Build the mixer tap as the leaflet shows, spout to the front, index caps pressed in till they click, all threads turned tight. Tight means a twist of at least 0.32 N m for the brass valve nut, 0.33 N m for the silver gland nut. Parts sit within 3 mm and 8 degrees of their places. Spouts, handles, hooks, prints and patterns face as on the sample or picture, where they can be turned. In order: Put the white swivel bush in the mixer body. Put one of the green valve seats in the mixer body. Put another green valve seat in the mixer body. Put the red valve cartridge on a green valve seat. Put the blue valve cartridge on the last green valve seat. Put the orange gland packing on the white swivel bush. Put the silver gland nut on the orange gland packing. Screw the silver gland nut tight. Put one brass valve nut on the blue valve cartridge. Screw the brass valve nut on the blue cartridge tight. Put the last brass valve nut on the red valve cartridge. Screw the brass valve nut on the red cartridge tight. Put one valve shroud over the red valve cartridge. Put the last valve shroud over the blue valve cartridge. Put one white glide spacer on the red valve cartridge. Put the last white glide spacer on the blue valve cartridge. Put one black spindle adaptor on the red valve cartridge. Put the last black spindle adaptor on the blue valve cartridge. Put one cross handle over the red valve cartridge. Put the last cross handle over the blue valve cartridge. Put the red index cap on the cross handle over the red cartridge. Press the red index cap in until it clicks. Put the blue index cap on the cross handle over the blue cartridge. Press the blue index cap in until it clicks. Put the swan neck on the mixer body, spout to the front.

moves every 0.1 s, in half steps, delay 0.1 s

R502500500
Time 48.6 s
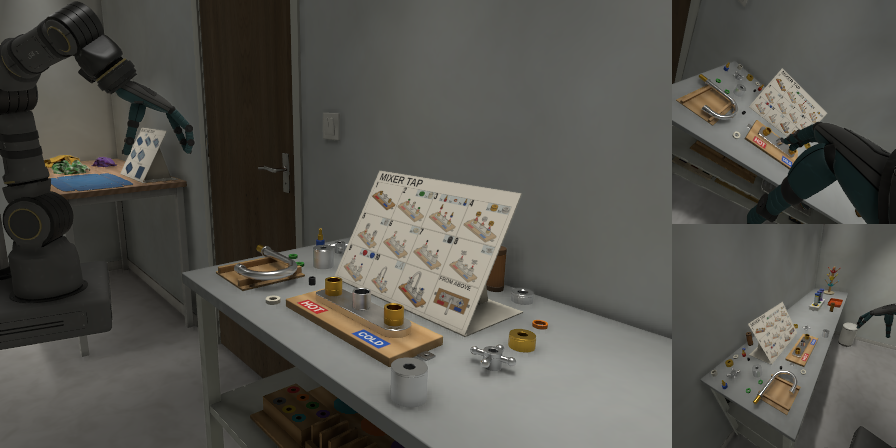C514 R421521474500600500591500540080t513490603i518589604m503590605e341496508

R502506500
R502520500e500518500
R502538500e500536500
R502552502e498550500
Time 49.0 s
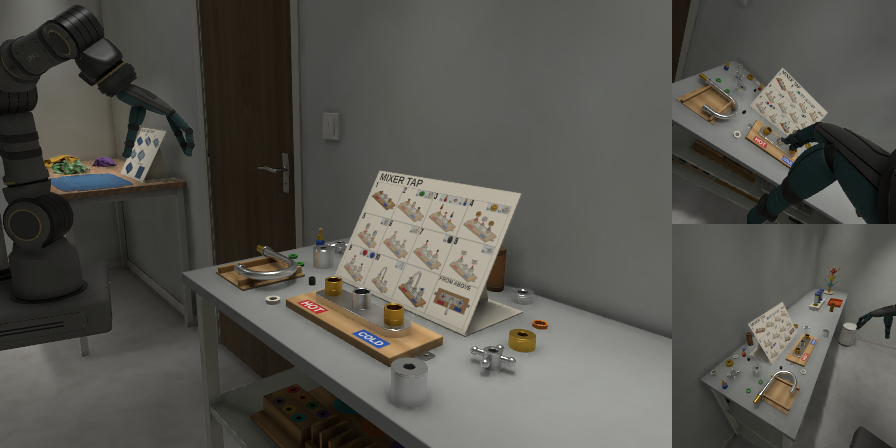C514 R421525474500600500591500540080t513490603i518589604m503590605e340498508

R502556502e498552500
R502550500e500552500
R502536500e504546500
R502516500
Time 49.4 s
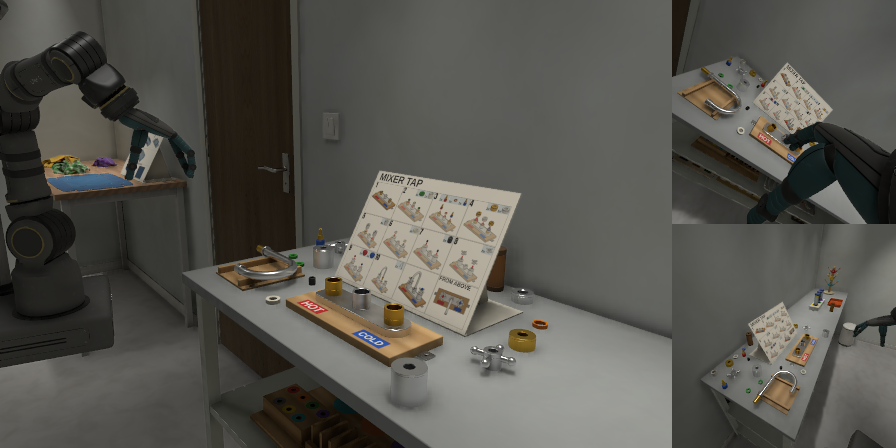C514 R421534474500600500591500540080t513490603i518589604m503590605e340507508

hold
hold
hold
hold
hold
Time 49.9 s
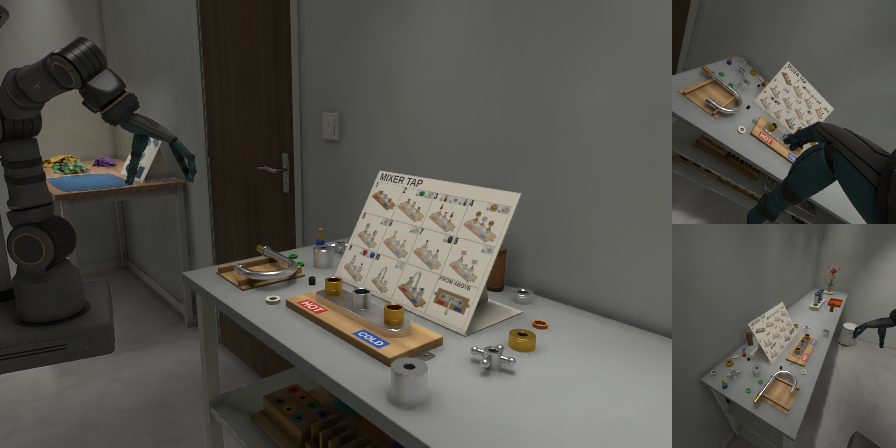C514 R421534474500600500591500540080t513490603i518589604m503590605e341508508

B508498508
B522495521
B538492537
B549490548
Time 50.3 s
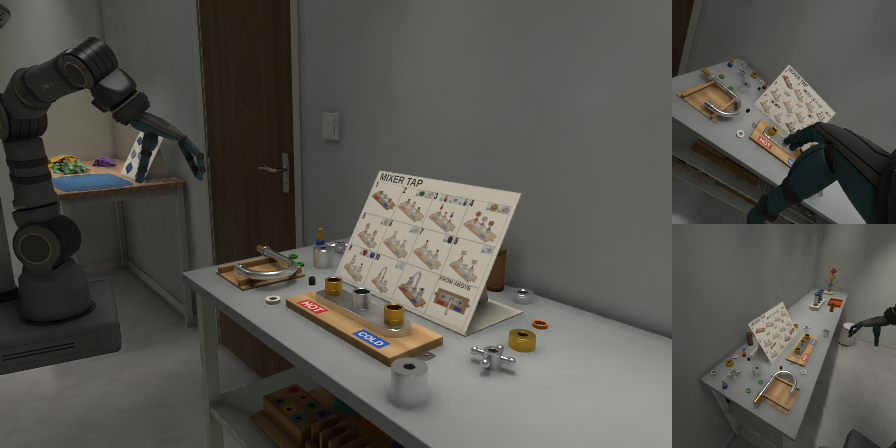C514 R428534479500600500590500544080t513490603i518589604m503590605e344508509

B555489554
B553490552
B545491544
B531494531
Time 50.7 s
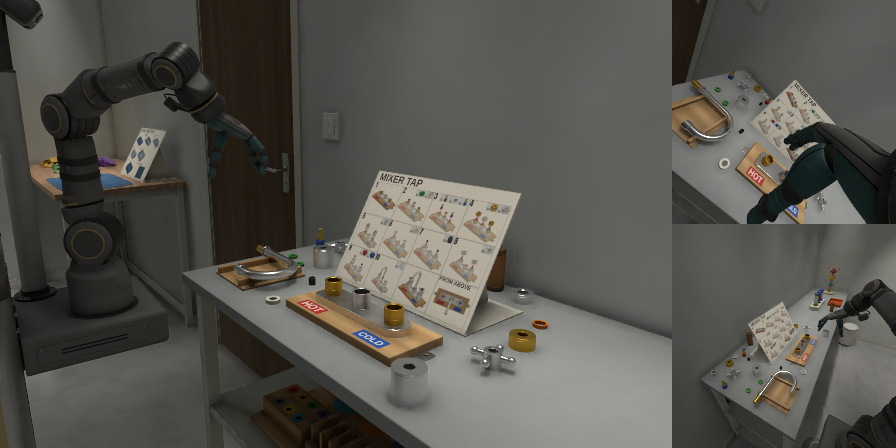C514 R456534501499600500582500558080t513490603i518589604m503590605e369508518

B515497516
hold
hold
hold
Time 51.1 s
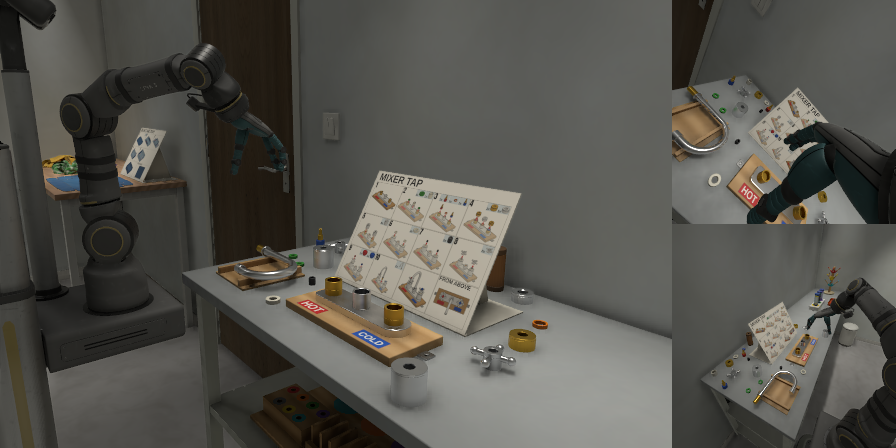C514 R459534505500600500580500560080t513490603i518589604m503590605e372508520

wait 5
Ri501500500m501500500
Ri502500500
Rm502500500
hold
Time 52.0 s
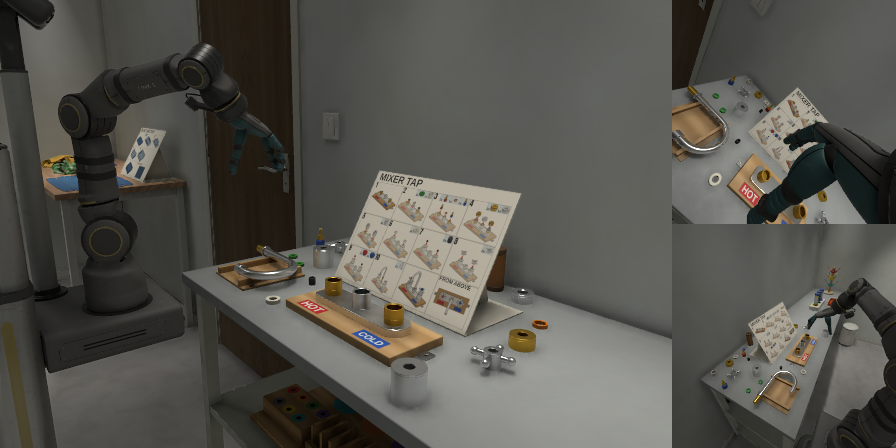C514 R459534505500600500580500560080t513490603i520589604m505590605e372508520

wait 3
R504494508502502500500t500502501i500495501m500498500
R509492518502506500500t500507501i500490501m500492500
R520500543504510500500t500512501i500486501m500488500
R530516567506514500500t500512501i500488500m500488500
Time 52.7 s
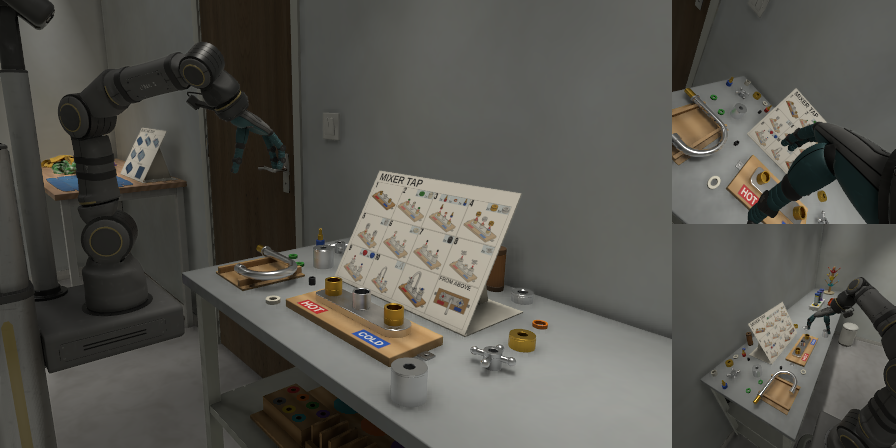C514 R459533507500600501581500558077t513493604i520581606m505584605e372508520

R541534591508516500500i500489500m500488500
R546544602508518500500t500505499i500495500m500488500
R548550608508518500500t500503498i500496500m500495500
R550552610508518500500t500507499i500497500m500495500
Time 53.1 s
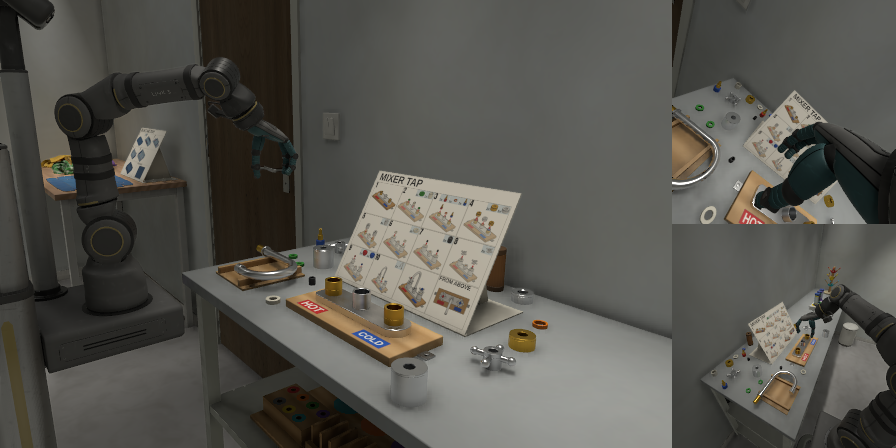C514 R467540525500600506587497549051t513505605i520569606m505569605e370508521

R550554610508516500500t500502500
R550554610508516500500t501517499i500489499m500489498
R548554608508516500500t500503500i500499500m500499500
R548556608508518500500t500511498i500496499m500496499
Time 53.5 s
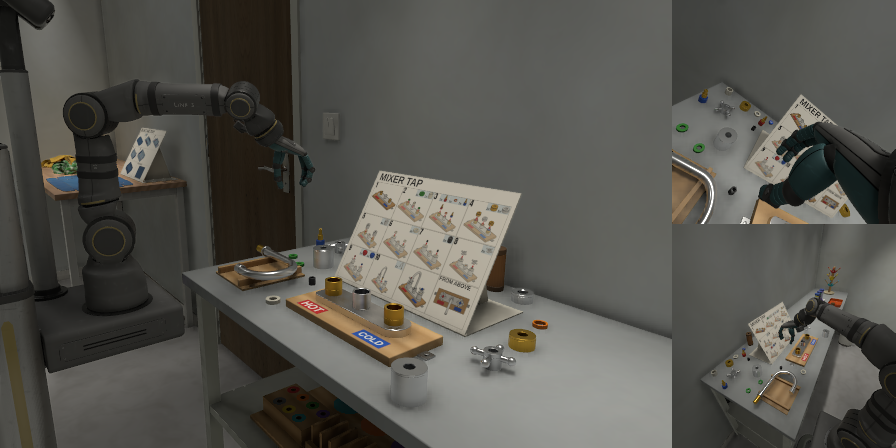C514 R476550545501599510592496539033t513516605i520562605m505562604e375508524

R548556608508518498500t499496500i500505500m500504501
R548556608508518498500
R548554608508518498500
R548554608508518498500m500502500
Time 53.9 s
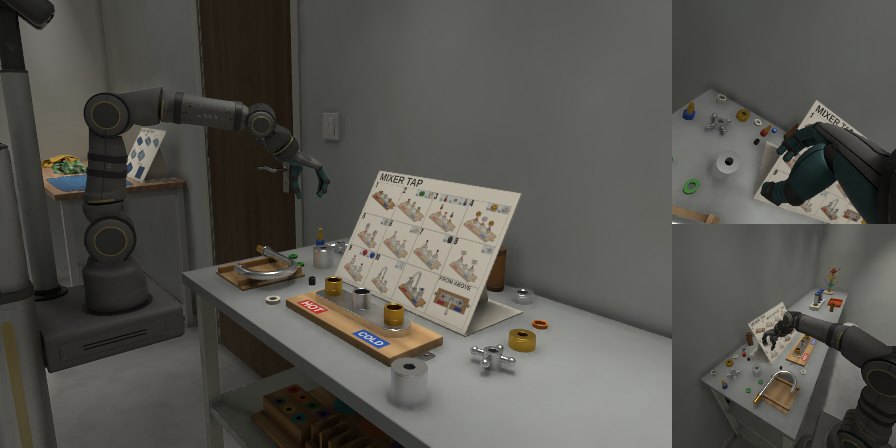C514 R484560564502599515596493528040t512513604i520566605m505565605e383509528

R548554610508516498500
R548554610508516498500
R550554608508518496500
R548554608508518496500
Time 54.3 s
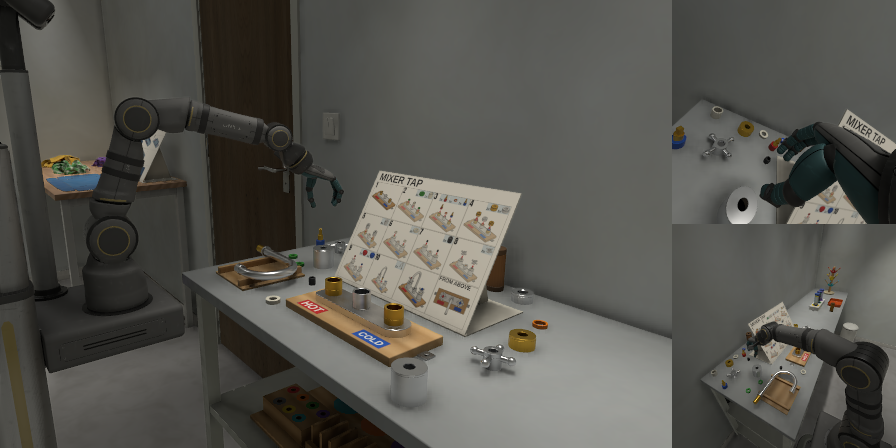C514 R493569584505598518598492518041t512512605i520566605m505566605e394512537

R548554608508518496500
R548554608508518496500
R550554608506518496500
R550554606506518496500
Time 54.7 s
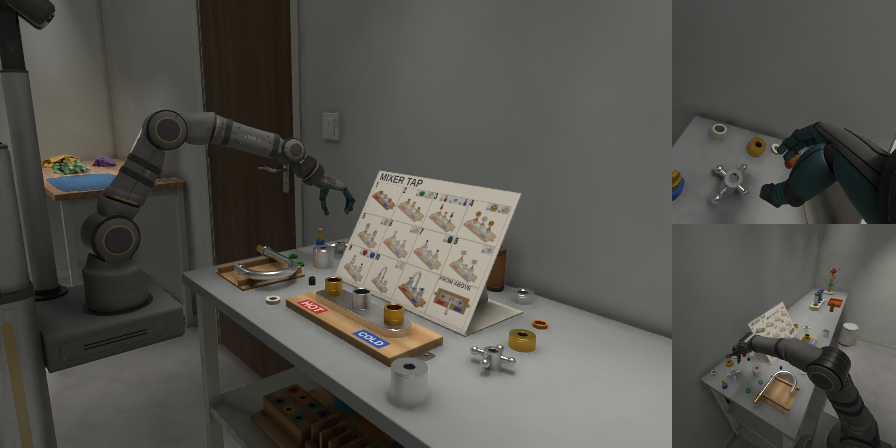C514 R501579603509597522599489507041t512512605i520566605m505567605e404521551

R550554606508518498500
R548556604508518496500
R543556595508516496500
R537554581506514496500
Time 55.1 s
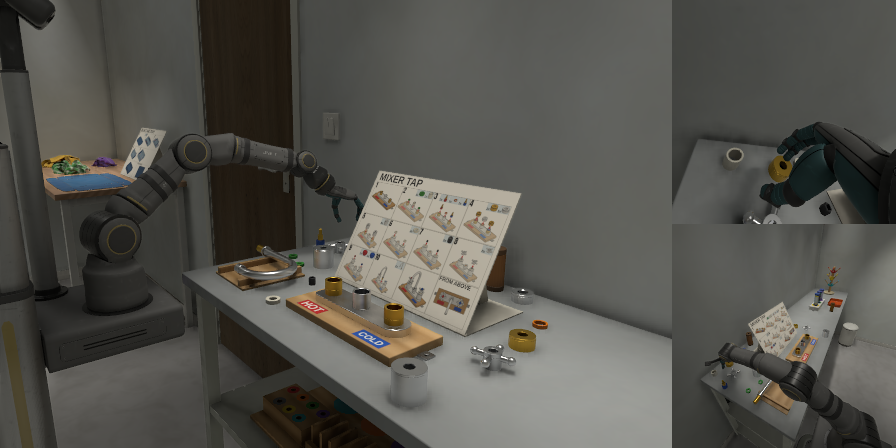C514 R509587620513596525599488497041t512512605i520566605m505567605e411533562

R526544555504512498500
R515534531504508498500
R506518512502504498500
hold
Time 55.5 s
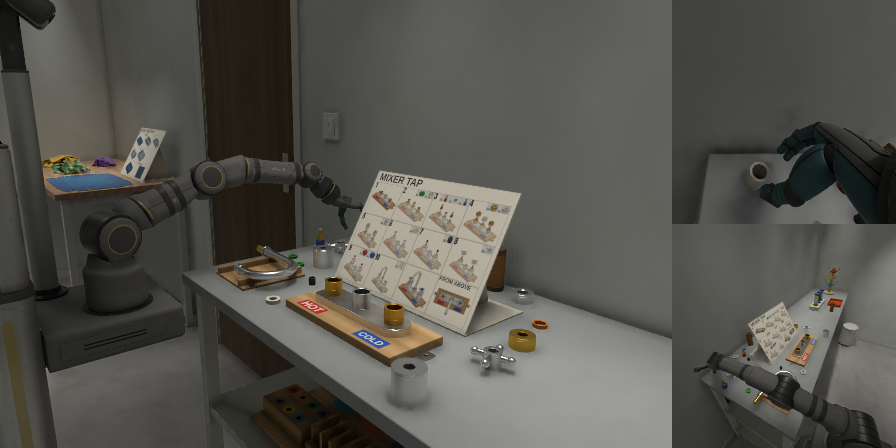C514 R513596630516595526599486490041t512512605i520566605m505567605e417551570

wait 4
R502498498
hold
R502498498
hold
hold
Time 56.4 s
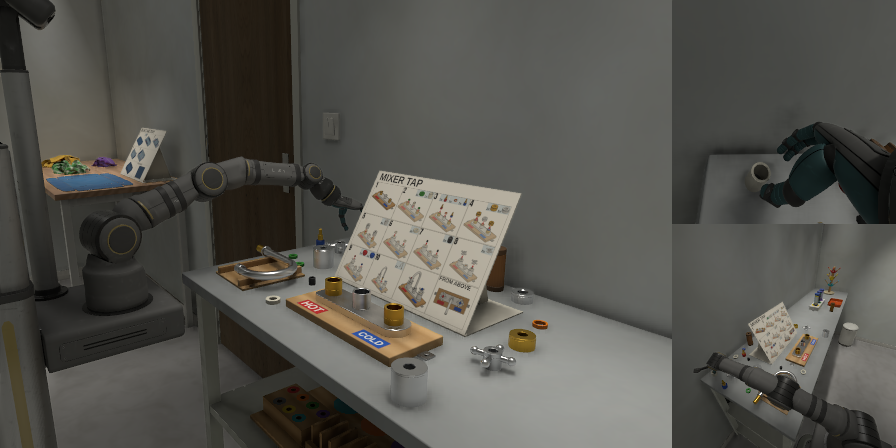C514 R513595630516595526599486490041t512512605i520566605m505566605e417552570

R504506502
R506514504t500502500i500498500m500498500
R508530510t501505500
R508540514t500503500m500498500
R506540514t500502500
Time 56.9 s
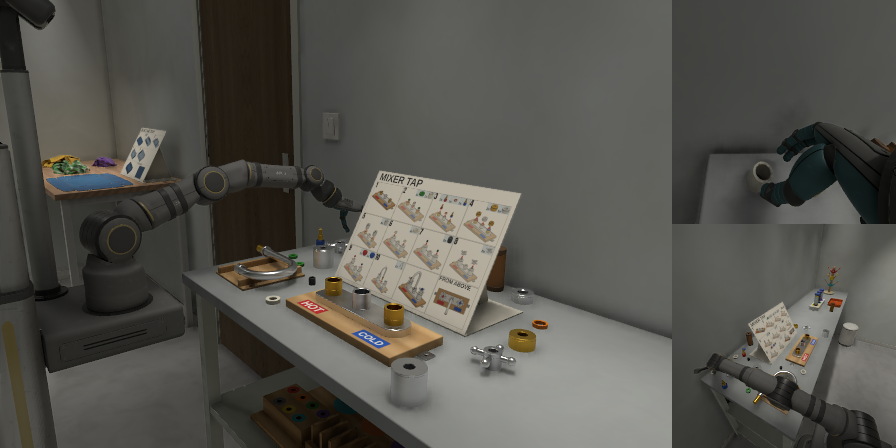C514 R514599631516595526599486490037t513515605i520565605m505565605e420557570

R504530510t500507499i500496500m500496499
R502516504t500501500i500499500m500499500
Rt501506499i500497500m500497500
Rt500497500i501500500m500500501
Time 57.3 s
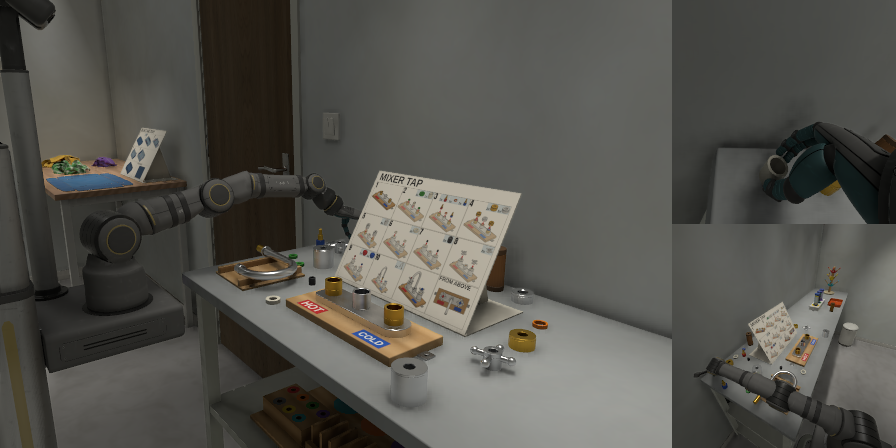C514 R515604633516595526599486490031t513519604i520563605m505563605e421562571

Rt500501500i500498500m500498500
Rt500502501i500495500m500495500
hold
Rt500504500i500495500m500495500
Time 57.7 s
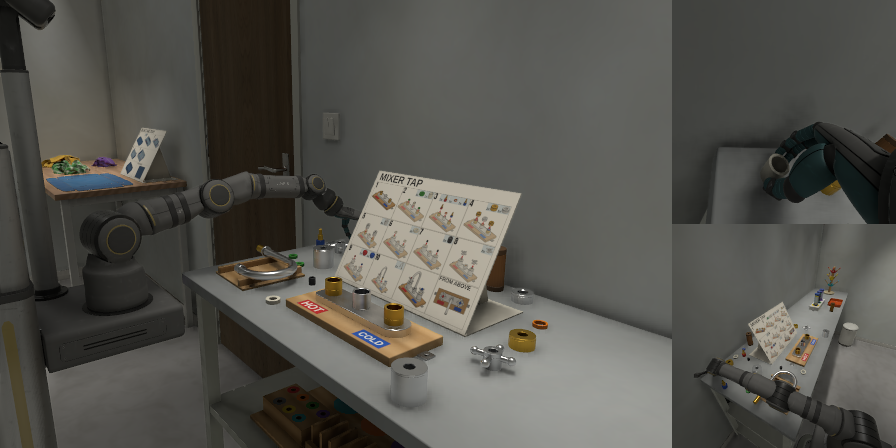C514 R515604633516595526599486490026t513520605i520559605m505559605e421562571

Rt500500499i500501500m500495500
Rt500504499i500499499m500499499
Rt501510498i499496499m500497499
Rt501513497i499494499m500496498
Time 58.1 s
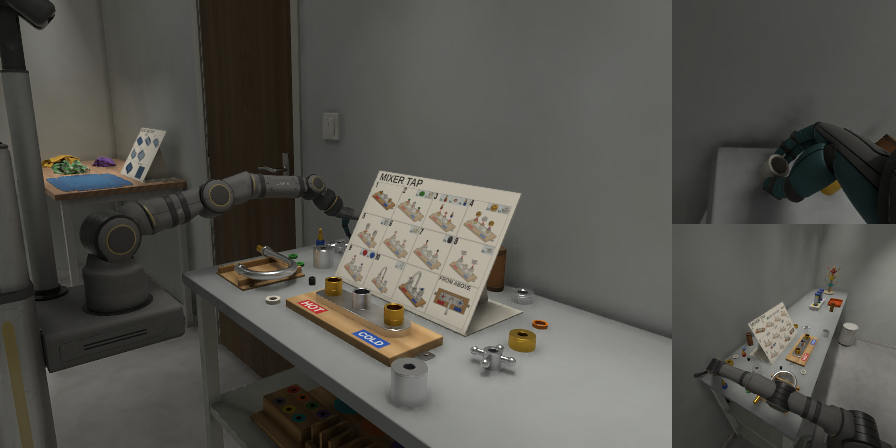C514 R515604633516595526599486490024t513520604i520558605m505557605e421562571

R500498498
R500488498500502500500t500510498
R498472496m500495498
R491448482500504500500t501510498
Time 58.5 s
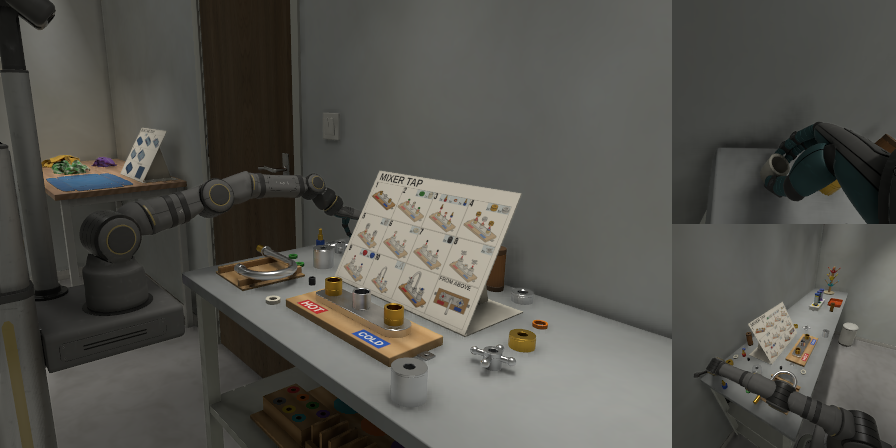C514 R515602633516595526598486489022t513522604i520557605m506557605e421562571

R483434463500504500500
R472434431500506500500
R463448403500506500500t501513496i499494498m499494498
R456464383500506500500t501514496i499493498
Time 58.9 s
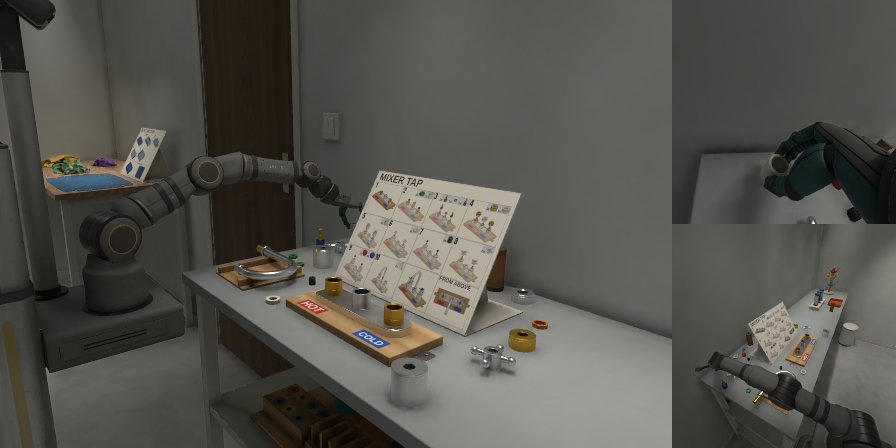C514 R512593625517595526598486487022t513522605i520557605m506556605e415548570

R454474374500506502500t501515496
R453480370498506502500m500493498
R455480369498506502500
R456482371498506502500
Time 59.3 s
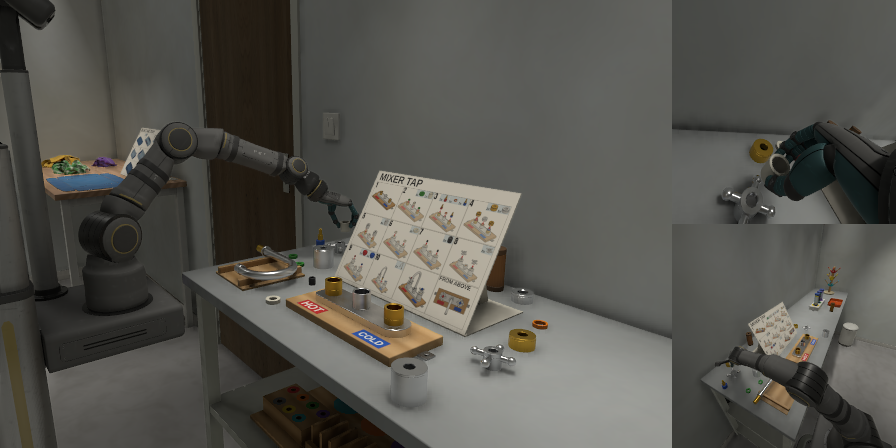C514 R503587601519595525597486483021t513523604i520557605m505556605e401523558

R456480371498506502500
R457480369498506502500
R461480369498506502500
R471480367498506500500
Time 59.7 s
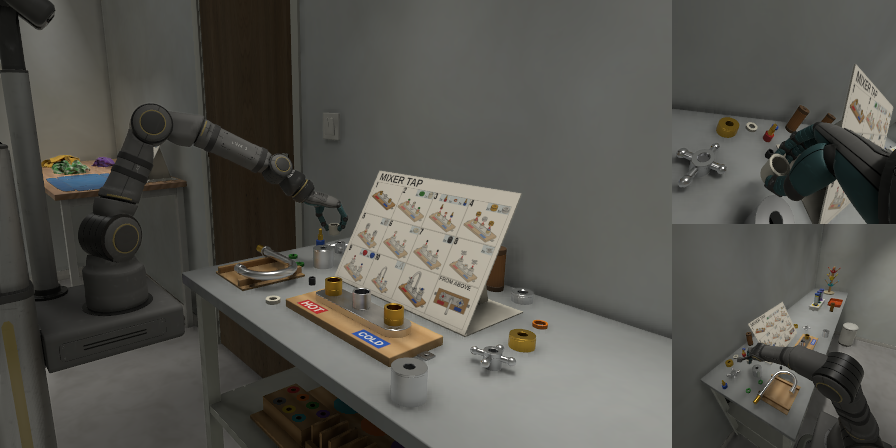C514 R495583578519595525597486480021t513523604i520557605m505556605e392514545

R481480367498506500500
R491480364500508500500
R501478366500508502500
R515478365
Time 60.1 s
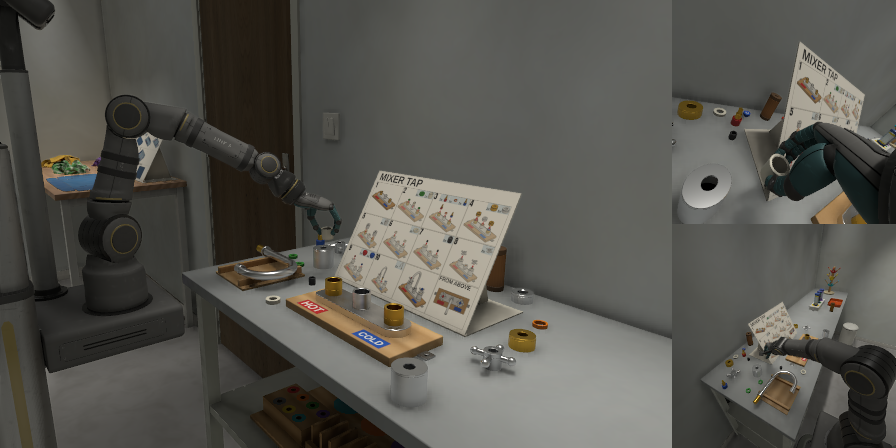C514 R493580554520595524596486476021t513523604i520557605m505556605e386510533

R525478369498506502500
R533478369498506500500
R538480371498506500500
R540480371500506500500
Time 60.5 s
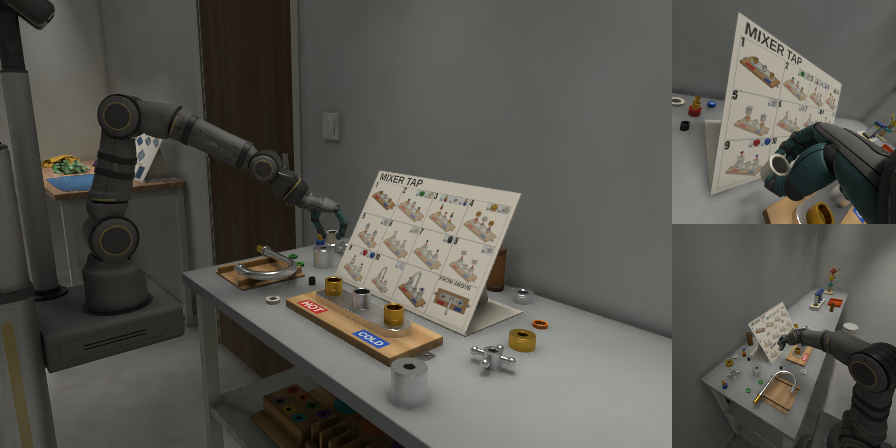C514 R497576531520595523595486472021t513523604i520557605m505556605e389510529

R540480371
R540480371500506500500
R540484371498506498500
R538496373498506498500
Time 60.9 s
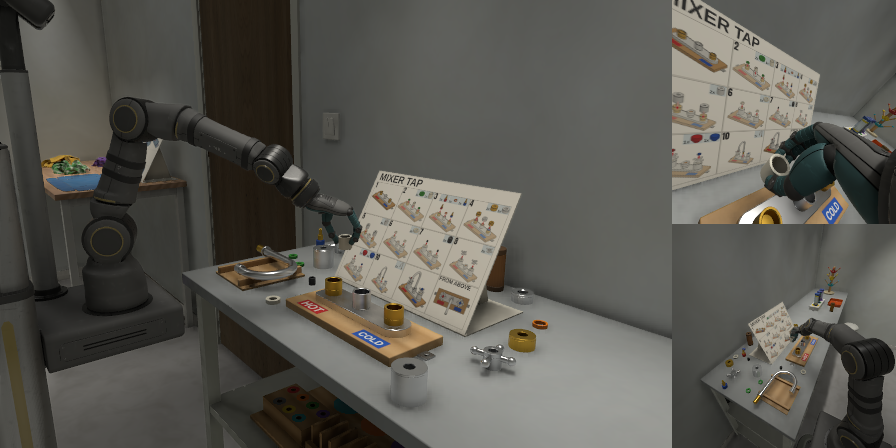C514 R504572508521595522594487469021t513523604i520557605m505556605e397512526

R536514377498506498500
R531542399500506500500
R521564427500508500500
R513566462
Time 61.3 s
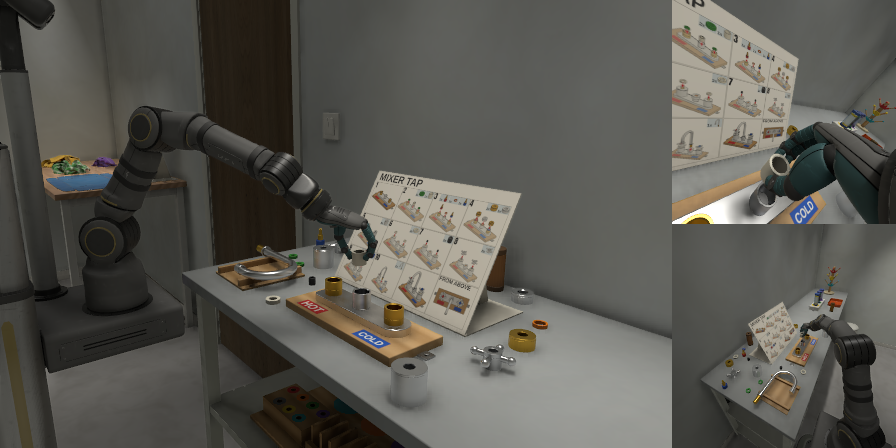C514 R510576490522595522593486466021t513523604i520557605m505556605e406516522

R505552484
R502530498
hold
hold
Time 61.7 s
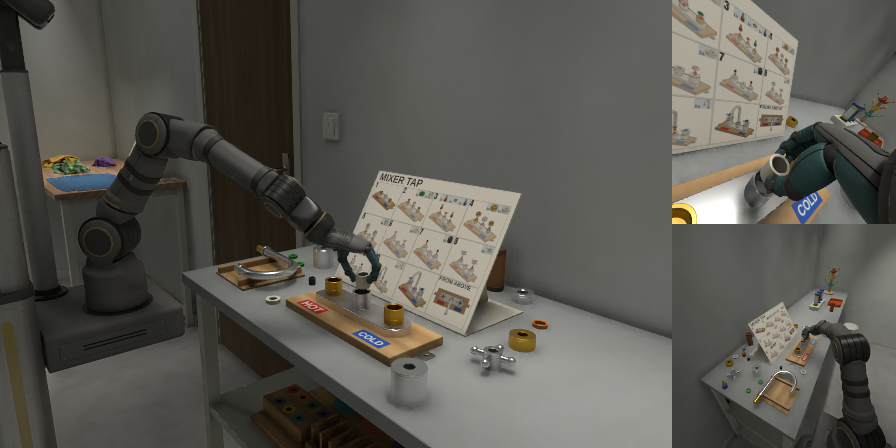C514 R511585487522595521593486465021t513523604i520557605m505556605e410519519

hold
hold
hold
R500500502
hold
R500500504
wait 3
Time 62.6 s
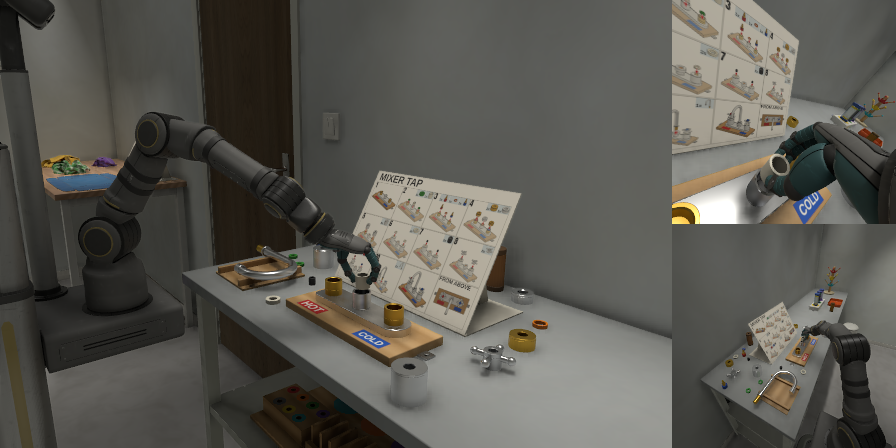C514 R510585488522595521592486464021t513523604i520557605m505556605e410519520

R500500500t501516495i499491498m500492497
R500504500498500502500t501520494i499489497m500491496
R500508500496500506500t501520493m500490496
R500512502496500506500t502521493i499489497
R500512502
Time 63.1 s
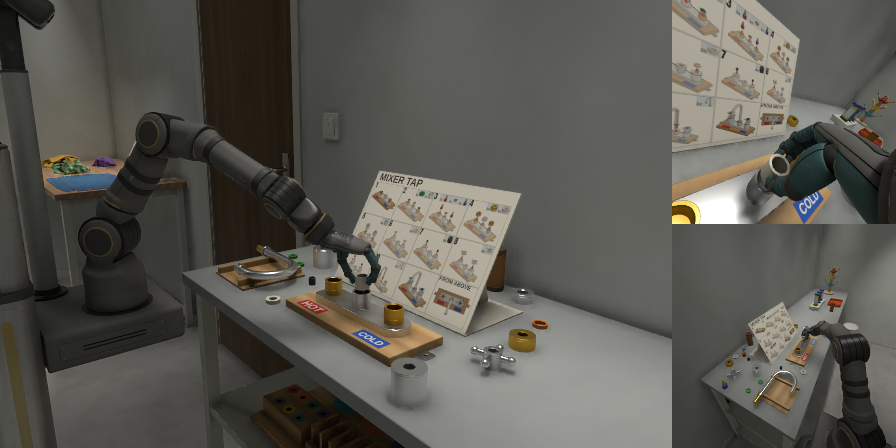C514 R510586487521596520593487465021t512523604i520557605m505556605e411520520

R500514500498500502500
R500514500
R500512502
hold
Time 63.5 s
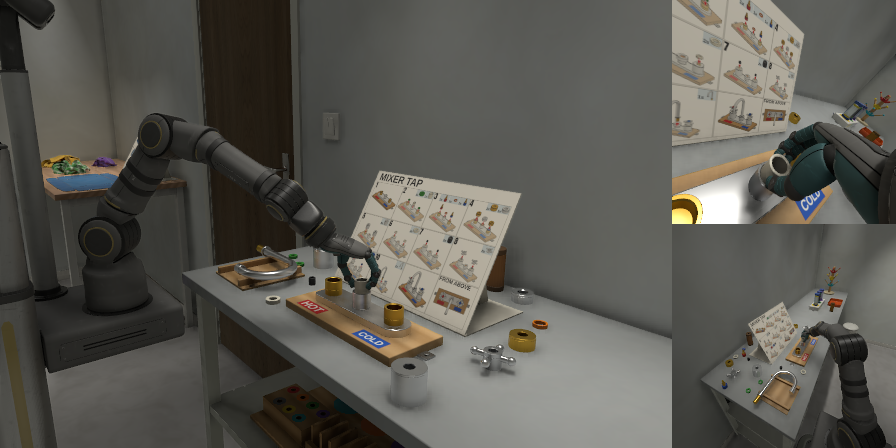C514 R510588487519596519593488465020t512523604i521556605m505556605e411520520

Rt502514496i498493498m500493498
R502504502t500503500i500498500m500498500
Rt500499500i500501500m500501500
Rt500499500i500501500m500501500
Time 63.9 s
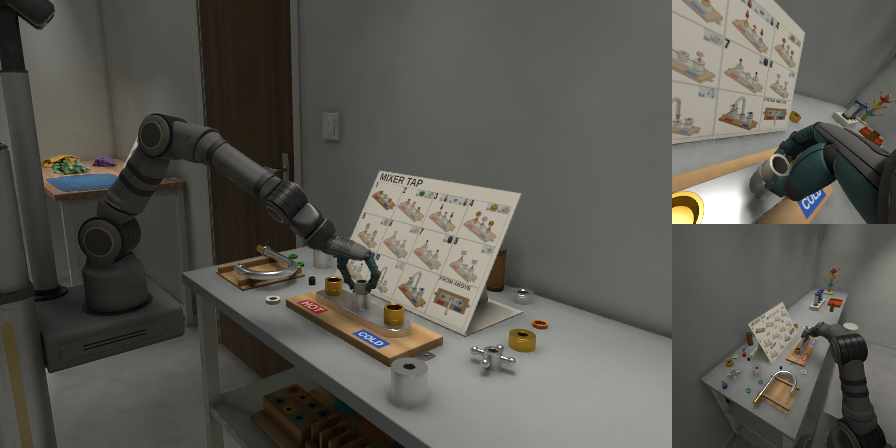C514 R510589487519596519593488465022t512522605i521557605m505557605e411520520

Rt500499500i500502500m500502500
Rt500498500i500503500m500502500
Rt500495500i500505500m500505500
Rt501495500i500503500
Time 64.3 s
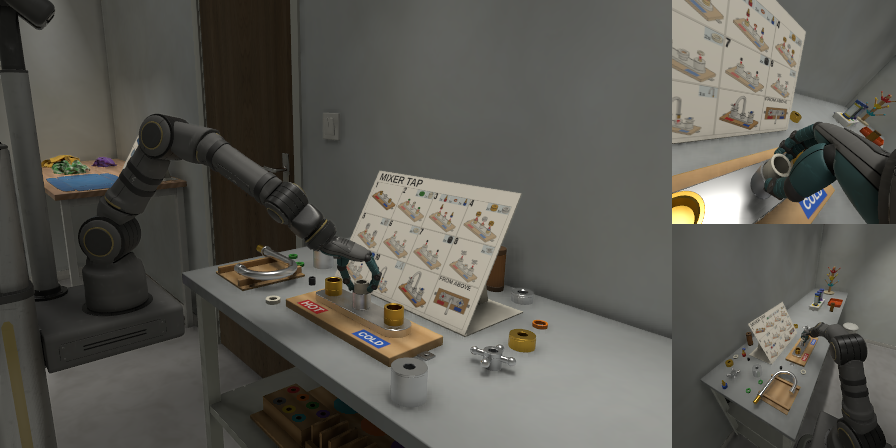C514 R510589488519596519593488465029t512519605i521561605m505560605e411520520

Rt501497500i499502500
hold
hold
hold
R502492500494500506500
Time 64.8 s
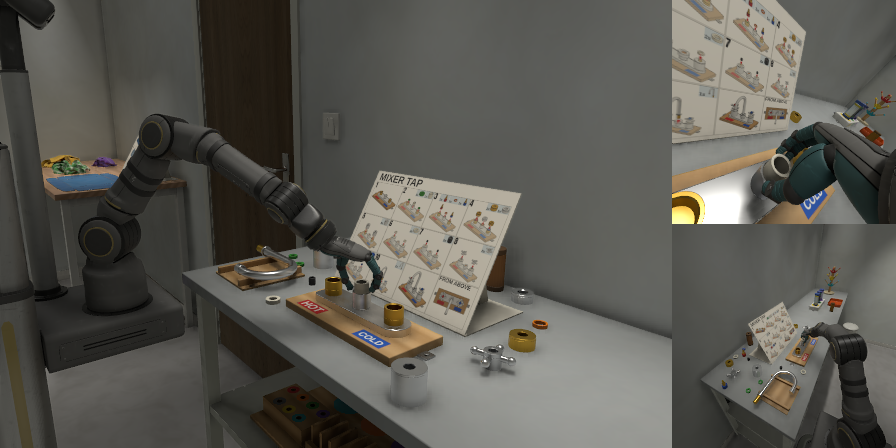C514 R510589488519596519593488465034t512516605i520563605m505563605e411520520

R504484502488500512500
R506476506481498521500
R506472506477498525500
R504472504477498523500
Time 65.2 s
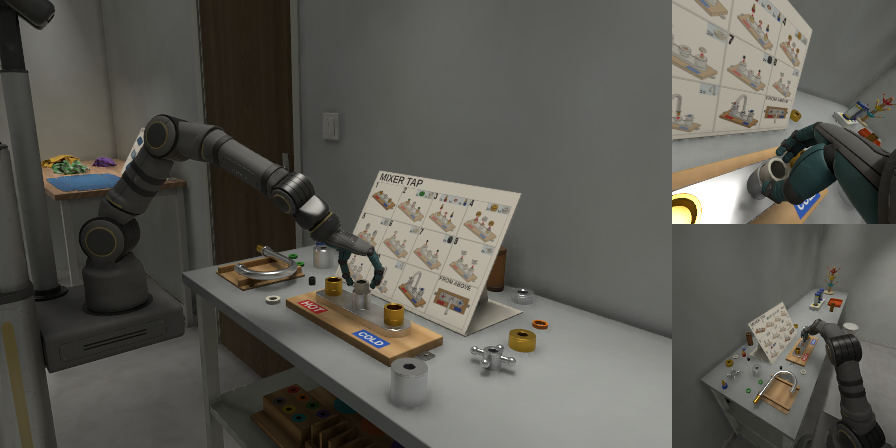C514 R511586488509599510594495467034t512516605i520563605m505563605e414522525

R504476504479500519500
R502486502486500512500
hold
R500498500
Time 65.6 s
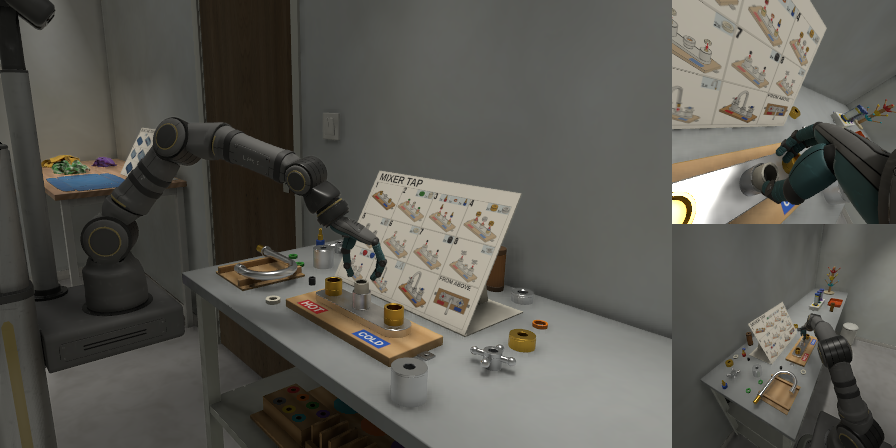C514 R511583488500600500594500467034t513516605i520563605m505563605e416523528

Rt500504500i500498500m500497500
Rt500506500i500495500m500495500
Rt500506500m500495500
Rt500505500i500495500m500495500
Rt500505500i500495500m500495500
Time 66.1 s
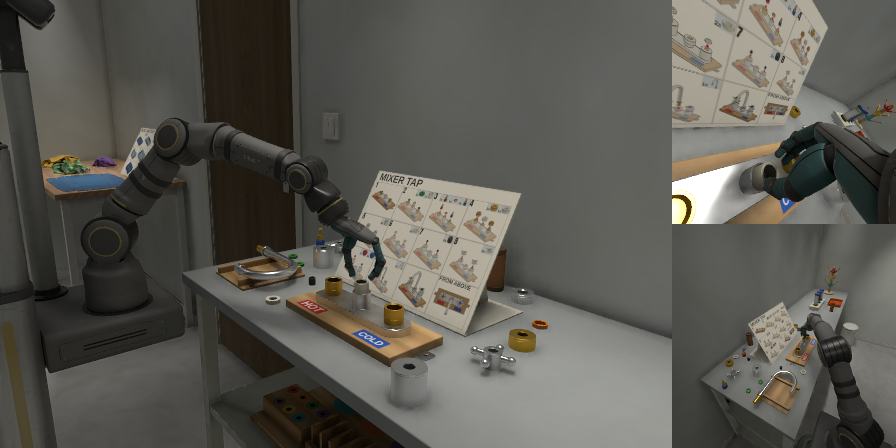C514 R511583488500600500594500467025t513521605i520559605m505559605e416523528

Rt500504500i500495500m500495500
Rt500504500i500495500m500495500
Rt500505500i500495500m500495500
Rt500505500i500495500m500495500
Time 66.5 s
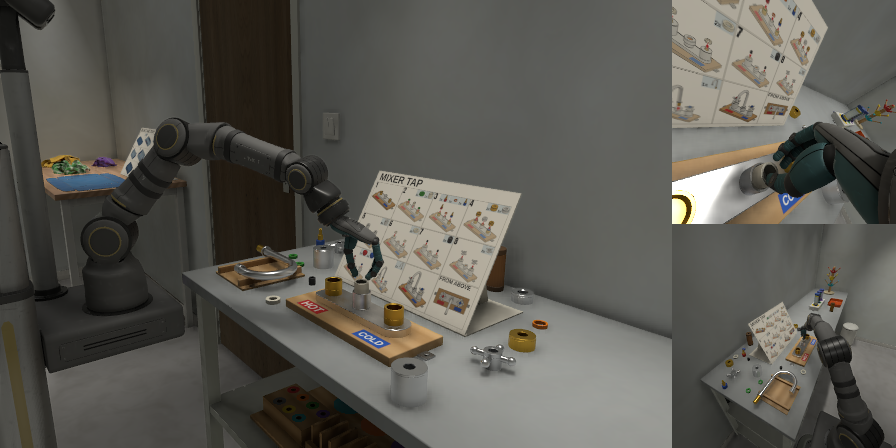C514 R511583488500600500594500467013t513526605i520552605m505552605e416523528

Rt500505499i500498500m500497499
Rt501516494i499492497m499492496
Rt500504499i500498499m500498499
Rt501509497i499495499m500496499
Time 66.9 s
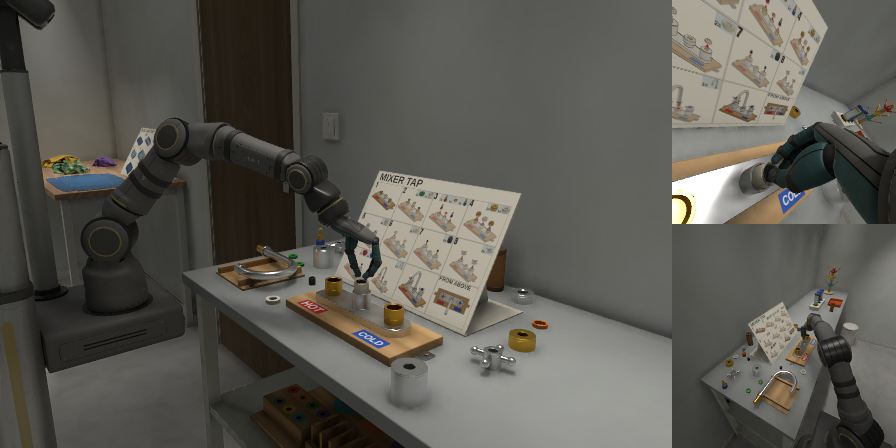C514 R511583488500600500594500467000t513537602i520546604m505545603e416523528

R500502500t501507497i499496499m500497499
Rt500494502i500502501m500502501
Rm500503502
hold
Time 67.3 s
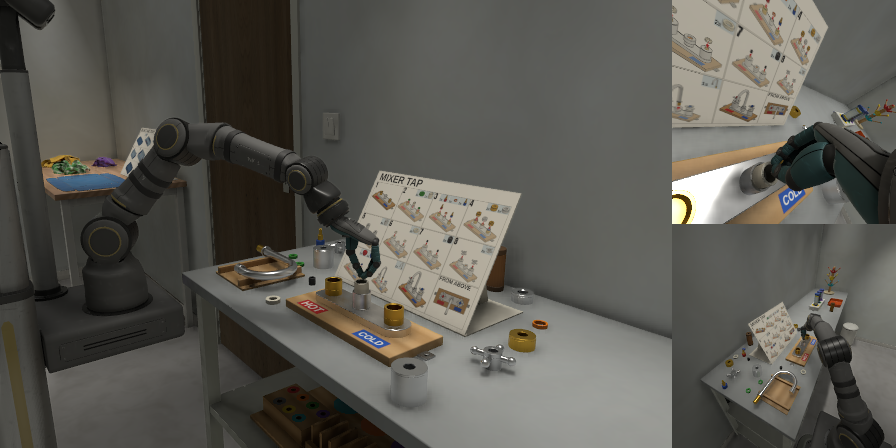C514 R511583488500600500594500467000t513534604i520547605m505546605e416523528

hold
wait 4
R502502500
R500508500
R500516500
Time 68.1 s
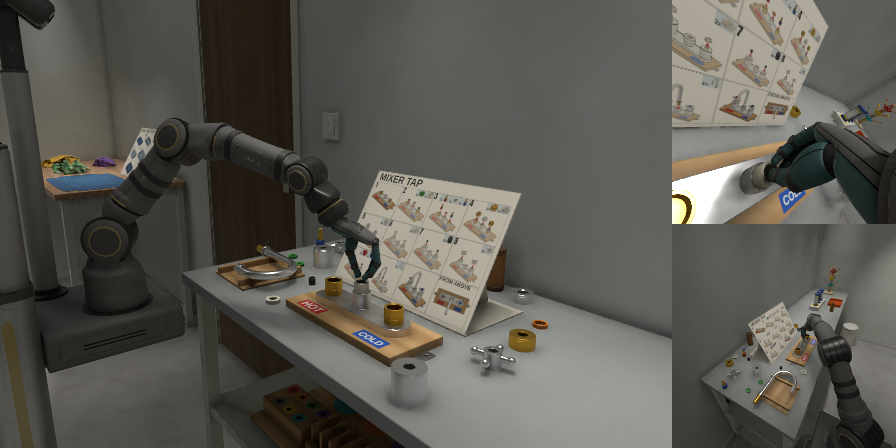C514 R511584488500600500594500467003t513531604i520548605m505547605e416523528

R500520502
R500524502
R500528502
R500530502
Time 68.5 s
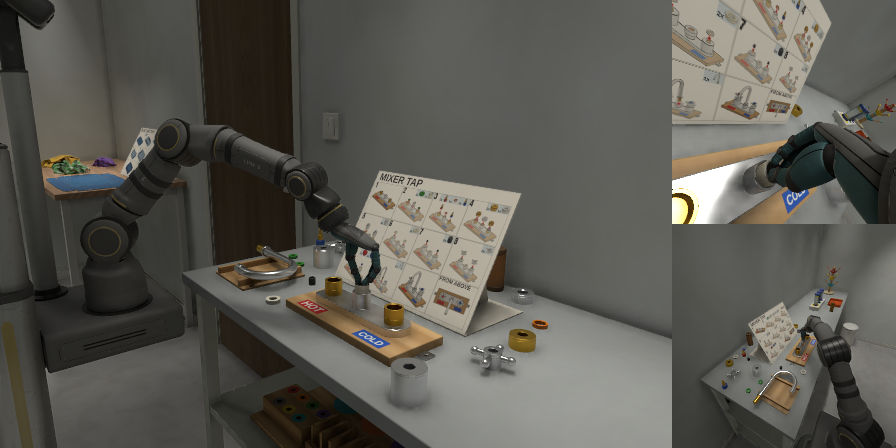C514 R511587488500600500594500467003t513532604i520548605m505547605e417524528

R500530502i501500500
R500530502t499499500m500502500
R500528502
R500526502m501502501
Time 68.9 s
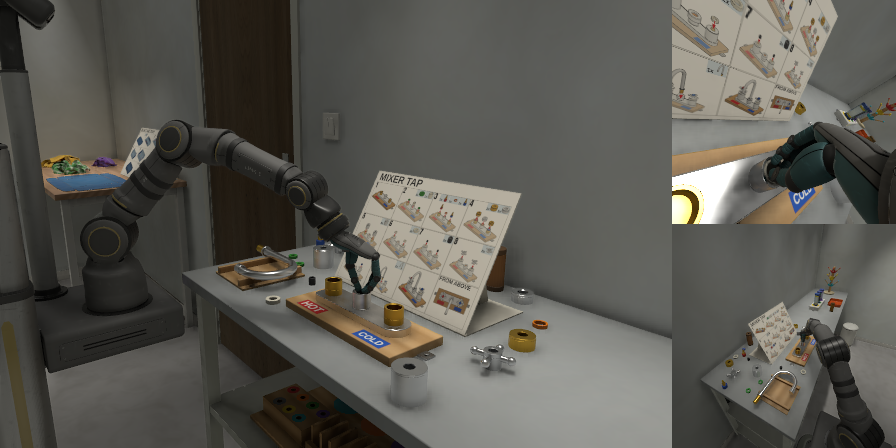C514 R511590488501600500594499467002t513532604i520546605m505546604e417524528

R500526502t500499501
Ri501504502m501504503
hold
Ri501506503m500506503
Ri501507503
R500520502i501508503m500507503
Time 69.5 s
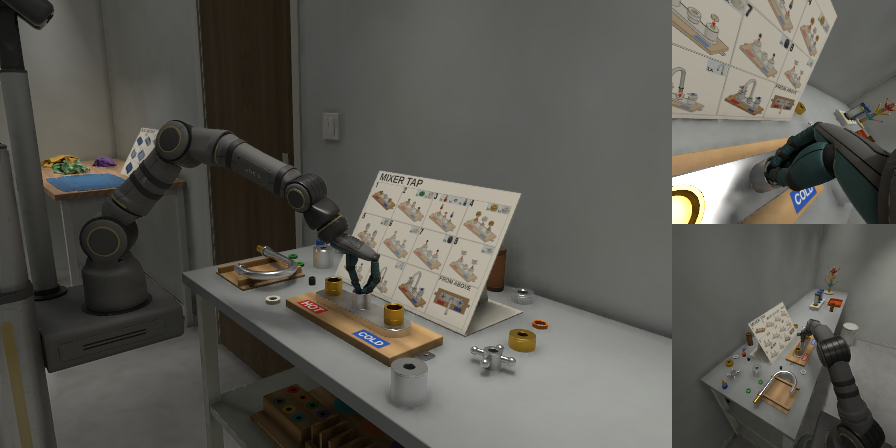C514 R511591488502600500594498467000t512532605i519544604m505545604e418525528

R500514502
R500504500t501497499i502511502m500509503
R500486500t501490499i501518501m500515502
R502468500t501494500i502513502m500510503
R504458500t500488500i501517501m500515502
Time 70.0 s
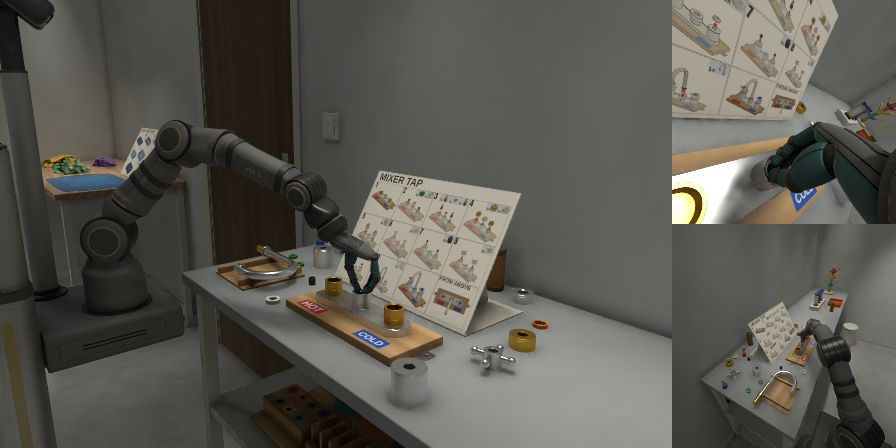C514 R510590488500600500594500467011t513528604i520552605m505552605e417524528

R502466500t500490500i500510499m500509499
R500480502t500487500i499508499m500509498
Rt500486501i500509500m500511499
Rt500484501i500512500m500513500
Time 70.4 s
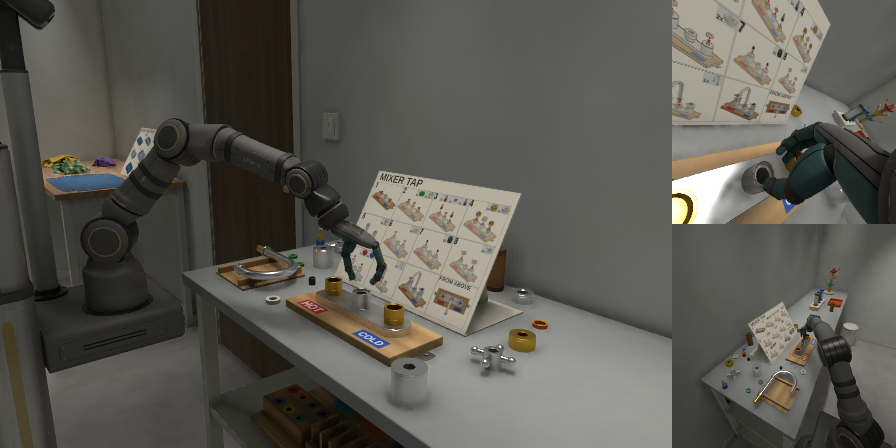C514 R511585488500600500594500467034t513518604i520565605m505564606e416523528

Rt500483500i500515500m500516500
R500500500t500482499i500515500m500517500
Rt500486498i500510499m500513499
Ri500507498
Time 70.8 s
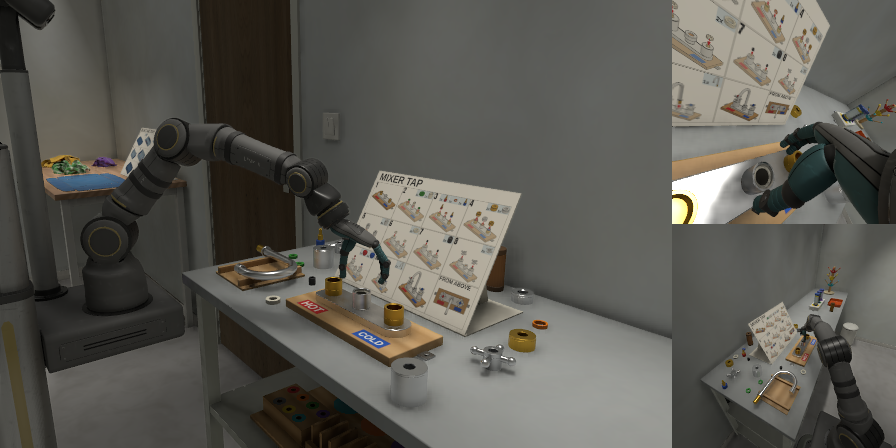C514 R511584488500600500594500467078t513494604i520585605m505585606e416523528

Ri500504499
Rm500501500
Ri499500500m500495501
Ri496499500m499472496
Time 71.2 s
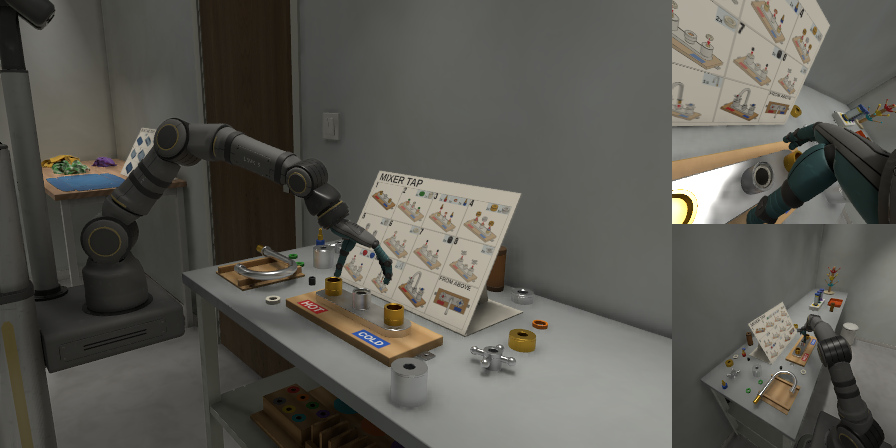C514 R511584488500600500594500467080t513489603i520589604m505588605e416523528

Ri494500500m499453477
Ri494500499m500457463
Ri496500500m503477467
Rm502493481
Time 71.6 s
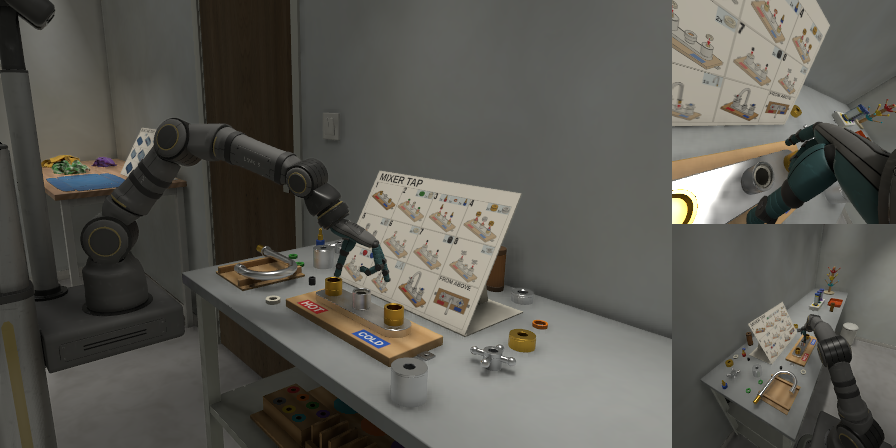C514 R511584488500600500594500467062t513489603i514589604m505540577e416523528

Rm500498493
Rm500499495
R500498502t500508501i500497501
R498492506t500510499i500492501m500500498
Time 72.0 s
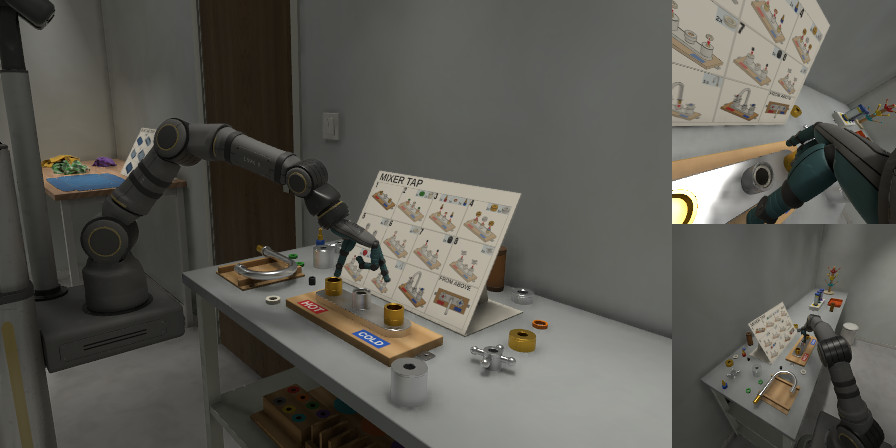C514 R511584488500600500594500467059t513491603i513588604m506536563e416523528

R495484516500498500500t500510496i500489496
R483482541500496500500t500511490i500488491
R474484567500494500500t500511488i500488487
R463490595500494500500t500511491i500490491e447468542
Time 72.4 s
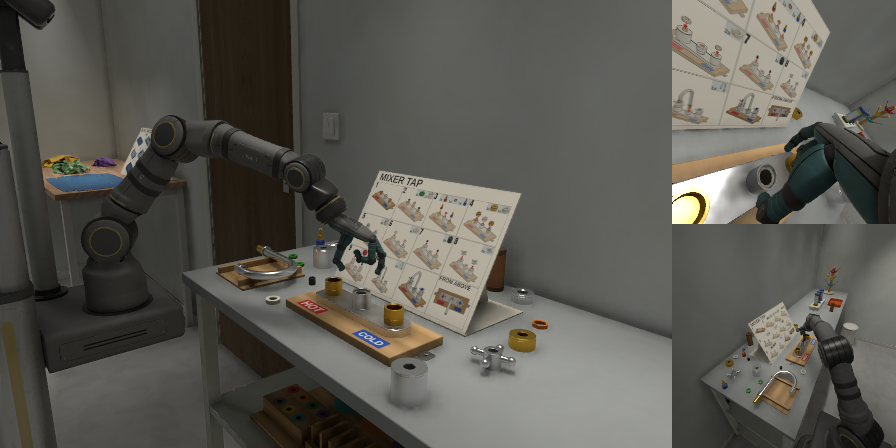C514 R508582494500600500595500469035t513506595i513572596m505536563e412520530

R458496612500494500500t500503498i500498500
R454500620500494500500t500511498i501491499m500500498
R454502622500494500500t500502499i500499498m500501500
R454502622500494502500i500501497
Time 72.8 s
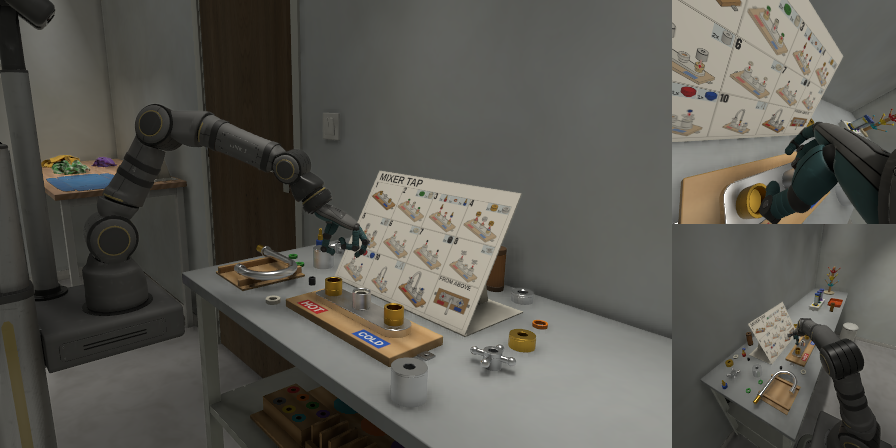C514 R502581511501600500596499472022t513515592i513564594m505536562e404516536

R454504622500494502500i500502499m500500501
R452504622500494502500
R452504622500494502500
R452502622500492502500
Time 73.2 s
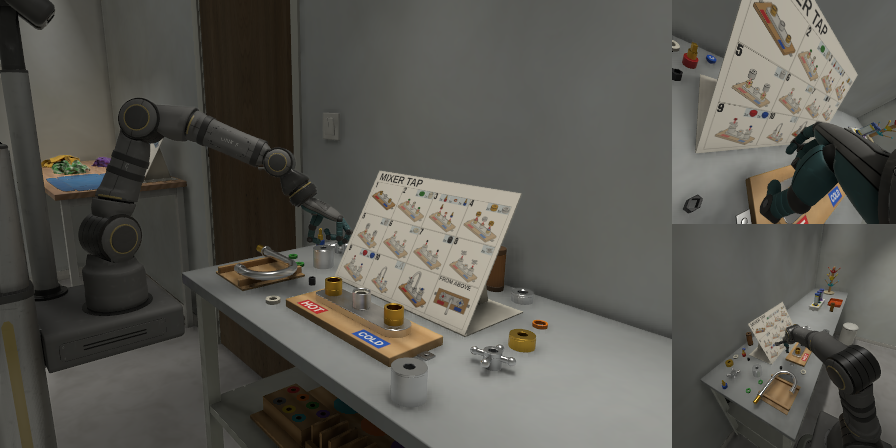C514 R492582535500600500597500476025t513513591i513565592m505537563e391512541

R454504622
R454504622502494500500
R454504622502494500500e469502525
R452504622502492500500
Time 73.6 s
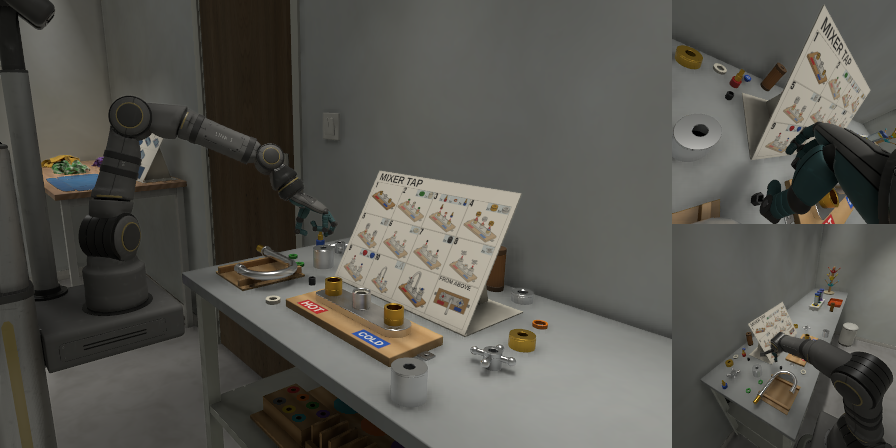C514 R484583557500600500598500480025t513513591i513565592m505537563e385511544

R452504622500492500500
R452506620500494500500
R454512618500494502500
R456528614500492502500
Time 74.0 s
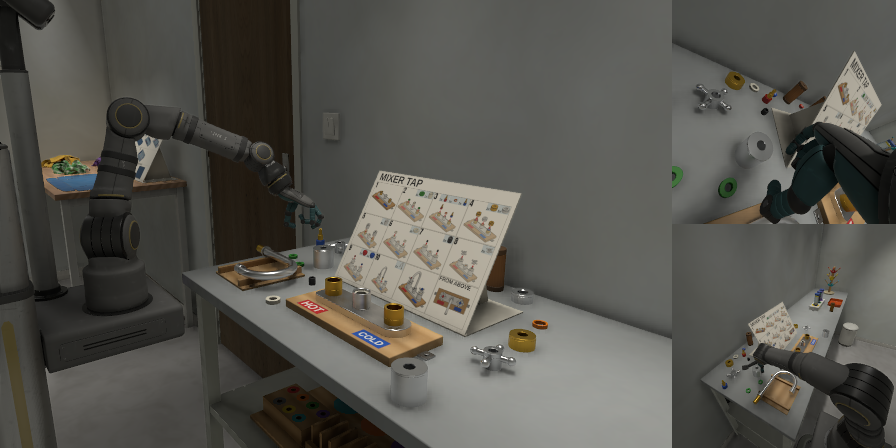C514 R476584576501600500599499483025t513513591i513565592m505537563e381513548

R460544605500492502500
R469564581500492500500
R480574553502494500500
R491568524
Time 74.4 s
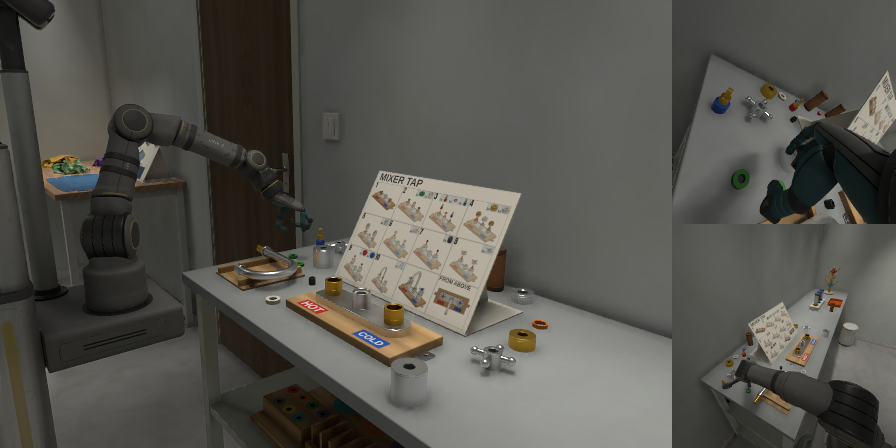C514 R469594594500600500599500488025t513513591i513565592m505537563e379518560

R498548508502498500500
R500526502500498500500
R502510498
hold
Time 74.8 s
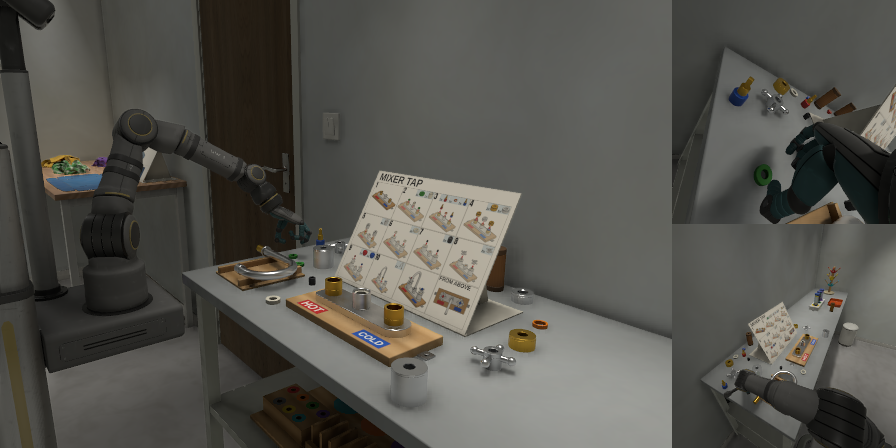C514 R469600595500600500599500489025t513513591i513565592m505537563e379520563

hold
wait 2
R502508500
R502520498t500502500i500498500
R500538498i500497499m500500499
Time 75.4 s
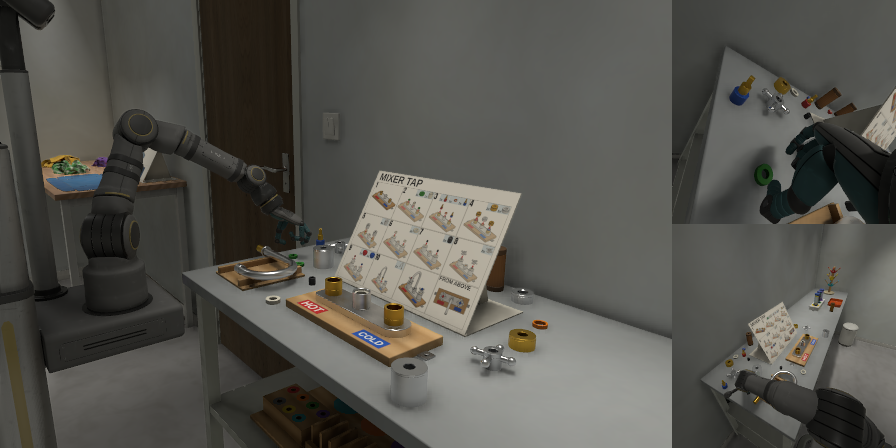C514 R469601595500600500599500489025t513513591i513565592m505537563e379520563

R500548498i500498500m499500500
R500546498t501504500i501495500
R502534500
R502518500i501495500
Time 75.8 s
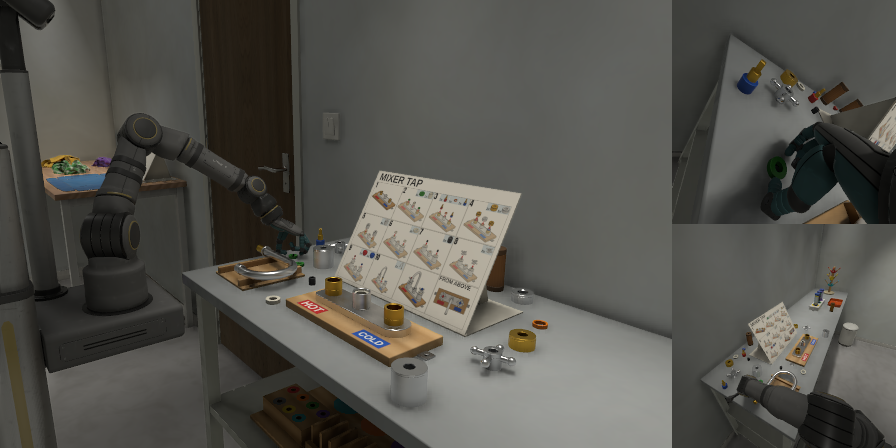C514 R469609595500600500599500489019t514517591i514561591m505537562e381522566

Rt500502500i500495500m501500500
Rt500503500i500495501
R500502498t500503500i500495501
Rt500499500i500499500
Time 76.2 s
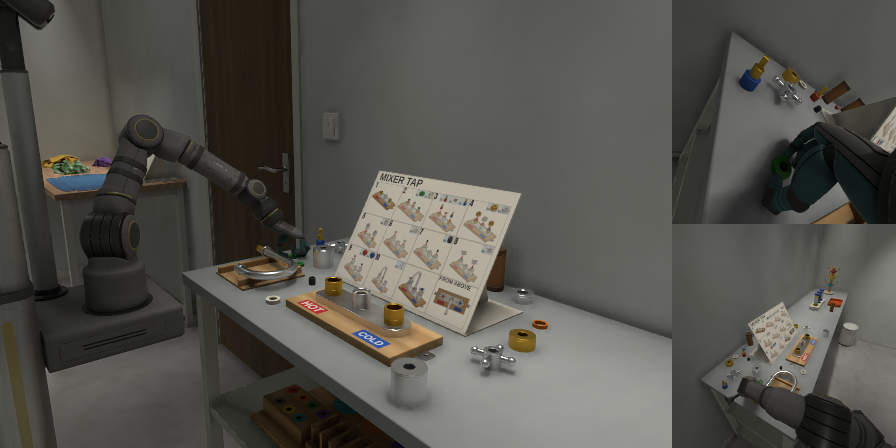C514 R469610595500600500599500489013t514520591i514555592m506537562e381523567

Rt500501499i500498499m500500499
Rt501504498i501496498m500500497
R500500500t501506498i501495498
R500490500m500500497
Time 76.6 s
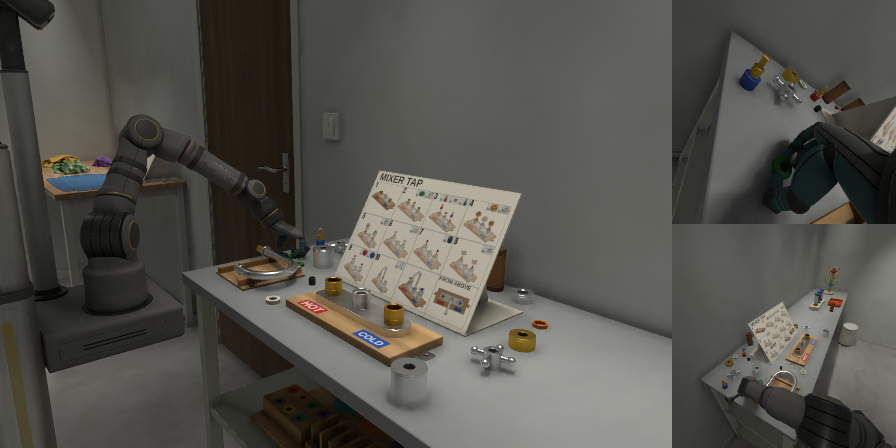C514 R469610595500600500599500489012t514521590i515555591m506537560e381523567

R502474500t500506498i501493498m500500497
R502444498t500503499i501495499
R506418492t499501499i500496499m500500497
R517412461
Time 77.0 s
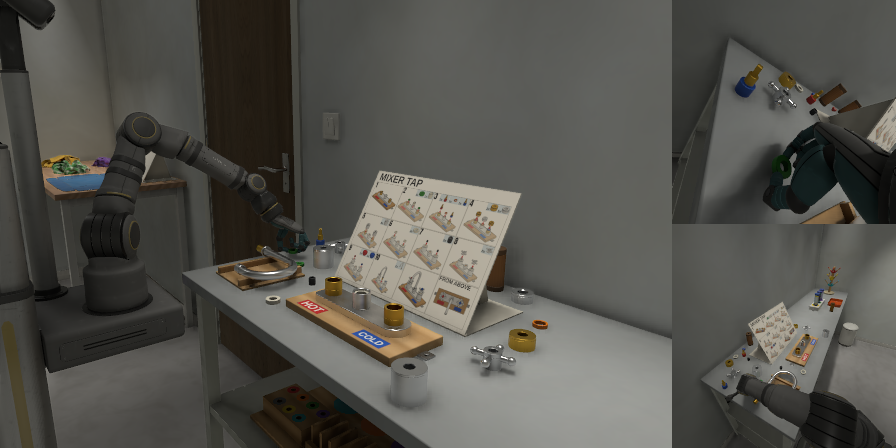C514 R469604595500600500599500490012t515521591i515555592m506537557e380522565

R534420429
R547444398
R552464384
R554480378t500502499
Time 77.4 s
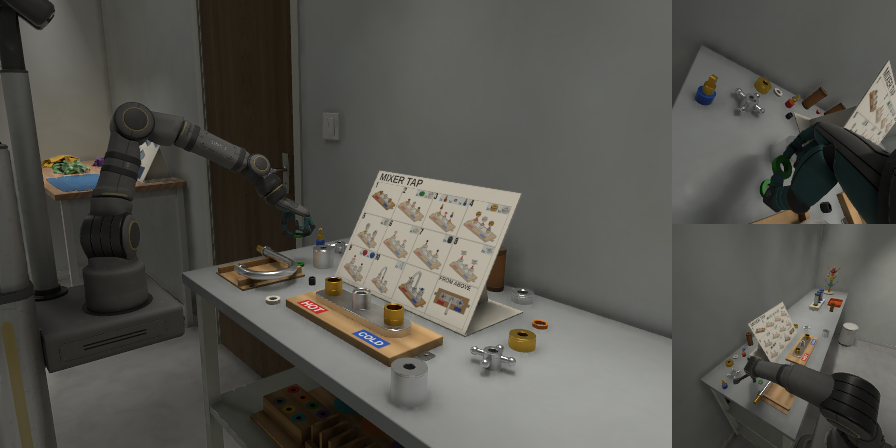C514 R474591582500600500599500489012t514521590i514555592m506537555e381515555

R556488378t500503499i501495498
R556492376t500502499m500501499
R556492376
R556490376t500503499i501494498m500501499
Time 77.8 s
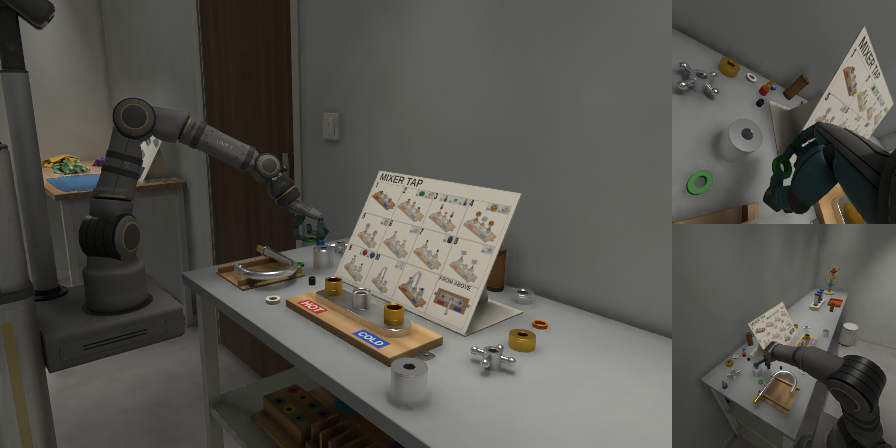C514 R485589558500600500599500490012t514521591i515555592m506537555e388512544

R556490376t500502499i501495498m500500499
R556492376
R556492376t500501499i501496498m500499501
R556492376
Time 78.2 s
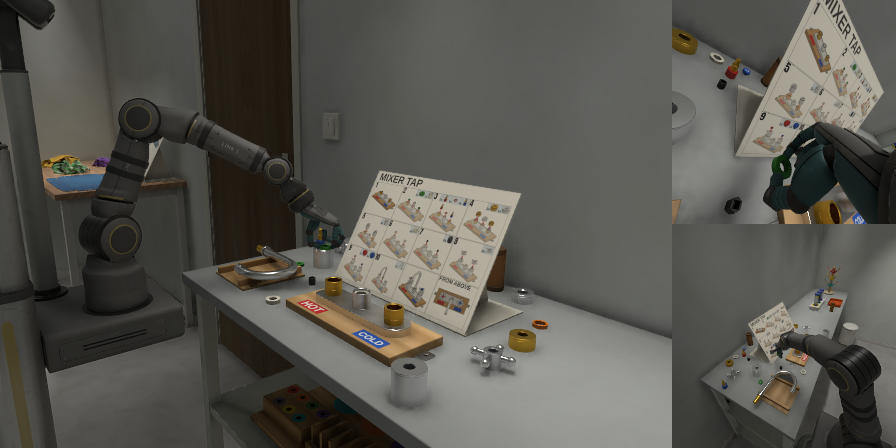C514 R495587536500600500599500490012t514521591i515555592m506537554e395513539

R556492374
R556492374m500500501
R556492374
R556492376
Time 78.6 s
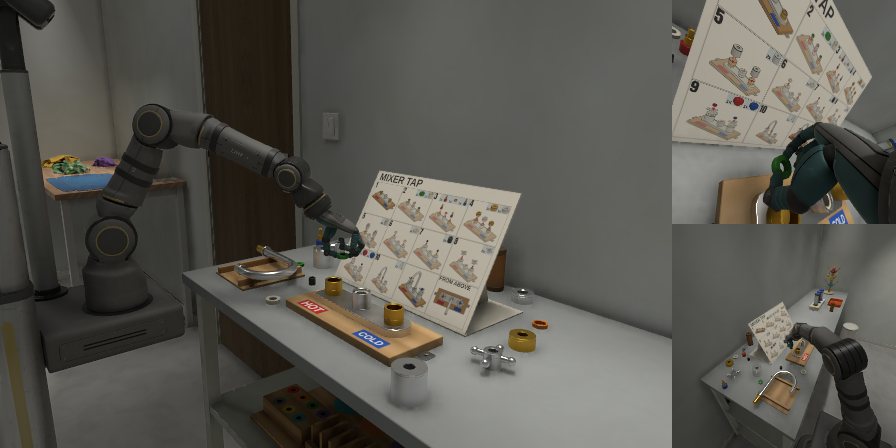C514 R503586517499600500599501490012t514521591i515555591m506537555e403516535

R556492376
R554492376t500502499i500495498
R554492376t500501499i500496499
R554496376t500502499
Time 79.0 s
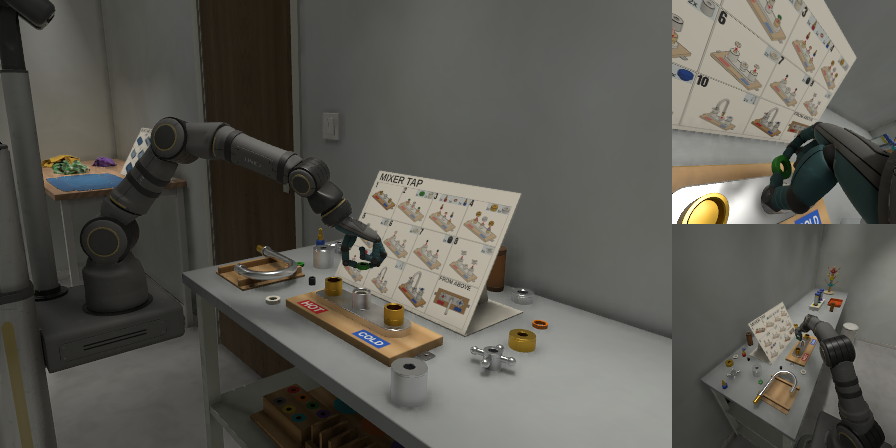C514 R514584492499600500599501490012t514521591i514555592m506537556e418525524

R554502378t500503499i501495498m500500499
R548518392i501494498
R541530411t500504498i501494497m500501498
R526538443t500505498i501493497
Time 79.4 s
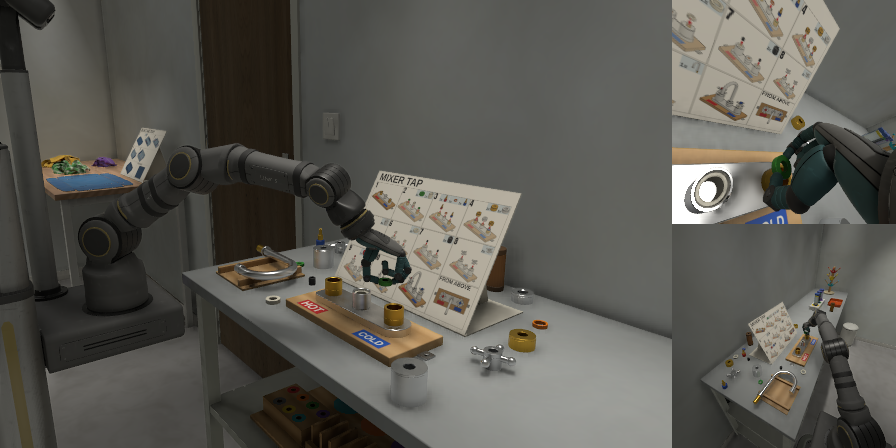C514 R523587473499600500599501490012t514521591i515555592m506537555e428541510

R513534472m500501498
R506520494t500503499i501495498
R502508500t500501499i501496498m500499500
Rm500499502
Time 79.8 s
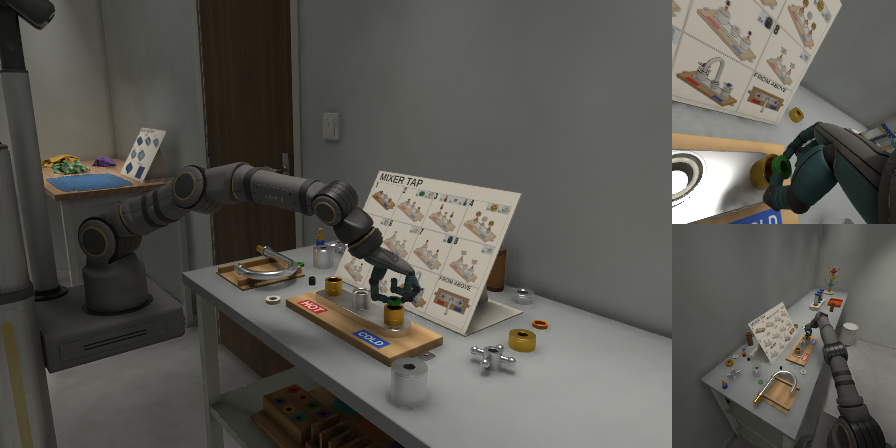C514 R525592469499600500599501490012t514521591i515555592m506538553e430545507

hold
R500498502m500500502
hold
R500504504496500500500
R500508504494500500500
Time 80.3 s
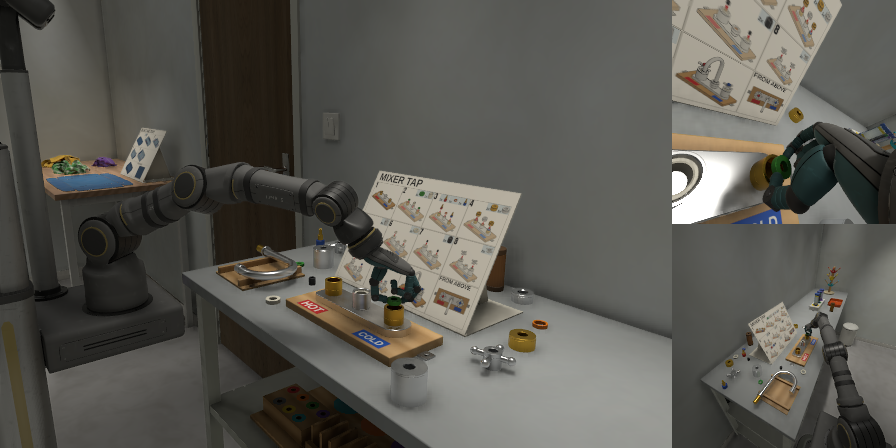C514 R525592469500600500599500490012t515521591i515555591m506537555e430545507

R500510504494500500500
R500510500i500497499
R500506500498500500500t500501500i500499500
Rt500499500i500501500
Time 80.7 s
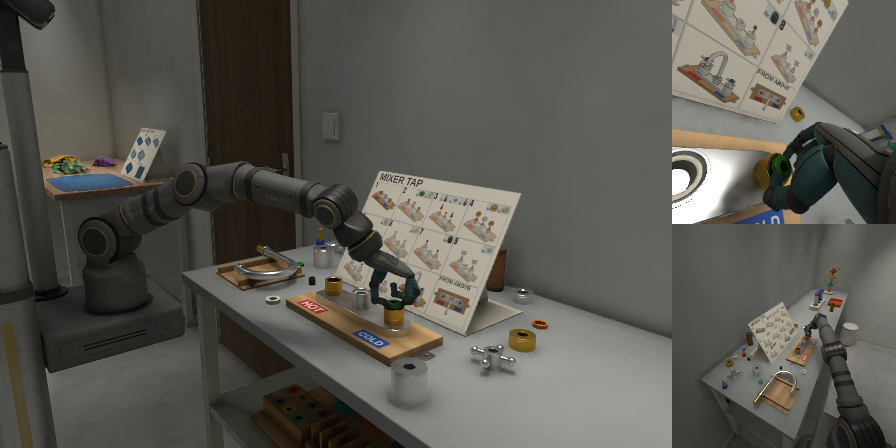C514 R525594469500600497599500490012t515521591i515555591m506537556e430544508

Rt500498500i500501500
Rt500497500i500502500
Rt500497500i500503500
Rt499496500i499504500
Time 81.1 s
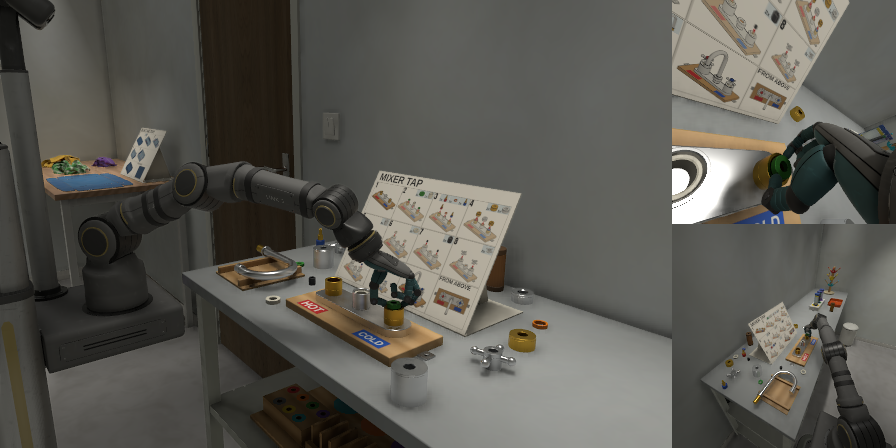C514 R525594469500600497599500490015t515519591i515557591m506537556e430544508

Rt499496500i499504500
Ri499504500
Rt500499500i500502500m500500501
Rt500502500m500499504
Rm500500505
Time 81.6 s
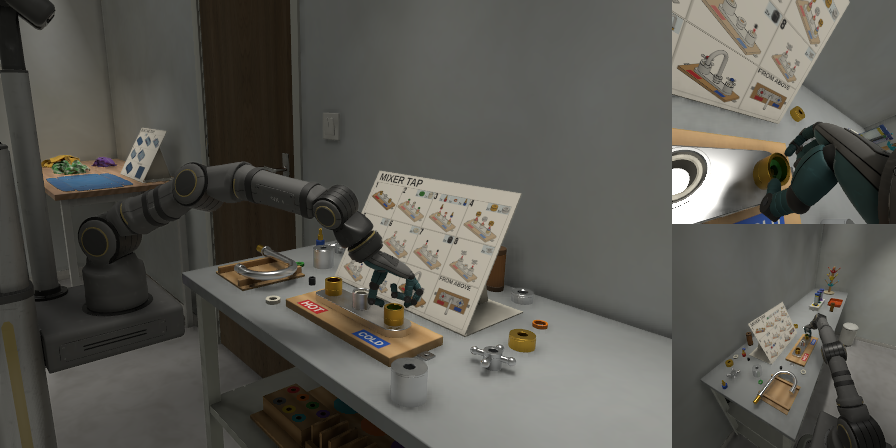C514 R525594469500600497599500490022t514515591i514562591m506537556e430544508

Rm500500505
hold
hold
R500488500t500499499i500501500
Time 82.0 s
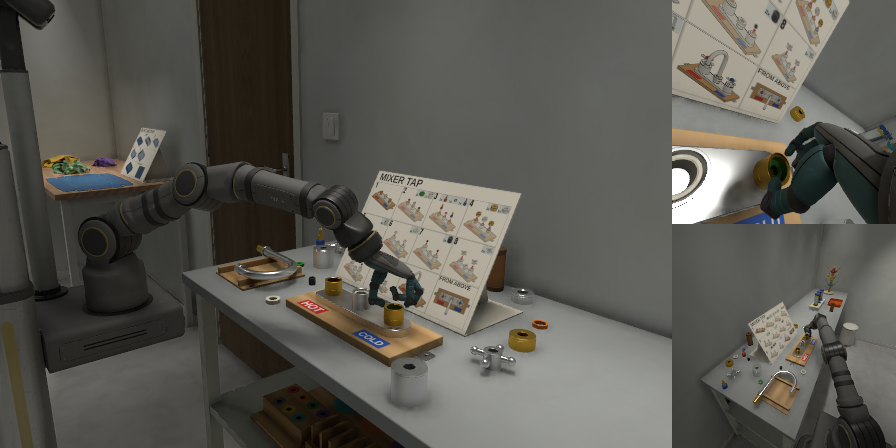C514 R525594469500600497599500490020t514516591i514562591m506537562e430544508

R500476500t499497499i499503500
R500466500
R500466502t500498500
R500476502i500501500
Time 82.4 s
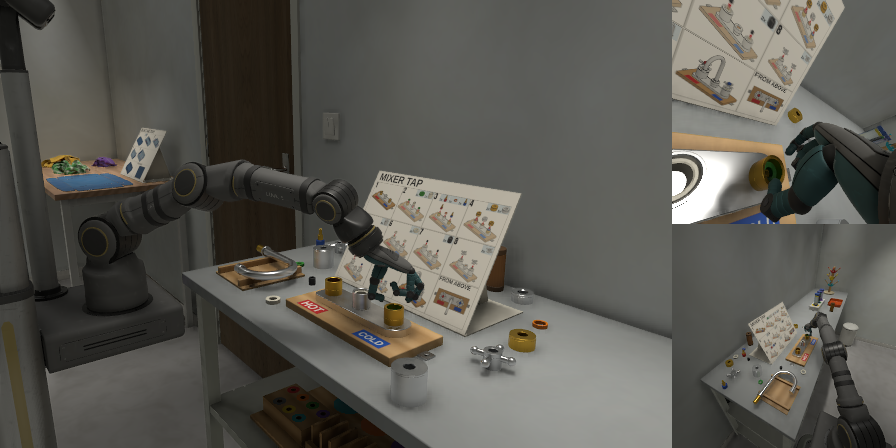C514 R525590469500600497599500490024t513514590i513564591m506537562e430544508

hold
R500496500
hold
hold
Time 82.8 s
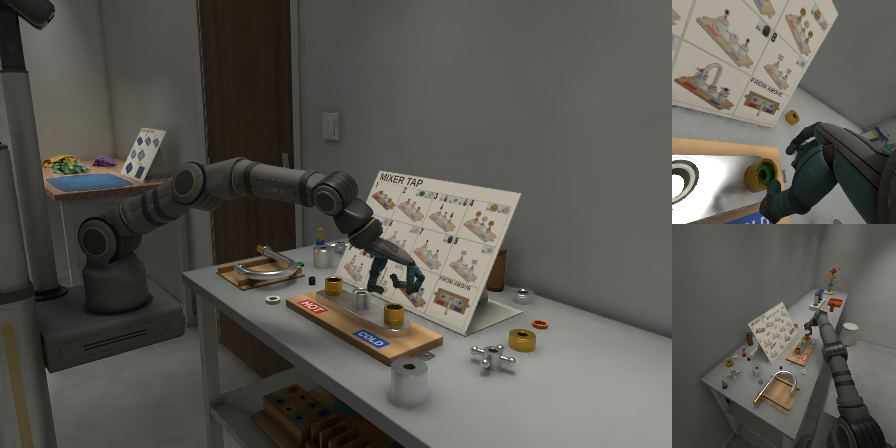C514 R525588469500600497599500490025t513513590i513565591m506537562e430544508

B500499500
B500492500
B499478500
B499463500
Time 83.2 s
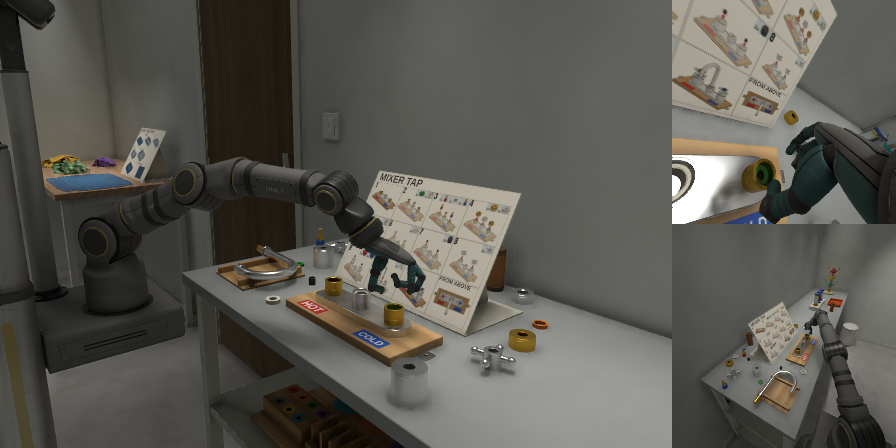C514 R526587468500600496599500490025t513513590i513565591m506537562e430544507

B498450500
B498442500
B498439499
B498442499
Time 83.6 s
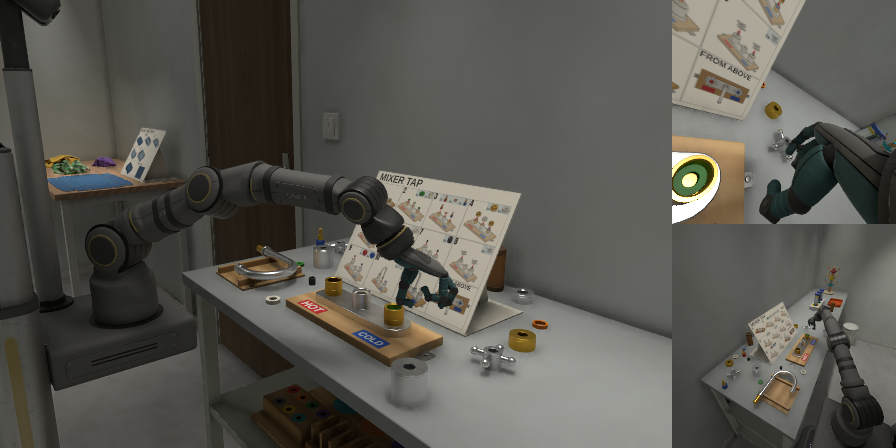C514 R540588447500600497599500490025t513513590i513565591m506537562e445544486

B498449500
B499460500
B500475500
hold
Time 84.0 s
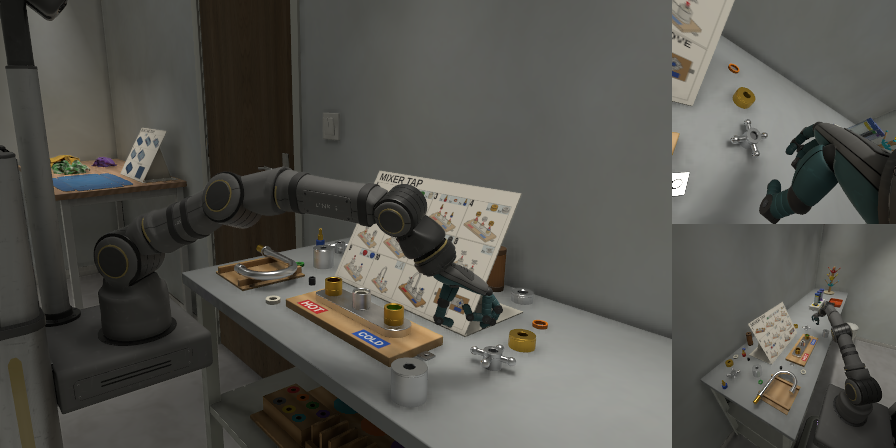C514 R549588433499600497599500489025t513513590i513565591m506537562e453544474

hold
hold
hold
hold
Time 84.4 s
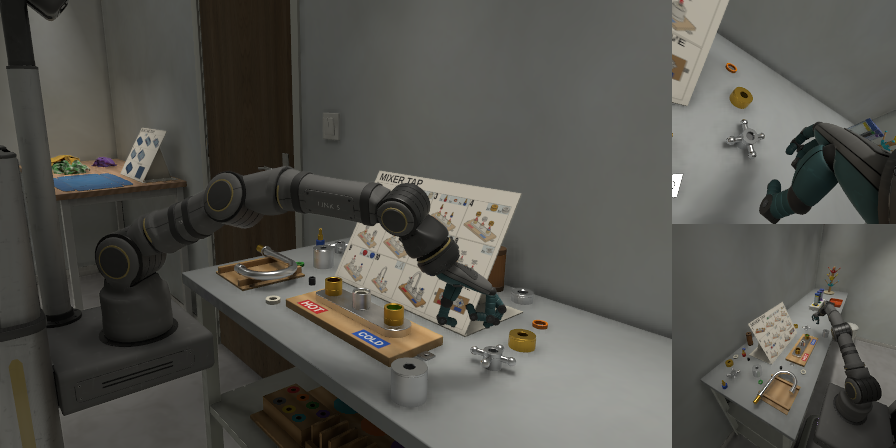C514 R550588433500600497599500490025t513513590i513565591m506537562e455544472

hold
R496490508500494500500
R491484518500488500500
R477480543500478500500
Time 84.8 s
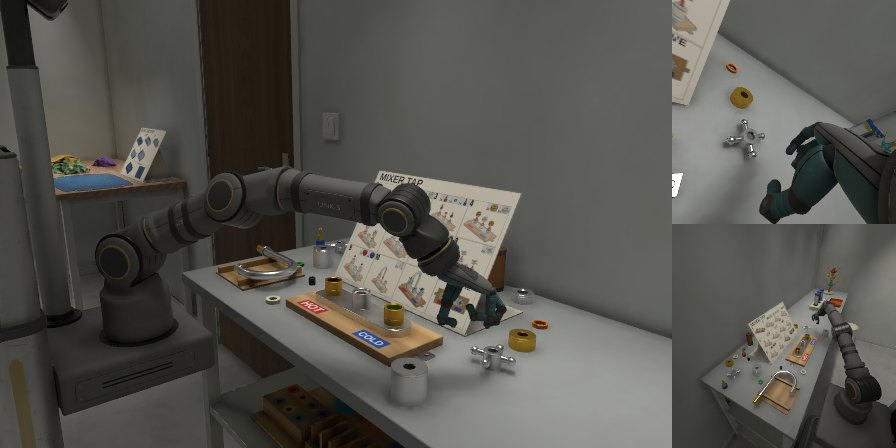C514 R549587434500600497600500491025t513513590i513565591m506537562e455544472

R464486571500470500500
R451492600500464500500
R442498614500460502500
R438502620502460502500
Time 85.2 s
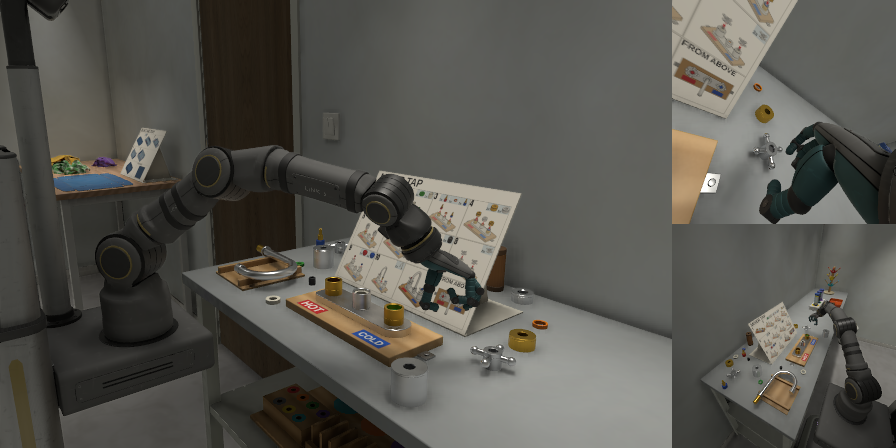C514 R543585447501600497600500509025t513513590i513565591m506537562e449533477

R436504622502458502500
R436506622502458502500
R436506622500458502500
R438506620500458502500
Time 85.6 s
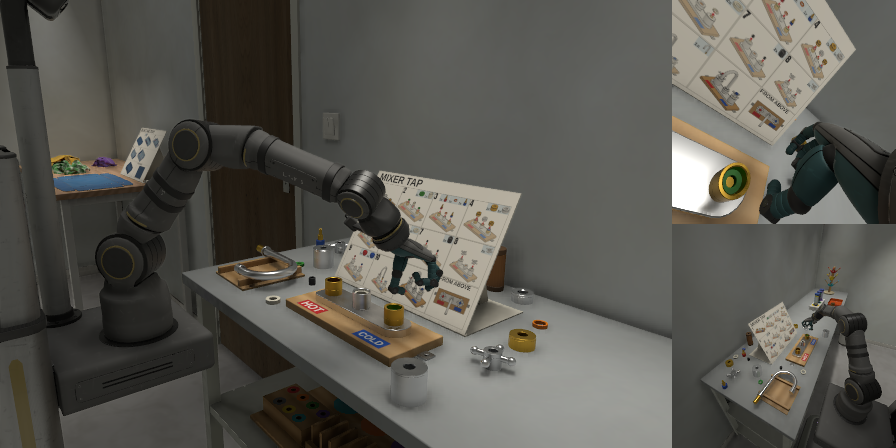C514 R532586468501600497594500534025t513513590i513565591m506537562e438521484

R438506620502460502500
R438506620502460502500
R438506620502460502500
R438506620500460502500
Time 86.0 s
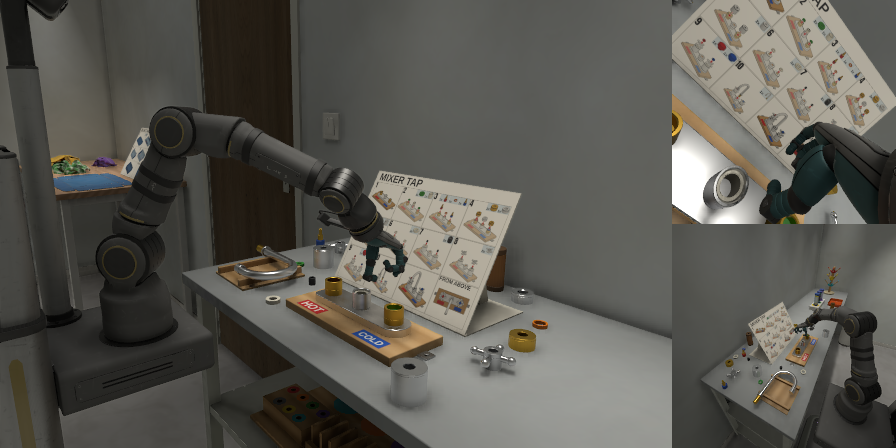C514 R519587492501600498581500559025t513513590i513565591m506537562e427514488

R438506620502460502500
R438506620502460502500
R440506620502460502500
R440506620500460502500
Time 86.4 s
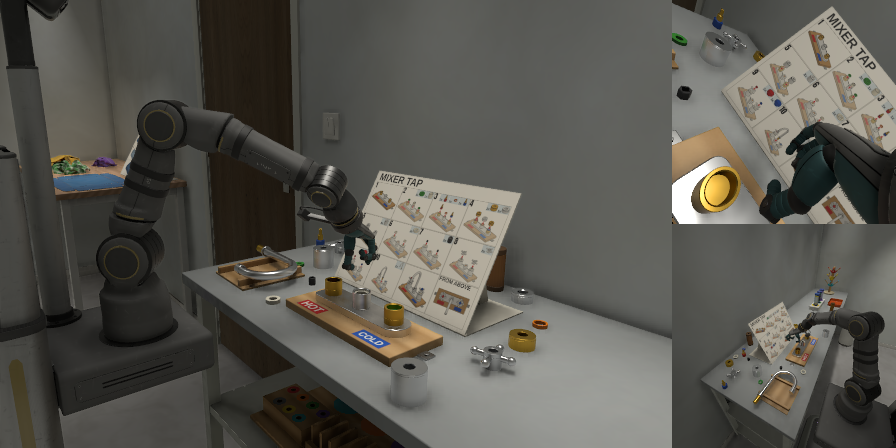C514 R508588513501600499564500577025t513513590i513565591m506537562e421512491

R438506620500460502500
R438506620500458500500
R438506618502458500500
R440506618502460502500
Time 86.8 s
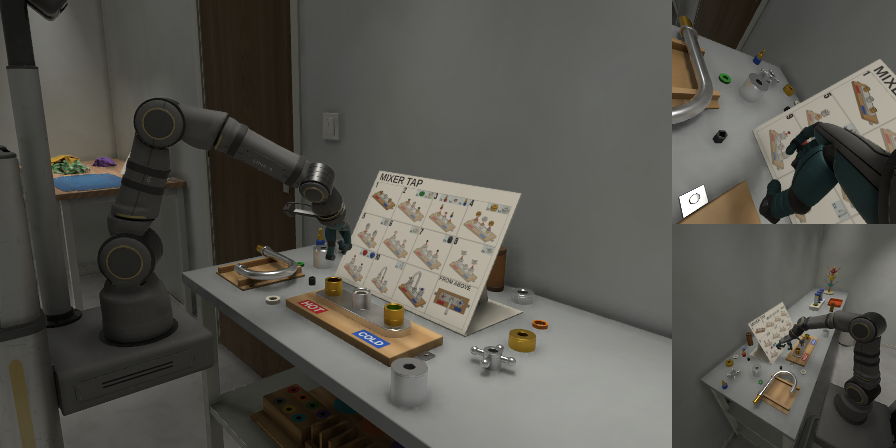C514 R499589532501600499546501589025t513513590i513565591m506537562e419511493

R438506618502460502500
R438506620500460502500
R438506620500458502500
R440510620500458502500
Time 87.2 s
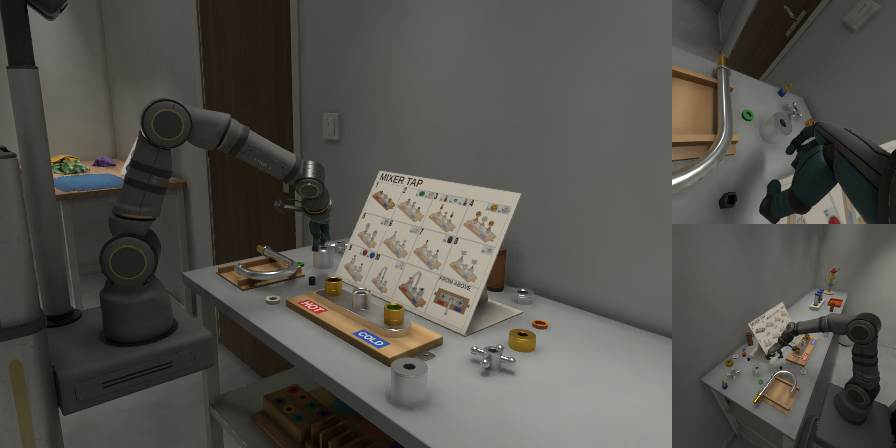C514 R487590553501600499522501598025t513513590i513565591m506537562e419512497

R442518616502458502500
R448530604502458500500
R457542584502462500500
R472544553502470500500
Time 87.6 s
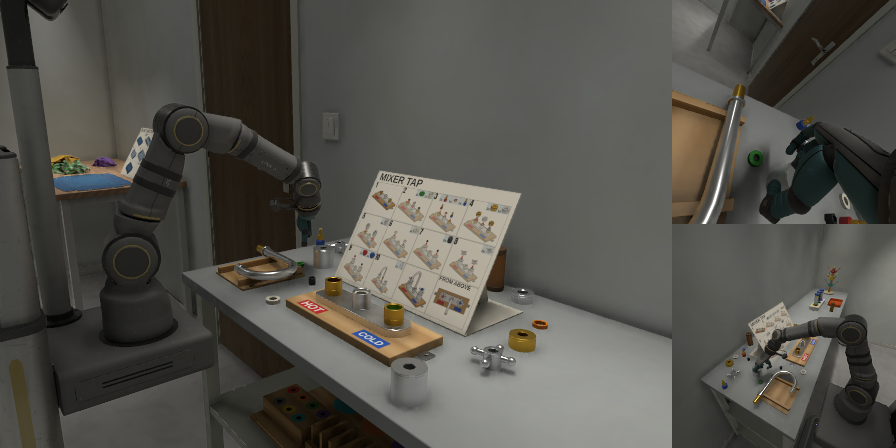C514 R476595575500600499493501600025t513513590i513565591m506537562e426516504

R487538526502480500500
R498522506
R502510500500496500500
hold
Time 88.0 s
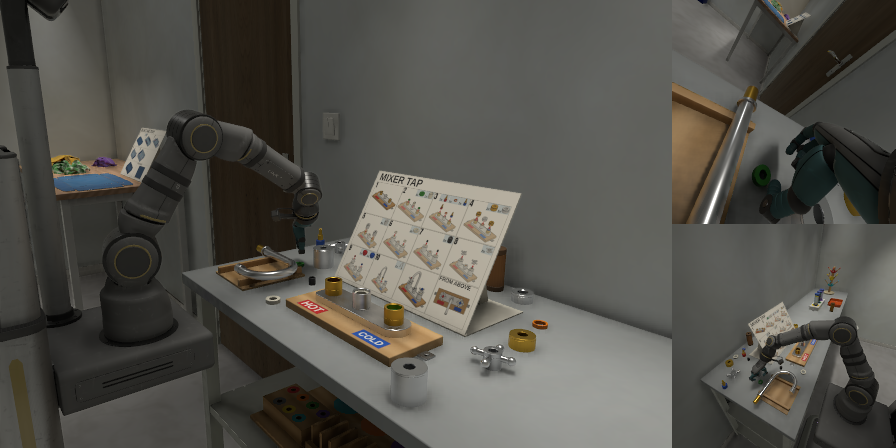C514 R475600578500600500484500599025t513513590i513565591m506537562e430518506

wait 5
R502500498
hold
hold
hold
R500508498
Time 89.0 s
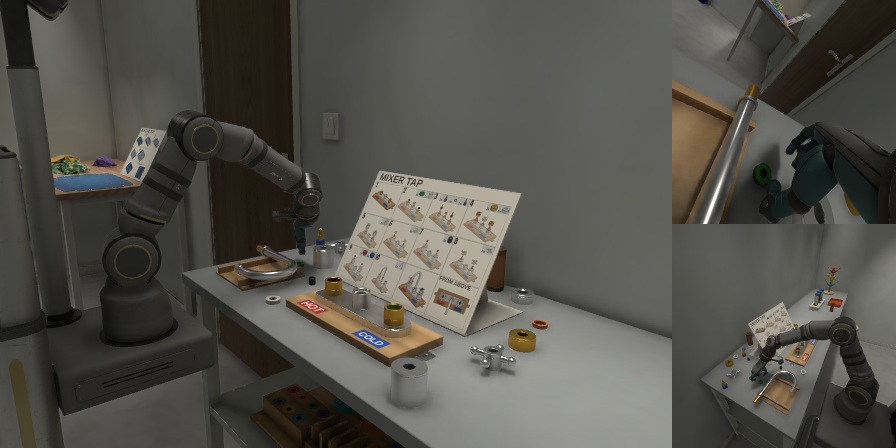C514 R475601578500600500484500599025t513513590i513565591m506537562e430518506

R500520496t500502500i500498500
R500538496t500501500
R500548498t500504500i501496499m500500498
R500546498i500496500m500500501
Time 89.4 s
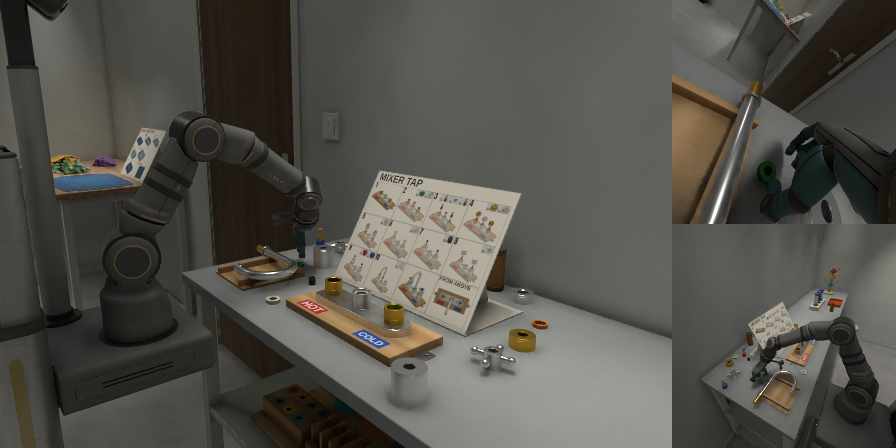C514 R475604578500600500484500599023t513514590i513564591m506537562e431519506

R500536500t500503500i500495500
R500520500t500502500i500496500
Rt501502500i501495500
Rt501503500
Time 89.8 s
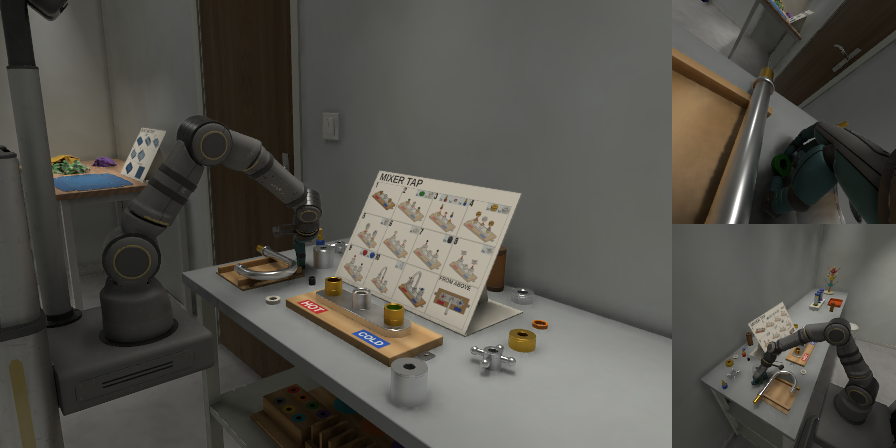C514 R475610578500600500484500599017t513518590i514558591m506537563e434521507

Rt501504500i500496501
Ri500496501
Rt500501500i500499500m500500499
Rt500502499i500497499m500500498
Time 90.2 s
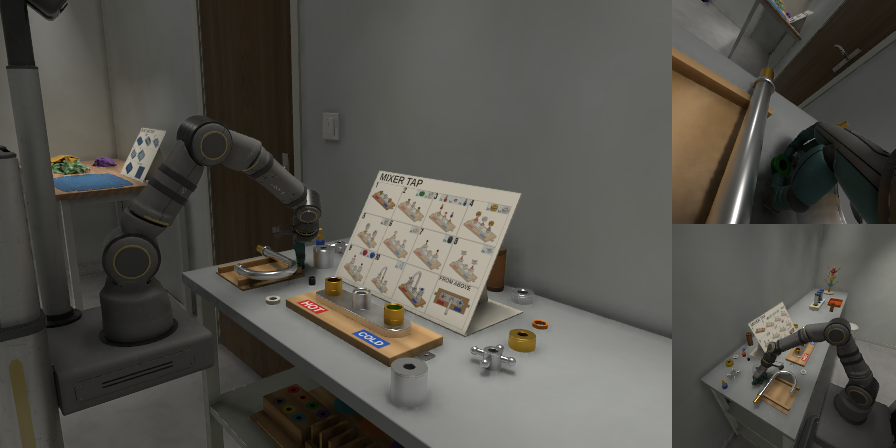C514 R474610578500600500484500599013t514520590i515555591m506537563e434521507

R502502498t500505498i501495498m500500497
R502492498500502500500
R502476498500504500500t500505499i501494499m500500497
R502448498500512500500i501493498
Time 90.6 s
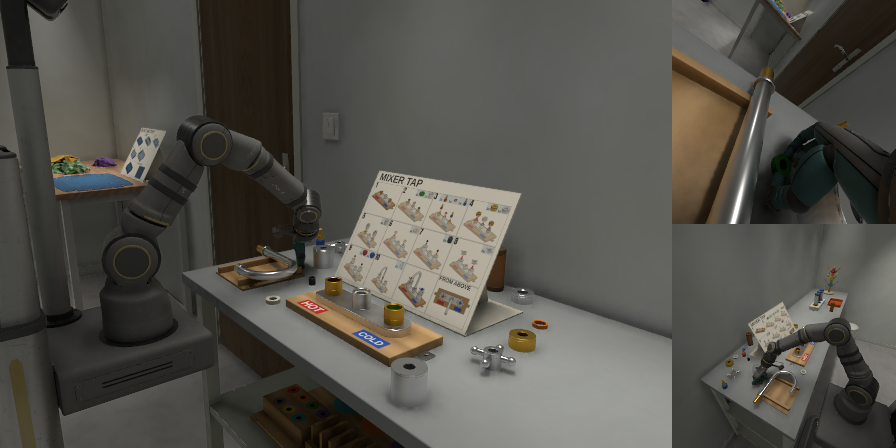C514 R475610578500600500484500599011t514522590i515555591m506537560e434521507

R502424494500522500500
R509414470500530500500m500500497
R518418439500536500500
R531440407500538500500
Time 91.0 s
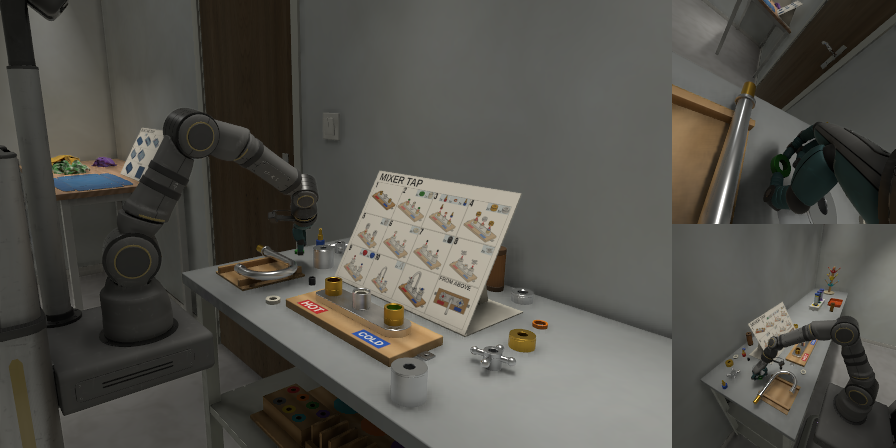C514 R475597575500600500498500600011t514522591i515555592m506537557e424514503

R536462391500536502500m500500498
R540482381500532502500
R540490379500528500500
R540494377498528500500m500501498
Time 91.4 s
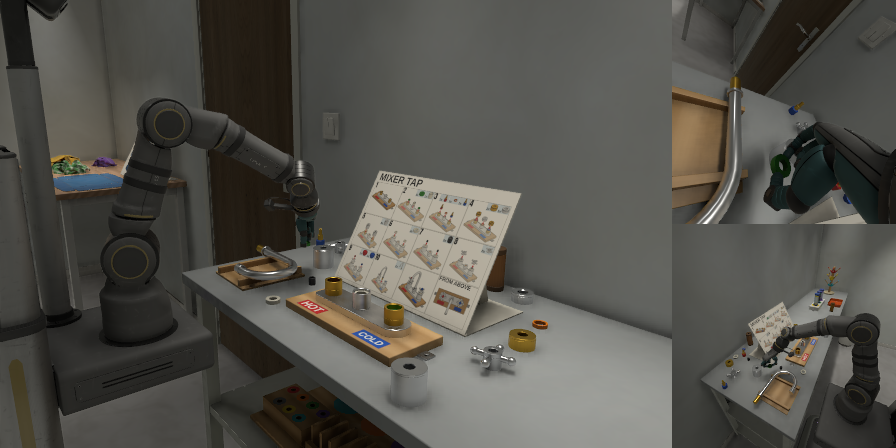C514 R482591556500600501520500598011t514522591i515555592m506537554e416511496

R540494377498528500500
R540494377498528500500
R540496377500528500500
R540496377500528500500
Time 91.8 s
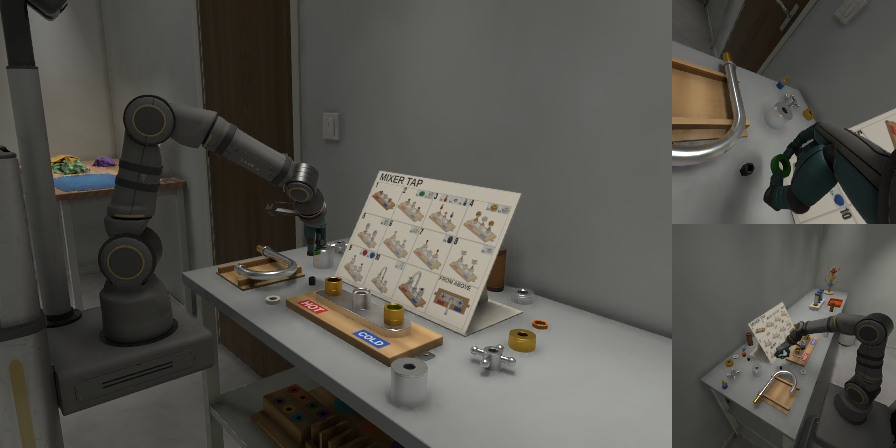C514 R488590534500600500536500593012t514522591i515555592m506538553e412510493

R540498379500530500500
R536500389498528500500
R531506403498526500500
R522512433498520500500
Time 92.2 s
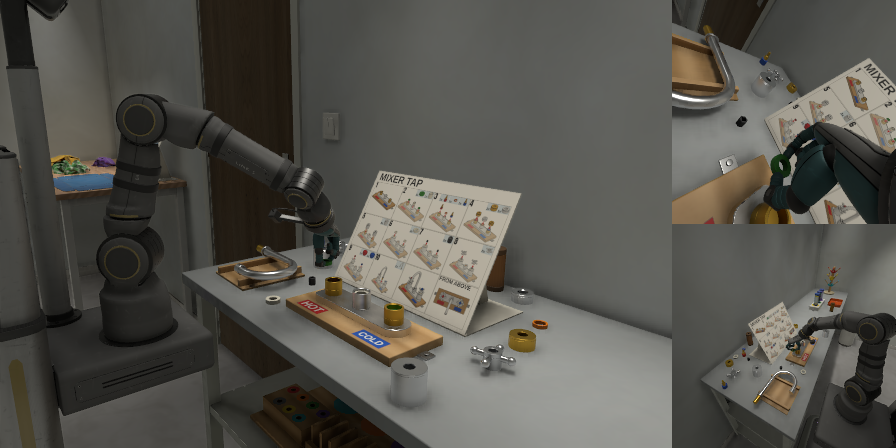C514 R495589513500600500552500585012t514522591i515555592m506538553e413510490

R513516460500514500500
R507514482
hold
hold
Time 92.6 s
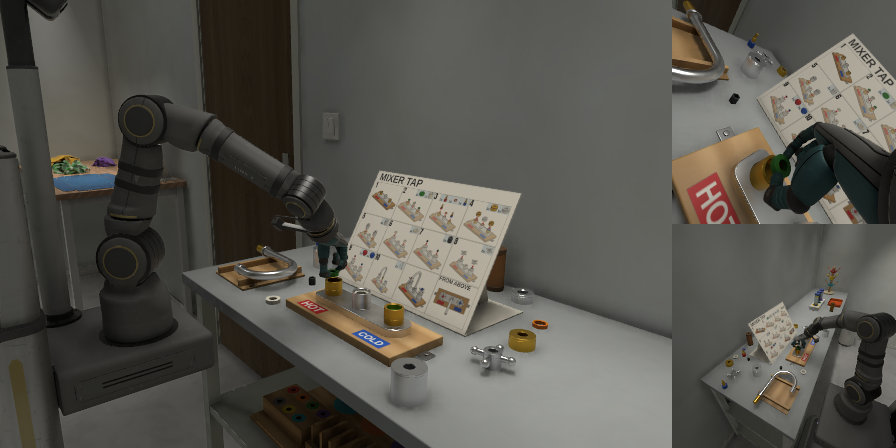C514 R497592506500600500559500581012t514522591i515555592m506538553e414510489

hold
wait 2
R500500504
hold
hold
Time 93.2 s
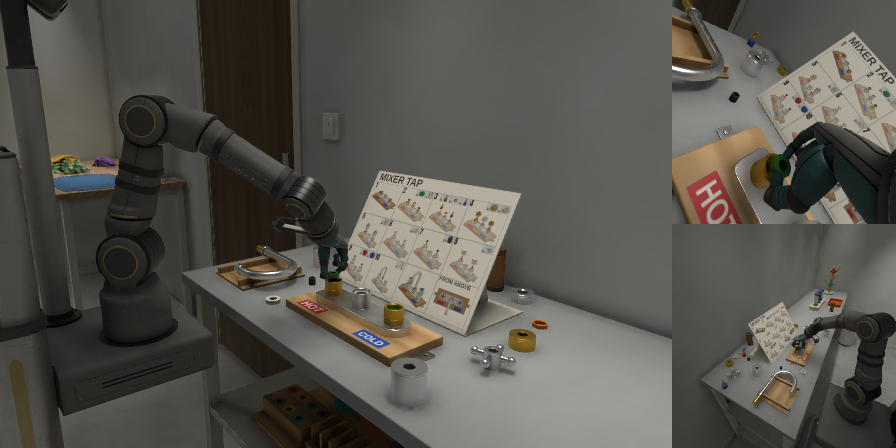C514 R497592506500600500559500581012t514522591i515555592m506538553e415510489

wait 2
R502504502
R502508502502500500500
R502510502
R500510500t500504499i501495498
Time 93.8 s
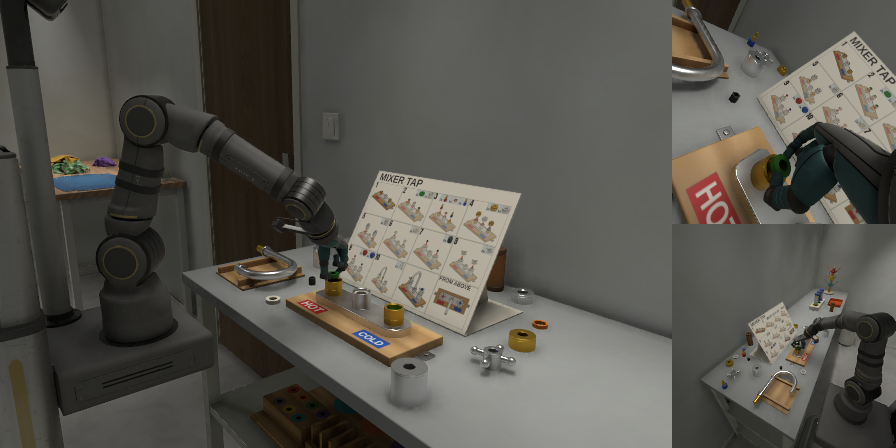C514 R497593506500600501559499581012t514522591i515555592m506538553e415510489

Rt500501499i500498499
R500504500t500499500i500501500
Rt500498500i500501500
Rt500498500i500502500
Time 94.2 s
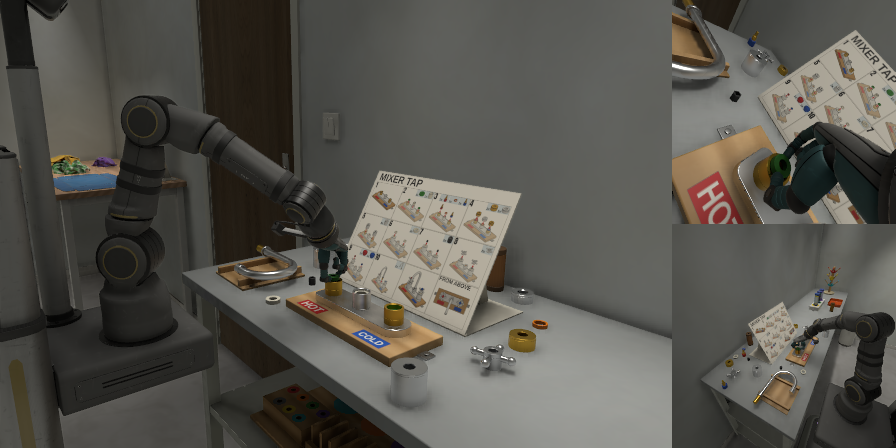C514 R497594506500600501559499581014t514520591i514556592m506538553e416510489

Rt500497500i500503500
Rt499495500i499506500m500500501
Rt499495500i499506500m500499505
Ri499505500
Ri500501500m500500505
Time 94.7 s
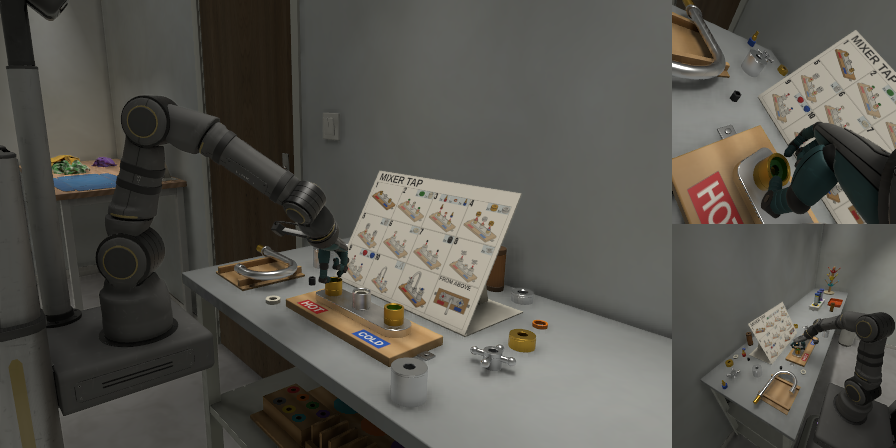C514 R497594506500600501559499581021t513516590i514562591m506537555e416510489

Rt501500500i500499500m500500505
Rt500502500
Rm500500503
hold
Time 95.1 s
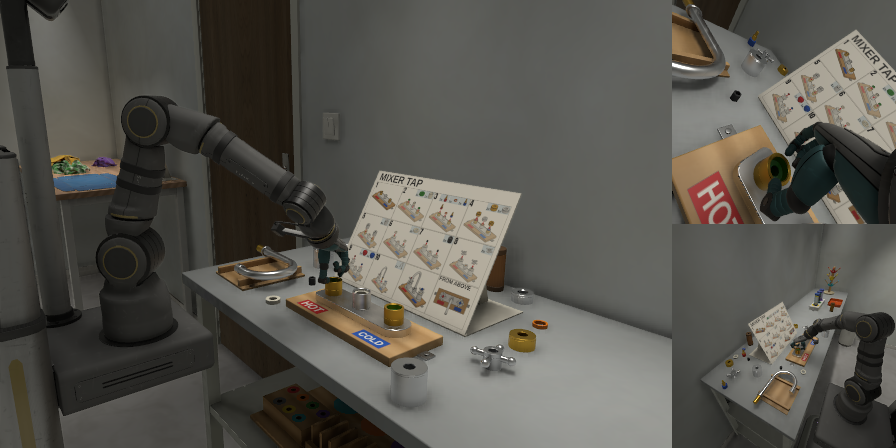C514 R497594506500600501559499581021t513516591i514562591m506537562e416510489

Rt500501500
hold
R502498500t500498500i500503500
R502490500t500496500i500504500
R502480500t500497500i500503500
R500464500t499494501i499506501
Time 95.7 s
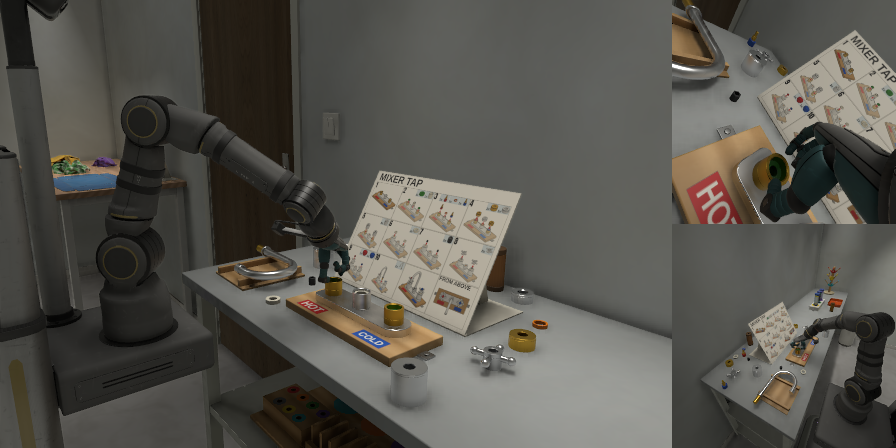C514 R497592506501600501559499581025t513513591i514565591m506537562e415510489

R500452500t499498500i499503500
R500454502t499494503i499507504
R500464502t500491508i500511510
R502480500t500487512i500515512
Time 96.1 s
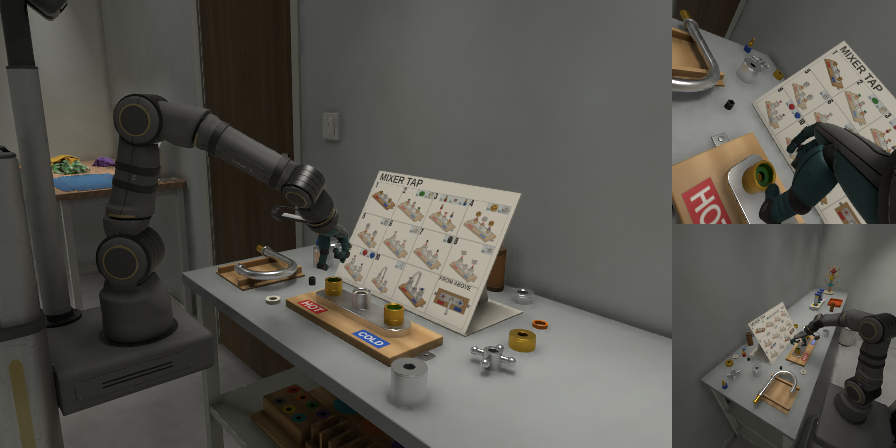C514 R497586506500600501559499581033t512509593i512572595m506537562e412510490

Rt502484509i501514507
R502498500t501488504
Ri500503500
Rt499497500
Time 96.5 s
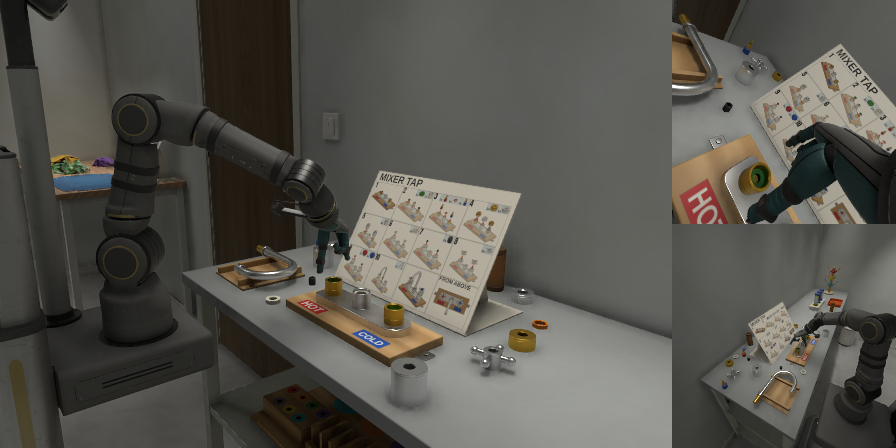C514 R497584506500600501559499581059t514491604i513589604m506537562e412509490

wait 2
Ri501500500m499499504
Ri504501500m499503519
Ri506501500m499523536
Ri506502500m500544537
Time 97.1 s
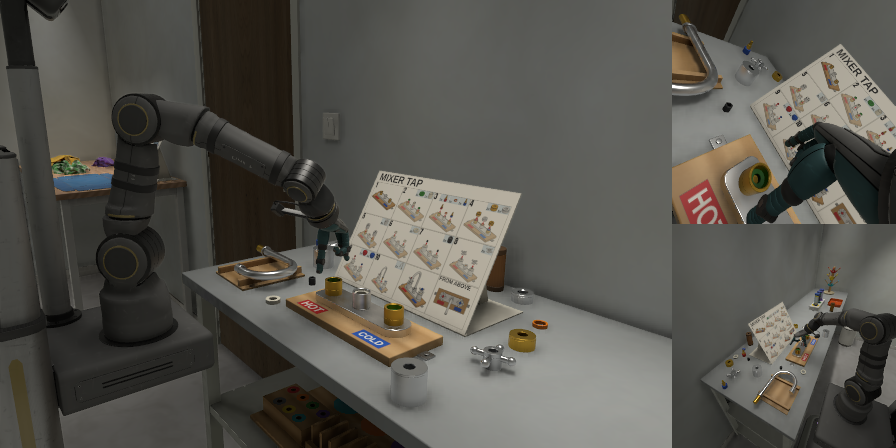C514 R497584506500600501559499581062t513489603i516588605m504541583e412509490

Rm500547522
Rm502530506
Rm501515500
hold
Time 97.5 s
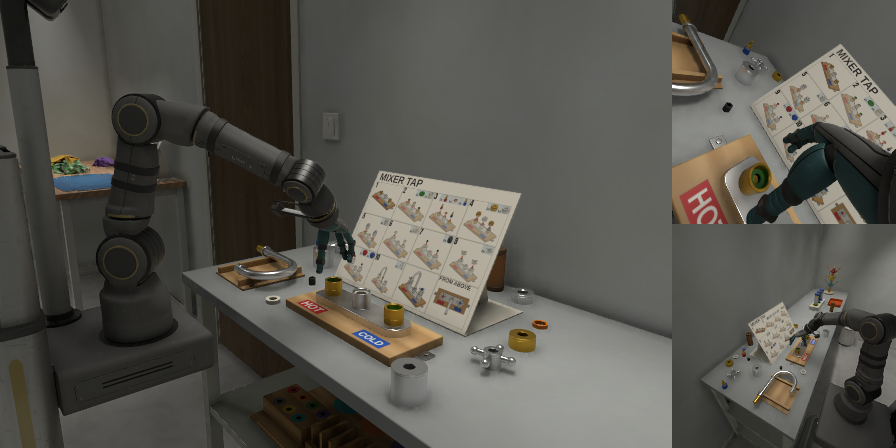C514 R497584506500600501559499581080t513489603i520589604m505586605e412509490

Rt500503501i500495501m500496500
R506494510500502500500t500505501i500493501m500495500
R511490524500506500500t500507501i500491501m500494500
R512482554500512500500t500511501i500489500m500491500
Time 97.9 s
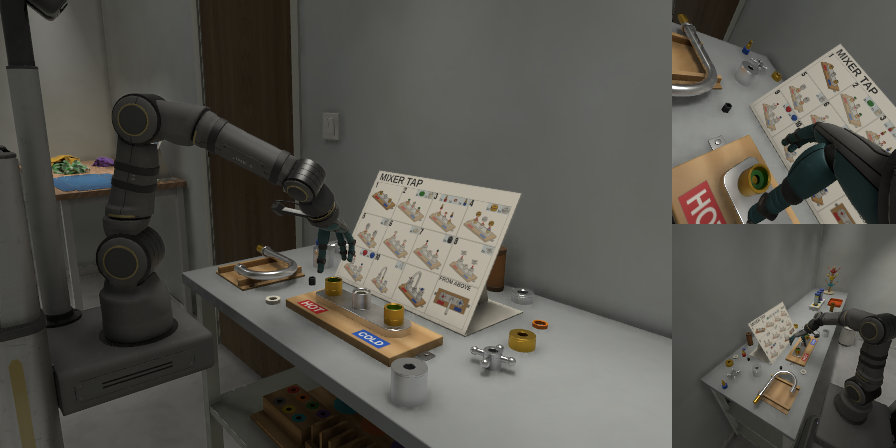C514 R498583508500600501560499580075t513494604i520582605m505583605e412509490

R507478582500518500500t500512500i500488500m500488500
R496478608502520498500t500511500i500489500m500488500
R484480625502522498500t500510500i500496500m500489500
R475482631502522498500t500504500i500495500m500495500
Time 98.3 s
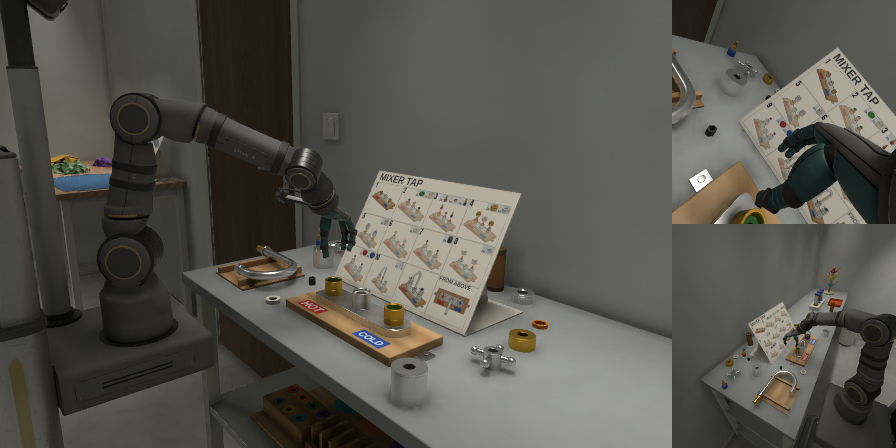C514 R498580525501600501569498573049t513508605i520569606m505569605e408509492

R469486633502522500500t500503500i500496500m500496500
R467486633502522500500t500503500
R469488633502522498500t500504500
R481486633502524498500i500498500m500497500
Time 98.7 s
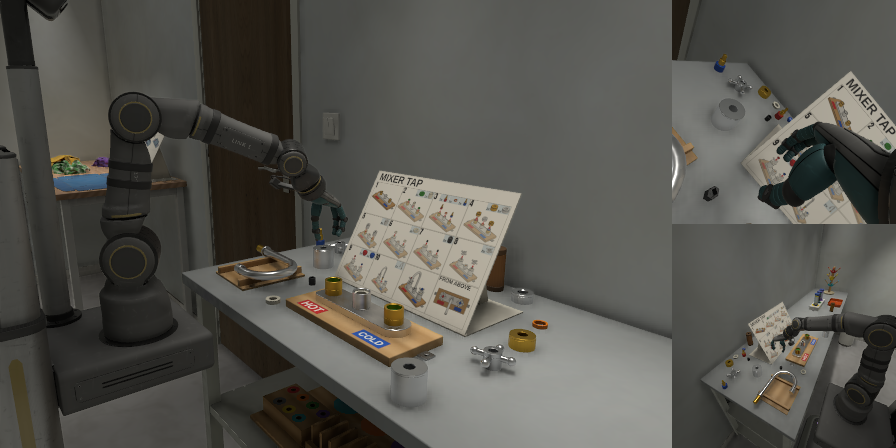C514 R493577545501600501577498564042t513511605i520566606m505566605e406509493

R501488632502526498500t500501500i500499500m501500500
R530488627502530498500t500501500i501500500
R560490616502530498500i500501500m500501500
R589490595504530498500
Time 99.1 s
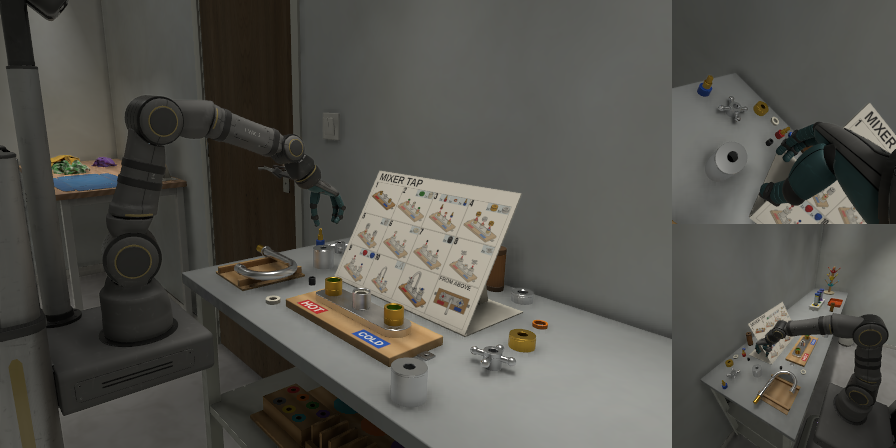C514 R495575571503600501587497549039t513513605i520565606m506565605e417512502

R609492576504530498500
R622494562502528496500
R624498554502526496500
R610508542502524496500
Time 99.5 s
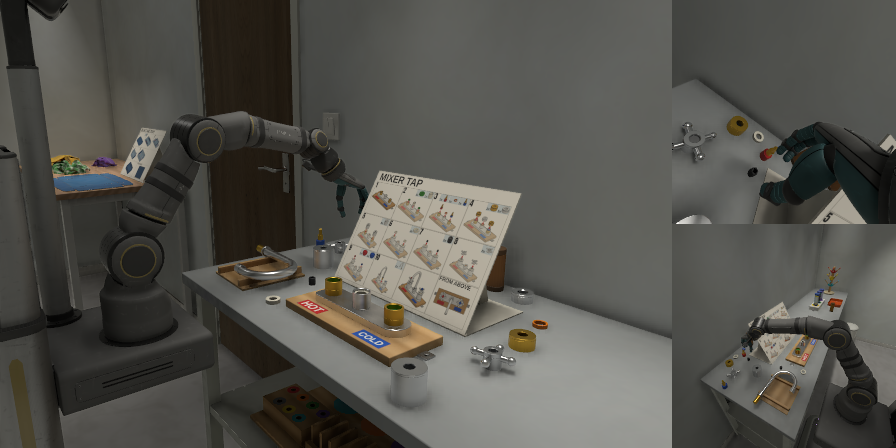C514 R515574584505600501594495534039t513514605i520565606m505565605e433524516

R593516533502520498500
R579524525500518498500
R566544512500516498500
R554568494500518496500
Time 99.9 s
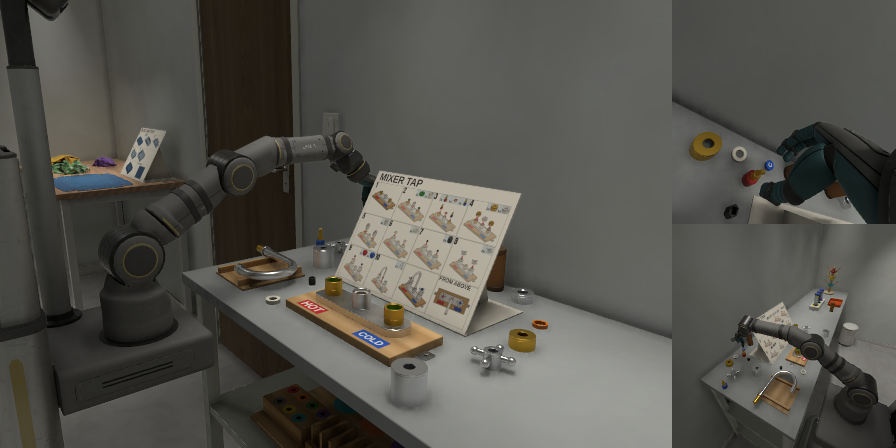C514 R528577589505600501597495524039t513514605i520565606m505565605e443539526

R540566487502514496500
R527552485502510498500
R516528491
R508512496
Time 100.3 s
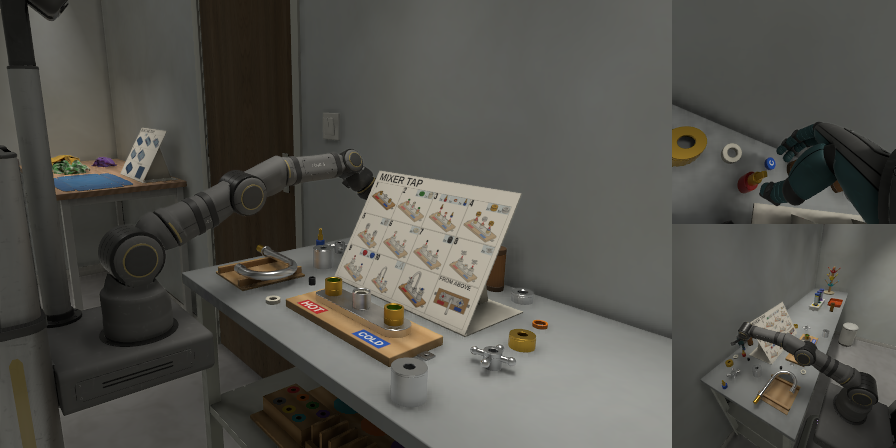C514 R535588587507600501598493516039t513514605i520565606m505565605e447552529

hold
hold
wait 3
R500498496
hold
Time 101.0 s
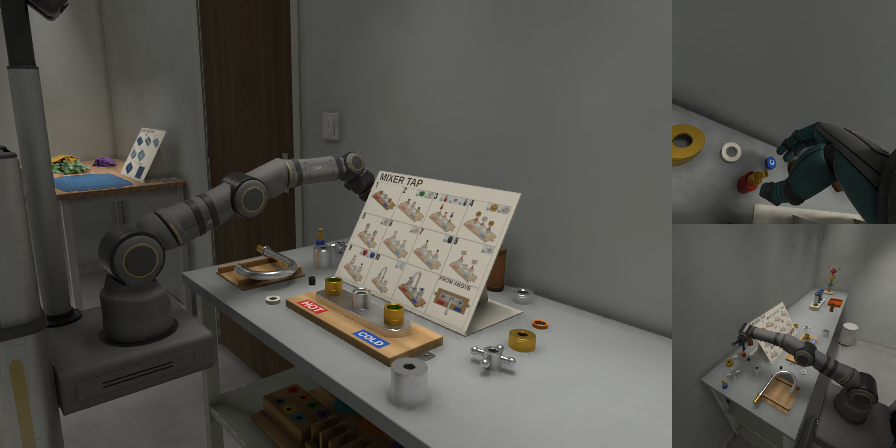C514 R536588587507600501598493516039t513514605i520565606m505565605e447552529

hold
R500498498
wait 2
R502508500
R504520500t500501500i500499500m500499500
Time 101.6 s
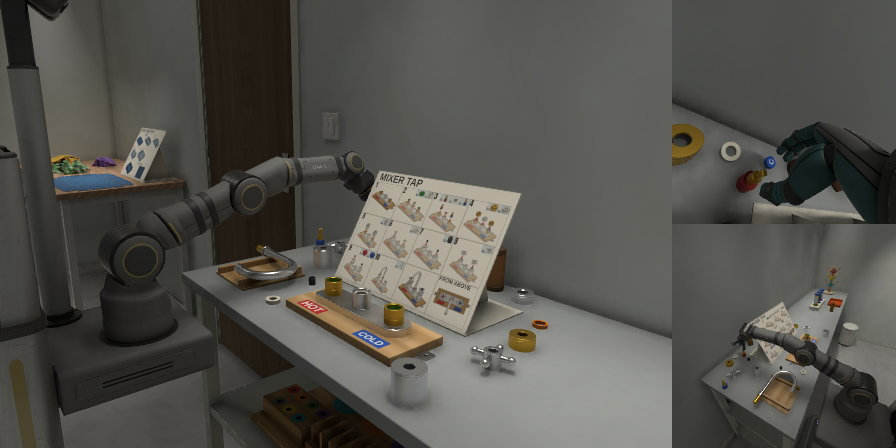C514 R536588587507600501598493516039t513514605i520565606m505565605e447551529

R504538500
R504550500t500503500i500497500m500497500
R502558500t500504499m500498499
R500558500t500502500m500498500
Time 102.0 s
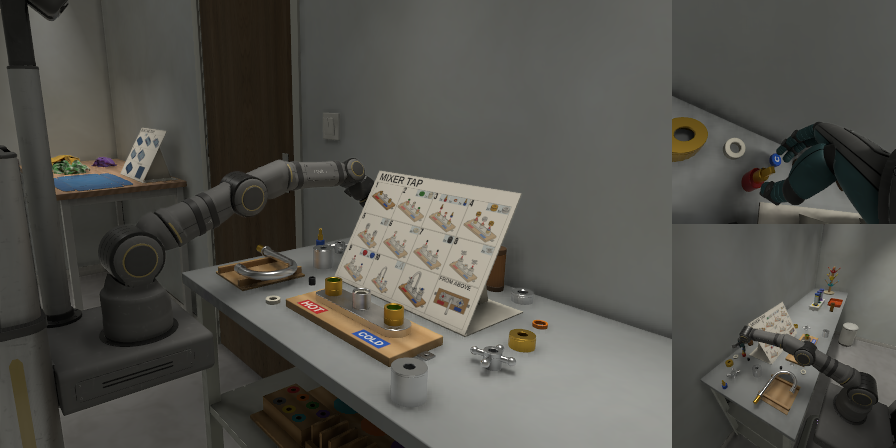C514 R536595587507600501599493516035t513515605i520563606m505563605e448552529

R500548500t500503500i500498500m500498500
R500534500t500507499i500496499m500496499
R500520500t500502500i500498500m500499500
R500508498500502500500t499498500i501500500
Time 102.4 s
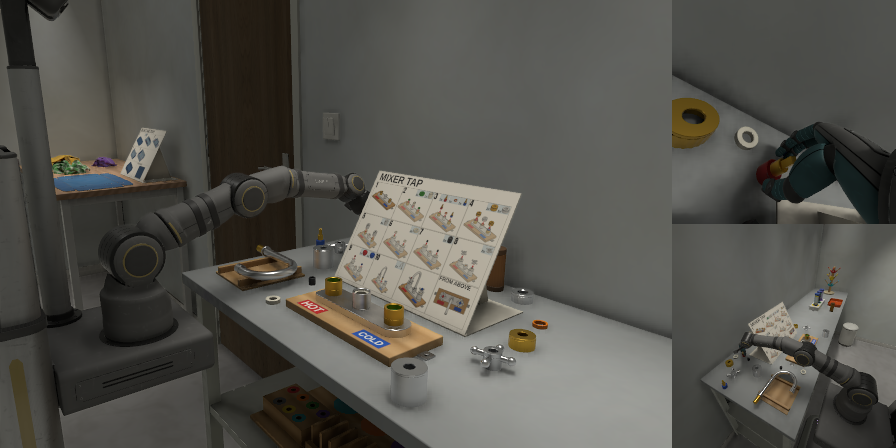C514 R536603587507600501598493516029t513519604i520561605m505561605e448552529

Ri500501500
Rt500502500i500497500m500498500
Rt500505500i500495500m500495500
hold
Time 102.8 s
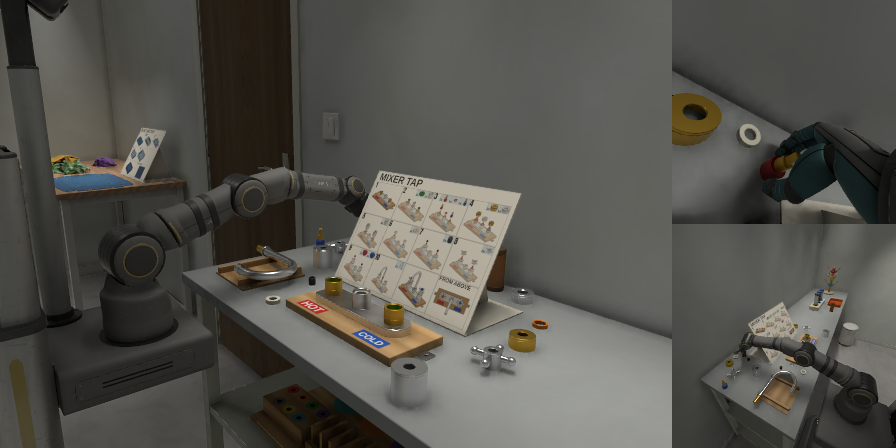C514 R536604587507600501599493515027t513519604i520559605m505560605e448553529

Rt500504500i500495500m500495500
Rt500499500i500499500m500495500
Rm500495500
R500500500t500506499i499497499m500499499
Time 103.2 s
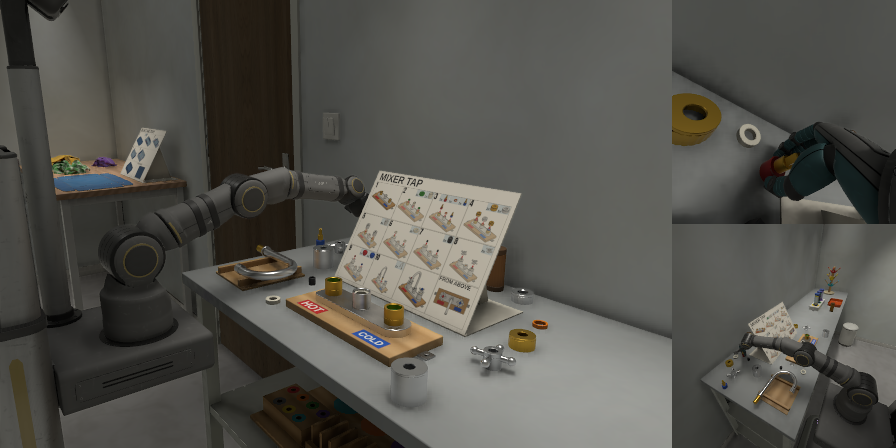C514 R536604587507600501599493515022t513520605i520556606m505554606e448553529

Rt501513497i499494498m500498498
R500498500t501511498i499495499m500499499
R498488500500498500500t501510498m500497499
R494474500500494500500t501510498i499494499
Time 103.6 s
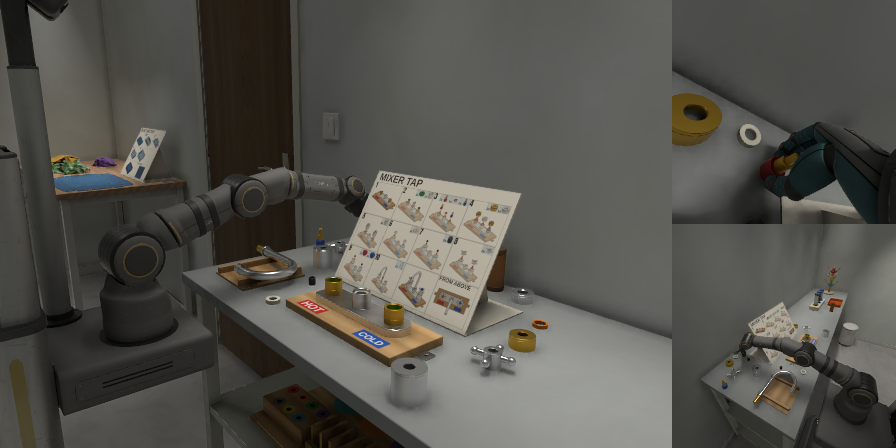C514 R536604587507600501599493515020t513522604i520556605m505554605e448553529

R472458499500484500500m500496498
R446446496500476500500
R417440483500468500500t501510497
R399442467500464500500t501512497i499493498
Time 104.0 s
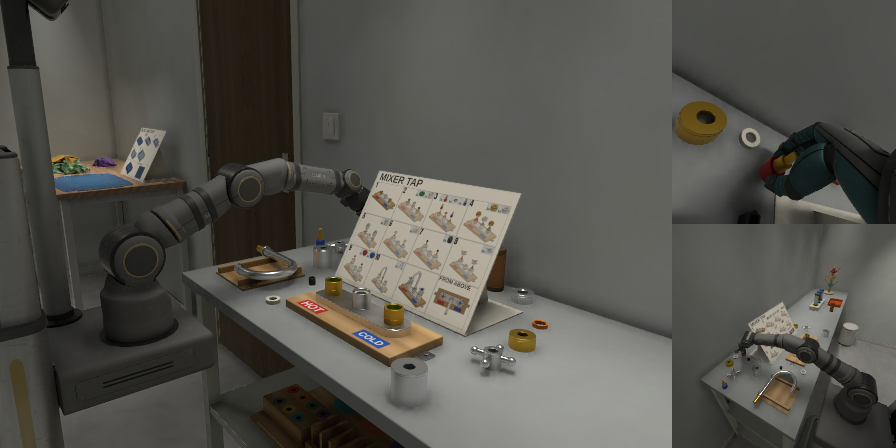C514 R530597587507600502597493525019t513523605i520556606m505554605e443538524

R392446450500460500500t501513496m500495498
R394450436500460500500t501514495i499491497
R401454423500460500500t501514496
R405456417498458502500
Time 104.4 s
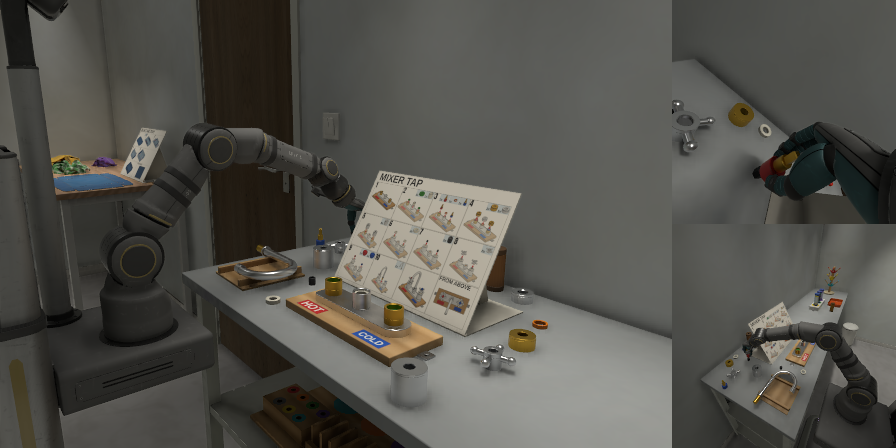C514 R514589580507600503589492544019t513523604i520556605m506554605e433522513

R411458411498458502500t502514496i499492498
R419462403498456502500
R434470394498456502500
R448478386498456502500
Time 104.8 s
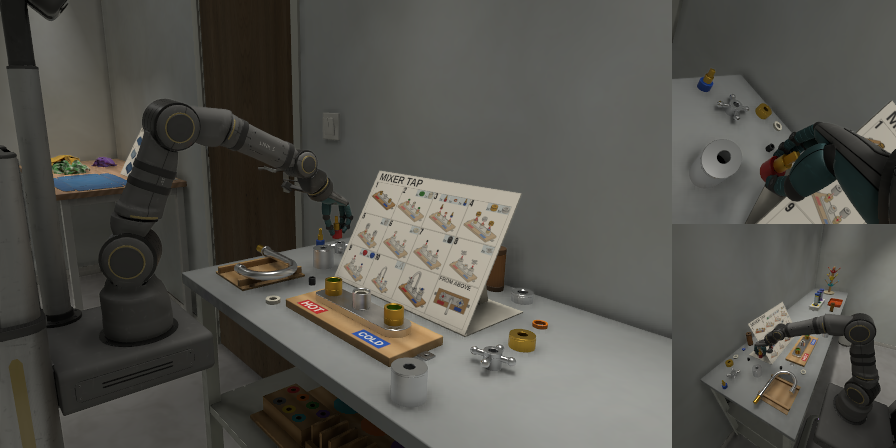C514 R496581562506600505573493568019t512523604i521555605m506554604e415510495

R468488381500456502500
R486492376502454500500
R504500372502454500500
R517506369502456502500
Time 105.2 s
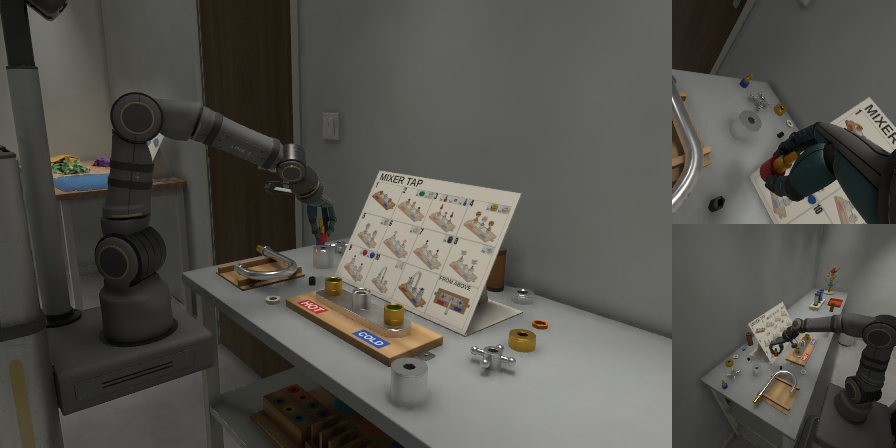C514 R490579544504600505555493583019t512523604i521555605m506554604e406509494

R525512369500458502500
R530516371500460502500
R528520381500462500500
R522522397500466500500
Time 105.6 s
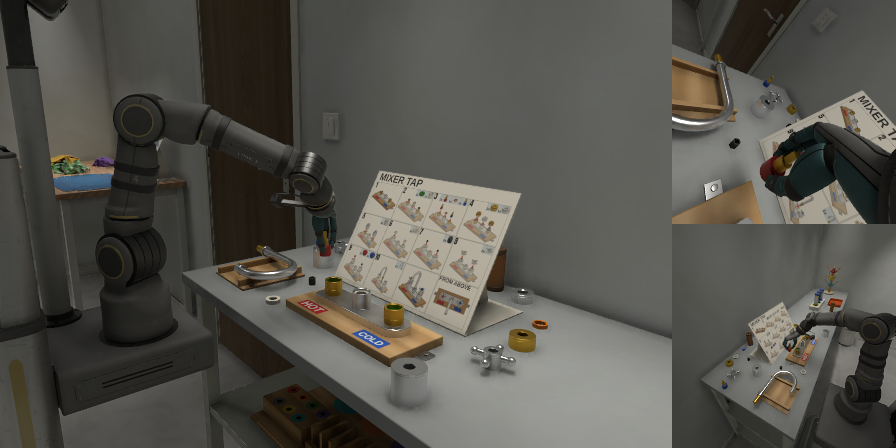C514 R493581521503600507532493594019t512523604i521555605m506554604e413510488

R518522427500474500500
R510522456500482500500t503512497i498493498m499496499e533516469
R507516480t503510497i499494498m499497499
hold
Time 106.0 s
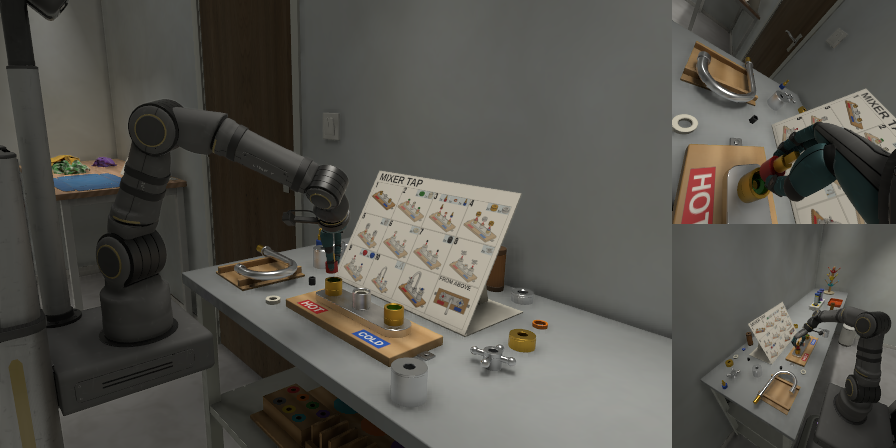C514 R497585506501600507514492599019t513523604i520556605m505554605e423513480

R502500500498500500500
Rt501510498
hold
hold
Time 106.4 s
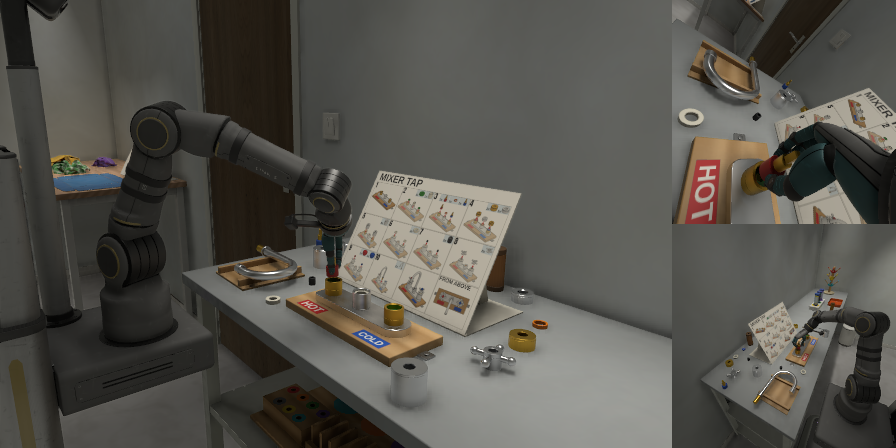C514 R497586506501600507513493599019t514523604i521556605m505554605e423513480

R502504500500498504500
R504508500500496506500
R506512500500496506500
R504514500
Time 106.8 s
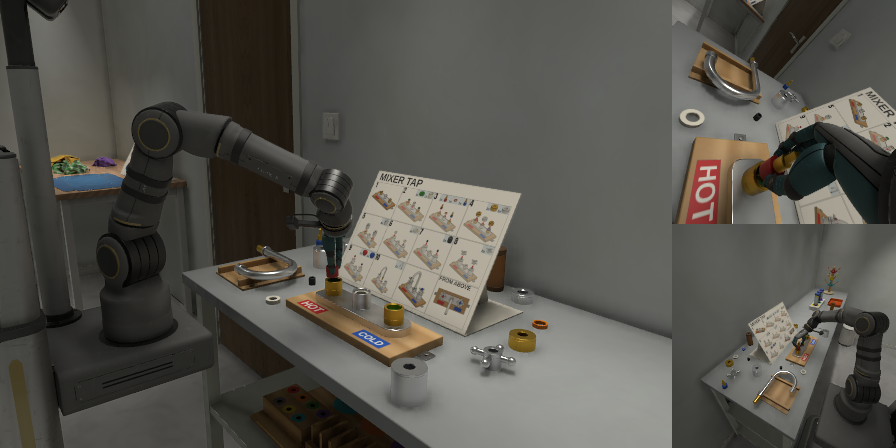C514 R497586506499600507512493599019t514523604i521556605m505554605e425514479

R502514500t500510497
R502514500
R502512500
R500510500
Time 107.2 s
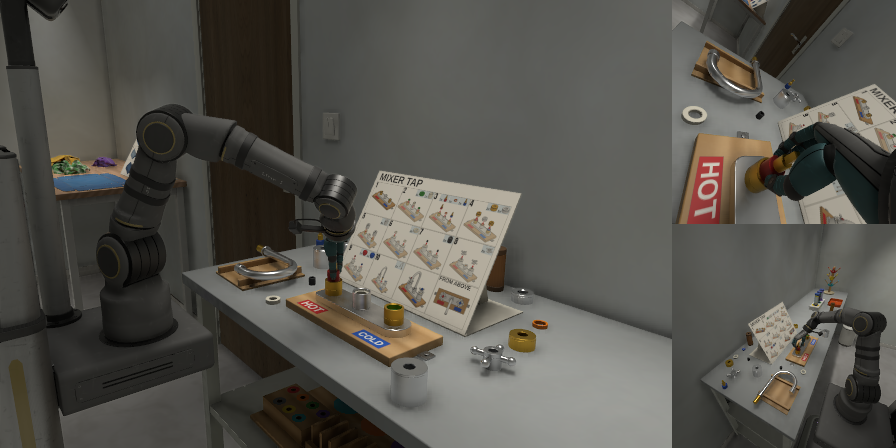C514 R497589506498600507512493599019t513523604i521556605m505554605e426515479

Rt500509498m500498500
Rt500504499i499497499m500499500
Rt500499500i500501500m500500499
Ri500501500m500501500
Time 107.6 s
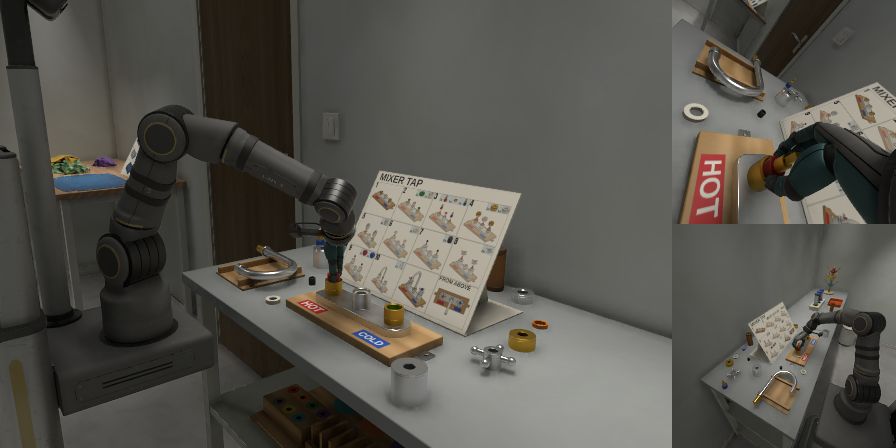C514 R497590506498600507512493599020t512523604i520556605m505555605e426515479

Rt501498500i500502500m500502500
Rt500498500i500502500m500502500
Rt500496500i500504500m500504500
Rt500497500i500503500m500504500
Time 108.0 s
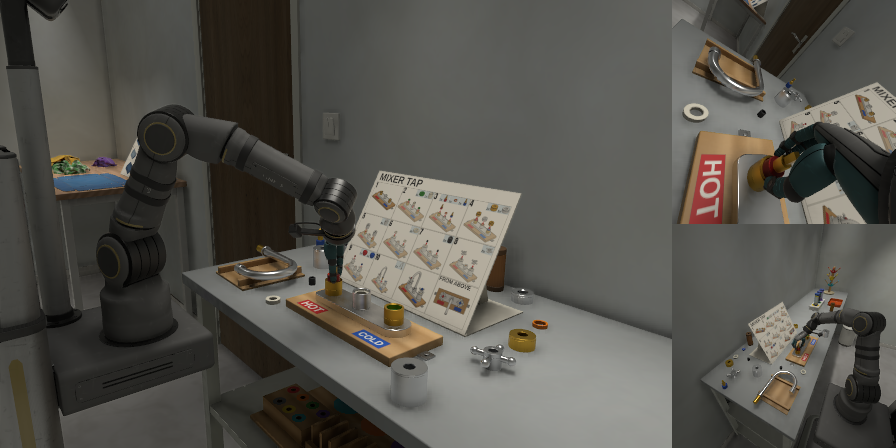C514 R497590505498600507512494599024t513521604i521558605m505556605e426515479

Rm500504500
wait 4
Rt500499500i499500500
R502500502
hold
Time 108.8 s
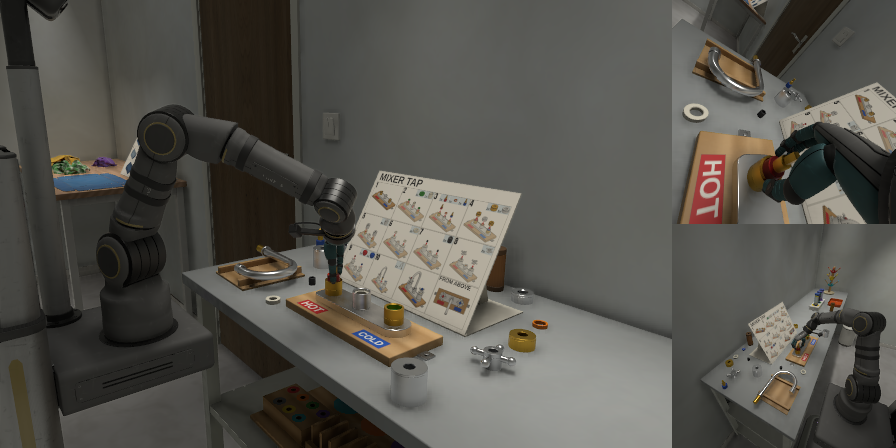C514 R497590506498600507512493599031t513517604i520561605m505561605e426515479

hold
hold
R500488500
R500472500t500499500i500501500m501501500
R500440500
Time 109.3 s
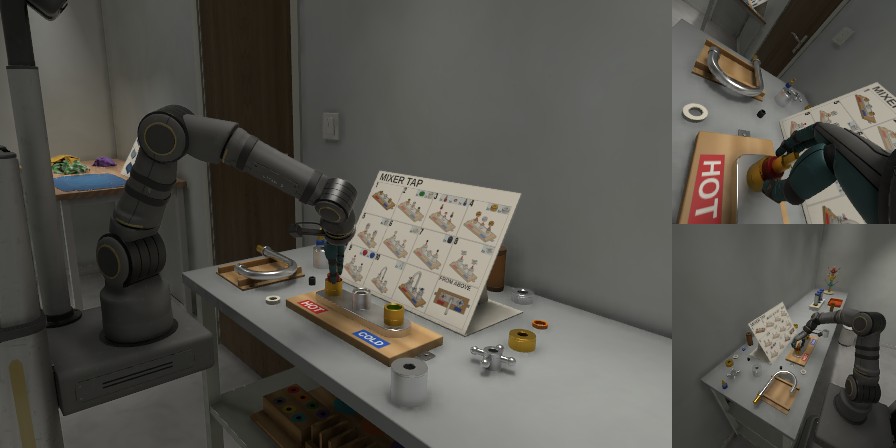C514 R497590506498600507512493599031t513517604i520561605m505561605e426515479

R500418506500502500500t500497500i500503500m500503500
R499412534500510500500
R494426566498516500500i500502500m500503500
R492456602498518500500
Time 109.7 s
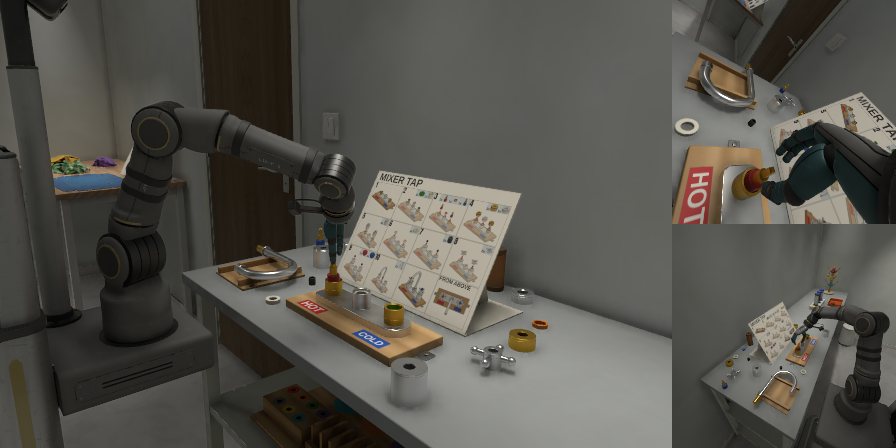C514 R497576509499600507515494599037t513515604i520564605m505564605e420512483

R488486622498518500500
R489506634498516500500
R489514636498516500500
R489516636498514500500
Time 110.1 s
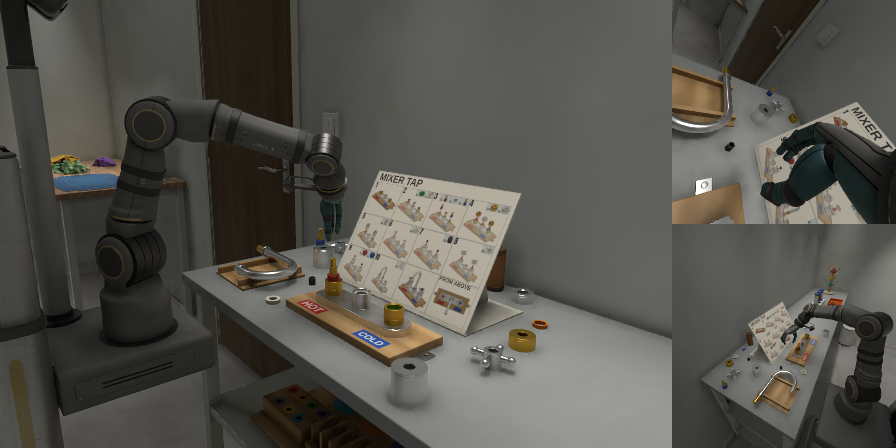C514 R496573527499600505524495597038t513514604i520565605m506565605e417511488

R489518636500516500500
R489518636500516500500
R489518636500516498500
R489516636498514498500
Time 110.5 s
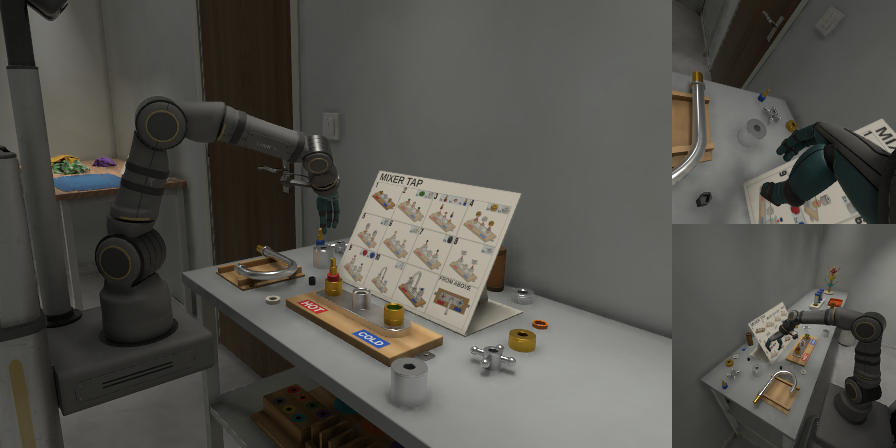C514 R493576551499600504534497594038t513514604i520565605m506565605e419511492

R489516636498514498500
R489516636498516500500
R489518636500516500500
R489518636500516500500
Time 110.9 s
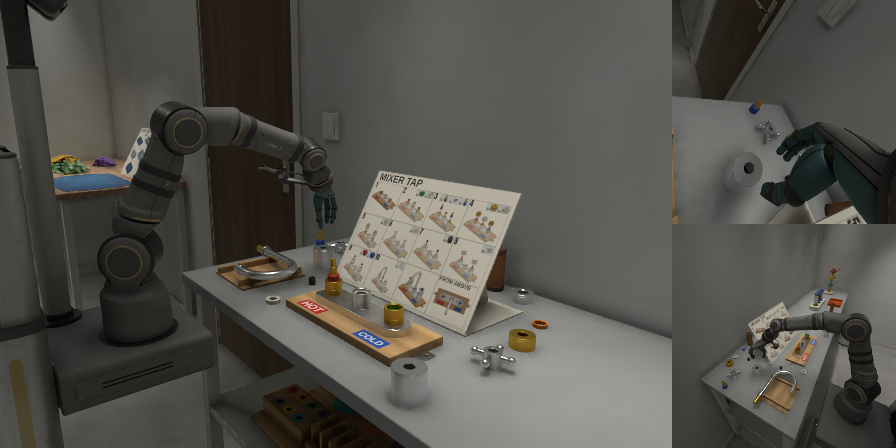C514 R491579578500600502543498590038t513514604i520565605m506565605e427516502

R491518636500516498500
R489520636498516498500
R491522632498516500500
R490524624498514500500
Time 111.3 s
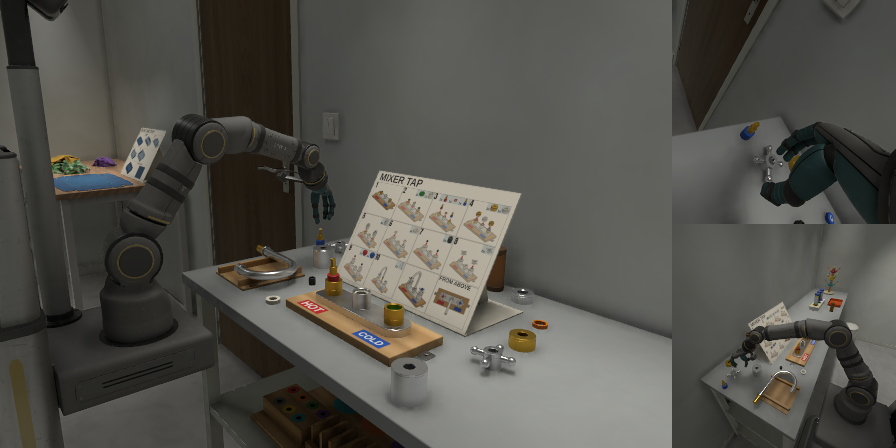C514 R489582603500600501551499586038t513514604i520565605m506565605e432524518

R494526608498514500500
R495528576498510498500
R498526544498508498500
R501516518500504498500
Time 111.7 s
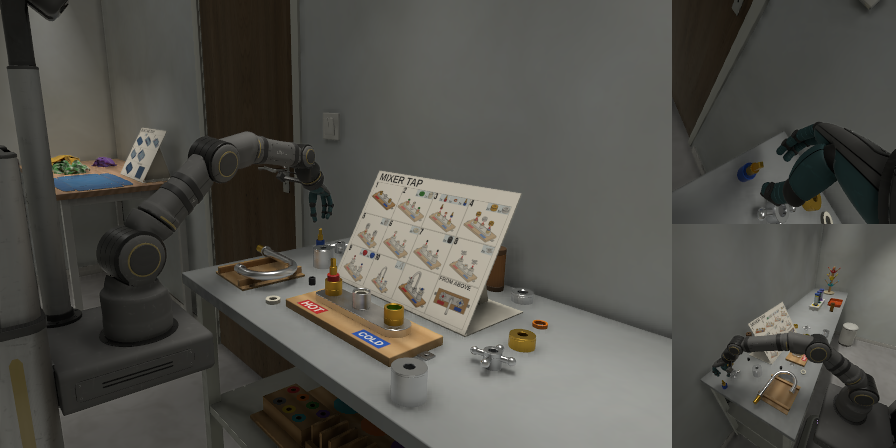C514 R487586620499600500557500582038t513514604i520565605m506565605e433534530

hold
R502502500
hold
hold
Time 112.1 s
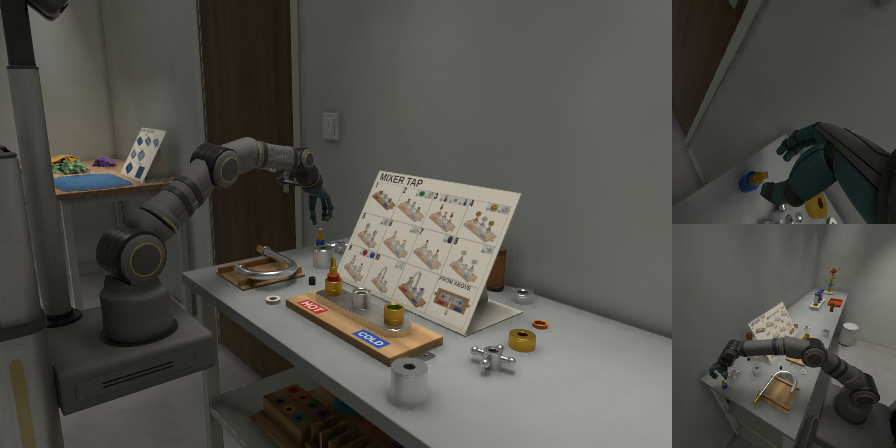C514 R487588622500600500559500581038t513514604i520565605m506565605e433536533

hold
hold
R502498498
R502498496
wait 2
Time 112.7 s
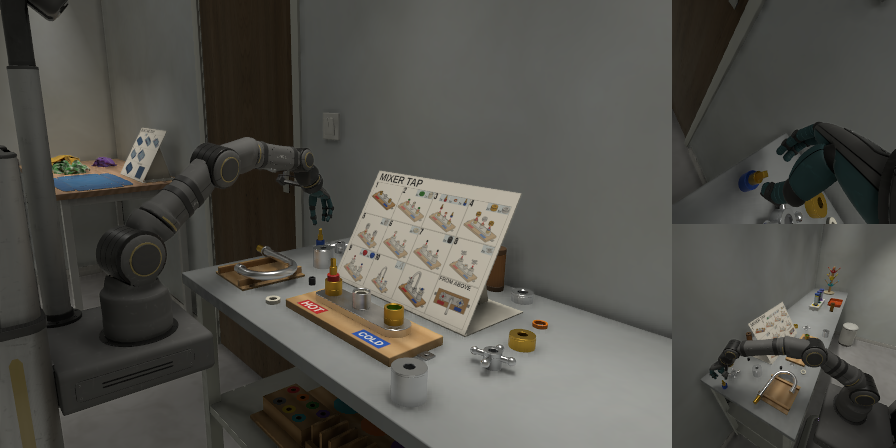C514 R487588622500600500559500581038t513514604i520565605m506565605e433536532

hold
R502506498
R500518498t500501500i500499500m500498500
R500536498
R500550498t500502500i500498500
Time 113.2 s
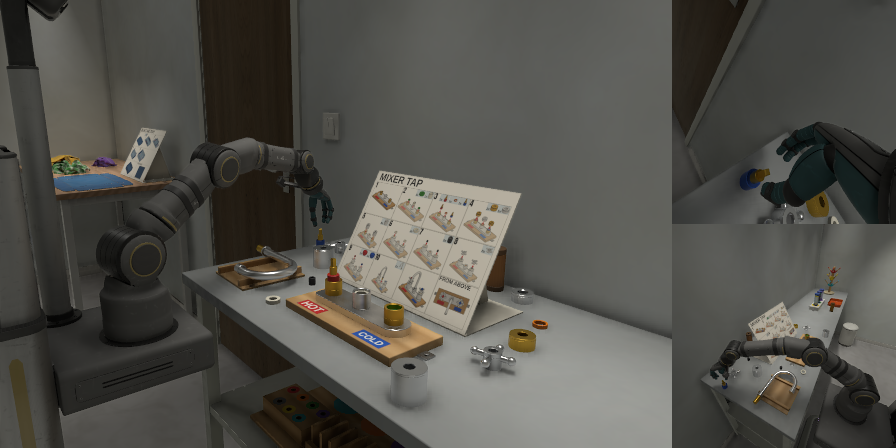C514 R487591622500600500559500581037t513515604i520564605m506564605e433536532

R502558498t500503500
R502558498t500507500i500497500m500498500
R502548500t500500501i501500500m500500501
R500536500t500505500i500497500m500497500
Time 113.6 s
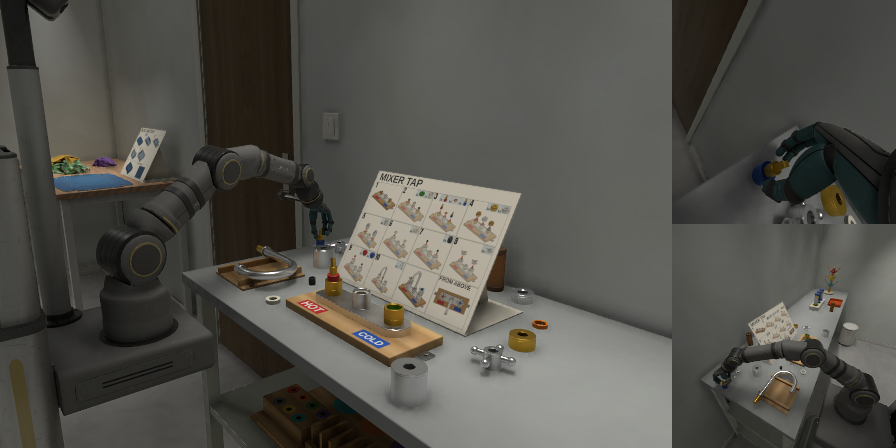C514 R487601622500600500559500581030t513519604i520562605m505563605e434538533

Rt500499500i500499500m500498500
R500506498t500499500
hold
Rt500503500i500497500m500498500
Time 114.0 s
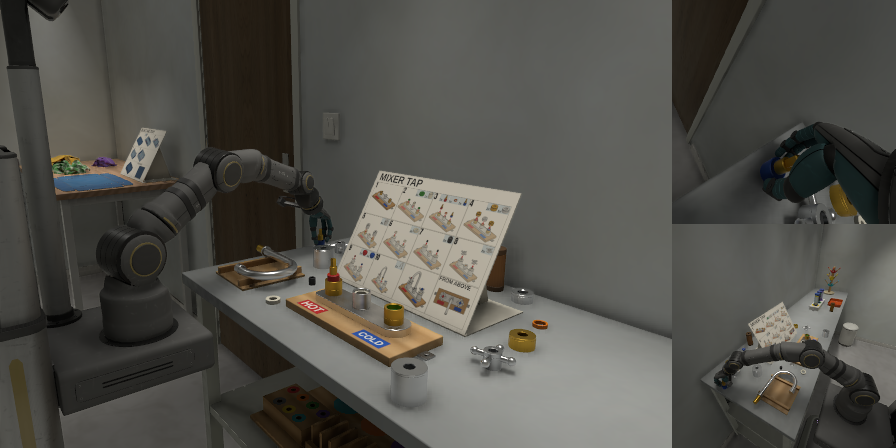C514 R487604622500600500559500581030t513518605i520560605m505561605e434539534

Rt500505500i500495500m500495500
Rt500505500i500495500
Rt500505500i500495500m500495500
Rt500499500i500499500m500495500
Rt500502500i500499500m500499500
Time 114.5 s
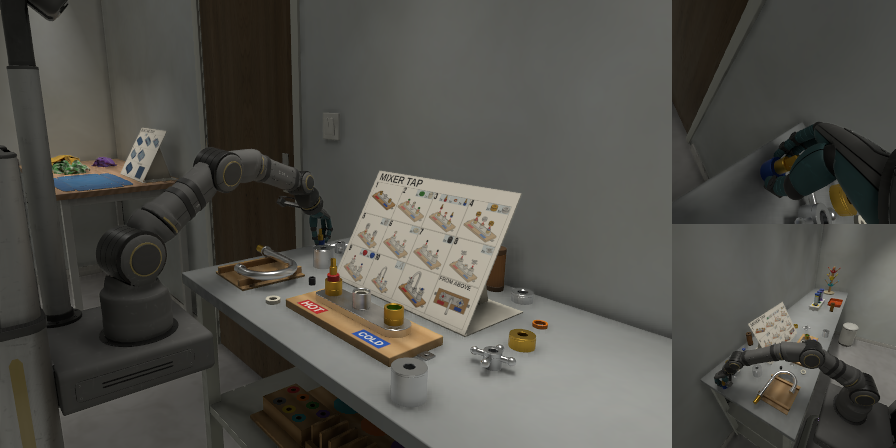C514 R487604622500600500559500581021t512522605i520556606m505556605e434539534

Rt501508498i499496499m500498499
Rt501515496i499494498m500497498
R502498498t501512496
R502488498500502500500t501512497i499493498m500495498
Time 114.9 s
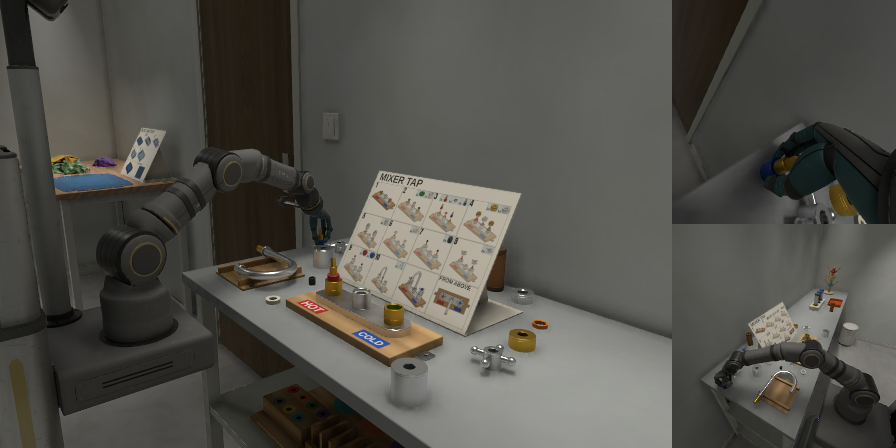C514 R487604622500600500559500581020t512523604i520556605m506556605e434539534

R502470498500504500500
R500440498500510500500m499494498
R500416490500516500500
R499408458500524500500t502512497
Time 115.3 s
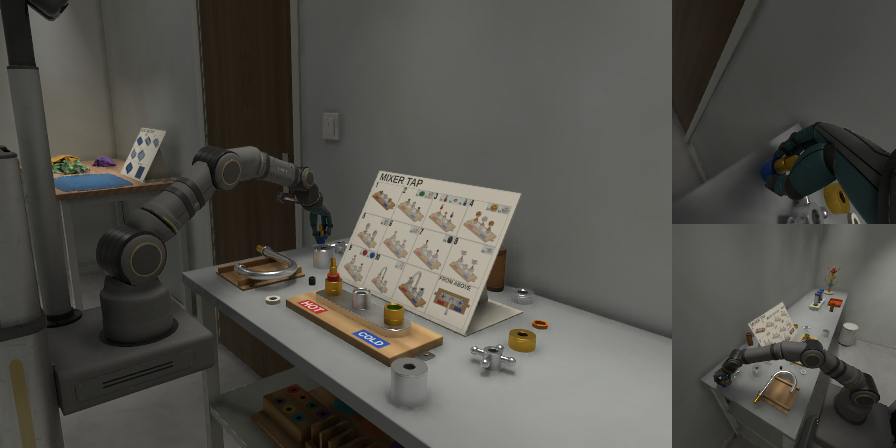C514 R487600621500600500561500579019t512523604i520556605m506555605e433538533

R497418422500528500500t502513496
R496440390500528500500
R496460372500526500500t502515496i499492498m500494498
R499476364500524502500i499491498m500493498
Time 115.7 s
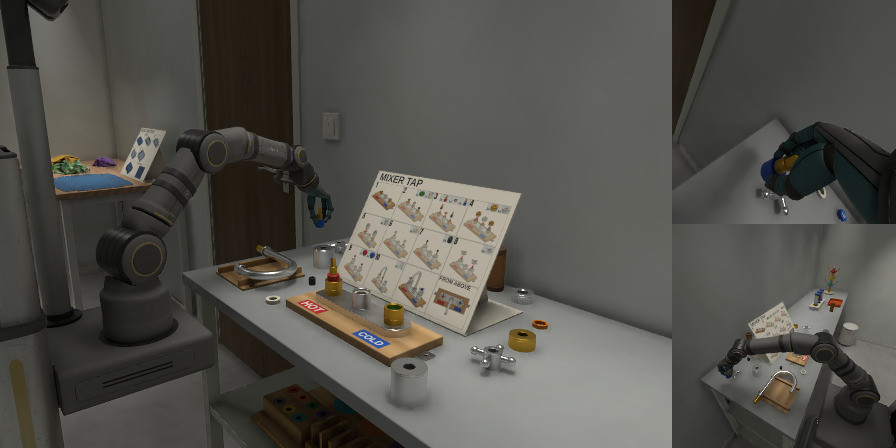C514 R487585611500600500572499569019t513523604i520556605m505555605e426526526

R503484362498522502500
R509486364498522502500
R517486363498522500500
R525486365498522500500
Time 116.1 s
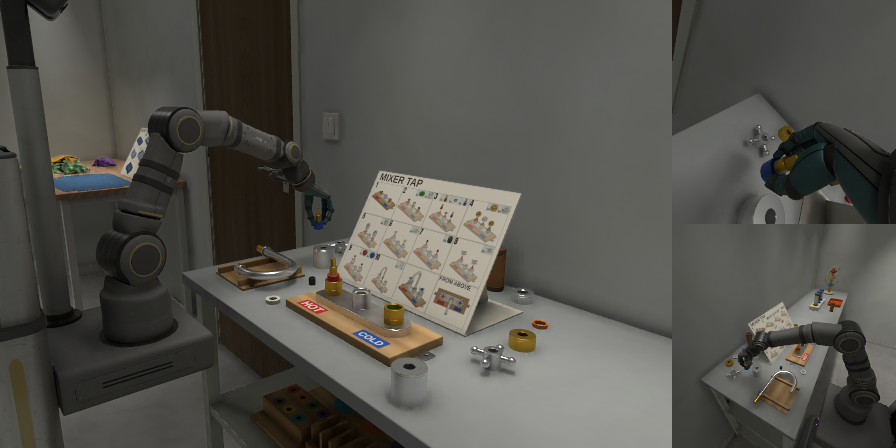C514 R487581587500600500581500558019t512523604i520555606m505555605e418515512

R531488365498522500500
R537488367498522502500
R541486368500522500500
R546486370500522500500
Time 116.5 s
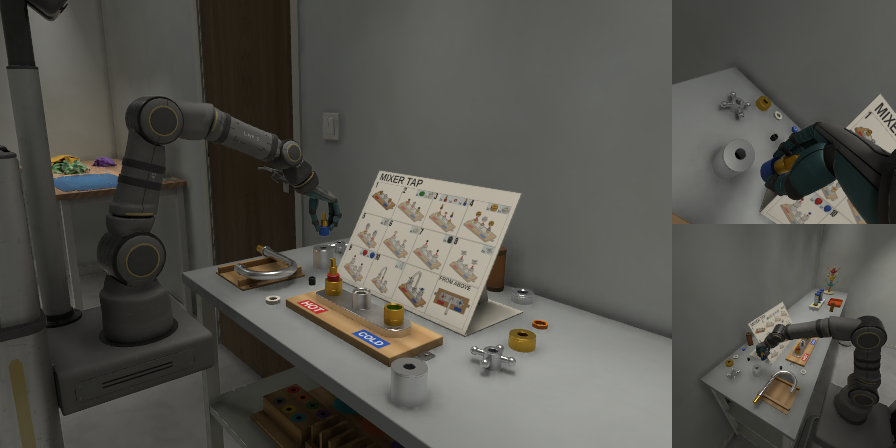C514 R493579560500600500589500545019t512523604i520555606m505555605e410510499

R546486372500522500500
R546486372498522502500
R546486372498522500500
R546486370498522500500
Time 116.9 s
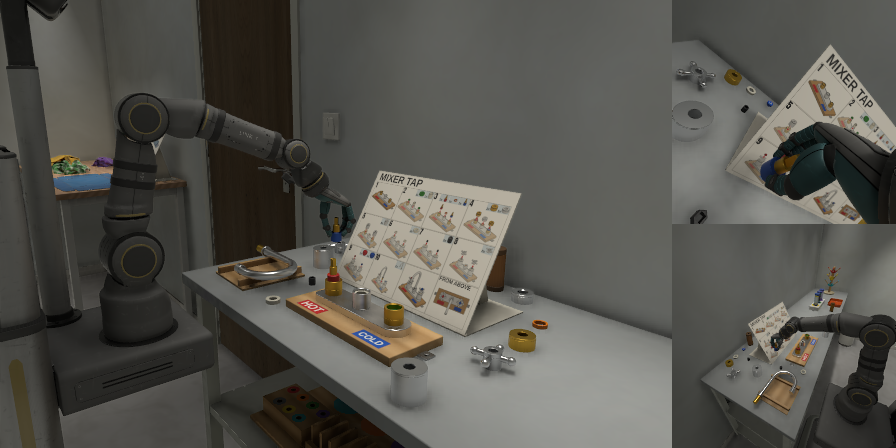C514 R500577540500600501594500535019t512523604i520555606m505555605e408509495

R546486370500522500500
R546486372500522500500
R548486372500522500500
R548486372498522500500
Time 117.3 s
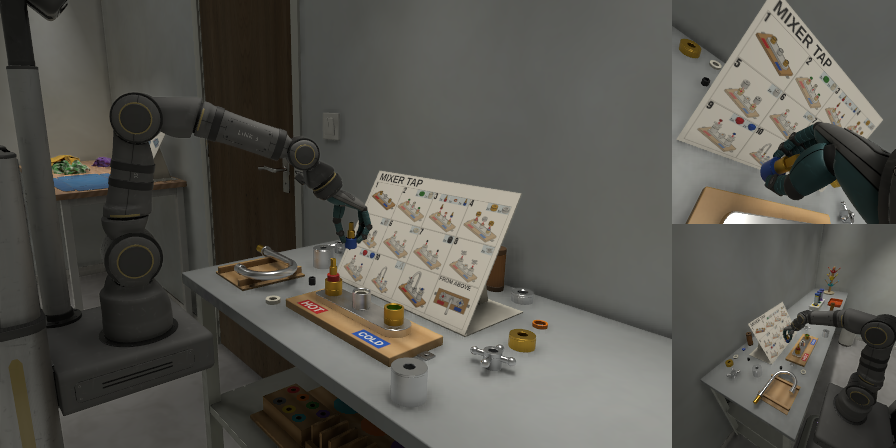C514 R508574515500600501598500520019t512523604i520555606m505555605e409509492

R546488370498522500500
R546488372498522500500
R546492372500522500500
R546504374500524500500
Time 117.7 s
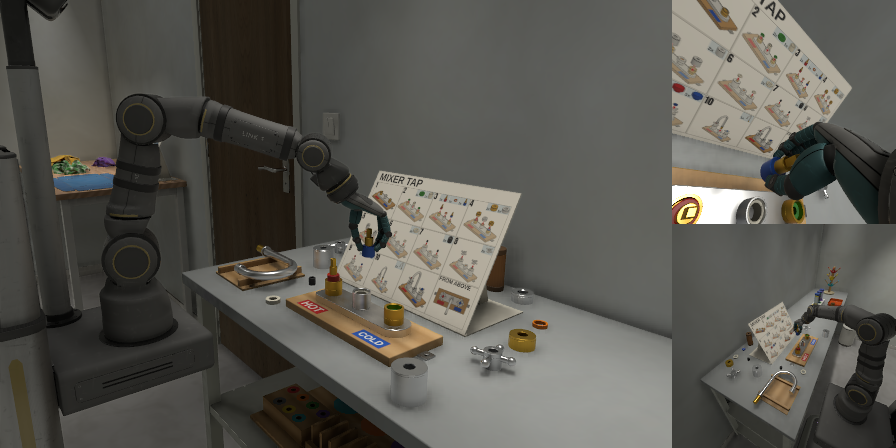C514 R515572495500600500600500508019t512523604i520555606m505555605e413510492

R542522378500526500500
R535550403498526500500
R524570433498524498500
R513568466500518498500
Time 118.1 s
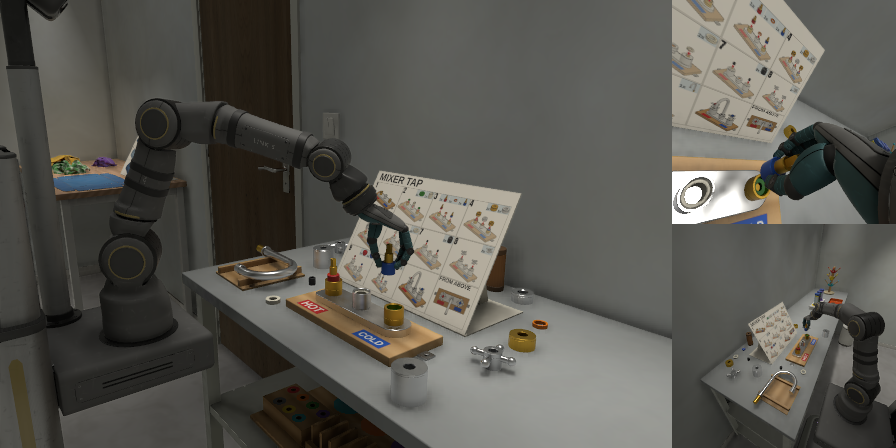C514 R523577472499600500600501491019t512523604i520555606m505555605e424513491

R506552486500512498500
R502528498
hold
hold
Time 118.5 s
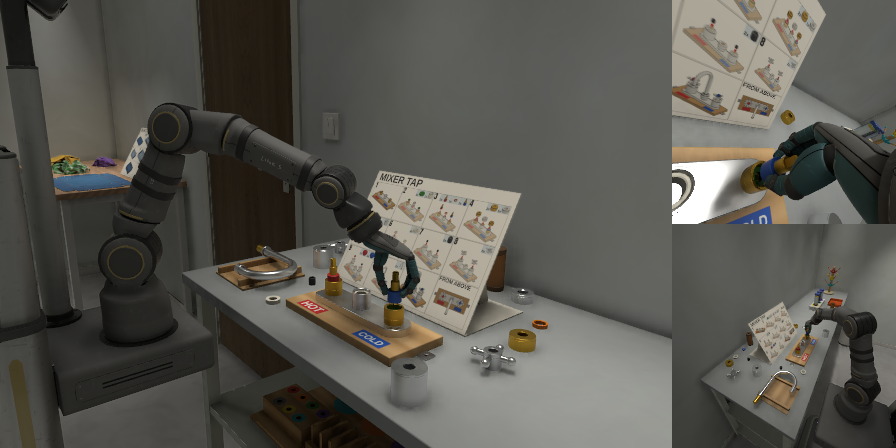C514 R524586469500600500599500484019t512523604i520555606m505555605e427514492

hold
hold
hold
R500498502
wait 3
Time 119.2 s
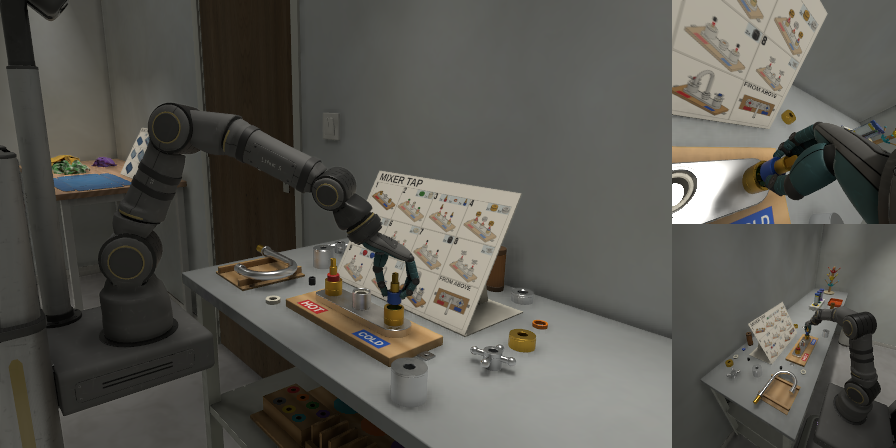C514 R524585469500600500599500484019t512523604i520555606m505555605e427514492

R500500500
R500504500500506498500
R498510500502510498500
R498512500502510498500
R500514500
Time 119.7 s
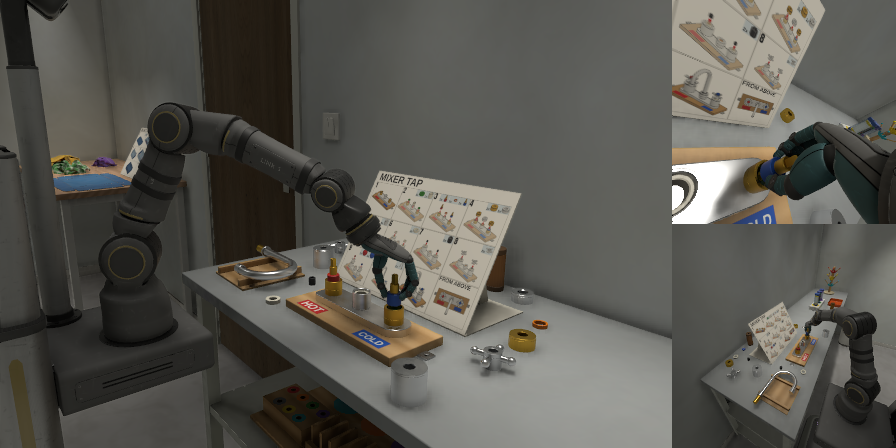C514 R524587469501600501598499480019t512523604i520555606m505555605e426514492

R500514500
R500514500
R500512500
hold
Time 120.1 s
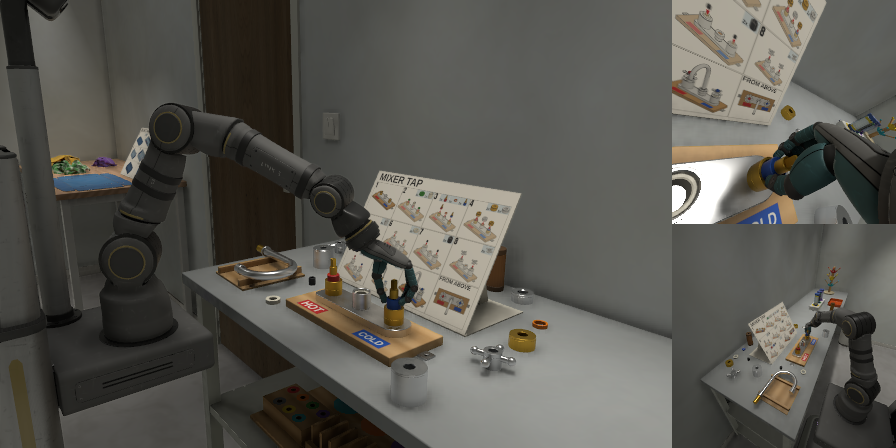C514 R524589469502600501598499479019t513523604i520555606m505555605e427514492

R500504502t500512497i499493498m500495498
Rt500504499i500498499m500498499
Rt500499500i500501500m500501500
R500500500t501499500i500501500m500501500
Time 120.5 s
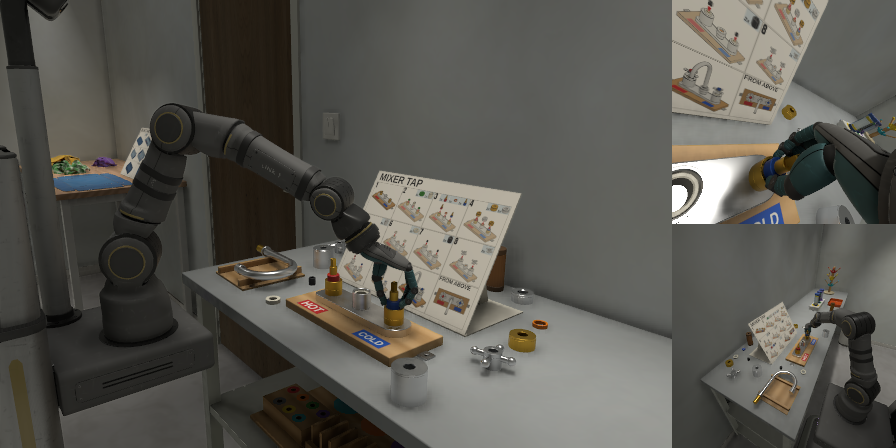C514 R524590469502600501598499479021t512522605i521556606m505556605e427515492

Rt501498500i500502500m500502500
Rt500498500i500502500m500502500
Rt500495500i500505500m500505500
Rt500496500m500504500
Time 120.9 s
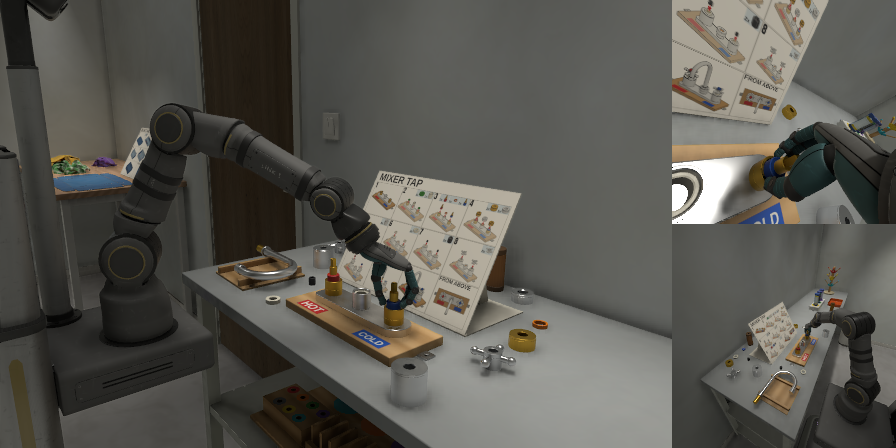C514 R524590469502600501598499479027t512520605i521559606m505559605e427515492

hold
hold
Ri499500500
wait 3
R502492500
R502480500
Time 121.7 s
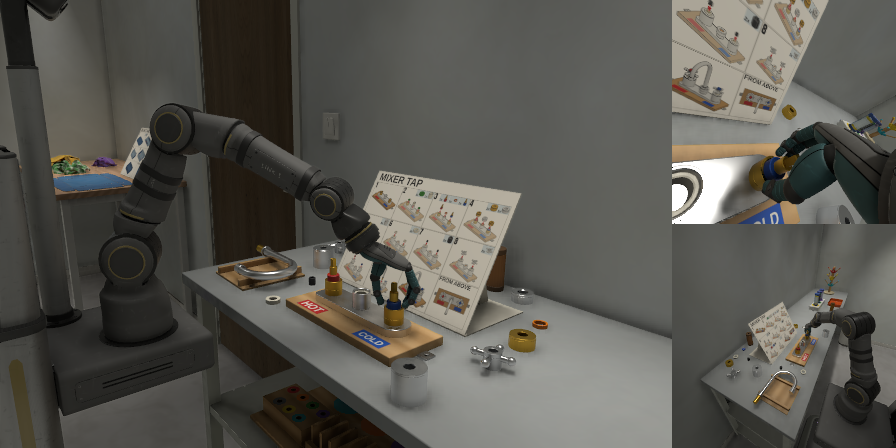C514 R524590469502600501598499479032t512517605i520562606m505562605e427515492

R502460500
R500444502t500498500i500502500m500502500
R500432502m500503500
R500432500500502500500m500502500
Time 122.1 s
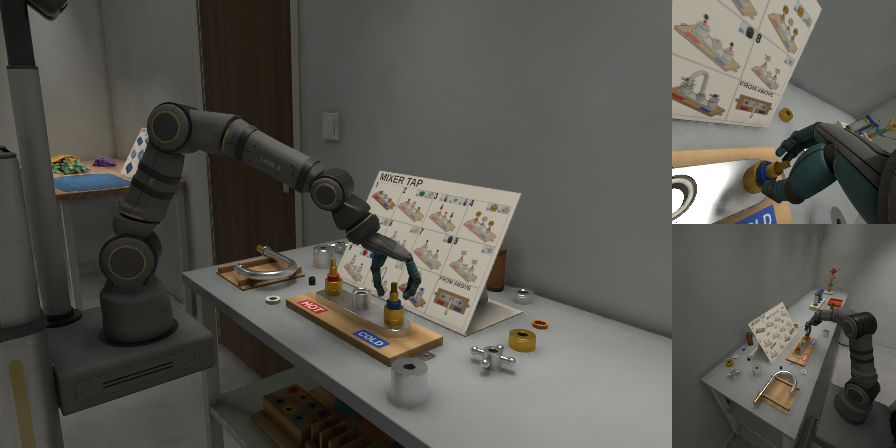C514 R524584469502600501598499479033t512517605i520562606m505562605e426514492

R502442500t500497500i500502500m500503500
R500462500m500502500
R500480500
hold
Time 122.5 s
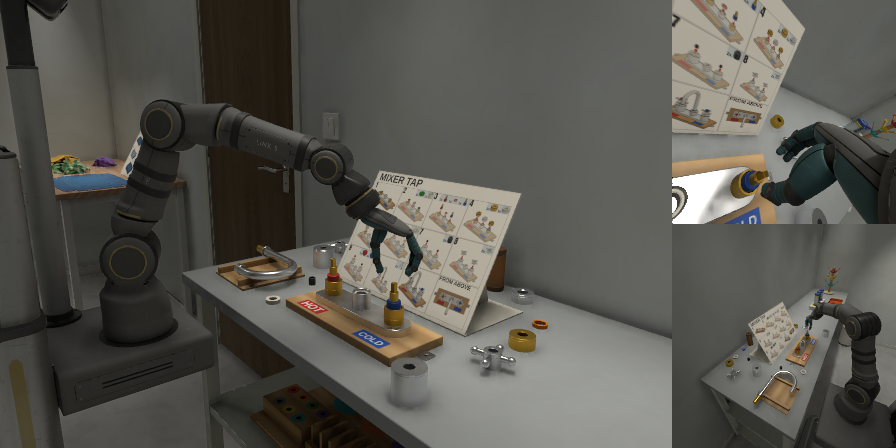C514 R524573469502600501598499478039t512513605i520565606m505566606e423513492

hold
hold
hold
B500496500
B500489500
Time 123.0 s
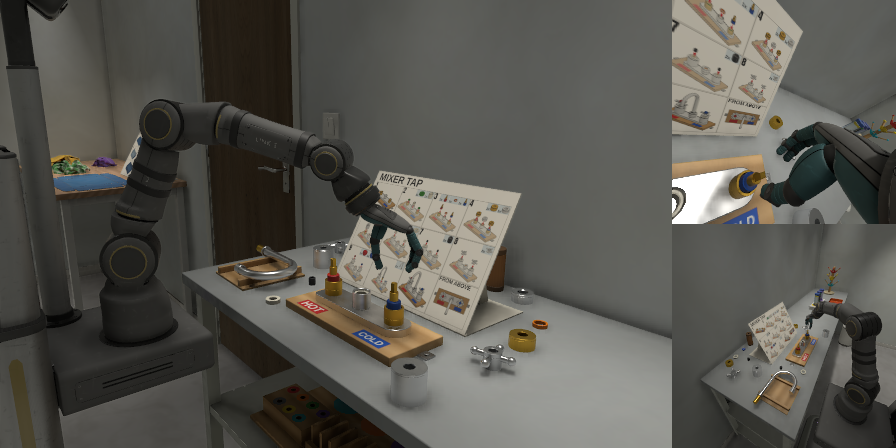C514 R524573469502600501598499479040t512513605i520565606m505566606e423513492

B500480500
B500471500
B500463500
B500456500
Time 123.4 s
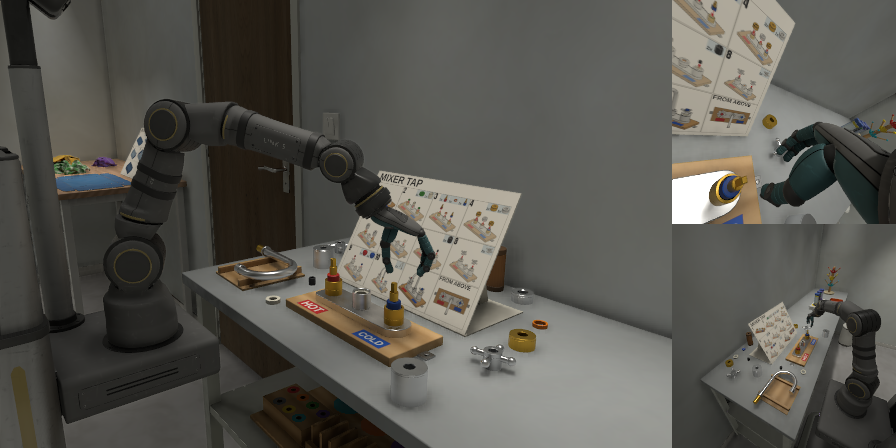C514 R531573461502600501598498479040t512513605i520565606m505566606e430513483

B500449501
B500443501
B500438500
B499433500
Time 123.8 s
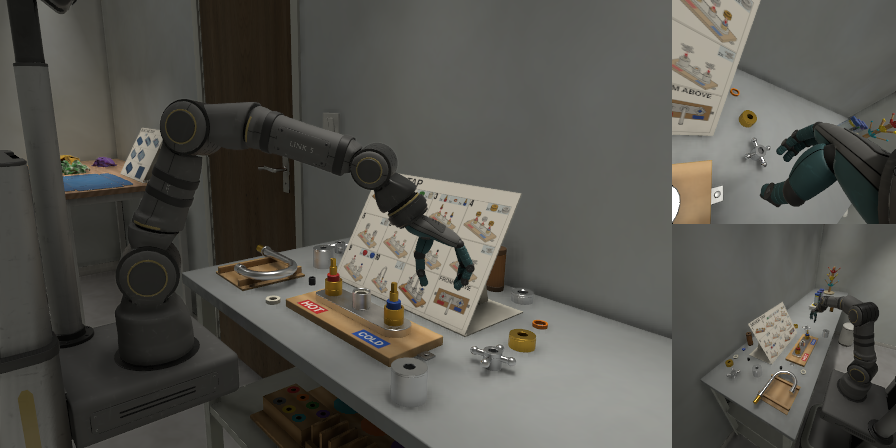C514 R543573445502600501598498479040t512513605i520565606m505566606e439513470

B499430500
B500427501
B500426500
B500425500
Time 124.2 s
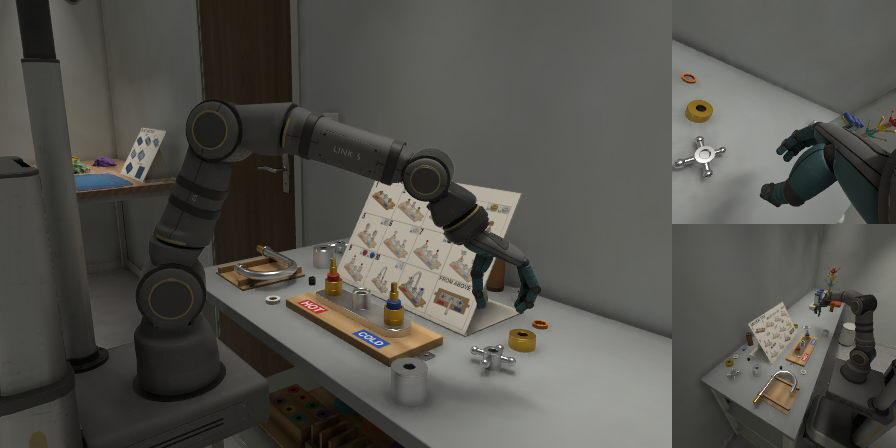C514 R562573418502600501598499479040t512513605i520565606m505566606e461513441

B500426500
B500428501
B500430501
B500434500
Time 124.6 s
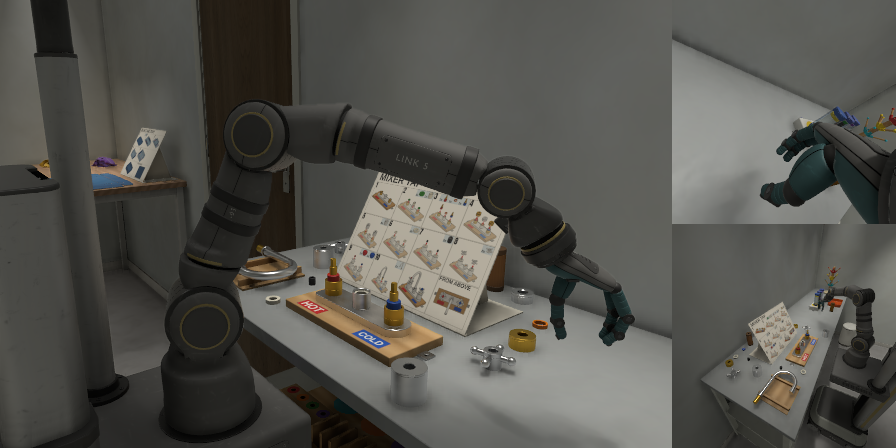C514 R581573394502600501598499479040t512513605i520565606m505566606e479513417

B500438500
B500444500
B500450501
B499457500
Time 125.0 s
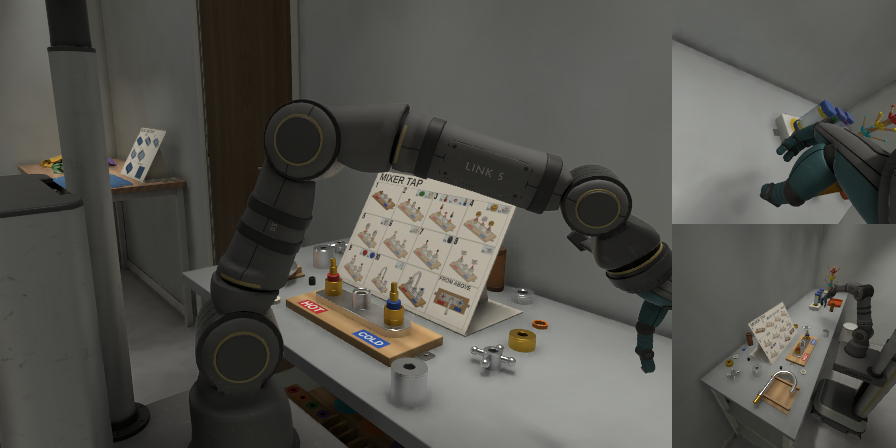C514 R595573375502600501598499479040t512513605i520565606m505566606e493513398

B499464500
B500472500
B500480501
B500489500
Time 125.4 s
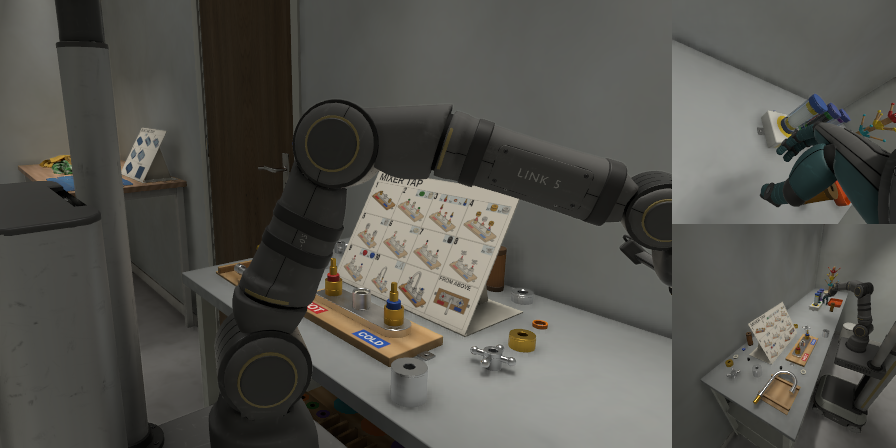C514 R602573366502600501598499479040t512513605i520565606m505566606e500513389

hold
hold
hold
hold
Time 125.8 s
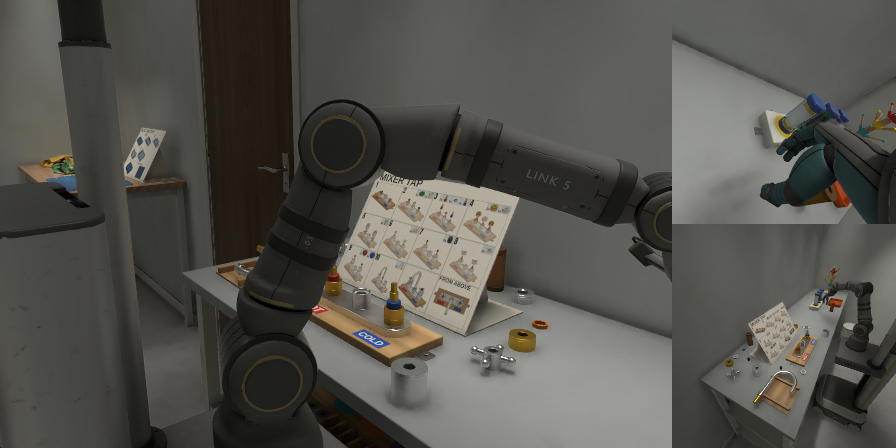C514 R603573365502600501598499479040t512513605i520565606m505566606e501513387

hold
R500492508500494500500
R501484520500488500500
R502482548500478500500
R503486578500468500500
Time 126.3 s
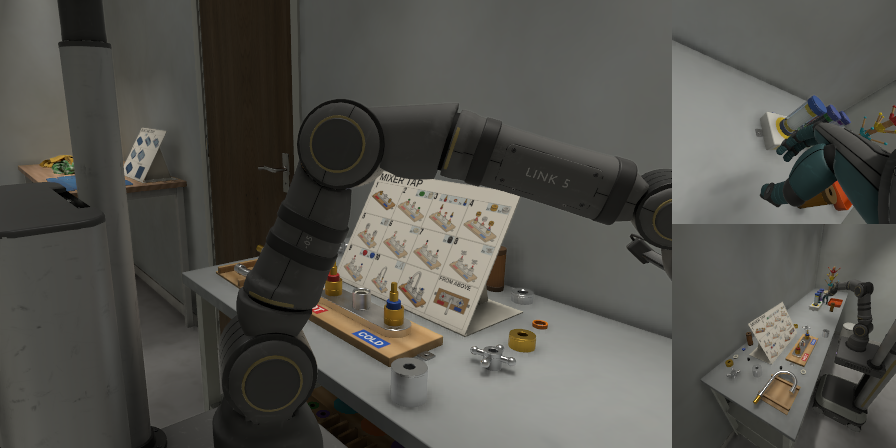C514 R603571367502600501599498483040t512513605i520565606m505566606e500512387

R502492608500460500500
R502496624500458500500
R503500632498458500500
R503504634500458502500
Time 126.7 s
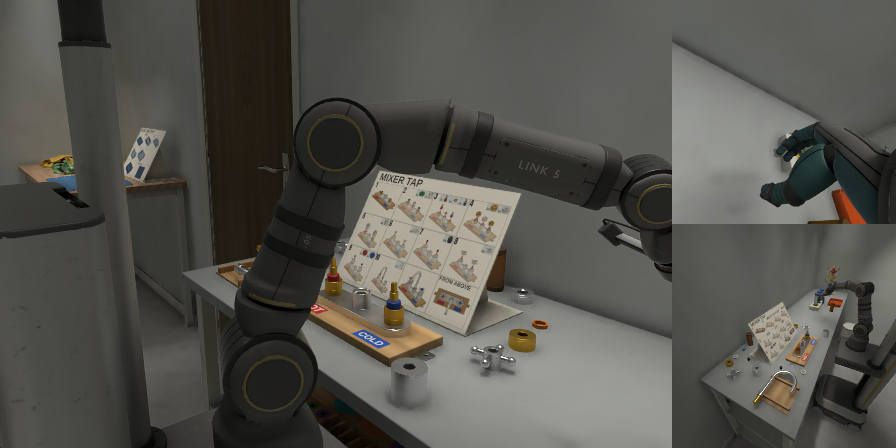C514 R603570383501600501600498503040t512513605i520565606m505566606e499512388

R503504636500456502500
R503504636500456500500
R503506636500458500500
R503506634500458500500
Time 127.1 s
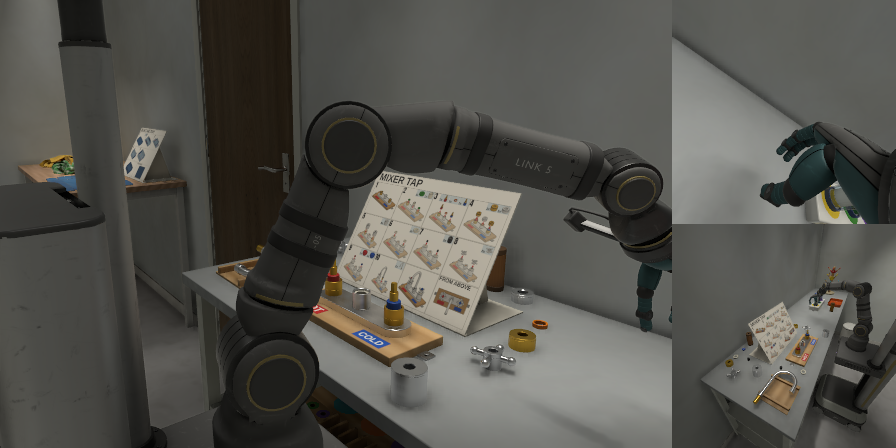C514 R603571406500600501596499530040t512513605i520565606m505566606e502513391

R503506634500458500500
R503504634500458500500
R503504634500458500500
R503504634500458500500
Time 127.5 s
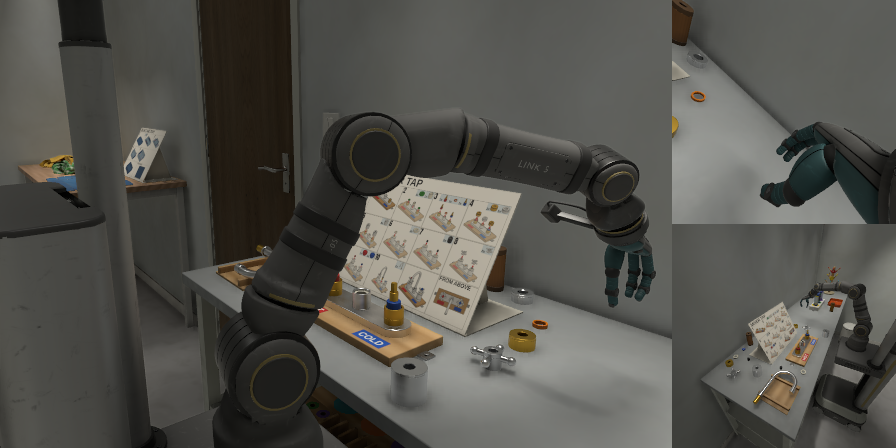C514 R604572433500600500583500556040t512513605i520565606m505566606e509518398

R503506632502456500500
R503508632502456500500
R502512622502460500500
R502514608500464500500
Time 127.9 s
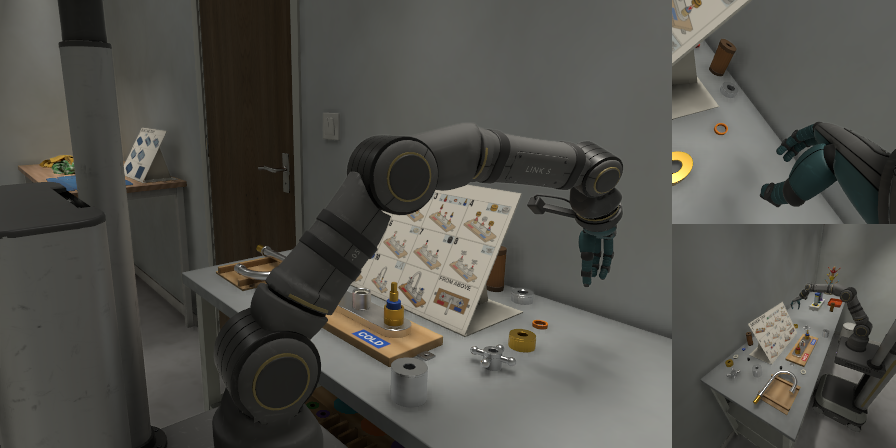C514 R604573457500600500565500576040t512513605i520565606m505566606e519527405

R501518576500472500500
R502520544500480500500
R501514518502488500500
hold
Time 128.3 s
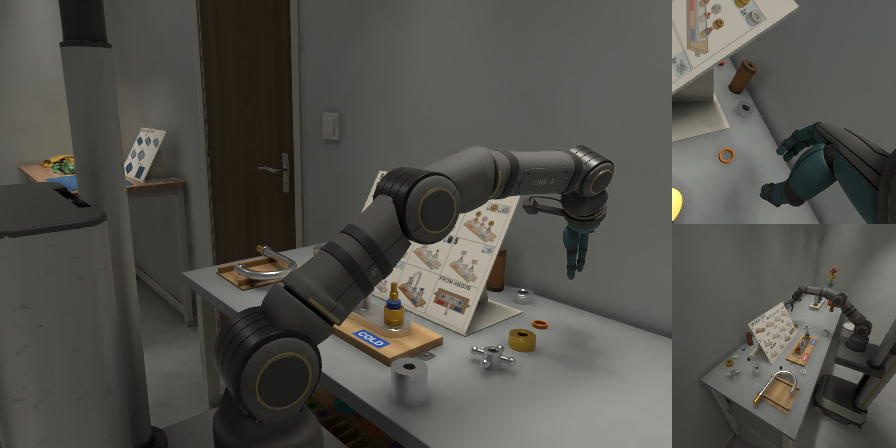C514 R604576470500600499552501585040t512513605i520565606m505566606e524535410

hold
hold
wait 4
Ri500502500m500499499
Rt501494501i499508501m500491496
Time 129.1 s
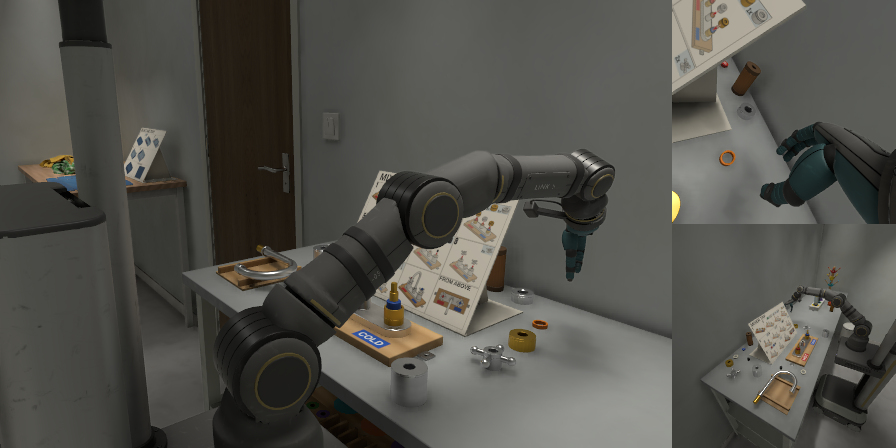C514 R604577470500600500551500586040t512513605i520565606m505566605e525535410

Rt500486501i496516501m499478483
Rt500480499i495519498m500473467
Rt500483498i494515497m500483468
Rm501493478
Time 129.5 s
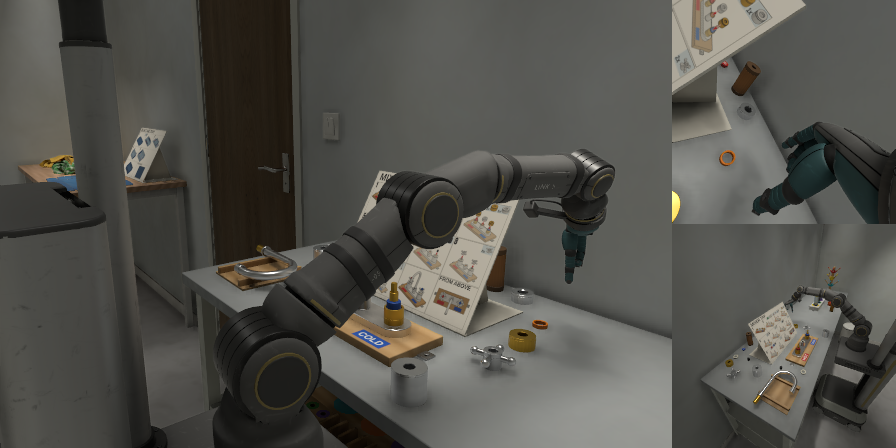C514 R604577470500600500551500586054t512494605i515584606m505538574e525535410

Rm500499490
Rm500499494
hold
hold
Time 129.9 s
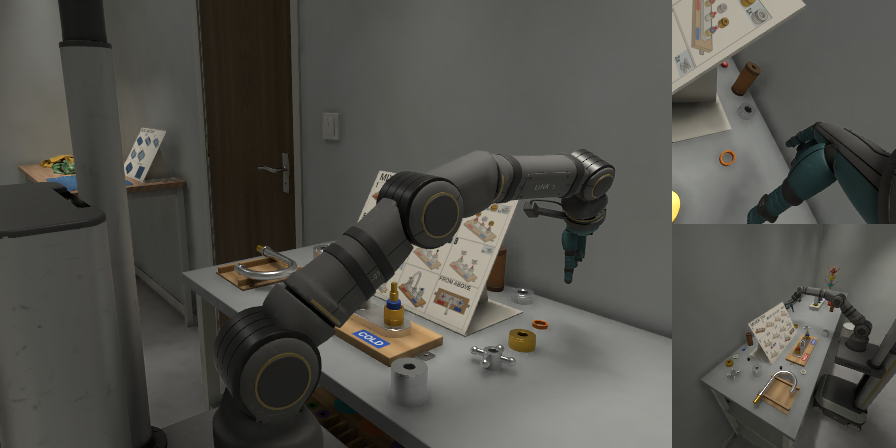C514 R604577470500600500551500586059t512490603i513588604m505537564e525535410

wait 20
R498494502500498500500t500506501i500497501
R496494506500494500500t500510499i500492499
R491516518500490500500t500513494i500488494
R485546529500488500500t500513488i500488489
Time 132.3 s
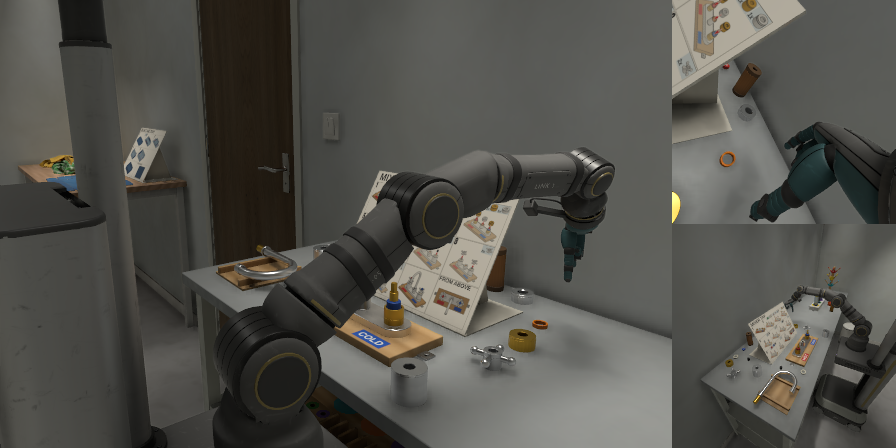C514 R604576471500600500549500587048t512498604i513581605m505536563e525535410

R477576541500486500500t500510488i500490488
R476590545500484500500t500505496i500497497
R477592543500486500500t500503499i500498500m500500499
R481582535500488500500t500502498i500498498
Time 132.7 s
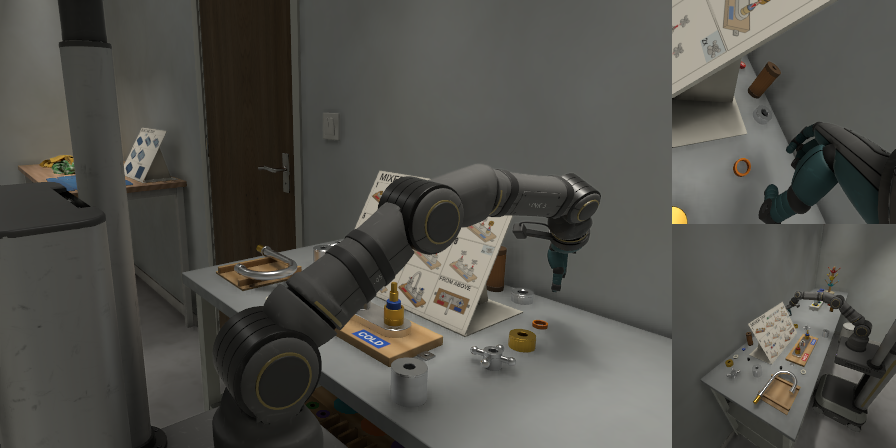C514 R600591479500600500540500592031t513510594i513570595m505536562e526538412

R489562520500492500500
R494542510500494500500t500502498
R498522502i500499499
R500508500m500500501
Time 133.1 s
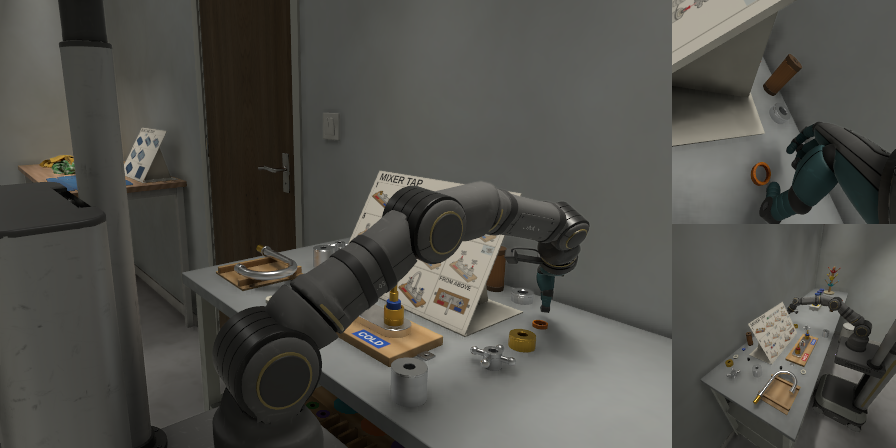C514 R598600482500600500536500593027t513512591i513567592m505536562e527541414

hold
hold
R500508500
R498520498t500502500i500497500
R498538498i500498499m500500499
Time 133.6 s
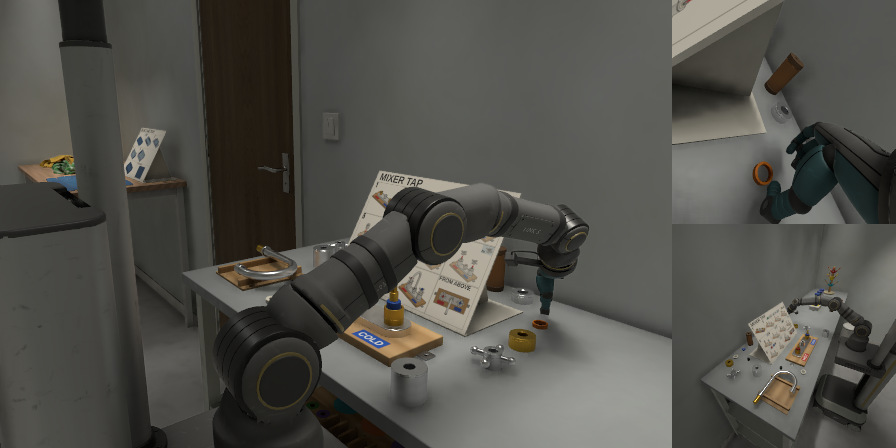C514 R598601482500600500536500593026t513513591i513567592m505536563e527541414

R498548498i500498500
R500548500t501503500i501495500
R500536500
R500520500t501503500i501495500m500500501
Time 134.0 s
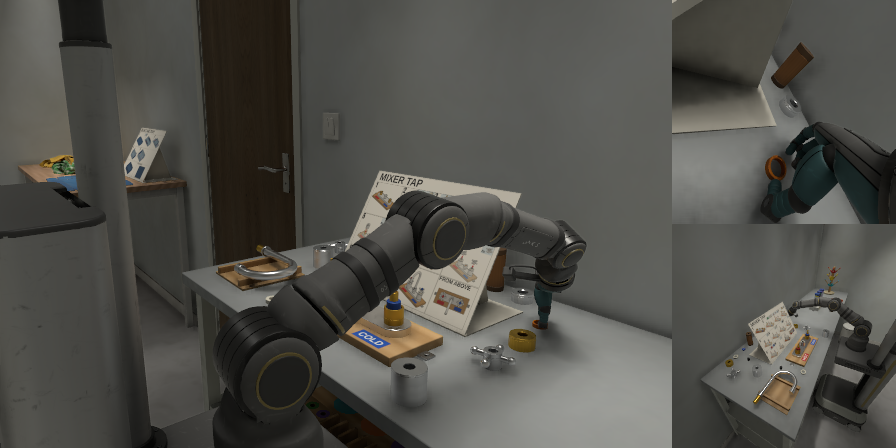C514 R598608482500600500536500593022t513515591i513563591m505536562e528543414

Rt500503500i500495500
hold
Rt500503500i500496501
R500504498t501503500i501496501
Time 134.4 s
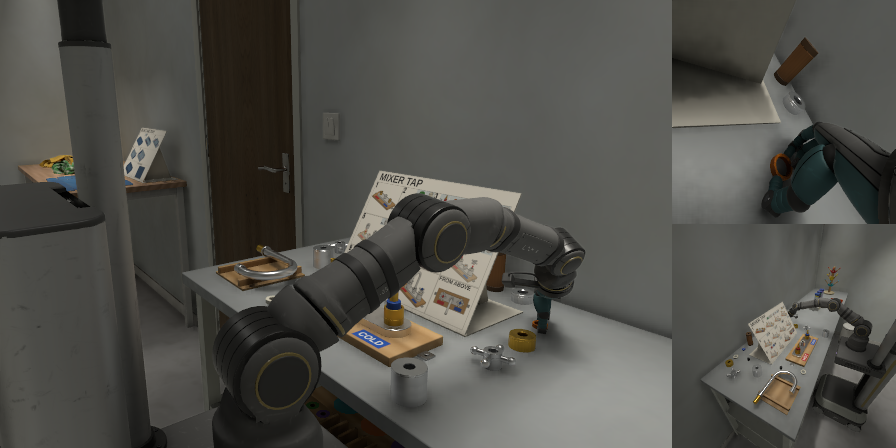C514 R598610482500600500536500593015t513519591i514557591m505536563e528543414

Rt500500499i500499500
Rt500502499i500497499m500500498
R500502498t500505499i500495498m500500497
R498492498i501495498
R494478494500502500500t501506498i501493498m500500497
R477452485500506500500
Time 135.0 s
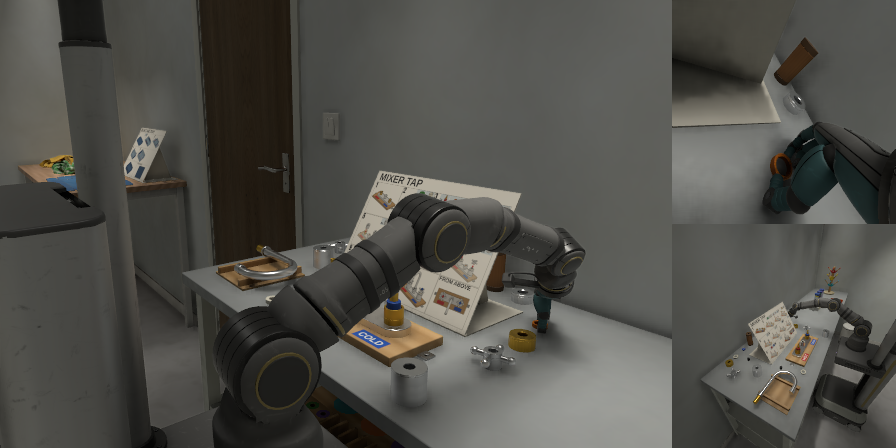C514 R598610482500600500536500593013t514520591i514556591m505536560e528543414

R461430473500510498500m501500497
R441414462500512500500t500505498
R430406454500514500500
R428400448500516500500m500500497
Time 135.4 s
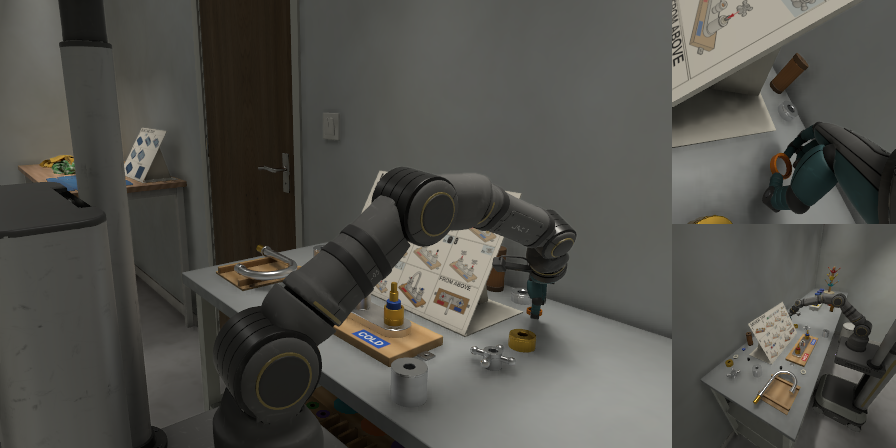C514 R592600478501600500541500591013t514521591i514556592m506536557e522532410

R430394446500516500500
R432394450498514502500
R431398458498514502500
R411424481498516502500m500501499
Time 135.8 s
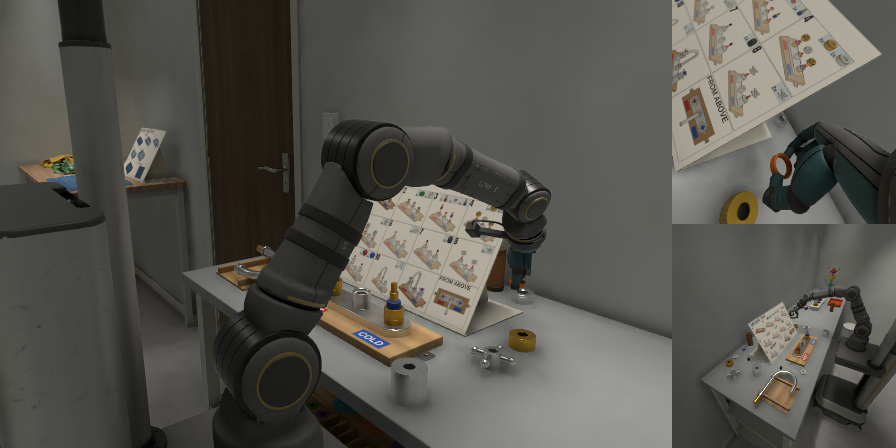C514 R579582469501600501549499587013t514521591i514556592m506536554e506517402

R392452504500518502500
R377486526500518502500
R375508538500518502500
R376522546498518500500
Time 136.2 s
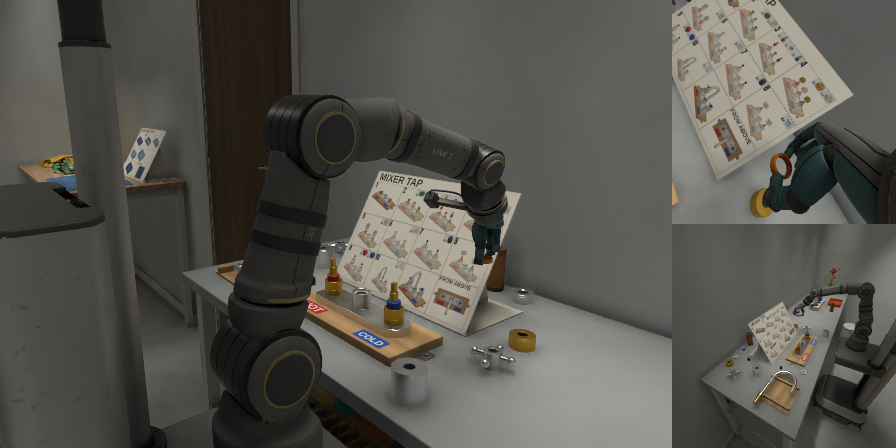C514 R559572469500600500559500581013t514521591i514556592m506537553e487510394

R378528548500518500500
R378528550500516500500
R380530548500516502500
R382534548500518502500
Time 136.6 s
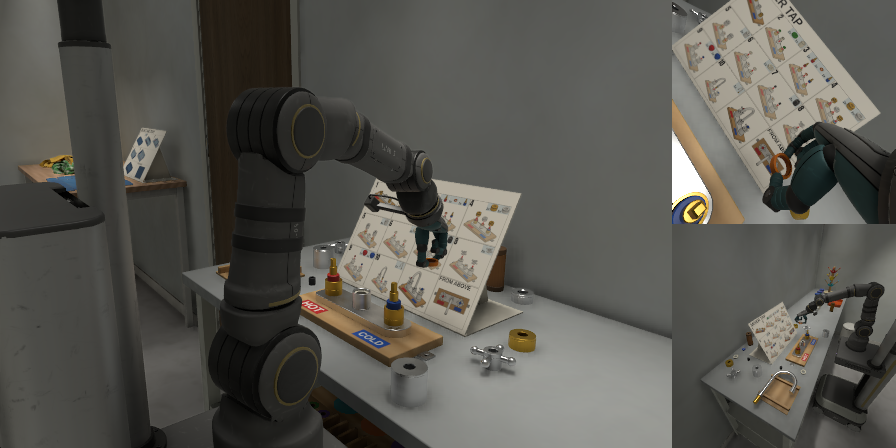C514 R539576476501600500566499575013t514521591i514556592m506537553e482509392

R386542546500518502500
R397550540500518502500
R415556531500516502500
R443552518502512500500
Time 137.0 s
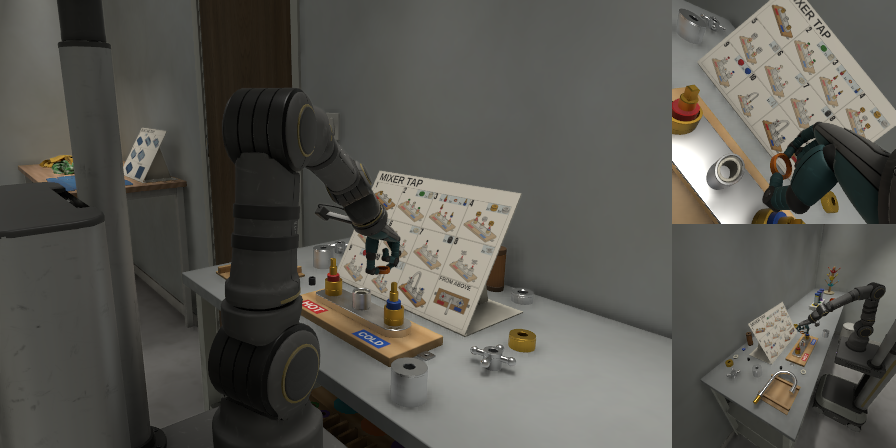C514 R519583485501600499574500568013t514521591i514556592m506537553e481509394

R468540509502508500500
R488524502
Rt499505498
R502502500
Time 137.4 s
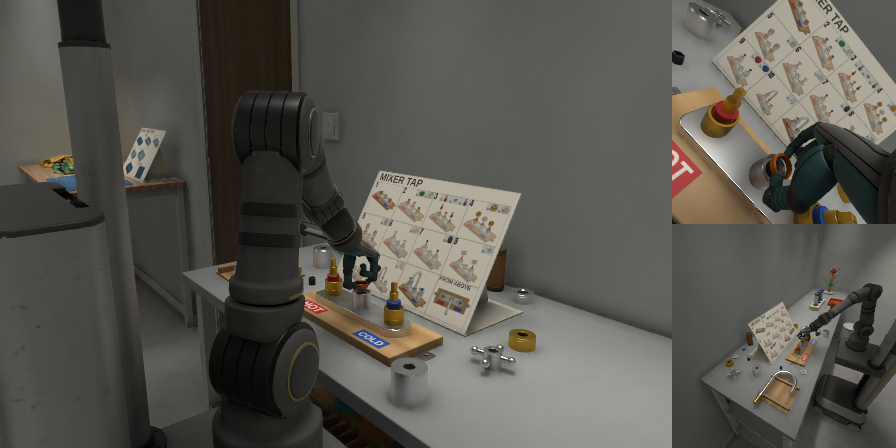C514 R511591487501600500578499563013t514521591i514556592m506537553e482510399

hold
hold
hold
hold
R504498500
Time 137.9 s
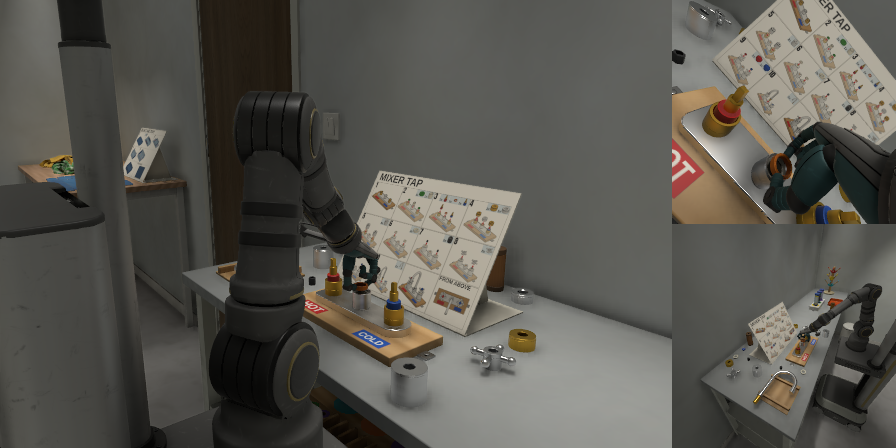C514 R511592487501600500578500563013t514521591i514557592m506537553e482510399

hold
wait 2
R504504500
R504508500502500500500
R504512500
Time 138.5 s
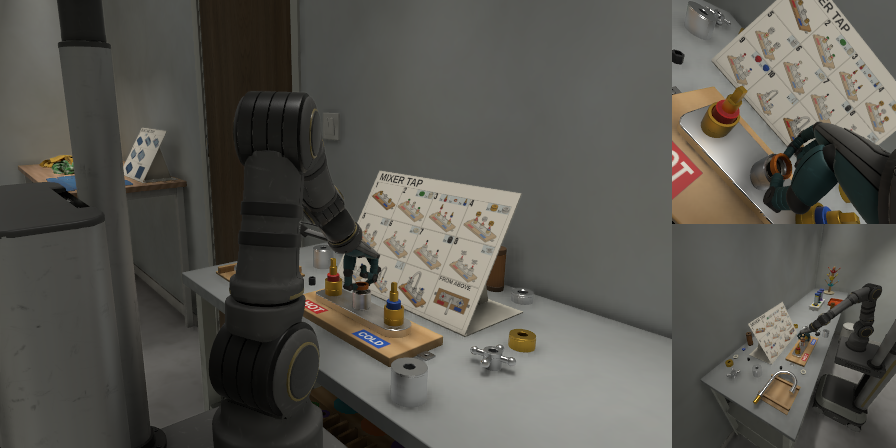C514 R511592487501600500578499563013t514521591i514557592m506537553e482510399

R504510500t499503499i501494498
R502508500t500501499i501498499
R502504500500500498500t500499500i500501500
Rt500498500
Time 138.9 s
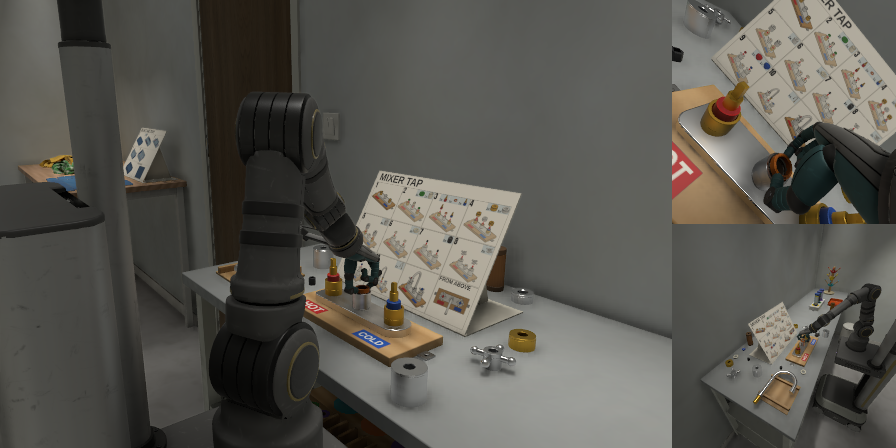C514 R512593488501600501578499563014t513521591i515557591m506537553e482510400

Rt500497500i499502500
Rt500497500i500503500
Rt500495500i499506500m500500501
Ri499506500m500499505
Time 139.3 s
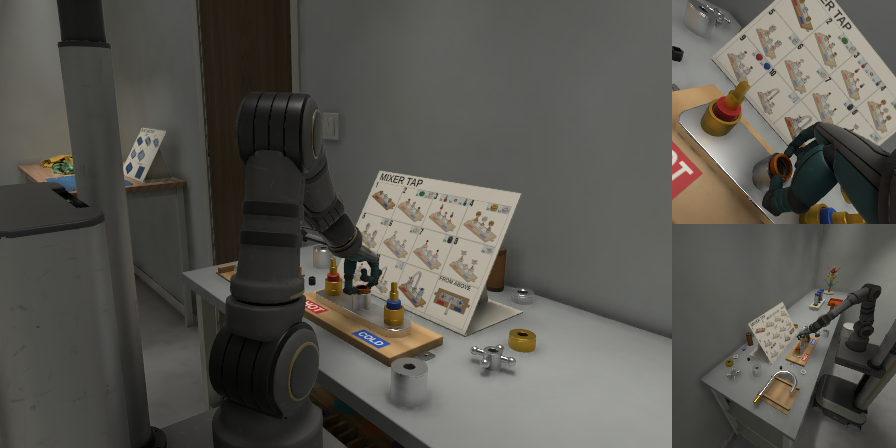C514 R511593488502600501578498563017t513518590i514559591m506537553e482510400

Rt500496500i499504500m500500505
Rt500497501i500501500m500500505
Rt500497501i500499500m500500505
Rt500500501
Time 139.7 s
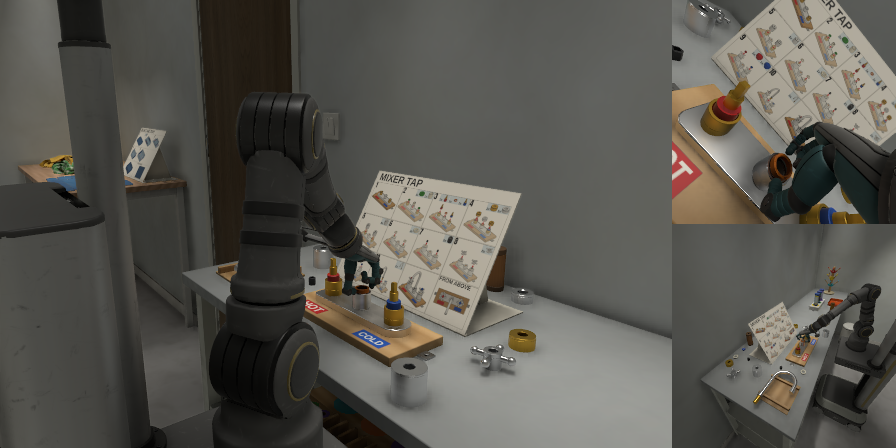C514 R512594488502600501578498563024t513514590i513564591m506537559e483510400

Rt500502500
hold
hold
R502492500500500502500
R502486500
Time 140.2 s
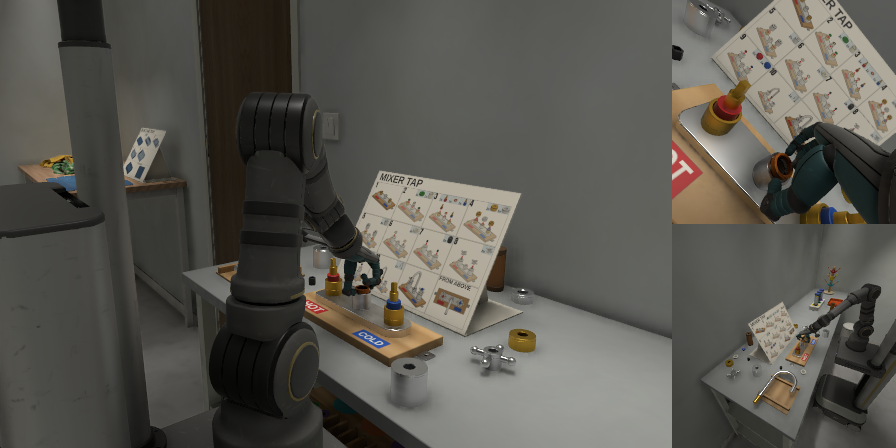C514 R511594488502600501578498563022t513515591i514563591m506537562e482510400

R502480500498500502500
R502480498498500502500
hold
hold
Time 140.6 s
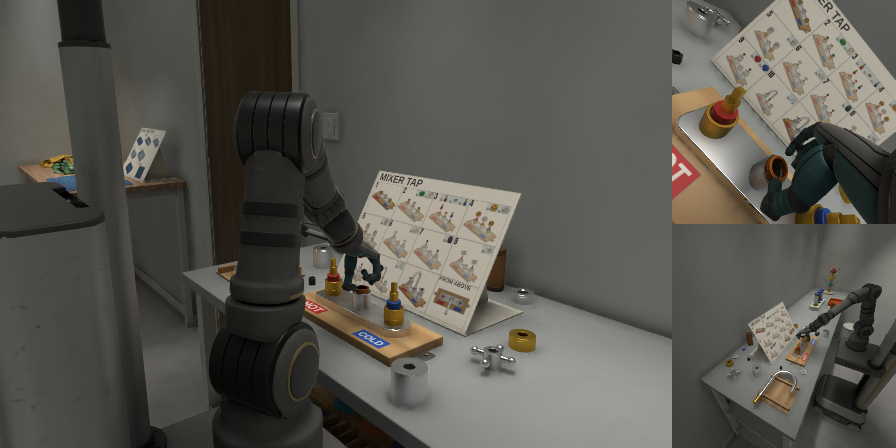C514 R512591488500600500578500563022t513515591i514563591m506537562e482510399

hold
Rt500502500i500498500
Rt501507500i501492500
Rt501511500i501488500
Rt501510500
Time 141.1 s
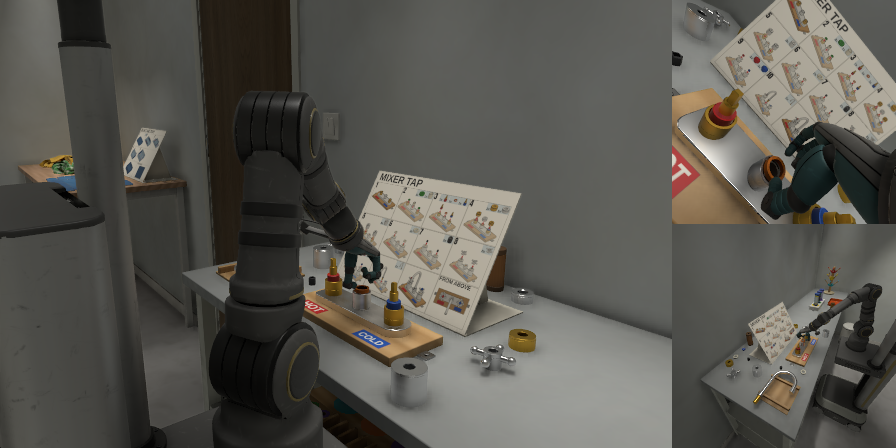C514 R512590487500600500578500563015t514519591i514558591m506537562e482510399

Rt501507500i501495500
Rt500496499i501498499
Rt501503497i502491496m500500498
Rt500499500i500499501m499500500
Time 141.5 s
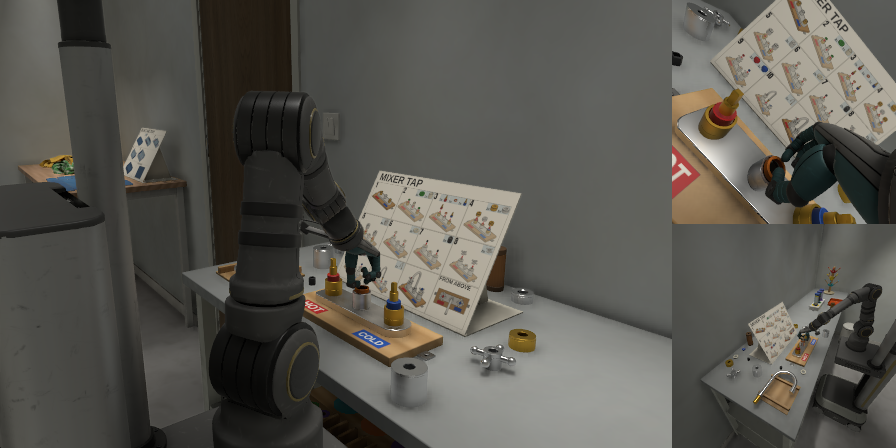C514 R511590487500600500578500563005t515526591i515551591m506537562e482510399

Rt500501501
Rt500501501i499504502m500500501
Rt500505498i500496497
Rt500502500i500501500
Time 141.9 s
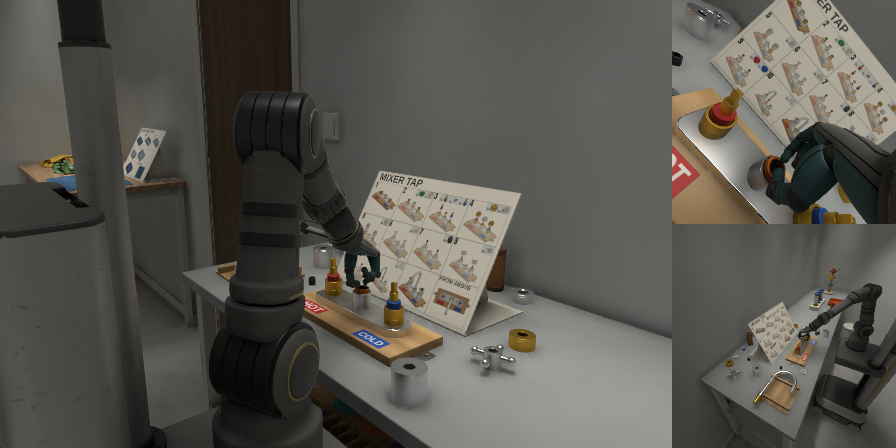C514 R511590487500600500578500563004t515527591i516549592m505537562e482510399

hold
R502500500
hold
hold
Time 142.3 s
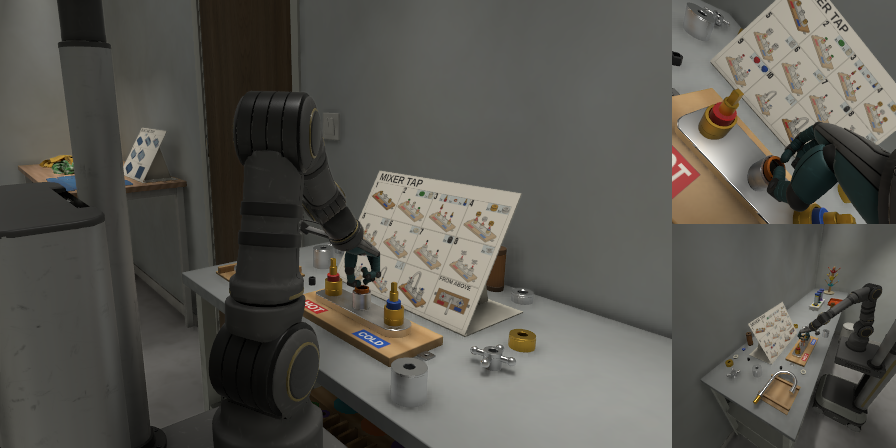C514 R512590488500600500578500563002t515528590i516550592m505537562e482510399

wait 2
R502502500
R502508500
R502514500
R500520498
R500522498
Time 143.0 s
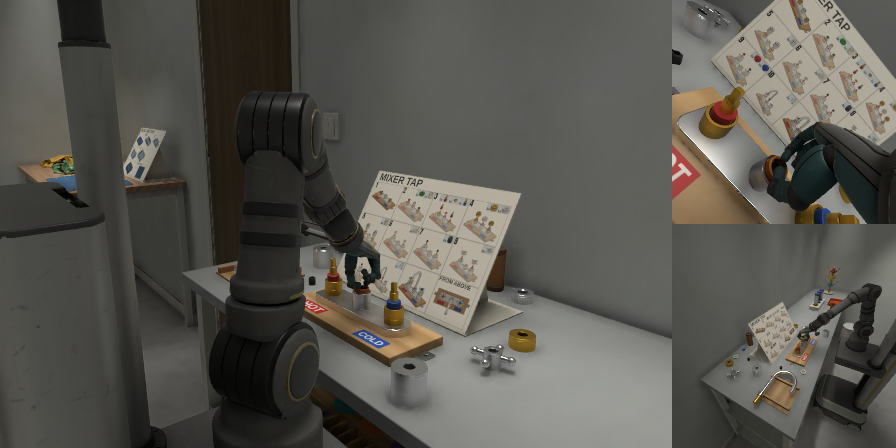C514 R512592488500600500578500563002t515529590i516550591m505537562e482510399

R500526498i499501501
R502528498
R502528498i499500501
R502528498t501503499i500497500m500500498
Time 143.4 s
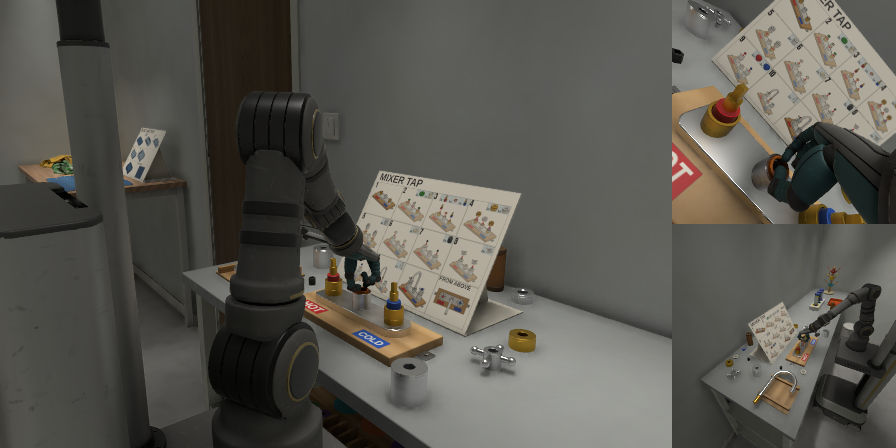C514 R511593488500600501578499563001t514529589i515550590m505537562e483510400

Rt501507498i501494499m500500497
Rt502510496i502491497
Ri501492499m500500497
R496520496t500503499i500495501
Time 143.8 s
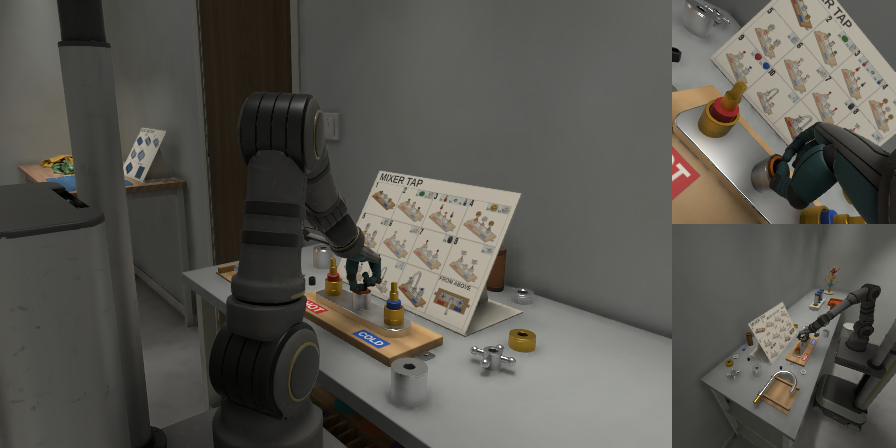C514 R512594488500600501578499563000t516536586i517546586m505537559e483510400

R494508496t500501501i500496503m500500497
R496494494t500500502i500497503
R496470496t500493506i499504507m500499500
R498446496t500494502i499504503m500500504
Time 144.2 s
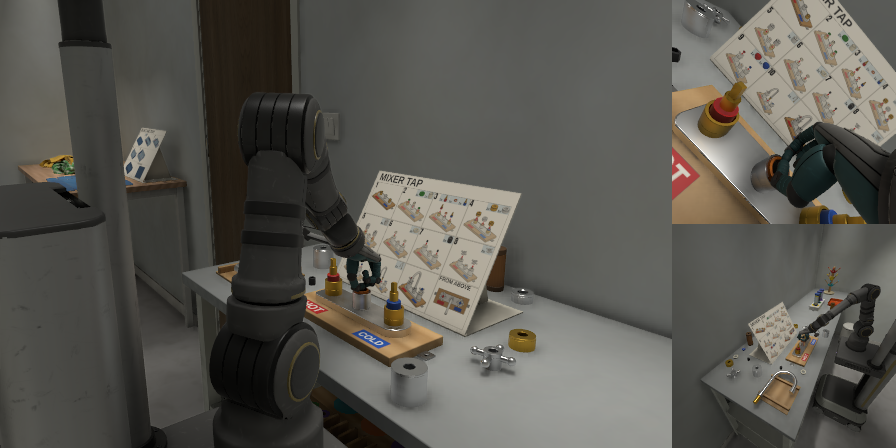C514 R512593488500600500578500563000t515535588i516545588m505537556e482510399

R502438498t499488502i498511502m500500505
R502452498t498484501i498515500m500500505
R502474500t498481502i498518500m500500503
Rt498482505i498518506
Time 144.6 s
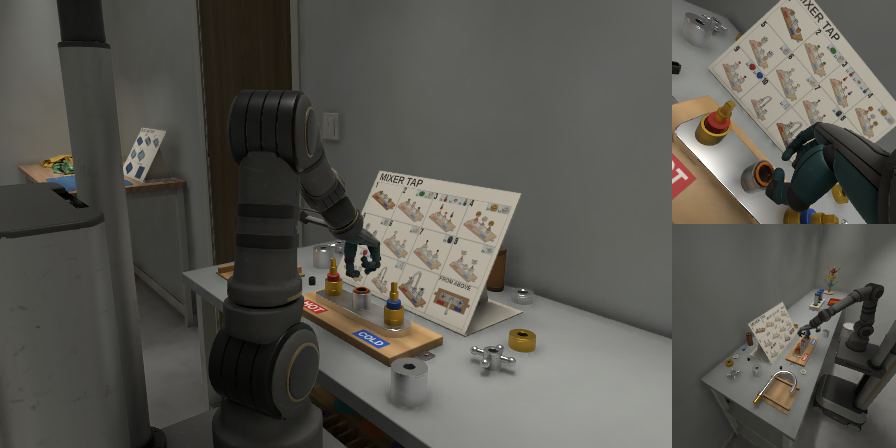C514 R511584487500600500578500563015t514520591i514559592m505536562e481509396

R502496500t499484509i499518512
Rt500484511i500515512
Rt501483507i501514505
hold
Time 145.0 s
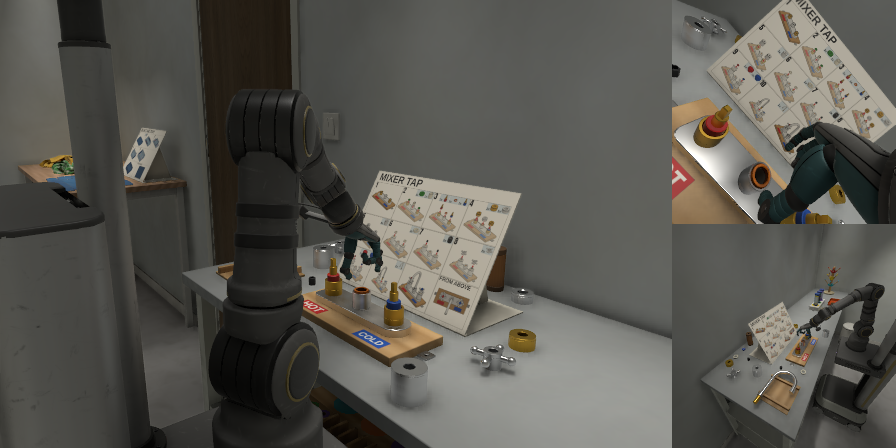C514 R511583487500600500578500563048t513499602i513583604m505536562e481509396

Rt500494500i500504499
Rt499498500
hold
hold
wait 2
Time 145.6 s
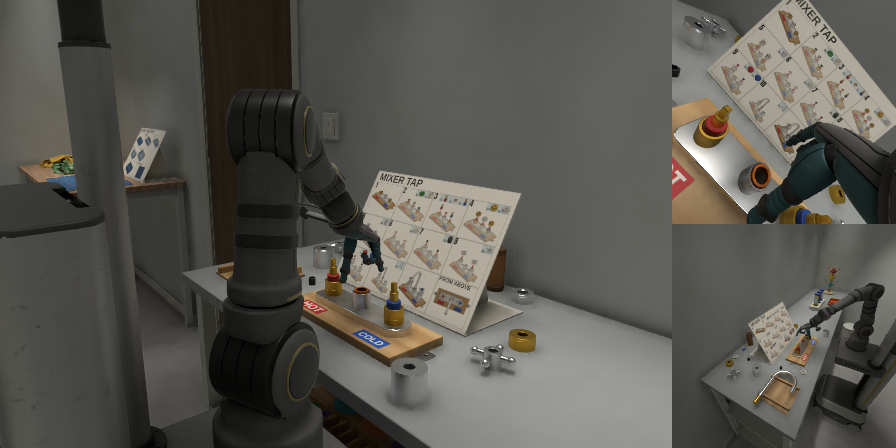C514 R511583487500600500578500563060t513490603i513589604m505536562e481509396

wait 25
R510492496502502502500t500502501i500494502
R522482491504502502500t500507501i500491502
R547472480506504506500t500511501i500491501
R573466471510506508500t500506500i500494500
R597462463512508510500t500504500i500495500
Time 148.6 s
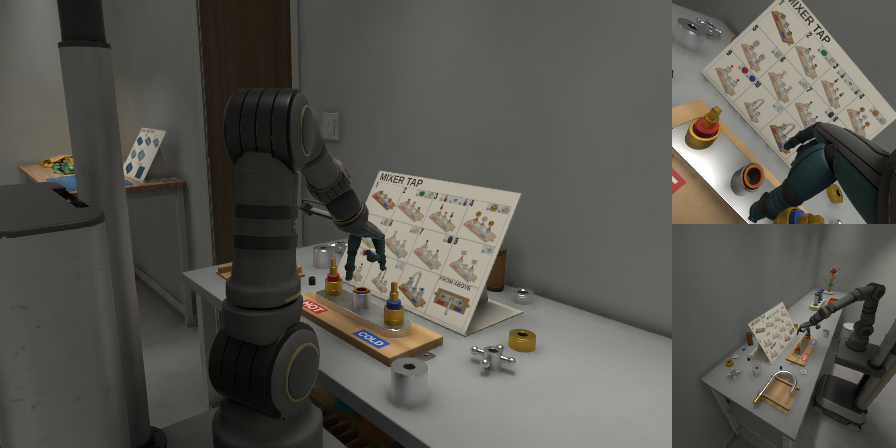C514 R515581486499600502578500562049t513496605i513580605m505536562e480509394

R613458456514510510500t500502500i500499500
R620458454514510510500t500510501i500490501m500500499
R622462452514510510500t500502500i500498500m499500500
R622464454514510510500t500506500i500494500
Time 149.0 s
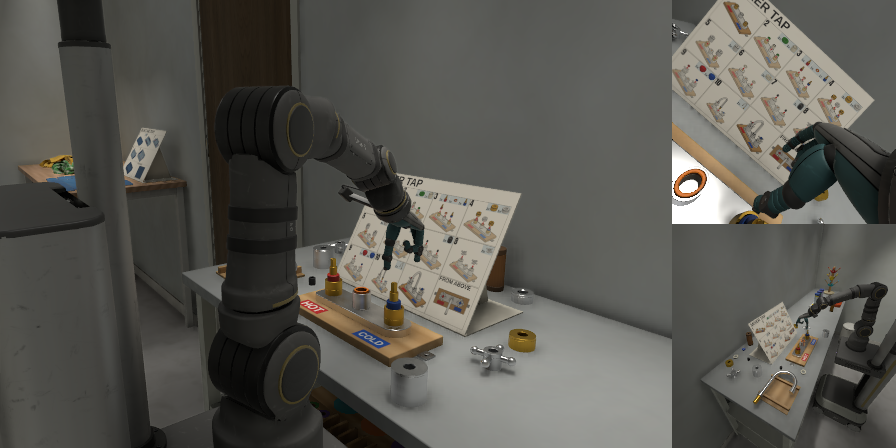C514 R535573478492599511582500557037t513504605i513573606m505536562e481508390

R624468454516510509500t501514499i501486499m500500498
R629478460518508511500t500499500i500503500m501500500
R631494467520506513500
R628520484523502515500m500500501
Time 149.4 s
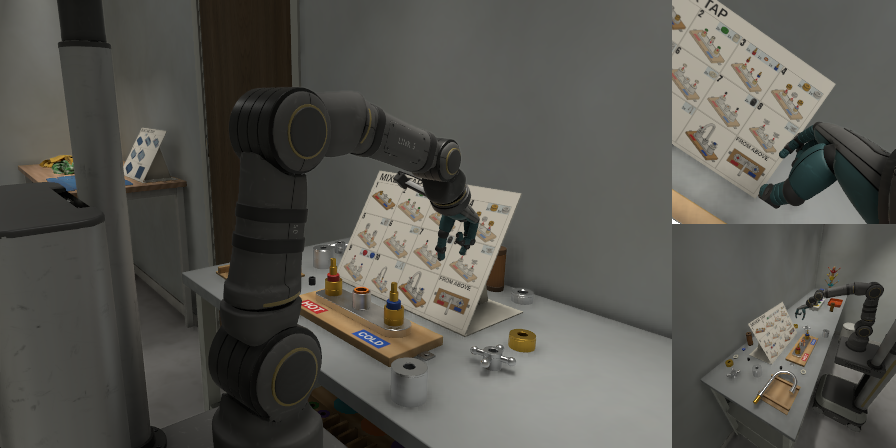C514 R557568471486597522585501552030t513510605i513569606m505536561e487509394

R622546500527500517500
R609572516529498517500
R595588529531496517500
R583598537531492517500
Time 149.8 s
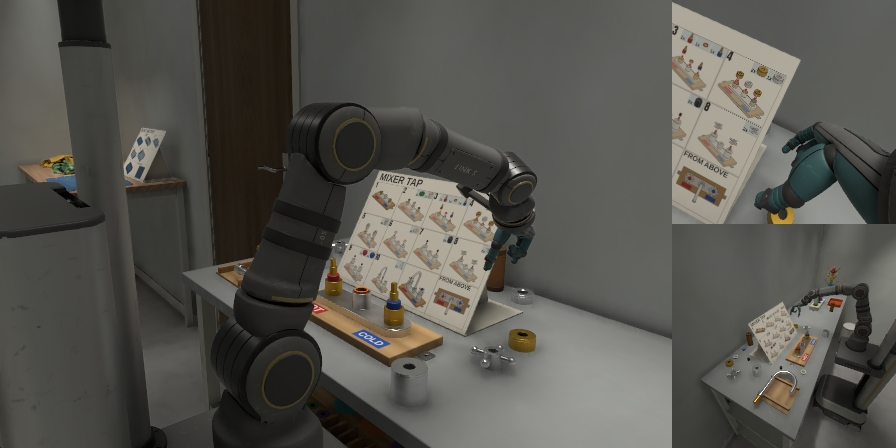C514 R577576472476590536585502553039t513504605i513575606m505536562e505516401

R575602541529492517500
R574604547529492519500
R572600554529496517500
R570586568527502515500
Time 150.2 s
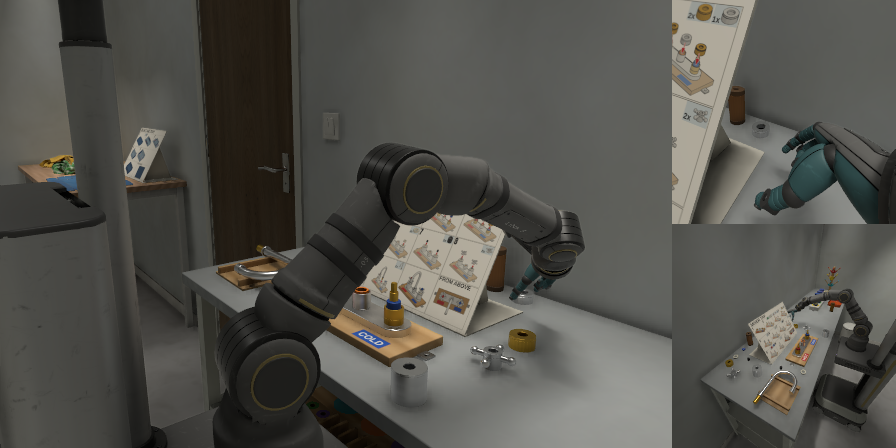C514 R589591478466581547582502557039t513504605i513575606m505536562e521528404

R565564582522512511500
R547524598512524506500
R532488605502534502500
R512460604494540496500
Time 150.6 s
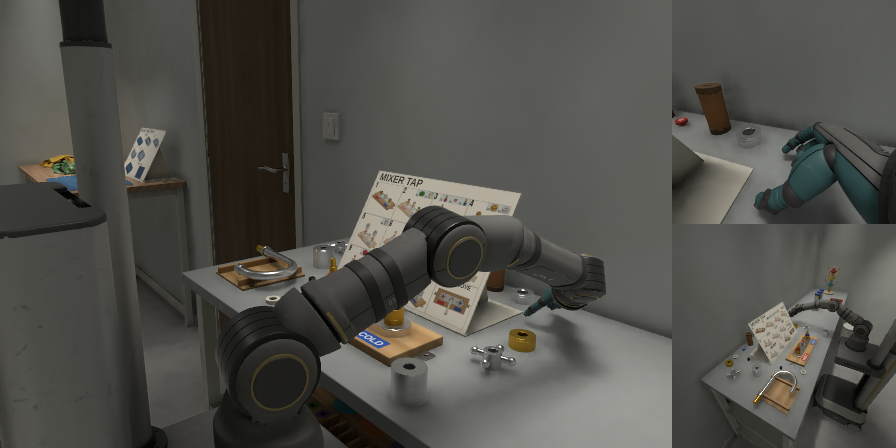C514 R602603494464571560586501551039t513504605i513575606m505536562e532550414

R499454594494540496500
R488468568496532496500
R485486543500520496500
R489498518500510498500
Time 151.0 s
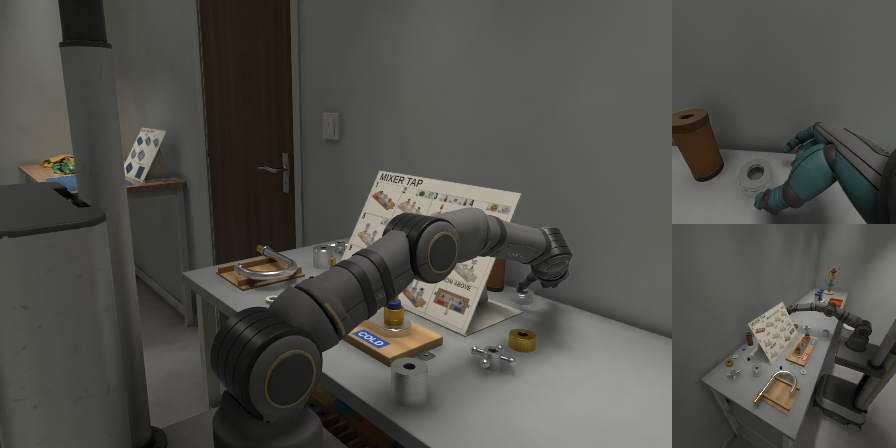C514 R603598508477574564595501532039t513504605i513575606m505536562e526551423

hold
hold
hold
R500500498
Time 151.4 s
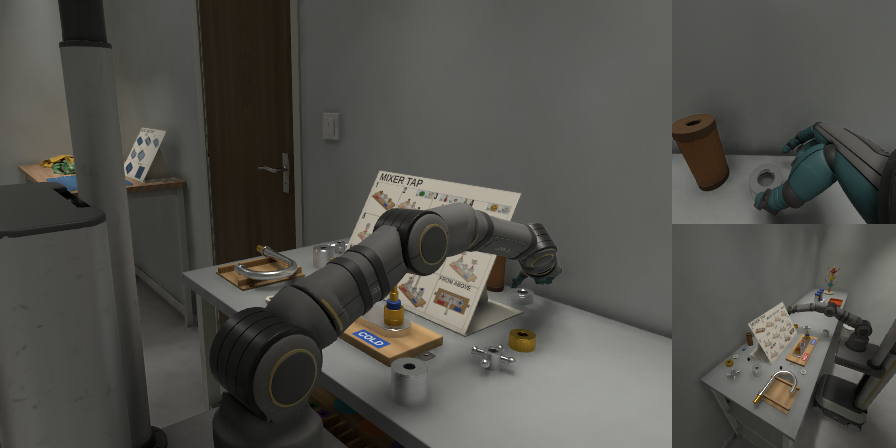C514 R602597510481574564596500528039t513504605i513575606m505536562e524549425

hold
R500506502
R498514506t500501500i500499500
R494528514
R495536518t500506500i500494500m500500498
R495534516t500503500i500497500m500500501
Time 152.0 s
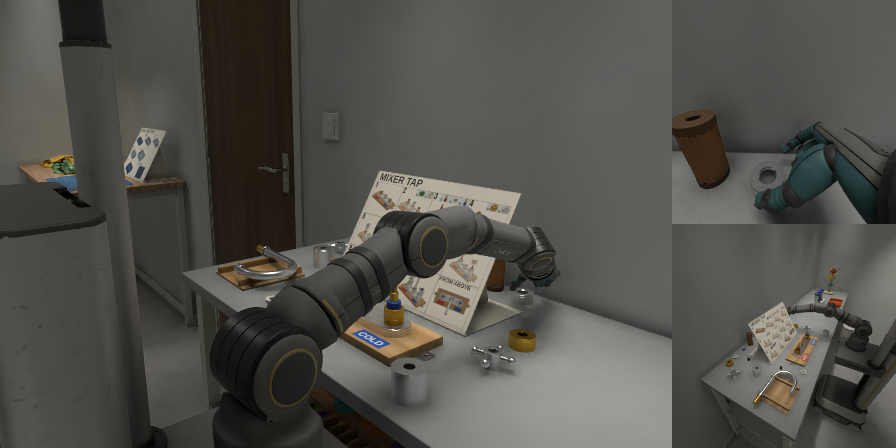C514 R601601512481574564596500528038t513505605i513574606m505536562e525552426

R496524512t500503500i500497500m500500501
R498512506t500502500i500496500
Rt500503500
Ri500496500
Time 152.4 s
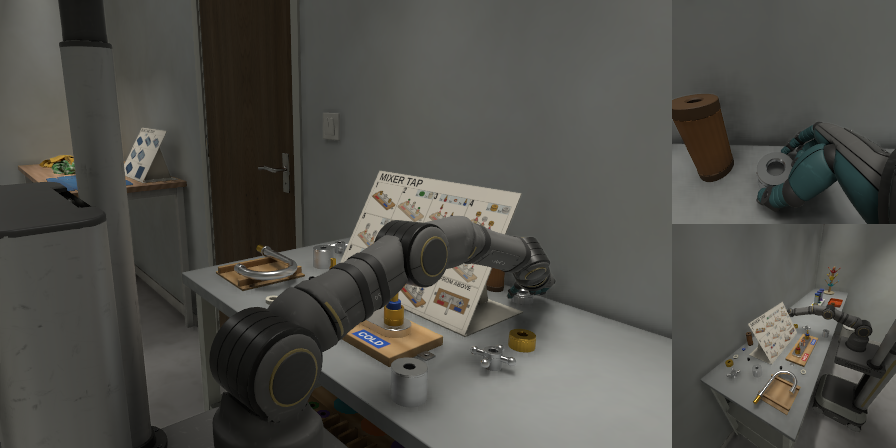C514 R600605514481574564596500528032t513508605i513570606m505536562e525555427

R500500498t500504500i500495500
Rt500499500i500499500
Rt500504499i500495499m500500499
Rt500509499i500491499m500500497
R500498500t501513498i501488498
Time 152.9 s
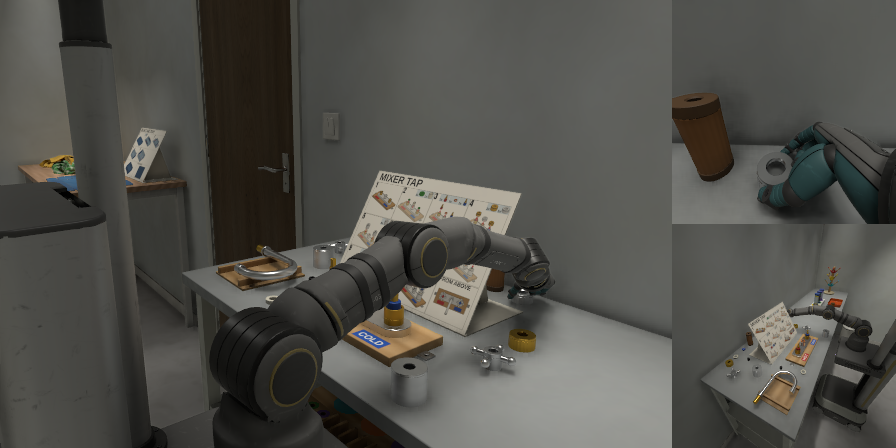C514 R601605514481574564596500528028t513510604i513566605m505536562e525555427

R500488502m500500497
R502476498500496500500t501514499i502487498m500500497
R513468472500484500500
R526466435502474500500i501487498m500500497
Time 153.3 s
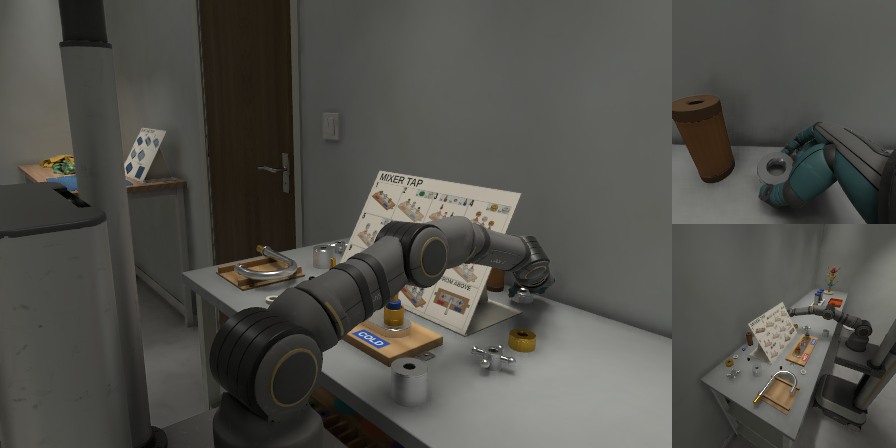C514 R601603514480574564596500530027t513511604i513565605m505536558e526554426

R537472399502466500500t501513498
R532476381502462500500
R510470376500458500500m500500498
R480460381500458500500e512448436
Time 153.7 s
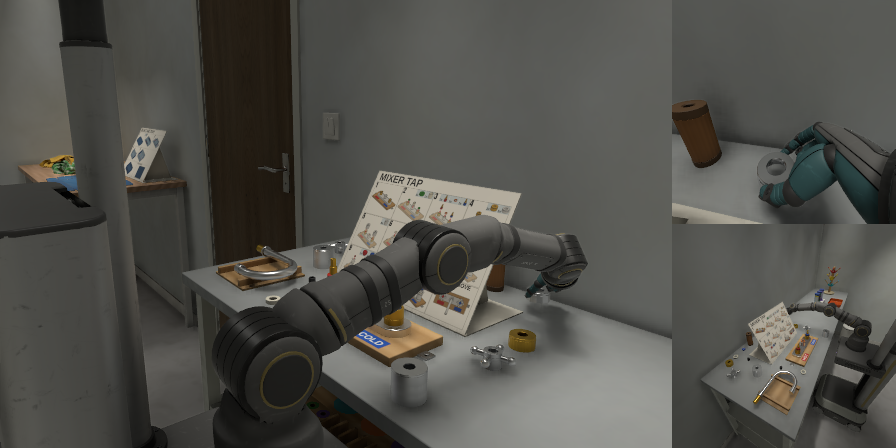C514 R605599497467574559588500548026t513511605i513565605m505536555e533552414

R446448396500458500500
R421440413500462500500m500501499
R404436429500466500500
R396434438500468500500
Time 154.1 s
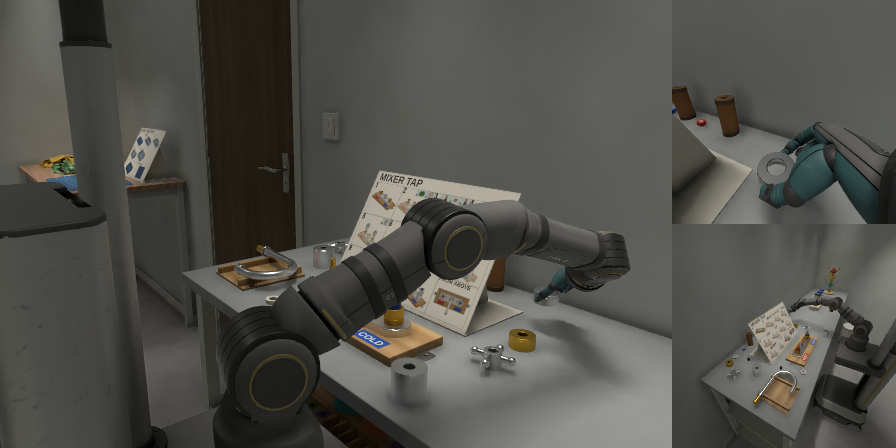C514 R598591481456574551575500566027t513511604i513565605m505537554e531541406

R392434444498468502500
R390436448498468502500
R385442460498468502500
R377450472498466500500
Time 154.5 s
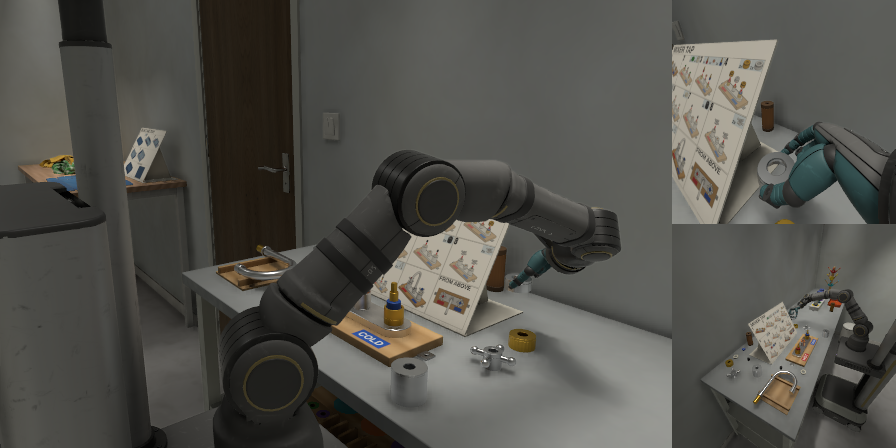C514 R577578469446574541560499580027t513512604i513565605m505537553e518523397

R372460492498464500500
R370472512500462502500
R371486534500464502500
R374500550500464502500
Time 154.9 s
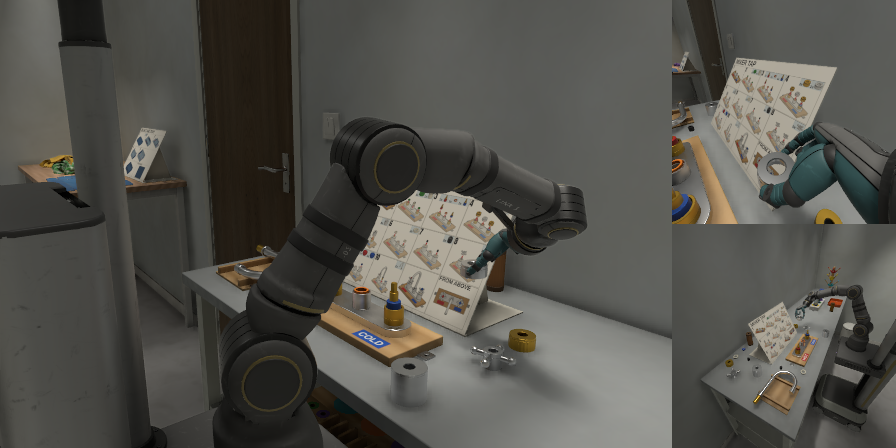C514 R557572467440574530544499590027t513512604i513565605m505537553e509517395

R376508562498466502500
R380514568498466502500
R384520570500466500500
R388528566500466500500
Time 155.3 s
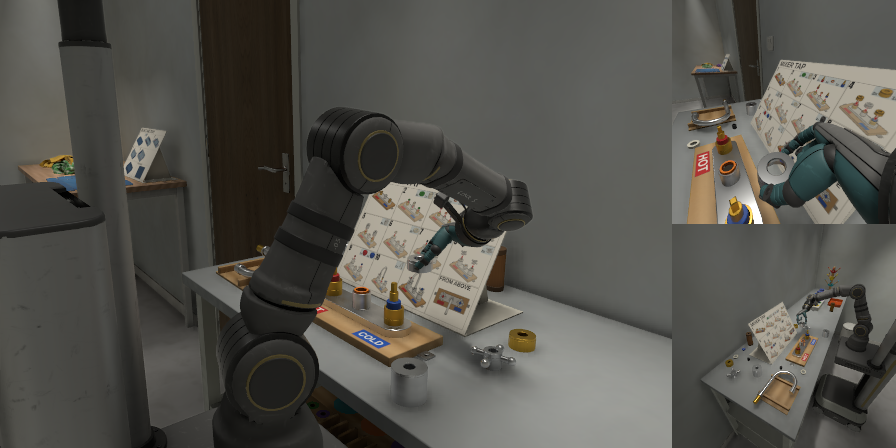C514 R535573477435574516524500597027t513512604i513565605m505537553e503515397

R398540554500468500500
R415550541500472500500
R443550524500478500500
R470540509500486500500
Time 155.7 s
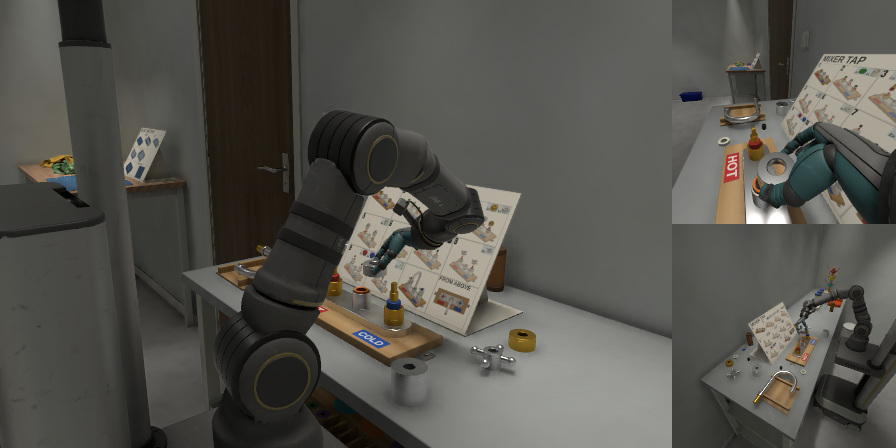C514 R516580487433574503504500600027t513512604i513565605m505537553e504516403

R488524500
hold
hold
hold
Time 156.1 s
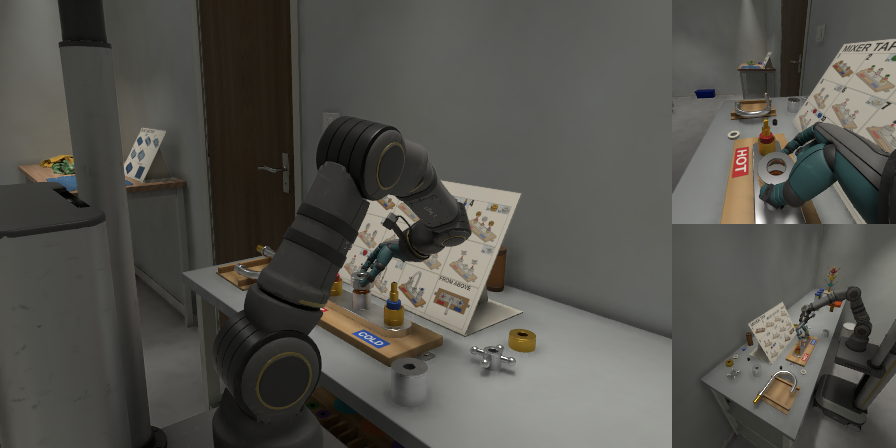C514 R512585488433574498498500600027t513512604i513565605m505537553e506518405

R500504500
R500512500
R498518500
R500518498
R500516498
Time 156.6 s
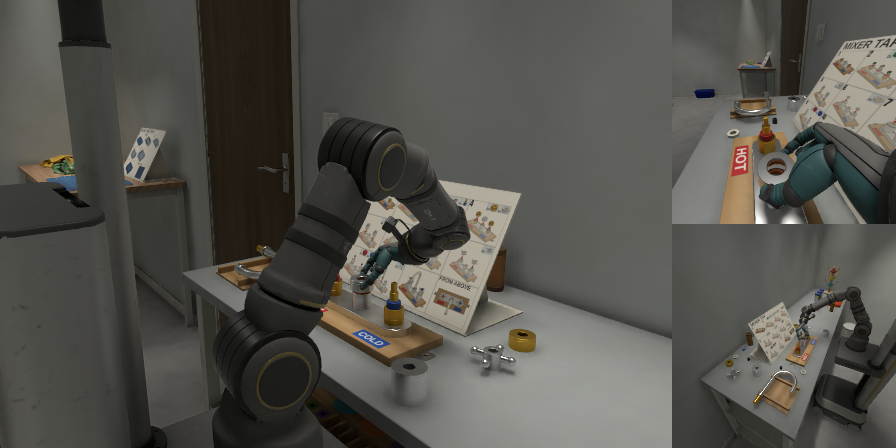C514 R512587488433574498498500600027t513512604i513565605m505537553e507518405

R502514498t501510499i501490499m500500499
R502510500t500503500i500497500m500500499
Rt500499500i500501500m500500501
Rt500499500i500501500m500500501
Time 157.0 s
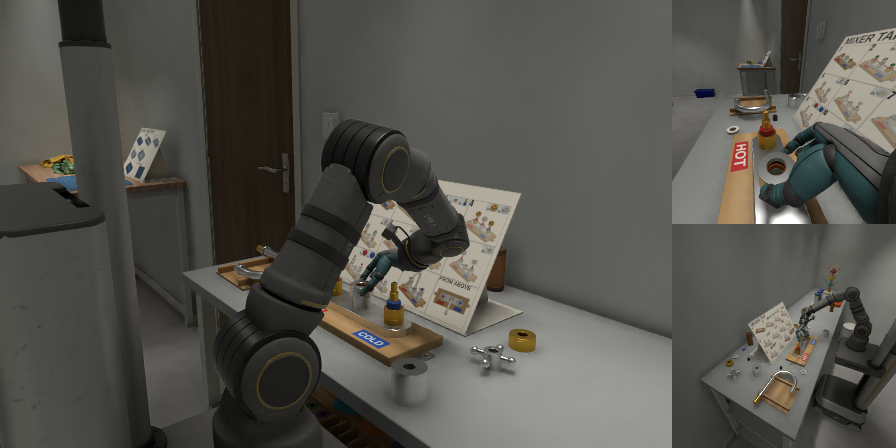C514 R512590488433574498498500600028t512511605i513566606m505537553e508519406

Rt500498500i500502500
Rt500498500i500502500
Rt500496500i500505500m500500501
Rt500497500m500499504
Rt500499500m500499506
Rm500499506
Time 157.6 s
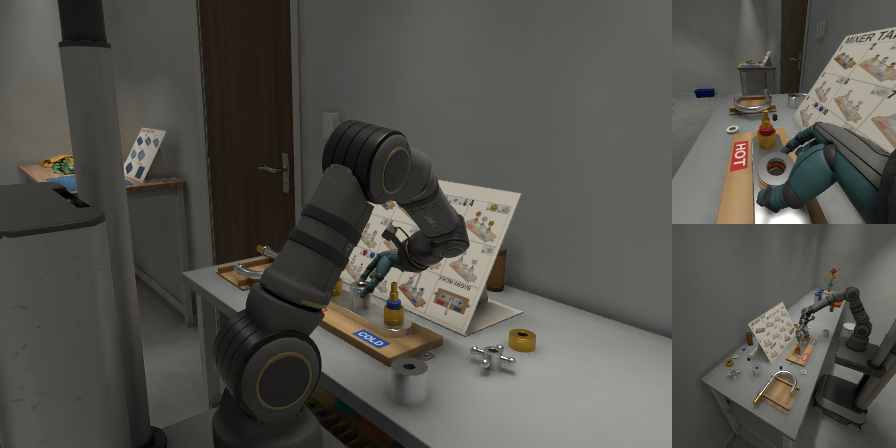C514 R512590488433574498498500600035t512506605i513571606m505537555e508519406

Rt501500500i500501500m500500504
R500490498m500500503
R500478498500498498500t500497500i500503500
R500466500502494492500
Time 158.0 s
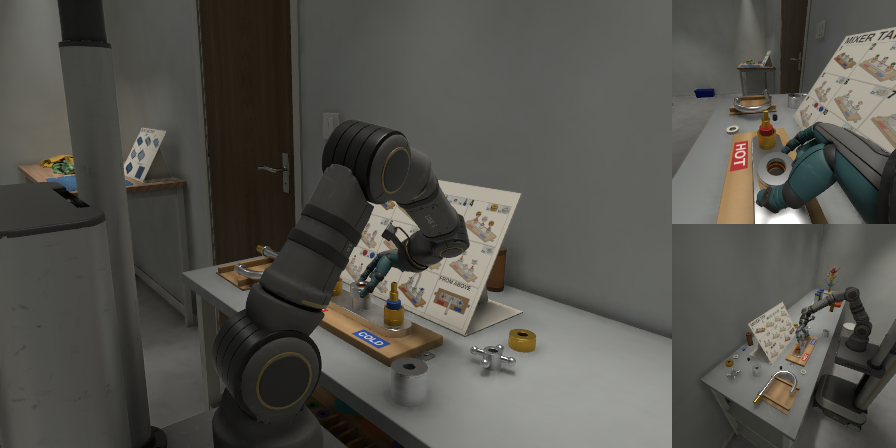C514 R512590488433574498498500600035t513506605i513572606m505536561e508519406

R500460500506488486500t500497500i500503500
R498468500507482478500t500497500i500503500
R496478500509478474500t500496500i500503500
R496488500511476470500t500496500i500504500
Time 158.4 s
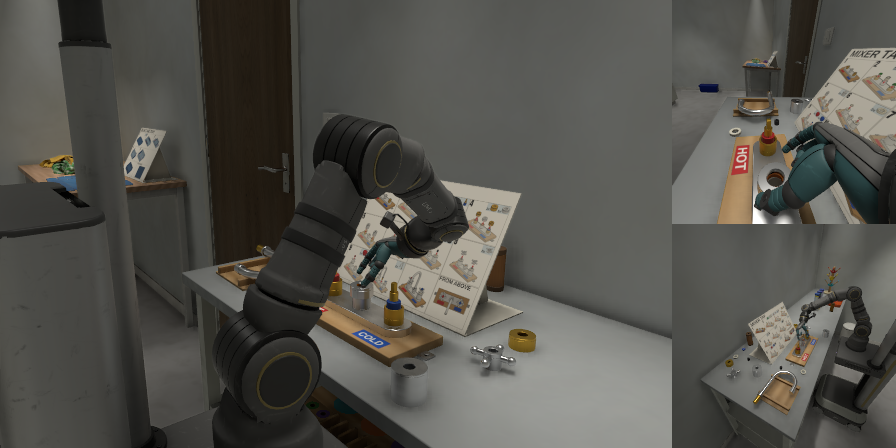C514 R511584488441580496490498599041t513503605i513576606m505536562e504517405

R496492500511474470500t500496500
R496494500511474468500t500496500i500504500
R496494500511474468500t500497500i500503500
R496496498511474468500t500497500i500503500
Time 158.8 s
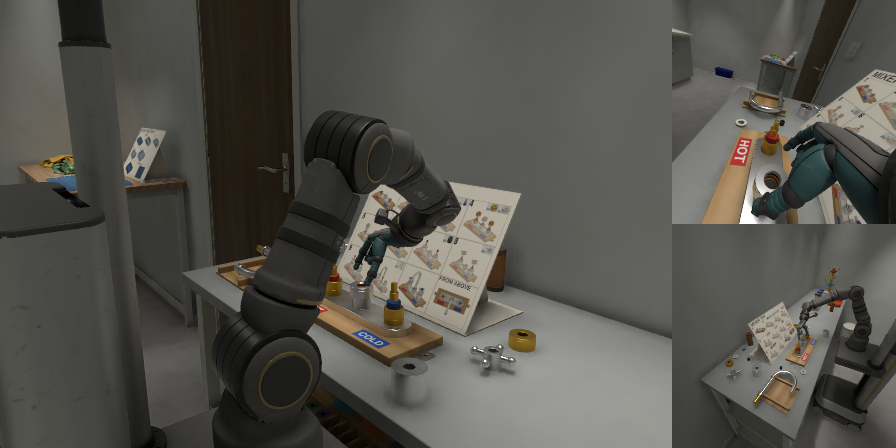C514 R511583488458590494474495596049t513497605i513581606m505536562e501515404

R496496498511474470500t500497500i500503500
R496496498511474470500t500497500i500503500
R496496498511474470500t500497499i500503499
R494494498511476468500t500497499i500503499
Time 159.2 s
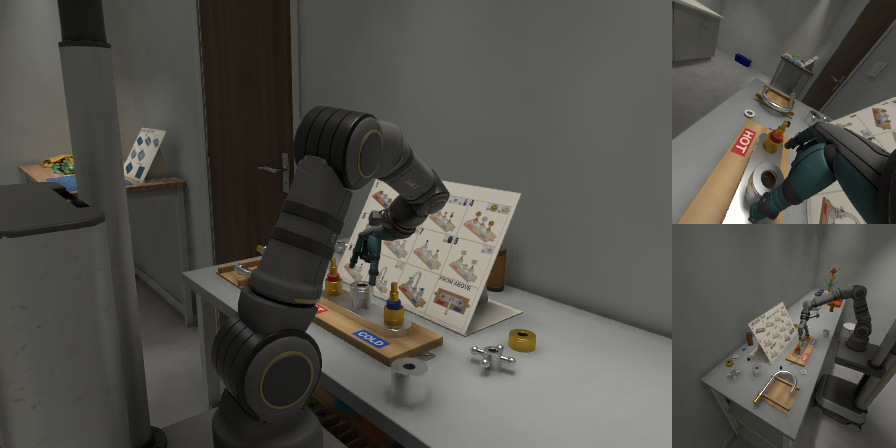C514 R511583488477597495458495591054t512493604i513585605m505536562e498514403

R496496498509476468500
R496496498509478472500t500497499i500502499
R498498498507482478500
hold
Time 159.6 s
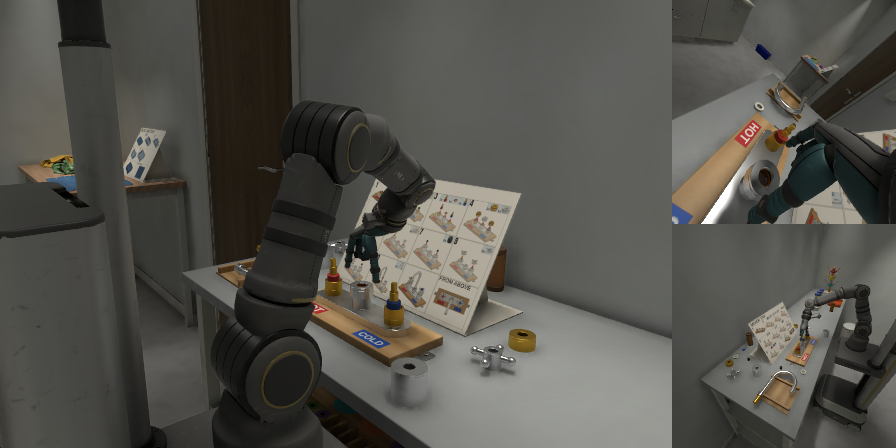C514 R510582488494600498446498584058t512491603i512587604m505536562e495513402

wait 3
R502498498500500500500
hold
Ri501501500m500500502
Ri503501500m499503515
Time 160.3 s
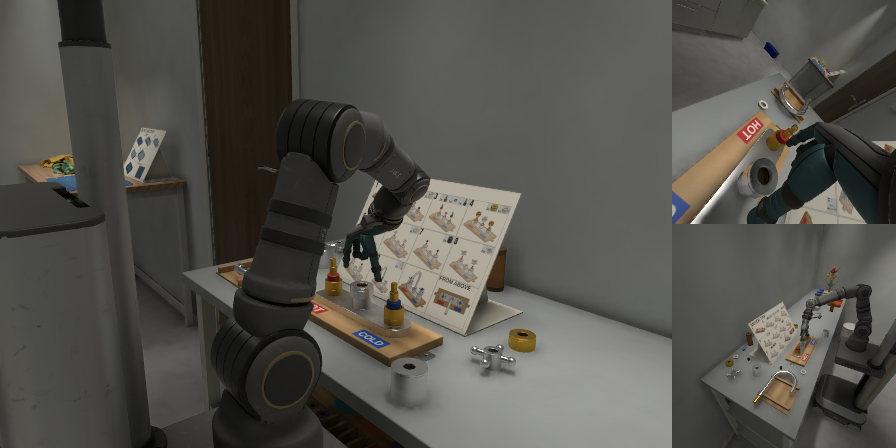C514 R510582488500600500442500582060t512489603i512589604m505536562e494512401

R500500500i506500500m499514532
Ri506500500m500541538
Ri504500500m501550526
Ri502500501
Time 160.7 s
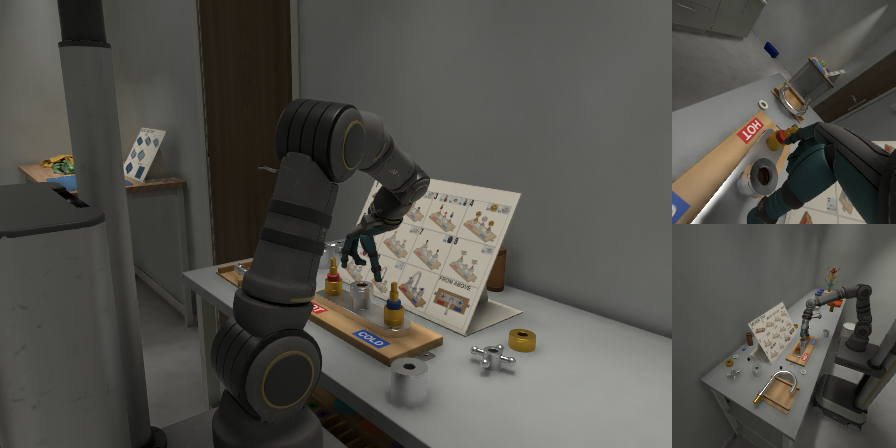C514 R510582488500600500442500582068t512489603i518589604m504550595e494512401

Rm501519500
hold
Rm500502500
hold
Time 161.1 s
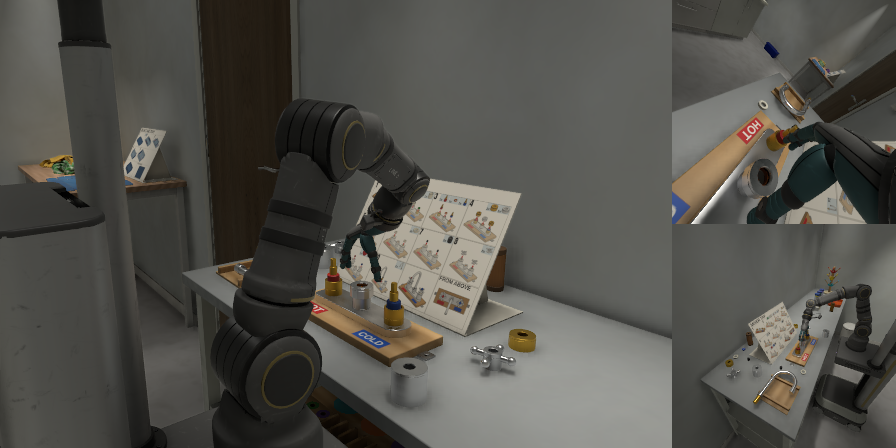C514 R510582488500600500442500582080t513489603i520589604m505589605e494512401

R502500500500492500500t500510501i500493501m500494500
R502500498500476500500t500516502i500488501m500488500
R502498498500452500500t500509501i500487500m500488500
R502498498500424500500t500506500i500496500m500495500
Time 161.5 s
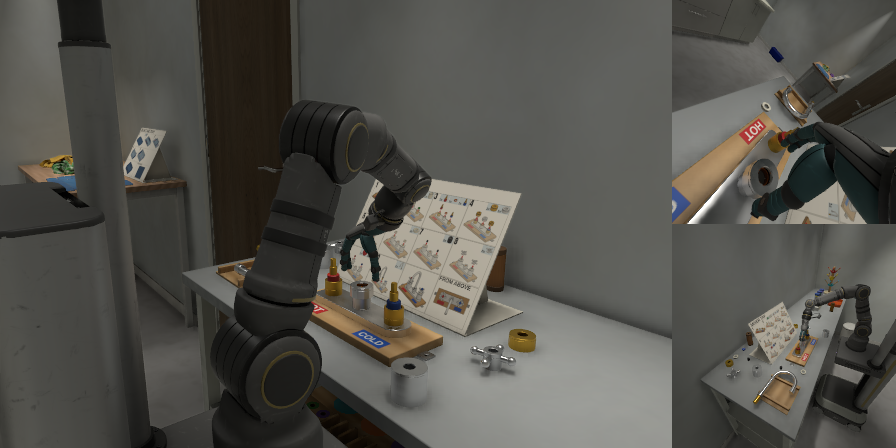C514 R510582487500600500432500573064t513501605i520577605m505579605e497514403

R502498500500402500500t500504500i500497500m500495500
R502500500500390500500t500504500m500498500
R502500500500386500500t500501500i500499500m500499500
R502500498500386500500t500503500i500499500m500499500
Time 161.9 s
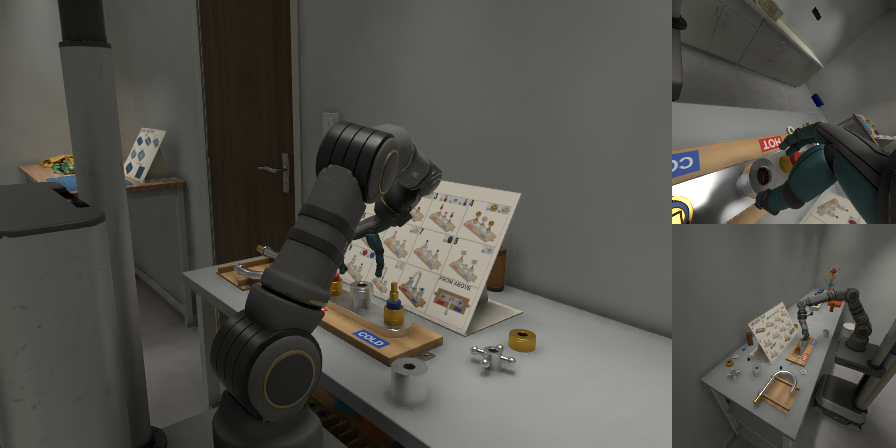C514 R510582488500600500404500527058t513505604i520575605m505576605e505520411

R502500498500394500500t501500500m500498500
R502500498500416500500t500499500
R502502498500442500500t500499500i500499500
R500508498500468500500
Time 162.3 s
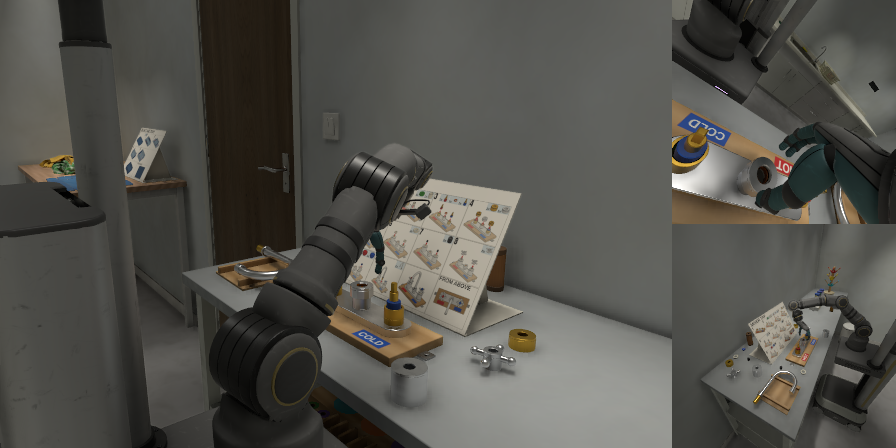C514 R511582488500600500405500468056t513505605i520574605m505574605e510531424

R500514498t500502500m500499500
R500520498t500506500i500498500m500497500
R502524498t500501500i501500500m500499500
R502526498i500499500
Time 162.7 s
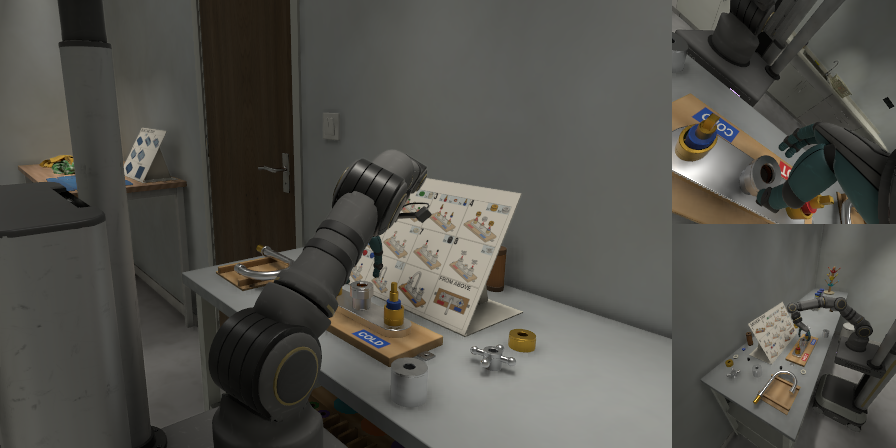C514 R511585487500600500409500459052t513508605i520573605m505572605e510534426

R502524498t500499500i500499500m500499500
R502522498m500499500
R502518500
hold
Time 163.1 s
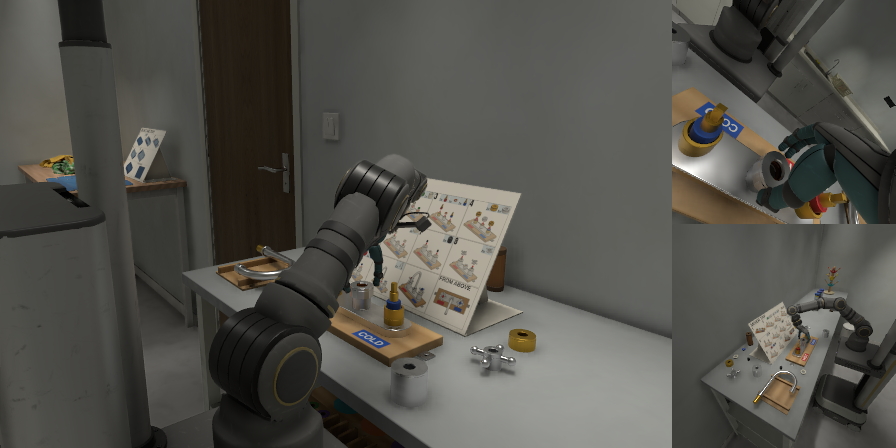C514 R511589487500600500409500459052t513507605i520572605m505572605e511535426

hold
R500500498
Rt500504500i500496500m500496500
Rt500505500i500495500m500495500
Ri500495500m500495500
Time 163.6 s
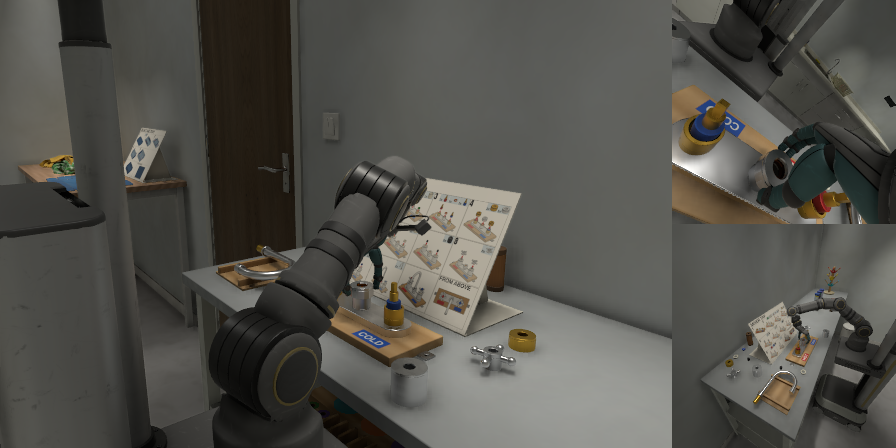C514 R511590487500600500409500459046t513509605i520569605m505569605e511535426

Rt500504500i500495500m500495500
Rt500499500i500495500m500495500
Ri500498500m501500500
Rt500506500m500498500
Rt500513499i500496500m500496499
Rt501517498i499494499m499493498
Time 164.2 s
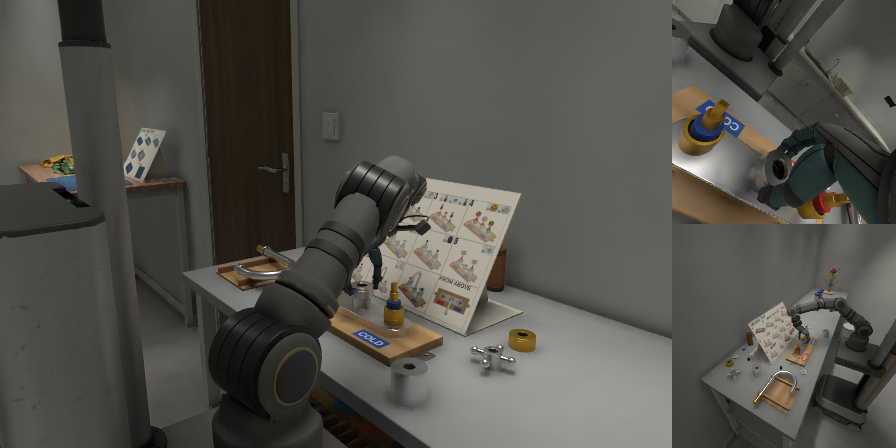C514 R511590487500600500409500459042t513511605i520565606m506565605e511535426

Ri499493499
Rt501516497i499491498m500491498
hold
Ri499492499
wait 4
R500498498
hold
hold
R500496500500510500500
R500496500500520500500
R500494500500528500500
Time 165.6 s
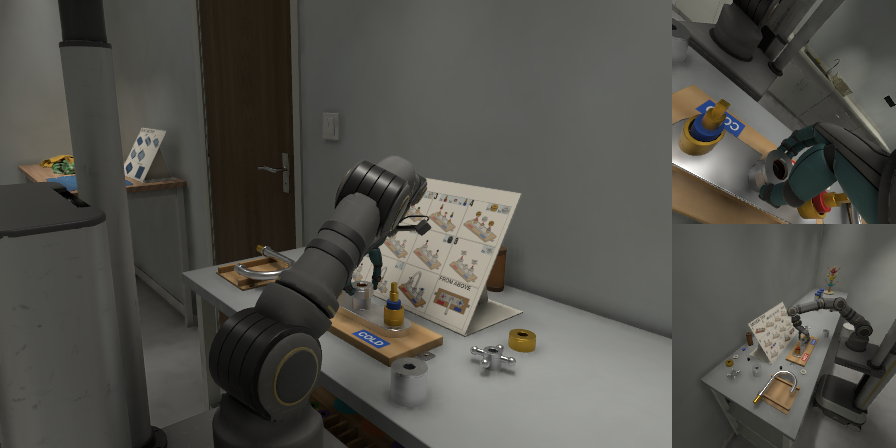C514 R511590487500600500408500460040t513512604i520564605m505564605e511535426

R500494500500534500500
R500494500500562500500e491460462
R500494500500592500500
R500494500500616500500
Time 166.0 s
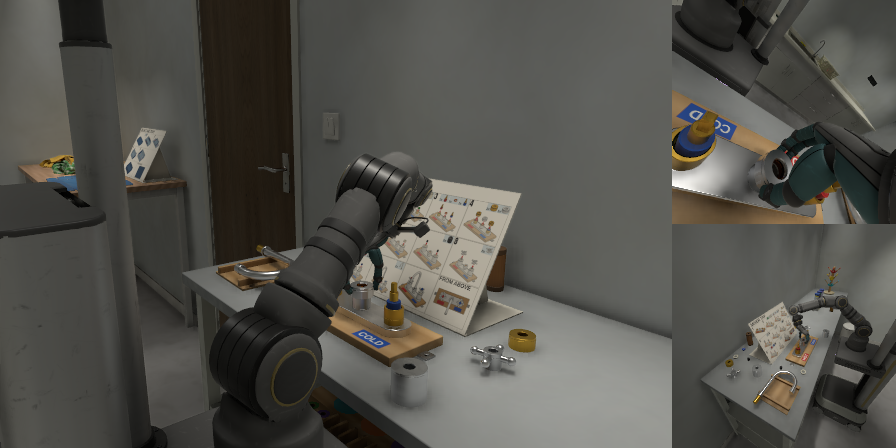C514 R510590488500600500402500481040t513512604i520564606m506564605e511531422

R502494500500624502500
R502494500500626502500
R502494498500626500500
R502494498500626500500
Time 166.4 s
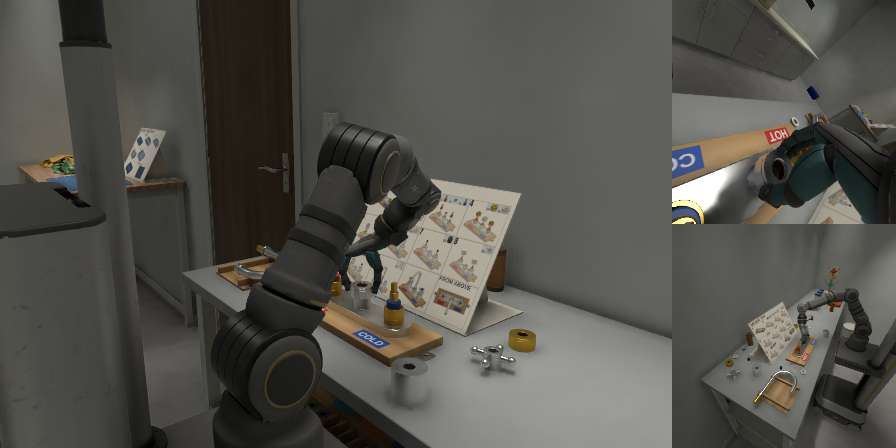C514 R510590488500600499420500560040t513511604i520564606m506564605e501516406

R502496498500626500500
R502496498500618500500
R502496498500610498500t503517498
R502496498500596498500
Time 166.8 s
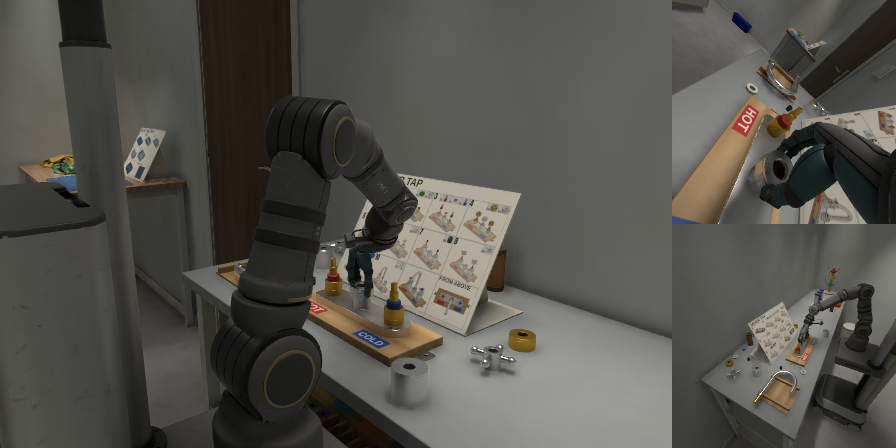C514 R511590488499600499482501598040t512512604i520564606m505565605e487510398

R500496498500584498500
R500496498500576500500
R498496500500572500500
R498496500500576500500
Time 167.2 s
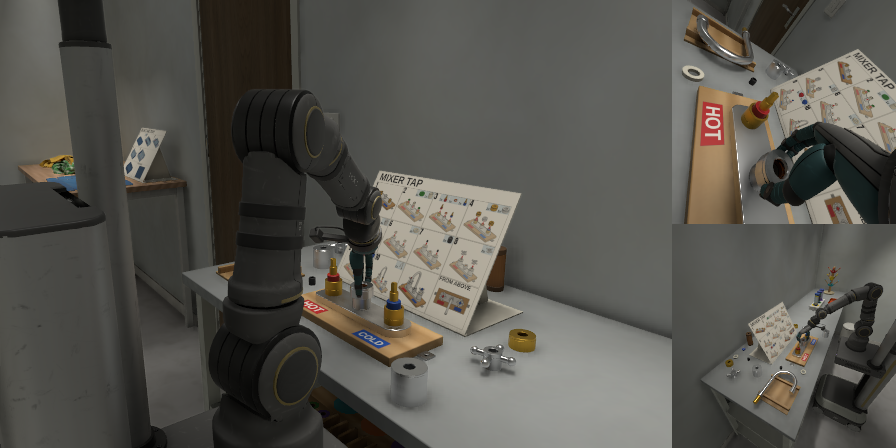C514 R511590488499600500534501594040t513513605i520565606m505566606e482509395

R500496500498582498500
R500496500498588498500t504514497i499490498m499489497
R502496500498602498500
R502496500500614498500
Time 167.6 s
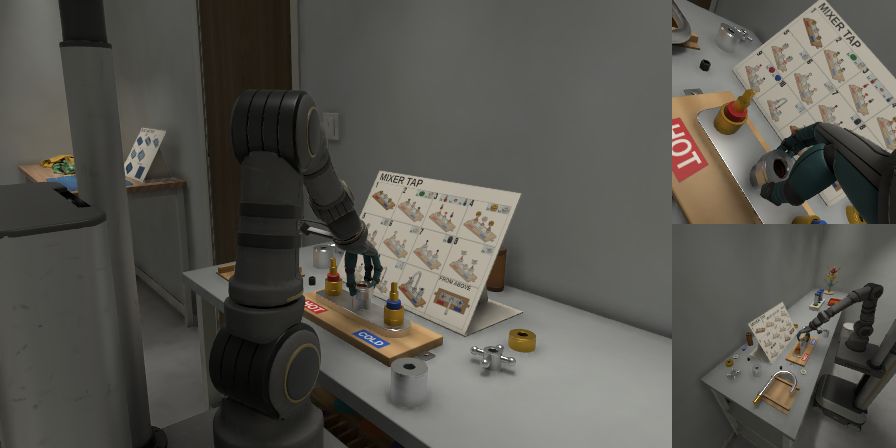C514 R511590488498600500576501565039t513514605i520566606m505566606e482510399

R500496500498624496500
R500496500498626496500
R500496500498626498500
R500496500498626498500
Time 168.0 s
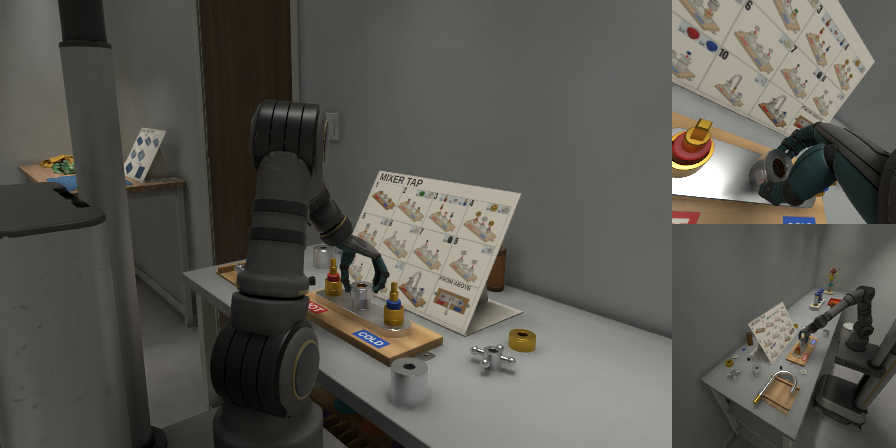C514 R511590488499600501600501506039t514513604i520565605m504566605e485513410

R500496500498626500500t500515498
R500496498496622500500t500510498i499494499m500493498
R500496498498600500500t500503500i500498500m500498500
R500496498498572500500t501500500i500501500m500501500
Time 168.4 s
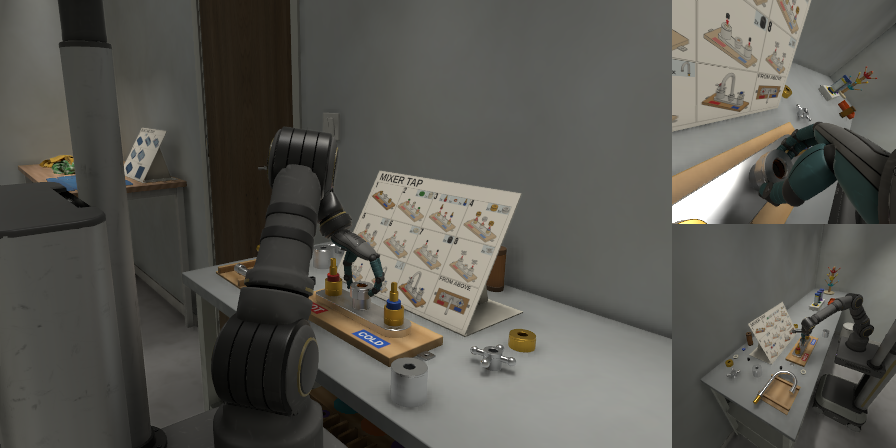C514 R511590487500600501570501429040t514512604i520565605m504565605e488526429

Rt501499500i500501500m500501500
R500498500498506500500t500498500i500502500m500502500
R502500500498476500500t500498500i500502500m500502500
R502500500500452500500t500495500i500505500m500505500
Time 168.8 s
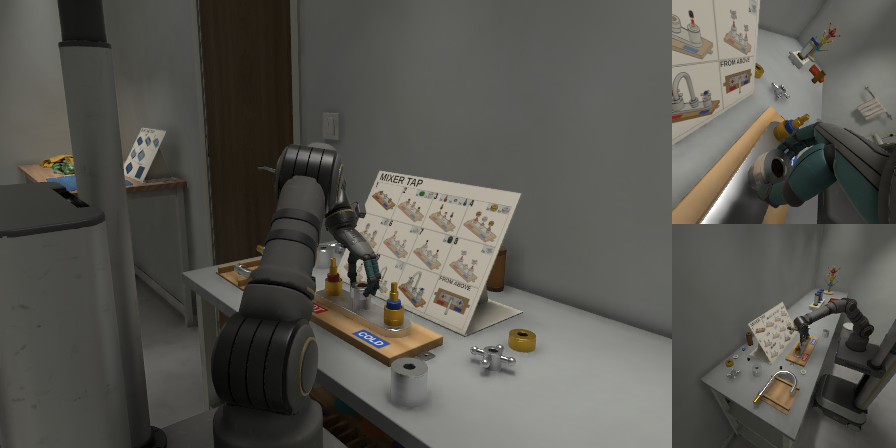C514 R511590487500600500553500415044t514511605i521568605m504567606e489528431

R502498498500422500500t499496500i499504500
R502498498502396500500m501503500
R500498498500380500500
R502498498500376500500t499500500
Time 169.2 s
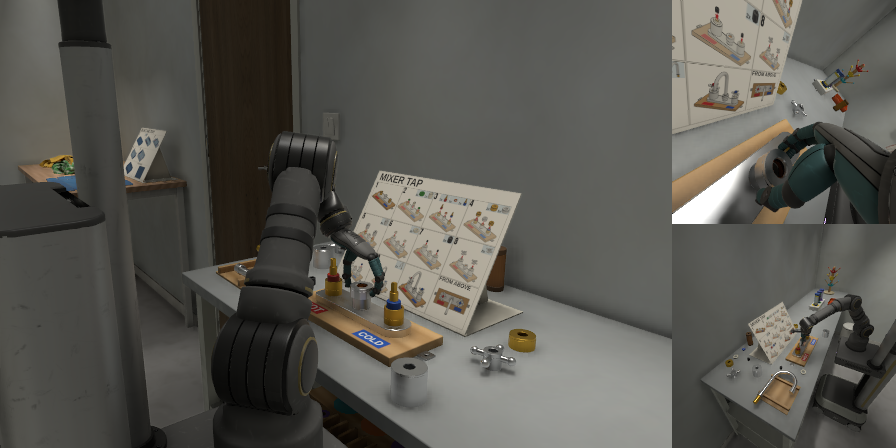C514 R511590488500600500583500444052t513507605i520572605m505572606e487522424

R500498500500376498500
R502498500502376500500
R500498500502376500500
R500498498502378500500
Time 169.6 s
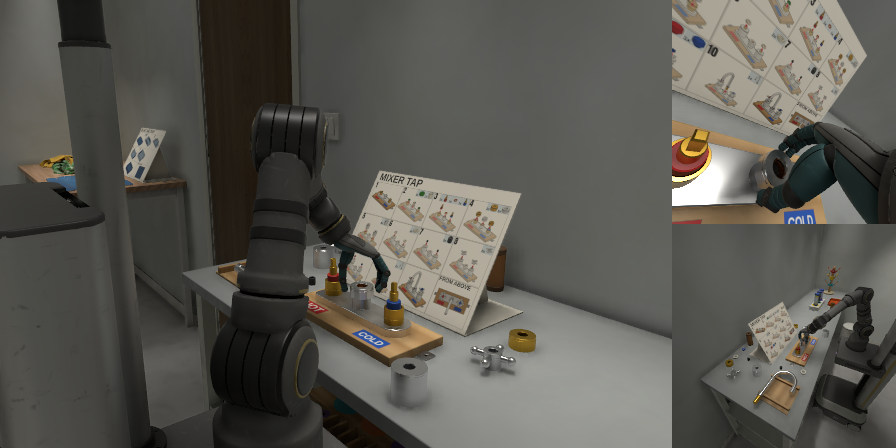C514 R511590488500600500599500517053t513507605i520572605m505572606e484513408

R500498498502390500500
R500498500500404500500
R502498502500414500500
R504498502500420500500
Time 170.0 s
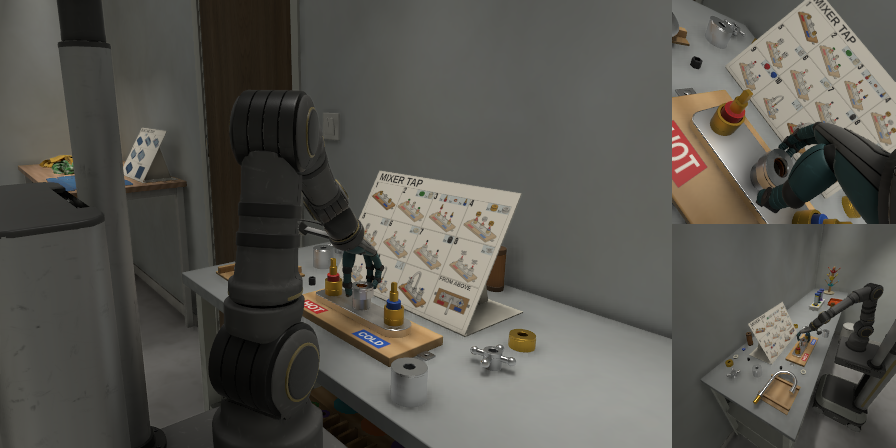C514 R510590487500600499561501580053t513507605i520572605m505572606e481509396

R504498500502424500500
R504498500502426500500
R502498500502418500500
R500498502502408500500
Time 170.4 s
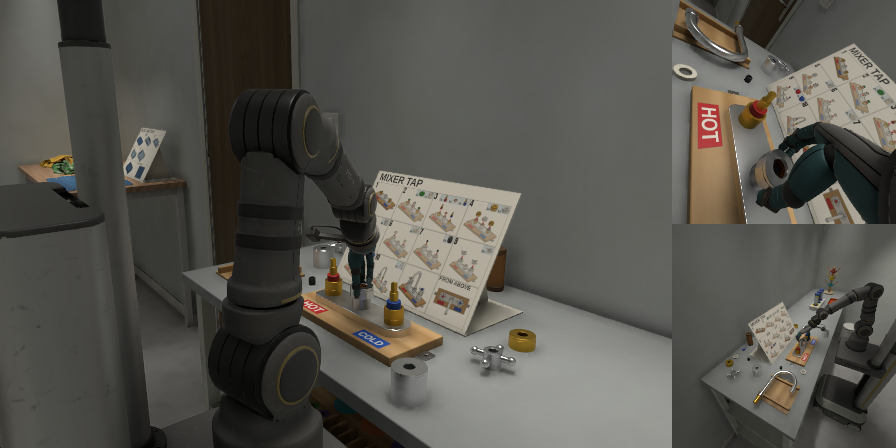C514 R511590487500600499519501598053t513507605i520572605m505572606e484509396

R500498502502396502500
R500498502502386502500
R500498500502378500500
R502498500502374500500
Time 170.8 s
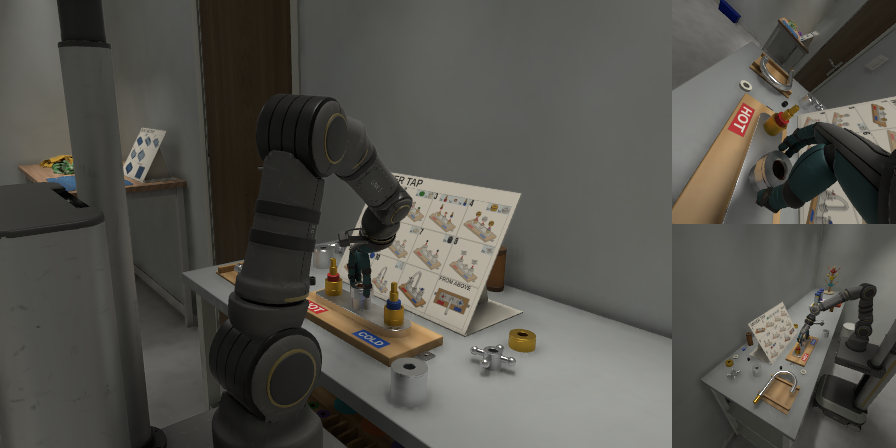C514 R510590488500600499465500594053t513507605i520572605m505572606e491511400

R502500498500374500500e586554561
R502500498500376500500
R502500498500376500500
R502500498500376500500
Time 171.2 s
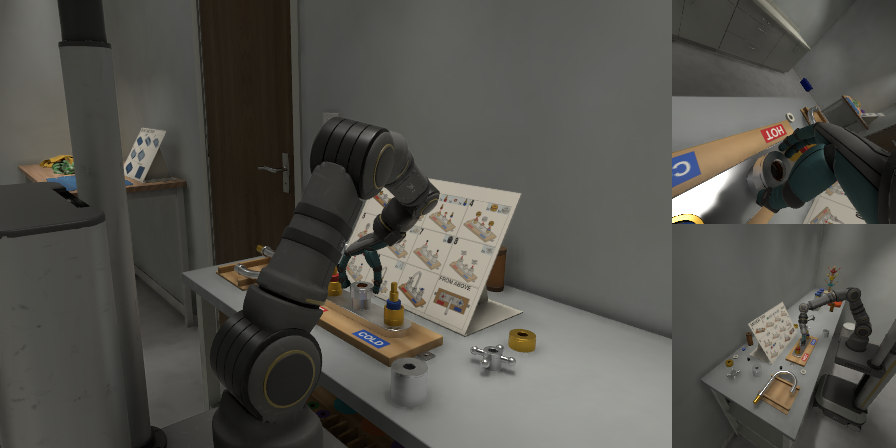C514 R510590488500600500410500543053t513507605i520572605m505572606e505520411

R500500498500384500500t500504500i500496500m500495500
R502500498500406500500t500505500
R500498498500436500500i500496500m500495500
R502498498498466500500t500499500i500495500m500495500
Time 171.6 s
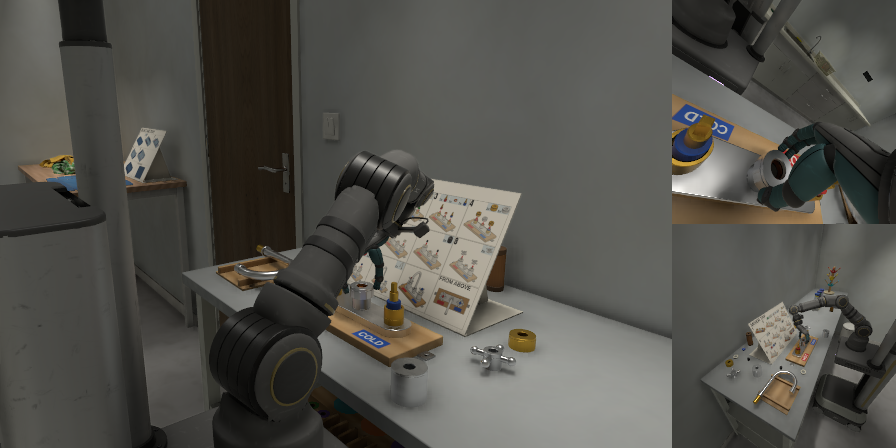C514 R511590488500600500404500474047t513509605i520570605m505569606e511532424

R500498498i500495500m500494500
Ri500495500m500494500
Ri500498500m500500499
Rt500506500i500498500m500497499
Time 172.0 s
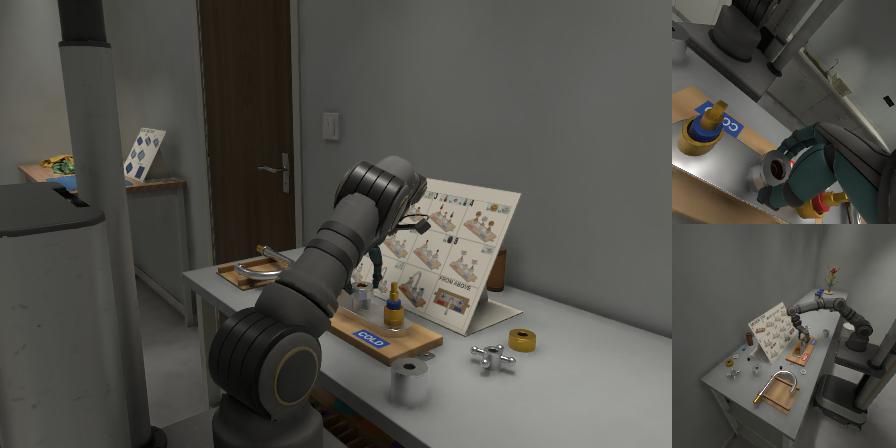C514 R510590487500600500409500459043t513508605i520564606m505564606e511535427

R502500500502508500500t501512499i500495499m500495498
R502500500502526500500t501516498i500493499m500492498
R502498498500552500500i499493499
R502498498500584500500t501516498i499491499m499490498
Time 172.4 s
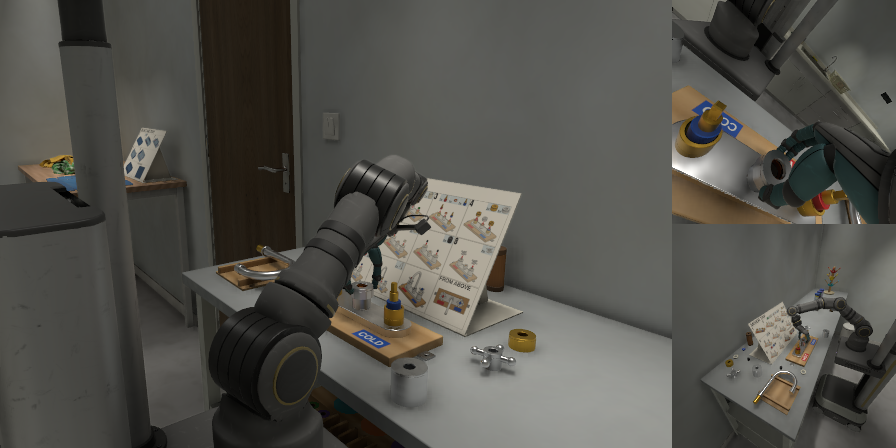C514 R510590488500600500405500468040t512511605i520564605m506563605e511533424

R502498498500608500500
R502498498500622500500
R502498500500626502500t502516498
R502498500500626502500
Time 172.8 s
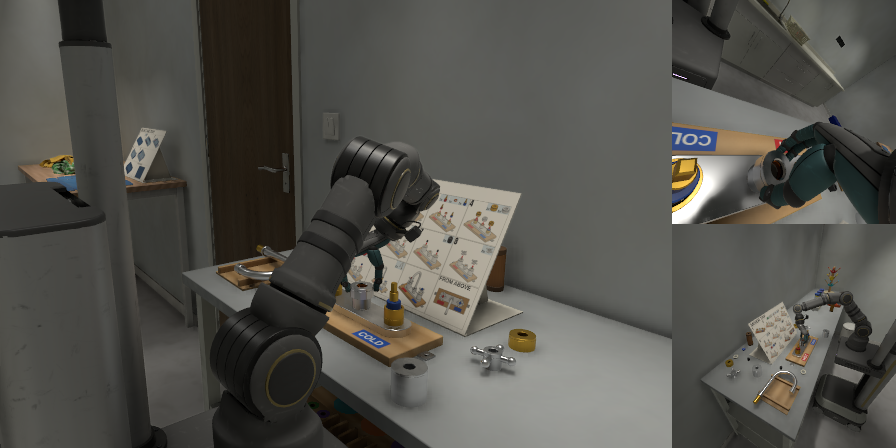C514 R510590488500600500402500521039t511511605i520563606m505563605e509524415

R502500498500628500500
R502500498500628500500
R502500498500624500500
R502500496500616500500t504516497i499492498
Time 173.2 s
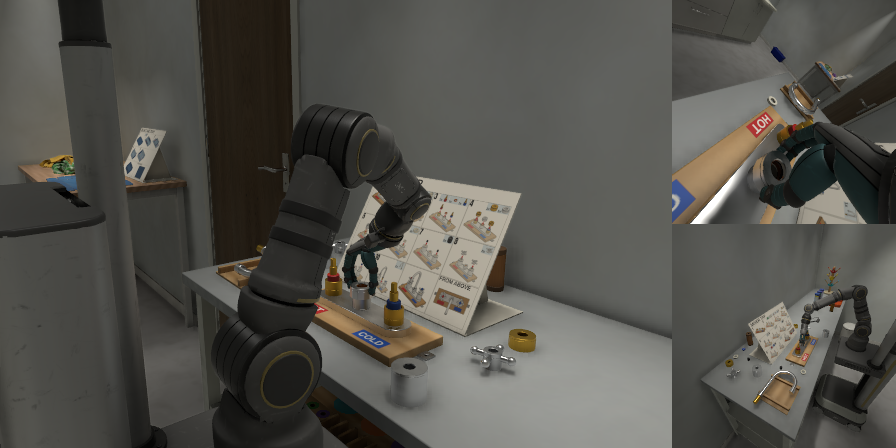C514 R511590488500600500454500589039t511511605i520563606m505563605e493512400

R502500496500606500500
R500500496500594500500
R498500496500584500500
R498500498500576500500
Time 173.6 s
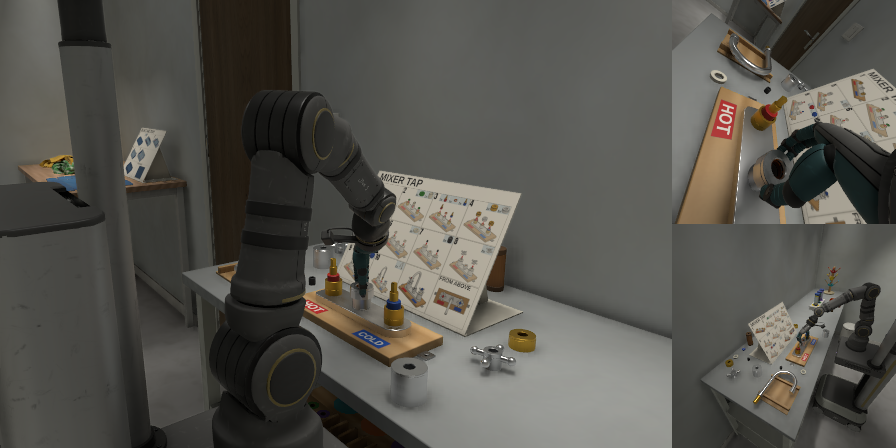C514 R511590488500600500515501599039t513512604i520564605m505563606e483509396

R496500498500574500500
R498500498500578500500
R498500498500582500500
R498500500500592500500
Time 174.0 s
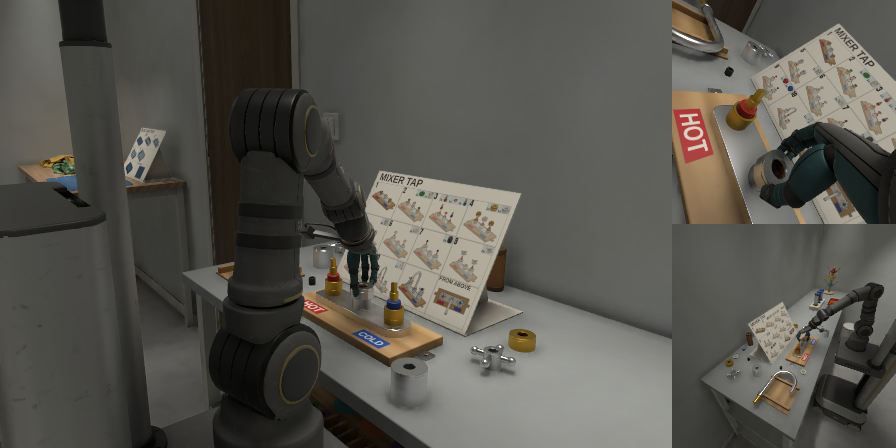C514 R511590488499600500558501581039t512512604i520564605m505564606e482509396

R498500500498606500500
R498500500498618498500
R498500500498626498500
R498500500500628498500
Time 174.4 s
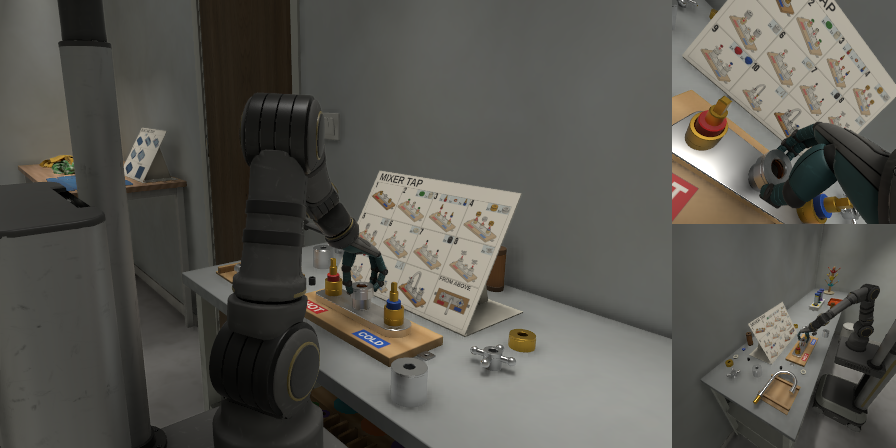C514 R511590487499600500592501538039t512512604i520564605m505564606e484511403

R498500500500628500500
R498500500498626500500
R498500500498626500500
R498500500498616500500t502508499i499494499m500494498
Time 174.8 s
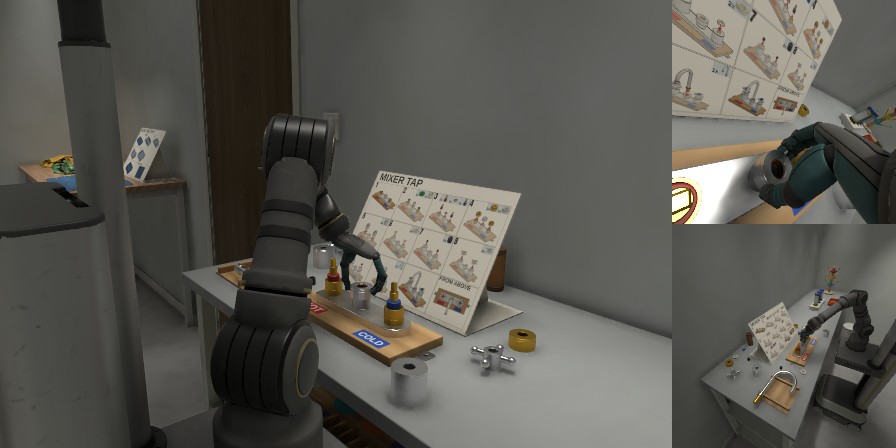C514 R511590487500600501589500454039t512512604i520564605m505563606e488521424

R500500500498594500500t500501500i500499500m500499500
R500500500500562502500t500499500i500501500m500501500
R500500500500528502500t500499500i500502500m500502500
R500498500500496500500t501498500i500502500m500502500
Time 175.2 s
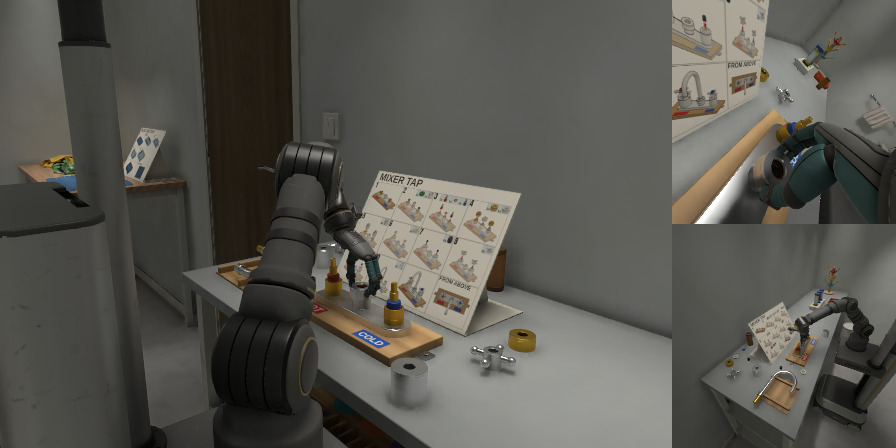C514 R511590487500600500556500417042t512510604i520565605m505565606e489528431

R500498500500470500500t501497500i500502500m500502500
R500498500500442500500t500495500i500505500m500507500
R502498498500414500500t500498500
R502498500500390500500m501504499
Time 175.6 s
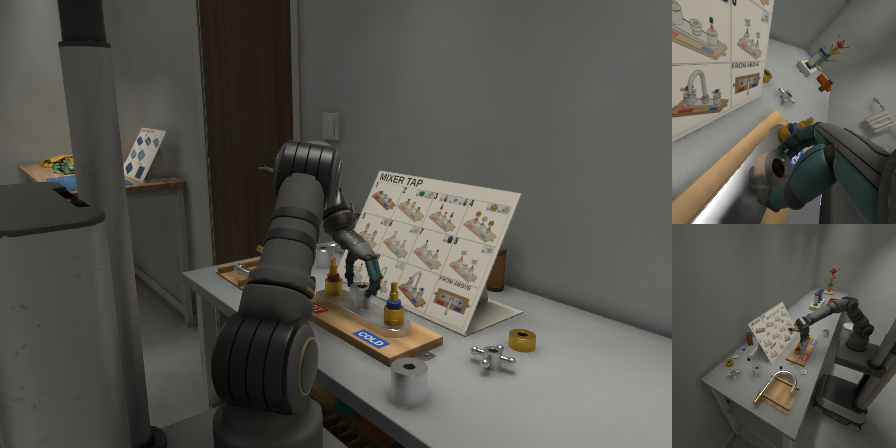C514 R511590488500600500565500424048t512507604i520569605m505569606e488526429

R502498498500378500500
R500498498500376500500
R500498498502376500500
R500498500502376500500m500499500
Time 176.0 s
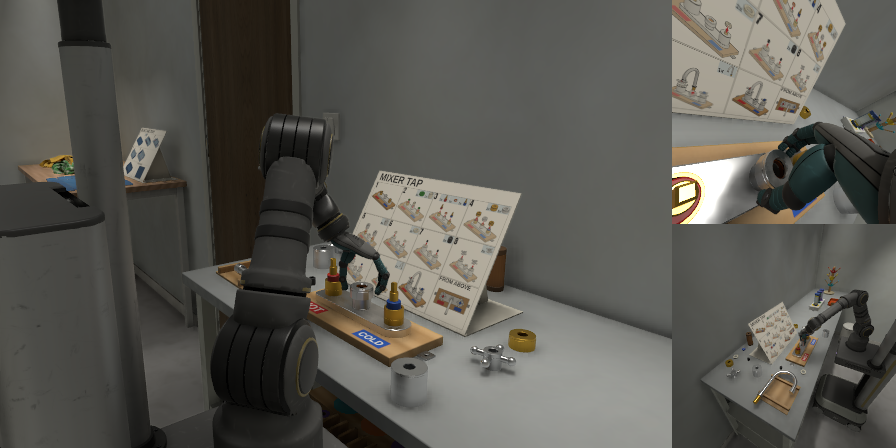C514 R511590488500600500599500484053t512507604i520571605m505572605e486516415

R500498500502376500500
R500498500500382500500
R500498500502394500500
R502498500502406500500
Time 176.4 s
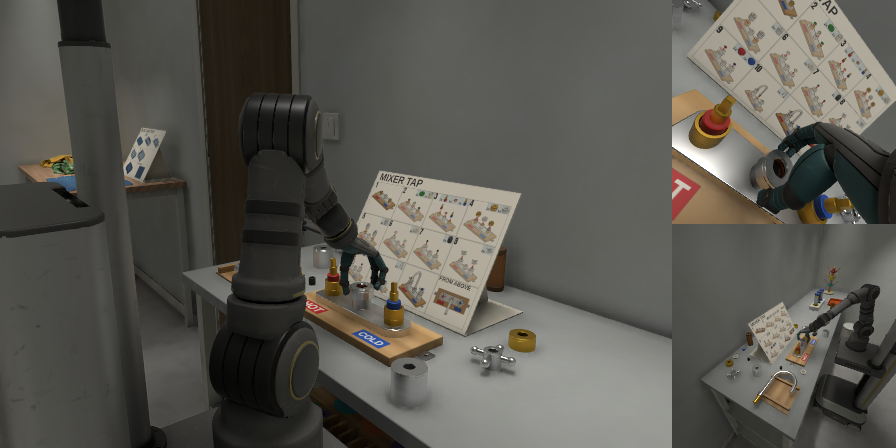C514 R510590488500600499578501563052t512507604i520571605m506572605e482509398

R502500500502416500500
R504498500502422500500
R504498500502426498500
R504498500500428498500
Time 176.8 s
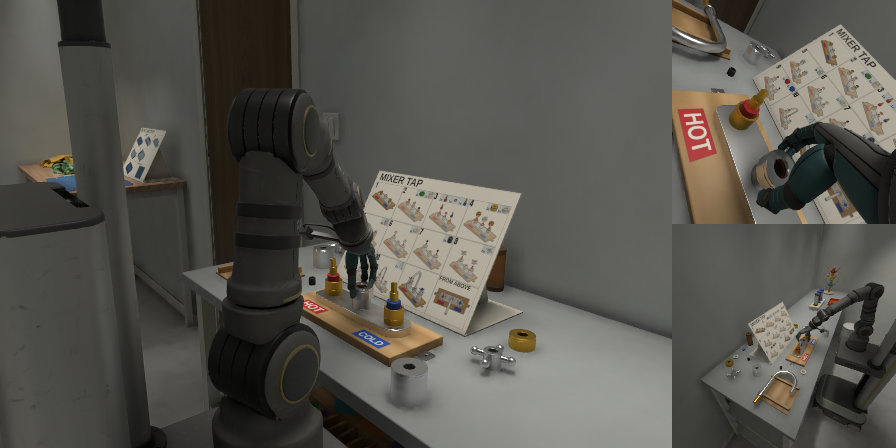C514 R510590487499600499542501591052t512507604i520571605m506572605e482509395

R502498502500418500500
R500498502500406500500
R500498502502394502500
R500498502502384502500
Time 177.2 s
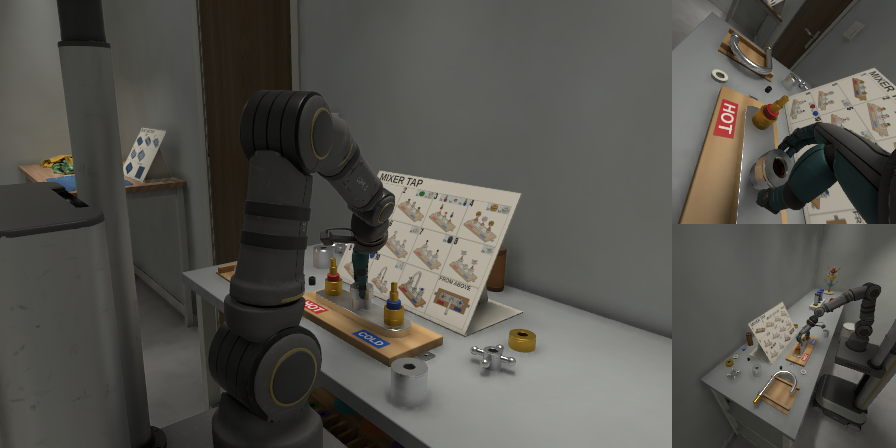C514 R511590487500600499487501599052t512507604i520571605m506572605e489510399

R500498502502378502500
R502500500502374500500
R502500498502374500500
R502500496500374500500
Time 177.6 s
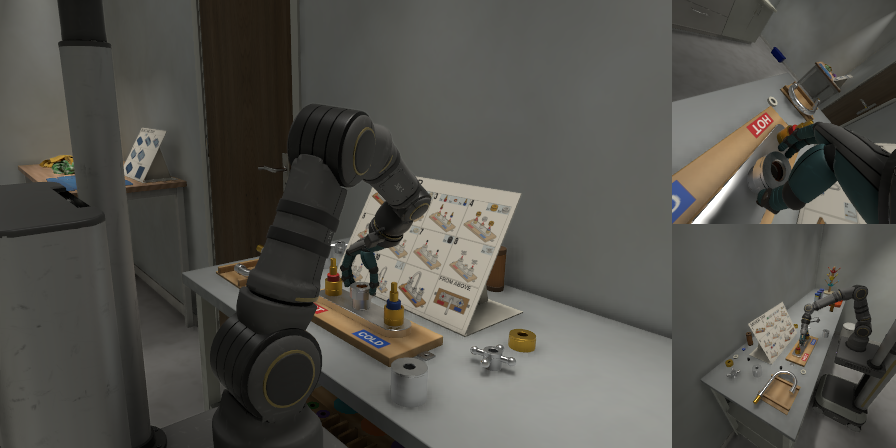C514 R510590488500600500430500571052t512507604i520571605m506572605e499515406

R502500496500376500500
R500500498500376500500
R502500498500390500500t500506500i500495500m500495500
R502500498500412500500
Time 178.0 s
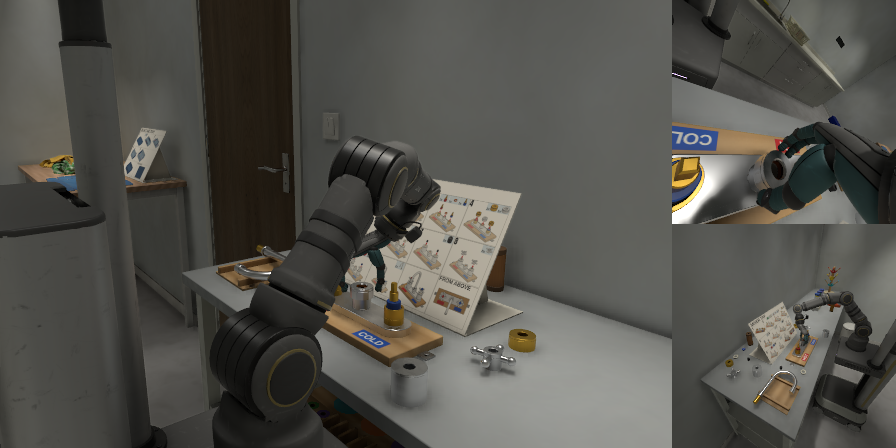C514 R511590488500600501400500493052t512507604i520571605m506571605e511530422

R502498498500442500500t500506500i500495500m500495500
R500498498500470500500t500505500i500495500m500495500
Rt500499500i500495500
Rt500503500i500499500m500499500
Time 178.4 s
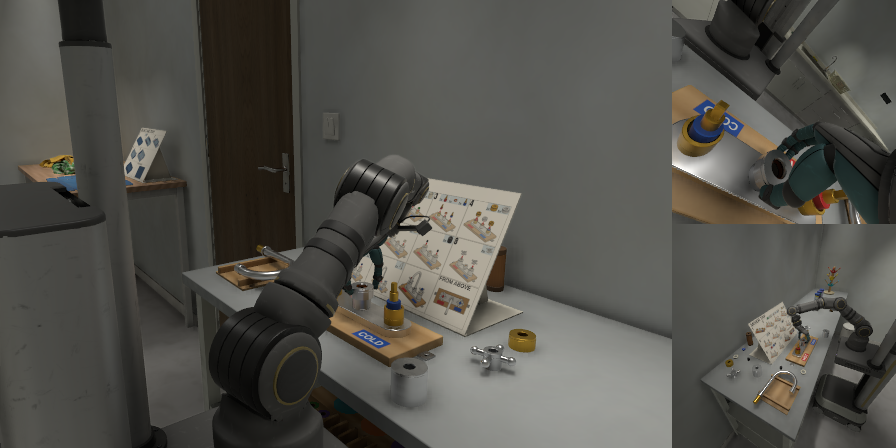C514 R511590487500600500408500460042t513511604i520566605m505566605e510535427

Rt500510499i499498499m500498499
Rt500517498i499495499m500496499
R500498500500510500500m500495499
R500498500500528500500t500516498i499492500m500493499
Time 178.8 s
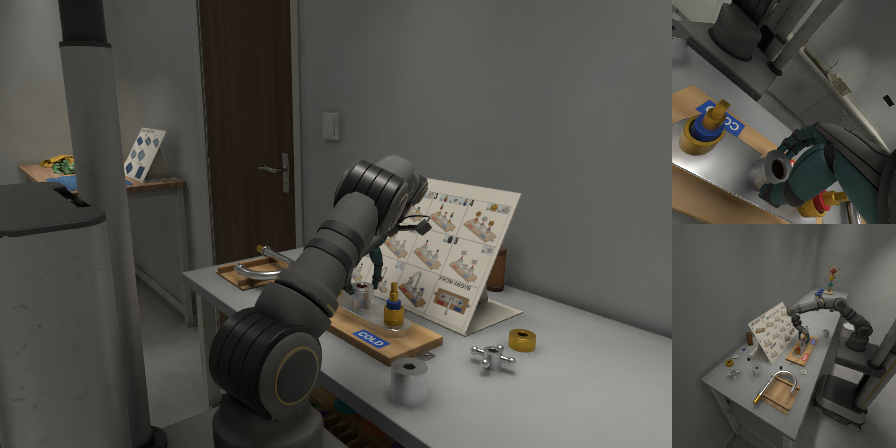C514 R511590487500600500408500461040t513513604i520565605m505566605e510534426

R500498500500558500500i499492499
R500500500500590500500
R500500500500614500500
R500500500500624500500
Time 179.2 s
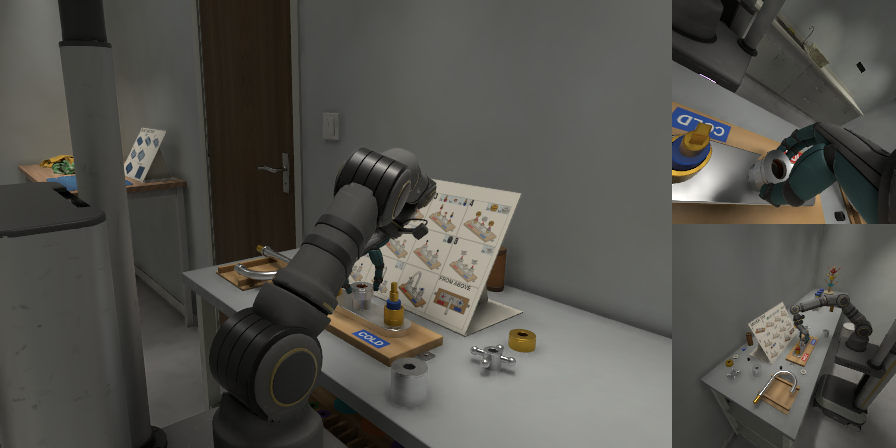C514 R511590487500600500400500507040t513512605i520564605m506565605e510526418

R500498500500626502500
R500500500500626502500
R502500500500626500500
R502500500500626500500
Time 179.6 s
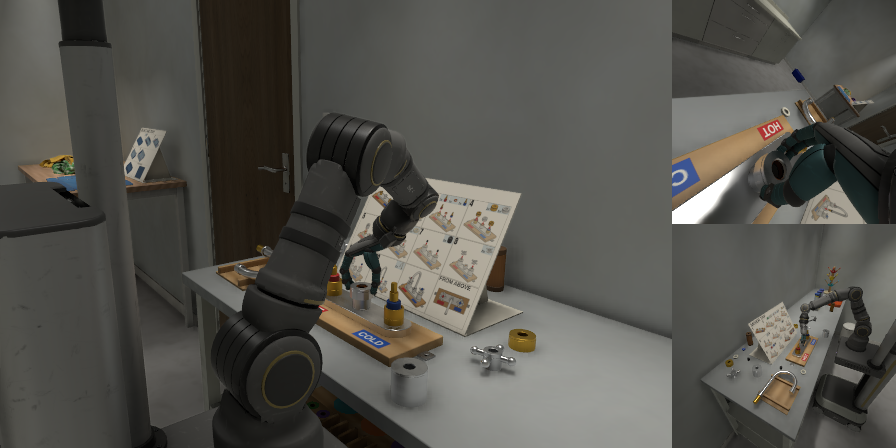C514 R510590488500600500426500568040t512512605i520564605m506565605e503517407

R502500500500620500500t503517497i499494499
R502500500500612500500
R502500500500604500500
R502500500500592500500
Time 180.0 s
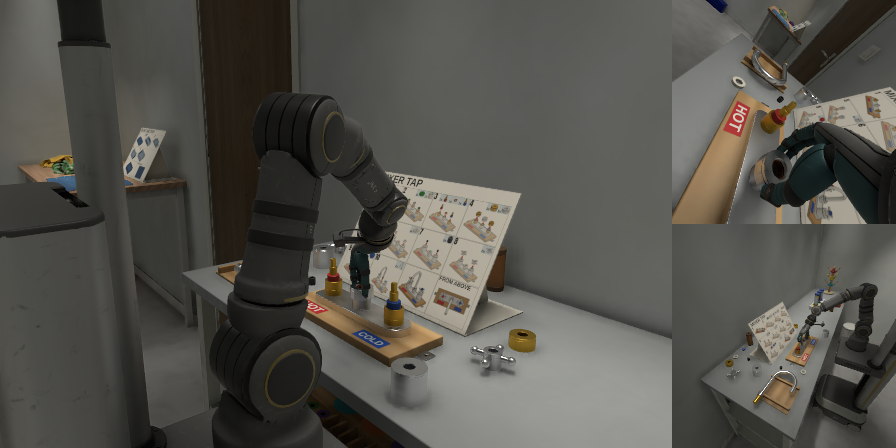C514 R511590488500600499498501600039t512513604i520565605m506566605e486510397

R500500500502580500500
R500500500500574500500
R500500500500574500500
R500500500498580500500
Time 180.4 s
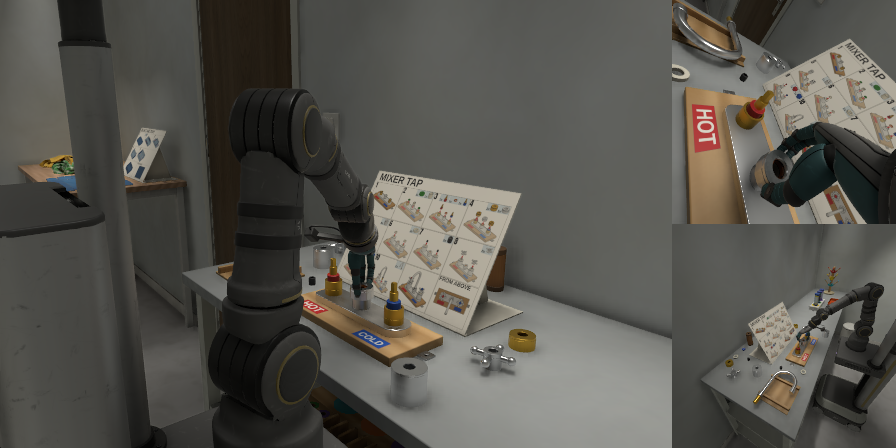C514 R511590488499600500539501592039t512514604i520565605m506566605e482509395

R502500500500584498500
R502500500500594498500t503514498i499491499m499491498
R502500500500608498500
R502500500498620498500
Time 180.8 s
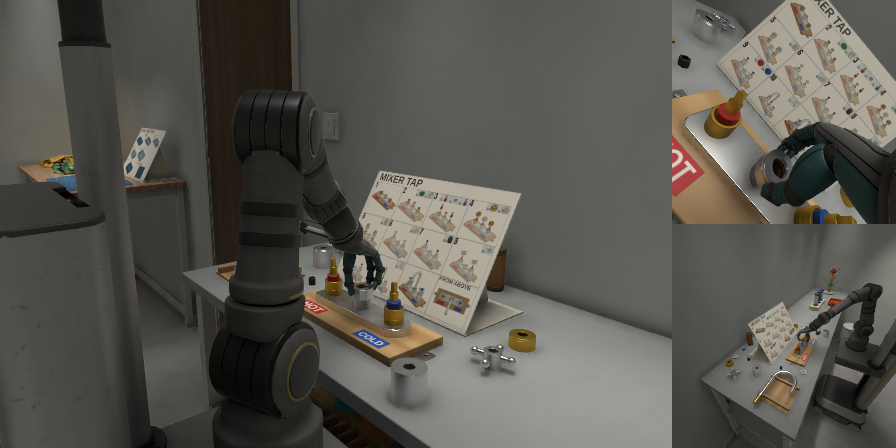C514 R511590488499600500581501559039t512514604i520566605m505567605e482509398

R502500500498626498500
R502500500498628500500
R502500500498628500500
R502500498498628500500
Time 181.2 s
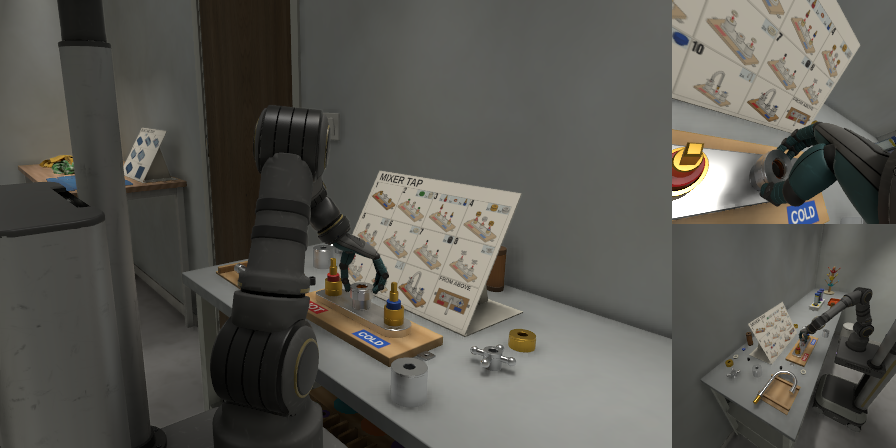C514 R511590488499600501597501478039t513513605i520565605m505566605e486517416

R502500498498626500500i499492499
R500500498498612500500t501507499i500496500m500496499
R500500498498588500500t499500500i500501500m500501500
R500500498498554500500t500499500i500501500m500501500
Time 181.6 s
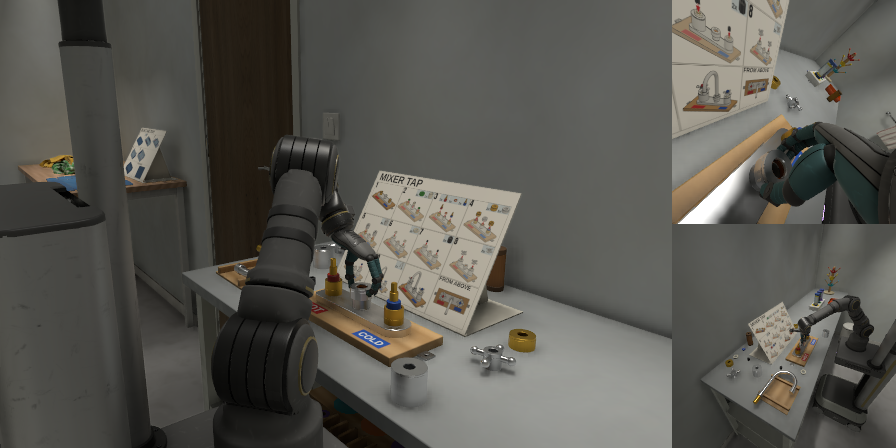C514 R511590488500600500565500424040t513513605i521566605m505566605e488525428

R502500498500520500500t500499500i500502500m500502500
R502500498500488500500t500498500i500502500m500502500
R502500498500466500500t500497500i500503500m500503500
R502500500500436500500t500495500i499504500m500504500
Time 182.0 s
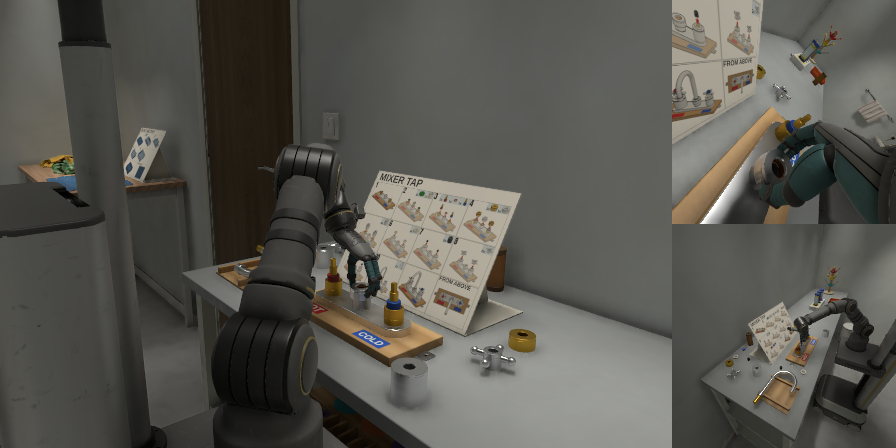C514 R511590487500600500559500419046t512510605i521569605m505569605e488527431

R502498500500408500500m500503500
R500498498500386500500t500498500
R500498498502378500500
R500498498502376500500
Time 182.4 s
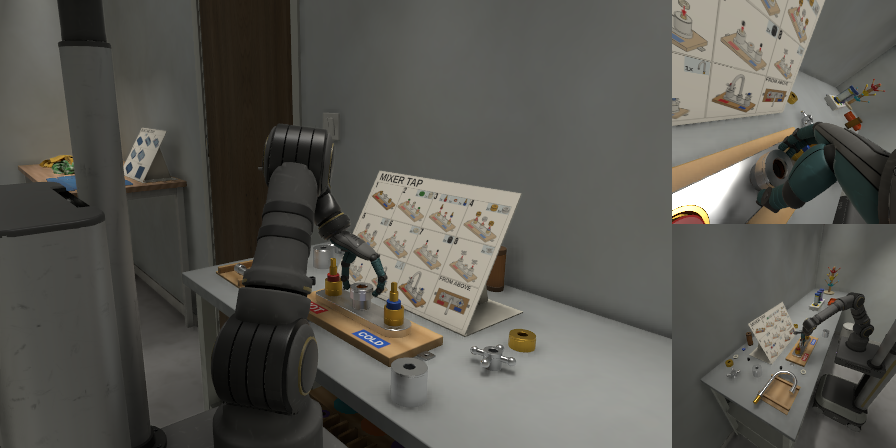C514 R511591488500600500595500469052t512507605i520572605m505572605e485518419

R502498500500376500500
R502498500500376500500
R500498500500374500500
R500498498502384500500
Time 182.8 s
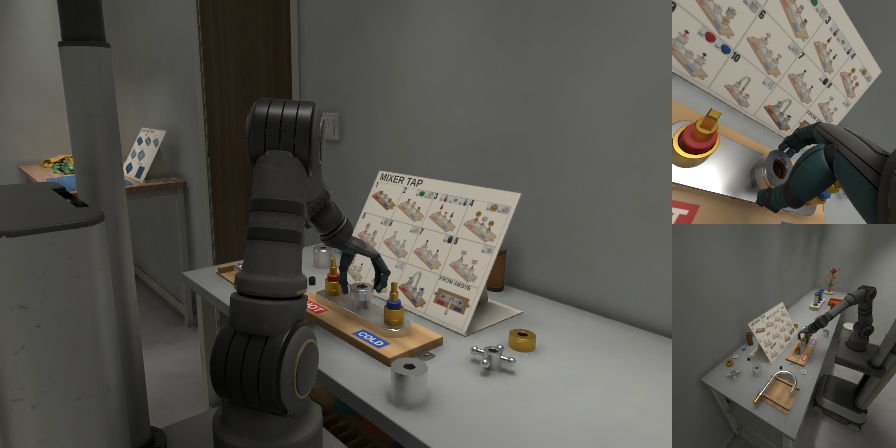C514 R511591488500600499594500535052t512507605i520572605m505572605e484512407

R500498498502398500500
R502498500502410500500
R502498502500418500500
R504498502500422500500
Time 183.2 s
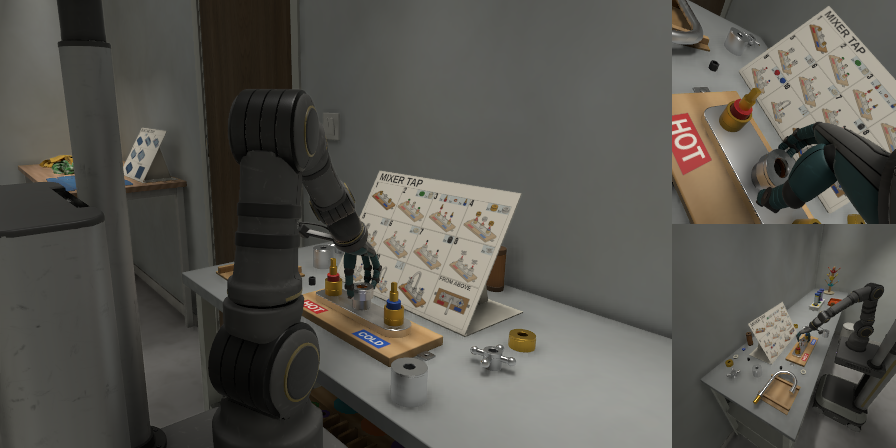C514 R510591487500600499551501586052t512507605i520572605m505572605e481509396

R504498500500426500500
R504498500502426500500
R502498500502416500500
R500498502502404500500
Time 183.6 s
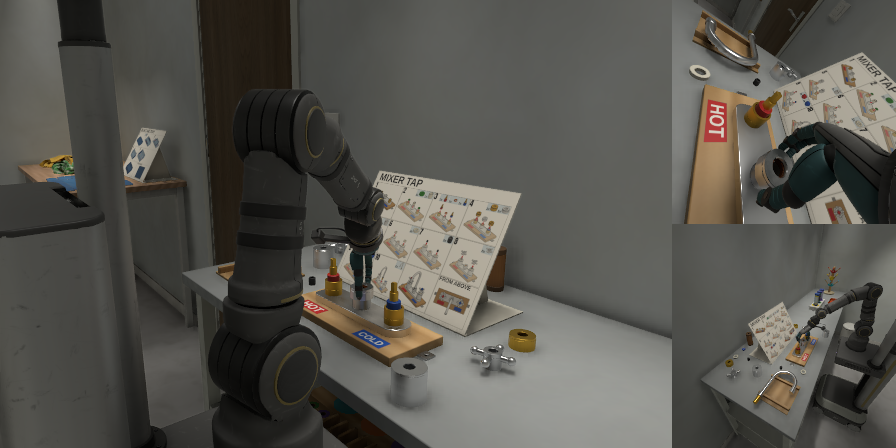C514 R511590487500600499514501599052t512507605i520572605m505572605e483509396

R500498502502392500500
R500498502502382500500
R500498500502376502500e588540549
R502500500500374502500
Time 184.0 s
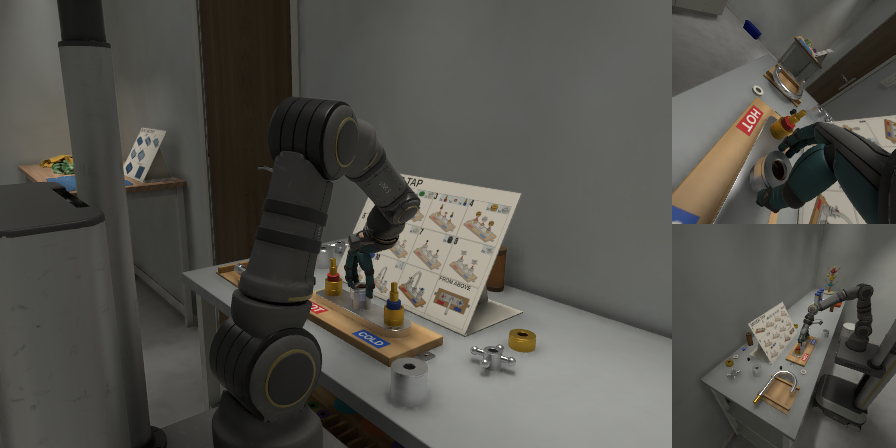C514 R510590488501600500450500586052t512507605i520572605m505572605e492512401

R502500498500376500500
R502500498500376500500
R500500498500376500500
R502500498500376500500t500501500i500499500m501499500
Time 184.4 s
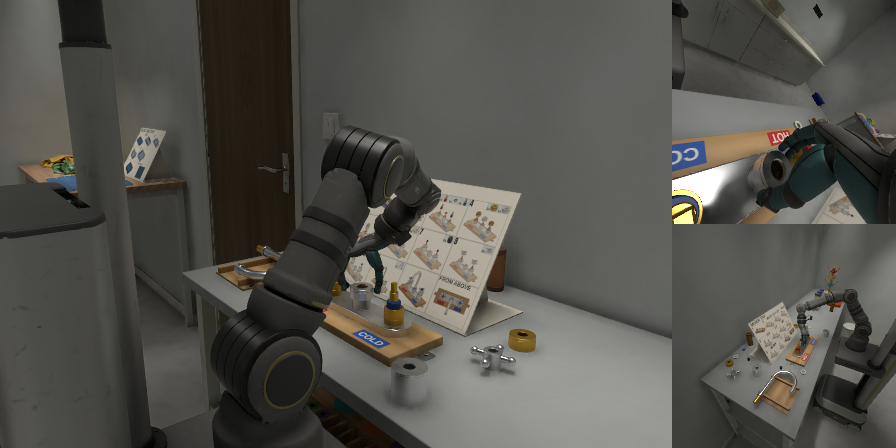C514 R510590488500600500404500527052t512507605i520572605m505572605e507521412

R502500498500392500500t500505500i500495500m501495500
R502500498500416500500m500495500
R500498498500448500500t500505500i500495500m500495500
R500498498t500504500i500495500m500495500
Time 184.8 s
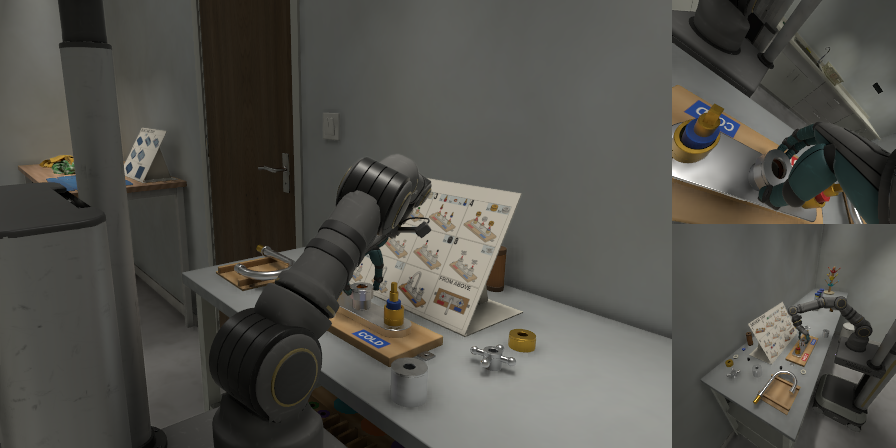C514 R511591488500600500407500463044t513510605i520567605m505567605e511535426

Rt500499500i500495500m500495500
Rt500500499i500499500m500499500
Rt500507499i500498499m500498499
Rt501514498i500496499m500496498
R502498498500514500500t501516498i499493499m500494498
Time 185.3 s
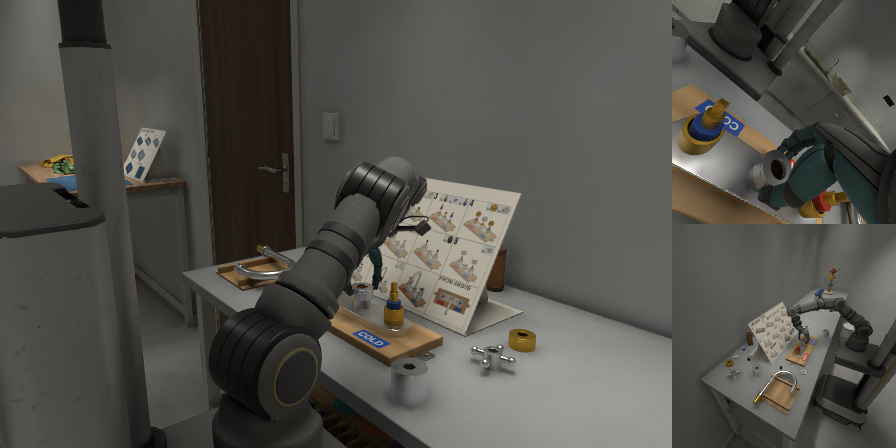C514 R511590488500600500408500460041t513511604i520565605m505565605e511535426

R502498498498534500500
R500498498500566500500t501516498i499492499m500492499
R500498498500594500500
R500498498500616500500
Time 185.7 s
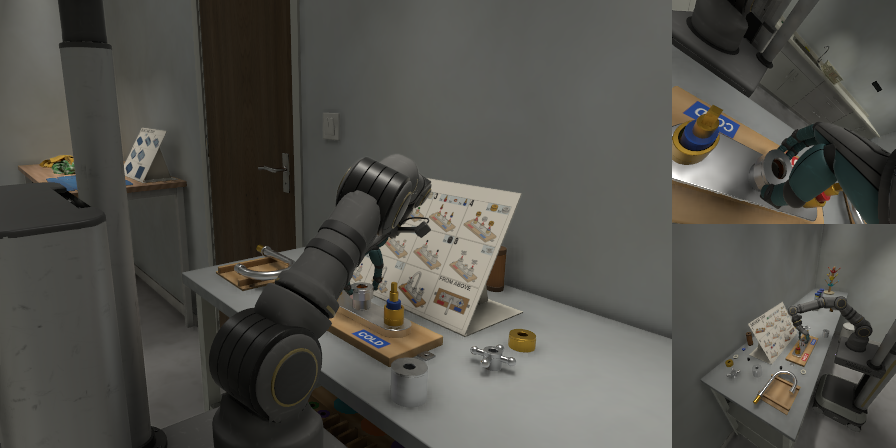C514 R511591488500600500403500477040t512512604i520565605m506565605e511532423

R500498500500624500500t503516498
R502498500500626500500
R502498498500626500500
R502498498500626502500
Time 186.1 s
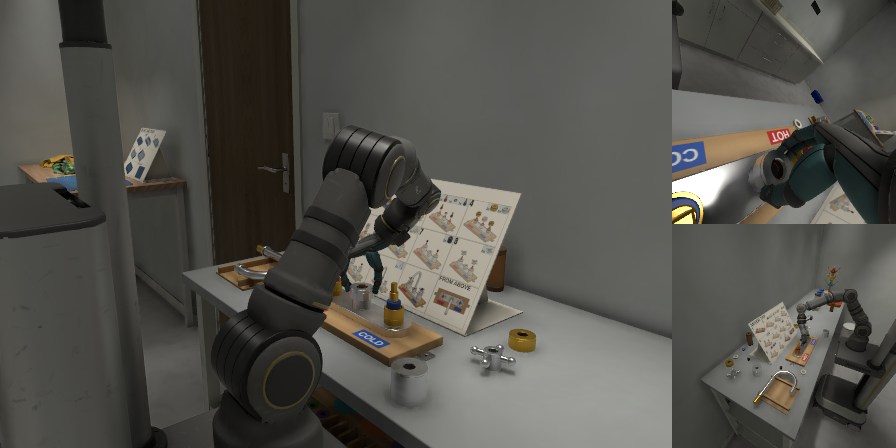C514 R511591488501600500417501555039t512512604i520564605m506564605e503517407

R502500498500626500500
R502500498502620500500
R500500498500612500500
R500500498500602500500
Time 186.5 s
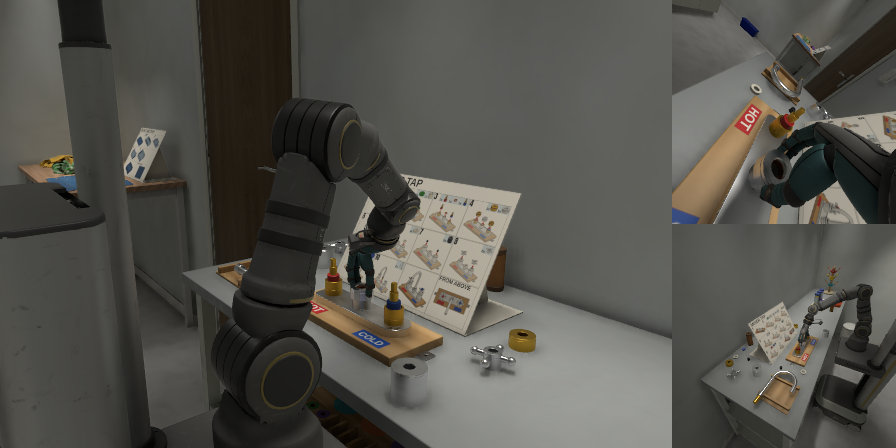C514 R511591488500600500478501597039t512512604i520565605m506564605e488510398

R500500498500588500500
R498500498502576500500
R498500500500570500500
R498500500500572500500
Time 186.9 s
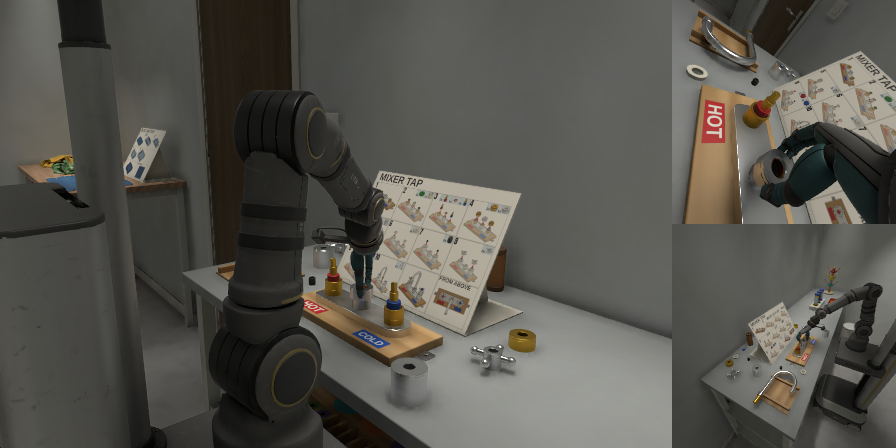C514 R511591488500600500531500595039t512513605i520565605m506565605e482509395

R498500500498578500500t504515498i499491499m499491498
R498500500500584498500
R500500500500596498500
R500500500500610498500
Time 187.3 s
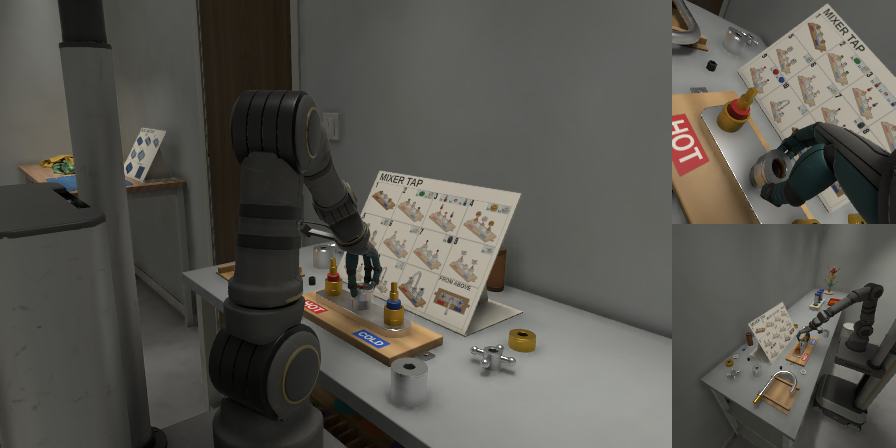C514 R511591487499600500571501570039t512513605i520566605m505565605e482510398

R500500502498622498500
R500500502498626498500
R500500502498626498500
R500500500498626498500
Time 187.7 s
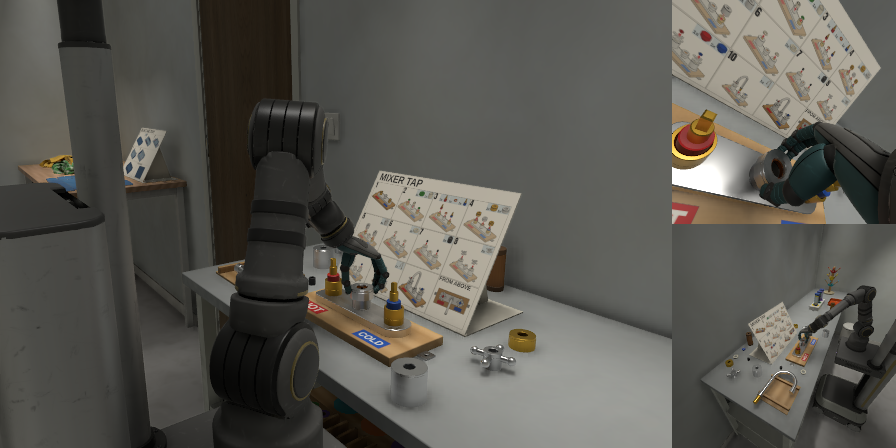C514 R511591487499600501600501505039t513513605i520565605m505564605e486515412

R500500500498628500500
R500500500498626500500t503514498i499492499m500493498
R500500500498610500500t501506499i500497499m500497499
R500500500498586500500t500499500i500501500m500501500
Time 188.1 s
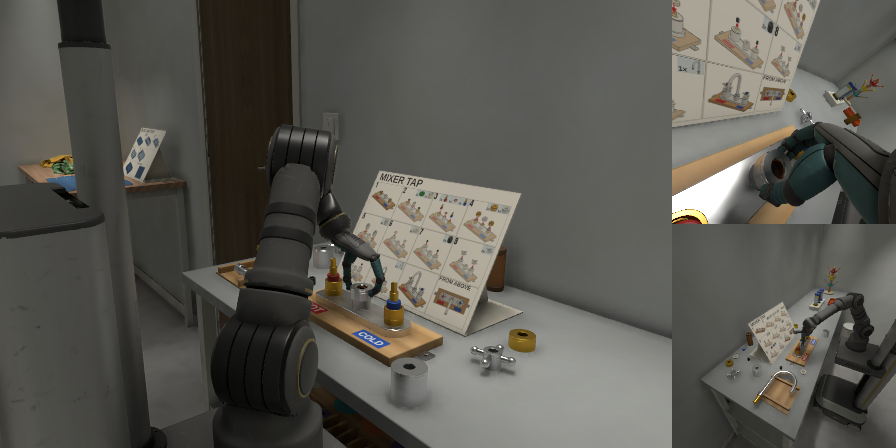C514 R511591487500600501575501434039t513512605i520565605m505564605e488525428

R502500500498550500500t500499500
R502500500498518500500t501498500i500502500m500501500
R502500500498486500500t501498500i500502500m500502500
R500500498500464500500t501496500i500504500m500504500
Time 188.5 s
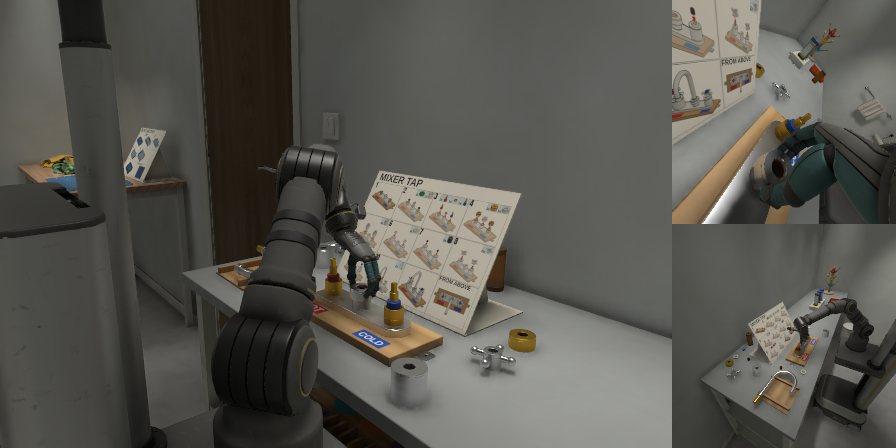C514 R511591488500600500553500415044t512510605i520567605m505567606e489529431

R502498498500434500500t500496500i500504500m500506500
R502498498500406500500m500504500
R502498500500384500500t500499500
R500498500500376500500
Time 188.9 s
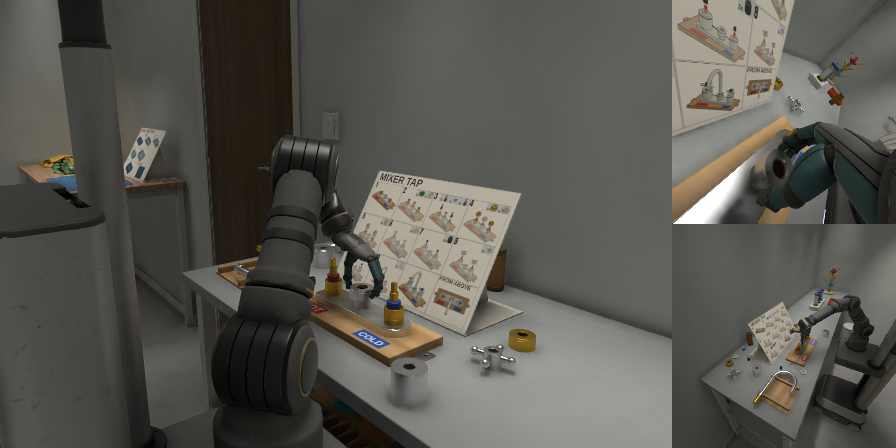C514 R511591488500600500578500438052t512507605i520571605m505572606e487523426

R500498498502376500500
R500498498502376500500m501500500
R500498498502376500500
R500498500500376500500
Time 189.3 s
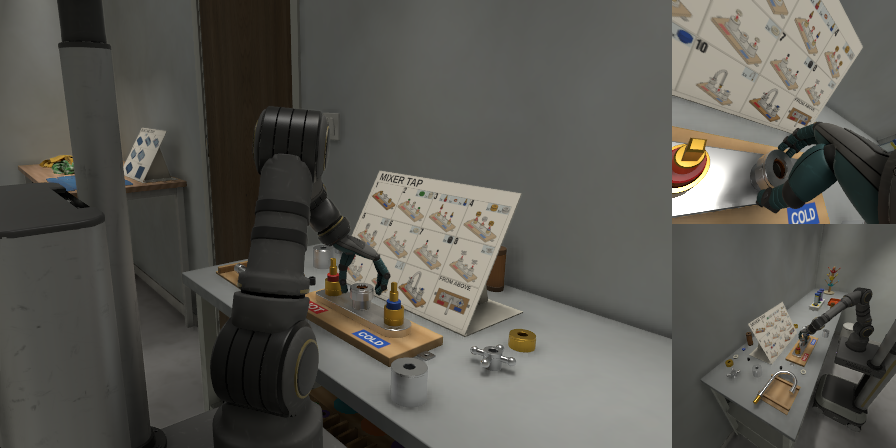C514 R511591488500600500598500518052t512506605i520571605m505572606e484512406

R500498500500386500500
R500498500500398500500
R502498500502410500500
R504498500502418500500
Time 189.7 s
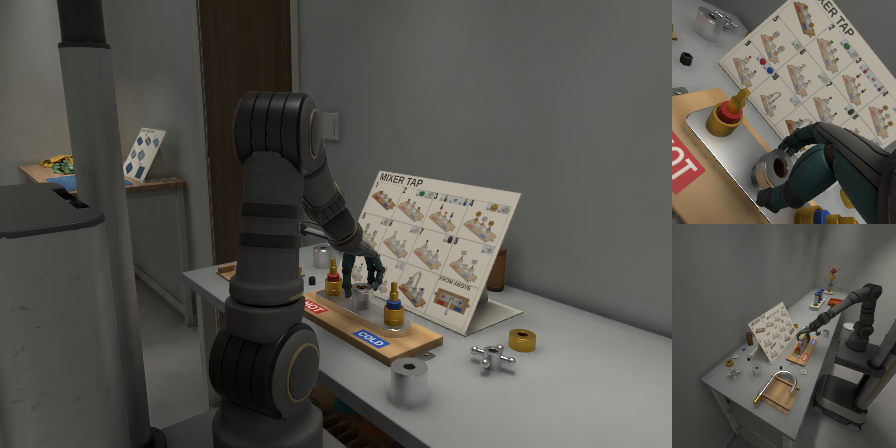C514 R510591487500600499570501572052t513506605i520571605m506572606e482510398

R504498500502424500500
R504498502500428500500
R502498502500424500500
R502498502500414500500
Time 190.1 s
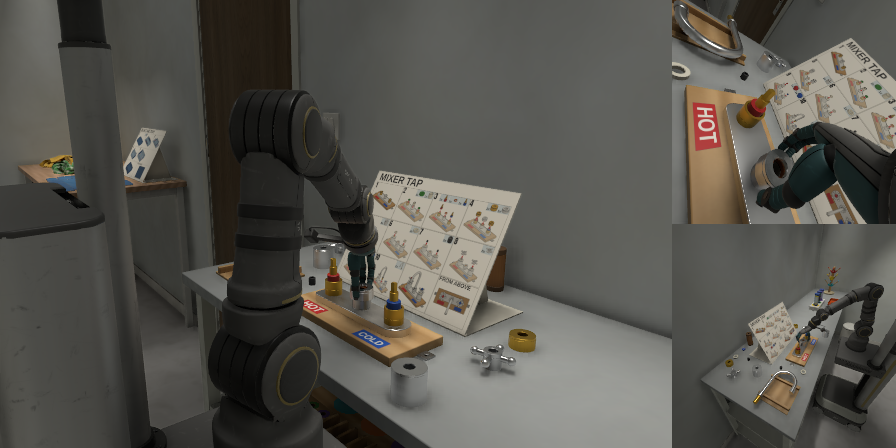C514 R511591487500600499529501596052t513506605i520571605m506572606e482509395

R500498500502402500500
R500498502502390500500
R500498502502382502500
R500500500502376502500
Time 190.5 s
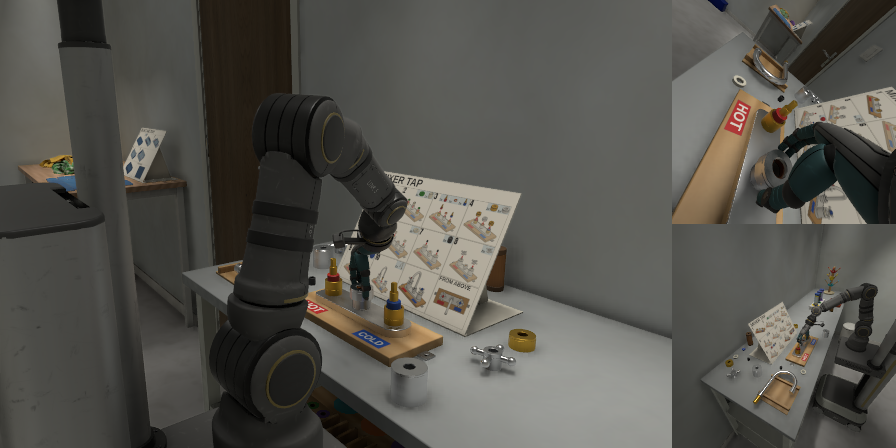C514 R510591488501600499465501594052t513506605i520571605m506572606e493512401

R502500498502376502500
R502500498500374500500
R502500498500376500500
R502500498500376500500
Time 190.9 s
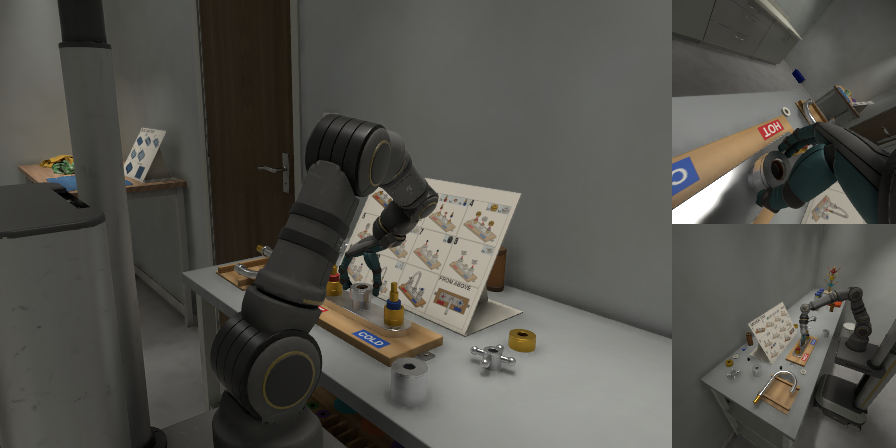C514 R511591488500600500410500543052t513506605i520571605m506572606e507522413

R502500498500378500500t500501500i500498500m500498500
R502500498500394500500t500505500i500495500m500495500
R500500498498418500500i500495500m500495500
R500498498498452500500t500504500i500495500m500495500
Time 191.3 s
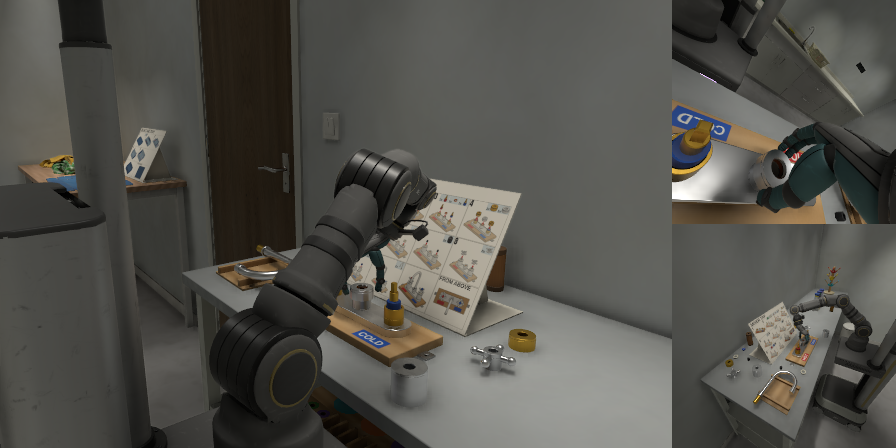C514 R511591488500600500402500480049t513508605i520569605m506570606e511531423

R500498498500478500500t500504500i500495500m500494500
Rt500499500i500499500m500494500
Rt500502500i500499500m500499499
Rt500509499i499497500m500497499
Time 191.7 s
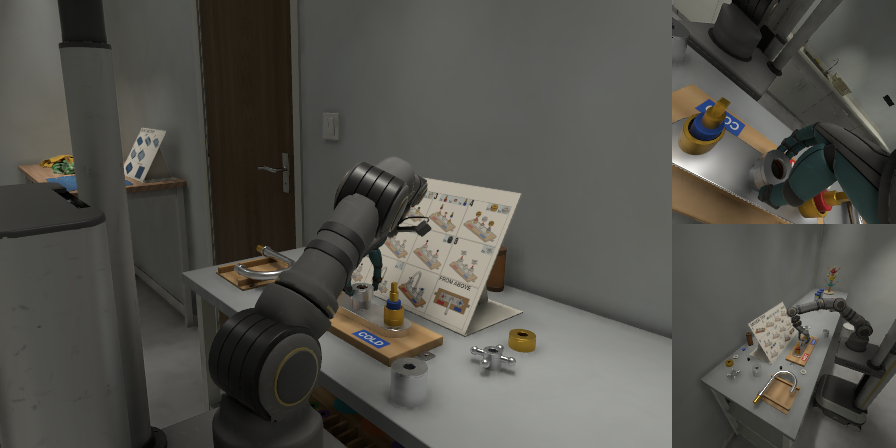C514 R511591487500600500409500460043t513510605i520566605m506565606e511535427

Rt501515498i499494499m499495498
R502498498500516500500t500516498i499493499m499493498
R502498498500536500500t500516498i499491499m500491498
R500498500500568500500
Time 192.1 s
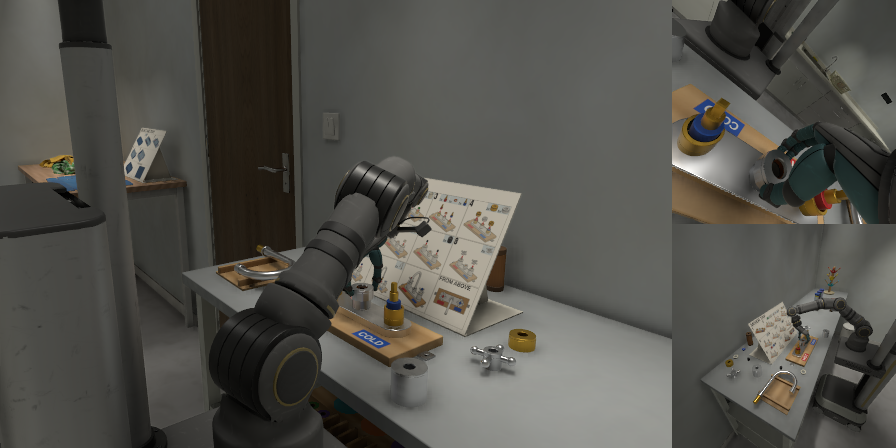C514 R511591487500600500407500464040t513512605i520565605m505565605e511535426

R500498500500596500500
R502498500500594500500t502516498
R502498500500574500500
R502498500500554500500
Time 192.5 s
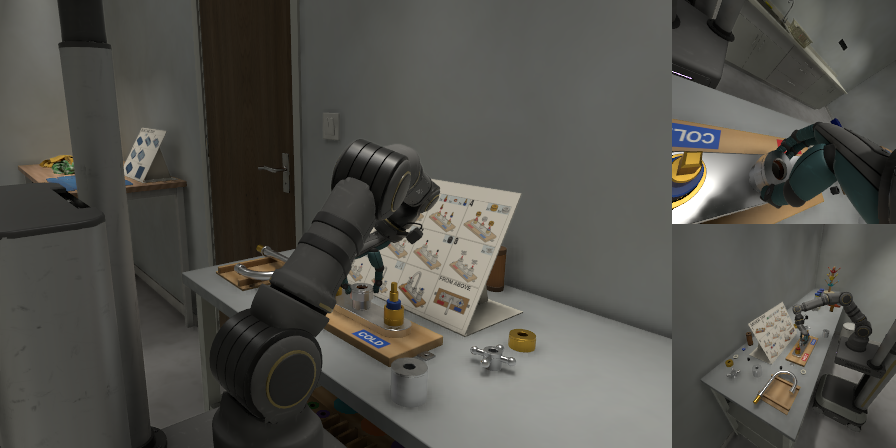C514 R511591487500600500401500515040t511512605i520564606m506565605e510526417

R502498500500544500500
R502498500500542500500t504516497
R502498500500542500500
R502498500500542500500
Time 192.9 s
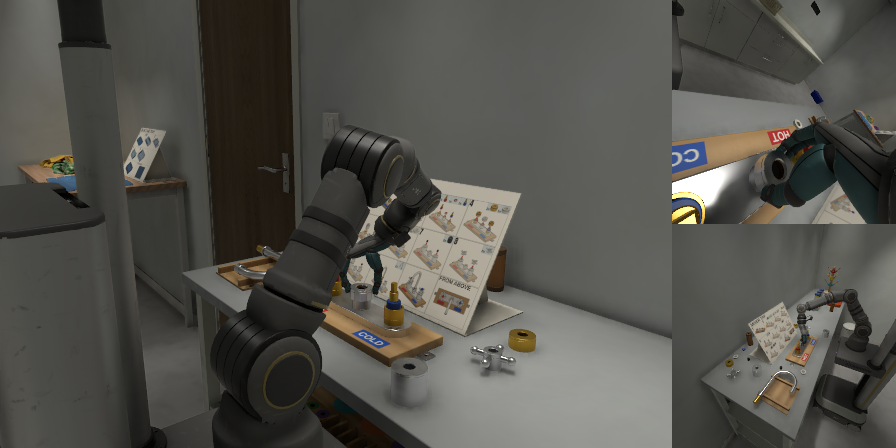C514 R511591487500600500410500544040t511512604i520564606m506565605e506520410

R502500500500498500500
Rt506516498m499491498
R502500500
R500498498500496500500
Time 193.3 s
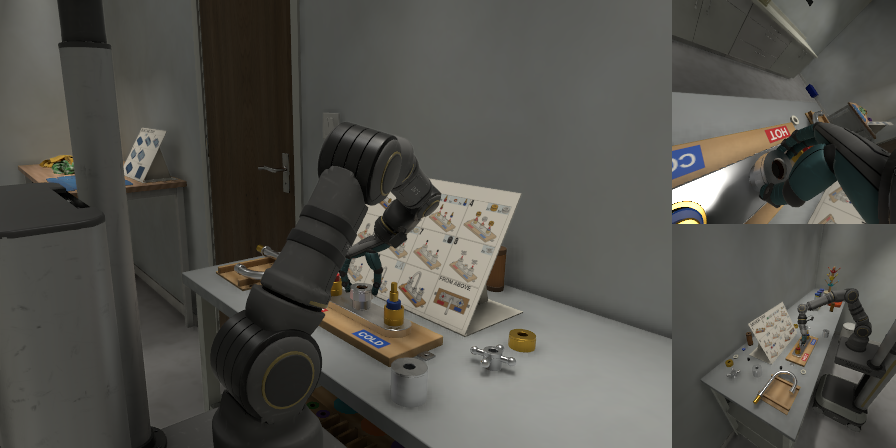C514 R511591488500600500410500544040t513512605i520564606m506564606e506520410

hold
Rt502518497
R502500498500510500500t503528493i499486497m499486496
R502500498500524500500t503533490i498483496m499484495
R502500498500534500500t504534489i498482495m499482494
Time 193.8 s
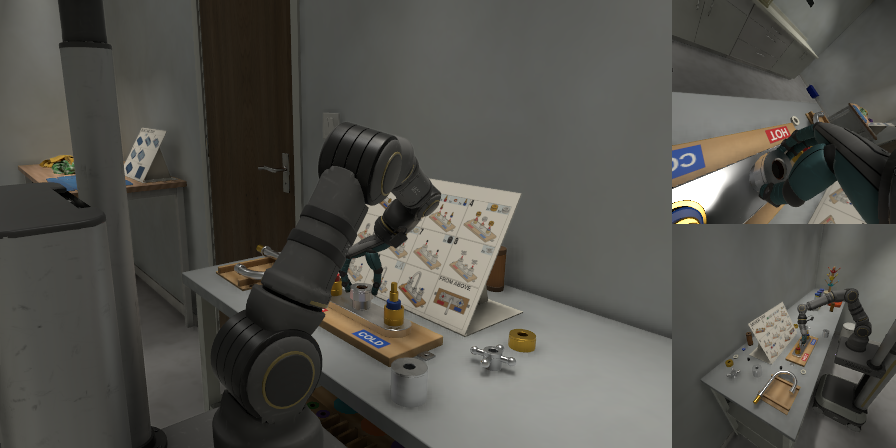C514 R511591487500600500412500548039t512513604i520564605m505564605e505520410

R502500500500538500500t505534489
R502500500500540500500t507534489i498483496
R504500500500540500500
R504500500500540500500
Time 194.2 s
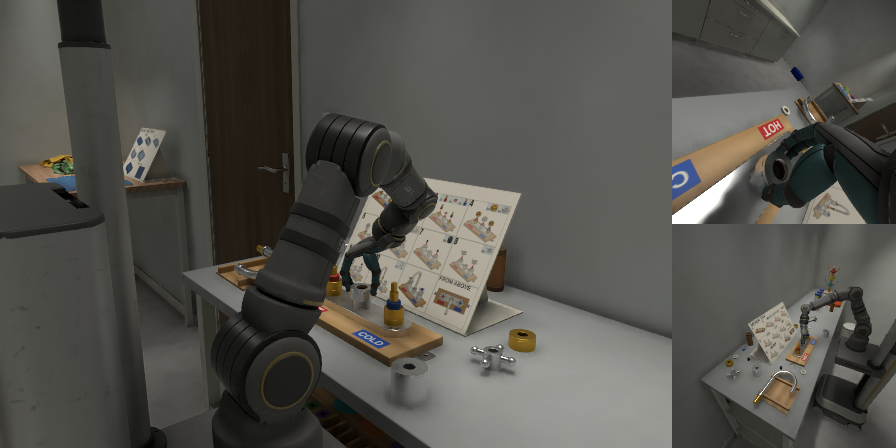C514 R510591487500600500425500566038t509513604i521563605m505565606e501516406

R504500500500540500500
R502500500502534500500
R502500500502526500500t511533490
R502498500500518500500t513533490i496483496
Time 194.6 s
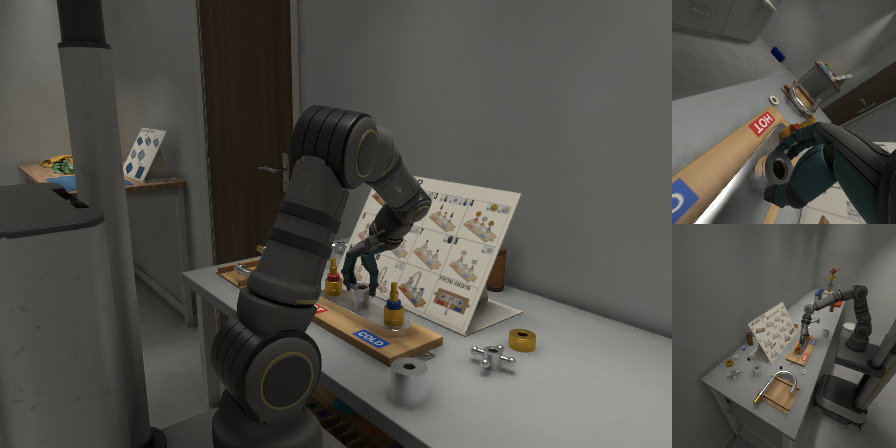C514 R510591487500600500439500579037t507514604i522563605m504564606e498514404

R502500500500516500500
R502500500500514500500
R502500500500514500500t514534489i495482495
R502500500500514500500
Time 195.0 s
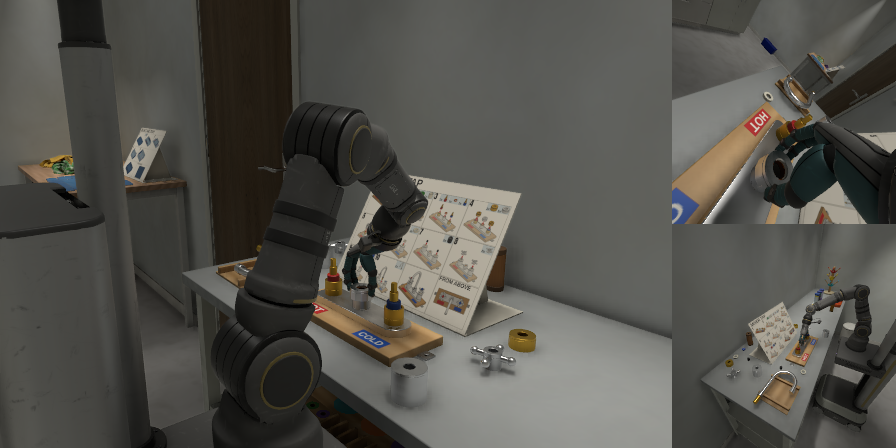C514 R510591487500600500445500584037t508514604i522563605m504564606e496513402

R504500500500516500500
R504498500500516500500
R504498500500516500500t515534489
R504500500500516500500
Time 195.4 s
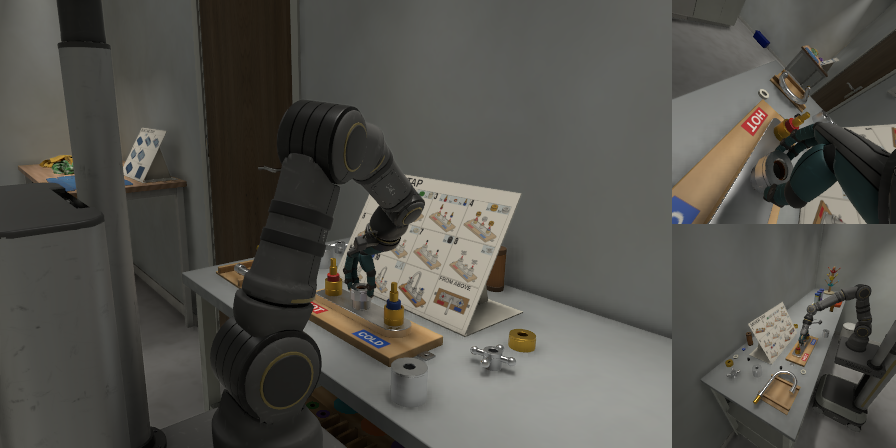C514 R510591487500600500452500588037t508513604i522563605m504564606e494513401

R504500500500518500500
R502500500500500500500
Rt515534488
hold
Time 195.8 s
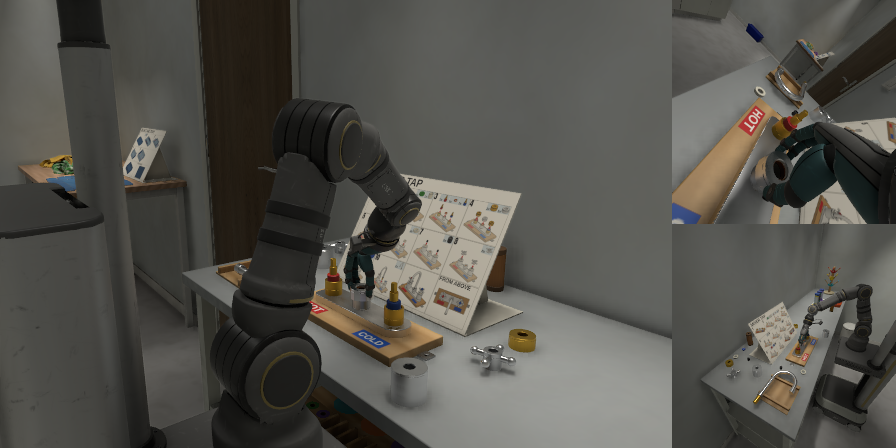C514 R510591487500600500453500589038t510513604i521563605m504564606e494513401

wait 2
Rt513533489m501483494
Rt507517497i497491498m501491498
Rt499500500i500501500m499500500
Rt500499500m499501500
Rt500499500i500501500m500501500
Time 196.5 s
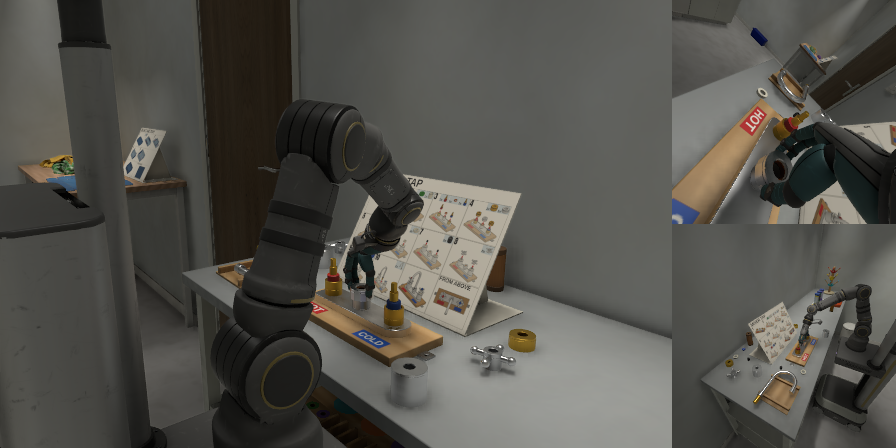C514 R510591488500600500453500588041t511511604i522565605m504565606e494513401

R502498498t501499500i500501500m500502500
Rt501497500i500503500m500503500
Rt501492500i499508500m500508500
Rt501495500m501506500
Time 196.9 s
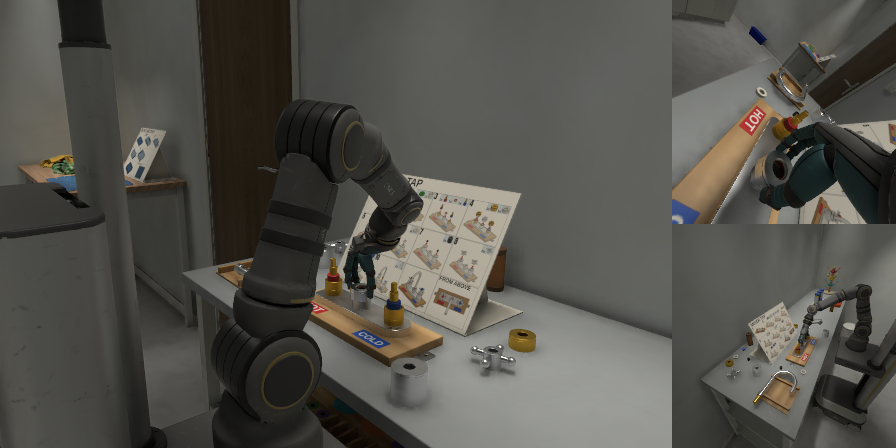C514 R511591487500600500454500589046t512509604i522567605m504568606e494512401

Rt501498500i499503500m501502500
Rt501501500i499500500
hold
Rt500501500m501500499
Rt500501500
hold
R500492500
R500482500t500499500i500501500m500501500
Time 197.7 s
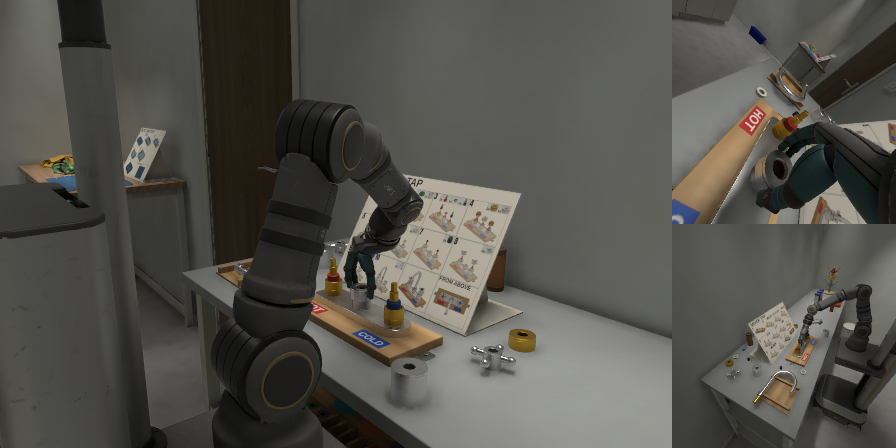C514 R511591487500600500454500589053t513506605i520572605m506572605e494512401

R502458500500504500500
R502434498500510500500
R518418487500518500500t500498500i500502500m500502500
R541418469500524500500
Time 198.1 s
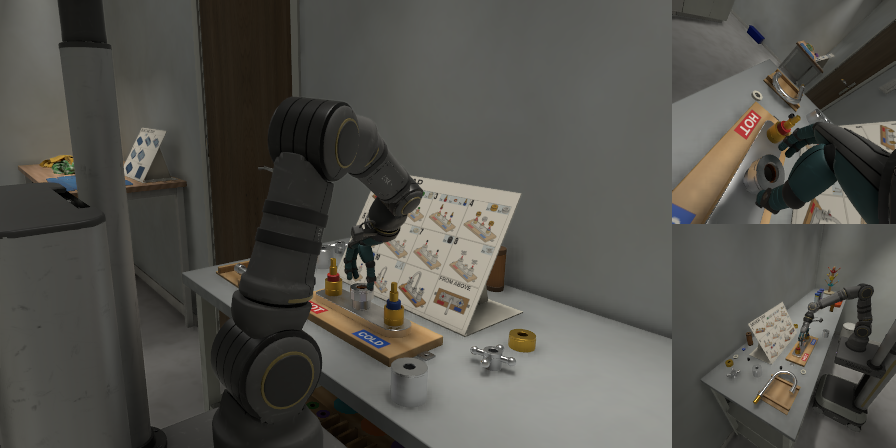C514 R511585487500600500456500590055t513506605i520573605m506573605e492511399

R570438446500526500500
R590466431500524500500
R601494424500522502500
R608508426500520502500
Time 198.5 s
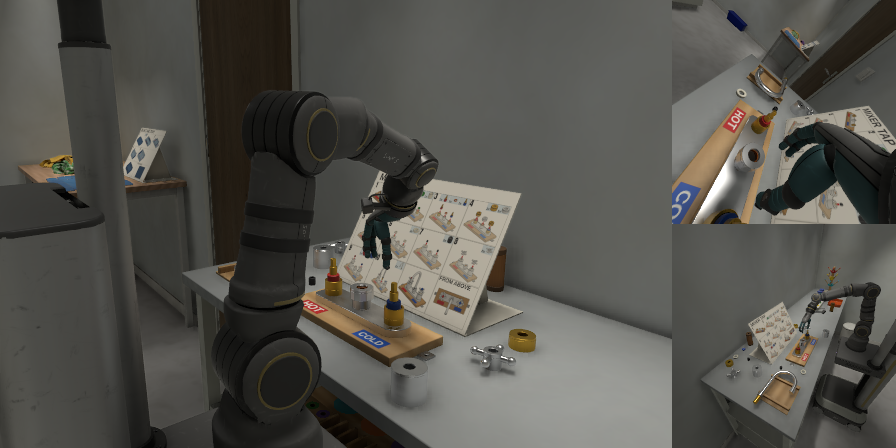C514 R520573480500600500470500595058t513504605i520575605m506574605e486510394

R612516432500520500500
R616516440498520500500
R620516452498520500500
R625516462500520500500
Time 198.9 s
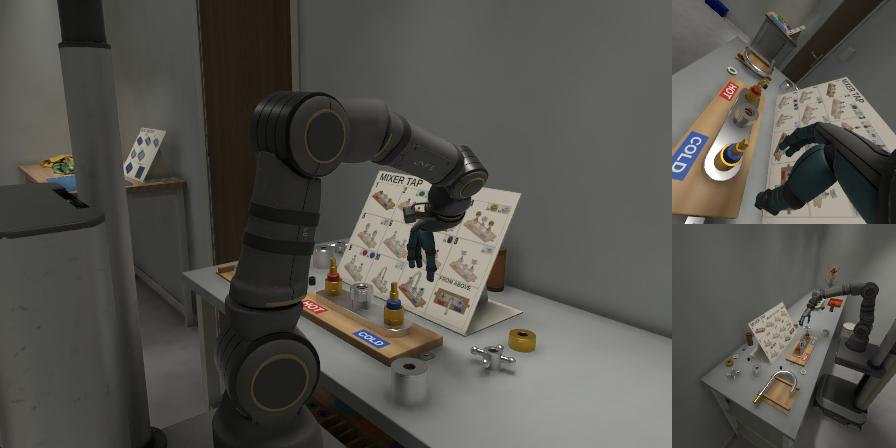C514 R542575466499600500484500599058t512504605i520575605m506574605e492511394

R627518472500520498500
R627520480500520498500
R624530488500520500500
R616548490500522500500
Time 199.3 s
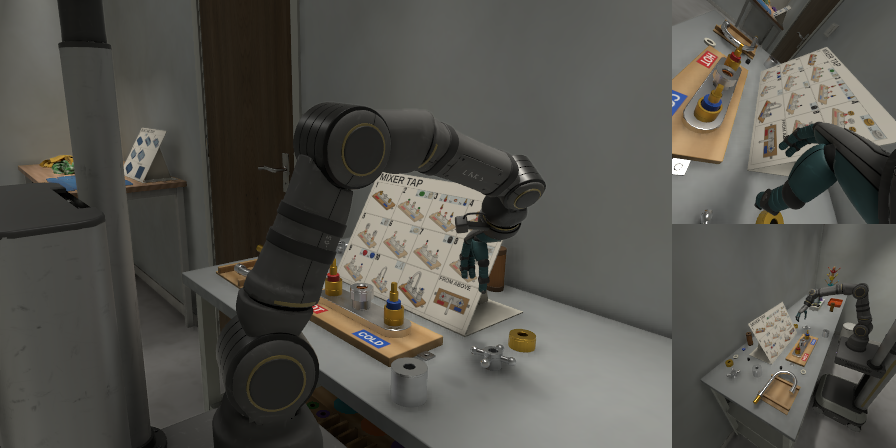C514 R564579462499600500496500600058t513504605i520575605m506574605e506516397

R594566493500522500500
R564580494500520498500
R534574497500516498500
R514558500500512498500
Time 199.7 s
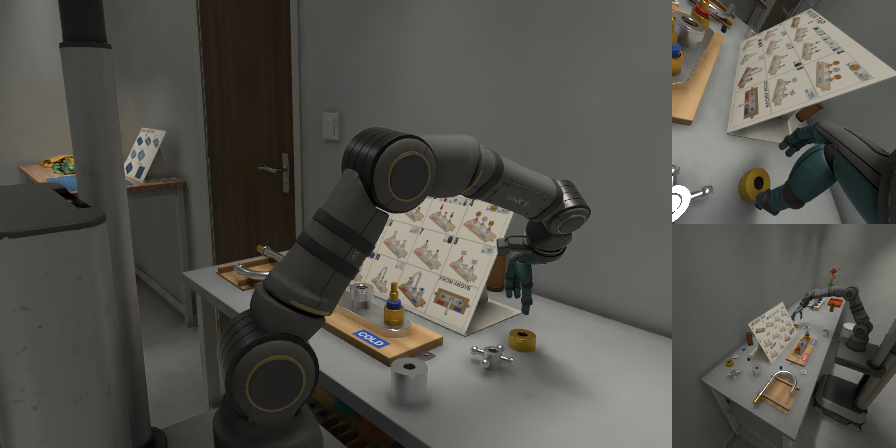C514 R579589460499600500507500600058t513504605i520575605m506574605e514521399

R504534500
hold
hold
hold
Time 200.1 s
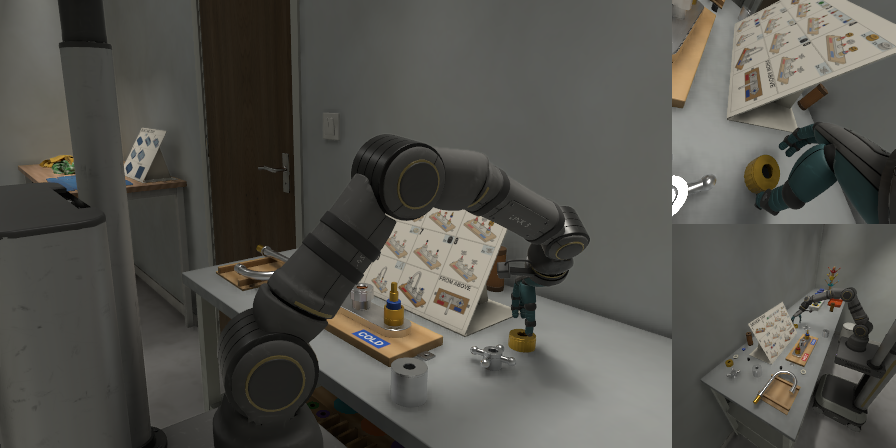C514 R581597460500600500512500599058t513504605i520575605m506574605e516523399

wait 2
R500506500
R502516500t500502500i500498500m500498500
R502530502t500504500
R502538502t500502500
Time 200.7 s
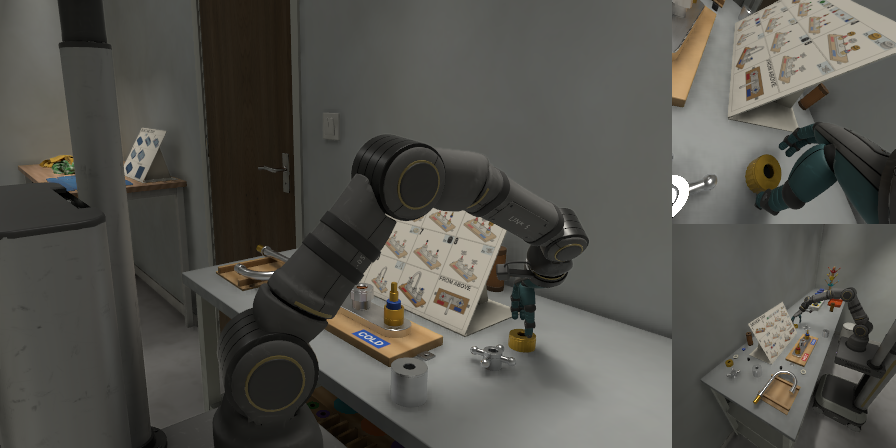C514 R581598460500600500512500599056t513505605i520574605m506574605e517523399

R500536500t500502500m500499500
R500526498t500509500i499496500m500495500
R500516498t500502500i500499500m500499500
R500506500t500508500i500496500m500496500
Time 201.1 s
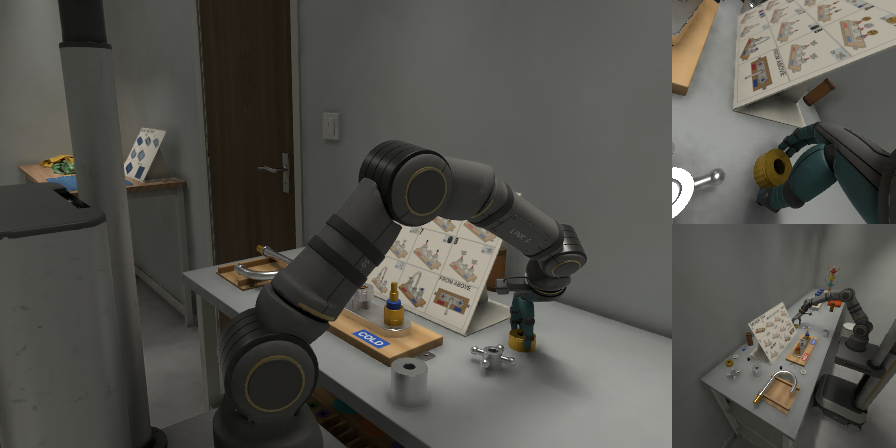C514 R581604460500600500512500599050t513509605i520572605m506571605e519525400

Rt500497500i501500500m500501500
Rt500501500i500498500m500500501
Rt500504500i500495500m500501500
Rt500504500
Rt500504500i499500500
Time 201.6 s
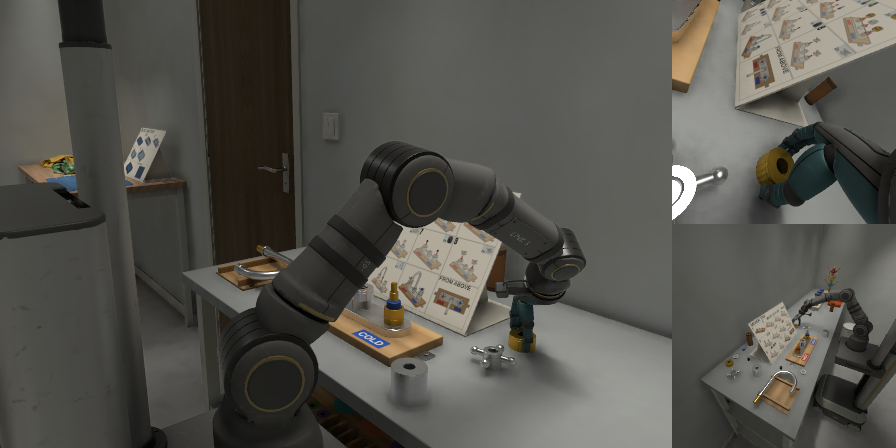C514 R581605461500600500512500599043t513513605i520568606m506571605e519525400

Ri500499500m500498500
Rt501510498i499495499m500494499
Rt501516497i499491499m500491499
Rt501516497i499490499
R500496500t501517496i499489498m500491498
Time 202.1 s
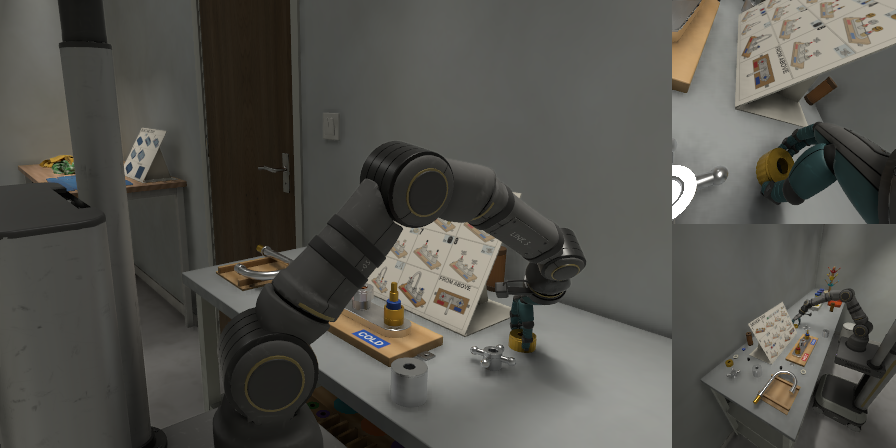C514 R581605461500600500512500599039t513516604i520567605m506568605e519525400

R500488500500498500500t501518496
R500474500500494500500t501512498i500492499m500494499
R494452498500486500500
R482432495500476500500i499493500
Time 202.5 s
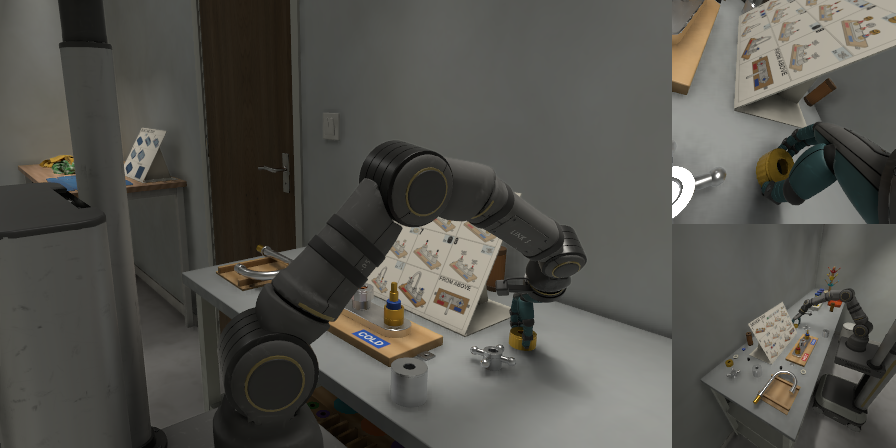C514 R581602461500600500510500600039t513515605i520566605m506568605e518524399

R452422488500470500500t501514497
R421424481500466500500t501515497i499491499m499493499
R399432477500466500500t501517496i499490498m499492498
R389440480500464500500t502518496
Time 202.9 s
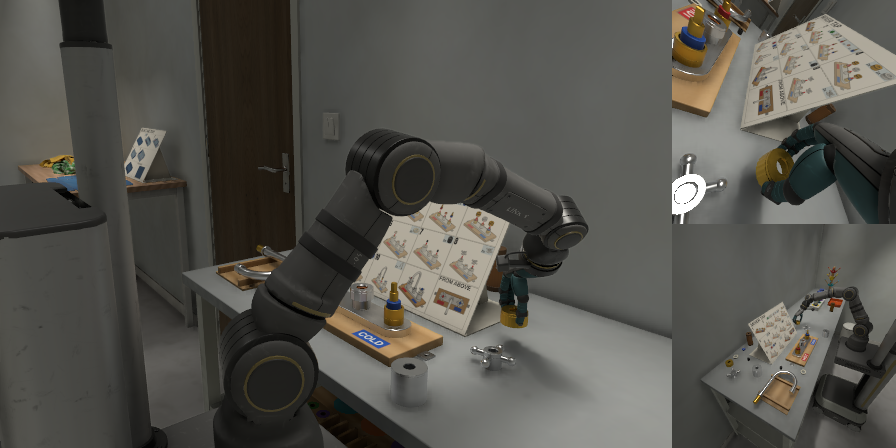C514 R572589458500600500492500600039t513515604i520567606m505568605e510518396

R386444488500464502500
R386446500500466502500
R388446514500466502500
R389446528500466502500
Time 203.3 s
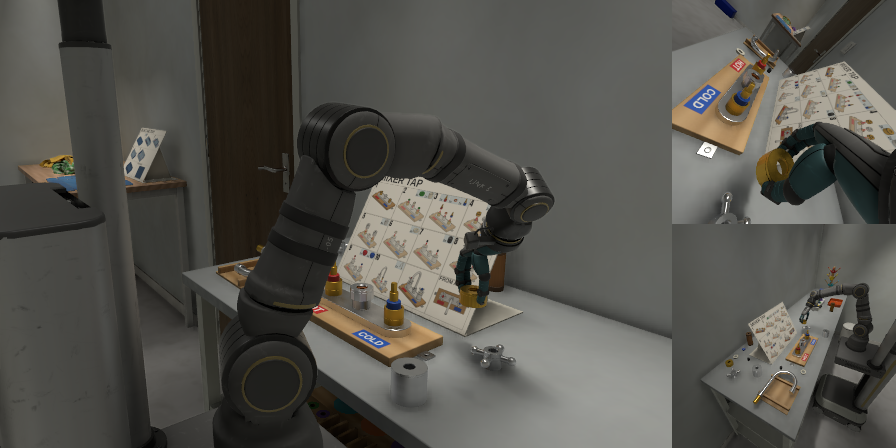C514 R552579457500600500471500596039t513515604i520566605m505567605e496512393

R391448542500464502500
R396454552500464502500
R408476551500464500500
R425500545500466500500
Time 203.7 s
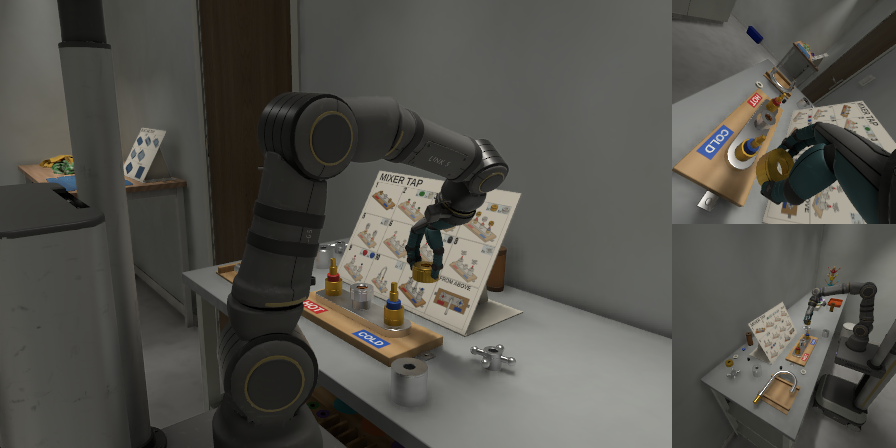C514 R535571463500600500454500589039t513515604i520566605m505567605e490510393

R453520528500474502500
R478526513500482502500
R494518502
R500508500
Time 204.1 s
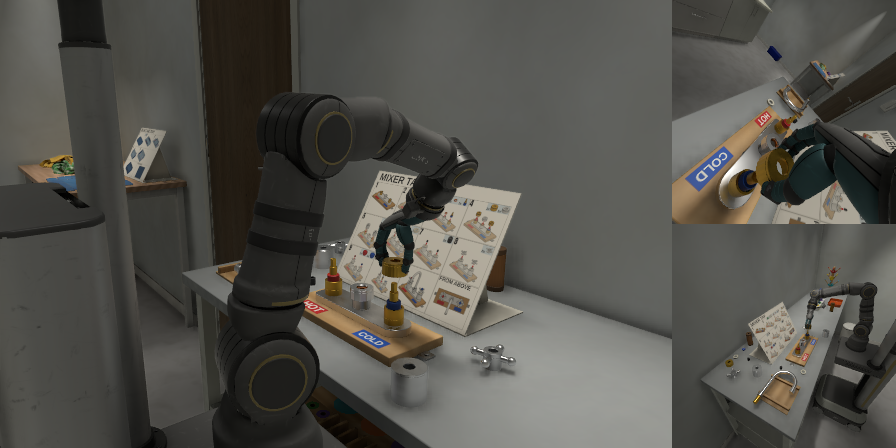C514 R524574469500600500439500579039t513515604i520566605m505567605e491510395

hold
hold
hold
Rt500518496m501492499
hold
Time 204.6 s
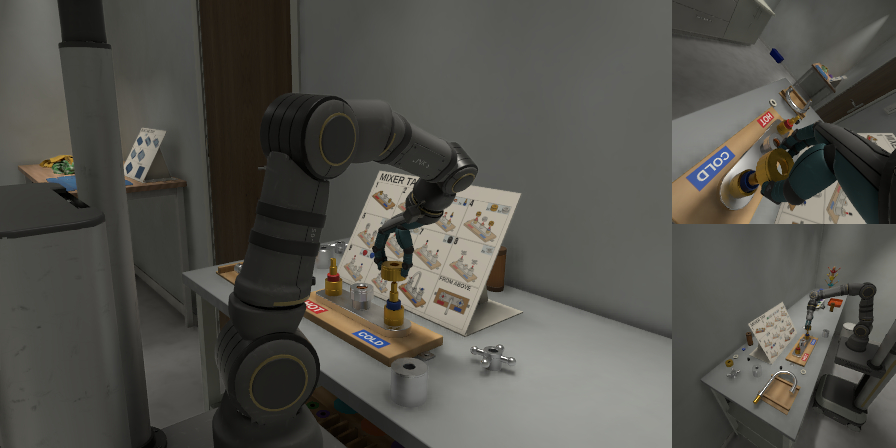C514 R524574469500600500438500579039t513515604i520566605m505567605e491510395

hold
Rt501516496i499491499m500493498
hold
R502504496500500498500
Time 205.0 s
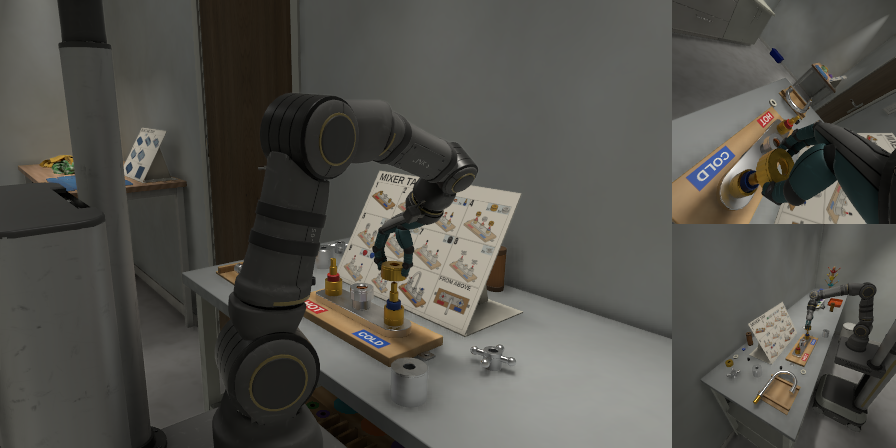C514 R524574469500600500438500579039t512515604i520566605m506568605e491510395

R502512494502502496500
R502526494t502515497
R502538496
R502548498i499492499e506504512
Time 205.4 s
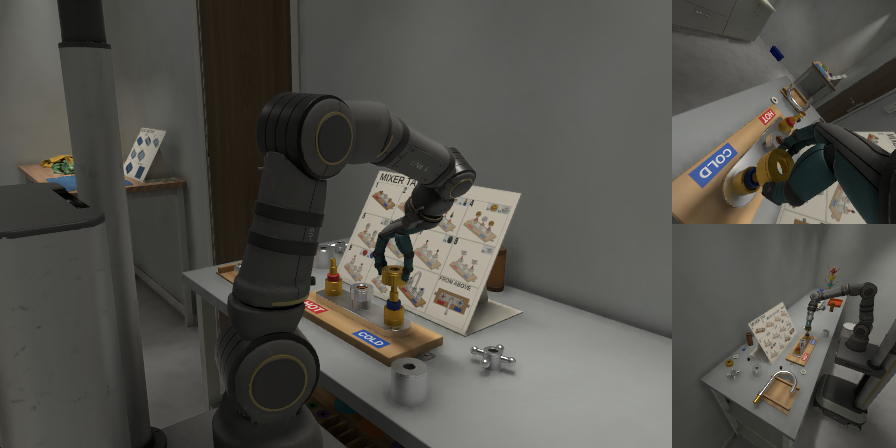C514 R524578468502600501439500579039t512515604i520566605m506568605e491510394

R502550500t502515497
R500544500
R502536498
R502526498
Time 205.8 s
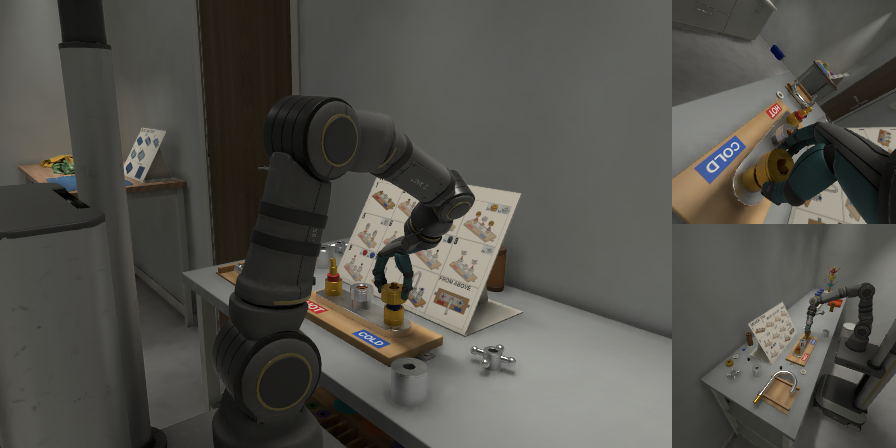C514 R525587468501600501439500579039t512515604i520566605m506567605e492511396

R502518500500502500500
R500510500500518500500
R500504500500538500500
R500500498500570500500
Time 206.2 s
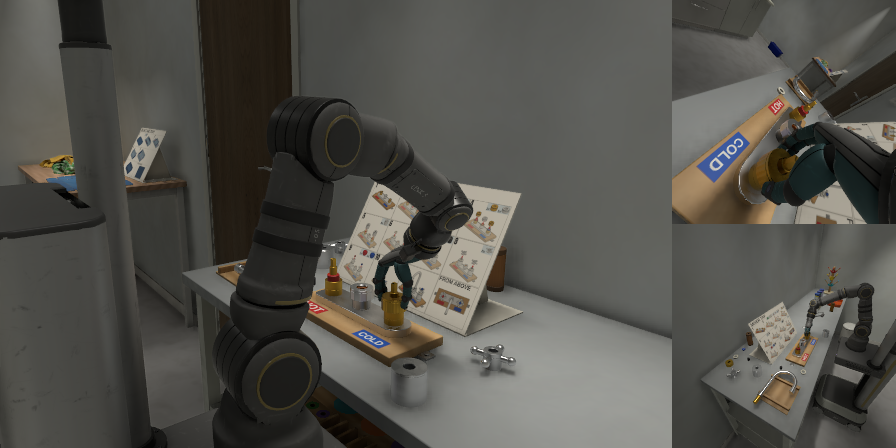C514 R524589468502600501446500584039t512515604i521566605m506568605e491511396

R500500500498596500500
R498500498498616500500
R500500498500620500500
R500500500502614500500
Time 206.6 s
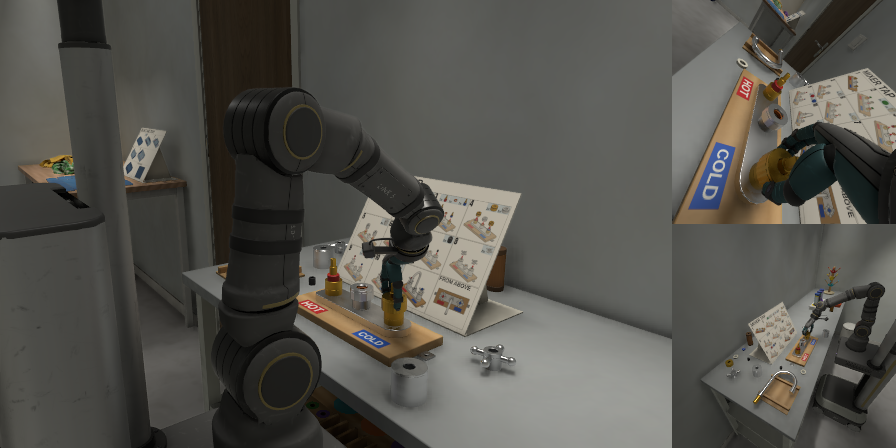C514 R524589469501600499498501600039t512516604i521567605m506568605e482509391

R500500500502602500500t504514498i498491499m499492499
R500498500500596500500
R500498502500594500500e433510530
R500498502500596500500
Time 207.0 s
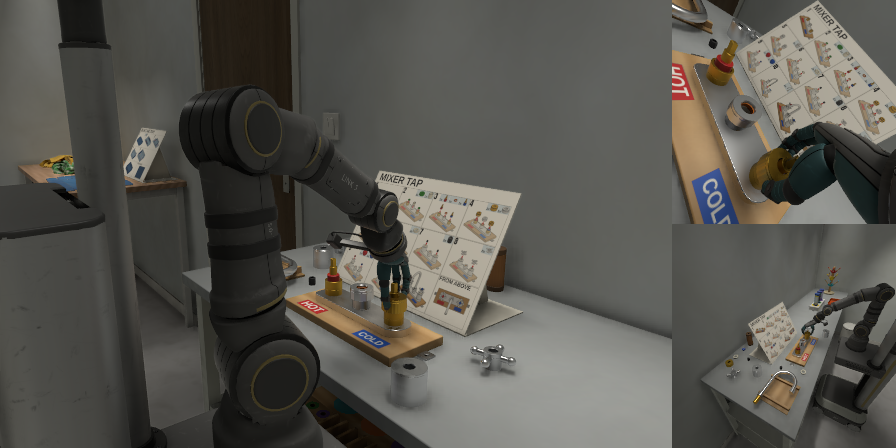C514 R524589469500600499558501582039t513516604i520567605m505568605e471509388

R502498502500604500500
R502500502498612500500e411544591
R502500500498620500500e420556607
R502502500498624500500t501515497
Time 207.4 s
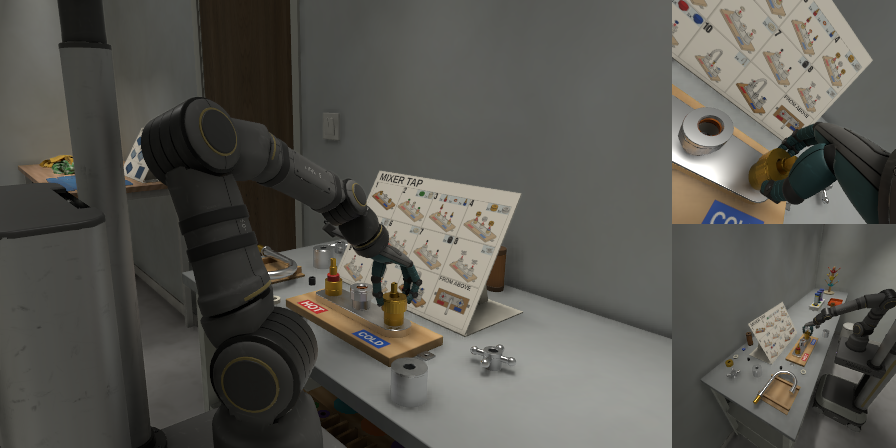C514 R524589469500600499598501522039t514516605i520567605m505568605e453516403

R504502500500624500500
R504502500500622500500t500513497i499491499m500494499
R504502500500606502500t500506499i500496500m500497500
R504502498500584502500t501500500i500501500m500501500
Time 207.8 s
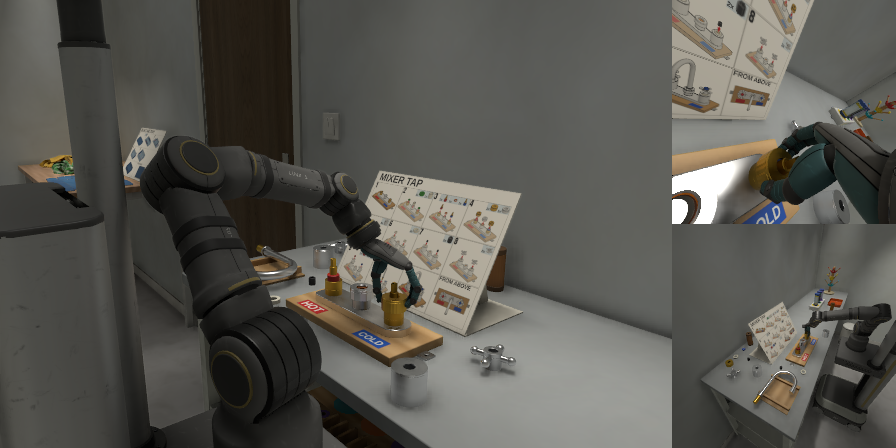C514 R524589470499600499587500451039t513515604i520567605m505568605e449529423

R502500496500548500500t501499500
R502498494500516498500t501499500i500502500m500502500
R504496494502486498500t500499500i500503500m500502500
R504496496502464500500t500497500i500504500m500504500e491472464
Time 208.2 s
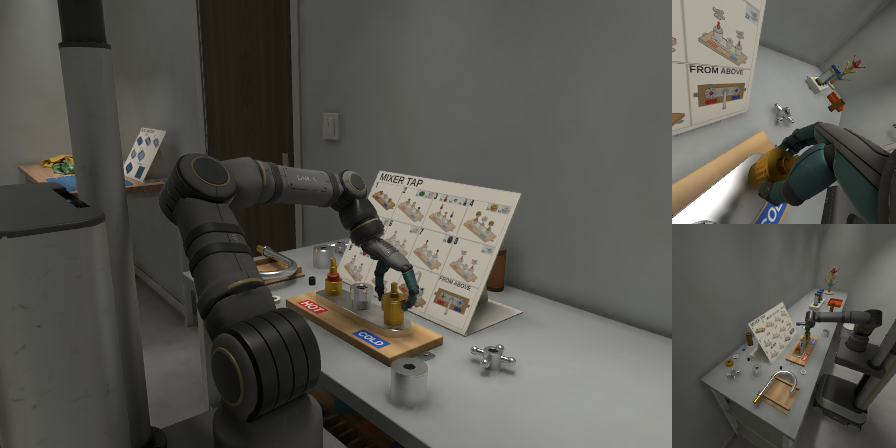C514 R524589469500600500577500436044t514512605i520569605m505570605e450532427

R504496498502436500500t499494500
R502496498500408500500t499494500i500501500m500501500
R500498498500388498500t499496500
R500498500500380498500t499499500
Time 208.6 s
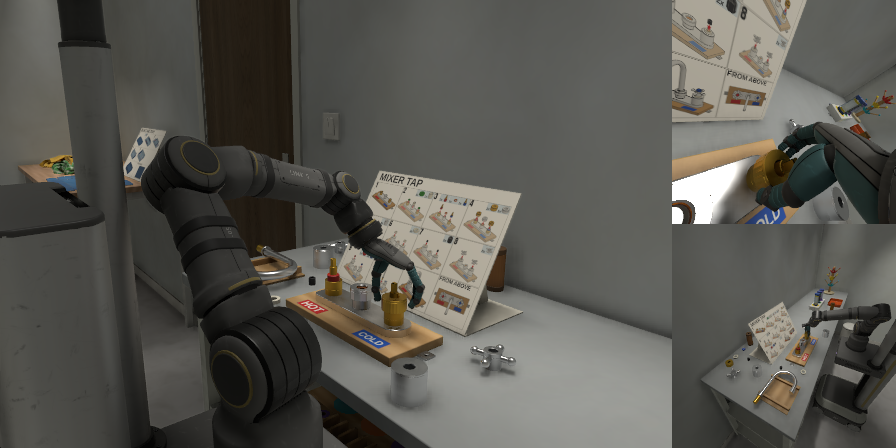C514 R525589469500600500598500479053t514506605i520572605m505572605e449523414

R500498500502378500500t499501500
R500498500502380500500
R502502500500386500500
R502504500500396500500
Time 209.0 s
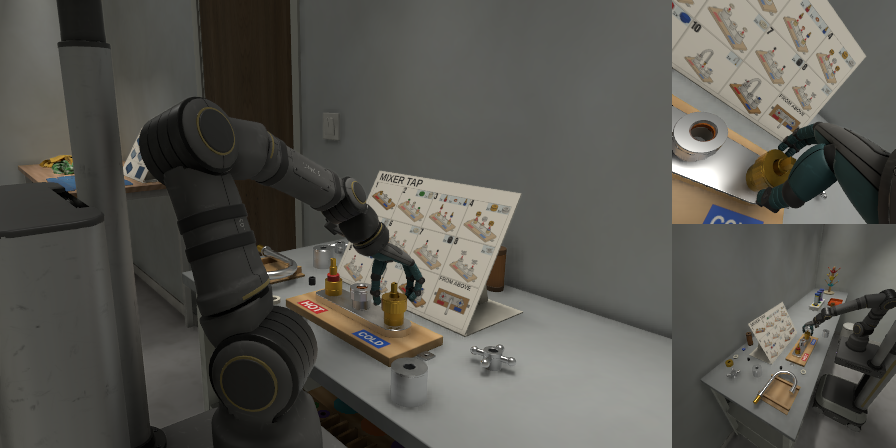C514 R524588469500600500586500551052t513507605i520572605m505572605e461511394

R502504500500404500500
R502502500500408498500
R504500500500410498500
R504498500500404498500
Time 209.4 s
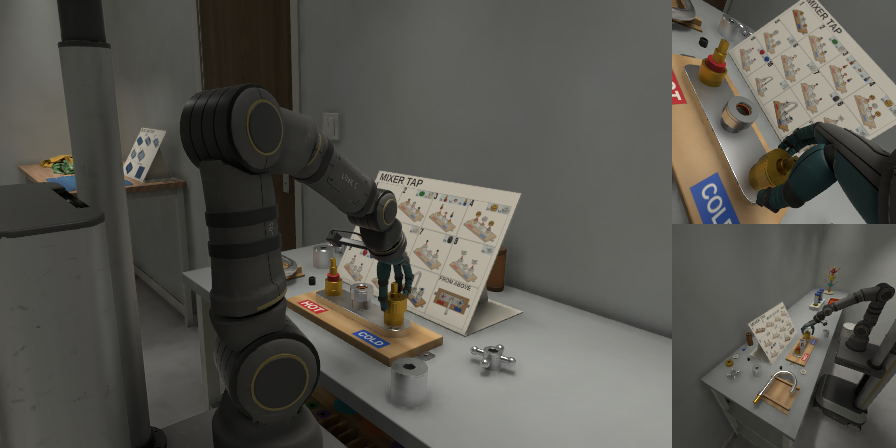C514 R524589469499600500545501589052t513507605i520572605m505572605e474508387

R504498500500394500500
R502498500502384500500
R502498502502378500500
R502498500502378500500
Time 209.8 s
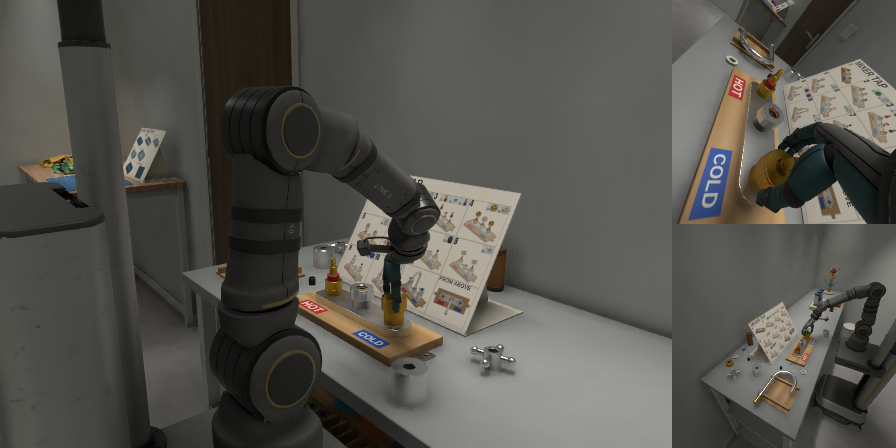C514 R524589469499600499479501598052t513507605i520572605m505572605e485509392

R504498500502378500500
R502500498502378500500
R502500498502378500500
R500500498500378500500
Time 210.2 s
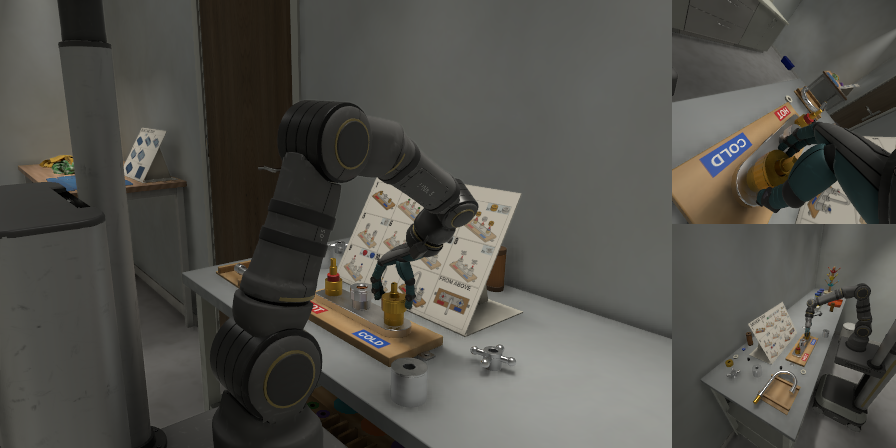C514 R524589469500600500418500557052t513507605i520572605m505572605e498514403

R500500498500378500500
R500500498500390500500t500504500i500495500m500495500
R502500498500412500500
R500498498500440500500t500504500i500495500m500495500
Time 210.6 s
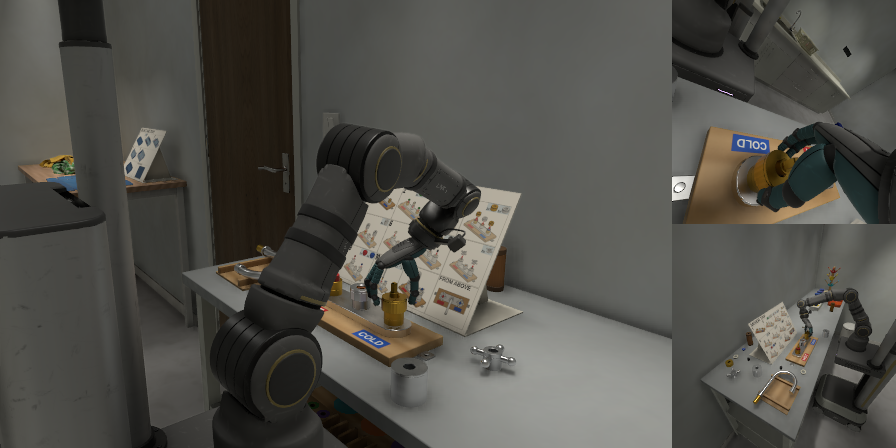C514 R524589469500600500400500493046t513509605i520568605m505568605e507522412

Rt500504500i500495500m500495500
Rt500504500i500495500m500495500
R502500500500498500500t500499500i500495500m501500500
R502500500t500505499i500498499m500498499
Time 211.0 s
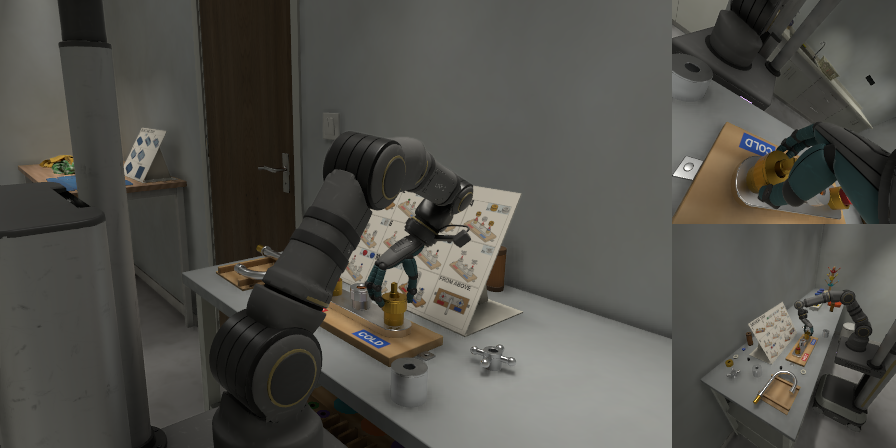C514 R524589469500600500402500479042t513510605i520564606m506566606e508523414

Rt500511498i499496499m500495498
R502500500500510500500t501516498i499493499m500492498
R502500500500526500500
R500500500500554500500t501515498i499491499m500492499
R500500500500584500500
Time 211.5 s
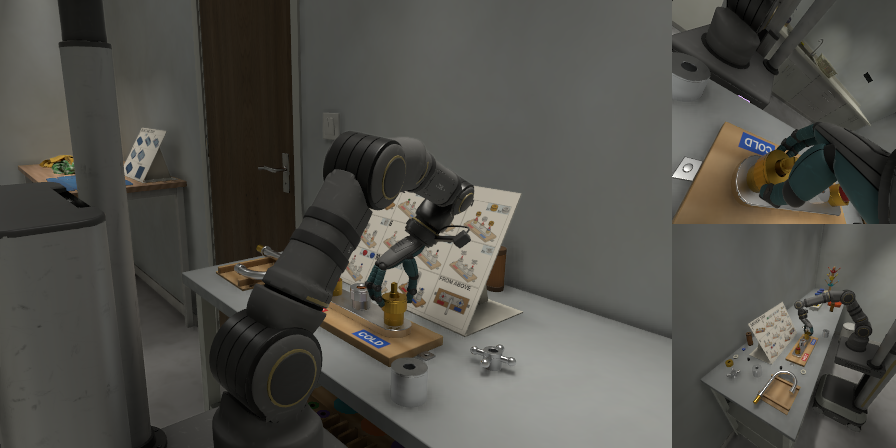C514 R524589469500600500401500488040t513512604i521564605m506565605e507522412

R500498500500608500500
R502500500500620502500
R502500500500622502500
R502500500500622500500
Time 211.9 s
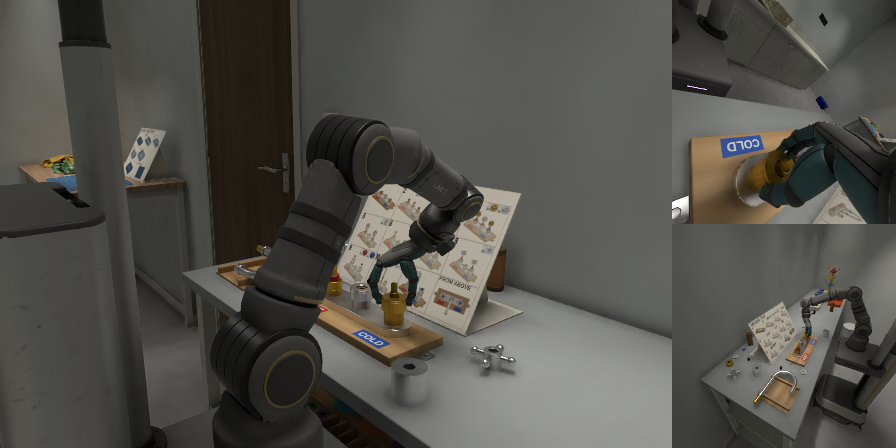C514 R524589469500600500413500550039t512512604i520564605m506564605e499514402

R502500500500622500500
R502500500500622500500
R502500498500622500500
R502500498500622500500
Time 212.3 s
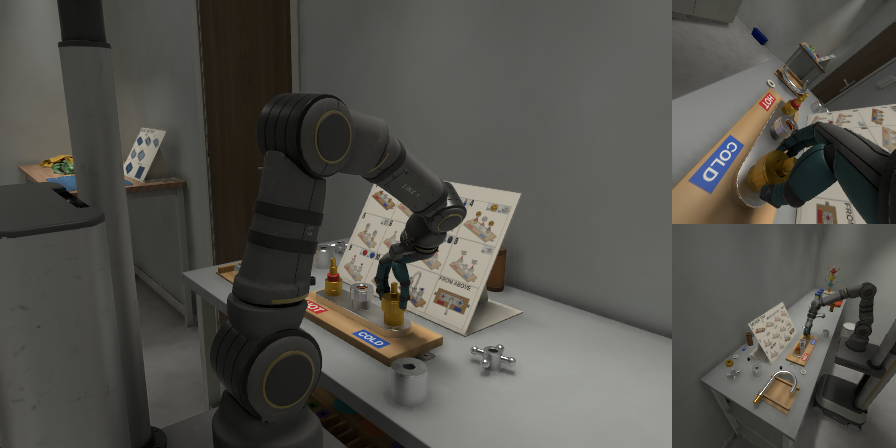C514 R524589469500600500471500596039t512512604i520564605m506564605e485509392

R502500498500618500500t503515498m499492498
R502498498500606500500e439500478
R502498500500596500500e438504500
R502498500500592500500
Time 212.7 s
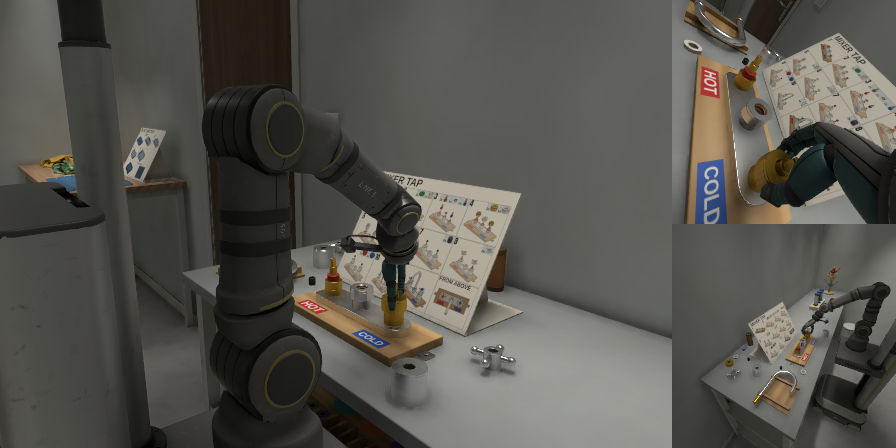C514 R524589469499600500539500592039t512513604i521565606m505565606e473509388

R500498500500594500500
R500498500500598500500e414524559
R502498500498608500500
R502500500498616500500e413550597
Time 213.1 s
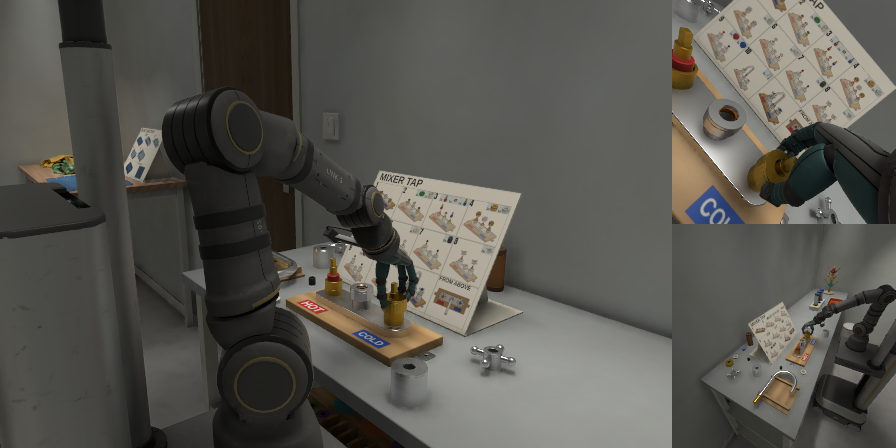C514 R525589469499600501584500555039t513513605i521565606m505565606e459512396

R502500500498622500500
R502502498498622500500
R502502498498624500500
R500502498498616500500t502510499i499494499m500495499
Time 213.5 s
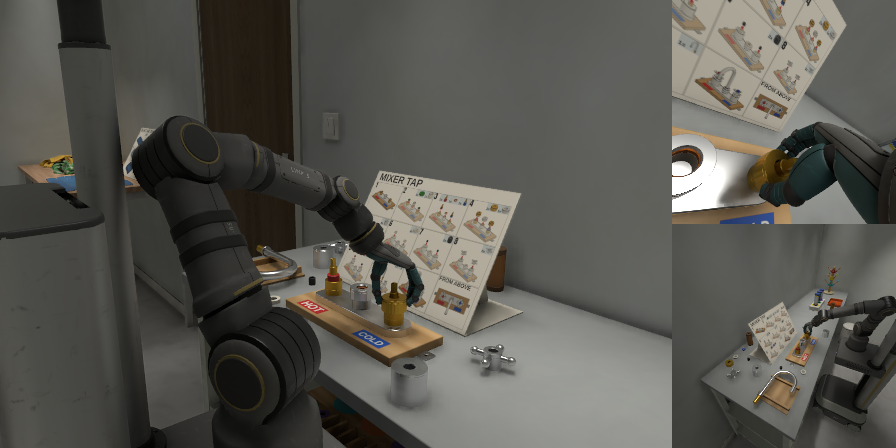C514 R525589469500600500599500484039t513513605i521565606m505564605e448524416

R500502498500594500500t500502500i500499500m500499500
R500502498500566502500t500499500i500501500m500501500
R502502498500532502500t500499500i500502500m500502500
R502500500500502502500t500498500i500502500m500502500
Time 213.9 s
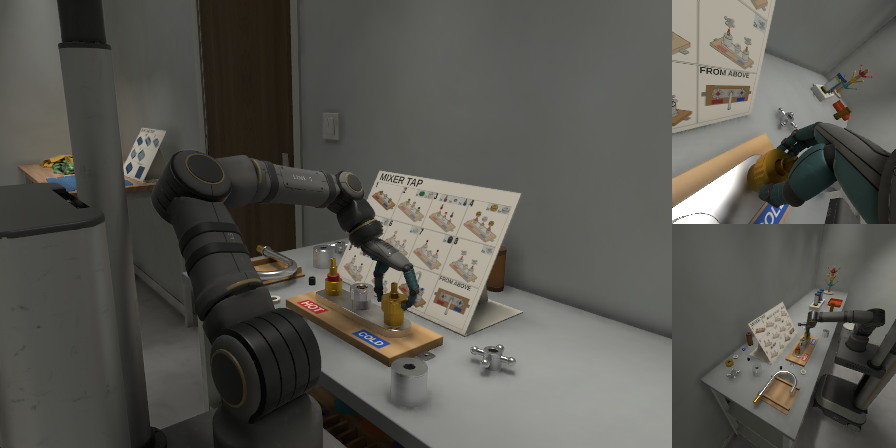C514 R525589469500600500576500435042t513511605i521566606m505566606e450532428

R502498500500474500500t500498500i500503500m500503500
R502496500500450500500t500495500i500505500m500506500
R502498500500420500500t500497500
R502498500502396500500i499503500m501503500
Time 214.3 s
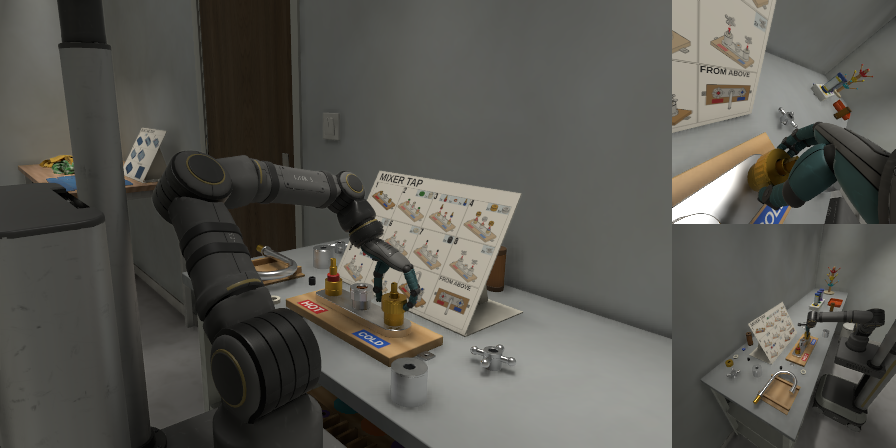C514 R525589469500600500586500449050t512508605i521570606m505570606e448528422

R500498498502384500500e524420387
R500498498502380500500
R500498500500380500500
R500500502500382500500
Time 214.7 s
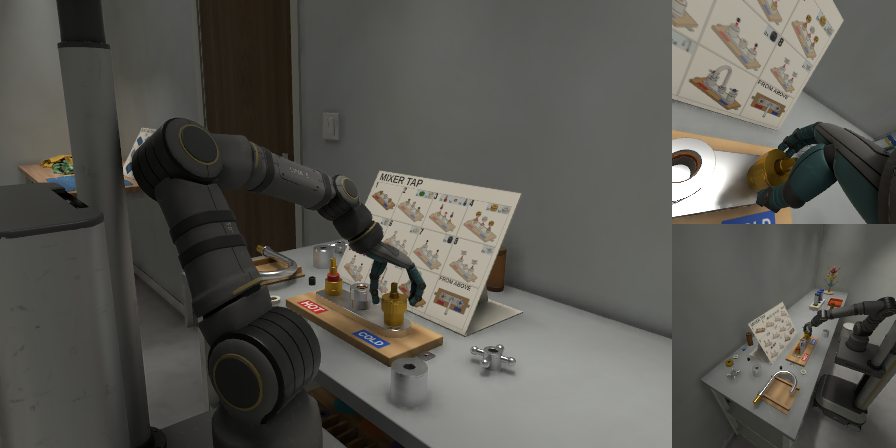C514 R525589469499600500599500517052t512507605i520572606m506572606e455514401

R502502500500392500500
R502504500500402498500
R502504498500408498500
R502500500500412498500
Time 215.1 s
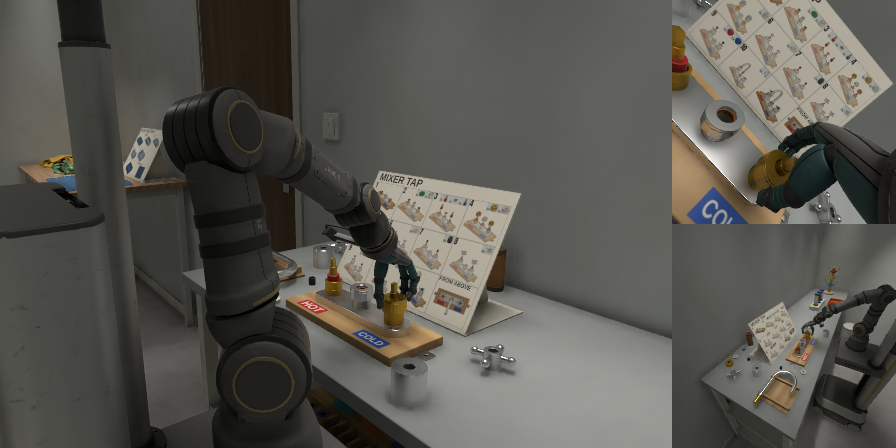C514 R524589469499600500573501569052t512507605i520572606m506572606e467509390

R504500500500412500500
R504498500500404500500
R504498500502392500500
R502498500502382500500
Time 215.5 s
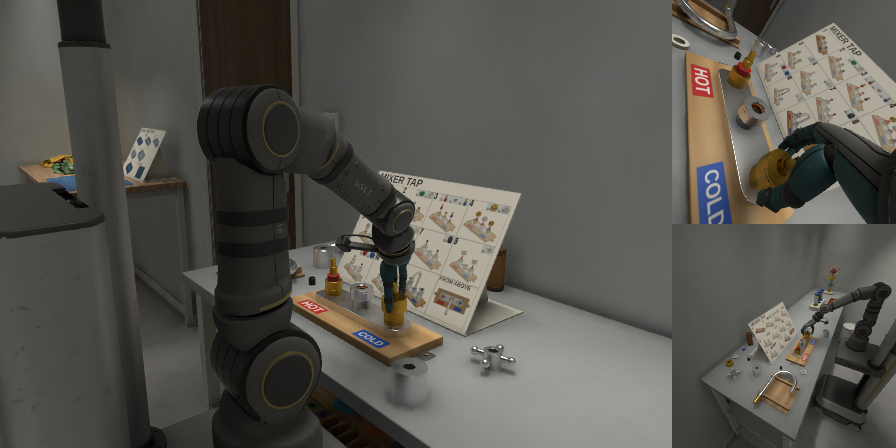C514 R524590469499600499526501596052t512507605i520572606m506572606e477508388

R502498500502378500500
R502498500502378500500
R502498500502378500500
R502500498502378500500
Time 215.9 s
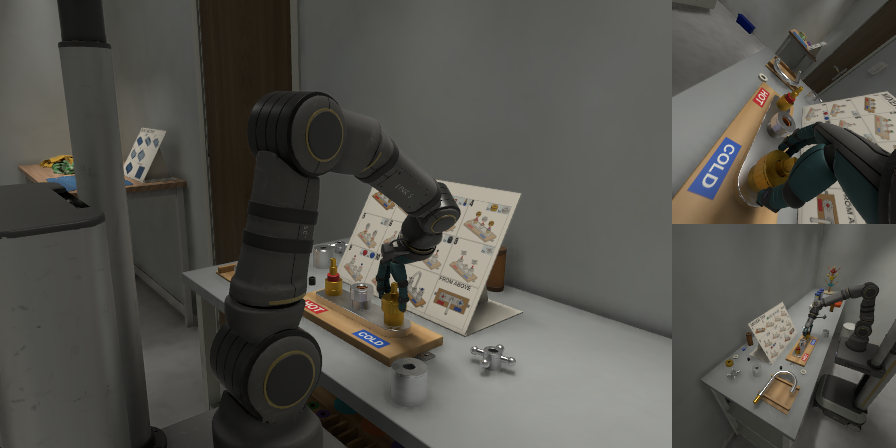C514 R524589469500600500448500585052t512507605i520572606m506572606e493511398

R502500498500378500500
R502500498500380500500
R500500498500380500500t500501500m500499500
R500500498500396500500t500505500i500496500m500495500
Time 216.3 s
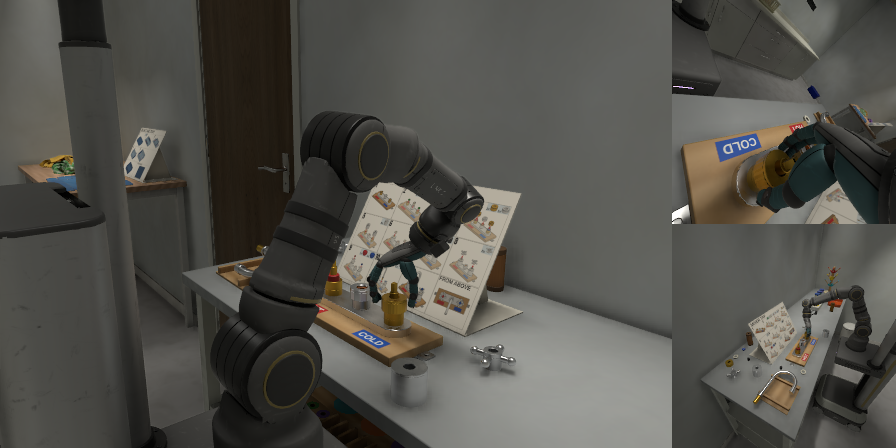C514 R524589469500600500404500527052t512507605i520572606m506572606e505519409

R500500500500418500500
R500500500500450500500t500504500i500496500m500495500
Rt500504500i500495500m500494500
R500498498t500499500i500495500m500494500
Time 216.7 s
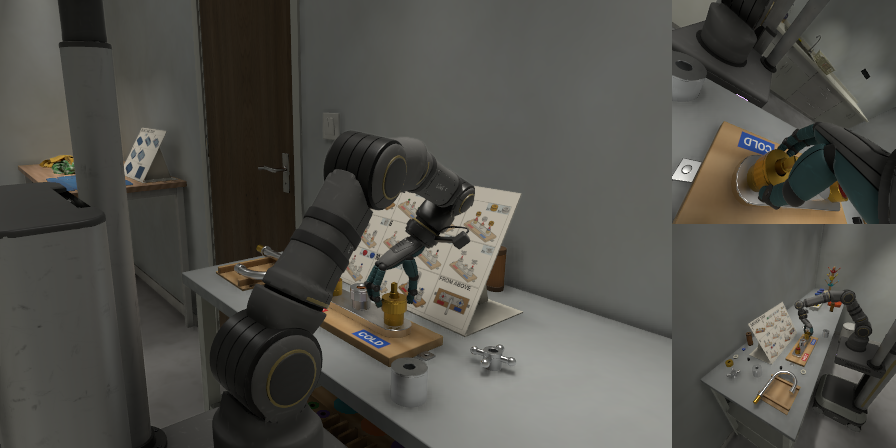C514 R524589469500600500402500480044t513510605i520568606m506566606e508523414

Ri500495500m500499500
R502498498500500500500t500501500i500499500m500498499
Rt500509499i500498499m500496498
R502500500500514500500t501515498i500495499m500493498
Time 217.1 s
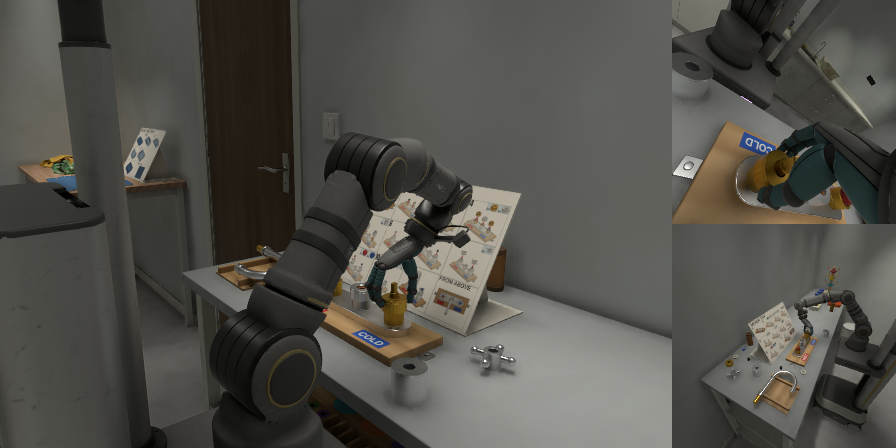C514 R524589469500600500402500479041t513510605i520565606m505564605e508523414

R502500500500532500500t501516498i499493499m500492498
R502498500500564500500i499493499m500491498
R500498500500592502500i499492499
R500498500500612502500t501511498i499494499m499492498
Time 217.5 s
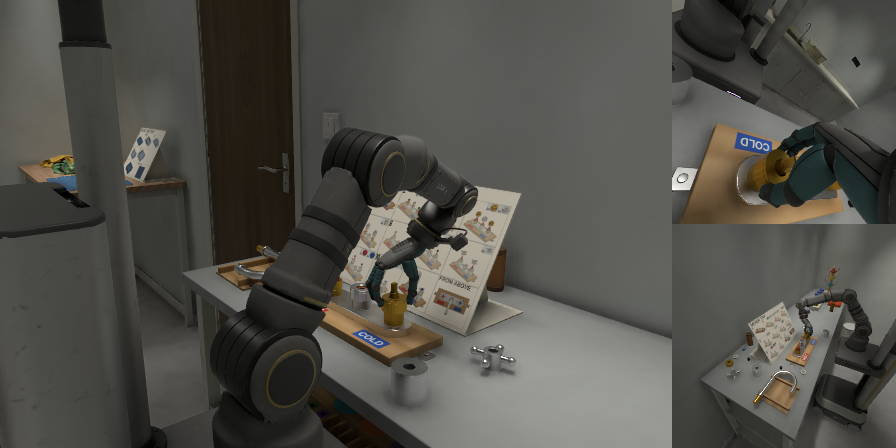C514 R524589469500600500401500511039t513512605i520564605m506564605e506520409

R502498500500620502500
R502498500500622500500
R502498500500624500500t501512499m500493499
R502498498500624500500
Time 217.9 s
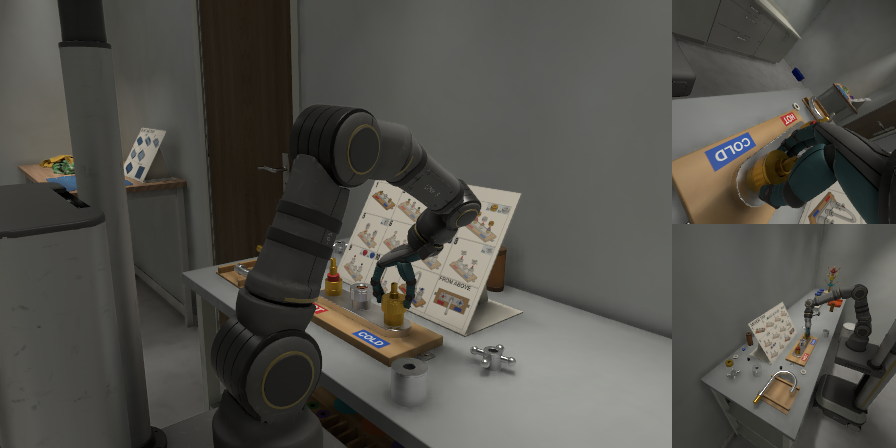C514 R524590469500600500434500576040t513511604i520563605m505564605e495512399

R504498498500622500500
R502500498500622500500t501513498
R502500498500622500500t502514498i499493499m500491497
R502498498500614500500t502516498i499492499m500490497
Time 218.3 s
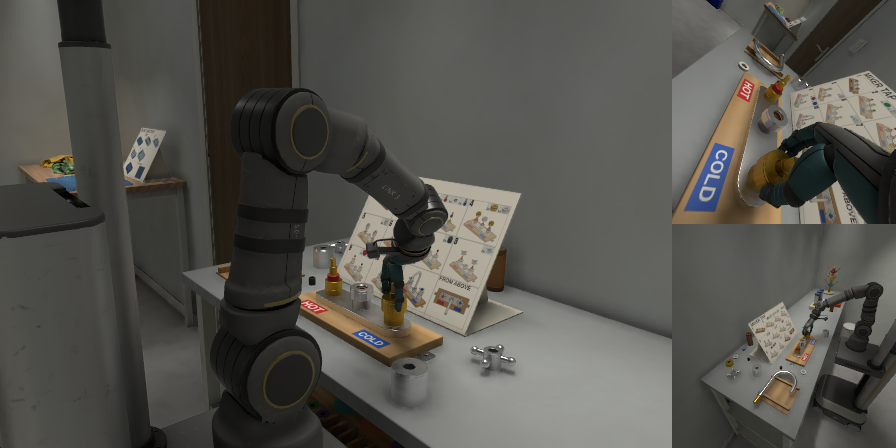C514 R524590469500600500504500600039t512512604i520564605m506565606e481509390

R502498498500600500500e439502486
R502498500500590500500
R502498500500588500500
R500498500500590500500
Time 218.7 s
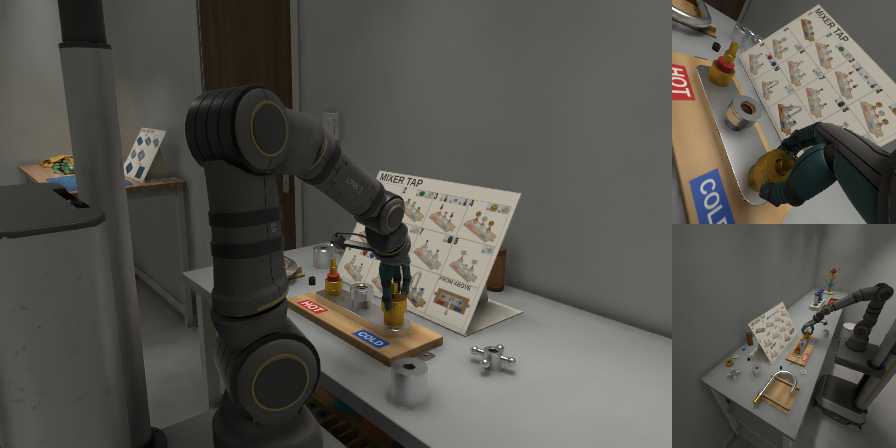C514 R525589469499600500554500584039t513513605i520565605m506565606e473509388

R500498500500596500500e422520555
R502498500498606498500
R502498500498616500500
R502500500498622500500t501513498i499492499e416570615
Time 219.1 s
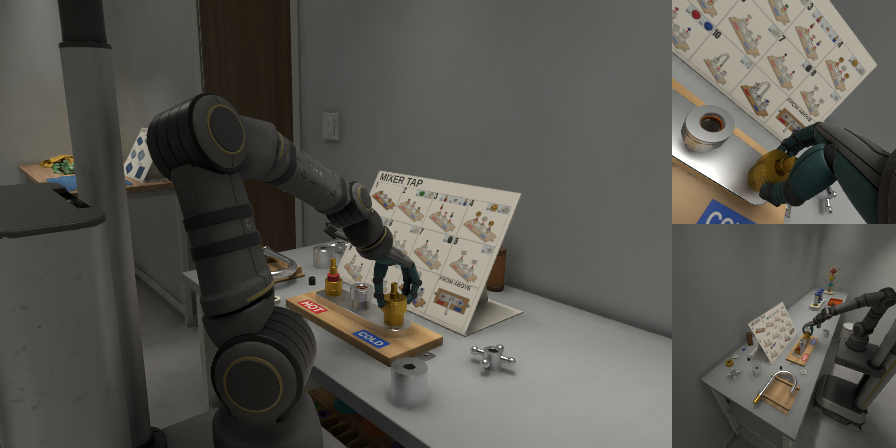C514 R525589469500600501596500529039t513512605i520564605m506564606e456514401

R502500498498624500500t501514498
R500502498498622500500t502515497
R500502498498614500500t501510499i499495500m499494499
R500502498500592500500t500502500i500499500m500499500
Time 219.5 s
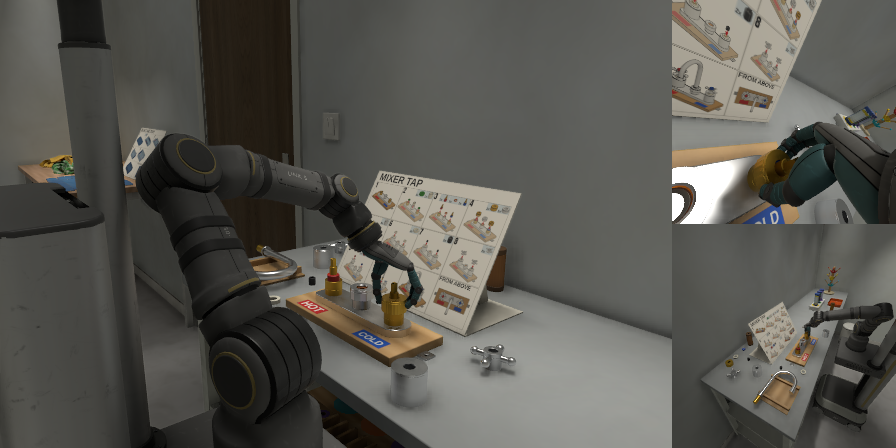C514 R525589469500600500593500464039t513512605i520564605m506564606e448525417

R500500498500562502500t500499500i500501500m500501500
R500500498500528502500t500499500i500502500m500501500
R502500500500498502500t500498500i500502500m500502500
R502498500500472500500t500497500i500502500m500502500
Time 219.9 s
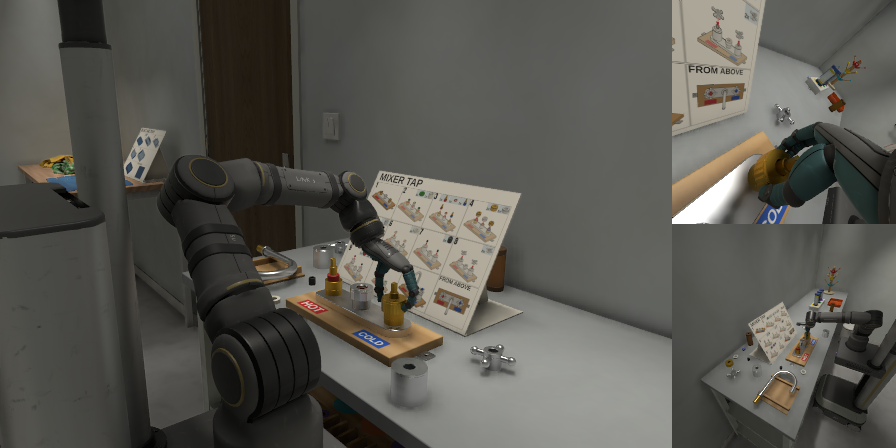C514 R525590469500600500576500435044t513510605i520567606m506567606e450533428

R502498500500448500500t500495500i500506500m500507500
R502496498500418500500t500497500m500505500
R502498498502396500500i500503500
R502498498502382500500e530418385
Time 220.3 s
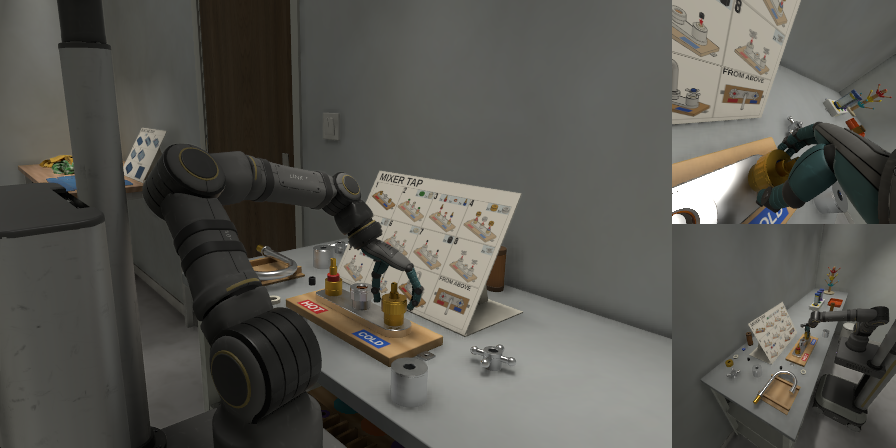C514 R525589469500600500593500464052t513507605i520572606m506572606e448528422

R500498500502378500500
R500498500500378500500
R500500500500384500500
R502502500500394500500
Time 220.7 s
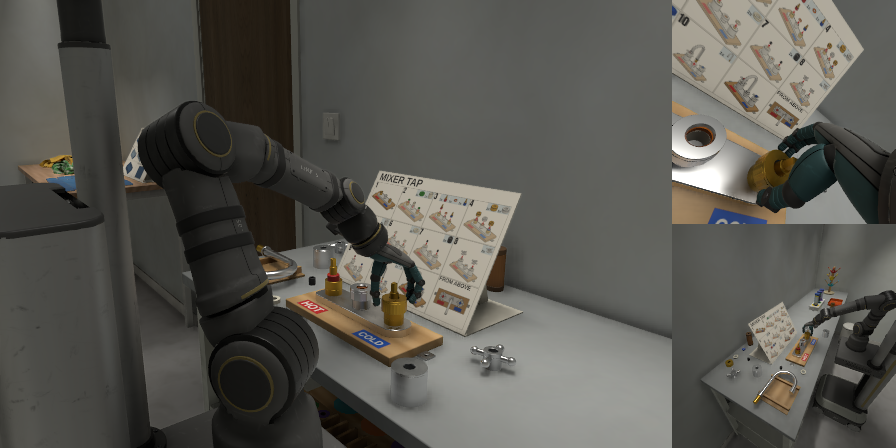C514 R525589469499600500593500537053t513506605i520572606m506572606e456514401

R502504500500404500500
R502504500500410498500
R502502500500412498500
R504500500500412498500
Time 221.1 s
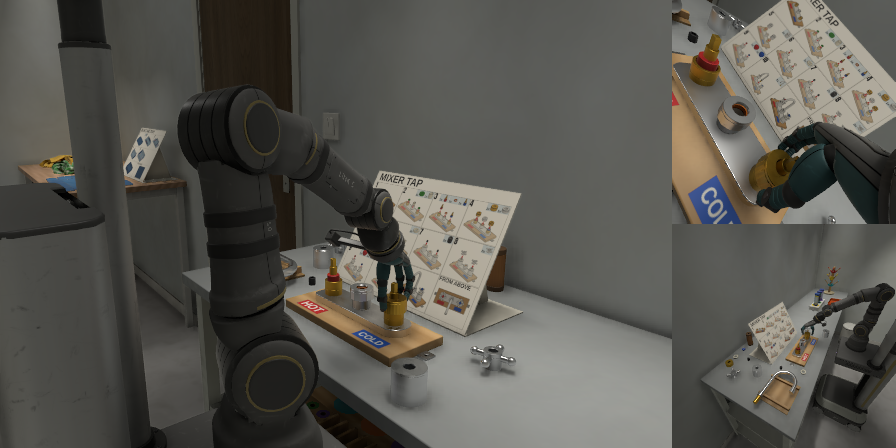C514 R524590469499600499551501586053t513506605i520572606m506572606e473509388

R504498500500402500500
R504498500502390500500
R502496500502382500500
R502498500504378500500
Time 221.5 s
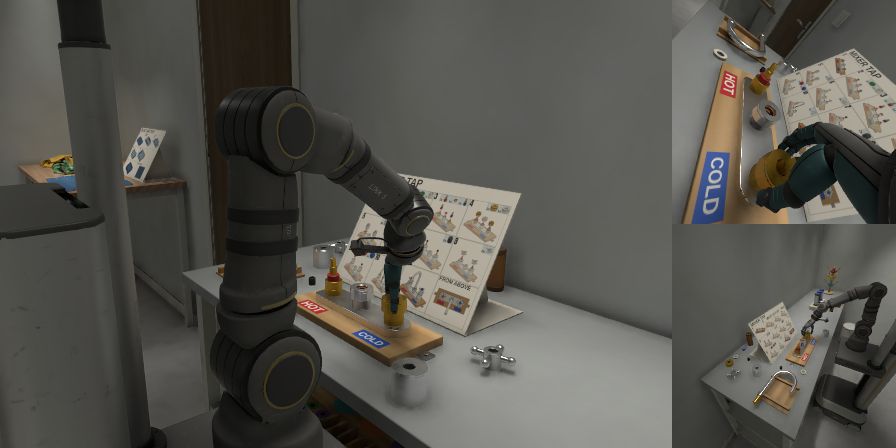C514 R524590469499600499499501600053t513506605i520572606m506572606e480509390

R502498500502378500500
R502500500502378500500
R502500498500378500500
R502500498500378500500
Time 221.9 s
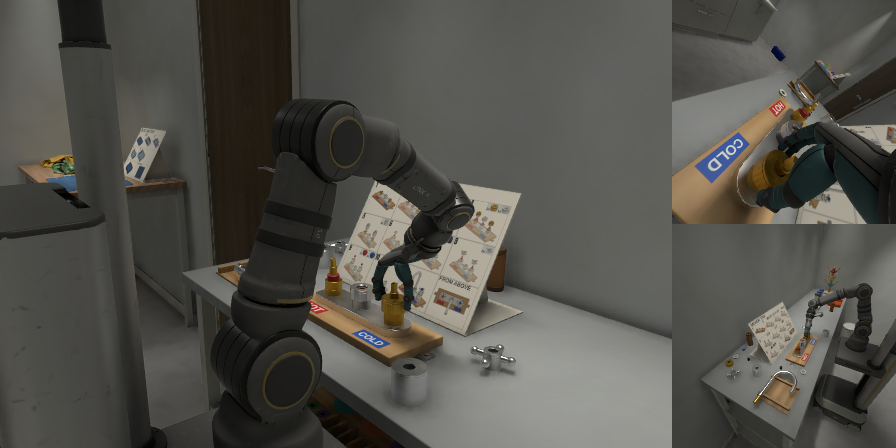C514 R524590469500600500425500566053t513506605i520572606m506572606e497513401

R500500498500378500500
R500500498500380500500t500501500m500498500
R500500498500398500500t500505500i500497500m500495500
R502500498500422500500m500494500
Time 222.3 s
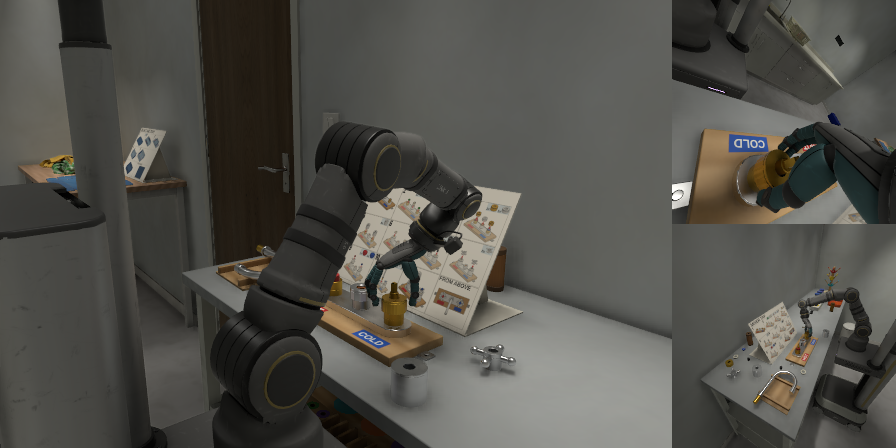C514 R524590469500600500400500499050t513508605i520571606m506570606e507521411

R502498498500454500500i500497500m500494500
R500498500t500504500i500496500m500494500
Rt500504500i500495500m500499500
Rt500499500i500495500m500500499
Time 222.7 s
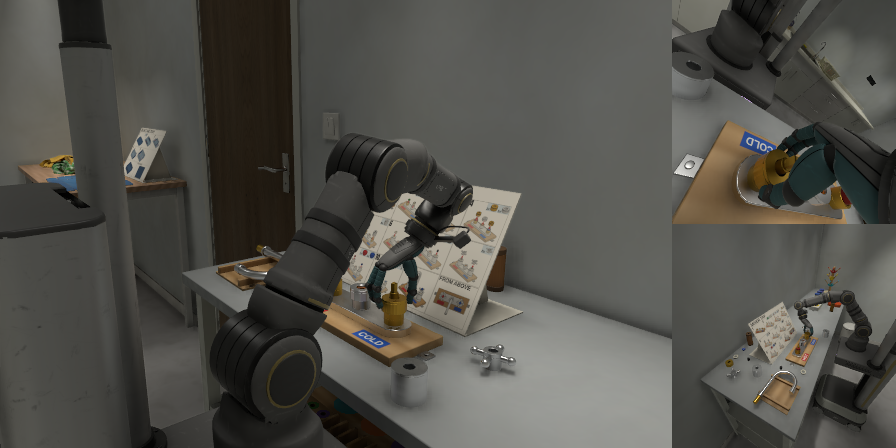C514 R524590469500600500402500479043t513511605i520567606m506566606e508524414

Ri500494500
Rt500505499i499497499m500495498
R502500498500514500500t500512499i499495499m500492499
R502500498500534500500t501517497i499493498m499491498
R502498498500568500500
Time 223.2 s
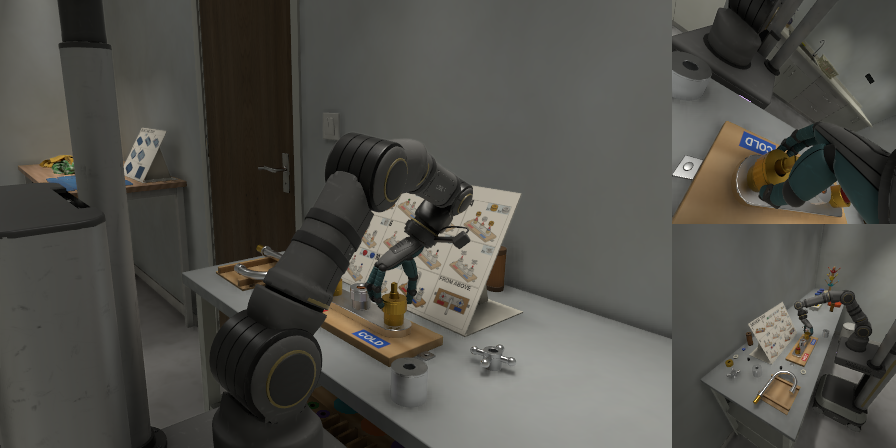C514 R524590469500600500401500483040t512512605i520565605m506564605e508523414

R502498500500596502500i499492499m500491498
R502498500500614502500m500491498
R502498500500620502500
R502498500500622500500
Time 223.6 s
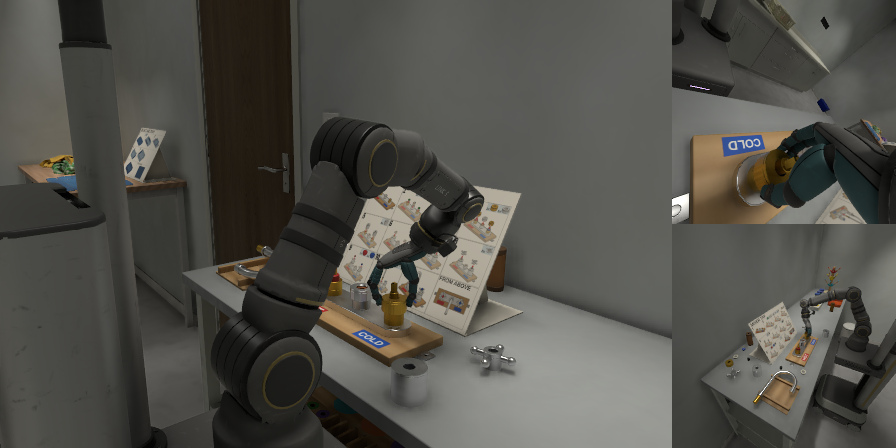C514 R524590469500600500412500547039t512512604i520564605m505564605e501516404

R502498498500624500500
R502498498500624500500
R502498498500622500500
R502500498500622500500
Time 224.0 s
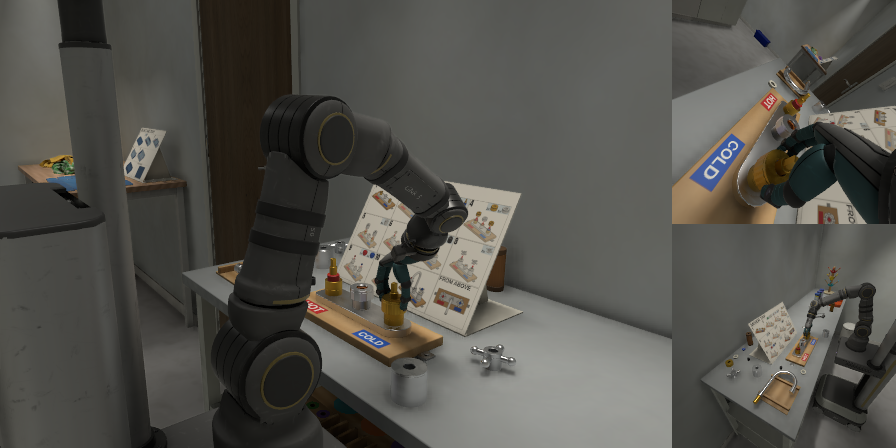C514 R524590469500600500469500595039t512512604i520564605m505564605e487510394

R502500498500620500500
R500498498500612500500t503515498
R500498498500600500500e439500486
R500498500500590500500
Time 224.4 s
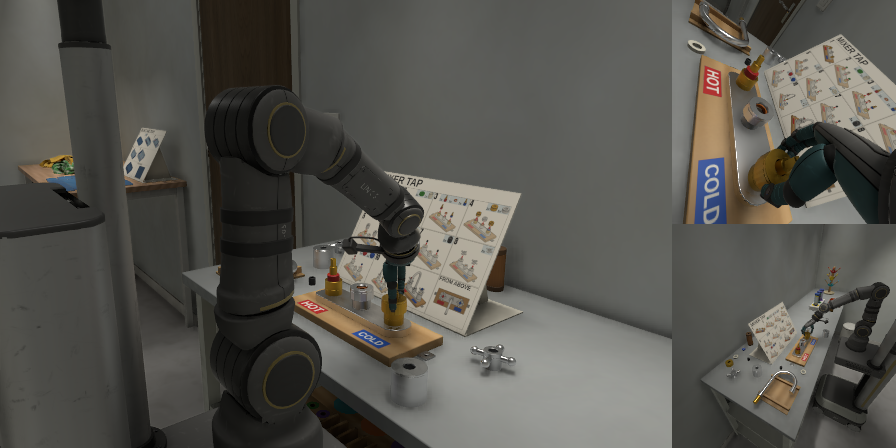C514 R525590469499600500537500593039t512513604i521565606m505565605e475509388

R500498500500590500500
R500498500498590500500e429514538
R500498500498598500500
R500498500498608498500
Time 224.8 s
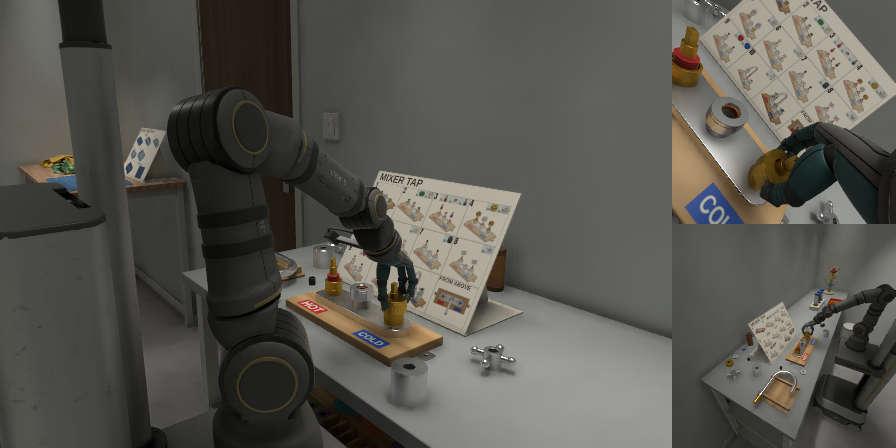C514 R525590469499600501576500565039t512513604i520565606m505564605e467510391

R500498500498616498500
R500500500498620500500e416572617
R502500500498622500500
R502500500498622502500
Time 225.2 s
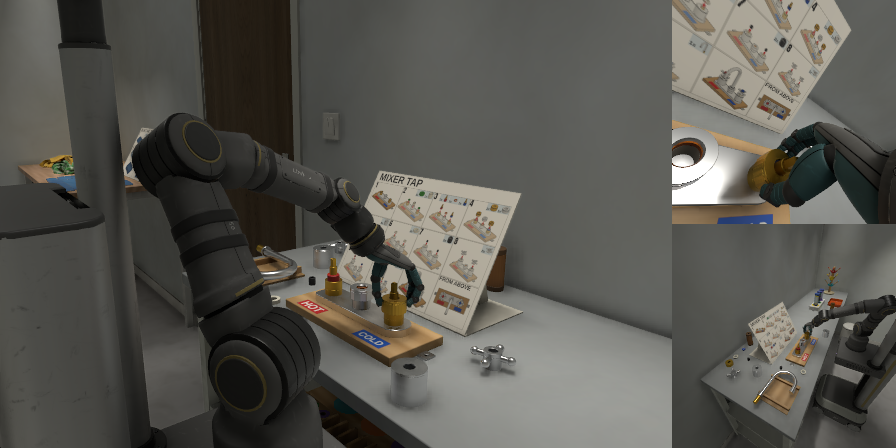C514 R525590469500600500600500499039t513513604i520565606m505564605e451518406

R500502500500612500500t501509499i499495499m500495499
R500502500500590500500t500501500i500499500m500499500
R500500500500560500500t500499500i500501500m500501500
R502500500500526502500t501499500i500502500m500502500
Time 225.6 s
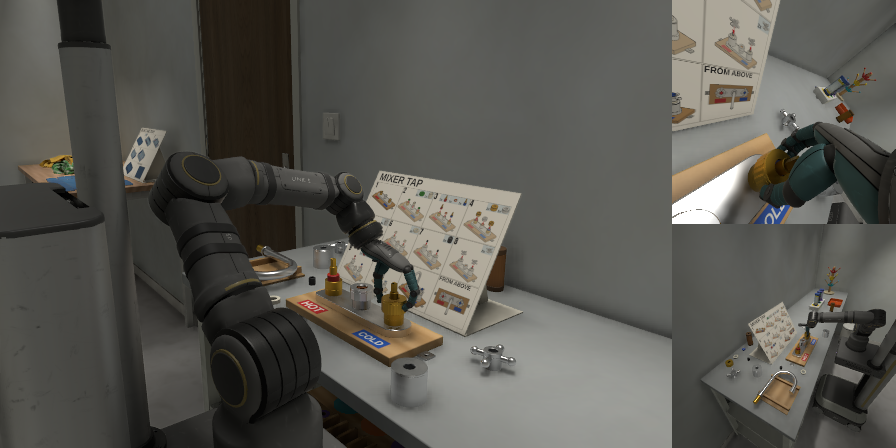C514 R525590469500600500579500439041t512511604i521565606m505565606e448531425

R502498500500496502500t501498500i500502500m500502500
R502498498500470500500t501497500i500503500m500502500
R502496498500444500500t500495500i500505500m500505500
R502496500500414500500t500497500
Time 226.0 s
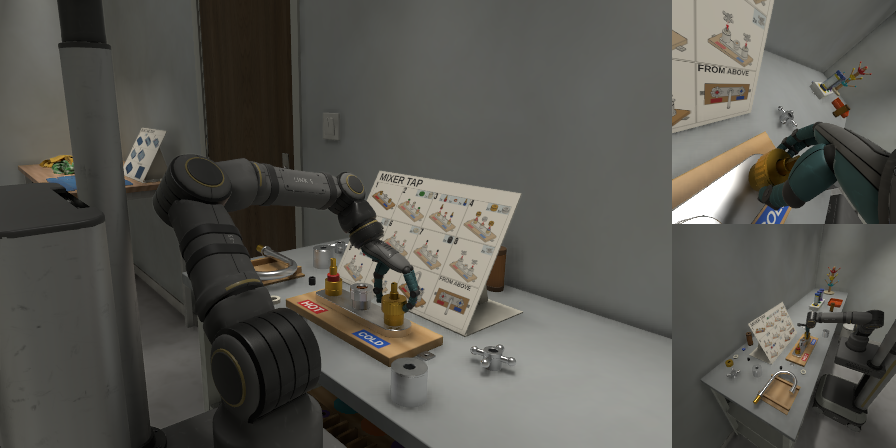C514 R525590469500600500581500442046t513509604i521568606m505568606e449532427

R502498500500392500500
R502498500502382500500e534416385
R500498500502380500500
R500498500502378500500i499500500
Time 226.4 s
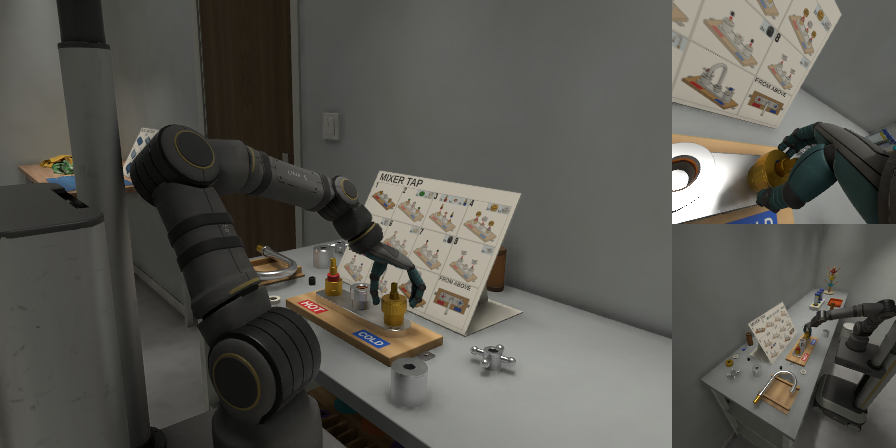C514 R525589469500600500600500502052t512507604i521572606m505571606e448522412

R500500500500384500500
R500504500500394500500
R502504500500404500500
R502502500500410498500
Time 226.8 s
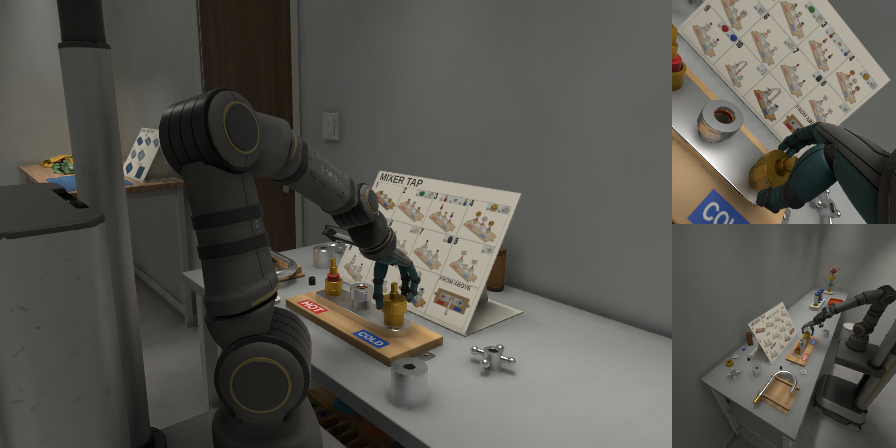C514 R524590469499600500570501571052t513506604i520572606m505572606e468509390

R504500498500412498500
R504500498500412498500
R504498500500402500500
R504498500500390500500
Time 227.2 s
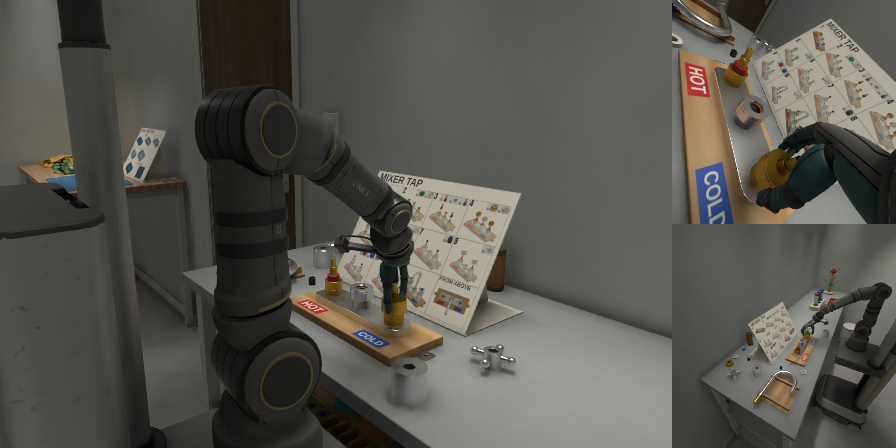C514 R524590469499600499531501595052t513506604i520572606m505572606e475509388

R502498502502380500500
R502498500504378500500
R502498500502378500500
R502500498502378500500
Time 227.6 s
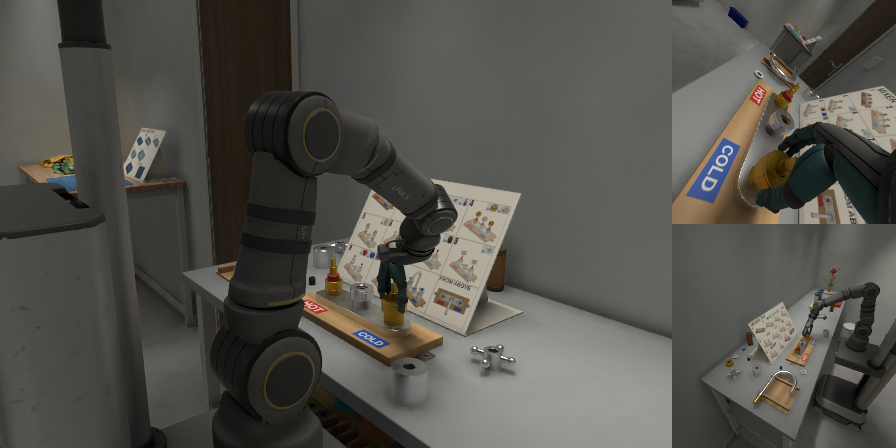C514 R524590469500600500461500592052t513506604i520572606m505572606e487510394

R502500498500378500500
R502500498500378500500
R500500498500378500500
R500500498500382500500t500502500i500499500m500497500
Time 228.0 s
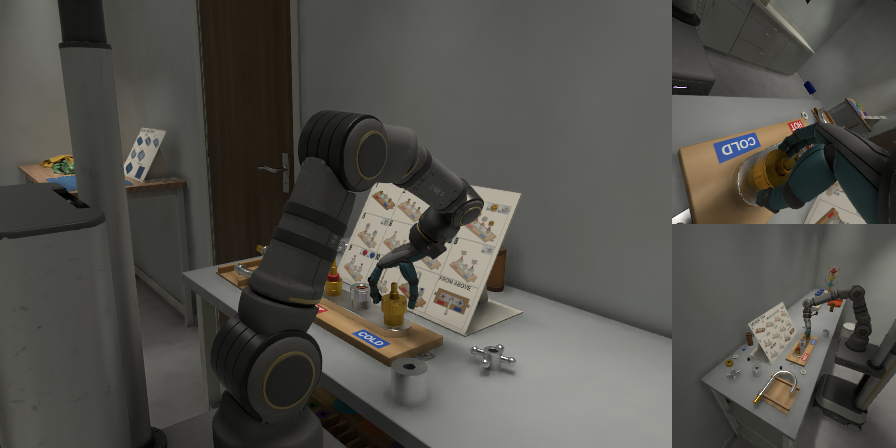C514 R524590469500600500405500531052t513506604i520572606m505572606e503518407

R500500498500400502500t500505500i500496500m500495500
R500498500500424502500t500505500m500495500
R502498500500456500500t500505500i500496500m500495500
Rt500504500i500495500m500494500
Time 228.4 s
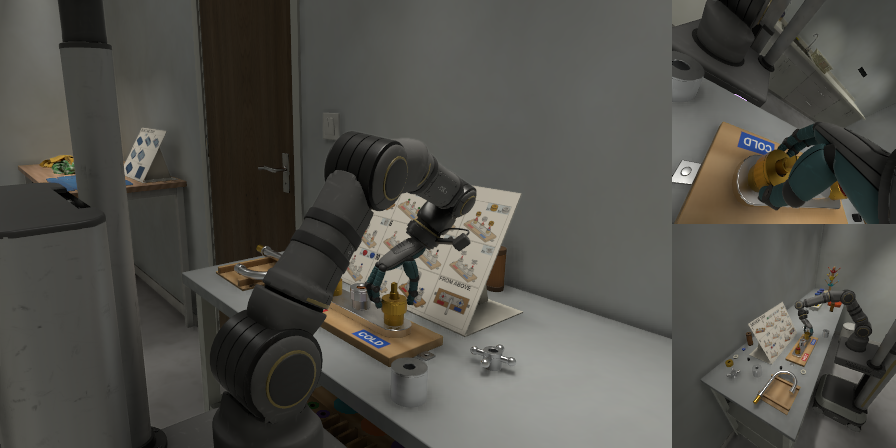C514 R524590469499600500402499480044t513510605i520568606m505566606e509524414

Rt500499500i500495500m500494500
R500500498i500495500m500500499
Rt500506500i500499500m500497499
Rt500513498i500497499m500495498
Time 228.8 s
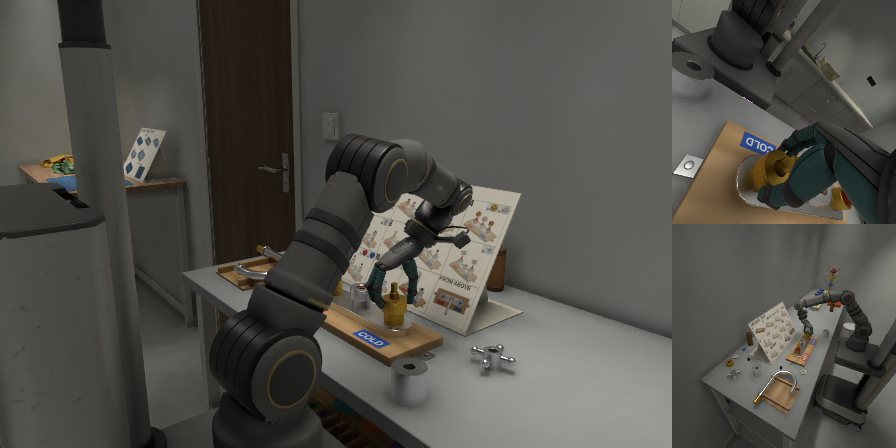C514 R524590469500600500402500478042t513509605i520564606m505565606e508524414

Rt501518497i500495499m500492498
Rt500516498i499494499
R500498500500508500500t500510499i499496500m500494499
R500498500500526500500
R500500500500554500500
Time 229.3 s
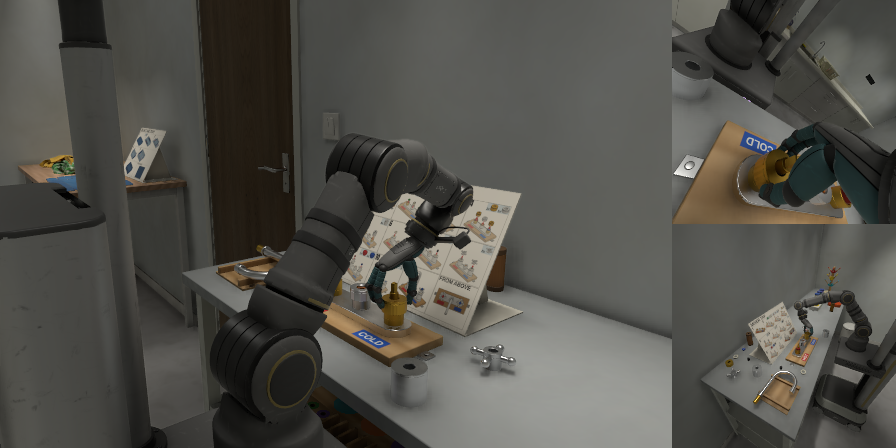C514 R524590469500600500402500481040t513512605i520565606m505565605e508524414

R500500500500584500500i500496499
R500500500500606500500
R502498500500618500500
R502498500500622500500
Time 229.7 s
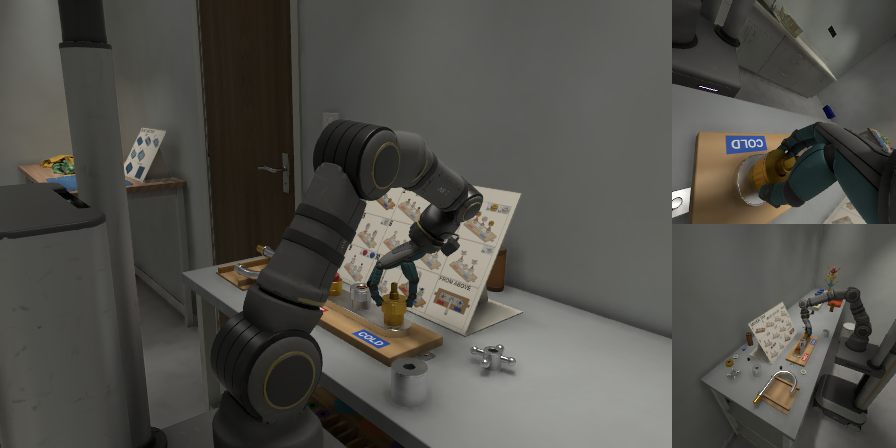C514 R524590469500600500405500532040t513512605i520564605m505564605e505519408

R502500500500624500500
R502500500500622500500
R502500500500622500500
R502500500500622500500
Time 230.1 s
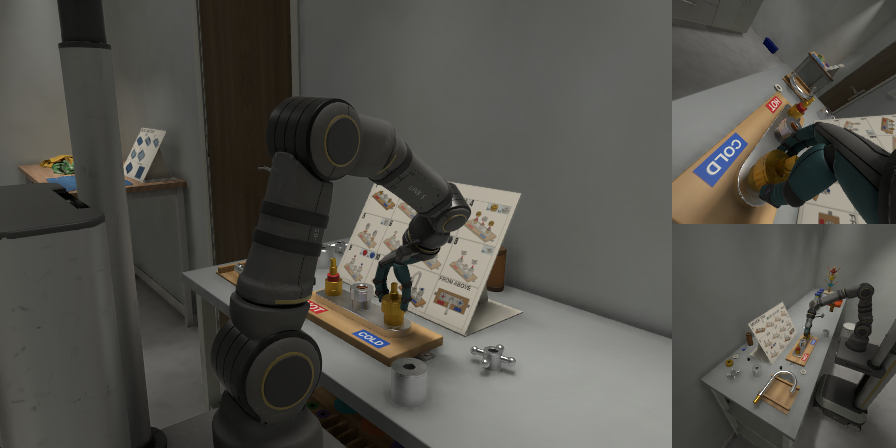C514 R524590469500600499461501592040t512512605i520564605m505564606e489510395

R502500498500622500500
R502500498500616500500t502512498
R502498498502606500500t503513498i499495499m500492498e437498480
R502498500502594500500t503514498i499493499m500491498
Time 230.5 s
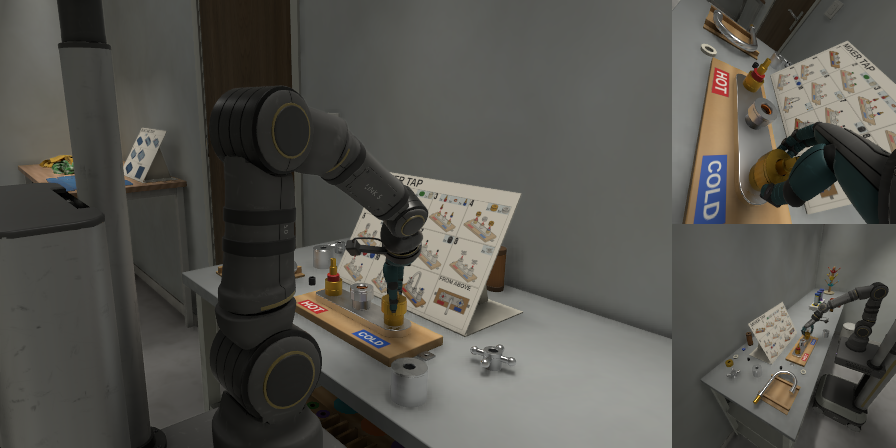C514 R524590469499600499531501595039t513513604i520565605m505565606e476509388

R502500500500590500500
R500498502500590500500t501513498e433512532
R502498502500594500500
R502498502498604498500
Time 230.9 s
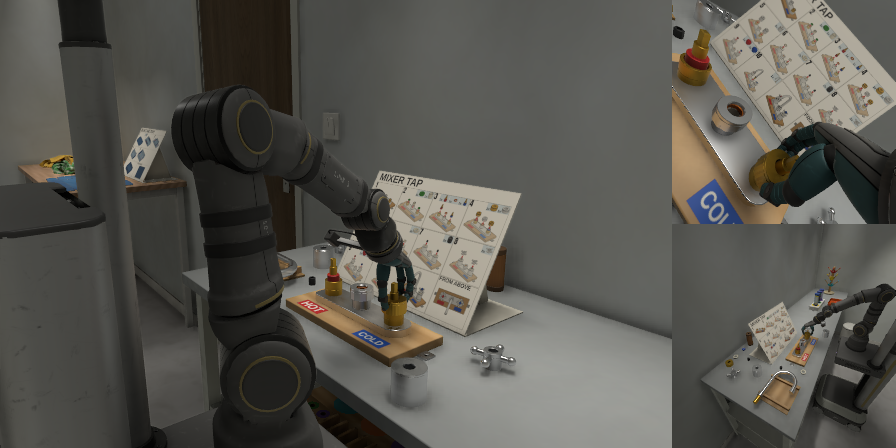C514 R524590469499600501577500564039t513513604i520565605m505565606e465510392

R502498500498614500500
R502500500498622500500
R502500498500624500500
R502500498500622500500t502511499i499494500m500492498
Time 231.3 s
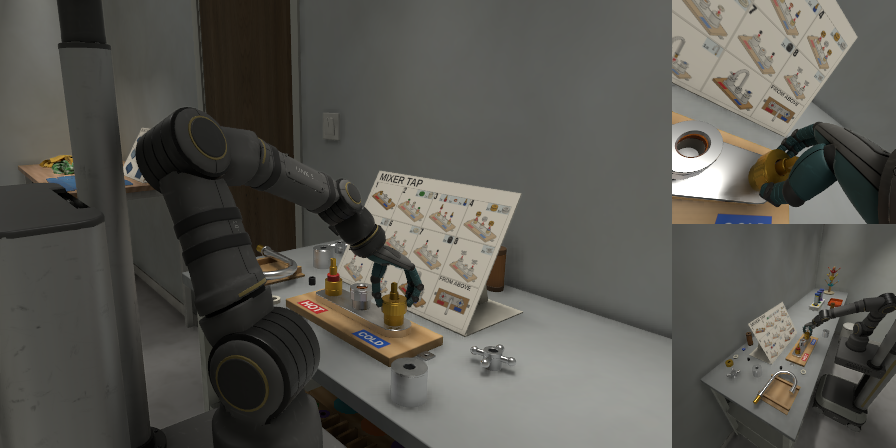C514 R525590469500600500600500497039t513513604i520565605m506565606e451519409

R502500498500618500500t501509499i499495500m500494499
R502502498500600502500t500503500i500498500m500498500
R502502498500574502500t499500500i500501500m500501500
Rt500499500i500502500m500501500
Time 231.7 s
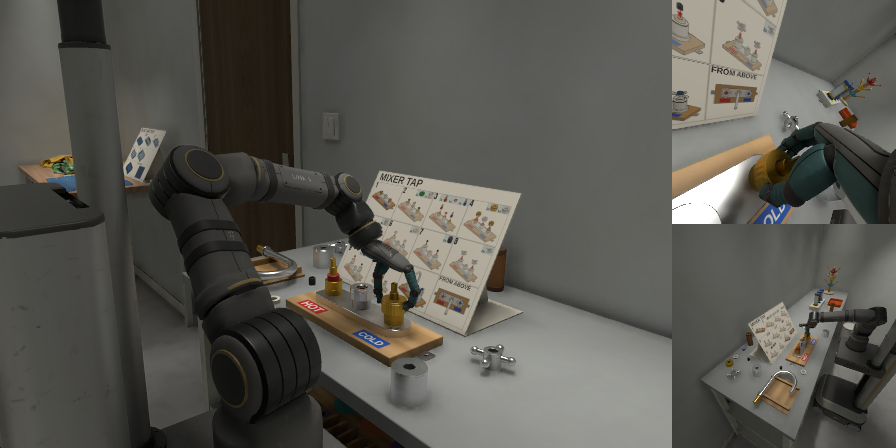C514 R525590469500600500579500439041t512512605i521565606m506566606e450531426

R500500498500508500500t501499500i500502500m500502500
R500498498500478500500t501498500i500503500m500502500
R502498500500456500500t501495500i500505500m500506500
R502498500500426500500t500496500m500504500
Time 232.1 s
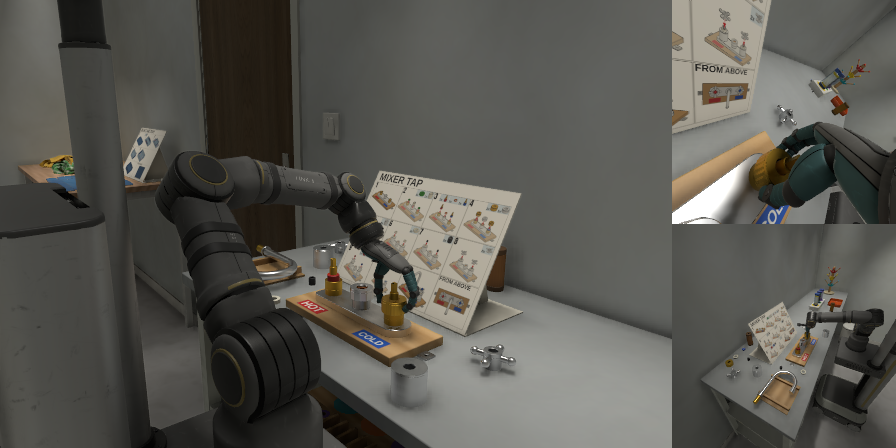C514 R525590469500600500582500443047t513509605i521569606m506569606e449530425

R502498500500402500500
R502498500500384500500e520424391
R502498498500380500500i499500500
R500498500500378500500
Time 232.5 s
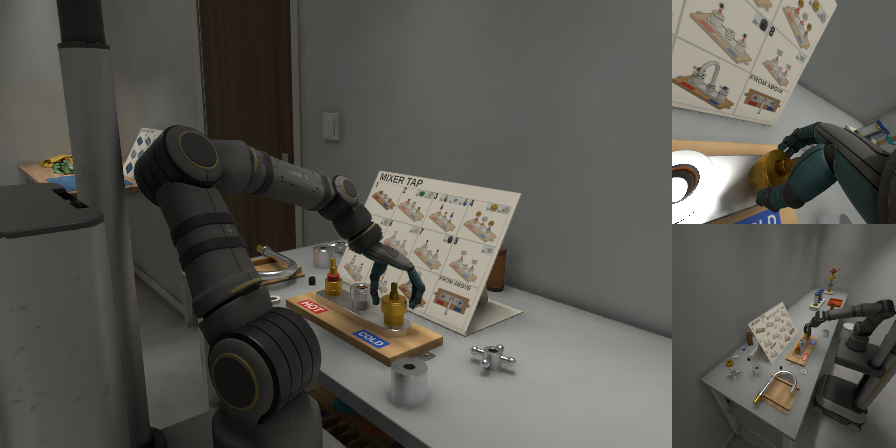C514 R525590469500600500600500504052t513507605i520572606m506572606e452518408

R500500500502380500500
R500502500502390500500
R502504500500400500500
R502502500500408498500
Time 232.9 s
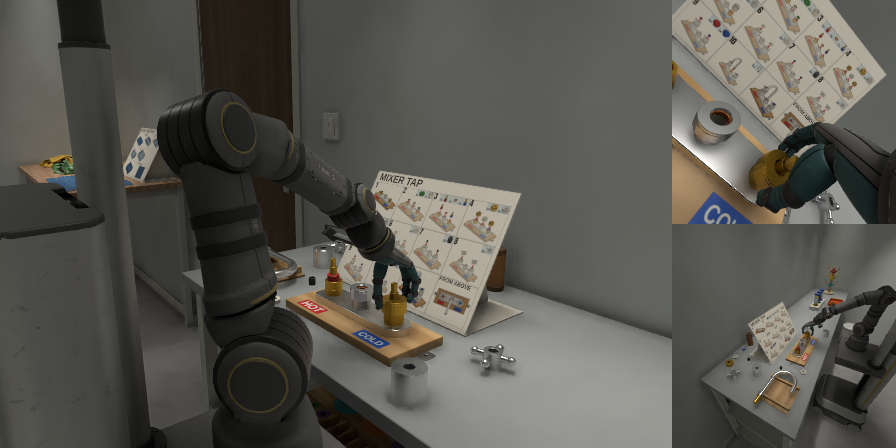C514 R524590469499600500579501562052t513506605i520572606m506572606e464511393

R504500500500412498500
R504500498500414498500
R504500500500408500500
R504498500500394500500
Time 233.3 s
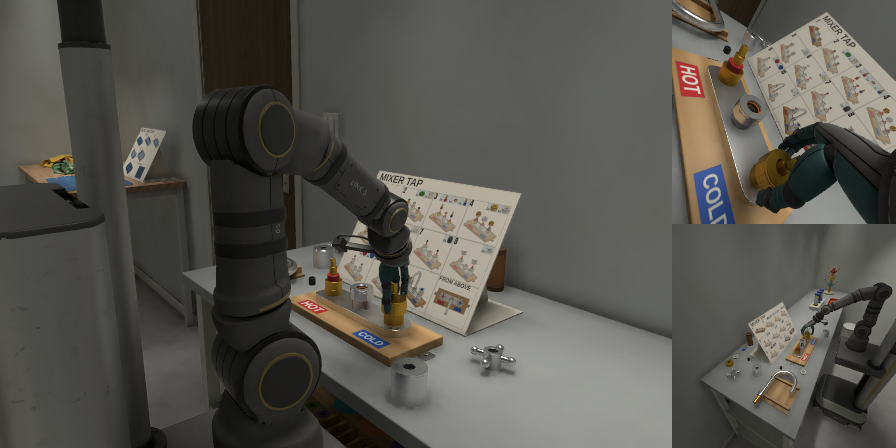C514 R524590469499600499529501596052t513506605i520572606m506572606e477509388

R502496502502384500500
R502496502504378500500
R502498500502378500500
R502500498502378500500
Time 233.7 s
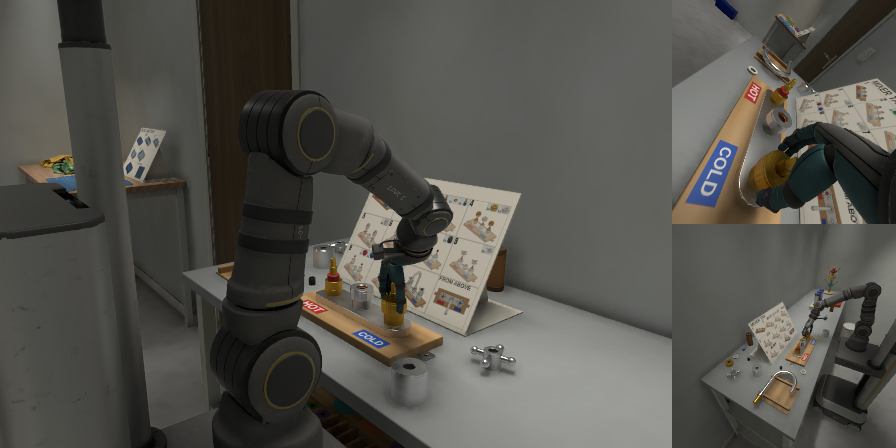C514 R524590469500600500459500591052t513506605i520572606m506572606e489510395

R502500498500378500500
R502500498500378500500
R502500498500378500500
R500500498500378502500
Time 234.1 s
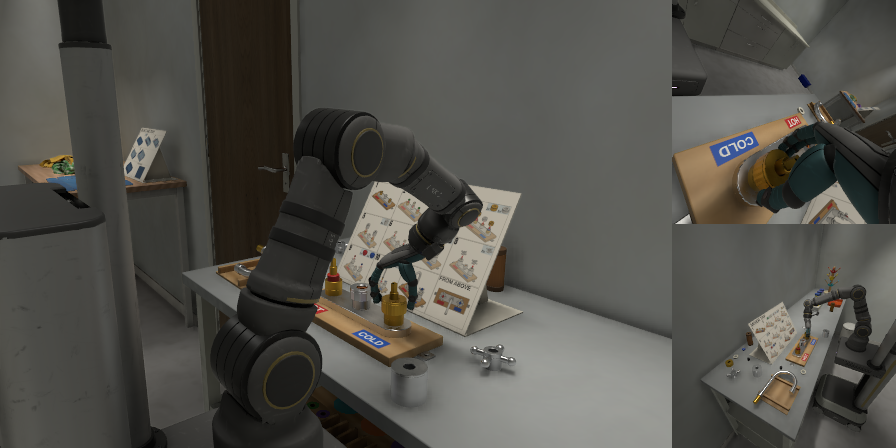C514 R524590469500600500408500538052t513506605i520572606m506572606e502517406

R500500498500392502500t500505500i500496500m500494500
R500500500500414500500
R500500498500444500500i500496500m500494499
R500498498500472500500t500504500i500495500m500494499
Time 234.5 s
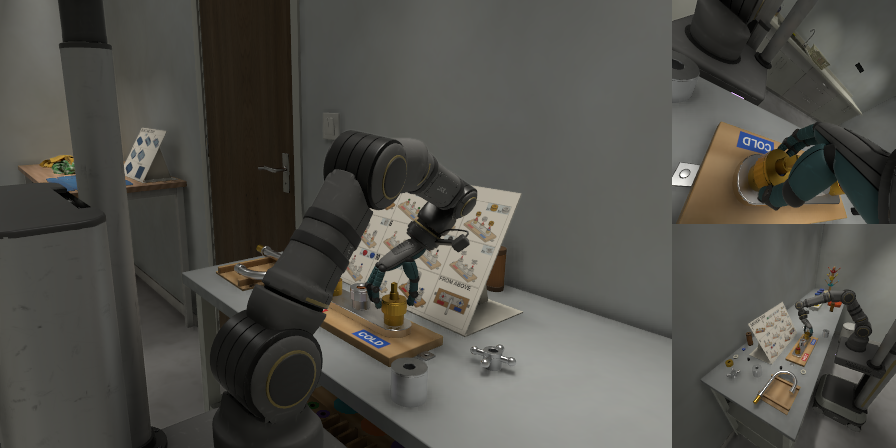C514 R524590469500600500402500483044t513510605i520568606m506566606e508523414

Rt500499500i500495500m500494500
Rt500499500i500495500m499500500
Rt500503500i500499500m500499500
Rt500510499i500497499m500496498
R502500500500510500500t501516498i500494499m500493498
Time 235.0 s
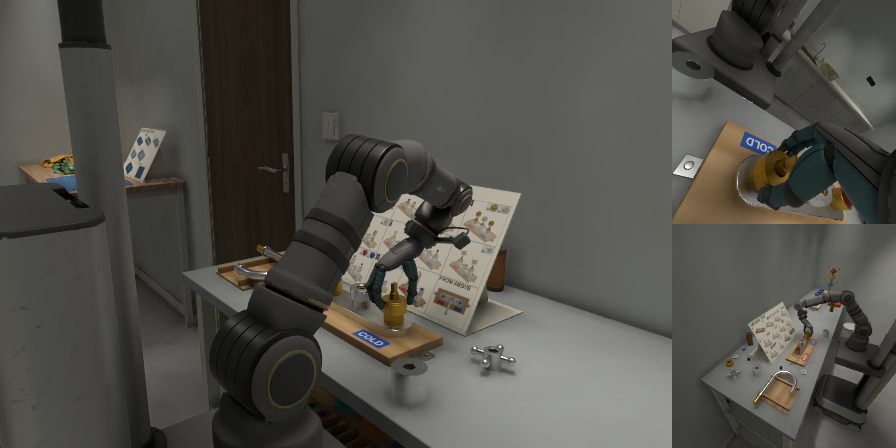C514 R524590469500600500402500478042t513509605i520564606m505565606e508524414

R502500500500528500500t501516498i499493499m500492498
R502498500500556500500t501516498i499491499m500491498
R502498500500586500500
R500498500500610500500
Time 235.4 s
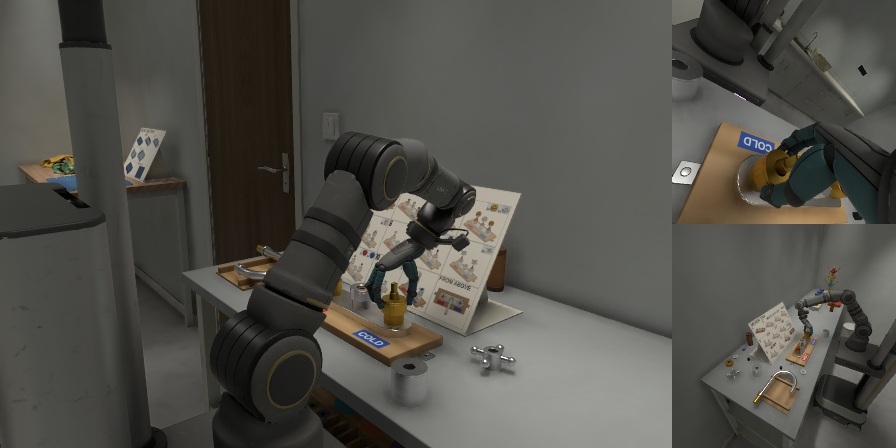C514 R524590469500600500400500493039t512512605i520564605m506564605e508522412

R502498500500620500500t504516498
R502500500500608500500
R502500498500582500500t508516498
R502500498500558500500
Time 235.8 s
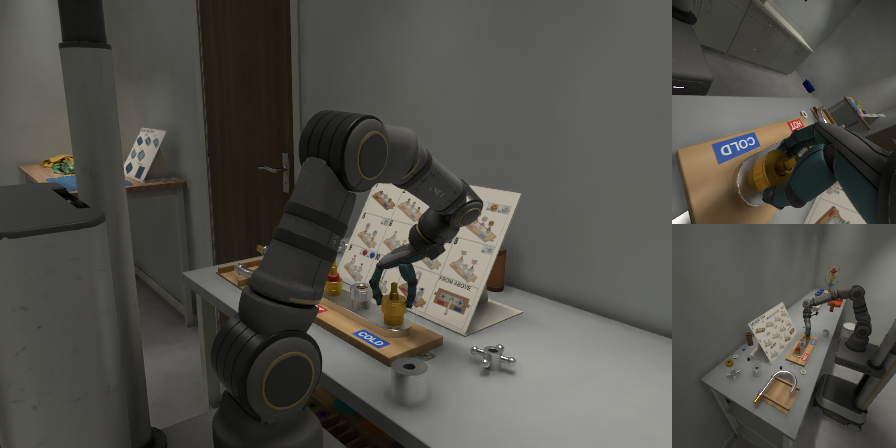C514 R524590469500600500418500557039t507512604i521563606m506564605e500515403

R502500500500486500500t512517498
hold
hold
hold
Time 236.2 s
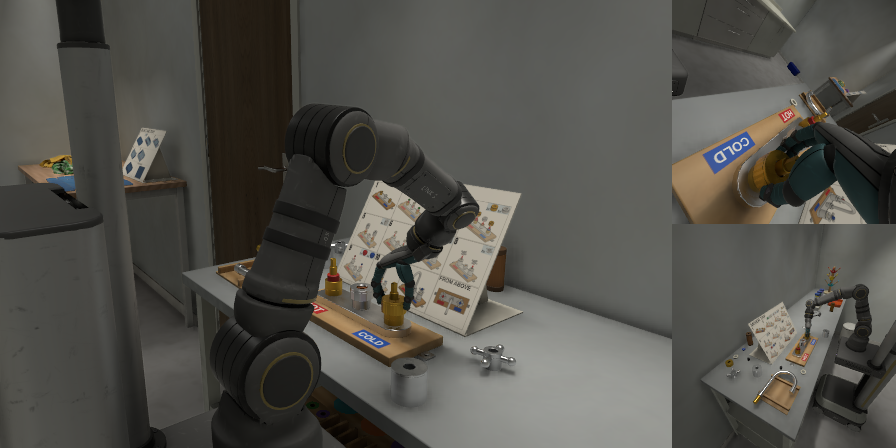C514 R524590469500600500423500563039t514512605i520563606m506564605e498514402

R500500498t502516497
R500500498500504500500t502522495i498489498m499489497
R500500498500516500500t502532491i498484496m499484495
R500500496500528500500t503533490i498483496
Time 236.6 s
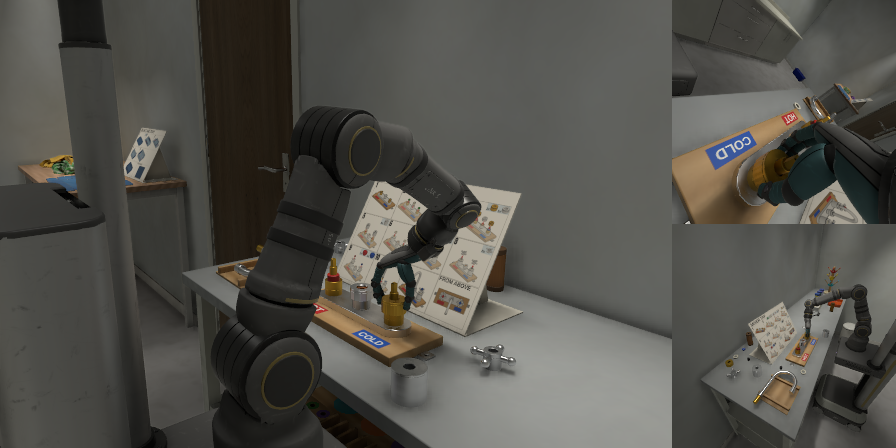C514 R524590469500600500422500562038t515512605i520564606m505563605e498514401

R502500498500536500500t504534489i498482495m499482494
R502500498500538500500
R502500500500540500500
R504500500500540500500
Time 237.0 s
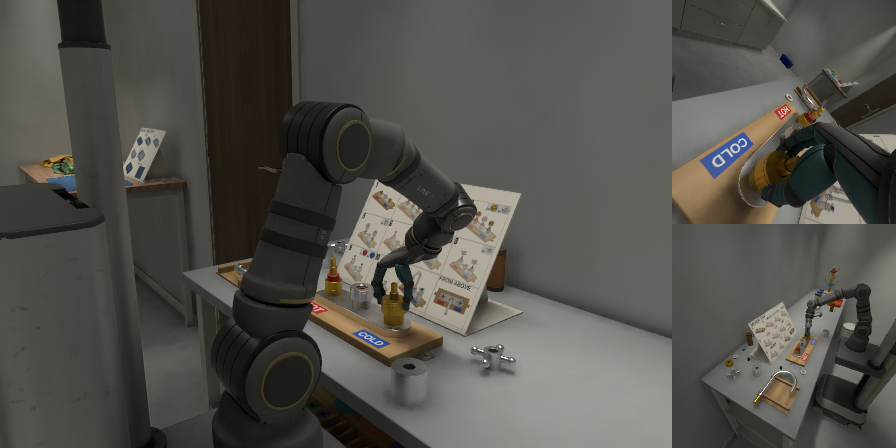C514 R524590469500600500436500576038t509513604i521562605m505564606e494512398

R504500500500540500500t512534489m500481493
R504500500502538500500
R504498500502532500500
R504498500500524500500t515534489
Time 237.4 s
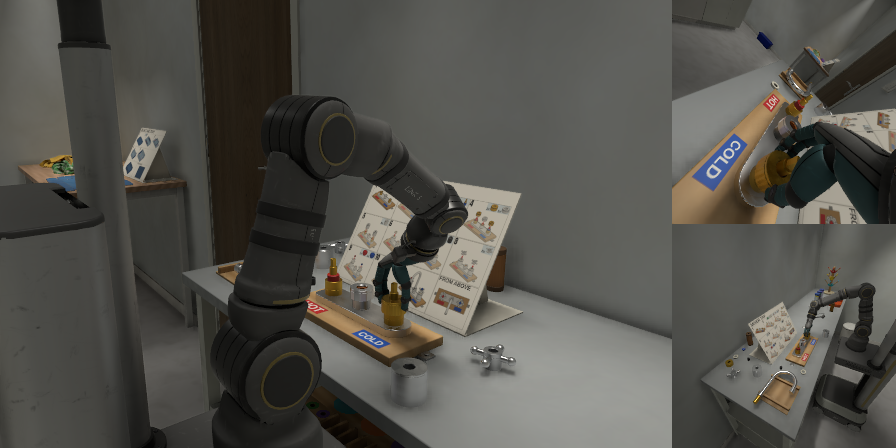C514 R524590469500600500454500589037t507513604i523562605m506564606e490510396

R504498500500518500500
R504500500500516500500
R502500500500500500500t517534488i495482495m499480493
hold
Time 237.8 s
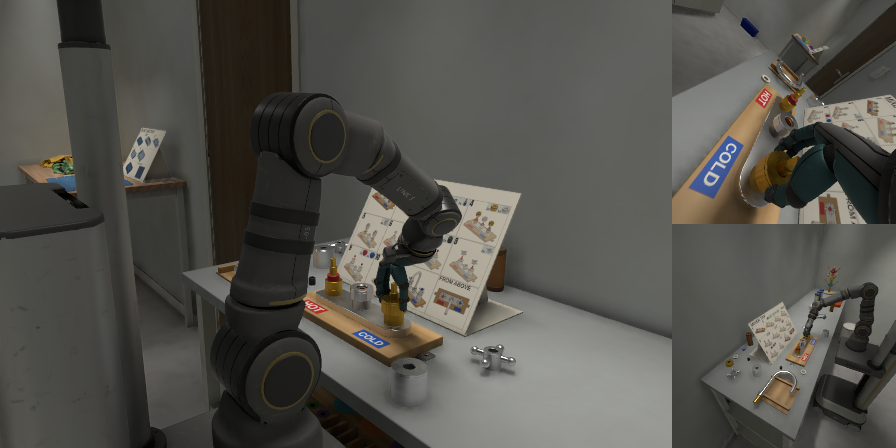C514 R524590469500600500463500593037t507514604i523562605m506564606e488510395

hold
Rt517535488
hold
Rt513530491i495484496m499483494
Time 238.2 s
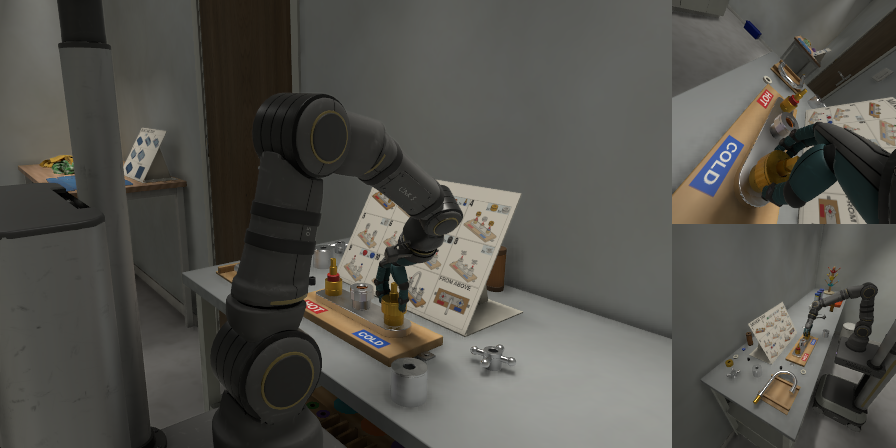C514 R524590469500600500459500591037t511513604i523562605m506564606e489510395

Rt505513498i497494499m499493498
Rt499500500i500501500m500501500
Rt499499500
R502498500500502500500t500499500i500501500m500501500
Rt500499500i500501500m500502500
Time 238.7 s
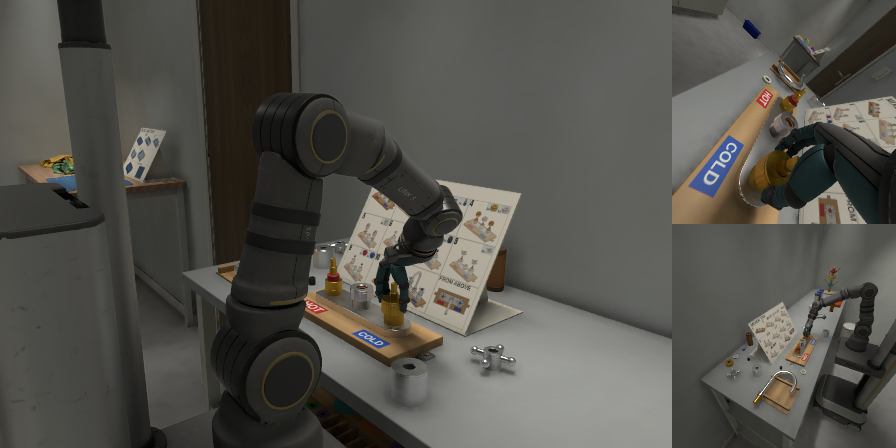C514 R524590469500600500460500592042t509510604i523564605m506566606e489510395

Rt501496500i500504500m500504500
Rt502493500i499509500m500508500
Rt503496500i498507500m500505500
Rt502499500m500501500
Ri498500500
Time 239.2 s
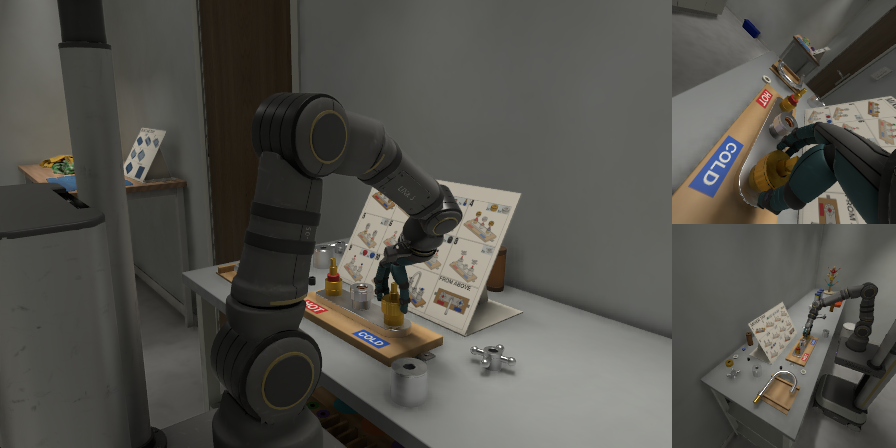C514 R524590469500600500460500592054t511505604i522572605m506573606e489510395

Rt501501500
Rt501501500
hold
Rt500501500
R502492498
R502484498
R502462500
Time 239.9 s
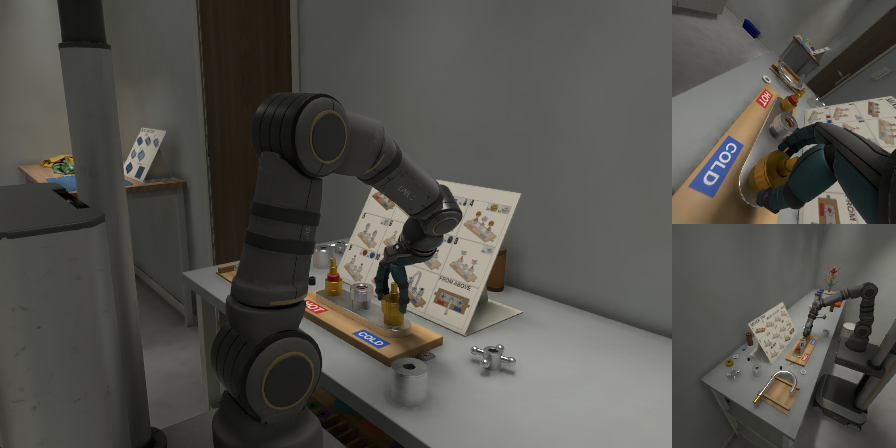C514 R524589469500600500460500592052t513507604i520572605m506572606e488510395

R502442500t500499500i500502500m499502499
R502426500t500498500
R502422500t500499500
R502436500t500498500i500502500m500502500
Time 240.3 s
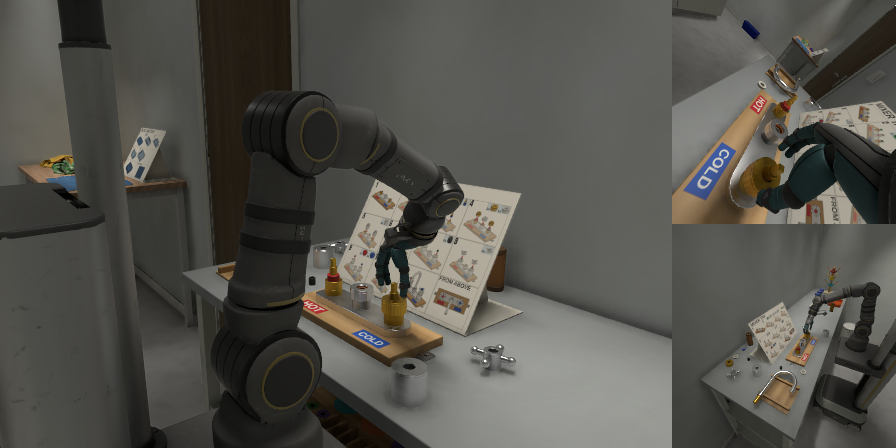C514 R524581469500600500460500592054t513506604i520573605m505573605e486509393

R502454500
R500474498
hold
hold
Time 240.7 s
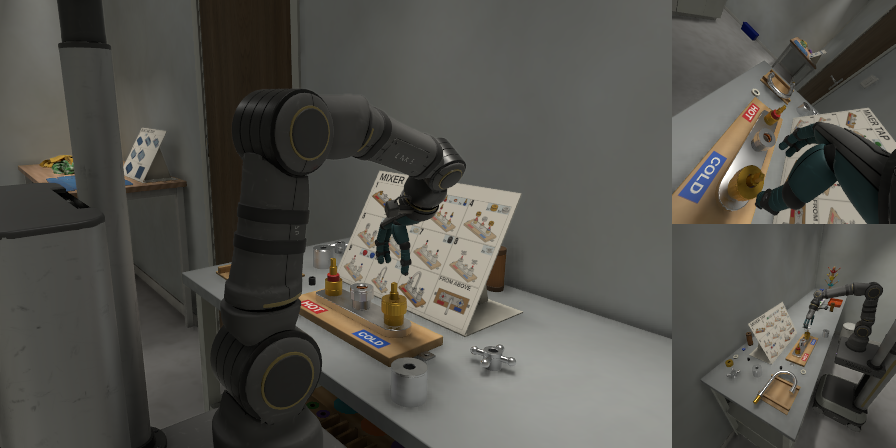C514 R524572469500600500460500592057t512504604i520575605m505575605e484509391

R502500500
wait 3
R502500500
hold
hold
R502500500 B500501500
B500505500
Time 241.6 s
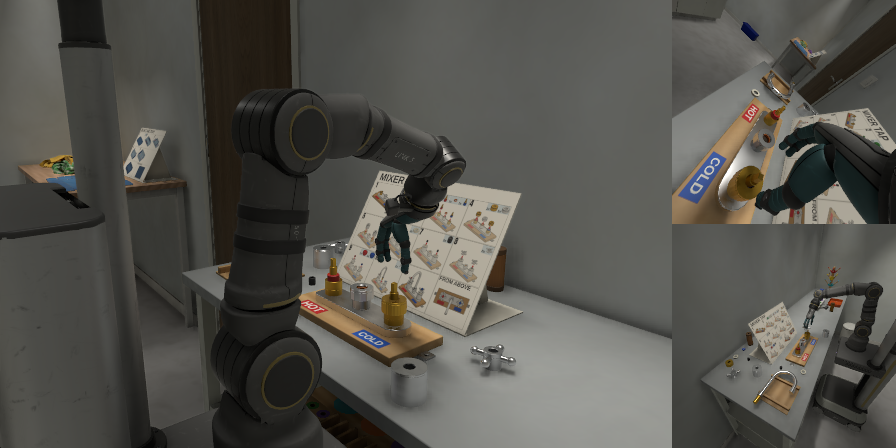C514 R524572469500600500460500592058t512504604i520575605m505575605e484509392

B500513500
B500521500
B500529500
R500500502 B500536500
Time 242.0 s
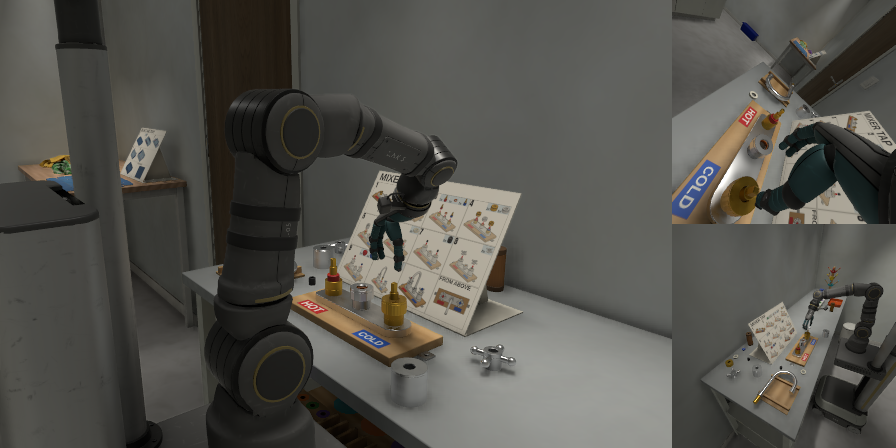C514 R521572474500600500460500592058t512504604i520575605m505575605e481509395

B500543500
B500549500
B500555499
B500561499
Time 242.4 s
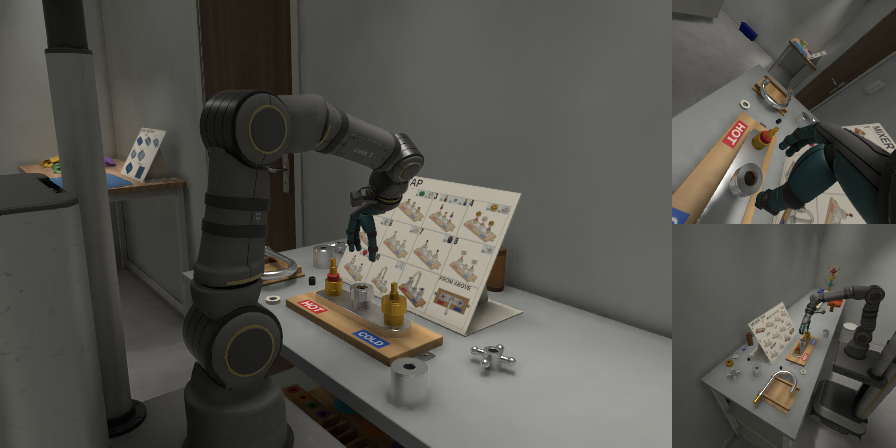C514 R510572489500600500460500592058t512504604i520575605m505575605e471509409

B500565500
B499569500
B499571499
B500574499
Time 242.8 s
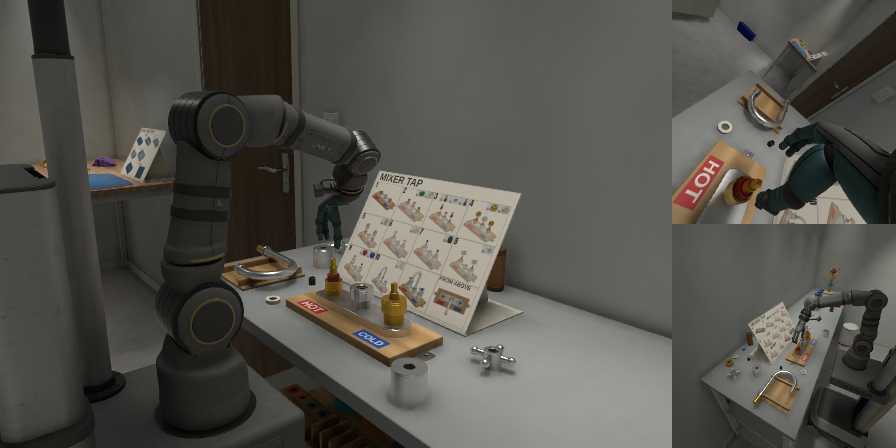C514 R491572513500600500460500592058t512504604i520575605m505575605e450509436

B500575500
B500576500
B500575500
B500574499
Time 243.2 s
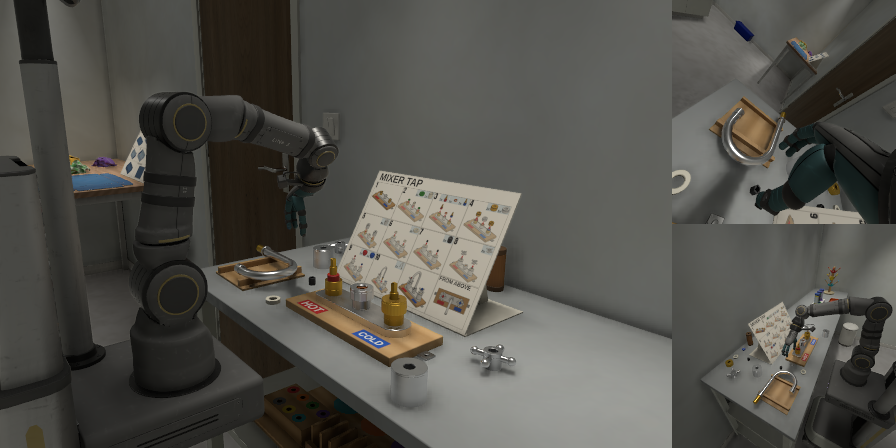C514 R472572538500600500460500592058t512504604i520575605m505575605e432509461

B500572499
B500569500
B499565500
B499561500
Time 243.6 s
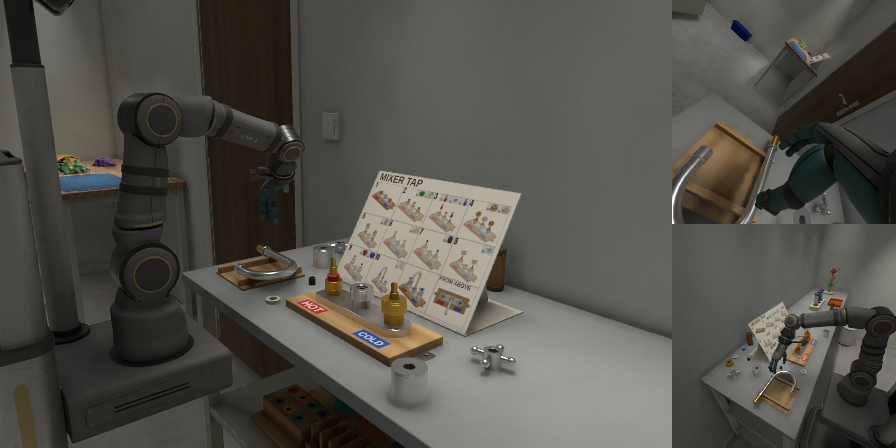C514 R455572561500600500460500592058t512504604i520575605m505575605e414509484

B500556499
B500550500
B500543500
B500537500
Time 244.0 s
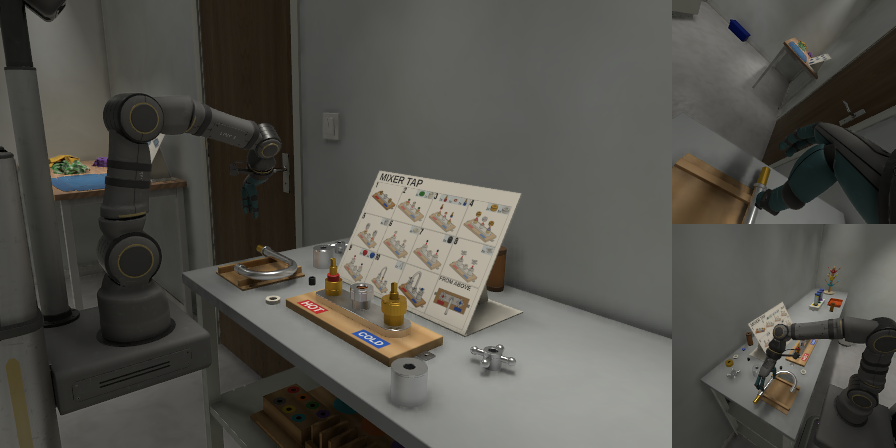C514 R442572578500600500460500592058t512504604i520575605m505575605e402509501

B500530499
B500522500
B500514500
hold
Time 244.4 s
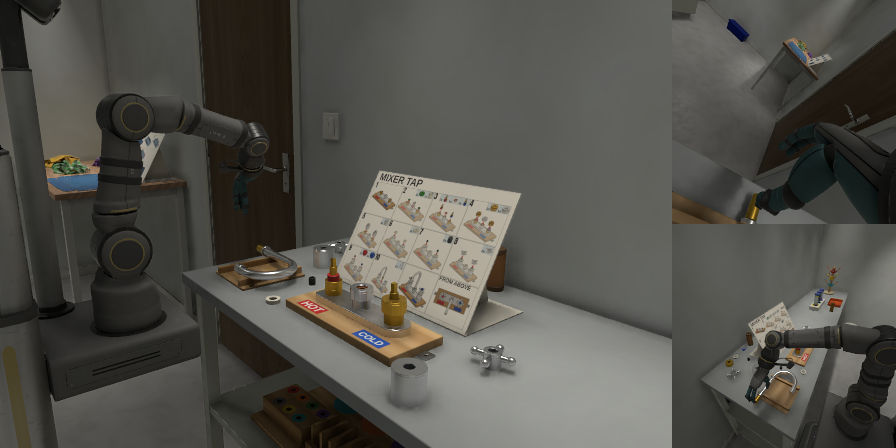C514 R436572586500600500460500592058t512504604i520575605m505575605e396509509

hold
hold
hold
hold
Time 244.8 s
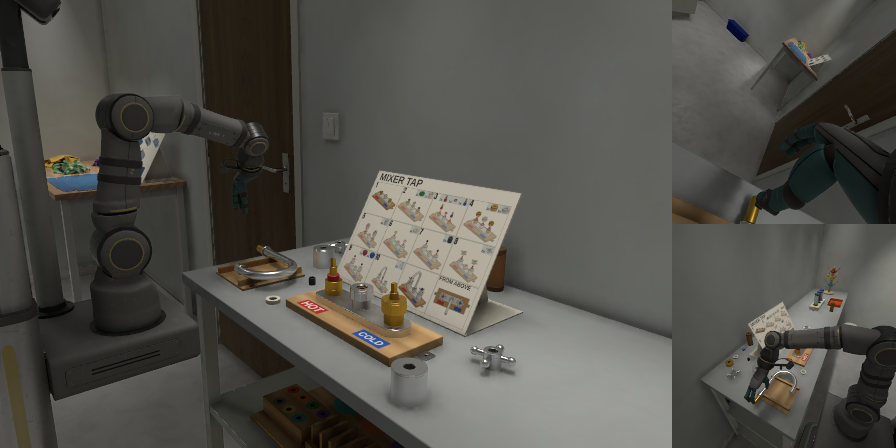C514 R436572586500600500461500592058t512504604i520575605m505575605e396509509

R508492502500508502500
R520488503502518504500
R538490509502532506500
R556500512502540506500
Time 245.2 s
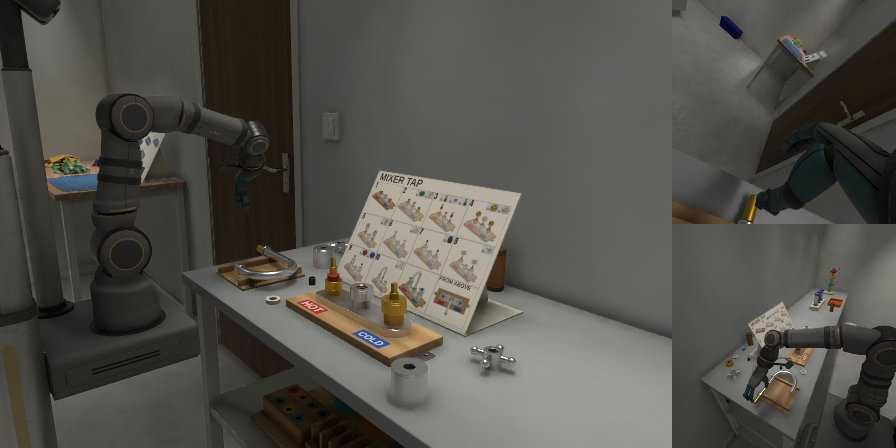C514 R439570587498600501469499595058t512504604i520575605m505575605e396509509

R571508516502544506500
R579514517504544506500
R581518519504544506500
R583520519506544506500
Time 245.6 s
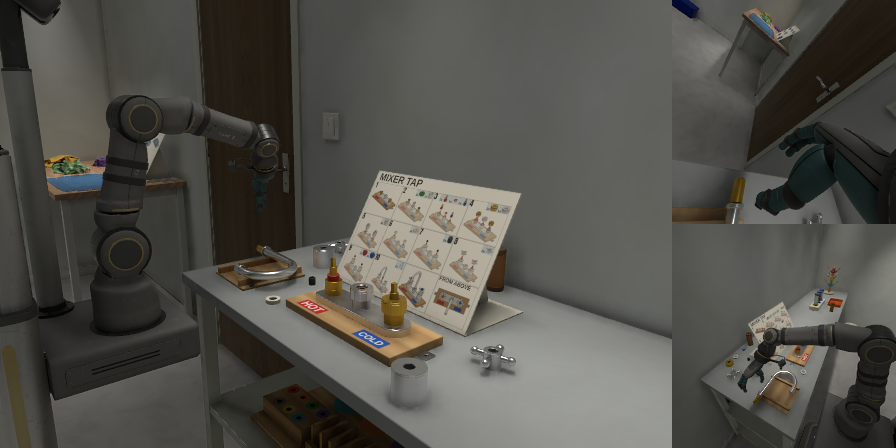C514 R451572590495600503496496600058t512504604i520575605m505575605e401510512

R585522519506544506500
R587522519506544506500
R587522521504544506500
R587522521504546506500
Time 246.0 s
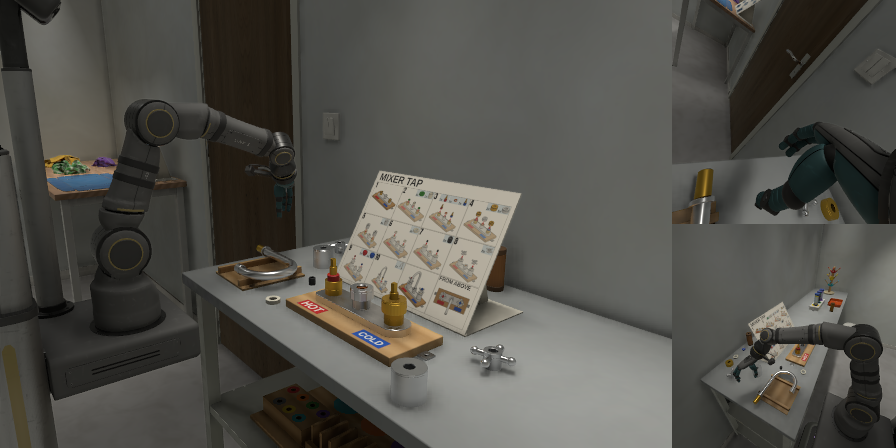C514 R464576593492599508519494598058t512504604i520575605m505575605e406512515

R585524521506546504500
R585524521506546504500
R585524519506544504500
R585524521508544504500
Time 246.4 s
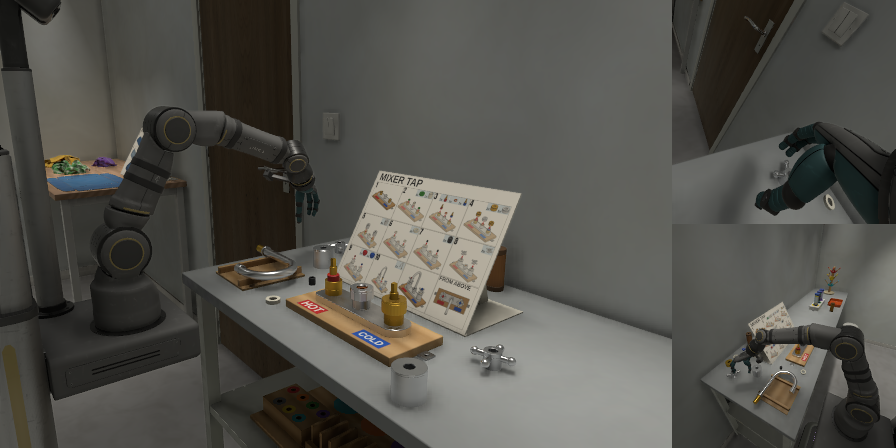C514 R480580597492599513546493588058t512504604i520575605m505575605e413516520

R585524521508544502500
R585522521508546502500
R585522521508546502500
R585524519508546502500
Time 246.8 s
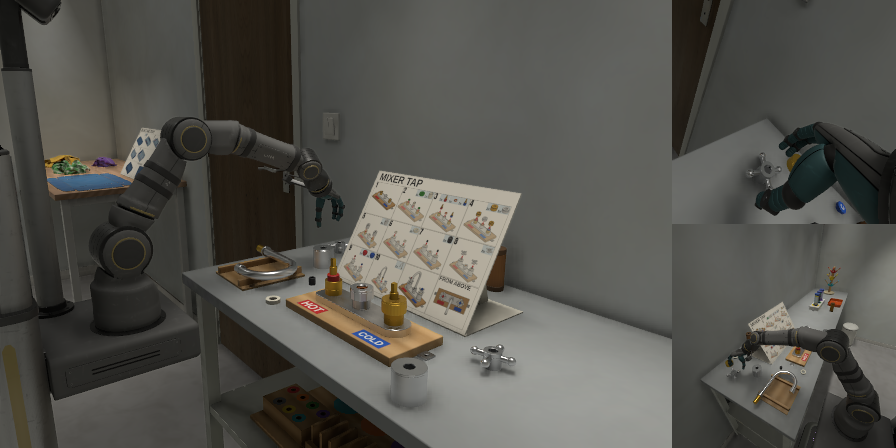C514 R495584601494598519569490572058t512504604i520575605m505575605e420521526

R583524519508544500500
R583524519508544500500
R581524519508544500500
R581526519508546500500
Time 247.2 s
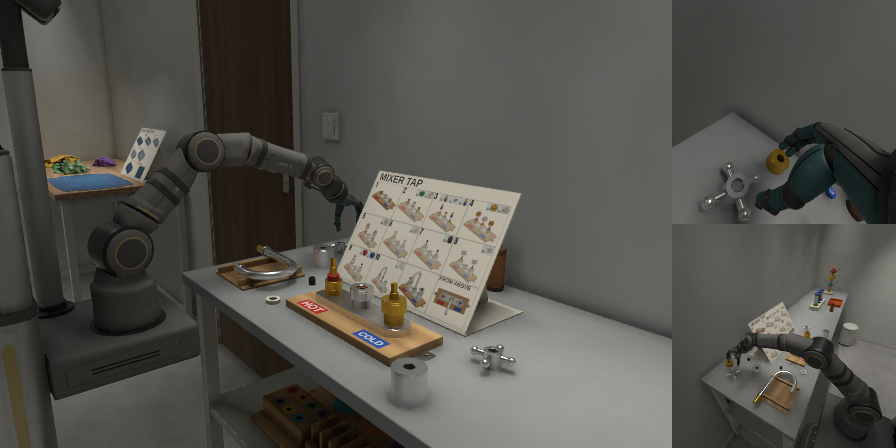C514 R512589605500597525587488547058t512504604i520575605m505575605e426532537

R577528519508546500500
R571530518508544500500
R553530514506536500500
R532528509504526500500
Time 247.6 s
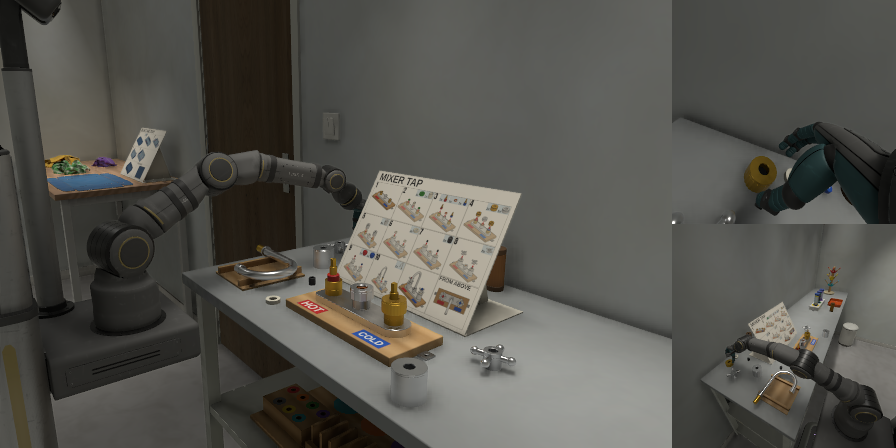C514 R523594608506596528596487525058t512504604i520575605m505575605e429543544

R514518504
R506508502502506498500
R502500500502502498500
hold
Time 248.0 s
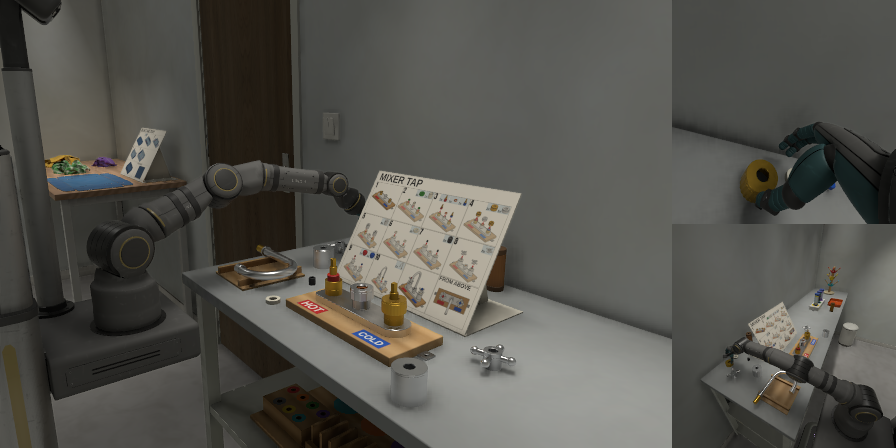C514 R526597609509595529598486516058t512504604i520575605m505575605e431550547

hold
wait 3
R498498498
hold
hold
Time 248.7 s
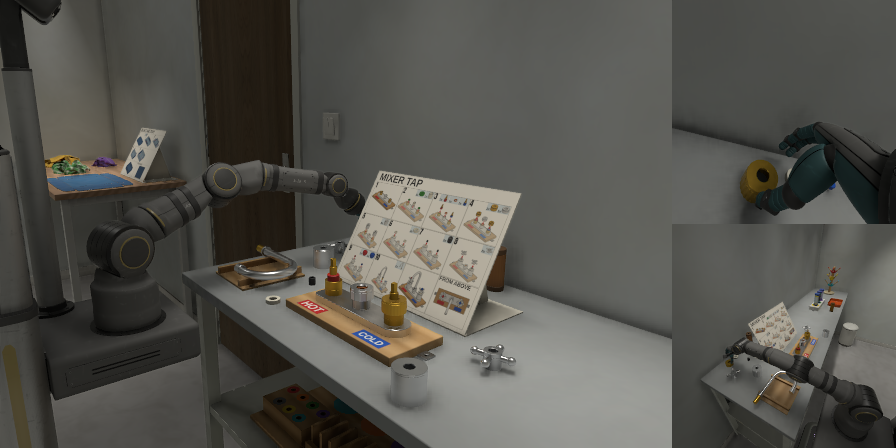C514 R526597609509595529598486516058t512504604i520575605m505575605e431550547

hold
R500506500
R500516502t500502500i500498500m500498500
R498530506t500505500
R498538510t500502500
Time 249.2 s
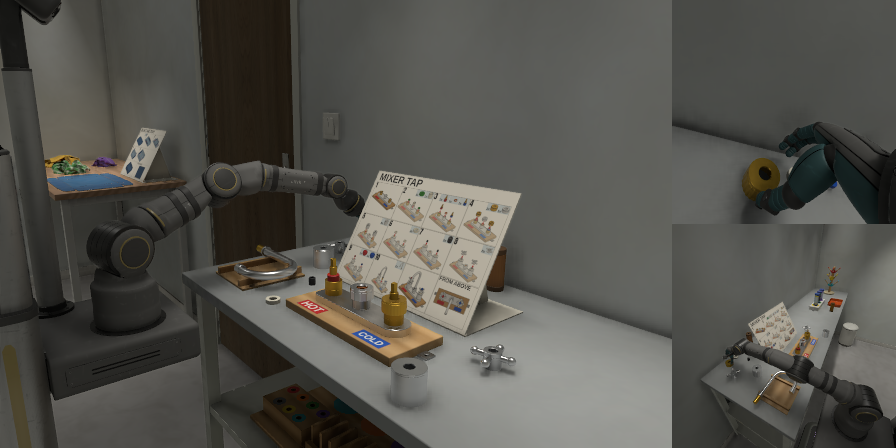C514 R526598610509595529598486516056t513505604i520574605m505574605e431550547

R498538510t500503500m500499500
R498528506t501508500i500496500m500495500
R500514502t500502500i500499500m500499500
R500504500t500498500i500499500m500499500
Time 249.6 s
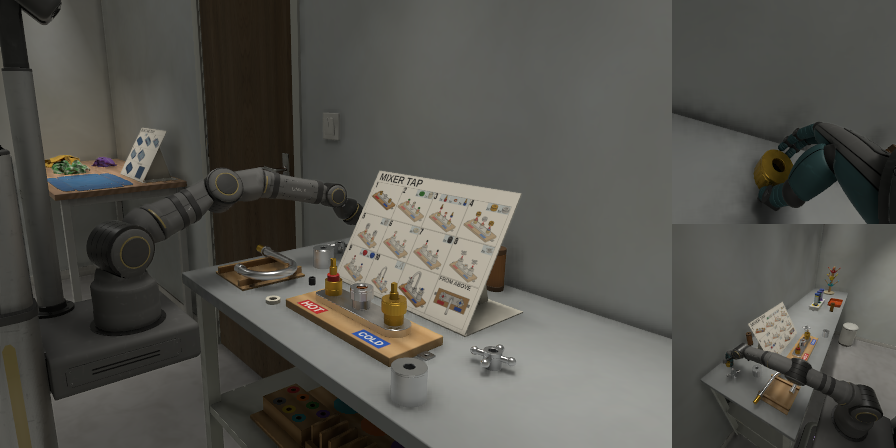C514 R525605611509595529598486516046t513511605i520571605m505570605e431553548

hold
Rt500502500i500497500m500497500
Rt500505500i500495500m500495500
Rm500495500
Rt500504500i500495500m500495500
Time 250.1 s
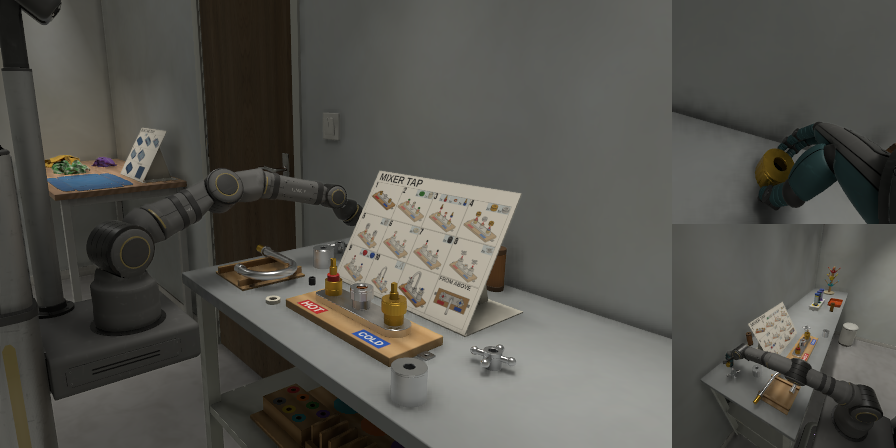C514 R525605611509595529598486516043t513512605i520568605m505568605e431553548

Rt500502500i500499500m500499500
Rt500509499i499496499m500496499
Rt501516497i499493499m500494498
Rt501518497i499492499m500492498
Rt501518496i499490499m500491498
R500486498
R498472496500498500500
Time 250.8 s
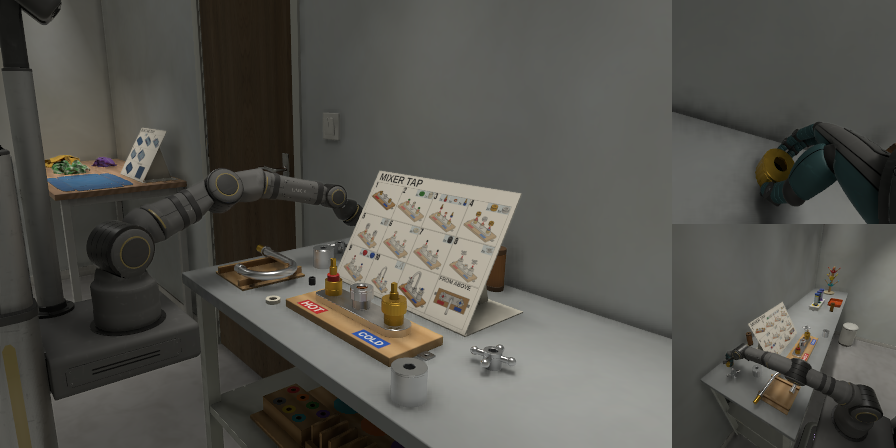C514 R525605611509595529598486516039t513514604i520566605m505566605e431553548

R492446488500494500500
R481430473500488500500
R460428445500486500500
R439438420500484500500
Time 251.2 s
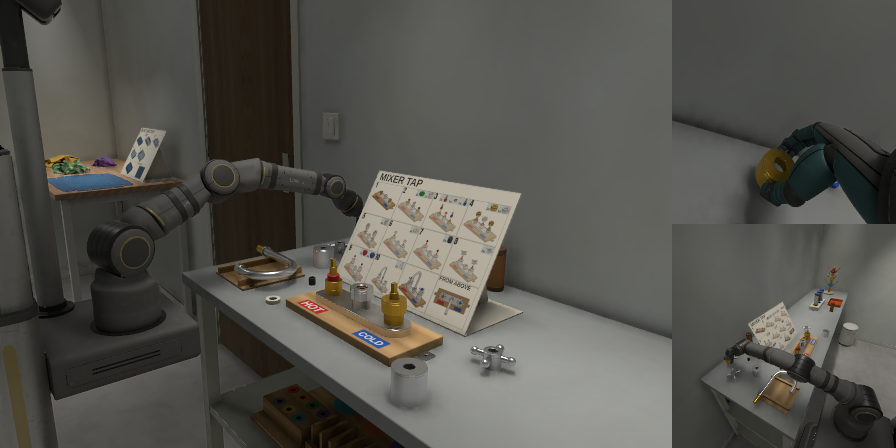C514 R524596609508595530597486520039t513514604i520566605m505566605e430547547

R423452405500484500500
R418462397500486502500
R416468397498486502500
R418470395498486502500
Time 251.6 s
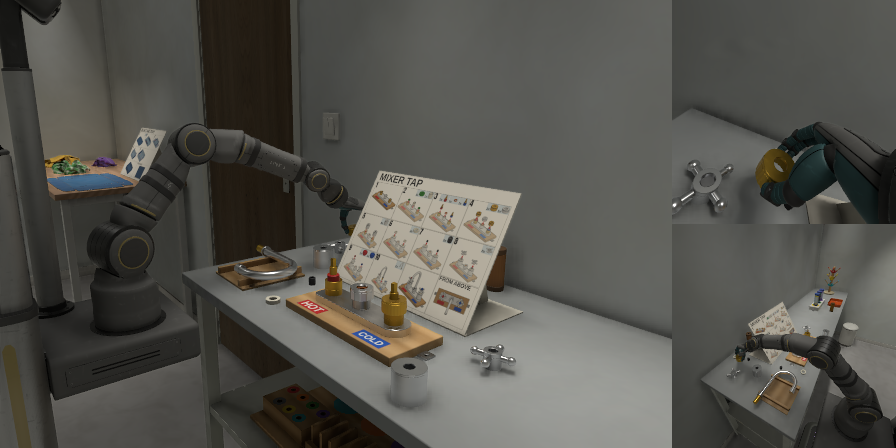C514 R511588592505595531595486528039t513514604i520566605m505566605e420526534

R422468393498484500500
R428468388500484500500
R440468384500484502500
R454468378498484502500
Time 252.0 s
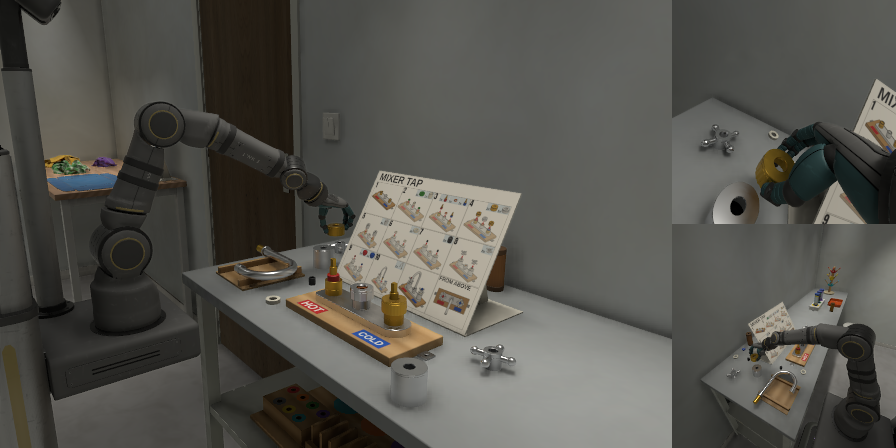C514 R495581571502595531591485538039t513514604i520566605m505566605e407512512

R470468373498484502500
R484466370500486502500
R499468368500486502500
R511468368500486502500
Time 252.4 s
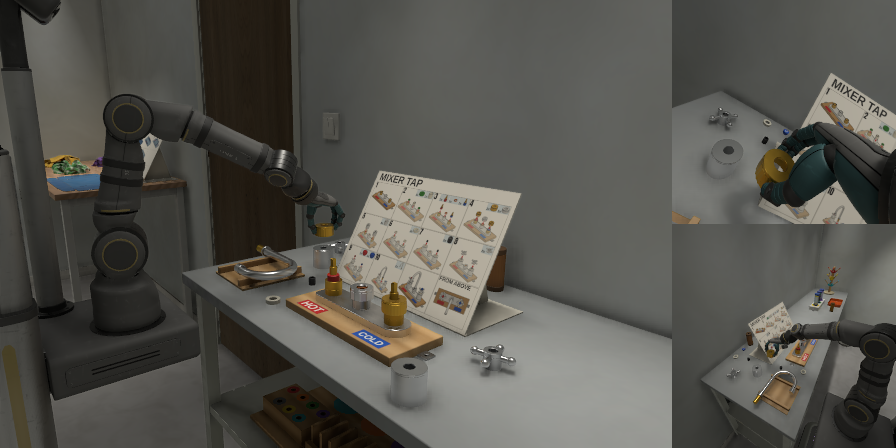C514 R491576552500595531588486545039t513514604i520566605m505566605e399509506

R519470367500486502500
R521470367500486500500
R521474367500486500500
R521480369500484500500
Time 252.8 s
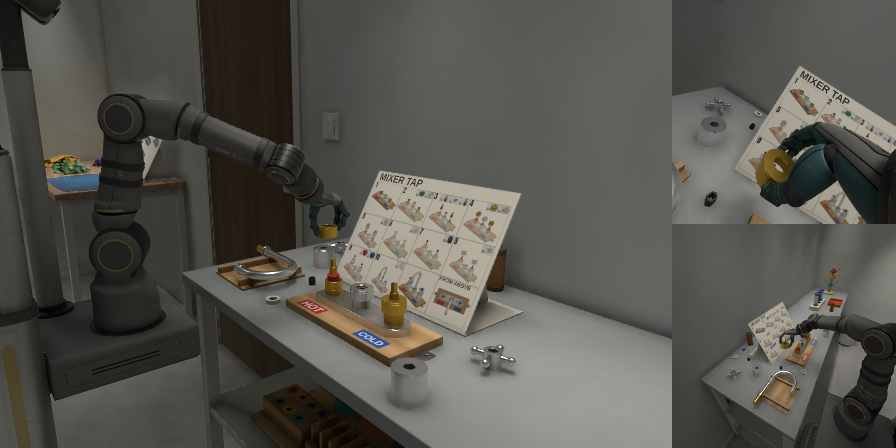C514 R494571528497595531584486553039t513514604i520566605m505566605e399509503

R520496381500484500500
R516514397500486500500
R510528434498488500500
R505530466e532512501
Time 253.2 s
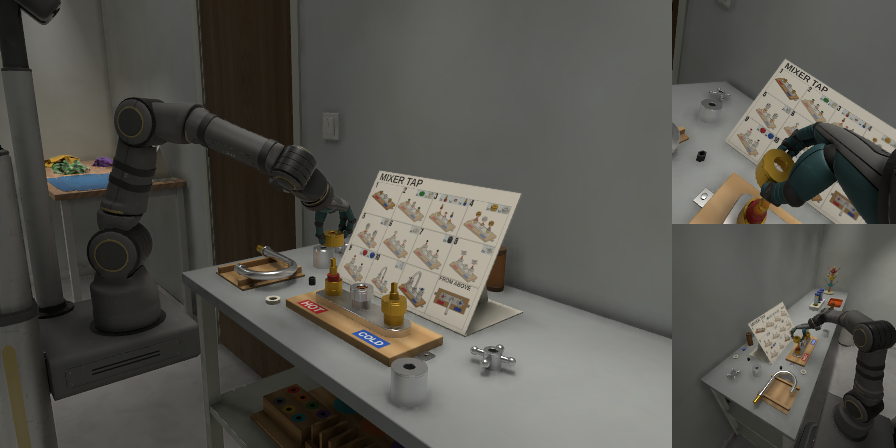C514 R497572507494595530578486561039t513514604i520566605m505566605e410512500

R504522492
R502510500
hold
hold
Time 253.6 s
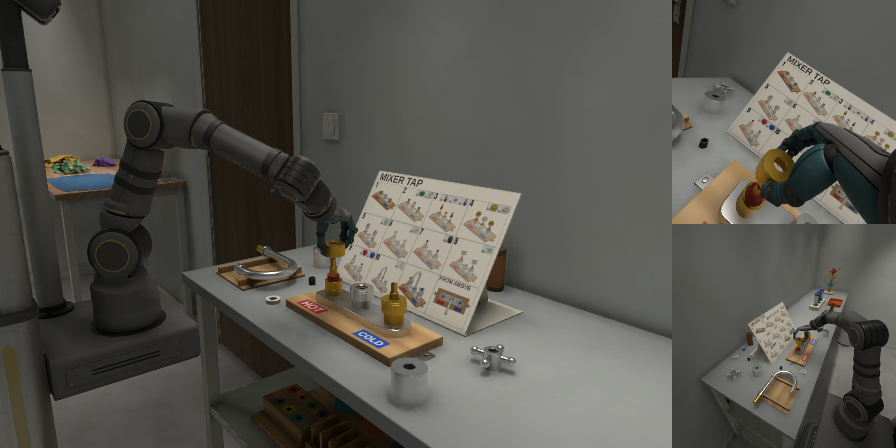C514 R497575505493595530577486562039t513514604i520566605m505566605e412513501

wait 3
R502500502
hold
hold
R500498502
hold
hold
R500506500500500502500
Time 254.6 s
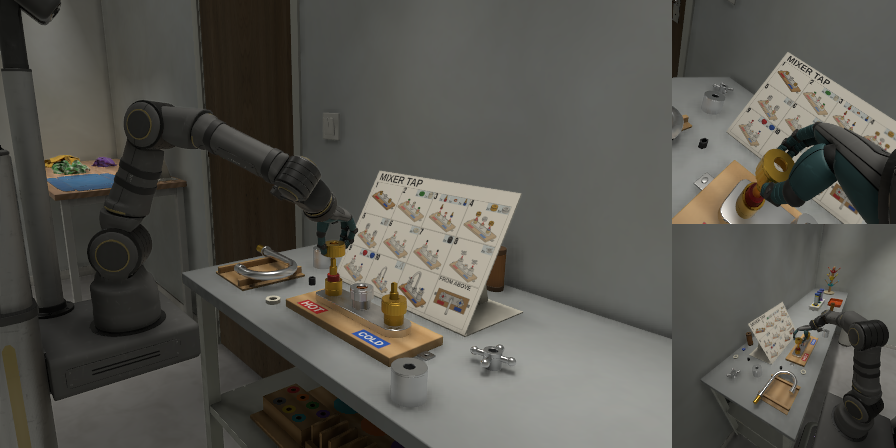C514 R497575506493595530577486562039t513514604i520566605m505566605e412513501

R498516500t501517497i499492499
R498530500
R498540500t501516497
R500546500
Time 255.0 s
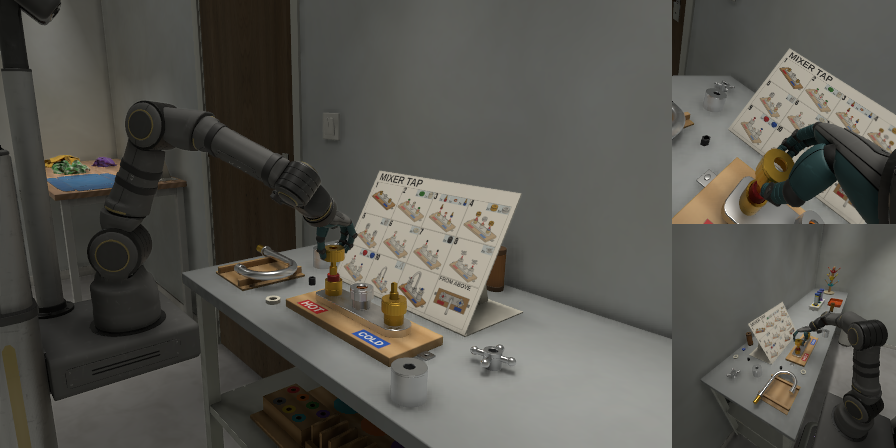C514 R497579506492595530577487562039t513514604i520566605m505566605e413513501

R500546500m500492498
R500542500
R500534500
R502524500
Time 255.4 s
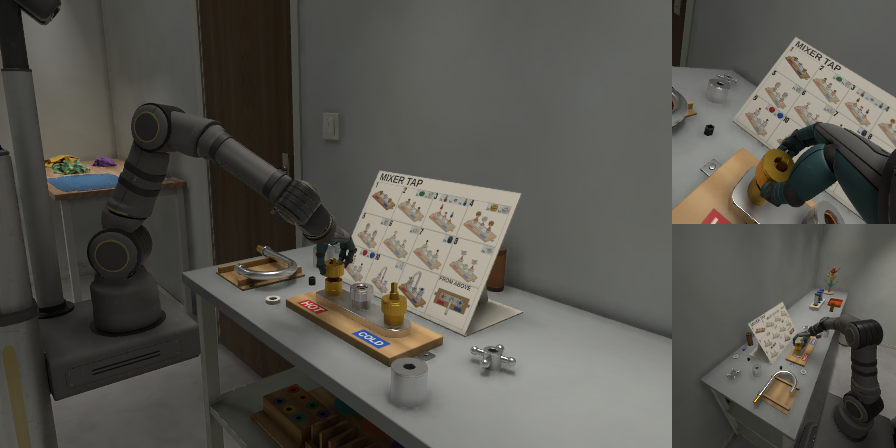C514 R497587506493595530577487562039t513514604i520566605m505566605e416515501

R500518500t501512498i500494499m500494499
R500510500t500504500i500498500m500498500
Rt500499500i500501500m500501500
Rt500499500i500501500m500501500
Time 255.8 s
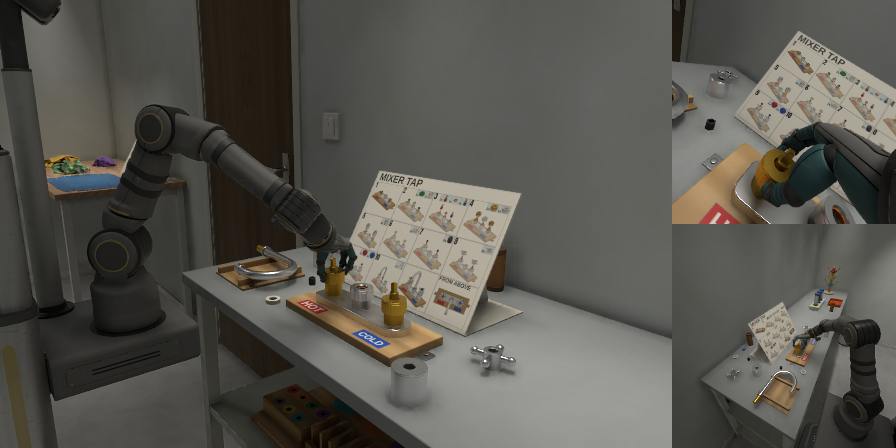C514 R497589506493595530577487562041t512513604i520567605m505566605e417515501

Rt500498500i500502500m500502500
Rt500498500i500502500m500502500
Rt500495500i500505500m500505500
Ri500503500m500504500
Rm500502500
hold
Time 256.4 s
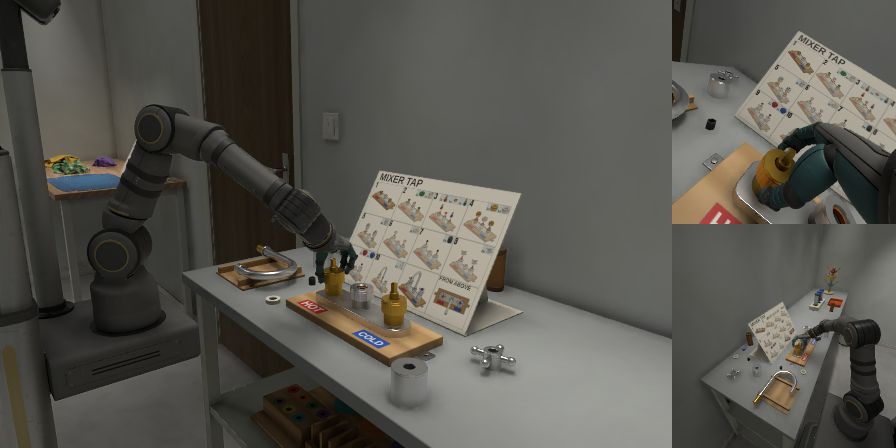C514 R497589506493595530577487562052t512507604i520572605m505572605e417515501

R502500502498500500500
R502498502490500498500
R500498504480502497500i500501500
R500496506470502493500
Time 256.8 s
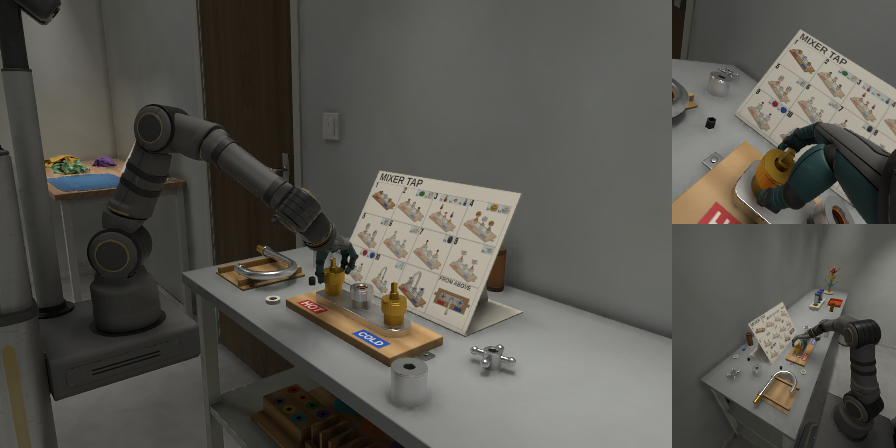C514 R497589506493597525577489563052t512507604i520572605m505572605e416514501

R500498508464502491500i499500500
R500496508464502491500i500499500
R500496506470502491500
R500496504480496495500
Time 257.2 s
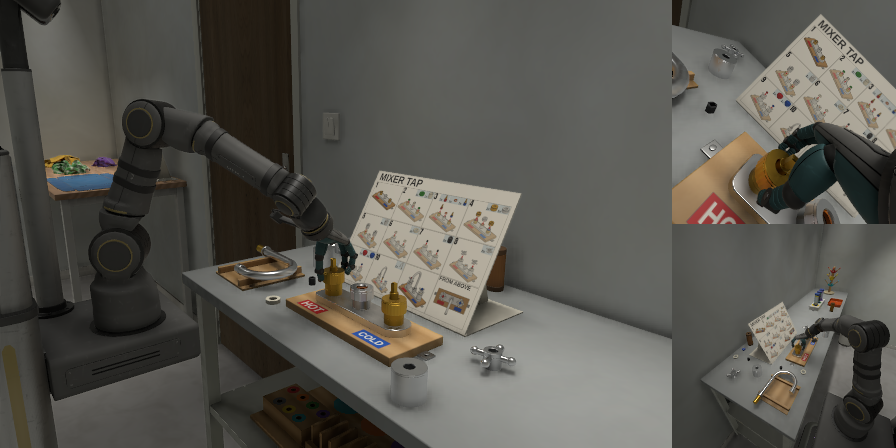C514 R497589506498600506578498563052t512507604i520572605m505572605e411512503

R502498502490490496500
R502498502498476500500
R500500500500460500500
R500500500500434500500
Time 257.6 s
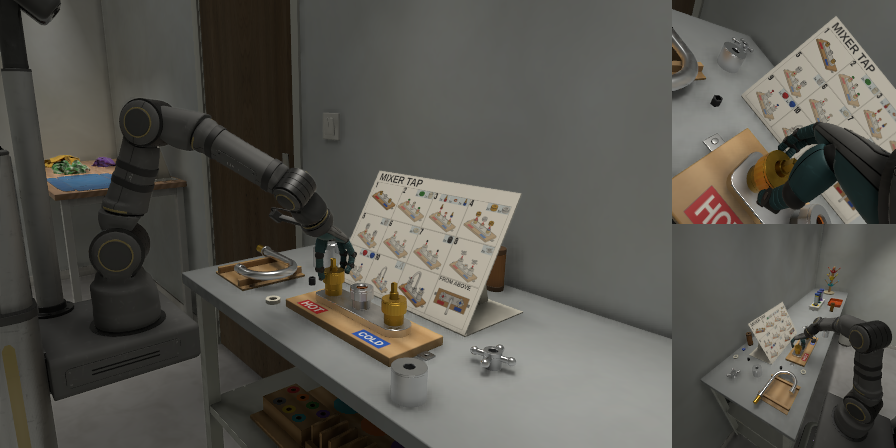C514 R497589506500600500569500572052t512507604i520571605m505572605e411512503

R500500500500414500500
R502500500500398500500
R502500500500394500500
R500500500502394500500
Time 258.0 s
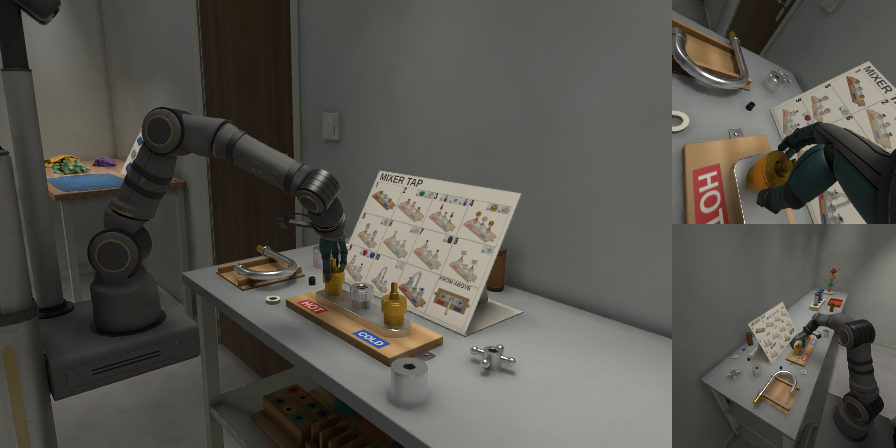C514 R497589506500600499527500596052t512507604i520571605m505572605e420516502

R500500500502394502500
R498500500500394502500
R500500500500396500500t501503500i500497500m500497500
R500500502500412500500t501505500i500495500m500495500
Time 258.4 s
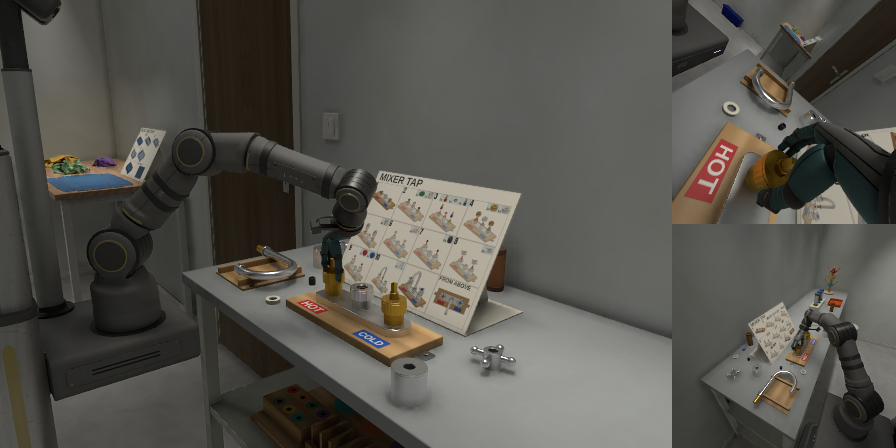C514 R497589506500600500455500590051t512507604i520571605m505571605e436529501

R500500502500436500500t500505500i500495500m500495500
R500500500500464500500t500505500i500495500m500495500
R500500500500484500500t500499500i500495500m500495500
Rt500499500i500495500m500495500
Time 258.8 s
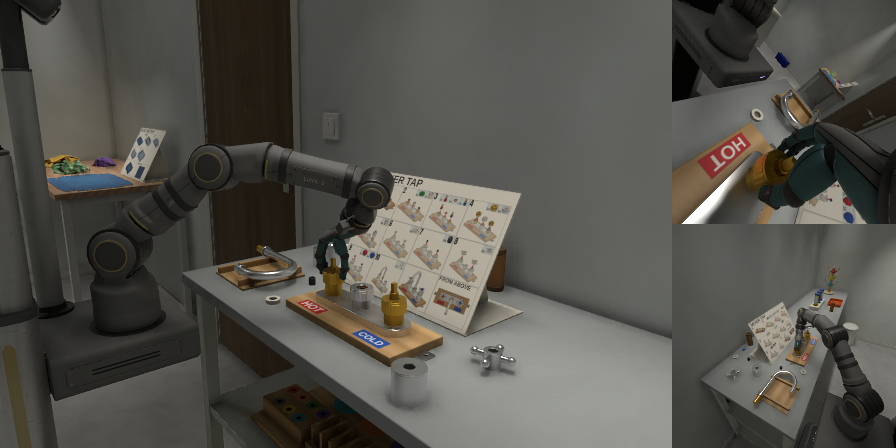C514 R497589506500600500431500573042t513511604i520565605m505566605e440533501

Rt500503500i500499500m500499500
Rt500510499i499497499m500498499
R500500500500504500500t500516498i499494499m500495498
R500500502500520500500t500516498i499493499m500494498
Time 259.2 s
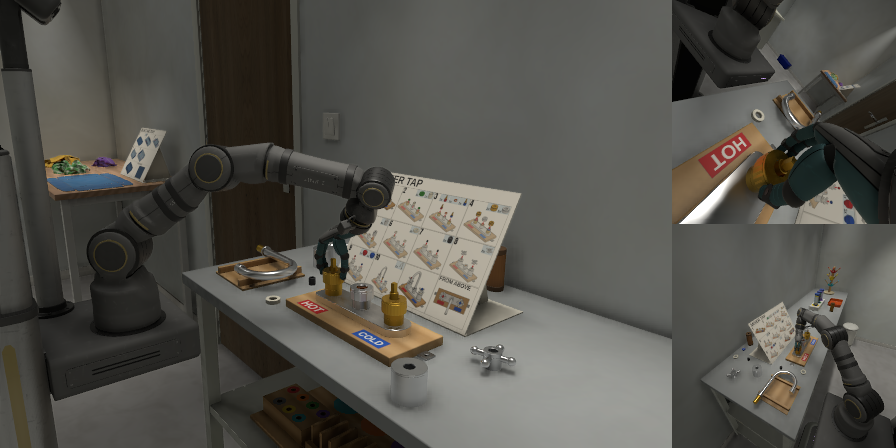C514 R497589506500600500431500572040t513512604i520564605m505565605e441534501

R500500502500542500500t500516498i499491499m500492499
R500500502500574500500i499492499
R500500502500602500500t501516498e442442504
R502500502500620500500m500493498
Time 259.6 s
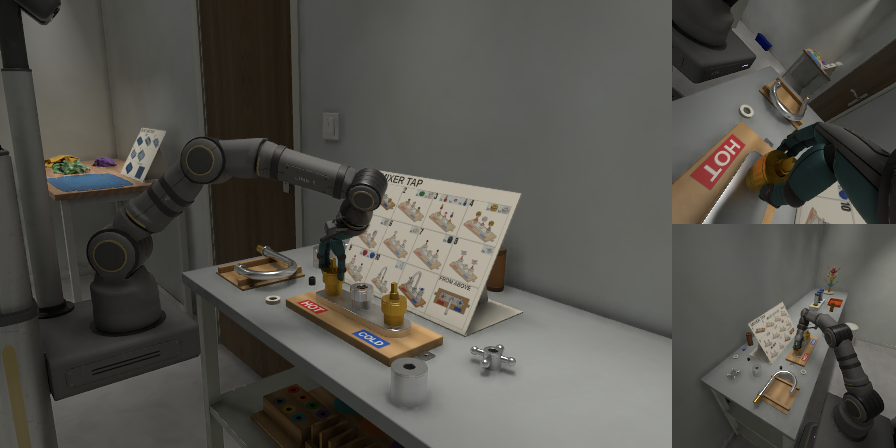C514 R497589506500600500463500593039t512512604i520563605m505564605e435527500

R502500502500626500500
R502500500500626500500
R502500500500626500500
R502500500500626500500t502517497
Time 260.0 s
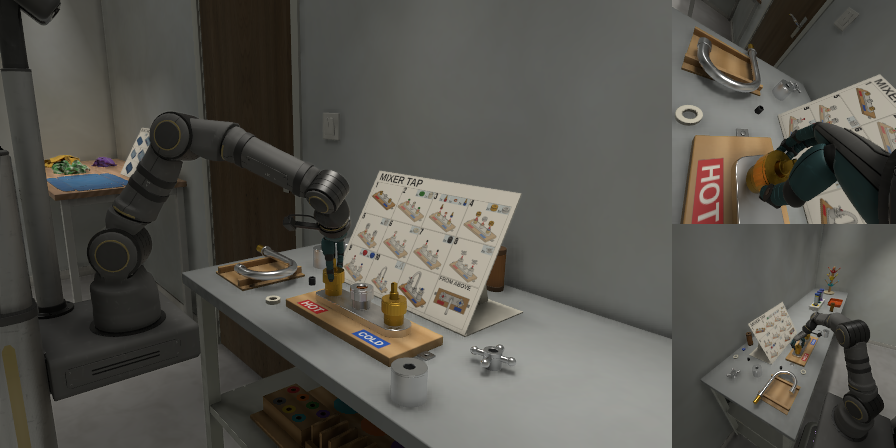C514 R497589506500600500539500592039t512511605i520563605m505564605e419516503

R500500500500624500500
R500500500500616500500
R500500498500606500500
R500500500500596500500t504516498
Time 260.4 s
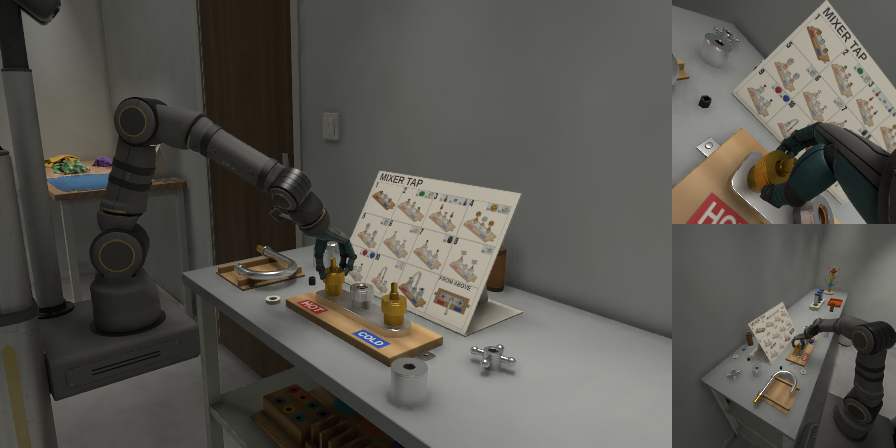C514 R497589506499600500590501543039t511513604i520564605m505565605e404510503

R500500500500584500500
R500500502498576500500
R500500502498572500500
R500500502498576500500
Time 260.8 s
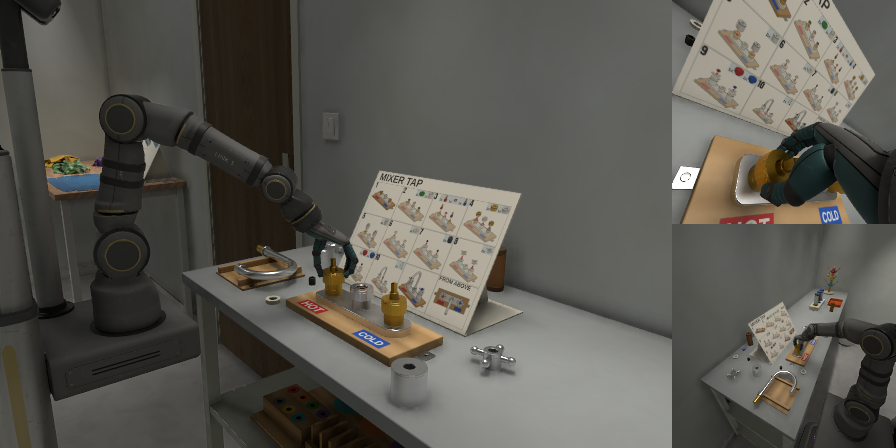C514 R497589506499600501600501495039t512514604i520565606m505566605e399510504

R502500502498582500500
R502500500498584500500t504513498i499490499m500490498
R502500500496572500500
R502500500496558500500
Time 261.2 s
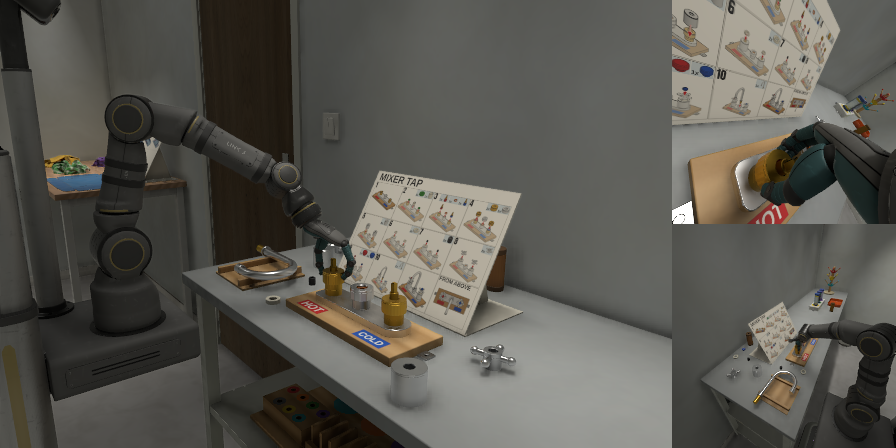C514 R497589506500600501586500449039t513514605i521565606m505566605e402510507

R502500500498548500500
R500500500498544502500
R500500500498542502500
R500500502498546502500
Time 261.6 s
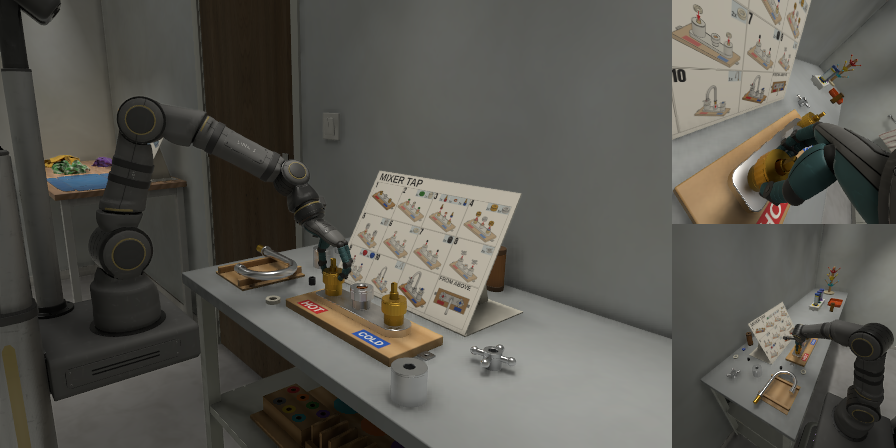C514 R497589506500600501569500427039t514514605i521565606m505566605e405511511

R502502500498570502500
R502502500498598502500
R502502500498618502500
R500502502498626502500
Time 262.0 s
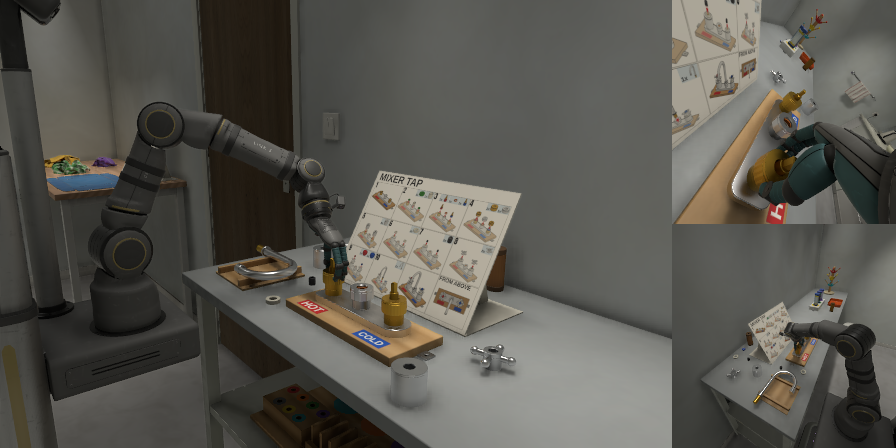C514 R497589506501600500523500403039t514513605i521564606m505565605e415516519

R500502502500628502500
R500502502500624502500t501511498i499493498m500494498
R500502502500602502500t500504500i500498500m500498500
R500502502500576504500t500499500i500501500m500501500
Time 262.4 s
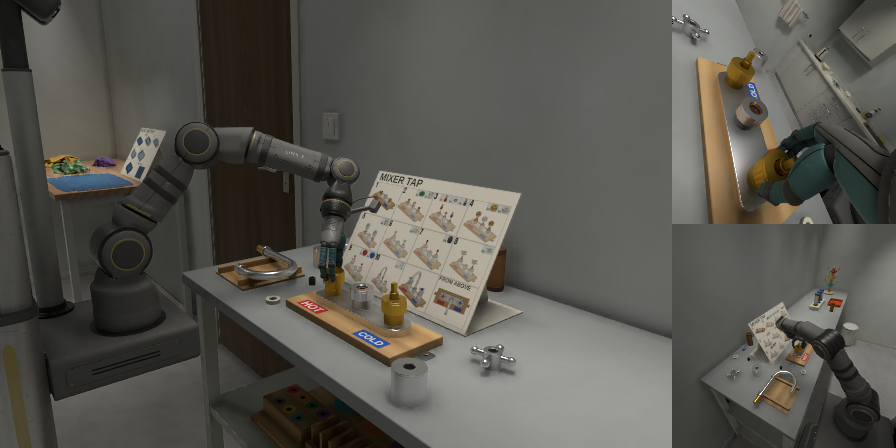C514 R497589506501600500452500412040t514512605i521565606m506565605e430528525

Rt500499500i500501500m500501500
R500502500500508502500t500498500i500502500m500502500
R500500500500478500500t500498500i500502500m500502500
R500500500500454500500t500495500i499507500m500505500
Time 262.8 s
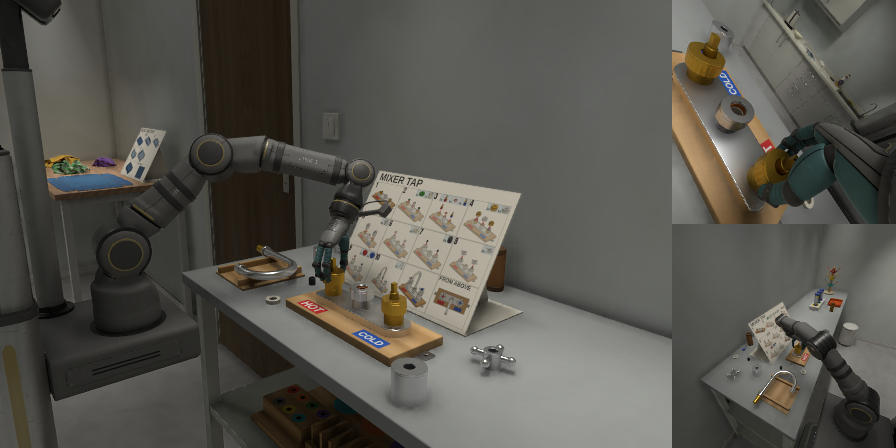C514 R497589506500600500439500421044t514511605i521567606m506567606e434531524

R500498500500424500500t499496500i499506500
R500498500500398500500i499503500
R500498500500382500500t499499500
R500498500500376500500
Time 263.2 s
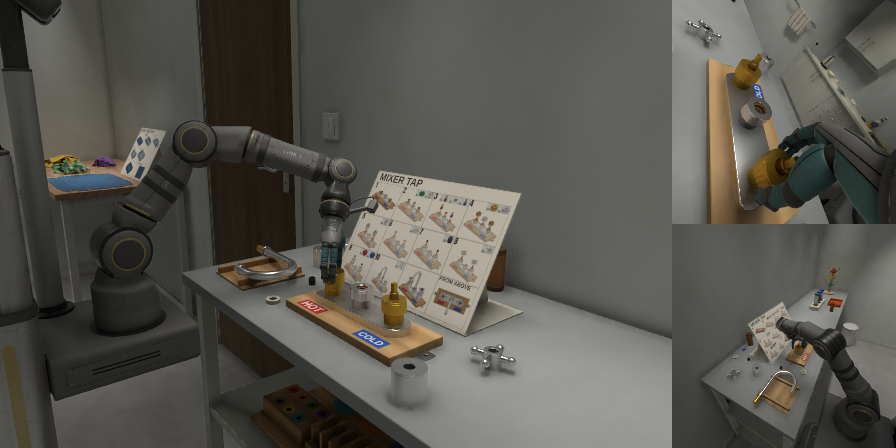C514 R497589506500600500482500402053t514507605i520573606m506572605e425524524

R502498500500376498500
R502500502500376498500
R500500502500376498500
R500500502500378500500
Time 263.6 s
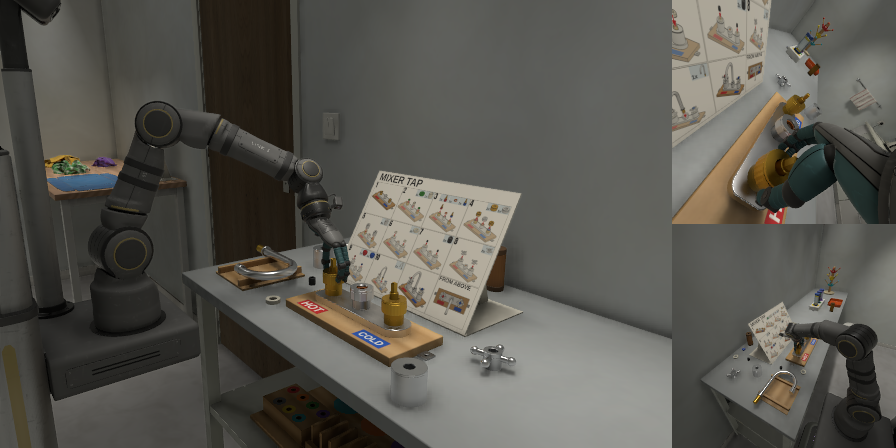C514 R497589506500600500555500417053t513506605i520572606m506572605e410514515

R500498500500388500500
R502498502500402500500
R502498500500412498500
R502500500500420498500
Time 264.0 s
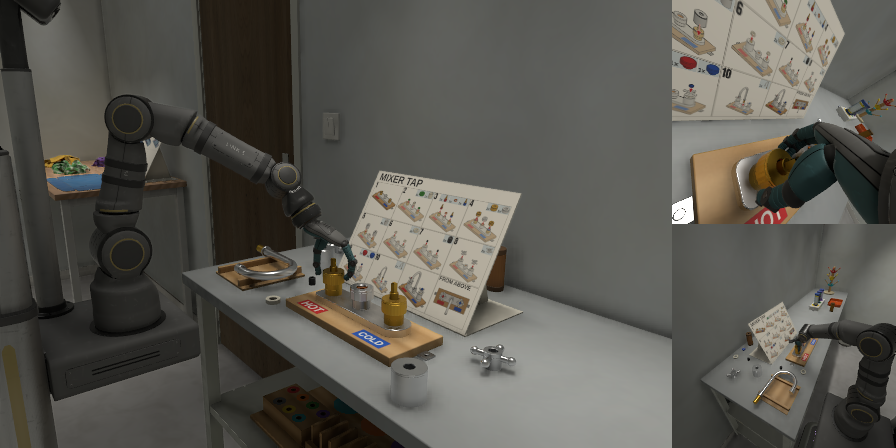C514 R497589506499600500595501469053t513506605i520572606m506572605e401510506

R502500498500424498500
R502500498500426500500
R502498498500422500500
R502498502500412500500
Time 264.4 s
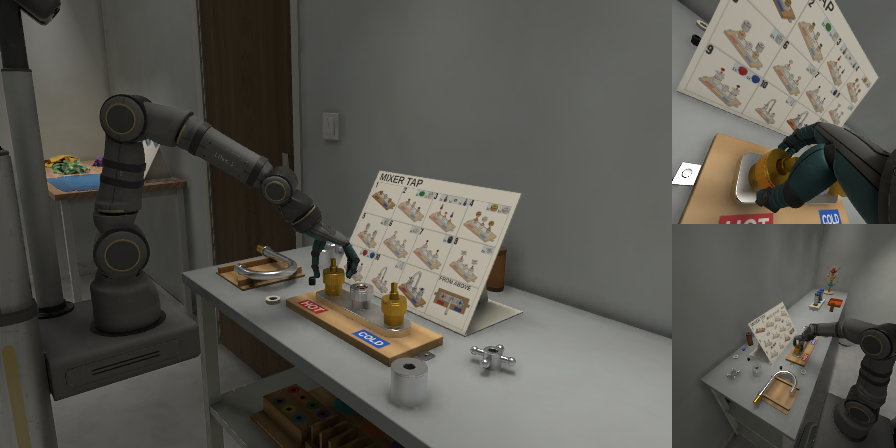C514 R496589506499600500598501521053t513506605i520572606m506572605e401510503

R502498504500402498500
R504498504502390498500
R502498502502380498500
R502500500502376500500
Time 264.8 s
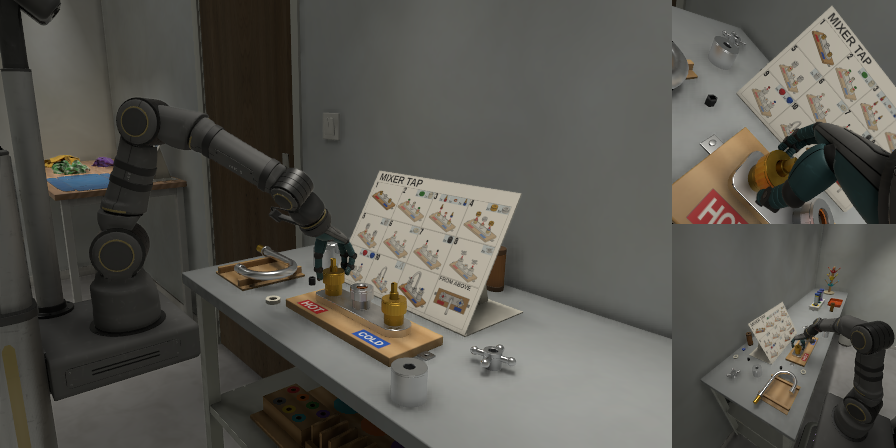C514 R497589506499600500573501568053t513506605i520572606m506572605e408512503

R500500500500374500500
R500502500500374500500
R498500500500374500500
R498502500502376500500
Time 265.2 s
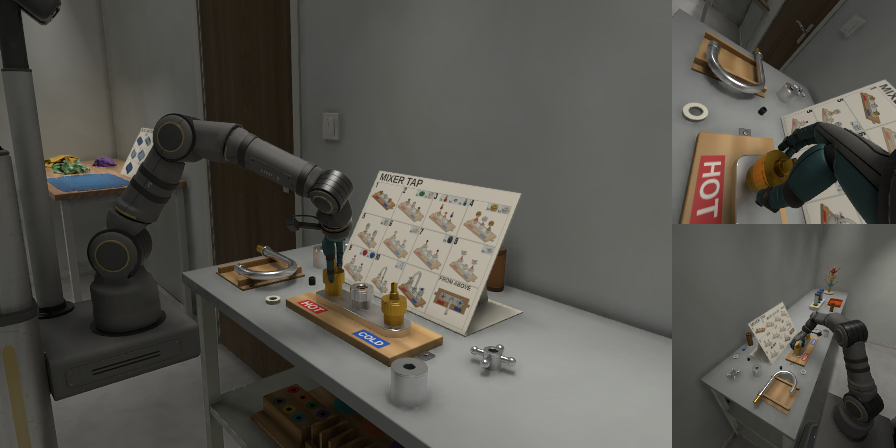C514 R497589506500600499495501600053t513506605i520572606m506572605e429522501

R498500500500382502500t500503500i500499500m500497500
R500500500500402502500t500504500i500497500m500495500
R500498502500428500500t500504500m500495500
R500500502500460500500t499504500i500497500m500495500
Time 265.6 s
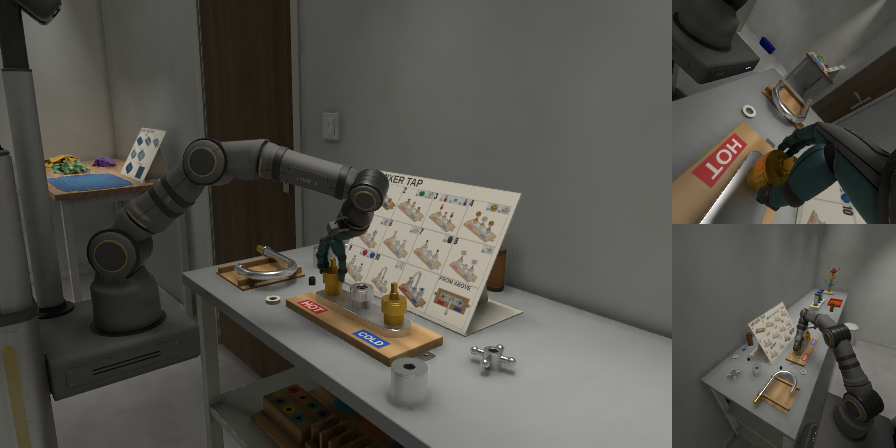C514 R497589506500600500437500578047t513510605i520570606m506568606e440532501

R500500500500482500500t499504500i500497500m500494500
Rt500499500i500496500m500495500
Ri500495500m500500499
Ri500494499m500500499
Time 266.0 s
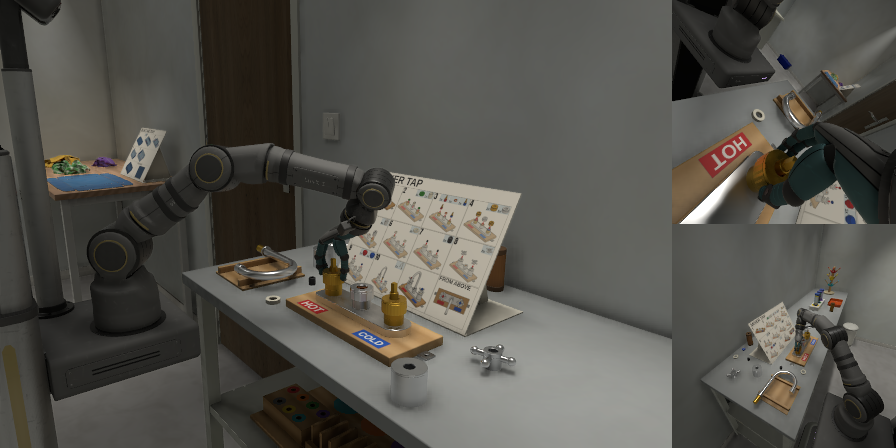C514 R497589506500600500431500572043t513510605i520567606m506565606e441534501

R500498500500506500500i500494500
R500498500500522500500t500504500i500497500m500497500
R500498500500546500500t500510499i499495499m500494499
R502500500500578500500t501515498i499492498m500492498
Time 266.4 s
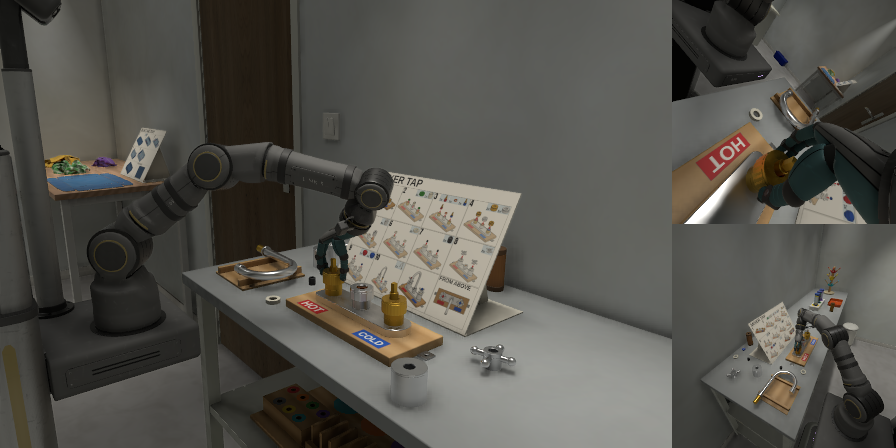C514 R497589506500600500440500580041t512510605i520564606m506564605e439532501

R502500500500604500500t502515498e442440504
R500498500500620500500t502516497i499491498m499492498
R500498500500626500500t502514498
R500498500500626500500t502512499i499492499m500493499
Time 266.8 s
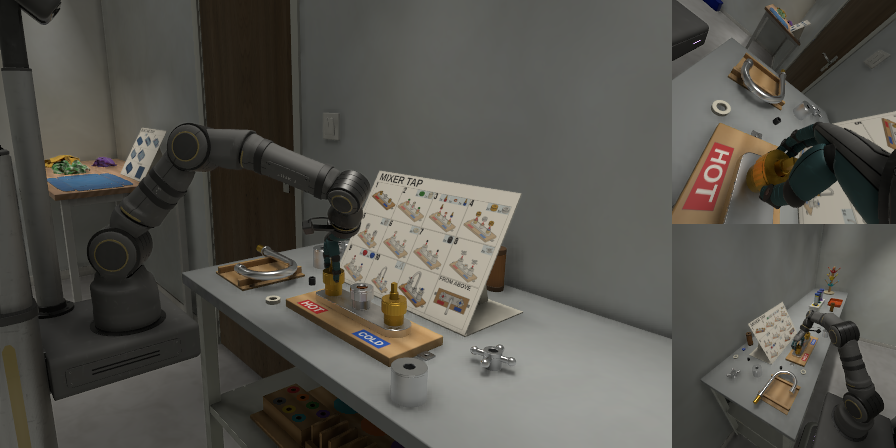C514 R497589506500600500503500600039t512511604i520563605m505563605e427521502

R500498500500626500500t503514498
R500498498500626500500t503516498i499491499m500492499
R498498498500624500500m500492498
R498498500500614500500t504516498
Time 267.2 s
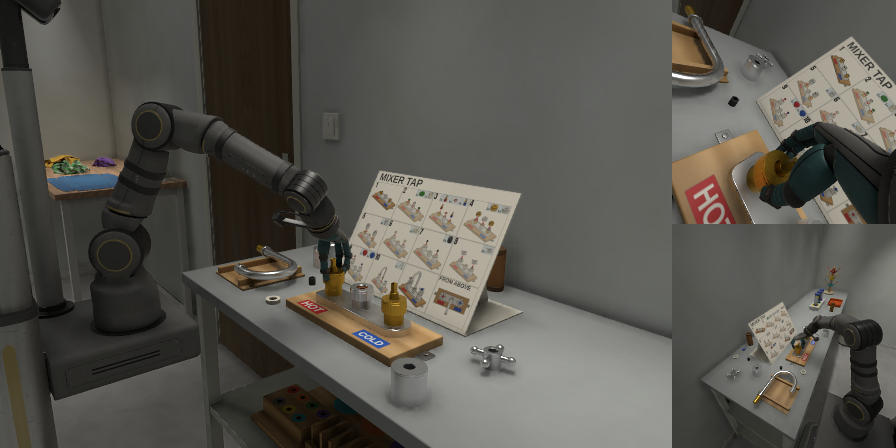C514 R497589506499600500572500569039t511512604i521563606m505563605e411512503

R498500500500604500500
R498500500498594500500
R498500502498584500500
R498500504500576500500
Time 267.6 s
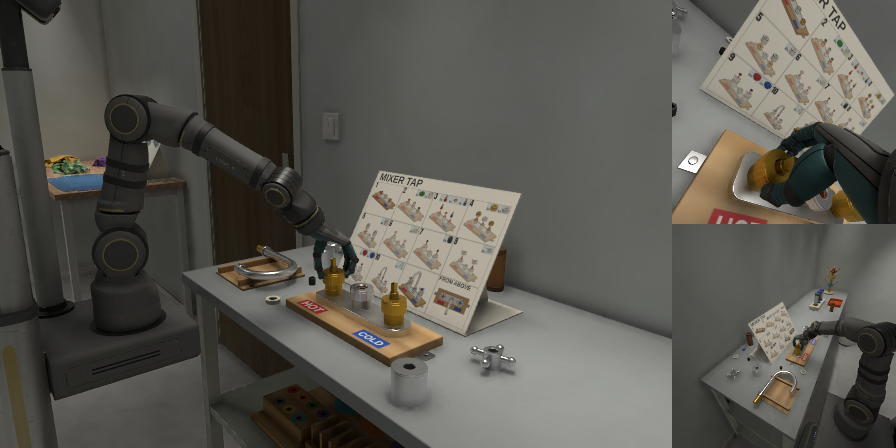C514 R497589506499600500599501515039t512513605i521564606m506564606e401510503

R498500504500572500500t503514498i498489498m499490497
R498500504498574500500
R500500504498580502500
R500500502498588500500
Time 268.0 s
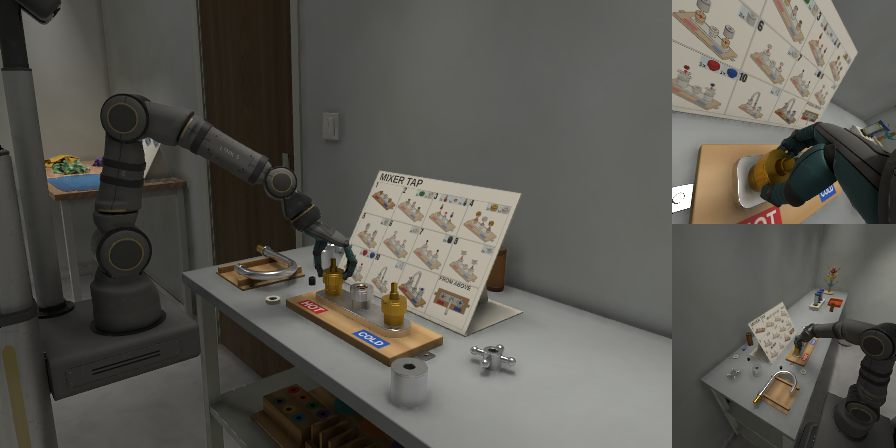C514 R497589506500600501597501476039t512513605i520565606m505565605e400509504

R500500502498602502500
R500500502496616502500
R500500502496624502500
R500500502496626502500
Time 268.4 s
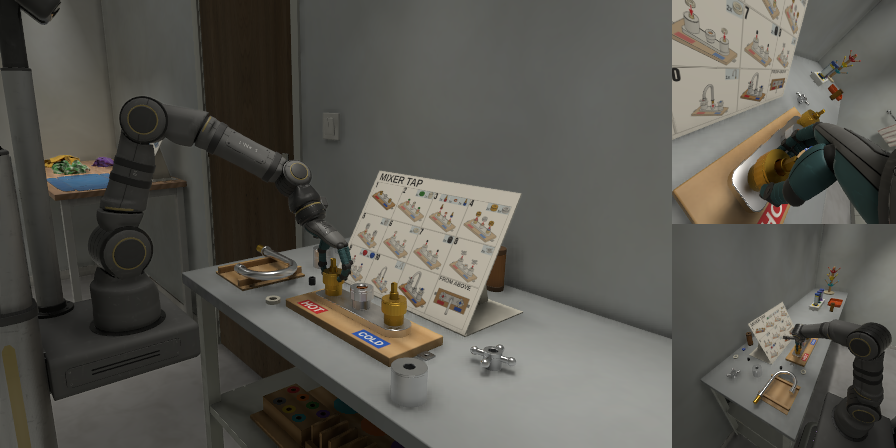C514 R497589506500600501564501423039t513513605i520564606m505564605e405511511

R500500502498626502500
R500500504498626502500
R500500504498626502500
R500500504498622502500t502510499i499492499m500494499
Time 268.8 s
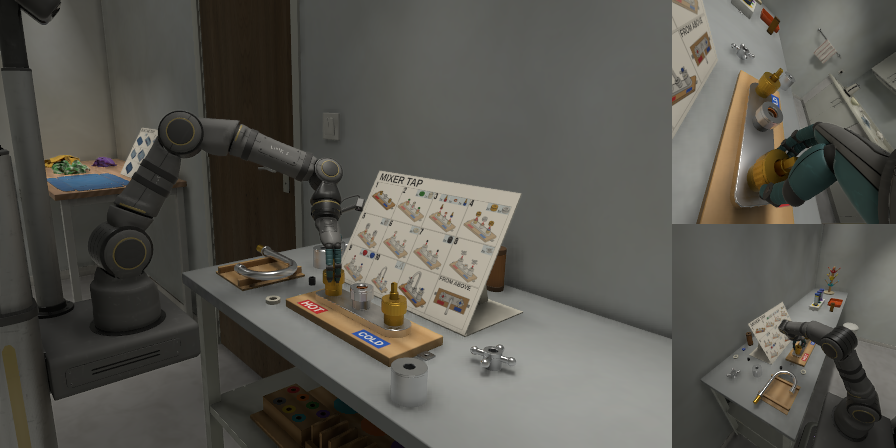C514 R497589506501600501492501400039t513512605i520564606m505563605e419519522

R500500502500600502500t501503500i500498500m500498500
R500500502500572502500t500499500i500501500m500501500
Rt500499500i500501500m500501500
R502500502500506502500t500498500i500502500m500502500
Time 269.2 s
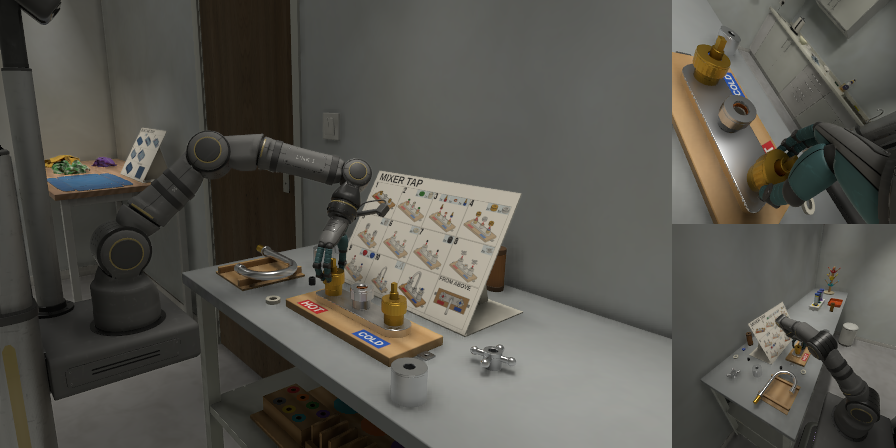C514 R497589506500600500438500422042t513510605i520566606m505565605e433531525

R502500502500476502500t500498500i500502500m500502500
R502500502500452500500t500495500i500507500m500506500
R500500500500422500500t500497500i500505500m500507500
R500498500500396500500m501504500
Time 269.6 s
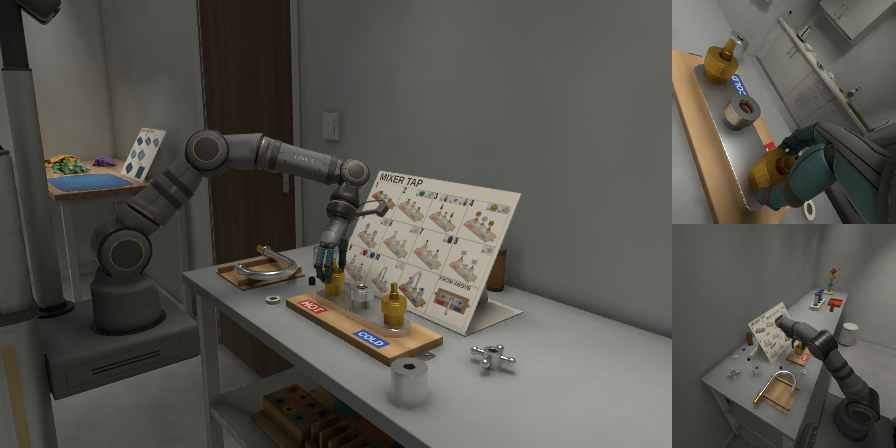C514 R497590506500600500452500412050t513507605i520570606m505569605e431529525

R500498500500380500500
R500498500500376500500
R500498500500376498500
R500498502500376498500
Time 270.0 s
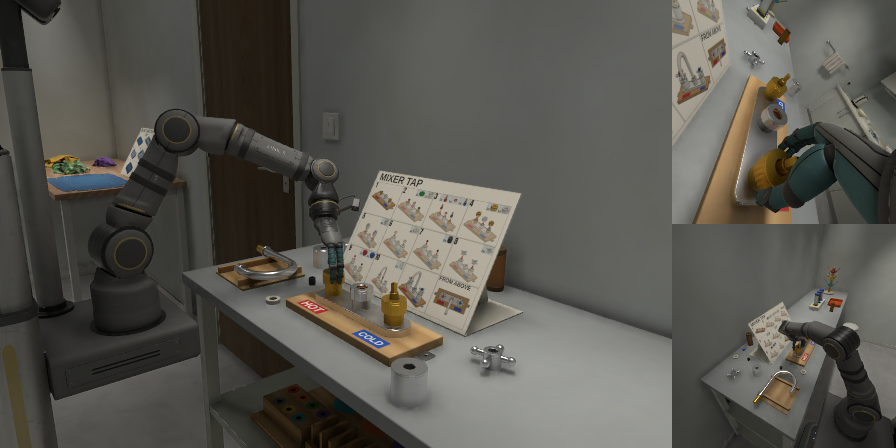C514 R497589506500600500531500405053t513506605i520572606m506572605e414515519

R500500502500374498500
R500500502500378500500
R500500500500392500500
R502498500500406500500
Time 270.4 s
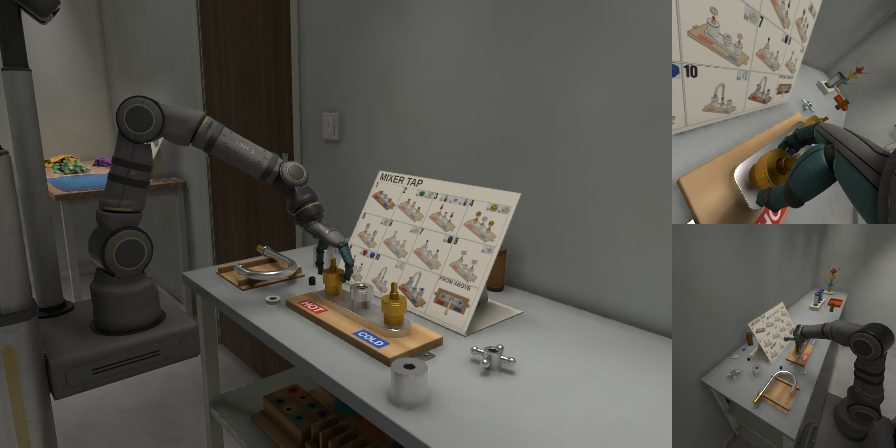C514 R497590506499600500587501451053t513506605i520572606m506572605e402510507

R502498500500414500500
R502498500500420500500
R502500498500426498500
R502500498500428498500
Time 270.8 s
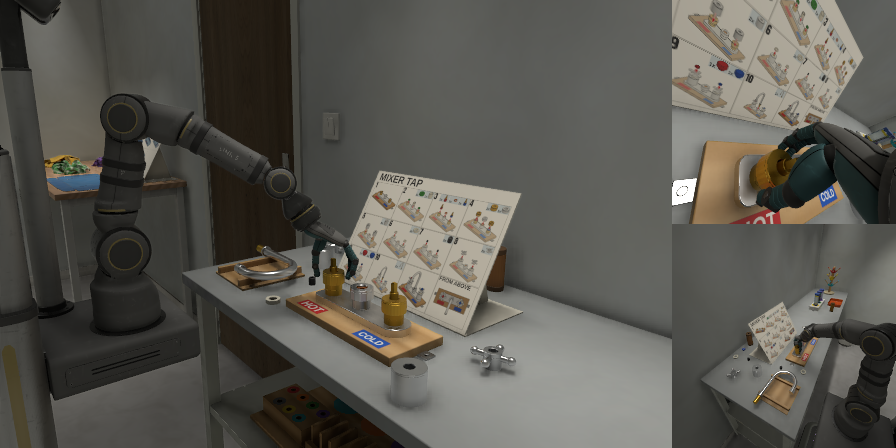C514 R497589506499600500600501493053t513506605i520572606m506572605e400509504

R502500500500422500500
R502498502500412500500
R504498502502402498500
R504498502502390498500
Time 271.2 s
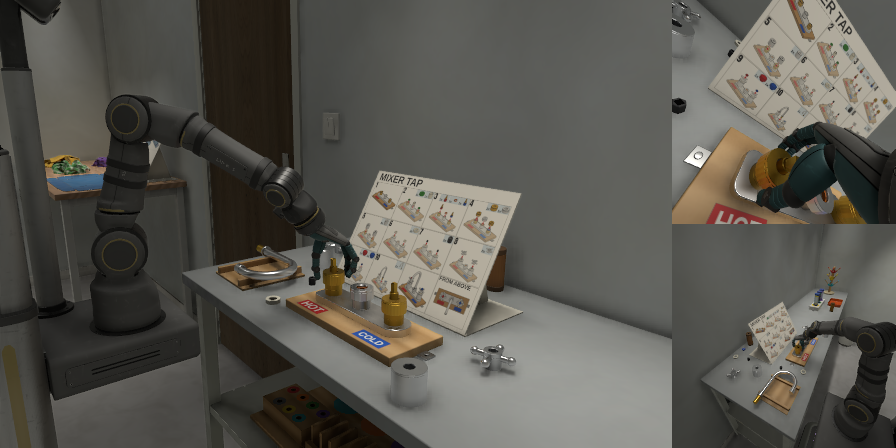C514 R496590506499600499591502540053t513506605i520572606m506572605e403510503

R502498502502380498500
R502498502500376498500
R500500502500374500500
R500502500500374500500
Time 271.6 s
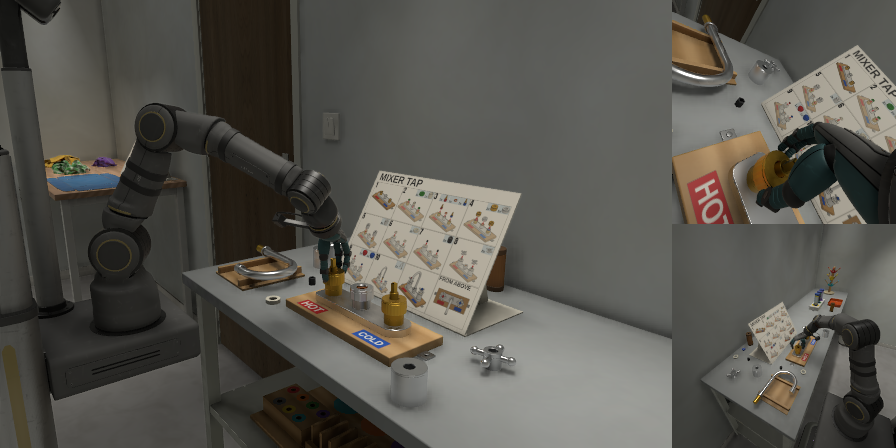C514 R497589506500600499533501594053t513506605i520572606m506572605e421517503

R498502500502374502500
R498500500502376502500
R498500500500382500500t500503500i500499500m500497500
R500500500500402500500t500504500i500497500m500495500
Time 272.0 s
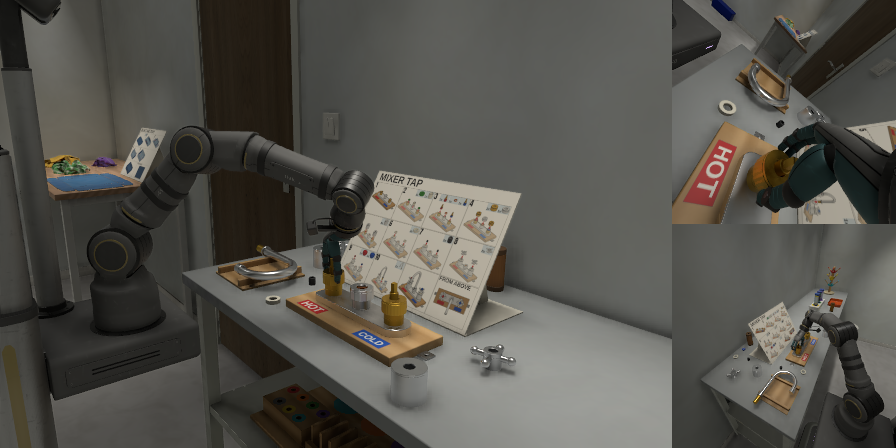C514 R497589506500600500459500591052t513507605i520572606m506571605e436528501

R500500500500428500500t500504500m500495500
R500500500500460500500t500504500i500497500m500495500
R500498500500482500500t500504500i500496500m500495500
Rt500499500i500496500m500495500
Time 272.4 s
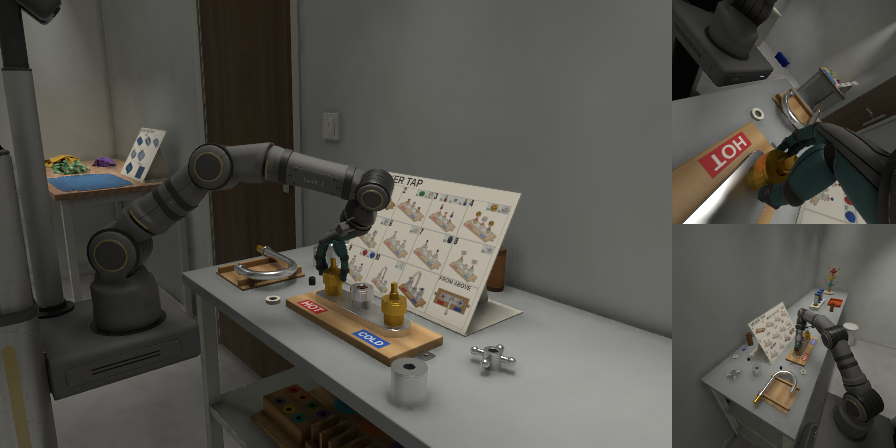C514 R497589506500600500432500573044t513510605i520568606m506566605e440533501

R500500502i500495500m500500499
Ri500494499m500500499
R500500500500506500500i500493500
R500498500500522500500t500505500i499497500m500497500
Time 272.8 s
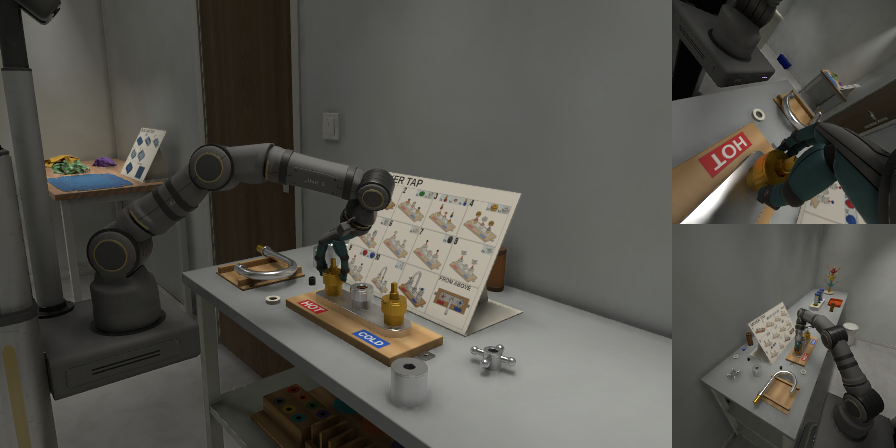C514 R497589506500600500431500573043t513509605i521563606m505565605e441533501

R500498500500546500500t500511499i499495499m500494499
R502500500500578500500t501516498i499493498m500492499e460458501
R502500500500604500500i499492498
R502498502500620500500t502516497i499490498m499491498
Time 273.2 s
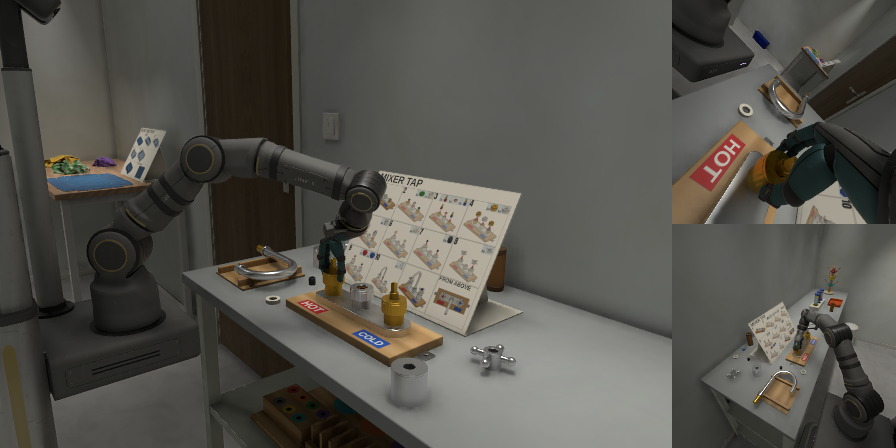C514 R497590506500600500457500590039t513511605i521563605m506564605e437529501

R502498500500626500500t501511499i499493499m499494499
R502498500500626500500
R500498500500626500500t501512499m500494499
R500500500500626500500
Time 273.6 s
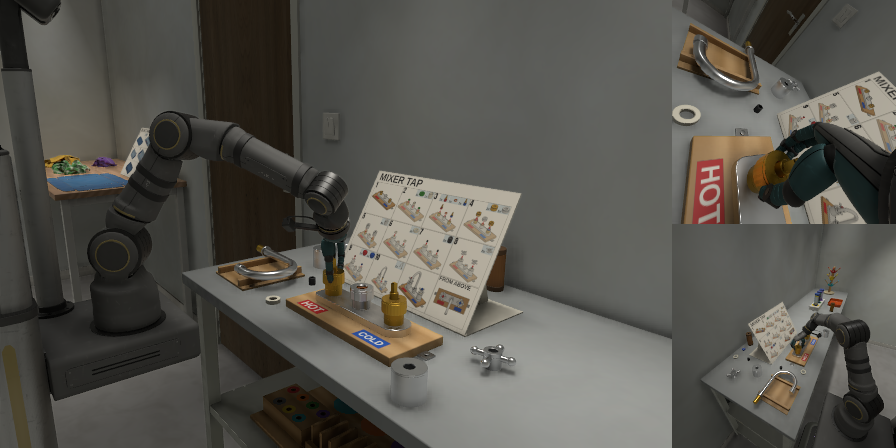C514 R497590507500600500532500595039t513511605i521562605m505563605e423518502

R500500498500624500500t502513498
R500500498500614500500t503514498i498492499m500492498
R500500498500604500500t503515498
R498500498500594500500t503515498i498490498m500490497
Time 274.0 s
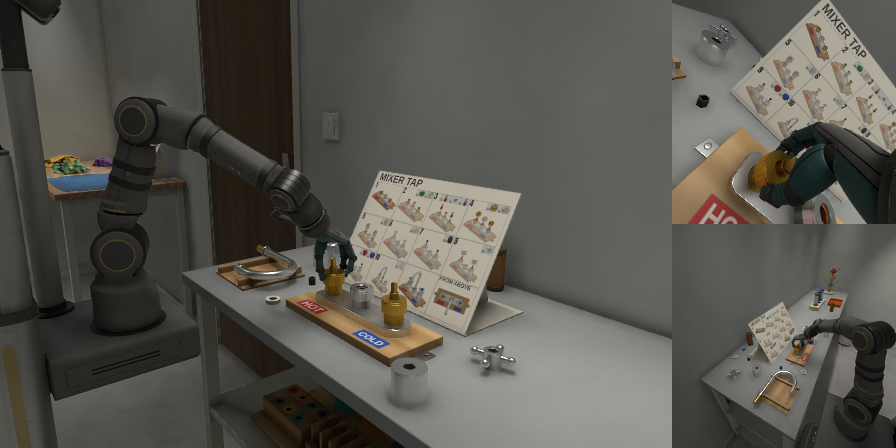C514 R497590506500600500587500549039t512512605i520563606m505564606e407511504

R498500500498584500500
R500500502498576500500
R500500502498572500500
R500500502500576502500
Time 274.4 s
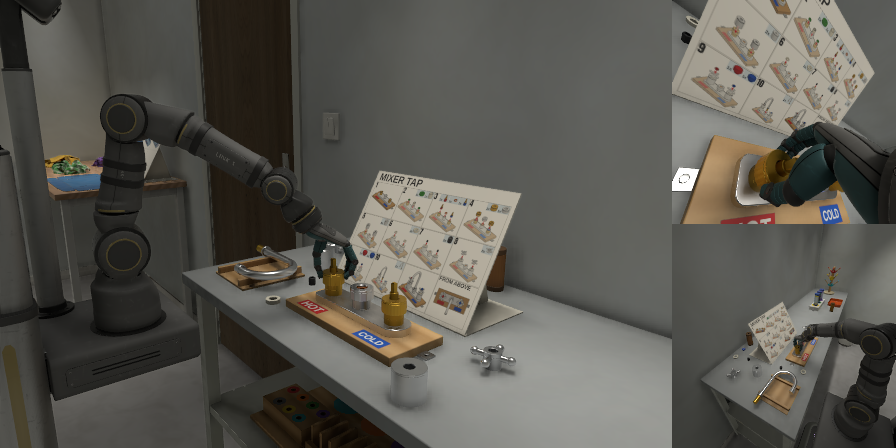C514 R497590506500600501600500493039t512513605i520564606m505565605e400510504

R500500500498582502500
R500500500498588500500
R500500500496602500500
R498500500496614500500
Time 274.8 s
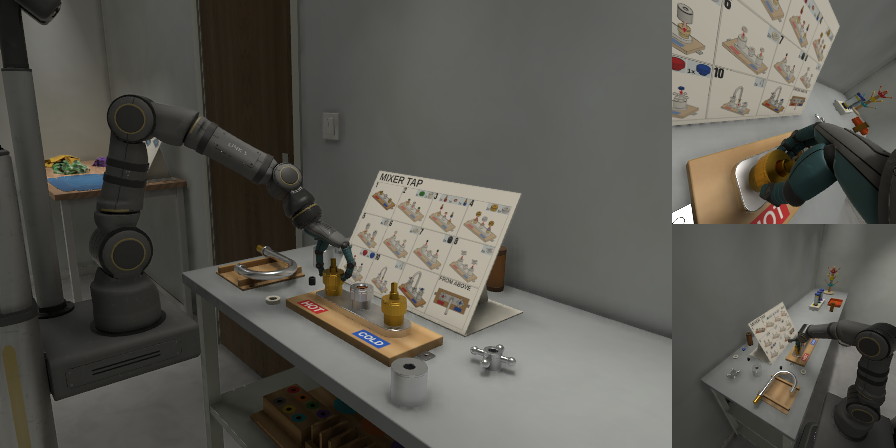C514 R497590506500600502583501444039t513513605i520564606m505565605e403510508

R498500500496624502500
R498500502498626502500
R498500502498628502500
R500500502498628502500
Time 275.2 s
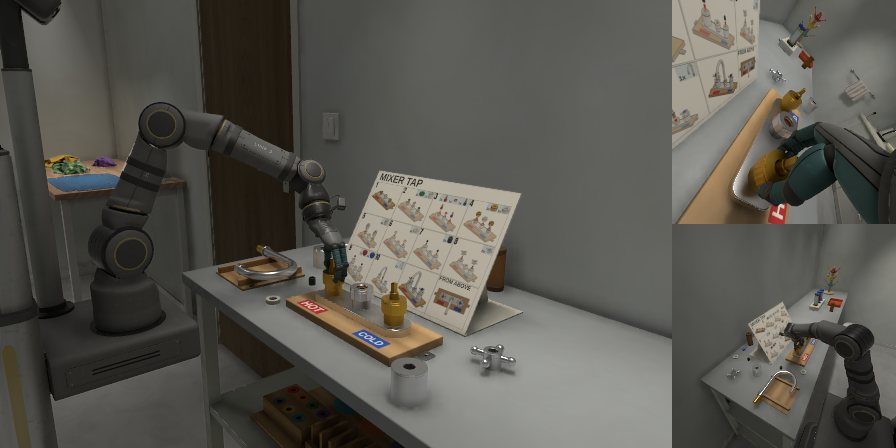C514 R497590506501600501521501402039t514512605i520564606m505564605e415516520

R500500502498626502500
R500500502500620502500t500510499i499492499m500493499
R500500502500600502500t500503500i500498500m500498500
R500500504500572502500t500499500i500501500m500501500
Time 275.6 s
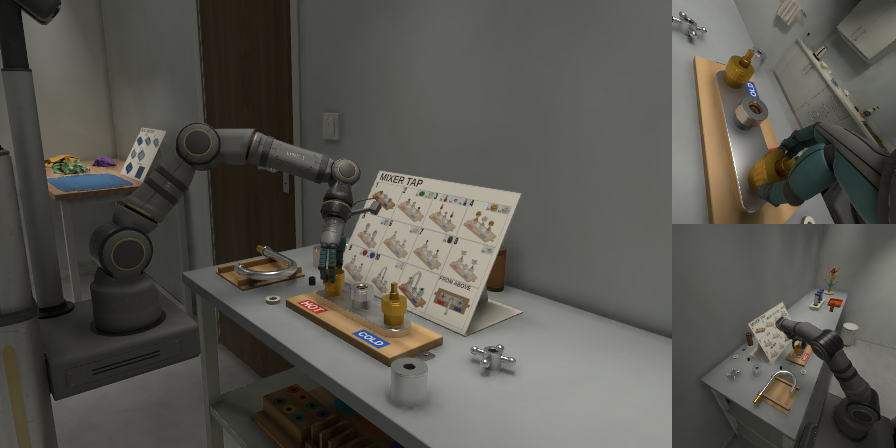C514 R497589506501600500450500413040t514512605i520564606m505564606e430529525

R500500502500536502500i500501500m500501500
R500500502500504502500t501498500i500502500m500501500
R500500500500476500500t501497500i499502500m500502500
R500500500500452500500t500494500i499507500m500506500
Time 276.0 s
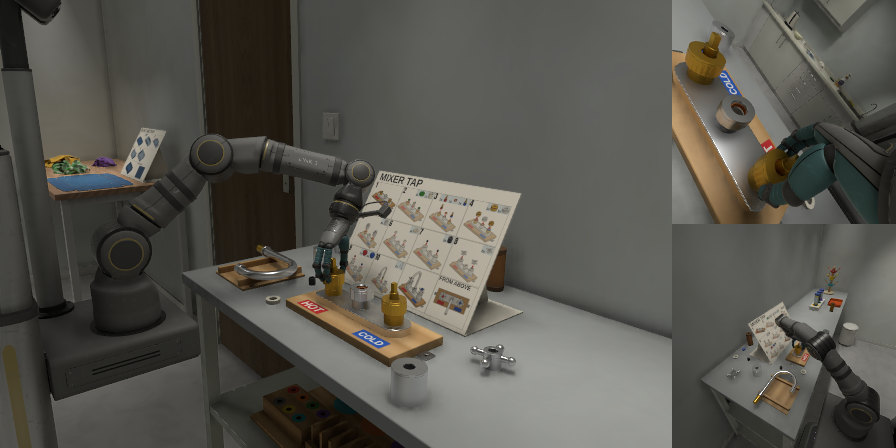C514 R497590506500600500439500421044t514510605i521567606m505567606e434532525

R500500500500422500500t499497500
R500498500500396500500i500503500m500503500
R500498500500380500500
R500498500500376500500
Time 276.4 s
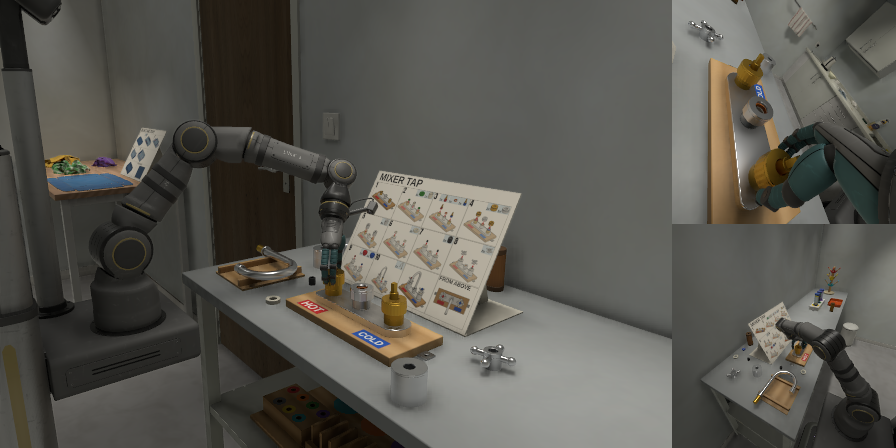C514 R497590506500600500493500400053t513507605i520572606m506572606e421521524

R500500502500376500500t499500500
R502500502500376500500
R500500502500376498500
R500498502500378498500
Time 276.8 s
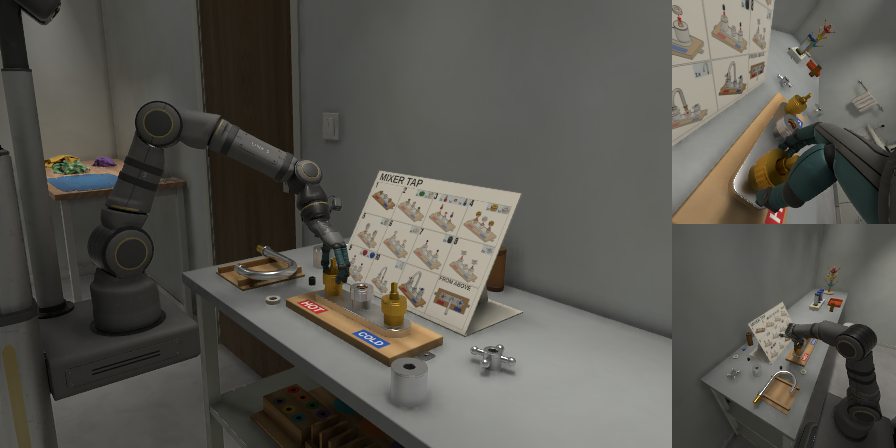C514 R497590506499600500564500424053t513506605i520572606m506572606e407512513

R500498502502390498500
R502498500502404500500
R502498500500416500500
R502498498500422500500
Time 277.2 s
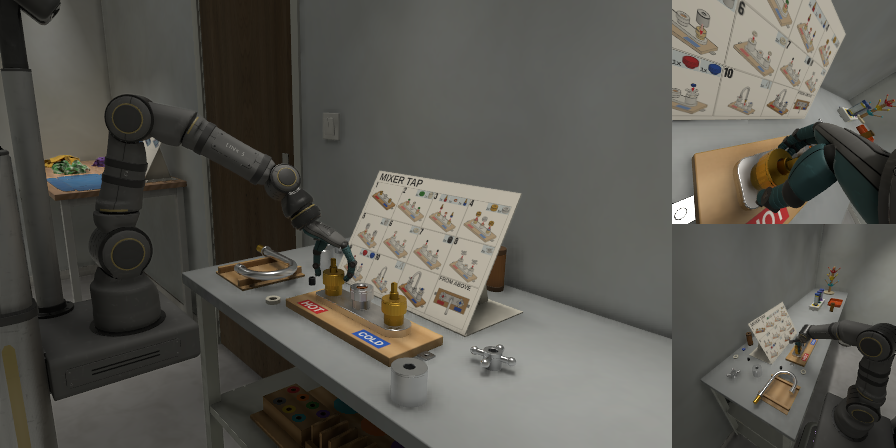C514 R497590506499600501597501476053t513506605i520572606m506572606e400510505

R502500498498426500500
R502500498498426498500
R502500500500422498500
R502498502502412500500
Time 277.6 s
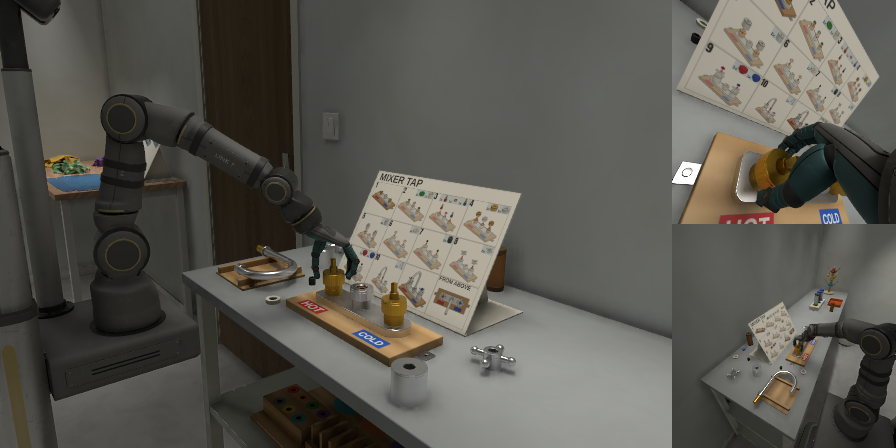C514 R496590506499600499598501521053t513506605i520572606m506572606e401510503

R504498502502402500500
R504498504502390498500
R502498502502380498500
R502500502500376498500
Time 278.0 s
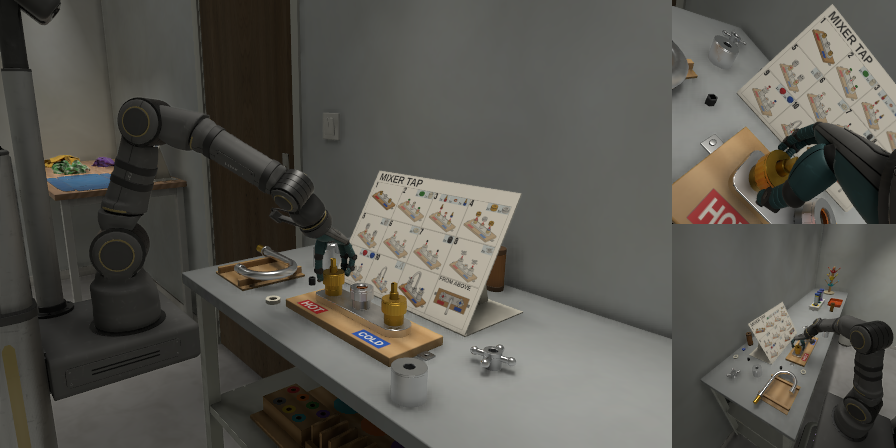C514 R497590506499600500573501568053t513506605i520572606m506572606e408512504

R500500500500374500500
R500502500500374500500
R498500500502374500500
R498502500502374500500
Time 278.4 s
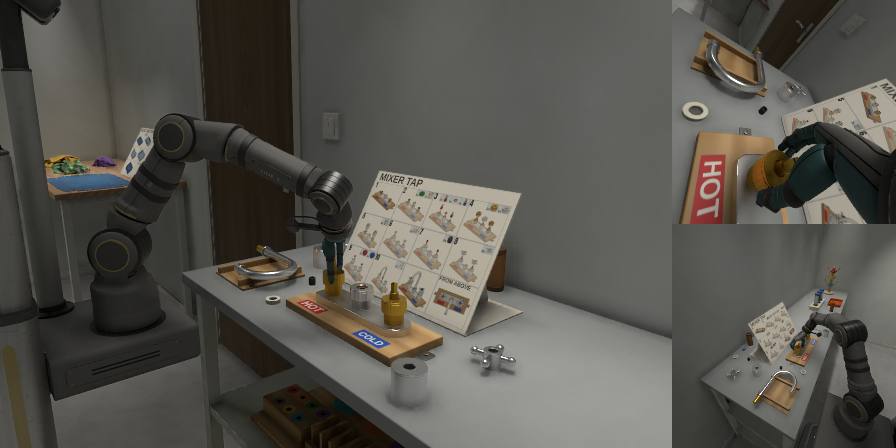C514 R497590506500600499505501600053t513506605i520572606m506572606e425519502

R498500500500380500500t500502500m500496500
R500500500500402502500t500504500i500498500m500495500
R500498500500428502500m500495500
R500500500500460500500t500503500i500498500m500494500
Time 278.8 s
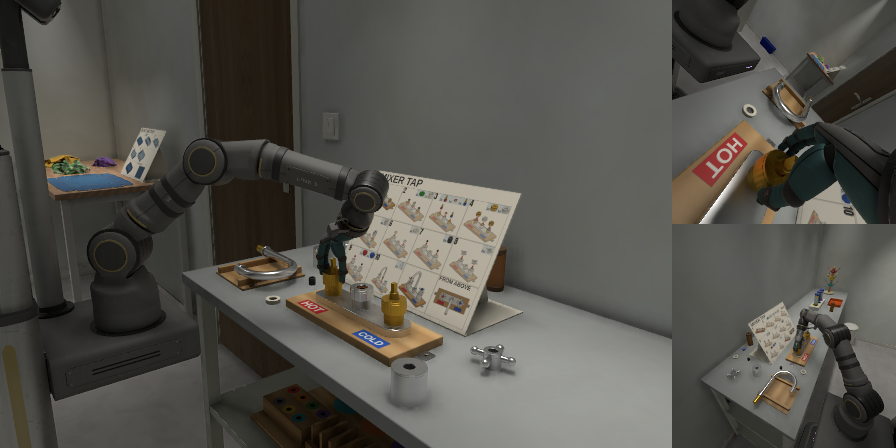C514 R497590506500600500440500580048t513509605i520571606m506568606e438531501

Rt500504500i500497500m500494500
Rm500499500
Rt500499499i500496499
Ri500495499m500500499
R500498500500506500500t500499500i500495500
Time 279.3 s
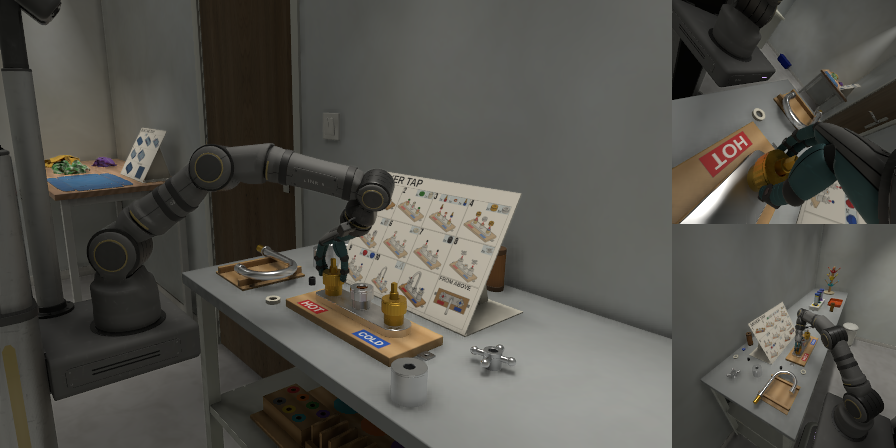C514 R497590506500600500431500572043t513510605i520567606m505566606e441534501

R500498500500522500500t500502500i500499500m500498499
R500498500500544500500t500508500i500497500m500496499e480476503
R500500500500578500500t501514499i499495499m500493499
R500500502500604502500t501516498i499493499m500492498
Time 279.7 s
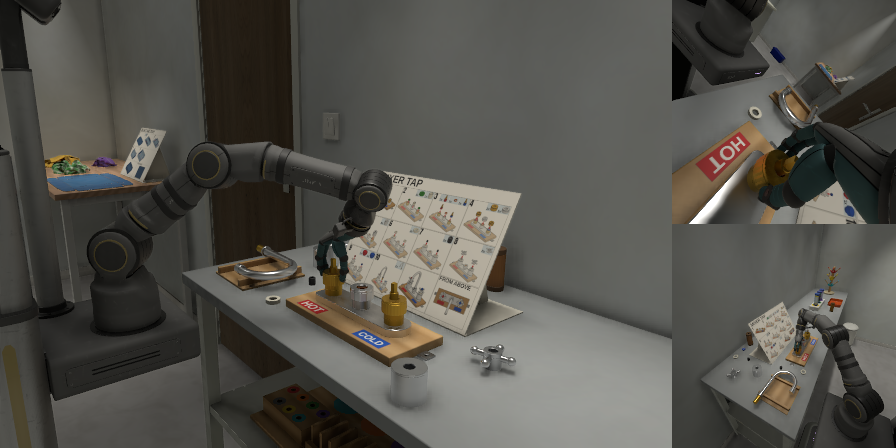C514 R497590506500600500440500580042t512511604i520565605m505565605e439532501

R500498500500620502500t502515498
R500498502500626500500t503516497i499492499m500492498
R500498500500626500500
R500498500500626500500
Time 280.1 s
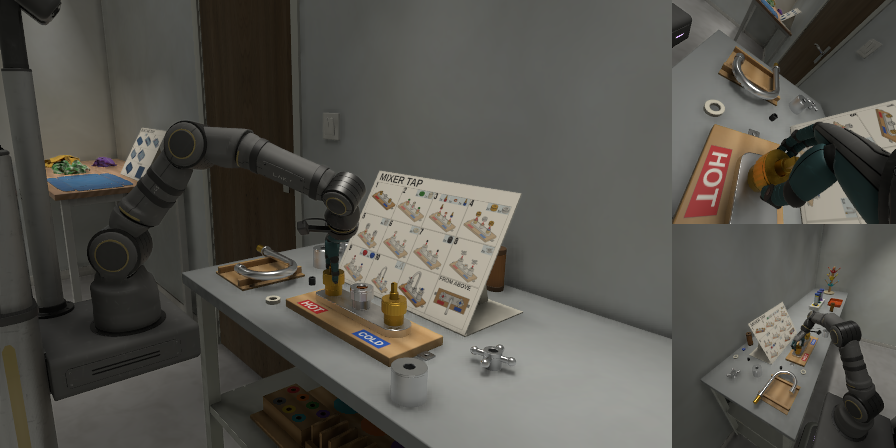C514 R497590506500600500503500600039t511512604i520564605m506564605e428521502

R500498500500626500500
R498498500500624500500
R498498500500616500500
R498500500500606500500
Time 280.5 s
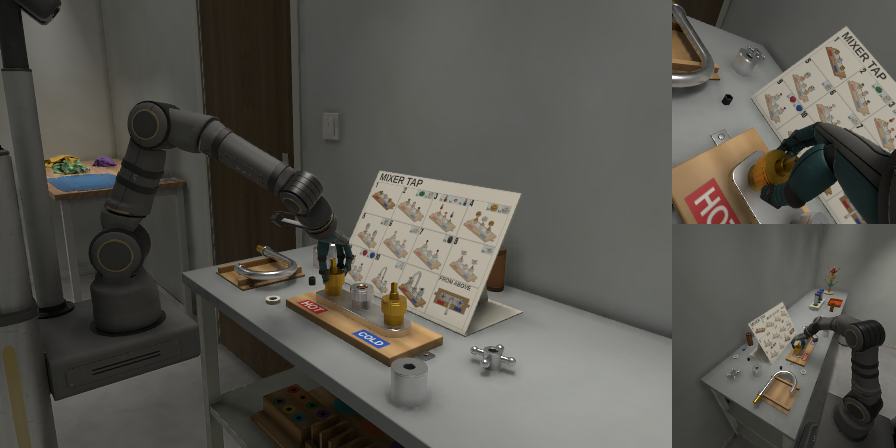C514 R497590506499600500578501563039t511512604i520564605m506564605e407511504

R498500502498594500500
R498498502498584500500t504515498m499490498
R500498504498576500500
R500498504500572500500
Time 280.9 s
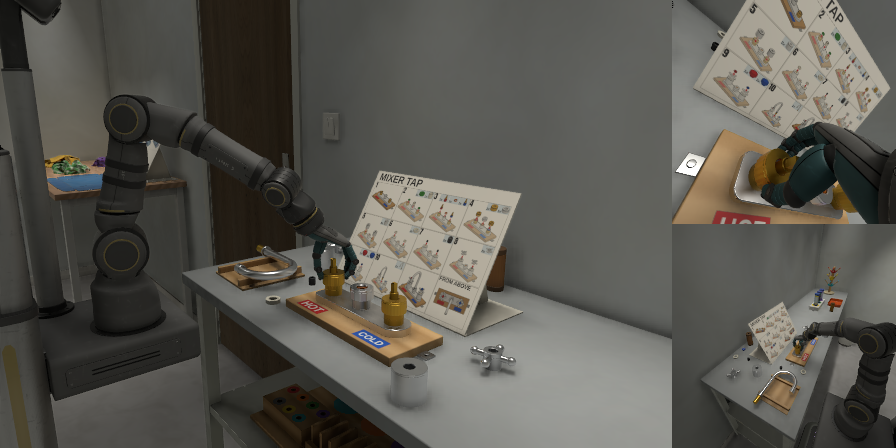C514 R497590506499600500599501510039t512513604i520565605m505565605e400510504

R500500504500576500500
R500500504498582500500
R500500504496590500500
R500500502496602500500
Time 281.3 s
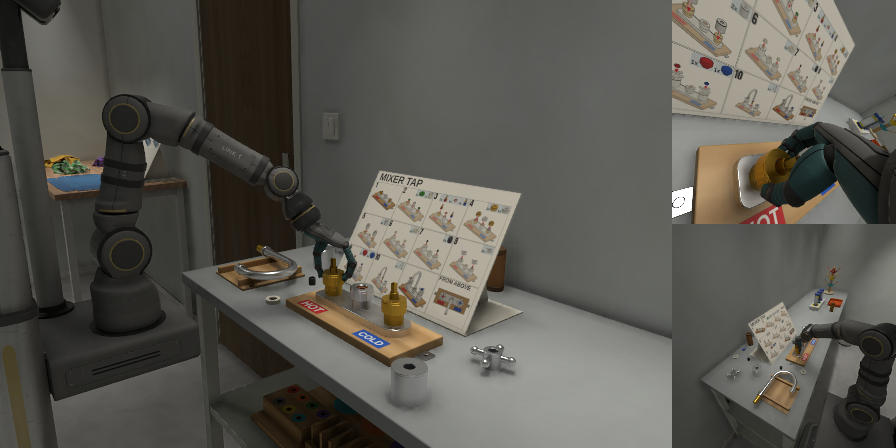C514 R497590506499600501593501463039t512514604i520565605m505565605e401510507

R502500502498614500500
R502500502498622500500
R502500502498626500500e575544581
R500500502498628502500
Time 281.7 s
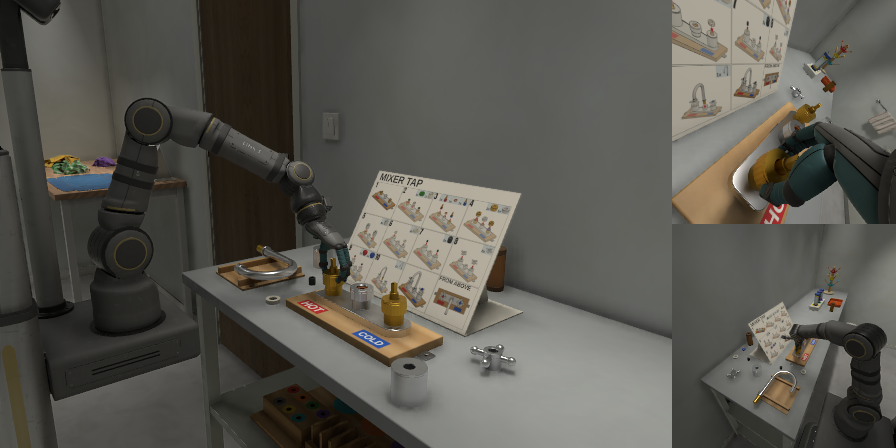C514 R497590506500600501549501413039t513513604i520565605m505564605e411514518

R500500502498628502500
R500500502498626502500
R502500502498620502500t501511499i499494499m500494499
R502500502500600502500t500503500i500498500m500498500
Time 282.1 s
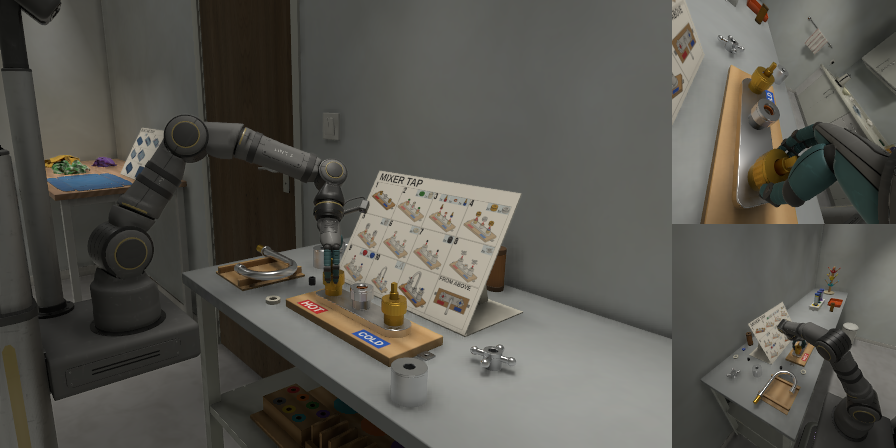C514 R497590506500600500473500404039t513512604i520564605m505563605e427526527

R502500502500572502500t500499500i500501500m500501500
R500500502t501499500i500502500m500501500
R500500502500506500500t501498500i500502500m500502500
R500500502500476500500t501498500i500502500m500502500
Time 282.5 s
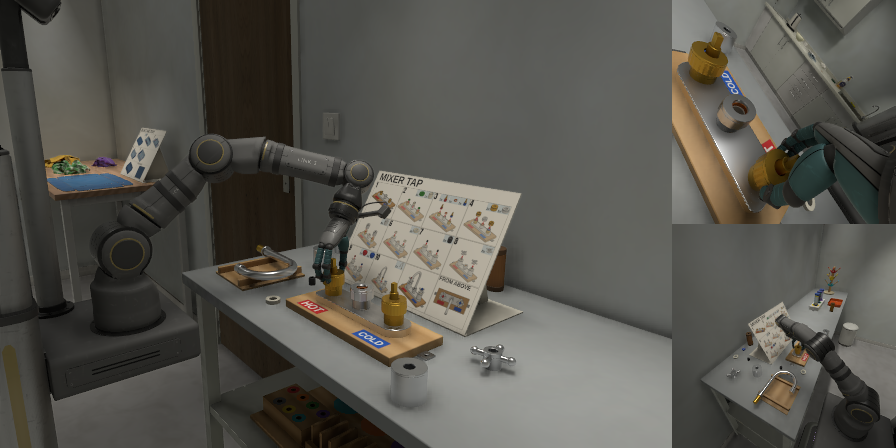C514 R497590506500600500438500422042t512511605i520566606m505566606e433532527

R500500500500452500500t500495500i500505500m500506500
R500500500500422500500t500497500
R500498500500396500500
R500498500500380500500
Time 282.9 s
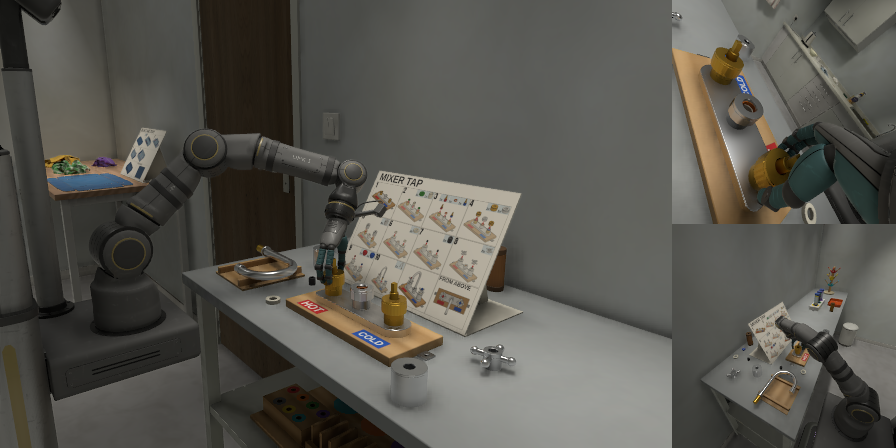C514 R497590506500600500466500406051t513507605i520571606m505571606e425525527

R500498502500376500500m501500500
R502500502500376500500
R502500502500376500500
R500500500500376498500
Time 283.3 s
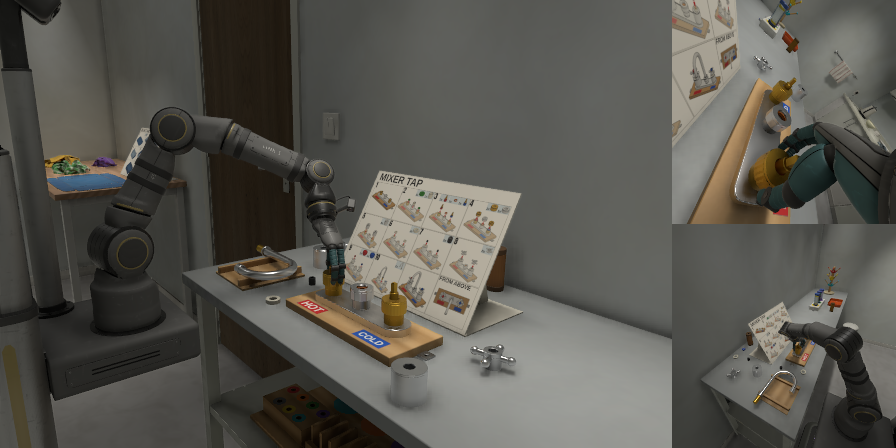C514 R497590506499600500531500405052t513507605i520572606m505572606e413516521

R500498500500378498500
R500498502502390498500
R502498502500404500500
R502498500500416500500
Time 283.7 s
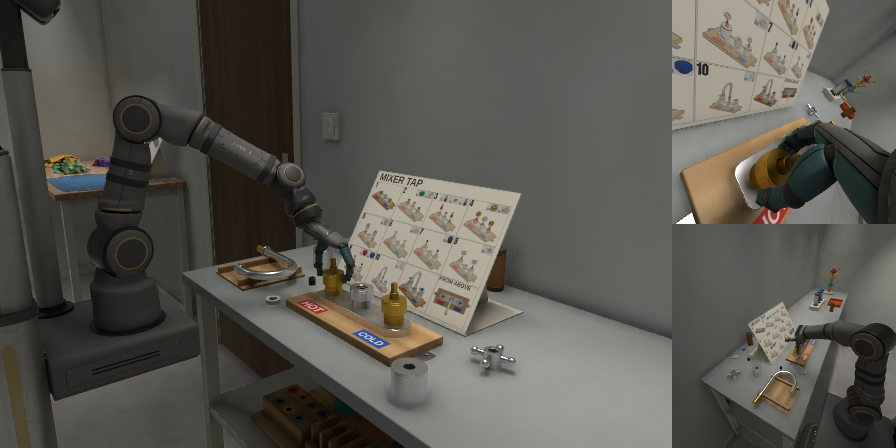C514 R497590506499600500591501458052t513507605i520572606m506572606e401510506

R502498498500422500500
R502500498500426500500
R502500498500428500500
R502500500500422500500
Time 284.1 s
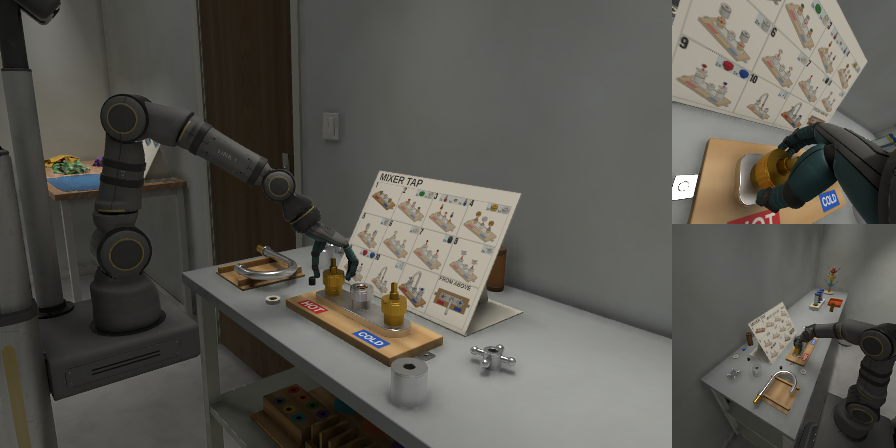C514 R497590506499600500600501503052t513507605i520572606m506572606e401510504

R502498502500412498500
R502498504502400498500
R504498502502390498500
R504498502502380498500
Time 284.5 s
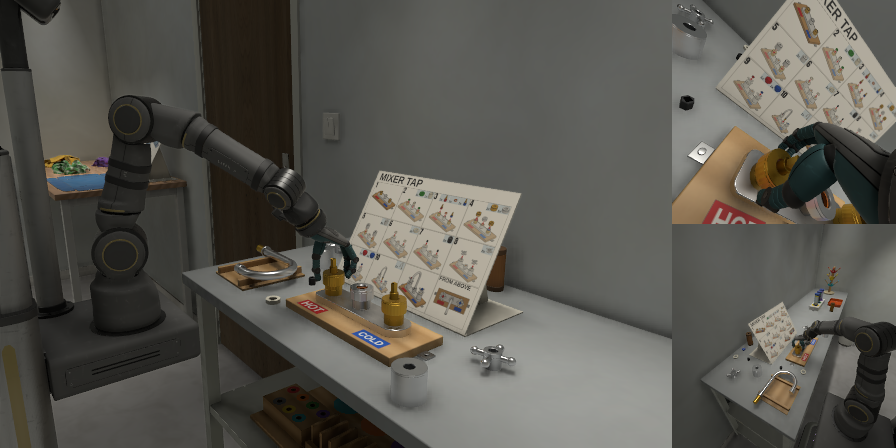C514 R496590506499600499588501547052t513507605i520572606m506572606e405511504

R502500500502376498500
R500500502500374500500
R498502500500374500500
R498500500500374500500
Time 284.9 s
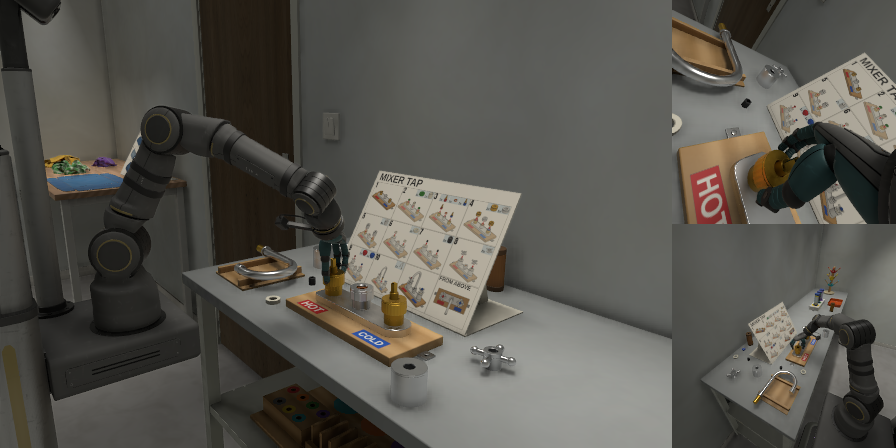C514 R497590506500600499524501597052t513507605i520572606m506572606e425519503

R498500500502374502500
R500500500500380502500t500503500i500497500m500496500
R500500500500402502500t500505500i500496500m500495500
R500500500500428500500i500496500m500495500
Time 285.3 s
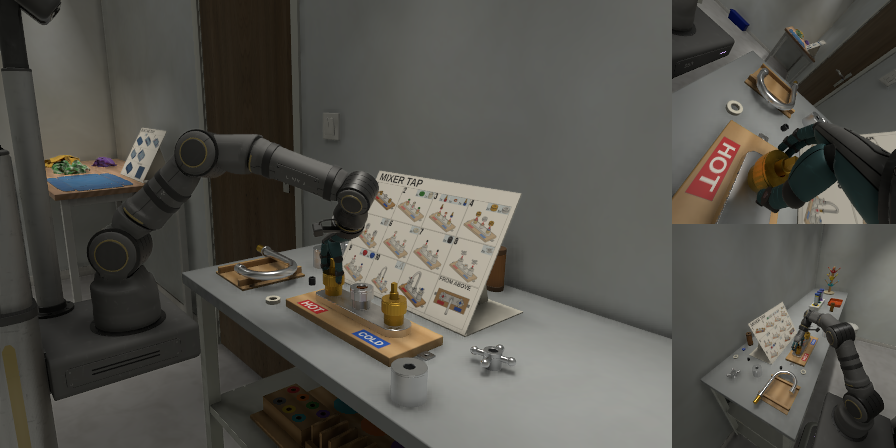C514 R497590506500600500458500591051t513507605i520571606m506571606e436528502

R498498500500460500500t500504500i500495500m500494500
Rt500499500i500495500m500494500
R500500502i500495500m500499500
Ri500494500m500500499
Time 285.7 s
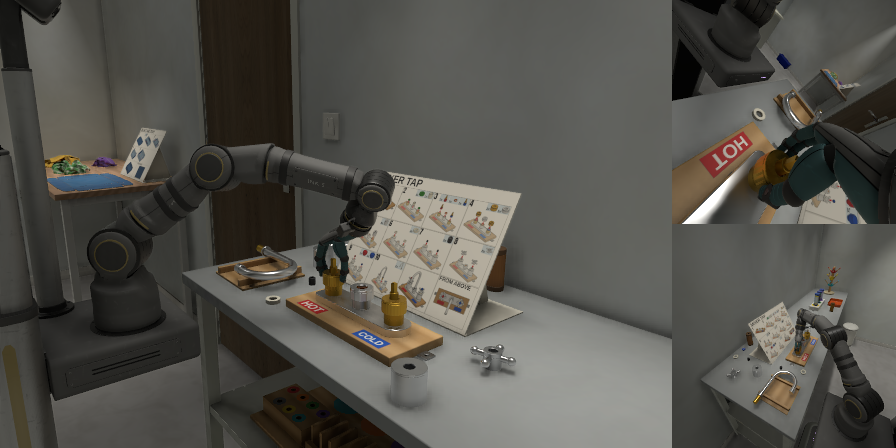C514 R497590506500600500431500572042t513510605i520565606m506565606e441534502

Rt500505500i500498500m500497499
R502500500500506500500t500511499i499496499m500493498
R502500500500522500500t500516498i499493498m500491498
R502500500500544500500t500513498m500493498
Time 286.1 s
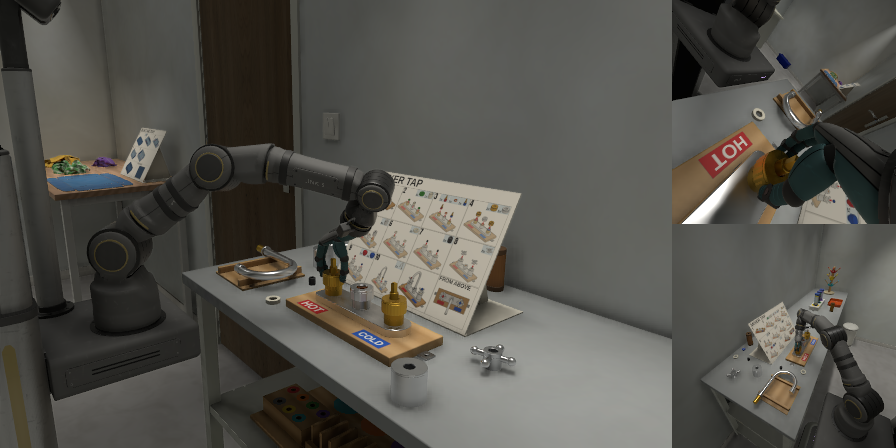C514 R497590506500600500434500575040t513511605i520563605m506564605e440533502

R502498500500578500500t500511499i499494499
R502498500500598500500t500510499
R500498500500590500500t501511498
R500498500500568500500t501513498i499493499m499492498e458462507
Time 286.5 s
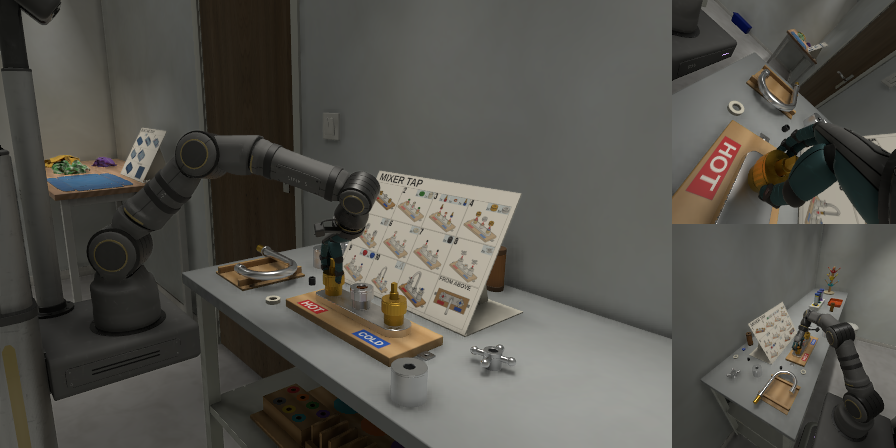C514 R497590506500600500472500596040t513511605i520563605m506564605e435527501

R502498500500550500500t502511498i499494499m499493498
R502498500500542500500t502510499i499495499
R502498500500542500500t502511499
R500498500500548500500t502512499i499494499
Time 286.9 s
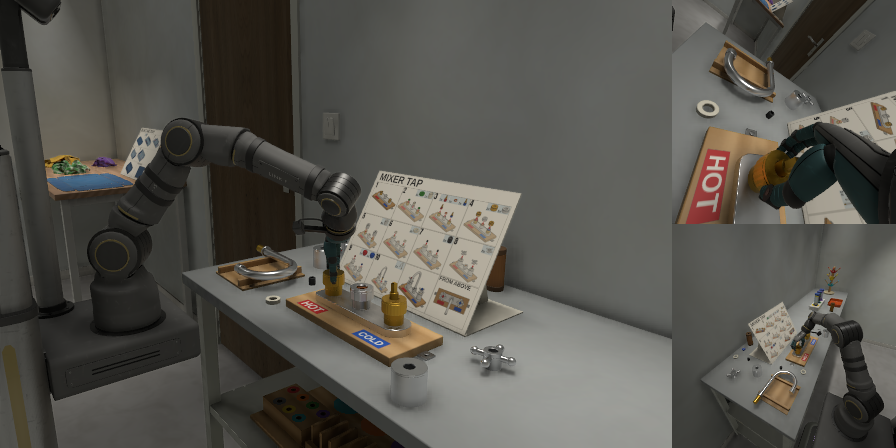C514 R497590506499600500504500600040t512511604i520563605m505564605e428522502

R500498500500574498500t502514498i499493499m500492498
R500498500500594498500t503515498
R500498500500588500500
R502498498500566500500
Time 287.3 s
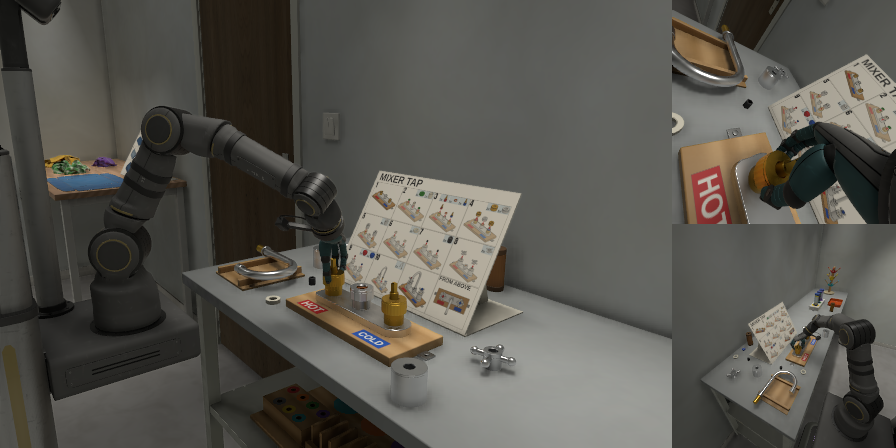C514 R496590507500600500553500585039t511511604i521562605m506564605e416514503

R504498498500550500500
R502498498500544500500
R502500500500488500500t506515498m498490497
hold
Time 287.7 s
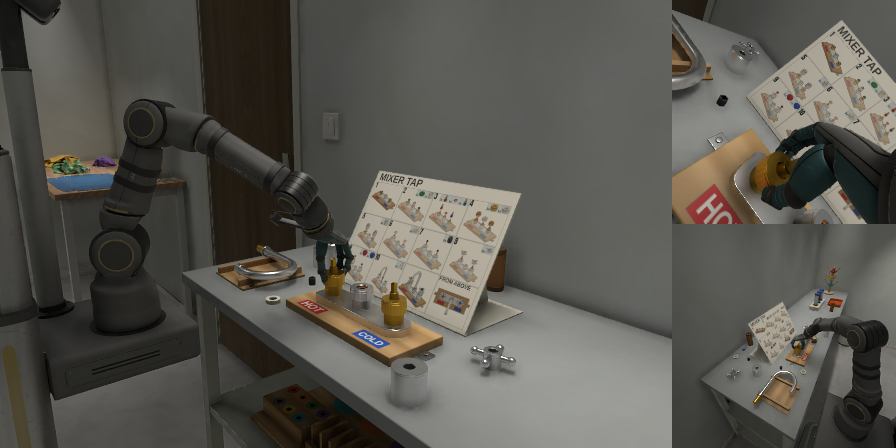C514 R496590507500600500572500570039t510512604i521562605m506565605e411512504

Rt508514498
hold
hold
R500500498500512500500t503518497i499492498m500489497
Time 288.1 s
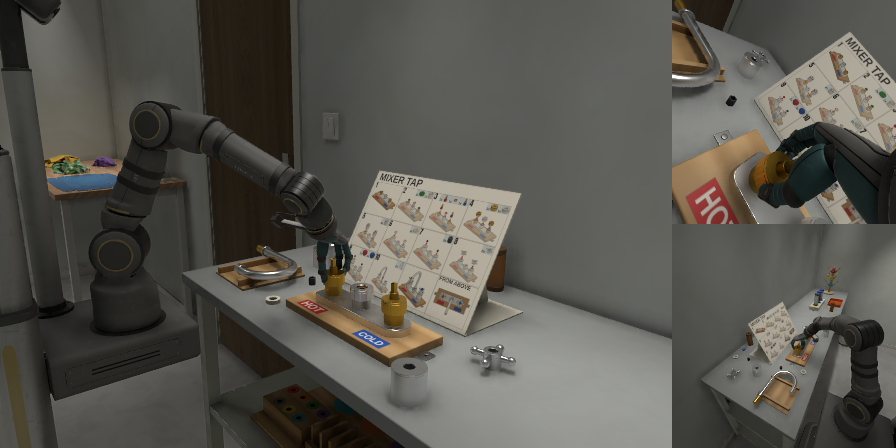C514 R497590507500600500561500579039t514511604i520562605m505564605e414513504

R502500496500526500500t503529493i498487497m500485495
R502500496500536500500t504532491i498485496m500483494
R502500496500540500500
R502500496500542500500
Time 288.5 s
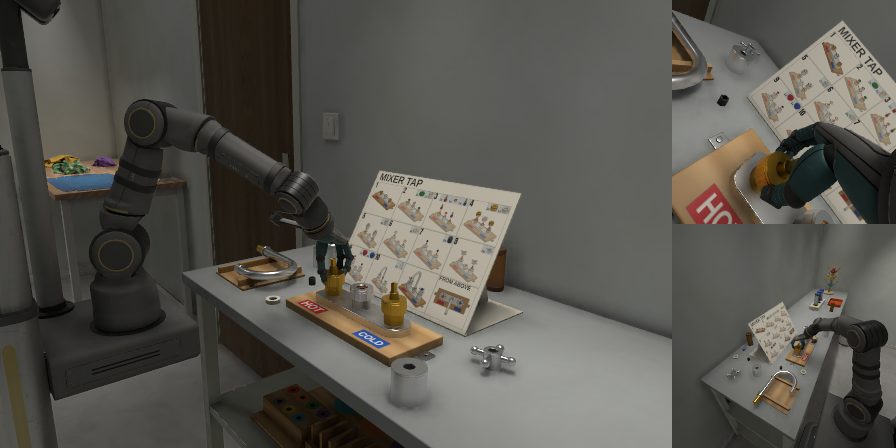C514 R497590507500600500572500570038t511512604i521562605m506564605e411512504

R502500496500540498500t508532491m498482494
R502500494500532498500
R504500494498524500500
R504500494500518500500t512531491
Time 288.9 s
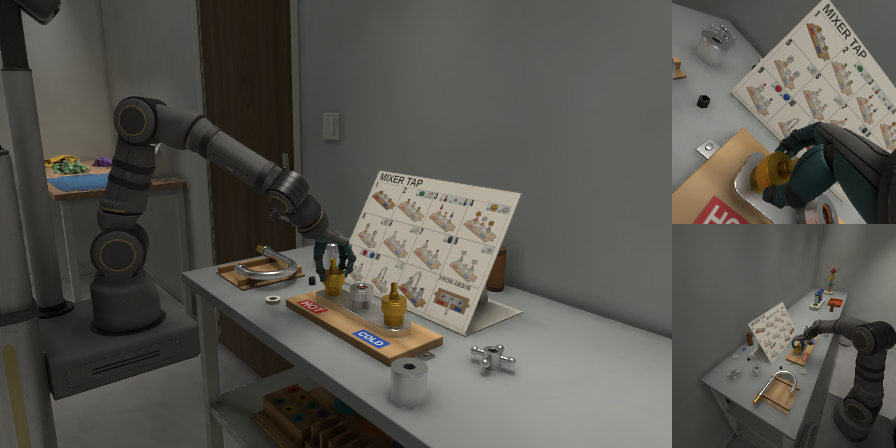C514 R497590507500600500585500553037t508513604i522561605m505565605e406511504

R504500496500516500500
R502500496500516500500
R502500496498516500500t513531491
R502500496500516500500
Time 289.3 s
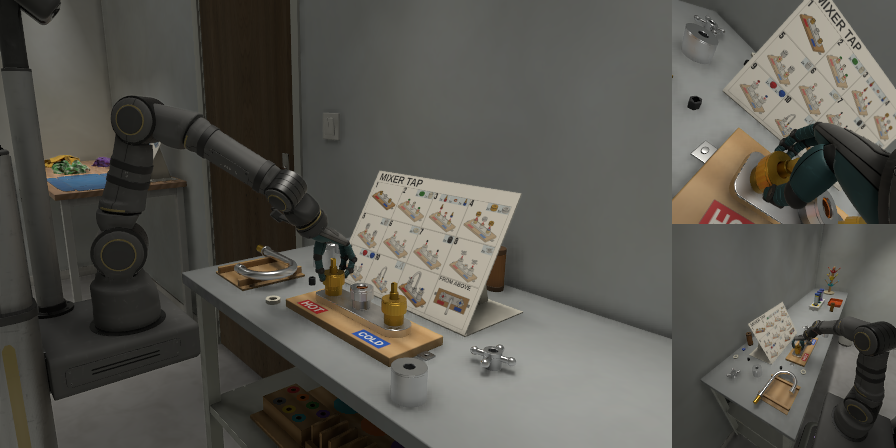C514 R497590507500600500589500546037t509513604i522561605m505564605e405510504

R502500496500516500500t514531491
R502500496500518500500
R502500496500518500500t515532490i495485496
R500500500500496500500
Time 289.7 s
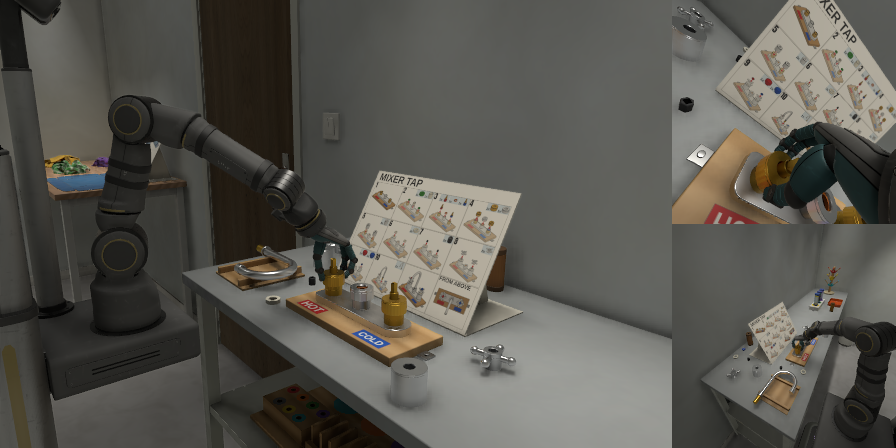C514 R497590507500600500592500538037t509513604i522561605m505565605e404510504

hold
Rt516532490
hold
hold
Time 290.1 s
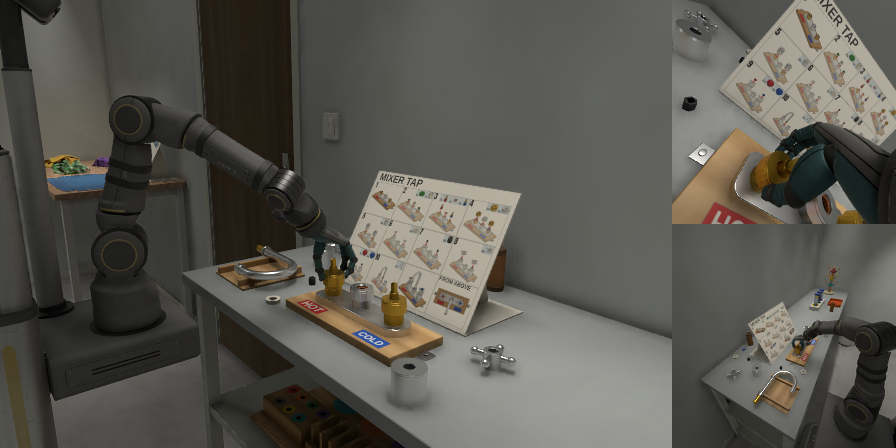C514 R497590507500600500590500544038t511513604i521562605m504564605e404510504

Rt509518496i497491498m500489497
Rt500502500i500499500m500499500
Rt500499500i500501500m500501500
Rt500499500i500502500m500501500
R502500498t501499500i500502500m500501500
Rt501498500i500502500m500502500
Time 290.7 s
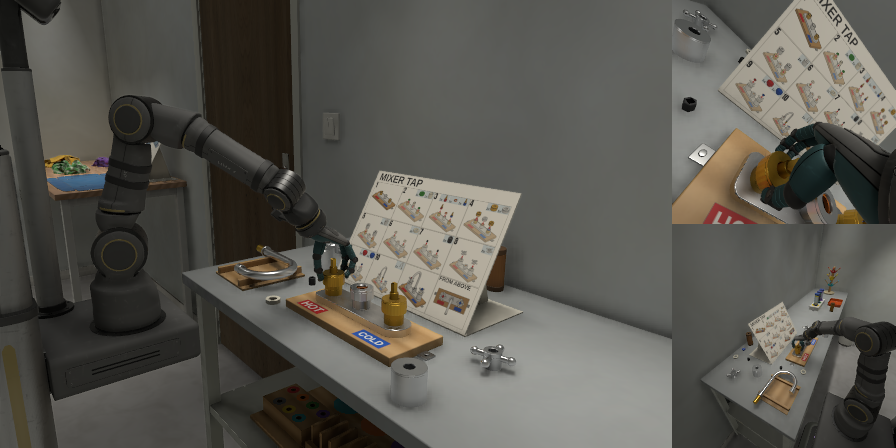C514 R497590507500600500590500543042t510510604i522564605m504567605e404510504

Rt502493500i499507500m500508500
Rt502495500m501506500
Rt501498500m501502500
Rt501501500i499501500
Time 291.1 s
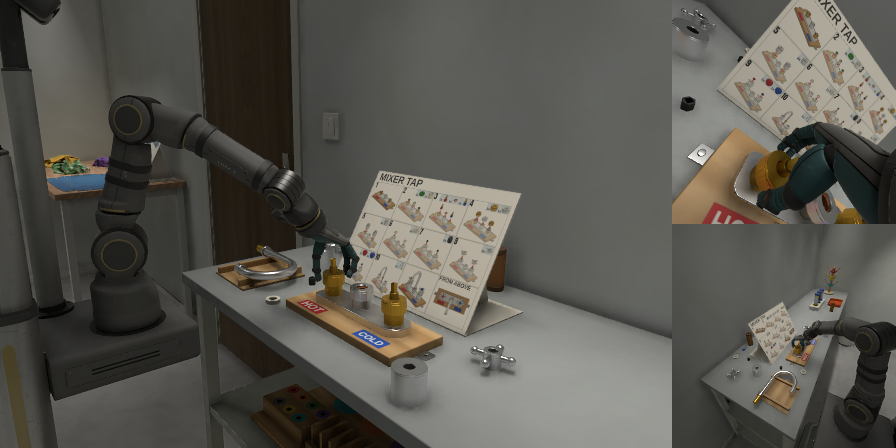C514 R497590507500600500591500542054t512505604i521571605m505573606e404510504

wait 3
R500498500
R500494500
R500484500
R502464500t500498500i500503500m500502499
R502436502
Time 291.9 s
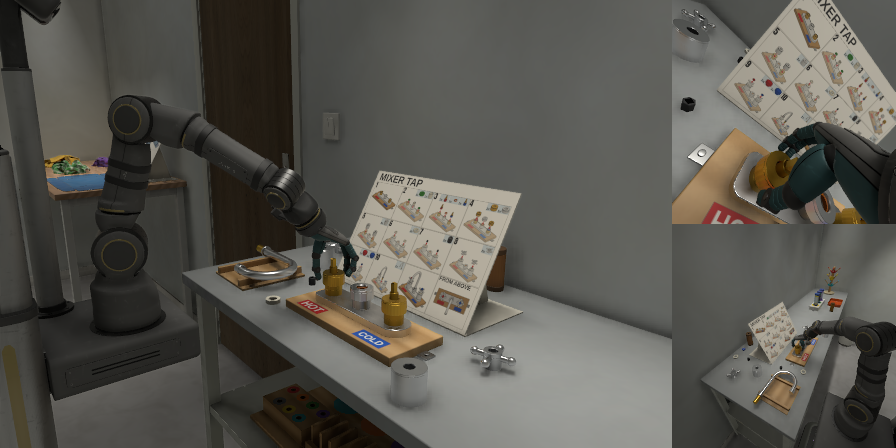C514 R497589507500600500591500542052t512506604i520571605m505572606e404510503

R501424520500498500500t500496500i500504500m500504500
R496434556500494500500t500494500i500506500m500506500
R493458596500490500500
R492478620500490500500i500503500m500503500
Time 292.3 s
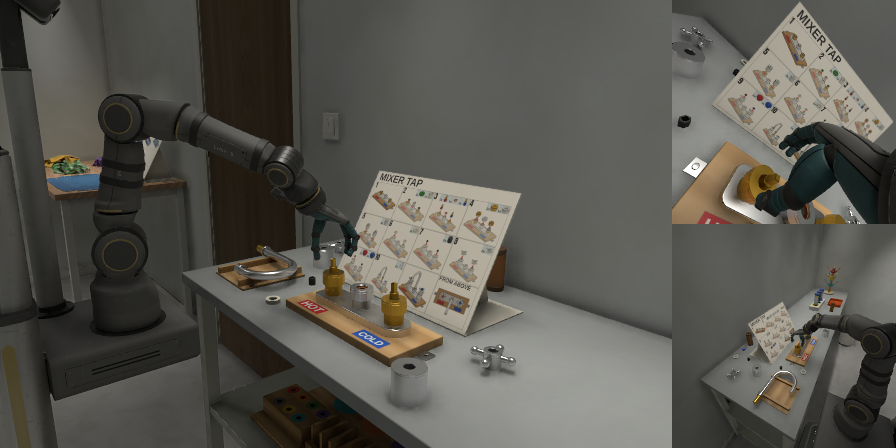C514 R496577512500600500590500544063t512501604i520577605m505577605e399509503

R490490628500490500500
R490494630500490500500
R489496632502490500500
R491496632502490500500
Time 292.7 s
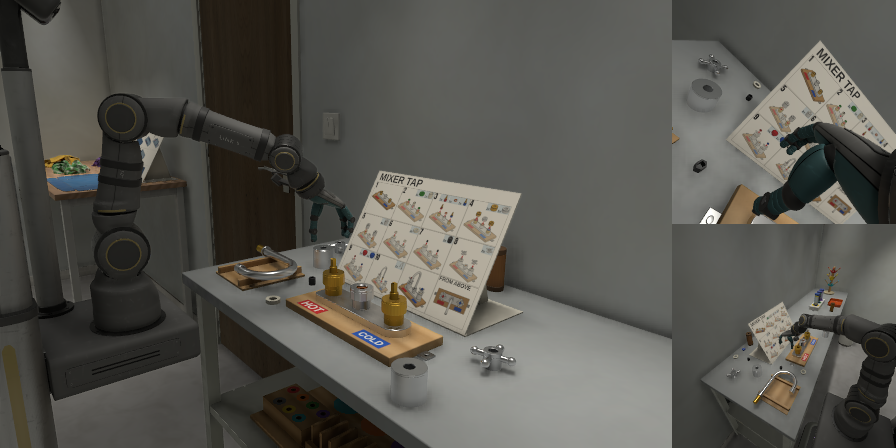C514 R495575534500600500587500549067t512499604i520579605m505579605e399509505

R489496632502490500500
R490496630500490500500
R490504628500490500500
R490522624500490500500
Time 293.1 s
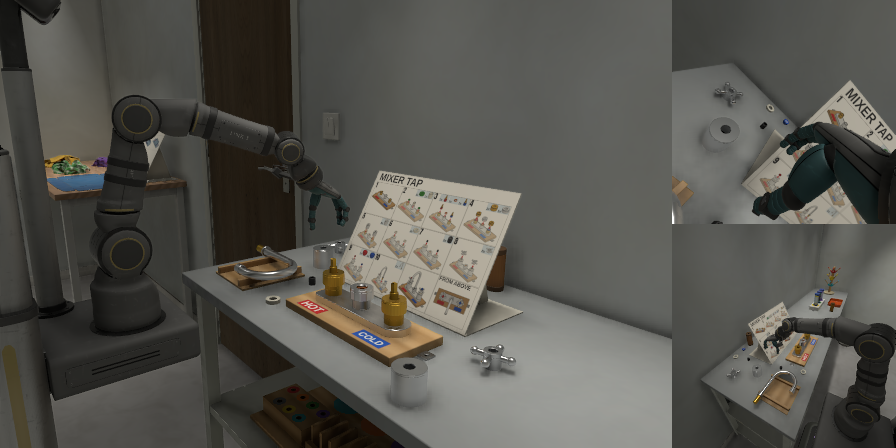C514 R493574558500600500584500555067t512499604i520579605m505579605e403511511

R492546608502490500500
R495568578502490500500
R498574544500490500500
R499562518
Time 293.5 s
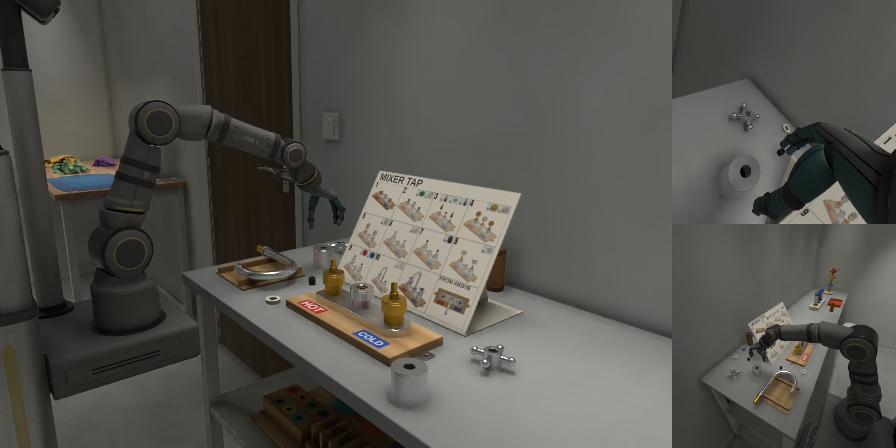C514 R491581575500600500581500559067t512499604i520579605m505579605e408513517

R500540504500496500500
R500520498
hold
hold
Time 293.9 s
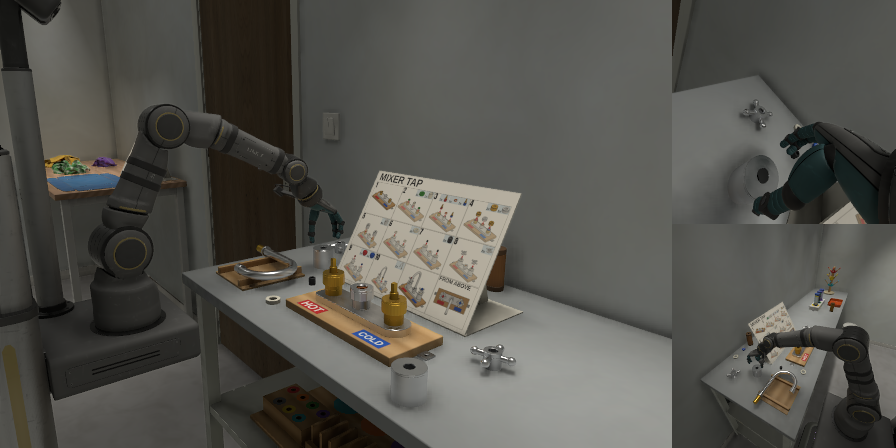C514 R491590577500600500579500562067t512499604i520579605m505579605e411515520

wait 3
R502506500
R502516500t500502500i500498500m500498500
R500532500t501506500
R500542498t500503500i500498500m500498500
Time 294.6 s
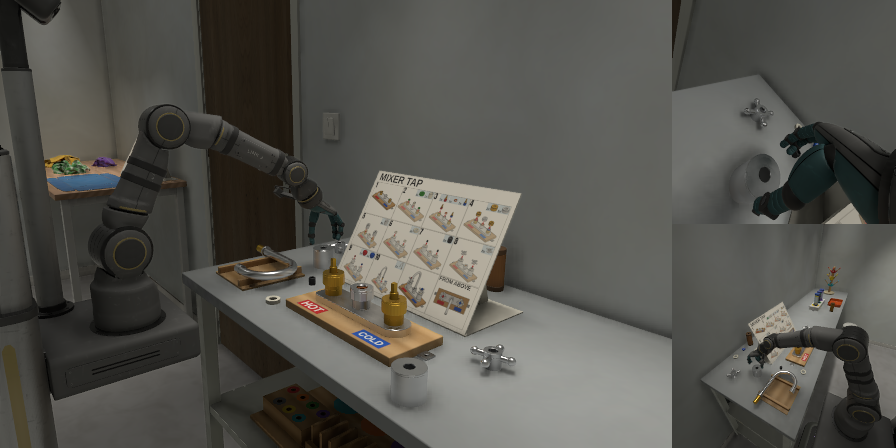C514 R491591577500600500579500562065t512500604i520578605m505578605e411515520

R500540498t500503500i500498500m500498500
R500530500t500501500i500498500m500498500
R500516500
hold
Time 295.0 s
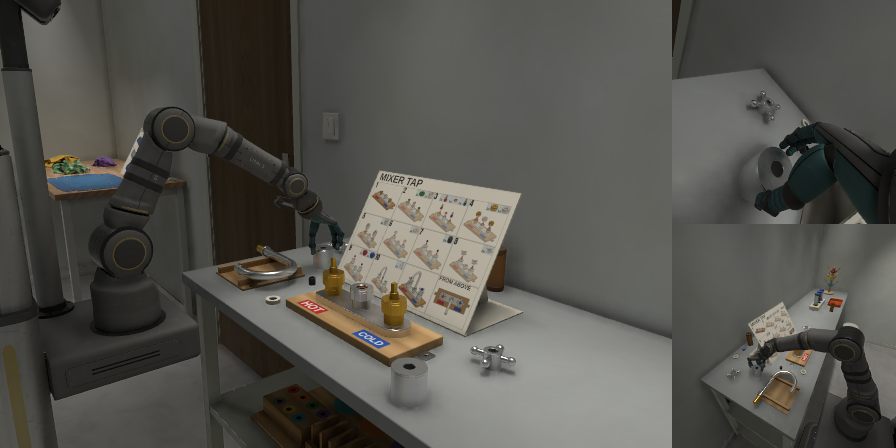C514 R491597577500600500579500562059t513504604i520576605m505576605e413516521

hold
Rt500504500i500497500m500497500
Rt500506500i500495500m500495500
Ri500495500m500495500
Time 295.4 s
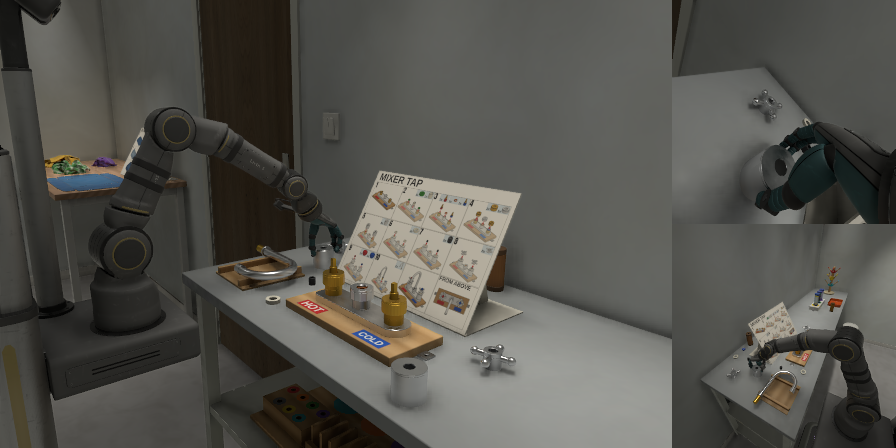C514 R491598577500600500579500562055t513506604i520574605m505574605e413516521

Rt500505500i500495500m500495500
R502500500t500500501i500499500m500495500
Rt500503500i500499500m500499500
Rt501510500i499497500m500498500
Rt501516498i499494500m500496499
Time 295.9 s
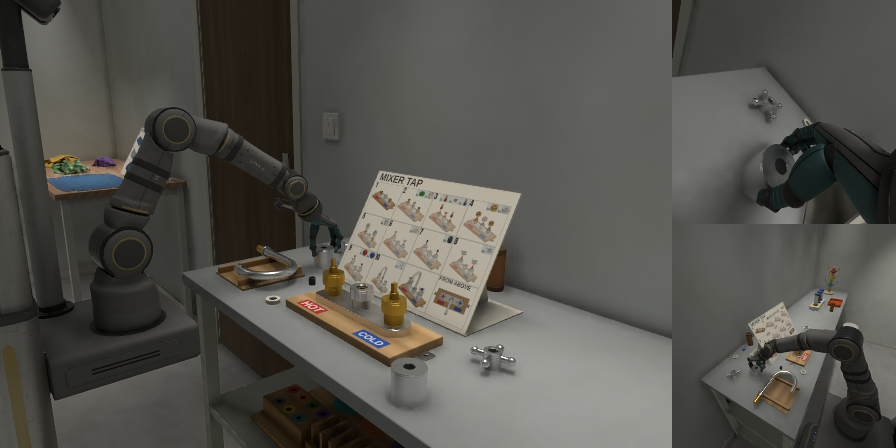C514 R491598577500600500579500562050t513508605i520571605m505570605e413516521

R500498500i499493500m500494499
R500488498t500514498i500491499m500493498
R500474498
R502444498m500493499
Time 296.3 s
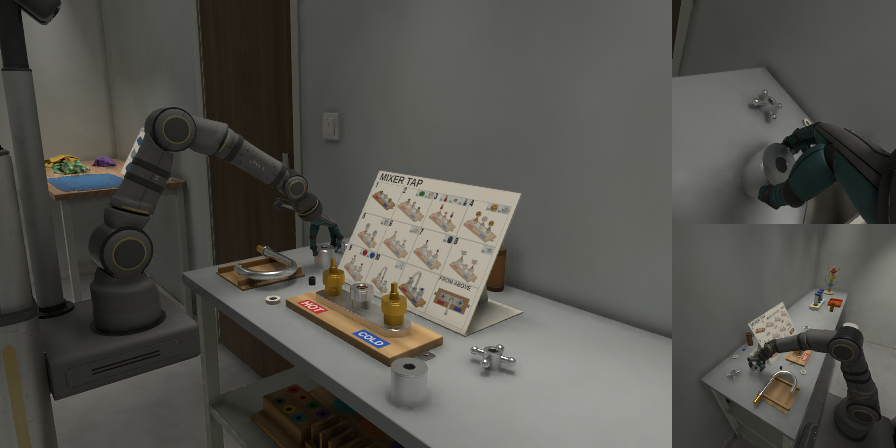C514 R491598577500600500579500562047t513510604i520571605m505570605e413516521

R502420494
R503404472
R506406440
R509420410
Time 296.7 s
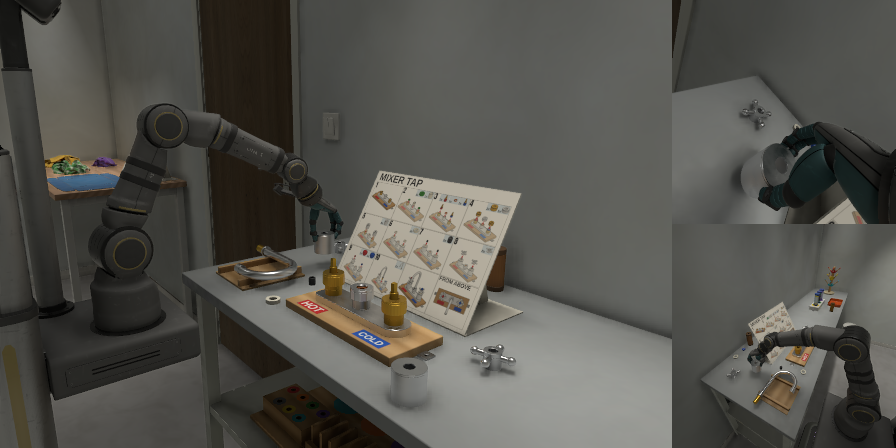C514 R491584574500600500579500562047t512510604i521570605m505569605e408513516

R510438390
R512454380
R512462376
R512464374
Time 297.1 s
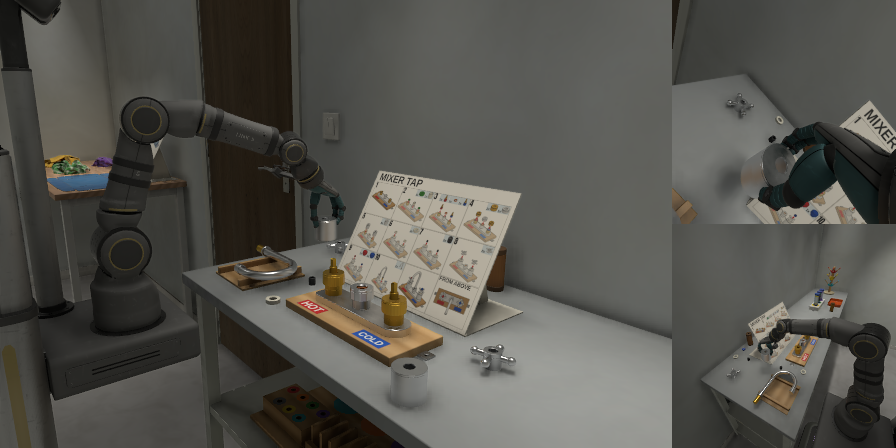C514 R493573555500600500579500562047t512510604i521570605m505569605e402510508

R512464374t502515499i499493500
R512464374
R512466374
R512468374
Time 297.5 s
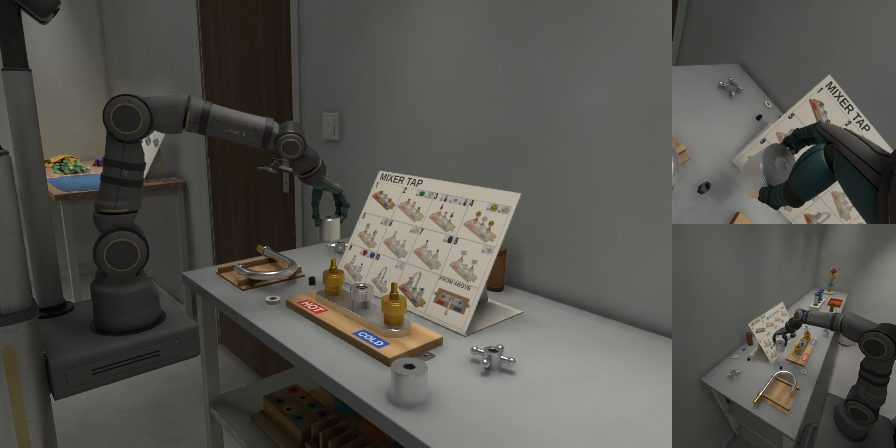C514 R494568536500600500579500562047t513510605i521570605m505569605e399509505

R512474376
R512492388500500500500
R509514406
R506528440
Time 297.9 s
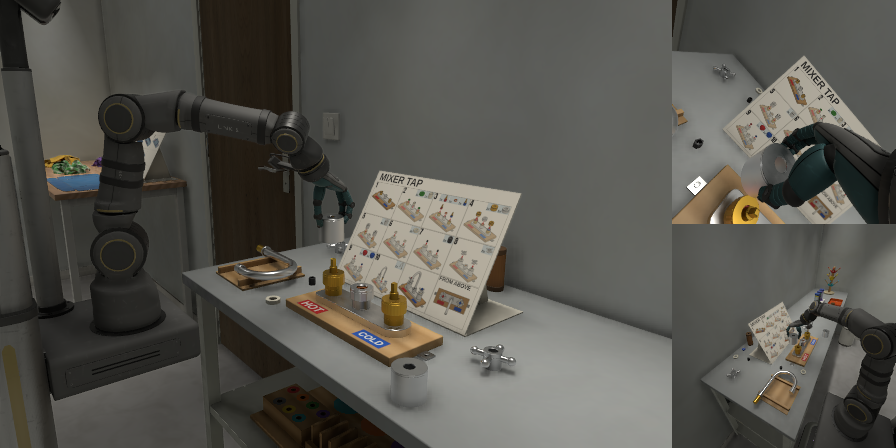C514 R496563514500600500579500562047t513510605i520570605m505569605e400509502

R503530470
R502520494
R500510500
hold
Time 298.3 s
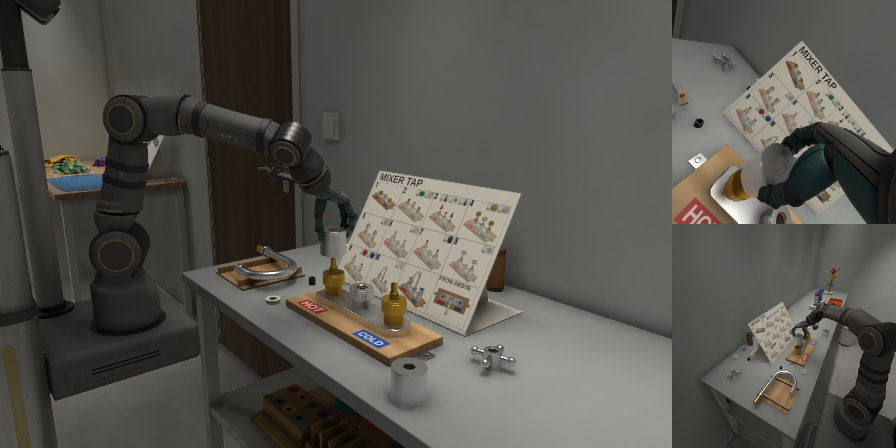C514 R497568506500600500579500562047t513510605i520570605m505569605e403510502

hold
hold
R502508498500500502500
R504518496502502502500
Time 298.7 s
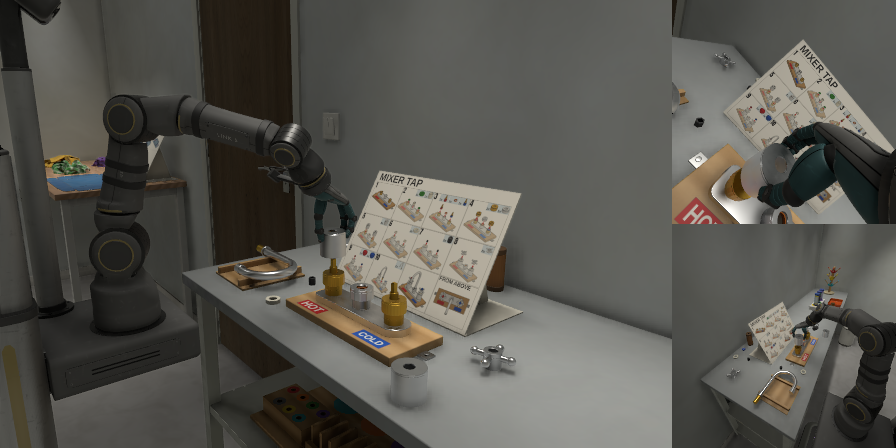C514 R497569506500600500579500562047t513510605i520570605m505569605e402510502

R504532496
R502542498500502502500
R500550500
R500554500
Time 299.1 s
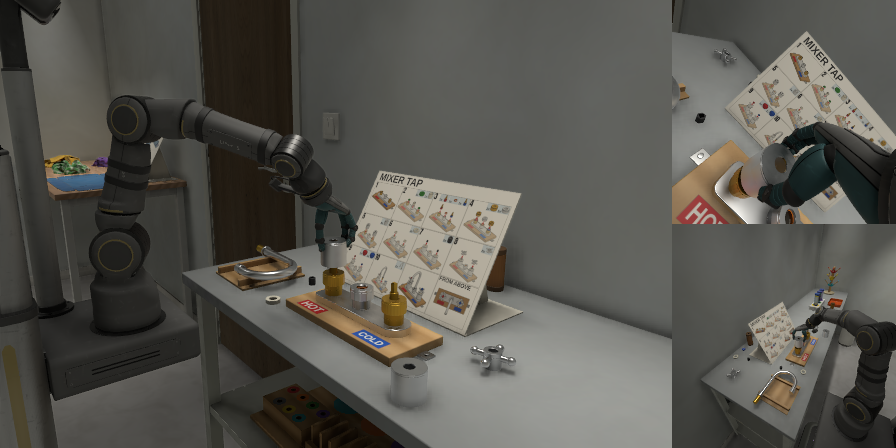C514 R497575505499600501579501561047t513510605i520570605m505569605e404510502

R500554500
R500552500
R502546500t500514498
R502540500
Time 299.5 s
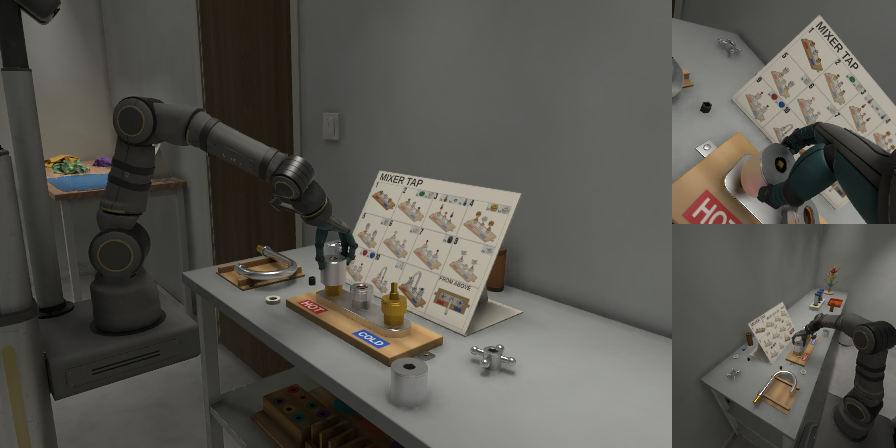C514 R497585505498600501579501561047t513510605i520570605m505569605e408511503

R500530500
R500522500t500511499i499494500m500495499
R500512500t500504500i500498500m500498500
Rt500499500i500501500m500501500
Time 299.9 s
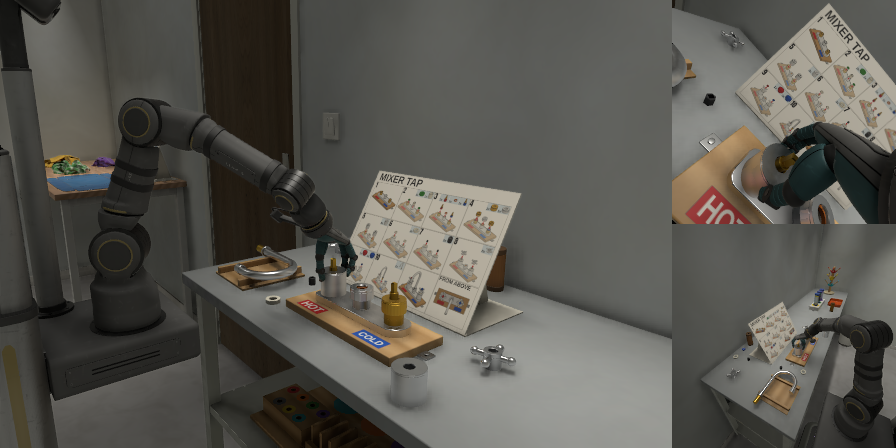C514 R497590505498600501579501561048t513509605i520571605m505570605e409512503

Rt500499500i500501500m500501500
Rt500499500i500502500m500502500
Rt500498500i500503500m500503500
Rt500495500i500505500m500505500
Ri500503500
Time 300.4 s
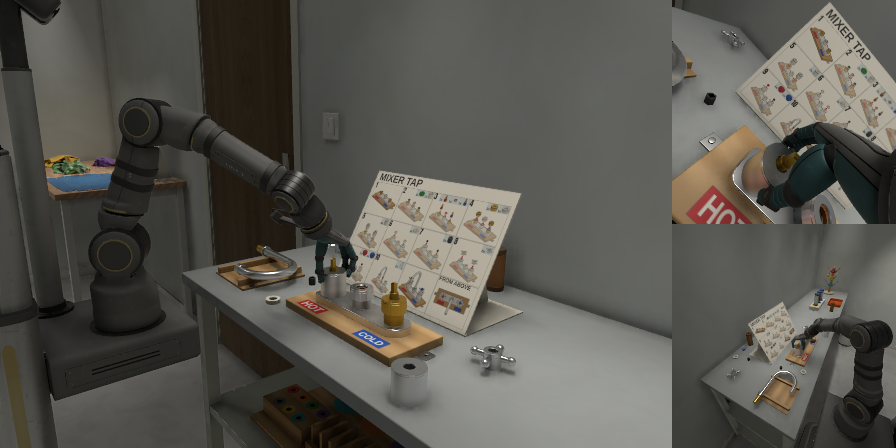C514 R497590505498600501579501561055t513506605i521575605m505574605e409512503

Rm500502500
hold
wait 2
R502488500
R502472500t500499500i499501500m500501500
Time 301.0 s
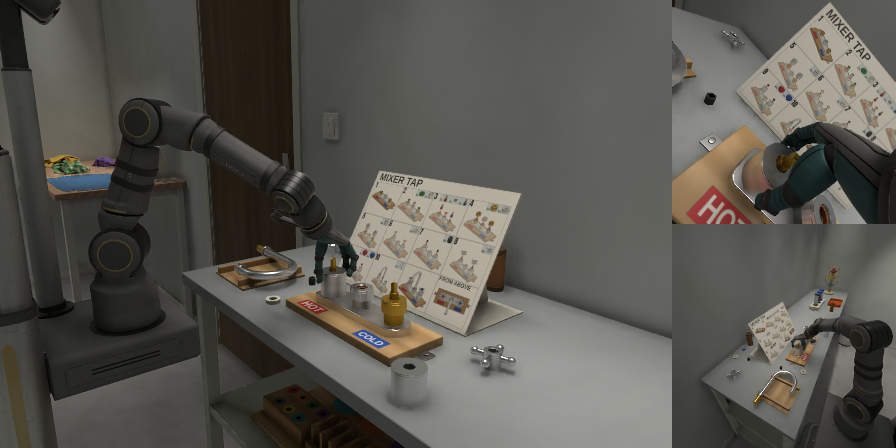C514 R497590505498600501579501561060t513503605i521576605m506576605e409512503

R502446500500502500500
R502428494500504500500t500497500i500503500m500503500
R503436468500516500500
R504460432500528500500
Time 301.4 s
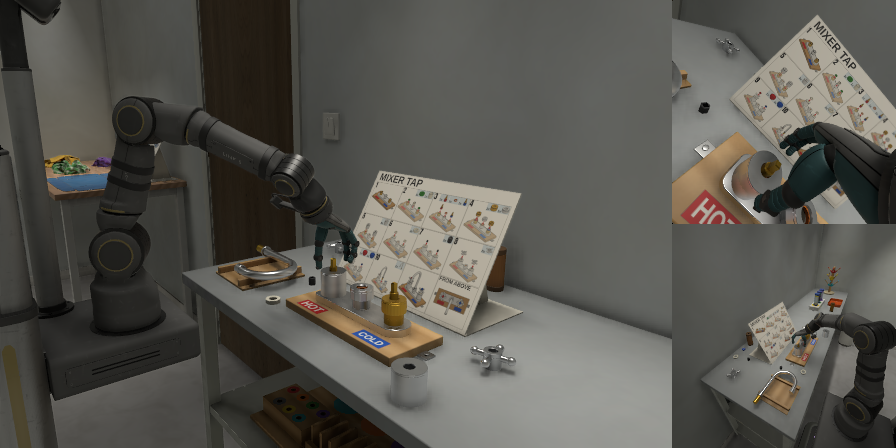C514 R497579504498600501581501559065t512501605i520578606m506578605e405511502

R506488398500538500500m500501500
R510504380500540500500
R512512372500540500500
R513514369500540500500
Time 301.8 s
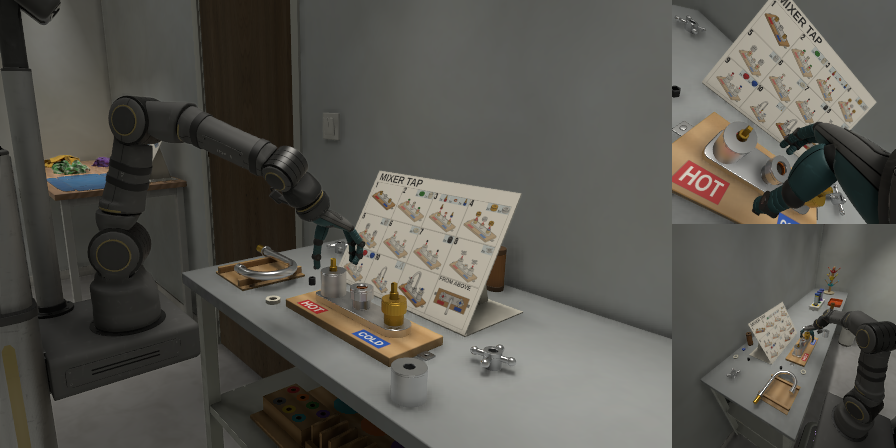C514 R499578484499600502592501538066t512500605i520579606m506579605e407511500

R519516369498542498500
R528516371498542498500
R536516375498542500500
R544516376498540500500
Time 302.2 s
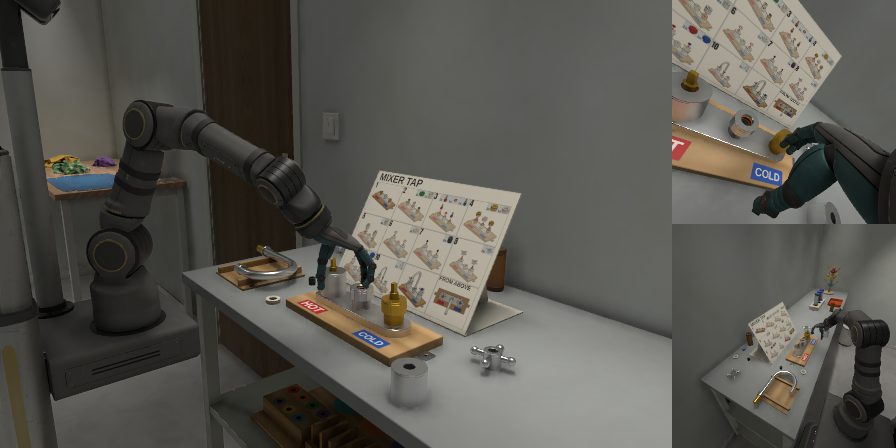C514 R503581461499600501599500513066t512500605i520579606m506579605e416514497

R554516380498540500500
R560518384498540498500e583558471
R566518388498540498500
R568518392498540498500
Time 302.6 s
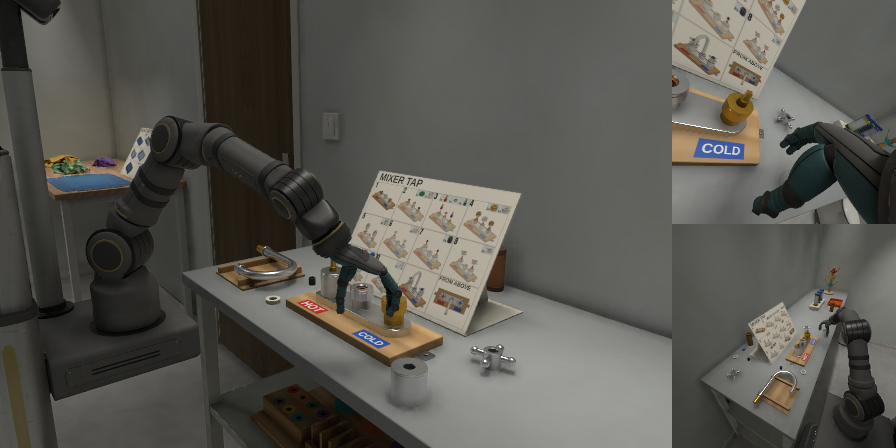C514 R511584442499600501600501492066t512500605i520579606m506579605e426521493

R567520400498538498500
R557524414498536498500
R542526441498528498500
R525522465498518498500
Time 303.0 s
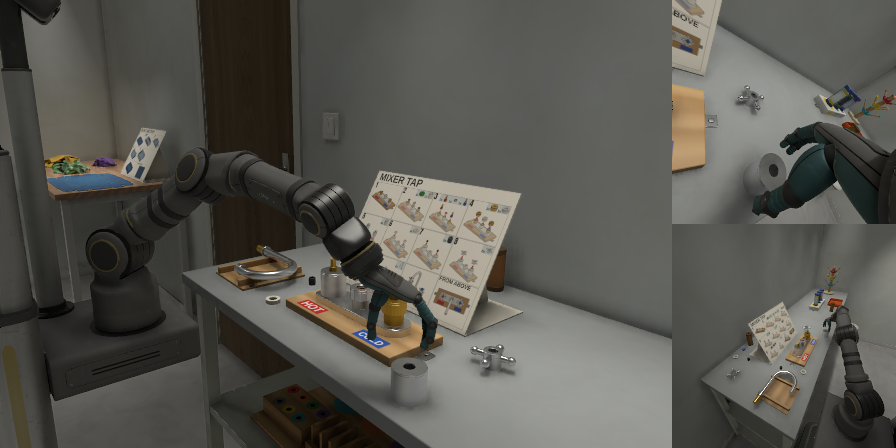C514 R523588424500600501595501468066t512500605i520579606m506579605e440538483

R512514486500510500500
R504506496500504500500
hold
hold
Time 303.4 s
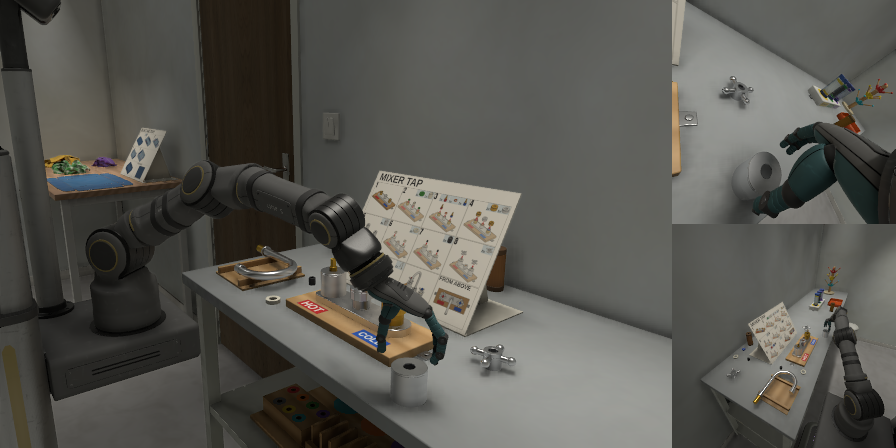C514 R524590422500600500593500464066t512500605i520579606m506579605e442541482

hold
R502506502
R502516502t500502500i500498500m500498500
R502532502i500499500
R502542500t500507501i500497501m500496500
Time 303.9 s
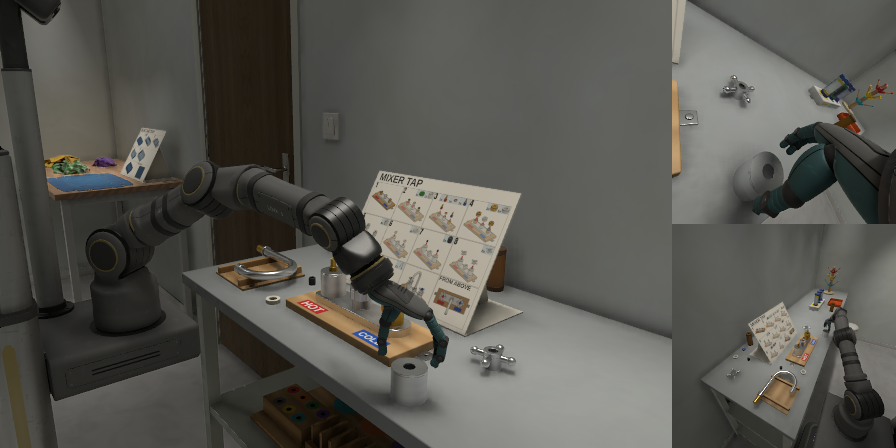C514 R524593422500600500593500464064t513501605i520578605m506577605e442541482

R502538500t500502500i500497500m500498500
R500530502t500503500i500498500m500498500
R500516502t500498499i500502499
Rt500499500i500501500m500499500
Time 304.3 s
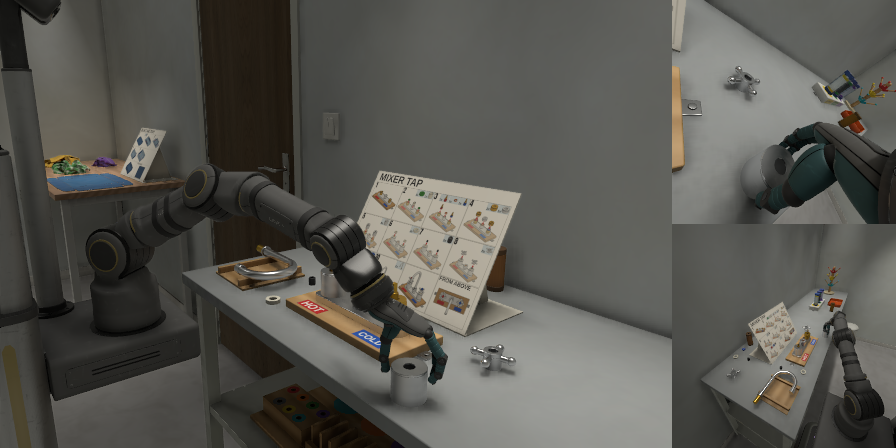C514 R525599422500600500593500464058t513504605i520576606m506575605e443542482

Rt500505500i500497500m500496500
Rt500502500i500497500m500497500
Rt500503500i500496500m500495500
Rt500503500i500496500m500495500
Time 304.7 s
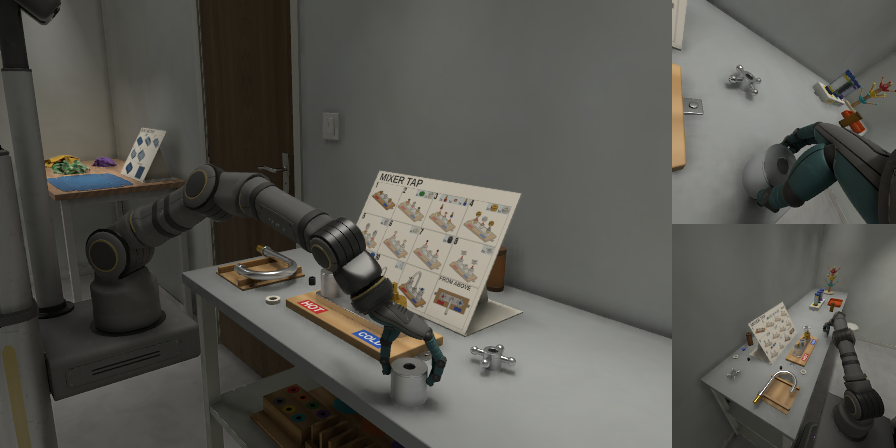C514 R525599422500600500593500464053t513506605i520573606m505571605e443542482

Ri500496500m500495500
Rt500498500i500496500m500500499
Ri500495500m500501500
hold
Rt500505500i499500500m500497500
Rt501512499i499499499m500494499
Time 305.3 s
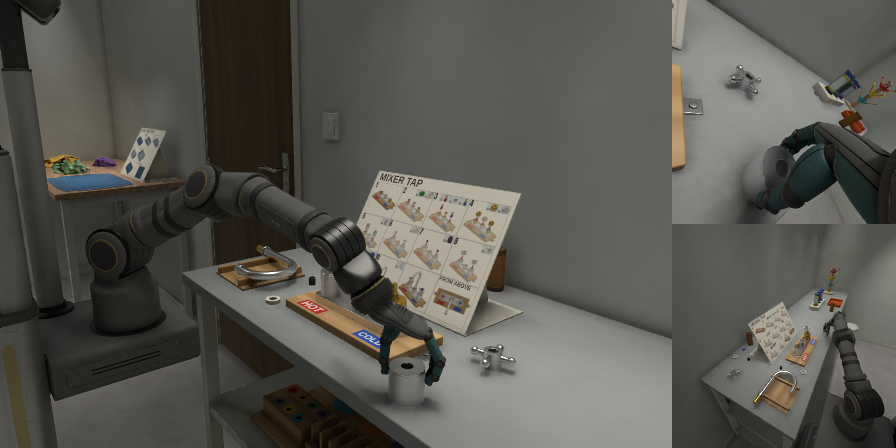C514 R525599422500600500593500464051t513505605i520568606m505570605e443542482

Rt501516499i499496500m500493499
R500498500t501513499i500494500
R500488500t500514499i500491500m500491499
R500474502
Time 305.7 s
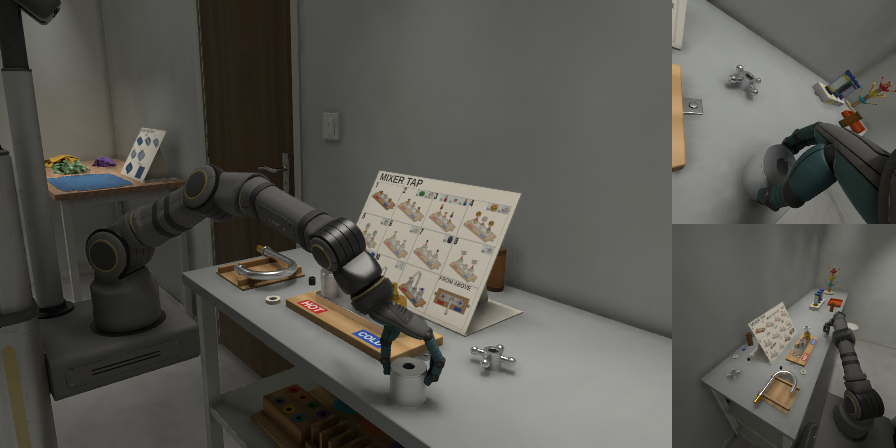C514 R525599422500600500593500464048t513508605i520569606m505569605e443542482

R500448508i499492499
R501428520
R500416548
R499418576
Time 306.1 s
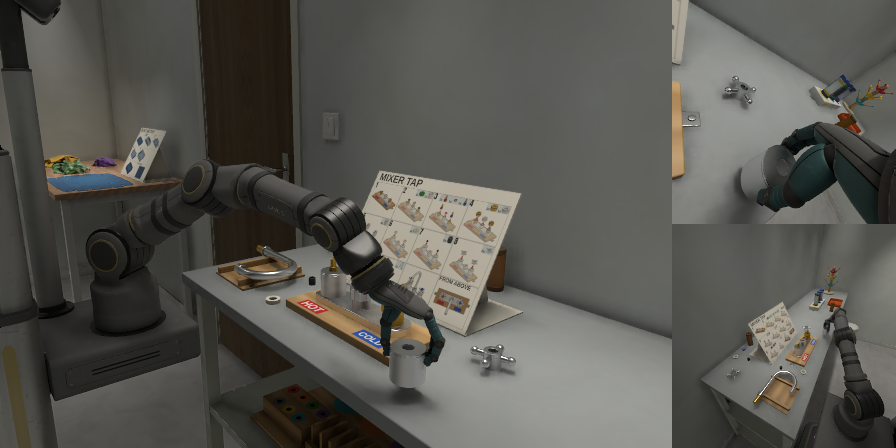C514 R525590424500600500593500464047t513507605i520568606m505568606e442540483

R499424598
R500430608
R500434612
R498436612e470460571
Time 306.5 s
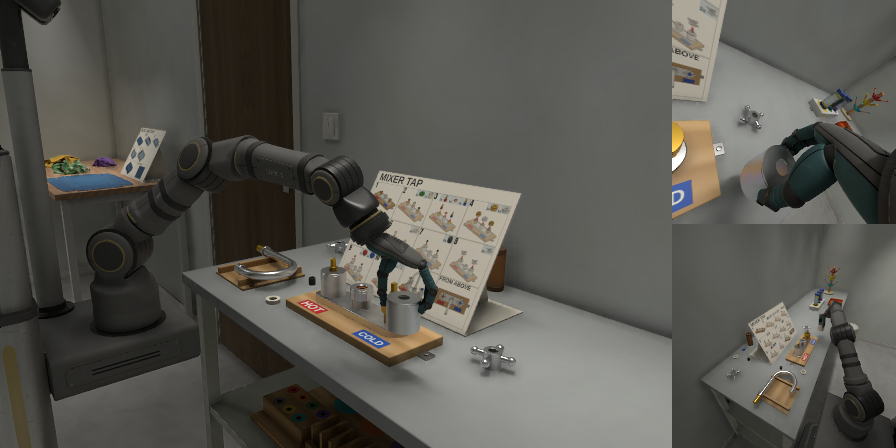C514 R525577440500600500593500464047t513507605i520568606m505567606e438531493

R498436612e470468567
R500442610
R500464602
R501492586
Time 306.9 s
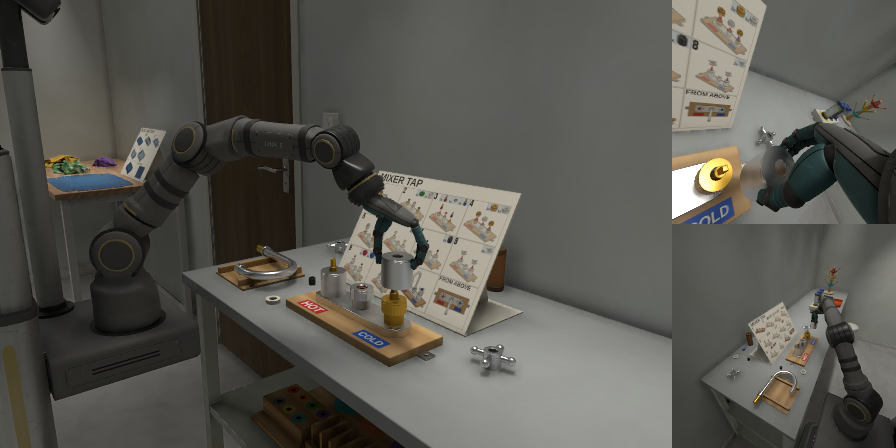C514 R524566460500600500593500464047t513507605i520568606m505567606e432525505

R500516556
R501524526
R500520506
hold
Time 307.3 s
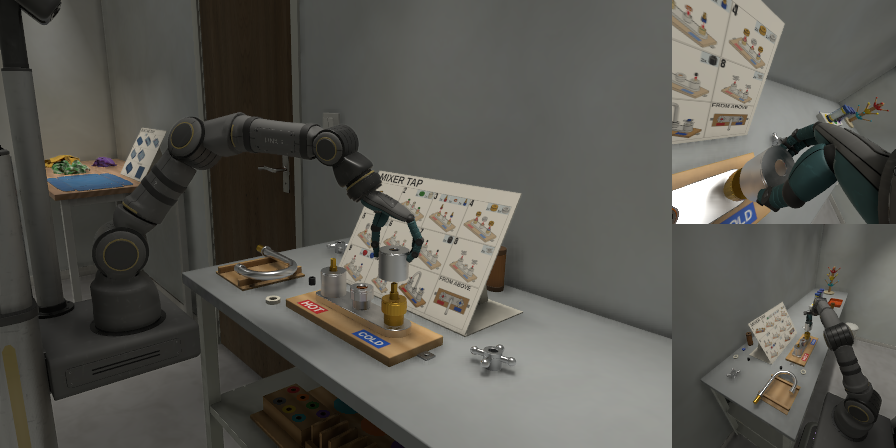C514 R524568469500600500593500463047t513507605i520568606m505567606e429523511

R500502500
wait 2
R502508498500500498500
R504518498
R504532498
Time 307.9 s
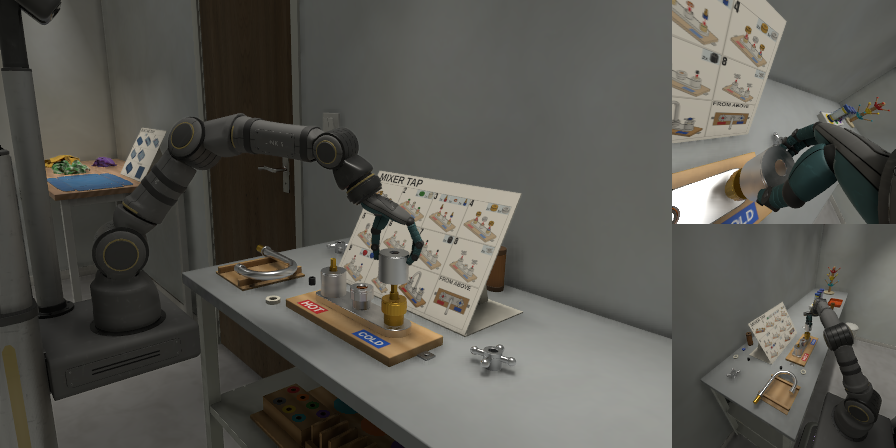C514 R524569469500600500593500464047t513507605i520568606m505567606e429523511

R502542500500500498500
R500550500
R500552500
R500552500
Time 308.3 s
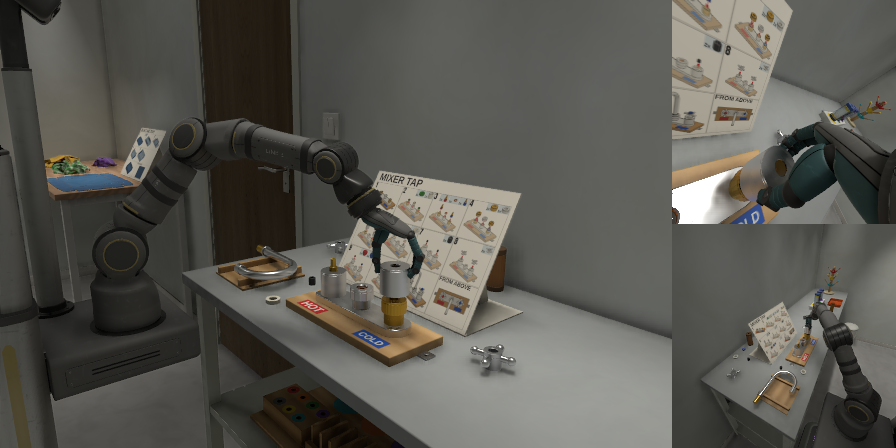C514 R525577469501600500593499464047t513507605i520568606m505567606e430523511

R500550500
R500546500
R500538500
R500530500
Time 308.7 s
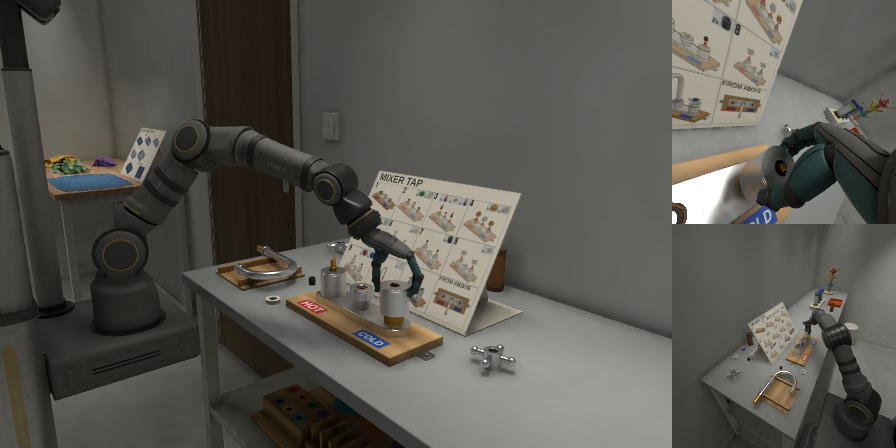C514 R525585469502600500593499464047t513507605i520568606m505567606e431524511

R500520500t501511499i499495499m500494498
R500512500t500504500i500498500m500498500
Rt500499500i500501500m500501500
Rt500499500m500502500
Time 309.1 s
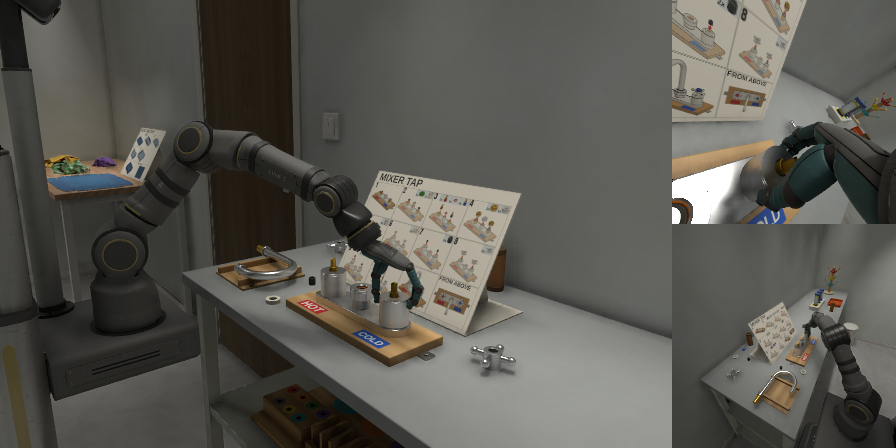C514 R525590469502600500593499464049t513506605i520568605m505568606e431525511

Rt500499500i500502500m500502500
Rt500498500i500503500m500502500
Rt500495500i500507500m500506500
Rt500496500i500505500m500506500
Rt500499500
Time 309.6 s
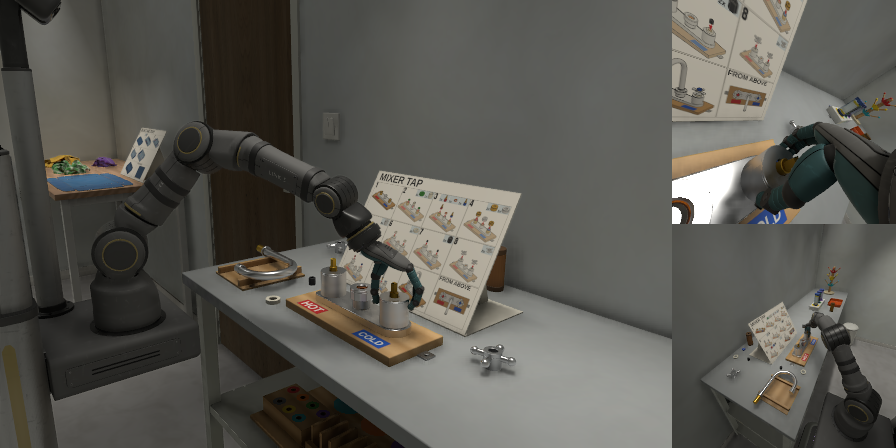C514 R525590469502600500593499464056t513503605i521572606m505571606e431525511

Rt500501500
hold
Rt500501500
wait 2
R500488500
R500474500t500497500i499504500m500504500
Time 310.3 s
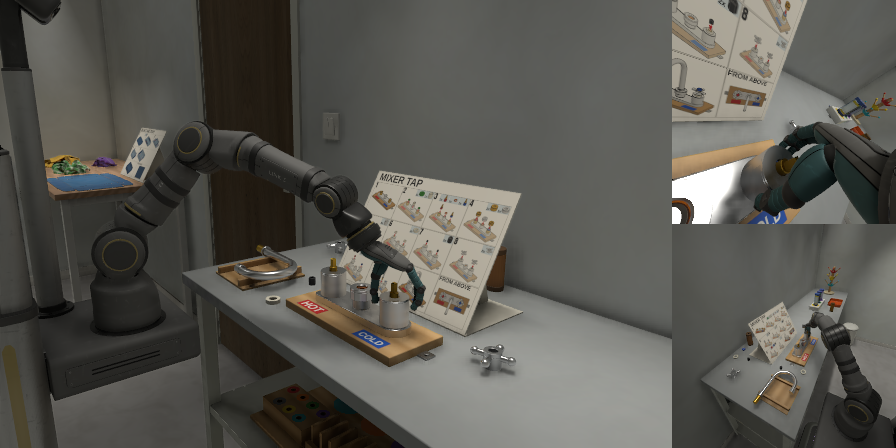C514 R525590469502600500593499464060t512503605i521575605m505576606e431525511

R500450502
R500436502
R500438500t500493500i500507500m500506500
R500454500t500489499i500508500m500511500
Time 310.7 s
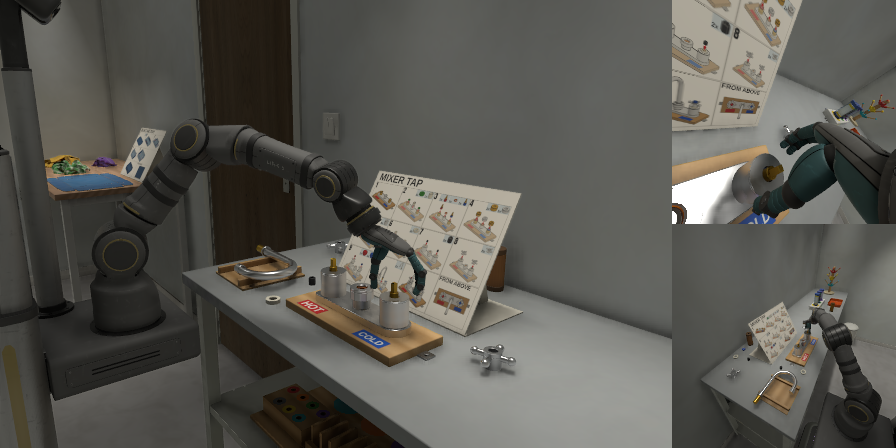C514 R525580469502600500593499464070t512498605i520581606m505581606e429523511

R500474500i500508499
hold
hold
hold
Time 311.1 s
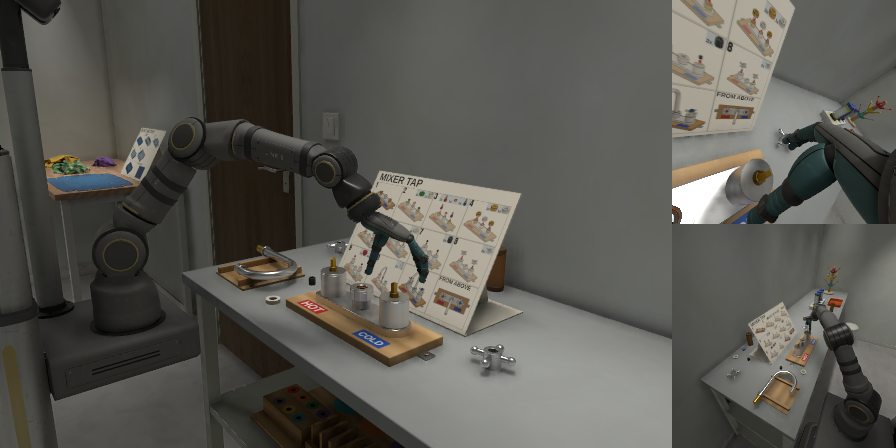C514 R525577469502600500593499464080t512489603i520589604m505590606e429523511

hold
Ri499500500m500494500
Ri497500500m499474496
Ri495500499m499454479
Ri494500499m500457465
Rm500475463
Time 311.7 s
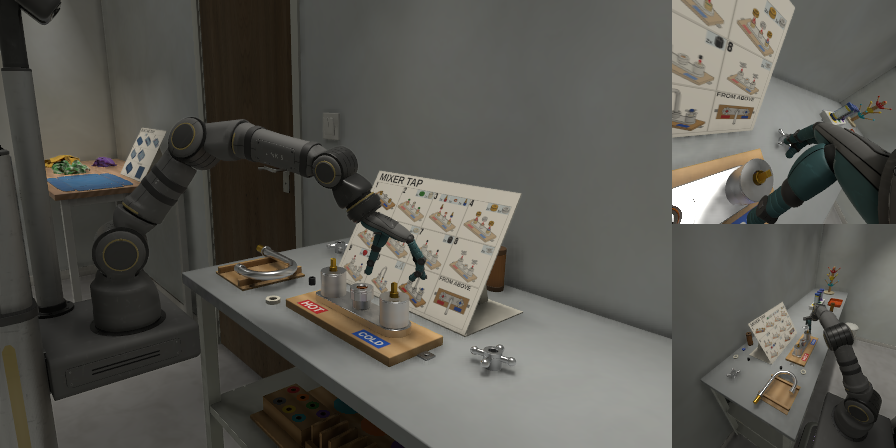C514 R525577469502600500593499464073t512489603i517589604m505562600e429523511

Rm500492480
Rm501498491
Rm500499496
hold
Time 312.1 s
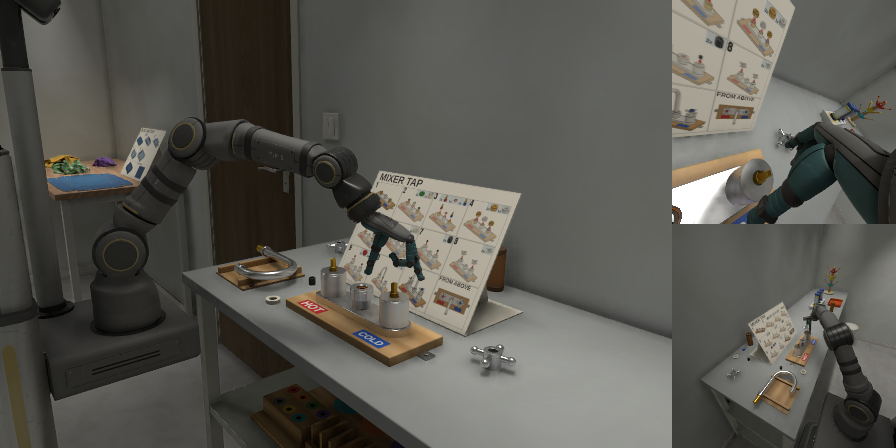C514 R525577469502600500593499464059t512489603i513586605m505537565e429523511

hold
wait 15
R500502500500502502500
R498508502502502506500e502500490
R496510504506502508500e499496476
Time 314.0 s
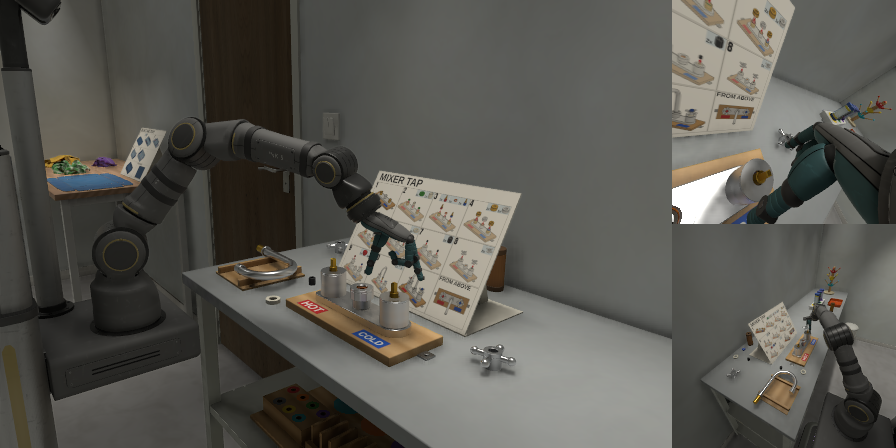C514 R525577469501600500593499463059t512489603i513586605m505536562e429523511

R496504506508502510500e495492462
R496494506508502508500e490488454
R498478506e484486453
R498460504502502502500e478484453
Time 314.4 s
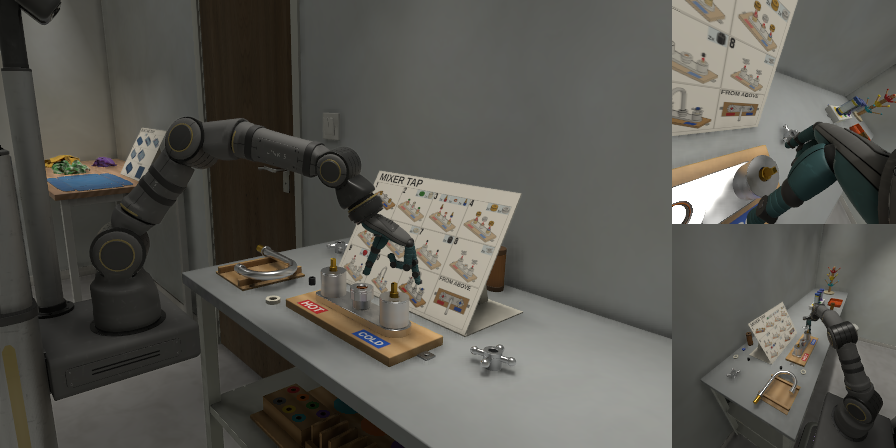C514 R524578470496600504592505462059t512489603i513586605m505536562e429522506

R498442502500504498500e476486457
R500432498498506494500e475486463
R500430496496506490500e475488471
R500436496494506490500e477488479
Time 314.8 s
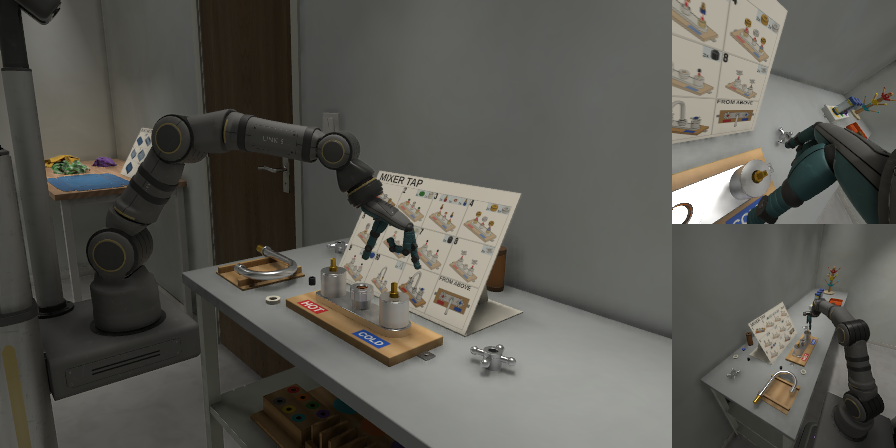C514 R523569470497600505592505460059t512489603i513586605m505536562e425519498

R498450496494504492500e483492485
R500470498e490494492
Re496498496
hold
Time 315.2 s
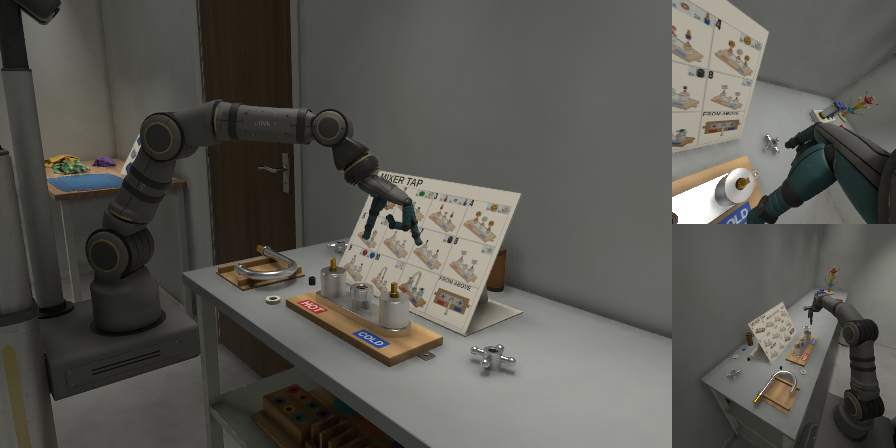C514 R523560469502600501590499457059t512489603i513586605m505536562e421518495

hold
hold
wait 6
R494494504502510498500t500507501i500498500
R486492510504520498500t500510499i500493497
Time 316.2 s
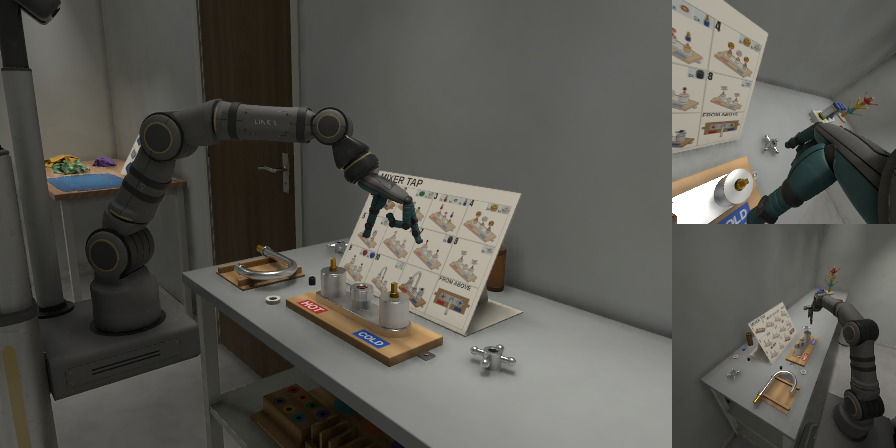C514 R523560469502600501590499457058t512490603i513585605m505536562e421517495

R469500523504530496500t500513494i500489491
R455512534506538496500t500513488i500491489
R441526544506542496500t500510490i500494491
R436534548506544496500t500503499i500498499m500500499
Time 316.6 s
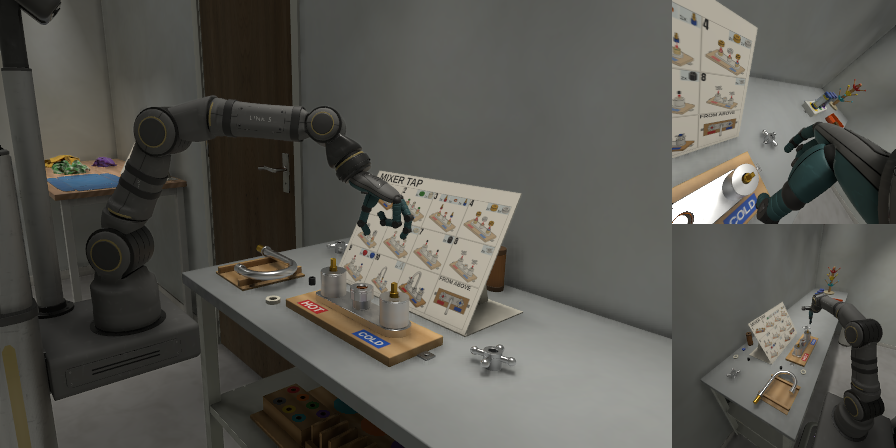C514 R519560472505600503583498444037t513504598i513573598m505536562e417515498

R434540550506544496500t500500498i500500498m501500500
R432544552506544494500t500501498i500500499
R432544554506544494500t500504498i500497499m500500499
R430546554506546494500t500499499i500499498m500501500
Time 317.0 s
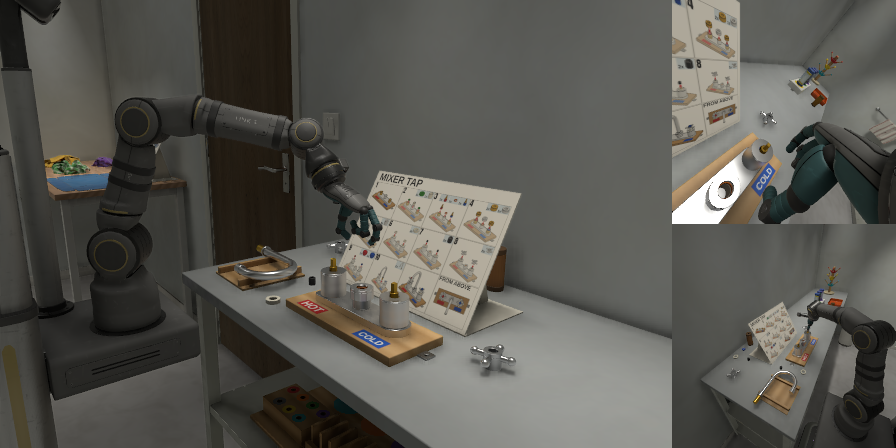C514 R506567482510599505562498422032t513509593i513571594m506536562e404510503

R430546554506546494500t500500499i500501500
R430548554504546494500t500503499i500498500m500500499
R430546554504544494500t500500499i500501500m500500501
R430546554504544494500t500502500i500497499m500500499
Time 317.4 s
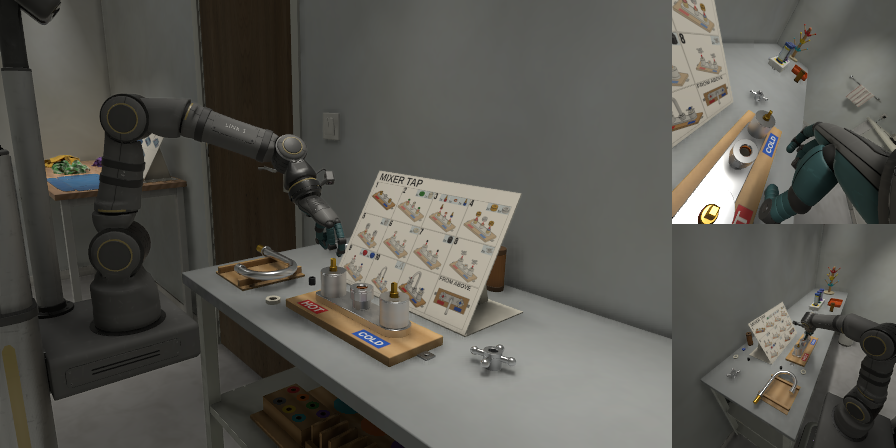C514 R493576492516599504538498408029t513511592i513569594m505537562e398509504

R428546555504546494500t500505500i501494498m500500497
R430546554502546494500t500507499i501492498m500500497
R430548554502546494500m500500497
R432548554502544494500t500495499i499505499m500500503
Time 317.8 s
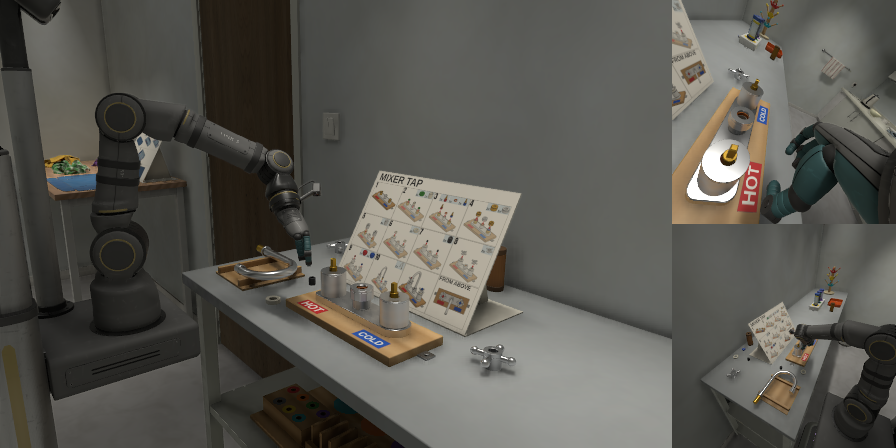C514 R481584502521598501512498401021t513516591i514563592m505537559e396509505

R432548552502544492500
R434548552502544492500
R436550550502546492500t500498500
R442550546502544494500
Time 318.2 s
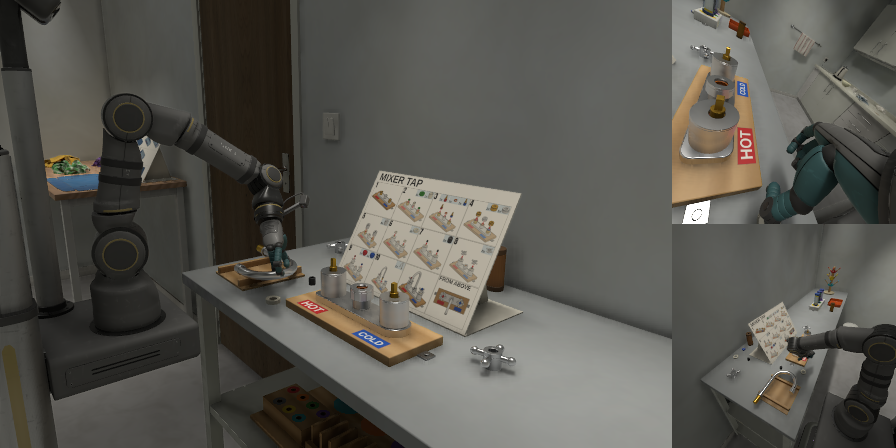C514 R470591510526597496488499401029t513511591i513568591m505537562e398509507

R457544534500536496500
R475534521500524498500
R490520508500514498500
hold
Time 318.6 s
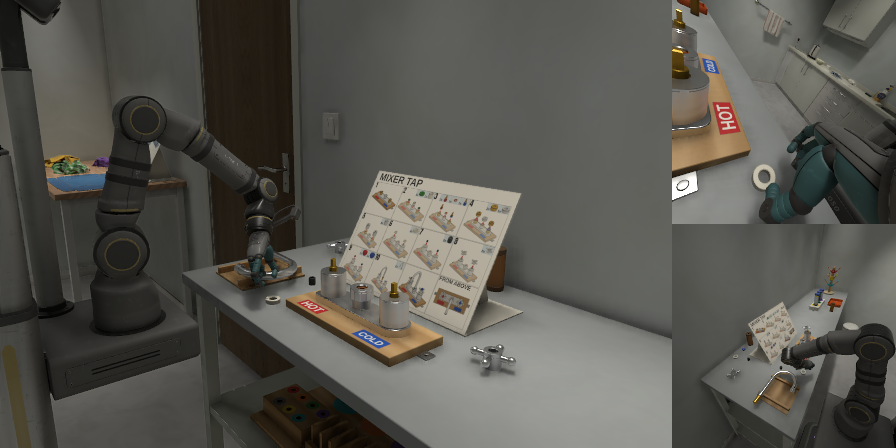C514 R461600516528596489465500406030t513510591i513569591m505537562e403511511

hold
R502500500
hold
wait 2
R504508498
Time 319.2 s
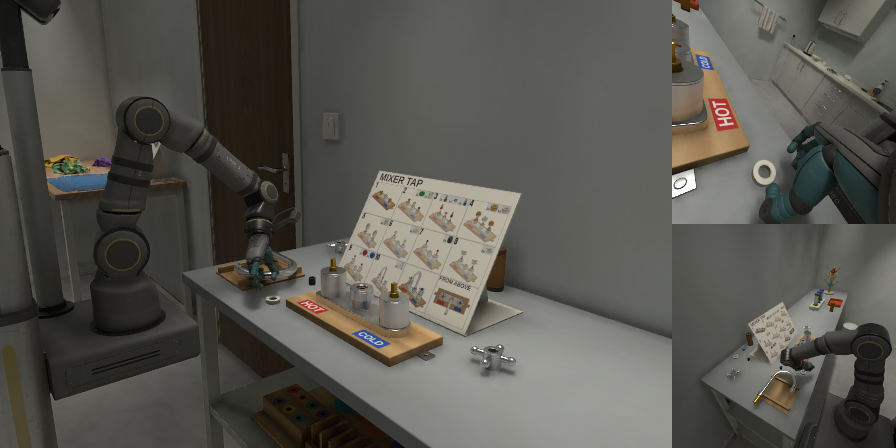C514 R461600517528595489463500407030t513510591i513569591m505537562e403511511

R506520498t500502500i500497500
R512538496t500503500i500498500
R514548494
R516544493t501505499i501495500
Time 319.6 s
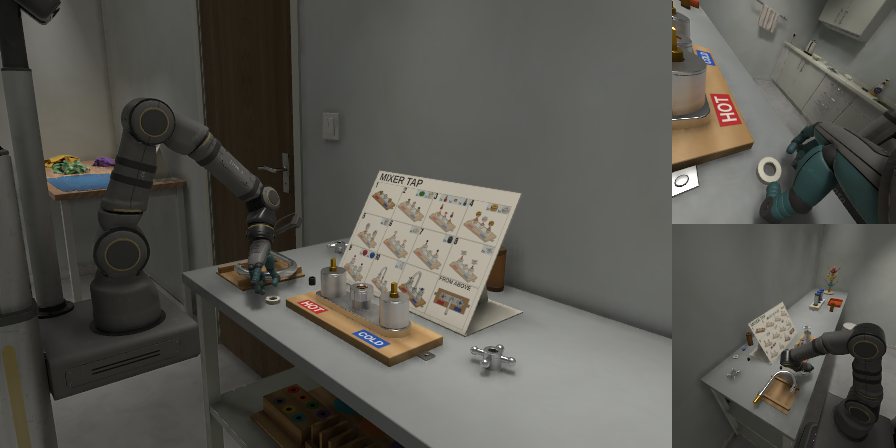C514 R462605516528595489463500407027t513512591i513567591m505537562e406511512

R512534496
R506518498t501503500i501495500
Rt500502500i500495500
hold
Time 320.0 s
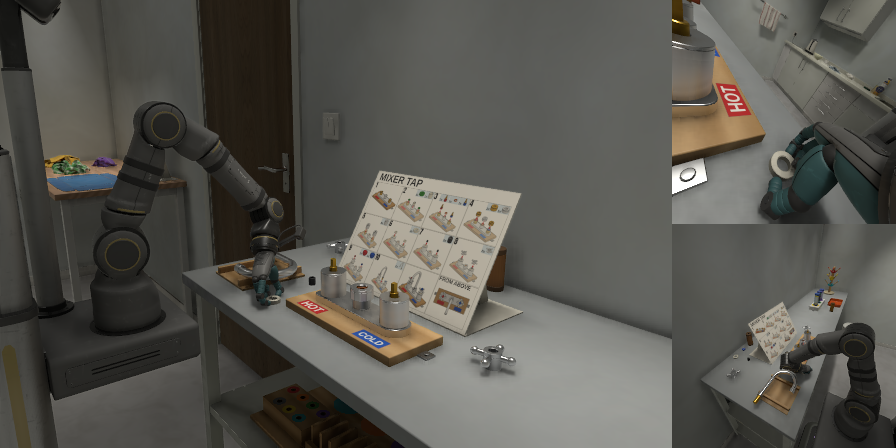C514 R464610515528595489463500407020t514516590i514561591m505537562e410513514

Rt499497501i500496501
Rt499498500i500500501
R502504500t499501500i500499500m500500499
Rt500505500i501497499m500500497
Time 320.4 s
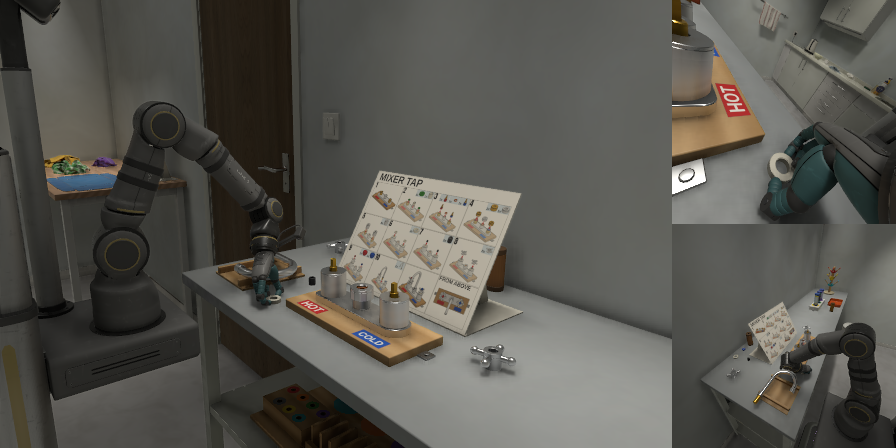C514 R464610515528595489463500407019t514516590i514559591m505537562e410513514

R502502500t500506499i501495498
R502492498500498502500m500500497
R502476498500494502500t500505499i501494498m500500497
R506448496500486500500i500494499
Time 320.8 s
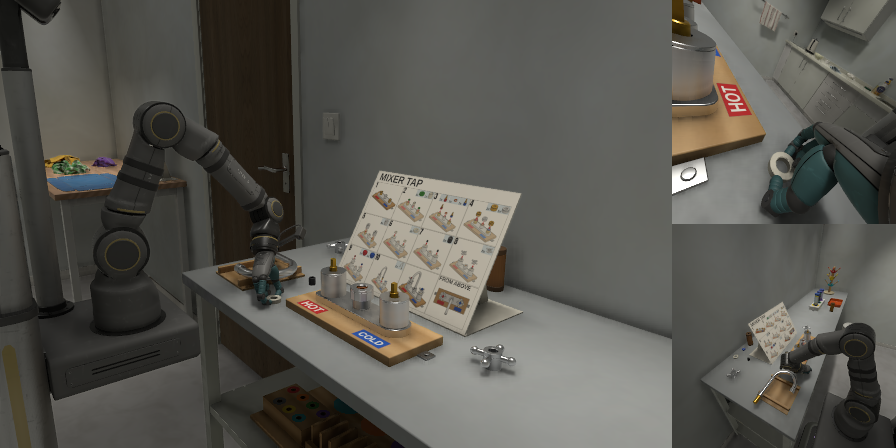C514 R464609515528596490465500406016t514518590i515558591m505537558e410513513

R516426495500478500500t500502500i500496500m500500497
R542412487500472500500t500501499
R567408480500470500500
R587410475500470500500t500501499
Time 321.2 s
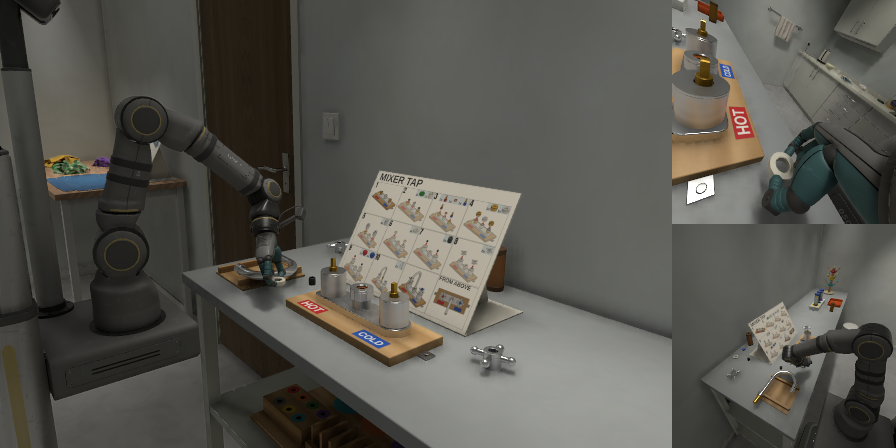C514 R470595514529596495479501402016t514518590i514558592m505537555e402510509

R595414473498470498500i501496498
R599418473498470498500i501495498
R597426473500468498500t500503499i501494498m500500499
R589450473500468500500
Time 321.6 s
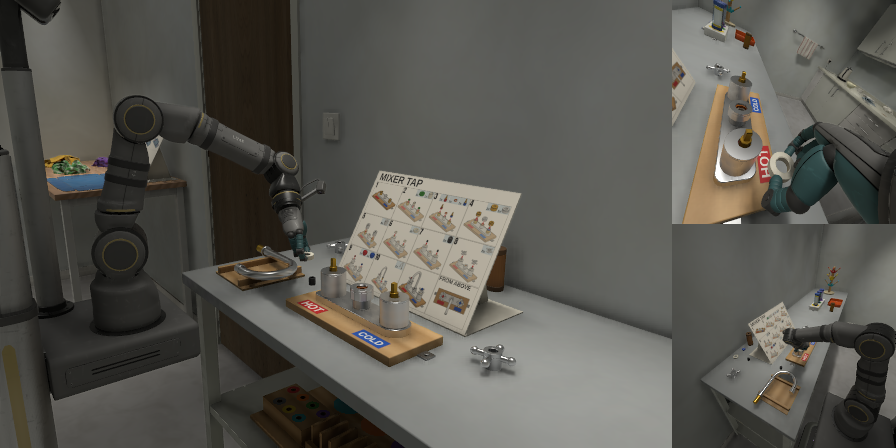C514 R487580509529596500497500400016t514518590i514558592m505537555e403510508

R575478477500466500500t500504499i501494498m500501498
R550508486500474498500t500505498i501493497
R526522493500482498500
R506520498t500503499i501494498m500500499
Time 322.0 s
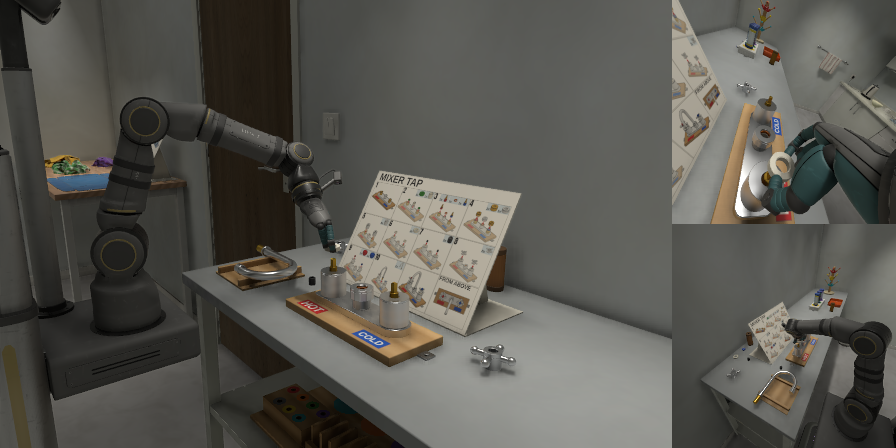C514 R497579506529596505514501401017t514519591i514558592m505538553e406511508

Rt500501499i501496499
Rt499501499m500499501
Rm500499502
Rm500500503
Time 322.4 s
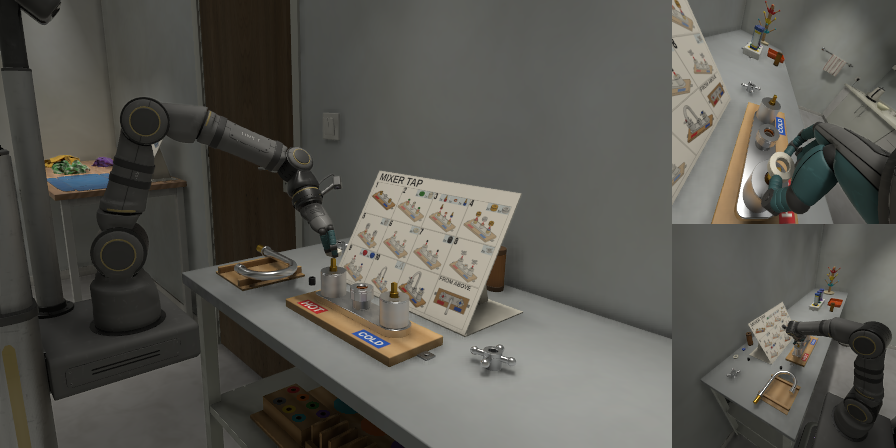C514 R497580506529596505516500401016t514518591i515558592m505537554e406511508

R502502500m500500502
R500510500
R500522498502500498500
R500534498
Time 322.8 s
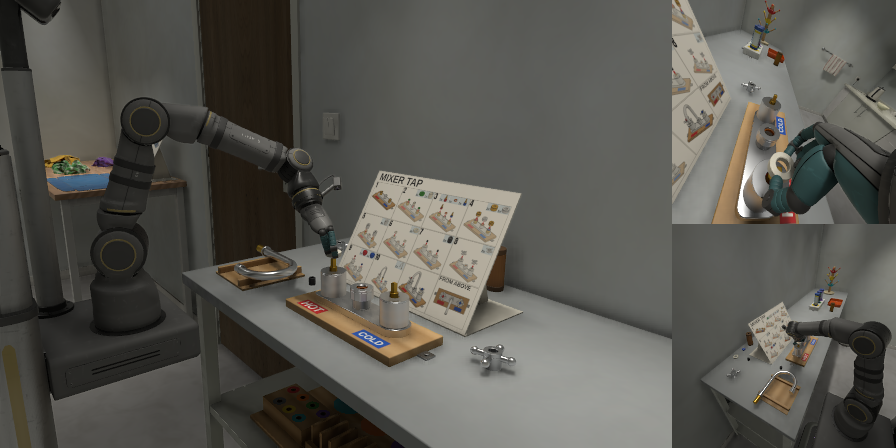C514 R497582506529595505515500401016t514518590i515558592m505537556e406511508

R500540498
R500536498
R500526500t500501500i500497499
Rt500501500i500499500
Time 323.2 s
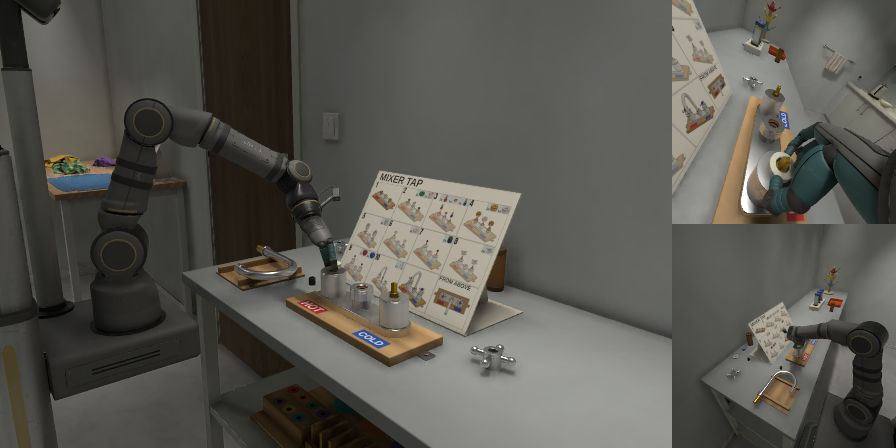C514 R497588506530595506516501401016t514518591i514558592m505537556e408511508

R502506500t500499500i500501500
Rt500498500i500501500
Rt500497500i500502500
Rt500497500i500503500
Rt499495500i500505500
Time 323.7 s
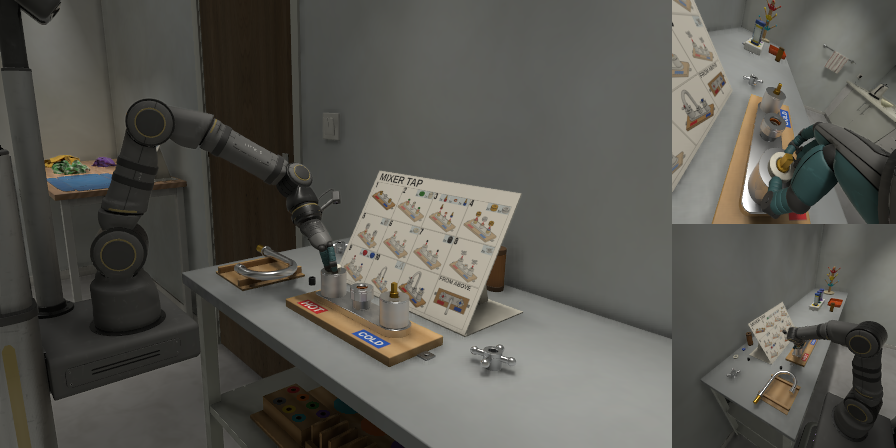C514 R497589506530595506516501401019t514516590i514560591m505537556e408512508

Rt499495500i500505500
Ri499505501
Rt499497500
hold
Rt500501500i499500500m500500507
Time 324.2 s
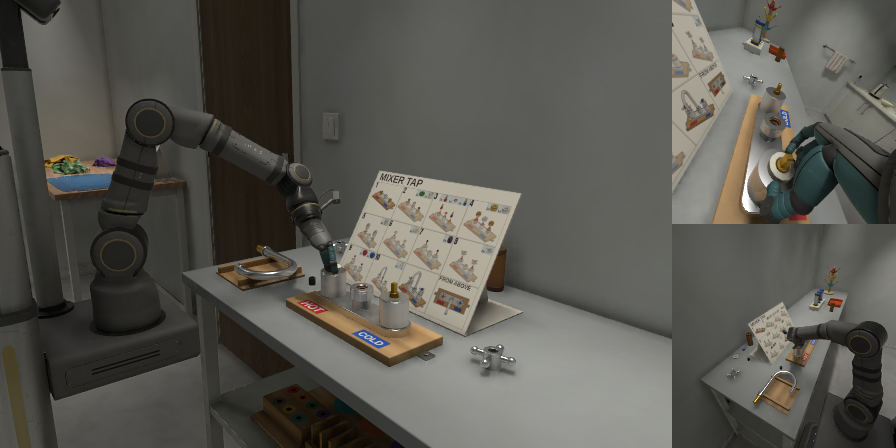C514 R497588506530595506516501401026t513512590i514565591m505537556e408512508

Rt500503500i500497499m500500506
Rt500505500i500495499m500500502
Rt501506500i501494499m500500497
Rt500500501i499503501m500500501
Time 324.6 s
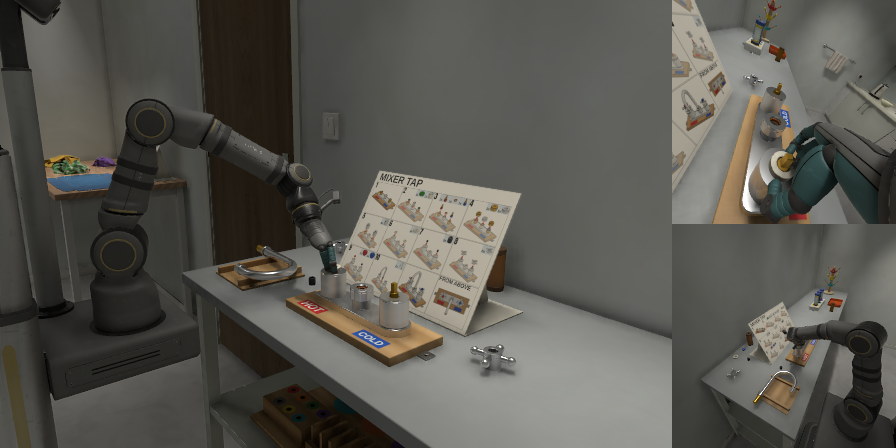C514 R497589506530595506516501401020t513516590i514560590m505537560e408512508

Rt500498500m500500503
Ri499505501
R502496500t500497500
R500484500i500503501
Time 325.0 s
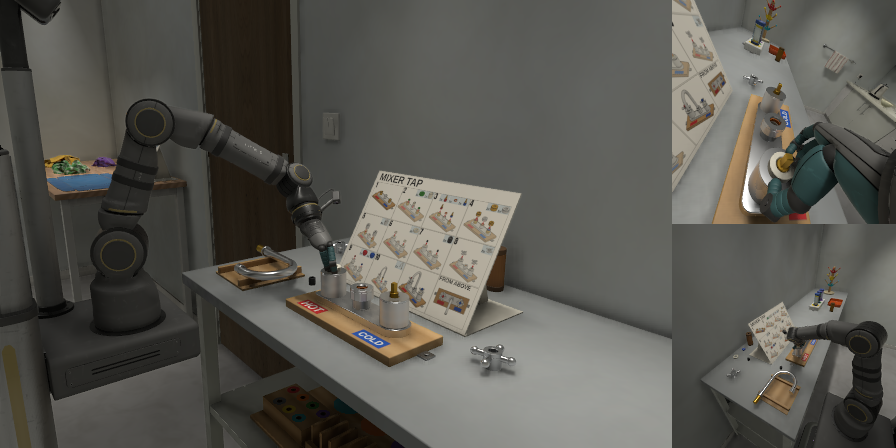C514 R497589506530595506516501401023t513514590i514563591m505537562e408512508

R502466508500498500500t499497500i499505500
R507444526502490498500i499503500
R508440554502482496500i500502500
R505452588502474494500t500499500
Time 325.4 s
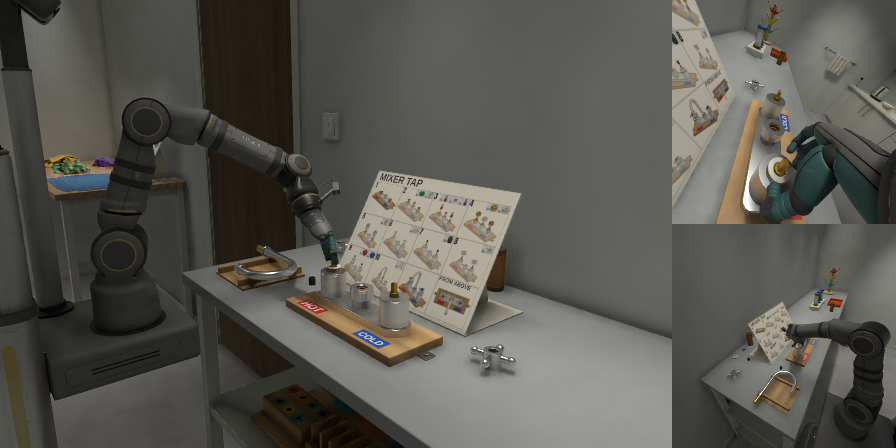C514 R498581510531595508520501402028t513511590i513568592m505537562e405511508

R498476616504470492500
R494490630504470492500
R493500632504470492500
R493504632504470492500
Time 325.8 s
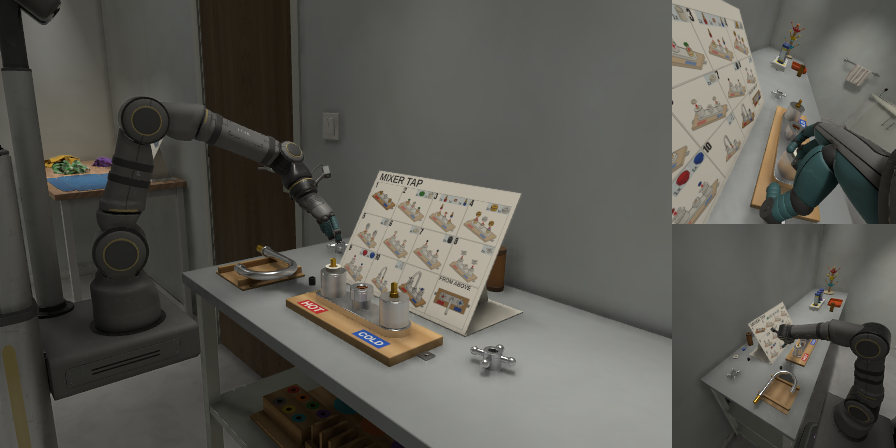C514 R497577531533593515538501407029t513511590i513568592m505537562e405511510

R491506632506470494500
R491504632506470494500
R491506632506470494500e525512525
R492506630504470492500
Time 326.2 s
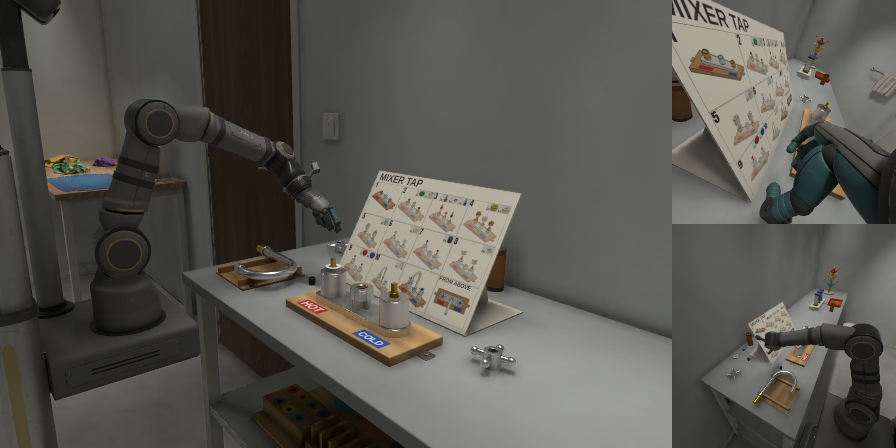C514 R495578555533591523554502416029t513511590i513568592m505537562e408512515

R500508628506470492500
R510512628506466492500
R534518619508464492500
R563528600508462492500
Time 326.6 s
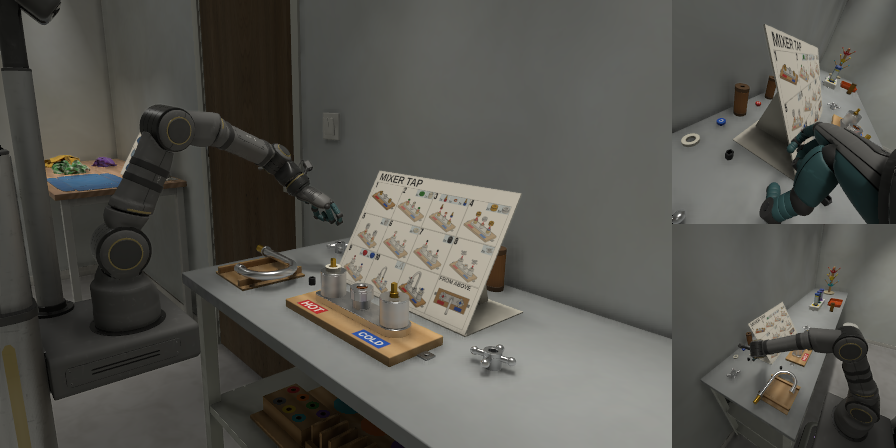C514 R497580578532589533570501428029t513511590i513568592m505537562e414517522

R593534573508462492500
R614540542508464492500
R625542522510468492500
R628546512510470494500
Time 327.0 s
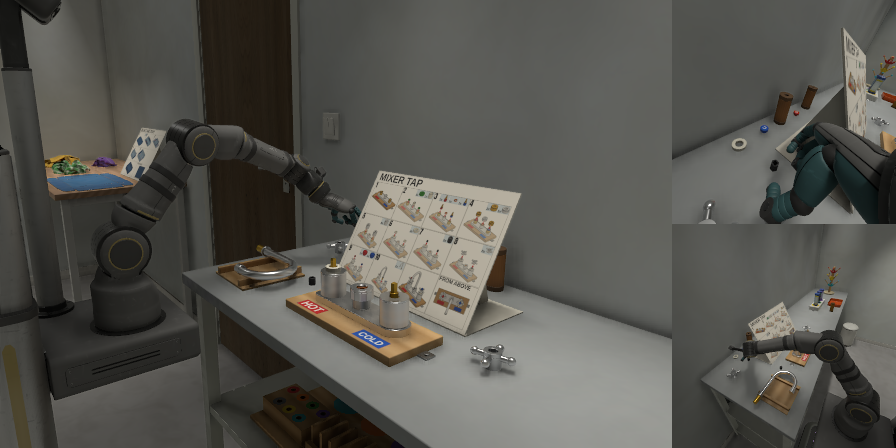C514 R514587589527586543584501445029t513511590i513568592m505537562e426526527

R621552514510470494500
R603558522508472494500
R579556527506478496500
R555544522504484496500
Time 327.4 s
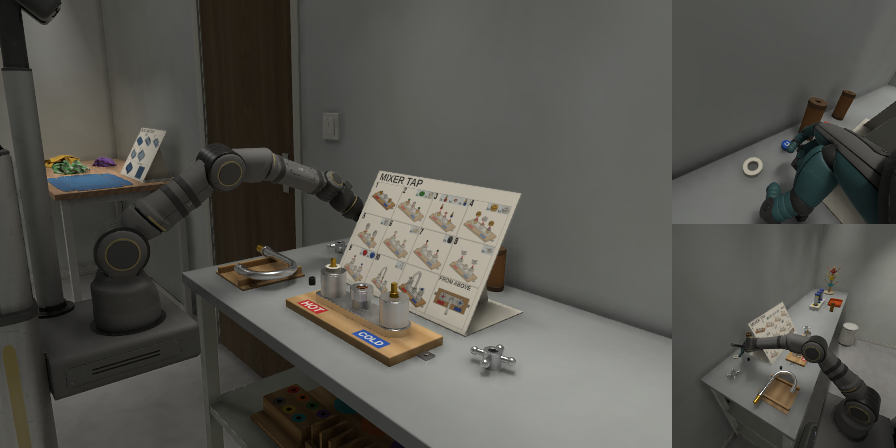C514 R532597594521584551592501460029t513511590i513568592m505537562e439541529

R534526511504490498500
R516512503
R506502500
hold
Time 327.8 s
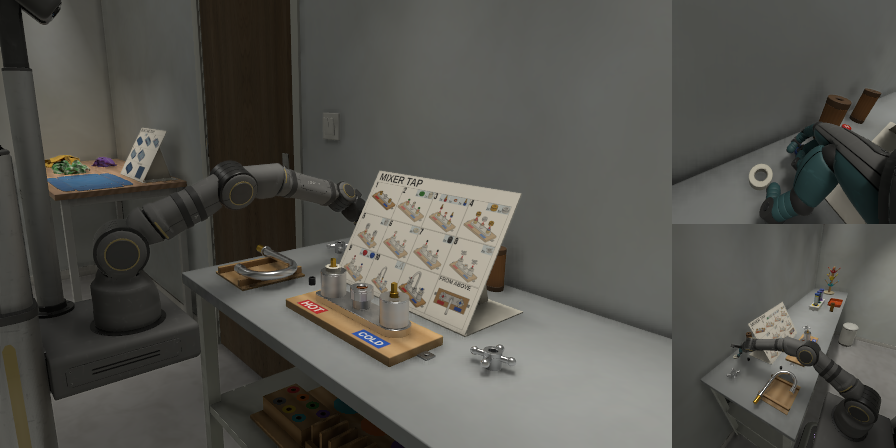C514 R537600596520583553593501464029t513511590i513568592m505537562e442547529

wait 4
R500500498
hold
hold
hold
R502508504
R504520512t500502500i500498500
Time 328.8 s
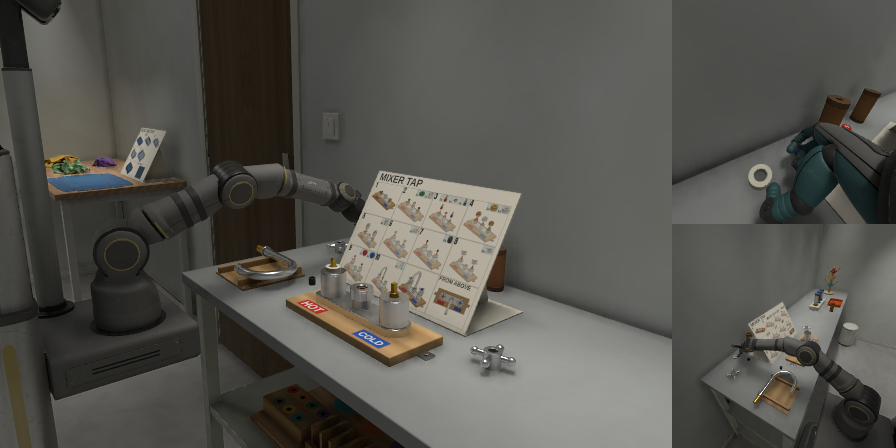C514 R537600595520582553593501464029t513511590i513568592m505537562e442547530

R509538522i500497499m500500499
R513546528i500498500m499500500
R513544526t501505500i501495500
R509534522500500498500
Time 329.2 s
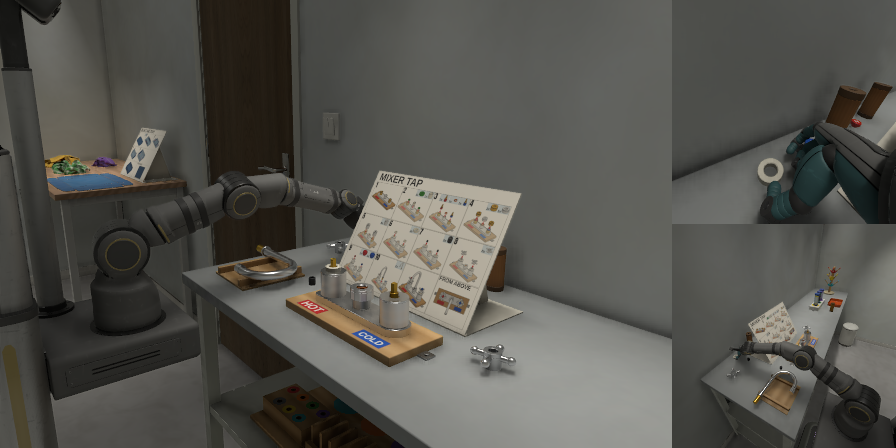C514 R538608600520583553593501464025t513513591i513565591m505537562e444556534

R504518512i501495500
Ri500495500m501500500
Rt500501500i500495500
Rt500502500i500495500
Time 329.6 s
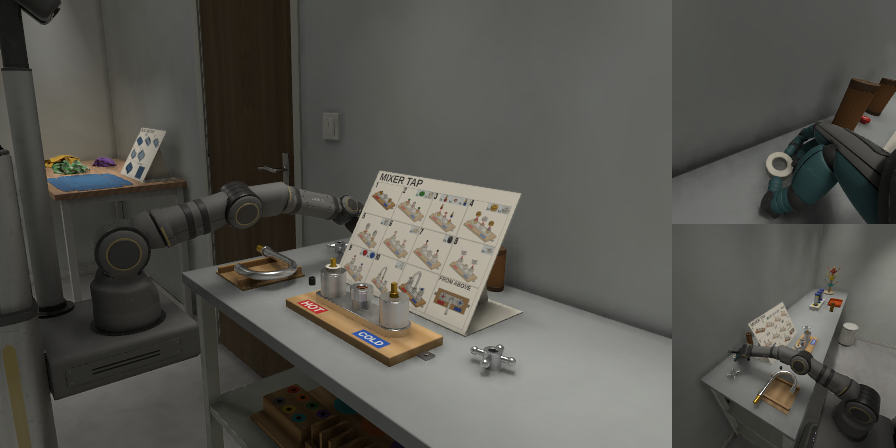C514 R539610601520582553593500464018t514517590i514559591m505537562e444559535

Rt499499500i500499500
Rt499502499i500498499m500500499
Rt500504499i501496498m500500497
Rt500505499
R500490498t500506499i501493498m500500497
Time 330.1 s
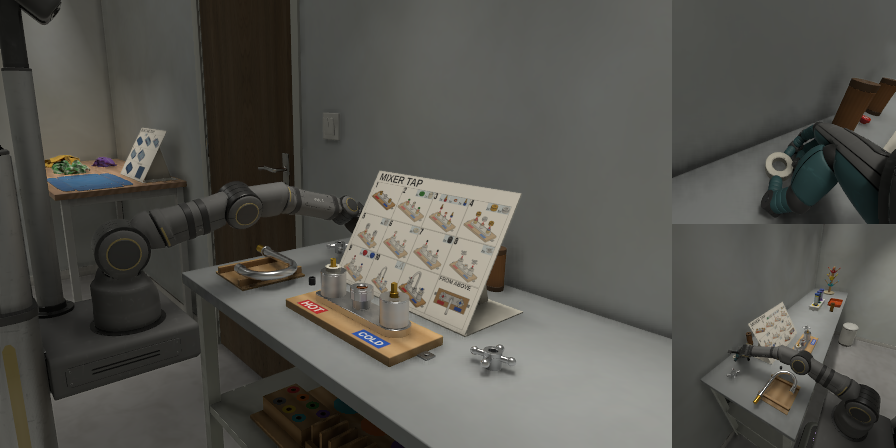C514 R539610601520582553593500464017t514518590i514558591m506537560e444559535

R494474498m500500497
R474452497500502500500t500505499i501494499e489442484
R448434496t500502499i501496499m500500497
R422420493500504500500i500497499
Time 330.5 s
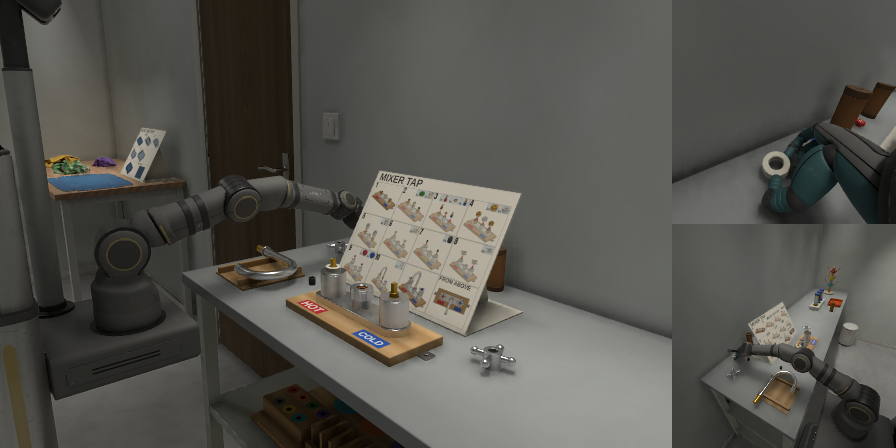C514 R537605601521582553593500463015t514519591i514557592m506537557e443555534

R408412487
R401410477500504502500t499503499i500496499m500500499
R403408467500506502500i501495498m500501498
R408408455500508502500t500504498i501494498
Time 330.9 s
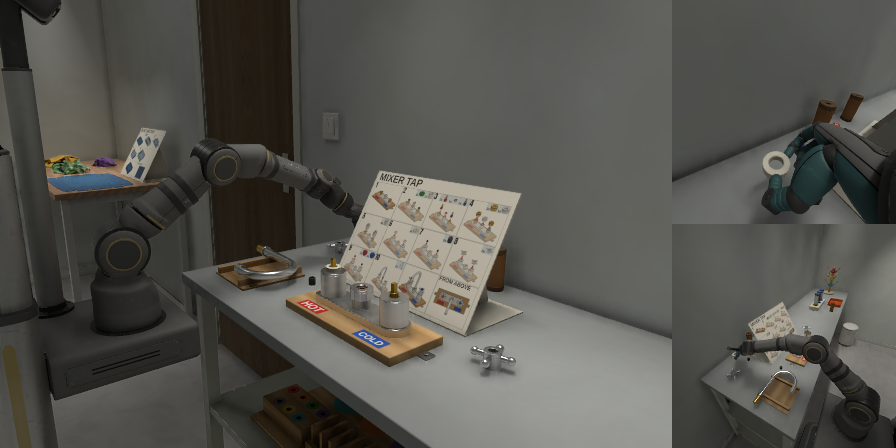C514 R521590599522582553592500461015t514519591i514557592m506537555e434534529

R414408447498510500500
R424412433498512502500t500505498m500500499
R431416422498512502500t500506498i501493498
R445426406500512502500i501495499
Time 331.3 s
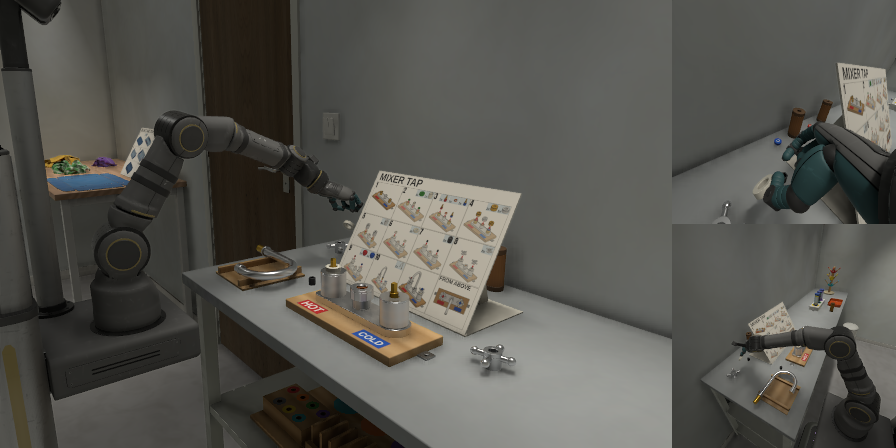C514 R505572587526582551589500455008t514524589i515551590m506538553e415516518

R460440395500512502500t500499502i499501502m500499509
R479464421t501502502i500498502
R493484458i500497502
Rt500504500
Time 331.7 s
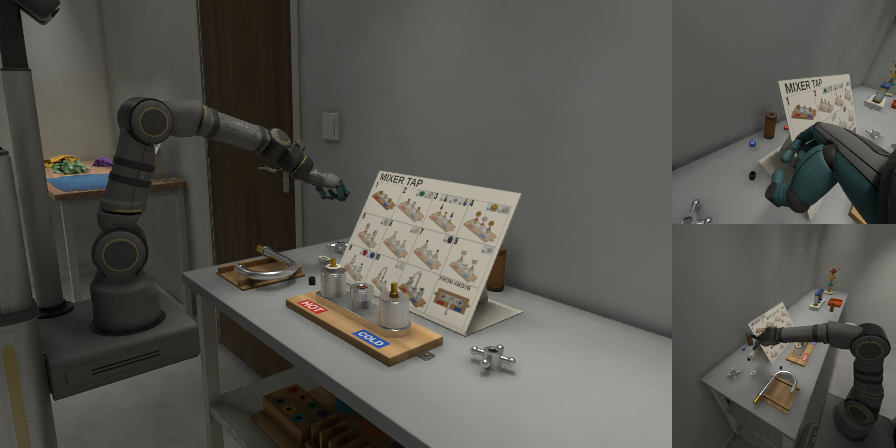C514 R499564573528582550587500450004t515526591i515548592m506537561e404511511

Rt500504500i501495500
Rt500504500i501495500
Rt500504500
Rt500497500i499508500
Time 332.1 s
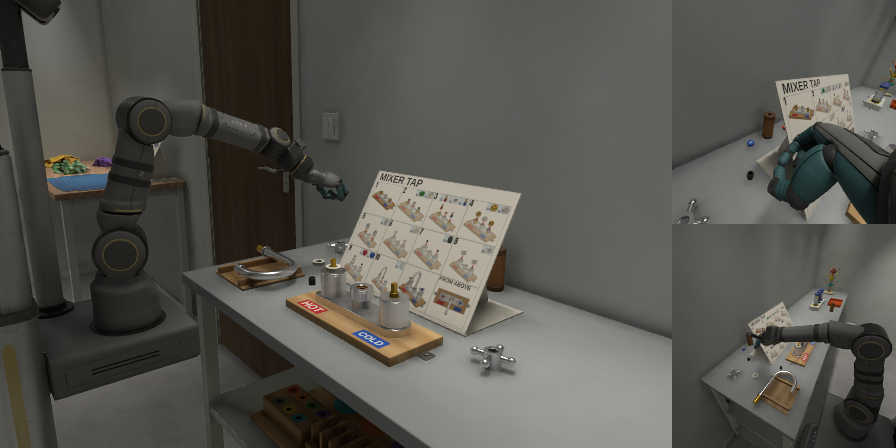C514 R499564573528582549587500450000t515530591i516543592m506537562e404511511

Rt500490500i498515499
Rt499485500i497519499
Rt498484501i497518500
Rt497488501
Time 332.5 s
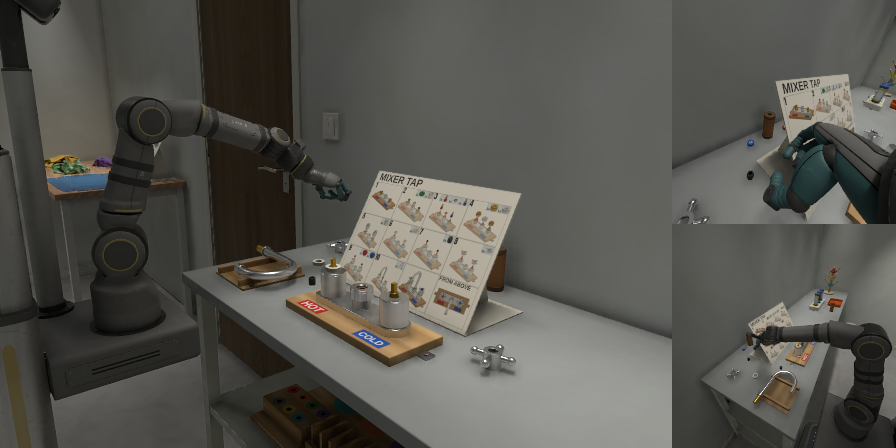C514 R499564573528582549587500450020t514517591i514562592m506537562e404511511

Rt498493500i499506500
Rt500497499
Rt500499499
hold
hold
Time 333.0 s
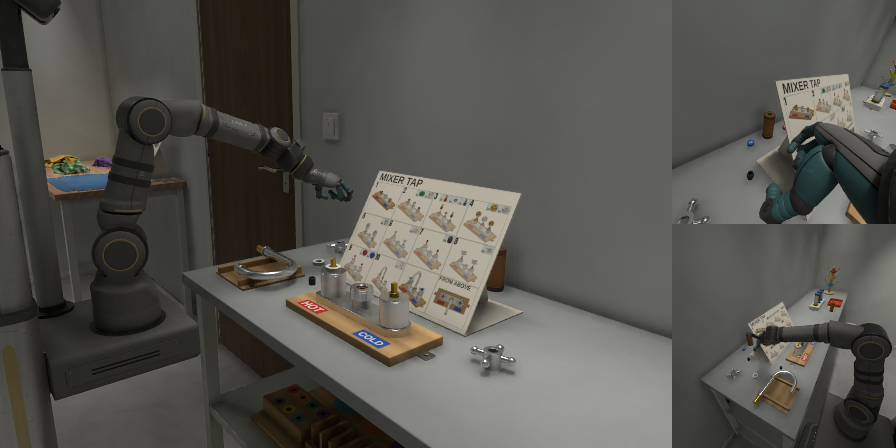C514 R499564573528582549587500450030t513510591i513568592m506537562e404511511

hold
Rt501500500
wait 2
R498496500496498502500
R494498504492494504500
R484520509488492506500
R476552511484492509500
R471582515482490509500
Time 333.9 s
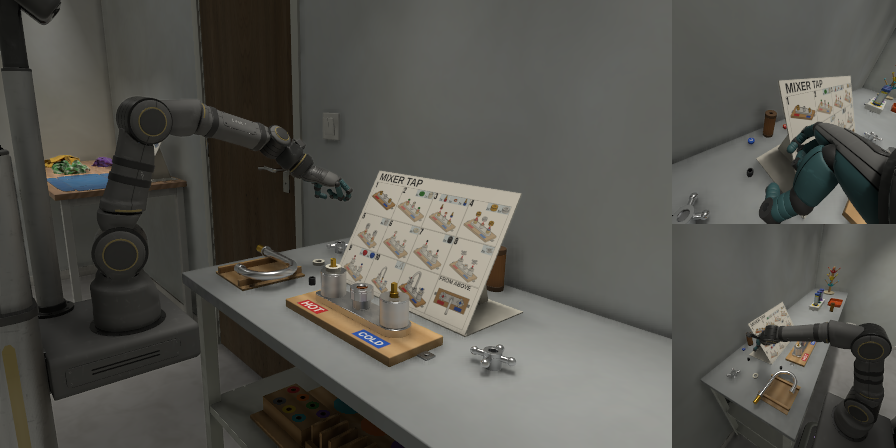C514 R497566573524586546588500453030t513510591i513568592m506537562e404511512

R465600517480490509500
R463608519480488509500
R463610519480488509500
R467600517482490509500
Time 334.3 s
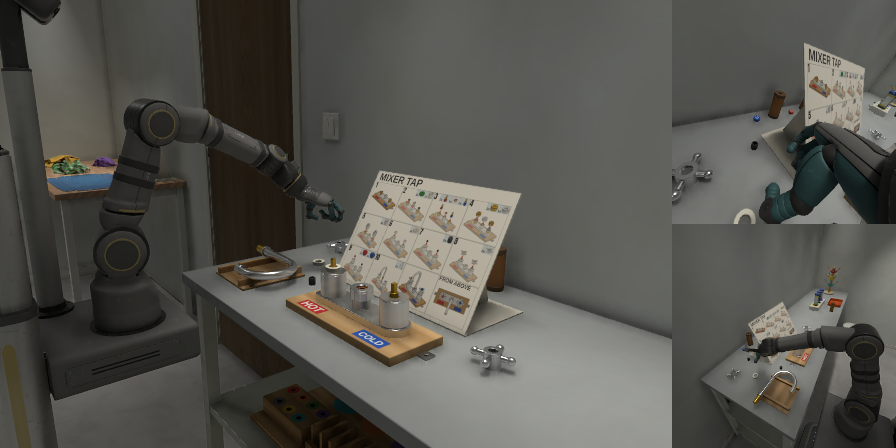C514 R491584576517592536591500459030t513510591i513568592m506537562e409513516

R472588513484492509500
R482564509488494506500
R492544504492496504500
R498522500
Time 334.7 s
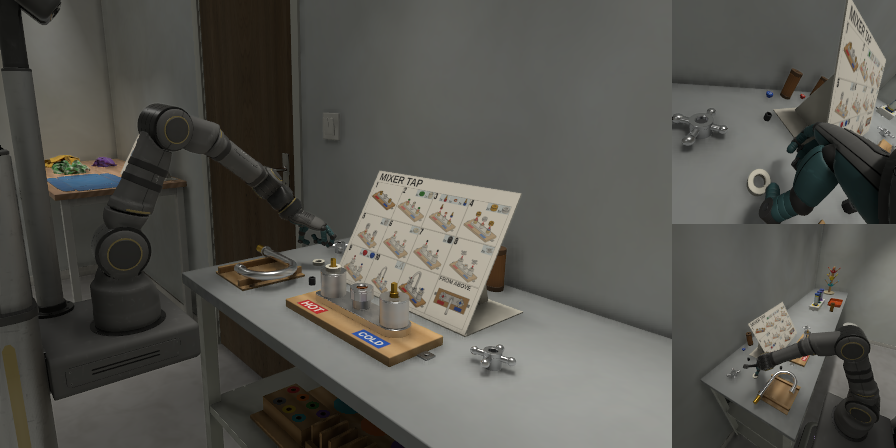C514 R486599578511595529593500463030t513510591i513568592m506537562e413515520

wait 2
R502498500
hold
R502500500
R502508502
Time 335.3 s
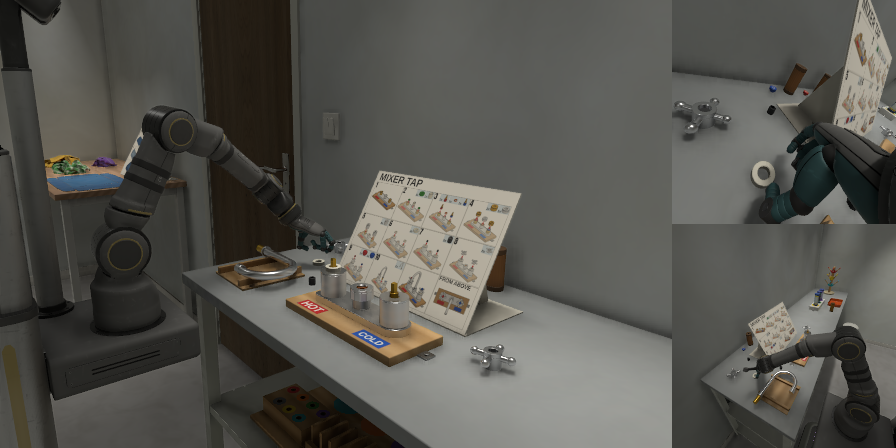C514 R486600578511595528593500464030t513510591i513568592m506537562e413516520

R504520506t500502500i500498500
R506536510
R506548514
R506546512t501505500i501495500
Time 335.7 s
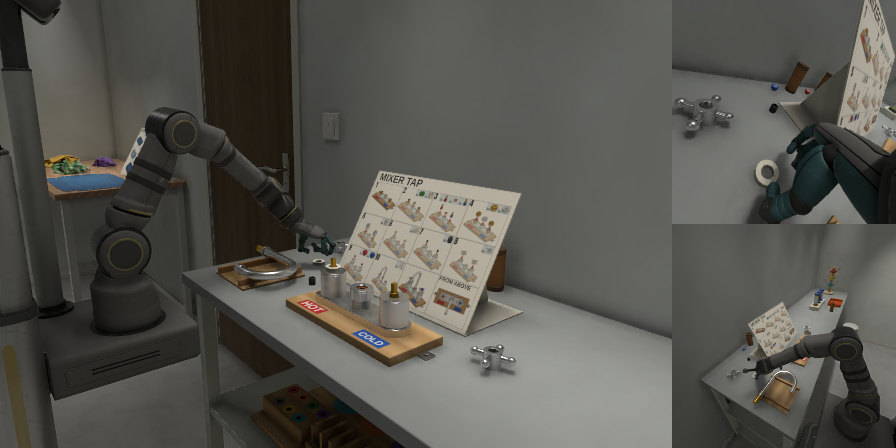C514 R487605580510596528593500464027t513512591i513567592m506537562e416518523

R504534510i501495500
R502518504t500504500i500495500
Ri501495500
R500504500i501495500
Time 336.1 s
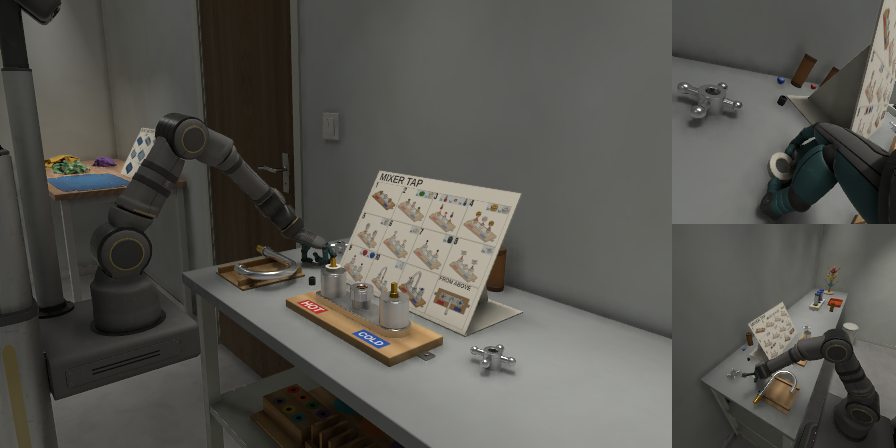C514 R487610581511595528593500464020t514516591i514561591m506537562e418520525

Rt500499500i501495500
Ri500499500
Rt500502500i500498499m500500499
Rt500505499i500497498m500500497
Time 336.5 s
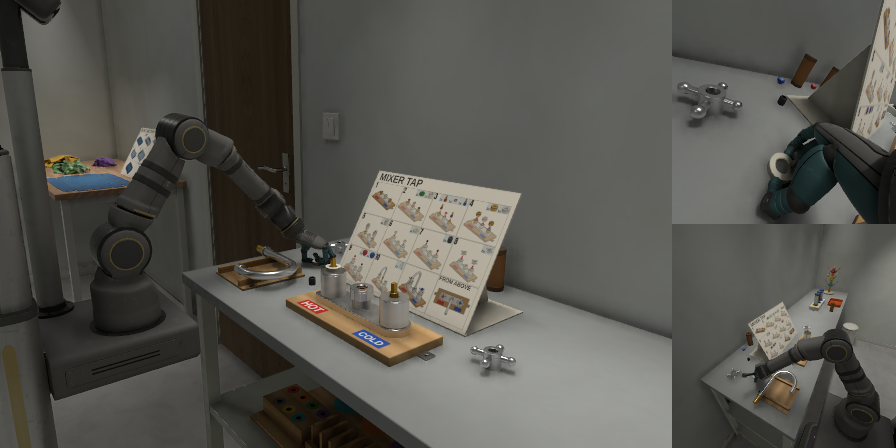C514 R487610581511595528593500464018t514516590i515558591m506537562e418520525

R500500500t500505499i500496498
R502490498t500505499i501493498m500500497
R502472498t500505499m500500497
R502440500t500504499i501494499
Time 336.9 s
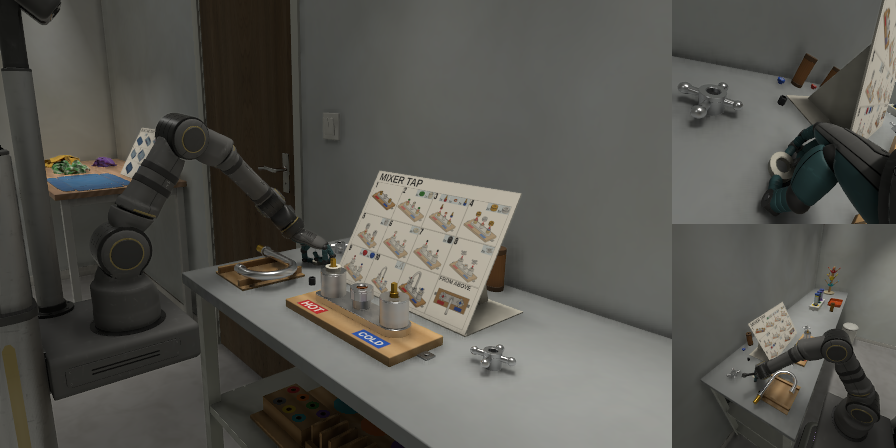C514 R487609581511595528593500464016t514518591i514558591m506537558e418519524

R500412500t500502499i501496499m500500497
R502386496t499501499
R504374488
R513378464i500496499
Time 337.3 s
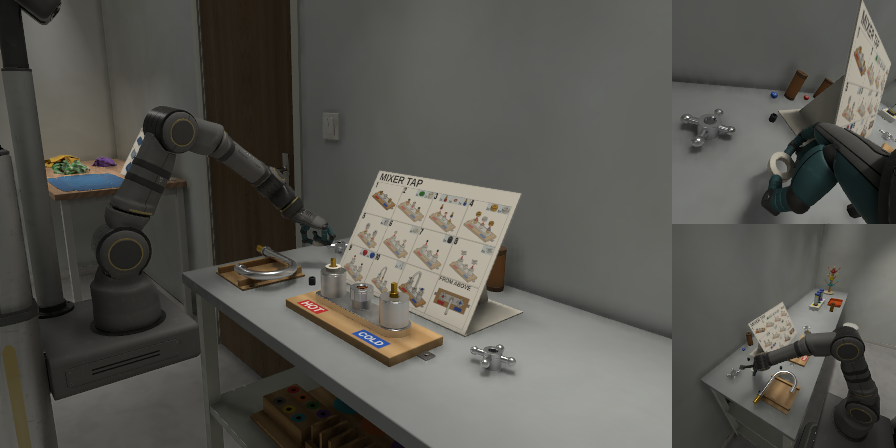C514 R488591581511595528593500464017t514518590i515558592m506537555e412515519

R522392437m500500501
R533422407
R540452387
R544478374
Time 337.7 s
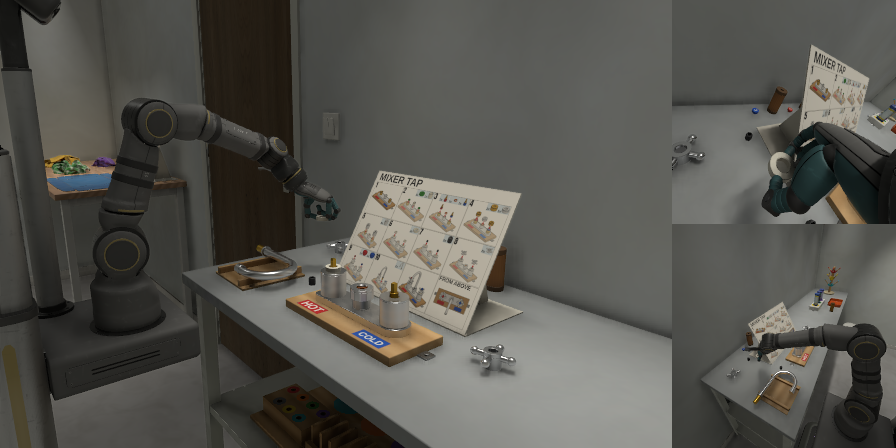C514 R491576569511595528593500464017t514518590i514558592m506537556e406512513

R544494370
R545500368t501502499i501495498m500500499
R545504368498500498500t500503499i501494498m500500498
R545504368t500504499
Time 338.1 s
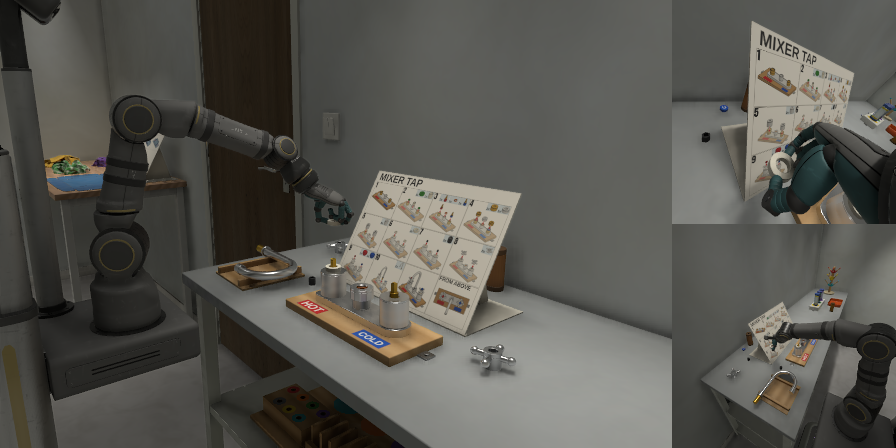C514 R499575546510595528593501464017t514518590i514558591m506537556e401510508

R543504368t500503499m500501498
R545502368t500504499
R546502370i501493498
R546502370i501494498
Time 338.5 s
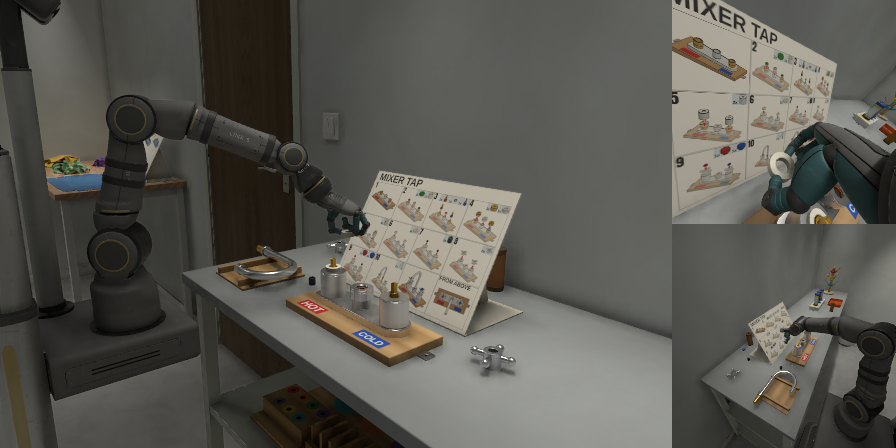C514 R508575520511595528593500464017t514518591i514558592m506538553e403510504

R543504368t500502499i501496499
R545502368t500501499m500500501
R545504368m500499502e547516458
R544504370i500496499
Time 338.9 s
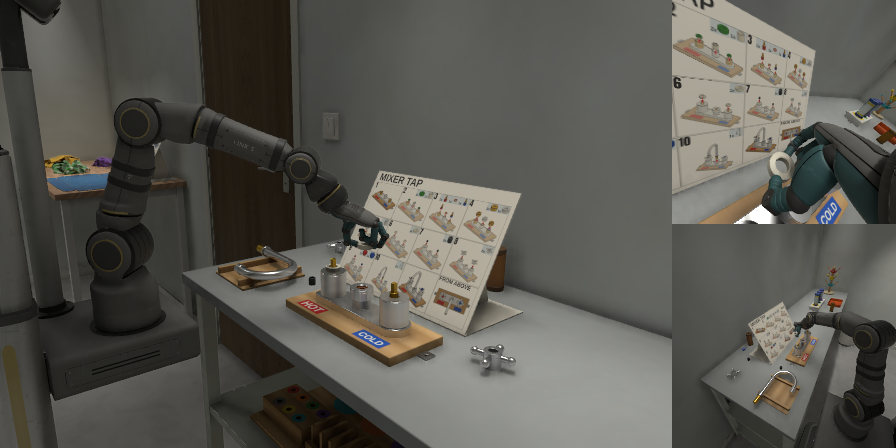C514 R515576500511595528593500464017t514518591i515558592m506538554e408511501

R544506370
R540508381
R536514395
R525518425
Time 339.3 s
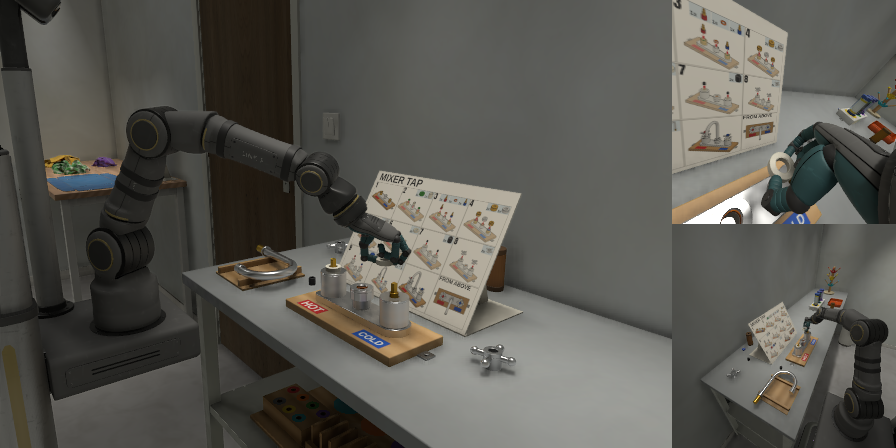C514 R523577475510596528593500464017t514518591i514558592m506537555e419517490

R516520455
R507514482
hold
hold
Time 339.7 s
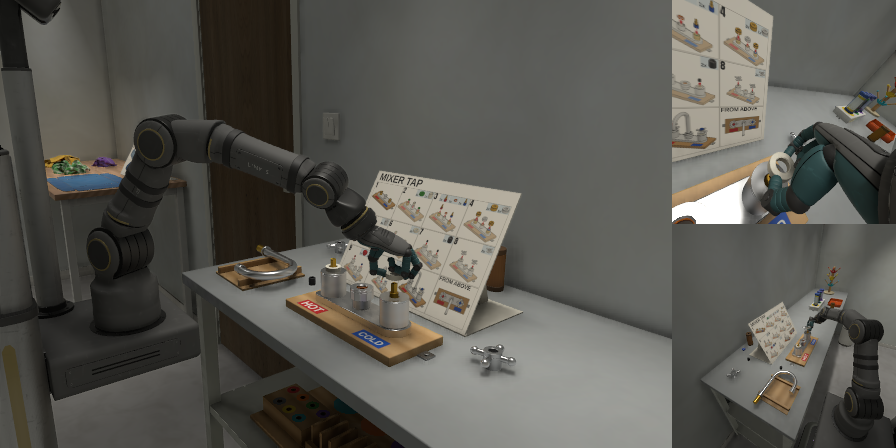C514 R525580469511596528593500464017t514518591i514558592m506537555e421519487

hold
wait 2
R500500504
hold
hold
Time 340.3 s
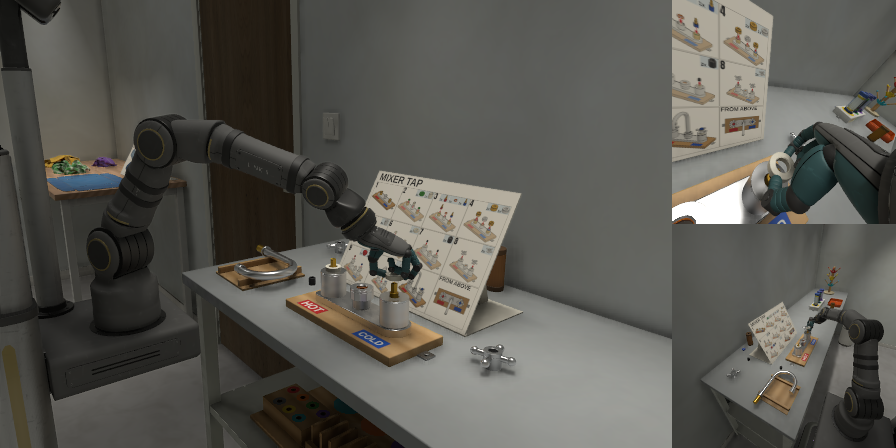C514 R525580470511596527593500464017t514518591i514558592m506537555e421519487

hold
R502510500502500500500
R502522498
R502534498
R500540500
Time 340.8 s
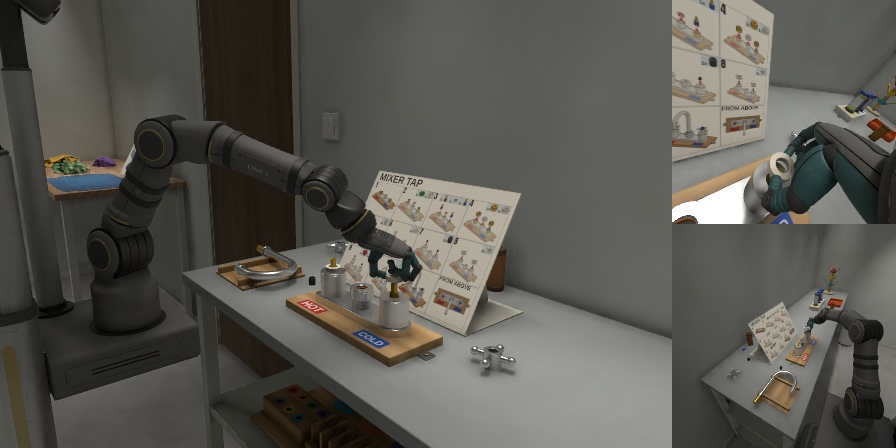C514 R525582470511595528593500464017t514518591i514558592m506537555e422519487

R500536500
R500526500i501497499m500500501
R500514500t500501500i500499500
Rt500499500i500501500m500500499
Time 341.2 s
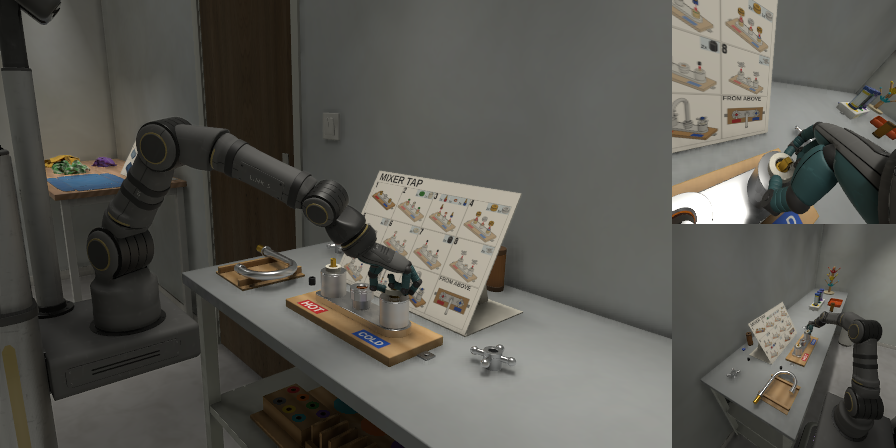C514 R525588469511595528593500464017t514518591i514558592m506537556e423521485

Rt500498500i500501500m500500499
R502500502502500500500t500497500i500502500
Rt500497500i500503500
Rt499495500i499506500m500500501
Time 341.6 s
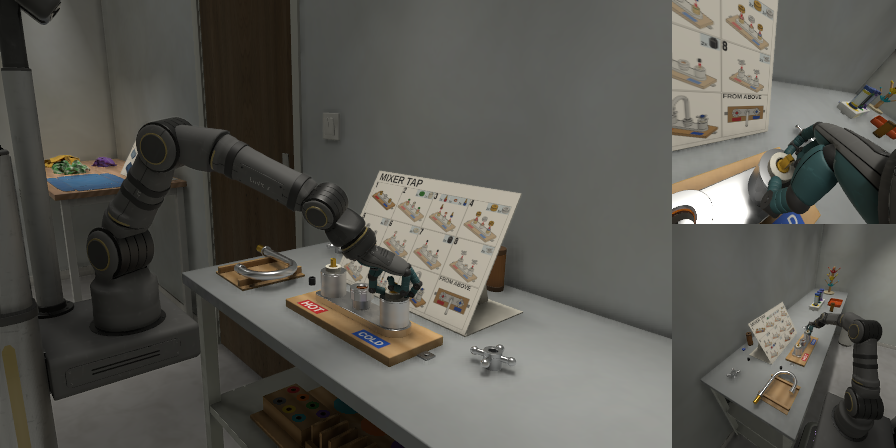C514 R525589470511595529593500464020t514516591i514560592m506537555e423521485

Rt499497500i499506500m500500504
Rm500500505
Ri499503499m500500505
Rm500500504
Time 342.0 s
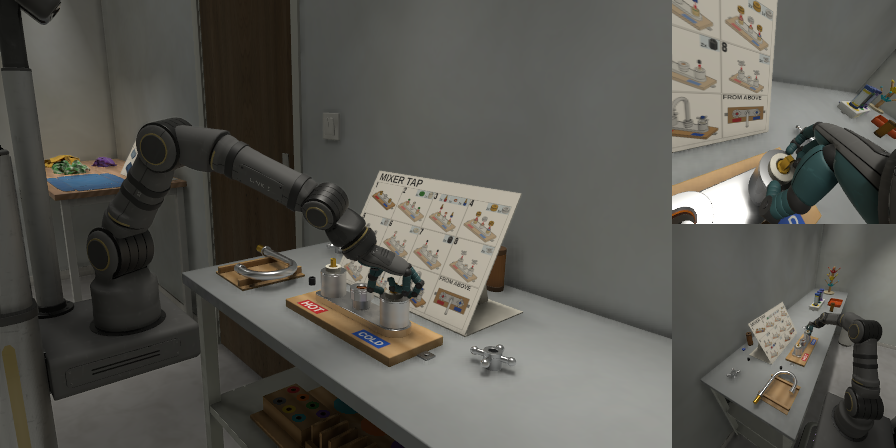C514 R525588470511595529593500464026t513513591i513566592m506537559e423521485

hold
Ri500498500
hold
hold
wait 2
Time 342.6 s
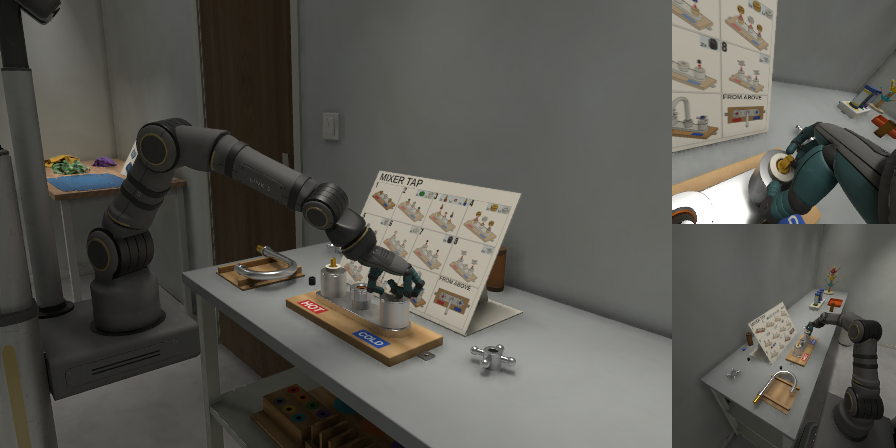C514 R525589470511595529593500464026t513513591i513565591m506537562e423521485

R500494500
R500484500t499497500i500503500
R500464500
R500450502t500498500i500503500
R500438502t501494505i500507506
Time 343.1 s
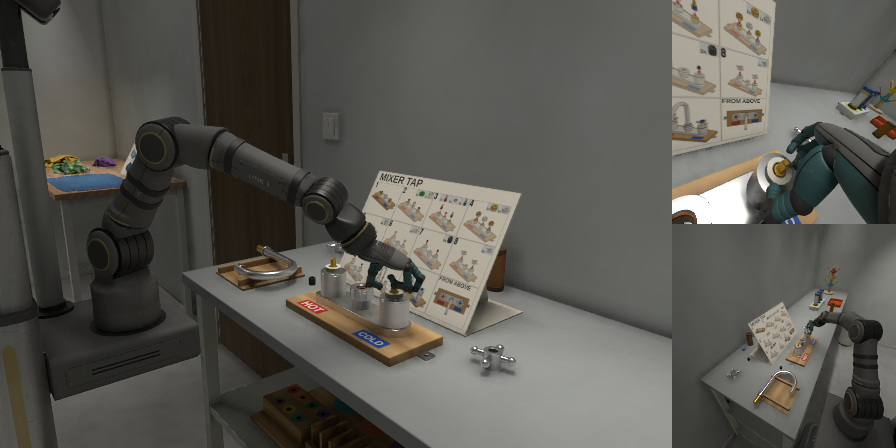C514 R525585469511595529593500464029t512510591i513568591m506537562e423520486

R500438502t500496505i499504504
R502450500t500494506i500507506
R502466500t500493508i500509509
R502482500t501487508i500513508
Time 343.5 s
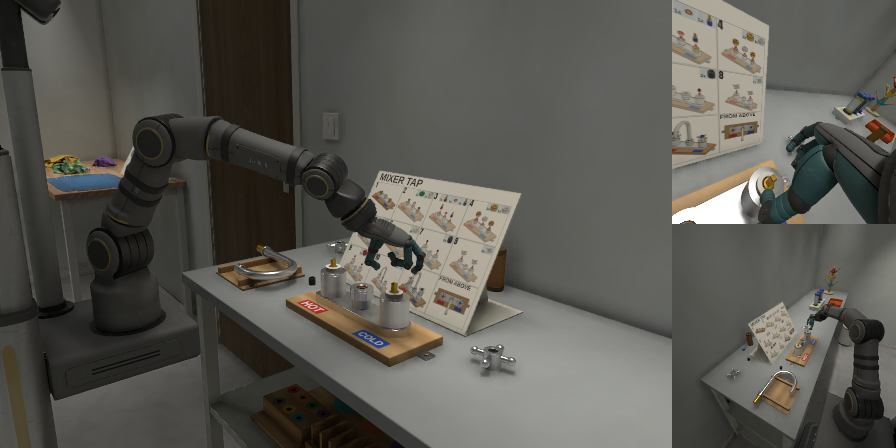C514 R525575470511595529593500464039t513504597i513576598m506537562e421519487

Rt500487505i500510504
Rt500492501i500506500
Rt499496500
hold
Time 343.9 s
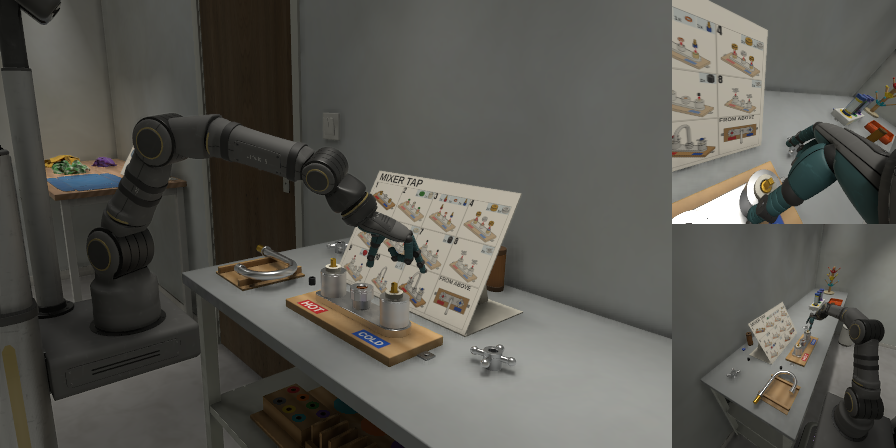C514 R525574469511595529593500464060t513490603i512588604m506537562e421519487

hold
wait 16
R496492506498494500500t500506502i500498501
R488488514496488500500t500511501i500493501
R471488531494478500500t500515501i500488501
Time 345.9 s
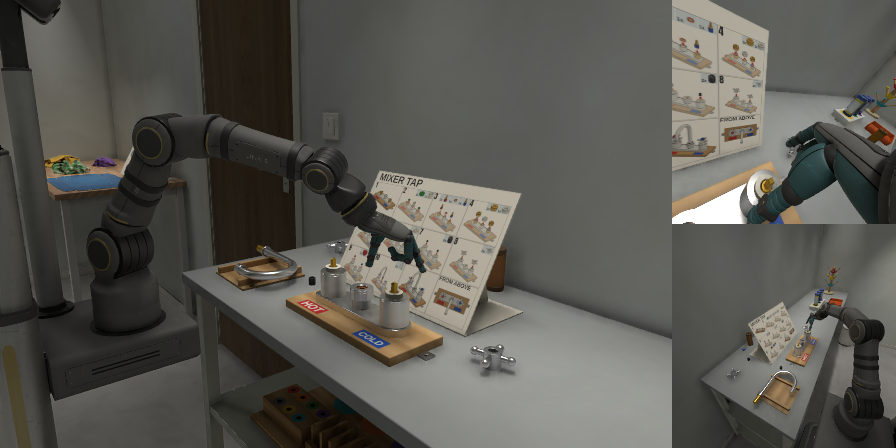C514 R525573470511595529594500466057t512492604i512587605m506537562e421519487

R454498550492470502500i500488500
R438506566490462502500t500509500i500489500
R429514577488460502500t500511500i500488500
R425520585488458500500t500512500i500488500
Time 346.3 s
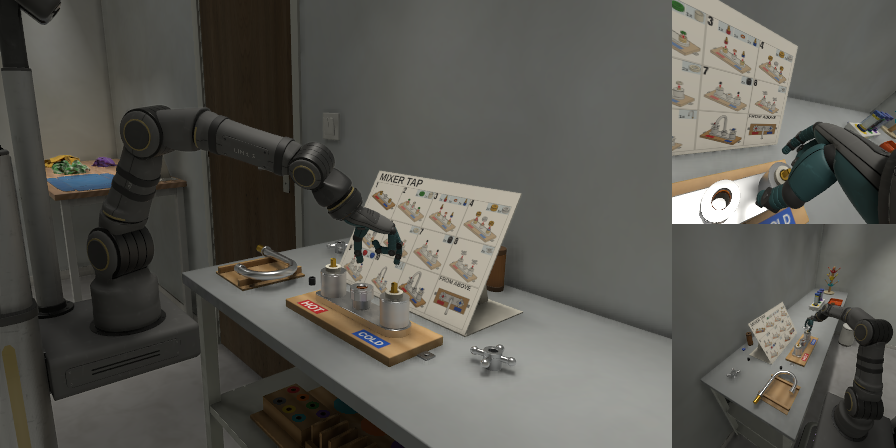C514 R514573480504597524599499487031t513509605i512569605m506537562e412514491

R423524587490458500500t500510500i500493500
R427524591490458500500t500502500i500495500
R433524594490458500500t500502500i500497500
R439526600490458500500t500502499i500496499
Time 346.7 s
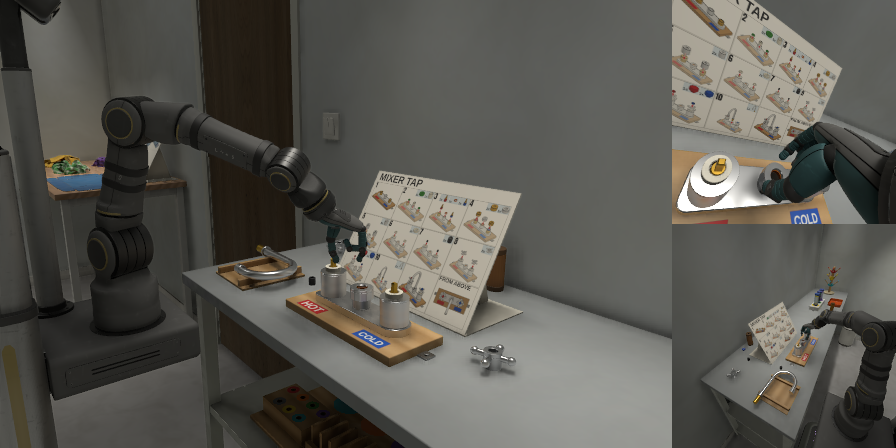C514 R502577494500598519600498509020t513517605i513562605m506537562e404511496

R445526602490458500500t501507499i501492499m500500498
R452526604490460498500t500502500i500499500m499500500
R458524610490460496500i500502500
R464526611490460496500t500498500m500500501
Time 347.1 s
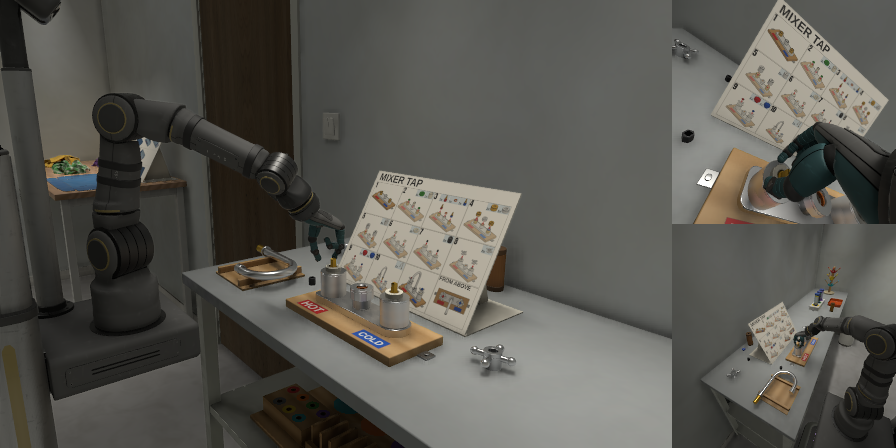C514 R492582514497599511593499537014t513520605i513558605m505537562e397509502

R468528611490458496500t500499500i500502500
R474532607490458496500
R475536601492458496500
R479544587492460496500
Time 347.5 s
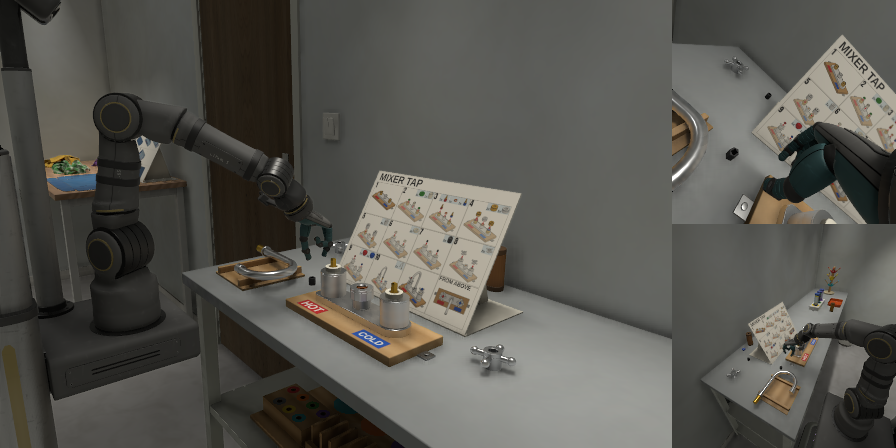C514 R486588533498600504581500559016t513519604i513560605m505537562e398509504

R482552569494464496500
R489548540494472496500
R497538520496482496500
R500522504
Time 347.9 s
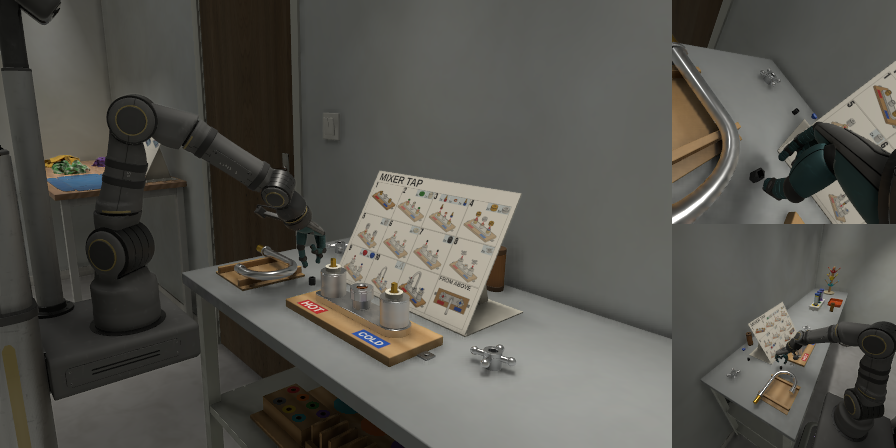C514 R484596542500600499568501573016t513519604i513560605m505537562e403510503

hold
hold
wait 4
R502500498
hold
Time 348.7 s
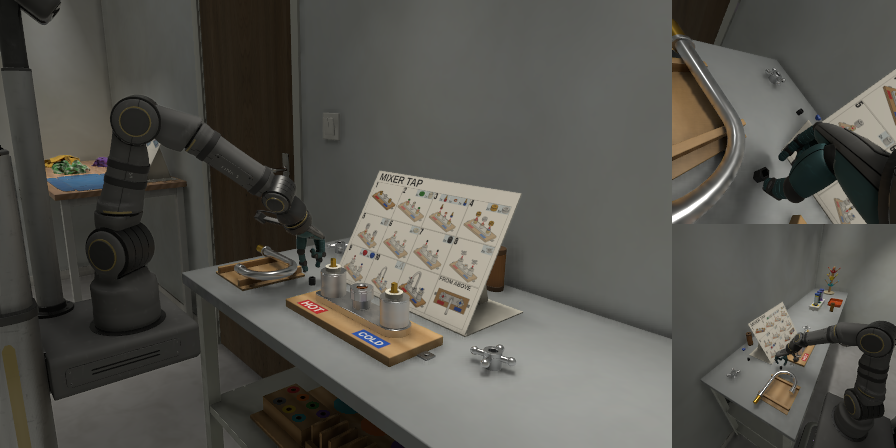C514 R484597542500600499567500574016t513519604i513560605m505537562e404510502

hold
hold
R502506500
R502514500t500502500i500499500
R502528500t500503500
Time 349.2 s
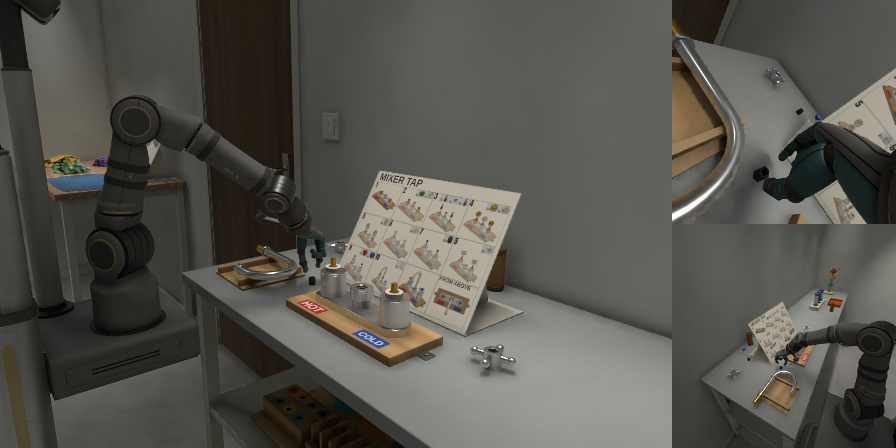C514 R484598542500600499567500574016t513519604i513560605m505537562e405510502

R500538500t500507498i500495499m500500498
R500536500t500504500i500497500m500500501
R500528500t500503500i500497500m500500501e520508485
Ri500498501
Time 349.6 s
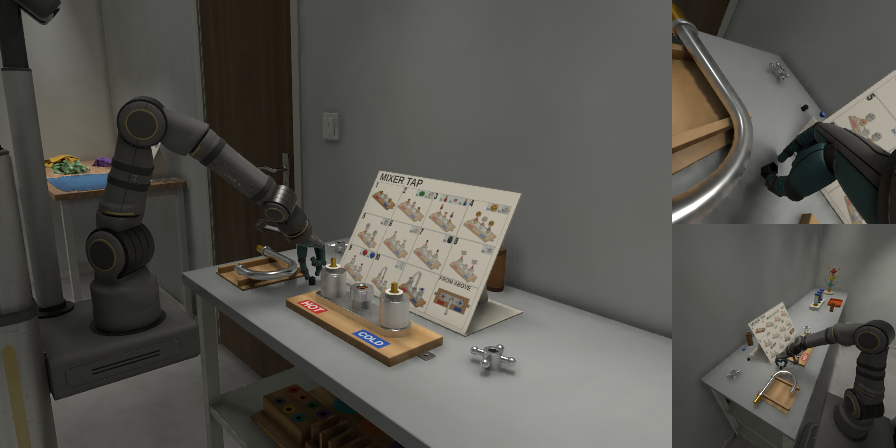C514 R484604542500600499567500574009t513524604i513556605m505537562e408511501

Rt500503501i500497501
Rt500503500i500497500
Rt500504500i500495500
Rt499505500i500494500
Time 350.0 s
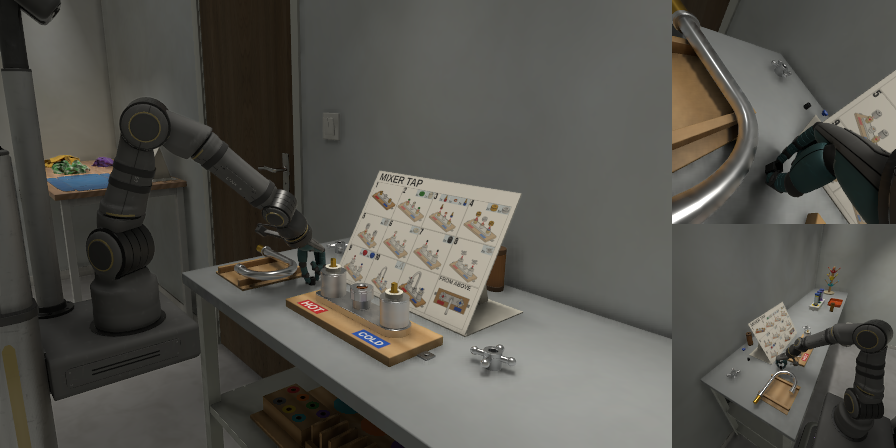C514 R484605542500600499567500574005t513527605i513554605m505537562e409512500

Rt500501499i500498499
Rt501506498i501494498m500500499
Rt502511496i502490496m500500497
R502490500500498500500t501512496i502489496
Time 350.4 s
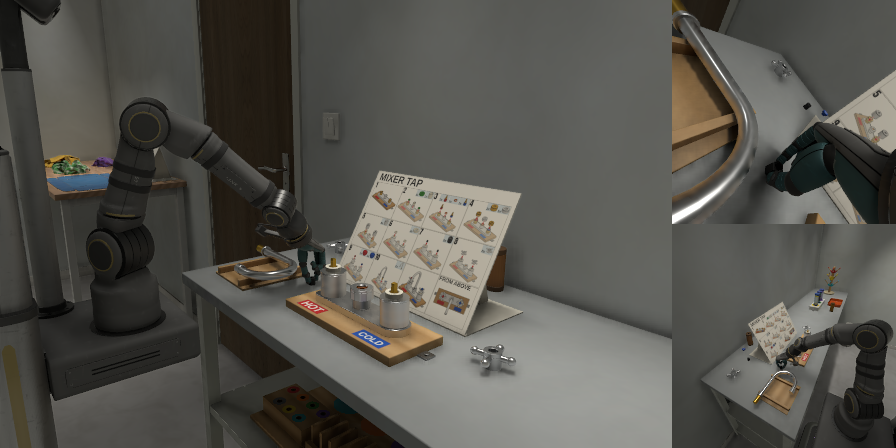C514 R484605542500600499567500574004t513527604i513552605m505537562e409512500

R502476496500496500500t501512496i502489496m500500497
R507454482500492500500m500500497
R515436461500488500500
R524424437500484500500m500500497
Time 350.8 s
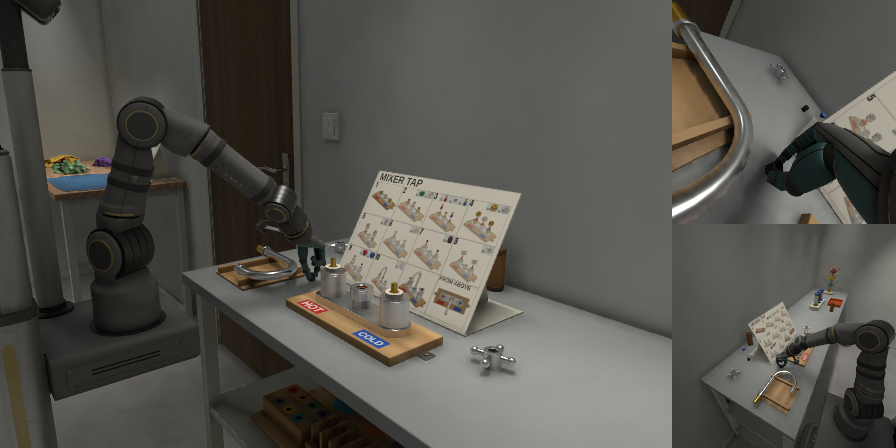C514 R484601541500600499566500575003t513529604i514551605m506537559e407511500

R529418421500482500500
R533414411500480502500
R535414407500480502500m500500498
R535416405500480502500
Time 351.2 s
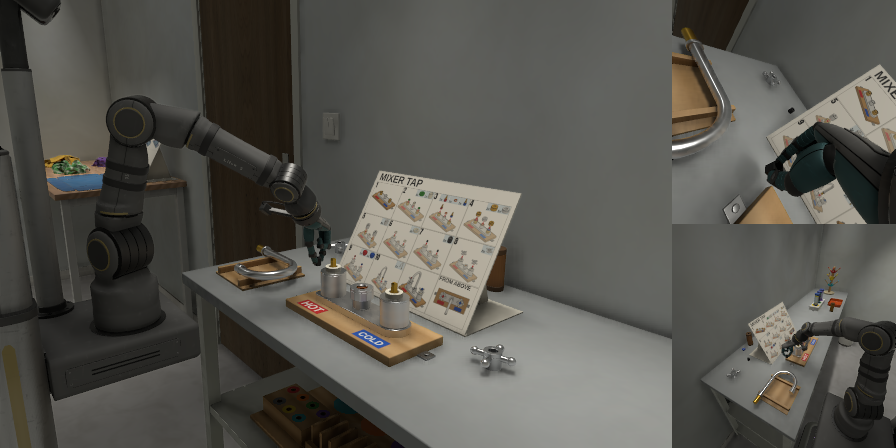C514 R490585527500600500556500583003t513529604i514551605m506537556e405511498

R535420407500480500500
R531444413500480500500m500501498
R527472423500480500500
R518502449500484500500
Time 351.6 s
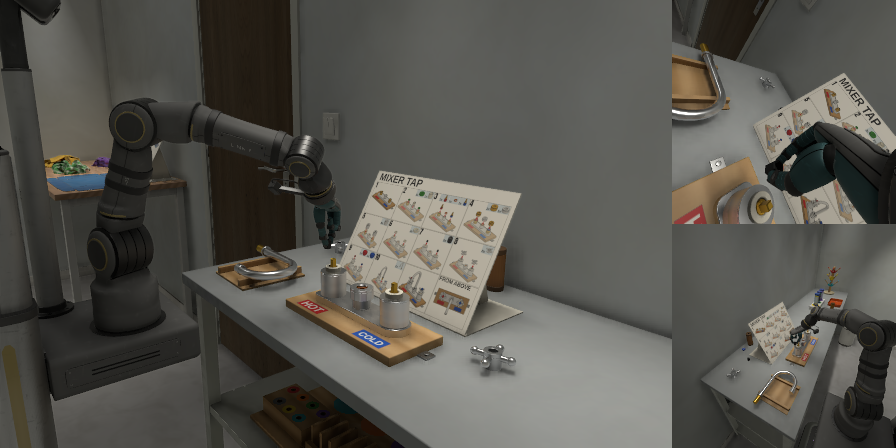C514 R495573510500600500545500589003t513529604i514551605m506538553e410513493

R509518476500488500500
R504518496
hold
hold
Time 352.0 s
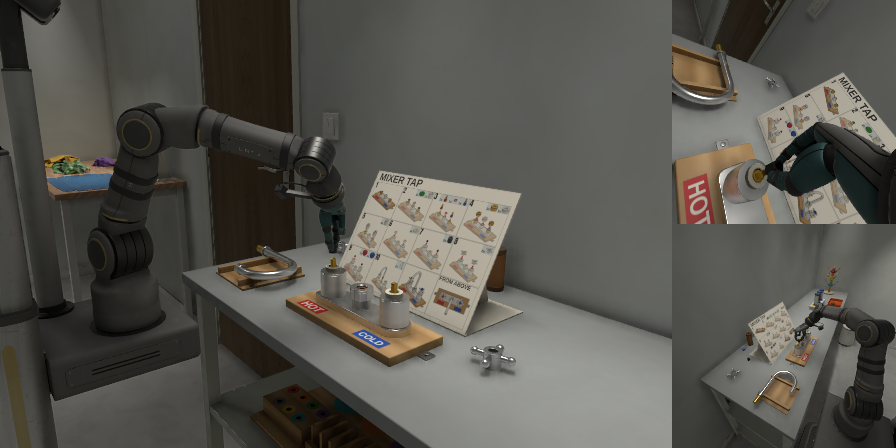C514 R497575506500600500539500592003t513529604i514551605m506538553e413514490

hold
hold
hold
R500502500t502518493i502482493m500500501
R500508500502502498500t503525489i504476489
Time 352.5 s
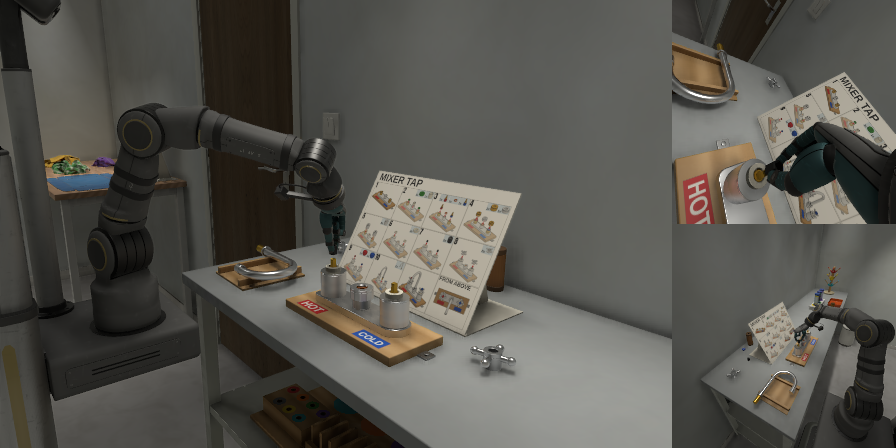C514 R497575506500600500539500592003t513529604i513551605m506538553e413514490

R500512498502504498500
R500514498
R502514498500502498500m500500499
R502514500
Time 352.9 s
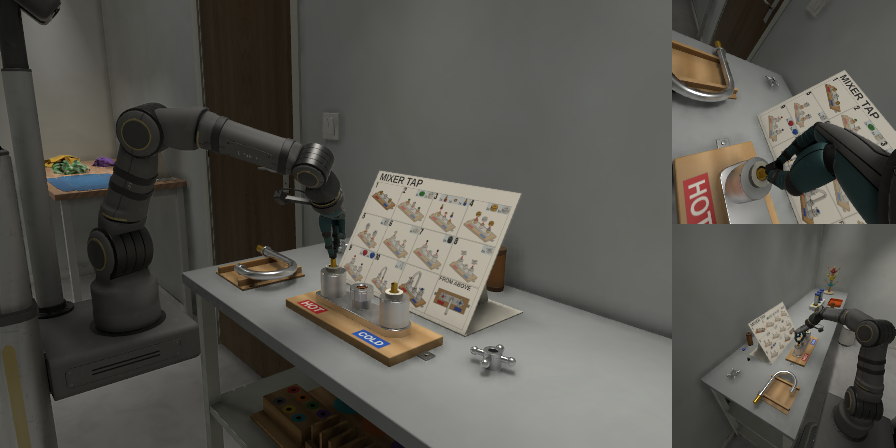C514 R497577505501600501541499591002t513529604i513551605m506538553e413514490

R502514500
R500514500
hold
R502500502
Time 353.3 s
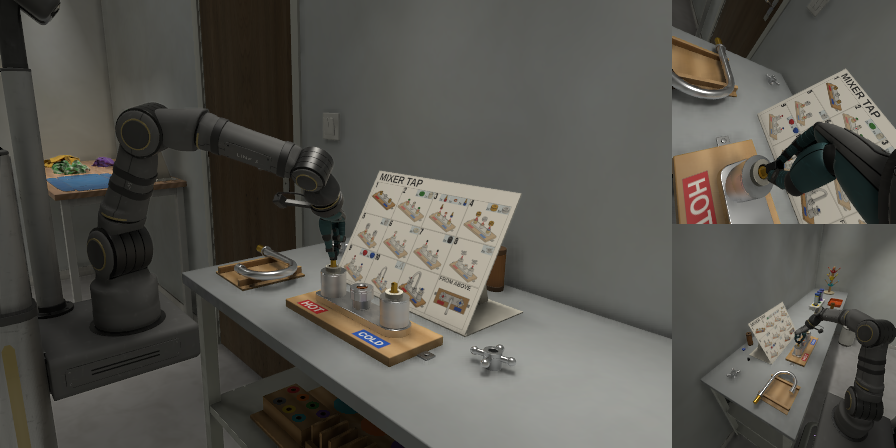C514 R497578505502600501541498591002t513530604i513551605m506538552e413514490

R502498502
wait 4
R500504500
R500508500
R500510500
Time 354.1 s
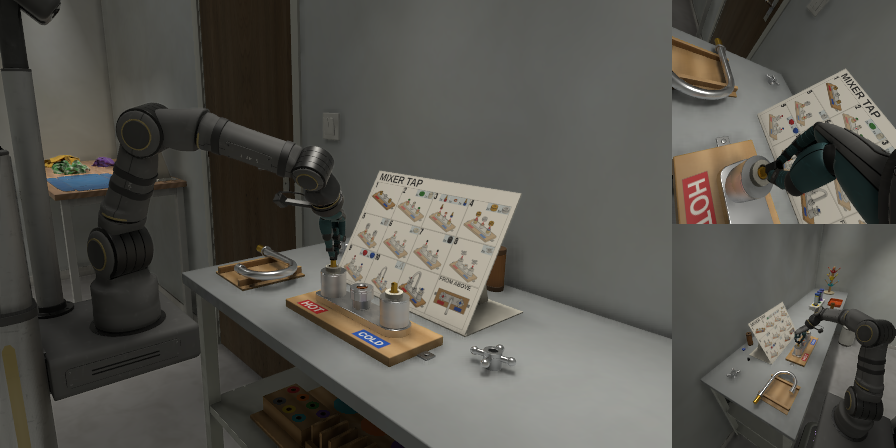C514 R497578505502600501541499591002t513530604i513551605m506538552e413514490

R500514500
R500518500
R500520500
R500522500
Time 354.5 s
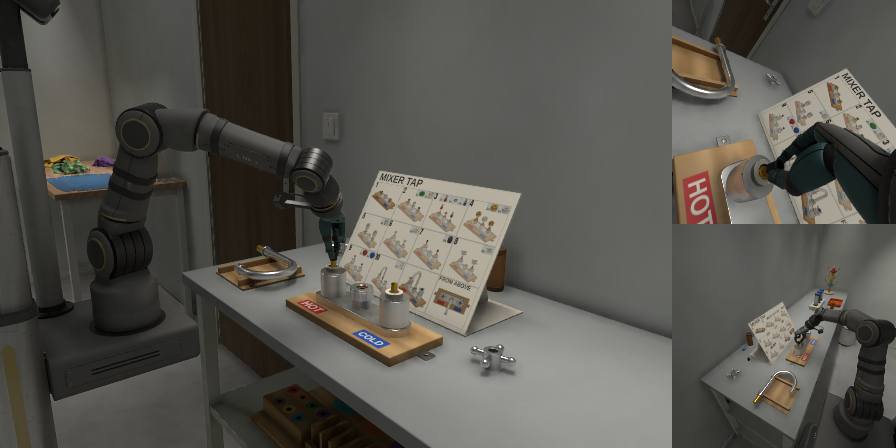C514 R497579505502600501541498591002t513530604i513551605m506538552e413514490

R502522500
hold
hold
R500514502
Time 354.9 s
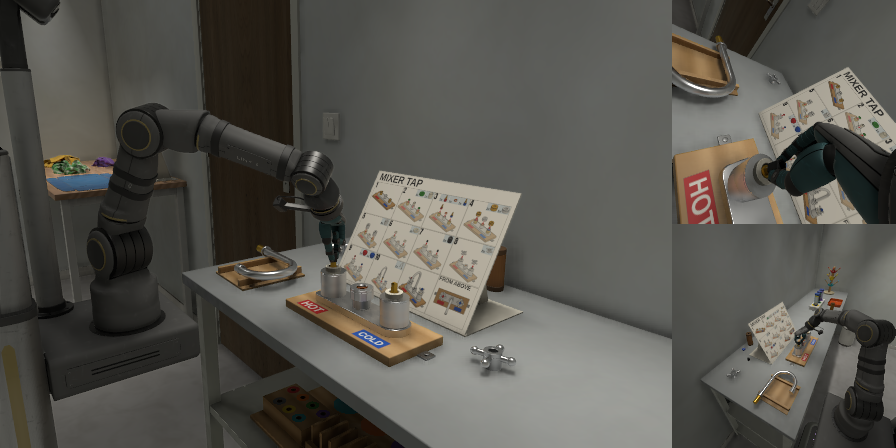C514 R497580505503600501541498591002t513530604i513551605m506538552e413515490

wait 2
R502518500
R502520500
R502524500
R502524500
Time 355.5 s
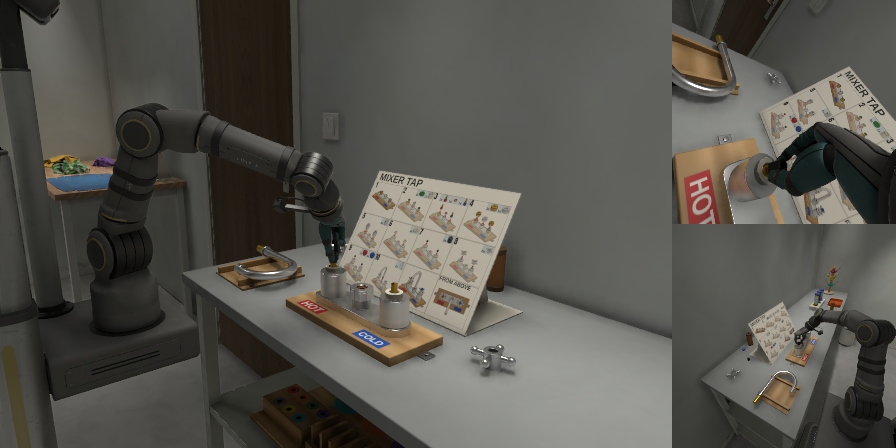C514 R497581505502600501541498591002t513530604i513551605m506538552e413515490

R502524500
R502526500
R502524500
R502524500
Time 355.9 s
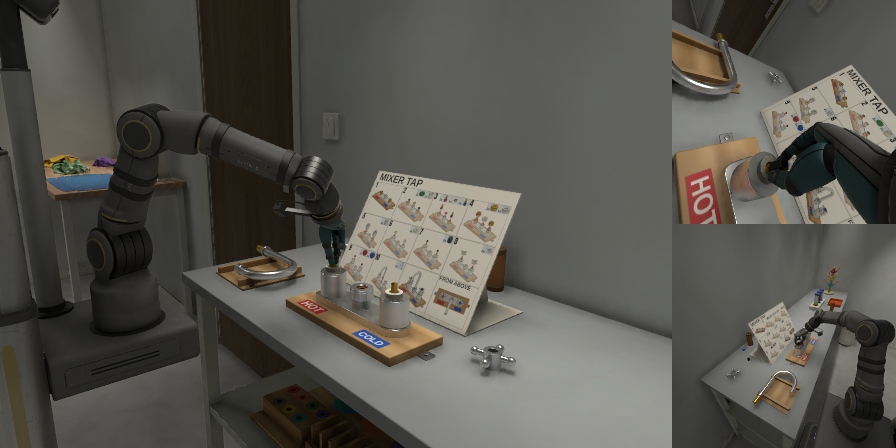C514 R497583505503600501541498591002t513530604i513551605m506538552e414515490

R500520500
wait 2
R502516500t502518492i503481492
R502512500t501506498i501493498
R502508500t500499500i500501500
R502504500t500499500
Rt500499500i500502500
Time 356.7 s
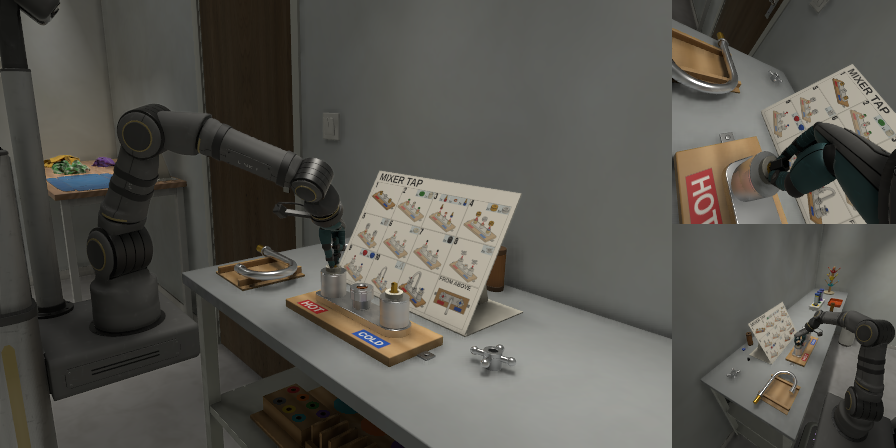C514 R497583505502600501541498591004t512528604i513553605m506538552e414515489

R502500500i500501500
R500494502t500497500i500504500
R500488502i500504500
R498484502
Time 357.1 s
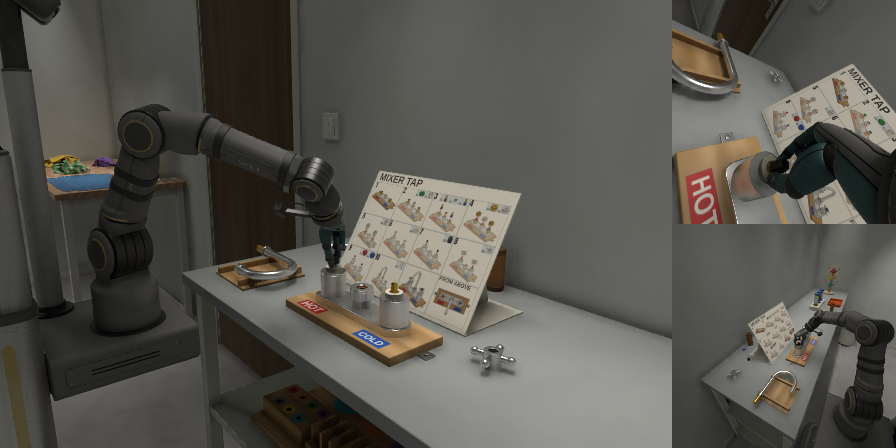C514 R497582506502600501541499591009t512525604i513556605m506538552e414515490

R498484502t500497500i500500501m500499504
Rm500498506
R500494502m500499507
Rt501499501
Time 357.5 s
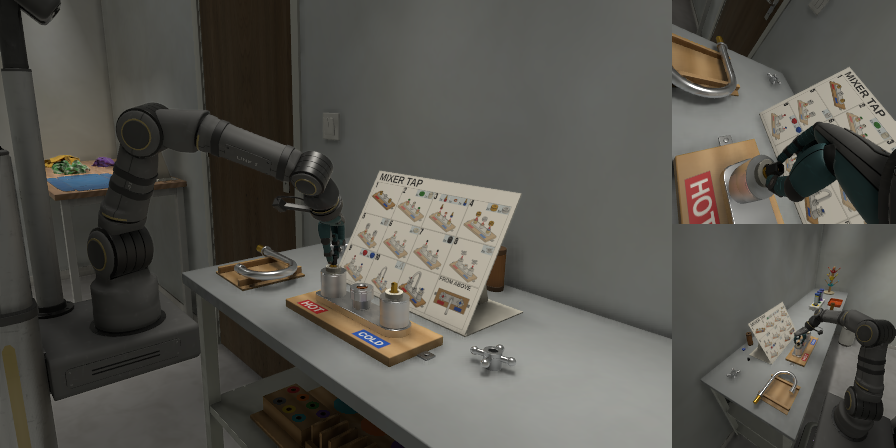C514 R497580506502600501541499591010t512523604i513556606m506536557e413514490

Rt501501501i500496500m499501504
Rt500504501i500493500
Rt500505500i500493500m500500502
Rt500506500i501492500
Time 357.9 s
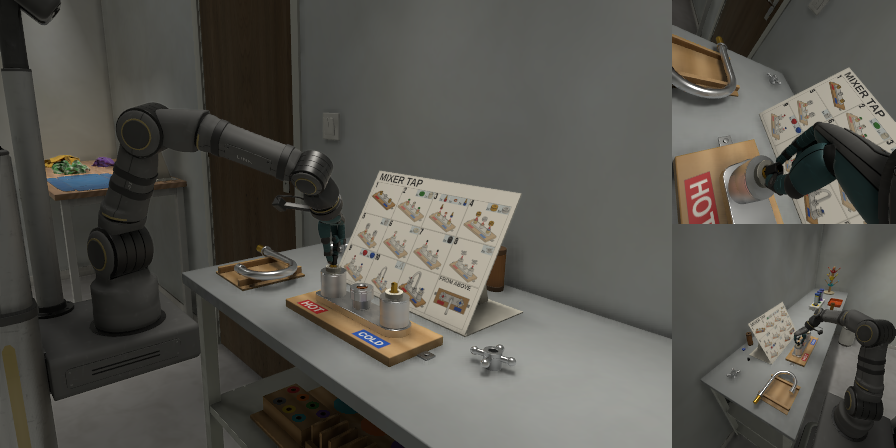C514 R497580506502600501541499591007t513525605i513552606m505537562e413514490

Rt500506500i500498499
Rt501507498i502490497
Rt502519492i504477490m500500498
Rt504529485i507467482m500500497
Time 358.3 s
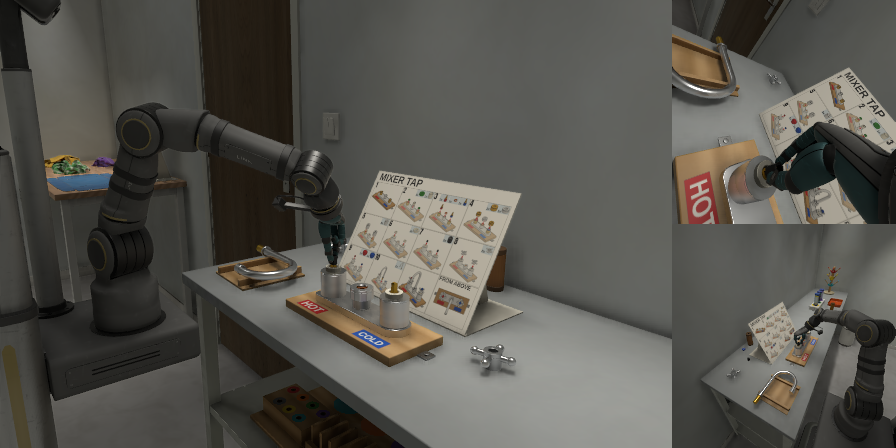C514 R497580506502600501541499591003t513528605i514551606m505537562e413514490

Rt504532483i507464478
Rt504532483m500500497
hold
Rm500500497
R502500500
hold
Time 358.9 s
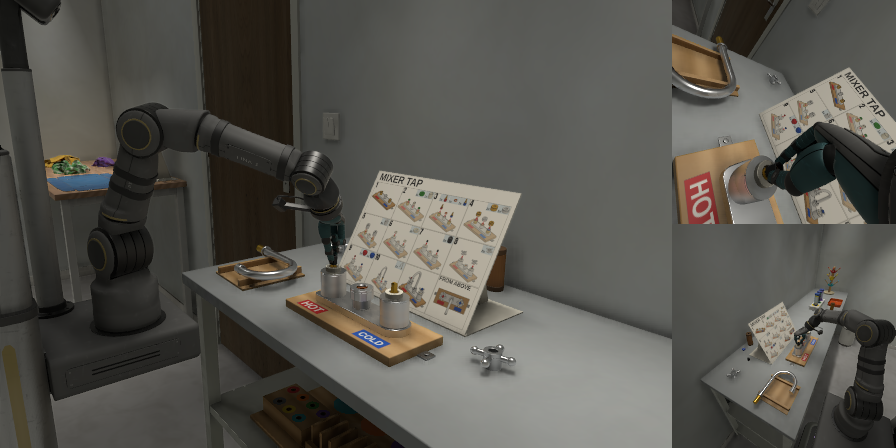C514 R497580506502600501541499591002t513529604i513550606m505537557e413514490

Rm500500498
hold
hold
Rm500500498
R500500500
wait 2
R500504500
R500508500
R500510500
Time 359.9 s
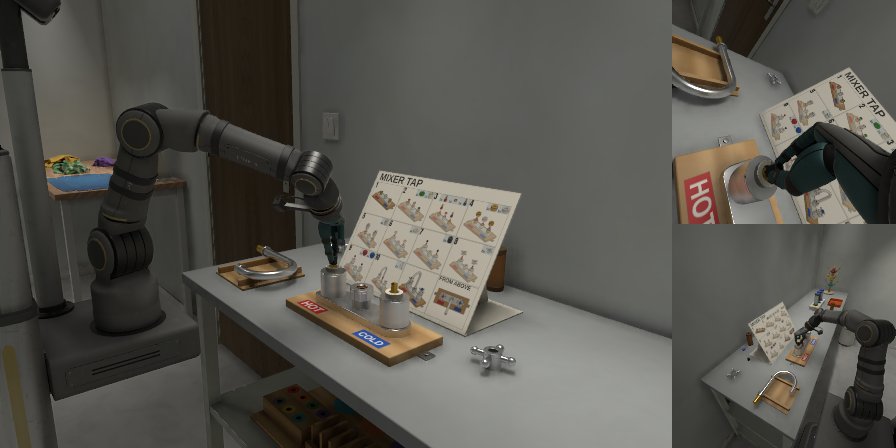C514 R497580506502600501541499591002t512529604i513550606m506537553e413514490

R502514500
R502518500
R502522500
R502524500
R502526500
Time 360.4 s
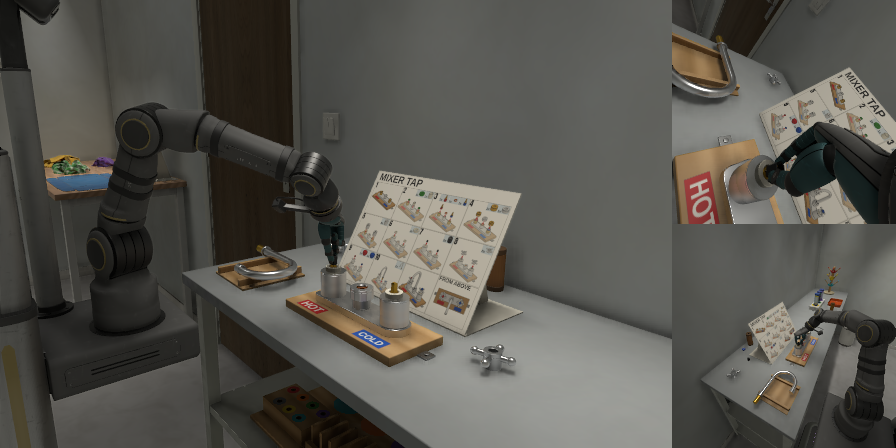C514 R497581506503600501541498591001t512529604i513550606m506537553e413514490

R502524500
hold
hold
hold
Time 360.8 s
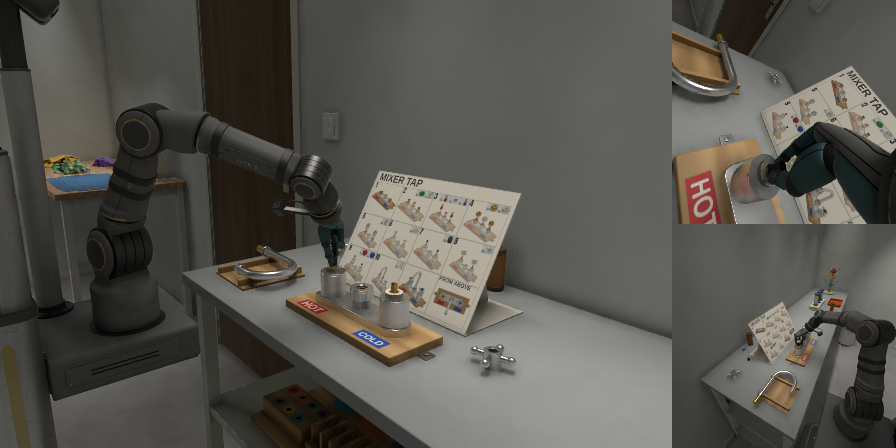C514 R497582506503600501541498591001t512529604i513550606m506537553e413515490

R502520500
R502524500
R502526500
R502526500
hold
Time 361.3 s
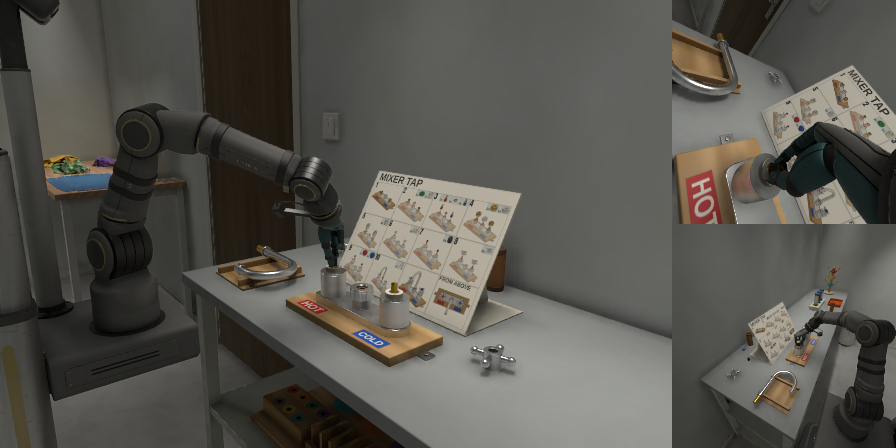C514 R497583506503600501541498591002t511529604i513549606m506537553e413515490

hold
R502520500t504525489i505473486m500501499
R502516500t501509497i501490497m500501500
R502512500t500499500i500501500m500499500
R502508498t500499500m500499501
R502504498t500499500i500502500
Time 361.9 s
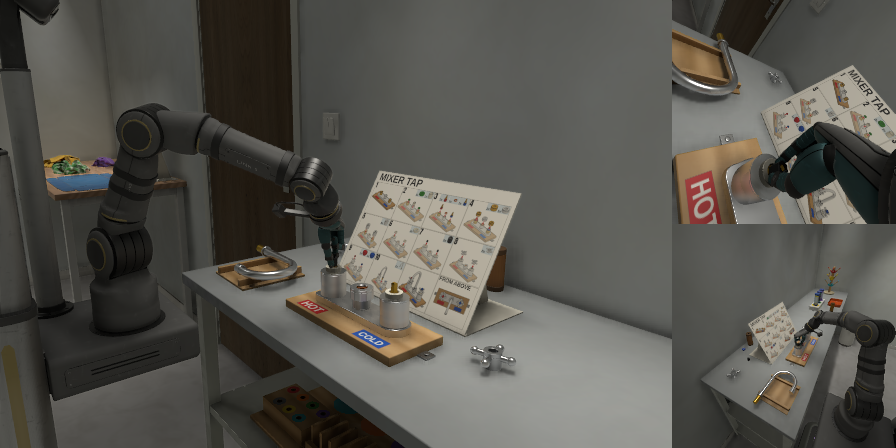C514 R497583506503600501541498591004t511526604i513549606m506537553e413515490

R502500498t501499500i500503500
R502490500t501495500i500507500m500500501
R500478500498500502500i499507499m500500503
R500468500498500504500t501498500i500504499
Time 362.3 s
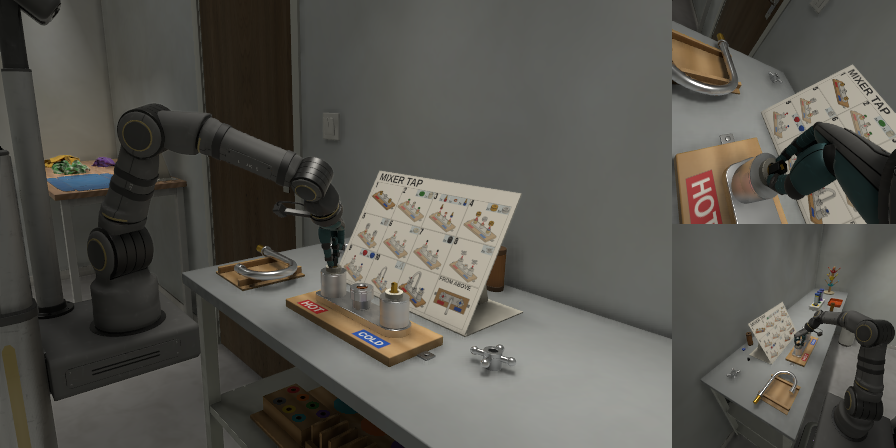C514 R497582506502600501541499591010t512523604i513555606m506537554e413515490

R502468500i500501500m500500505
R502478500i500499500m500500505
R502490502500500502500m500500505
Rm500500502
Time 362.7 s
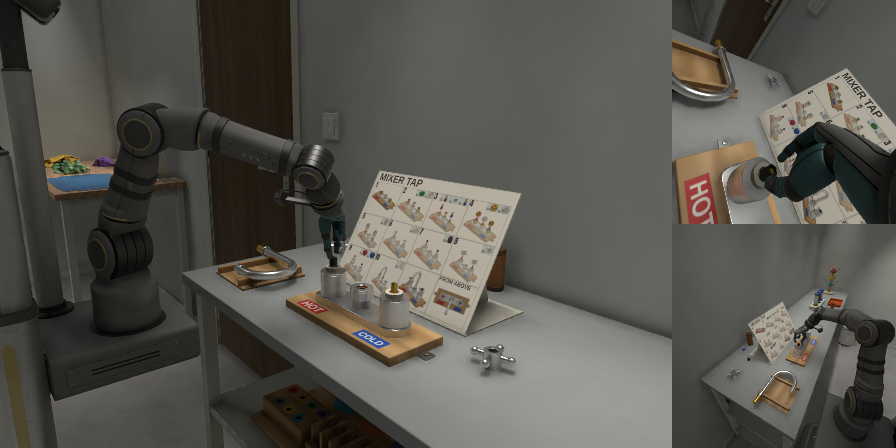C514 R497577506500600500541500591012t512522604i513557605m506536560e413514491

Rt500502500i500498500m499500502
Rt500504500i500496500
Rt500504500
Rt500504500i500496500
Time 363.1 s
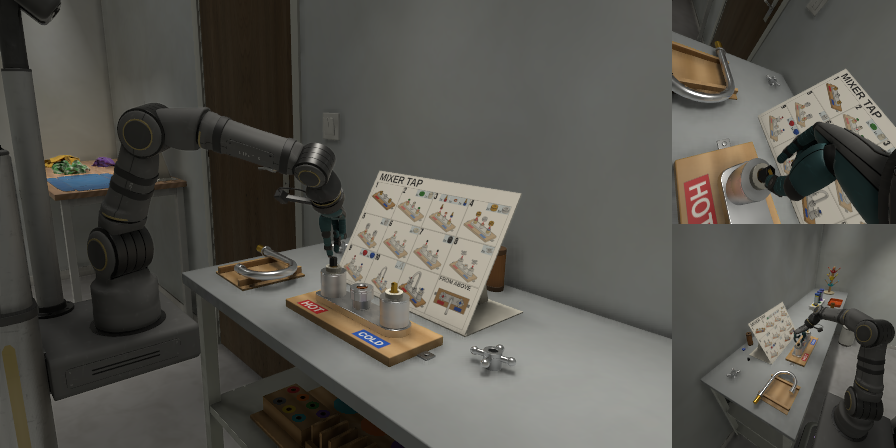C514 R497577506500600500541500591008t513525604i513554605m505536562e413514491

Rt500504500i500496500
Ri500496500
Rt500504500i500495500
Rt500501500i500499500
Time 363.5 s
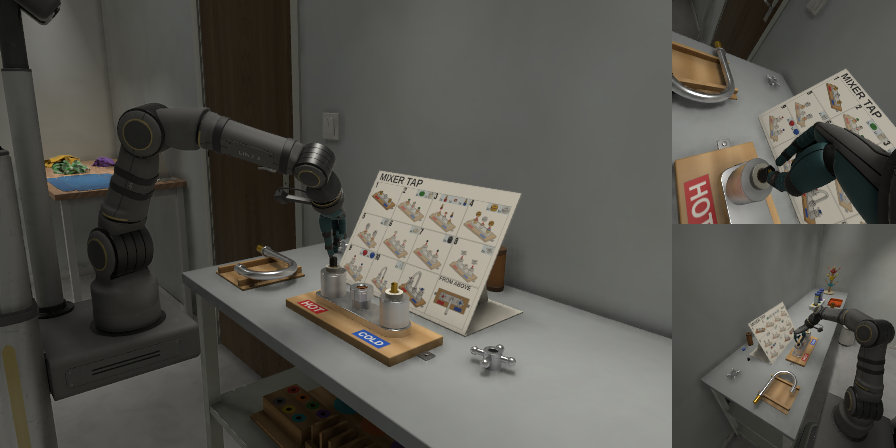C514 R497577506500600500541500591002t513528604i513550605m505536563e413514491

Rt501510497i502490496m500500499
Rt500501500i500499500m501500500
Rt501505498i501494498m500500499
Rt501507498i501493498m500500497
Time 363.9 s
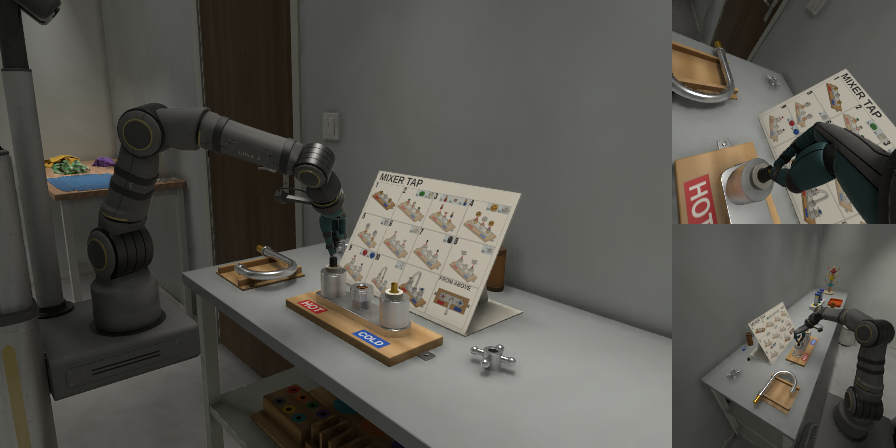C514 R497577506500600500541500591000t513533603i514545604m505536562e413514491

Rt502516493i503484492
Rt502518492i503483491m500500497
Rt499496501i499504501m500500503
Rt500498501i500502501m500500502
Rt500498500m500501500
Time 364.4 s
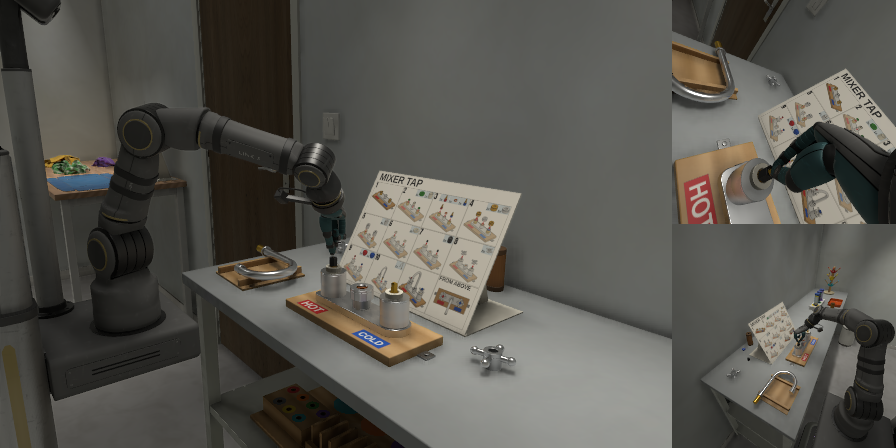C514 R497577506500600500541500591000t513534603i514544604m505536561e413514491

Rt501503499i501497499m500500498
R500502500t500498501i499503501m500500502
Rt501503499i500497499m500500502
Rt501511496i501489495m500500499
R502506500t502515494i503485493
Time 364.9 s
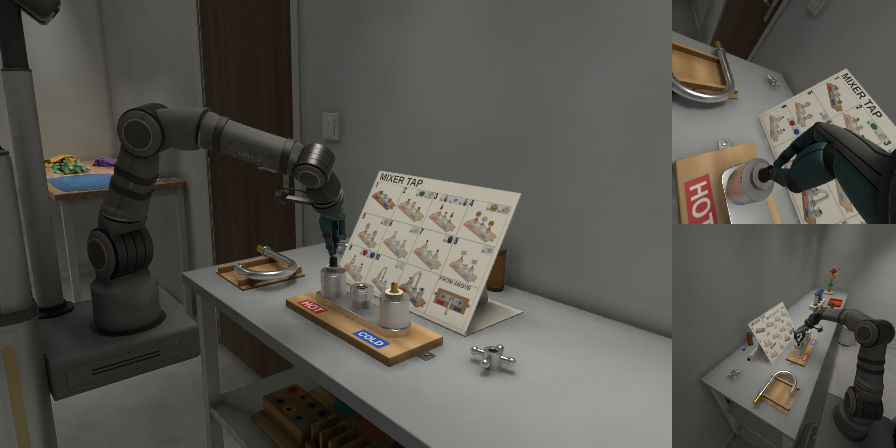C514 R497577506500600500541500591000t513533604i514545605m505536562e413514491

R502512500t501510496i502491496m500500497
R500518500t500501500i500499500m500500497
R500518500t500498500i500502501
R500524500t501503499i501496499m500500497
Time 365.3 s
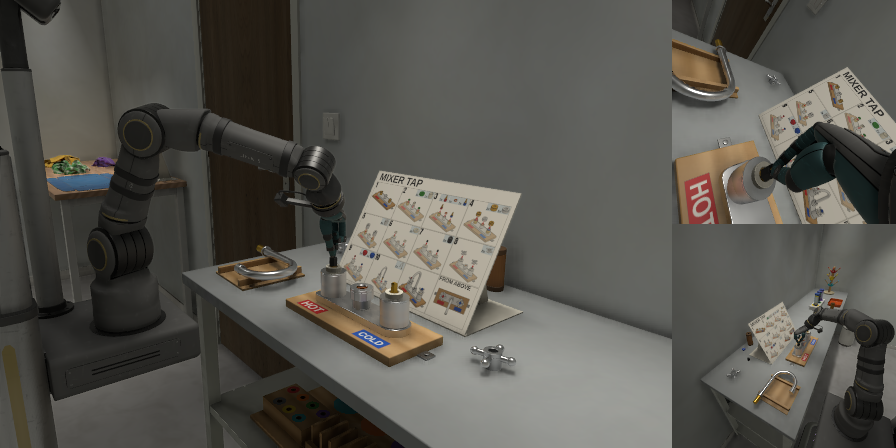C514 R497578506500600500541500591000t513536603i514543604m505537558e413515490

R502528500t502509497i502491496
R502528500t502512495i502488494m500500498
Ri502488494m500500498
Rt502513495i502488494
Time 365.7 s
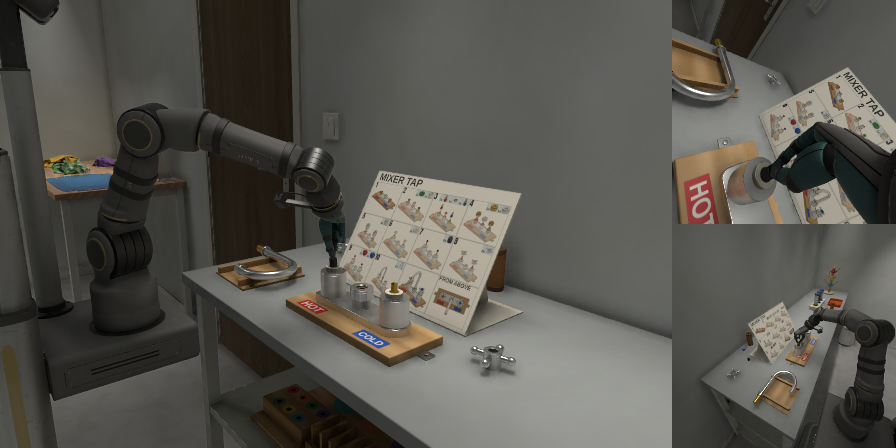C514 R497579506500600500541499591000t513536602i515542603m505537555e414515490

Rt502515494i503485493m500501498
R502526498t502517493i503484492
R502524498
R502514498t502515494i503485493
R500502502t502514494i502486493
R493488526500510500500t501508497i501493497m500500501
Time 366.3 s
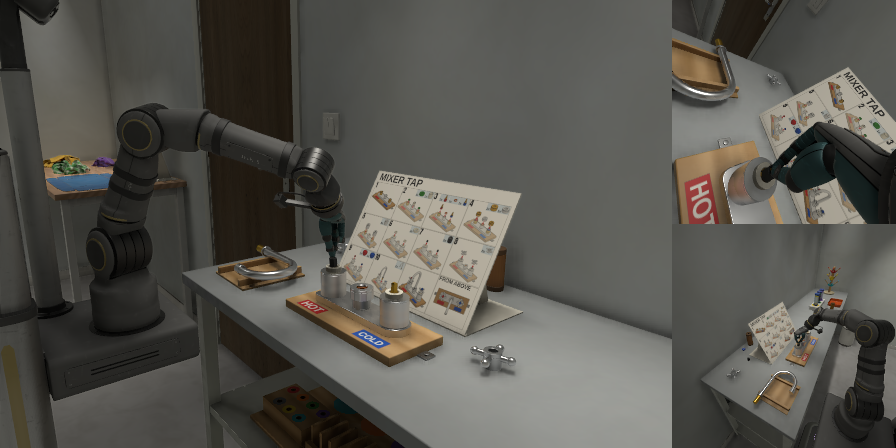C514 R497579506500600500541500591000t513536603i514542604m505538553e414515490

R484476555500522500500t501500500i500501500m500499505
R479478593500532500500t501488502i498512502m500499506
R478494617500536500500t501493502i499507501
R480510629500538500500t500489501i498510501
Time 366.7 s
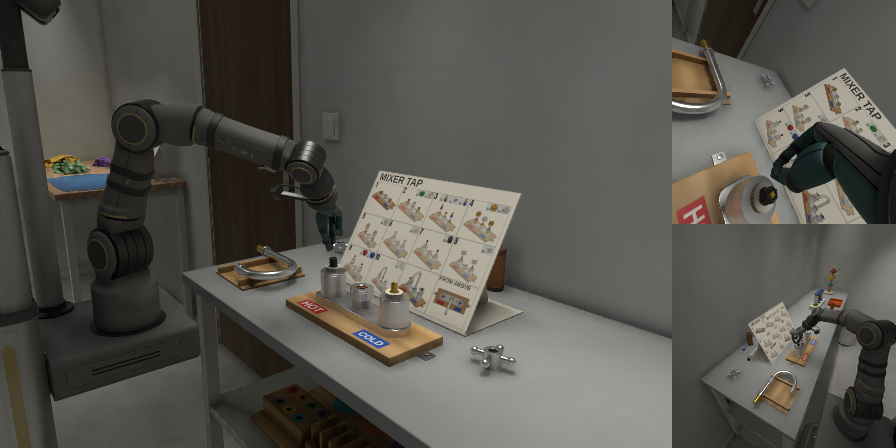C514 R494576516500600500553500585000t513531604i514549605m505537558e406511497

R481516633500538500500t500490500i499509500m500500502
R483518633500538500500i499508500
R485518633500538500500t500495500m500500502
R493520632500540500500m500500502
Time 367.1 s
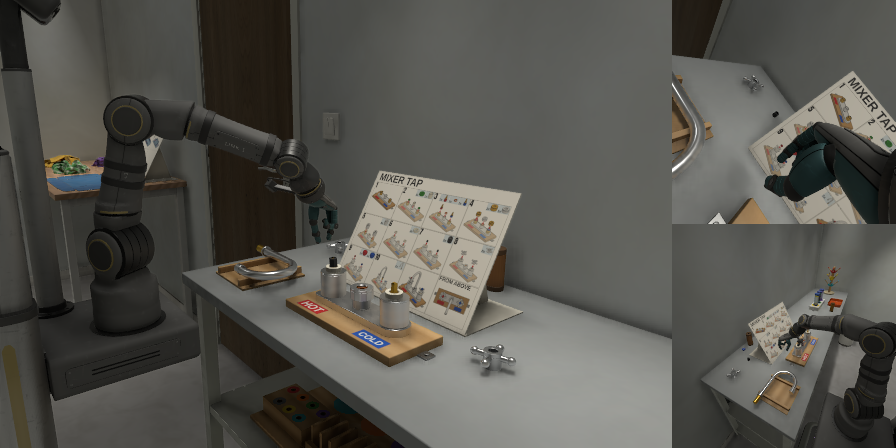C514 R491579540499600499571501570015t513520604i513559605m505537561e401510503

R505520632502542500500
R524522629502544500500
R546522622502544500500
R572526608502544498500
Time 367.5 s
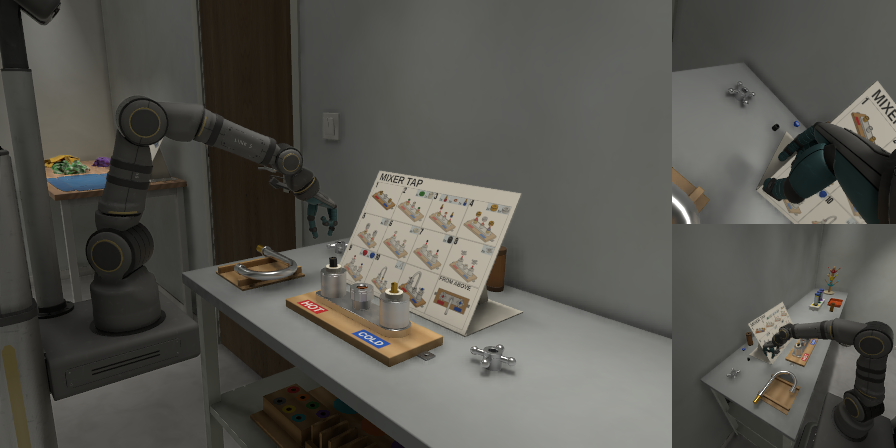C514 R492582563499600500586501550017t513519604i513560605m505537562e411512508

R591526593502542498500
R607528578500542498500
R610530566500540500500
R599542541500538500500
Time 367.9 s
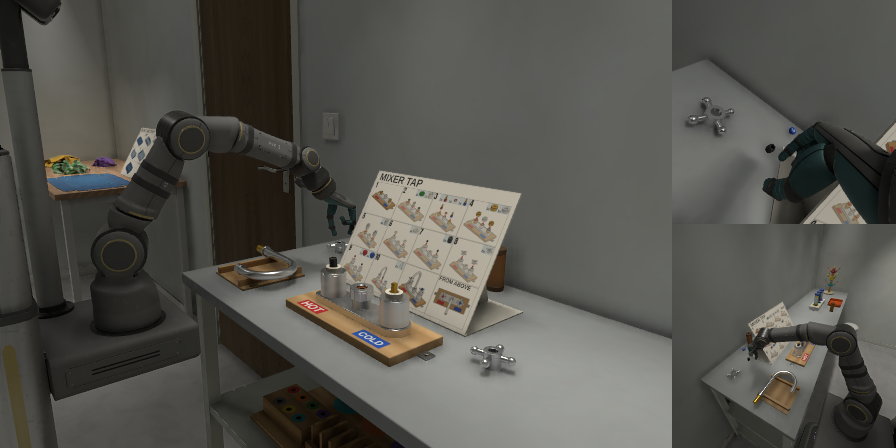C514 R508587580499600500596501527017t513519604i513560605m505537562e427525522

R583554515500534498500
R560550496500526498500
R540540491500518498500
R520522491
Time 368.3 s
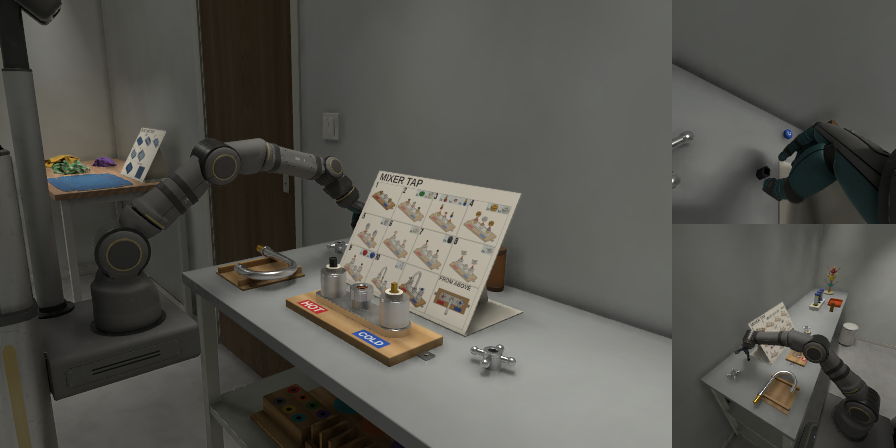C514 R521595584500600500600500509017t513519604i513560605m505537562e435537530

R508510494500504500500
hold
hold
hold
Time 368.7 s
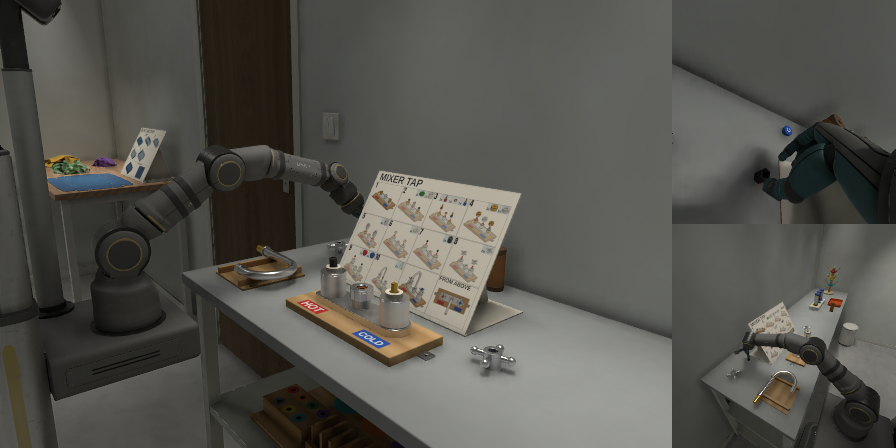C514 R523597583500600500600500506017t513519604i513560605m505537562e436538530

R500506498
R500514498t500502500i500498500
R500528498t500504499i500496499
R500536498t500502500i500498500e508508498
R502536500t500504500i500496500
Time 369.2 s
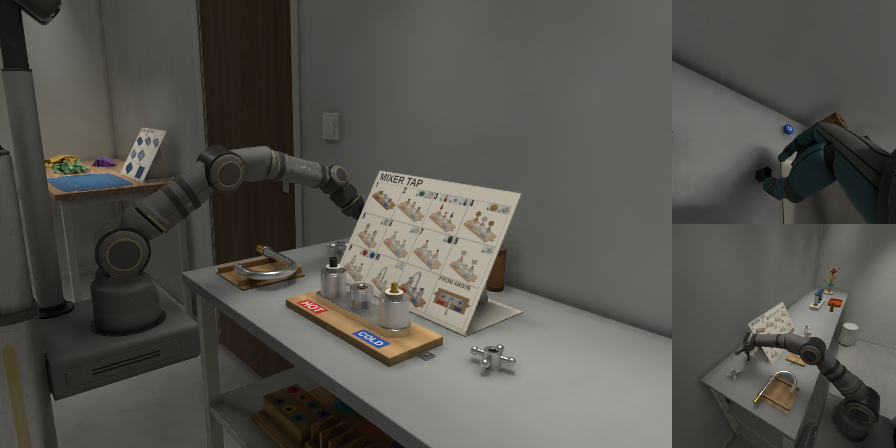C514 R523599583500600500600500506014t513520604i513558605m505537562e436538530

R502526498
R500514498t500503500i500495500
Rt500503500i500495500
R500500500t500503500i501495500
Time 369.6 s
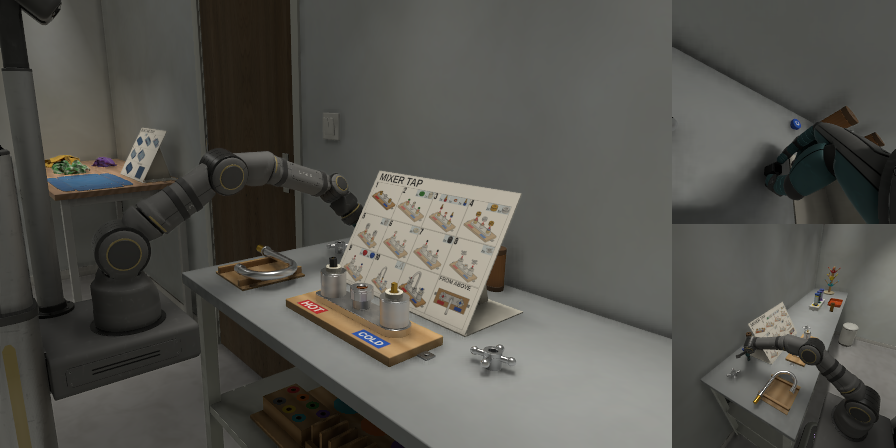C514 R523605583500600500600500506008t513524604i513554605m505537562e437539530

Rt500503500i501495500
Rt499500500i500499500
Rt500505499i500495498m500500499
Rt501509497i501491496m500500497
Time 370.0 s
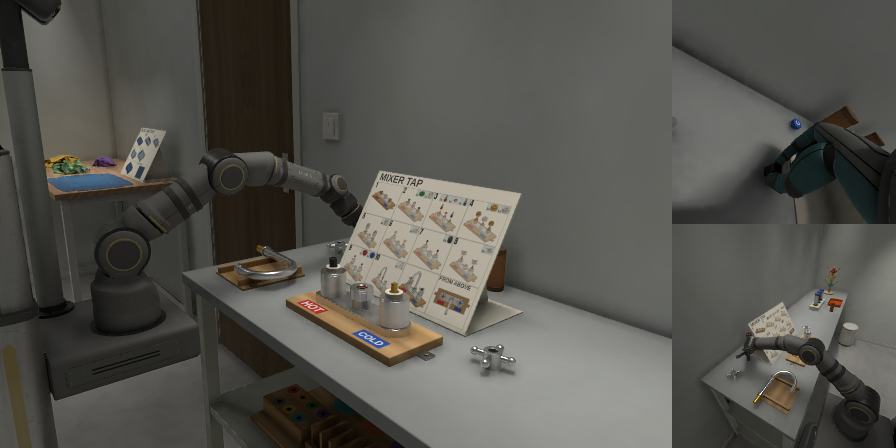C514 R523605583500600500600500506006t513525605i513551606m505537562e437539530

Rt502512496i502489496
R498488500m500500497
R492474500i502489497m500500497
R470456497t501511497
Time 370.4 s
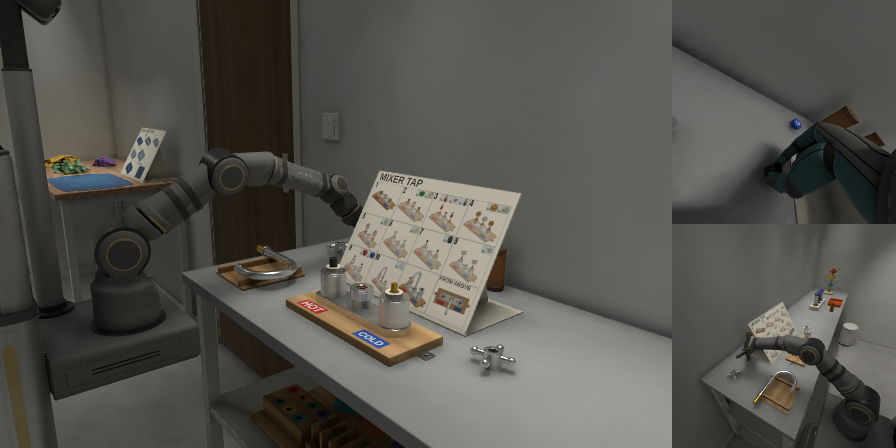C514 R522604583500600500600500506004t513527604i514550605m505537559e437539530

R444444492m500500497
R417438475
R400440455500498500500
R394444438i501489496m500500498
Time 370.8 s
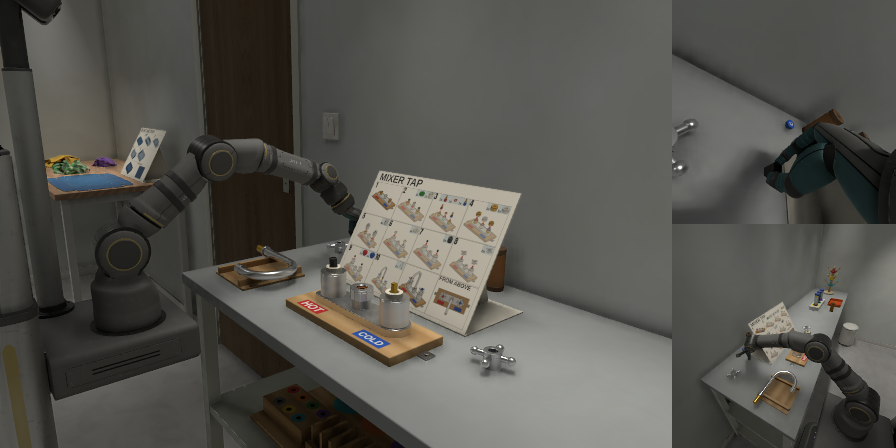C514 R512594581500600500600500506004t513527604i514550606m505537556e427525525

R397448426
R417450409
R440456394498498502500m500501498
R472462377
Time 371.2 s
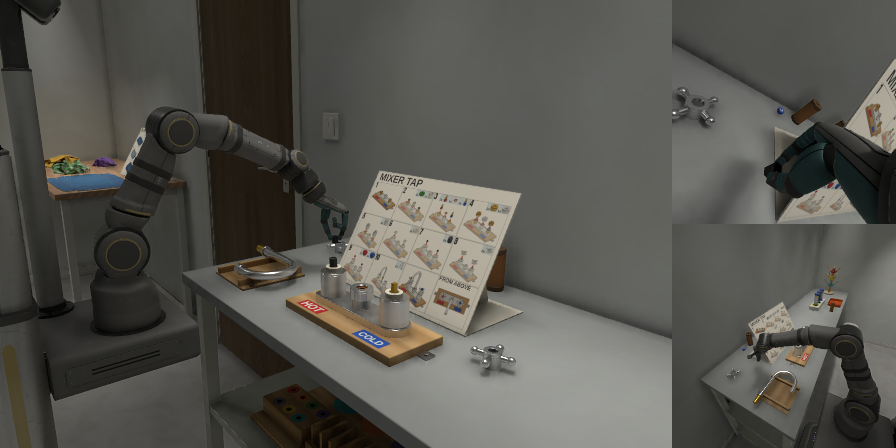C514 R497586570501600501600499507004t513527604i513550605m505537554e413515517

R500470370
R525476369
R542480370500498500500
R548484372
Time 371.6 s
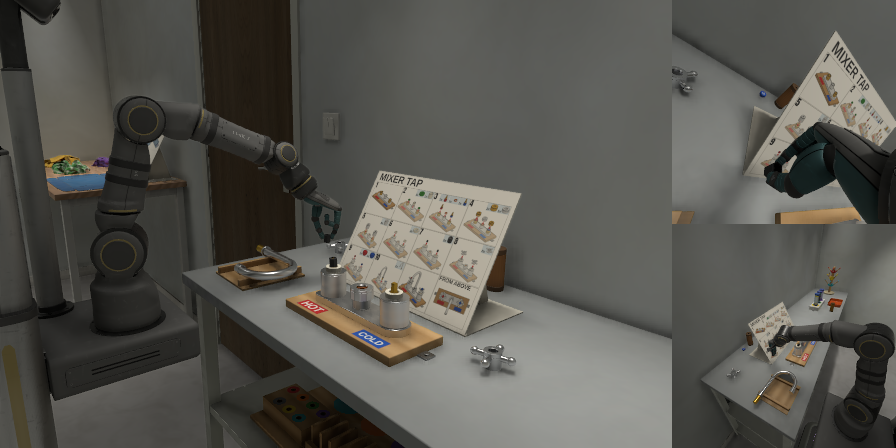C514 R495580545500600500600500508004t513527604i513550605m505538553e402510507

R552486370
R552486370
R552486372498498500500
R550484372
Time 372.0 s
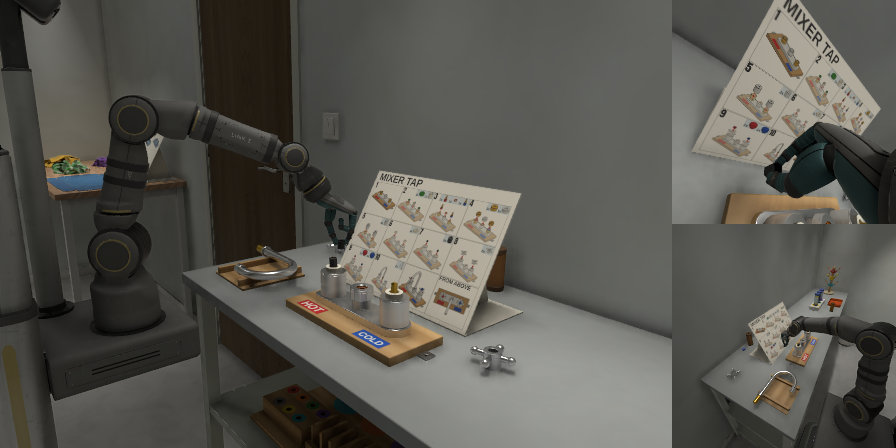C514 R504577522500600501600500509004t513527604i513550605m505538553e404510504

R550484372
R550486372
R550486372500498500500
R550488374
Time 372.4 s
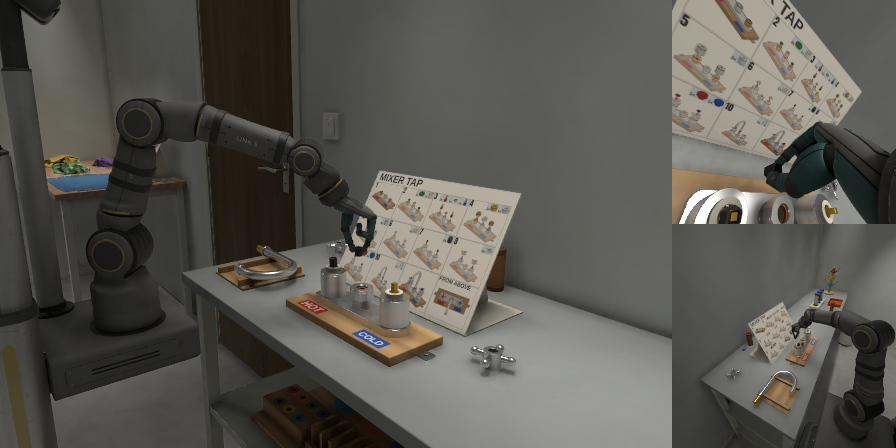C514 R512575499500600500600500510004t513527604i513550605m505538553e412513499

R550488374
R546494382498498500500e554534448
R540500395e550536448
R529508423e537530461
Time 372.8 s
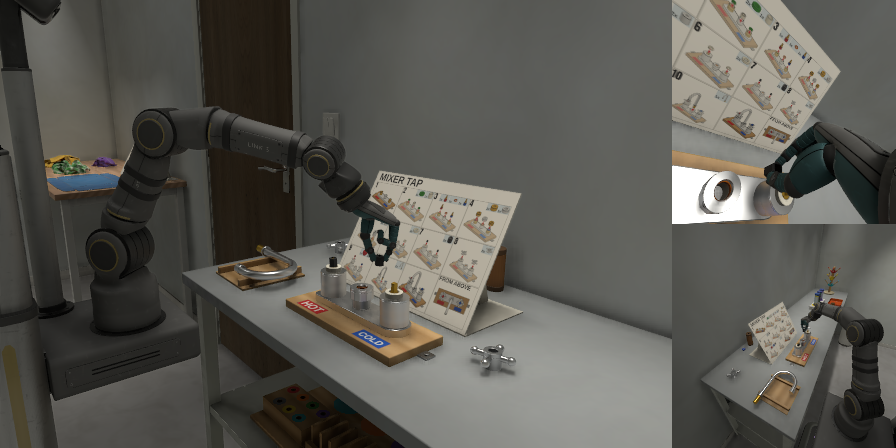C514 R521573478499600500599501511004t513527604i513550605m505538553e422518491

R520514453500500498500
R509512480
hold
hold
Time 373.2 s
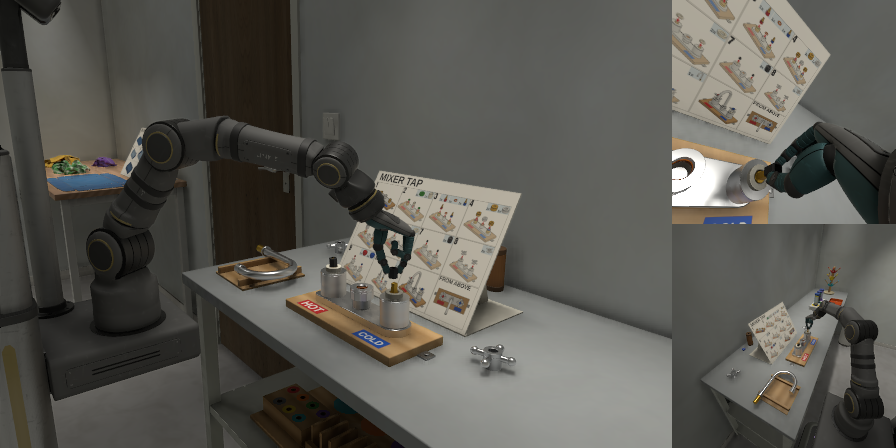C514 R524575469500600500599500512004t513527604i513550605m505538553e425521488

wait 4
R500498502
hold
hold
R500500502
hold
hold
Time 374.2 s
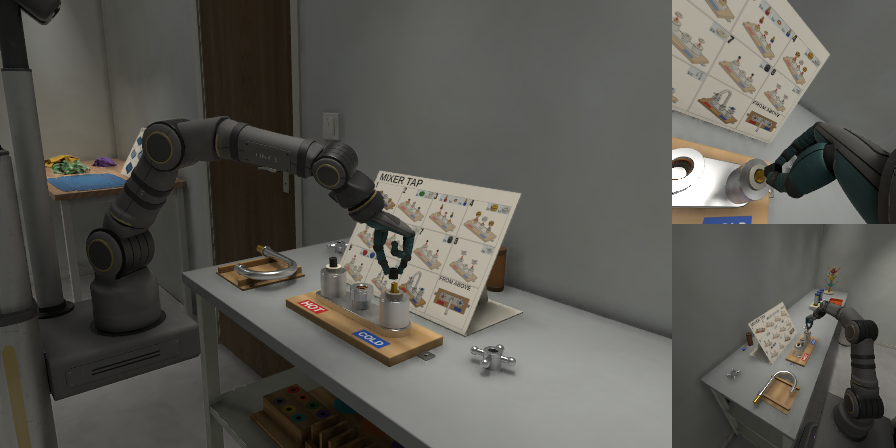C514 R524575469500600500599500511004t513527604i513550605m505538553e424521488

R502502500t502518493i503482492m500500501
R502506500502498498500t503524490i505476488
R502510498502498496500t503525490
R502514498t503525489i505475487
R502514498m500500499
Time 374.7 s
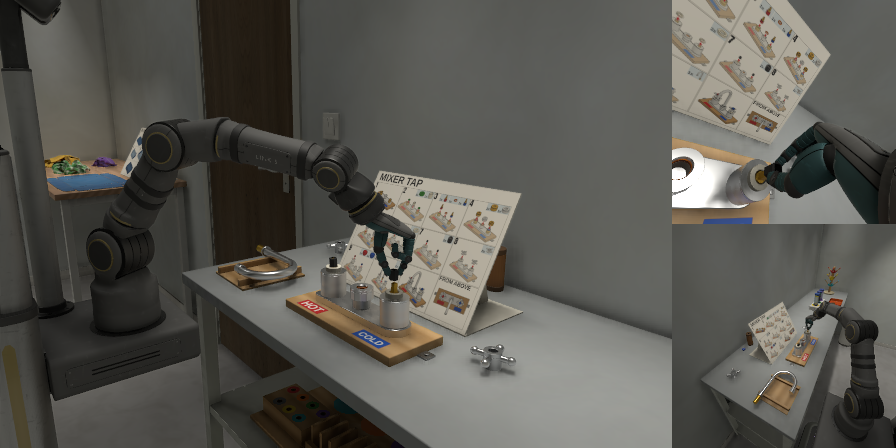C514 R524576469501600501599498512003t513527604i513549605m505538553e424521488

R502514502500500498500
R500512502
R500514502
hold
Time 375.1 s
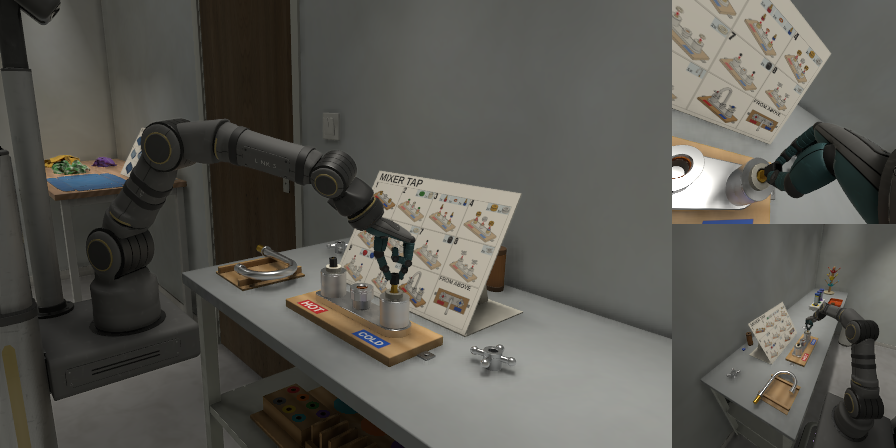C514 R524578469503600501599497512003t513528604i513549605m505538553e424521487

R502500500
hold
hold
hold
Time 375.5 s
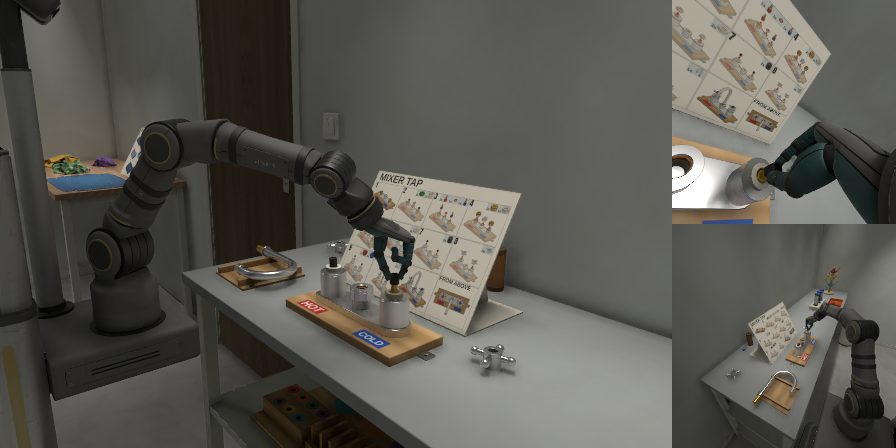C514 R525577469503600501599497512003t514528604i514549605m505538552e424521487

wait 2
R500504502
R500508502
R500512502
R500516502
R500518500
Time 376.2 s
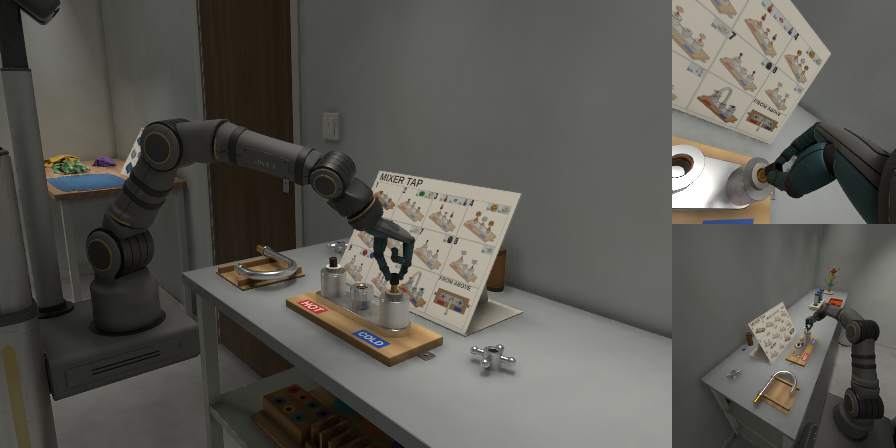C514 R524578469503600501599497512003t513528604i513549605m505538552e424521487

R502520500
R502522500
R502524502
hold
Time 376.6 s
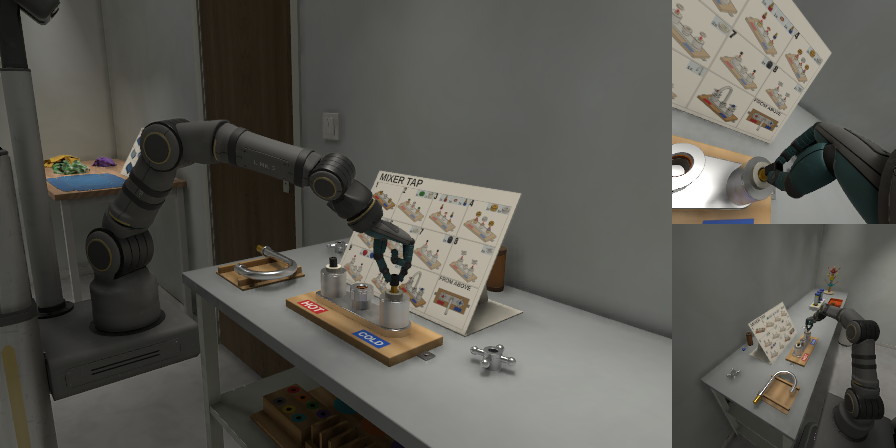C514 R524579469504600501599496512003t513528604i513549605m505538552e424521487

hold
hold
R502524502
R502528502
R500530502
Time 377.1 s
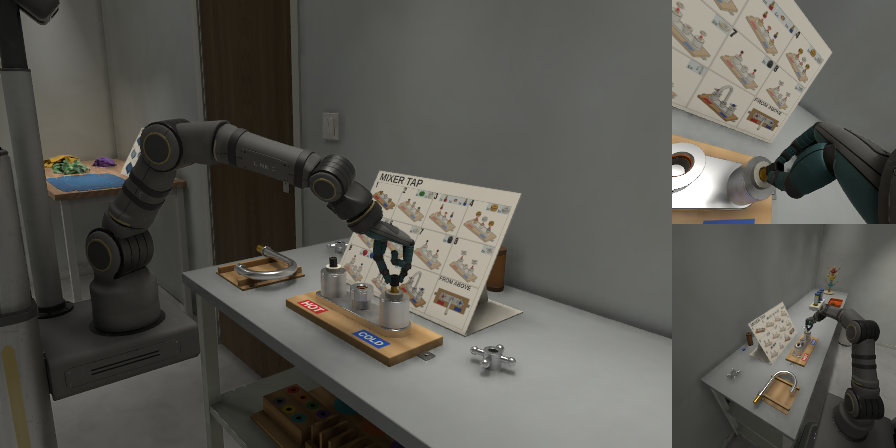C514 R524580469503600501599497512003t513528604i513549605m505538552e425521487

R500528502
R500530502
R502532500
R502530500
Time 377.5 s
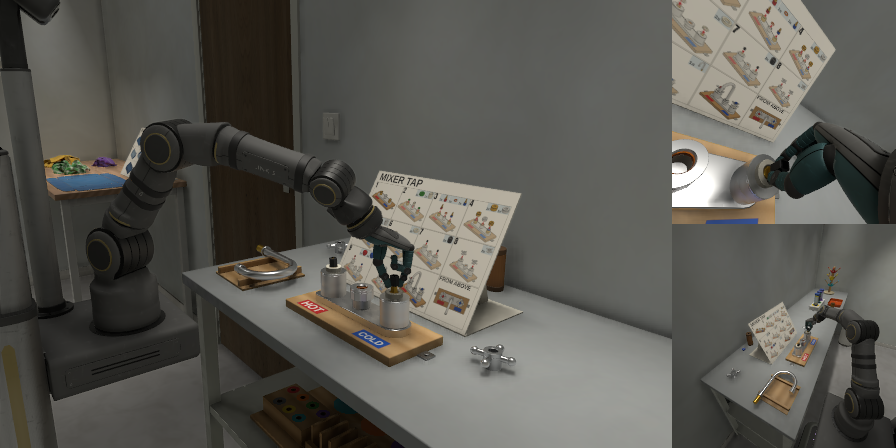C514 R524581469504600501599496512003t513528604i513549605m505538552e425521487

R502530500
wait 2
R502514500t503517494i503483492
R502510500t501506498i501494498
R502508498t500499500i500501500
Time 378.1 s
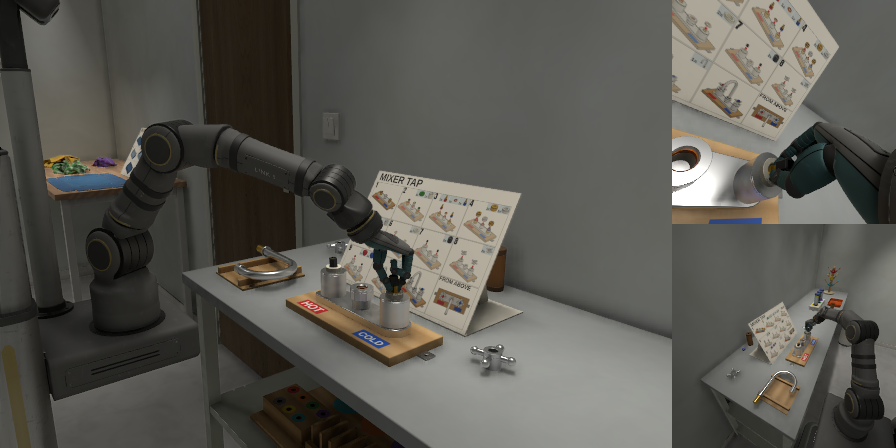C514 R524583469503600501599497512000t512530603i514547604m505538552e425522487

R502506498t500499500i500501500
R502504500t500498500i500501500
R502502500t500498500i500502500
R502496500t500496500i500504500
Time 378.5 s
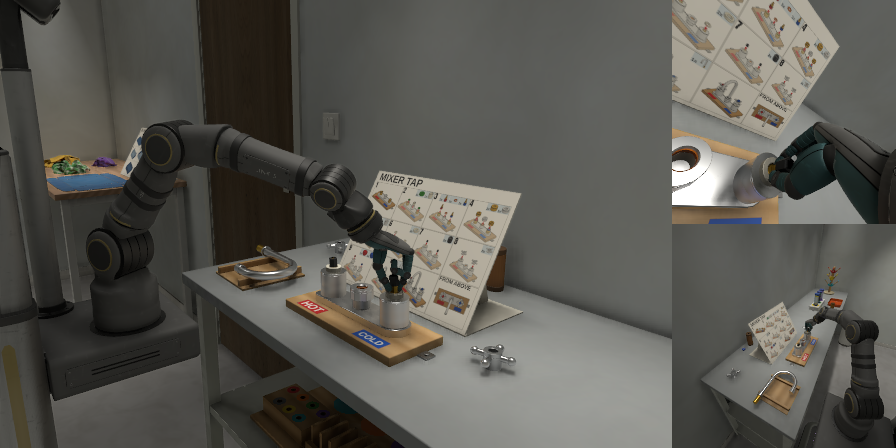C514 R524583469503600501599497512001t512529603i514548604m505538552e425522487

R500490500
R498482500t500496500i500504500
R496476500t500498501i499504501m500499504
R498476500m500499505
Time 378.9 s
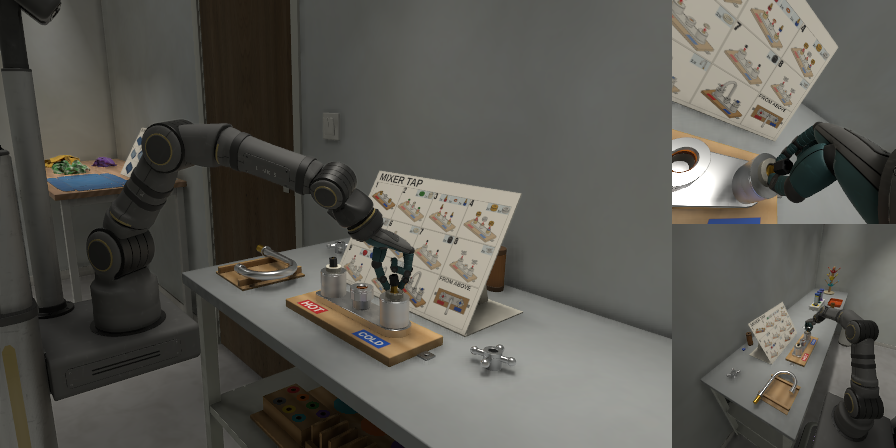C514 R524581469502600501599497512008t512525603i514553604m505538553e424521487

R498480500
Rt501499501i500501500
Ri500501500m500500502
hold
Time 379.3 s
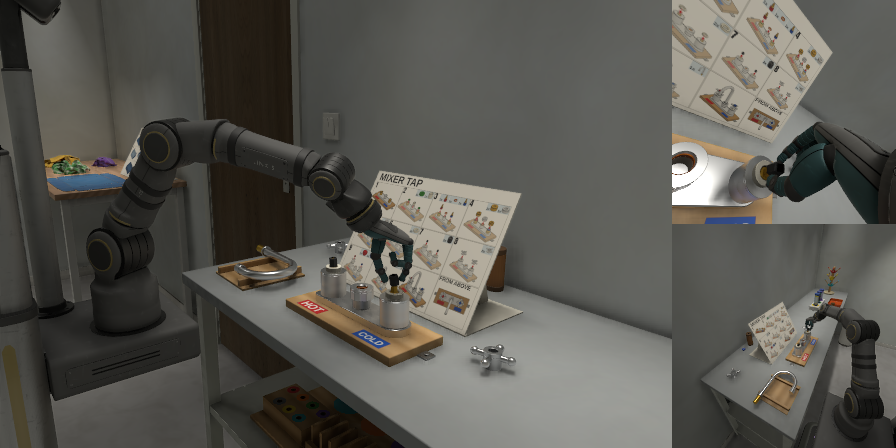C514 R524578469503600501599497512011t512523604i513556605m506537558e424521487

Rt501504500i500496500m500500505
Rt500504500
Rt500504500i500495500
Rt500503500i500495500
Rt500504500i499500500
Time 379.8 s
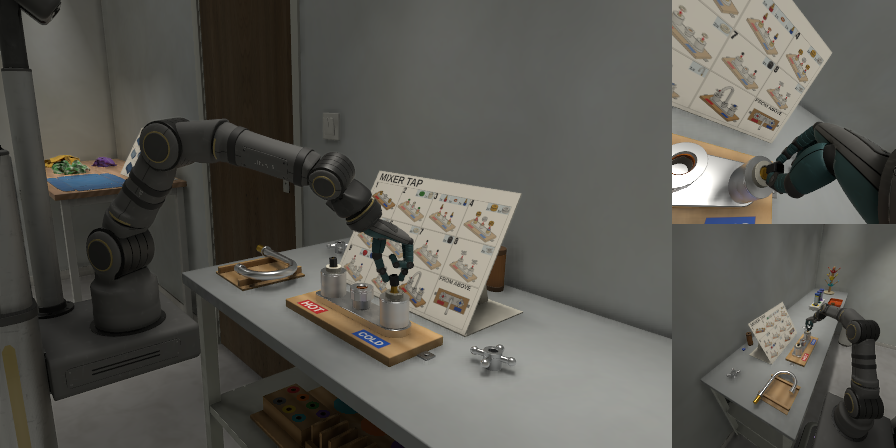C514 R524578469503600501599497512005t513527604i513552606m506537562e424521487

Rt501511497i502488496m500500499
Rt503522491i505476489m500500497
Rt504531483i507468481
Rt504530484i507469482m500500497
Rt504530484i507468482m500500497
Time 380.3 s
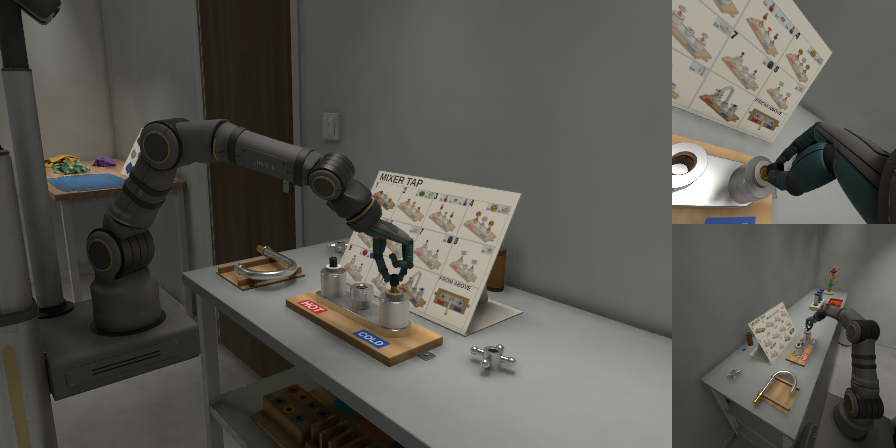C514 R524578469503600501599497512002t513529604i513551605m506537560e424521487

hold
Rm500500497
hold
hold
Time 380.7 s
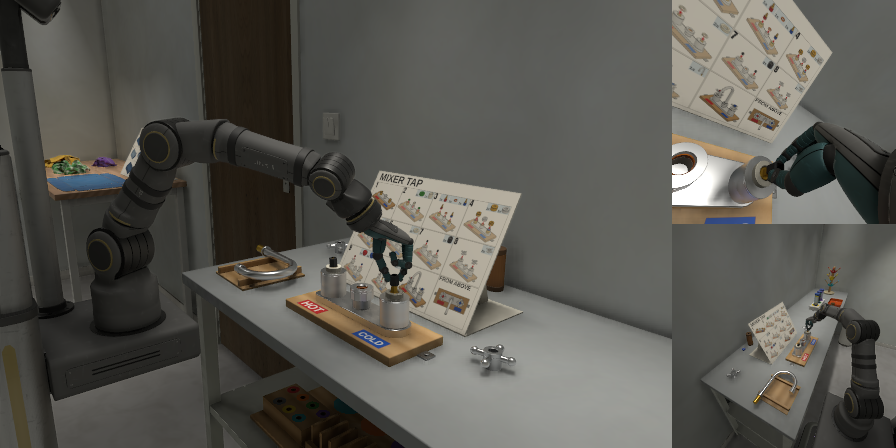C514 R524578469503600501599497512002t513530604i513551605m506537556e424521487

Rm500500498
hold
hold
R502498502t503530484m500501498
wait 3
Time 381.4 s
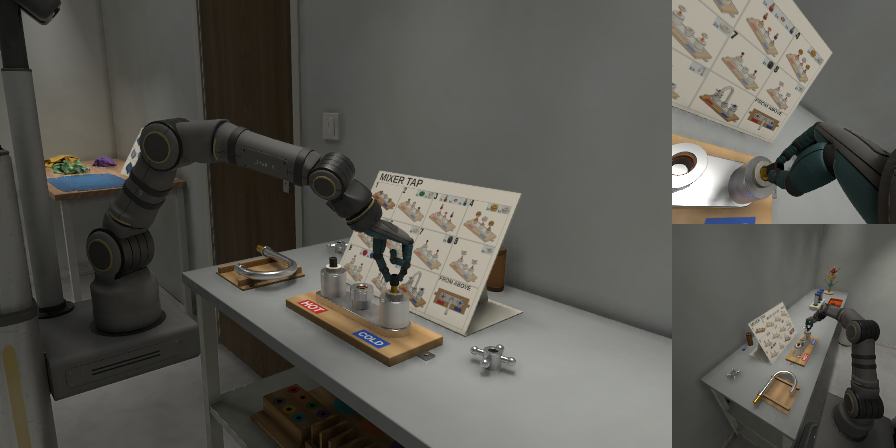C514 R524578469502600501599497512002t513530604i513551605m506538553e424521488

R502502502
R502506502
R500510502
R500514502
R502518502
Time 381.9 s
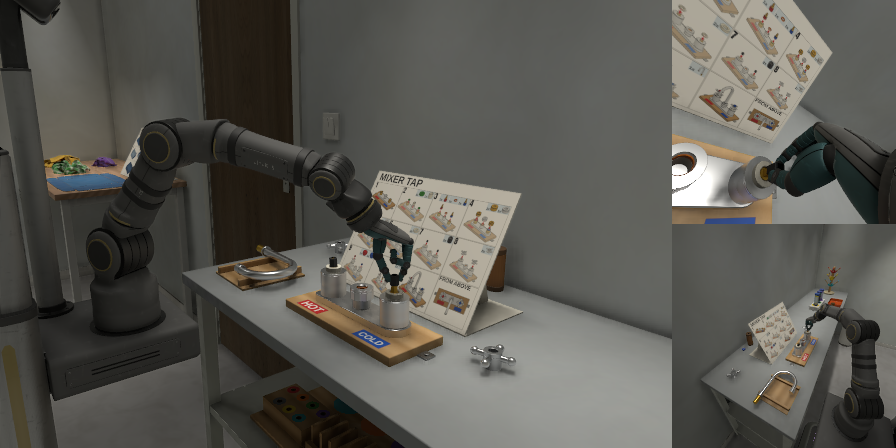C514 R524578469503600501599497512002t513530604i513551605m506538553e424521488

R502522502
R502524502
R502526502
hold
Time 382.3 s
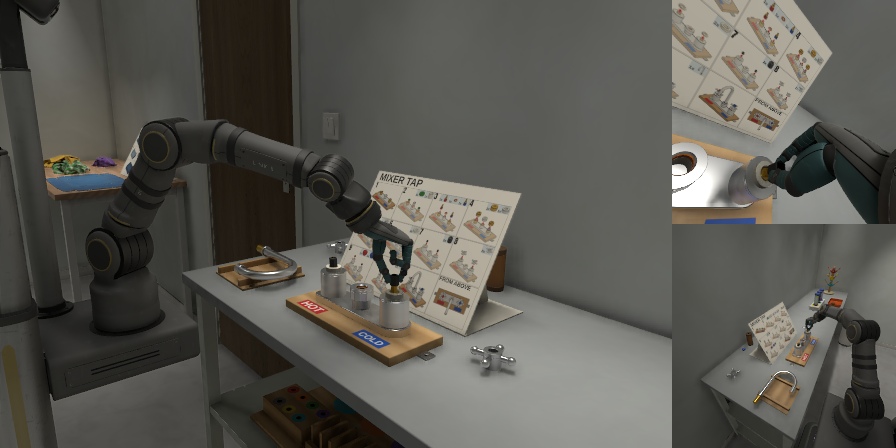C514 R524579469504600501599496512002t512530604i513551605m506538553e424521487

hold
hold
R500526500
R500528500
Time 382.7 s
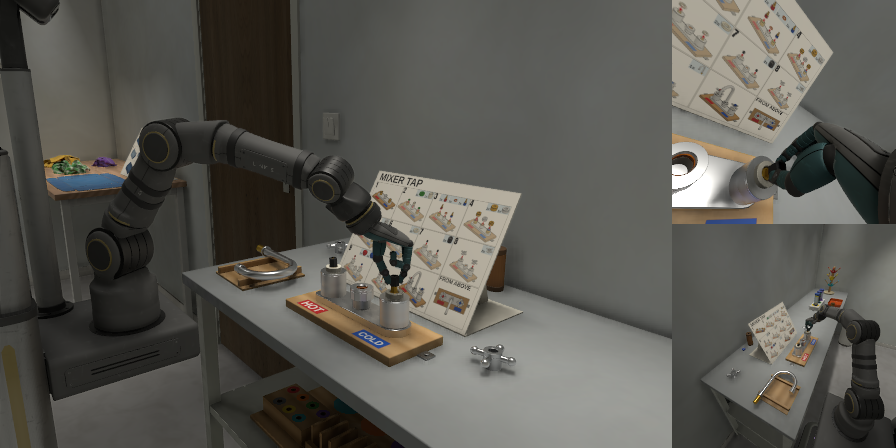C514 R524580469504600501599496512002t512530604i513551605m506538553e424521487

R502532500
R502534500
R502534500
R500534500
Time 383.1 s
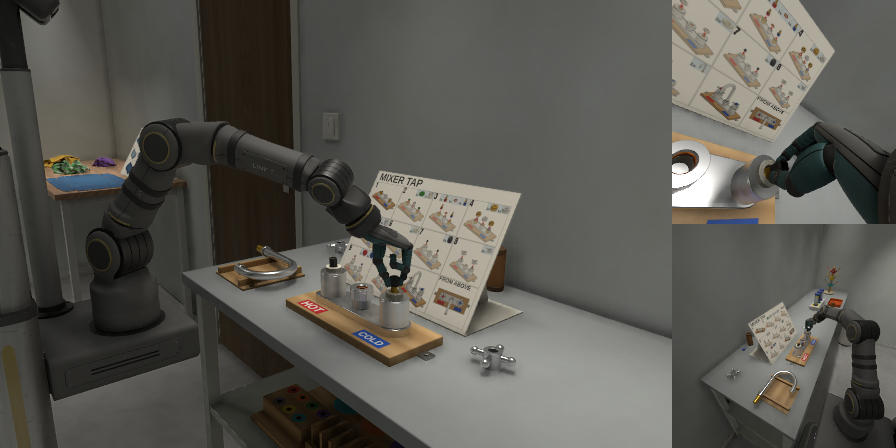C514 R524581469504600501599496512002t511530603i513551605m506538553e424521487

R500532500
R502532500
hold
hold
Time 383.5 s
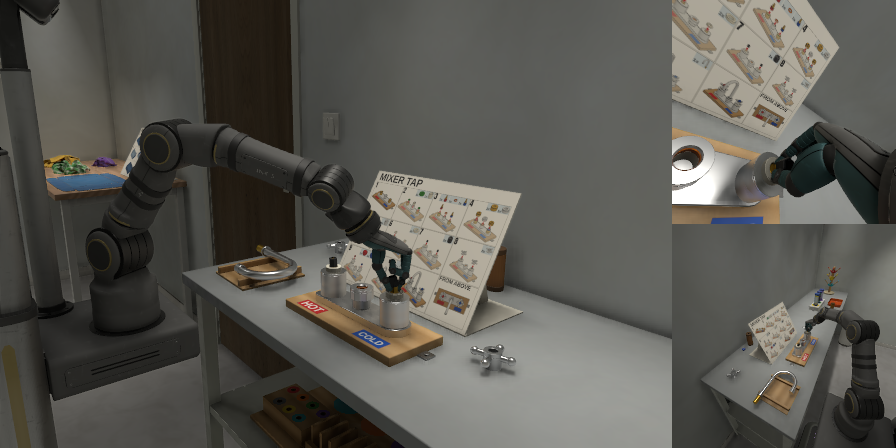C514 R524583469503600501599497512000t510532602i514548605m506538553e424521487

R504518498t505522490i505476488
R504514498t501508497i501491497
R504510498t500499500i500501500
R502506498t500499500
R502504500t500499500i500502500
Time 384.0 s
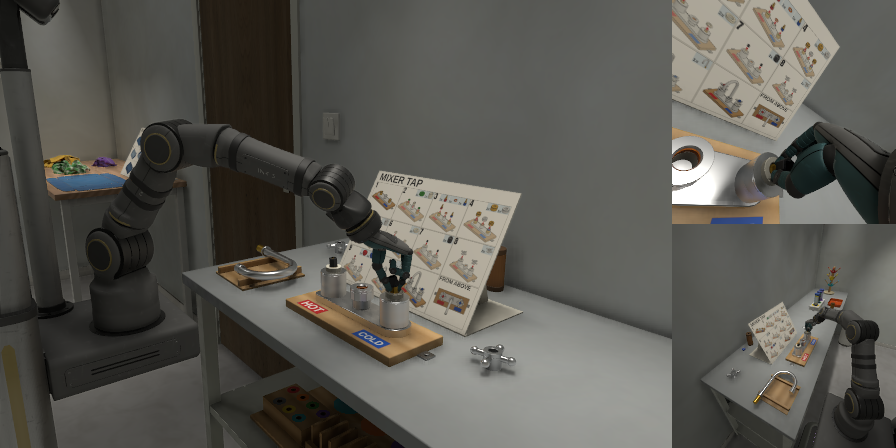C514 R524583469503600501599497512001t510530603i513549605m506538553e425521487

R502500500t500498500i500503500
R500496500t500495500i499506500m500500501
R500490500t501494501i499507501m500500502
R498484500t501494502i499506501m500498504
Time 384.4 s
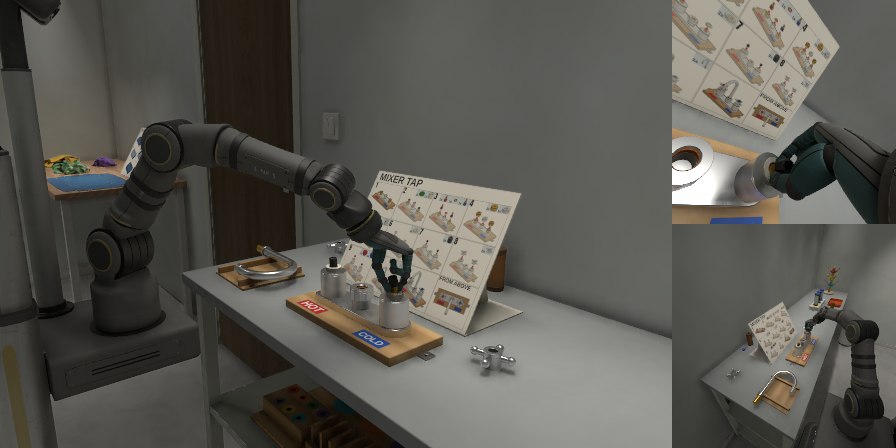C514 R524583469502600501599497512005t511528603i513552604m506538553e424521487

R498480500t502496502i500502501m500497505
R498482500m500499505
R500484500t501500500
R500490500m499501503
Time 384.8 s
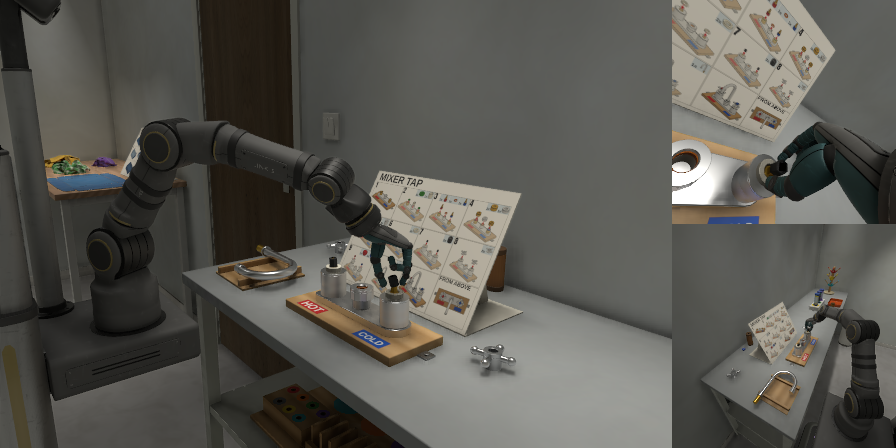C514 R524580469503600501599497512012t512522605i513557606m506536559e424520488

hold
Rm500500502
Rt500502500i500496499m500500502
R500500502t500504500i500494500
Rt500504500
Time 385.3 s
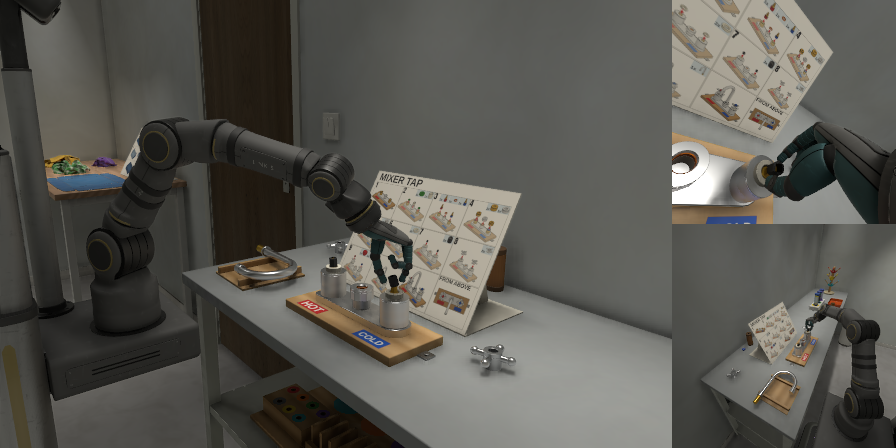C514 R523579469503600501599497512009t513523604i513555605m505536562e423520488

Rt500504500i500495500
Rt500504500i500500499
Rt500504499i501492498
Rt502517494i504480492m500500498
Rt503528487i506469485m500500497
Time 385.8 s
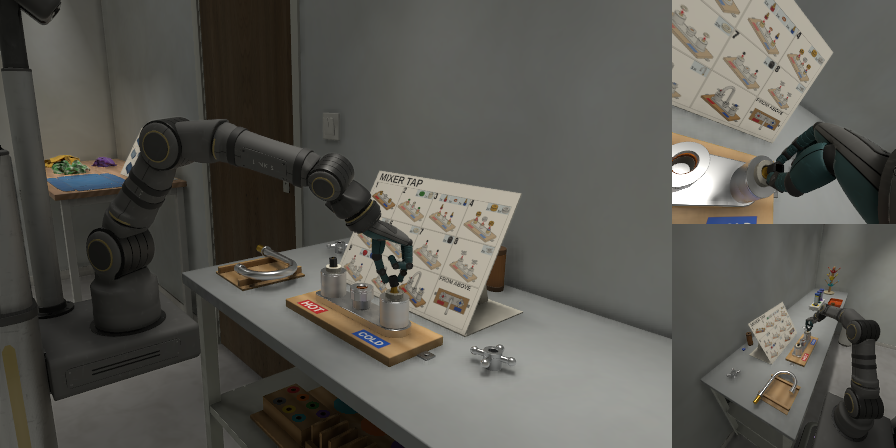C514 R523579469503600501599497512004t513527604i513552606m505536562e423520488

Rt504531484i506467481
Ri504467480m500500497
hold
Ri507467481m500500497
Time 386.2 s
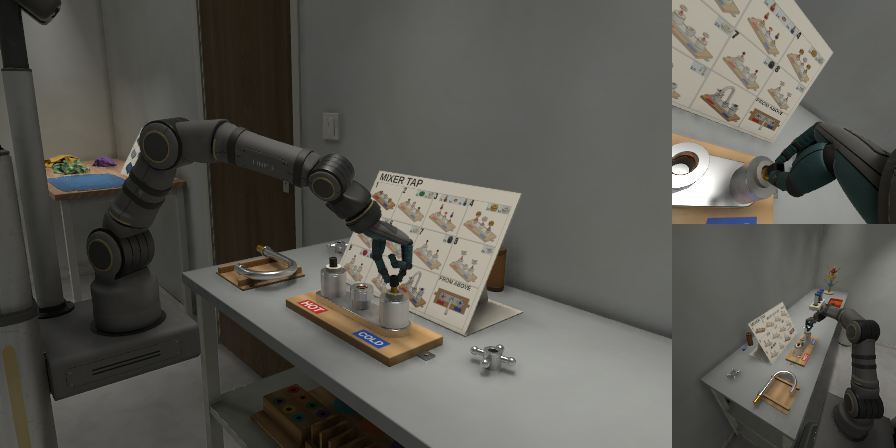C514 R524579469503600501599497512002t512529604i514551605m505537559e423520488

hold
hold
Rt506529485m500500498
hold
hold
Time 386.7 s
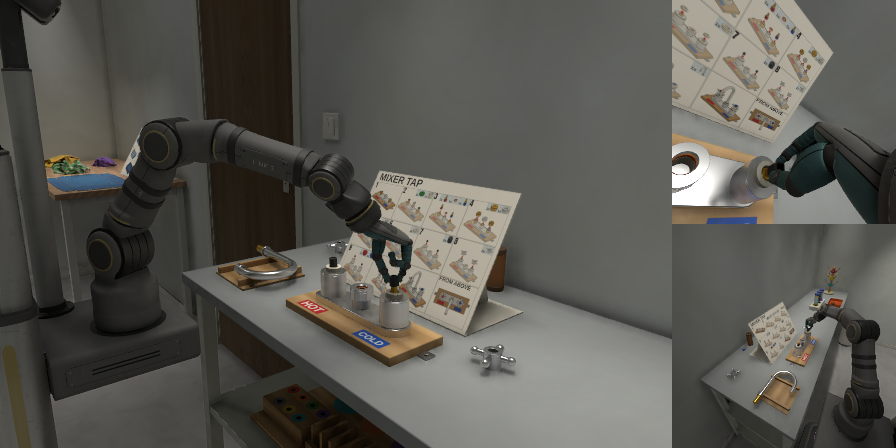C514 R524579469503600501599497512001t512529604i513551605m505537555e423520488

R502500500m500500498
R504498500
hold
Rt506530484m500501499
hold
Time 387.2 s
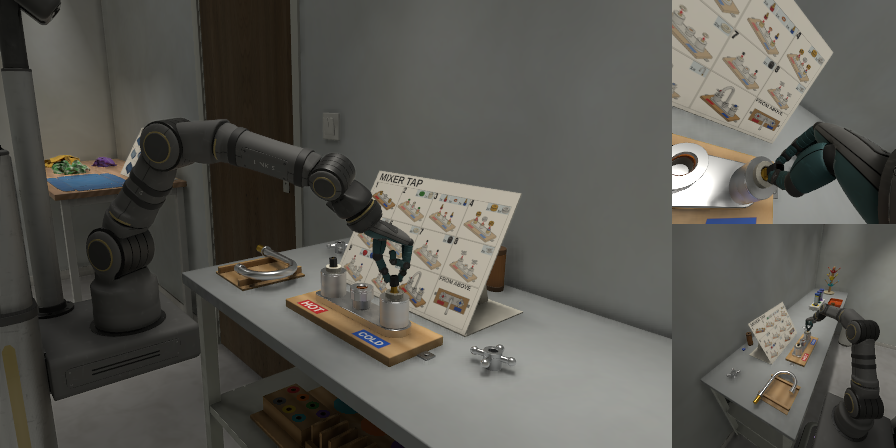C514 R524579469502600501599497512002t513529604i513550605m505537553e424521488

hold
R502504500
R502506500
R500510500
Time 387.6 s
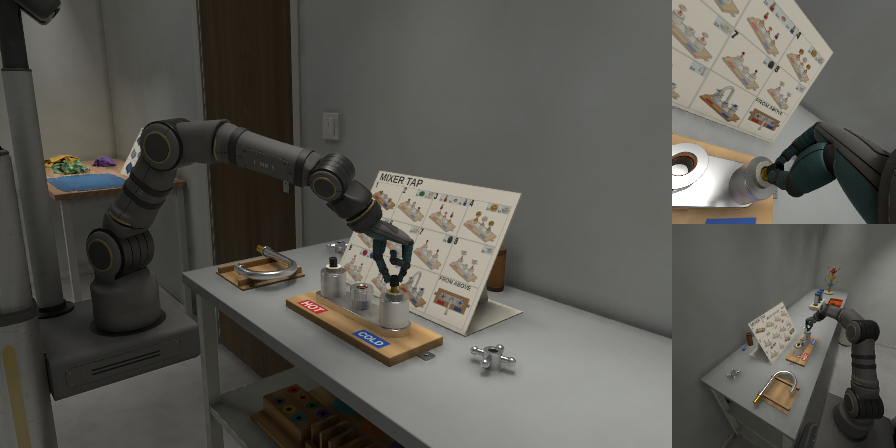C514 R524579469503600501599497512002t513529604i513550605m505538553e424521487

R500514500
R500518500
R502522500
R502524500
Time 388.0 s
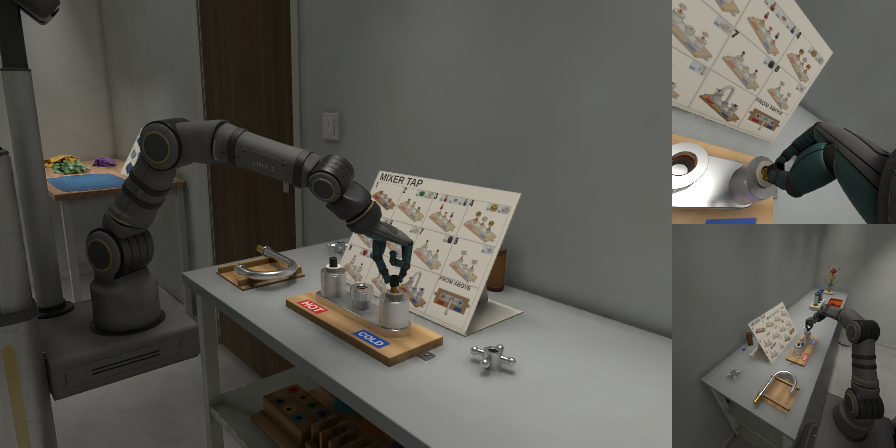C514 R524579469504600501599496512002t513529604i513550605m505538553e424521487

R500526500
R500524500
Rt504530484i507468481
hold
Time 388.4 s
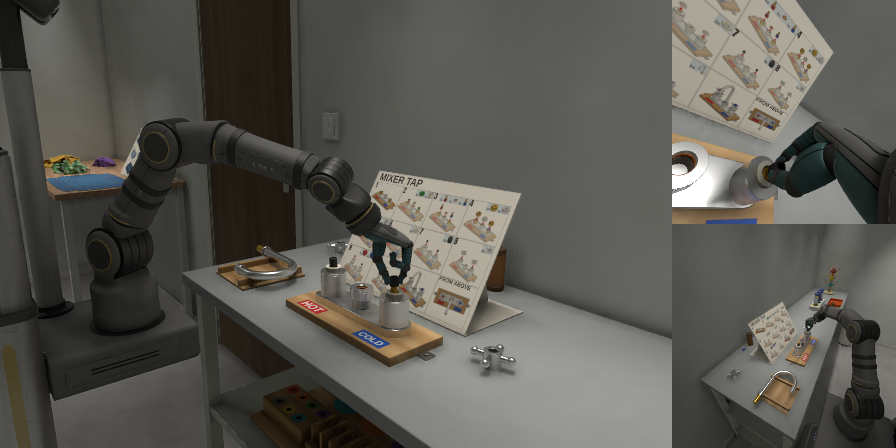C514 R524580469504600501599496512002t513529604i513550605m505538553e424521487

hold
hold
R500524500
R500528500
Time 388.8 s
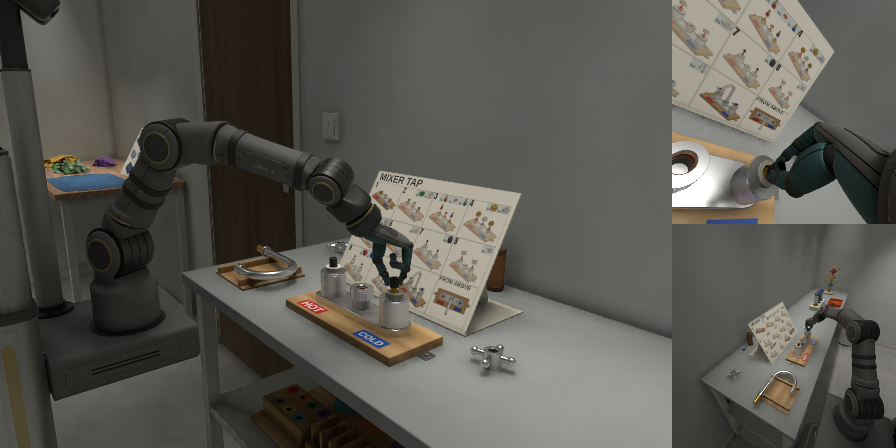C514 R524580469504600501599496512002t513529603i513550605m505538553e424521487

R500530500
R500530500
R500532500
R500532500
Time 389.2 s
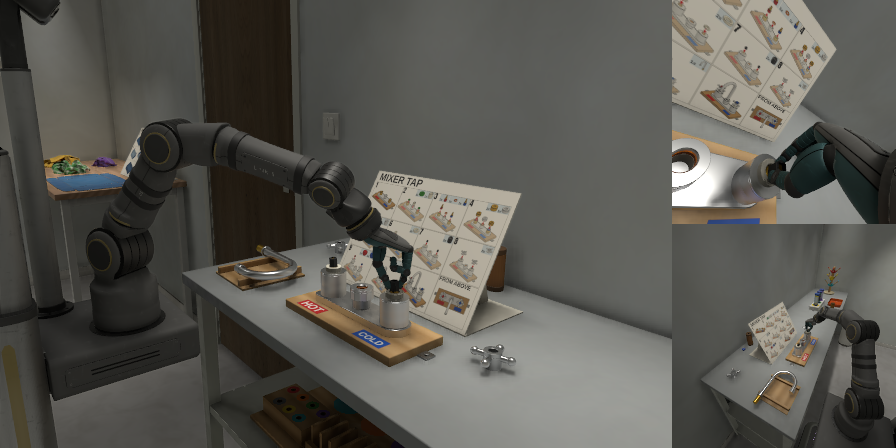C514 R524582469504600501599496512002t513529603i513550605m505538553e424521487

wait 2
R500520500t503523490i505475488
R500514500t501508497i502491497
R500510500t500499500i500501500
R500506500t500499500
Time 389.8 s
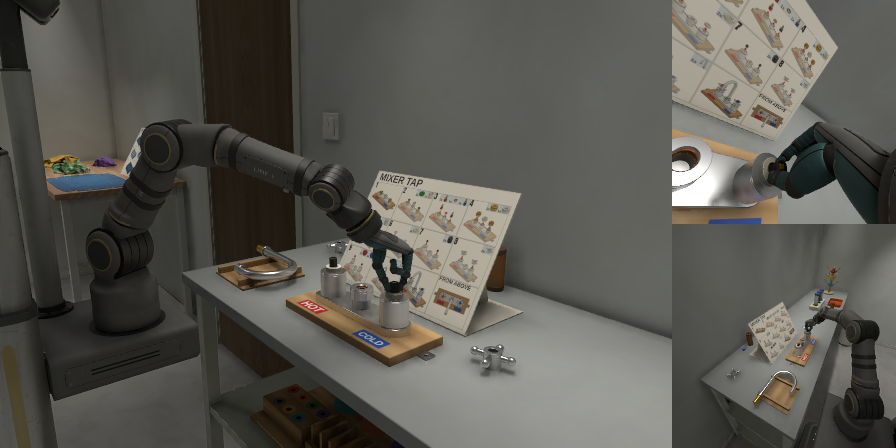C514 R524583469503600501599496512004t513528603i513551605m505538553e425521487

R500504500t500498500i499501500
R500502500t500498500i500502500
Rt500496500i500504500
R498496500i500504500
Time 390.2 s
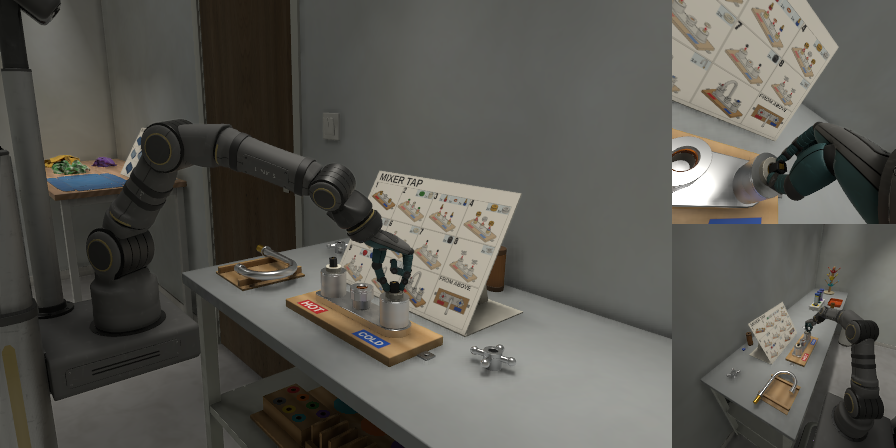C514 R524583469503600501599497512008t513525603i513553605m505538553e425521487

R500472502t500492501i500510500m500500503
R500446502t500497501i499506500m500500505
R500440502t500493501i500507500m500500505
R500454502t500492500i500507500m500500505
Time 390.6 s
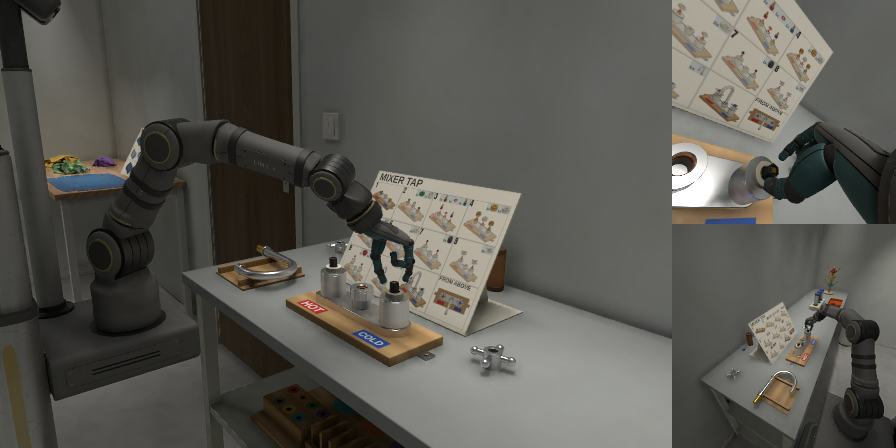C514 R524577469503600501599497512017t513520604i513561605m505538556e424521488

R500474500t500492500m500499504
Rm500499504
hold
hold
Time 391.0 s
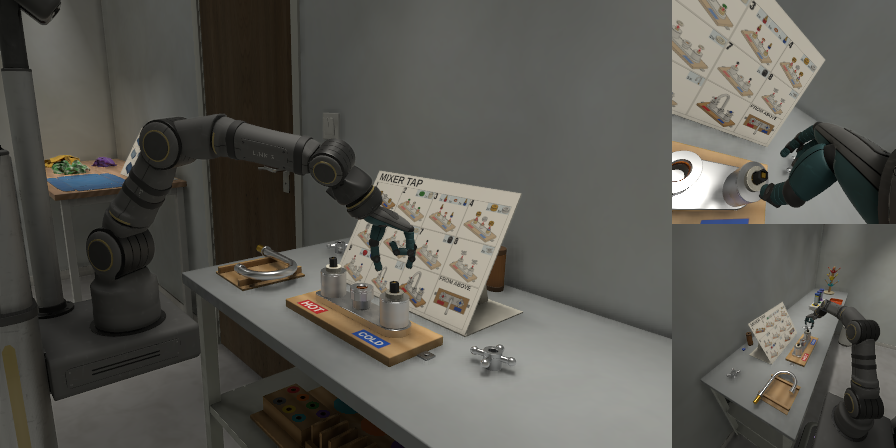C514 R524573469503600501599497512028t512511604i513567605m505536562e423520488

hold
B500499500
B500491500
B500476500
B500460500
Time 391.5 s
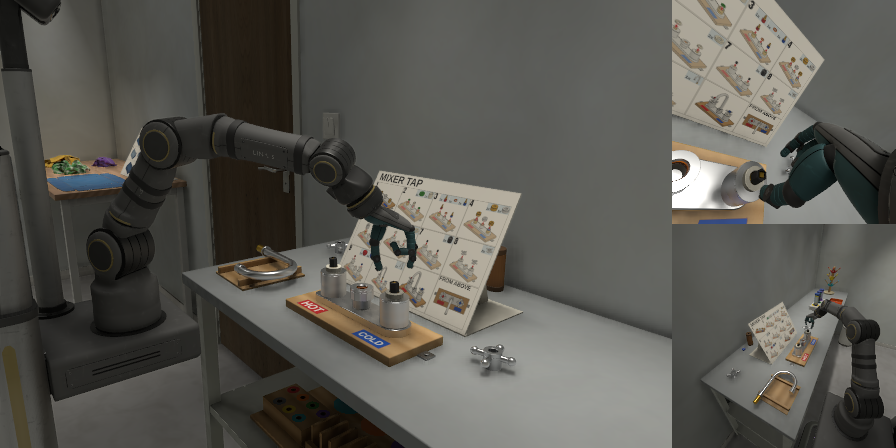C514 R526572467503600500599497512028t512511604i513567605m505536562e426520485

B500450500
B501448500
B501454499
B500467499
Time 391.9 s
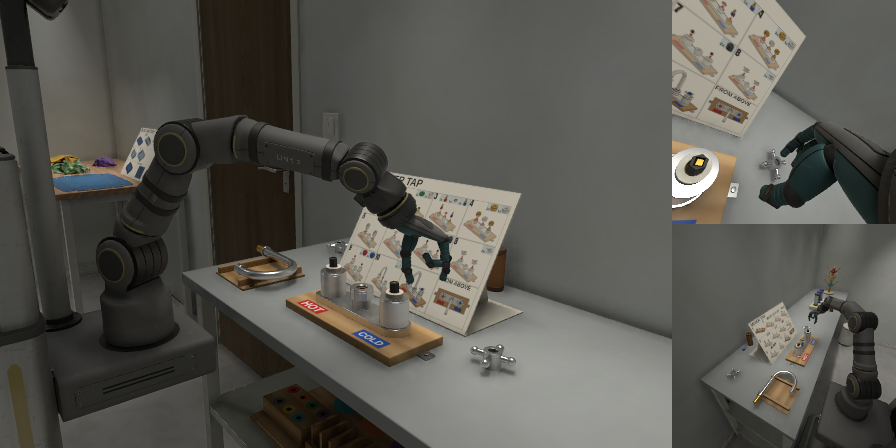C514 R539573449502600501599497512028t512511604i513567605m505536562e438520469

B500485500
hold
hold
hold
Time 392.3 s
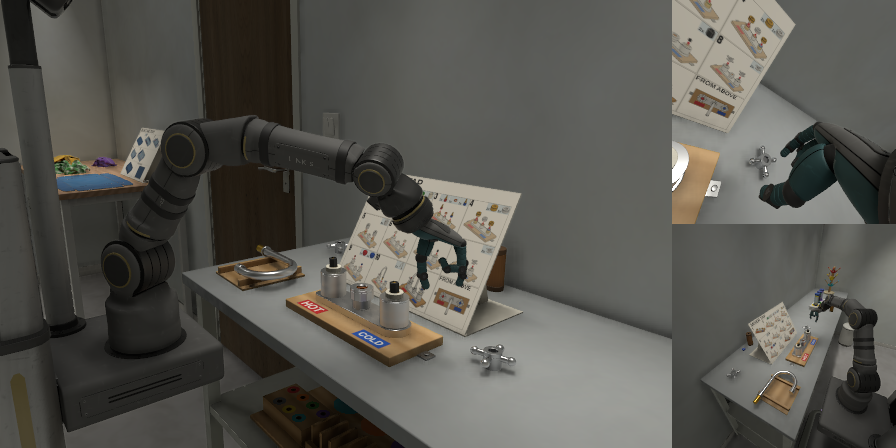C514 R541573447503600501599497512028t512511604i513567605m505536562e440520466

hold
hold
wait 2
Rt500498501i500503501m500500503
Rt500492501i502510501m499503517
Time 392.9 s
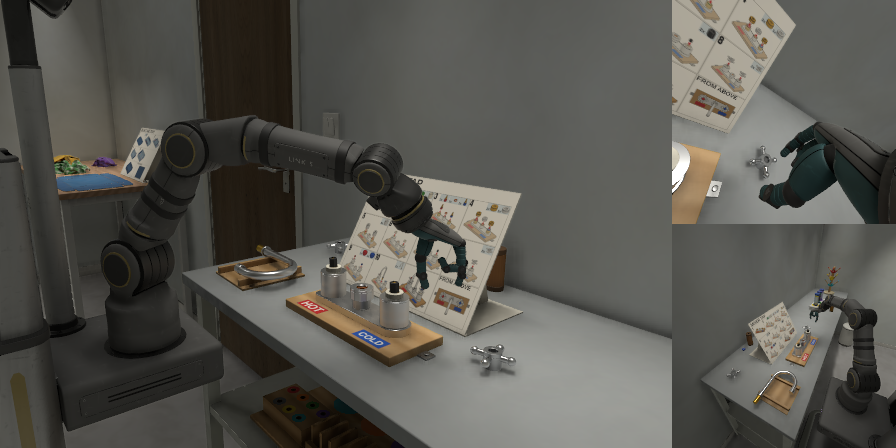C514 R541573447503600501599497512028t512511604i513568605m505536563e440520466

Rt500485500i504516500m499519534
Rt500482498i506516498m500540537
Rt500486498i506512498m501543524
Rm501536508
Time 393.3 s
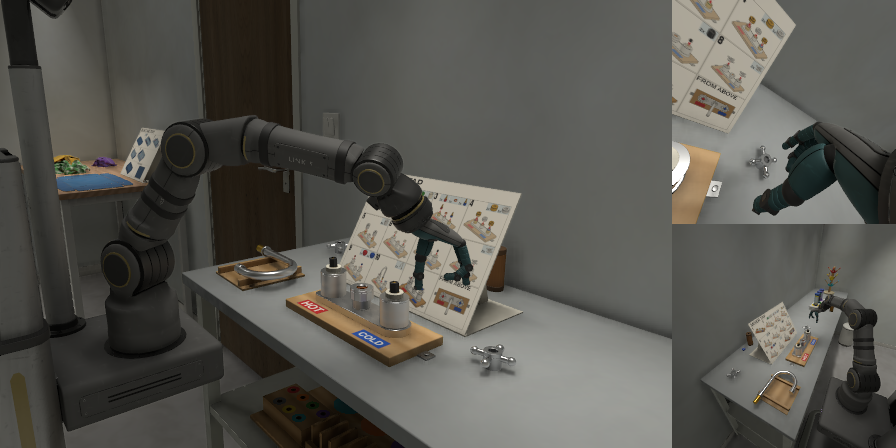C514 R541573447503600501599497512058t512498605i516583606m504553597e440520466

hold
hold
R498492506500498500500t500502501i500498501m500497500
R493484518500496500500t500507501i500492501m500490500
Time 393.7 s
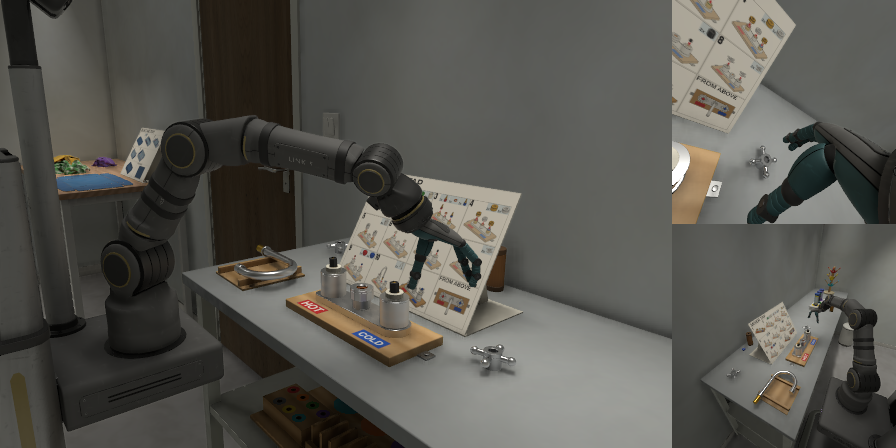C514 R541573447503600501599497512080t512490603i520590604m505588605e440520466

R482480545500492500500t500511501i500488501m500488500
R468482571500490500500t500511501i500488500m500488500
R457488598500488500500t501509500i500489500m500488500
R450492614500488502500t501506499i500490500m500495500
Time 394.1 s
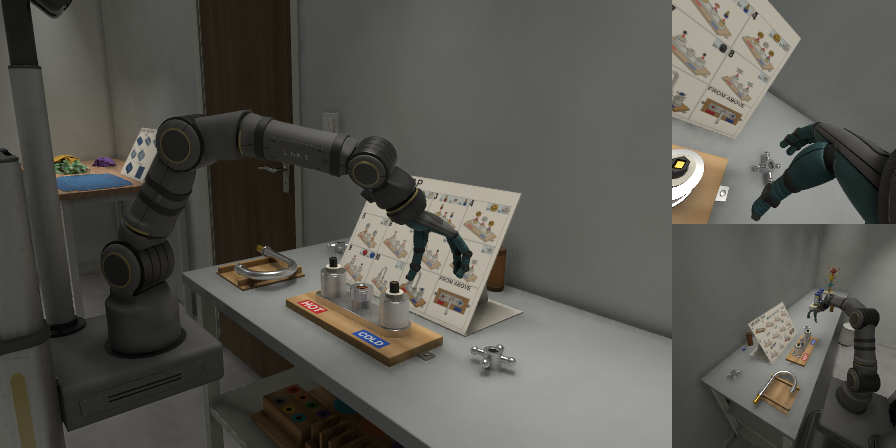C514 R537570455503600501599497517061t512501606i520576605m505574605e434516470

R444498622500486502500t500504498i500495500m500495500
R444498622500486502500t500504500i499500500m500499500
R444500622500486502500t500507500i499495500m500493499
R446500622500486502500t500502500i500498500m500499500
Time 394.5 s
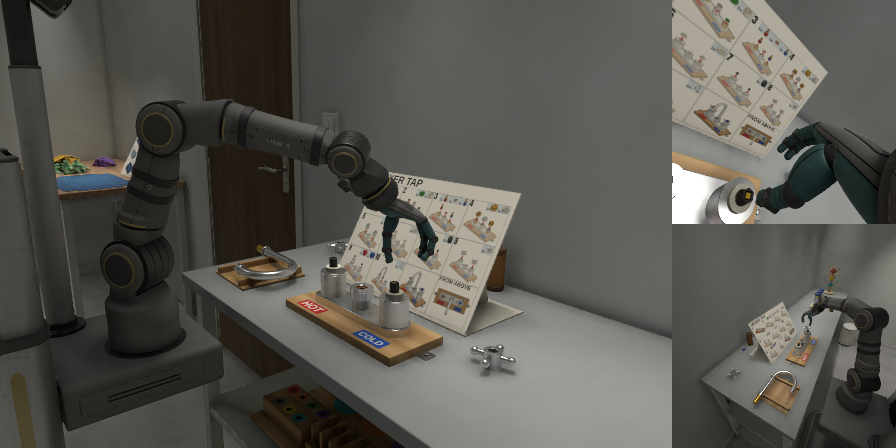C514 R527569476502600501597497525049t513507605i520569606m505569605e424511477

R446502622500486502500t500503500m500498500
R446500624500486500500m500502501
R446500622500486500500m500501500
R446500622500486502500
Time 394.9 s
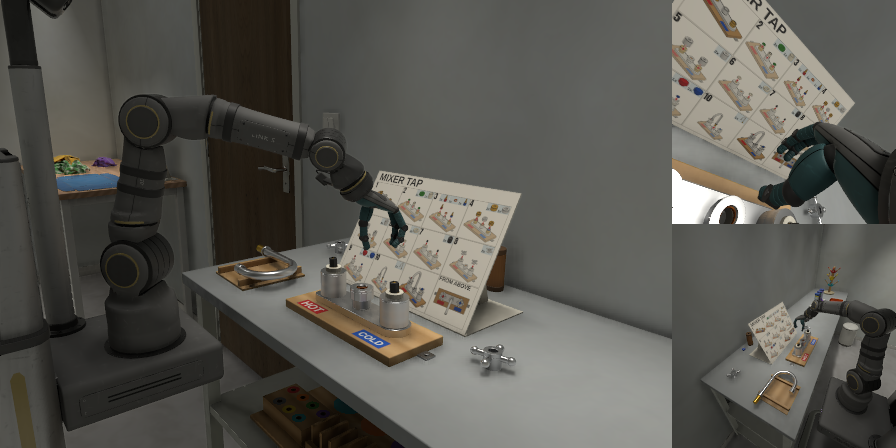C514 R519569495502600501595498532043t513511605i520567606m505566605e417510480

R446502622500486502500
R446502622500486502500
R444500622500486500500
R444500622500486500500
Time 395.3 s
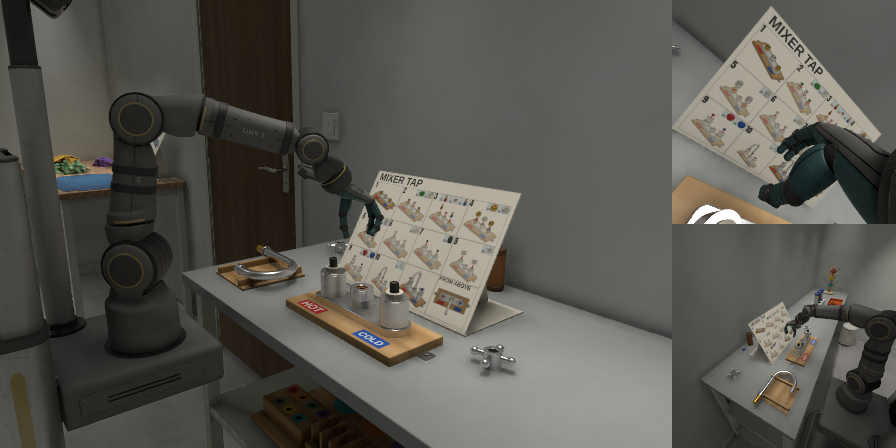C514 R509570517502600501592498540043t513511605i520567606m505567605e411509483

R446500622500486502500
R448500622500486502500
R452500624502486502500
R456502626502486500500
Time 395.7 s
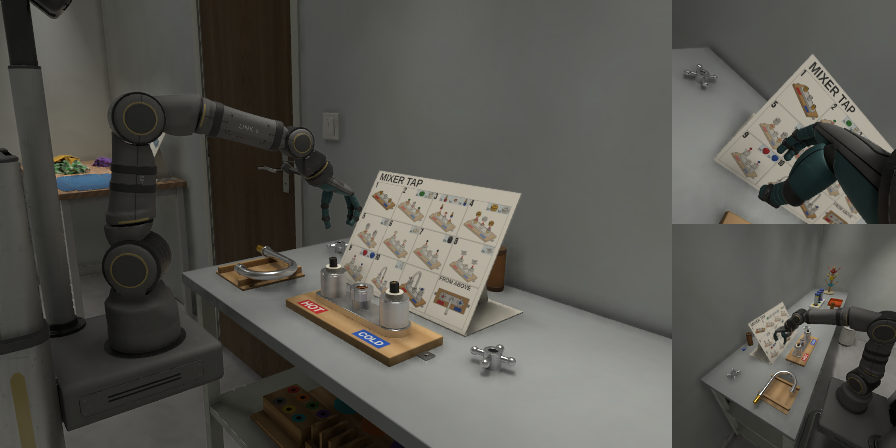C514 R498570541501600500588499548043t513511605i520567606m505567605e412509485

R468502627502486500500
R479500631500486500500
R495500632500486502500
R507500632500486502500e594538553
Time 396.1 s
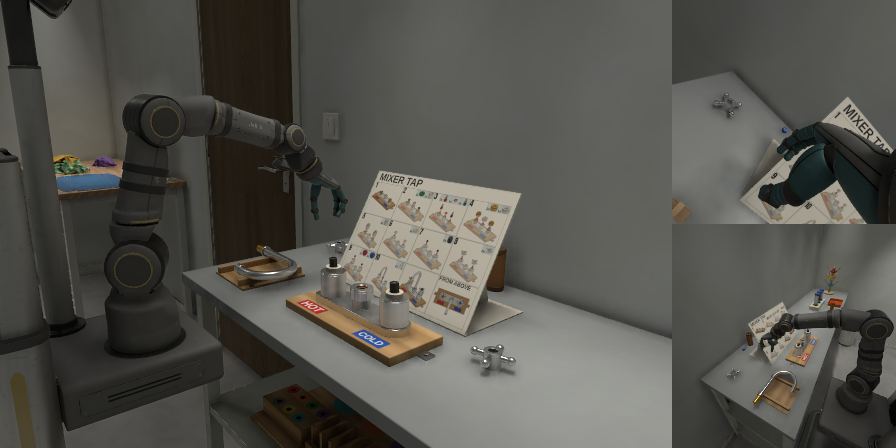C514 R493570564501600500583499555043t513511605i520567605m505567605e423512490

R521502631502486500500e596552565
R530504629502486500500
R536514625502486500500
R536530619500484500500
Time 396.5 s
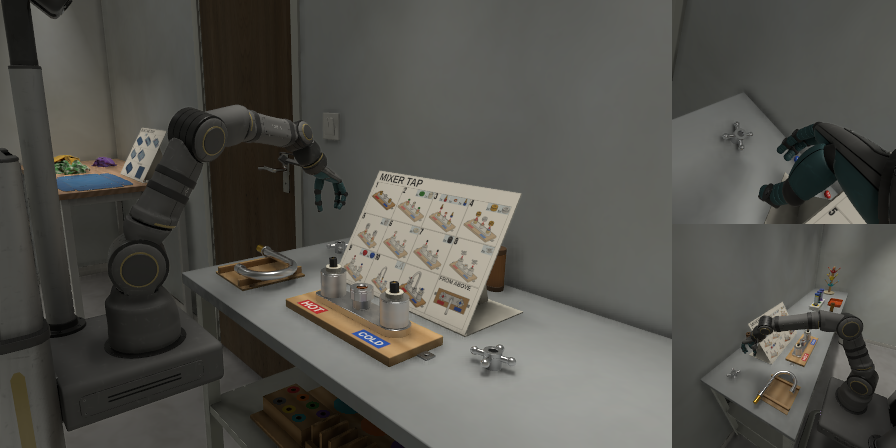C514 R496570587500600500578500562043t513511605i520567605m505567605e439522503

R532560603500484498500
R527586583500482498500
R518600555502484498500
R513598530502486500500
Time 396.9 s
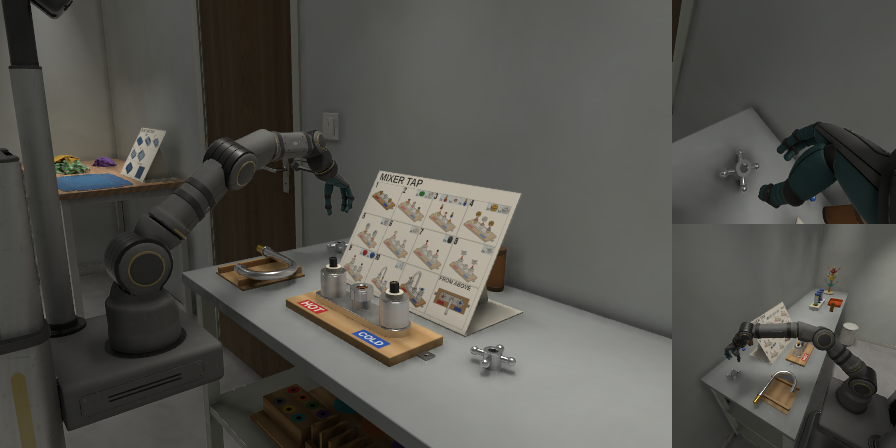C514 R501581605500600499572501570043t513511605i520567605m505567605e446538517

R506578512502490500500
R504552502
R502526500
R500510498
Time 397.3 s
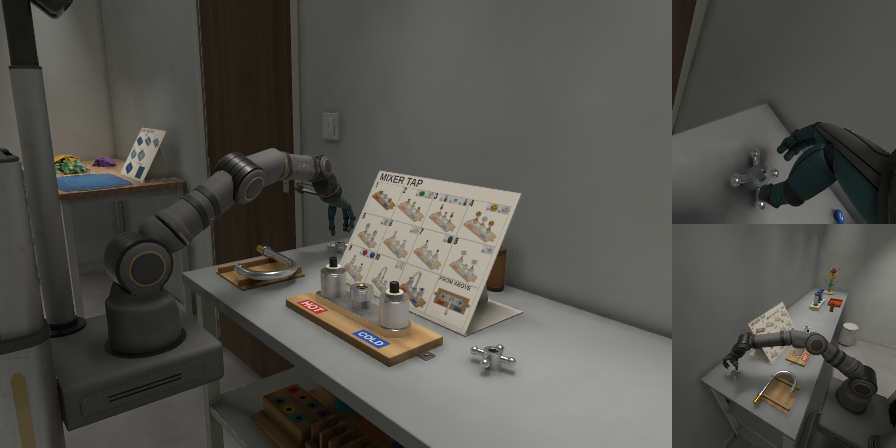C514 R502594608500600500568500574043t513511605i520567605m505567605e448541518

R500502498
hold
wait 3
R500498496
hold
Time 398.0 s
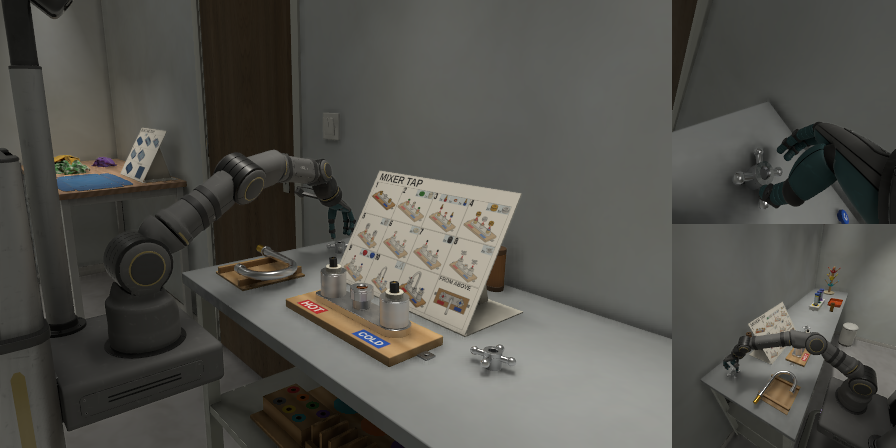C514 R502595608500600500568500574043t513511605i520567605m505567605e448541518

hold
hold
R500506500
R500514500t500502500i500498500m500498500
R500530500t500506500i500497500
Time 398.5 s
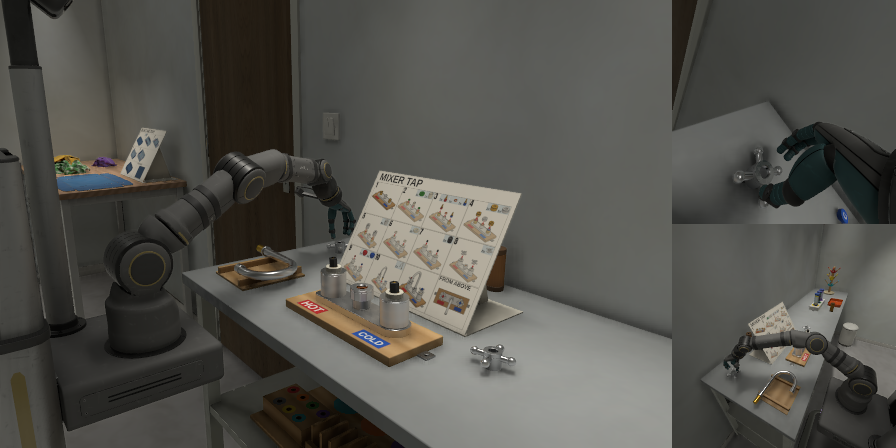C514 R502595608500600500568500574043t513511605i520567605m505567605e448541518

R500538500t500502500i500498500
R500538500t500503500i500498500m500498500
R500528500t500510498i500494499m500494499
Rt500503500i500498500m500499500
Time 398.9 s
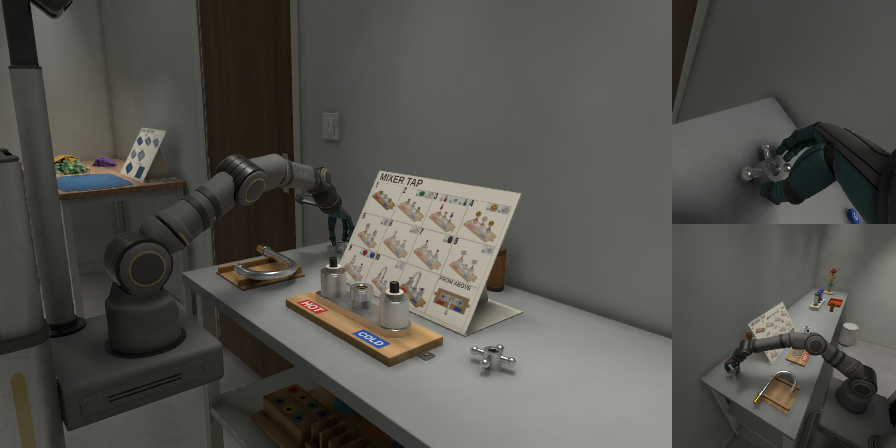C514 R502602608500600500568500574036t513515605i520564605m505565605e449543519

R500506498t500498500
Rt500495500i500502500
Rt500502500i500497500m500498500
Rt500505500i500495500m500495500
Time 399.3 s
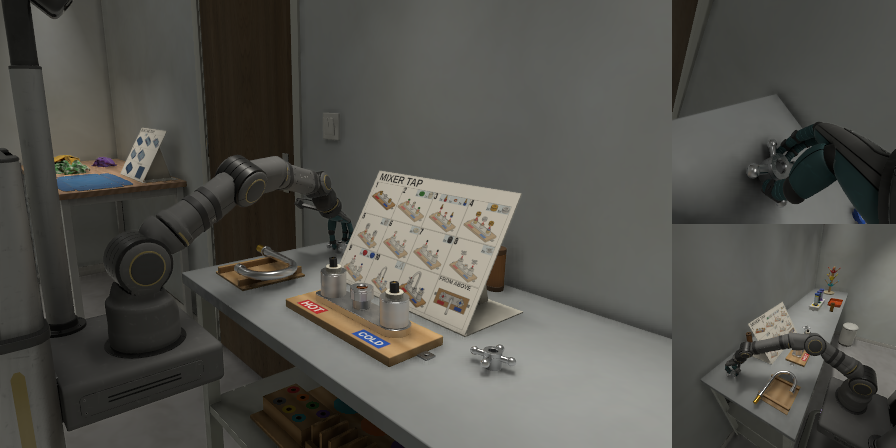C514 R501603608500600500568500574034t513516604i520563605m505564605e449543519

hold
Rt499500500i500499500m501500500
Rt500508498i500497499m500498499
Rt501517496i499493498m500494498
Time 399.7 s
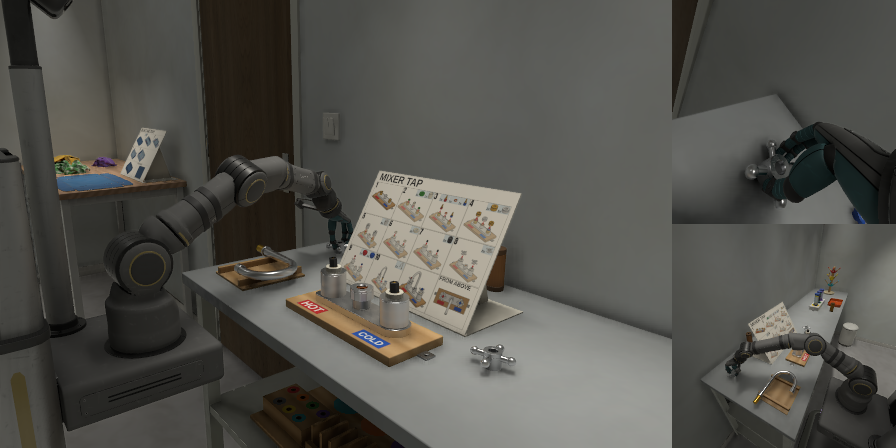C514 R501603608500600500568500574030t513518605i520560606m506561605e449543519

R502496500t502522494i499490498m499490497
R502488500500498500500t502520494i499490498
R500474496500496500500t502520494i499488497m499489497
R498450486500492500500
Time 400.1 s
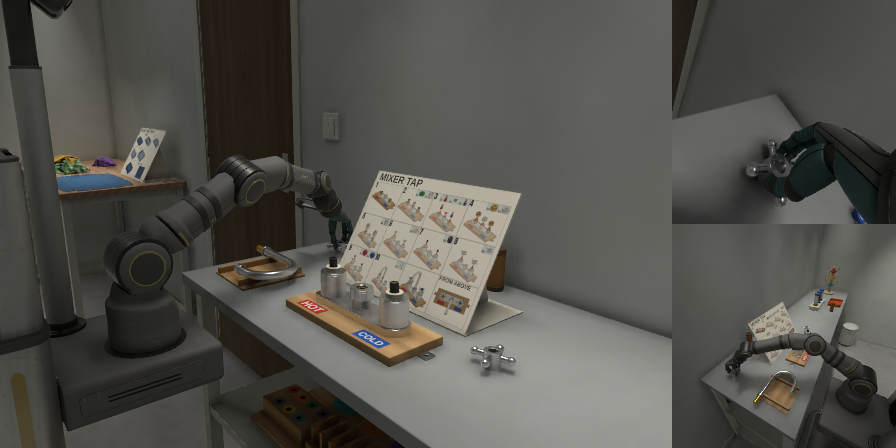C514 R502602608500600500567500574025t513522604i520559605m505560605e449542518

R493432470500486500500
R486430438500482500500
R477440407500480500500
R470454385500480500500e484416386
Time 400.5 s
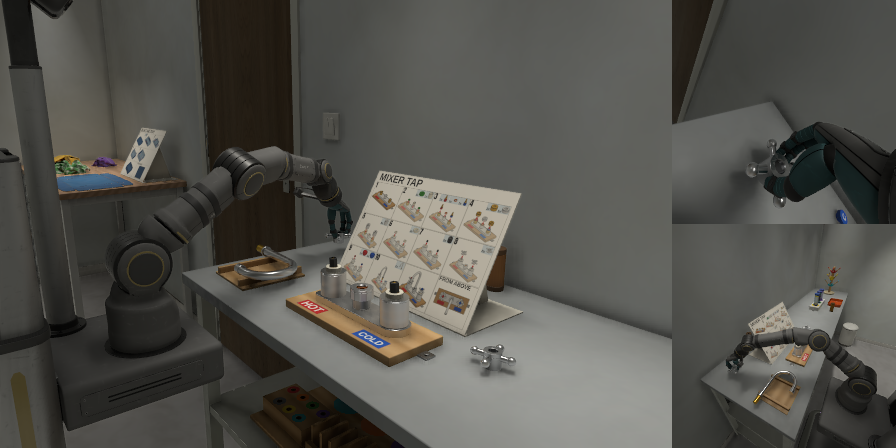C514 R501593603500600500562500578025t513521604i519558605m505559605e449537513

R466462377500480500500e474426383
R466470375498480500500
R468472373498482502500
R474472373498482502500
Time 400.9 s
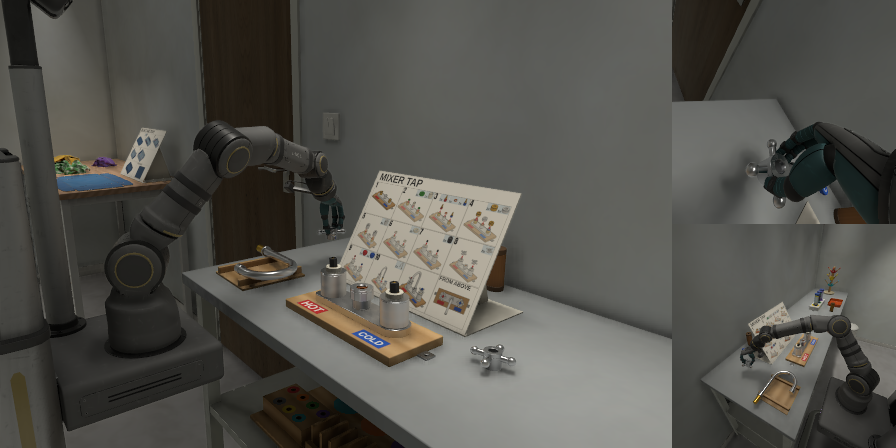C514 R495586583501600500552499585025t513521604i519558605m505559605e444523493

R480472371500482502500
R488472372500482500500e453478406
R494472370500482500500
R502472370498480502500
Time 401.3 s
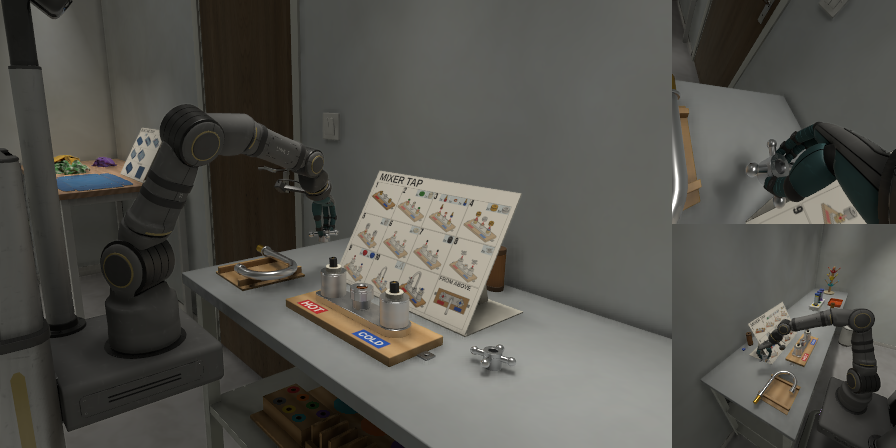C514 R491581558501600500541499591025t513521604i519558605m505559605e433515471

R508470370498480502500
R516470371500480502500
R520470371500482502500
R524472371500482500500
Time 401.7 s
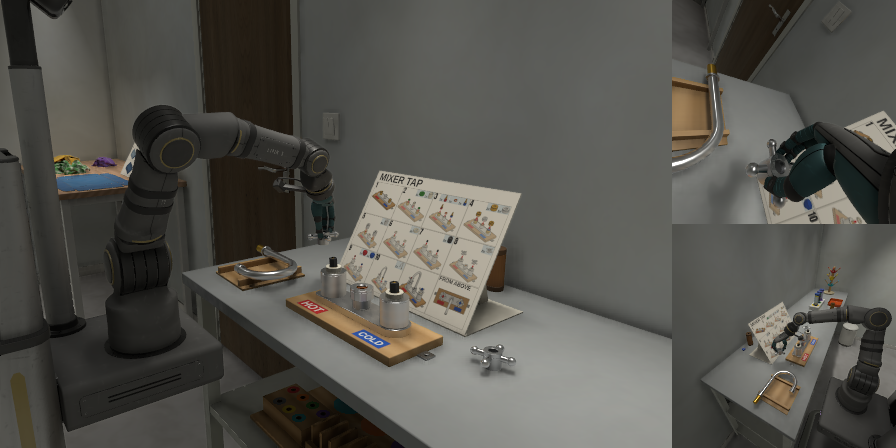C514 R492577538500600500531500595025t513521604i519558605m505559605e430517459

R524474373500482500500
R522480383500482500500
R520486395500484502500
R515498425498486502500
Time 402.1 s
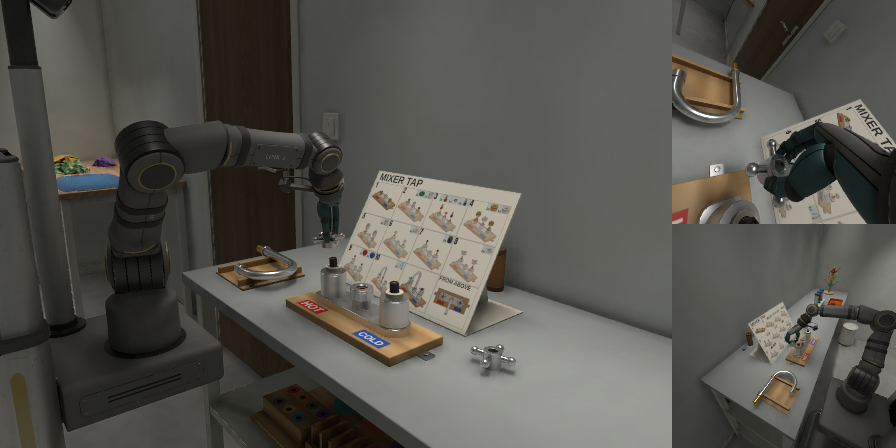C514 R496572514501600500519500598025t513521604i519558605m505559605e428524444

R510508454
R505510480498494500500
R502506494500498500500
hold
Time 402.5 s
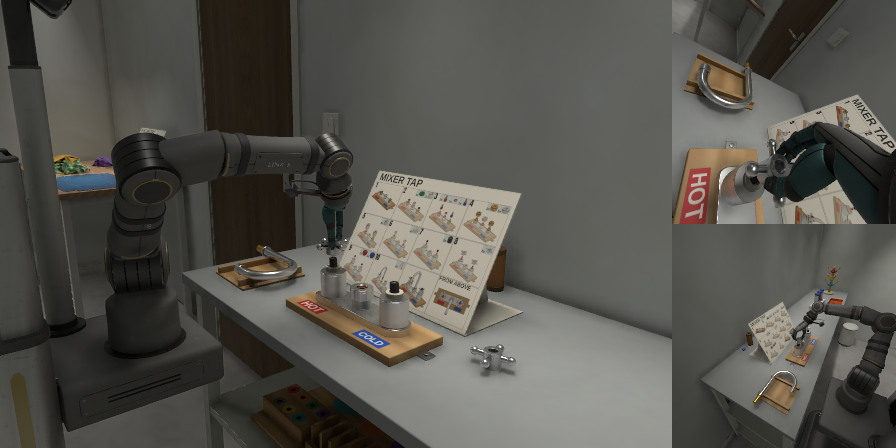C514 R497573505500600500514500599025t513521604i519558605m505559605e428526441

hold
hold
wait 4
R502504502500494500500t504530487i499485495m499486494
R502510502502490500500t505534484i499482494m499484493
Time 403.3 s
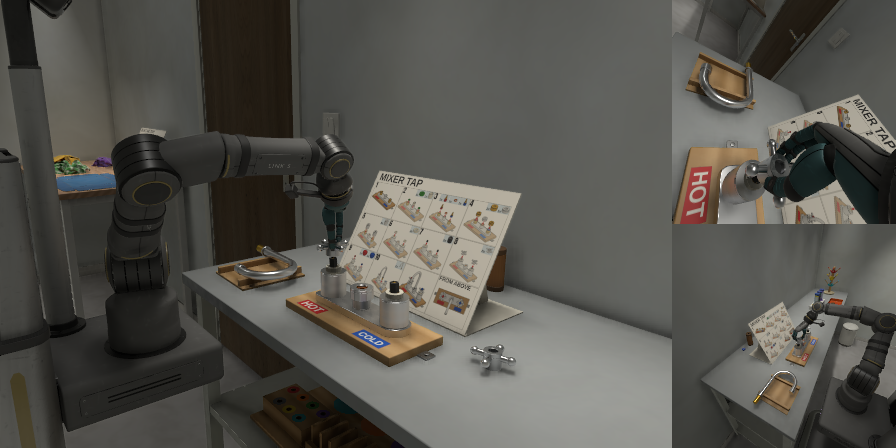C514 R497573506500600500513500599024t513522604i519558605m505559605e428527441

R502514502502490500500t505535484i498480494m499482493
R502514500
R500514500
R500514500
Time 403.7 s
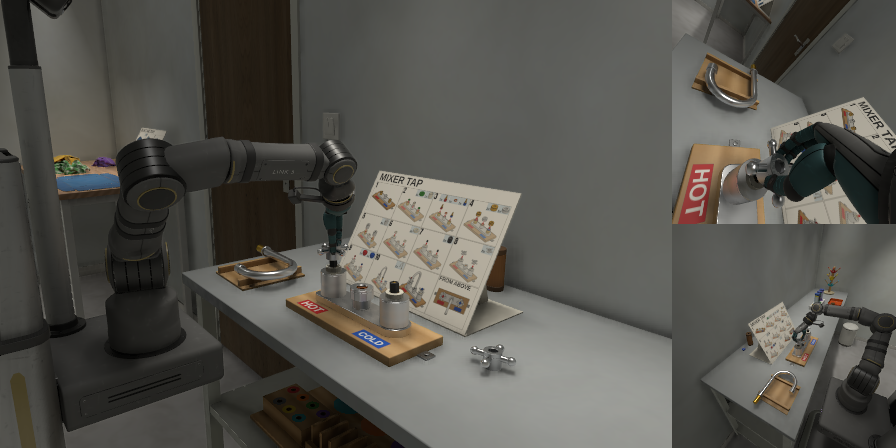C514 R497575506500600501509499600023t514522604i519558606m506557605e430528440

R500518500
R502518500
hold
Rt503535483i499480493m499484493
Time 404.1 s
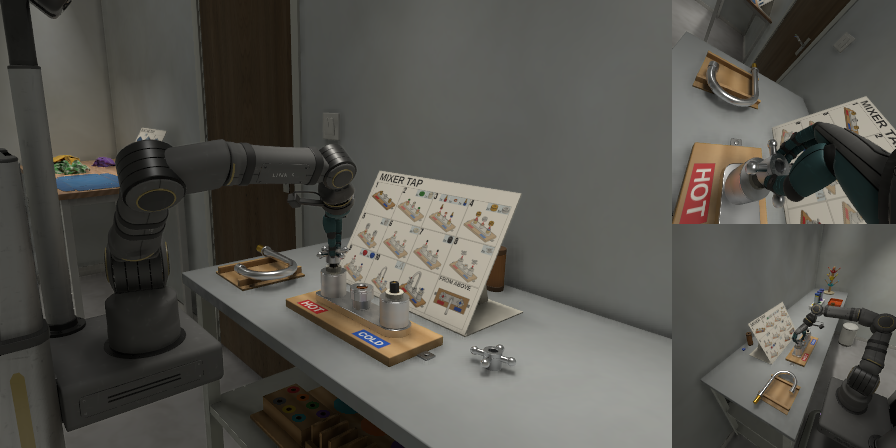C514 R497577506500600501509499600023t514522604i519558606m506557605e430528440

hold
hold
R502512500500498500500
R502518500500496500500
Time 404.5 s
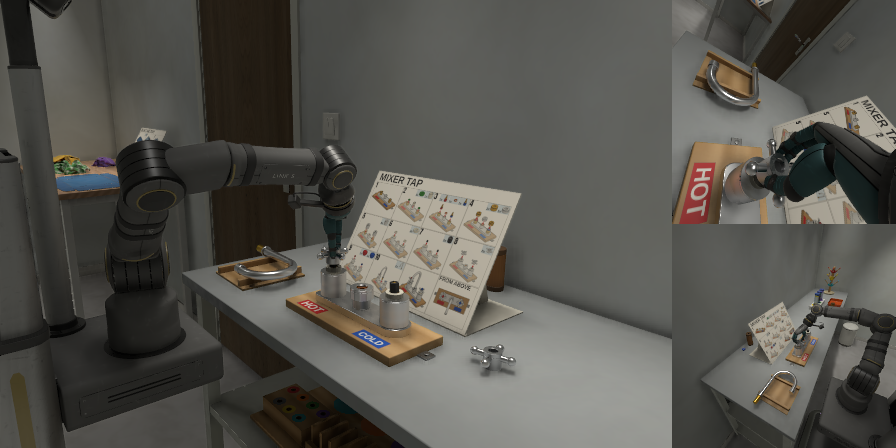C514 R497578506500600501509499600023t513522604i520558606m507558605e430529440

R502524500500494500500
R502526500498494500500
R500526500498494500500
R500526500
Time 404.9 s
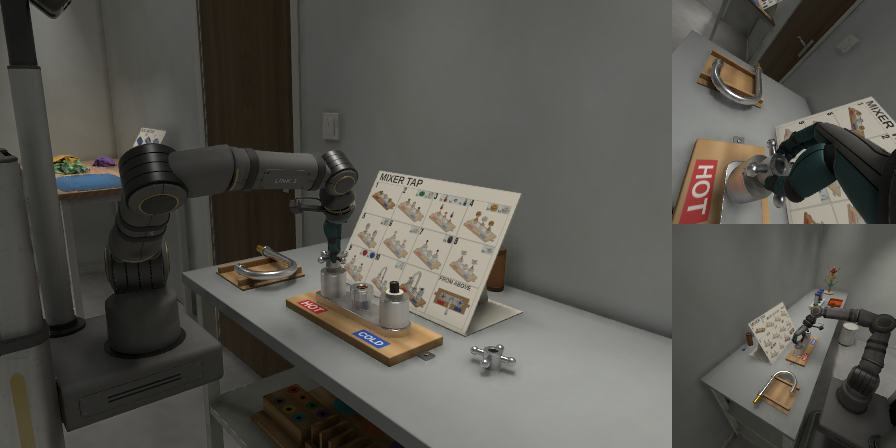C514 R497580506501600501506499600023t513522604i520557605m507557604e431530439

R502526500500496502500
hold
hold
hold
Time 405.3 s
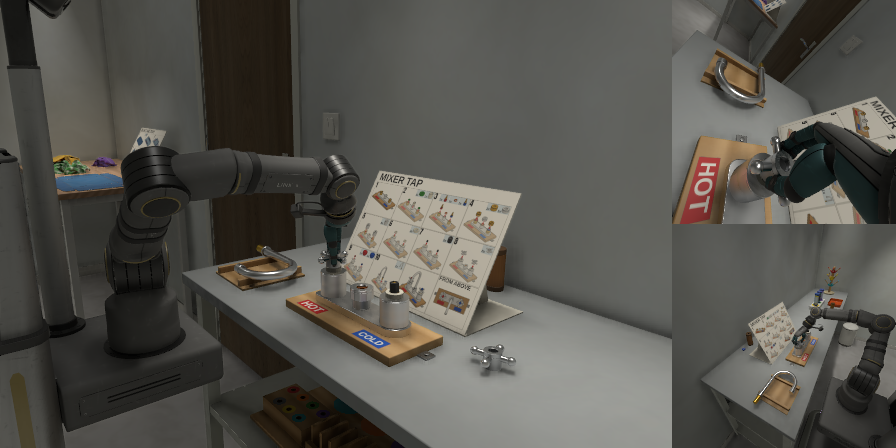C514 R497582506500600502504498600022t512522604i521557605m506557604e432531439

hold
R502510502t502519494i498490497m499492497
R500508502t500499500i500499500m500499500
R502504502i500501500m500501500
R502500500t500499500i500502500m500502500
R500496500t500499500i500502500m500503500
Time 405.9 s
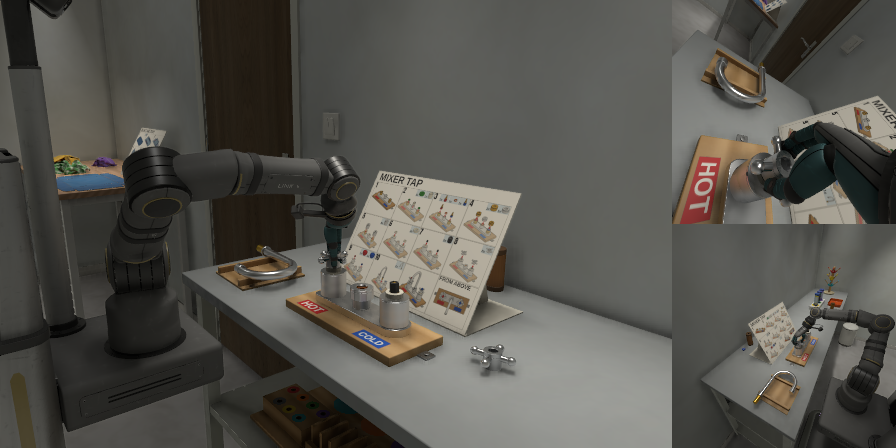C514 R497582506500600501504499600027t512519604i521559605m506558604e433531439

R500494500t500499500i500503500m500503500
Rt500494500i500505500m500506501
R502496500t501495500i499504500m500504501
R502494500t501497500i499502500
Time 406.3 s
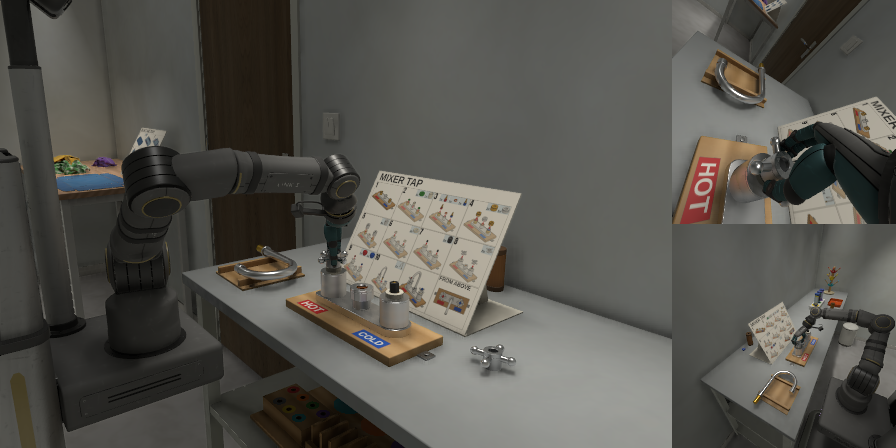C514 R497581506500600501504499600036t512515604i521564606m506564605e432530439

R500488502t500498500i499501500m500501500
R500464502500506500500t500499500m500501500
R502440500500514500500t500498500i500502500m500502500
R514434494500526500500t500498500i500502500m500502500
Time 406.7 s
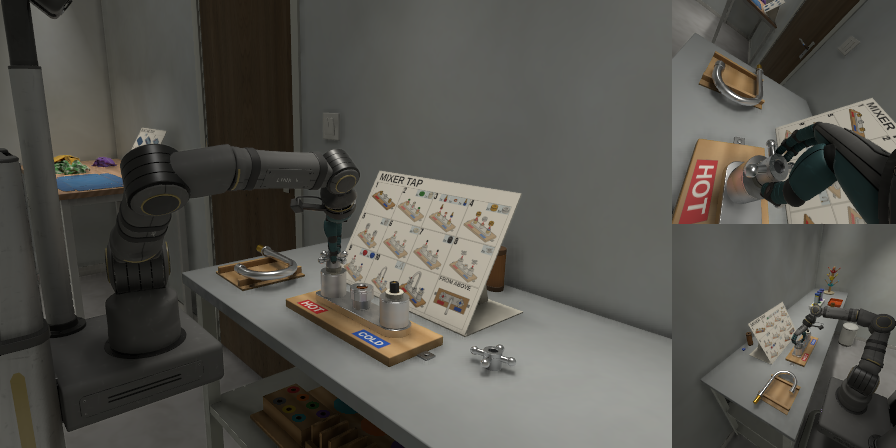C514 R497576506500600501507499600039t513514604i520565605m506565605e431529440

R529448485498534500500t500498500i500502500m500502500
R553474474500540500500
R573496463500542500500i500501500
R588512455500544500500
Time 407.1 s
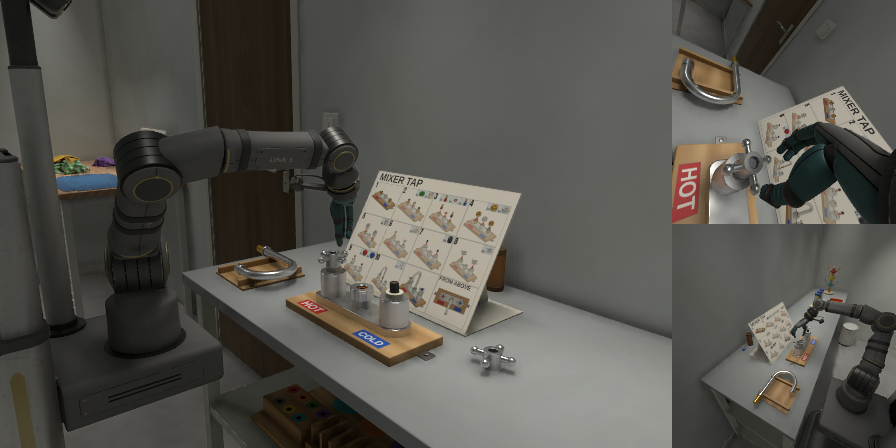C514 R505570502500600501529499596042t512512604i520567605m506567605e429525443

R596520451498544500500
R598528447498544500500
R600530445500544500500
R598532441500544498500
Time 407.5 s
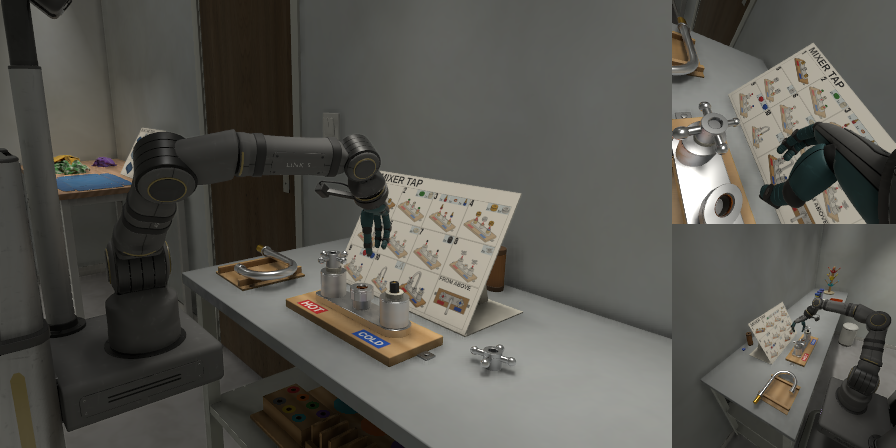C514 R522574492500600501554500584042t512512604i520567605m506567605e436527446

R594532437500544498500
R590534429498544498500
R585532423498544500500
R579532417498544500500
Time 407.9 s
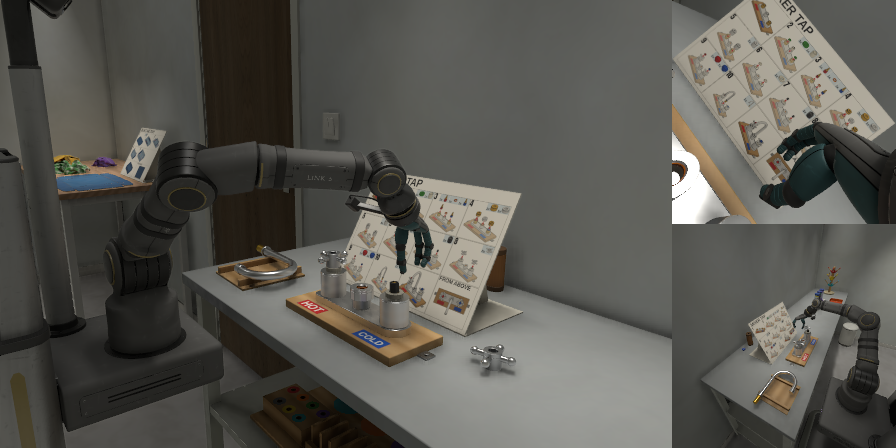C514 R538579480500600501574500567042t512512604i520567605m506567605e443531448

R573532413500544500500
R569534410500544498500e536536499
R565534406500544498500e536540499
R563534404498544500500e538546505
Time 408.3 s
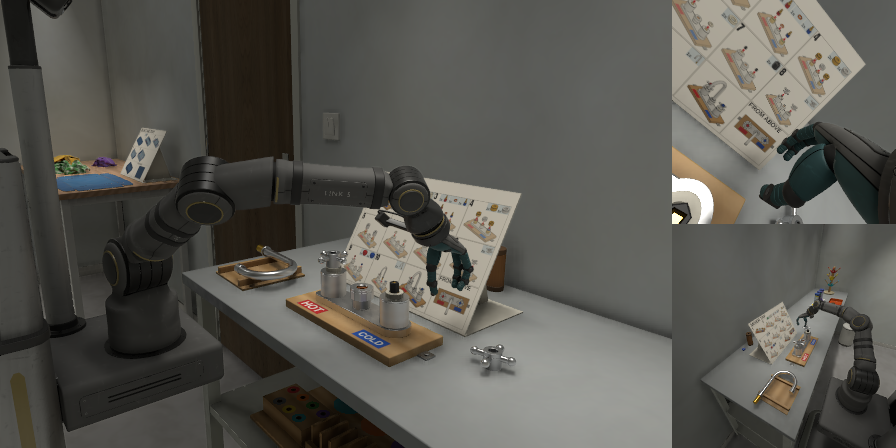C514 R550585464500600501589500545042t512512604i520567605m506567605e450537448

R559534404498544500500
R553536412498542500500
R547538422498540500500
R534536447500530500500
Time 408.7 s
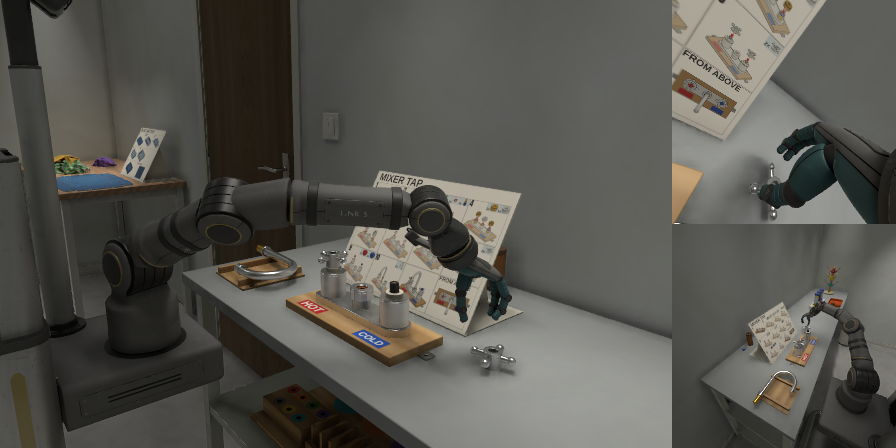C514 R559590450500600500597500523042t512512604i520567605m506567605e456544450

R521530469498522500500
R510518486
hold
hold
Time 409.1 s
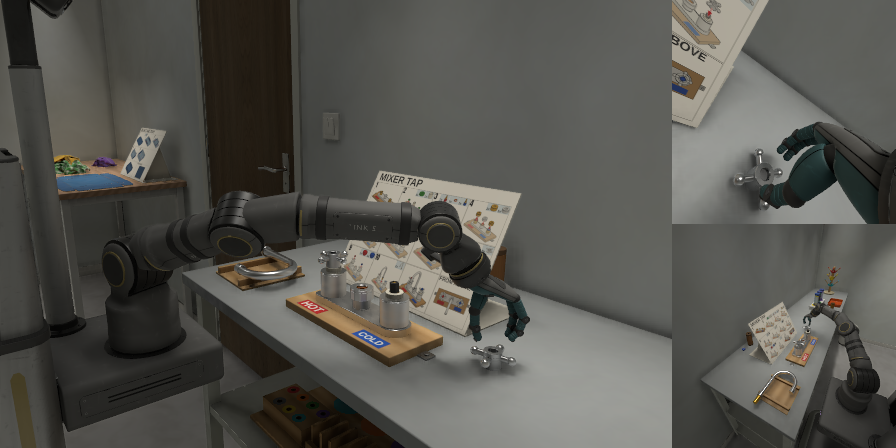C514 R563595444500600500599500511042t512512604i520567605m506567605e460550452

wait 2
R500506502
R500516502t500501500
R500530502t500506500i500497500m500497500
R500540500t500502500i500498500m500498500
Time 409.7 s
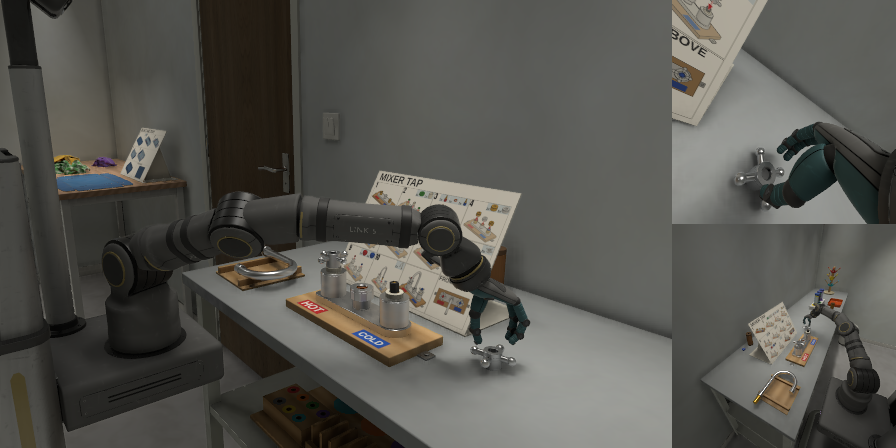C514 R563598444500600500599500511040t513513604i520566605m506566605e460550451

R500538502t500504500i500498500m500498500
R500528500t501511498i500494499m499494499
R500516502t500503500i500498500m500498500
Rt500497500
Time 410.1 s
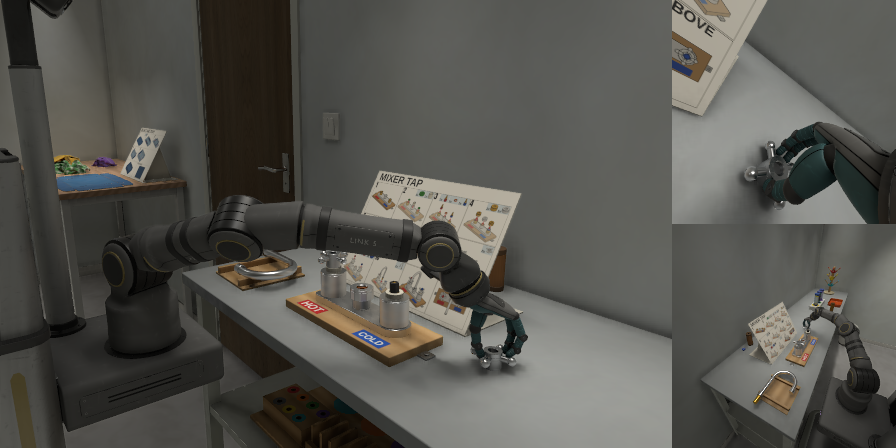C514 R563603444500600500599500511030t513520604i520562605m505562605e460551451

Rt500494501m500502500
Rt500500501i500497500m500498500
Rt500504500i500495500m500495500
Rt500506500i500495500
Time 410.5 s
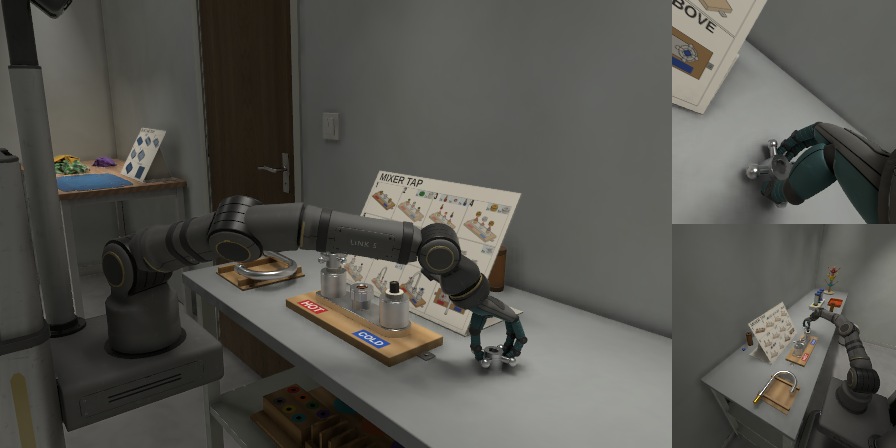C514 R563603444500600500599500511031t513517605i520561605m506561605e460551451

Rt500503500i500495500m500495500
Rt500508498i500497499m500497499
Rt501516496i499493498m499494498
R500498500t502523493i499491497m499491496
R500488500i499490497
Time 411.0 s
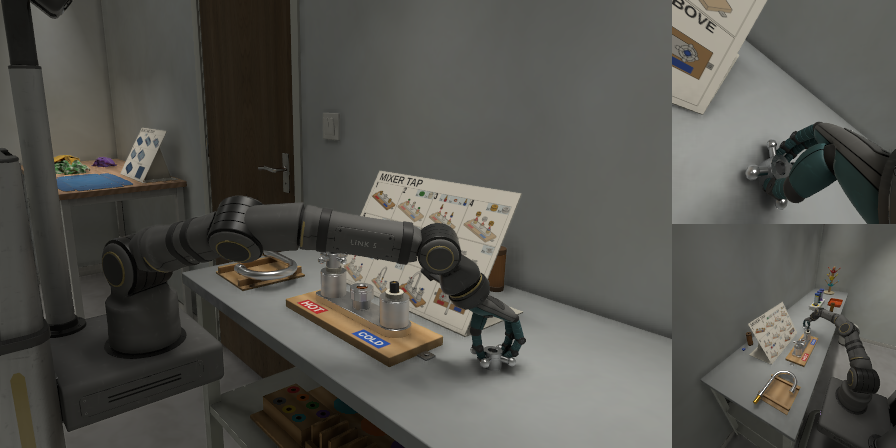C514 R563604444500600500599500511026t513520604i520558605m505559605e460551451

R500474500502502500500t502522493i499489497m499490496
R500450502502506498500
R496428504500508500500
R482408513500512500500
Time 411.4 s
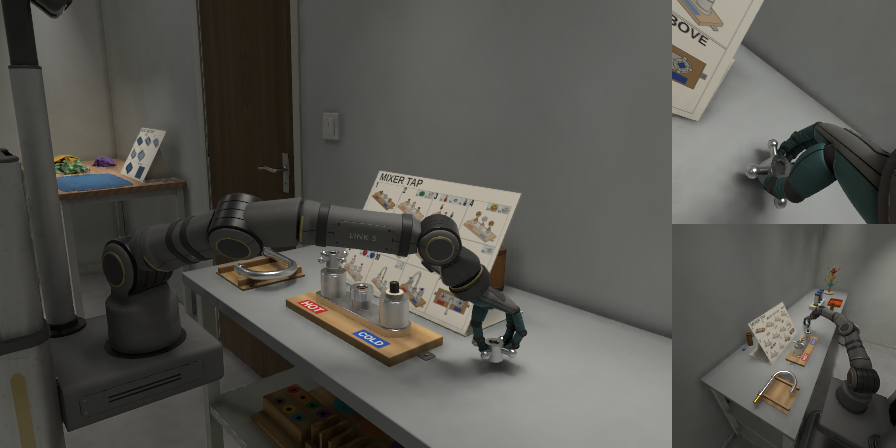C514 R563596444500600500600500508025t513520604i519558605m505559605e459549452

R463402525500514500500
R437414540500516500500
R418432555500514500500e412390509
R406450563500512502500
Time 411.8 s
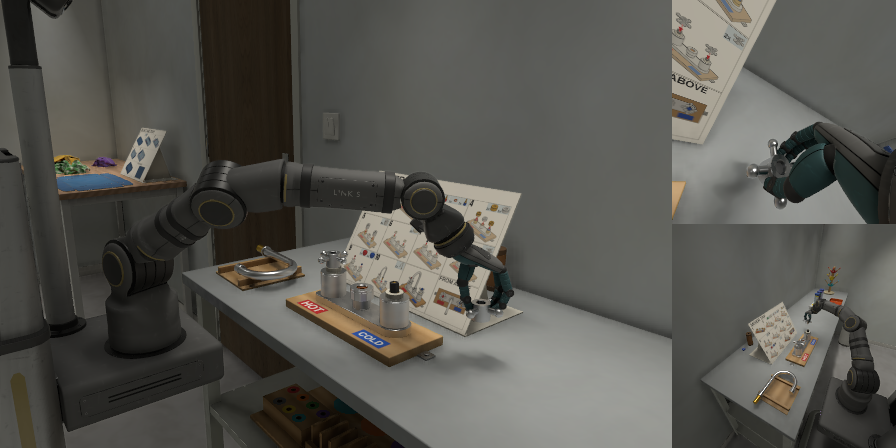C514 R554581450501600500600499499025t513520604i519558605m505559605e449533453

R402458565500512502500
R400462565500512502500
R400464565500512500500
R408470561500512502500
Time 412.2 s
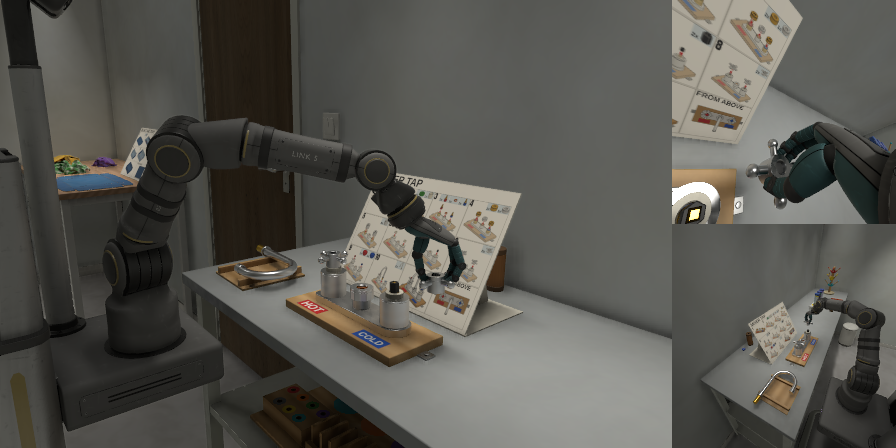C514 R536574461501600500600499492025t513520604i519558605m505558605e432517461

R422480553500510502500
R447496538500508502500
R469508523
R486510510
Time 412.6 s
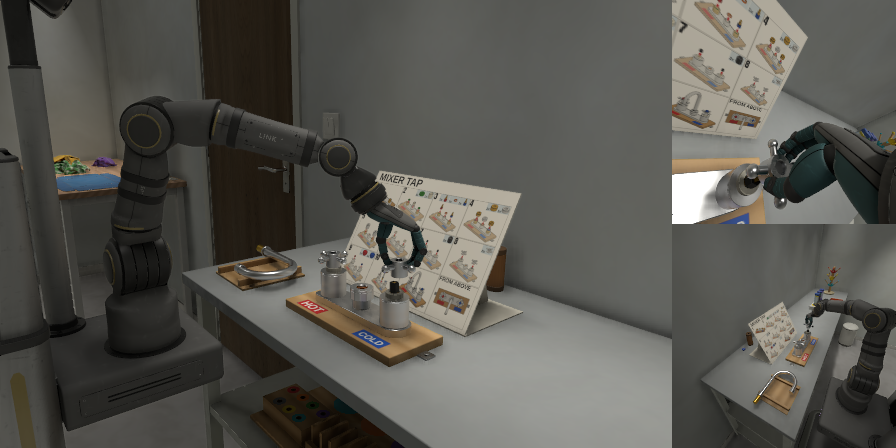C514 R525572469500600499599499486025t513520604i519558605m505558605e422511471

hold
hold
hold
R502506500502498504500t501525492i499488497m500488496
R502512500502496508500t503534485i499483494m499484493
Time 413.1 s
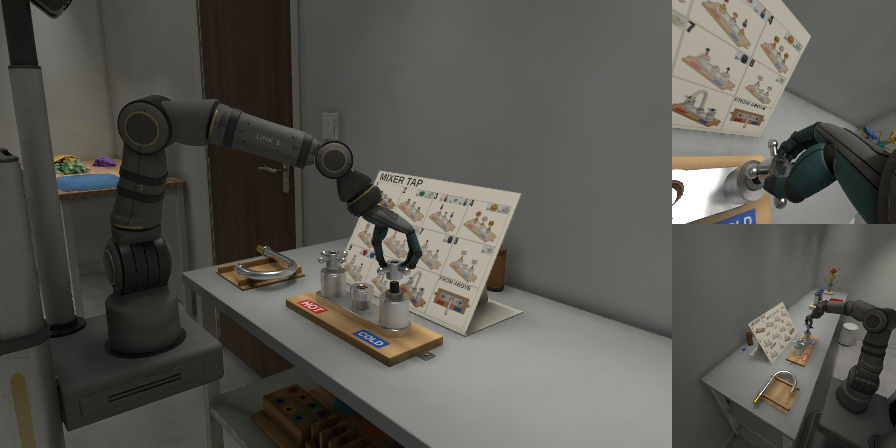C514 R524573469500600500599500486025t513520604i519558605m505558605e421511472

R502516500502494508500t503535484i499482494m499483493
R502514500t504536484i498481494m499482493
R502514500i498481494
R500514500
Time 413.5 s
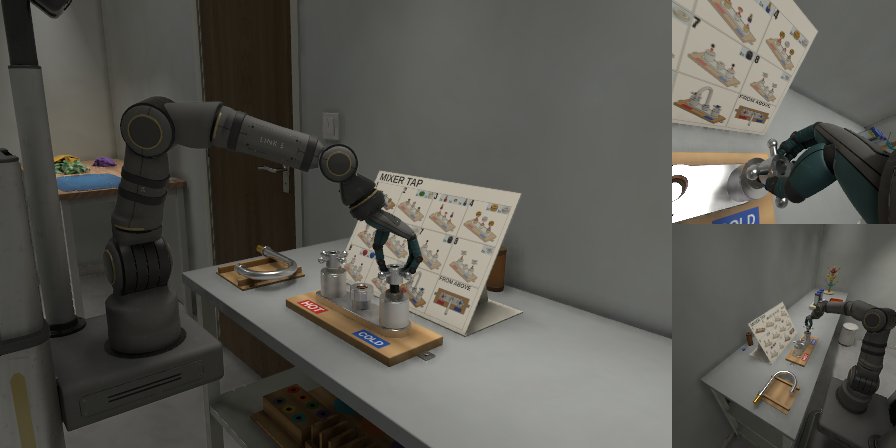C514 R524576469496600501599504489023t511521604i519557605m507558605e423512469

R500518500
R500518500
Rt507536483
R500512500
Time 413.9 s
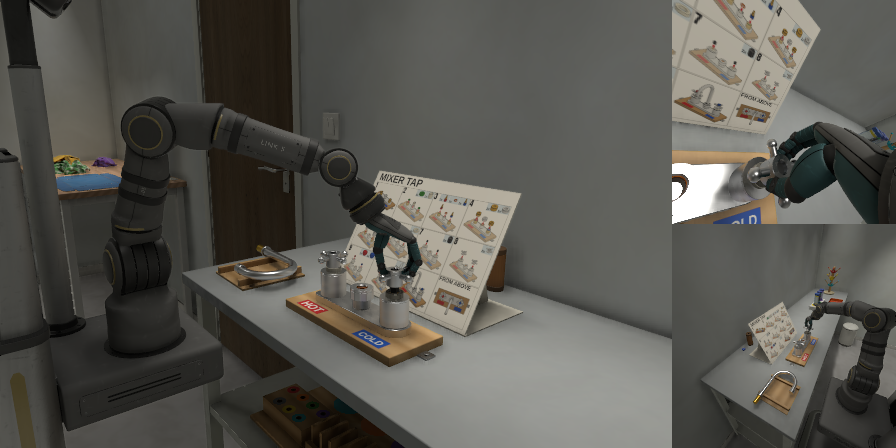C514 R524577469497600501599503489023t510521604i520556605m507557605e423512469

hold
hold
R500516500500504502500
R500524500500508502500t509536483i498483494m497482492
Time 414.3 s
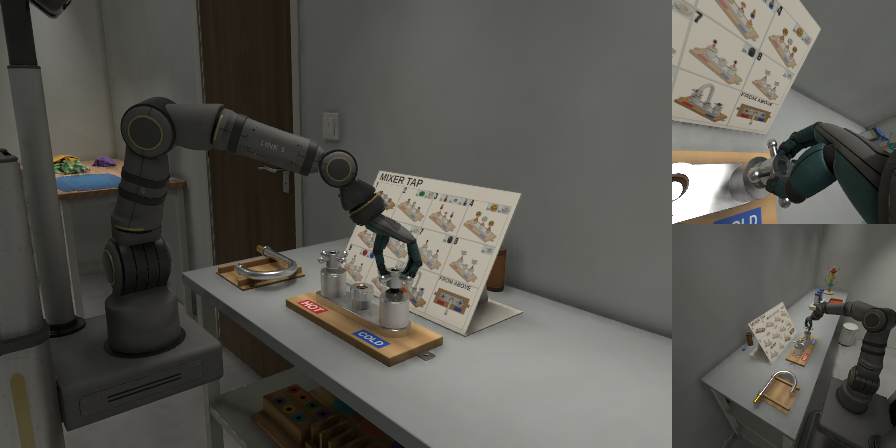C514 R524578469497600501599503489023t510521604i520556605m507557605e424512469

R500530500500512502500
R500534500500514502500
R500532500500514502500
R500532502500512502500
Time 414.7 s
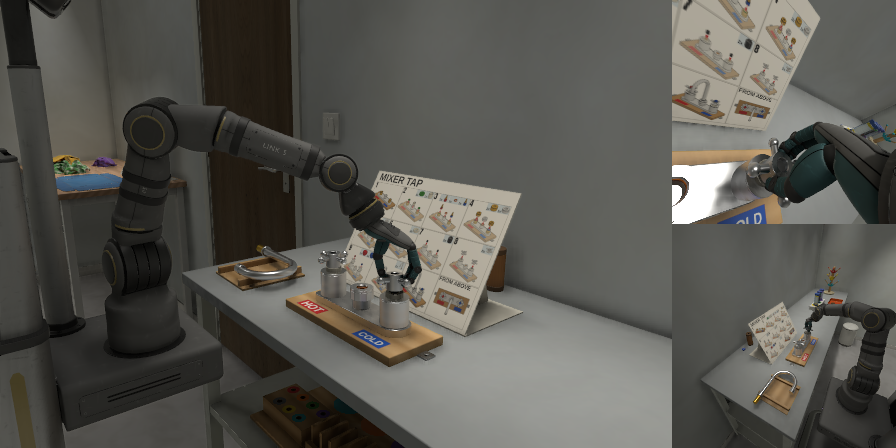C514 R524581469497600501598503481022t512522604i520557605m506557604e424512470

R500526502500508502500
hold
Rt506535484i497482494m499485494
hold
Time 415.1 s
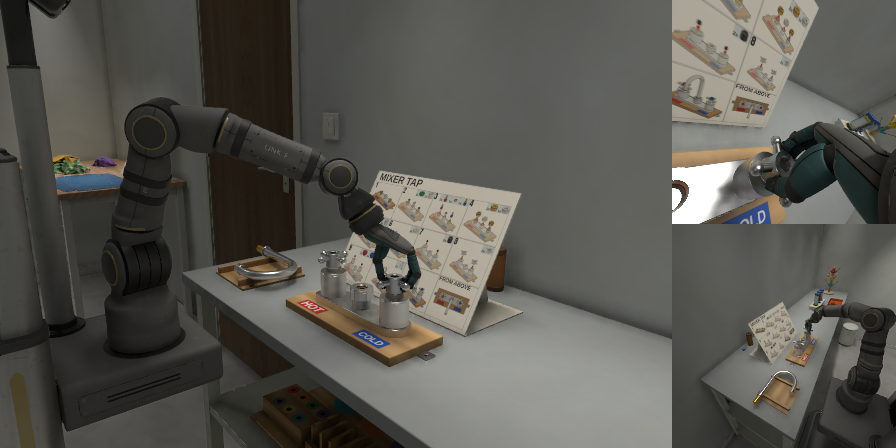C514 R524582469497600501597503478022t511522604i520557605m505556604e425512470

hold
hold
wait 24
R502512502t504522493i499488497m501490497
R502510502t501504500i500498500m500498500
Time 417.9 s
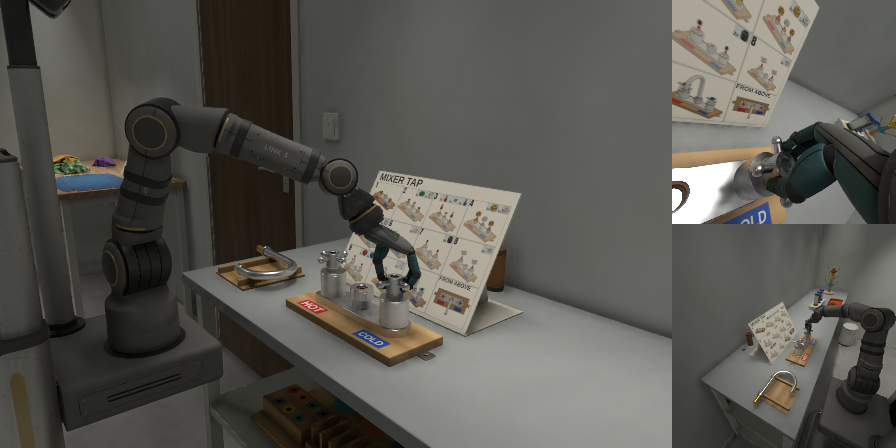C514 R524582469497600501597503478022t510522604i520557605m504556604e425512470

R502506502t500499500i500501500m500501500
R500502502t500499500i499502500m499502500
R500496502t500499500i499502500m500502500
R500494500t501498500i500502500m500502500
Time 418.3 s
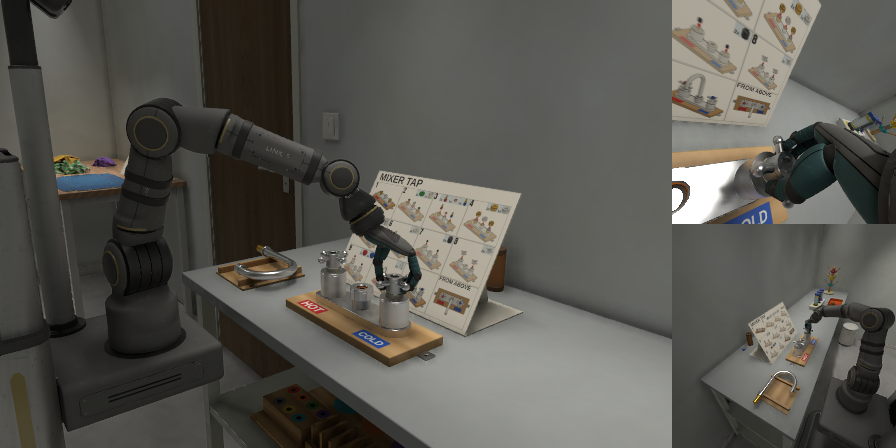C514 R524583469496600501597504478026t509519604i520559605m503558604e425512470

R502494500t502494500i500506500m500507500
Rt502495500i500505500m501507501
R500496502t502497500i500502500m501504501
R500490502t502498500i500501500m501501500
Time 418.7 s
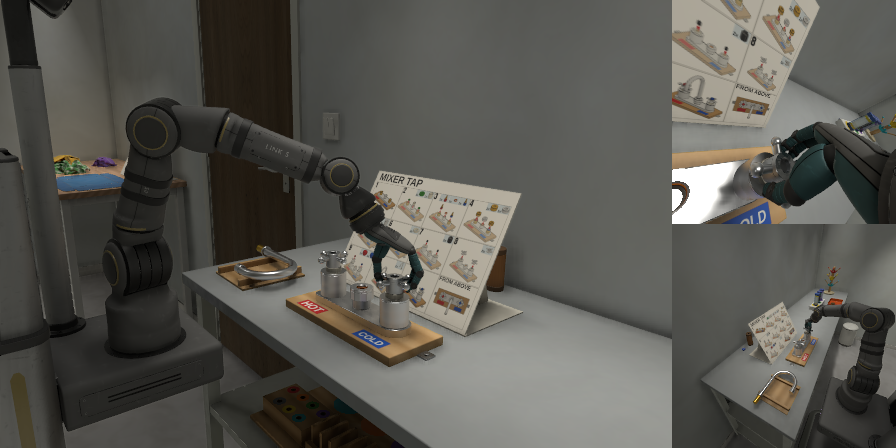C514 R524582469496600501597504478037t511514604i520564605m504565605e425512470

R500464504496496502500i500501500m501501500
R498440514492490504500t501498500i500502500m501502500
R488442546484482507500
R475460583476474509500
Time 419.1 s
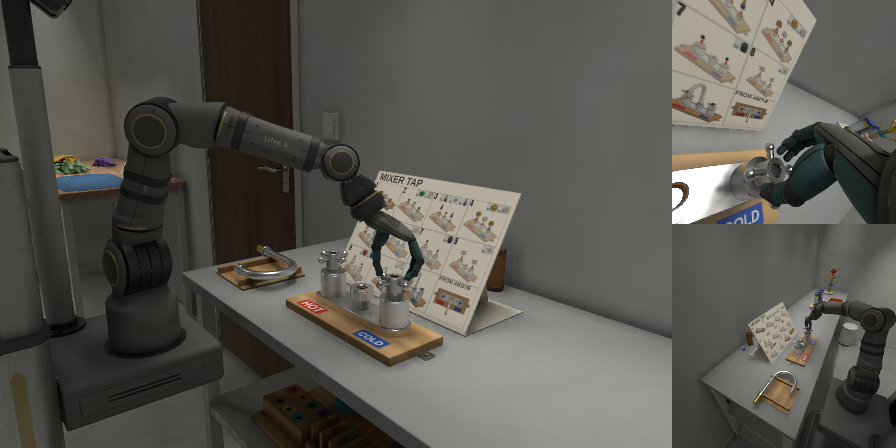C514 R524574471494600497598505483040t513513604i520566605m505566605e423511472

R462480613470470509500
R456490626468470509500
R454496628468470509500
R454498630470468509500e506502514
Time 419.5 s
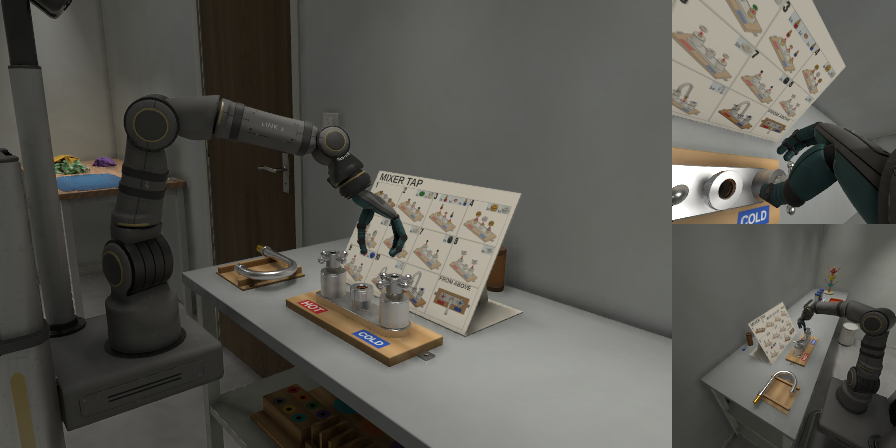C514 R516571492491597477600509500041t513512604i520566605m505566605e420510479

R454498628470468509500e520504507
R454498628470468509500e534508505
R454498628468468509500e548514512
R454498628468468509500
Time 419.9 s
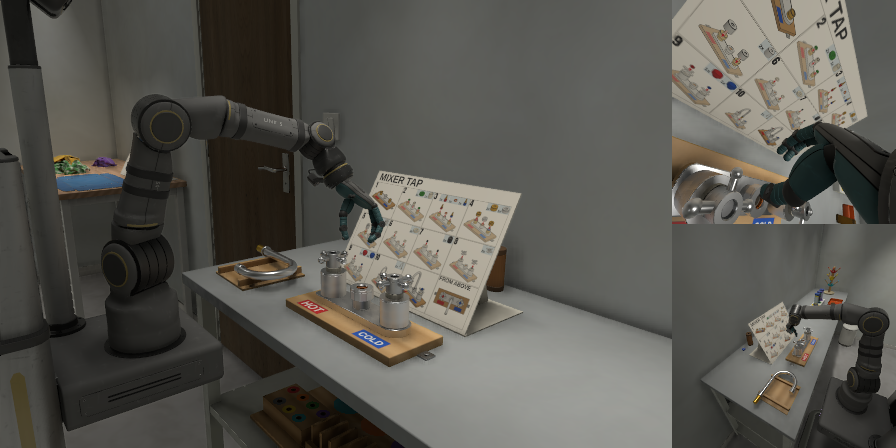C514 R509570511492591460598515515041t513512604i520566605m505567605e422511480

R454498628468470509500
R454498628470470509500
R454500628470468509500
R454500628470468509500
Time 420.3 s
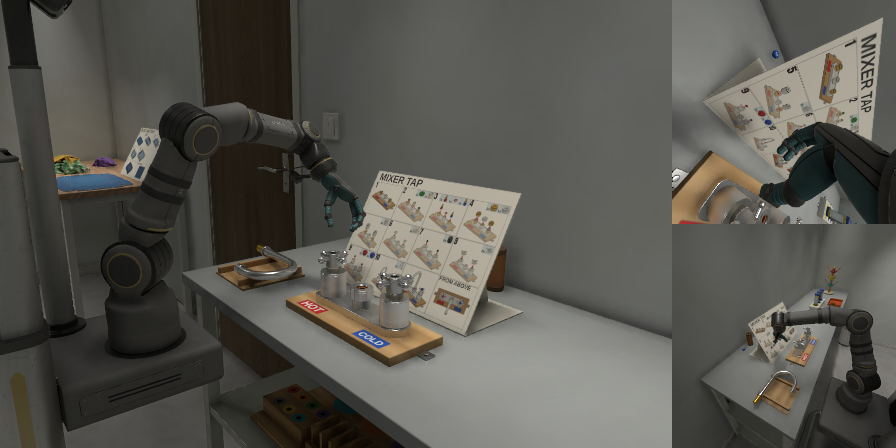C514 R500569536498580440592525531041t513512604i520566605m505567605e437517488

R454498628468468509500
R460498625468468507500
R470496621468468507500
R488494612470468505500
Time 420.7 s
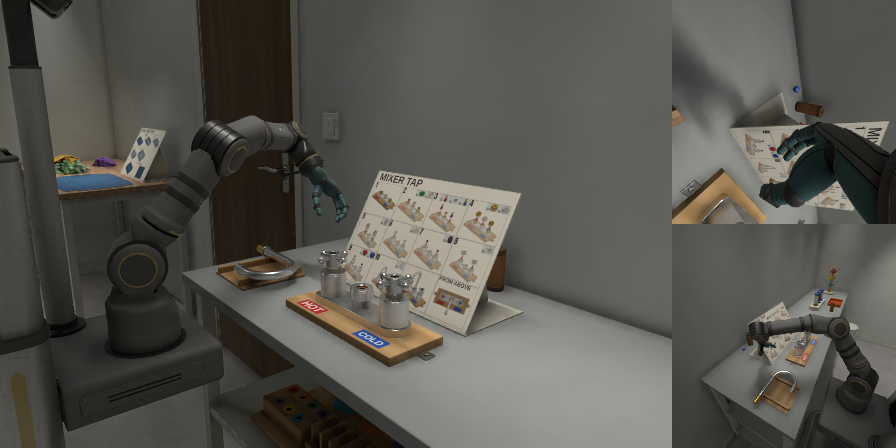C514 R493568558508567426583537542041t513512604i520566605m505567605e444527506

R519490591470468503500
R552492568470468499500
R575514537470468497500
R582538511472470495500
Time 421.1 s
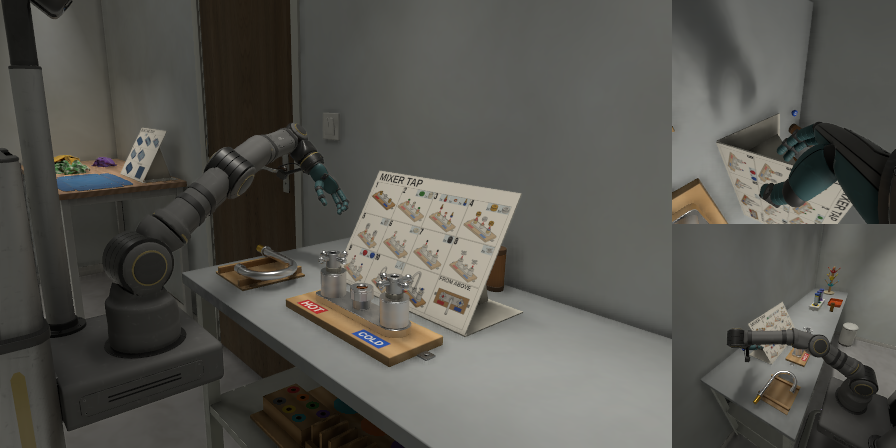C514 R498567571520554418575546548041t513512604i520566605m505567605e443539522

R573542483480478495500
R561530466490486496500
R548514454e534472451
R540504453e530474451
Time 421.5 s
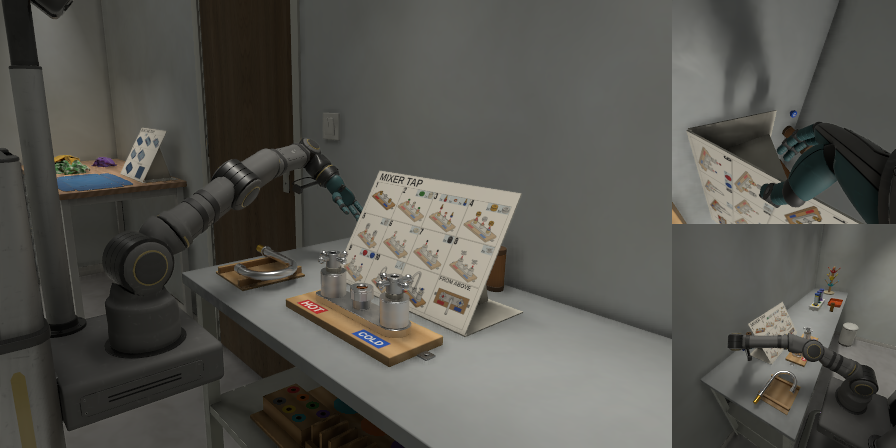C514 R512574567531544416569550552041t513512604i520566605m505567605e446544523

R533500459
R523498467500500500500
R513498480
hold
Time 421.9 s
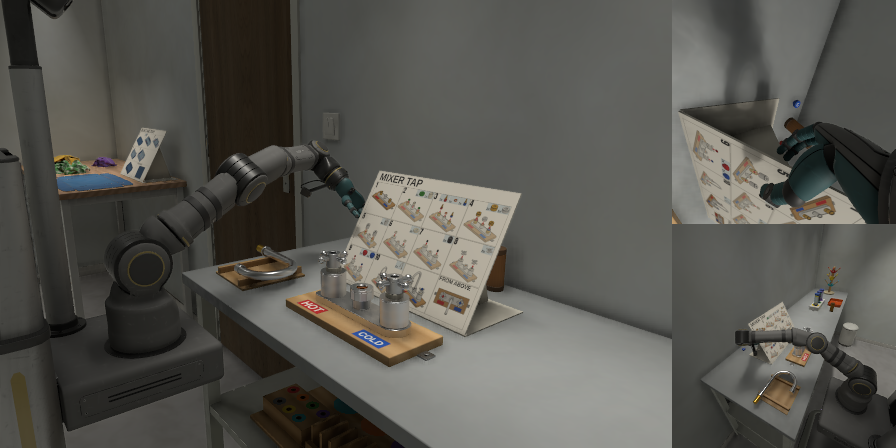C514 R516574561532543416569550552041t513512604i520566605m505567605e449541517

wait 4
R502500498
hold
hold
Rt500502500i500499500m500499500
Rt500507500i500497500m500497500
Rt500505500i500495500m500495500
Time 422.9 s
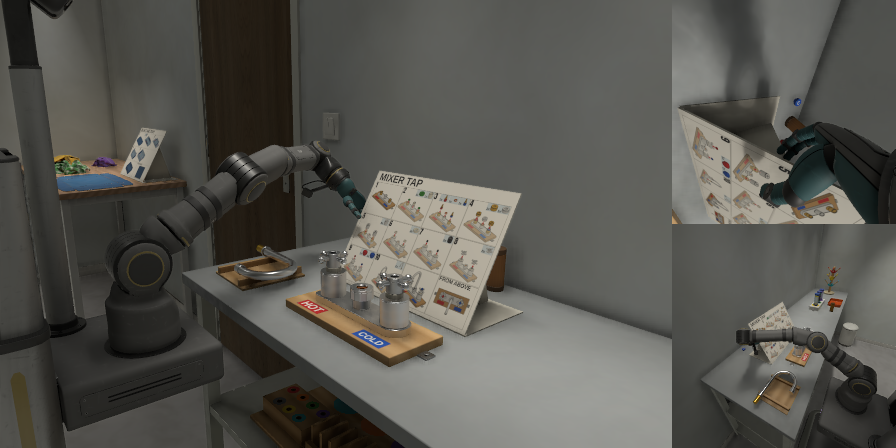C514 R517574561532544416569550552038t513515604i520565605m505565605e450541517

Rt500505500i500495500m500495500
Rt500504500i500495500m500495500
Ri500495500m500495500
Rt500504500i500495500m500495500
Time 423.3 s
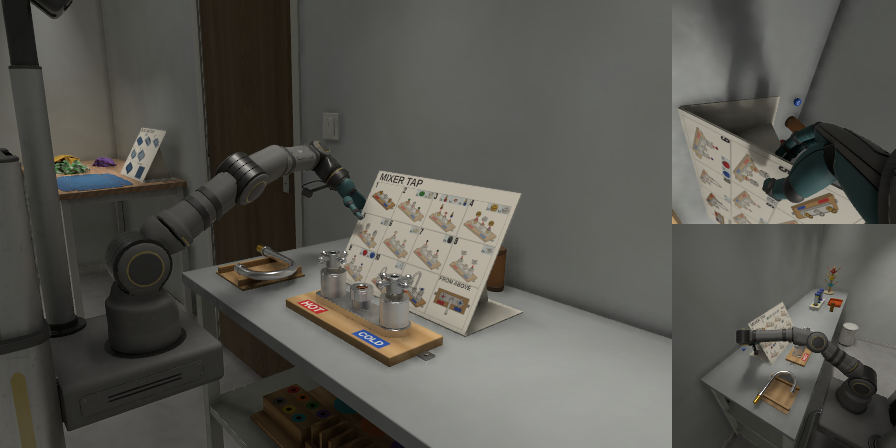C514 R517574561532544416569550552026t513520604i520559605m505559605e450541517

Rt500504500i500495500m500495500
Rt500504500i500495500m500495500
Rt500504500i500494500m500495500
Rt500504500i500494500m500495500
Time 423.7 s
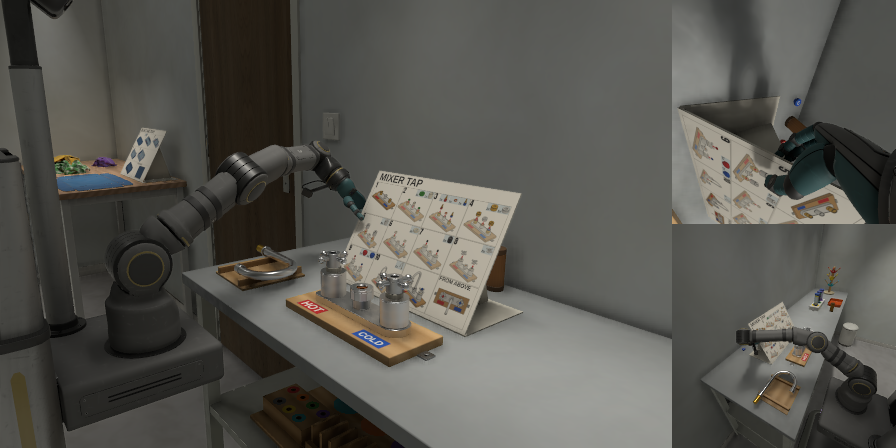C514 R517574561532544416569550552016t513524605i520552606m505553605e450541517

Rt500504500i500494500m500495500
Rt500504500i500494500m500495500
Rt499505500i500494500m500495500
Rt499505500i500494500m500495500
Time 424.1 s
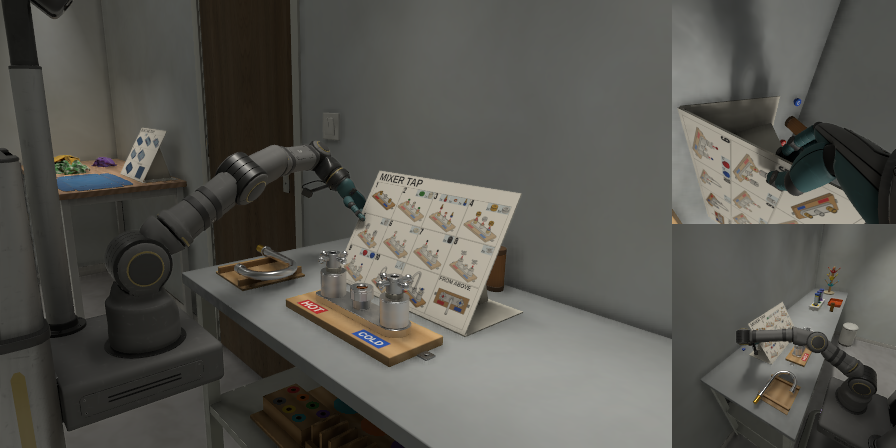C514 R517574561532544416569550552006t513528605i520546606m505548605e450541517

Rt500505500m500495500
Rt500502500m500499500
Rt501508497i499496498m500498498
Rt502514494i498493497m499495496
Rt502517493i498492497m499494496
hold
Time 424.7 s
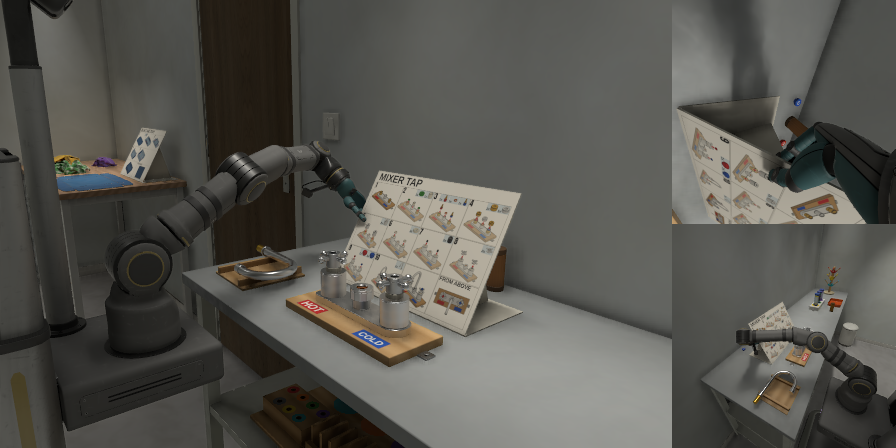C514 R517574561532544416569550552000t513531604i520541605m505542604e450541517

R502498498m500496498
R506498494
R508500490
R510500486
R512500486
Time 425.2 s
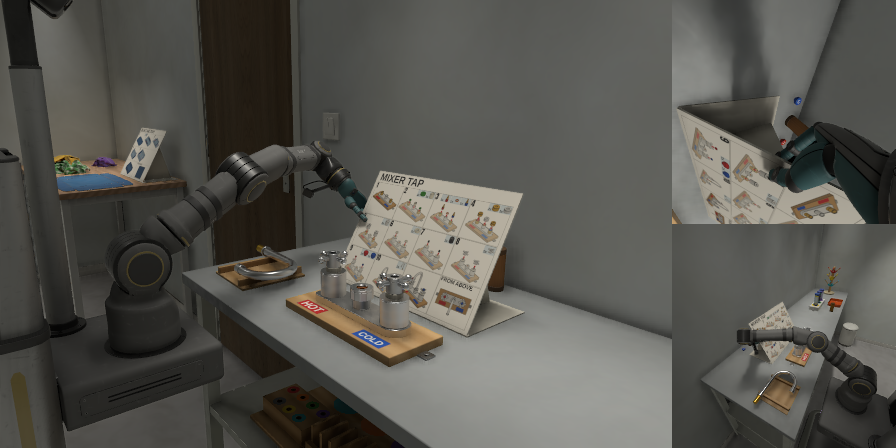C514 R518574559532544416569550552000t513531604i520542605m505542604e450541516

R512498486
R512498486
hold
R504500494
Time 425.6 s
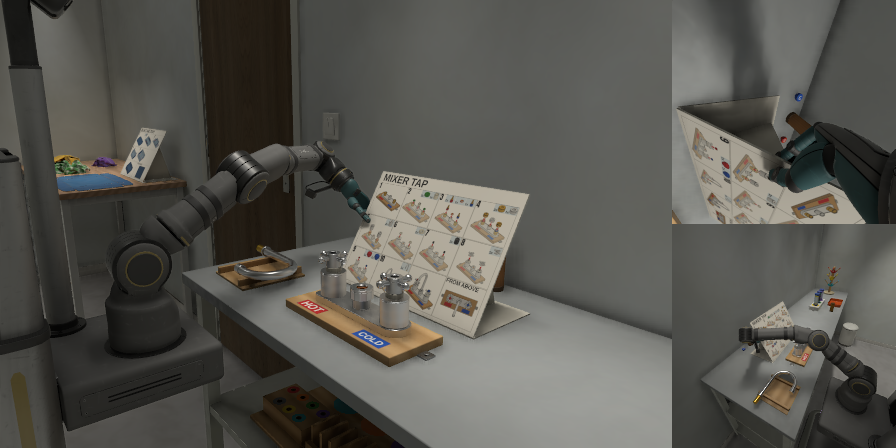C514 R519574557532544416569550552000t513531604i520542605m505542604e450540514

hold
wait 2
R508498490
R515498479
R529498461
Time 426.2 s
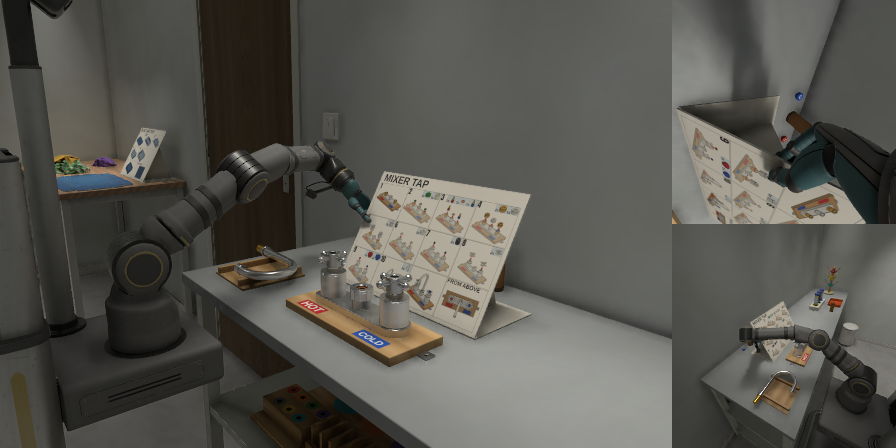C514 R520574556532544416569550552000t513531604i520542605m505542604e451539513

R538498447
R546500436
R548500434
R550500434e517492457
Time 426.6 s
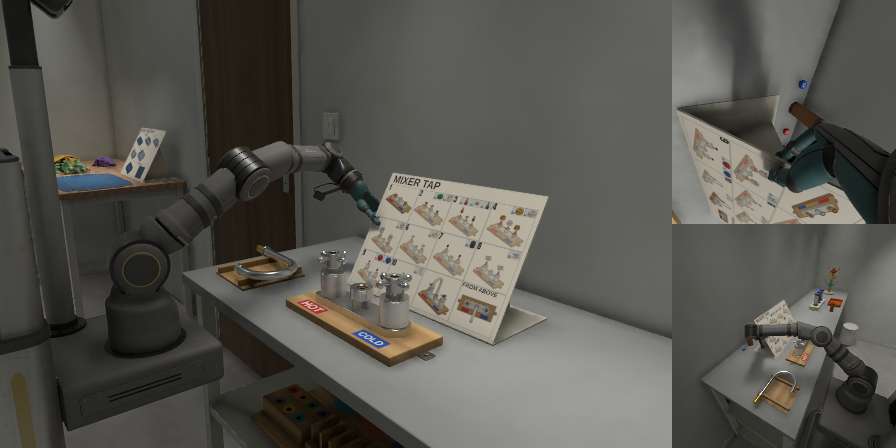C514 R527574547532544416569550552000t513531604i520542605m505543604e453537506

R550498434
R550498434
R548498434
R548500434
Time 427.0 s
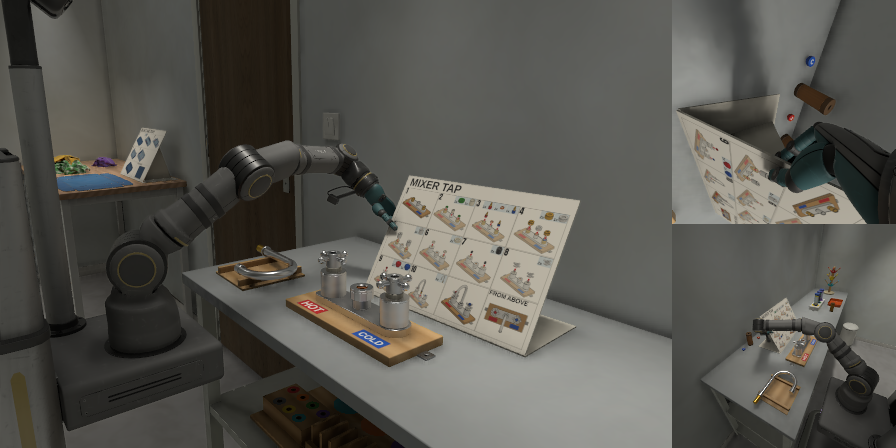C514 R536574536532544416569550552000t513531604i520542605m505543604e455536500

R548500436t501517493m500497499
R548498436
R548498434
R548500434
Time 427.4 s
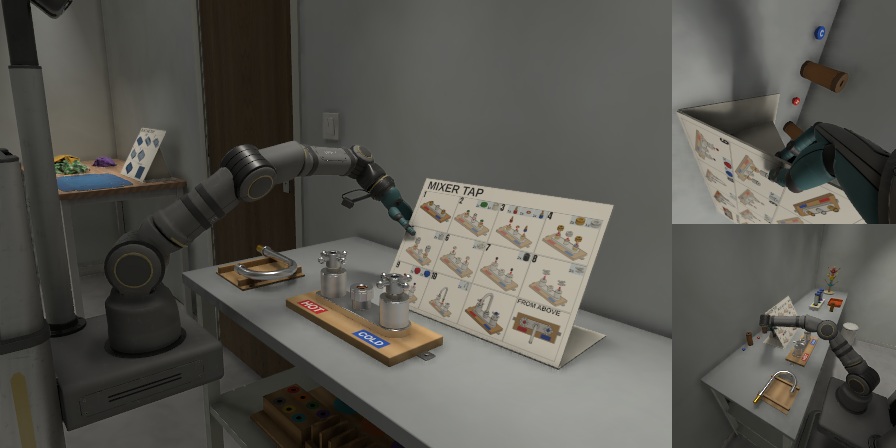C514 R544574525532544416569550552000t513532604i521542605m506543604e457536495

R546500438e515512473
R538500449
R527500463
R515498479
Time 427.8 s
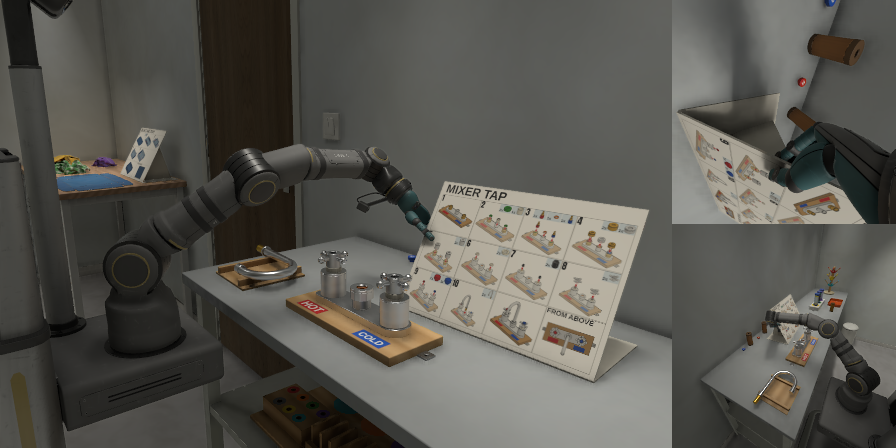C514 R551574515531544416569550552000t513532604i520542605m506543605e459537491

hold
hold
hold
hold
hold
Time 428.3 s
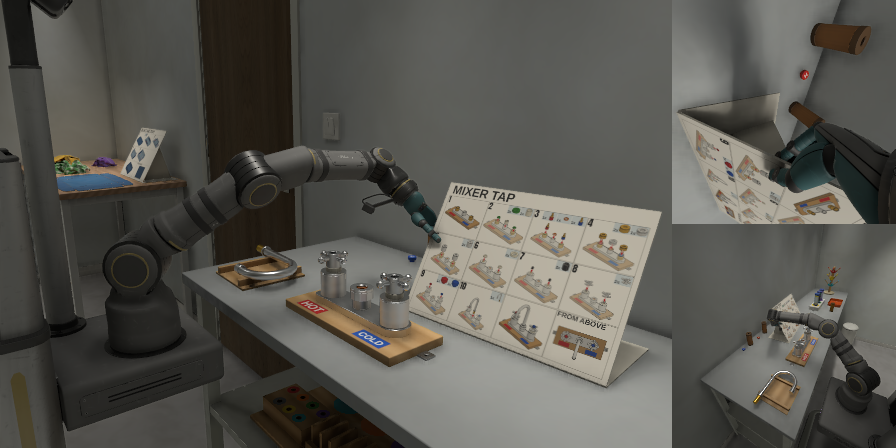C514 R553574513532544416569550552000t513532604i521542605m506543605e460538491

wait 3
Rt501509497i498496498m500498499
Rt500499500i500501500m500499500
R500500500m500501500
Rt500499500i500502501m500502500
Rt500499500i500503501m500503500
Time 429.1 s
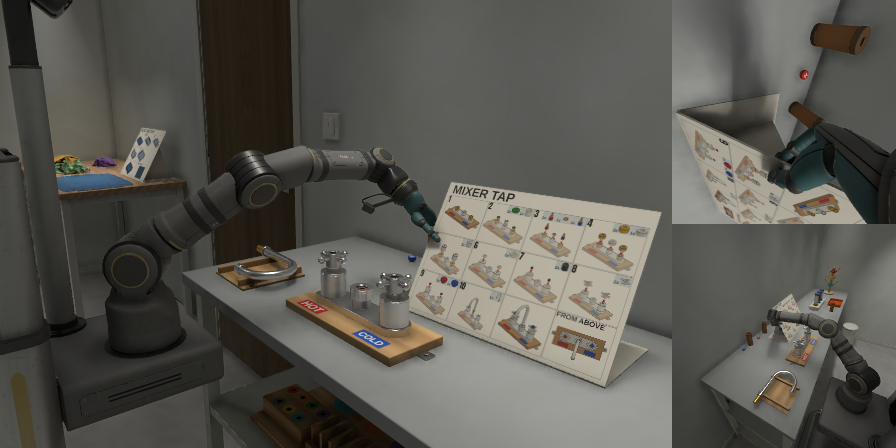C514 R553574513532544416569550552001t513529605i520542605m506543605e460538491

Rt500498500i500504501m500504500
Rt500492499i500514499m500509500
Rt500487500i500517500m500514501
Rt500484500i500518500m500517501
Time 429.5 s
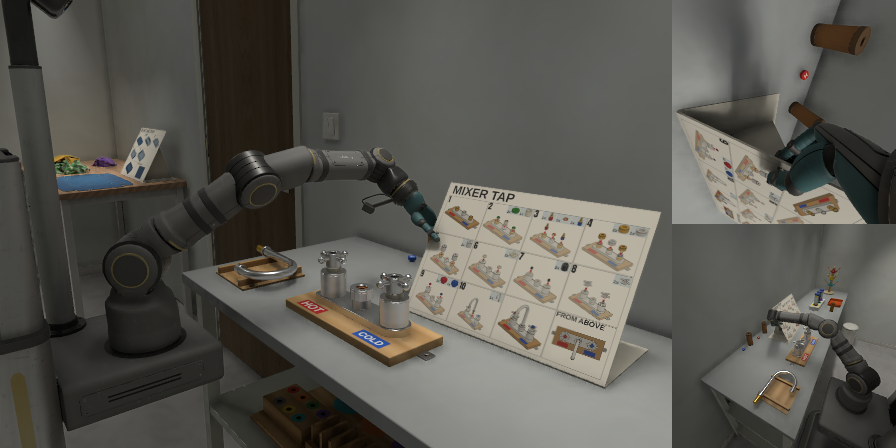C514 R553574513532544416569550552013t513525604i520549606m506551605e460538491

Rt500482500i500519499m500518500
Rt500483500i500517499m499517500
Rt500490500
Rt500497500
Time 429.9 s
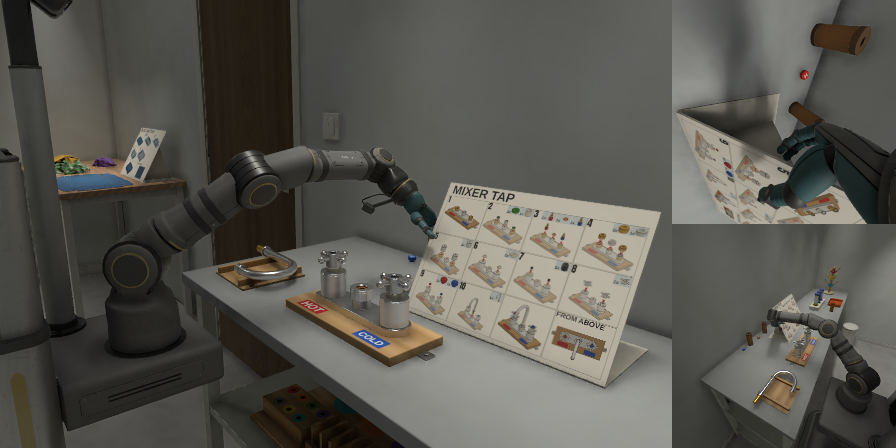C514 R553574513531544416569550552055t512504605i520573606m506572605e460538491

Rm500502500
hold
hold
R498498500
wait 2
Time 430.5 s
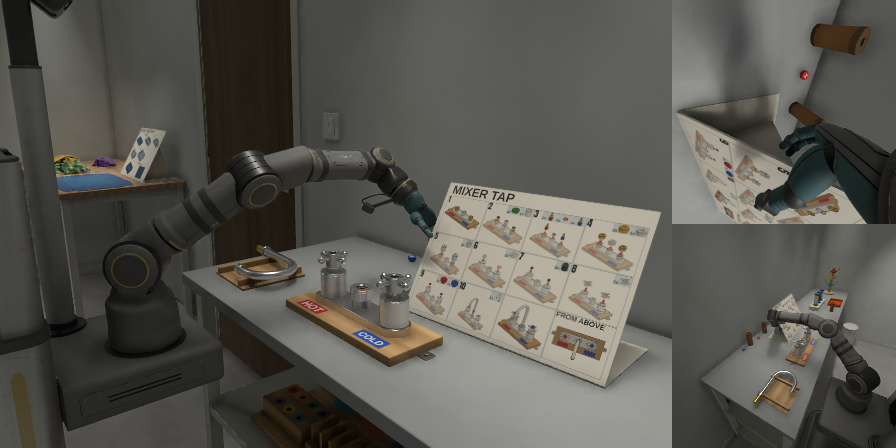C514 R553574513531544416569550552060t512503605i520576605m505576605e459537491

R500500502
R496500506
R490500512
R481500525
R471500539
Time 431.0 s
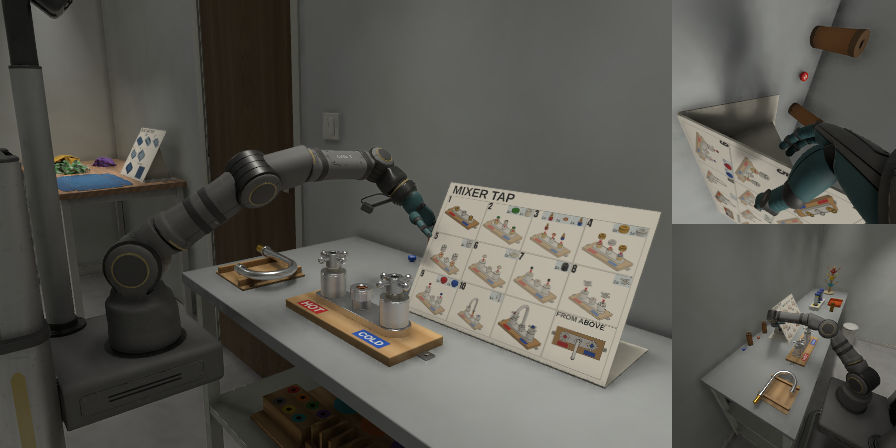C514 R552574514531544416569550552060t512503605i520576605m505576605e459537491

R464500551
R458498555
R462498549
R469498537
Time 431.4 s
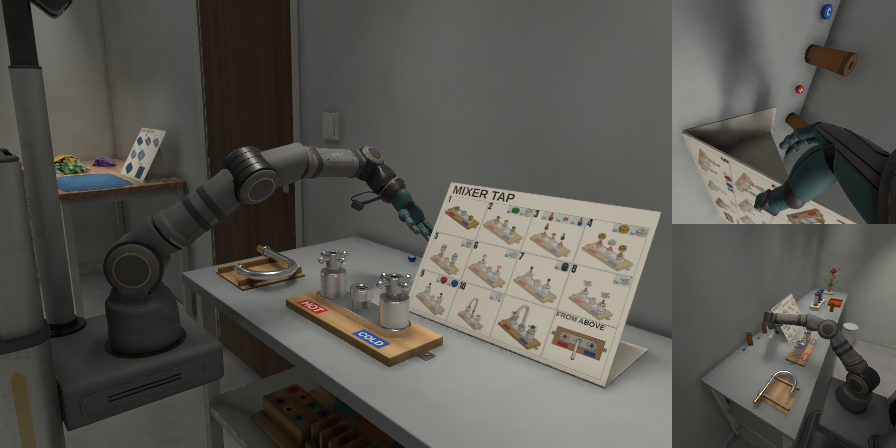C514 R545574523532544416569550552060t512503605i520576605m505576605e457535495

R483500525
R492500510500500500500
hold
hold
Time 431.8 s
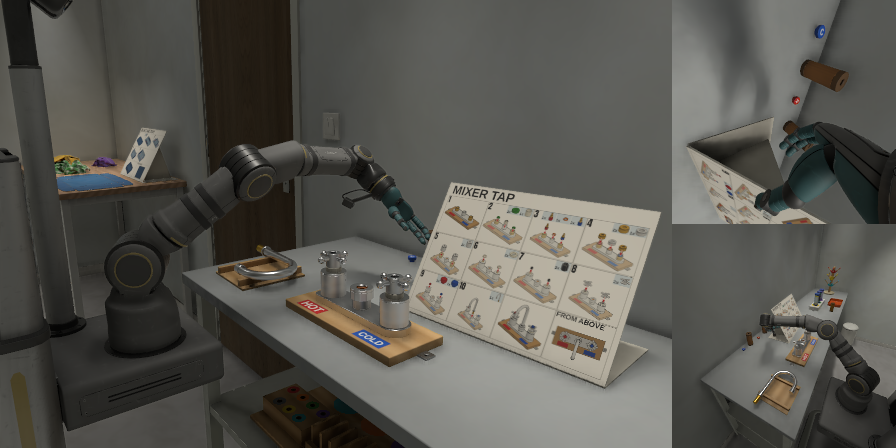C514 R542574527532543416569550552060t512503605i520576605m505576605e456535496

R500500500
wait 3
Rt500498500i499502500m500495499
Rt500494500i497506500m499481492
Rt500490499i494510499m499465474
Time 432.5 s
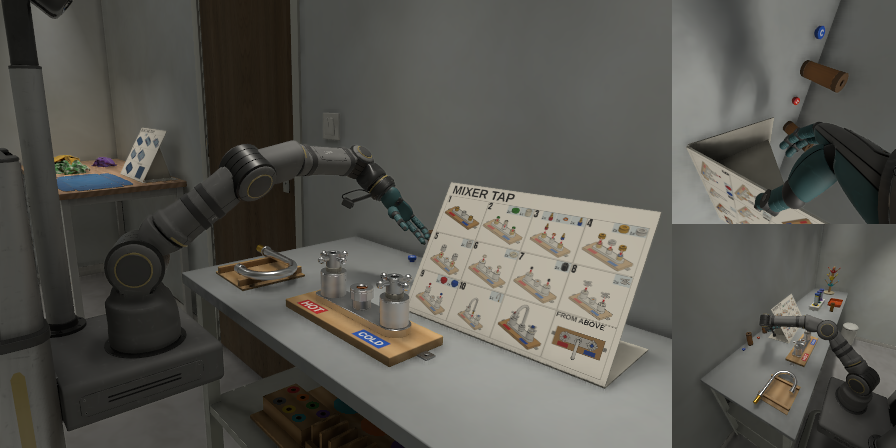C514 R542574527532543416569550552059t512501605i519578605m505568603e456535496

Rt500489499i494510499m500468463
Rt500492499i496507499m501482470
hold
Rm500498494
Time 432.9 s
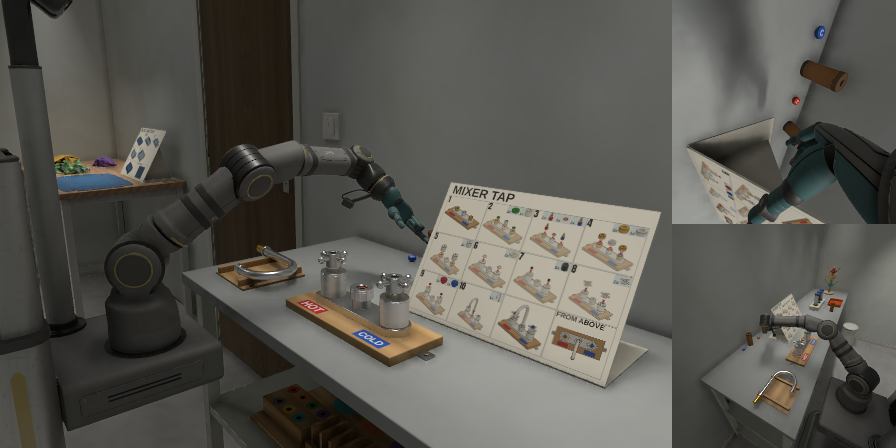C514 R542574527532543416569550552060t512490603i513589604m505536567e456535496

Rm500500496
Rt501502501i500497501
R502494498506506502500t501504501i500495501
R502488498514514506500t500507501i499493501
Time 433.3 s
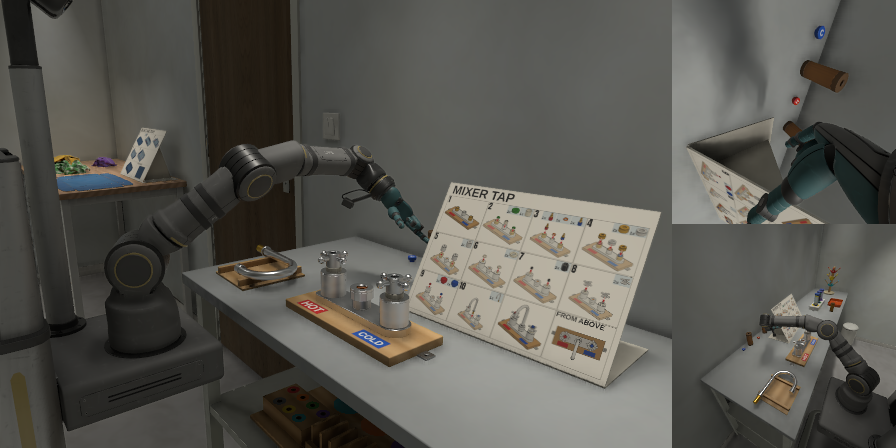C514 R542574527532544416569550552058t513491604i513586605m505536563e456535496

R504486500524522507500t500511501i500490500
R506488502530528507500t500510500i500493499
R508494502532530507500t500508499
R508500504534530505500t500506499i500494499
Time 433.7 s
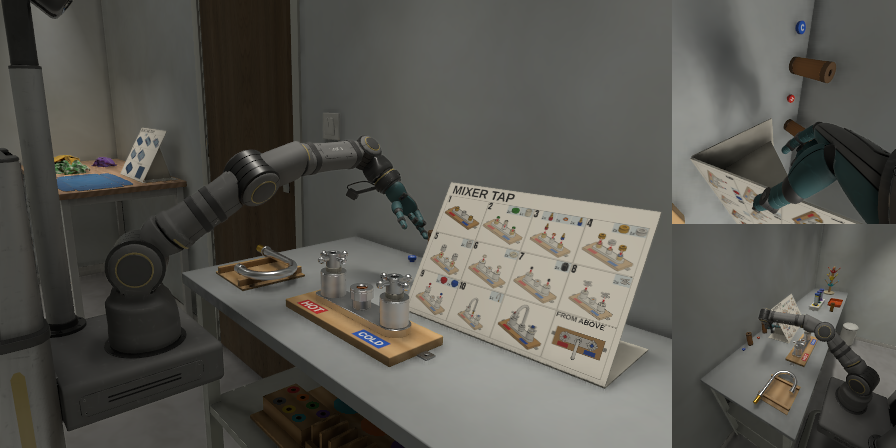C514 R542572527518557420574545549039t513503605i513573606m505536563e458538499

R508504502534530505500t500509500
R508506502534530503500t500510500i500495500
R506510502534530505500t500502500i500495500
R504512502534530503500t500502500i500495500
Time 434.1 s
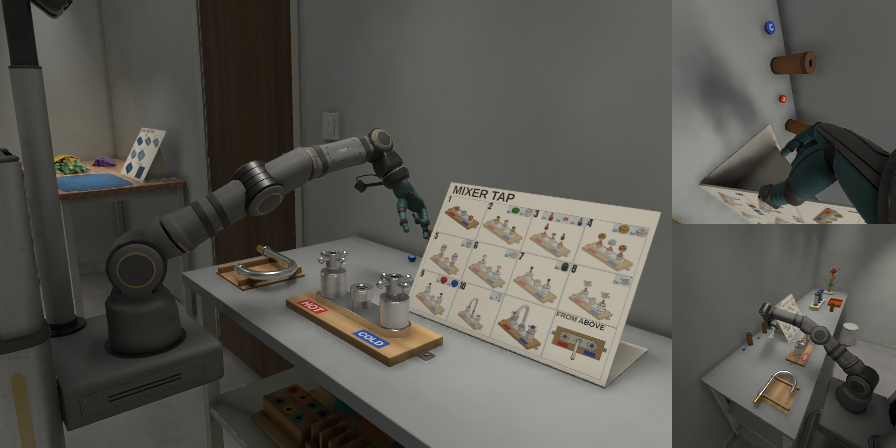C514 R543574528501575433583537542027t513512605i513567605m505536563e460545503

R504514500534530503500t500498500i500499500
R504514500534530501500t500505499i500496499m500500499
R506516502534530501500t500501500i500499500
R510516504534530501500t500503500i500497500
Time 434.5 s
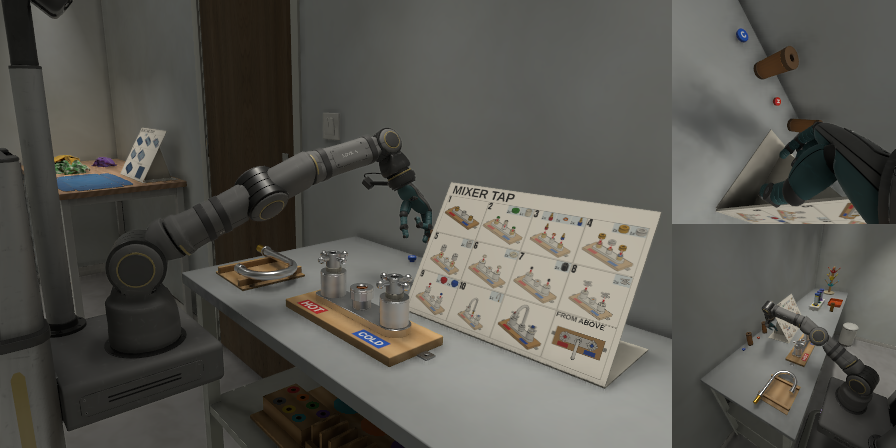C514 R543577529489587451589530533023t513514604i513563605m505536562e462546501

R514518506534530499500t500501500i500501500
R518518507536530499500i500501500m500500501
R520518509534530497500
R524518511534530495500
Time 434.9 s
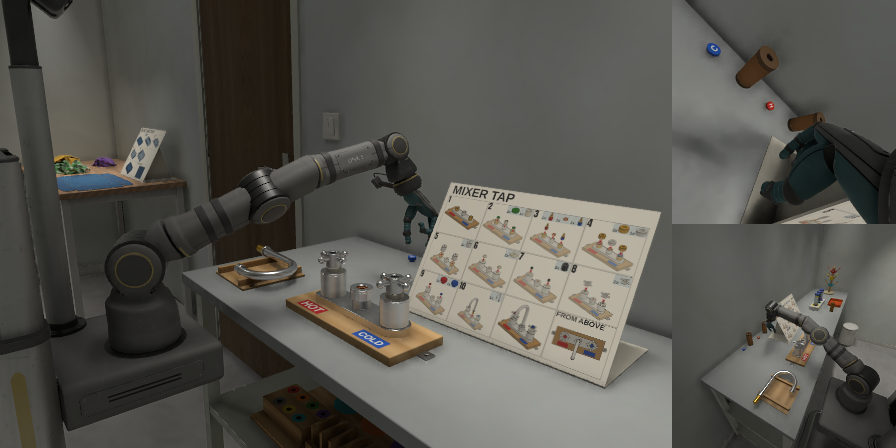C514 R545580531483594471594524523022t513515605i513564605m505536562e463547499

R528518513534530495500
R532518513534530493500
R534518513534530491500
R532518513534530489500
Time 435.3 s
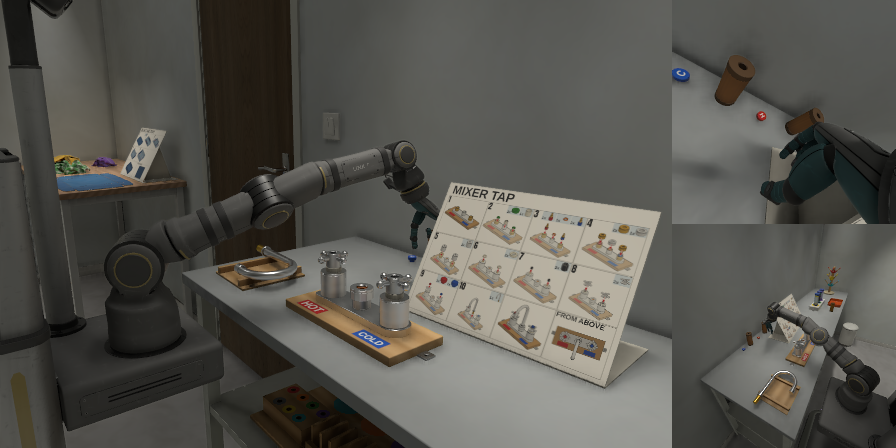C514 R551584535484599497598516508022t513515604i513564605m505536563e465550497

R533518515534530489500e509502466
R533518515534530489500
R537520517534530487500
R537520517532530487500
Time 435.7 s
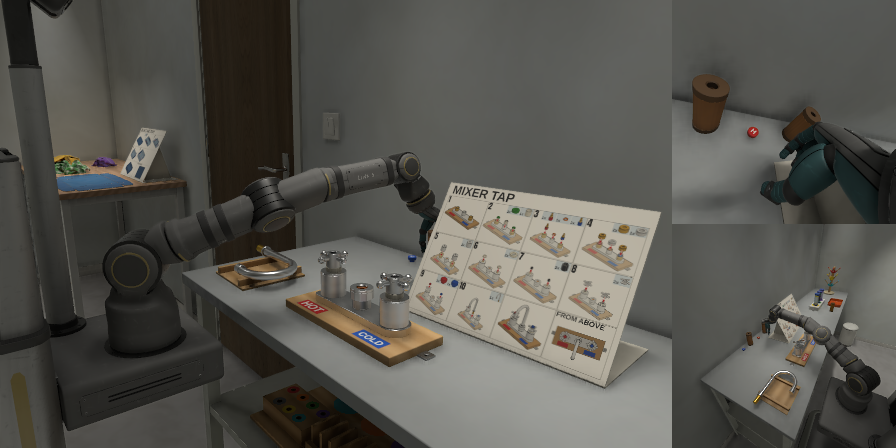C514 R557588538492598519599510492022t513515604i513564605m505536563e466551492

R535520517531530485500
R535520517531532485500
R533522515531532485500
R531522515531530485500
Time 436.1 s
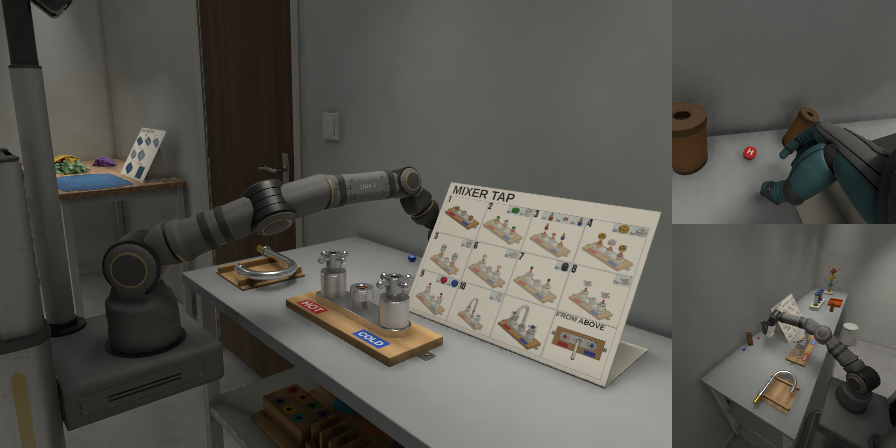C514 R564591542506592538597504474022t513515604i513564605m505536563e467551489

R527524515531530485500
R522526513529530483500
R516524509525528483500
R508522504522522485500
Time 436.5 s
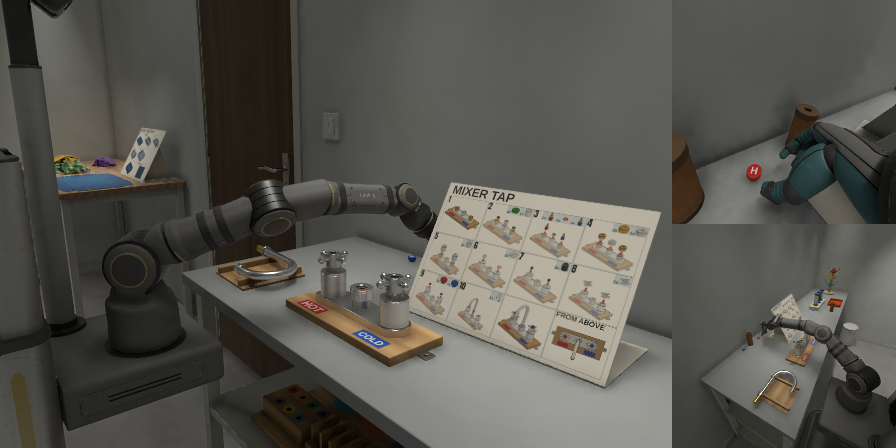C514 R569596544523583551591501458022t513515604i513564605m505536563e467550489

R502514500
hold
R500500500502502500500
hold
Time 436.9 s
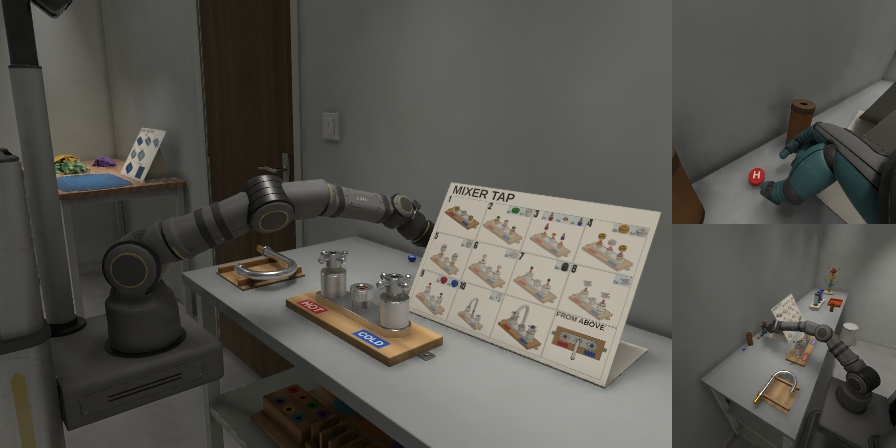C514 R569597545529579554588500453022t513515604i513564605m505536563e466549488

hold
R502508506
R506516512t500502500i500498500
R513532524t500504500i500497500m500500499
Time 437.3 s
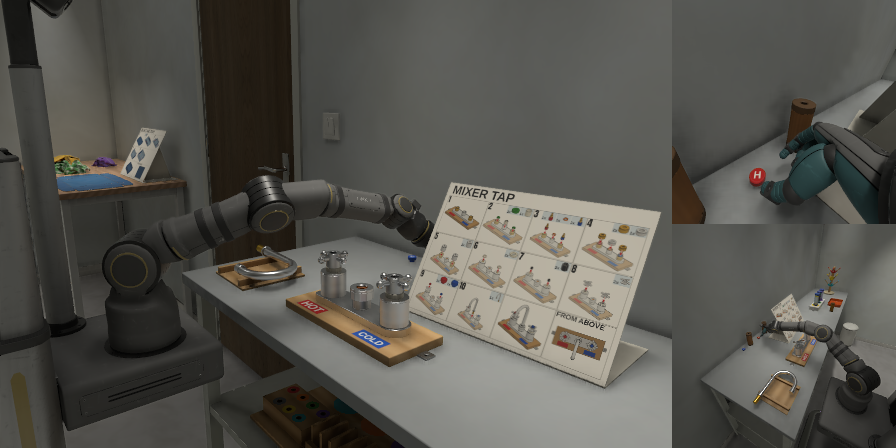C514 R570598546529579554588500452022t513515604i513564605m505536563e466550490

R517540529t500502500i500498500
R515540527t500504500i500496500
R511530520t500504500i500496500
R506516510i500496500m500500501
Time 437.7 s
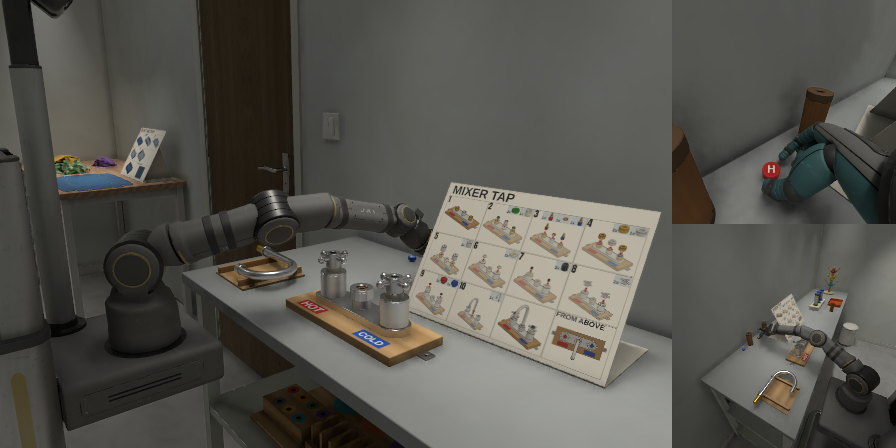C514 R572604550529579554588500453017t513519605i513560605m505536562e468557494

Rt499504500i499496500
Rt499504500i499496500
R500498500t500504500i500495500
Rt500501500i500499500
Rt500505499i501495499m500500499
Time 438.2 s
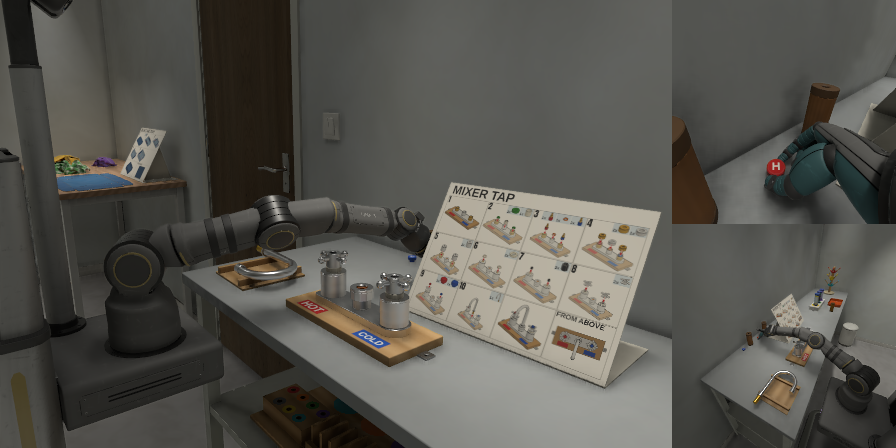C514 R573606551529579554588500452011t513523605i512556606m505536563e468560496

Rt501509497i502490497m500500497
R500496500t501512496i502488496
R498488500m500500497
R494476500500498500500t501512497i501488497m500500497
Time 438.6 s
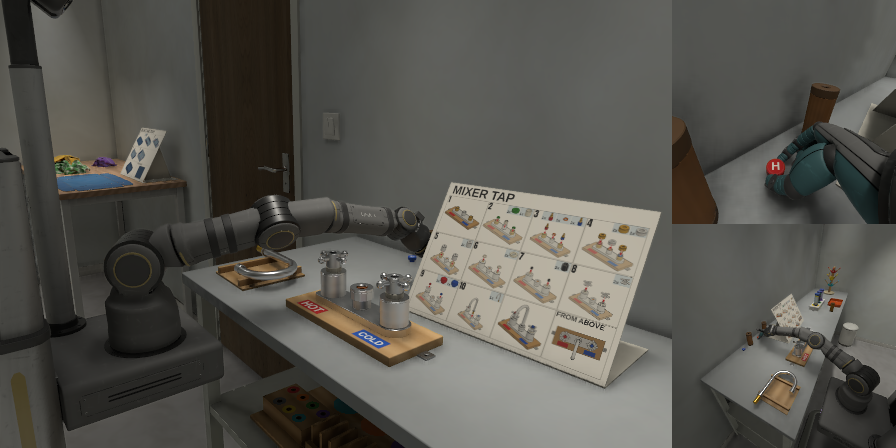C514 R573606551529579554588500452009t513524604i513554605m505536560e468560496

R472462497500492500500
R446452492500484500500m500500497e482416441
R415448485500478500500e465390423
R397448482500476500500e449386422
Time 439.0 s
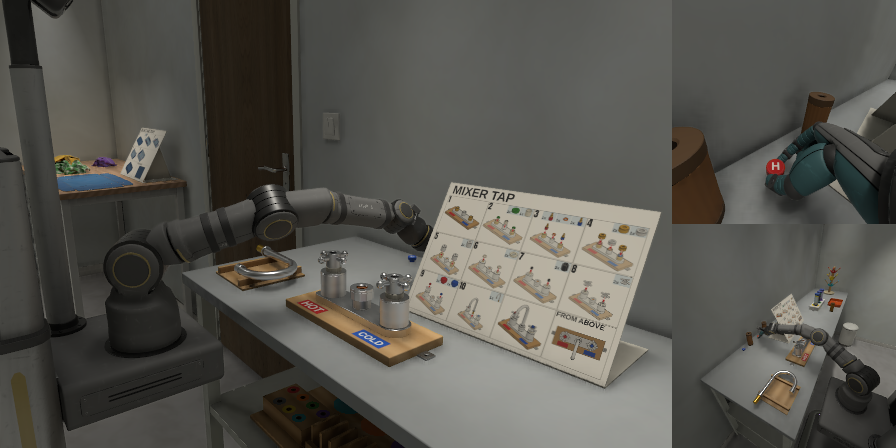C514 R569600551527579555590500456009t513524604i513554605m505536557e467552492

R387448472500474500500m500500498e435388426
R389448460500474500500e427402426
R394448448500474502500e423418421
R402448437498474502500m500501498e423436413
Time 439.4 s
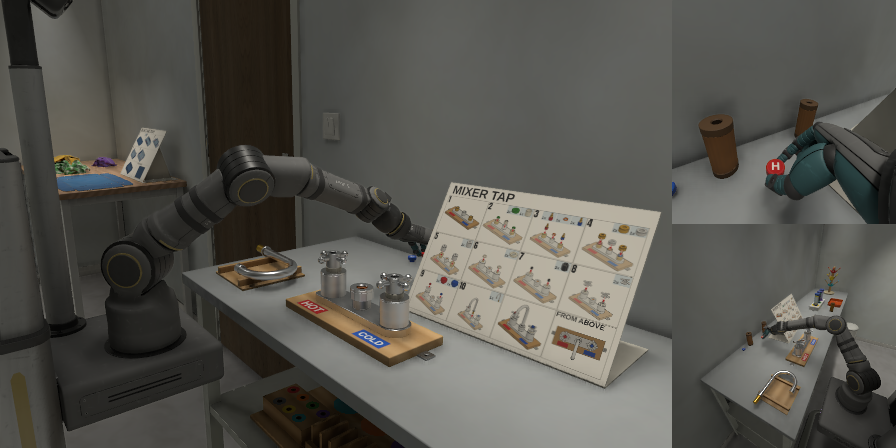C514 R548590545518579559596499472009t513524604i513554605m505536554e453529475

R409448427498474502500e427458400
R415450419500474502500e430482386
R421450413500474502500e434506372
R423448411500472500500
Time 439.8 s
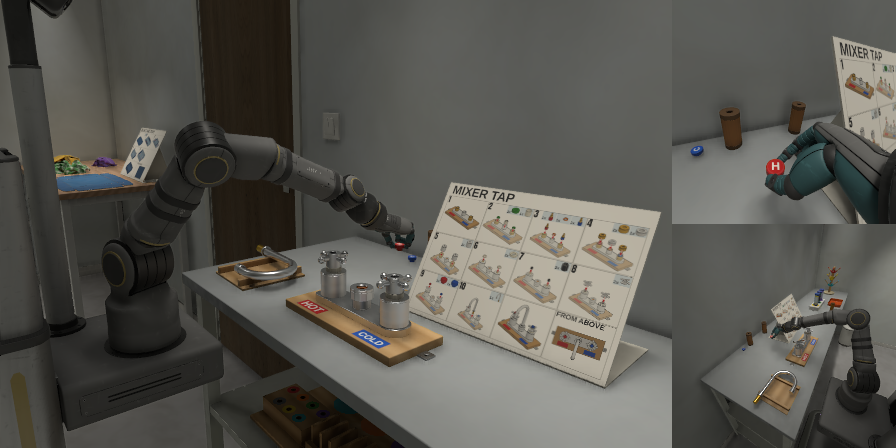C514 R531581532508579560599500486009t513524604i513554605m505537553e440523457

R423446411500472500500
R419446413502472500500
R411454417502474500500
R405464423502474500500e425574401
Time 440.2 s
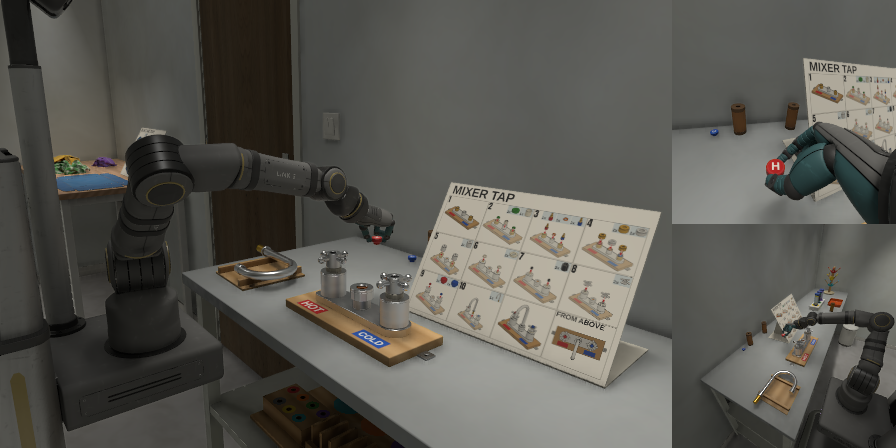C514 R519574519500579561600500500009t513524604i513554605m505537553e431528441

R406480439500476500500e429572420
R414496455500478500500
R439510472500482500500
R463516483500486500500
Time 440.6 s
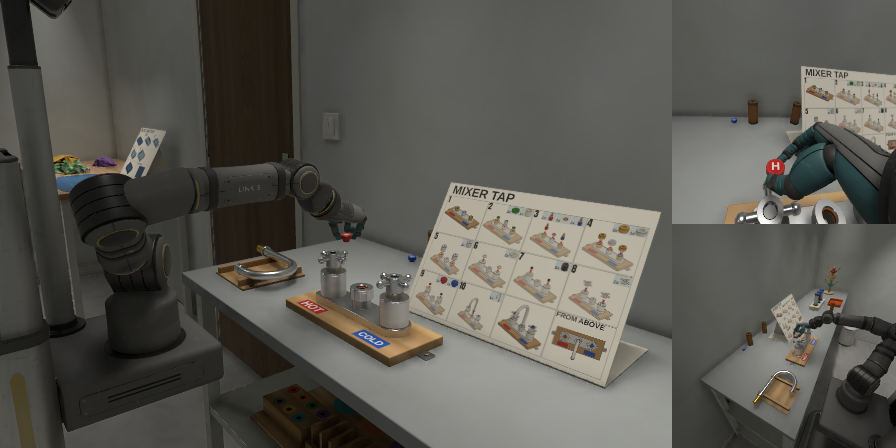C514 R500571506491579560599499516009t513524604i513554605m505537553e416542424

R486514492
hold
hold
R500500502500500502500
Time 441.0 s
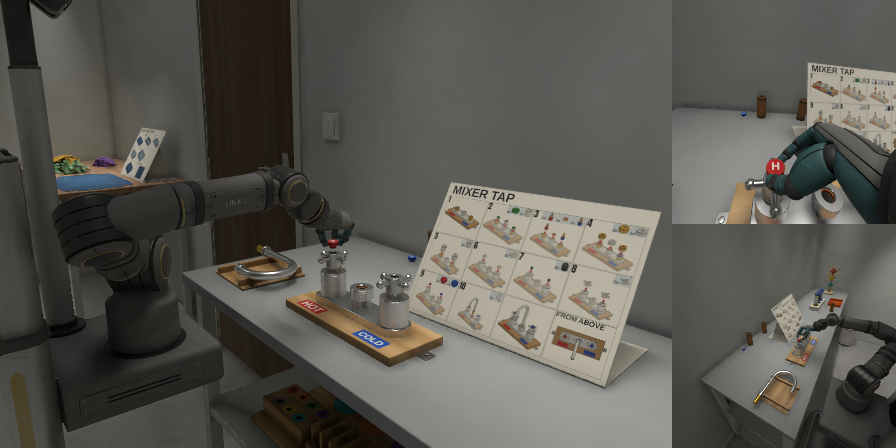C514 R497573505488579560598499520009t513524604i513554605m505537553e415544423

hold
hold
R502506500502498500500
R504514500502496498500
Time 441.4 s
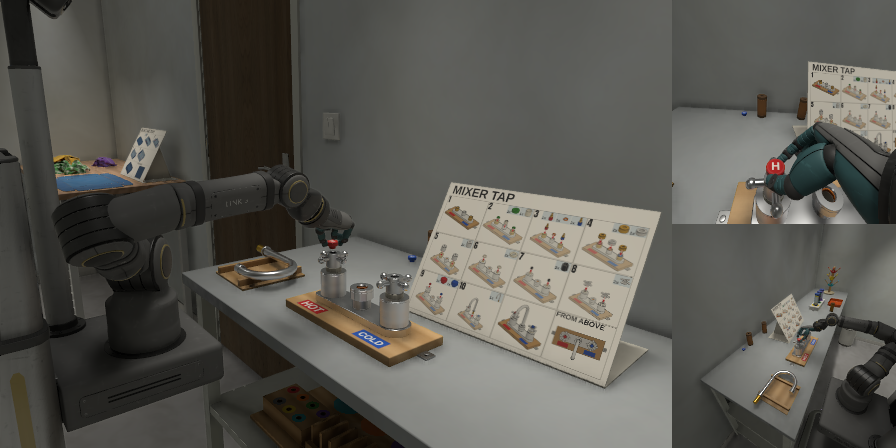C514 R497573505488579560598500520009t513524604i513554605m505537553e415544423

R504520500502496498500
R502520500t501509498i502491497
Rt500503499i500497499
Rt500499500i500501500
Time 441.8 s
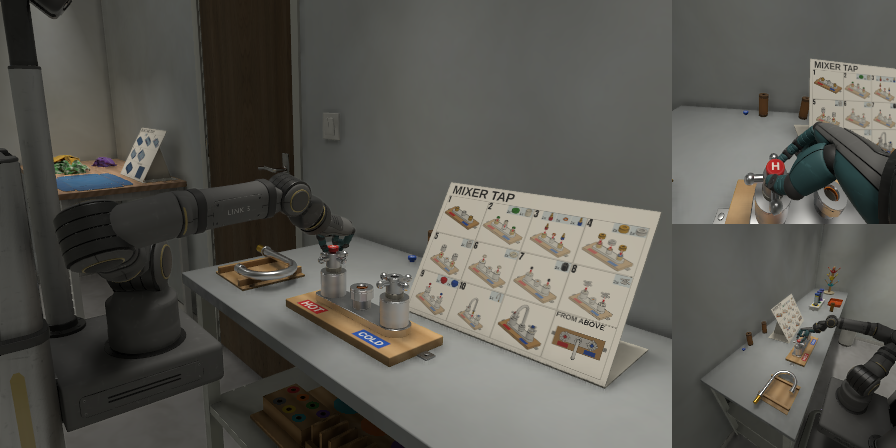C514 R497576505487579560597499522010t513524604i513555605m505537553e415546422

Rt500499500i500501500
R502500500t500498500i500502500
Rt500498500i500502500
Rt500496500i500504500
Rt500497500m500499503
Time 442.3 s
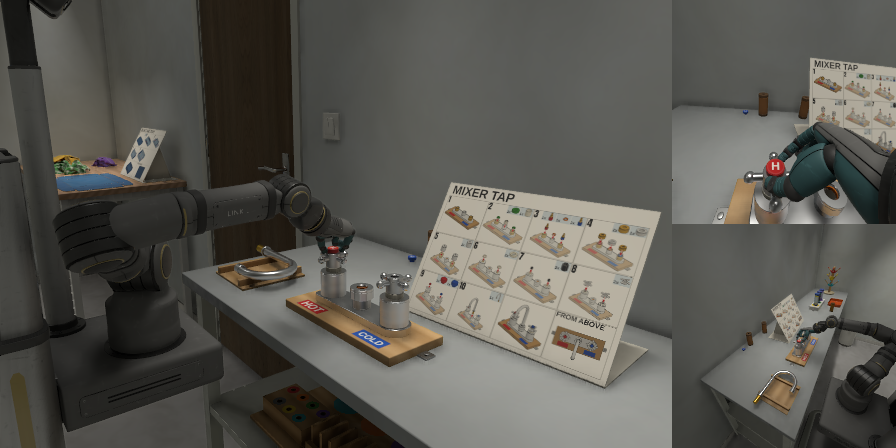C514 R497576505487579560598499522015t513520604i512558605m505537553e415546422

Rm500499506
Rm500499506
Rm500500505
Rm500500504
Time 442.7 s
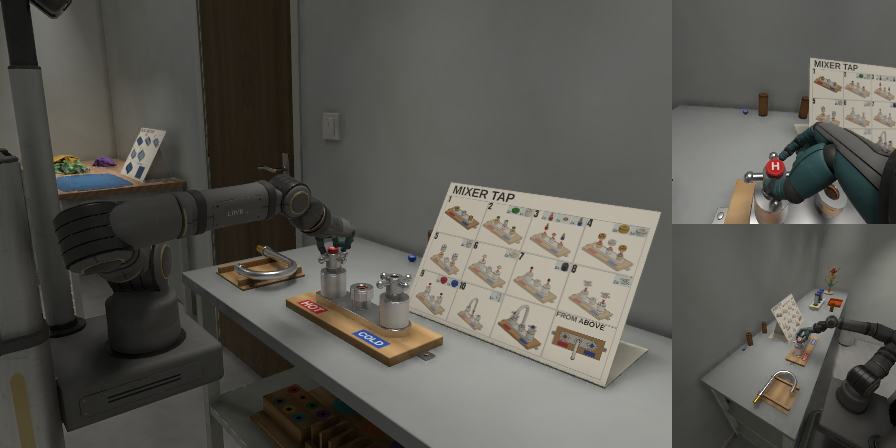C514 R497576505487579560598499522017t513519604i512561605m505536558e415546422

Rm500500502
Rm500500502
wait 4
R502502502
hold
hold
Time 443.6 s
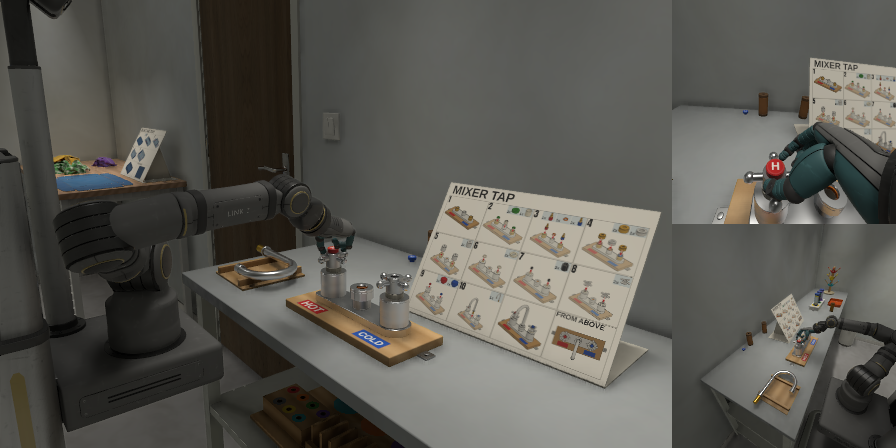C514 R497576505487579560598499522017t513519604i513561605m505536562e415546422

hold
R500498502492500498500
R500494504482500497500
R500490506472500495500
R500488508466500493500
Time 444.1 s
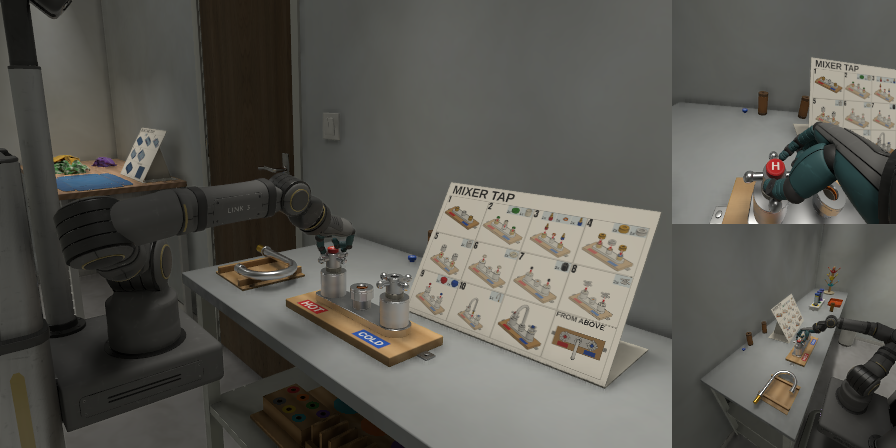C514 R497576505488581557598499522017t513519604i513561605m505536562e415544423

R500488508462500491500
R498488508460498491500
R498488508458500491500
R500488508458500491500
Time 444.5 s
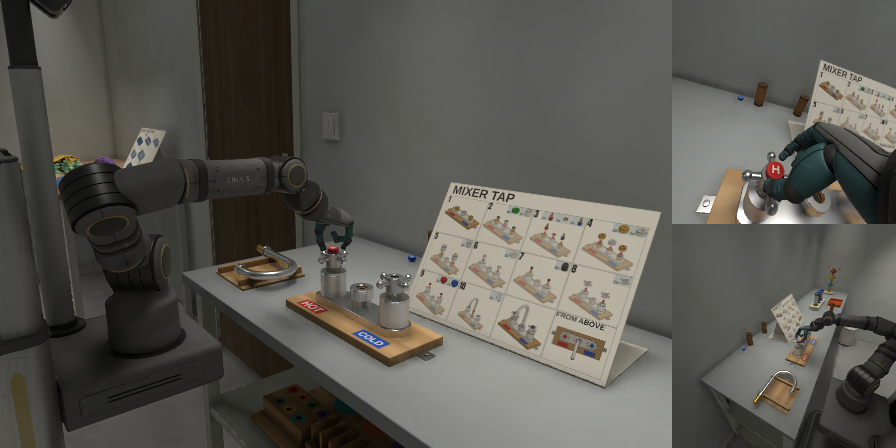C514 R497575505492592538597499523017t513519604i513561605m505536562e415534429

R500488510460500491500
R500490508462498491500
R498490508466498493500
R500492506472500493500
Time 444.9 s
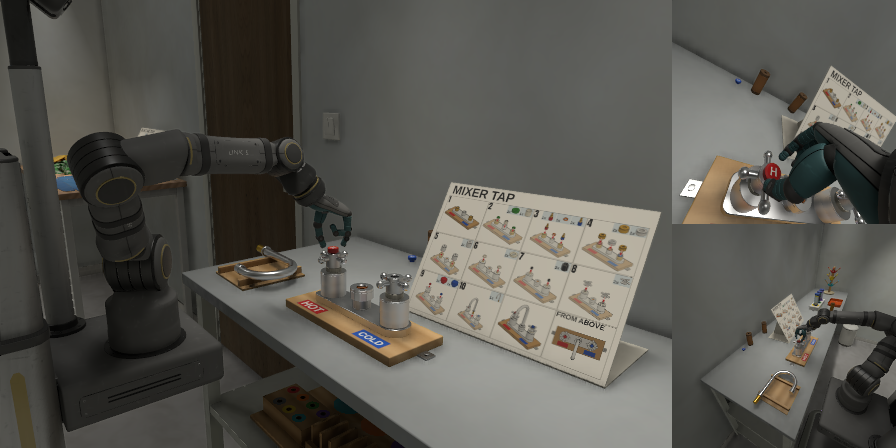C514 R497573506497599513597500523017t513518604i513561605m505536562e415525438

R500496504482500497500
hold
hold
Rt500502500i500496500
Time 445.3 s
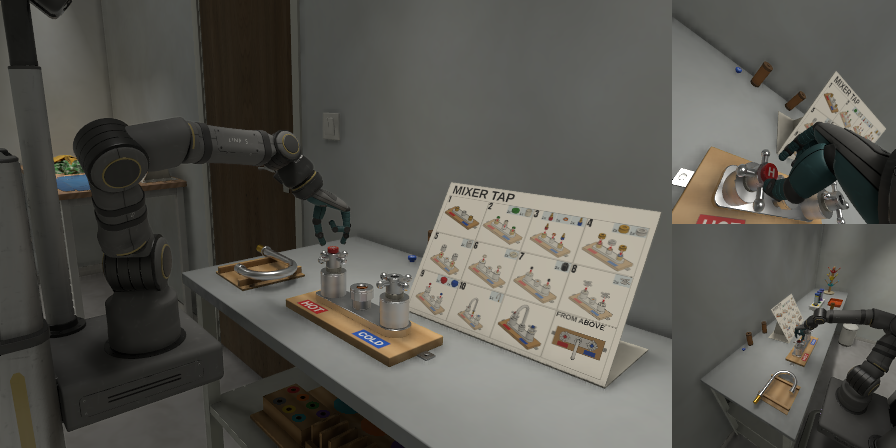C514 R497572506500600500597500523017t513518604i513561605m505536562e415521443

Rt500505500i500494500
Ri500494500
Rt500504500i500494500
Rt500504500i500494500
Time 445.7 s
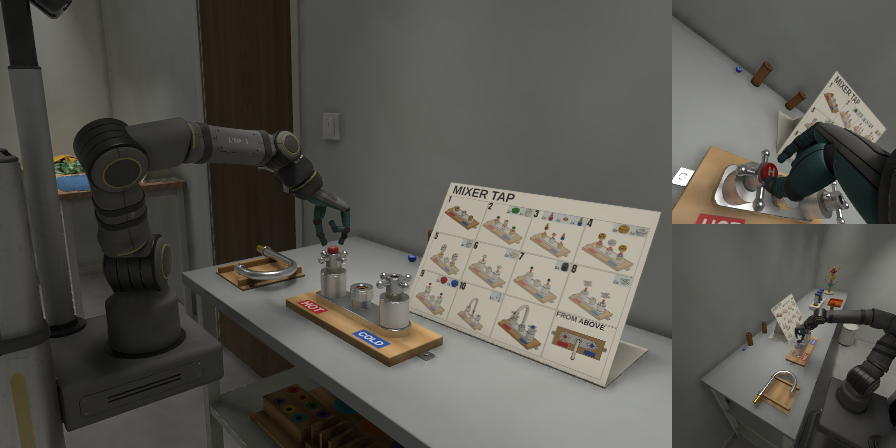C514 R497572506500600500597500523010t513523604i513555606m505536562e415521443

Ri501494500
Rt500504500i501494500
Rt500504500
Rt500504500
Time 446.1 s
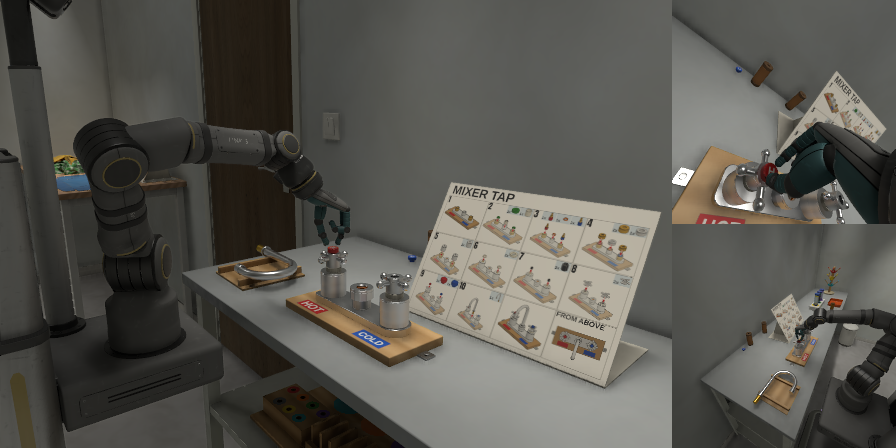C514 R497572506500600500597500523004t513526604i513549606m505536562e415521443

Rt500504500
Rt500502499i500496498
Rt500507498i501491497m500500498
Rt500501500i500501500m500501500
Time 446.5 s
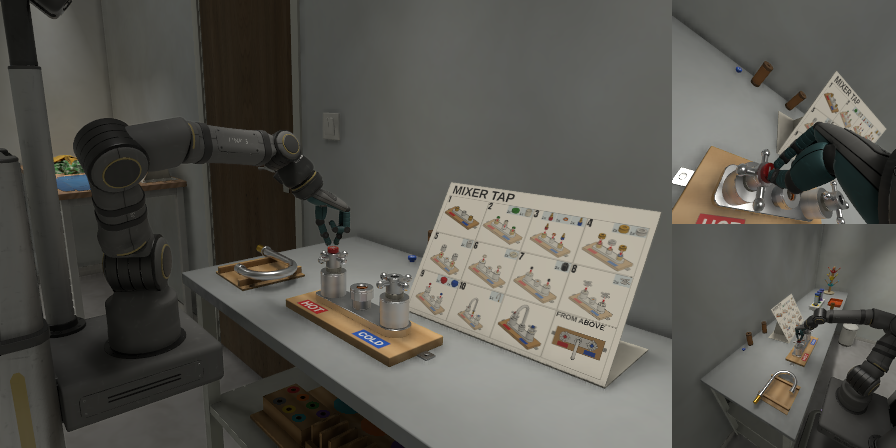C514 R497572506500600500597500523000t513531604i514544605m505536562e415521443

hold
Rm500500501
hold
R500502500
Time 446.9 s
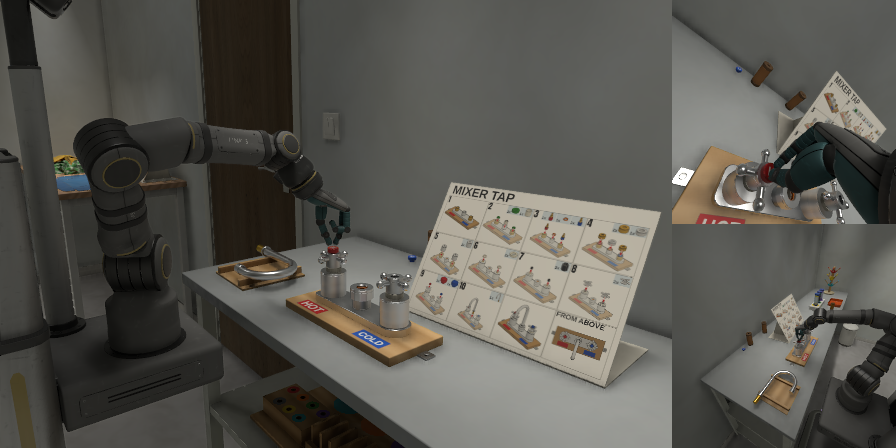C514 R497572506500600500597500523000t513531604i514547605m505537562e415521443

hold
R502502500
R502506502
R502512502
R500518502
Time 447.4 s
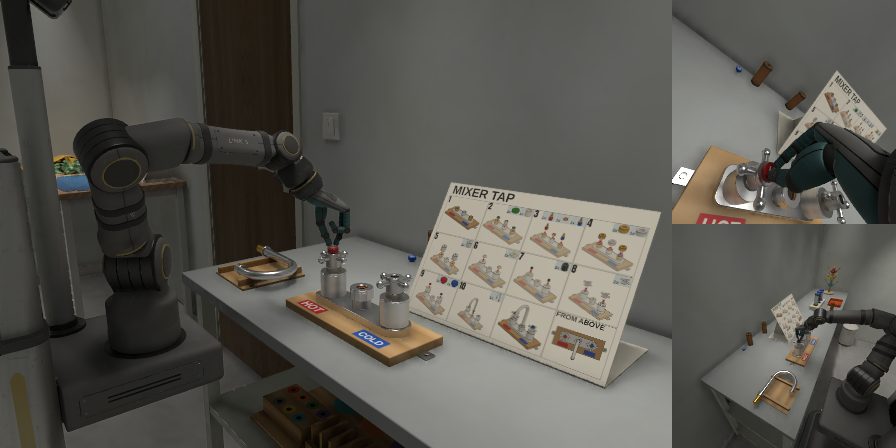C514 R497573506500600500597500523000t513531604i514547605m505536562e415521443

R502520500
R502526500
R500530500
R500530500t500505499i500496499m500500499
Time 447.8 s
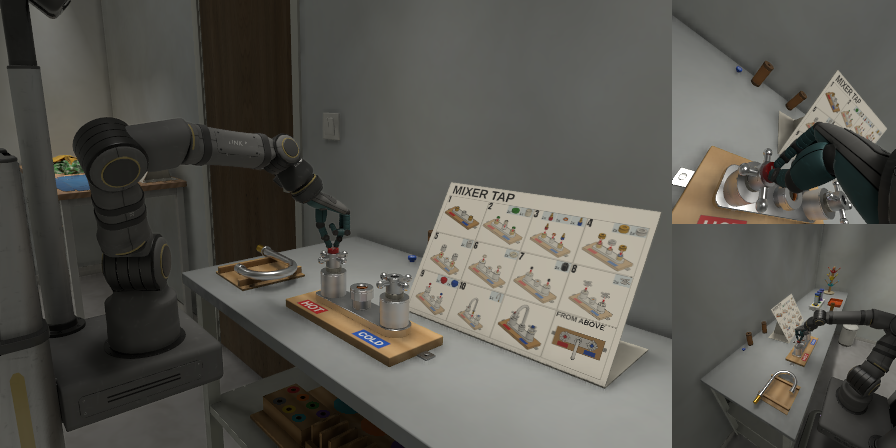C514 R497573506501600501597499523000t513531604i514546605m505536562e415521444

Rt501510497i502491497m500500497
Rt501513495i502488495
Rm500500497
Rt501509497i501492497m500500497
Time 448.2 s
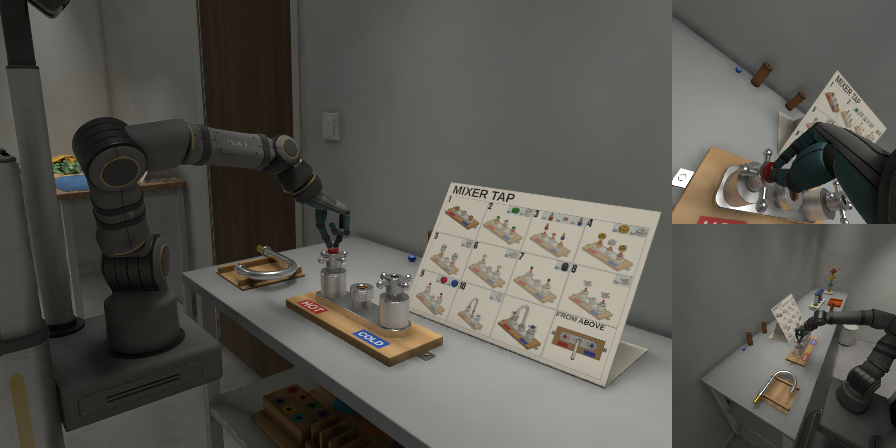C514 R497574506501600501597499523000t513535603i514543604m506536559e415521444

Rt501512496i502489495
R500516498t502514495i503487494m500500497
R500504502t502513495m500500498
R500488512494492500500t501505497i501494497m499500500
R503474530488480496500t500499500i500501500m500499503
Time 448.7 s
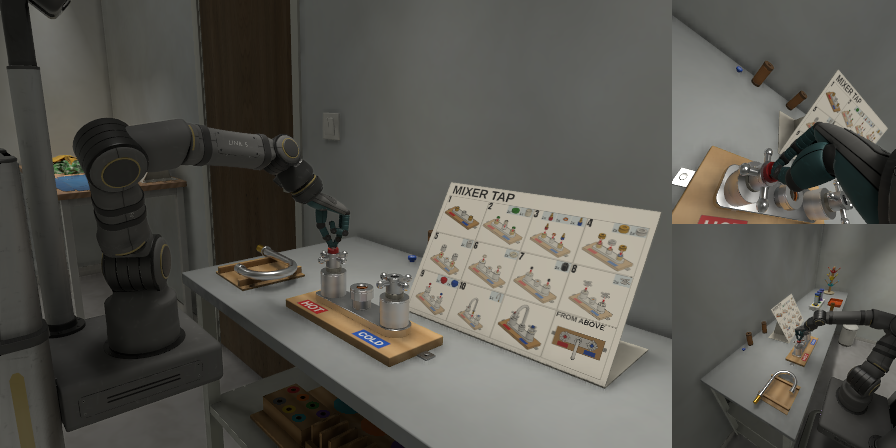C514 R497574506500600501597500523000t513536603i514543604m506537556e415521444

R504478564484470493500t500488501i499512501m500500506
R507496594482464493500t500482502i498518502
R516516614482462491500t500482501i499518501
R526522619482460489500
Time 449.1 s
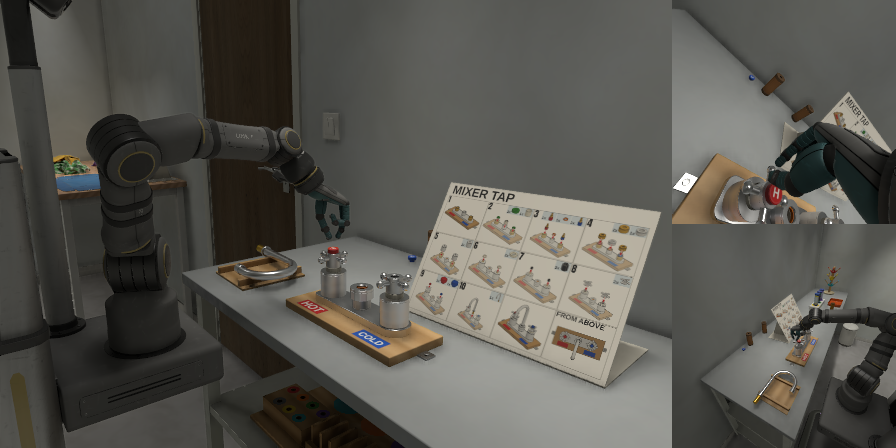C514 R498571517504600491591500540011t513523604i513556605m505536561e422517452

R538524617484460487500t500495500m500500501
R548524612485460484500e565496584
R560524606487460482500e580516567
R568526602489460482500e592534555
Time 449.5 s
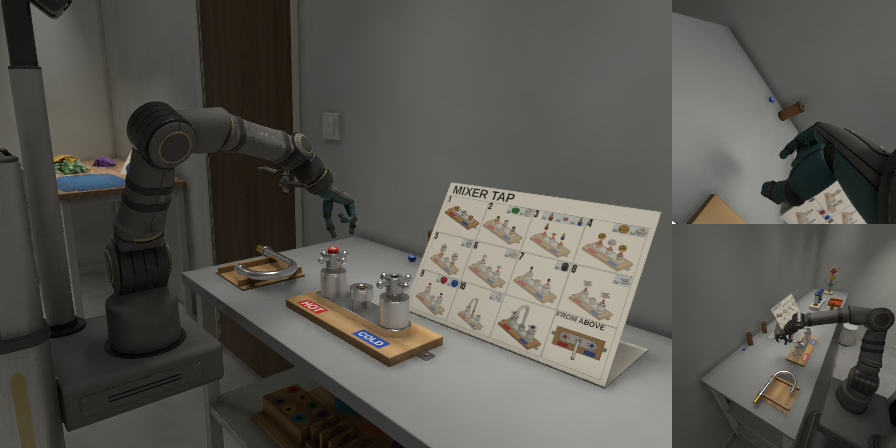C514 R505575538515597483579499561023t512515604i513564605m505537562e433516468

R571528600489460480500e596548553
R575530597487460480500
R575530595487460480500
R577532593487460480500
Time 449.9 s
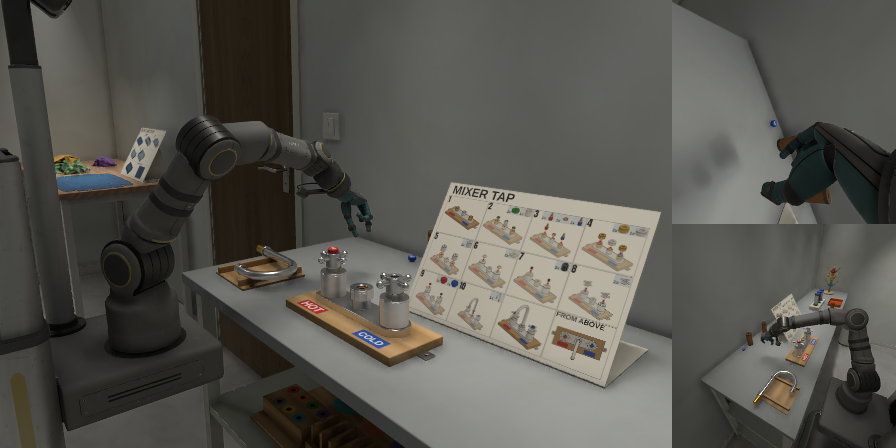C514 R516579553528594481564496577023t512515604i513564605m505537562e446522475

R577532593489460480500
R577532591489460480500
R573536588489460480500
R569540582489460480500
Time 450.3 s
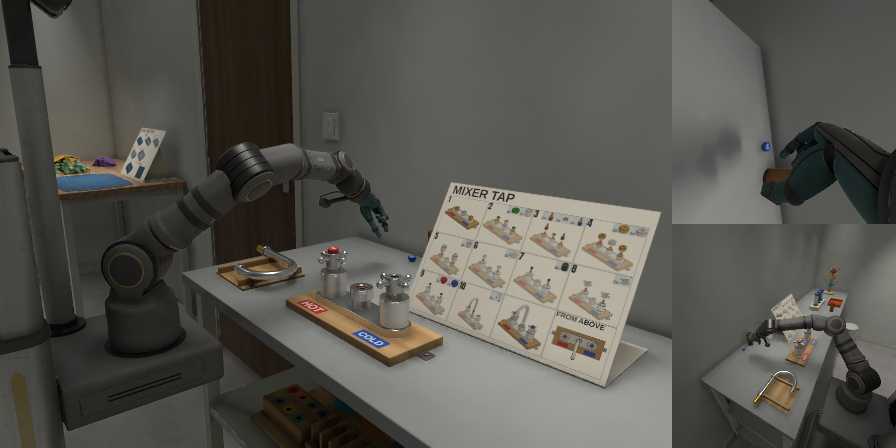C514 R530584570543589483543497590023t512515604i513564605m505537562e459535487

R561552572491460480500
R552558558491464480500
R535556535495472484500
R519546515498480488500
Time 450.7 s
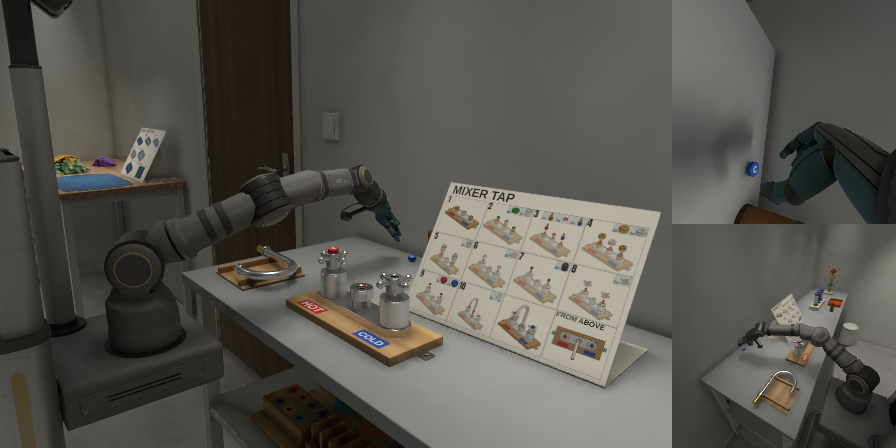C514 R541591584556582490519499598023t512515604i513564605m505537562e464551500

R506526502
Re506510492
R500502498
hold
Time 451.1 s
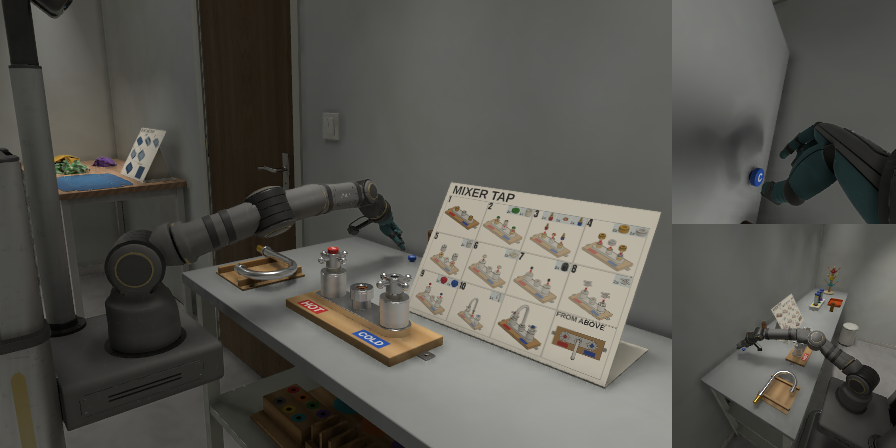C514 R543597586561579494510500599023t512515604i513564605m505537562e466556501

hold
R506508498
R514518498t500502500i500498500
R526532497t500505500i500497500
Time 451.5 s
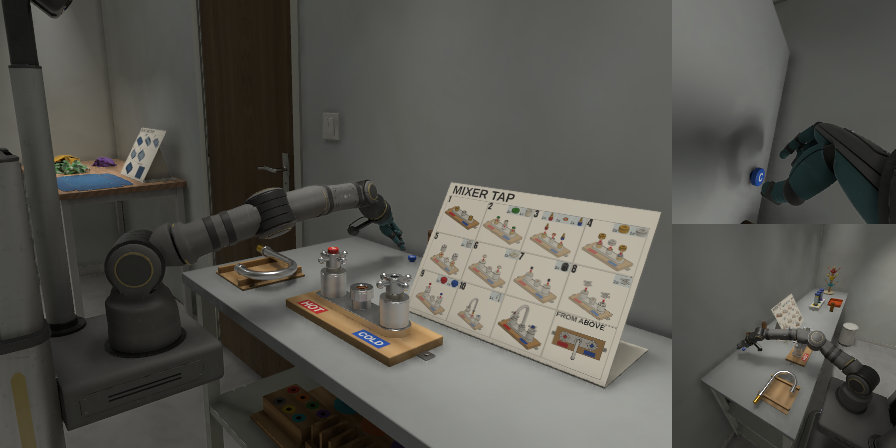C514 R543598586561579494510500599023t512515604i513564605m505537562e466556501

R532540497t500503500i500498500
R530540497t500505500i500496500
R522530497t500504500i500496500
R512516498t500504500i500496500
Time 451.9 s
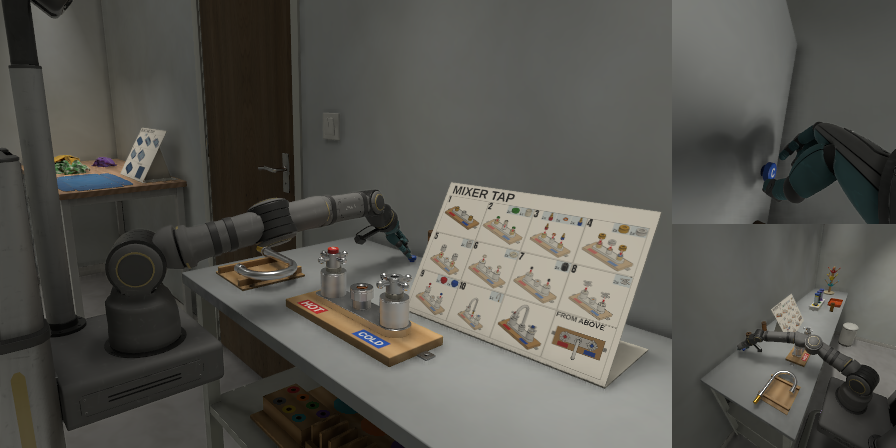C514 R548604586561579494510500599017t513519604i513561605m505537562e466563504

Rt500504500i500496500
R502500498t500504500i500496500
Rt500504500i500496500
Rt500502499i500497499
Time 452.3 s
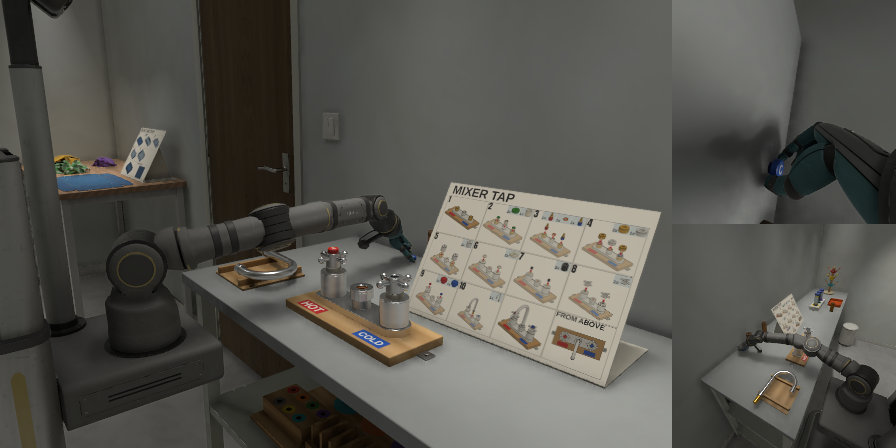C514 R549606585561579494510500599011t513523605i513557605m505537562e466565506

Rt501507498i501493498m500500498
Rt501511497i501489497m500500497
R500496500t501512497
R500488500500502500500t501512497i502489497m500500497
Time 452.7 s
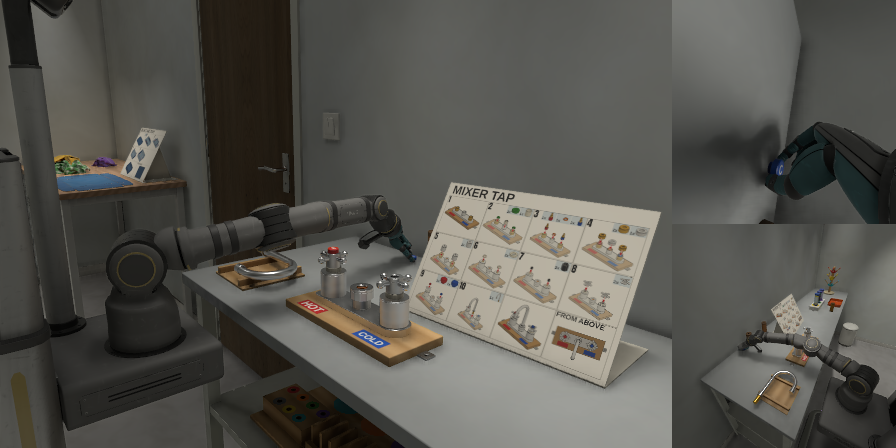C514 R549606585561579494510500599009t513524604i513555605m505537560e466565506

R498474496500506500500
R489462476500518500500m500500497
R478456451500528500500
R467456421500538500500e493398424
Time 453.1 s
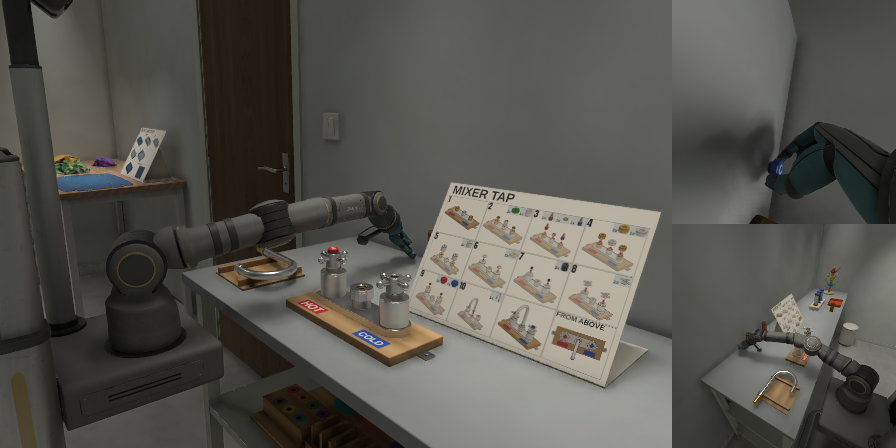C514 R548602583560579490517500599009t513525604i514555605m506537557e466557502

R459460403500542500500m500500498e477392423
R454462394500544502500e464394429
R452464392500546502500e454402442
R452464390498546502500m500500498
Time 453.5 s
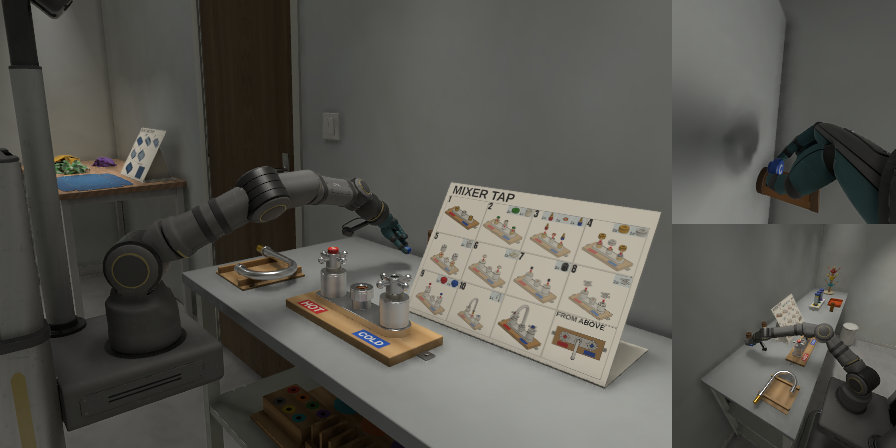C514 R541594566556579476540499591009t513525604i514555605m506537555e460539489

R454464392498546502500
R456462391498544502500
R458462389500544502500
R462460387500546500500
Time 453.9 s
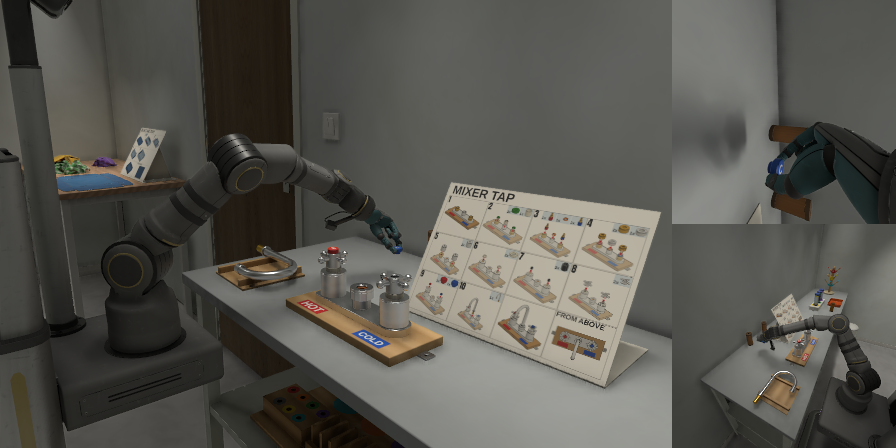C514 R534589549549579463561500579009t513525604i514555605m506537553e453528483

R468460387500546500500e437452474
R476460387500546502500
R482460385500544502500m500501499
R488462384500544502500
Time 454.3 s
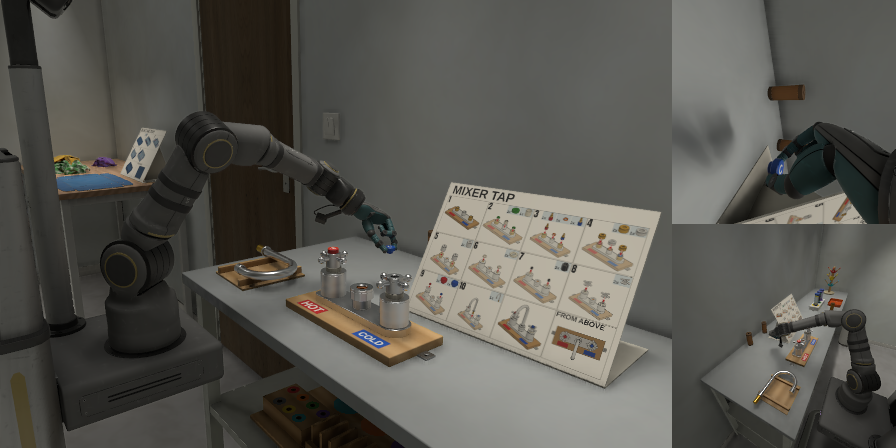C514 R527581525535579450582499557009t513525604i514555605m506537553e438517478

R492460384498544502500
R496462382498546502500
R500462382498546500500
R500464380500544500500
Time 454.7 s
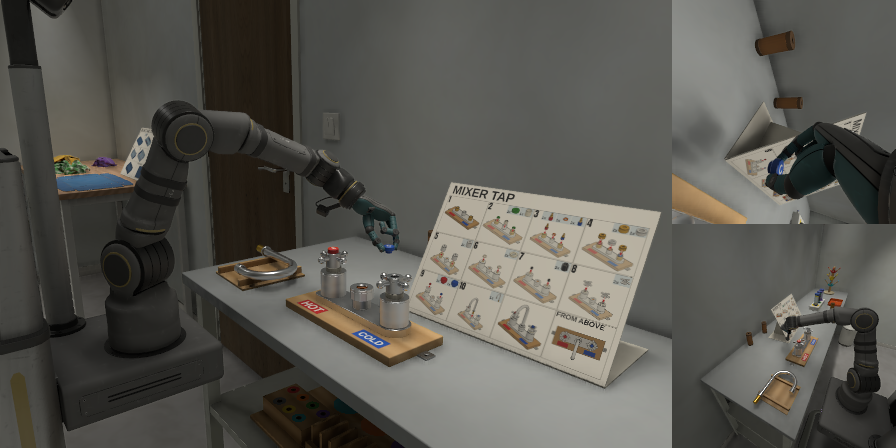C514 R525574504520579442595500532009t513525604i514555605m506538552e430513477

R500464384500544500500
R502470386500544500500e496500486
R502478392500544500500e507504482
R503496404500544500500
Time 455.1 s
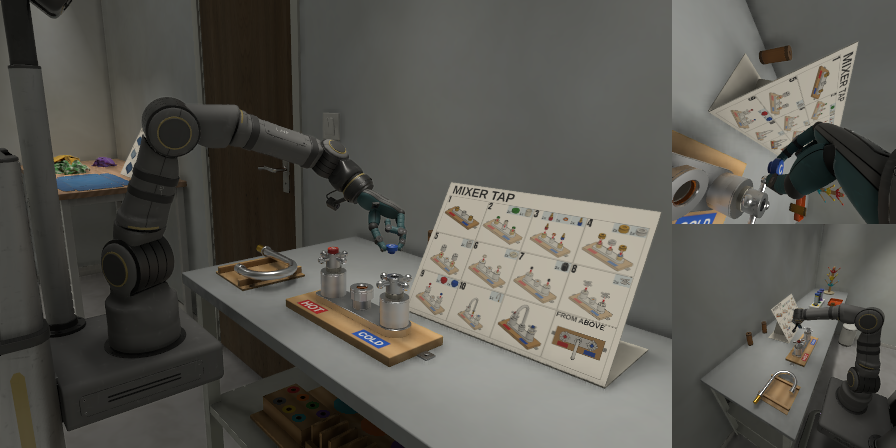C514 R525569483504579439600500506009t513525604i514555605m506538552e428513475

R501512420498542500500
R502526450498532500500t503512497
R503528476498522500500
R502520494
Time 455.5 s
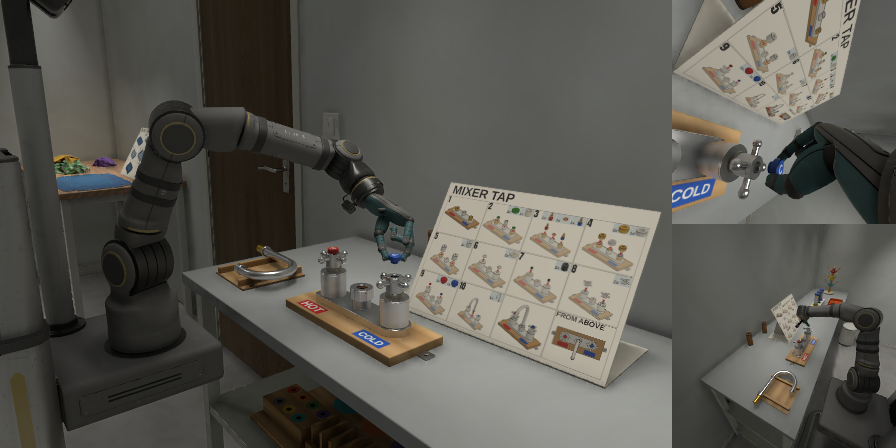C514 R525571470490579440598500483009t513525604i514555605m506538552e433515472

hold
hold
Rt500512497
hold
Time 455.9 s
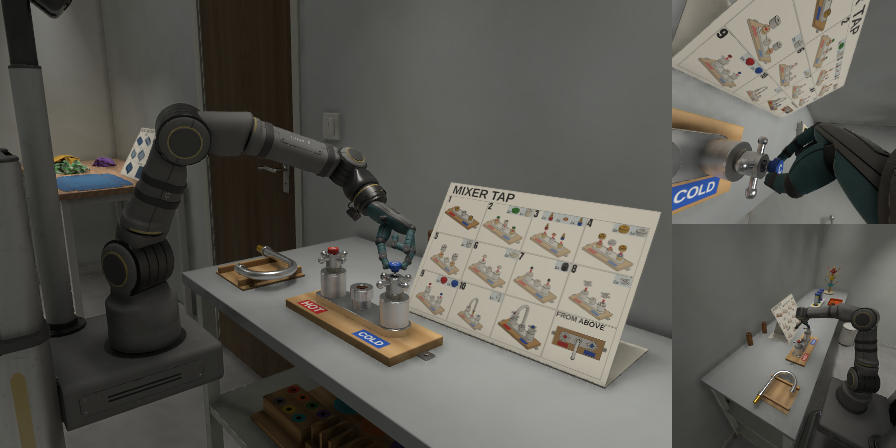C514 R524573470488579440598500480009t514525605i514555605m506538552e434515472

hold
R500504498500506502500
R500508498498510504500
R502514498498512504500
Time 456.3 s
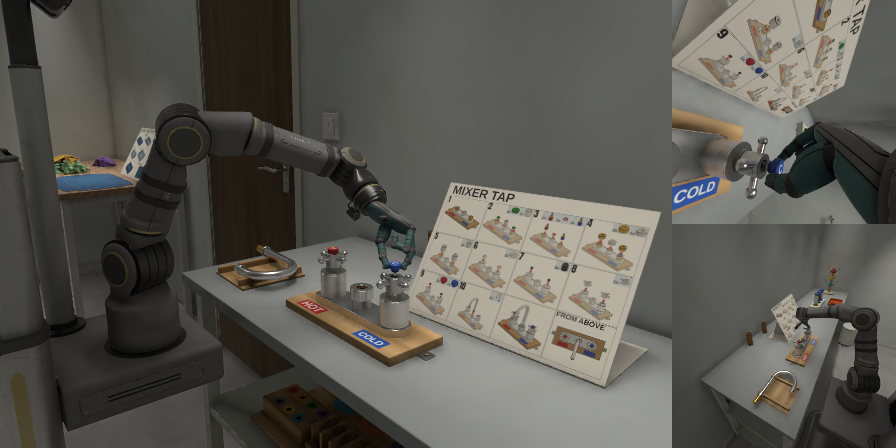C514 R524573470487579440598500479009t513525605i514555605m506538552e434515472

R502516500498510502500
R502516500
R500512500t501509498i501491498
Rt500503499i500497499
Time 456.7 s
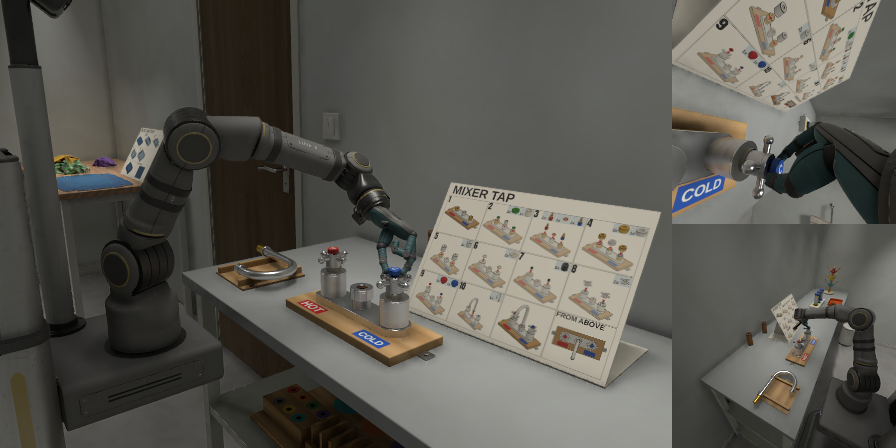C514 R524576470482578440596501473009t513525605i514555605m506538552e438517472

R500504500t500499500i500501500
Rt500499500i500501500
Rt500498500i500502500
Rt500498500i500502500
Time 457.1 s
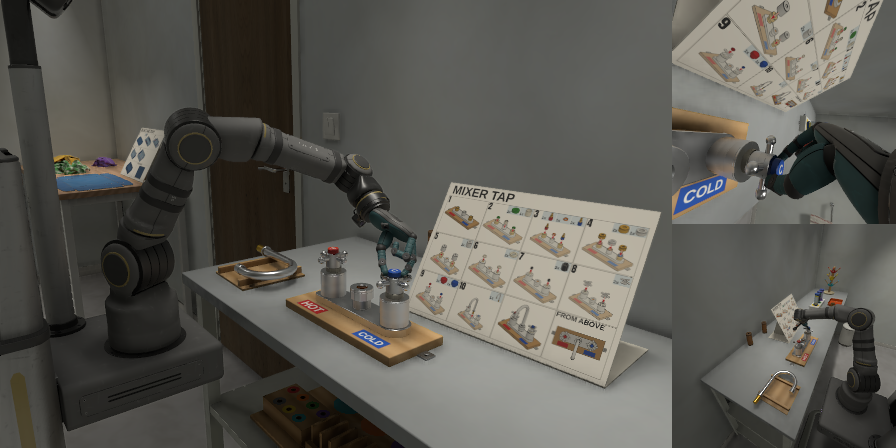C514 R524576470482578440596501473012t513523605i513557605m506538552e438517472

Rt501496500i501504500
Rt501496500i501504500
Ri501503500
Rt500499500
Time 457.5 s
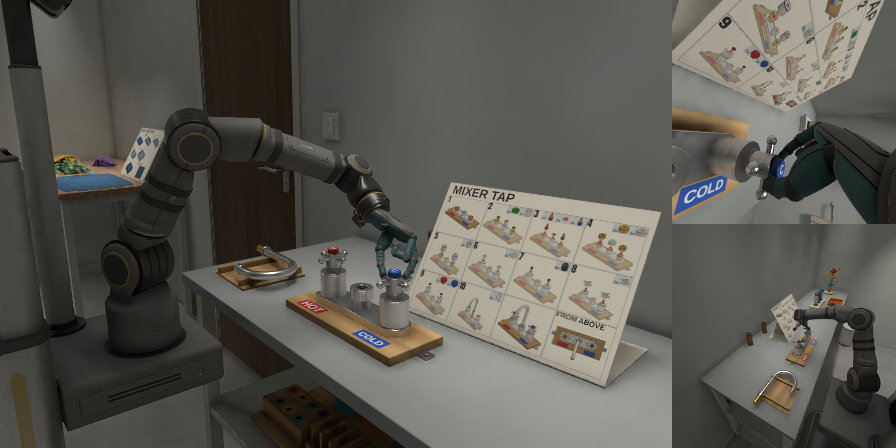C514 R524576470482578440596501473018t514519605i514562605m506538552e438517472

Rt500499500i500499500m500499502
Rt499499500i499498500m500500505
Rm500500505
Rt499500500m500500505
Rm500499504
hold
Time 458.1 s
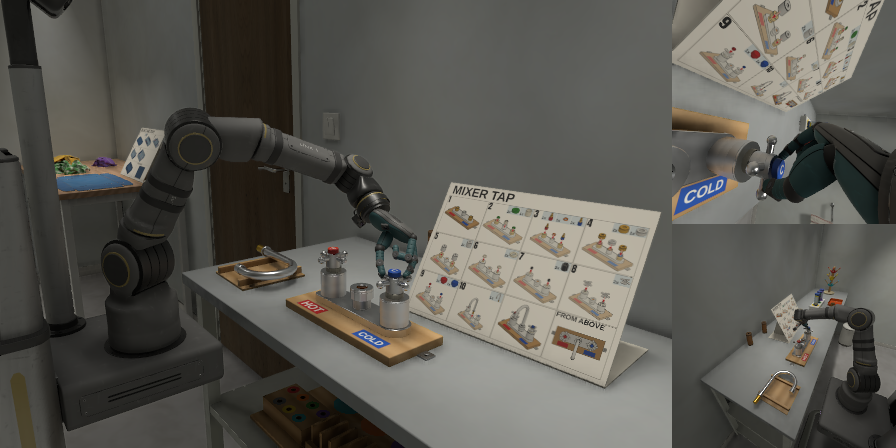C514 R524576470482578440596501473018t513518605i513560605m506537559e438517472

R500498500502500500500
R500496498508500498500
R500494498518500495500
R500490496528500493500
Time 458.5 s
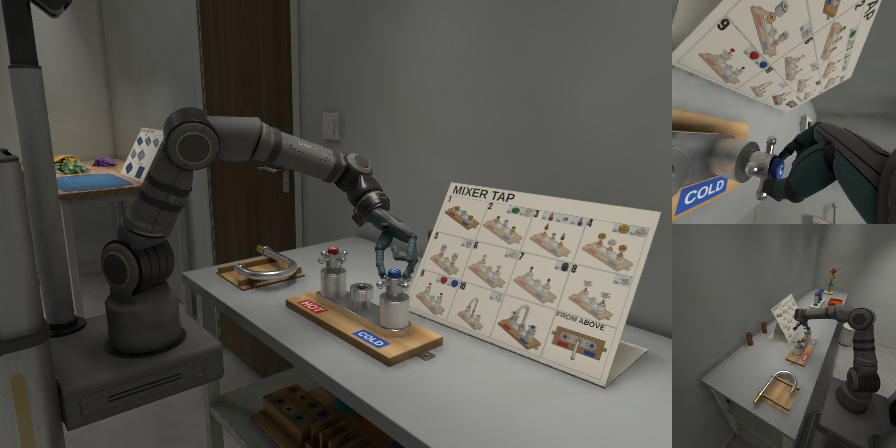C514 R524576470483581444596501473017t513518605i513560605m506536560e436517472

R500488496536500491500m500500501
R500486494540500489500
R500486494540500487500m500500502
R500486494540500487500
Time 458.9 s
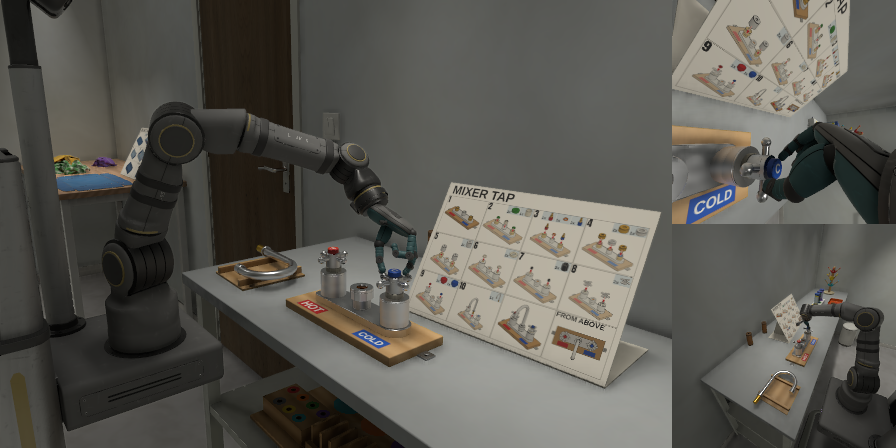C514 R524575469488591460596501473017t513518605i513560605m506536561e432514471

R498488496540500489500
R498488494542500489500
R500488494540500489500e470494491
R500488494536500489500
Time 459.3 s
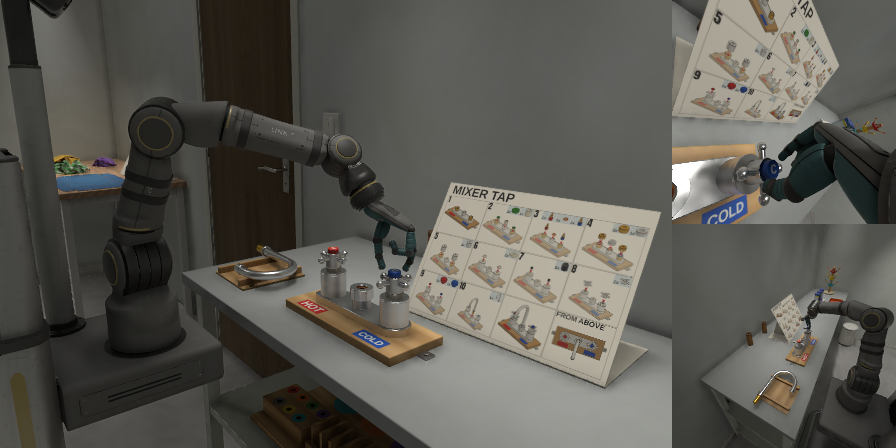C514 R524572469496599487596501473017t513518605i513560605m506536562e424512470

R502492496528500491500
R502494498518500493500
hold
hold
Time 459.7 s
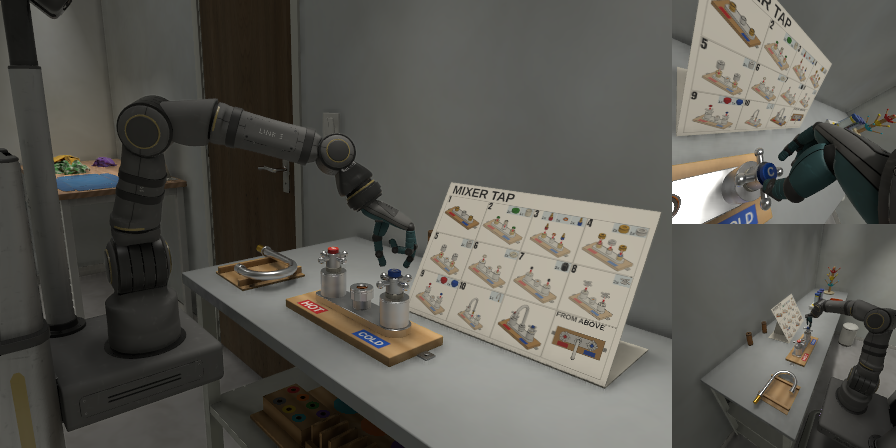C514 R524571469500600500596500473017t513518605i513560605m506536562e421511469

Rt500504500i499498500
Rt500506500i499496500
Rt500506500i500496500
R500502500t500505500i500495500
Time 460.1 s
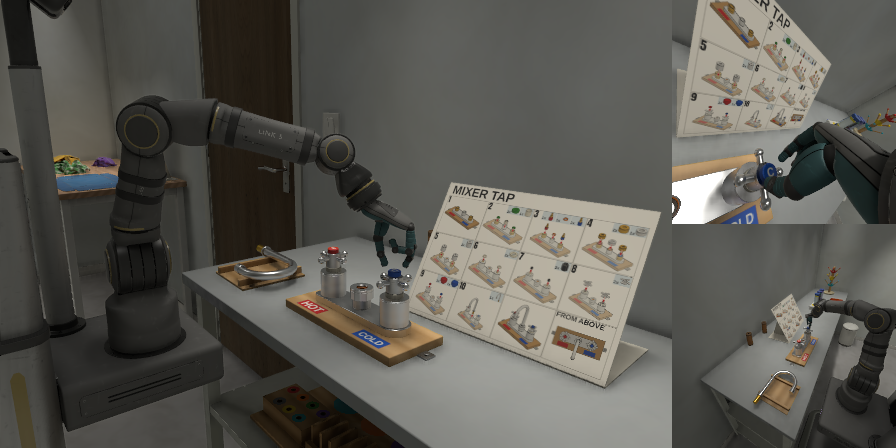C514 R524571469500600500596500473011t513523605i513557605m506536562e421511469

Rt500505500i500495500
Rt500505500i500495500
Rt500505500i501495500
Rt500505500i501495500
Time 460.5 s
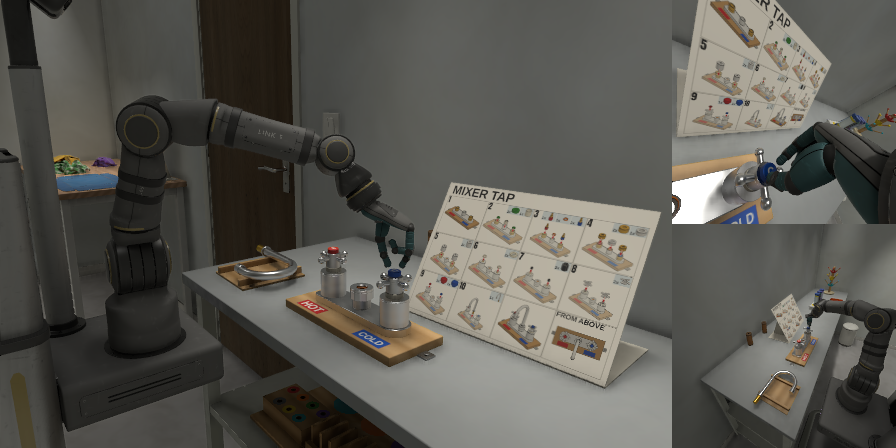C514 R524572469500600500596500473003t513528605i513552605m506536562e421511469

Rt500502499i500499499
Rt500510497i501491497m500500499
Rt500501500i500498500m499500500
Rt501505498i501496499m500500499
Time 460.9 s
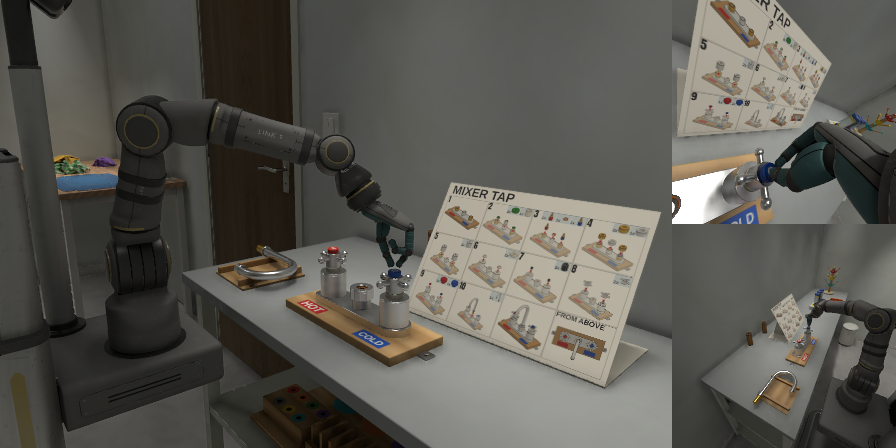C514 R524572469500600500596500473000t513535603i514546604m506536562e421511469

Rt502515494i503487494m500500498
Rt503522489i504480489m500500497
Rt501516493i501485493m500500497
Rt501506497i499494497m500500497
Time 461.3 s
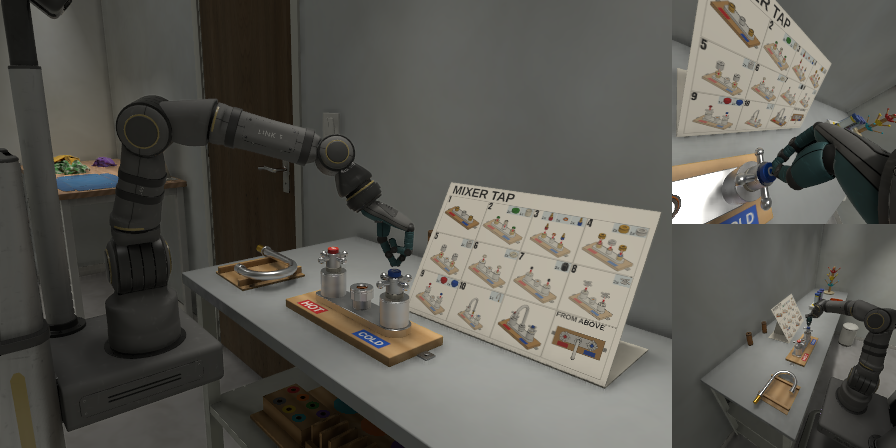C514 R524572469500600500596500473000t511538602i516544604m505536559e421511469

Rt502497501i499502501m500500497
Rt502497501i499503501
R500502502t501498500m500500498
R500508502t501502499i500498499m500501499
R500514500t501509496i501490496
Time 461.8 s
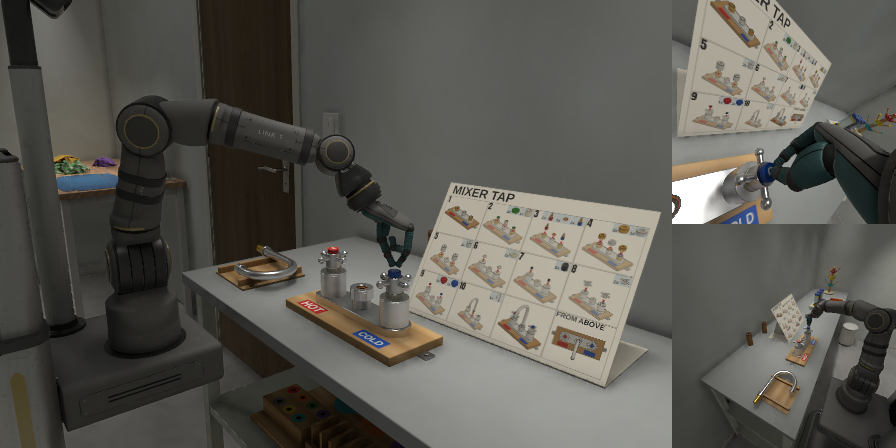C514 R524572469500600500596500473000t512535603i515547605m505536556e421511470

R502518500t502516493i502484492m500501499
R502520500m500500498
R500522500t503513494i502488494
R500526500t504519491i504483491m500500498
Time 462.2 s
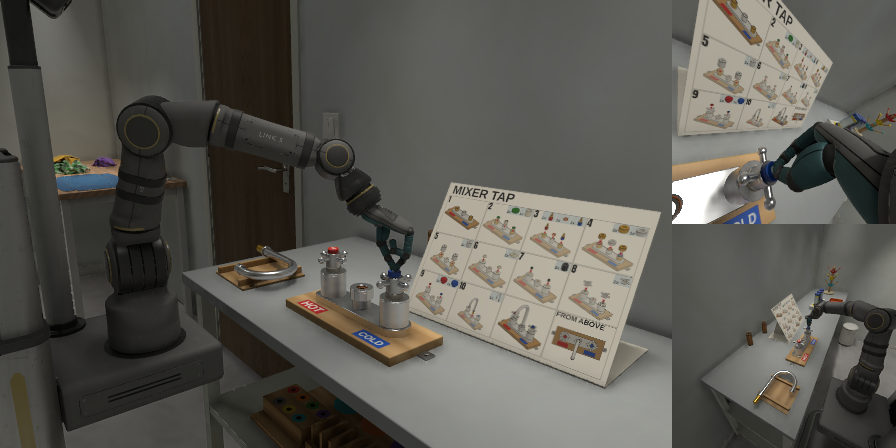C514 R524574469501600500596499473000t511537602i514543603m505537555e421511469

R500526500i503482491
Rt504519491i501481490
R500526498500500504500i503483491
Rt507514493i502488493
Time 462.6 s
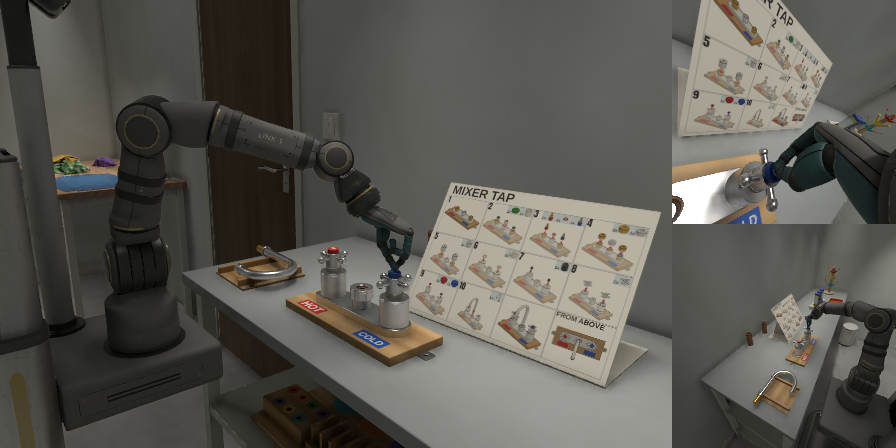C514 R524574469502600500596499473000t508542600i515538601m505537553e422511469

Rt507510495i502491495
R500522498t507507497i501494497
R502512496t506505499
R504502496
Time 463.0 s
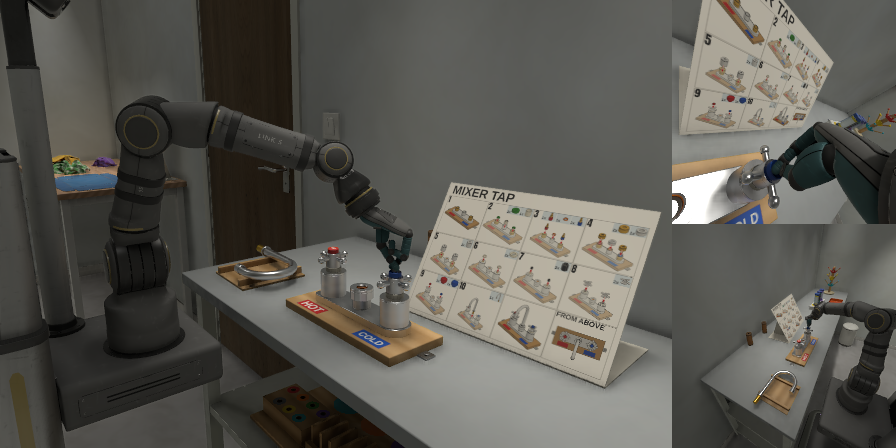C514 R524574470501600500596499473000t508544599i516536600m505538553e422512469

R504484498t505496502i499504502m500500502
R502466500t505491504i498508504m500500504
R502456500t504479505i497519505m500498507
R500464502t504474505i497524504m500499507
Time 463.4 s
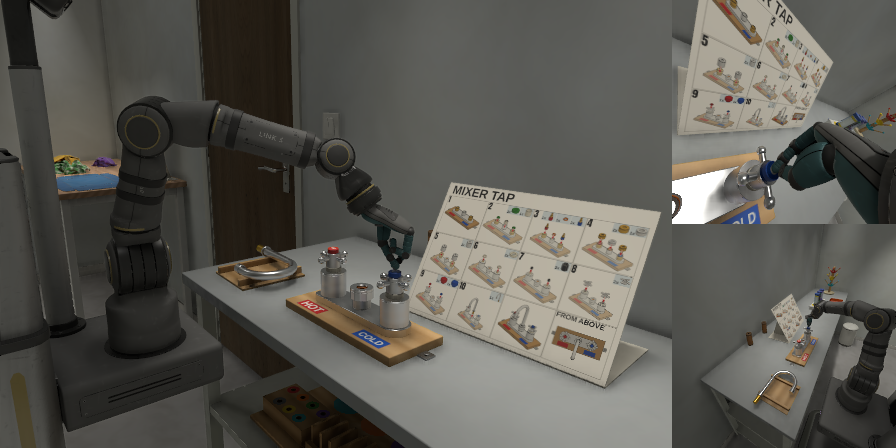C514 R524571469500600500596500473000t508541601i516539602m505537556e421511470

R502480500t504472503i497528503m500500505
Rt502477500i499522500m500500502
Rt501480500i499519500m500500501
Rt501480500i500518500
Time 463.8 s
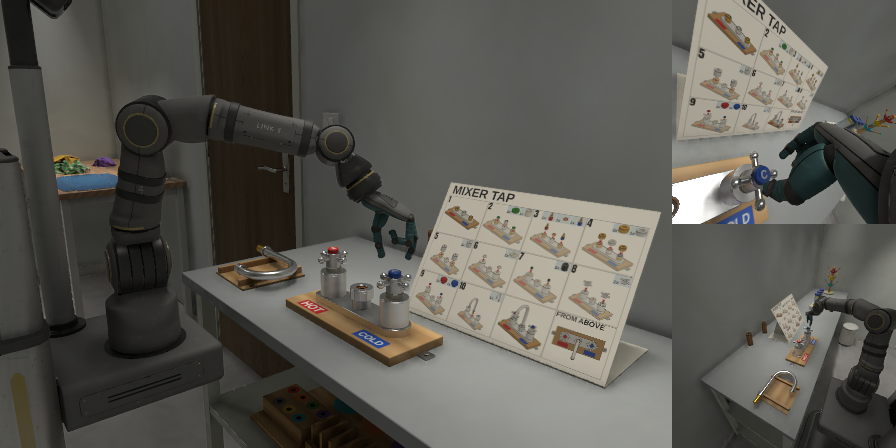C514 R524567469500600500596500473026t512513604i513567606m505536562e421511470

Rt500482499i500516498
Rt500489498
hold
hold
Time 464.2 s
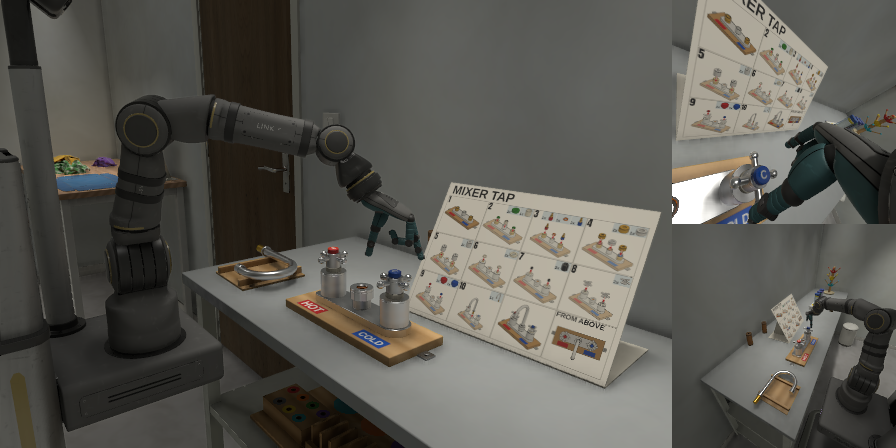C514 R524567469500600500596500473057t512491604i513586605m505536562e421511470

Ri502503499m500500505
Ri504504499m499503520
Ri506504499m499523536
Ri505503499m500543535
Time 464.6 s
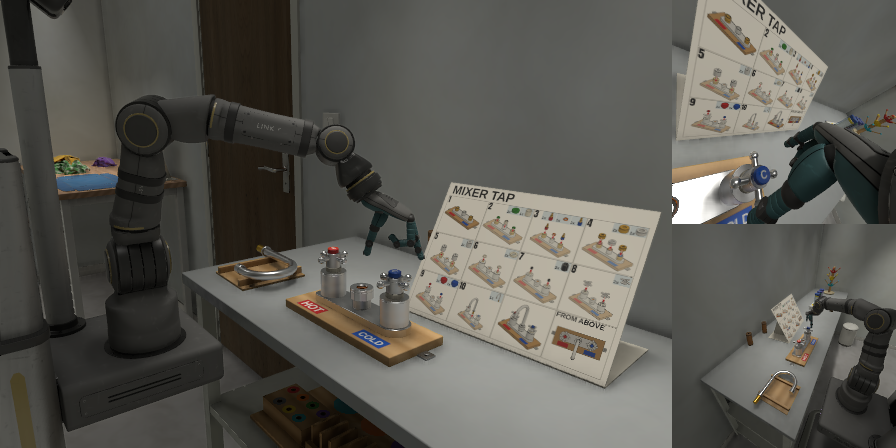C514 R524567469500600500596500473061t512490603i516587605m504540584e421511470

Ri504502499m501549521
Rm501531506
Ri501503499m501516500
Rm500506500
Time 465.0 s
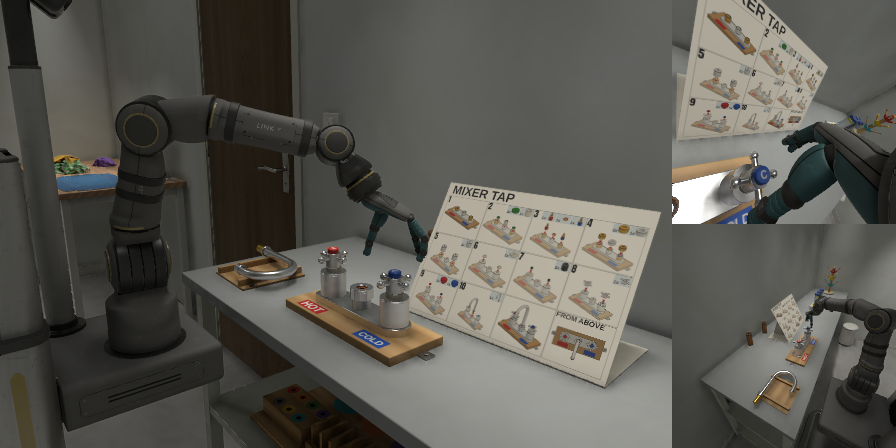C514 R524567469500600500596500473080t512489603i520586605m505587605e421511470

hold
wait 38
R500494512494492504500t500508501i500497500m500496500
R501488524488484508500t500512501i500492500m500492500
R501486542480476511500t500515501i500489500m500488500
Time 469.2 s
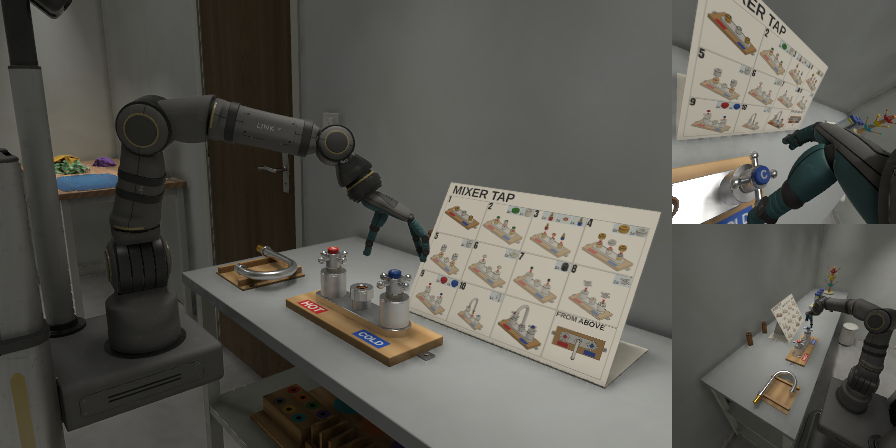C514 R524567470499600499597501476080t513494604i520585606m505588605e421511470

R502490554476470513500t500508500i500492499m500488500
R502496564472468513500t500506500i500491499m500488500
R500498566472466513500t500506500i500496500m500489500
R500502568470466511500t500507500i500495500m500495500
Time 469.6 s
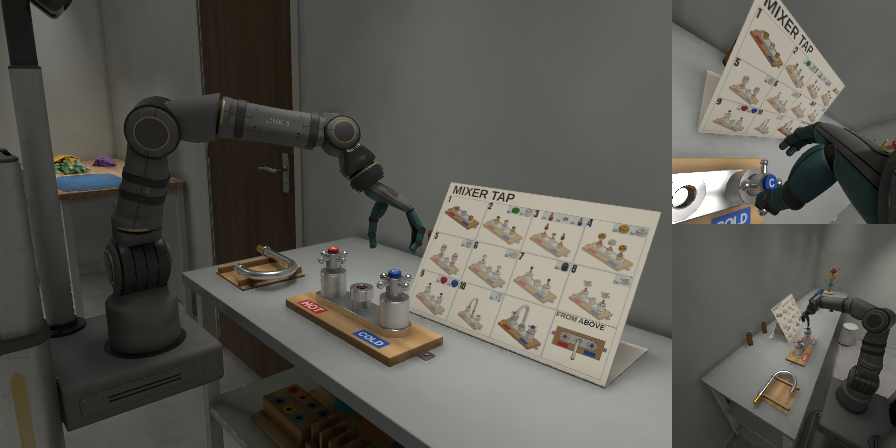C514 R524565479493598483600506493054t513505604i520572605m505573605e425512470

R498504570470466511500t500502500i500499500e532510501
R498506572470466509500t501511499i500494499m500496499e536512503
R498506570472466509500t500502500i500498500m500498500
R500508570472466509500t500507500i500496500m500496500
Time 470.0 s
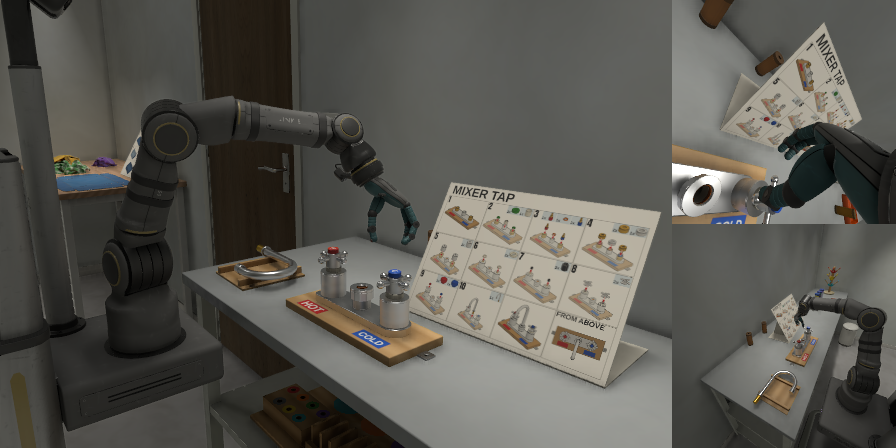C514 R524566489492594466599512510045t513511604i520569605m505569605e430514470

R500510570470466509500t500498501i500499501m500500501
R502510570470468509500
R502510568470468509500t500497500
R506510566470466509500
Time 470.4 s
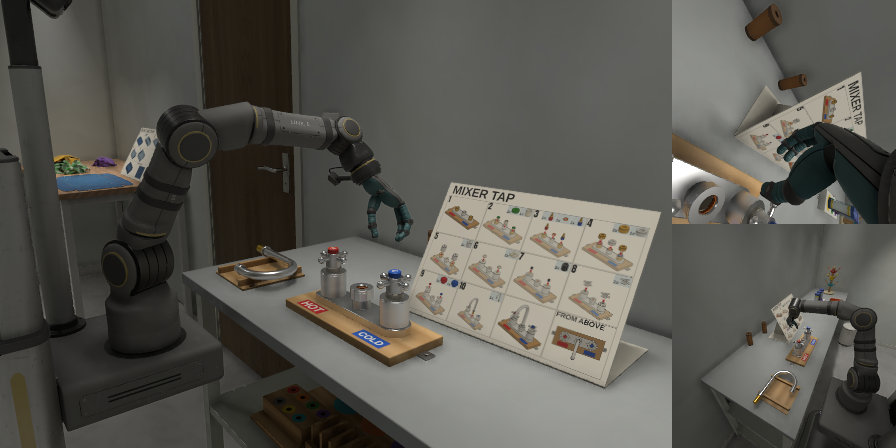C514 R524567502496585447593522529040t513513605i520566606m505567606e438517474

R510510562470466507500
R514510560470466505500
R520510555470466505500
R528508549470466503500
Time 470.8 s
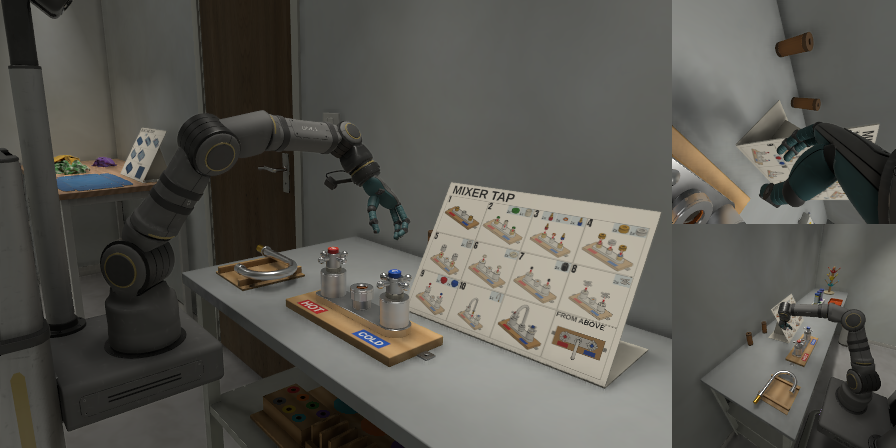C514 R526568512504575434586531540041t513512604i520566606m505567606e444521478

R537508541470466501500
R547508532470466499500
R553510526470464497500
R557516520470466495500
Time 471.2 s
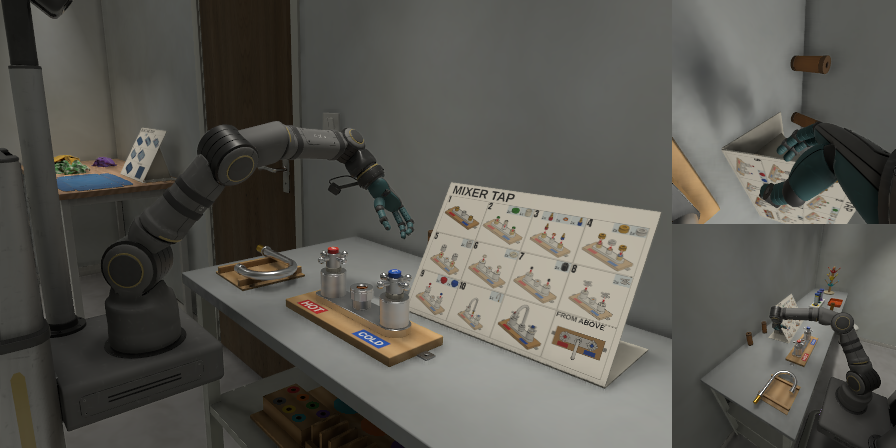C514 R533570520520560422574542552041t513512604i520566606m505567606e452528487

R556520512472468495500
R556522496478474495500e524528505
R553518478484480495500e520522493
R549512462e516516485
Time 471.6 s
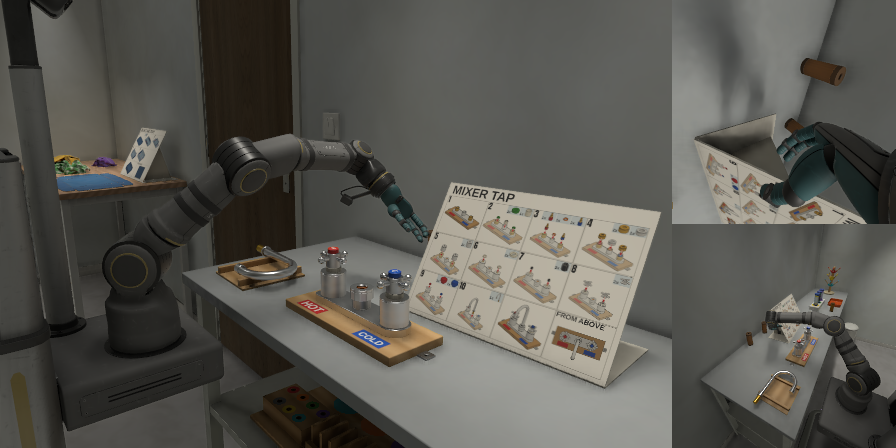C514 R544573521536546419565550557041t513512604i520566606m505567606e456533489

R543504459e514512486
R535500461
R527500469
R517500481
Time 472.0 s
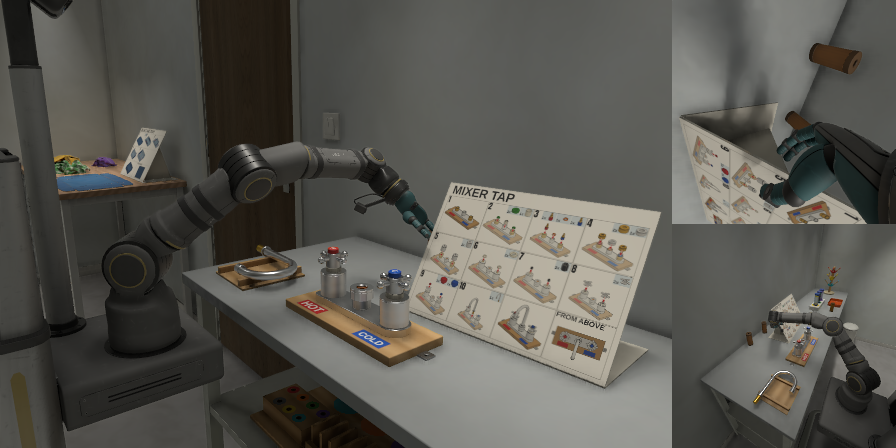C514 R551574514539544419564550558041t513512604i520566606m505567606e458535486

hold
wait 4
R500498498
hold
hold
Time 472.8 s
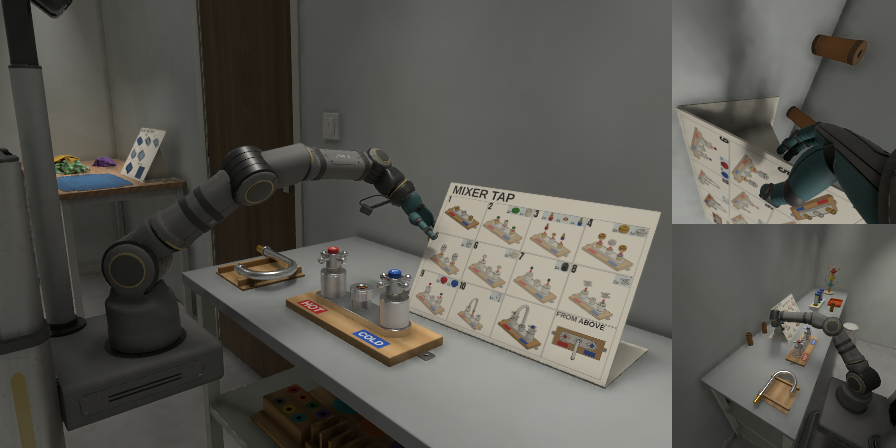C514 R553574513539544419564550558041t513512604i520566606m505567606e459535486

hold
R498498498t500503500i500497500m500497500
Rt500504499i500497499m500498499
R498498498t500502500m500498500
Rt500504500i500494500m500495500
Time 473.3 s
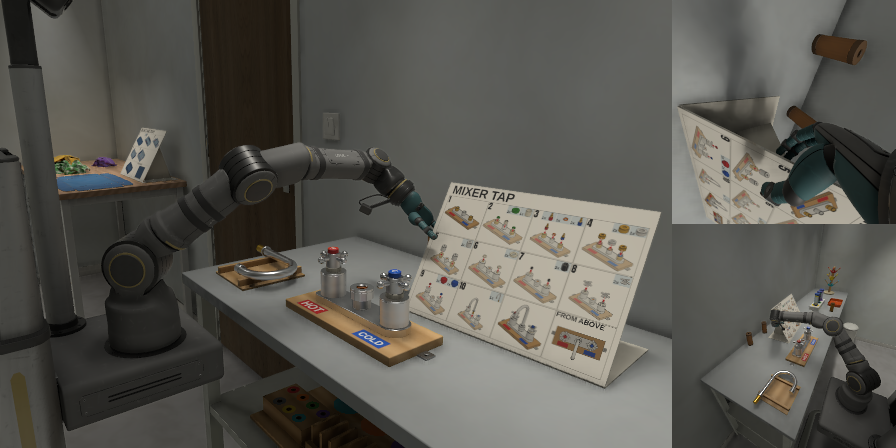C514 R552573512539544419564550558036t513515604i520563605m505565605e458535486

Ri500496500
Rt500504500i500496500m501495500
Rt500504500i500495500m501495500
Rm500495500
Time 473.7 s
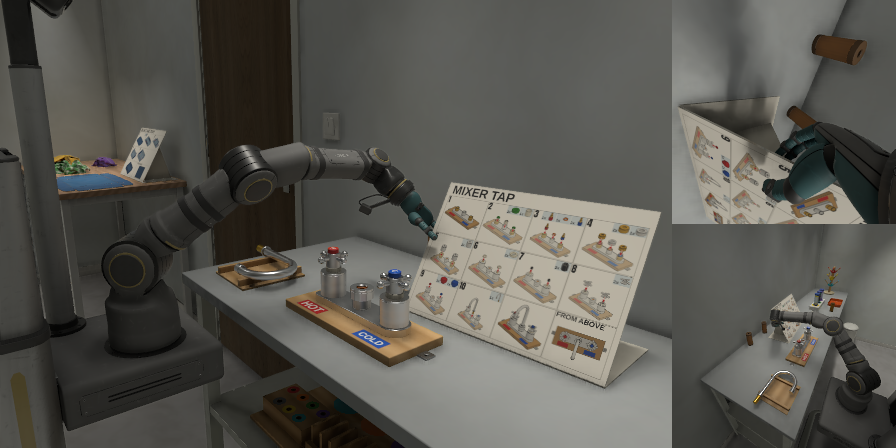C514 R552573512539544419564550558026t513519604i520558605m506559605e458535486

Rt500503500i500496500m500494500
Rt500504500i500495500m500494500
Ri500495500m500494500
Rt500504500i500495500m500494500
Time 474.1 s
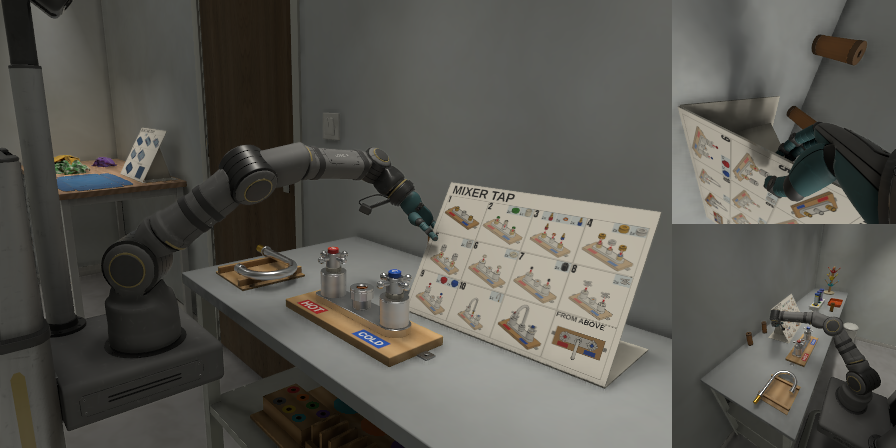C514 R552573512539544419564550558016t513523604i520552605m506551606e458535486

Rt500504500i500495500m500494500
Rt500504500i500495500m500494500
Rt499504500i500495500m500494500
Rt499504500i500494500
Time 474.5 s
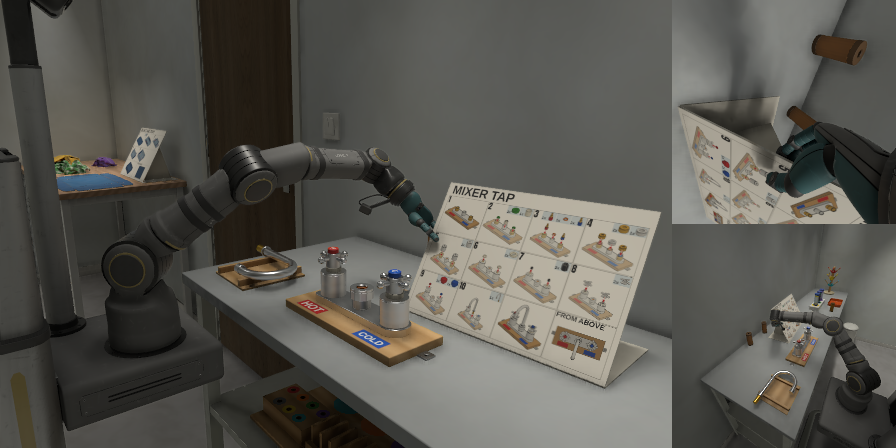C514 R552574512539544419564550558005t513527604i520546606m506545606e458535486

Rt500504500m500500499
Rt500505500
Rt500503499i499497499m499496499
R498500500t501509497i498494498m499493498
R492500508t502514494i498491496m499490496
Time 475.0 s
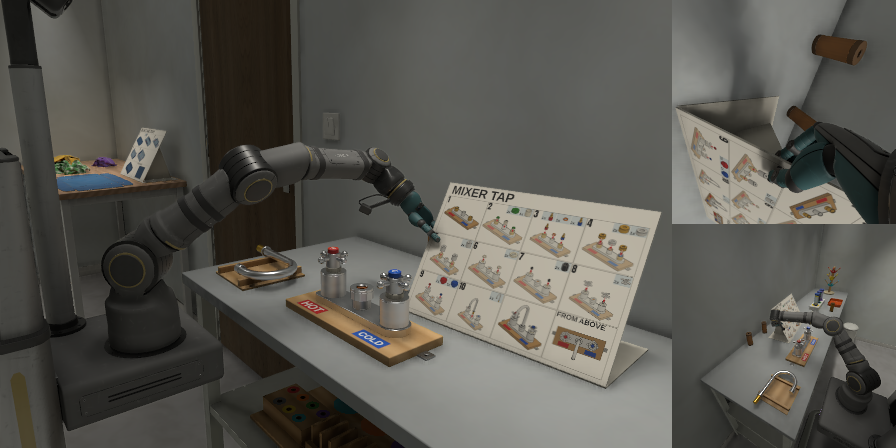C514 R552573512539544419564550558000t513530605i520543606m505543606e458535486

R485498519t502516493
R473498537500502500500t502517494i498492497m499491496
R464498549m499492496
R458498557500504500500
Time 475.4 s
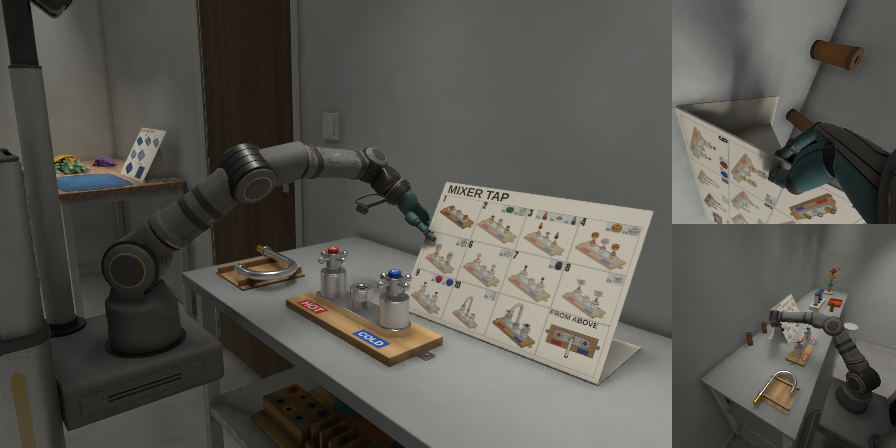C514 R549574516539544419565550558000t513531604i521541605m505541606e457534488

R454498562
R454500562500504500500
R454500562e497504532
R454500562500504502500e497510532
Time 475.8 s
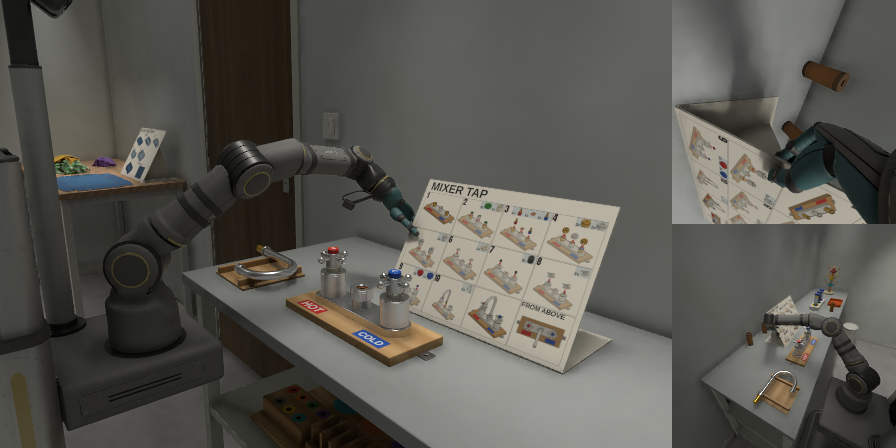C514 R541573527537543418566550556000t513531605i521541605m506541606e456533493

R454500562500504502500e497510536
R454498562e495510538
R454498564500504500500e493510540
R454500562
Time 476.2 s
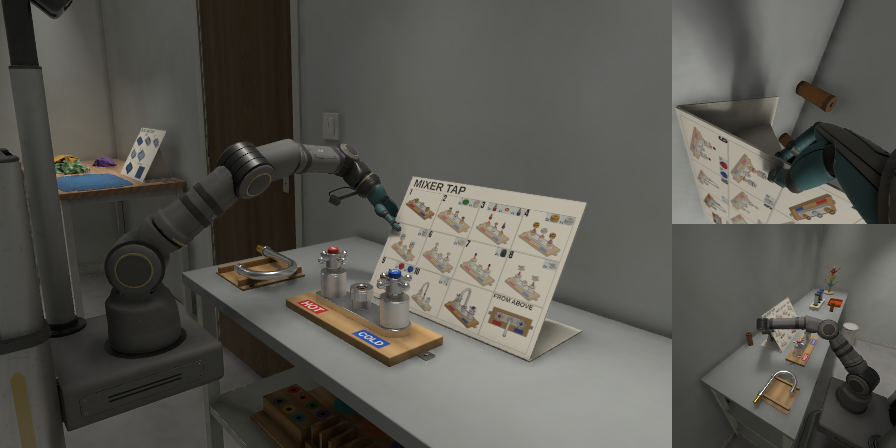C514 R534573537536544417567550555000t513531605i521541605m506541606e455534498

R454500562500504500500
R456500560
R456500562500504500500
R456500562
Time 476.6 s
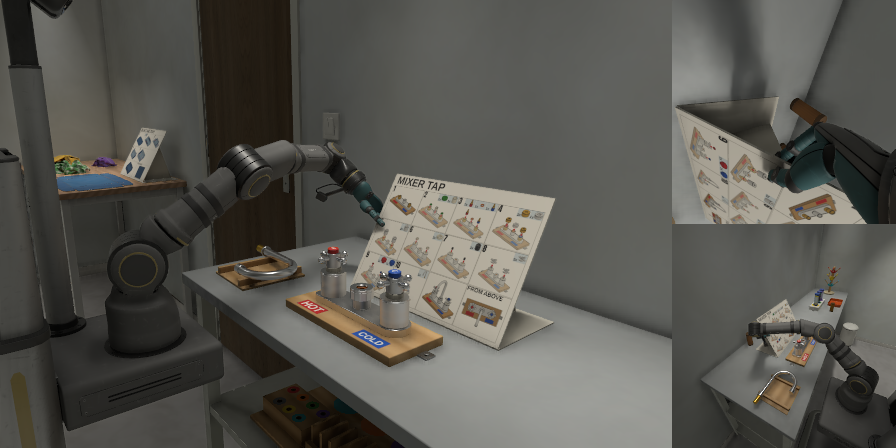C514 R526573548534544417568550554000t513531605i521541605m506541606e453536505

R456498560500504500500
R464500547
R473500533i497493497m498491495
R487500516
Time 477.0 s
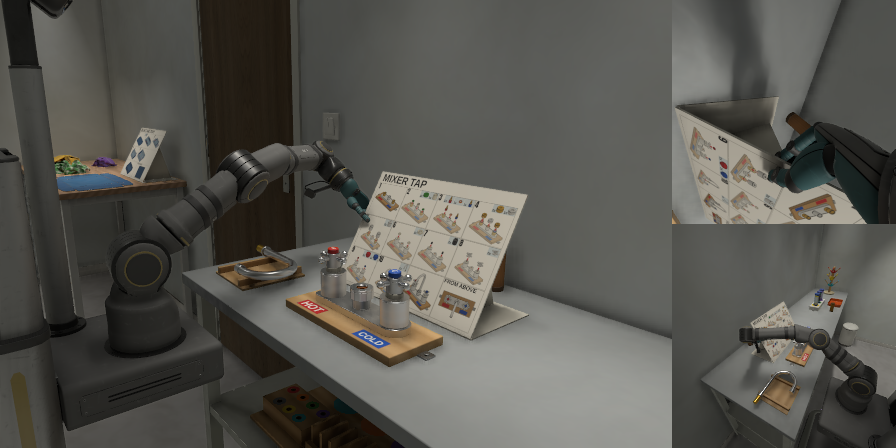C514 R518573559532543416569550552000t513530605i520541605m506541606e450540515

hold
hold
R500498500
hold
Rt501513495i499496498m499494496
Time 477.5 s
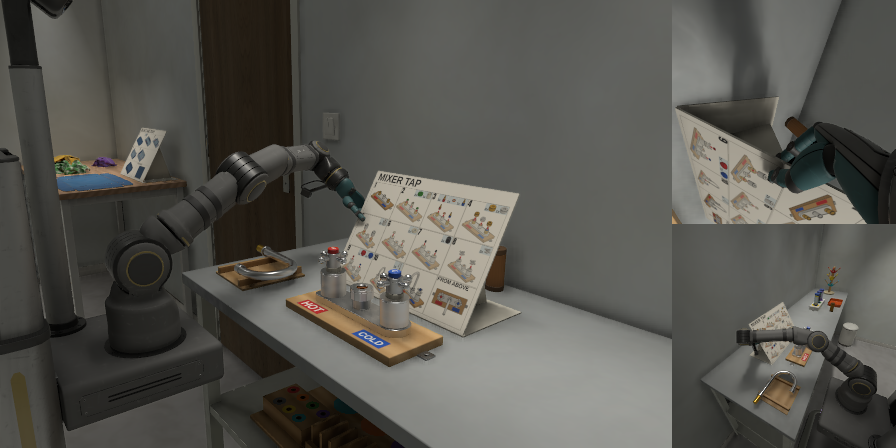C514 R516574561532543416569550552000t513530605i519540605m505541605e450541516

Rt500504499i500499500m500498499
Rt500499500i500501500m500501500
Rt500499500i500502501
Rt500499500m500502500
Rt500498500i500503501m500503500
Rt500495500i500507501m500507500
Rt500491499i500510499m500513500
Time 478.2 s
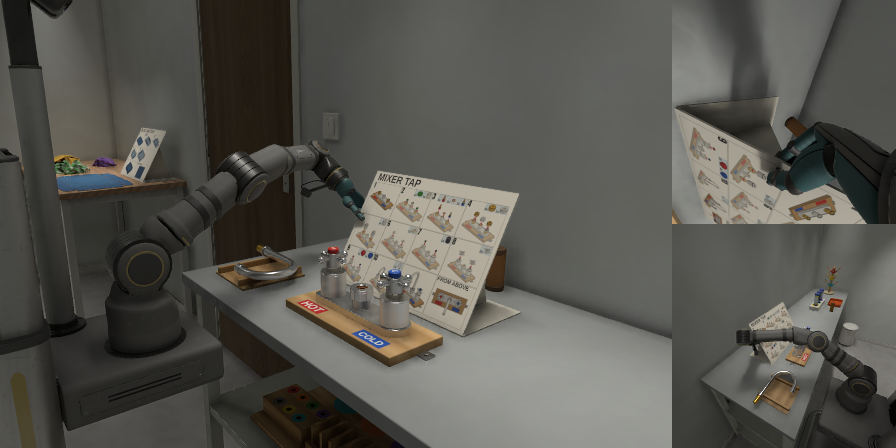C514 R516573561532543416569550552004t512527605i519543606m505544606e450541516

Rt500487500i500519500m500517500
Ri500517499m500515500
Rt500495500
Rm501504500
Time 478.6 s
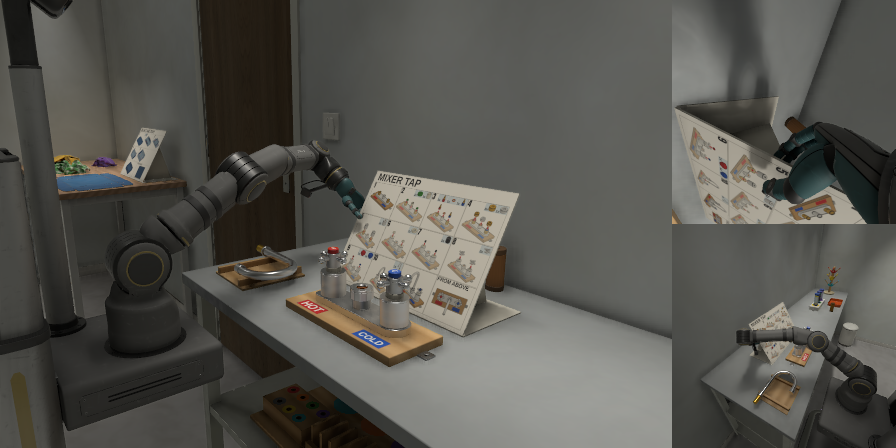C514 R516573561532543416569550552034t512515605i519561606m505562606e450541516

Rt501501500i501502500
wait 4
R500498500
hold
hold
R500500502
R494500508
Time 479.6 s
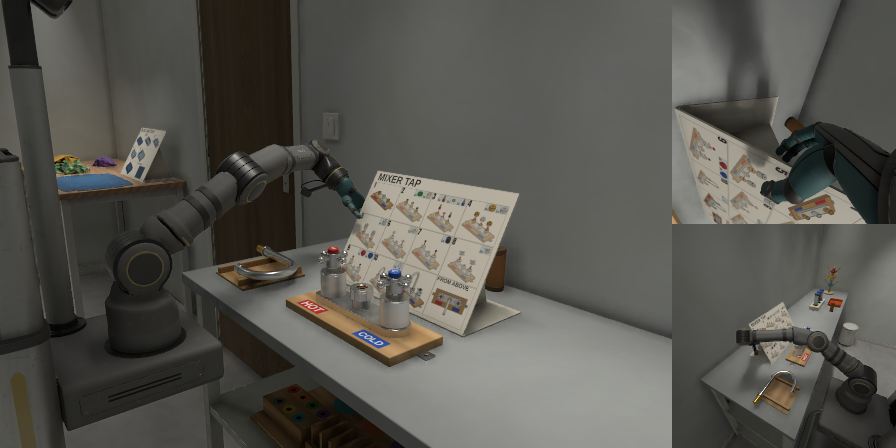C514 R516573561532543416569550552036t513515605i520564606m506564606e450541516

R489500516
R477500529
R467500541
R462500551
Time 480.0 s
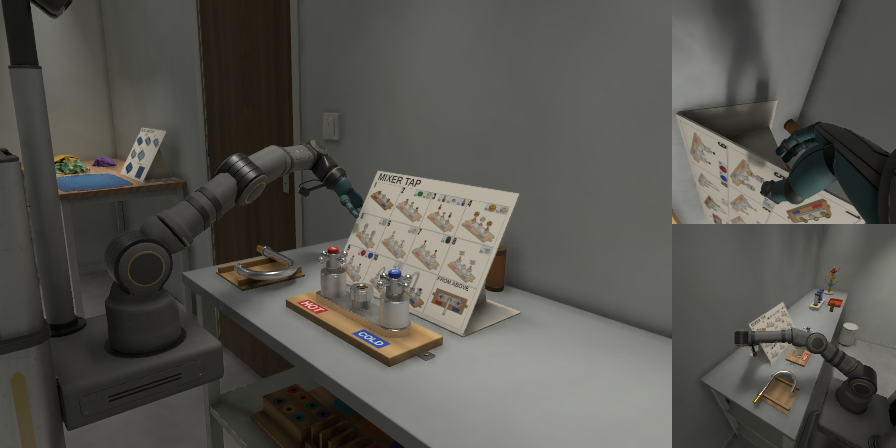C514 R514574565532544416569550552036t513515605i520564606m506564606e448543520

R462498553
R467500543
R477500531
R486500514
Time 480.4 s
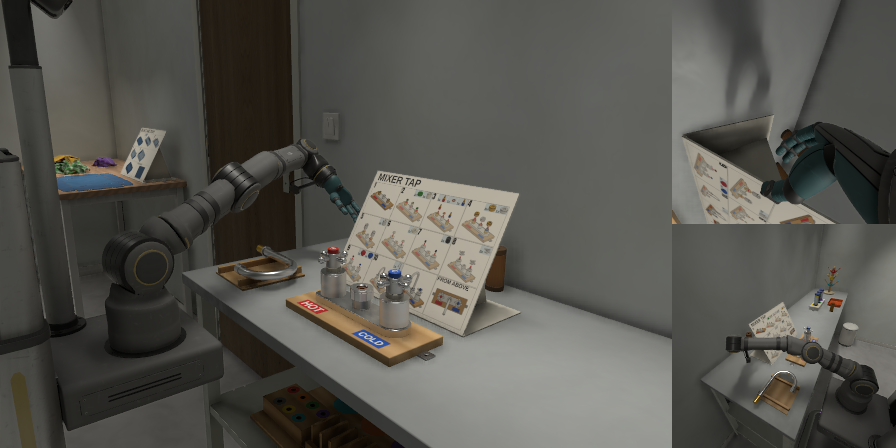C514 R507574573532544416569550552036t513515605i520564606m506564606e442549529

hold
hold
hold
hold
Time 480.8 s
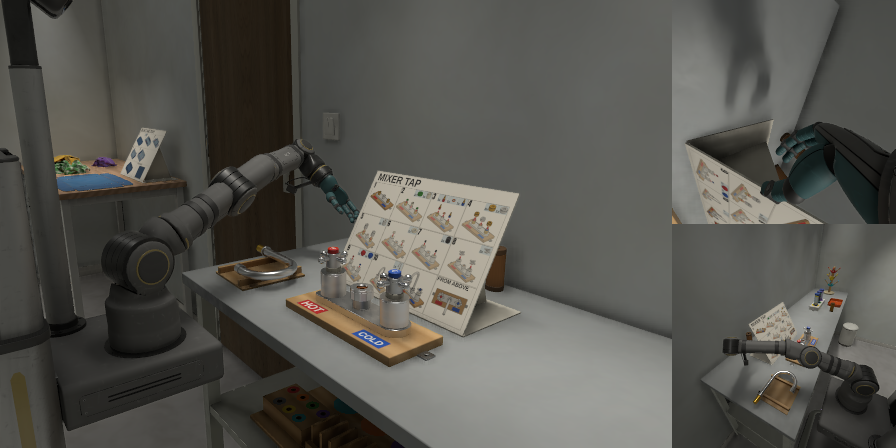C514 R506573575532543416569550552036t513515605i520564606m506564606e442550530

hold
R502498498
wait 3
R502494498
R502482498e500490502
R500464498e500476504
R500448498e494466508
R500450498e494464508
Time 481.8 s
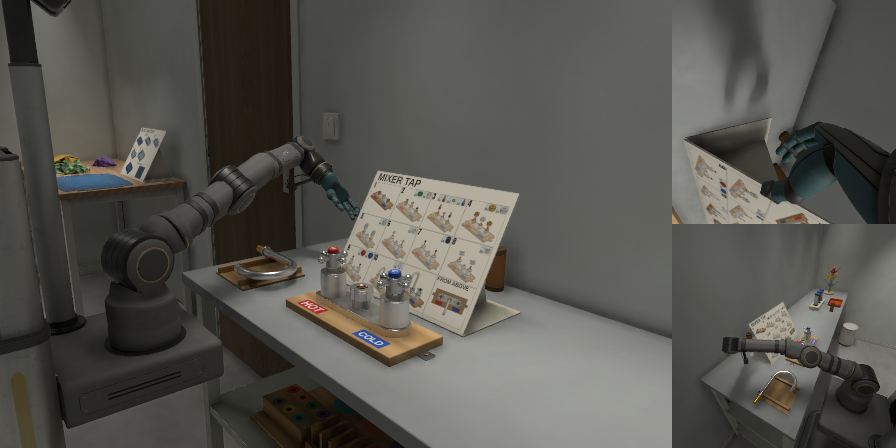C514 R506569575532544416569550552036t513515605i520564606m506564606e441547531

R500454498e496464506
R502462498e500464502
R502462498e502464502
R502462498e502462502
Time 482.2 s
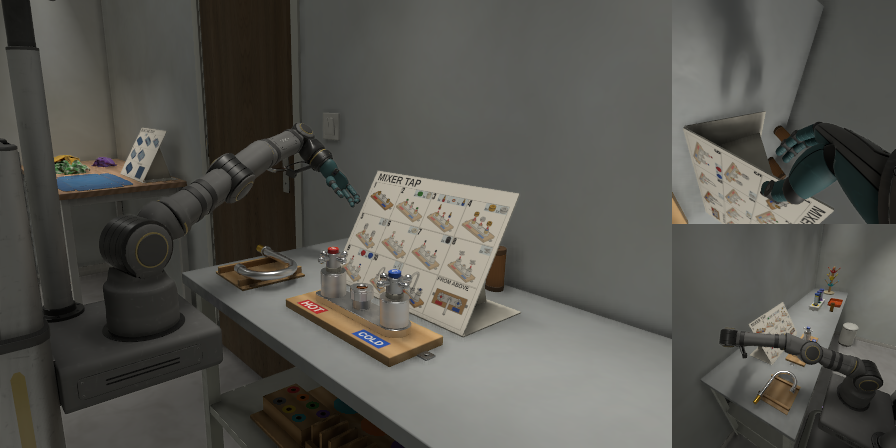C514 R506561574532543416569550552036t513515605i520564606m506564606e441541531

R500462498e502460500
R500468498e504458498
Re508462494
R502492498e510474496
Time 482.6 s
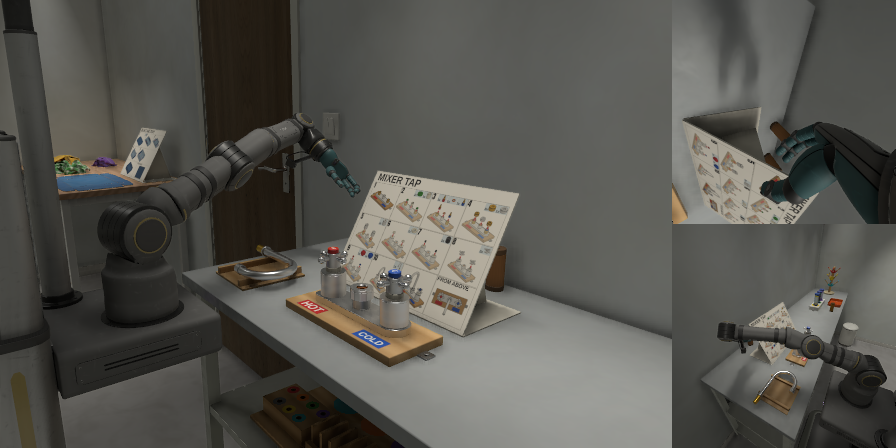C514 R506556575532544416569550552036t513515605i520564606m506564606e441536531

hold
hold
hold
hold
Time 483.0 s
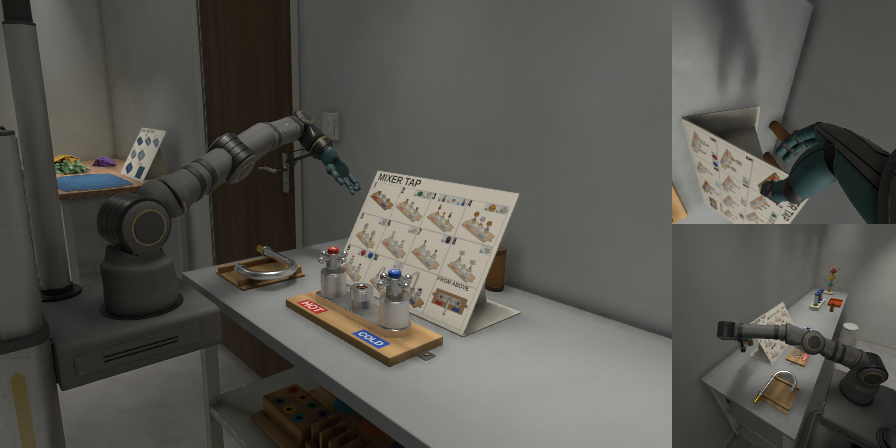C514 R506555575532543416569550552036t513515605i520564606m506564606e442532530

R500498498498498504500
R496500500494490508500
R490504500491480516500
R482508501485470527500e505470482
R478512495479462537500e503464478
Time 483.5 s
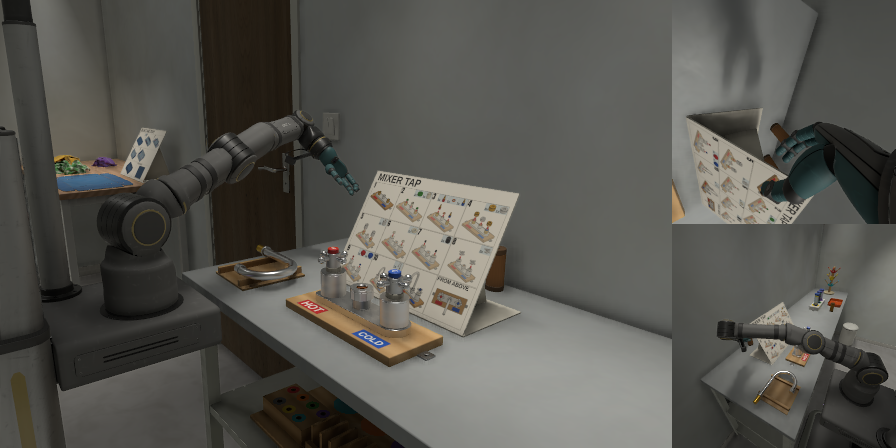C514 R505556575536542417562556555036t513515605i520564606m506564606e443530528

R470520487474454547500e501458474
R465528475472448555500e503450464
R459538459470444565500e500444456
R454544444475444573500e498438450
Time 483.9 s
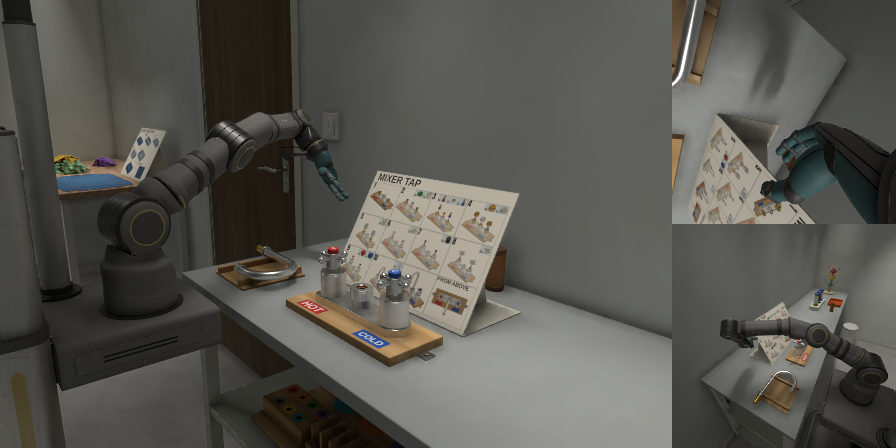C514 R500560573547541422526578556036t513515605i520564606m506564606e443522522

R447552426481448579500e494436444
R441554412489452582500e488436440
R435552404501460584500e482438437
R429546402515468584500e476440435
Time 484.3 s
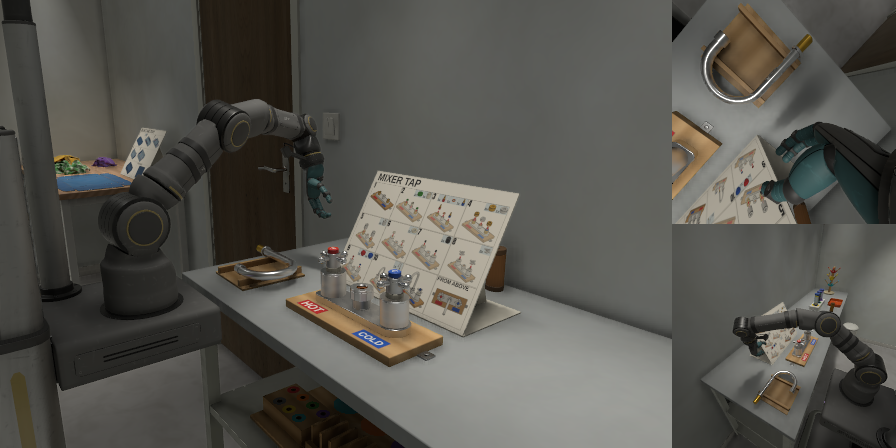C514 R490569560548555432469583546036t513515605i520564606m506564606e441510512

R427540406529480579500e472444435
R429532418542490571500e468450437
R436522432552500560500e464456441
R446512448558508548500e462462445
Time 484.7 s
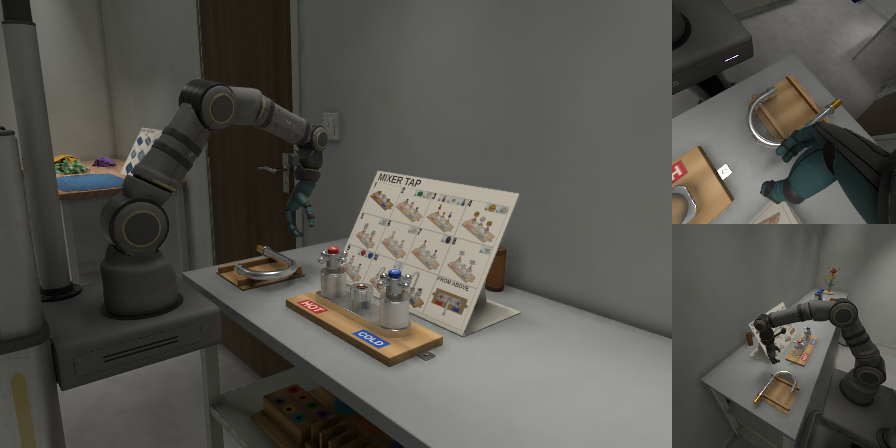C514 R477577545524583450431551551036t513515605i520564606m506564606e435501501

R457504461559514534500e462468451
R469498473557518522500e464472455
R481494481551520514500e467478463
R490492486540518509500
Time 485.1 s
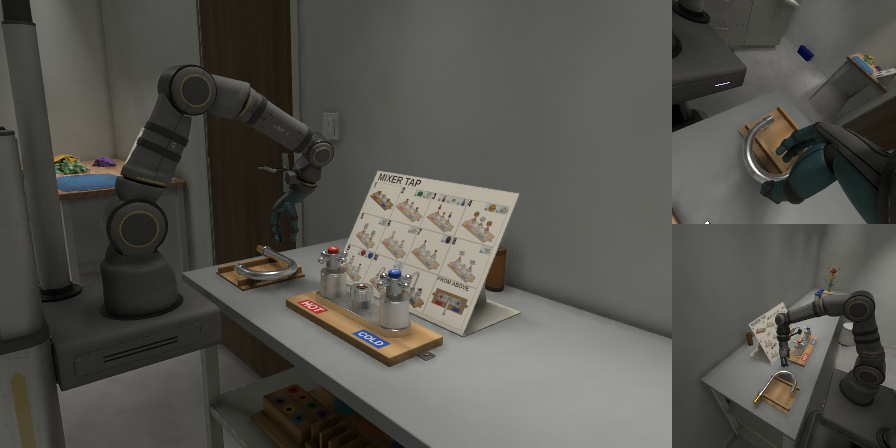C514 R468579539503598482429515569036t513515605i520564606m506564606e428495492

R496492492530514503500
R498494496518510501500
hold
hold
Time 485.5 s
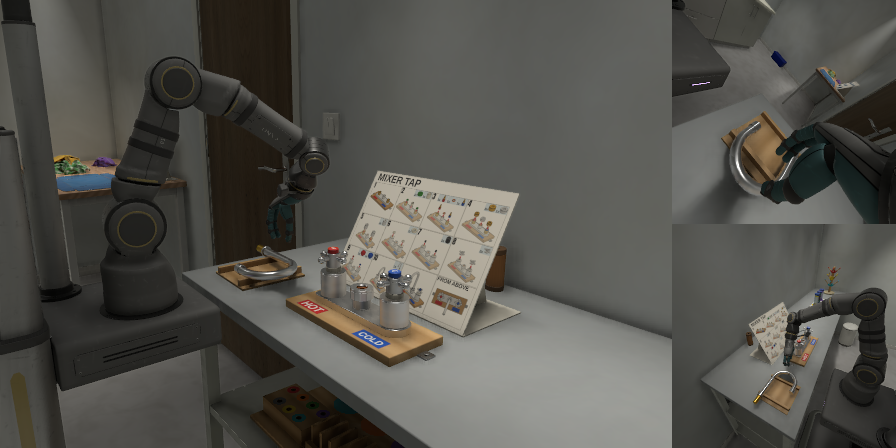C514 R467578538500600499435500576036t513515605i520564606m506564606e425494490

R502500500502500500500
hold
hold
R502492500
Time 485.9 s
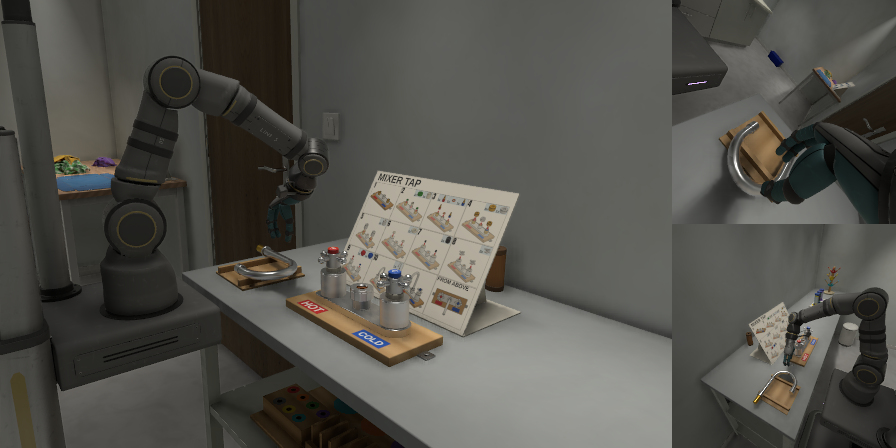C514 R467578538500600501435499576036t513515605i520564606m506564606e425494489

hold
R502516500
R500548500
R500572500
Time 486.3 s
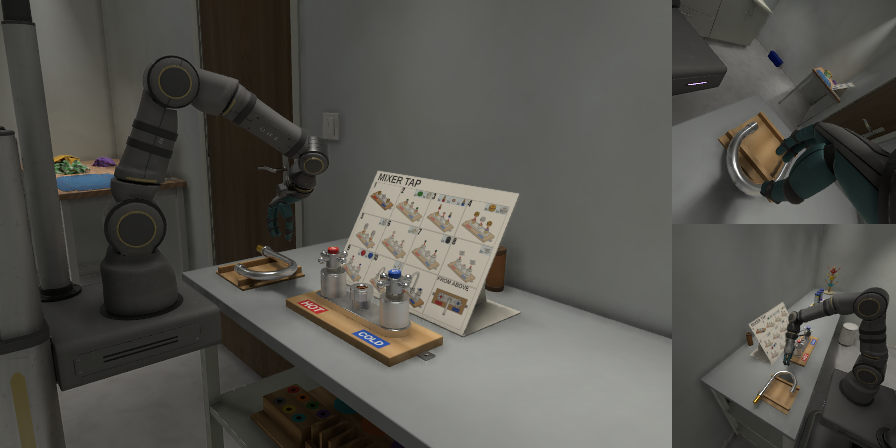C514 R467577538500600501435500576036t513515605i520564606m506564606e425494489

R502576500
R502562498
R502542498
R500520498
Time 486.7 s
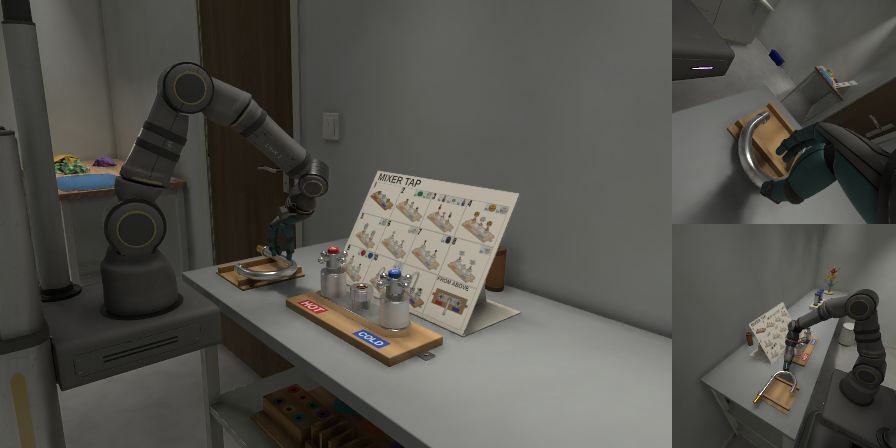C514 R467591538500600500435499576036t513515605i520564606m506564606e432497492

R500508500
hold
hold
hold
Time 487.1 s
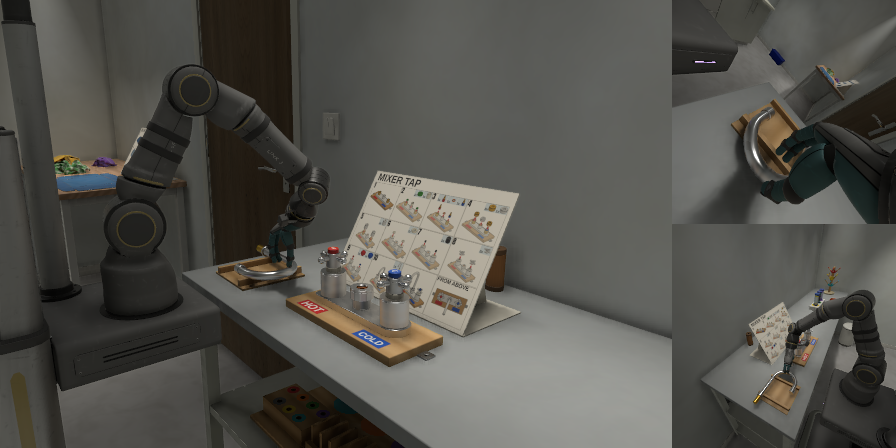C514 R467593538500600500435500576036t513515605i520564606m506564606e433497493

R500506500i500499500m500499500
R500516500498500500500t500502500i500498500
R500532500t500506499i500496499m500497499
R500542500t500503500m500497500
R500544500t500505499i499496499m500497499
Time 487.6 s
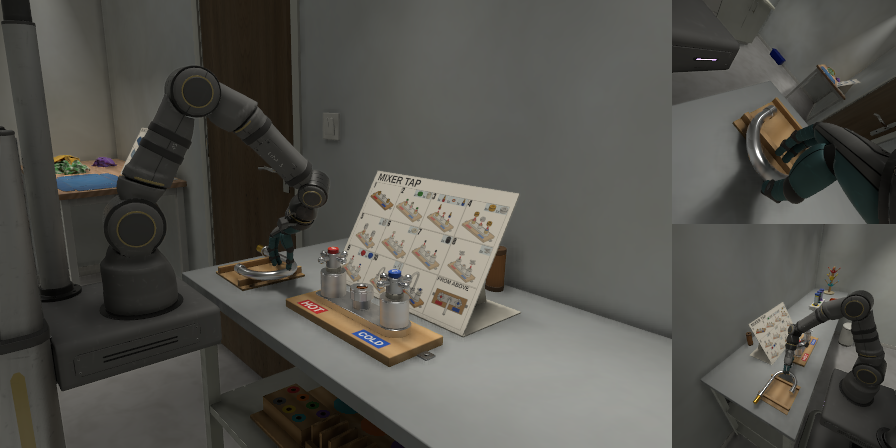C514 R467596538500600500435500576030t513518604i520561605m506562605e435498494

R502538500t501512497i499494499m499494498
R500530500t499500500i500500501m500499500
R502522500t500507499i500498500m500496500
R500514500t501515495i499493498m500492498
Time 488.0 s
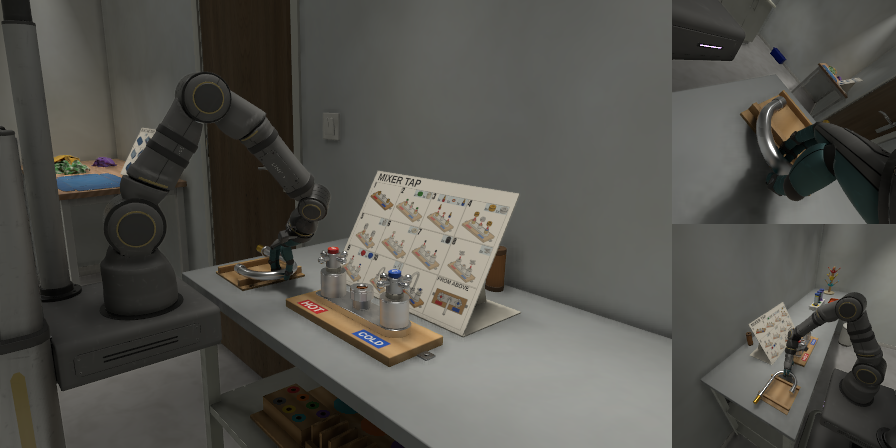C514 R467603538500600500435500576021t513524604i520558605m505558604e439501495

Rt500497501i501500500m500500501
Ri501502501
Rt499490503i501501502m500500502
Rt499497501i500497500m500496500
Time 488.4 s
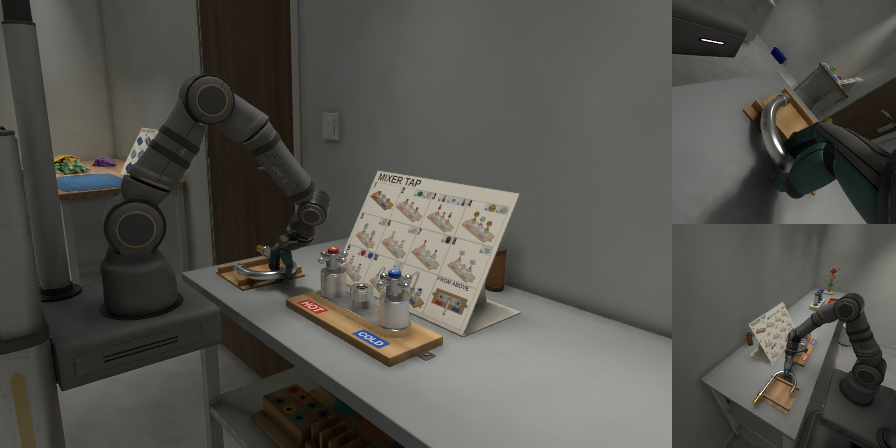C514 R467604539500600500435500576017t513526604i520556605m505556605e439501495

Ri500494500m500494500
Ri500494500m500494500
Ri500495500m500495500
Ri500499500m500494500
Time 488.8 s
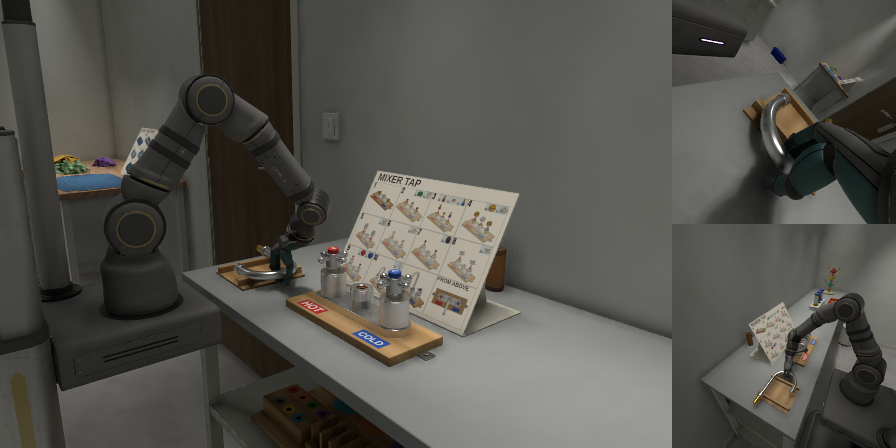C514 R467604539500600500435500576015t512523605i520551606m505550606e439501495

Rm500494500
Rm500494500
Rt501508498i499495499m500497498
Rt500504500i500497500m500498500
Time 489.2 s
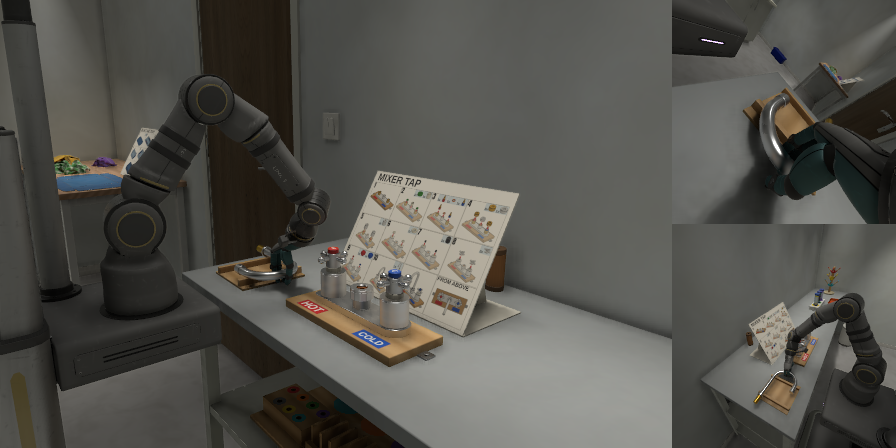C514 R467604539500600500435500576010t512523605i520550606m505543606e439501495

Rt500505500i500495500
Rt500503500i500495500m500501500
Rt500505500i500496500
Rt501510497i498494497m499495497
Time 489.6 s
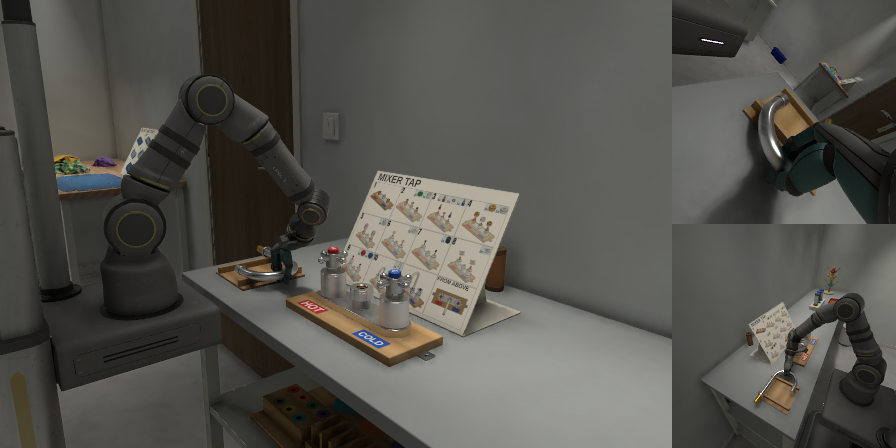C514 R467604539500600500435500576004t513528604i521546606m505542605e439501495

Rt502521492i497489495m499489495
Rt504528486i496485492m498486492
R500496500m500490494
R500486500498500498500t502521489
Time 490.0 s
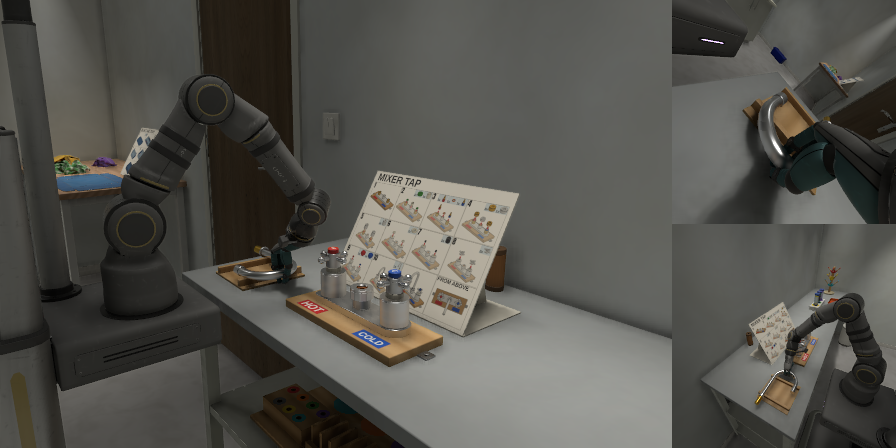C514 R467604539500600500435500576000t514538601i520542604m504535601e439501495

R498472502494500494500t501514493i496488494
R492444508488498488500i496488494m499496498
R485420517483498483500t502513494i496487494
R473398529481498479500t501507497i498489495m500499501
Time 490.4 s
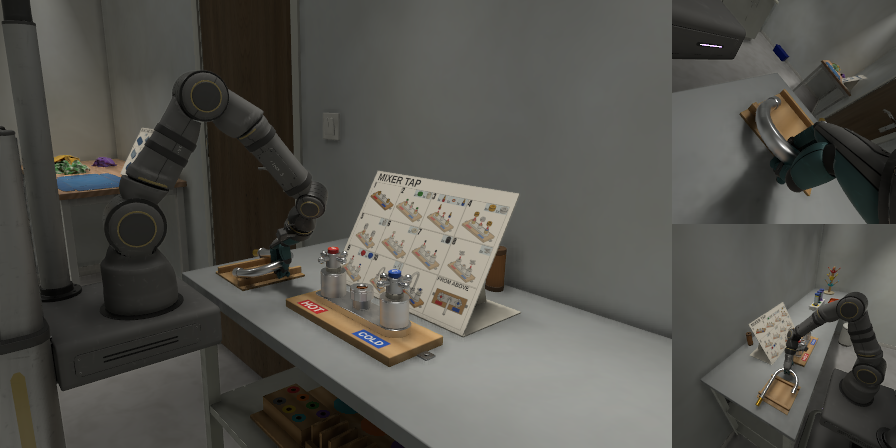C514 R467600539503600496435505576000t513540600i519543604m504531599e435499495

R459388541481498475500t502509496i498487494
R448388552483496473500t502512494i497487494m500498500
R440394560483494473500t502515493m499497498
R434406568481492475500i495491495m499496497
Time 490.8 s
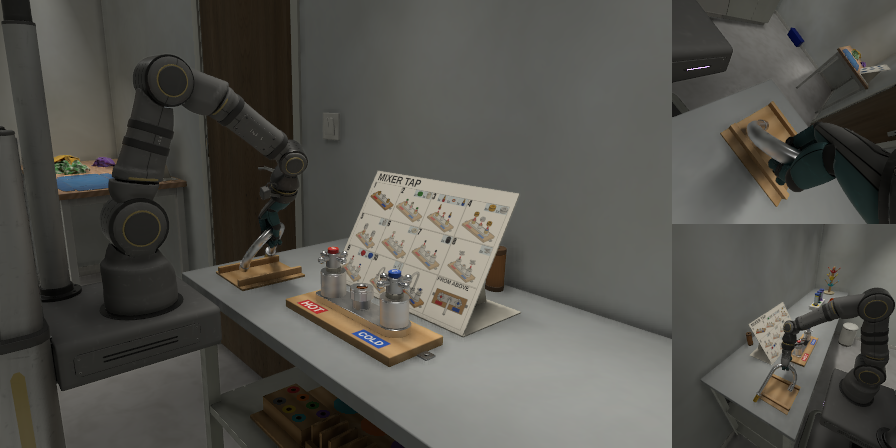C514 R460579546521597484436526572000t513540601i521539603m504531600e416492489

R432418572479492475500t502515493i495490495m499495497
R436434570475492473500
R444444564473492471500m499495497
R450452558471494471500i496487494m499495497
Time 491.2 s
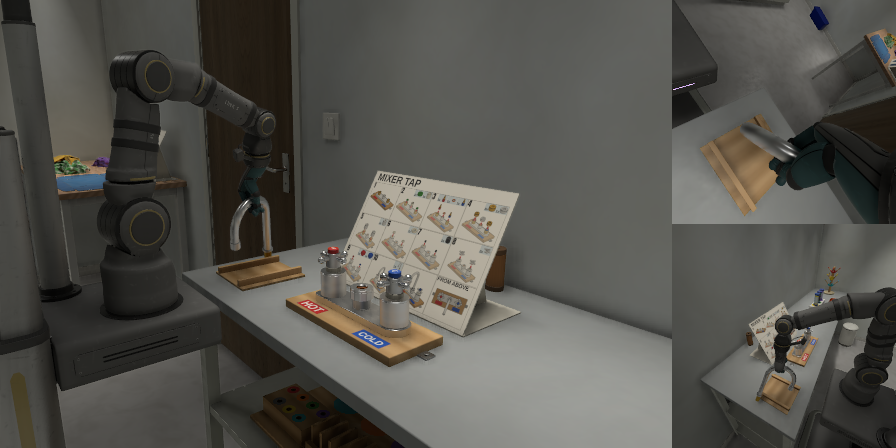C514 R450566557535590474438543565000t512541601i519540604m504530600e413491490

R452452556471494471500
R458442547473494473500
R469428537477496479500
R494412508484500487500i496489494m499495496
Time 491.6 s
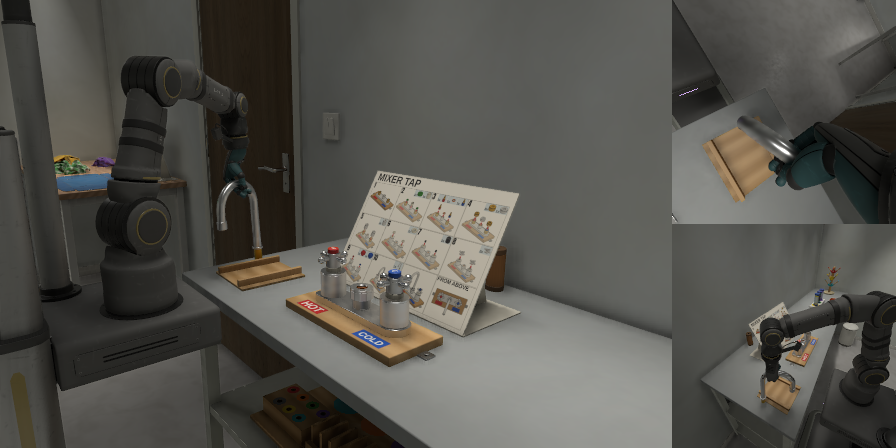C514 R441557567552576461445564553000t512541601i519538604m504530600e415493498

R523404479490504494500
R554412448494506498500
R576430427494506500500
R587446415494506500500m499495496
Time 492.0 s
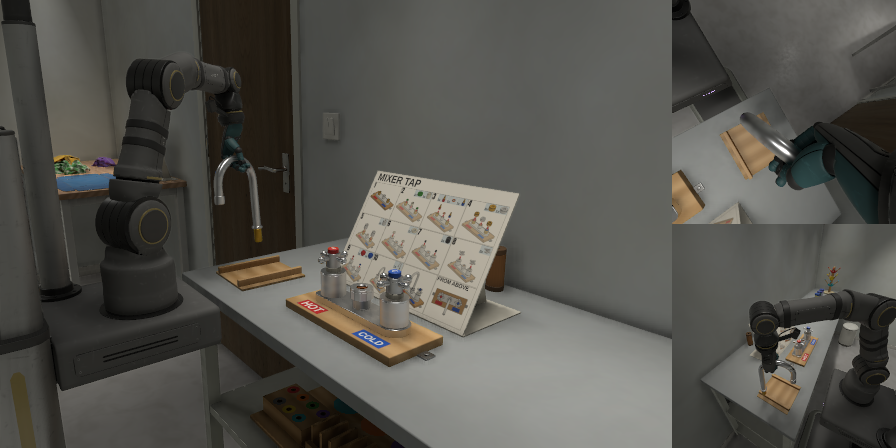C514 R445540563555570454450572548000t512541601i519538604m504529599e415493498

R591456409494506500500t503514493m499496498
R593458409496506500500
R593460409496504500500
R593460409494504500500
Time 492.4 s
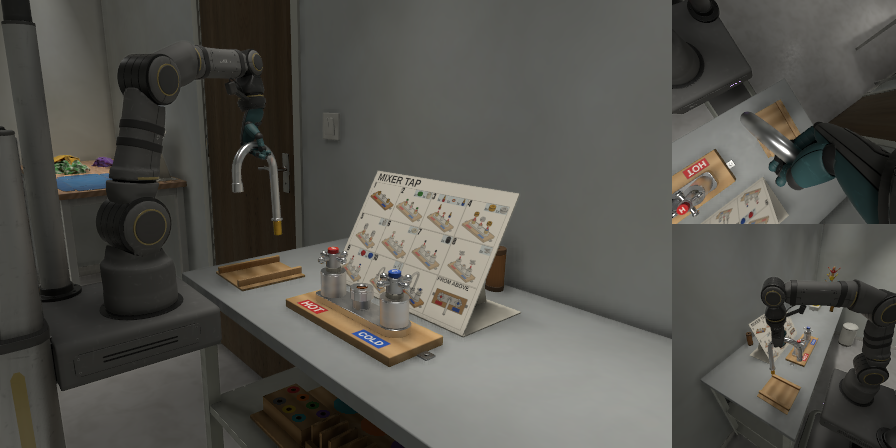C514 R461532548553568450451573548000t512541601i519538604m504529600e414492492

R591460409494506500500m499495496
R591460409494506500500
R591460409496506500500
R591462409494506500500
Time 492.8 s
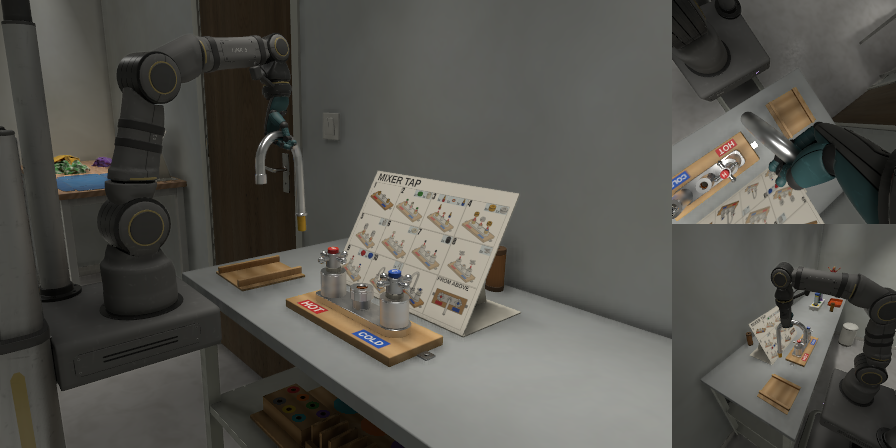C514 R477525531551567446452574547000t512541601i519538604m504529600e417492490

R589460407494506500500m499495496
R585460403494506498500t503514494
R579460399494506498500
R568460394
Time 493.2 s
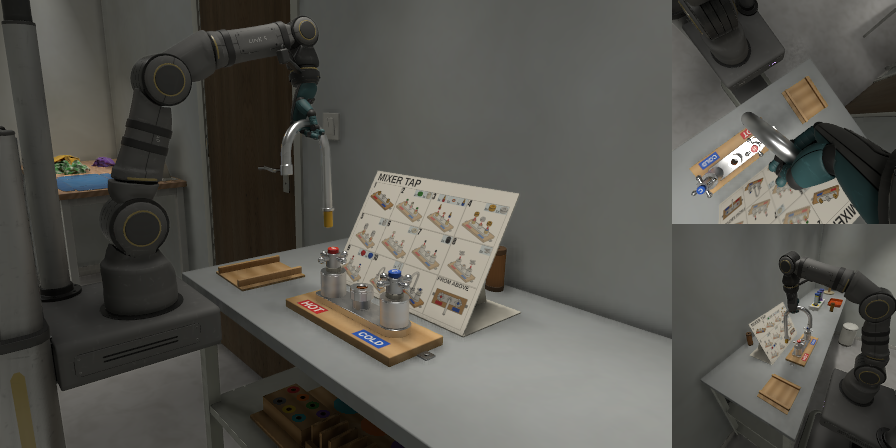C514 R492518514549565443454576547000t512541601i519538604m504529599e423493491

R560462388494506500500t503514493m499494496
R548468380494506500500
R538482381494506500500m499494495
R526520393494506500500
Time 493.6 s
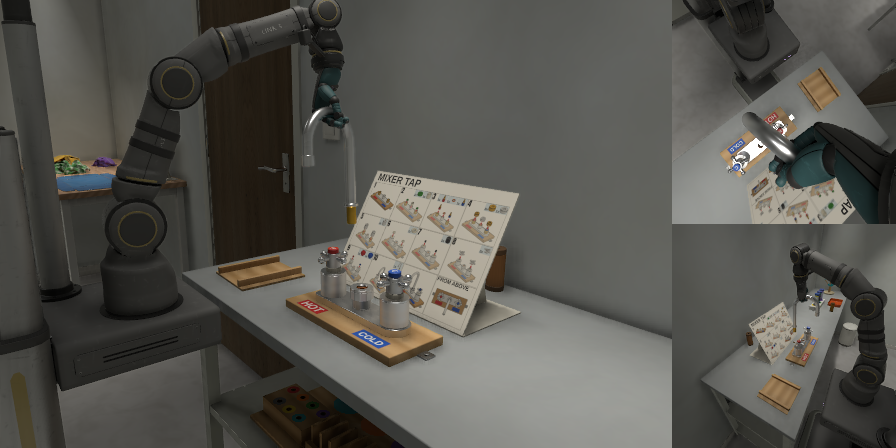C514 R502512494547564439456577546000t512541601i519538604m504529600e428494488

R521560413492508500500m498493494
R512590444
R507596470494506500500i497490495
R502578490
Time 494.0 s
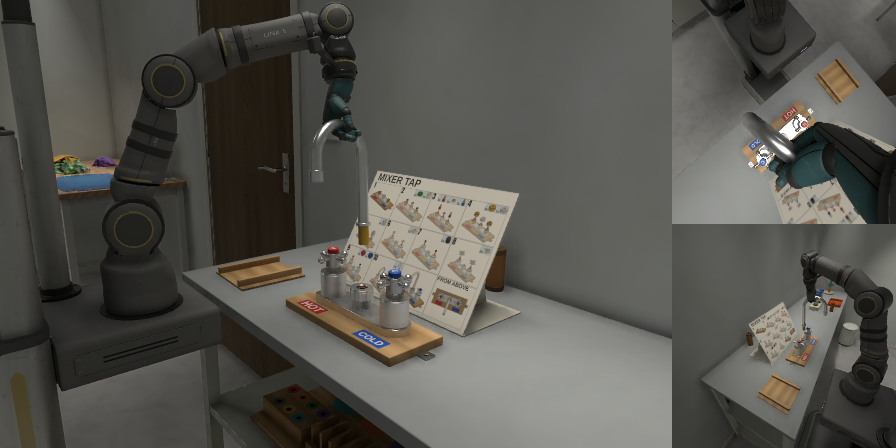C514 R506522479545561435457579544000t512541601i519538604m504529599e424493485

R500554500
R500528502500502500500i497488494
Rt504513494
hold
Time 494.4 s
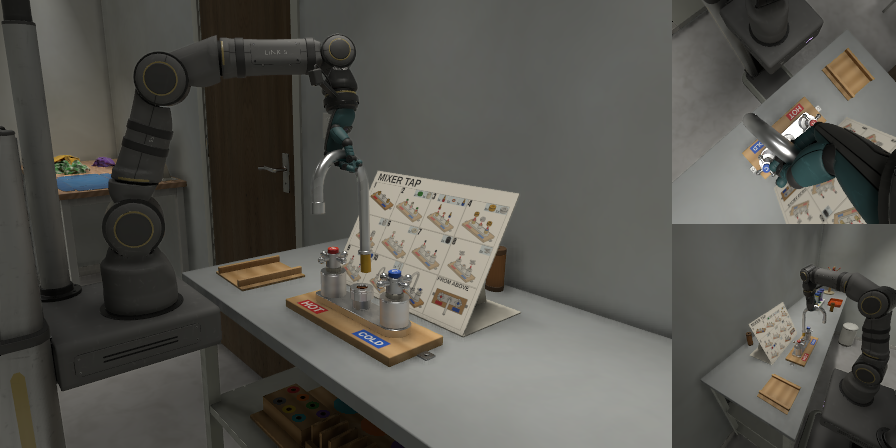C514 R506532479543560433458579544000t512541601i519538604m503528599e423493485

hold
Ri497489495
hold
Rt503515492i496488493m500498499
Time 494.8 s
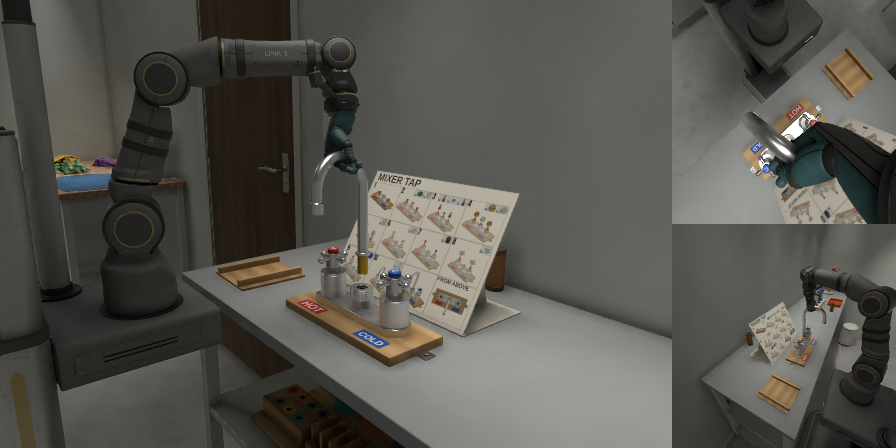C514 R506532479543560433458579544000t512541602i519539604m503528599e423493485

R502498502i496486492
Ri496488494
Rt503514494i497491495m499495496
Rt503513494m499494495
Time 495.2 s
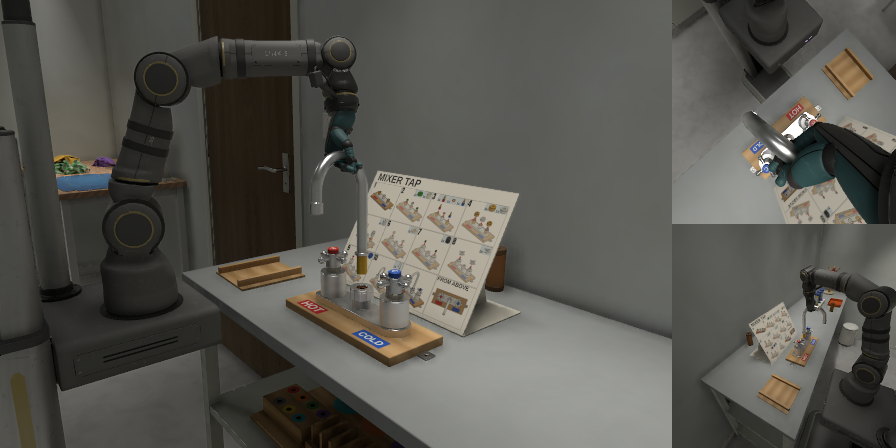C514 R506532479543560433458579544000t512541601i520538604m504529600e423493485

Rt502514493i496489494m499496497
R500498500t503514493m499495496
R500500500
R502504502
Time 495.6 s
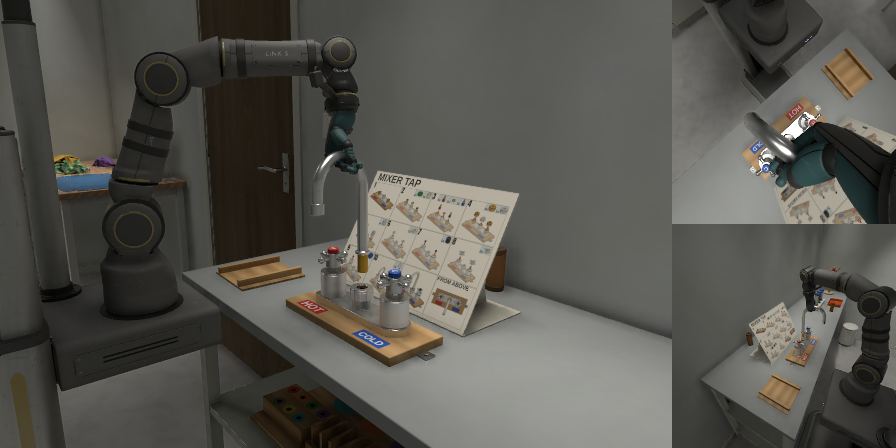C514 R506532479543560433458579544000t511541601i519538604m504529599e423493485

R502508502
R504510504
R504510504t503513494
R504510504m499494496
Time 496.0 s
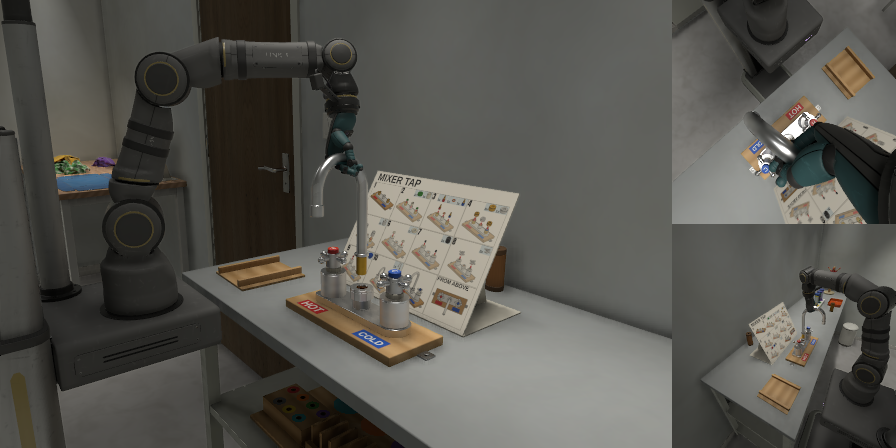C514 R506533479543560433458579544000t512541601i519538604m504529599e424493485

R504510502
R504510502
R504510502
R504508504m499494495
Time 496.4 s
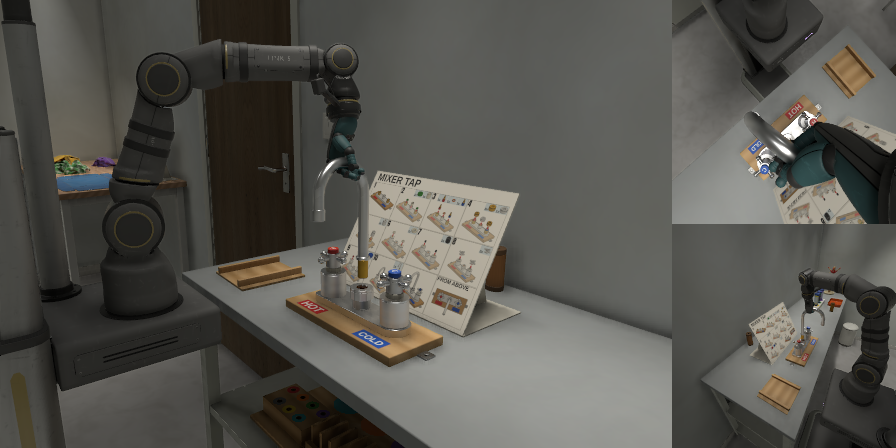C514 R507535480543560433458579544000t511541602i519537604m504528599e424493485

R502506502
R502504502i497490495
hold
hold
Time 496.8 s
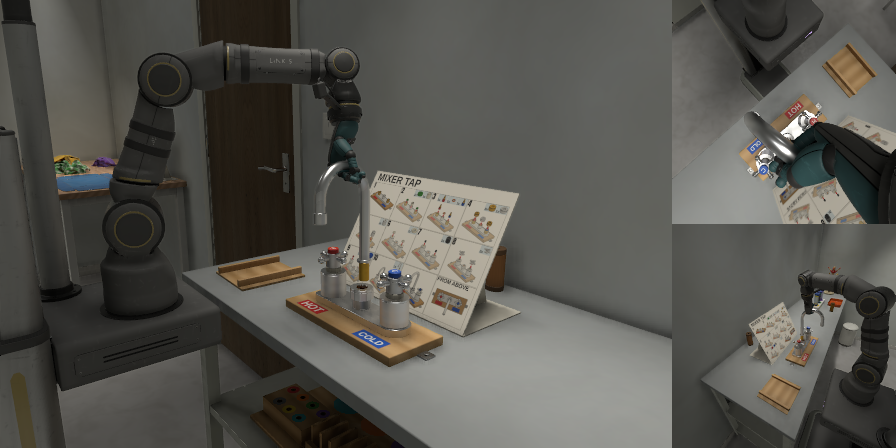C514 R507537480543560433458579544000t512541602i519538604m504528599e425493486

Rt503513494
hold
Rm498494495
R498502498
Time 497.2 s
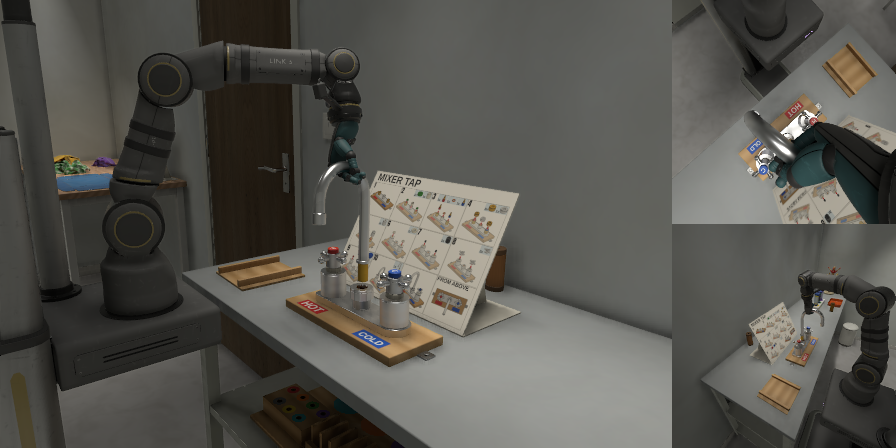C514 R507537480543560433458579544000t512541602i519538604m504528599e425493486

R498504496
R498508496
R500508498m499493494
R500510500
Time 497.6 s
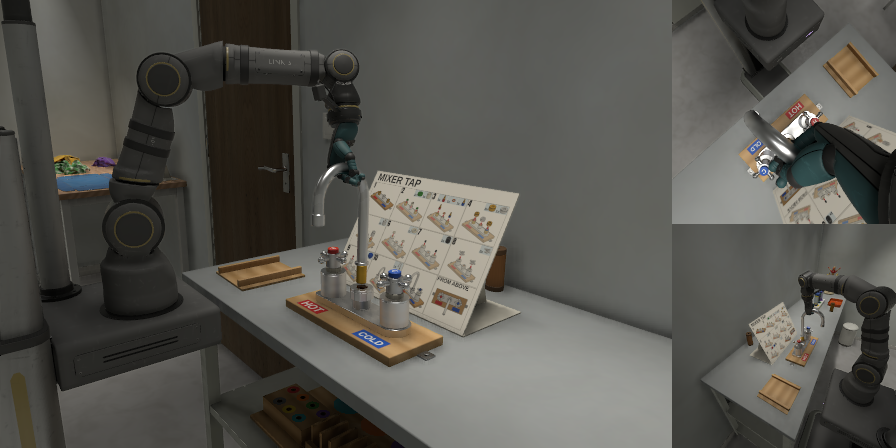C514 R507538480543560433458579544000t512541602i519538604m503528598e424493485

R500508500
R500508500
R502508500
Rt502514493i496489494m500499500
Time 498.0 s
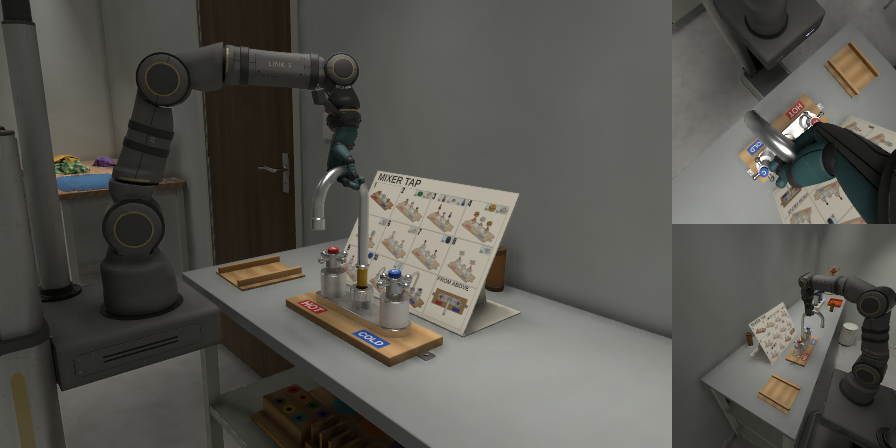C514 R507539480543560433458579544000t512541602i519537604m503527598e424493485

R502502500
Rm499498499
Ri496491495
Rt502512494
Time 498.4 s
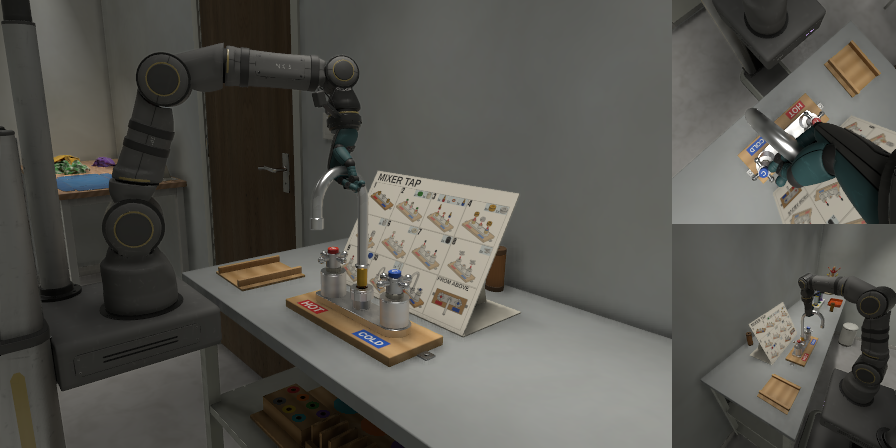C514 R507540479543560433458579544000t512542601i519536603m504529600e424493485

R500498500
R500494500t501513493
R500490500
R502488500
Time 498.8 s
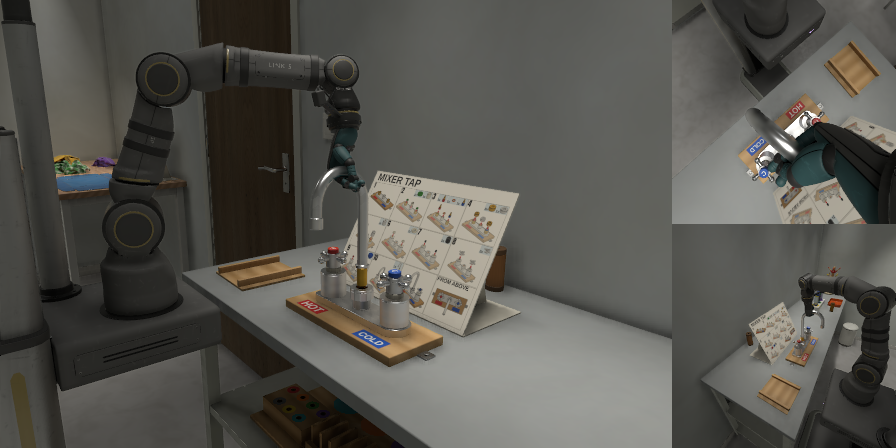C514 R507539479543560433458579544000t512542601i520536603m504529600e424493485

R502490500t501513494
R500492498t502512494i496492496m499494495
R500494496
Rt501513494i496491495m499497498
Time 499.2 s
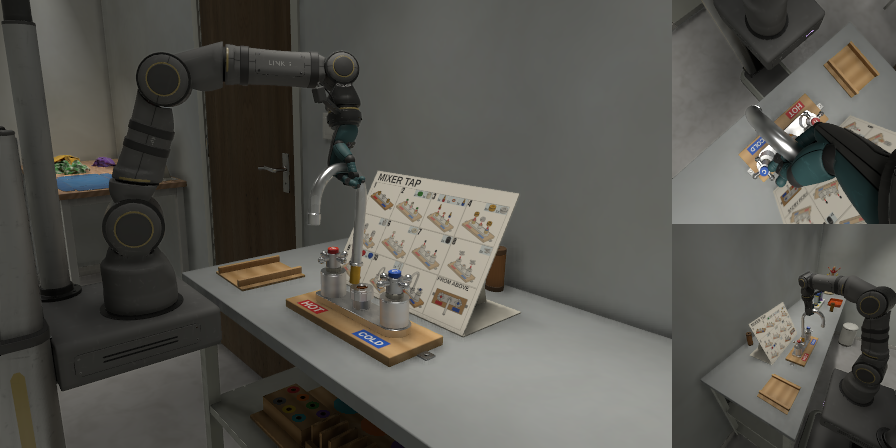C514 R507538479543560433458579544000t512542601i520537604m504528599e424493485

R500496496i495489495
R500498496
R500498494t502513493i496489494
R500500494t502514493
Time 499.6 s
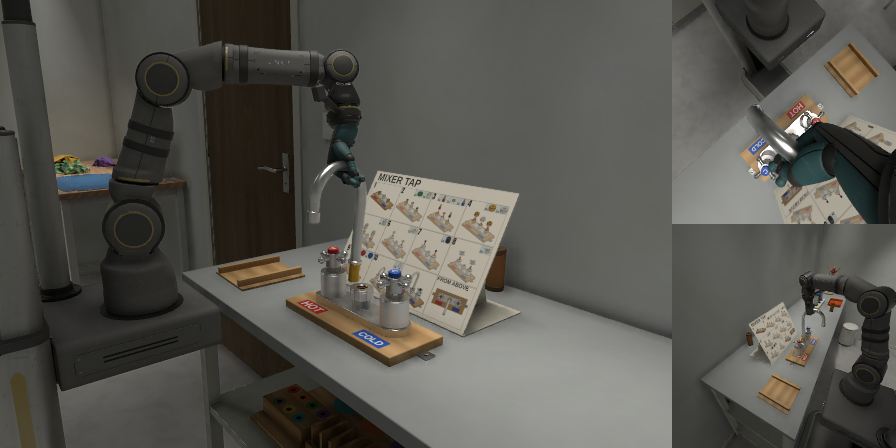C514 R507538478543560433458579544000t512542602i519536603m503529600e424493485

R500502496
R500504498
R500506498i496489494
R500506498
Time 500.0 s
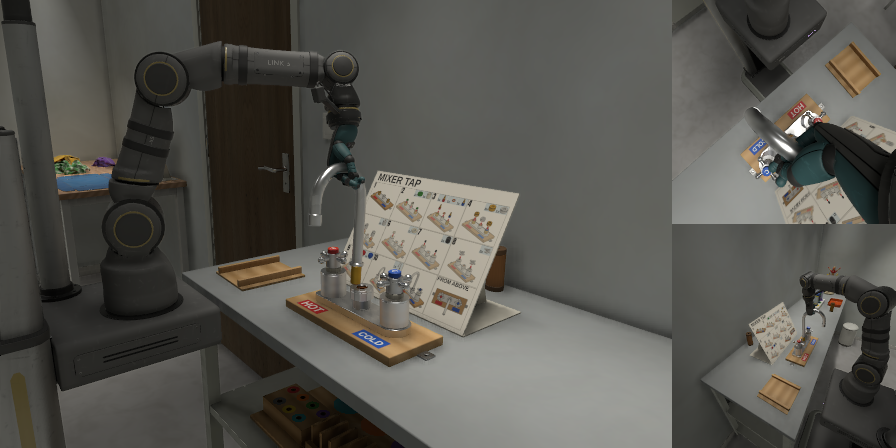C514 R507538478543560433458579544000t512542602i519536603m503529600e424493485

R500508500
R500508500
hold
hold
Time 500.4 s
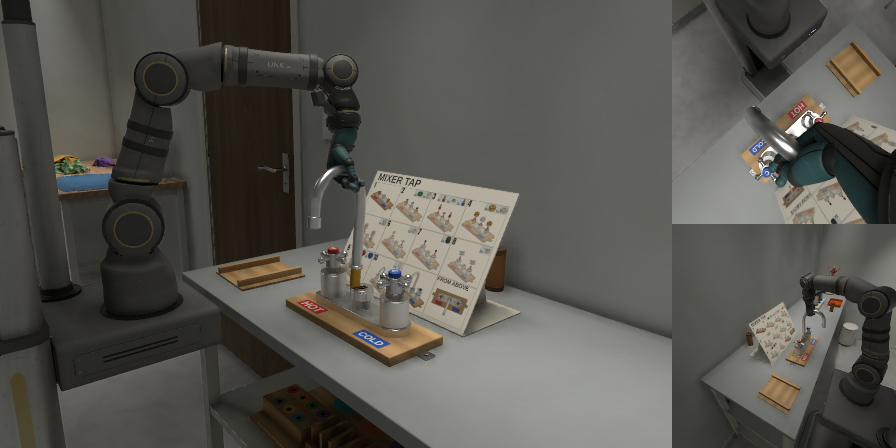C514 R507540478543560433458579544000t512542602i519536603m503529600e423493485

R502502500
Rt501513493
hold
hold
R500496500
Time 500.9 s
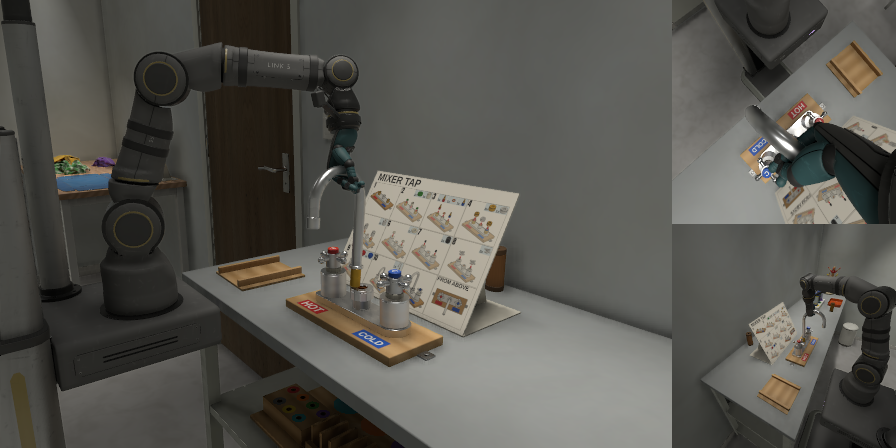C514 R507540478543560433458579544000t512542601i519536603m503529600e424493485

R500492500
R502488502t504519489i496490495
R502488502
R504488500
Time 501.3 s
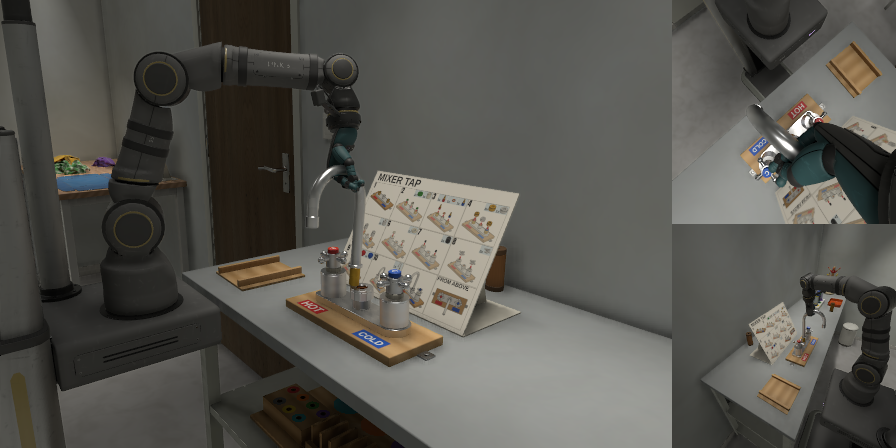C514 R507539478543560433458579544000t512542601i519537604m503529600e423493485

R506490500
R508492498
R508496500
R508498500
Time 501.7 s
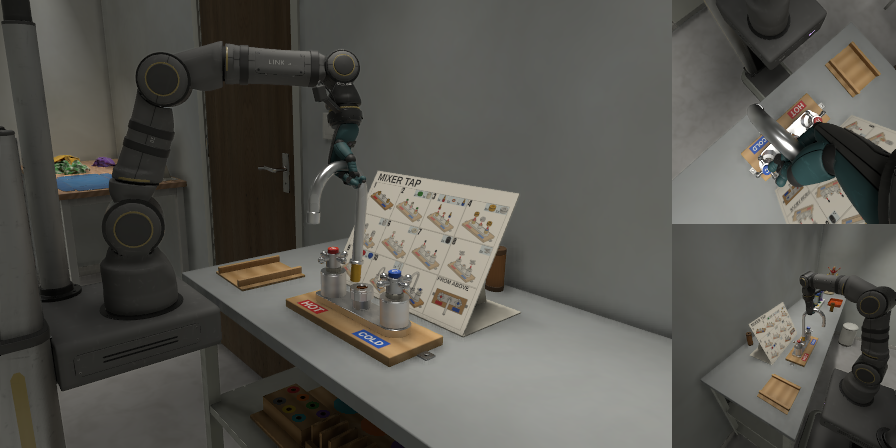C514 R508537478543560433458579544000t512543601i519537604m504529600e425493485

R508498500
R510498500
R510498500
R508500500
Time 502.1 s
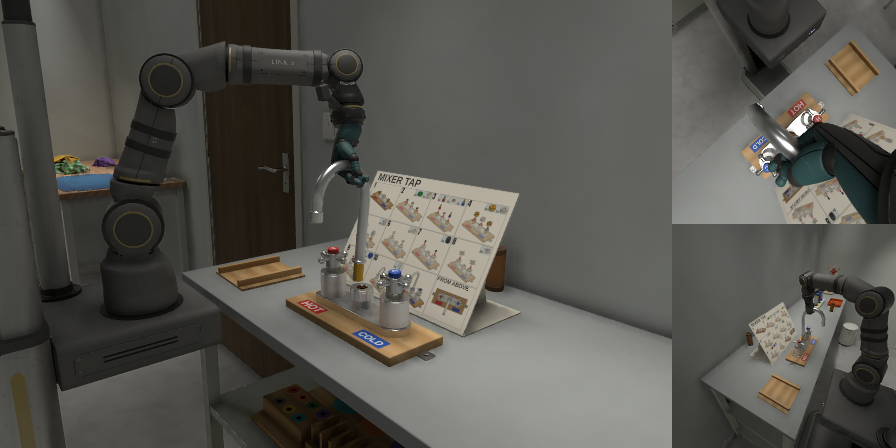C514 R509537477543560433458579544000t512543601i519537604m504529600e426493486

R506500500
hold
hold
hold
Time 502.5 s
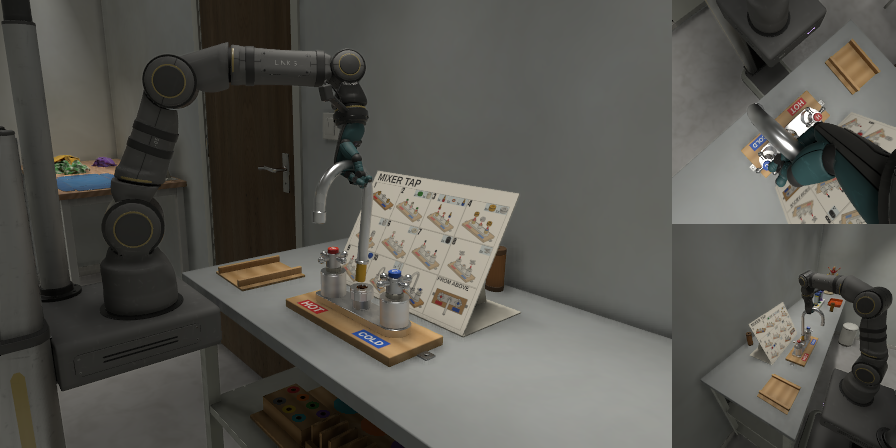C514 R510537477543560433458579544000t512543601i519537604m504529600e427494486

hold
R502500498
R502502496
R504504494
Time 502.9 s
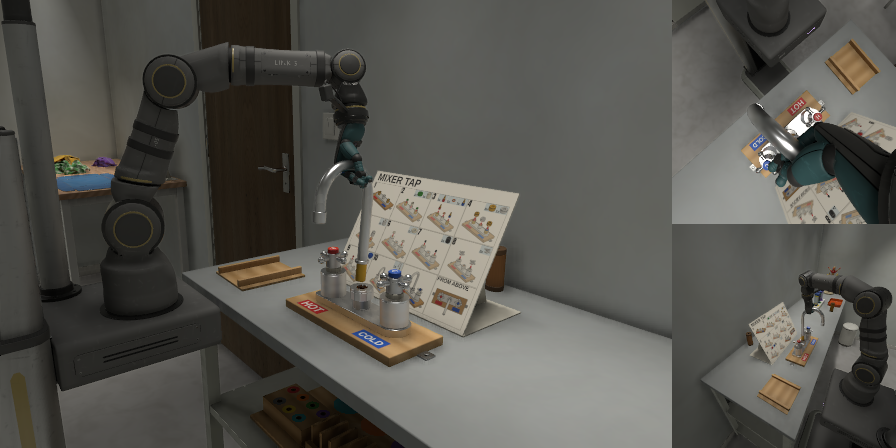C514 R510538477543560433458579544000t512543601i519537604m504529600e427494486

R504506494
R504506496t504517490
R504506496
R502508498
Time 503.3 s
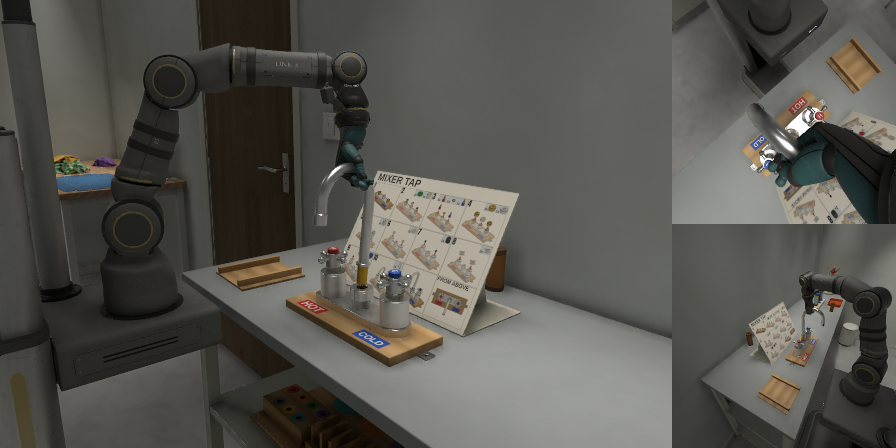C514 R511539476543560433458579544000t512543601i519537604m504529600e427494486

R502510498
R500512500
R500510500
R500508500
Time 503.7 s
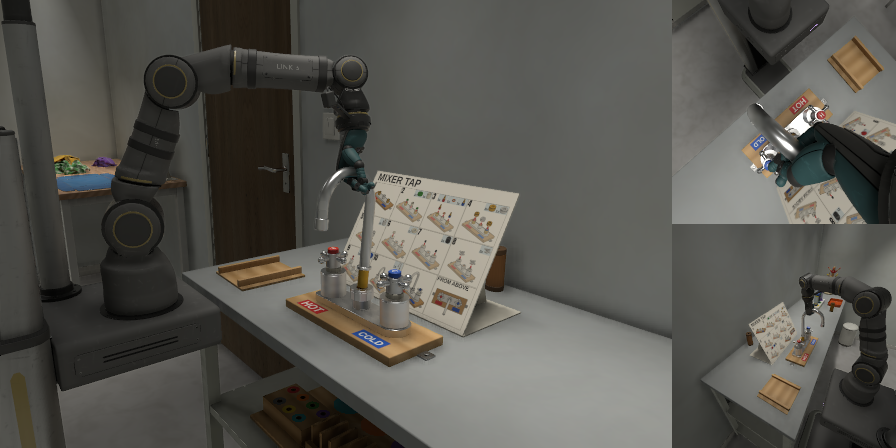C514 R511541476543560433458579544000t512543601i519537604m504529600e427494486

hold
hold
Ri495489494
hold
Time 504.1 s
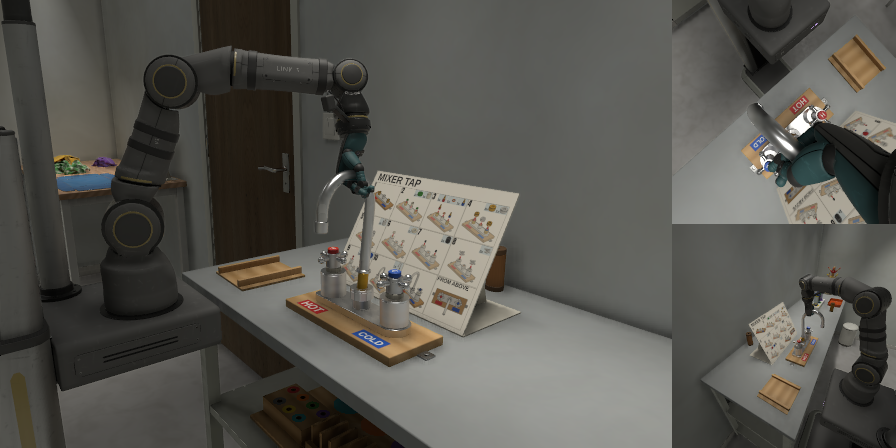C514 R511542476543560433458579544000t512543601i519536604m504529600e427494486

R500498500500500498500
R494500496498502492500
R486504492493506484500
R480504491487506474500
R482502491481504469500
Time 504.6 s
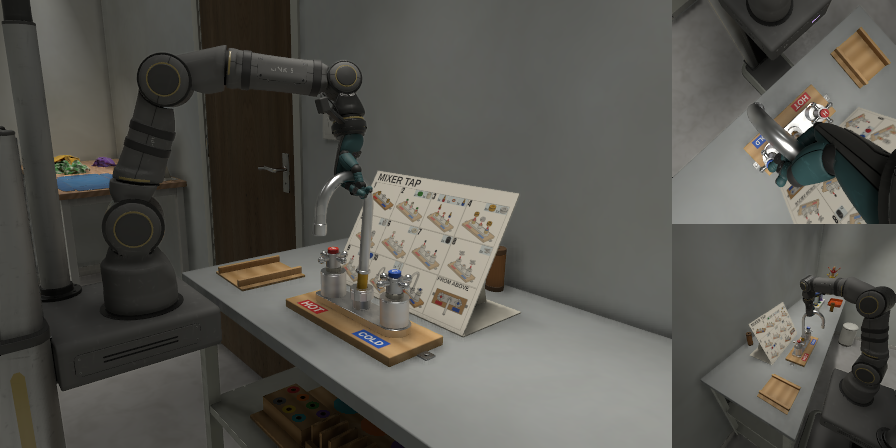C514 R509542475546554430466584542000t512543601i519536604m504529600e422492484

R488498490475500467500
R492498492471498469500
R494496494469496469500t503512494i497493497m500499500
R496496496469496471500t502505498i498497498m501502502
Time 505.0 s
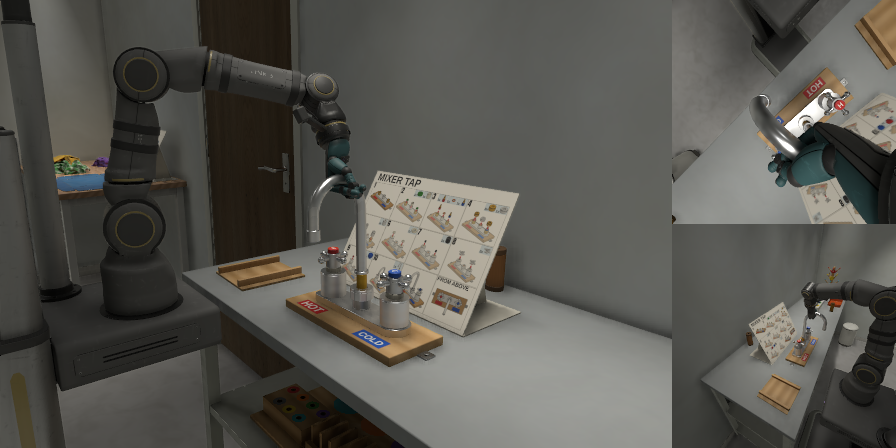C514 R508541473555534424482594529000t512543601i519536604m504529600e416491483

R498494496473496475500t502504499i499497499m501502502
R500496498477496479500
Rt503505498i498495498m500501500
R502500500494498494500t503508496i497494497m499499499
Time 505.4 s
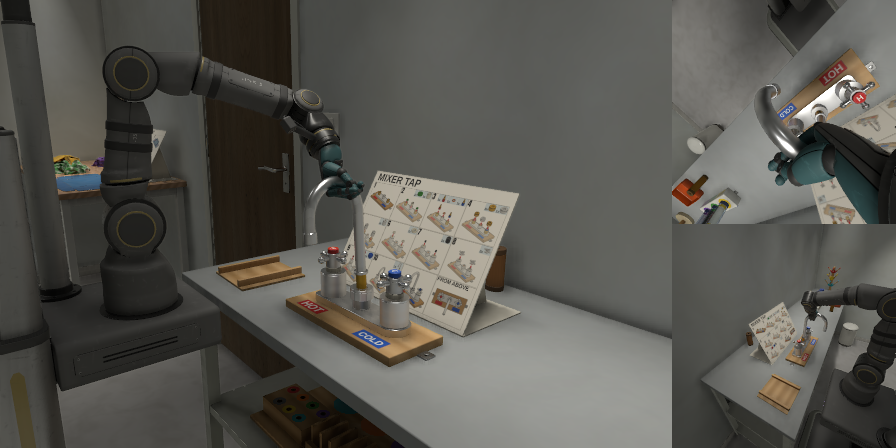C514 R507539472561512421497599512000t512543601i520538604m505531601e411490482

Rt503510494i497492496m499498498
Rt504512493i497491495m499497498
Rt503511494i497492496
Rt501502499i498497499m500501501
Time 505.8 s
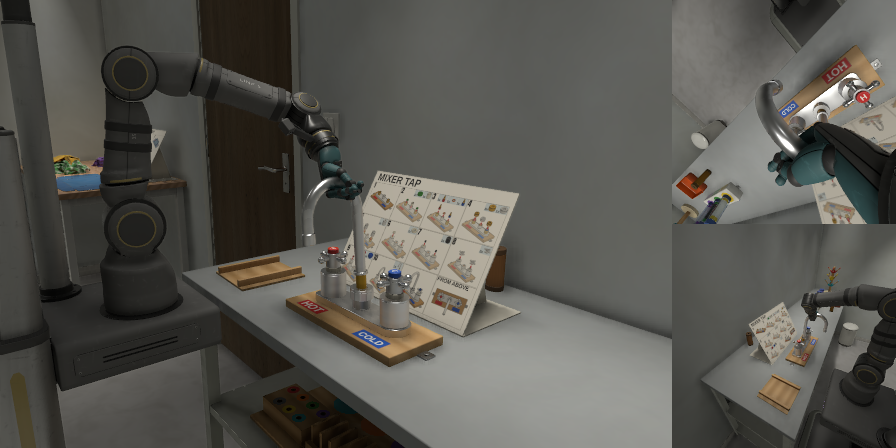C514 R507540472561511422497599512000t512544600i519537603m504530600e411490481

hold
R504500500500504502500
R508500500500510506500m501502501
R510502500500514508500
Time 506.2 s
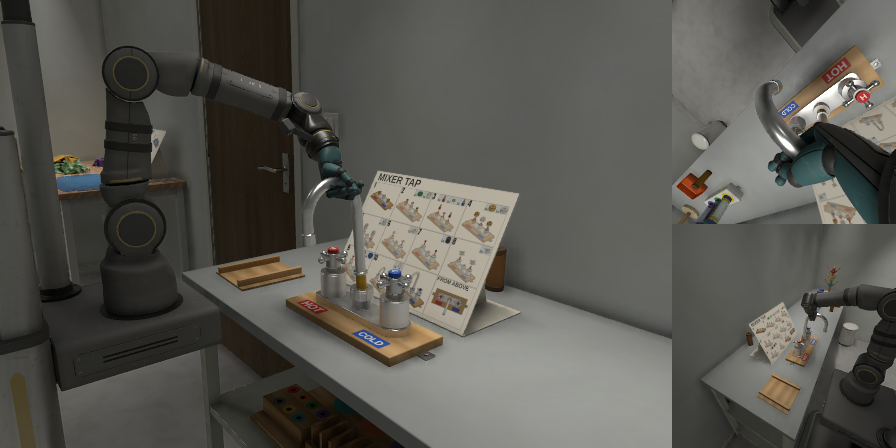C514 R507540472559512420496599512000t513543601i520538604m504530601e412490482

R514504500500516510500
R512506500500514508500
R508510500500508506500
R504512500t501505498m500501501
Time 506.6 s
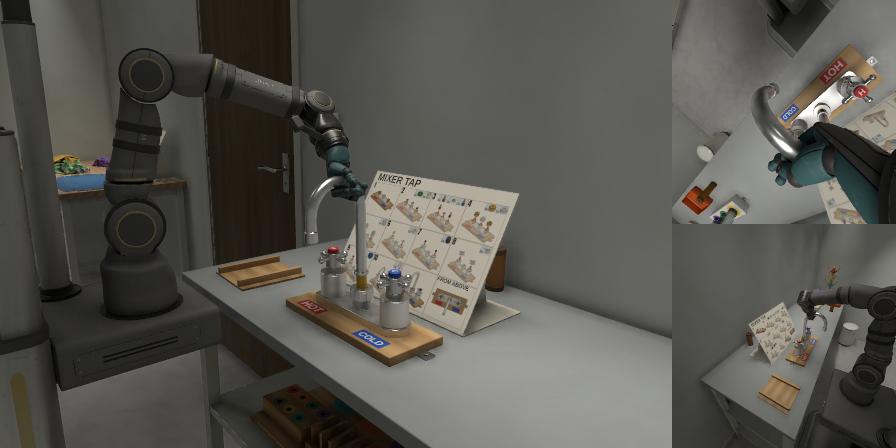C514 R509540472552515416492599513000t513543601i520538604m504531600e417491484

R502514500t502508496i497494497m500500501
R502514502t502511495i497493497m500499500
R502514502t503513493i497492496m500498499
R504514502t503516491i496490495m499497497
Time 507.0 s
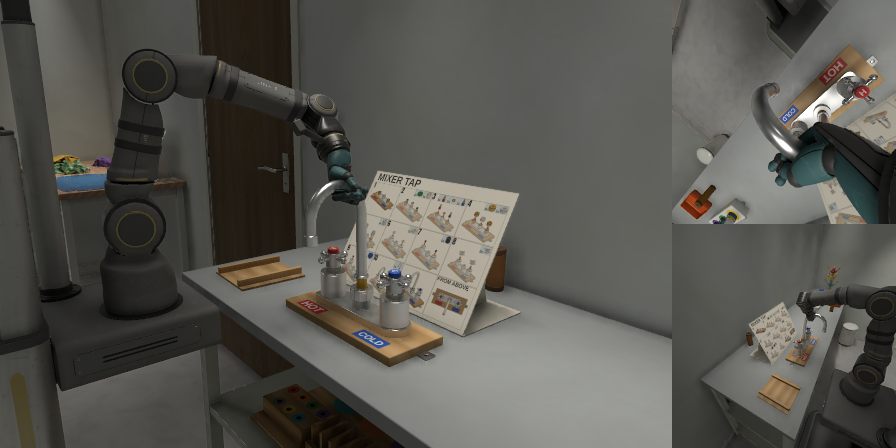C514 R509542472552515416492599513000t513543601i520537604m504530601e418491485

R504514502t504517490i496489494m499495496
R504516502m499496497
R502516502m499497498
R502516500500500500500
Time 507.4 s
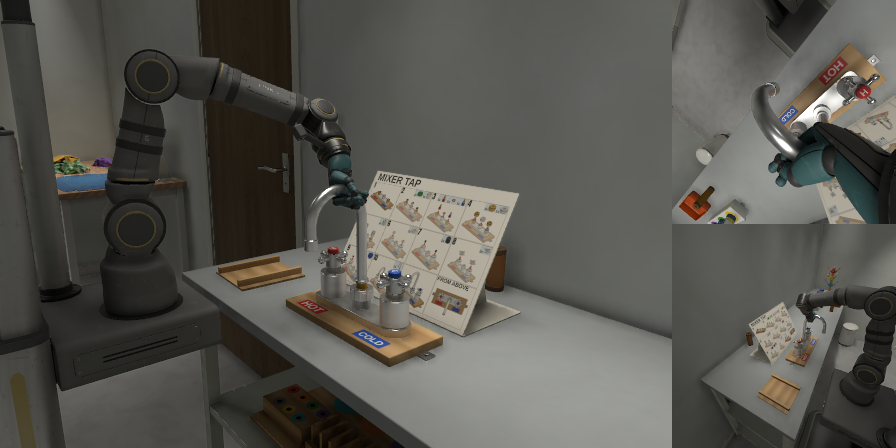C514 R509545472552515416492599513000t512544600i519536603m504529599e419492485

R502514500
R504514500
R504514502
R504514502
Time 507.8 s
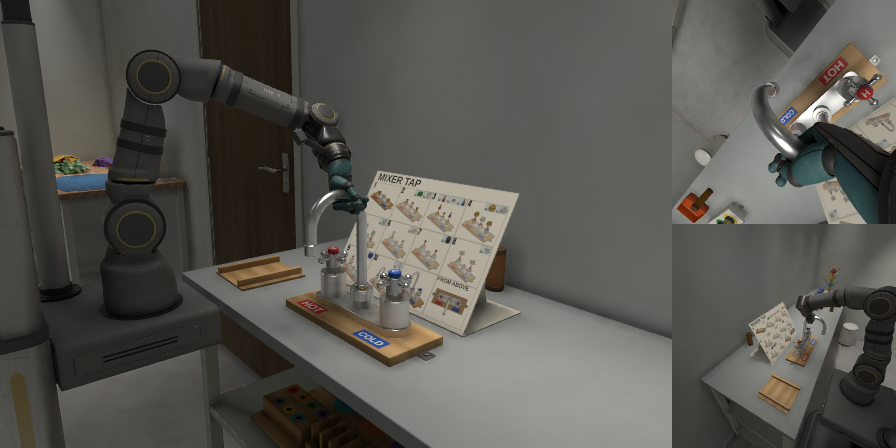C514 R509547472552516416491599513000t512544600i519536603m504529599e419492485

R502514502
R502514502
hold
R504512502
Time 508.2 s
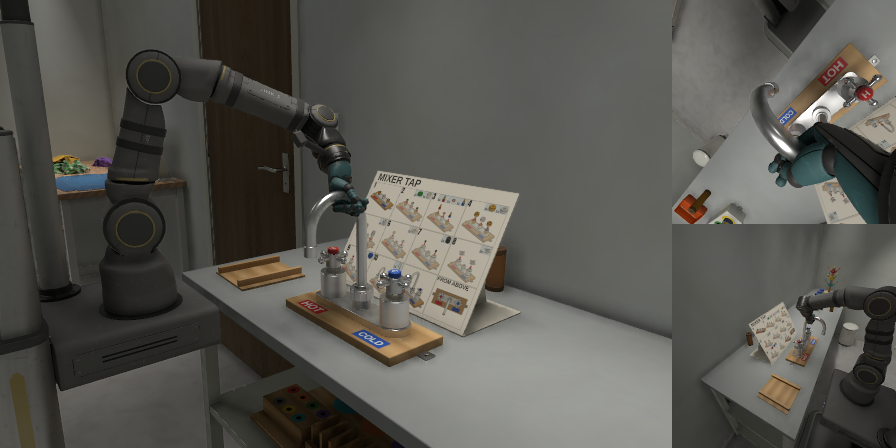C514 R509548472552517416491599514000t512544600i519536603m504529599e420492485

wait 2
R504508502t502509496i498495498m500498499
R502504502t500501500i500499500m500501500
R502500502t500499500i500501500
R502498500t500501499i500499499
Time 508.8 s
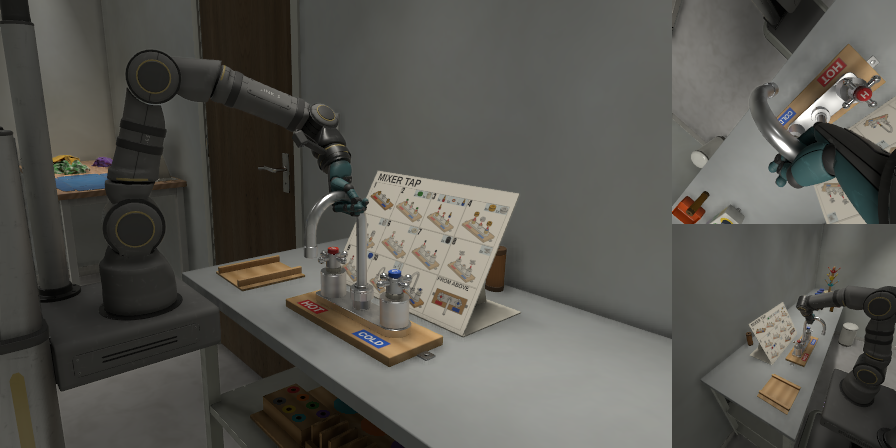C514 R509548472552518416491598515000t512542601i519537604m503529599e419492485

Rt500501500i500500499
Rt500500499i500501500m501503501
Rt500491501i501509500m502512503
Rt500479502i502517502m501528506
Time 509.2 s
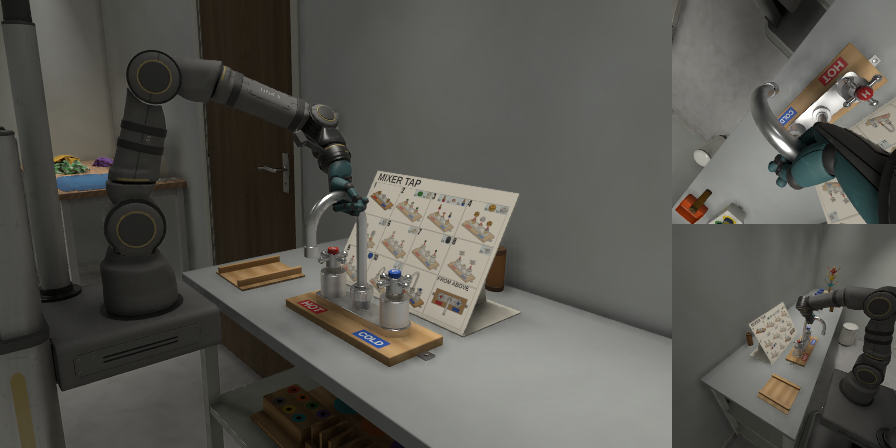C514 R509547472552516416491599514000t512541601i519537604m503529598e419492485

Rt500466503i502522502m500536506
Ri503520503m499531508
Rt499483502i500513501m499515504
Rt500498501m500503502
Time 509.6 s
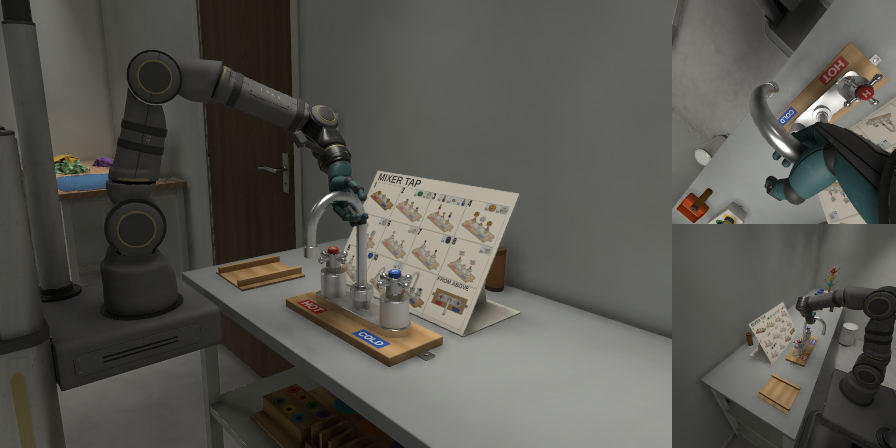C514 R509547472552515416492599513035t512513603i522559606m504563604e419492485

Rt500503501
R500500502t500502501i499503500m501501500
R494498510
R489496520t501499500i499502499m501502499
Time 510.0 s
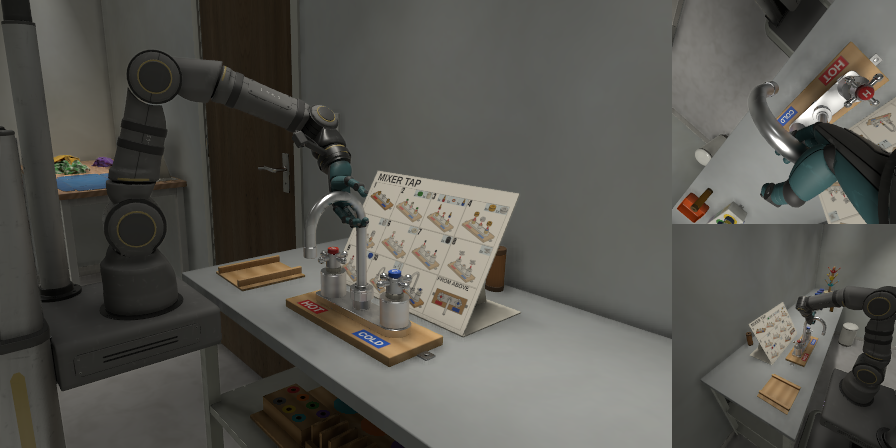C514 R509547472552515416492599513037t512514604i521564606m504564606e419492485

R475490541t501497500i500503499m501504499
R464484561
R453470580
R445460590t500499500i500501500
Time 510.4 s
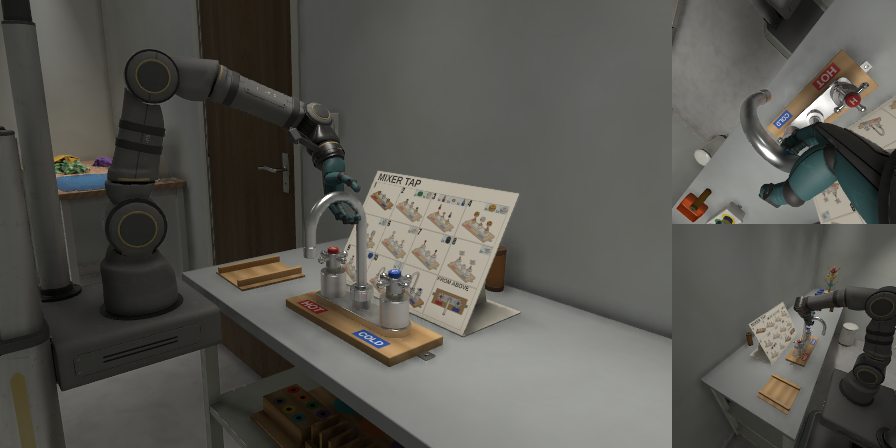C514 R505546479552515416492599513043t513512604i520567605m505567605e417491486

R447456588
R453460578
R466470557
R477480537
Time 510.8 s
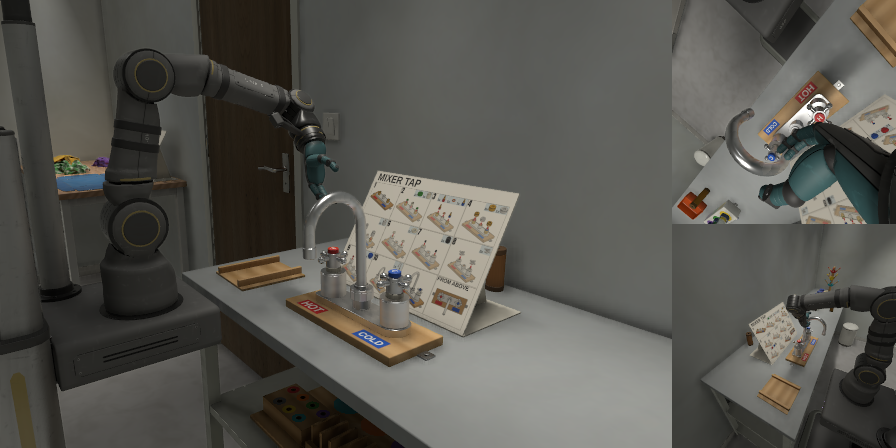C514 R496539494552515416492599513044t513511604i520568605m505568605e415491486

R491490518
hold
hold
hold
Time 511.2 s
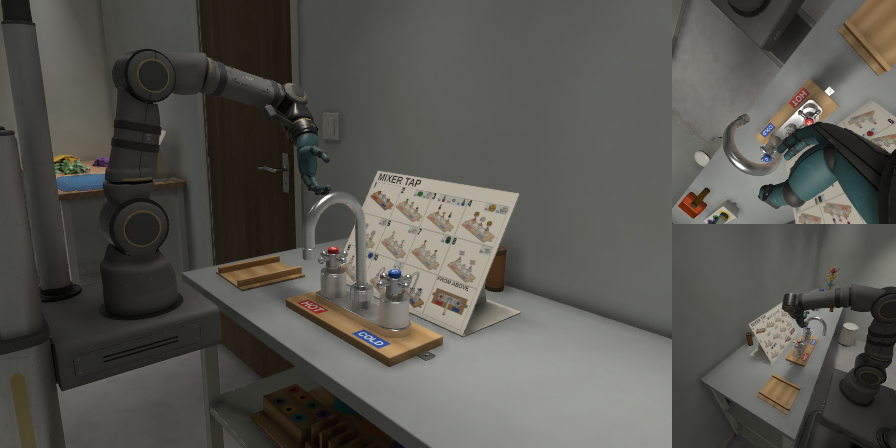C514 R493536499552515416492599513044t513511604i520568605m505568605e414491487

hold
hold
hold
R502502498
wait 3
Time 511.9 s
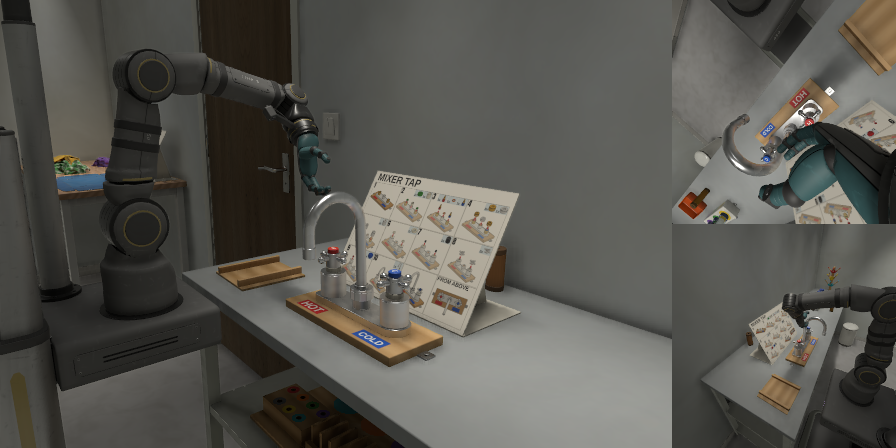C514 R493536499552515416492599513044t513511604i520568605m505568605e414491487

hold
hold
hold
hold
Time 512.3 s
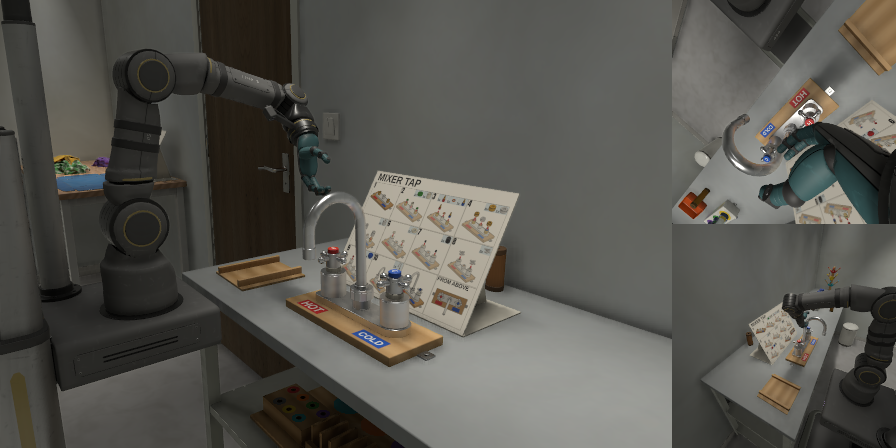C514 R493536499552515416492599513044t513511604i520568605m505568605e414491487

hold
hold
hold
hold
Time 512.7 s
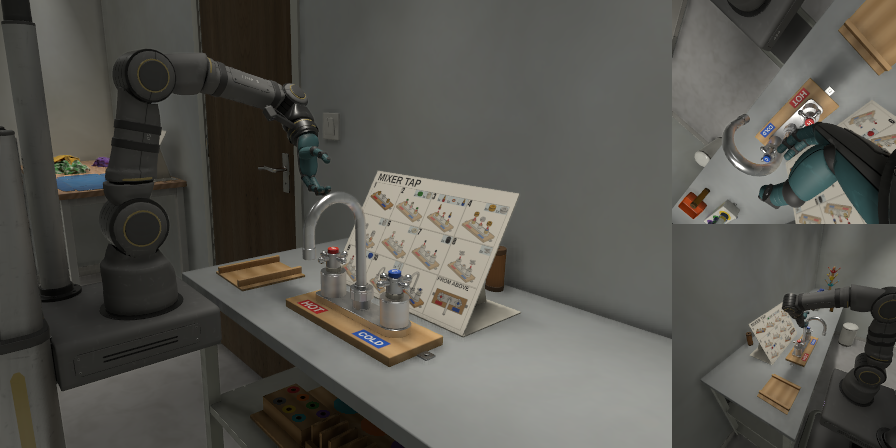C514 R493536499552515416492599513044t513511604i520568605m505568605e414491487

done
